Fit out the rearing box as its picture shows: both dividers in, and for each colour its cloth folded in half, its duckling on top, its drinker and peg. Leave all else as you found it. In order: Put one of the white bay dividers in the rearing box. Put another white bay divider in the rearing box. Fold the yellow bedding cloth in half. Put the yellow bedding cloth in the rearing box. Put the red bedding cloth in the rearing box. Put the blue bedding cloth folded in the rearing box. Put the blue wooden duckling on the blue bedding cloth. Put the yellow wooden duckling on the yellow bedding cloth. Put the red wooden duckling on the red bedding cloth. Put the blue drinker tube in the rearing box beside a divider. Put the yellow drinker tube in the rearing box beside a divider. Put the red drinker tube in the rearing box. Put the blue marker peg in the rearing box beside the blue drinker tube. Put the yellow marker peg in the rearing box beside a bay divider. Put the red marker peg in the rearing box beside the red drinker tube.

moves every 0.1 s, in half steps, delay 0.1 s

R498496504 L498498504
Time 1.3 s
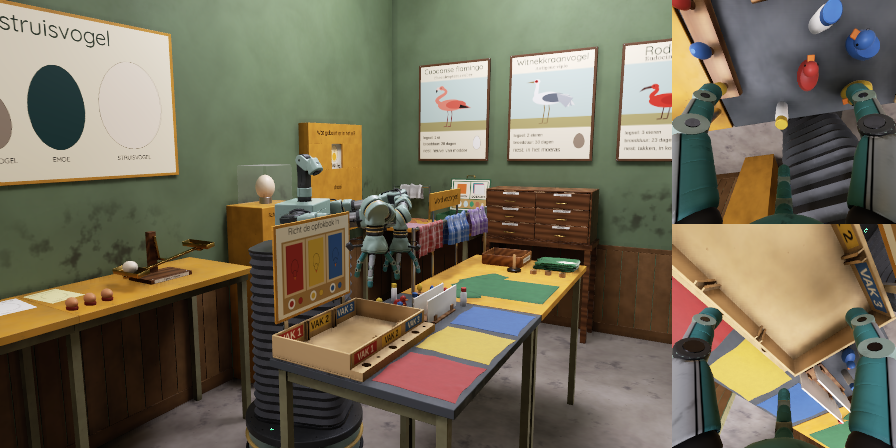C508 R532606692500600500525500597142t500418647i571541647m429541647e544561760 L566626796500600500475500403142t500582647i571459647m429459647e570556865

R498494504 L499494502
R498484504e500492500 L497486501e501490498
R499470502e501478498 L497472501e501476498
R499454502e501462498 L496454503e501460498
R497440501e501448498 L496440503e500448500
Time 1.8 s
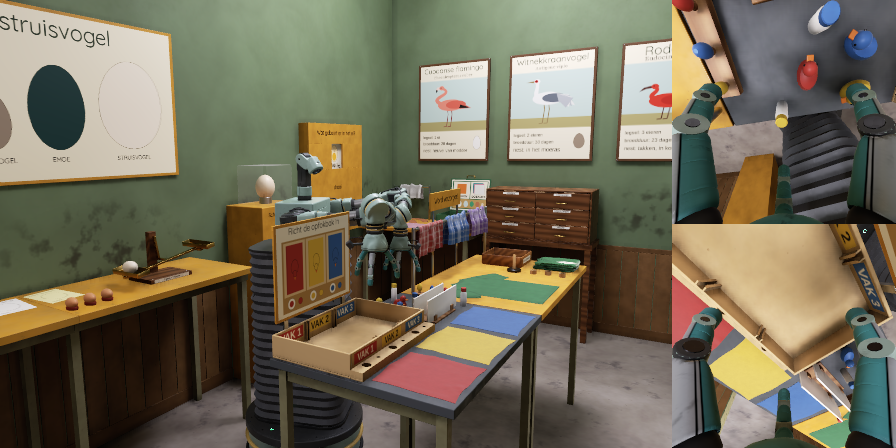C508 R532603692500600500525500597142t500418647i571541647m429541647e544558760 L566623796500600500475500403142t500582647i571459647m429459647e570553865

R496428503e498438499 L498428504e500438500
R496426503e498436499 L499426502e498436499
R498432504e500442500 L499434502e498440499
R499442502e500450500 L498442504e501448498
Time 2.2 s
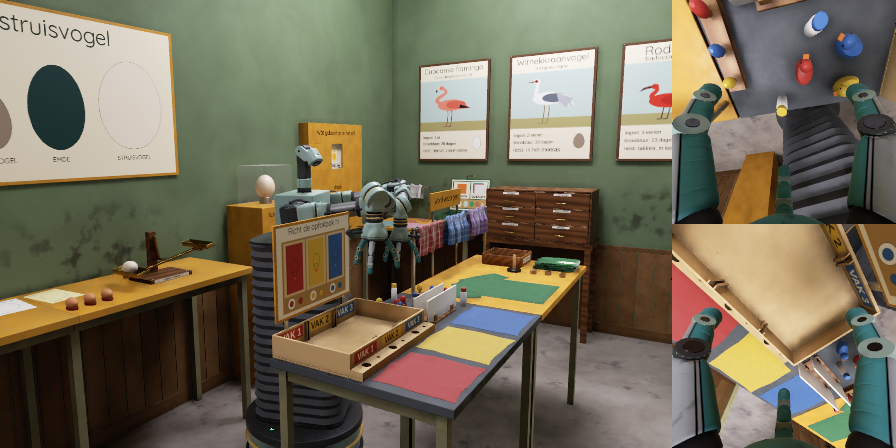C508 R532593692500600500525500597142t500418647i571541647m429541647e543550760 L566614796500600500475500403142t500582647i571459647m429459647e570546865

R499444502e501450498 L498444504e501448498
R499442502e501448498 L499442502e501446498
R496438503e501446498 L499440502e501444498
R496434503e500444500 L496436503e501442498
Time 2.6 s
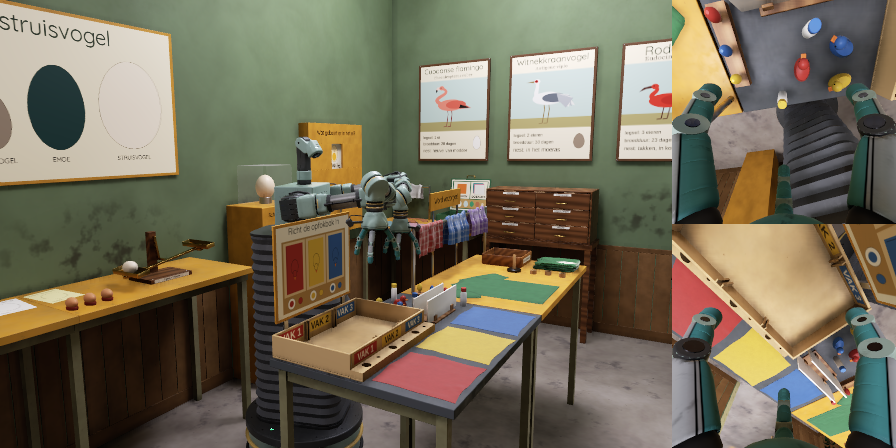C508 R532585692500600500525500597142t500418647i571541647m429541647e543541760 L566605796500600500475500403142t500582647i571459647m429459647e570537865

R496436503e500444500 L496436503e501442498
R498438504e500446500 L496438503e501444498
R498440504e500448500 L498440504e501446498
R498442504e500450500 L499444502e501448498
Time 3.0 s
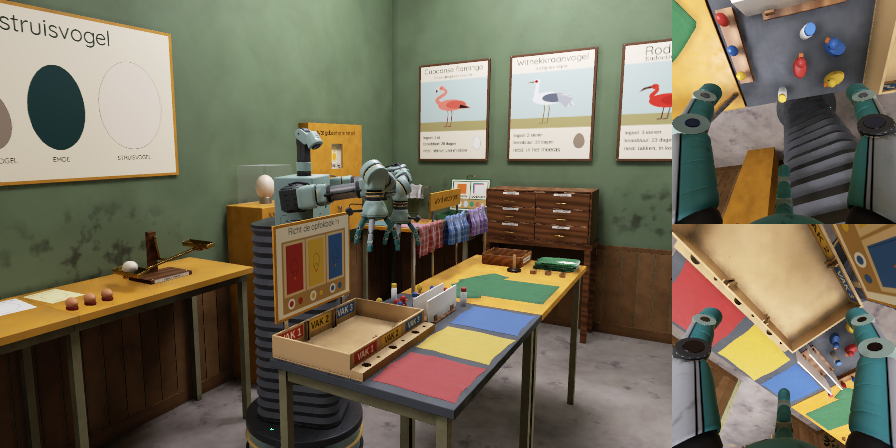C508 R532575692500600500525500597142t500418647i571541647m429541647e543532760 L566595796500600500475500403142t500582647i571459647m429459647e570527865

R499444502e501452498 L499444502e501448498
R499444502e501452498 L499446502e501448498
R497452501e503458499 L496452503e501452498
R496462503e503468499 L496464503e503464499
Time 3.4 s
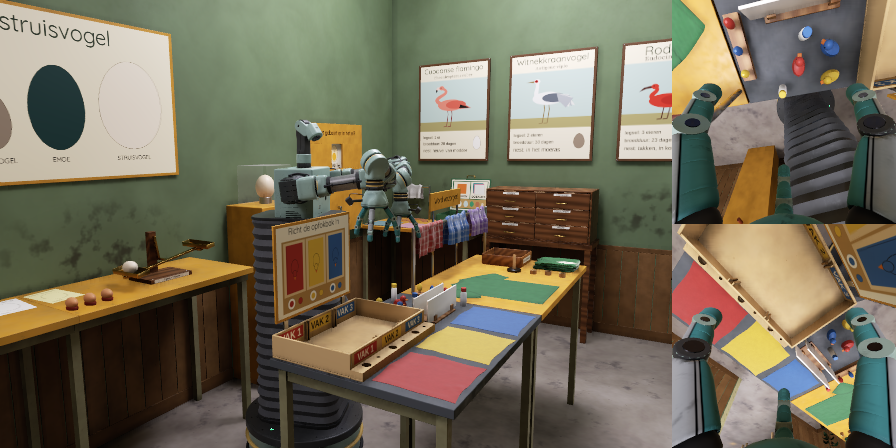C508 R532566692500600500525500597142t500418647i571541647m429541647e543521760 L566586796500600500475500403142t500582647i571459647m429459647e570516865

L496478503
hold
hold
hold
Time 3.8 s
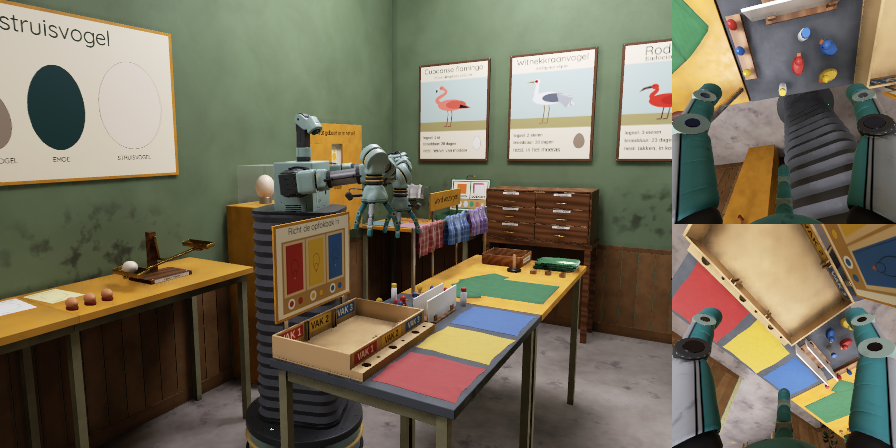C508 R532564692500600500525500597142t500418647i571541647m429541647e544519760 L566584796500600500475500403142t500582647i571459647m429459647e570514865

hold
hold
hold
R498492504 L498492504500494500500
L497486505500486500500
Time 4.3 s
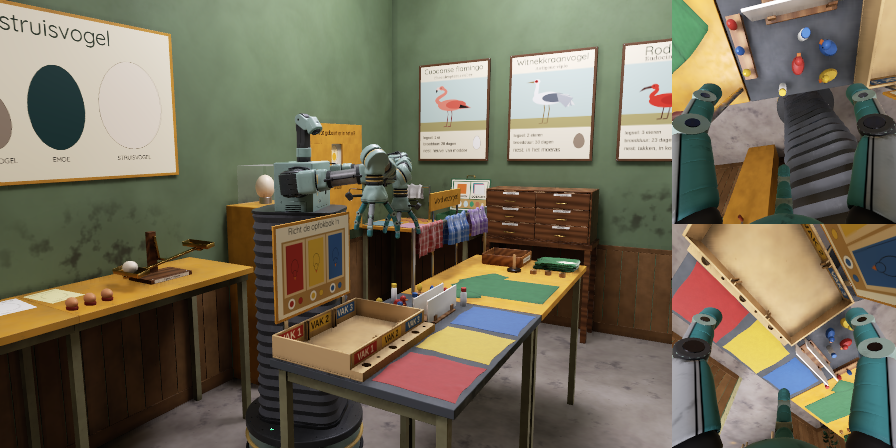C508 R532564692500600500525500597142t500418647i571541647m429541647e544519760 L566584796500600500475500403142t500582647i571459647m429459647e570514865

R499490502 L497480507500474500500
R499488502 L494474508500466500500
R496486503 L494472508500460500500
R496486503 L494470508498456499500
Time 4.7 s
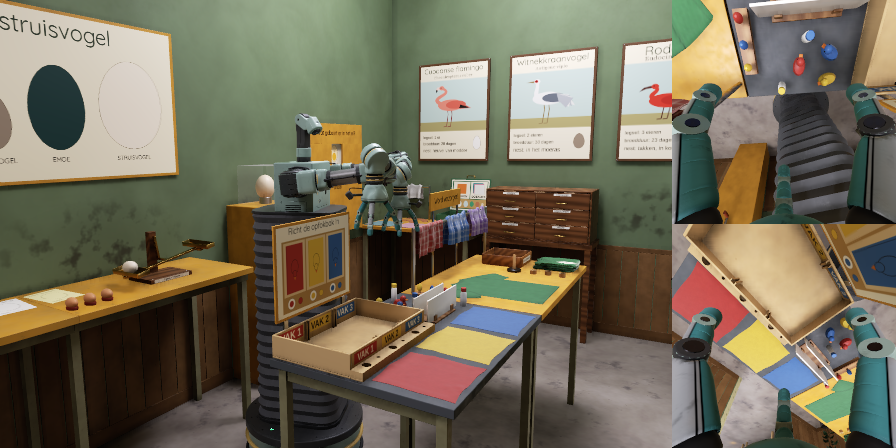C508 R532563692500600500525500597142t500418647i571541647m429541647e544518760 L565581796500600500488500401142t500582647i571459647m429459647e570513866

R496486503 L494468508498456499500
R498486504 L496468509500456500500
R498486504 L496468509500456500500
R498486504 L494470508500456500500
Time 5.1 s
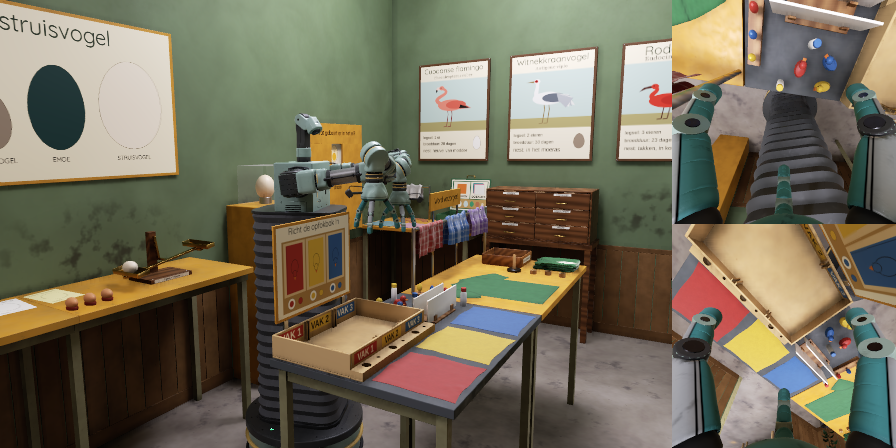C508 R532561692500600500525500597142t500418647i571541647m429541647e543517760 L565577797500600500511500401142t500582647i571459647m429459647e570511867

R499488502 L494470508500456500500
R499488502 L494470508500456500500
R496488503 L494470508500456500500
R496486503 L494470508500456500500
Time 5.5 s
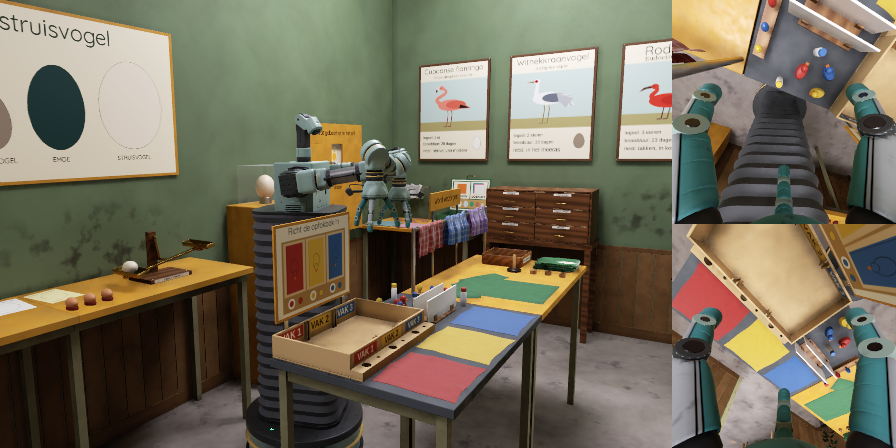C508 R532560692500600500525500597142t500418647i571541647m429541647e543516760 L565573798500600500535500406142t500582647i571459647m429459647e570509868

R496486503 L496470509500456500500
R498486504 L497472512500456500500
R498486504 L499478517500456500500
R498486504 L500486522500456500500
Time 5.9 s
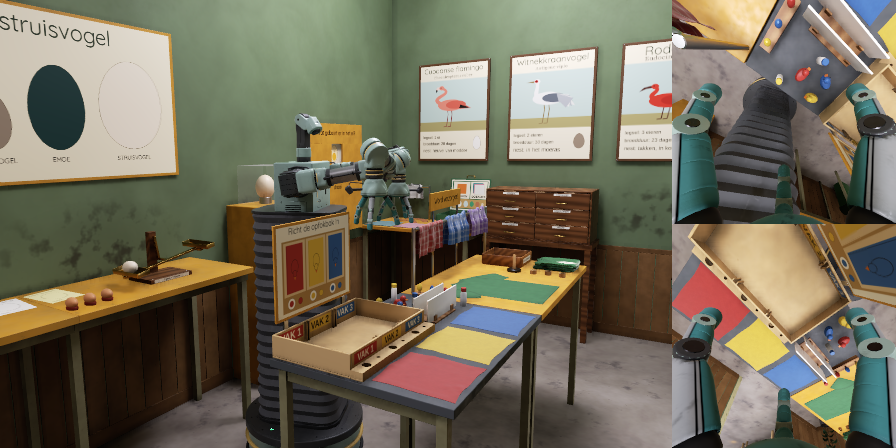C508 R532558692500600500525500597142t500418647i571541647m429541647e543514760 L564568800500600500558500419142t500582647i571459647m429459647e569507870

R498486504 L503490526500456500500
R498488504 L502492528500456500500
R496488503 L501492529500456500500
R496488503 L501492529500456500500
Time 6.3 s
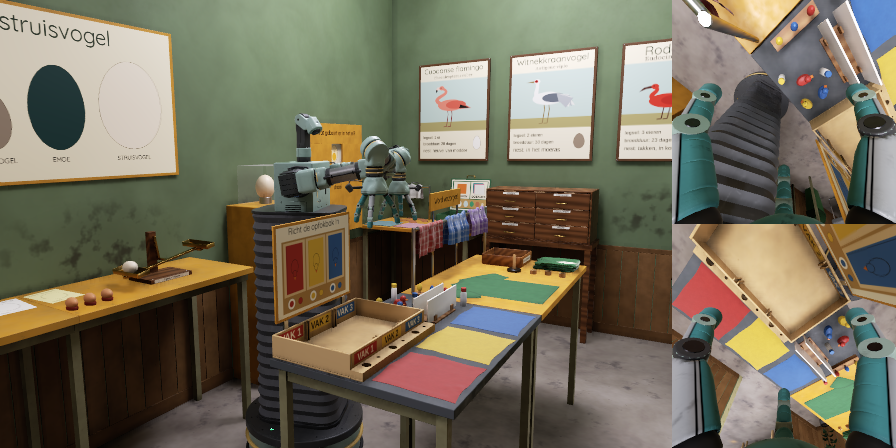C508 R532557692500600500525500597142t500418647i571541647m429541647e543513760 L565567803500600500576500435142t500582647i571459647m429459647e570507874

R497486501 L501492529500456500500
R499486502 L504492529500456500500
R499486502 L504492529500456500500
R498488504 L502492528500456500500
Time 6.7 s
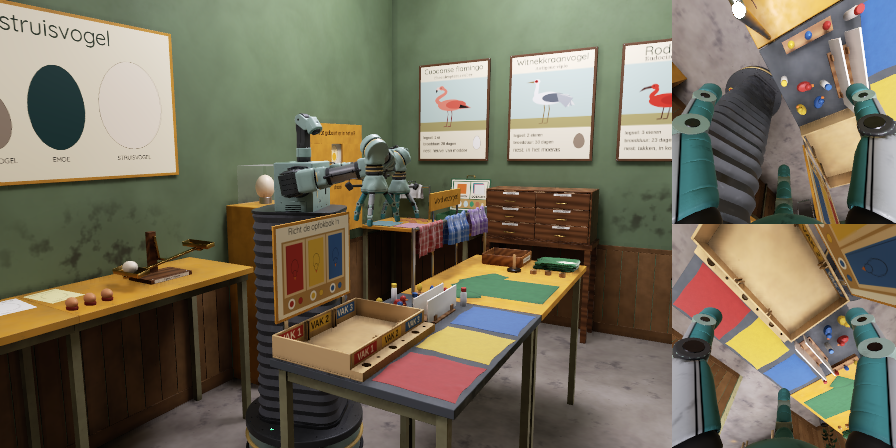C508 R532555692500600500525500597142t500418647i571541647m429541647e542511760 L566566807500600500589500455142t500582647i571459647m429459647e570508878

R496488503 L502492528500456500500
R496488503 L502492528500456500500
R497488501 L501492529500456500500
R497488501 L503492530500456500500
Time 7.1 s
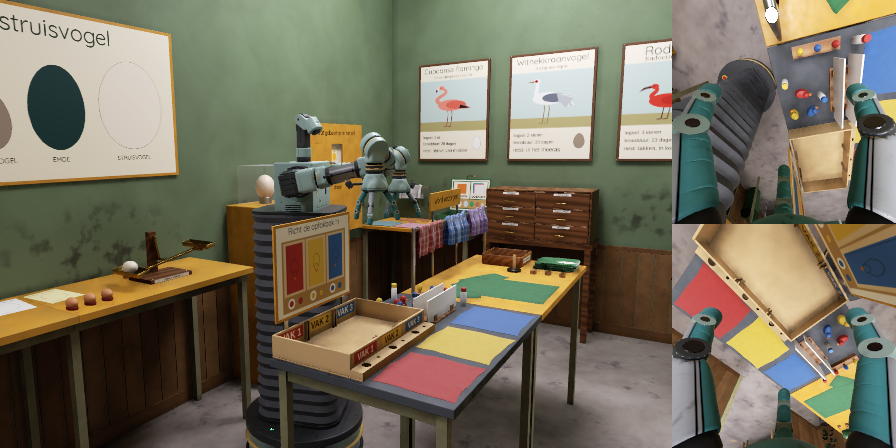C508 R532554692500600500525500597142t500418647i571541647m429541647e542510760 L566566811500600500597500477142t500582647i571459647m429459647e570509882

R497488501 L504492529500456500500
R498486504 L504492529500456500500
R498486504 L502492528500456500500
R498486504 L502492528500456500500e501516521
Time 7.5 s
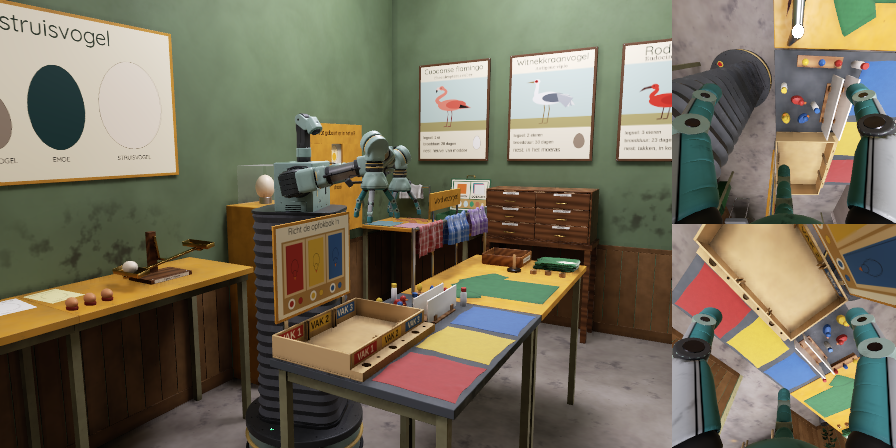C508 R532552692500600500525500597142t500418647i571541647m429541647e542509760 L567565816500600500600500501142t500582647i571459647m429459647e570509886

R497488501 L502492528500456500500e500516522
R497488501 L502494528500456500500
R497488501 L502494528500456500500
R497488501 L502492528500456500500
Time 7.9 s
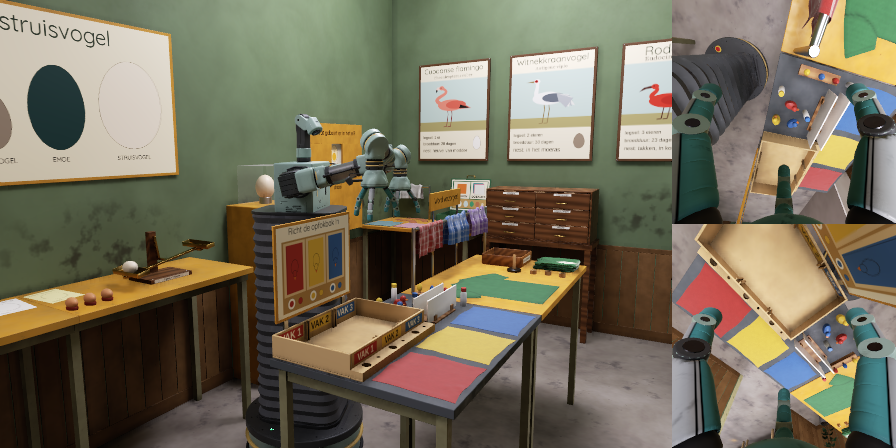C508 R532551692500600500525500597142t500418647i571541647m429541647e541508760 L568564820500600500597500524142t500582647i571459647m429459647e570511890

R497488501 L501492529500456500500
R496488503 L502492528500456500500
R496488503 L502492528500456500500
R496486503 L502492528500456500500
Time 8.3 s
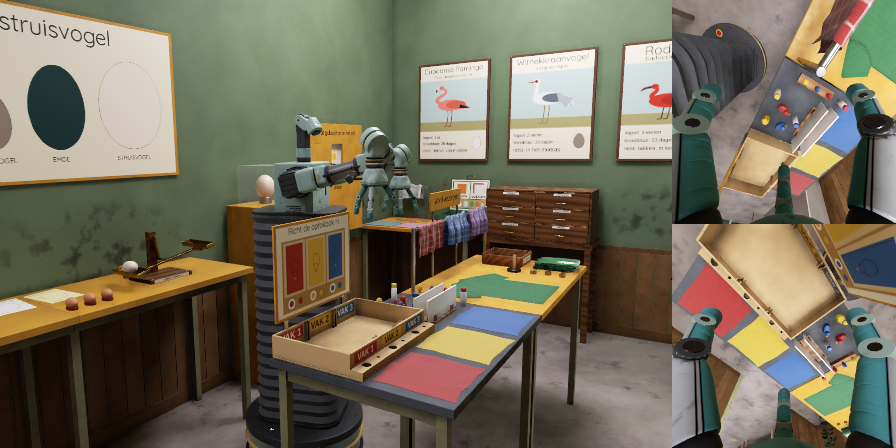C508 R532549692500600500525500597142t500418647i571541647m429541647e541507760 L569563824500600500588500547142t500582647i571459647m429459647e570512894

R497488501 L502492528500456500500
R497488501 L502492528500456500500
R497488501 L502492528500456500500
R497488501 L502492528500456500500
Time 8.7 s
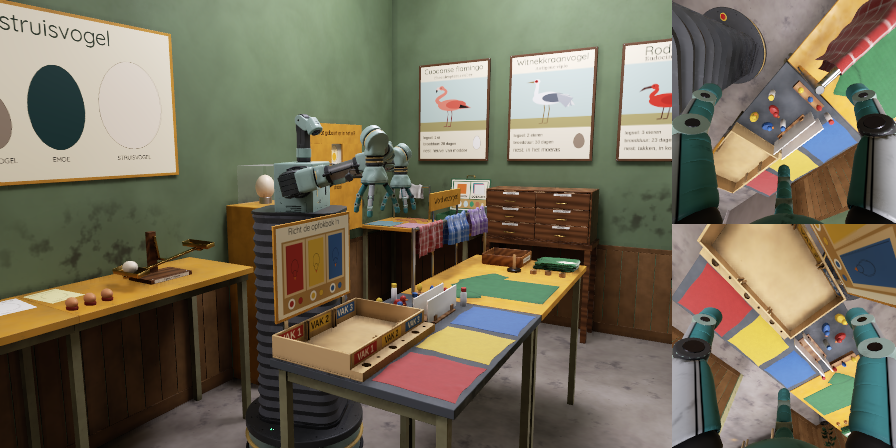C508 R532548692500600500525500597142t500418647i571541647m429541647e541505760 L570562828500600500575500566142t500582647i571459647m429459647e569513898

R497488501 L502494528500456500500
R497488501 L502494528500456500500
R497488501 L502494528500456500500
R497488501 L502492528500458500500
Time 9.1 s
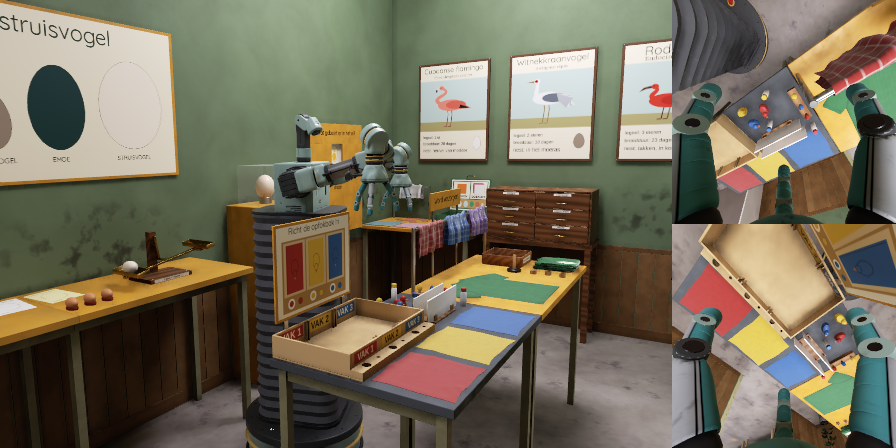C508 R532547692500600500525500597142t500418647i571541647m429541647e540504760 L571562832500600500560500580142t500582647i571459647m429459647e569514901

R497488501 L501492525500460500500
R497490501 L500492522500464500500
R497490501 L500494518500470500500
L500496513500478500500
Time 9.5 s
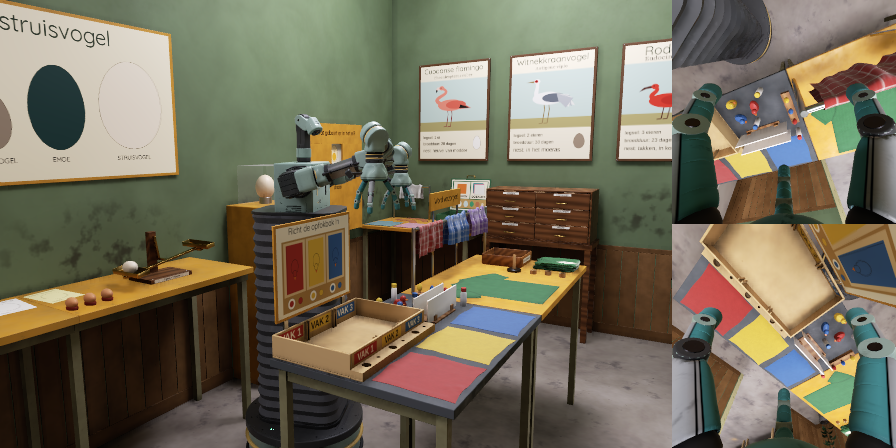C508 R532545692500600500525500597142t500418647i571541647m429541647e540503759 L571561836500600500539500592142t500582647i571459647m429459647e568515905

L500496509
hold
hold
L497498501500498500500
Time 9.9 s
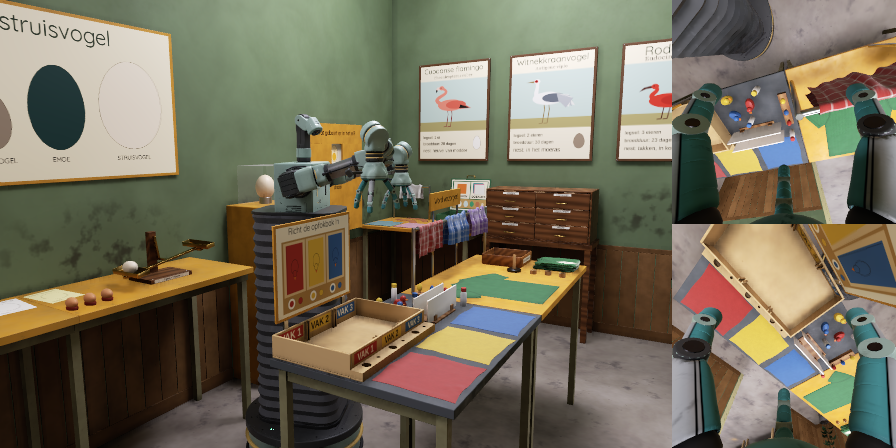C508 R532545692500600500525500597142t500418647i571541647m429541647e540503759 L572561837500600500534500594142t500582647i571459647m429459647e568515906

hold
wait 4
R496496503 L496496500
R495496502 L495494502
hold
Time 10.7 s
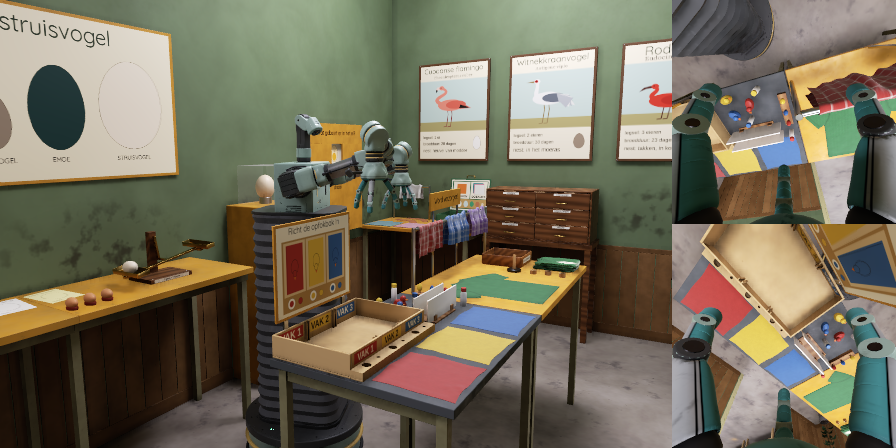C508 R532545692500600500525500597142t500418647i571541647m429541647e540503760 L572561837500600500534500594142t500582647i571459647m429459647e568515906

R495496502
hold
L497498501
hold
hold
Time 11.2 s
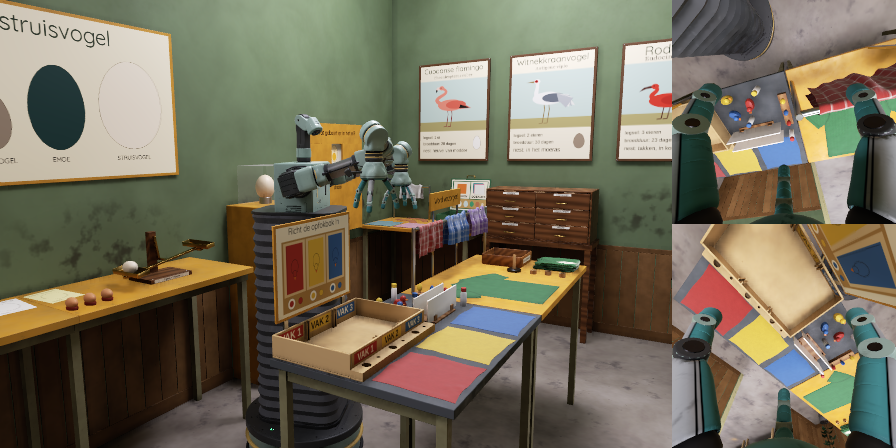C508 R531544692500600500525500597142t500418647i571541647m429541647e540502760 L571560837500600500534500594142t500582647i571459647m429459647e568515906

B497500495
B488500482
B474501464
B462502448
B455502437
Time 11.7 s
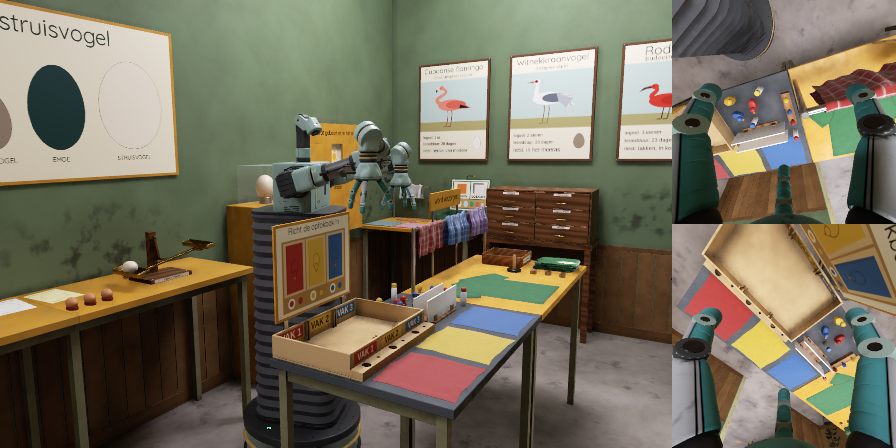C508 R518545690499600500531500595142t500418647i571541647m429541647e525502756 L568561831499600500540501592142t500582647i571459647m429459647e565515899

B453502434
B456502439
B464502451
B477501468
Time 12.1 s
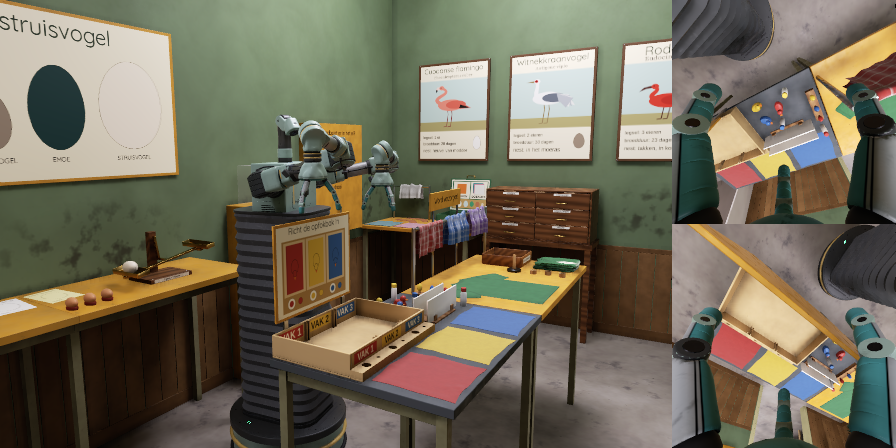C508 R471544688501600500547499588142t500418647i571541647m429541647e495502751 L544559818501600500555500583142t500582647i571459647m429459647e559515885

hold
B499501497
B501501499
B499500497
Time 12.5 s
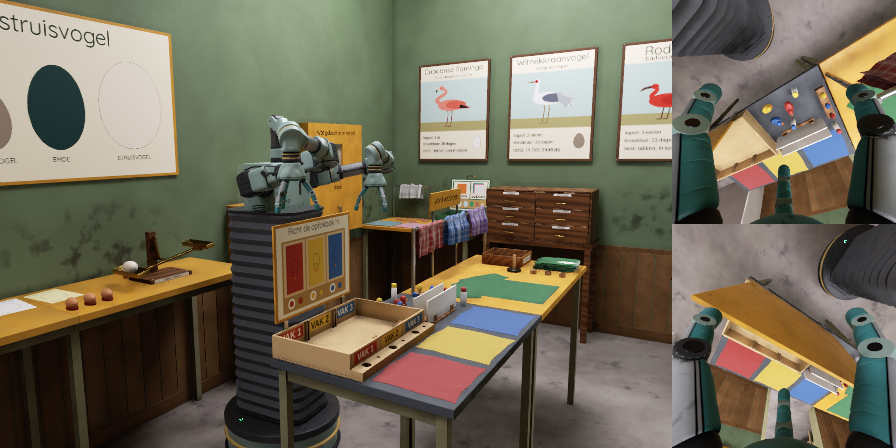C508 R465545688500600500551500586142t500418647i571541647m429541647e491503751 L543561816500600500558500581142t500582647i571459647m429459647e558515883

B497499495
B494499494
B493500492
B493500491
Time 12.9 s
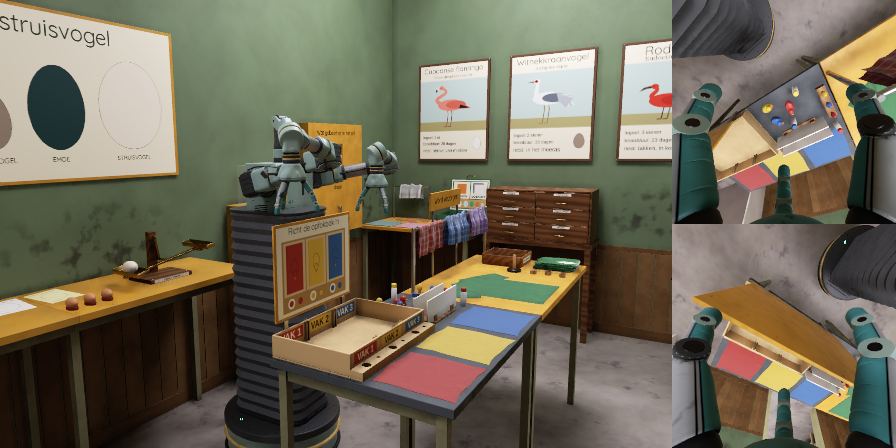C508 R460544689500600500552500585142t500418647i571541647m429541647e488502751 L540560815500600500560500580142t500582647i571459647m429459647e557515882

B493500490
B492500489
B492501488
B491501487
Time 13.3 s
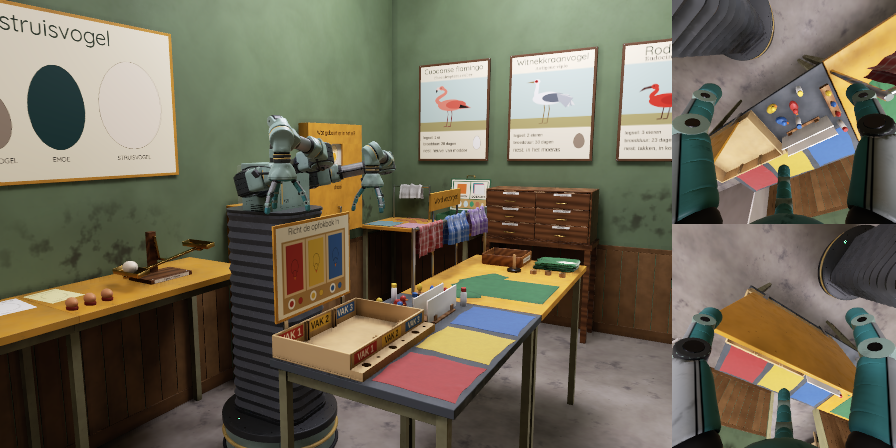C508 R455544689500600500554500584142t500418647i571541647m429541647e484503750 L538560814500600500561500579142t500582647i571459647m429459647e556515880

B490500486
B489500485
B489500485
B489500485
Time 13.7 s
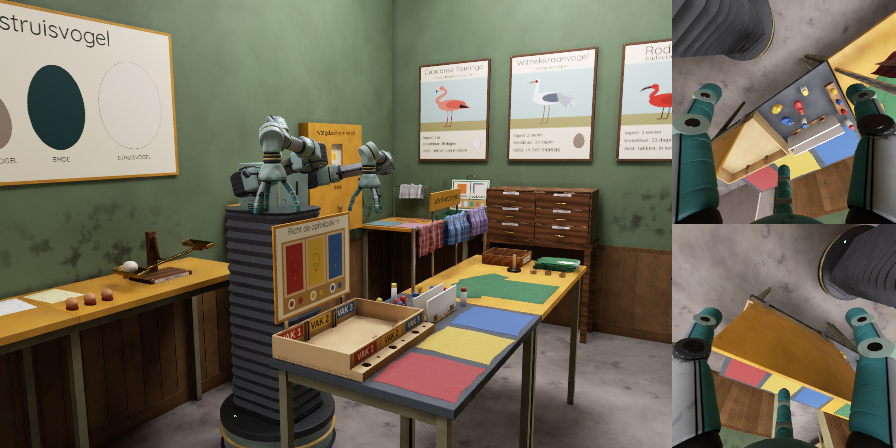C508 R444544691500600500558500582142t500418647i571541647m429541647e475502751 L533560812500600500565500576142t500582647i571459647m429459647e554515877

B489500484
B489500483
B488500483
B488500484
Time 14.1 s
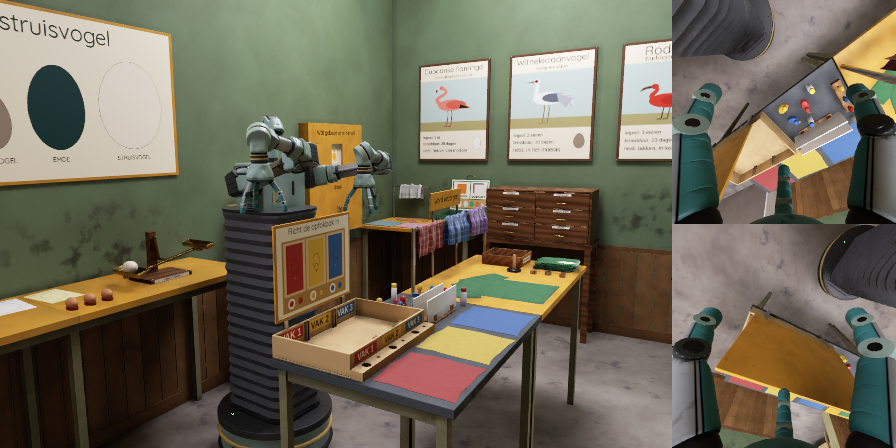C508 R435544692500600500561500579142t500418647i571541647m429541647e469502751 L528560809500600500568500573142t500582647i571459647m429459647e552515875

B488500484
B489500484
B489500484
B489500485
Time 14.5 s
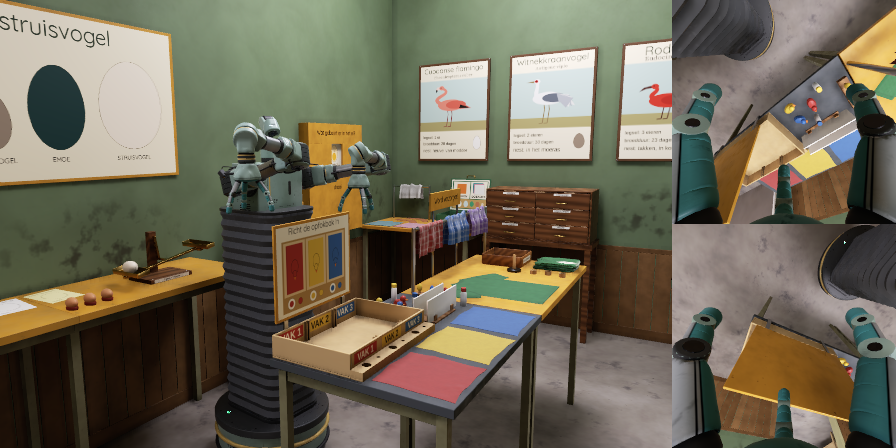C508 R422544695500600500565500576142t500418647i571541647m429541647e459502752 L522560808500600500572500570142t500582647i571459647m429459647e549515871

B490500486
B490500487
B491501487
B491501488
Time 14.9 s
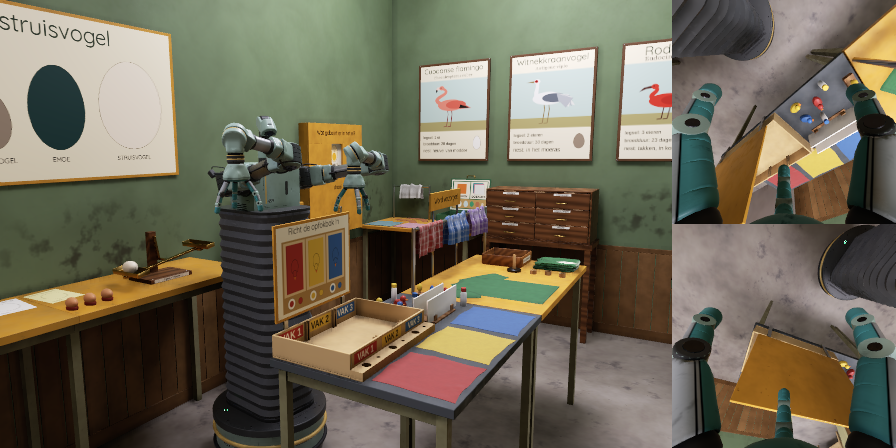C508 R414544698500600500568500574142t500418647i571541647m429541647e454502753 L518560806500600500574500567142t500582647i571459647m429459647e547515869

B493500489
B493500491
B494500492
B495500493
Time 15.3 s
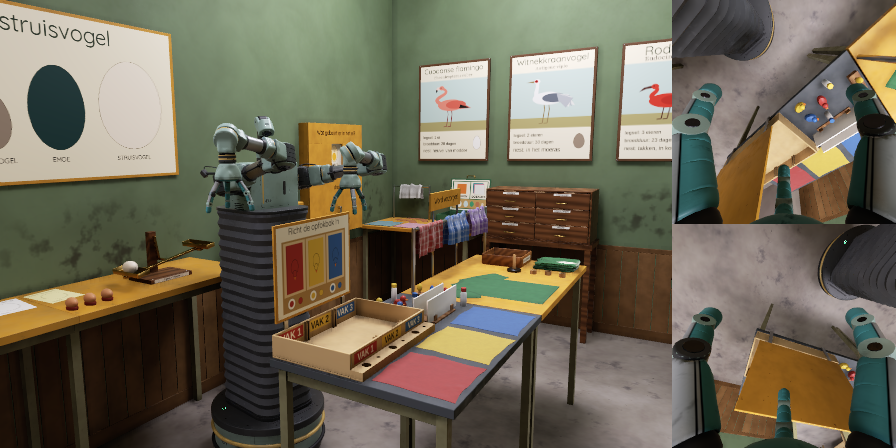C508 R407544700500600500570500571142t500418647i571541647m429541647e447502754 L513560805500600500576500565142t500582647i571459647m429459647e545515867

B496500494
B497500495
hold
B499500499
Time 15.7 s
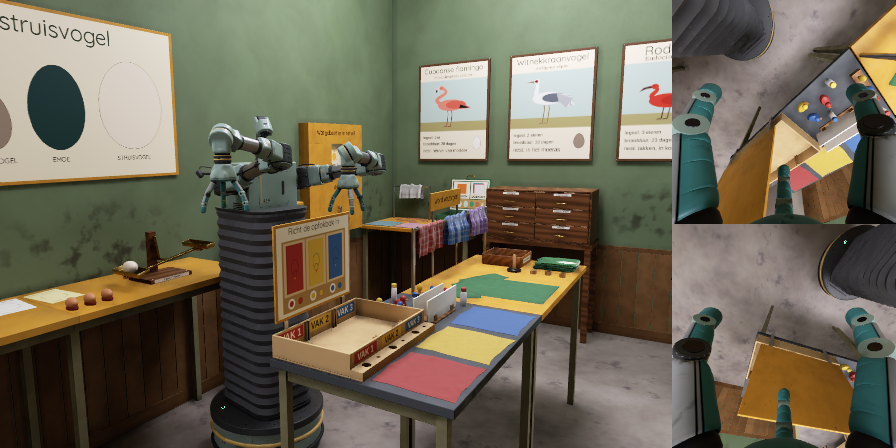C508 R403544701500600500571500570142t500418647i571541647m429541647e445502755 L512560805500600500577500564142t500582647i571459647m429459647e544515866

hold
hold
hold
hold
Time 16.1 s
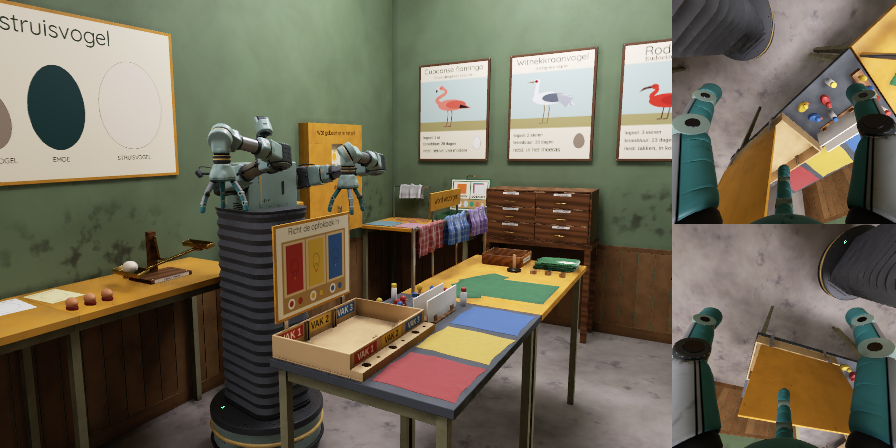C508 R403544702500600500571500570142t500418647i571541647m429541647e445502755 L511560805500600500577500564142t500582647i571459647m429459647e544515866

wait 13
R496500500
R486508493500502500500
R470520484500504500500
R450538470500508500500
R432552457500512500500
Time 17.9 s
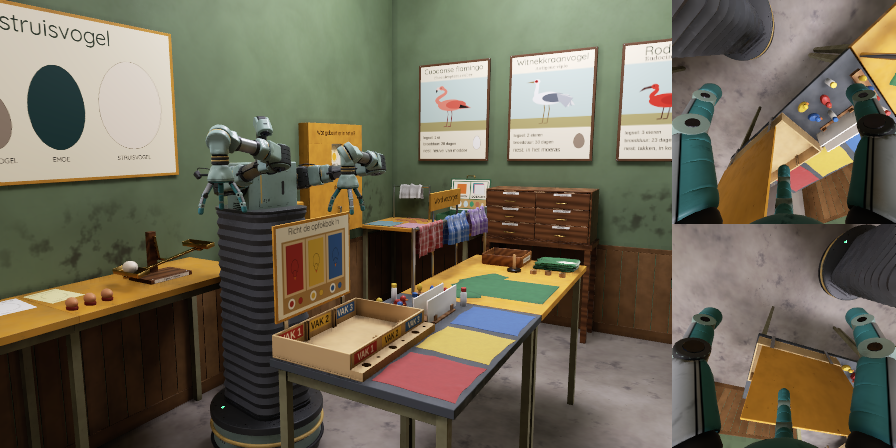C508 R400547700500600500572500569142t500418647i571541647m429541647e443504752 L511560805500600500577500564142t500582647i571459647m429459647e544515866

R421562447500514500500
R415568442500516500500
R415568442500516500500
R414568443498516499500
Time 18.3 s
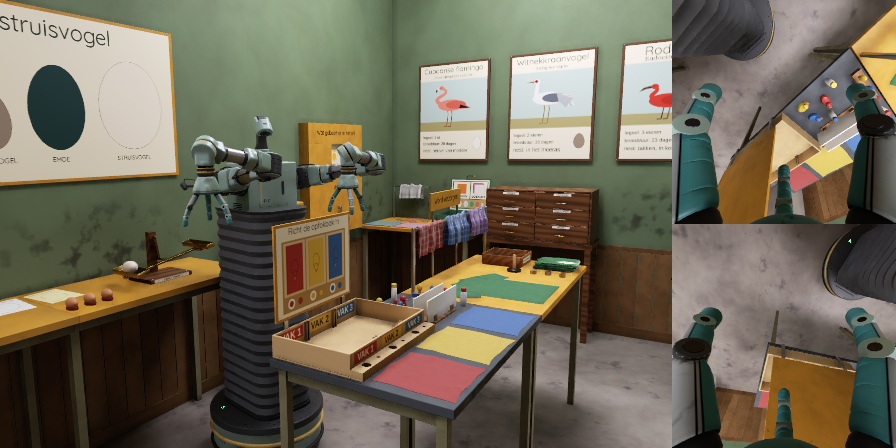C508 R387557691500600501578500563142t500418647i571541647m429541647e434513741 L511560805500600500577500564142t500582647i571459647m429459647e544515866

R416566444498514499500
R415566446497514501500
R416568444499514502500
R416568444499516502500
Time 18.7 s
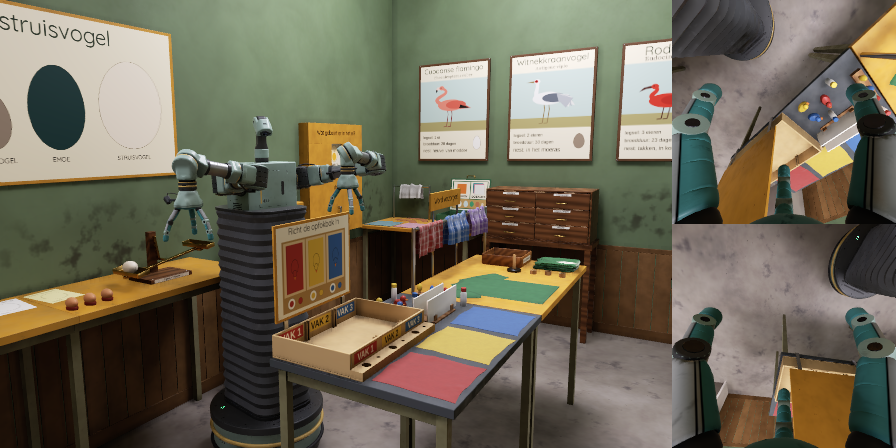C508 R374568682500600501582500557142t500418647i571541647m429541647e421523731 L511560805500600500577500564142t500582647i571459647m429459647e544515866

R414568443498516499500
R416566444498516499500
R415566446498516499500
R417564447498514499500
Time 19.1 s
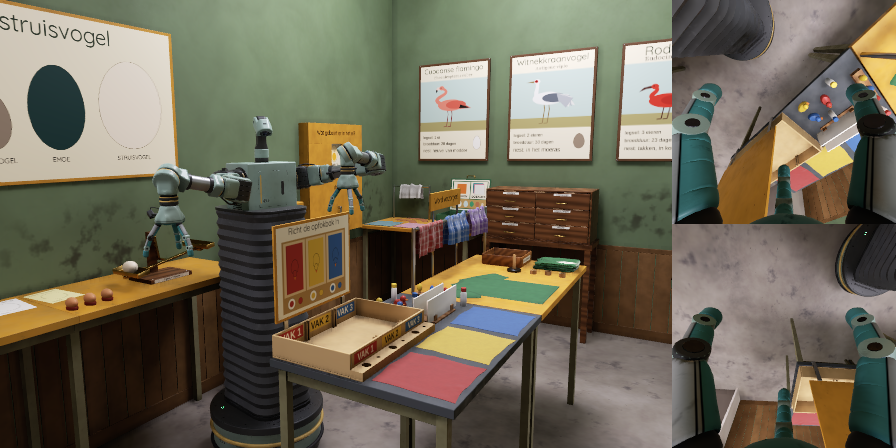C508 R363578674500600501586500551142t500418647i571541647m429541647e410530726 L511560805500600500577500564142t500582647i571459647m429459647e544515866

R422560450498514499500
R430554456498512499500
R444544464497510501500
R458532476499508502500
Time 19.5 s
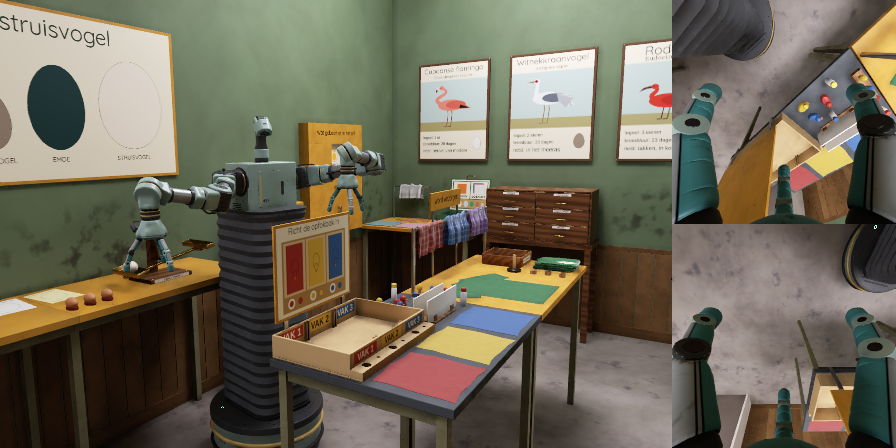C508 R350589665500600501590499544142t500418647i571541647m429541647e389539722 L511560805500600500577500564142t500582647i571459647m429459647e544515866

R476516486
R488506497
hold
hold
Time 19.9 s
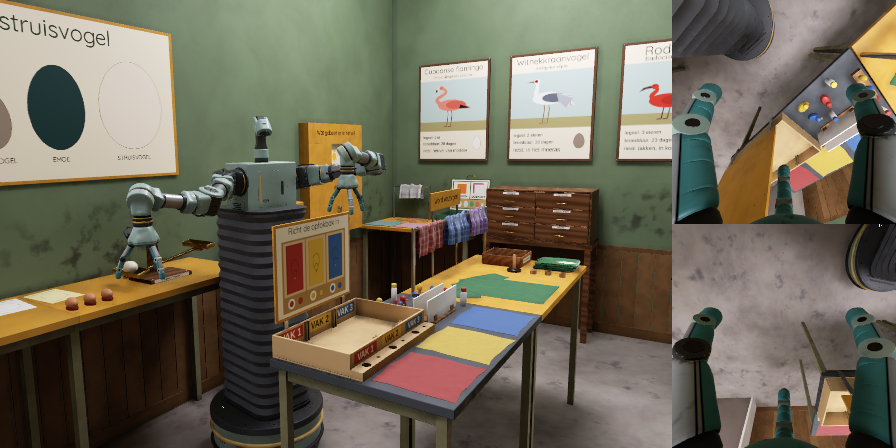C508 R346591662500600501591500542142t500418647i571541647m429541647e384541721 L511560805500600500577500564142t500582647i571459647m429459647e544515866

R500496504498500499500
hold
hold
hold
R497496505
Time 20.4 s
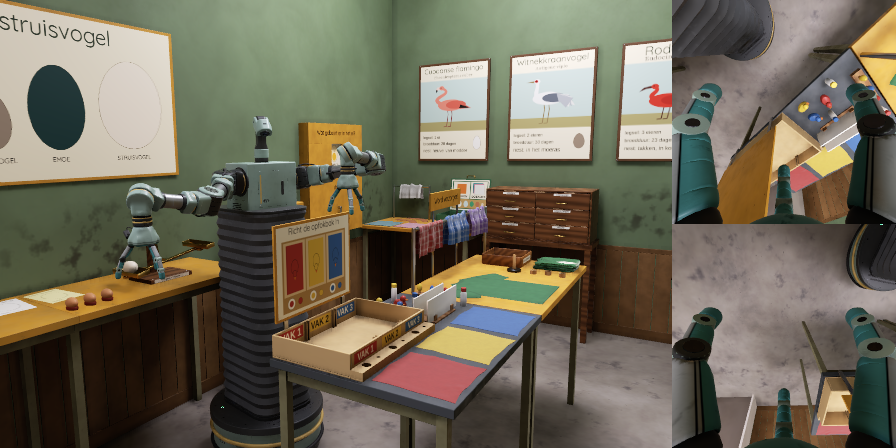C508 R346592662500600500591500542142t500418647i571541647m429541647e384541721 L511560805500600500577500564142t500582647i571459647m429459647e544515866

R495496506501500503500
R488496507501498507500
R480496510501498512500
R472496513503496517500e496518500
R464496516504496520500e493522501
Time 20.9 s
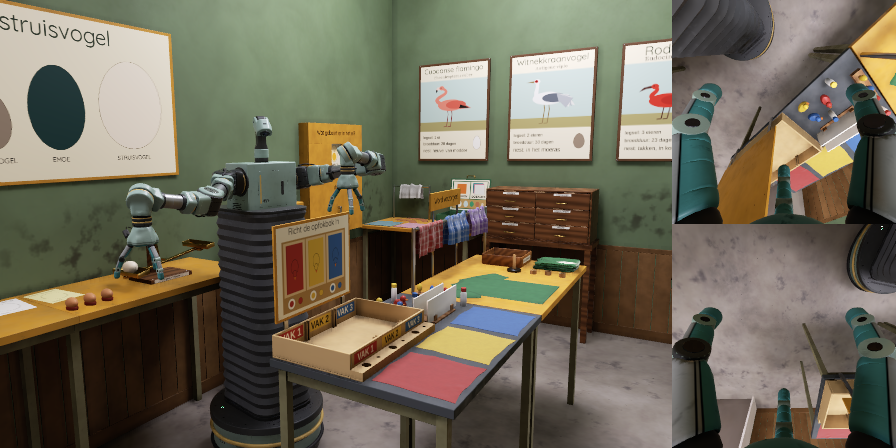C508 R344592663496600501591503542142t500418647i571541647m429541647e384542722 L511560805500600500577500564142t500582647i571459647m429459647e544515866

R455496516506494525500e490524502
R447492519507494528500e491524505
R441490521509492533500e491528505
R436484523509492537500e493532506
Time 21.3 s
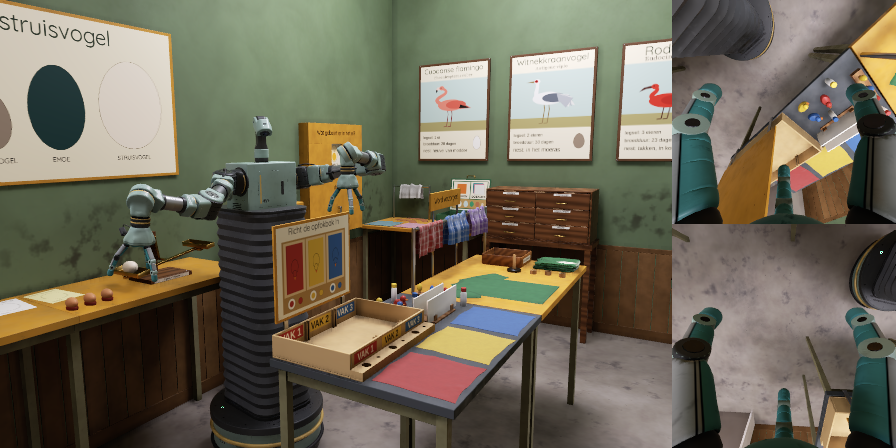C508 R338591665486599504589511545142t500418647i571541647m429541647e383545722 L511560805500600500577500564142t500582647i571459647m429459647e544515866

R433480524511490543500e493536506
R431472525511488547500e494544508
R431466525513486551500e493546510
R432458523516484554500e489546510
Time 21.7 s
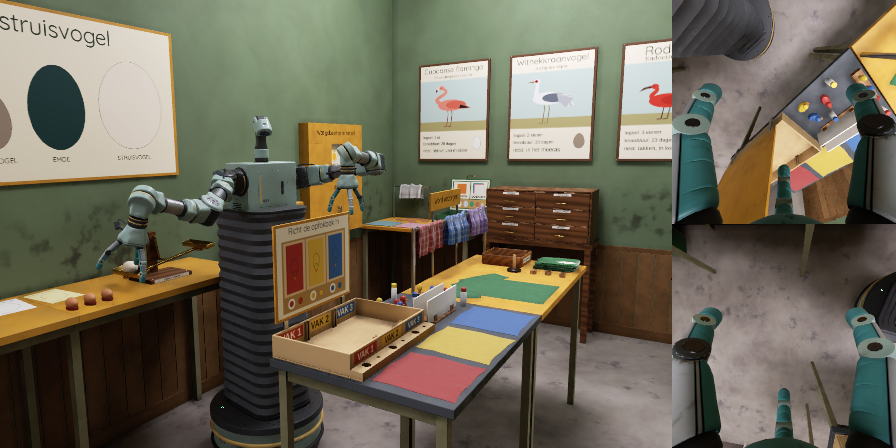C508 R327589668465593508582527550142t500418647i571541647m429541647e382550723 L511560805500600500577500563142t500582647i571459647m429459647e544515866

R433450519519484558500e484548515
R439440517522482561500e483548516
R446434516523480564500e483554516
R459428512525478568500e483558521
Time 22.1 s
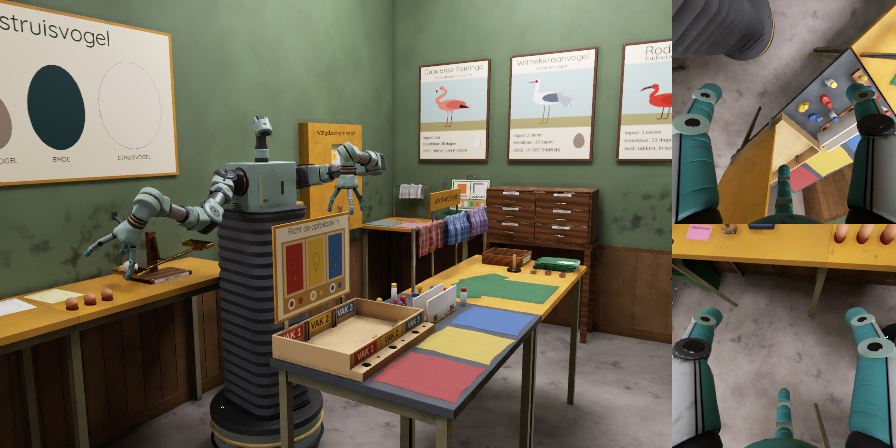C508 R315581671435575512564546562142t500418647i571541647m429541647e380560726 L511560805500600500577500564142t500582647i571459647m429459647e544515866

R472422507528476571500e481562526
R488418501531474575500e478562527
R506416496534472578500e476564531
R524418491536472582500e473564534
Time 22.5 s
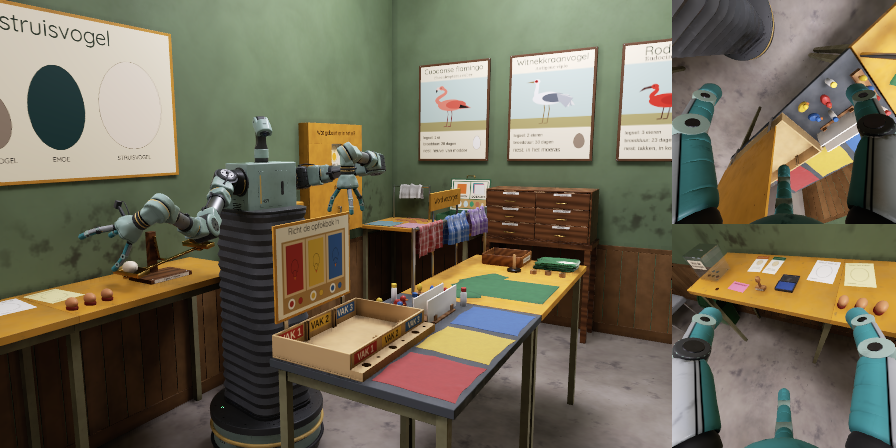C508 R310568672411543511536554576142t500418647i571541647m429541647e376570730 L511560805500600500577500564142t500582647i571459647m429459647e544515866

R544424486538470582500e469564536
R563428479541468586500e462562537
R580434472545466588500e457558539
R597440464549466592500e448550539
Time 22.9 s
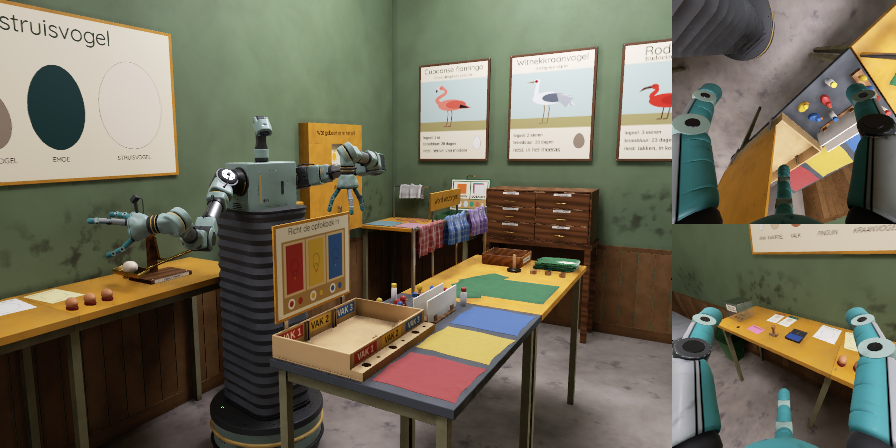C508 R316555668400499500500544590142t500418647i571541647m429541647e371580736 L511560805500600500577500564142t500582647i571459647m429459647e544515866

R613448458554466596500e441540536
R628456450558466605500e429528533
R642466444562466612500e417514529
R651480439565468624500e404498525
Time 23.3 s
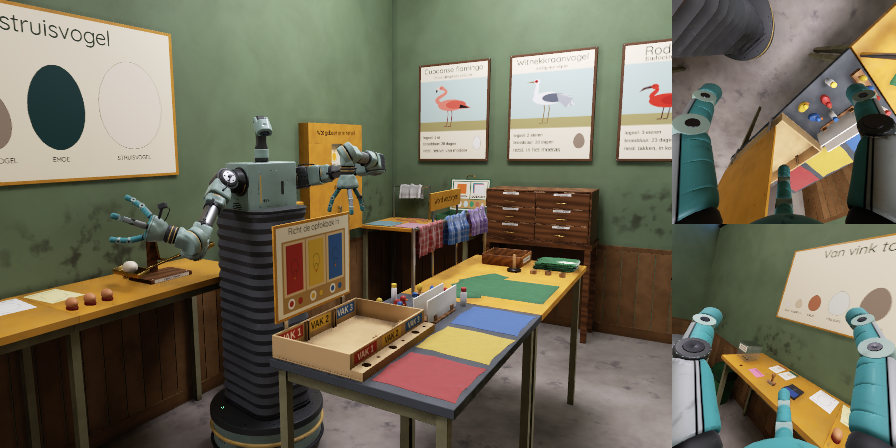C508 R334546660415453475468507595142t500418647i571541647m429541647e360586742 L511560805500600500577500564142t500582647i571459647m429459647e544515866

R661498441564470639500e388476522
R658522451557468651500e371452520
R645544474544462654500
R623560503529454644500
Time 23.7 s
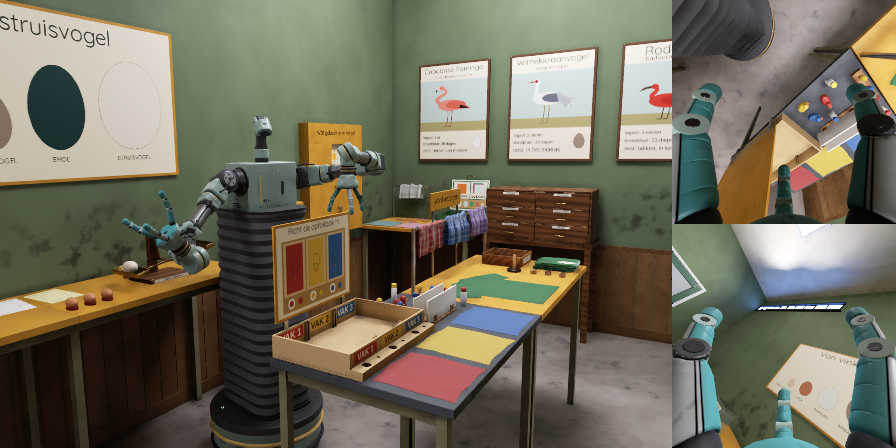C508 R360545649470424443470451582142t500418647i571541647m429541647e341581746 L511560805500600500577500564142t500582647i571459647m429459647e544515866

R606568533520442631500e373394515
R602570560517426617500e390374507
R609576574524416609500e415360497
R615580575534418605500
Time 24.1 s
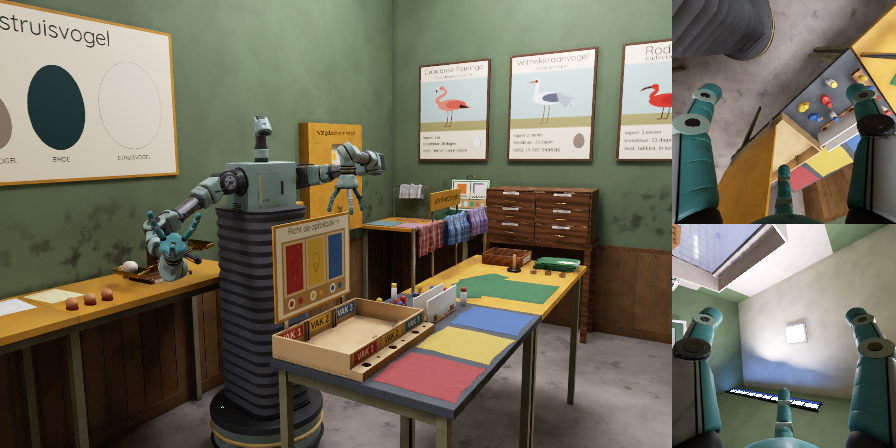C508 R377555652533432435489429569142t500418647i571541647m429541647e326569748 L511560805500600500577500563142t500582647i571459647m429459647e544515866

R603578558539436599500
R572564530537462589500
R532546507531486579500
R492530489525504568500
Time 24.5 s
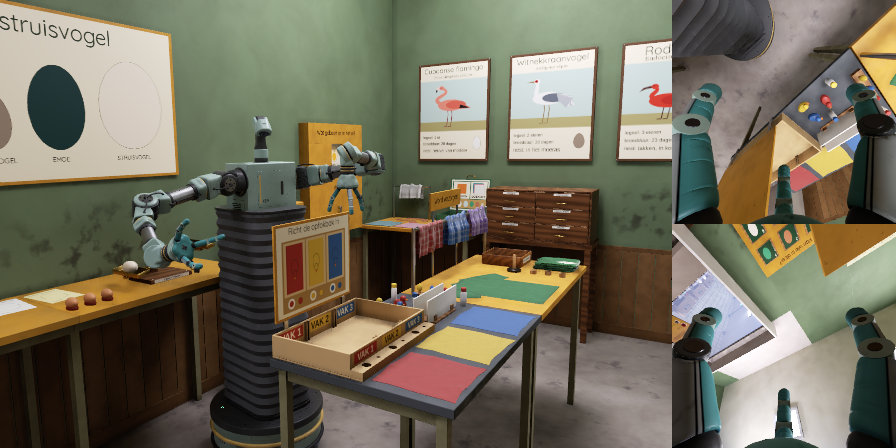C508 R395569661582475448508415553142t500418647i571541647m429541647e319546745 L511560805500600500577500564142t500582647i571459647m429459647e544515866

R458520482522516561500e494392499
R429518482520524556500e482412514
R402518482519530553500e471432528
R374522485522538552500e463436540
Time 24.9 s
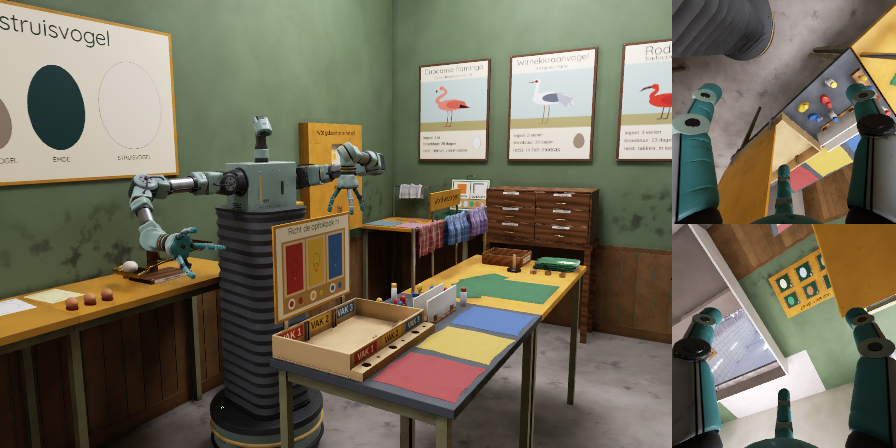C508 R393575658582510444538417541142t500418647i571541647m429541647e318529744 L511560805500600500577500564142t500582647i571459647m429459647e544515866

R356532491525544550500e457450548
R363538504529548541500e461466545
R386544512531546533500
R420550519534544525500
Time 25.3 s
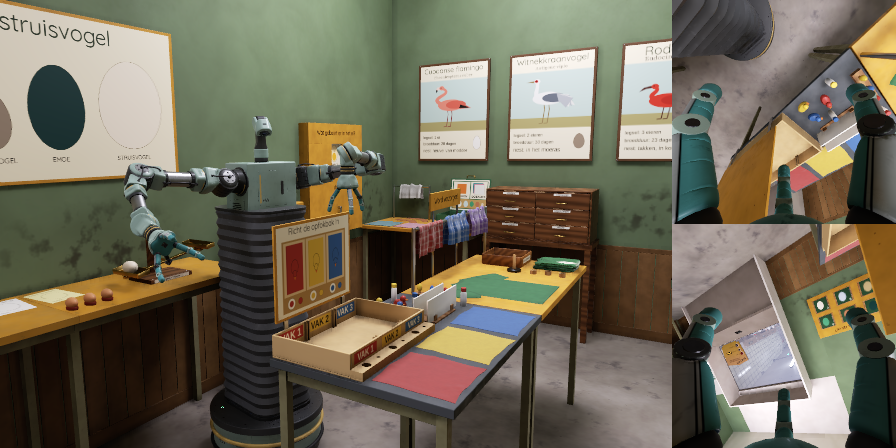C508 R370581656560540431567428516142t500418647i571541647m429541647e311519753 L511560805500600500577500564142t500582647i571459647m429459647e544515866

R456552528536536522500
R493552534539528516500e494522504
R520550543540522514500e504526491
R542544551540514513500e510530485
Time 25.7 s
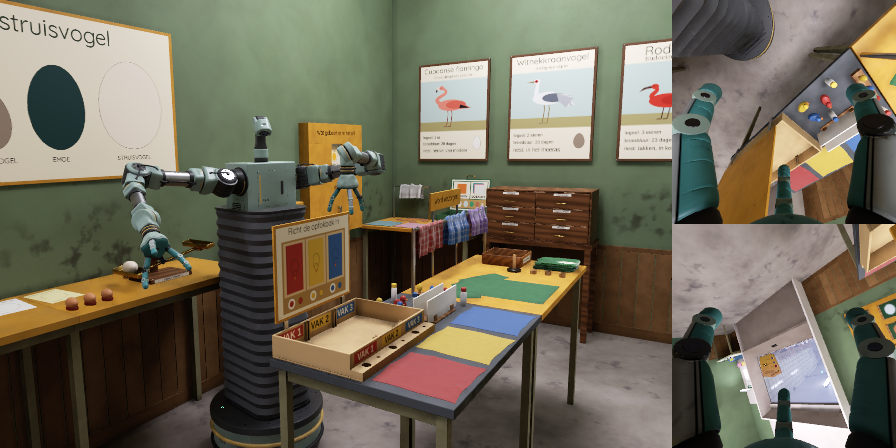C508 R362590659541559431575435488142t500418647i571541647m429541647e309521755 L511560805500600500577500564142t500582647i571459647m429459647e544515866

R557538558540508513500e514530480
R565530564540502513500e518530475
R570522571540496513500e522530473
R572516576538490514500e522530473
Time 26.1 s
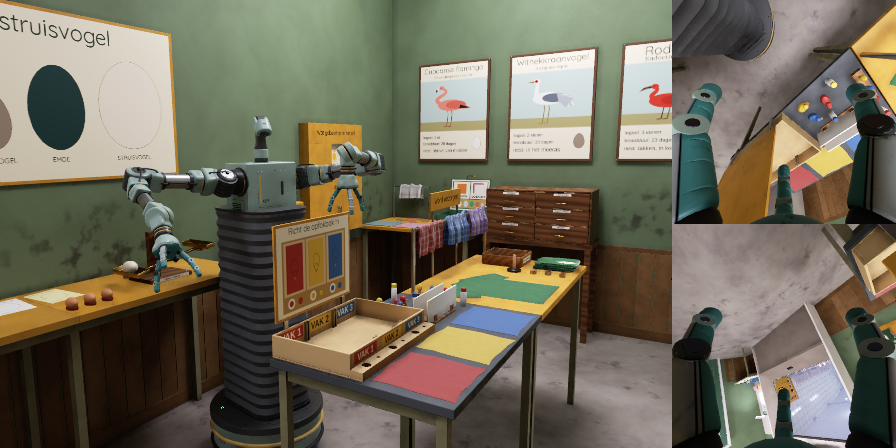C508 R370597668534575443578444471142t500418647i571541647m429541647e310525752 L511560805500600500577500564142t500582647i571459647m429459647e544515866

R569508579537486515500
R565500582534482516500
R561492582534480516500
R553486583530476516500
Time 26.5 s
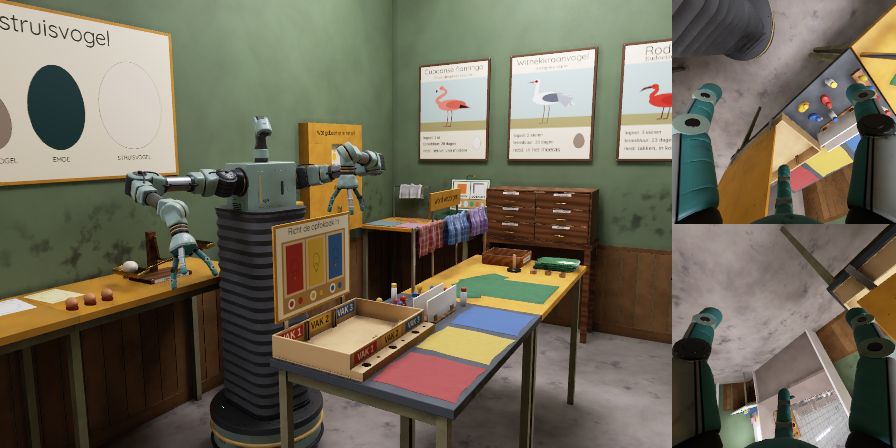C508 R381599680531587462584456467142t500418647i571541647m429541647e314528748 L511560805500600500577500564142t500582647i571459647m429459647e544515866

R548482580527474517500
R542478580525472518500
R535474574522472519500
R530472572520470518500
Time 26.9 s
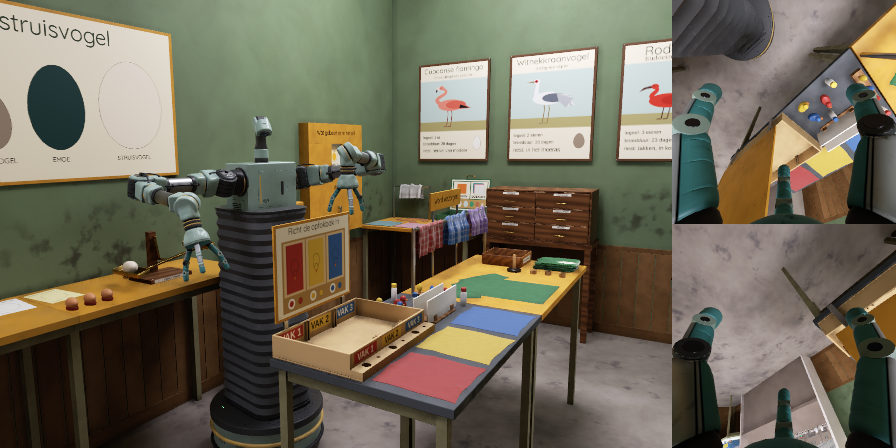C508 R388597692526594479591469473142t500418647i571541647m429541647e317530745 L511560805500600500577500564142t500582647i571459647m429459647e544515866

R524470567517470519500
R519468562514468518500
R515466556512468517500
R510466549509468518500e524504478
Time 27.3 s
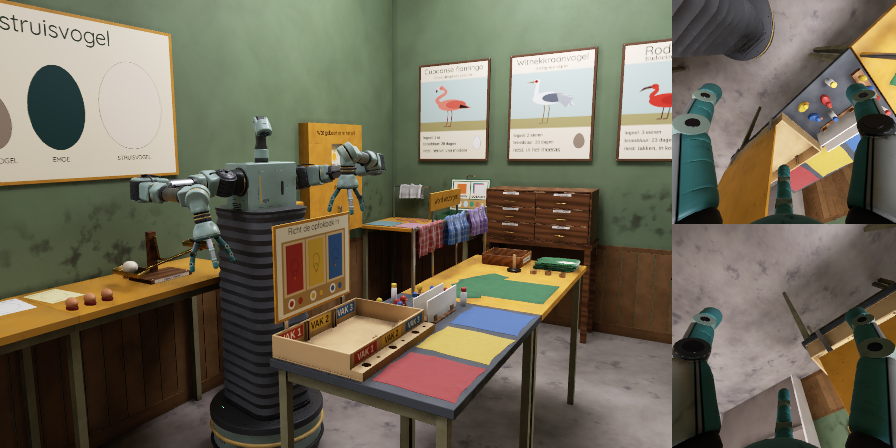C508 R392593702519598492597480486142t500418647i571541647m429541647e320531742 L511560805500600500577500564142t500582647i571459647m429459647e544515866

R507468545507470517500e525500481 Le500498500
R503468539506472516500e522498482
R503470535505474513500e522500482
R501472529503474512500e520500485 Le497502496
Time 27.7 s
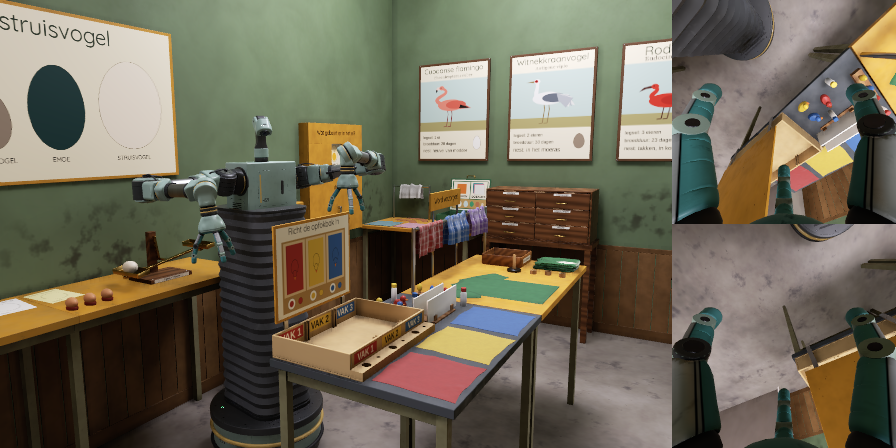C508 R393588709511599498599489502142t500418647i571541647m429541647e323531740 L511560805500600500577500563142t500582647i571459647m429459647e544515866

R501472527501476512500
R500474524501478512500
R499476520499480511500
R499478517500482509500
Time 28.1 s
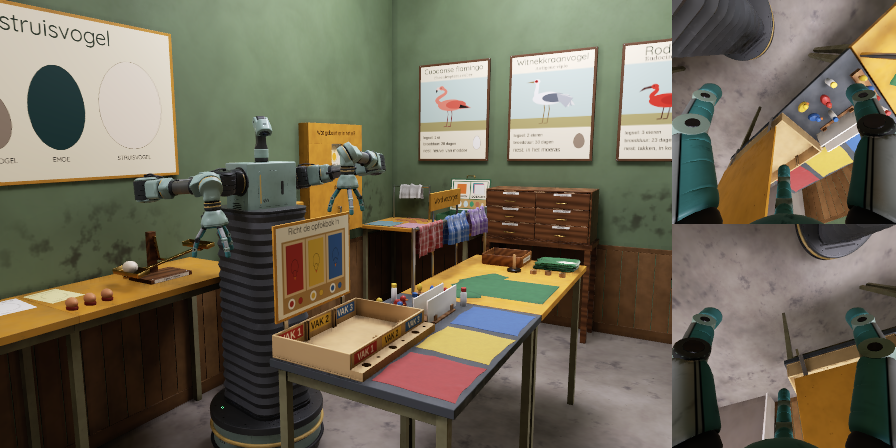C508 R393585713505600501599495514142t500418647i571541647m429541647e325531739 L511560805500600500577500564142t500582647i571459647m429459647e544515866

R498482514498484508500
R499484511499488506500
R499486511500490504500
hold
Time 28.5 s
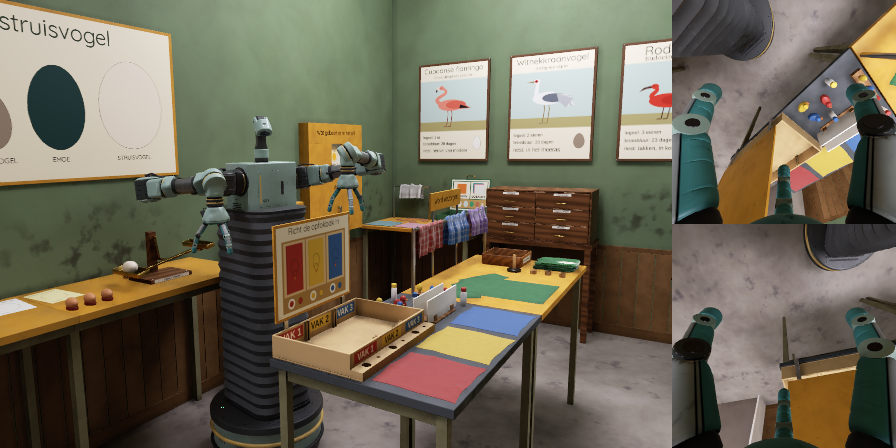C508 R393582715501600500597499523142t500418647i571541647m429541647e326531738 L511560805500600500577500564142t500582647i571459647m429459647e544515866

R499492506499496502500
hold
hold
hold
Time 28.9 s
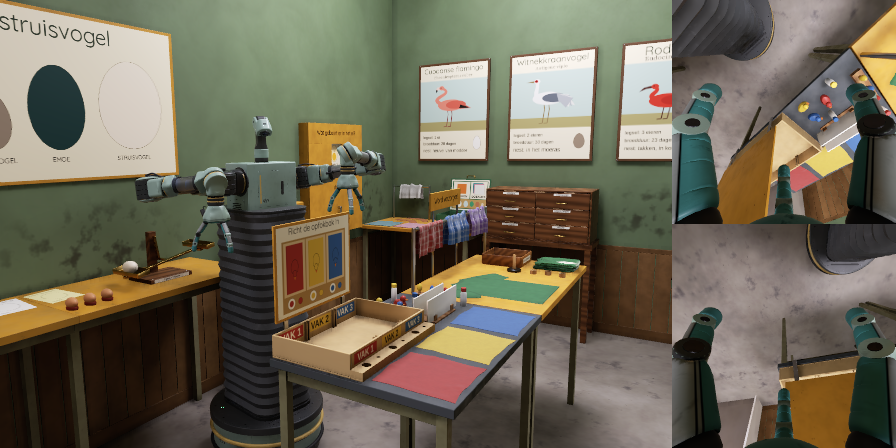C508 R393581715500600500597500525142t500418647i571541647m429541647e326530737 L511560805500600500577500564142t500582647i571459647m429459647e544515866

hold
hold
hold
R500496504
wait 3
R515488511500496500500 L500494504
R530480521500494500500 L497490505
R552466536500490500500 L497486507
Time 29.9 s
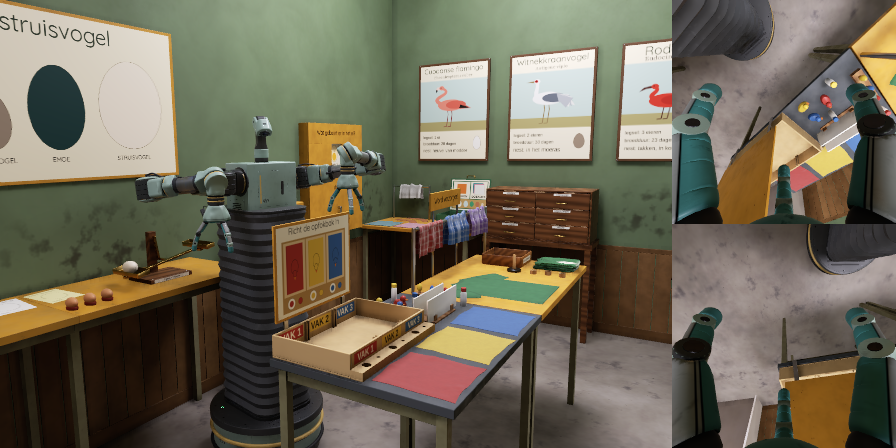C508 R394581716500600500597500526142t500418647i571541647m429541647e328530737 L511560805500600500577500563142t500582647i571459647m429459647e544514866

R568456548500488500500 L497482507
R580448556500486500500 L496480509
R585444558500486500500 L496478509
R587444559500486500500 L496476509
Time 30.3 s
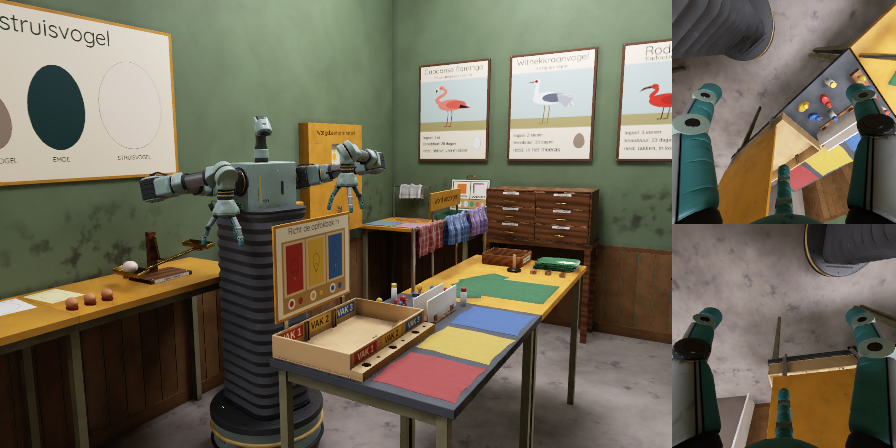C508 R404575722500600500595500532142t500418647i571541647m429541647e337529731 L511558805500600500577500564142t500582647i571459647m429459647e543513866

R586444561500484500500 L496476509
R586444561500484500500 L494476508
R584444560500484500500 L494476508
R586444561500484500500 L494476508
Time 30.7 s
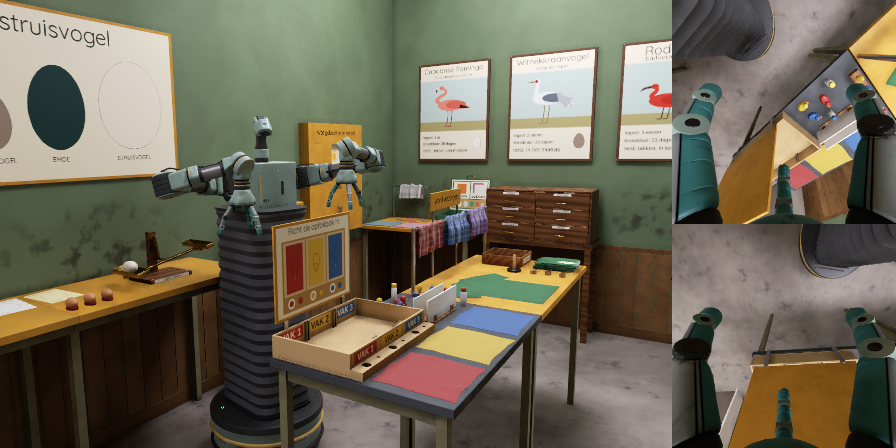C508 R417566731500600500592500539142t500418647i571541647m429541647e352524725 L510554806500600500577500564142t500582647i571459647m429459647e543511867

R584444560500486500500 L496476509
R586444561500486500500 L496476509
R587444559500486500500 L496476509
R587446559500484500500 L494476508
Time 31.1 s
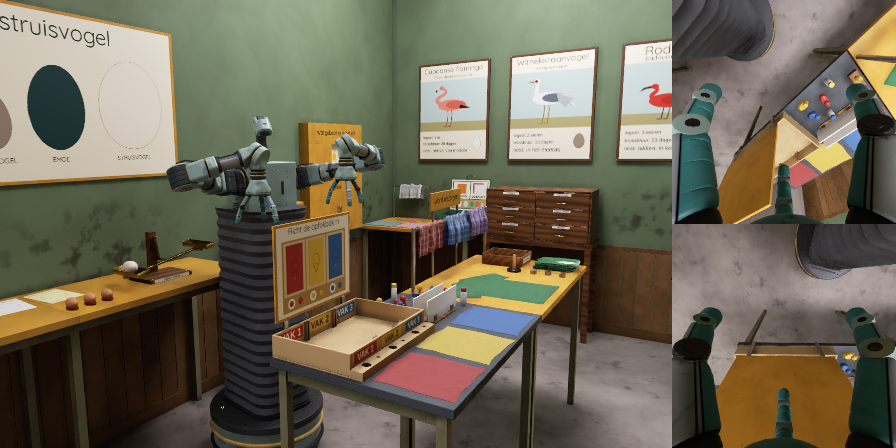C508 R431558739499600500589500546142t500418647i571541647m429541647e367516723 L509551807500600500577500563142t500582647i571459647m429459647e542508867

R584446560501484498500 L494476508
R578448555501486498500 L494478508
R569454551501488498500 L494480508
R556462540500490500500 L495484506
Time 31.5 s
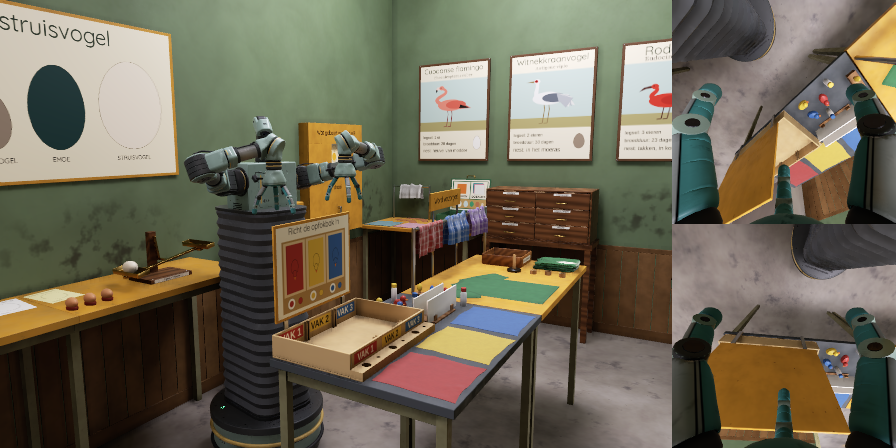C508 R444550748500600500585500553142t500418647i571541647m429541647e382508724 L509548808500600500577500564142t500582647i571459647m429459647e542506867

R543470531500492500500 L496488505
R525482521
hold
L496496503
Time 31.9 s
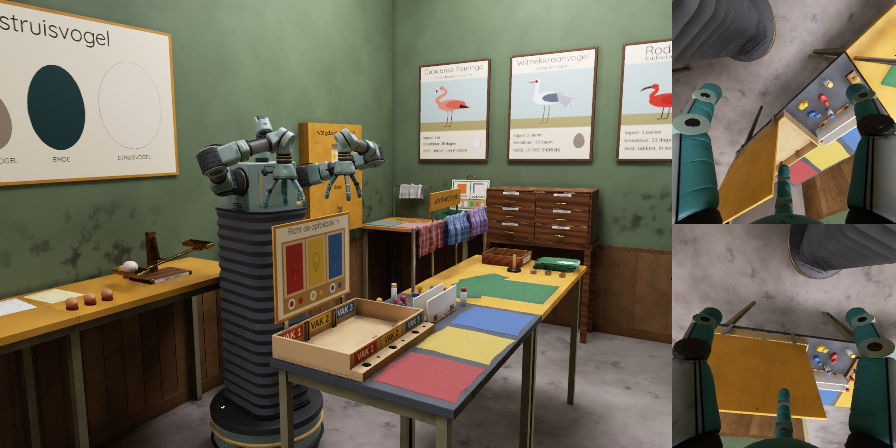C508 R451546752499600500582500557142t500418647i571541647m429541647e389505725 L508546808500600500577500564142t500582647i571459647m429459647e542505867

R499496502
hold
hold
hold
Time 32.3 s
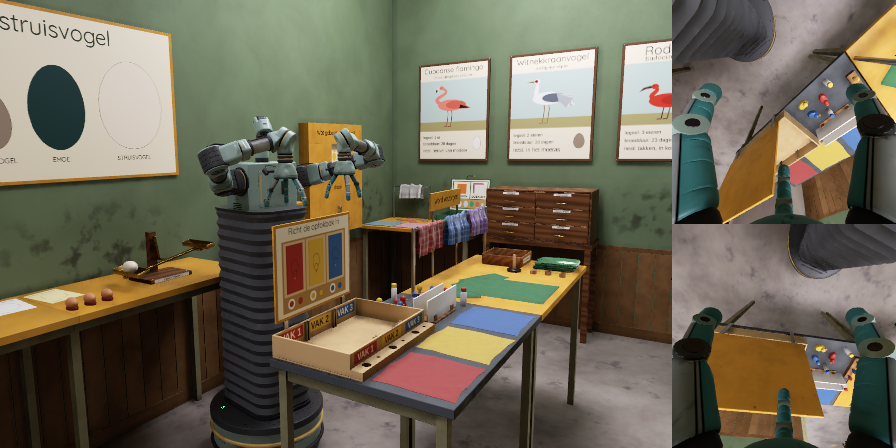C508 R451546752500600501582500557142t500418647i571541647m429541647e389505725 L508546808500600500577500564142t500582647i571459647m429459647e542505867

hold
B501500498
B505498494
L499498502 B510495486
B516493478
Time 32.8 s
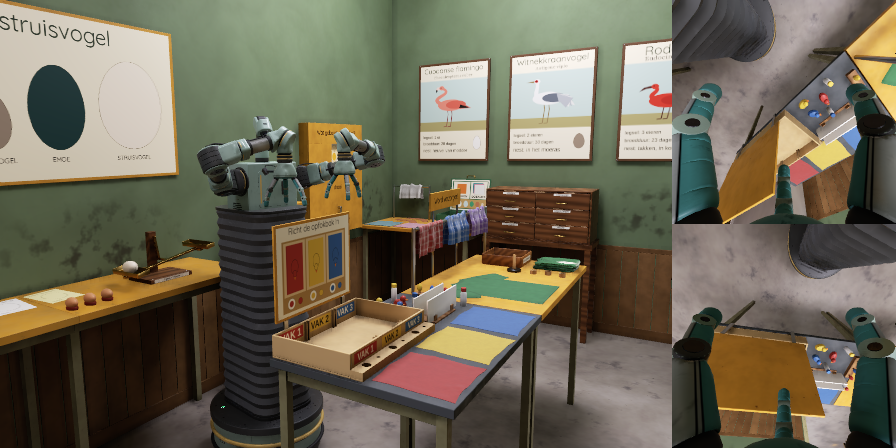C508 R450546751500600500583500556142t500418647i571541647m429541647e388505724 L508546806500600499578501562142t500582647i571459647m429459647e543505863

B521490470
B526488463
B531485456
B536483449
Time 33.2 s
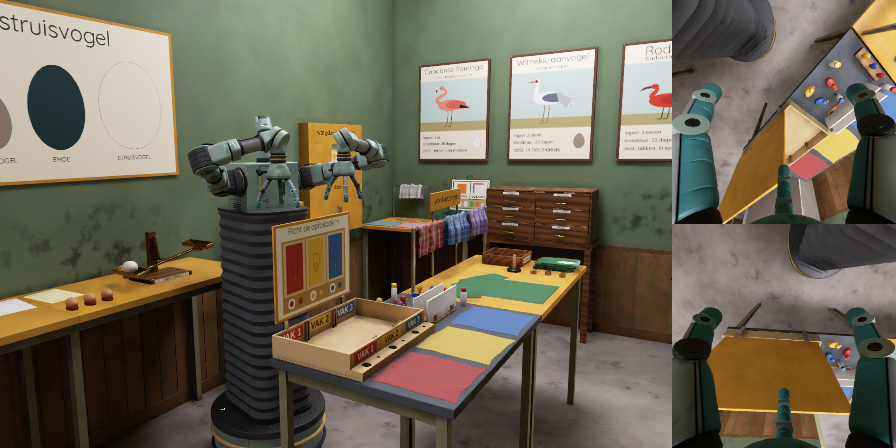C508 R443546736499600501588500547142t500418647i571541647m429541647e378505716 L506546785500600500584500554142t500582647i571459647m429459647e546505840

B540480443
B543478438
B546477434
B548475429
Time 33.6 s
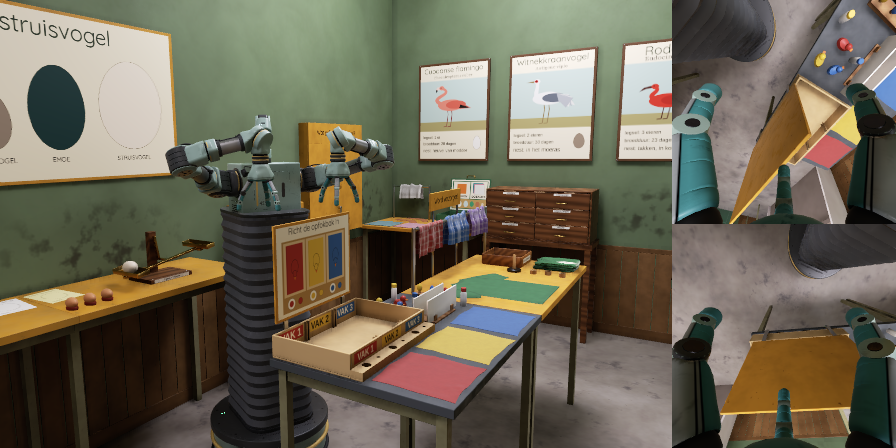C508 R428546714500600501595500532142t500418647i571541647m429541647e360505705 L498546752500600500592501539142t500582647i571459647m429459647e546505799

B551474426
R495498502 B553472423
B554472421
B554471420
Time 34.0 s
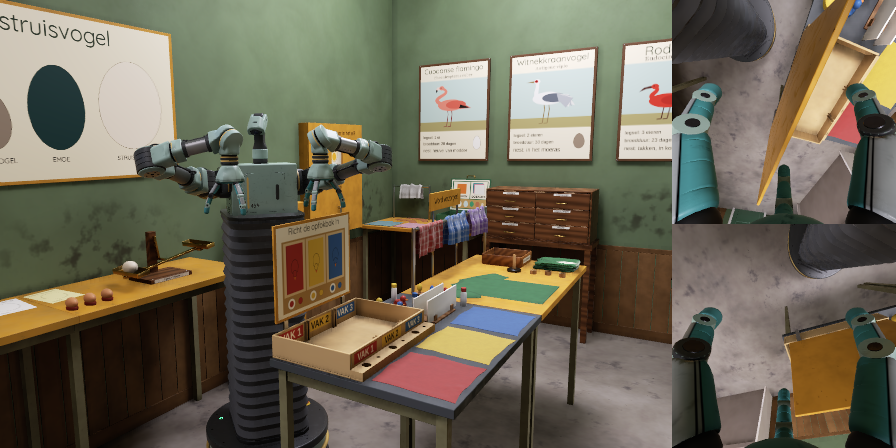C508 R403546691500600501599500511142t500418647i571541647m429541647e335505697 L480546713500600500598501519142t500582647i571459647m429459647e537505749

B555471420
B555471421
B554472422
B552473424
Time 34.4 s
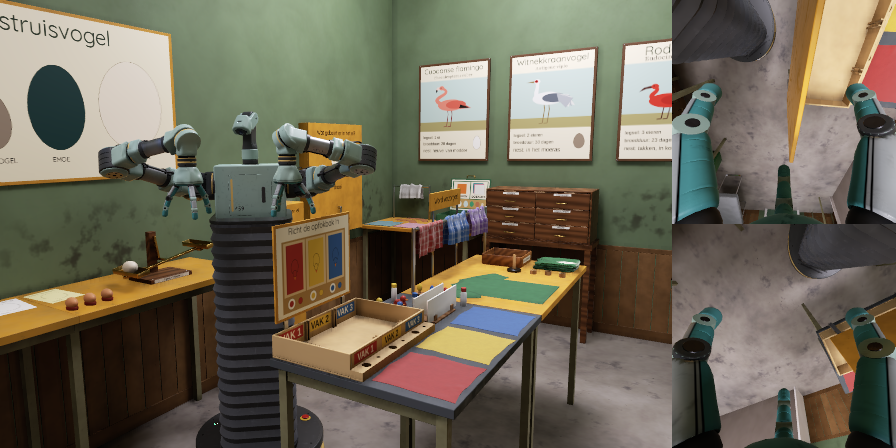C508 R372546673500600501599500488142t500418647i571541647m429541647e307504694 L452546677500600500600500496142t500582647i571459647m429459647e516505699

B550474426
B548476430
B545477435
B542479440
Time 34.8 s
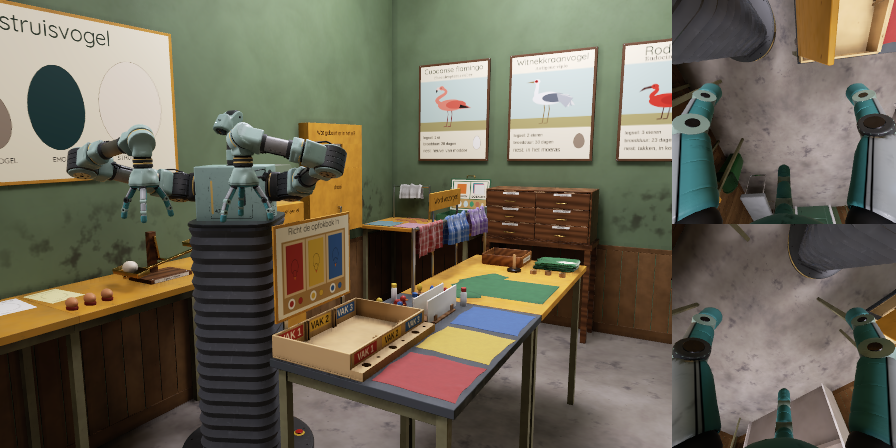C508 R342546663500600501595500469142t500418647i571541647m429541647e283504696 L421546651500600500597500477142t500582647i571459647m429459647e489505660

B538481445
B534484451
B529486458
B524488465
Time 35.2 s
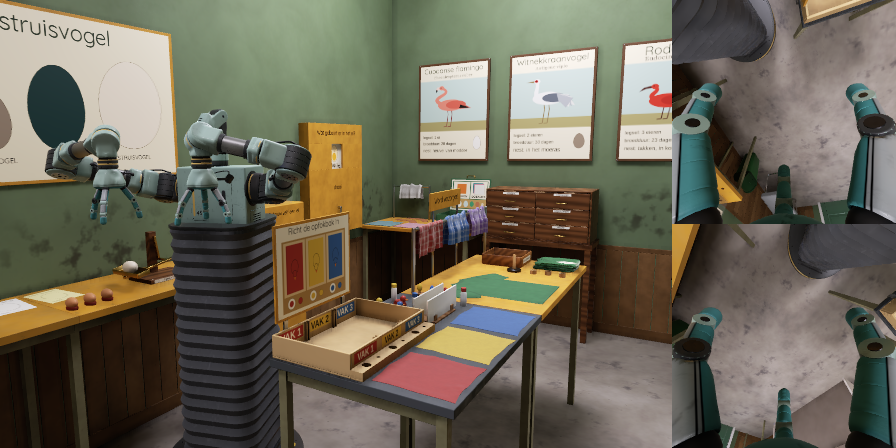C508 R319546659501600501590500456142t500418647i571541647m429541647e266504701 L396546637500600500593500463142t500582647i571459647m429459647e465505636

B519491473
B514494480
B509497488
hold
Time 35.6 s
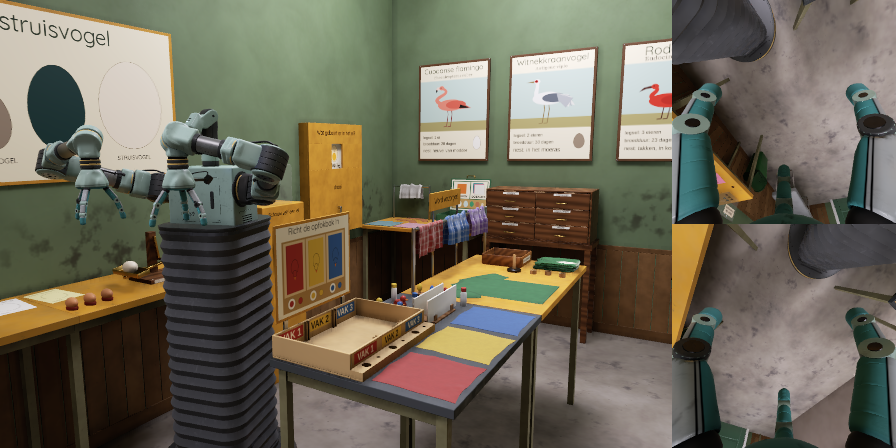C508 R310546659501600501587500450142t500418647i571541647m429541647e260504703 L385546632500600500591500458142t500582647i571459647m429459647e455505628

B503499499
B507499499
B513499496
B518499494
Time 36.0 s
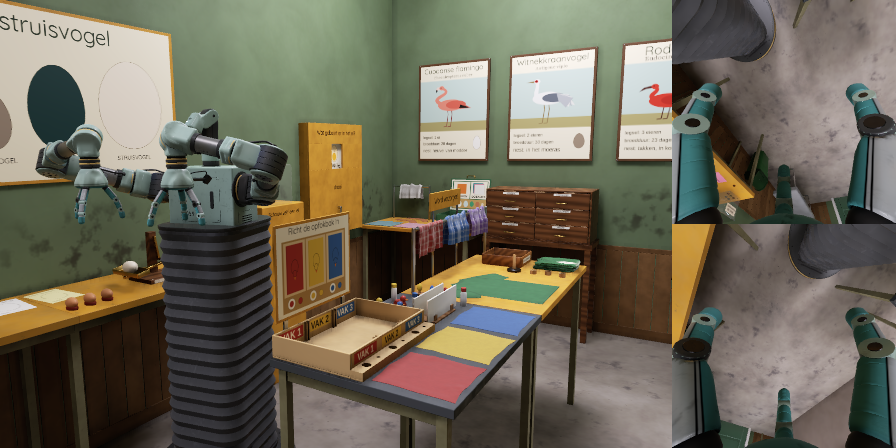C508 R310545659500600500587500450142t500418647i571541647m429541647e258504703 L385546631499600500590500457142t500582647i571459647m429459647e452505626

B523498493
B529498492
B533498491
B537497489
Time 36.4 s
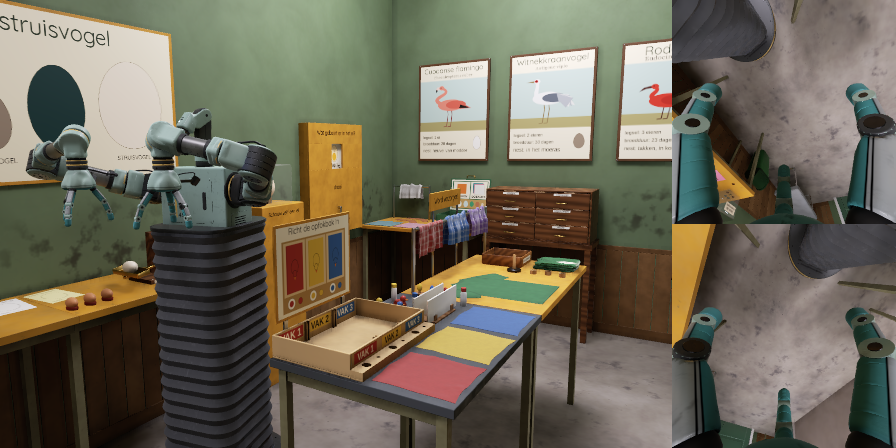C508 R303546650500600501585500448142t500418647i571541647m429541647e254505697 L377546621500600500589500455142t500582647i571459647m429459647e446505616

B540496488
B543496487
B546496486
B550496485
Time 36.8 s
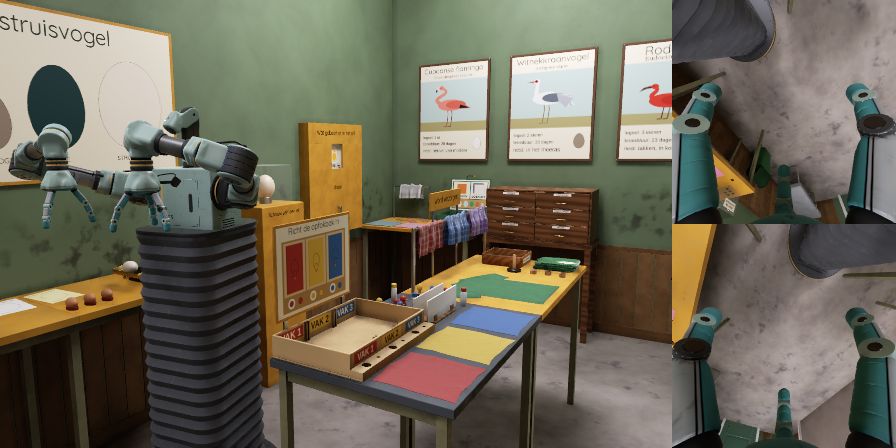C508 R292546637500600501583500445142t500418647i571541647m429541647e244505684 L365546605500600500588500452142t500582647i571459647m429459647e432505595

B553496485
B554496484
B555495484
B556495483
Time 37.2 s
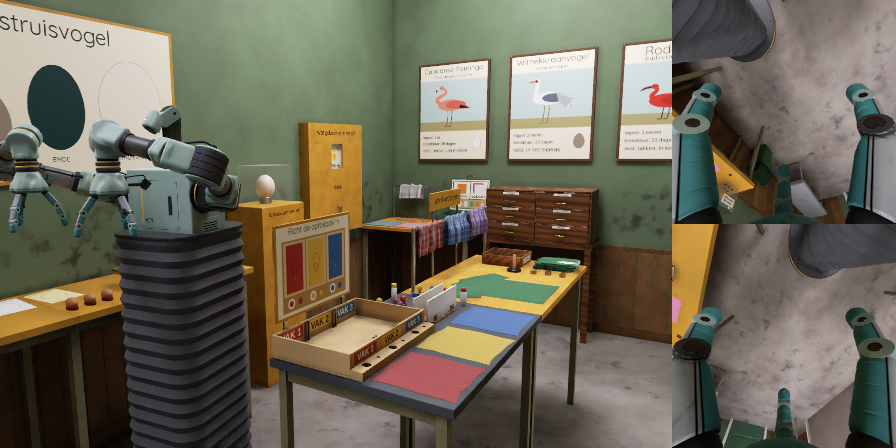C508 R278546621500600501581500441142t500418647i571541647m429541647e232505671 L350546586500600500585500448142t500582647i571459647m429459647e416505574

B557495483
B557495483
B556495484
B555495484
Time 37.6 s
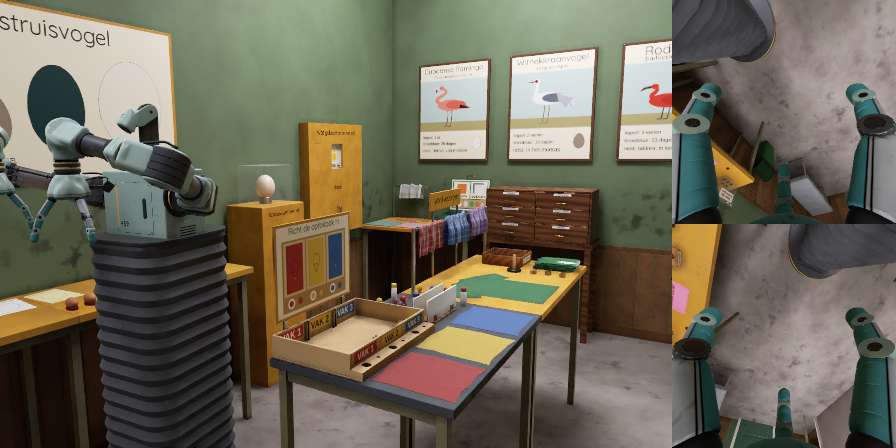C508 R262546606500600501578500437142t500418647i571541647m429541647e219505658 L332546567500600500583500444142t500582647i571459647m429459647e399505552

B554495484
B553496484
B550496485
B547496486
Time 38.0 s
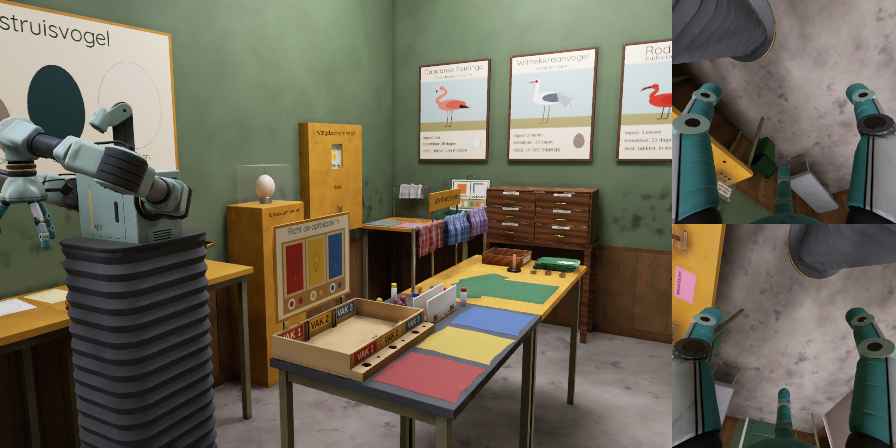C508 R247546592501600501575500434142t500418647i571541647m429541647e206505646 L315546550500600500580500440142t500582647i571459647m429459647e381505532

B544496487
B541497488
B537497489
B532497491
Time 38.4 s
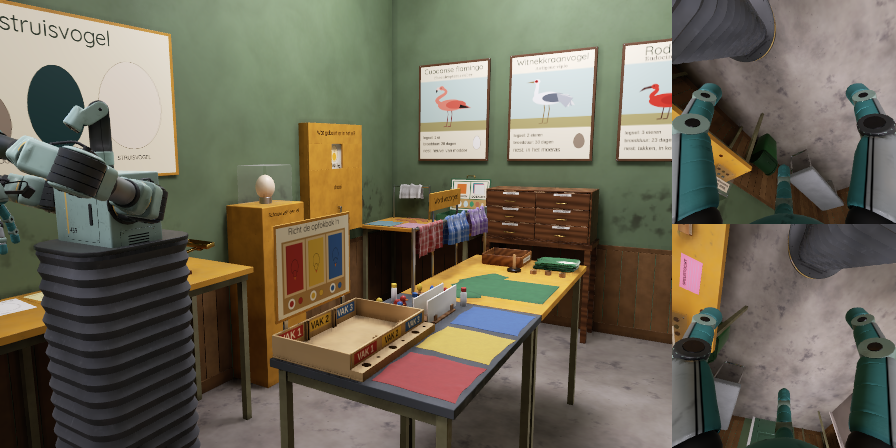C508 R235546582501600501573500431142t500418647i571541647m429541647e196504637 L302546538500600500578500438142t500582647i571459647m429459647e367505517

B528498492
B523498493
B518499494
B513499496
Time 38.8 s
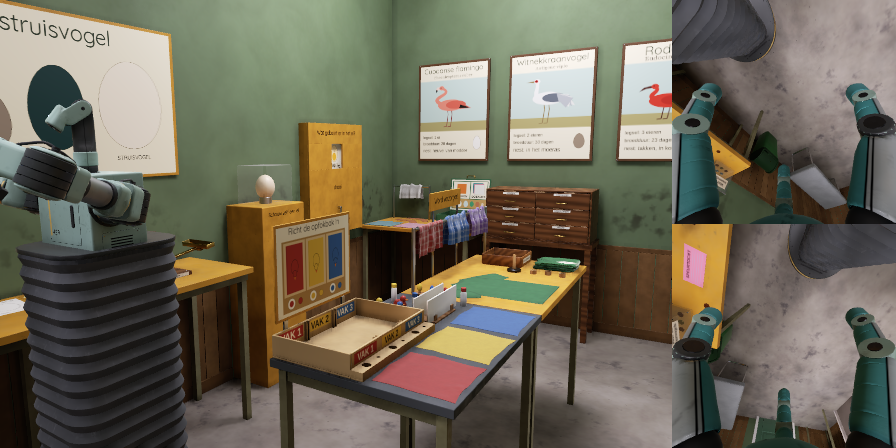C508 R228546576501600501572500430142t500418647i571541647m429541647e191504633 L294546531500600500577500436142t500582647i571459647m429459647e360505510

B509500498
hold
B502506498
B504515495
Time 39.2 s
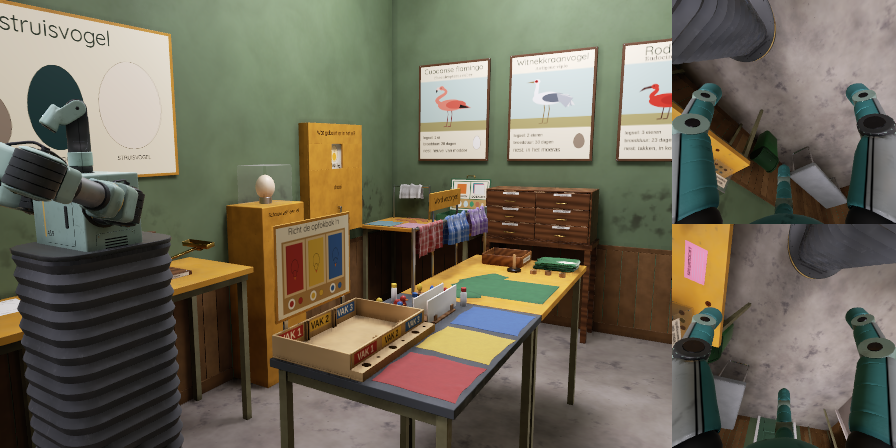C508 R226546575501600500571500430142t500418647i571541647m429541647e189504631 L292546529500600500577500436142t500582647i571459647m429459647e357505507

B509527491
B513537488
B516547485
B518554482
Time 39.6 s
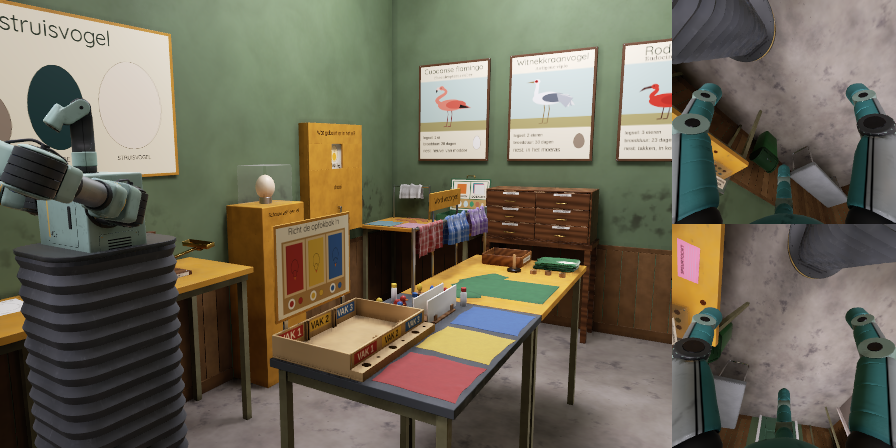C508 R233546566501600500569500427142t500418647i571541647m429541647e198504622 L297546519500600500575500433142t500582647i571459647m429459647e362505494

B521560480
B522564479
B523566479
B523566479
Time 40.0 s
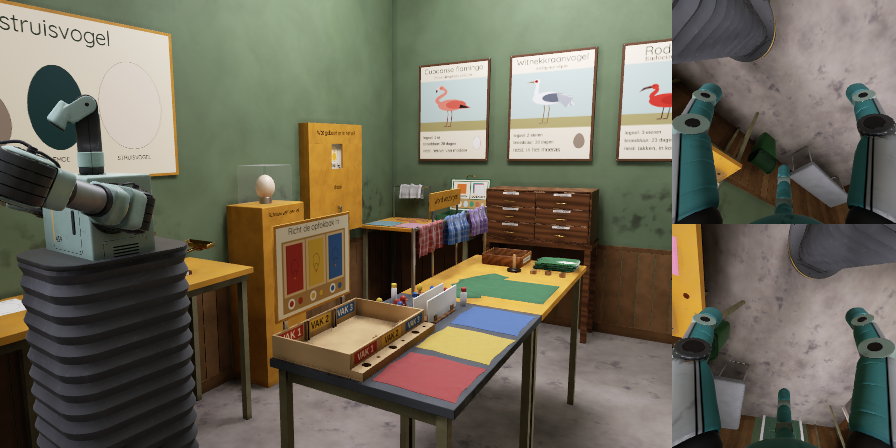C508 R245546549501600500564500424142t500418647i571541647m429541647e212505609 L306546498500600500571500429142t500582647i571459647m429459647e368505470

B523565479
B521562480
B519557481
B517550484
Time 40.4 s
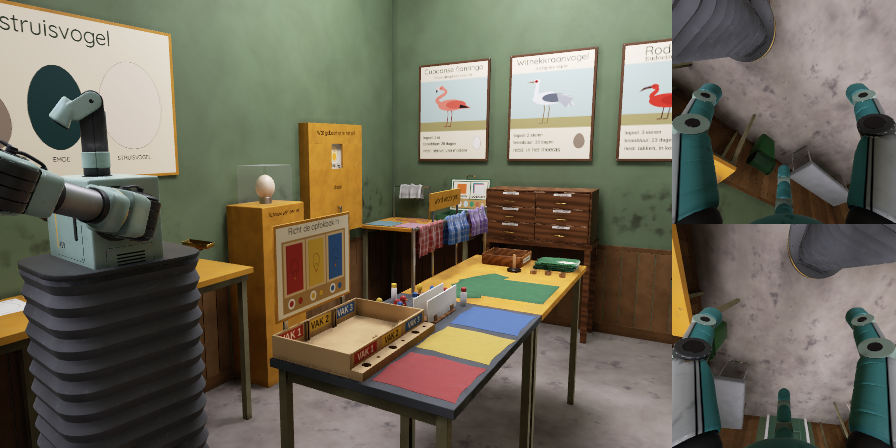C508 R255546534500600501561500420142t500418647i571541647m429541647e223505597 L314546479500600500567500426142t500582647i571459647m429459647e373505452

B514542486
B511532490
B507521493
B503510497
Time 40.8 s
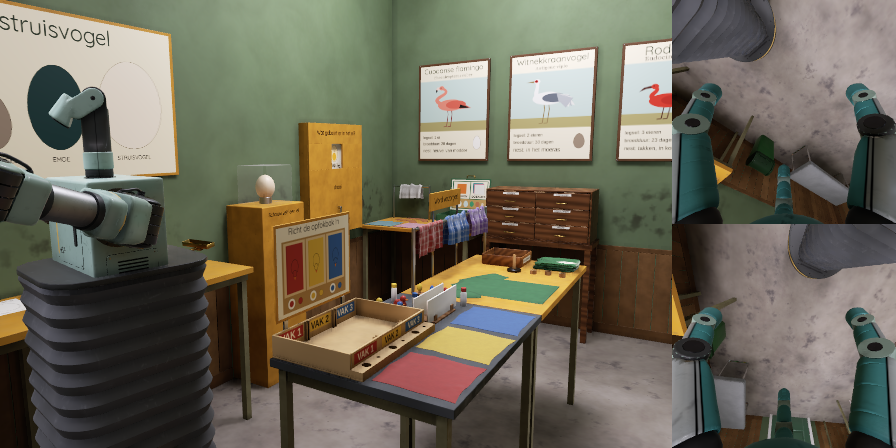C508 R262546522500600501557500418142t500418647i571541647m429541647e234505585 L318546465499600500564501423142t500582647i571459647m429459647e377505433

B500505498
B497506497
B494513495
B491520492
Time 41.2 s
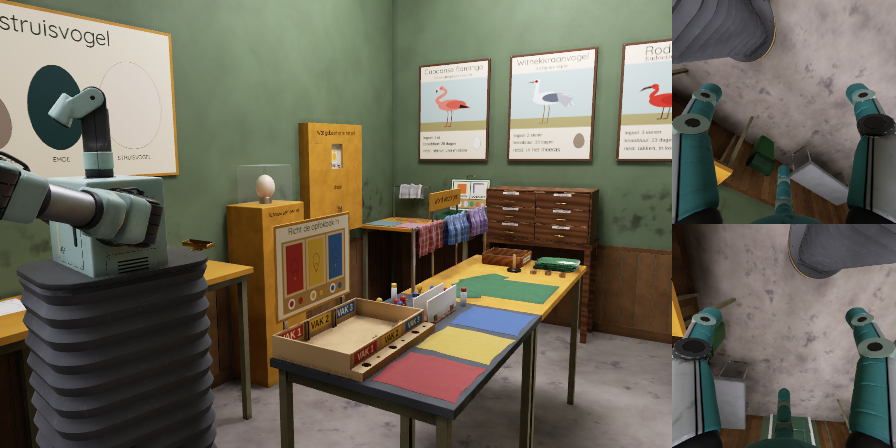C508 R262546523501600500557499418142t500418647i571541647m429541647e237504584 L318546466500600500563500423142t500582647i571459647m429459647e379505431

B489527490
B487533487
B485539486
B483544483
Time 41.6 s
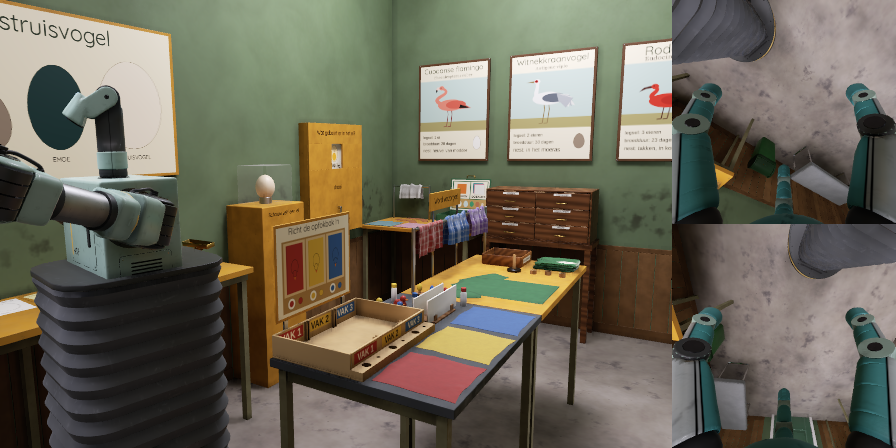C508 R275546520500600501554500416142t500418647i571541647m429541647e250504583 L329546461500600500561500421142t500582647i571459647m429459647e388505425

B481549481
B479554479
B478558478
B476561476
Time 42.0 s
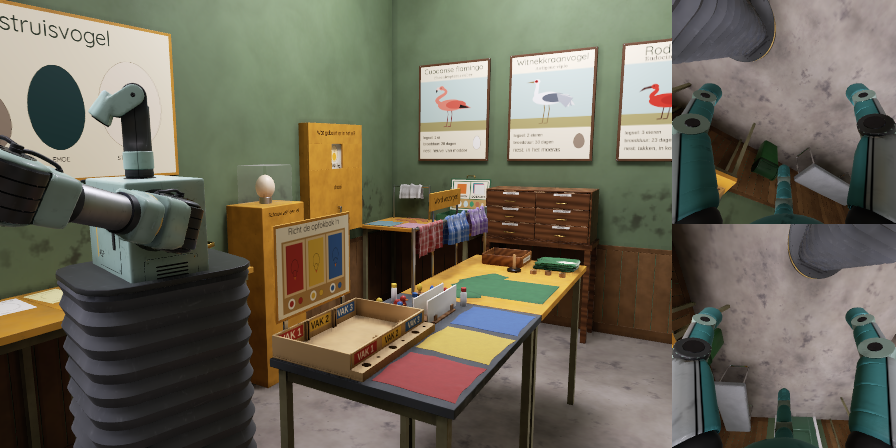C508 R293546517501600500549500413142t500418647i571541647m429541647e272505580 L343546455500600500556500417142t500582647i571459647m429459647e400505415

B475565475
B474568474
B473571473
B472572472
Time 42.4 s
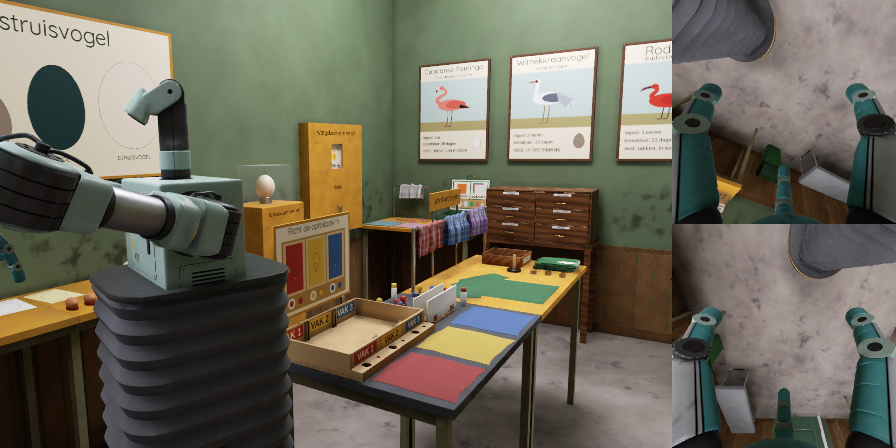C508 R316546509501600500543500410142t500418647i571541647m429541647e300505575 L362546444500600500550500413142t500582647i571459647m429459647e415505401

B472573472
B472573472
B472573472
B473572472
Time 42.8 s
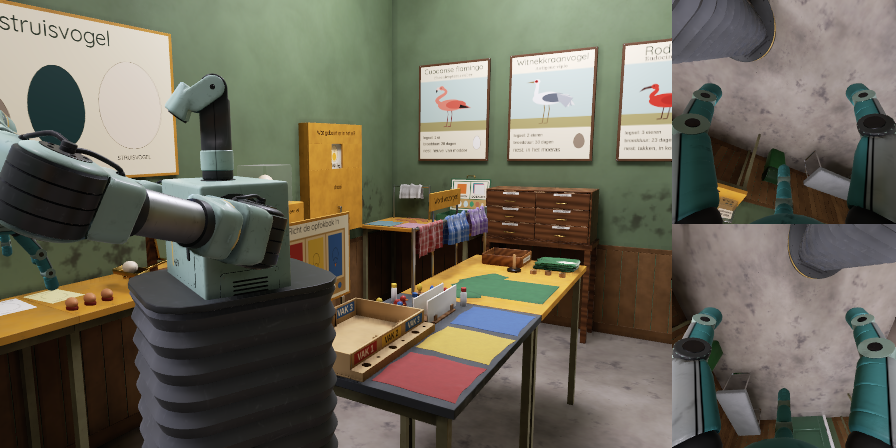C508 R338546502501600500536500407142t500418647i571541647m429541647e322505569 L379546433500600500544500410142t500582647i571459647m429459647e427505389

B473571473
B474569474
B474566475
B476563475
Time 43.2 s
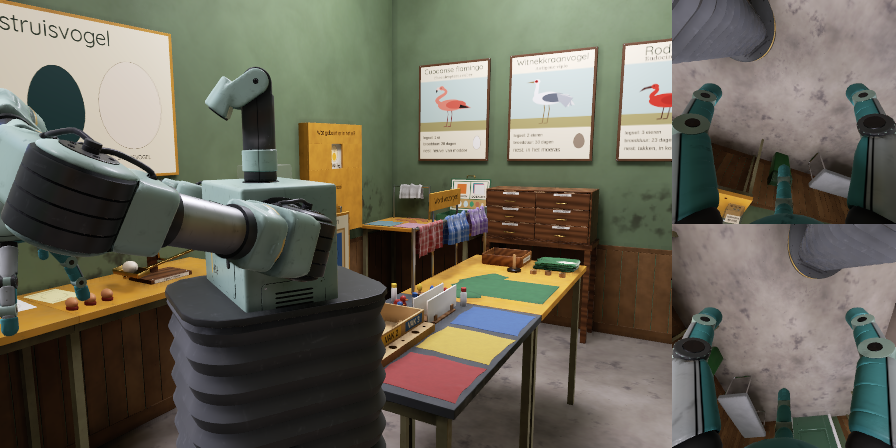C508 R361546491501600500529500404142t500418647i571541647m429541647e351505559 L397546419500600500537500407142t500582647i571459647m429459647e441505372

B477560477
B478556478
B480551480
B482546482
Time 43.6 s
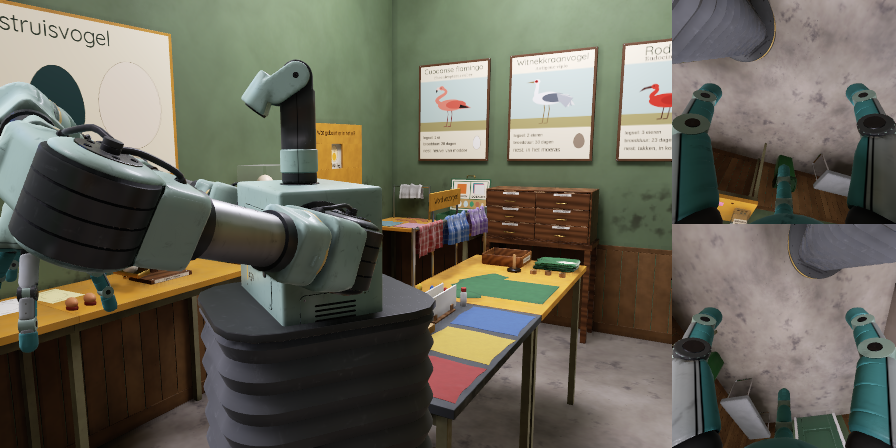C508 R381546479501600500522500403142t500418647i571541647m429541647e379505547 L412546405500600500530501405142t500582647i571459647m429459647e454505353

B484541485
B486535487
B488529488
B491523491
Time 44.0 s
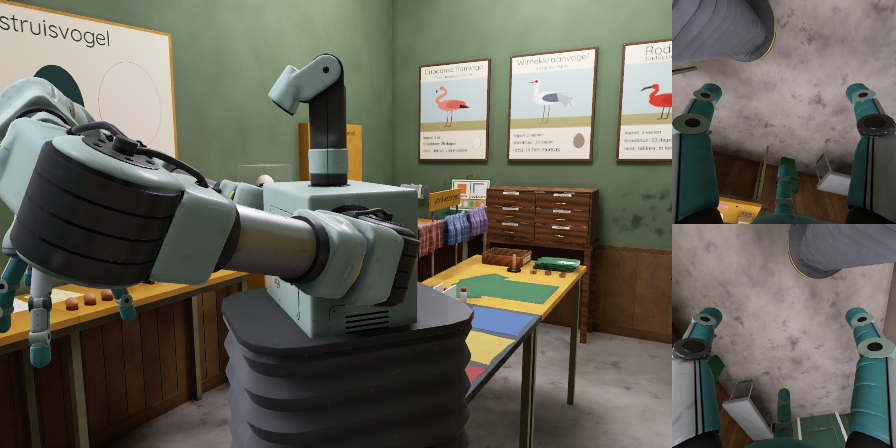C508 R392546473501600500519500402142t500418647i571541647m429541647e390505542 L420546398500600500527501404142t500582647i571459647m429459647e459505345

B493517493
B496511496
hold
hold
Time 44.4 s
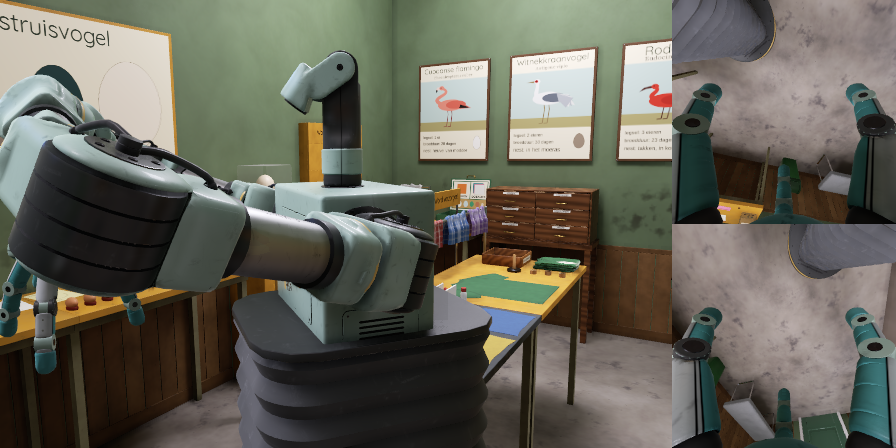C508 R396546470501600500517500401142t500418647i571541647m429541647e398505538 L423546394500600500525501403142t500582647i571459647m429459647e462505340

hold
hold
hold
hold
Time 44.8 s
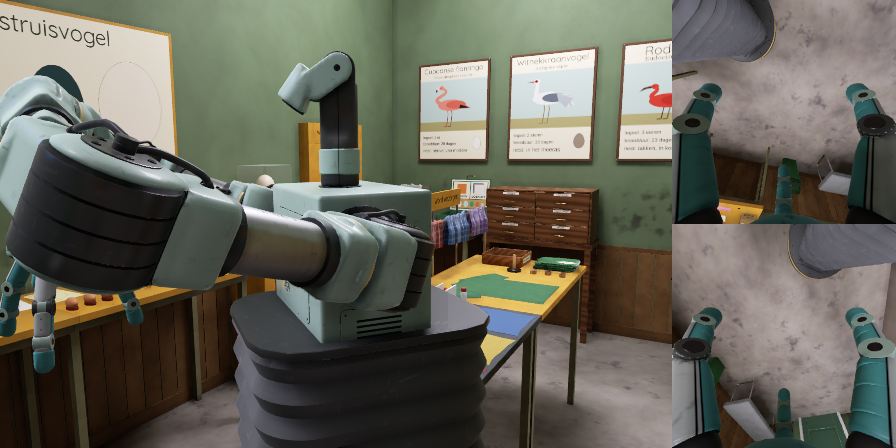C508 R395546471501600500517500401142t500418647i571541647m429541647e398505538 L422546395500600500525500403142t500582647i571459647m429459647e462505340

hold
hold
hold
hold
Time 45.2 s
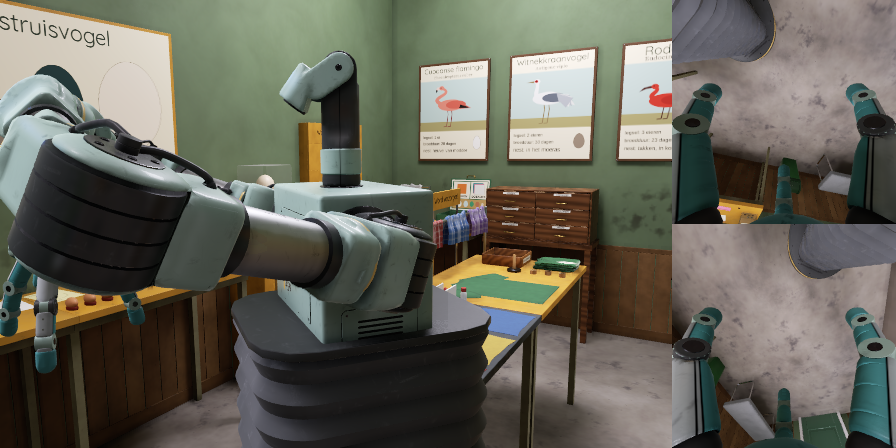C508 R396546470501600500517500401142t500418647i571541647m429541647e398505538 L423546395500600500525500403142t500582647i571459647m429459647e462505340

hold
hold
hold
B499500500
B495503499
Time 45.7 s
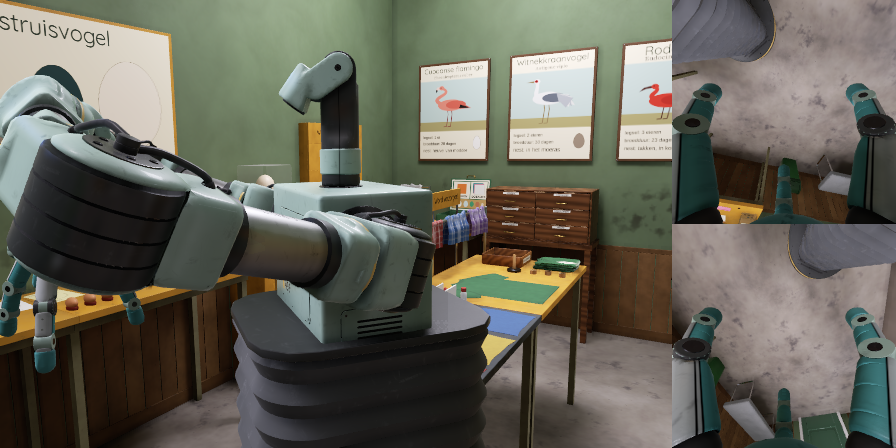C508 R396546470501600500517500401142t500418647i571541647m429541647e398505538 L423546395500600500525500403142t500582647i571459647m429459647e463505340

B487507498
B478513497
B468518496
B460523495
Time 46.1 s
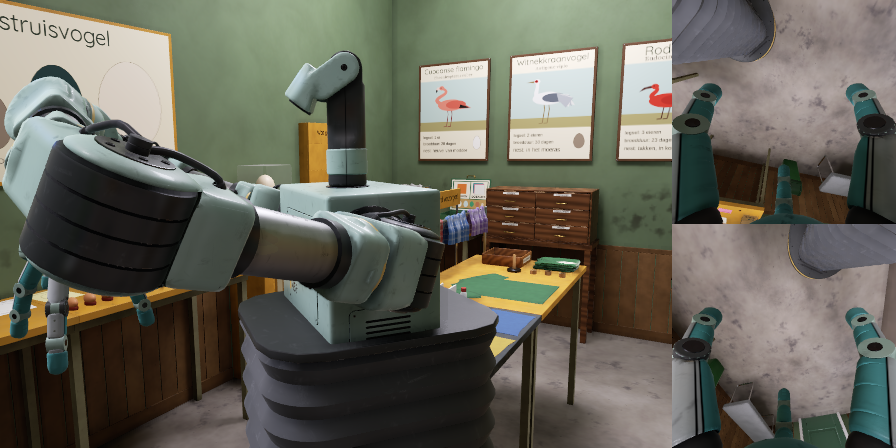C508 R401547470501600500516500401142t500418647i571541647m429541647e403504538 L428546395500600500524500403142t500582647i571459647m429459647e467505339

B453527494
B447530493
B442533492
B439535492
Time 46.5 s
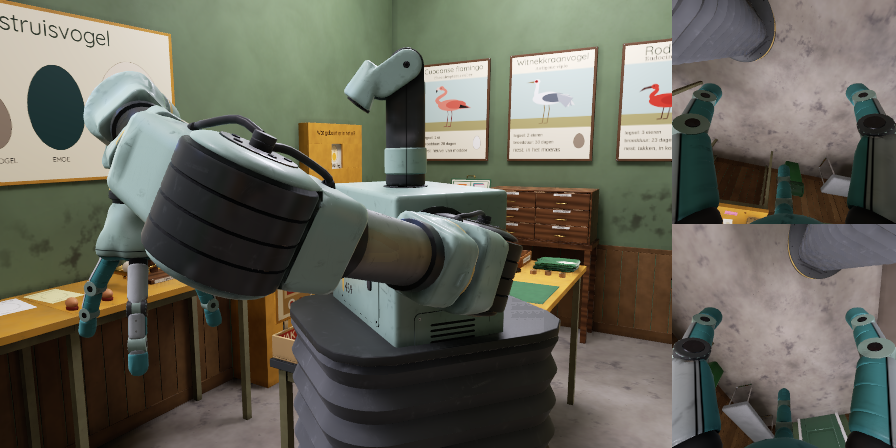C508 R429546467501600500514500401142t500418647i571541647m429541647e432504535 L454546391500600500523500403142t500582647i571459647m429459647e492505335

B437537492
B436537492
B437537492
B439535492
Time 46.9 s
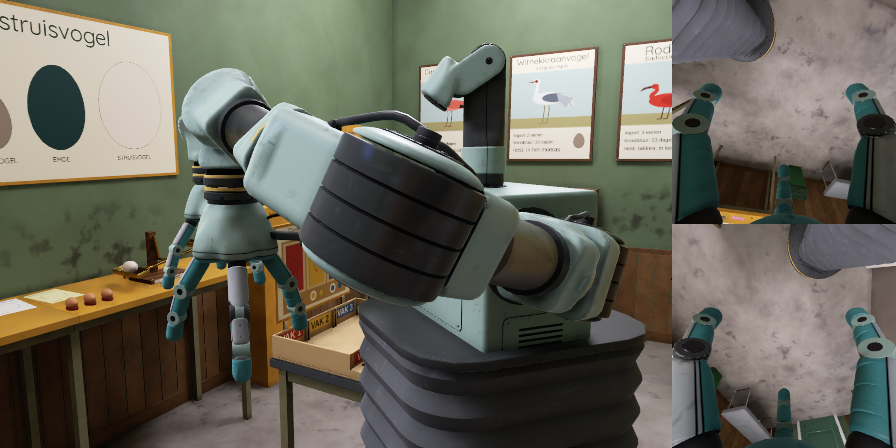C508 R458546464501600500512500401142t500418647i571541647m429541647e463505531 L481546387500600500520500402142t500582647i571459647m429459647e518505330

B442533492
B446531493
B452528494
B459523494
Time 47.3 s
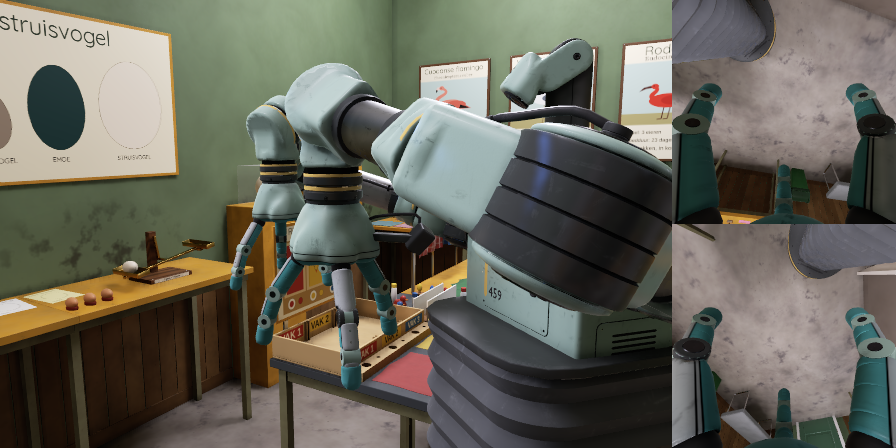C508 R481546460500600500510500401142t500418647i571541647m429541647e483505528 L502546383500600500519500402142t500582647i571459647m429459647e535505326

B467518495
B476514497
B485509498
hold
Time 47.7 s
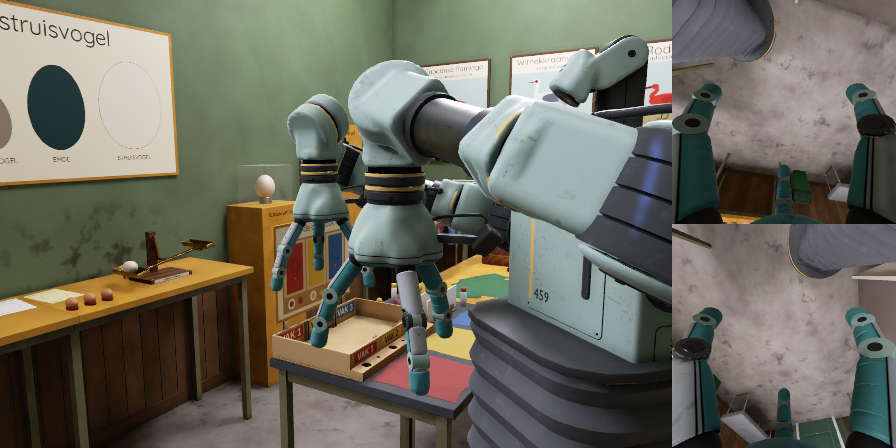C508 R496546458500600500509500400142t500418647i571541647m429541647e502505525 L516546381499600500517500401142t500582647i571459647m429459647e550505323

B496498500
B492492500
B485487500
B479482499
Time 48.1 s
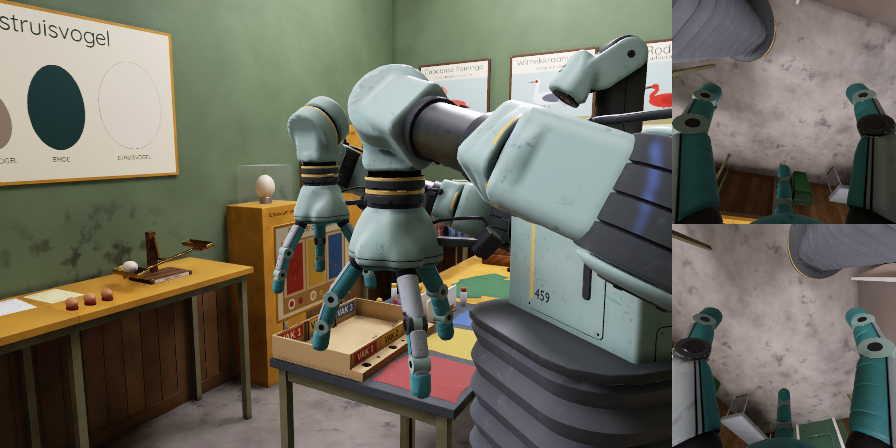C508 R495547460501600501509501400142t500418647i571541647m429541647e504505529 L516547383500600501517501402142t500582647i571459647m429459647e553505326

B474477499
B468472498
B463468498
B458464498
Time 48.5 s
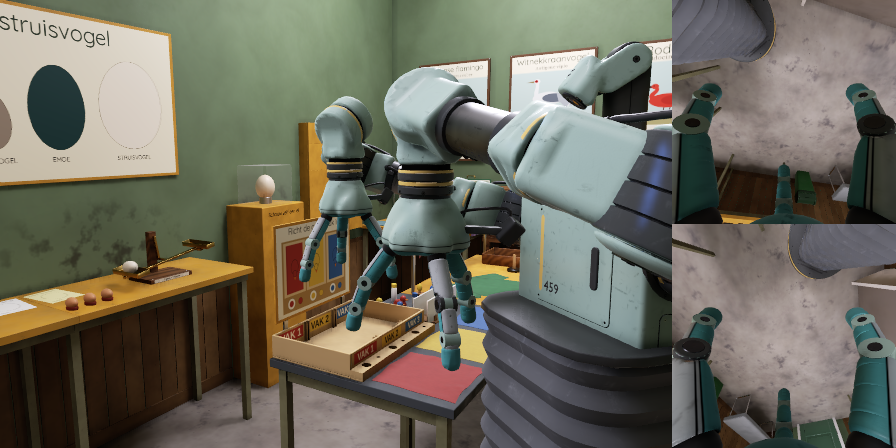C508 R506546473500600500509500400142t500418647i571541647m429541647e511504539 L526546395499600500517500401142t500582647i571459647m429459647e559505335

B455460498
B451457498
B448454498
B445452498
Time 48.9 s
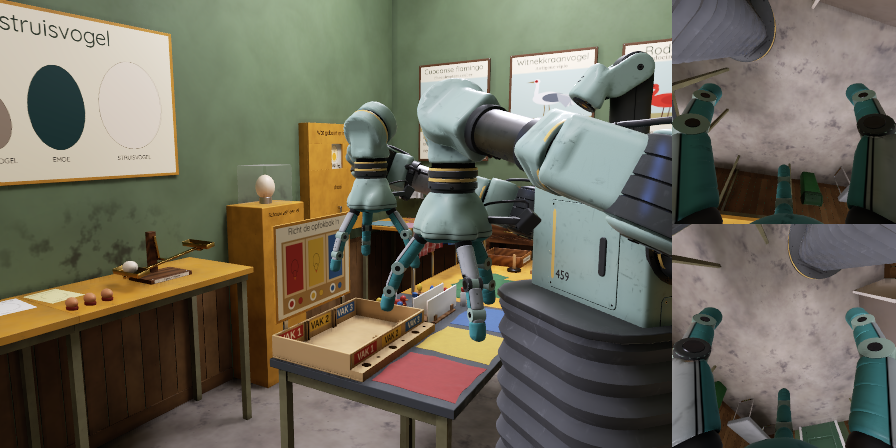C508 R521546497501600500508500400142t500418647i571541647m429541647e529504565 L540546419500600500516500401142t500582647i571459647m429459647e575505361

B443451498
B442450498
B442449497
B442449497
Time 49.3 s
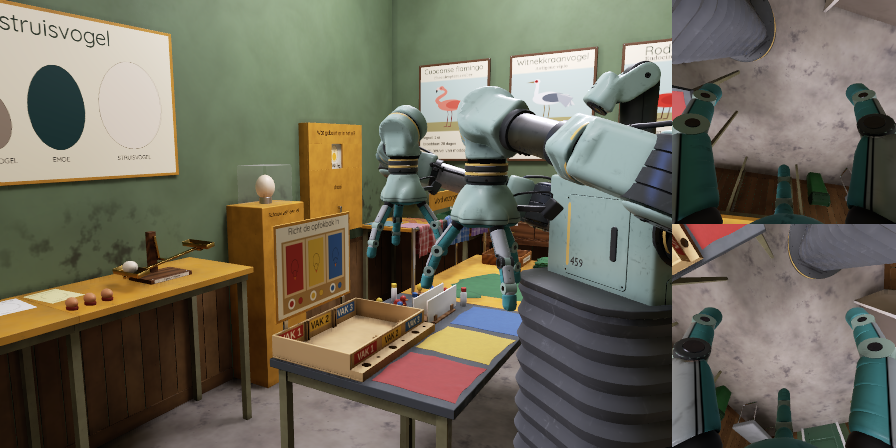C508 R539546523501600500507500400142t500418647i571541647m429541647e547505591 L558546446500600500516500401142t500582647i571459647m429459647e592505387

B442450497
B444451498
B446453498
B448455498
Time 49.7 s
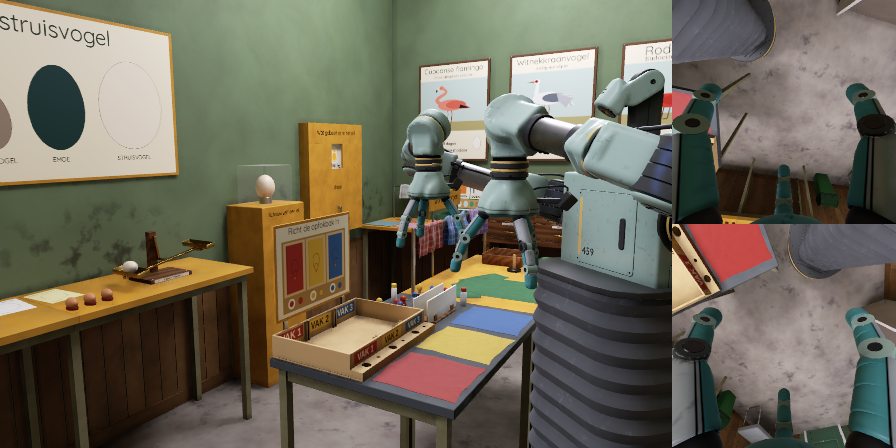C508 R556546549501600500507500400142t500418647i571541647m429541647e564505616 L575546472500600500515500401142t500582647i571459647m429459647e608505412

B451457498
B455460498
B459465498
B464469498
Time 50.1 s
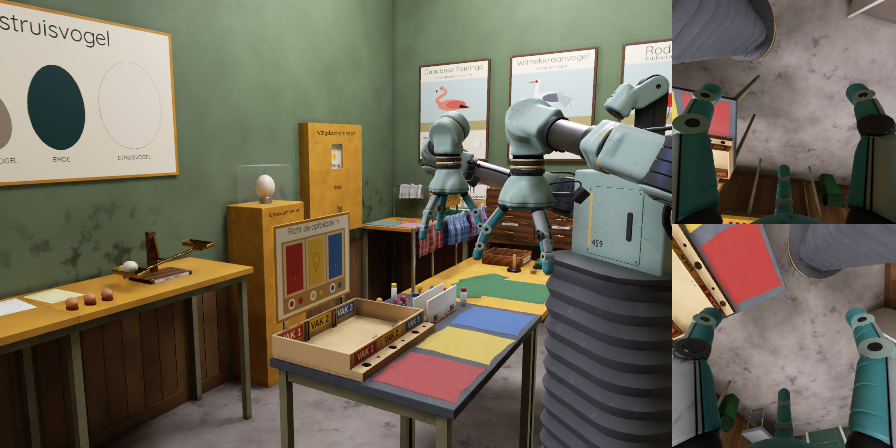C508 R570546570501600500506500400142t500418647i571541647m429541647e579505637 L589546493500600500514500401142t500582647i571459647m429459647e622505433

B469473499
B475477499
B480483500
B486488499
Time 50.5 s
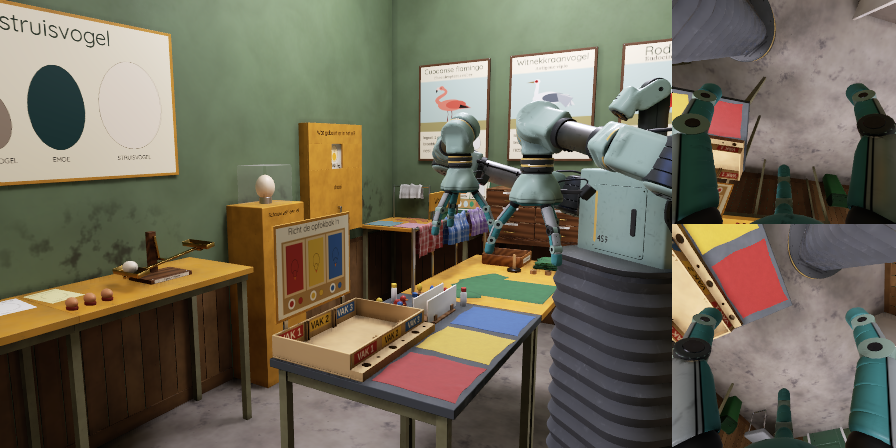C508 R579546582501600500506500400142t500418647i571541647m429541647e588505649 L597546505500600500514500401142t500582647i571459647m429459647e630505445

B492493500
hold
hold
hold
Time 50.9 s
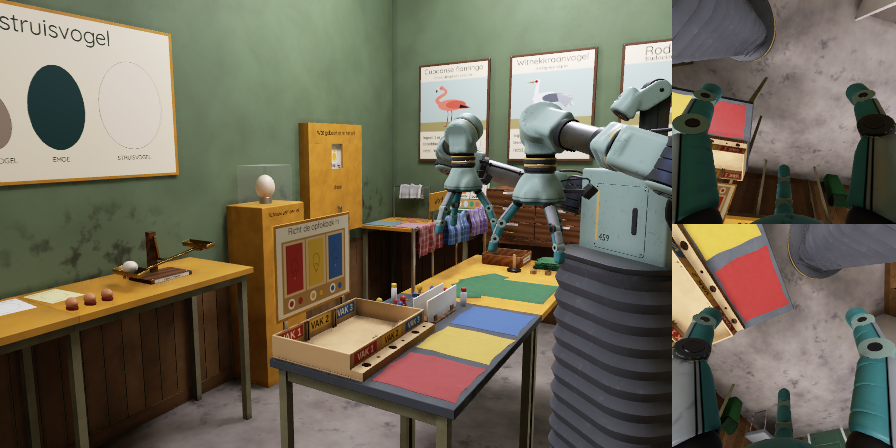C508 R580546584501600500506500400142t500418647i571541647m429541647e589505651 L598546506500600500514500401142t500582647i571459647m429459647e632505447

hold
hold
hold
hold
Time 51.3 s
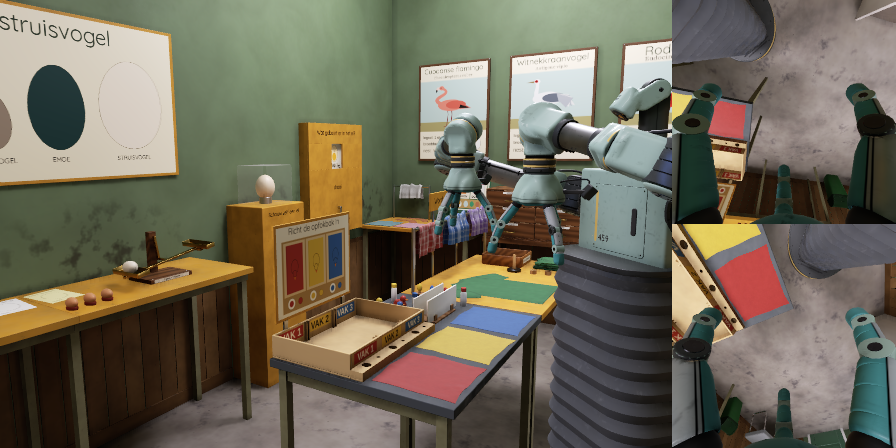C508 R580546584501600500506500400142t500418647i571541647m429541647e589505651 L598546506500600500514500401142t500582647i571459647m429459647e632505447

hold
hold
hold
hold
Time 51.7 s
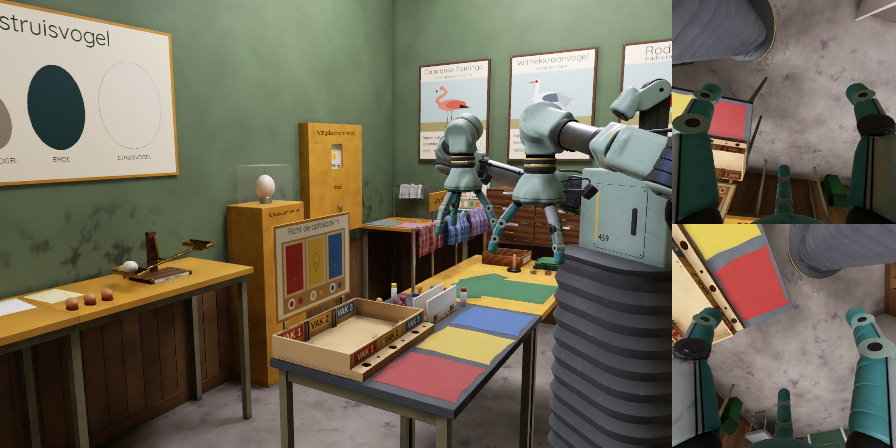C508 R580546584501600500506500400142t500418647i571541647m429541647e589505651 L598546506500600500514500401142t500582647i571459647m429459647e632505447

hold
hold
hold
B501494503
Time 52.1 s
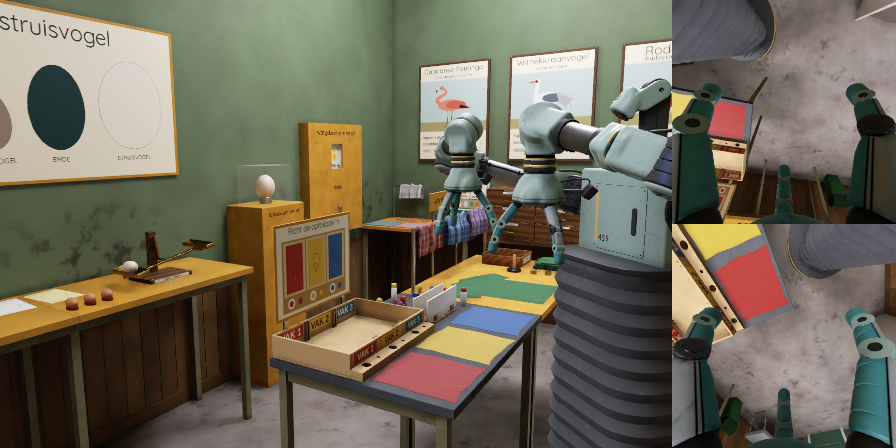C508 R580546584501600500506500400142t500418647i571541647m429541647e589505651 L598546506500600500514500401142t500582647i571459647m429459647e632505447

B503481507
B505466513
B507455518
B509447521
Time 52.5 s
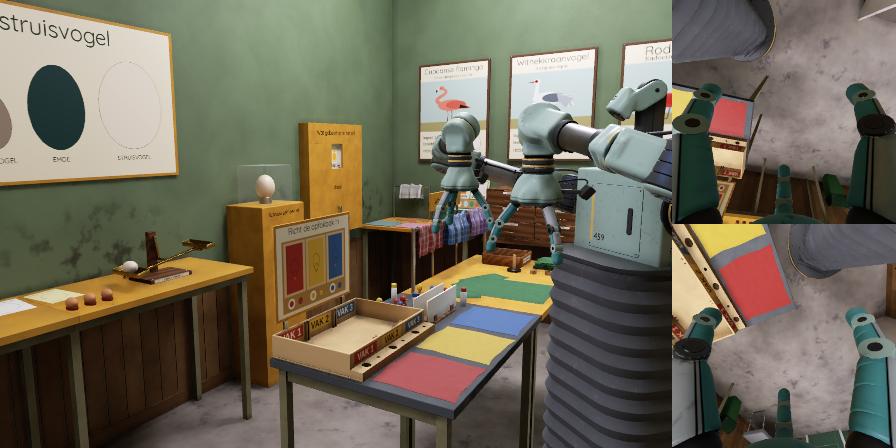C508 R576546589500600501509501400142t500418647i571541647m429541647e583505659 L597546512499600501517501402142t500582647i571459647m429459647e630505456

B510442522
B509443522
B508449521
B506460517
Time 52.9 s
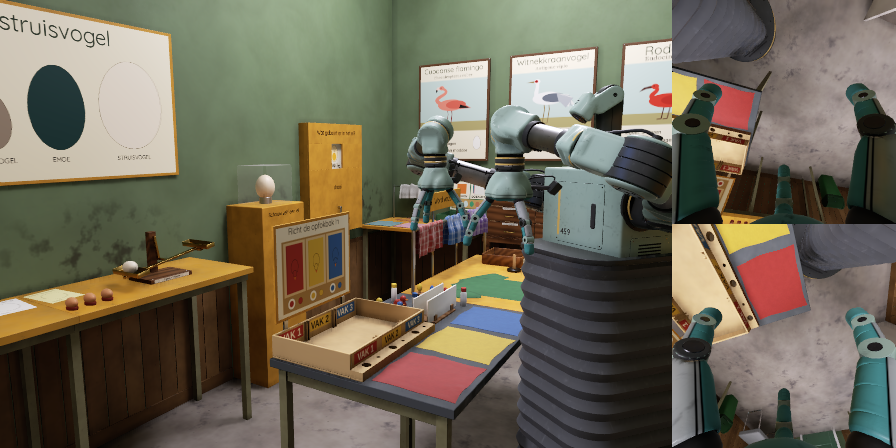C508 R564546607501600500515499401142t500418647i571541647m429541647e568505673 L589546531500600500523500403142t500582647i571459647m429459647e629505473

B504473511
B502488505
hold
hold
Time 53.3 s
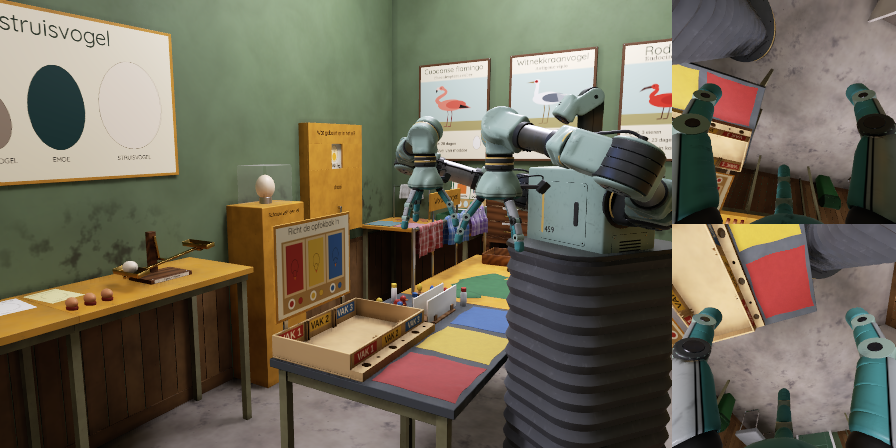C508 R561546609501600500517500401142t500418647i571541647m429541647e563504676 L588546534500600500525500403142t500582647i571459647m429459647e629505478

hold
hold
hold
hold
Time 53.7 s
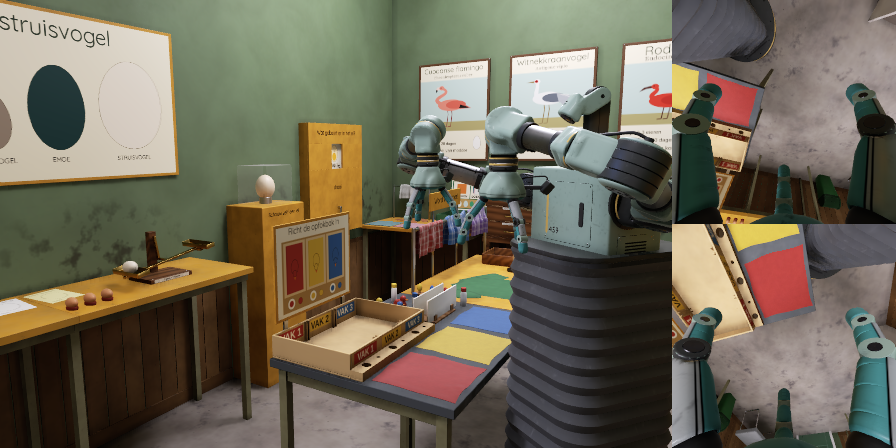C508 R562546608501600500517500401142t500418647i571541647m429541647e563505677 L589546533500600500525500403142t500582647i571459647m429459647e628505478

hold
hold
hold
hold
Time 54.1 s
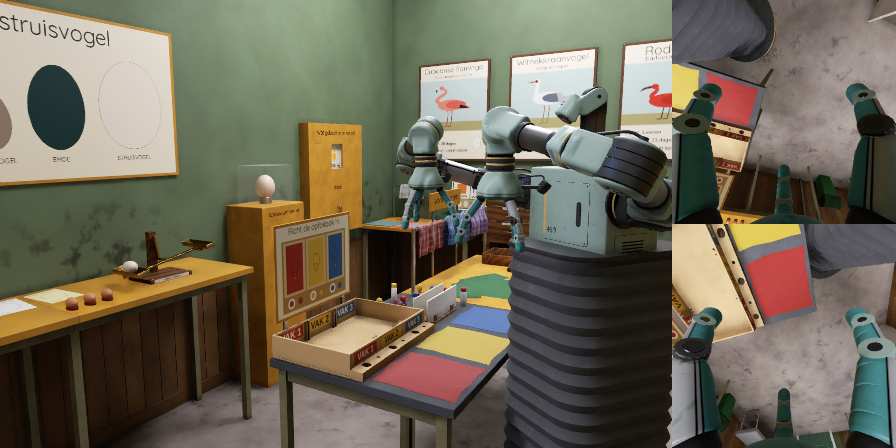C508 R561546609501600500517500401142t500418647i571541647m429541647e563505677 L588546534500600500525500403142t500582647i571459647m429459647e628505478

R503504499e497510496 L503504499e497508501
R502518501e497524496 L502518501e497522501
R501536503e497542496 L501536503e497540501
R501554503e497558496 L502554501e497556501
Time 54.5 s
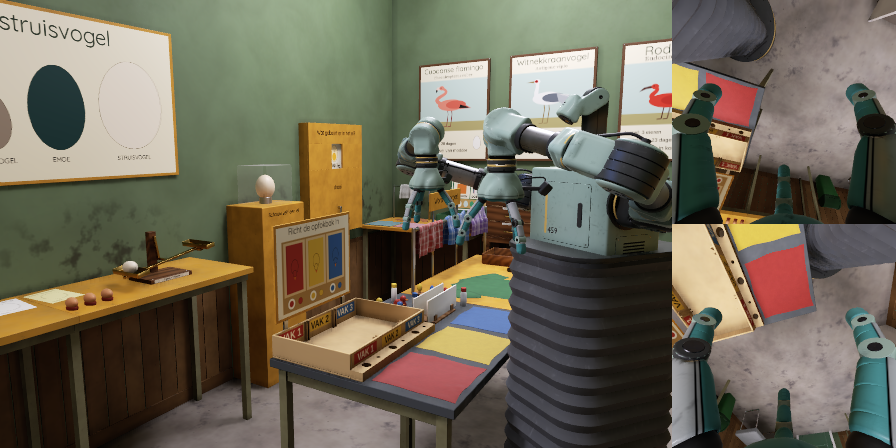C508 R561548609501600500517500401142t500418647i571541647m429541647e563507677 L588548534500600500525500403142t500582647i571459647m429459647e628507478

R502566501e496568498 L502566501e497566501
R504566500e496570498 L504566500e498568499
R504562500e497566496 L504562500e497564501
R504554500e499560497 L504556502e499558502
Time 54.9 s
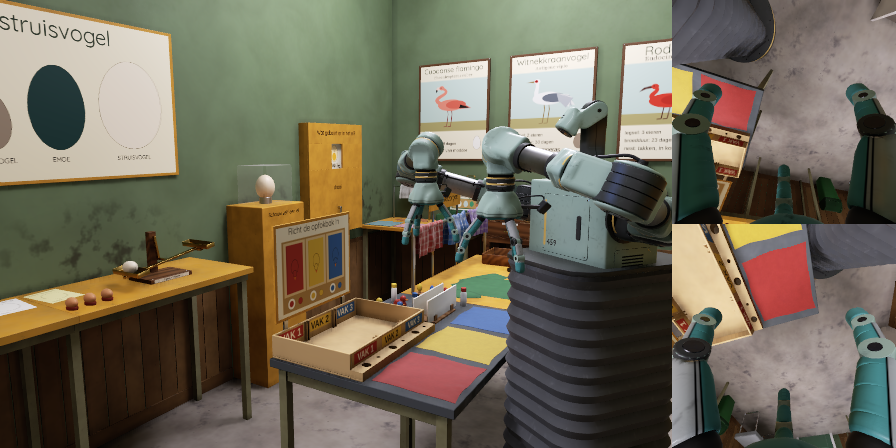C508 R561558609501600500517500401142t500418647i571541647m429541647e563515677 L588558534500600500525500403142t500582647i571459647m429459647e628515478

R504556502e499562497 L502556501e499560502
R502556501e499564497 L502556501e499562502
R502558501e497566496 L502558501e497564501
R502552501e498560495 L502552501e497558501
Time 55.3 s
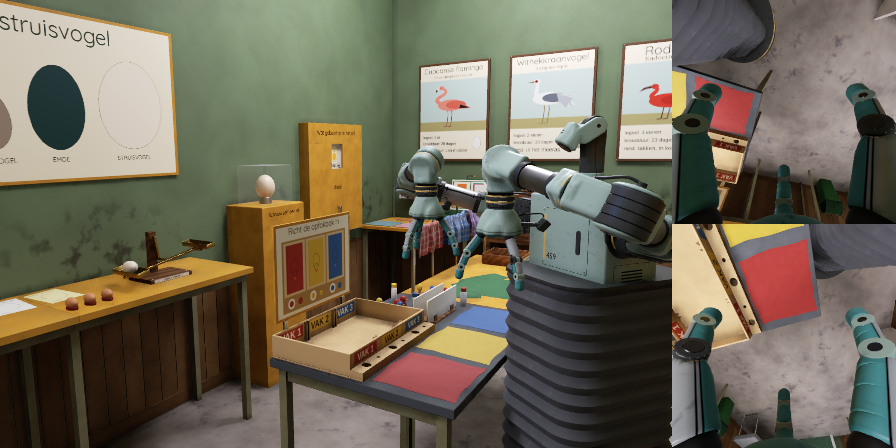C508 R561568609501600500517500401142t500418647i571541647m429541647e563527677 L588568534500600500525500403142t500582647i571459647m429459647e628527478

R503540499e500548496 L502540501e498548504
hold
hold
L504500500
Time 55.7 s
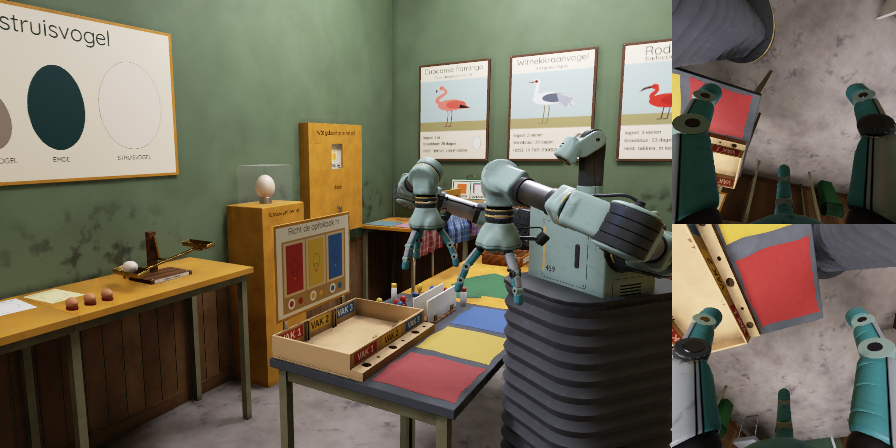C508 R561574609501600500517500401142t500418647i571541647m429541647e563532677 L588574534500600500525500403142t500582647i571459647m429459647e628532478

hold
hold
hold
L502500501
R503500504500502500500t500505500i496498500m504498500
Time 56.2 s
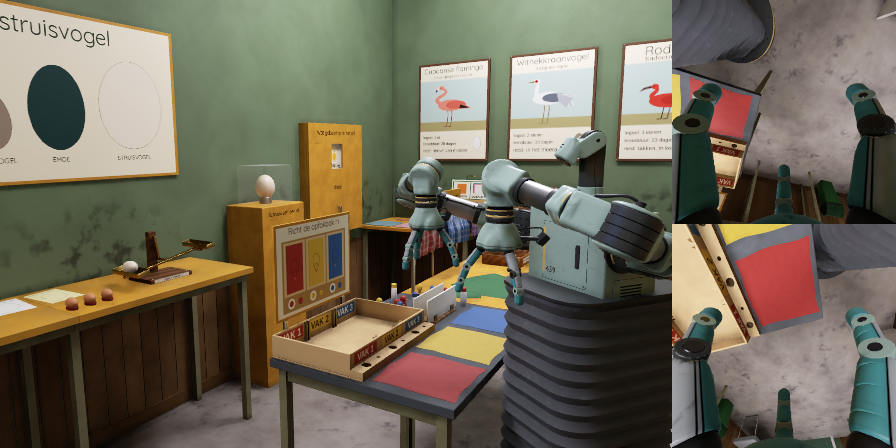C508 R561574609501600500517500401142t500418647i571541647m429541647e563532677 L588574533500600500525500403142t500582647i571459647m429459647e628533478

R500504513500508500500t500512500i490494500m510494500
R495508529500516500500i490494500m510494500
R488514548500526500500t500510500i491495500m509495500
R483520563500536500500t500507500i491495500m509495500
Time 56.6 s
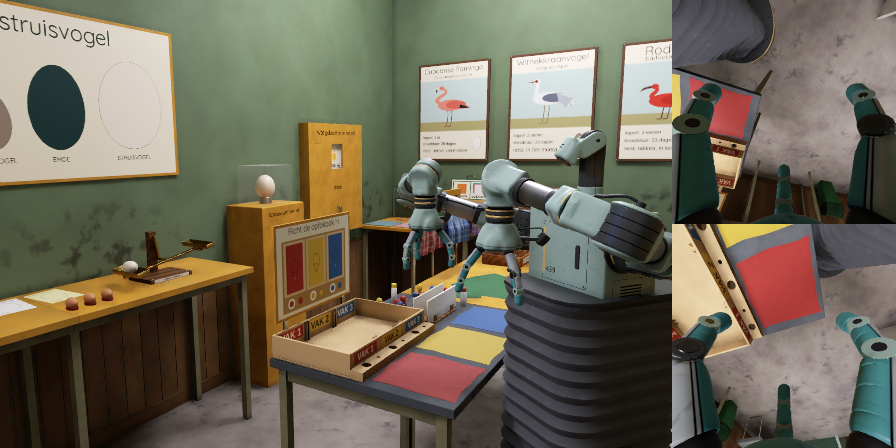C508 R561575612501600500511500401123t500430647i560535647m440535647e564533680 L588574533500600500525500403142t500582647i571459647m429459647e628533478

R481524573500542500500t500506500i491495500m509495500
R479526576500544500500t500505500i491495500m509495500
R481524577500546500500t500506500i491495500m509495500
R481524577500546500500t500507500i491495500m509495500
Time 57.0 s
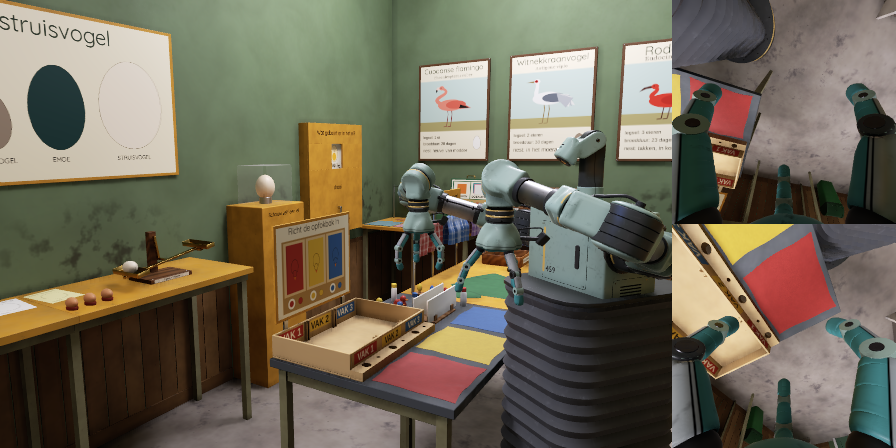C508 R557579623501600500488500401102t500438647i550529647m450529647e568535691 L588574534500600500525500403142t500582647i571459647m429459647e628533478

R481524577502546501500t500508500i491494500m509494500
R481526577502546501500t500508500i492495500m508495500e530530558
R479526576502544501500t500508500i496498500m504498500
R479526576500544500500t500508500i497498500m503499500
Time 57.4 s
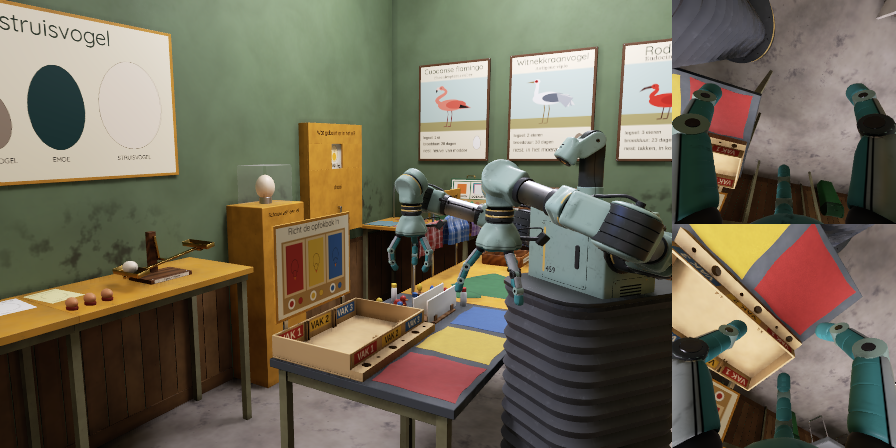C508 R554582634501600500467500406083t500446647i541523647m459523647e572538699 L588574534500600500525500403142t500582647i571459647m429459647e628533478

R479524576500544500500t500503500i499500500m501500500
R479524576499546502500t500505499i488493498m512493498
R481524577501546503500t500503500i499500500m501499500
R482524575502546501500t500510499i489494498m511494498
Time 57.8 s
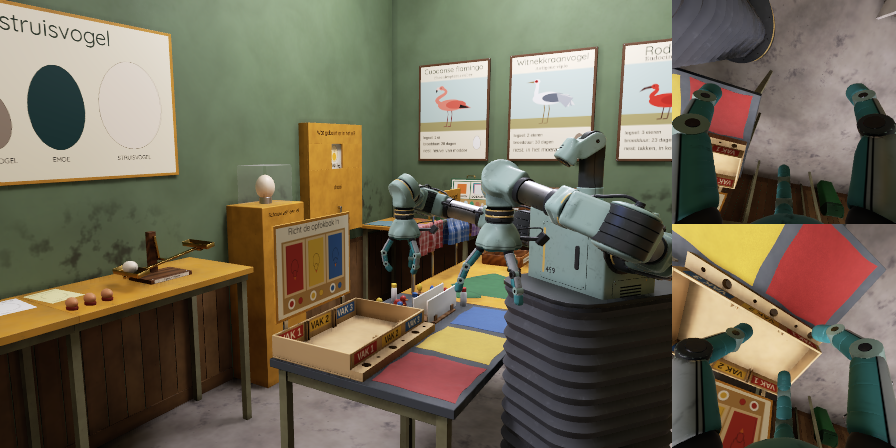C508 R551587646501600499445500416070t500453647i535520646m465521646e578542708 L588574534500600500525500403142t500582647i571459647m429459647e628533478

R482524575502546501500t500501500i505503500m495503500
R480524575500546500500
R479524576500546500500
R480524575500544500500
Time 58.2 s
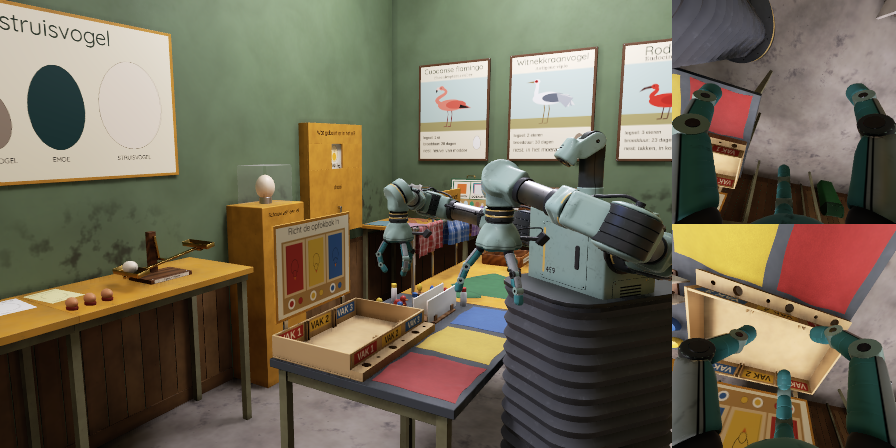C508 R547591658500600500426500432070t500456646i537522646m463522646e584546715 L588574534500600500525500403142t500582647i571459647m429459647e628533478

R483522569502540501500
R486520562502536501500
R488514549502530501500
R492510536500522500500
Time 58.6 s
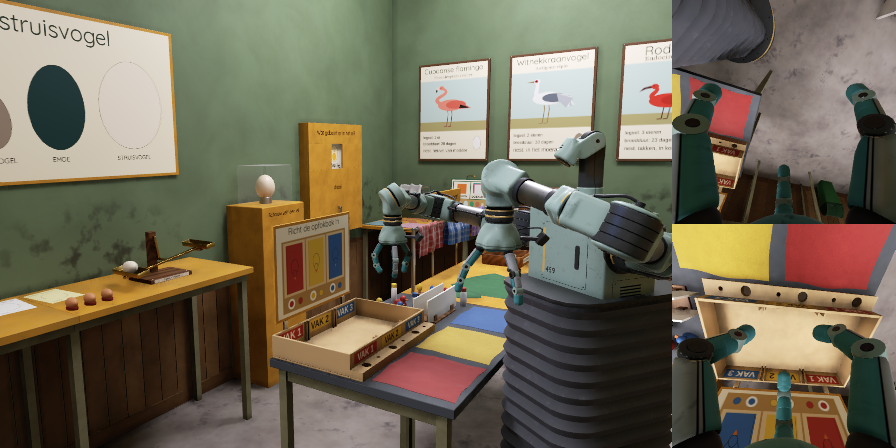C508 R544595670500600500412500452074t500455646i539523646m461523646e591550721 L588574534500600500525500403142t500582647i571459647m429459647e628533478

R497504521
R500502509500506500500
R503498504
hold
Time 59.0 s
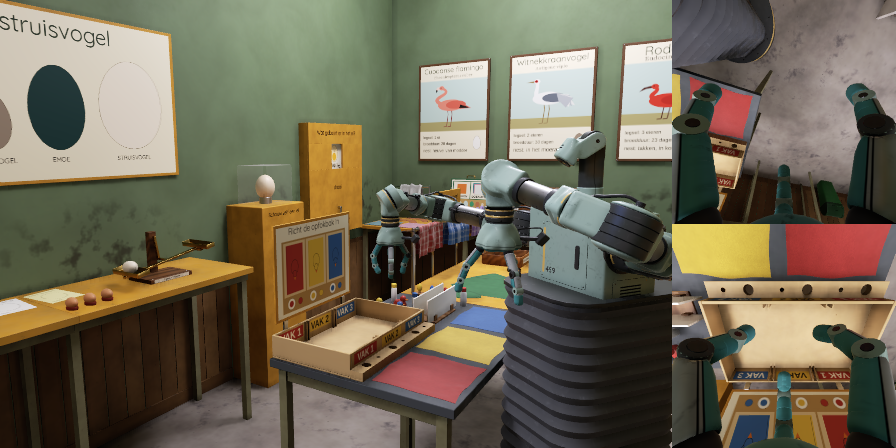C508 R543596673501600500410500457074t500455646i539523646m461523646e592550722 L588574534500600500525500403142t500582647i571459647m429459647e628533478

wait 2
R514500513501506503500t500505500i496498500m504497500
R526504528501512503500t500512500i490494500m510494500
R544508552500522500500t500512500
R559512572500528500500t500512500i490494500m510494500
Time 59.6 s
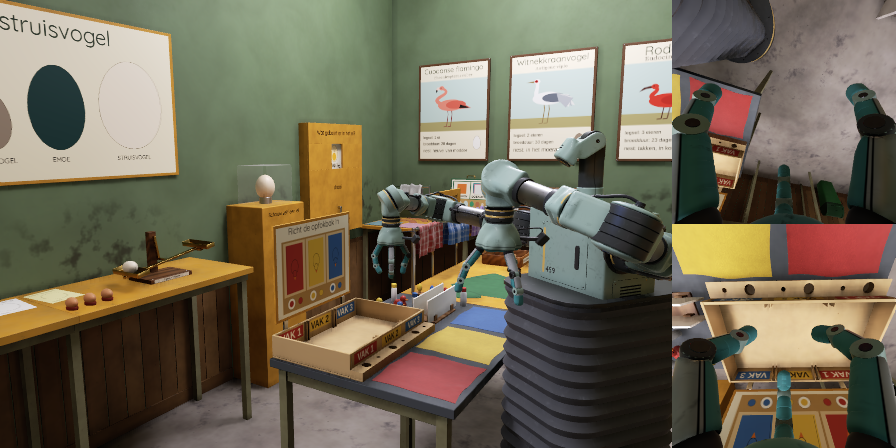C508 R545597675500600500408500460061t500462647i534520646m466519646e595552725 L588574534500600500525500403142t500582647i571459647m429459647e628533478

R568516585500534500500t500503500i497498500m503498500
R574518591500536500500t500512496i486492495m515492495
R573518593500536500500t500503500i496498500m504498500
R574518591500536500500
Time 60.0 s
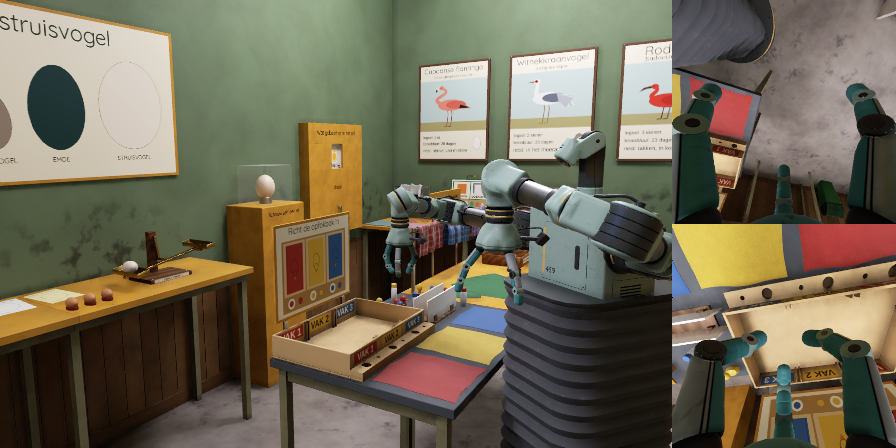C508 R555600688500600500403500477037t500473645i523513645m477513645e610557733 L588574534500600500525500403142t500582647i571459647m429459647e628533478

R573518593500536500500t500506499i493496498m507496498
R574518591500536500500t500499501i501500501m499501501
R573516593500538500500
R575518593501536498500e600532519
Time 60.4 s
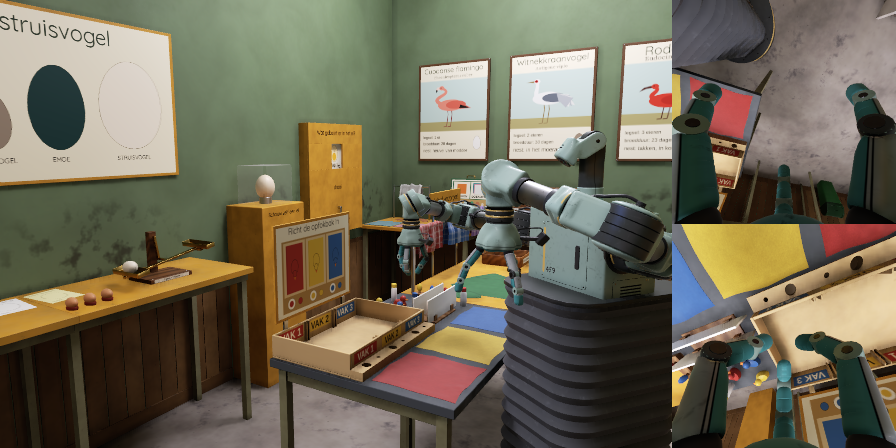C508 R566603702499600499400499496031t500476646i520512645m480512645e627562738 L588574534500600500525500403142t500582647i571459647m429459647e628533478

R575518593501536498500e598530513
R573518593500536500500e596530508
R574518591502536501500e598516504
R573518593502538501500
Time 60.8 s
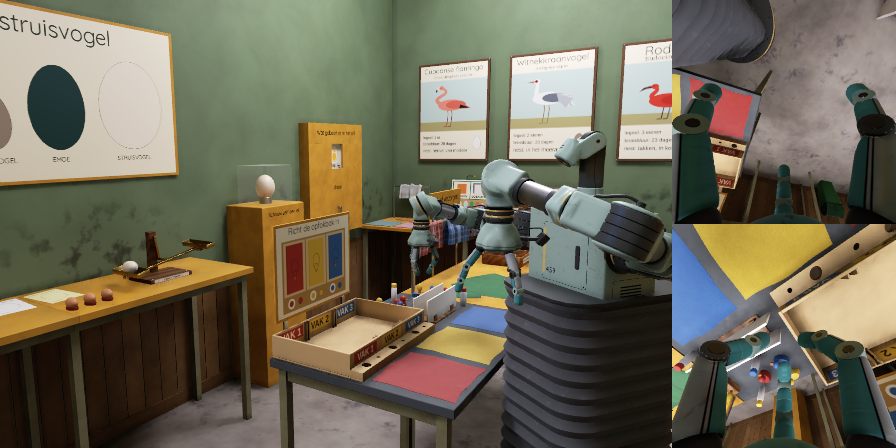C508 R576606715500600499401500513038t500473647i523513646m477514646e639566740 L588574534500600500525500403142t500582647i571459647m429459647e628533478

R575518593502538501500
R573518593500538500500
R573518593500536500500e580520490
R573518593500536500500e570526487
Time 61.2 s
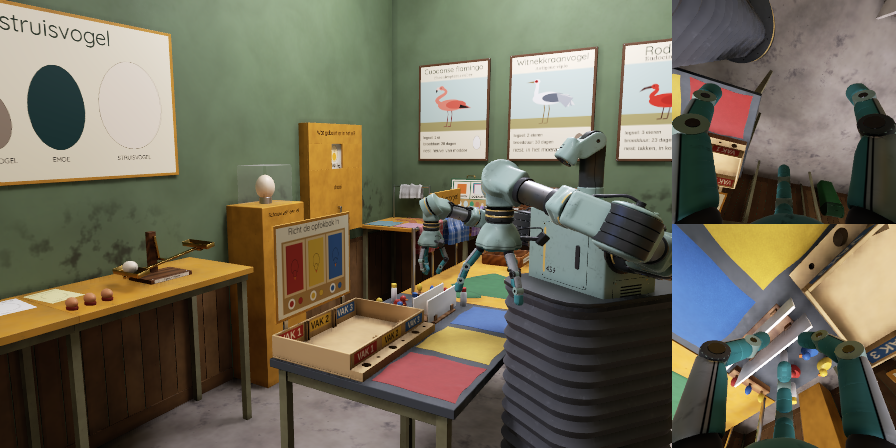C508 R589609731499600500406500535038t500473647i523513646m477514646e658569739 L588574534500600500525500403142t500582647i571459647m429459647e628533478

R568516585502534501500e560526486
R561514576500530500500e553520487
R551510560500524500500e538516489
R540508546501518498500
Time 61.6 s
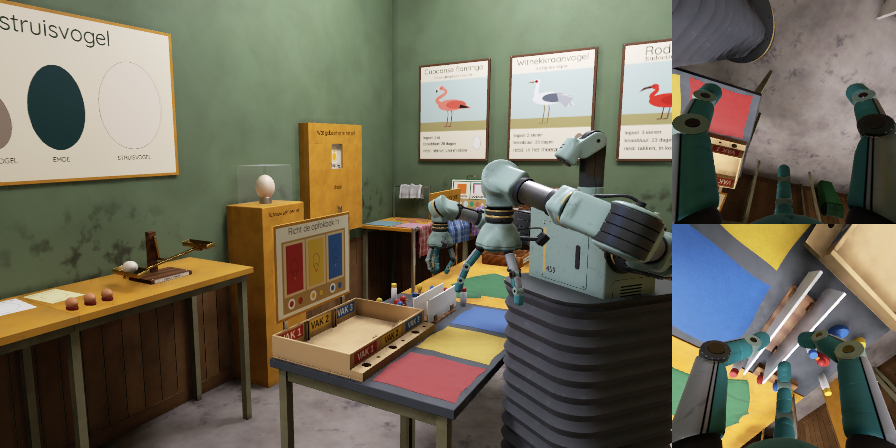C508 R599612744499600500414500551038t500473647i523513646m477514646e667572737 L588574534500600500525500403142t500582647i571459647m429459647e628533478

R525504527
hold
R506498505502502501500
hold
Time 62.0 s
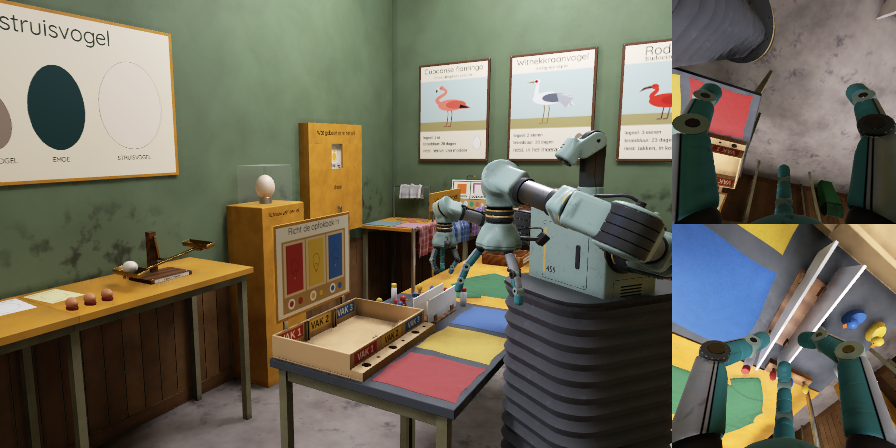C508 R602613749500600500417500556038t500473647i523513646m477514646e669573737 L588574534500600500525500403142t500582647i571459647m429459647e628533478

hold
hold
R501508498
R499522497
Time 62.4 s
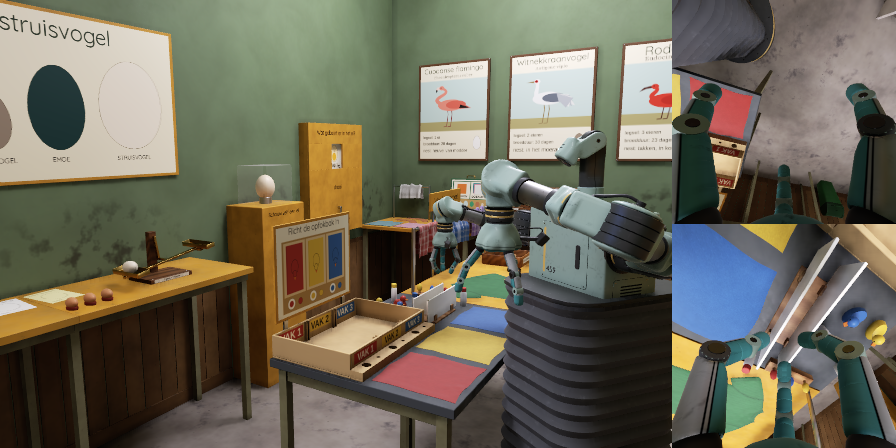C508 R603613749499600500417499556038t500473647i523513646m477514646e670573736 L588574534500600500525500403142t500582647i571459647m429459647e628533478

R499542497
R499558497e494552490
R498568499e493560488
R498572499500500500500e490568484
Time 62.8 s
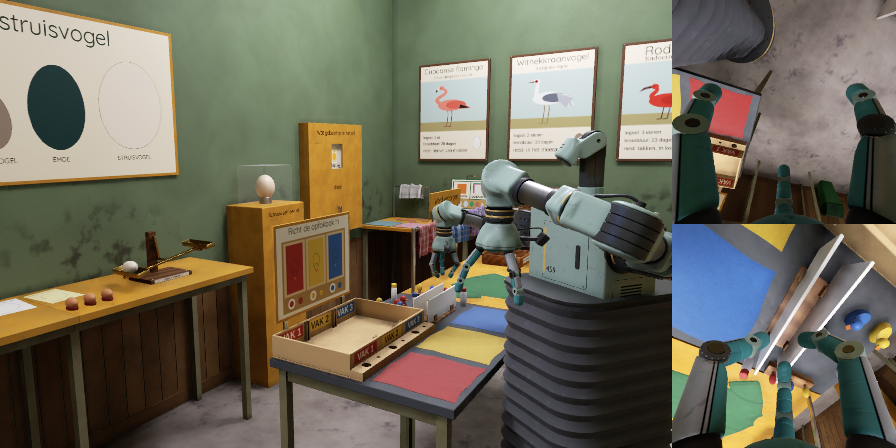C508 R602620749500600500417499556038t500473647i523513646m477514646e669580735 L588574534500600500525500403142t500582647i571459647m429459647e628533478

R498574499e491564482
R499574497e492564480
R499568497500500500500e492560480
R499562497e489554481
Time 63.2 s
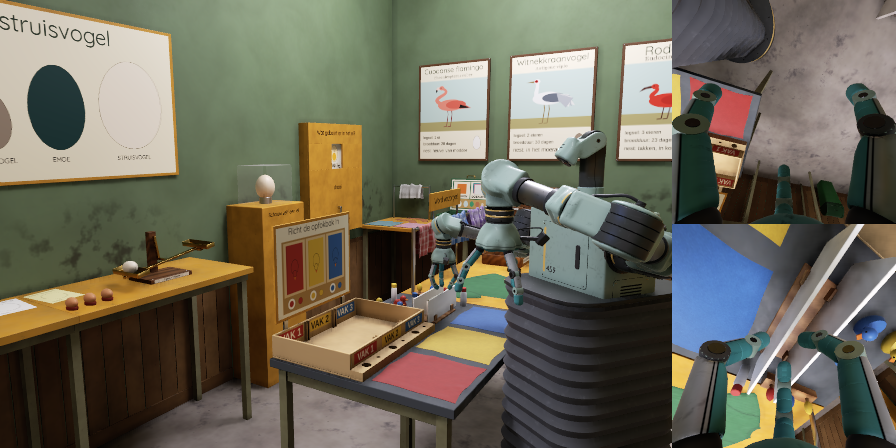C508 R601632749500600500417500556038t500473647i523513646m477514646e668590732 L588574534500600500525500403142t500582647i571459647m429459647e628533478

R498548499e490544484
R500536500e493532488
R501520498e494520493
hold
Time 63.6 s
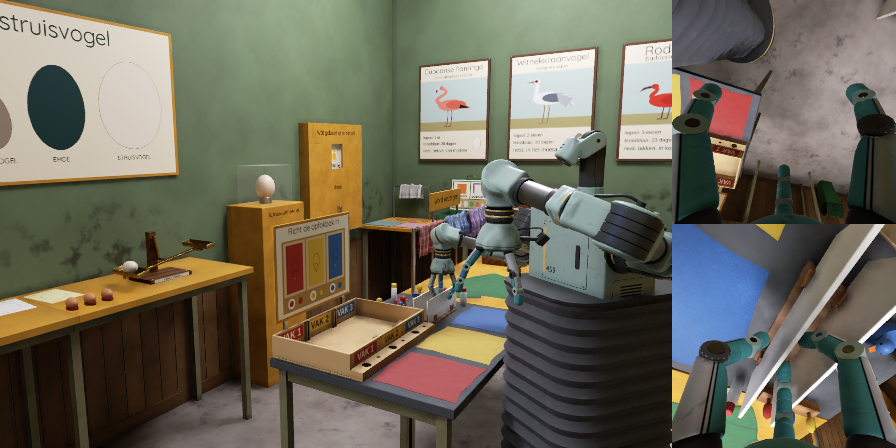C508 R601640749500600500417500556038t500473647i523513646m477514646e667596730 L588574534500600500525500403142t500582647i571459647m429459647e628533478

hold
R503498499
hold
hold
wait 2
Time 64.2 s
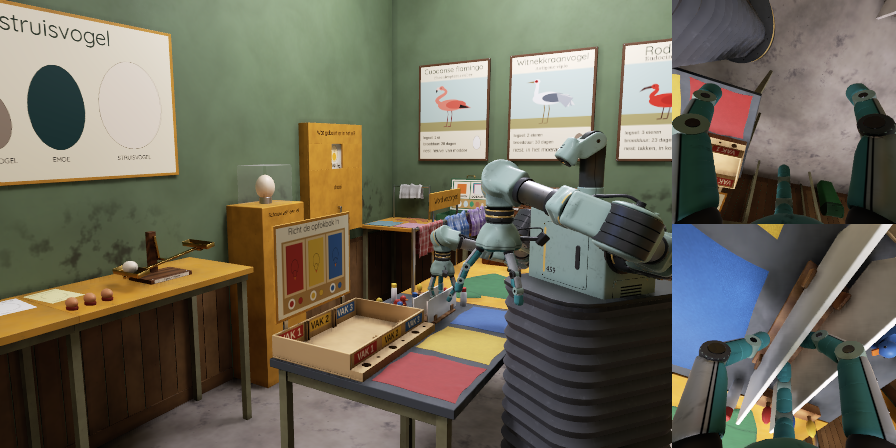C508 R601641749500600500417500556038t500473647i523513646m477514646e667596730 L588574534500600500525500403142t500582647i571459647m429459647e628533478

Rt500505500i496498500m503498500
hold
Rt500506500m504497500
Rt500505500i496498500m504498500
Rt500505500i496498500m504498500
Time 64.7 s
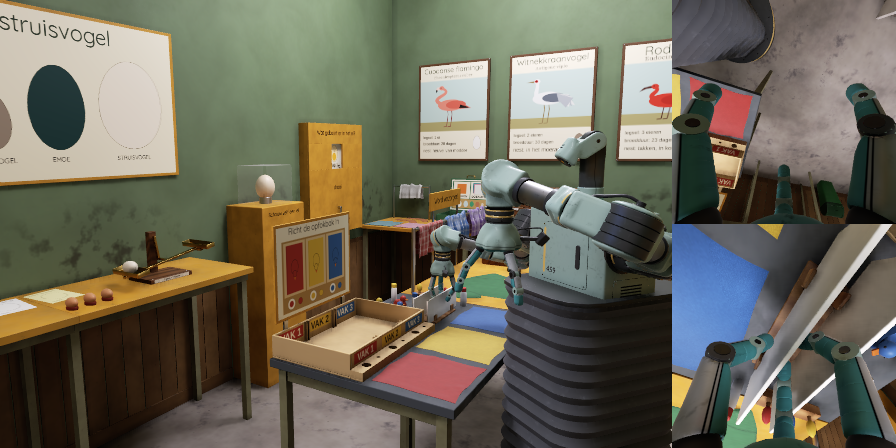C508 R601641749500600500417500556028t500479647i519511646m481511646e667596730 L588574534500600500525500403142t500582647i571459647m429459647e628533478

Rt500505500i496498500m504498500
Rt500505500i496498500m504497500
Rt500505500i496498500m504497500
Rt500505500i496498500m504497500
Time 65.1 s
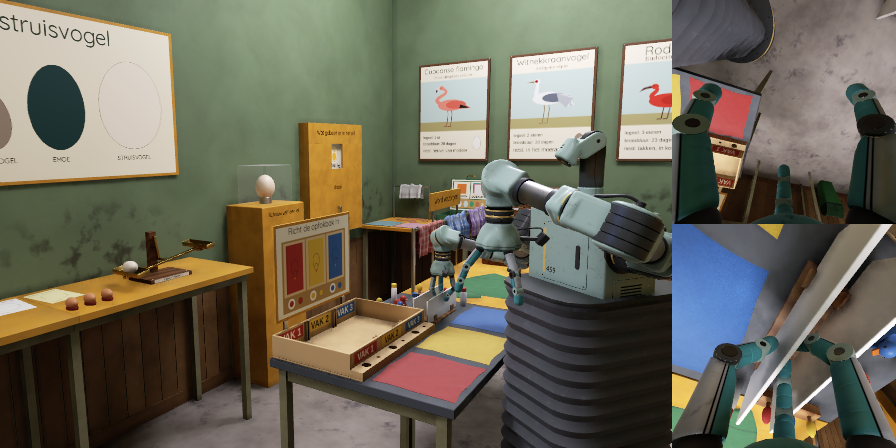C508 R601641749500600500417500556017t500485647i515509646m485509646e667596730 L588574534500600500525500403142t500582647i571459647m429459647e628533478

Rt500505500i496498500m504498500
Rt500506500i496497500m504498500
Rt500500499i498498500m505497500
Ri501500500
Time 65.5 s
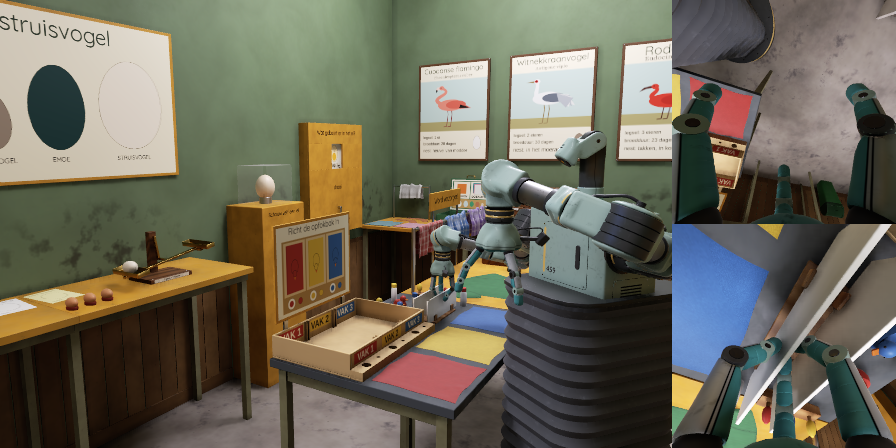C508 R601641749500600500417500556011t500489648i512508647m488508647e667596730 L588574534500600500525500403142t500582647i571459647m429459647e628533478

Ri501500499m505496499
Rm506496499
Rt500501500
Ri499499500m502498499
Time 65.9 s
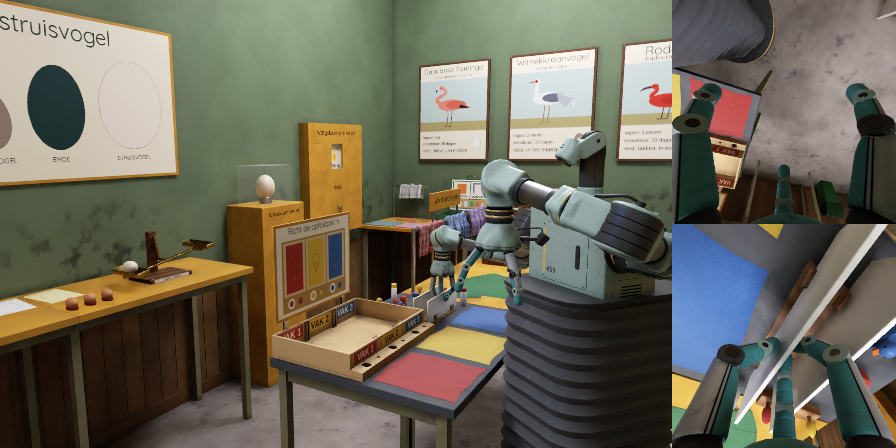C508 R601641749500600500417500556009t500486647i513508646m492506648e667596730 L588574534500600500525500403142t500582647i571459647m429459647e628533478

Rt500512494i486492492m514491490
Rt500522487i474485482m525484478
Rt500528481i470482474m531480469
Ri473484476m528481472
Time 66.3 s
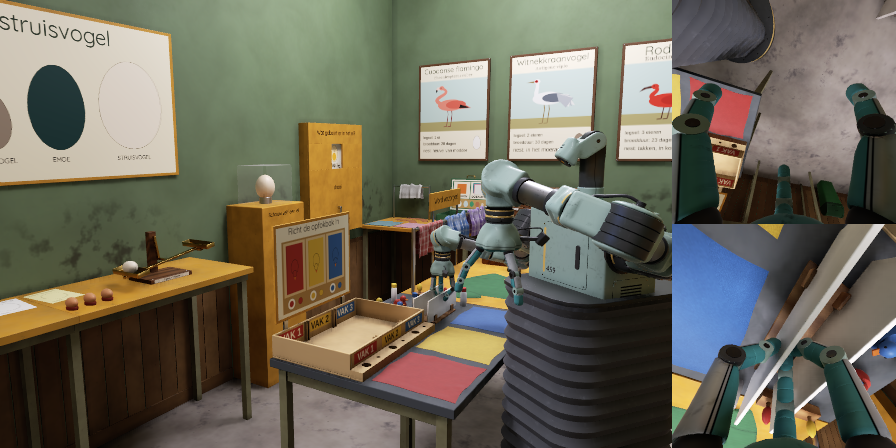C508 R601641749500600500417500556001t500488646i507505644m496505645e667596730 L588574534500600500525500403142t500582647i571459647m429459647e628533478

Rm528481473
Rt500526483m529481472
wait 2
R503480499
R503464499
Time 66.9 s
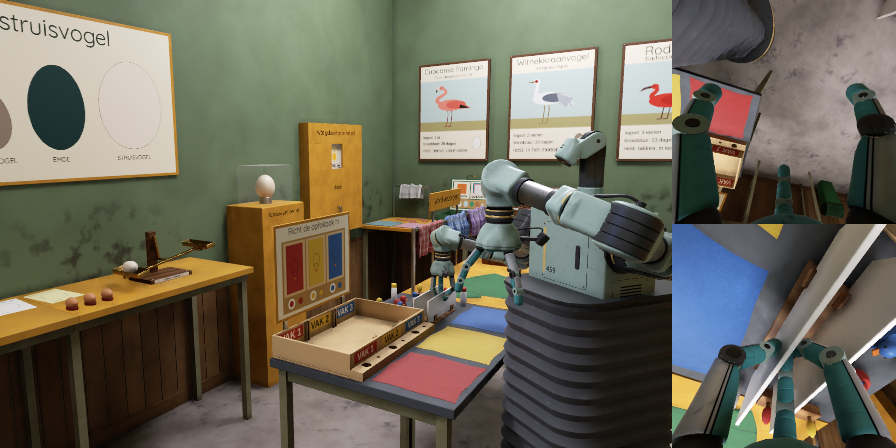C508 R601641749500600500417500556001t500489645i506505643m496505645e667596730 L588574534500600500525500403142t500582647i571459647m429459647e628533478

R501438498e499448521
R501418498500498500500e497436525
R501404498e493424528
R500398496e493416528
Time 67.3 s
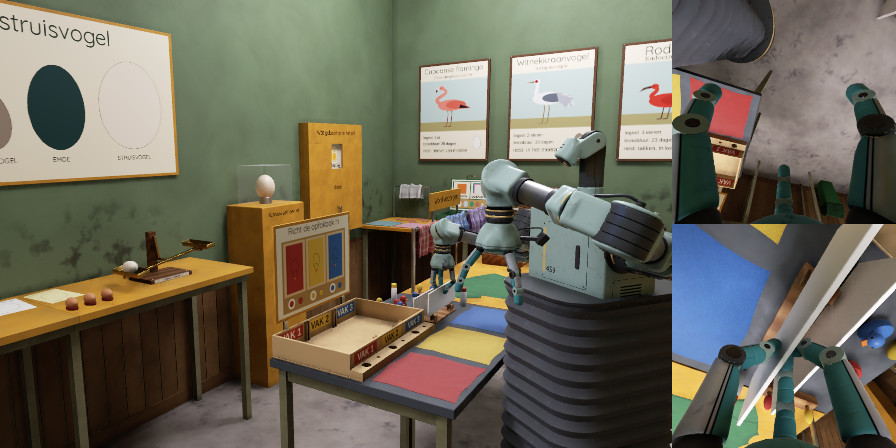C508 R601631749500600500417500556001t500489645i506505643m496505645e668587733 L588574534500600500525500403142t500582647i571459647m429459647e628533478

R496398494e492416525
R494402488e487418523
R483420479500492500500e478434518
R472442467500484500500e468450516
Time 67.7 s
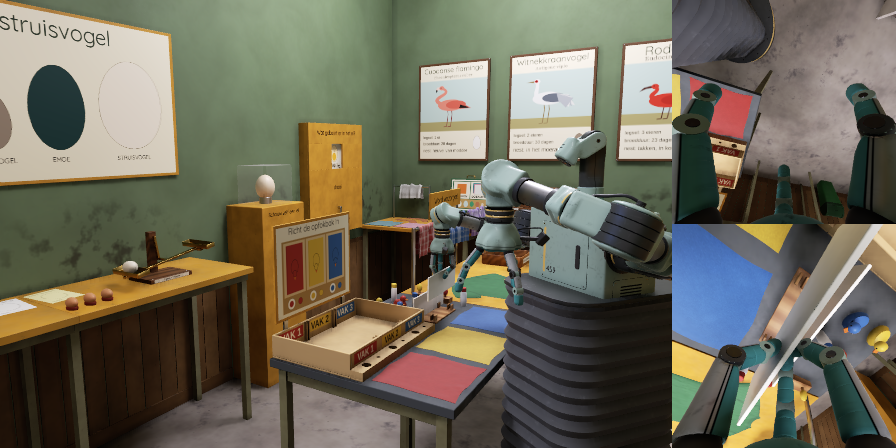C508 R600617748500600500417500556001t500489645i506505643m496505645e667578736 L588574534500600500525500403142t500582647i571459647m429459647e628533478

R455464454500474500500e454472513
R446482446500468500500e446484512
R441492439500464500500e438492510
R439496438500464500500e434496508
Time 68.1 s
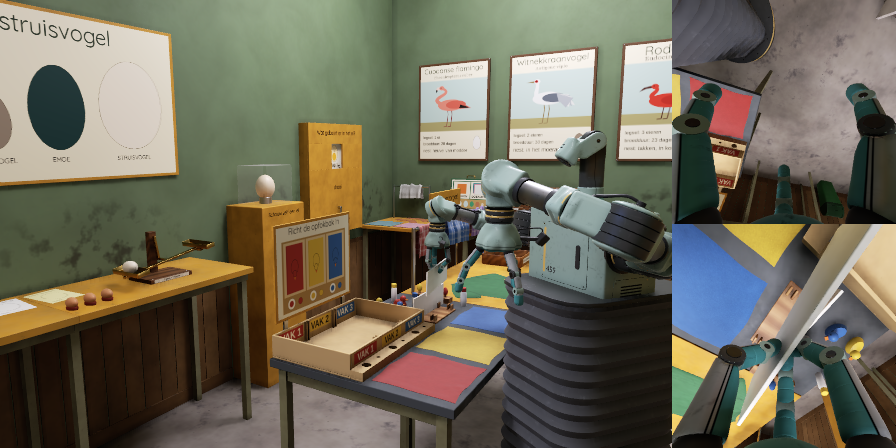C508 R593612742500600500410500544001t500489645i506505643m496505645e662572738 L588574534500600500525500403142t500582647i571459647m429459647e628533478

R440498436500462500500e429500506
R440496436500462500500
R440496436500462500500
R437496437499462502500
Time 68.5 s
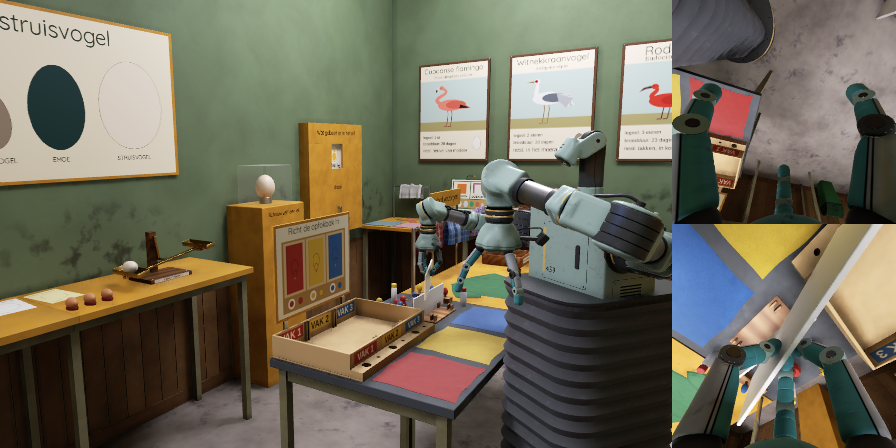C508 R583612732500600500403500526001t500489645i506505643m496505645e652571740 L588574534500600500525500403142t500582647i571459647m429459647e628533478

R437498437499464502500e421492498
R437498437499464502500e422492496
R440496436500464500500e421492493
R440496436500462500500
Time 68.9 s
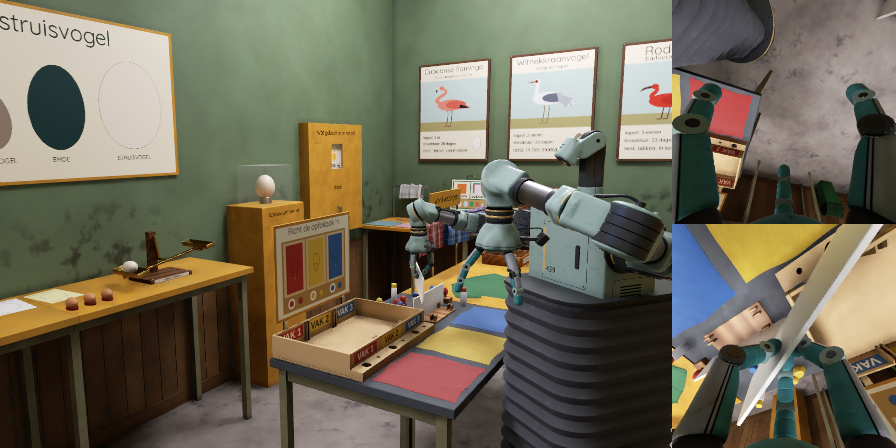C508 R571613721500600500400500504001t500489645i506505643m496505645e638569740 L588574534500600500525500403142t500582647i571459647m429459647e628533478

R440496436500462500500
R439496438499462502500
R439496438499462502500
R439496438499462502500
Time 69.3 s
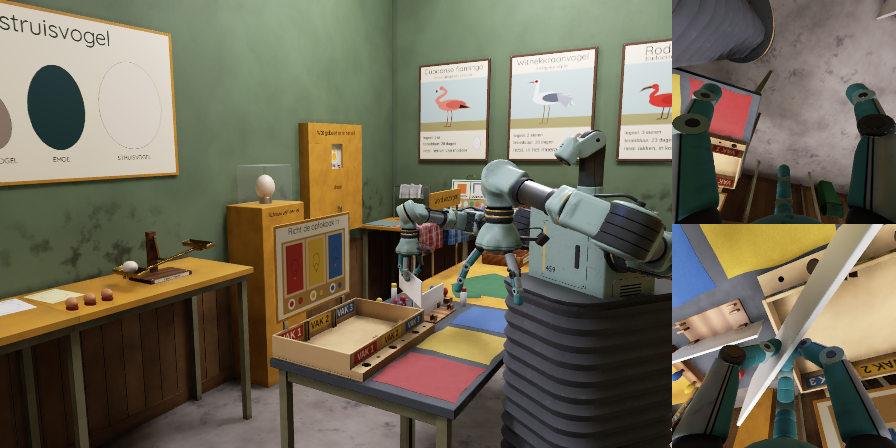C508 R561613712500600500401500483001t500489645i506505643m496505645e626566738 L588574534500600500525500403142t500582647i571459647m429459647e628533478

R438496435500462500500
R438496435500464500500
R438496435500464500500
R439496438499464502500
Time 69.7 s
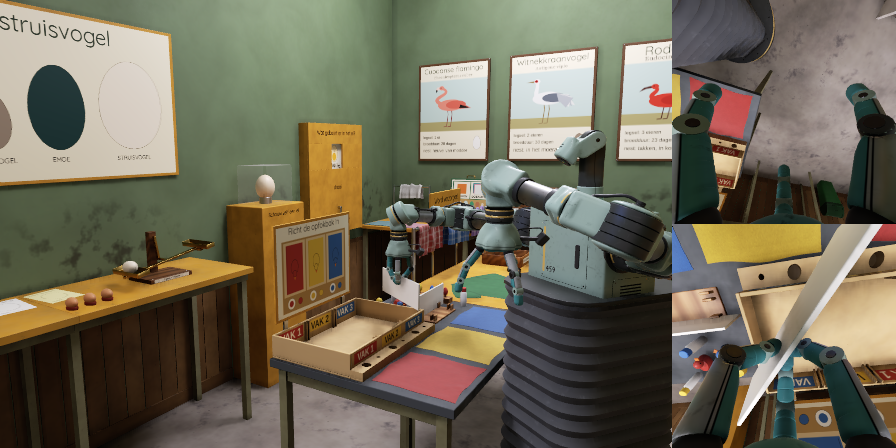C508 R551613702501600500407501464001t500489645i506505643m496505645e614560735 L588574534500600500525500403142t500582647i571459647m429459647e628533478

R440498436499462502500
R440498436499462502500
R440496436499462502500
R440496436500462500500
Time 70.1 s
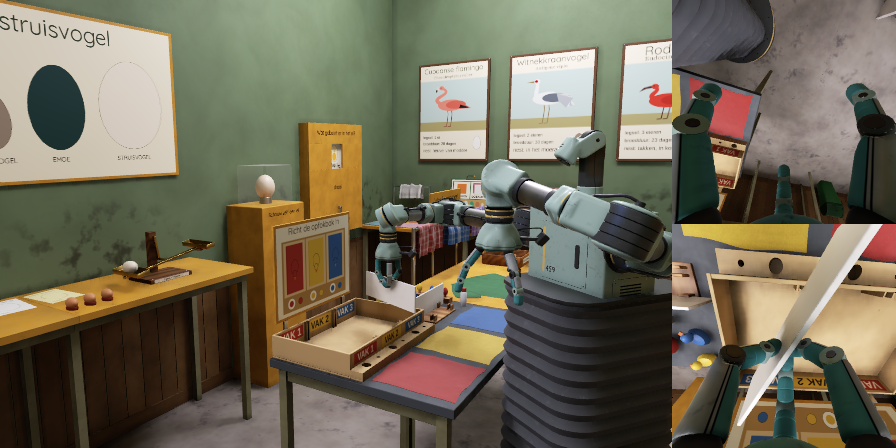C508 R542613694500600500415500448001t500489645i506505643m496505645e605556731 L588574534500600500525500403142t500582647i571459647m429459647e628533478

R439496438500462500500
R437496437500462500500e422470441
R437496437499464502500
R437496437499464502500
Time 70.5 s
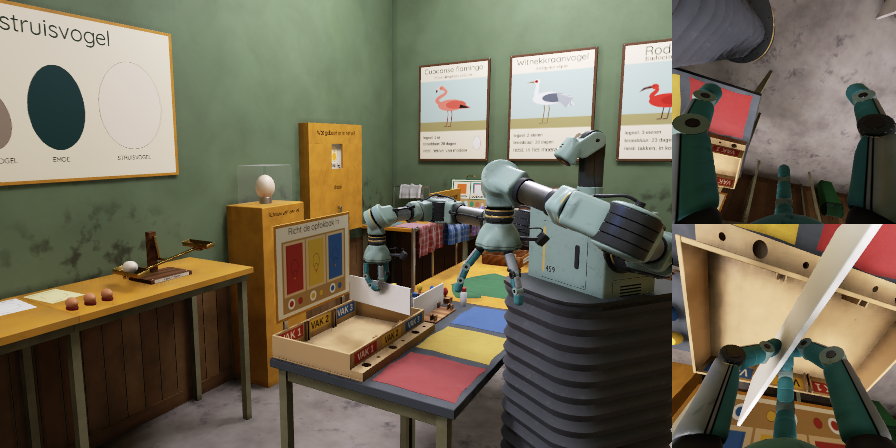C508 R532613684501600500427501432001t500489645i506505643m496505645e593552723 L588574534500600500525500403142t500582647i571459647m429459647e628533478

R434498440499472502500
R428502441499480502500
R422504445501486503500
R421504447502490501500
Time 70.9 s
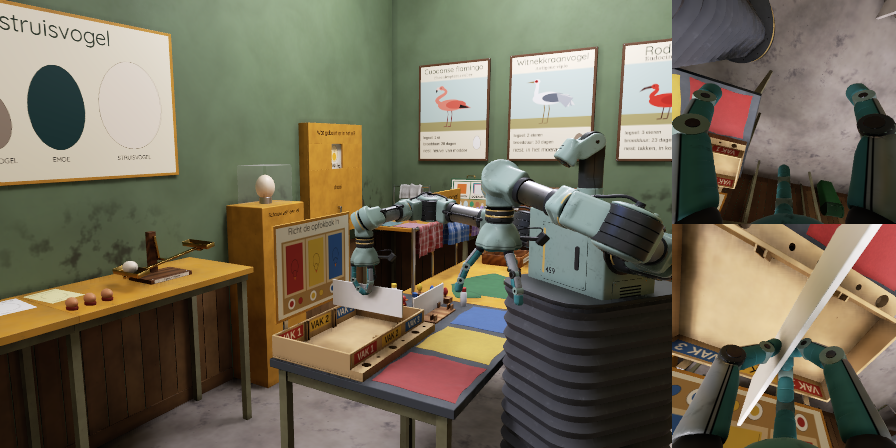C508 R520614674501600499439500421001t500489645i506505643m496505645e580548711 L588574534500600500525500403142t500582647i571459647m429459647e628533478

R419504446502490501500
R423506448500492500500
R432512457499492502500
R444520469499494502500
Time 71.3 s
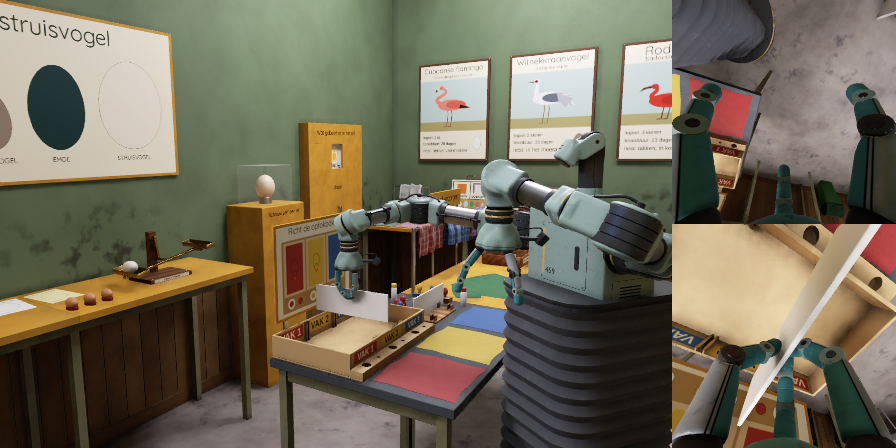C508 R508615668501600500442500418001t500489645i506505643m496505645e572548701 L588574534500600500525500403142t500582647i571459647m429459647e628533478

R461524484
R476524495
R488516501
hold
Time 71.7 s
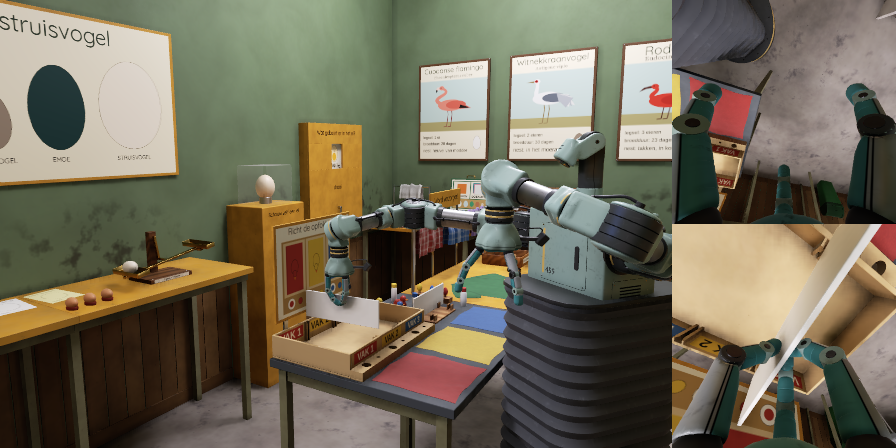C508 R501620665501600499444500417001t500489645i506505643m496505645e566552693 L588574534500600500525500403142t500582647i571459647m429459647e628533478

hold
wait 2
R503498499
R503502499503504499500
R503506499
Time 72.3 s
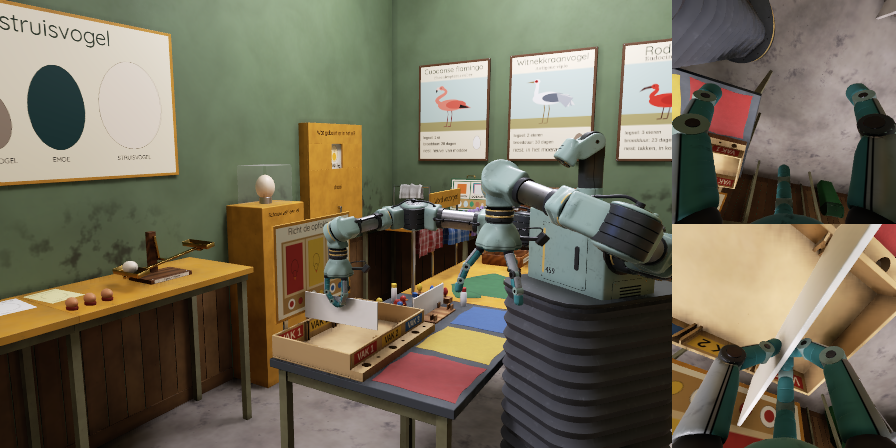C508 R501620665500600500444500417001t500489645i506505643m496505645e566552692 L588574534500600500525500403142t500582647i571459647m429459647e628533478

R503506499503506499500
hold
hold
R504496500
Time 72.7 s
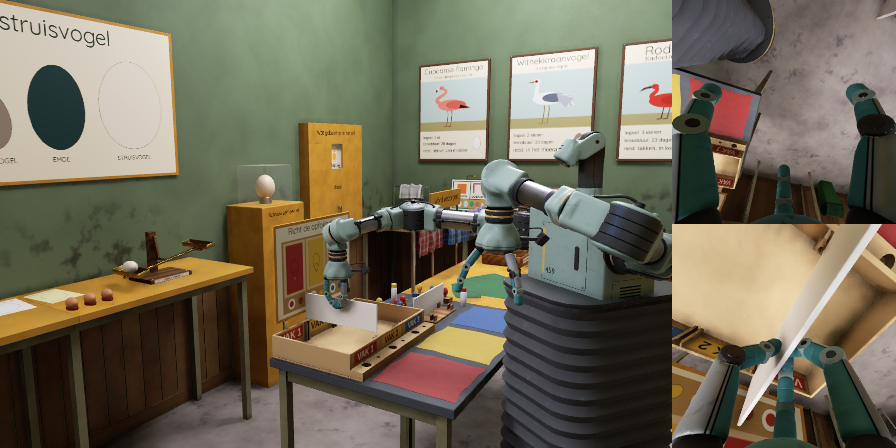C508 R501622665501600501442501419001t500489645i506505643m496505645e565553692 L588574534500600500525500403142t500582647i571459647m429459647e628533478

R504496500
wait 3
R503498499
R503502499
R504506497
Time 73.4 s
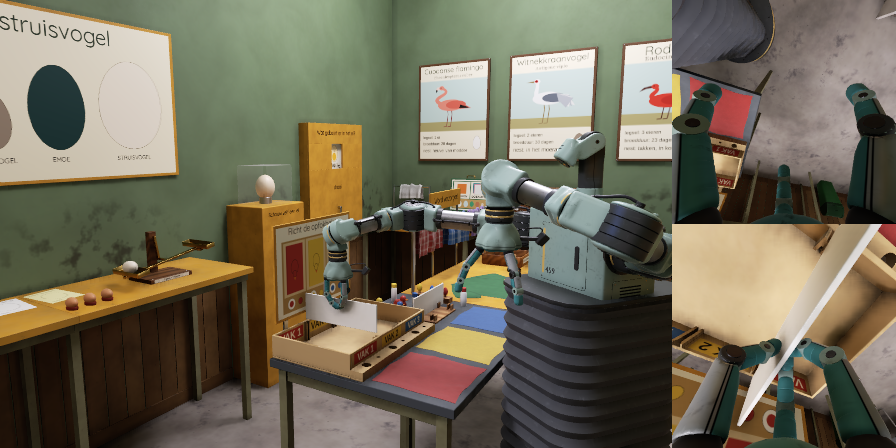C508 R501622666501600501442501419001t500489645i506505643m496505645e565553692 L588574534500600500525500403142t500582647i571459647m429459647e628533478

R505510498
R505510498
R504512500
R504510500
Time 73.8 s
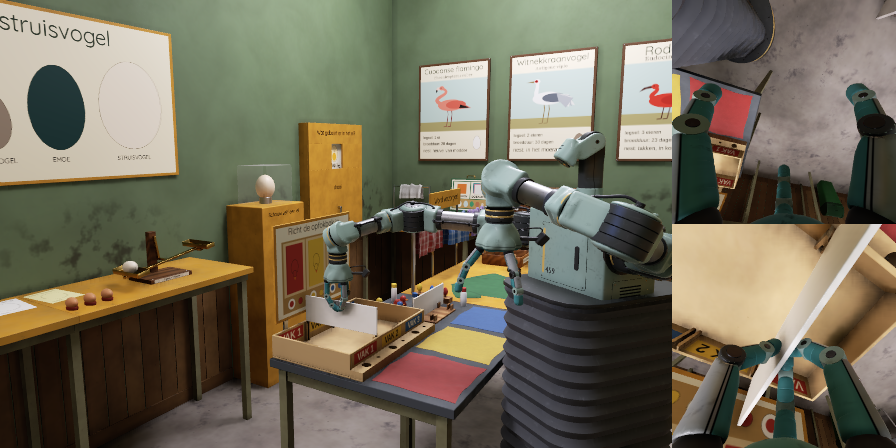C508 R501625665501600501442501419001t500489645i506505643m496505645e565554692 L588574534500600500525500403142t500582647i571459647m429459647e628533478

R503512499
R503510499
R503512499
R503512499
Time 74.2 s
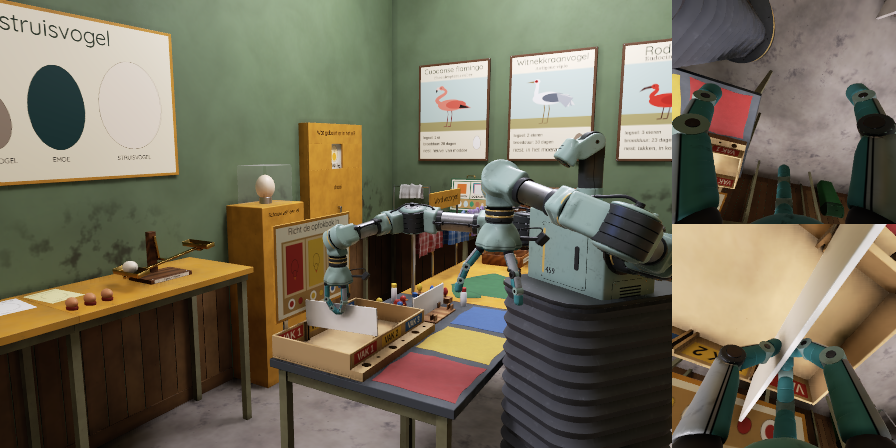C508 R501627666501600501442501419001t500489645i506505643m496505645e565555691 L588574534500600500525500403142t500582647i571459647m429459647e628533478

R505512498500500500500
R505512498
R505512498
R503512499
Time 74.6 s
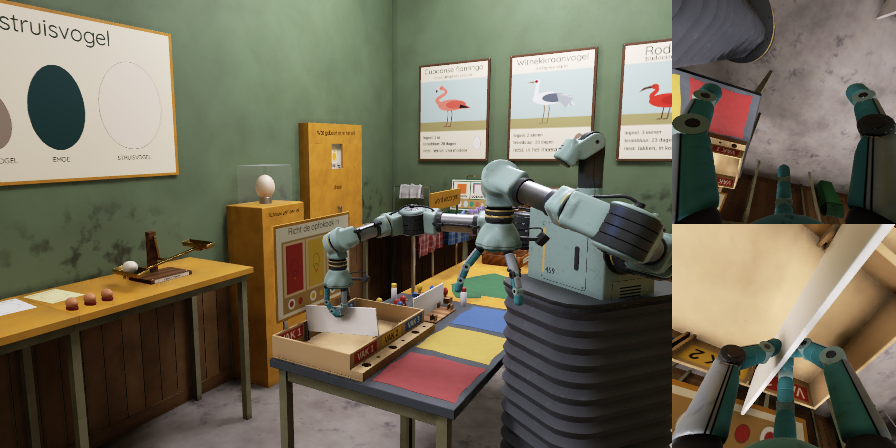C508 R501629666501600501442501419001t500489645i506505643m496505645e565557691 L588574534500600500525500403142t500582647i571459647m429459647e628533478

R503512499
R503512499
R503512499
R503512499
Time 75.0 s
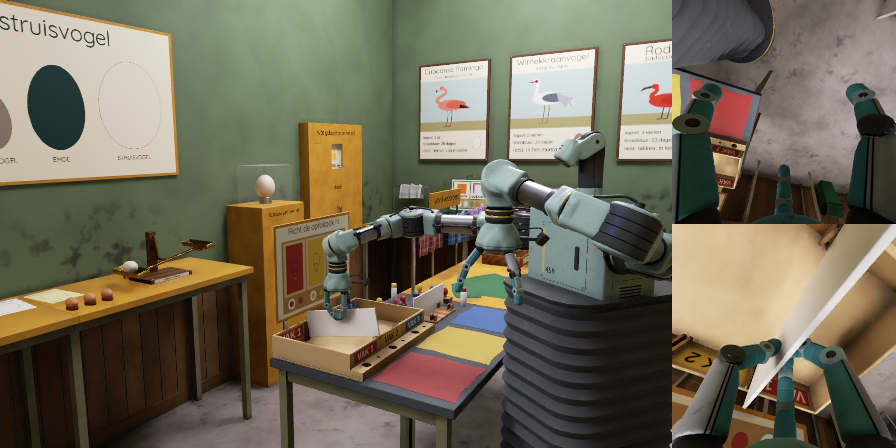C508 R501632666501600500442501419001t500489645i506505643m496505645e565558691 L588574534500600500525500403142t500582647i571459647m429459647e628533478

R504512500
R504512500e494502490
R504512500e496502489
R503496499e494502493
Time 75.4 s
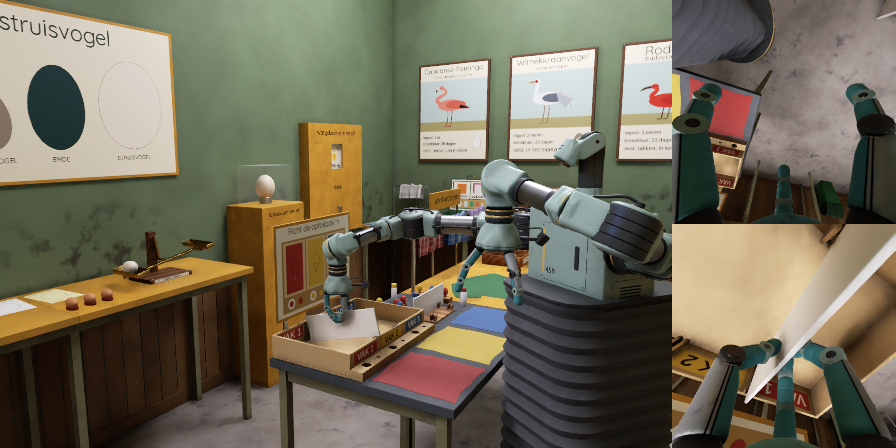C508 R501634666501600500442501419000t500489645i506505643m496505645e565558690 L588574534500600500525500403142t500582647i571459647m429459647e628533478

hold
R503496499
hold
hold
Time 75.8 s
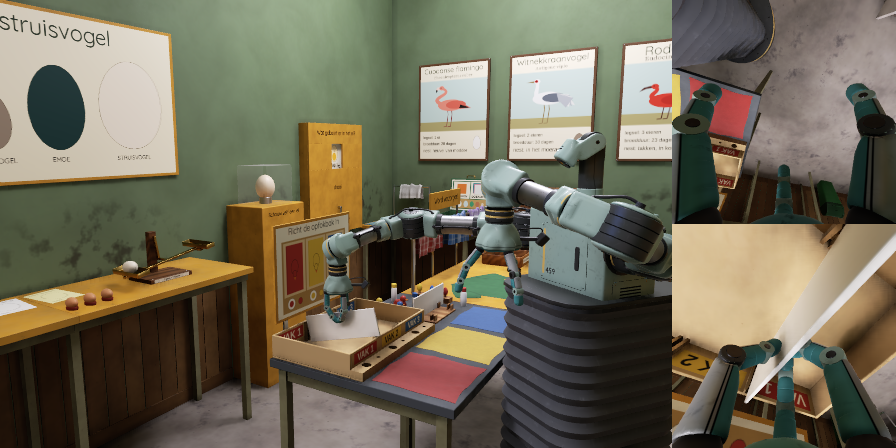C508 R501634666501600500442501419000t500489645i506505643m496505645e565559690 L588574534500600500525500403142t500582647i571459647m429459647e628533479

hold
R504492500501500503500
R504490500502500505500
R503484499505500509500
R504478497506500512500
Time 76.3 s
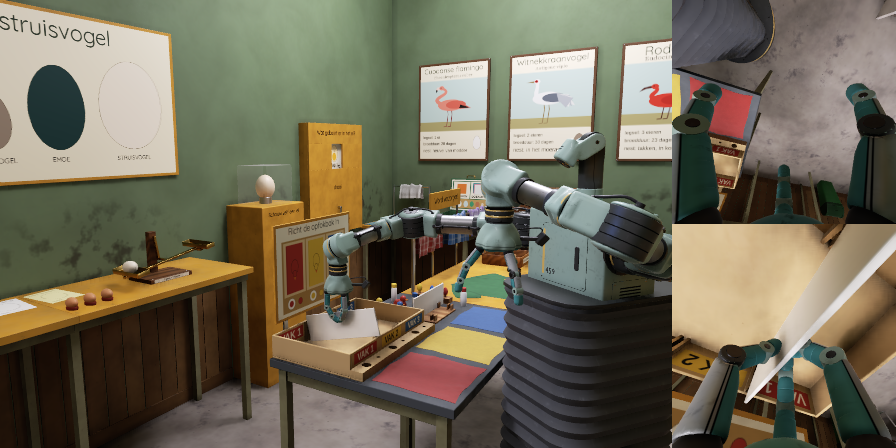C508 R501633666500600501442501419000t500489645i506505643m496505645e565558691 L588574534500600500525500403142t500582647i571459647m429459647e628533479

R504474497507500512500
R504474497509500513500
R503474499509500513500
R503474499509502513500
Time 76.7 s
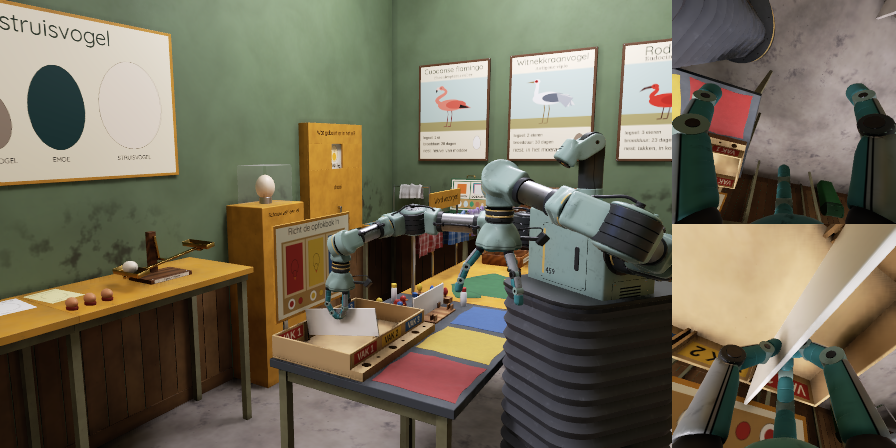C508 R501630666494600505442500419000t500489645i506505643m496505645e566556693 L588574534500600500525500403142t500582647i571459647m429459647e628533478

R504476500509502513500
R504476500509500513500
R503478499507500512500
R502480501506500510500
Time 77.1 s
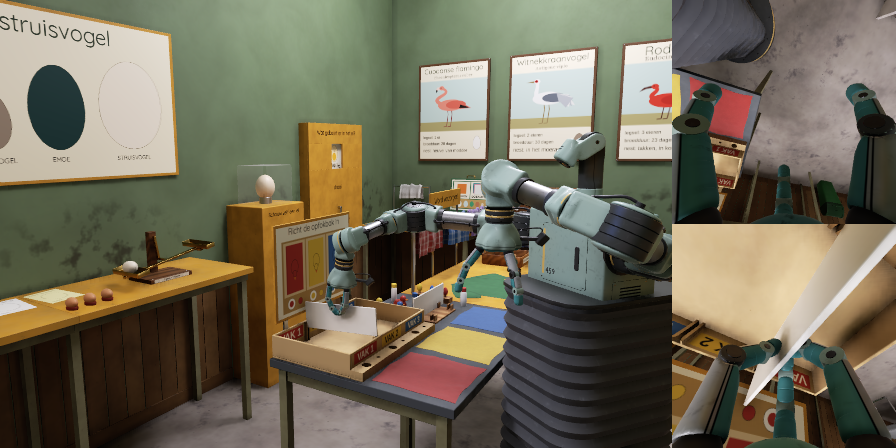C508 R500627666488599509441500419000t500489645i506505643m496505645e568554695 L588574534500600500525500403142t500582647i571459647m429459647e628533478

R499486502
hold
R499494502501500503500
R499496502
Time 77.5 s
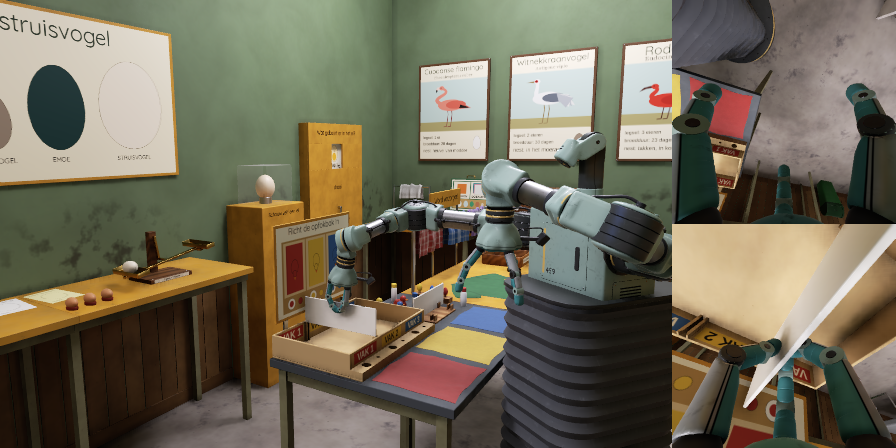C508 R500625666484598512441500419000t500489645i506505643m496505645e568553696 L588574534500600500525500403142t500582647i571459647m429459647e628533479

hold
hold
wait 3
R503498499
R503500499
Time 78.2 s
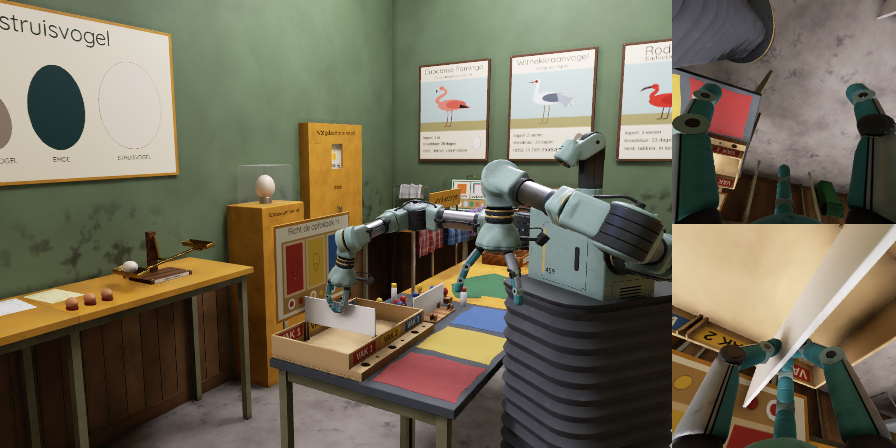C508 R500625666484598511441500419000t500489645i506505643m496505645e568553697 L588574534500600500525500403142t500582647i571459647m429459647e628533479

R503504499
R503508499501498503500
R503510499503498504500
R504510497
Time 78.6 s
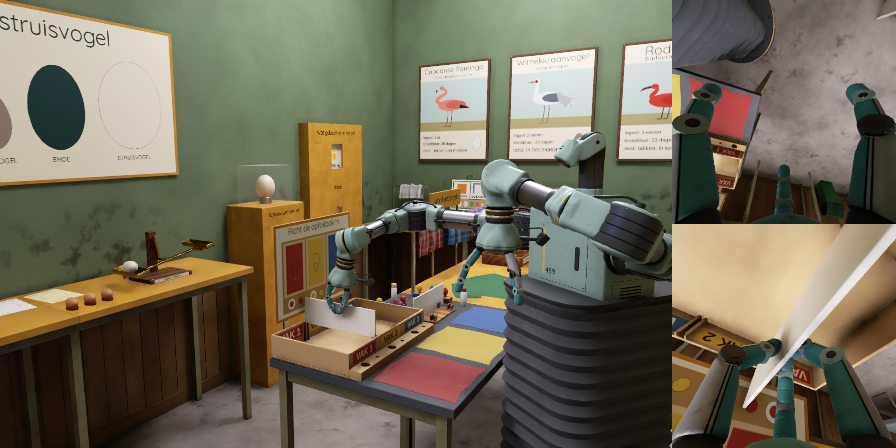C508 R500627666483598512441500419000t500489645i506505643m496505645e568554697 L588574534500600500525500403142t500582647i571459647m429459647e628533479

R504508497
R503508499504500502500
R503506499
R502504501
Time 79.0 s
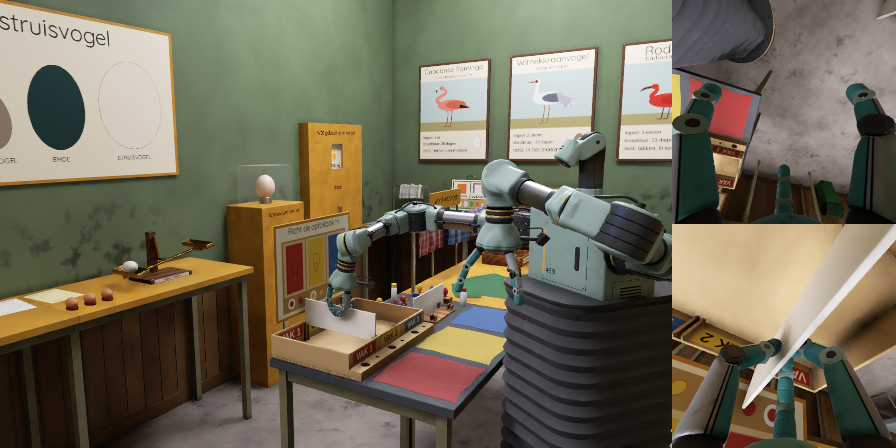C508 R500629666483598513442500419000t500489645i506505643m496505645e568554696 L588574534500600500525500403142t500582647i571459647m429459647e628533479

R502502501
hold
hold
hold
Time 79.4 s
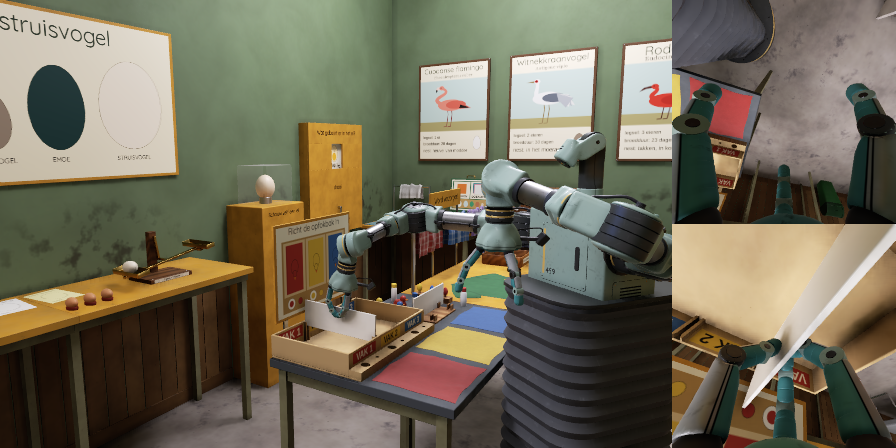C508 R500629666483598513442501419000t500489645i506505643m496505645e568555696 L588574534500600500525500403142t500582647i571459647m429459647e628533478

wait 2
R502500501498500499500
R502504501
R502508501496500498500
R501510503495500496500
R502510501
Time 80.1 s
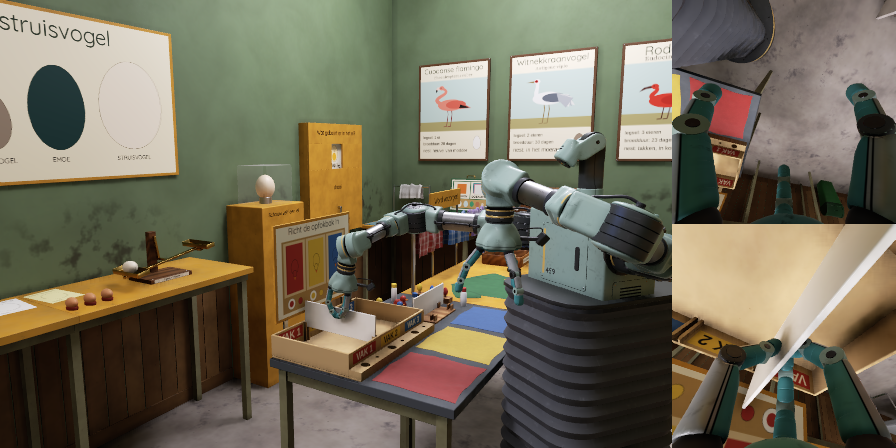C508 R500631666483598512442500419000t500489645i506505643m496505645e568556696 L588574534500600500525500403142t500582647i571459647m429459647e628533479

R502512501
R503512499
R503512499
R503512499
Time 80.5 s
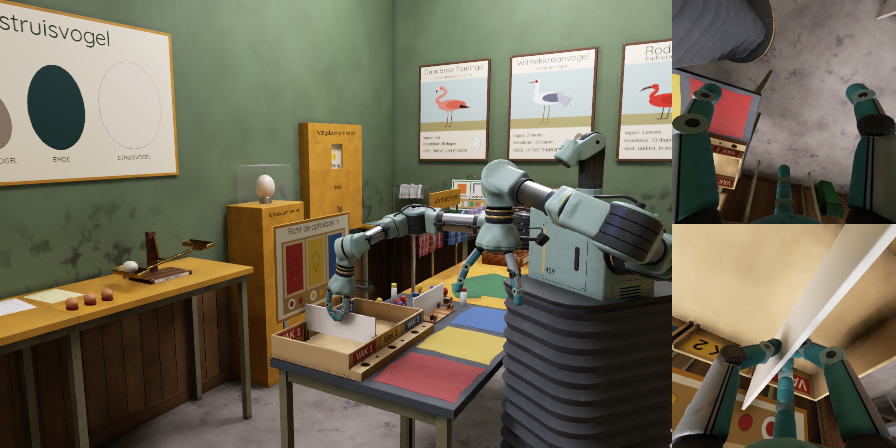C508 R500633666485598511442500419000t500489645i506505643m496505645e568557696 L588574534500600500525500403142t500582647i571459647m429459647e628533479

R503512499
R503512499
R503512499
R503512499
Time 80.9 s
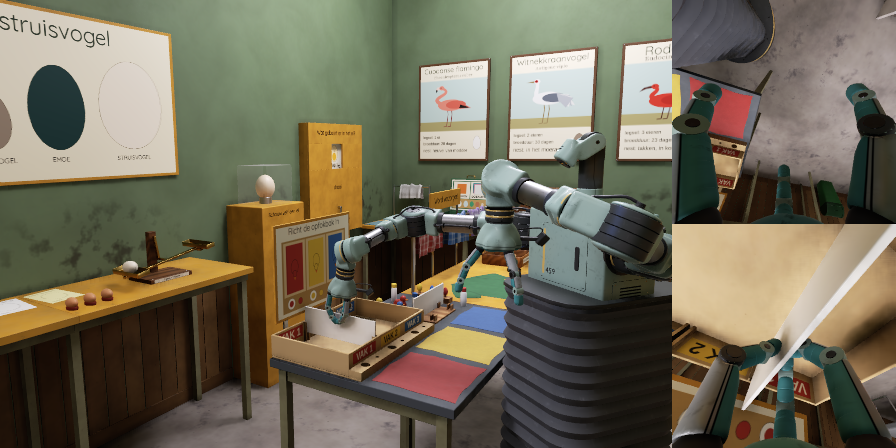C508 R500635666485598511442500419000t500489645i506505643m496505645e567558695 L588574534500600500525500403142t500582647i571459647m429459647e628533479

R503512499
R503510499
R503510499
R503512499
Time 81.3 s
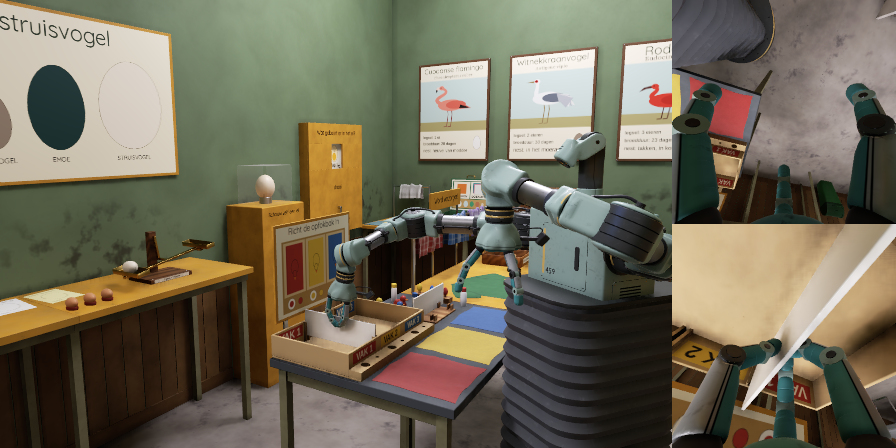C508 R500638666485598511442500419000t500489645i506505643m496505645e567559695 L588574534500600500525500403142t500582647i571459647m429459647e628533479

R503512499
R502512501
R502512501
R502510501
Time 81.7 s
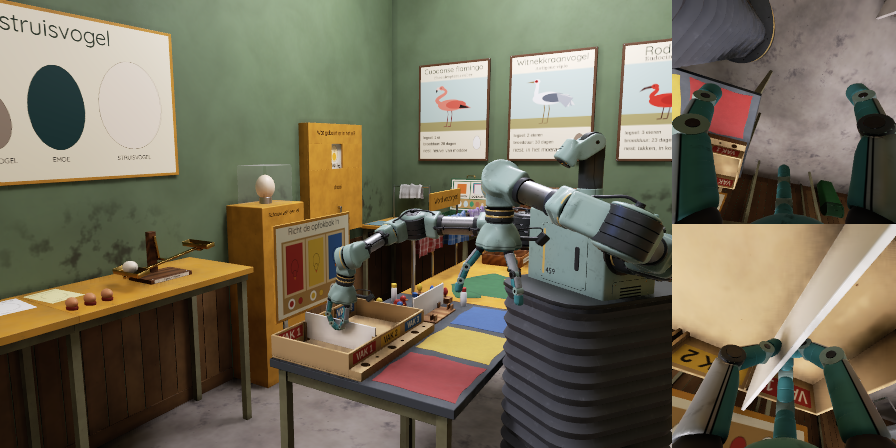C508 R500640666485598511442500419000t500489645i506505643m496505645e567560695 L588574534500600500525500403142t500582647i571459647m429459647e628533478

R503510499
R503506499
R503504499
hold
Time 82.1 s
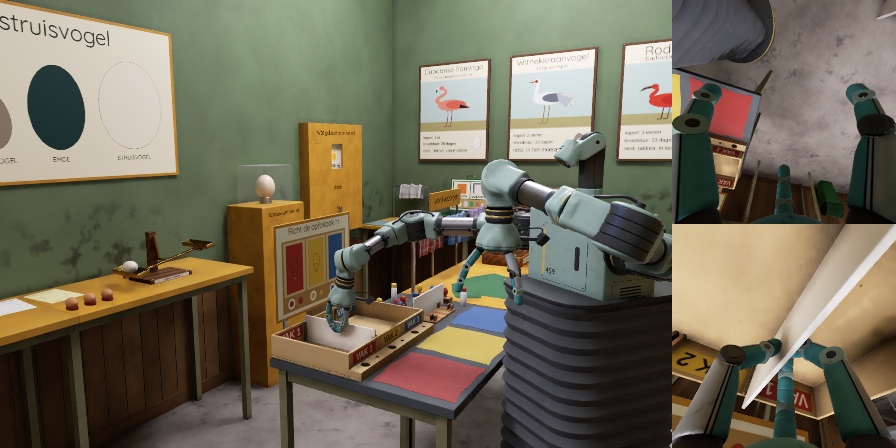C508 R500642666485598511442500419000t500489645i506505643m496505645e567562694 L588574534500600500525500403142t500582647i571459647m429459647e628533478

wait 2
R503504499
R504506500
R504508500
R504510500
R504512500
R504514500i475484478
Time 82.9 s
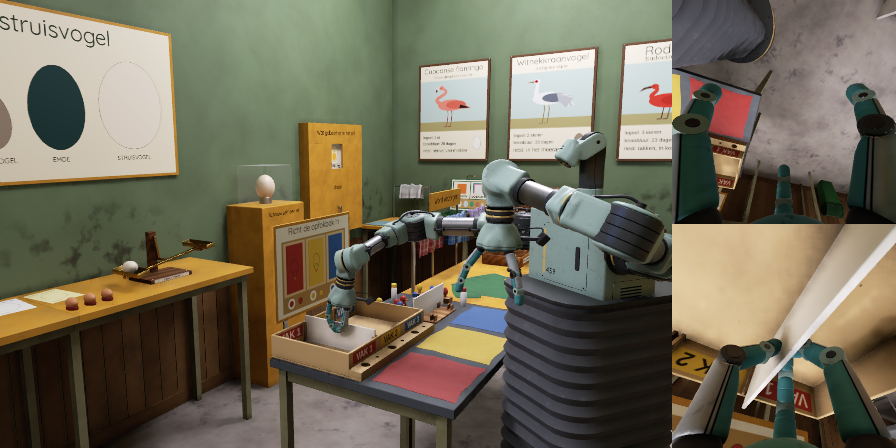C508 R500642666485598511442500419000t500489645i506505643m496505645e567562694 L588574534500600500525500403142t500582647i571459647m429459647e628533479

hold
R502498501500500500500
hold
hold
hold
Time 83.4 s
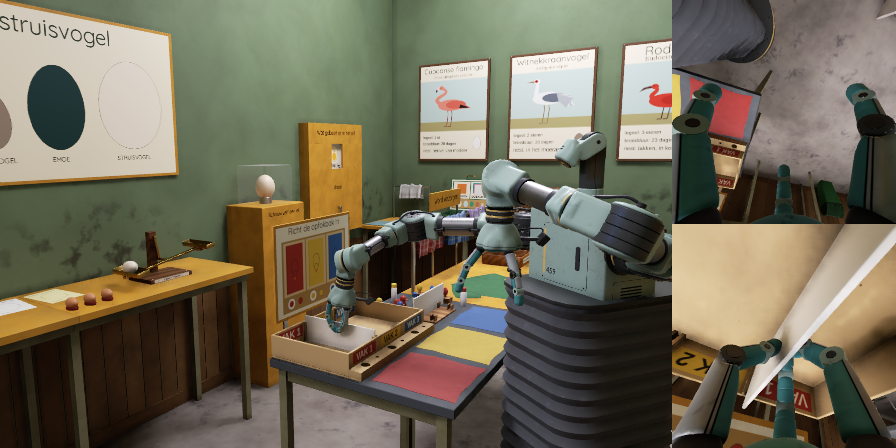C508 R499642666485598511442500419000t500489645i506505643m496505645e567562694 L588574534500600500525500403142t500582647i571459647m429459647e628533479

hold
hold
R503496499
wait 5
Rm528481472
Ri476484477m527481472
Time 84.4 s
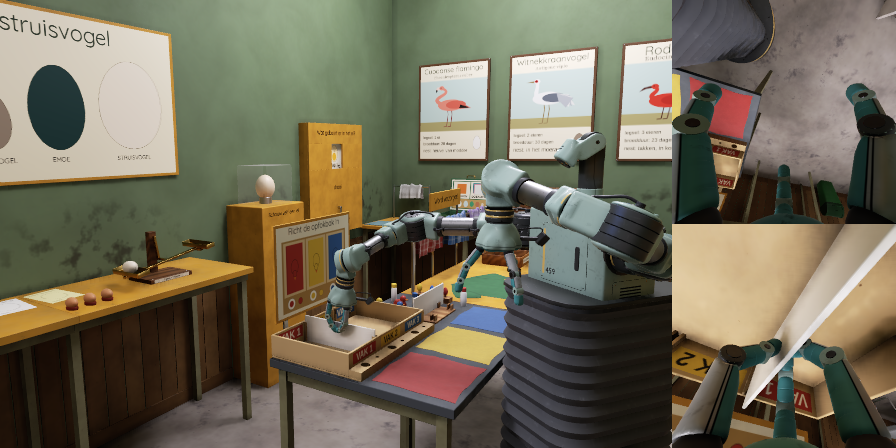C508 R499642666485598511442500419000t500489645i506505643m496505645e567562694 L588574534500600500525500403142t500582647i571459647m429459647e628533479

Rt500524485i477484479m526481474
Rt500512493i490492491m512490489
Rt500499500i503500500m497500500
Rt500498500i505501500m495501500
Rt500498500i506501501m494501501
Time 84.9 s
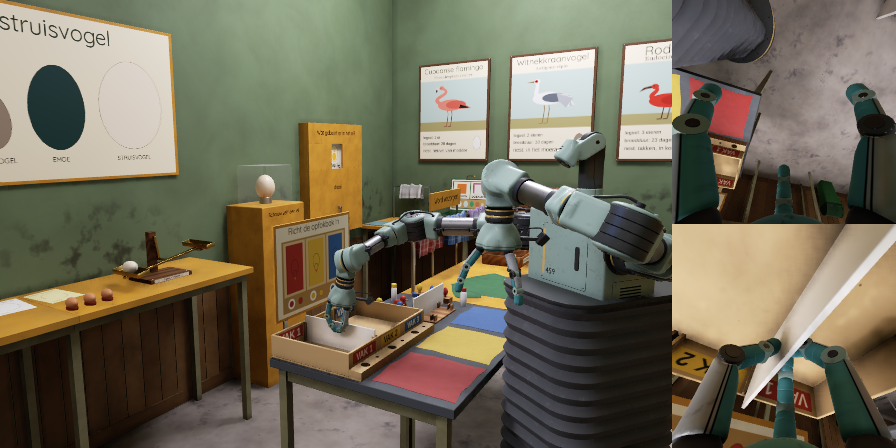C508 R499642666485598511442500419005t500487646i508506643m494506645e567562694 L588574534500600500525500403142t500582647i571459647m429459647e628533478

Rt500497499i506501500m494501500
Rt500491500i510505502m486506501
Rt500486500i513507502m484507501
Rt500491501i509505502m488506501
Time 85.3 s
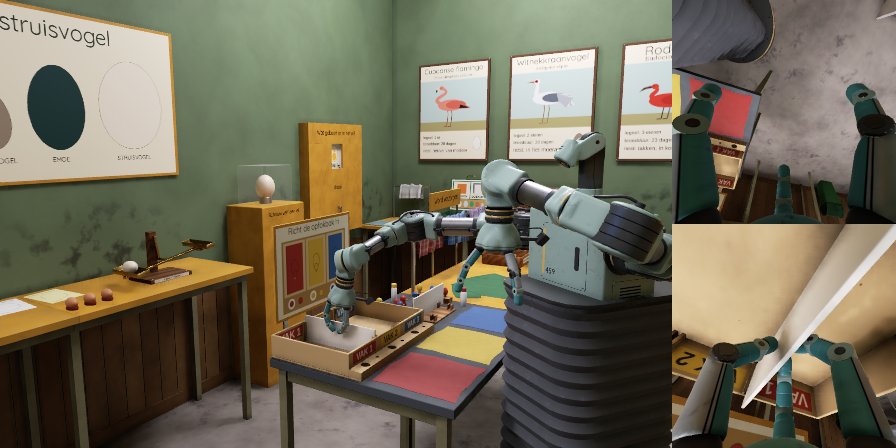C508 R499642666485598511442500419020t500481646i516508644m485509645e567562694 L588574534500600500525500403142t500582647i571459647m429459647e628533478

Ri505503502m494503501
hold
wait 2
R504482500
R504464500m501499500
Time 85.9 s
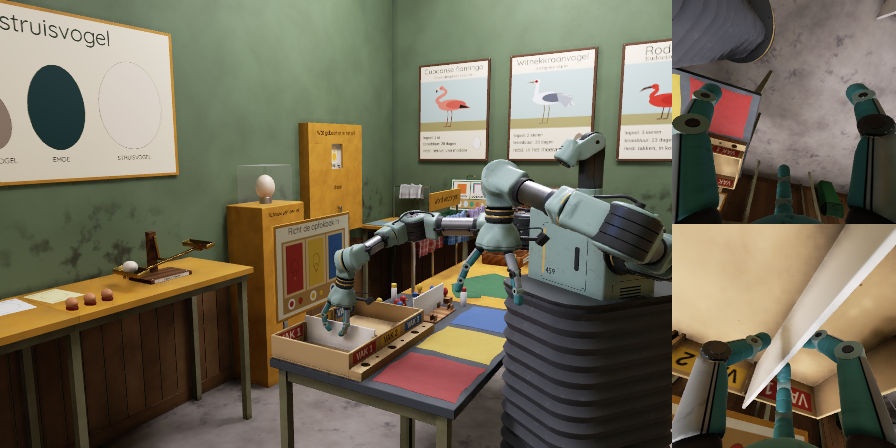C508 R499642666485598511442500419037t500474646i523513646m476513647e567562694 L588574534500600500525500403142t500582647i571459647m429459647e628533479

R504434500i499500500
R509412500
R517404506499504497500m501500500
R533410514497510496500
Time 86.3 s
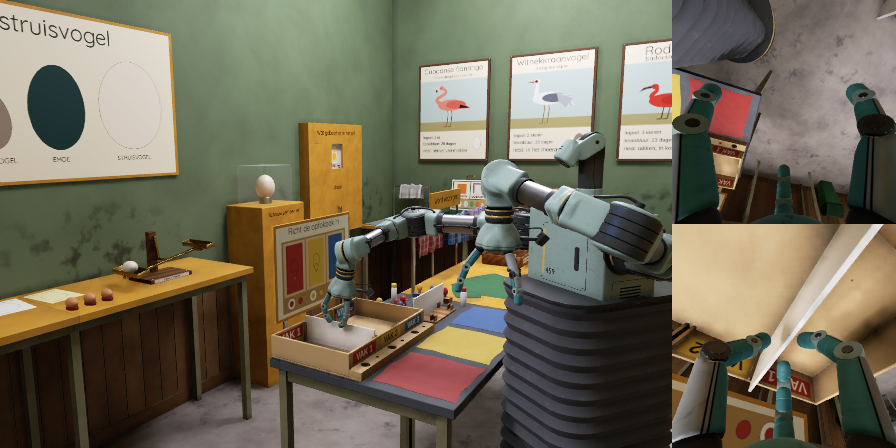C508 R500633666484598511442500419035t500474646i522513646m477513647e568558696 L588574534500600500525500403142t500582647i571459647m429459647e628533479

R554426526496518494500
R571442536493526492500
R586452543491530491500
R591456546491532491500
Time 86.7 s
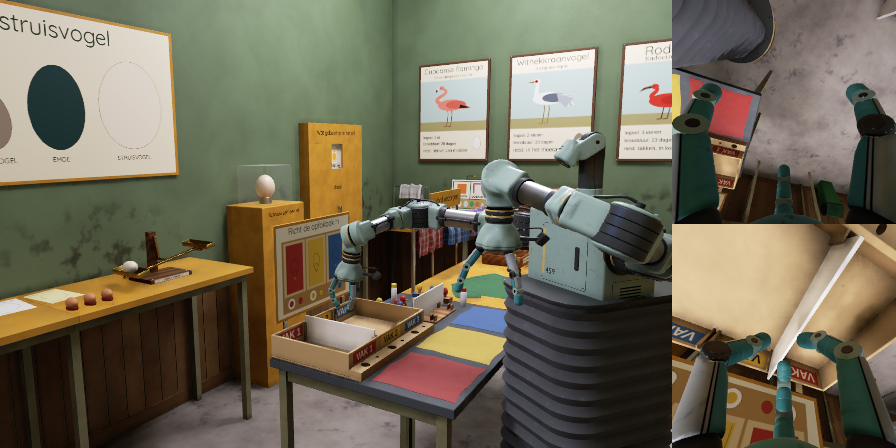C508 R509621671489599509432499426035t500474646i522513646m478513647e574552705 L588574534500600500525500403142t500582647i571459647m429459647e628533478

R595458547491532491500
R595458547491534491500
R596460546491534491500
R594460545491532491500
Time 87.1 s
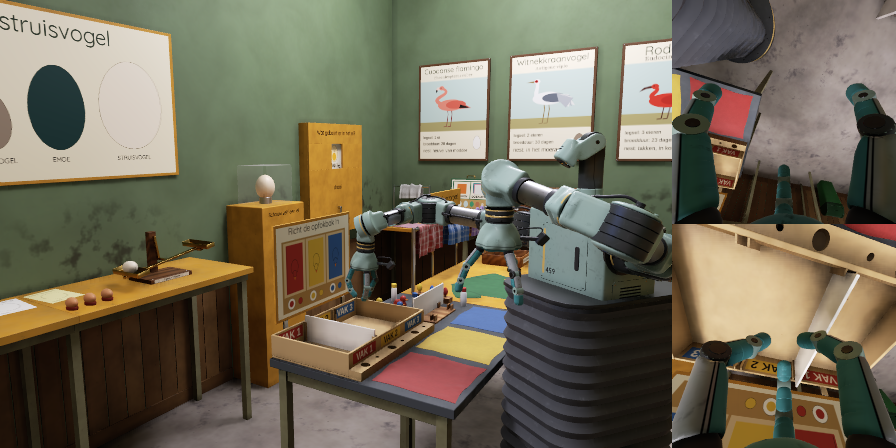C508 R524615678494600505420498440035t500474646i522513646m478513647e585550716 L588574534500600500525500403142t500582647i571459647m429459647e628533478

R588462542491530491500
R579466540493526492500
R565472531494522493500
R549478523496516494500
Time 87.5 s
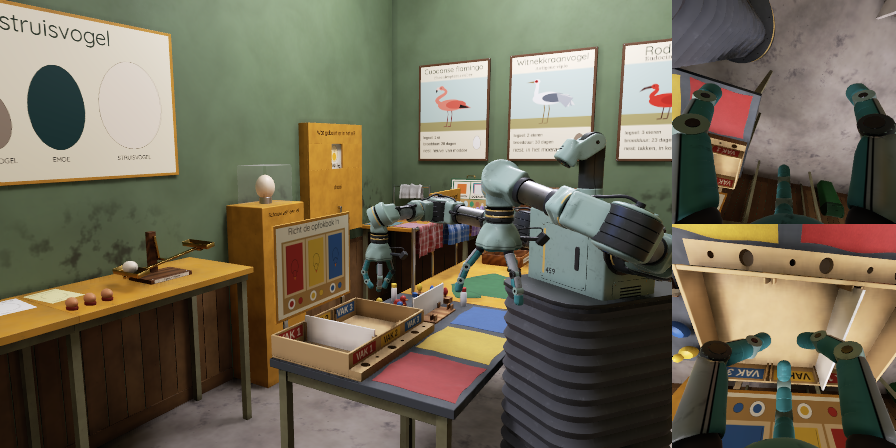C508 R535610684498600501413499451035t500474646i522513646m478513647e593551723 L588574534500600500525500403142t500582647i571459647m429459647e628533478

R530486512497510496500
hold
hold
R504496500
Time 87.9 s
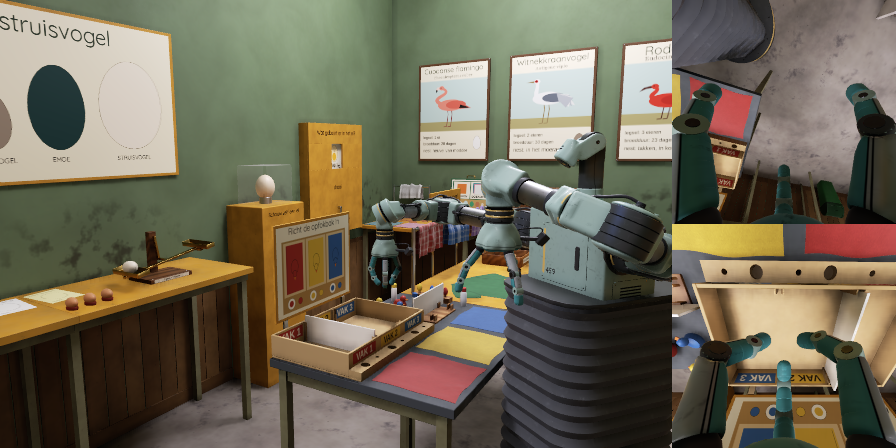C508 R540609686500600500410500456035t500474646i522513646m478513647e598553727 L588574534500600500525500403142t500582647i571459647m429459647e628533478

hold
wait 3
R514498513500506500500
R525500532500514500500
R543504558500524500500
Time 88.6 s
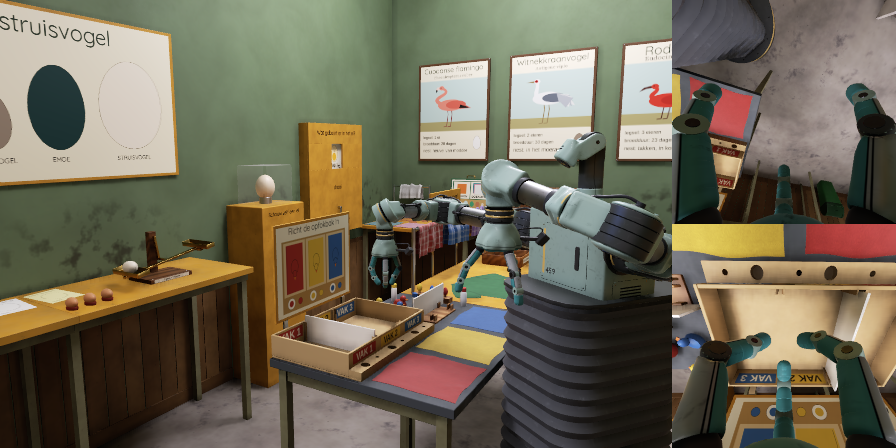C508 R541609687500600500410500457035t500474646i522513646m478513647e600554728 L588574534500600500525500403142t500582647i571459647m429459647e628533478

R558508579500534500500
R567510592502538501500
R571510598502542501500
R571510598502542501500e589556531
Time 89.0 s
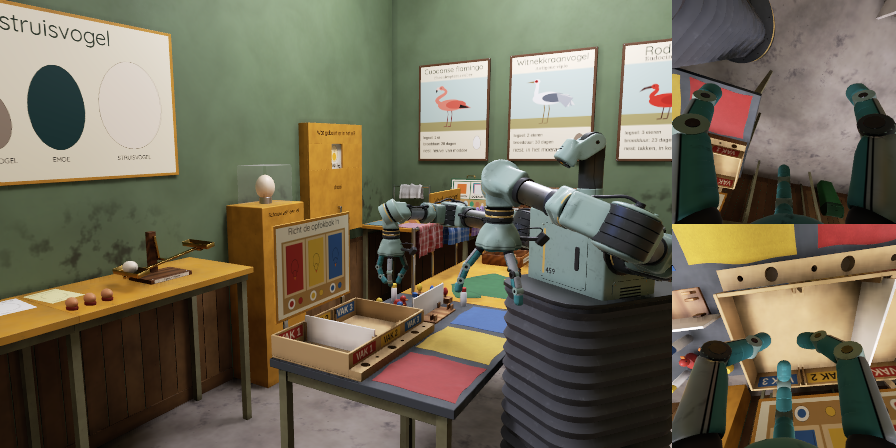C508 R549610699500600500404500473035t500474646i522513646m478513647e612560734 L588574534500600500525500403142t500582647i571459647m429459647e628533478

R571510598500542500500
R571512598500540500500
R573514599501540498500
R573512599501542498500
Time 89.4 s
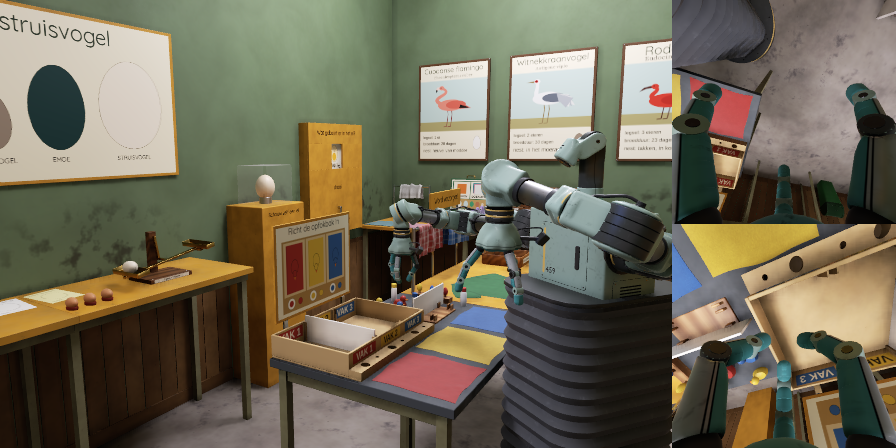C508 R559612714500600500400500495035t500474646i522513646m478513647e627569738 L588574534500600500525500403142t500582647i571459647m429459647e628533478

R573510599501542498500
R573510599500542500500e579534507
R573510599502542501500e572532503
R573512599502542501500e571530500
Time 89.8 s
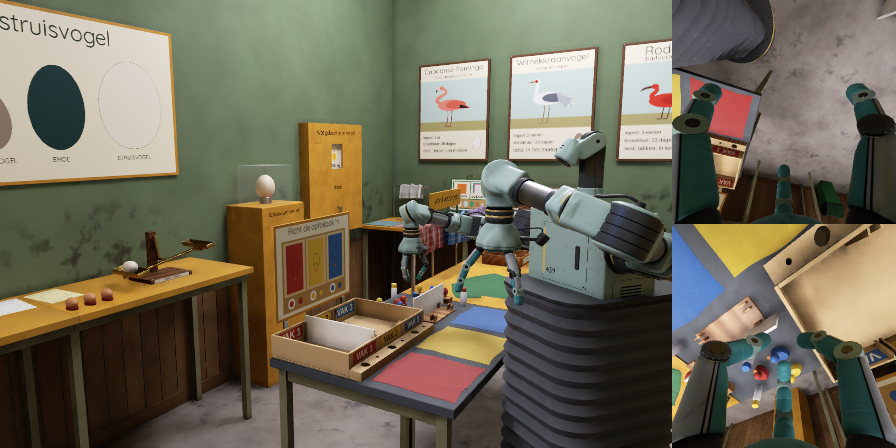C508 R569614728500600500401500515035t500474646i522513646m478513647e637572739 L588574534500600500525500403142t500582647i571459647m429459647e628533478

R573512599503542499500e563522499
R571516598501540498500e562522496
R568522594501540498500e552526494
R559534581500536500500
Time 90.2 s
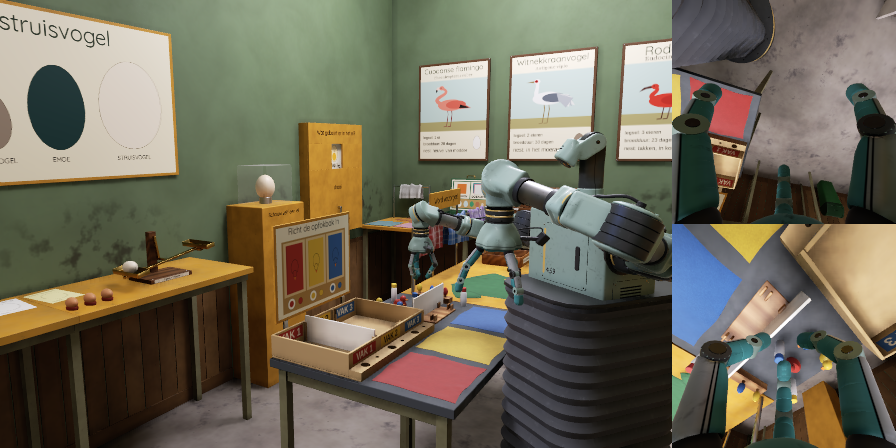C508 R581617745500600500408500539035t500474646i522513646m478513647e650578739 L588574534500600500525500403142t500582647i571459647m429459647e628533478

R549544565502532501500
R535546548502524501500
R525540532502518501500
R516524518
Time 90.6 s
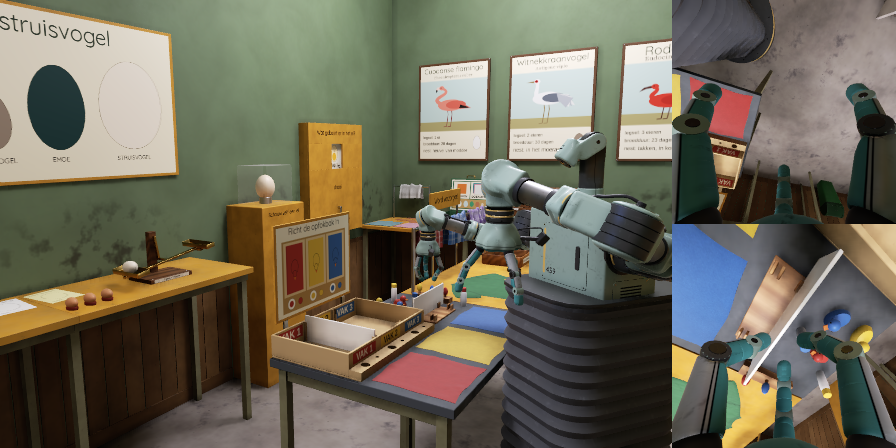C508 R589624755500600500416500554035t500474646i522513646m478513647e654583737 L588574534500600500525500403142t500582647i571459647m429459647e628533478

hold
hold
hold
hold
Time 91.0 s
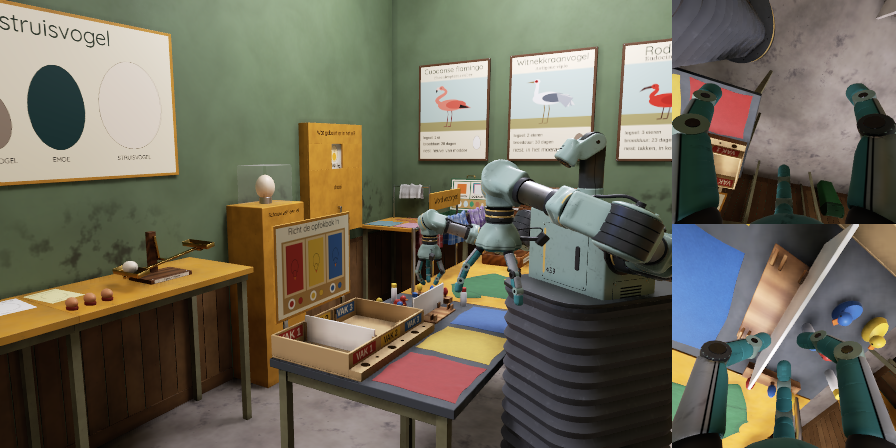C508 R590626757500600500417500556035t500474646i522513646m478513647e655584737 L588574534500600500525500403142t500582647i571459647m429459647e628533478

R501504498e493514497
R501514498
R501528498
R503538499
R503544499
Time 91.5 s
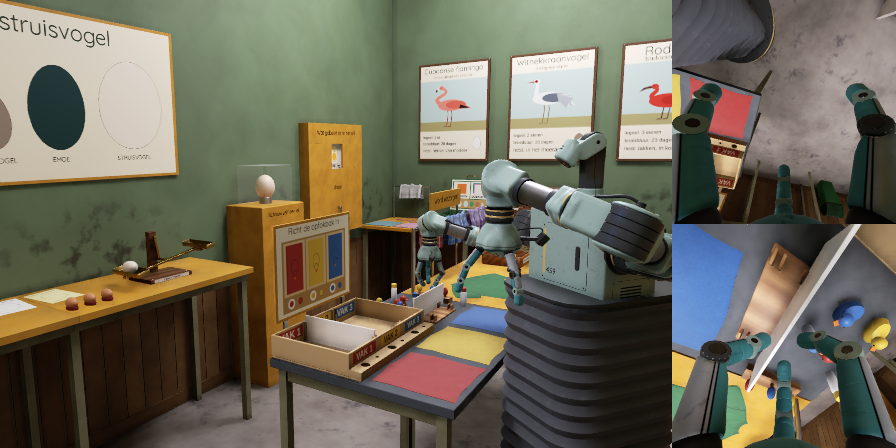C508 R590629757500600500417500556035t500474646i522513646m478513647e655588736 L588574534500600500525500403142t500582647i571459647m429459647e628533478

R502546501e493538488
R500544500e491536487
R501540498e491536487
R501532498500500500500
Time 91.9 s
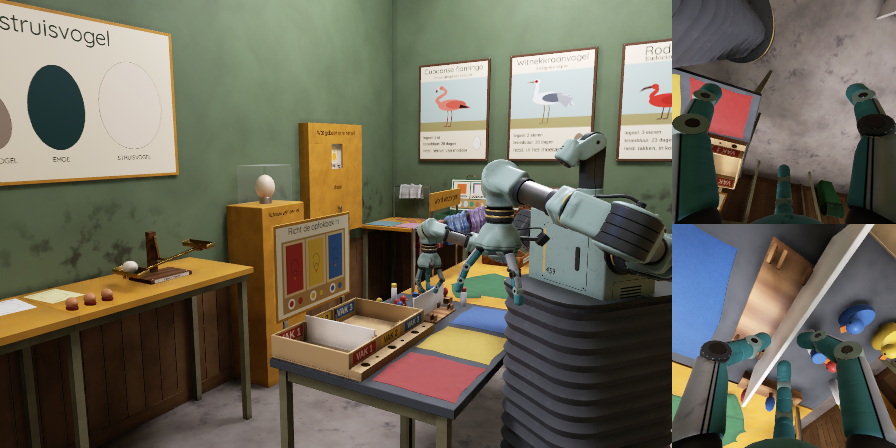C508 R589637757500600500417500556035t500474646i522513646m478513647e654593734 L588574534500600500525500403142t500582647i571459647m429459647e628533478

R503524499
hold
R503504499
hold
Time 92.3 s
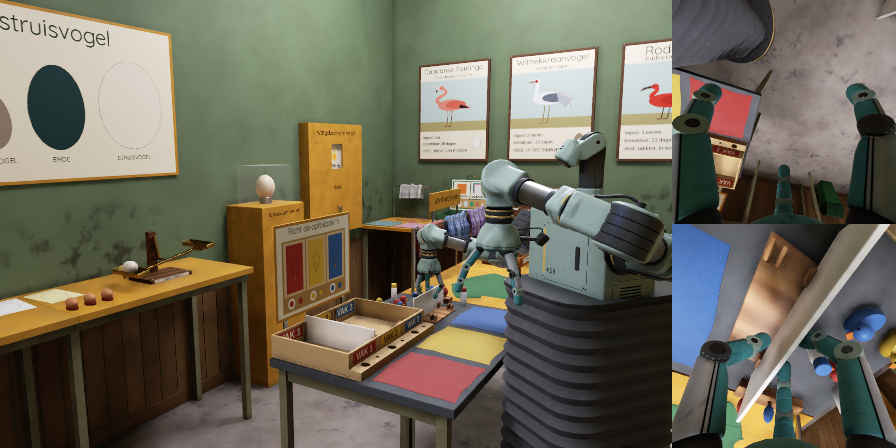C508 R589641757500600500417500556035t500474646i522513646m478513647e654596733 L588574534500600500525500403142t500582647i571459647m429459647e628533478

hold
hold
Rt500504500i496498500m504497500
hold
Rt500504500i496498500m504497500
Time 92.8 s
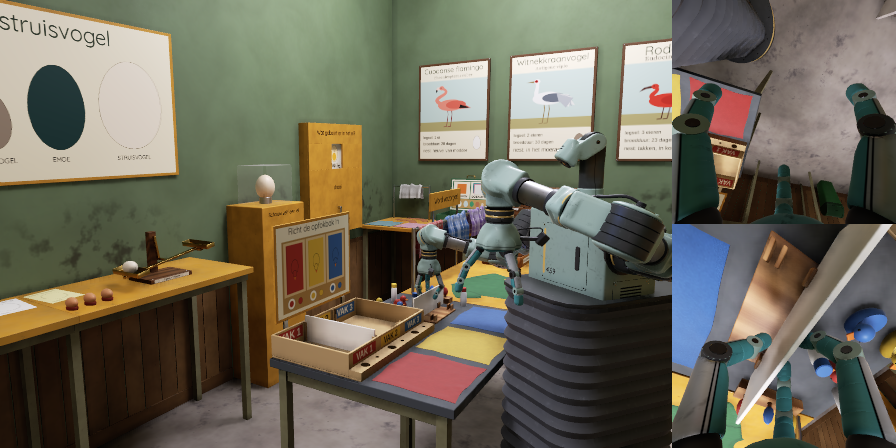C508 R589641757500600500417500556030t500477646i520512646m480511647e654596733 L588574534500600500525500403142t500582647i571459647m429459647e628533478

Rt500504500i496498500m505498500
Rt500504500i496498500m505498500
Rt500504500i496498500m505498500
Rt500504500i496497500m505497500
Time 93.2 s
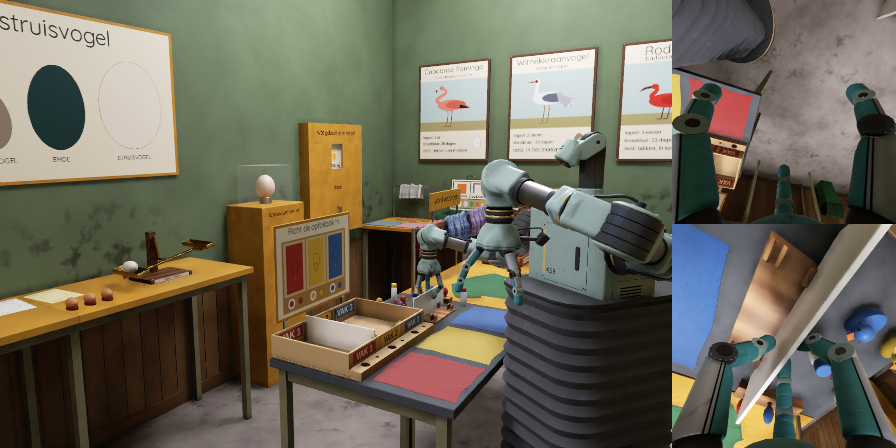C508 R589641757500600500417500556020t500482646i516509646m485509647e654596733 L588574534500600500525500403142t500582647i571459647m429459647e628533478

Rt500504500i496497500m505497500
Rt500504500i496497500m505497500
Rt500504500i496498500m505497500
Rt500504500i496498500m505497499
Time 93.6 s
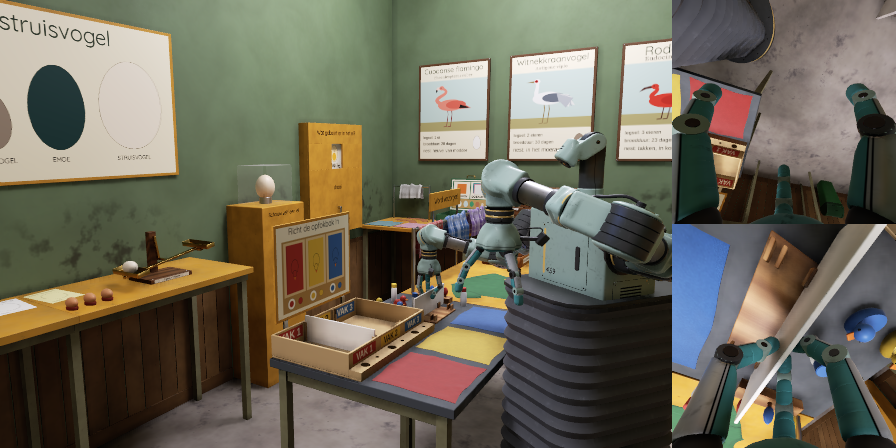C508 R589641757500600500417500556010t500486647i512506647m490506647e654596733 L588574534500600500525500403142t500582647i571459647m429459647e628533478

Rt500499500i495498500m505496499
Rt500499500i495497500m501498499
Ri495497499
Rt500512495i488493492m513492492
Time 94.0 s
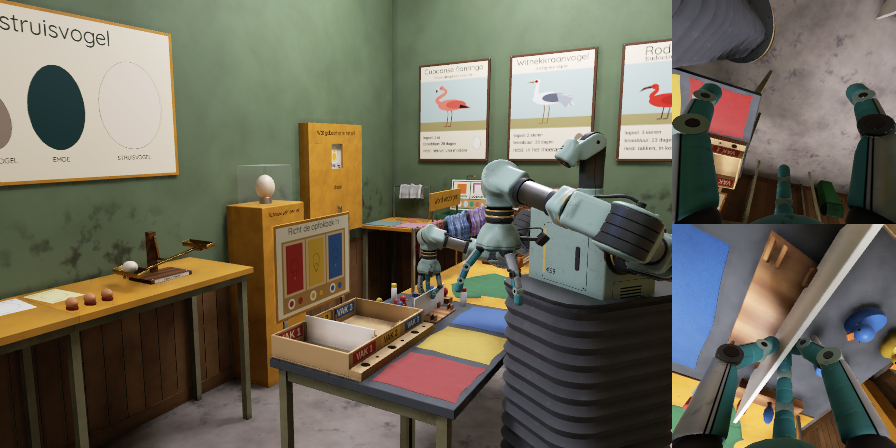C508 R589641757500600500417500556006t500485647i507505647m492505647e654596733 L588574534500600500525500403142t500582647i571459647m429459647e628533478

Rt500523488i477486481m526485480
Rt500530481i470482471m533481469
Ri471482471
hold
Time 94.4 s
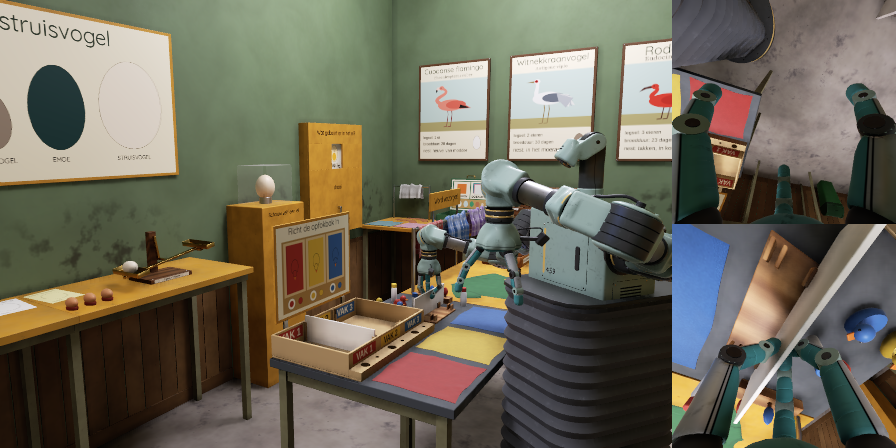C508 R589641757500600500417500556000t500488646i505504645m495504646e654596733 L588574534500600500525500403142t500582647i571459647m429459647e628533478

Ri471482472
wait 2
R503480499
R503464499
R501436498e496456518
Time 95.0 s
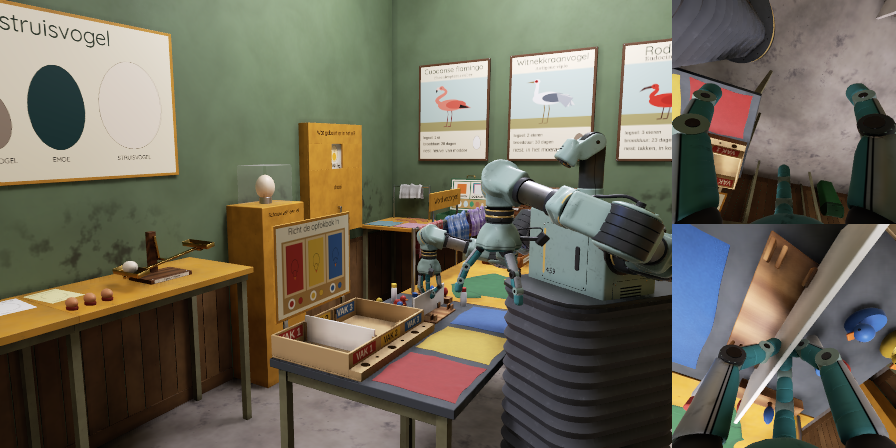C508 R590639757500600500417500556000t500488646i505504645m495504646e654595733 L588574534500600500525500403142t500582647i571459647m429459647e628533478

R502416496e496442522
R500402496e495432524
R497398492e495422524
R494400488500498500500e490426522
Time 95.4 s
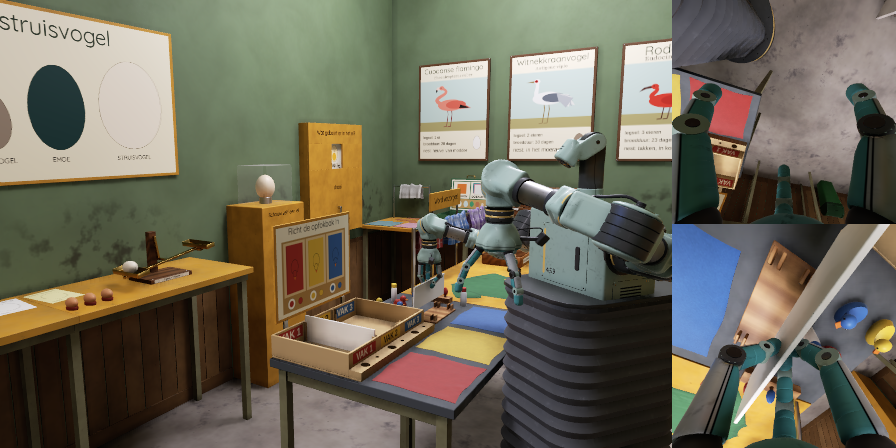C508 R589626757500600500417500556000t500488646i505504645m495504646e654585737 L588574534500600500525500403142t500582647i571459647m429459647e628533478

R490410484500494500500e489424519
R481434475498484499500e482440514
R470458466498474499500e473456509
R463478458500466500500
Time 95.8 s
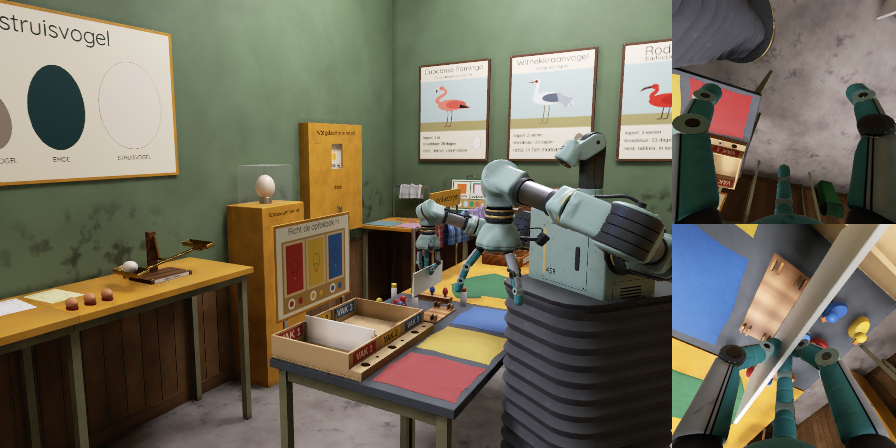C508 R587616755500600500415500553000t500489646i505504645m495504646e654577739 L588574534500600500525500403142t500582647i571459647m429459647e628533478

R458490453500460500500
R458494453500458500500
R456496453500458500500
R456496453499458502500e452502499
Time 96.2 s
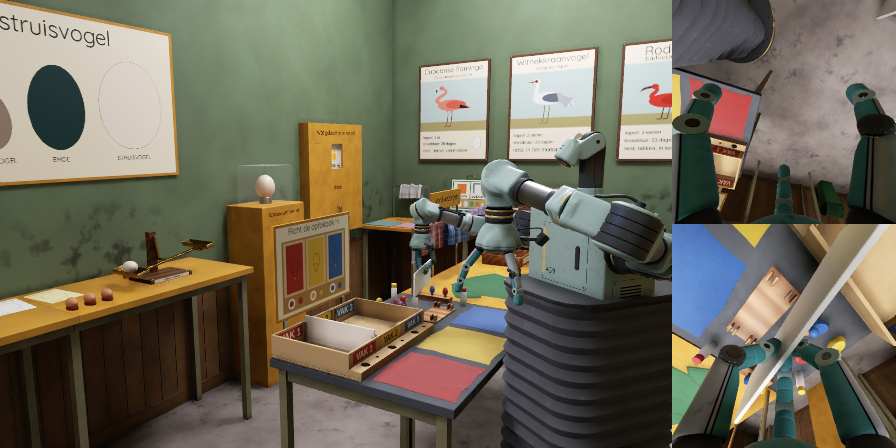C508 R580614748500600500406500534000t500489646i505504645m495504646e648574739 L588574534500600500525500403142t500582647i571459647m429459647e628533478

R456496453499460502500e454502498
R456496453499460502500e453502497
R456494453500460500500e453496497
R456496453500458500500e451494496
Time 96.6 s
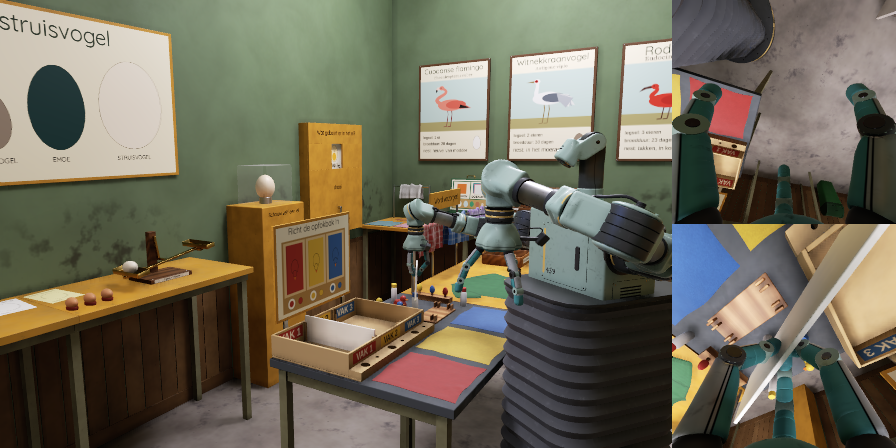C508 R572615740500600500401500510000t500489646i505504645m495504646e640574739 L588574534500600500525500403142t500582647i571459647m429459647e628533478

R456494453500458500500e449492496
R458496453500458500500
R458494453500458500500
R458494453499458502500
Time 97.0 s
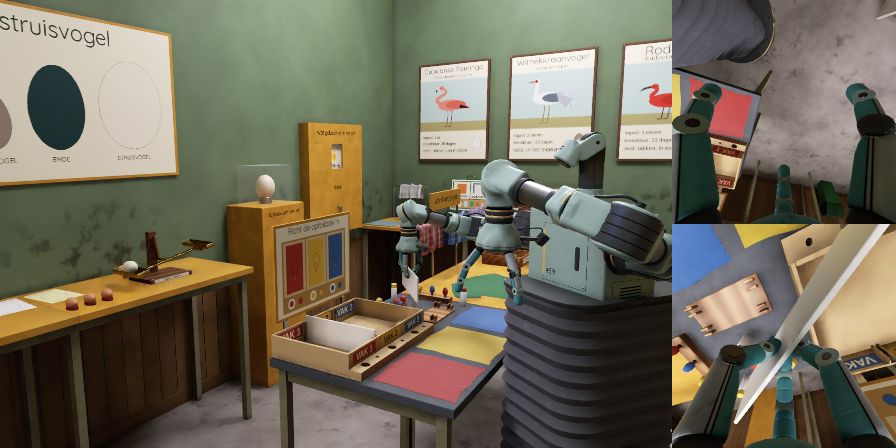C508 R565615733500600500401500487000t500489646i505504645m495504646e633572739 L588574534500600500525500403142t500582647i571459647m429459647e628533478

R456494453499460502500
R456496453499460502500
R456496453500458500500
R456496453500458500500
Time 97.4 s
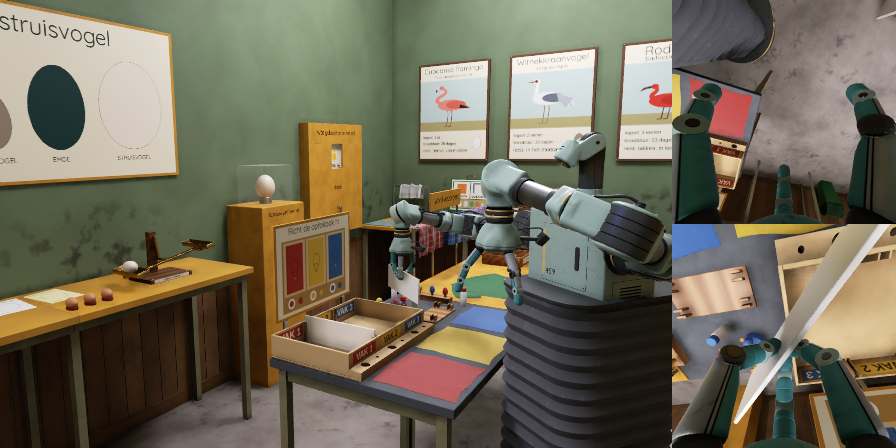C508 R557614726500600500406500466000t500489646i505504645m495504646e626569738 L588574534500600500525500403142t500582647i571459647m429459647e628533478

R458496453500458500500
R456494453500458500500
R458496453499458502500
R458496453499460502500
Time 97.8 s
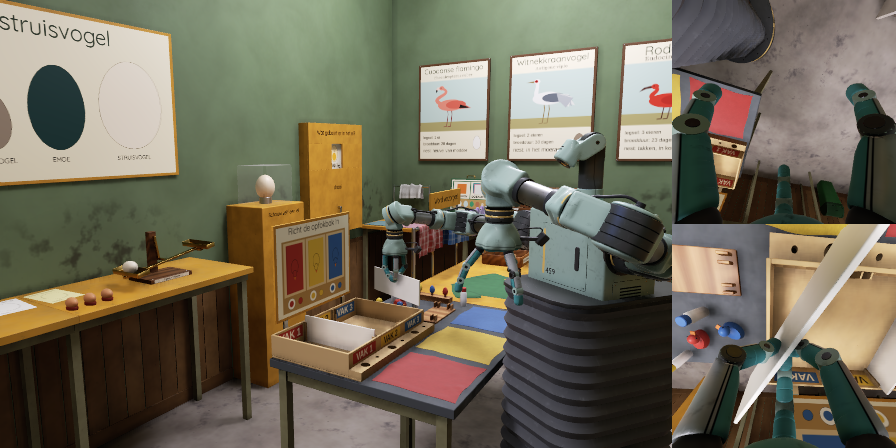C508 R550614719501600500416500445000t500489646i505504645m495504646e618565736 L588574534500600500525500403142t500582647i571459647m429459647e628533478

R458496453499460502500
R456496453502460501500
R452496453502460501500
R443498448500466500500
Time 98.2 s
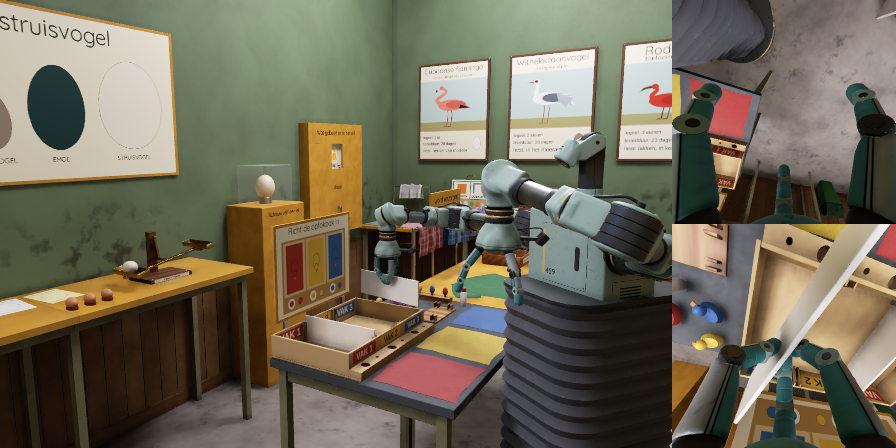C508 R544615713500600500428500431000t500489646i505504645m495504646e612561734 L588574534500600500525500403142t500582647i571459647m429459647e628533478

R435502445500474500500
R427506443499480502500
R425508444499484502500e415460446
R431514454499488502500e426464447
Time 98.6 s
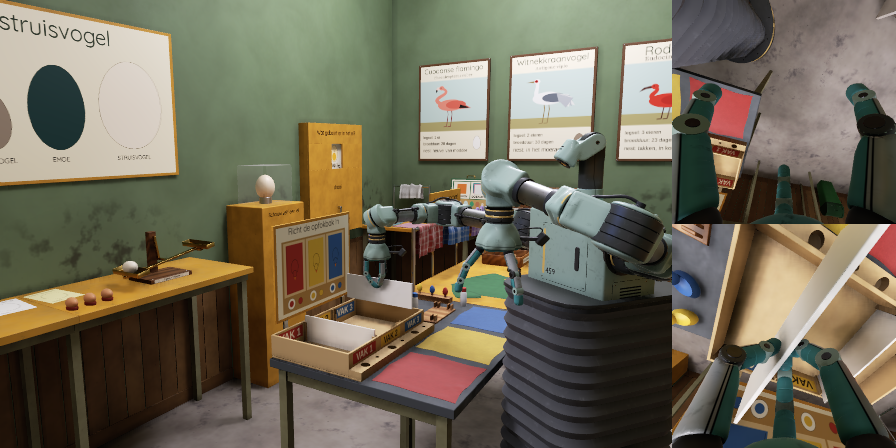C508 R532616704500600500440500420000t500488646i505504645m495504645e599554727 L588574534500600500525500403142t500582647i571459647m429459647e628533478

R444520464499492502500m531481471e436478454
R463526480e456488466
R477524491e471498477
R490516498502498501500e483498485
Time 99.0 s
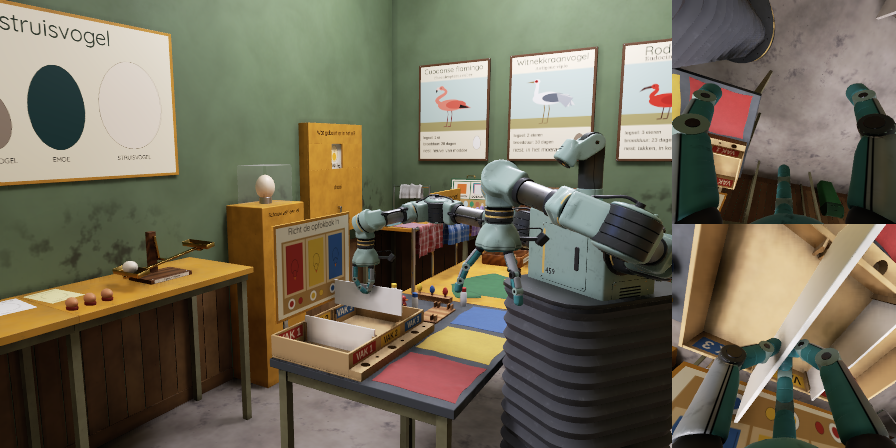C508 R524619700500600499443500418000t500488646i505504645m495504646e592551722 L588574534500600500525500403142t500582647i571459647m429459647e628533478

Re489500490
hold
hold
hold
R503496499498500499500
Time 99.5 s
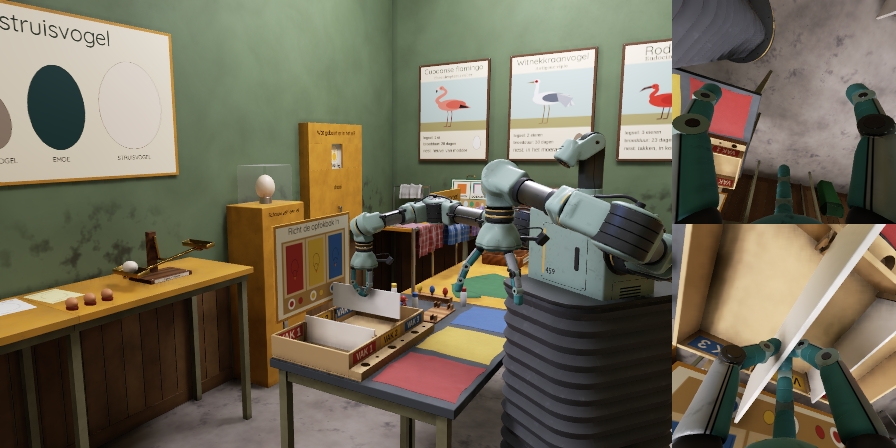C508 R523621700500600500443500418000t500488646i505504645m495504646e590551721 L588574534500600500525500403142t500582647i571459647m429459647e628533478

R503498499499500497500
R503498499498498495500
R503498499498498495500
hold
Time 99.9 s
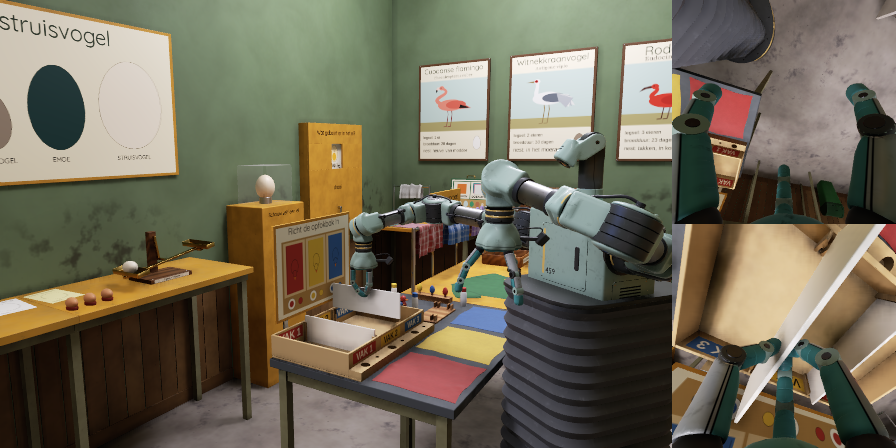C508 R523622700502600499444501417000t500488646i505504645m495504646e589551720 L588574534500600500525500403142t500582647i571459647m429459647e628533478

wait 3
R504496497
R504498497
R504502497
R503506499
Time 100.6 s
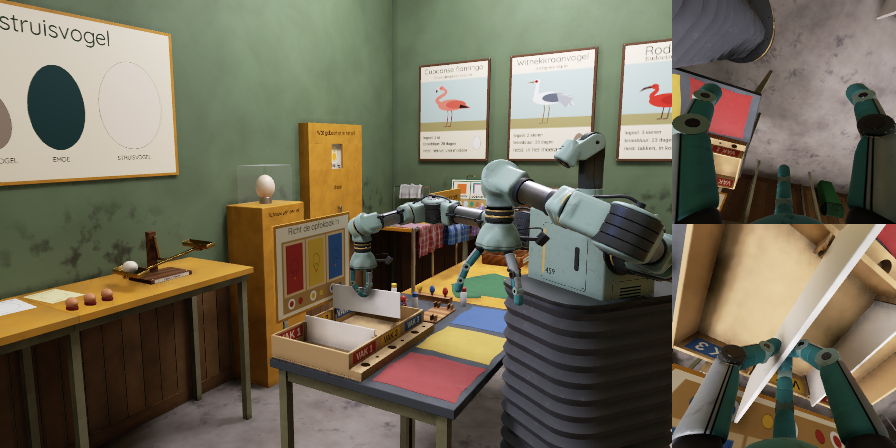C508 R523622700503600499444501417000t500488646i505504645m495504646e589551720 L588574534500600500525500403142t500582647i571459647m429459647e628533478

R503510499
R503512499501500498500
R503512499
R503510499
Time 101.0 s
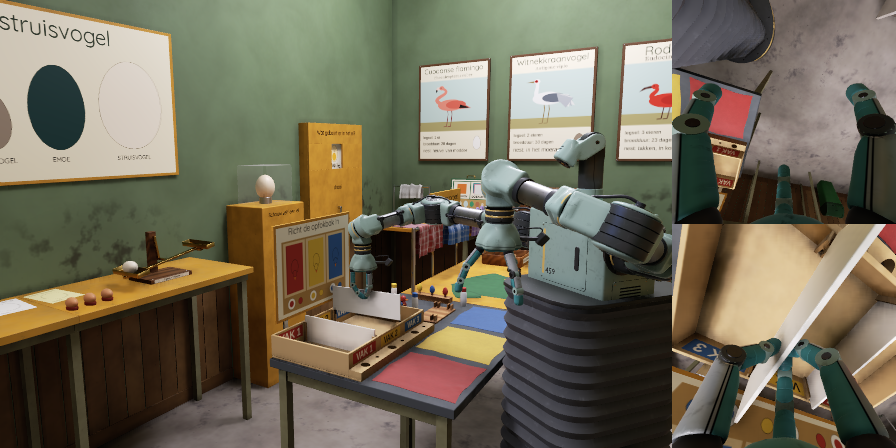C508 R523624700503600499444501417000t500488646i505504645m495504646e588552719 L588574534500600500525500403142t500582647i571459647m429459647e628533478

R503508499
hold
R504502497
hold
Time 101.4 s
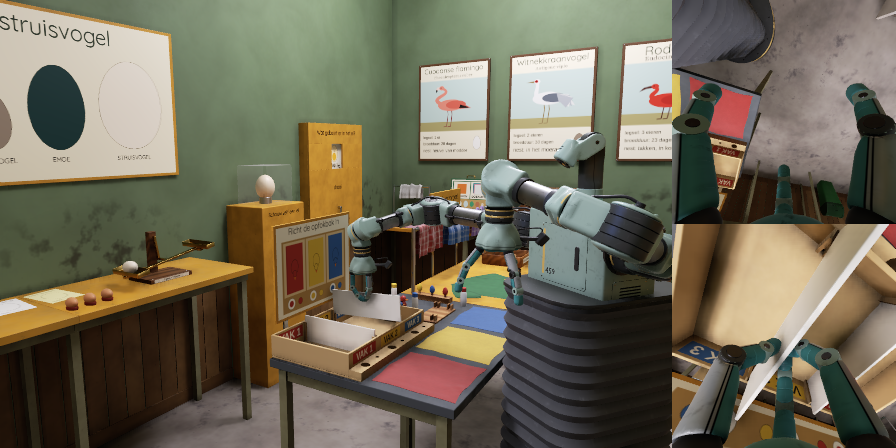C508 R523626700504600499444501417000t500488646i505504645m495504646e588552719 L588574534500600500525500403142t500582647i571459647m429459647e628533478

hold
hold
hold
R503494499501500503500
R502492501
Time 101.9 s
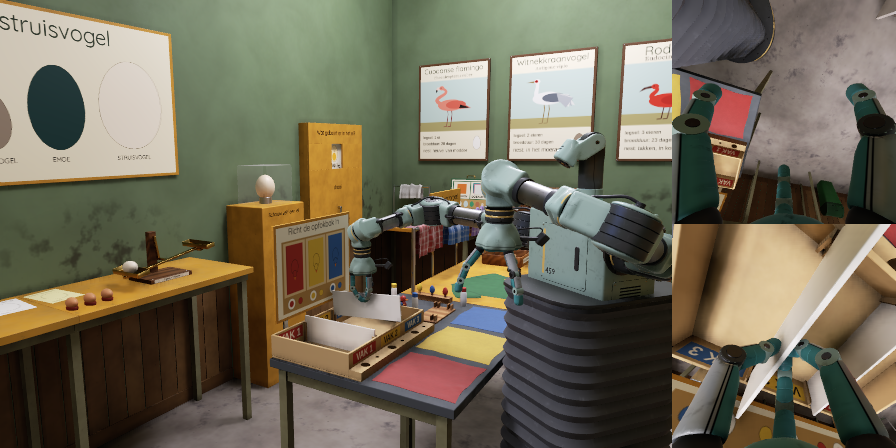C508 R523626699504600499444501417000t500488646i505504645m495504646e588552719 L588574534500600500525500403142t500582647i571459647m429459647e628533478

R502490501503500504500
R499488502505500504500
R499490502505500504500
R500494500504500506500
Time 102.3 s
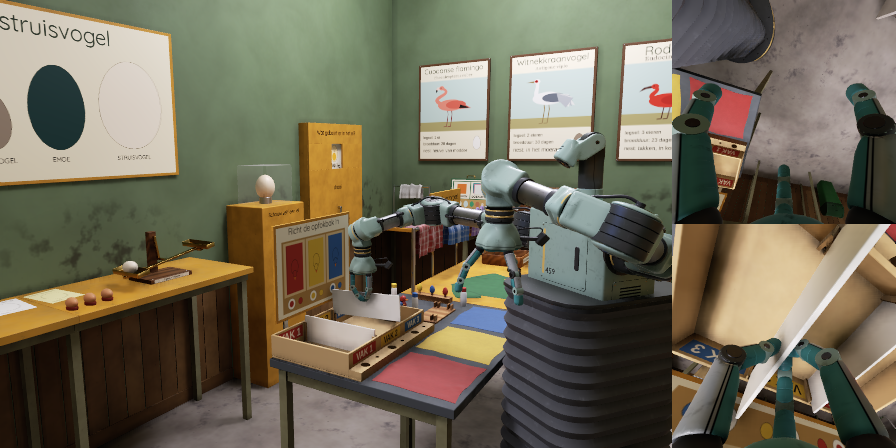C508 R522626700502600501444502417000t500488646i505504645m495504646e588552719 L588574534500600500525500403142t500582647i571459647m429459647e628533478

R503500499
R504504497
R504506500503500504500
R504508500
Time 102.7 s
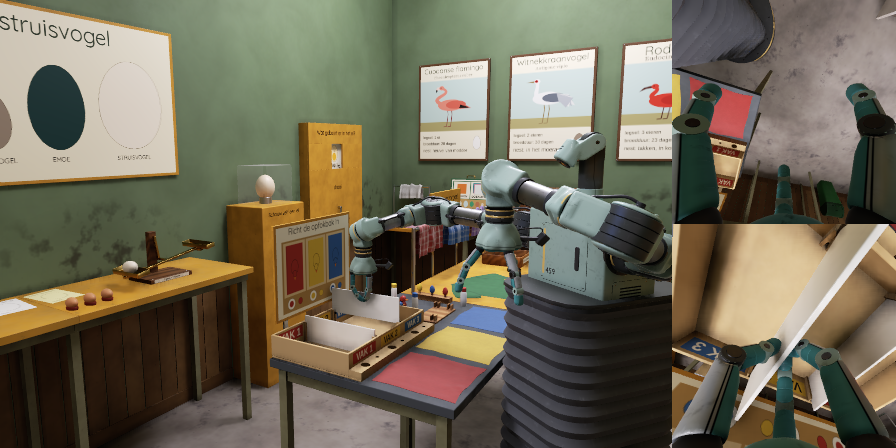C508 R522626700500600501444501417000t500488646i505504645m495504645e589552720 L588574534500600500525500403142t500582647i571459647m429459647e628533478

R505508498
R504508497
R504506497501500503500
R503504499
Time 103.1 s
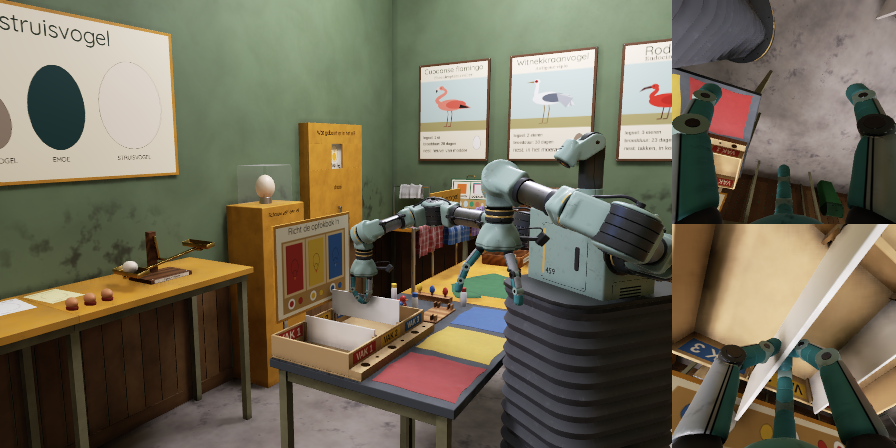C508 R522628700499600502444502417000t500488646i505504645m495504645e589553720 L588574534500600500525500403142t500582647i571459647m429459647e628533478

hold
hold
hold
R503498499
R503500499
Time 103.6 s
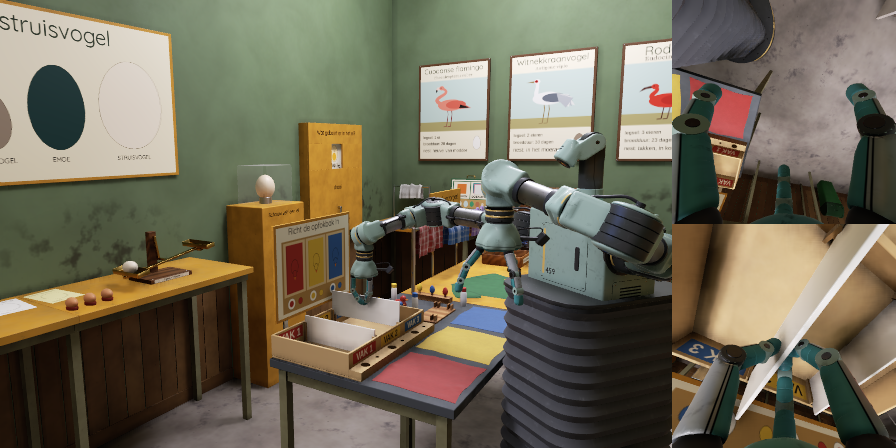C508 R523629700498600503444501417000t500488646i505504645m495504645e589553720 L588574534500600500525500403142t500582647i571459647m429459647e628533478

R503502499
R504506497
R505508498
R505510498
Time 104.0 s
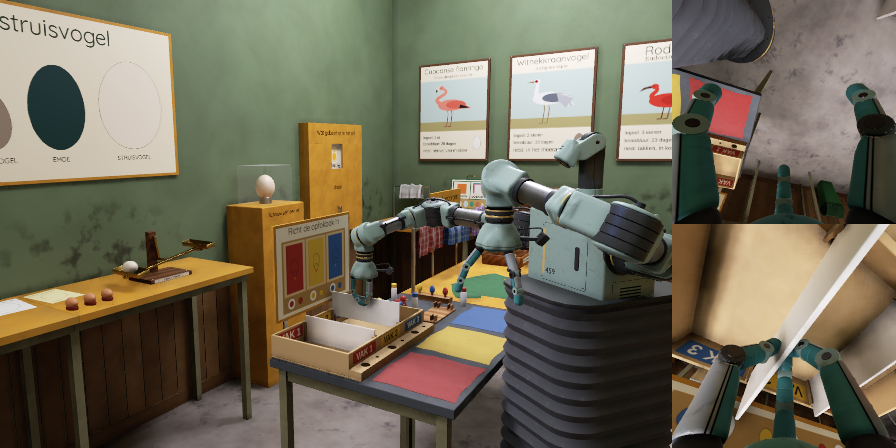C508 R523630700498600503444501417000t500488646i505504645m495504645e589554720 L588574534500600500525500403142t500582647i571459647m429459647e628533478

R504512500
R503512499
R503512499
R503512499
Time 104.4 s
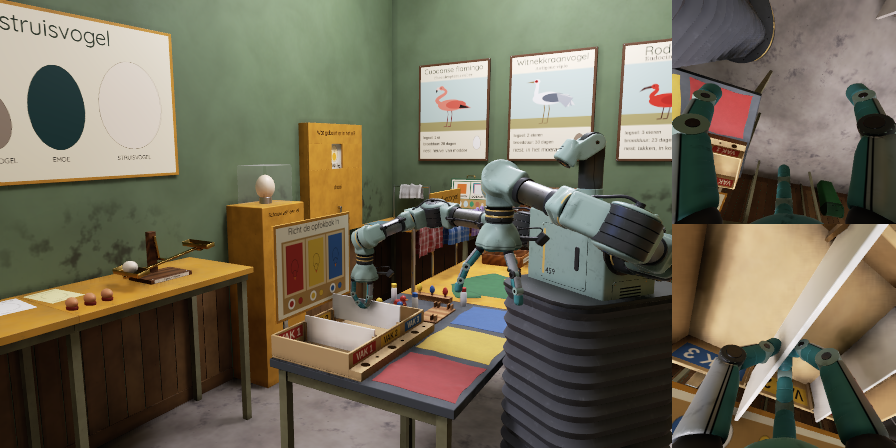C508 R523633700498600503444501417000t500488646i505504645m495504645e589554720 L588574534500600500525500403142t500582647i571459647m429459647e628533478

R503512499
R503512499
R503510499
R503510499
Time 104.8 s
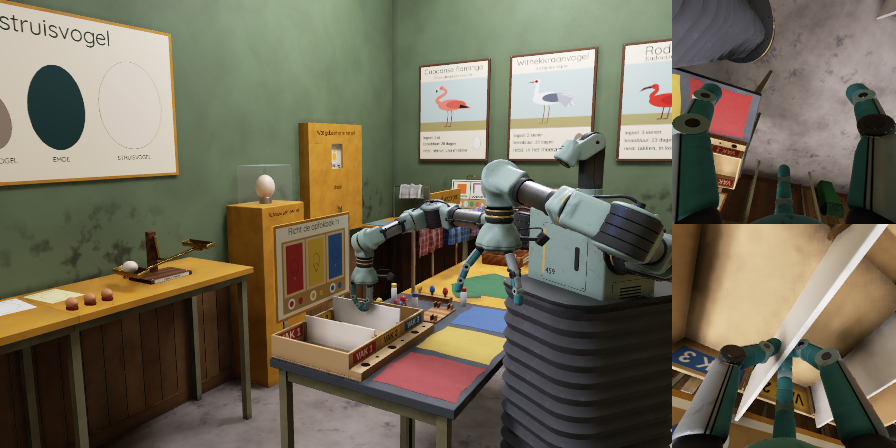C508 R523635700498600503444501417000t500488646i505504645m495504645e588555720 L588574534500600500525500403142t500582647i571459647m429459647e628533478

R503512499
R503512499
R503512499
R503512499
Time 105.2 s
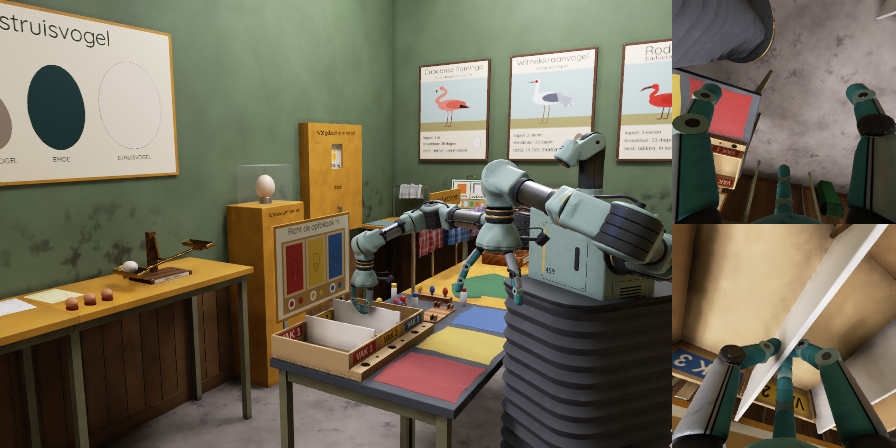C508 R523638700498600503444501417000t500488646i505504645m495504645e588556719 L588574534500600500525500403142t500582647i571459647m429459647e628533478

R503512499
R503512499
R503512499
R503512499
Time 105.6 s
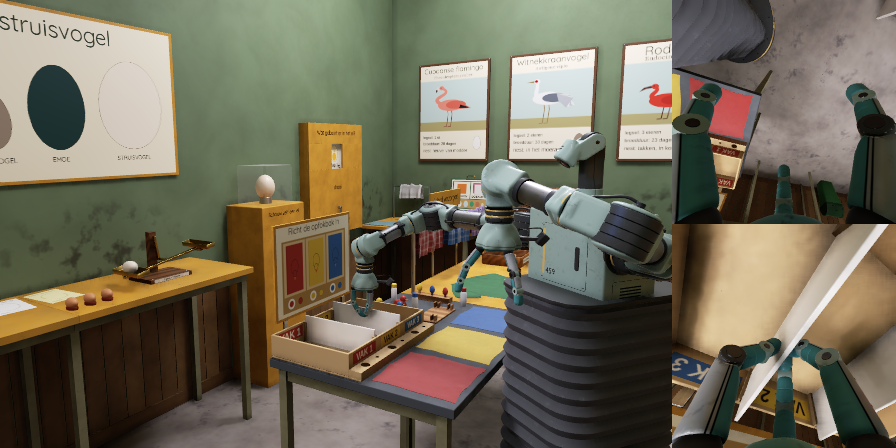C508 R523640700498600503444501417000t500488646i505504645m495504645e587557719 L588574534500600500525500403142t500582647i571459647m429459647e628533478

R503512499
R503510499
R504512500
R503496499
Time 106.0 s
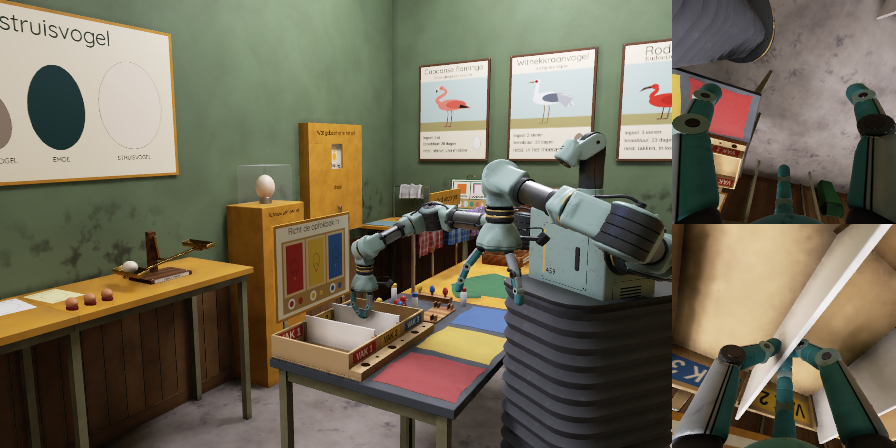C508 R523641700498600503444501417000t500489646i504504645m495504645e587557719 L589574534500600500525500403142t500582647i571459647m429459647e628533478

hold
hold
hold
hold
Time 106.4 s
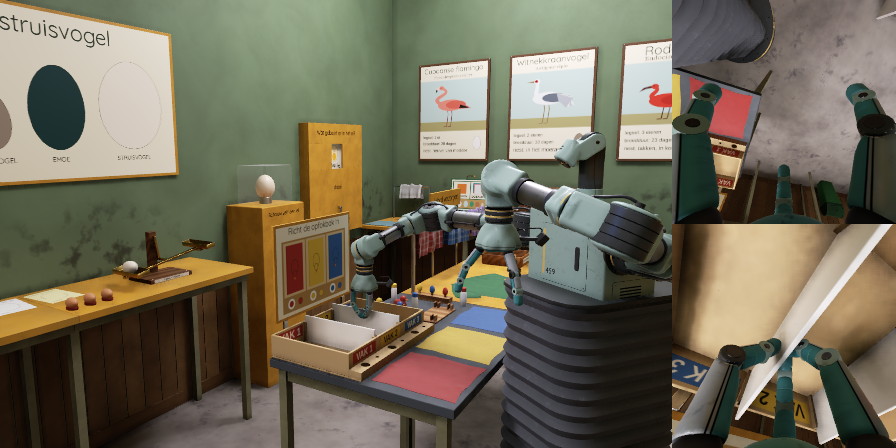C508 R522641700499600503444501417000t500489646i505504645m495504645e587557719 L588574534500600500525500403142t500582647i571459647m429459647e628533479

hold
R504498500t500523485i475484477m527483476
Rt500510495i488493492m513492492
Rt500499500i501500500m499500500
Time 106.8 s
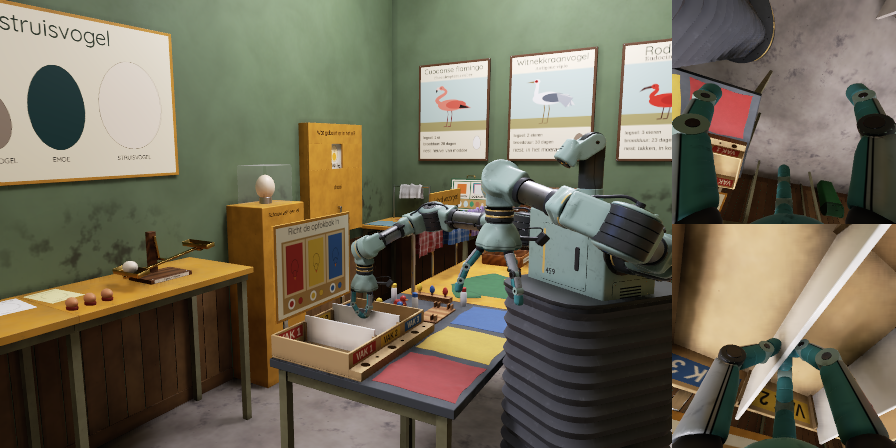C508 R523641700498600503444501417001t500488646i505504645m495504646e587557719 L588574534500600500525500403142t500582647i571459647m429459647e628533478

Rt500498500i501501500m499501500
Rt500498500i502501500m498501500
Rt500497499i503501499m497501499
Rt500489500i511505500m489506500
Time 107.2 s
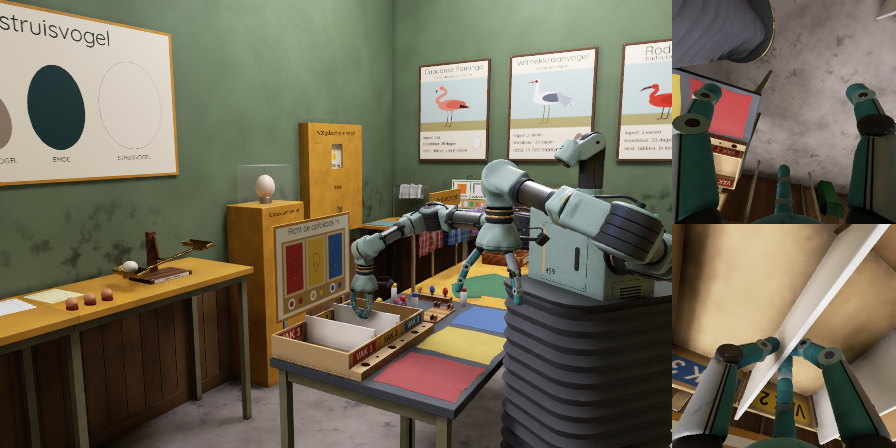C508 R523641700498600503444501417007t500485646i507506646m492506646e587557719 L588574534500600500525500403142t500582647i571459647m429459647e628533478

Rt500486500i515507501m485507500
Rt500491501
Rt500498500
Rt500501500
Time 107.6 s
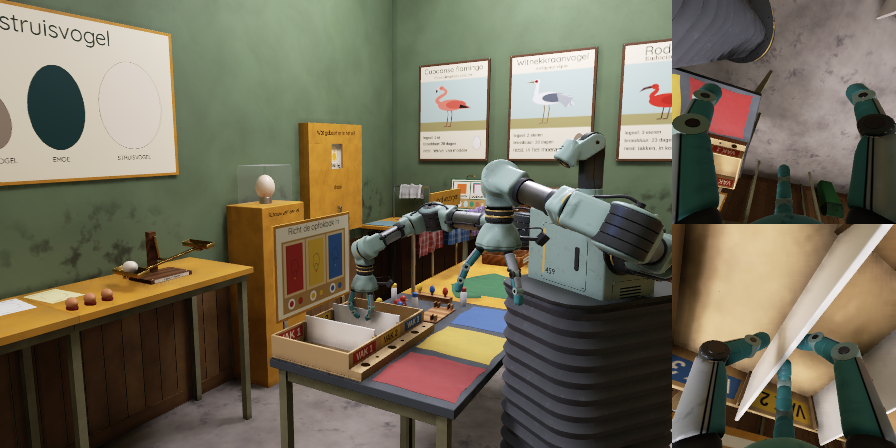C508 R523641700498600503444501417034t500473647i521513646m479513646e587557719 L588574534500600500525500403142t500582647i571459647m429459647e628533478

hold
hold
hold
hold
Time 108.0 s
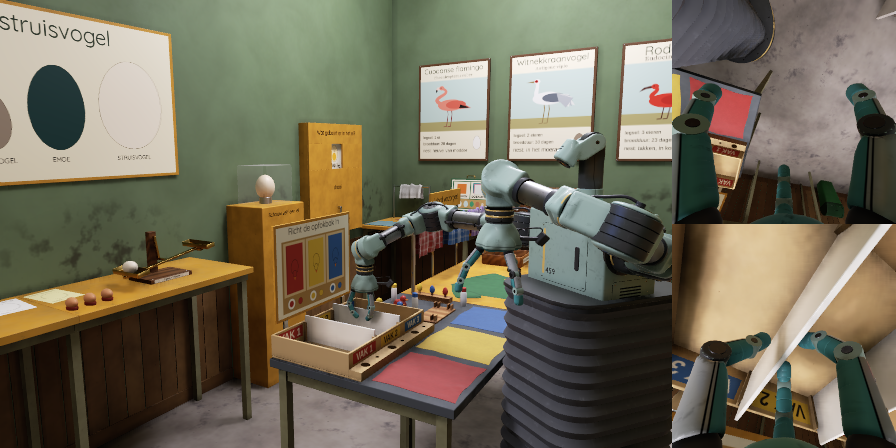C508 R523641700498600503444501417036t500474646i522513647m478513646e587557719 L588574534500600500525500403142t500582647i571459647m429459647e628533478

hold
R503476499t500498500i502501500m498501500 L504500502500504500500t500498500i498501500m502501500
R501454498t500489500i509505500m491505500 L502504505500508500500t500490500i491505500m509505500
R502422496t500481500i516509500m484509500 L502510510500514500500t500488500i490506500m510506500
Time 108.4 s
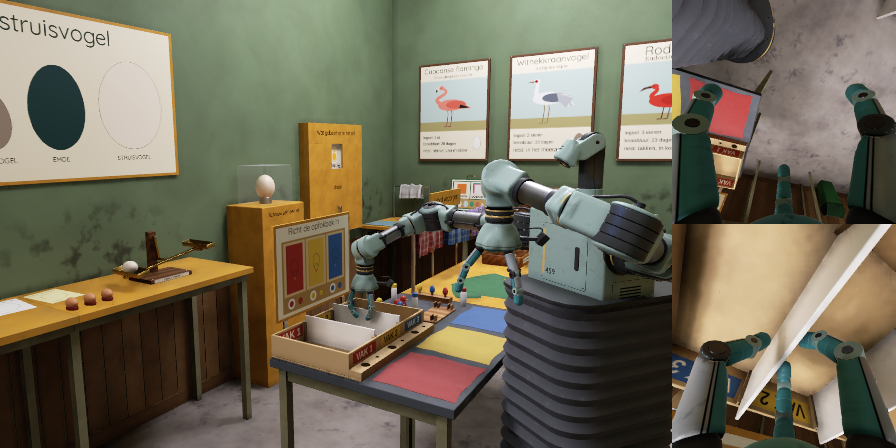C508 R523639700498600503444501417041t500471647i524514647m476514646e588557719 L588574534500600500524500403141t500579647i568461647m432461647e628533479

R503402493 L502516514500518500500t500489500i490506500m510506500
R510400485501492498500 L501518516500522500500t500492500i491505500m509505500
R517412475501482498500 L500520518500524500500t500494500i490506500m510506500
R525430461501470498500i502501500 L499520517500524500500t500495500i490506500m510506500
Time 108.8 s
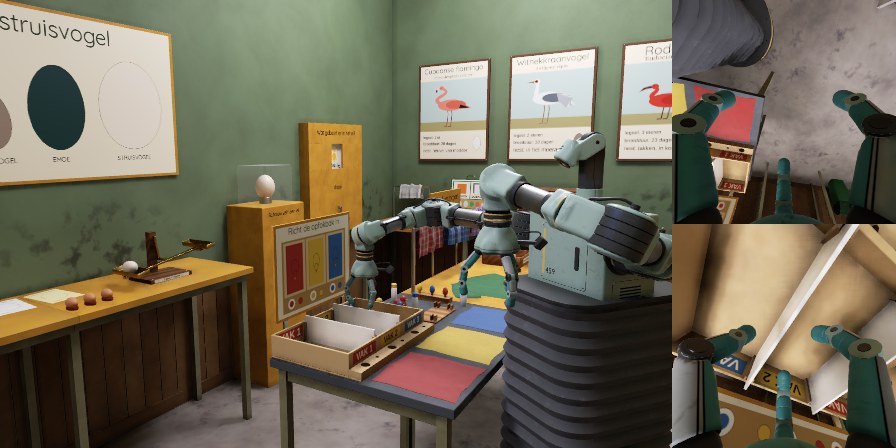C508 R523625698498600503447501415072t500455646i538522647m462522646e590553721 L588577537500600500513500401113t500566647i555468647m445468647e626535480

R530444450499462497500 L500520518500524500500t500495500i490506500m510506500
R535454446499456497500 L500518518500524500500t500494500i490506500m510506500
R536458442499454497500 L500518518502524501500t500492500i490506500m510506500
R536460442497454496500 L500518518502524501500t500491500i496502500m504502500
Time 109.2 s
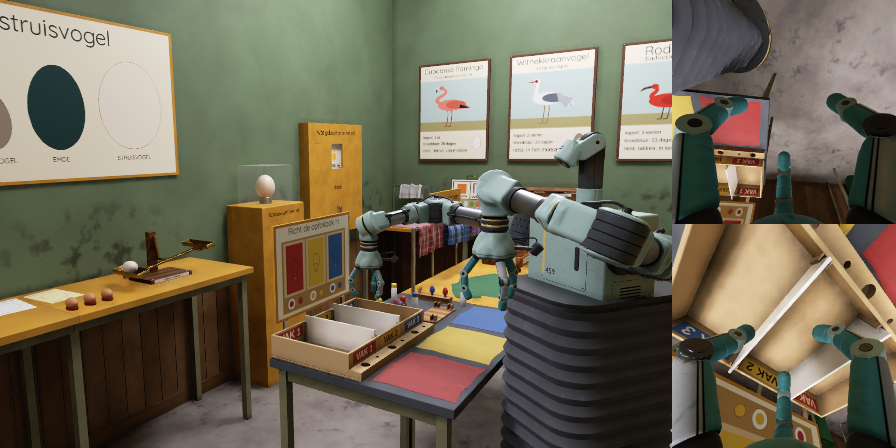C508 R527618691499600502463502407073t500455646i539522647m462522646e591552721 L587580539500600500502500400093t500560647i545474647m455474647e624536481

R536460442496456498500 L500518518502524501500t500491500i496502500m504502500
R535464441496456498500e493482492 L500518518499524502500t500491500i497501500m503501500
R534470443498456499500 L500520518499524502500t500492500
R530478446499456497500 L500520518499524502500t500495499i489507498m511507498
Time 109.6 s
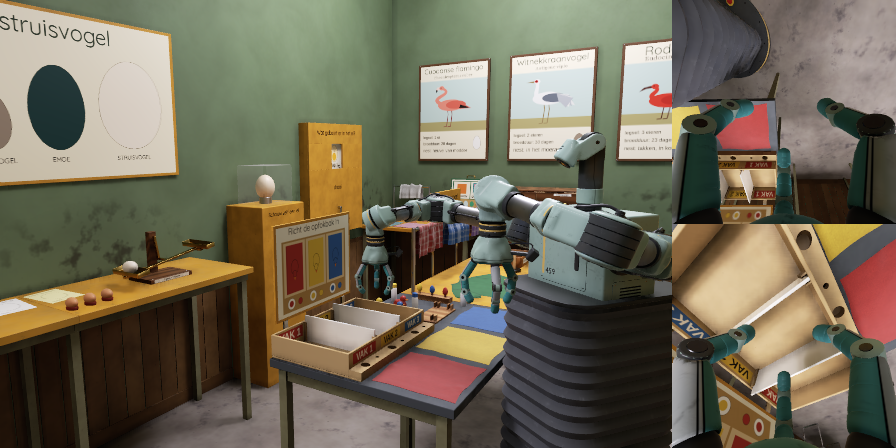C508 R533612681499600500489500401073t500455646i539522647m462522646e591549721 L587583542500600500488500401077t500548647i540477647m460477647e622538482

R529486448501456498500 L499520520500524500500t500498500i499501500m501501500
R529492449500454500500 L498518519500524500500t500499500
R528496451500454500500 L499518517500524500500
R528498451500454500500 L500518518500524500500
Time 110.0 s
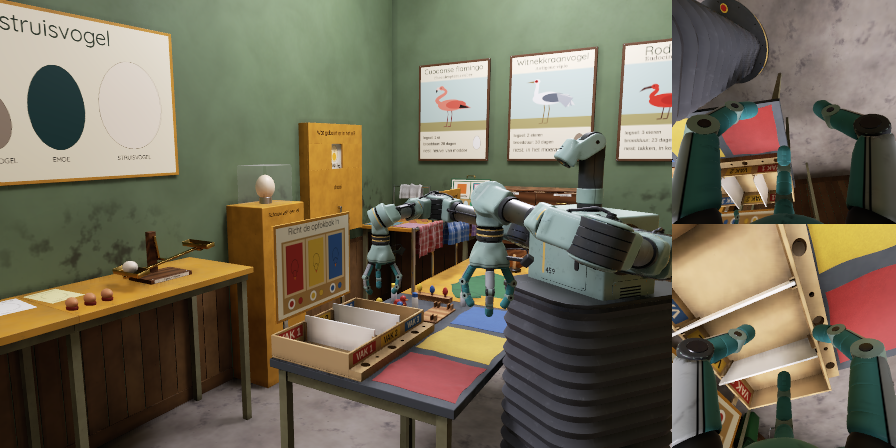C508 R537611674500600501514501401073t500455646i539522647m462522646e590548720 L586587545500600500475500403072t500545647i538478647m462478647e619539484

R528496451500456500500 L500520518500524500500
R528496451500456500500 L500520518500526500500
R528496451500456500500 L500520518500524500500
R528496451500456500500 L500518518502524501500
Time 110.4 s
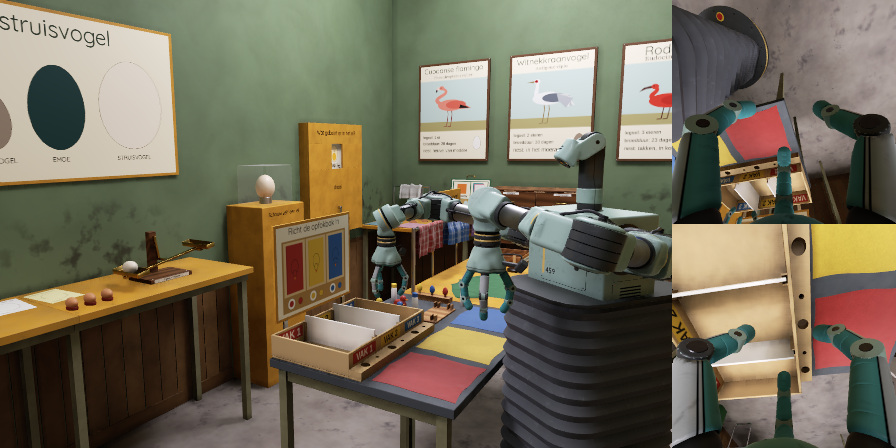C508 R540611667500600501534501406073t500455646i539522647m462522646e588548719 L586590548500600500464500407073t500545647i538478647m462478647e618540486

R528496451500456500500 L500518518502524501500
R528496451500454500500 L500518518500524500500
R528498451498454499500 L500518518500524500500
R528498451498454499500 L500520518500524500500
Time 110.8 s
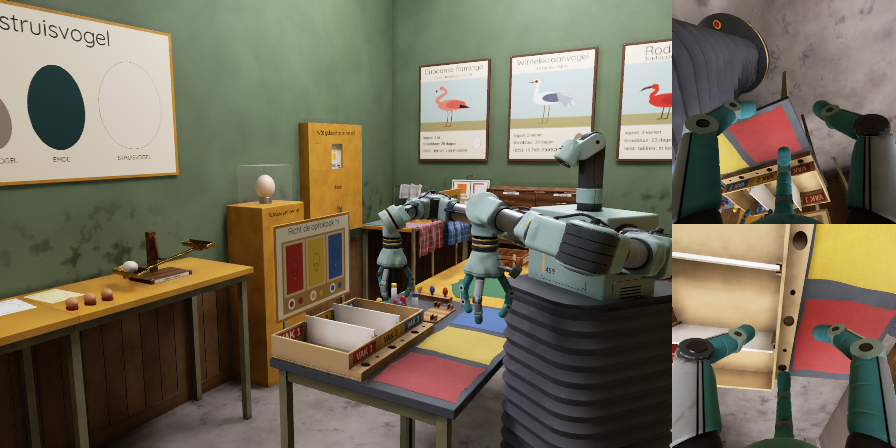C508 R544611660500600501555501417073t500455646i539522647m462522646e586547716 L586593551500600500452500412073t500545647i538478647m462478647e616542487

R528496451500456500500 L500518518500524500500
R528496451500456500500 L500520518500524500500
R528496451500456500500 L499518517499524502500
R528496451500456500500e474490470 L499520517501524503500
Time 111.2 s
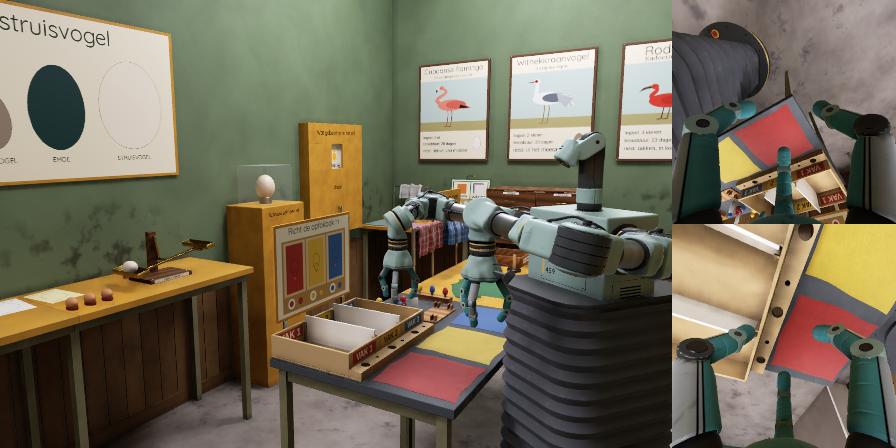C508 R548611651500600500576500435073t500455646i539522647m462522646e582547713 L585596554500600500440500420073t500545647i538478647m462478647e613543490

R528496451500456500500e474490470 L500518518500524500500
R527496453500456500500e473492467 L500518518500524500500
R528496451500454500500e473494467 L499518520500524500500
R527498453500454500500e472498465 L499518520500524500500
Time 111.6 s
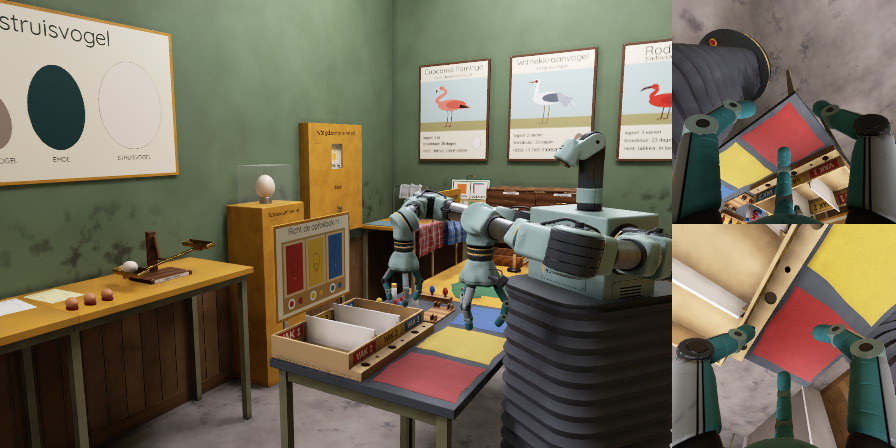C508 R551611644500600500589500455073t500455646i539522647m462522646e578545708 L585600557500600500430500429073t500545647i538478647m462478647e611545492

R528498451500454500500e472498465 L500520518500524500500
R528498451500456500500e473494463 L500518518500524500500
R528496451500456500500e473496463 L499518517502524501500
R528496451500456500500 L500518518502524501500
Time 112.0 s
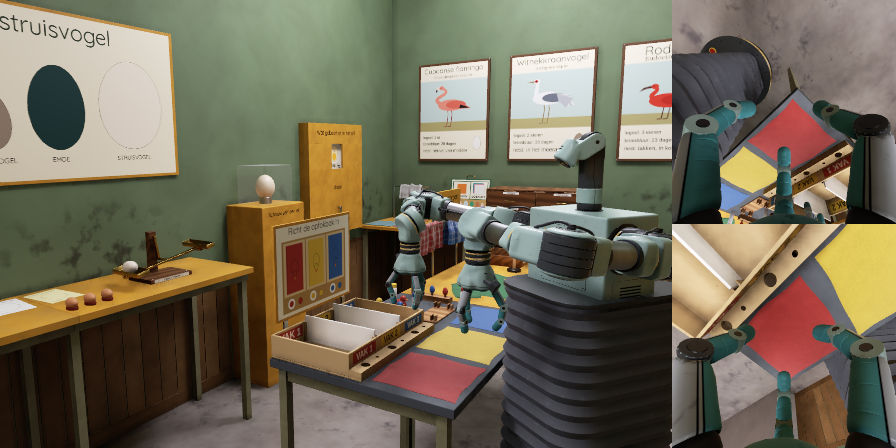C508 R555611637500600501597500475073t500455646i539522647m462522646e575545705 L584603560500600500422500437073t500545647i538478647m462478647e609546494

R528496451500456500500 L500518518502524501500
R528496451500456500500 L500520518500524500500
R528498451500456500500 L500520518500524500500
R528498451501454498500 L500520518500524500500
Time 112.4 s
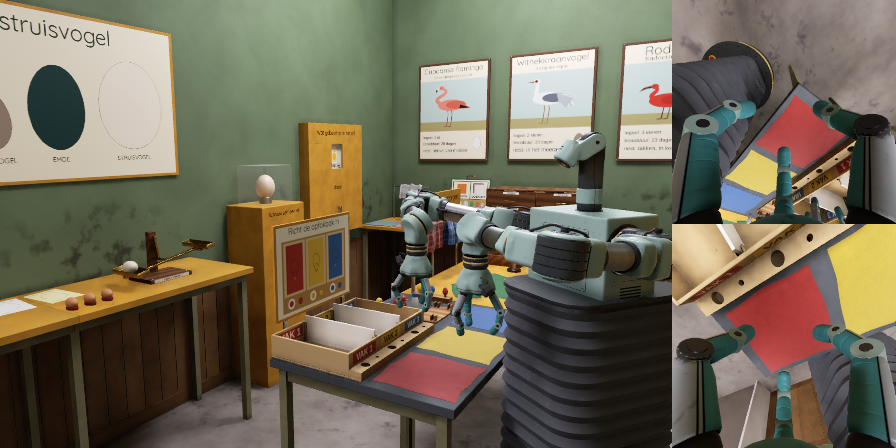C508 R559611629500600501600500501073t500455646i539522647m462522646e570544697 L584606563500600500414500449073t500545647i538478647m462478647e607548497

R528498451498456499500 L500518518499524502500
R526496455498458499500 L499516517499524502500
R523496460498462499500 L499514515499520502500
R520496467500470500500 L501512512500516500500
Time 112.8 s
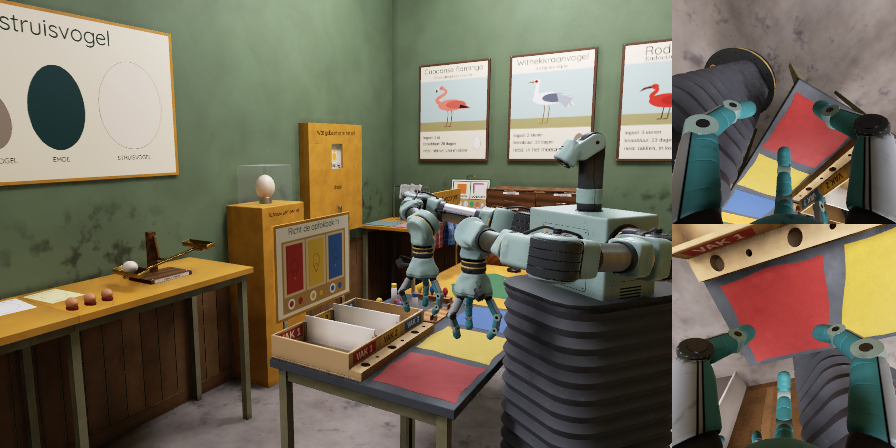C508 R562611622500600500597500524073t500455646i539522647m462522646e567544691 L583609566500600500408500461073t500545647i538478647m462478647e605549500

R517498475500478500500 L500508509500512500500
R510498483500486500500 L502504505
hold
hold
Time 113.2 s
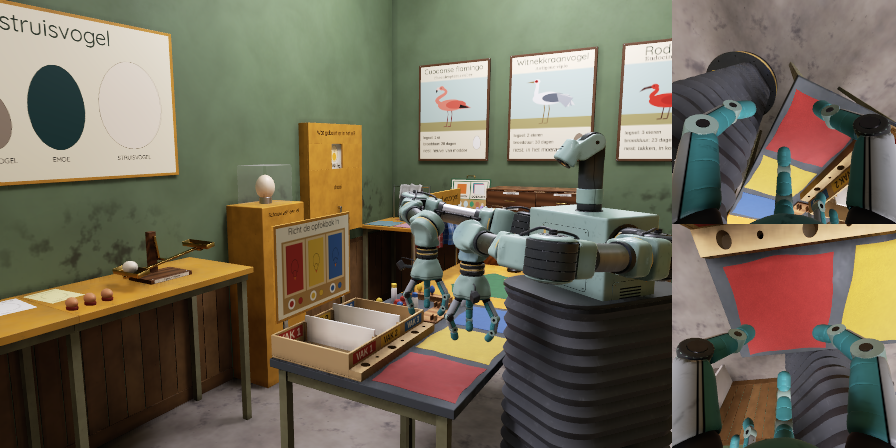C508 R564611619500600500594500534073t500455646i539522647m462522646e565544688 L583611567500600500406500465073t500545647i538478647m462478647e605549501

L503498499
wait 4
L504498497
hold
hold
L504498497 B500500498
B500500491
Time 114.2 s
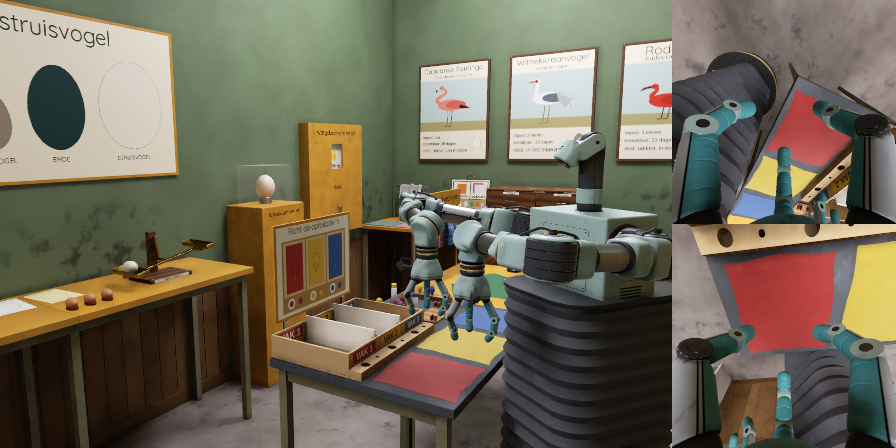C508 R564611619500600500594500534073t500455646i539522647m462522646e565544688 L583611567500600500406500466073t500545647i538478647m462478647e605549501

B500500480
B501500469
B501500459
B501501449
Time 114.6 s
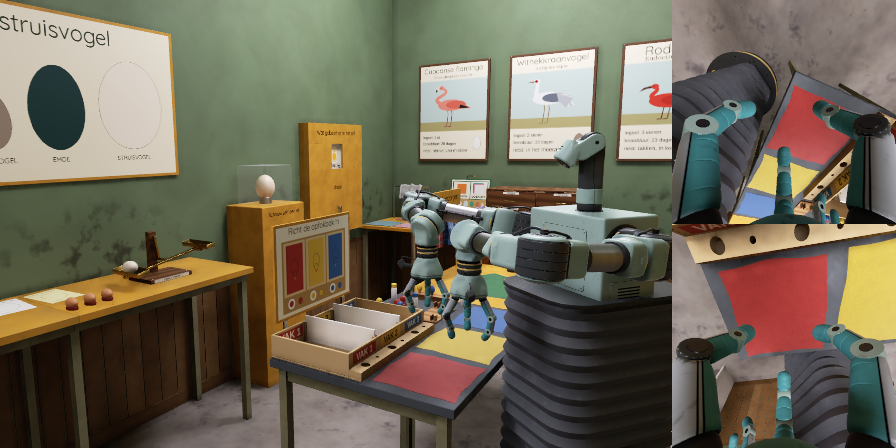C508 R565611625500600500596500528073t500455646i539522647m462522646e572544696 L581611572500600500404500471073t500545647i538478647m462478647e597549506

B501501440
B502501432
B502500426
B502500421
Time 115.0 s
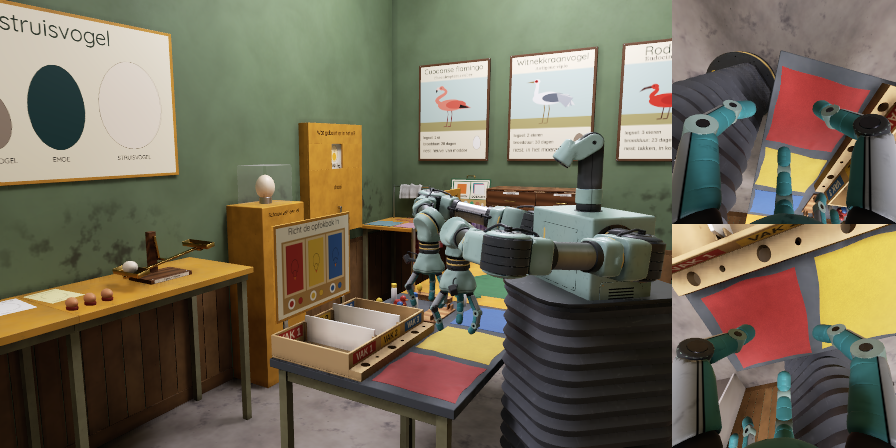C508 R570611643500600500599500511073t500455646i539522647m462522646e590544713 L577611588500600500401500488073t500545647i538478647m462478647e580549521

B502500417
R503498504 B502501415
B502501414
B502501414
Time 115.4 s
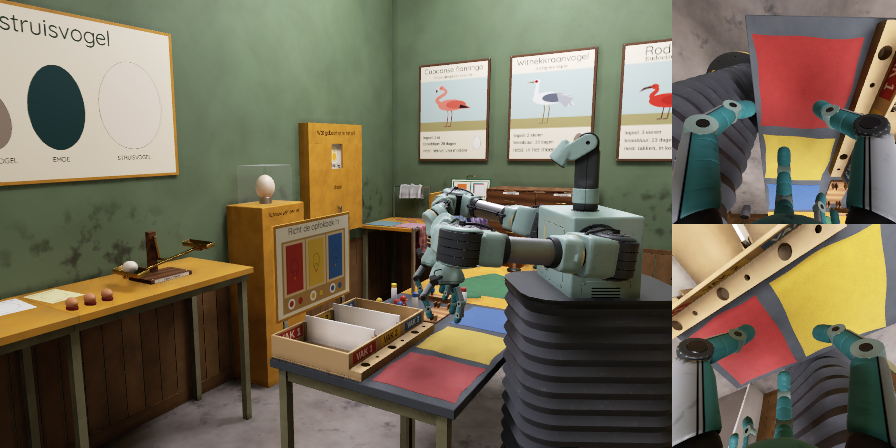C508 R582611666500600500599500488073t500455646i539522647m462522646e618544729 L576611611500600499401500512073t500545647i538478647m462478647e563549545

L503496495 B502501416
B501501419
B501500424
B501500430
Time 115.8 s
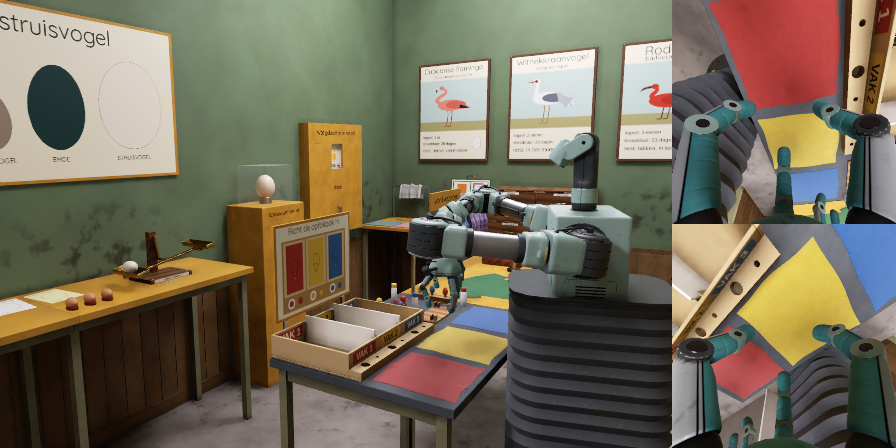C508 R599611685500600500594500465073t500455646i539522647m462522646e648544738 L580611633500600500406500534073t500545647i538478647m462478647e553549571

B502500438
B502501446
B501501455
B500501465
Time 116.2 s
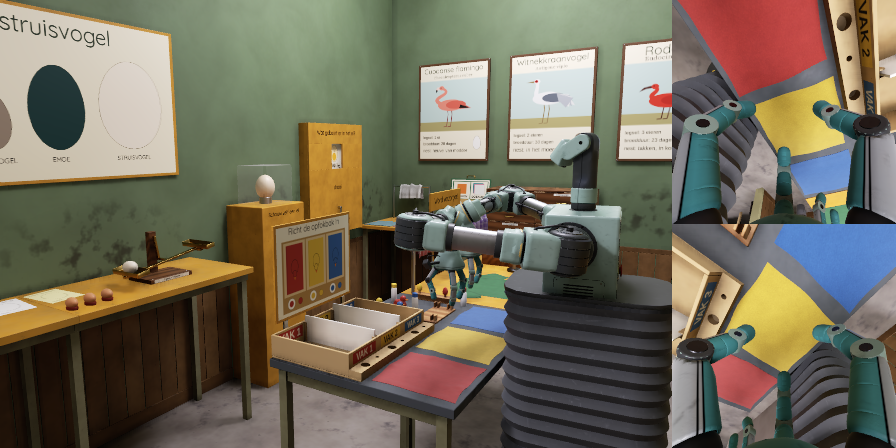C508 R614611696500600500587500450073t500455646i539522647m462522646e670544740 L586611649500600500413500550073t500545647i538478647m462478647e549549591

B500500475
B501500486
hold
hold
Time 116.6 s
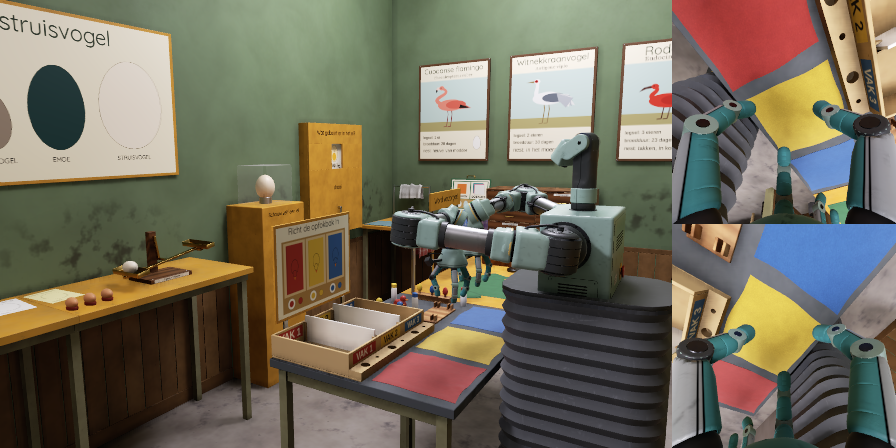C508 R620611699500600500583500445073t500455646i539523647m462522646e676544740 L589611653499600500417500555073t500545647i538478647m462478647e549549597

hold
hold
hold
hold
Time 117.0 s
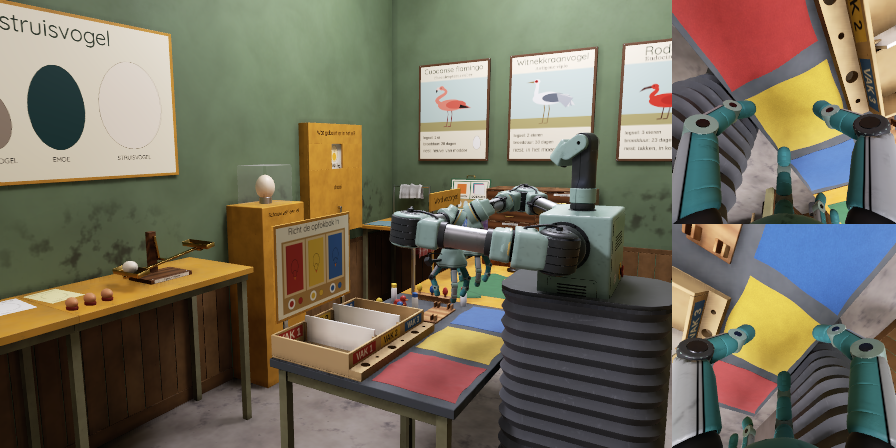C508 R619611699500600500583500445073t500455646i539522647m462522646e676544740 L589611653500600500417500555073t500545647i538478647m462478647e549549596

hold
hold
hold
Ri489494501m510494502
Ri493496503m507496503
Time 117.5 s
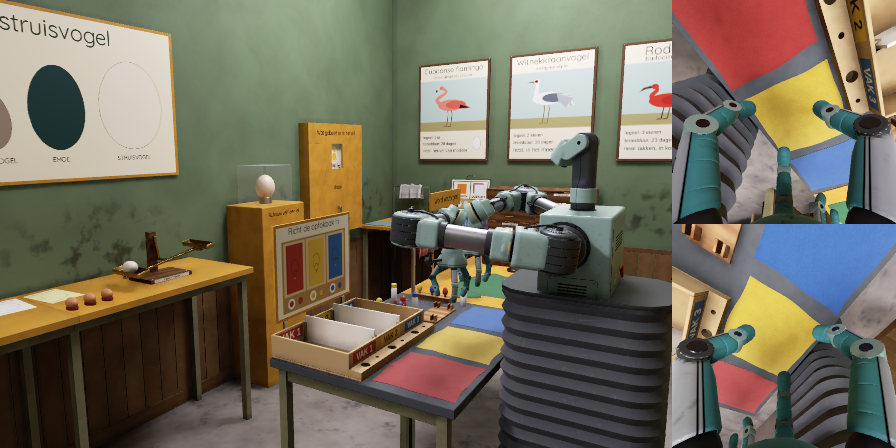C508 R619611700500600500583500445073t500455646i539522647m462522646e676544740 L589611654500600500417500555073t500545647i538478647m462478647e549549597

Ri493496503m507496503
Ri492495502m508495502
Ri490494500m510494500
Ri488493499m511494499
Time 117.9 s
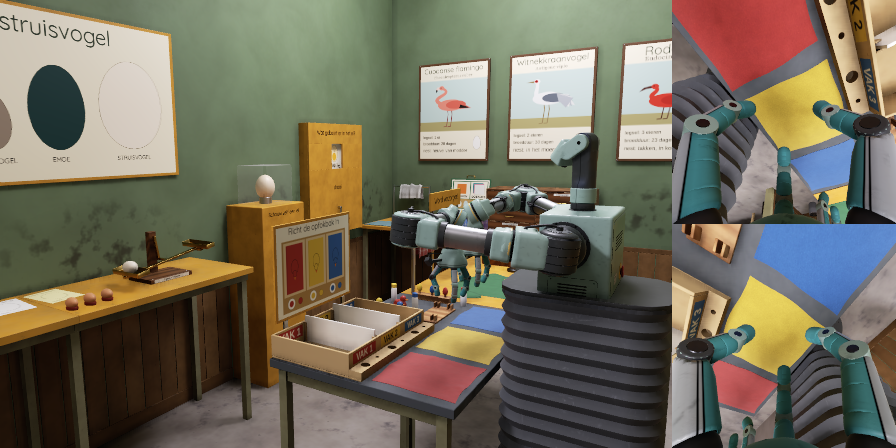C508 R619611700500600500583500445061t500455646i531518650m469518649e676544740 L589611653500600500417500555073t500545647i538478647m462478647e549549597

Ri488493498m512493498
Ri488493497m512493498
Ri490494498m511494498
hold
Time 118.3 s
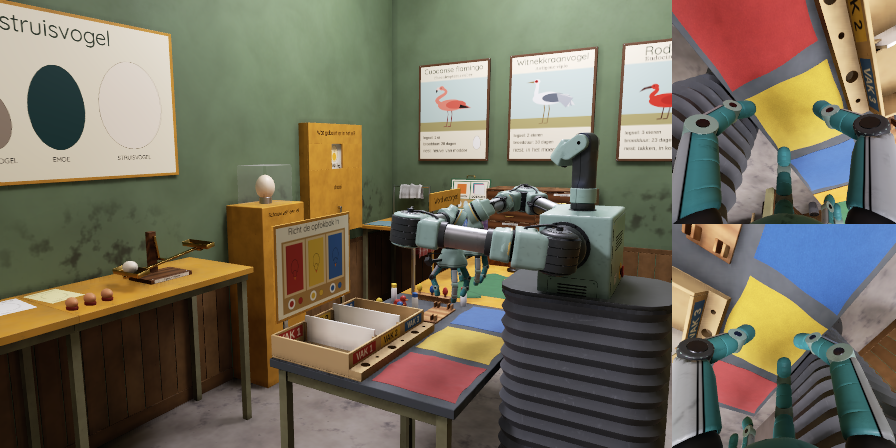C508 R619611700500600500583500445037t500455646i515509648m485509648e676544740 L589611653500600500417500555073t500545647i538478647m462478647e549549597

hold
hold
hold
Li489506501m511506501
Li493504503m507504503
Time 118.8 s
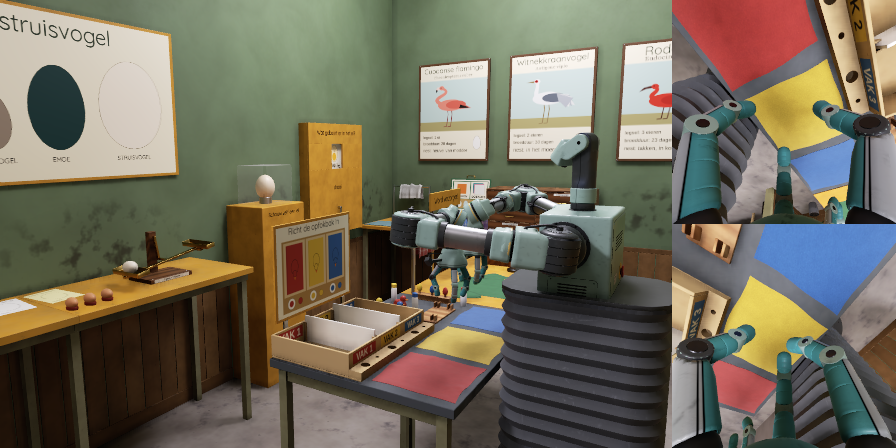C508 R619611700500600500583500445030t500455646i510506647m490506647e676544740 L589611653500600500417500555073t500545647i538478647m462478647e549549597

Li493504503m507504503
Li492505502m508505502
Li489506500m511506500
Li488507499m512507499
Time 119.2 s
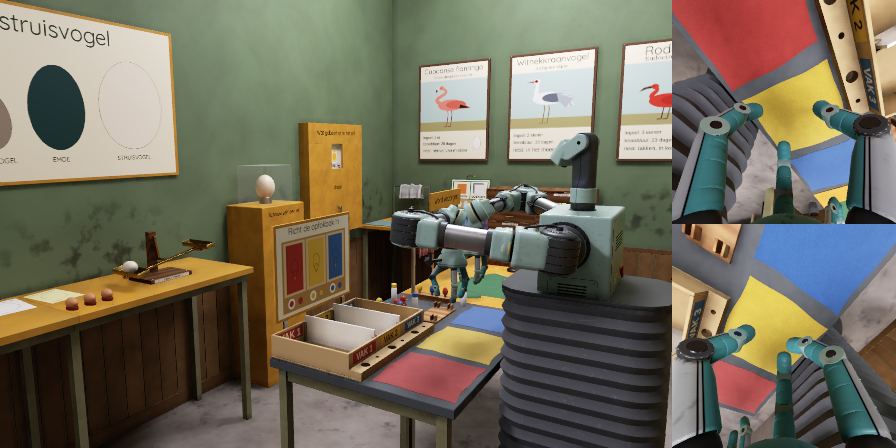C508 R619611700500600500583500445029t500455646i510506647m490506647e676544740 L589611653500600500417500555058t500545647i529484650m471484650e549549597

Li487507498m513507498
Li487507497m513507497
hold
hold
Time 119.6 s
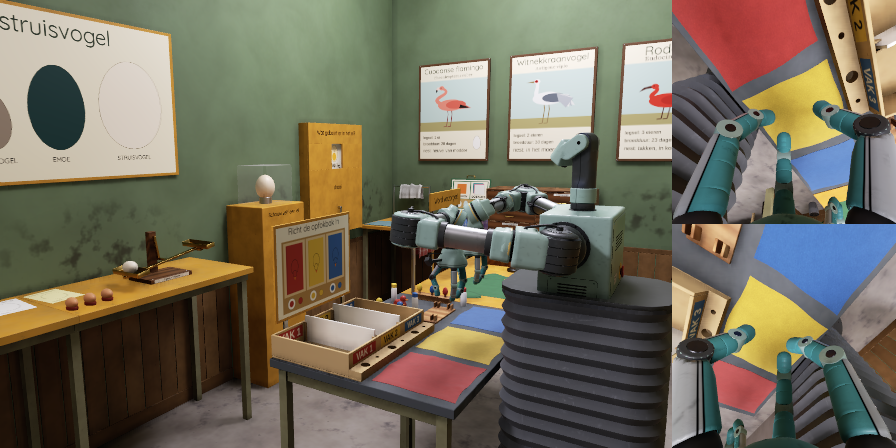C508 R619611700500600500583500445029t500455646i510506647m490506647e676544740 L589611653500600500417500555038t500545647i516491648m484491648e549549597

hold
hold
R503510495 L504510497
R505524494 L505526498
R510546489500502500500 L512548499500502500500
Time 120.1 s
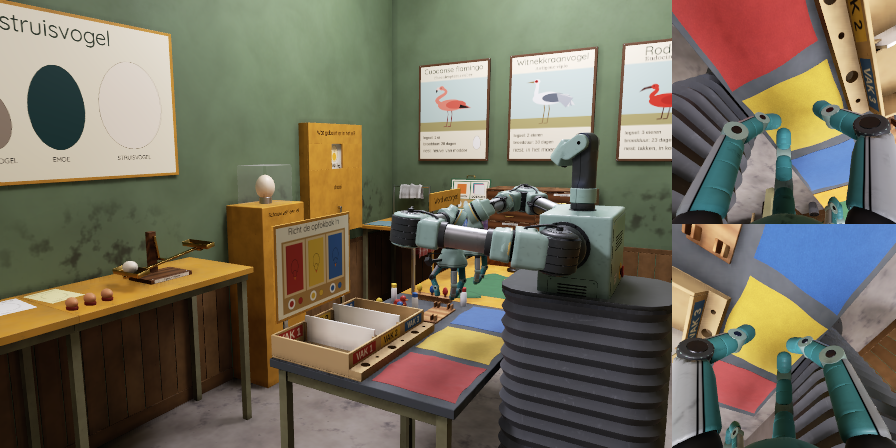C508 R620612699500600500583500445029t500455646i510506647m490506647e676545740 L589611654500600500417500555030t500545647i510494647m490494647e549550597

R510564487 L513564500
R514576485500504500500 L515576501500504500500
R514580485 L518580500
R514582485 L518582500500504500500
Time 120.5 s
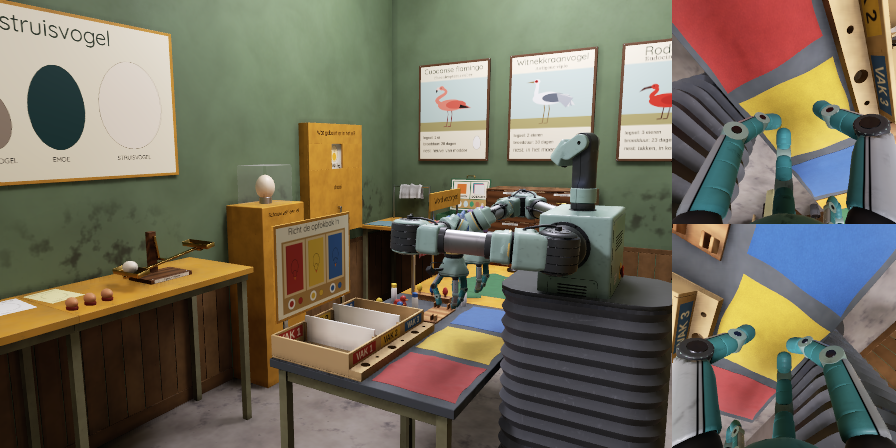C508 R621621698500600500583500444029t500455646i510506647m490506647e675553741 L591621654500600500417500556030t500545647i510494647m490494647e549558599

R514582485500504500500 L518582500
R514582485 L518584500500504500500
R514580485 L517582501
R514582485502504501500 L517584501502504501500
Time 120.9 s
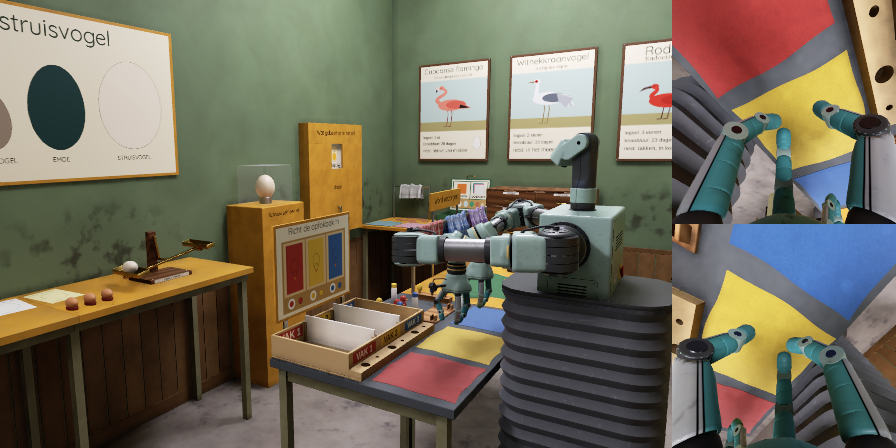C508 R623635696501600500582499442029t500455646i510506647m490506647e674562741 L594634654500600499418500558030t500545647i510494647m490494647e550567601

R514580485 L517582501
R512576484 L516576499503504499500
R511566485499502502500 L514568498
R508554488499502502500 L512554499
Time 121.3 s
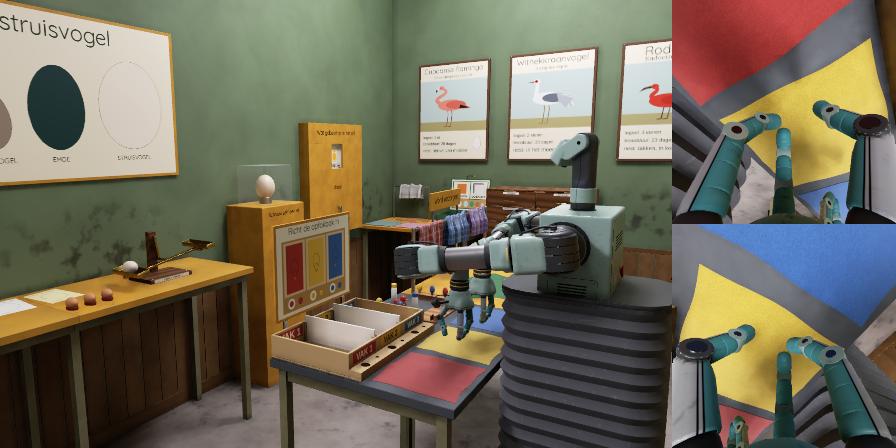C508 R625647694500600500581500441029t500455646i510506647m490506647e674571740 L596647655500600500419500559030t500545647i510494647m490494647e552576602

R509540491 L510540498500502500500
R505524494 L507524499
hold
hold
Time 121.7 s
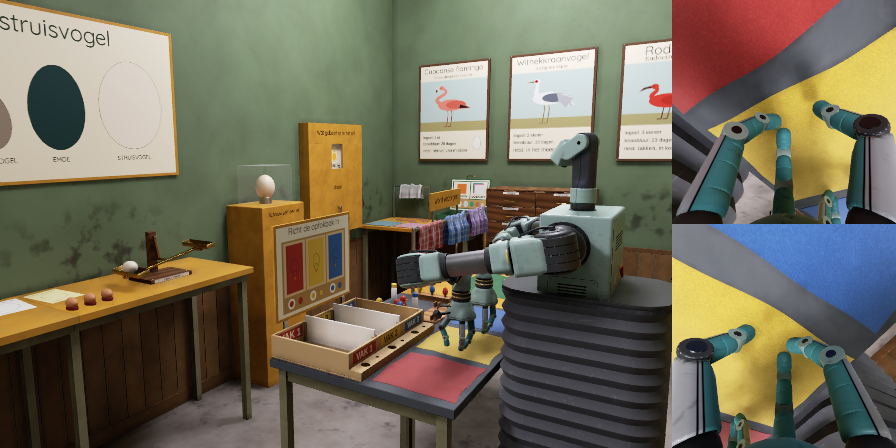C508 R626654693500600500580500440029t500455646i510506647m490506647e674575739 L598654655500600500420500560030t500545647i510494647m490494647e554579603

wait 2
R501498498
R501500498 L501500498
R501504498 L501504498
R501506498 L501508498
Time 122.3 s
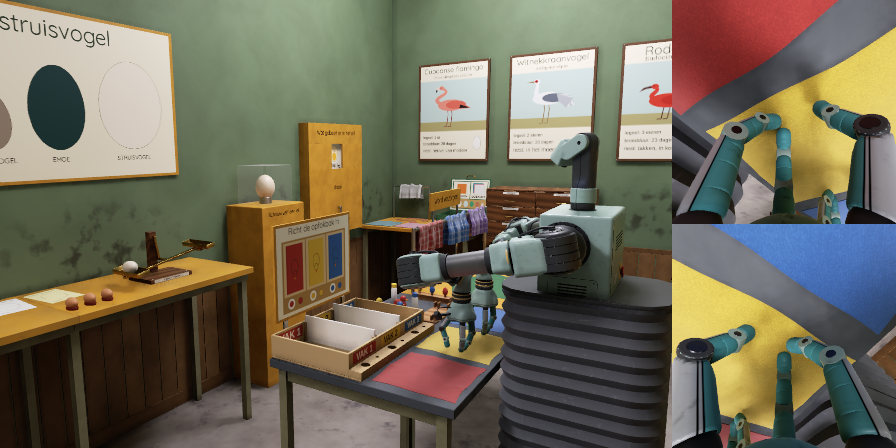C508 R626654693500600500580500440029t500455646i510506647m490506647e674575739 L598654655500600500420500560030t500545647i510494647m490494647e554580603

R501510498 L502510496
R502510496 L500512496
R502512496 L500512496
R502510496 L499510497
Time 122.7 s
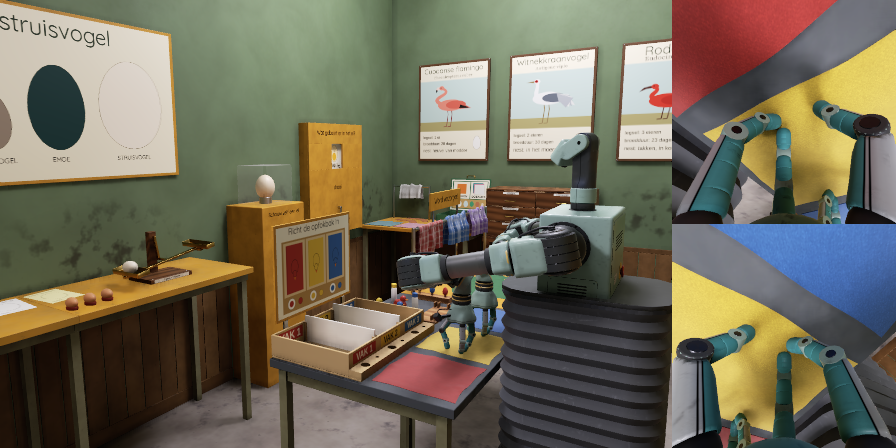C508 R626656693500600500580500440029t500455646i510506647m490506647e674576739 L598656655500600500420500560030t500545647i510494647m490494647e554581603

R501508498 L501508498
R501498498 L501498498
R499496497
hold
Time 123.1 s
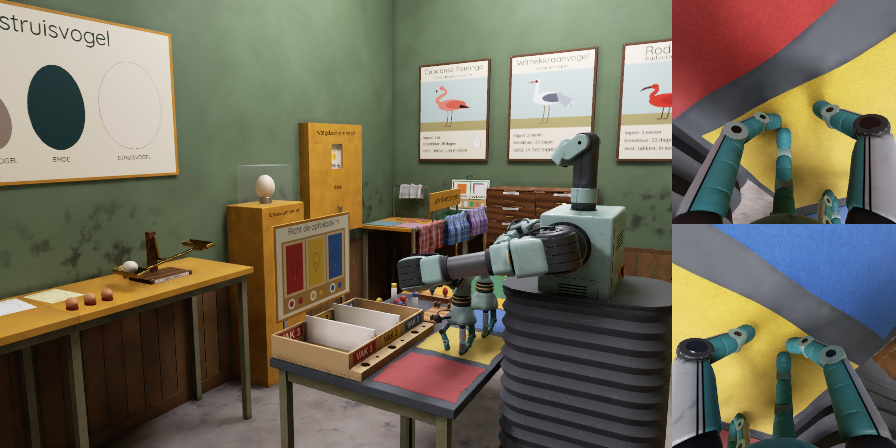C508 R626657693500600500580500440029t500455646i510505647m490506647e674577739 L598657655500600500420500560030t500545647i510494646m490494647e554581603

hold
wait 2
R501498498
R501500498 L501500498
R501502498
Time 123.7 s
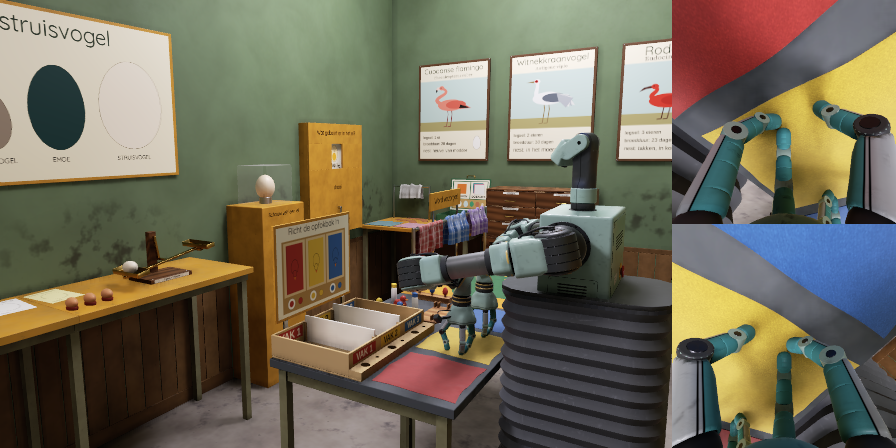C508 R626657693500600500580500440029t500455646i510506647m490506647e674576739 L598657655500600500420500560030t500545647i510494647m490494647e554581603

L501502498
hold
hold
R499502497 L499504497
hold
L499502497
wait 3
L501504498
hold
hold
Rt500513500
Rt500518500
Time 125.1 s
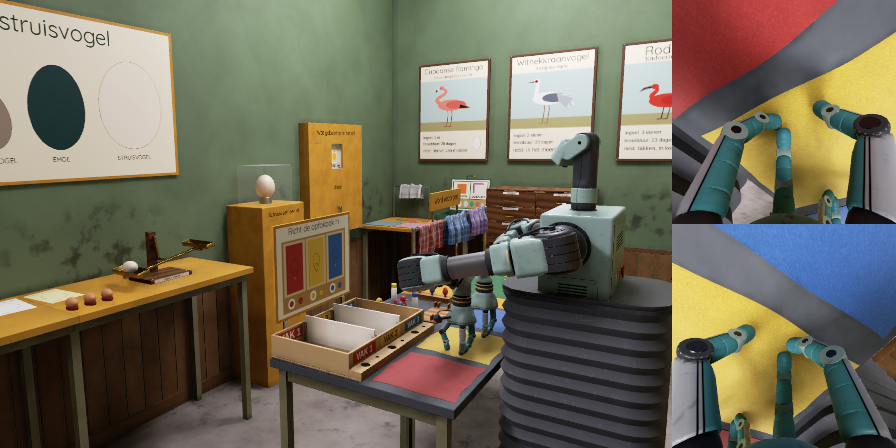C508 R626657693500600500580500440029t500455646i510506647m490506647e674577739 L598657655500600500420500560030t500545647i510494646m490494646e554581603

hold
hold
Rt500503500
hold
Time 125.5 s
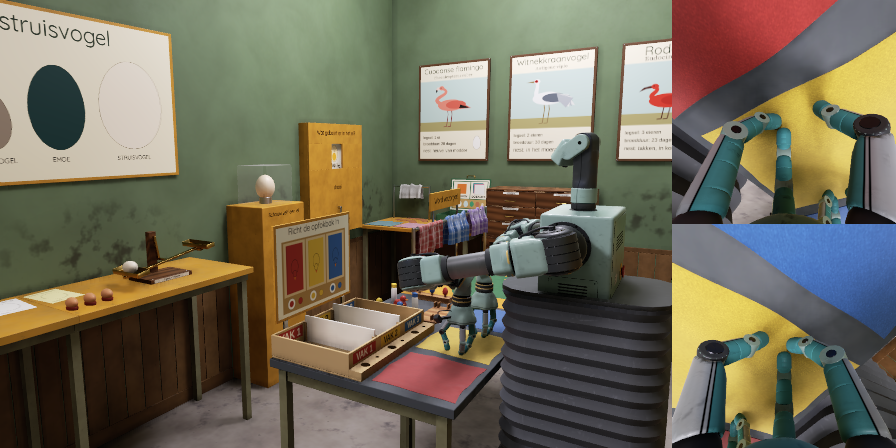C508 R626657693500600500580500440018t500472646i510506647m490506647e674577739 L598657655500600500420500560030t500545647i511494646m490494646e554581603

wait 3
Lt500482500
hold
hold
L503504495t500489499
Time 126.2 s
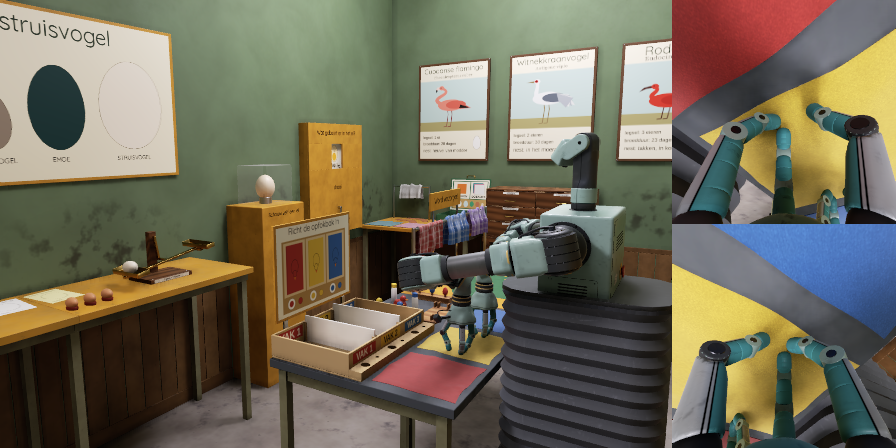C508 R626657693500600500580500440017t500473647i510506647m490506647e674577739 L597657656499600501420499560023t500535648i510493647m490494647e554581603

hold
hold
hold
hold
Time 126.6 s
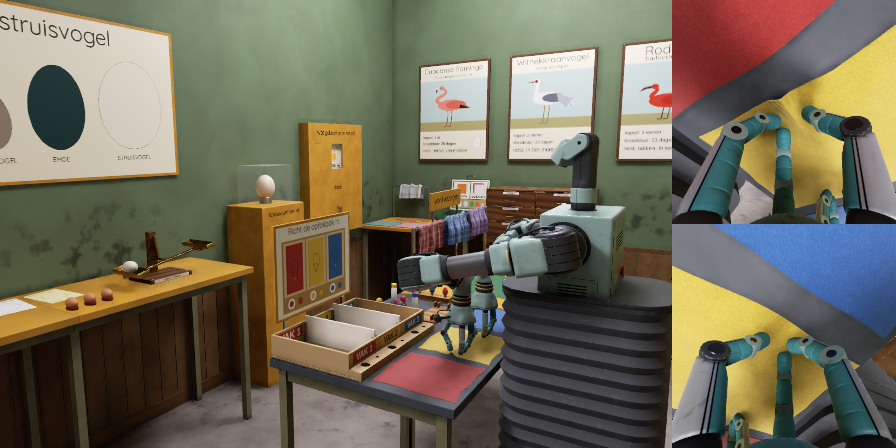C508 R626657693500600500580500440017t500473647i510506647m490506647e674577739 L597657656499600501420499560021t500531648i510493647m490494647e554581603

hold
Rt500512501
Rt500517497
Rt500518496
R504504495t500521492
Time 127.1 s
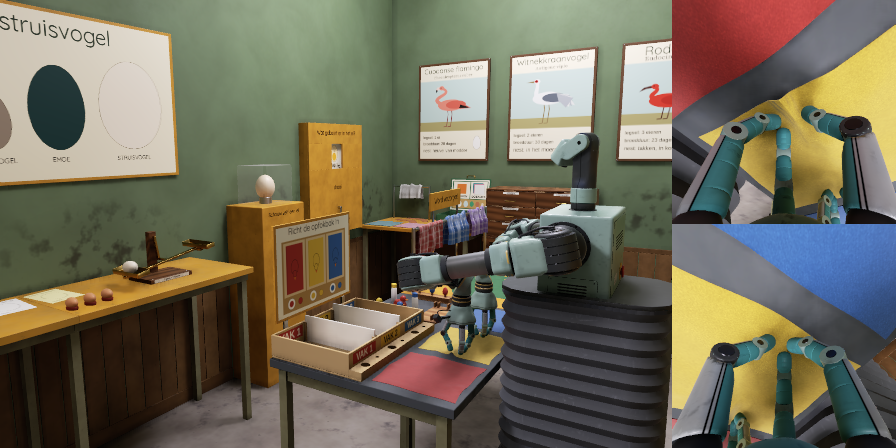C508 R626657693499600500580500440010t500484646i510506647m490506647e674576739 L597657656499600501420499560021t500531648i510493647m490494647e554581603

Rt500518493
hold
Rt500508496
hold
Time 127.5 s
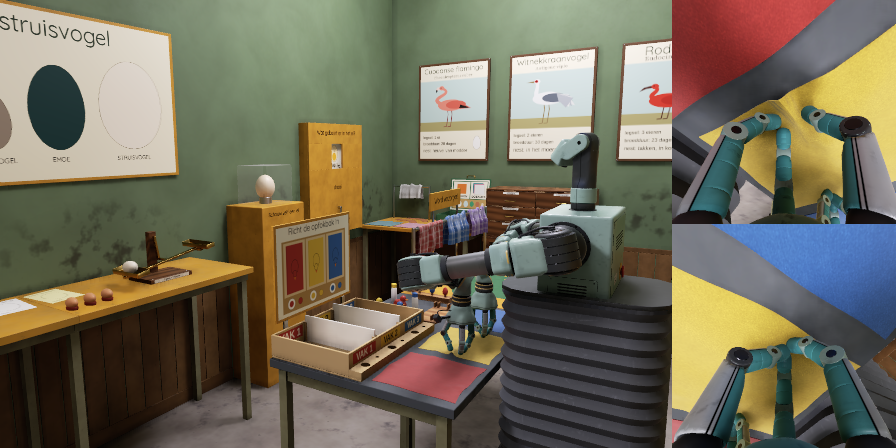C508 R626657693499600500580500440000t500500641i510506647m490507647e674577739 L597657656499600501420499560021t500531648i510493647m490494647e554581603

hold
Lt500487501
Lt500481497
Lt500480496
Lt500477492
Lt500479492
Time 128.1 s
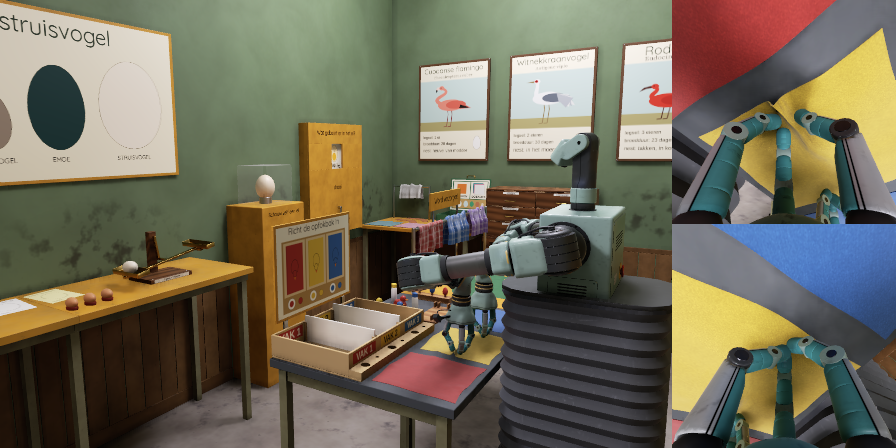C508 R626657693499600500580500440000t500500641i510506647m490507647e674577739 L597657655499600501420499560012t500519647i510494647m490494647e554581603

Lt500482492
hold
hold
Lt500489494
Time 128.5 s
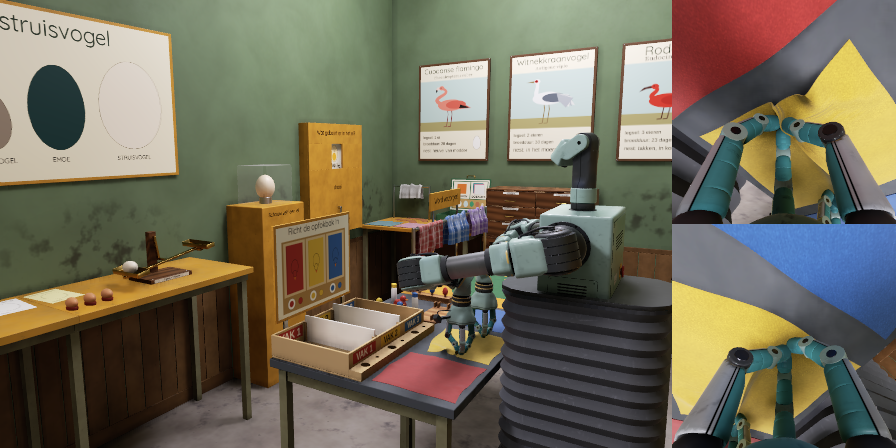C508 R626657693499600500580501440000t500500641i510506647m490507647e674577739 L597657655500600500420500560004t500505644i509492646m490493647e554581603

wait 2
Rt500485504
Rt500486503
Rt500485503
Rt500483503
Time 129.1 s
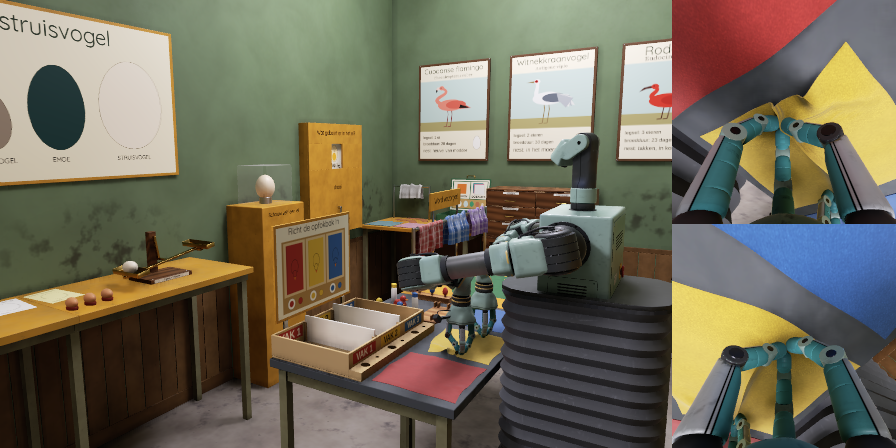C508 R626657693500600500580500440005t500491644i510505647m490506647e674577739 L597657655500600500420500560004t500505644i509491646m490492647e554581603

Rt500482502
Rt500482502
Rt500481501
Rt500484500
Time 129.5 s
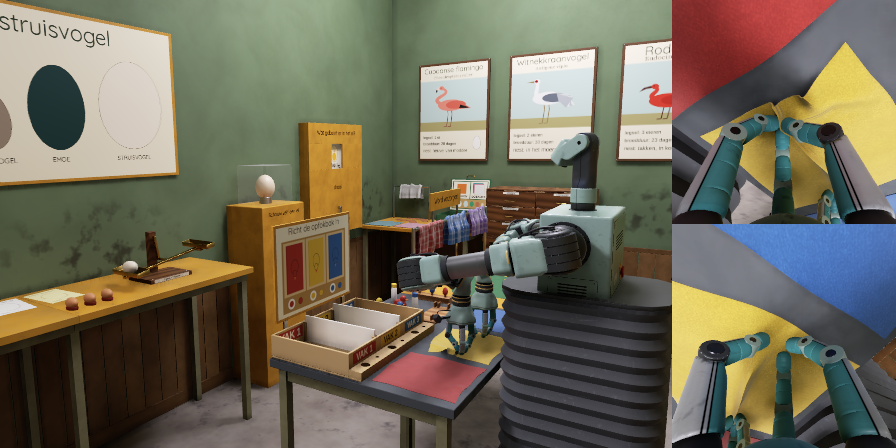C508 R626657693500600500580500440020t500468646i510505646m490505647e674577739 L597657655500600500420500560004t500505644i509491646m490492647e554581603

hold
hold
hold
Ri500501500
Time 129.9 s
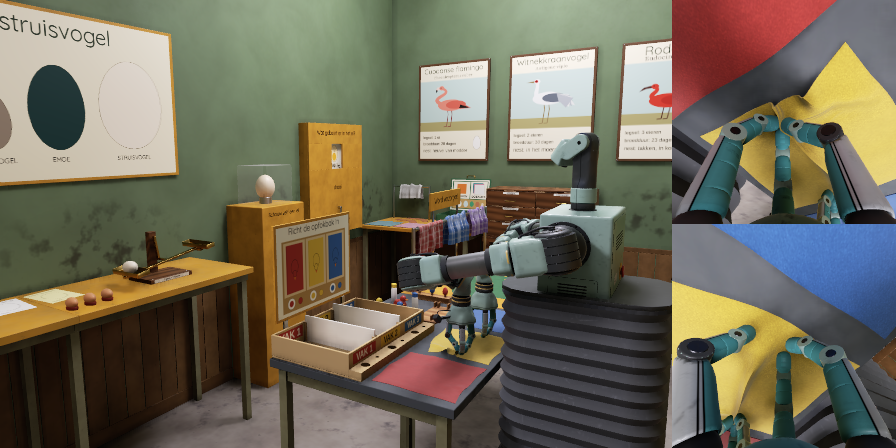C508 R626657693500600500580500440029t500455646i510505646m490505646e674577739 L597657655500600500420500560004t500505644i509491646m490492647e554581603

hold
hold
R501502498499500497500
hold
R501502498498500495500
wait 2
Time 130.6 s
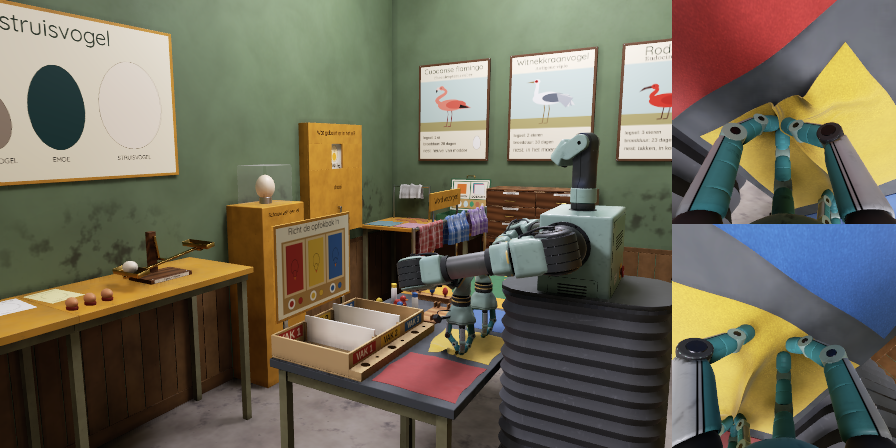C508 R626657693501600499580499440029t500455646i510505646m490505646e674576739 L597657655500600500420500560004t500505644i509491646m490492647e554581603

hold
hold
hold
hold
R502504496
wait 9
Rt500517500
hold
Rt500517500
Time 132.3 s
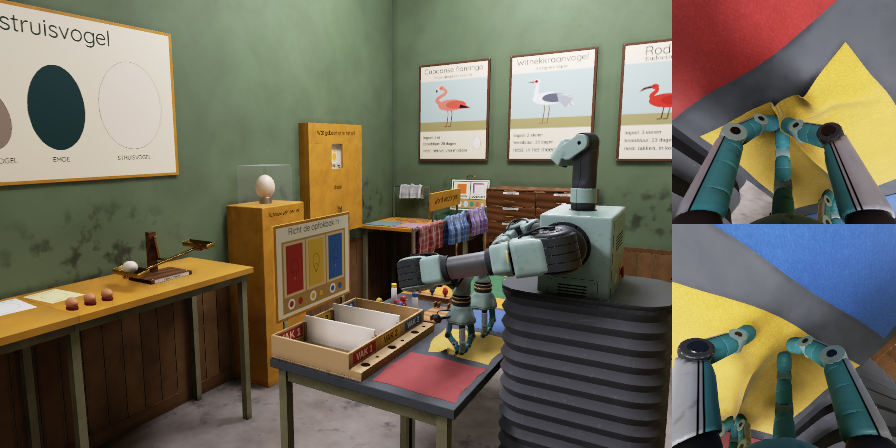C508 R625657693501600500580499440027t500458647i510506646m490506647e673576739 L597657655500600500420500560004t500505644i509491646m490492647e554581603

Rt500513499
hold
hold
hold
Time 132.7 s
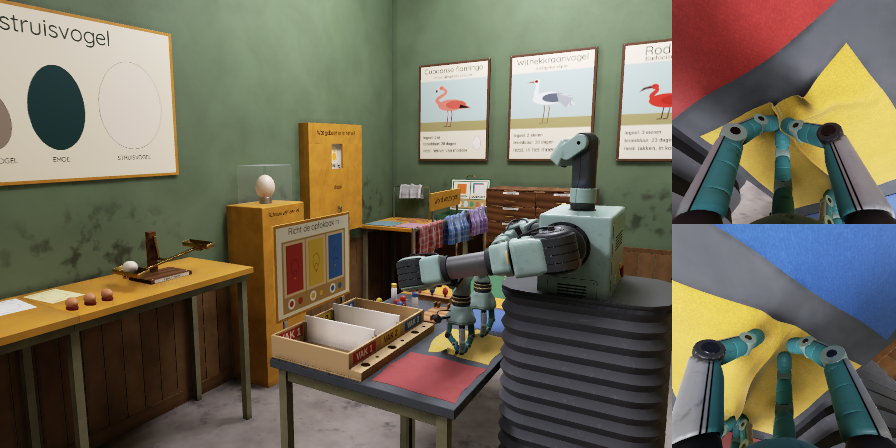C508 R625657693500600500580500440022t500466648i510506646m490506647e673576739 L597657655500600500420500560004t500504644i509491646m490492647e554581603

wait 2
Rt500513502
Rt500515500
Rt500516499
R511510492496500494500t500521495
Rt500521495
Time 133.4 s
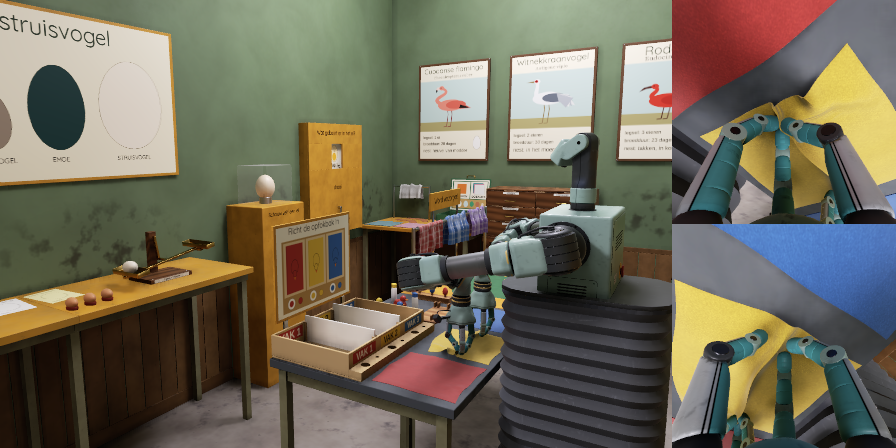C508 R625656694500600500580501440018t500472650i510506646m490506647e673576739 L597657655500600500420500560004t500504644i509491646m490492647e554581603

Rt500520495
Rt500518494
hold
hold
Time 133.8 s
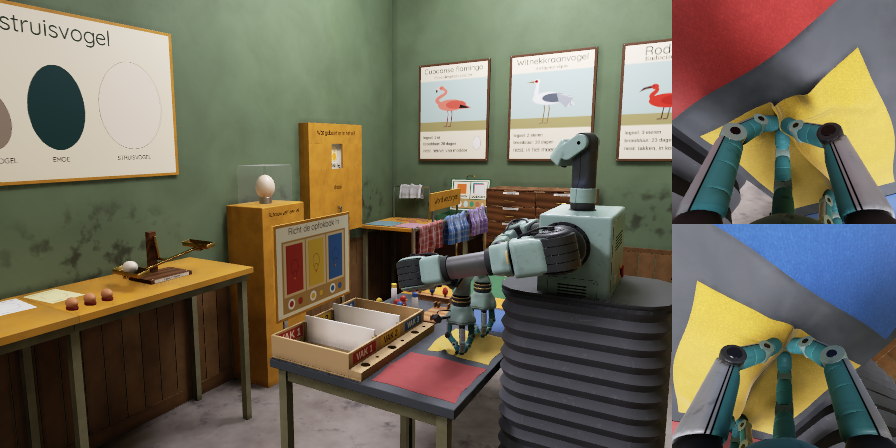C508 R625657693501600499580498440005t500491646i510506646m491506646e673576739 L597657655500600500420500560004t500504644i509491646m490492647e554581603

hold
Ri492495497m507495497
hold
hold
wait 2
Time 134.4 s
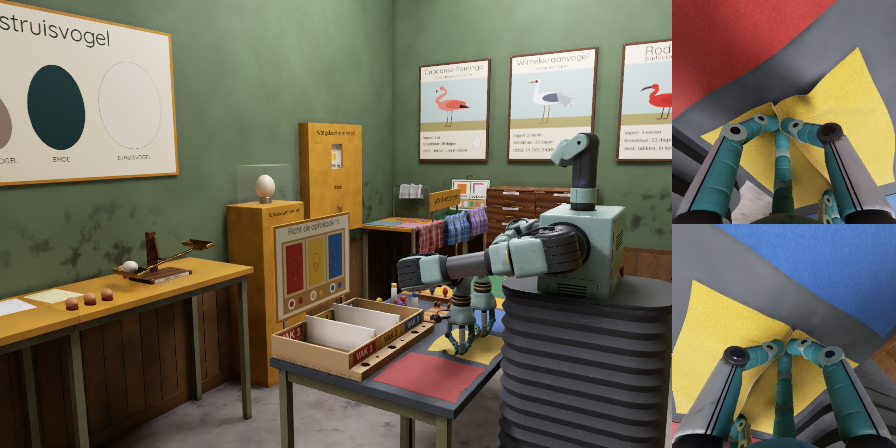C508 R626657693502600499580498440003t500492646i508505646m492506646e673576739 L597657655500600500420500560003t500505644i509492646m490493647e554581603

hold
hold
hold
hold
Lt500496498i493507496m508507496
hold
hold
Lt500496498
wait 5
R504496495 L502496496
R504490495 L502490496
R504478495 L502478496
R504466497502500501500 L502466496
R502456496 L502458496m507505496
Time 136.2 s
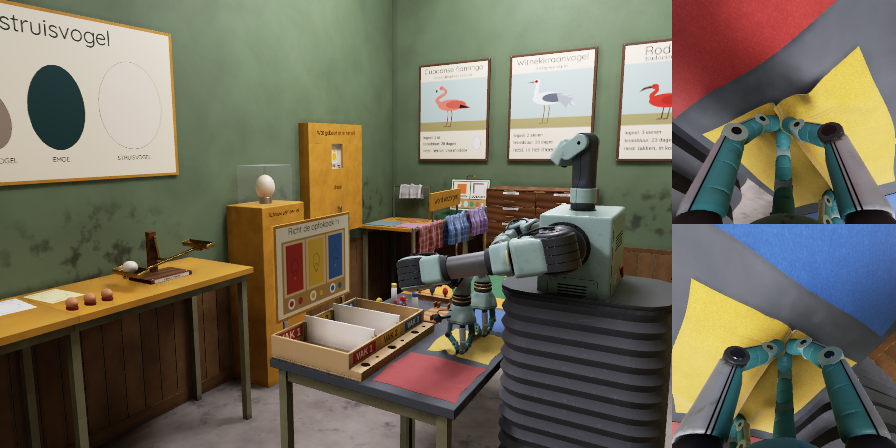C508 R626656693502600499580497440002t500492646i508505646m492506646e673575739 L598655655500600500420500560003t500506644i509492646m491493647e554580603

R502454496501502503500 L503454495
R502454496 L502454496
R502454496 L504454497
R503454495502500501500 L504456497
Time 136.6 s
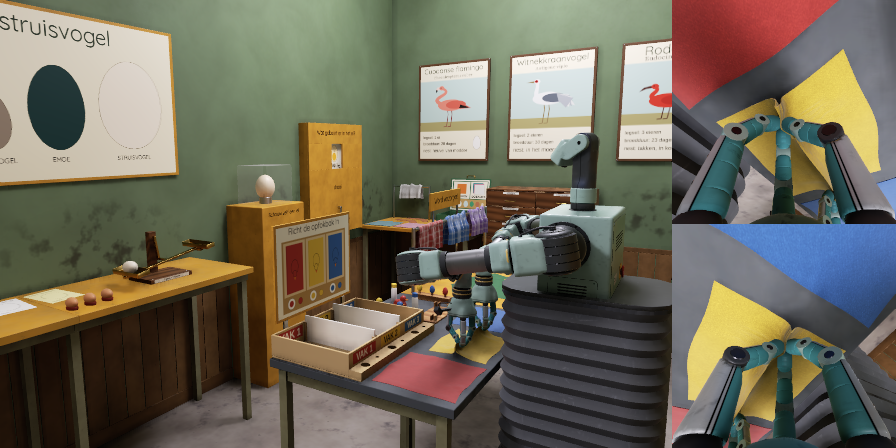C508 R626649693501600499580499440002t500492646i508505646m492506646e674570740 L598649655500600500420500560003t500506644i509493646m491493647e553576603

R503454495 L504456497
R503458495 L504458497
R503462495 L504462497
R502468496 L502468496
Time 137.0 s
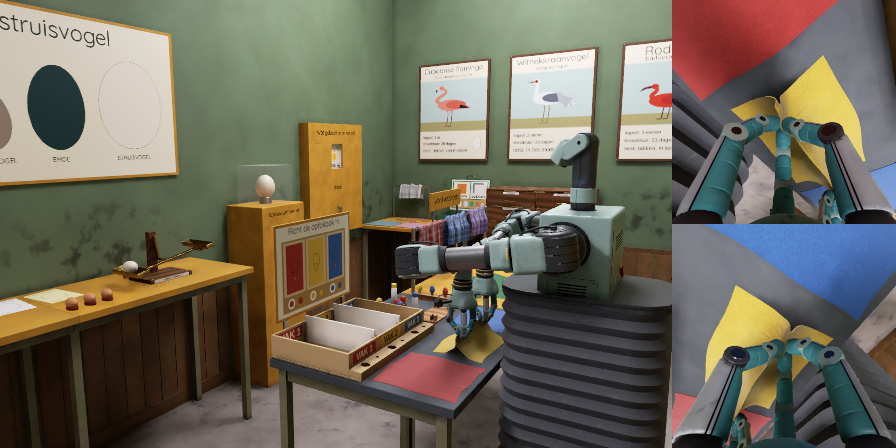C508 R626642692501600500580499440002t500492646i508505646m492506646e674566740 L598642655500600500420500560003t500506644i509493646m491493647e552571603

R501476498 L502476496
R501484498
hold
hold
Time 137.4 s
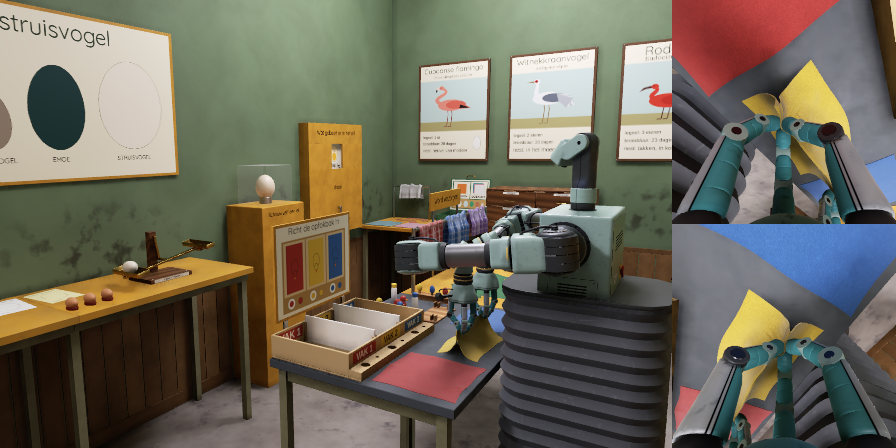C508 R627639692501600500580499440002t500492646i508505646m492506646e674564741 L599639655500600500420500560003t500506644i509493646m491493647e552569604

L501496498
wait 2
R502498496501500503500
hold
R502496496
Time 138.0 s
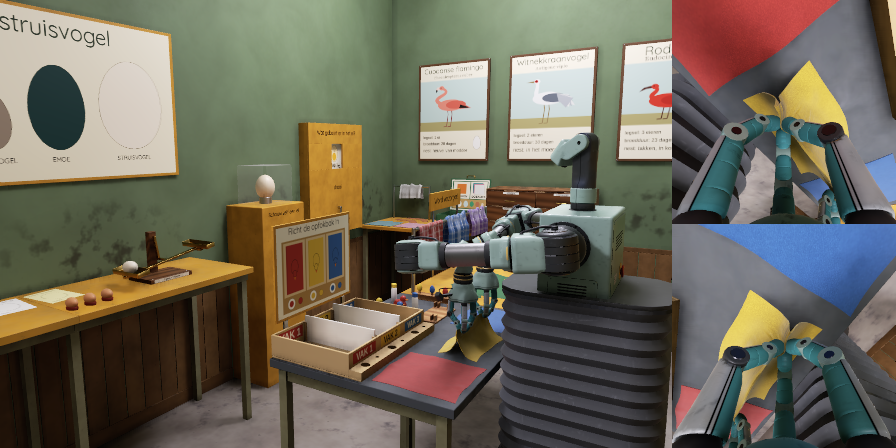C508 R626639692501600500580499440002t500492646i508505646m492506646e674564741 L599639655500600500420500560003t500506644i509493646m491493647e552569604

R498490499 L498492499
R495482502 L496484500
R491472505 L492472503500498500500
R488464507500498500500 L491464505
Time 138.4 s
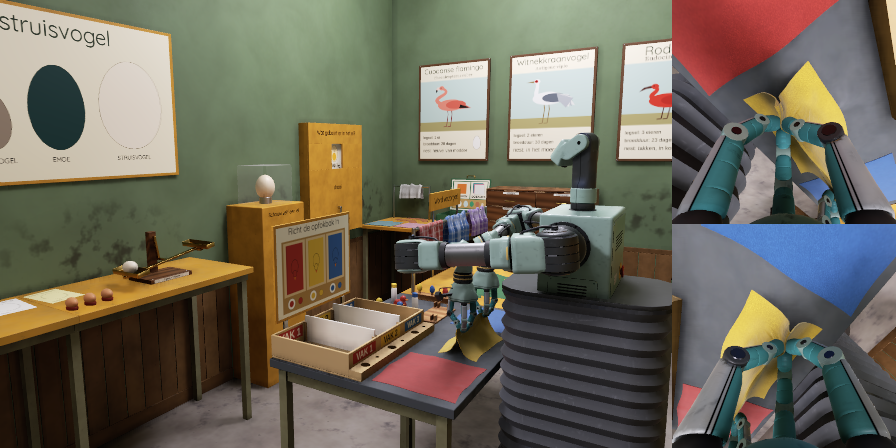C508 R626638693500600500580500440002t500492646i508505646m492506646e674562741 L598638655500600500420500560003t500506644i509493646m491493647e552568604

R485458508 L488460506
R484456510 L488456507500498500500
R485456508502498501500 L487456509
R482456509 L487456509500498500500
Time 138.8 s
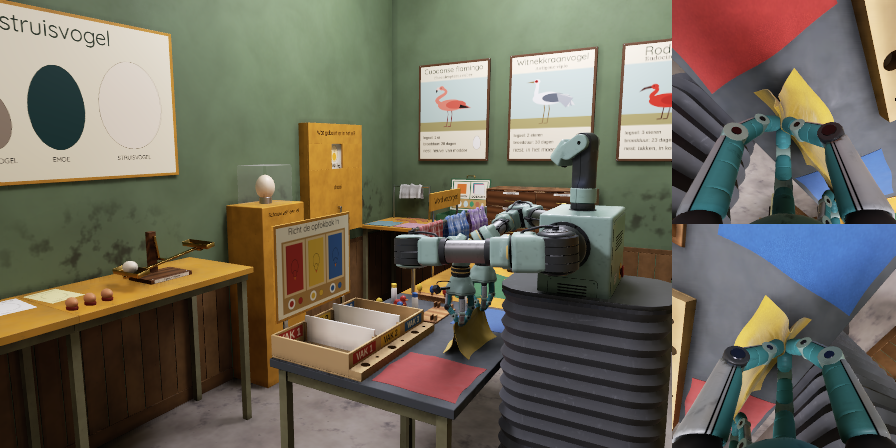C508 R624632694500600500580500441002t500492646i508505646m492506646e674558741 L596632657500600500419500559003t500506644i509493646m491493647e551564603

R482458509502496501500 L484460510500498500500
R479460512 L482462509500498500500
R476466513 L479468512
R473472516500498500500 L476472513500498500500
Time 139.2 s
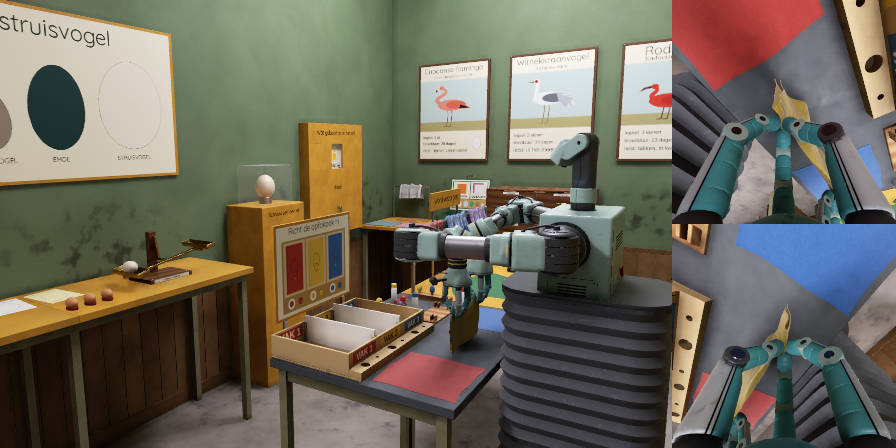C508 R621626696499600500581501442002t500492646i508505646m492506646e674554741 L594626659500600500419500558003t500506644i509493646m491493647e551559603

R469478518 L473480516
R466484521 L469484518500498500500
R465488523500498500500 L466488521
R463490522 L466490521502498501500
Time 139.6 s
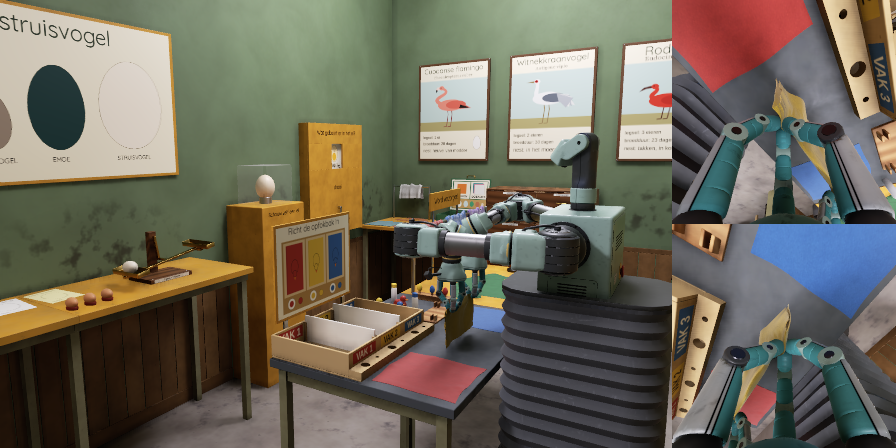C508 R616623700499600500582501442002t500492646i508505646m492506646e672553740 L589623662500600499418501557003t500506644i509493646m491493647e551557603

R466492521 L466492519
R469494518 L469494518502498501500
R475494515 L475494515
R481494511502498501500 L482496509
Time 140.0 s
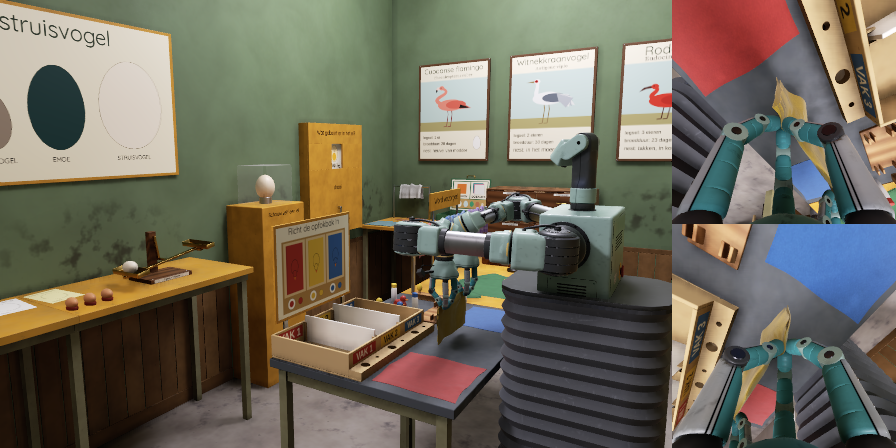C508 R611622703500600500582500443002t500492646i508505646m492506646e670553740 L585622665500600500418500557003t500506644i509493646m491493647e551556603

R488496506 L489496504
hold
hold
hold
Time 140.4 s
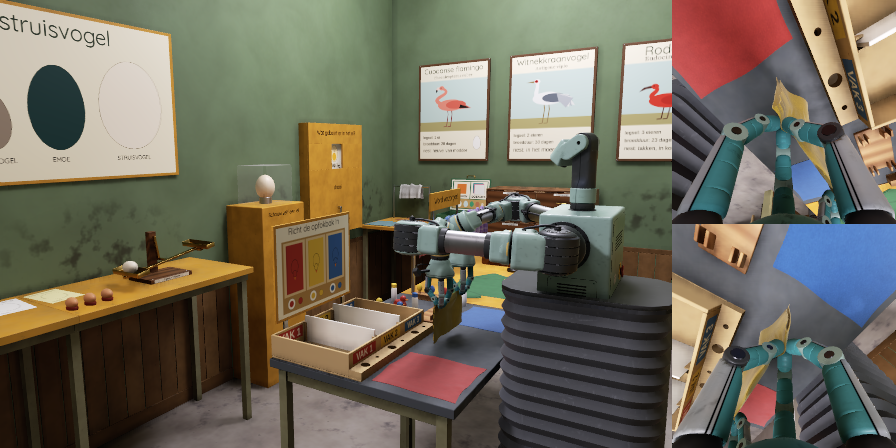C508 R609622705499600500583501444002t500492646i508505646m492506646e669553739 L582622666500600500418500557003t500506644i509493646m491493647e551556604

L501498498
hold
hold
hold
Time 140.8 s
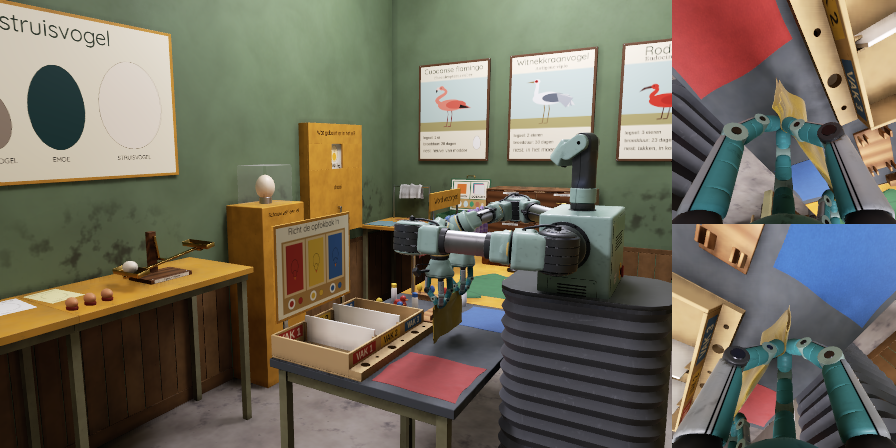C508 R609622705499600501583501444002t500492646i508505646m492506646e669553739 L582622667500600500418500557003t500506644i509493646m491493647e551556604

hold
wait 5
R502502496 L502504496
R503510495 L503510495
R504520495 L504522495
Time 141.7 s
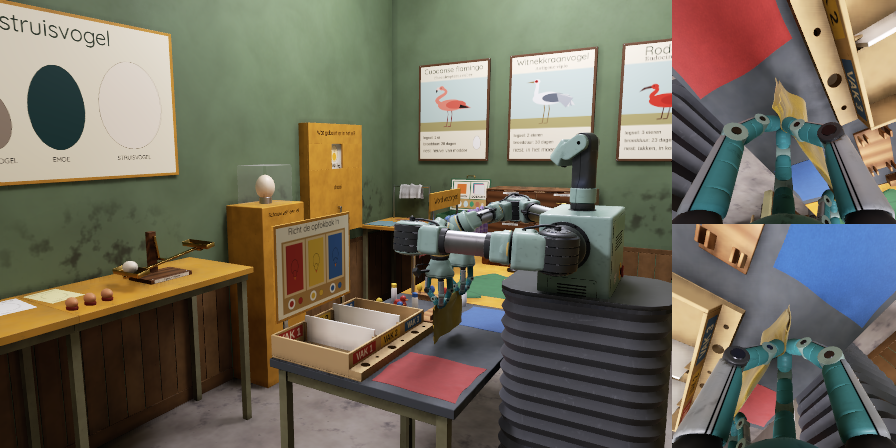C508 R609622705499600501583501444002t500492646i508505646m492506646e669553739 L582623667500600500418500557003t500506644i509493646m491493647e551556604

R505528494 L505528494
R507534494498500499500 L508534493
R509536491 L509534491500498500500
R511534490499502497500 L511534490499498497500
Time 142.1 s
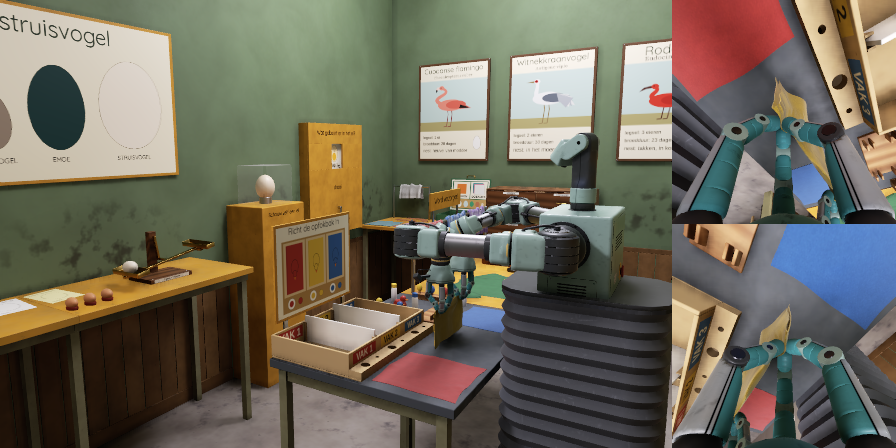C508 R609628704500600500583500444002t500492646i508505646m492506646e669557740 L583628666500600500417500556003t500506644i509493646m491493647e551560604

R515532487497502496500 L515532487497500496500
R518528486496500494500 L518530486496500494500
R521528483494500493500 L521528483496500494500
R522526482494500493500 L524526483494500493500
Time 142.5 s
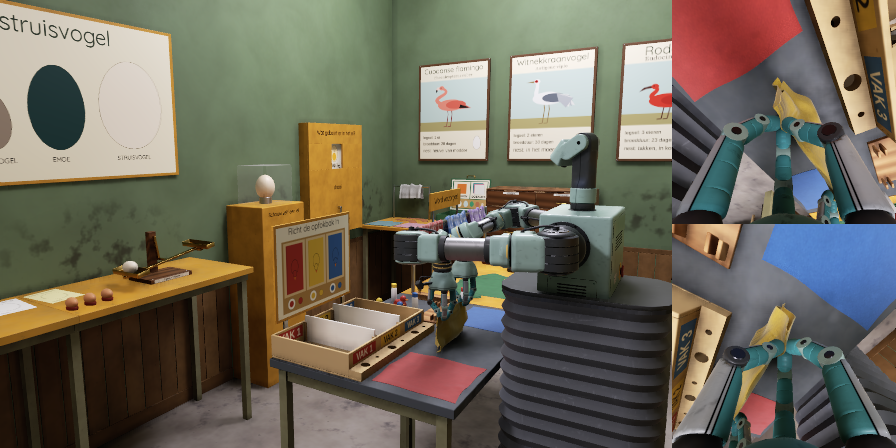C508 R611632703502600499582498443002t500492646i508505646m492506646e669559740 L585632665502600498417502556003t500506644i509493646m491493647e552563604

R524526483494500493500 L525526481494500493500
R525526481496500494500 L525526481494500493500
R525526481496500494500 L525526481496500494500
R525526481496500494500 L524526483496500494500
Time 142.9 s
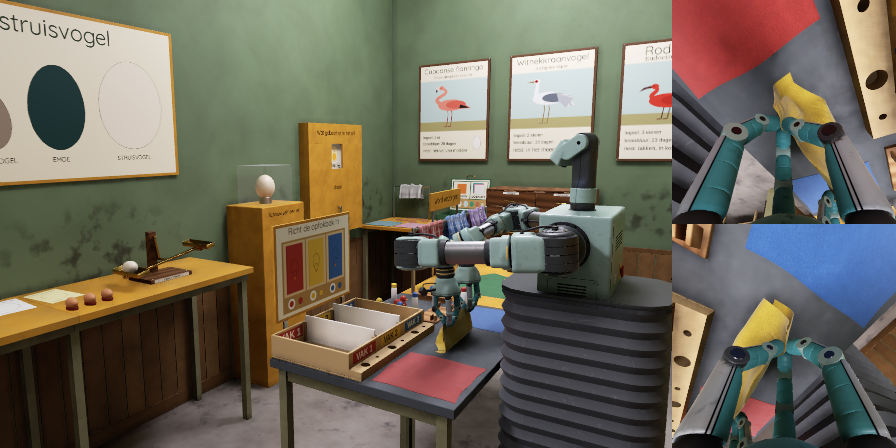C508 R615637700505600496582493444002t500492646i508505646m492506646e669562740 L589637662506600495417507556003t500506644i509493646m491493647e552567604

R524526483494500493500 L524526483497500492500
R524526483495500491500 L524526483495500491500
R524526483 L525526481
R525526481496500494500 L525526481494500493500
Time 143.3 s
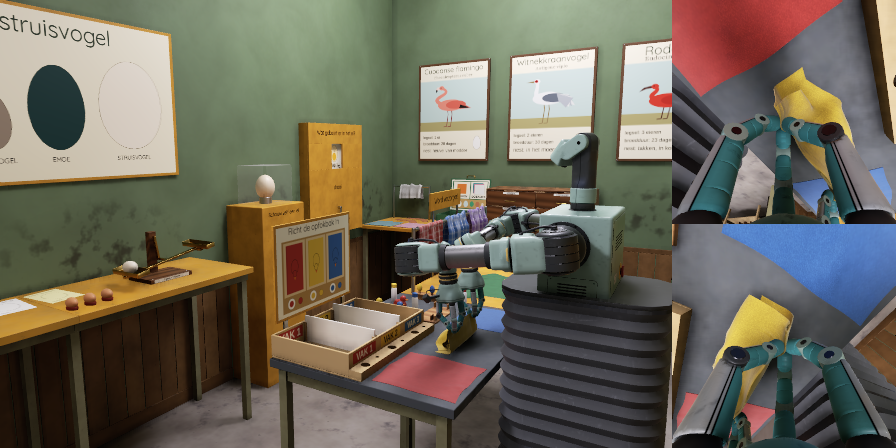C508 R619642698510599493582488444002t500492646i508505646m492506646e670565740 L593642659510599493418512556003t500506644i509493646m491493647e552572603

R525526481496500494500 L525526481496500494500
R525524481494500493500 L524526483494500493500
R525526481495500491500 L526526482494500493500
R525526481494500493500 L525526481494500493500
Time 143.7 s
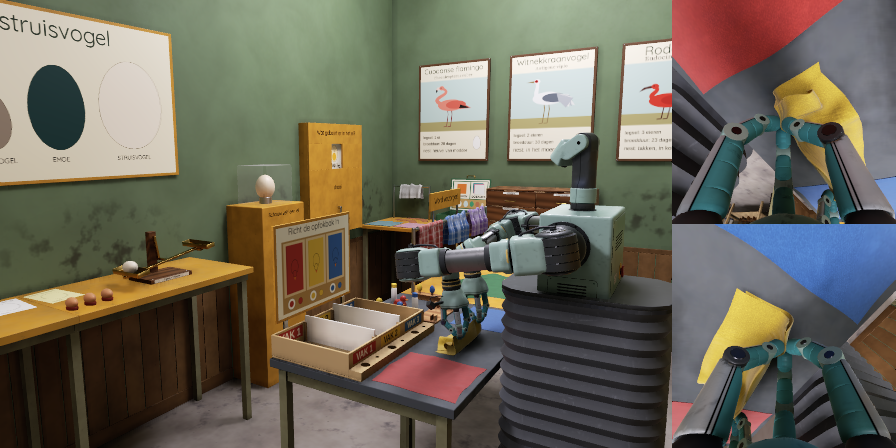C508 R623646695513599490581484444002t500492646i508505646m492506646e670568739 L597646657514599490418517555003t500506644i509493646m491493647e553576603

R525526481494500493500 L525526481497500492500
R525524481494500493500 L525526481497500492500
R526524482496500494500 L525524481496500494500
R526522482496500494500 L527522480496500494500
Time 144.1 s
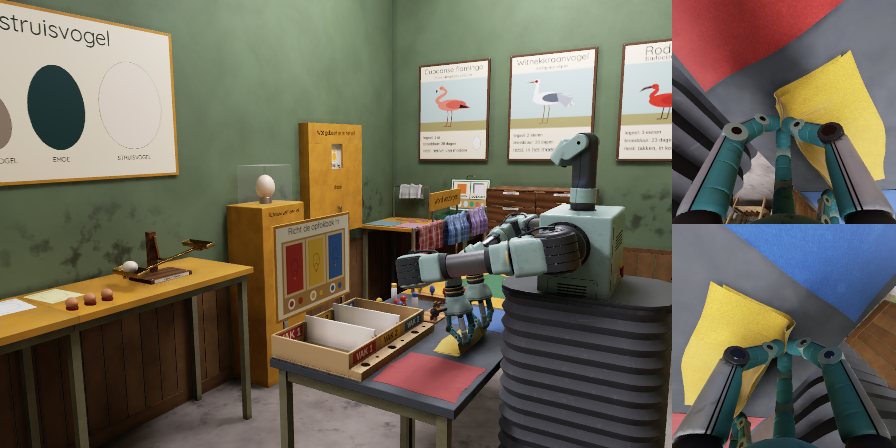C508 R627650692517598488581479445002t500492646i508505646m492506646e670571739 L601651654517598488419521555003t500506644i509493646m491493647e554580602

R527522480496500494500 L527522480496500494500
R526518482 L526518482496500494500
R524516483498500495500 L524516483
R520512485 L520512485497500496500
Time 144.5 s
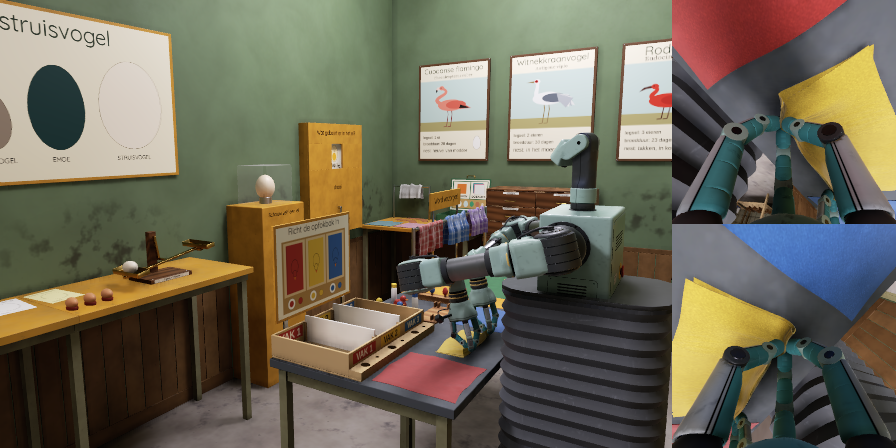C508 R631654690520597486580476445002t500492646i508505646m492506646e671574739 L605654651520597486420525554003t500506645i509493646m491493647e554584602

R515508487499500497500 L515508487
R509504491 L511504492
hold
hold
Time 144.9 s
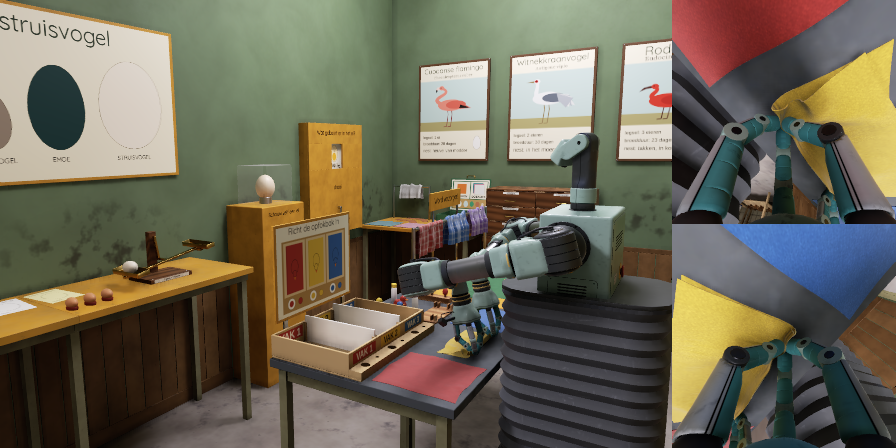C508 R633655688521597485580474445002t500492646i508505646m492506646e671575739 L607655650521597485420526554003t500506645i509493646m491493647e555585602

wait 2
Ri508504499m492503499
hold
Rm492503499
Ri510504500m490505500
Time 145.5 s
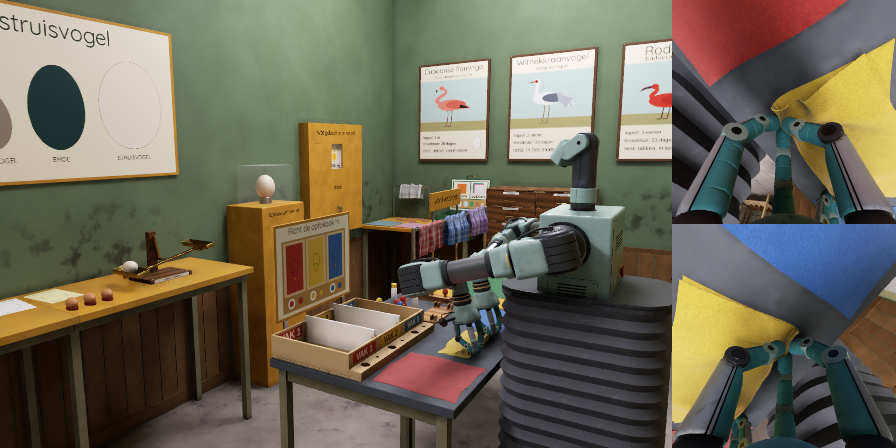C508 R633655688521597485580474445007t500496644i513509645m487508645e671575739 L607655650521597485420526554003t500506645i509493646m491493647e555585602

Ri511505501m489506501
Ri512506501m488506501
hold
hold
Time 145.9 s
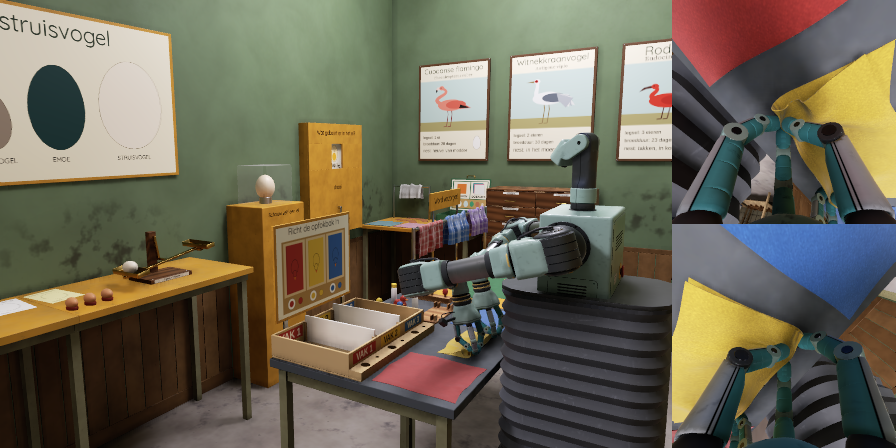C508 R633655688521597485580474445020t500499642i523514646m477513646e671575739 L607655650521597485420526554003t500506645i509493646m491493647e555585602

hold
hold
Li508498500m493497499
Li509498499m492496499
Li509498499m492497499
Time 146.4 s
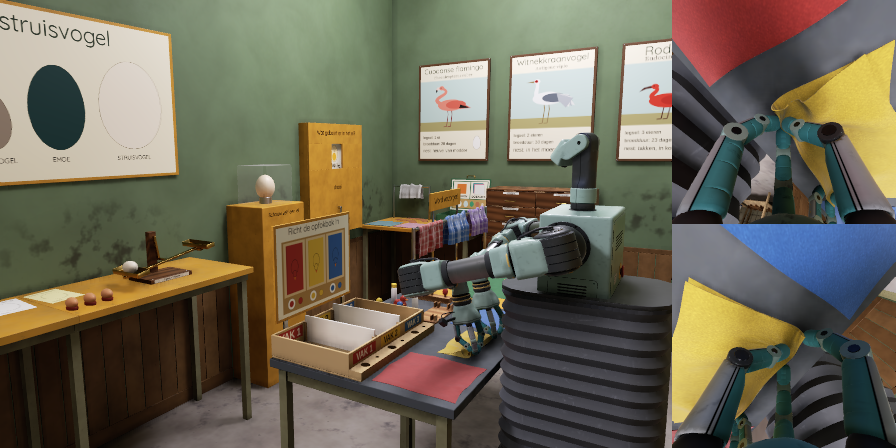C508 R633655688521597485580474445027t500499642i528516646m472516646e671575739 L607655650521597485420526554005t500505644i511491646m489492646e555585602

Li510496500m490496500
Li511494501m489495501
Li510494501m490494501
hold
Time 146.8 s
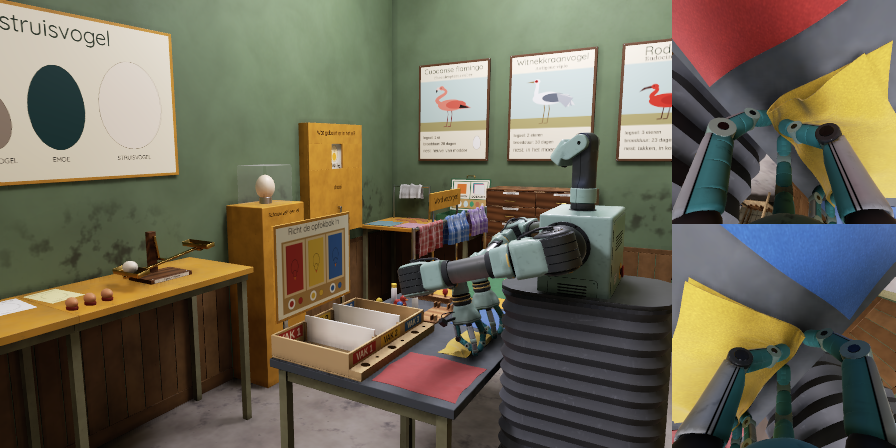C508 R633655688521597485580474445027t500499642i528516646m472516646e671575739 L607655650521597485420526554020t500501642i523487646m477487646e555585602

hold
hold
hold
R502488496 L499484497
R501476498 L501468498
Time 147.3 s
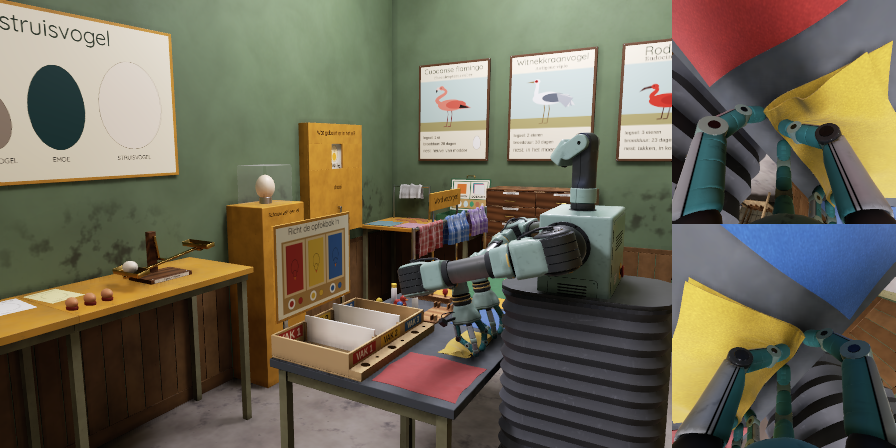C508 R633655688521597485580474445027t500499642i528516646m472516646e671575739 L607655650521597485420526554027t500501642i528484646m473484647e555585602

R502460501 L502450501500502500500
R503448504 L504440506502506501500
R506444512 L507444514504518500500
R508446521501500503500 L510454525506530501500
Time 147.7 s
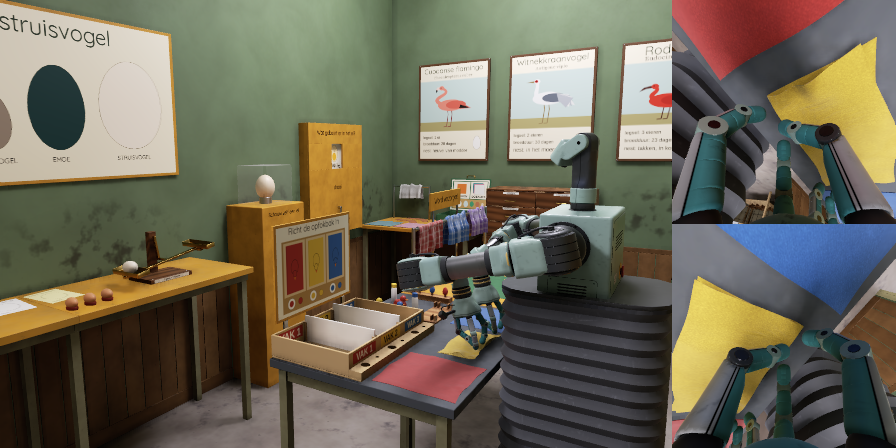C508 R633649689521597485580475445027t500499642i528516646m472516646e672571740 L607648651521597485421525556027t500501642i528484646m473484647e554580604

R511454532503500504500 L511468532508542502500
R513460542505500504500 L513478537508546502500
R516466550504500506500 L515482538508548502500
R516468554504500506500 L515484538508548502500
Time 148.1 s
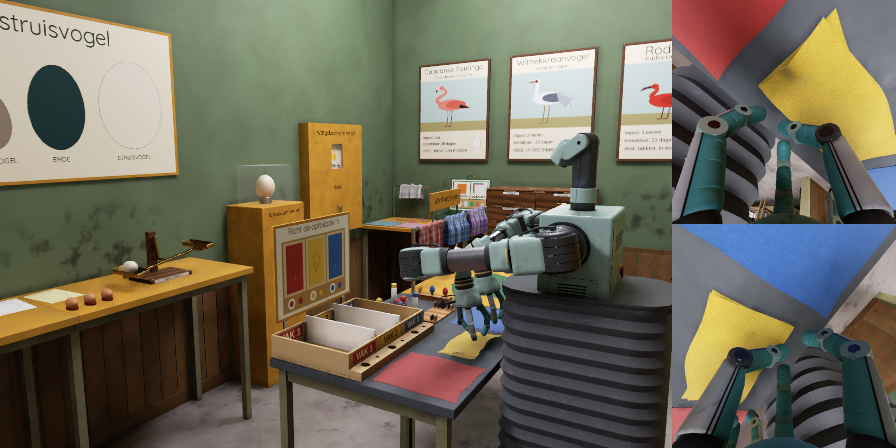C508 R635642695519597487580477445027t500499642i528516646m472516646e679566741 L609644657517597485436522574027t500501642i528484646m473484647e557574610

R517468557506500507500 L514484540510548502500
R517468557506500507500 L514484540510546502500
R517470557506500507500 L514484540510546502500
R517470557506498507500 L517484539508546502500
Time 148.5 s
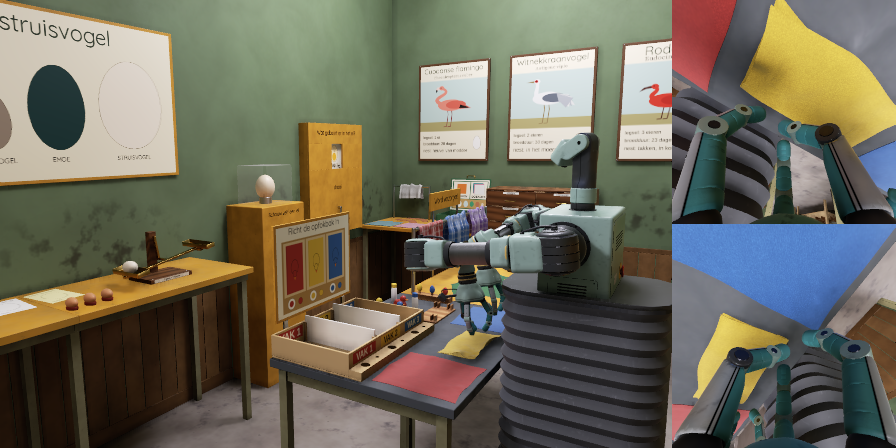C508 R637638704515598489581482444027t500499642i528516646m472516646e689563743 L611641663512598486457518588027t500501642i528484646m473484647e561570617

R517470557506498507500 L514484540509548500500
R517470557506500507500 L514484540509548500500
R517470557506500505500 L514486540511548501500
R517470557506500505500 L515484538510546502500
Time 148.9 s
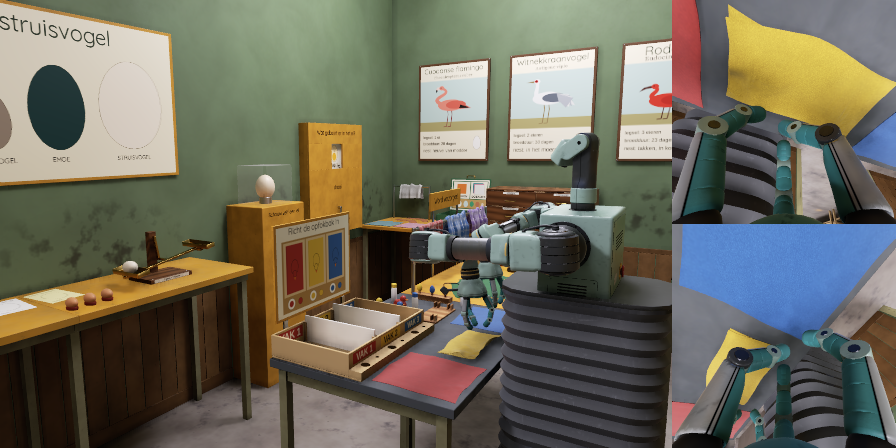C508 R640634714511599492582486444027t500499642i528516646m472516646e697561743 L613639670508599488481514597027t500501642i528484646m473484647e565566623

R516470554506500507500 L515486538510546502500
R517470557 L515484538510546502500
R517470557504500506500 L514484540510548502500
R517470557506500507500 L515484538510548502500
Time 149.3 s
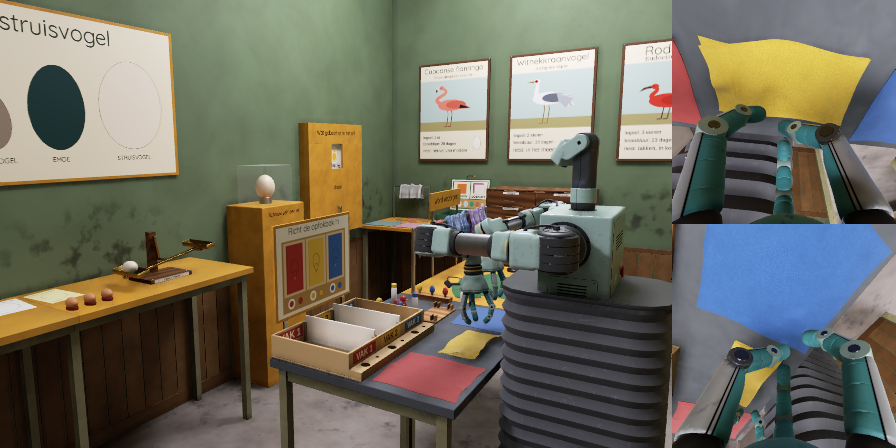C508 R642630723508600494582490444027t500499642i528516646m472516646e705559742 L615637676504599491506509599027t500501642i528484646m473484647e570562628

R517470557506500507500 L514484540510548502500
R517470557506500507500 L515484538510548502500
R517470557506500507500 L514484540509546500500
R516470554506500507500 L515484538509546500500
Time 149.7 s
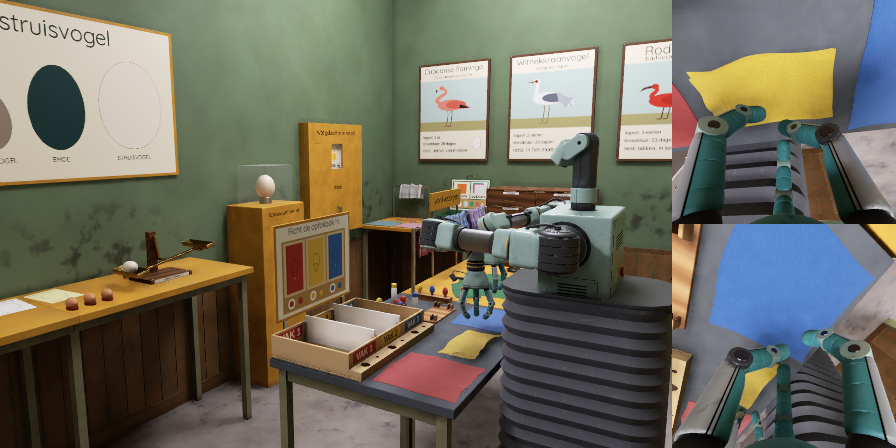C508 R645626732504600497583495444027t500499642i528516646m472516646e712558741 L617635683502600495531504595027t500501642i528484646m473484647e574559632

R515472552 L512486535508542502500
R514474544505500504500 L512488530508540502500
R511478536505500504500 L509490524508532502500
R509482527 L507490519506524501500
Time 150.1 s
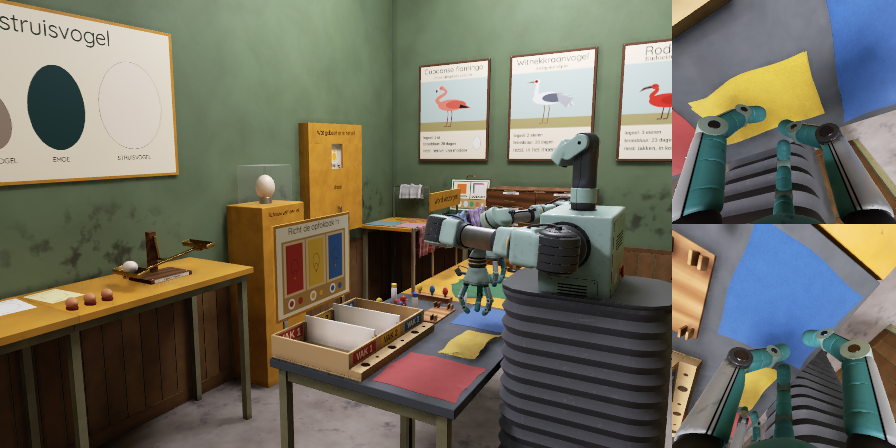C508 R647622739502600498583498444027t500499642i528516646m472516646e716558740 L619634688501600498549501587027t500501642i528484646m473484647e577557634

R506488516 L504492511
L503494504502508501500
hold
R501496498
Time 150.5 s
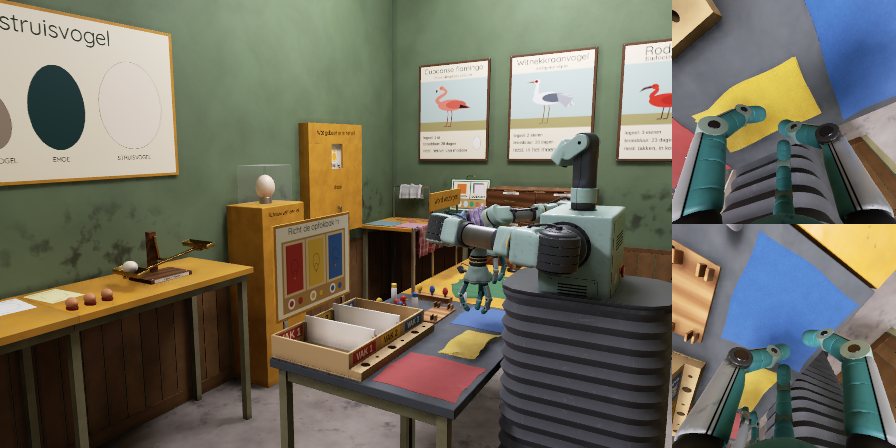C508 R648621742500600500583499444027t500499642i528516646m472516646e718558739 L620633690500600500556500583027t500501642i528484646m473484647e579556635

hold
hold
Lt500514502i493504502m507505502
hold
Lt500514502i493504502m507505502
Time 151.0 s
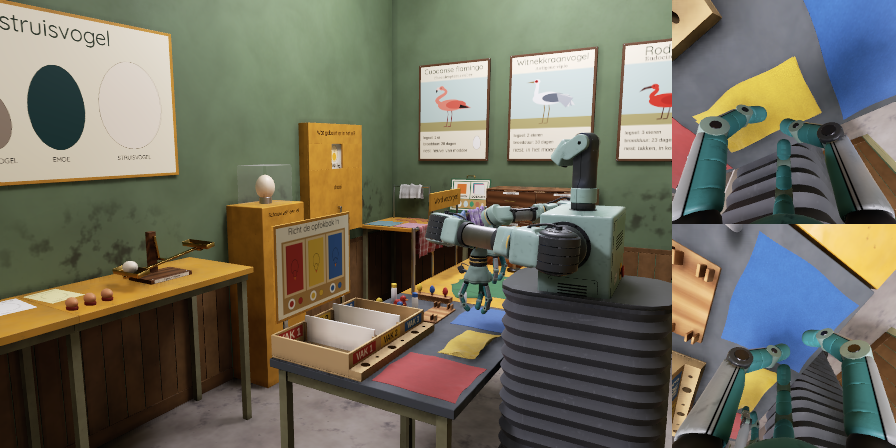C508 R648621743500600500583500444027t500499642i528516646m472516646e718558739 L620633690500600500557500582028t500511644i524486648m476486648e579556635

Lt500517503i491506500m510506499
Lt500518503i489506499m512506498
Lt500518502i490506498
Lt500518500
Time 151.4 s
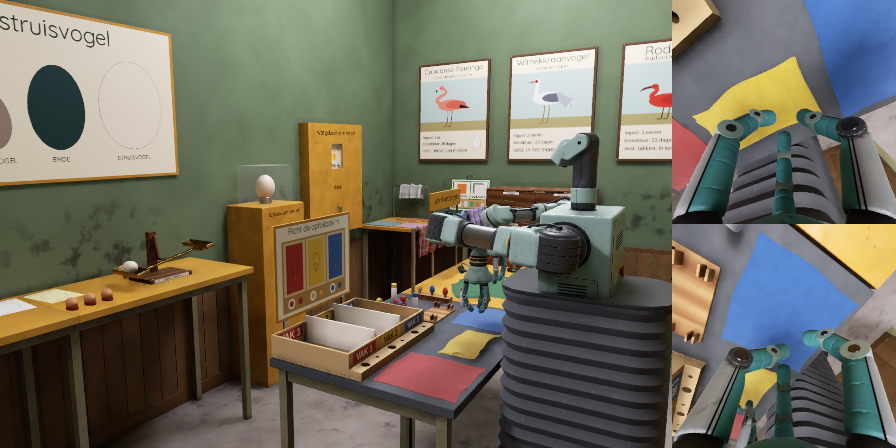C508 R648621743500600500583500444027t500499642i528516646m472516646e718558739 L620633690500600500557500582024t500531647i513492648m488493647e579556635

Lt500514500
hold
Lt500504500
hold
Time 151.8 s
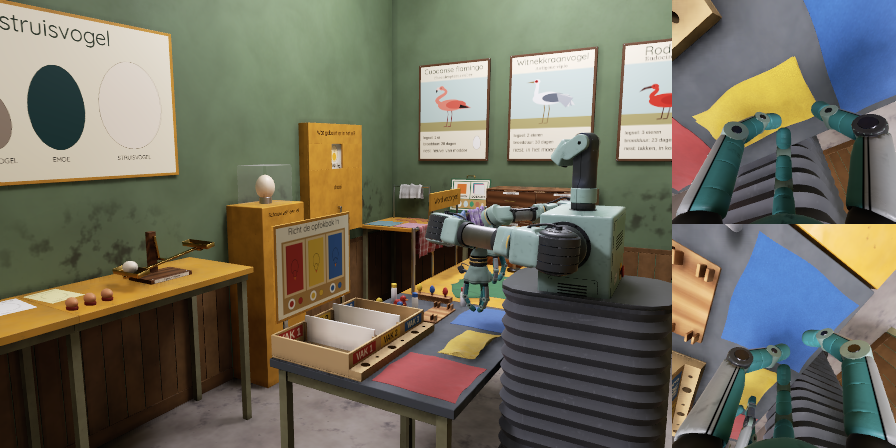C508 R648621743500600500583500444027t500499642i528516646m472516646e718558739 L620633690500600500557500582029t500545647i510494647m490494647e579556635

hold
L503508499
L504522500
L510542502497500501500
L512556503496500503500
L515566505494500504500e533554520
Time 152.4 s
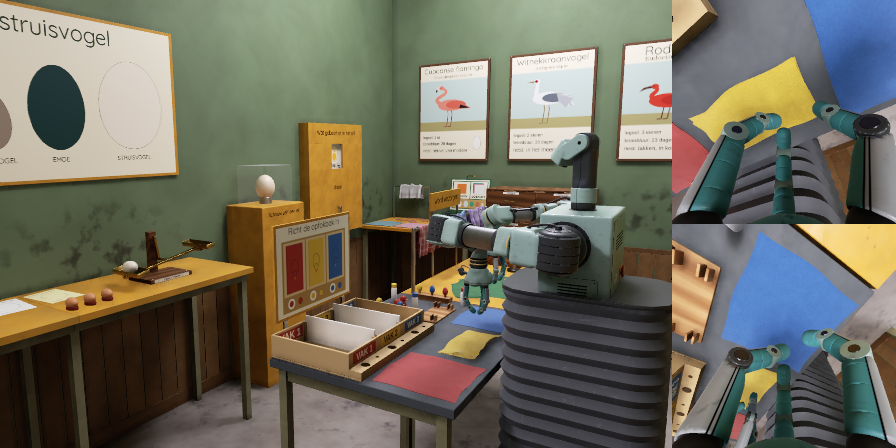C508 R648621743500600500583500444027t500499642i528516646m472516646e718558739 L620637691500600500557500582029t500545647i510494647m490494647e581559637

L515568505
L516566503496498503500
L513558502496498503500
L511546501
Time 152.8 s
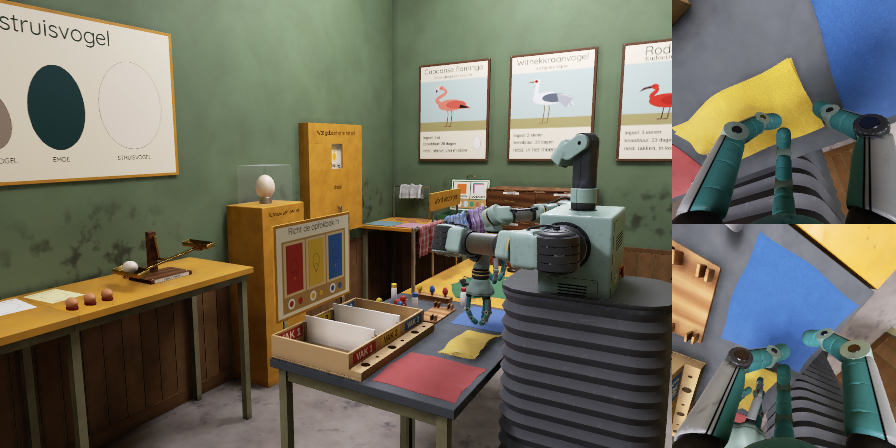C508 R648621743500600500583500444027t500499642i528516646m472516646e718558739 L623648692498600497556504583029t500545647i510494647m490494647e585567639

L509534500
L504520500499500502500
hold
hold
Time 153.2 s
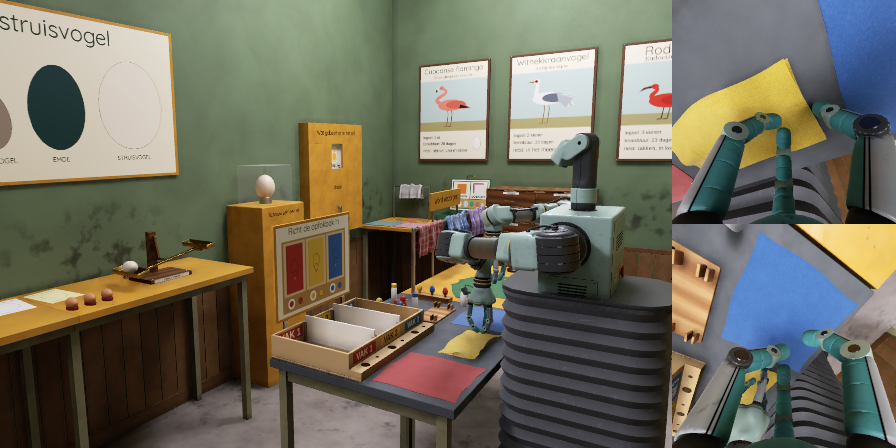C508 R648621743500600500583500444027t500499642i528516646m472516646e718558739 L624653692498600495556505583029t500545647i510494647m490494647e587570640

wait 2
L502498496
L502500496
L502504496
L500508496
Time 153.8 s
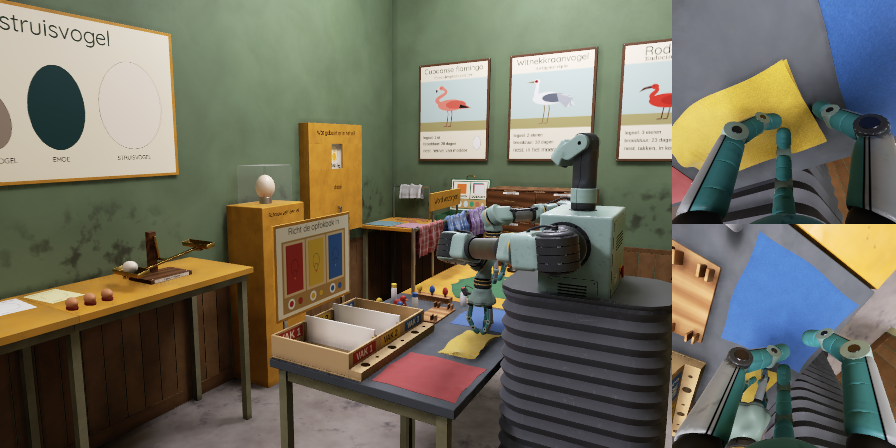C508 R648621743500600500583500444027t500499642i528516646m472516646e718558739 L624654692497600495556506583029t500545647i510494647m490494647e588571640

L500510496500502500500
L500510496
L500510496
L502510496
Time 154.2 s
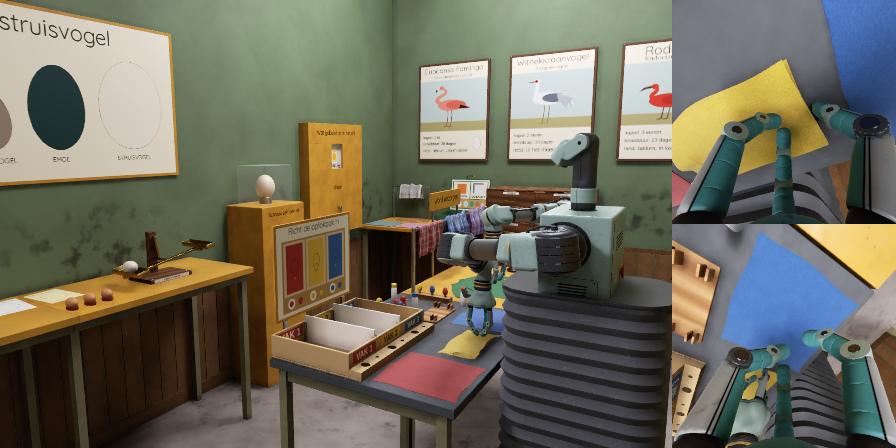C508 R648621743500600500583499444027t500499642i528516646m472516646e718558739 L624656692497600495557506582029t500545647i510494647m490494647e588572640

L502508496
L500496496t500501500
L500496496
Lt500502500
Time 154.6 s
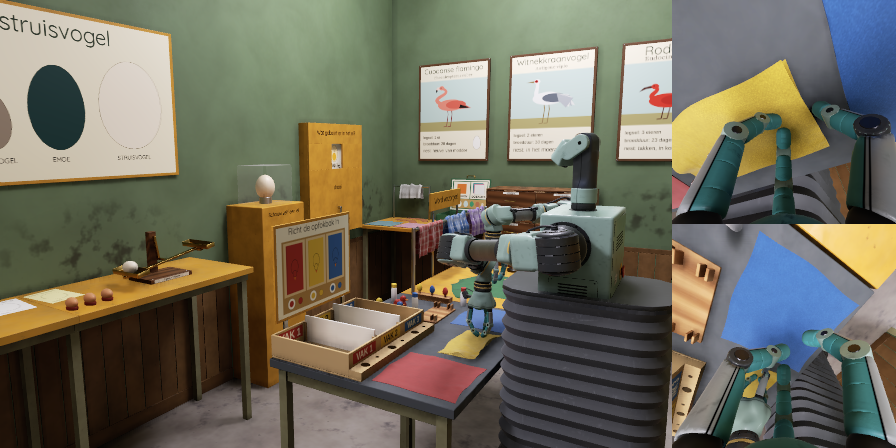C508 R648621743500600500583500444027t500499642i528516646m472516646e718558739 L624657692497600496557505582029t500545647i510494647m490494647e588572640

Lt500501500
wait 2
Lt500499500
L501500498
L501502498
L501504498
L500506496
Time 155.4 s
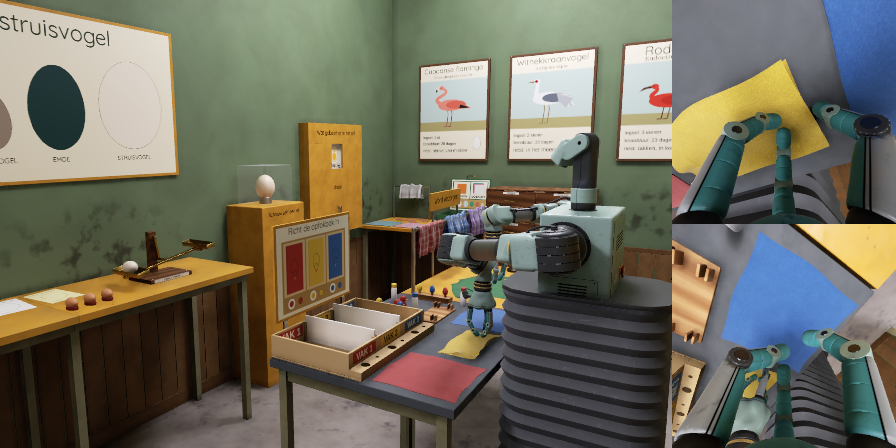C508 R648621743500600500583500444027t500499642i528516646m472516646e718558739 L624657692497600495557505582029t500544646i510494647m490494647e588572640

Lt500501501
L500504496
Lt500502501
hold
L500502496
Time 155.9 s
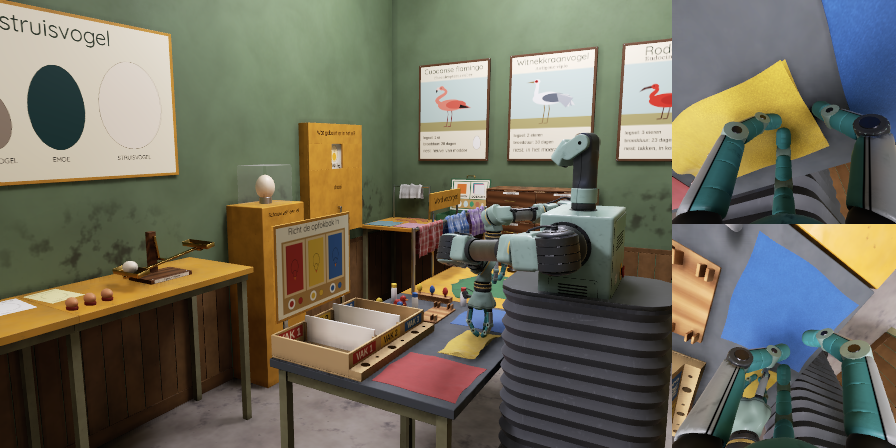C508 R648621743500600500583500444027t500499642i528516646m472516646e718558739 L624657692497600496557505582029t500545647i510494647m490494647e588573640

Lt500503501
L500504496
Lt500503500
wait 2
Lt500503500
L501506498500500500500
Lt500502500
L500508496t500502501
L500508496502500501500t500501501
hold
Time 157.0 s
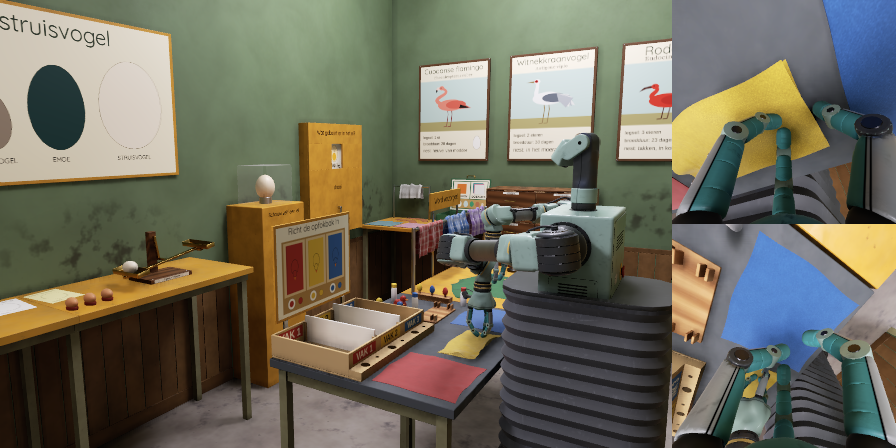C508 R648621742500600500583500444027t500499642i528516646m472516646e718558739 L624657692498600496557504582029t500545646i510494647m490494647e588573640

Lt500501501
Lt500500501
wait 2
L499506497
Lt500501500
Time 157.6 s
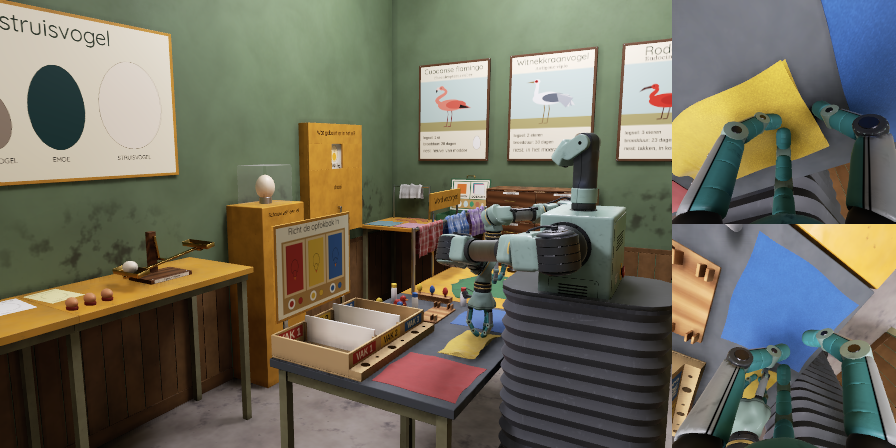C508 R648621742500600500583500444027t500499642i528516646m472516646e718558739 L624657692498600498557503582029t500544647i510494647m490494647e587573640

L499504497t500502500
Lt500502499
Lt500503499
hold
L502502496t500501500
Lt500499500
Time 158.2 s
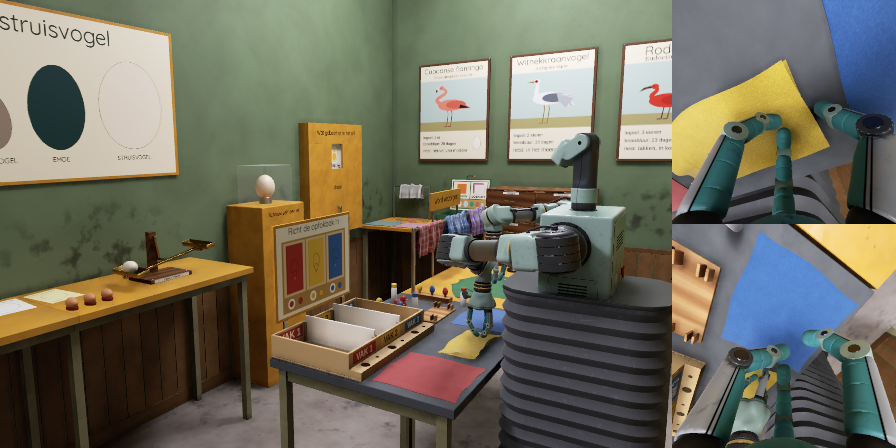C508 R648621743500600500583500444027t500499642i528516646m472516646e718558739 L624657692497600497557504582031t500547646i510494646m490494647e588573640

Lt500498501
hold
Lt500497501
Lt500496500
Lt500496500
L500504496t500495500
hold
Lt500482500
hold
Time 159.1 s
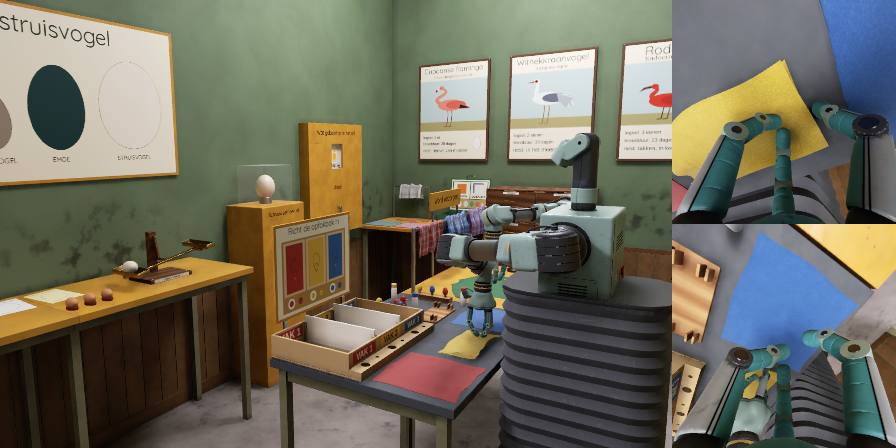C508 R648621743500600500583500444027t500499642i528516646m472516646e718558739 L624657692498600498557503582029t500544647i510494647m490493647e587573640

hold
hold
hold
hold
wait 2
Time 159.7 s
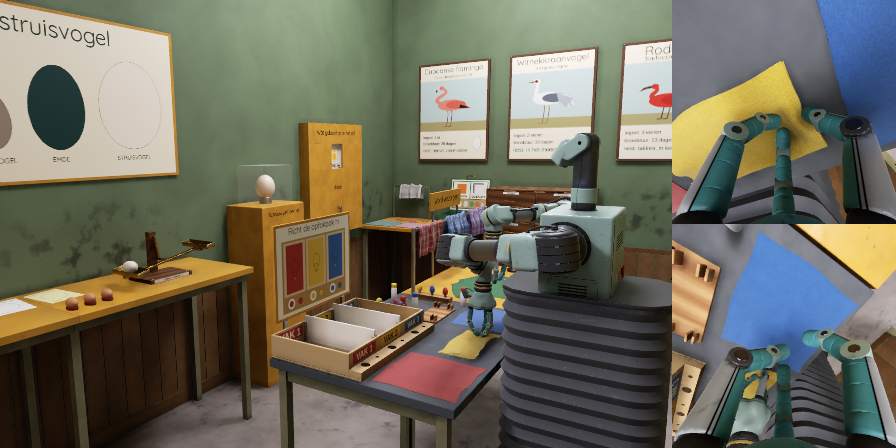C508 R648621743500600500583500444027t500499642i528516646m472516646e718558739 L624657693498600498557503582020t500531648i510494647m490494647e587573640

hold
hold
Lt500485499i492505496m507505496
Lt500487501
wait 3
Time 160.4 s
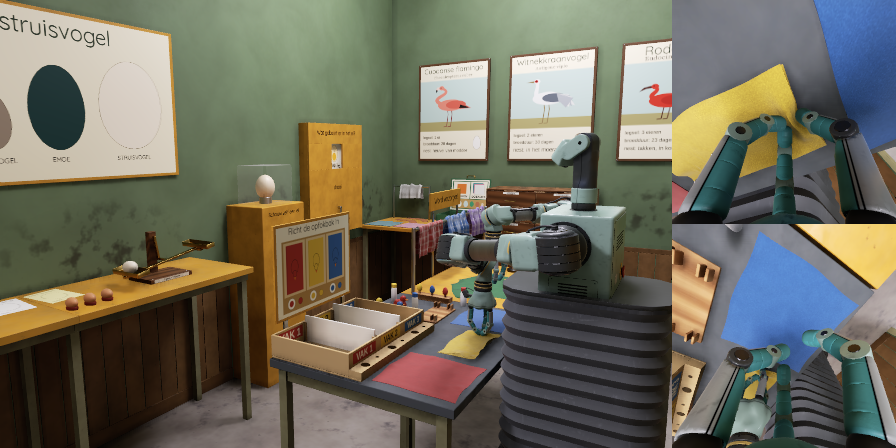C508 R648621743500600500583500444027t500499642i528516646m472516646e718558739 L624656693498600499557502582009t500524650i506498645m493498645e587573640

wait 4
L495506491
L495504491
L495502491
hold
Lt500495499
Lt500494499
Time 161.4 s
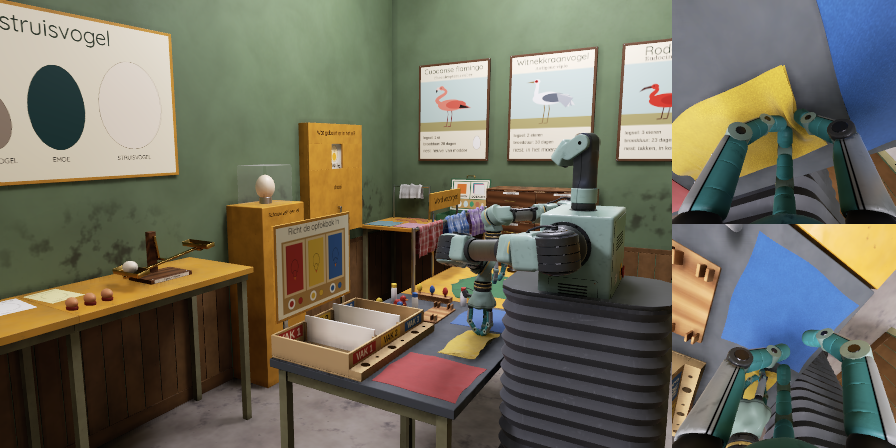C508 R648621743500600500583499444027t500499642i528516646m472516646e717558739 L624656693498600498557503582007t500521649i506498645m493498645e587572640

Lt500493500
Lt500492500
L499500493t500492499
L499502493t500491499
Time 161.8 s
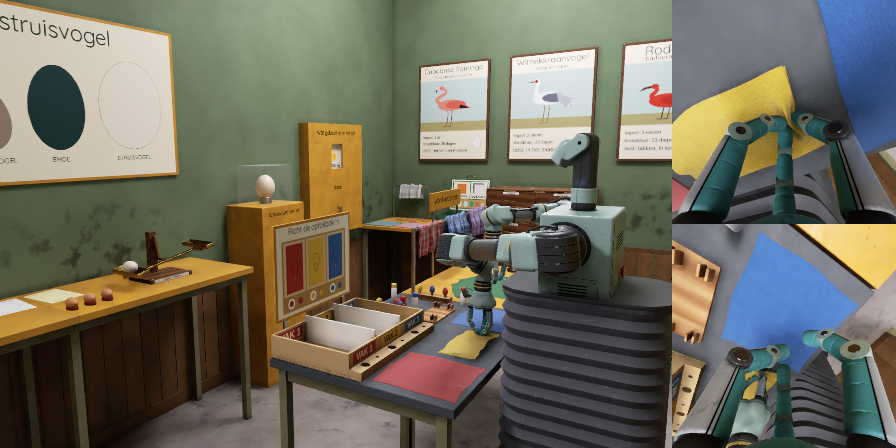C508 R648621743500600500583500444027t500499642i528516646m472516646e718558739 L624656693498600498557503582004t500517650i506498645m493498645e587572640

Lt500492499
Lt500493499
Lt500492498
Lt500491498
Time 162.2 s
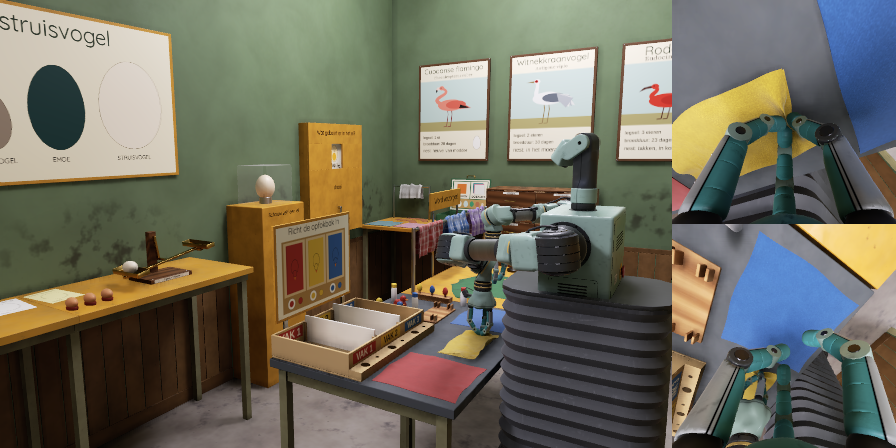C508 R648621743500600500583500444027t500499642i528516646m472516646e718558739 L624656693498600497557503582000t500511651i506497645m494497645e587572640

Lt500491498
Lt500490498
hold
Lt500492493
Lt500493493
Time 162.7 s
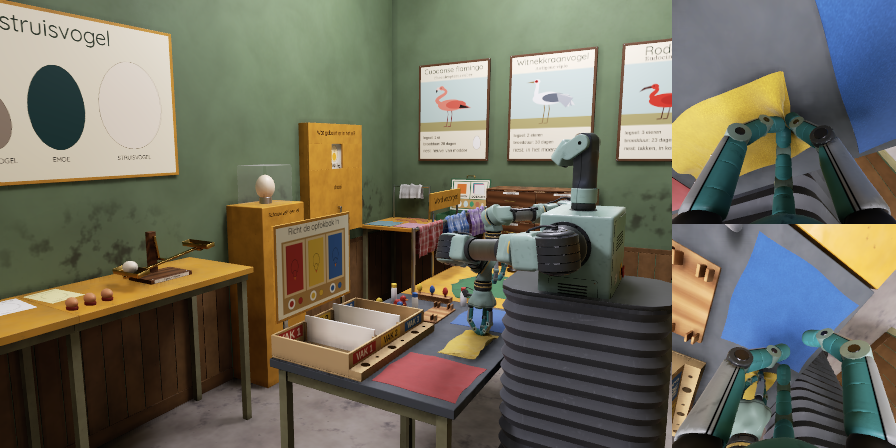C508 R648621743500600500583500444027t500499642i528516646m472516646e718558739 L624656693498600498557503582000t500510652i506496645m494496645e587572640

hold
hold
Lt500492494
hold
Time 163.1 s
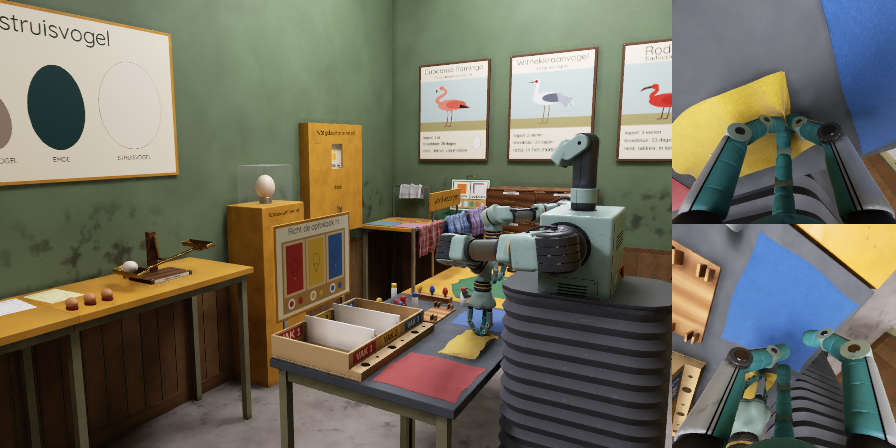C508 R648621743500600500583499444027t500499642i528516646m472516646e718558739 L624656692497600497557504582000t500511648i505497644m494496645e587572640

Lt500492494
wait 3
L500486496501500498500
L498476495
L494458490504500497500
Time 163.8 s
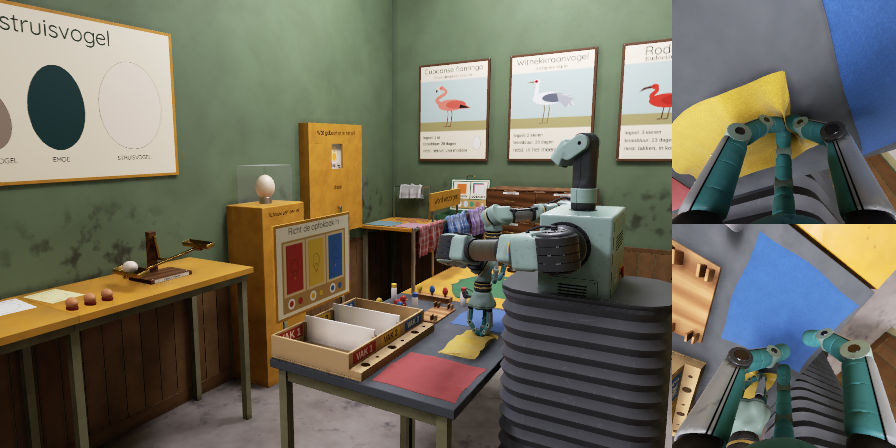C508 R648621743500600500583500444027t500499642i528516646m472516646e718558739 L624656692498600497557504582000t500511647i505496644m494496645e587572640

L493448486504500497500
L491438482506500496500
L490436480
L487436476
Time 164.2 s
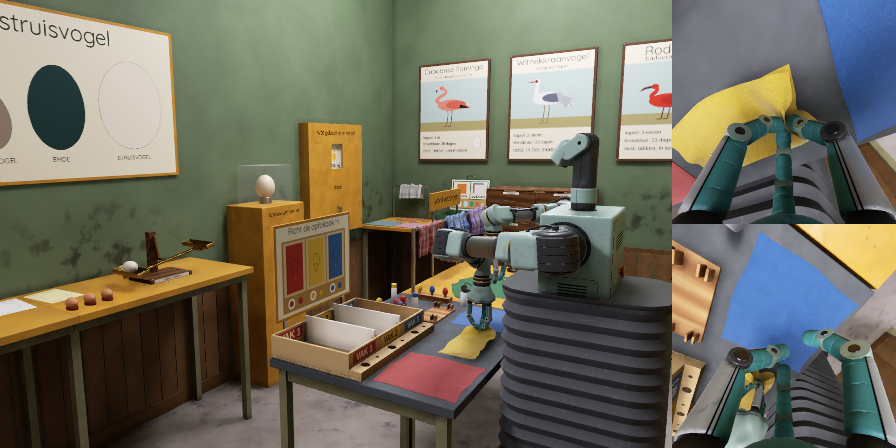C508 R648621743500600500583500444027t500499642i528516646m472516646e718558739 L623649691499600499557501582000t500511647i505496644m494496645e582566637

L485438475501502498500
L482440472
L482442469
L482442469500502500500
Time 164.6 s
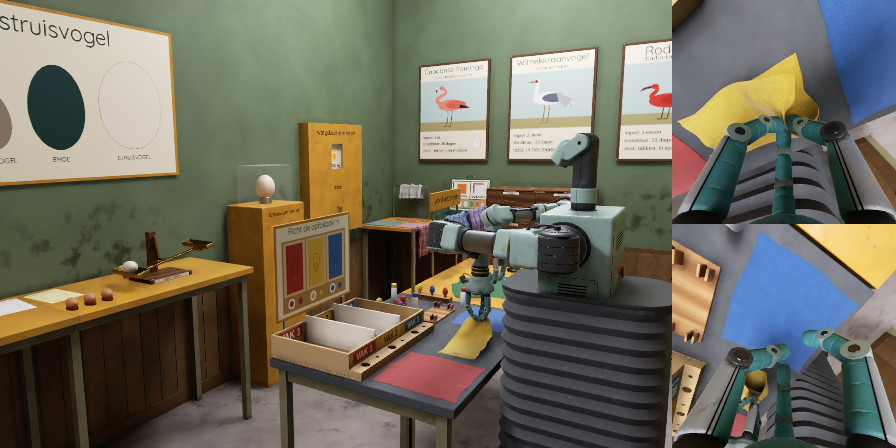C508 R648621743500600500583500444027t500499642i528516646m472516646e718558739 L620639687500600500557500582000t500511647i505496644m494496645e577559634

L481442466500502500500
L481442466500504500500
L481442466
L478444467500504500500
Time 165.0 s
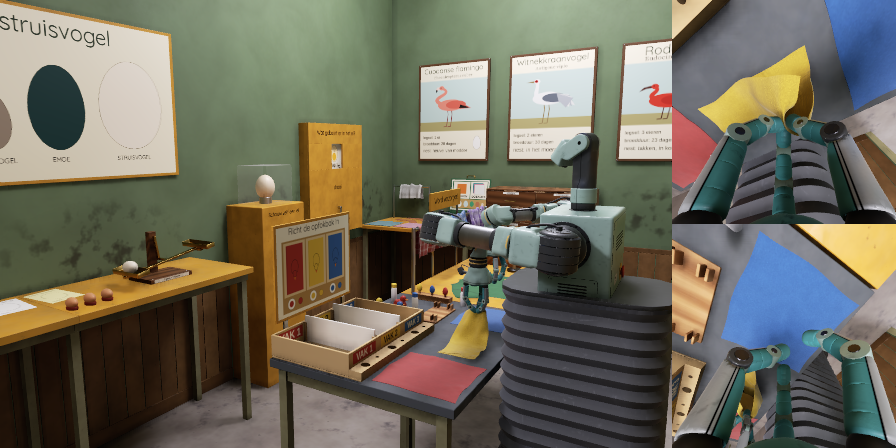C508 R648621743500600500583499444027t500499642i528516646m472516646e718558739 L617631683500600500558500581000t500511647i505496644m494496645e572553630

L476446466500506500500
L472448465500508500500
L471450464500508500500
L469450463500508500500
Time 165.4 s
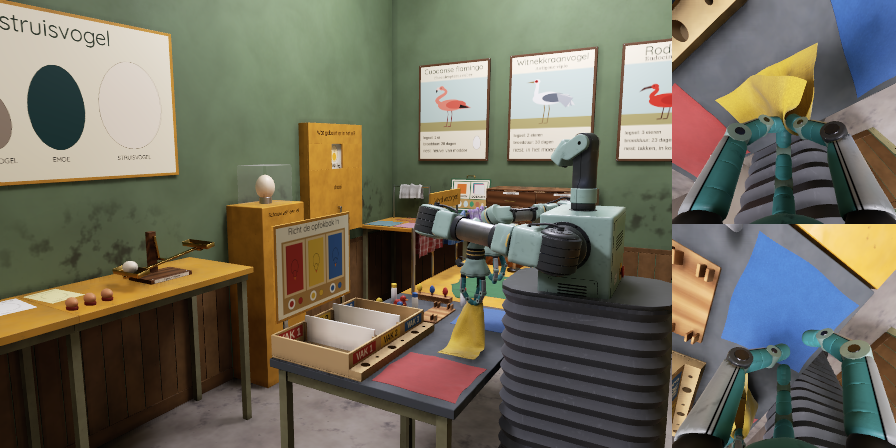C508 R648621743500600500583499444027t500499642i528516646m472516646e718558739 L613623678500600500561500579000t500511647i505496644m494496645e568546625

L469450463500508500500
L469450463500510500500
L469452463500510500500
L469452463498510499500
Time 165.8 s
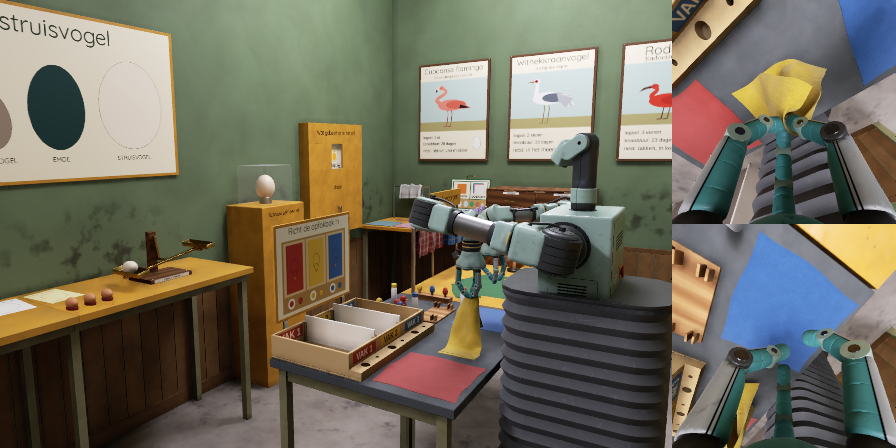C508 R648621743500600500583499444027t500499642i528516646m472516646e718558739 L609616673500600500564500577000t500511647i505496644m494496645e565542620

L469450463498510499500
L470450466500510500500
L469448467500512500500
L470448470500516500500
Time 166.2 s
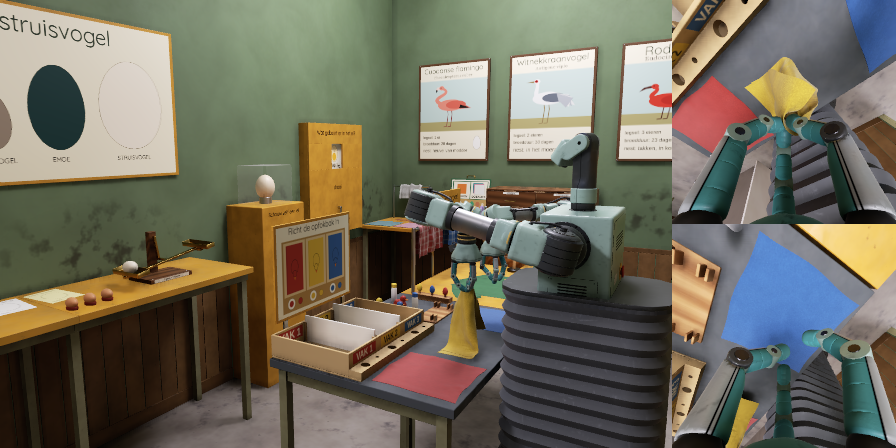C508 R648621743500600500583499444027t500499642i528516646m472516646e718558739 L603608668500600500569500573000t500511647i505496644m494496645e560535612

L471444473500522500500
L475446477500524500500
L477450483500524500500
L482460487500518500500
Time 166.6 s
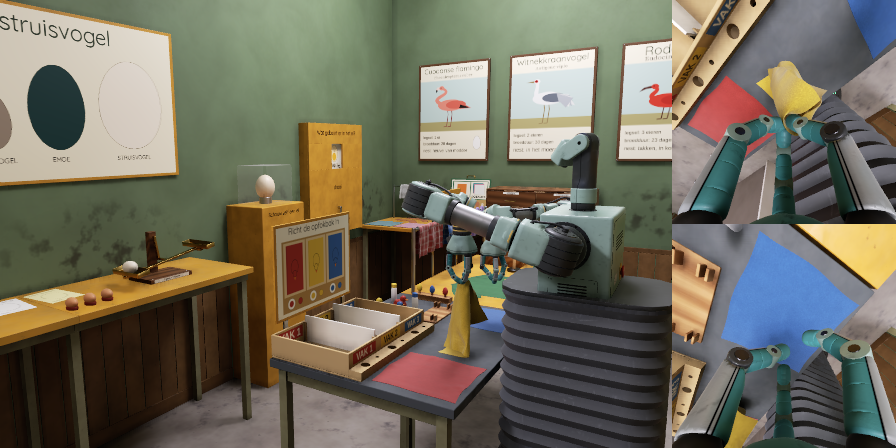C508 R648621743500600500583500444027t500499642i528516646m472516646e718558739 L599600664500600500576500565000t500511647i505496644m494496645e559529606

L485470489500514500500
L493480492
hold
hold
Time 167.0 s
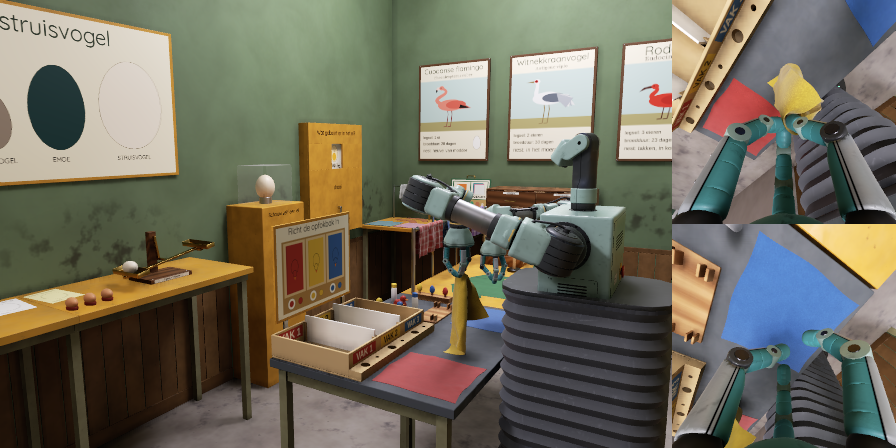C508 R648621743500600500583499444027t500499642i528516646m472516646e718558739 L596596663501600500581500559000t500511647i505496644m494496645e558527604

hold
hold
hold
hold
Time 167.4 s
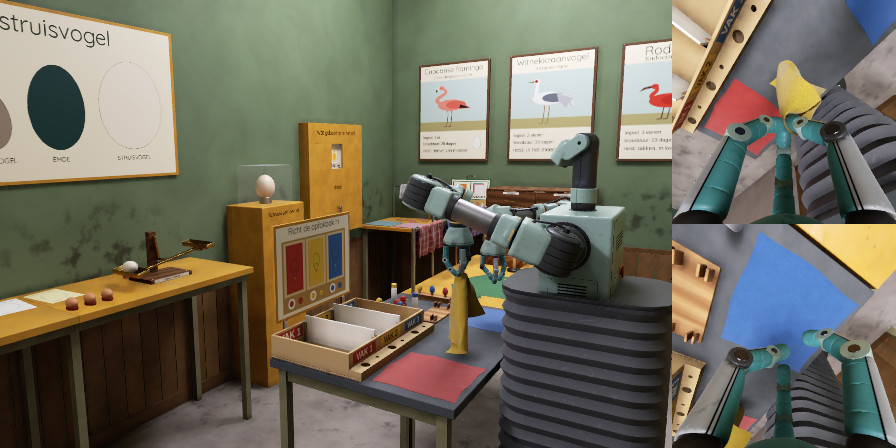C508 R648621743500600500583499444027t500499642i528516646m472516646e718558739 L596595663500600500581500559000t500511647i505496644m494496645e558527604

hold
hold
hold
hold
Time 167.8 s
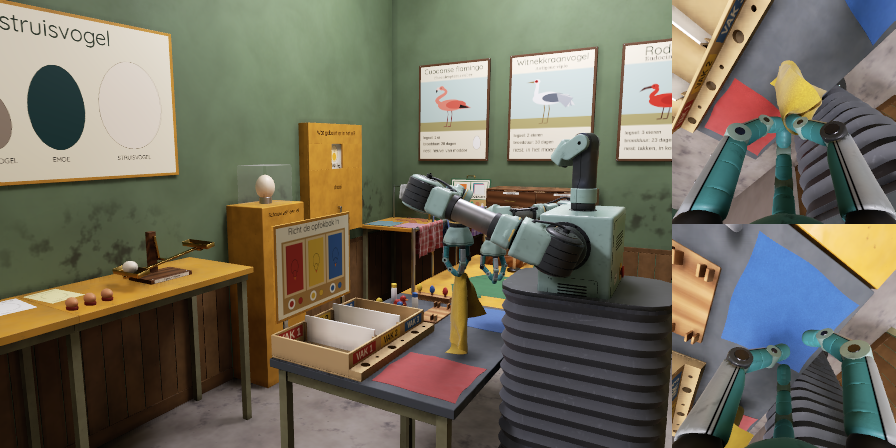C508 R648621743500600500583500444027t500499642i528516646m472516646e718558739 L596596663500600500581500559000t500511647i505496644m494496645e558527604

hold
hold
hold
hold
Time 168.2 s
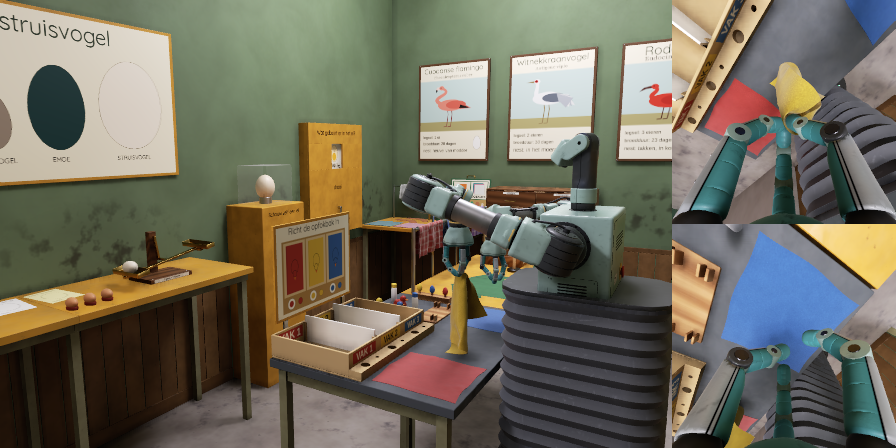C508 R648621743500600500583500444027t500499642i528516646m472516646e718558739 L596596663500600500581500559000t500511647i505496644m494496645e558527604

hold
hold
hold
hold
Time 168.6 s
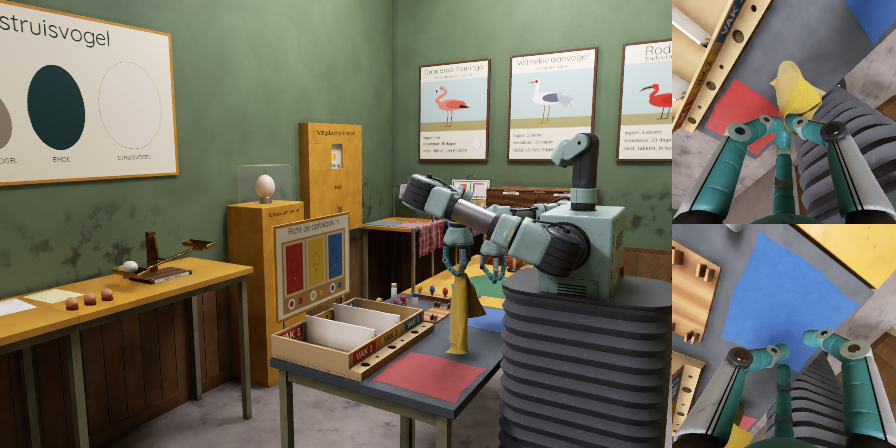C508 R648621743500600500583500444027t500499642i528516646m472516646e718558739 L596596663500600500581500559000t500511647i505496644m494496645e558527604

hold
R496496489496500503500t500492502i493496500m507496500 L500498496500496500500
R490494480493500506500t500469504i500499500m500500501 L499498493500492500500
R481494465486500511500t500471504i504502500m495503500 L497496492500484500500
R474492452481500513500t500474502m493504500 L496496489502478501500
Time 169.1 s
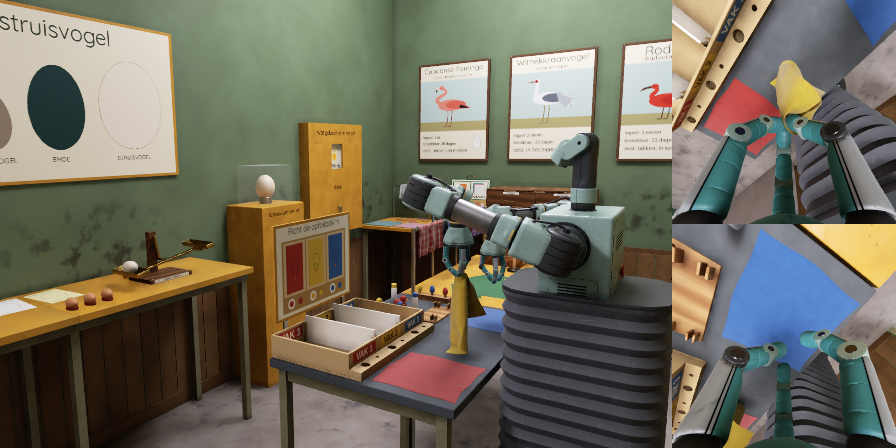C508 R647621741499600498583500444034t500482645i525514646m475514647e718558739 L596596663500600500580500561000t500511647i505496644m494496645e558527604

R469492443477500516500i505503500 L496494489502474501500
R468492441474500517500 L496494489500472500500
R467494440474500517500 L496494489500470500500
R468492442474500518500 L496494489500470500500
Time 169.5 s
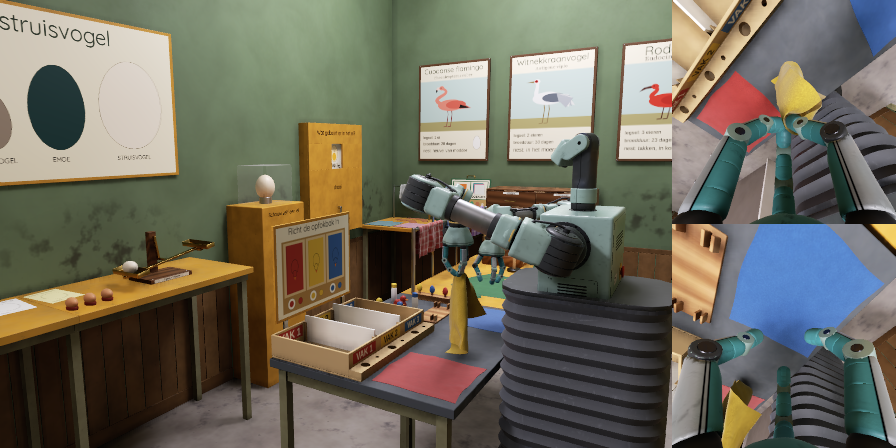C508 R643620734492599488583500444055t500464646i531518647m469518647e718558739 L595595662500600500572500569000t500511647i505496644m494496645e558527603

R466492442474500518500 L496494489500470500500
R468492441474500518500 L496496489500472500500e494510495
R468494441474500517500 L496496489500472500500e495510497
R467494440474500517500 L496496489500472500500e494510495
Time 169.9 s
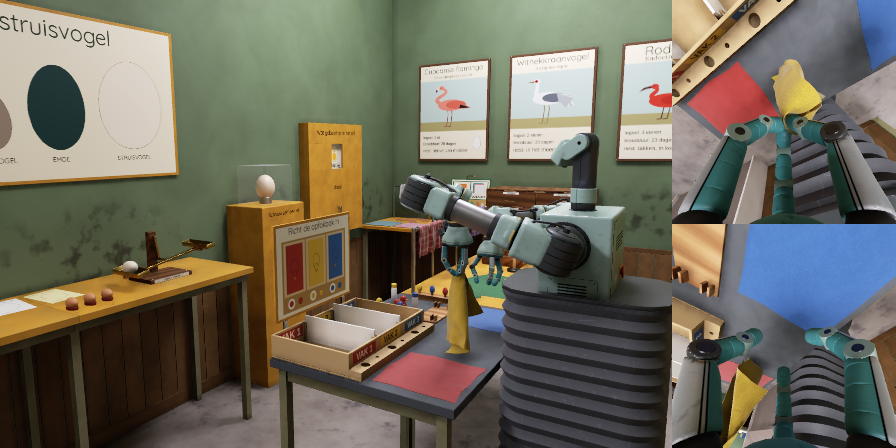C508 R636619724482594472583500444056t500464646i531518647m469518647e717560739 L595595660500600500558500581000t500511647i505496644m494496645e557527601

R466494442476500517500 L496494489500470500500
R466494442476500517500 L494494488500470500500
R468494441476500517500 L496494489499470502500
R468492441474500518500 L496494489499470502500
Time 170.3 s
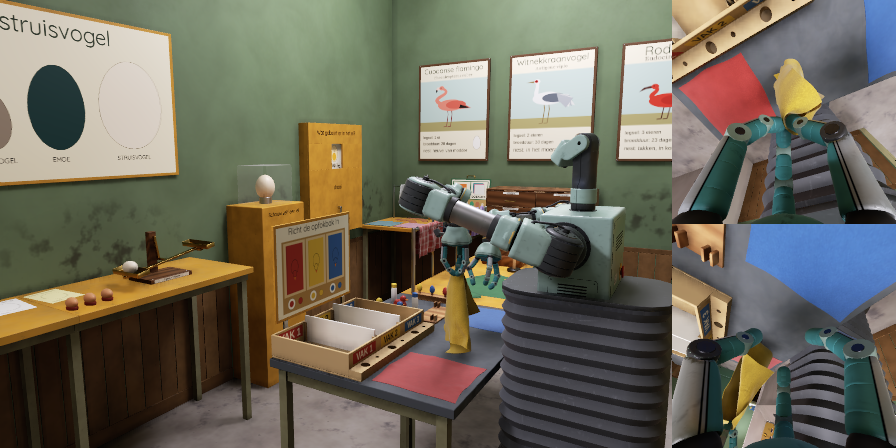C508 R631619716474589462583500444056t500464646i531518647m469518647e717561740 L594594659500600500547500588000t500511647i505496645m494496645e556528600

R467494440474500518500 L496494489499472502500
R466494442474502518500 L494494488502472501500
R466494442474502517500e483514503 L494496488502472501500
R468494442474502517500e483510503 L494496488502470501500
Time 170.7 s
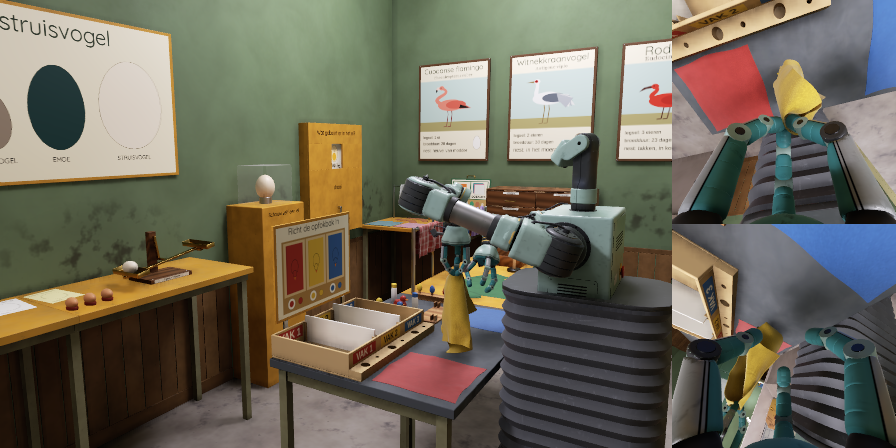C508 R626618707466580450583500444056t500464646i531518647m469518647e716563740 L593594658500600500532501595000t500511647i505496645m494496645e556528599

R469494443477500516500e483514503 L496496489500472500500
R473496450480500515500e483514503 L498496490500476500500
R480496459483500512500 L499496493500482500500
R484496468487500509500 L499496493500486500500
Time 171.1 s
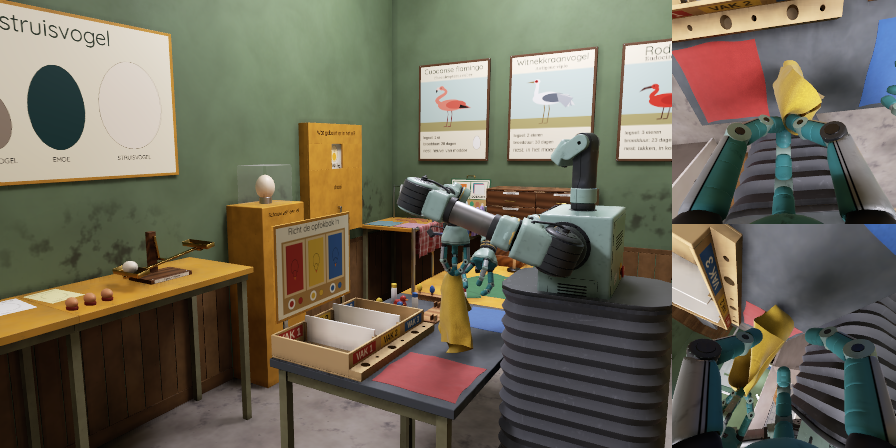C508 R620617698459569440583500444056t500464646i531518647m469518647e713566740 L592593657499600500516500599000t500511647i505496645m494496645e555528598

hold
R494496488
hold
hold
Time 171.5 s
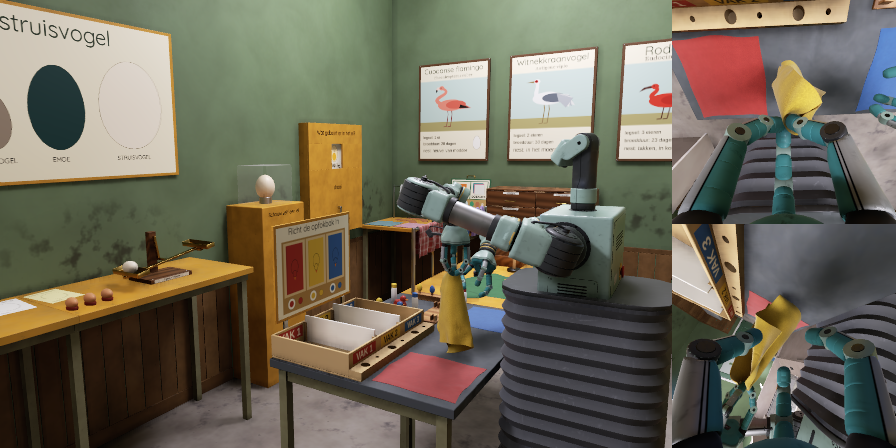C508 R618617695457565437583500444056t500464646i531518647m469518647e712567740 L592593656499600500512500599000t500511647i505496645m494496645e554528597

hold
hold
hold
hold
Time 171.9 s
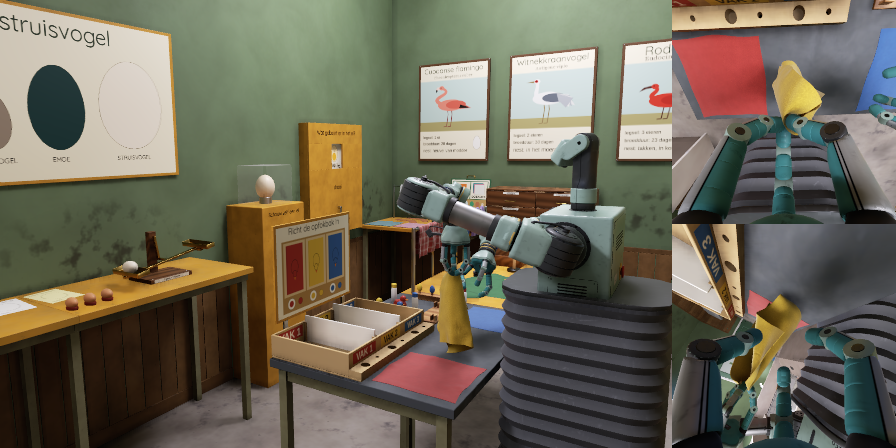C508 R618617695457564437583500444056t500464646i531518647m469518647e712567740 L592593656499600500512500599000t500511647i505496645m494496645e554528597

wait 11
R500498491499504502500
R498500481498510504500
R496502471496516505500
R494502462496522505500
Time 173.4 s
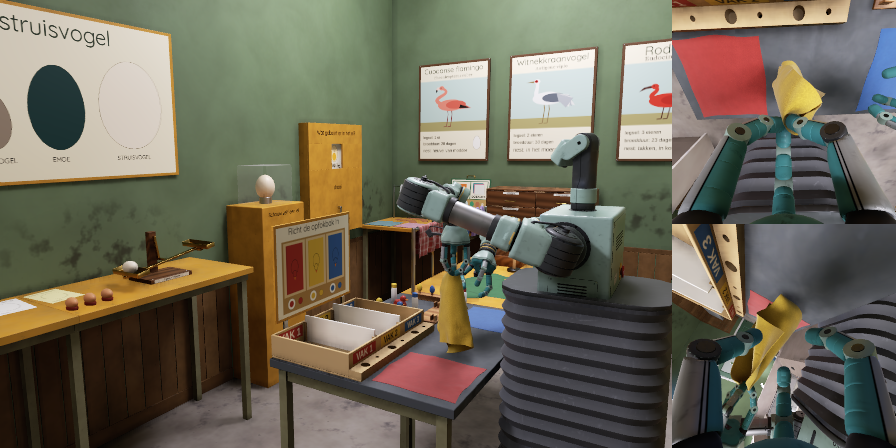C508 R618617694455564438581500441056t500464646i531518647m469518647e713567740 L592593657499600500512500599000t500511647i505496645m494496645e554528597

R491502458495526506500
R491502454495528506500
R489504453495528506500
R489502453492528507500
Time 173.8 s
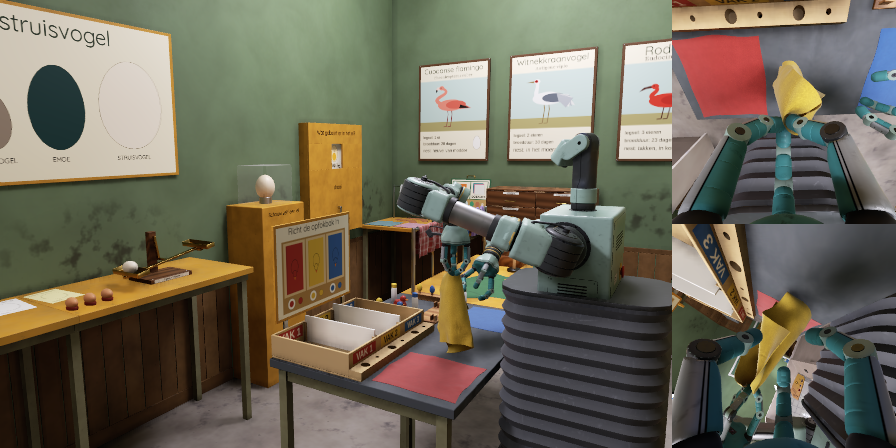C508 R616618688445561443572501431056t500464646i531518647m469518647e715568740 L592593656499600500512500599000t500511647i505496645m494496645e554528597

R489502453492526507500
R489502453492526507500
R489504453495526506500
R487506454495526506500
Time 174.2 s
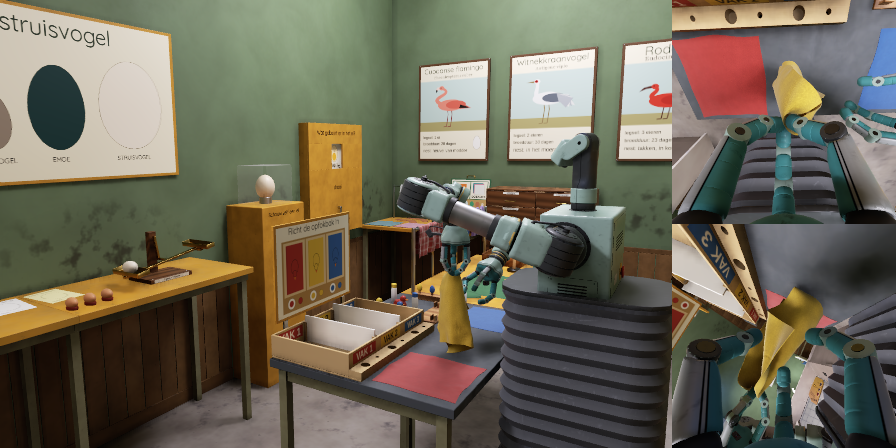C508 R614619682435557449562500421056t500464646i531518647m469518647e714570740 L592593656499600500512500599000t500511647i505496645m494496645e554528597

R481508456495522506500
R475512459495518506500
R469516463
R464520468
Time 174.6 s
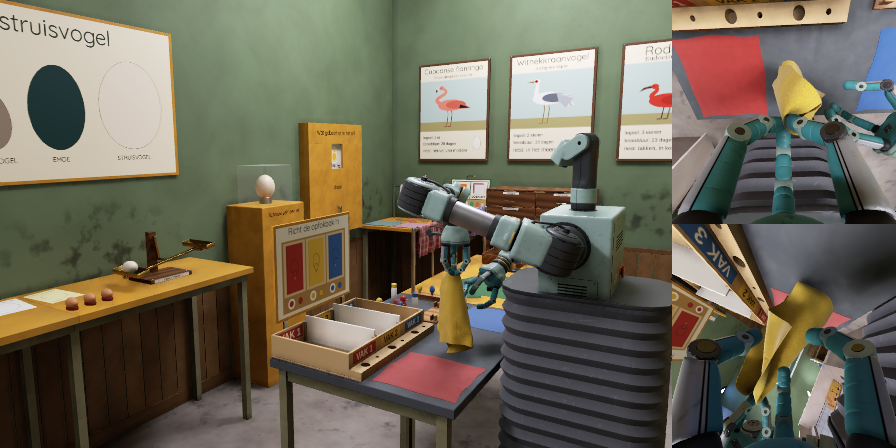C508 R611621675428553455553500415056t500464646i531518647m469518647e710578739 L592593656499600500512500599000t500511647i505496645m494496645e554528597

R465520472
R467522476
R472518480
R479514483
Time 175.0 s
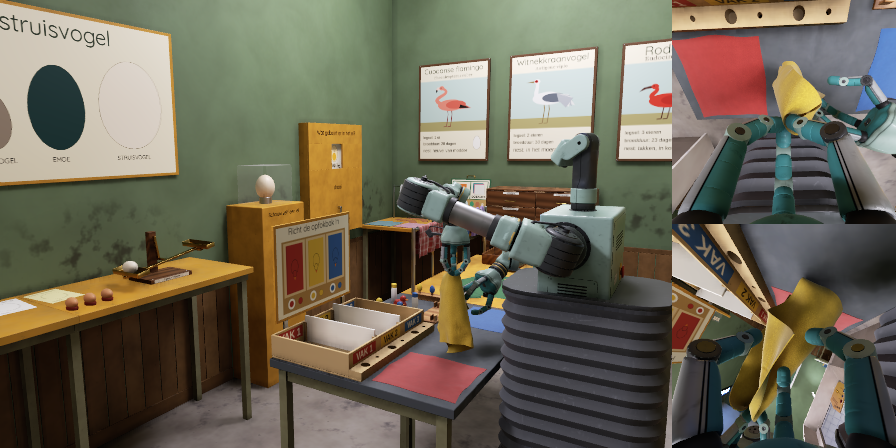C508 R605624672427553456551500414056t500464646i531518647m469518647e703584739 L592593656499600500512500599000t500511647i505496645m494496645e554528597

hold
hold
hold
hold
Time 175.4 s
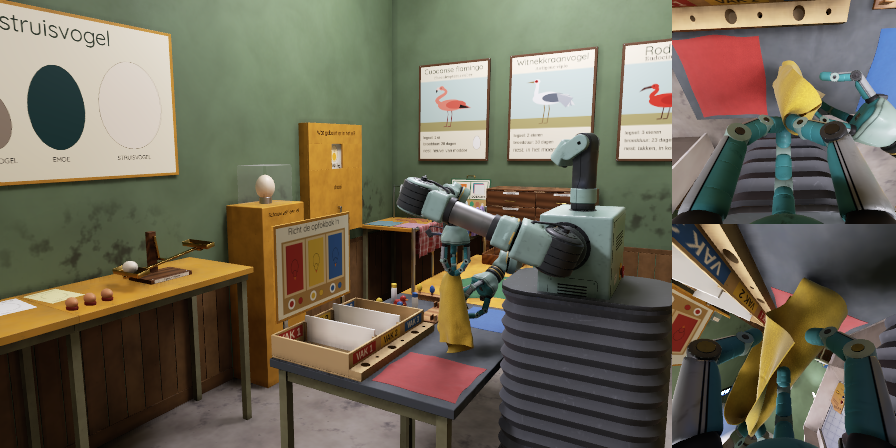C508 R603626670427553456551500414056t500464646i531518647m469518647e701586738 L592593656499600500512500599000t500511647i505496645m494496645e555528597

Rt500504500i496498500m504498500
hold
Rt500504500i496498500m504498500
Rt500504500i496498500m504498500
Rt500504500i496498500m504498500
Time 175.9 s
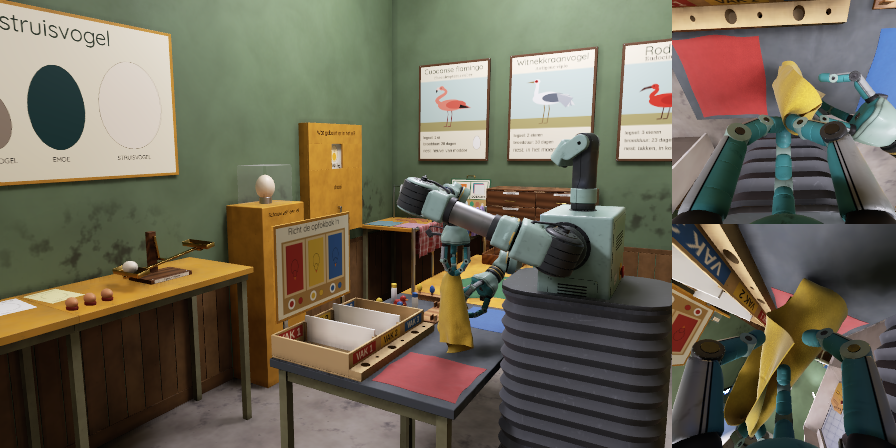C508 R603626670427553456551500414048t500468646i528516646m472516646e701586738 L592593656499600500512500599000t500511647i505496645m494496645e555528597

Rt500504500i496498500m504498500
Rt500504500i496498500m504498500
Rt500504500i496498500m504498500
Rt500504500i496498500m504498500
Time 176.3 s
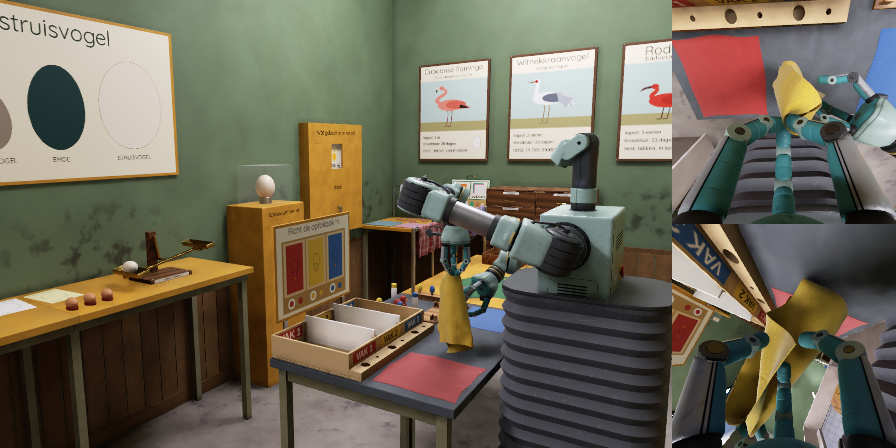C508 R603626670427553456551500414036t500474646i523513647m477513647e701586738 L592593656499600500512500599000t500511647i505496645m494496645e555528597

Rt500504500i496497500m504498500
Rt500504500i496497500m504498500
Rt500504500i496497500m504497500
Rt500504500i496498500m504497500
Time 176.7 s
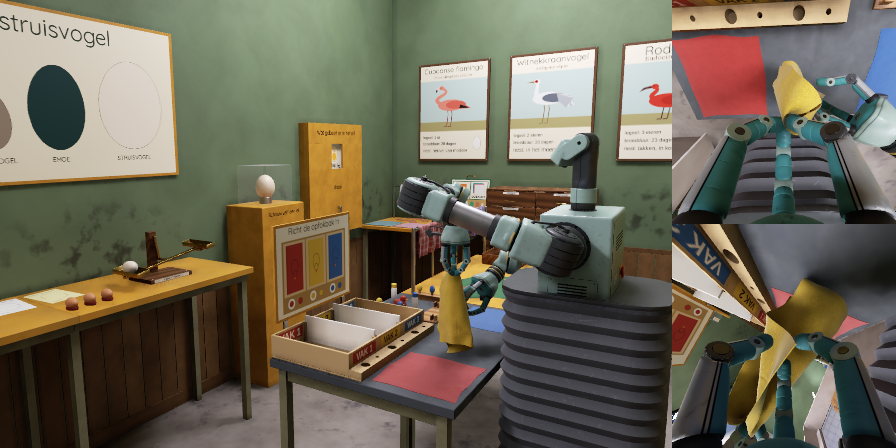C508 R603626670427553456551500414028t500478646i519511647m481511647e701586738 L592593656499600500512500599000t500511647i505496645m494496645e555528597

Rt500504500i496498500m504497500
Rt500504500i496498500m504498500
Rt500504500i496498500m505498500
Rt500504500i496498500m505498500
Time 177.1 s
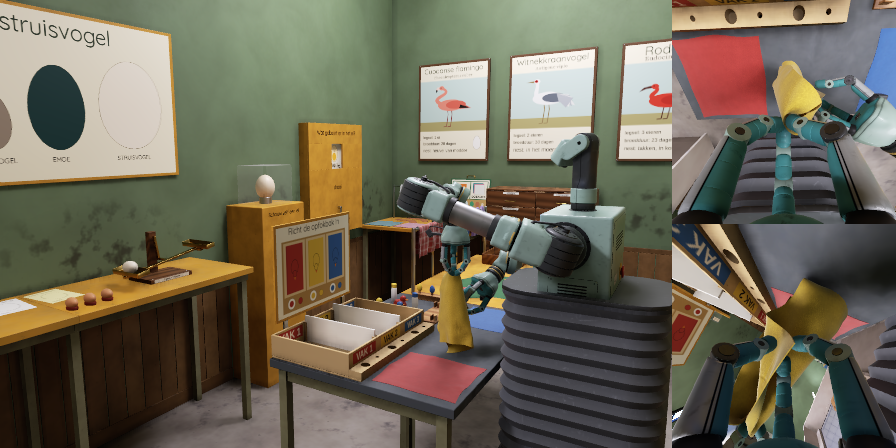C508 R603626670427553456551500414016t500483646i514508647m486508647e701586738 L592593656499600500512500599000t500511647i505496645m494496645e555528597

Rt500504500i495497500m505497500
Rt500504500i495497500m505497500
Rt500504500i495497500m505497500
Rt500504501i495497500m505497500
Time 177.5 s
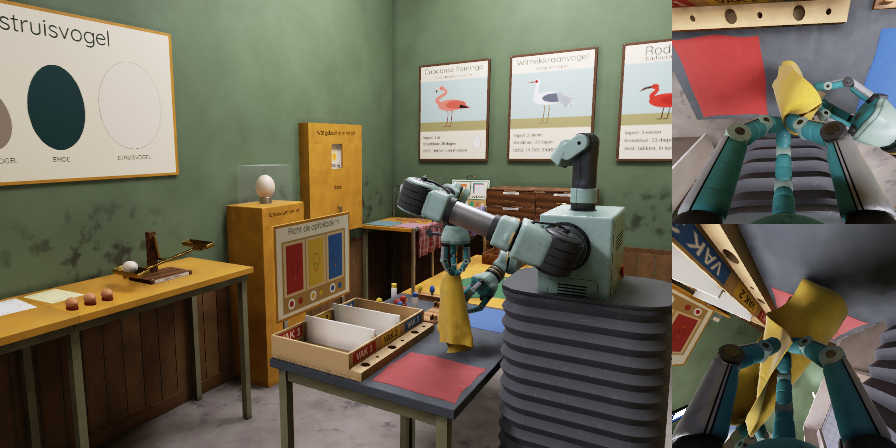C508 R603626670427553456551500414005t500488646i509505647m492505647e701586738 L592593656499600500512500599000t500511647i505496645m494496645e555528597

Rt500504501i495497500m505497500
Rt500505500i495497499m505497499
Rt500507499i493496499m507496499
Rt500504498i495497497m505497497
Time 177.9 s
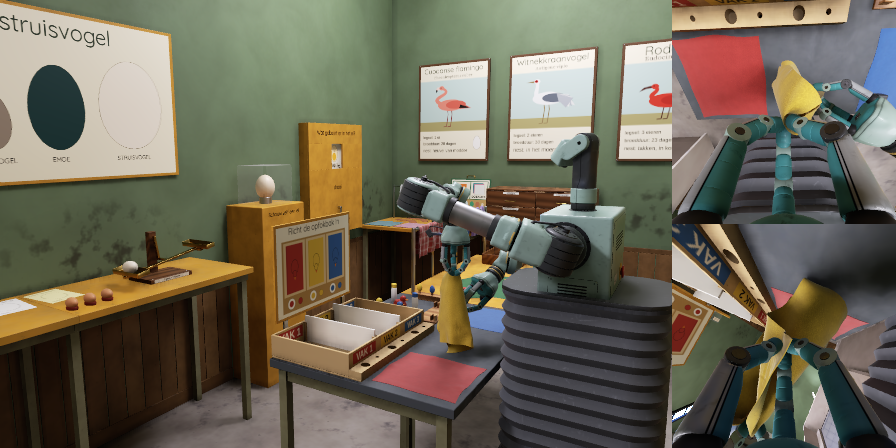C508 R603626670427553456551500414002t500490648i507505649m493505649e701586738 L592593656499600500512500599000t500511647i505496645m494496645e555528597

Rt500515492i482489488m518489488
Rt500526484i469482474m530481474
Rt500532478i463478464m536477464
hold
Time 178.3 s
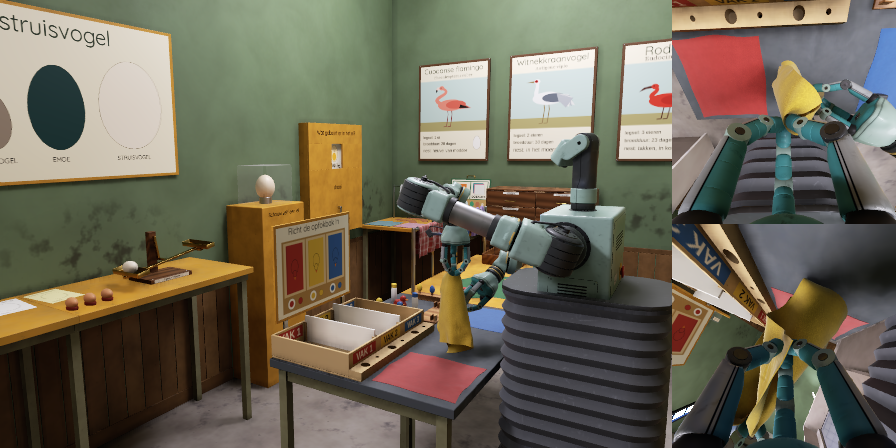C508 R603626670427553456551500414000t500492647i505504648m496505648e701586738 L592593656499600500512500599000t500511647i505496645m494496645e555528597

hold
Rm535478465
hold
hold
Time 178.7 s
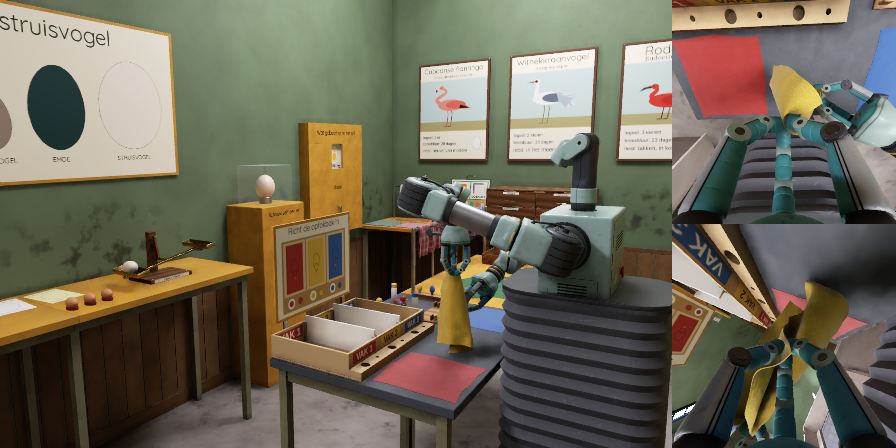C508 R603626671427553457551500414000t500492647i507503649m498503647e701586738 L592593657499600500512500599000t500511647i505496645m494496645e554528597

Rm533480467
hold
hold
hold
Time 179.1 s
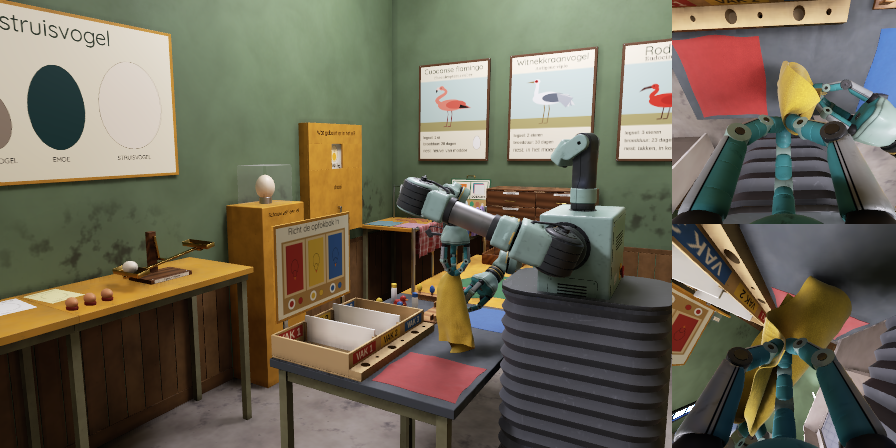C508 R603626670427552456551500414000t500492648i506503648m498502646e701586738 L592593656499600500512500599000t500511647i505496645m494496645e554528597

hold
hold
hold
hold
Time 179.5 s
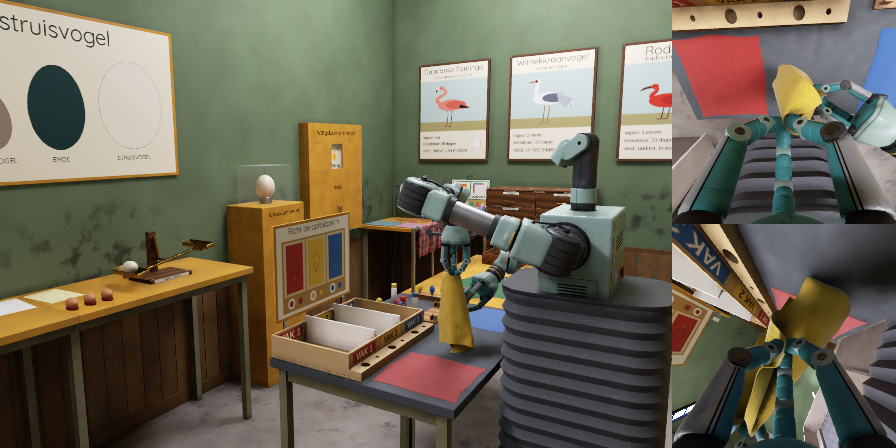C508 R603626670427553456551500414000t500492648i507502649m498503646e701586738 L592593656499600500512500599000t500511647i505496645m494496645e555528597

hold
R501496498 L502498496500498500500
R501494503502498496500 L501498498500496500500
R504490511505496494500 L500498500500492500500
R506484520507494490500 L496496503500486500500
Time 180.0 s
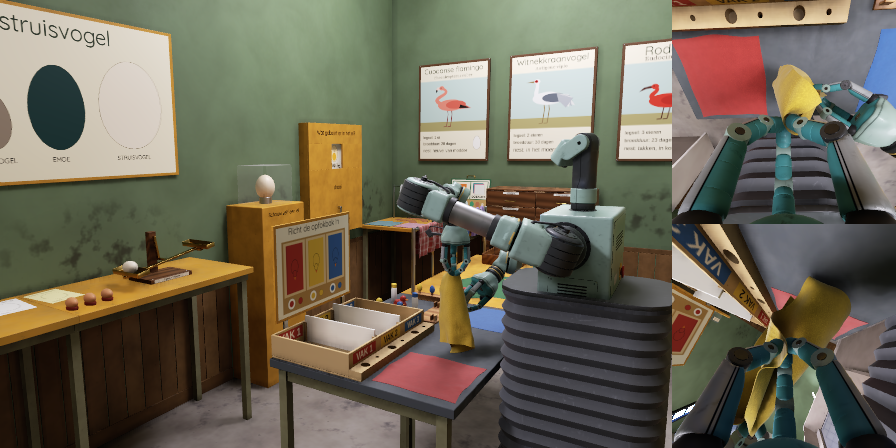C508 R603626671427553456551500414000t500492648i507502649m498503646e701585739 L592593657499600500511500599000t500511647i505496645m494496645e555528598

R509480528510492487500 L496496505500480500500
R508478535511490485500 L493496506500478500500
R509476537512488484500 L495498506501476498500
R509474537513488482500 L495498506501476498500
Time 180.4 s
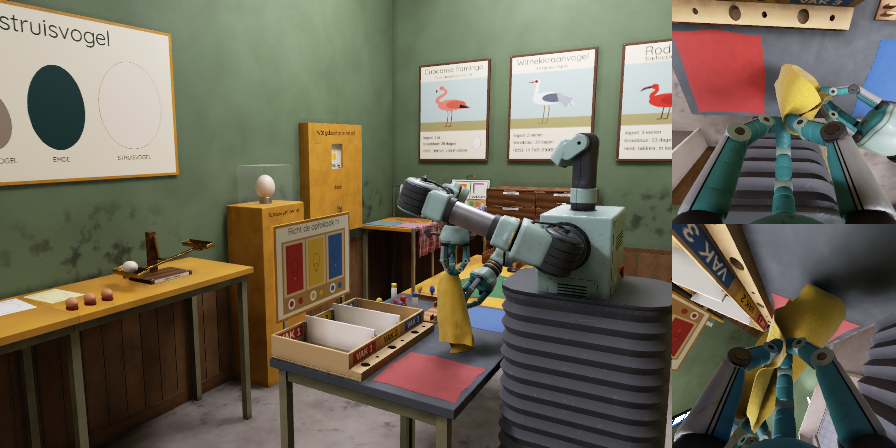C508 R604623675433560456555501417000t500492648i507502649m498503646e700575741 L591593658500600500501500600000t500511647i505496645m494496645e555528598

R509474537513488482500 L495498506500476500500
R510474536513488482500 L493498506502476501500
R509474537512490484500 L493498506502476501500
R508474535512490484500 L493498506502476501500
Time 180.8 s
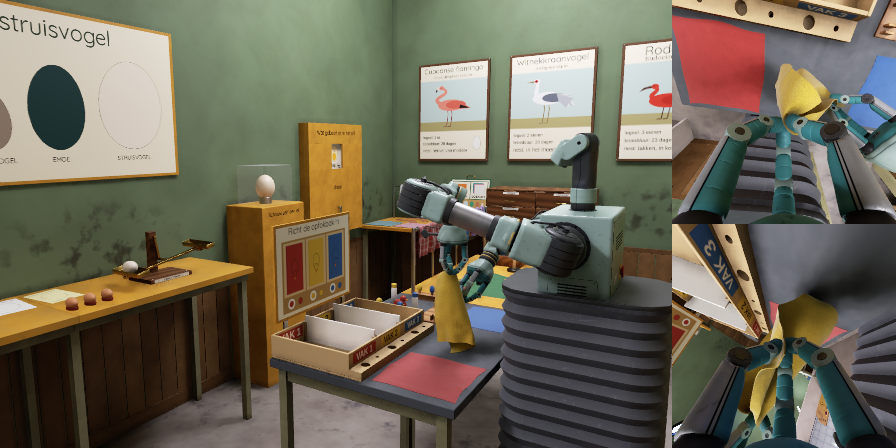C508 R606620682442569457560501420000t500492648i507502649m498502646e700567742 L590593659500600500488500599000t500511647i505496645m494496645e555529599

R506472534513490482500 L495496506500476500500
R506472529515488483500 L495496506500476500500
R504470529515488483500e476458504 L495496506500476500500
R501470525517488484500 L493498506500476500500
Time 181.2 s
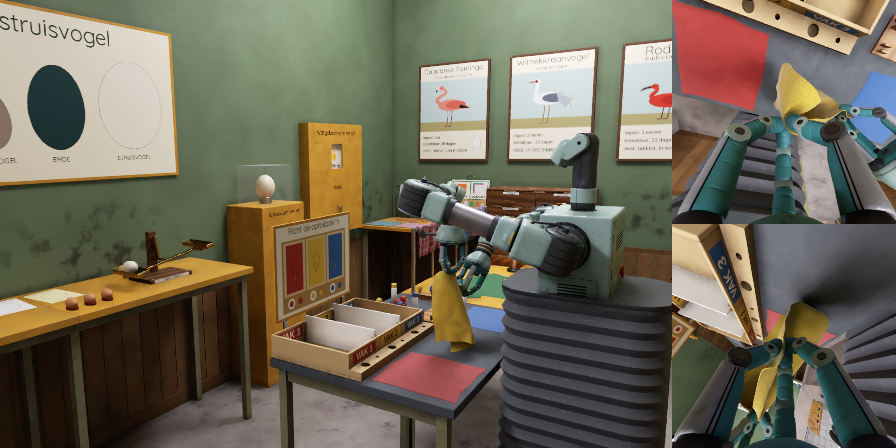C508 R607617687450576458564500423000t500492648i507502649m499502646e699562742 L589593660500600500477500597000t500511647i505496645m494496645e555529599

R500470524517488484500 L492498507500476500500
R498468523517490484500 L492498507500476500500
R498468523517490484500 L494498508500476500500
R499468521517490484500 L493496510500476500500
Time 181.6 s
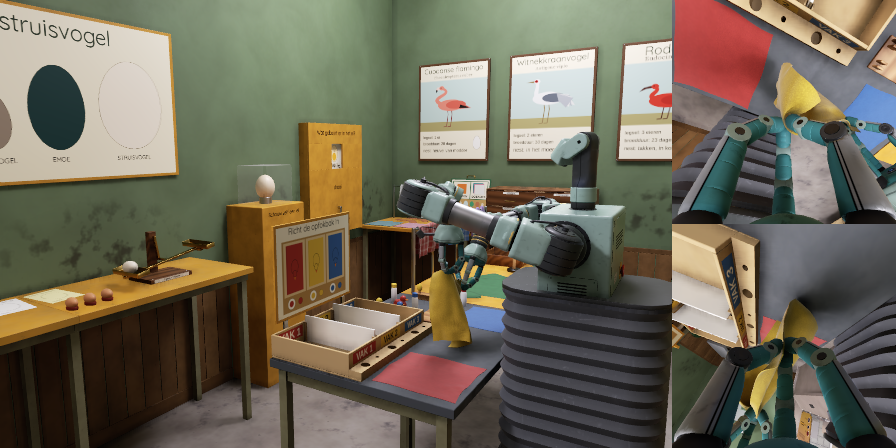C508 R607613692460584463569501428000t500492648i507502649m499503646e694555743 L588593662500600500463500593000t500511647i505496645m494496645e555530600

R499468521517490484500 L492496512500474500500
R497468521517490484500 L491496514500474500500
R496466522517490484500 L491496514502476501500
R497466521518490484500 L490496515502476501500
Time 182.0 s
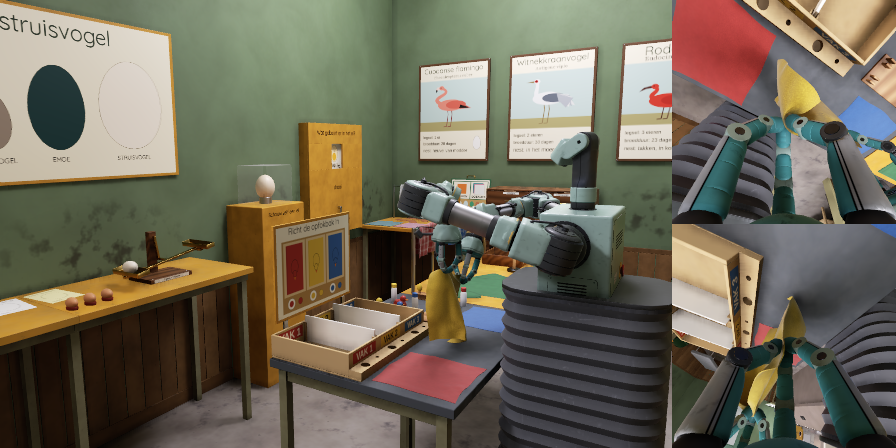C508 R607608696470590468573501432000t500492648i507502649m499502646e689549742 L586593665500600500450500587000t500511647i505496645m494496645e556530602

R497466521518490484500 L490496515502476501500
R496468518518490484500 L490494517500476500500
R493466519518490484500 L491496518500476500500
R490466517518492484500 L491496518500476500500
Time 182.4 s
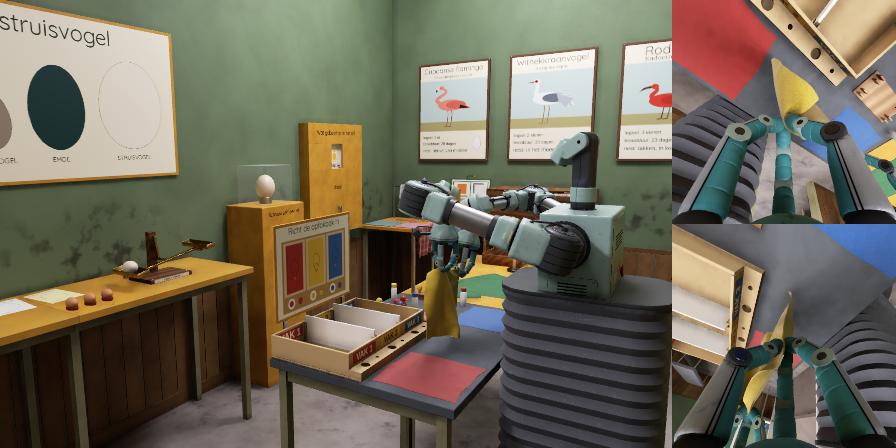C508 R607604700479595476577501436000t500492648i507501649m499502646e683543741 L585593668500600500440500580000t500511647i505496645m494496645e556530603

R490466515520492485500 L492496516500476500500
R489466515520494485500 L490496515500476500500
R489466515520494485500 L490494515500476500500
R487466514520494485500 L490494517500476500500
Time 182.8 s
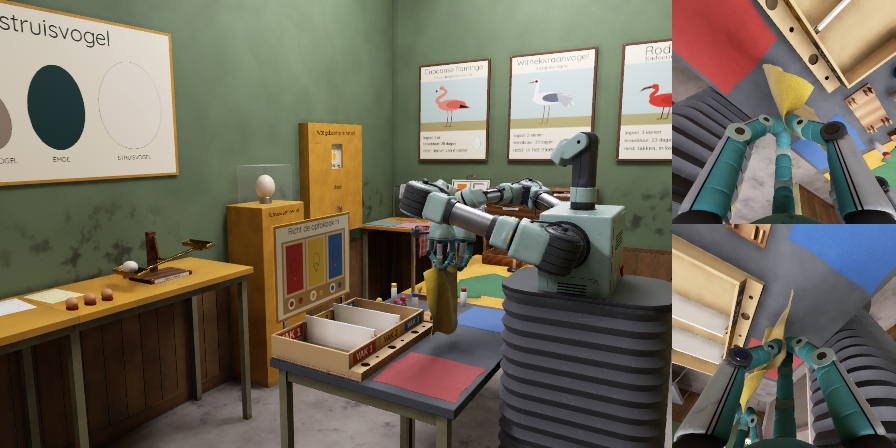C508 R605599703488598485579501439000t500492648i508502649m499502646e677536739 L583592671500600500430500571000t500511647i505496645m494496645e557531605

R487466514520494485500 L490496517502476501500
R490468513518494484500 L490496515502478501500
R490470511518494486500 L491496514502480501500
R492476507514494489500 L493496510500484500500
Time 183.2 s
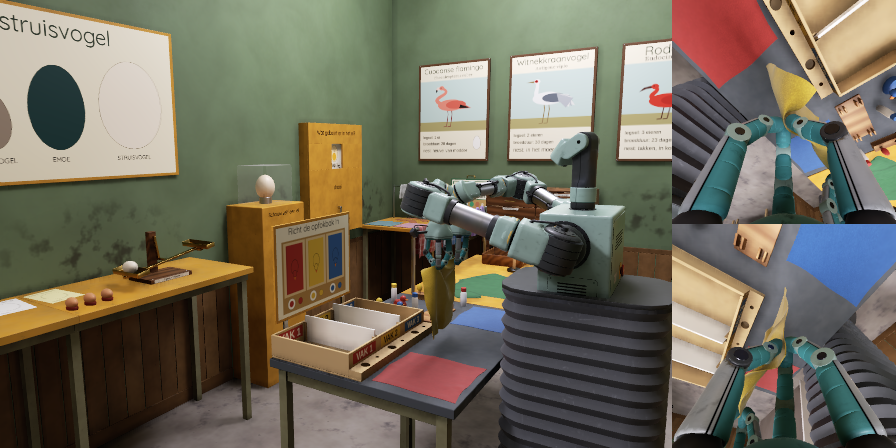C508 R604594706496600495581500442000t500492648i508502649m499502646e671530735 L582592674500600500422500562000t500511647i505496645m494496645e558531607

R494482504510496494500 L497496507500488500500
R497488501506498496500 L498496504500492500500
hold
R501496498
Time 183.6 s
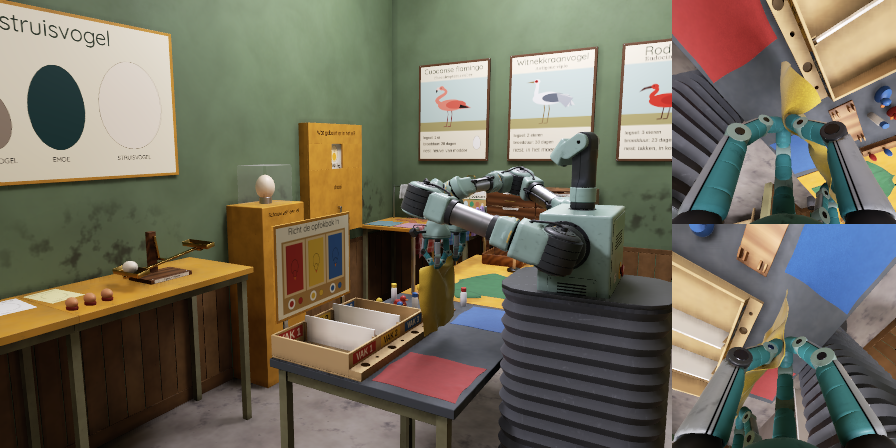C508 R603592708500600500582500443000t500492648i508502649m499502646e668528734 L581592675500600500418500557000t500511647i505496645m494496645e559531608

hold
hold
hold
hold
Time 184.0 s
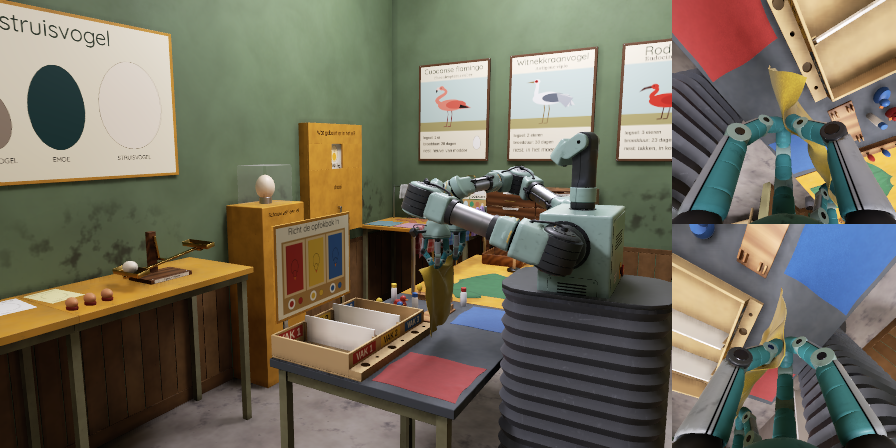C508 R603592708500600500582500443000t500492648i508502649m499502646e668527733 L581592676500600500417500556000t500511647i505496645m494496645e559531608

hold
hold
hold
hold
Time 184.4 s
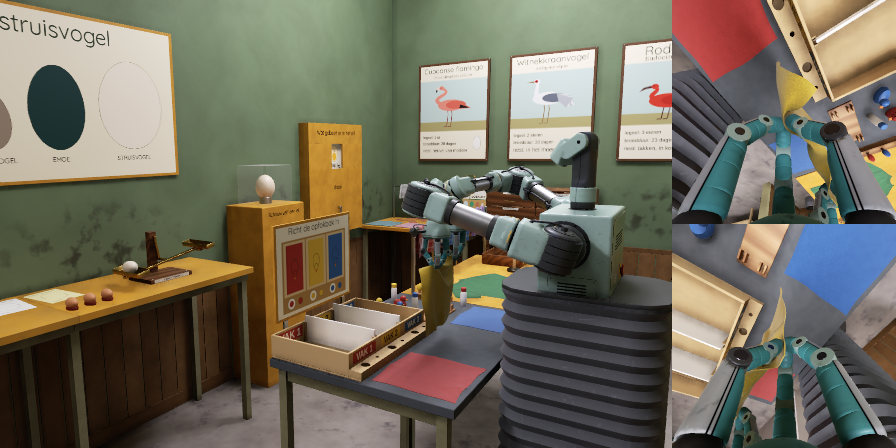C508 R603592708500600500582500443000t500492648i508502649m499502646e668527734 L581592676500600500417500556000t500511647i505496645m494496645e559531608

hold
hold
hold
hold
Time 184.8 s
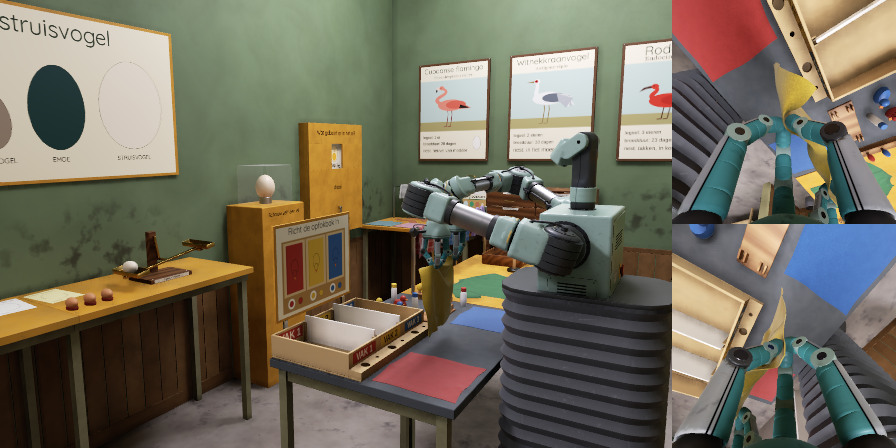C508 R603592708500600500582500443000t500492648i508502649m499502646e668527734 L581592676500600500417500556000t500511647i505496645m494496645e559531608

hold
hold
hold
hold
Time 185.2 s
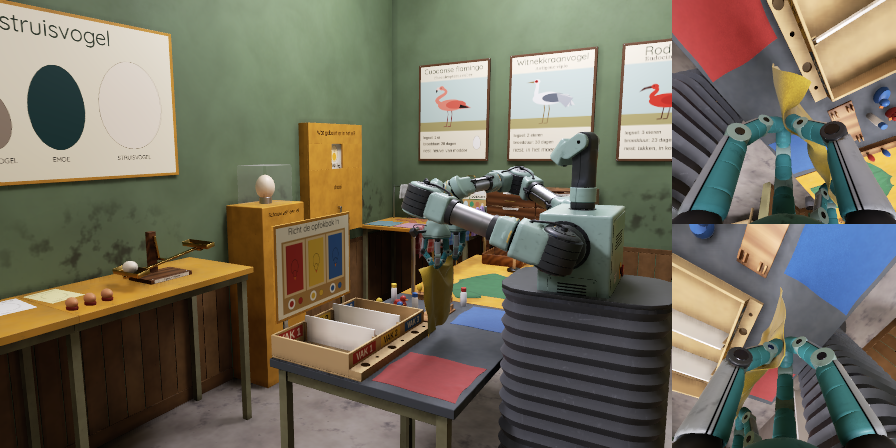C508 R603592708500600500582500443000t500492648i508502649m499502646e668527734 L581592676500600500417500556000t500511647i505496645m494496645e559531608

hold
hold
hold
hold
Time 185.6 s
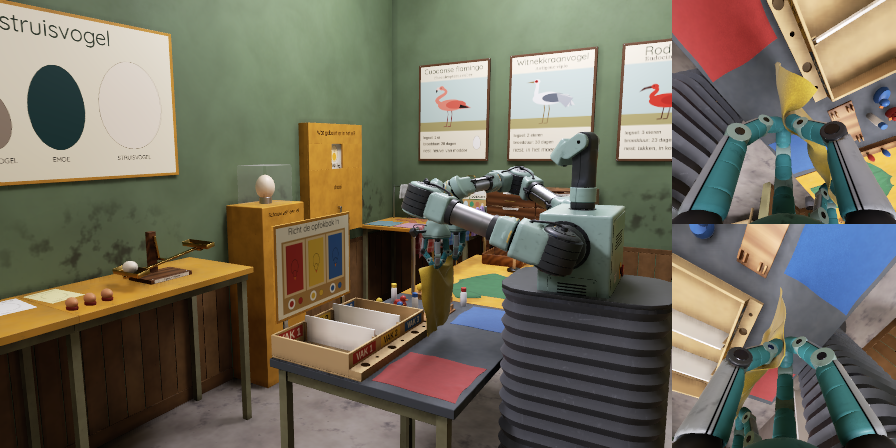C508 R603592708500600500582500443000t500492648i508502649m499502646e668527734 L581592676500600500417500556000t500511647i505496645m494496645e559531608

hold
hold
hold
hold
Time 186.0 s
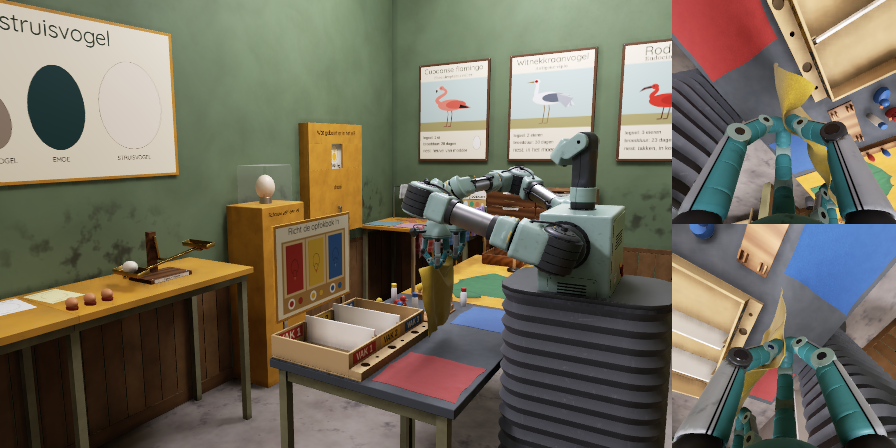C508 R603592708500600500582500443000t500492648i508502649m499502646e668527734 L581592676500600500417500556000t500511647i505496645m494496645e559531608

hold
hold
R497504501 L496504498
R491510505 L489510499
R484520510 L480522504
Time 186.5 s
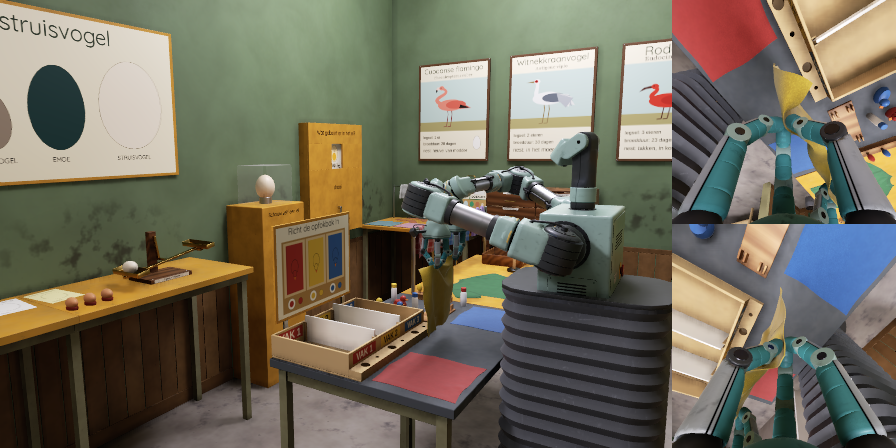C508 R603592708500600500582500443000t500492648i508502649m499502646e668527734 L581592676500600500417500556000t500511647i505496645m494496645e559531608

R480528515e480520499 L473528505
R482534514 L475536506501500498500
R489538510 L481538502
R496540503499498497500 L493540497499500497500
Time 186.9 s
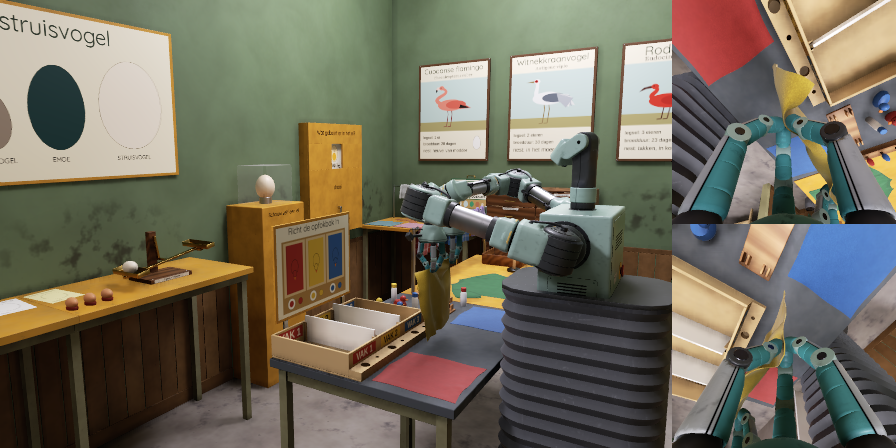C508 R600597710501600500582499443000t500492648i508502649m499502646e665531734 L577597677500600500417500556000t500511647i505496645m494496645e558535609

R507542494 L504540491497500496500
R517542488498500495500 L515544487497500496500
R523542484496500494500 L521544483496500494500
R526540482 L525542481496500494500
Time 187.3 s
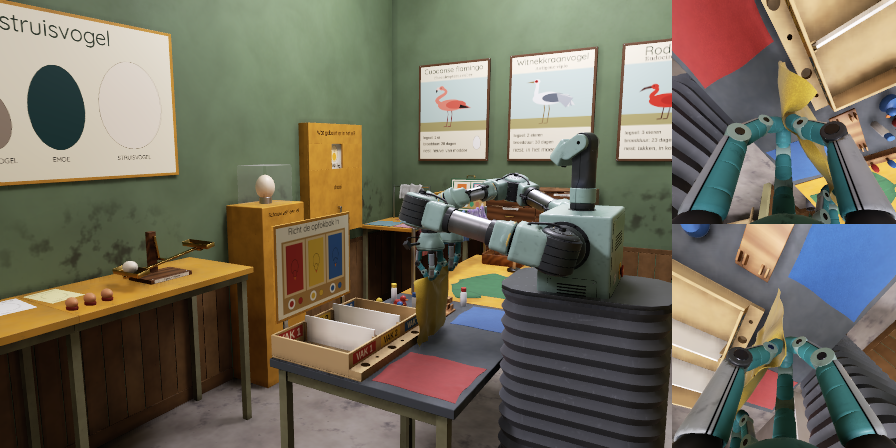C508 R600603710502600499583498444000t500492648i508502649m499502646e665534735 L577603676502600499418502556000t500511647i505496645m494496645e557539609

R528538478496500494500 L528538478496500494500
R531538477496500494500 L531536477496500494500
R531536477496500494500 L532536475496500494500
R532536475494500493500 L534536476496500494500
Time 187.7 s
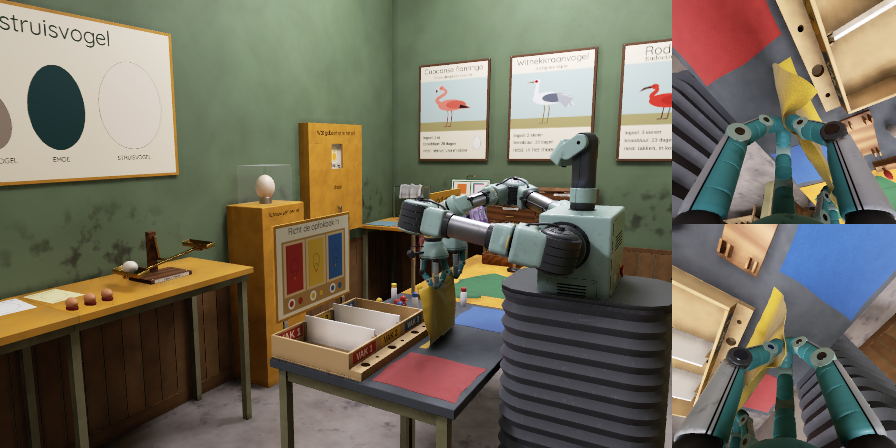C508 R604609708505600497583494444000t500492648i508502649m499502646e665537736 L581609674505600497418506556000t500511646i505496645m494496645e556543609

R531536477494500493500 L532536475496500494500
R534536476 L534536476494500493500
R533536478496500494500 L532536475494500493500
R533536478496500494500 L533538478494500493500
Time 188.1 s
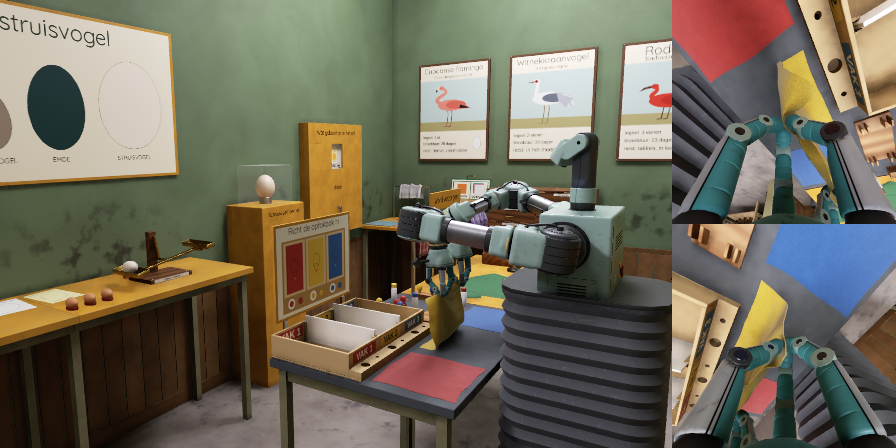C508 R610616704509599494582490444000t500492648i508502649m499502646e667542737 L586616670509599494418511556000t500511646i505496645m494496645e555549609

R531538477496500494500 L533538478496500494500
R531538477496500494500 L531538477496500494500
R531538477496500494500 L531538477496500494500
R531536477496500494500 L531536477496500494500e495544496
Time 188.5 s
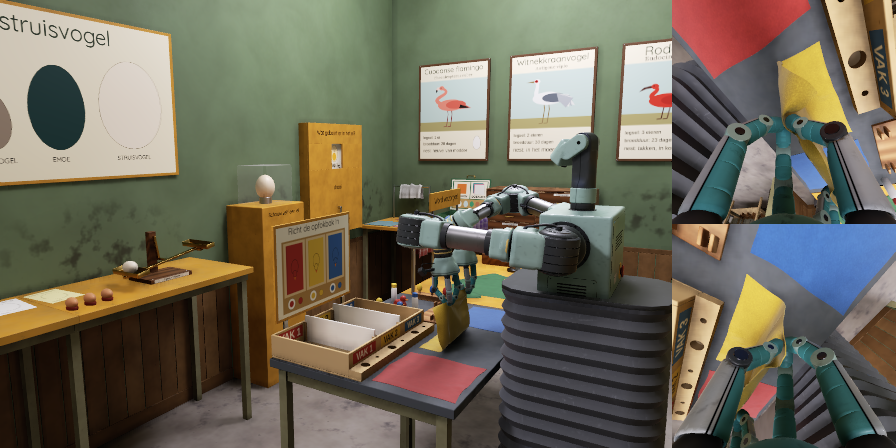C508 R615623701512599492582486444000t500492648i508502649m499502646e667546738 L591622667512599492418515556000t500511646i505496645m494496645e554554609

R531536477496500494500 L531538477496500494500
R531538477496500494500 L531536477496500494500
R531538477496500494500 L531538477496500494500
R531538477496500494500 L531536477496500494500
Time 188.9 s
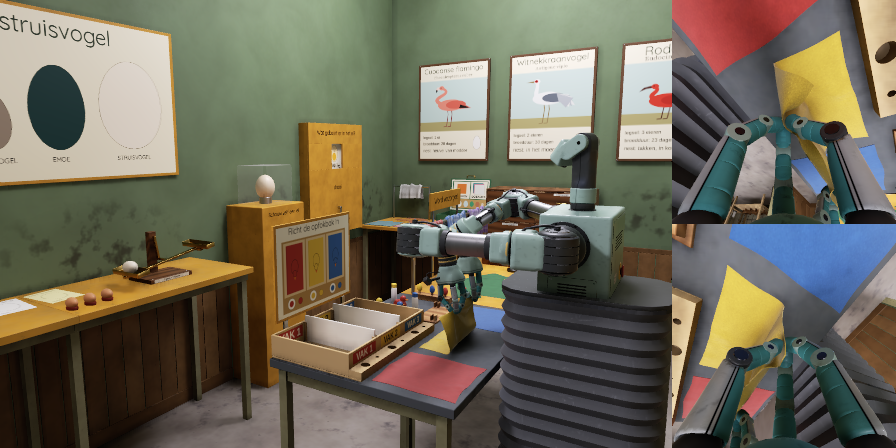C508 R619629698515598490581482445000t500492648i508502649m499502646e667550739 L596629663516598489419519555000t500511646i505496645m494496645e554561608

R531536477494500493500 L531538477496500494500
R531536477494500493500 L532536475496500494500
R533536478496500494500 L532538475496500494500
R533536478496500494500m531480469e497522501 L532536475496500494500
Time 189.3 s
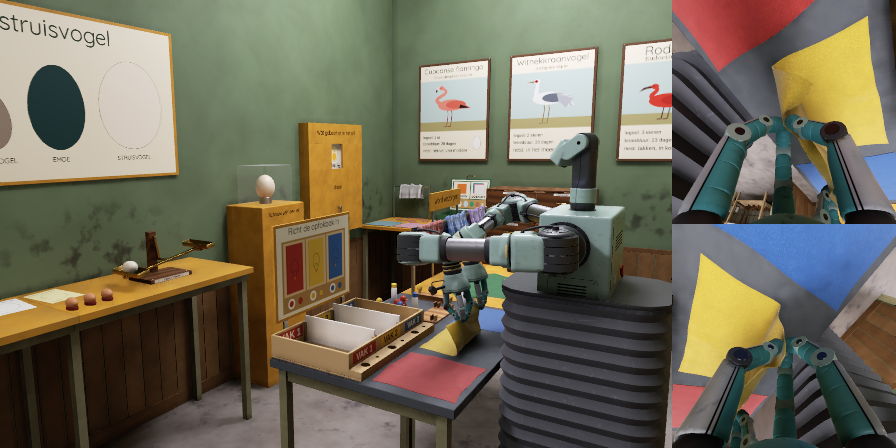C508 R623634695518598488581478445000t500492648i508501649m499502646e668553739 L600634661518598488420522555000t500511646i505496645m494496645e554565608

R534536476496500494500 L534538476496500494500
R532536475496500494500 L533536478496500494500
R532538475496500494500 L533538478496500494500
R531538477496500494500 L531536477496500494500
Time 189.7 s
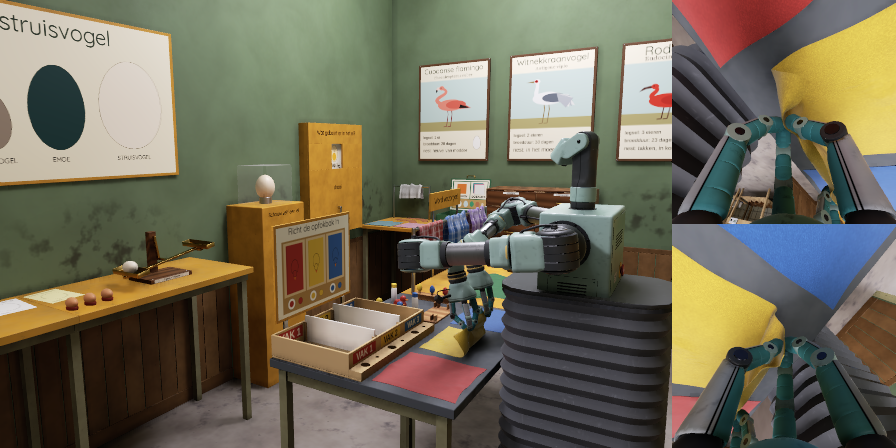C508 R629641691522597485580474446000t500492648i508501649m499502646e668558739 L606641657522596485420527554000t500511646i505496645m494496645e555572608

R531536477496500494500 L531536477496500494500
R533534478496500494500 L534536476496500494500
R534534476496500494500 L534536476496500494500
R534534474496500494500 L534534474
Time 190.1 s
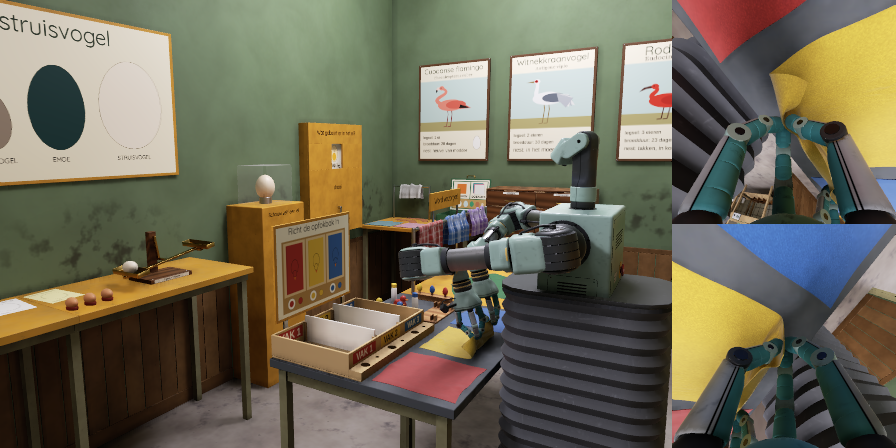C508 R634647688525595483579470446000t500492648i508501649m499502646e668562739 L611647654525595483421530554000t500511646i505496645m494496645e556577608

R534534474 L534532474498500495500
R534530476497500496500 L534530476
R530526479 L530526479497500496500
R524520483499500497500 L524520483
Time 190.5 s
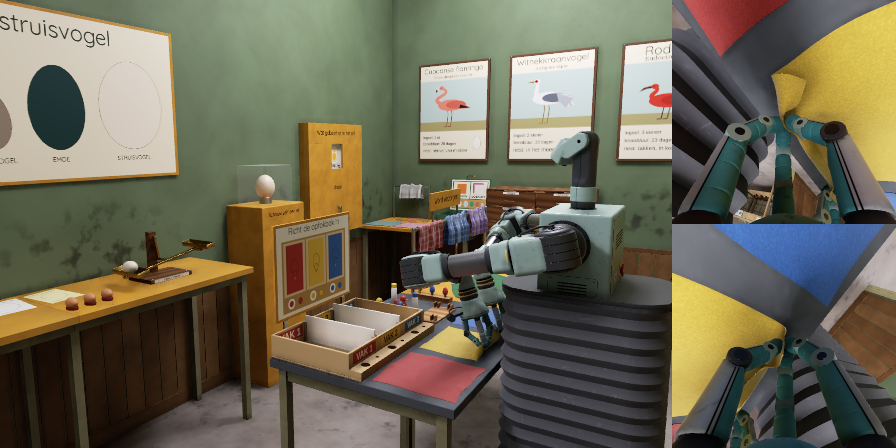C508 R639652684527595482578467447000t500491648i508501649m499502646e669567739 L616652650528594482422533554000t500511646i505496645m494496645e557583607

R518514486499500497500 L518516486
R511508490
L505504494501500498500
hold
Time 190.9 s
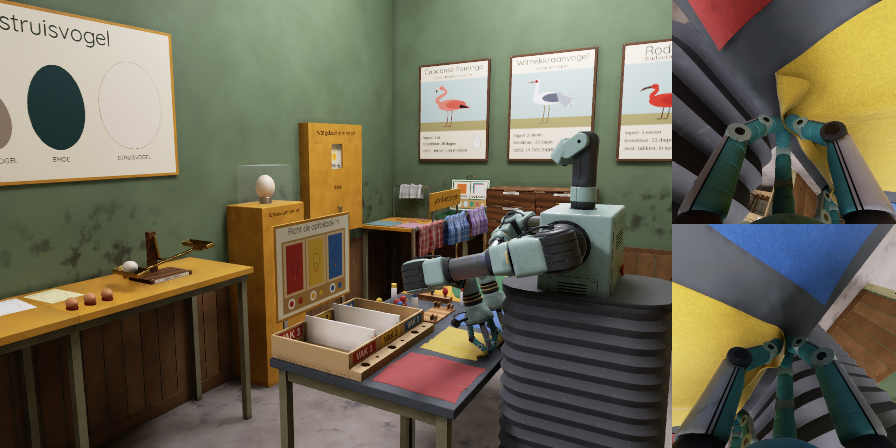C508 R642655682528594481578466447000t500492648i508501649m499502646e669569739 L619655648528594481422534553000t500511646i505496645m494496645e558585607

hold
hold
Rt500500499i492499494m501498496
Ri506507501m492503501
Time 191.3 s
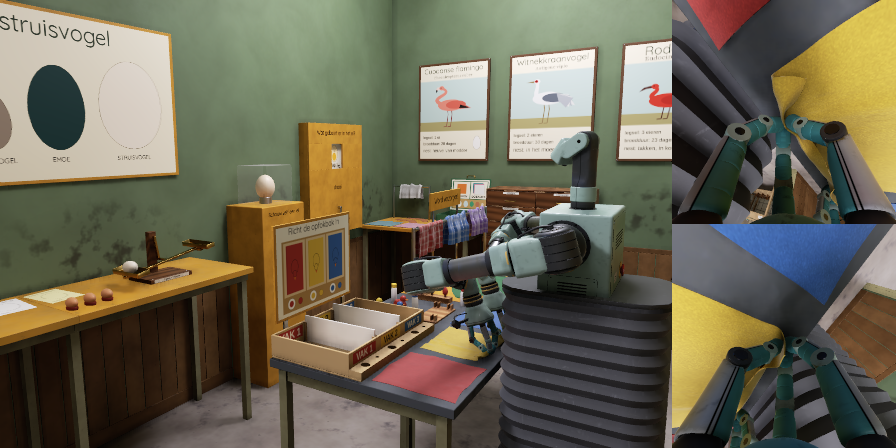C508 R642655682528594481578466447000t500491648i508502649m499502646e669569739 L619655648529594481423534553000t500511646i505496645m494496645e558585607

Rt500501499i506507500
Ri507506500m491502500
Ri507505499m491503499
Ri508504499m492503499
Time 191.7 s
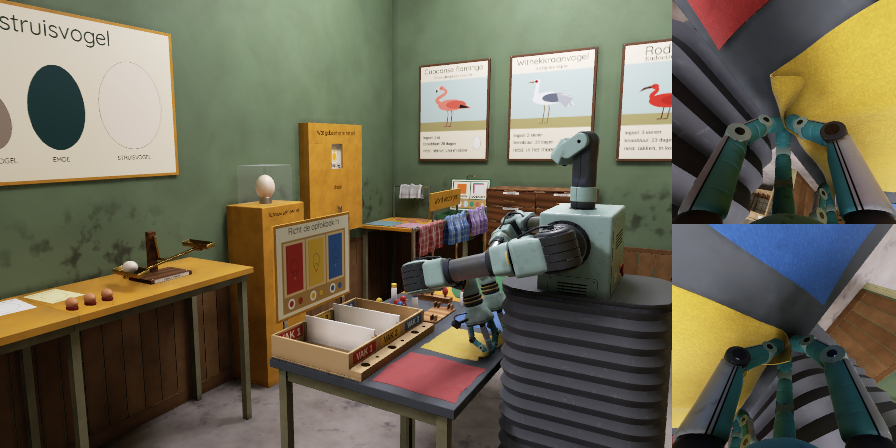C508 R642655682528594481578466447009t500492647i515509648m490506645e669569739 L619655648529594481423534553000t500511646i506496645m494496645e558585607

Ri508504499m491505500
Ri508504498m490506501
Ri508505499m489507501
Rm490506502
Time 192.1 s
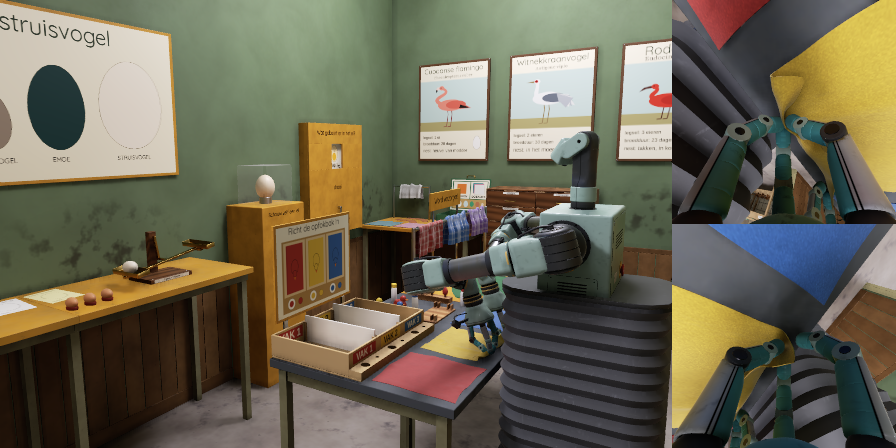C508 R642655682528594481578466447023t500492647i524513646m479512646e669569739 L619655648529594481423534553000t500511646i506496645m494496645e558585607

Rm493504501
hold
hold
hold
Lt500495498i508496500m492496500
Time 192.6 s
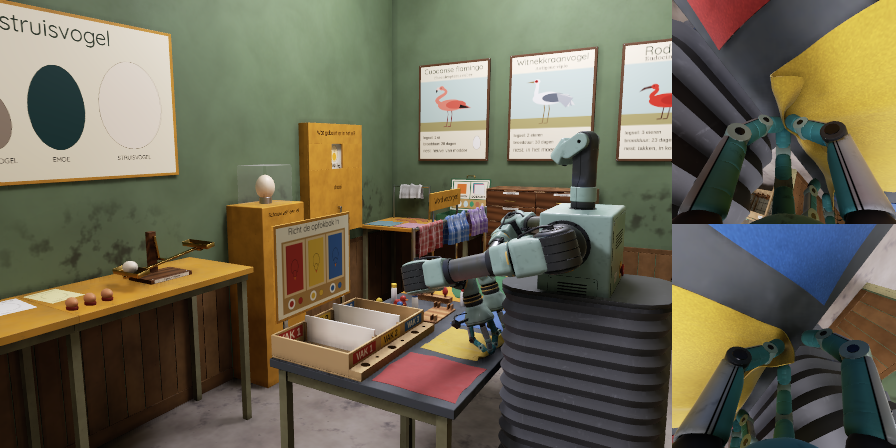C508 R642655682528594481578466447032t500492647i527516647m472516647e669569739 L619655648529594481423534553000t500511646i506496645m494496645e558585607

Lt500496499
Lt500498500i508496500m492496500
Li511495501m489495501
Li511494502m489494502
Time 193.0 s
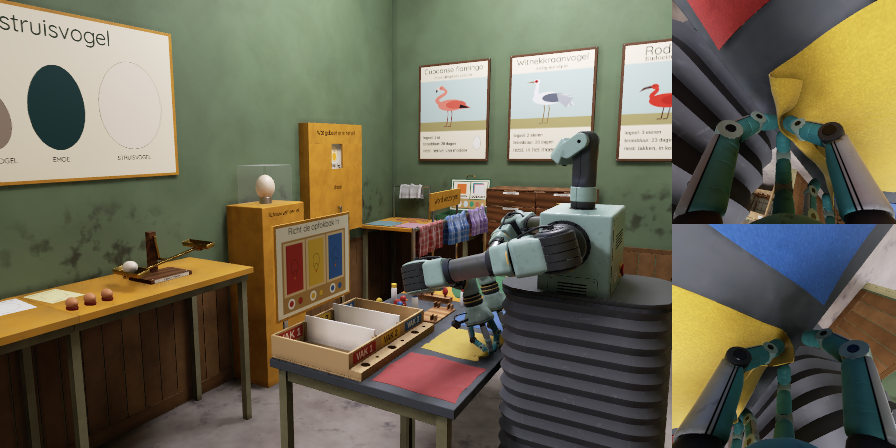C508 R642655682528594481578466447032t500492647i527516647m472516647e669569739 L619655648529594481423534553010t500508646i513492645m487492645e558585607

Li512494502m488494502
Li510495501m491495501
hold
hold
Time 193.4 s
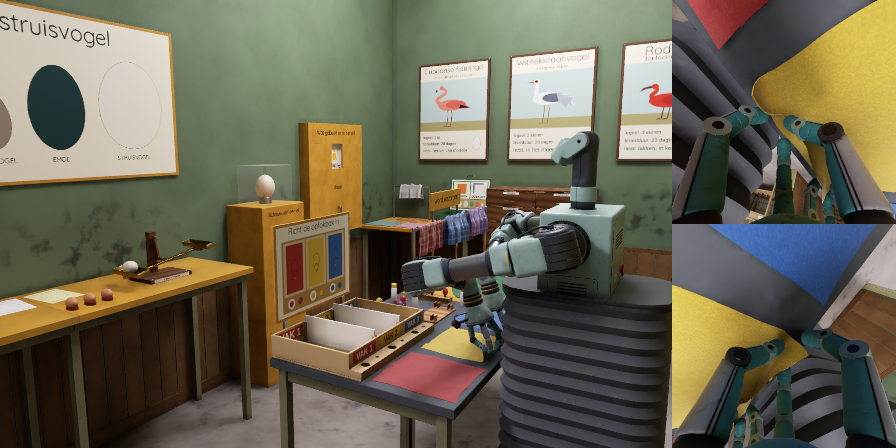C508 R642655682528594481578466447032t500492647i527516647m472516647e669569739 L619655648529594481423534553030t500508646i526485646m474485646e558585607

hold
hold
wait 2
R504490495t500489500i493496500m507496500 L505490494t500511501i494503500m506503500
R508482493t500480499i501500500m500499500 L509480491499500502500t500525500i501499500m499499500
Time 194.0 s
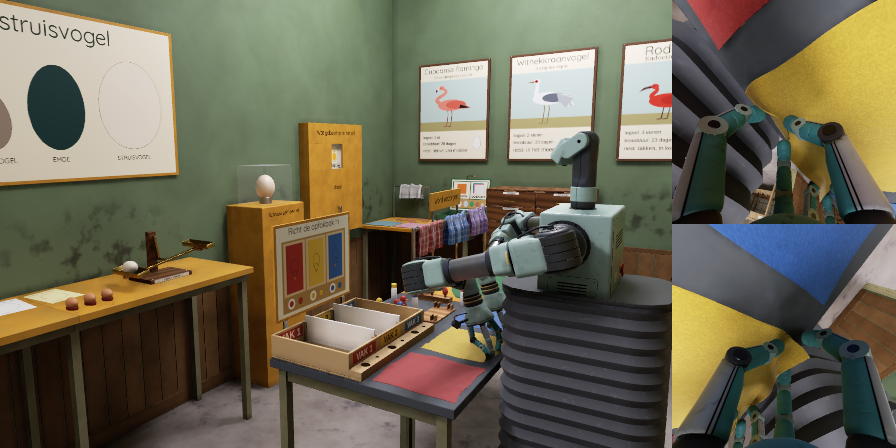C508 R642655682528594481578466447032t500492647i527516647m472516647e669569739 L619655648529594481423534553032t500508646i528484646m473484646e558585607

R512468488t500475500i509505500m492504500 L512466488t500529500i509495500m491495500
R515456487t500474500i515509500m486508500 L513456486t500526500i514492500m486492500
R512448488501502503500t500480500i512507500 L512448488501500503500t500516500
R509442491503502504500 L506442492502500505500
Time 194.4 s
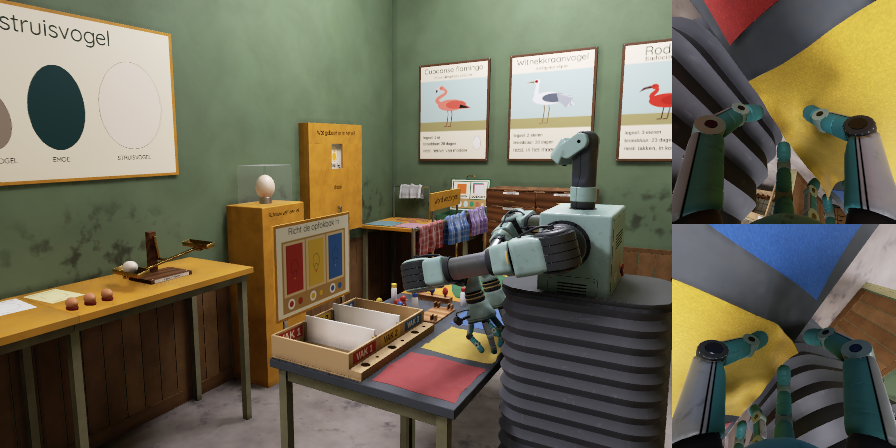C508 R643651681528594481578466447061t500463647i535520647m466520647e670565740 L620650647528594481422534553064t500540647i535480647m465480647e557582607

R503442495504502506500 L502440496504500506500
R497442501506500507500t500499500 L494440499504500506500
R491444505506500507500 L486444502506500507500
R484448510506500510500 L476448504508500511500
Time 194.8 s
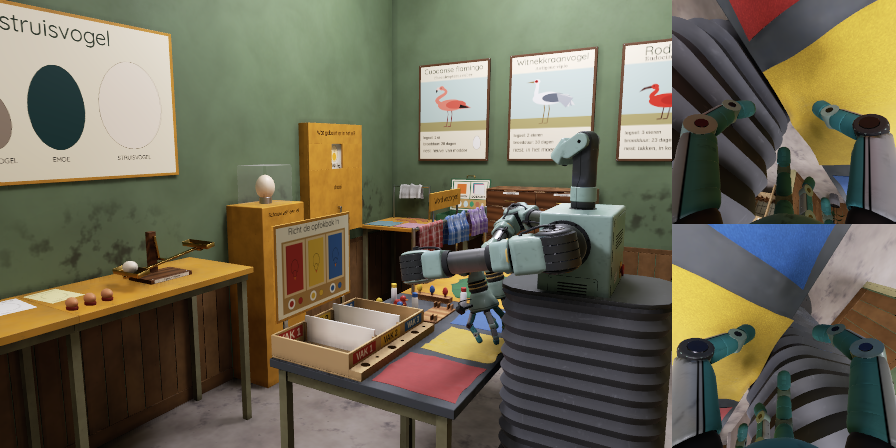C508 R644642681525595483578470446073t500455647i539522647m462522647e671559740 L620642647525595482421531554073t500545647i539478646m462478646e556575608

R475452515508500511500 L469454505509500513500
R469458518509500513500 L462460506510500516500
R466460521511500514500 L457462506510500516500
R465462523512500517500 L455464507510500516500
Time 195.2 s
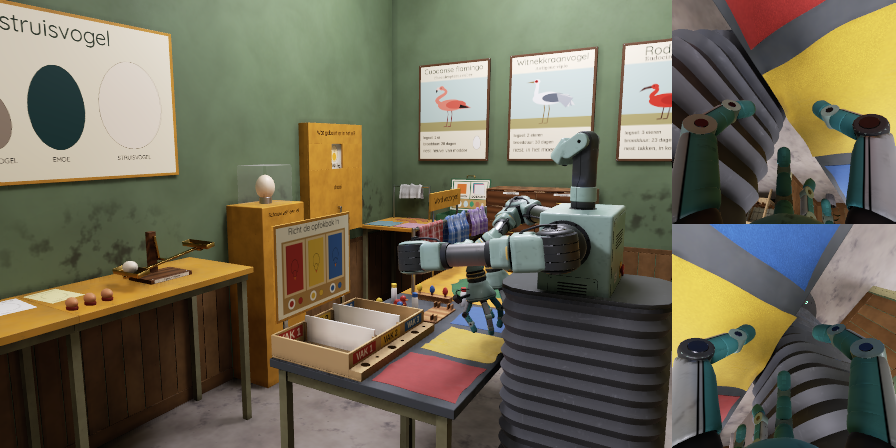C508 R640635684519597487580477445073t500455647i539522647m462522647e672553740 L615635648519597487420523555073t500545647i539478646m462478646e554568607

R464462525512500517500 L452464508510500516500
R464464525512500517500 L454464509510500516500
R464464525510500516500 L455464507510500516500
R465464523510500516500 L455464507510500516500
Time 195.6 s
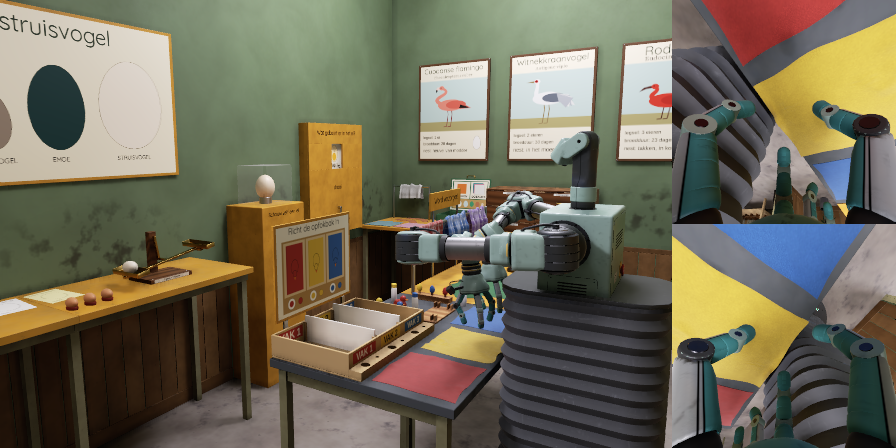C508 R635630688512599492581486444073t500455647i539522647m462522647e673550740 L609630650511599492418514556073t500545647i539478646m462478646e553563606

R466466521510500516500 L457466506511500514500
R469468518509500513500 L462470506509500513500
R475474515508500511500 L469476505508500511500
R481480511507500508500 L477482502
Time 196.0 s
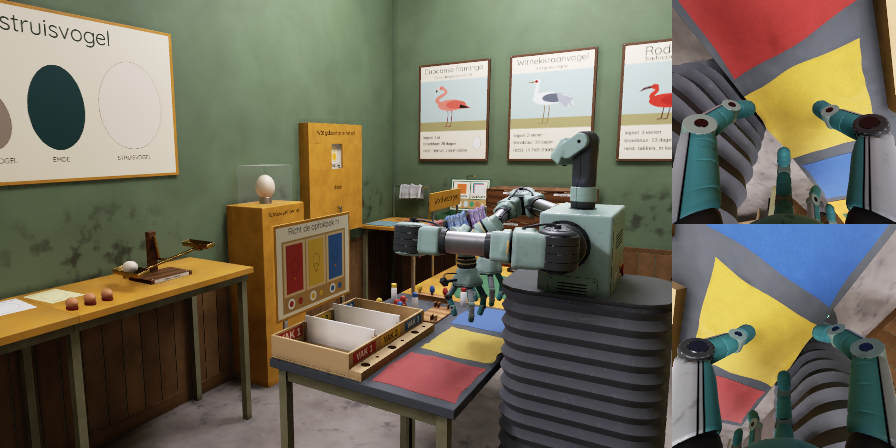C508 R628625692503600498582496443073t500455647i539522647m462522647e675546740 L601625652503600498417503556073t500545647i539478646m462478646e551555603

L487488500
R495492502 L494492499501500503500
hold
hold
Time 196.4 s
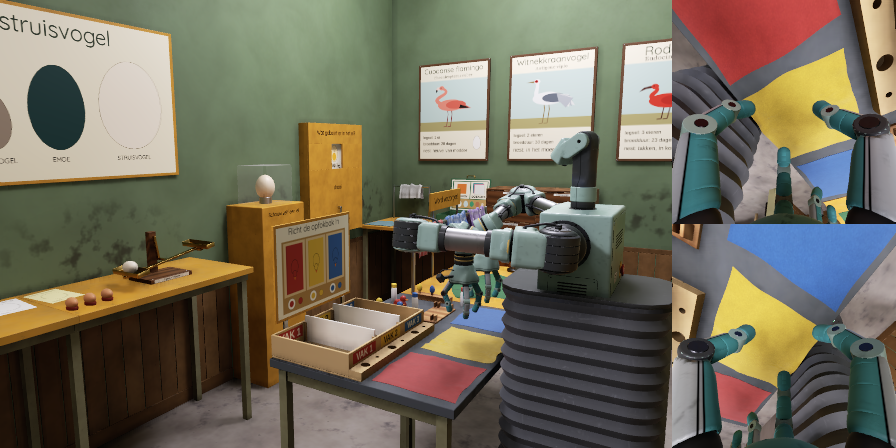C508 R626623694500600500582500443073t500455647i539522647m462522647e675545740 L598623652500600500417501556073t500545647i539478646m462478646e551554602

hold
Ri491495500m509495500
Ri493496503m507496503
Ri493496503m507496503
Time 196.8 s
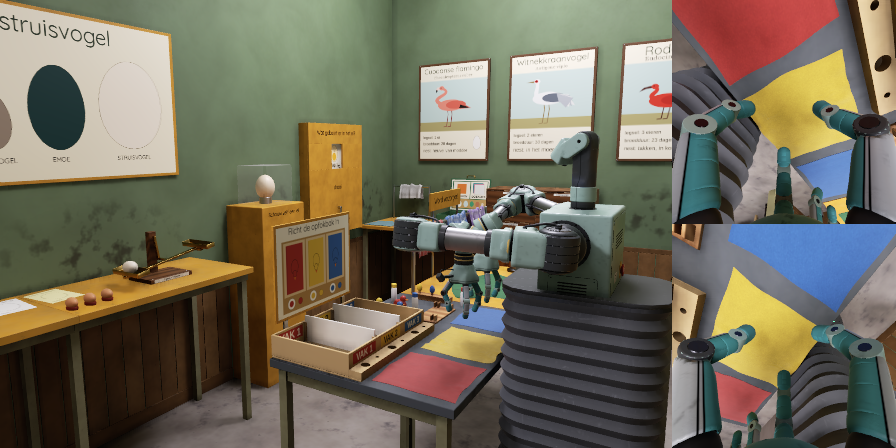C508 R626623694500600500582500443066t500455647i534520647m467519647e675545740 L598623652500600499417500556073t500545647i539478646m462478646e551553602

Ri493496502m507496502
Ri490494501m510494501
Ri489494500m511493499
Ri488493499m512493499
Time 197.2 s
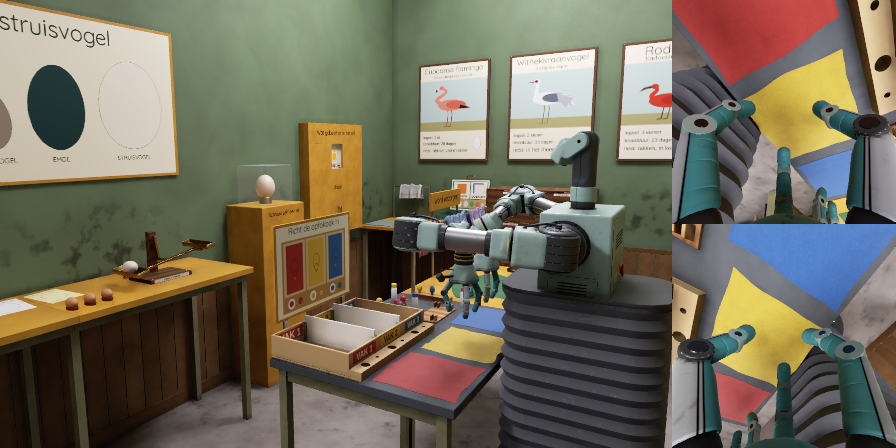C508 R626623694500600500582500443052t500455647i525514650m476514650e675545740 L598623652500600499417500556073t500545647i539478646m462478646e551553602

Ri487493497m513493497
Ri488493497m511494497
hold
hold
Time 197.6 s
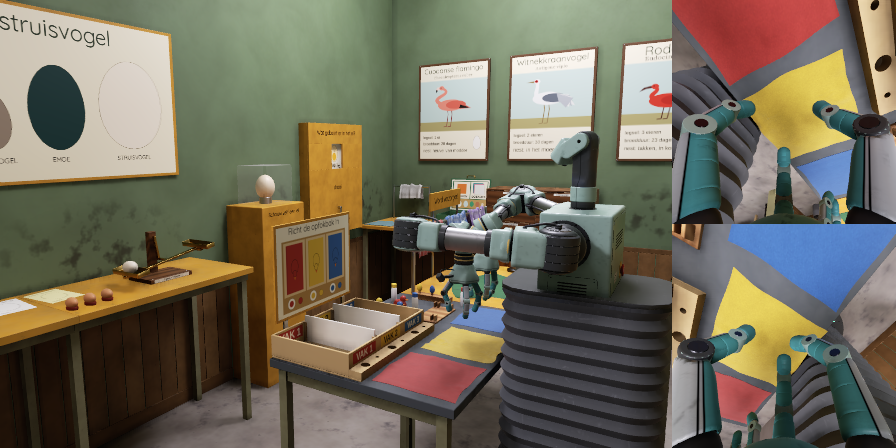C508 R626623694500600500582500443032t500455647i511507647m488507647e675545740 L598623652500600499417500556073t500545647i539478646m462478646e551553602

hold
Li490505500m509505500
Li493504503m507504503
Li493504503m507504503
Li493504503m507504503
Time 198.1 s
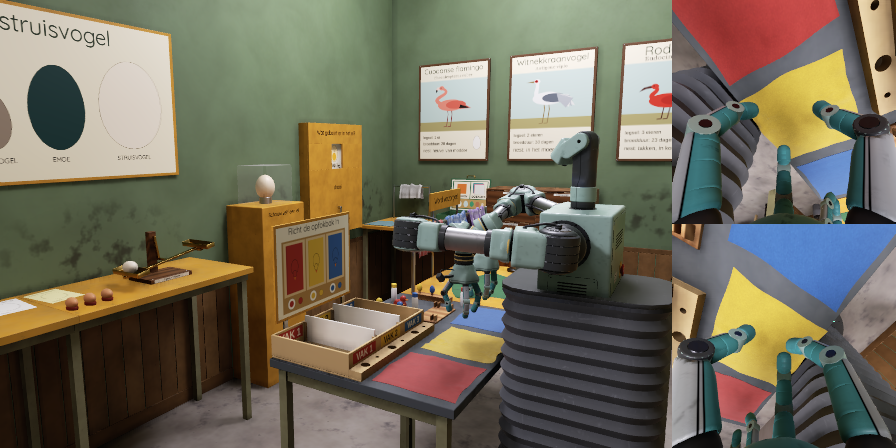C508 R626623694500600500582500443029t500455647i510506647m489506646e675545740 L598623652500600499417500556065t500545647i533481648m467481648e551553602

Li491506501m509506501
Li489506500m511507500
Li488507499m512507499
Li487507498m513507498
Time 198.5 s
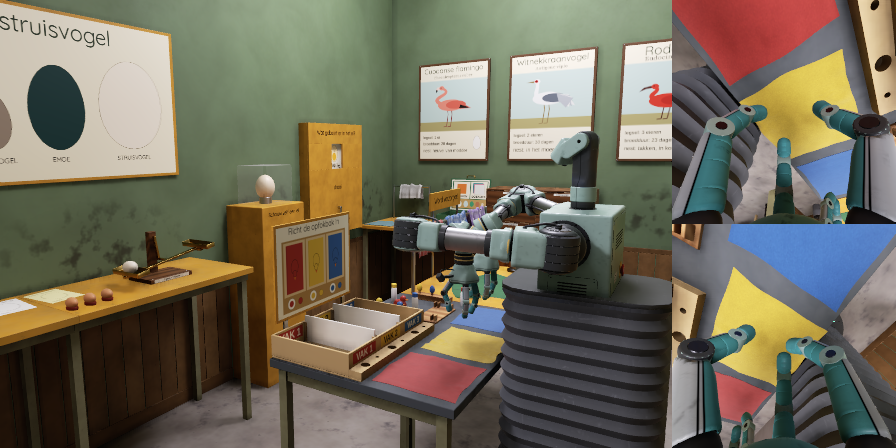C508 R626623694500600500582500443029t500455647i510506647m489506646e675545740 L598623652500600499417500556050t500545647i524486650m477487650e551553602

Li488507497m511506497
hold
hold
R501510494 L503512499m502501499
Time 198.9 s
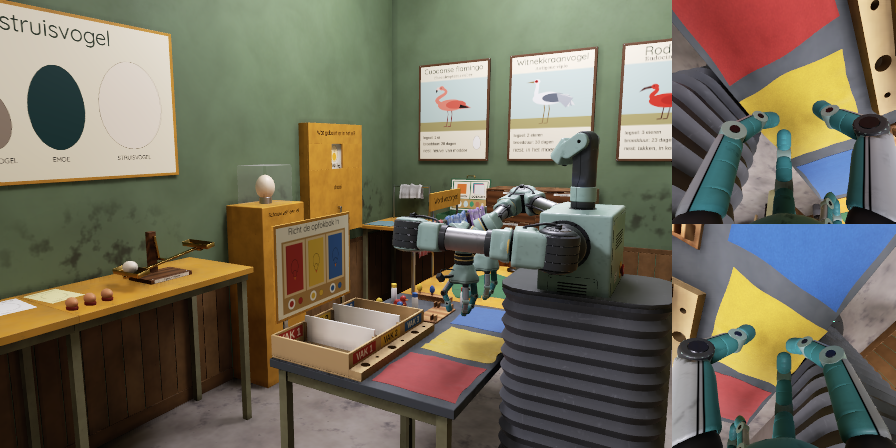C508 R626623694500600500582500443029t500455647i510506647m489506646e675545740 L598623652500600499417500556032t500545647i512493647m488493647e551553602

R499526488 L504526500
R497550483498500499500 L508550502
R495566478 L512566503
R496578476 L513580504501500498500
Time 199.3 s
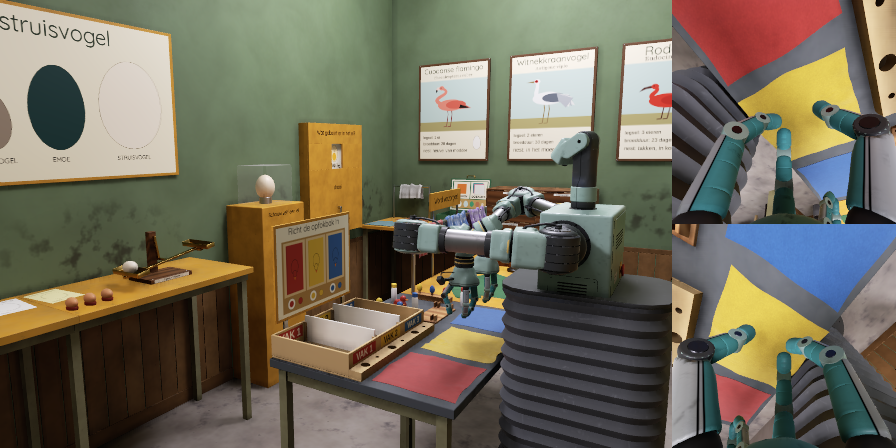C508 R626628692500600500582500443029t500455647i510506647m489506646e672549740 L599628653500600499417500556030t500545647i510494647m489494646e551558603

R495584473498498499500 L515584505
R495586473 L515586505
R495584473 L515584505
R496578476500500500500 L515580505501500498500
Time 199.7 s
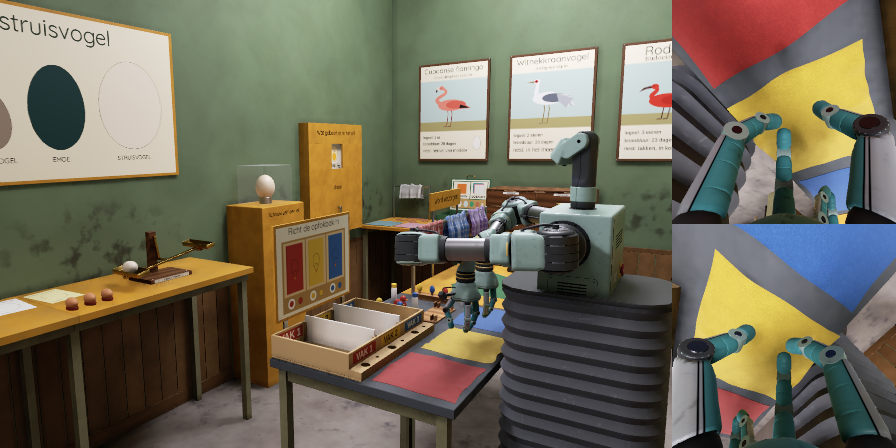C508 R625641689501600499583498444029t500455647i510506647m489506646e667559739 L601641654501600499417501556030t500545647i510494647m489494646e553568606

R497570479 L513572504
R498556481498500499500 L510556502
R498542486 L508542502500500500500
R498524490 L505524498
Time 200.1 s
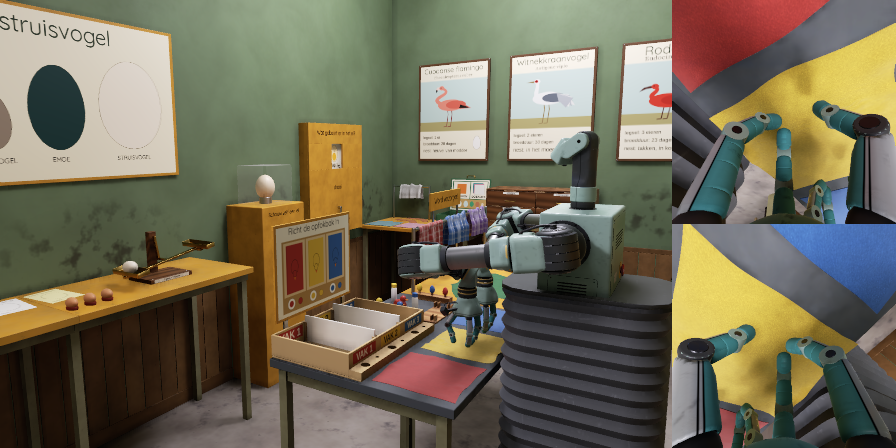C508 R624651686501600499583498444029t500455647i510506647m489506646e664566738 L603651655502600499417502556030t500545647i510494647m489494646e555574607

R499510493500500500500
L501502498
hold
hold
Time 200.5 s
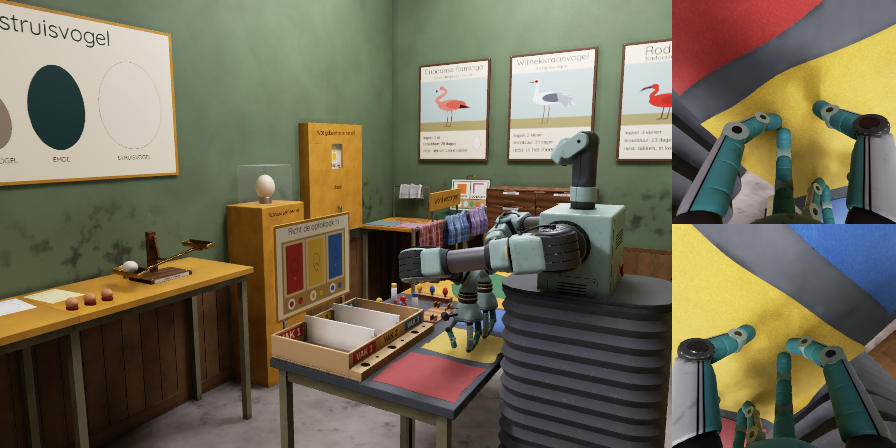C508 R624655685502600498583497444029t500455647i510506647m489506646e663569737 L603655655502600499417502556030t500545647i510494647m489494646e555577607

hold
R501498498
R501502498 L502500496
R501504498 L502504496
R501508498 L502508496
R501510498 L501512498498500499500
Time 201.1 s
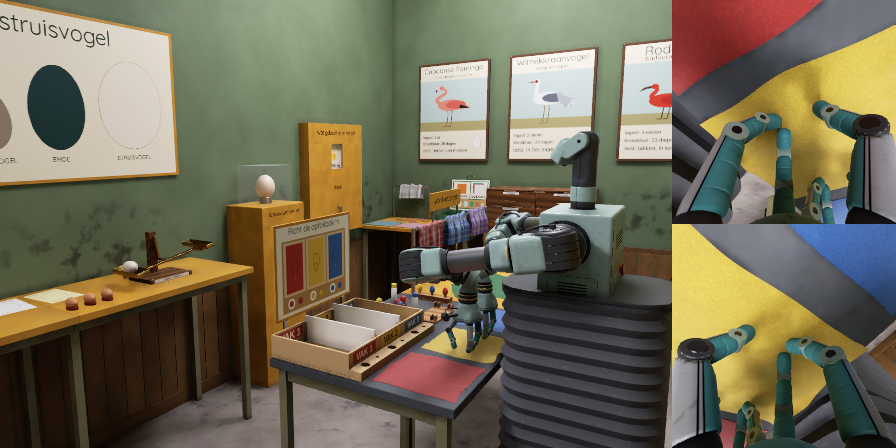C508 R624655685502600498583497444029t500455647i510506647m489506646e663569737 L603655655502600499417502556030t500545647i510494647m489494646e556577607

R501510498 L501512498
R501508498503500499500 L501510498
R501506498 L502506496
R502496496500500500500 L501498498
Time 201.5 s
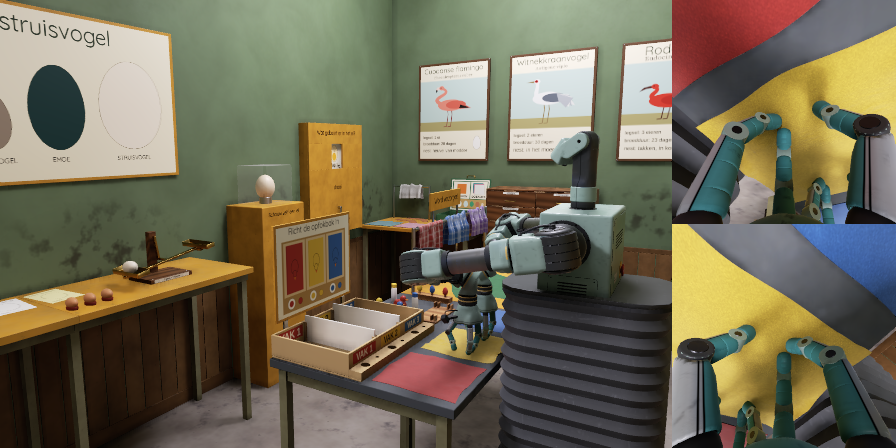C508 R624657685502600499583498444029t500455647i510506647m489506646e662570737 L603657655502600499417502556029t500544647i510494647m489494646e556578607

hold
hold
hold
hold
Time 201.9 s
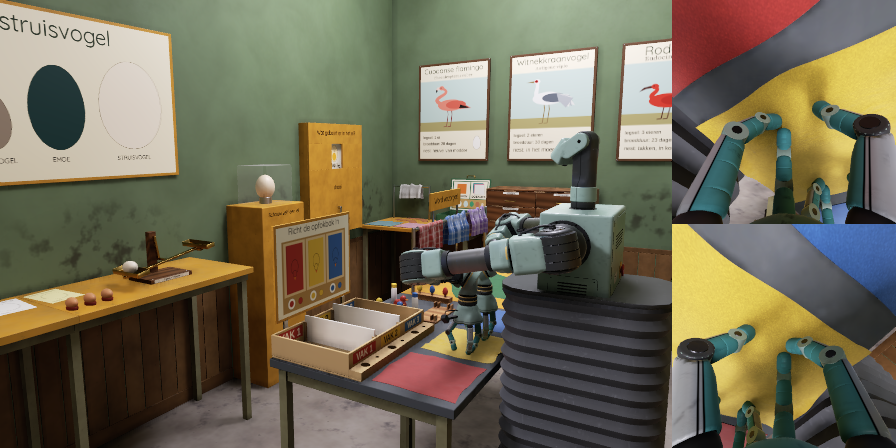C508 R624657685502600498583498444029t500455647i510506647m490506646e663570737 L603657655502600498417502556029t500544647i510494647m489494646e556578607

L502498496
R501498498
R501500498 L502500496
R501504498 L502502496
R501506498503500499500
L501504498
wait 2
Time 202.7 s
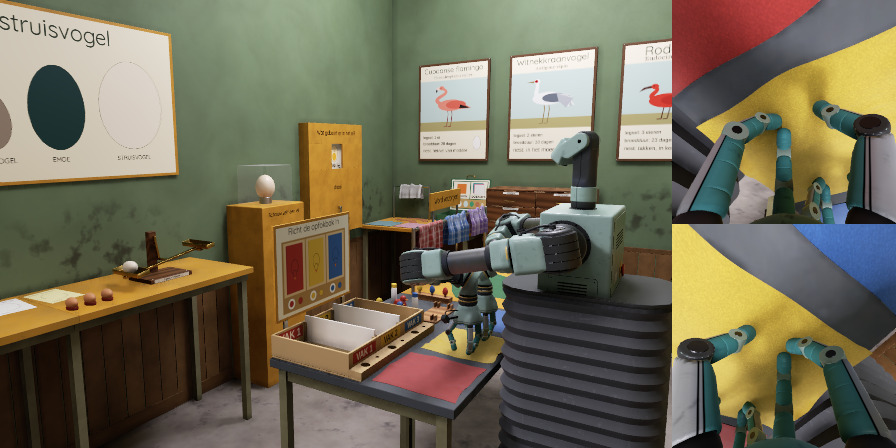C508 R624657685501600499583498444029t500456646i510506647m490506646e662571737 L604657655502600499417502556030t500545647i510494647m489494646e556578607

hold
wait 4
L502506496500502500500
L502508496
hold
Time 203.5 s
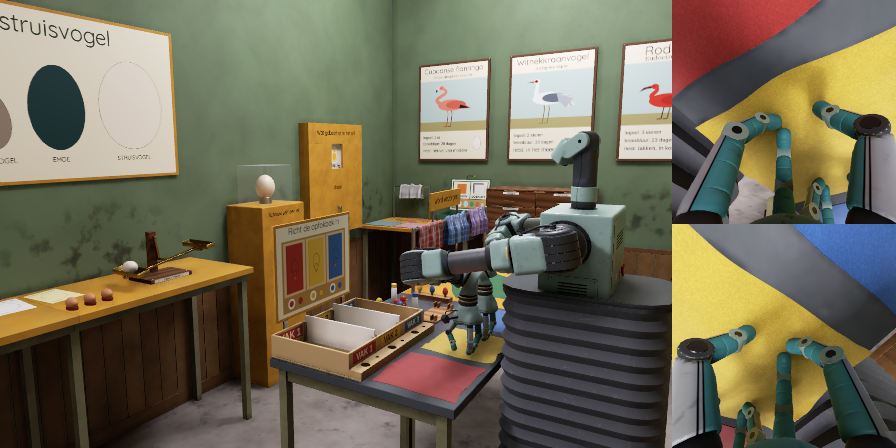C508 R624657685501600500583499444029t500456646i510506646m490506646e662570737 L603657655501600499417501556030t500545647i510494647m490494646e556578607

hold
hold
Rt500517500
hold
Rt500517500
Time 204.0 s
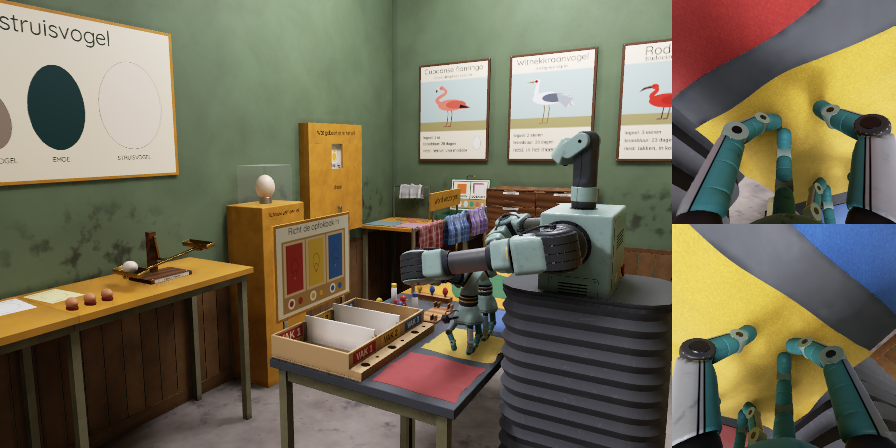C508 R623657686501600500583500444025t500461648i510506647m490506646e662570737 L604657655501600499418501557030t500545647i510494646m489494646e556578608

R507504494
hold
hold
hold
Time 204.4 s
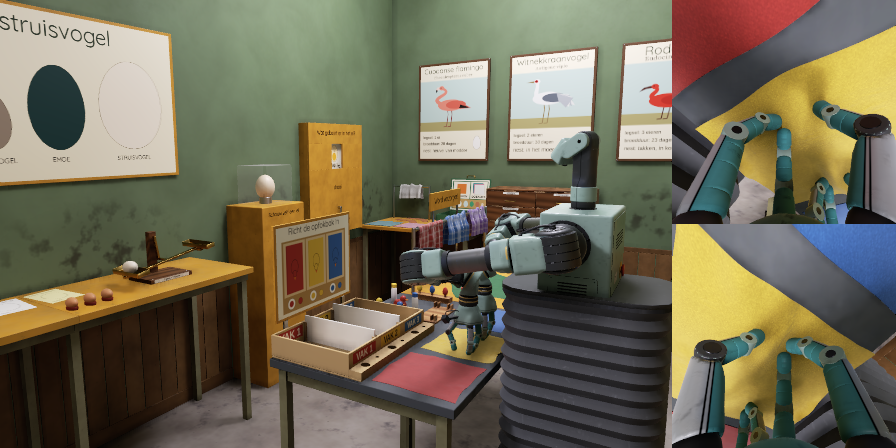C508 R623657686501600500583500444021t500467648i510506647m490506646e662570737 L603657655501600499418501557030t500545646i510494646m489494646e556578608

hold
hold
Lt500482500
hold
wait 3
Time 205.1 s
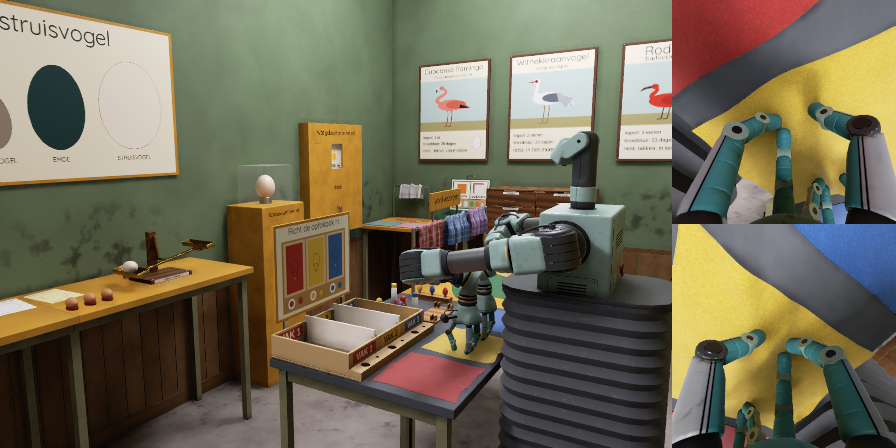C508 R623657686501600500583500444021t500468648i510506647m490506646e662570737 L602657656499600501417499556025t500538648i510494647m490494646e556578608

hold
hold
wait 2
Rt500512501
Rt500516499
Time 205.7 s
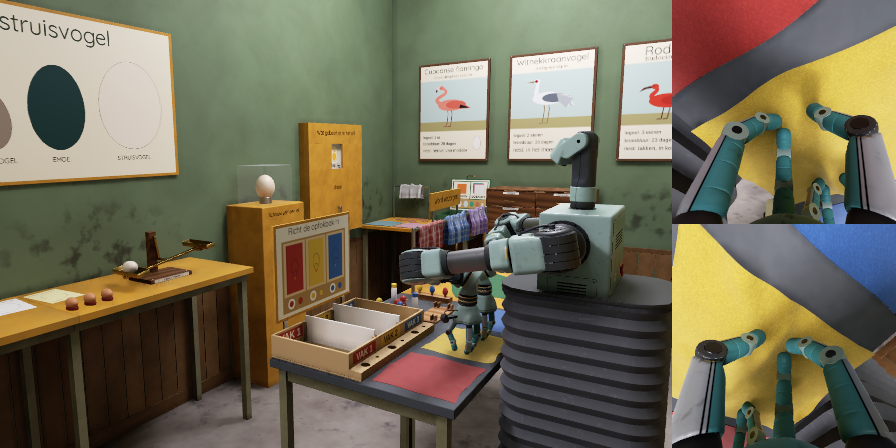C508 R623657686501600500583500444021t500468648i510506647m490506646e662570737 L602657656499600501418499557025t500538648i510494647m490494646e556578608

Rt500518498
Rt500521495
Rt500521494
R510506494t500520493
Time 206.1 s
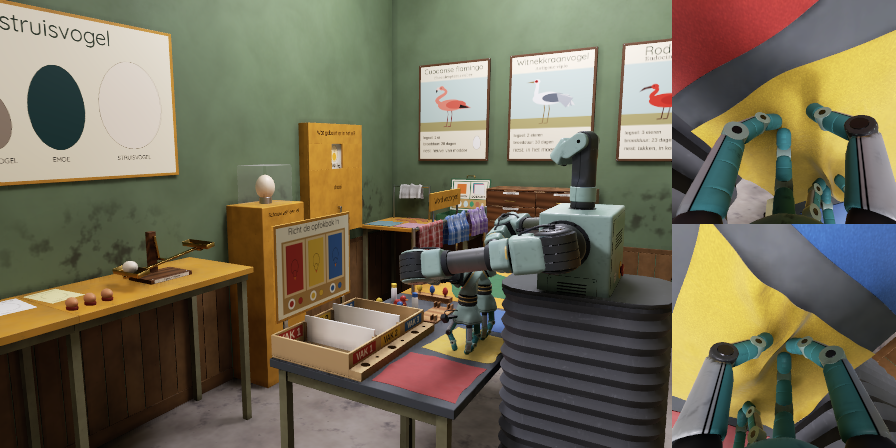C508 R623657686501600500583500444011t500483648i510506647m490506646e662570737 L602657656499600501418499557024t500537648i510494647m490494646e556578608

Rt500515495
hold
hold
Ri501499500
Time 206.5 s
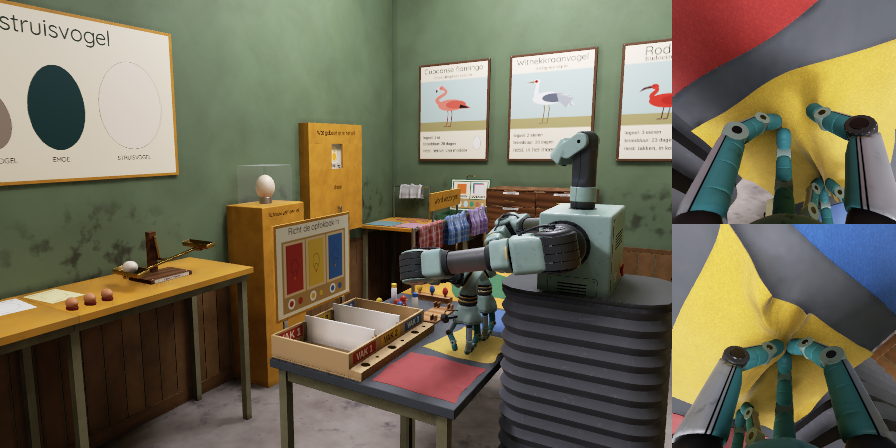C508 R623657686501600500583499444005t500492646i509508646m490507646e662570737 L602657656499600501418499557024t500537648i510494647m490494646e556578608

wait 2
Lt500486501
Lt500483500
Lt500482499
R506502496498500499500 Lt500478496
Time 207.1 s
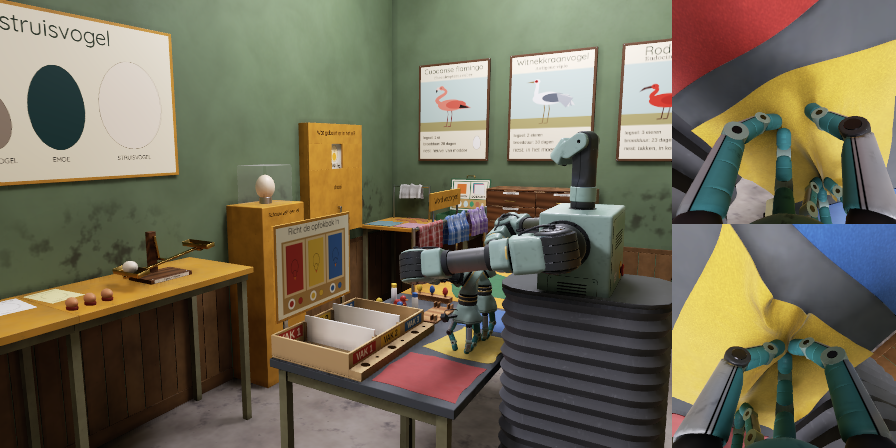C508 R624657686502600500583499444005t500493646i509508646m490507646e662570737 L602656656499600501418498557023t500535651i510494647m490494646e556577608

Lt500477495
Lt500477495
Lt500478494
Lt500479493
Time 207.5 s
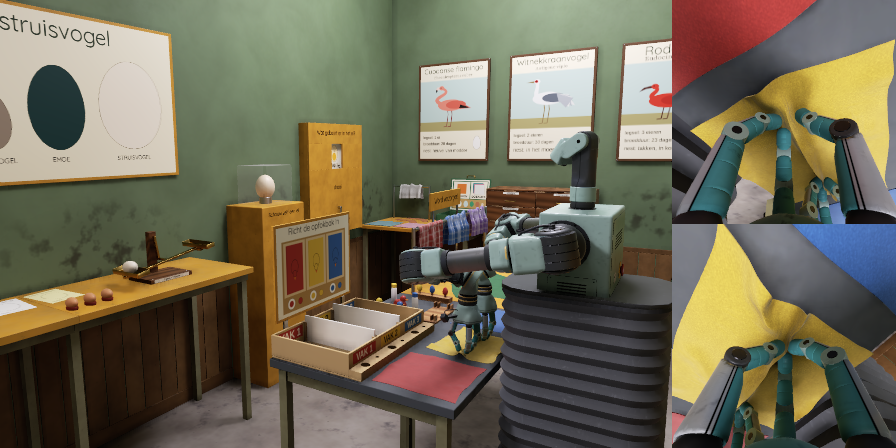C508 R624657686501600499583498444005t500493646i509508646m490507646e663570737 L603657656499600501418499557012t500518648i510494647m490494646e556577608

Lt500481493
hold
L504506495499500497500
R504502495
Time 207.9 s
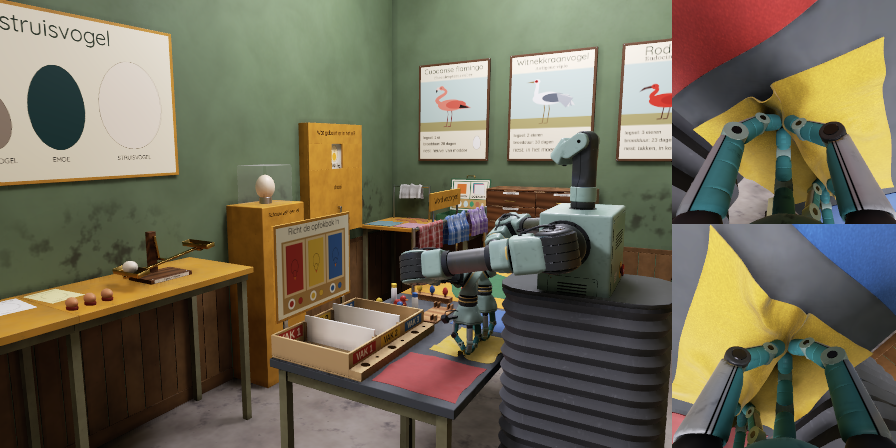C508 R624657686501600499583498444005t500493646i509508646m490507646e663570737 L603657656501600500418501557005t500509646i509494646m490493646e556578608

hold
hold
Ri493493496m508494496
hold
hold
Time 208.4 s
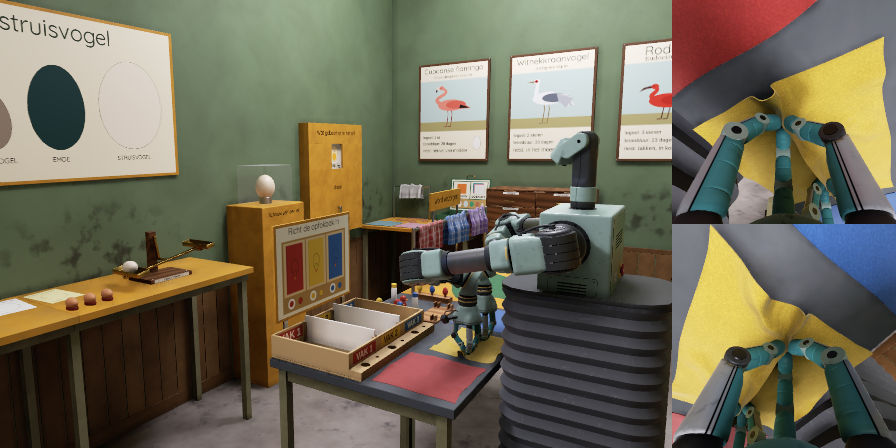C508 R624657685501600499583498444003t500493646i508508646m492507646e663571737 L603657656501600500418501557005t500508646i509494646m490493646e556578607

hold
Rm505494497
hold
hold
hold
hold
Li493505497m507506497
hold
hold
Lm506505497
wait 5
R504492495500500500500 L505498494500500500500
R506482496502502501500 L505486494499500502500
R504468495 L505472494
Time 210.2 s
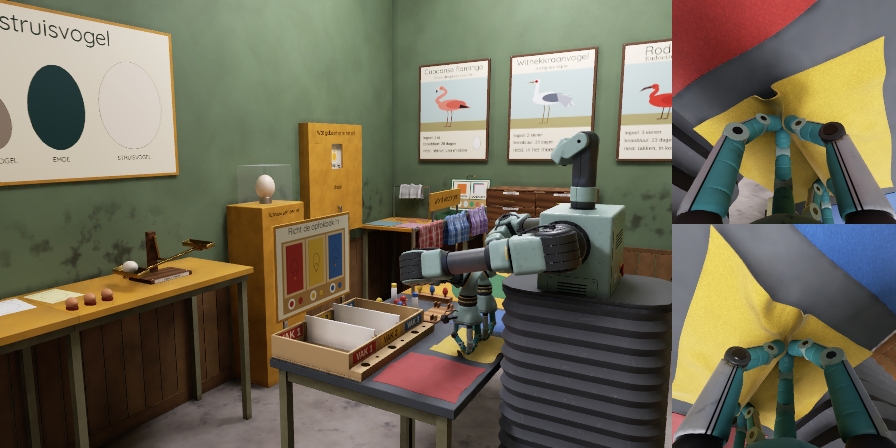C508 R624657685501600499583498444003t500493646i508508646m493507646e663570737 L603657655501600500418501557003t500509646i508494646m492494646e556578607

R504454497 L503456495
R501446498502500501500 L502446496
R501442498 L500442496
R499442497 L499442497
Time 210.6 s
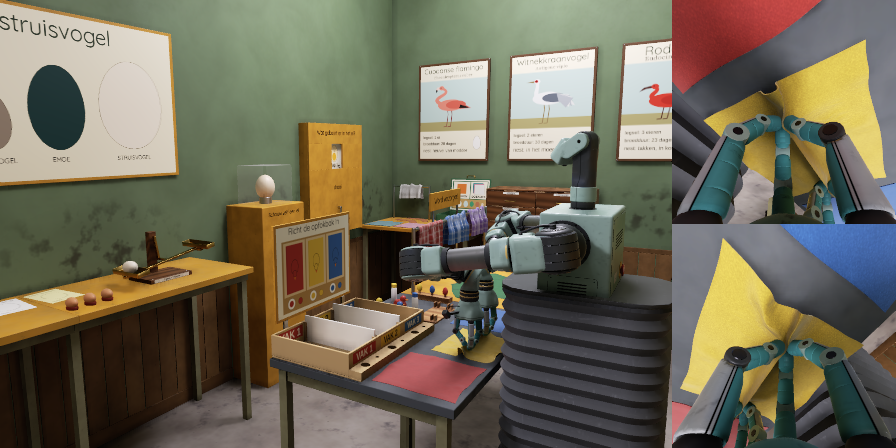C508 R624652685501600500582499443003t500493646i508508646m493507646e663566737 L604652655500600499418501557003t500508646i508493646m493494646e556575608

R499442497 L499442497
R499444497 L499444497
R499442497 L499442497
R498442499 L498442499
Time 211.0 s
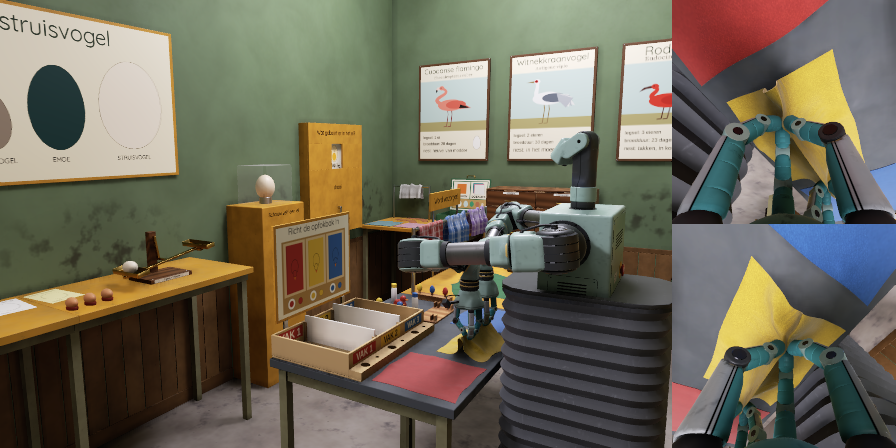C508 R624642685501600500582500443003t500493646i508508646m493507646e663558738 L604642655500600499418501557003t500508646i508493646m493494646e554567608

R496440498 L496442500
R493442501 L493442501
R491440500 L491442500
R490442502 L488440501
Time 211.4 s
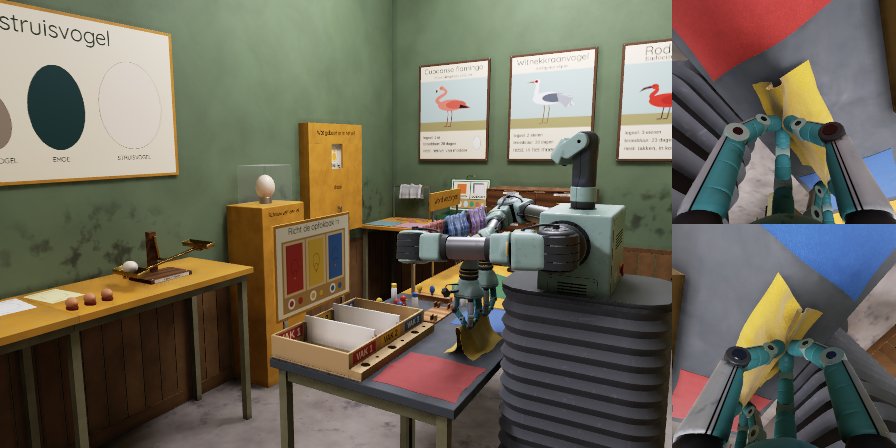C508 R623634685501600500582499443003t500493646i508508646m493507646e663552738 L603635655500600499418501557003t500508646i508493646m493494646e554563608

R488442503 L488442503
R488444503 L486444502
R485446504 L485446504
R483448503 L485448504
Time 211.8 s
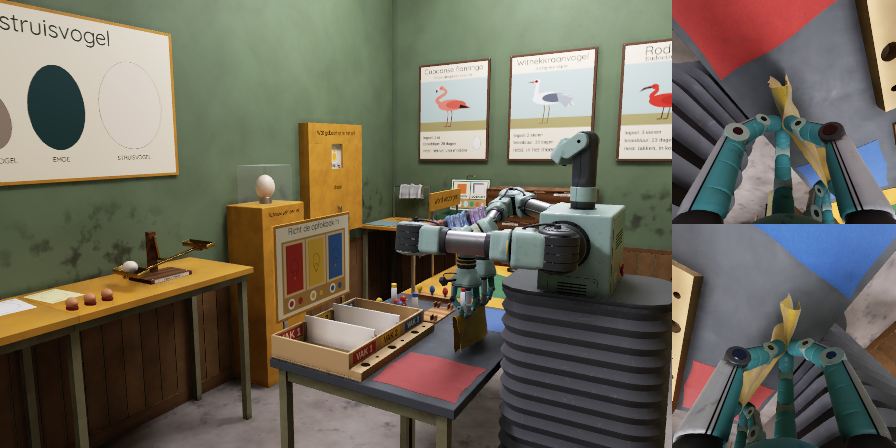C508 R621625686501600500582499443003t500493646i508508646m493507646e664544737 L601625656500600499418501557003t500508646i508493646m493494646e553555606

R483452503 L483450503
R484454501500504500500 L480454504502502501500
R482456500498506499500 L476456504501506503500
R481456498498510499500 L471458506501510503500
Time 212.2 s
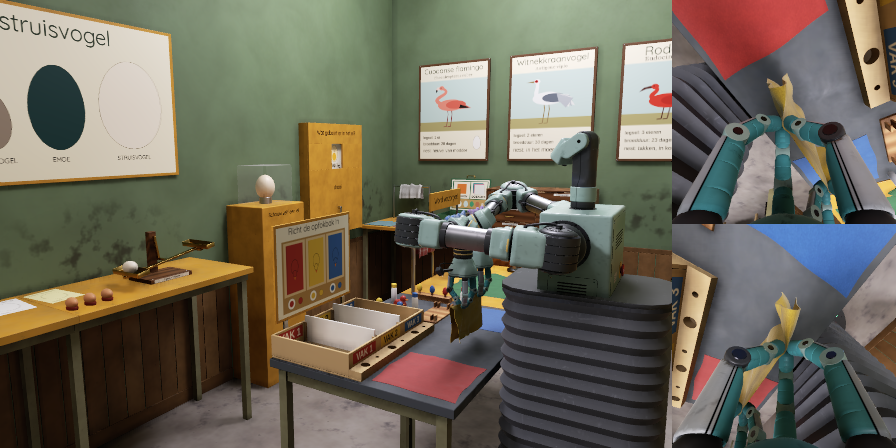C508 R619618687501600500582499443003t500493646i508508646m493507646e664540736 L598619657500600499418501557003t500508646i508493646m493494646e553551605

R479458497496514498500 L466460506498514504500
R478460496496518498500 L461460508498518504500
R477462493495520497500 L458462509497520505500
R477466493495520496500 L458466509499520506500
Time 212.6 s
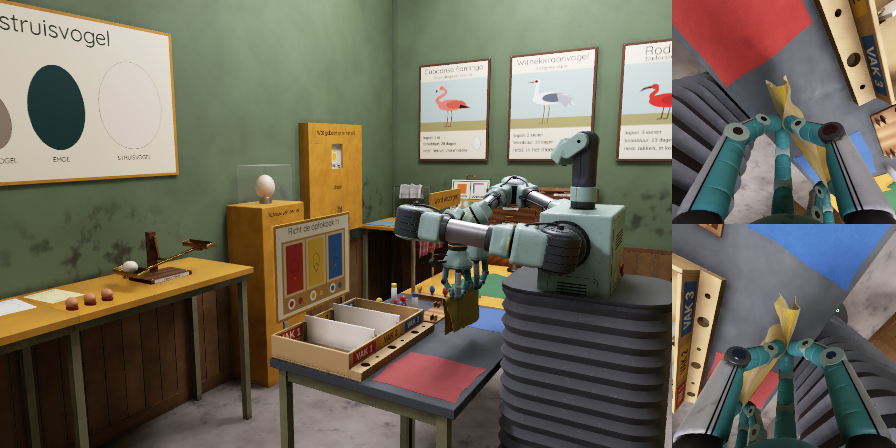C508 R615611687502600498577497437003t500493646i508508646m493507646e664534735 L593612659498600499422499563003t500508646i508493646m493494646e553543603

R477470491497520496500 L461472508499518506500
R481476493496516498500 L468478507499516506500
R486482493498514499500 L474482503500512504500
hold
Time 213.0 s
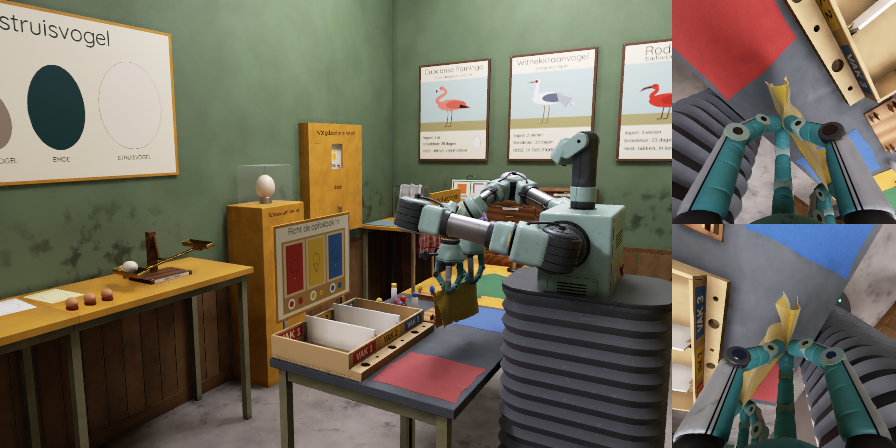C508 R612607686503600495571495429003t500493646i508508646m493507646e662531733 L586608661495600499429498570003t500508646i508493646m493494646e553539602

L494492499499504502500
hold
hold
L501498498
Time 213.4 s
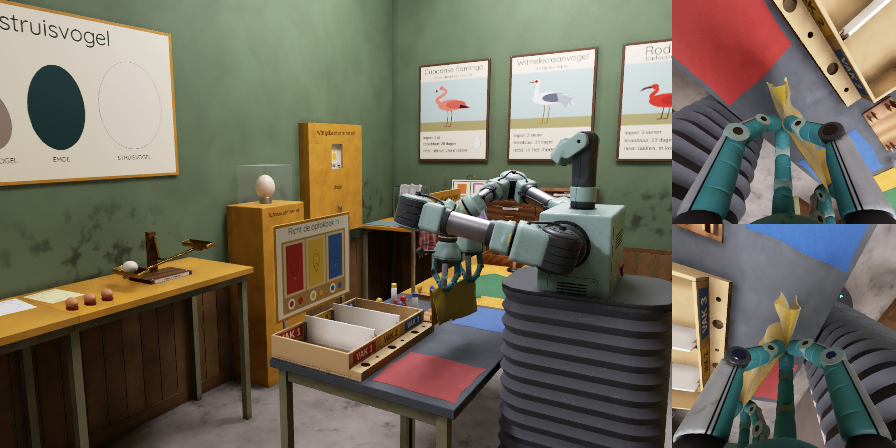C508 R611606686503600495569494427003t500493646i508508646m493507646e662531733 L585607661494600498431497572003t500508646i508493646m493494646e553538602

hold
hold
hold
hold
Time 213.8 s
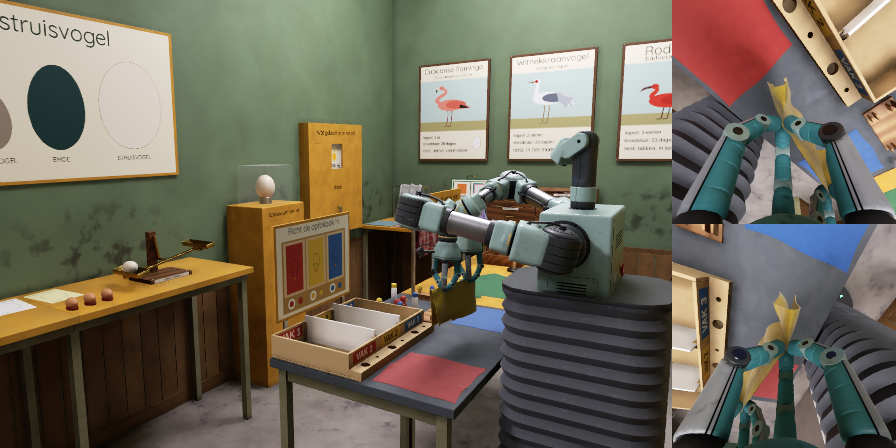C508 R611606686503600495569494427003t500493646i508508646m493507646e662531733 L585607661494600498431497572003t500508646i508493646m493494646e553538602

hold
hold
hold
R496494494500504500500 L493492497502504501500
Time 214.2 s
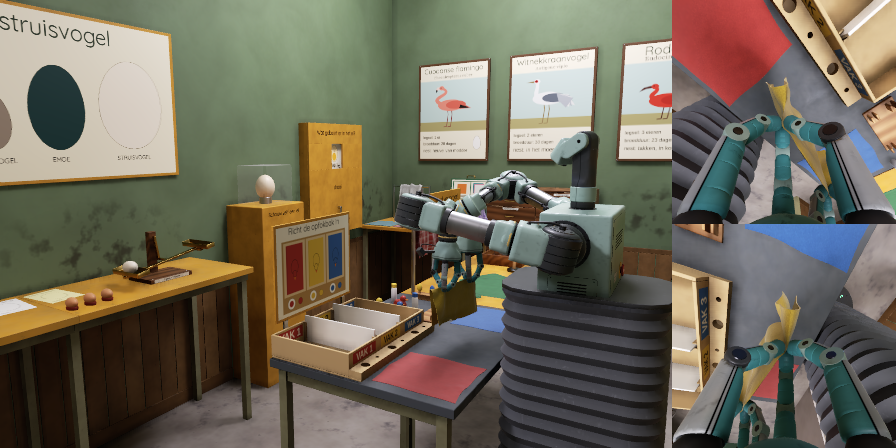C508 R611606686503600495569494427003t500493646i508508646m493507646e662531733 L585607661494600498431497572003t500508646i508493646m493494646e553538602

R493490492498508499500 L483486499503510504500
R485488484498516499500 L471484500502516505500
R481488480496522498500 L462486502499522506500
R475490477496526498500 L457488502498526508500
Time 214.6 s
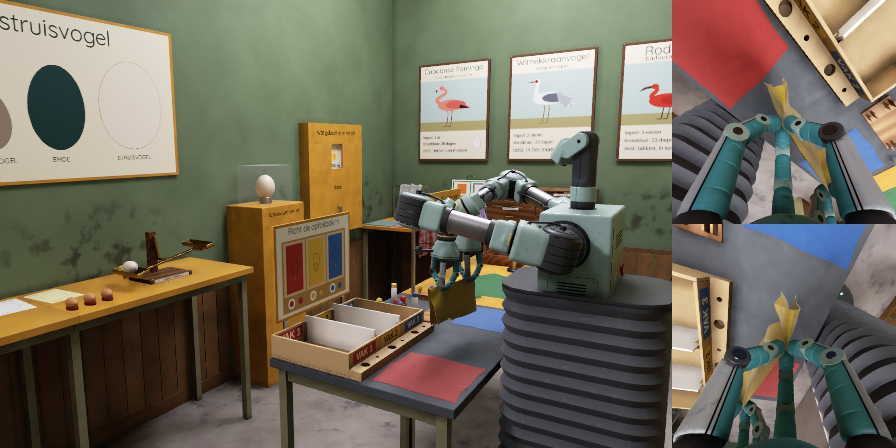C508 R610606686503600494566494425003t500493646i508508646m493507646e661530732 L583606661493600499434496575003t500508646i508493646m493494646e553537601

R473490478495526497500 L452490504498528508500
R471490477494528499500 L452490504498528508500
R471490477494528499500 L450490507500526509500
R467490480496528500500 L452490508499526511500
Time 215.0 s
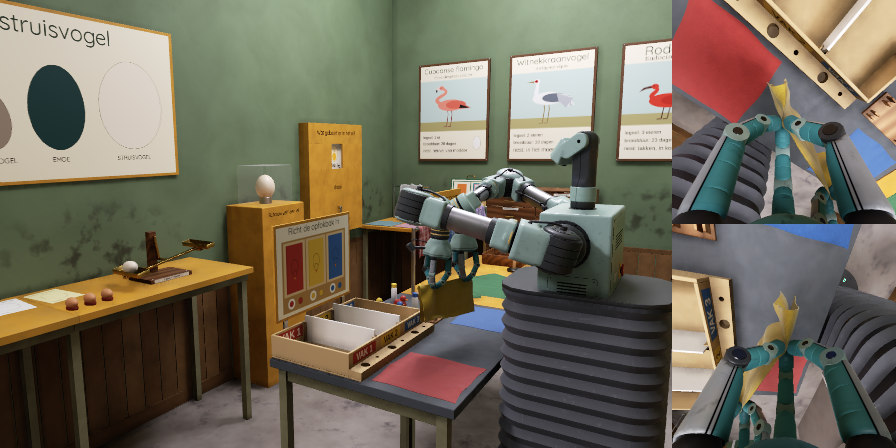C508 R606604682503600491555491417003t500493646i508508646m493507646e657528730 L576604662489599500445494583003t500508646i508493646m493494646e553534600

R467492480496528500500 L451492510499526511500
R464492483496528500500 L450492512499528511500
R464492483496528500500 L449492513499528511500
R461492484494528499500 L449492513499528511500
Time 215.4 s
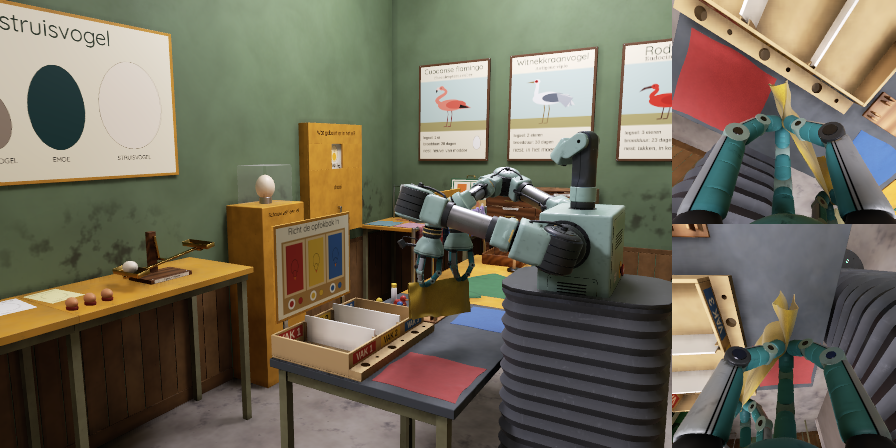C508 R601603680502599488542489410003t500493646i508508646m493507646e654527728 L568603664484599501458492590003t500508646i508493646m493494646e553532599

R459492483493528501500 L448494515499526511500
R459494485495528502500 L448494515501526512500
R456494486495528502500 L448494517501526512500
R456494486495528502500 L448494517501526512500
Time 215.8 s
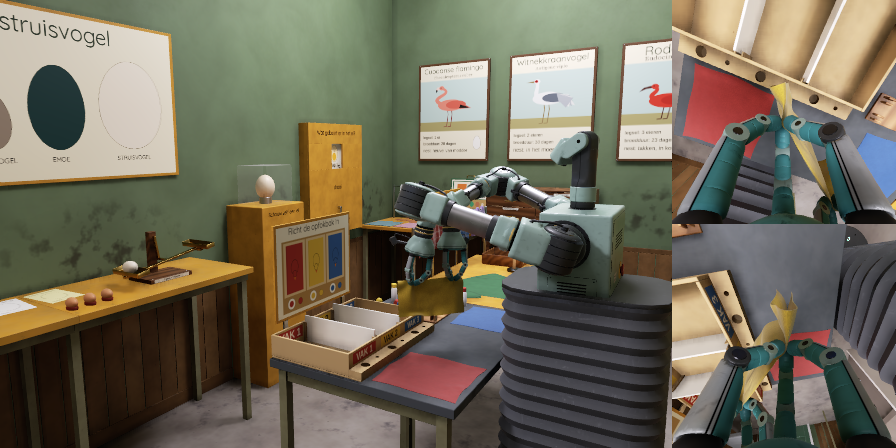C508 R593603677499599485526485405003t500493646i508508646m493507646e649527725 L559603668478597504474490596003t500508646i508493646m493494646e554531598

R455496487495528502500 L448496517501526512500
R453496487495528502500 L448496520503526512500
R452496488495526502500 L448496522503526512500
R452496490495526502500 L448496522502526514500
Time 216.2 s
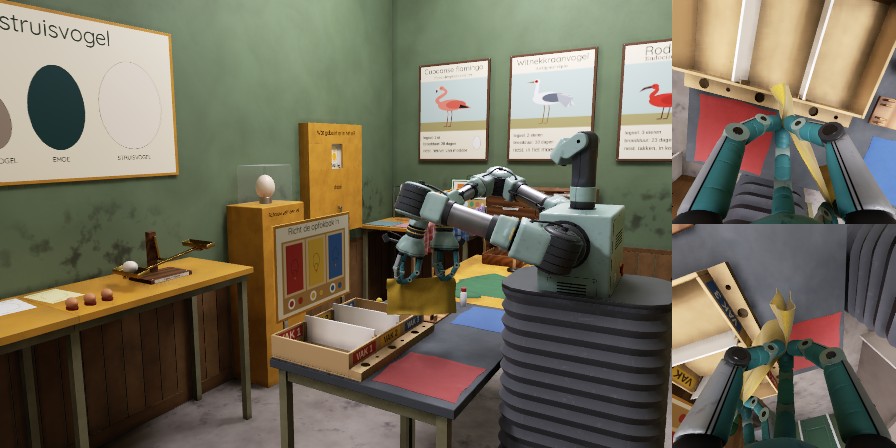C508 R586602676496598482512483402003t500493646i508508646m493507646e645527723 L550602671473596508488488599003t500508646i508493646m493494646e553531598

R450496489495528502500 L448496522502526514500
R449498491496528503500 L448498522503526512500
R446498492496528503500 L447498523503524512500
R444498493496528505500e467504476 L444498524505524513500
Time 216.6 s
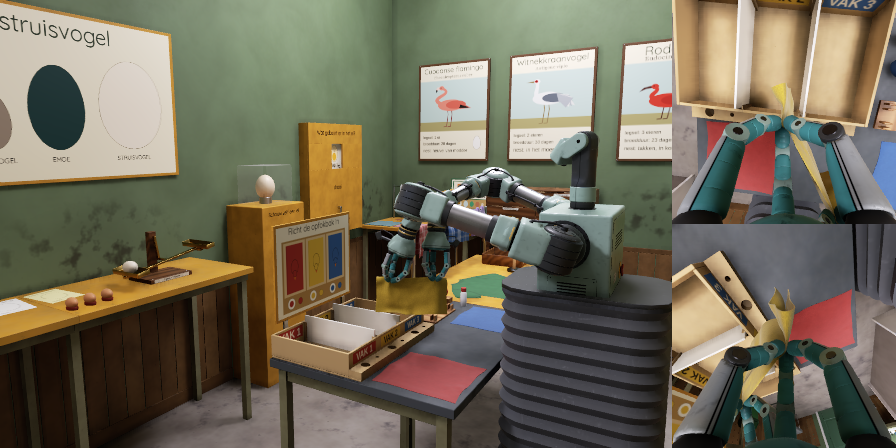C508 R579602675493598480499480402003t500493646i508508646m493507646e642527721 L543602675468594512501487599003t500508646i508493647m493494646e553531598

R440498496496528505500 L442498528505524513500
R439498498496528505500 L442498530507526514500
R436498500496528505500 L442500530507526514500
R436498500496526505500 L441500532506524516500
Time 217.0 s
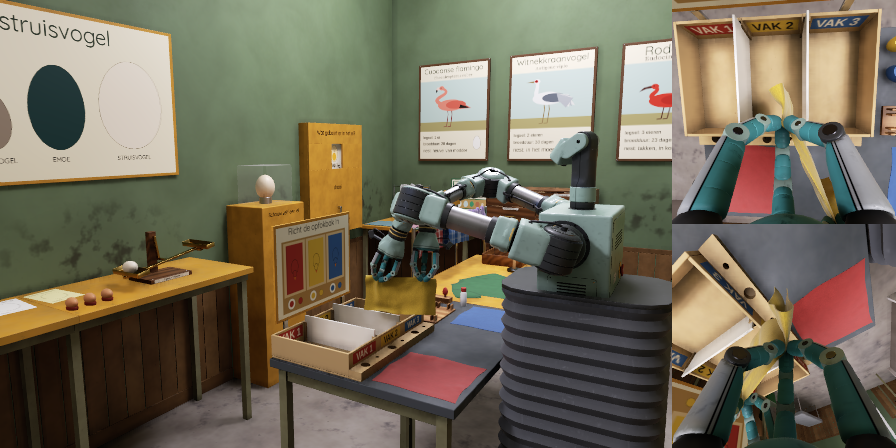C508 R568602674488597480483478404003t500493646i508508646m493507646e636528716 L532602680464591520517485597003t500508646i508493647m493494646e552535599

R432498503496526505500 L438500532506524516500
R429498504497526505500 L437500534507524517500
R429498506497528505500 L436498536508524515500
R426500507497528505500 L436500536508524515500
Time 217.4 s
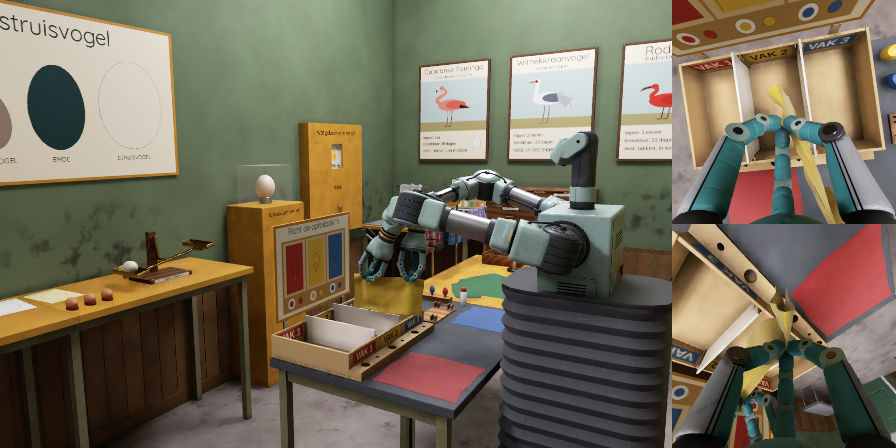C508 R557602675483596480470475408003t500493646i508508646m493507646e630530712 L523602686460587528531484594003t500508646i508493647m493494646e552538600

R425500509497528507500 L434500535508524515500
R422502510497528507500e454522456 L434502537510524516500
R422500510498528508500e453524453 L434502537510522516500
R427500509499526506500e453526451 L438502537511520514500
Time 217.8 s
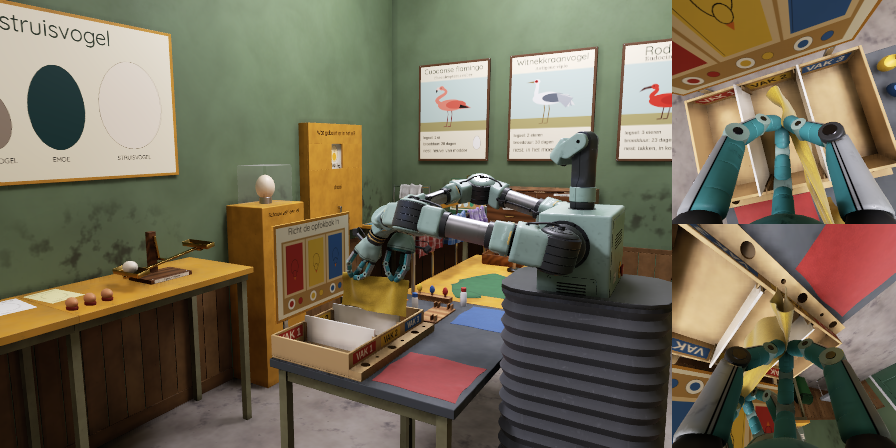C508 R544603677477595481458472414002t500493646i507507646m493507646e624533706 L512603692458583537544483588003t500508646i508493647m493494646e552544602

R433500510499522506500e455532454 L445502531509518513500
R447500508500518504500 L457500526508516511500
R461500508500514504500 L468500520507512508500
R479500503 L481498511
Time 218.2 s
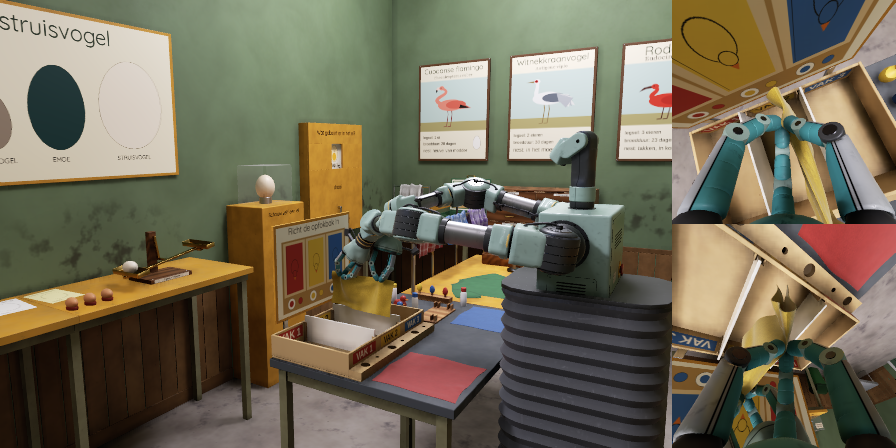C508 R533603679472595483448471420002t500493646i507507646m493507646e619536700 L503603698457578545553482583003t500508646i508493647m493494646e552549605

hold
hold
hold
hold
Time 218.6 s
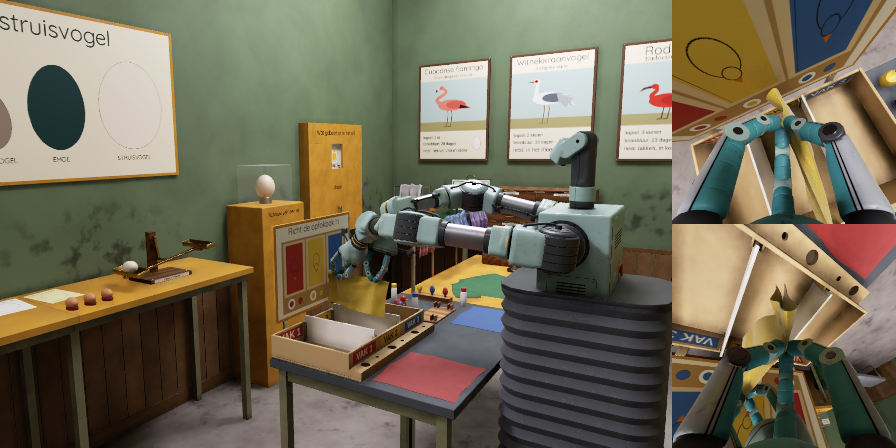C508 R531604679471594484446470421002t500492646i507507646m493507646e618537699 L501603699457577547555481581003t500508646i508493647m493494646e553550605

hold
hold
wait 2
R506500501 L504504500499502502500
R507506503 L506510501
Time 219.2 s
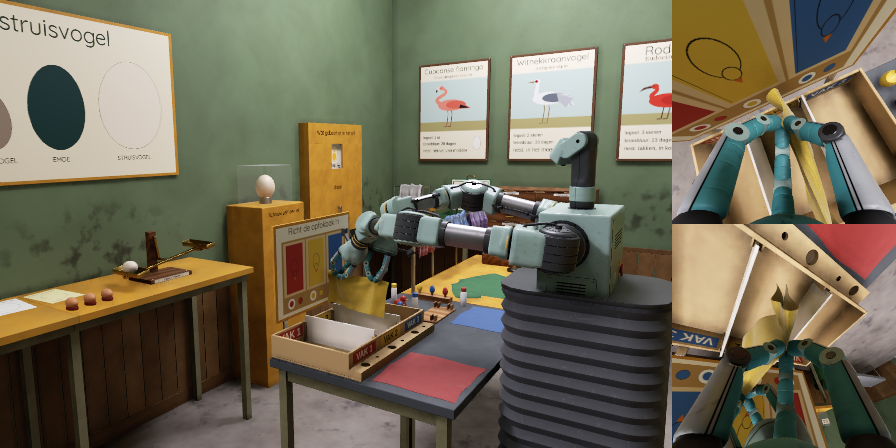C508 R531604679471594484446470421002t500493646i507507646m493507646e618537699 L501604699457577547555481581003t500508646i508493647m493494646e553550605

R509516504 L507520503
R509526504 L509528504
R509532504 L508532506
R508536506 L511534505
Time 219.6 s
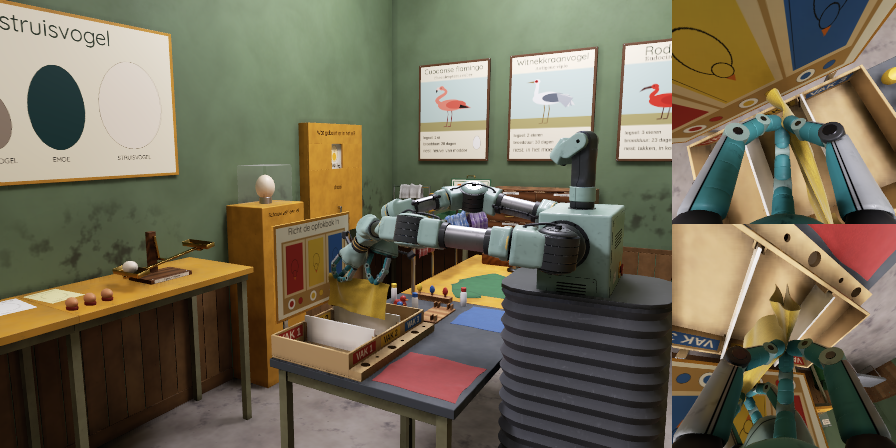C508 R532607680471594484446470421002t500493646i507507646m493507646e618539701 L502608700457577547556482581003t500508646i508493647m493494646e553553606

R510536507 L510534507
R510534507 L511534505
R510534507 L508534506
R510534507 L508534506
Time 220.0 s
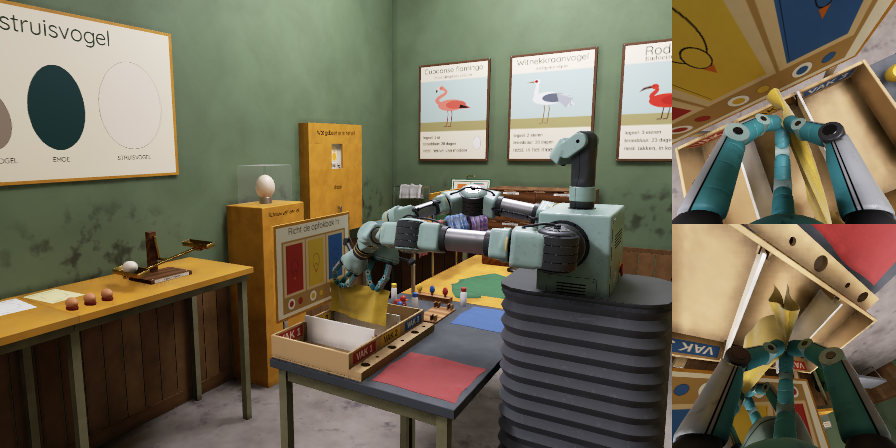C508 R533612681471594484446470421002t500493646i507507646m493507646e618541702 L503613701457577547556482581003t500508646i508493647m493493646e553555607

R509534509 L510534507
R511534510 L512534508
R513534510 L511532510
R513534510e498524504 L513534510
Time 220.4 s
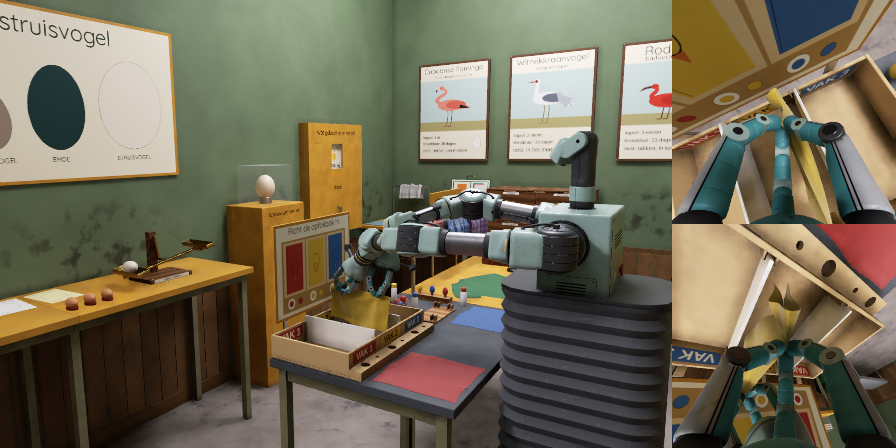C508 R534619683471594484446470421002t500493646i507507646m493507646e619546704 L504619703457577547556482581003t500508646i508493647m493493646e555560610

R515532511 L513534510
R512532512 L513534510
R511532510 L512532508
R508534506 L509534504
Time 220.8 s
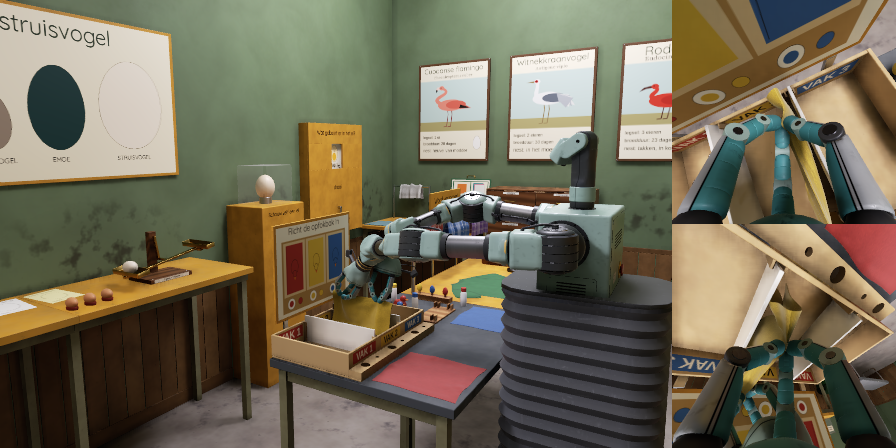C508 R535624685471594484447470421002t500493646i507507646m493507646e620548705 L505625705457577547556482581003t500508646i508493647m493493646e557564612

R504534500 L505532498
R501532494 L502532492
R497530488 L496530485
R493526481 L492526480
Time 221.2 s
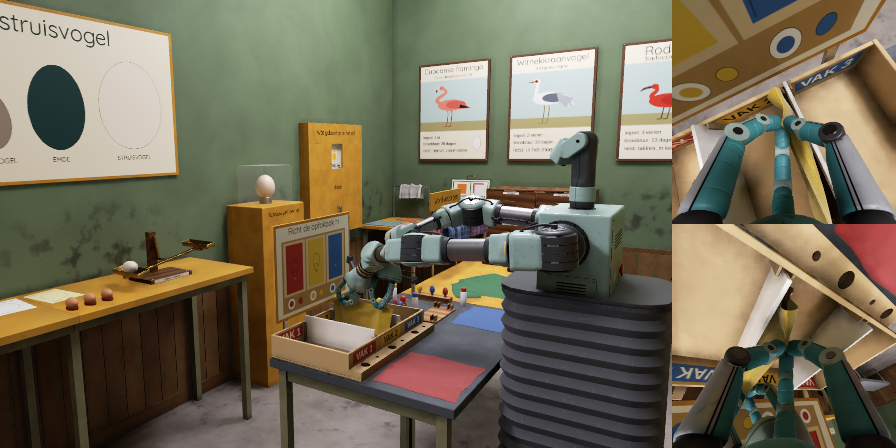C508 R535630685471594484446470421002t500493646i507507646m493507646e619552705 L505630705457577547556482581003t500508646i508493647m493493646e558567613

R491520478 L490520475
R490516475 L490514475
R491510478 L491508476
R492504480 L492504480
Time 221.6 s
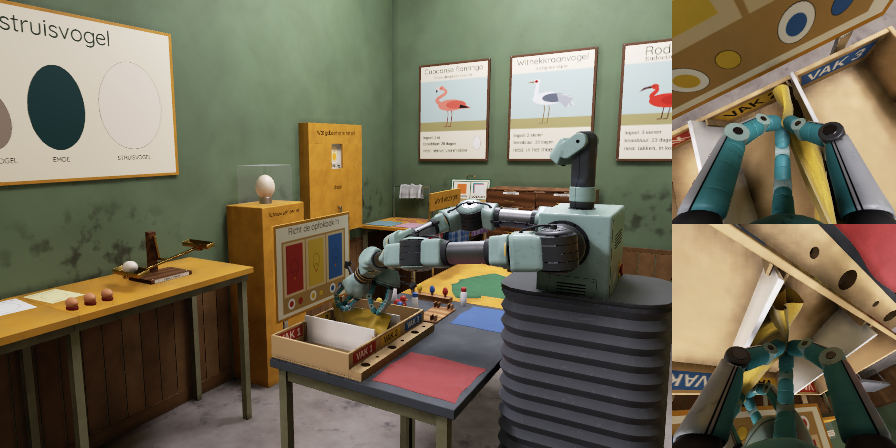C508 R533633682471594484446470421002t500493646i507507646m493507646e617554703 L503633702457577547556482581003t500508646i508493647m493493646e557569611

hold
hold
hold
hold
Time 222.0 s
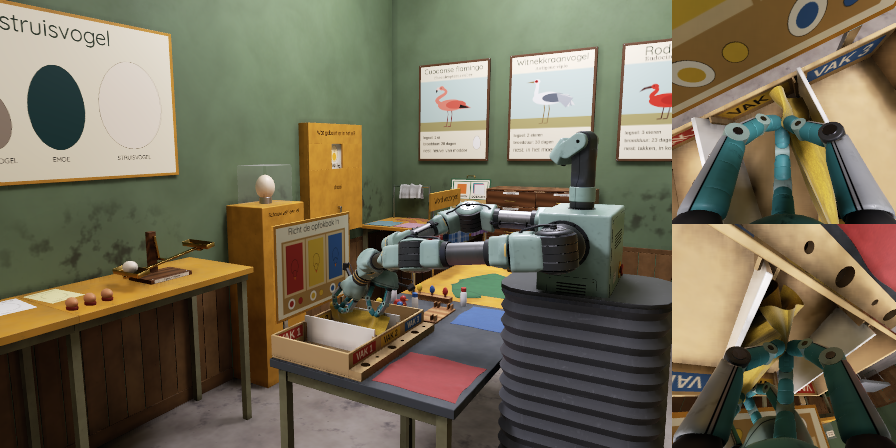C508 R532634680471594484446470421002t500493646i507507646m493507646e616555701 L502634700457577547556482581003t500508646i508493647m493493646e556570610

hold
hold
L504496495
R503500495 L503498493500498500500
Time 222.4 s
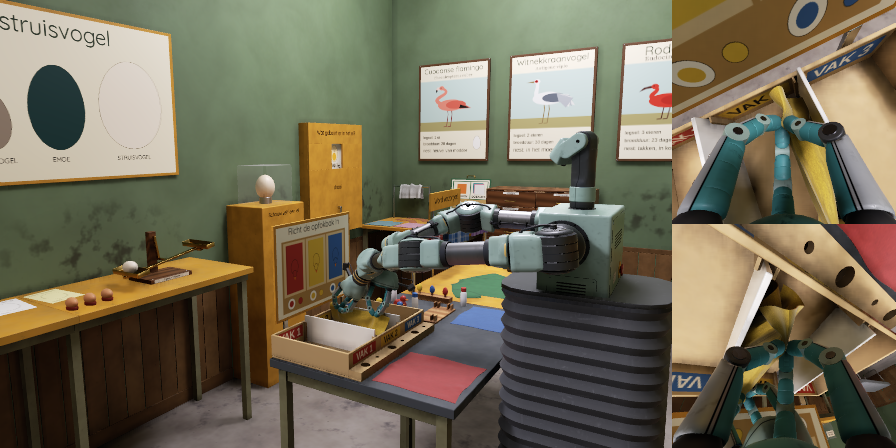C508 R532634680471594484446470421002t500493646i507507646m493507646e616555701 L502634700457577547556482581003t500508646i508493647m493493646e556570610

R501502494500502500500 L503500488
R498504490 L502502486
R498506490 L499504484
R497506488 L496504485
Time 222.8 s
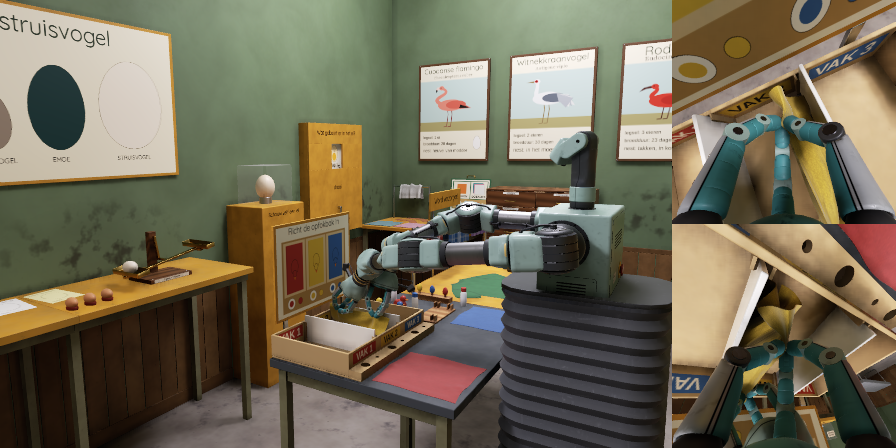C508 R532634680471594484446470421002t500493646i507507646m493507646e615556700 L502635699457577547555482581003t500508646i508493647m493493646e555570609

R497506488500500500500 L498506486
R495506487 L497506488
R497506488 L497506488
R497506488 L497506488
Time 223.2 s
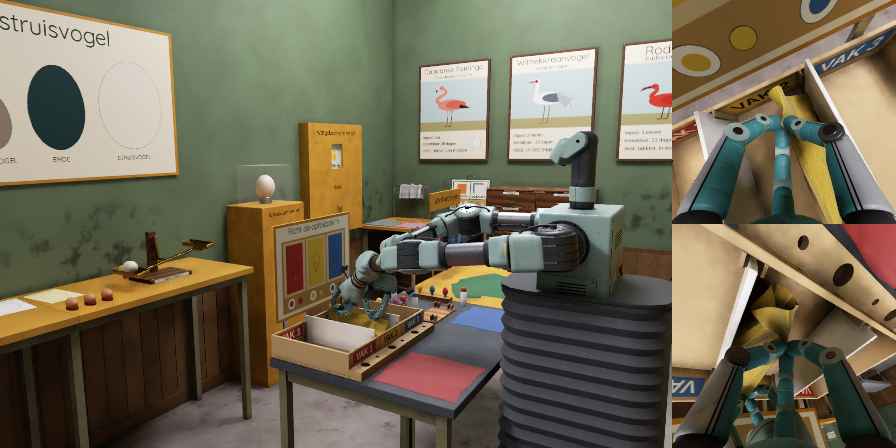C508 R530636678471594484446470421002t500493646i507507646m493507646e614558698 L501636697457577547555482581003t500508646i508493647m493493646e554570607

R496506489 L498506486
R496506489 L498506486
R497506488 L498506486
R497506488 L498508486
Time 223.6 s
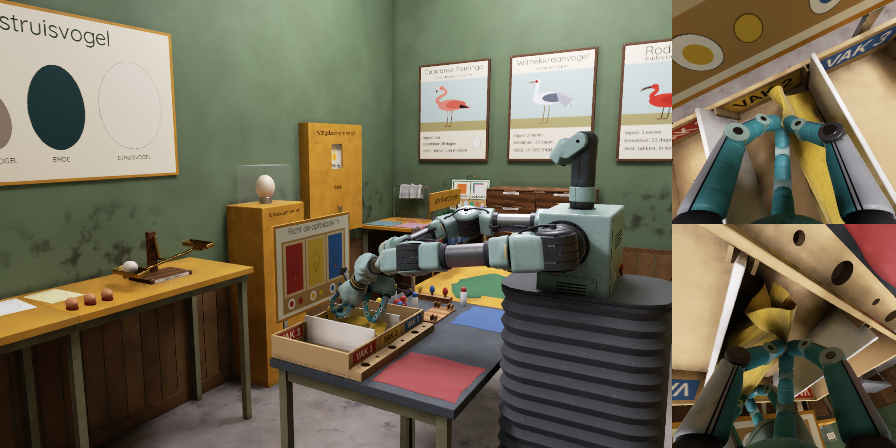C508 R529638676471594484446470421002t500493646i507507646m493507646e613559696 L499638695456577547555482581003t500508646i508493647m493493646e554571606

R497506488 L499506488
R496506489 L499506488
R498506490 L499506488
R498508490 L497506488
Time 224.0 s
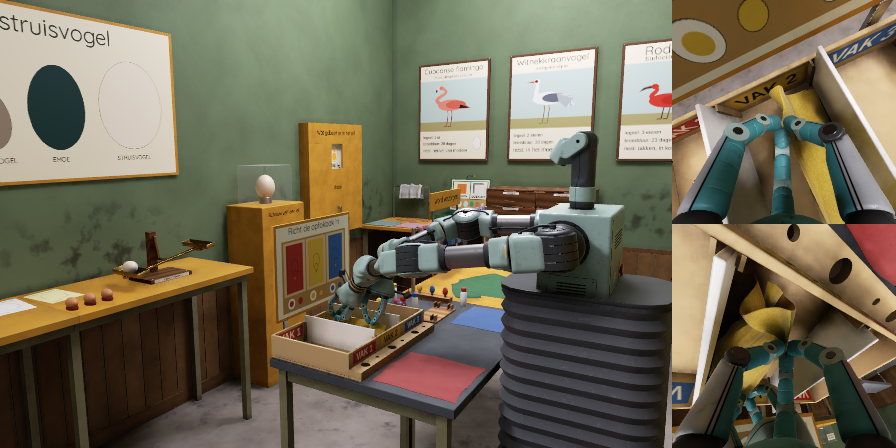C508 R528639674471594484446470421002t500493646i507507646m493507646e612561694 L498639694457577547555482581003t500508646i508493647m493493646e553572605

R499508488 L497508488
R497508488 L497508488
R497508488 L498508486
R498508490 L498508486
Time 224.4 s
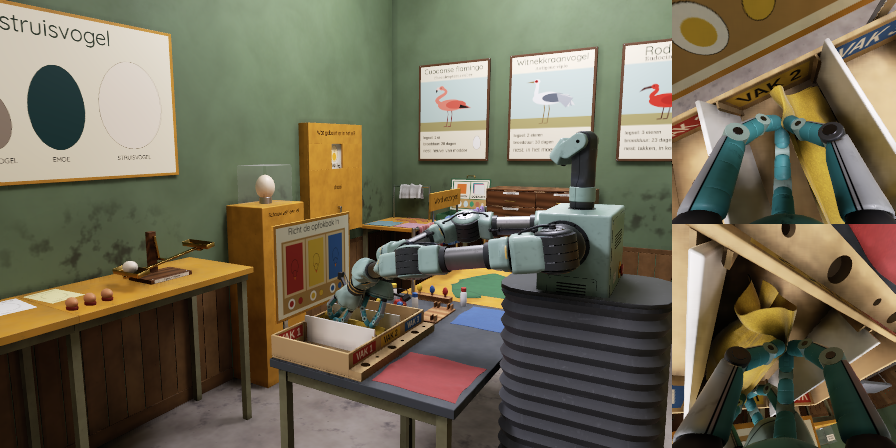C508 R527641673471594484446470421002t500493646i507507646m493507646e611563692 L497641692457577547556482581003t500508646i508493647m493493646e553573604

R498508490 L500508487
R498508490 L499508488
R499508488 L499508488
R499508488 L499508488
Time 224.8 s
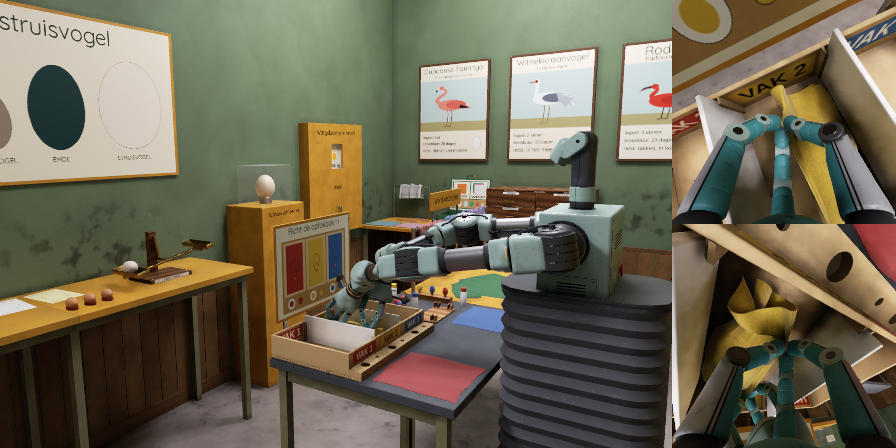C508 R526643671471594484446470421002t500493646i507507646m493507646e610565690 L496643691457577547555482581003t500508646i508493647m493493646e553575603

R498508490 L499506488
R498508490 L499506488
R498508490 L499506488
R501508489 L499508488
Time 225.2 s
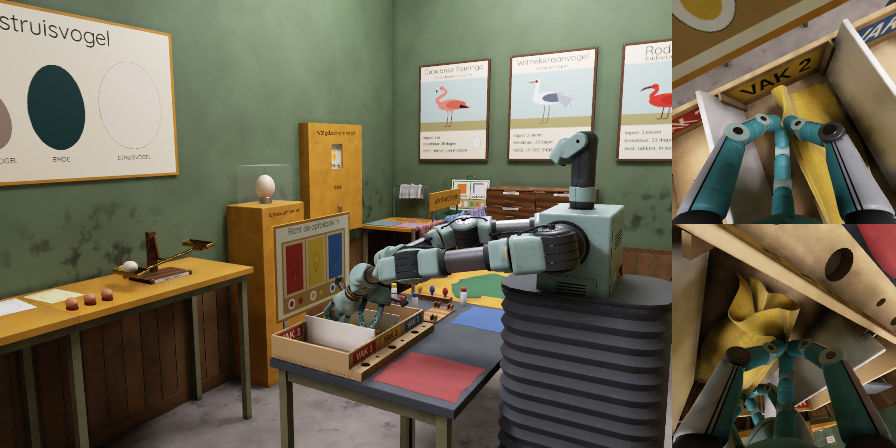C508 R525644670471594484446470421002t500493646i507507646m493507646e609567687 L495645689457577547555482581003t500508646i508493647m493493646e553576602

R500508491 L499508488
R500508491 L501508489
R500508491 L501508489
R500506491 L502506492
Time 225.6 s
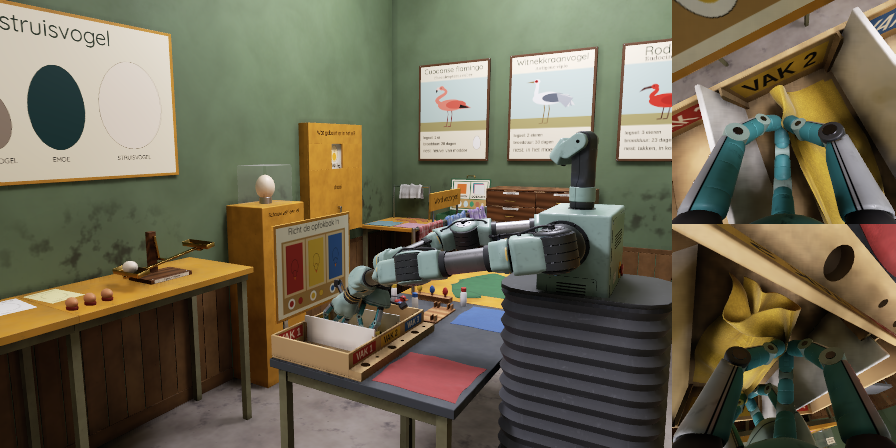C508 R524646669471594484446470421002t500493646i507507646m493507646e608569685 L494646688457577547555482581003t500508646i508493647m493493646e553577601

L502502492
hold
hold
L505496498
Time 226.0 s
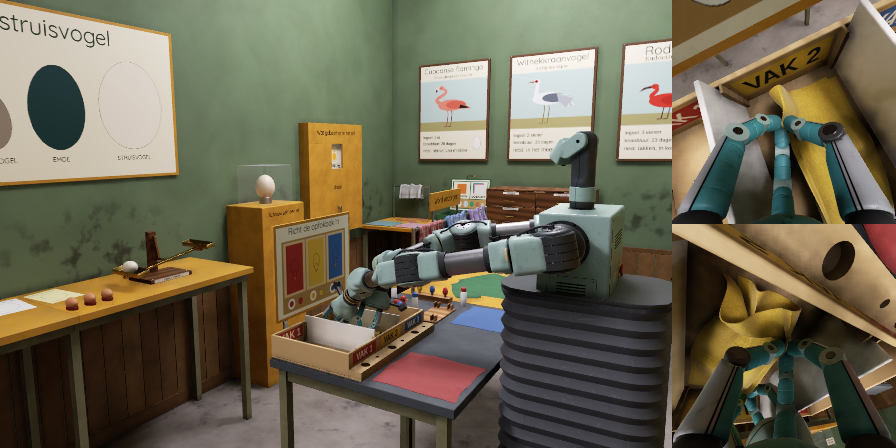C508 R523647668471594484446470421002t500493646i507507646m493507646e608569684 L494647687457577547555482581003t500508646i508493647m493493646e552578601

hold
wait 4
R509496500e496500494 L510494498
R511496501
L510494498
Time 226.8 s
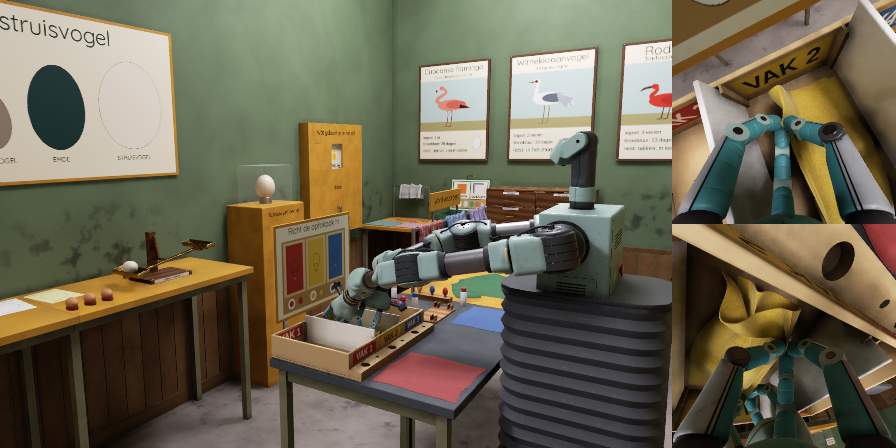C508 R524647668471594484446470421002t500493646i507507646m493507646e608569684 L494647687457577547555482581003t500508646i508493647m493493646e553578601

hold
hold
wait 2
R504494497 L505494498497500501500
R503492495497500501500
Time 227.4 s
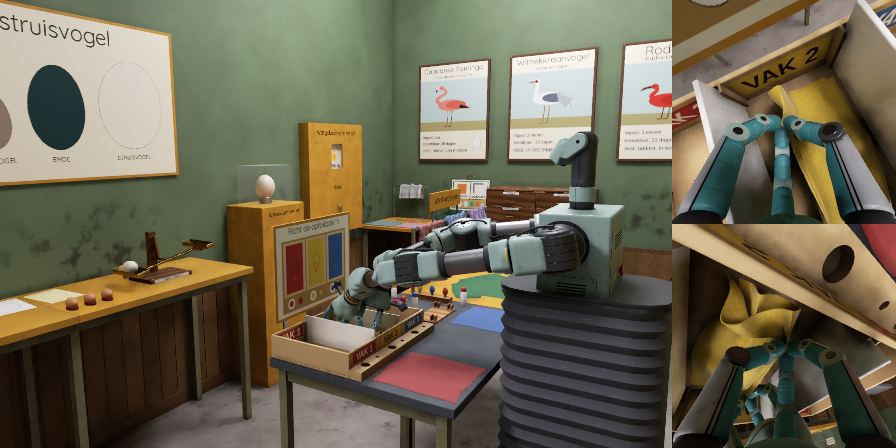C508 R524647668471594484446470421002t500493646i507507646m493507646e608568685 L494647687457577547555482581003t500508646i508493647m493493646e552577601

R500490491 L504490497495500502500
R498490490 L504490495494500504500
R496490489497500501500
R497490488
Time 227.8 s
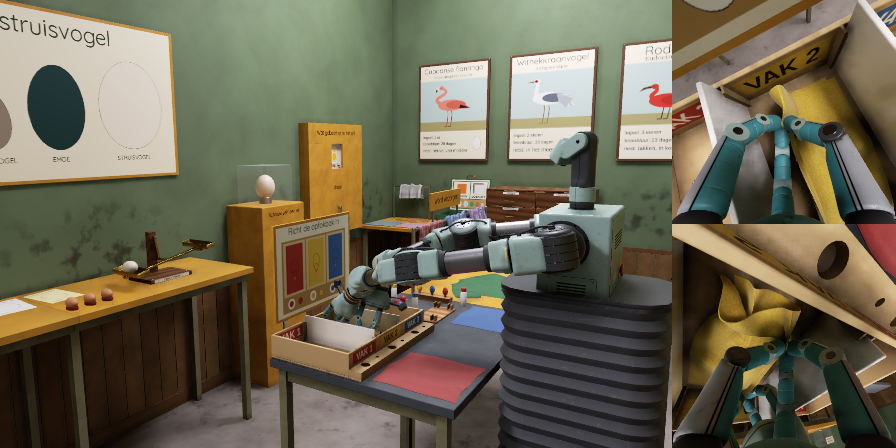C508 R523646667471594483446469422002t500493646i507507646m493507646e608568684 L494646687456578545556485582003t500508646i508493647m493493646e552577602

R497490488496500503500 L504494497496500503500
R499492488 L504492497496500505500
L504490497494500504500
hold
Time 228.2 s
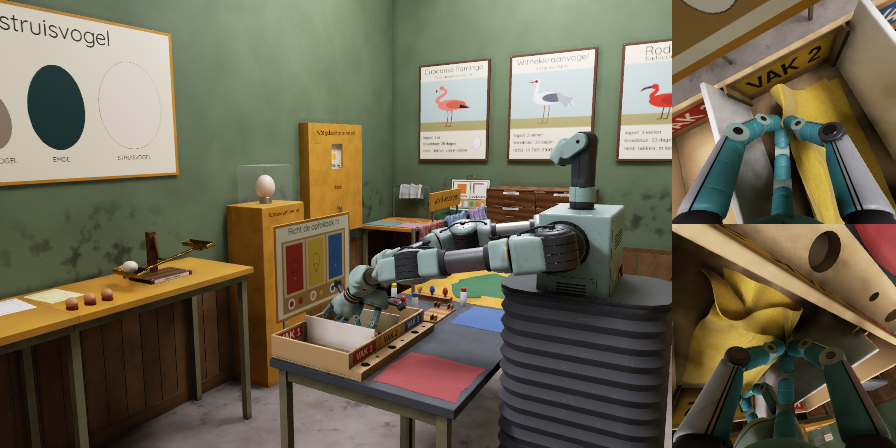C508 R522646665470594482446467422002t500493646i507507646m493507646e607569683 L494646687455578543556487582003t500508646i508493647m493493646e552576602

L504492500
hold
hold
hold
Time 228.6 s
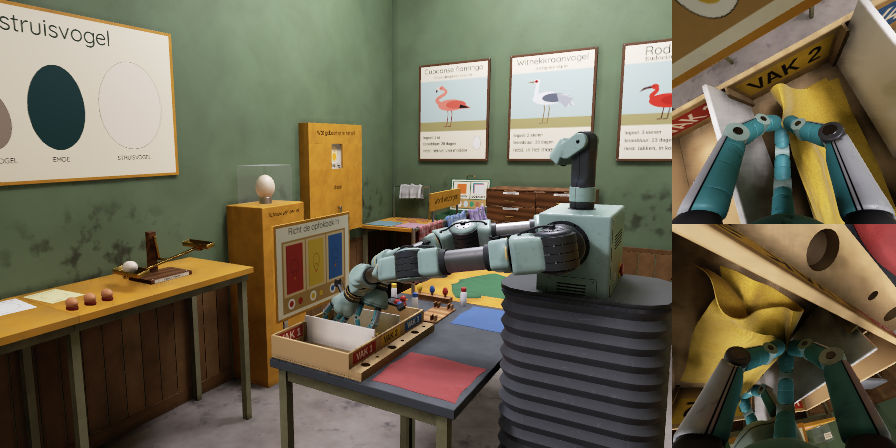C508 R522646665470593482446467422002t500493646i507507646m493507646e607569682 L494645687455578542556488582003t500508646i508493647m493493646e553575603

Rt500495500i507501501m492502501
Rt500488500i509502499m491502499
Rt500487500
Rt500489501i510505501m490505501
Ri509505502m491505502
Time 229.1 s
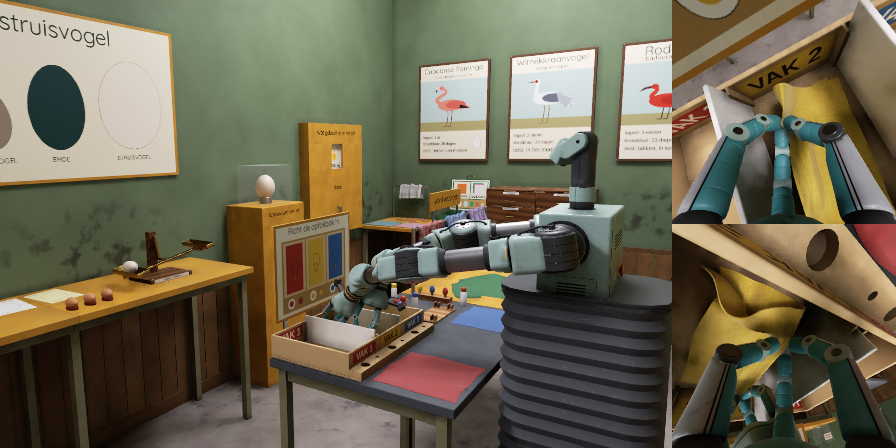C508 R522646665470593481446467422016t500483646i514508645m487508645e607569682 L494645687455578542556488582003t500508646i508493647m493493646e553575603

hold
Rm495503501
Rt500499500i502501500
hold
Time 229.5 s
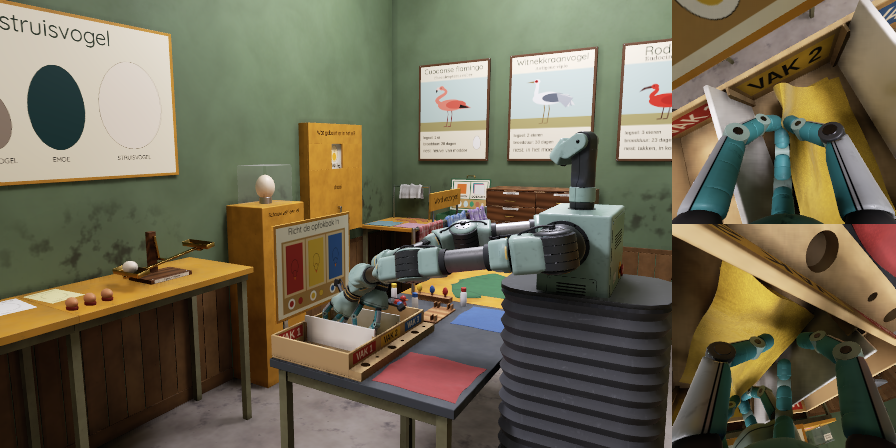C508 R522646665470594482446467422032t500477647i523513647m480512647e607569682 L494645687455579542556489582003t500508646i508493647m493493646e553575603

L507498499501498503500
hold
hold
hold
hold
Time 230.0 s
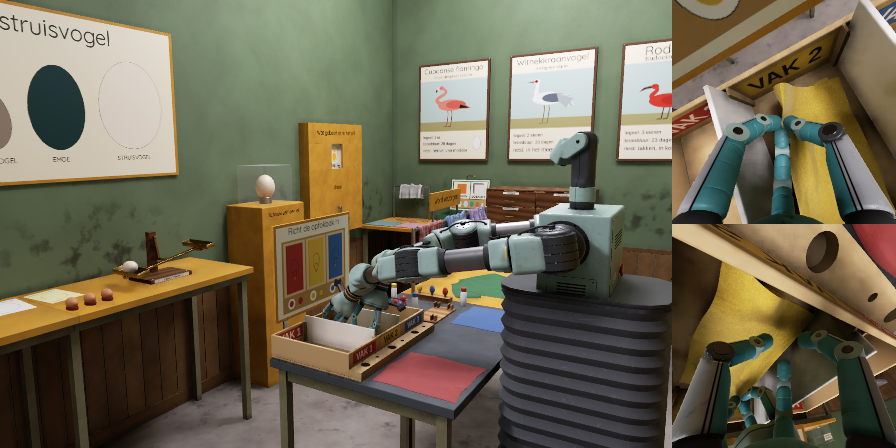C508 R522646665470594482446467422033t500477647i523513647m480512647e607569683 L494645687454579542556489582003t500508646i508493647m493493646e553575603

Lt500506500i508497499m490497500
Lt500513501m491498500
Lt500514501i508497499m491497500
Li511495501m489495501
Lm491495501
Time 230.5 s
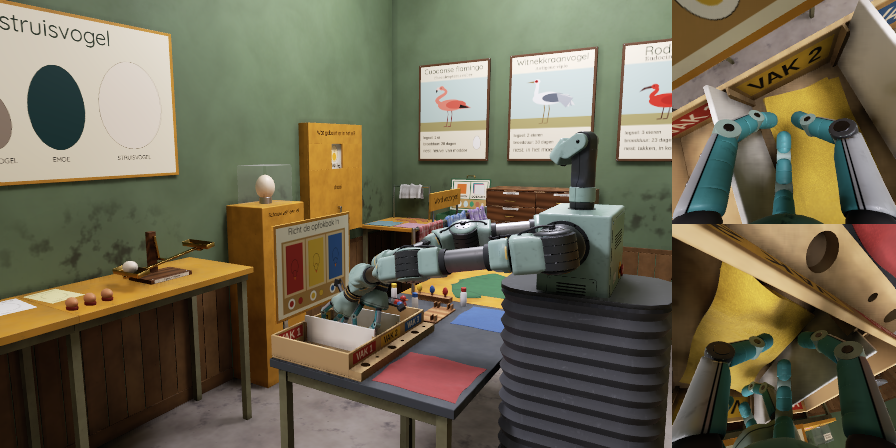C508 R522646665470594482446467422033t500477647i523513647m480512647e607569683 L494645687454579542556489582024t500521647i517490646m484490646e553575603

hold
hold
Li501499500
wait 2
R505482503t500491500i505503500m492504500 L507488499t500510500i506497500m495497500
R507470503t500482500i512507500m482510500 L509478500t500519500i513493500m487493500
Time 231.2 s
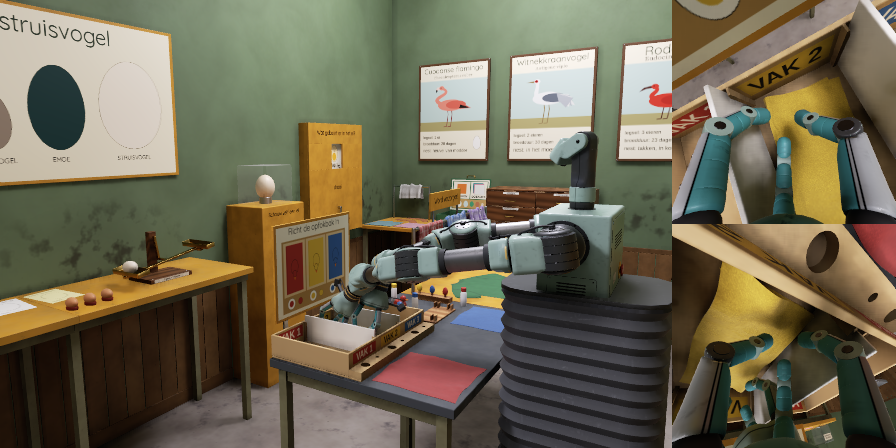C508 R522646665470594482446467422033t500477647i523513647m480512647e607569683 L494645687454579542556489582034t500523647i523487646m477487647e553575603

R508450506t500479500i515509500m475514499 L513462502t500521500i515491500m485491500
R509436509m475514498 L516454503
R509424513m477513497 L521448503502498501500
R510418516t500498500m480511497 L522448504
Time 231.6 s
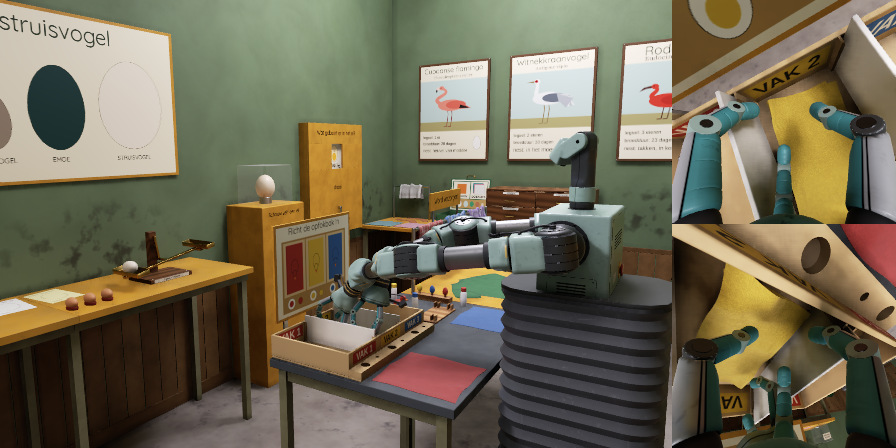C508 R523641665470594482447468422068t500456647i537521647m466520646e609563687 L494639687455579542557489582070t500544647i537478647m463478647e551570602

R516418518m482510497 L524450500
R522420519503502499500m483508497e509438522 L527452499503496504500
R531424519504502497500e516438527 L529454494501496503500
R539426521504502495500e516438527 L531456490500496500500
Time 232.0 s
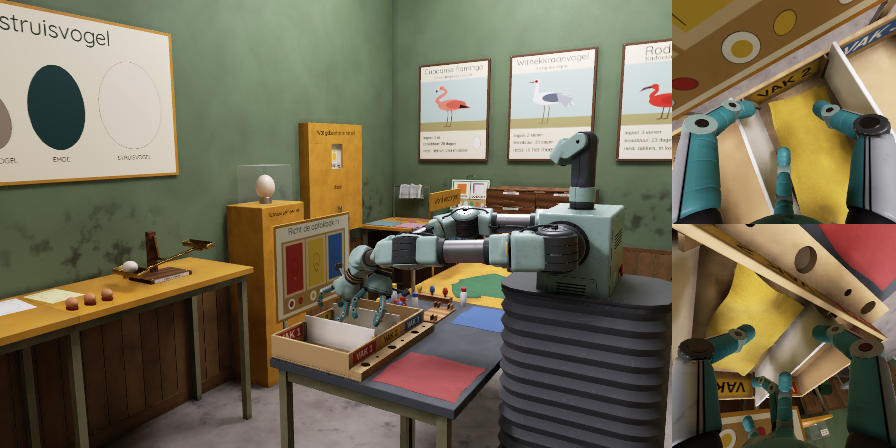C508 R527632666471594482447469421075t500455647i538522647m460525646e611554692 L497630688458581541557489581073t500545647i538478646m461478647e550563600

R545430522503502495500m486504498e522442533 L531458486499498497500
R549432523503502495500 L532458484500498496500
R551438518503502495500m491501499 L535456483500500496500
R555444515503502495500m496499500 L533450482501500494500
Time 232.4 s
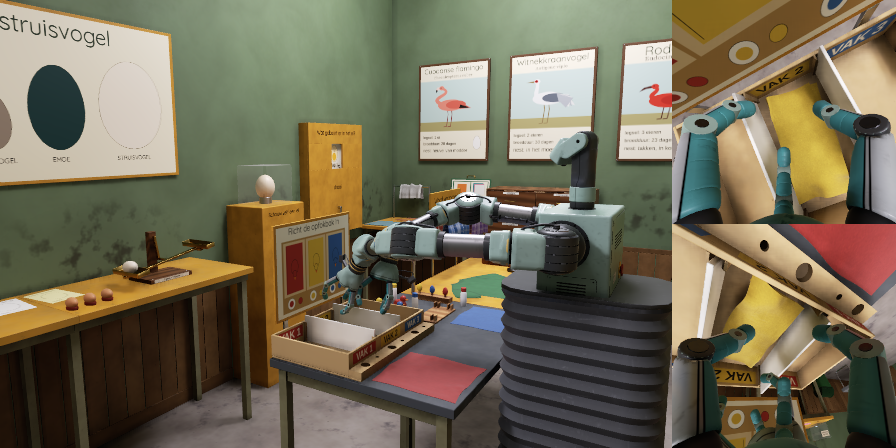C508 R533622668473595484446472420082t500455647i538522647m451529645e615544697 L502623686461584539556488582073t500545647i538478646m461478647e549556598

R557446516503502495500m500496501 L530450479499502493500
R558446519503502495500m502494501 L530448479498502490500
R557446520503502495500m504492501 L530446479498504490500
R556448518502502496500m504493501 L534446481499504488500
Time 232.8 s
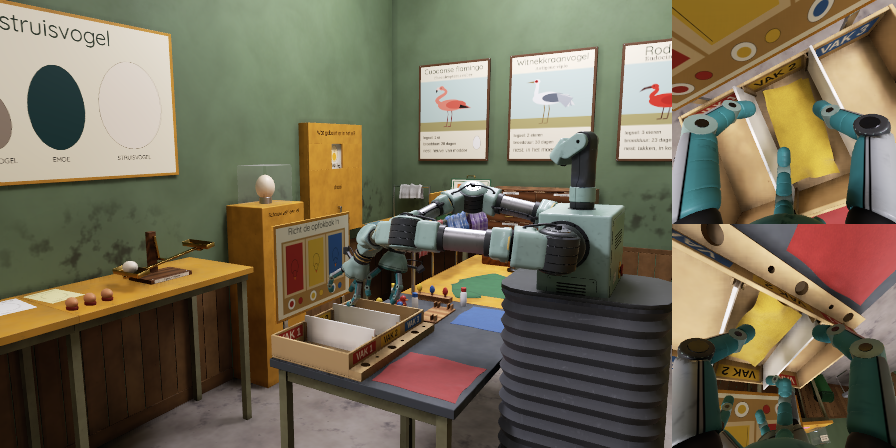C508 R540616669476596487446475419081t500455647i539522647m452528646e618537700 L506617684463586536555488583073t500545647i538478646m461478647e548551596

R552452512502502496500m505495501 L532450484498504490500
R548458507503500495500m506498501 L530454488496504489500
R539464507m505500500e519468507 L523462489
R529474505502500496500m504501500e512478503 L520472492496502494500
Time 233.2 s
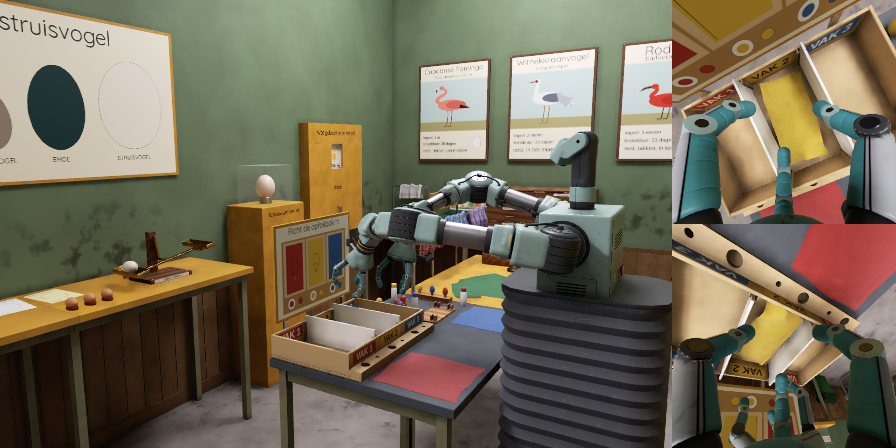C508 R549608672478597488445478419075t500455647i539522647m458521647e625528704 L511608682470588536556486582073t500545647i538478646m461478647e548545593

R518482504 L512482494
R511490501
hold
hold
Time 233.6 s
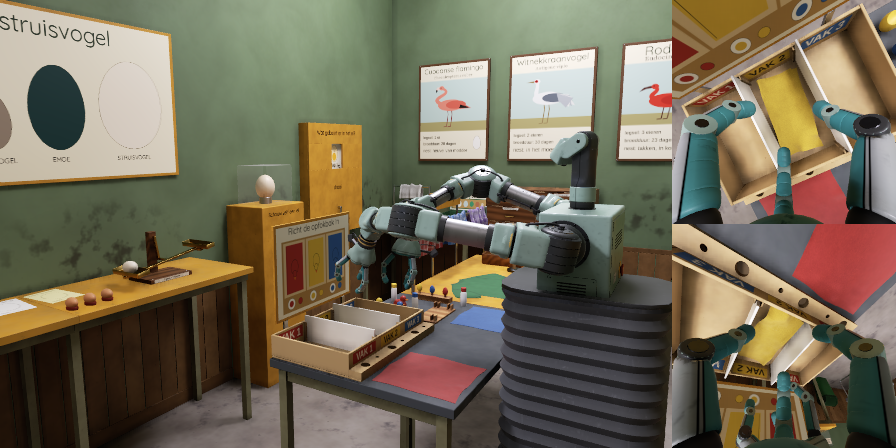C508 R551605672479597489445479419074t500455647i539522647m461522647e626525704 L512606681472589535556486582073t500545647i538478646m461478647e548543593

hold
hold
hold
R501498498 L503498499
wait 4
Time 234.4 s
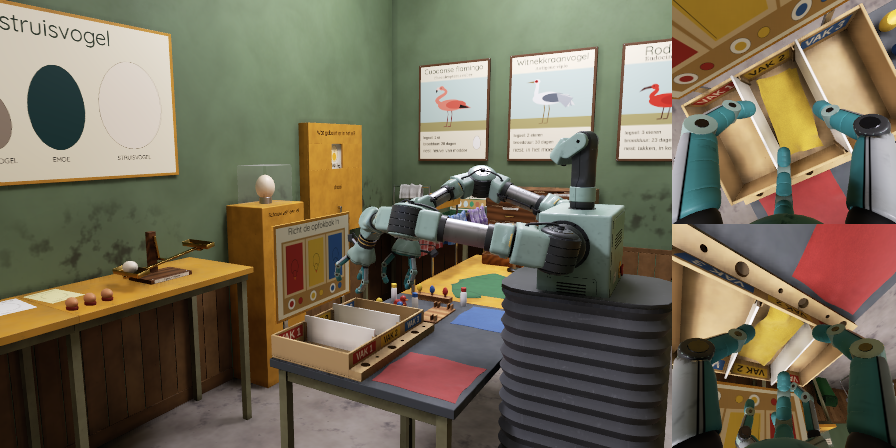C508 R551605672479597489445479419074t500455647i539522647m461522647e626525704 L512606681472589535556486582073t500545647i538478646m461478647e548543593

R511498496503494499500 L510496489499494497500
R520498492504486497500 L517496477498486495500
R533498487506474496500 L530496461497476492500
R544496483508466493500 L540496448494468488500
R550496479510462494500 L546496440493462486500
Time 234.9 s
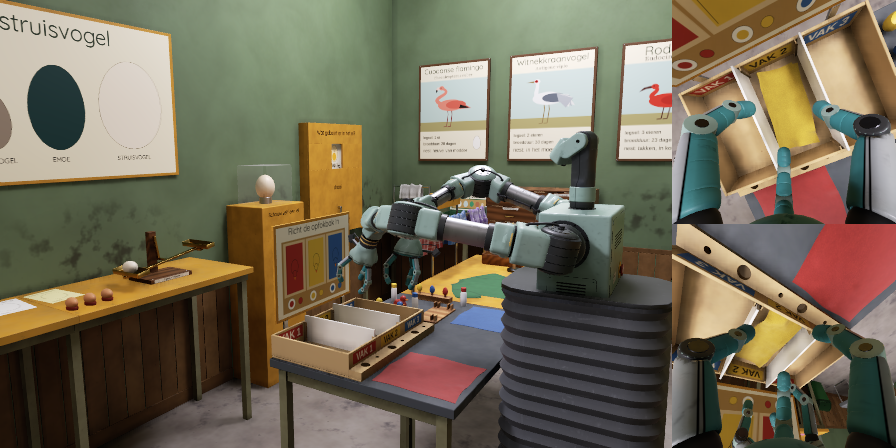C508 R555605671482598489453482413074t500455647i538522647m461522647e627525705 L515606676472591531547485587073t500545647i538478646m461478647e547541590

R553498477511458492500 L549494435493460486500
R555498477511458492500 L549496435493460486500
R555498477511458492500 L549496435493460486500
R554498479511458492500 L549498435493458483500
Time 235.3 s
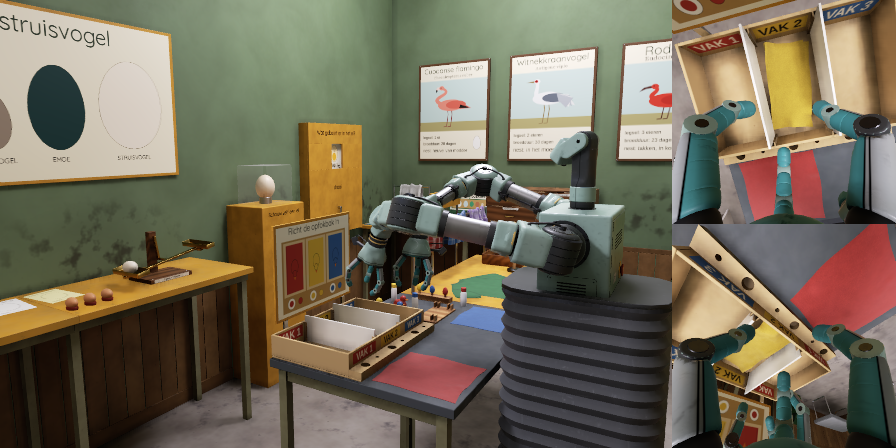C508 R562605668488599491470488405074t500455647i539522647m461522647e627524705 L522606667473593523529485595073t500545647i538478646m461478647e547538585

R554498479511458492500e502492496 L549496435493458483500
R554498479511456492500 L549496435493458483500
R555498477511456492500 L549496435492460485500
R555498477511458492500 L549496435492460485500
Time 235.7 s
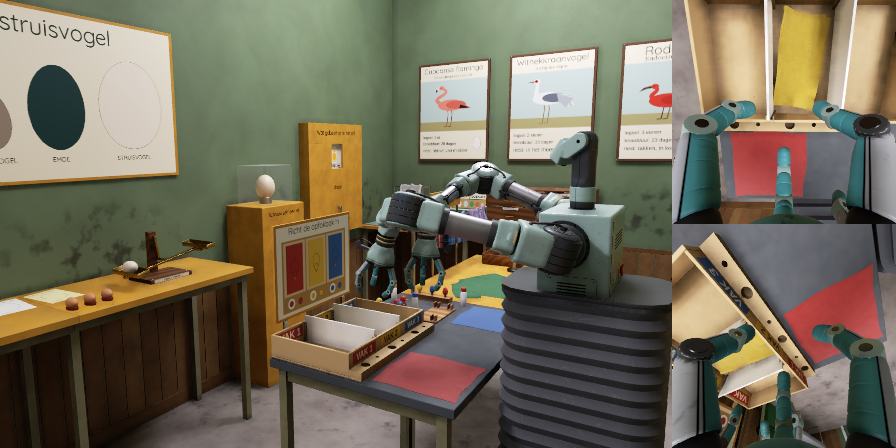C508 R571606664495600495495495400074t500455647i539522647m461522647e628522705 L530606656478597513503488599073t500545647i538478646m461478647e546535579

R553500477509458491500 L551496436492460485500
R552500480508458493500 L556498438493458486500
R549500481507456494500 L561500442497458488500
R544500486504456497500 L565500447499458488500
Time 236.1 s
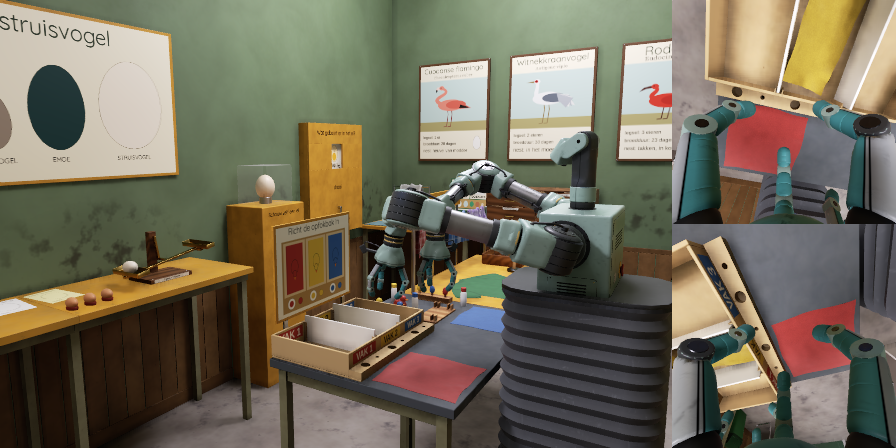C508 R579606661499600499518500402074t500455647i539522647m461522647e629521705 L538606646483598505480492598073t500545647i538478646m461478647e545533574

R540502486503456499500 L568500450501458489500
R536502489501456498500 L570502451501456489500
R536504489500456500500 L570502451501456489500
R536502489500456500500 L570502451501456489500
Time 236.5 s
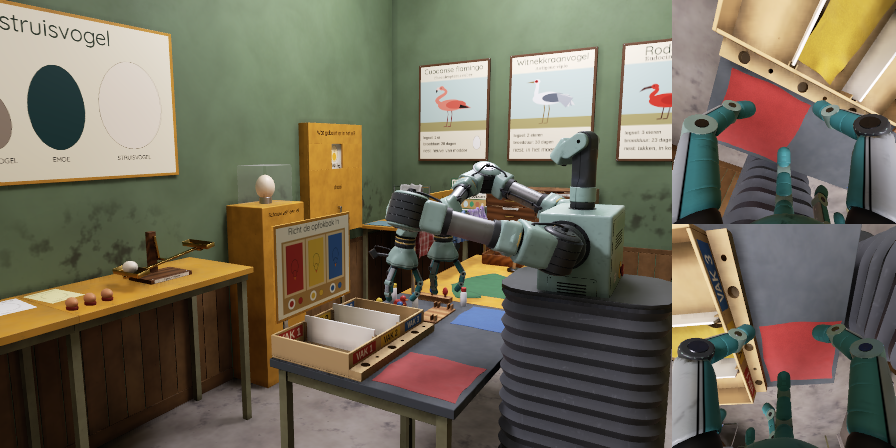C508 R584606659500600500541500409074t500455647i538522647m461522647e629523707 L548607638488599502458493590073t500545647i538478646m461478647e545534568

R536502490500456500500 L570502451501458489500
R536502490500456500500 L570502451501458489500
R536502490500456500500 L572502452501458489500
R536504489500456500500 L572504452501456489500
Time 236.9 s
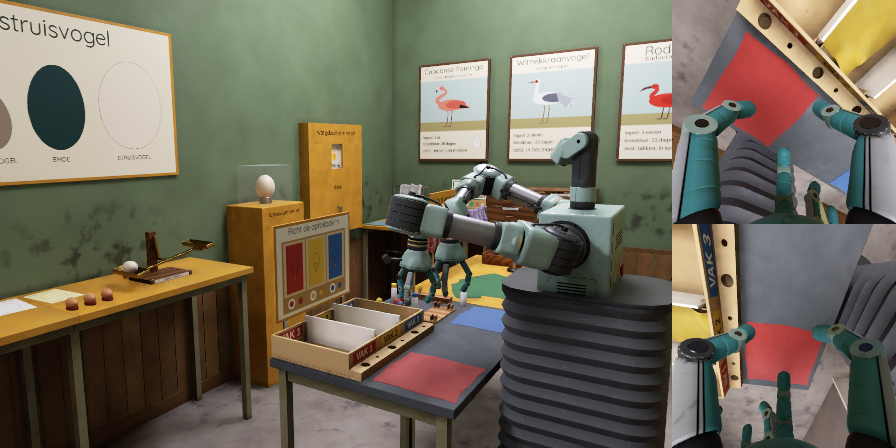C508 R590607657500600500561500421074t500455647i539522647m461522647e630525709 L558607630493600501438495578073t500545647i538478646m461478647e544536563

R536502489500456500500 L570504451501456489500
R534502490500458500500 L565502456500460491500
R530502492500462500500 L557500459500464491500
R526502492500470500500 L549500468501472494500
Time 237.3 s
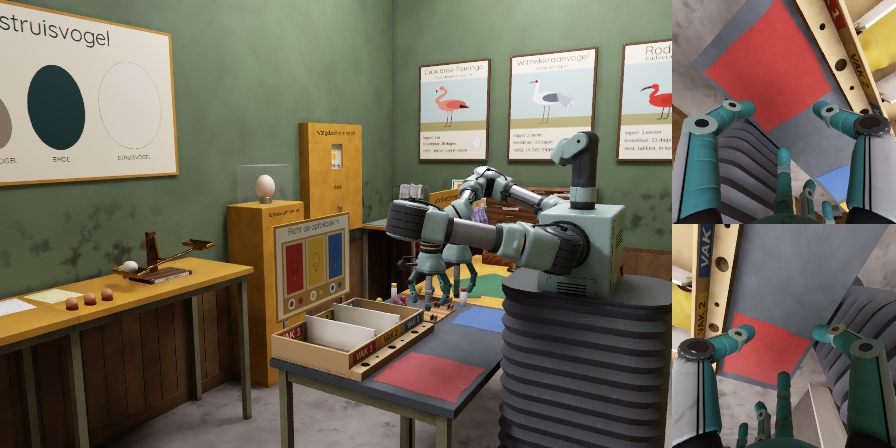C508 R594608655500600500578500437074t500455647i538522647m461522647e631527711 L568608623498600500422498563073t500545647i538478646m461478647e543539559

R520500494500478500500 L536500475500478496500
L525500485
R507498499500494500500
hold
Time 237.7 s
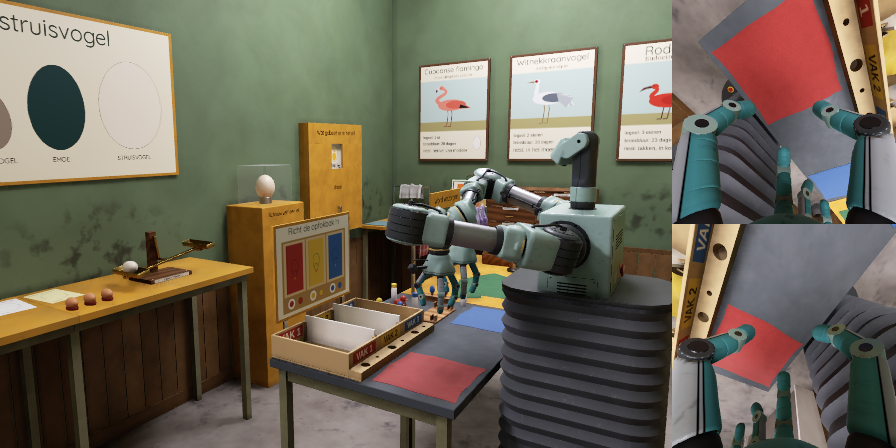C508 R597608655500600500583500445074t500455647i538522647m461522647e631528712 L573608620500600500417500555073t500545647i538478646m461478647e543540557

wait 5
L504498502
hold
hold
hold
L502498501
R503508499e500508500 L502508501e500508500
R503524499e500526500 L502524501e500524500
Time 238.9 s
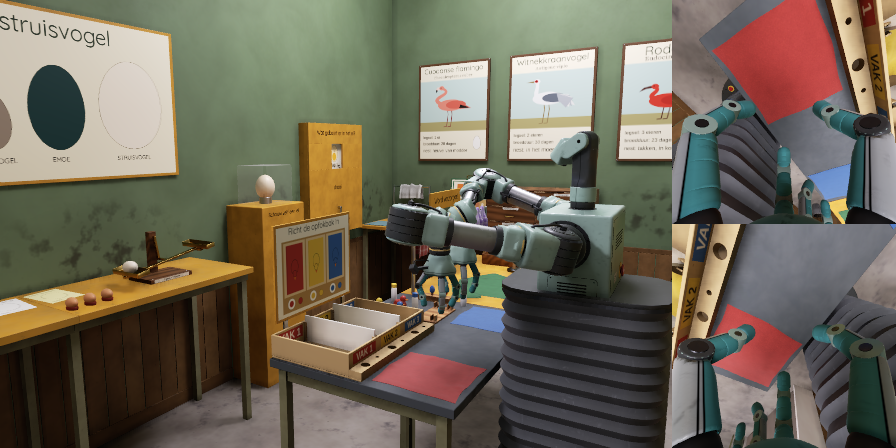C508 R597608655500600500583500445074t500455647i538522647m461522647e631528712 L573609620500600500417500555073t500545647i538478646m461478647e543540557

R504546500e498546499 L503544499e500544500
R504562502e497564501 L503560499e500560500
R504568502e497570501 L503566499e497568501
R502564501e497568501 L502564501e500566500
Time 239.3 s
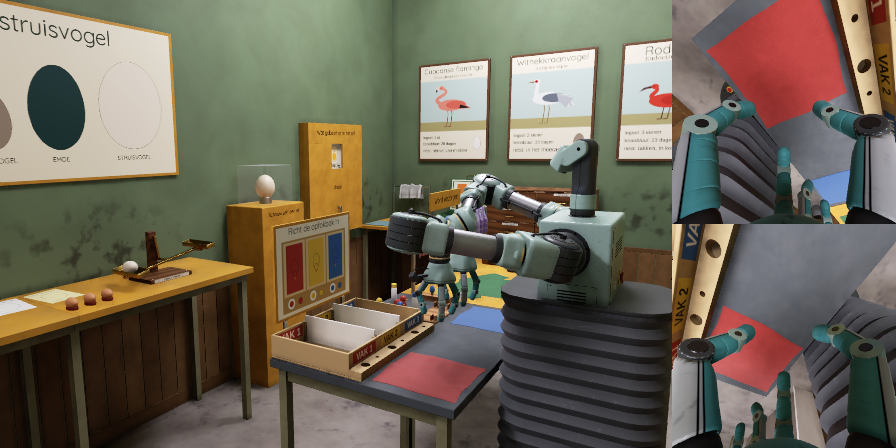C508 R597617655500600500583500445074t500455647i538522647m461522647e631535712 L573617620500600500417500555073t500545647i538478646m461478647e543548557

R503552499e500560500 L502554501e500560500
R503536499e502546501 L504536500e501546498
Le501524498
hold
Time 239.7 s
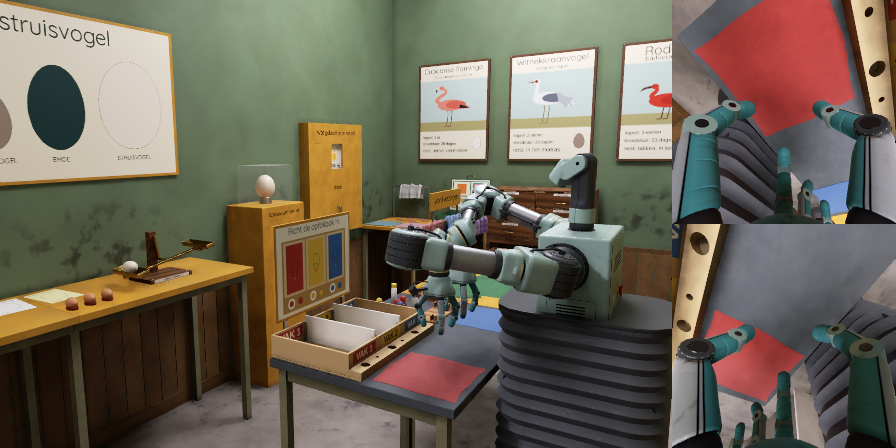C508 R597624655500600500583500445074t500455647i538522647m461522647e631543711 L573625620500600500417500555073t500545647i538478646m461478647e543556557

L502498501
hold
hold
hold
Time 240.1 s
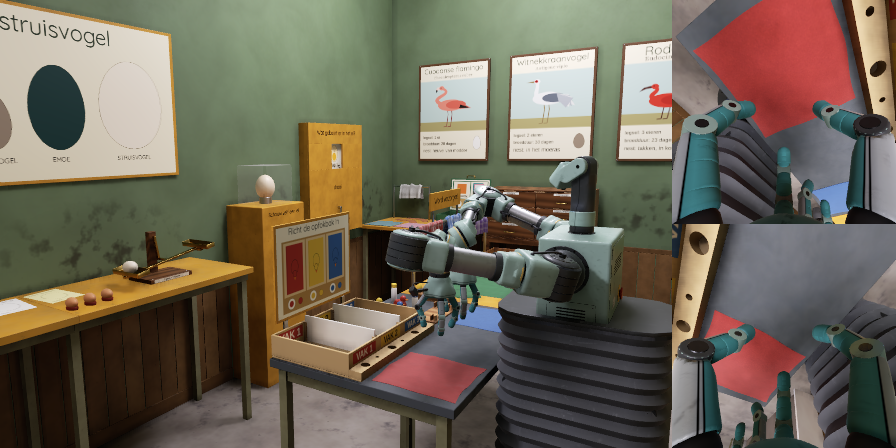C508 R597624655500600500583500445074t500455647i538522647m461522647e631543711 L573625620500600500417500555073t500545647i538478646m461478647e543556557

hold
B500504500
B500515501
B501531502
B501544503
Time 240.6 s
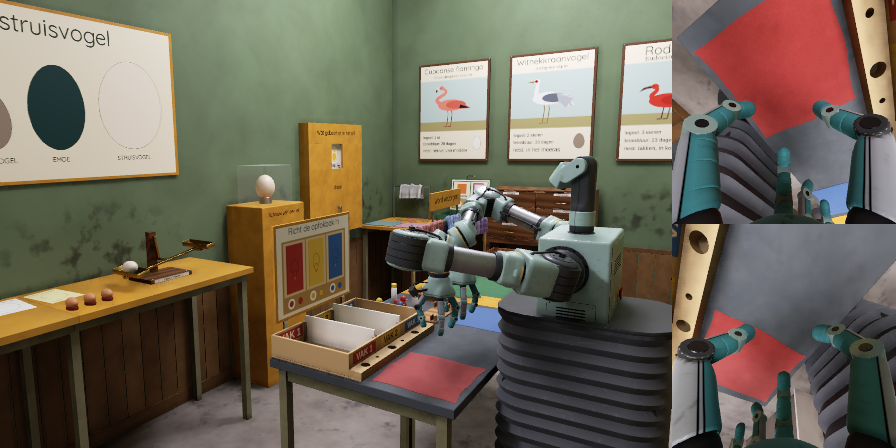C508 R596624653499600500584500445074t500455647i539522647m461522647e628543707 L572624618499600500416500555073t500545647i538478646m461478647e540556553

B501551504
B500550504
B501542504
L510496507500500500500 B500528502
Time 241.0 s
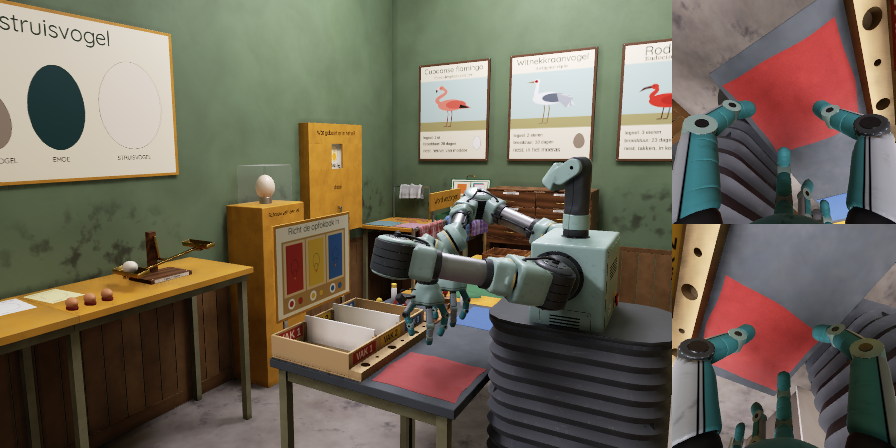C508 R582624634500600501584500446074t500455647i539522647m461522647e616543690 L559625598500600501416500554073t500545647i538478646m461478647e529556535

hold
hold
hold
R503498499
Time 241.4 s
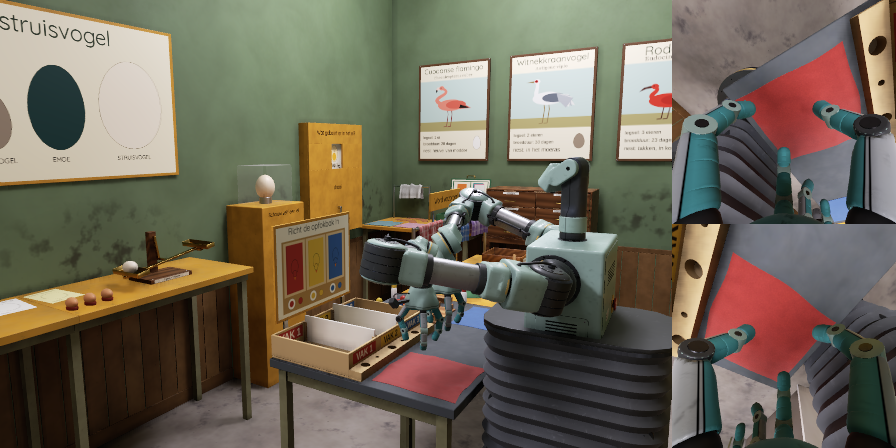C508 R581624631500600500584500446074t500455647i539522647m461522647e615543689 L557624596500600500416500554073t500545647i538478646m461478647e528556533

L495500491
hold
hold
hold
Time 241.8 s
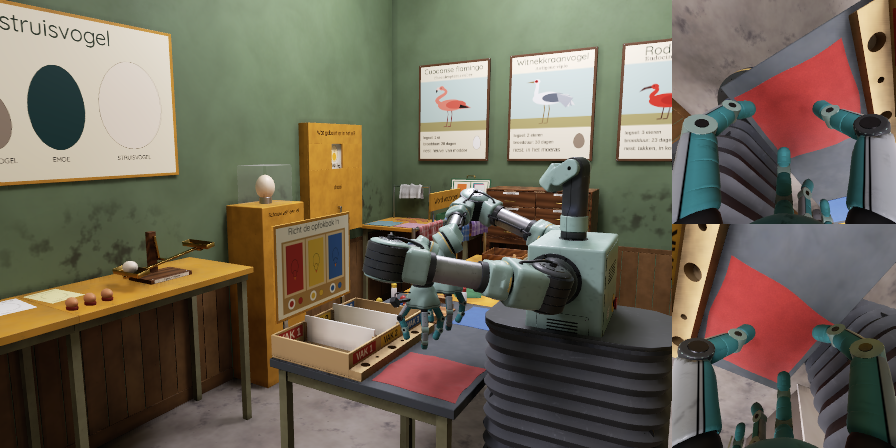C508 R580624630500600501584500446074t500455647i539522647m461522647e614543688 L557625595500600501416500554073t500545647i538478646m461478647e528556532

hold
hold
hold
hold
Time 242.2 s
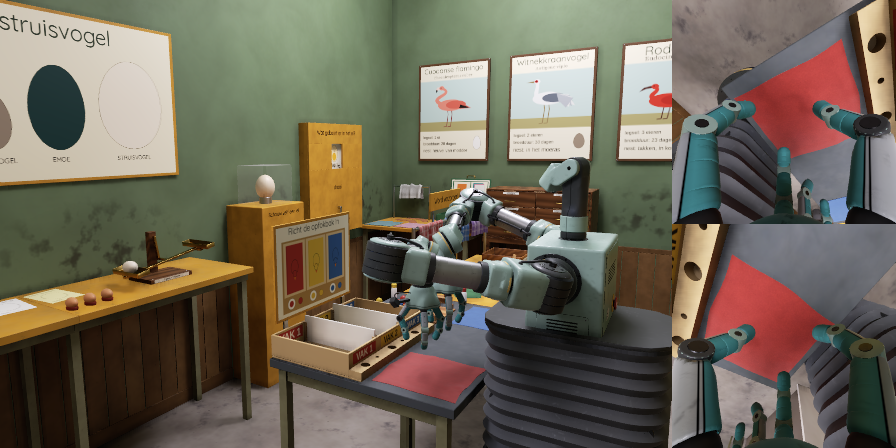C508 R580624631500600500584500446074t500455647i539522647m461522647e614543688 L557625596500600500416500554073t500545647i538478646m461478647e528556532

Ri497498500m504498500
Ri490494502m510495502
Ri493496503m507496503
Ri493496503m507496503
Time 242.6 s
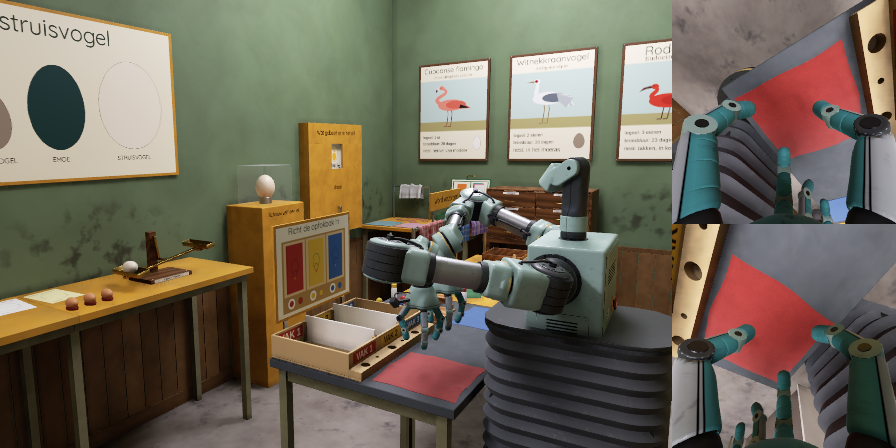C508 R580624631500600500584500446069t500455647i536521647m464521647e614543688 L557625595500600501416500554073t500545647i538478646m461478647e528556532

Ri491495501m509495501
Ri489494500m511494500
Ri488493499m512493499
Ri488493498m512493498
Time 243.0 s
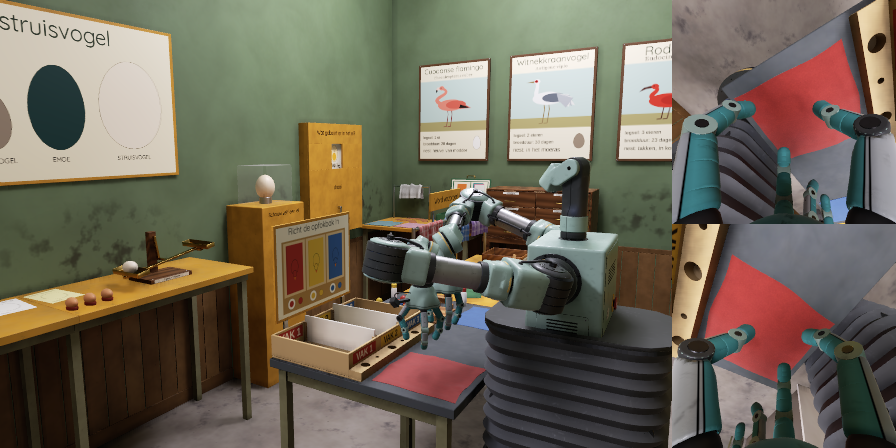C508 R580624631500600500584500446051t500455647i524514650m476514650e614543688 L557625596500600501416500554073t500545647i538478646m461478647e528556532

Ri488493497m512493497
Rm509494498
hold
hold
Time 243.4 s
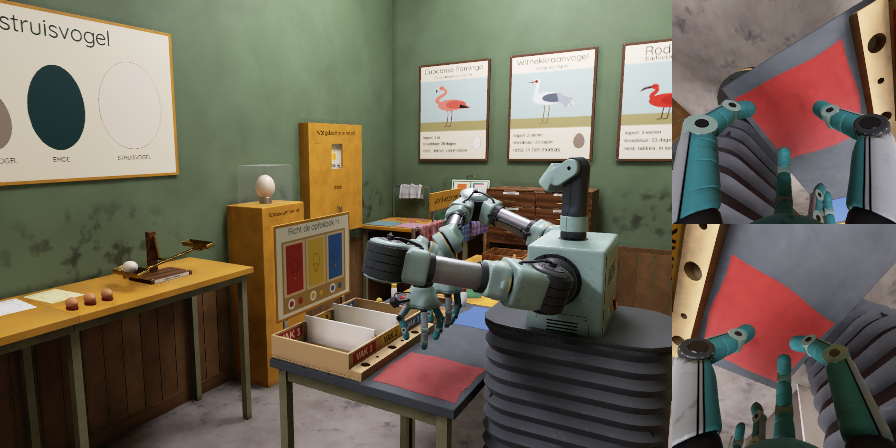C508 R580624631500600500584500446032t500455647i512507647m488507647e614543688 L557625596500600501416500554073t500545647i538478646m461478647e528556532

hold
Li491505500m509505500
Li493504503m507504503
Li493504503m507504503
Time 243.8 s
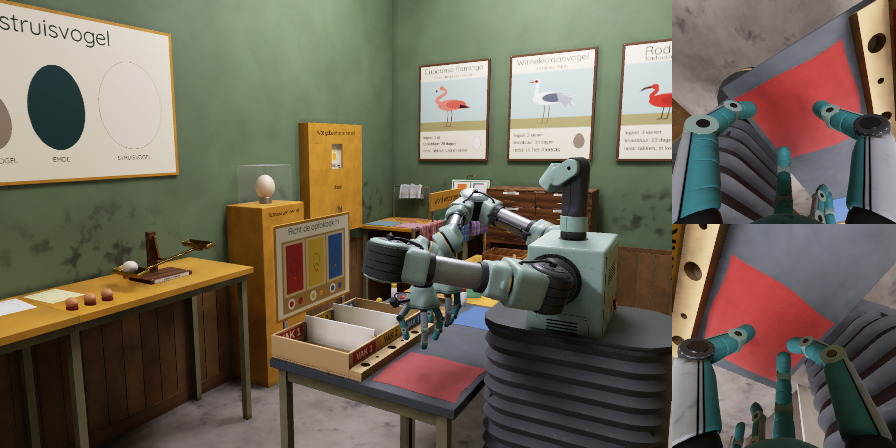C508 R580624631500600500584500446030t500455647i511506647m490506647e614543688 L557625596500600501416500554066t500545647i534480647m466480647e528556532

Li493504503m507504503
Li490506501m510506501
Li489507500m511507500
Li488507498m512507498
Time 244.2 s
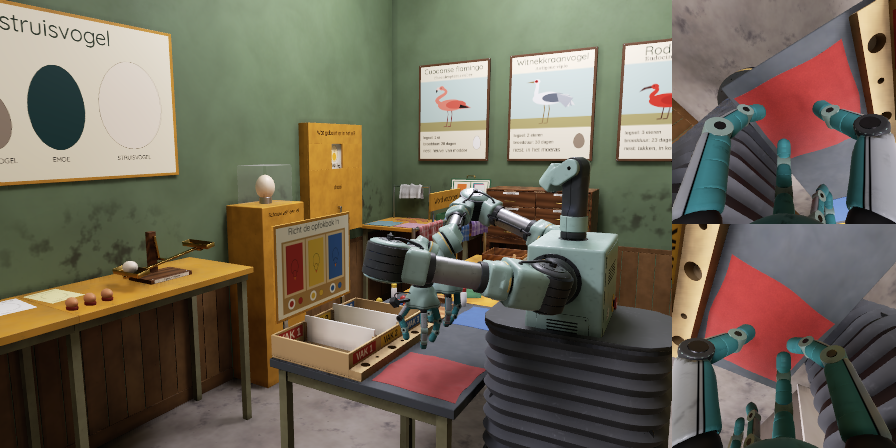C508 R580624631500600500584500446030t500455647i511506647m490506647e614543688 L557625596500600501416500554055t500545647i526485650m474485650e528556532

Li487507497m513507497
Li489506497m511506497
hold
hold
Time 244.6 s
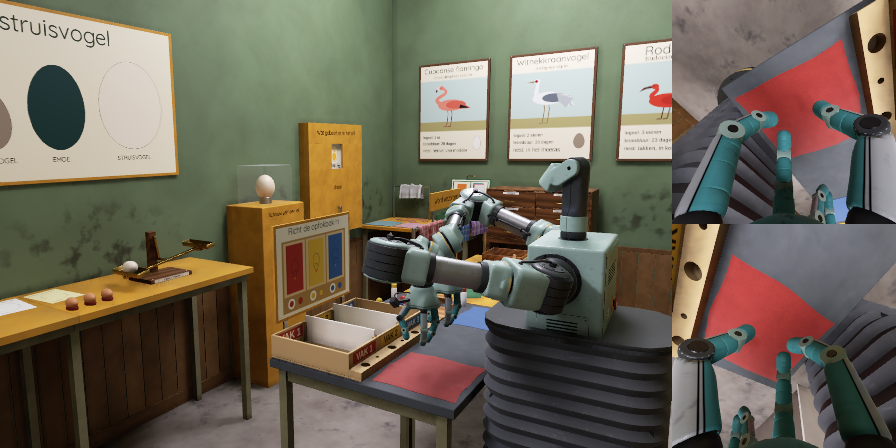C508 R580624631500600500584500446030t500455647i511506647m490506647e614543688 L557625596500600501416500554032t500545647i512493647m488493647e528556532

hold
R503510499 L504510502i499501500
R503526499 L505524503
R504548497498502499500 L508548506500502500500
R504564497 L510564507
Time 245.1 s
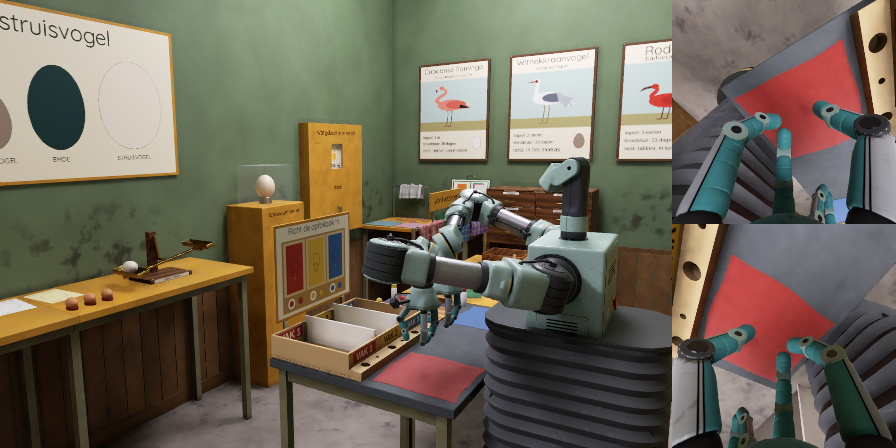C508 R580627631500600500584500446030t500455647i511506647m490506647e613546688 L557627596500600500416500554030t500545647i510494647m489494647e528558533

R503576495498502499500 L511576510
R503580495498502499500 L511580510498502499500
R503582495 L511582510
R504580495498502499500 L512580508
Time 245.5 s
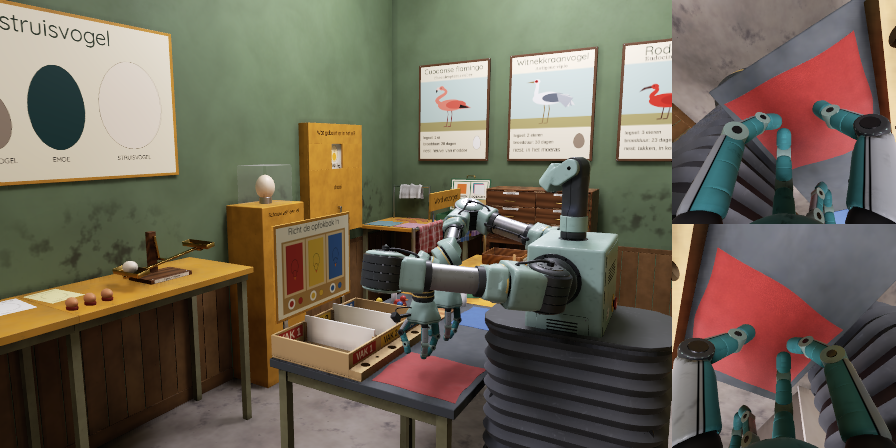C508 R580638630501600499584499445030t500455647i511506647m490506647e610555688 L558638597501600500416501555030t500545647i510494647m489494647e526566537

R504576495 L512576508500502500500
R504568495499502497500 L510566507
R504556497 L508554506499502502500
R502540496 L507540503
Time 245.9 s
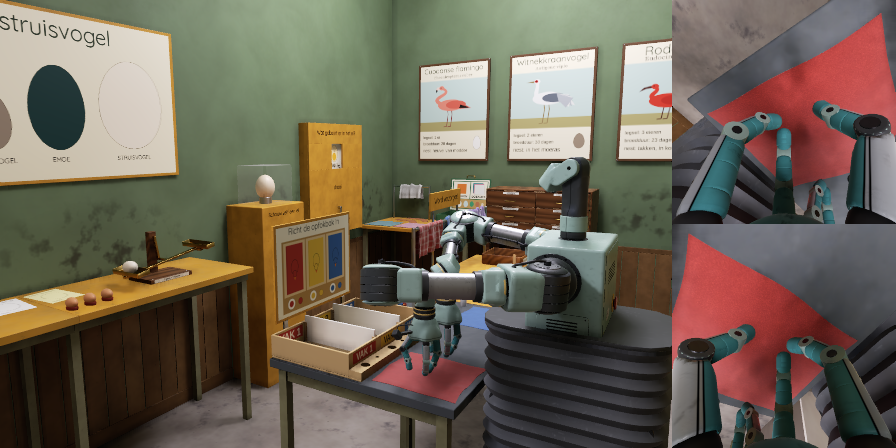C508 R581649629502600499583498445030t500455647i511506647m490506647e608563688 L560649598501600500417501555030t500545647i510494647m489494647e526572539

R501524498 L505524503
hold
hold
hold
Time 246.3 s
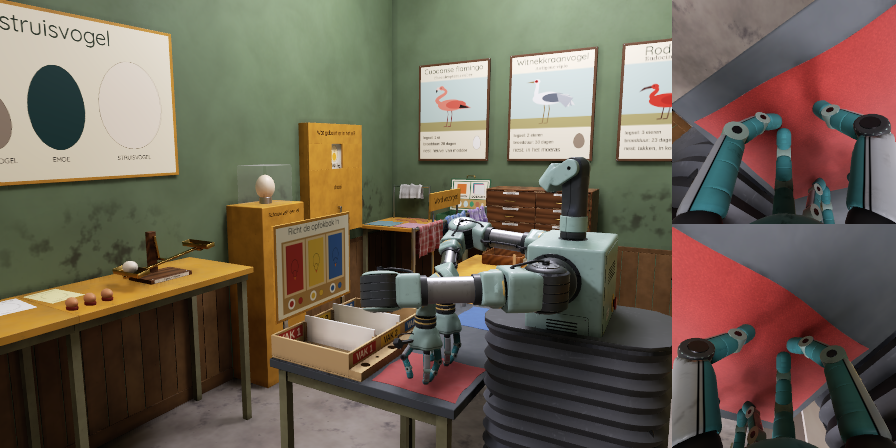C508 R581655629502600499583497444030t500455647i511506647m490506647e607568688 L560655599500600499417501556030t500545647i510494647m489494647e526576541

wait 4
R502498501
hold
hold
hold
R502500501 L502500501
R502504501 L502504501
R504508502 L502508501
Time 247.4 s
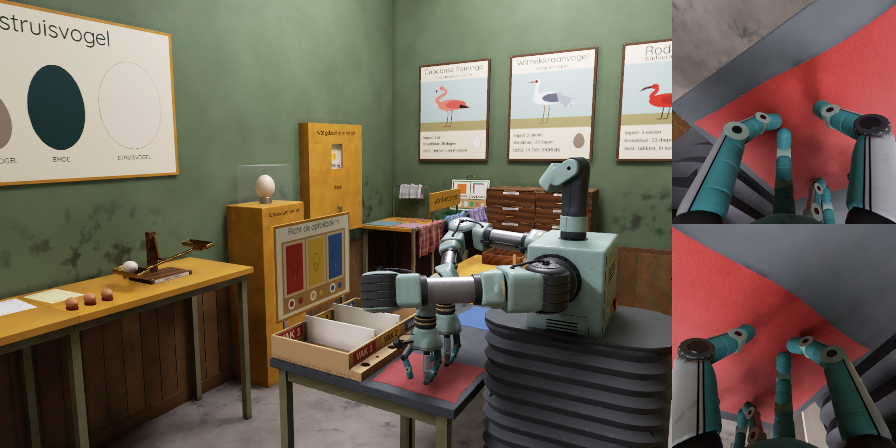C508 R580655629502600499583497444030t500455647i511506647m490506647e607568688 L560655599500600499417501556030t500545647i510494647m489494647e526576541

R504510500499502502500 L503510499501502498500
R504510500 L503510499
R503508499 L503508499
R503506499 L502506501
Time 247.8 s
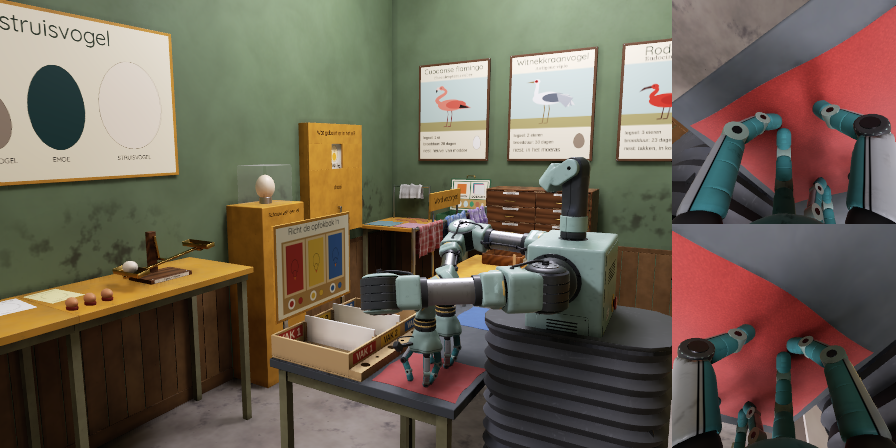C508 R581657629502600498582498443030t500455647i511506647m490506647e607569688 L560657599501600499418501557030t500545647i510494647m489494647e526578541

R503498499 L503498499
hold
hold
L502498501
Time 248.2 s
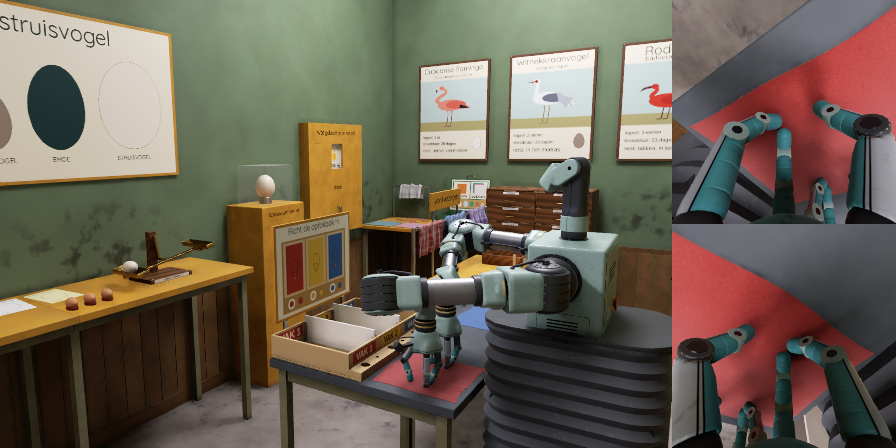C508 R581657629501600498582498443030t500455647i511506647m490505647e607569688 L560657599501600500418501557030t500545647i510494647m489494647e526578541

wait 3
R502500501
R502502501 L502502501
hold
R503504499
hold
L502504501
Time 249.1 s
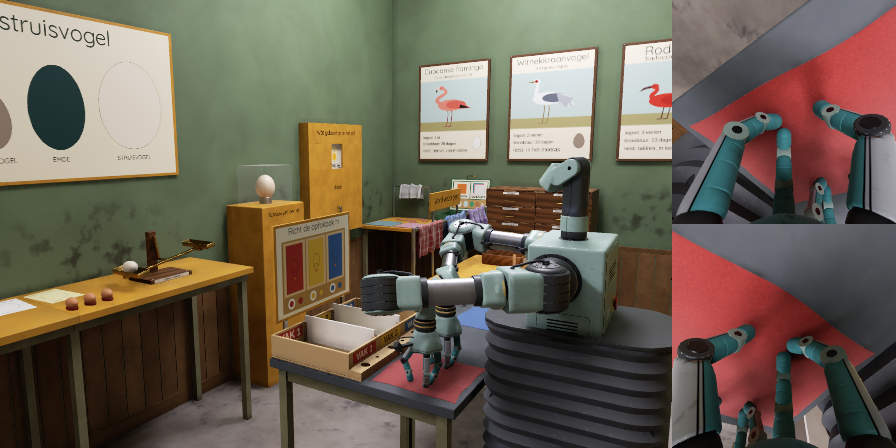C508 R581657629501600499582498443030t500455647i511506647m490506647e607570688 L560657599501600500417501556030t500545647i510494647m489494647e526578541

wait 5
L502502501498500499500
hold
L502502501499500497500
hold
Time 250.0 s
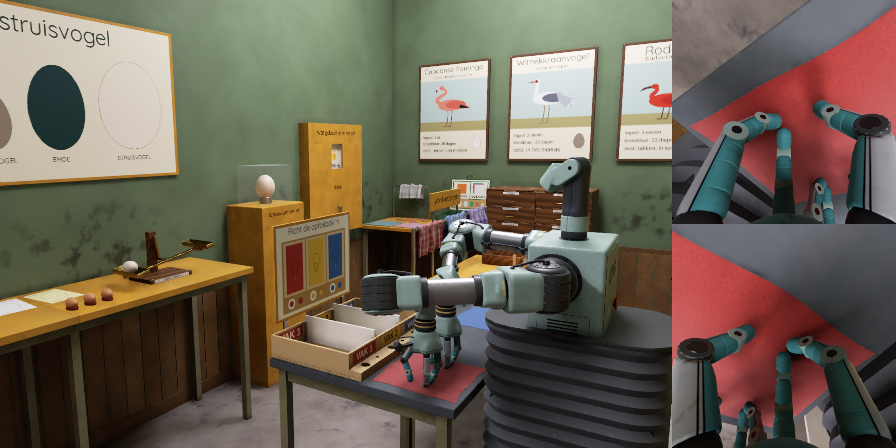C508 R581657629501600499582498443030t500455647i511506647m490506647e607570688 L560657599501600499417501556030t500545647i510494647m490494647e526578541

hold
hold
Rt500511500
Rt500518500
Rt500518500
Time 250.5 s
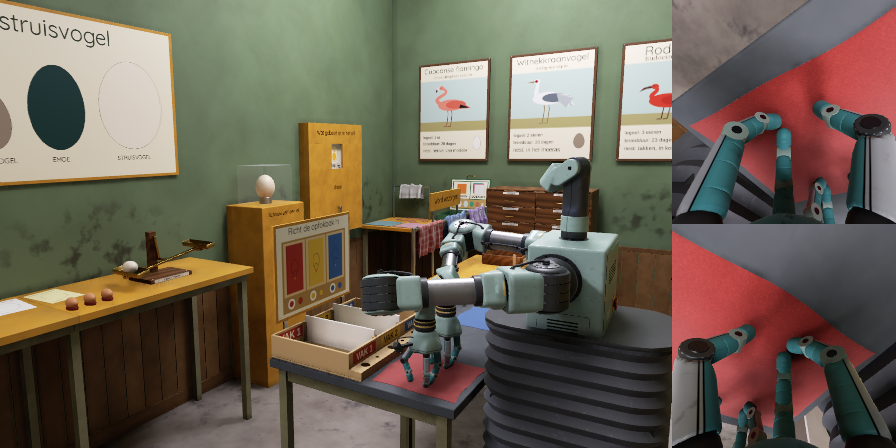C508 R580657629501600499582499443029t500457647i511506647m490506647e607569688 L560657599502600499417502556030t500545646i510494647m490494647e526578541

hold
hold
hold
hold
hold
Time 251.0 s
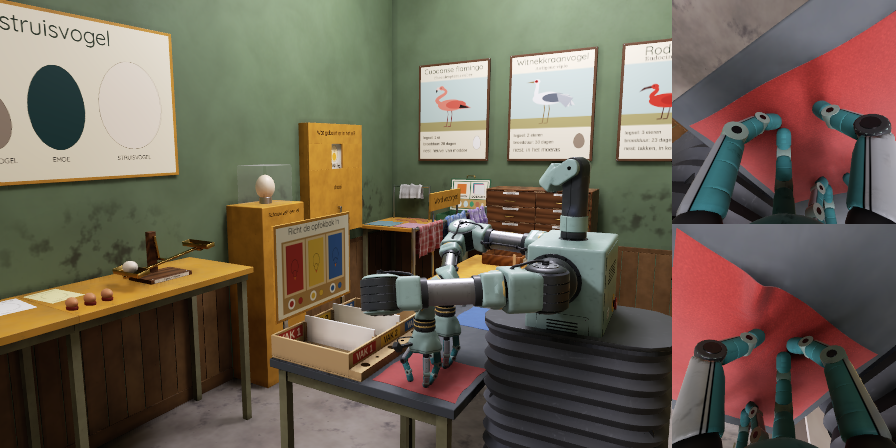C508 R580657629500600499582500443022t500467648i511506647m490506647e607569688 L560657599502600499417502556030t500545646i510494647m490494647e526578541

hold
Lt500483500
hold
L503504499t500483500
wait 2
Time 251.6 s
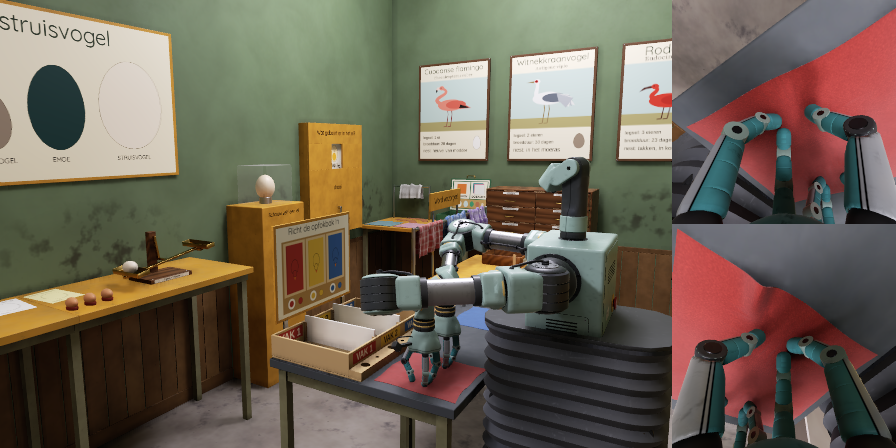C508 R580657630500600499582500443022t500467648i511506647m490506647e607569688 L559657600501600500417500556022t500534648i510494647m490494647e526578541

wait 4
Rt500512502
Rt500516499
Rt500518498
Rt500523494
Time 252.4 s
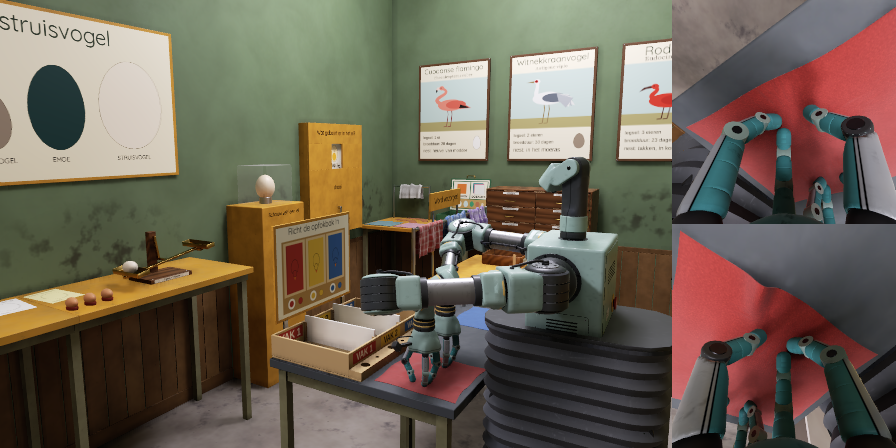C508 R579656630500600500582500443020t500469650i511506647m490506647e607569688 L559657599501600500417500556022t500533648i510494647m490494647e526578541

Rt500521494
Rt500520493
Rt500513495
hold
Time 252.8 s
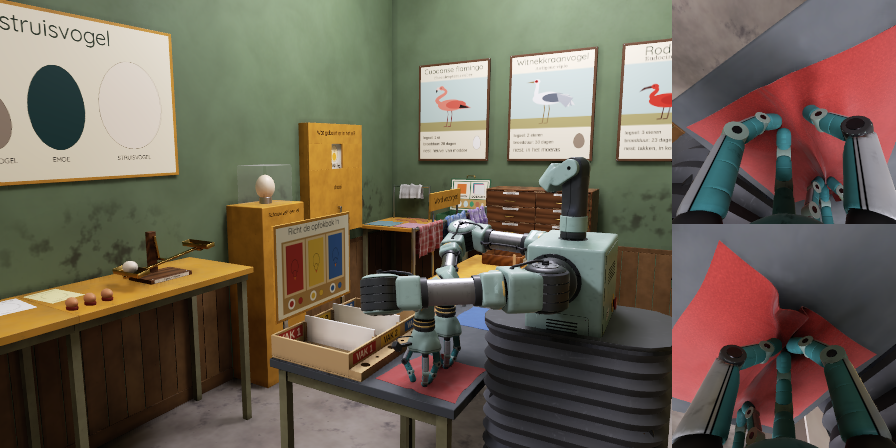C508 R580657629501600499583499444006t500490646i510506646m490506647e607569688 L559657599501600501417500556022t500533648i510494647m490494647e526578541

hold
hold
hold
Lt500488502
Lt500484499
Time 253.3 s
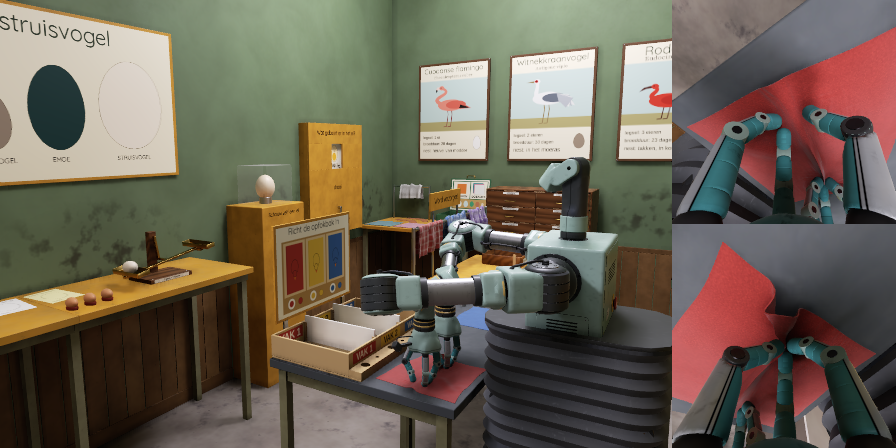C508 R580657629501600498583498444006t500492646i510507647m491508647e607570688 L559656600501600501417500556021t500532649i510494647m490494647e526578541

Lt500482498
Lt500478494
Lt500479494
Lt500480494
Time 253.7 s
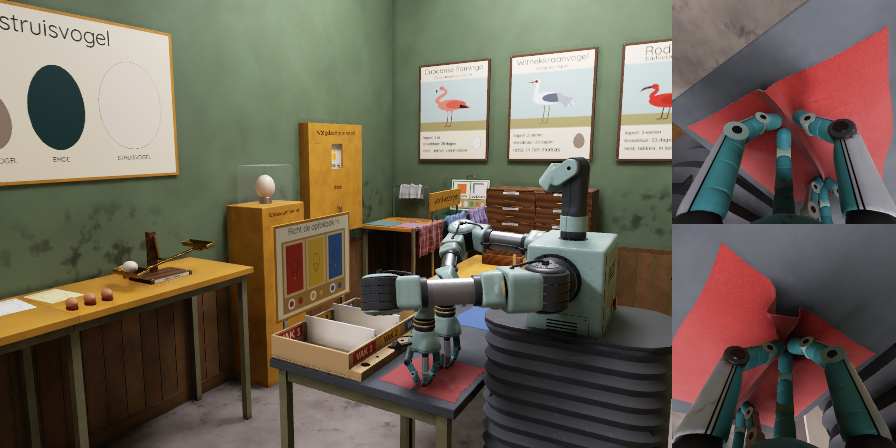C508 R580657629501600498582498444005t500492646i510507646m491508647e607570688 L560657599501600500417501556008t500513646i510495646m489494647e526578541

Lt500486495
hold
L505502498498500499500
hold
hold
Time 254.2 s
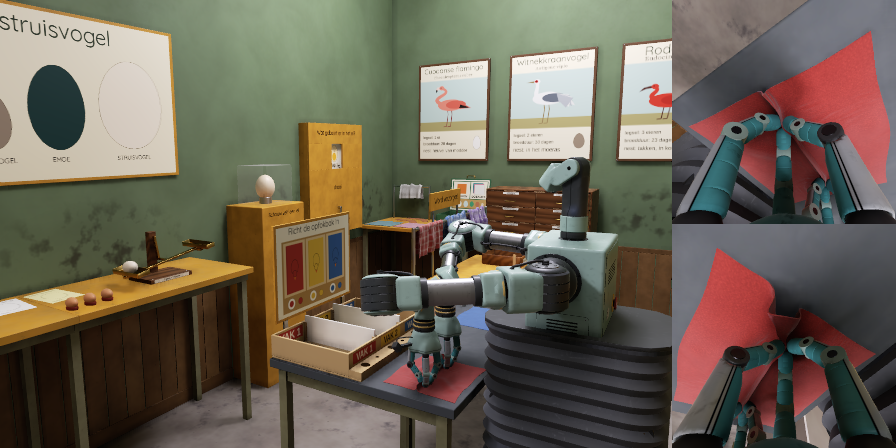C508 R580657629501600498582498444005t500492646i510507646m491508647e607570688 L560657599502600499417502556005t500507646i509493646m490493646e526578541

hold
Ri492494496m507494496
hold
hold
hold
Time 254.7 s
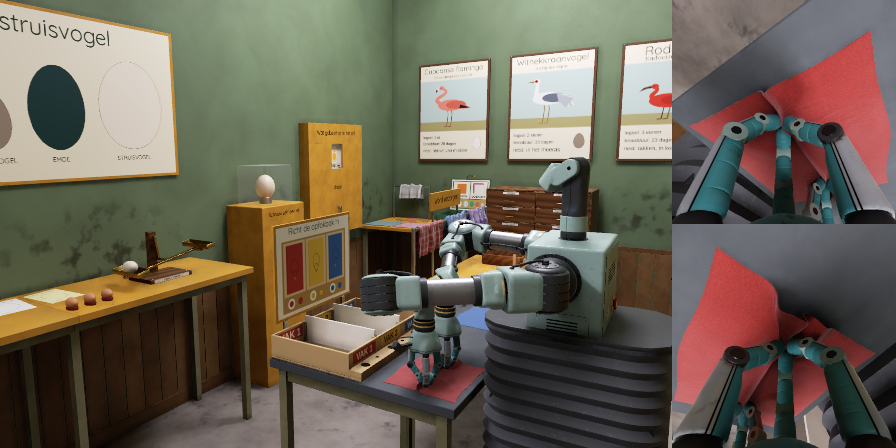C508 R580657629501600498582498443004t500492645i509507646m491507646e607570688 L560657599502600499417502556004t500507646i509493646m490493646e526578541

hold
hold
hold
hold
hold
Li493505496m508505496
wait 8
R506492501504500502500 L502492496499500502500
R506482501505498503500 L503480495500500504500
R506464501 L503464495
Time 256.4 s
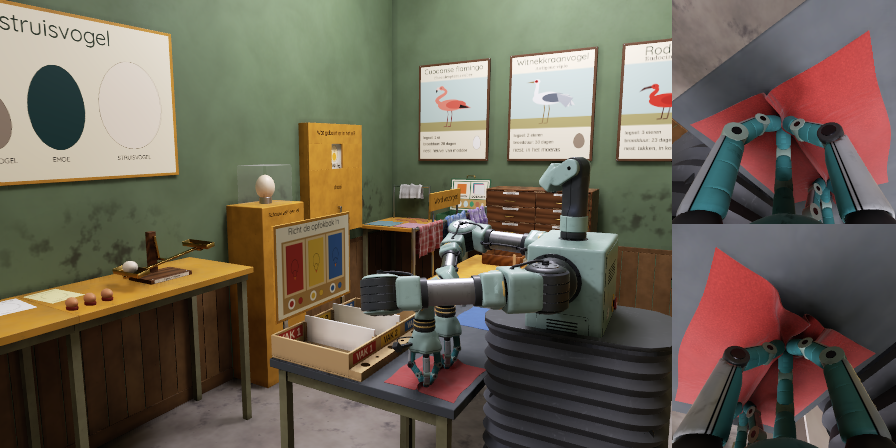C508 R581656629501600499583499444003t500492645i508507646m492507646e607569688 L560657599502600499418502557003t500507645i508493646m491493646e526578541

R504450500 L504448497
R504442500 L504440497
R504438502 L503438499
R504438502 L501438498
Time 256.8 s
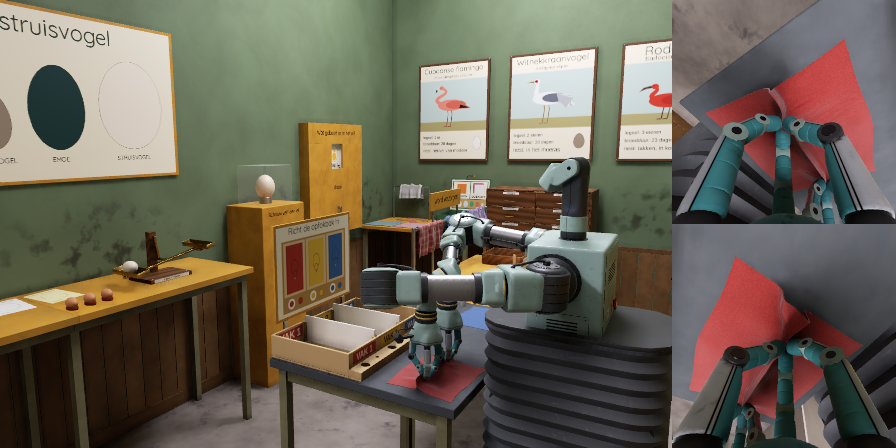C508 R581649629500600501583500444003t500492645i508507646m492507646e607562687 L560649599500600500418500557003t500506645i508493646m491493646e526572540

R502438501 L500438500
R502438501 L500436500
R501436503 L499436502
R498434504500502500500 L496434503500500500500
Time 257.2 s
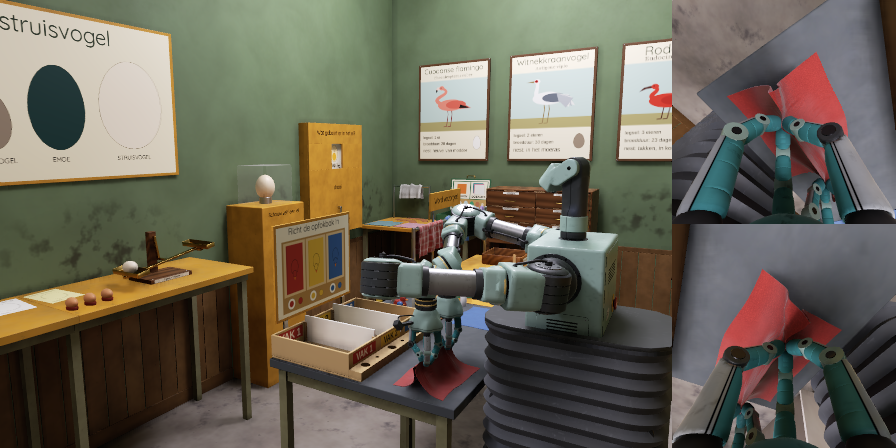C508 R581640629500600500583500444003t500492645i508507646m492507646e609554687 L560639599500600499417500556003t500506645i508493646m491493646e526566540

R495434506 L496434505
R492434507 L490434506500502500500
R491436509500502500500 L489436508
R489438508500504500500 L487438509
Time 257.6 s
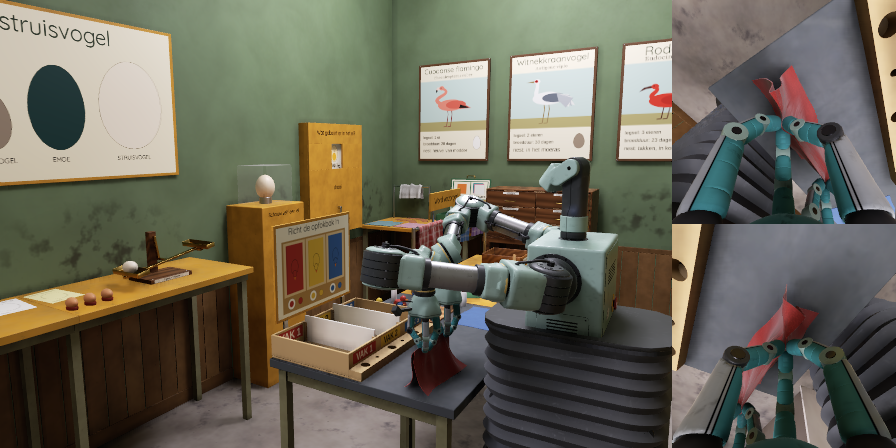C508 R579630630500600500582500443003t500492645i508507646m492507646e612547687 L558630600500600500418500557003t500506645i508493646m491493646e527560538

R489440510 L484440510500504500500
R489444510500504500500 L483442512
R486446511500504500500 L481446513500504500500
R486452511500506500500 L481450513499506502500
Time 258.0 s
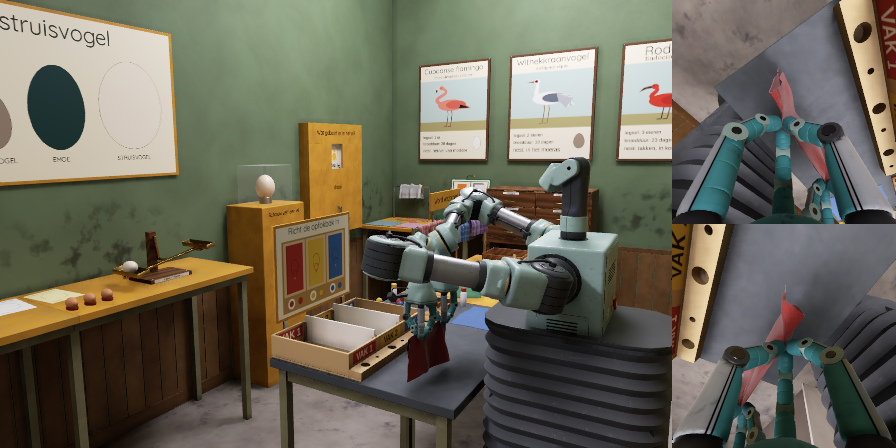C508 R577621631500600500581500442003t500492645i508507646m492507646e614541687 L556621602500600500419500558003t500506645i508493646m491493646e528554538

R486456511500508500500 L479454517499508502500
R486458511498510499500 L475458519499510502500
R484460510498512499500 L470460521498512504500
R481462511498516499500 L466462524498516504500
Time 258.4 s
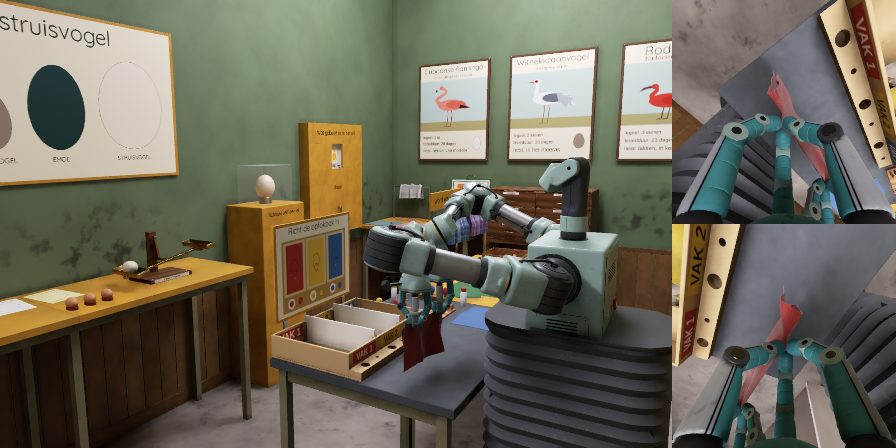C508 R575616633500600500579500439003t500492645i508507646m492507646e616538686 L552615604500600499421500561003t500506645i508493646m491493646e529551538

R480464510496520498500 L462464524497520505500
R480466510496522498500 L458466529497522505500
R477468511496524498500 L457468530498524508500
R477472511496524498500 L457472530498524508500
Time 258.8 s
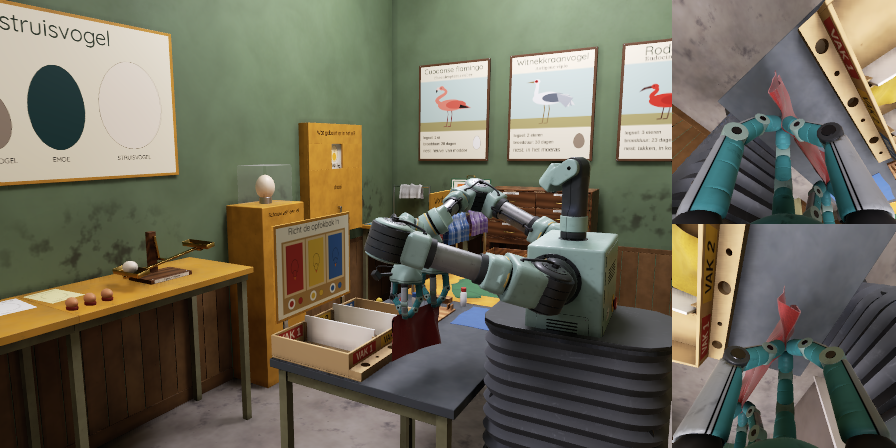C508 R571610634501600498571498430003t500492645i508507646m492507646e617535685 L545610609497600498429499570003t500506645i508493646m491493646e531546542

R480476510496522498500 L460476528498522508500
R483482507496520498500 L467482522499518506500
R488486506498514499500 L476486517500514504500
R494492504498510499500 L486490511
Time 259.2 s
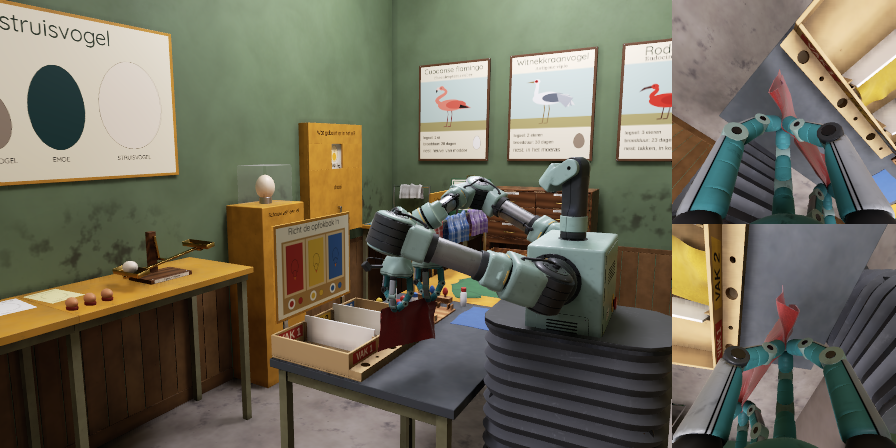C508 R568607636502600496564496423003t500492645i508507646m492507646e617533685 L540607613494600498436497577003t500506645i508493646m491493646e532543544

L493494506499504502500
R502496501 L499496502
hold
hold
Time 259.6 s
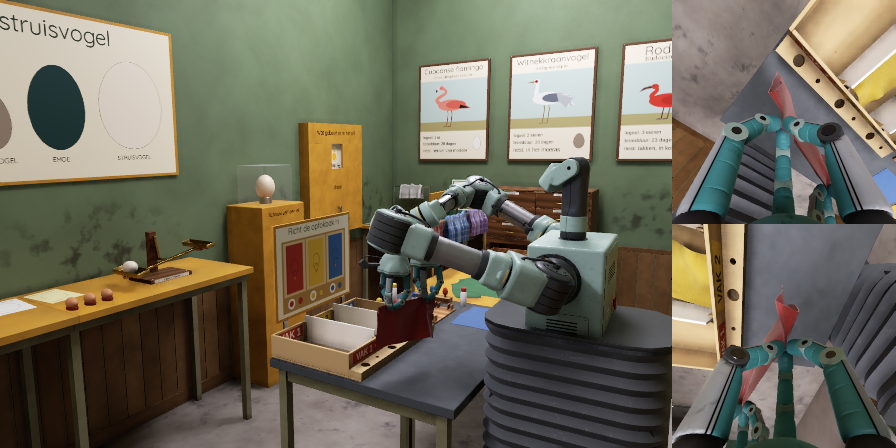C508 R567606636502600495561495421003t500492645i508507646m492507646e617533685 L538606614493600498439497579003t500506645i508493646m491493646e532542545

hold
R503498499
hold
hold
hold
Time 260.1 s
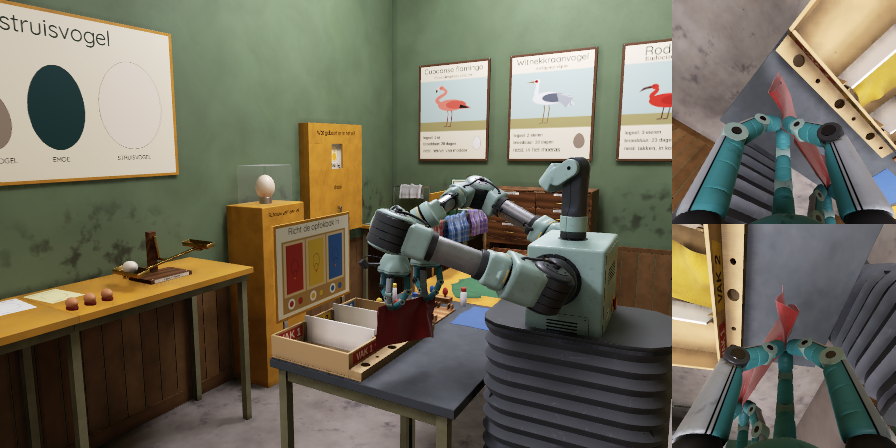C508 R567606636502600495561495421003t500492645i508507646m492507646e617533684 L538606614493600498439497579003t500506645i508493646m491493646e532542545

hold
R502494501500504500500 L496494503499504502500
R497490501497508501500 L489490508500510504500
R493488501496516500500 L480488515499516506500
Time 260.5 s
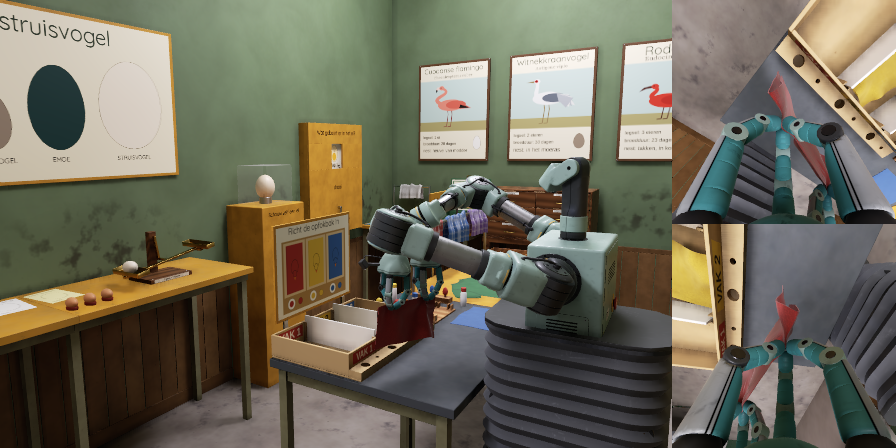C508 R567606636502600495560495420003t500492645i508507646m492507646e617533684 L538606614492600498440497580003t500506645i508493646m491493646e532542546

R488488501494522499500 L472488522499522506500
R484490501494526499500 L467490527497526507500
R481492502494528499500 L464490529497526507500
R479492501494528499500 L463492531498526510500
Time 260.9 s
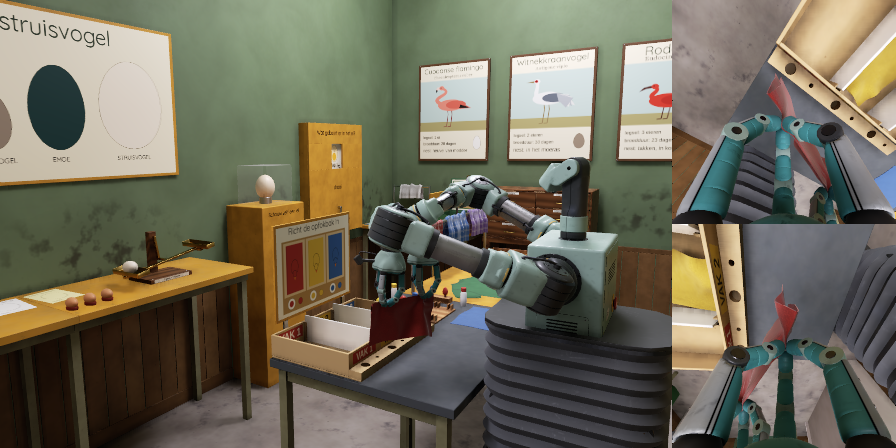C508 R564605636502600492552492415003t500492645i508507646m492507646e617532684 L533605617489599498449496586003t500506645i508493646m491493646e533541548

R479492503494528499500 L463492531498526508500
R477490502495528502500 L463492531500528509500
R475492501495528502500 L463492531500528509500
R475492501495528502500 L460492532499526511500
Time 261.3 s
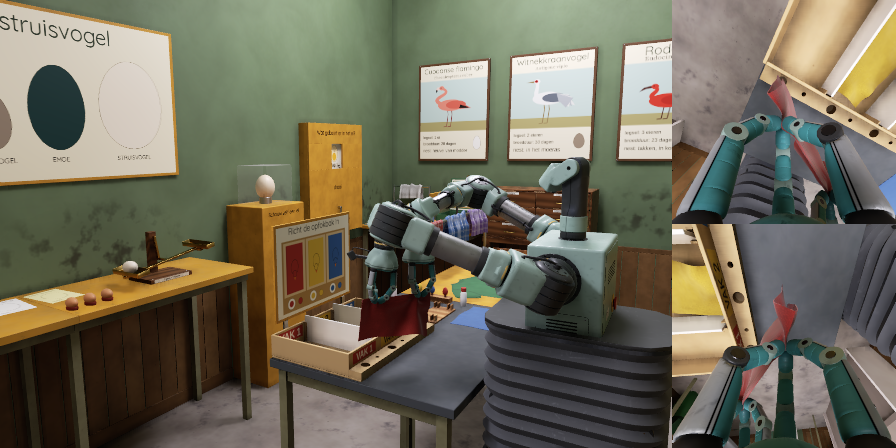C508 R560604636500599488537489408003t500492645i508507646m492507646e617532683 L526604623484599499464495593003t500506645i508493646m491493646e534539553

R472492502493528501500 L462492533499526511500
R472494502493526501500 L459492534499526511500
R470494503494528504500 L461494535501526512500
R468494502494528504500e490500489 L461494535502526510500
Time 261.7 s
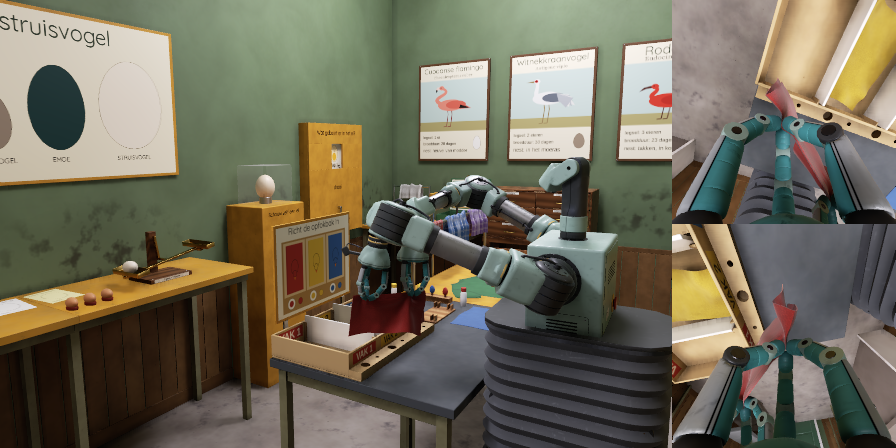C508 R555603637497599485523486404003t500492645i508507646m492507646e616533683 L520603628479598502477494597003t500506645i509493646m491493646e535539557

R468494502494528504500 L462496533502526510500
R467494504494528504500 L460494532502526510500
R465496503496526505500 L459496534504526511500
R464496505496526505500 L459496536504526511500
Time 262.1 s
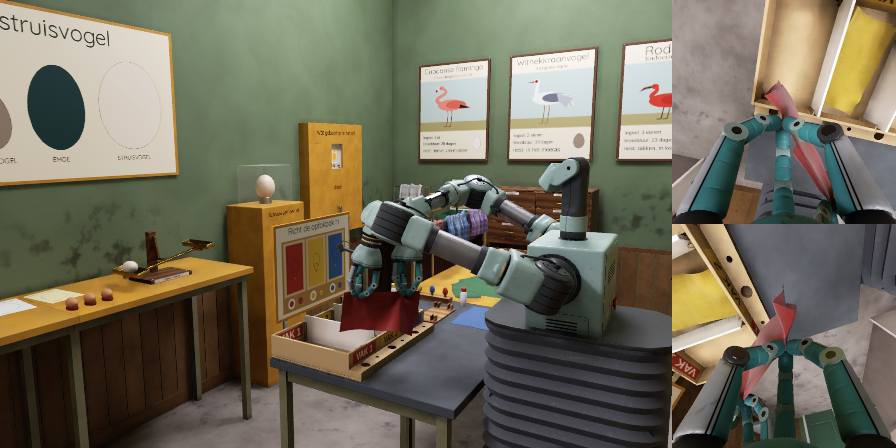C508 R549603637493598483508483402003t500492645i508507646m492507646e615532681 L514603634475597506492492599003t500506645i509493646m491493646e536540560

R463496504496526505500 L460496537506526512500
R463496504496528505500 L460496537506526512500
R461498503496528505500 L460498537506526512500
R460498505496528505500 L459498536506524512500
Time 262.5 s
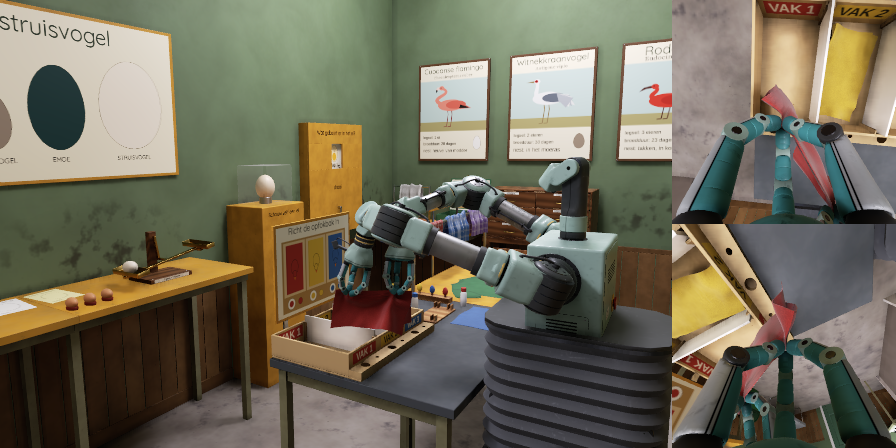C508 R543602638488598482495481402003t500492645i508507646m492507646e613533679 L507602640471595512506489599003t500506645i509493646m491493646e536542563

R457498506495528506500e478528494 L459498536506524512500
R455498507495528506500e478530494 L458498537507524512500
R453498506497528507500 L458498537508524511500
R452498508497528507500 L457498539508524511500
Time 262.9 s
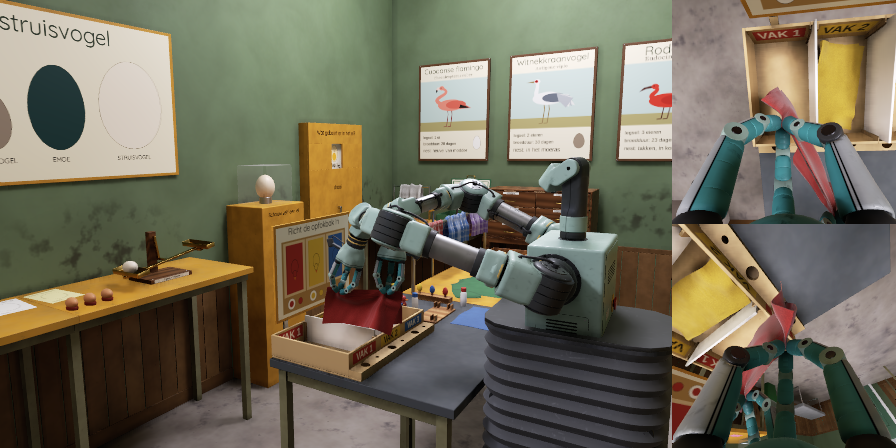C508 R535603640483597481481478404003t500492645i508507646m492507646e610536678 L500603646468593519520487597003t500506645i509493646m491493646e535545566

R450498507497526507500 L455498538511524510500
R450498507497526507500 L455498538511524510500
R447498508498526508500 L453500538511524510500
R447498510498528508500 L453500538511524510500
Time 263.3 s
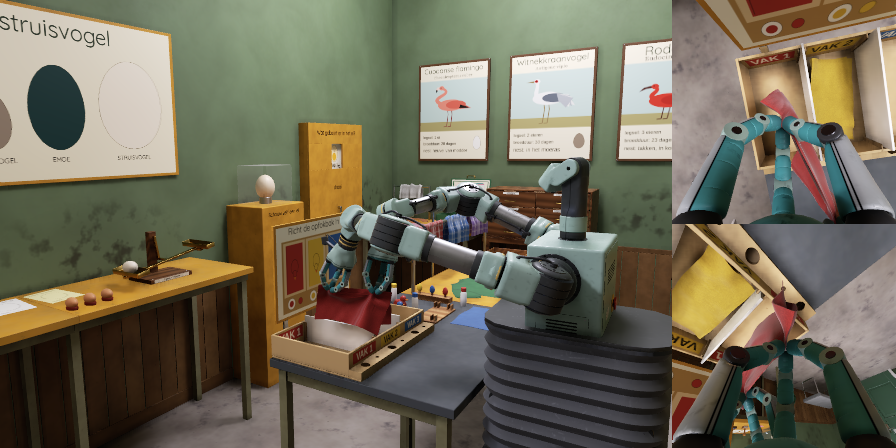C508 R527603641477596483468476408003t500492645i508507646m492507646e607538675 L493602653467590528533483593003t500506645i509493646m491493646e535549569

R444500511498528508500 L453500538513524510500
R443500513498528508500e467532471 L454498540514524509500
R444500511500526509500e465536470 L452500539514522509500
R447500510501526507500 L456500537514520507500
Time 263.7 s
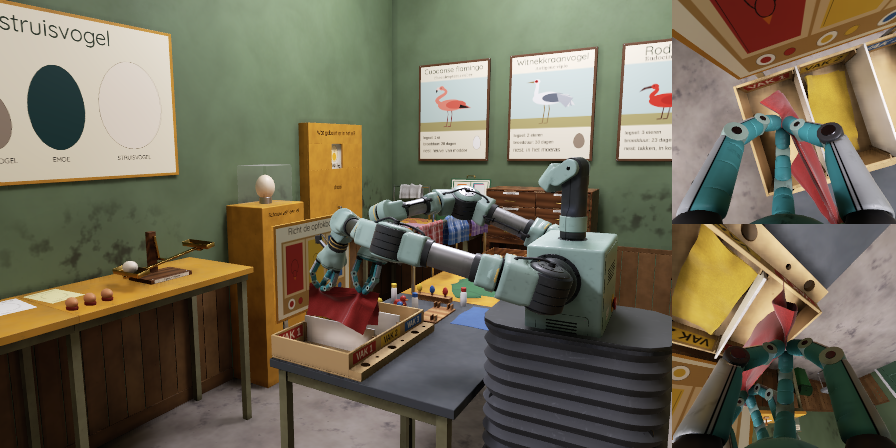C508 R519603643472595485457474413003t500492645i508507646m492507646e604540672 L486603658467587537544479587003t500506645i509493646m492493646e535553571

R451500510501522507500 L460502532513518506500
R461500508499518506500 L470500526511514505500
R471498504500514504500 L477500520509512504500
R484498501
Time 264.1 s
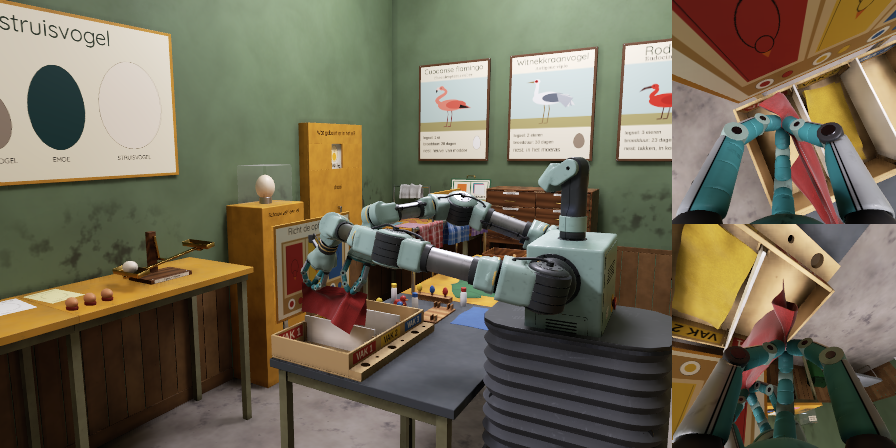C508 R510603645467594490448472419003t500492645i508507646m492507646e599544667 L479603664469583546553475581003t500506645i509493646m492493646e537559577

hold
Lt500493496
hold
hold
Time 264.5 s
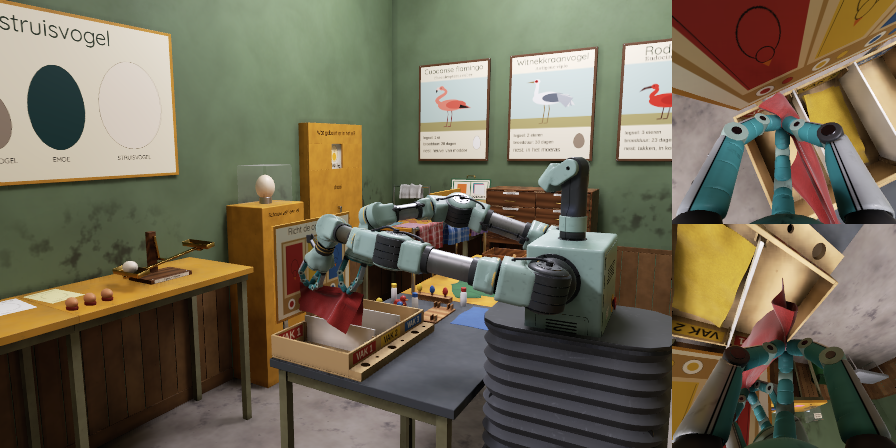C508 R508603646466594491446472420003t500492645i508507646m492507646e598545666 L478603665469582548555474580003t500506645i509493646m492493646e537560578

hold
hold
hold
hold
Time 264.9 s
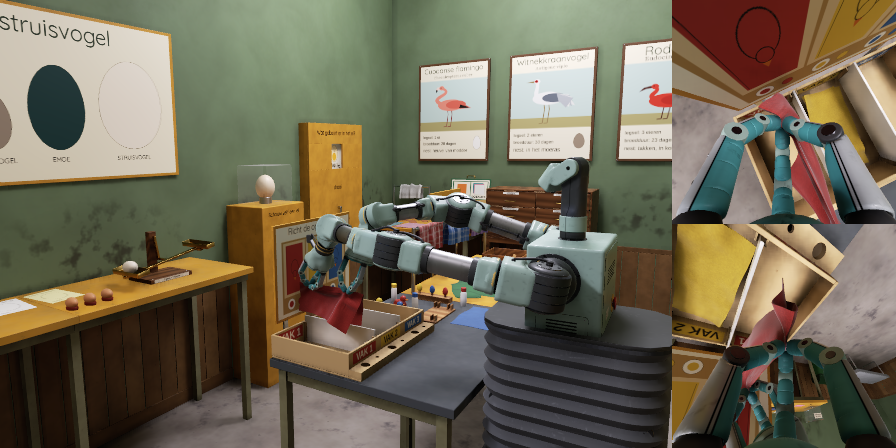C508 R508603646466594491446472421003t500492645i508507646m492507646e598545666 L478603665469582548555474580003t500506645i509493646m492493646e537560578

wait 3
R507502499499500502500 L506504501499498502500
R507510499 L508512502
R508520502 L510522502
R510528502 L512530503
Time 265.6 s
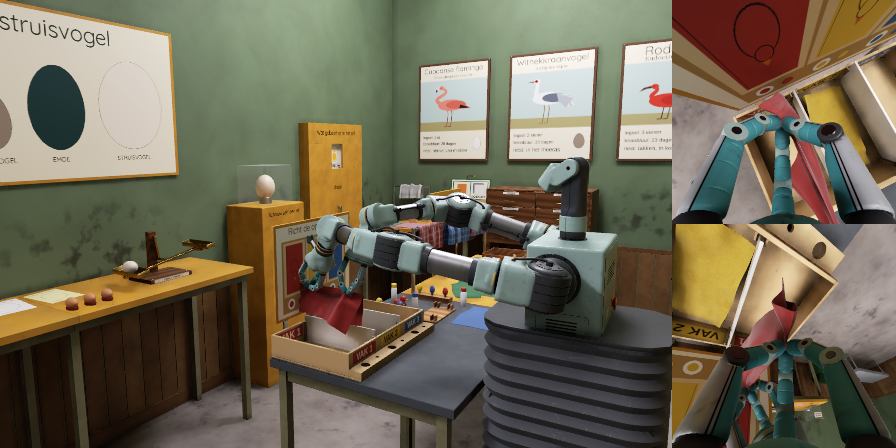C508 R509605646465593490446472421003t500492645i508507646m492507646e598545667 L479605666469582548554475580003t500506645i509493646m492493646e537560578

R511534505499498502500 L510534502500498500500
R511536505 L511536505
R510536507 L511536505
R510536507500498500500 L513536506500498500500
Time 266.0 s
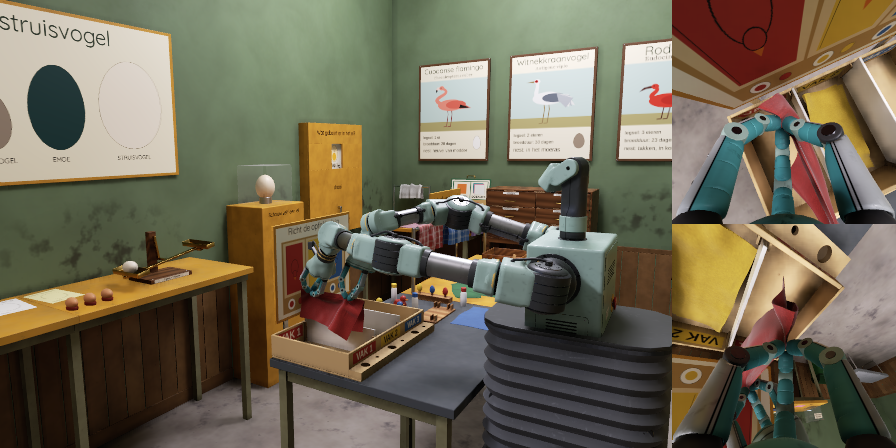C508 R509610647465593490446471421003t500492645i508507646m492507646e599548669 L479610666469582547554474580003t500506645i509493646m492493646e536563578

R512536508 L513536506
R512536508500496500500e496524509 L513536506500496500500
R513536510e498522510 L512534508
R512534512500496500500 L512534508
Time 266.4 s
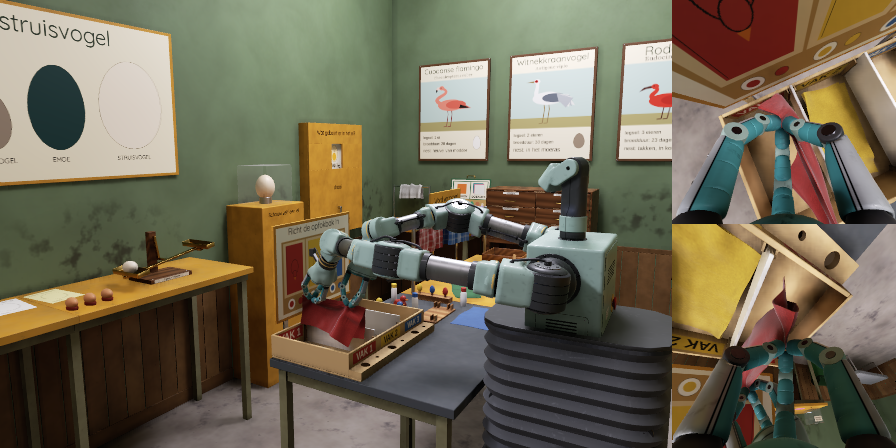C508 R510616648465593489448471420003t500492645i508507646m492507646e599551672 L480616668468582547553474581003t500506645i509493646m492493646e536566579

R513534515500496500500 L511536510500496500500
R515532516 L513534510
R515534516500496500500 L513534510500496500500
R515534514500496500500 L513534510499496502500
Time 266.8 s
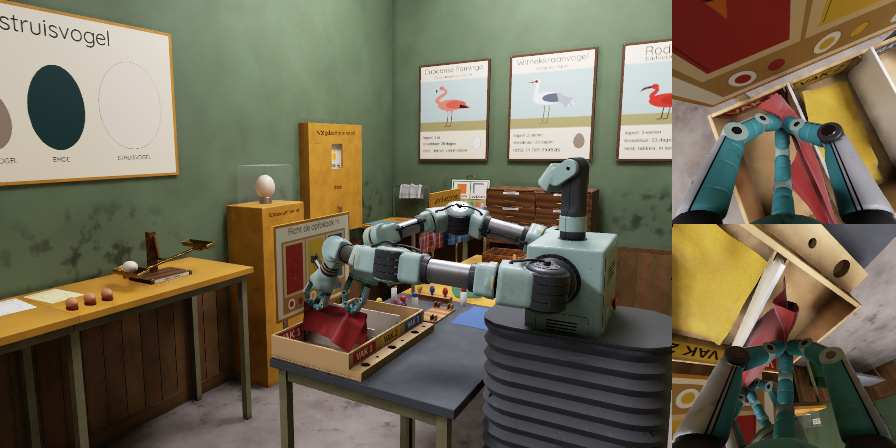C508 R512622651465593489449471419003t500492645i508507646m492507646e600553674 L482622669468583546551474582003t500506645i509493646m492493646e537570581

R512532512 L512534508
R510532507 L509534504
R506534501500498500500 L504532497500498500500
R501534494 L500534491
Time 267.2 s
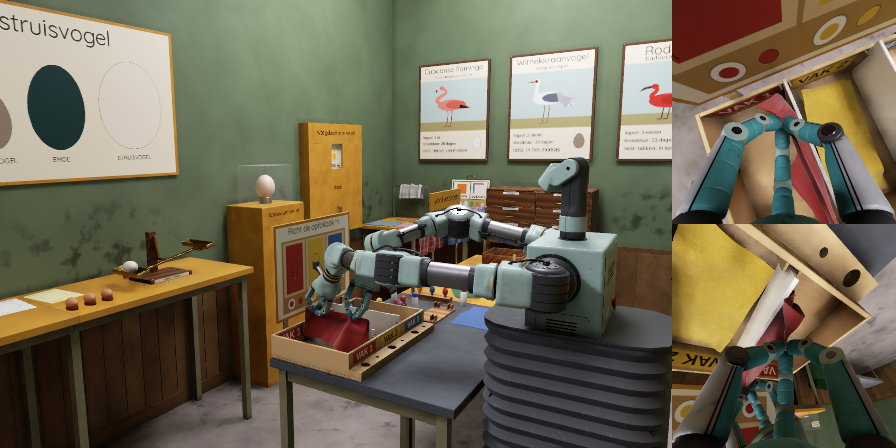C508 R513628652466593488450471418003t500492645i508507646m492507646e601557676 L483628671466583545550475583003t500506645i509493646m492493646e537573582

R495530487 L494530484
R492526480 L492526480
R490520475500502500500 L491518478
R488514474 L491514478502502501500
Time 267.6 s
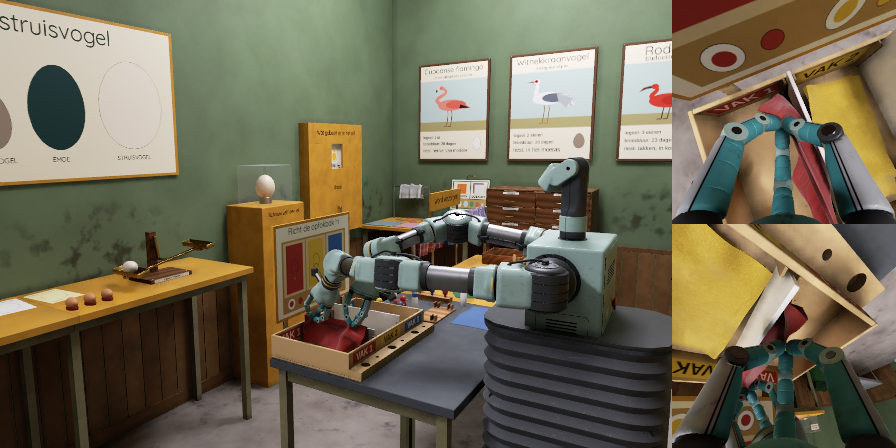C508 R511632650466593488451471418003t500492645i508507646m492507646e599560675 L481633668467583545550475583003t500506645i509493646m492493646e537576581

R490508475500504500500 L492508479
R492504480 L493504481
L497500488500502500500
hold
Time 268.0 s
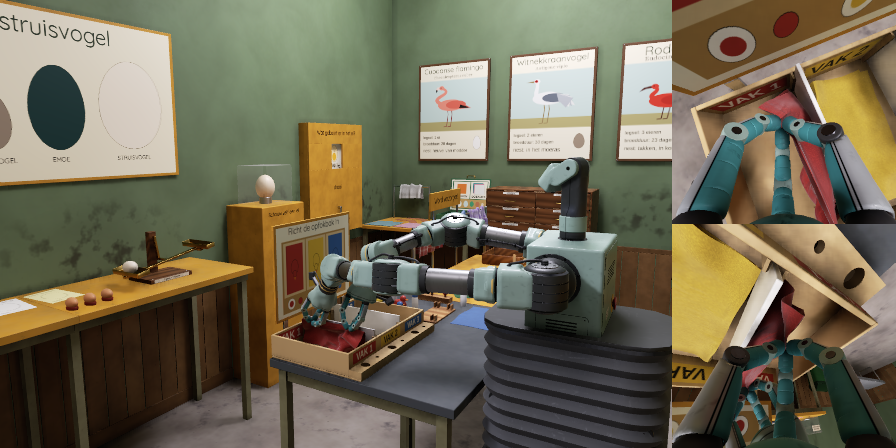C508 R509634647466593489449471419003t500492645i508507646m492507646e597562671 L479634666467582546551474582003t500506645i509493646m492493646e535577578

hold
hold
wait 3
R502498496 L504498495
R501500494 L503502493
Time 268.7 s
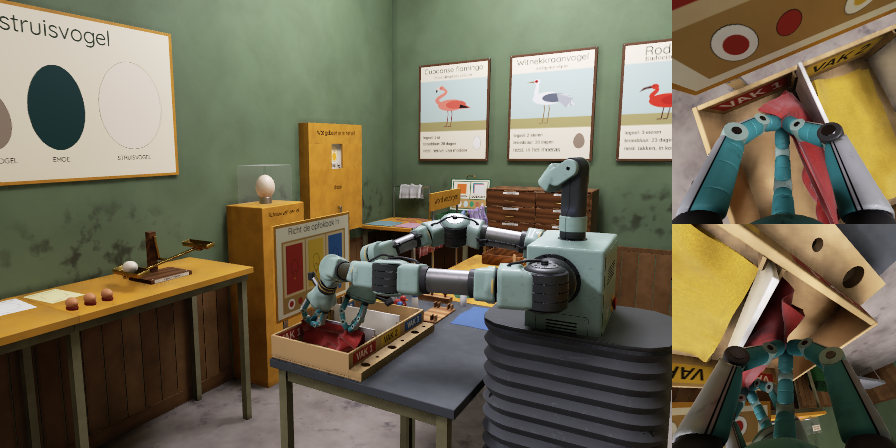C508 R509634647466593489449471419003t500492645i508507646m492507646e596562671 L479634665468583546551474582003t500506645i509493646m492493646e535577578

R500502491500502500500 L501504489
R499504488 L499506488
R497506488 L497504488
R497506488 L497504488500502500500
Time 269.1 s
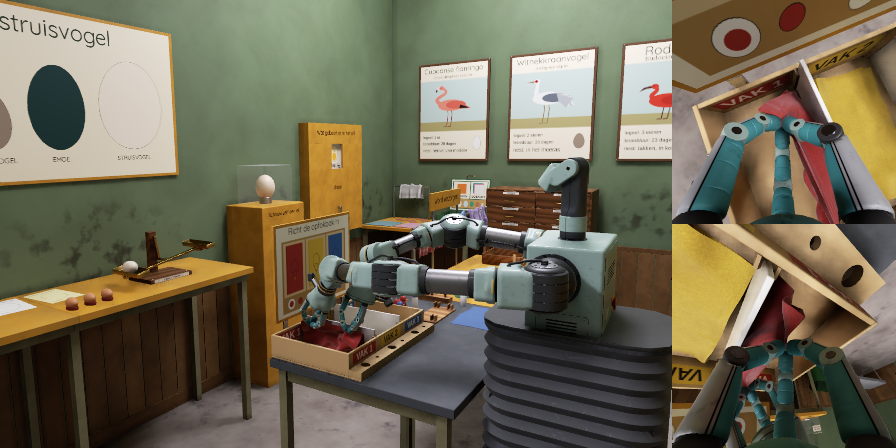C508 R509635646466593489449471419003t500492645i508507646m492507646e596563670 L478635664467583546551474582003t500506645i509493646m492493646e535577577

R497506488e488510479 L497504488
R497506488e486512478 L497506488
R497506488 L499506488
R497504488500502500500 L499506488
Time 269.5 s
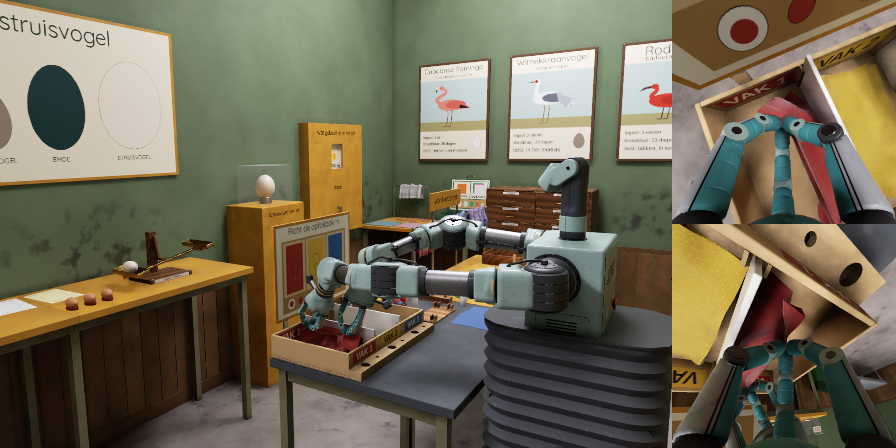C508 R507636644466593489448472419003t500492645i508507646m492507646e594563667 L477636663468583546552474582003t500506645i509493646m492493646e534578576

R497506488 L498506490501502503500
R496506489 L496506489
R496506489 L497506488
R497506488 L497506488
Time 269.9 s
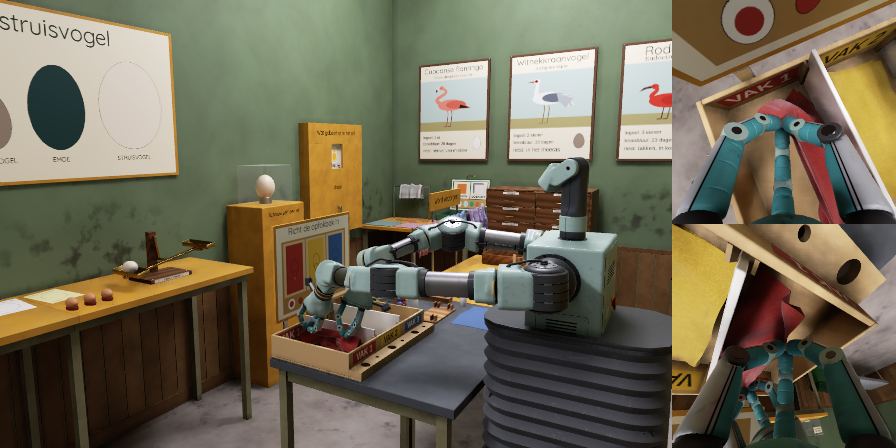C508 R506638642466593489448472420003t500492645i508507646m492507646e593565665 L476638661468582547553475581003t500506645i509493646m492493646e534579574

R497506488 L499506488
R499506488502502501500 L500506491497502501500
R498506490 L500506491
R498506490 L500506491
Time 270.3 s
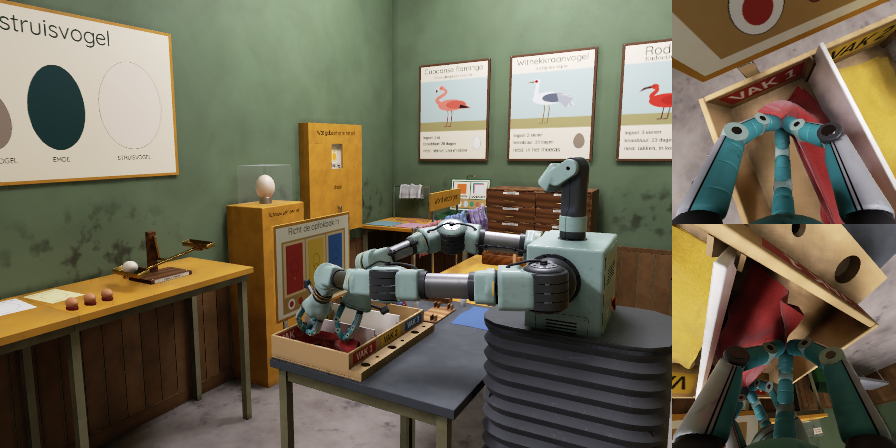C508 R505639641466593490447472420003t500492645i508507646m492507646e592566663 L475639659468582547553475581003t500506645i509493646m492493646e533580573

R498506490499502502500 L498506490496500503500
R497506488 L499506488496500503500
R497506488 L499506488496500505500
R497506488 L501506489496502505500
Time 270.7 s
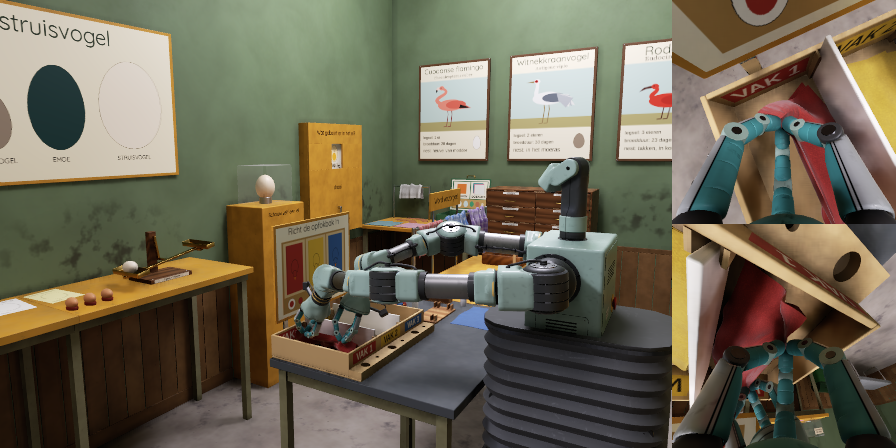C508 R504640639465593490447472420003t500492645i508507646m492507646e591567662 L474641658467583546554477581003t500506645i509493646m492493646e533581573

R499506488 L498506490496502505500
R498506490500502500500 L498506490494502504500
R498506490 L498506490
R497506488 L498506490495500502500
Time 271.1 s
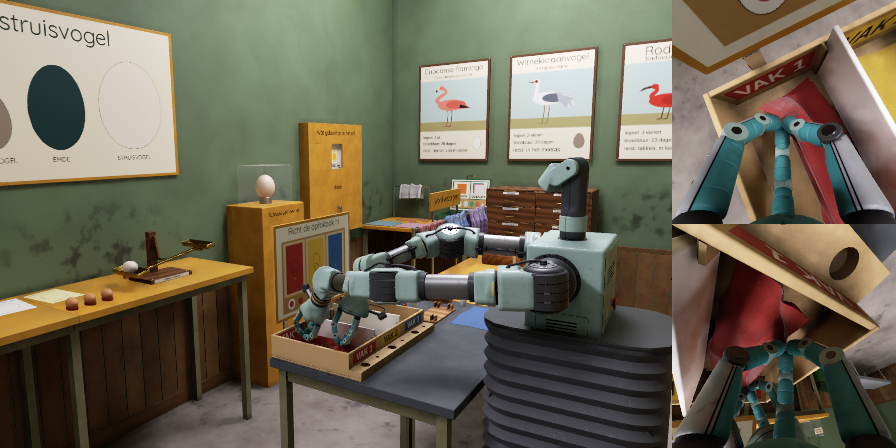C508 R503642637465593490446472420003t500492645i508507646m492507646e590569659 L473642657466583543555480581003t500506645i509493646m492493646e533581573

R497506488 L499504488496500503500
R497504488 L499504488496500503500
R499504488 L499504488496500505500
R497502488499502502500 L497504488496500505500
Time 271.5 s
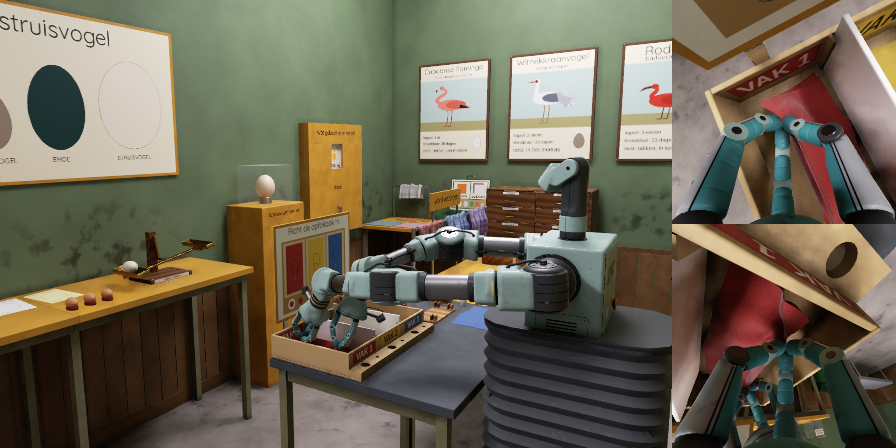C508 R502644636465593490446472421003t500492645i508507646m492507646e589571657 L472644655465584542555482581003t500506645i509493646m492493646e533581573

R499504488 L497504488496500505500
R497504488 L499504488496500505500
R498504490497500501500 L499502488
R500502491 L500502491496500503500
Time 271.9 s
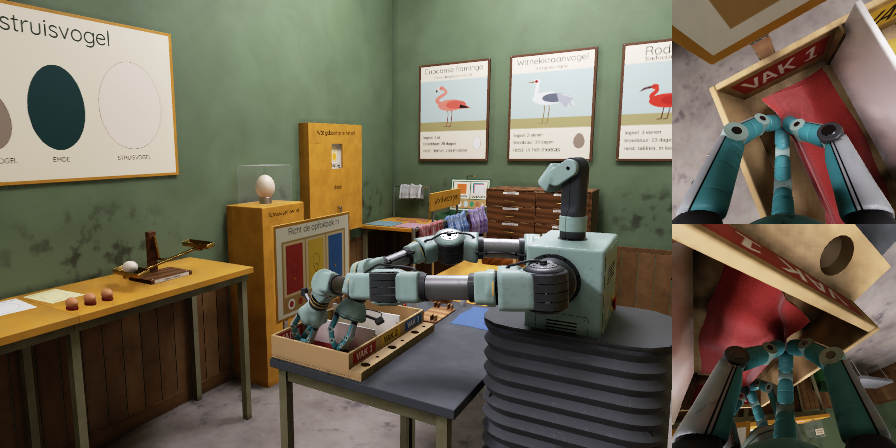C508 R500645634465593490446471421003t500492645i508507646m492507646e589573654 L471645653464584540556486582003t500506645i509493646m492493646e533582573

R501500494
R504498497499500502500
hold
hold
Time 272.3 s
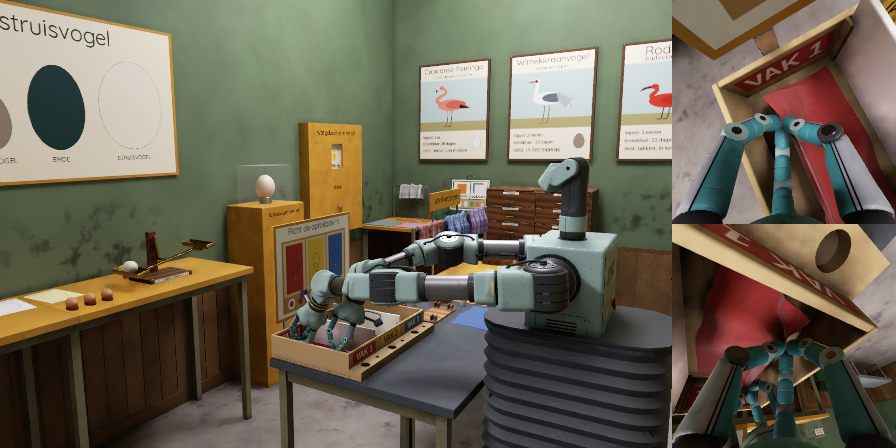C508 R499645633465593489446470421003t500492645i508507646m492507646e588574653 L470646653463584539556487582003t500506645i509493646m492493646e533582573

hold
hold
Rt500502498i501498499m499498499
Rt500486501i508503499m491502499
hold
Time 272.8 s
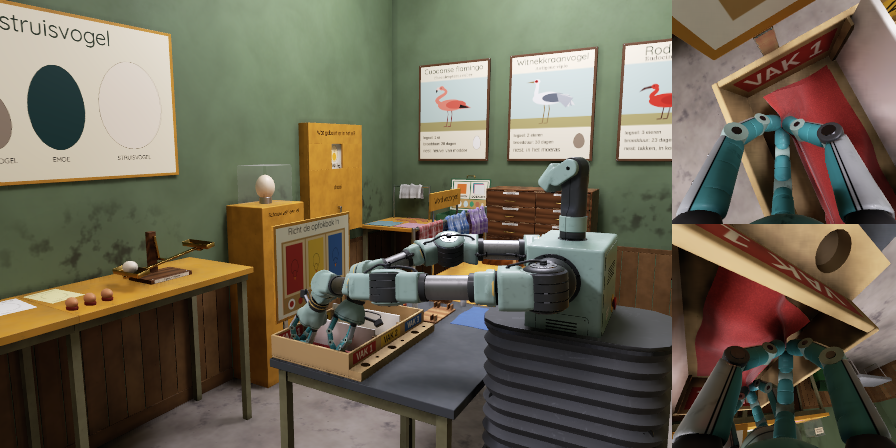C508 R499645633464593489446470421004t500492645i508507646m491507646e588574654 L470646652463584539556487582003t500506645i509493646m492493646e533582573

Rt500487501i510504500m491504500 L505496498
Rt500494501i510505502m490506502
Rm493504501
Ri505503501m495503501
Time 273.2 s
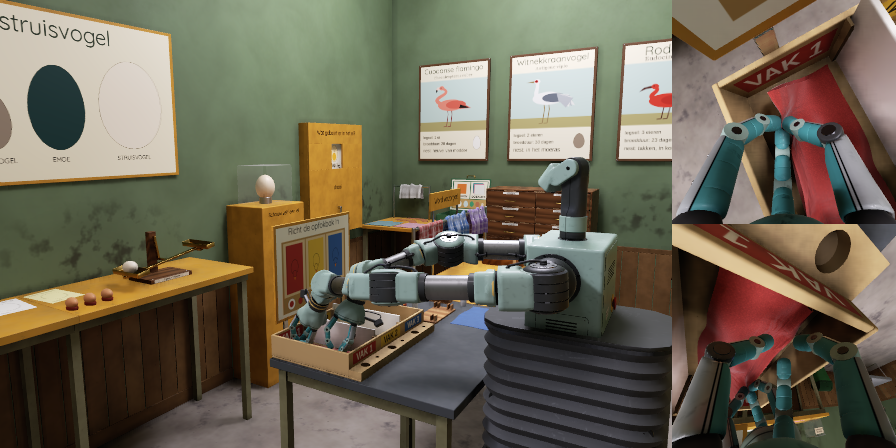C508 R500645633464593489446470421031t500477647i521512646m479512646e588574654 L470646652463584539556487582002t500506645i508493646m492493646e533582573

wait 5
R507494499
hold
R509494500
hold
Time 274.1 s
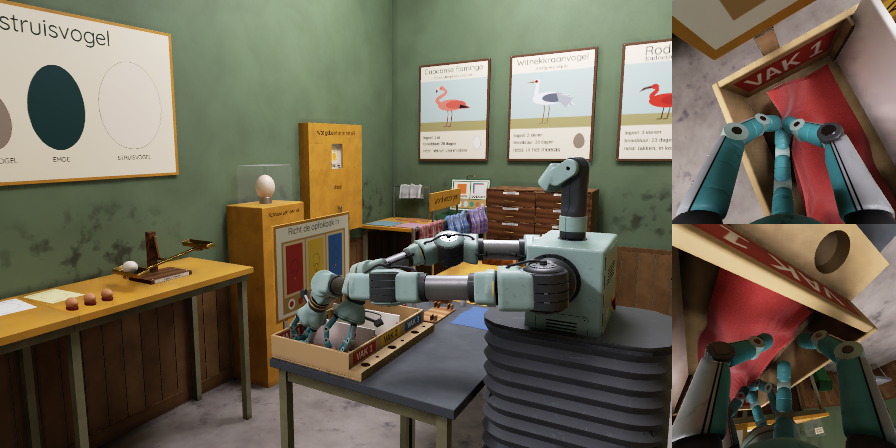C508 R500645633464593489446470422034t500477647i523513647m477513647e589573654 L470646652463584539556487582002t500506645i508493646m492493646e533582573

hold
hold
hold
Lt500512500i510496501m490497501
hold
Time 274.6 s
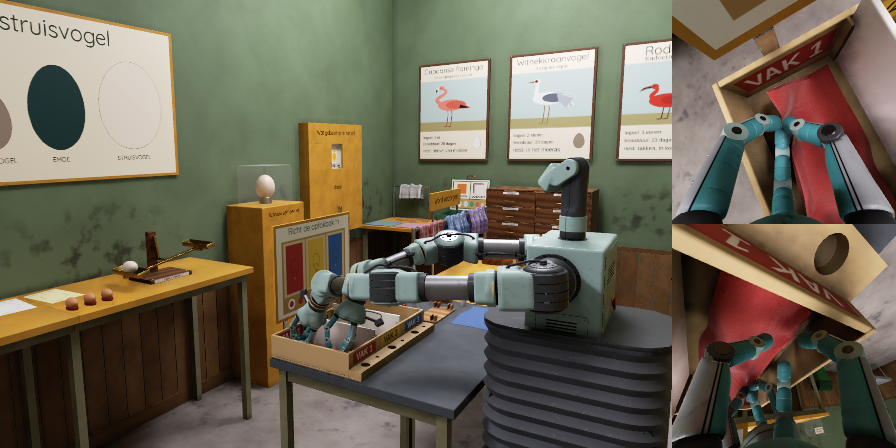C508 R500645633464593489446470421034t500477647i523513647m477513647e589573654 L470646652463584539556487582004t500508645i509493646m491493646e533582573

Lt500514501
Lt500513502
Lm498499500
hold
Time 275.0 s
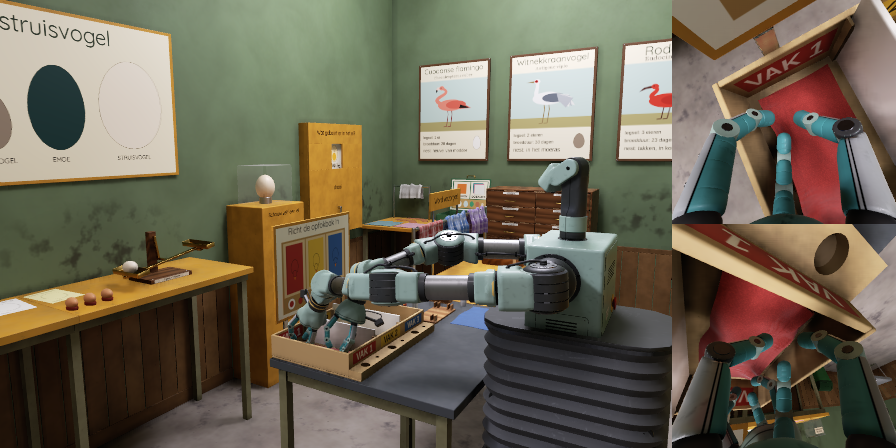C508 R500645633464593489446470421034t500477647i523513647m477513647e589573654 L470646652463584539556487582028t500525647i518489647m482490647e533582573

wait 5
L508494497
hold
hold
hold
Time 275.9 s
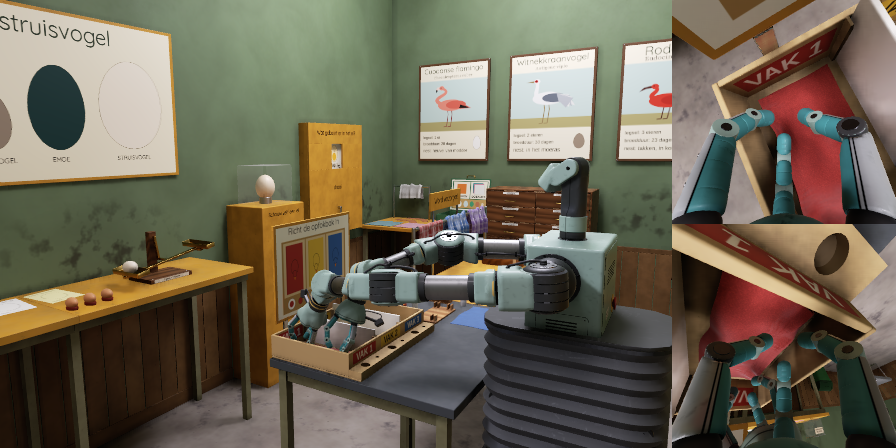C508 R500645633464593489446470421034t500477647i523513647m477513647e589573654 L470645652463584539556487582030t500527647i518489647m482490647e533582572

hold
R506486501t500495500i502501500m498501500 L507488499t500501500i505497500m494497500
R507474503t500486500i509505500m491505500 L510478502t500509500i513493500m487492500
R508454506t500479500i516509500m484509500 L512462503t500517500i519489500m480489500
R511442510 L515450505t500516500i517491500m483490500
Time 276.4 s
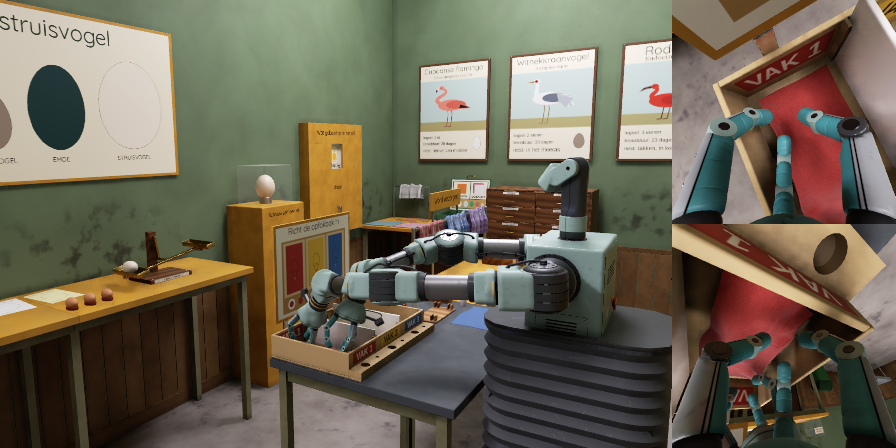C508 R500643633464593489446470421046t500469647i527516647m473515647e589571655 L471644653463584539556487582043t500531647i525485647m475486647e533580572

R513432510e508456511 L517442506
R517430510e508456515 L519440507
R526434510501500498500e511454519 L522440506
R534440512500500496500e515458525 L524442505498502499500
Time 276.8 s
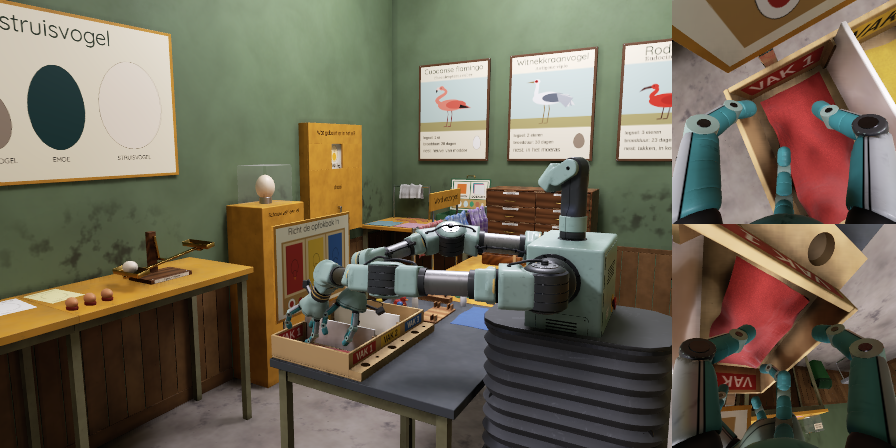C508 R502634634464593489446470421073t500455647i539522647m462522647e591563658 L473636654463584539556487582073t500544647i539478647m461478647e532574571

R544446514501498494500 L529444505
R552450516500498491500 L532446502497502496500
R556454518500498491500 L536448499498500495500
R558454517500498491500 L539448497496500494500
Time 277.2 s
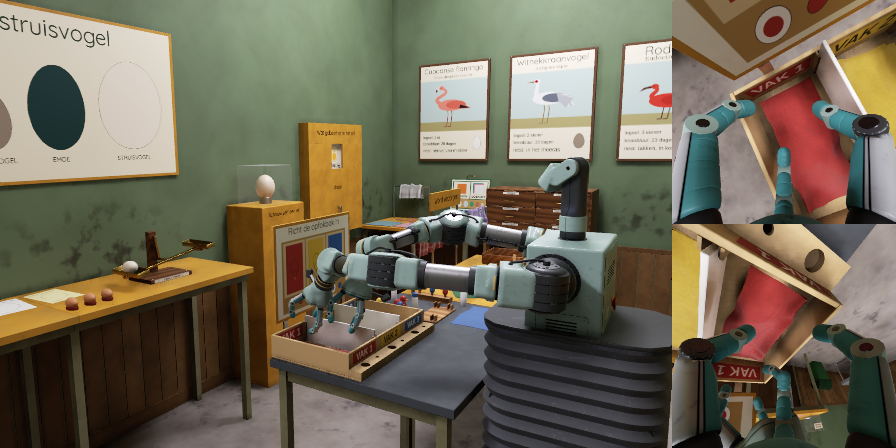C508 R508626636467594489445472421073t500455647i539522647m461522647e594555664 L476628654464585538556487582074t500545647i539478647m461478647e532568569

R558456517502498492500 L540450495496500494500
R560456518500498491500 L543450494496500494500
R561456516500498491500 L543450494496500494500
R560456518500498491500 L543452494496500494500
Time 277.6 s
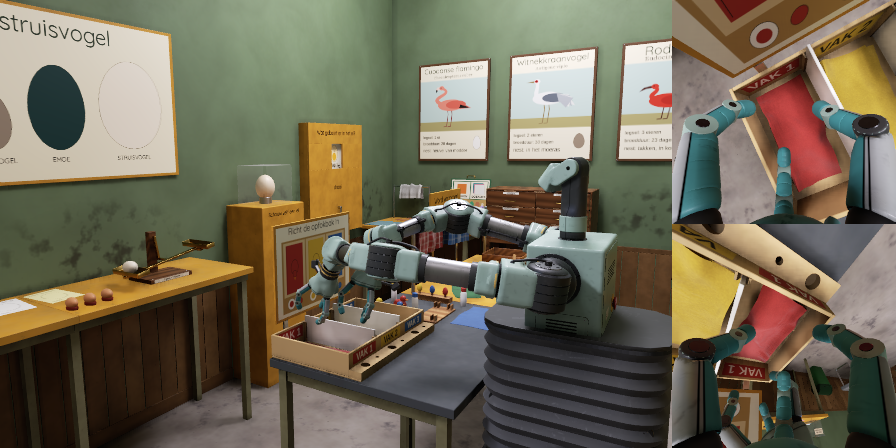C508 R516619639472595489445474420073t500455647i539522647m461522647e599548670 L482620653467587537556487582074t500545647i539478647m461478647e532562567

R559456515500498491500e530460525 L542452496496502494500
R558456517500496491500 L540452495496502494500
R555458515502496492500 L538454494496502494500
R550464515502498492500 L534458494
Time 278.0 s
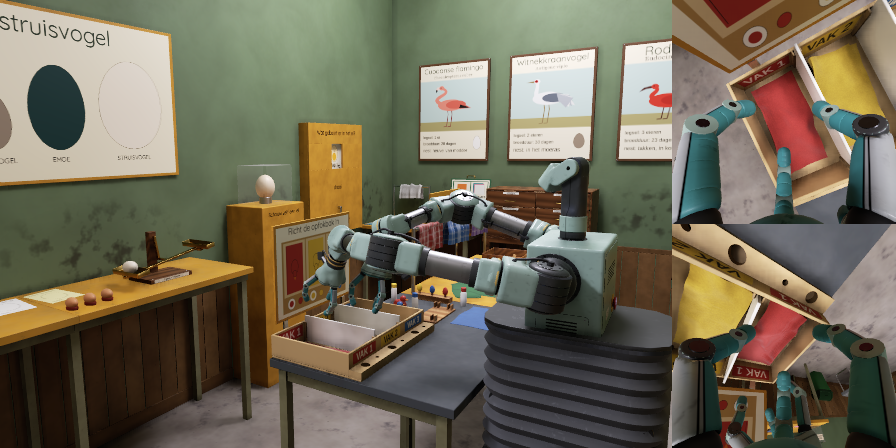C508 R525613641476596489445477420073t500455647i539522647m461522647e605541674 L488614653470589535556487582074t500545647i539478647m461478647e532557566

R541470511 L529466496497500496500
R531478508500500496500 L521476497
R520484505 L514484498499500497500
hold
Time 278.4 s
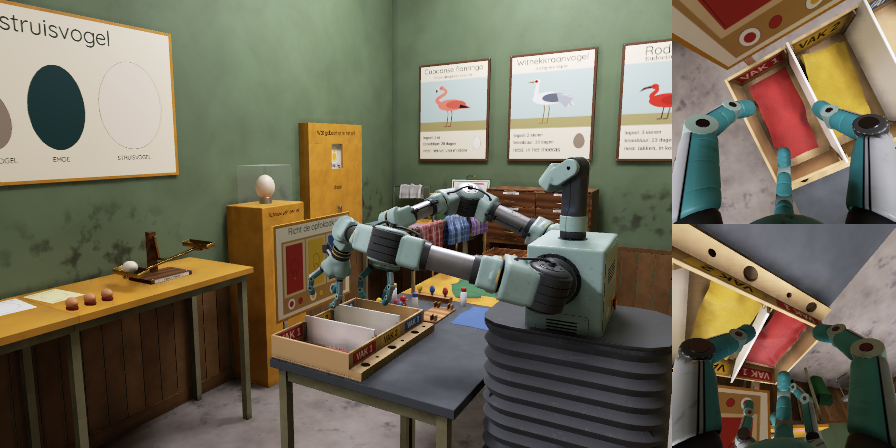C508 R531609643479597489445479419073t500455647i539522647m461522647e608537677 L492609652471590534556487582074t500545647i539478647m461478647e533553565

hold
hold
hold
hold
R503498499
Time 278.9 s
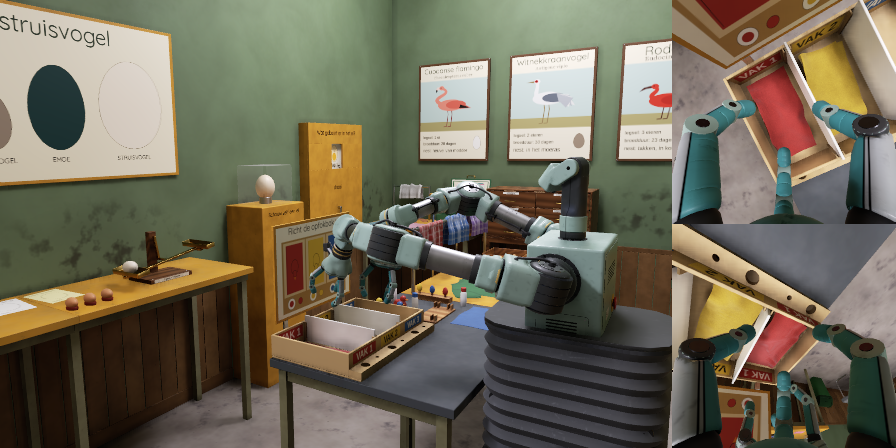C508 R532608643480597489445479419073t500455647i539522647m461522647e608537677 L492608652472590534556486582074t500545647i539478647m461478647e533553565

R501498498
L503498499
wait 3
R515498505501494498500 L516496499498494499500
R530496512504486497500 L531496499497488496500
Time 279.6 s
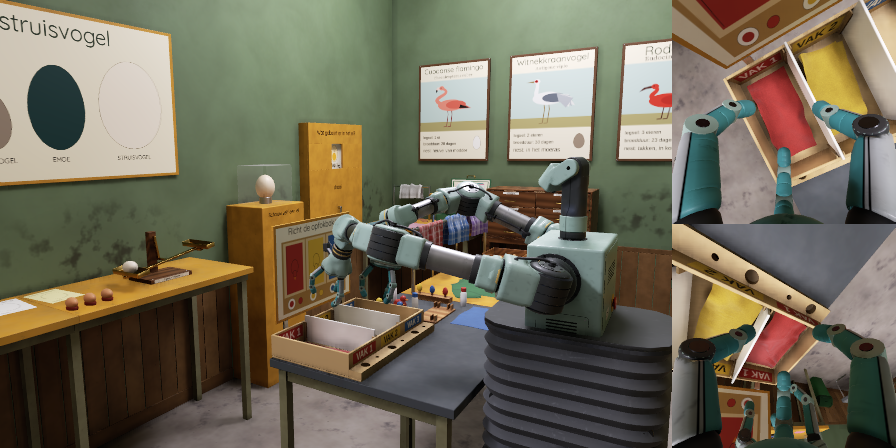C508 R532608643480597489445479419073t500455647i539522647m461522647e608537677 L492608652472590534556486582074t500545647i539478647m461478647e533553565

R550494521506476496500 L554494499496478494500
R566492529507468494500 L571492500496470489500
R578492533510462494500 L582490499494464488500
R583492535510460494500 L587490499493460486500
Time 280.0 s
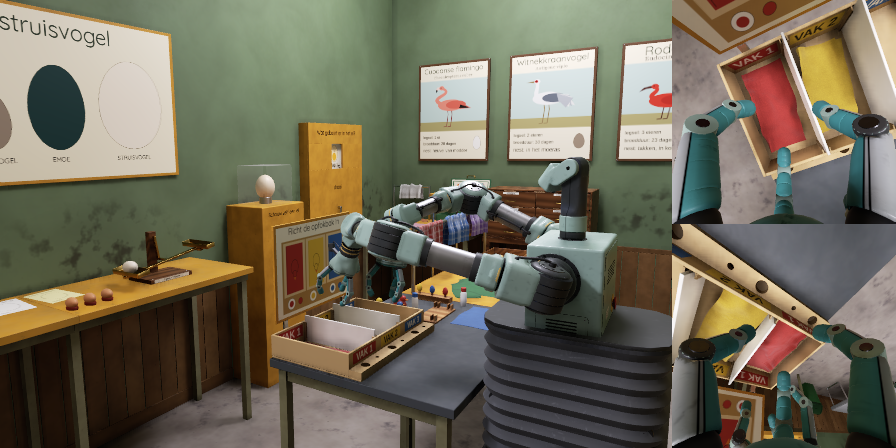C508 R540608647484598489457483411073t500455647i539522647m461522647e613536682 L501608652472592528543486589074t500545647i539478647m461478647e534550566

R585494536511460492500e544494543 L589492500493460486500
R585494536509460491500e545494541 L589492500493460486500
R583494535509460491500 L588494497493460486500
R583494535509460491500 L588492497493462486500
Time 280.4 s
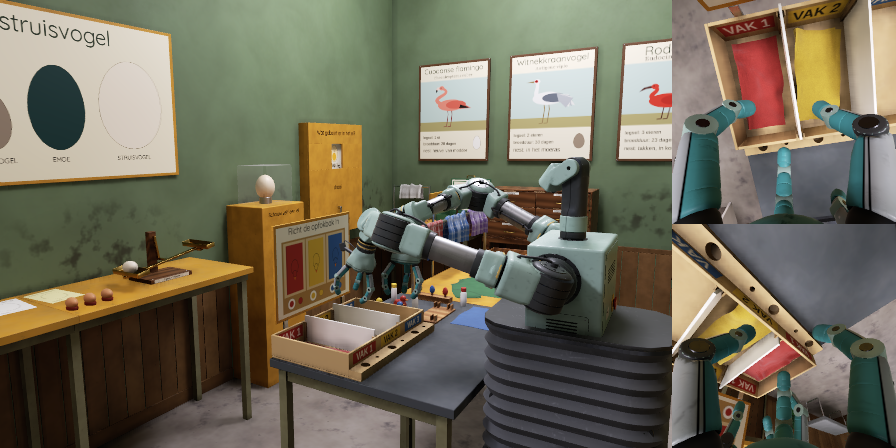C508 R553607653490599492477490403073t500455647i539522647m461522647e621535689 L515607651474595519522486597074t500545647i539478647m461478647e537546570

R583492535511460492500 L588494497493462486500
R583494535511460492500 L588492497493462486500
R582492532511458492500 L588492497493460486500
R582494532511458492500 L586492497493460486500
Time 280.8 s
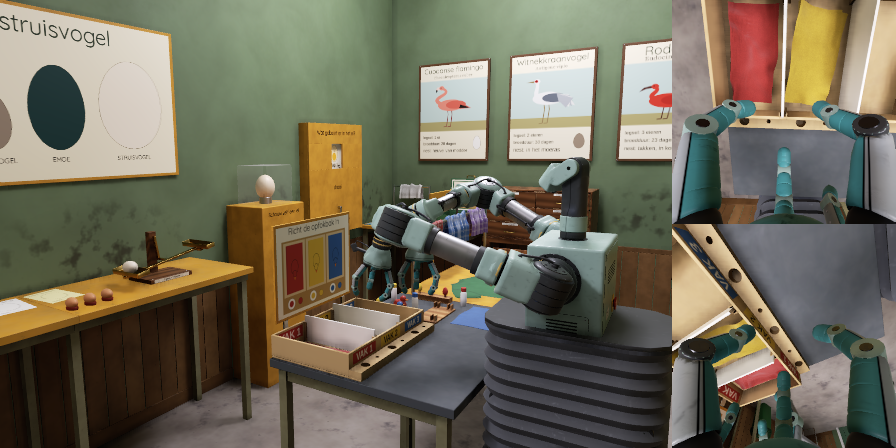C508 R566606658495600495498495400073t500455647i539522647m461522647e629534695 L528606651478597511501489599074t500545647i539478647m461478647e540543574

R580494532510458494500 L586494497493460486500
R579496533508460493500 L587496495495460487500
R573498533506460496500 L589498494497460488500
R569498533504460497500 L588500493499460488500
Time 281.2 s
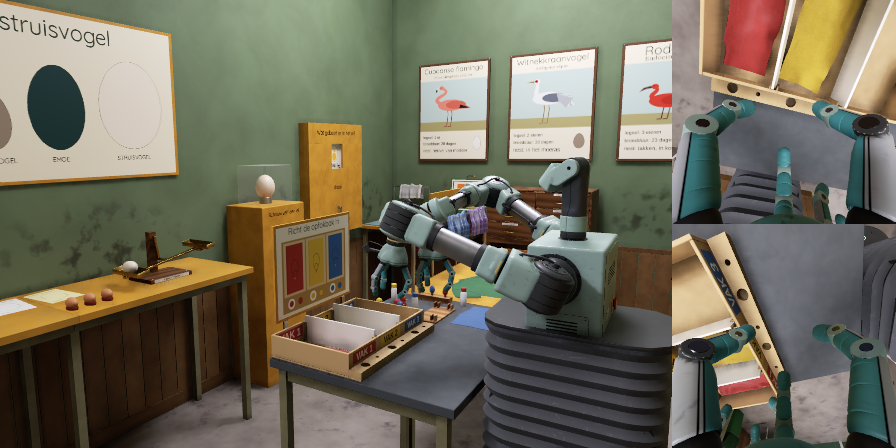C508 R577606663499600499517499402073t500455647i539522647m461522647e635534699 L540606650483598505481492598074t500545647i539478647m461478647e542541577

R564500533503458499500 L588500491500460491500
R562502532501458498500 L588502491502460492500
R561502531501458498500 L588502491502460492500
R561502529501458498500 L588502491502458490500
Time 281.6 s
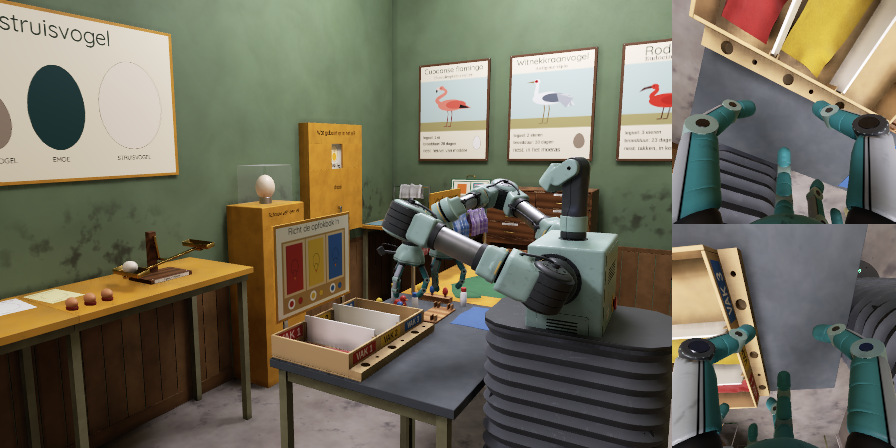C508 R588607669500600500541500409073t500455647i539522647m461522647e647538707 L555607649487599501458493590074t500545647i539478647m461478647e544541581

R561502529500458500500 L588502491502458490500
R561502529500458500500 L587502488502458490500
R559502530500458500500 L587502488500460491500
R559500530500458500500 L587502490500460491500
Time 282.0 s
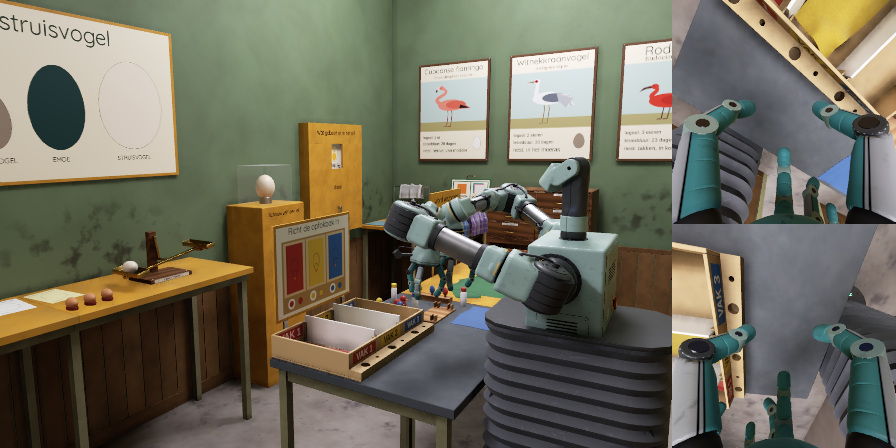C508 R596607673500600500559500419073t500455647i539522647m461522647e654541711 L567607648491600500441495580074t500545647i539478647m461478647e545542583

R561502531501458498500 L587502490502460492500
R561502531501458498500 L587502490502458490500
R555502528501460498500 L582502490502462492500
R551500524500464500500 L573502491502466492500
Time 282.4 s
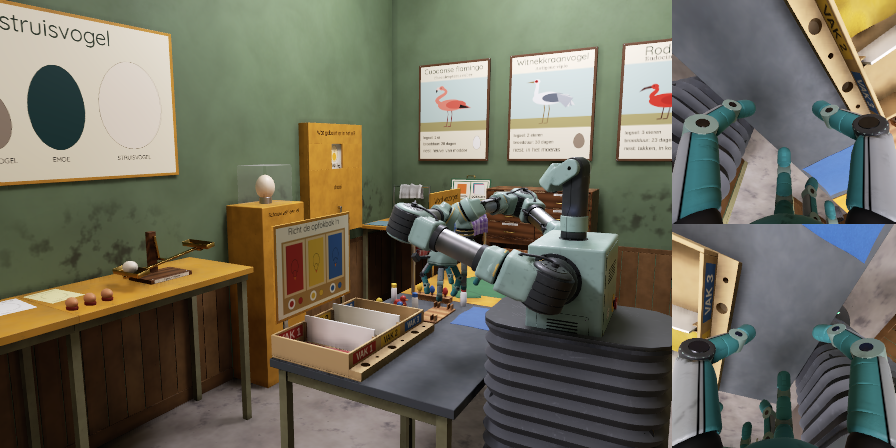C508 R607608679500600500577500436073t500455647i539522647m461522647e667547715 L582608647496600500423498564074t500545647i539478647m461478647e547545588

R540500519500472500500 L559500493501472494500
R532498513500478500500 L543500494501478494500
R519498507 L527498495
L513498495
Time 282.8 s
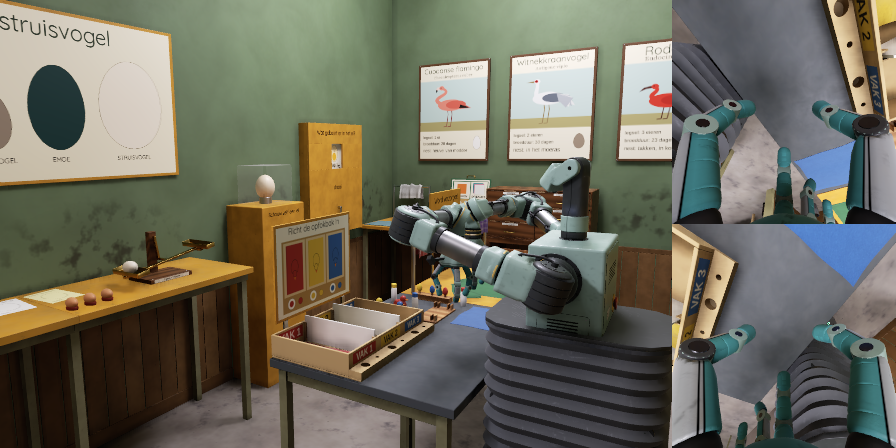C508 R612608682500600500585500447073t500455647i539522647m461522647e673550717 L590608646500600500415500553074t500545647i539478647m461478647e548546590

hold
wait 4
R500498496 L500498496
R498498495 L498498495
hold
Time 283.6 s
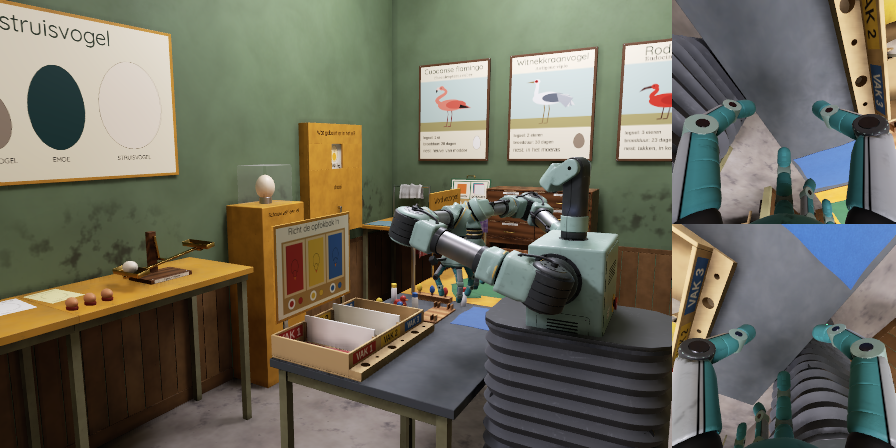C508 R613608682500600500585500448073t500455647i539522647m461522647e673550717 L591608646500600500415500552074t500545647i539478647m461478647e548547590

hold
hold
hold
B500498500
B500492499
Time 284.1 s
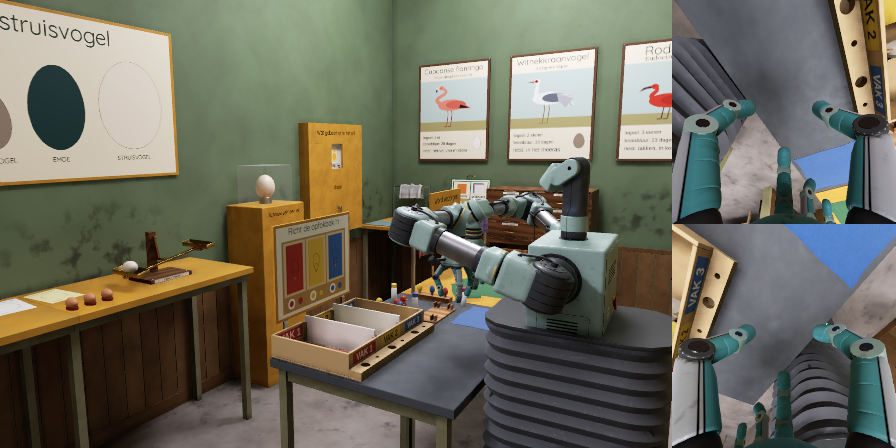C508 R612608682500600500585500448073t500455647i539522647m461522647e673550717 L591608646500600500415500552074t500545647i539478647m461478647e548547590

B500482499
B500471498
B501462497
B501454496
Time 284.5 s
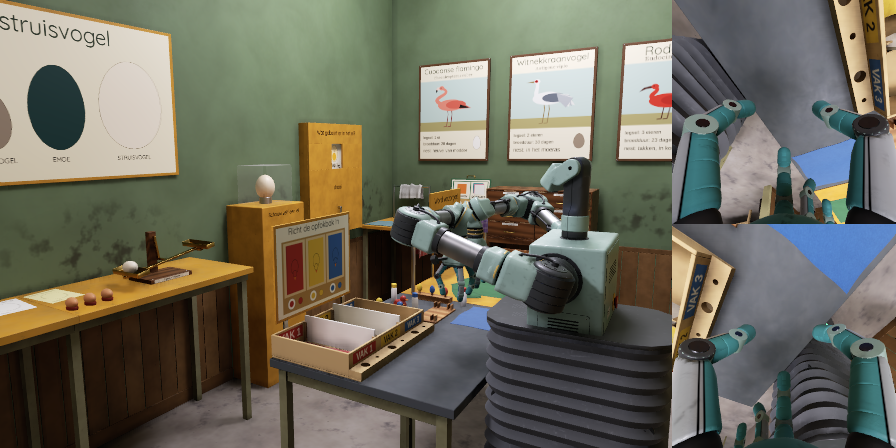C508 R615608686500600500585500448073t500455647i539522647m461522647e677550722 L593608650501600500415500552074t500545647i539478647m461478647e551547596

B501447496
B500441496
B501438496
B501436495
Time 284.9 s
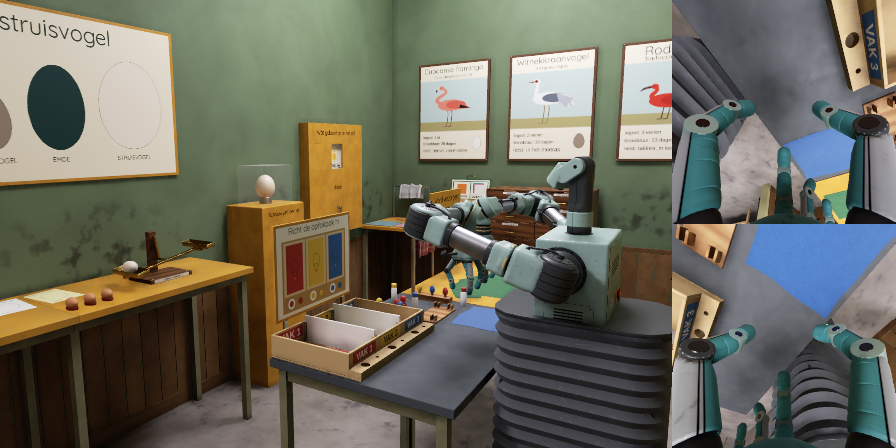C508 R630608708500600500585500447073t500455647i539522647m461522647e693550744 L608608672500600500415500553074t500545647i539478647m461478647e566547620

L501498498 B501435495
B500435495
B500438495
B500442495
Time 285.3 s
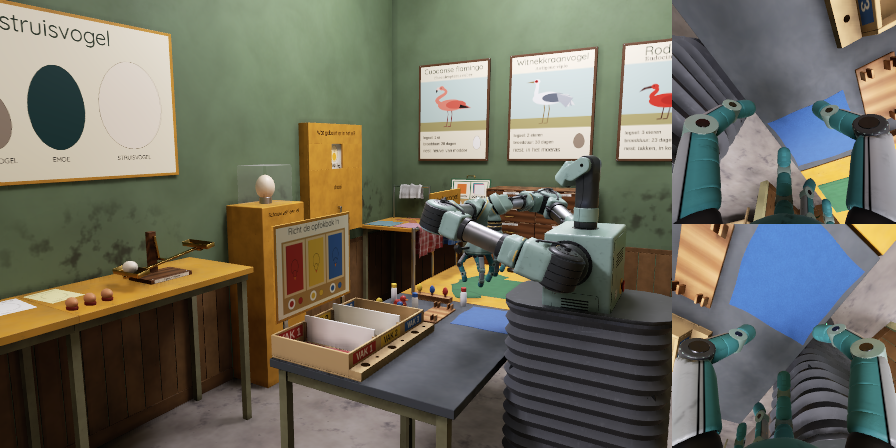C508 R646608730500600500584500446073t500455647i539522647m461522647e710550765 L623609695500600499416500555074t500545647i539478647m461478647e581547643

B501448496
B501455497
B501464498
B500473498
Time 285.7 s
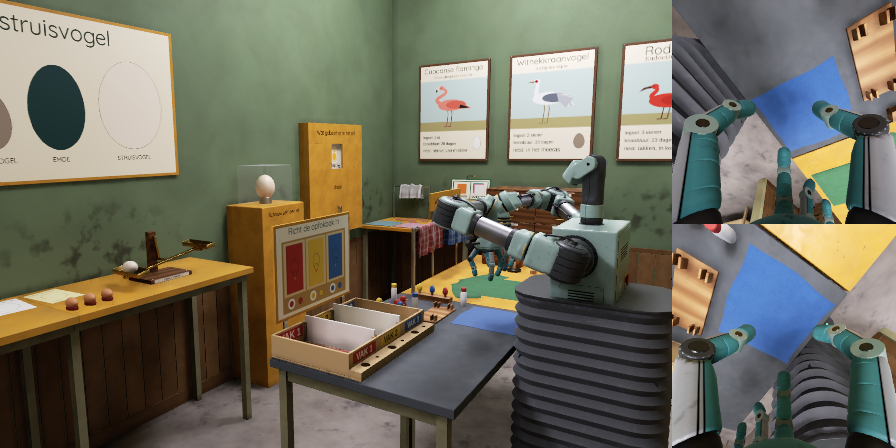C508 R658608746500600499583500445073t500455647i539522647m461522647e719550778 L634608711500600499417500555074t500545647i539478647m461478647e589547656

B500483499
B500492499
hold
hold
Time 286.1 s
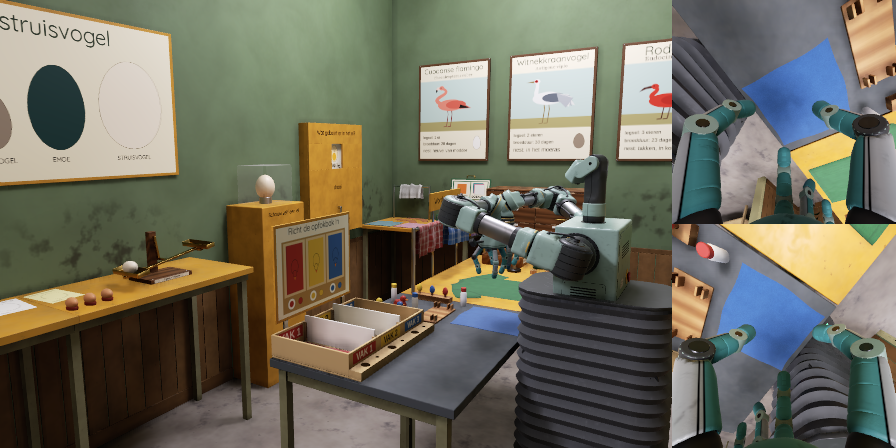C508 R662608753500600499583500445073t500455647i539522647m461522647e724549784 L639608718500600499417500556074t500545647i539478647m461478647e593547663

hold
hold
hold
hold
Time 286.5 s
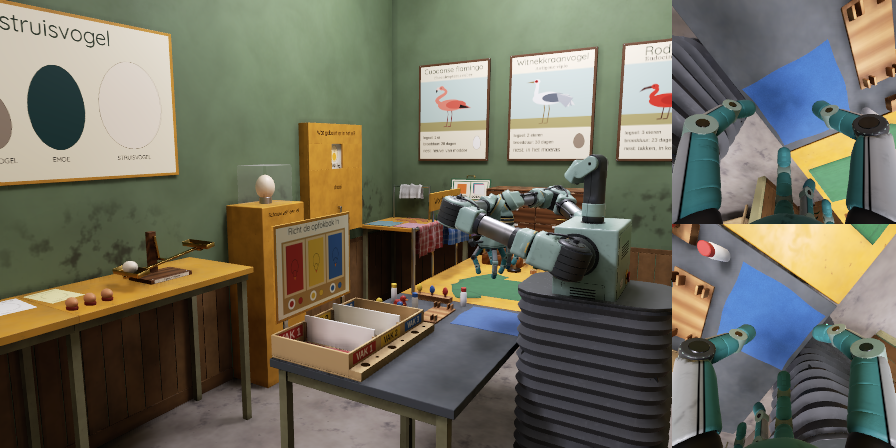C508 R662608752500600500583500445073t500455647i539522647m461522647e724550784 L639609717500600500417500556074t500545647i539478647m461478647e594547664

hold
hold
Ri491495500m509495500
Ri493496503m507496503
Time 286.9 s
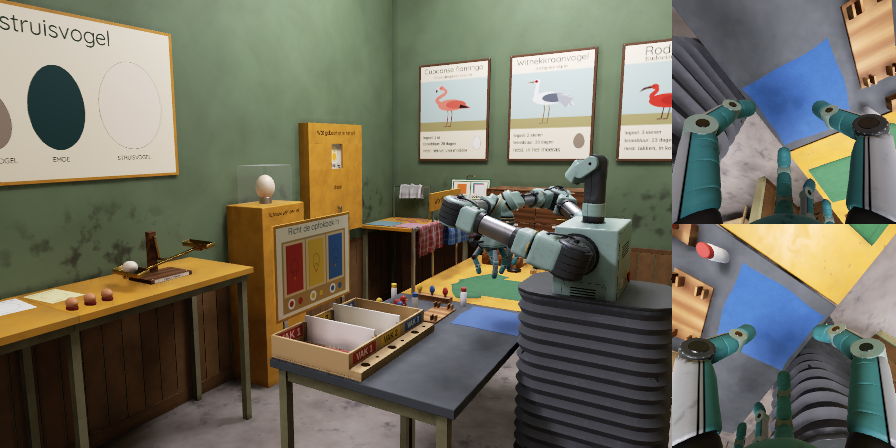C508 R662608752500600500583500444073t500455647i539522647m461522647e724550785 L639608717500600500417500556074t500545647i539478647m461478647e594547664

Ri493496503m507496503
Ri493496503m507496503
Ri490494501m510494501
Ri489494499m512494499
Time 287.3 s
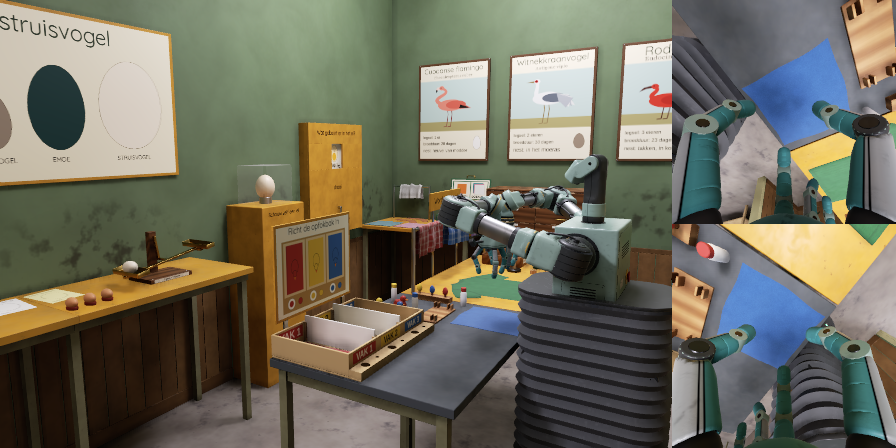C508 R662608752500600500583500445062t500455647i531518650m469518650e724550785 L639608718500600500417500556074t500545647i539478647m461478647e594547664

Ri488493498m513493498
Ri487493497m513493497
Ri488493498m511493498
Rm507496498
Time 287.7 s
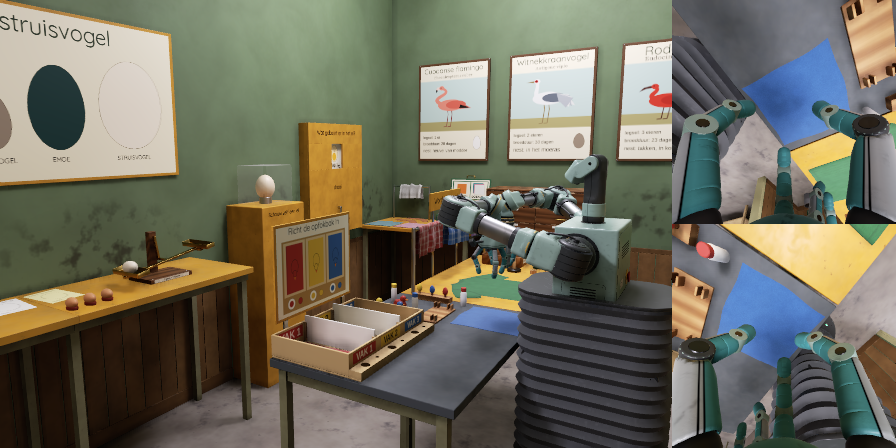C508 R662608752500600500583500444038t500455647i516509648m484509648e724550785 L639608717500600500417500556074t500545647i539478647m461478647e594547664

hold
hold
Li490505500m508505500
Li493504503m507504503
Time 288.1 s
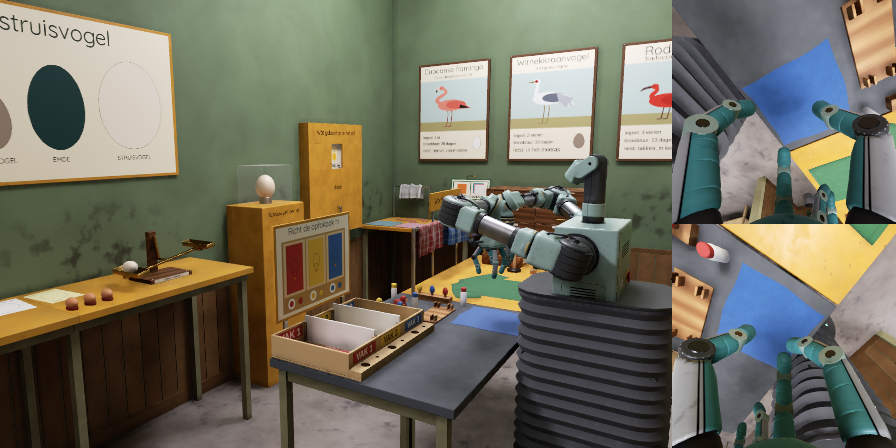C508 R662608752500600500583500445029t500455647i510506647m489506647e724550785 L639608717500600500417500556072t500545647i538478647m462478647e594547664

Li493504503m507504503
Li492504502m507504503
Li489506500m510505501
Li488507499m511506500
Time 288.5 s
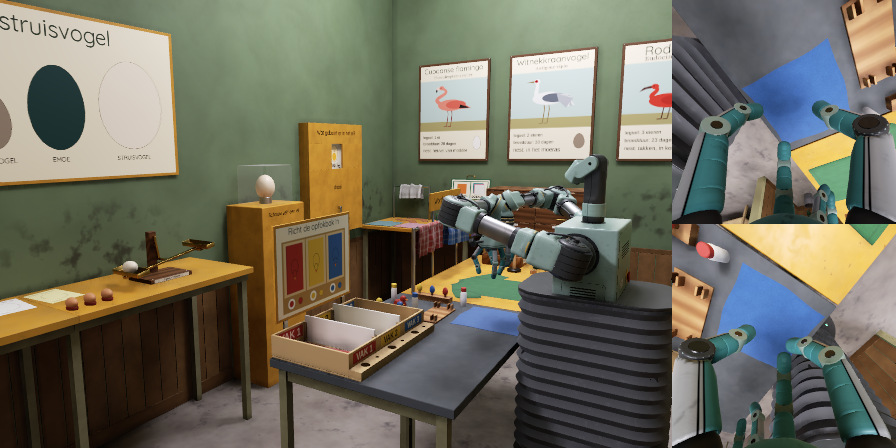C508 R662608752500600500583500445029t500455647i510506647m489506647e724550785 L639608717500600500417500556060t500545647i529483650m469483650e594547664

Li488507498m512507498
Li488507498m513507498
Li490506498m512507497
Li493504498
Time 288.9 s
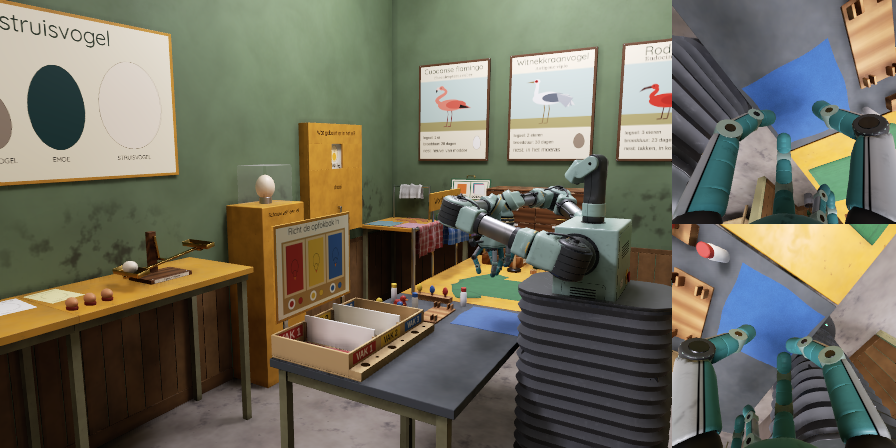C508 R662608752500600500583500445029t500455647i510506647m489506647e724550785 L639608717500600500417500556036t500545647i514492648m485491648e594547664

hold
hold
R502510496 L502512496
R500526496 L503528499
R501550494 L504552500
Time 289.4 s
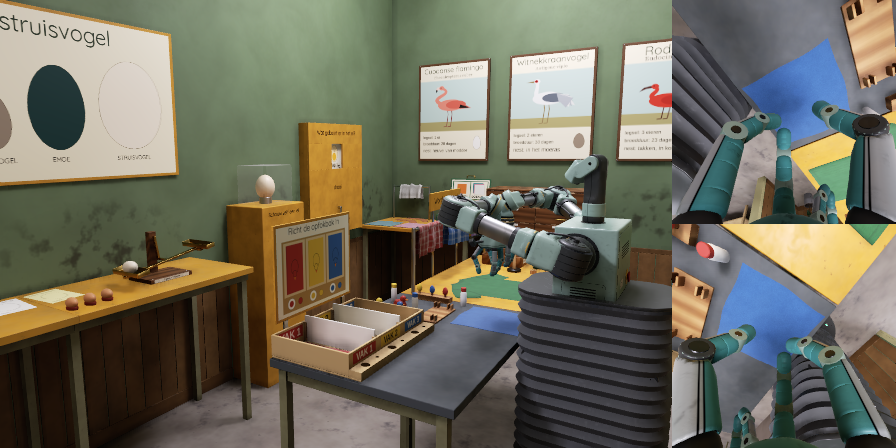C508 R662609752500600500583500445029t500455647i510506647m489506647e724550785 L639609717500600500417500556030t500544647i510494647m489494647e594547664

R501570494 L504568500
R500582491 L504580500
R500586491498500499500 L505586498
R501586489 L507588499
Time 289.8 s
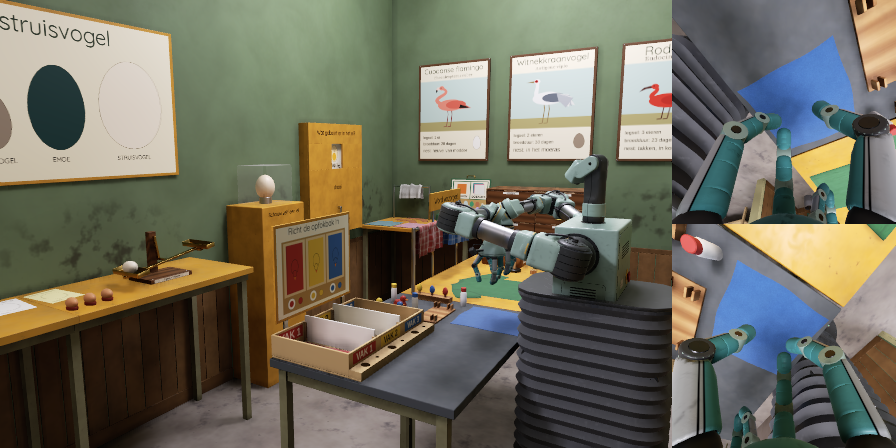C508 R662620752500600500583499444029t500455647i510506647m489506647e722558786 L639620718500600499417501556030t500544647i510494647m489494647e593555666

R501586489 L507588499499500497500
R501588489501502498500 L506588501
R501588489 L504588500
R500588491 L504588500
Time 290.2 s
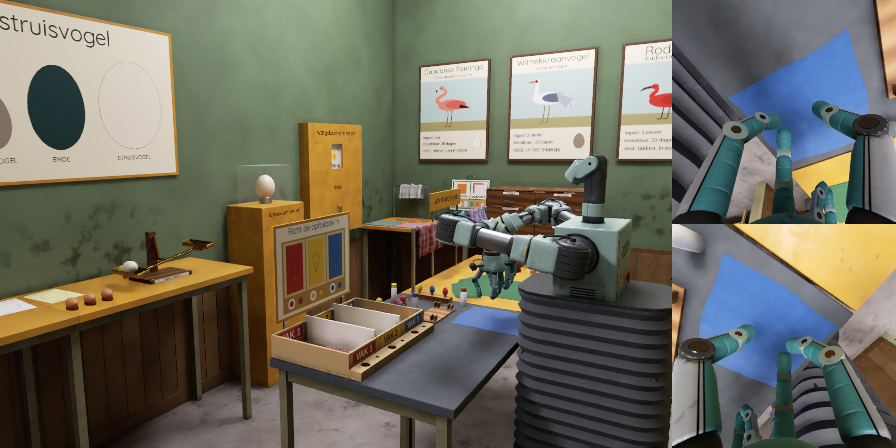C508 R662634751501600499583498444029t500455647i510506647m489506647e720566787 L640634718501600499417502556030t500544647i510494647m489494647e593565668

R500586491 L504586500
R500580491500500500500 L504580500
R502572492 L504572500500502500500
R501558494 L504558497
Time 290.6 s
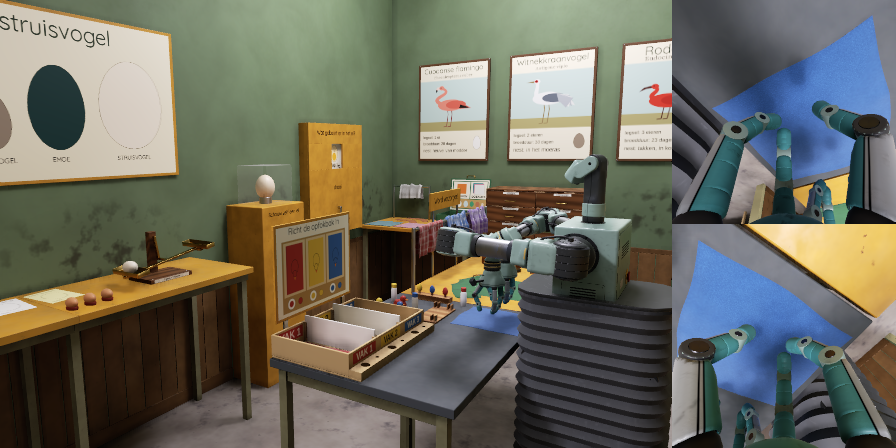C508 R662647750502600499583498444029t500455647i510506647m489506647e718575788 L641647719501600499417502556030t500544647i510494647m489494647e593574670

R501542494 L504542497
R500524496500500500500 L502526496
R500510496
L501502498
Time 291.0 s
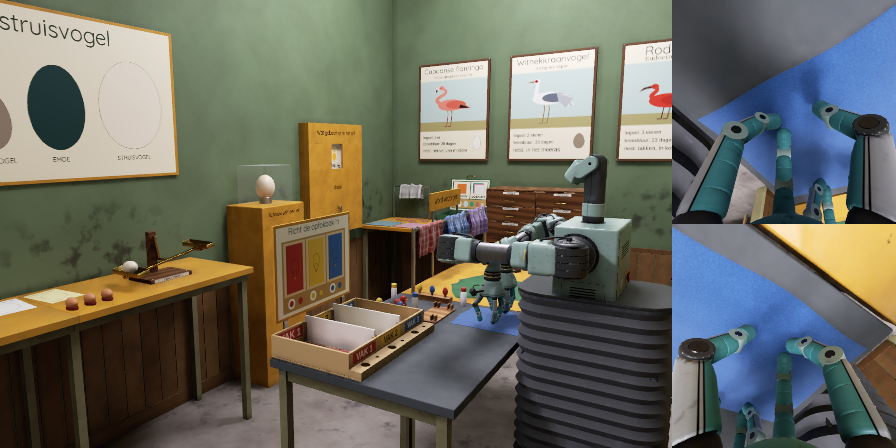C508 R662654749502600499583498444029t500455647i510506647m489506647e717579788 L641654719501600498418502556030t500544647i510494647m489494647e594578670

hold
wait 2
R501500498 L501500498
R501502498 L501502498
R501506498 L501506498
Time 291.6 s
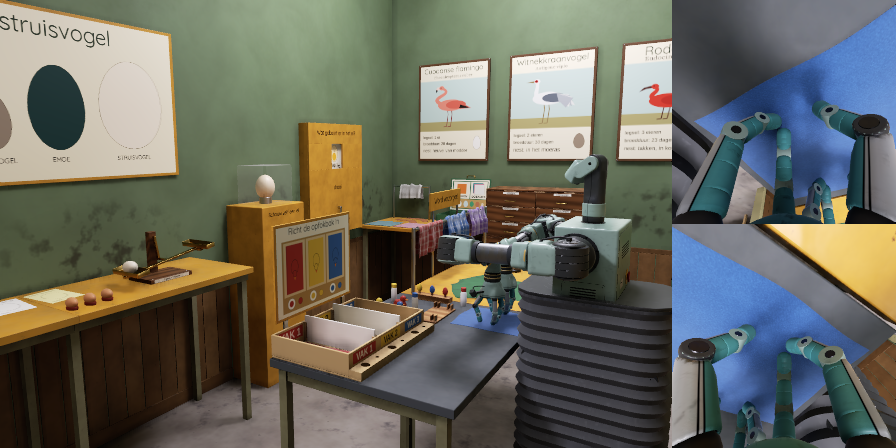C508 R662655749502600499583498444029t500455647i510506647m489506647e717579788 L641655719501600498417502556030t500544647i510494647m489494647e594579670

R502508496 L501508498
R500510496 L501510498503500499500
R500510496 L501510498
L499508497
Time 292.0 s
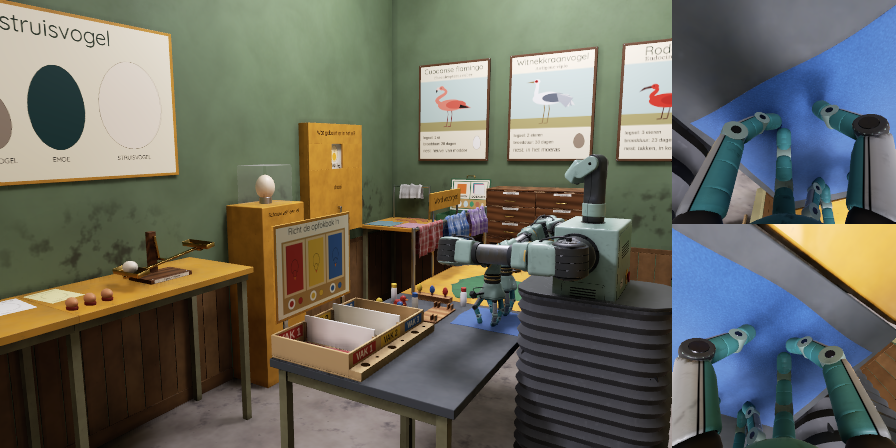C508 R662657749502600499583498444029t500456647i510506647m489506647e717580788 L641657719502600499417502556030t500544647i510494647m489494647e594580670

R501498498 L501498498
hold
hold
L499496497
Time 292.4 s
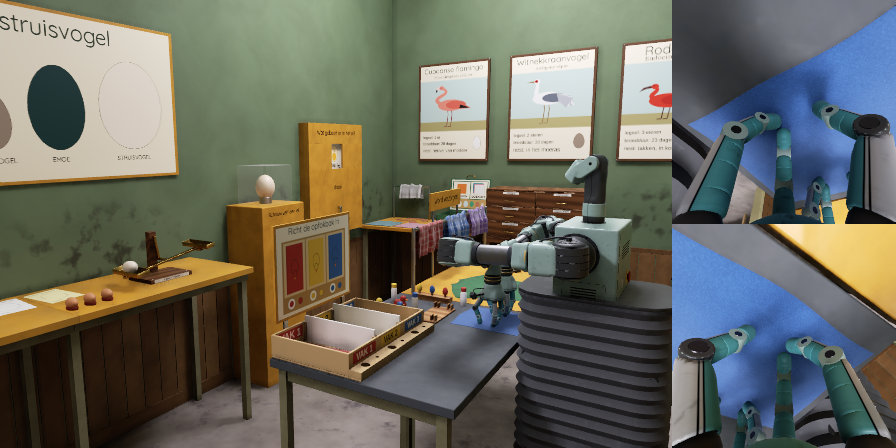C508 R662657749502600499583498444029t500456647i510506647m489506647e717580788 L641657719502600500417502556030t500544647i510494647m489494647e594580670

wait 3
L502500496
R502500496 L502502496
R502502496 L502504496
L500506496
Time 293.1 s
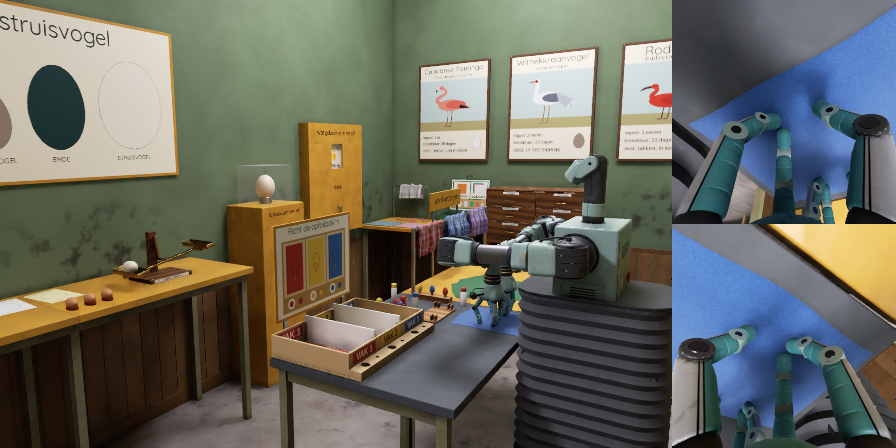C508 R662657749502600499583498444029t500456647i510506647m489506647e717580788 L641657719502600500417502556030t500545647i510494647m489494647e594580670

hold
R501504498
R501504498498502499500 L499504497
hold
R501502498
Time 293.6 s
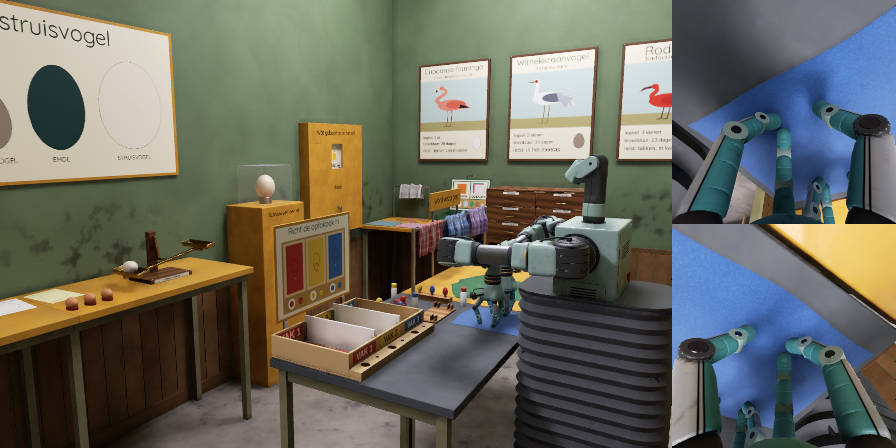C508 R662657749501600499583498444029t500456647i510505647m489506647e717580788 L641657719501600500418501557030t500545647i510494646m489494647e594580670

hold
hold
Rt500512500
Rt500518500
hold
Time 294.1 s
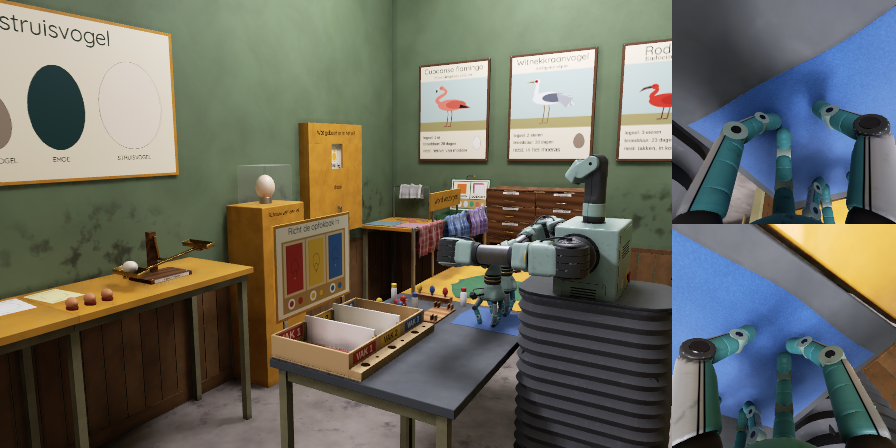C508 R661657749501600499582499443026t500460648i510506647m489506647e717580788 L641657719502600500417501556030t500544647i510494646m490494647e594580670

hold
hold
hold
hold
hold
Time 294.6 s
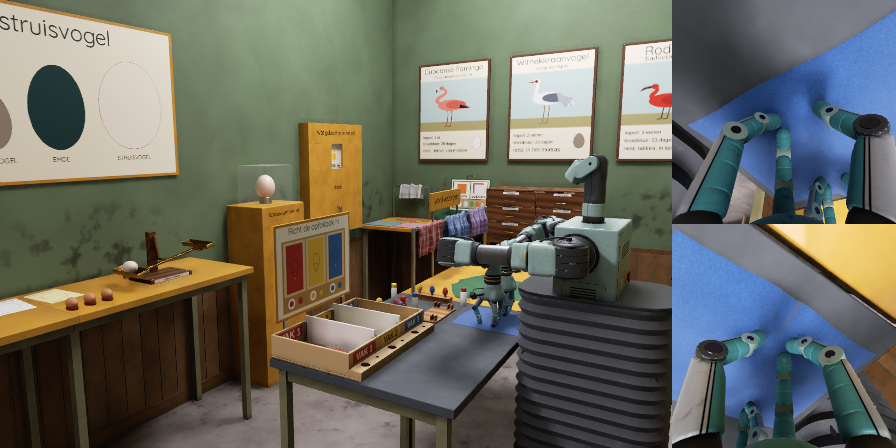C508 R661657749501600499582499443021t500468648i510506647m489506647e717580788 L641657719502600500417501556030t500544647i510494646m490493647e594580670

hold
Lt500482500
hold
hold
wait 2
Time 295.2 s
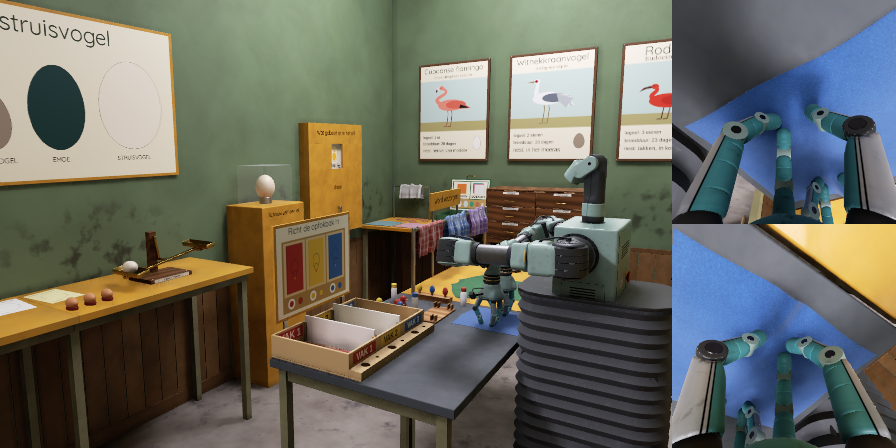C508 R661657750501600499582499443020t500469648i510506647m489506647e717580788 L640657720501600501417500556023t500535648i510494646m490494647e594580670

hold
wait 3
Rt500512501
Rt500516499
Rt500517498
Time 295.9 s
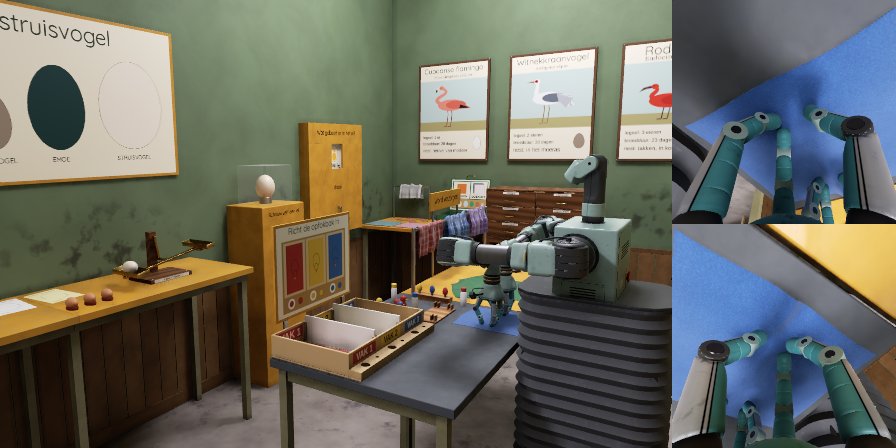C508 R661656750500600499582500443018t500472650i510506647m489506647e717580788 L641657720501600501417500556022t500533648i510494646m490494647e594580670

Rt500521495
Rt500520494
Rt500519494
hold
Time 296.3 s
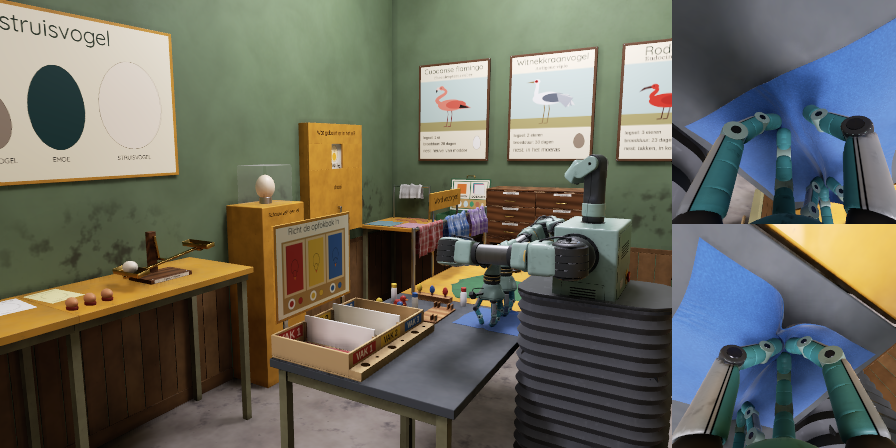C508 R662657749501600499582498443006t500490646i509505647m490506646e717580788 L641657720501600501417500556022t500533648i510494646m490494647e594580670

Ri501500500
hold
hold
hold
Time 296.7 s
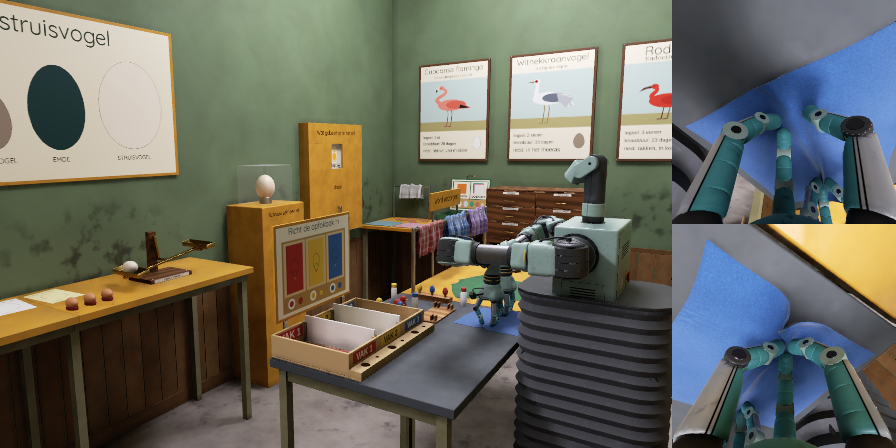C508 R662657749502600498582498443005t500492646i509508647m490508646e717580788 L641657720501600501417500556022t500533648i510494646m490494647e594580670

hold
Lt500488502
Lt500484499
Lt500482498
L509510491t500478494
Lt500479494
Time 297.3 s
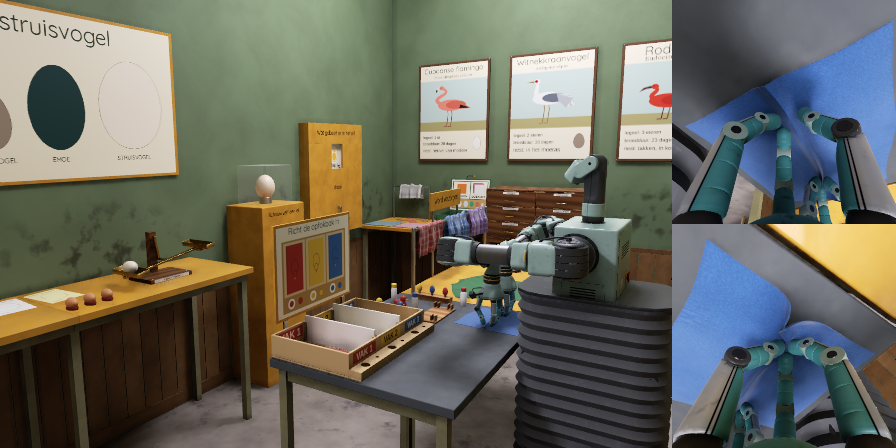C508 R662657749502600498582498443005t500493646i509508647m490508646e717580788 L640656720500600501417500556016t500524649i510494646m490494647e594579670

Lt500480494
Lt500485495
hold
L503502495498500499500
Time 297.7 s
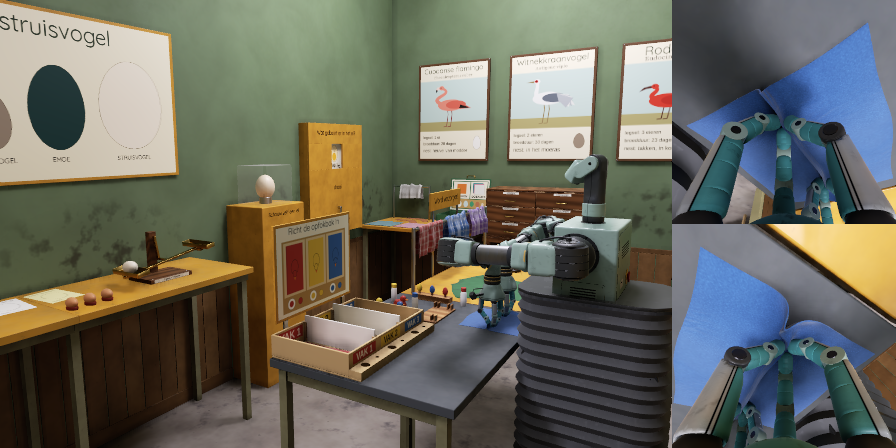C508 R662657749502600498582498443005t500493646i509508647m490508646e717580788 L641657719502600500417501556005t500508646i510493646m490494646e594580670

hold
hold
Ri493493496m508493496
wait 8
Li493506496m508505496
hold
hold
Li494506497
hold
hold
hold
hold
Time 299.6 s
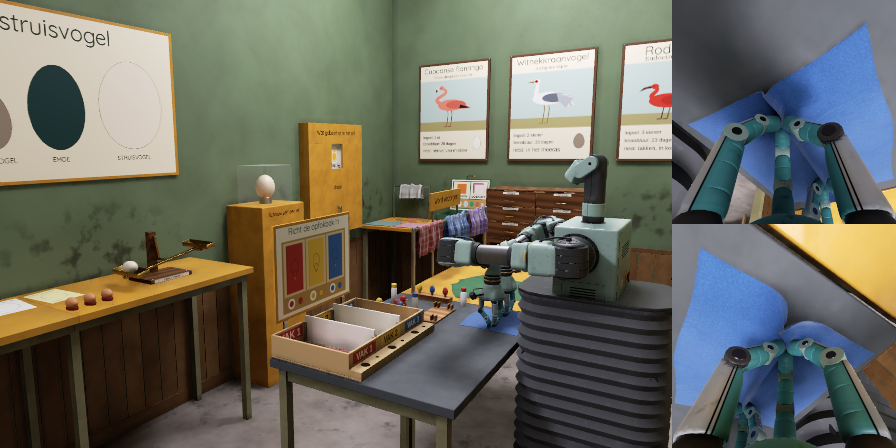C508 R662657749502600498582498443004t500492646i508508646m491508646e717580788 L641657719502600499417502556003t500507646i508493646m492493646e594580670

hold
R504492495502498501500 L503492495499500502500
R504480495504498502500 L503480493501500503500
R504464495 L503464495
R502448496 L502448496
R501438498502500501500 L500440496
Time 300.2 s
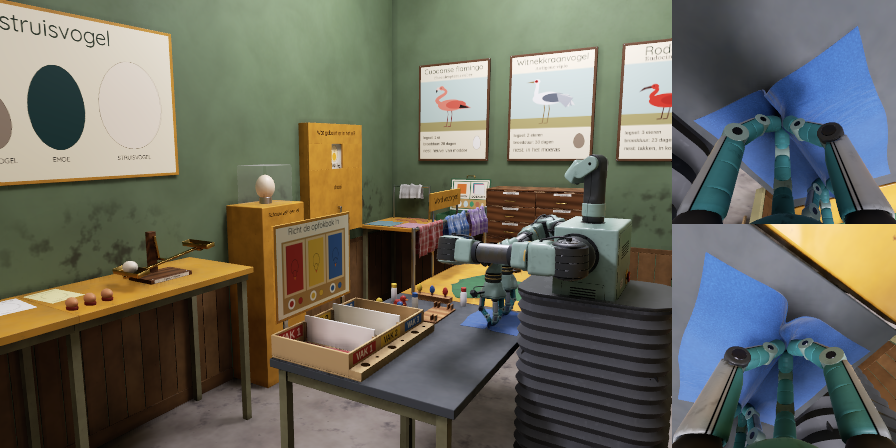C508 R662653749501600500583499444004t500492646i508507646m491508647e718578788 L642653719500600500417500556003t500507646i508493646m492493646e594577670

R501436498 L500436496
R501436498m506494496 L500436496
R501436498 L501436498
R499436497 L499436497
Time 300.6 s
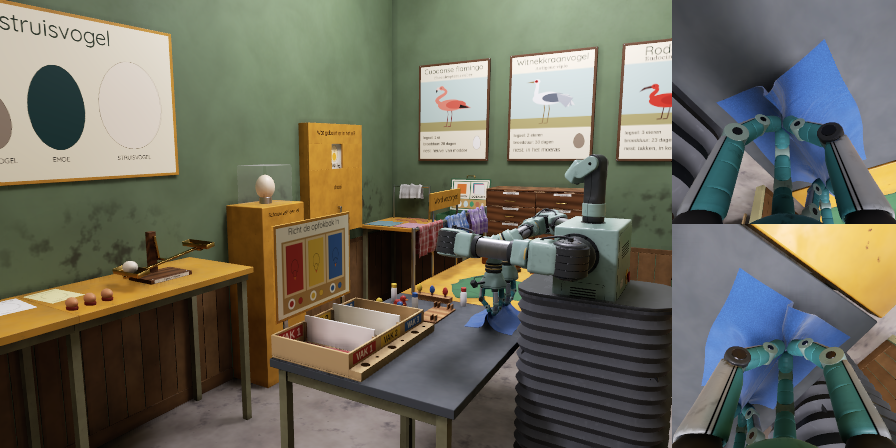C508 R662645749500600500583500444004t500492646i508507646m491508647e718573788 L642645719501600500417500556003t500507646i508493646m492493646e593572670

R498434499 L498434499
R496432498 L495434497
R494432499500502500500 L492432498500502500500
R490432498 L489432499
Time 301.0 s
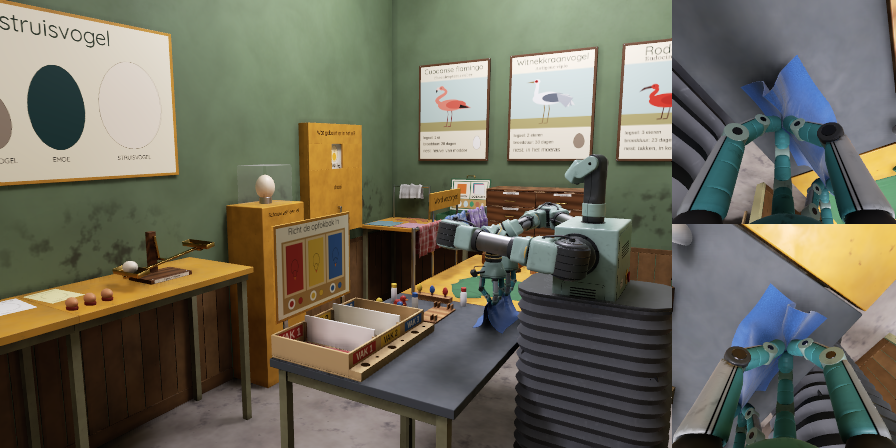C508 R662634749500600500583500444004t500492646i508507646m491508647e719565787 L641634719500600500417500556003t500507646i508493646m492493646e593564668

R489434499 L486434502500504500500
R487436498500502500500 L484436501
R487438500500504500500 L483440503500504500500
R487444500 L481444502
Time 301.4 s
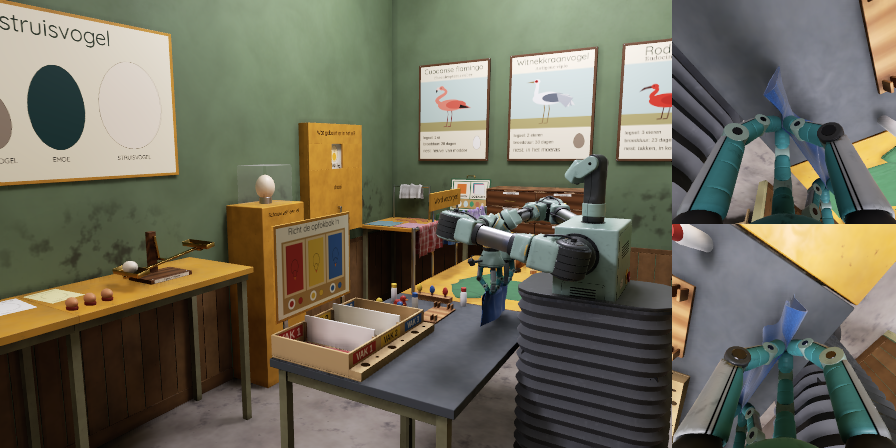C508 R660624749500600500582500443004t500492646i508507646m491508647e718559786 L638624720500600500418500558003t500507646i508493646m492493646e593557667

R485448499500506500500 L479450501500504500500
R482454496500506500500 L475452501499506502500
R479456492500508500500 L471456500499510502500
R476460491500512500500 L465458499498512504500
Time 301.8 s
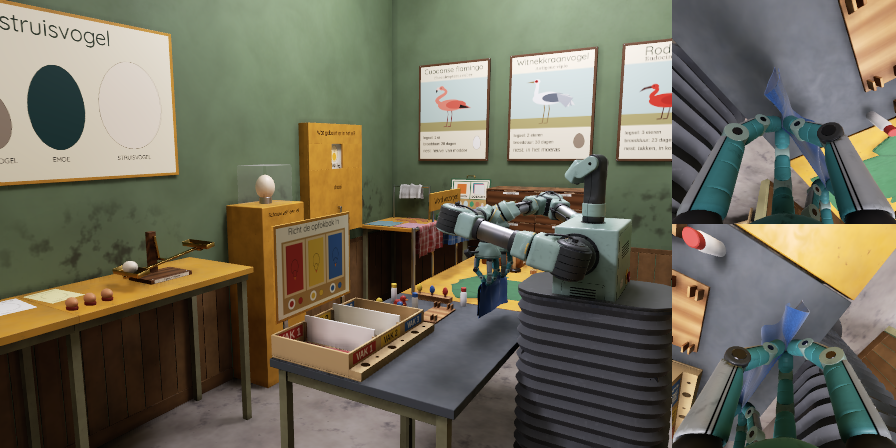C508 R657618750500600500580500440004t500492646i508507646m491508647e718555786 L636618721500600499420500560003t500507646i508493646m492493646e593553665

R473460487498514499500 L460462496498514504500
R468464483497516496500 L453464496500516504500
R465466481497518496500 L447466495500518504500
R462468477497522496500 L443468495499522506500
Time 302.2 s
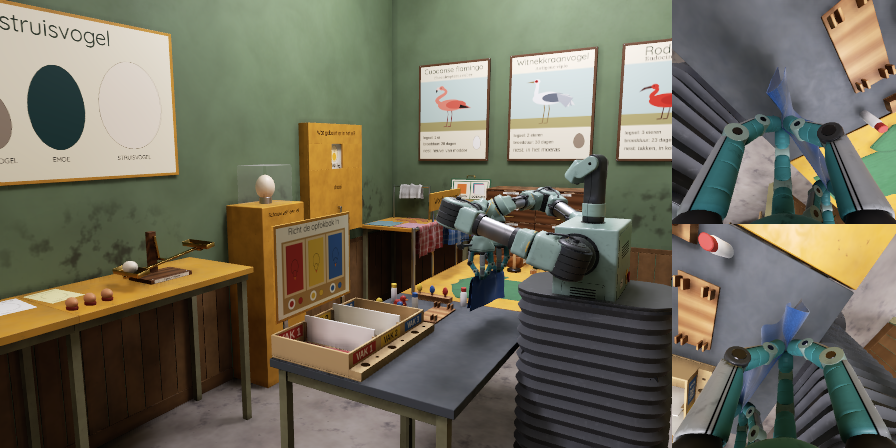C508 R652611748501600498575498434004t500492646i508507646m491508647e712549784 L628611721498600499425499567003t500507646i508493646m493493646e592546662

R458470476496524498500 L438470495497522505500
R459474474496524498500 L440474496497522507500
R463480476496522498500 L444478496499520506500
R470484479496518498500 L455484496499518506500
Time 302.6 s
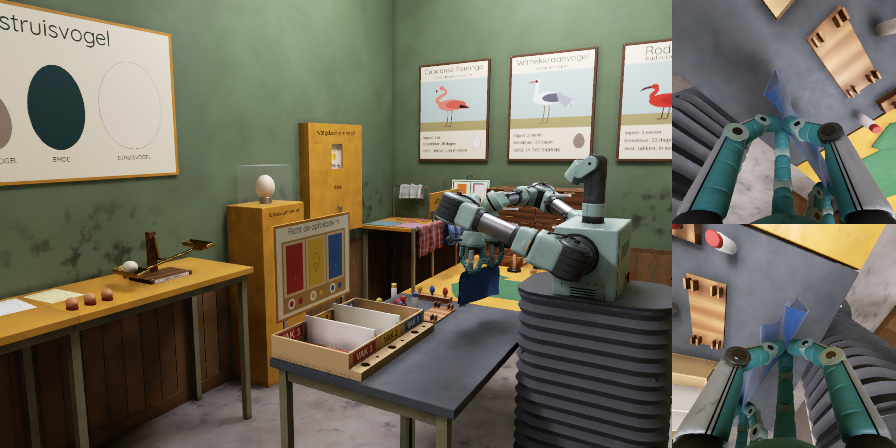C508 R646608744502600496566496425004t500492646i508507646m491508647e705545781 L619607720495600498434498575003t500507646i508493646m493493646e592542658

R476488484497512501500 L465490494500514504500
R485492489497508501500 L478492496
R493494492
R498496495500502500500
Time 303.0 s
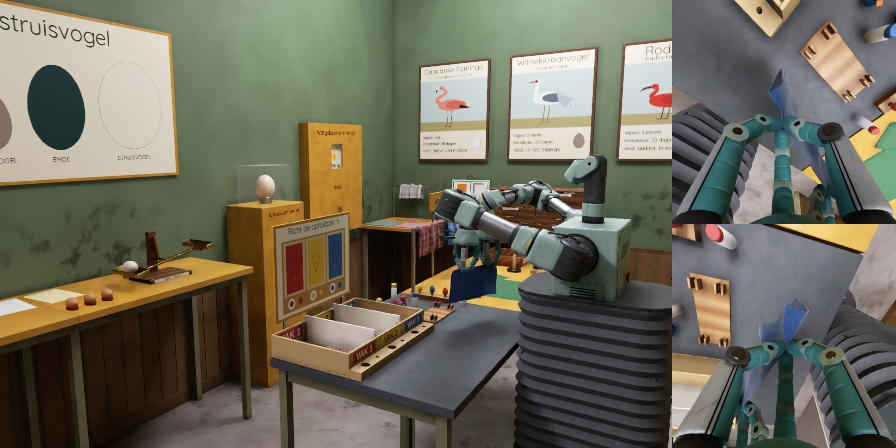C508 R643606743502600495562494421004t500492646i508507646m491508647e703544780 L614606720493600498439497579003t500507646i508493646m493493646e591541657

hold
L502498496
hold
hold
hold
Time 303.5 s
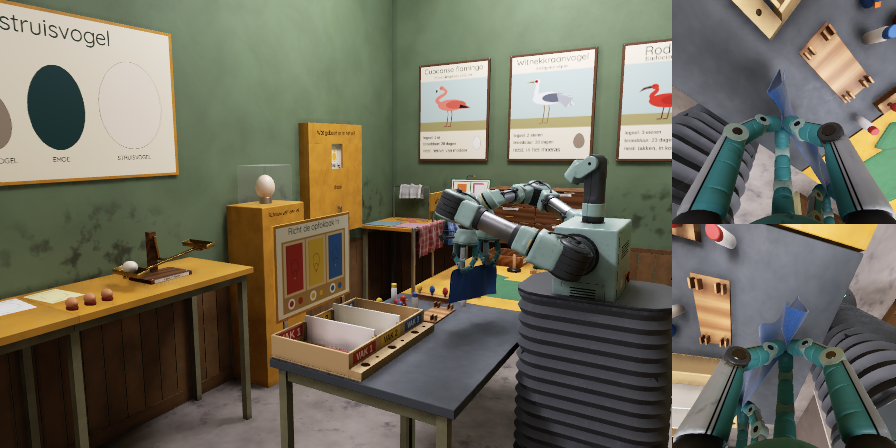C508 R643606742502600495561494421004t500492646i508507646m491508647e702544780 L614606720493600498439497579003t500507646i508493646m493493646e591541657

hold
hold
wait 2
R494494495500504500500 L491494496499506502500
R485490490500510500500 L478492496500510504500
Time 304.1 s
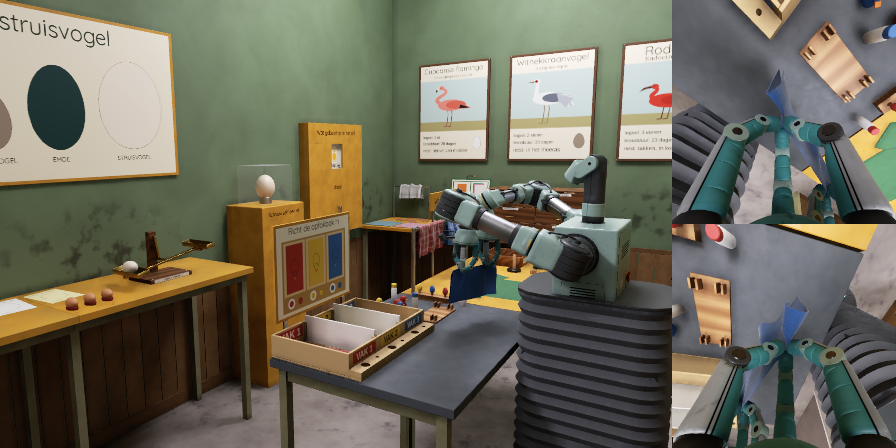C508 R643606742502600495561495421004t500492646i508507646m491508647e702544780 L614606720493600498439497579003t500507646i508493646m493493646e591541657

R473488483498518499500 L461490494499518506500
R462488473497522501500 L447490495499522506500
R456490468496526500500 L438490495499526506500
R452492466495528502500 L434490495498526508500
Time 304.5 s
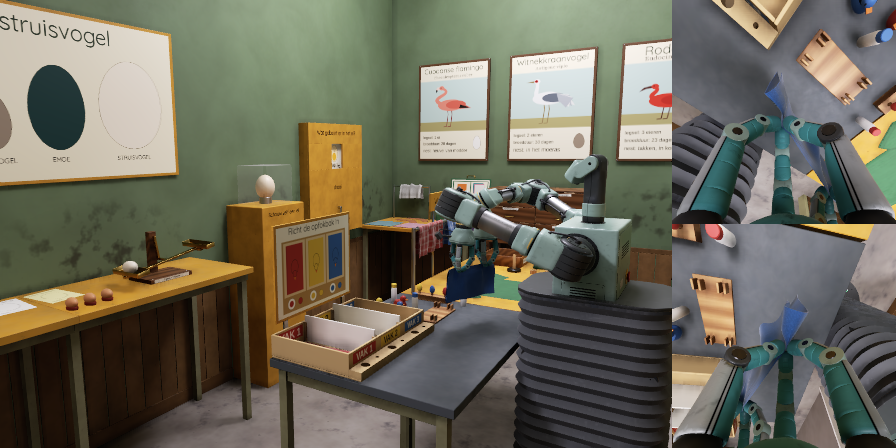C508 R638605740502600493554494416004t500492646i508507646m491508647e698542778 L608605720490599498446496584003t500507646i508493646m493493646e590539655

R451492468495528502500 L433490497498528508500
R451492468495528502500 L435490498498528508500
R448492469495528502500 L435490498498528508500
R448492469495528502500 L435492498498526508500
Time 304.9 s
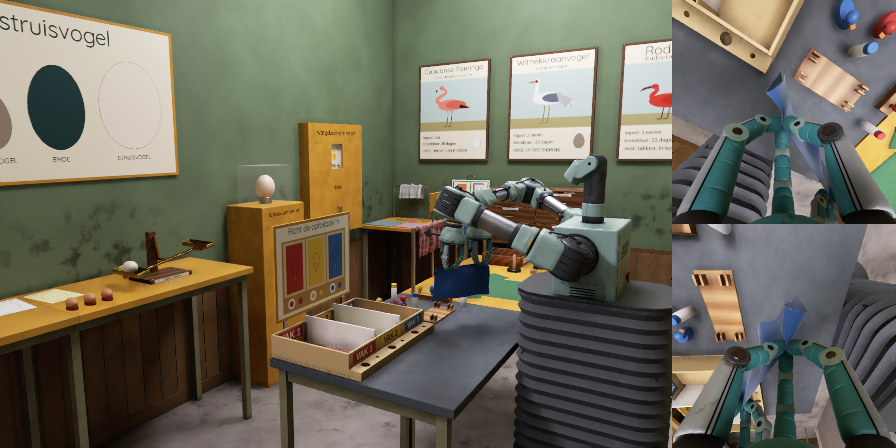C508 R631604736500600491543492410004t500492646i508507646m491508647e693540775 L599604720486599499458495590003t500507646i508493646m493493646e590538653

R447492468495528502500 L434492499499526511500
R447492468494528504500 L434492499499526511500
R446494470494528504500e457492473 L435492502500528509500
R444494469494528504500 L435494502500528509500
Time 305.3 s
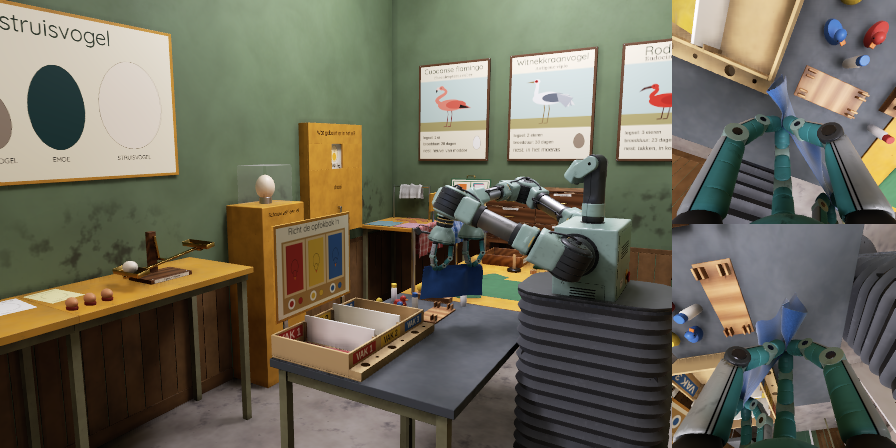C508 R622603731497599488527489404004t500492646i508507646m491508647e685539771 L587603721481598501473494596003t500507646i508493646m493493646e589538650

R443494471494528504500 L437494503500526509500
R443494471494528504500 L437496503502526510500
R442496472495528506500 L437496503502526510500
R441496474495528506500 L437496503502526510500
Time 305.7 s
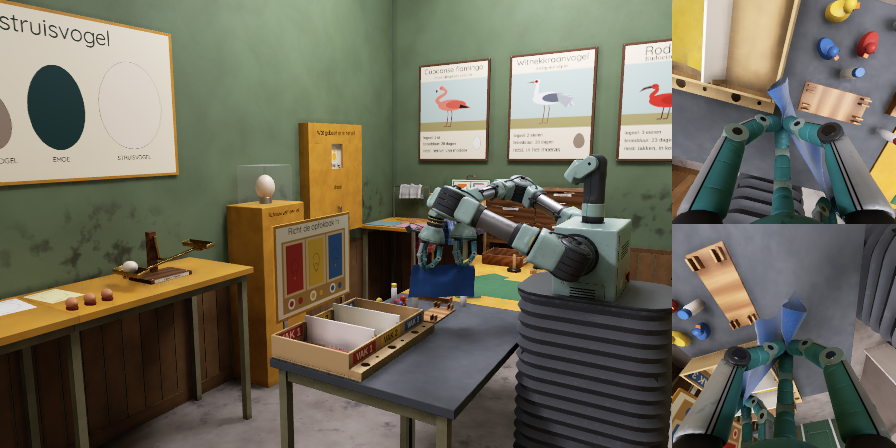C508 R613603727494599485513486402004t500492646i508507646m491508647e678538767 L577603722477597504487493599003t500507646i508493646m493493646e587538649

R440496473495528506500 L437496506502526510500
R440496473495526506500 L437496506502526510500
R440496473495526506500 L437496506504526511500
R437498474497526507500 L437498506504526511500
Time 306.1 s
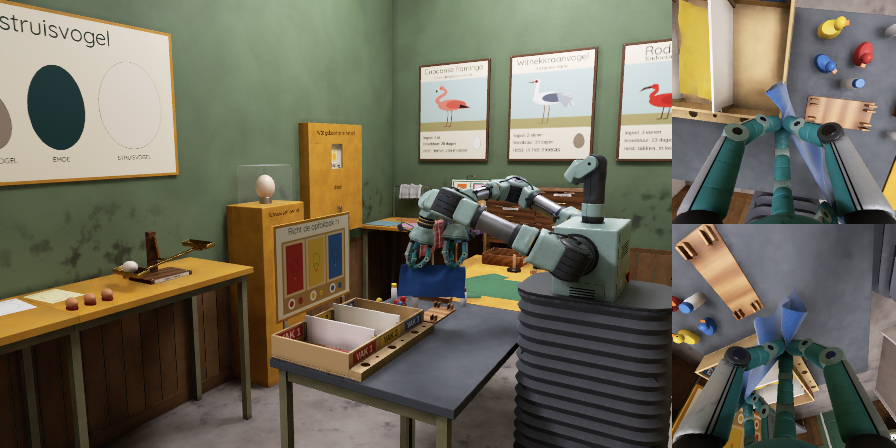C508 R603603723488598484499483401004t500492646i508507646m491508647e672538762 L567603723473596508502492600003t500507646i508493646m493493646e586540648

R437498474497528507500 L437498506504524511500
R436498476497528507500 L437498506504524511500
R435498478497528507500 L438498508505524509500
R433498477496528509500 L438498508505526509500
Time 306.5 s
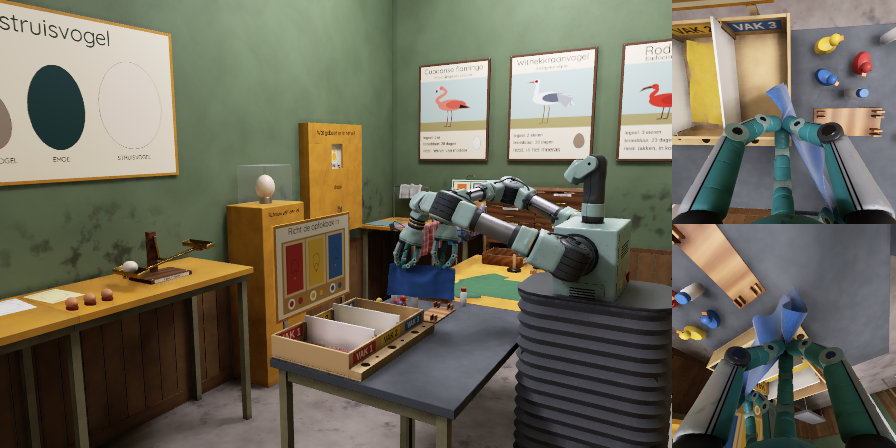C508 R592603720483597484485481403004t500492646i508507646m491508647e666538757 L557603725470594514516490598003t500507646i508493646m493493646e584542646

R433498479496528509500 L438498510506526510500
R433498479496526509500e458508458 L438498510506524510500
R432498481498526510500 L438498510506524510500
R429498482498526510500 L438498510506524510500
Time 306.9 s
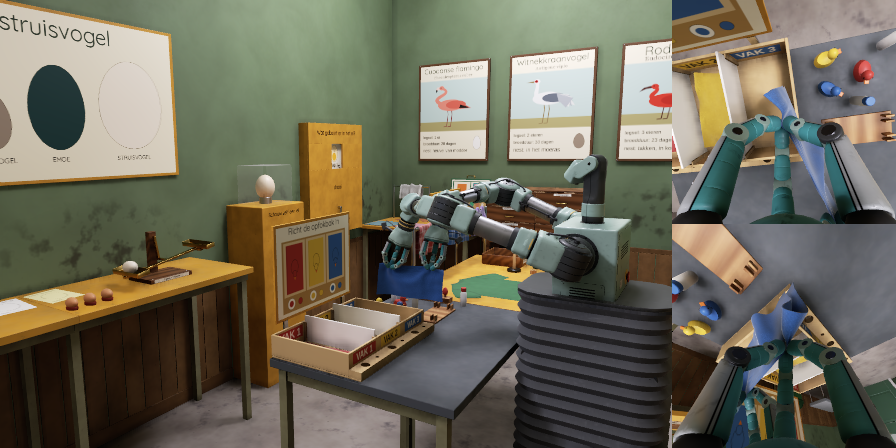C508 R581603717476596485472478407004t500492646i508507646m491508647e660539751 L547603727468592521529489595003t500507646i508493646m493493646e583546646

R428498483499528511500 L438500510506524510500
R428498483499528511500 L438500510506524510500
R428498483499528511500 L437498512508522511500
R430500484499526511500 L439500511508522511500
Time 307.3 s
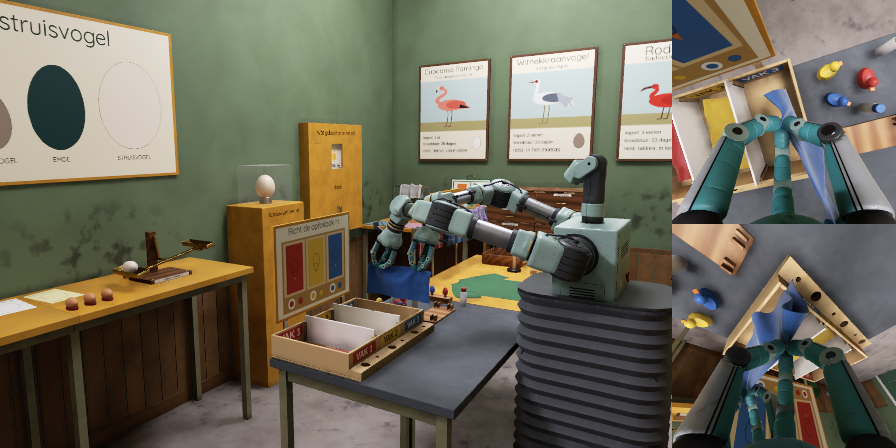C508 R569603714470594488459476412004t500492646i508507646m492508646e653540744 L537603729467590528542487590003t500507646i508493646m493493646e582550646

R434500486499524511500 L444500511509520509500
R439500489499522511500 L450500512507520508500
R451498492500518509500 L460500510506516507500
R463498494501514507500 L471500506504512506500
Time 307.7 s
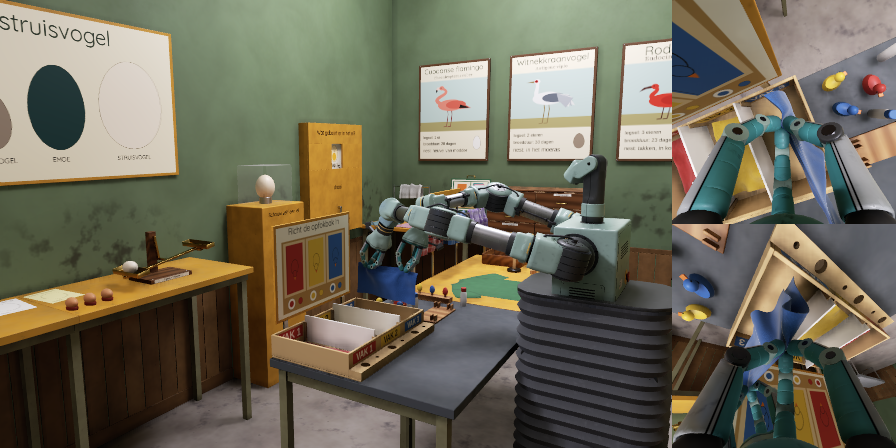C508 R558603713463593492450473418003t500492646i508507646m492507646e647543736 L527603731467587536552486584003t500507646i508492646m493493646e581554648

L485498504
R493498497
R501498498499502502500
hold
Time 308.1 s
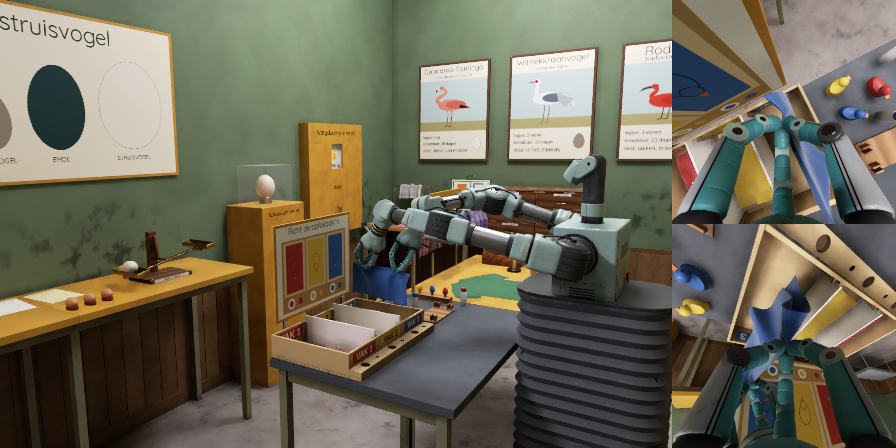C508 R554604712461592494446472420003t500492646i508507646m493507646e646545733 L524603732467586538556486582003t500507646i508492647m493493646e582556650

hold
hold
hold
hold
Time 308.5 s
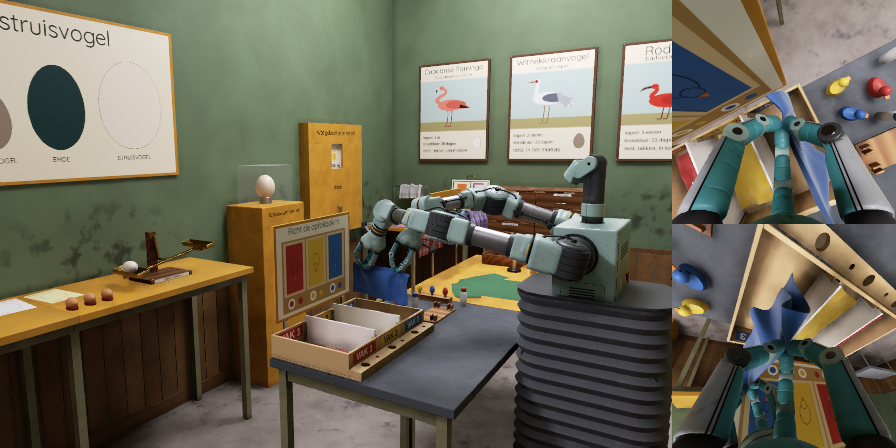C508 R554604712461592494446472421003t500492646i508507646m493507646e646545733 L524603732467586538556486582003t500507646i508492647m493493646e582556650

hold
hold
R507500503 L504504500501500498500
R508506506 L506512501
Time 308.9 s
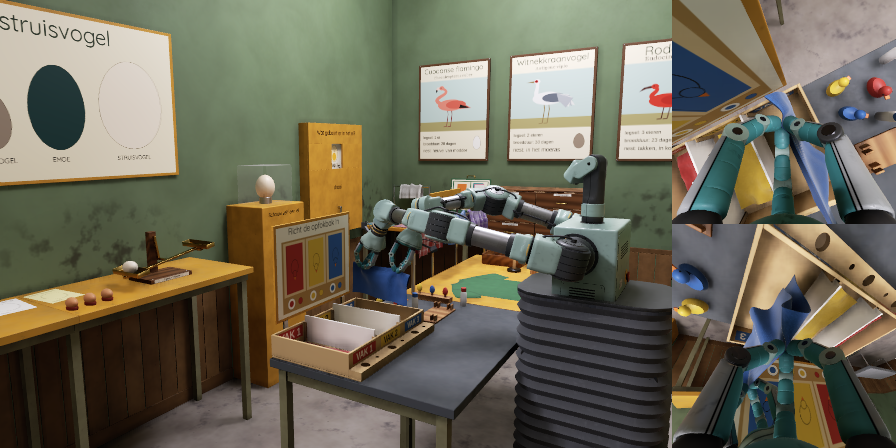C508 R554604712461592494446472421003t500492646i508507646m493507646e646545733 L524603732467586538556486582003t500507646i508492647m493493646e582556650

R510516507 L508522502
R510526507 L510528502
R510532507e498518508 L509532504
R510536507e498518508 L509534504
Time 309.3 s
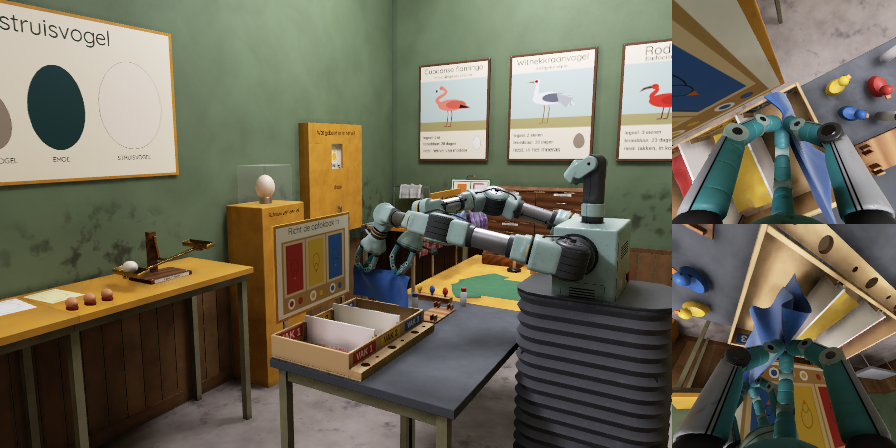C508 R555607713461592494446472421003t500492646i508507646m493507646e646546735 L524607733467586538556485582003t500507646i508492647m493493646e581558650

R509536509500498500500 L509536504500498500500
R510534507 L511536505
R509534509 L510536507
R509534509 L512534508
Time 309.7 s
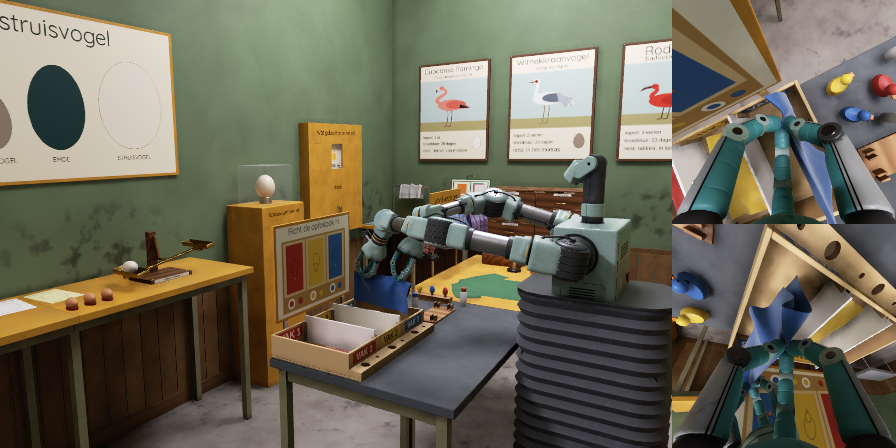C508 R555612714461592494447472420003t500492646i508507646m493507646e646547737 L525613734467587538555485582003t500507646i508492647m493493646e581560650

R511534510 L512534508
R511534510 L512534508
R512534512500498500500 L512534508500498500500
R512532512 L512534508
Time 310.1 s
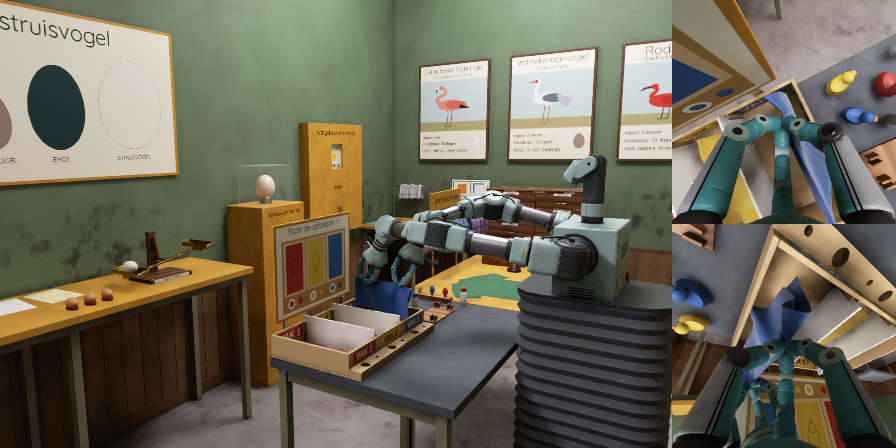C508 R556619716461592493447472420003t500492646i508507646m493507646e647551739 L526619735467587538555485582003t500507646i508492647m493493646e581564651

R514532513500496500500 L511534510500496500500m505506497
R515532516 L511532510
R513532515499496502500 L511530510500496500500
R512532512 L510532507499496502500
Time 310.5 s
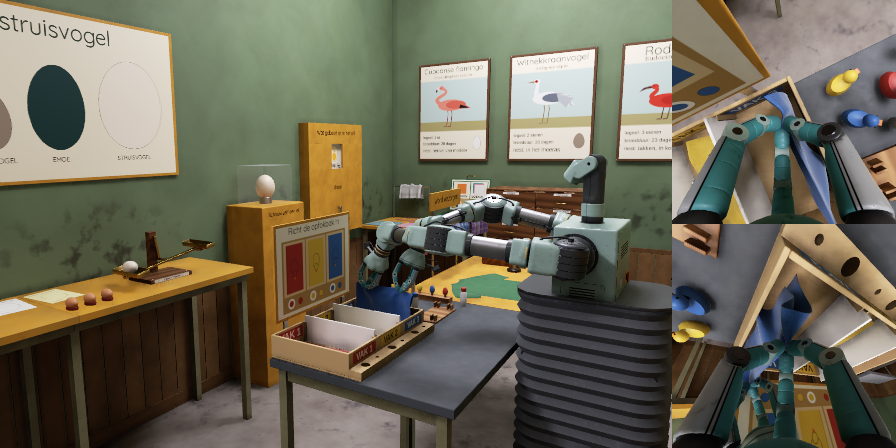C508 R558624718461592493448472419003t500492646i508507646m493507646e647554742 L527625737467587537553485583003t500507646i508492647m493493646e582567653

R507534503 L506534501
R504534497500498500500e490524493 L503534495
R496532489e485526484 L498530486
R493526483 L493526481
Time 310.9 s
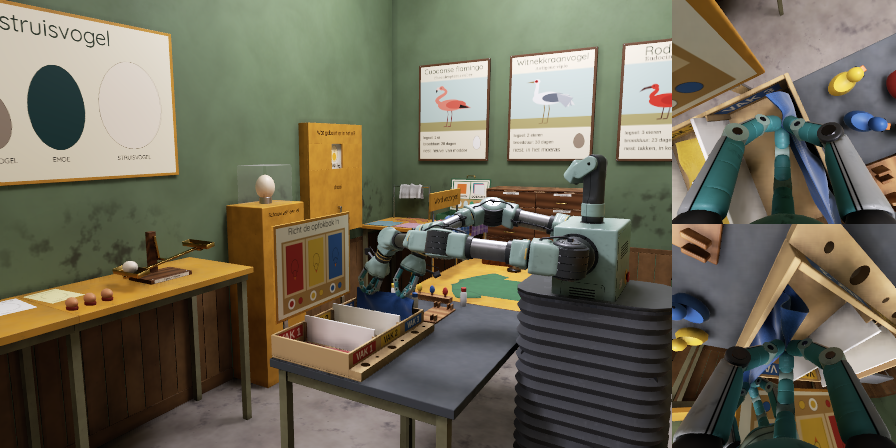C508 R558630719461592492449471419003t500492646i508507646m493507646e647557743 L528630737466587536552485584003t500507646i508492647m493493646e582571654

R491520478 L491520478
R491516478502502501500 L491516478
R492510480 L492510479500502500500
R493506483 L495506482
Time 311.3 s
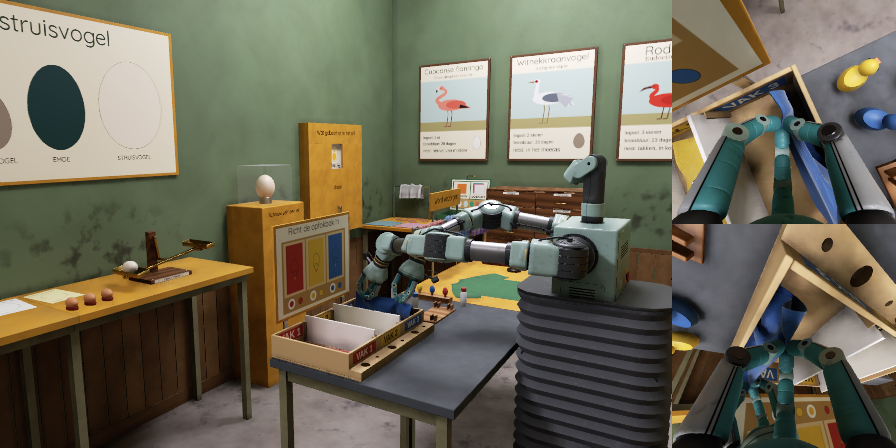C508 R556633716461592493449472419003t500492646i508507646m493507646e645559740 L525634734466587536552485584003t500507646i508492647m493493646e580572651

hold
hold
hold
hold
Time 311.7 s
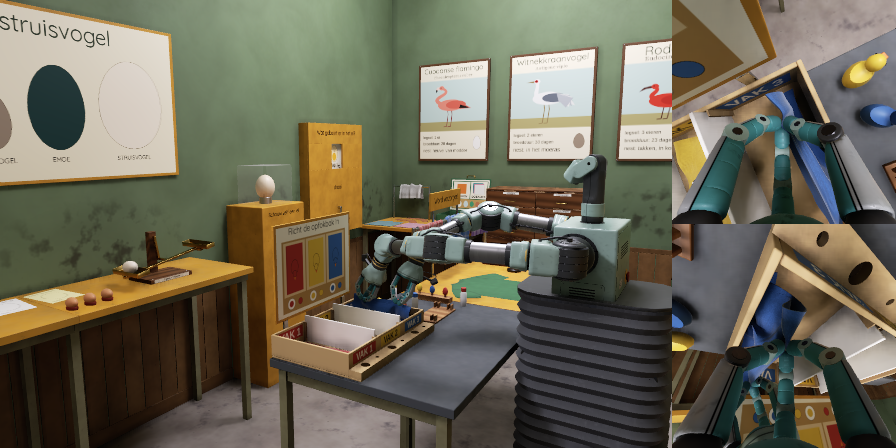C508 R555634715461592493449472419003t500492646i508507646m493507646e644560738 L525634733466587537553485583003t500507646i508492646m493493646e580573650

hold
hold
R505496498 L505496498
R506496501 L507496499
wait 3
L505496498
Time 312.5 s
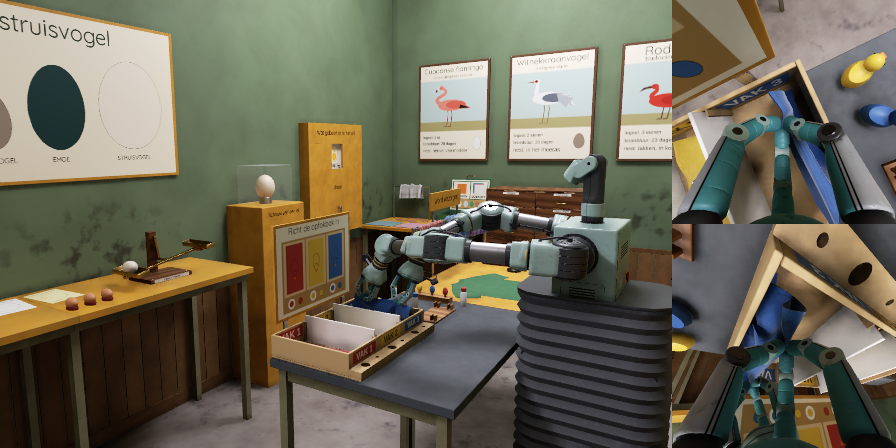C508 R555634715461592493449472419003t500492646i507507646m493507646e644560739 L525634733466587537553485584003t500507646i508492646m493493646e580573650

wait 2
R504498497 L504496497
R501500494498500499500 L500498496
R498502490 L497500492502500501500
R497504488 L496502489
R497504488 L496504489
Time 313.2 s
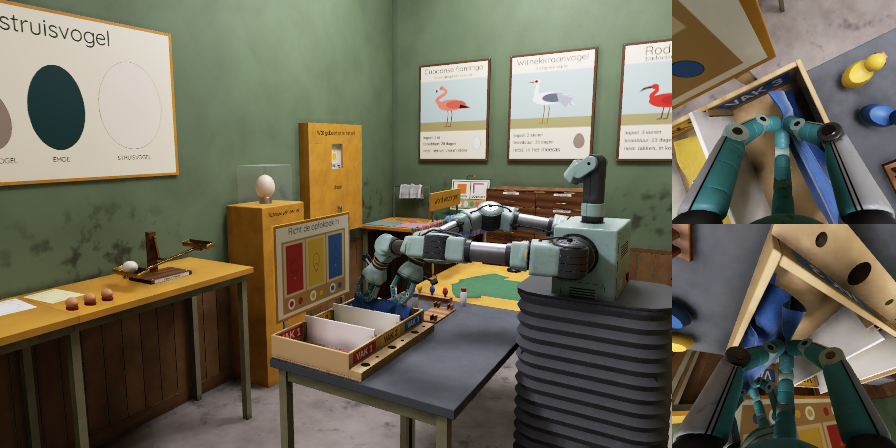C508 R555634714461592492449471419003t500492646i507507646m493507646e643561738 L525634733466587537553485583003t500507646i508493646m493493646e579573649

R497504488500502500500 L497504488
R497504488 L497506488
R496506489 L497506488499502502500
R497506488 L499506488
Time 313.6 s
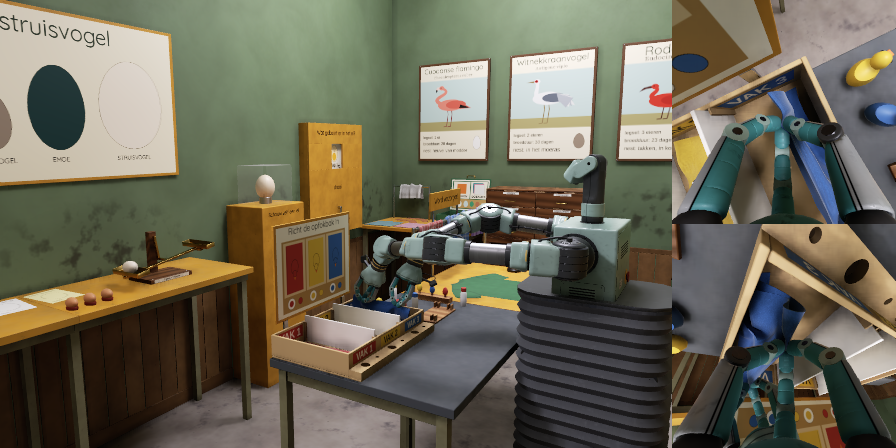C508 R554636712461592492448471419003t500492646i508507646m493507646e642562736 L523636731466586537553485583003t500507646i508493647m493493646e579574648

R497506488 L498504490
R497504488 L498504490
R496506489 L496504489
R496506489499502502500 L497506488
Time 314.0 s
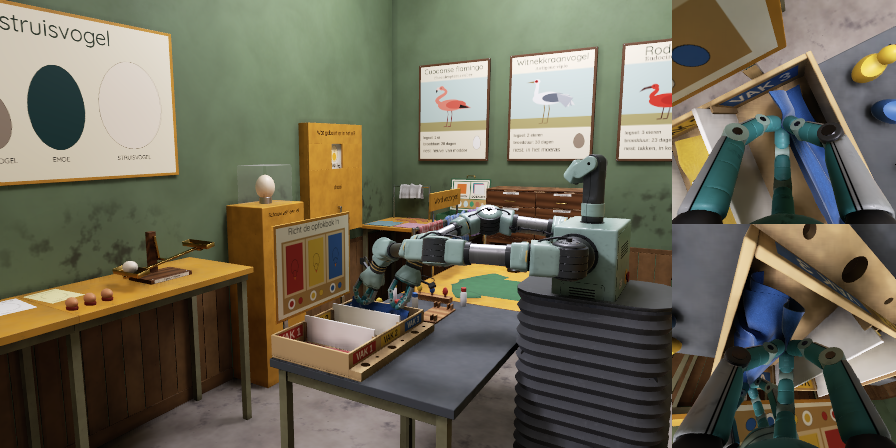C508 R553637710461592493448471420003t500492646i508507646m493507646e641563734 L522637729466586537554485583003t500507646i508493647m493493646e578574647

R497506488 L497506488500502500500
R497506488 L499506488
R497506488 L498506490
R498506490 L498506490
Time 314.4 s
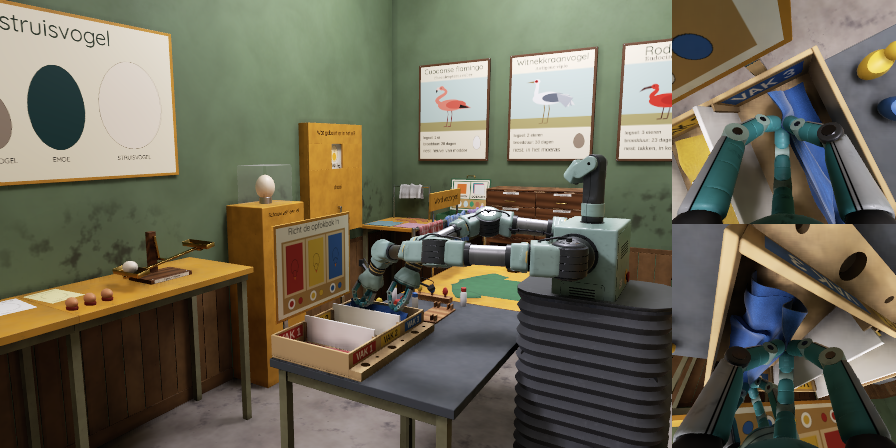C508 R551638708461592493447471420003t500492646i508507646m493507646e640565732 L521638728467586538555485582003t500507646i508493647m493493646e578575646

R498506490500502500500 L498506490
R498506490 L499506488
R497506488 L499506488
R497506488 L499508488500502500500
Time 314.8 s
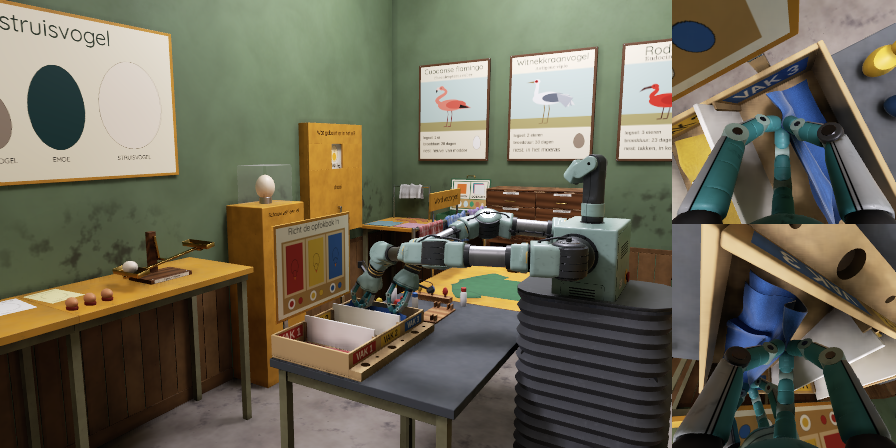C508 R550640707461592493447471420003t500492646i507507646m493507646e639567730 L520640726467587538555485582003t500507646i508493647m493493646e577576645

R497506488 L498508490
R498506490 L498506490
R498506490500502500500 L498506490
R499506488 L497504488
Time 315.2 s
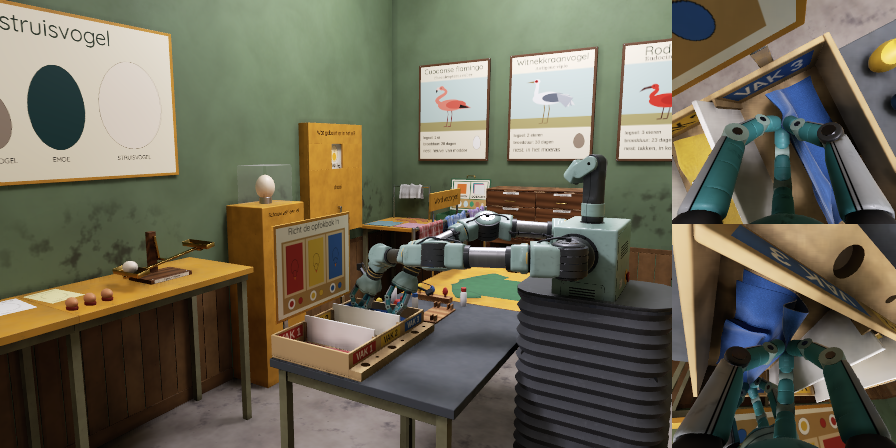C508 R549642705461592493447471421003t500492646i507507646m493507646e638568728 L519642725467587538555485582003t500507646i508493647m493493646e577577644

R497506488 L497506488
R497506488 L497504488
R497506488 L499506488499502502500
R497504488 L499504488
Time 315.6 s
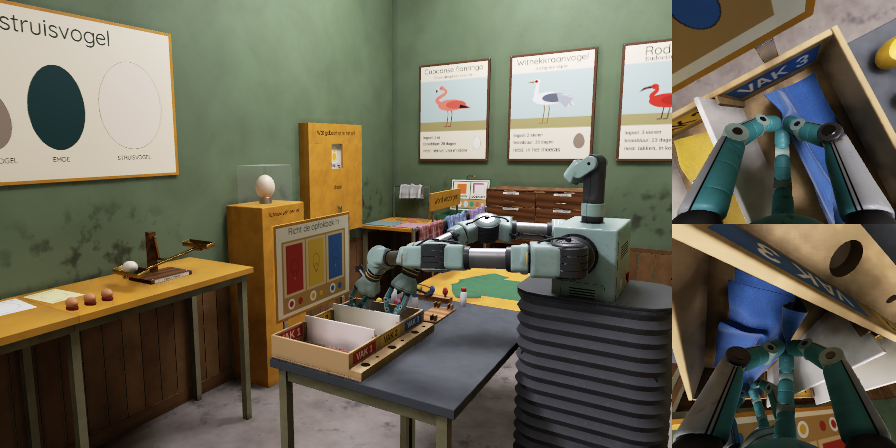C508 R548643703461592493446471421003t500492646i508507646m493507646e637570725 L518643723467587538555485582003t500507646i508493647m493493646e576578643

R497504488499502502500 L499506488
R496502489 L497504488
R498504490 L496504489499500502500
R498504490499500502500 L496504489
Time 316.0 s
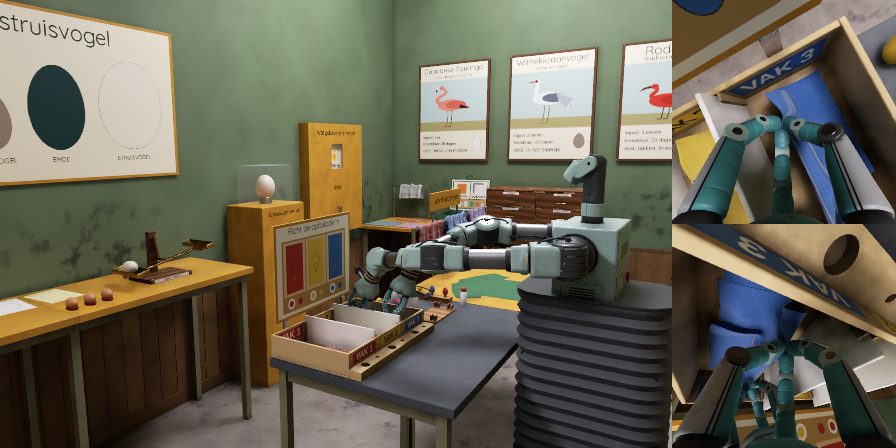C508 R547644702461592493446471421003t500492646i507507646m493507646e637571724 L517644722467587538556486581003t500507646i508493647m493493646e576579642

R499504488 L498502490496500503500
R498502490499500502500 L500502491
hold
hold
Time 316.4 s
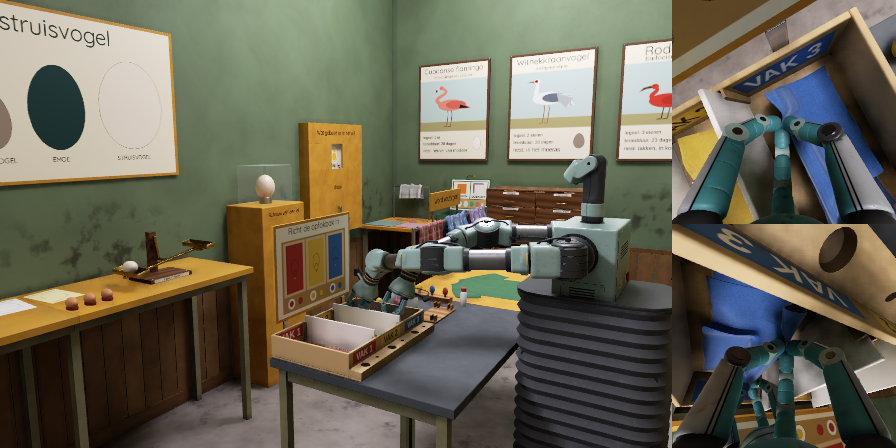C508 R546645700460591493446470422003t500492646i508507646m493507646e636573721 L516645720466587537556487582003t500507646i508493647m493493646e576579641

L504498497
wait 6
R507496499
hold
hold
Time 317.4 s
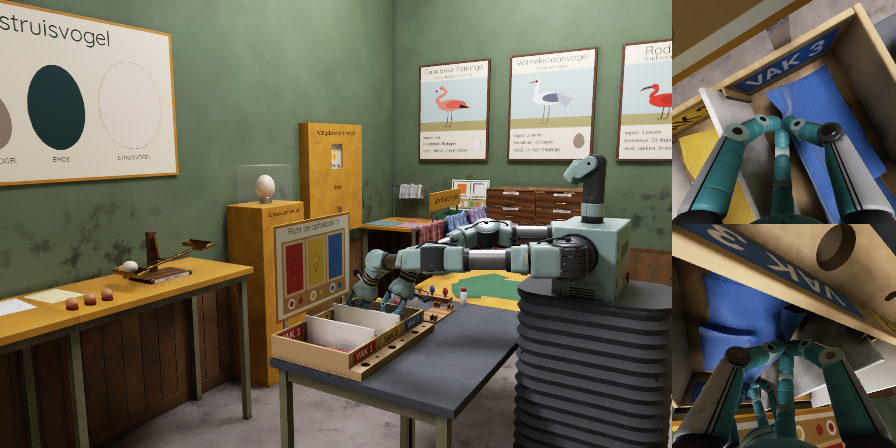C508 R545645700460591493446470422003t500492646i508507646m493507646e636573721 L516646720466587536556488582003t500507646i508493647m493493646e576580641

hold
Rt500502498i501498499m497498500
Rt500488500i509502500m491502500
hold
Rt500487501i509504500m491504500
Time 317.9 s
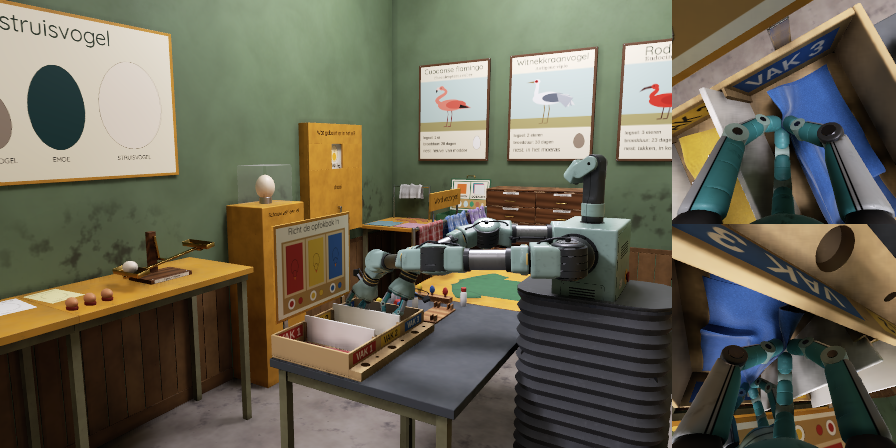C508 R546645700460591493446470422014t500484646i513508646m487508646e636573721 L516645720466587536556488582002t500507646i508493646m493493646e576580641

Ri510506501m490505501 L507496499
hold
hold
Ri502501500
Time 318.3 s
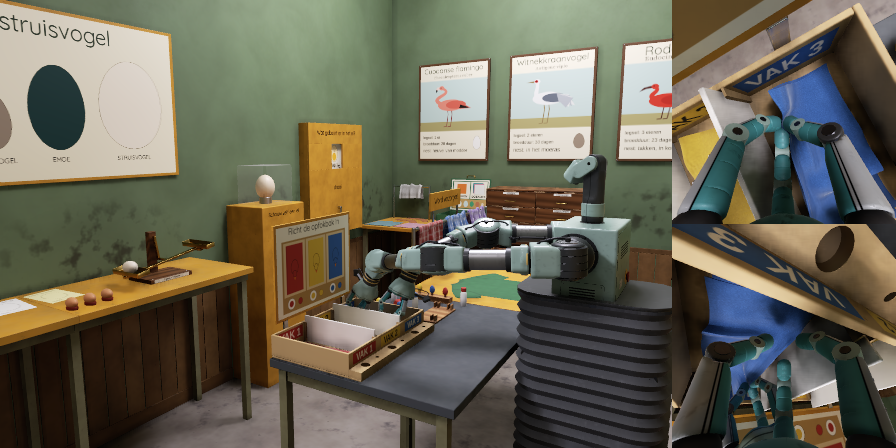C508 R546645700460591493446470422033t500477647i522513647m478513647e636573721 L516645720466587536556488582002t500507646i508493646m493493646e576580641

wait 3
Lt500511500i510497500m490497501
hold
Lt500513500m490497501
Lt500513501m494497501
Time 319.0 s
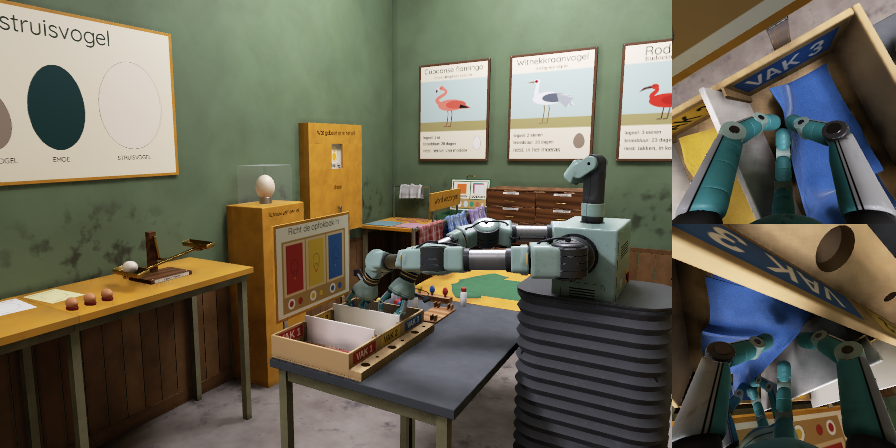C508 R546645700460591493446470422034t500477647i522513646m477513647e636573721 L516645720466587536556488582017t500516646i515491646m486491646e576580641

hold
hold
Li501500500
hold
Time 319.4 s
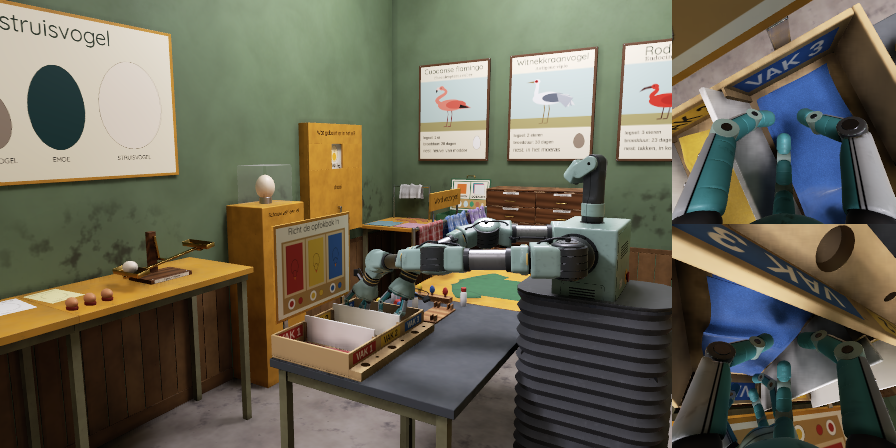C508 R546645700460591493446470422034t500477647i522513646m477513647e636573721 L516645720466587536556488582030t500527646i518490646m482489647e576580641

hold
R505488503t500490500i506503500m494503500 L506484501t500505500i510494500m490495500
R507480503t500485500i510506500m490506500 L510472502t500514500i517490500m483490500
R506468505 L514450507t500517500i520489500m480489499
R509460504e505478504 L519438507t500513500i514492500
R510456507e501474503 L520428505
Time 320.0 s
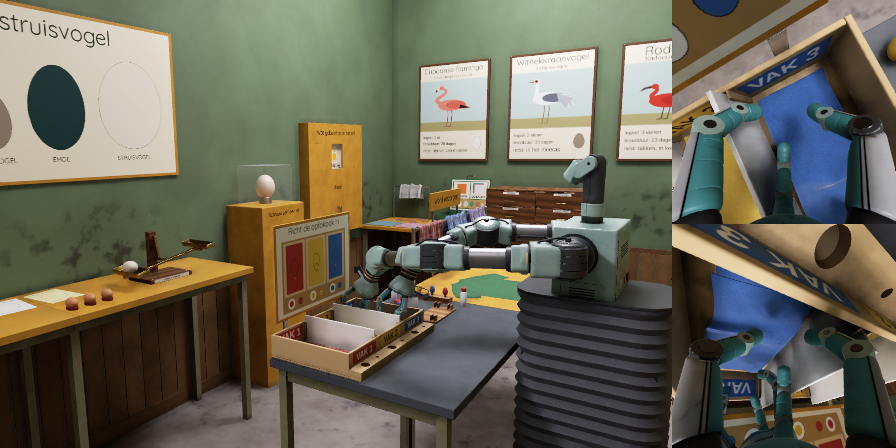C508 R546642700460591493446470422057t500463647i532519647m468518647e636571723 L517640721466587536556488582068t500542647i536479647m464479647e576576641

R511454505 L519426498m497498500
R511452505 L518428486500502500500t500501500
R511452505 L515432474499502497500
R513454506 L512436461
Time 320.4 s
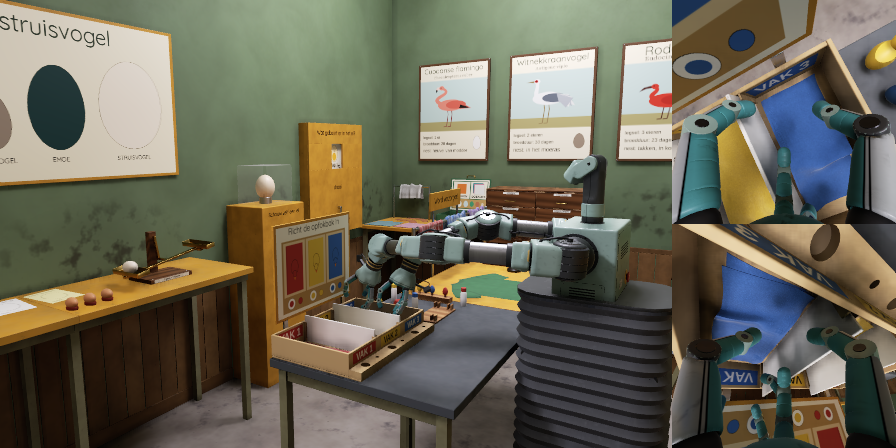C508 R547635701460591493446470422059t500462647i532519647m468519647e637565724 L519630720466587537557488581073t500545647i539478647m461478646e574569637

R515454505 L512440452498500495500
R520456505500498496500 L511444445
R523456502501498494500 L511444443498500495500
R526458501502498490500 L510444443
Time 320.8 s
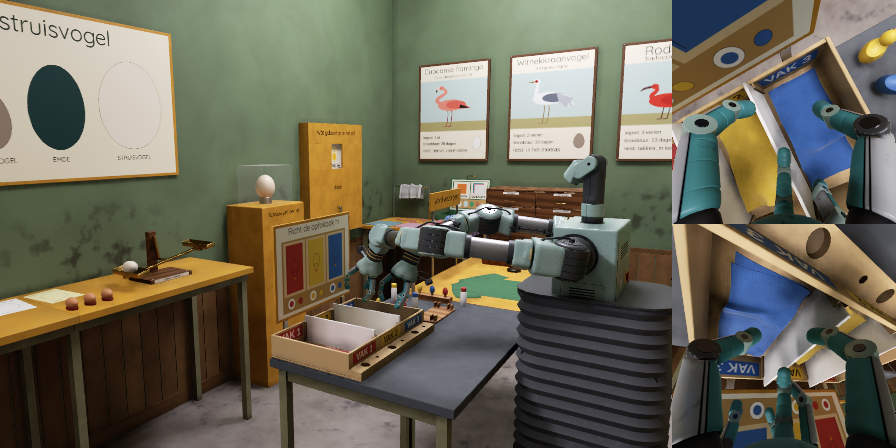C508 R549629702461592493446471421059t500462647i532519647m468519647e639560726 L520621712468588536557487581074t500545647i539478647m461477646e573562628

R529458500502498490500 L510444443498500495500
R529458500502498490500 L510444443
R530460501502498490500 L510444443497500496500
R529464500502498490500 L510448447497502496500
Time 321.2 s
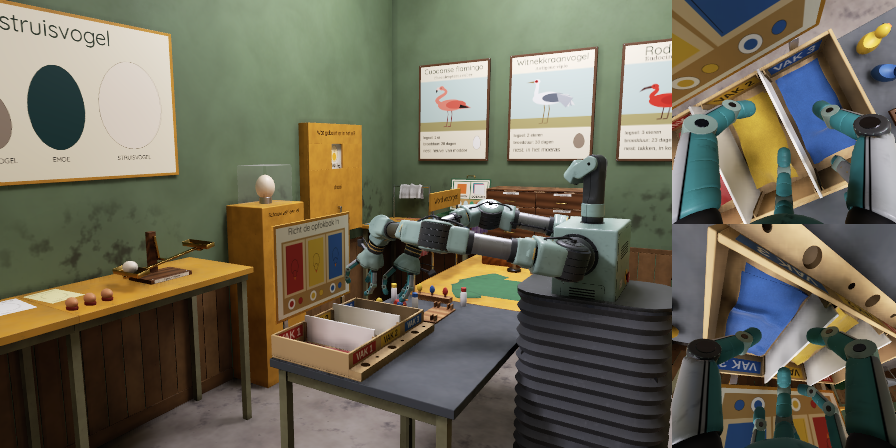C508 R552624702466594494445474421059t500462647i532519647m468519647e639557727 L521614704470589536556486582074t500545647i539478647m461477646e572558622

R526468501502496490500 L508452451
R522474500 L507462461
R517478501503498495500 L507470472499500497500
R513486500 L506482483
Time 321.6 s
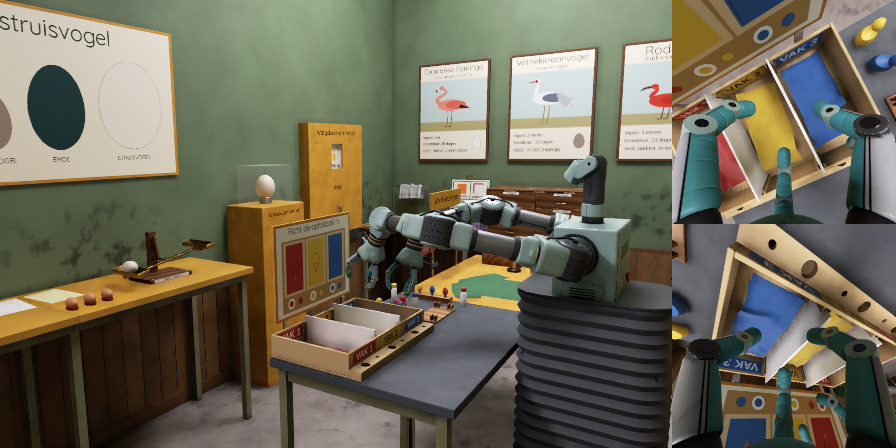C508 R556619702470595494445478419059t500462647i532519647m468519647e641553727 L521607696472589535557486581074t500545647i539478647m461477646e572553613

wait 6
L504496502
hold
R504498502
hold
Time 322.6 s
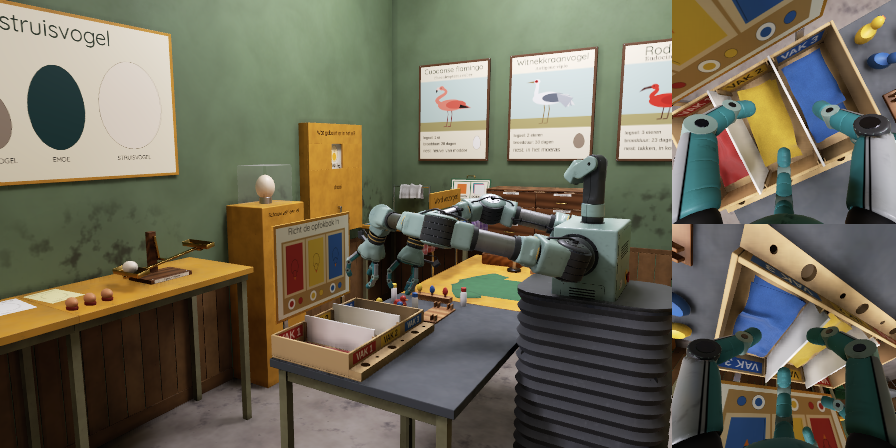C508 R556618702471596495445479419059t500462647i532519647m468519647e641552727 L521606695472590535556486581074t500545647i539478647m461477646e572553613

hold
L517496488498500499500
L534494476495498497500
L558494457492498494500
L578492444490498493500
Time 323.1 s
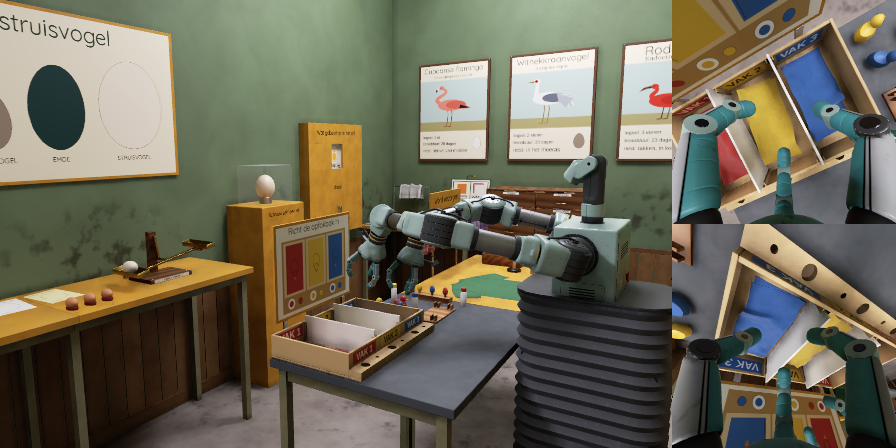C508 R556618702471596495445479419059t500462647i532519647m468519647e641552727 L524606693473590533556487582074t500545647i539478647m461477646e573551610

R504496500 L591492435488498492500
L595492430486496491500
L598492429485496490500
L598494429485496490500
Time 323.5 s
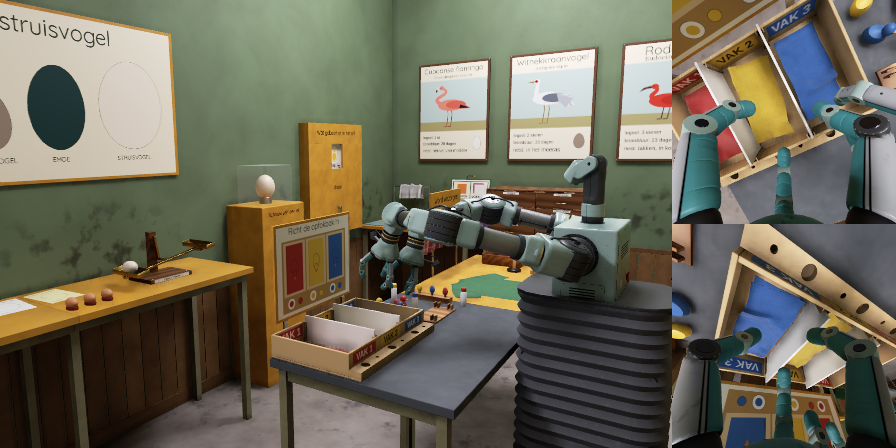C508 R556618702471596495445479419059t500462647i532519647m468519647e641552727 L537605683476593527554489583074t500545647i539478647m461477646e574547599

L598494429485498489500
L598494429485498489500
L596492428485498489500
L598492429485496490500
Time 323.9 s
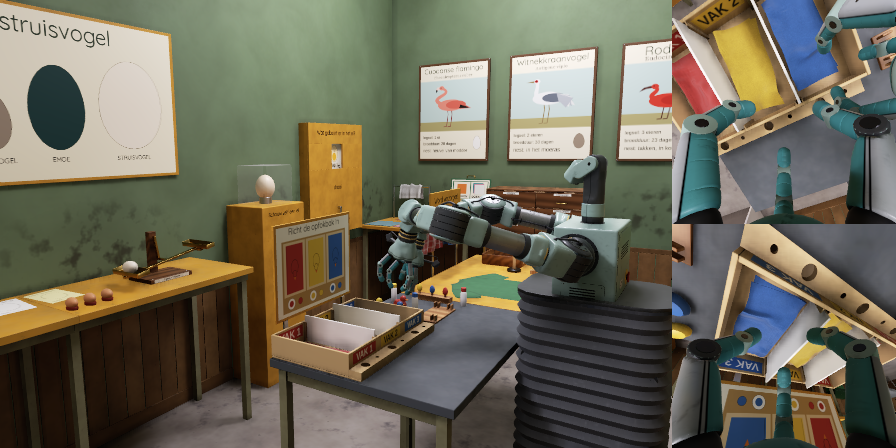C508 R556618702471596495445479419059t500462647i532519647m468519647e641552727 L551604672481596520553493585074t500545647i539478647m461477646e577545590

L598494429485496490500
L598494429485496490500
L598494429485498489500
L595494430485498489500
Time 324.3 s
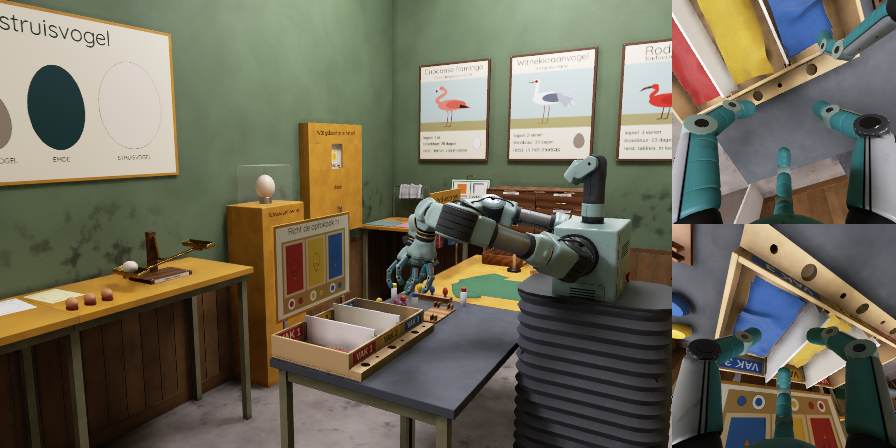C508 R556618702471596495445479419059t500462647i532519647m468519647e641552727 L566604660485598512551497586074t500545647i539478647m461477646e579543582

L589492434487498490500
L581494441488498492500
L567494452490498493500
L550496464491498496500
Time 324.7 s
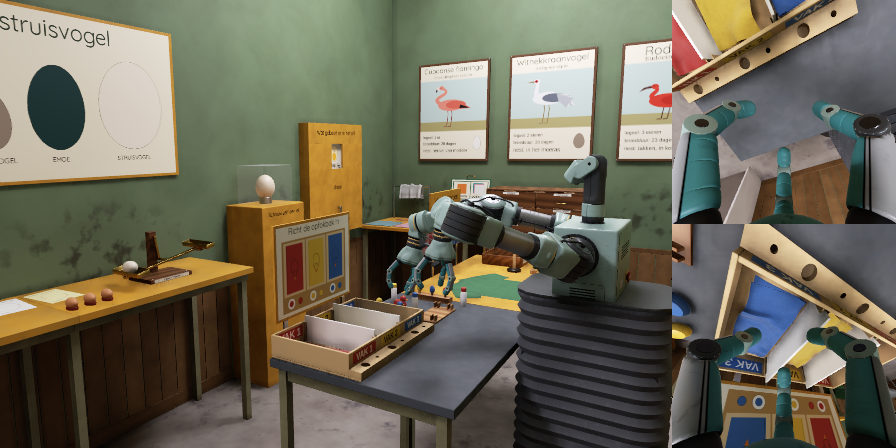C508 R556618702471596495445479419059t500462647i532519647m468519647e641552727 L578603651489599506550500587074t500545647i539478647m461477646e581542577

L533496478
hold
hold
hold
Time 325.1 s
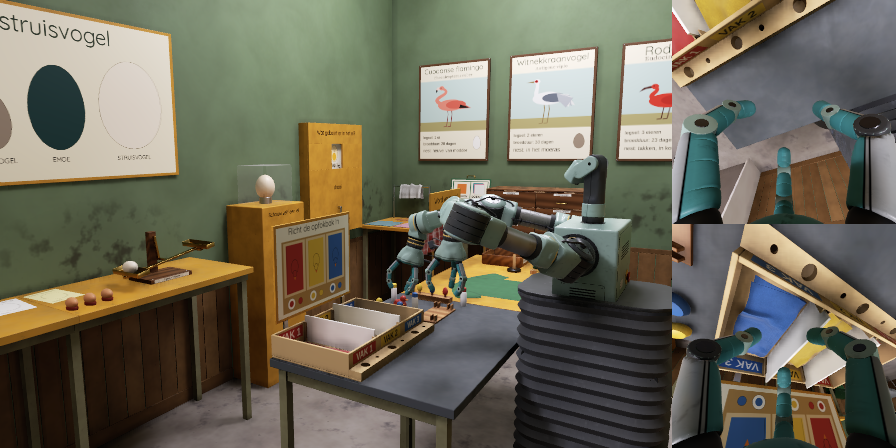C508 R556618702471596495445479419059t500462647i532519647m468519647e641552727 L584603646491600502549502587074t500545647i539478647m461477646e582542575

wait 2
R505496503 B500500501
R506496507 B500501502
R507496512500502500500 B500501504
R510498516e502498505 B500501506
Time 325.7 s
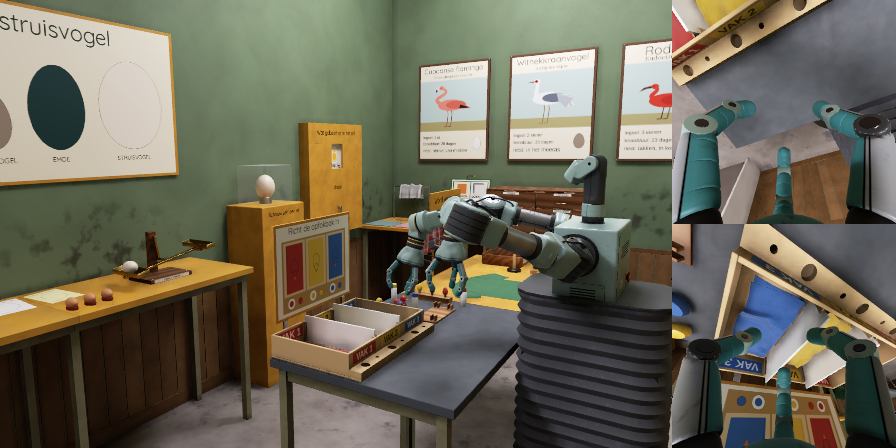C508 R556618702471596495445479419059t500462647i532519647m468519647e640552727 L584603645491600502549503587074t500545647i539478647m461477646e582542575

R512498521500504500500 B499502507
R516496527499504502500 B499503509
R518496533499506502500 B499503510
R519496535500506500500 B500503512
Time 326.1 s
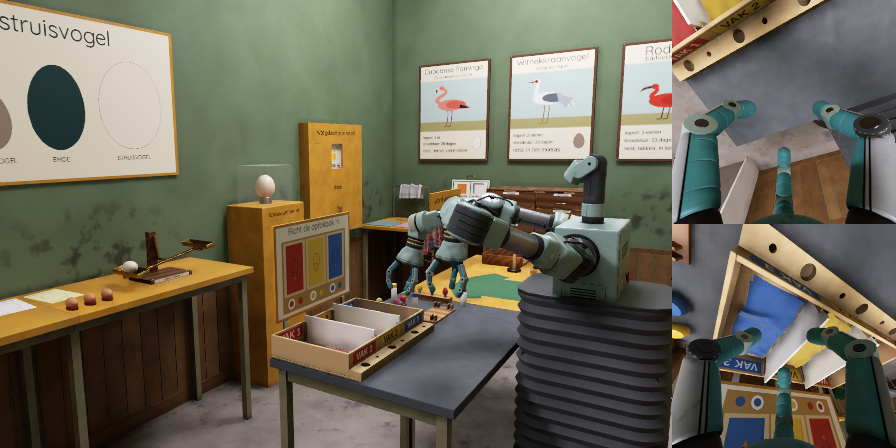C508 R556618701471596495445479419059t500462647i532519647m468519647e640551727 L584603643491600502547503588074t500545647i539478647m461477646e583542572

R519498544500508500500 B499503514
R521498548500508500500 B499504515
R524498551500508500500 B499504517
R527496555500508500500 B499505518
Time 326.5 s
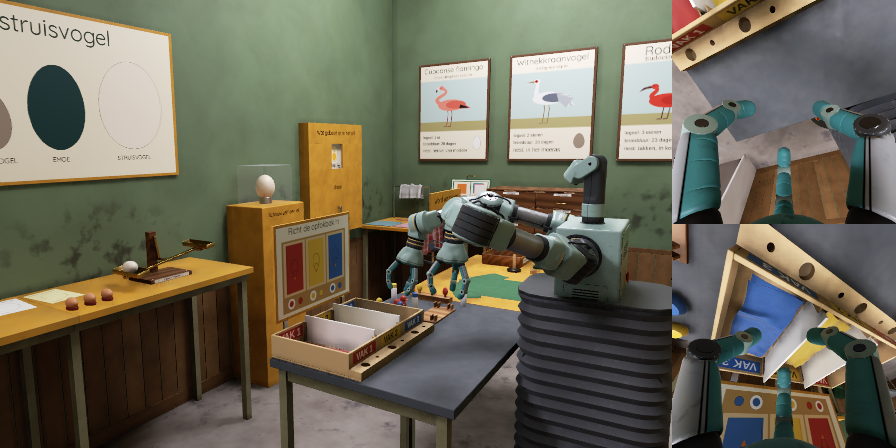C508 R556618701471596494445479419059t500462647i532519647m468519647e638549729 L584603636491600501543503590074t500545647i539478647m461477646e587542564

R527496559500510500500 B499505519
R529496565500510500500e523490544 B499505520
R530496567500512500500e525490545 B499505521
R533498571500512500500e527488546 B499506522
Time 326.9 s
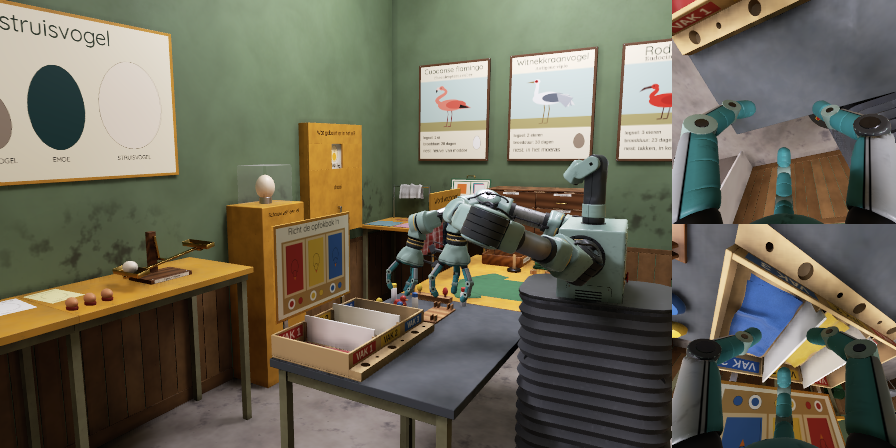C508 R556618700471596494446479419059t500462647i532519647m468519647e637547731 L584603628491600501538502592074t500545647i539478647m461477646e591542556

R534498574500512500500e530490550 B499507523
R535498574500512500500 B498507524
R534496578500512500500 B498506525
R536496582500512500500 B498506525
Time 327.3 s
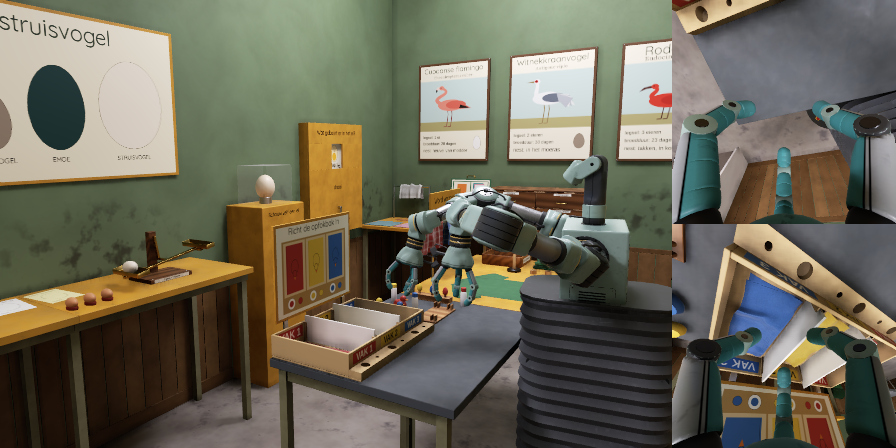C508 R555618700471596494446479419059t500462647i532519647m468519647e635544733 L584603618491600500532502595074t500545647i539478647m461477646e596542546

R537496584500512500500 L505496503500500500500 B499507526
R537500586500514500500 B498507526
R536498583500514500500 B498507526
R537498584500514500500e537490553 B498507527
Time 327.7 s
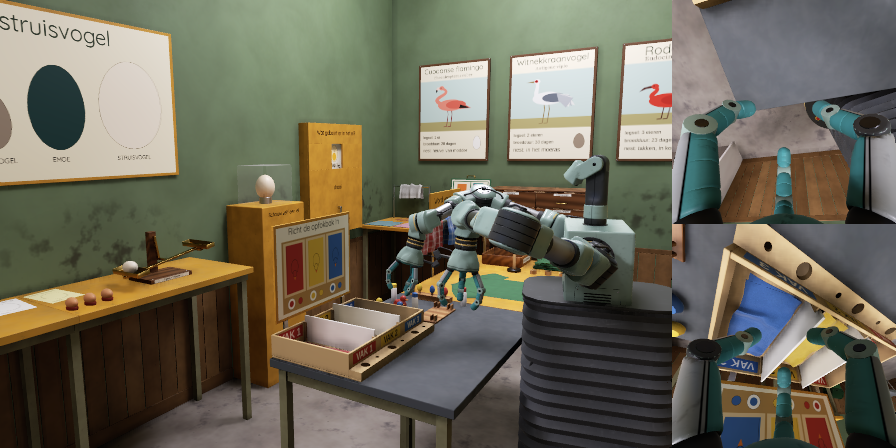C508 R555618700471596494446479418059t500462647i532519647m468519647e634544734 L586603608491600500526502597074t500545647i539478647m461477646e601542539

R539496585500514500500 B499507527
R538496587500514500500 B499507527
R537498586500514500500 B499507526
R537498586500514500500 L501498503 B498507526
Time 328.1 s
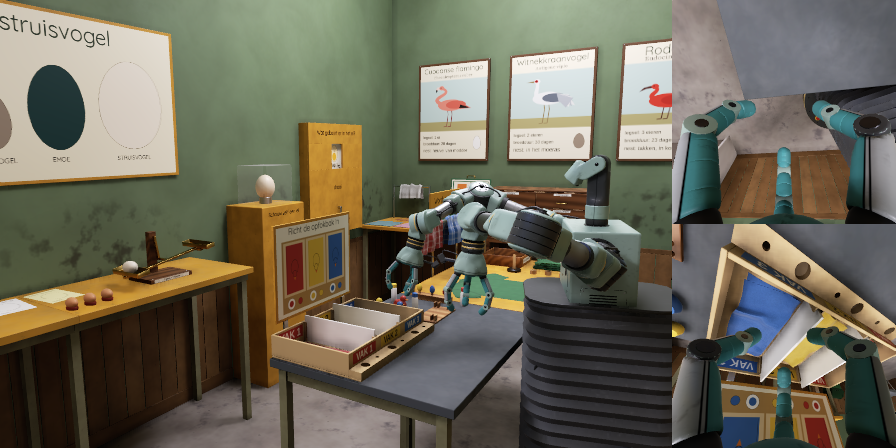C508 R555618699471595494446479418059t500462647i532519647m468519647e632541736 L588603595491600499518502598074t500545647i539478647m461477646e610542526

R536498582500514500500 B498506525
R536498582500512500500 B498506525
R535496581500512500500 B499506525
R533498580500512500500e537496544 B499506524
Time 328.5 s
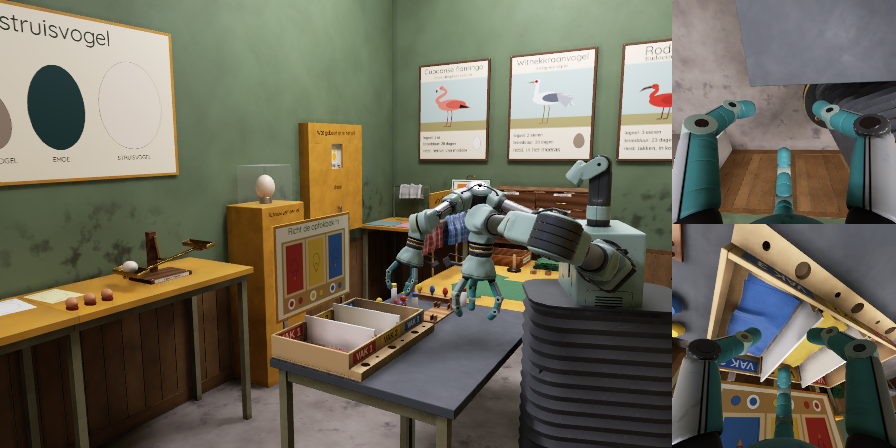C508 R556618699471595494446478419059t500462647i532519647m468519647e631541737 L590603586491600499512502599074t500545647i539478647m461477646e616542520

R533498575500512500500e536496541 B499506523
R532498573500512500500 B498506522
R531496570500512500500 B498506522
R529496565500510500500 B499505520
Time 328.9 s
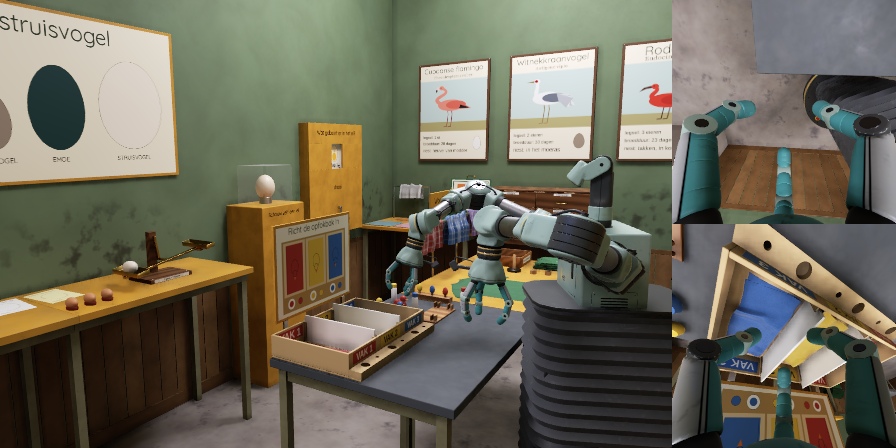C508 R555618699471595494446478418059t500462647i532519647m468519647e631540738 L593603577491600498505502600074t500545647i539478647m461477646e623542512

R528498562501510498500 B499505519
R524498560501510498500 B499505518
R522498557500510500500 B499505517
R522496551500508500500 B499504515
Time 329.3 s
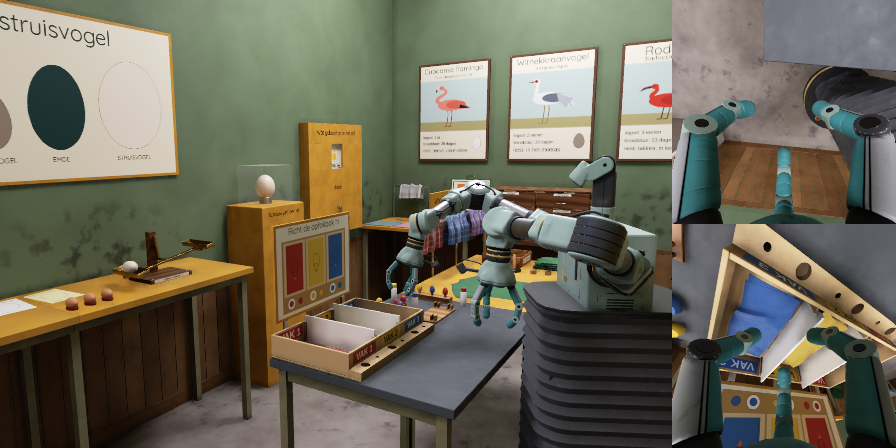C508 R555618699471596494446479419059t500462647i532519647m468519647e630540739 L597603569491600498499502600074t500545647i539478647m461477646e632542505

R521498545500506500500 B499503513
R520498543500506500500 B499503512
R516498536500506500500 B500503510
R514498531 B500502509
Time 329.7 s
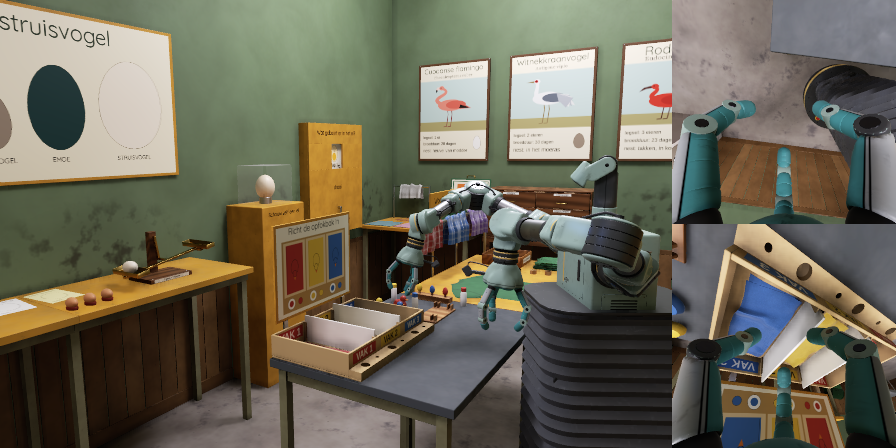C508 R556618700471596494446479419059t500462647i532519647m468519647e630541740 L600603563492600497495502600074t500545647i539478647m461477646e636542501

R511498523500504500500 B500502507
R510498520 B499501506
R508498515 B500501504
R506496510500502500500
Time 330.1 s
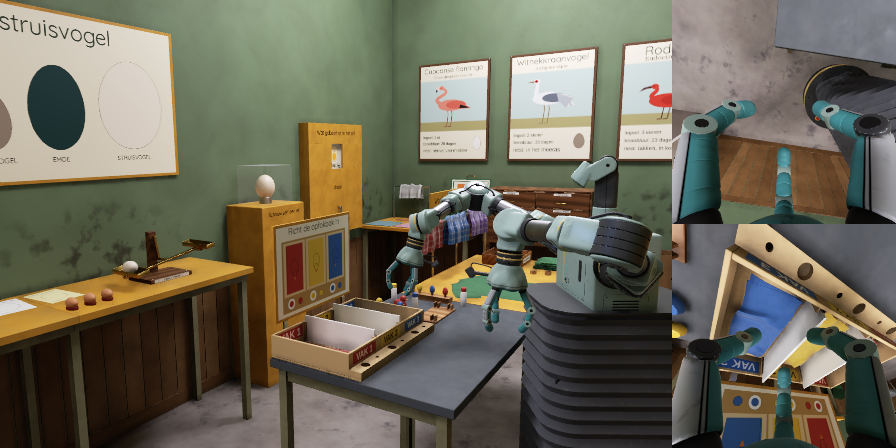C508 R556618700471596494446479419059t500462647i532519647m468519647e631541740 L601603561492600497493502600074t500545647i539478647m461477646e638542500

R507498512
R508498515500504500500 B500500501
R510498516 B500500503
R515496516 B501501505
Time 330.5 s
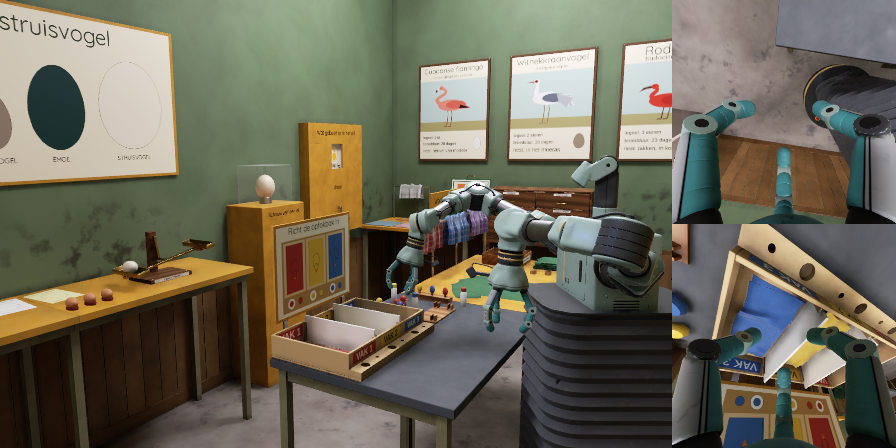C508 R556618702471596494445479419059t500462647i532519647m468519647e631541741 L601603560492600497493502600074t500545647i539478647m461477646e639542500

R515496516500502500500 B502501506
R517498519500504500500 B502501508
R518498522e515496511 B502500509
R522498528500506500500 B503500511
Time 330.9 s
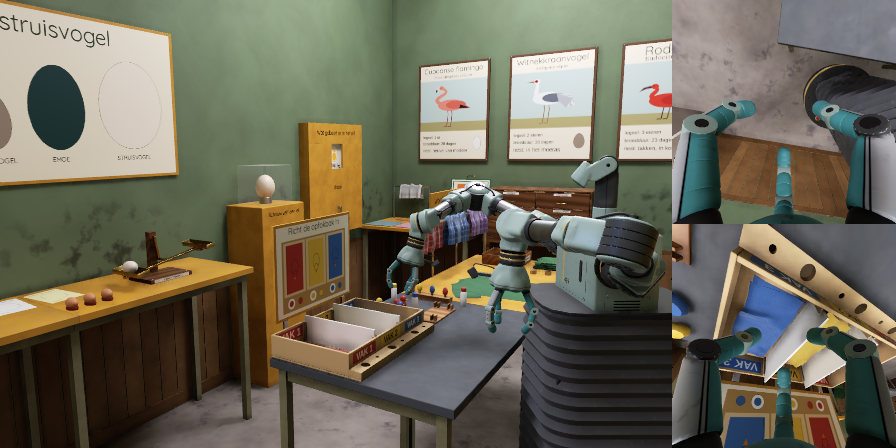C508 R556618701471596494445479419059t500462647i532519647m468519647e630542742 L602603558492600497491502600074t500545647i539478647m461477646e641542498

R527496533500506500500 B503501512
R529498536500508500500 B503501514
R533498538500508500500 B504501515
R536496541500508500500 B505501516
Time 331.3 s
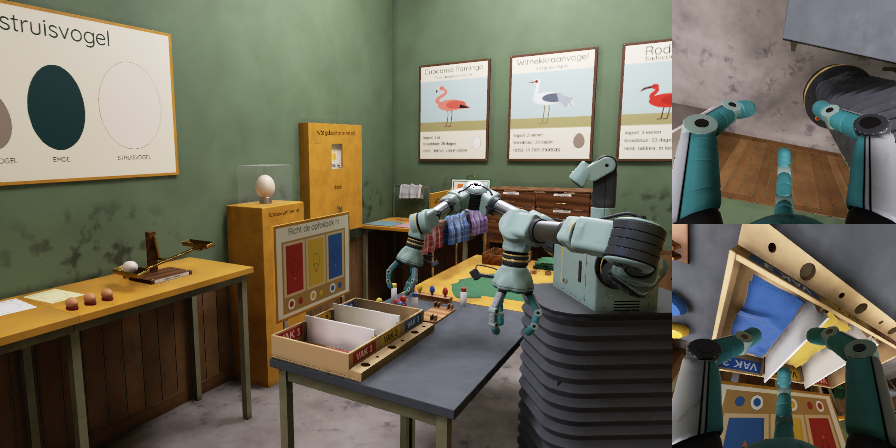C508 R556618701471596494446478419059t500462647i532519647m468519647e629541743 L603603555492600497487502599074t500545647i539478647m461477646e644542496

R538498547500510500500 B505502518
R539498549500510500500 B504501519
R544496552500510500500 B505501520
R547496555500510500500 B505501521
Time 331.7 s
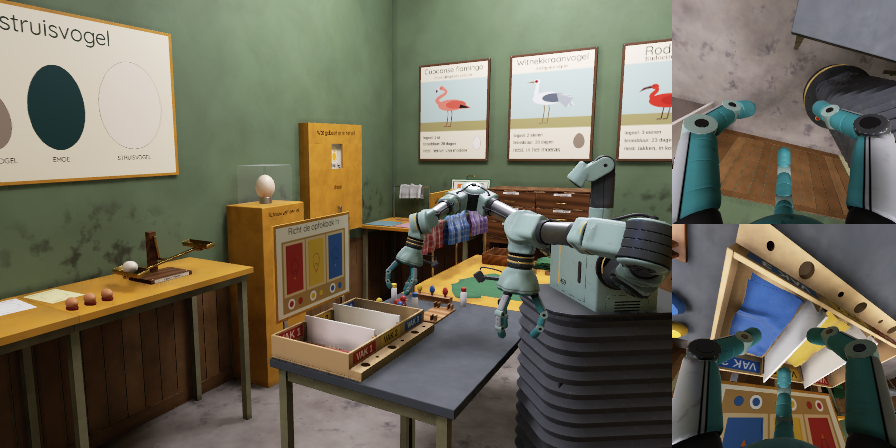C508 R555618701471596494446478419059t500462647i532519647m468519647e628542745 L604603550492600496482502598074t500545647i539478647m461477646e649542493

R549498559502512501500 B506502522
R548498558502512501500 B506502523
R550498562501512498500 B506502523
R551498564501512498500 B506502524
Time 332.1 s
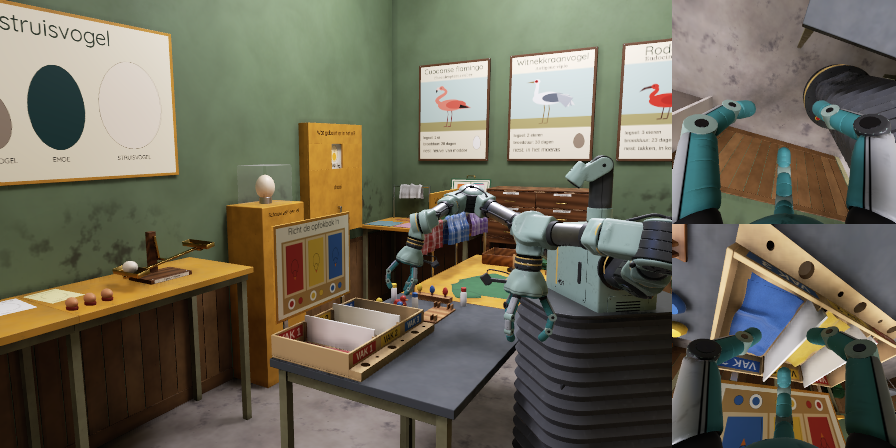C508 R555618701471595494446478419059t500462647i532519647m468519647e626545747 L607603543492600496476502597074t500545647i539478647m461477646e655542489

R555496566500512500500 B506502525
R556496569500514500500 B507502526
R556498569500514500500 B507501526
R556498569500514500500 B507501526
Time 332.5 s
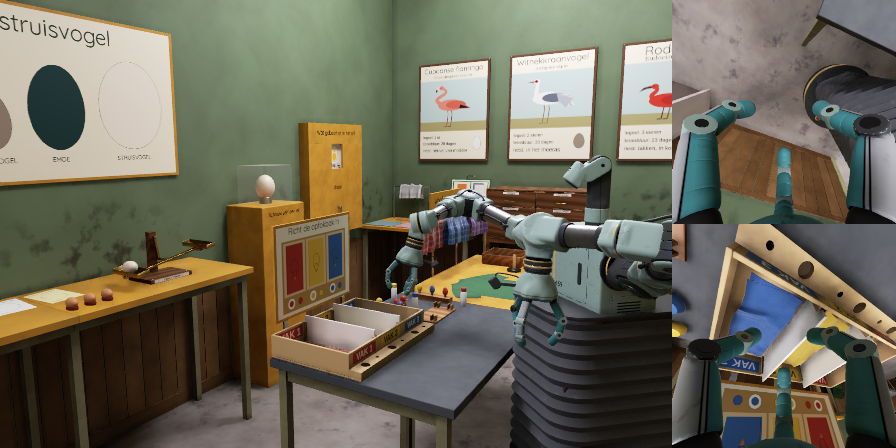C508 R555618701471595494446478419059t500462647i532519647m468519647e626550749 L610603537493600495470502595074t500545647i539478647m461477646e660542486

R556498569500514500500 B506502527
R559498570500514500500 B506502527
R559496570501514498500 B507502527
R559498570501514498500 B507502526
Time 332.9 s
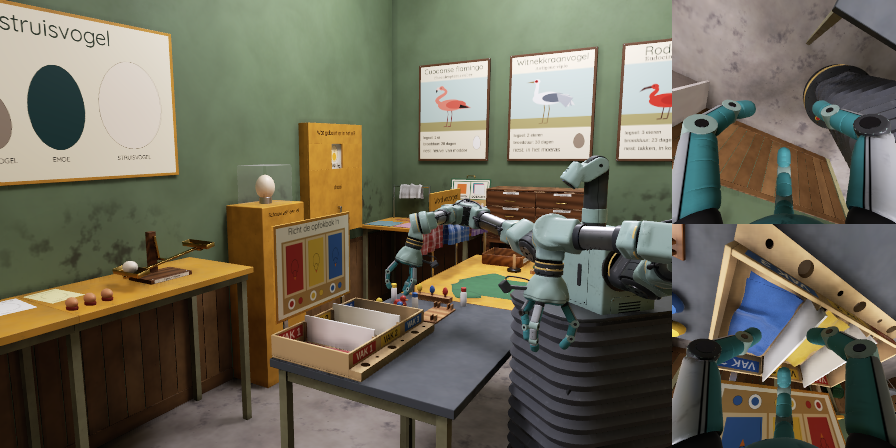C508 R555618701471595494446478419059t500462647i532519647m468519647e625560752 L614603531493600495463502593074t500545647i539478647m461477646e668542484

R556500569501514498500 B507502526
R554500568502514501500 B506502526
R557498567502514501500e548612512 B507502526
R557496567502514501500e548602507 Le499492502 B506502526
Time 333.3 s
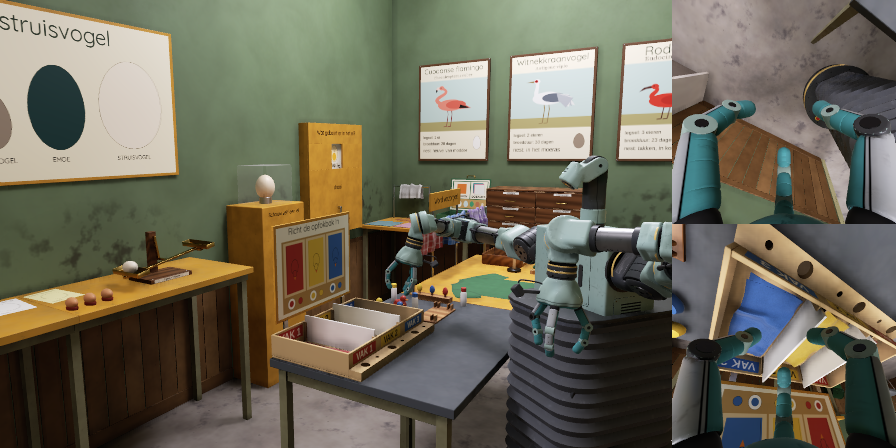C508 R555618700471595493446478419059t500462647i532519647m468519647e621583750 L619603523493600494456502590074t500545647i539478647m461477646e678542480

R555496566501512498500e545588504 B506502525
R553496565501512498500 B506502524
R551498564501512498500 B506501523
R549498561502512501500 B506501522
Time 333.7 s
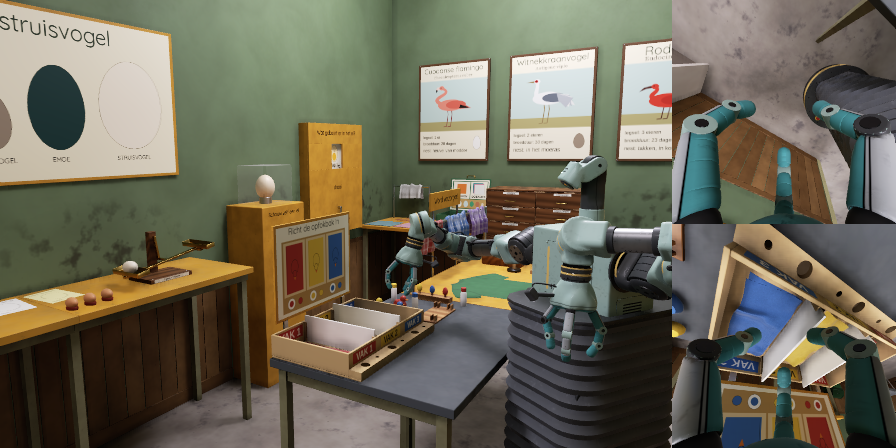C508 R555618700471596493446478419059t500462647i532519647m468519647e618596745 L624603517494600494450502586074t500545647i539478647m461477646e685542479

R547498560502512501500e549534508 B505501522
R546498557502512501500e548532507 B505502521
R544496552501512498500 B505501520
R542496551501510498500 B505501518
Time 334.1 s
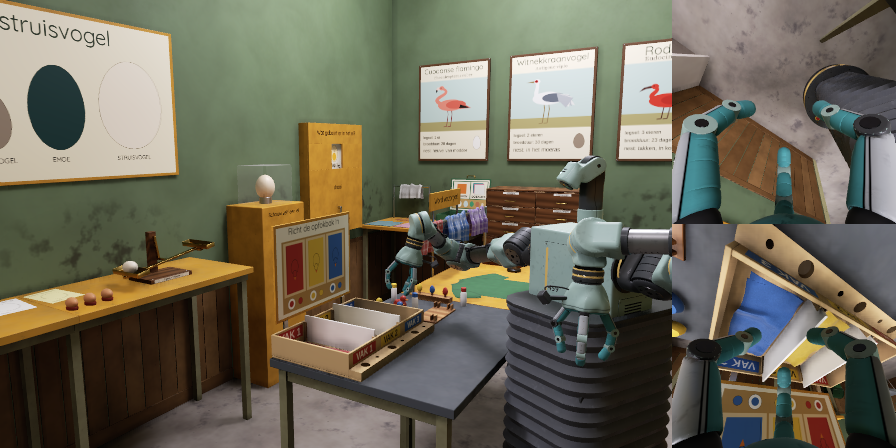C508 R555618701471595494446478419059t500462647i532519647m468519647e617601741 L628603512494600493444502583074t500545647i539478647m461477646e692541478

R538498547500510500500 B504501517
R534498545500508500500 B504502515
R534498541500508500500 B504501514
R532496535502506501500 B504501513
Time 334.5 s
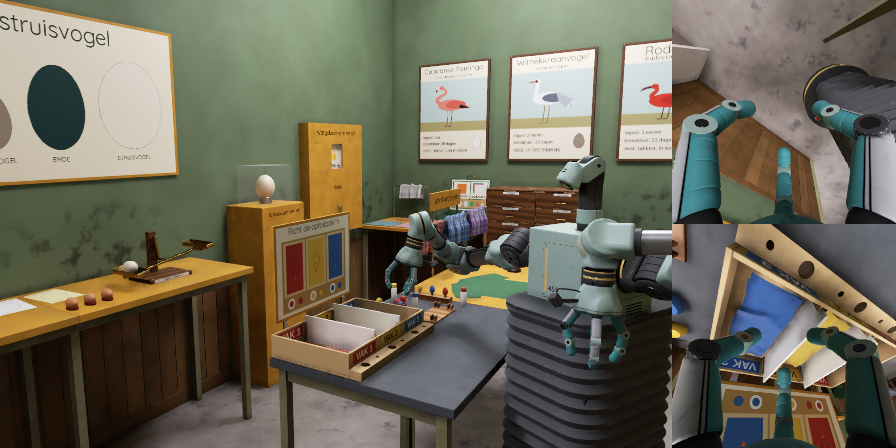C508 R555618701471596494446478419059t500462647i532519647m468519647e617603740 L631603509495600493441502581074t500545647i539478647m461477646e696541478

R527496531502506501500e530506507 B503501512
R524498529500506500500e526506506 B502501510
R522496524e519508502 B502500508
R518498522500504500500 B502500507
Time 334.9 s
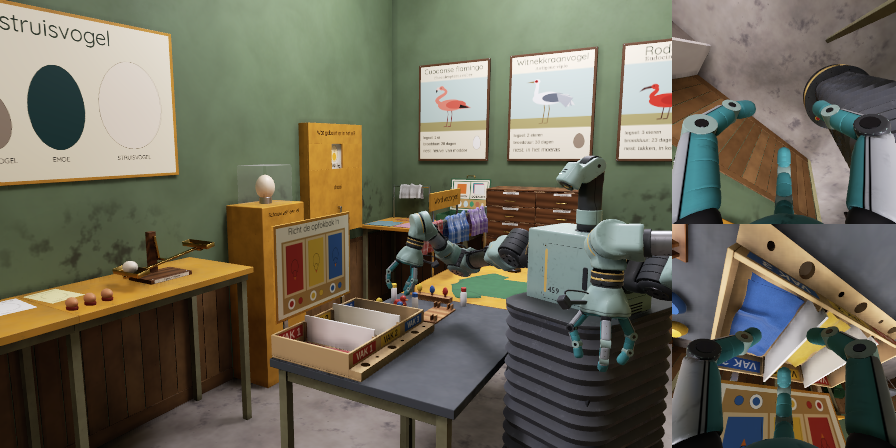C508 R556618701471595494445478419059t500462647i532519647m468519647e618604738 L634603506495600493438502579074t500545647i539478647m461477646e700542477

R514498518 B501500505
R508498511 B501500504
R508496506500502500500
hold
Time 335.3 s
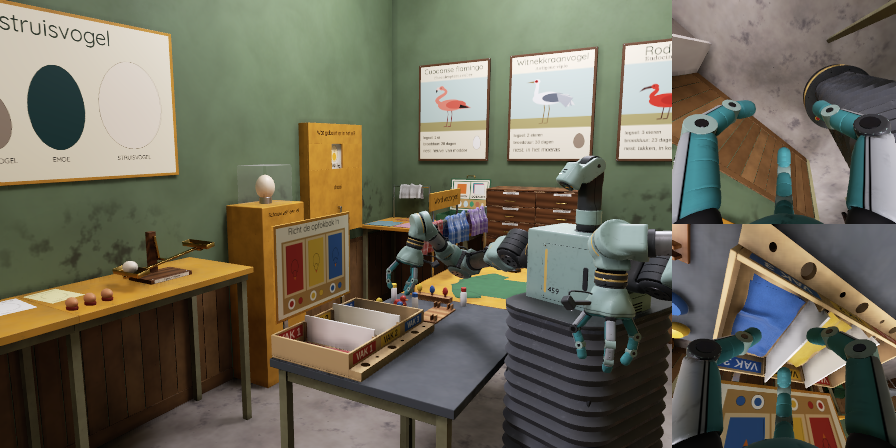C508 R556618702471595494445478419059t500462647i532519647m468519647e618605737 L635603506495600493437502578074t500545647i539478647m461477646e701542477

hold
hold
hold
Re506486507
Re512476512
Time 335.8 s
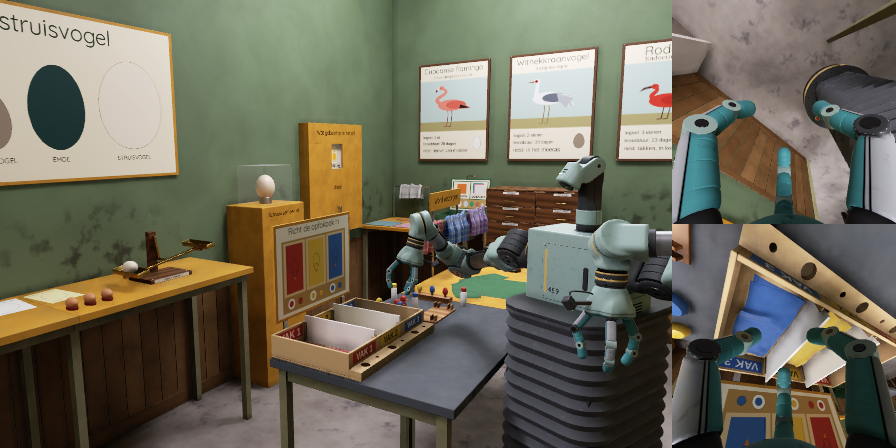C508 R556618702471596494445478419059t500462647i532519647m468519647e618605737 L636603506495600493437502578074t500545647i539478647m461477646e701542477

Re516464517
Re520456518
Re524450520
Re521450517
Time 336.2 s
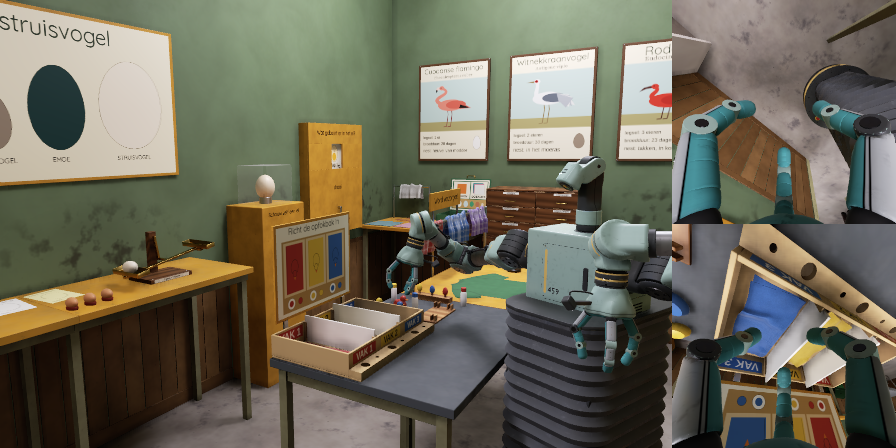C508 R556618702471596494445479419059t500462647i532519647m468519647e622599740 L635603506495600493437502578074t500545647i539478647m461477646e701542477

Re523444517
Re523440517
Re522438515
Re524436516
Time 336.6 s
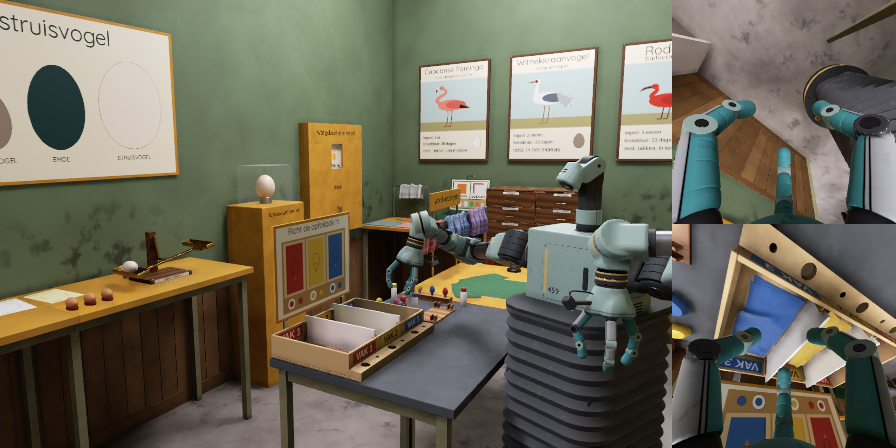C508 R556618702471596494445479419059t500462647i532519647m468519647e625590743 L635603506495600493437502578074t500545647i539478647m461477646e701542477

Re523436513
Re520430509
Re519428507 Le498500499
Re518424504 Le498498499
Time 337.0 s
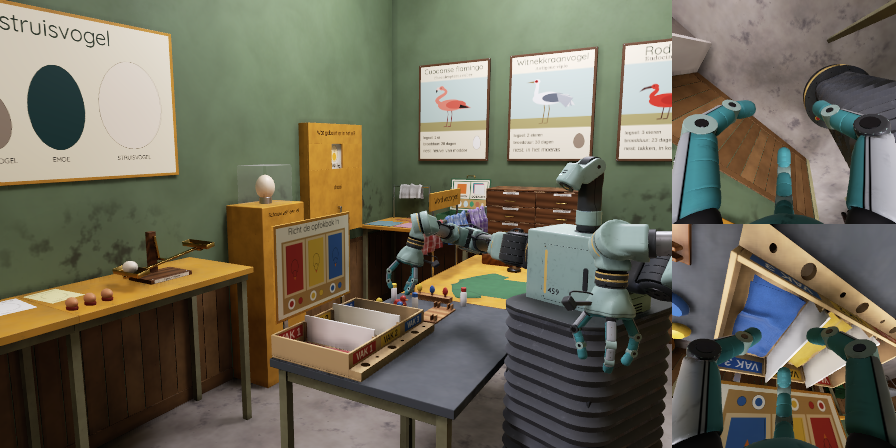C508 R556618702471596494445479419059t500462647i532519647m468519647e628582744 L636603506495600493437502578074t500545647i539478647m461477646e701542477

Re516430503
hold
hold
hold
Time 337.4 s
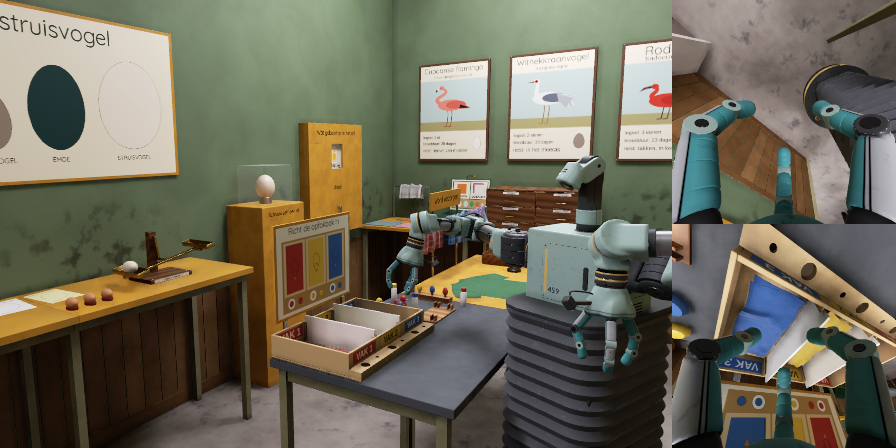C508 R556618702471596494445479419059t500462647i532519647m468519647e631571745 L635603506495600493437502578074t500545647i539478647m461477646e701541477

hold
hold
R499502502502500496500t500506500i495497500m505497500
R497508505504500491500t500513500i490494500m510494500
R492516512507500486500t500513500i490494500m511494500
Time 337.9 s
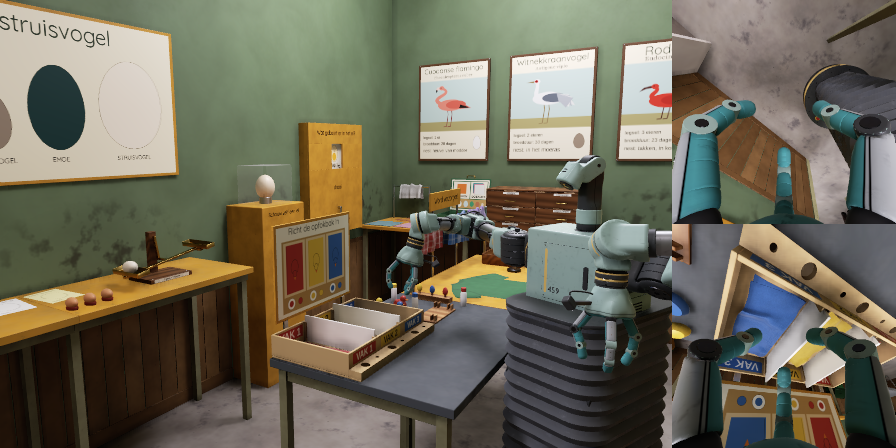C508 R556619702472596495445480419050t500468647i529517647m471517647e630570745 L636603506495600493437502578074t500545647i539478647m461477646e701541477

R489522515509498480500t500513500i490494500m511494500
R485524517511498477500t500513500i490494500m511494500
R484526519512498475500t500513500i490494500m511494500
R486528520512500475500t500506500i489494500m511494500
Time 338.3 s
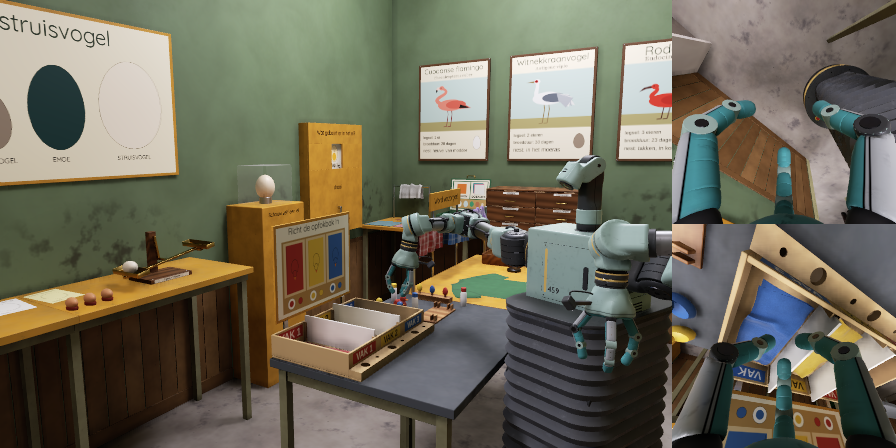C508 R554623705484599500444490418020t500484647i517510647m484510647e623568743 L635603506495600493437502578074t500545647i539478647m461477646e701541477

R486528520512500475500t500505500i495497500m505497500
R487528518512500475500i495497499m504497499
R488528516512500475500t500505498i496498497m504497497
R489530515511500477500t500509496i491494495m510494495
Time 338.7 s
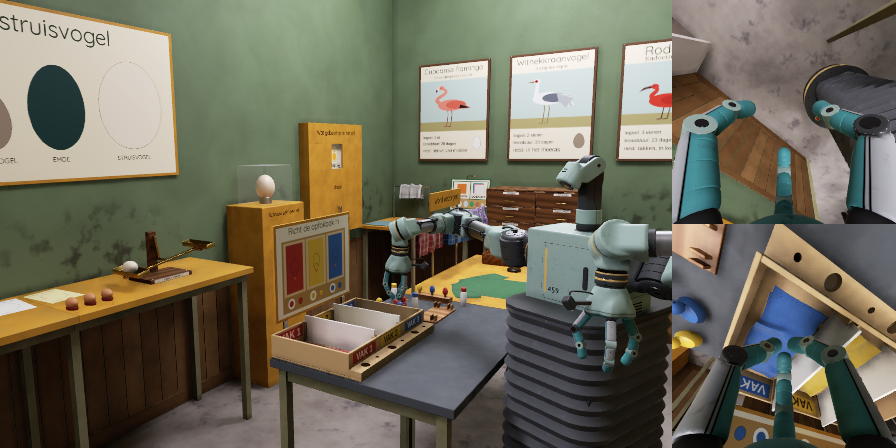C508 R552627708498600506443503418006t500489647i510506646m490506646e614566741 L635603506495600493437502578074t500545647i539478647m461477646e701541477

R491532514509498480500t500500499i499499500m501500500
R495534511t500498501i501500502
R498534510505498494500
R501534507
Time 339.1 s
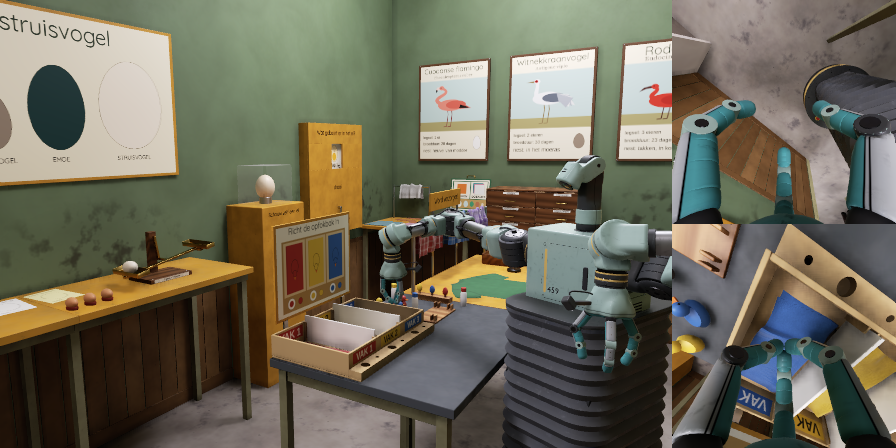C508 R550633710506599510444512418004t500490646i509505646m492505646e608567739 L635603506495600493437503578074t500545647i539478647m461477646e701541477

R504536506
R505536504
R503536504e497516501
R503536504e497516501
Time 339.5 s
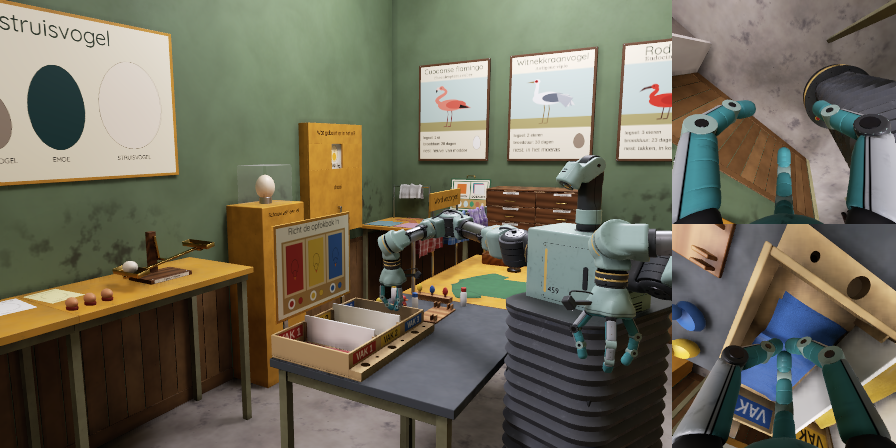C508 R551638711507599511445513418004t500490647i509505647m492505646e607567739 L635603506495600493437502578074t500545647i539478647m461477646e701541477

R504536502e493510497
R504538502e491504496
R505538503e491504496
R504532502e492510498
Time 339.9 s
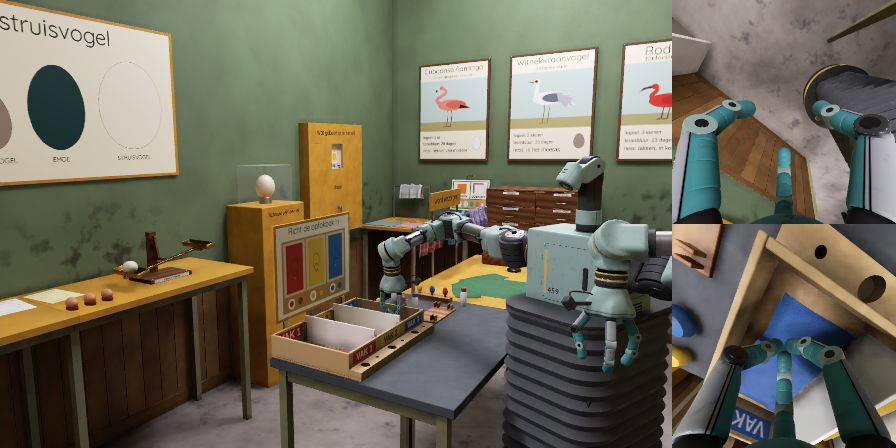C508 R551646712507599511445513418004t500490647i509505647m492505646e606569738 L635603506495600493437503578074t500545647i539478647m461477646e701542477

R504528502
R504524502
R504518502
R504510500
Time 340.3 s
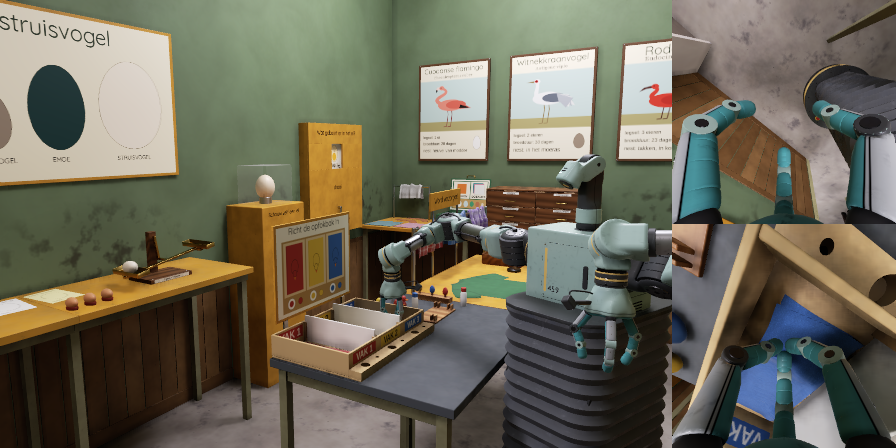C508 R551650712507599511445513418004t500490647i509505647m492505646e606570738 L635603506495600493437502578074t500545647i539478647m461477646e701541477

hold
hold
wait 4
R502498496
hold
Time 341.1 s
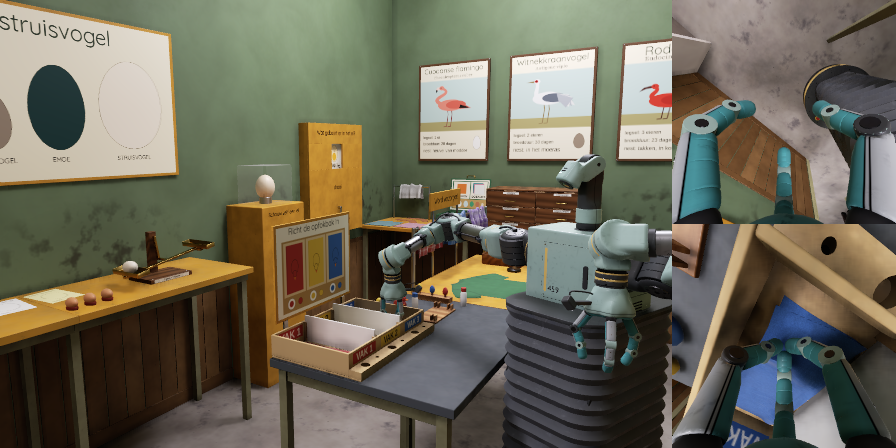C508 R551651712507599511445512418004t500490647i509505647m492505646e606570738 L635603506495600493437502578074t500545647i539478647m461477646e701541477

hold
R504496497
hold
hold
hold
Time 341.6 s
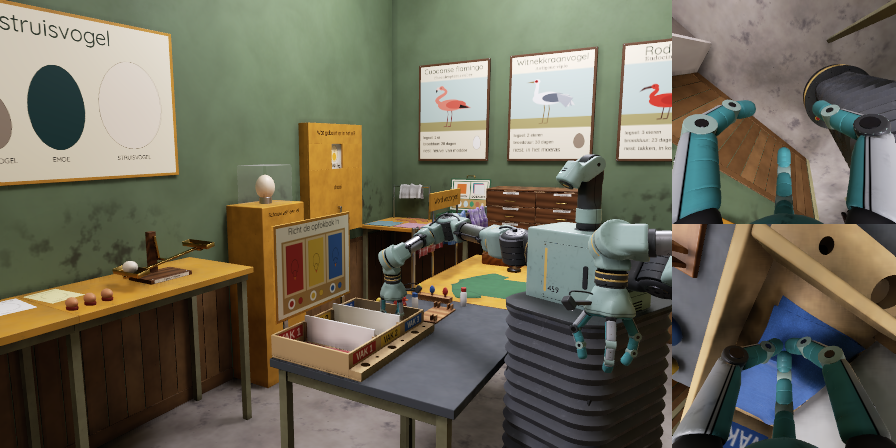C508 R551651711507599511445512418004t500490647i509505647m492505646e606570738 L635603506495600493437502578074t500545647i539478647m461477646e701541477

hold
R502500501
R502506501500502500500
R500510500
R500512500
R500512500
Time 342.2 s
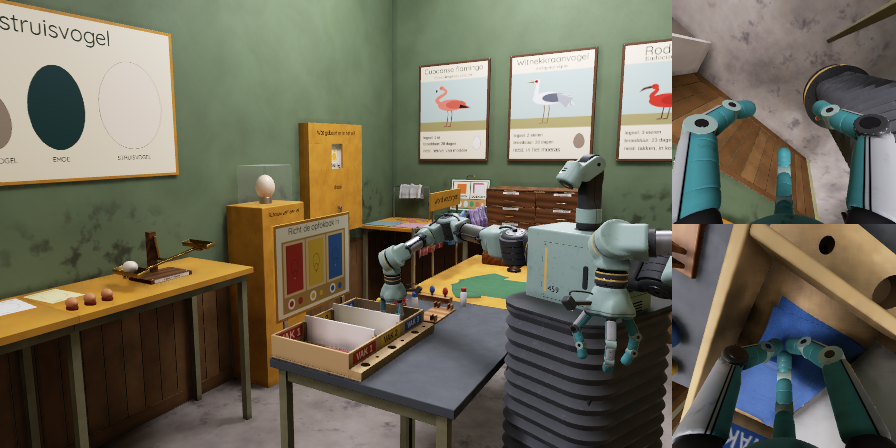C508 R551652711507599510444513418004t500490647i509505647m492505646e605570738 L635603506495600493437502578074t500545647i539478647m461477646e701541477

R500512500
R503508499497500501500
hold
hold
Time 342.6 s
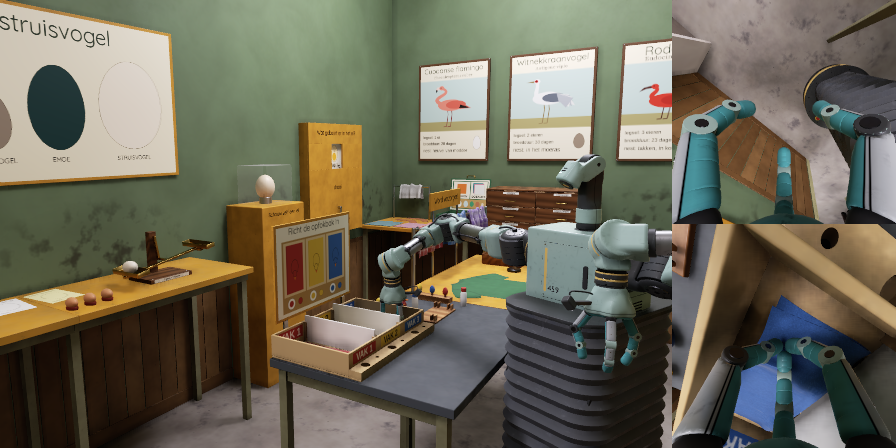C508 R551654712507599510444512418004t500490647i509505647m492505646e604570738 L635603506495600493437502578074t500545647i539478647m461477646e701541477

R503496499500500500500
hold
hold
hold
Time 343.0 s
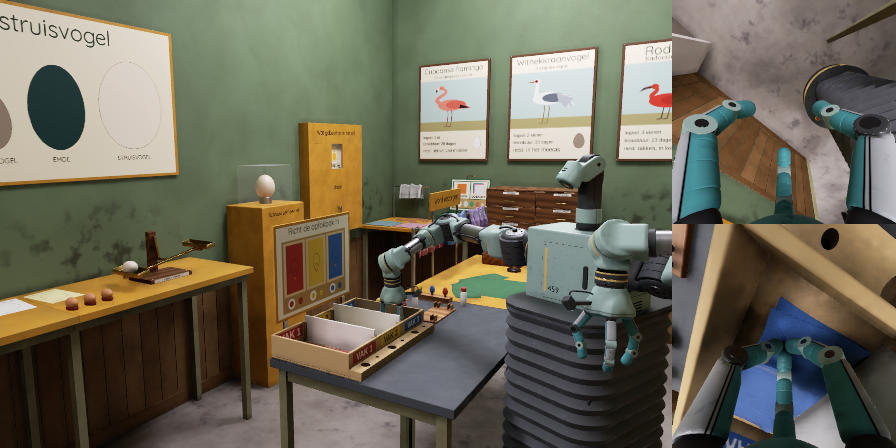C508 R551654711507599510444512418004t500490647i509505647m492505646e605570738 L635603506495600493437502578074t500545647i539478647m461477646e701541477

hold
R502498501
hold
R503500499
R503500499
R503502499
hold
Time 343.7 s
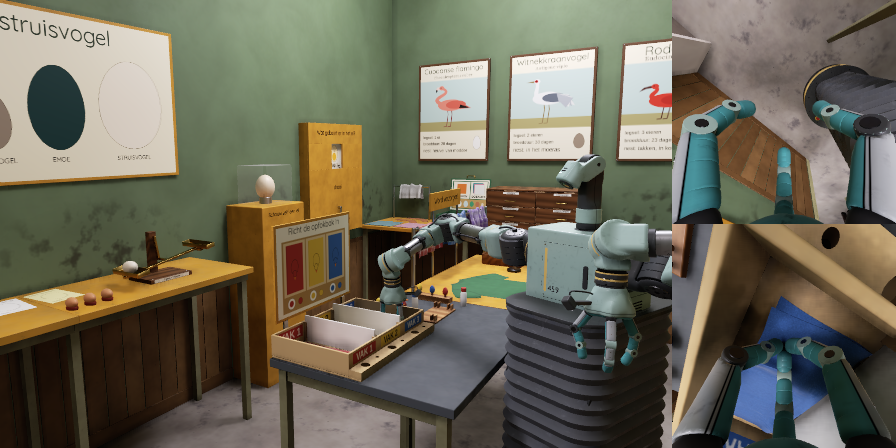C508 R551655711507599510444512418004t500490647i509505647m492505646e604570738 L635603506495600493437502578074t500545647i539478647m461477646e701541477

R501502498
hold
R501502498
Ri500501500
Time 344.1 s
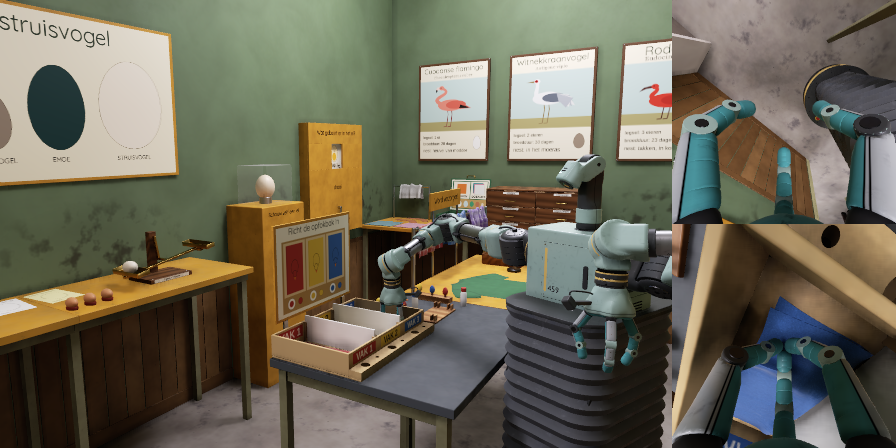C508 R551655711507599510444512418004t500490647i509504646m492505646e604571738 L636603506495600493437502578074t500545647i539478647m461477646e701541477

R502502501
R502496501m499500501
Ri500502501
hold
Ri500502501m499501501
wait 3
R503500499
R505500498
R509500495
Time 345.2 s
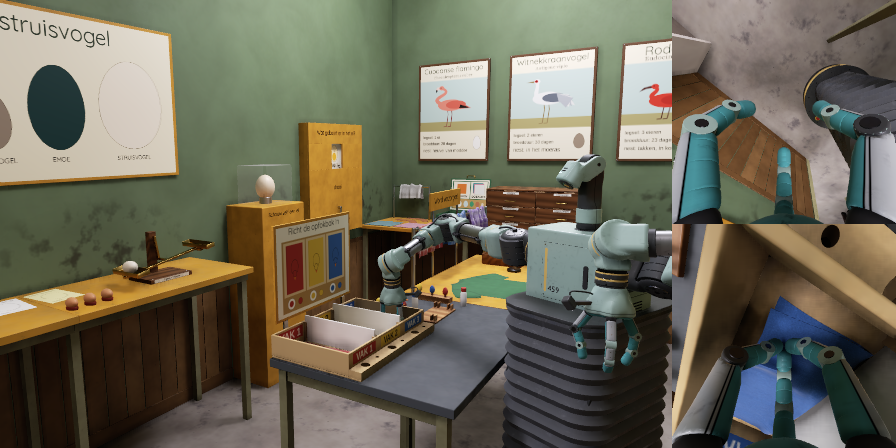C508 R551655711507599510444512418004t500490647i508505647m491505647e604570738 L635603506495600493437502578074t500545647i539478647m461477646e701541477

R510498494
R512498494m499501500
R512498494
R512500494502500501500i502501501
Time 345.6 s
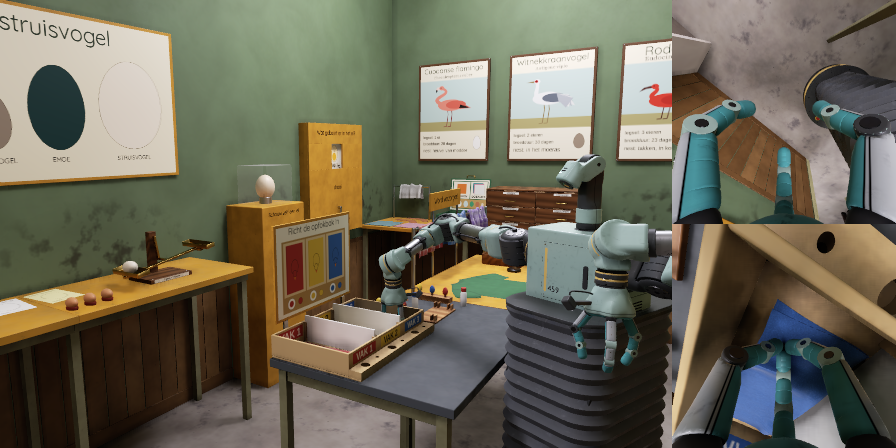C508 R552655710507599510444512418004t500490647i507506646m490505647e605570738 L635603506495600493437502578074t500545647i539478647m461477646e701541477

R512500494m500501500
hold
R508498497i503500501m501501500
hold
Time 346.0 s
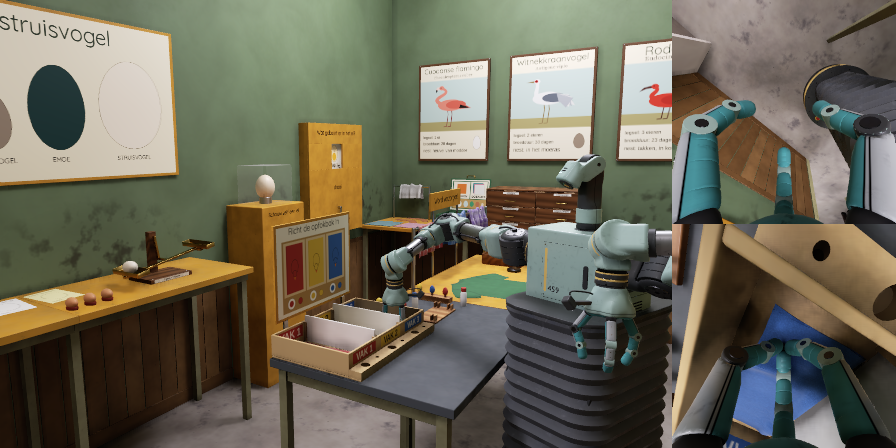C508 R553655710506599511444512418004t500490647i507506646m490505647e605570738 L635603506495600493437502578074t500545647i539478647m461477646e701541477

Ri504500501
hold
Rm501500500
hold
Ri503500501
hold
R503494499t500493500i510504501m494504500
R499482497t500485500i519510501m484509500
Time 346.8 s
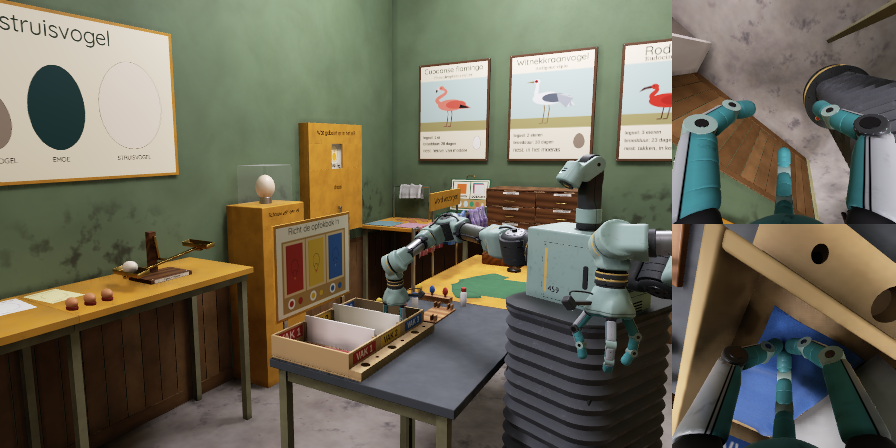C508 R553655710507599511444512418006t500489647i510505646m491506646e605570738 L635603506495600493437502578074t500545647i539478647m461477646e701541477

R496466494498498499500t500477500i528516499m474515499
R494444495497496501500t500474500i529517498m475514500
R493428497495492502500t500481500i515510499m483509500
R495418502491486505500i505504501
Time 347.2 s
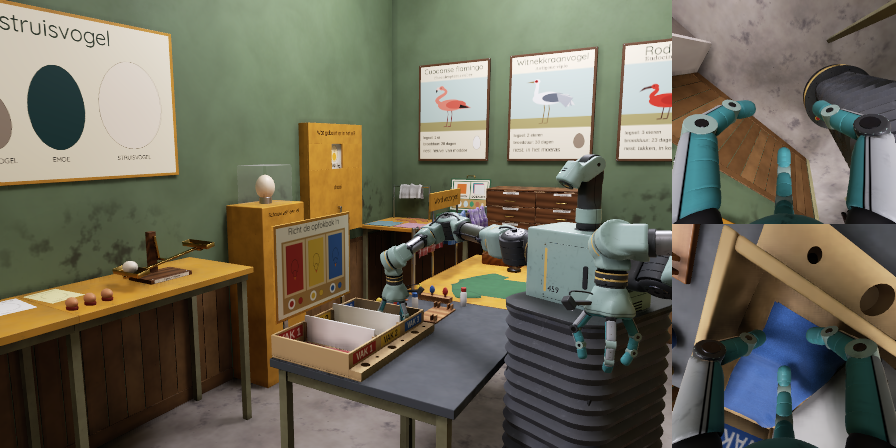C508 R552649709506599509445511417066t500461647i539522646m465520646e606569738 L635603506495600493437503578074t500545647i539478647m461477646e701541477

R496414509488482506500i498500501m498501500e535496515
R499414517486478507500e540498514
R500420524488476507500
R503436535488472506500
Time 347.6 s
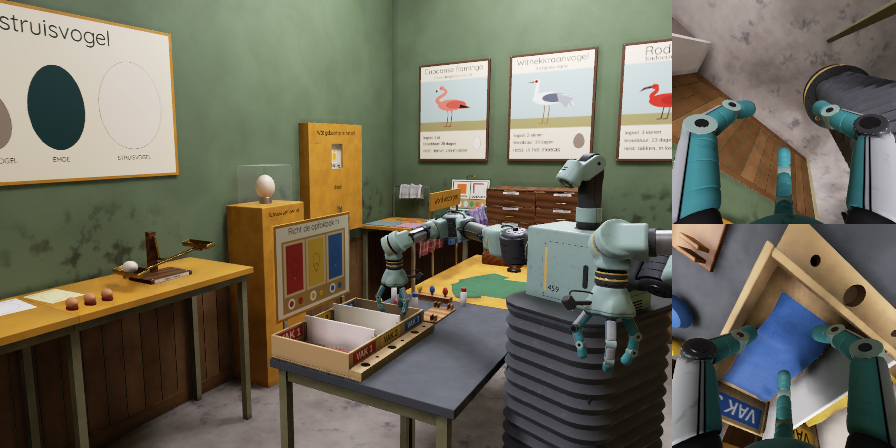C508 R551636711502600503454504411070t500457647i537522647m463521646e612568741 L635603506495600493437502578074t500545647i539478647m461477646e701541477

R506454547491468505500
R510474562495466502500
R511488574497462501500
R512498581500460500500
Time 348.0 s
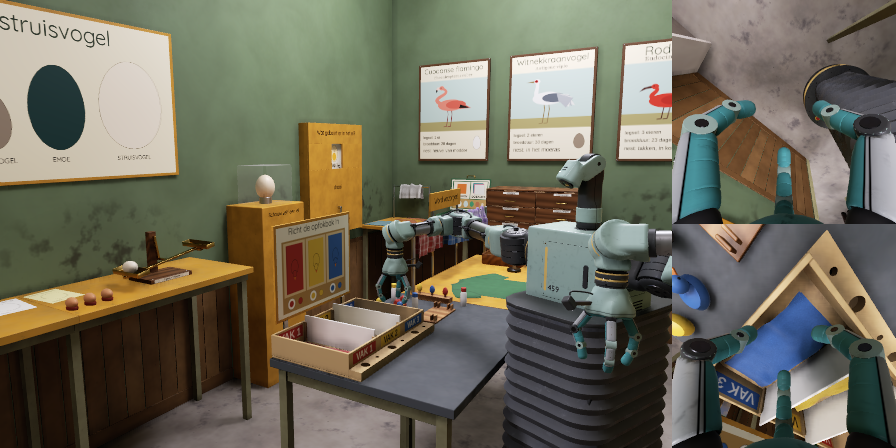C508 R552631719500600500470500404069t500457647i537522647m463521646e619568742 L635603506495600493437502578074t500545647i539478647m461477646e701541477

R513502584500460500500
R515504585502460501500e530524507
R515504585502460501500
R515504585502460501500
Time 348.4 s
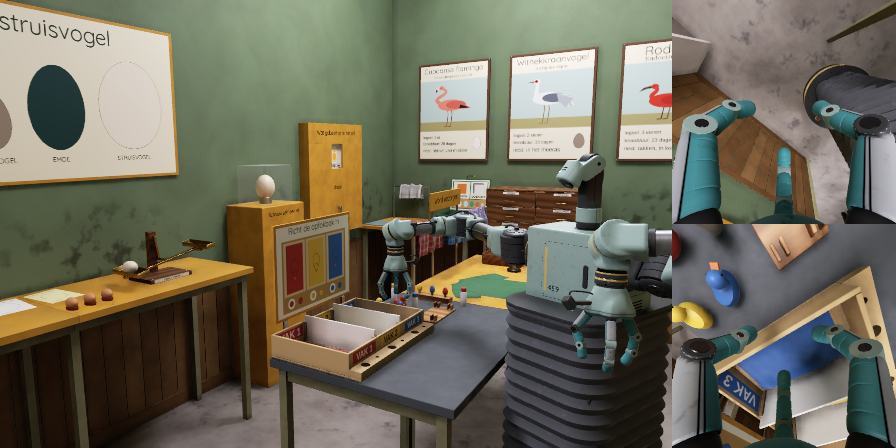C508 R554631731501600500489500401069t500457647i537522647m463521646e622570743 L635603506495600493437502578074t500545647i539478647m461477646e701541477

R515504585500460500500
R515504585500460500500
R516504583500460500500
R514504578500462500500
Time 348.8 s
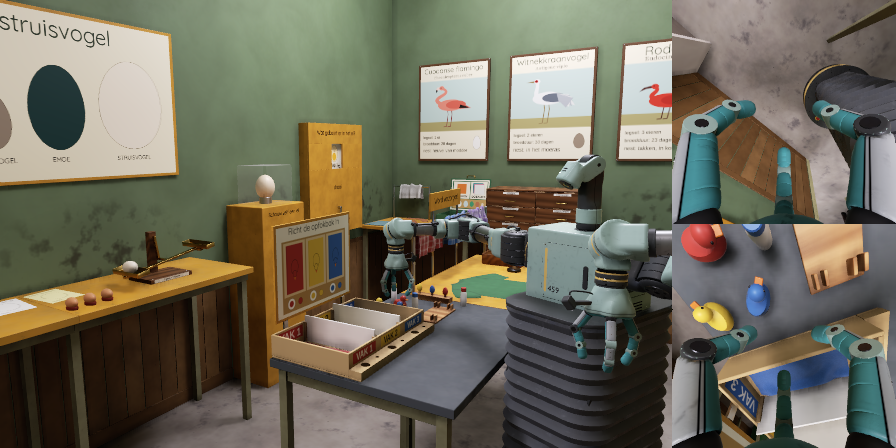C508 R556632744501600500510499401069t500457647i537522647m463521646e626573744 L635603506495600493437502578074t500545647i539478647m461477646e701541477

R512502568502468501500e504524500
R508502553502474501500
R507500537502482501500
R506500520
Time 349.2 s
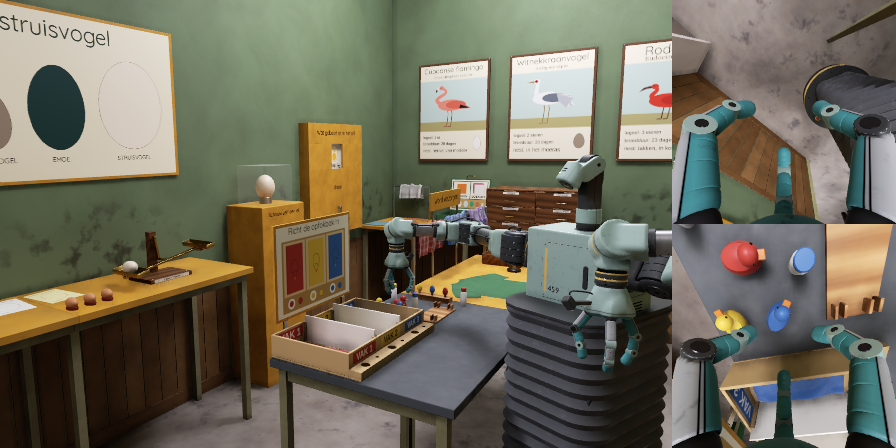C508 R558633755501600500528500404069t500457647i537522647m463521646e627577744 L635603506495600493437502578074t500545647i539478647m461477646e701541477

hold
hold
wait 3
R503502499
R502506501
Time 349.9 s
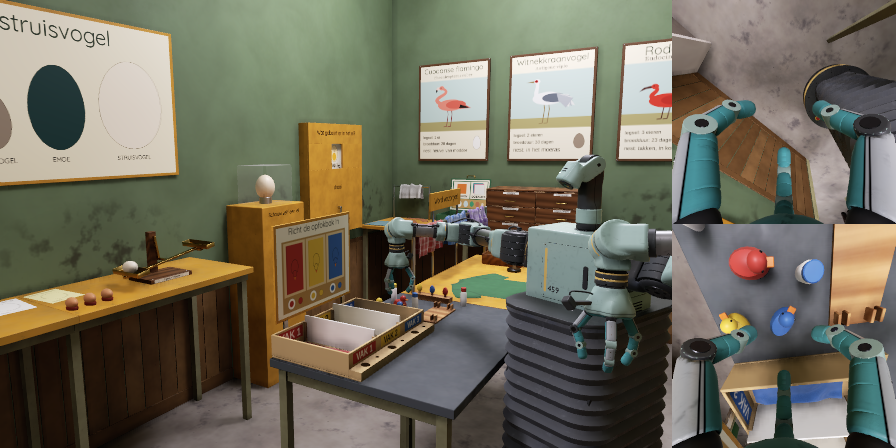C508 R558634756501600500530500405069t500457647i537522647m463521646e627578744 L635603506495600493437502578074t500545647i539478647m461477646e701541477

R502512501499498502500
R502512501
R503514499
R503512499
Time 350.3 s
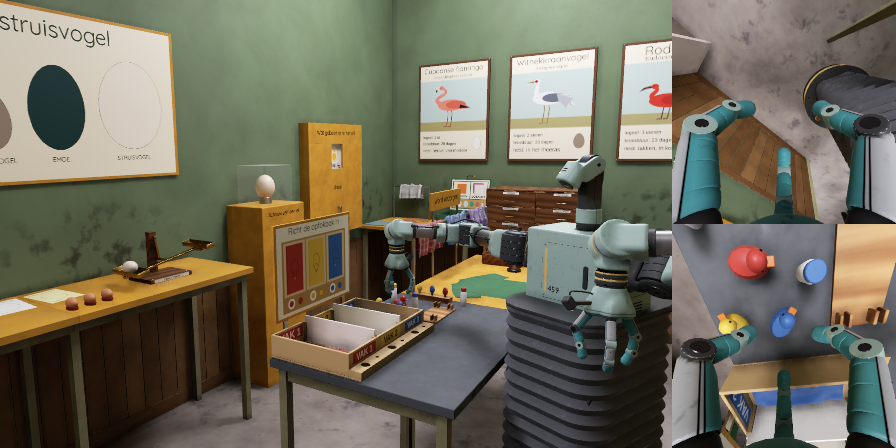C508 R558636756500600500531500405069t500457647i537522647m463521646e627579744 L635603506495600493437502578074t500545647i539478647m461477646e701541477

R503512499
R503512499
R503514499
R503514499500498500500
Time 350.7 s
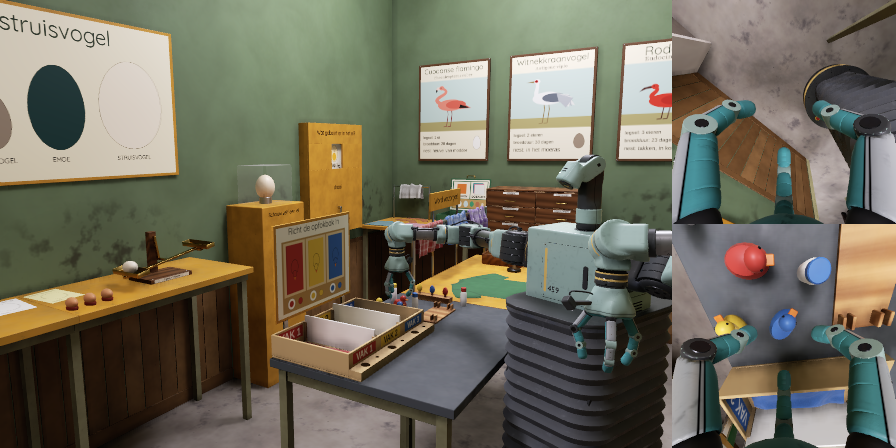C508 R558638756500600500531500405069t500457647i537522647m463521646e627580744 L635603506495600493437502578074t500545647i539478647m461477646e701541477

R503512499
R503512499
R503512499
R503512499
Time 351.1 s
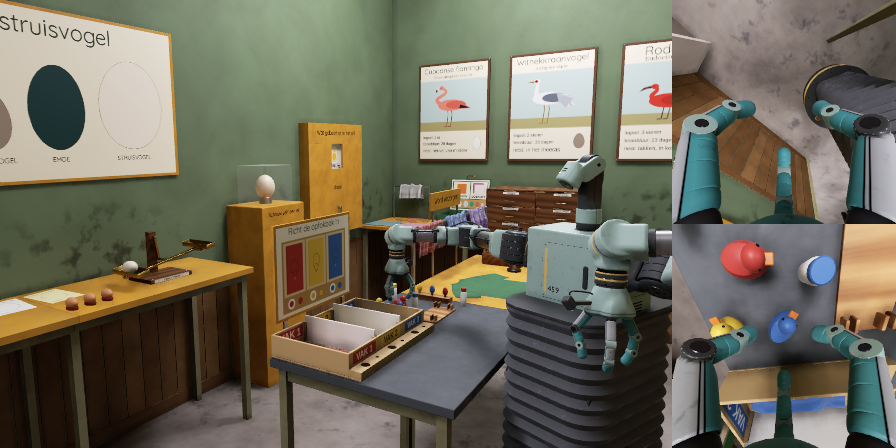C508 R558640756500600500532500405069t500457647i537522647m463521646e627581744 L635603506495600493437502578074t500545647i539478647m461477646e701541477

R503514499
R503514499
R502512501e496514498
R502512501
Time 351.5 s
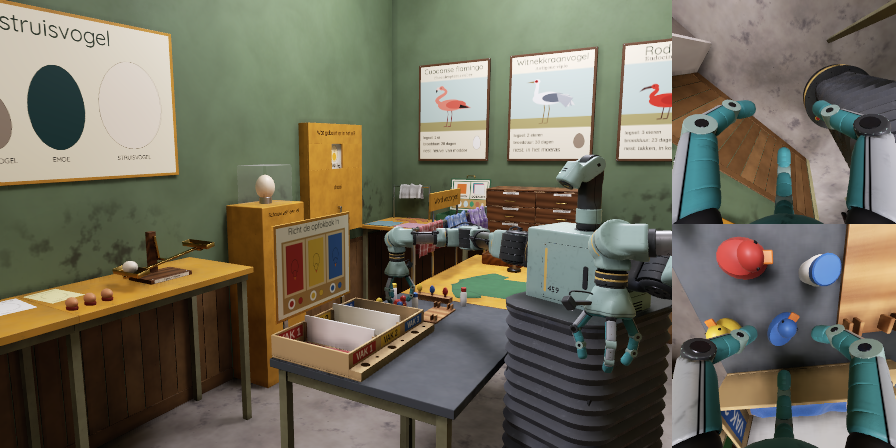C508 R558643756500600500532500405069t500457647i537522647m463521646e627582744 L635603506495600493437502578074t500545647i539478647m461477646e701541477

R502512501500498500500
R503512499
R503512499
R503512499
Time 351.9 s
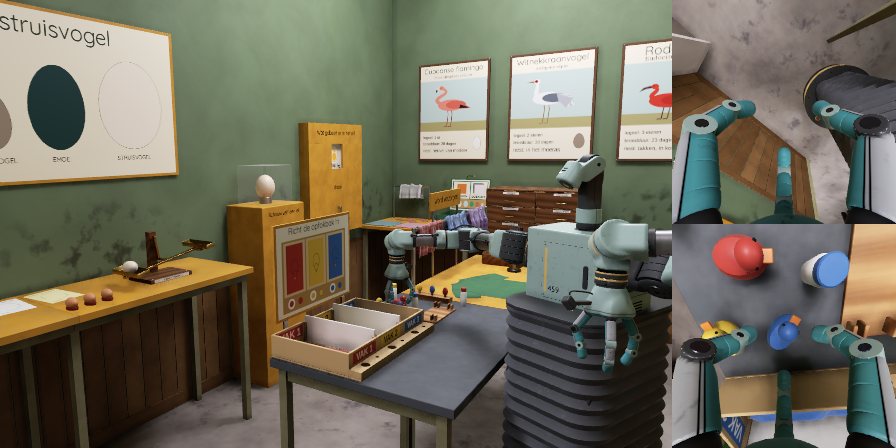C508 R558646756500600500533500405069t500457647i537522647m463521646e627584744 L635603506495600493437502578074t500545647i539478647m461477646e701541477

R503514499
R503514499
R503514499
R503512499
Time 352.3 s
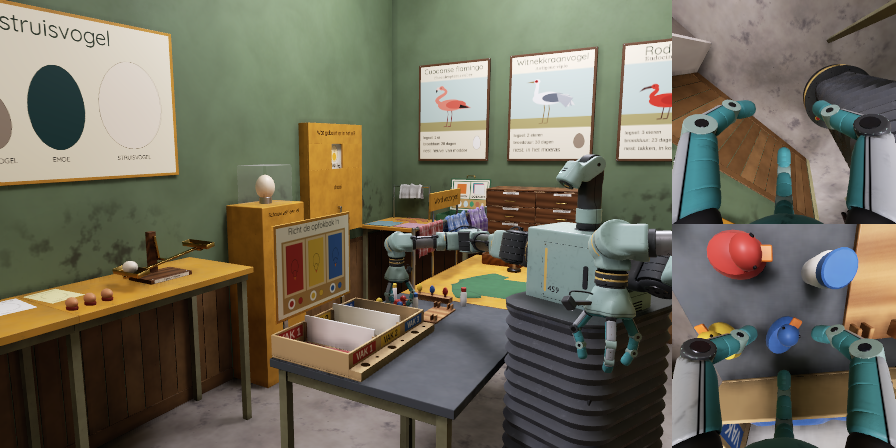C508 R558648756500600500533500406069t500457647i537522647m463521646e627585744 L635603506495600493437502578074t500545647i539478647m461477646e701541477

R503512499499498502500
R501512498
R503512499
R502512501
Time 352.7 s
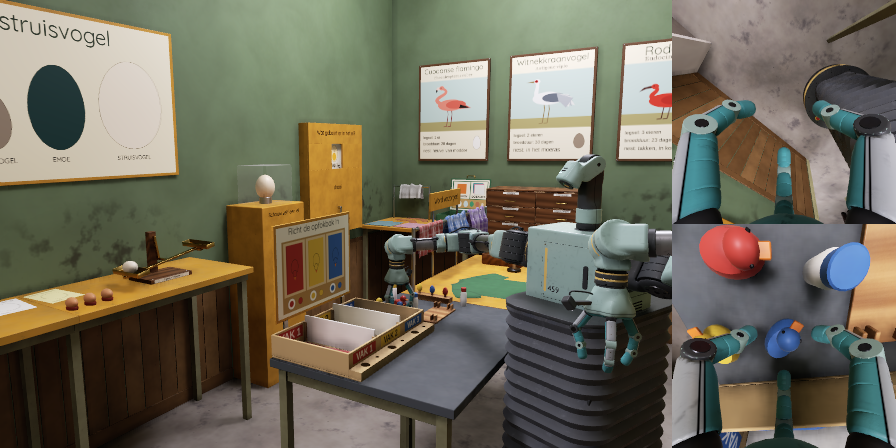C508 R558651756500600499534500406069t500457647i537522647m463521646e627586743 L635603506495600493437502578074t500545647i539478647m461477646e701541477

R502512501
R503514499
R501514498
R503512499
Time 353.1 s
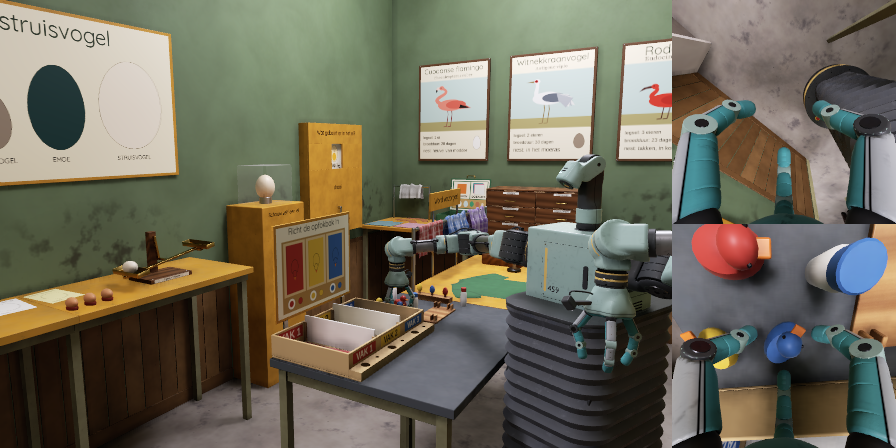C508 R558653756500600499534500406069t500457647i537522647m463521646e627586743 L635603506495600493437502578074t500545647i539478647m461477646e701541477

R503512499500498500500
R503510499
hold
hold
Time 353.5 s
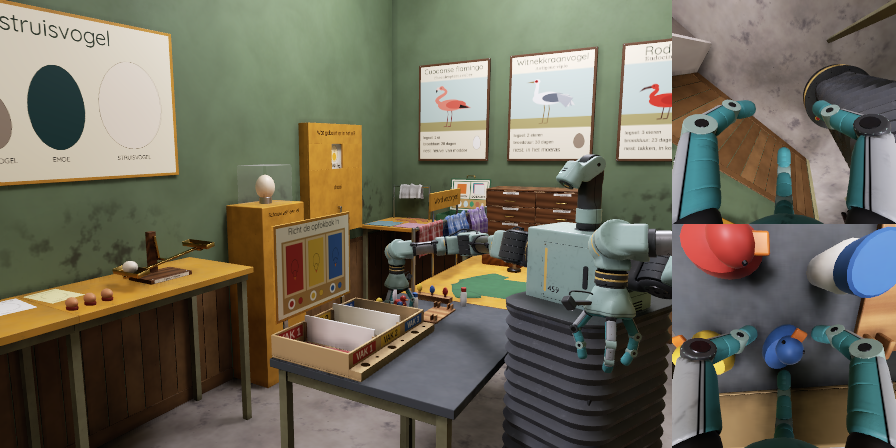C508 R558656756500600499534499406069t500457647i537522647m463521646e626587743 L635603506495600493437502578074t500545647i539478647m461477646e701541477

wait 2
Rt500505500i496497500m504498500
hold
Rt500505500i496497500m504498500
Rt500505500i495497500m504498500
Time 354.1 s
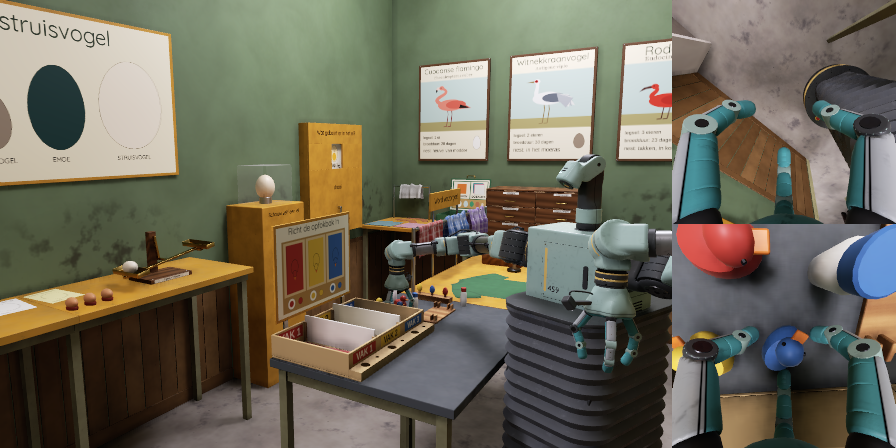C508 R558656756500600499534499406062t500461647i534520647m466520646e626587743 L635603506495600493437502578074t500545647i539478647m461477646e701541477

Rt500505500i495498500m504498500
Rt500505500i495498500m504497500
Rt500505500i495497500m504497500
Rt500505500i496497500m504498500
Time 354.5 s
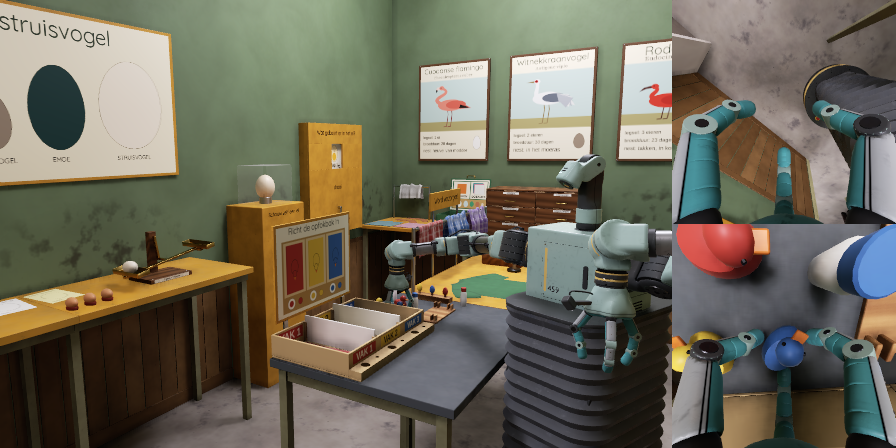C508 R558656756500600499534499406053t500466647i530518647m470518646e626587743 L635603506495600493437502578074t500545647i539478647m461477646e701541477

Rt500505500i496497500m504498500
Rt500501500i499500500m504498500
Rm501499500
Rt500505498i495497498m504498499
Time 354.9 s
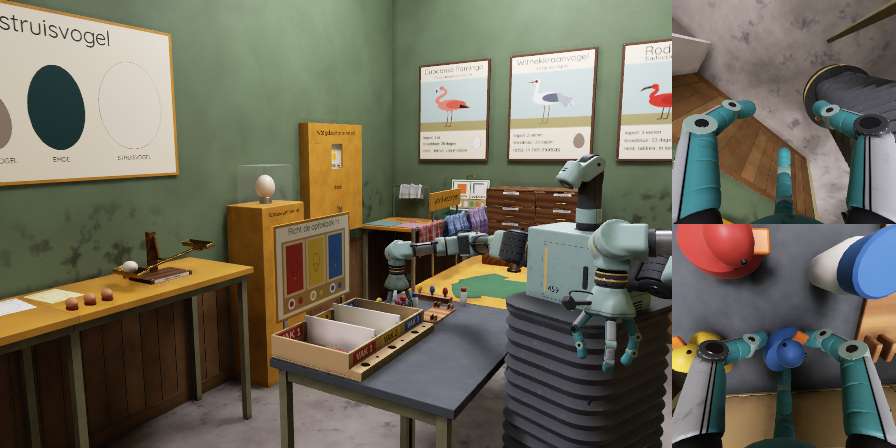C508 R558656756500600499534499406046t500470647i527516647m473516647e626587743 L635603506495600493437502578074t500545647i539478647m461477646e701541477

Rt500509497i490494496m507496497
Rm508495497
Ri492494497
hold
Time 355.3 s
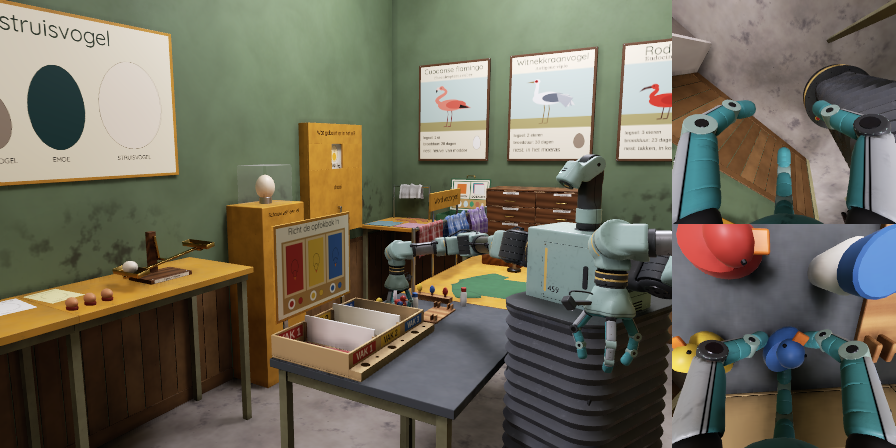C508 R558656756500600499534499406043t500471646i525516646m474515646e626587743 L635603506495600493437502578074t500545647i539478647m461477646e701541477

hold
Ri493493498
hold
hold
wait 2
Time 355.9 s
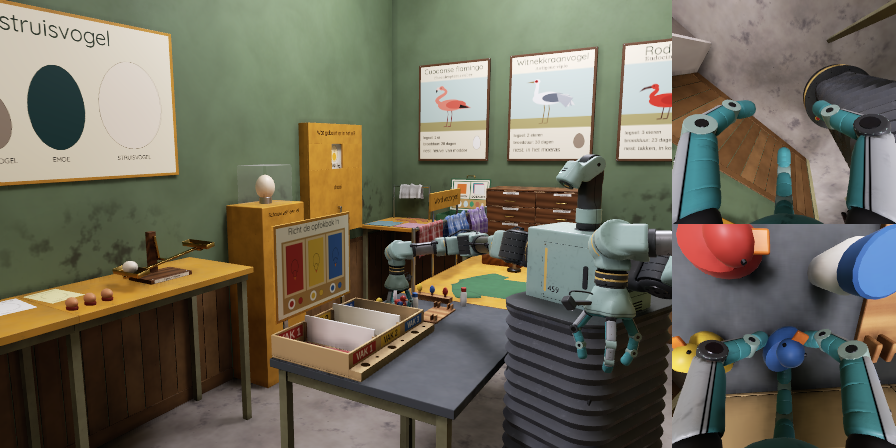C508 R558656756500600499534499406043t500471646i526515647m475515646e626587743 L635603506495600493437502578074t500545647i539478647m461477646e701541477

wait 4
R503484499e500502500
R503468499
R503446499
R501428498
R498420495500504500500
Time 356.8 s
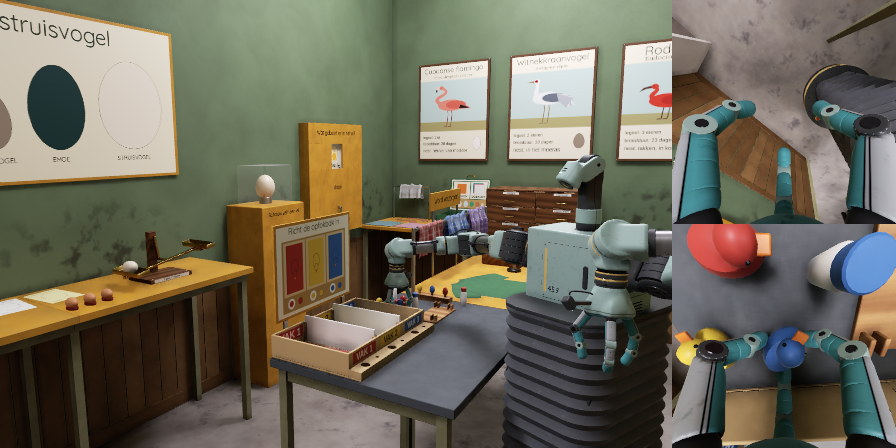C508 R558651756500600499534500406043t500471646i526515647m475515646e627585743 L635603506495600493437503578074t500545647i539478647m461477646e701541477

R496418489500508500500
R492424480500518500500e493464501
R486428473502526501500e487464500
R480438464502532501500e479464499
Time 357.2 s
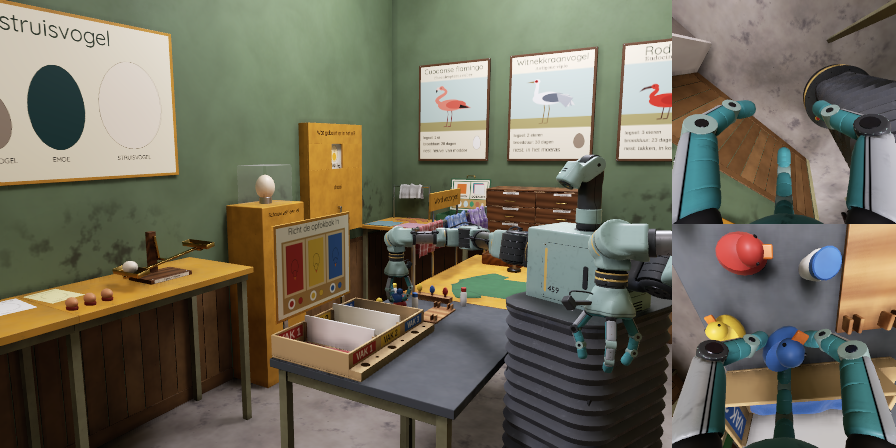C508 R557639754500600499529500404043t500471646i526515647m475515646e626579744 L635603506495600493437502578074t500545647i539478647m461477646e701541477

R477446460501536498500e475464497
R475460455501536498500i492493497m506494498e471470495
R474472452500538500500e471478495
R473484450500538500500
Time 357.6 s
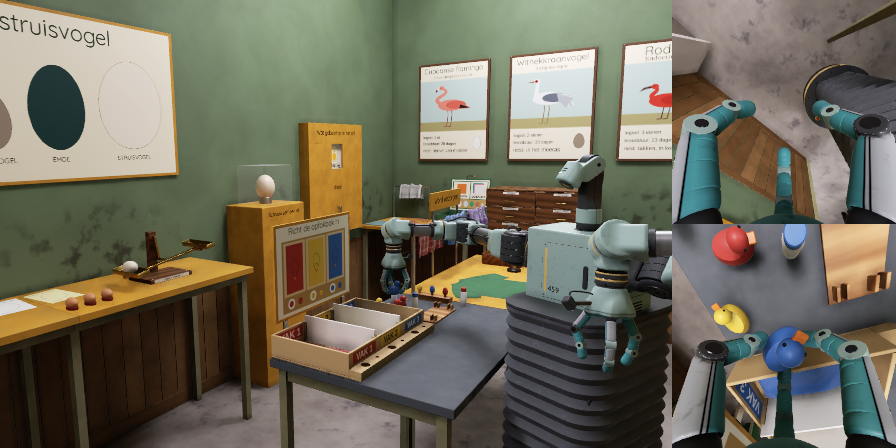C508 R553632748500600500511500401043t500471647i526515647m474515646e622574743 L635603506495600493437503578074t500545647i539478647m461477646e701541477

R474490448499538502500
R472494447500538500500
R472496447500538500500
R472496447500536500500
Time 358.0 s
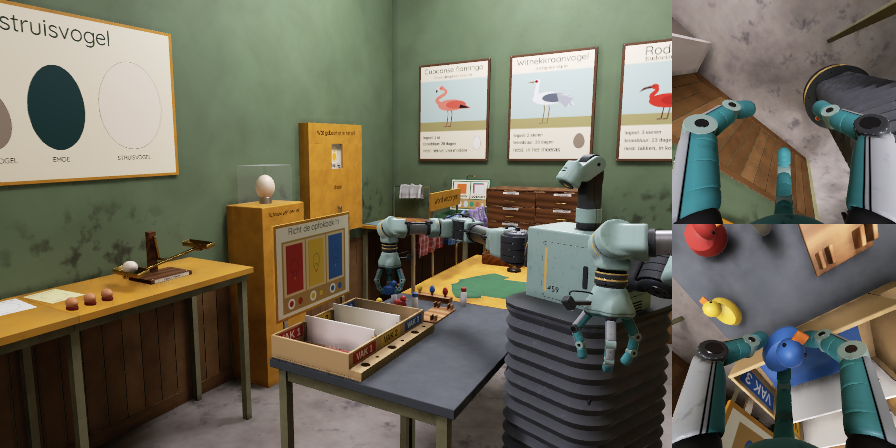C508 R548630740500600501490501400043t500471647i526515647m474515646e618572742 L635603506495600493437503578074t500545647i539478647m461477646e701541477

R472496447499536502500
R472494447499536502500
R472494447499538502500
R472496447498538499500
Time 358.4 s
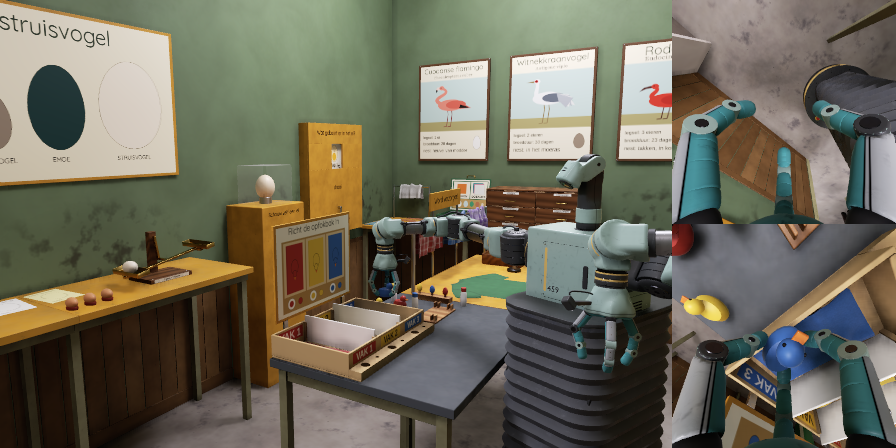C508 R544630733500600501474501404043t500471647i526515647m474515646e614570741 L635603506495600493437503578074t500545647i539478647m461477646e701541477

R471498449500538500500e460502486
R471504449500536500500
R472514451500532500500
R475530455500526500500
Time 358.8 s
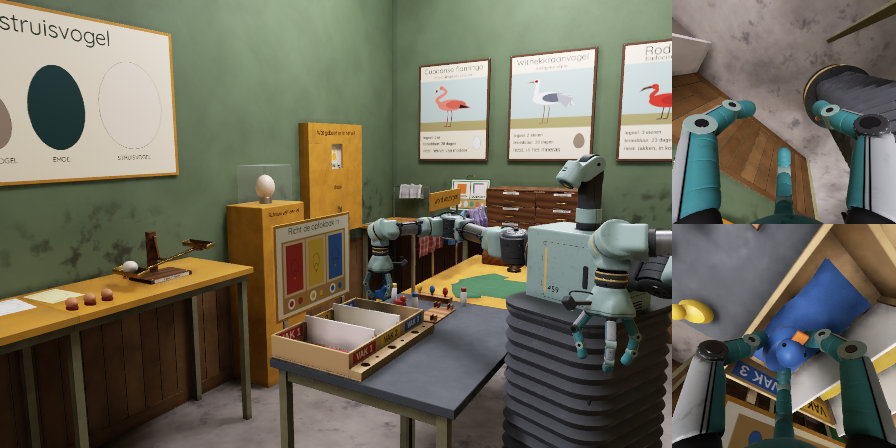C508 R538631724500600500452500412043t500471647i526515647m474515646e606570739 L635603506495600493437502578074t500545647i539478647m461477646e701541477

R478546458500520500500
R481560465499516502500
R482566472499512502500
R491568482
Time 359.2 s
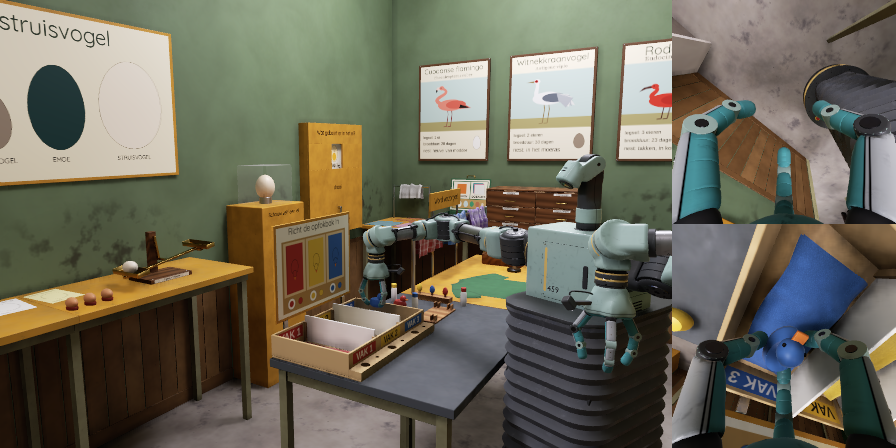C508 R534638718500600500443500418043t500471647i526515647m474515646e601571736 L635603506495600493437502578074t500545647i539478647m461477646e701541477

R494564488
R500552496
R502540496
R503522499
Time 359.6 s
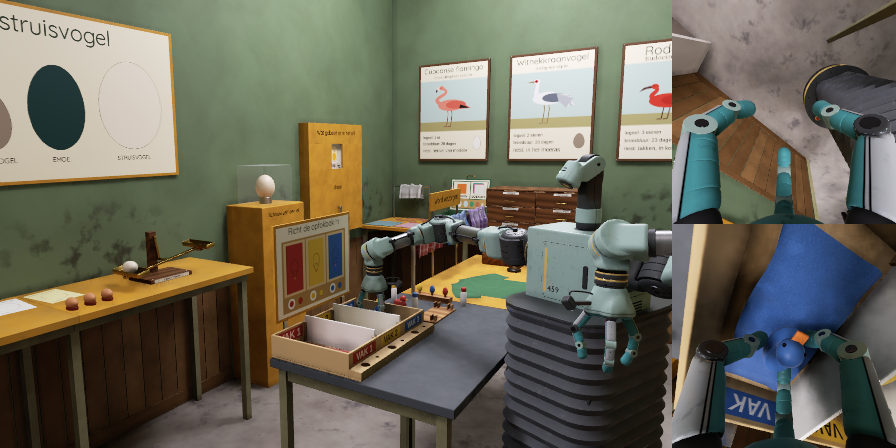C508 R533648716500600500441500419043t500471647i526515647m474515646e598572735 L635603506495600493437502578074t500545647i539478647m461477646e701541477

R503510499
Rt500507498i493492497m506496498
hold
hold
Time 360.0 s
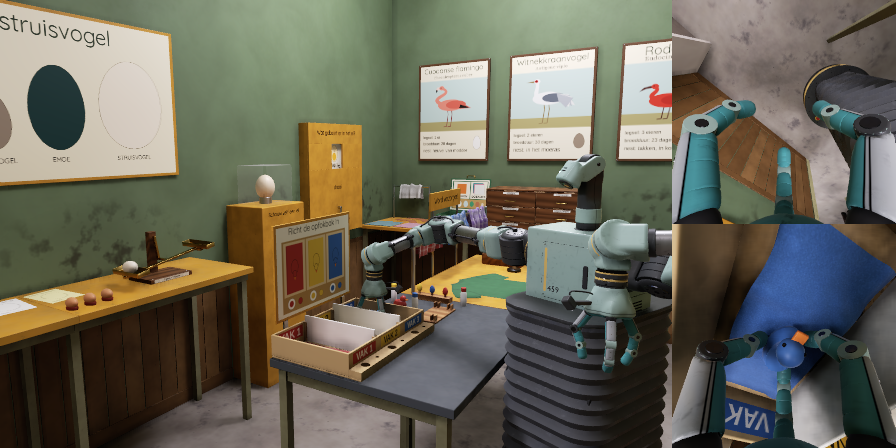C508 R533651716500600500441500419043t500471647i526515647m474515646e598572735 L635603506495600493437502578074t500545647i539478647m461477646e701541477

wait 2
R503498499
R503500499
R503502499
R503504499
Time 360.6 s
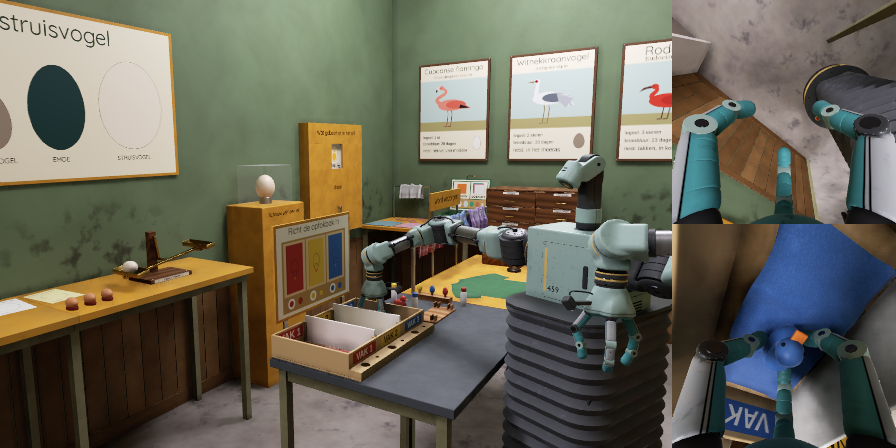C508 R533651716500600500441500419043t500471647i526514647m475515646e598572735 L635603506495600493437502578074t500545647i539478647m461477646e701541477

R503504499i493493497m505495498
R503504499
R503504499
R503504499
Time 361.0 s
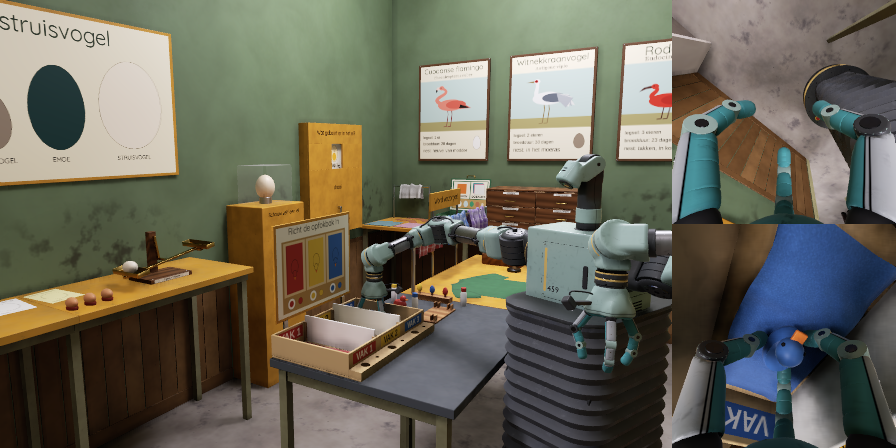C508 R533652716500600500441500419043t500470647i526514647m474515646e598572735 L635603506495600493437502578074t500545647i539478647m461477646e701541477

R503504499
R503504499
R503504499
R503504499
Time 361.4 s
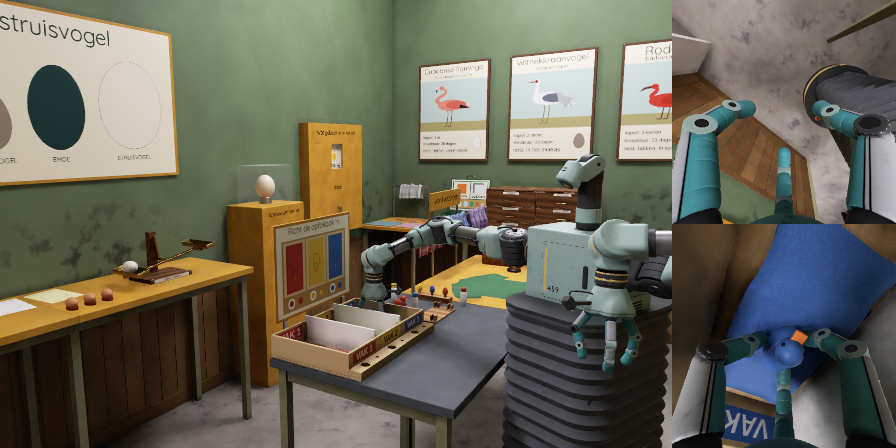C508 R533653716500600500441500419043t500470647i526514647m474515646e597572734 L635603506495600493437502578074t500545647i539478647m461477646e701541477

hold
R503502499
hold
hold
R503496499
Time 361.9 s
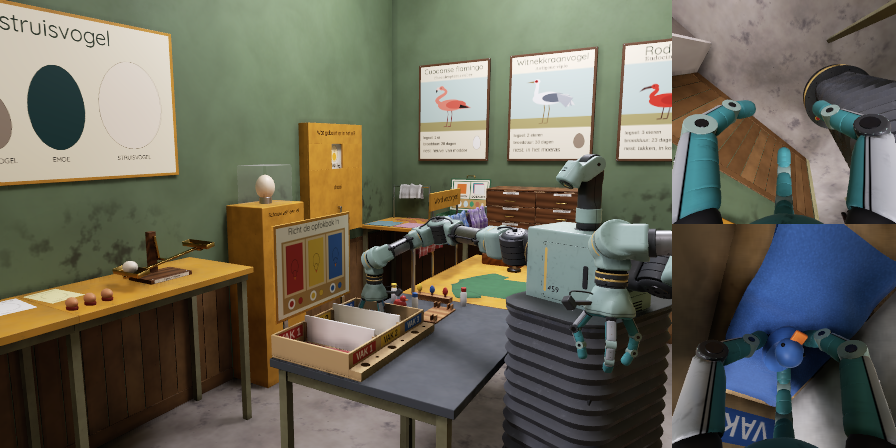C508 R533654716500600500441500419043t500470647i526514646m474515646e597572734 L635603506495600493437502578074t500545647i539478647m461477646e701541477

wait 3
Ri493494498m504494498
hold
Rt500505499i496497499m503497499
Rt500501500i500499500m501500500
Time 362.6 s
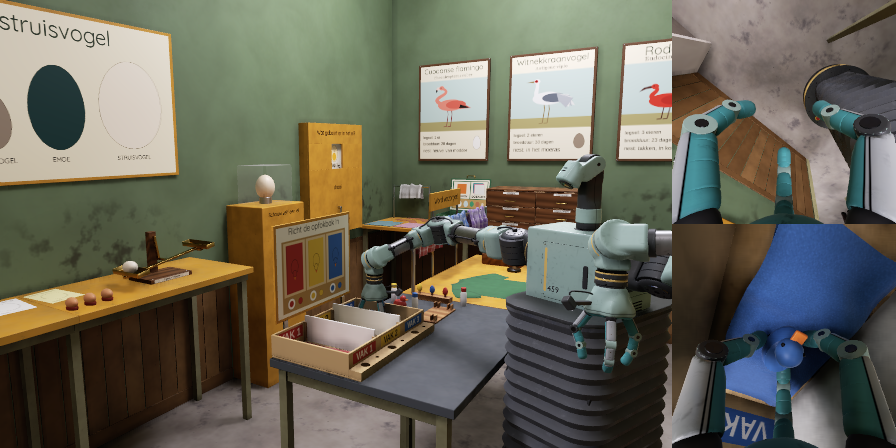C508 R533654716500600500441500419043t500470647i525514646m474514646e597572734 L635603506495600493437502578074t500545647i539478647m461477646e701541477

Rt500499500i501500500m499501500
Rt500498500i503501500m498502500
Rt500497500i504501500m497502500
Rt500494500i506503500m495503500
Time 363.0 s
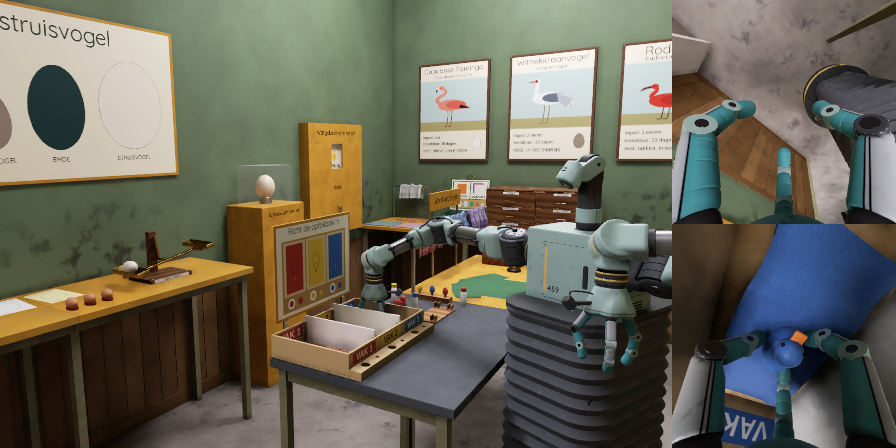C508 R533654716500600500441500419046t500468647i527515647m473515646e597572734 L635603506495600493437502578074t500545647i539478647m461477646e701541477

hold
Rt500496499m497502500
hold
Ri500501500
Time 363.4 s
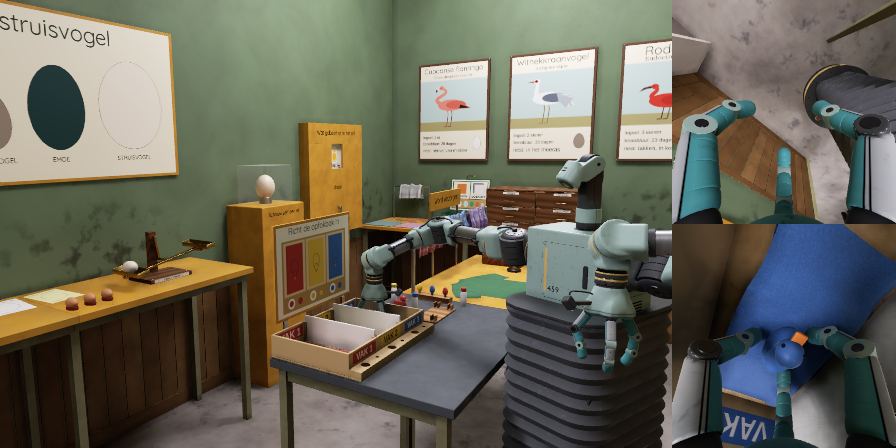C508 R533654716500600500441500419059t500462646i532518647m468518646e597572734 L635603506495600493437502578074t500545647i539478647m461477646e701541477

Ri500501500
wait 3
R502482501t500498500i503502500m497502500
R502466501
R502442501t500498500
R504426502
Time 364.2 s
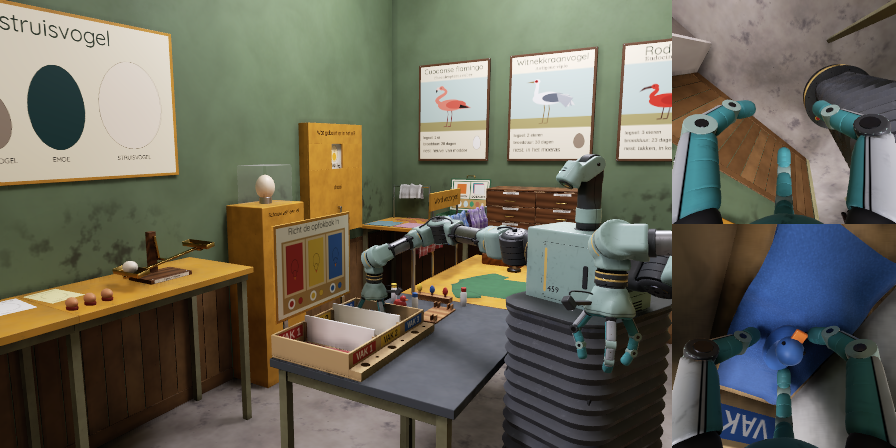C508 R533653716500600500441500419062t500461646i534520647m466519646e598572735 L635603506495600493437502578074t500545647i539478647m461477646e701541477

R506414507500496500500
R507412514501488498500
R508414526501478498500
R510420536501468498500
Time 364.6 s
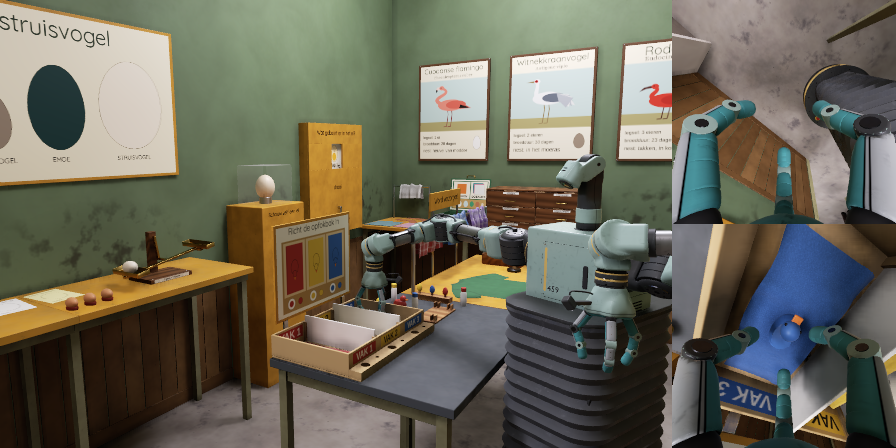C508 R533639717500600500443500418064t500460646i535520647m465520646e601570736 L635603506495600493437502578074t500545647i539478647m461477646e701541477

R511434543500462500500
R512450545500456500500
R511468547500454500500e516506508
R511482547500454500500
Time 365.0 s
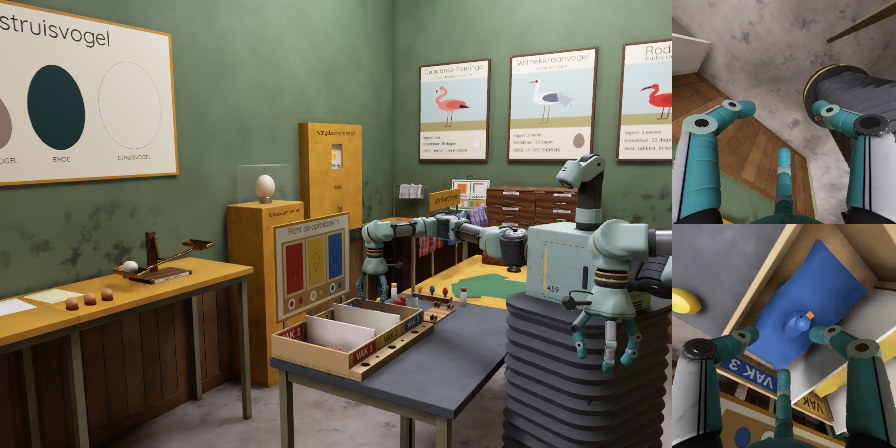C508 R534630724500600500461500408064t500460646i535520647m465520646e604569737 L635603506495600493437502578074t500545647i539478647m461477646e701541477

R509492546500454500500
R509498546500454500500
R508500548500454500500
R508500548500454500500
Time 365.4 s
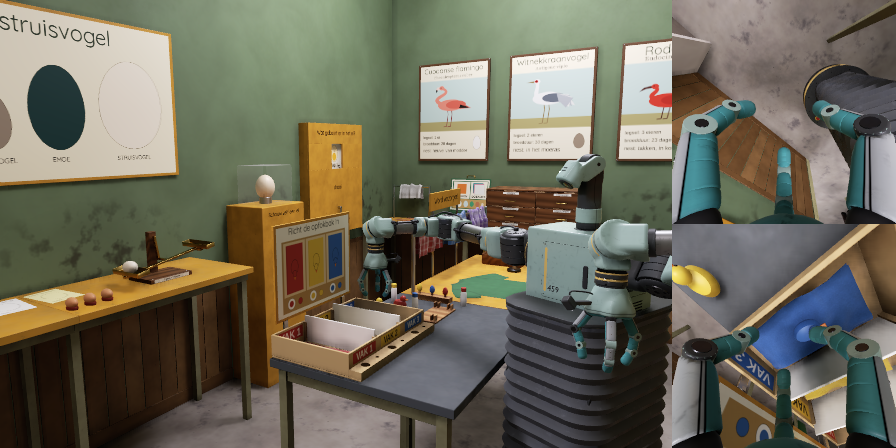C508 R536629731500600500485500401064t500460646i535520647m465520646e606570738 L635603506495600493437502578074t500545647i539478647m461477646e701541477

R508498548500454500500
R509500546500454500500
R509500546500454500500
R509500546500454500500
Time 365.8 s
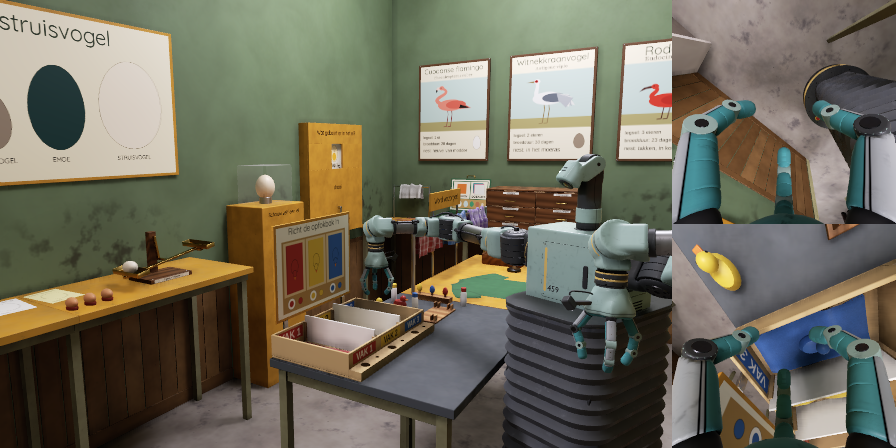C508 R536629739501600500510500400064t500460646i535520647m465520646e607571739 L635603506495600493437502578074t500545647i539478647m461477646e701541477

R508500548502452501500
R508500548502452501500e499512502
R508500548502452501500e501516503
R509498546500454500500
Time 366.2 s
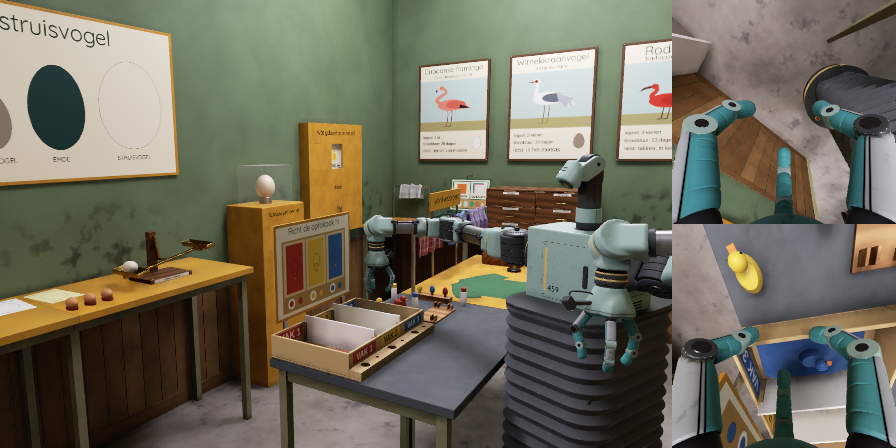C508 R537630746501600500535500406064t500460646i535520647m465520646e607573739 L635603506495600493437502578074t500545647i539478647m461477646e701541477

R509498546500454500500
R509498546500454500500
R507500545500454500500
R507500545500454500500
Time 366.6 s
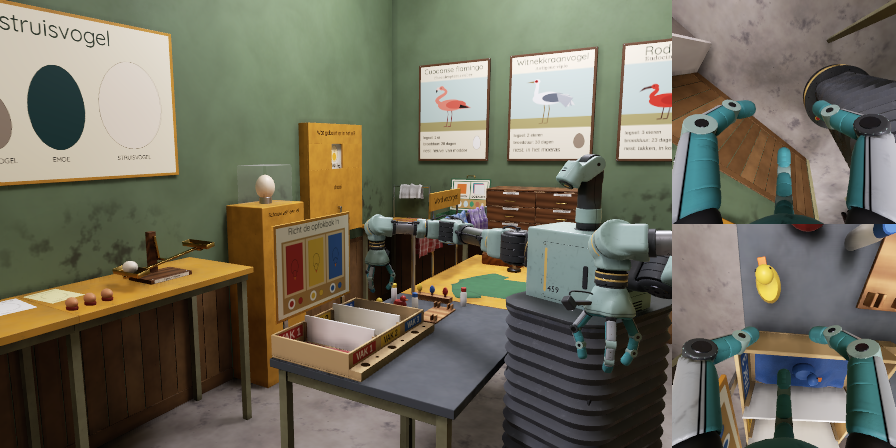C508 R538630753501600500557500418064t500460646i535520647m465520646e607574739 L635603506495600493437502578074t500545647i539478647m461477646e701541477

R509500546500454500500
R509500546500454500500
R509502546502452501500
R510508545502454501500
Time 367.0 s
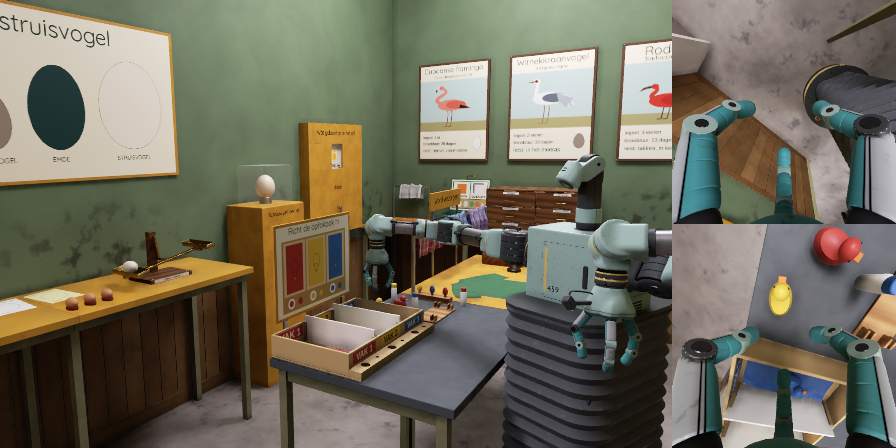C508 R539631761501600500575499434064t500460646i535520647m465520646e605575738 L635603506495600493437502578074t500545647i539478647m461477646e701541477

R511514538501456503500
R512522530500462500500
R512522521500468500500
R511520514500476500500
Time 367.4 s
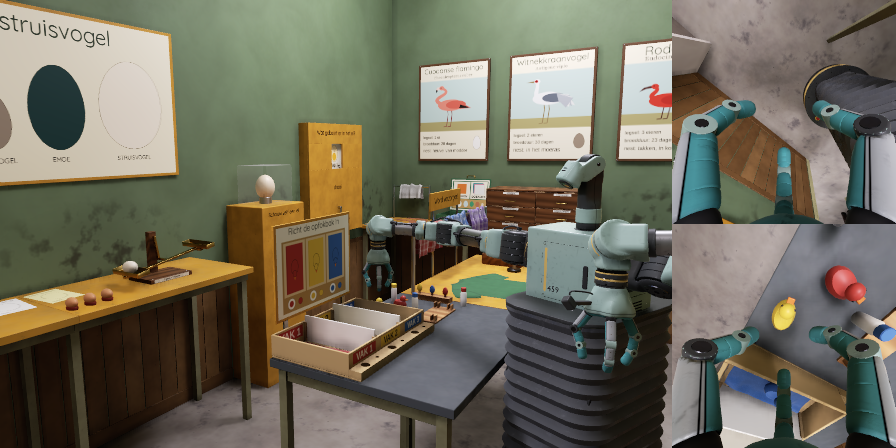C508 R541633767501600500588500453064t500460646i535520647m465520646e605576738 L635603506495600493437502578074t500545647i539478647m461477646e701541477

hold
hold
hold
hold
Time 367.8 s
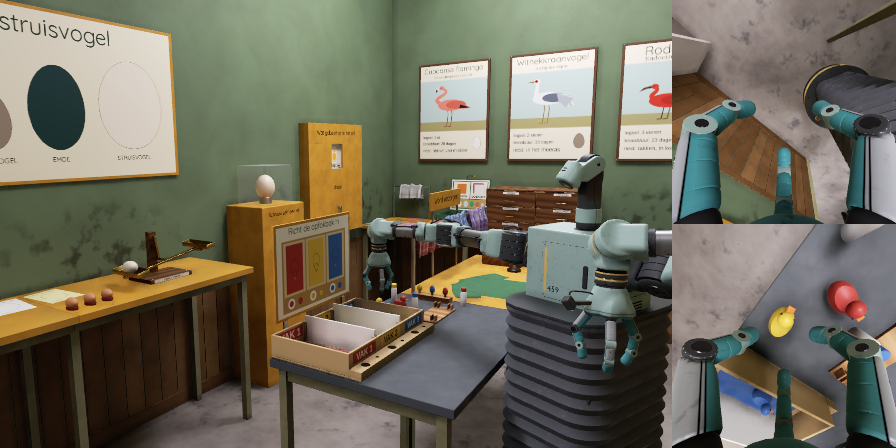C508 R541636768501600500592499460064t500460646i535520647m465520646e605577738 L635603506495600493437502578074t500545647i539478647m461477646e701541477

hold
R503500499
R502504501
R502508501
R503512499
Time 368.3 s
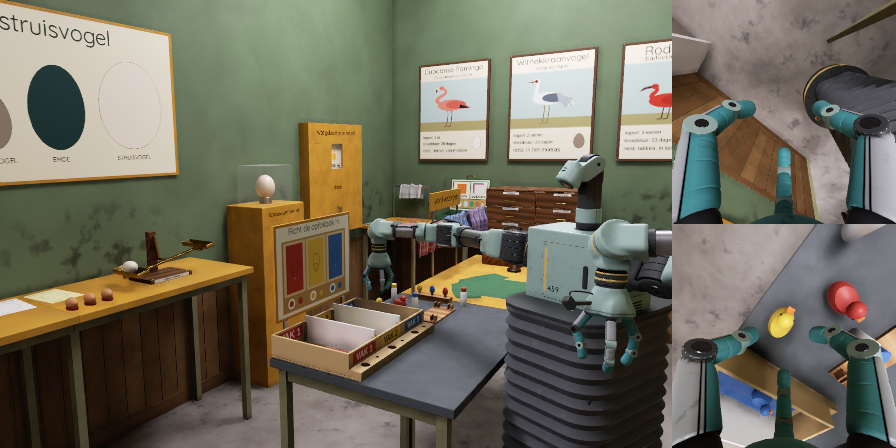C508 R542637768501600500592499460064t500460646i535520647m465520646e605577738 L635603506495600493437502578074t500545647i539478647m461477646e701541477

R501512498
R503512499500498500500
R503512499e495512497
R503512499e499510497
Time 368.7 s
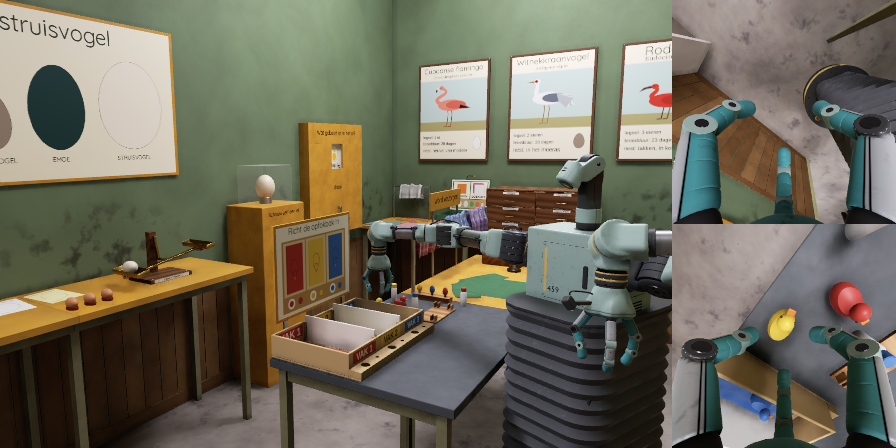C508 R541639768501600500592499461064t500460646i535520647m465520646e605577738 L635603506495600493437502578074t500545647i539478647m461477646e701541477

R503512499
R503512499
R503512499
R501512498
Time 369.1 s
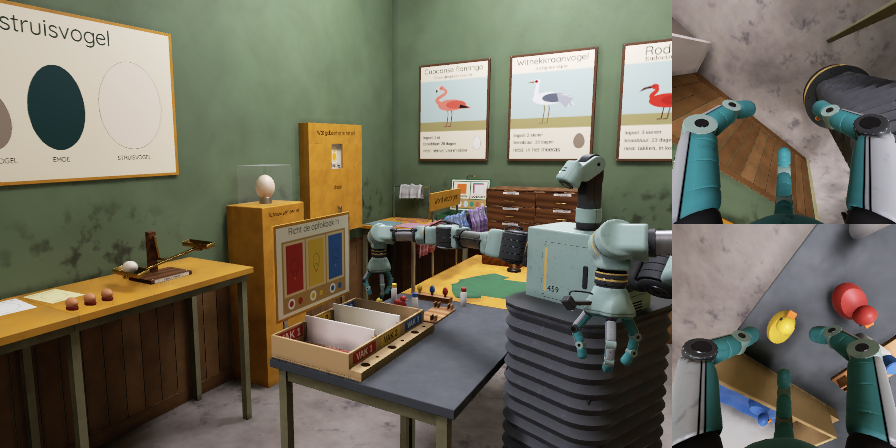C508 R541642768501600500592499461064t500460646i535520647m465520646e605579738 L635603506495600493437502578074t500545647i539478647m461477646e701541477

R503512499
R503514499
R503512499
R502512501
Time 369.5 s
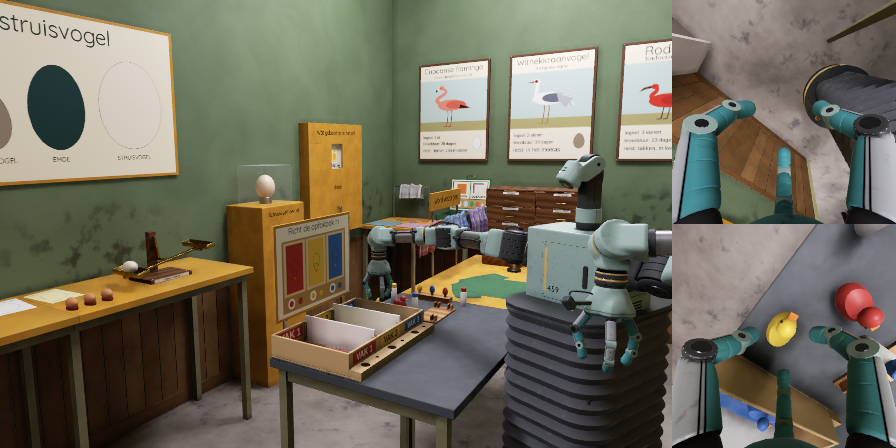C508 R541644768501600500592499461064t500460646i535520647m465520646e604579738 L635603506495600493437502578074t500545647i539478647m461477646e701541477

R502512501
R503512499
R503514499501498503500
R503512499
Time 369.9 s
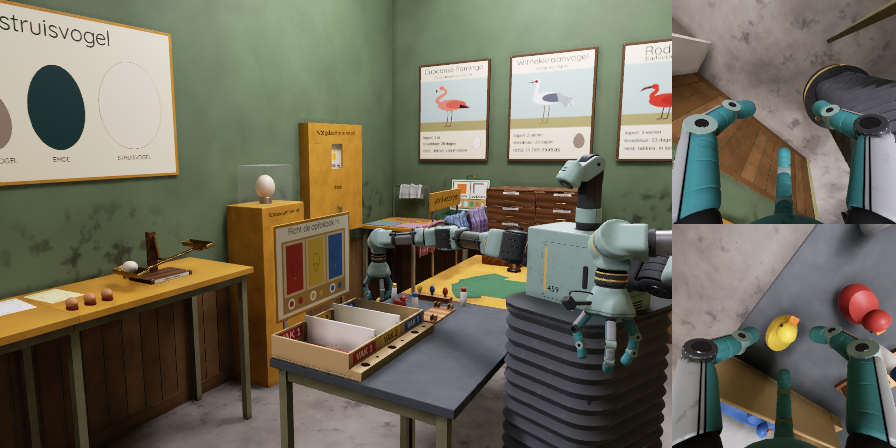C508 R541647768501600500592499461064t500460646i535520647m465520646e604579737 L635603506495600493437502578074t500545647i539478647m461477646e701541477

R503512499
R503512499500500500500
R503512499
R503512499
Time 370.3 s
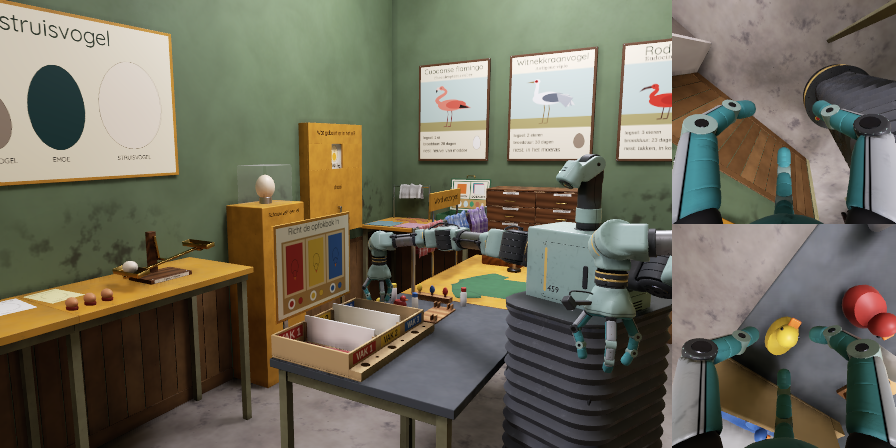C508 R541649768500600500592500462064t500460646i535520647m465520646e604580737 L635603506495600493437502578074t500545647i539478647m461477646e701541477

R501512498
R501512498
R501512498
R503512499
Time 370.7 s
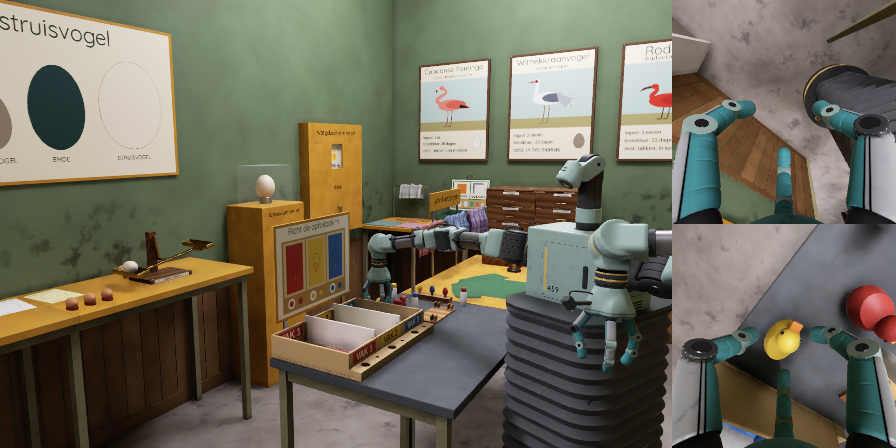C508 R541651768500600500592500462064t500460646i535520647m465520646e604580737 L635603506495600493437502578074t500545647i539478647m461477646e701541477

R503512499
R503512499500498500500
R503512499
R502512501
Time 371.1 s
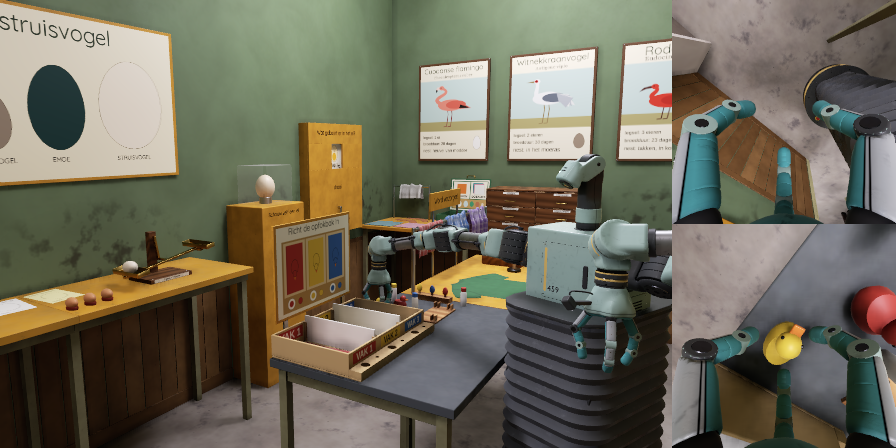C508 R541654768500600500593500462064t500460646i535520647m465520646e603581737 L635603506495600493437502578074t500545647i539478647m461477646e701541477

R502512501
hold
R503502499
hold
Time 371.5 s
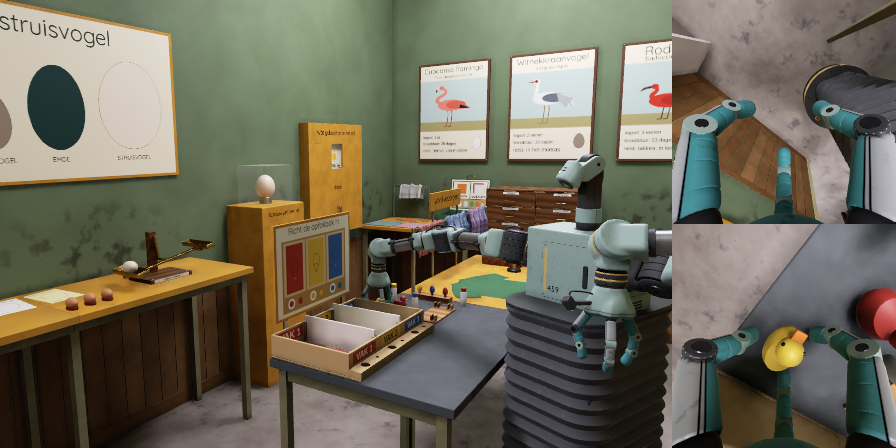C508 R541656768500600500593500463064t500460646i535520647m465520646e602581736 L635603506495600493437502578074t500545647i539478647m461477646e701541477

hold
Ri499499500
Rt500504500i496497500m504498500
hold
Rt500505500i495497500m504498500
Rt500504500i495498500m504498500
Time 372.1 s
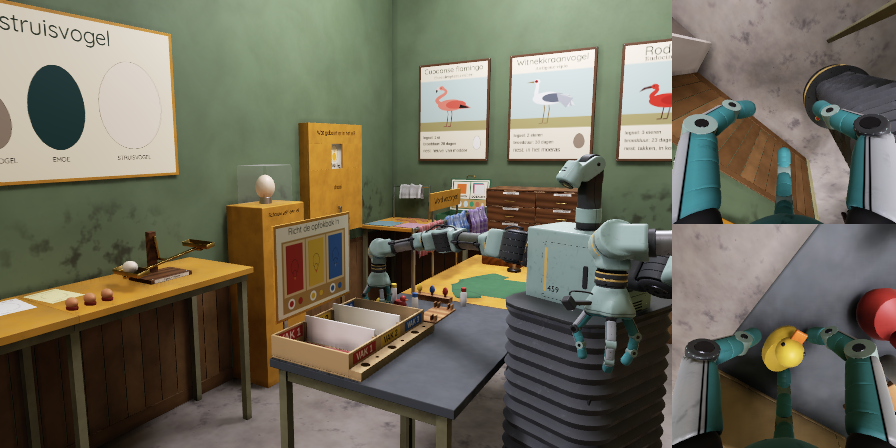C508 R541656768500600500593500463056t500464646i531518647m468518646e602581736 L635603506495600493437502578074t500545647i539478647m461477646e701541477

Rt500504500i495498500m504498500
Rt500504500i495498500m504498500
Rt500504500i495497500m504498500
Rt500504500i496497500m504498500
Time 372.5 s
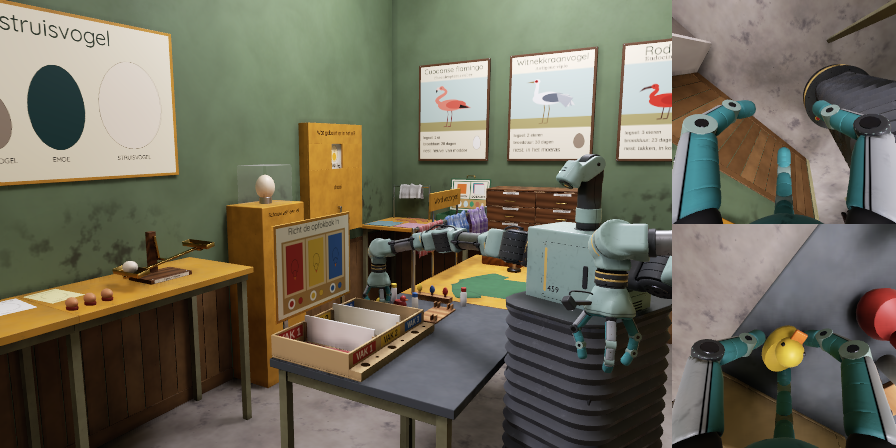C508 R541656768500600500593500463046t500468646i526516647m473516646e602581736 L635603506495600493437502578074t500545647i539478647m461477646e701541477

Rt500504500i498499500m504498500
Rt500501500i498499499m501499500
Rt500504498i494496497m505497498
Rt500507498i490494496m508495497
Ri491494497
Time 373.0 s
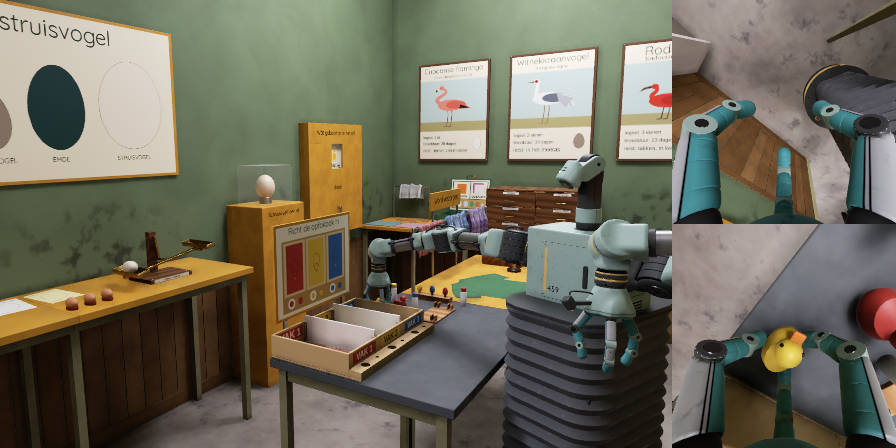C508 R541656768500600500593500463043t500469646i524515646m475515646e602581736 L635603506495600493437502578074t500545647i539478647m461477646e701541477

hold
Ri493495498
hold
Rm506495498
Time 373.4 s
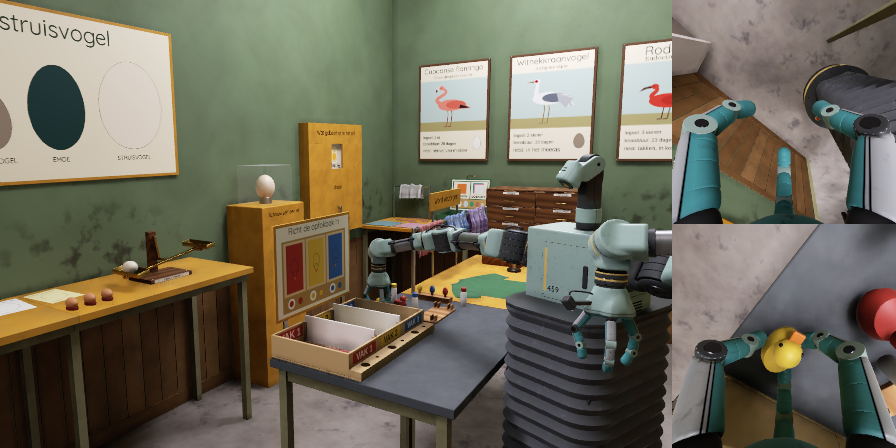C508 R541656768500600500593500463042t500470647i524514646m475515646e602581736 L635603506495600493437502578074t500545647i539478647m461477646e701541477

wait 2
R503482499
R504466497
R506440496
R507422494
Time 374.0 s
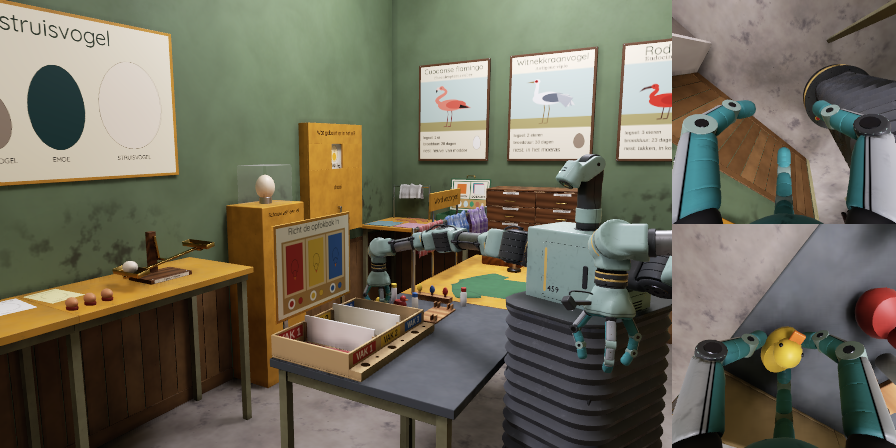C508 R541654768500600500593500463042t500470647i523514646m475515646e603580737 L635603506495600493437503578074t500545647i539478647m461477646e701541477

R509410491499504502500
R508408484499510502500i494494498
R508416473500522500500
R507422461500532500500e518490509
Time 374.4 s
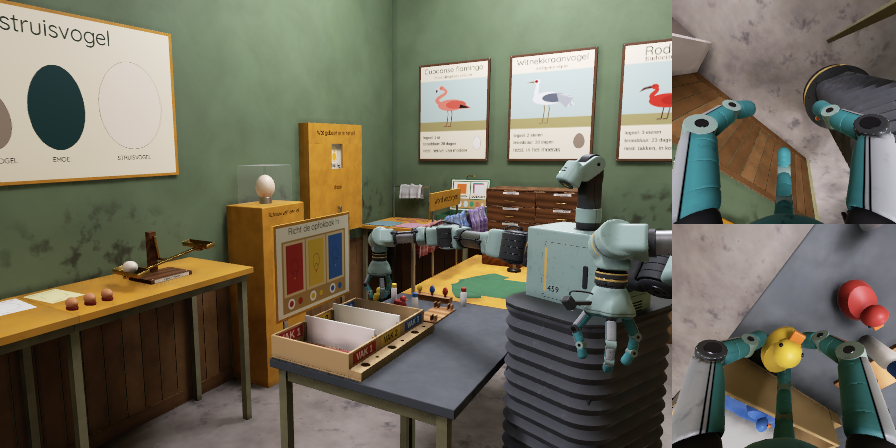C508 R542641766500600500592500460042t500469647i524514647m475515646e607577739 L635603506495600493437502578074t500545647i539478647m461477646e701541477

R505430452500538500500e521488508
R504436449500542500500
R501448443500544500500
R496460438498544499500
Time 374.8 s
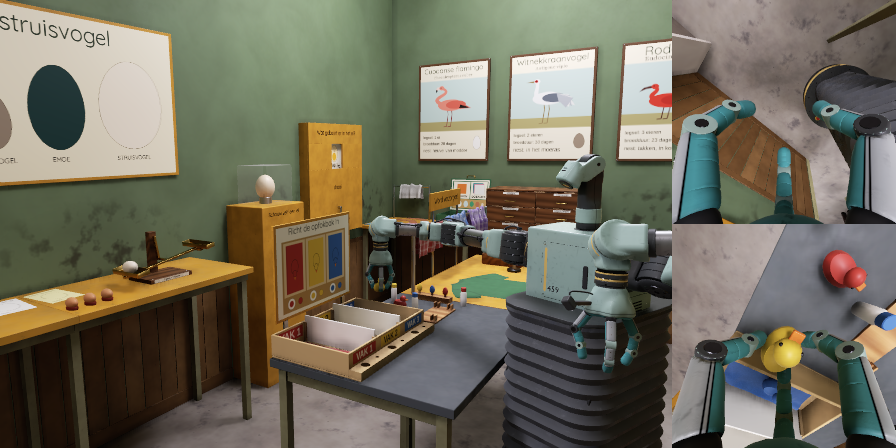C508 R542630759499600500582501443042t500469647i524514647m475515646e610575740 L635603506495600493437503578074t500545647i539478647m461477646e701541477

R490474433498544499500
R485484433498544499500
R482490431500544500500
R483492430500542500500
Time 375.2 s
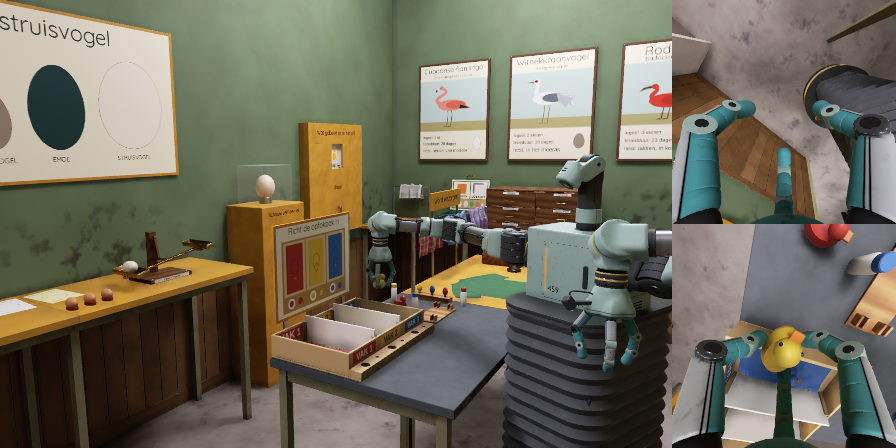C508 R540627749500600500566500425042t500469647i524514647m475515646e610572740 L635603506495600493437503578074t500545647i539478647m461477646e701541477

R481492429499542502500
R482492427497542501500
R481492429498544499500
R481492429498544499500
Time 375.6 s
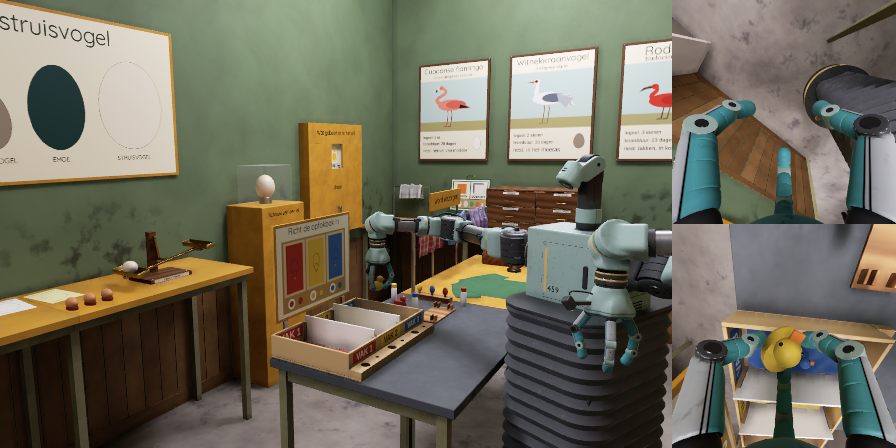C508 R537626738499600500548500412042t500469647i524514647m475515646e607571739 L635603506495600493437503578074t500545647i539478647m461477646e701541477

R481494429500544500500
R483494430500542500500
R483492430500542500500
R483492430500542500500
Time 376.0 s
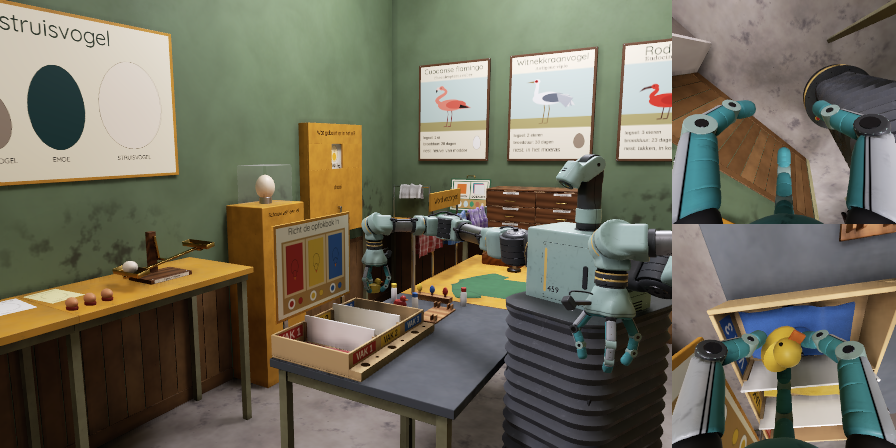C508 R533625728500600500526500403042t500469647i524514647m475515646e603570737 L635603506495600493437503578074t500545647i539478647m461477646e701541477

R481492429500544500500t500507497i494494497m505494498
R479492428499544502500
R475494426499544502500
R472494425497544501500
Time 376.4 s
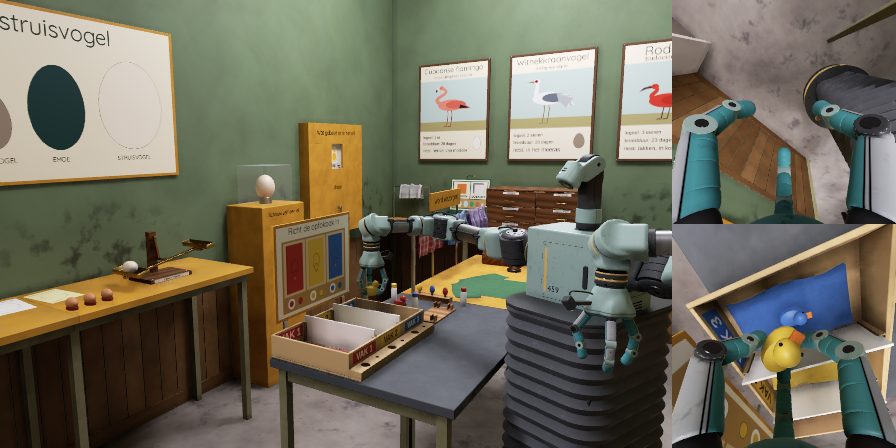C508 R530625717500600500503500400042t500469646i523513646m474514646e597570734 L635603506495600493437503578074t500545647i539478647m461477646e701541477

R466496422498542499500
R462498418498542499500
R458500416500542500500
R456500415500542500500
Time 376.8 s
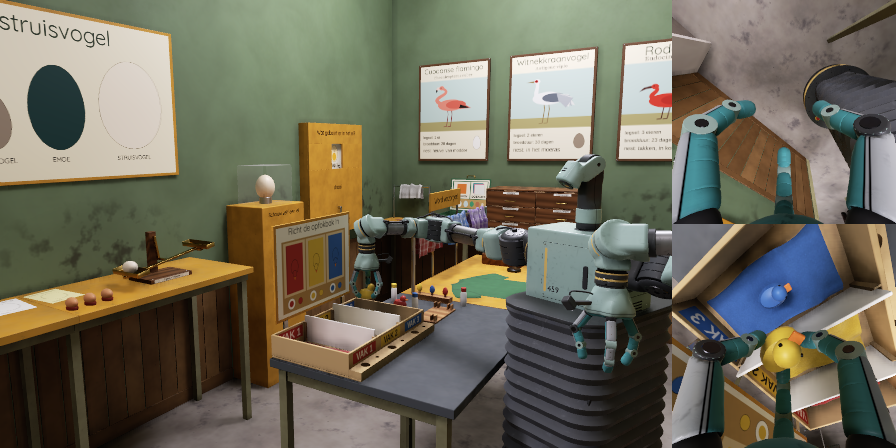C508 R524625705500600499480499402042t500469646i523513646m474514646e589572729 L635603506495600493437503578074t500545647i539478647m461477646e701541477

R456500415500542500500
R455502417500542500500
R458508420500540500500i496494498m506496498e437514446
R463520429500538500500e446512450
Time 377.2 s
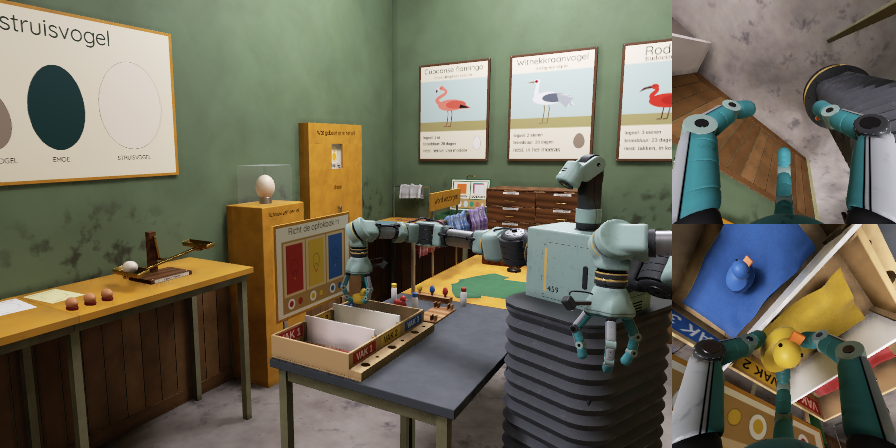C508 R516625692500600499459499409042t500469646i523513646m474514646e579575721 L635603506495600493437503578074t500545647i539478647m461477646e701541477

R470540446501530503500e463510462
R480560462501522503500
R489578477
R494586484500508500500
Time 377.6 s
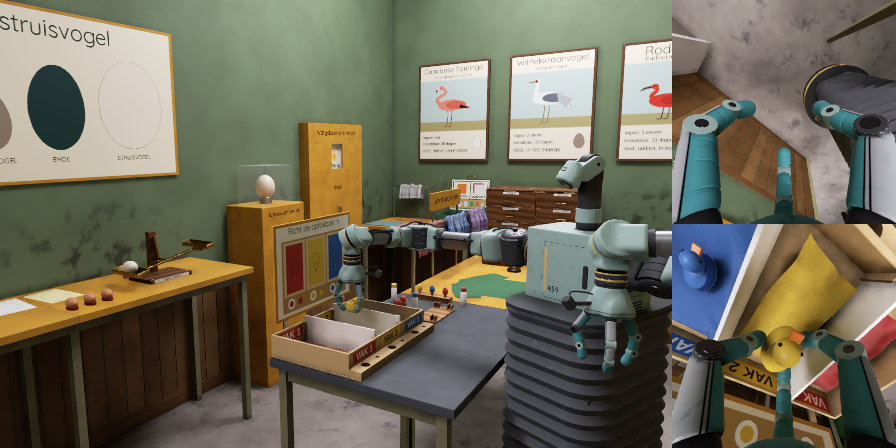C508 R511632683499600500445500417042t500469646i524513646m475514646e574577716 L635603506495600493437502578074t500545647i539478647m461477646e701541477

R497586492
R500578496
R501562498
R503546499i494495498m504495498
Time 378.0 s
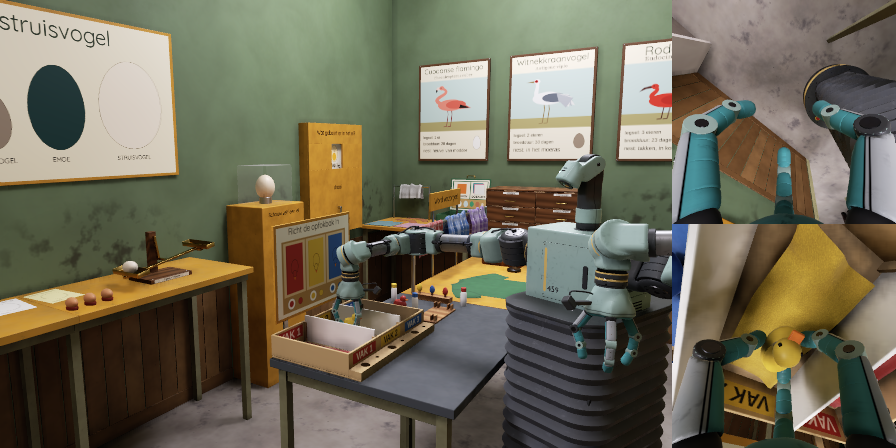C508 R510646682500600500443500418042t500469646i524513646m475514646e573580715 L635603506495600493437502578074t500545647i539478647m461477646e701541477

R503526499499500502500
hold
hold
hold
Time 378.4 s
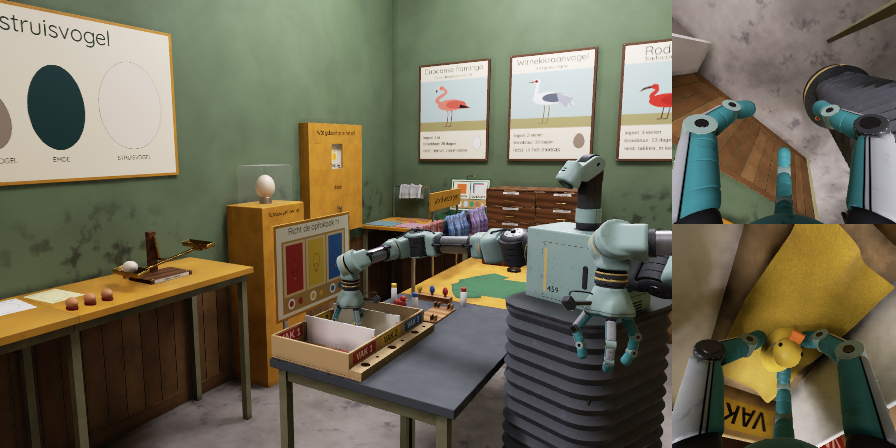C508 R510651682499600500443499418042t500469646i524513647m475514646e573581715 L635603506495600493437502578074t500545647i539478647m461477646e701541477

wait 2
R503498499
R503500499
R503504499
R502506501
R502508501501500498500
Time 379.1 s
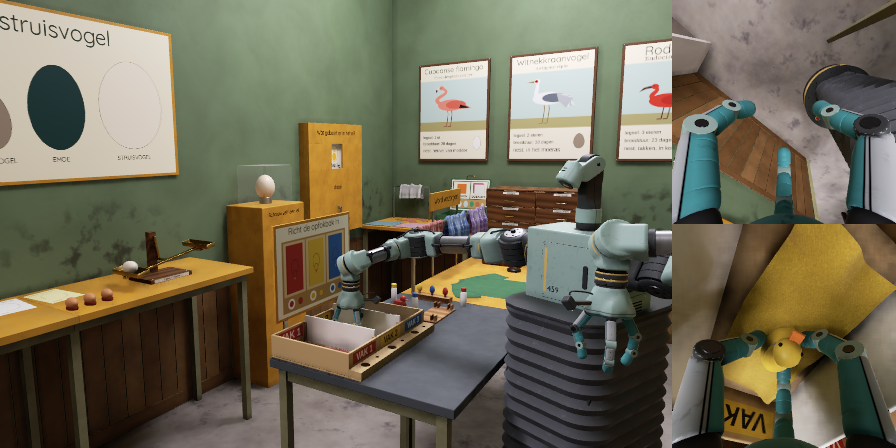C508 R510651682499600500443499418042t500469646i524513647m475514646e573581715 L635603506495600493437502578074t500545647i539478647m461477646e701541477

R502508501
R503508499
R504508500
R504506500
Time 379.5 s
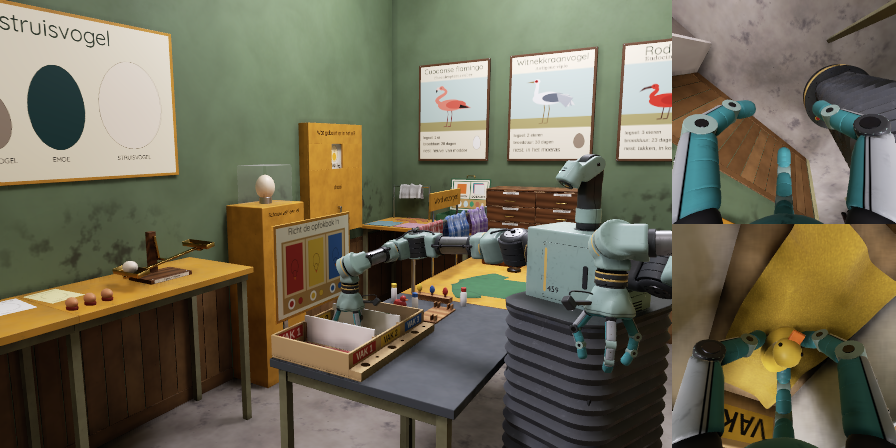C508 R510653682500600500443500418042t500469646i524513647m475514646e572582714 L635603506495600493437502578074t500545647i539478647m461477646e701541477

R504504502
R502502501
R502502501
R503500499
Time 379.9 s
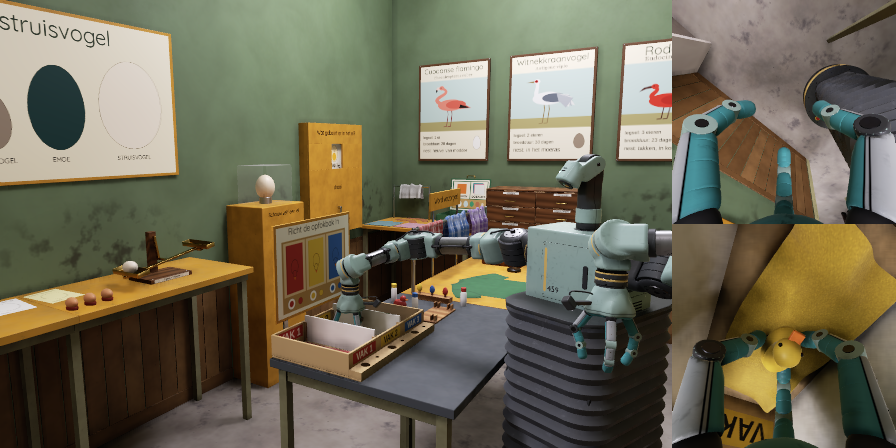C508 R510654682500600500443500418042t500469646i524513647m475514646e572582714 L635603506495600493437502578074t500545647i539478647m461477646e701541477

hold
R503496499
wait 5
Rt500506498i496495498m503495498
Rt500502499i499498499m501498499
Rt500499500i501500500m499500500
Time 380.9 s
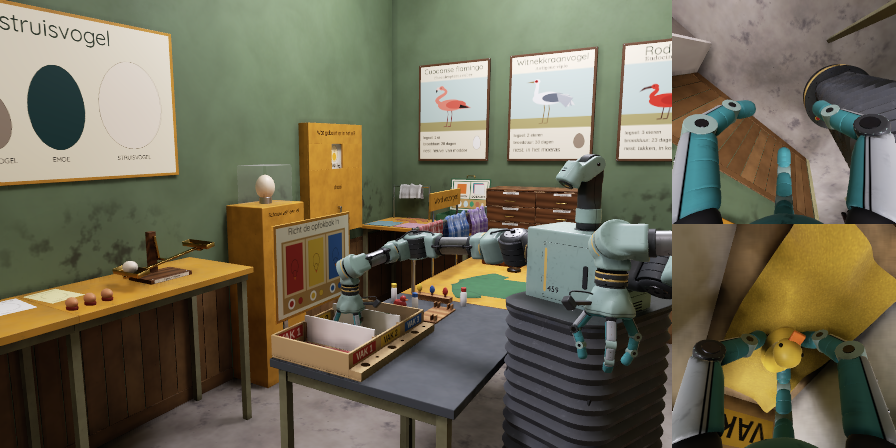C508 R510654682500600500443500418042t500469646i524513646m474514646e572582714 L635603506495600493437502578074t500545647i539478647m461477646e701541477

Rt500498500i502501500m498501500
Rt500497500i503502500m497502500
Rt500496500i504502500m496502500
Rt500496500i507504500m495503500
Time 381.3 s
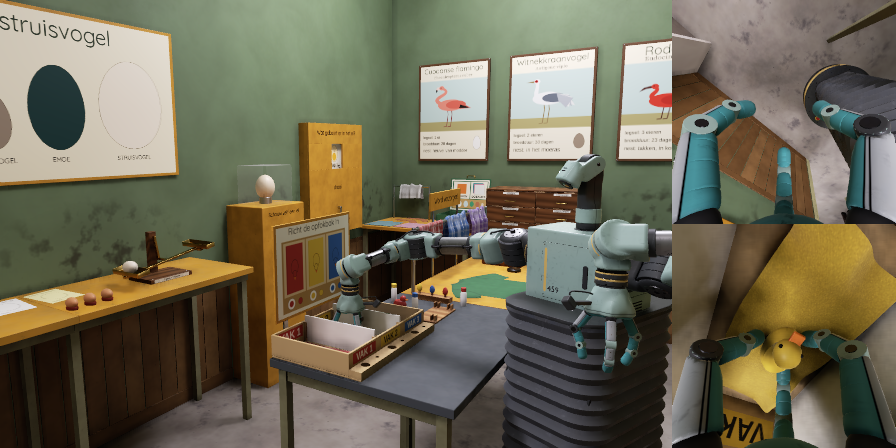C508 R510654682500600500443500418049t500465646i527515646m471516646e572582714 L635603506495600493437502578074t500545647i539478647m461477646e701541477

hold
hold
Rm499501500
hold
hold
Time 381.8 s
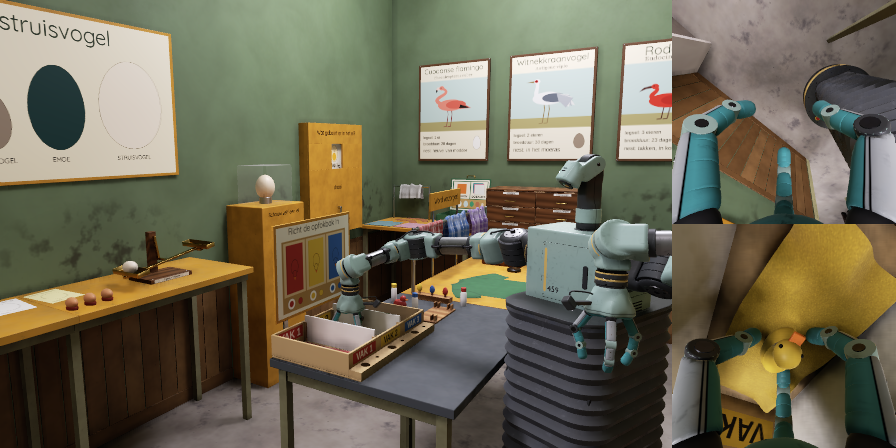C508 R510654682500600500443500418058t500463646i532518647m468518646e572582714 L635603506495600493437502578074t500545647i539478647m461477646e701541477

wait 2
R502480501
R502460501
R502430501
R504406500
R507394503
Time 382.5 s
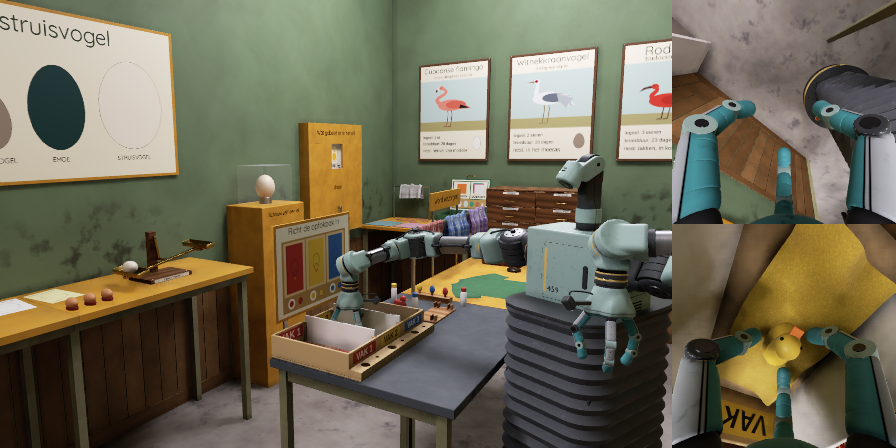C508 R510648682500600500443500418058t500463646i532518647m468518646e573580715 L635603506495600493437503578074t500545647i539478647m461477646e701541477

R512390512500502500500
R521400530
R530410548500504500500
R542430566500504500500
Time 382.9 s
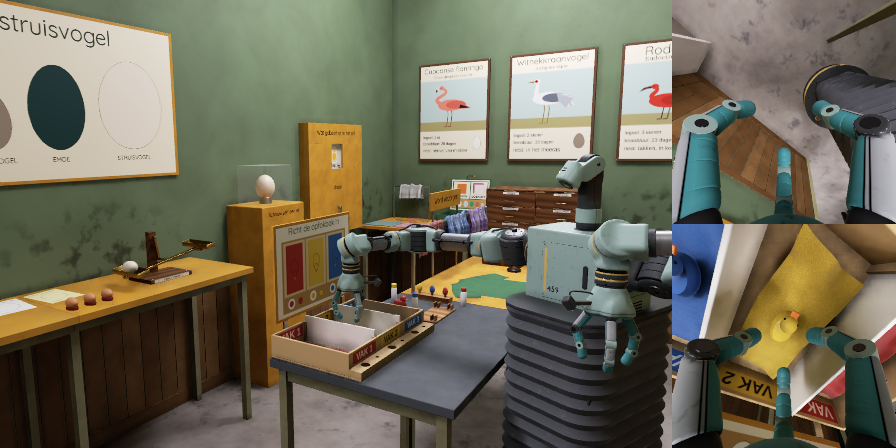C508 R512633684500600500442500419058t500463646i532518647m468518646e575576718 L635603506495600493437502578074t500545647i539478647m461477646e701541477

R548448580500504500500
R552470591500504500500
R554484596500504500500
R556494597500504500500
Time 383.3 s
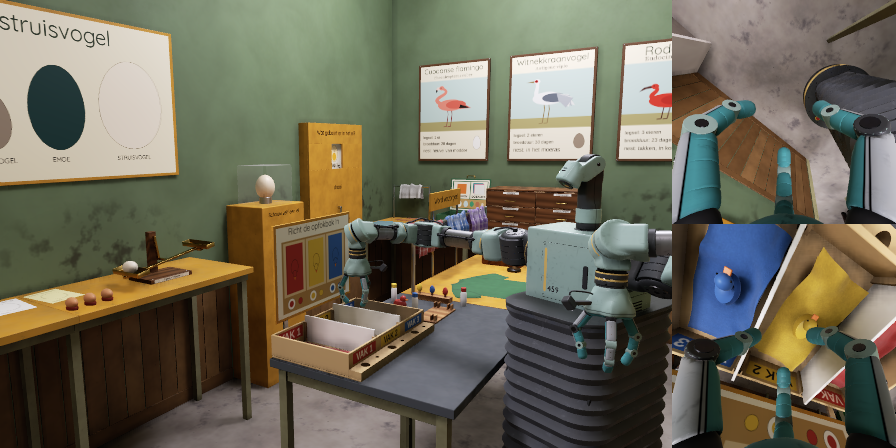C508 R519625697500600500440500420058t500463646i532518647m468518646e585573726 L635603506495600493437502578074t500545647i539478647m461477646e701541477

R556496600500504500500
R556498600500504500500
R556498600500504500500
R556498600500504500500e569490537
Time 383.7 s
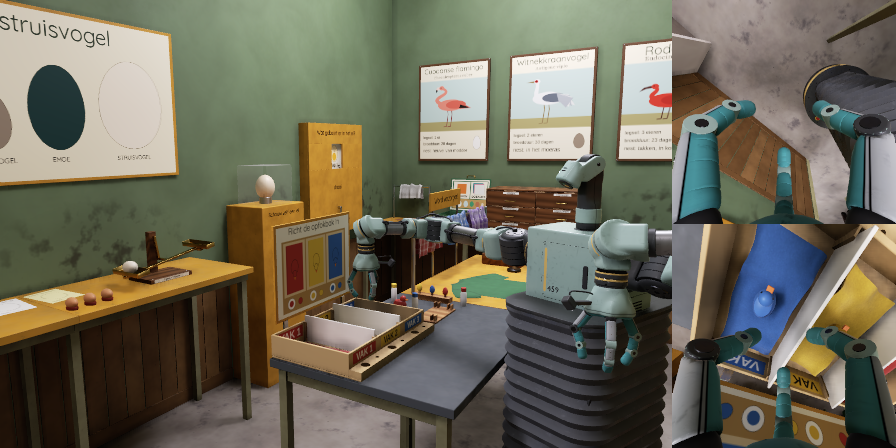C508 R527625712500600500438499421058t500463646i532518647m468518646e596570734 L635603506495600493437502578074t500545647i539478647m461477646e701541477

R556498600500504500500e564496533
R556498602500504500500
R556498602500504500500
R558500601502504501500
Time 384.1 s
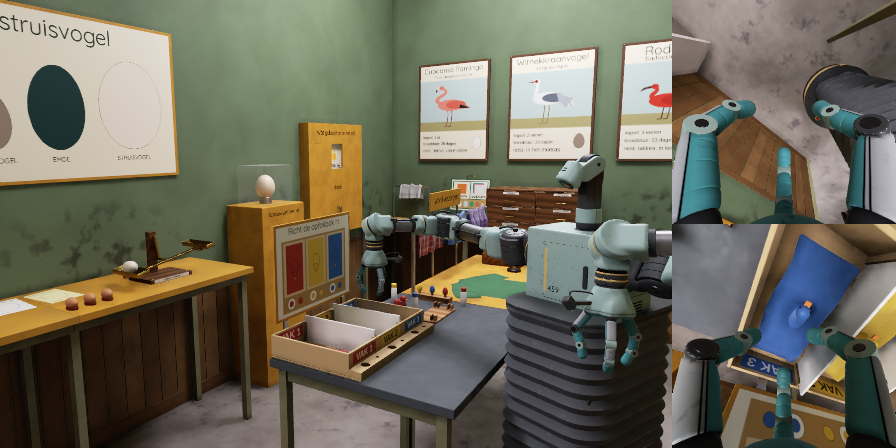C508 R536625728500600499437499422058t500463646i532518647m468518646e607569739 L635603506495600493437502578074t500545647i539478647m461477646e701541477

R558500601502504501500
R556498600502506501500e551500518
R556498600e546506515
R556498600500504500500e545506513
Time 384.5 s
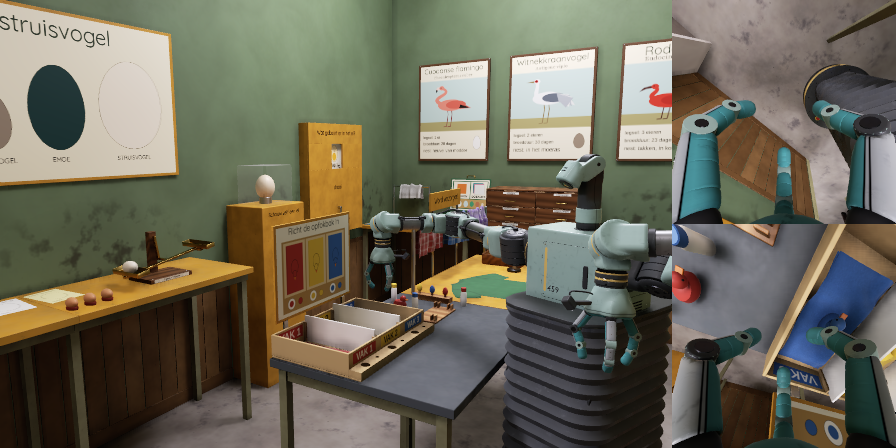C508 R544625743499600500435500424058t500463646i532518647m468518646e616568742 L635603506495600493437502578074t500545647i539478647m461477646e701541477

R556500600500504500500e541508511
R556502600500504500500e533506509
R556506600500504500500e530512507
R553516598500506500500e524518505
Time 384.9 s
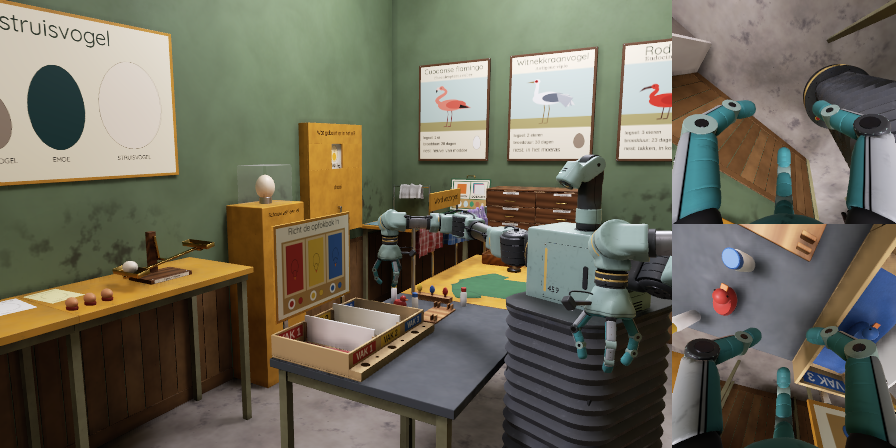C508 R553626759500600500433499425058t500463646i532518647m468518646e622570743 L635603506495600493437502578074t500545647i539478647m461477646e701541477

R550528595
R545536586503506499500
R539538576
R532532559503504499500
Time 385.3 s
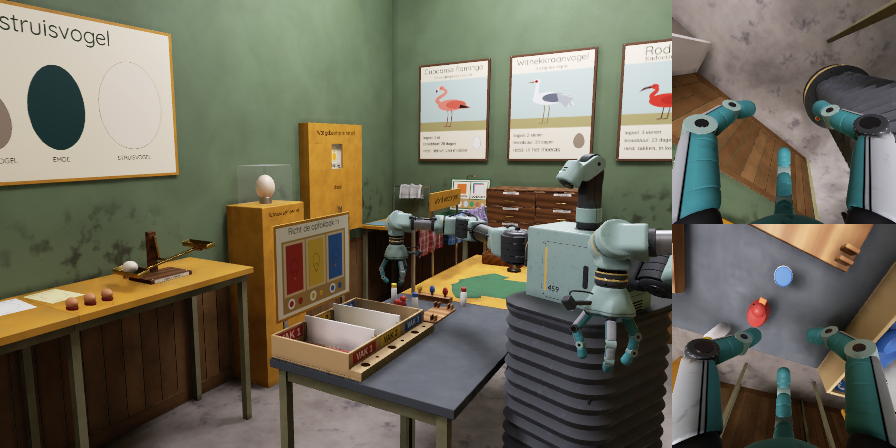C508 R560631773500600499431499427058t500463646i532518647m468518646e624573744 L635603506495600493437502578074t500545647i539478647m461477646e701541477

R525524545
R516512527
R509504513500502500500
hold
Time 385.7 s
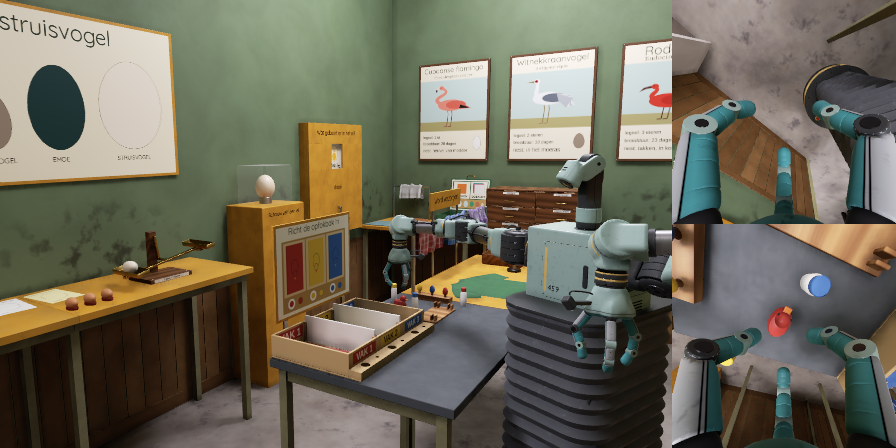C508 R564635780500600500430500428058t500463646i532518647m468518646e624575744 L635603506495600493437502578074t500545647i539478647m461477646e701541477

hold
hold
R503498499
R503502499
R503506499
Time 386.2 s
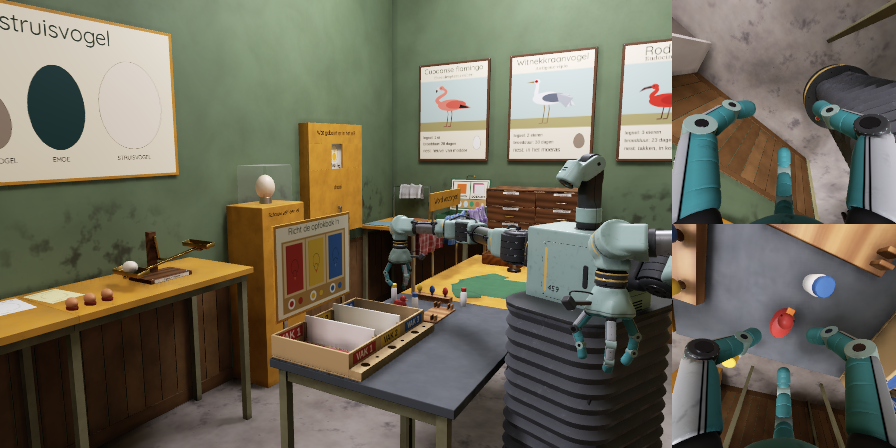C508 R564635781500600500430500429058t500463646i532518647m468518646e624575744 L635603506495600493437502578074t500545647i539478647m461477646e701541477

R502510501
R502512501
R502514501
R501512498
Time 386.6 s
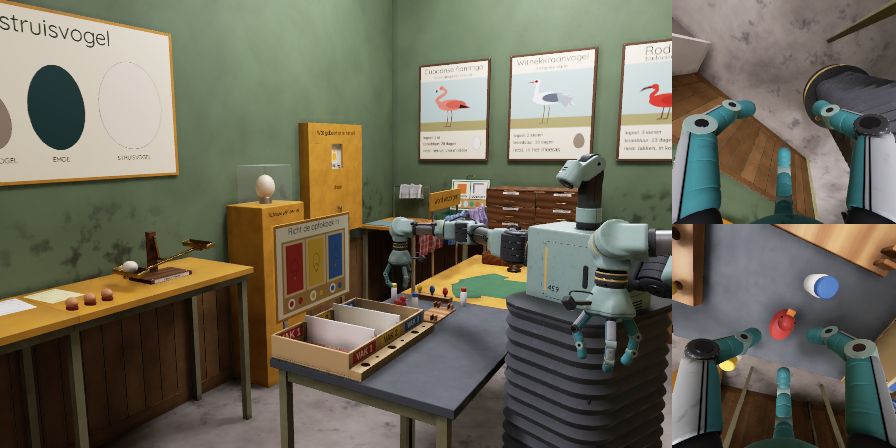C508 R564637781500600500430500429058t500463646i532518647m468518646e623576744 L635603506495600493437502578074t500545647i539478647m461477646e701541477

R503512499
R503512499
R502512501
R502514501
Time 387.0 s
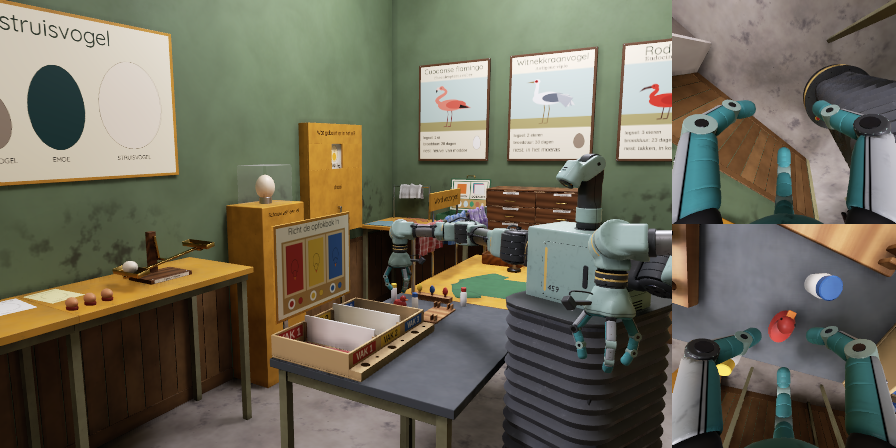C508 R564640781500600500430500429058t500463646i532518647m468518646e623577744 L635603506495600493437502578074t500545647i539478647m461477646e701541477

R500514500
R501514498
R501512498
R503512499
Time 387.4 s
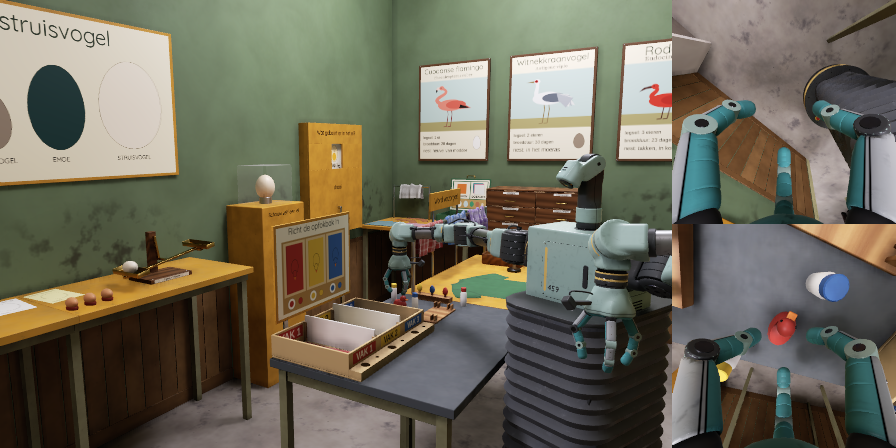C508 R563642781500600500430500429058t500463646i532518647m468518646e623578743 L635603506495600493437502578074t500545647i539478647m461477646e701541477

R503512499
R502512501
R502512501
R502512501
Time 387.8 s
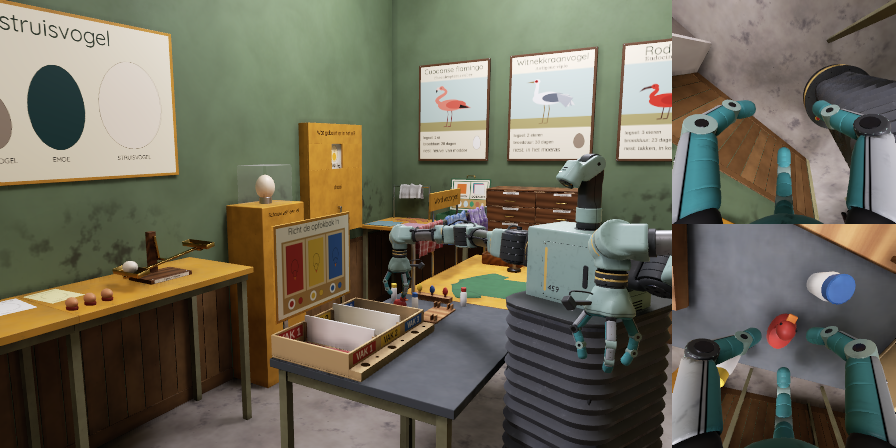C508 R563645781500600500430500429058t500463646i532518647m468518646e622579743 L635603506495600493437502578074t500545647i539478647m461477646e701541477

R503512499e501514498
R503514499
R503514499
R502512501
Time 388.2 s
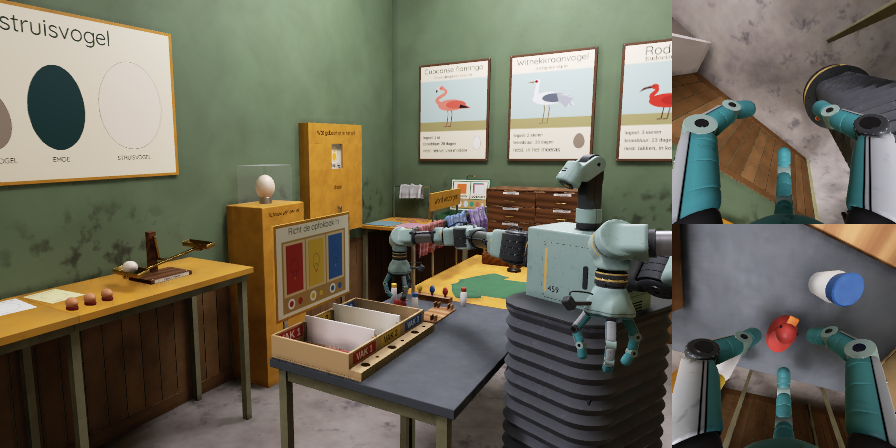C508 R563647781500600500430500429058t500463646i532518647m468518646e622580743 L635603506495600493437502578074t500545647i539478647m461477646e701541477

R502512501
R502512501
R503512499
R501512498501498503500
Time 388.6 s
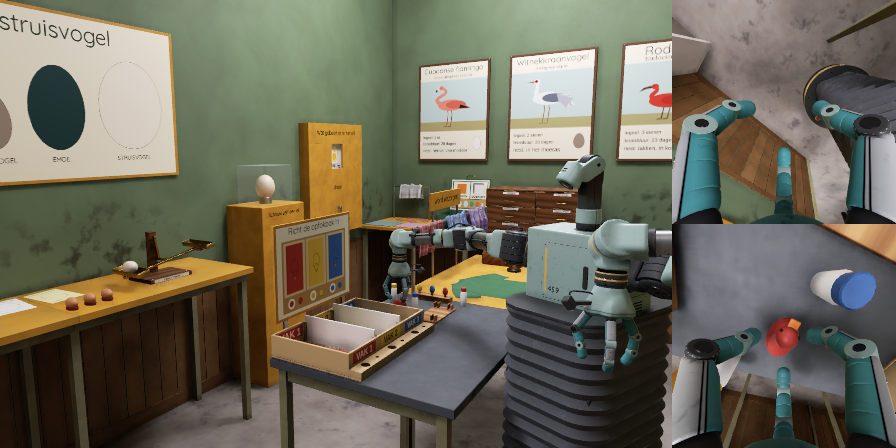C508 R563650781500600500430500429058t500463646i532518647m468518646e622582743 L635603506495600493437502578074t500545647i539478647m461477646e701541477

R503512499
R503514499
R502514501500500500500
R502514501
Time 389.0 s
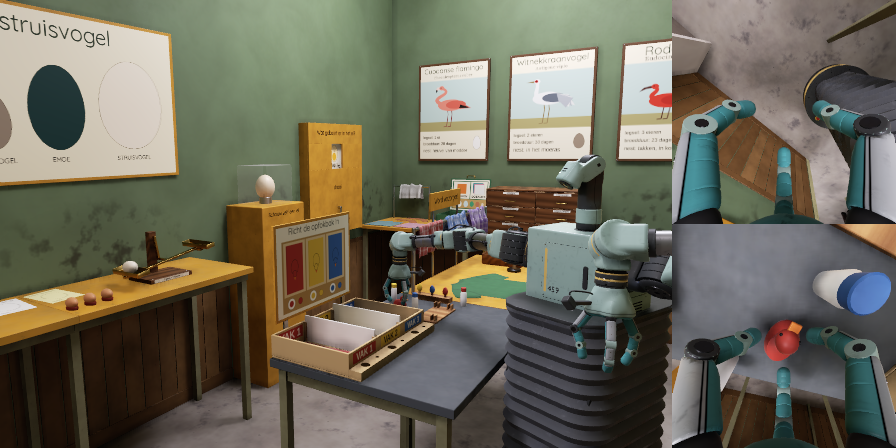C508 R563652781499600500430500428058t500463646i532518647m468518646e622583743 L635603506495600493437502578074t500545647i539478647m461477646e701541477

R500512500
R501512498
R503512499
R503512499
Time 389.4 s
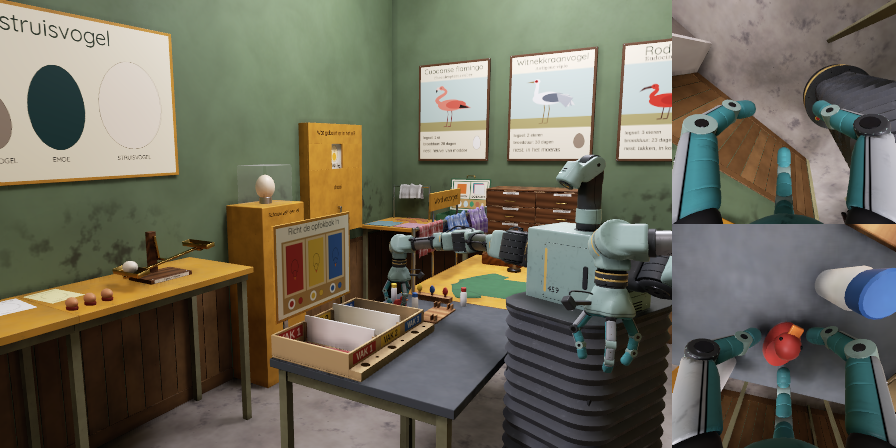C508 R563655781500600500430500428058t500463646i532518647m468518646e621584743 L635603506495600493437502578074t500545647i539478647m461477646e701541477

hold
hold
hold
R503498499
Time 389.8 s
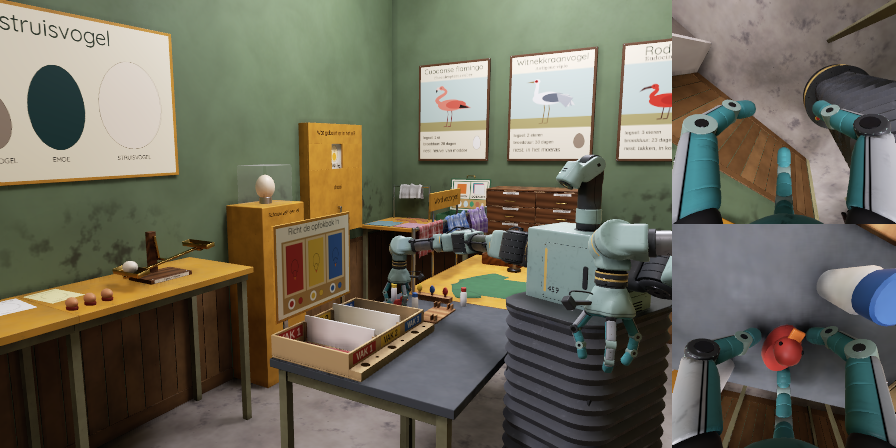C508 R563656781500600500430500428058t500463646i532518647m468518646e621585742 L635603506495600493437502578074t500545647i539478647m461477646e701541477

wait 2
Rt500504500i496498500m504498500
hold
Ri496498500
Rt500504500i496498500m503498500
Rt500504500i496498500m503498500
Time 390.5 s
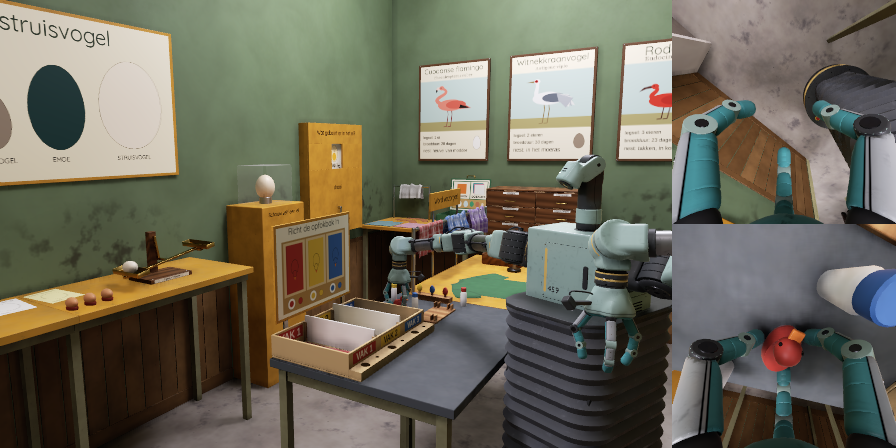C508 R563656781500600500430500428049t500467646i528516647m472516646e621585742 L635603506495600493437502578074t500545647i539478647m461477646e701541477

Ri496498500m503499500
Rt500504500i496498500m503499500
Rt500501500i499499500m501500500
Rt500504499i495497498m505497499
Rt500506498i492495496m508495497
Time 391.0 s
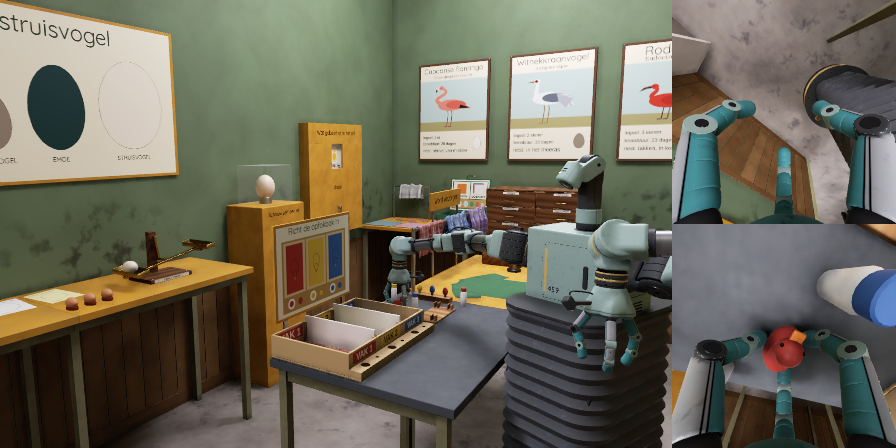C508 R563656781500600500430500428045t500469647i526515647m473516646e621585742 L635603506495600493437502578074t500545647i539478647m461477646e701541477

Ri492495497
Rt500507498m508495497
Rm507495498
Ri493495498
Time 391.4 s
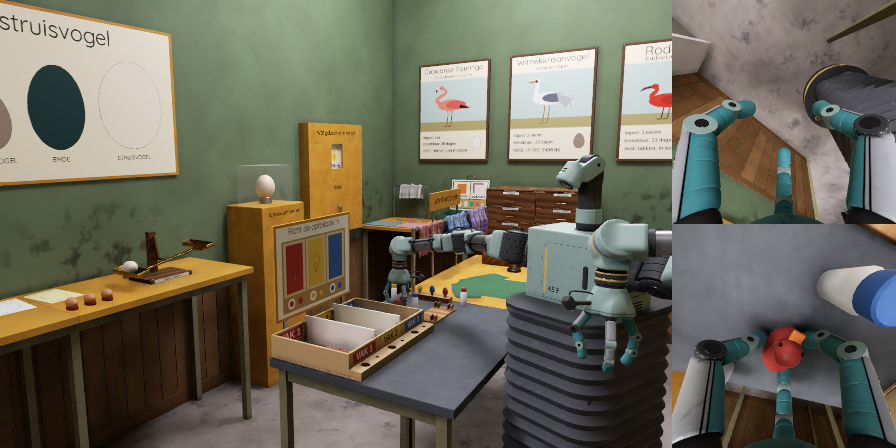C508 R563656781500600500430500428042t500470646i524514646m475515646e621585742 L635603506495600493437503578074t500545647i539478647m461477646e701541477

Rm506495498
hold
hold
R503480499
R503460499
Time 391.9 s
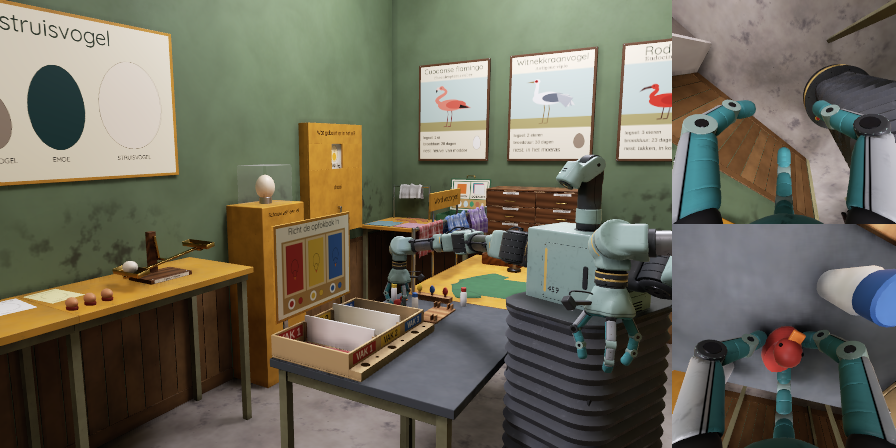C508 R563656781500600500430500428042t500470646i524514646m475515646e621585742 L635603506495600493437502578074t500545647i539478647m461477646e701541477

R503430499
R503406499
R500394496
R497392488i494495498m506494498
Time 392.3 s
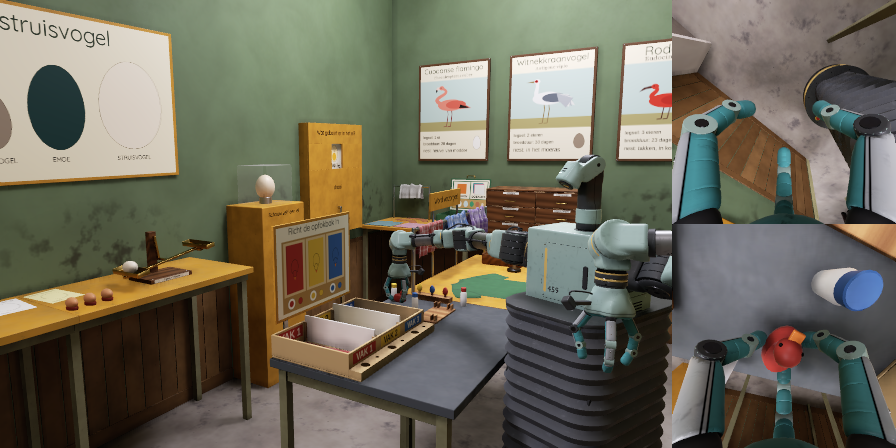C508 R563646781500600500430500428042t500470646i524514646m475515646e623579743 L635603506495600493437503578074t500545647i539478647m461477646e701541477

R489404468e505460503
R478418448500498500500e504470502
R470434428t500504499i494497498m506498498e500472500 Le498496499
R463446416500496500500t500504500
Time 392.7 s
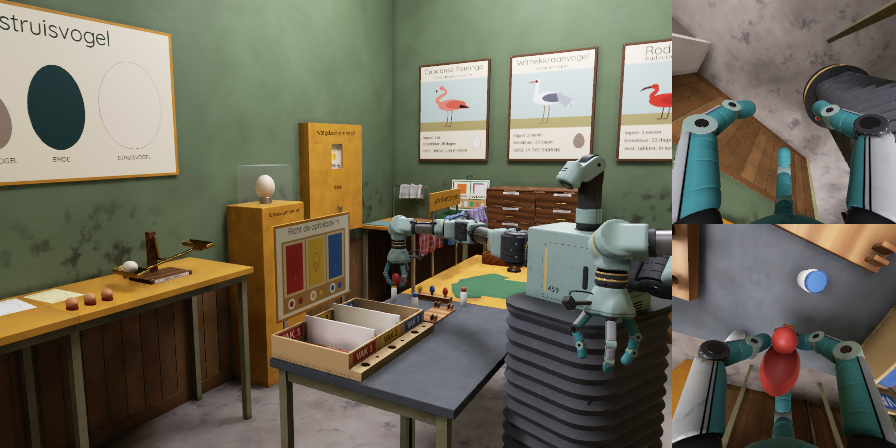C508 R561632776500600500431500428030t500476645i519510645m479510644e624573744 L635603506495600493437503578074t500545647i539478647m461477646e701541477

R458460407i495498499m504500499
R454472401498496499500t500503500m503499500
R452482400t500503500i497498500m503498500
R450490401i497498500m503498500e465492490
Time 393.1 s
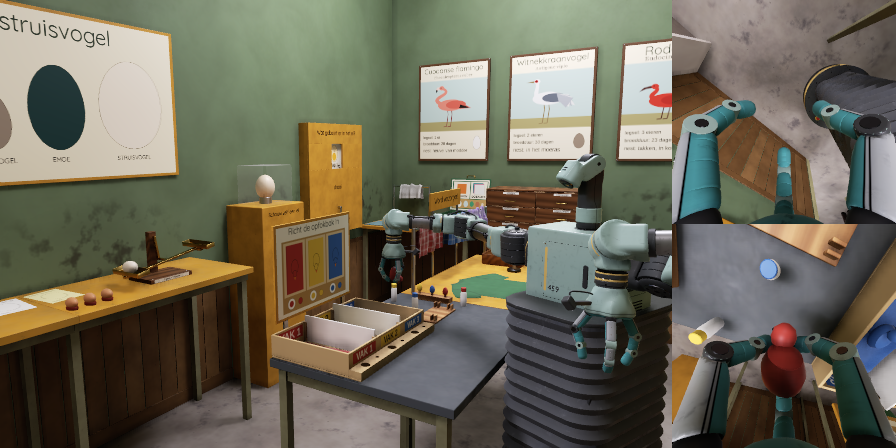C508 R554626762500600500432500427021t500479645i515508644m484509644e621569743 L635603506495600493437503578074t500545647i539478647m461477646e701541477

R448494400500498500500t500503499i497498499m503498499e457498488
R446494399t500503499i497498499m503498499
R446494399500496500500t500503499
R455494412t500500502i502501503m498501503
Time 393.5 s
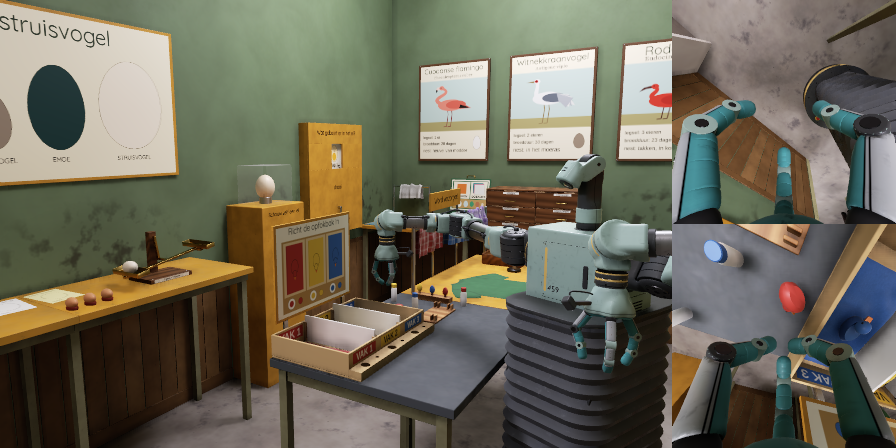C508 R545625747500600501433500426014t500483644i511506643m487507643e614568741 L635603506495600493437503578074t500545647i539478647m461477646e701541477

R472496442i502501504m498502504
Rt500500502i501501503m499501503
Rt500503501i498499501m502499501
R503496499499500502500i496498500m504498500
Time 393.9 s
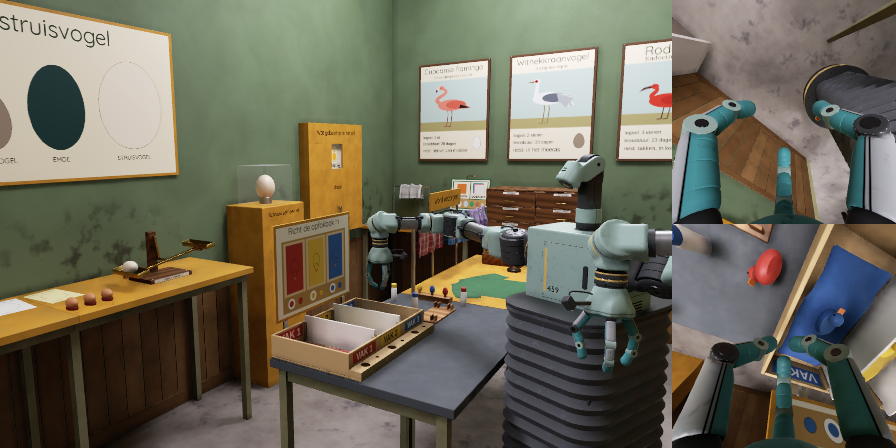C508 R540625738500600500433501425017t500482646i513507646m485509646e610568740 L635603506495600493437503578074t500545647i539478647m461477646e701541477

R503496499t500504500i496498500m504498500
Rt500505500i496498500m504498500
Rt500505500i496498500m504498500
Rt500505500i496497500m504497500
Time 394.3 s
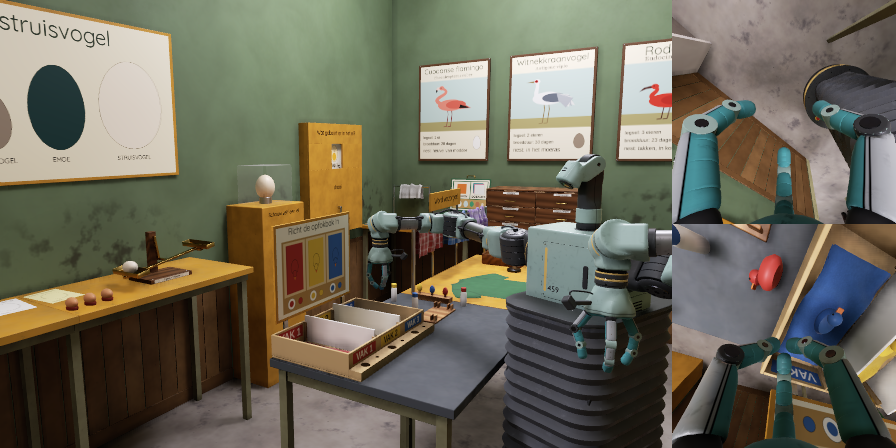C508 R540625738500600500434500425007t500488646i509505647m490506647e610568740 L635603506495600493437502578074t500545647i539478647m461477646e701541477

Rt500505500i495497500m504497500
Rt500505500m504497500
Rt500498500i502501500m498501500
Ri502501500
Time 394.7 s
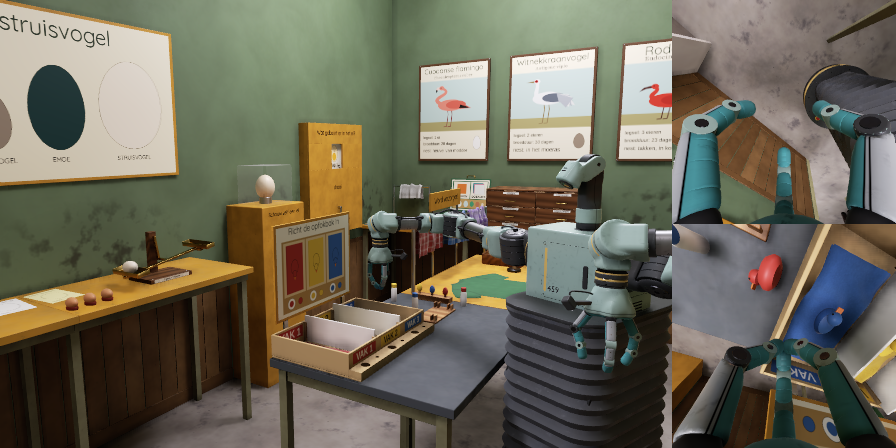C508 R540625738500600500434500425000t500492647i506504648m492504647e611568740 L635603506495600493437502578074t500545647i539478647m461477646e701541477

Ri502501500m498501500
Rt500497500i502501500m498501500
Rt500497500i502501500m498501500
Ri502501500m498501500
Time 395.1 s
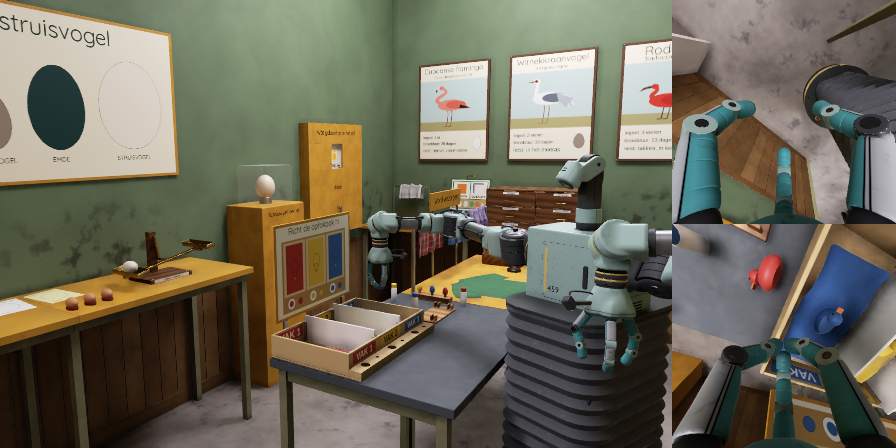C508 R540625738500600500433500425006t500488647i509505648m490505647e611568740 L635603506495600493437502578074t500545647i539478647m461477646e701541477

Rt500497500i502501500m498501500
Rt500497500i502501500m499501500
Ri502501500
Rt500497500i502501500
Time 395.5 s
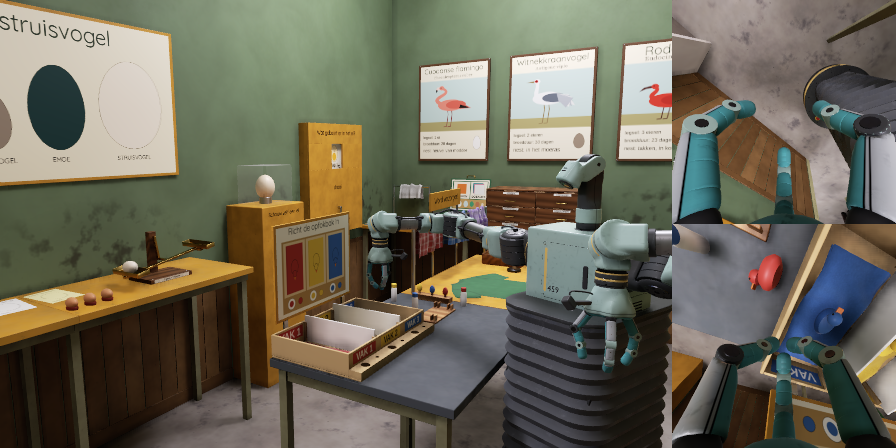C508 R540625738500600500433500425013t500483647i512507648m488507647e611568740 L635603506495600493437502578074t500545647i539478647m461477646e701541477

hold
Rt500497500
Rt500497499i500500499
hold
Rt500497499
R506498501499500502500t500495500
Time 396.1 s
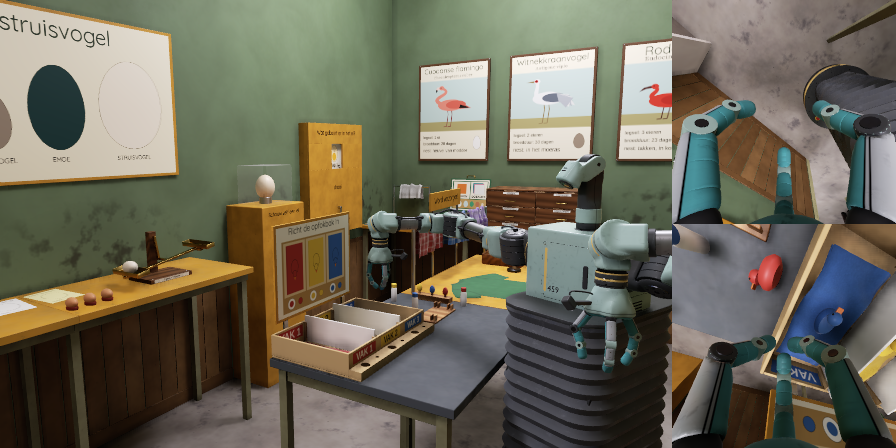C508 R540625738500600500434500425015t500480646i512507647m488507647e611568740 L635603506495600493437502578074t500545647i539478647m461477646e701541477

R517500501497500505500t500494501
R531502506495498511500t500494501
R545504508493498519500t500494501
R556506509491496524500t500494500
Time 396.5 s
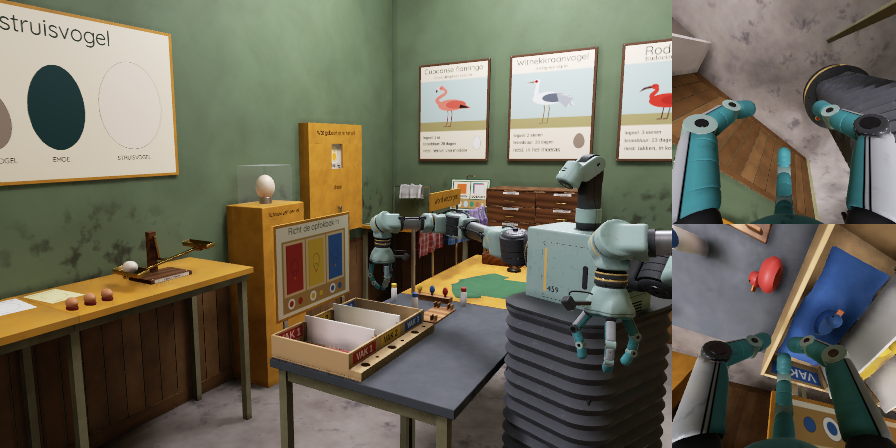C508 R543626738495600498434496425020t500473647i512507647m488507647e616568742 L635603506495600493437503578074t500545647i539478647m461477646e701541477

R562508510490496526500t500494500
R565510509488496525500t500494500
R563512508488496525500t500493500e607546513 Le497498501
R562512510487496527500t500493500
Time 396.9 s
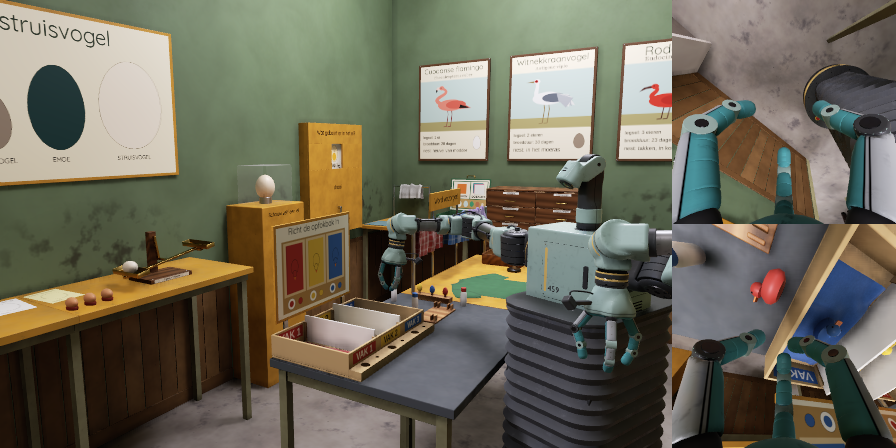C508 R552627740482598493437483424025t500465647i512507647m488507647e633572745 L636603506495600493437502578074t500545647i539478647m461477646e701541477

R560514509487496527500t500493500
R556516507487496527500t500493500
R552522503488496525500t500493500
R543528498487496527500t500493500
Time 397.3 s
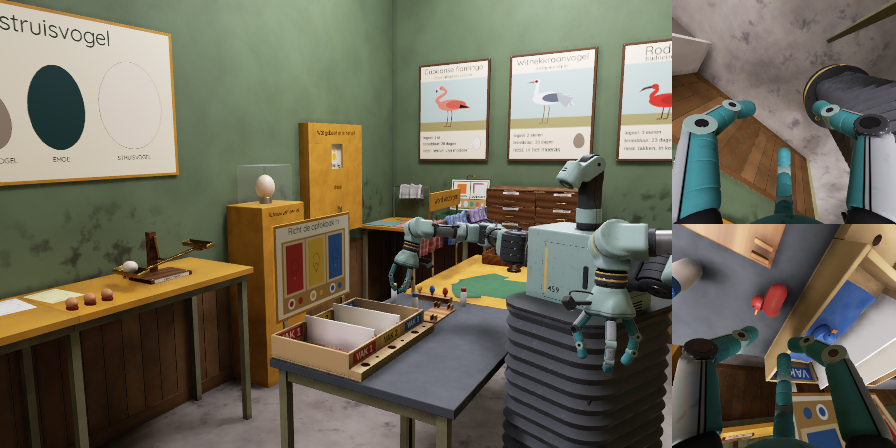C508 R559630740469594487442470425030t500458647i512507647m488507647e645579745 L636603506495600493437502578074t500545647i539478647m461477646e701541477

R534536494487496527500t500495500
R526538492488496525500e561590474
R520540490491496524500
R516534490492496521500
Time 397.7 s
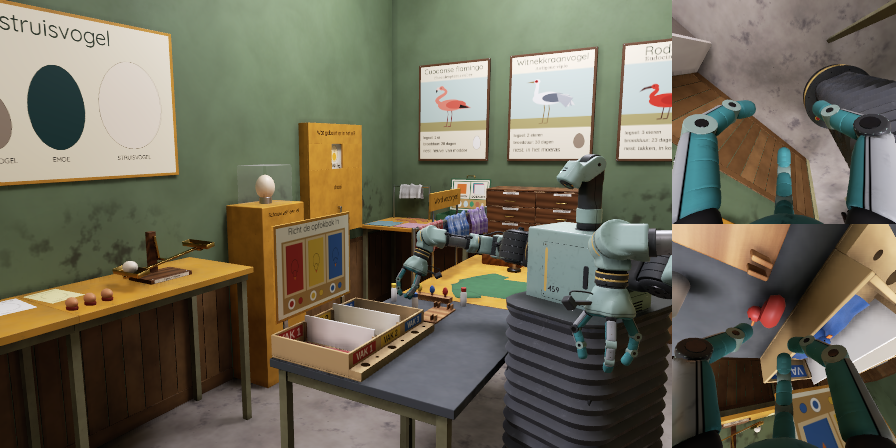C508 R564636739456587479449456426034t500452647i512507647m488507647e659595741 L636603506495600493437502578074t500545647i539478647m461477646e701541477

R511528492494498517500
R508518493495498511500
hold
hold
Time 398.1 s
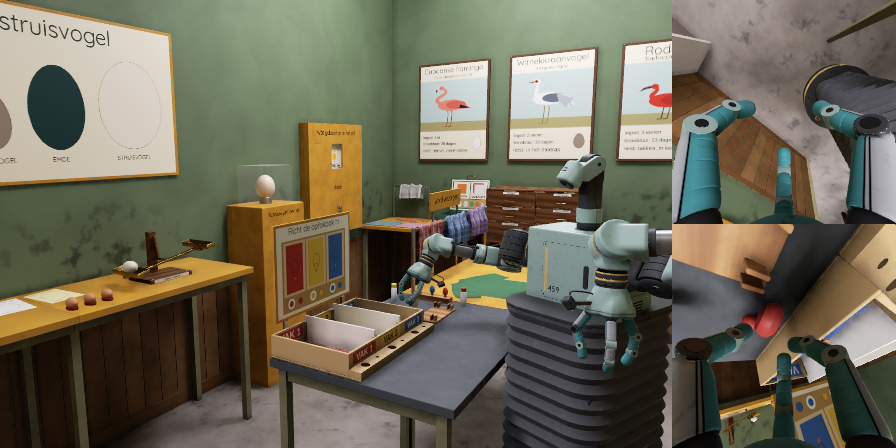C508 R565640738450583476453451426034t500452647i512507647m488507647e662602738 L636603506495600493437502578074t500545647i539478647m461477646e701541477

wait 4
R504498502
R503498504
hold
hold
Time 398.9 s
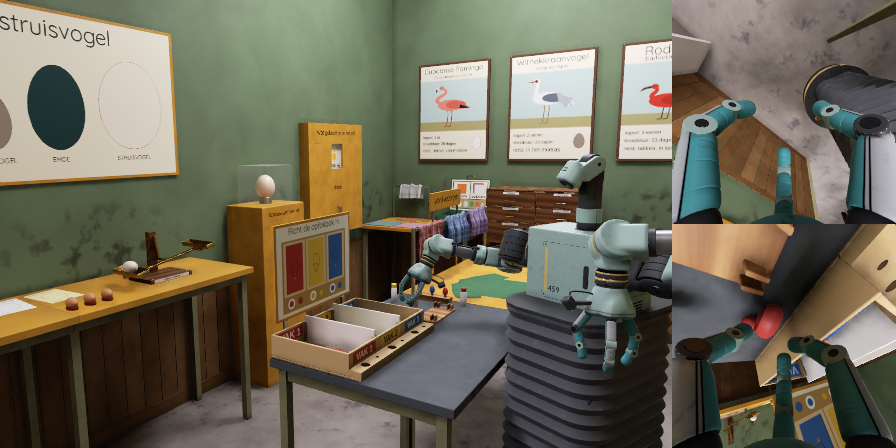C508 R565640738449583476454450427034t500452647i512507647m488507647e663602738 L635603506495600493437502578074t500545647i539478647m461477646e701541477

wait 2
R501500498
R499504497
R499508497
R497512496
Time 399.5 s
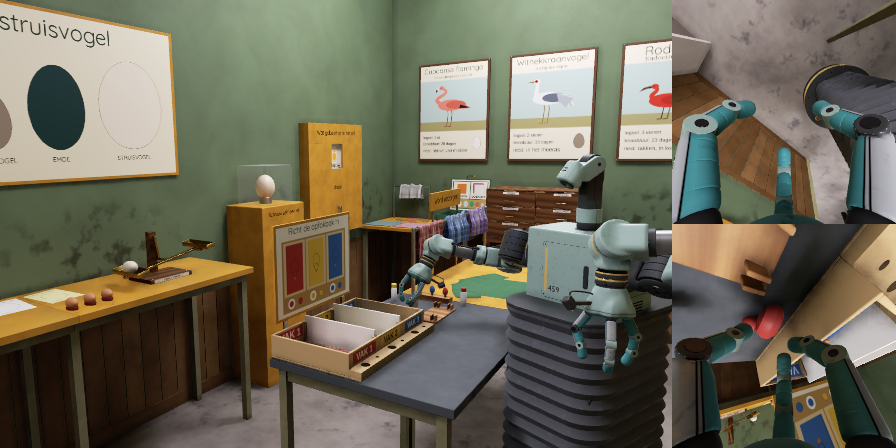C508 R565640738449583476454450427034t500452647i512507647m488507647e662603738 L636603506495600493437502578074t500545647i539478647m461477646e701541477

R497512496
R497512496497500501500
R497512496
R497512496
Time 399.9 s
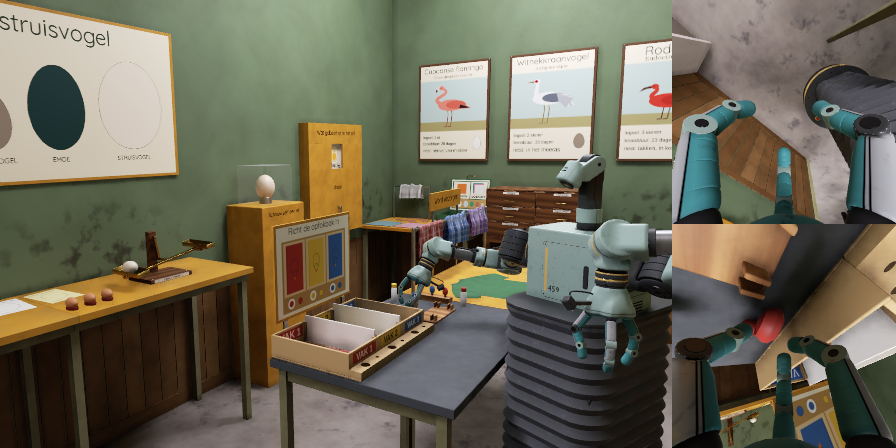C508 R564643738449583476454450427034t500452647i512507647m488507647e662604737 L635603506495600493437502578074t500545647i539478647m461477646e701541477

R497512496
R497512496
R497512496
R497512496498502499500e493514497
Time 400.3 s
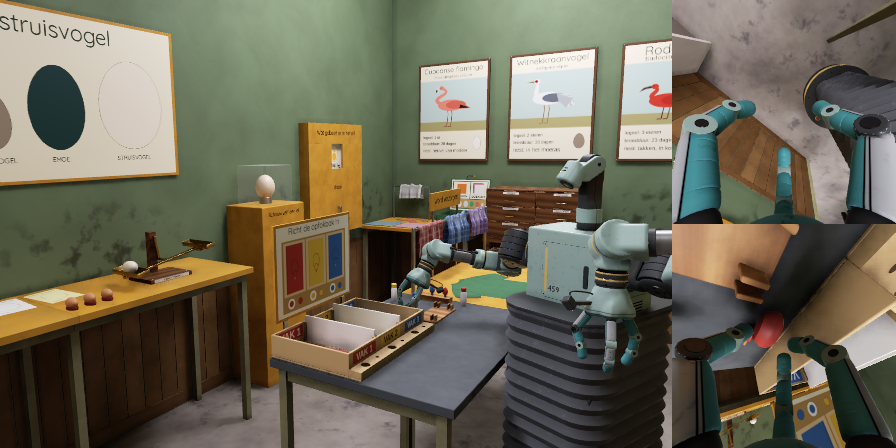C508 R564645737449582475454449427034t500452647i512507647m488507647e662606737 L635603506495600493437502578074t500545647i539478647m461477646e701541477

R497512496
R497512496
R497512496
R497512496
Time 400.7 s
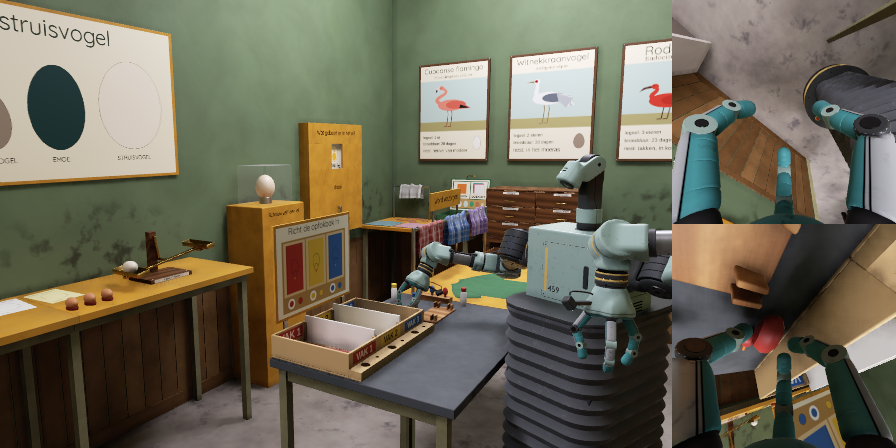C508 R563647736449582475453449428034t500452647i512507647m488507647e660608736 L635603506495600493437502578074t500545647i539478647m461477646e701541477

R497512496
R497512496
R497510496
R499506497
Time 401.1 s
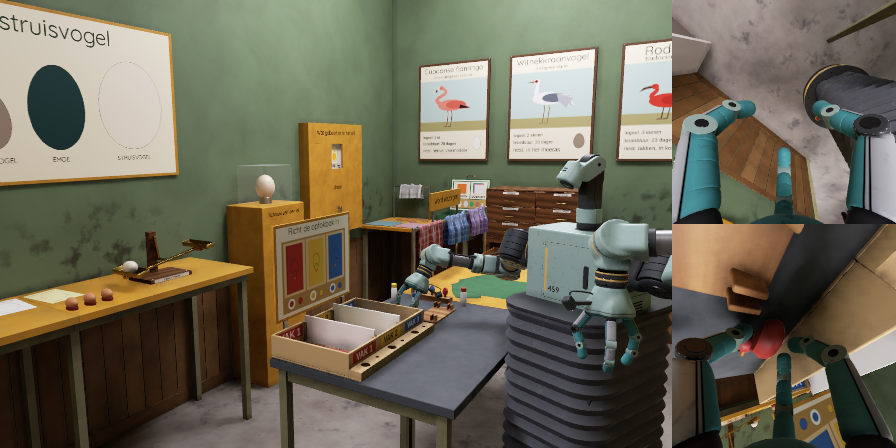C508 R562650736449582475453449428034t500452647i512507647m488507647e660609736 L635603506495600493437502578074t500545647i539478647m461477646e701541477

hold
hold
hold
Rt500508500i497499500m503498500
R502498501t500503502
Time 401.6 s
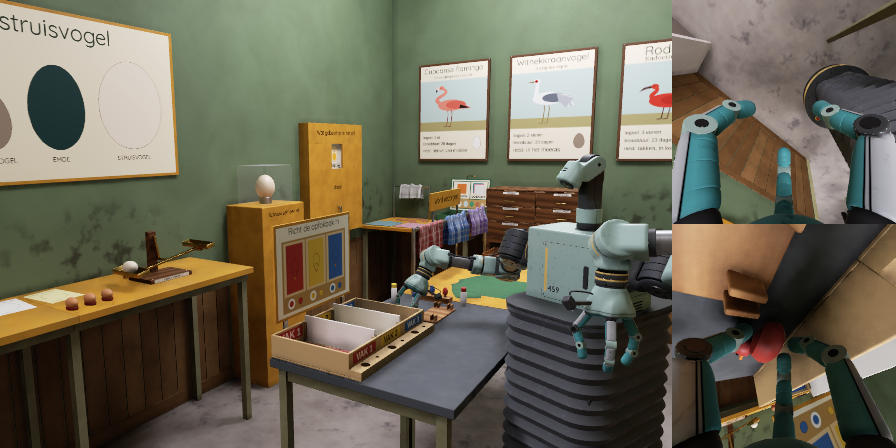C508 R562650736449582475453449428033t500453647i511507647m489507647e660610736 L635603506495600493437502578074t500545647i539478647m461477646e701541477

Rt500503502
Rt500503502i498499500
Rt500503502i499499500
Rt500503501
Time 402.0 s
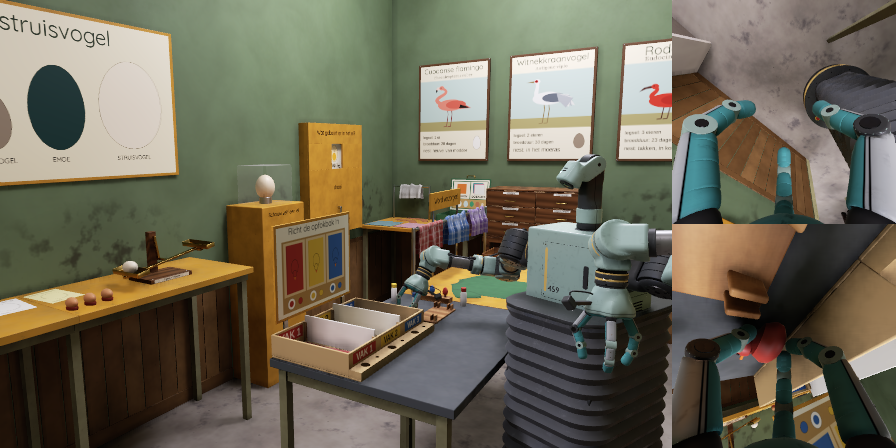C508 R562651736449582475453449428026t500457649i509505647m491505647e660610736 L635603506495600493437502578074t500545647i539478647m461477646e701541477

Rt500503501m501499499
Rt500504501m502498498
hold
hold
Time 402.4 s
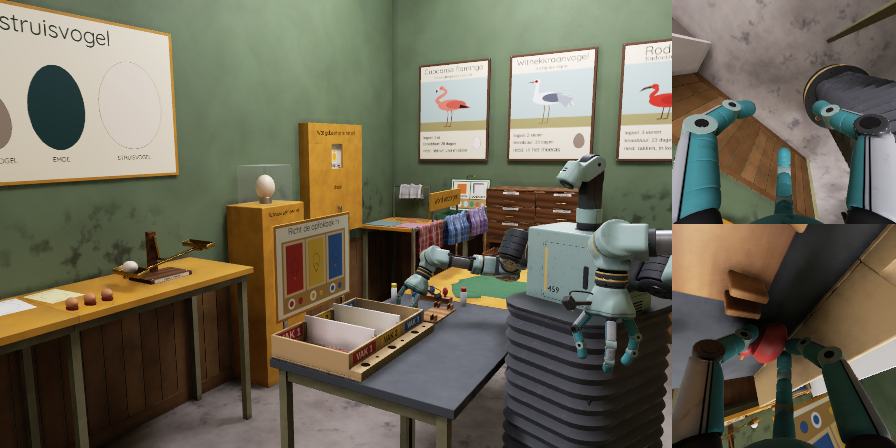C508 R562651736449582475453449428025t500459651i509505647m492505646e660610736 L636603506495600493437502578074t500545647i539478647m461477646e701541477

Rm501497499
Ri500499500
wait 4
R501498498
hold
hold
hold
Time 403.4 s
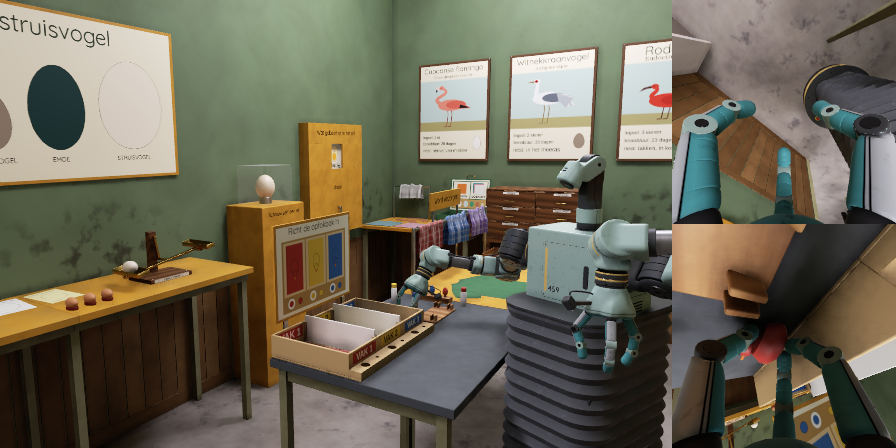C508 R562651736449583475453449428025t500459651i509505647m492505646e660610736 L636603506495600493437502578074t500545647i539478647m461477646e701541477

hold
R503494499
R503488499
R502484501
R499484502501500498500
R498486504503498499500m499501501
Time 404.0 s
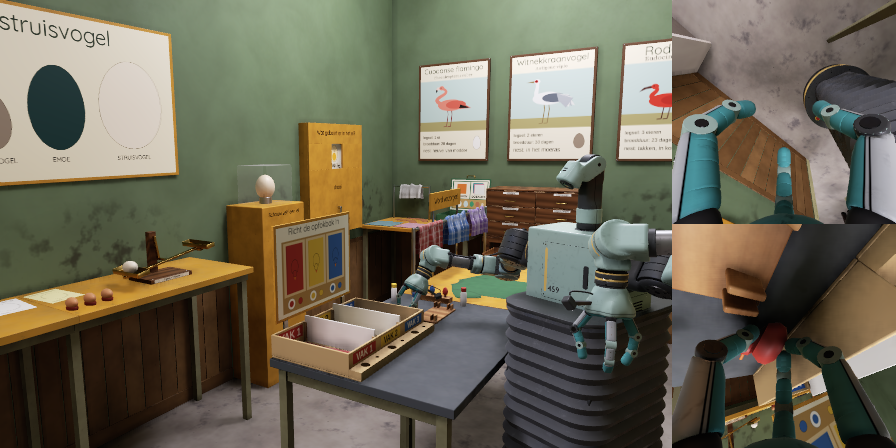C508 R562650736449582475453449428023t500460651i509505647m492504646e660609736 L635603506495600493437502578074t500545647i539478647m461477646e701541477

R497490507505498498500t500502501m499503502
R495492511508496497500t500502500m499502501
R494496513509496495500t500501500
R496496509
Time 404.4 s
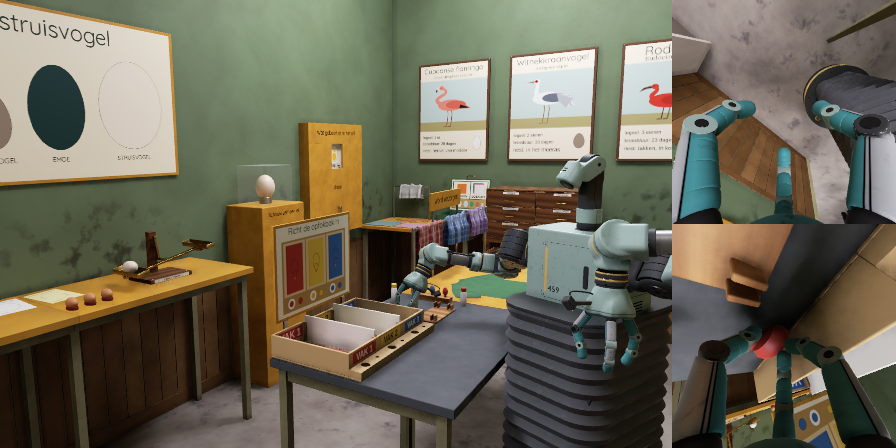C508 R561648737451584476453452426022t500462651i509505647m491505647e658606738 L636603506495600493437502578074t500545647i539478647m461477646e701541477

hold
hold
hold
hold
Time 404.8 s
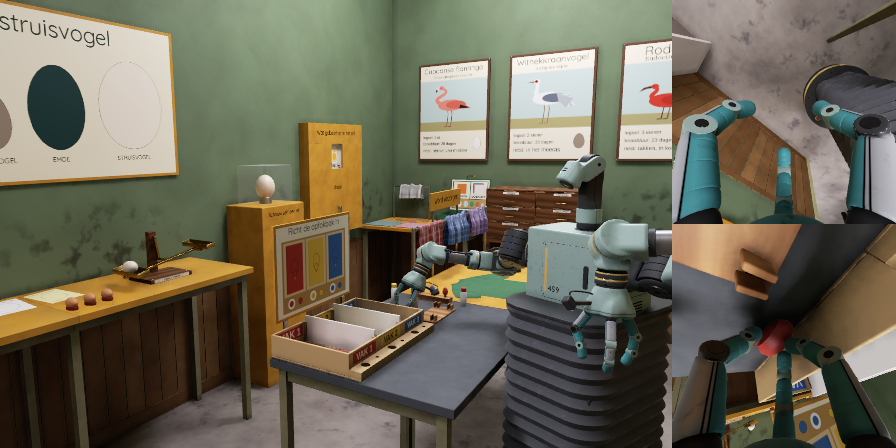C508 R560648738452585478453454425022t500462651i509505647m491505647e657605738 L636603506495600493437502578074t500545647i539478647m461477646e701541477

hold
Rt500497499
hold
Rt500497499
Rt500497499
Rt500497499
Rt500497499
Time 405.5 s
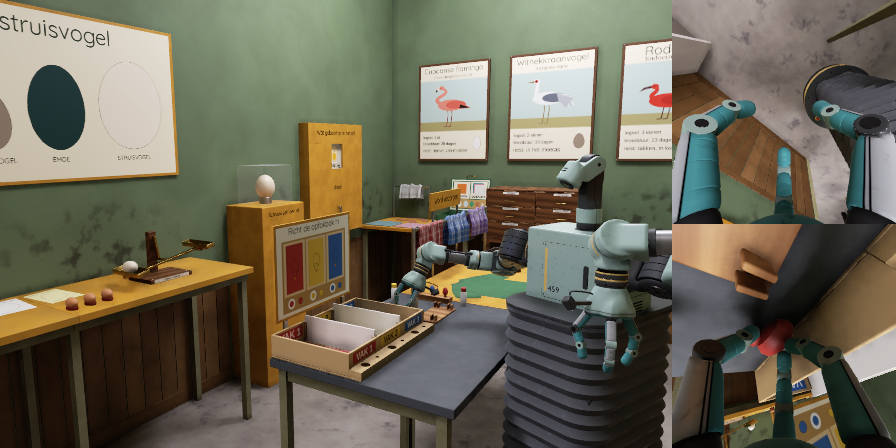C508 R560648738452585478453454424025t500459650i509505647m491505647e657605738 L635603506495600493437502578074t500545647i539478647m461477646e701541477

Rt500497498
hold
Rt500497498
Rt500496499
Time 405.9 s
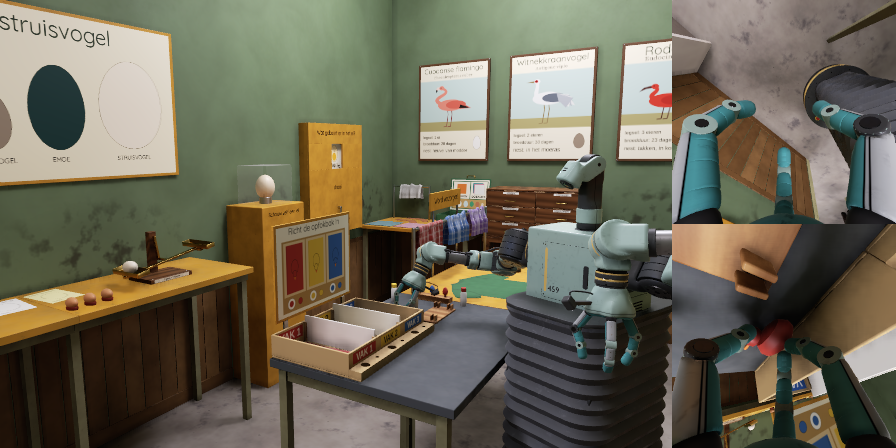C508 R560648738452585478453454425027t500456648i509505647m491505647e657605738 L635603506495600493437502578074t500545647i539478647m461477646e701541477

Rt500496499
hold
hold
hold
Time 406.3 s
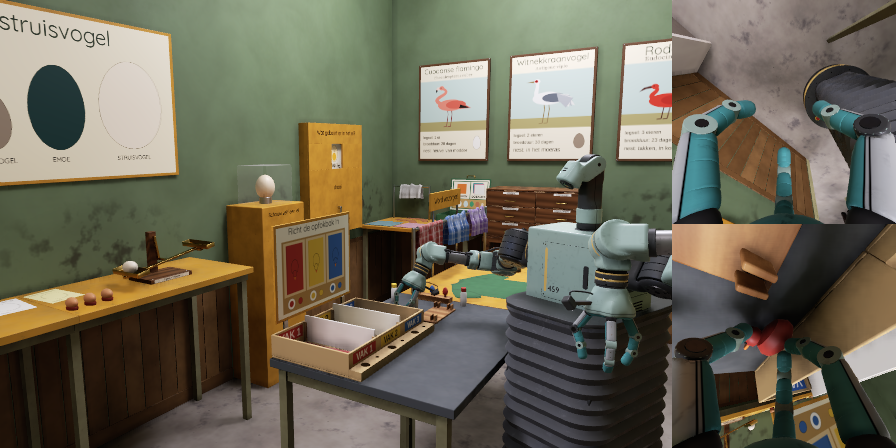C508 R560648738452585478453454425030t500451647i509505647m491505647e657605738 L635603506495600493437502578074t500545647i539478647m461477646e701541477

R504492500
R505486503
R507480503
R507476503498500499500
R505478503494502493500
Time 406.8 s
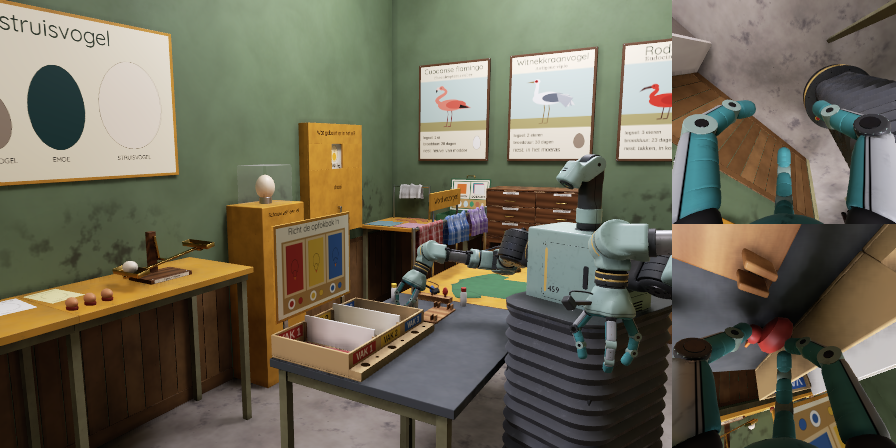C508 R561647738452585478453454425030t500451647i509505647m491505647e657604738 L635603506495600493437502578074t500545647i539478647m461477646e701541477

R501482503490502484500
R499488502486504478500
R497490501485504475500
R496494498485504475500
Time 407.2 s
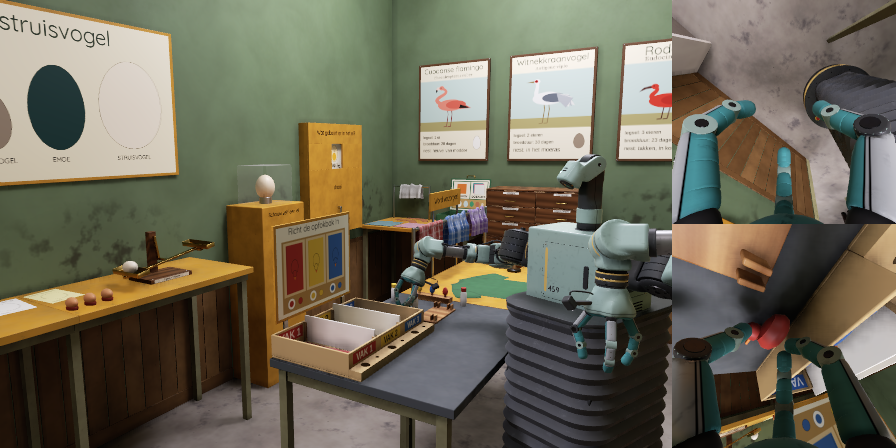C508 R561644738460588473448454428030t500451647i509504647m491505647e653597741 L635603506495600493437502578074t500545647i539478647m461477646e701541477

R496494498485504475500
R496494498483504474500e448468511
R496494498483504474500
R496494498483504476500
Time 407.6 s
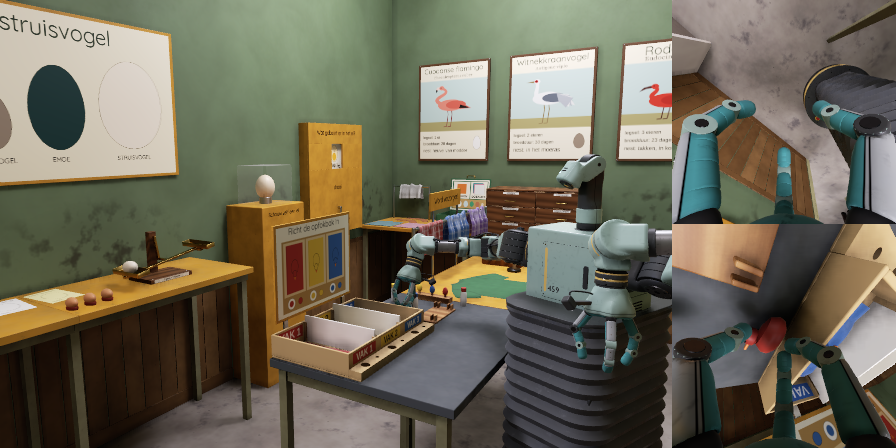C508 R560644738472590466440456433030t500451647i509504647m491505647e646591743 L635603506495600493437502578074t500545647i539478647m461477646e701541477

R496494498484504477500
R496494498485502475500
R496494498485502475500
R496494498484502477500
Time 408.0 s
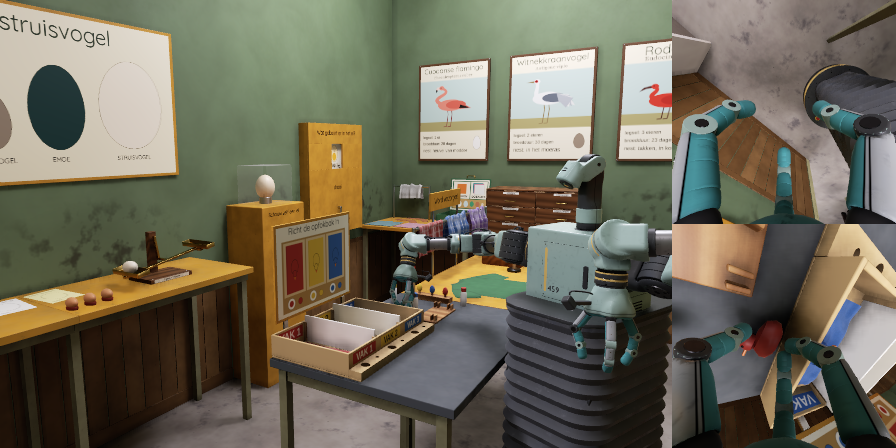C508 R560643737483589459433459438030t500451647i509504647m491505647e638586744 L635603506495600493437502578074t500545647i539478647m461477646e701541477

R496496498487504481500
R498496499490504484500
R500496500493502488500
hold
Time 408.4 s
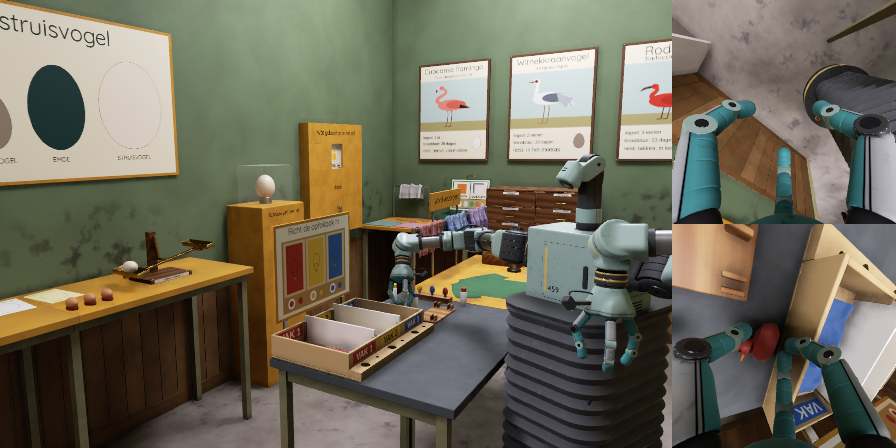C508 R559643737491588453428461442030t500451647i509504647m491505647e632583744 L635603506495600493437503578074t500545647i539478647m461477646e701541477

R503496499497500496500
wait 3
R501498498
R501502498
R499506497499500497500
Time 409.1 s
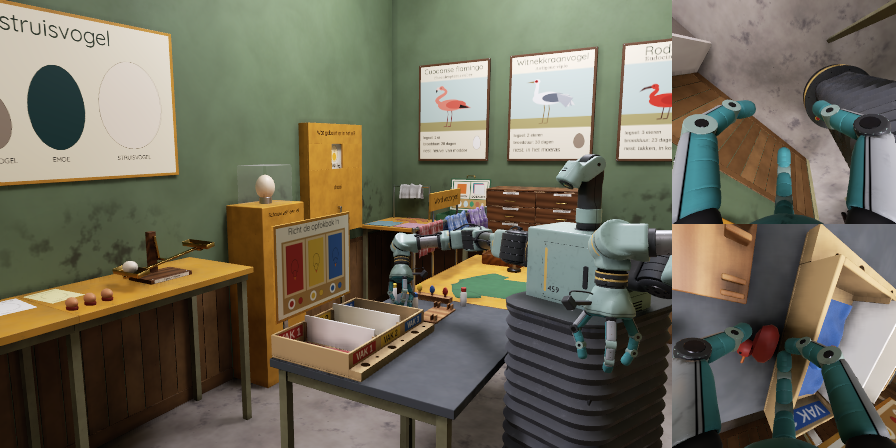C508 R559643737492587452427462443030t500451647i509504647m491505647e630582744 L635603506495600493437502578074t500545647i539478647m461477646e701541477

R499508497
R497510496499498497500
R497512496
R496512498499498497500
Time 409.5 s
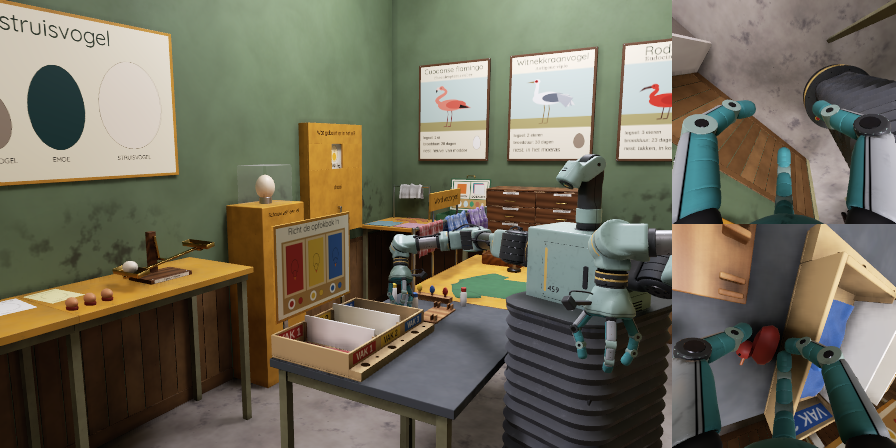C508 R559645737493587452427463443030t500451647i509504647m491505647e629583744 L635603506495600493437502578074t500545647i539478647m461477646e701541477

R496512498
R497512496
R497512496499500497500
R497512496
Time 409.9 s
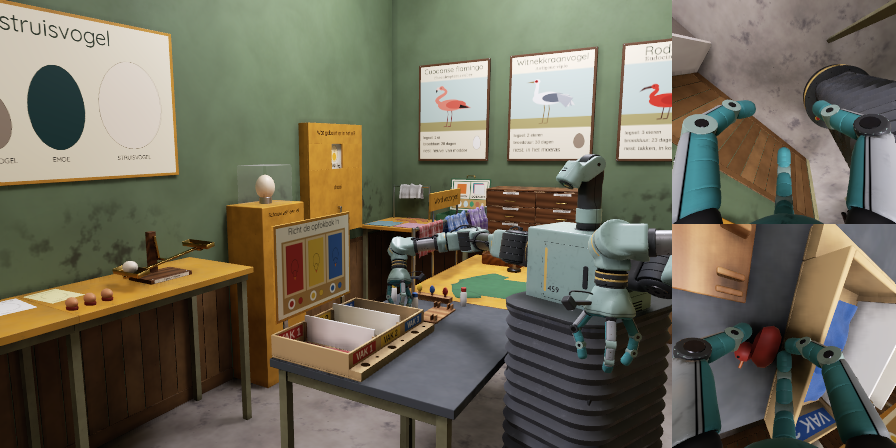C508 R558647736495587451427463442030t500451647i509504647m491505647e627583744 L635603506495600493437503578074t500545647i539478647m461477646e701541477

R497512496499498497500
R497512496499498497500
R497512496
R497512496499500497500
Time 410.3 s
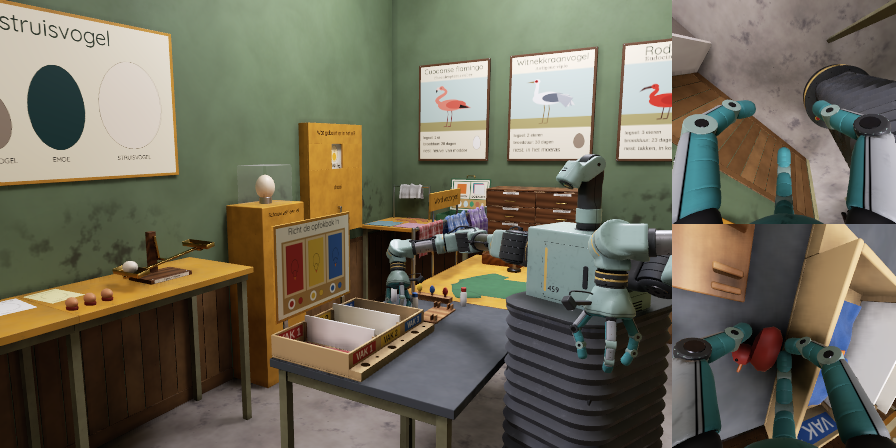C508 R557650736497587450427464442030t500451647i509504647m491505647e624584743 L635603506495600493437502578074t500545647i539478647m461477646e701541477

R498510499498500499500
R499508497
R501504498498498499500
R501500498
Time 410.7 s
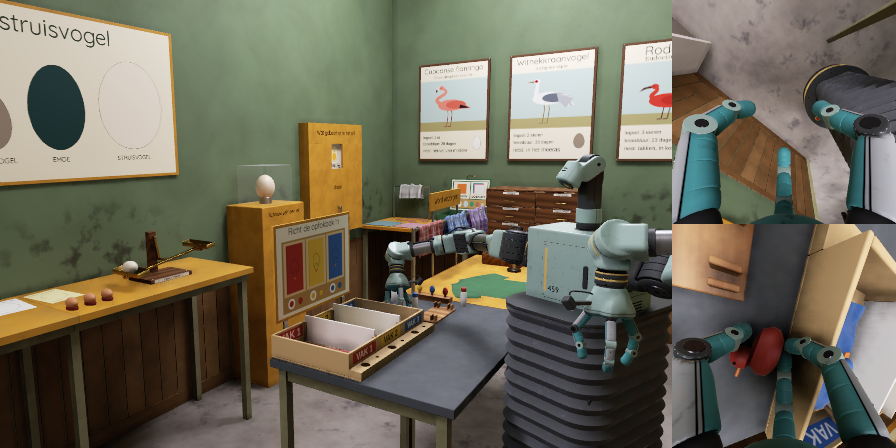C508 R557652736497586450427464442030t500451647i509504647m491505647e623585743 L635603506495600493437502578074t500545647i539478647m461477646e701541477

hold
hold
Rt500504500i498500500m502499500
Rt500505501
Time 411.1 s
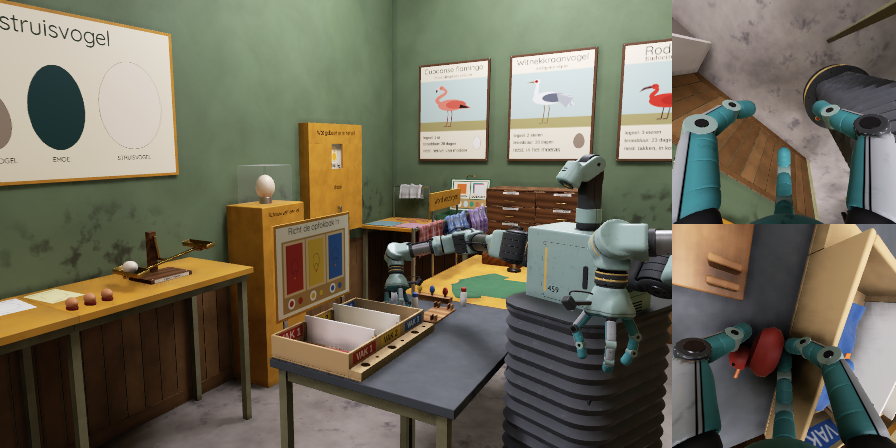C508 R556652736498586449427464442029t500452647i508504647m491505647e622585743 L635603506495600493437502578074t500545647i539478647m461477646e701541477

Rt500503502
Rt500503502
Rt500503502
Rt500505501
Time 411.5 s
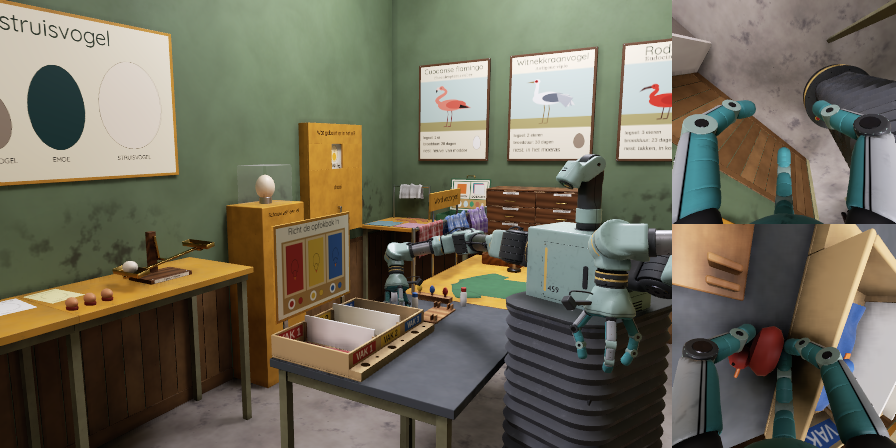C508 R556652736498586449427464442025t500456649i507504647m492505647e622585743 L635603506495600493437502578074t500545647i539478647m461477646e701541477

Rt500506501
Rt500507500
Rt500508500m501498499
Rt500507499m502496498
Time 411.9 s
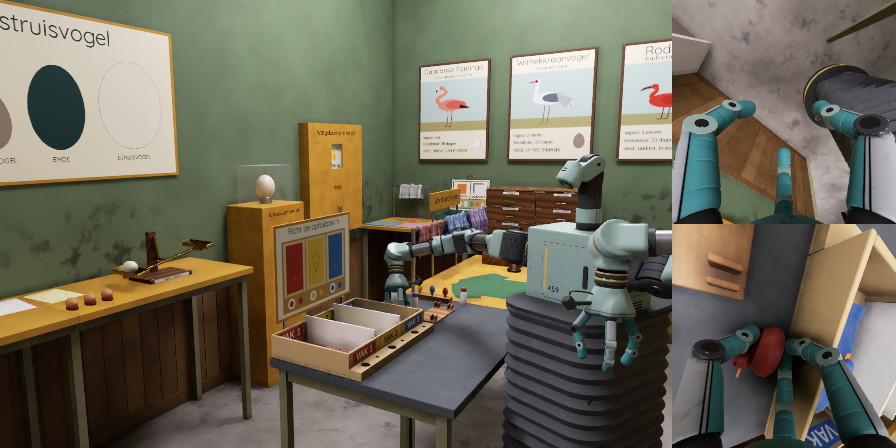C508 R556652736498586449427464442022t500461650i507505647m492506647e622585743 L635603506495600493437502578074t500545647i539478647m461477646e701541477

Ri499498499m502495498
Ri499496498m502493497
Ri499495498m503493497
Ri499494498m503493497
hold
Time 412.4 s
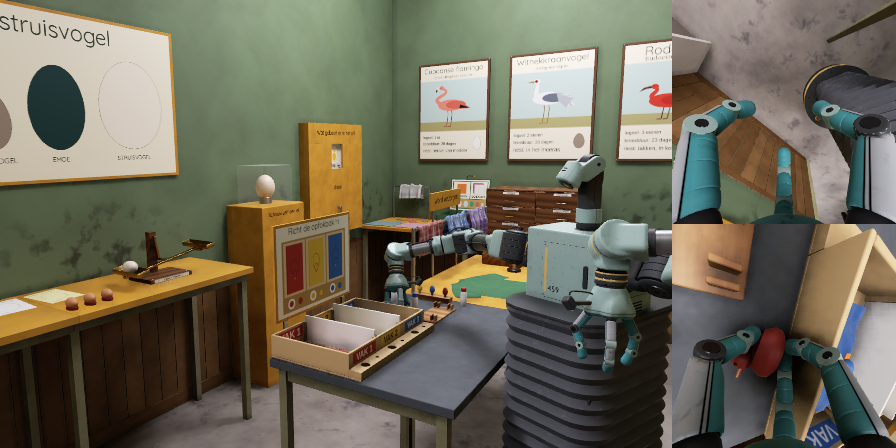C508 R556652736498586449427464442021t500461650i507504646m493505647e622585743 L635603506495600493437502578074t500545647i539478647m461477646e701541477

R503496504
R504494506
R504494511
R505492513
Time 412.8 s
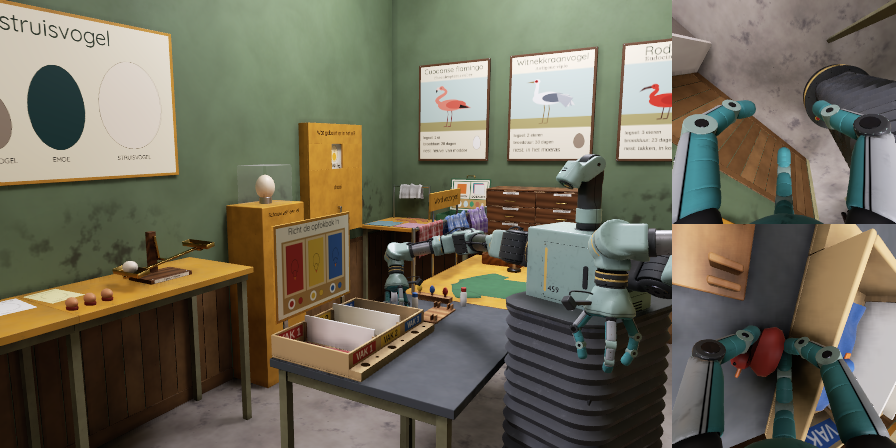C508 R556652736498586449427464442021t500460650i508503646m493504647e622585743 L635603506495600493437502578074t500545647i539478647m461477646e701541477

R505492513502500501500
R504494515
R504496515503500504500
R503496517
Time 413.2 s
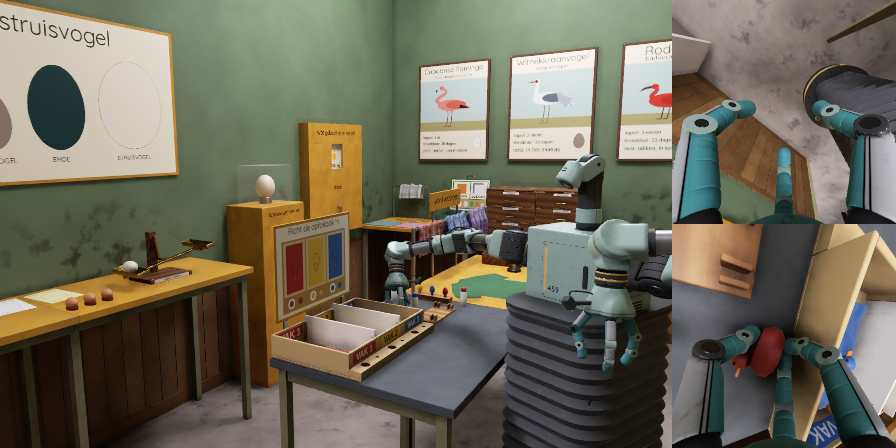C508 R557651738498587450427465442021t500460650i508503646m493504647e622584743 L635603506495600493437503578074t500545647i539478647m461477646e701541477

R501496516503500504500
R499496515
R499496515503500504500
R499496515
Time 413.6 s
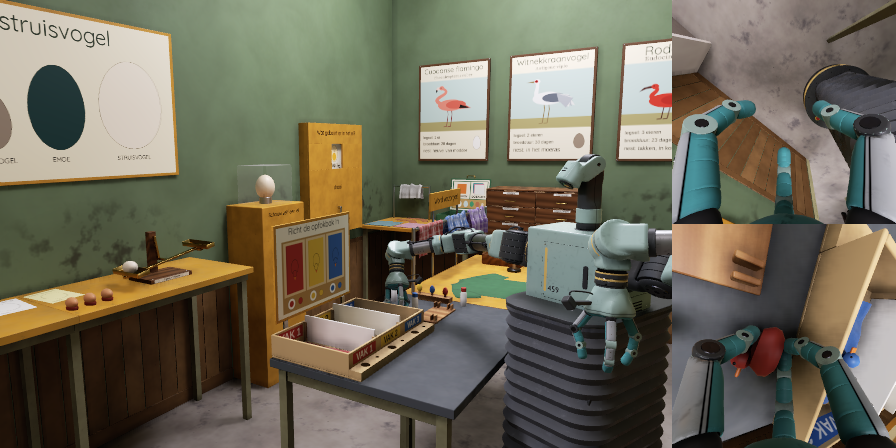C508 R557651741497587451427464441021t500460650i508503646m493504647e622584743 L635603506495600493437502578074t500545647i539478647m461477646e701541477

R501496516503500504500
R501496516
R502496514504500502500
R502496514504498502500
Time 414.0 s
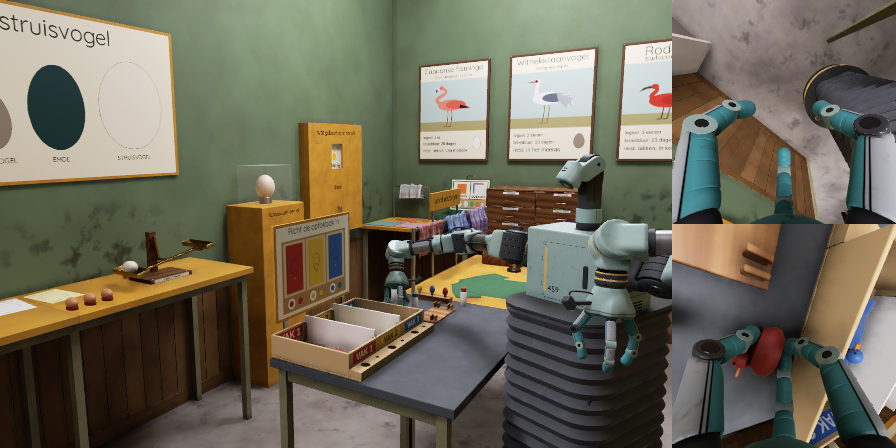C508 R556651743496588452428464441021t500460650i508503646m493504647e621585743 L635603506495600493437502578074t500545647i539478647m461477646e701541477

R500496513
R499496515503500504500
R499498515503500504500
R501498516
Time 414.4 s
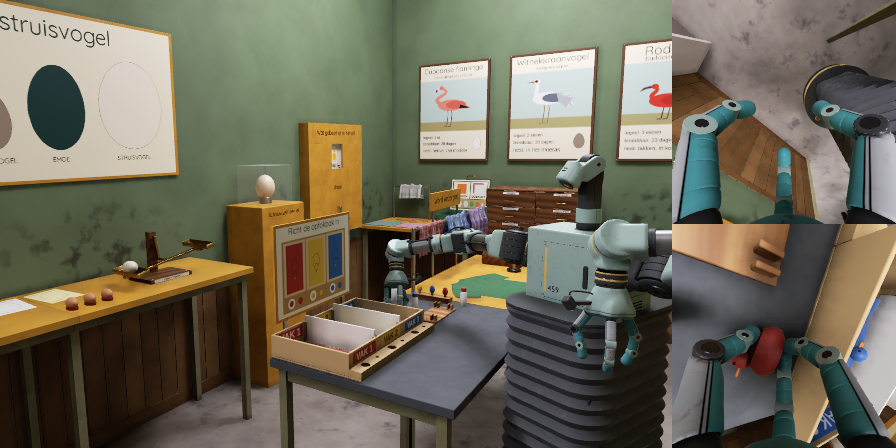C508 R556651746495588453429464440021t500460650i508503646m493504647e621585742 L635603506495600493437502578074t500545647i539478647m461477646e701541477

R501496516503500504500
R501496516
R500496513503500504500
R500496513
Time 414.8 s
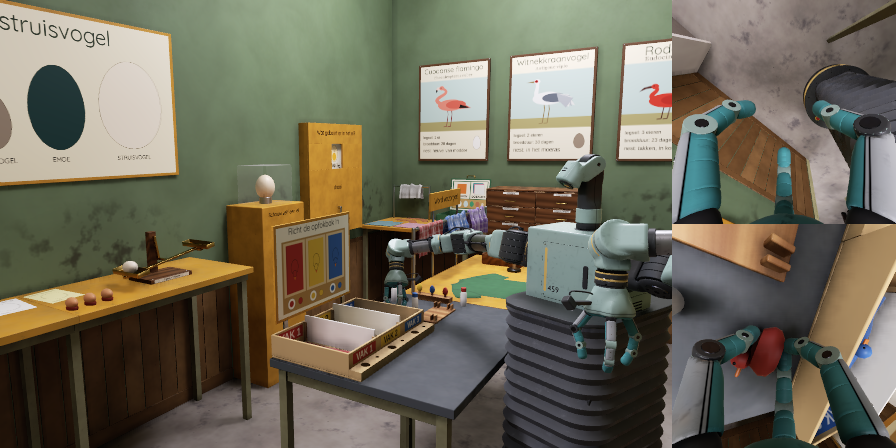C508 R556651748494589454429464439021t500460650i508503646m493504647e620585742 L635603506495600493437502578074t500545647i539478647m461477646e701541477

R499496515503498504500
R501496516
R501498516
R501498516504500502500
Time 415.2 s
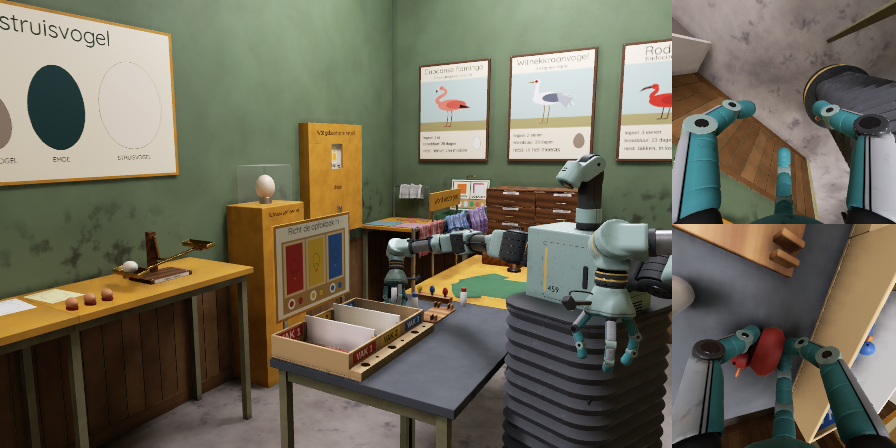C508 R556651751493589455430463438021t500460650i508503646m493504647e619585742 L635603506495600493437502578074t500545647i539478647m461477646e701541477

R499496515
R501496516503500504500
R501496516503500504500
R502496514
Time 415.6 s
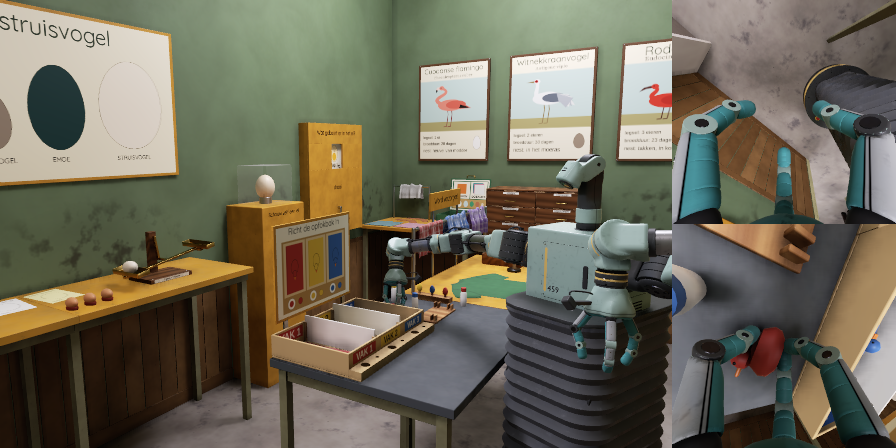C508 R555651753492590456431463438021t500460650i508503646m493504647e618585742 L635603506495600493437502578074t500545647i539478647m461477646e701541477

R502498514503500504500
R501496516
R501498516503498504500
R501496516
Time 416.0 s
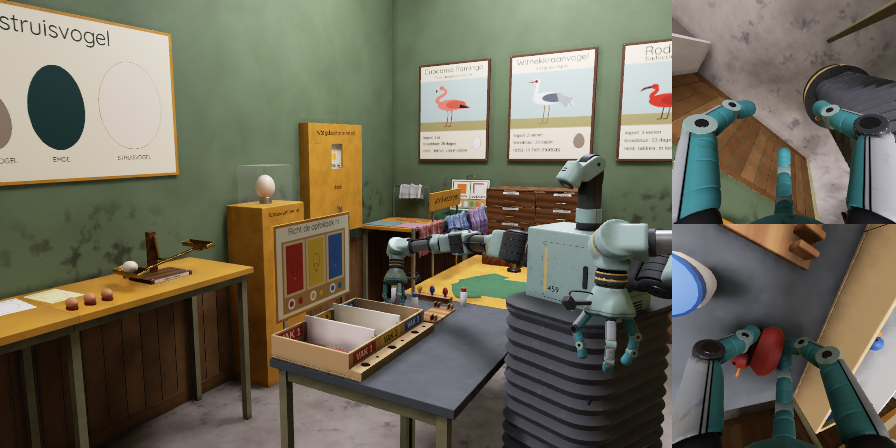C508 R555651756490590457431463437021t500460650i508503646m493504647e618585742 L635603506495600493437502578074t500545647i539478647m461477646e701541477

R501496512504500502500
R501496507
R501496503502500501500
hold
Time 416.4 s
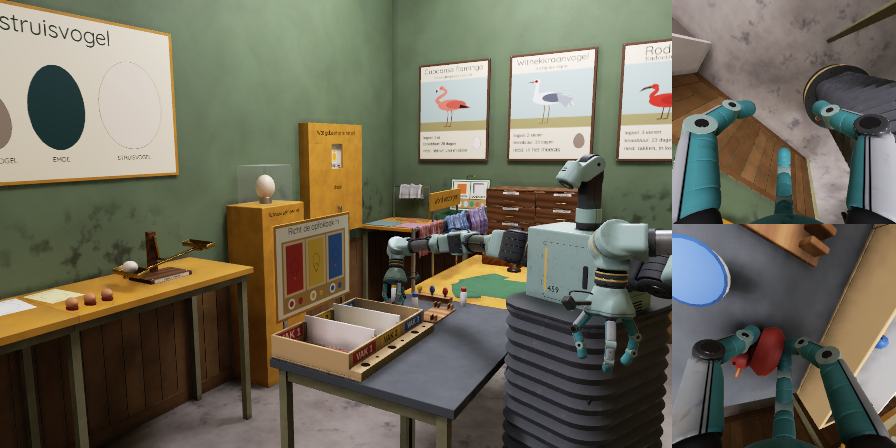C508 R555651758490590459432463437021t500460650i508503646m493504647e617585741 L635603506495600493437502578074t500545647i539478647m461477646e701541477

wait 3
R503498499
R503500499
hold
R502500501
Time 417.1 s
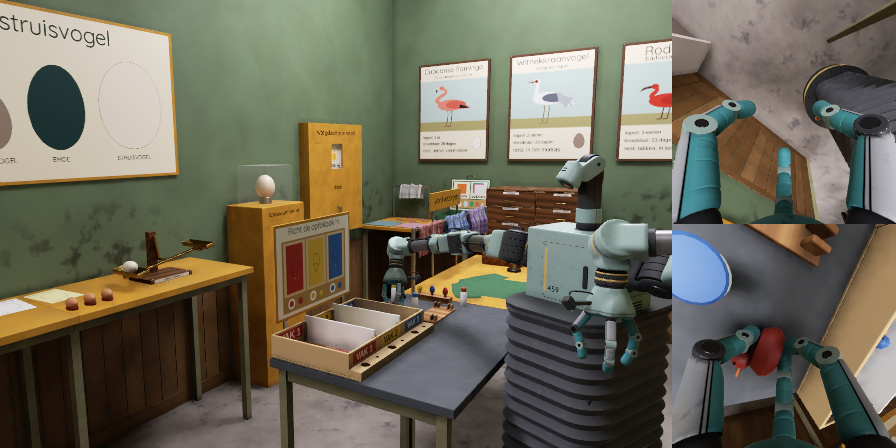C508 R555652758490590459432463437021t500460650i508503646m493504647e617585741 L635603506495600493437502578074t500545647i539478647m461477646e701541477

hold
R503498499
R503498499
hold
hold
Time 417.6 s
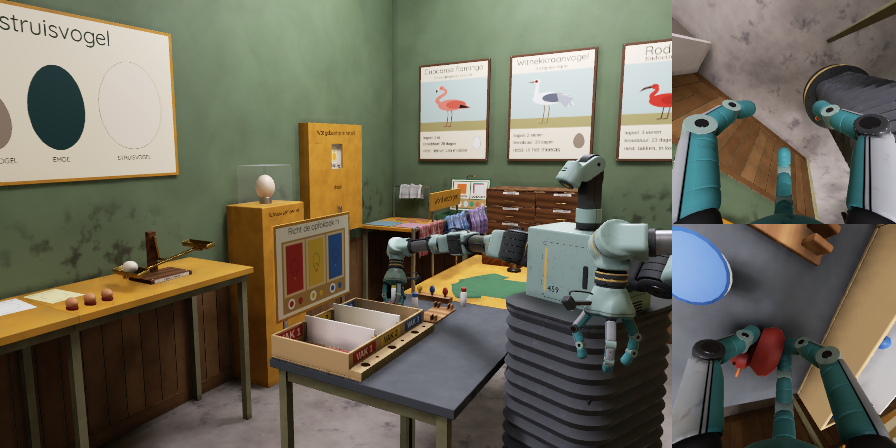C508 R555652758490590459432463437021t500460650i508503646m493504647e617585741 L635603506495600493437502578074t500545647i539478647m461477646e701541477

Rt500493500i503501500m498501500
Rt500490501
Rt500490501m497501500
Rt500491500i503502500m498501500
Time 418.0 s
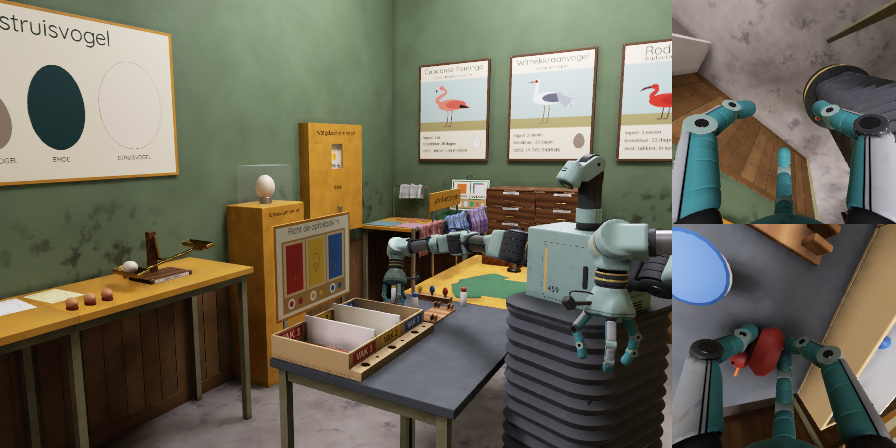C508 R555652758490590459432463437027t500455650i510503646m492505646e616585741 L635603506495600493437502578074t500545647i539478647m461477646e701541477

Rt500493499i501501500
Rt500495499m501500500
Rt500496498m501500500
Rt500495499
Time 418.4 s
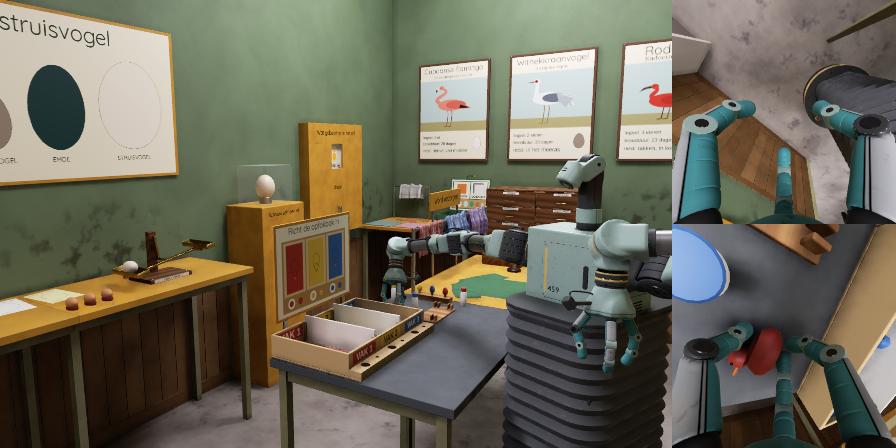C508 R555652758490591459432463436032t500451650i511505646m491505646e616585741 L635603506495600493437502578074t500545647i539478647m461477646e701541477

Rt500494499
Rt500490499
Rt500489499
Rt500489499
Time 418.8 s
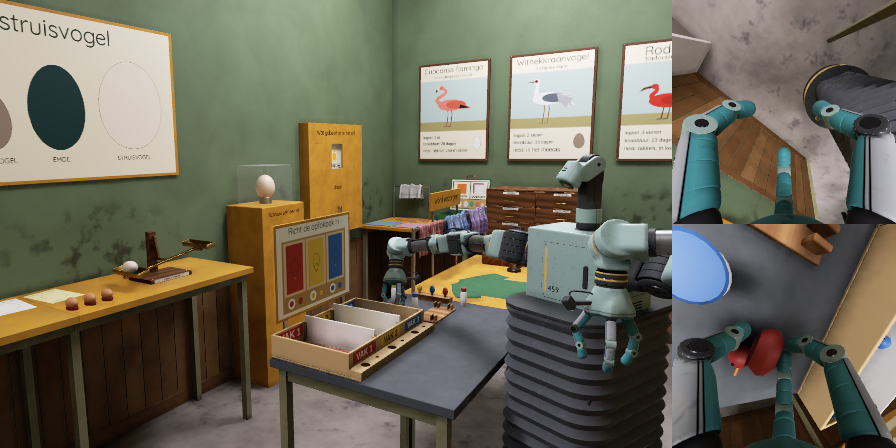C508 R555652758490591459432463437034t500448648i511505646m491505646e616585741 L635603506495600493437502578074t500545647i539478647m461477646e701541477

Rt500489499
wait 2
R505496503t500494500
R508490502t500496500
R510482502t500498501
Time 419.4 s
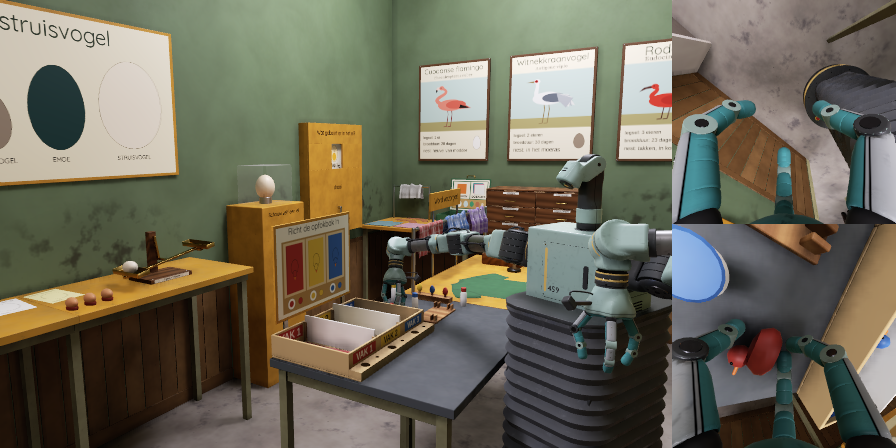C508 R555651758490591459432464436037t500442648i511505646m491505646e616585741 L635603506495600493437502578074t500545647i539478647m461477646e701541477

R510476502
R508470502t500502501e513498502
R510468502t500504499i499501500m499500500e513496502
R510472502505500498500t500503499
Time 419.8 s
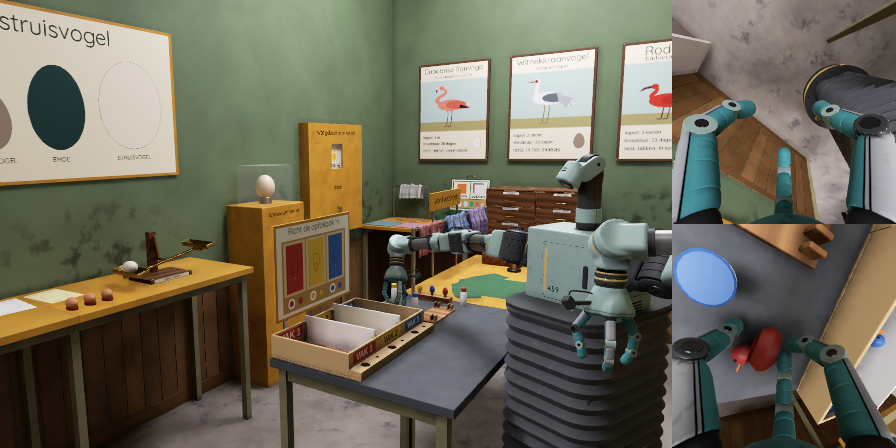C508 R556648758490591459432463437038t500441648i511505646m491505646e619584742 L635603506495600493437503578074t500545647i539478647m461477646e701541477

R507476503512500497500t500503499
R506482505520498496500t500504499
R504486506524498496500
R503488508526498497500
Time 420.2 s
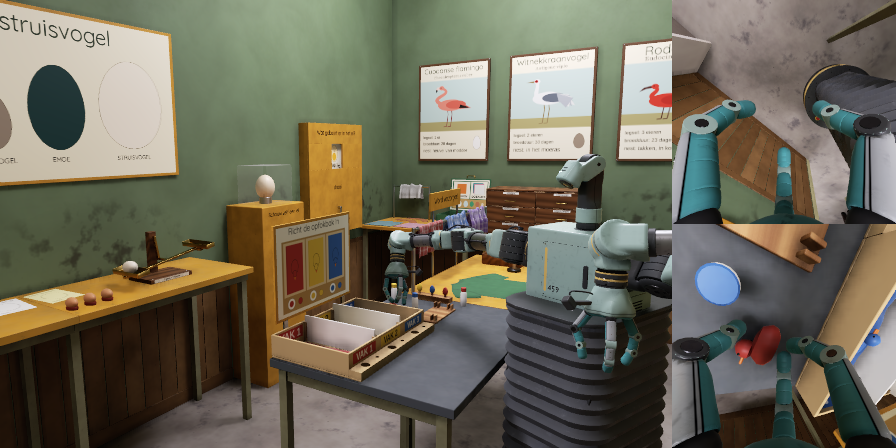C508 R557645759491593465432469434035t500446647i510506646m491505646e621582743 L635603506495600493437503578074t500545647i539478647m461477646e701541477

R505490509527498495500
R505490509527498495500
R505490509528498493500
R503490508527496495500
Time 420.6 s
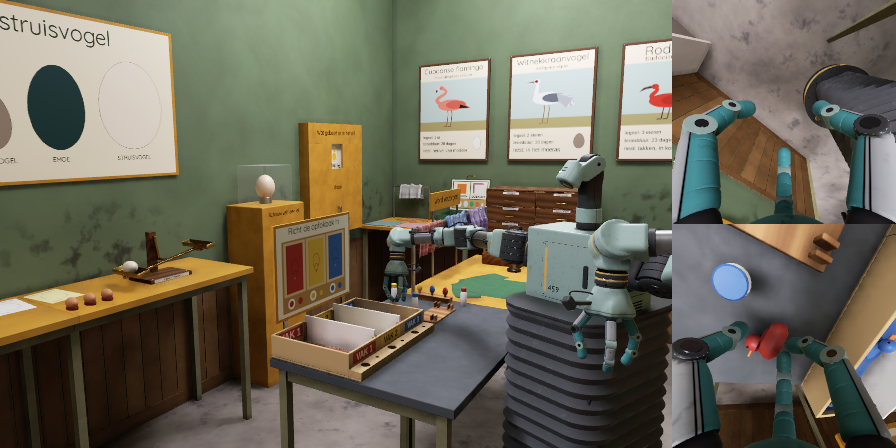C508 R557644761494597478432480430034t500447647i510506646m490505646e624579743 L635603506495600493437503578074t500545647i539478647m461477646e701541477

R504490506527496495500
R504490506524498496500
R504490506522498495500
R504492506518500495500
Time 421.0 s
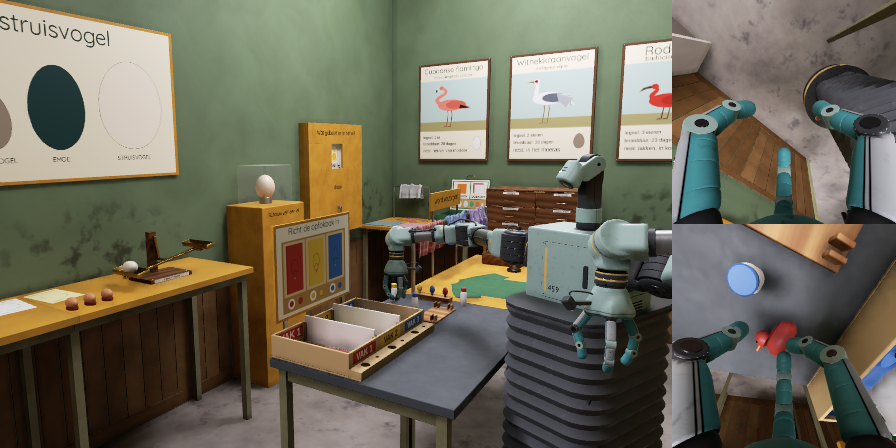C508 R557643763498600492432493427034t500447647i510506646m490505646e625577744 L635603506495600493437503578074t500545647i539478647m461477646e701541477

R503494504514498498500
hold
R502496501504500500500
hold
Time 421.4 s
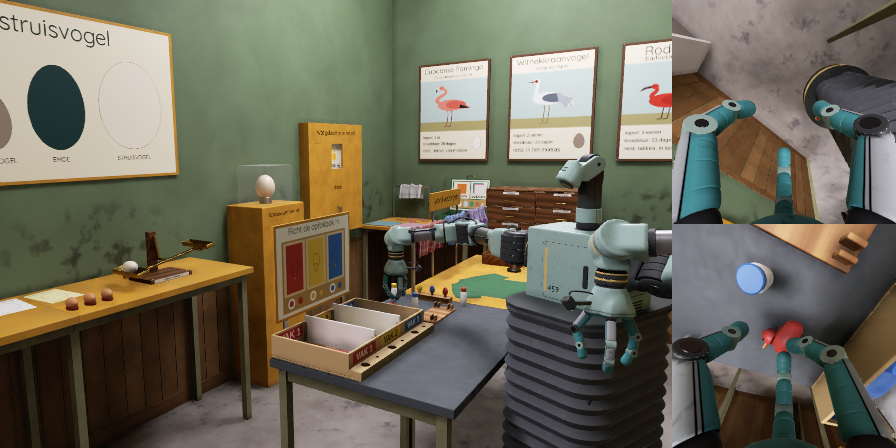C508 R558643764499600499433499426034t500447647i510506646m490505646e625576744 L635603506495600493437503578074t500545647i539478647m461477646e701541477

hold
hold
R504502502
R504508506
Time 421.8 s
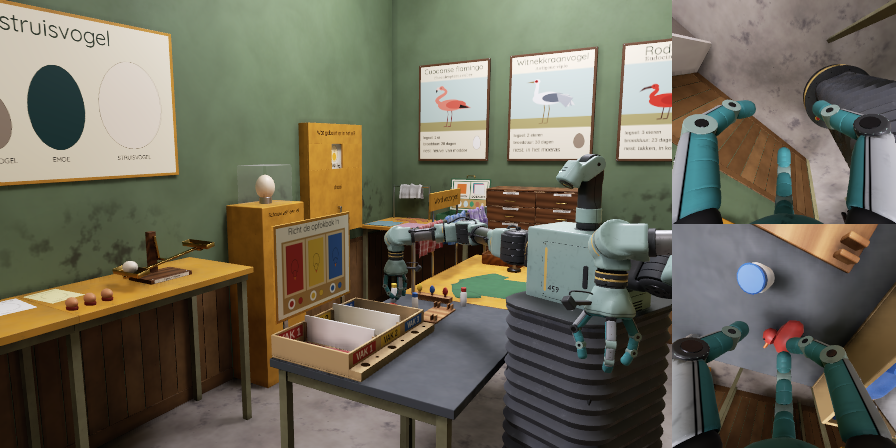C508 R557643764500600500433500426034t500447647i510506646m490505646e625576744 L635603506495600493437503578074t500545647i539478647m461477646e701541477

R503514508501500498500
R502514510
R501510507
hold
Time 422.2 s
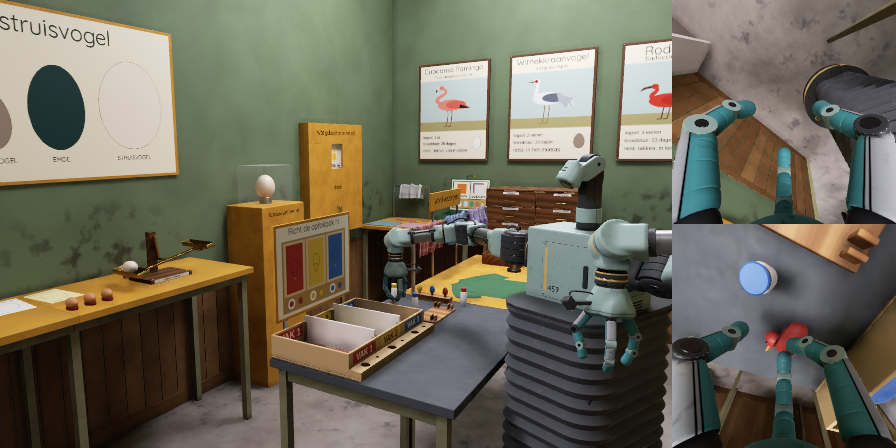C508 R558645765501600500433500426034t500447647i510506646m490505646e624576744 L635603506495600493437502578074t500545647i539478647m461477646e701541477

hold
R503498499
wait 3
R503498499
R503500499
R503502499
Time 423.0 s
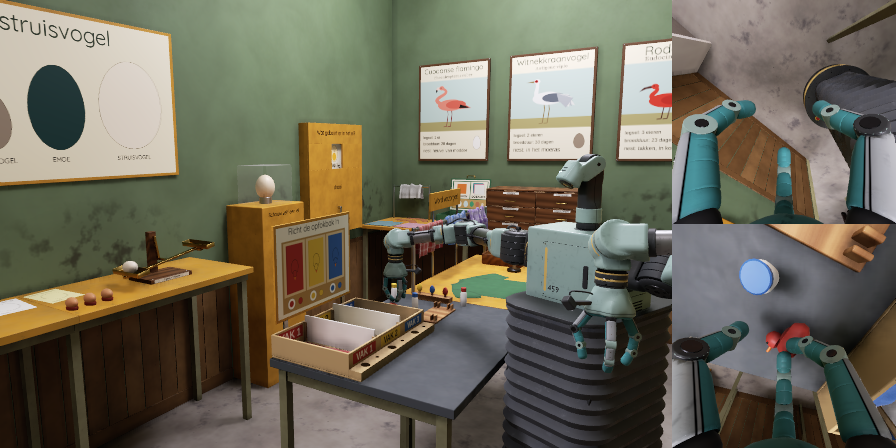C508 R558646765501600500433500426034t500447647i510506646m490505646e623577744 L635603506495600493437502578074t500545647i539478647m461477646e701541477

R503502499
R503502499
R503502499
R501502498499500502500
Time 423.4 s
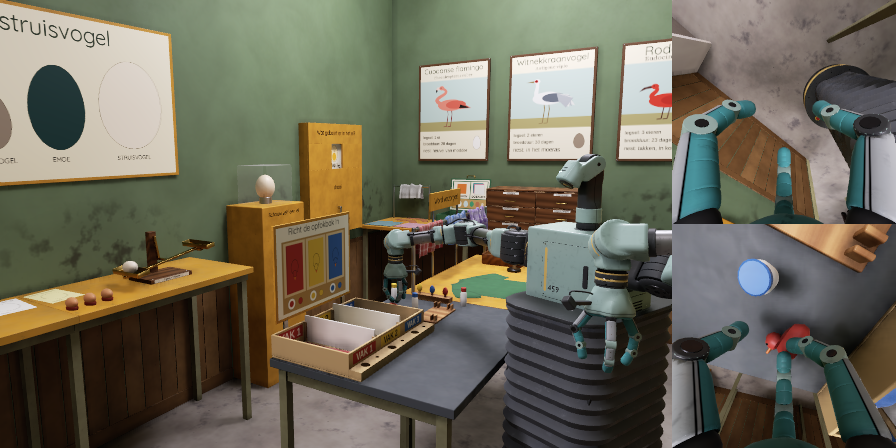C508 R558647765501600500433500426034t500447647i510506646m490505646e623577744 L635603506495600493437502578074t500545647i539478647m461477646e701541477

R501502498
R500502500
R502502501m499501501
Rm498502501
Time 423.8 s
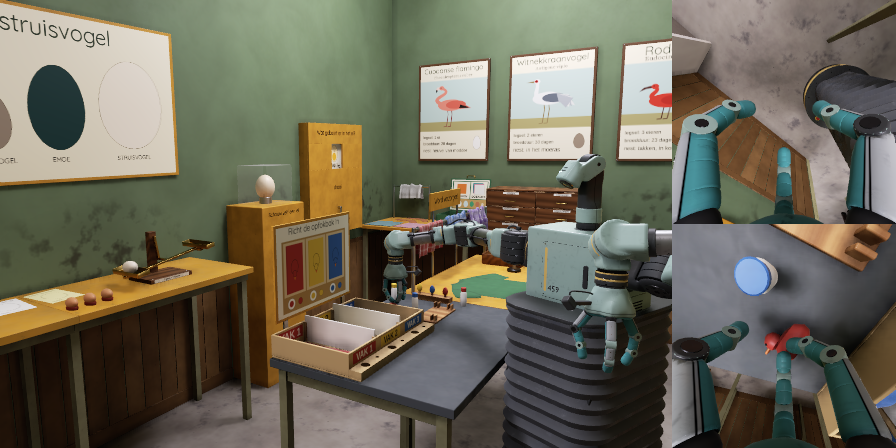C508 R557647765500600500433500426033t500447647i510506646m491505646e623577744 L636603506495600493437502578074t500545647i539478647m461477646e701541477

R503498499m497502502
Ri500501501m496503502
Ri499501501
hold
Rm496503502
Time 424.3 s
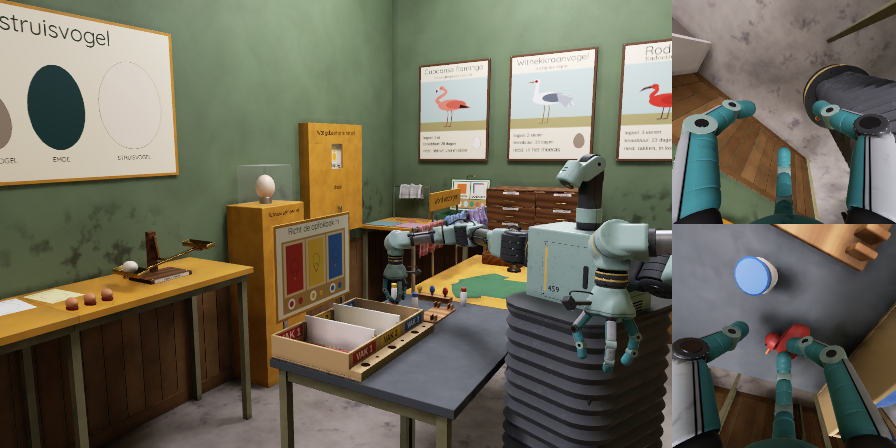C508 R557647765500600500433500426034t500447647i510506647m490506646e623577744 L635603506495600493437502578074t500545647i539478647m461477646e701541477

Ri501500500m497503502
Ri503499500m498503502
R501498498502500501500i504499500m499502501
R500498496i501500500m500502501
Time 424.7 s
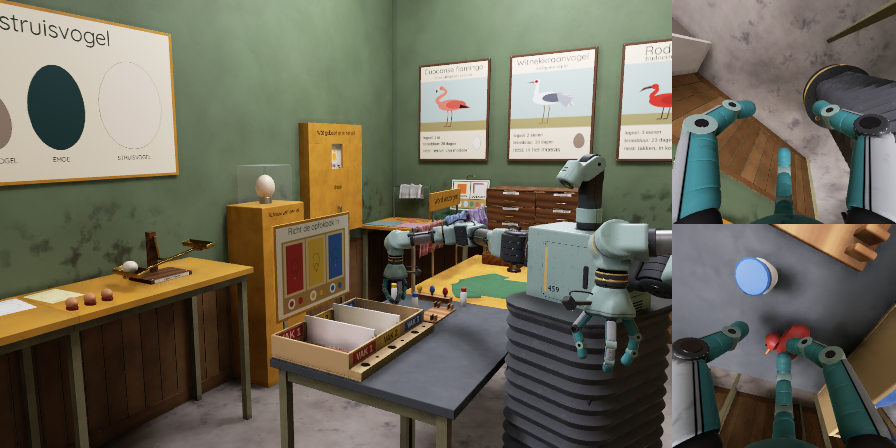C508 R557647765500600500432500426035t500447647i510506647m490506646e624577744 L635603506495600493437502578074t500545647i539478647m461477646e701541477

R498498495
R503498499500500500500
R504498502i499500500
hold
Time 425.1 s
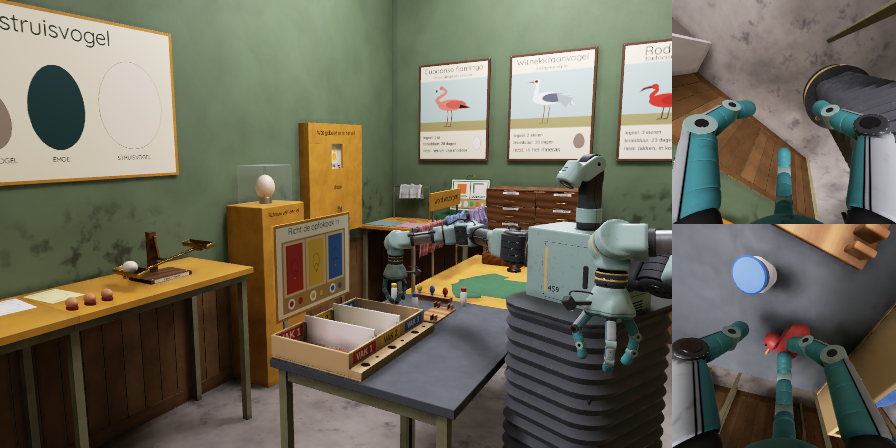C508 R557647765499600500432500426034t500447647i511506647m491506646e624577744 L635603506495600493437502578074t500545647i539478647m461477646e701541477

hold
hold
hold
hold
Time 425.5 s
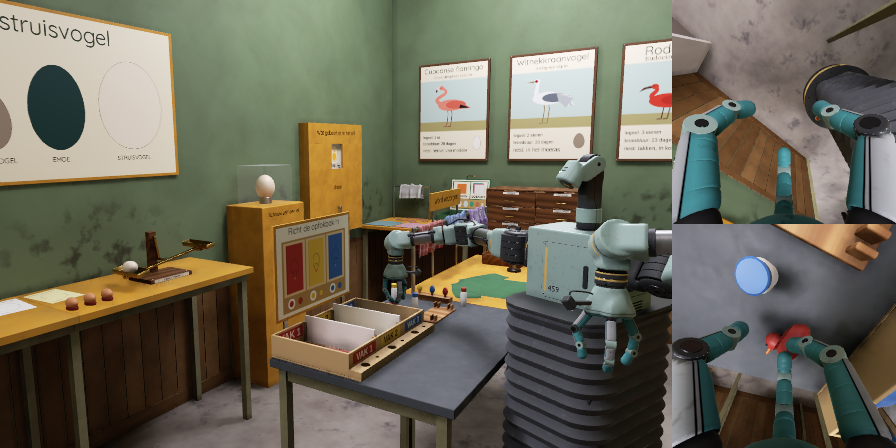C508 R557647765500600500432500426034t500447647i511506647m491506646e624577744 L635603506495600493437502578074t500545647i539478647m461477646e701541477

R500496496498500499500
R498498495
R496498494
R496498494
R496500494
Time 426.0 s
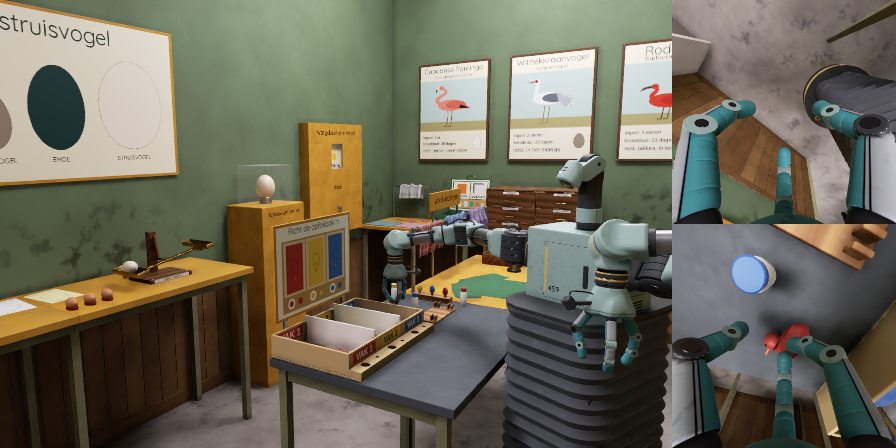C508 R557647764500600499432500426034t500447647i511506647m491506646e623577743 L635603506495600493437502578074t500545647i539478647m461477646e701541477

R496500494
R496500494
R497500492
R497500492i499501500
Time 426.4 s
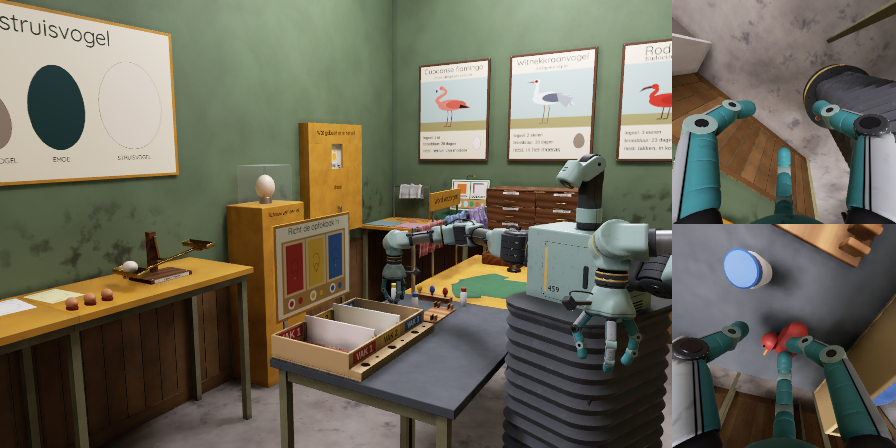C508 R556647763500600499432499426034t500447647i511506647m491506646e622577743 L636603506495600493437502578074t500545647i539478647m461477646e701541477

R497500492
R496500494i499500500
R496500494
R496500494i500499500
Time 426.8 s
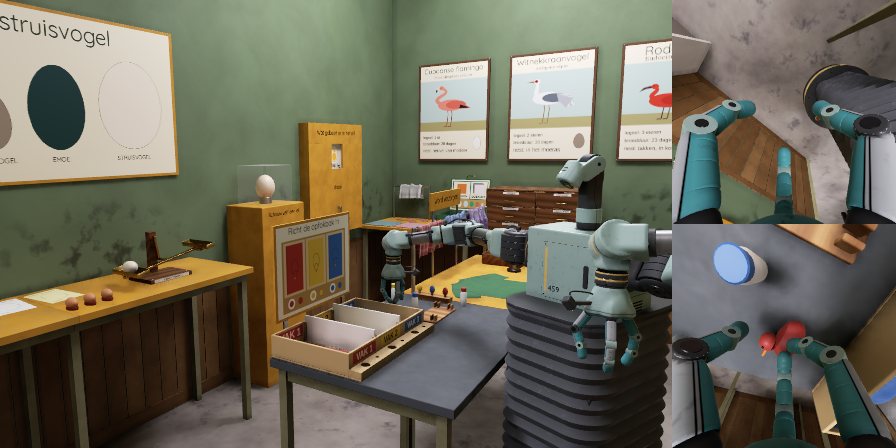C508 R555647762500600499432499426034t500447647i510506647m491506646e621577743 L635603506495600493437502578074t500545647i539478647m461477646e701541477

R496500494
R496500494
R497500492
R497500492
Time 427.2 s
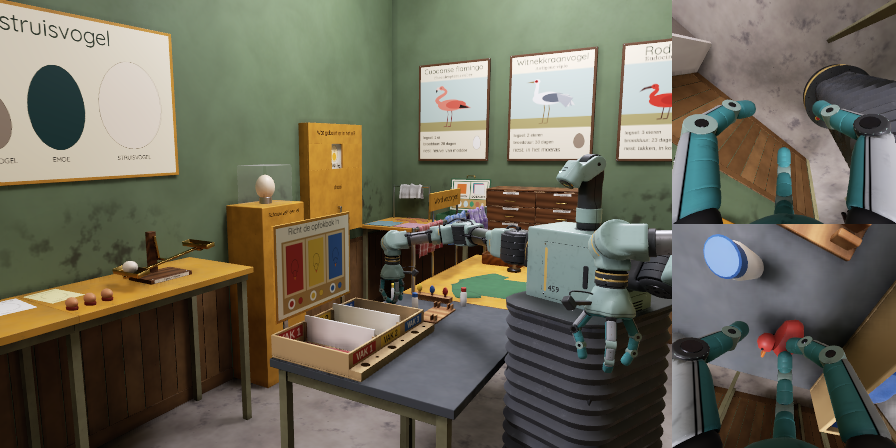C508 R554647761500600499432499426034t500447647i510506647m491506646e621576743 L635603506495600493437502578074t500545647i539478647m461477646e701541477

R497500492
R498500495
R498500495
R498500495
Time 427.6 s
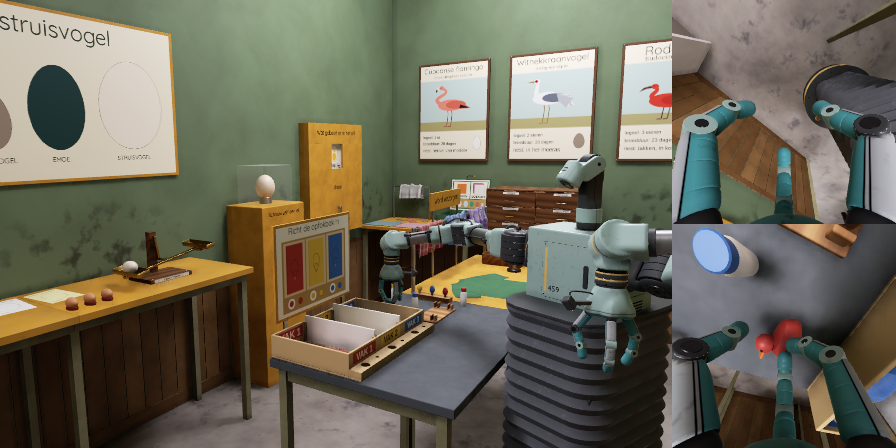C508 R553647760500600499432499426034t500447647i510506647m491507646e620576743 L635603506495600493437502578074t500545647i539478647m461477646e701541477

R498500495
R498500495
R498500495
hold
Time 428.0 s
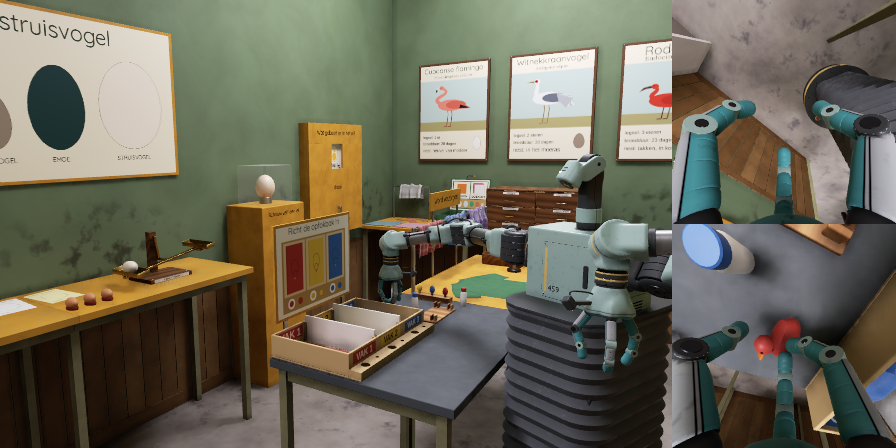C508 R552647759500600499432499426034t500447647i510506647m491507646e619576743 L635603506495600493437502578074t500545647i539478647m461477646e701541477

hold
Rm499500501
hold
hold
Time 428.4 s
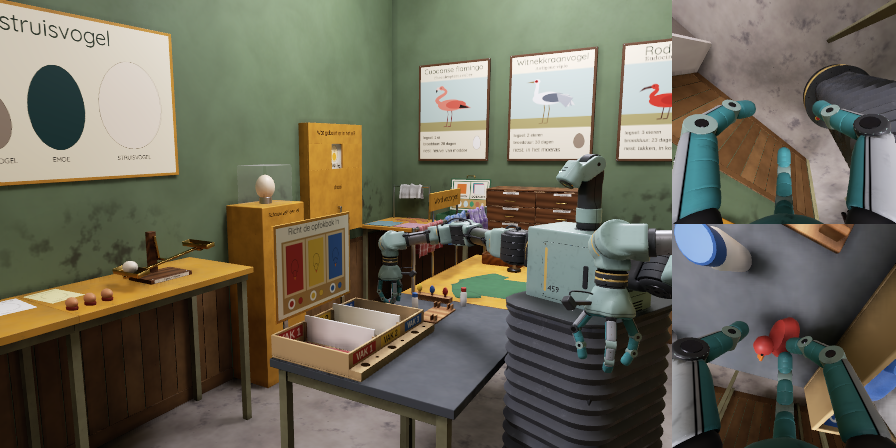C508 R551647759500600499432499426034t500447647i510506647m490507647e619576743 L635603506495600493437502578074t500545647i539478647m461477646e701541477

hold
R501502498503500499500
R500502496
R498502495
R500500496
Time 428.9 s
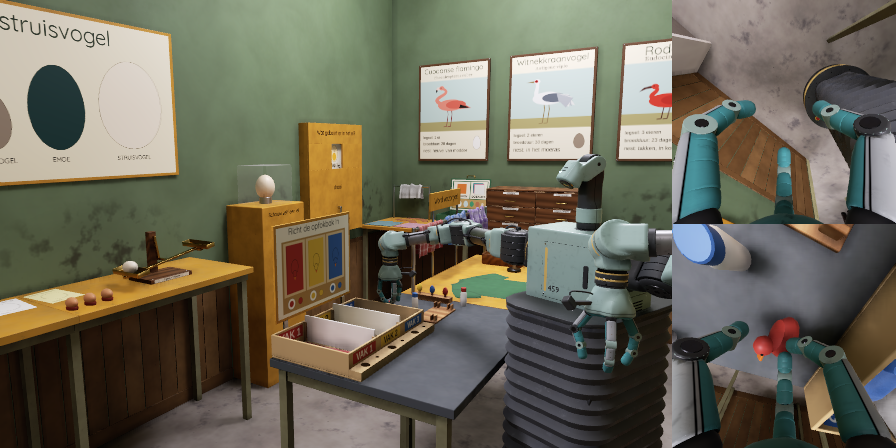C508 R551647758500600500433500426034t500447647i510506647m490507647e619576743 L635603506495600493437502578074t500545647i539478647m461477646e701541477

R500500496
R498500495
R498502495
R498500495
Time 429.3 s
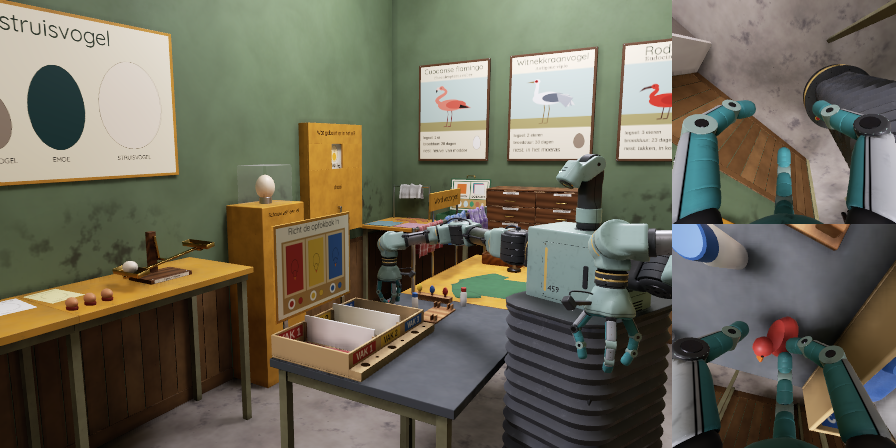C508 R551647758500600500433500426035t500447647i510506647m490507647e618576742 L635603506495600493437502578074t500545647i539478647m461477646e701541477

R498500495
R498500495
R498500495
R498500495
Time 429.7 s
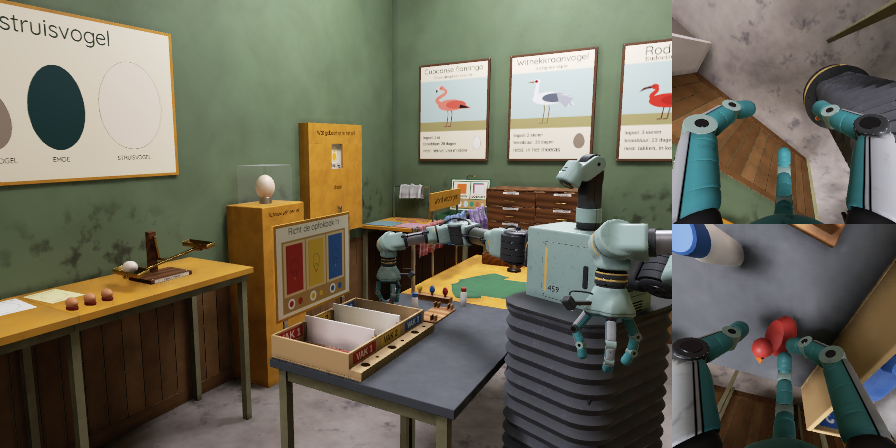C508 R550648757500600500432500426035t500447647i510506647m490507647e617576742 L635603506495600493437502578074t500545647i539478647m461477646e701541477

R499500493
R499500493
R498500495
R498498495
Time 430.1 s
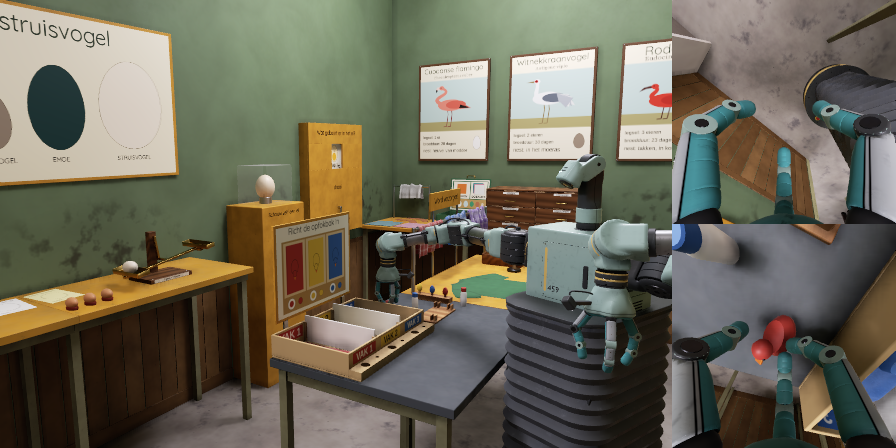C508 R549648756500600500433501426035t500447647i510506647m490507647e617576742 L635603506495600493437502578074t500545647i539478647m461477646e701541477

hold
hold
hold
hold
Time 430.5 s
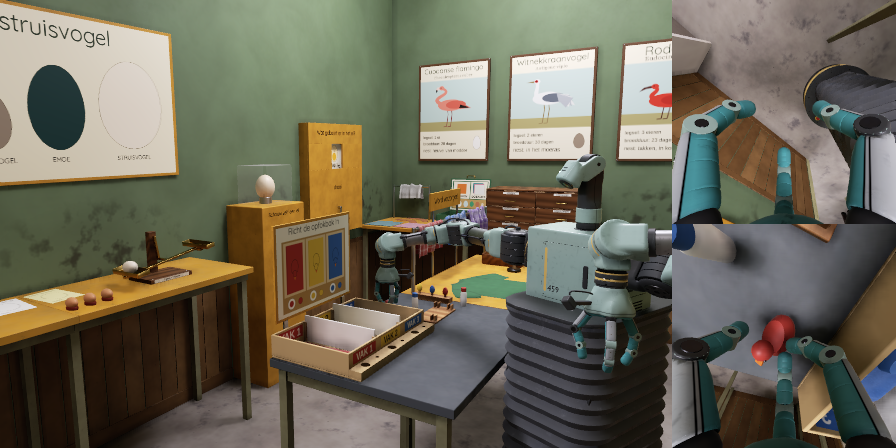C508 R549648755500600500433501426035t500447647i510506647m490507648e616576742 L635603506495600493437503578074t500545647i539478647m461477646e701541477

hold
R501498498
R499500497499500502500
R498502495
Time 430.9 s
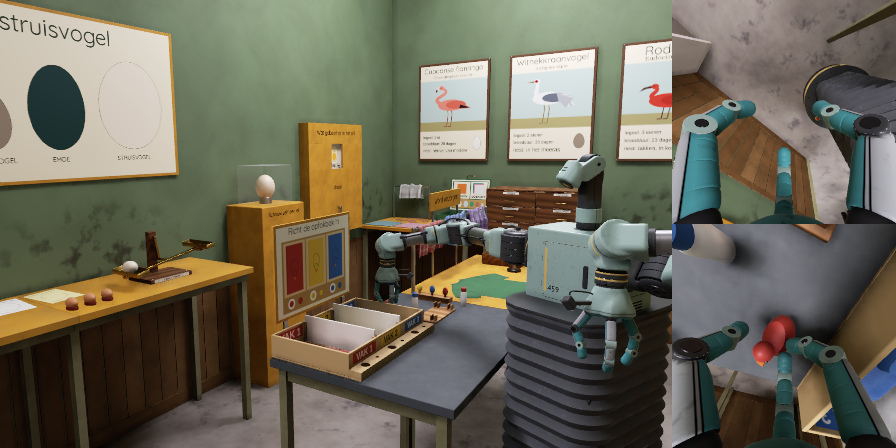C508 R548648755500600500433501426035t500447647i510506647m490507648e616576742 L635603506495600493437502578074t500545647i539478647m461477646e701541477

hold
R500500496
R500500496
R498500495
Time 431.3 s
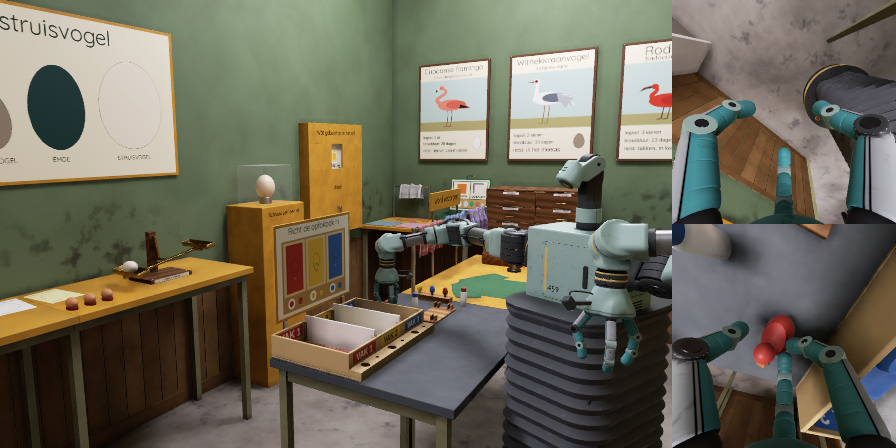C508 R548649755500600500433500426035t500447647i510506647m490507648e616576742 L635603506495600493437502578074t500545647i539478647m461477646e701541477

R496498494
R495496491
R495496491
R495494491
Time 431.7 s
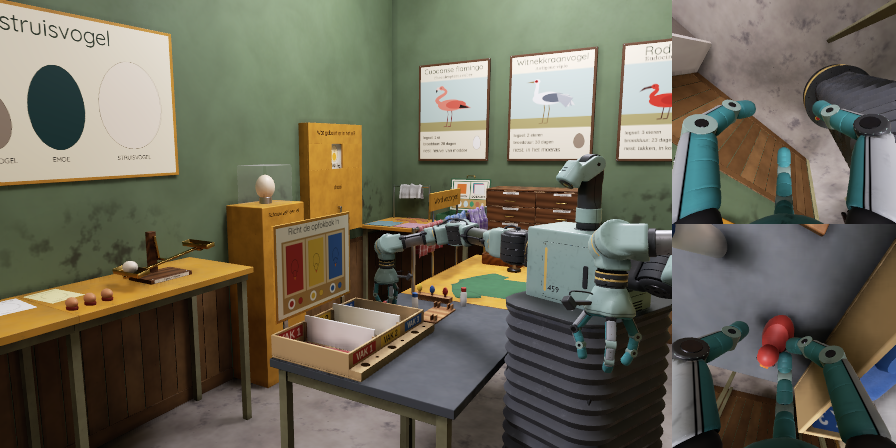C508 R547649754500600500432500426035t500447647i510506647m490507648e615576742 L635603506495600493437502578074t500545647i539478647m461477646e701541477

R497494492
R496492494
R496490494
R496488494
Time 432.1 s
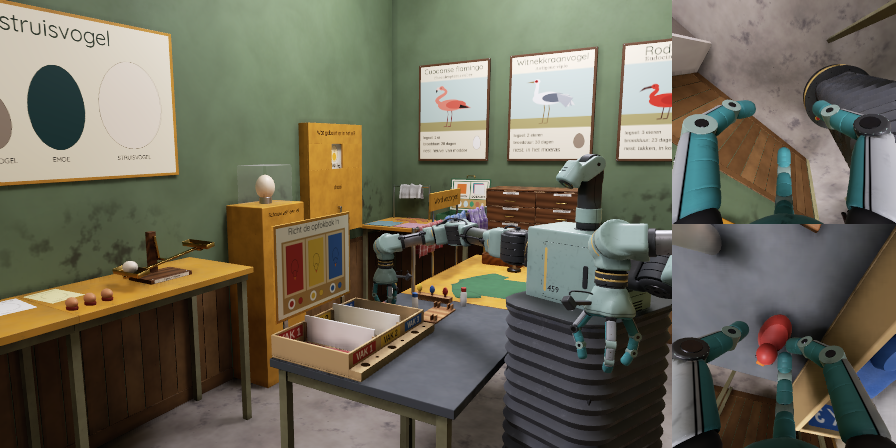C508 R546649753500600500433500426035t500447647i510506647m490507648e614575741 L635603506495600493437502578074t500545647i539478647m461477646e701541477

R498484495
R500482496
R502480496
R503482499
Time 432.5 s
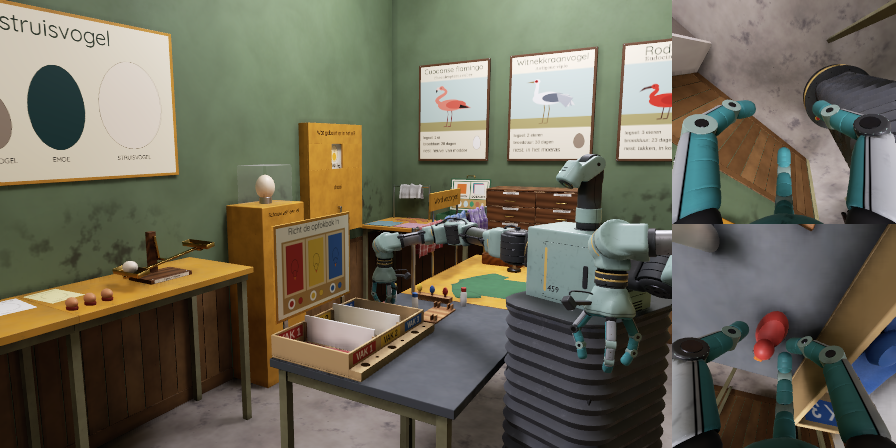C508 R545647752500600500432500426035t500447647i510506647m490507648e614575741 L635603506495600493437503578074t500545647i539478647m461477646e701541477

R503482499m500501500
R502480501
R503480499
R504480502
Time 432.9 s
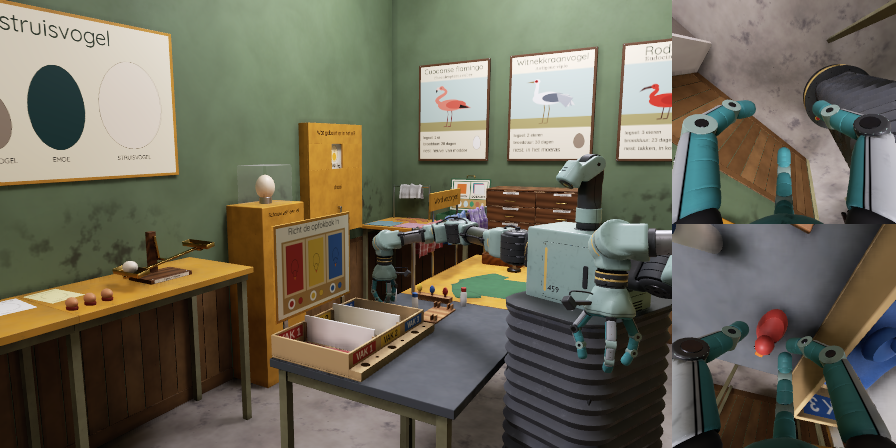C508 R545645752500600500432500426035t500447647i510506647m490508648e614574741 L635603506495600493437502578074t500545647i539478647m461477646e701541477

R504480500
R505482503
R505484503
hold
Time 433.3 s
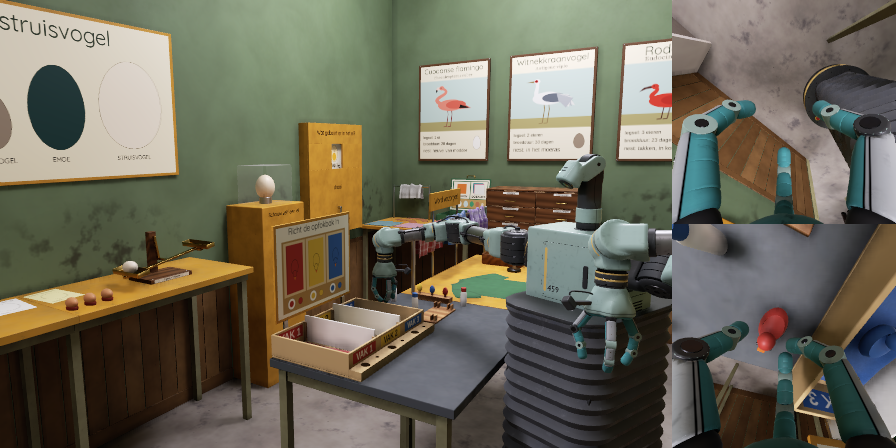C508 R545642752500600500432500426035t500447647i510506647m490508648e615573742 L635603506495600493437502578074t500545647i539478647m461477646e701541477

hold
hold
hold
R502496501500494500500t500518500i515509500m485507499
R501498503500490500500
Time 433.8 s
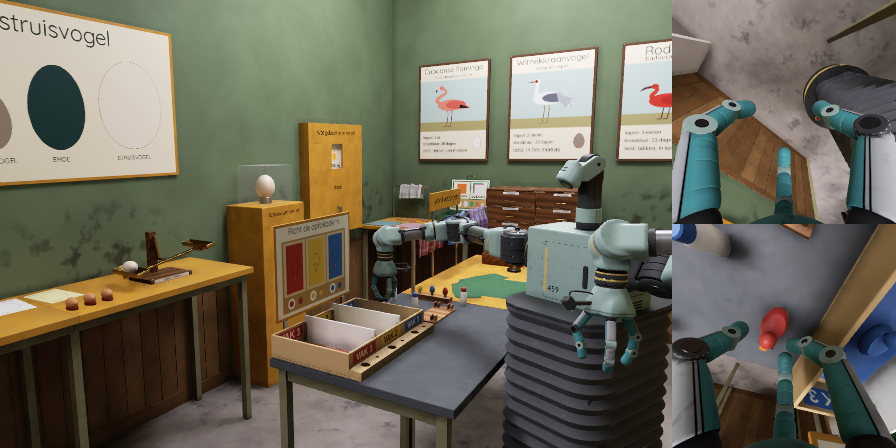C508 R546641752500600500432500426035t500447647i510506647m490508648e615573742 L635603506495600493437502578074t500545647i539478647m461477646e701541477

R501498507500480500500t500518500i515509500m485507499
R502500510500474500500i509505500
R503500512500470500500e499512497
R503500512500468500500e496516498
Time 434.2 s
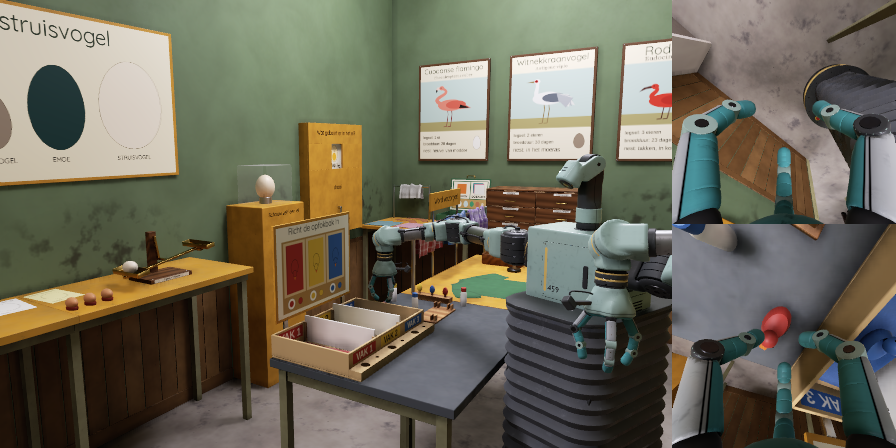C508 R545641753500600500440500420046t500468647i526515647m474515646e614574741 L635603506495600493437502578074t500545647i539478647m461477646e701541477

R503500512500468500500
R503500512500468500500
R502500514500468500500
R500498513500468500500
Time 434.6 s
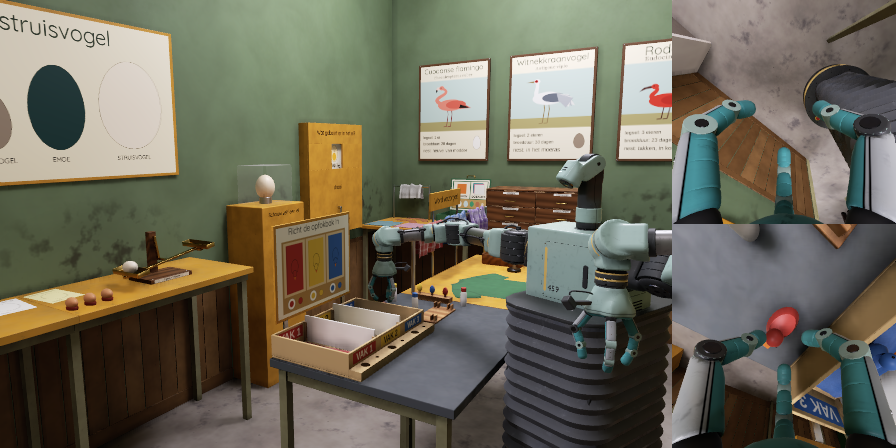C508 R546642756500600500455500411047t500469647i527516647m473516646e614576741 L635603506495600493437503578074t500545647i539478647m461477646e701540477

R501498512500470500500
R502498510500472500500
R503498508500478500500
R502498505502484501500
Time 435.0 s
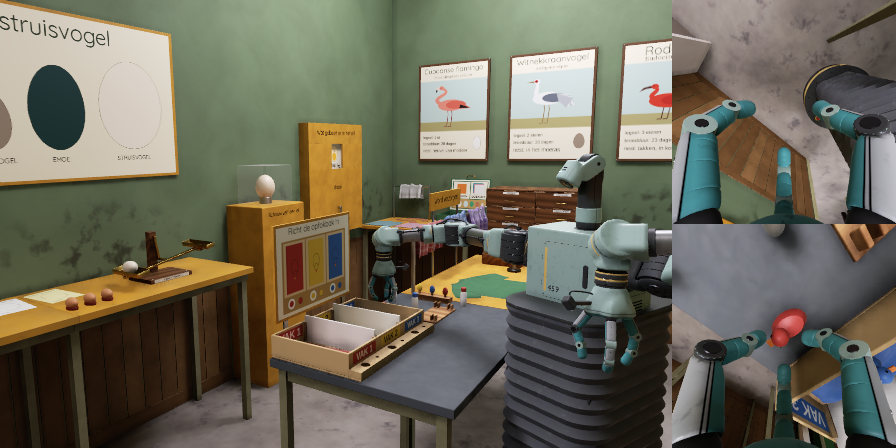C508 R545642757500600500470500405047t500469647i527516647m473516646e613577741 L635603506495600493437502578074t500545647i539478647m461477646e701540477

R503498504
hold
R504498502500498500500
hold
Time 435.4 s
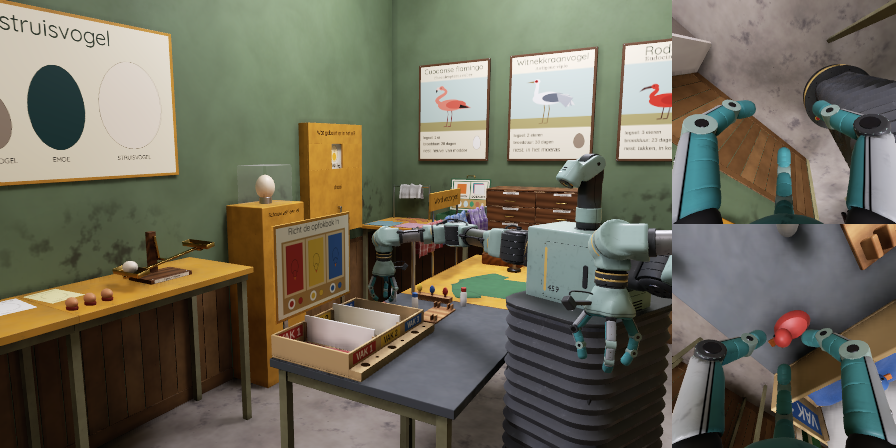C508 R545642758500600500475500403047t500469647i527516647m473516646e613577741 L635603506495600493437502578074t500545647i539478647m461477646e701540477

hold
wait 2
R501498498
R503502499
R503506499
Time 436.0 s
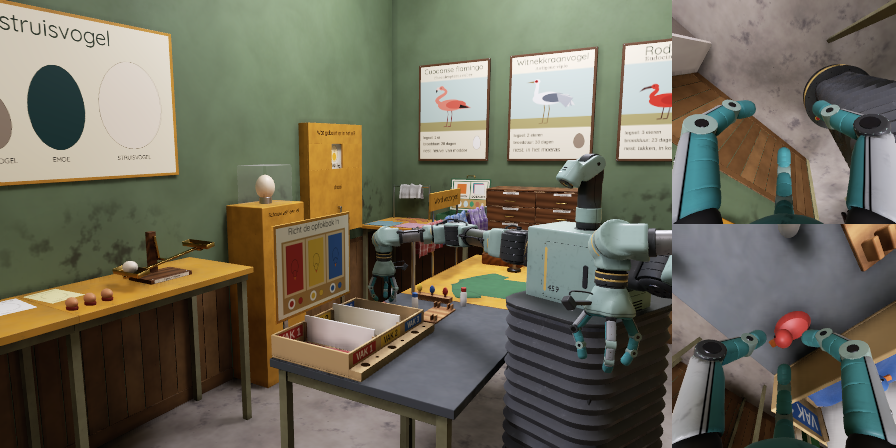C508 R545643758500600500476500403047t500469647i527516647m473516646e613577741 L635603506495600493437502578074t500545647i539478647m461477646e701540477

R503510499
R503512499
R503512499
R502512501
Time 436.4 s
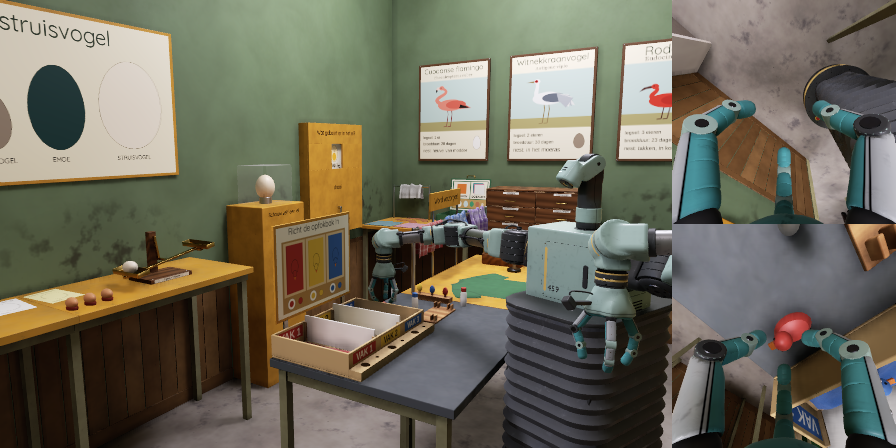C508 R545645758500600500476500403047t500469647i527516647m473516646e613577741 L635603506495600493437502578074t500545647i539478647m461477646e701540477

R502512501
R503512499
R503514499499500502500
R503512499
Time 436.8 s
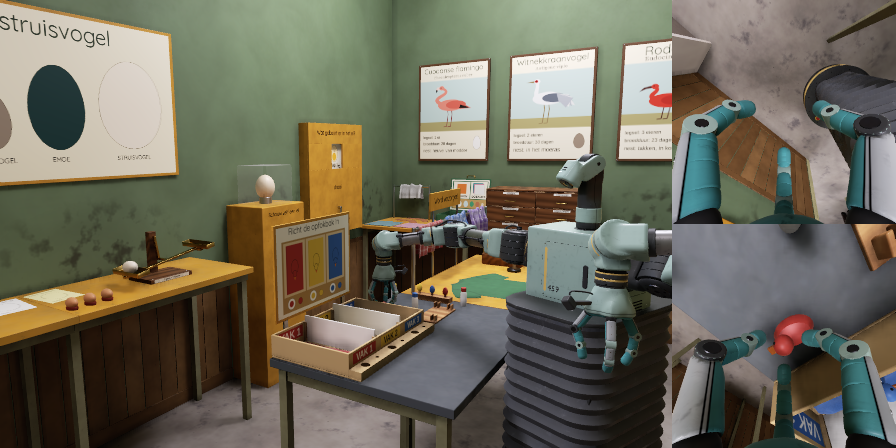C508 R545647758501600500475500403047t500469647i527516647m473516646e613578741 L635603506495600493437502578074t500545647i539478647m461477646e701540477

R503510499
R503508499
hold
hold
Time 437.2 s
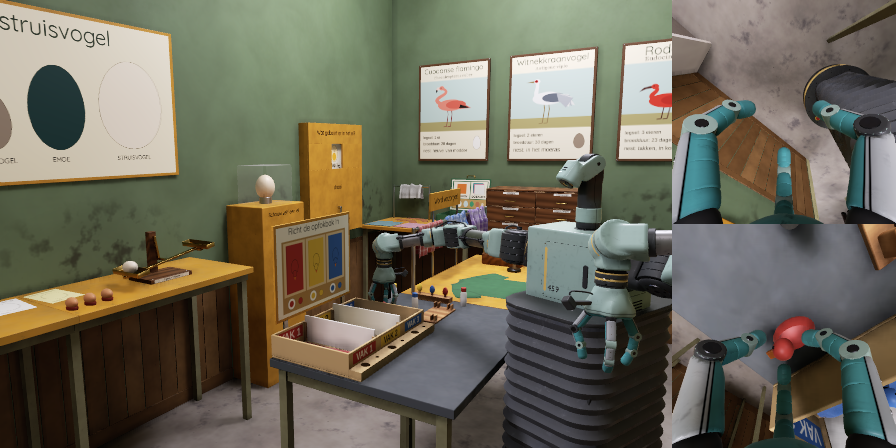C508 R545649758500600500475500403047t500469647i527516647m473516646e613578741 L635603506495600493437502578074t500545647i539478647m461477646e701540477

hold
Rt500505500i496498500m503498500
Rt500506500m504497500
Rt500506500i495498500
Rt500506500i495497500m504498500
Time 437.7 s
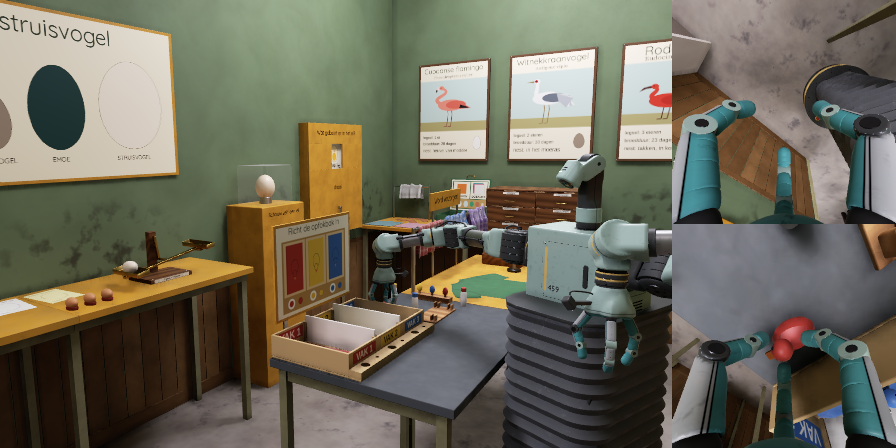C508 R546649758500600500475500403041t500473647i526515647m475514646e613578741 L636603506495600493437502578074t500545647i539478647m461477646e701540477

Rt500506500i495497500m504498500
R502500501t500506500i495497500m504498500
Rt500506500i495497500m504498500
Rt500500499i494497499m504498500
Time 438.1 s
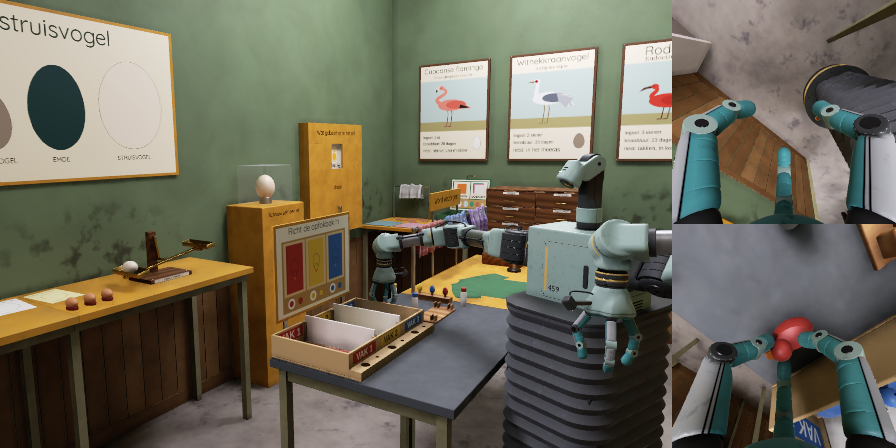C508 R546649758500600499475499403031t500479647i523513647m480512647e613578741 L636603506495600493437502578074t500545647i539478647m461477646e701540477

Ri494496499m504498500
Ri494496499m500499500
hold
Ri493497499m499500500
Ri493496499
hold
Ri492496499
hold
Ri492496498
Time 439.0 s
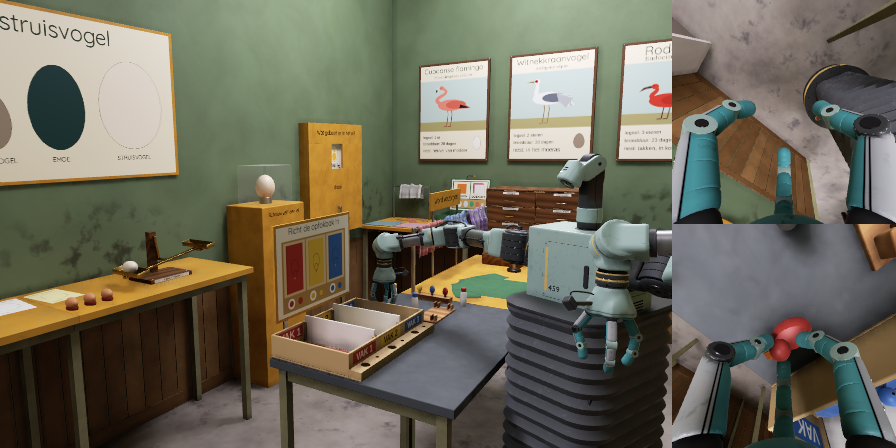C508 R546649758500600499476499403029t500478646i521511649m481511647e612578741 L636603505495600493437502578074t500545647i539478647m461477646e701540477

Ri491495498
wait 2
R498504504i491495498
Ri490495498
hold
Ri489495497
Ri489494497
Ri490495498
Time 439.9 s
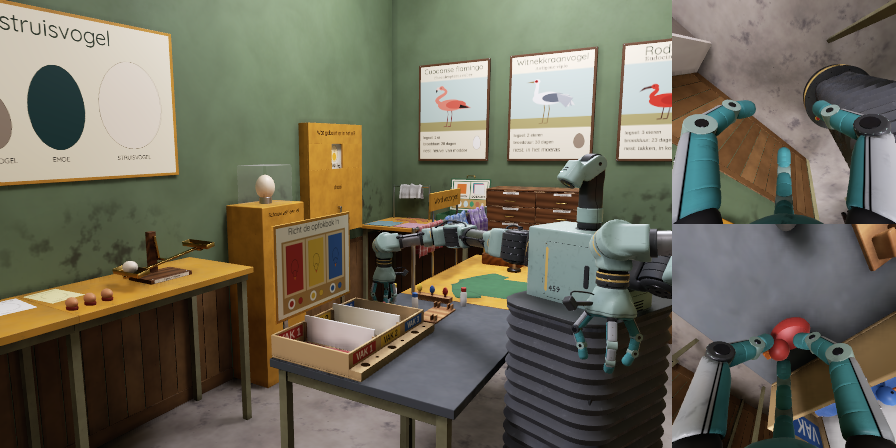C508 R546648758500600499476499403026t500478646i517509648m481511647e612578741 L636603505495600493437502578074t500545647i539478647m461477646e701540477

hold
Ri494497499
Rt500502500i498499499m503499499
Rt500505498i494497497m507496497
Rt500508497i491494494m511494495
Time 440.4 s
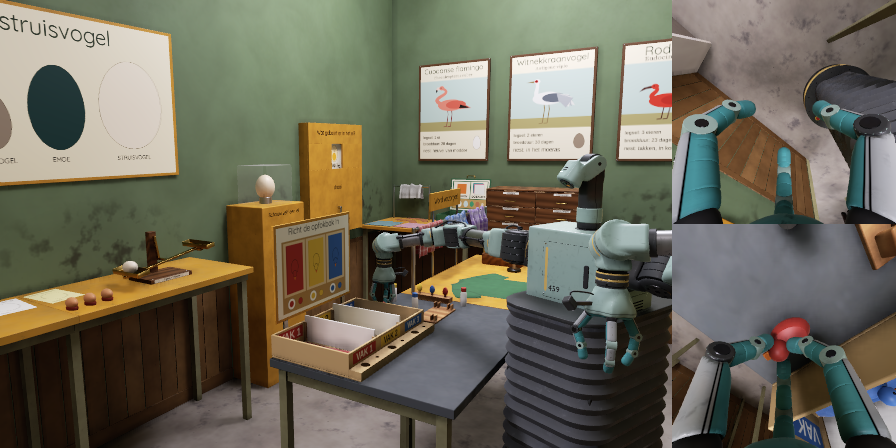C508 R545649758500600499475499403020t500478646i510506647m482511647e612578741 L636603505495600493437502578074t500545647i539478647m461477646e701540477

Rt500509497i489494494m511493495
Rt500508497
Ri490494495
hold
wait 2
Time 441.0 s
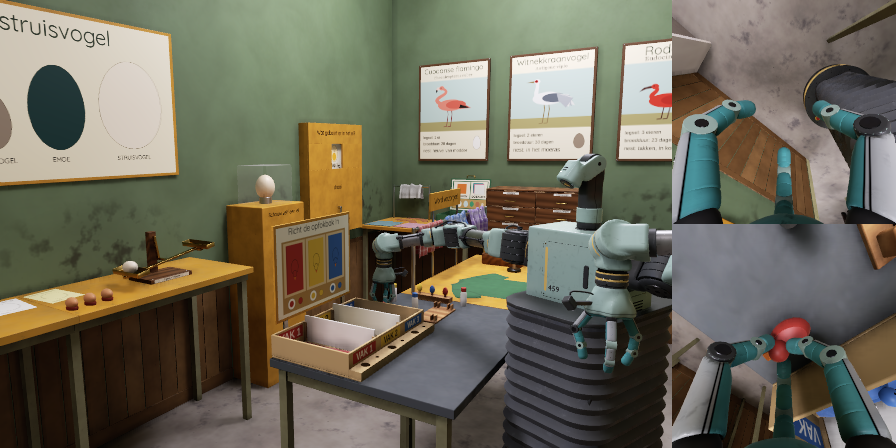C508 R545649758500600500476500403019t500479646i510506646m483510646e612578741 L636603505495600493437502578074t500545647i539478647m461477646e701540477

hold
R503500504
R503498504
R503494504
R503492504
R504488502i491493494m509493495
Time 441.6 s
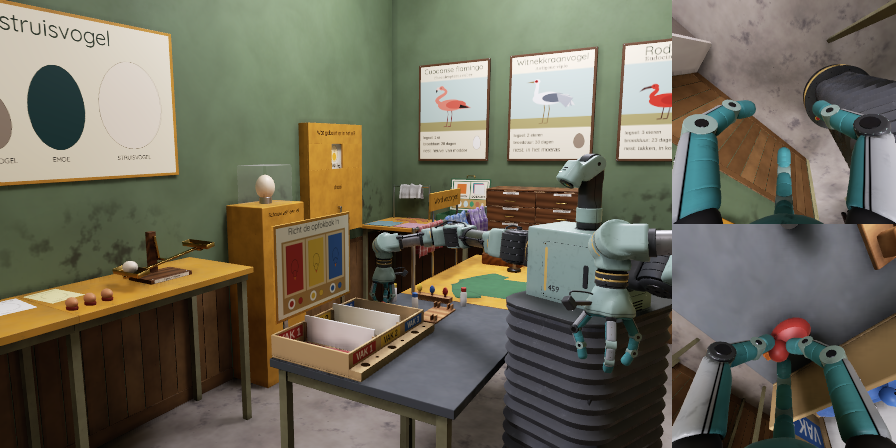C508 R545649758500600500476500403019t500479646i510506646m483510646e613578741 L635603506495600493437503578074t500545647i539478647m461477646e701540477

R504484502
R504484500
R504486500
R504488500
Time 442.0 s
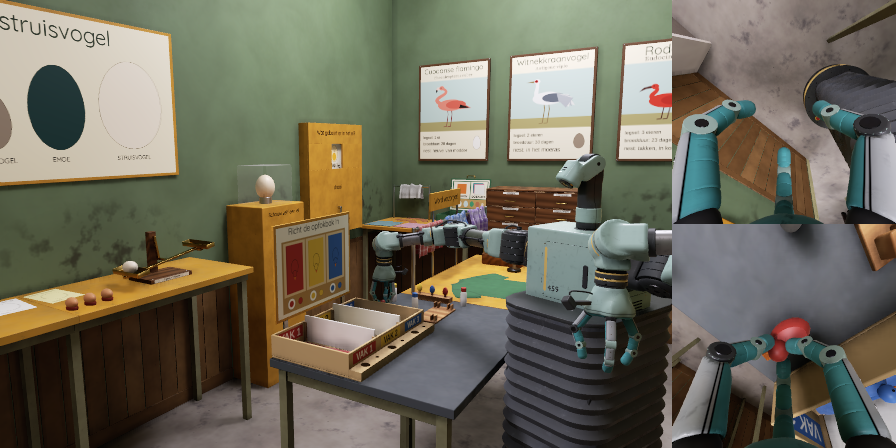C508 R546647759500600500476500403018t500479646i510505646m482509646e613578741 L635603506495600493437502578074t500545647i539478647m461477646e701540477

R504490502
Rt500509496i492494495
hold
hold
hold
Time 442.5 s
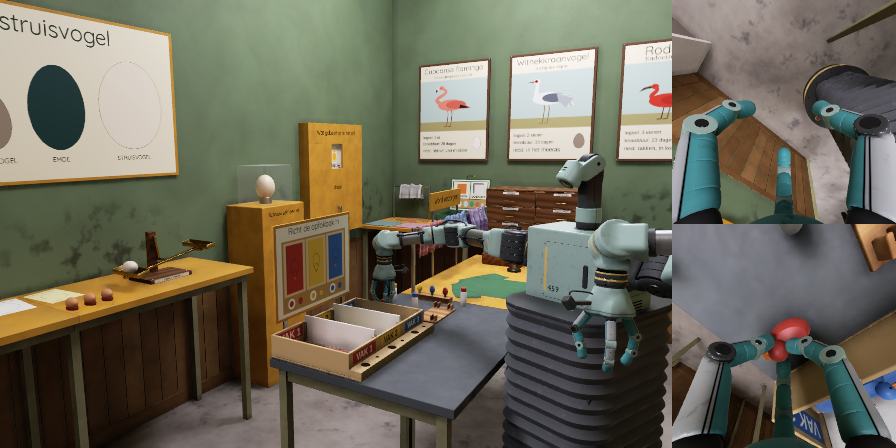C508 R546646759500600500476500403018t500479646i510505646m482509646e613577741 L635603506495600493437503578074t500545647i539478647m461477646e701540477

hold
R503496499
hold
hold
Ri493493495
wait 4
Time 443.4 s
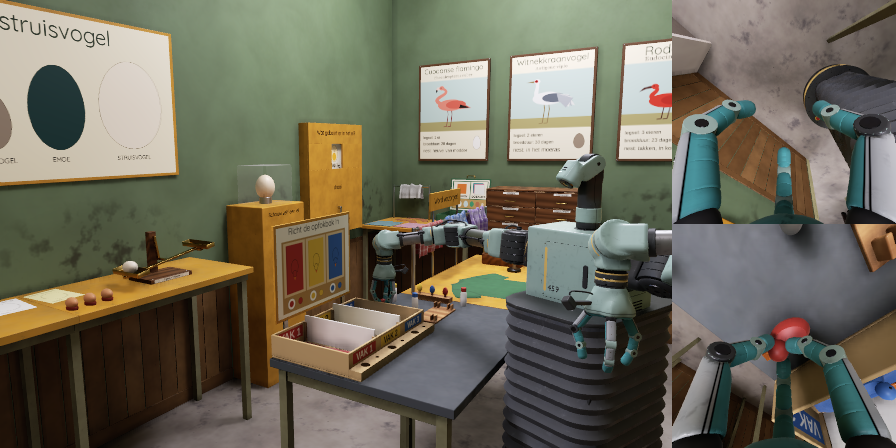C508 R546646759500600500475500403019t500479646i510505646m483509646e613577741 L635603506495600493437502578074t500545647i539478647m461477646e701540477

hold
Rm508493496
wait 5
R504480500500506500500
R506464501500512500500e504496502
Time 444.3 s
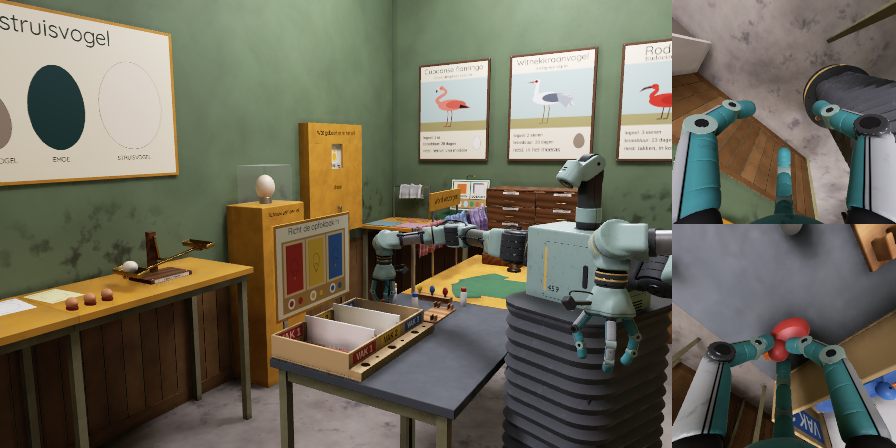C508 R546646759500600500475500403019t500479646i510505646m482509646e613577741 L635603506495600493437502578074t500545647i539478647m461477646e701540477

R509436500502520501500e509490504
R510418498502528501500
R510410494502534501500
R508414488500538500500
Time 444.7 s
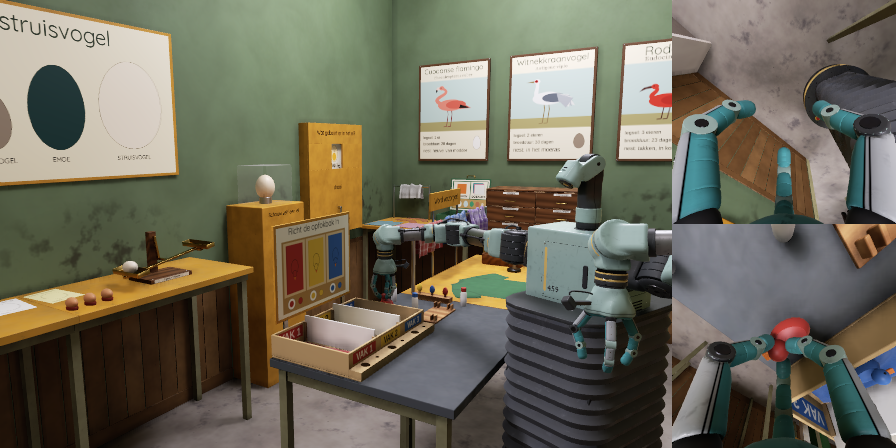C508 R547637759500600500465500406019t500479646i510505646m482509646e616575742 L635603506495600493437503578074t500545647i539478647m461477646e701540477

R504428478500540500500
R498442468500544500500
R495454460500546500500
R493462455500548500500
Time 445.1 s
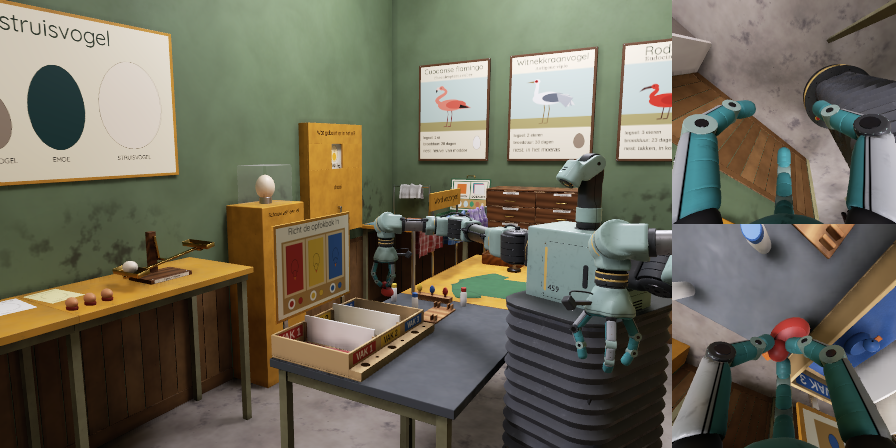C508 R547627756500600501448500414019t500479646i510505646m482509646e616571742 L635603506495600493437503578074t500545647i539478647m461477646e701540477

R492466452498548499500i493494496m507493496
R489468448498550499500e487482494
R485474444498550499500
R479480437500550500500
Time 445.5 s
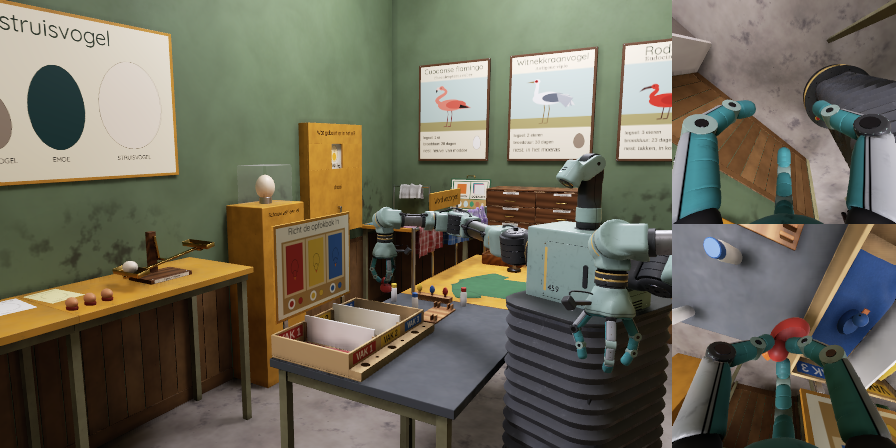C508 R545622748500600500426500433019t500479646i510505646m482509646e615566741 L635603506495600493437503578074t500545647i539478647m461477646e701541477

R474486430500548500500
R470490428499548502500
R469494425499548502500
R467494425499550502500
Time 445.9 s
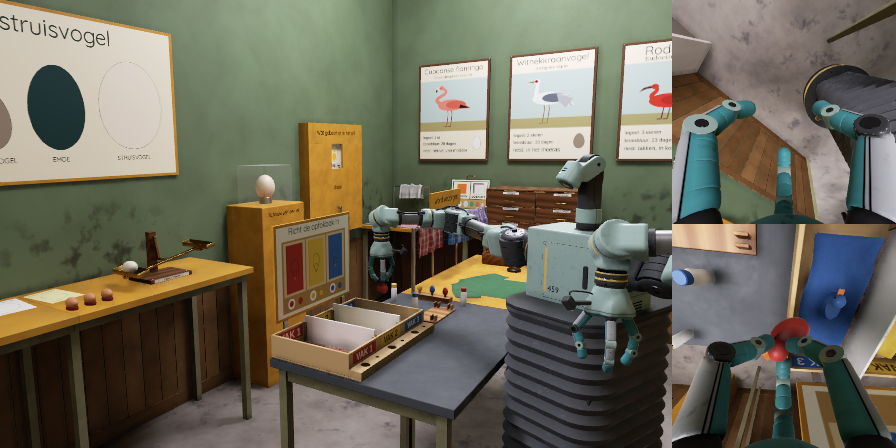C508 R541620739500600501412500452019t500479646i510505646m482509646e611564740 L635603506495600493437503578074t500545647i539478647m461477646e701541477

R467494425500550500500
R467494425500550500500
R467496425500548500500t500510495i494494496e452510479
R467496425499548502500e450516479
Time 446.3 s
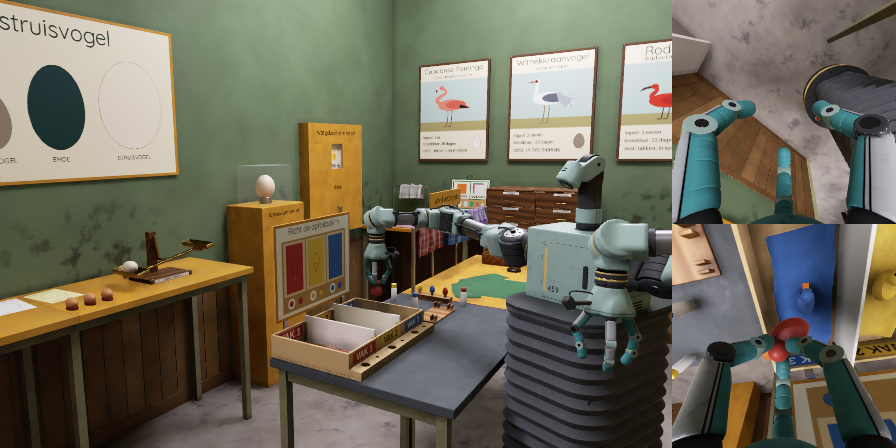C508 R535619728500600501403500477019t500479646i510505646m482509646e605563737 L635603506495600493437503578074t500545647i539478647m461477646e701541477

R467494425499548502500
R468494423499550502500
R467494425500550500500
R468496423500550500500
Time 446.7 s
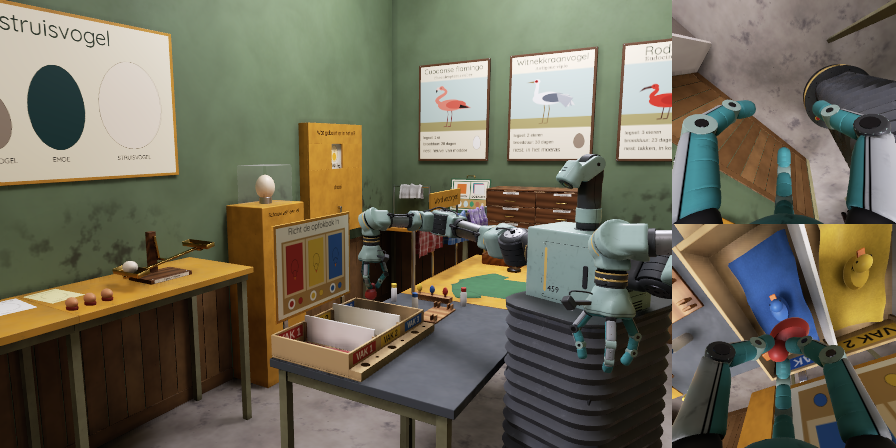C508 R529619715500600500400500506019t500479646i510505646m482509646e596566733 L635603506495600493437503578074t500545647i539478647m461477646e701541477

R467496425500550500500
R467496425499550502500
R465494424499550502500
R462496422499548502500
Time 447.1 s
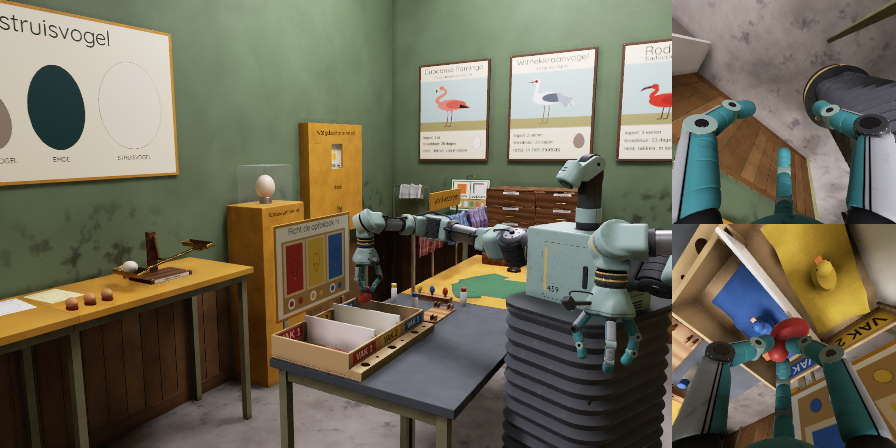C508 R523619703500600500405500532019t500479646i510505646m482509646e587571728 L635603506495600493437503578074t500545647i539478647m461477646e701541477

R460496421500548500500
R456496419500548500500
R457496418500550500500
R455496417499550502500
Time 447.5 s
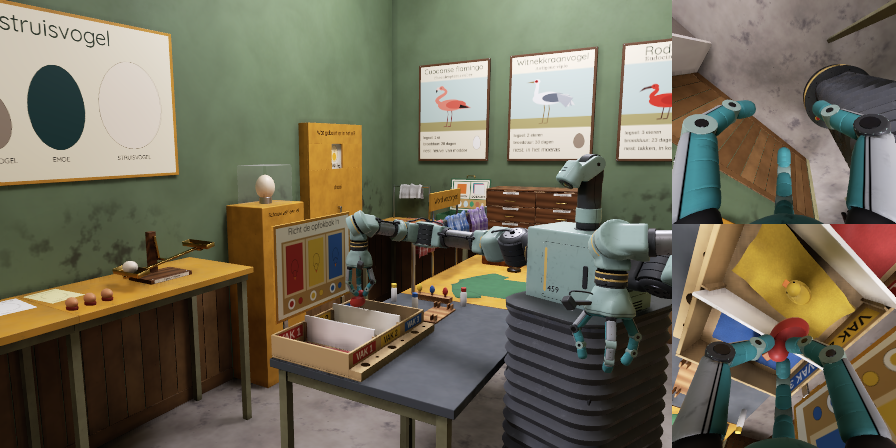C508 R516619691500600500416500555019t500479646i510505646m482509646e577576720 L635603506495600493437503578074t500545647i539478647m461477646e701541477

R457496418499550502500
R456496419499550502500
R456498419500550500500
R455498419500548500500
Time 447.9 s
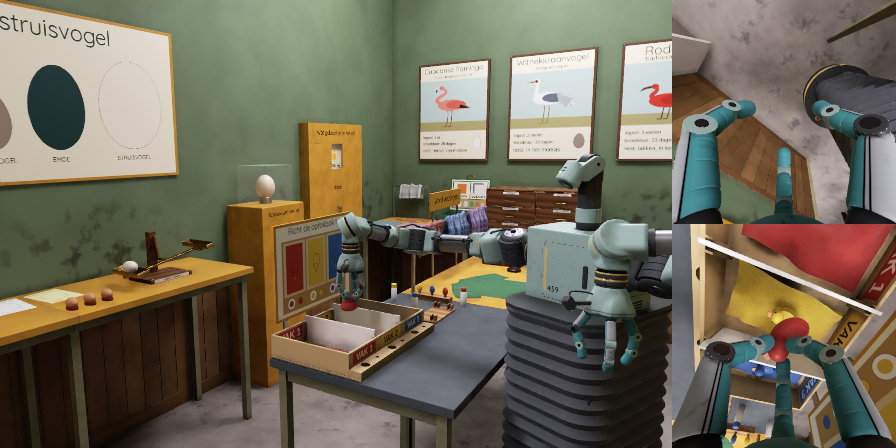C508 R510619680500600500432500573019t500479646i510505646m482509646e570579712 L635603506495600493437503578074t500545647i539478647m461477646e701541477

R455498419502548501500
R455496419502548501500
R457496418501550503500
R458498420499550502500
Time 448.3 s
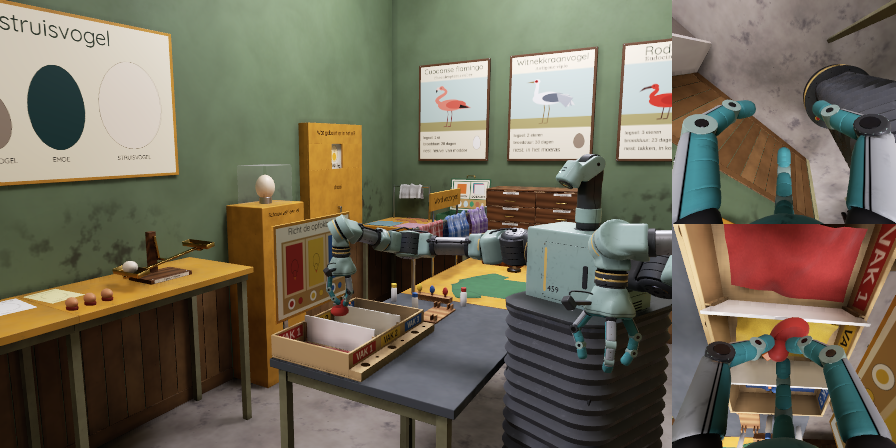C508 R501619666500600500456500590019t500479646i510505646m482509646e560579697 L635603506495600493437503578074t500545647i539478647m461477646e701540477

R459506423499548502500
R461516428499548502500
R466536437500548500500
R469554448499546502500
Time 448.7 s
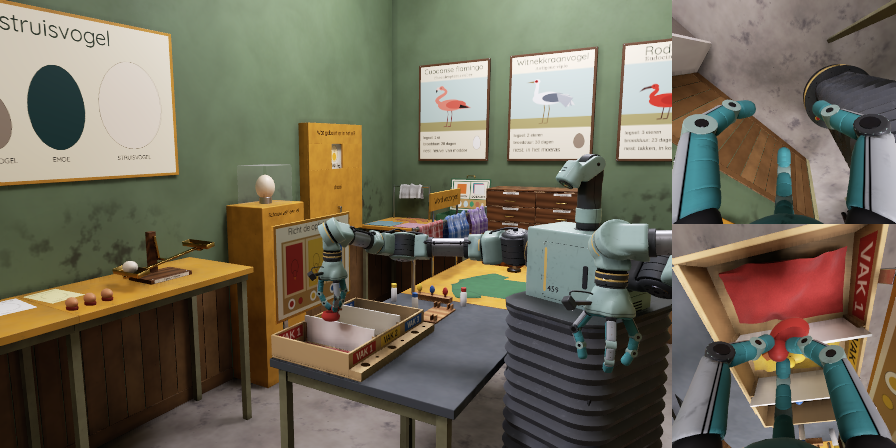C508 R494621654500600500481500598019t500479646i510505646m482509646e555579685 L635603506495600493437502578074t500545647i539478647m461477646e701540477

R480574464499536502500
R487586476501522503500
R496586489
R500580496500504500500
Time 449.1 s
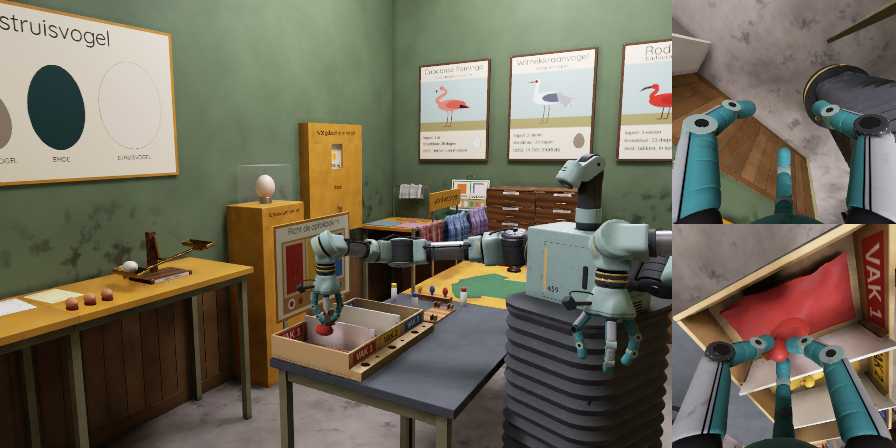C508 R490633648500600500499500600019t500479646i510505646m482509646e553584679 L635603505495600493437502578074t500545647i539478647m461477646e701540477

R503564499
R503548499
R503528499
hold
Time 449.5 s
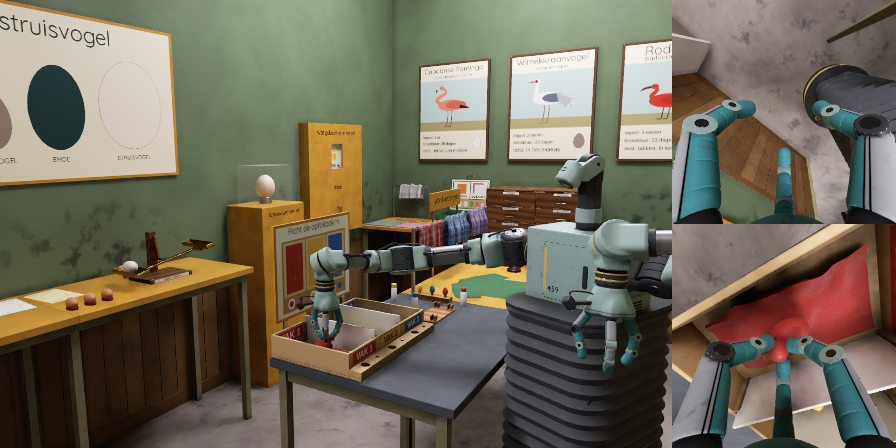C508 R490643648500600500500500600019t500479646i510505646m482509646e554589679 L635603506495600493437502578074t500545647i539478647m461477646e701540477

hold
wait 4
R504494500
hold
hold
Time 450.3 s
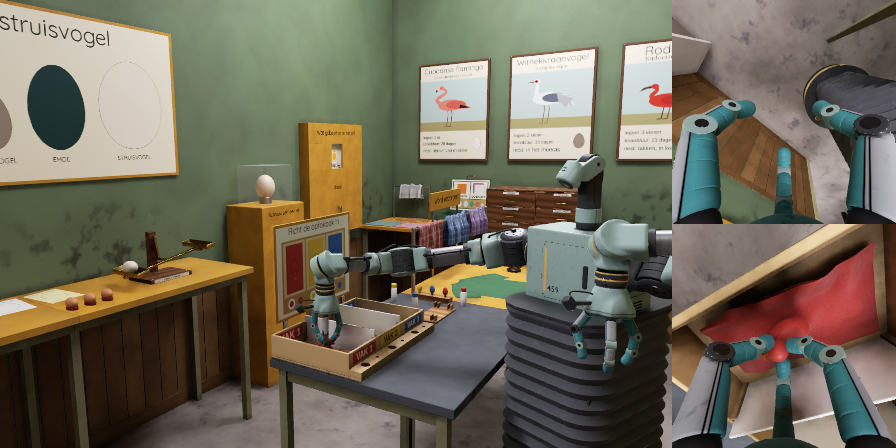C508 R490644648500600500500500600019t500479646i510505646m482509646e554589679 L635603506495600493437502578074t500545647i539478647m461477646e701540477

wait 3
R504498502
R504500502
R504504502
R503506499i494493496m506493497
R503506499
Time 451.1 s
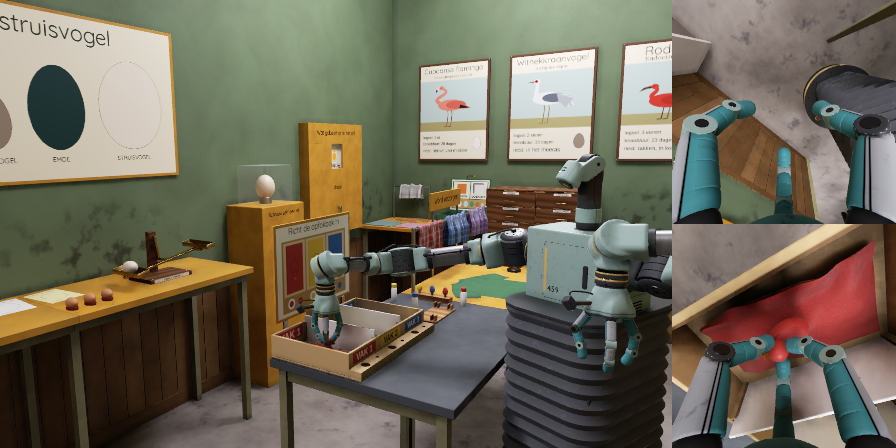C508 R490645648500600500500500600019t500479646i510505646m482509646e554589679 L635603506495600493437502578074t500545647i539478647m461477646e701540477

R503506499
R503506499
R504506502t500510496i494497497m509492495
R504506502
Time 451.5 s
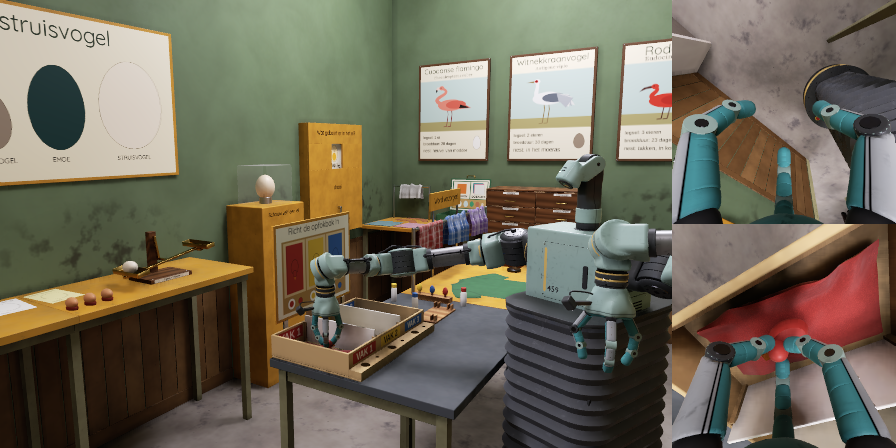C508 R490646648500600500500500600018t500480645i510502646m481509647e554590679 L635603506495600493437502578074t500545647i539478647m461477646e701540477

R504506502
R504508502
R502496501
hold
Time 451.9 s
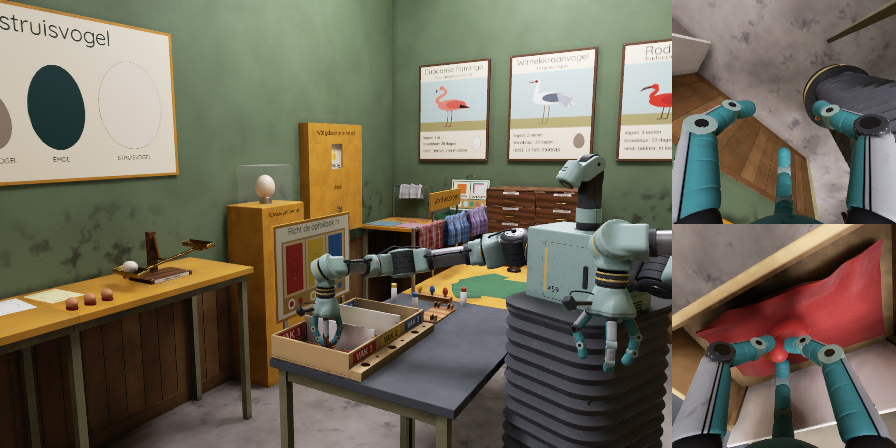C508 R491647648500600500500500600018t500480645i510502645m480509647e554591679 L636603505495600493437502578074t500545647i539478647m461477646e701540477

hold
Rt500509496i494498497m511492494
hold
hold
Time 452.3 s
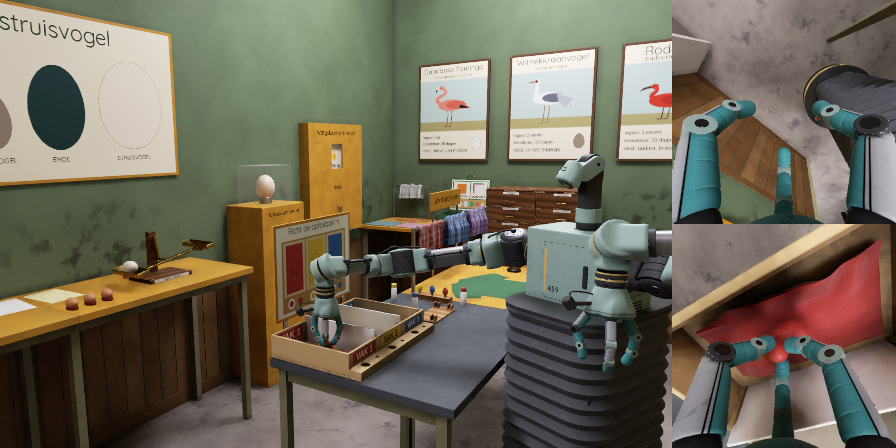C508 R490647648500600500500500600018t500480645i509503646m480509647e554590679 L635603505495600493437502578074t500545647i539478647m461477646e701541477

Rt500505498i497499499m507495497
R504498502t500501500i499500500m501499500
Rt500499500i501500500m499500500
Rt500498500i502501500m498501500
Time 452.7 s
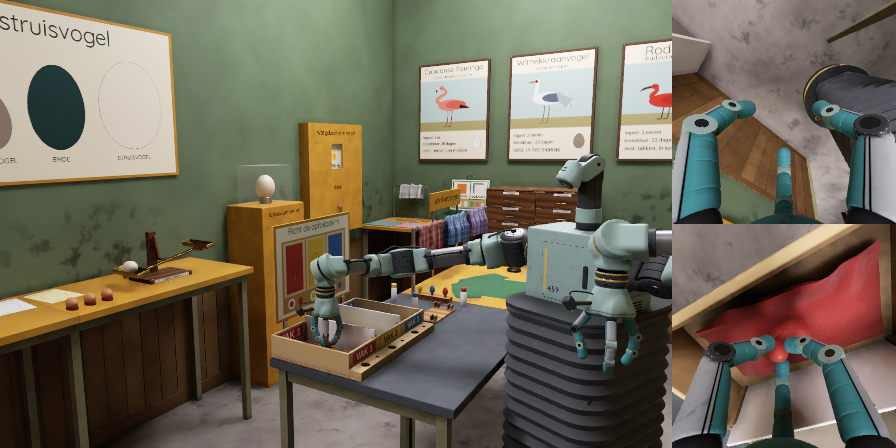C508 R490647648500600500500500600019t500479646i510503646m480509647e554590679 L636603506495600493437502578074t500545647i539478647m461477646e701540477

Rt500497500i504502500m497502500
Rt500493500i508505500m495503499
Rt500491500i513509500m495504499
Rt500495501i511509501m498503500
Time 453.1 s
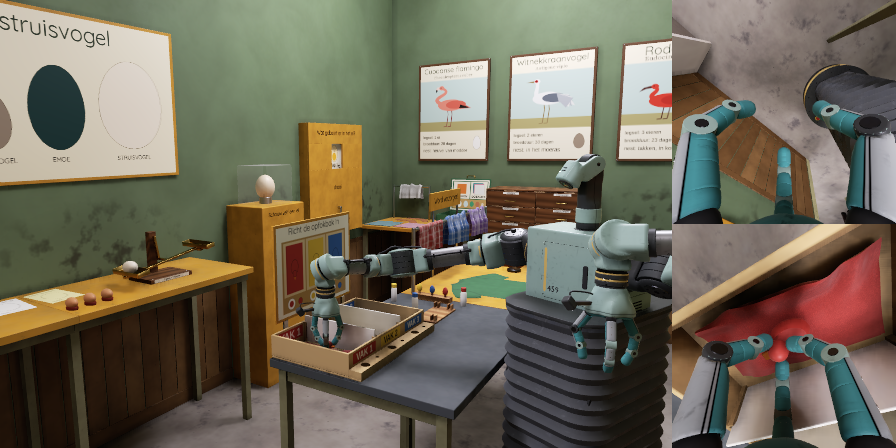C508 R490647648500600500500500600029t500474646i515506646m476511647e554590679 L635603506495600493437502578074t500545647i539478647m461477646e701540477

Rt500499501i508507501
Rm501501500
hold
hold
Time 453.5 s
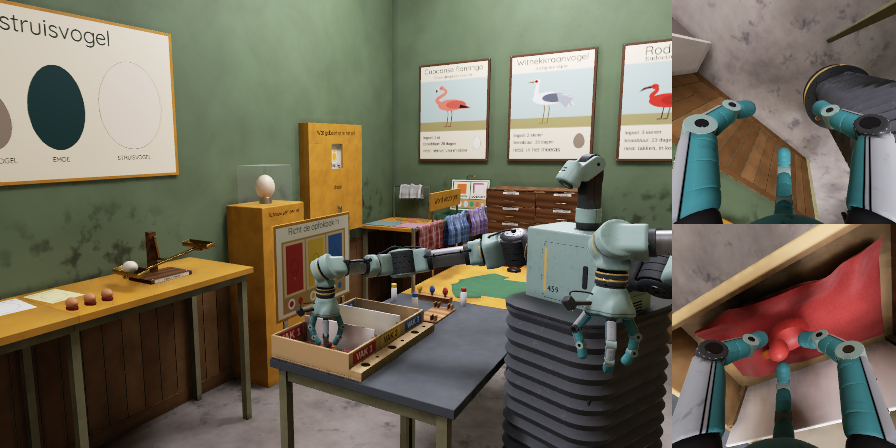C508 R490647648500600500500500600041t500471647i524514647m475514647e554590679 L635603506495600493437502578074t500545647i539478647m461477646e701540477

R503494499
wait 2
R504494502
R504494502
hold
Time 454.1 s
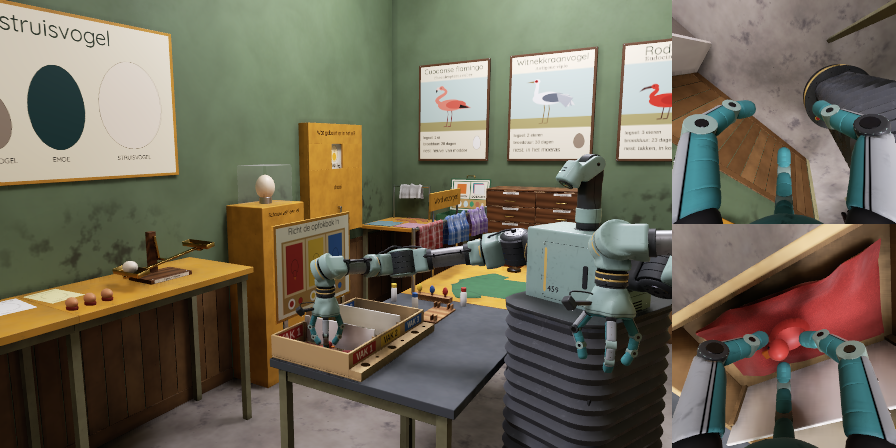C508 R490646648500600500500500600041t500471647i525514647m475514647e554590679 L635603506495600493437502578074t500545647i539478647m461477646e701540477

hold
R503494499
hold
hold
hold
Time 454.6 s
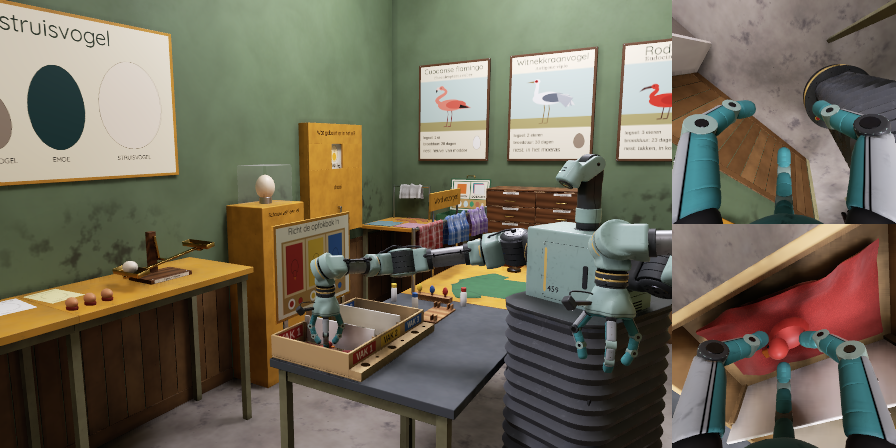C508 R490646648500600500500500600041t500471647i525514647m475514647e554590679 L635603506495600493437502578074t500545647i539478647m461477646e701540477

R504486500t500499500i502501500m498501500
R504472502
R502452501m499501500
R503436499t500499500
R504430500
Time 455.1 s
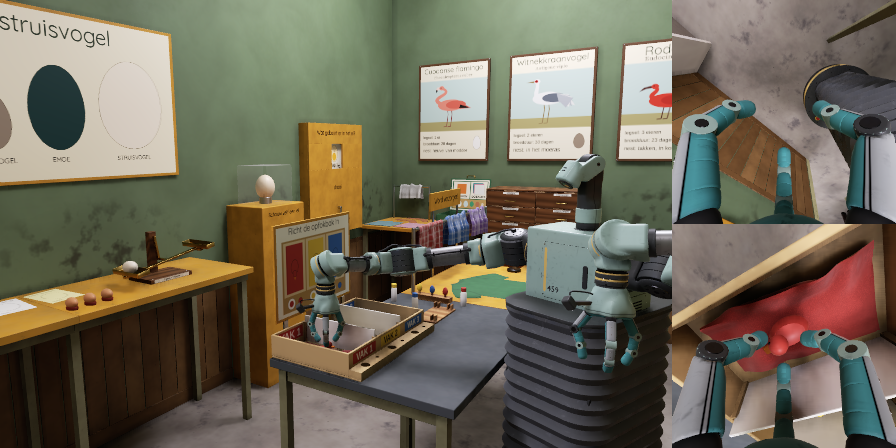C508 R490643648500600500500500600044t500470647i526515647m474515647e554589679 L635603506495600493437502578074t500545647i539478647m461477646e701540477

R509430500500496500500
R514438502500486500500
R521446503500476500500
R526454506500468500500
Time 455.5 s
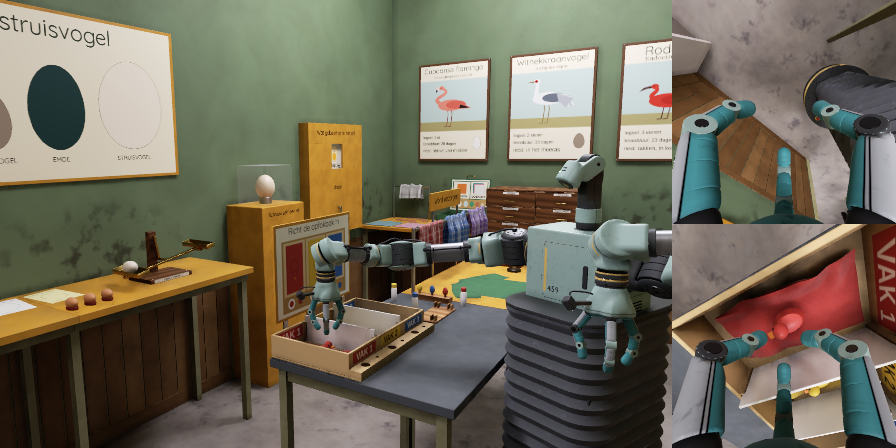C508 R491633648500600500498500600044t500470647i526515647m474515647e553584680 L635603505495600493437502578074t500545647i539478647m461477646e701540477

R531458506500466500500
R532462507500464500500
R532464507500464500500
R532464507500462500500
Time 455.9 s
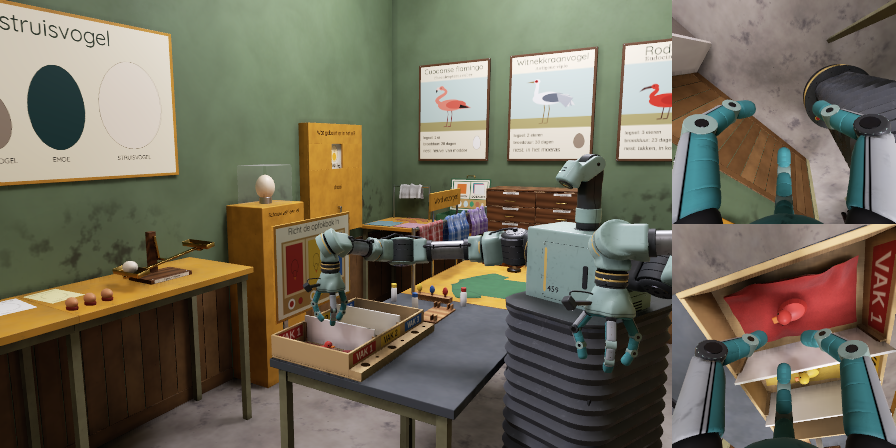C508 R495626649500600500479500598044t500470647i526515647m474515647e555581686 L636603506495600493437502578074t500545647i539478647m461477646e701540477

R532464507500462500500
R533464505500462500500
R532464507500464500500
R533464505500464500500e505478518
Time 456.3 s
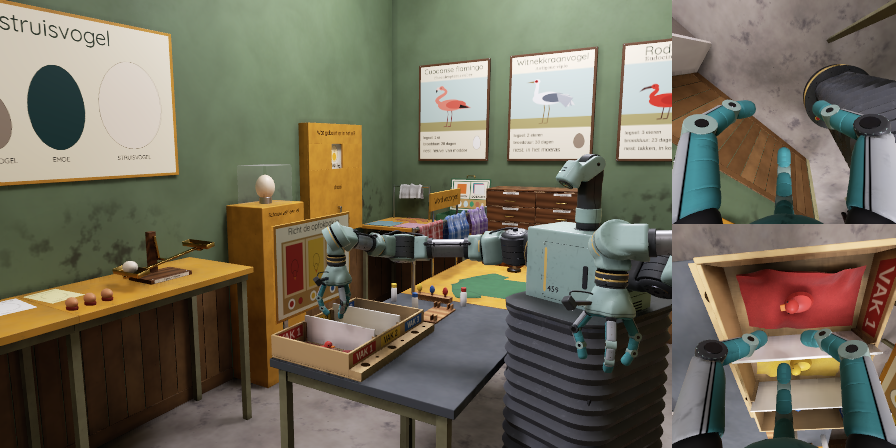C508 R500621650499600500459500591044t500470647i526515647m474515647e557579690 L635603506495600493437502578074t500545647i539478647m461477646e701540477

R532464507500464500500
R531466506500466500500
R529470505500470500500
R522474504500476500500
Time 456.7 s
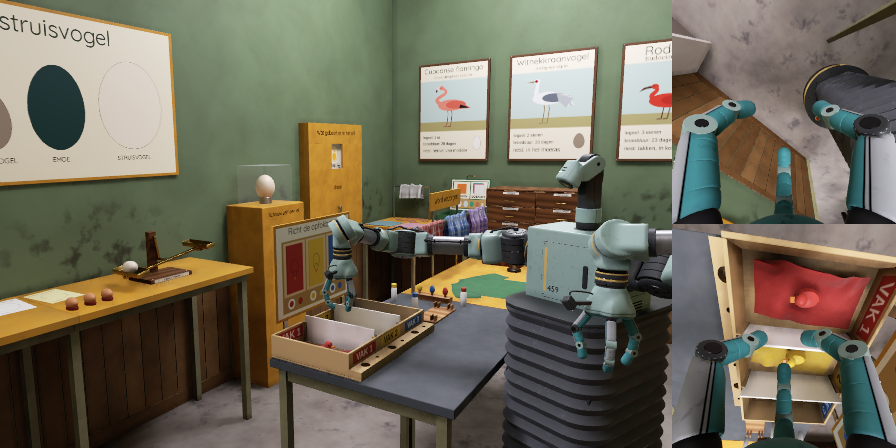C508 R504616650499600500445500583044t500470647i526515647m474515647e558576693 L635603506495600493437502578074t500545647i539478647m461477646e701540477

R519480502501482498500
R512488503501488498500
hold
hold
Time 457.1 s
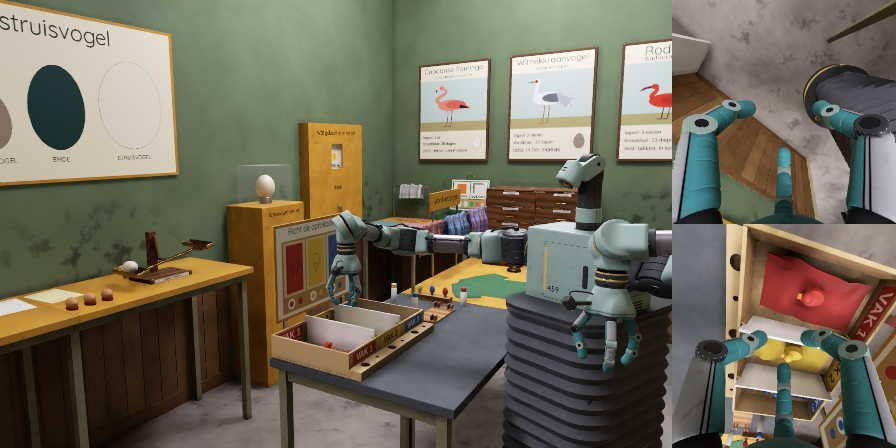C508 R507613651500600500435500576044t500470647i526515647m474515647e559575695 L636603506495600493437502578074t500545647i539478647m461477646e701540477

R503496499
hold
R503496499
B499500500
B492497499
B479491497
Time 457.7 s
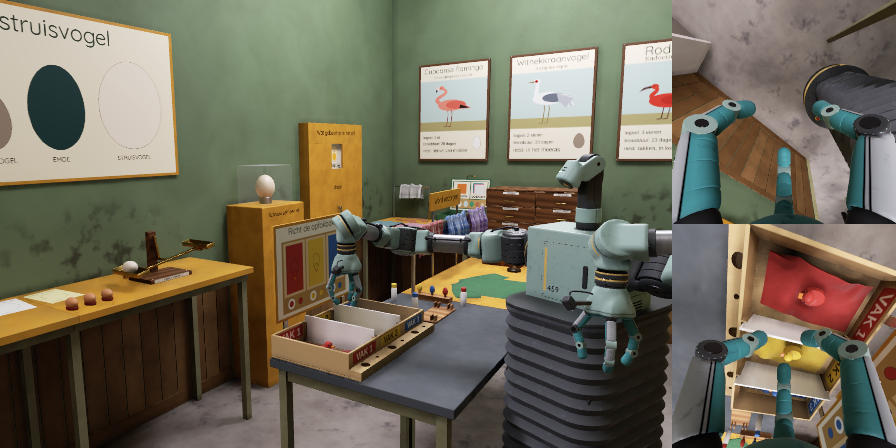C508 R507613651500600500435500576044t500470647i526515647m474515647e559575695 L636603506495600493437502578074t500545647i539478647m461477646e701540478

B464485495
B452481493
B445479492
B444478492
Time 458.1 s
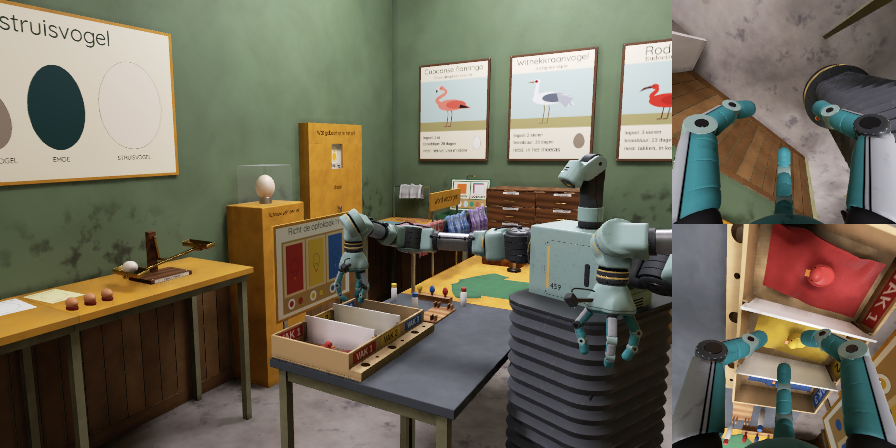C508 R517613667500600501436500577044t500470647i526515647m474515647e572575714 L644603519495600493438502579074t500545647i539478647m461477646e711540493

B449480493
R495502491500500500500 B459484495
B474489496
B489495498
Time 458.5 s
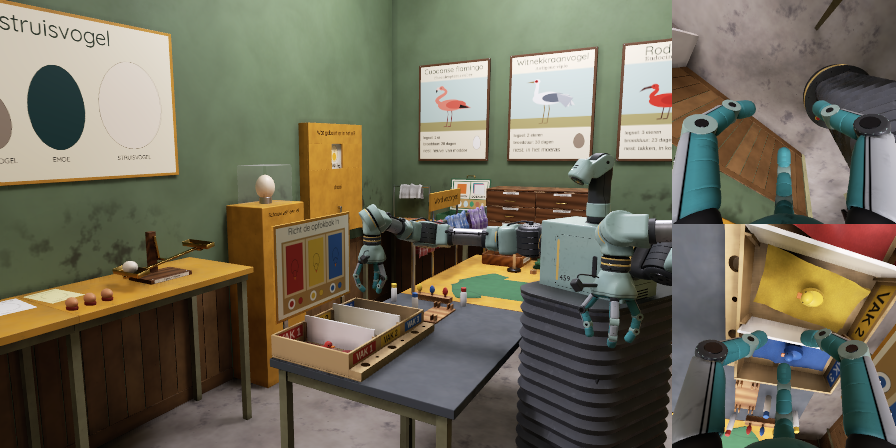C508 R530613686500600500437500578044t500470647i526515647m474515647e582575727 L654603537494600492440503580074t500545647i539478647m461477646e717540505

hold
hold
hold
hold
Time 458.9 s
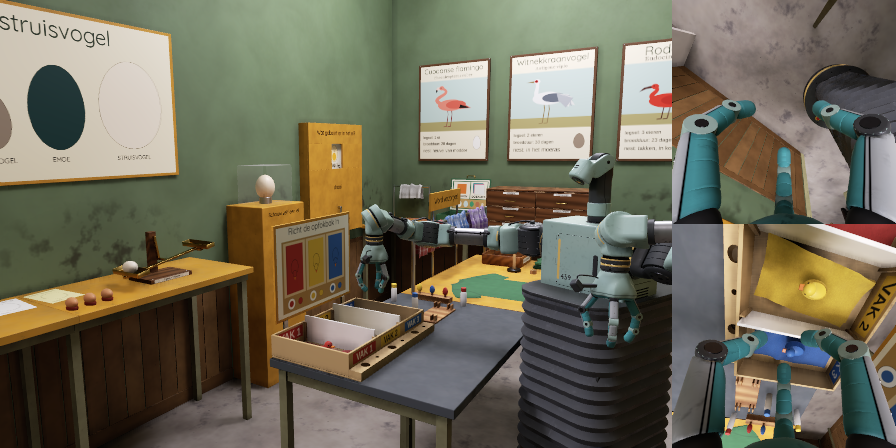C508 R531614688500600500437500578044t500470647i526515647m474515647e584575730 L654604538495600493440502580074t500545647i539478647m461477646e719541508

hold
hold
hold
R500498496
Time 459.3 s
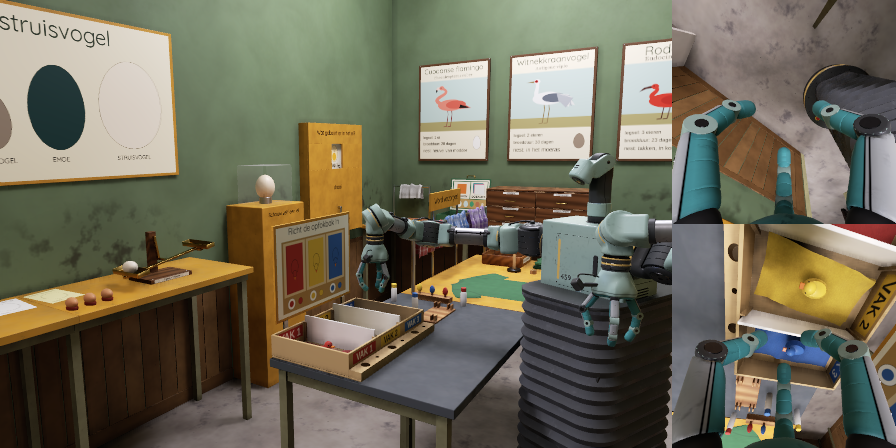C508 R532613689499600500437500578044t500470647i526515647m474515647e585575730 L655603539494600493440502580074t500545647i539478647m461477646e719540508

hold
hold
hold
hold
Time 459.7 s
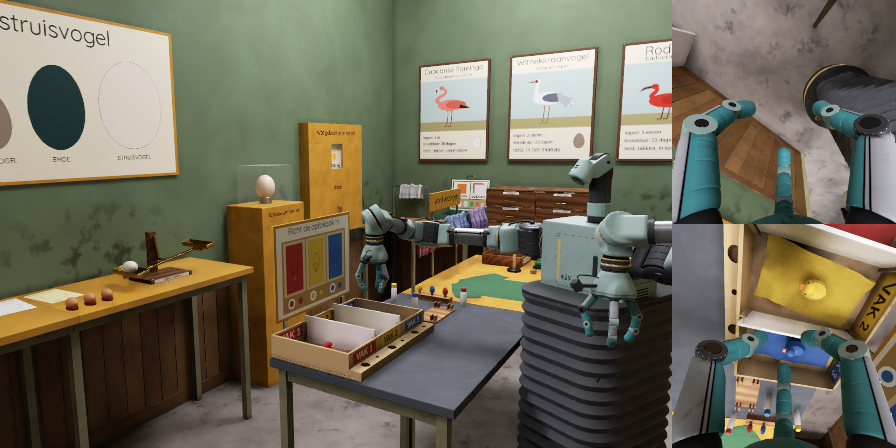C508 R531613688500600500437500578044t500470647i526515647m474515647e584575730 L654603538495600493440502580074t500545647i539478647m461477646e719540508

R505498503
R512500517500498500500
R523502535500496500500
R539504563500492500500
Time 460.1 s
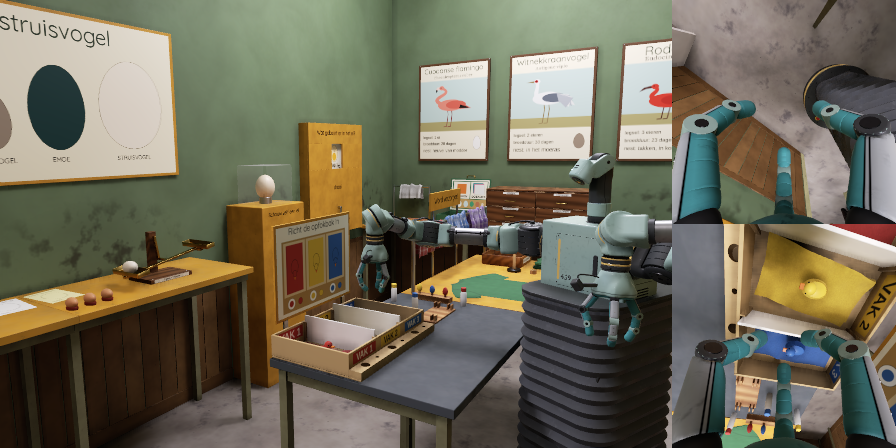C508 R532614689500600500437500578044t500470647i526515647m474515647e586575732 L654603538495600493440502580074t500545647i539478647m461477646e719540508

R553506585500490500500
R561508600500488500500
R565508606500488500500
R566508607500488500500
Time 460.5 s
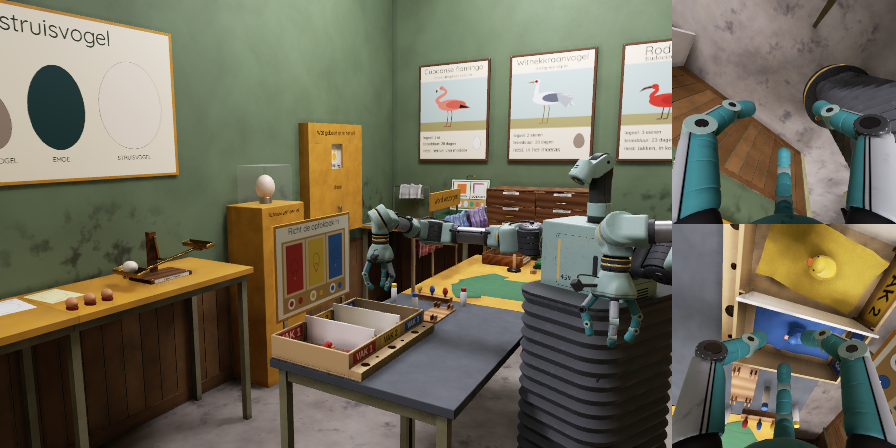C508 R538615700499600500434500575044t500470647i526515647m474515647e592575742 L654603538495600493440502580074t500545647i539478647m461477646e719540508

R566508607500488500500
R566510607500488500500
R566510609500488500500
R567510610501488498500
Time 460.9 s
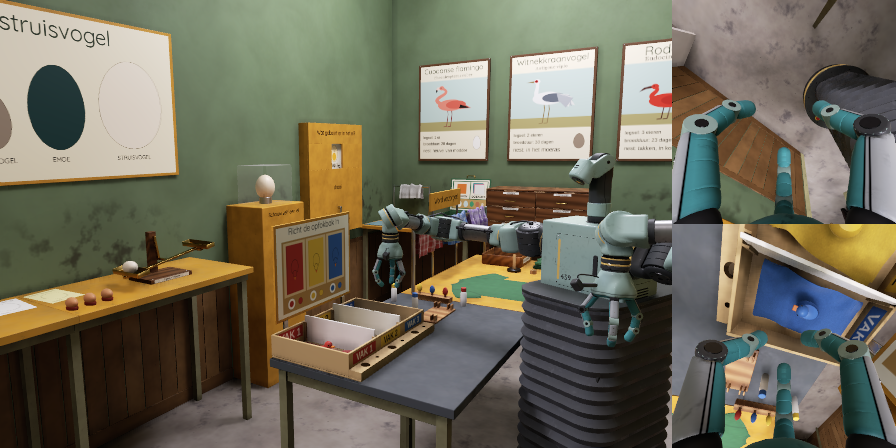C508 R548617716499600500429499570044t500470647i526515647m474515647e605574756 L654603538495600493440502580074t500545647i539478647m461477646e719540508

R567508610501488498500
R568508608501486498500
R566508607500486500500
R566512607500486500500
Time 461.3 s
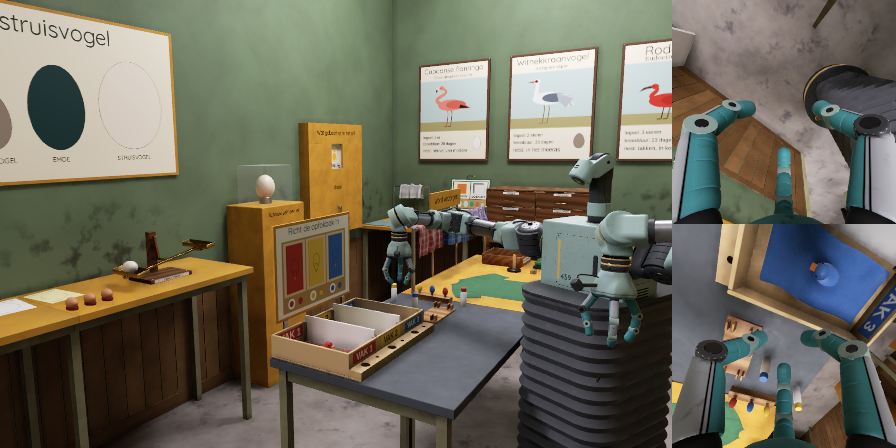C508 R560619735500600500424500565044t500470647i526515647m474515647e624568768 L654603538495600493440502580074t500545647i539478647m461477646e719540508

R565516606500488500500e593482538
R562526603500490500500e587494532
R558538596500490500500e578502526
R552548587e561512520
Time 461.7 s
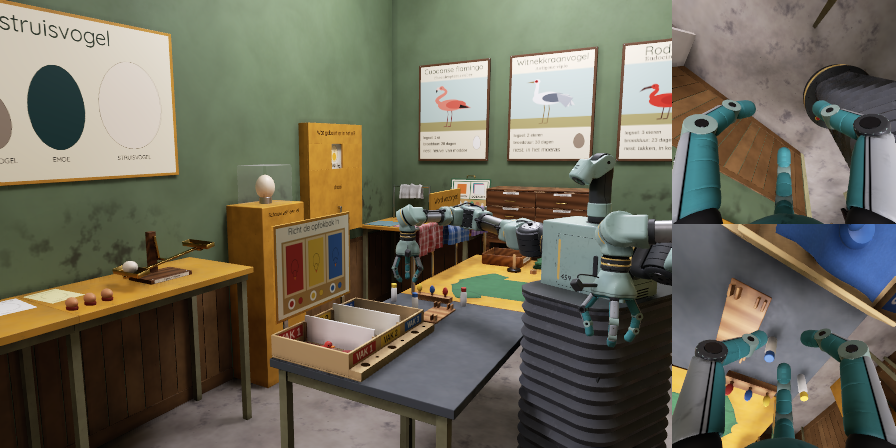C508 R569622752500600500420500560044t500470647i526515647m474515647e638566773 L654603538495600493440502580074t500545647i539478647m461477646e719541508

R544552574500494500500e550512515
R534546558500496500500
R526536543502496501500
R518522526
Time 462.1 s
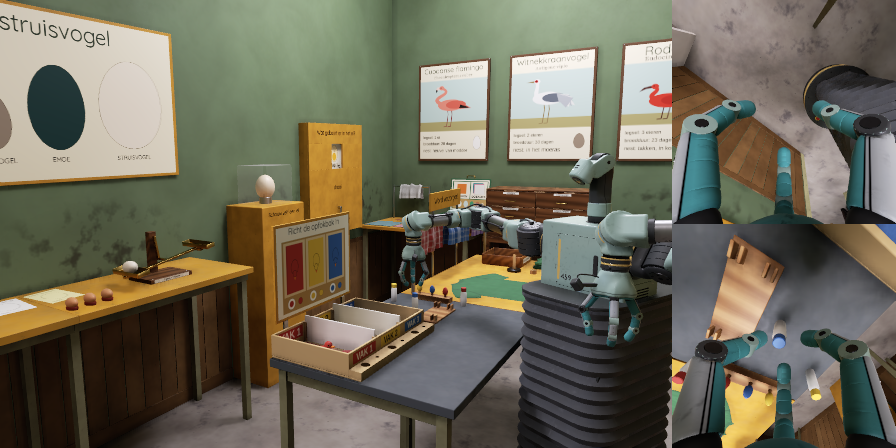C508 R576630763500600500418500557044t500470647i526515647m474515647e646567775 L654603538495600493440502580074t500545647i539478647m461477646e719541508

hold
hold
R502498501500500500500
hold
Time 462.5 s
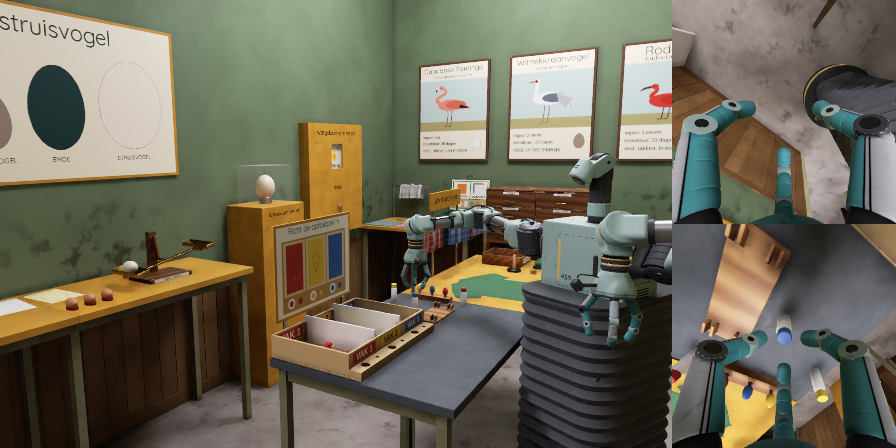C508 R577632766500600500417500556044t500470647i526515647m474515647e647568776 L654603538495600493440502580074t500545647i539478647m461477646e719541508

hold
R503498499
R503500499
R503506499
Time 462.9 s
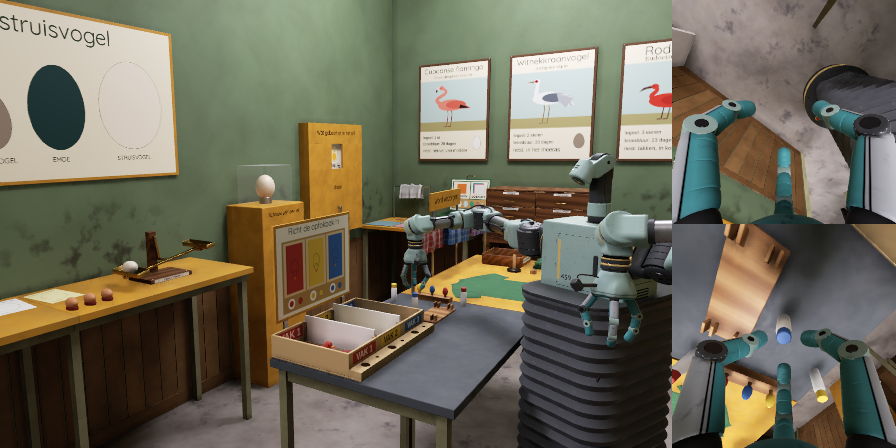C508 R577633766500600500417500556044t500470647i526515647m474515647e647568776 L654603538495600493440502580074t500545647i539478647m461477646e719541508

R503510499
R503512499
R503512499
R503512499
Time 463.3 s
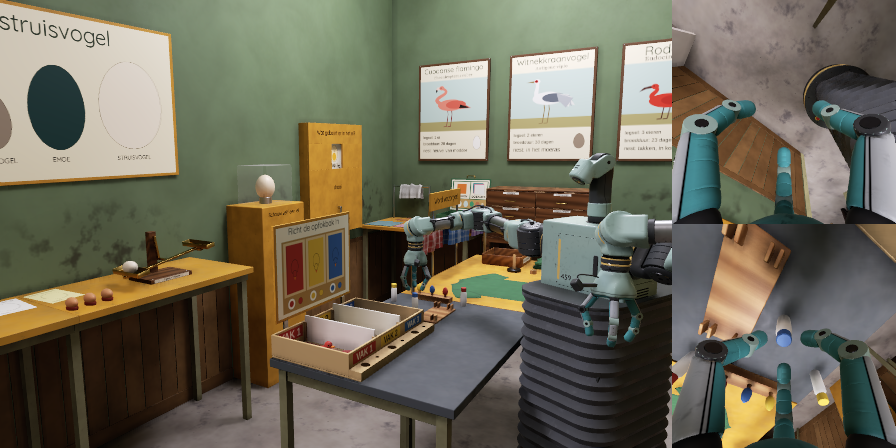C508 R577635766500600500417500556044t500470647i526515647m474515647e647568776 L654603538495600493440502580074t500545647i539478647m461477646e719541508

R503512499
R503512499
R503512499
R503514499
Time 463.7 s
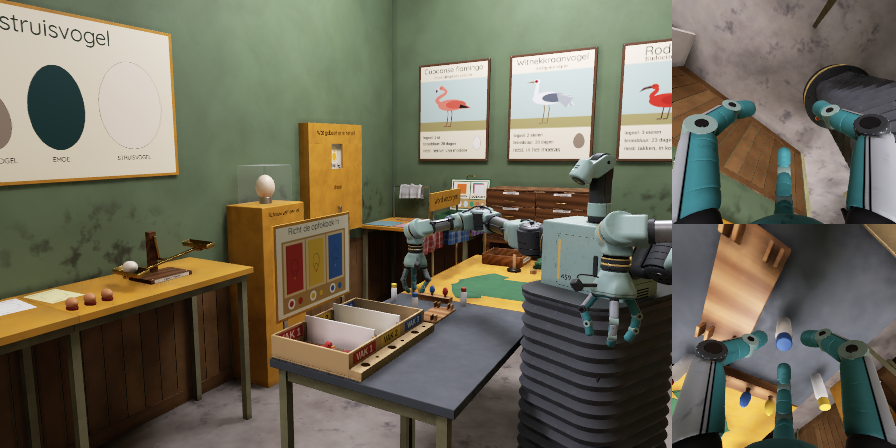C508 R577637765500600500417500556044t500470647i526515647m474515647e646568776 L654603538495600493440502580074t500545647i539478647m461477646e719541508

R503514499
R503514499
R502512501
R504512502
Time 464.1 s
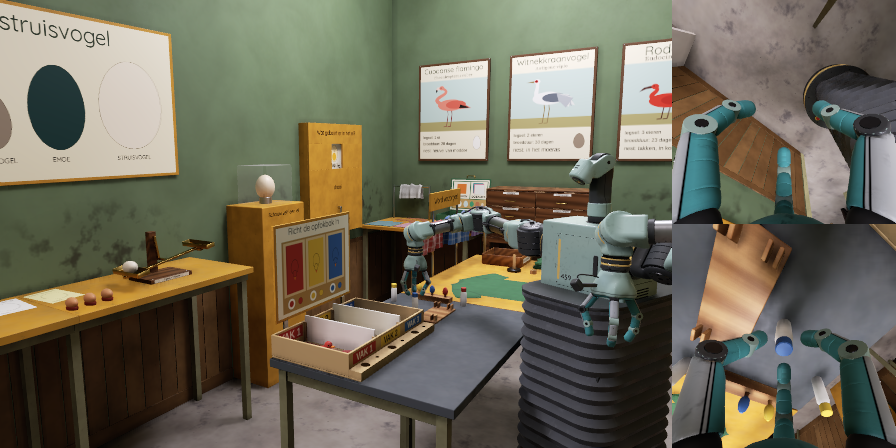C508 R577640765500600500417500556044t500470647i526515647m474515647e646569776 L654603538495600493440502580074t500545647i539478647m461477646e719541508

R502512501e494508499
R503508499e494510499
hold
hold
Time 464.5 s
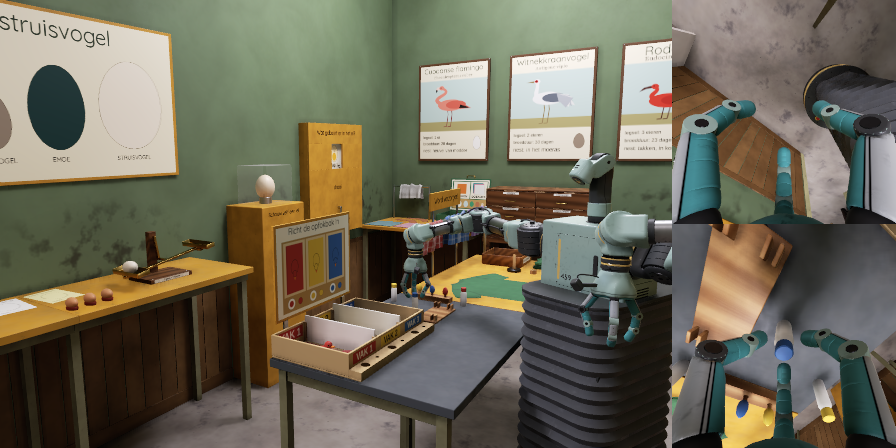C508 R577642766500600500417500556044t500470647i526515647m474515647e646570776 L654603538495600493440502580074t500545647i539478647m461477646e719540508

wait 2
Rt500505500i495498500m504498500
R503496499498500499500
Rt500505500i496498500m504498500
Rt500505500i496497500m504497500
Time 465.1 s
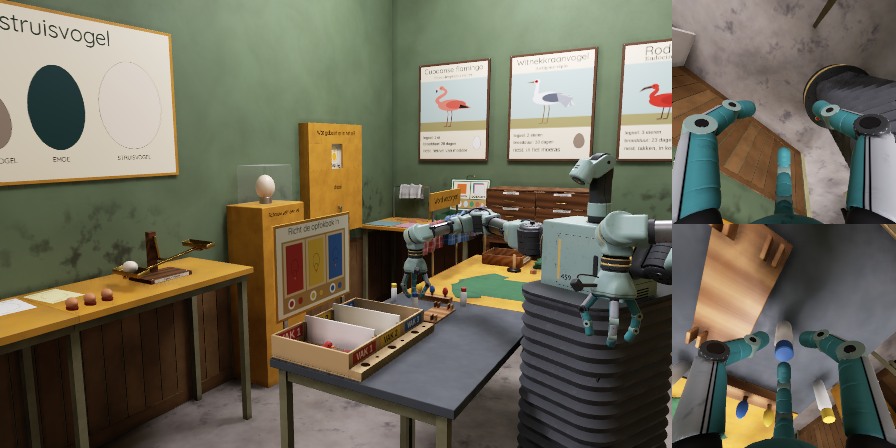C508 R577642766500600500417500556037t500474647i523514647m477513647e646570776 L654603538495600493440502580074t500545647i539478647m461477646e719541508

Rt500505500i496497500m504497500
Rt500505500i496497500m504497500
Rt500505500i495497500m504498500
Rt500505500i495498500m505498500
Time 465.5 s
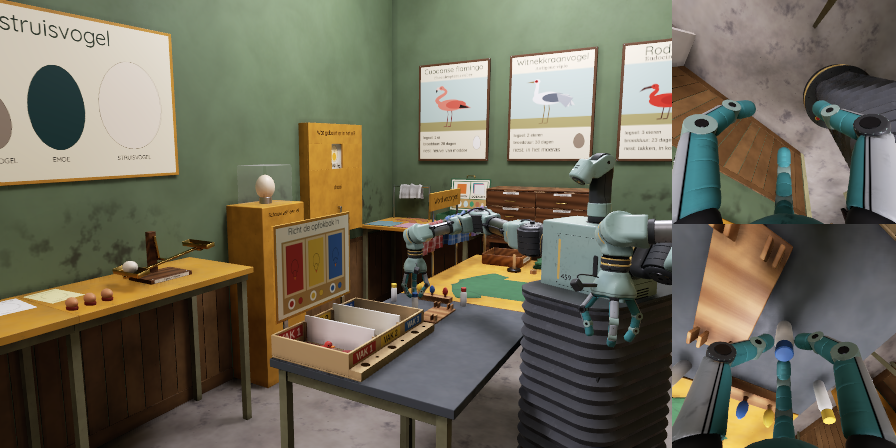C508 R577642765500600499417501556026t500480647i519511647m481510647e646570776 L654603538495600493440502580074t500545647i539478647m461477646e719541508

Rt500505500i495498500m505498500
Rt500505500i495497500m505498500
Rt500502499i498498499m502499499
Rt500504497i494496496m506496496
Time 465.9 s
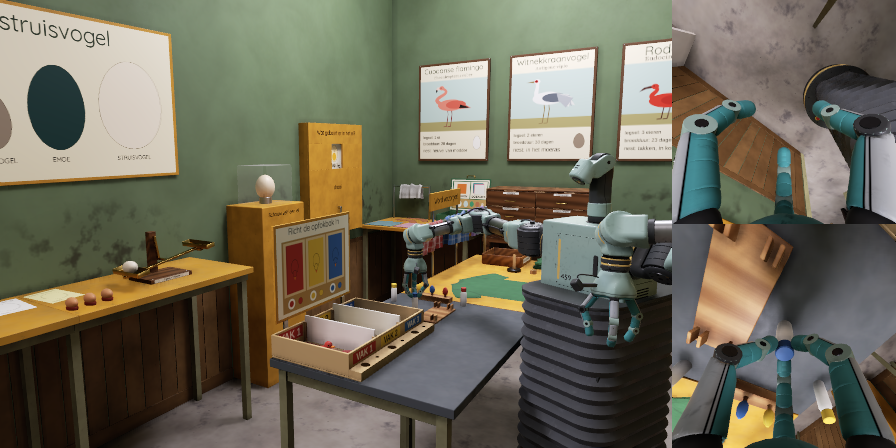C508 R577641765500600499417501556019t500484647i515509648m484509648e646570776 L654603538495600493440502580074t500545647i539478647m461477646e719541508

Rt500507496i490494494m510494494
Rt500509496i488494494m511493494
hold
hold
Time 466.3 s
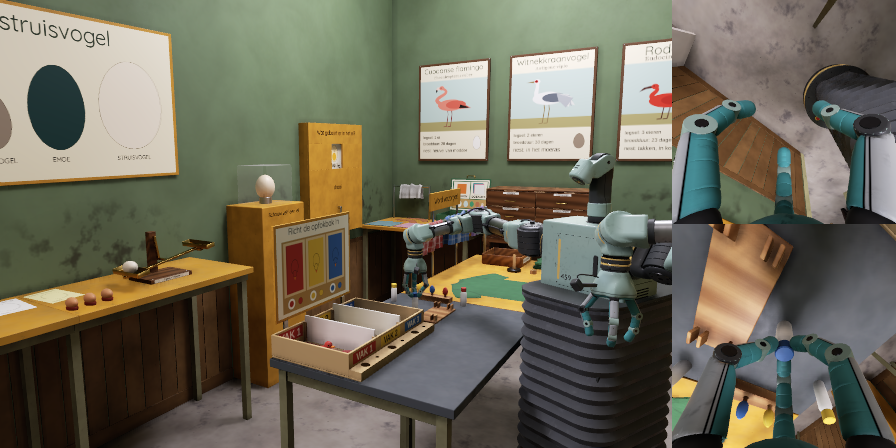C508 R577642766500600499417501556017t500484646i514508646m485509646e646570776 L654603538495600493440503580074t500545647i539478647m461477646e719541508

hold
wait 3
R503484499
R503466499
R504444497
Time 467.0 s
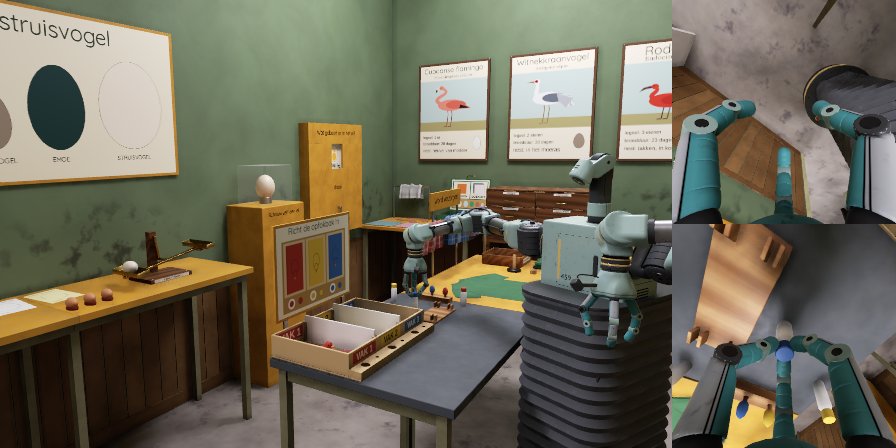C508 R577640765500600499417501556017t500485646i514508646m485509646e646570776 L654603538495600493440503580074t500545647i539478647m461477646e719541508

R506430492
R512428475e504482500
R516438457e504484500
R521452437e503484499
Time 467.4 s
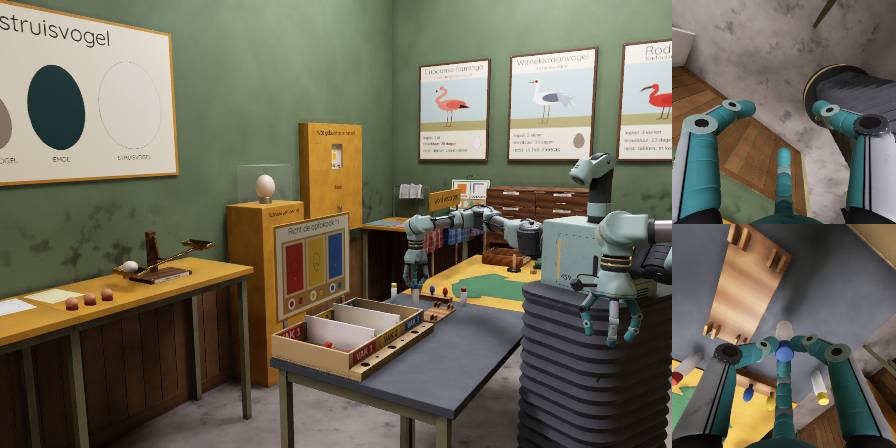C508 R578630763500600499417501556017t500485646i514508646m485509646e647567776 L654603538495600493440503580074t500545647i539478647m461477646e719540508

R525464425e496486498
R527472415
R527478411
R524486407
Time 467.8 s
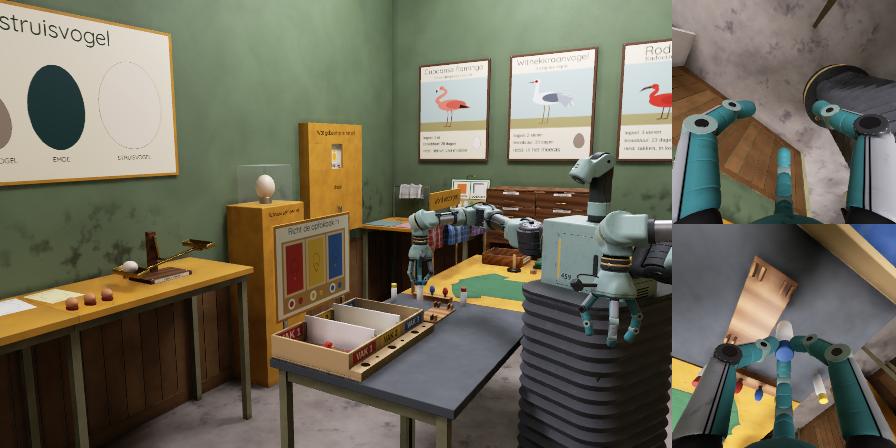C508 R581625751500600500417500556017t500485646i514508646m485509646e647564776 L654603538495600493440503580074t500545647i539478647m461477646e718540507

R522490407500500500500e471492491
R521494406e465496490
R521496406e462504491
R521496406
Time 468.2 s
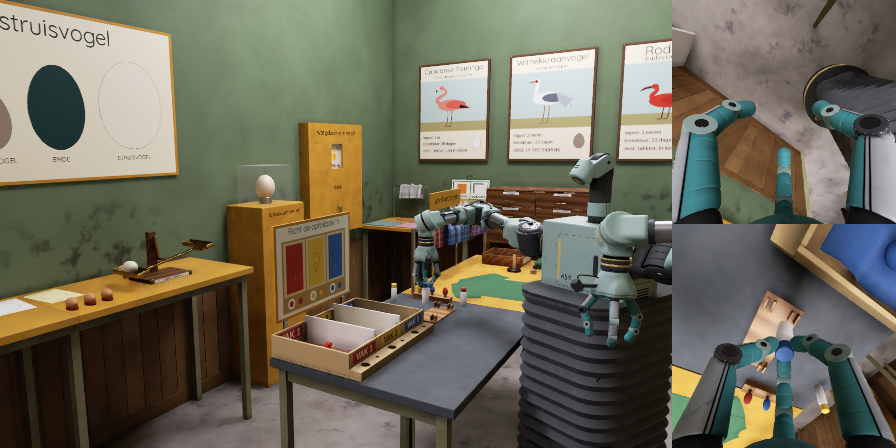C508 R584625738500600500417500556017t500485646i514508646m485509646e644563775 L654603538495600493440503580074t500545647i539478647m461477646e719541508

R521498406
R520498407
R515498408
R505498410
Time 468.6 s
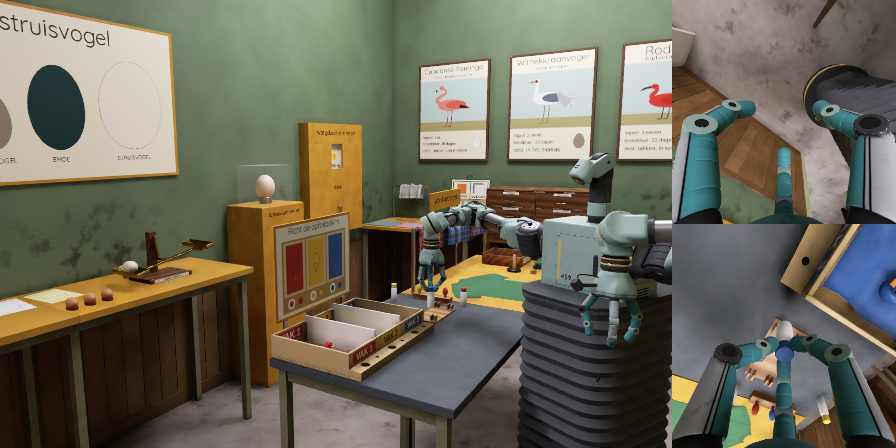C508 R586625723500600500417500556017t500485646i514508646m485509646e637563773 L654603538495600493440503580074t500545647i539478647m461477646e719540508

R491498412
R476500415
R461500419
R454500420
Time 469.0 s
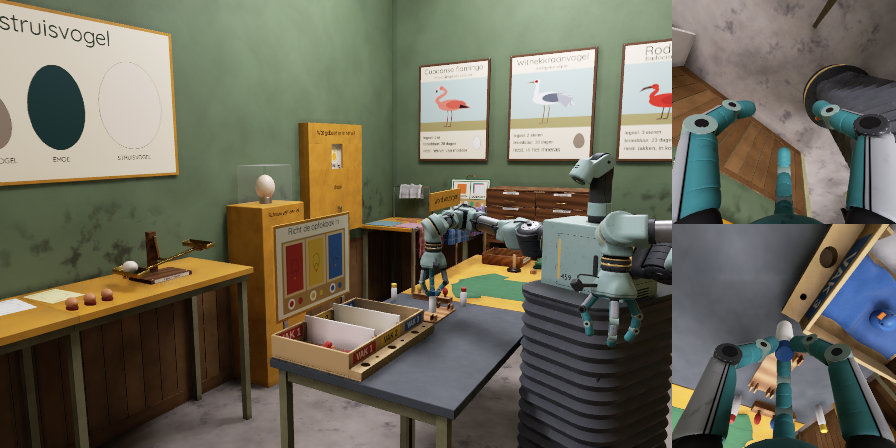C508 R584625710500600500417500556017t500485646i514508646m485509646e626566769 L654603538495600493440502580074t500545647i539478647m461477646e719540508

R448498422
R447500421
R445500425
R447502430
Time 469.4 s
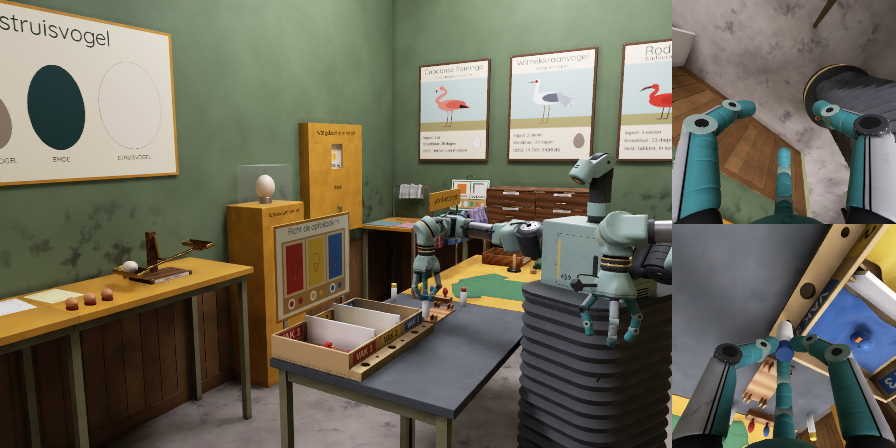C508 R575625696501600500417501556017t500485646i514508646m485509646e608575758 L654603538495600493440502580074t500545647i539478647m461477646e719540508

R451502439
R461502452e449518449
R471500464
hold
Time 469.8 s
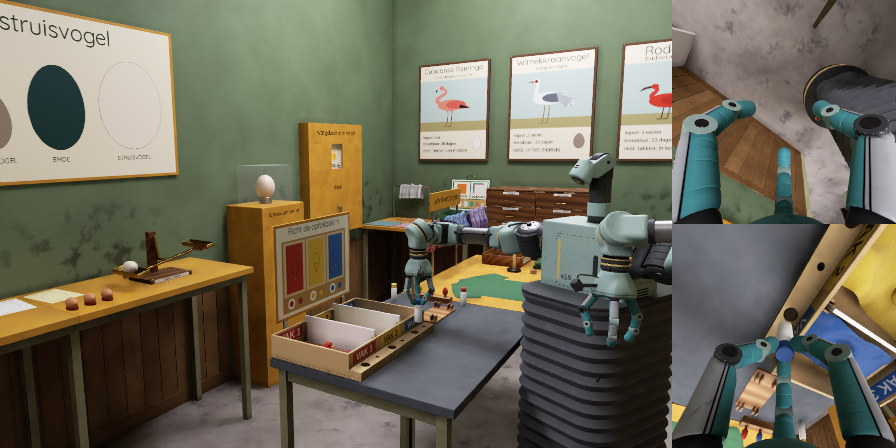C508 R568626688501600500417501556017t500485646i514508646m485509646e600578751 L654603538495600493440502580074t500545647i539478647m461477646e719540508

R494498490
R499498497
Ri489496494m511495494
hold
hold
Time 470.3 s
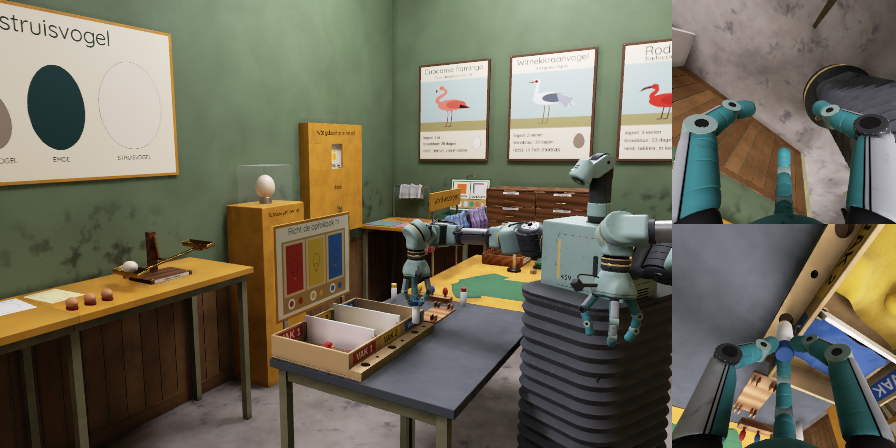C508 R566626687500600500417500556017t500485646i514508646m485509646e598579749 L654603538495600493440502580074t500545647i539478647m461477646e719540508

hold
hold
R502500501
R502502501
R502506501
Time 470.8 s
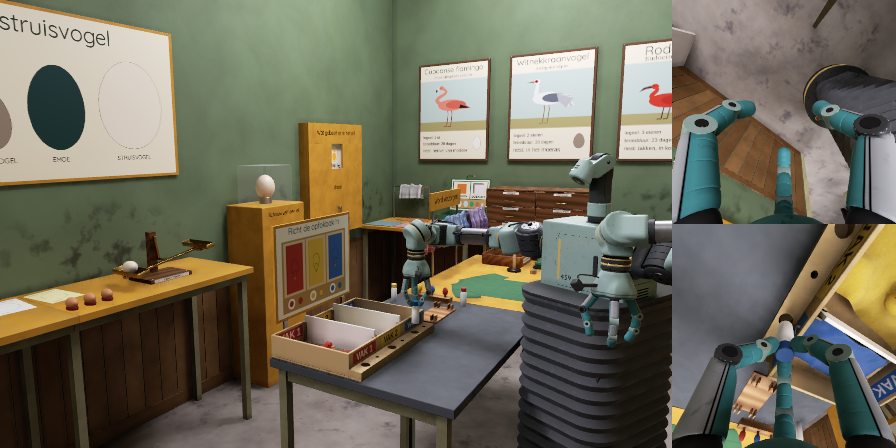C508 R566627687500600500417500556017t500485646i514509646m485509646e598579749 L654603538495600493440502580074t500545647i539478647m461477646e719540508

R502510501
R502512501
R502512501
R502512501
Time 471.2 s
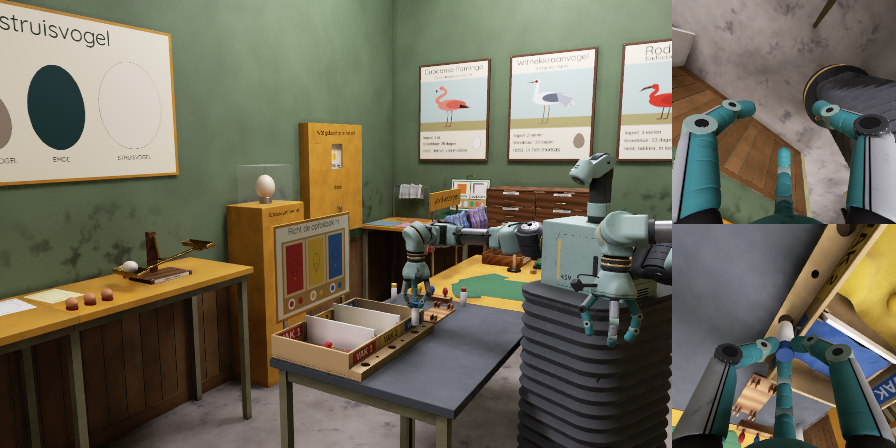C508 R566629687500600500417500556017t500485646i514509646m485509646e598579749 L654603538495600493440502580074t500545647i539478647m461477646e719540508

R502512501
R503512499
R501512498
R501514498
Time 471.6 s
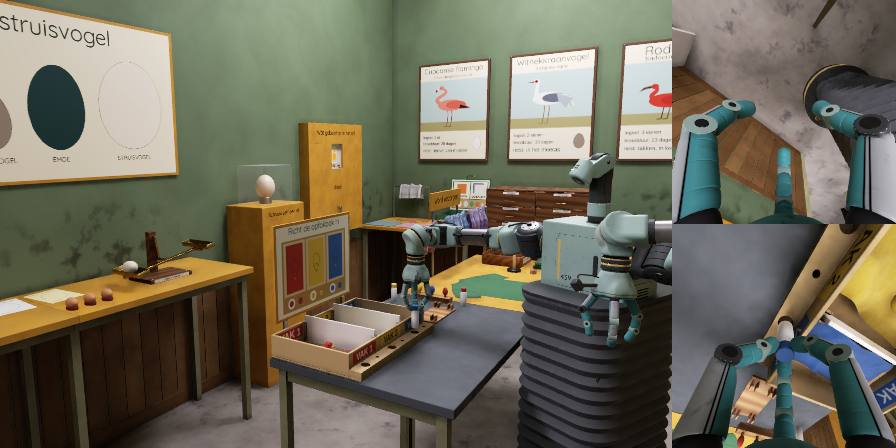C508 R566631687500600500417500556017t500485646i514509646m485509646e598580749 L654603538495600493440502580074t500545647i539478647m461477646e719540508

R500514500
R502514501
R502512501
R502512501
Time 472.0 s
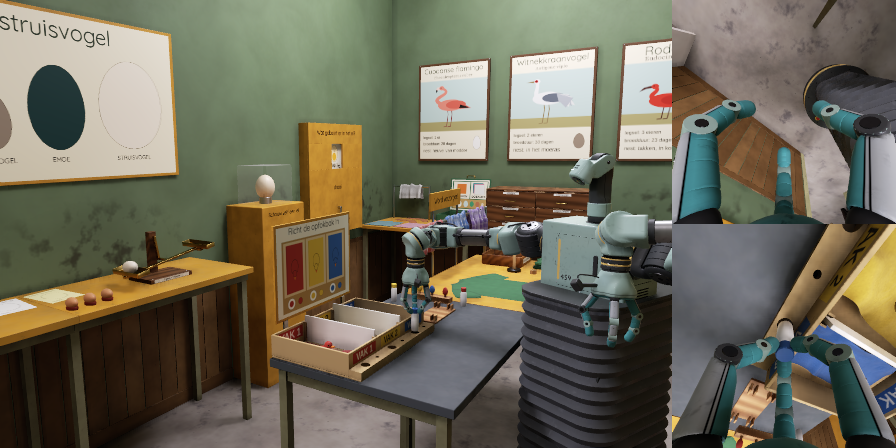C508 R566633687500600500417500556017t500485646i514509646m485509646e598581749 L654603538495600493440502580074t500545647i539478647m461477646e719540508

R503512499
R503514499
R503514499
R502514501
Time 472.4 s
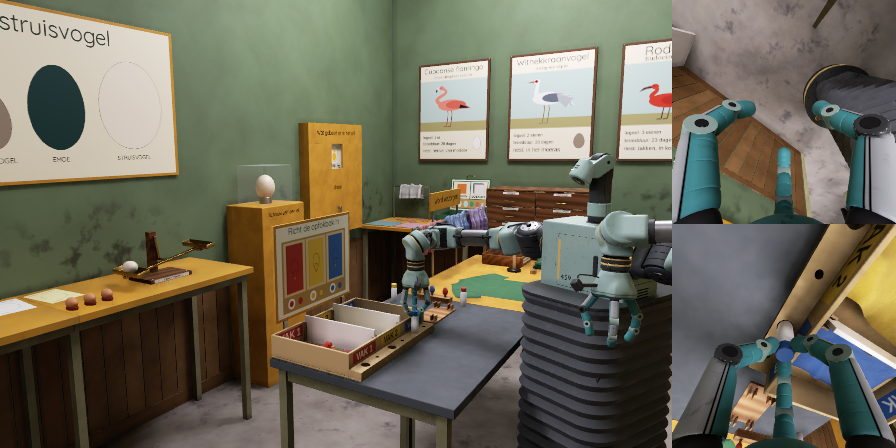C508 R566636687500600500417500556017t500485646i514509646m485509646e599582749 L654603538495600493440502580074t500545647i539478647m461477646e719540508

R502512501
R502512501
R504512502
R502512501
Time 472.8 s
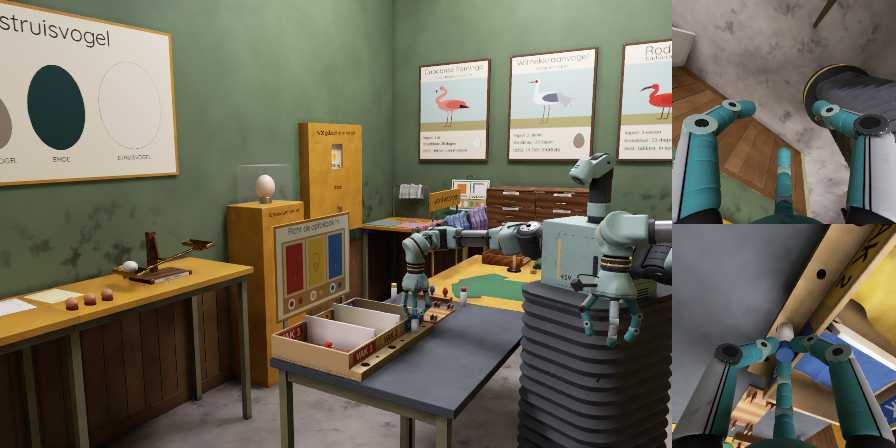C508 R566638687500600500417500556017t500485646i514509646m485509646e599582749 L654603538495600493440502580074t500545647i539478647m461477646e719540508

R503510499
R503508499
hold
hold
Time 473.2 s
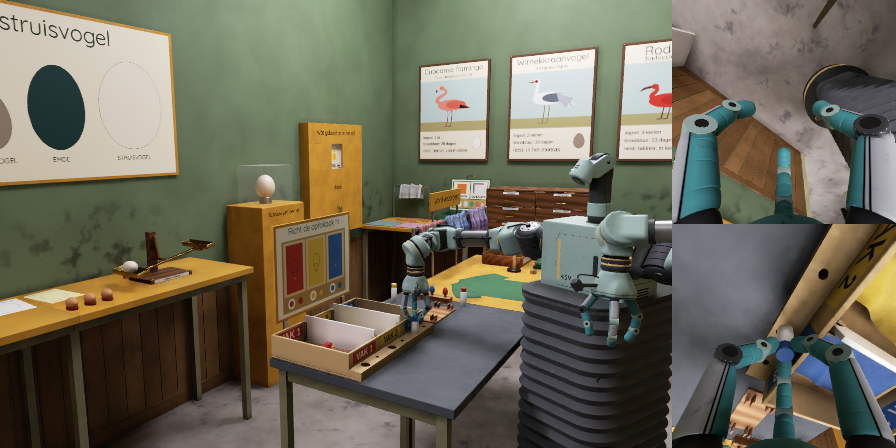C508 R566640687500600500417500556017t500485646i514509646m485509646e599583749 L654603538495600493440502580074t500545647i539478647m461477646e719540508

hold
R502500501t500506497i492496496m508496496
Rt500502499i497499499m503498499
Rt500499500i501500500m499500500
Rt500497500i502501500m498501500
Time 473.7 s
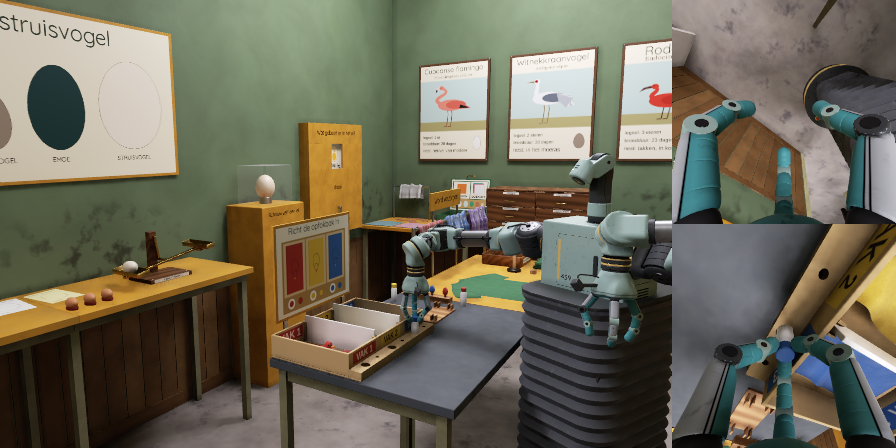C508 R566640687500600500417500556018t500485646i515509646m484510646e599583749 L654603538495600493440502580074t500545647i539478647m461477646e719540508

Rt500496500i503502500m497502500
Rt500496500i503502500m497502500
Rt500492500i506503500m494503500
Rm496502500
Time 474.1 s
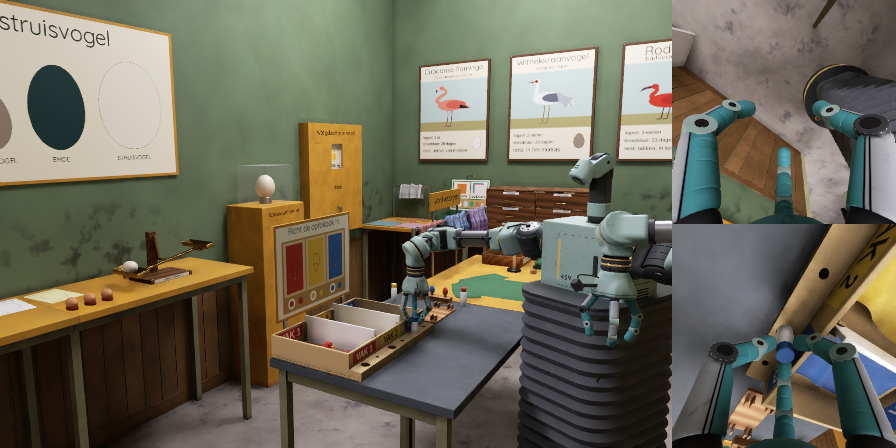C508 R566641687500600500417500556027t500479646i519511646m480512646e599583749 L654603538495600493440502580074t500545647i539478647m461477646e719540508

hold
hold
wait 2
R503478499t500495500i504502500m496502500
R504460502
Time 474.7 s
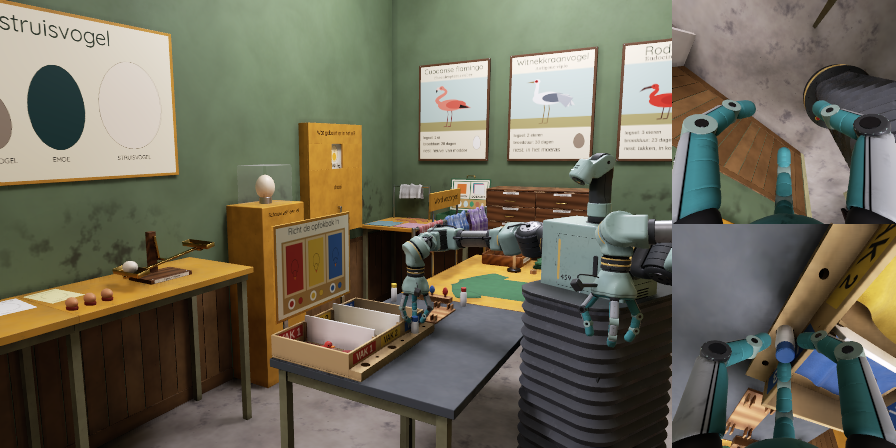C508 R566641687500600500417500556035t500475646i522513646m478513646e599583749 L654603538495600493440502580074t500545647i539478647m461477646e719540508

R503436512
R503426530
R503432559
R503448586
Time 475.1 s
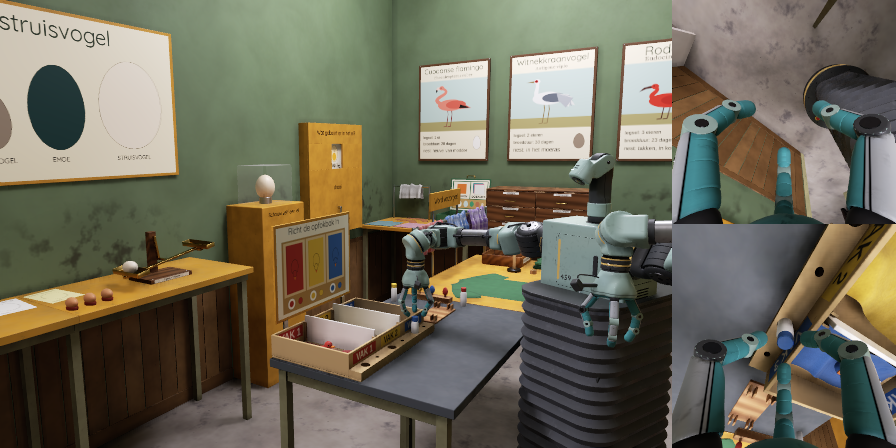C508 R566632689500600500417500556044t500470646i526515646m474515646e601579751 L654603538495600493440502580074t500545647i539478647m461477646e719540508

R502464607
R501476618
R500484622
R497488623
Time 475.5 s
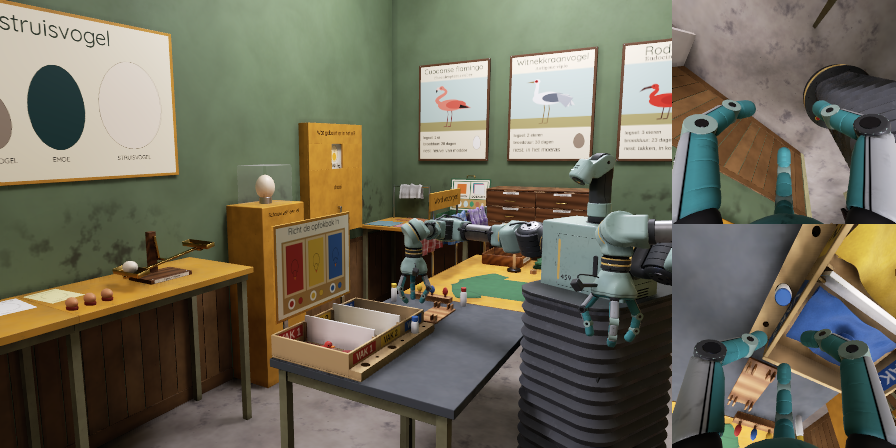C508 R566627702500600500417500556044t500470646i526515646m474515646e609574759 L654603538495600493440502580074t500545647i539478647m461477646e719540508

R495492622
R493496623
R493496623
R494498624
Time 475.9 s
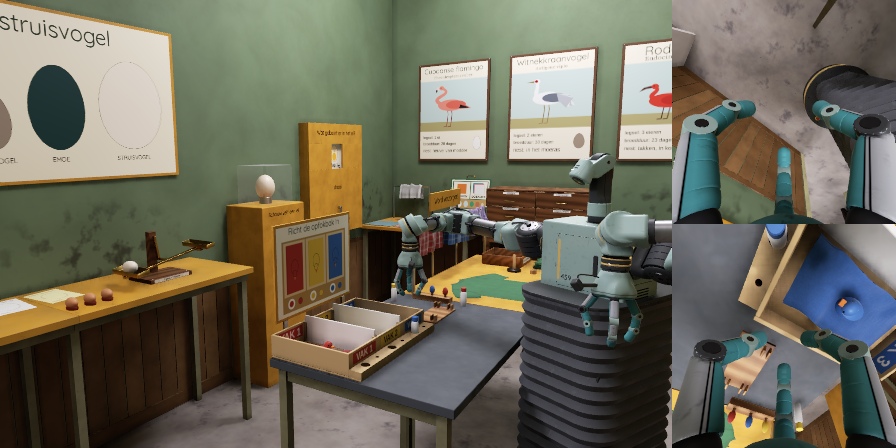C508 R565626724500600499417501556044t500470646i526515646m474515646e622567767 L654603538495600493440502580074t500545647i539478647m461477646e719541508

R494496624
R494498624e542488518
R493496623e535494515
R493498623e528500511
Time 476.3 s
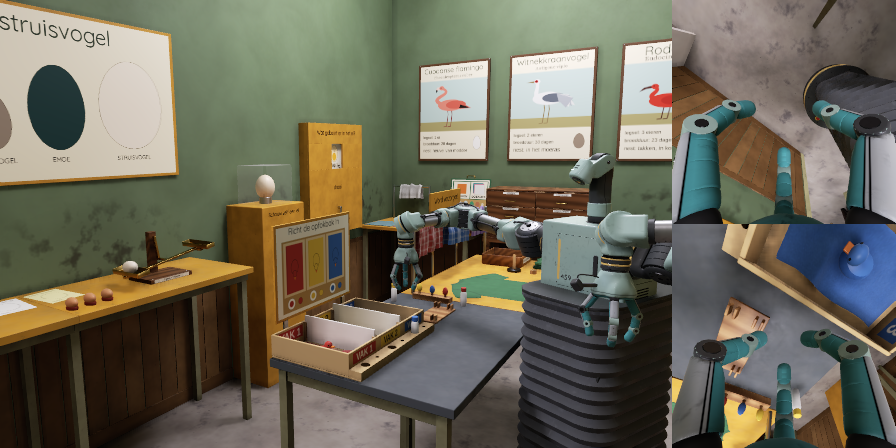C508 R564626743500600499417501556044t500470646i526515646m474515646e630564770 L654603538495600493440502580074t500545647i539478647m461477646e719541508

R493496623e516502508
R493496623e511504505
R495496622
R495496622
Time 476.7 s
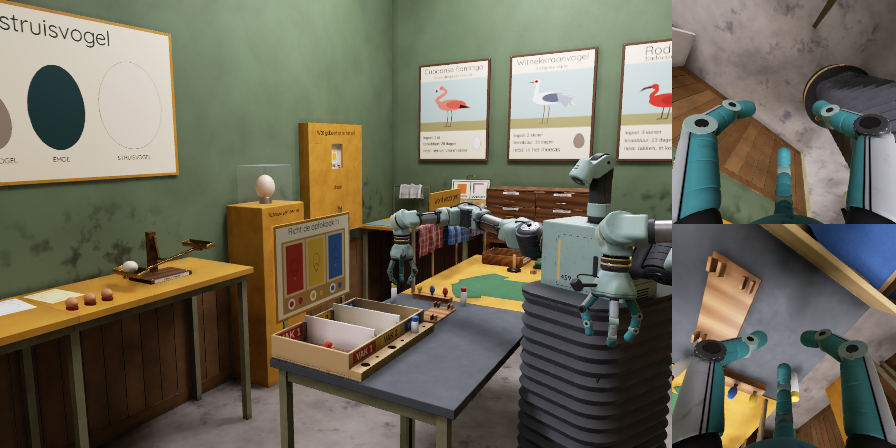C508 R563626762501600499417501556044t500470646i526515646m474515646e632564771 L654603538495600493440502580074t500545647i539478647m461477646e719540508

R493498621
R493498621
R492502620
R493508616
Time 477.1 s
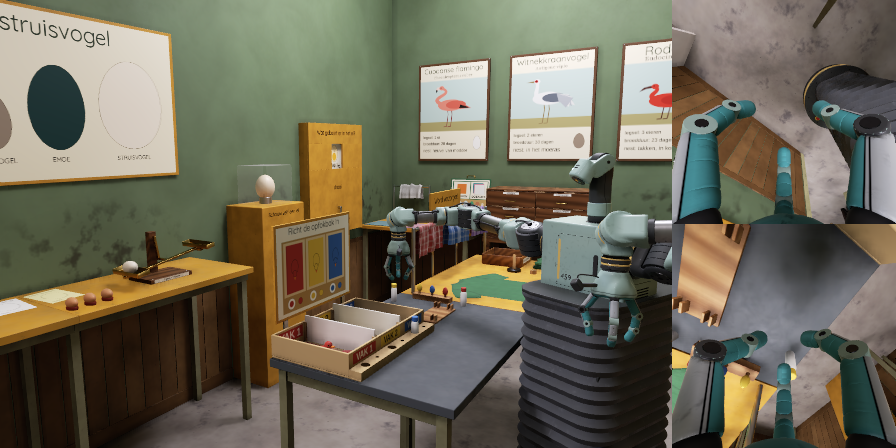C508 R562626779500600499417501556044t500470646i526515646m474515646e631565771 L654603538495600493440502580074t500545647i539478647m461477646e719540508

R495520604
R497530590
R498532570
R499528553
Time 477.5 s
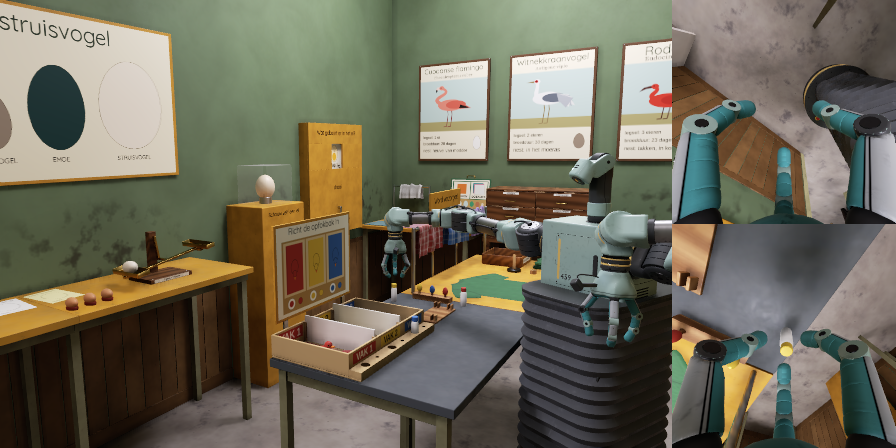C508 R560630797501600499417501556044t500470646i526515646m474515646e623569768 L654603538495600493440502580074t500545647i539478647m461477646e719540508

R501516531
hold
hold
hold
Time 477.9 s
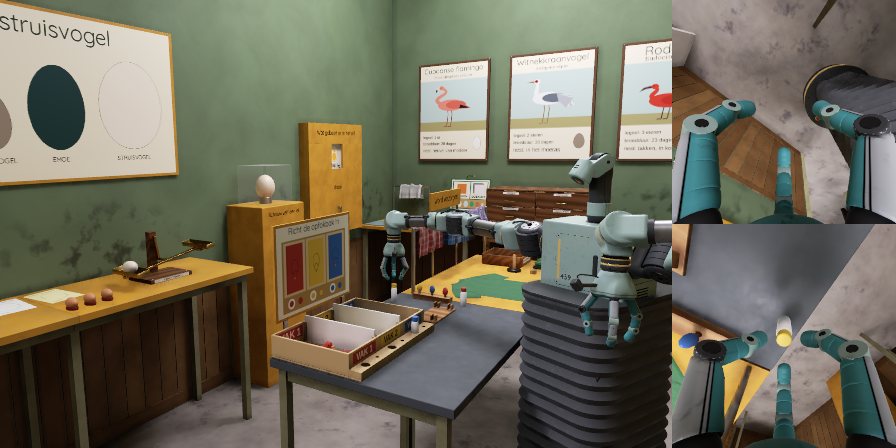C508 R560633802500600499417501556044t500470646i526515646m474515646e620571766 L654603538495600493440502580074t500545647i539478647m461477646e719540508

hold
R503498499
R503502499
R504506502
R504510502
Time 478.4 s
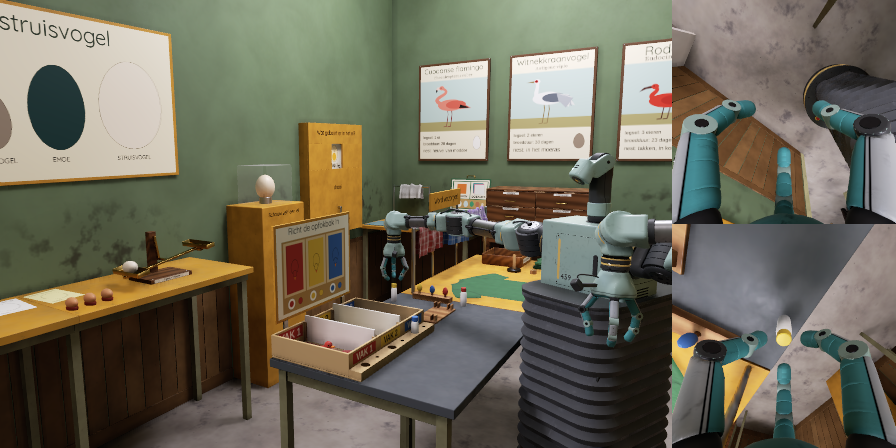C508 R560633803500600500417500556044t500470646i526515646m474515646e620571766 L654603538495600493440502580074t500545647i539478647m461477646e719540508

R504512502
R503512499
R503512499
R503512499
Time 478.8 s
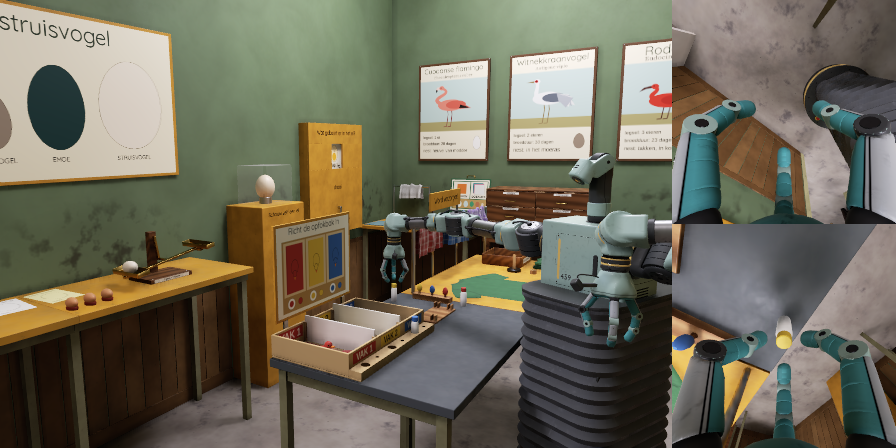C508 R560636803500600500417500556044t500470646i526515646m474515646e619571766 L654603538495600493440502580074t500545647i539478647m461477646e719540508

R504512500
R504512500
R504512500502500501500
R504512500
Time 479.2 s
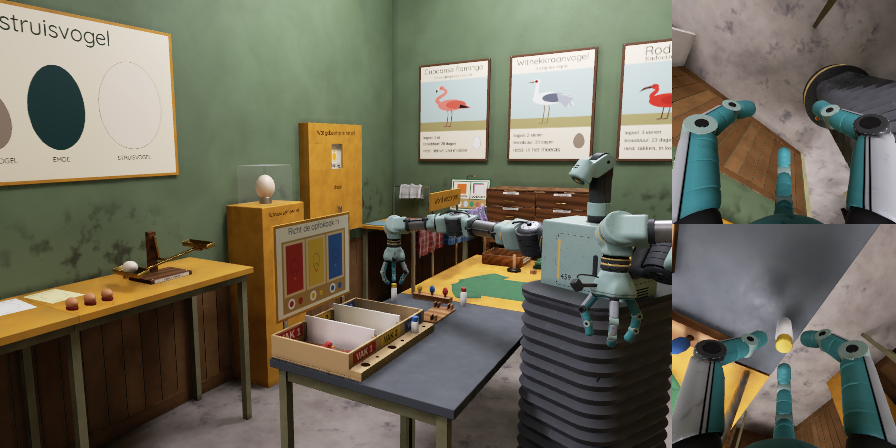C508 R560638803500600500417500556044t500470646i526515646m474515646e619571766 L654603538495600493440502580074t500545647i539478647m461477646e719540508

R502512501
R502512501
R502514501
R503510499
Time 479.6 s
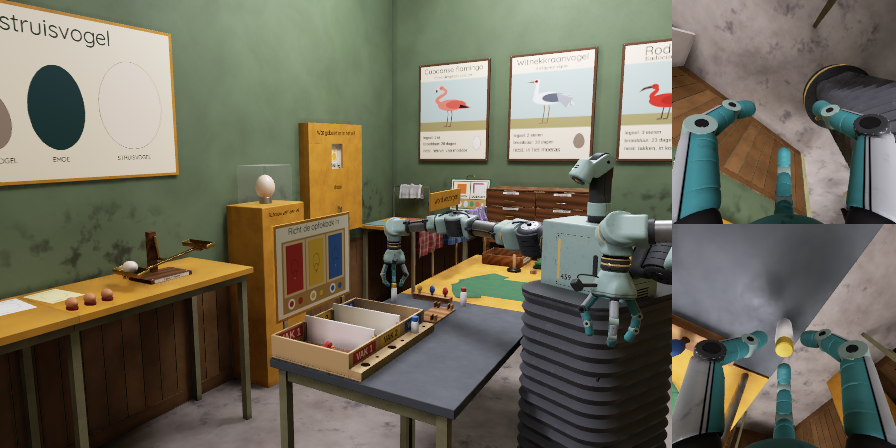C508 R560641803500600500417500556044t500470646i526515646m474515646e619572765 L654603538495600493440502580074t500545647i539478647m461477646e719540508

hold
hold
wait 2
Rt500504500i496498500m504498500
hold
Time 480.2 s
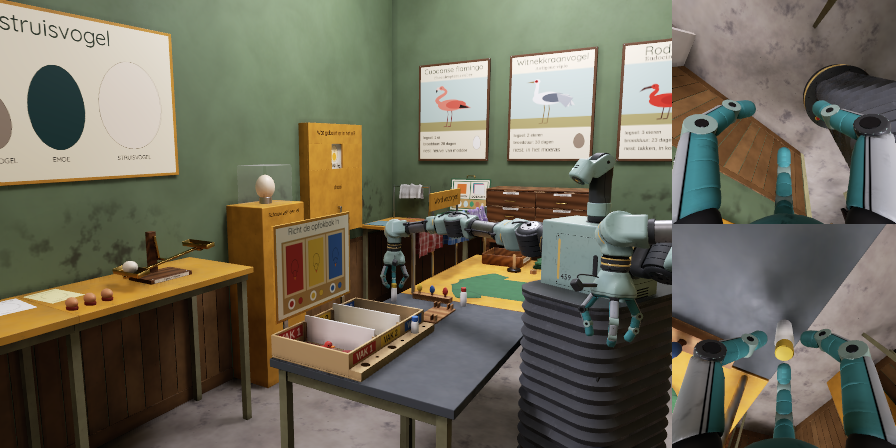C508 R560642803500600500417500556044t500470646i526515646m474515646e619572765 L654603538495600493440502580074t500545647i539478647m461477646e719540508

hold
Rt500504500i496498500m504498500
Ri497498500m503498500
Rt500504500i497498500m503498500
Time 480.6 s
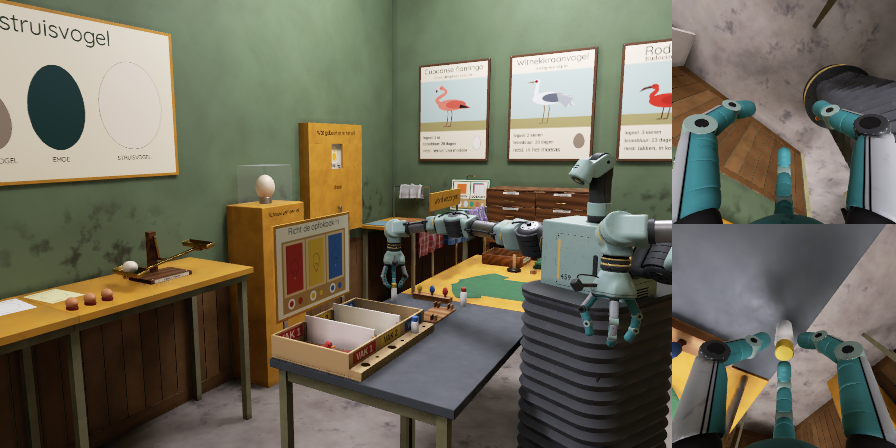C508 R560642803500600500417500556034t500475646i521513646m479513646e619572765 L654603538495600493440502580074t500545647i539478647m461477646e719540508

Rt500504500i496498500m504498500
Ri496498500m504498500
Rt500504500i496498500m504498500
Rt500504500i496498500m504498500
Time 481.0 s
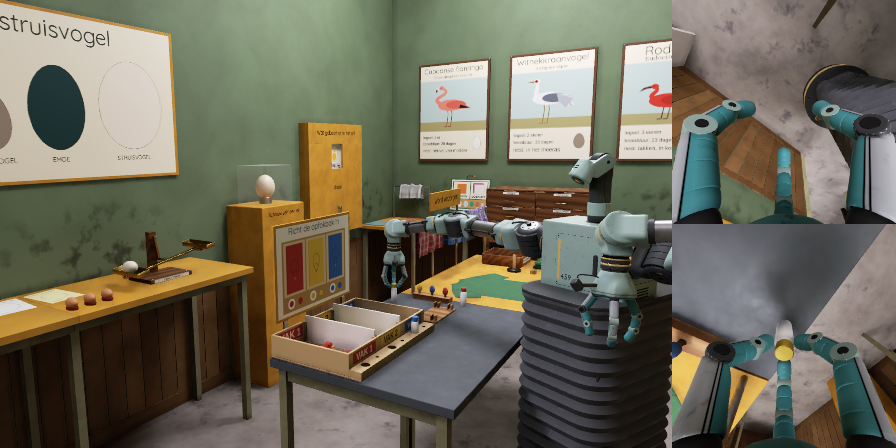C508 R560642803500600500417500556025t500479646i517510646m483510646e619572765 L654603538495600493440502580074t500545647i539478647m461477646e719540508

Ri496498500m504498500
Rt500504500i496498500m504497500
Rt500501500i498499499m502499499
Rt500504498i495496497m505496497
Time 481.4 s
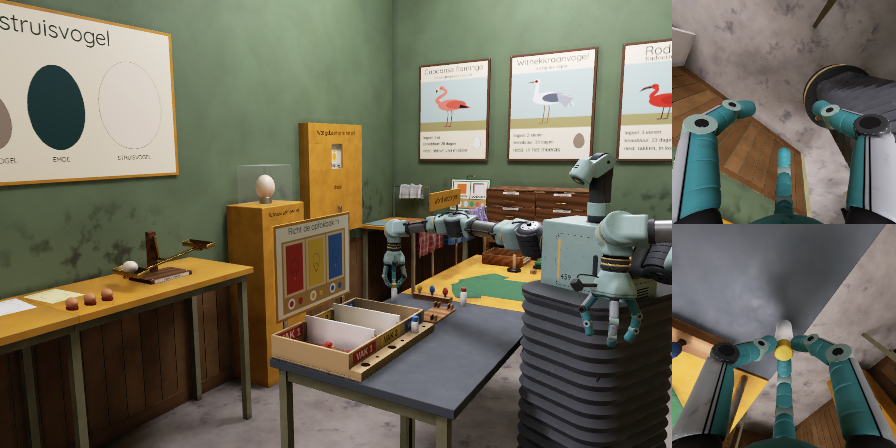C508 R560642803500600500417500556019t500482647i515509647m485509647e619572765 L654603538495600493440502580074t500545647i539478647m461477646e719540508

Rt500507496i490494494m510494494
Rt500508496
Ri490495495
hold
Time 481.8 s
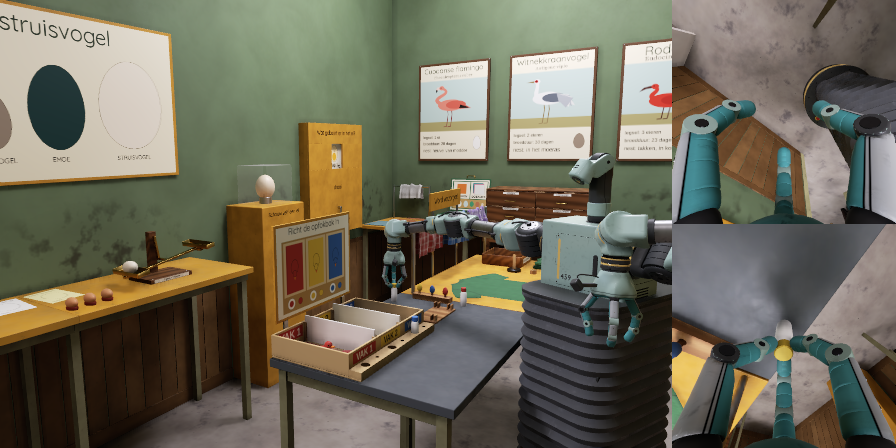C508 R560642803500600500417500556017t500483646i514508646m486508646e619572765 L654603538495600493440503580074t500545647i539478647m461477646e719540508

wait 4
R503482499
R503464499
R503438495
R504424487
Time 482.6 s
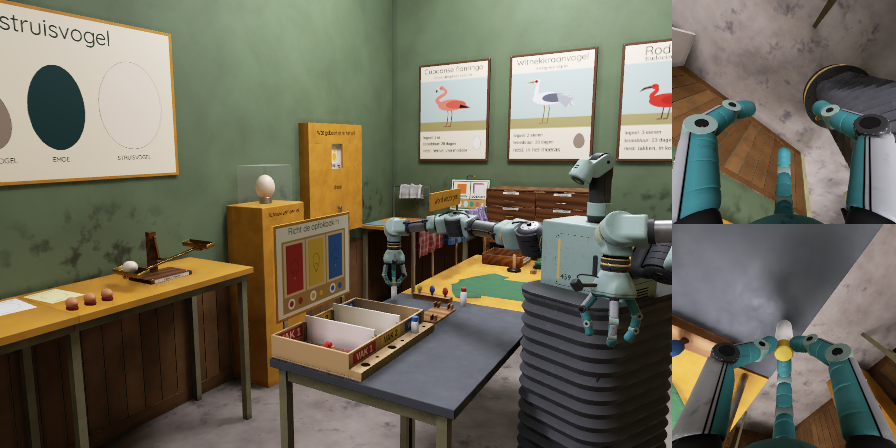C508 R560638803500600500417500556017t500483646i514508646m486508646e620571766 L654603538495600493440503580074t500545647i539478647m461477646e719540507

R501424465
R500434445e530490516
R496446425e533490514
R494456411
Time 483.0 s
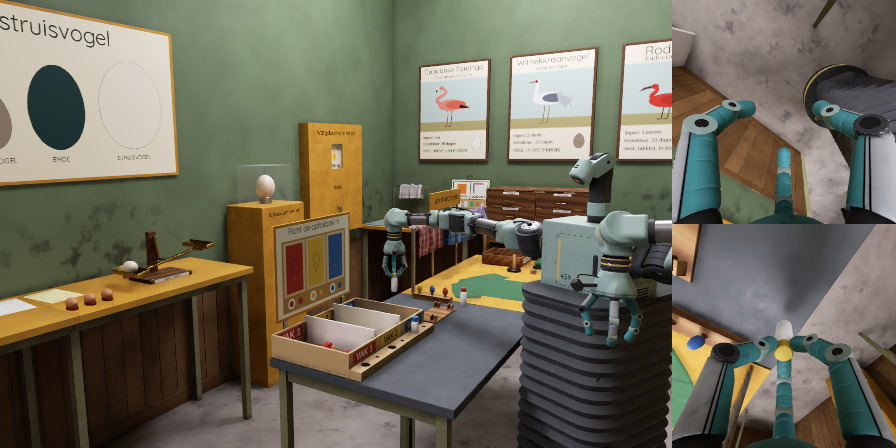C508 R560628796500600500417500556017t500483646i514508646m486508646e624569768 L654603538495600493440503580074t500545647i539478647m461477646e719541508

R493462404
R493466399
R495466400
R495466400
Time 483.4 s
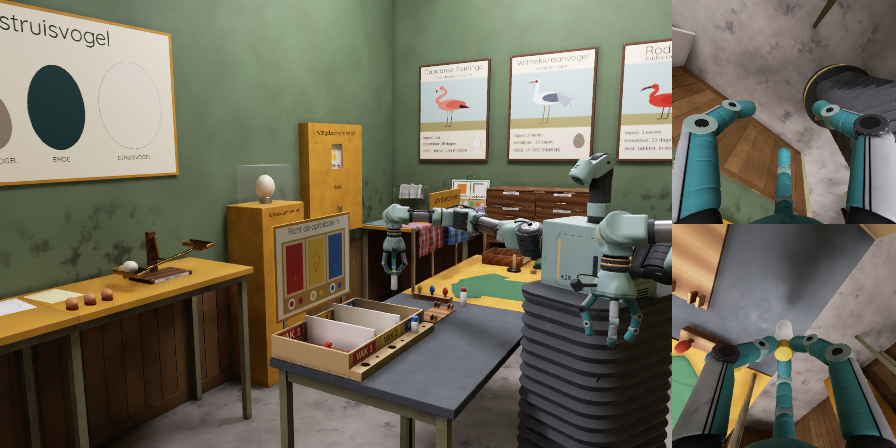C508 R558622781500600501417500556017t500483646i514508646m486508646e627567769 L654603538495600493440503580074t500545647i539478647m461477646e719541508

R495466400
R493466399
R493466399
R493466399
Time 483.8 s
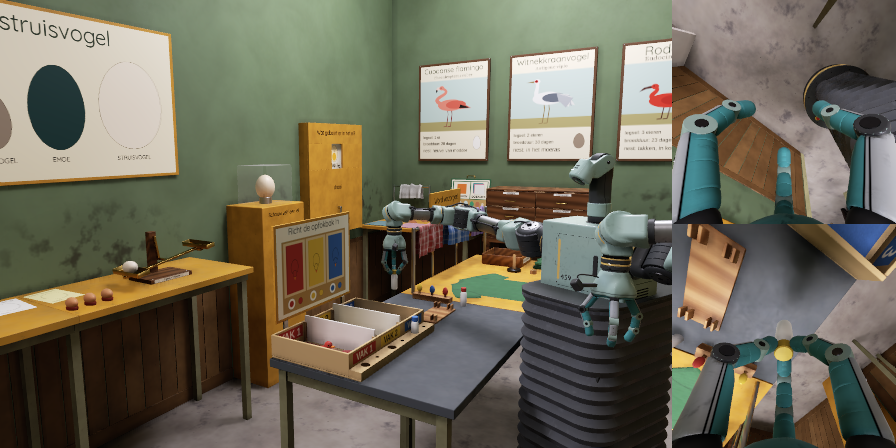C508 R556618766500600501417500556017t500483646i514508646m486508646e626566769 L654603538495600493440503580074t500545647i539478647m461477646e719541508

R495468400
R495474398
R496480396
R498486397
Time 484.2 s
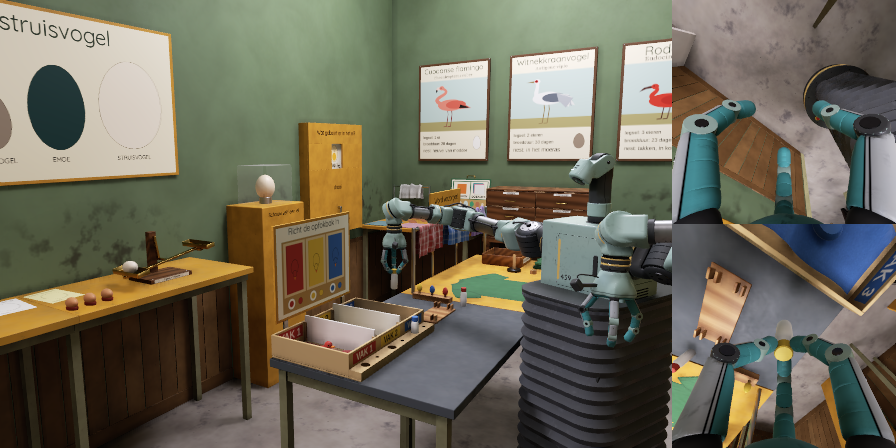C508 R555614750500600501417500556017t500483646i514508646m486508646e622566767 L654603538495600493440503580074t500545647i539478647m461477646e719541508

R499492395
R499494395
R497496394
R499496395
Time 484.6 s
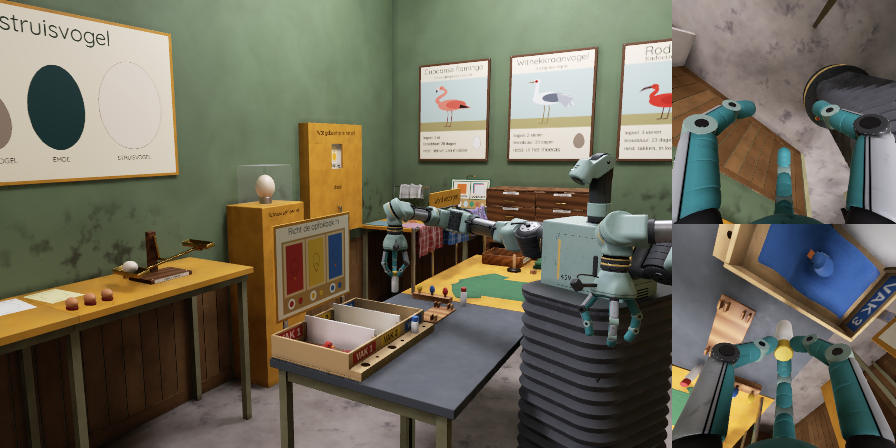C508 R554613736500600501417500556017t500483646i514508646m486508646e618568765 L654603538495600493440503580074t500545647i539478647m461477646e719541508

R499496395
R499496395e442530459
R499494395e440526454
R499494395e438522448
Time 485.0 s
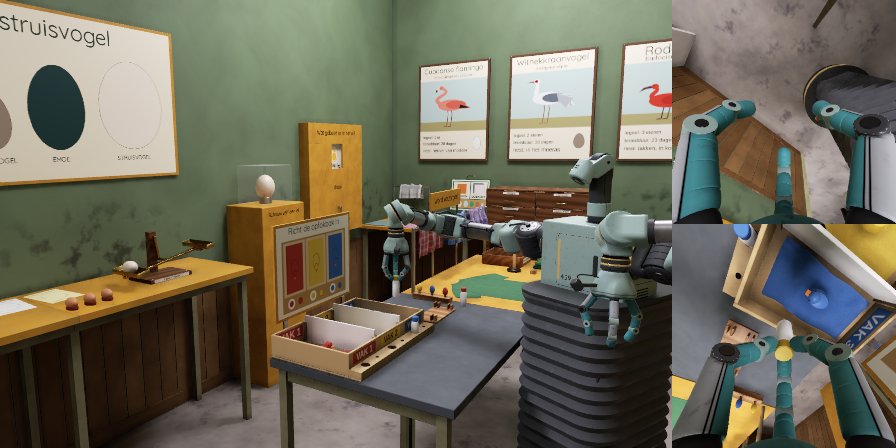C508 R553613720500600501417500556017t500483646i514508646m486508646e610573759 L654603538495600493440503580074t500545647i539478647m461477646e719540508

R500496394
R498496393
R498496393e441510439
R497494394i490496495m508493495e443498438
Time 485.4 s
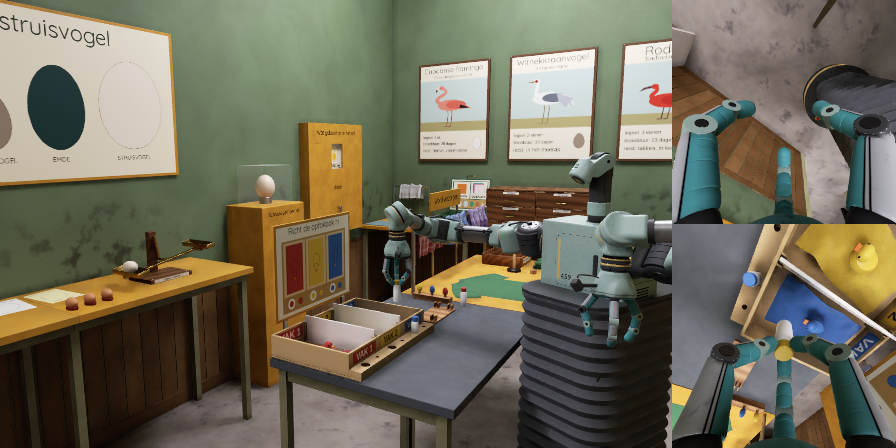C508 R552613701500600501417500556017t500483646i514508646m486508646e598577749 L654603538495600493440503580074t500545647i539478647m461477646e719540507

R499494395e447486439
R499494395e449482436
R497496394e449482431
R494498395e452480428 Le496502500
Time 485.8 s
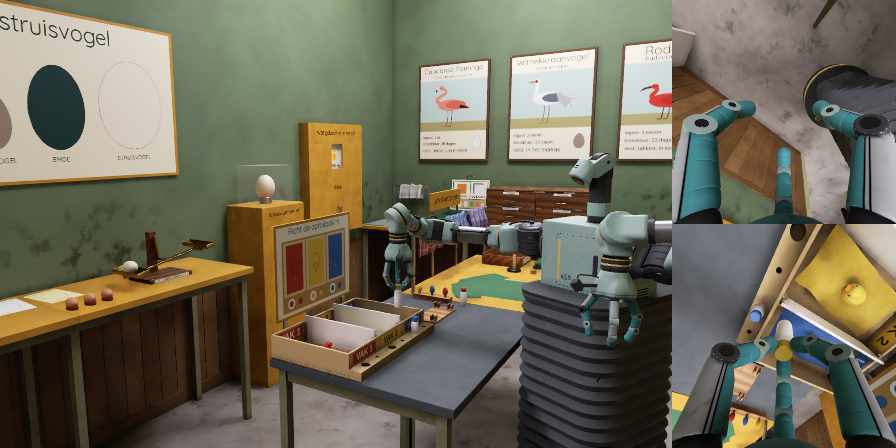C508 R551613685500600501417500556017t500483646i514508646m486508646e590574740 L654603538495600493440502580074t500545647i539478647m461477646e719540508

R489502397
R486506398
R485508397
R484512399m509495496
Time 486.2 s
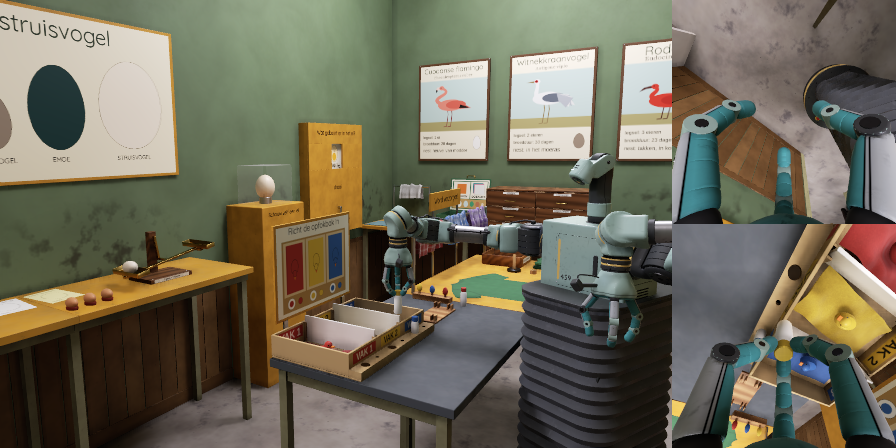C508 R549613671500600501417500556017t500483646i514508646m486508646e585572731 L654603538495600493440502580074t500545647i539478647m461477646e719541508

R485518406
R484528417
R485542439
R488552461
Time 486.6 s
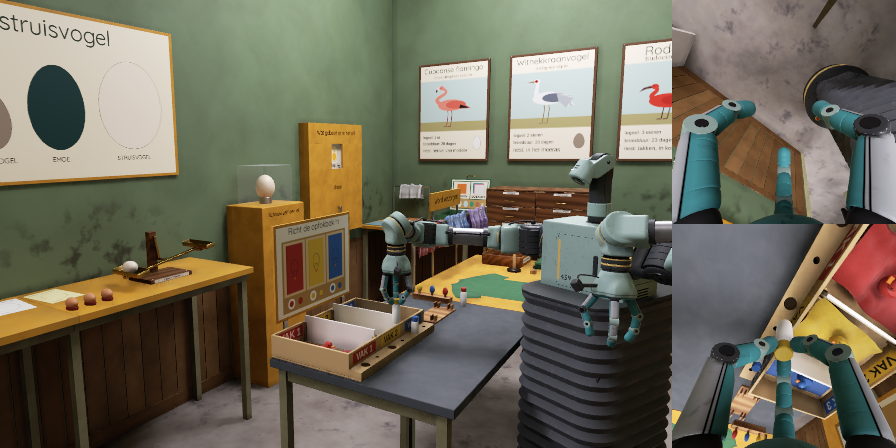C508 R546618655500600501417500556017t500483646i514508646m486508646e578574716 L654603538495600493440502580074t500545647i539478647m461477646e719541508

R490550480
R494542490
R496526498
hold
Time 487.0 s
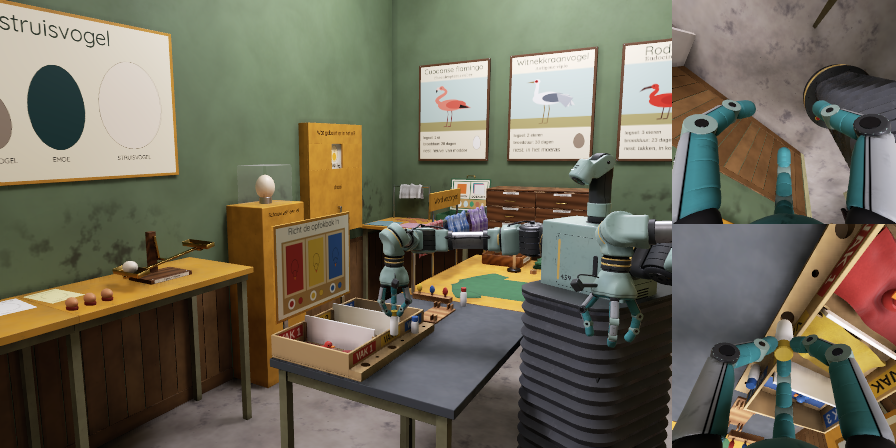C508 R544625653500600501417500556017t500483646i514508646m486508646e577579713 L654603538495600493440502580074t500545647i539478647m461477646e719541508

hold
R502498501499500502500
hold
hold
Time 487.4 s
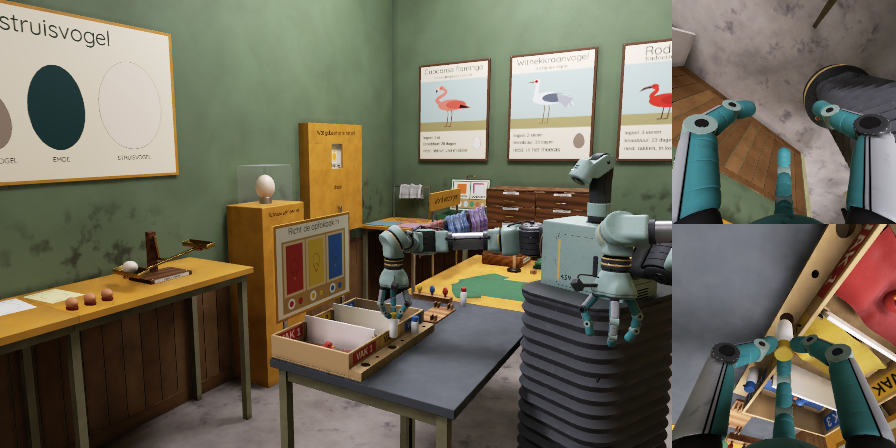C508 R544626653500600500417500556017t500483646i514508646m486508646e577579714 L655603538495600493440502580074t500545647i539478647m461477646e719541508

hold
R502500501
R502502501i491495496m510494495
R502506501
R499508502
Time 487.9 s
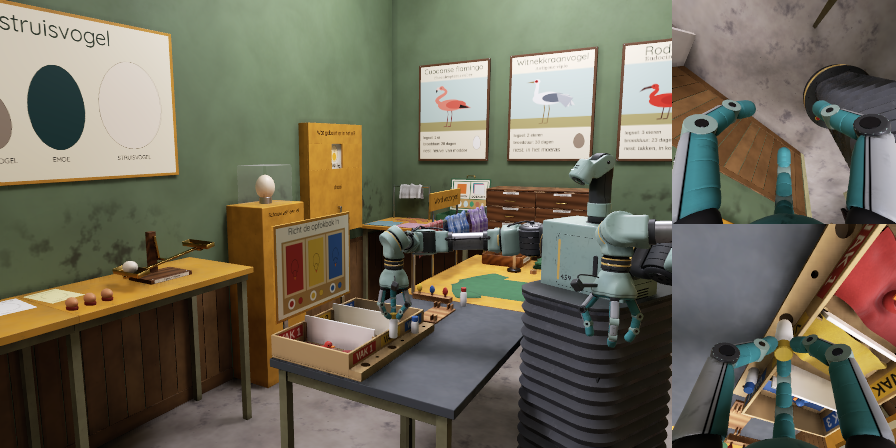C508 R544626653500600500417500556017t500483646i514508646m486508646e578579714 L654603538495600493440502580074t500545647i539478647m461477646e719541508

R499510502
R499512502
R501512503
R501512503e499516493
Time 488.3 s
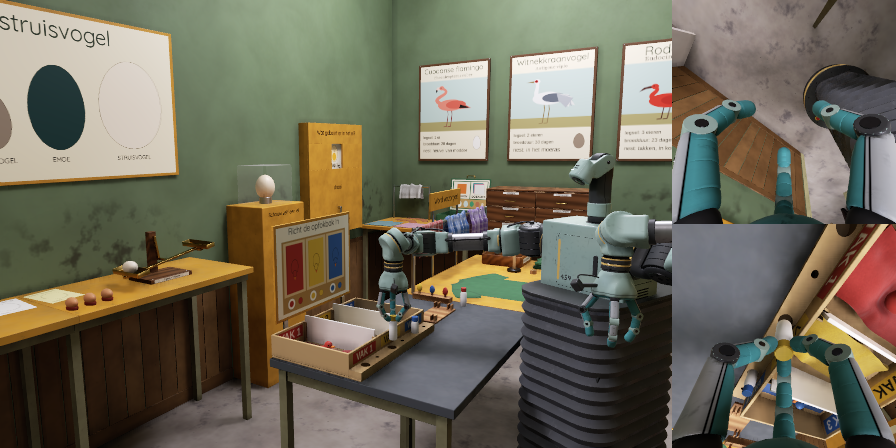C508 R543628653500600500417500556017t500483646i514508646m486508646e578580714 L654603538495600493440502580074t500545647i539478647m461477646e719541508

R501512503e499516493
R499512502e501520494
R499512502e499514493
R499512502
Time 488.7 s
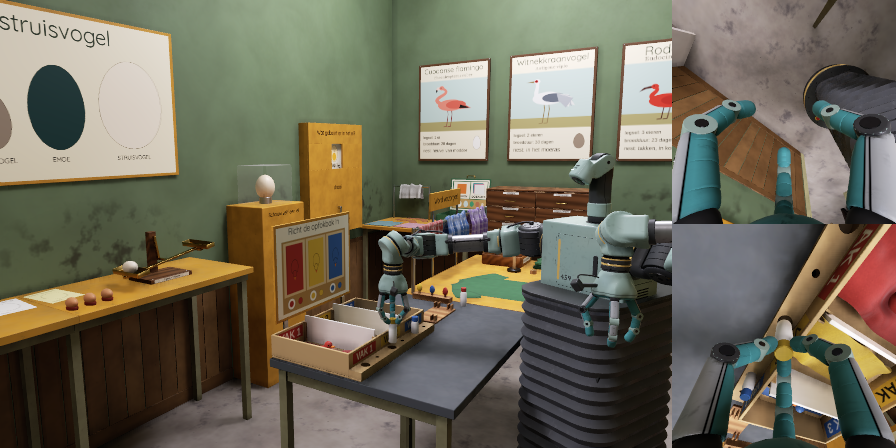C508 R543631653500600500417500556017t500483646i514508646m486508646e578583714 L654603538495600493440502580074t500545647i539478647m461477646e719540508

R501512503
R502512501
R502512501
R502512501
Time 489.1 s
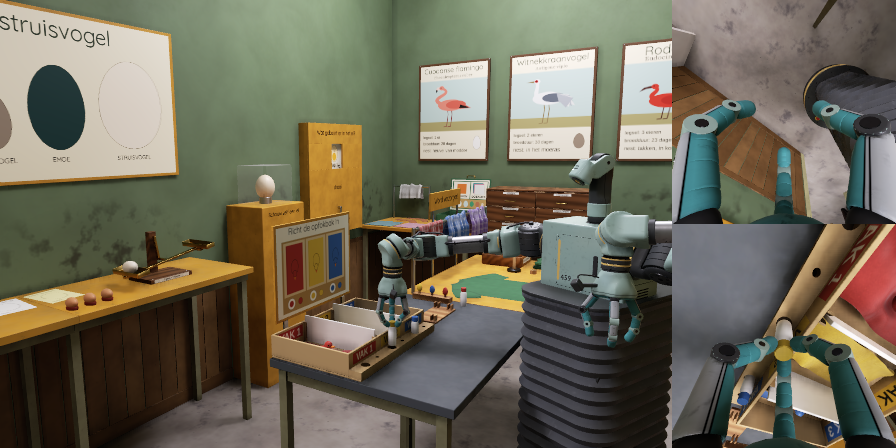C508 R543633653500600500417500556017t500483646i514508646m486508646e578585714 L654603538495600493440502580074t500545647i539478647m461477646e719541508

R502512501
R502512501
R502512501
R502512501
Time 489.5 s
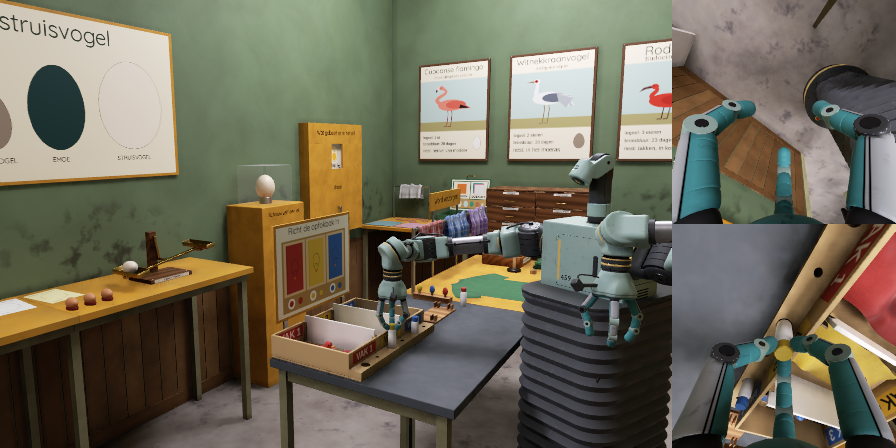C508 R543636653500600500417500556017t500483646i514508646m486508646e578586714 L654603538495600493440502580074t500545647i539478647m461477646e719541508

R502514501
R502514501
R503512499
R503512499
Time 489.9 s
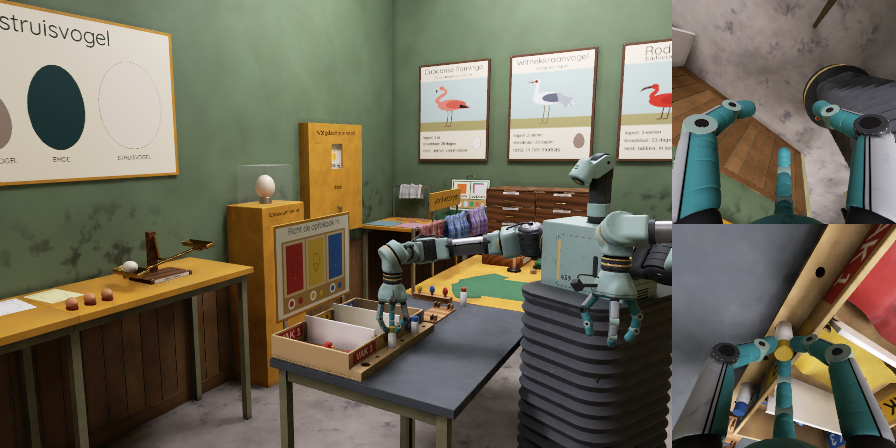C508 R543638653500600500417500556017t500483646i514508646m486508646e578587714 L654603538495600493440502580074t500545647i539478647m461477646e719541508

R502510501
R502510501
R502508501
hold
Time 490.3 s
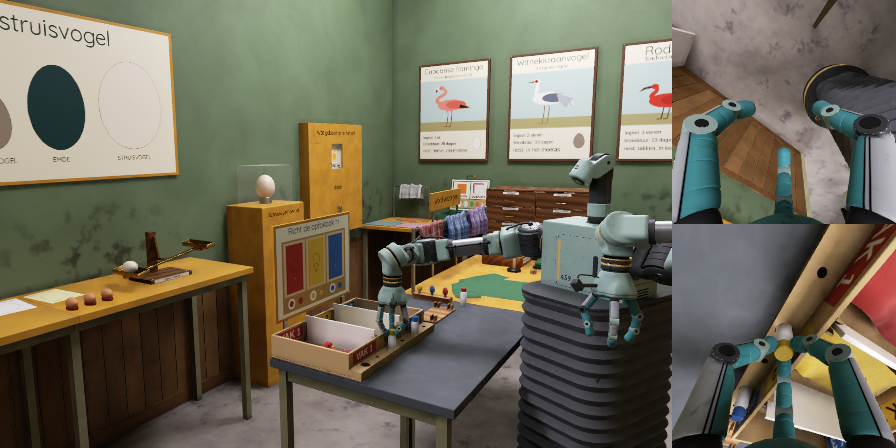C508 R543640653500600500417500556017t500483646i514508646m486508646e579588714 L654603538495600493440502580074t500545647i539478647m461477646e719541508

hold
R504500502
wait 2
Rt500505498i493496497m507496497
Rt500502499i498499499m502499499
Rt500499500i501500500m499500500
Rt500498500i502501500m498501500
Rt500496500i503502500m497501500
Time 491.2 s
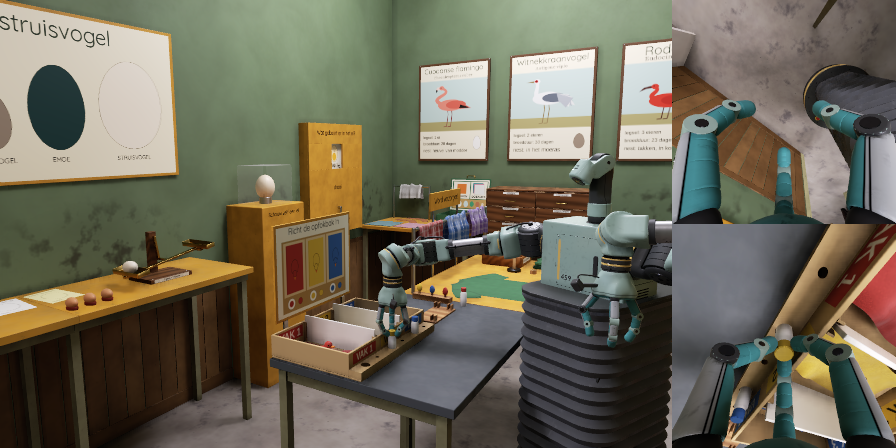C508 R543640653499600500417499556018t500483646i515509646m485509646e579589714 L655603538495600493440502580074t500545647i539478647m461477646e719541508

R502500501t500496500i503502500m496502500
Rt500494500i506503500m494503500
hold
hold
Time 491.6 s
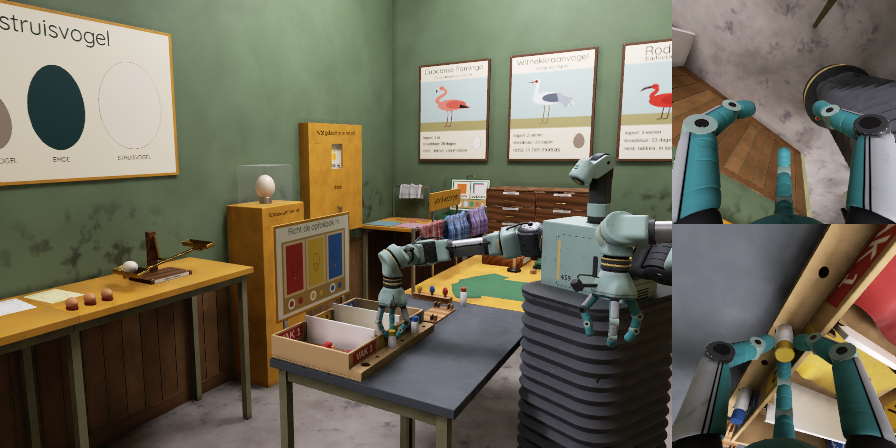C508 R543641653500600500417500556027t500478646i519511646m481511646e579589714 L654603538495600493440502580074t500545647i539478647m461477646e719541508

Rt500498501
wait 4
R501498503
hold
hold
R501478503t500496500i504503501m495503501
R503458504i505504501m494504501
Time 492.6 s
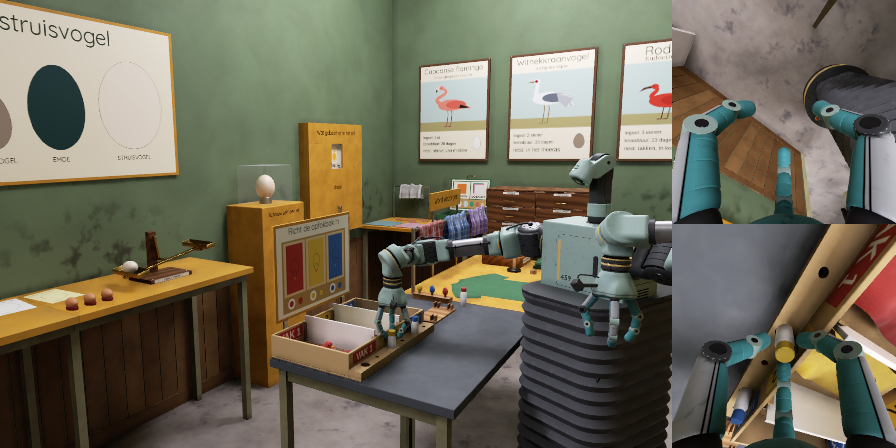C508 R543641653500600500417500556034t500474647i522512646m478512646e579589714 L655603538495600493440502580074t500545647i539478647m461477646e719541508

R507434514
R512424530499500497500i502501500m498502500
R521428559
R528442584m501500500
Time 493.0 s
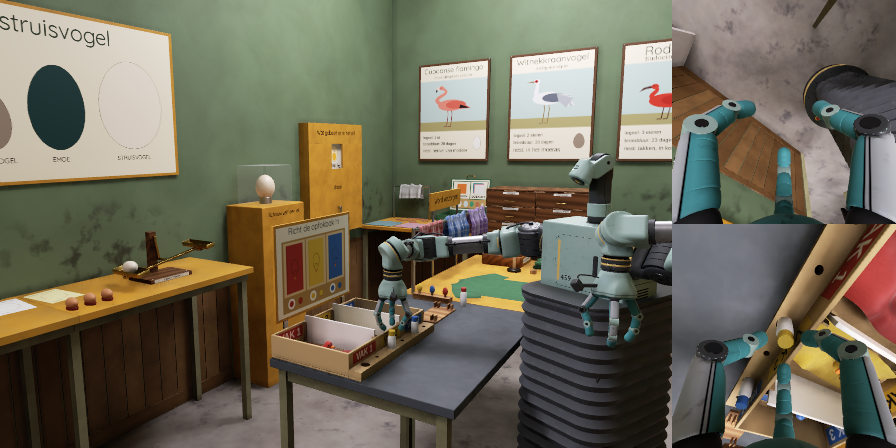C508 R543632656500600500417500556045t500470647i527515647m473515647e579582717 L654603538495600493440502580074t500545647i539478647m461477646e719541508

R537458604500500500500
R542468613
R547478615
R551486615
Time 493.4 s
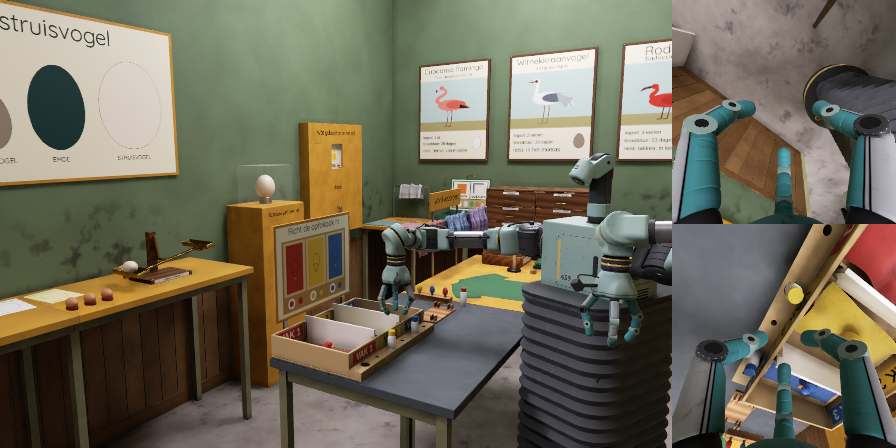C508 R549625671500600500417500556044t500470647i526515647m474515647e586578733 L655603538495600493440502580074t500545647i539478647m461477646e719541508

R554492614
R557496613
R559496612
R559498612
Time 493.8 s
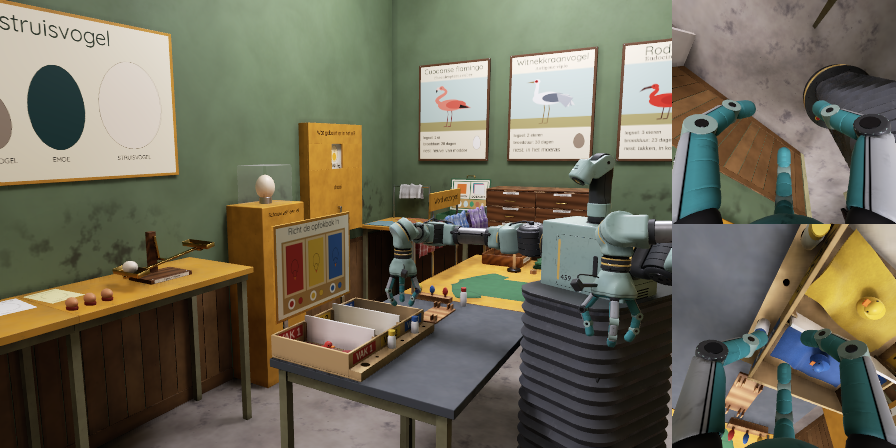C508 R556624687500600500417500556044t500470647i526515647m474515647e594577745 L654603538495600493440502580074t500545647i539478647m461477646e719541508

R559498612
R559496612
R559496612
R559496612
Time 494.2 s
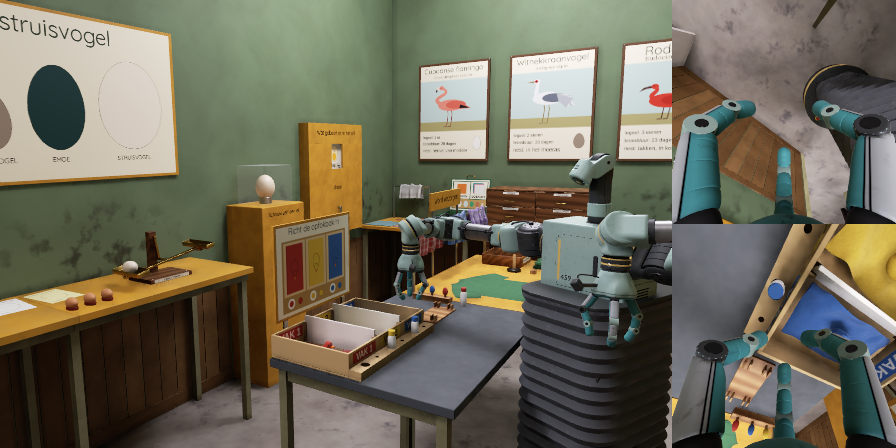C508 R566625706500600500417500556044t500470647i526515647m474515647e613572762 L654603538495600493440502580074t500545647i539478647m461477646e719541508

R559496612
R562498612
R566498609
R573500603
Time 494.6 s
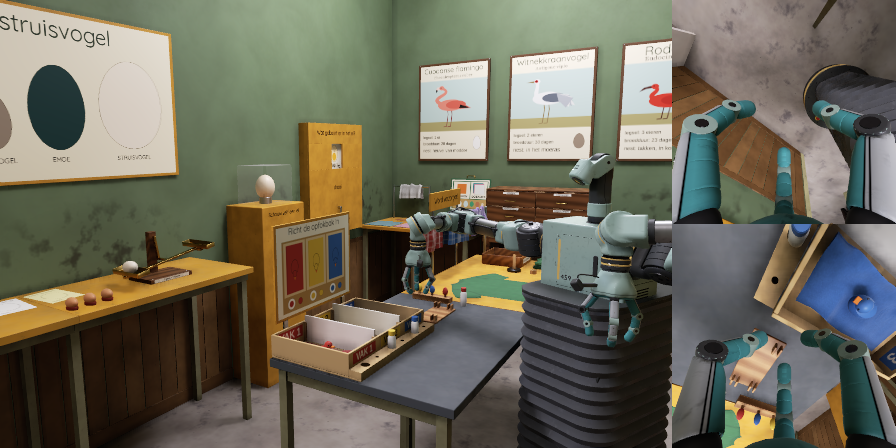C508 R575624724500600500417500556044t500470647i526515647m474515647e630567771 L654603538495600493440502580074t500545647i539478647m461477646e719541508

R577500599
R583500595
R586500594e618492523
R589502593e620498517
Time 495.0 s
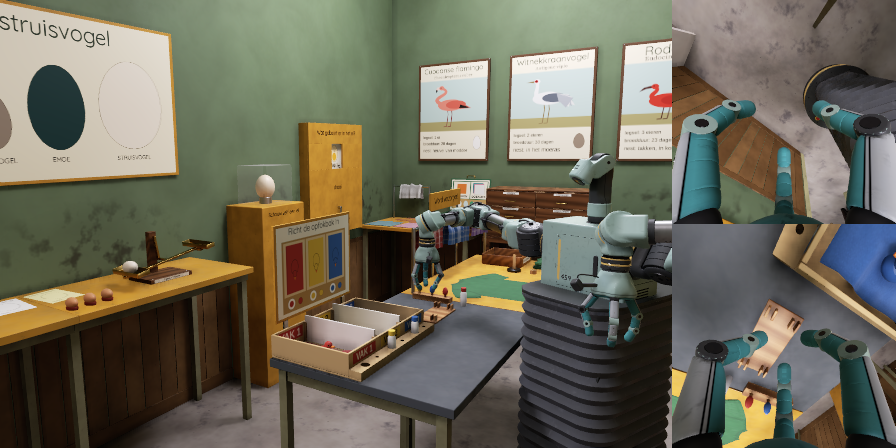C508 R587625739500600500417500556044t500470647i526515647m474515647e650564776 L654603538495600493440502580074t500545647i539478647m461477646e719541508

R588502590e620510513
R588504590e619508506
R588502590e617512500
R589502593e609516494
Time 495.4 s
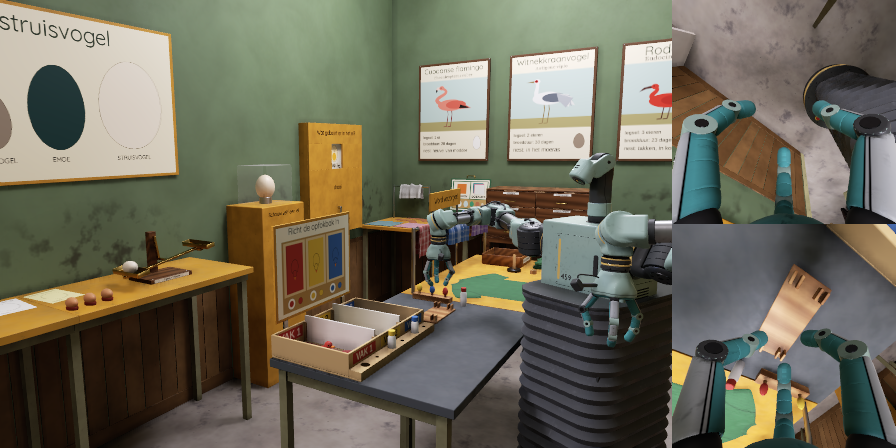C508 R600626753500600500417500556044t500470647i526515647m474515647e669565777 L654603538495600493440502580074t500545647i539478647m461477646e719541508

R589502593e604520490
R589504593e600520486
R588508590e595528483
R587512588e589532480
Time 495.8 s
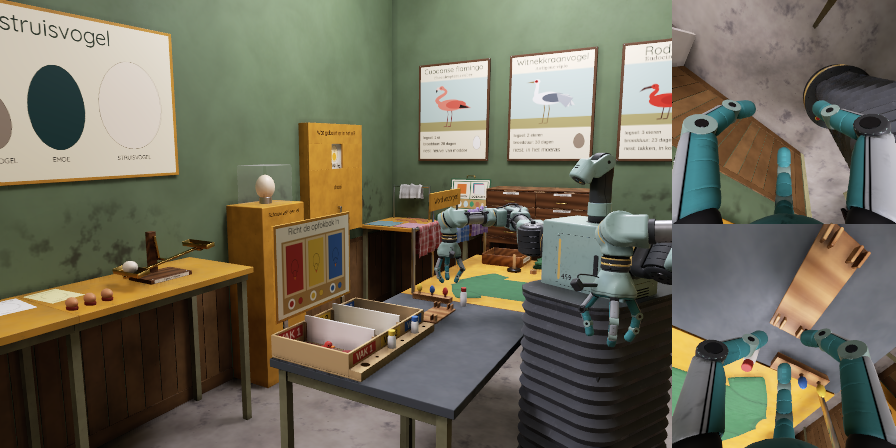C508 R614626767500600500417500556044t500470647i526515647m474515647e685569775 L654603538495600493440502580074t500545647i539478647m461477646e718541507

R582520579e578538480
R572526568e565546480
R556524549e541570484
R540518532501500498500e520606485
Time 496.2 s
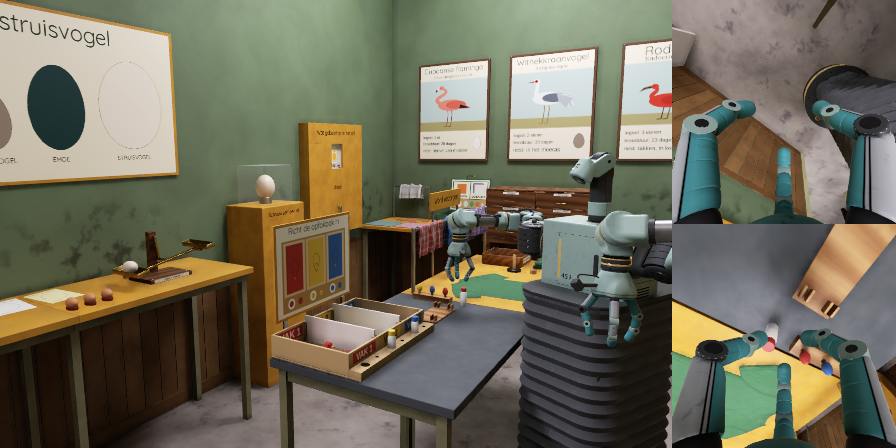C508 R626630779500600500417500556044t500470647i526515647m474515647e696576772 L655603538495600493440502580074t500545647i539478647m461477646e718541507

R528512520e493644483
R517508515e477640483
R508504511502500501500
R503502508
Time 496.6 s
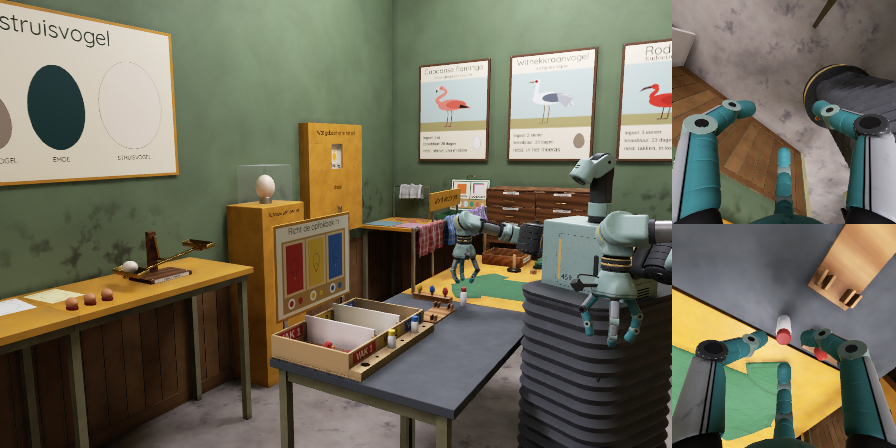C508 R630632782501600499417501556044t500470647i526515647m474515647e696592770 L654603538495600493440502580074t500545647i539478647m461477646e718541507

hold
hold
hold
hold
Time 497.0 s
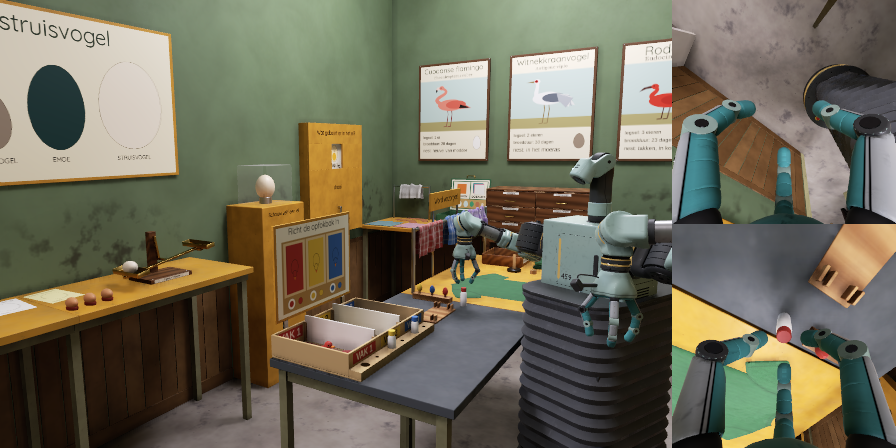C508 R630632783500600500417500556044t500470647i526515647m474515647e694598769 L654603538495600493440502580074t500545647i539478647m461477646e718541507

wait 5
R496496494
R488496488
R481496480
R477496478e489480510
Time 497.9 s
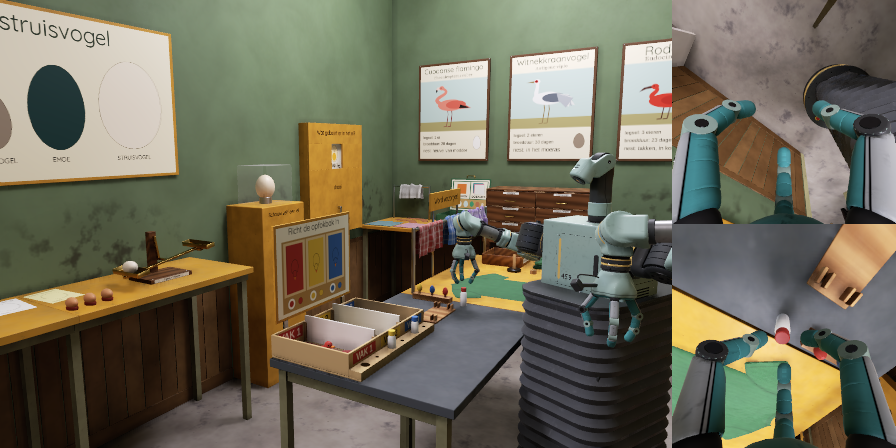C508 R629632782500600500417500556044t500470647i526515647m474515647e693597770 L654603538495600493440502580074t500545647i539478647m461477646e718541507

R484496483
hold
hold
hold
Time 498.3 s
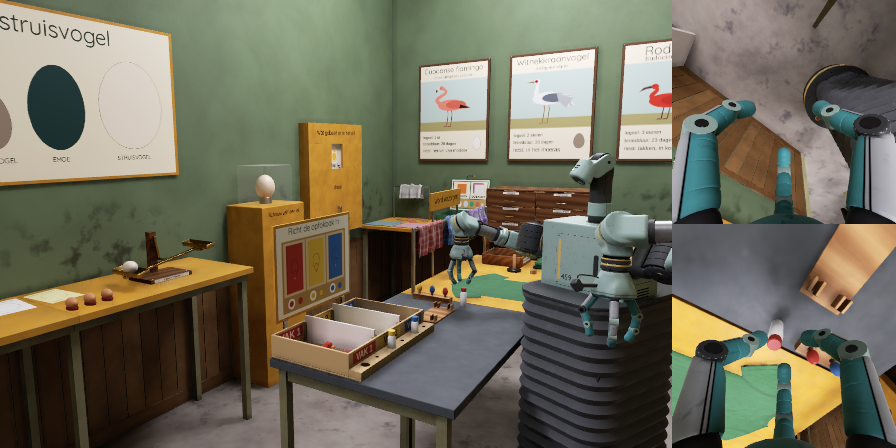C508 R626632780500600500417500556044t500470647i526515647m474515647e692595771 L654603538495600493440502580074t500545647i539478647m461477646e718541507

hold
Re504488502
Re509468504
Re517446506
Re519430507
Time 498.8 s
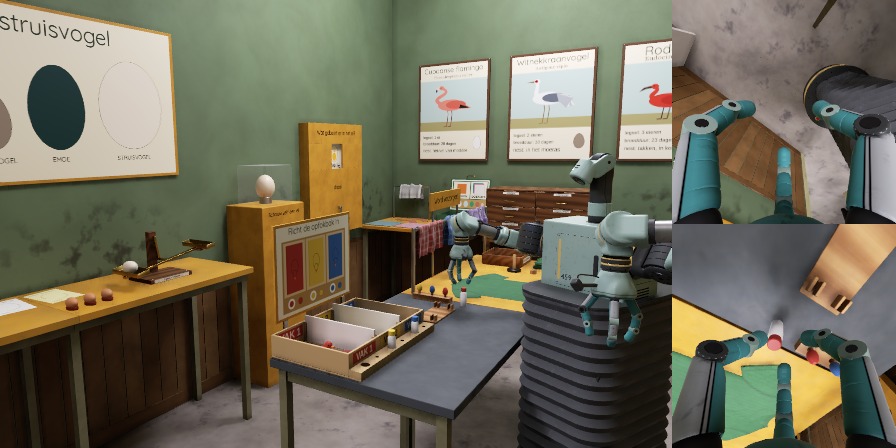C508 R626632780501600500417500556044t500470647i526515647m474515647e693591771 L654603538495600493440502580074t500545647i539478647m461477646e718541508

Re514418507
Re511412505
Re512408503
R500496500499500502500e506404501
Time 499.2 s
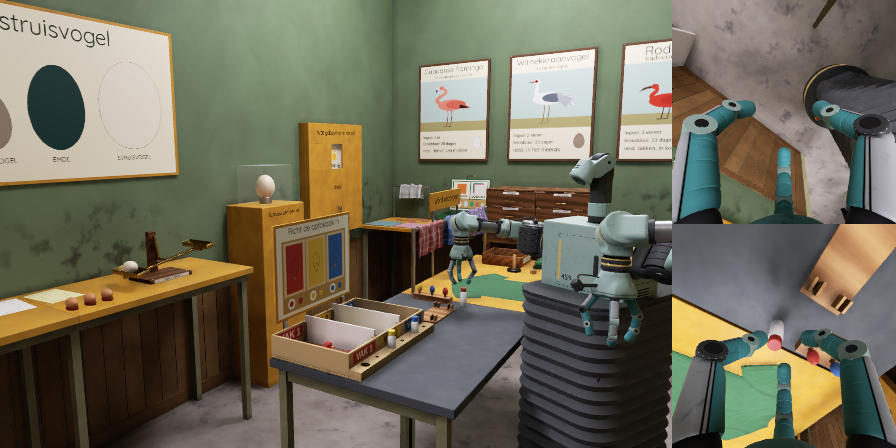C508 R626632780501600500417500556044t500470647i526515647m474515647e695578772 L654603538495600493440502580074t500545647i539478647m461477646e718540507

Re501400498
Re495396496
Re488392492
Re483396490
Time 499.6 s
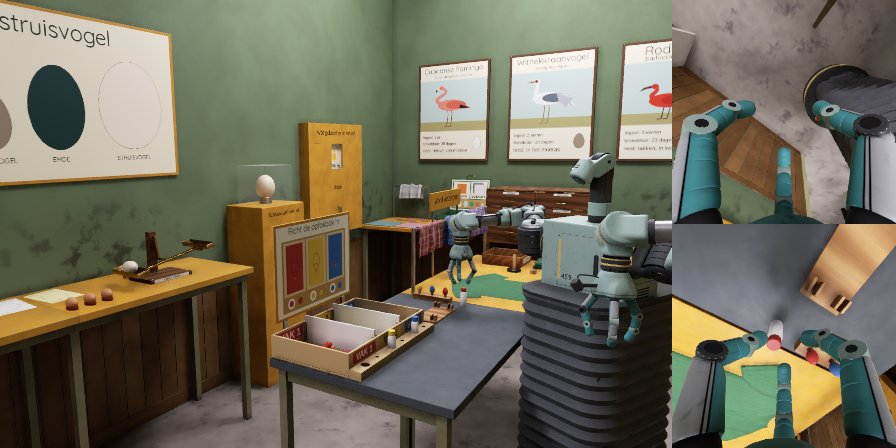C508 R626632780500600500417500556044t500470647i526515647m474515647e695566772 L654603538495600493440502580074t500545647i539478647m461477646e718541507

Re473394487
Re475418488
hold
hold
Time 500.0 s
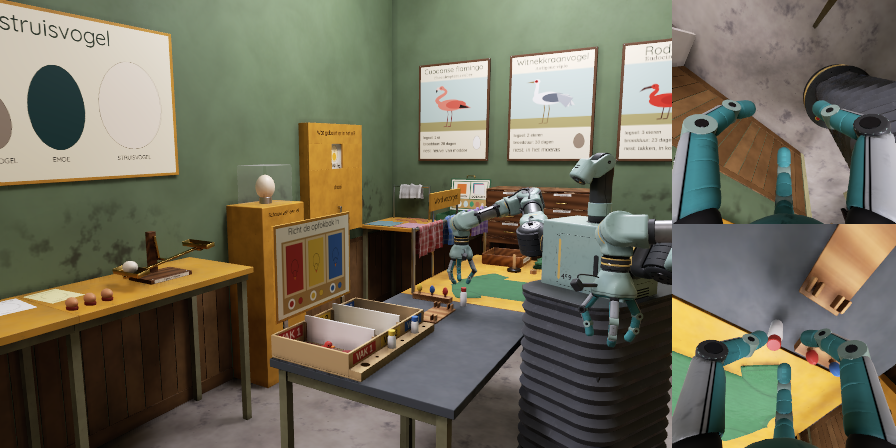C508 R626632780500600500417500556044t500470647i526515647m474515647e691548770 L654603538495600493440502580074t500545647i539478647m461477646e718541507

hold
hold
hold
hold
R504498500
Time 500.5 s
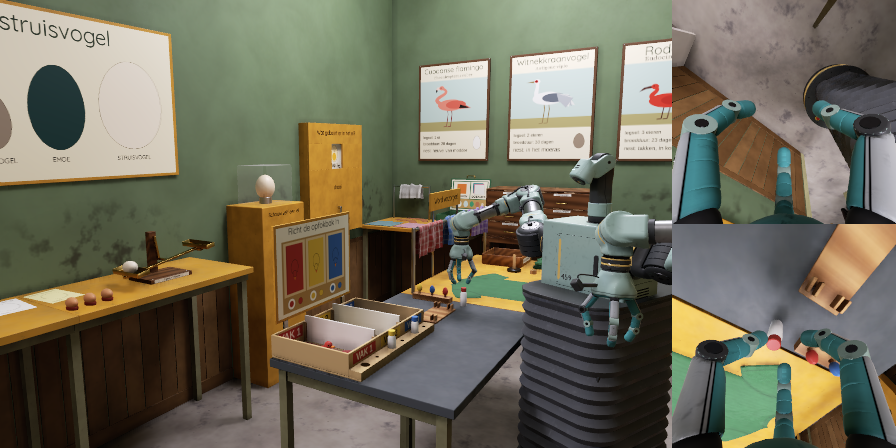C508 R626632780500600500417500556044t500470647i526515647m474515647e691548770 L654603538495600493440502580074t500545647i539478647m461477646e718541508

R507500503
R513502506
R514504509
R515504510
R514504509
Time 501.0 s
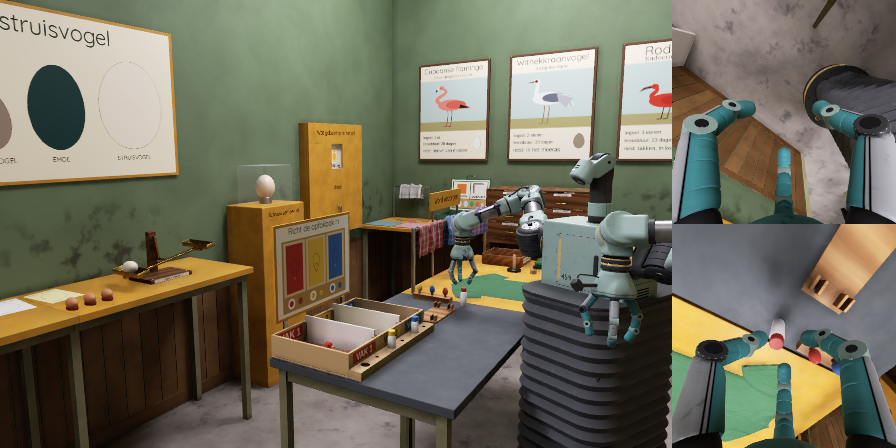C508 R628632781500600500417500556044t500470647i526515647m474515647e692548770 L654603538495600493440502580074t500545647i539478647m461477646e718541508

R514504509
R512504508
R512506508
R513508506
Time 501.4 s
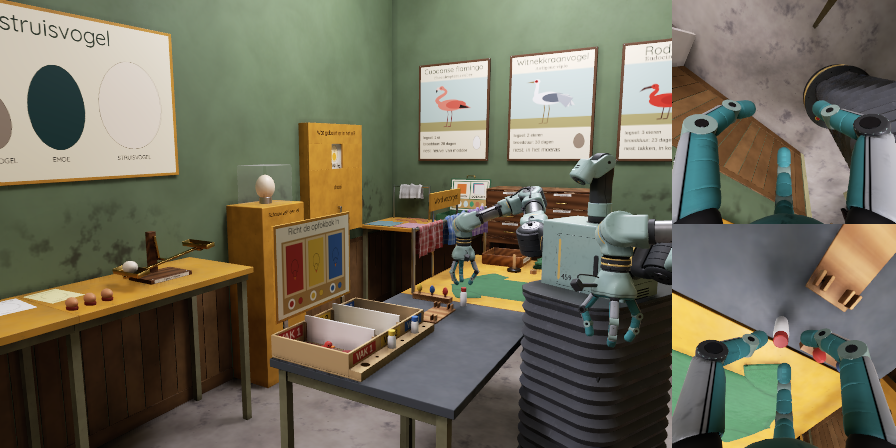C508 R629633782500600500417500556044t500470647i526515647m474515647e694549770 L654603538495600493440502580074t500545647i539478647m461477646e718541508

R511510505
R507510503
R504512502
R502512501
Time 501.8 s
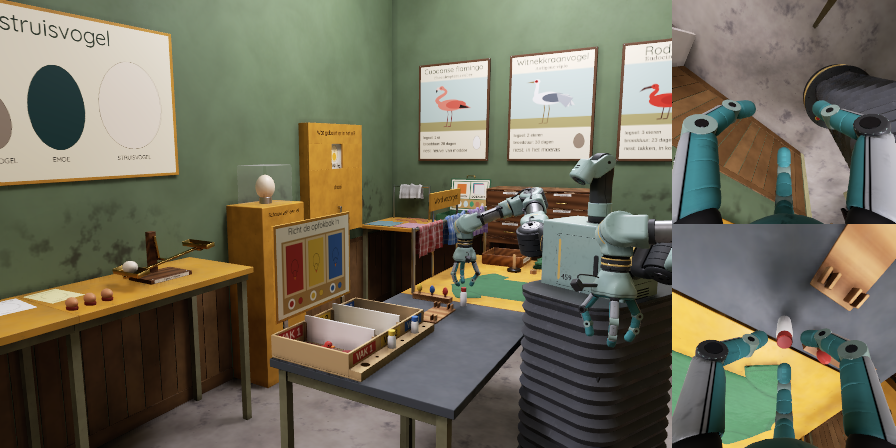C508 R630635783500600500417500556044t500470647i526515647m474515647e694550770 L654603538495600493440502580074t500545647i539478647m461477646e718541508

R502514501
R502514501
R503514499
R503514499
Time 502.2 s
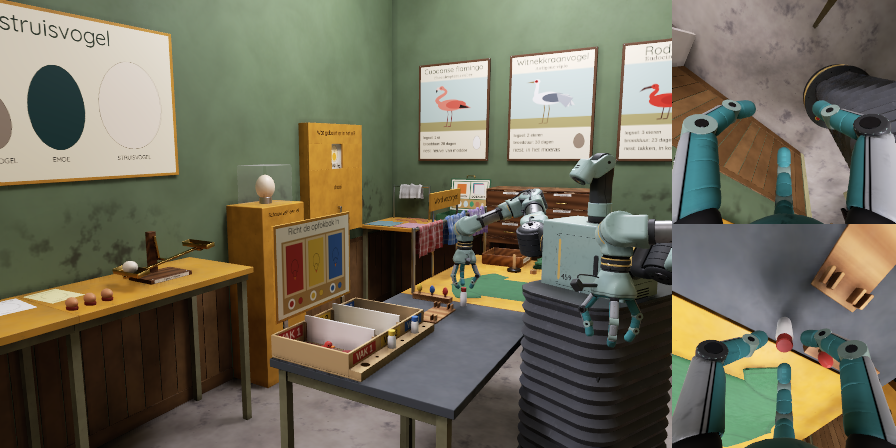C508 R630638783500600500417500556044t500470647i526515647m474515647e694552770 L654603538495600493440502580074t500545647i539478647m461477646e718541508

R503514499
R502514501
R502514501
R502512501
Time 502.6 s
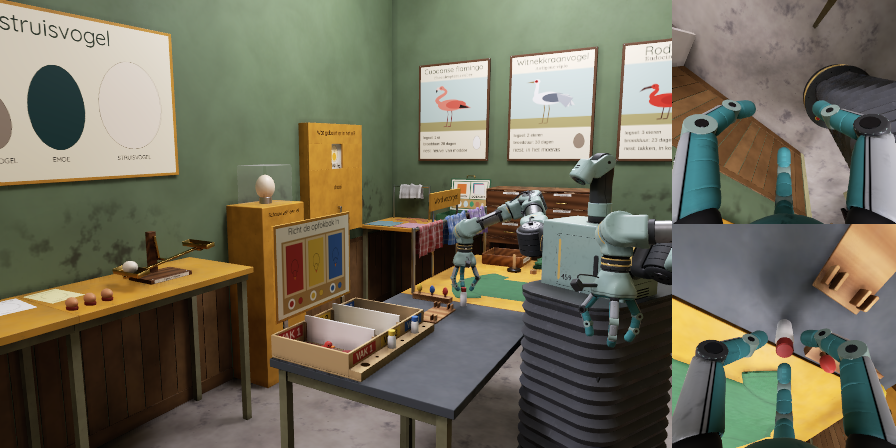C508 R630640783500600500417500556044t500470647i526515647m474515647e694553771 L654603538495600493440502580074t500545647i539478647m461477646e718541508

hold
hold
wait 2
Rt500505500i495497500m505497500
hold
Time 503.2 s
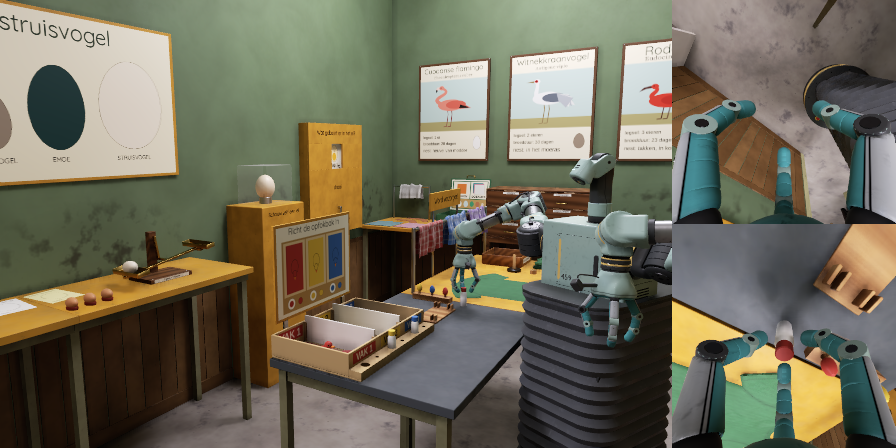C508 R630642783500600500417500556044t500470647i526515647m474515647e693554771 L654603538495600493440502580074t500545647i539478647m461477646e718541508

Rt500505500i495497500m505497500
Rt500505500i495497500m505497500
Rt500505500i495497500m505497500
Rt500505500i495497500m505497500
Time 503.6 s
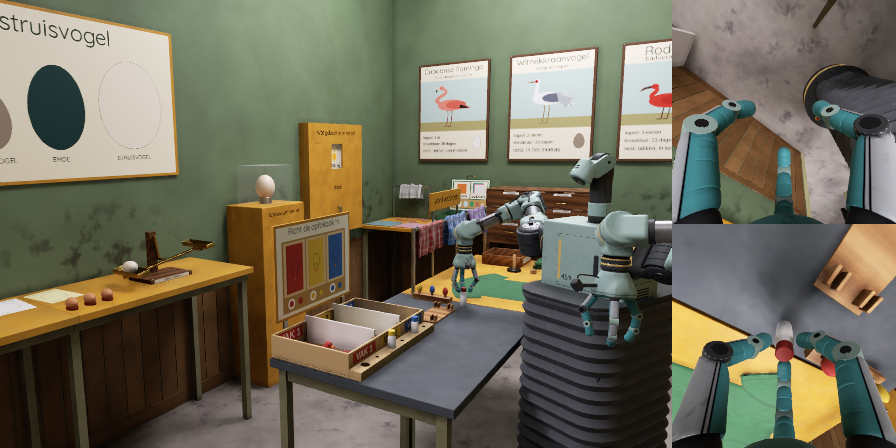C508 R630642783500600500417500556030t500477647i520511647m480512647e693554771 L654603538495600493440502580074t500545647i539478647m461477646e718541508

Rt500505500i495497500m505497500
Rt500505500i495497500m505497500
Rt500505500i495497500m505497500
Rt500501499i498499499m502499499
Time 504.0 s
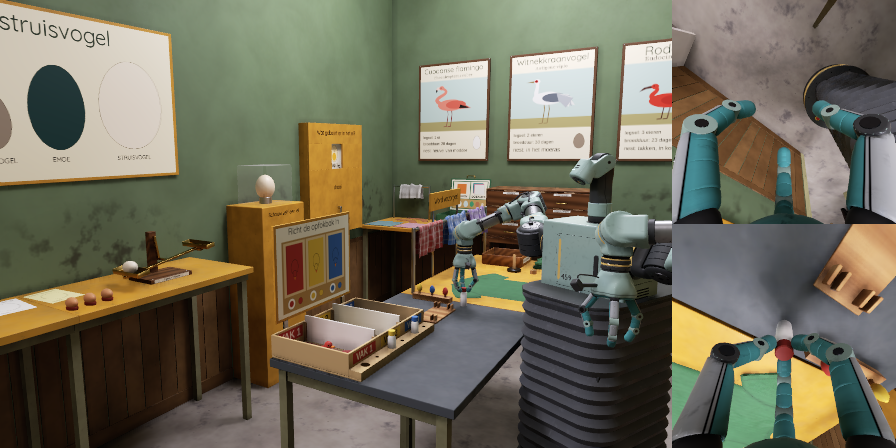C508 R630642783500600500417500556020t500482647i516509647m485509647e693554771 L654603538495600493440502580074t500545647i539478647m461477646e718541508

Rt500504498i494497497m506496497
Rt500507496i490495494m510494494
Rt500509496i488493493m512493493
hold
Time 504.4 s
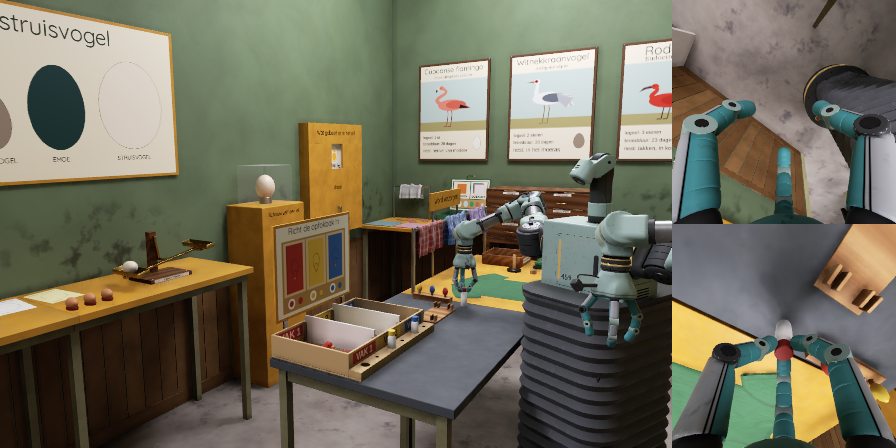C508 R630642783500600500417500556017t500483646i514508647m486508647e693554771 L654603538495600493440502580074t500545647i539478647m461477646e718541508

hold
hold
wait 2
R503482499
R503466499e505482494
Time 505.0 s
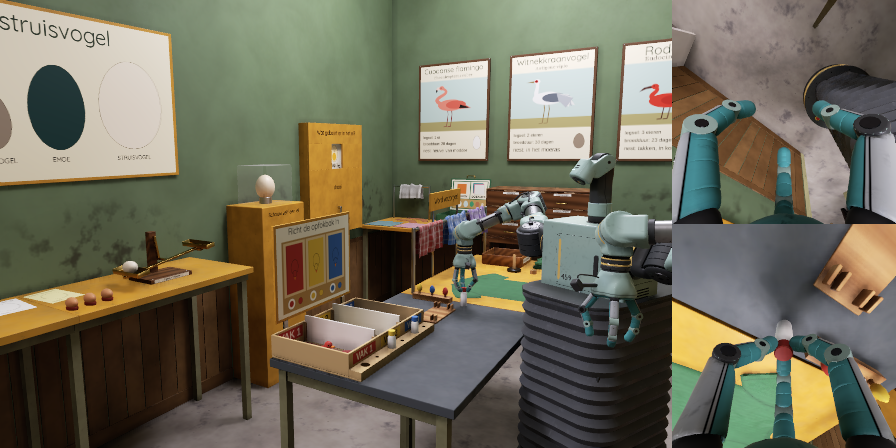C508 R630641783500600500417500556016t500483646i514508646m486508646e693554771 L654603538495600493440502580074t500545647i539478647m461477646e718541508

R500446491502502501500e505466489
R496434480e491428482
R488440456e478416481
R482454436500500500500
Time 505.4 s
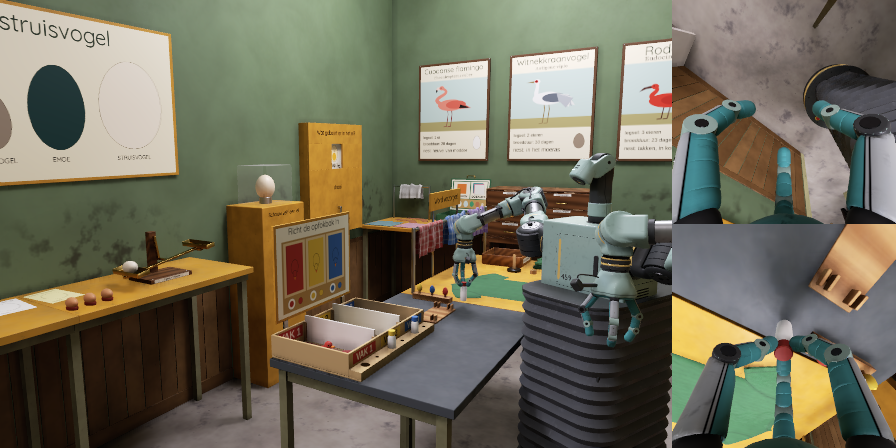C508 R630634781500600501418500557016t500483646i514508646m486508646e694550770 L654603538495600493440502580074t500545647i539478647m461477646e718541508

R473470416
R471480407
R470484404
R469486401e453470497
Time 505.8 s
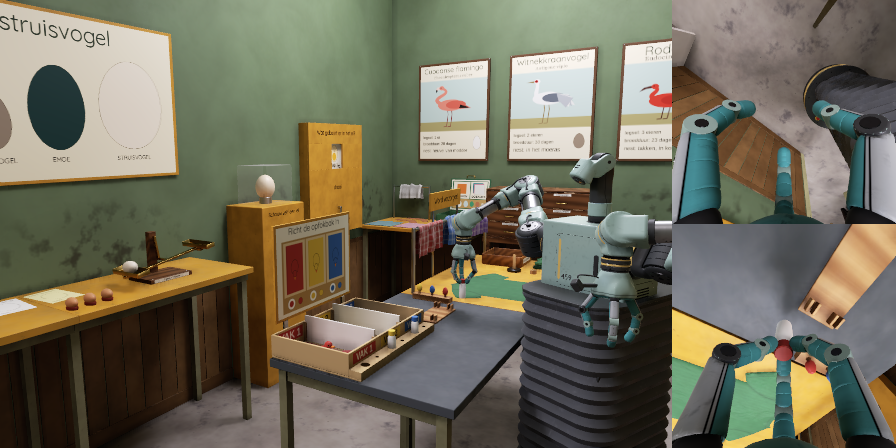C508 R625629767500600501418499557016t500483646i514508646m486508646e687537767 L654603538495600493440503580074t500545647i539478647m461477646e718541507

R469486401e447476499
R467488402e439480502
R463490405e430482502
R459492405e419484503
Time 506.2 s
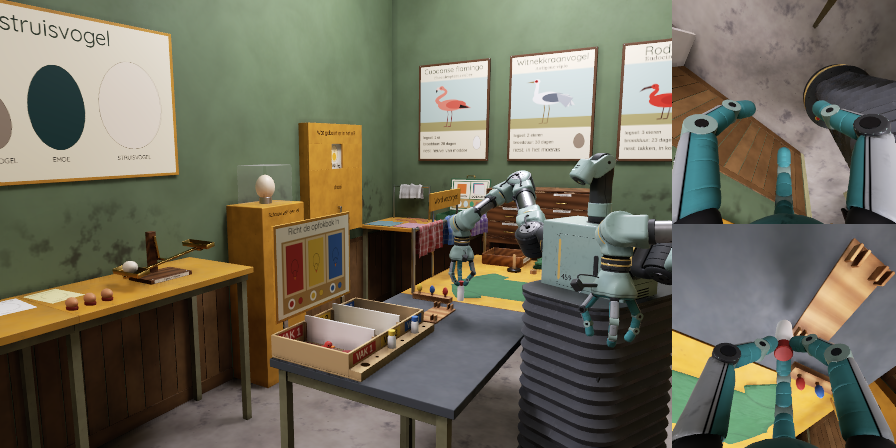C508 R619627752500600501418500557016t500483646i514508646m486508646e678533767 L654603538495600493440502580074t500545647i539478647m461477646e718541508

R456496406e411490502
R454496405e404494501
R455498408i490493495m512495494e401500499
R455498408e397504497
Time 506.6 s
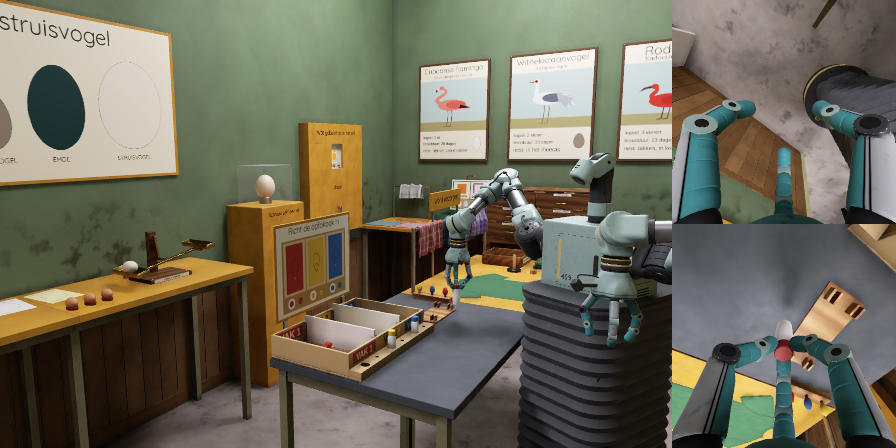C508 R612627738500600501418500557016t500483646i514508646m486508646e664531768 L654603538495600493440502580074t500545647i539478647m461477646e718541507

R455498408e394510494
R456498406e392516490
R454498405e390526490
R454498405
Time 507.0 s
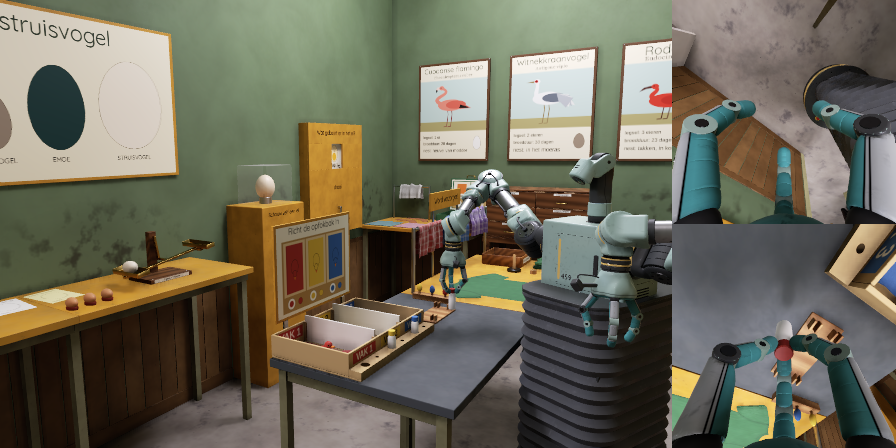C508 R604627723500600501418500557016t500483646i515507647m486508646e647533767 L654603538495600493440502580074t500545647i539478647m461477646e719541508

R453498407
R453498409
R452498411
R451498412e392572475
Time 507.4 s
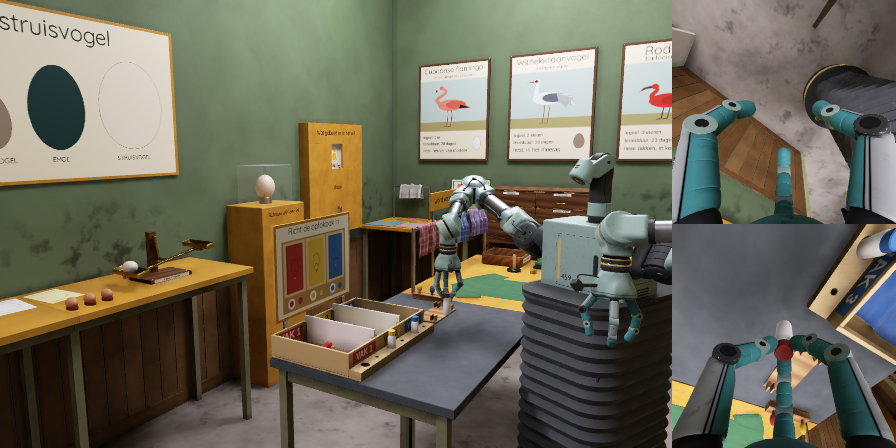C508 R596627709500600501418500557016t500483646i515507647m486508646e630539764 L654603538495600493440503580074t500545647i539478647m461477646e719541508

R454496420
R457496428
R461496437
R462496440
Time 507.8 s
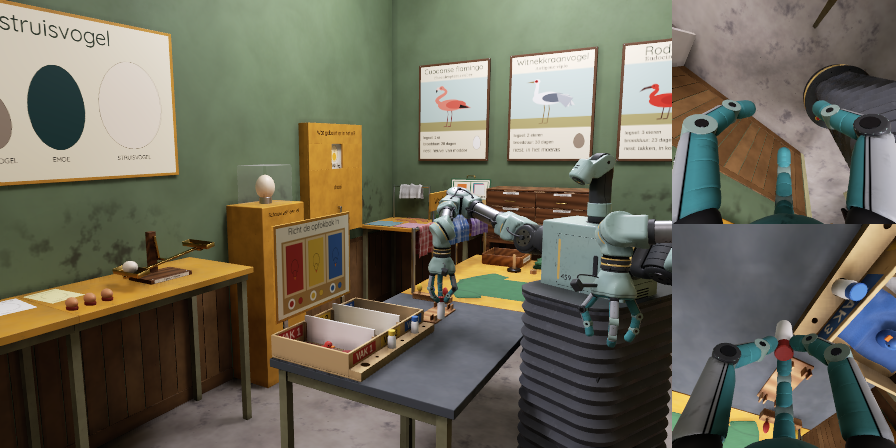C508 R589627697500600501418500557016t500483646i515507647m486508646e615550760 L654603538495600493440503580074t500545647i539478647m461477646e719541508

R462496440e436478443
R459496436e438446426
R455496428i489494494m510494494e435430409
R452498420e433438399
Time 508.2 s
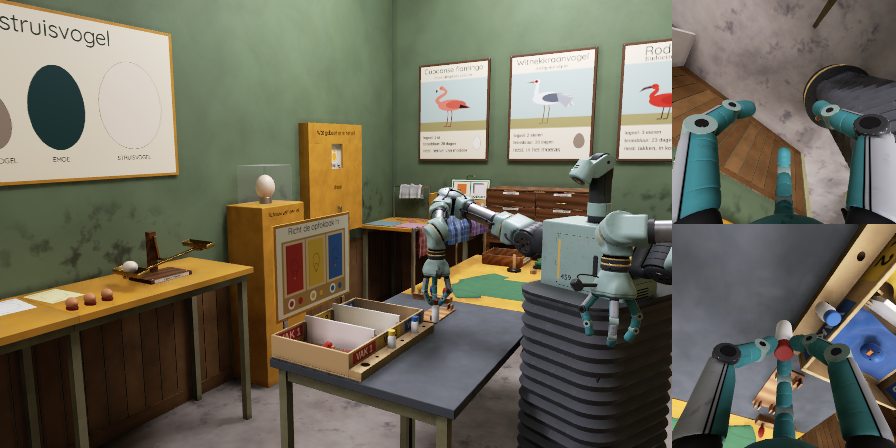C508 R583627690500600501418499557016t500483646i515507647m487508646e608547753 L654603538495600493440503580074t500545647i539478647m461477646e719541508

R448498413e433448395
R446498412e437460395
R450498419e446470404
R457498428e456480415
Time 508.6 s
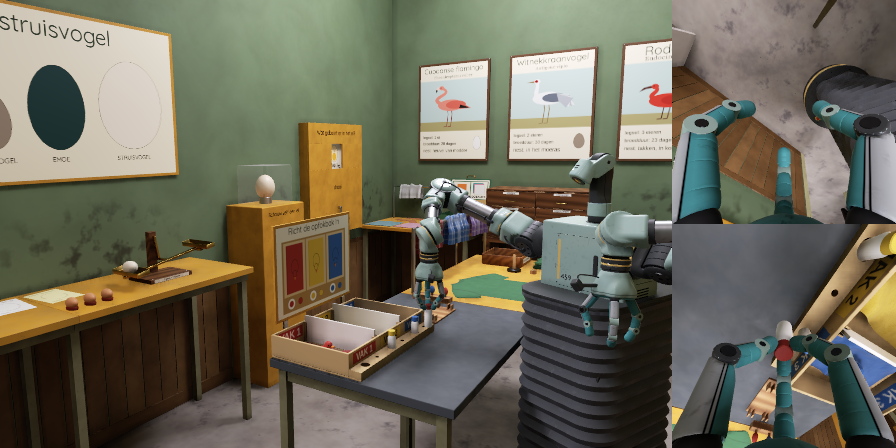C508 R575627676500600501418499557016t500483646i514508646m486508646e598538738 L654603538495600493440503580074t500545647i539478647m461477646e719541508

R468498442
R478498458
R487498476
hold
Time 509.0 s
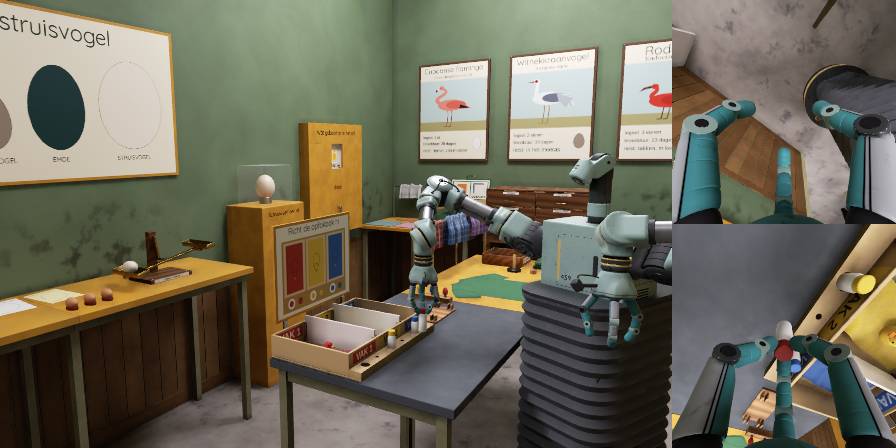C508 R569627667500600501418500557016t500483646i514508646m486508646e591535725 L654603538495600493440502580074t500545647i539478647m461477646e719541508

hold
hold
R511496514
R521496530
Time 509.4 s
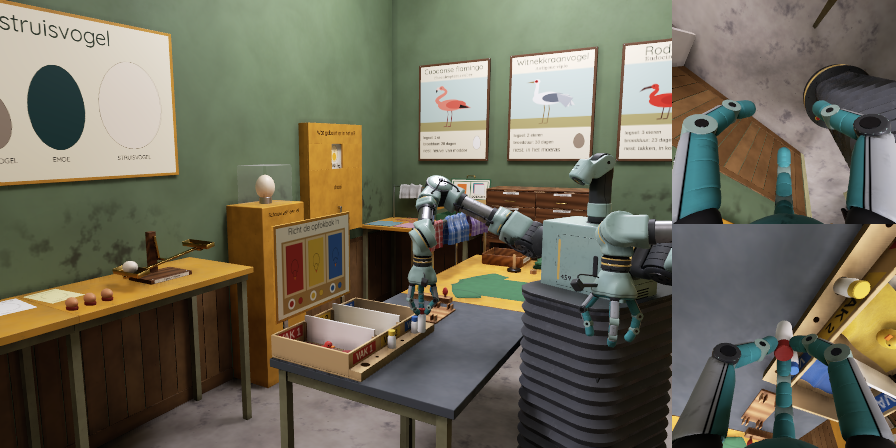C508 R568627667500600500418500557016t500483646i514508646m486508646e591535725 L655603538495600493440502580074t500545647i539478647m461477646e719541508

R535496552
R549496570e537522580
R554496581e546534595
R559496586
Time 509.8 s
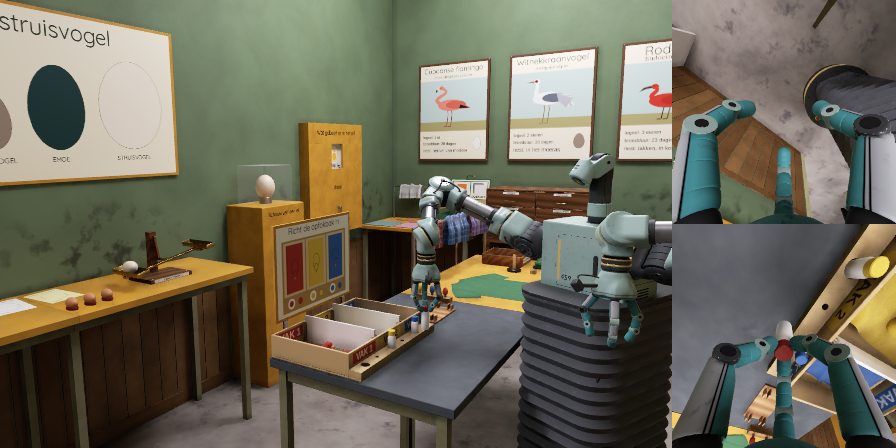C508 R574627676500600500418500557016t500483646i514508646m486508646e597538736 L655603538495600493440502580074t500545647i539478647m461477646e719541508

R558496587
R559496586
R554496577e564580595
R548496567e558576579
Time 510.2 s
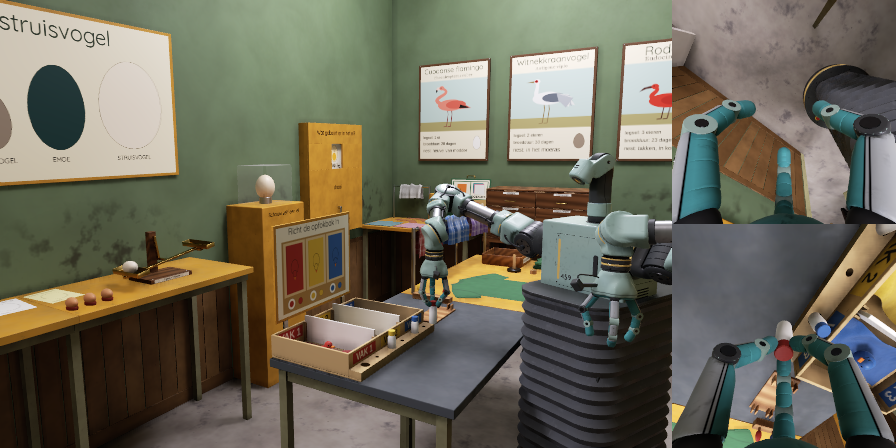C508 R582627688499600500418500557016t500483646i514508646m486508646e604544748 L655603538495600493440502580074t500545647i539478647m461477646e719541507

R543496558500498500500e558544561
R543496558
R544496561
R540496556
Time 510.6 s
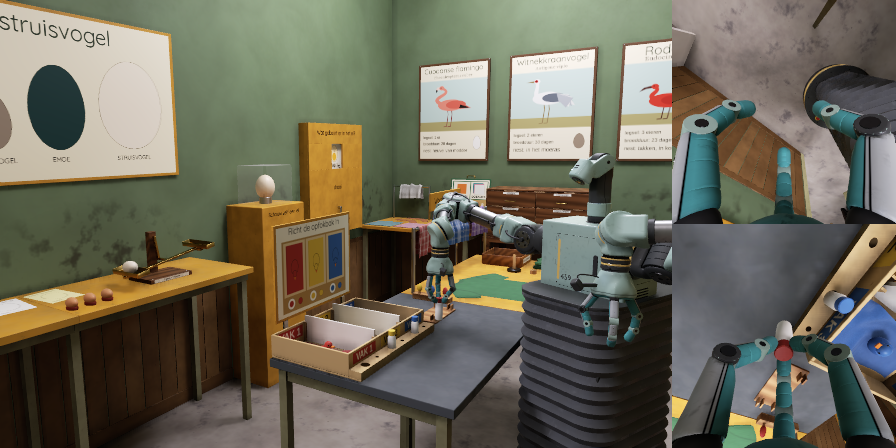C508 R589626698499600499417500556016t500483646i514508646m486508646e617551761 L654603538495600493440502580074t500545647i539478647m461477646e719541508

R535496548
R523498531
hold
hold
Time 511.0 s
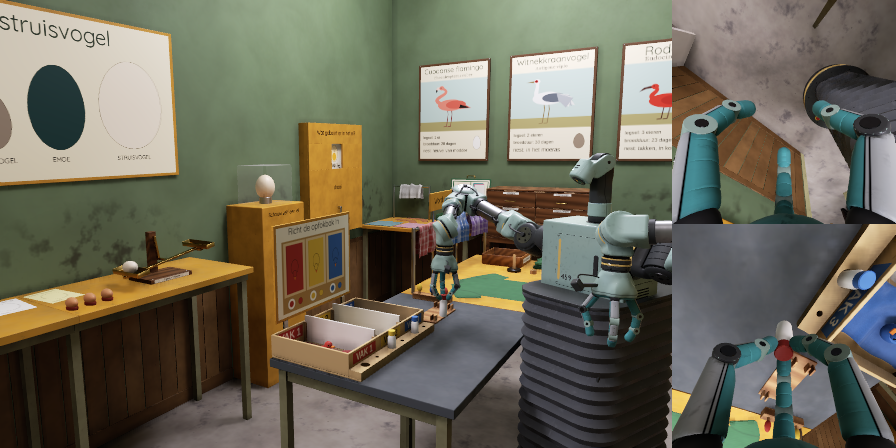C508 R594626704499600500417500556016t500483646i514508646m486508646e624545763 L655603538495600493440502580074t500545647i539478647m461477646e719541507

hold
hold
hold
Re497516505
Re497536512
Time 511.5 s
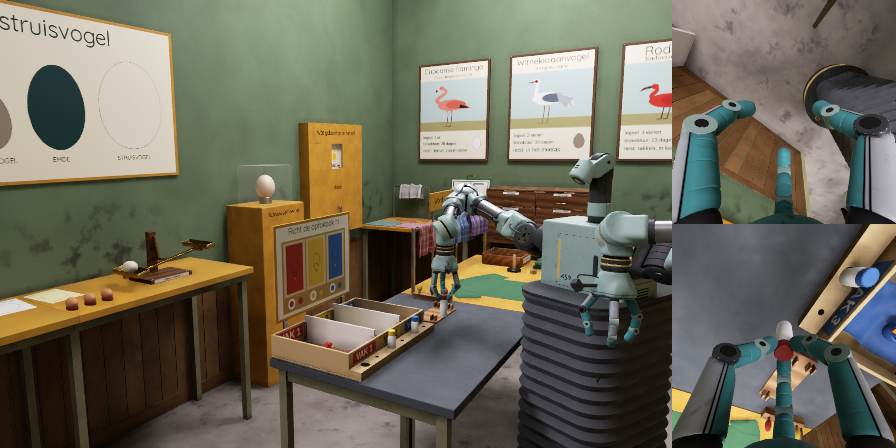C508 R594626704500600500417500556016t500483646i514508646m486508646e625545763 L654603538495600493440502580074t500545647i539478647m461477646e719541508

Re494554513
Rt500509496m510495496e495562515
Re494562513
Re496558513
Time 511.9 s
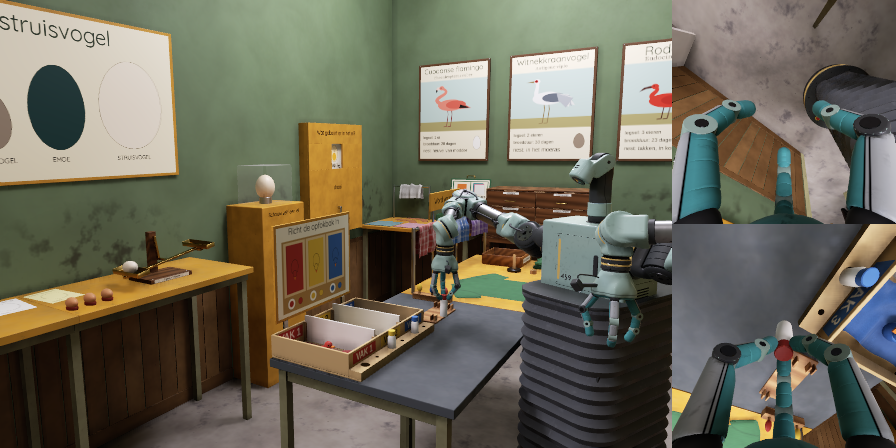C508 R594626704500600500417500556016t500484646i514508646m486508646e625550765 L654603538495600493440502580074t500545647i539478647m461477646e719541508

Re495554511
Re493548506
Rm511495495e492544503
Re494540504
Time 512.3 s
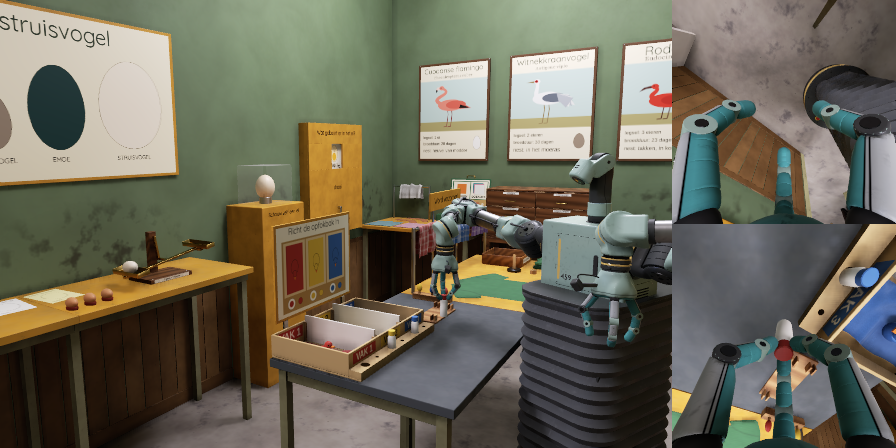C508 R594626704499600500417500556016t500484646i514508646m486508647e624560767 L654603538495600493440502580074t500545647i539478647m461477646e719541507

Re493538501
Re492534498
Re492532498
Re492530498
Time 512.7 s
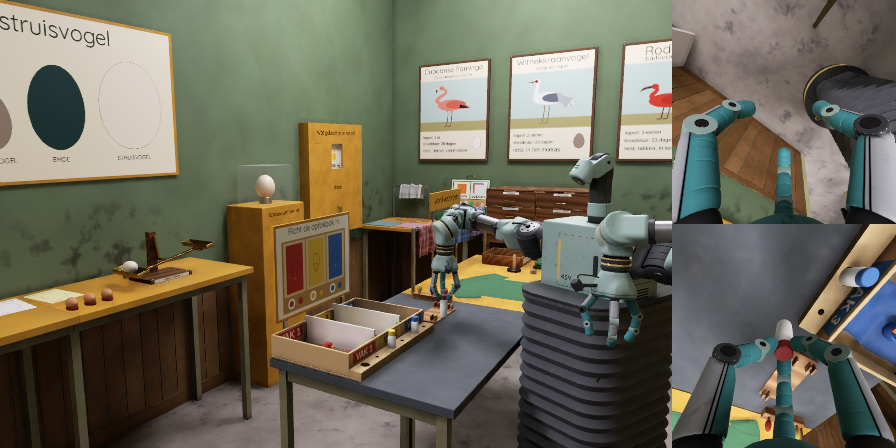C508 R594626704500600500417500556016t500484646i514508646m486508647e624565768 L654603538495600493440502580074t500545647i539478647m461477646e719541508

hold
Re494526499
hold
Re495528497 Le496502500
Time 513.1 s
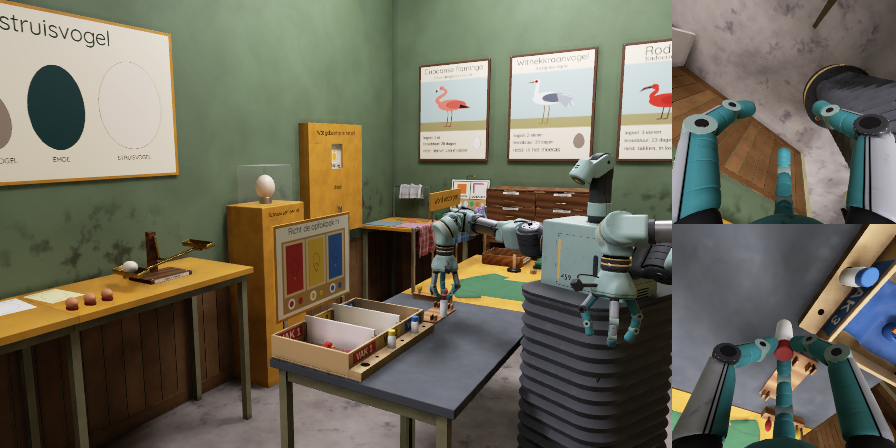C508 R594626704500600500417500556016t500484646i514508646m486508647e624569768 L654603538495600493440502580074t500545647i539478647m461477646e719541508

hold
Re492522498
hold
hold
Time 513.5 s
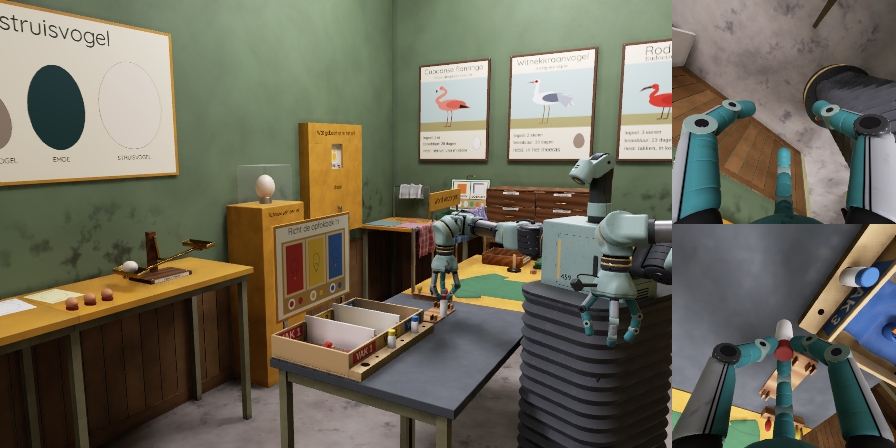C508 R594626704500600500417500556016t500484646i514508646m486508647e624571768 L654603538495600493440502580074t500545647i539478647m461477646e719541507

hold
hold
hold
R493496488
R484496473
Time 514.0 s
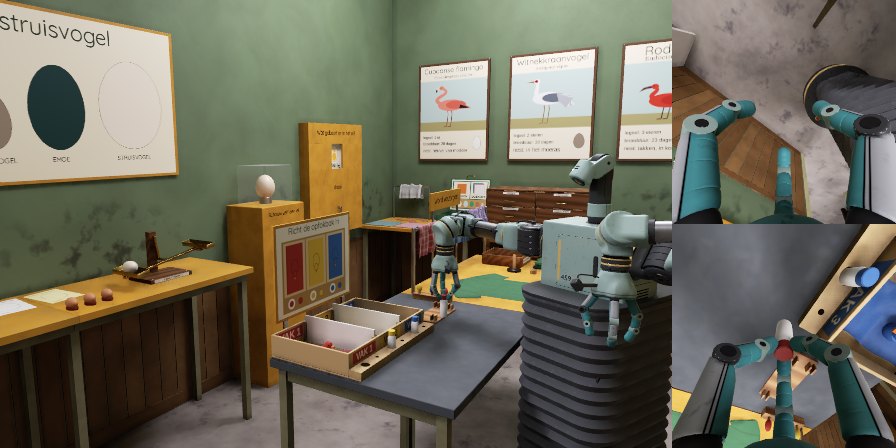C508 R594626704500600500417500556016t500484646i514508646m486508647e623573768 L654603538495600493440502580074t500545647i539478647m461477646e719541508

R470496450
R459498432
R451498421
R447498415e405498426
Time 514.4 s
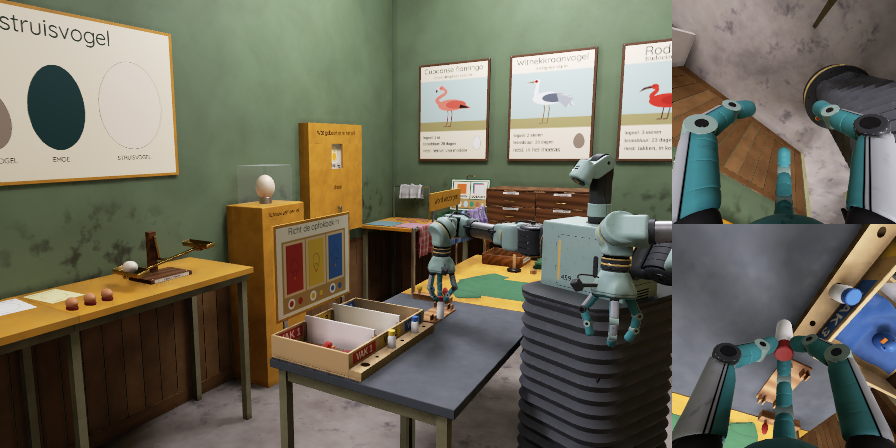C508 R589626697500600500417500556016t500484646i514508646m486508647e616573763 L654603538495600493440502580074t500545647i539478647m461477646e719541508

R447498415e412494425 Le498494499
R449496416500500500500i490493495m512494494
R449498416
R449496416
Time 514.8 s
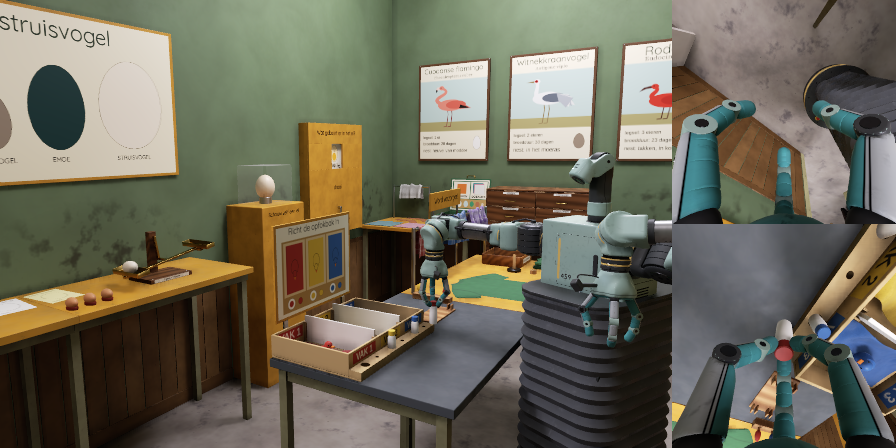C508 R579626682500600500417500556016t500484646i514508647m486508647e599572749 L654603538495600493440503580074t500545647i539478647m461477646e719540507

R447496415
R447496415
R447496415
R447496415
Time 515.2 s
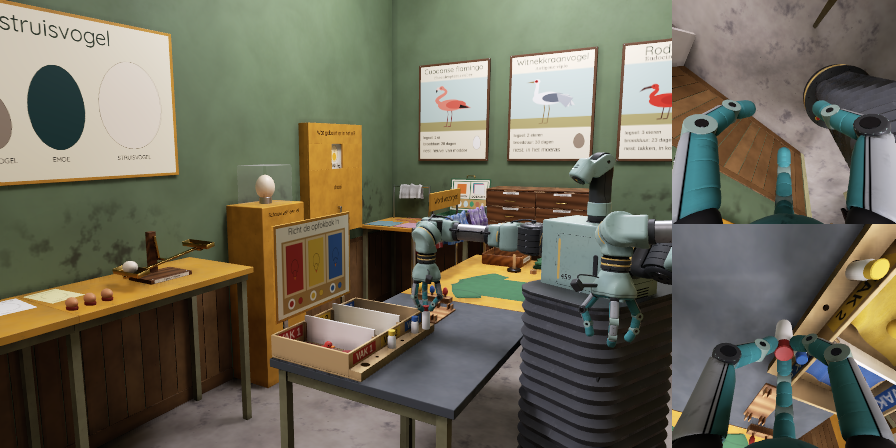C508 R570626669500600500417500556016t500484646i515508647m486508647e588572737 L654603538495600493440502580074t500545647i539478647m461477646e719540507

R447496415
R447496417
R445496416
R445496416
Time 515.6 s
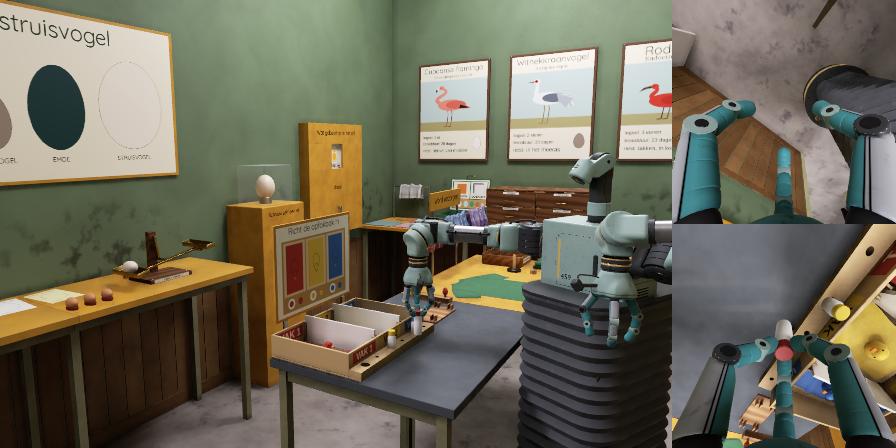C508 R562626656500600500417500556016t500484646i515508647m486508647e581572723 L654603538495600493440502580074t500545647i539478647m461477646e719540507

R445496416
R447496417
R446496419
R445496421
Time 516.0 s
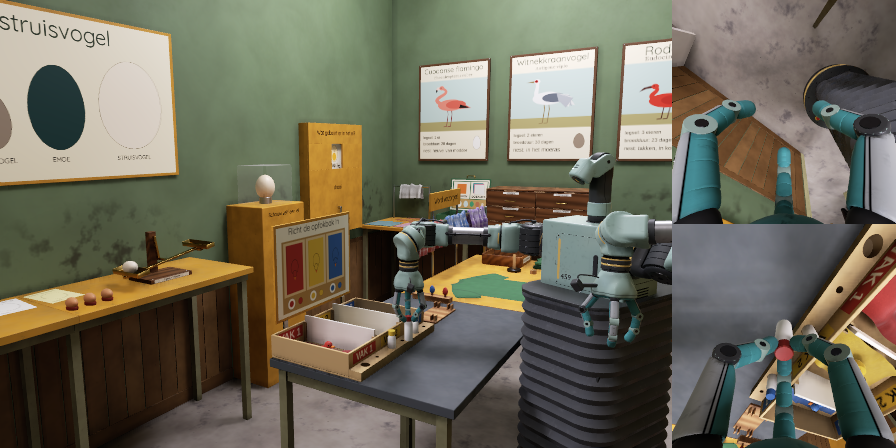C508 R552626643500600500417500556016t500484646i515508647m486508647e576572709 L654603538495600493440502580074t500545647i539478647m461477646e719540507

R438496426
R433498432
R425498440
R419498446
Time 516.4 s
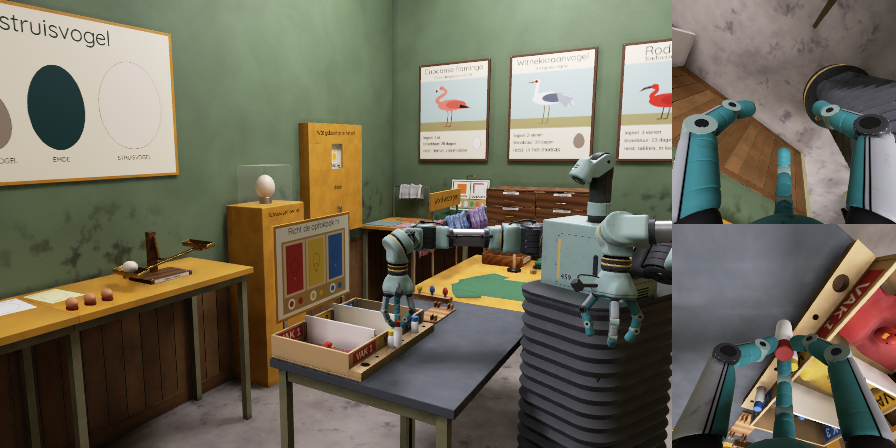C508 R542626632501600500417500556016t500484646i515508647m486508647e573572695 L655603538495600493440502580074t500545647i539478647m461477646e719540507

R416496449
R417496451
R421496456
R429496462
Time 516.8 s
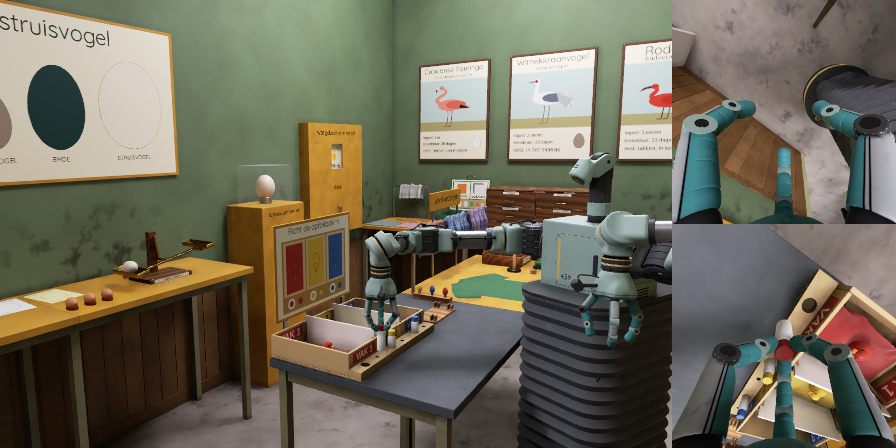C508 R530626625501600500417500556016t500484646i515508647m486508647e573572683 L654603538495600493440502580074t500545647i539478647m461477646e719540507

R444496469
R459496478
hold
R490498498
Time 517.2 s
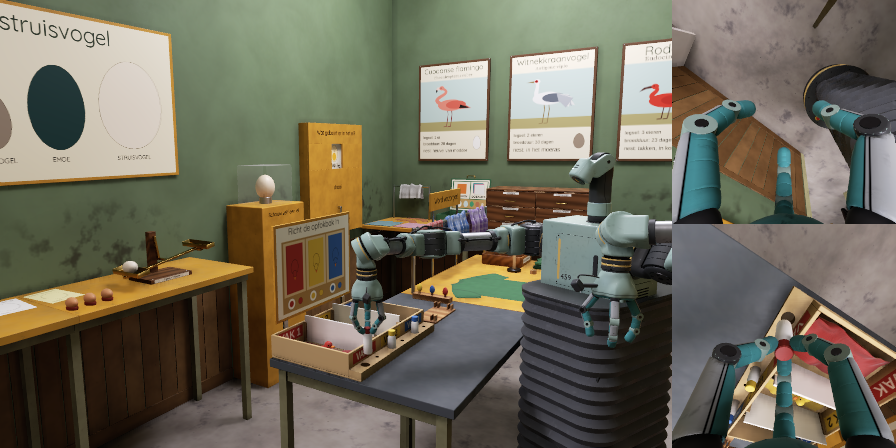C508 R520626619501600500417500556016t500484646i515508647m486508647e576571663 L655603538495600493440502580074t500545647i539478647m461477646e719540507

R499498502
hold
hold
Ri489494494m511494494
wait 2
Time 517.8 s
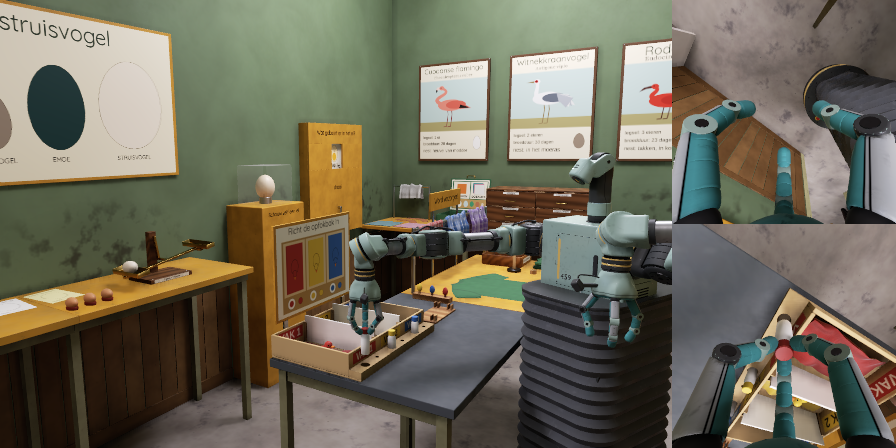C508 R519626619500600500417500556016t500484646i514508647m486508647e576571662 L655603538495600493440502580074t500545647i539478647m461477646e719540507

R506498505
R508498506
hold
hold
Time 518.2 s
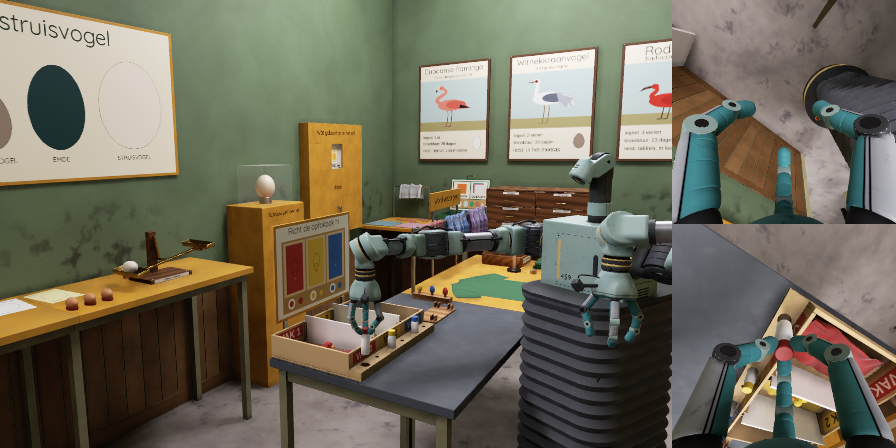C508 R520626619500600500417500556016t500484646i514508647m486508647e576571663 L655603538495600493440502580074t500545647i539478647m461477646e719540507

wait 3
R505498503
R505500504
R505506504
R505510504
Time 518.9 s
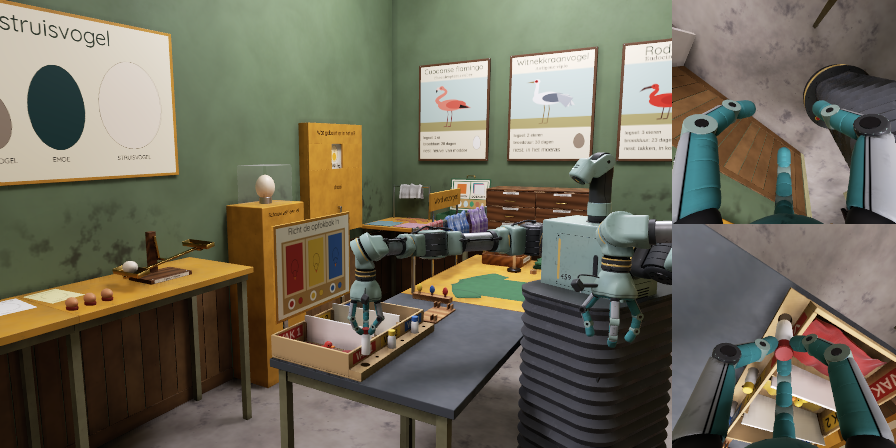C508 R520626619500600500417500556016t500484646i514508647m486508647e576572663 L655603538495600493440502580074t500545647i539478647m461477646e719540507

R505512504
R503512504
R503510504
R503510504
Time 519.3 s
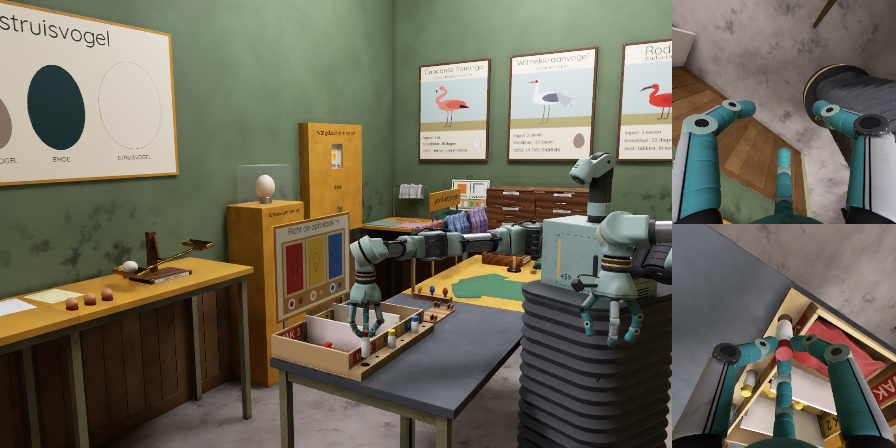C508 R520629620500600500417500556016t500484646i514508647m486508647e576573663 L655603538495600493440502580074t500545647i539478647m461477646e719540507

R505512504
R505512504
R505512504
R505512504
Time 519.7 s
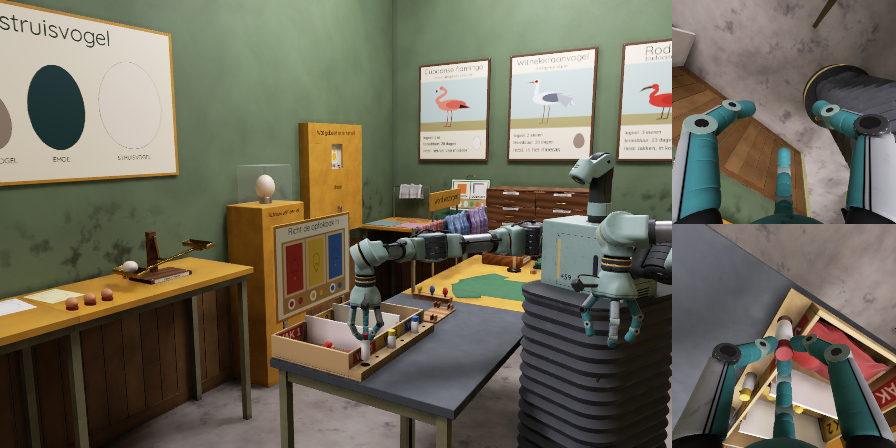C508 R520631620500600500417500556016t500484646i514508647m486508647e576574663 L655603538495600493440502580074t500545647i539478647m461477646e719540507

R505512504
R503512504
R503512504
R504512502
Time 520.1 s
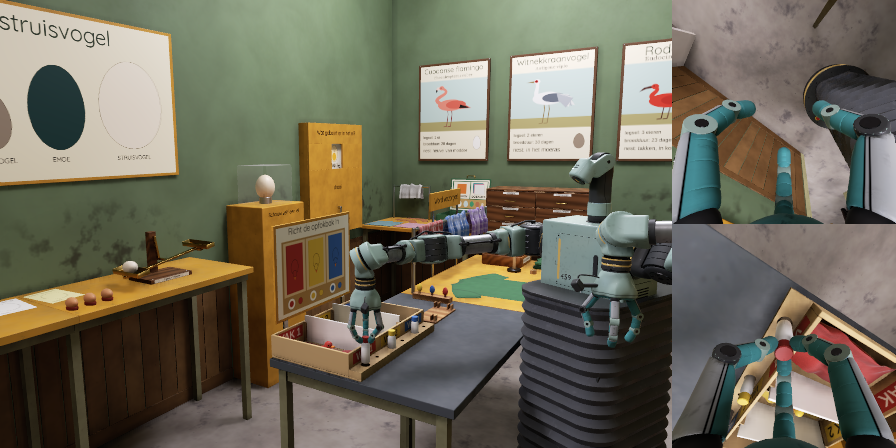C508 R520633620500600500417500556016t500484646i514508647m486508647e576576663 L655603538495600493440502580074t500545647i539478647m461477646e719540507

R505512503
R505512503
R505512504
R505512504
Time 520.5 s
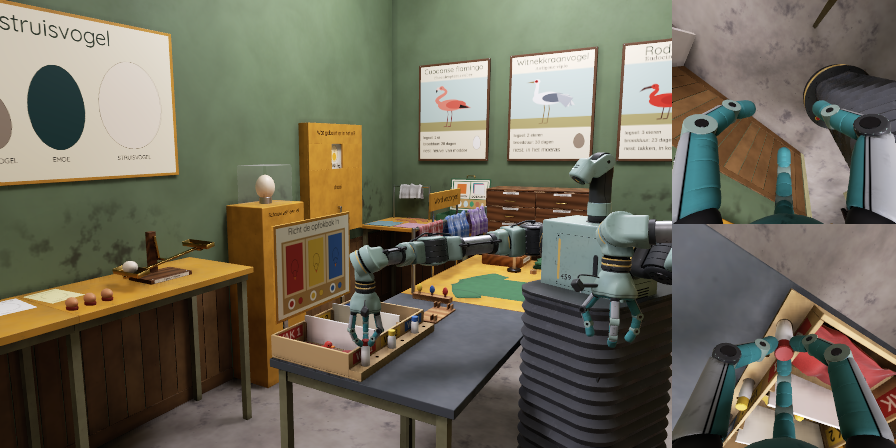C508 R520636620500600500417500556016t500484646i514508647m486508647e576577663 L655603538495600493440502580074t500545647i539478647m461477646e719540507

R505512504
R505512503
R505512503
R504512502
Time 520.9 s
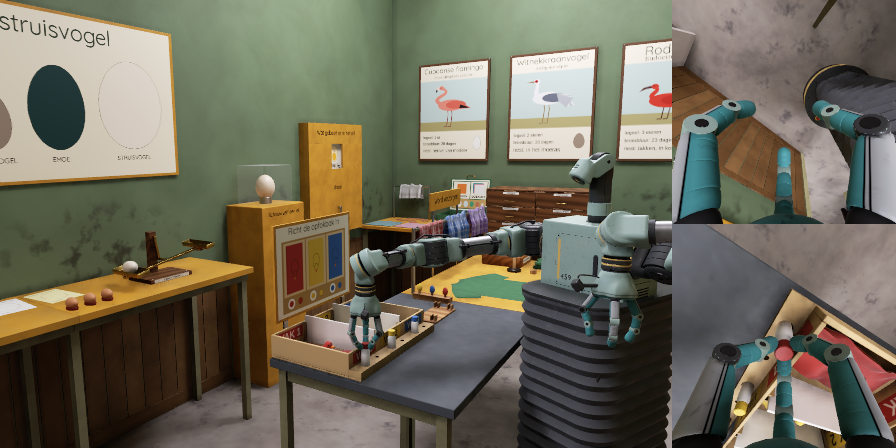C508 R520638620500600500417500556016t500484646i514508647m486508647e576578663 L655603538495600493440502580074t500545647i539478647m461477646e719540507

R504510502
R504510502
R505506504
R505504504
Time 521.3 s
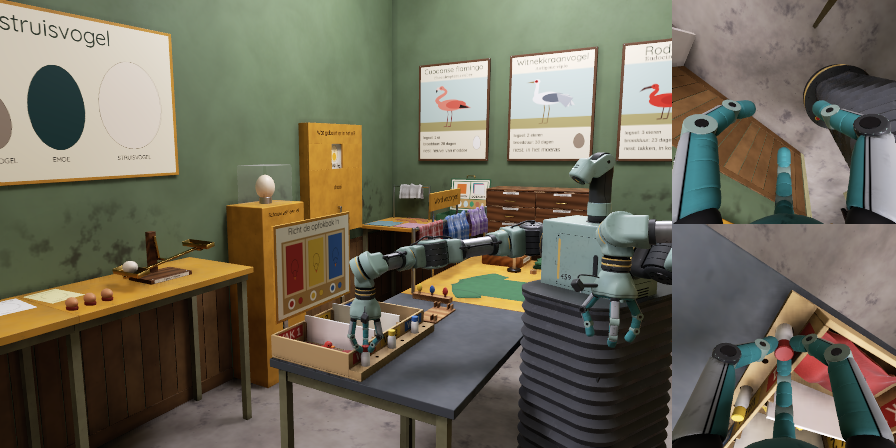C508 R520640620500600500417500556016t500484646i514508647m486508647e576579663 L655603538495600493440502580074t500545647i539478647m461477646e719540507

R505502504
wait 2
Rt500507497i492496496m508495496
Rt500502499i497499499m503498499
Rt500499500i501500500m499500500
Rt500498500i502501500m498501500
Rt500497500i503501500m497502500
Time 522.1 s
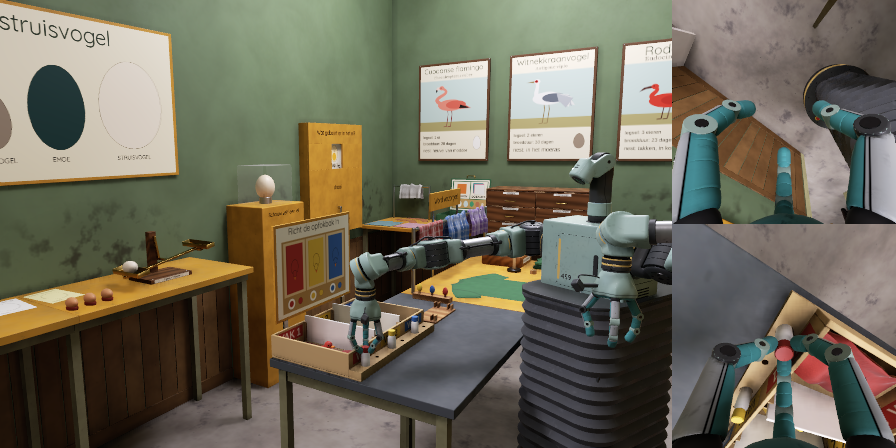C508 R520640620500600500417500556019t500482646i516508647m485509647e576580663 L655603538495600493440502580074t500545647i539478647m461477646e719540507

Rt500496500i503502500m496502500
Rt500495500i504503500m495503500
hold
Rm498501500
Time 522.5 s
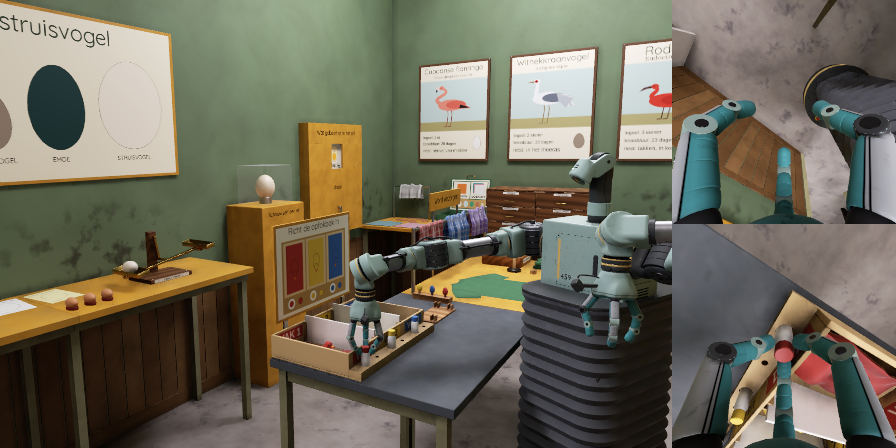C508 R520641620500600500417500556028t500478646i519511647m481511647e576580663 L655603538495600493440502580074t500545647i539478647m461477646e719540507

hold
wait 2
R505476504t500496500i503502500m497502500
R506456507
R511432519
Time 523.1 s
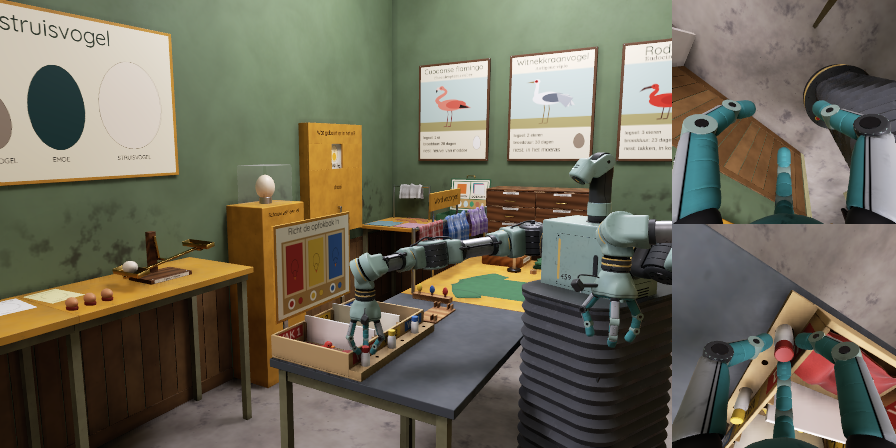C508 R520640620500600500417500556034t500475646i522512647m479512647e576579663 L655603538495600493440502580074t500545647i539478647m461477646e719540507

R519422535500502500500
R530428563
R541442590501504503500
R550456610501504503500
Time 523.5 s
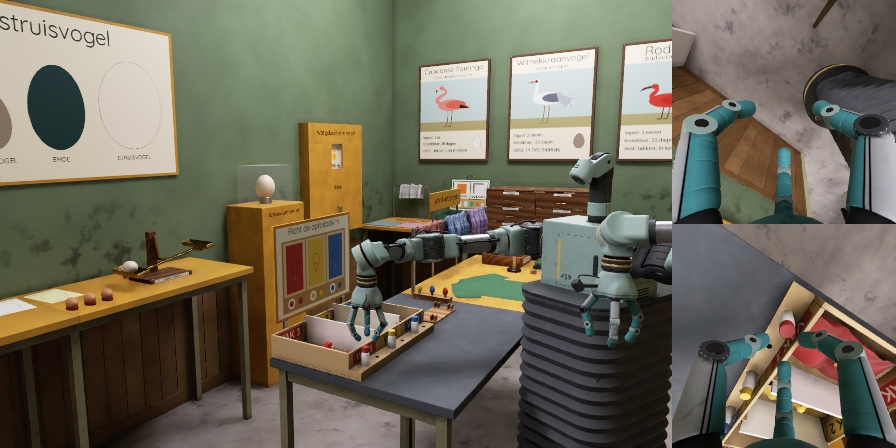C508 R522629625500600500418499557038t500473646i523514647m477514647e574574677 L655603538495600493440502580074t500545647i539478647m461477646e719540507

R554464619501504503500
R556470620502506501500
R556474620504506502500
R554480619504508502500
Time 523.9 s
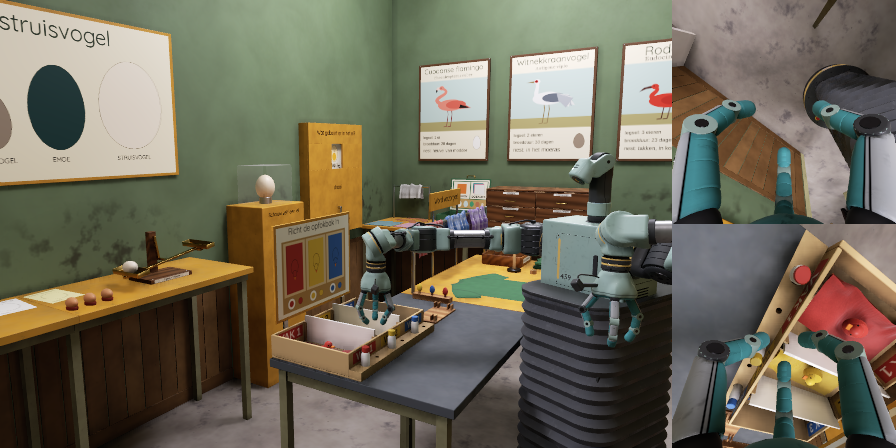C508 R529624641497600501419498558038t500473646i523514647m477514647e574572696 L655603538495600493440502580074t500545647i539478647m461477646e719540507

R553488621505508503500
R552494622505510503500
R552496624505510504500
R552498624505510504500
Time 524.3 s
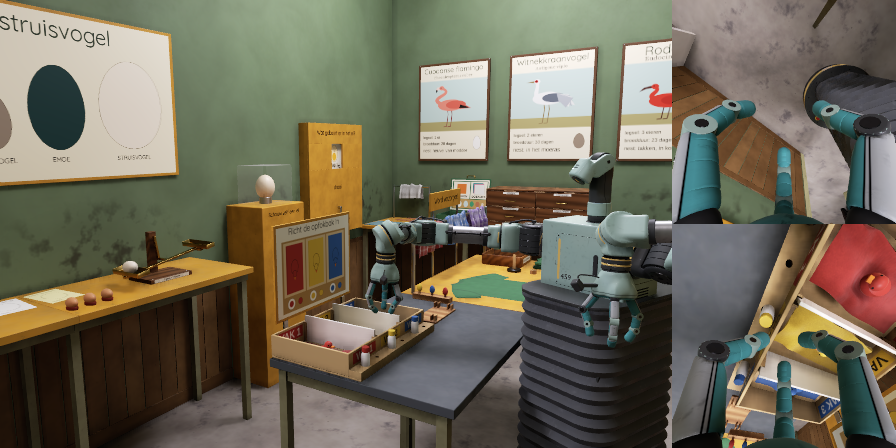C508 R538622661495600503422494562038t500473646i523514647m477514647e580570721 L655603538495600493440502580074t500545647i539478647m461477646e719540507

R552498624505510504500
R551498622505510503500
R551498622505510503500
R551498622505510503500
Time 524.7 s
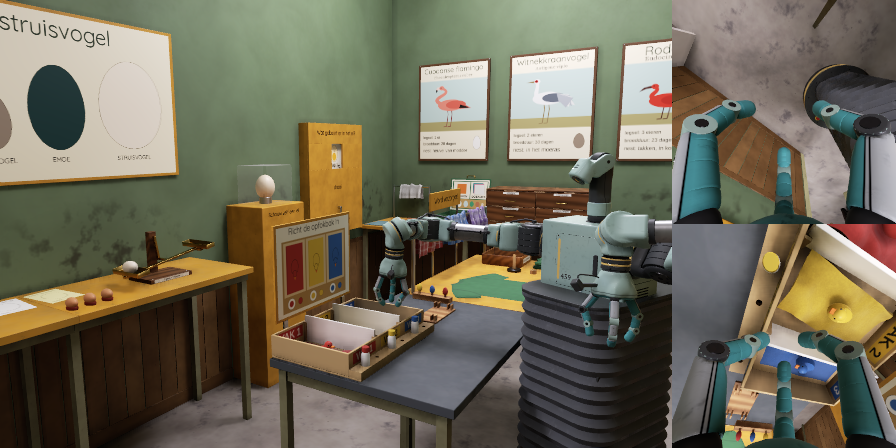C508 R546622681493600506426491566038t500473646i523514647m477514647e589570738 L654603538495600493440502580074t500545647i539478647m461477646e719540507

R551498622505510504500
R551498622505512504500
R551498622505512504500
R551496622505512504500
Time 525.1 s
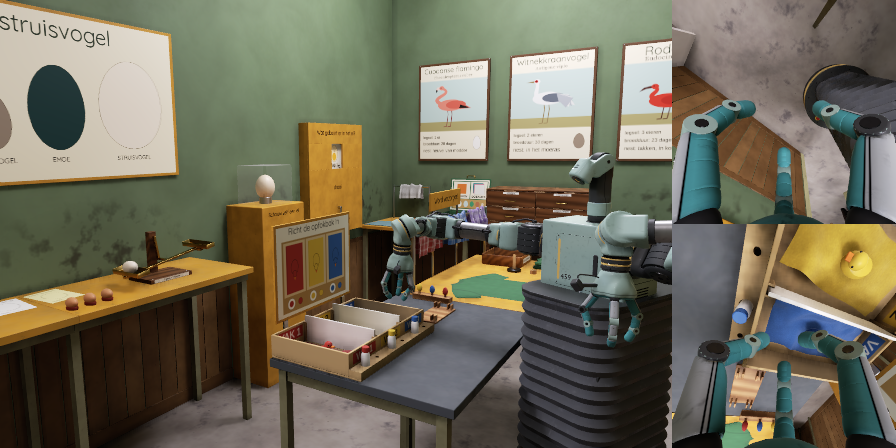C508 R552622697491599508429488570038t500473646i523514647m477514647e598571749 L654603538495600493440502580074t500545647i539478647m461477646e719540507

R551496622505510504500
R552498622505510504500
R553500621505510504500
R556502620507512503500
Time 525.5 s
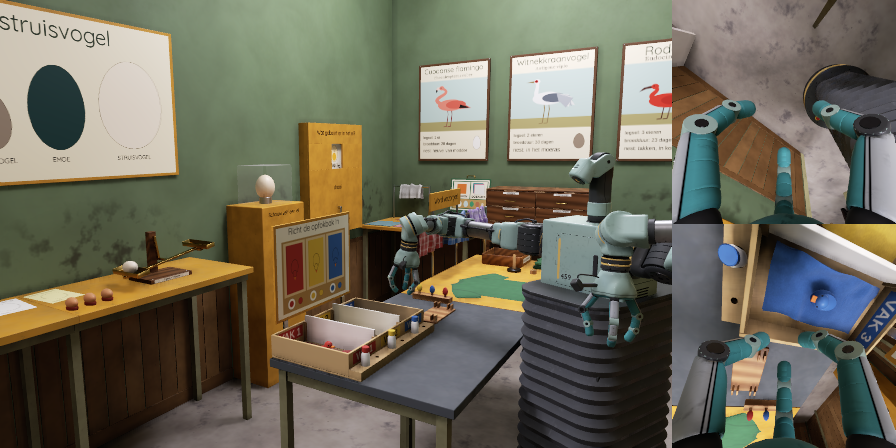C508 R561622719489599511434484574038t500473646i523514647m477514647e617572764 L654603538495600493440502580074t500545647i539478647m461477646e719540507

R557504618507514503500e599510554
R557504618507516503500e600512545
R559506619507516503500e600516541 Le497504501
R559506619507516503500e603514536
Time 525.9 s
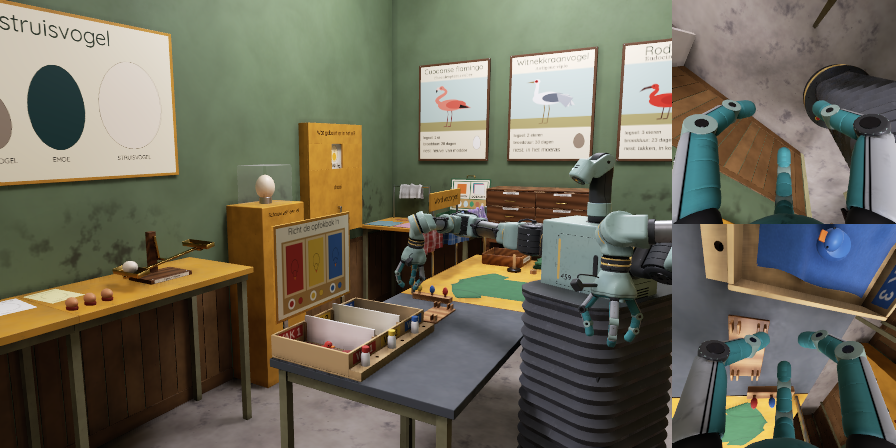C508 R568623735488598515439481577038t500473646i523514647m477514647e629573771 L654603538495600493440502580074t500545647i539478647m461477646e719541508

R559506619507516503500e601516530
R559506617507516503500e600520523
R559506617507516503500e595524519
R559506617507516503500e595528514
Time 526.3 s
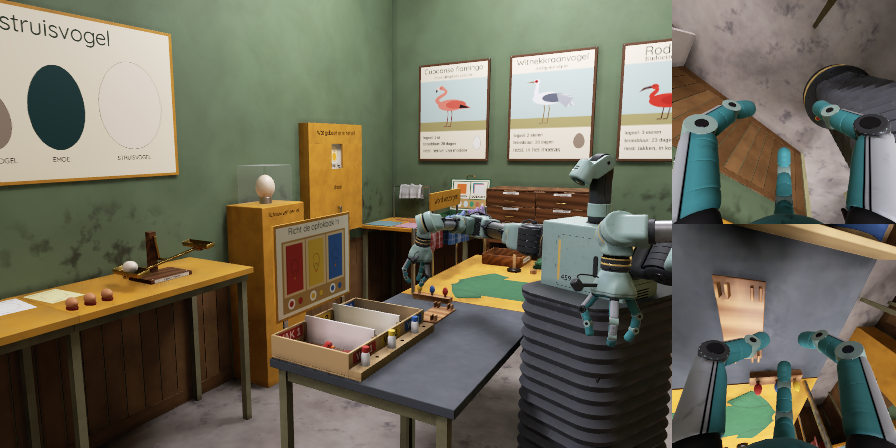C508 R578624756488597520447477582038t500473646i523514647m477514647e649577776 L654603538495600493440502580074t500545647i539478647m461477646e719540507

R559510617507516503500e591528510
R559506617509516504500e586530506
R558506616509516504500e577532501
R558506616507516503500e568538497
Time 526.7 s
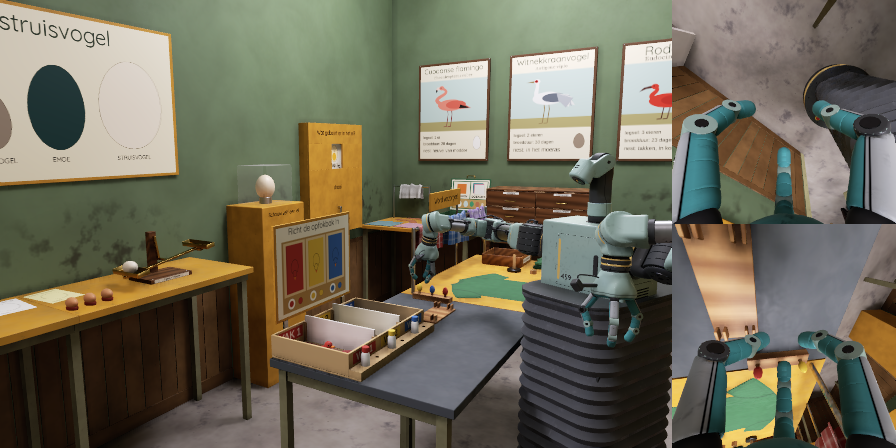C508 R587626774488596525455473585038t500473646i523514647m477514647e663582777 L654603538495600493440502580074t500545647i539478647m461477646e719541507

R558506616507516503500e563542494
R558510616506516505500
R557516609506514505500
R549532592505510503500e539552488
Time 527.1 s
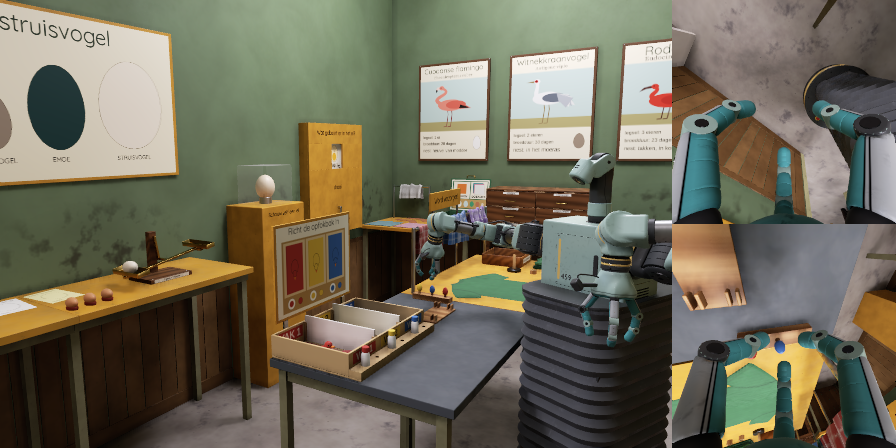C508 R596628792488595529463469587038t500473646i523514647m477514647e673588776 L654603538495600493440502580074t500545647i539478647m461477646e719541507

R540546570504506502500e529558485
R528552544e516556485
R518546526502502501500
R511530514
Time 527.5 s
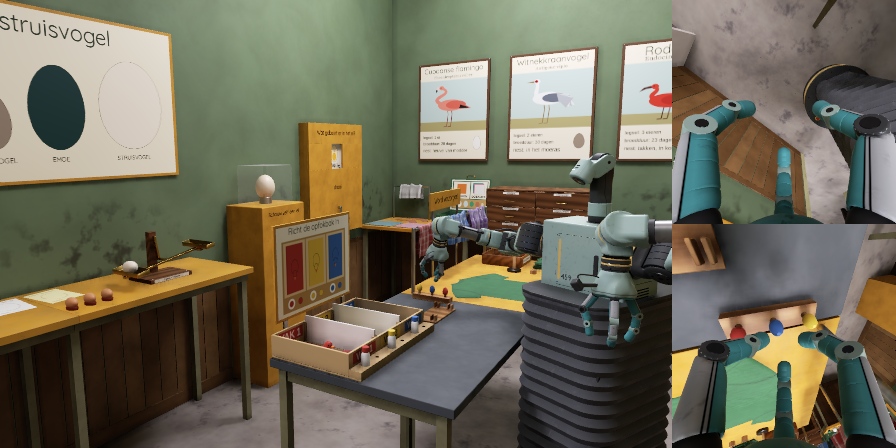C508 R602634803488594531466467588038t500473646i523514647m477514647e676597774 L654603538495600493440502580074t500545647i539478647m461477646e718541507

hold
hold
hold
R503498499
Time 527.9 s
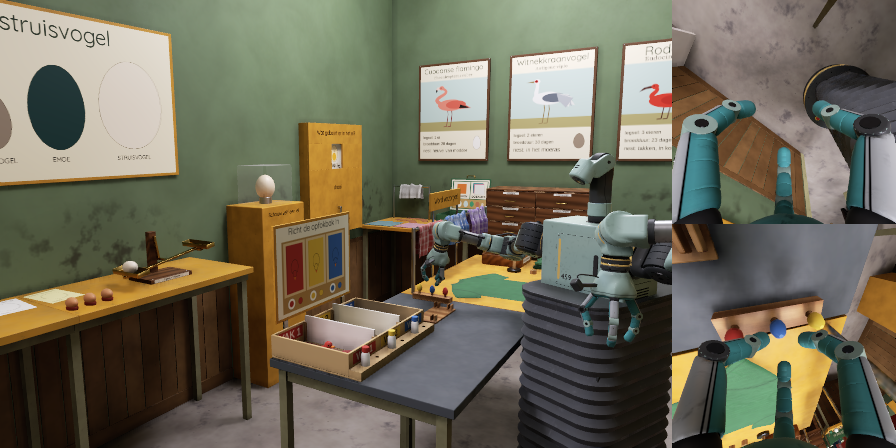C508 R603637804488594531467466588038t500473646i523514647m477514647e677598773 L654603538495600493440502580074t500545647i539478647m461477646e718541507

hold
hold
hold
R501496498
R500496496
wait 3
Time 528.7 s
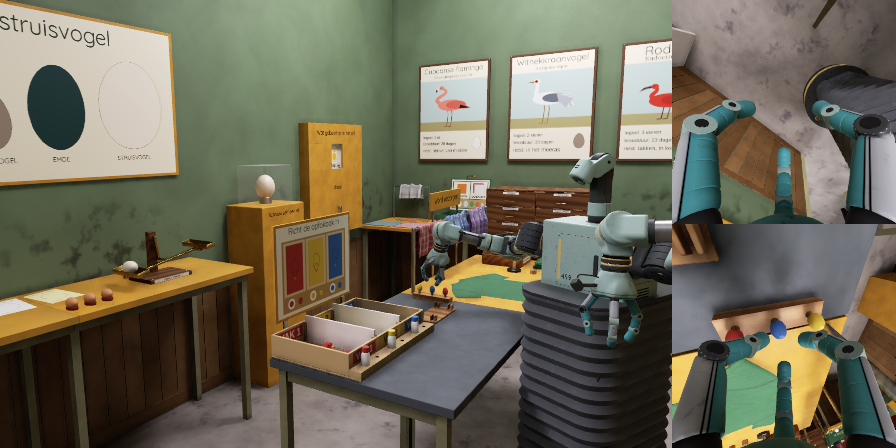C508 R603637804488594532467466588038t500473646i523514647m477514647e677598773 L654603538495600493440502580074t500545647i539478647m461477646e718541507

hold
R502498501
R502504501
R500508500
R500512500
R500512500502500501500
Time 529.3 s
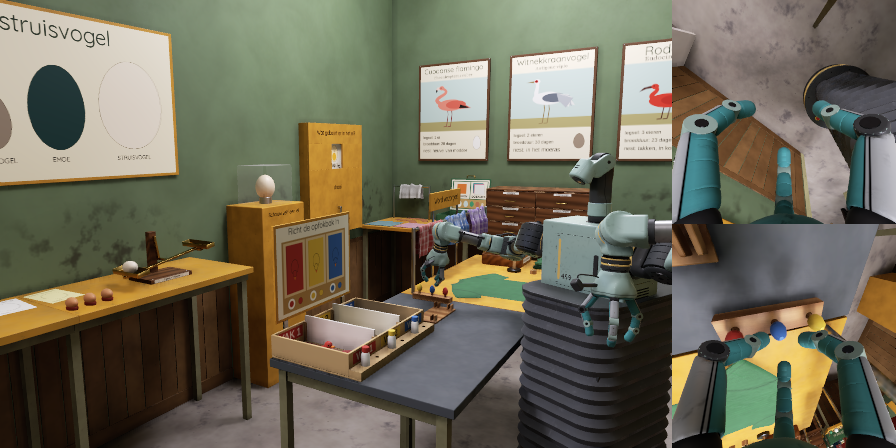C508 R602638804488594532467466588038t500473646i523514647m477514647e677599773 L654603538495600493440502580074t500545647i539478647m461477646e718541507

R500512500
R500512500
R500512500e498518495
R502514501
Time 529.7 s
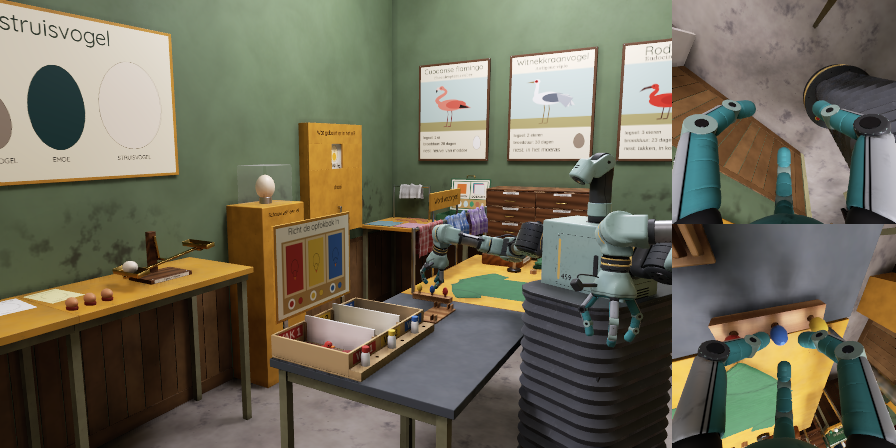C508 R602640804488594532467466588038t500473646i523514647m477514647e677600773 L654603538495600493440502580074t500545647i539478647m461477646e718541507

R502514501
R502514501
R503514499
R503512499
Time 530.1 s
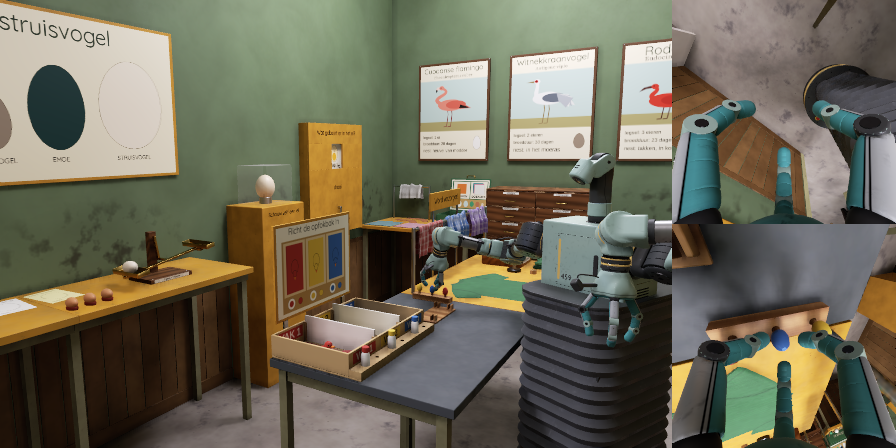C508 R602643804488594532467466588038t500473646i523514647m477514647e676603772 L654603538495600493440502580074t500545647i539478647m461477646e718541507

R503512499
R502512501
R502514501
R503512499
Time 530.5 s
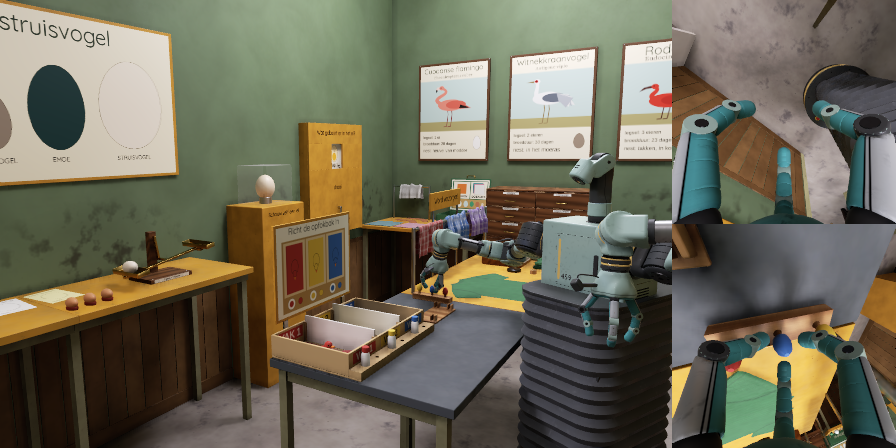C508 R602646804488594532467466588038t500473646i523514647m477514647e676604772 L654603538495600493440502580074t500545647i539478647m461477646e718541507

R503510499
R503504499
hold
hold
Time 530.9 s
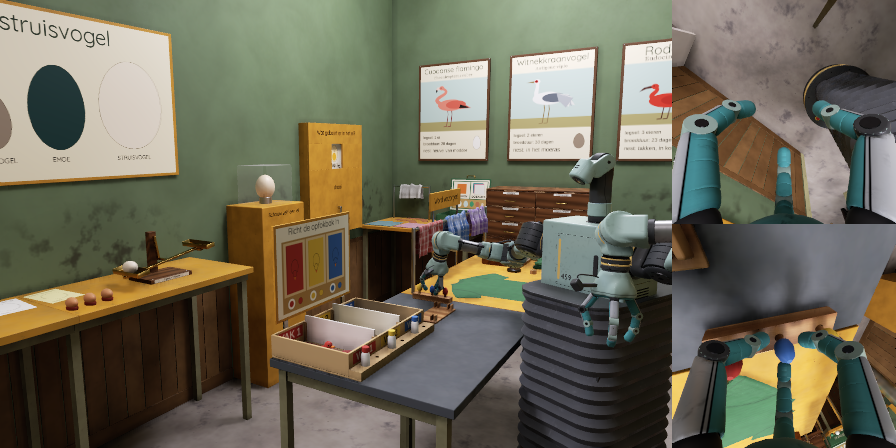C508 R602648804488594532467466588038t500473646i523514647m477514647e677605771 L654603538495600493440502580074t500545647i539478647m461477646e718541507

Rt500503500i497498500m503498500
Rt500504500i495497500m505497500
Rt500504500
Rt500504500i495497500m505497500
Rt500504500i495497500m505497500
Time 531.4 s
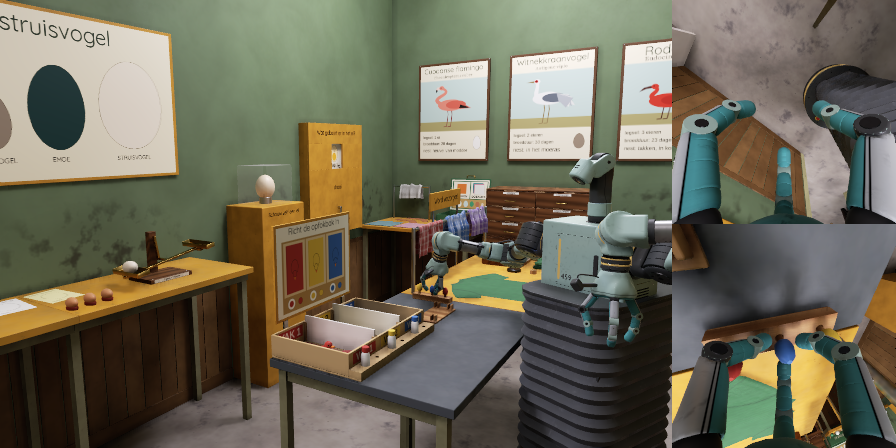C508 R602648804488594532467466588029t500477646i519511647m481511647e677605771 L654603538495600493440502580074t500545647i539478647m461477646e718541507

Rt500504500i495497500m505497500
Rt500504501i495497500m505497500
Rt500502500i499499499m501499499
Rt500503498i495497497m505497497
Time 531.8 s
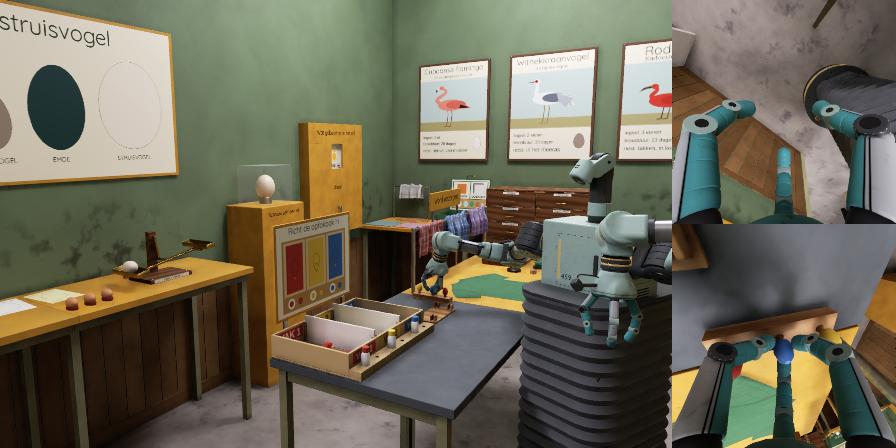C508 R602648804488594532467466588021t500480647i516509648m485509648e677605771 L654603538495600493440502580074t500545647i539478647m461477646e718541507

Rt500506497i491495495m509494495
Rt500507496i489494494m511494494
Ri490495495m510494495
hold
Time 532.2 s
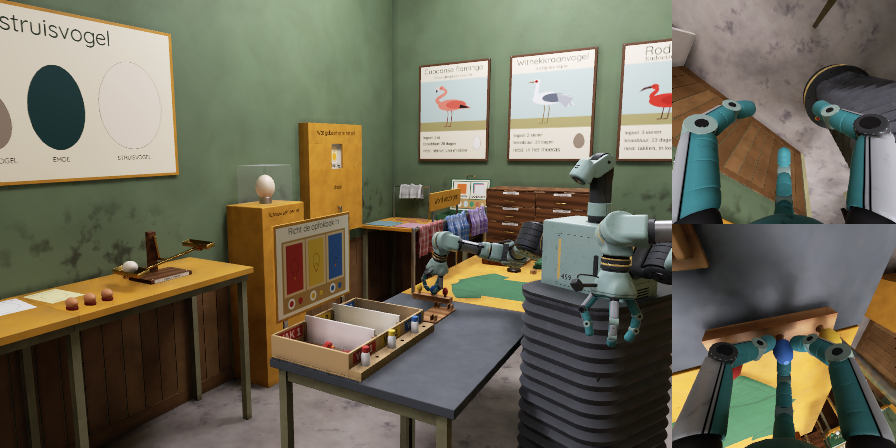C508 R602648804488594532467466588019t500481646i515508646m486508646e677605771 L654603538495600493440502580074t500545647i539478647m461477646e718541507

hold
hold
R503492499
R503488499e498502499
R503484499
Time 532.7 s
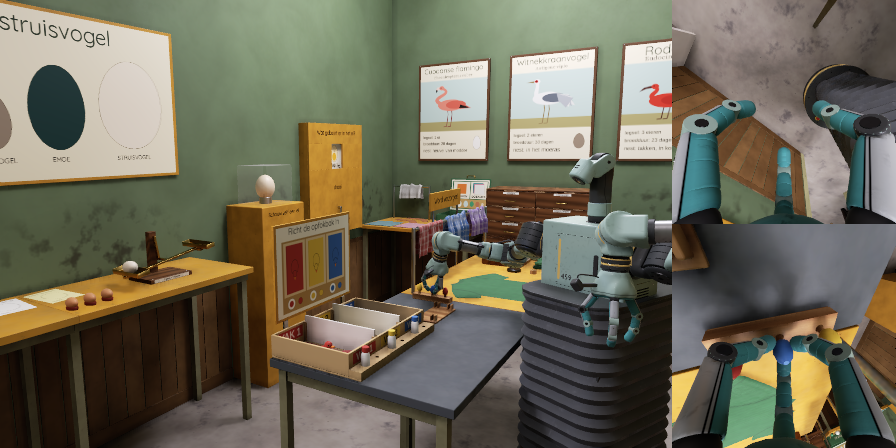C508 R602647804488594532467466588018t500481646i514508646m486508646e677605771 L654603538495600493440502580074t500545647i539478647m461477646e718541507

R502482501
R502482501
R502482501
R503482499
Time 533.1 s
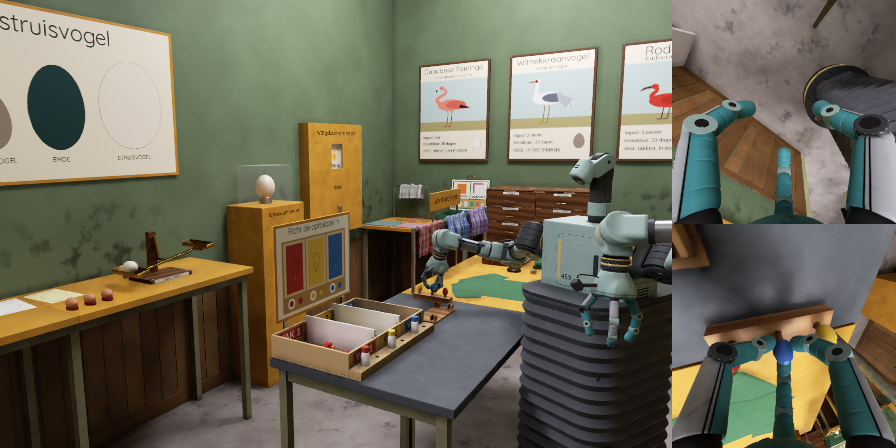C508 R602645804488594532467466588018t500481646i514508646m486508646e676604772 L654603538495600493440502580074t500545647i539478647m461477646e718541507

R503480499
R503480499
R503480499
R503482499
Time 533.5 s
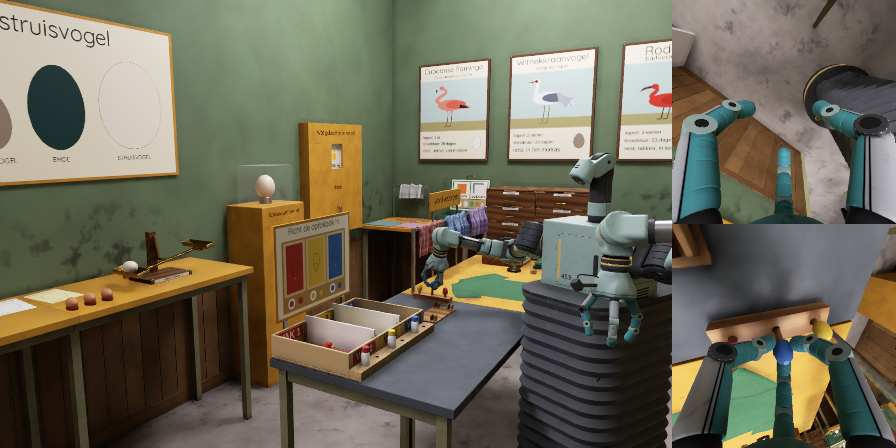C508 R602643804488594532467466588018t500481646i514508646m486508646e676602772 L654603538495600493440502580074t500545647i539478647m461477646e718541507

R500482500
R502486501
R502488501
hold
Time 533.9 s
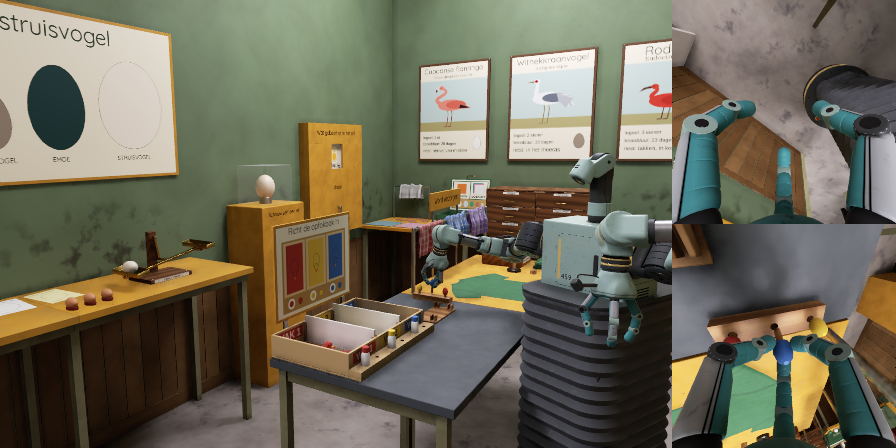C508 R602641804488594532467466588018t500481646i514508646m486508646e676600773 L654603538495600493440502580074t500545647i539478647m461477646e718541507

hold
hold
R501494498
R502484496e499496502
R499468493e496486505
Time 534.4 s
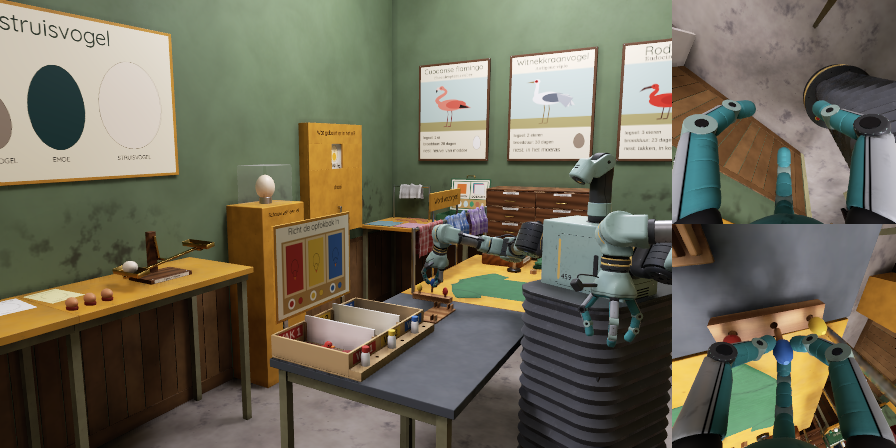C508 R602640804488594532467466588018t500481646i514508646m486508646e676599773 L654603538495600493440502580074t500545647i539478647m461477646e718541507

R495450487500498500500
R491438476500496500500
R484442459500494500500
R477454440500490500500e481460511
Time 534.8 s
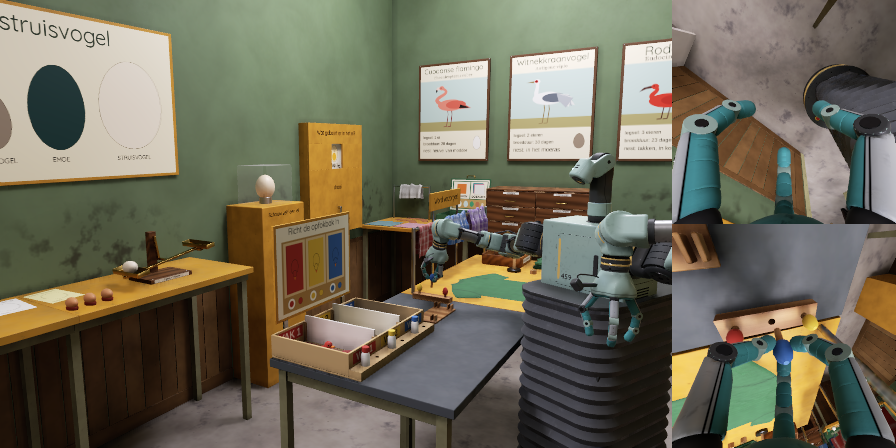C508 R601633802488594532466466588018t500481646i514508646m486508646e676596774 L654603538495600493440502580074t500545647i539478647m461477646e718541507

R472466425500488500500
R469474417500486500500
R468478414500484500500t500507497i492495496m508495496e468472507
R466482413500484500500
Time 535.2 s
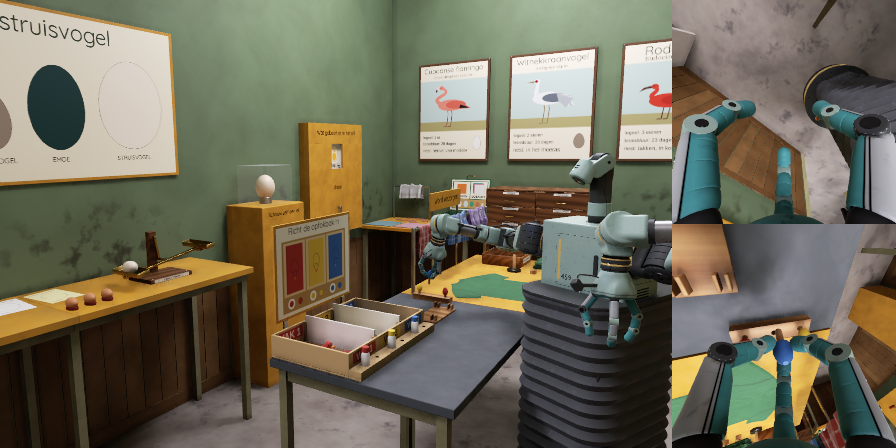C508 R595628789486594531460465585018t500481646i514508646m486508646e672588776 L654603538495600493440503580074t500545647i539478647m461477646e718541508

R466482413497484501500
R467482411497486501500
R467482411497486501500e452470504
R467482411500484500500e444474502
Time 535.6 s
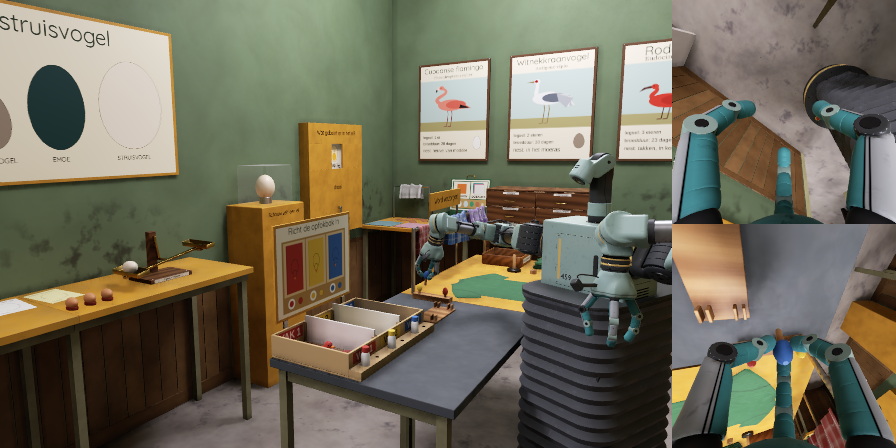C508 R589625776483594530453466581018t500481646i514508646m486508646e666583777 L654603538495600493440503580074t500545647i539478647m461477646e718541507

R470486410500484500500e446478501
R475488408500482500500e445480498
R482492407498480499500
R487494405498478499500
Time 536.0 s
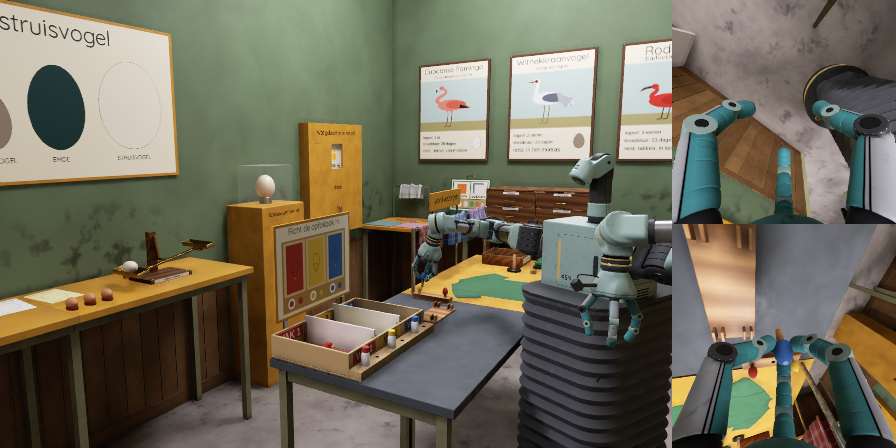C508 R584623762480594528445466577018t500481646i514508646m486508646e658580777 L654603538495600493440502580074t500545647i539478647m461477646e718540507

R492498405498478499500
R493498404500478500500e445484494
R495500404500478500500e437488488
R495500404500478500500e432490485
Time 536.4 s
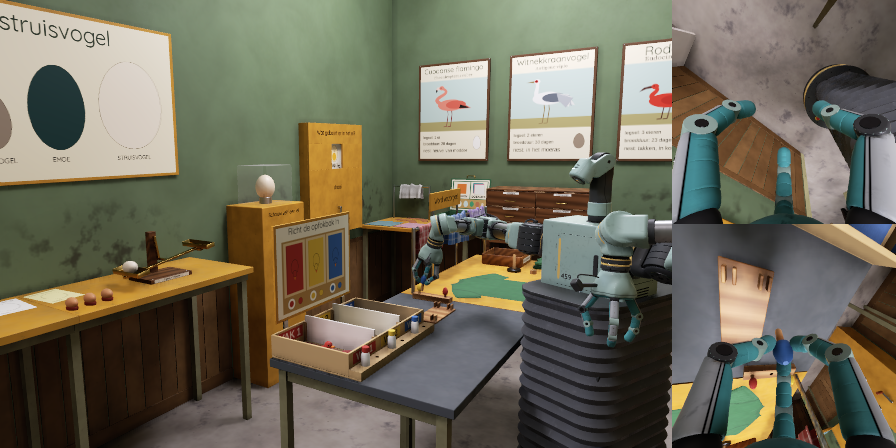C508 R582624747477594525437466570018t500481646i514508646m486508646e649577776 L654603538495600493440502580074t500545647i539478647m461477646e718541507

R495500404498478499500e432486485
R495500404498478499500e427488481
R495500403498478499500
R495500404498478499500
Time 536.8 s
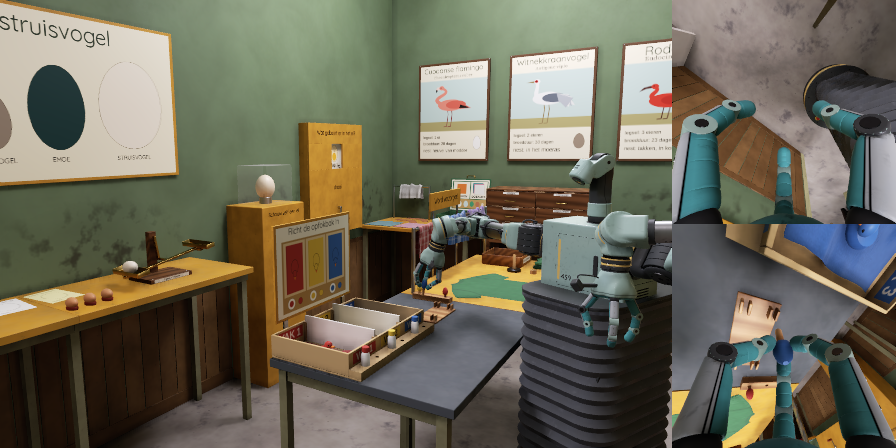C508 R581624734475594523430467563018t500481646i514508646m486508646e642576775 L654603538495600493440502580074t500545647i539478647m461477646e719541507

R495502404498478499500
R494506406498480499500
R493516408500486500500
R492526410500492500500
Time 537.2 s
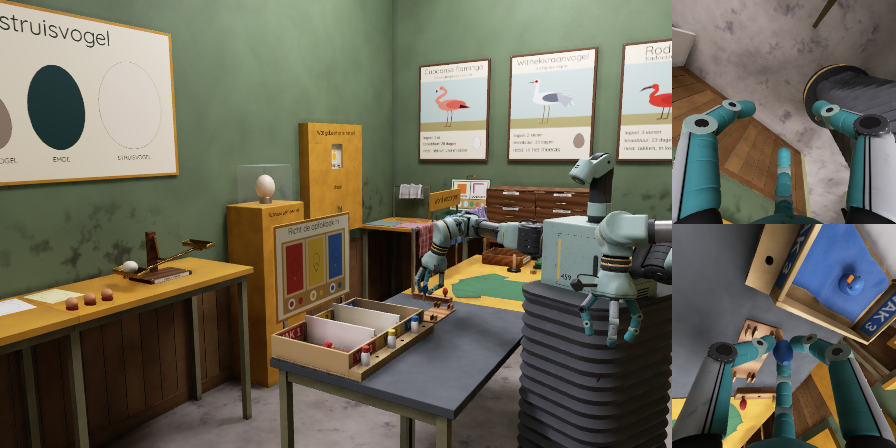C508 R579625717473594519422467554018t500481646i514508646m486508646e626573769 L654603538495600493440502580074t500545647i539478647m461477646e719541507

R492536414
R491542421
R494546437
R495548455
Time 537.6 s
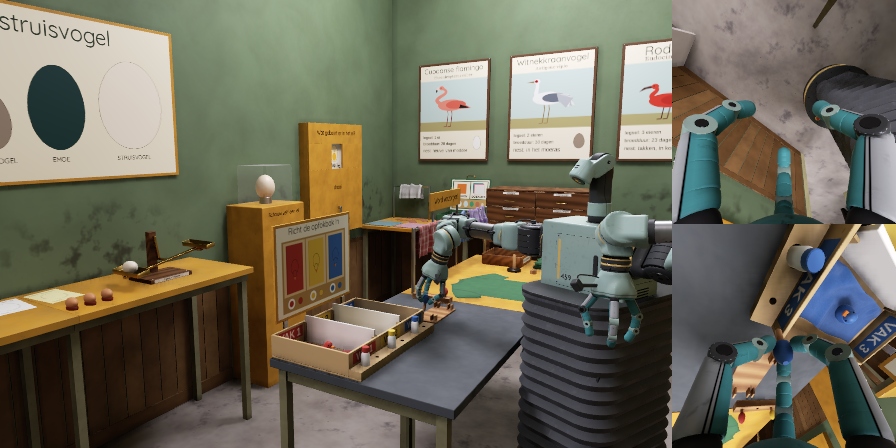C508 R577632705473594519422467553018t500481646i514508646m486508646e612574761 L654603538495600493440502580074t500545647i539478647m461477646e719541507

R496544476
R497538488
hold
hold
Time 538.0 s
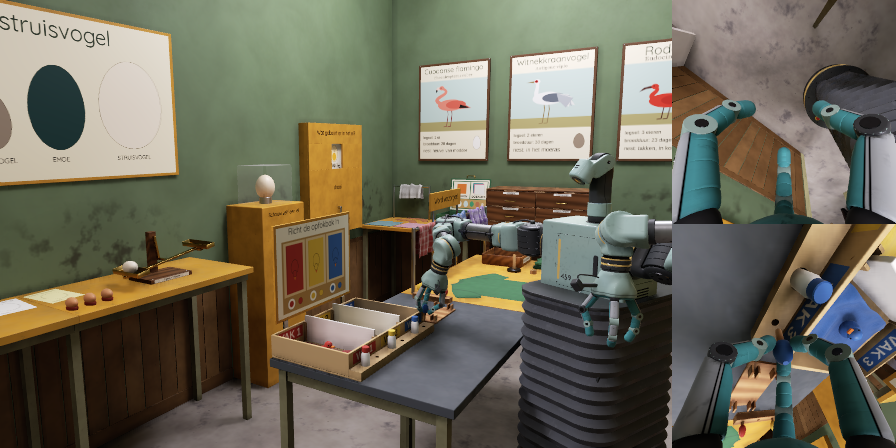C508 R577638701473594519422467553018t500481646i514508646m486508646e608575758 L654603538495600493440502580074t500545647i539478647m461477646e719541507

R502502501
hold
hold
hold
hold
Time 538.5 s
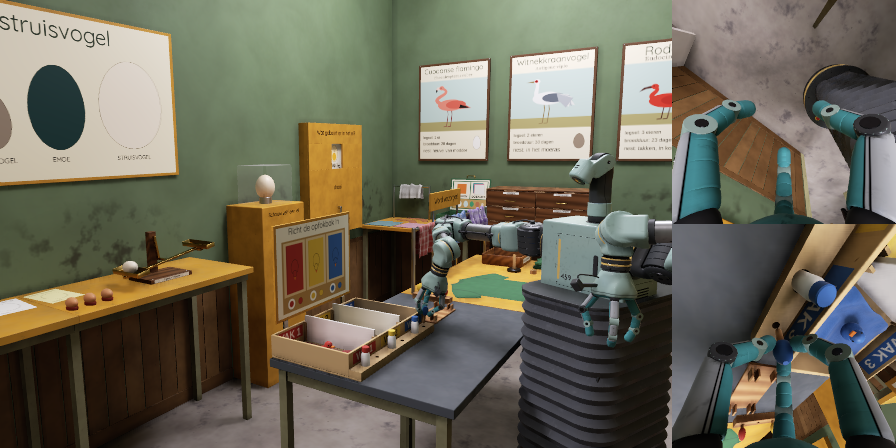C508 R577639701473595519422467553018t500481646i514508646m486508646e608575758 L654603538495600493440502580074t500545647i539478647m461477646e719541507

R503498499
R503502499
R503504499
R503508499
R502510501
R502510501
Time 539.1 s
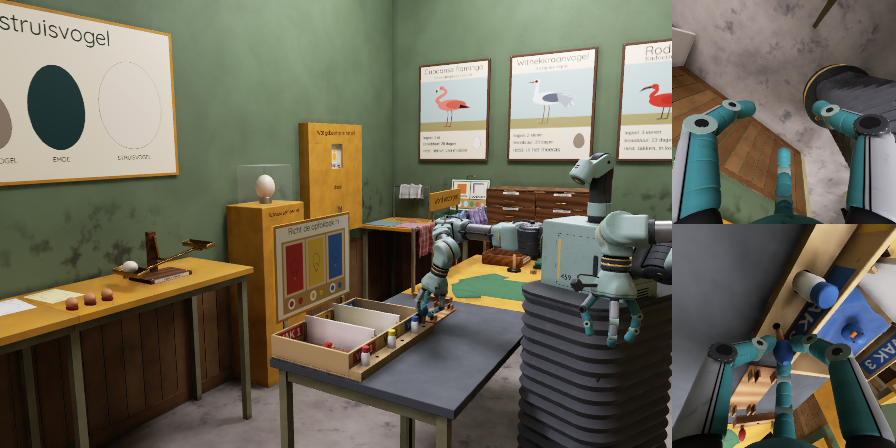C508 R577640701473594519422467553018t500481646i514508646m486508646e608575758 L654603538495600493440502580074t500545647i539478647m461477646e719541507

R502510501
R502510501
R503510499
R503510499
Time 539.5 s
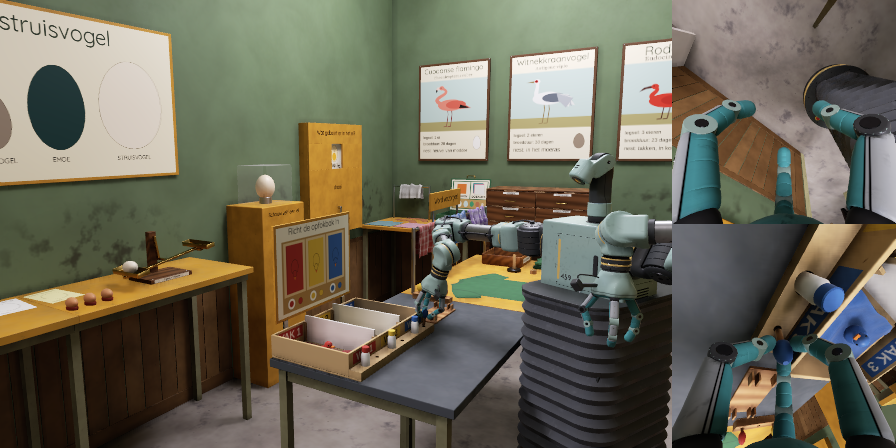C508 R577642701473594519422467553018t500481646i514508646m486508646e608576758 L654603538495600493440502580074t500545647i539478647m461477646e719541507

R503510499
R502510501
R502510501
R500510500
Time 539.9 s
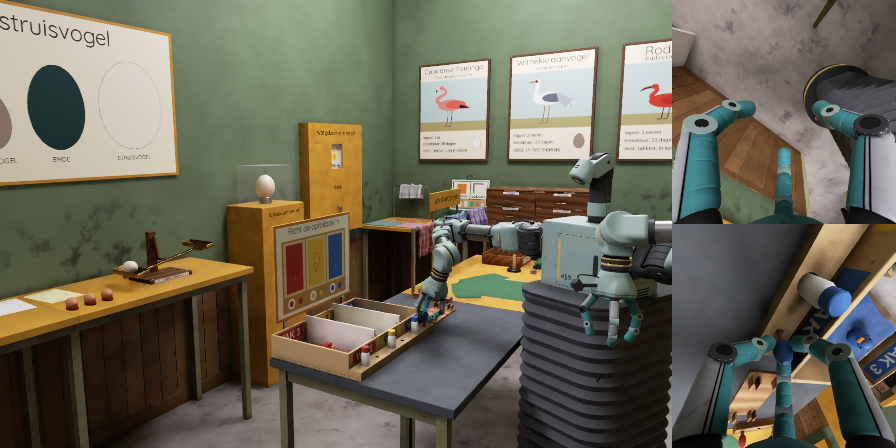C508 R577644701473595519422467553018t500481646i514508646m486508646e608576758 L654603538495600493440502580074t500545647i539478647m461477646e719541507

R500510500
R500510500
R500510500
R500508500
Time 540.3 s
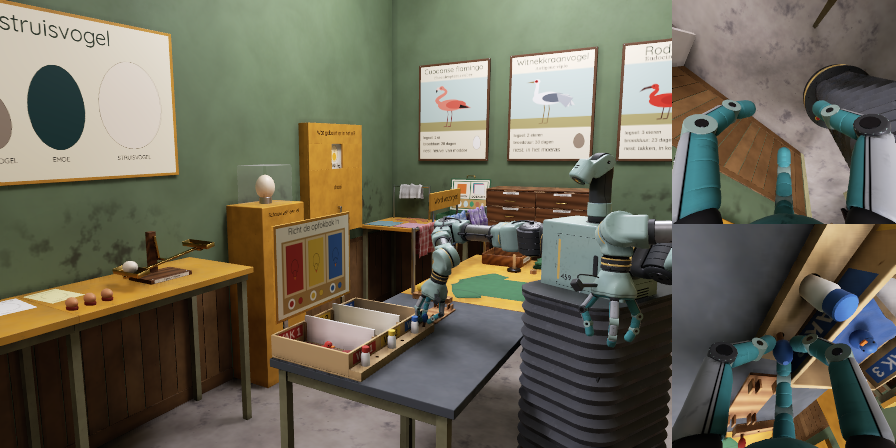C508 R576646701473595519422467553018t500481646i514508646m486508646e607576758 L654603538495600493440502580074t500545647i539478647m461477646e719541507

R502506501
R502504501
hold
hold
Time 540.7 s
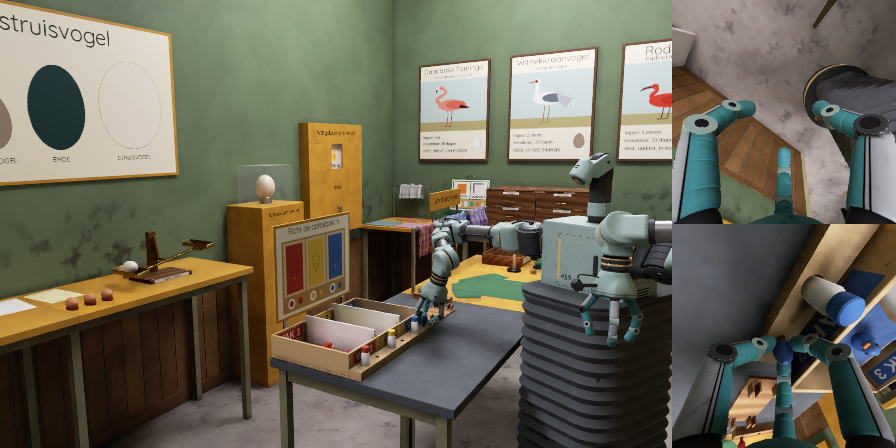C508 R576647701473595519422467553018t500481646i514508646m486508646e607577757 L654603538495600493440502580074t500545647i539478647m461477646e719541507

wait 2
R502498501
Rt500508497i493495497
R502500501
R502502501
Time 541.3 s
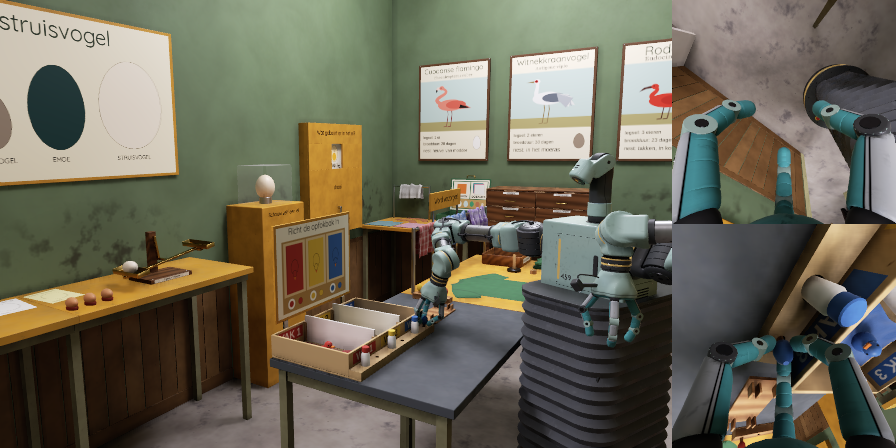C508 R576648701473595519422467553018t500481646i515508646m486508646e607577757 L654603538495600493440502580074t500545647i539478647m461477646e719541507

hold
R502504501
R502498501
hold
hold
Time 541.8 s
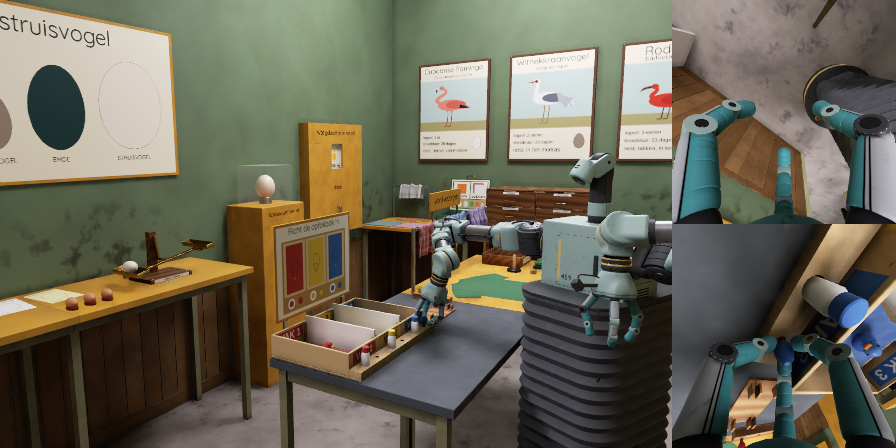C508 R576648701473595519422467553018t500482646i515508647m486508646e607577757 L655603538495600493440502580074t500545647i539478647m461477646e719541507

Ri491494496
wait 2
Rt500504498i495497498m505497498
Rt500501500i499499500m501500500
Rt500499500i501501500m499501500
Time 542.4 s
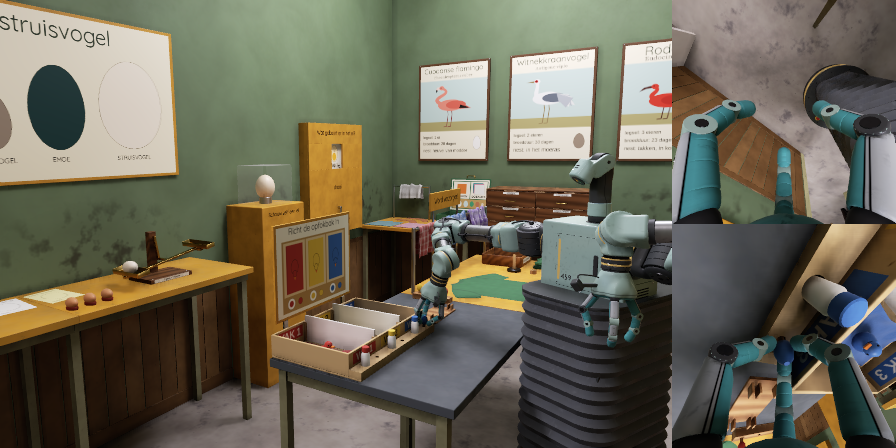C508 R576648701473595519422467553018t500482646i515508647m486508646e607577757 L654603538495600493440502580074t500545647i539478647m461477646e719541507

Rt500497500i502501500m498501500
Rt500496500i503502500m497501500
Rt500496500i503502500m497502500
Rt500498500i504502500m495502500
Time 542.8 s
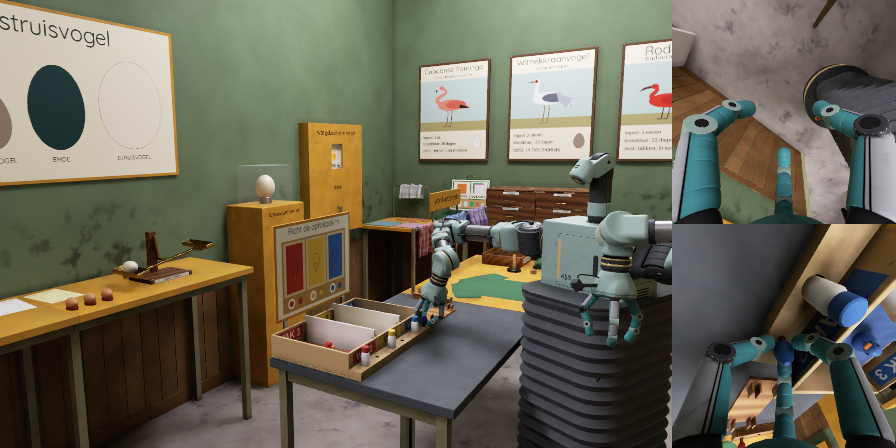C508 R576648702473595519422467553024t500478646i518510647m484510647e607577757 L654603538495600493440502580074t500545647i539478647m461477646e719541507

hold
Rm496502500
Rm497502500
Rm498502500
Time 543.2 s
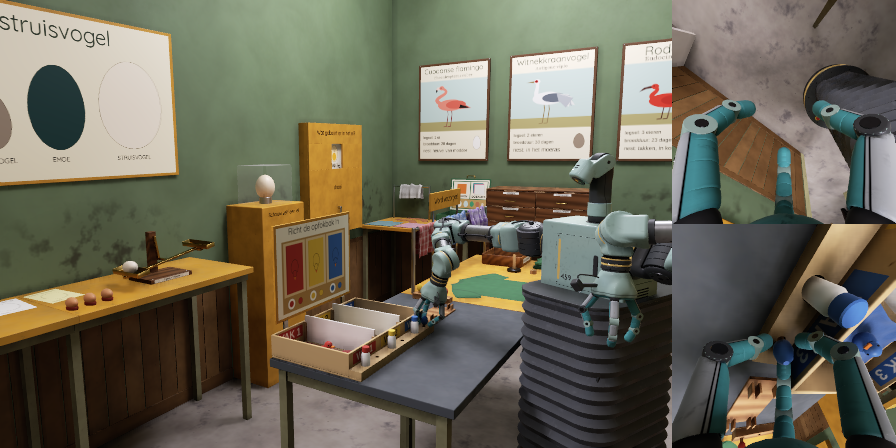C508 R576648701473594519422467553030t500477646i520511647m480511646e607577757 L654603538495600493440502580074t500545647i539478647m461477646e719541507

Rm498502500
Rm499502500
hold
hold
R502478501t500497500i503502499m497503500
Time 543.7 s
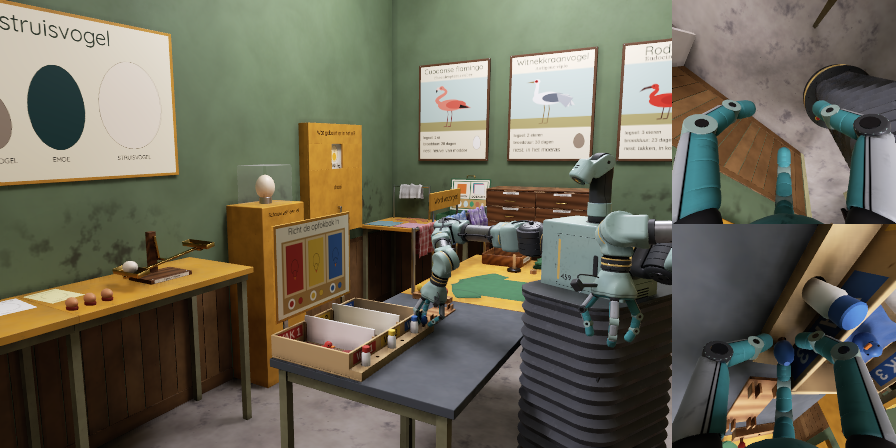C508 R576648701473594519422467553032t500477646i521511647m478513646e607577757 L654603538495600493440502580074t500545647i539478647m461477646e719541507

R504458502
R506432512500502500500t500497501m496503501
R509416527500504500500
R514418555500510500500m500500501
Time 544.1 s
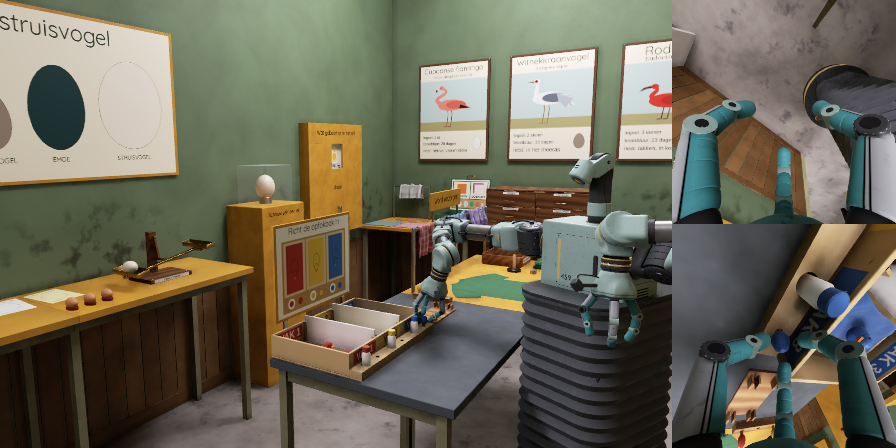C508 R577640703473595519422467553039t500473647i524513646m475515647e610575759 L654603538495600493440502580074t500545647i539478647m461477646e719541507

R518426579500514500500m501499500
R522438599500518500500
R522444608500520500500
R521454614500522500500m501499500e606496553
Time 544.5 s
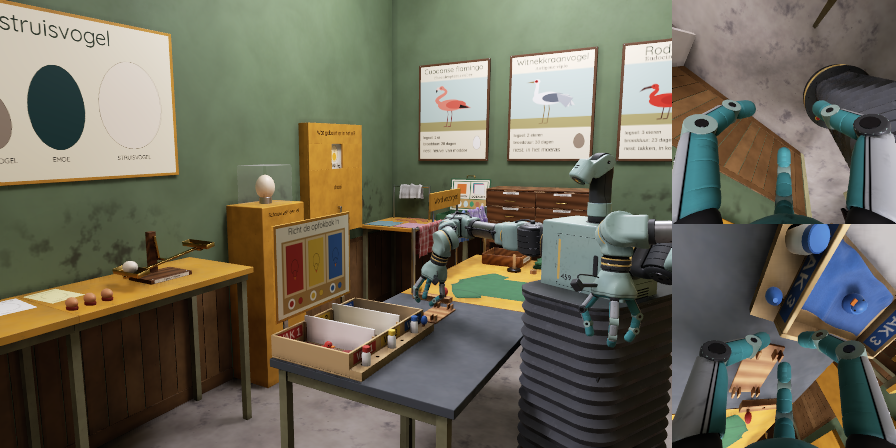C508 R579631714475595520426468559039t500473647i524513646m475515647e619573766 L654603538495600493440502580074t500545647i539478647m461477646e719541507

R517464617502522501500e606500546
R516476620502524501500e600506537
R512484623502526501500e595508532
R511488625502528501500e590508525
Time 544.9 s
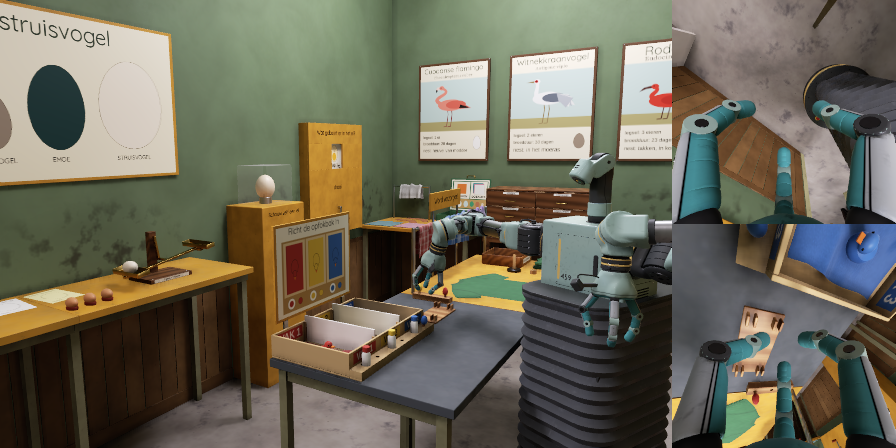C508 R582625734477594524435467568038t500473647i524513646m476514647e640573774 L654603538495600493440502580074t500545647i539478647m461477646e719541507

R511490625502528501500e582508519
R511490625502528501500e574510513
R511490625502526501500e566512511
R511490625502526501500e558514508 Le497504501
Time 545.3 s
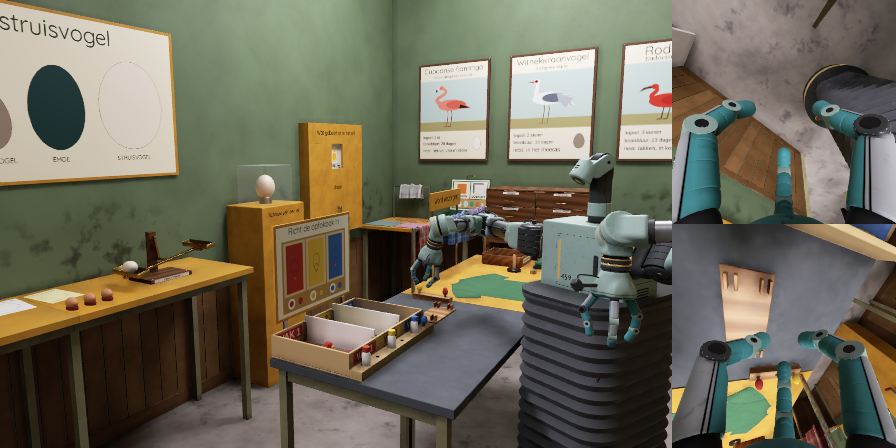C508 R583624754481594527446467577038t500473647i524513646m476514647e653574777 L654603538495600493440502580074t500545647i539478647m461477646e719541507

R513494626502526501500e553516505
R511494625502526501500e539518503
R511496625502526501500e530516501
R510504624502526501500e524522500
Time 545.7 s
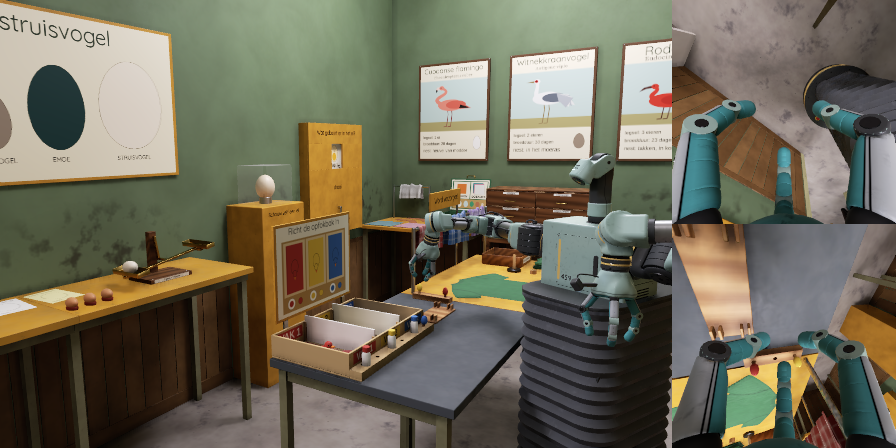C508 R585623771484594530455466583038t500473647i524513646m476514647e659576777 L654603538495600493440502580074t500545647i539478647m461477646e719541507

R508506623502524501500e518524500
R508512623502524501500e505528498
R508514623502522501500e501524498
R509518621502522501500e490526498
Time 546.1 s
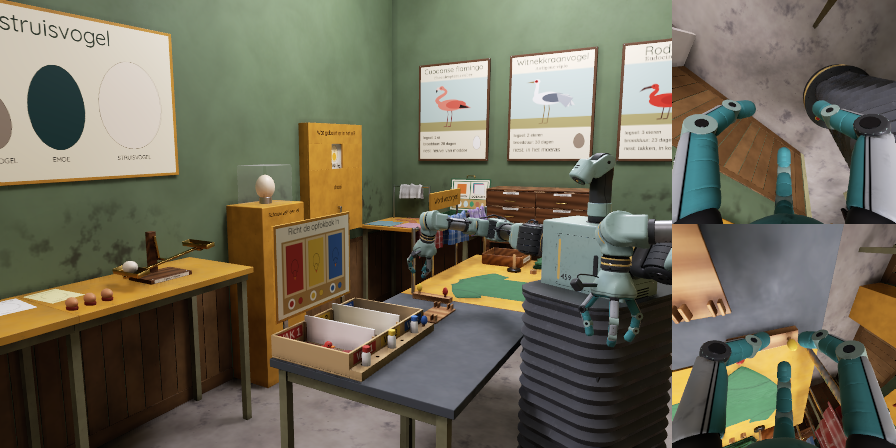C508 R586625793489594532468466589038t500473647i524513646m476514647e662581777 L654603538495600493440502580074t500545647i539478647m461477646e718541507

R509522615502522501500e488526497
R511536594e491532496
R514548569e495536496
R514550544502504501500
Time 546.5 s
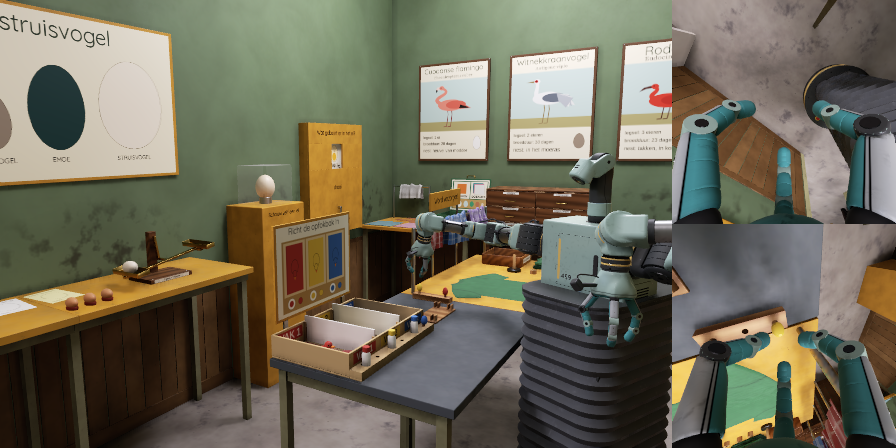C508 R588630809492594533477466591038t500473647i524513646m476514647e661585777 L654603538495600493440502580074t500545647i539478647m461477646e718541507

R514544527
R511528514
hold
hold
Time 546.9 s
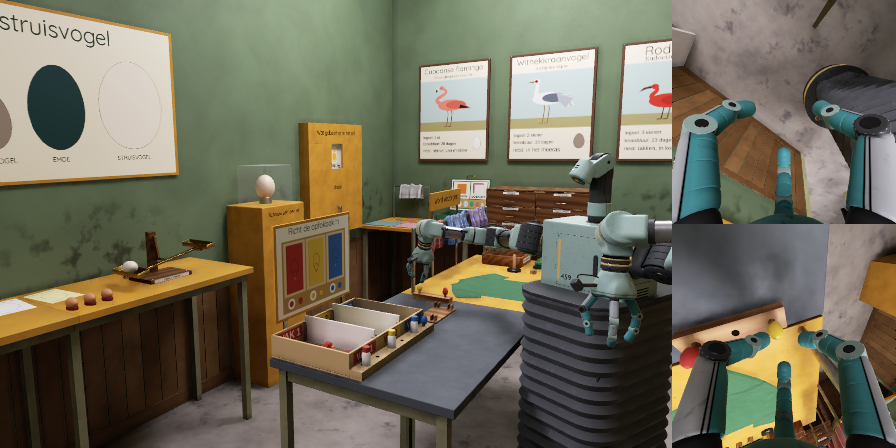C508 R589637812492594534477465591038t500473647i524513646m476514647e662589776 L654603538495600493440502580074t500545647i539478647m461477646e719541507

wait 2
R503498499
R502502501
R502506501
R502510501
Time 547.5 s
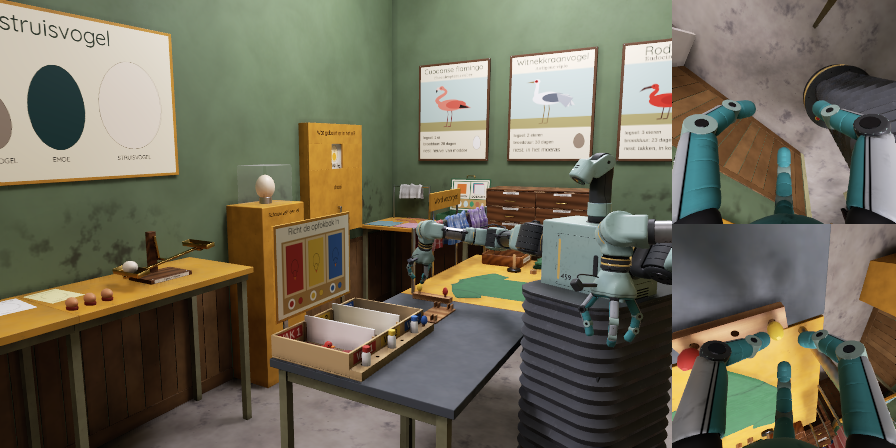C508 R589637813492594534477465591038t500473647i524513646m476514647e662589776 L654603538495600493440502580074t500545647i539478647m461477646e718541507

R502512501
R504512502497500501500
R504512502
R504512502
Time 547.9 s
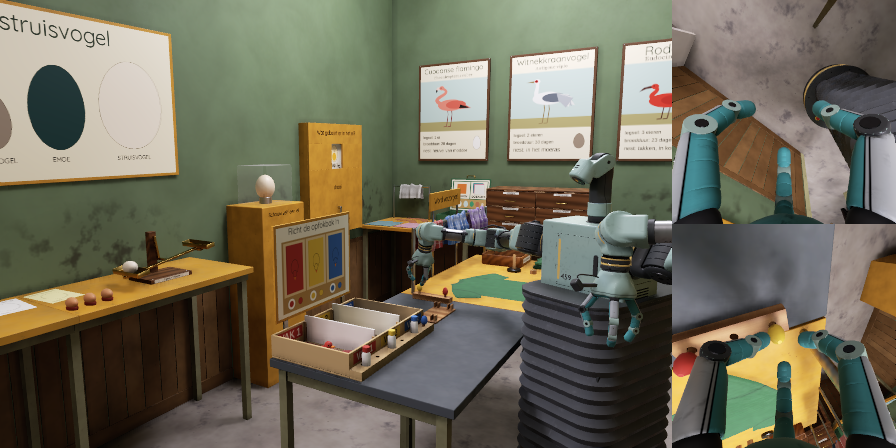C508 R589640813492594533477466591038t500473647i524513646m476514647e662590776 L654603538495600493440502580074t500545647i539478647m461477646e718541507

R504512502
R502514501
R502514501
R503514499e499512497
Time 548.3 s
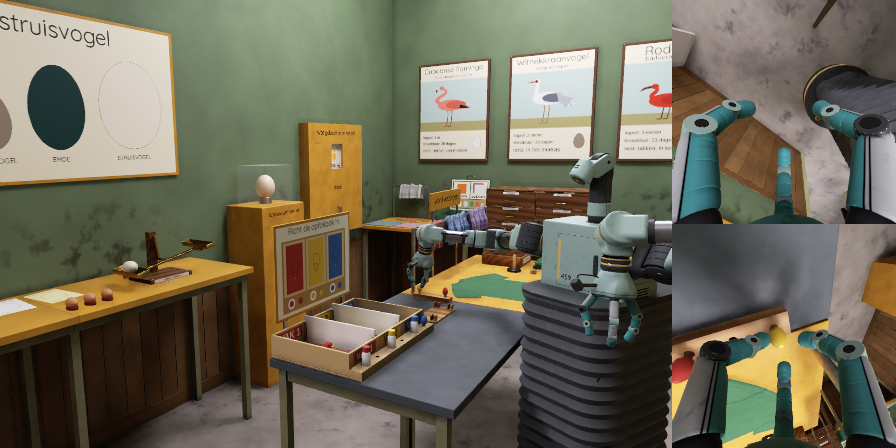C508 R589642813492594533477466591038t500473647i524513646m476514647e662591776 L654603538495600493440502580074t500545647i539478647m461477646e718541507

R503512499e499514497
R503512499
R503512499
R503512499
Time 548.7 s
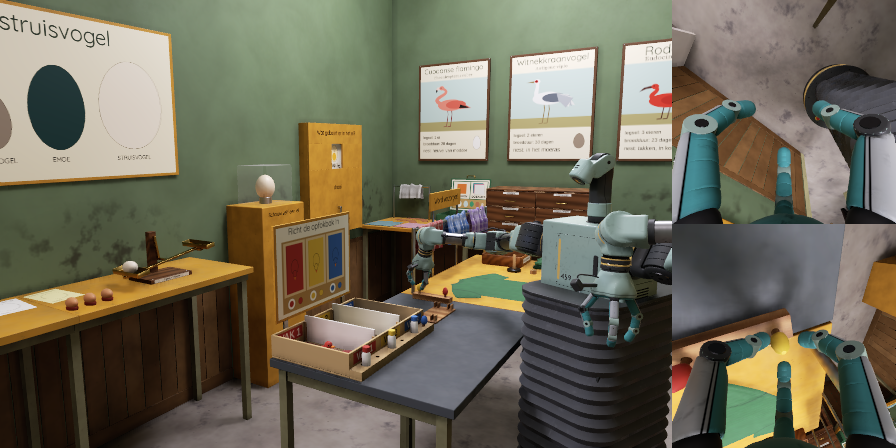C508 R589645813492594533477466591038t500473647i524513646m476514647e662593776 L654603538495600493440502580074t500545647i539478647m461477646e719541507

R503512499
R503512499
R502510501
R502506501
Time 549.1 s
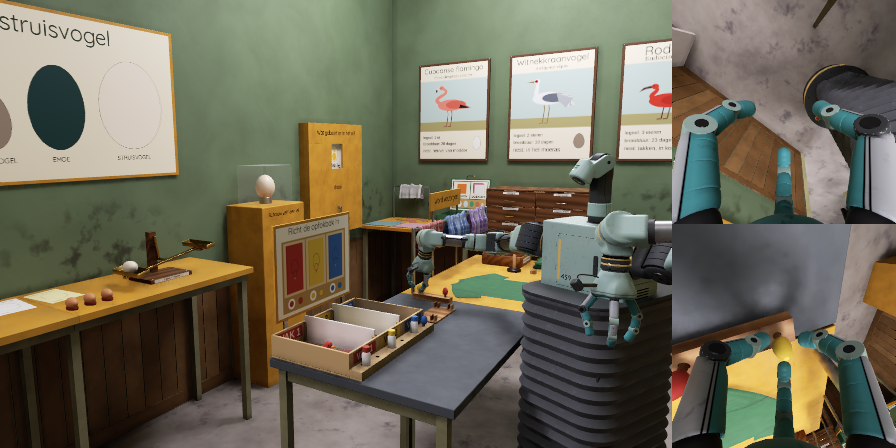C508 R589647813492594533478466591038t500473647i524513646m476514647e662594775 L654603538495600493440502580074t500545647i539478647m461477646e719541507

hold
hold
R501498498
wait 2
Rt500505500i497499501m504497500
Rm505497500
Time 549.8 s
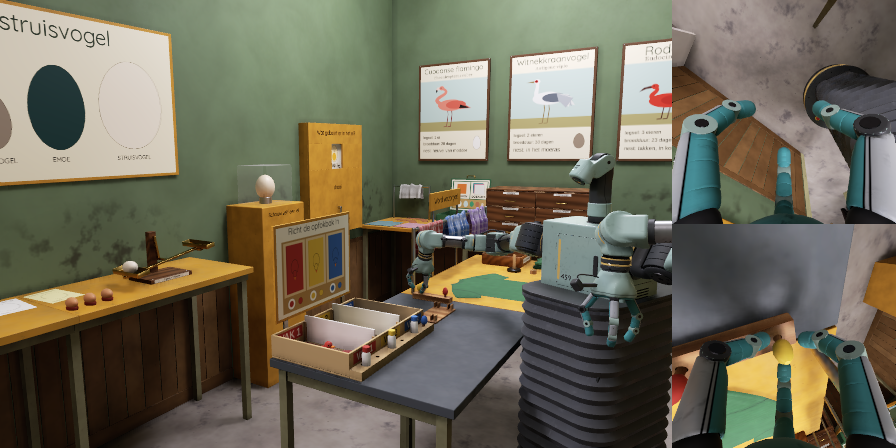C508 R589648813492594533477466591038t500473647i524513646m476514647e662594775 L654603538495600493440502580074t500545647i539478647m461477646e719541507

Rt500505500i496498501m505497500
Rt500505500i495497500m505497500
Rt500505500i494497500m505497500
Rt500505500i494497500m505497500
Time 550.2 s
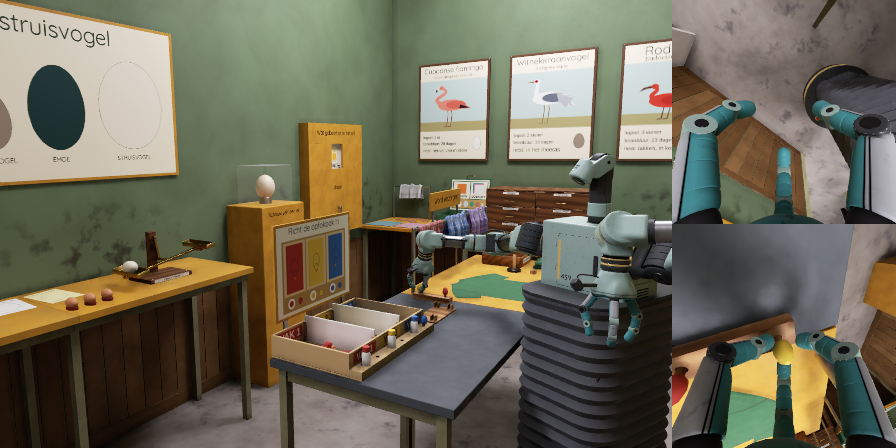C508 R589648813492594533477466591027t500479647i520512647m481511647e662594775 L654603538495600493440502580074t500545647i539478647m461477646e719541507

Rt500505500i494497500m505497500
Rt500502499i497498498m503498498
Rt500505497i493496496m507496496
Rt500508495i489493493m511494493
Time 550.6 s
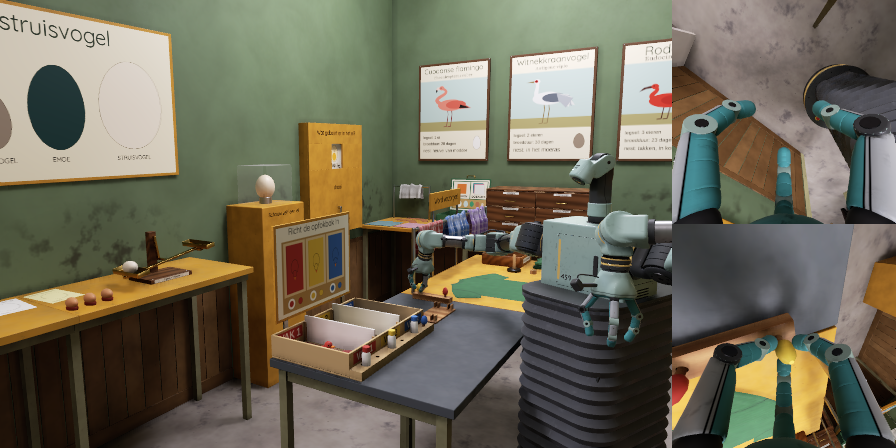C508 R589648813492594533477466591020t500482647i516510648m484509648e662594775 L654603538495600493440502580074t500545647i539478647m461477646e719541507

Rt500508496
Ri490494495
Rm510495496
Ri490495496
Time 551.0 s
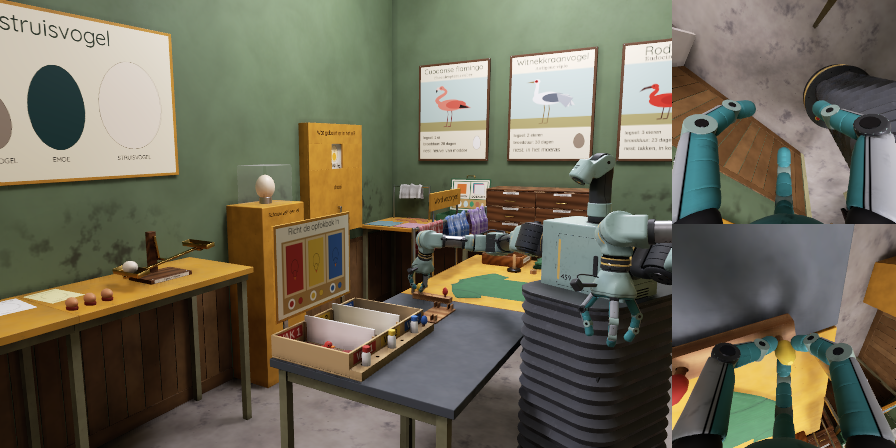C508 R589648813492594533477466591018t500483646i516509646m485508646e662594775 L654603538495600493440503580074t500545647i539478647m461477646e719541507

hold
hold
R503494499
R503492499
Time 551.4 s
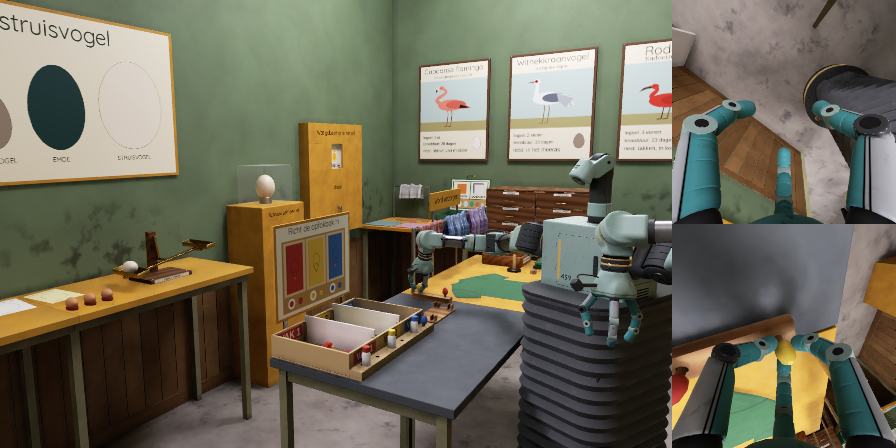C508 R589648813492594533477466591019t500483646i516509647m485508647e662594775 L654603538495600493440502580074t500545647i539478647m461477646e719541507

R503488499
R503484499
R503482499
R503480499
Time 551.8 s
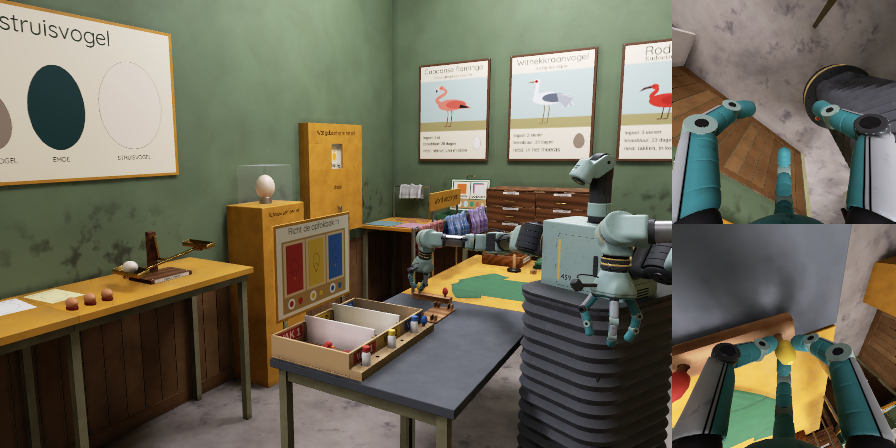C508 R589646813492594533478466591019t500483646i516509647m485508647e662593776 L654603538495600493440502580074t500545647i539478647m461477646e719541507

R503480499
R503480499
R503480499
R502480501e496498500
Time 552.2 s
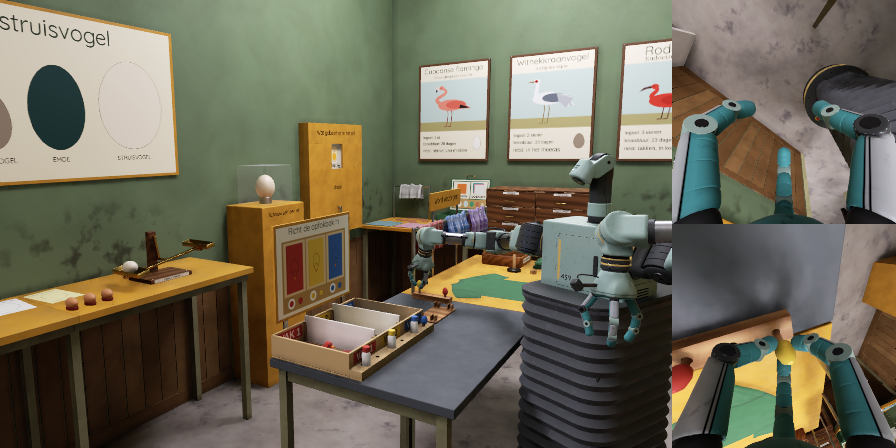C508 R589644813492594533477466591019t500483646i516509647m485508647e662591776 L654603538495600493440502580074t500545647i539478647m461477646e719541507

R502482501
R502482501i490495495m509494495
R503484499
R503486499
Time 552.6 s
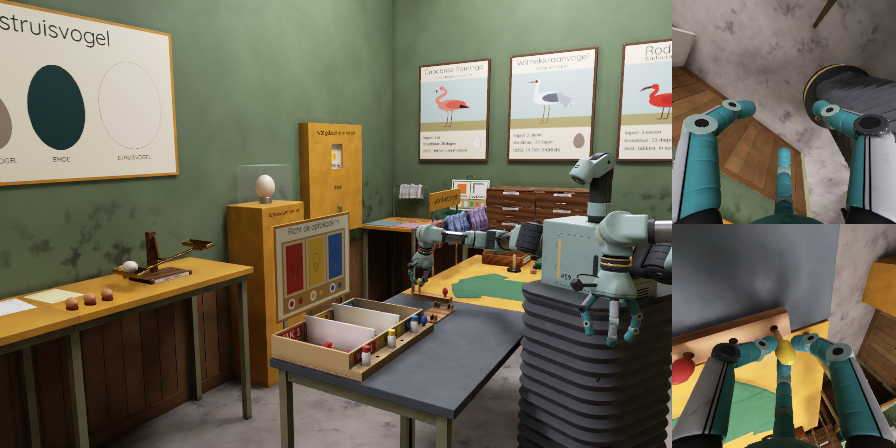C508 R589642813492594533477466591019t500483646i516509647m485508647e662591776 L654603538495600493440503580074t500545647i539478647m461477646e718541507

R503488499
hold
hold
hold
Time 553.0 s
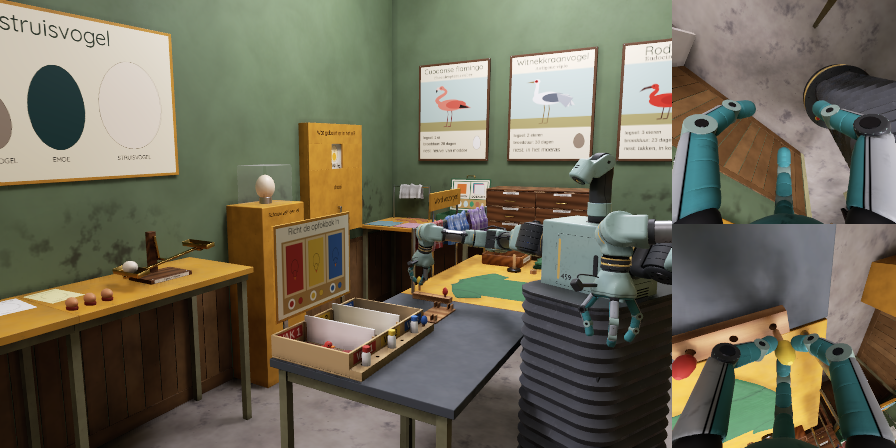C508 R589640813492594533477466591018t500483646i515509647m485508647e662591776 L654603538495600493440502580074t500545647i539478647m461477646e718541507

R502482496
R501464494
R497444483
R493436468502498501500e496470505
R488442446502492501500e498474504
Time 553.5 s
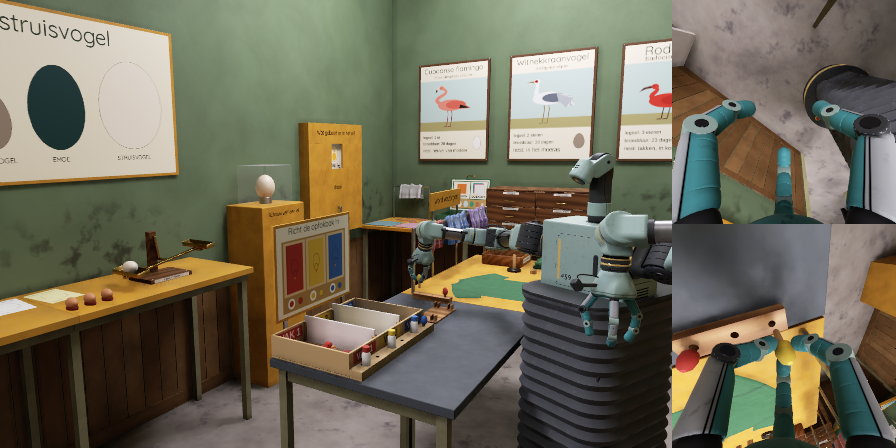C508 R589637812492594533477466591018t500483646i515509647m485508647e662588776 L654603538495600493440503580074t500545647i539478647m461477646e718541507

R485454424502488501500e496478503
R481468409502484501500e496478503
R480476402502484501500e490480502
R480480398502484501500e484480501
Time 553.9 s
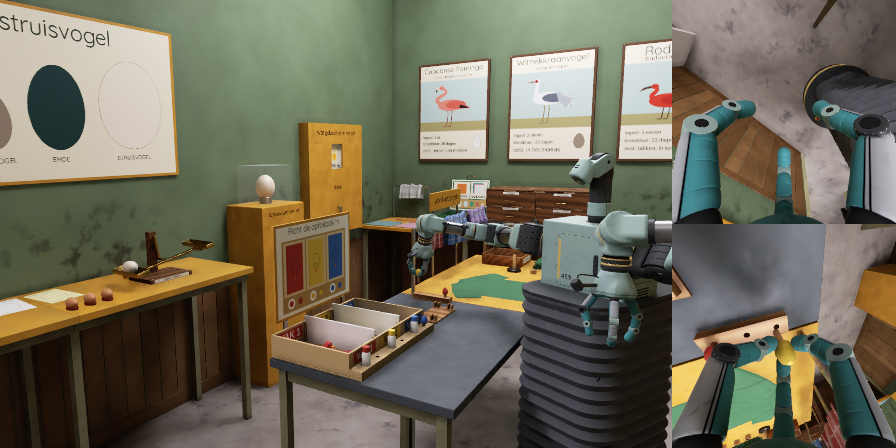C508 R586629803490594533473465590018t500483646i515509647m485508647e662584777 L654603538495600493440503580074t500545647i539478647m461477646e718541507

R480480398502484501500
R481480396502484501500
R481480396502484501500
R481482396502482501500e463474498
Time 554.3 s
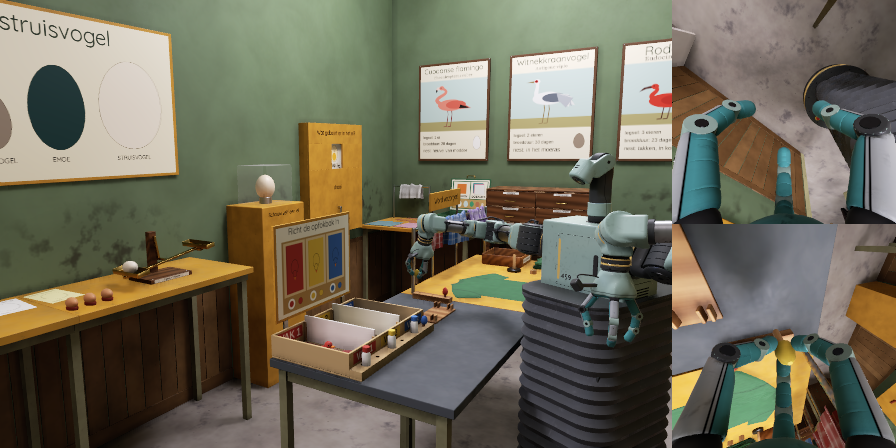C508 R582626785486593534465464586018t500483646i515509647m485508647e658580777 L654603538495600493440503580074t500545647i539478647m461477646e718541507

R481484396502482501500e460478496
R481486396502482501500e452480495
R480488398502482501500e448482493
R481492396502482501500e444482493
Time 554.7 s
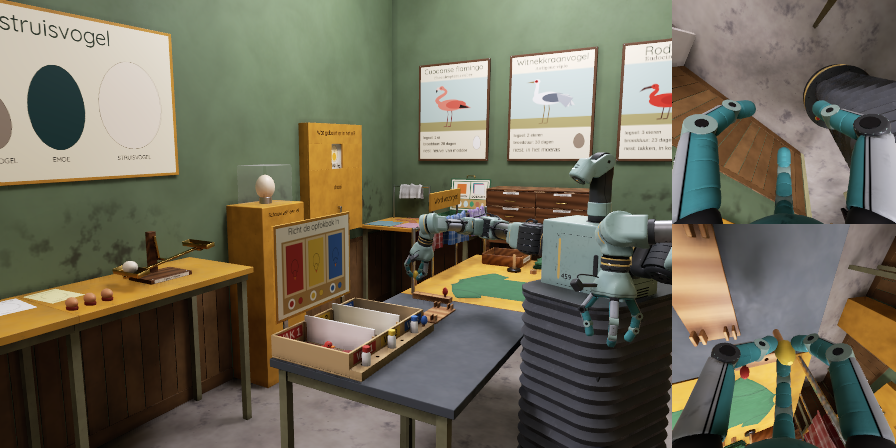C508 R578624769482593534457462582018t500483646i515509647m485508647e652576777 L654603538495600493440503580074t500545647i539478647m461477646e718541507

R481492396502480501500e441484490
R482494394502480501500e435484487
R482494394501480503500e431490483
R481496396501480503500
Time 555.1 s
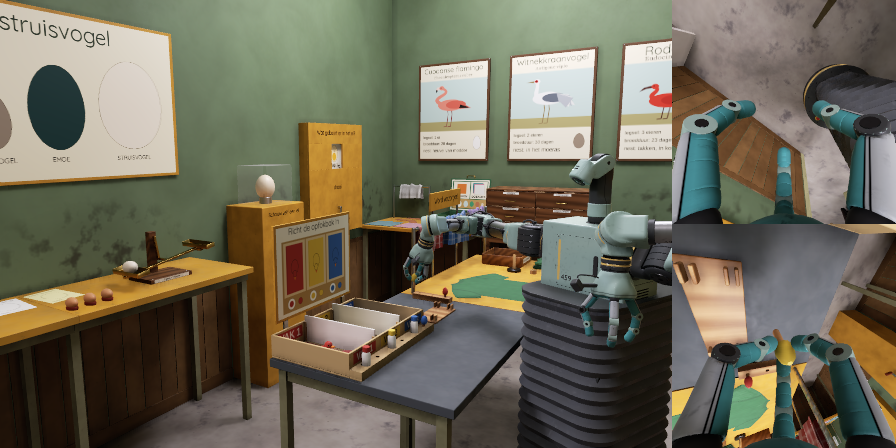C508 R575623753478592533449461576018t500483646i515509647m485508647e642574775 L654603538495600493440502580074t500545647i539478647m461477646e719541507

R483496397501480503500
R483494397502480501500
R483494397502480501500
R482494394502480501500
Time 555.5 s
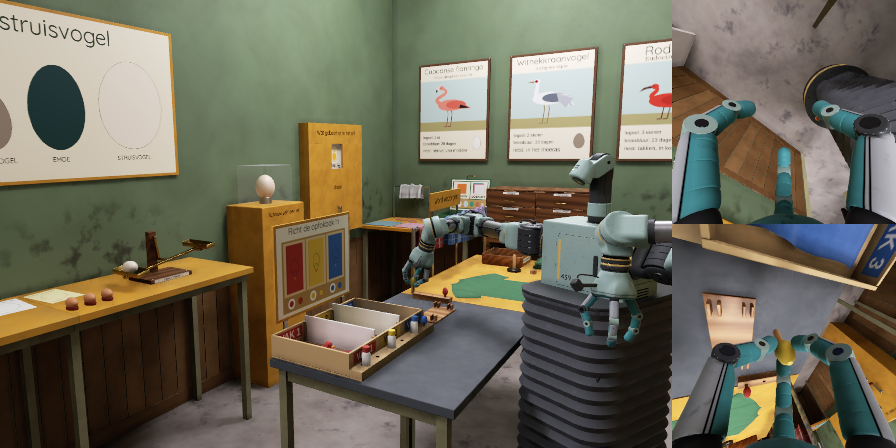C508 R571623737474592531441460570018t500483646i515509647m485508647e631572771 L654603538495600493440503580074t500545647i539478647m461477646e719541507

R482496394501480503500i491494495m510495495
R482496394501480503500
R483496397501482503500
R483496397502484501500
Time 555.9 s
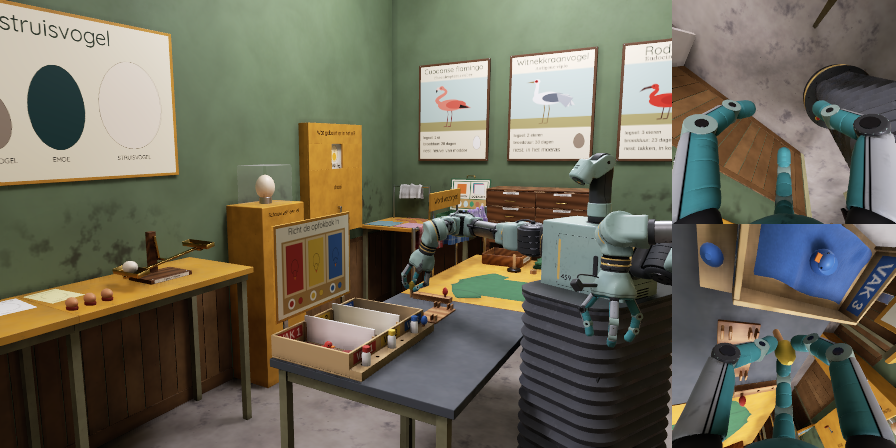C508 R567622720470591529435458563018t500483646i516508646m485508646e617572764 L654603538495600493440503580074t500545647i539478647m461477646e719541507

R484498395502488501500
R484498395500488500500
R484498395500490500500e412500420 Le498500499
R484498395499490502500
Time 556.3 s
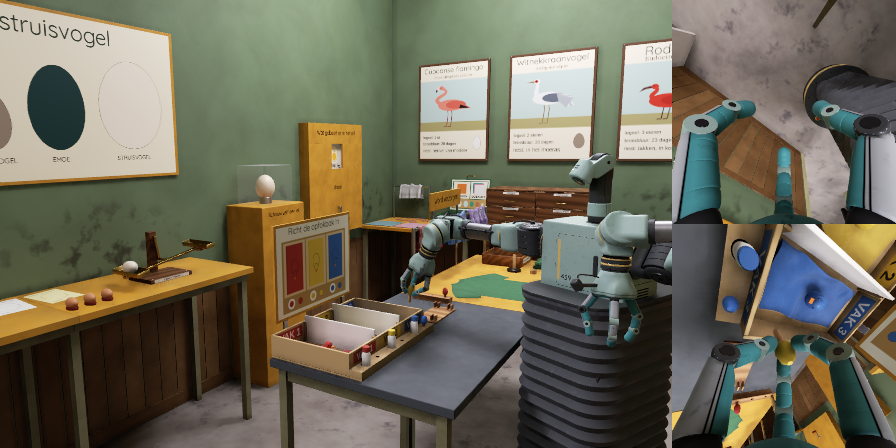C508 R564622704468591527430458558018t500483646i516508646m485508646e603574754 L654603538495600493440502580074t500545647i539478647m461477646e719541507

R484498395499490502500
R484498395499488502500
R483500397500488500500
R481508400500490500500
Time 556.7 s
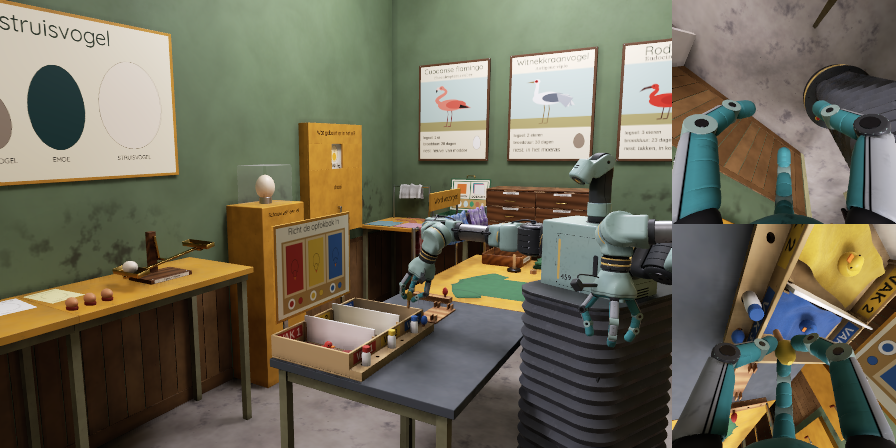C508 R561623688466591525427458554018t500483646i516508646m485508646e591573741 L654603538495600493440502580074t500545647i539478647m461477646e719541507

R479520408e444498413
R475538417500496500500e454504420
R474554430e464514432
R475564446
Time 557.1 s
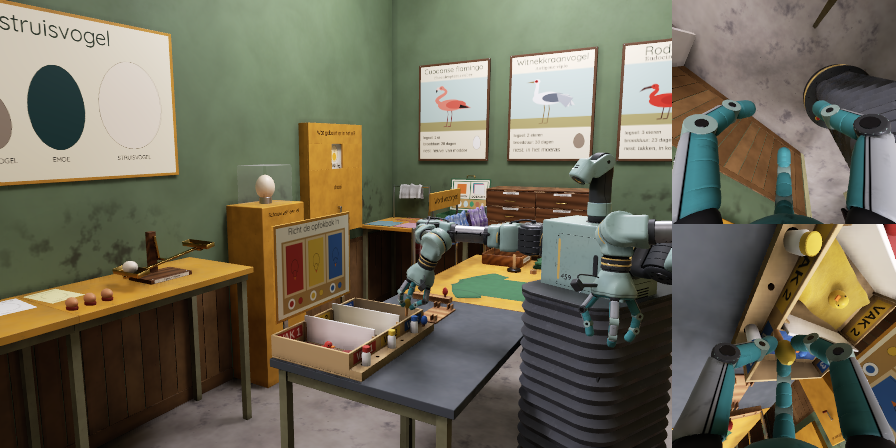C508 R557626674465591524425458551018t500483646i516508646m485508646e583573728 L654603538495600493440502580074t500545647i539478647m461477646e719541507

R480568464
R485558480
R491546491
R497528496
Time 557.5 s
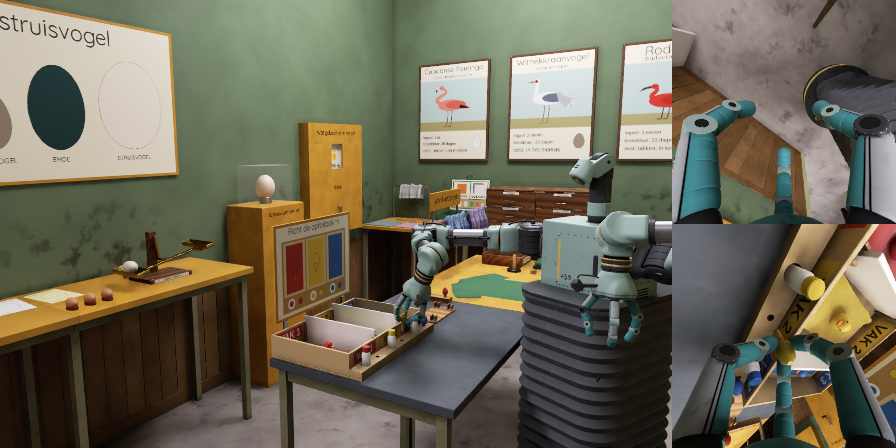C508 R554636668466591525425458551018t500483646i516508646m485508646e581577723 L654603538495600493440502580074t500545647i539478647m461477646e719541507

Ri490495496m509494496
hold
R502498501
hold
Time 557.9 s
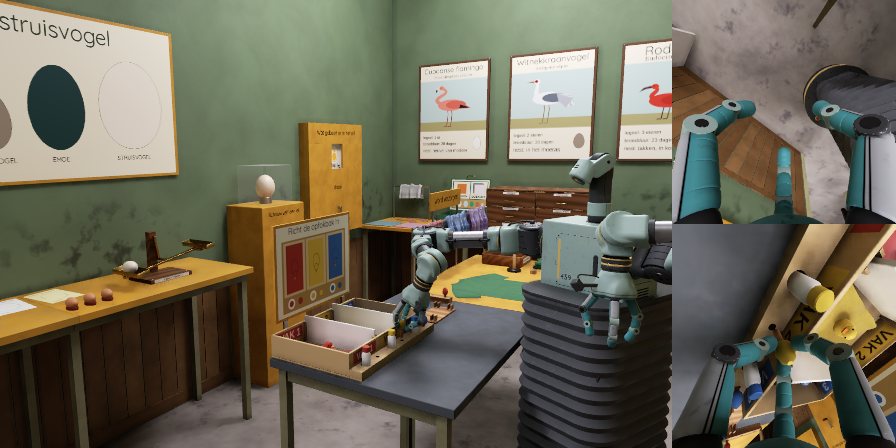C508 R553640667465591524425458551018t500483646i516509647m485508647e581580723 L655603538495600493440502580074t500545647i539478647m461477646e719541507

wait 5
R501498503
R501500503
R503502504
R504506502
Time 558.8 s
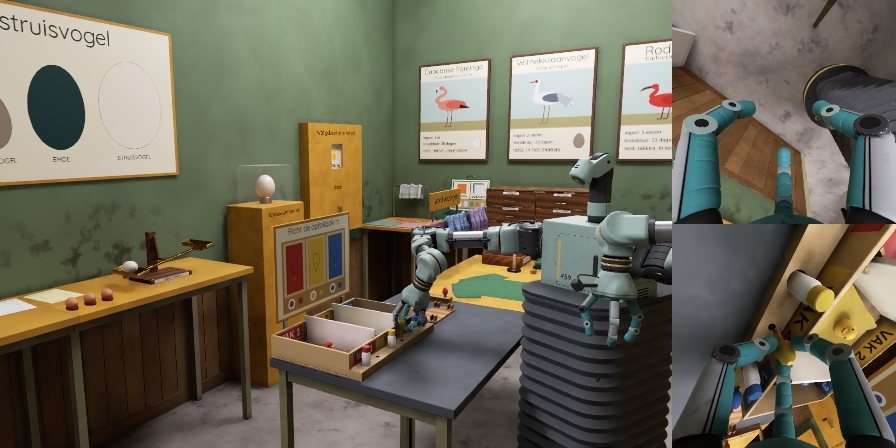C508 R553640667465591524425458551018t500483646i515509647m485508647e581580723 L654603538495600493440502580074t500545647i539478647m461477646e719541507

R504508502
R504510502
R502510501
R502510501
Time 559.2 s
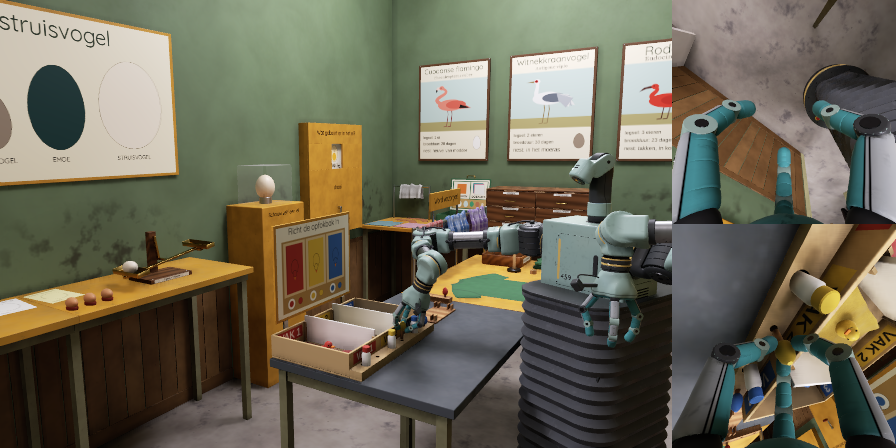C508 R553641668465591524425458551018t500483646i515509647m485508647e581581723 L654603538495600493440502580074t500545647i539478647m461477646e719541507

R502510501
R503510499
R502510501
R502510501
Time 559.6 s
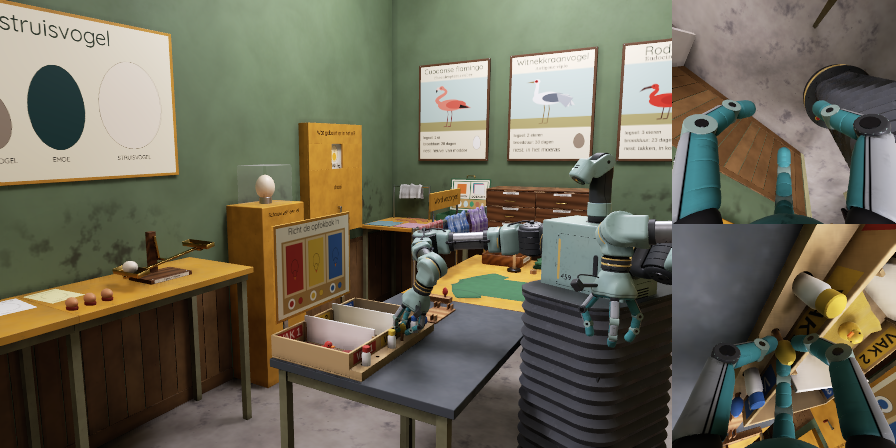C508 R553644668465591524425458551019t500483646i515509647m485508647e581582723 L655603538495600493440502580074t500545647i539478647m461477646e719541507

R501510503
R502510501
R502510501
R502510501
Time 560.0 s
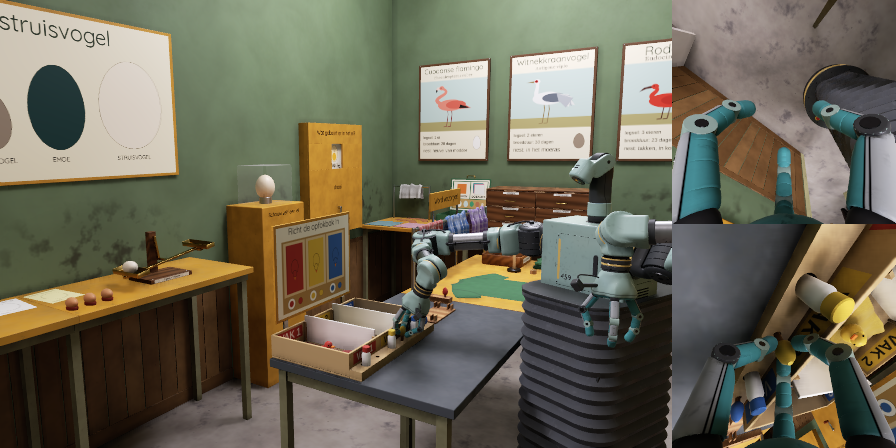C508 R553645668465591524425458551019t500483646i516509647m485508647e581583723 L655603538495600493440502580074t500545647i539478647m461477646e719541507

R501508503
hold
R501502503
hold
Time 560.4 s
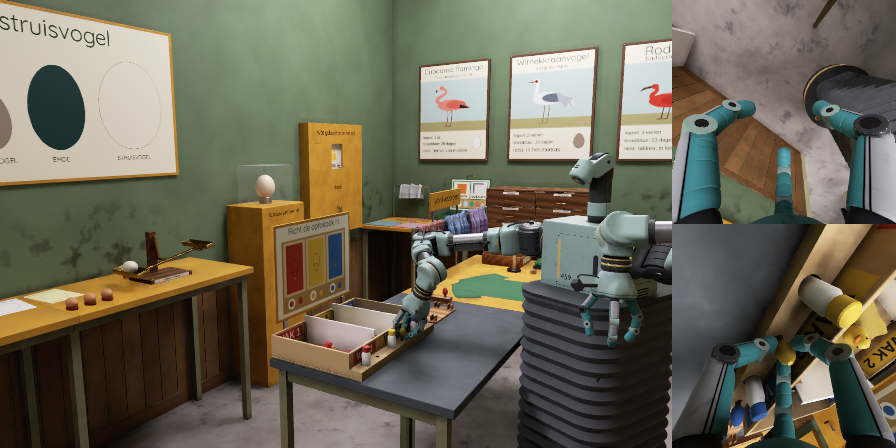C508 R553647668465591524425458551019t500483646i516509647m485508647e581584723 L654603538495600493440502580074t500545647i539478647m461477646e719541507

hold
R502498501
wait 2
Rt500504499i495497498m505497498
Rt500499500i499500500m501500500
Rt500498500i501501500m499501500
Rt500497500i502501500m498501500
Rt500497499i503502499m497502499
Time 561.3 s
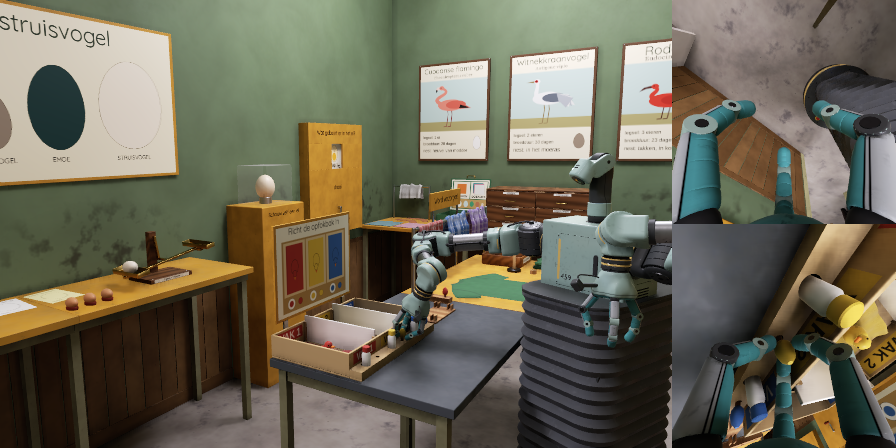C508 R553647668465591524425458551023t500480647i517510647m483509647e582584723 L654603538495600493440502580074t500545647i539478647m461477646e719541507

Rt500496500i504502500m495503500
Ri503502500m496503500
Rm498502500
R503496499
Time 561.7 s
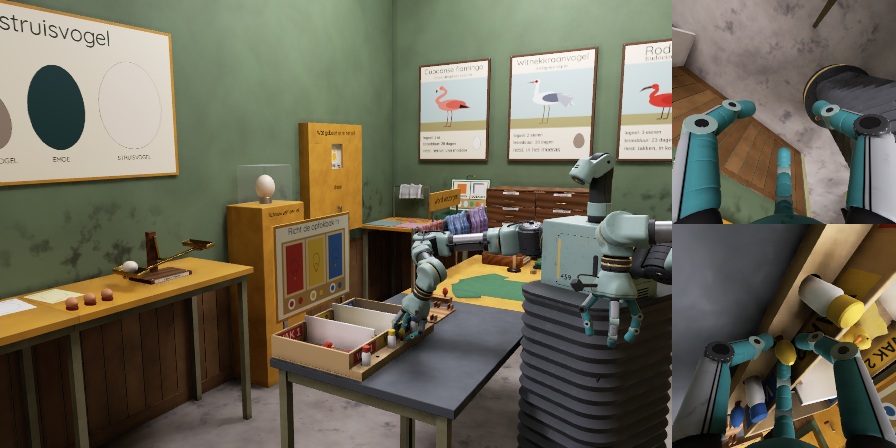C508 R553647668465591524425458551031t500477646i520512647m479512647e582584723 L654603538495600493440502580074t500545647i539478647m461477646e719541507

hold
R505494498
R505492498
hold
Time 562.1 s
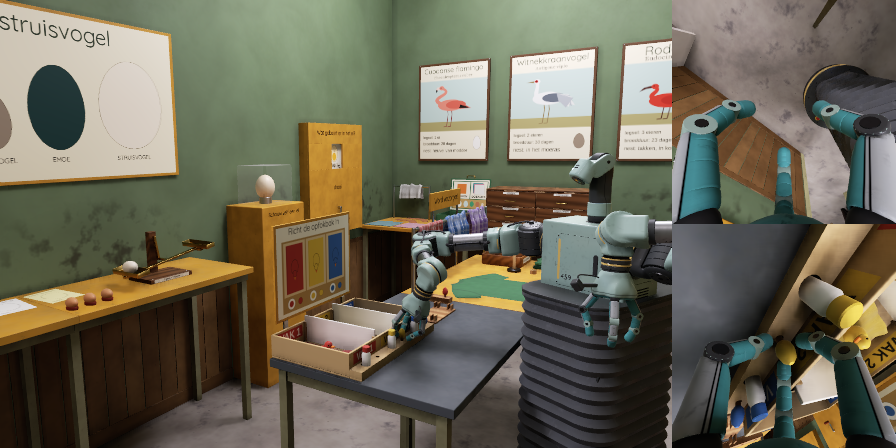C508 R553647668465591524425458551031t500477646i521512647m479512647e581584723 L654603538495600493440502580074t500545647i539478647m461477646e719541507

hold
hold
hold
hold
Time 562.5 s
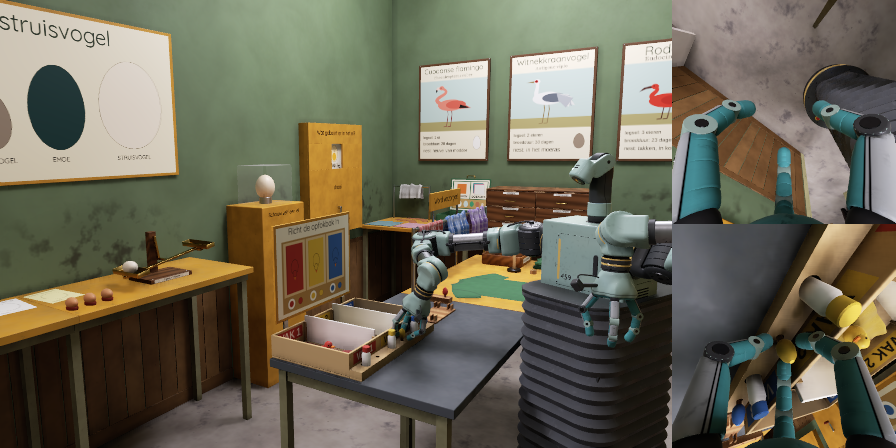C508 R554646667465591524425458551031t500477646i521512647m479512647e581583723 L654603538495600493440502580074t500545647i539478647m461477646e719541507

hold
R504478502t500496500i503502500m497502500
R504456502
R505424509
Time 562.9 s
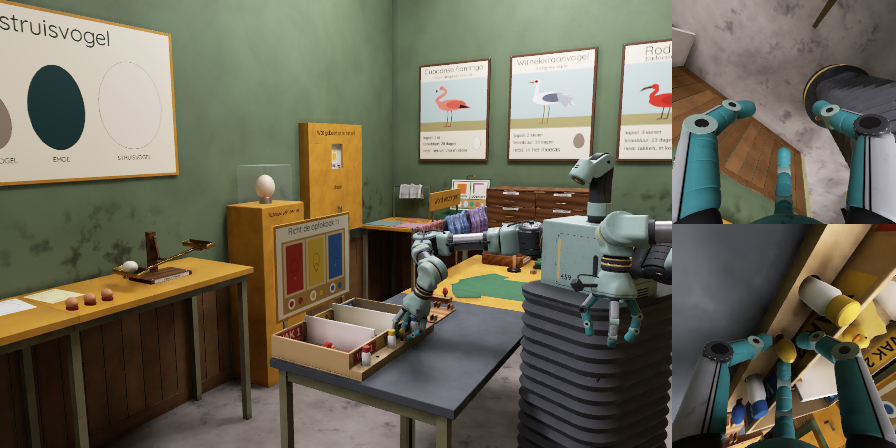C508 R554644667465591524425458551036t500474647i522513647m478513647e581582723 L654603538495600493440502580074t500545647i539478647m461477646e719541507

R508404520498504499500
R511396543498508499500
R515402567498512499500
R517422590499514497500
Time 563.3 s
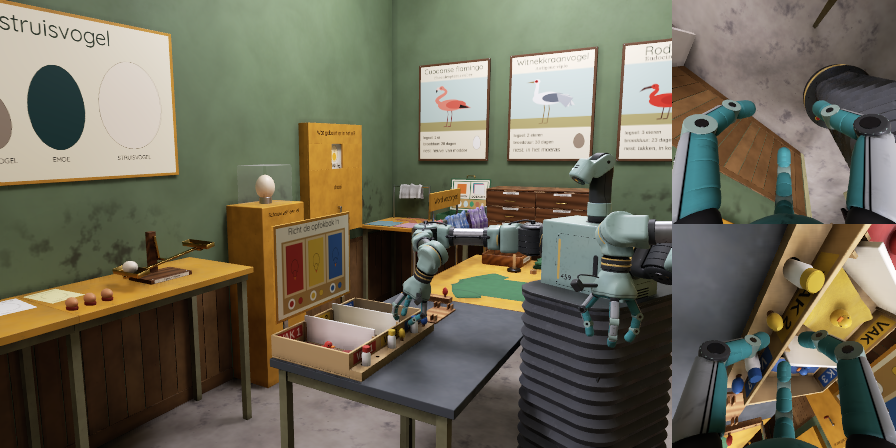C508 R555630672466591524427458554038t500473647i524514647m477514647e583573728 L655603538495600493440502580074t500545647i539478647m461477646e719541507

R520446607497516496500
R524468618497518496500
R525482625497518496500
R528490626499518497500
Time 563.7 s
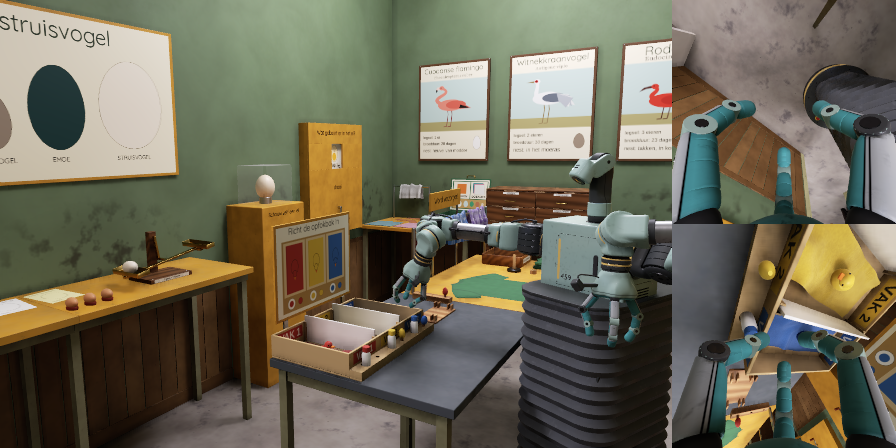C508 R558623687469592525430460560038t500473647i524514647m476514647e590570739 L655603538495600493440502580074t500545647i539478647m461477646e719541507

R528494628499518497500
R530494627499518497500
R530496627498520499500
R535496627498522499500
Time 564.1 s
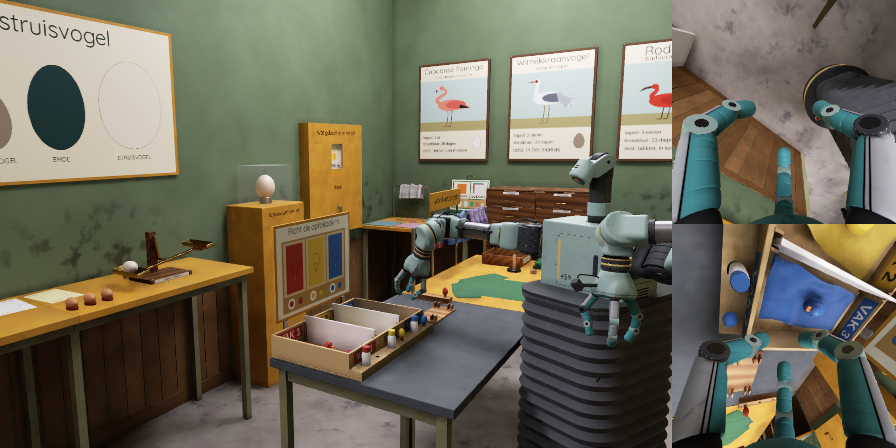C508 R563623709474593527437462567038t500473647i524514647m476514647e607572757 L654603538495600493440502580074t500545647i539478647m461477646e719541507

R540498625498526499500
R545498623499528497500
R549498621499530497500
R551498620498530499500
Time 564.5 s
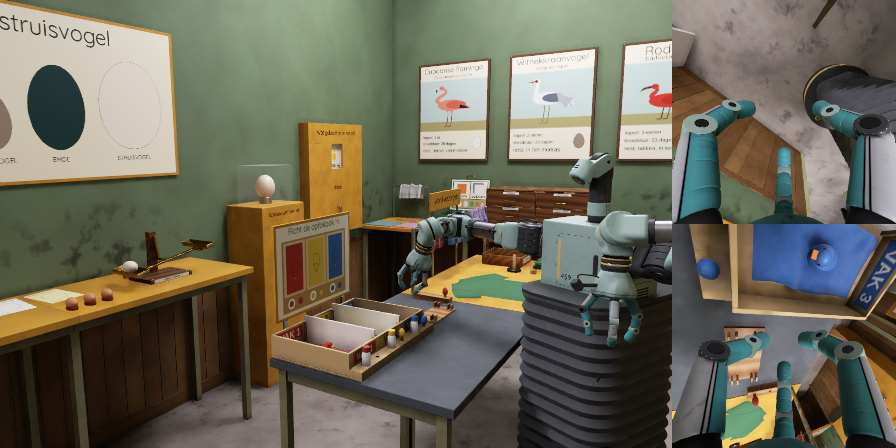C508 R568623726478593529445463575038t500473647i524514647m476514647e619573766 L654603538495600493440502580074t500545647i539478647m461477646e719541507

R554498619498532499500e605510545
R553500621498532499500e600512537
R553500621498532499500e600514532
R553500621498532499500e596516526
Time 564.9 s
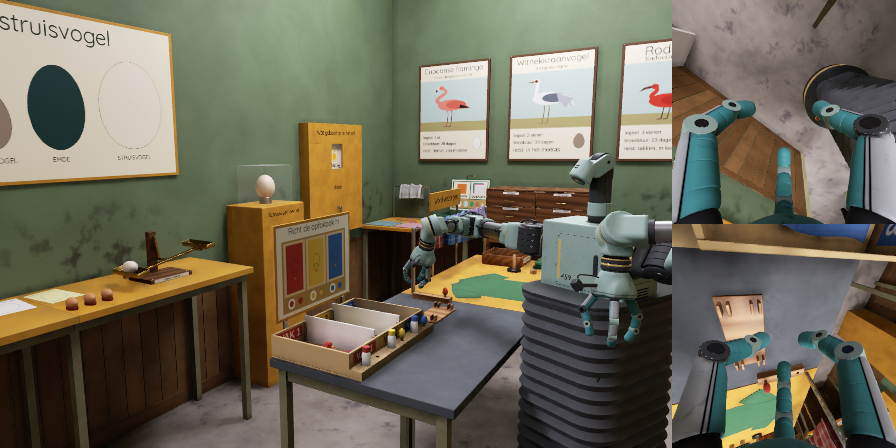C508 R577623747484594532460465585038t500473647i524514647m476514647e640575774 L654603538495600493440502580074t500545647i539478647m461477646e719541507

R554500619498532499500e590514521
R558500616498532499500e586518514 Le497498501
R564502612501532498500e585518512
R574504606500534500500e585514507
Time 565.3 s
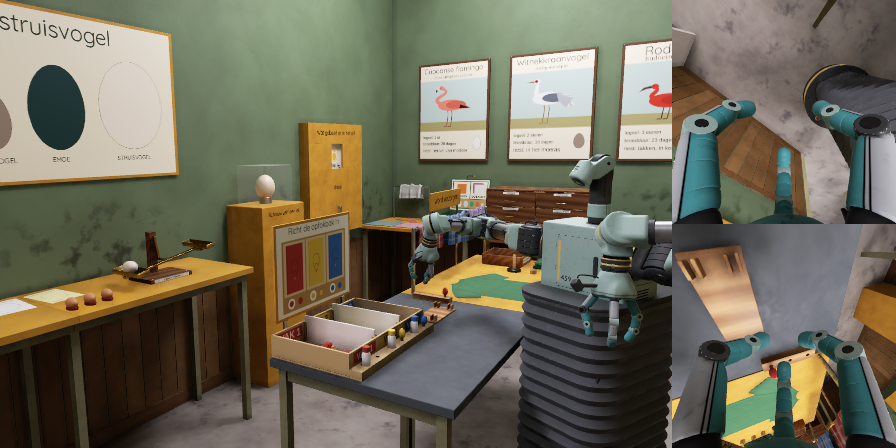C508 R586623765490594533475466591038t500473647i524514647m476514647e654578777 L654603538495600493440502580074t500545647i539478647m461477646e719541508

R582510599500534500500e589514505
R590514594500534500500e589520500
R592514590500534500500e592520497
R593518589500534500500e583524493
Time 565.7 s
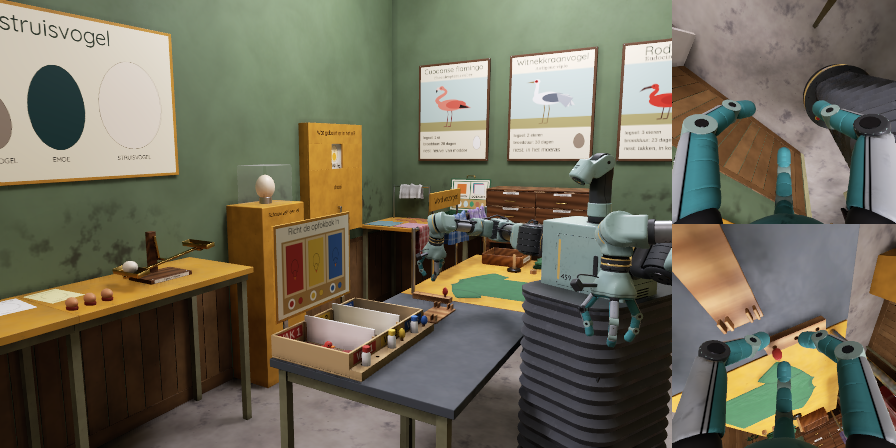C508 R597625779496594534489466594038t500473647i524514647m476514647e665580777 L654603538495600493440502580074t500545647i539478647m461477646e719541508

R588524584500534500500e573526491
R572536572500526500500e559542488
R555550557
R537554540
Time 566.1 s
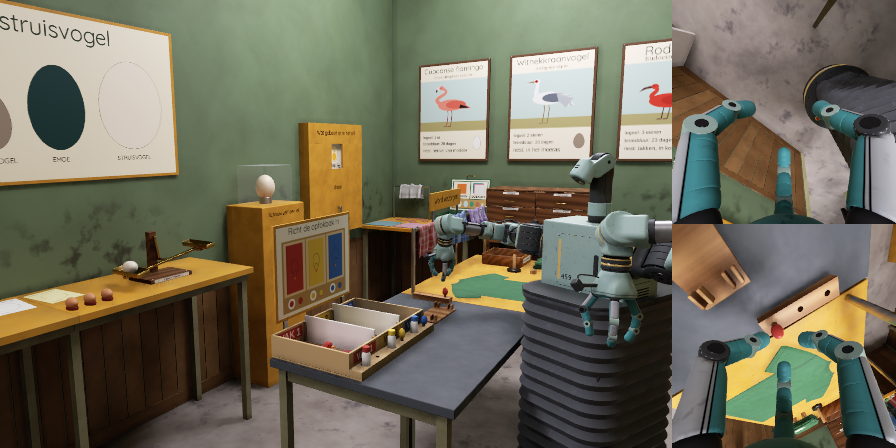C508 R611631792502594533506467594038t500473647i524514647m476514647e679587776 L655603538495600493440502580074t500545647i539478647m461477646e718541507

R524548525
R514530513
hold
R504504502
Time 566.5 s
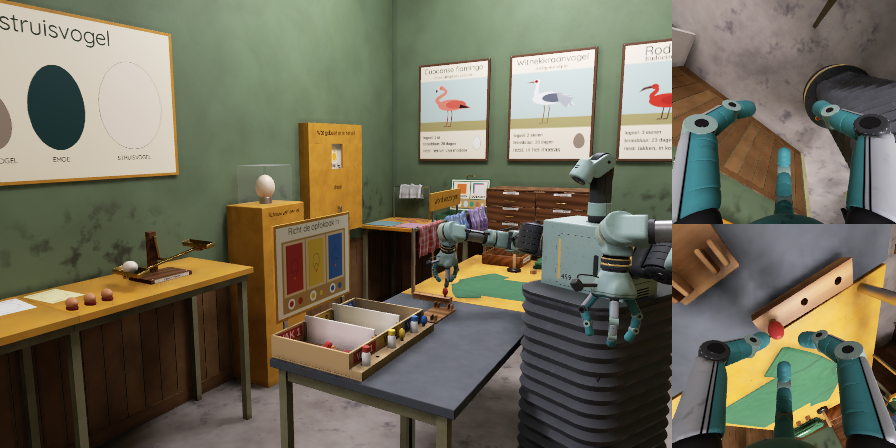C508 R614637796502594534507466594038t500473647i524514647m476514647e682593774 L654603538495600493440502580074t500545647i539478647m461477646e718541507

hold
hold
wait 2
R502502501
R502506501e496510498
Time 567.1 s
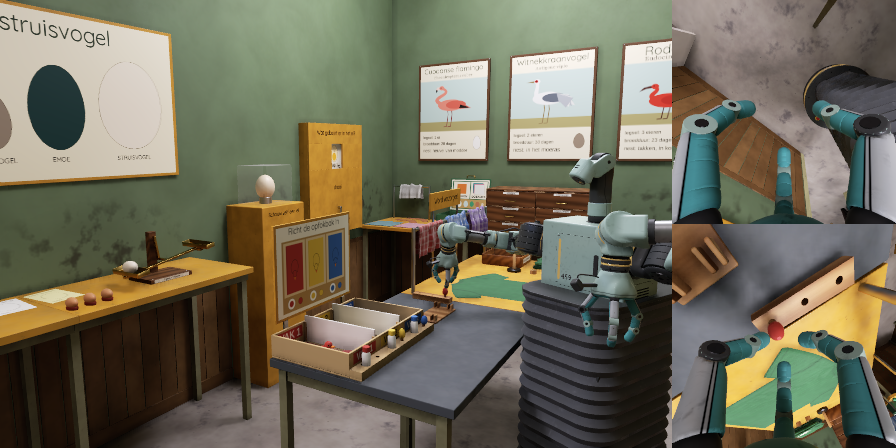C508 R614638796502594534507466594038t500473647i524514647m476514647e682593774 L654603538495600493440502580074t500545647i539478647m461477646e718541507

R502510501503502499500e496512498
R502512501e497518496
R502512501e497516496
R502514501e497514496
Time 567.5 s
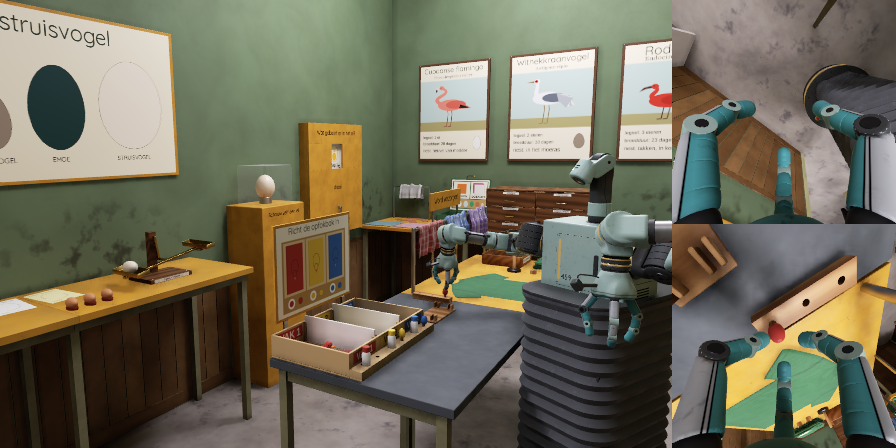C508 R614639796503594534507466594038t500473647i524514647m476514647e682594774 L654603538495600493440502580074t500545647i539478647m461477646e718541507

R502514501
R502514501
R502512501
R503514499
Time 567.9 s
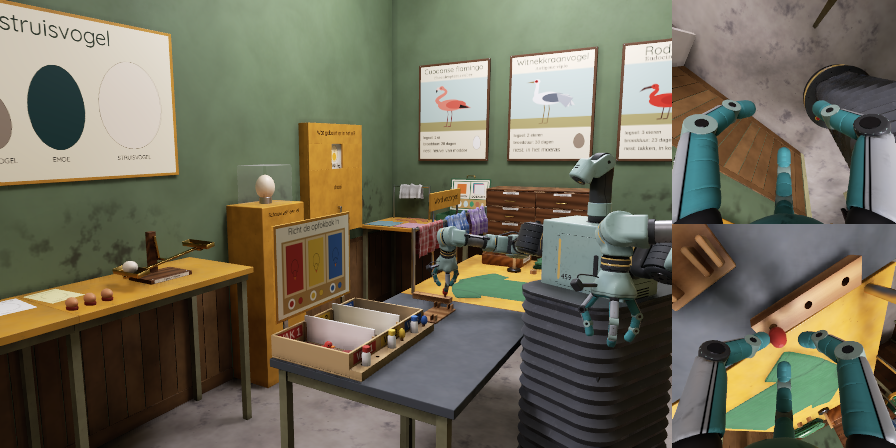C508 R614642796503594535507465593038t500473647i524514647m476514647e682597773 L654603538495600493440502580074t500545647i539478647m461477646e718541507

R503514499
R503514499
R502512501
R502514501
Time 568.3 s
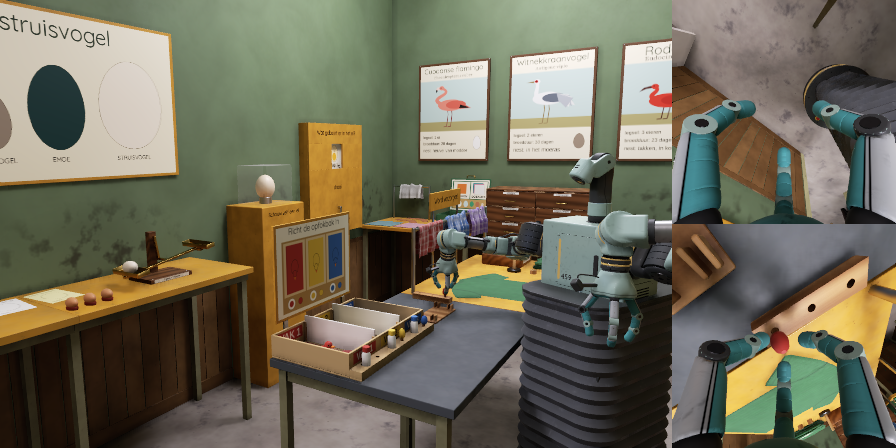C508 R614644796503594535507465593038t500473647i524514647m476514647e682599772 L654603538495600493440502580074t500545647i539478647m461477646e718541507

R502514501e498518495
R503512499e498520495
R503510499e500516496
hold
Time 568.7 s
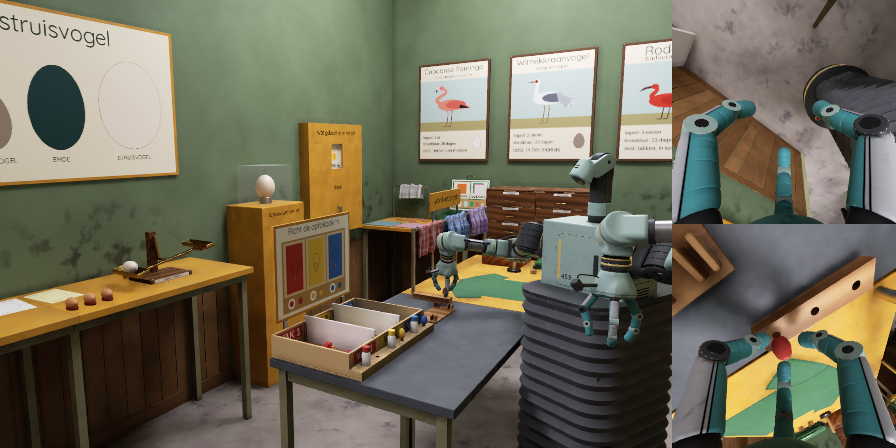C508 R614647796503594535507465594038t500473647i524514647m476514647e682601772 L654603538495600493440502580074t500545647i539478647m461477646e718541507

hold
hold
hold
Rt500505500i495497500m505497500
hold
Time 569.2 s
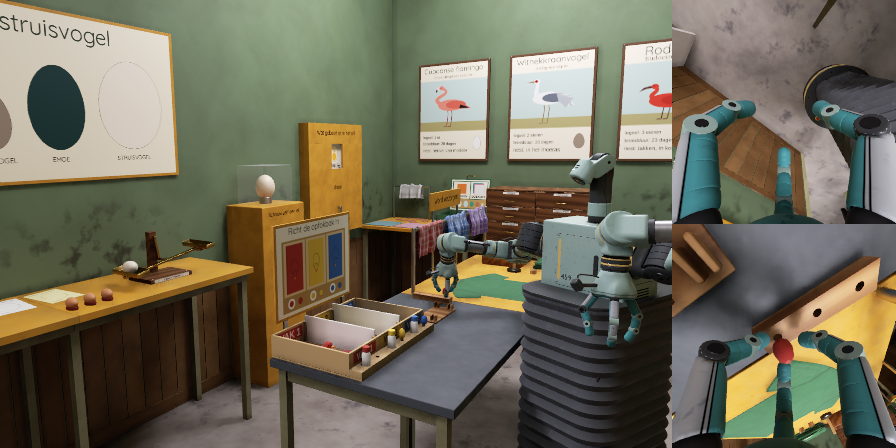C508 R614648796503594535507465593038t500473647i523514647m477514647e682602772 L654603538495600493440502580074t500545647i539478647m461477646e718541507

Rt500505500i495497500m505497500
Rt500505500i495497500m505497500
Rt500505500i495497500m505497500
Rt500505500i495497500m505497500
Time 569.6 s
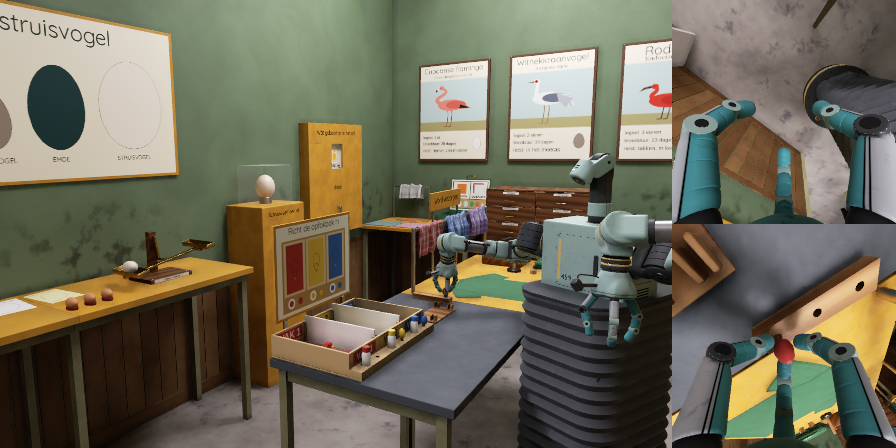C508 R614648796503594535507465593024t500480647i518510647m482510647e682602772 L654603538495600493440502580074t500545647i539478647m461477646e718541507

Rt500503500m503498499
Rt500503498i495497497m505497497
Rt500506497i490494495m509495495
Rt500507496i489494493m511494494
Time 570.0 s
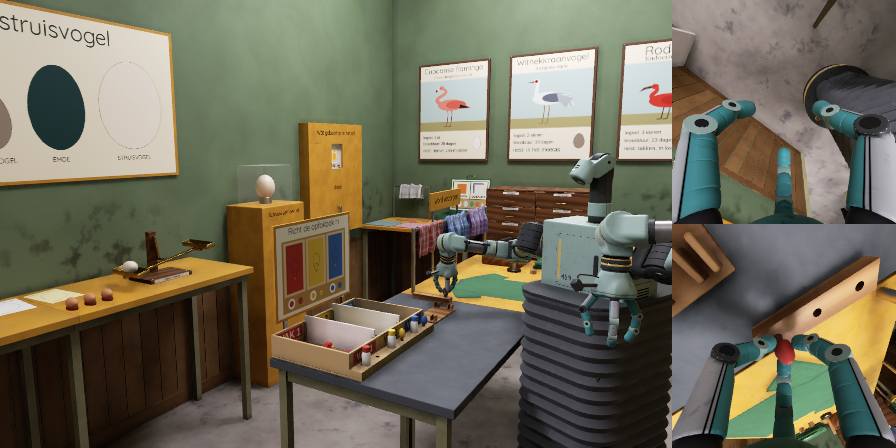C508 R614648796503594535507465593021t500481647i516509647m484509647e682602772 L654603538495600493440502580074t500545647i539478647m461477646e718541507

Ri490494495m510495495
Rt500507497
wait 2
R502496501
R502492501
R502490501
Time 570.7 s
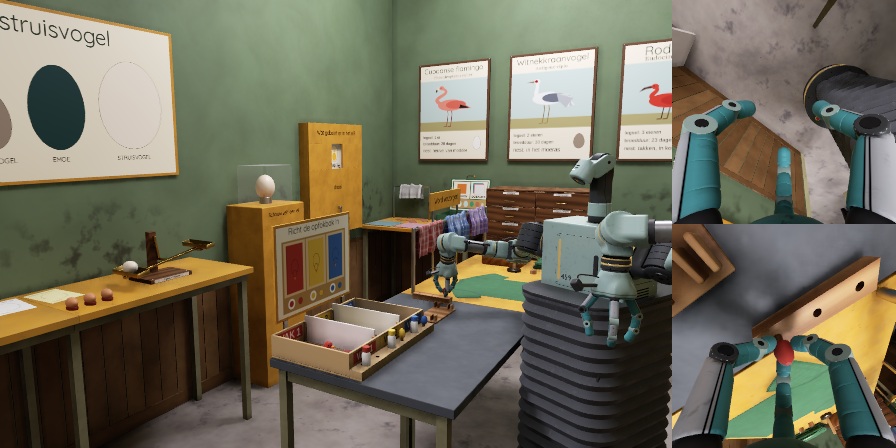C508 R614648796503594535507465594019t500482646i515508647m484508646e682601772 L654603538495600493440502580074t500545647i539478647m461477646e718541507

R503486499
R503484499
R503480499
R502480501
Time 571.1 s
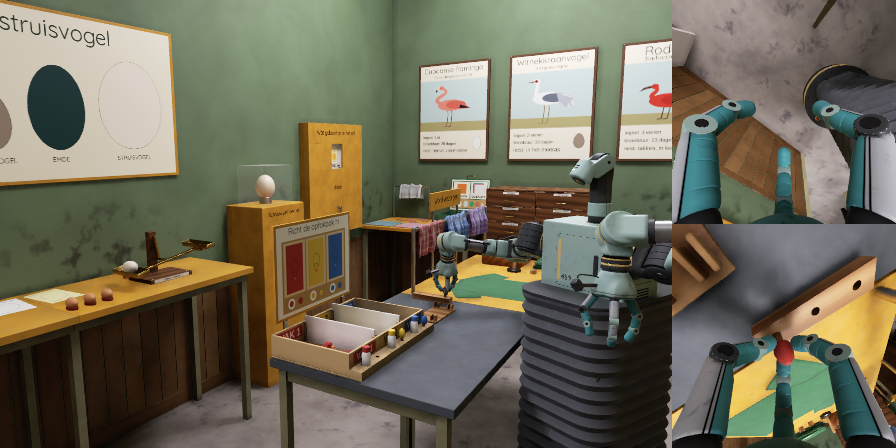C508 R614646796503594535507465593019t500482646i515508647m484508646e682600772 L654603538495600493440502580074t500545647i539478647m461477646e718541507

R502480501
R503482499
R503482499e496490503
R503482499e496490503
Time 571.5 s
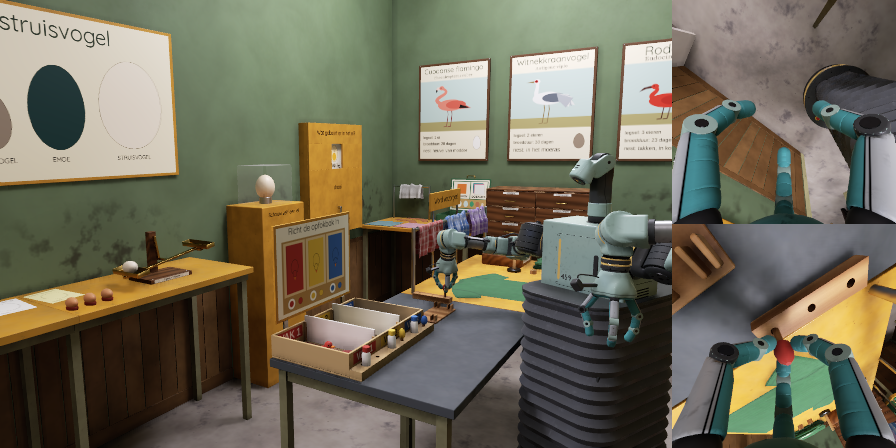C508 R614643796503594535507465594019t500482646i515508647m484508646e682597773 L654603538495600493440502580074t500545647i539478647m461477646e718541507

R502480501e496492503
R500482500
R500486500
R503488499
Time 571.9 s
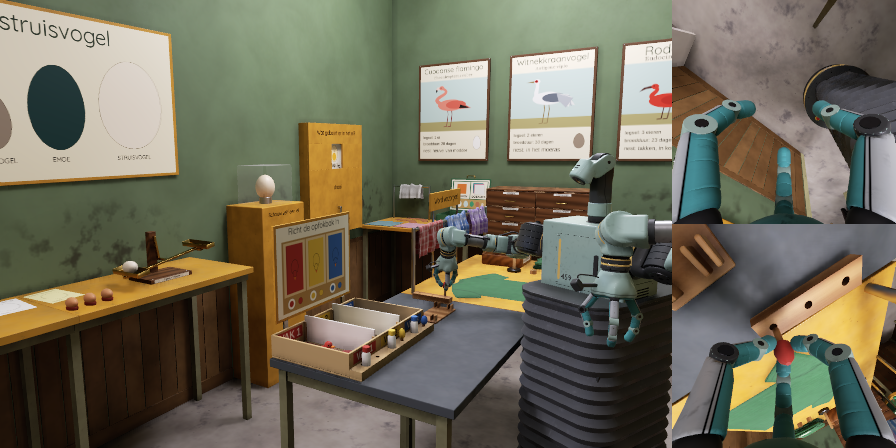C508 R614641796503594535507465594019t500482646i515508647m484508646e681596773 L654603538495600493440502580074t500545647i539478647m461477646e718541507

hold
hold
hold
R502498501
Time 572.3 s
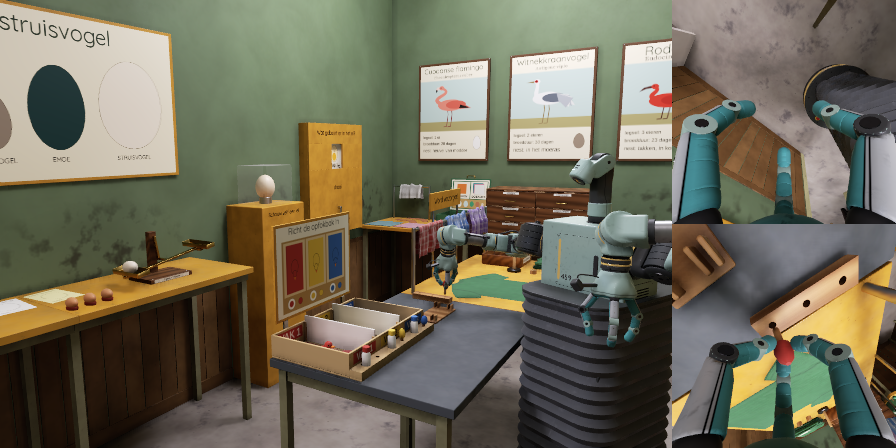C508 R614640796503594535507465593019t500482646i515508647m484508646e682595773 L654603538495600493440502580074t500545647i539478647m461477646e718541507

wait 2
R499482497
R496464494i492494496m510497496
R490444484500496500500e488452512
R477434474500494500500e478446514
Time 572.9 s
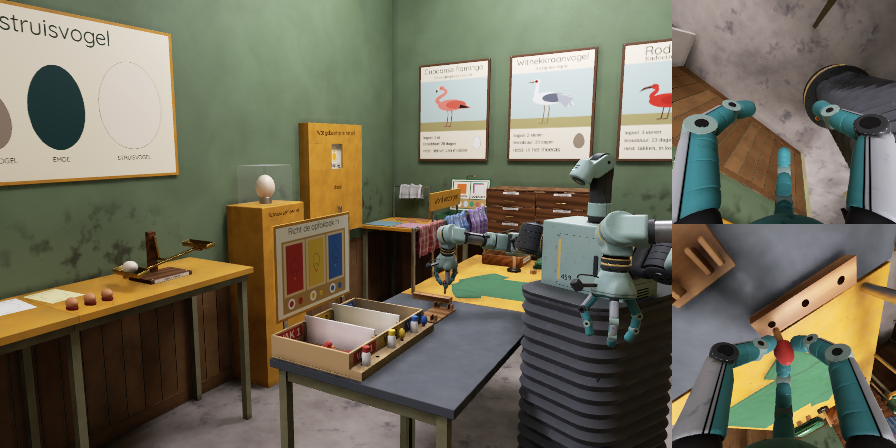C508 R613637796503594535507465593019t500482646i515508647m485508646e681591774 L654603538495600493440502580074t500545647i539478647m461477646e718541508

R460440459500486500500e464448514
R443452444502480501500e449456513
R432466434502476501500e435462511
R423474428502474501500e423474508
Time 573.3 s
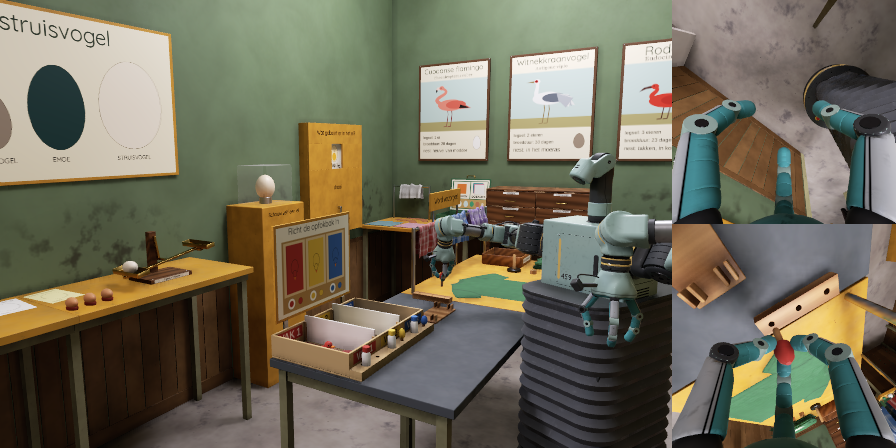C508 R607629789500594535500465594019t500482646i515508647m485509646e674584777 L654603538495600493440502580074t500545647i539478647m461477646e718541507

R422476427502474501500e418474505
R423478425502474501500e415480502
R425478424502474501500e414476499
R427480421502472501500e418482496
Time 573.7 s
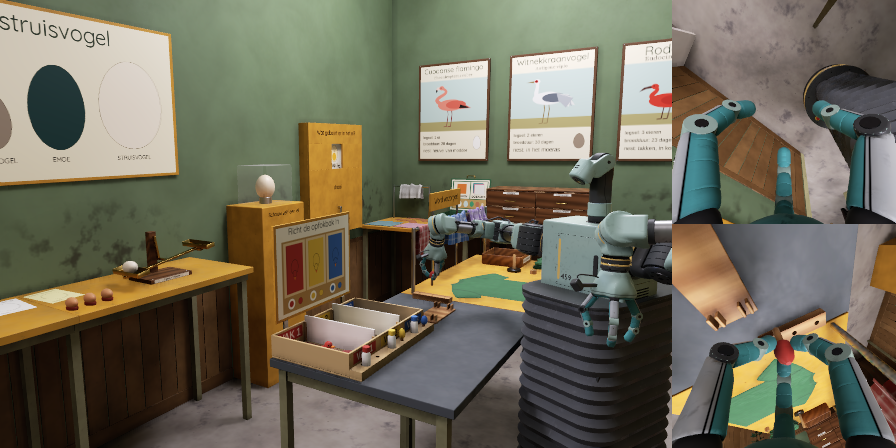C508 R594626778495593536487464592019t500482646i515508647m485509646e662581777 L654603538495600493440503580074t500545647i539478647m461477646e718541507

R434482415502472501500e417478494
R441486410502472501500i491495495m509495496e421482489
R451490403502472501500e422486487
R457492400502472501500e425484486
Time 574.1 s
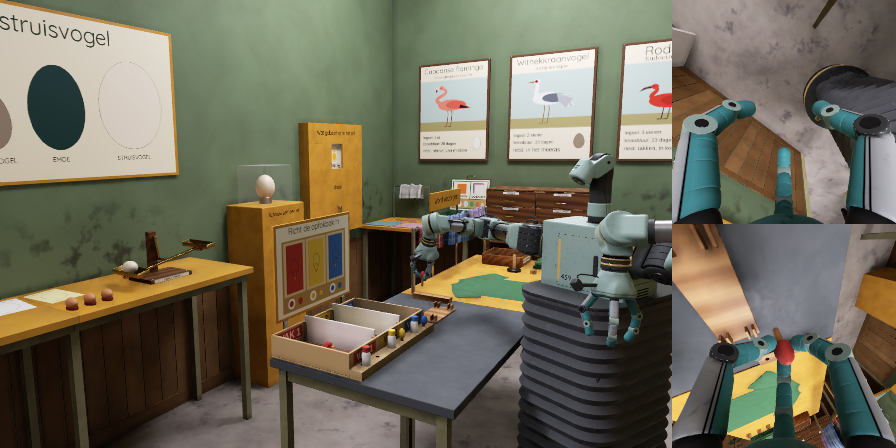C508 R583624766490593536474463589019t500482646i515508647m485509646e650578776 L654603538495600493440503580074t500545647i539478647m461477646e719541507

R460494397501472503500e421486480
R460496397499474502500e416488476
R459494396499474502500e416488476
R459494396500474500500e411490469
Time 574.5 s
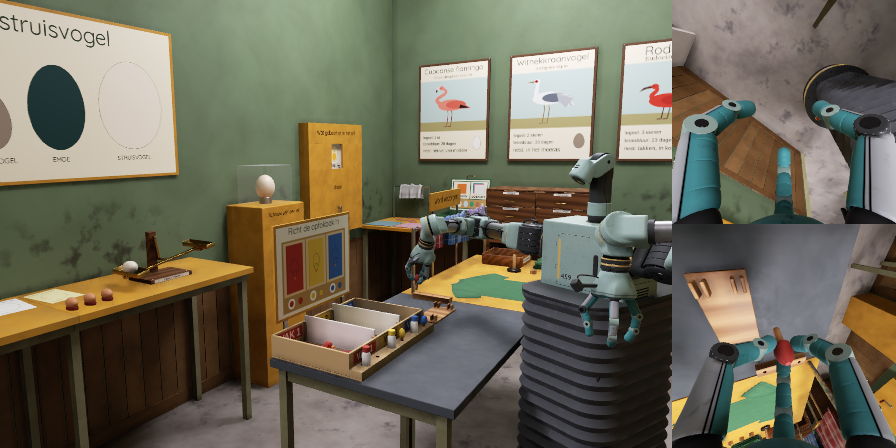C508 R576623750484592535462462584019t500482646i515508646m484508646e638576774 L654603538495600493440503580074t500545647i539478647m461477646e719540507

R460494397500472500500
R460494397500472500500
R460494397500472500500
R460494397499472502500
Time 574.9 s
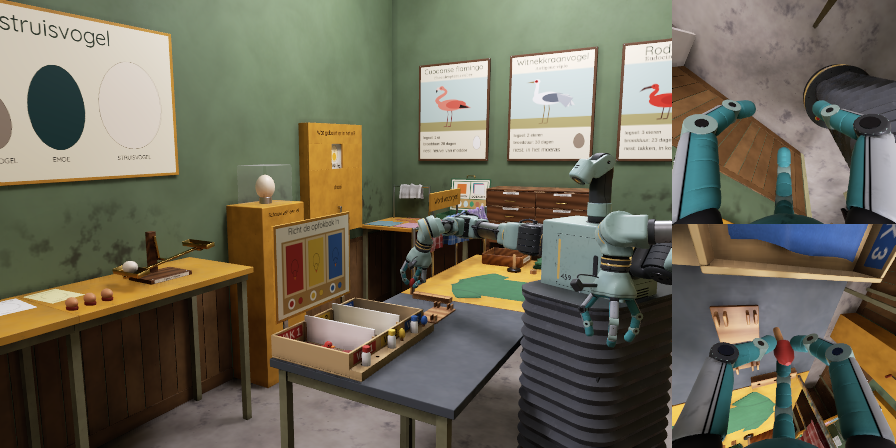C508 R570622736480592533451462578019t500482646i515508646m484508646e627574770 L654603538495600493440502580074t500545647i539478647m461477646e719541507

R461494395501476503500
R463494396501478503500
R466496395502482501500
R467498393500484500500
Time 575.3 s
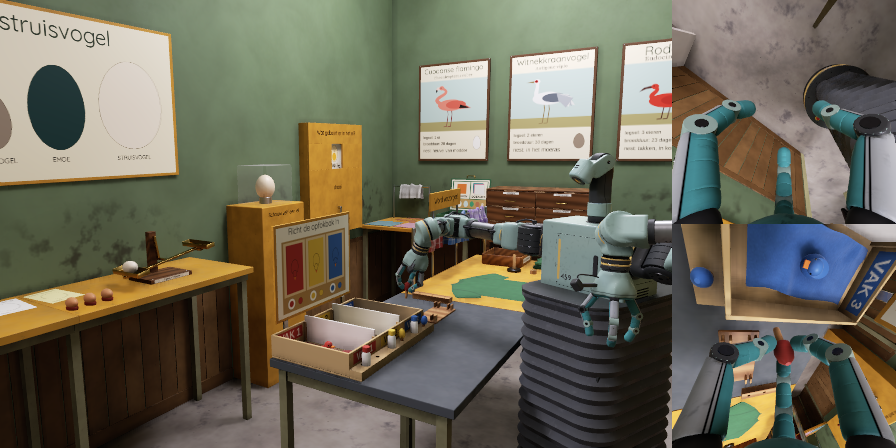C508 R562622718474592530440461570019t500482646i515508646m484508646e611573760 L654603538495600493440503580074t500545647i539478647m461477646e719541507

R468498394500486500500
R468496394499488502500
R468496394501488503500
R469496392501488503500
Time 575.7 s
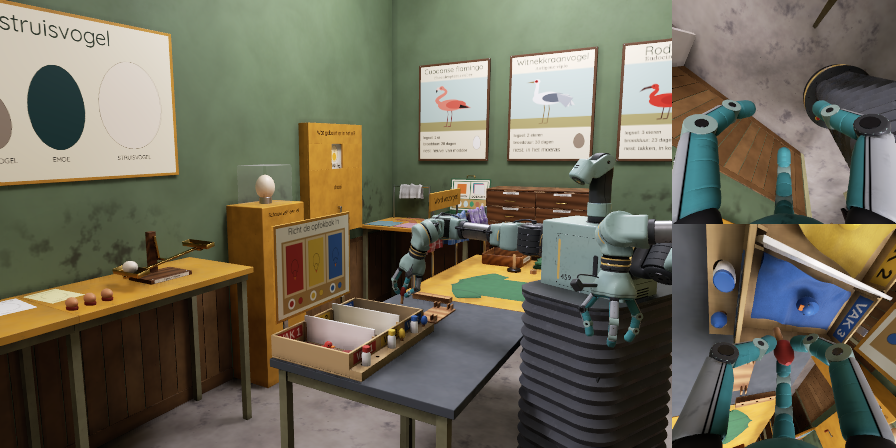C508 R556622702472592528435461565019t500482646i515508646m484508646e598572749 L654603538495600493440502580074t500545647i539478647m461477646e719541507

R469496392501488503500e430488409
R469496392499488502500
R468496394499488502500t500508496i492494496
R468498394500488500500
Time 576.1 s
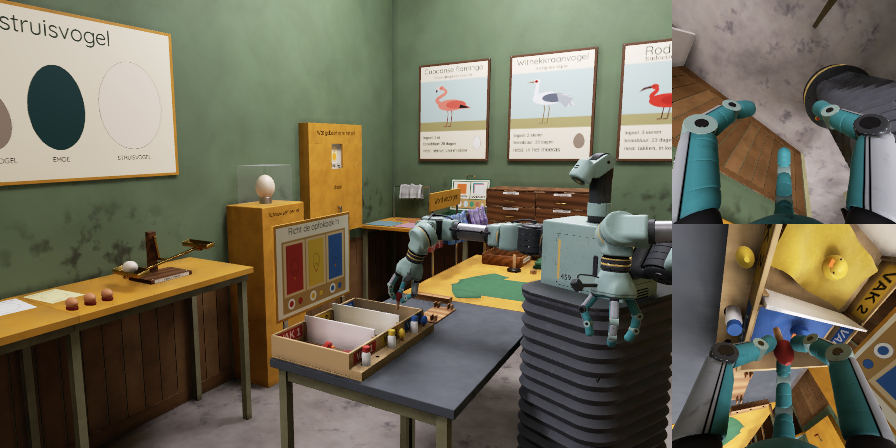C508 R551622685470592527432460561019t500482646i515508646m484508646e587570735 L654603538495600493440502580074t500545647i539478647m461477646e719541507

R466498395500488500500
R466498395500490500500
R466498395499490502500
R467498393499492502500
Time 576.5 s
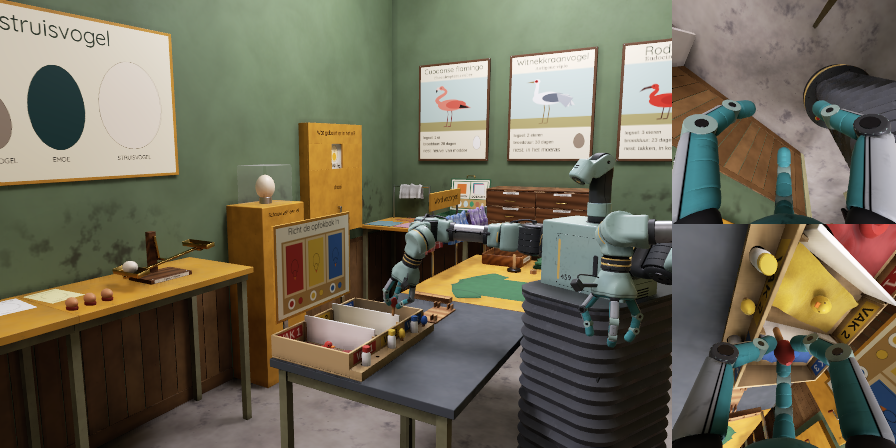C508 R545622669469592525428460556019t500482646i515508646m485508646e580570720 L654603538495600493440502580074t500545647i539478647m461477646e719541507

R466498395499492502500
R466500395500492500500
R466504400500492500500e477520396
R467514402500492500500
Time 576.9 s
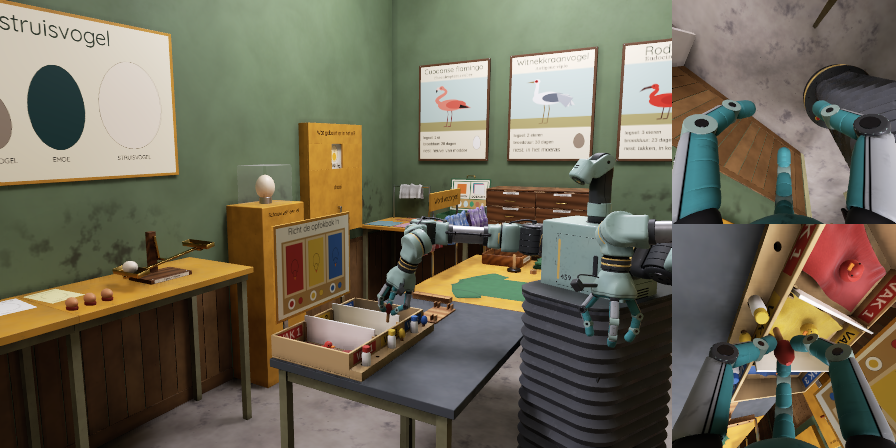C508 R539622652467591524426460553019t500482646i515508646m485508646e575570704 L654603538495600493440502580074t500545647i539478647m461477646e719541507

R466532413
R468552423
R474564443
R479568461
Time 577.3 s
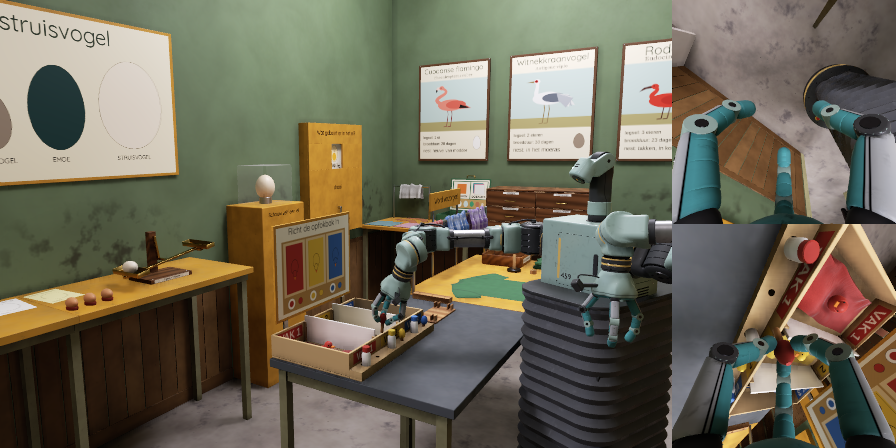C508 R534627640467592523424460551019t500482646i515508646m485508646e573574694 L655603538495600493440502580074t500545647i539478647m461477646e719540507

R486560478
R492548489
R496528498
R500514500
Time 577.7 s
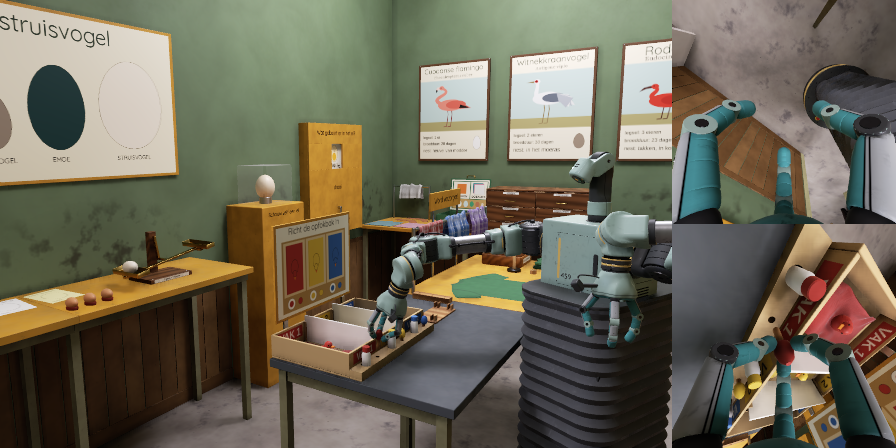C508 R531637634467591523424460551019t500482646i515508646m485508646e574582687 L655603538495600493440502580074t500545647i539478647m461477646e719540507

hold
hold
hold
hold
hold
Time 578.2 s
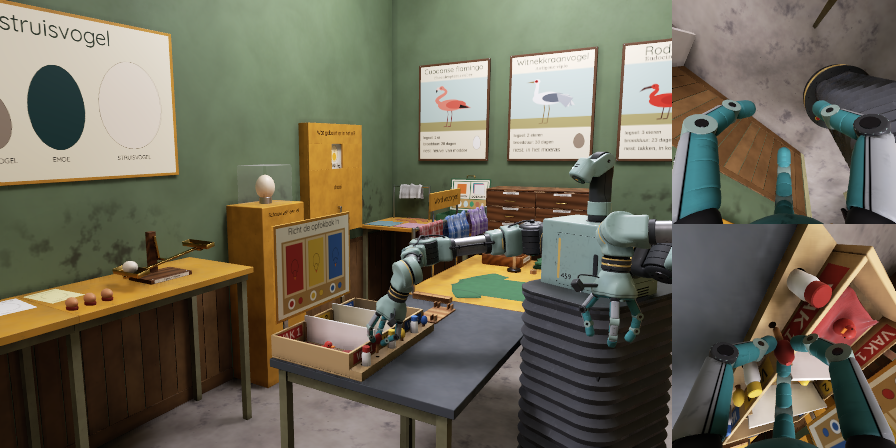C508 R530639634467591523424459551019t500482646i515508646m485508646e574583687 L655603538495600493440502580074t500545647i539478647m461477646e719540507

R503500504
R503502504
R503506504
R503506504
R503508504
R503508504
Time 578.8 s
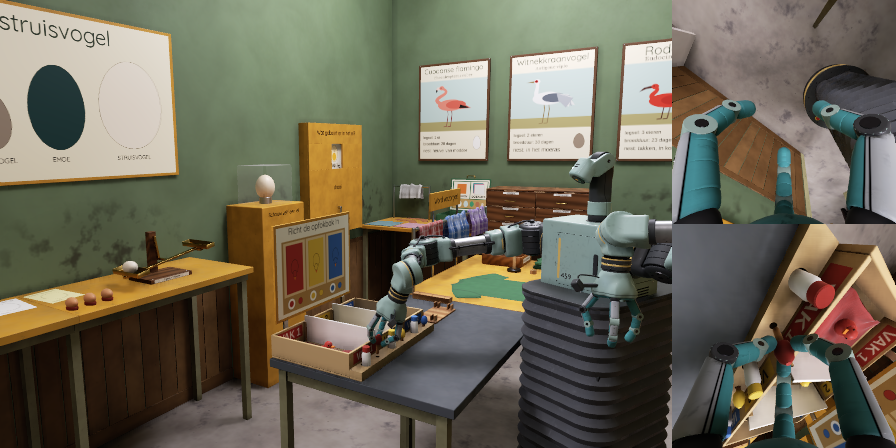C508 R531640634467591523424460551019t500482646i515508646m485508646e574583688 L655603538495600493440502580074t500545647i539478647m461477646e719540507

R502508501
R502508501
R502506501
R502508501
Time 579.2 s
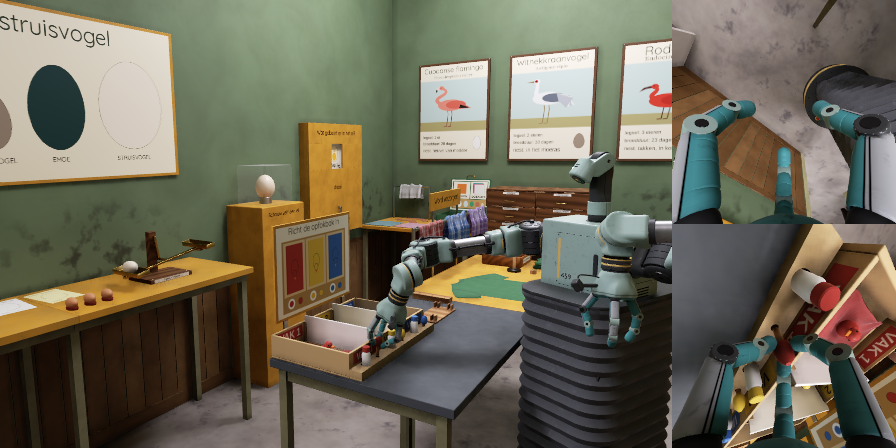C508 R531642634467591523424460551019t500482646i515508646m485508646e574584688 L655603538495600493440502580074t500545647i539478647m461477646e719540507

R502506501
R502508501
R502508501
R502508501
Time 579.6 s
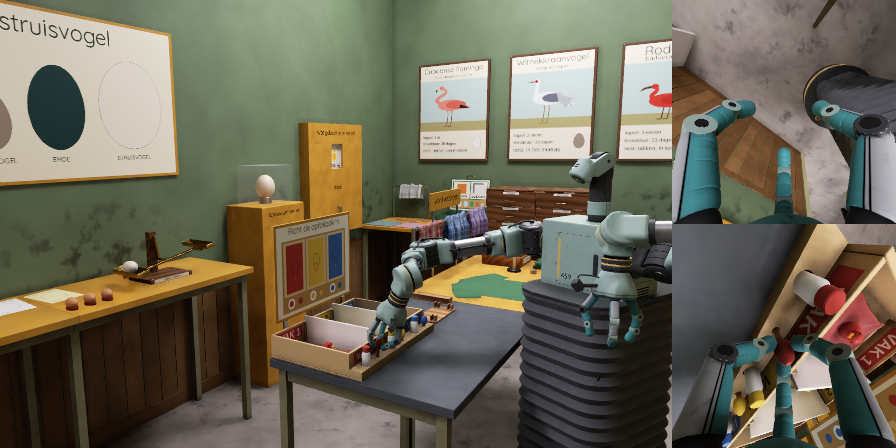C508 R531643634467591523424460551019t500482646i515508646m485508646e574585687 L655603538495600493440502580074t500545647i539478647m461477646e719540507

R501508503
R501506503
R501508503
R502508501
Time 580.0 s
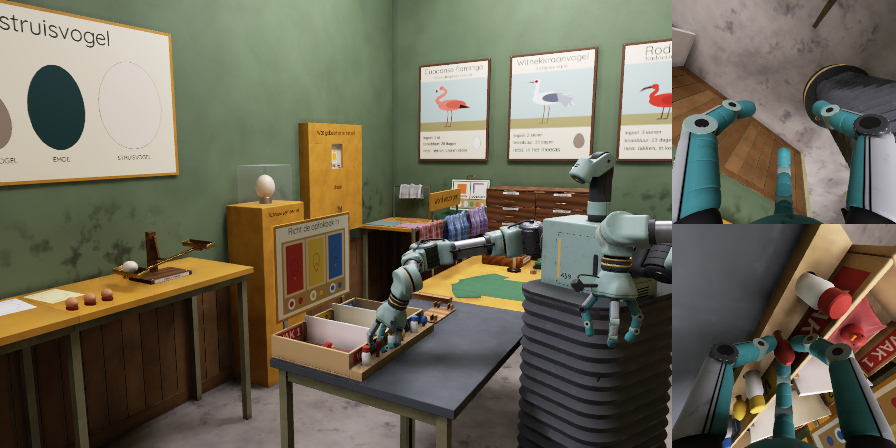C508 R530645634467591523424459551019t500482646i515508646m485508646e574586687 L655603538495600493440502580074t500545647i539478647m461477646e719540507

R502508501
R502508501
R502506501
R502506501
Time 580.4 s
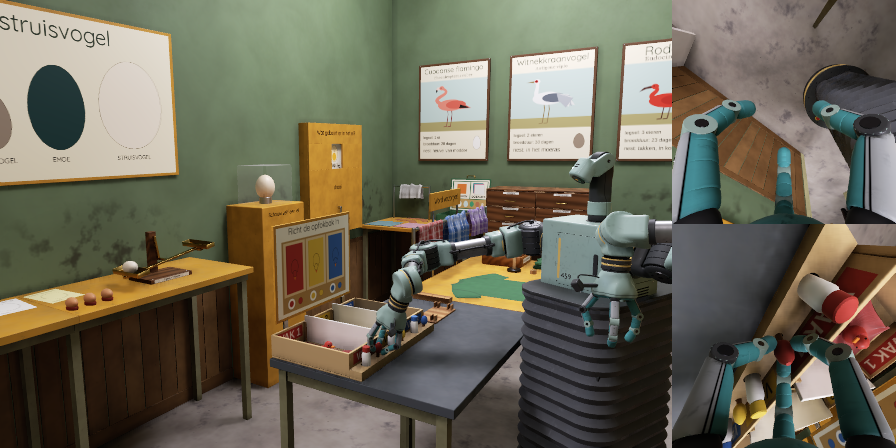C508 R530647634467591523424460551019t500482646i515508646m485508646e574587687 L655603538495600493440502580074t500545647i539478647m461477646e719540507

R502504501
R501504503
hold
hold
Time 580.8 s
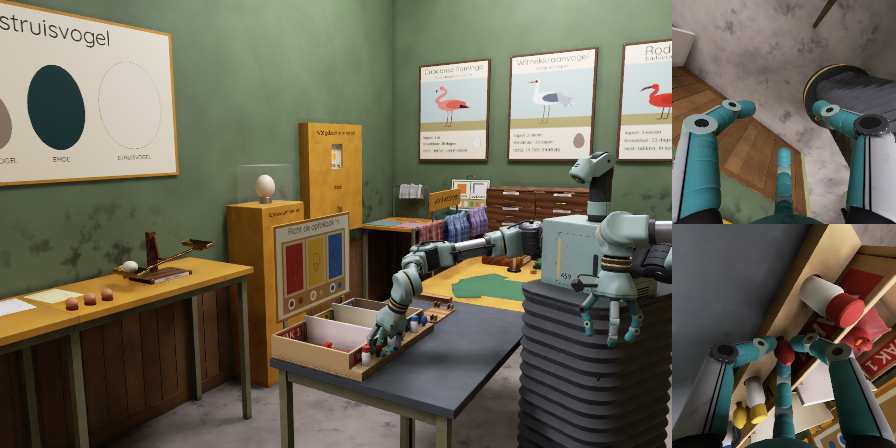C508 R530648634466591523424459551019t500482646i515508646m485509646e574588687 L655603538495600493440502580074t500545647i539478647m461477646e719540507

hold
Rt500504499i496498498m505498498
R502500501t500499500i499500500m500499500
Rt500498500i501501500m499501500
R504500502t500497500i502501500m498501500
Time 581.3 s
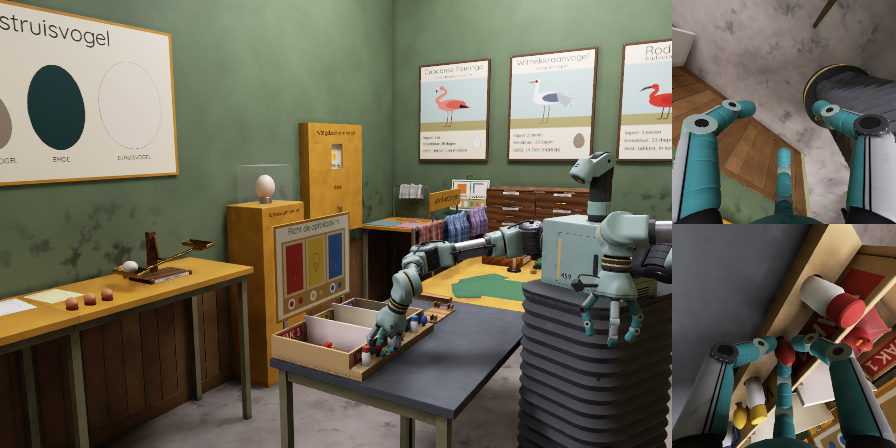C508 R530648634467591523424460551021t500481646i516509647m484509647e574588687 L655603538495600493440502580074t500545647i539478647m461477646e719540507

Rt500496500i503502500m497502500
Rt500497500i503501500
Ri503502500m497502500
hold
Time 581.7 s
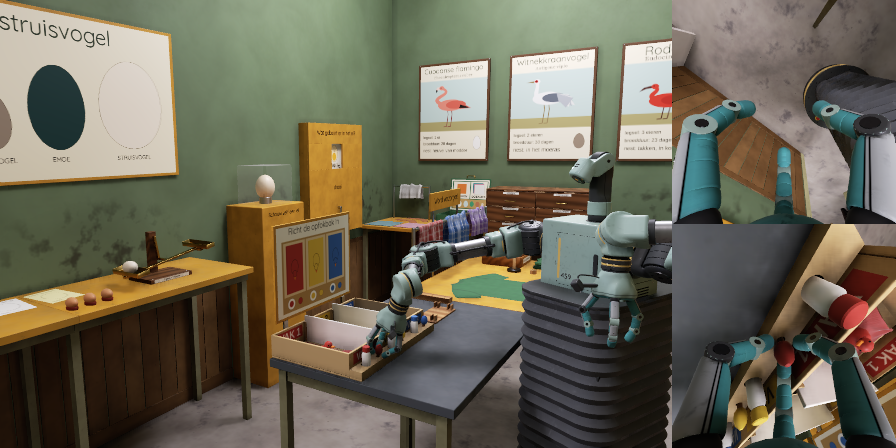C508 R531648634467591523424460551027t500478646i518510647m482511647e574588687 L655603538495600493440502580074t500545647i539478647m461477646e719540507

Rt500499501i502501500
R502496501
R503494499
R504492500
R504492500
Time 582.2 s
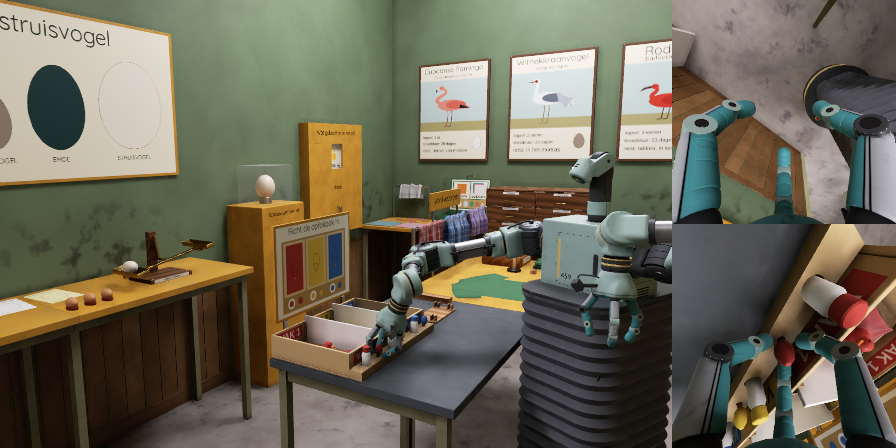C508 R531648634467591523424460551031t500476647i521512647m480512647e574588687 L655603538495600493440502580074t500545647i539478647m461477646e719540507

hold
hold
R502496501
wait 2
R502494501
R502490501
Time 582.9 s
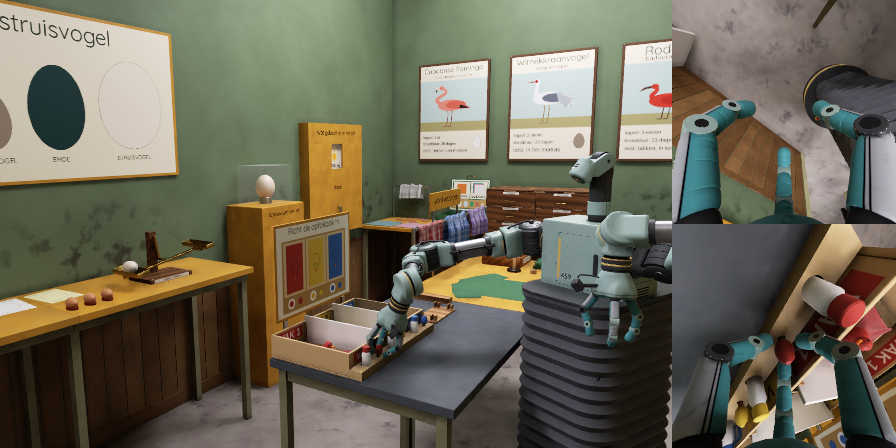C508 R531647634467591523424460551031t500476647i521512647m480512647e574588687 L655603538495600493440502580074t500545647i539478647m461477646e719540507

R502486501
R504482502
R504482502
R504482502
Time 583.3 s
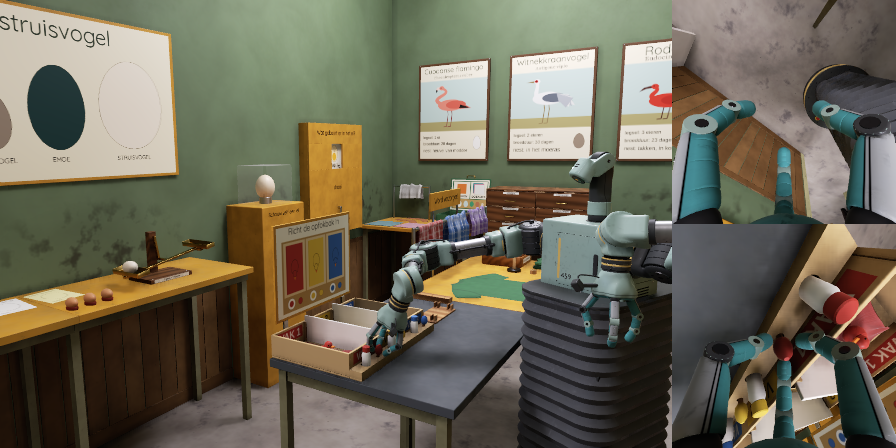C508 R531645634466591523424459551031t500476647i521512647m480512647e574586687 L655603538495600493440502580074t500545647i539478647m461477646e719540507

R504482502
R502482501
R502480501
R504480500
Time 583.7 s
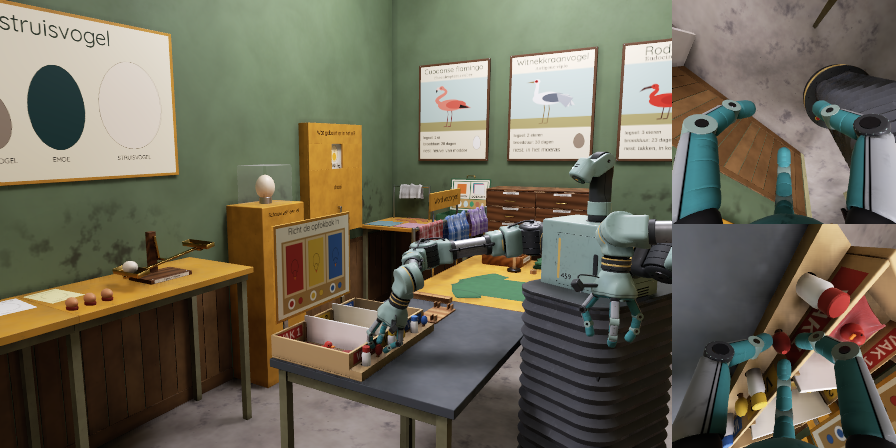C508 R531643634467591523424459551031t500476647i521512647m480512647e574585687 L655603538495600493440502580074t500545647i539478647m461477646e719540507

R504480500
R504482500
R504482502
R504482502
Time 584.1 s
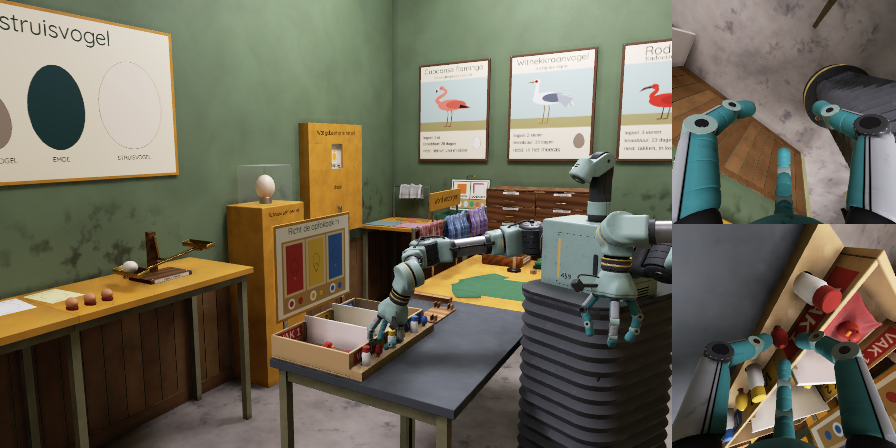C508 R532640633466591523424459551031t500476647i521512647m480512647e574583687 L655603538495600493440502580074t500545647i539478647m461477646e719540507

R504480502
R503480499
R503480499
R504482500
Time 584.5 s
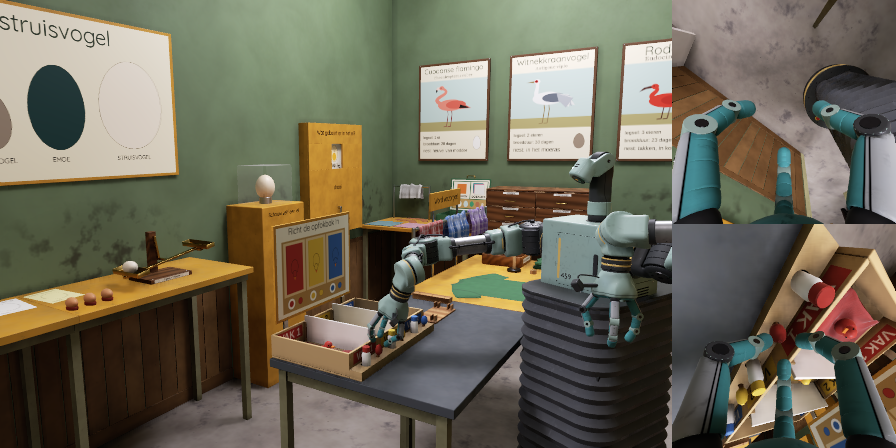C508 R532638633466591523424460551031t500476647i521512647m480512647e574581687 L655603538495600493440502580074t500545647i539478647m461477646e719540507

R504482500
R504482500
R504482500
R504482500
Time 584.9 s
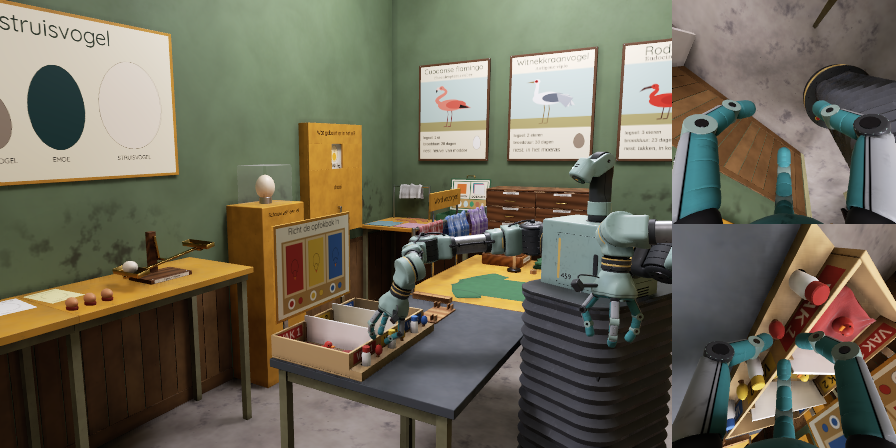C508 R532635633467591523424460551031t500476647i521512647m480512647e573580687 L655603538495600493440502580074t500545647i539478647m461477646e719540507

R504482500
R504482500
R504482500
R504480500
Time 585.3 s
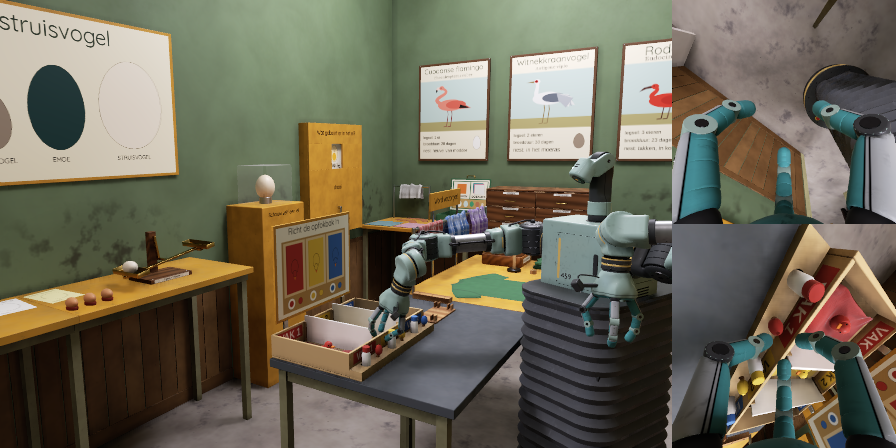C508 R533633633467591523424460551031t500476647i521512647m480512647e573578687 L655603538495600493440502580074t500545647i539478647m461477646e719540507

R504480500
R504480500
R506482501
R506482501
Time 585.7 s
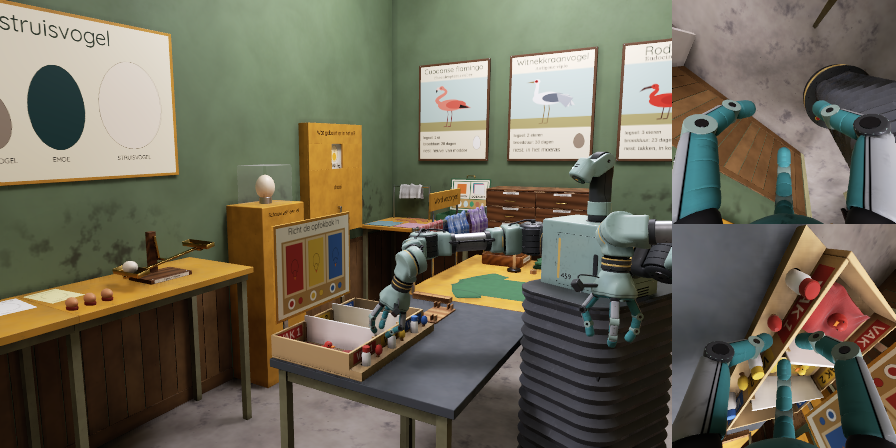C508 R533630633467591523424459551031t500476647i521512647m480512647e573576687 L655603538495600493440502580074t500545647i539478647m461477646e719540507

R504482500
R504482500
R504482500
R504482500
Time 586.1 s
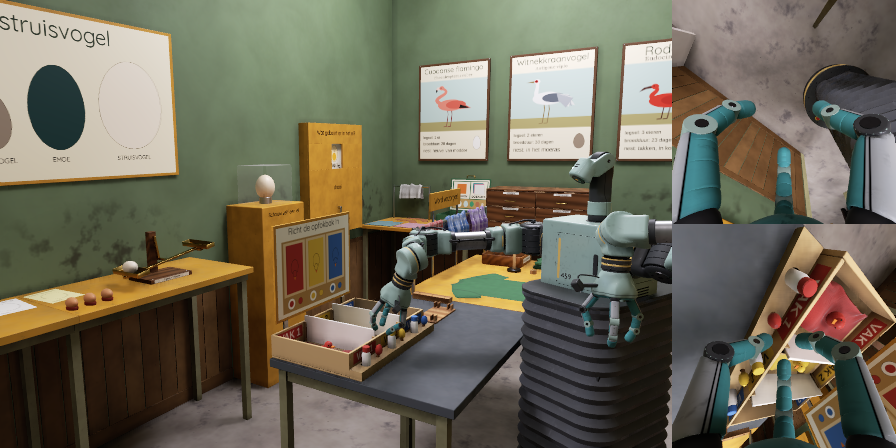C508 R534628632467591523424460551031t500476647i521512647m480512647e573575687 L655603538495600493440502580074t500545647i539478647m461477646e719540507

R504480500
R504480500e499500488
R505482498e500500491
R504486500
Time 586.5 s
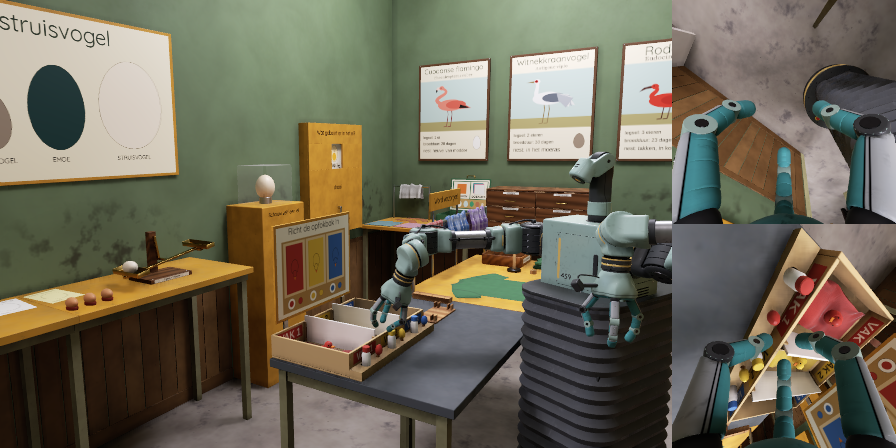C508 R534626632467591523424460551031t500476647i521512647m480512647e573574686 L655603538495600493440502580074t500545647i539478647m461477646e719541507

hold
hold
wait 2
R508490502498502499500t500493500i506504500m494504500
R515482501498504499500t500484500i513508500m486508500
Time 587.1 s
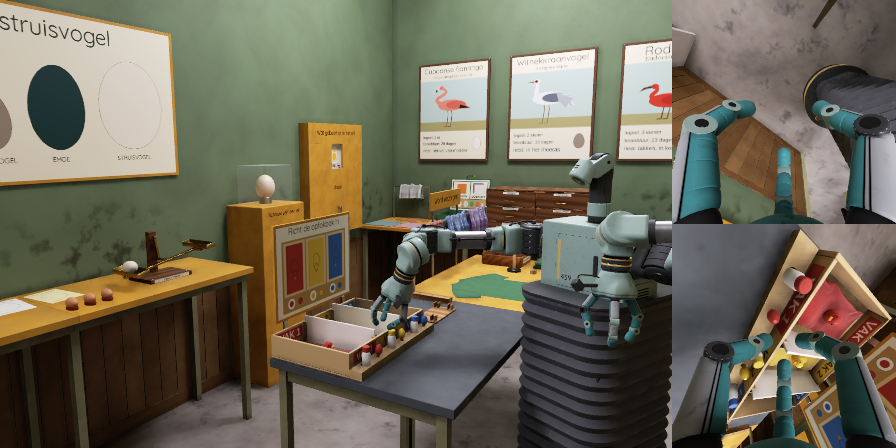C508 R534625632467591523424459551031t500476647i521512647m480512647e573573686 L655603538495600493440502580074t500545647i539478647m461477646e719541507

R525470499496506498500t500477500i520512500m480512500
R534460498496508498500t500474500i523514500m476513500
R538454498495510497500t500473500i525514500m475514500
R543450498495512497500t500473500i525514500m475514500
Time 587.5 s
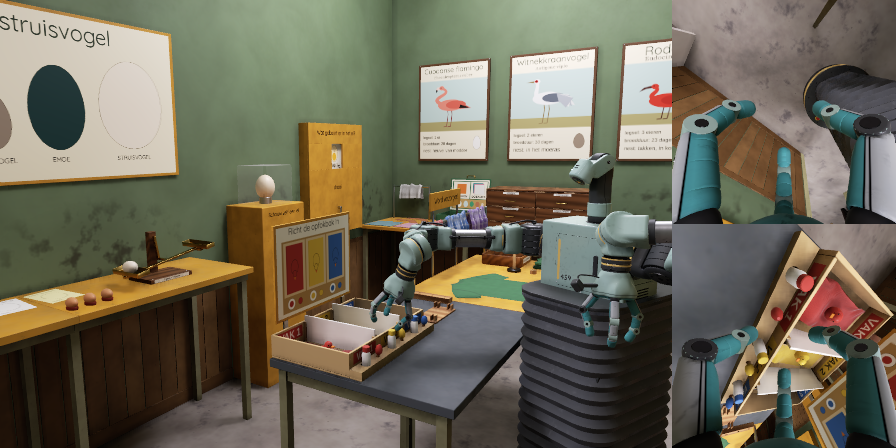C508 R538621631468592522426461554082t500450647i542524647m458524647e573568687 L655603538495600493440502580074t500545647i539478647m461477646e719541507

R543450498494512495500t500473499i525514499m475514499e506438501
R543450498494512495500t500484500i518510499m483510499e508432497
R543450498494510495500t500492500m490506499e512426503
R543450498494510495500t500495500e513428500
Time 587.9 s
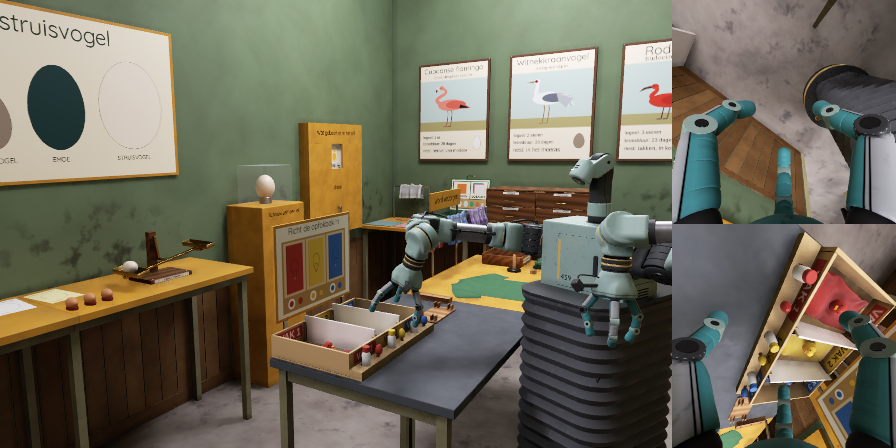C508 R543614631471593521428464559140t500422647i568539647m432539647e574561688 L655603538495600493440502580074t500545647i539478647m461477646e719541507

R543450498494510495500e516428499
R543450498494512495500t500498499e519428498
R543450498493512497500e521430499
R543450498495512497500t500501500e521434497
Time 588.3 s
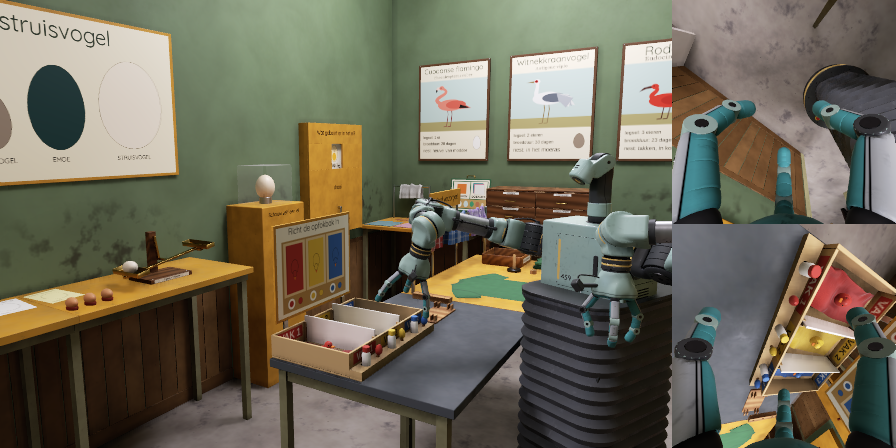C508 R550606630474595519431468565142t500417647i571541646m429541647e577546688 L655603538495600493440502580074t500545647i539478647m461477646e719541507

R542450500495512497500e523434498
R542450500495512496500e526434497
R538454498494510495500e528436498
R536458499495508496500e526444497
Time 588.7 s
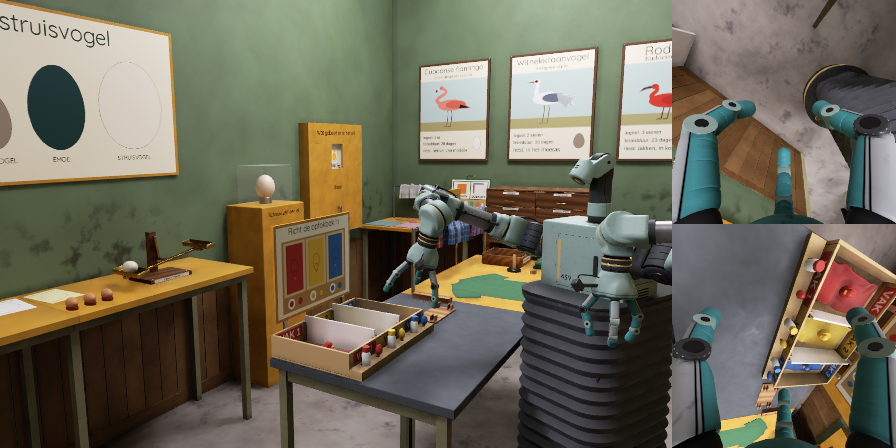C508 R556600630477596518435471570142t500418647i571541646m429541647e580538689 L655603538495600493440502580074t500545647i539478647m461477646e719541507

R529466500495506496500e521456497
R521474501496506498500e515470496
R513484502e509482495
R508490502
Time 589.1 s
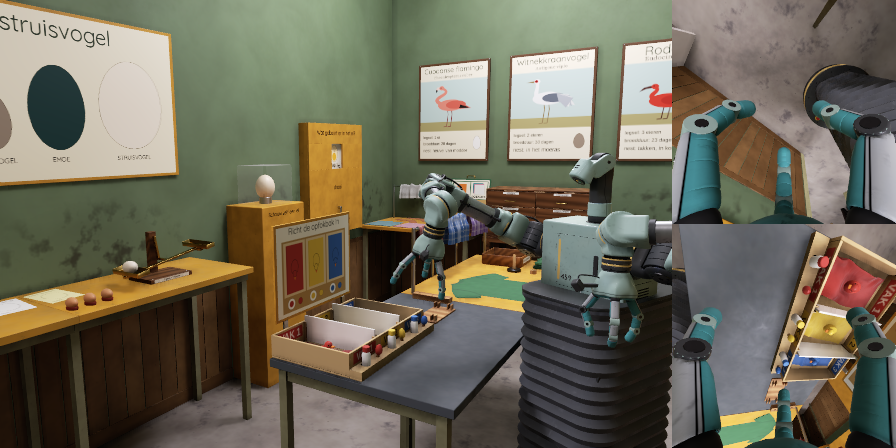C508 R561594629479596516437474573142t500418647i571541647m429541647e584529689 L655603538495600493440502580074t500545647i539478647m461477646e719541507

R504494502
hold
hold
hold
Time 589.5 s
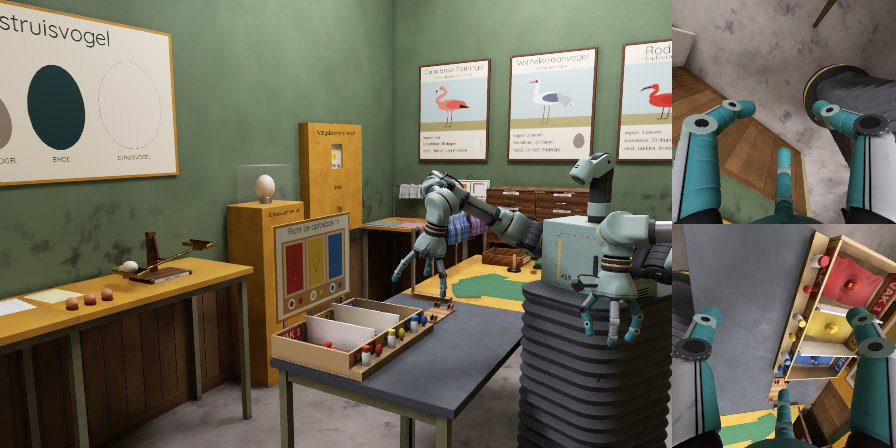C508 R562593629480597516438474574142t500418647i571541647m429541647e585529689 L655603538495600493440502580074t500545647i539478647m461477646e719541507

hold
hold
hold
hold
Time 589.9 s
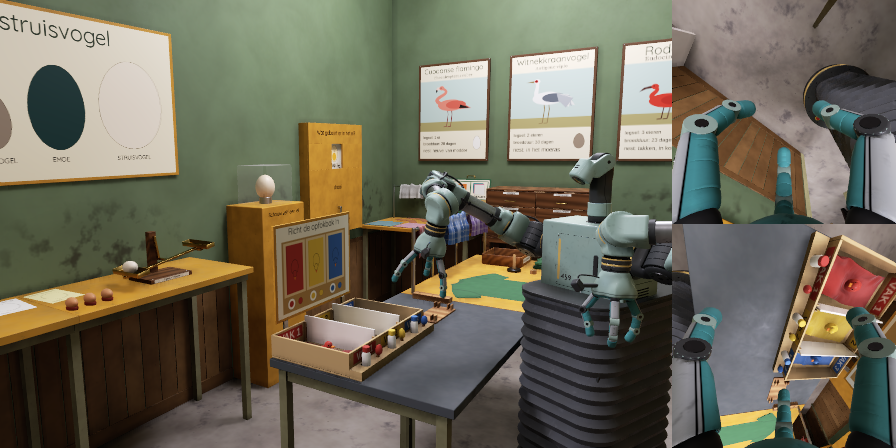C508 R562593629480597516438474574142t500418647i571541647m429541647e585529689 L655603538495600493440502580074t500545647i539478647m461477646e719541507

hold
hold
hold
hold
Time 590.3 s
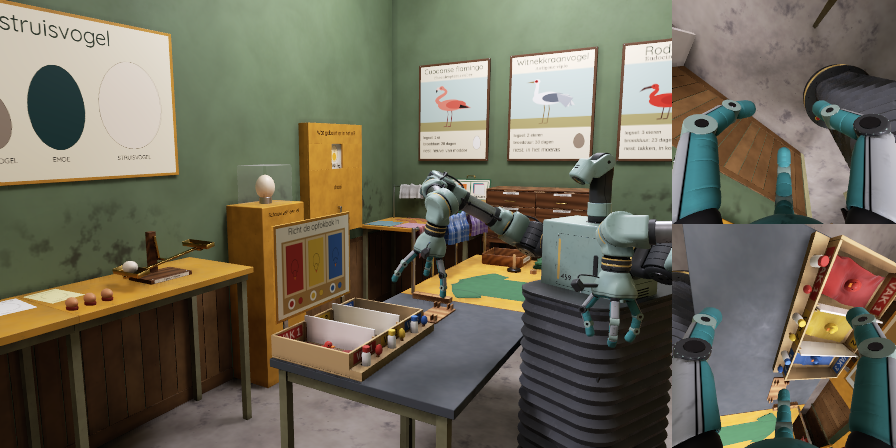C508 R562593629480597516438474574142t500418647i571541647m429541647e585529689 L655603538495600493440502580074t500545647i539478647m461477646e719541507

done
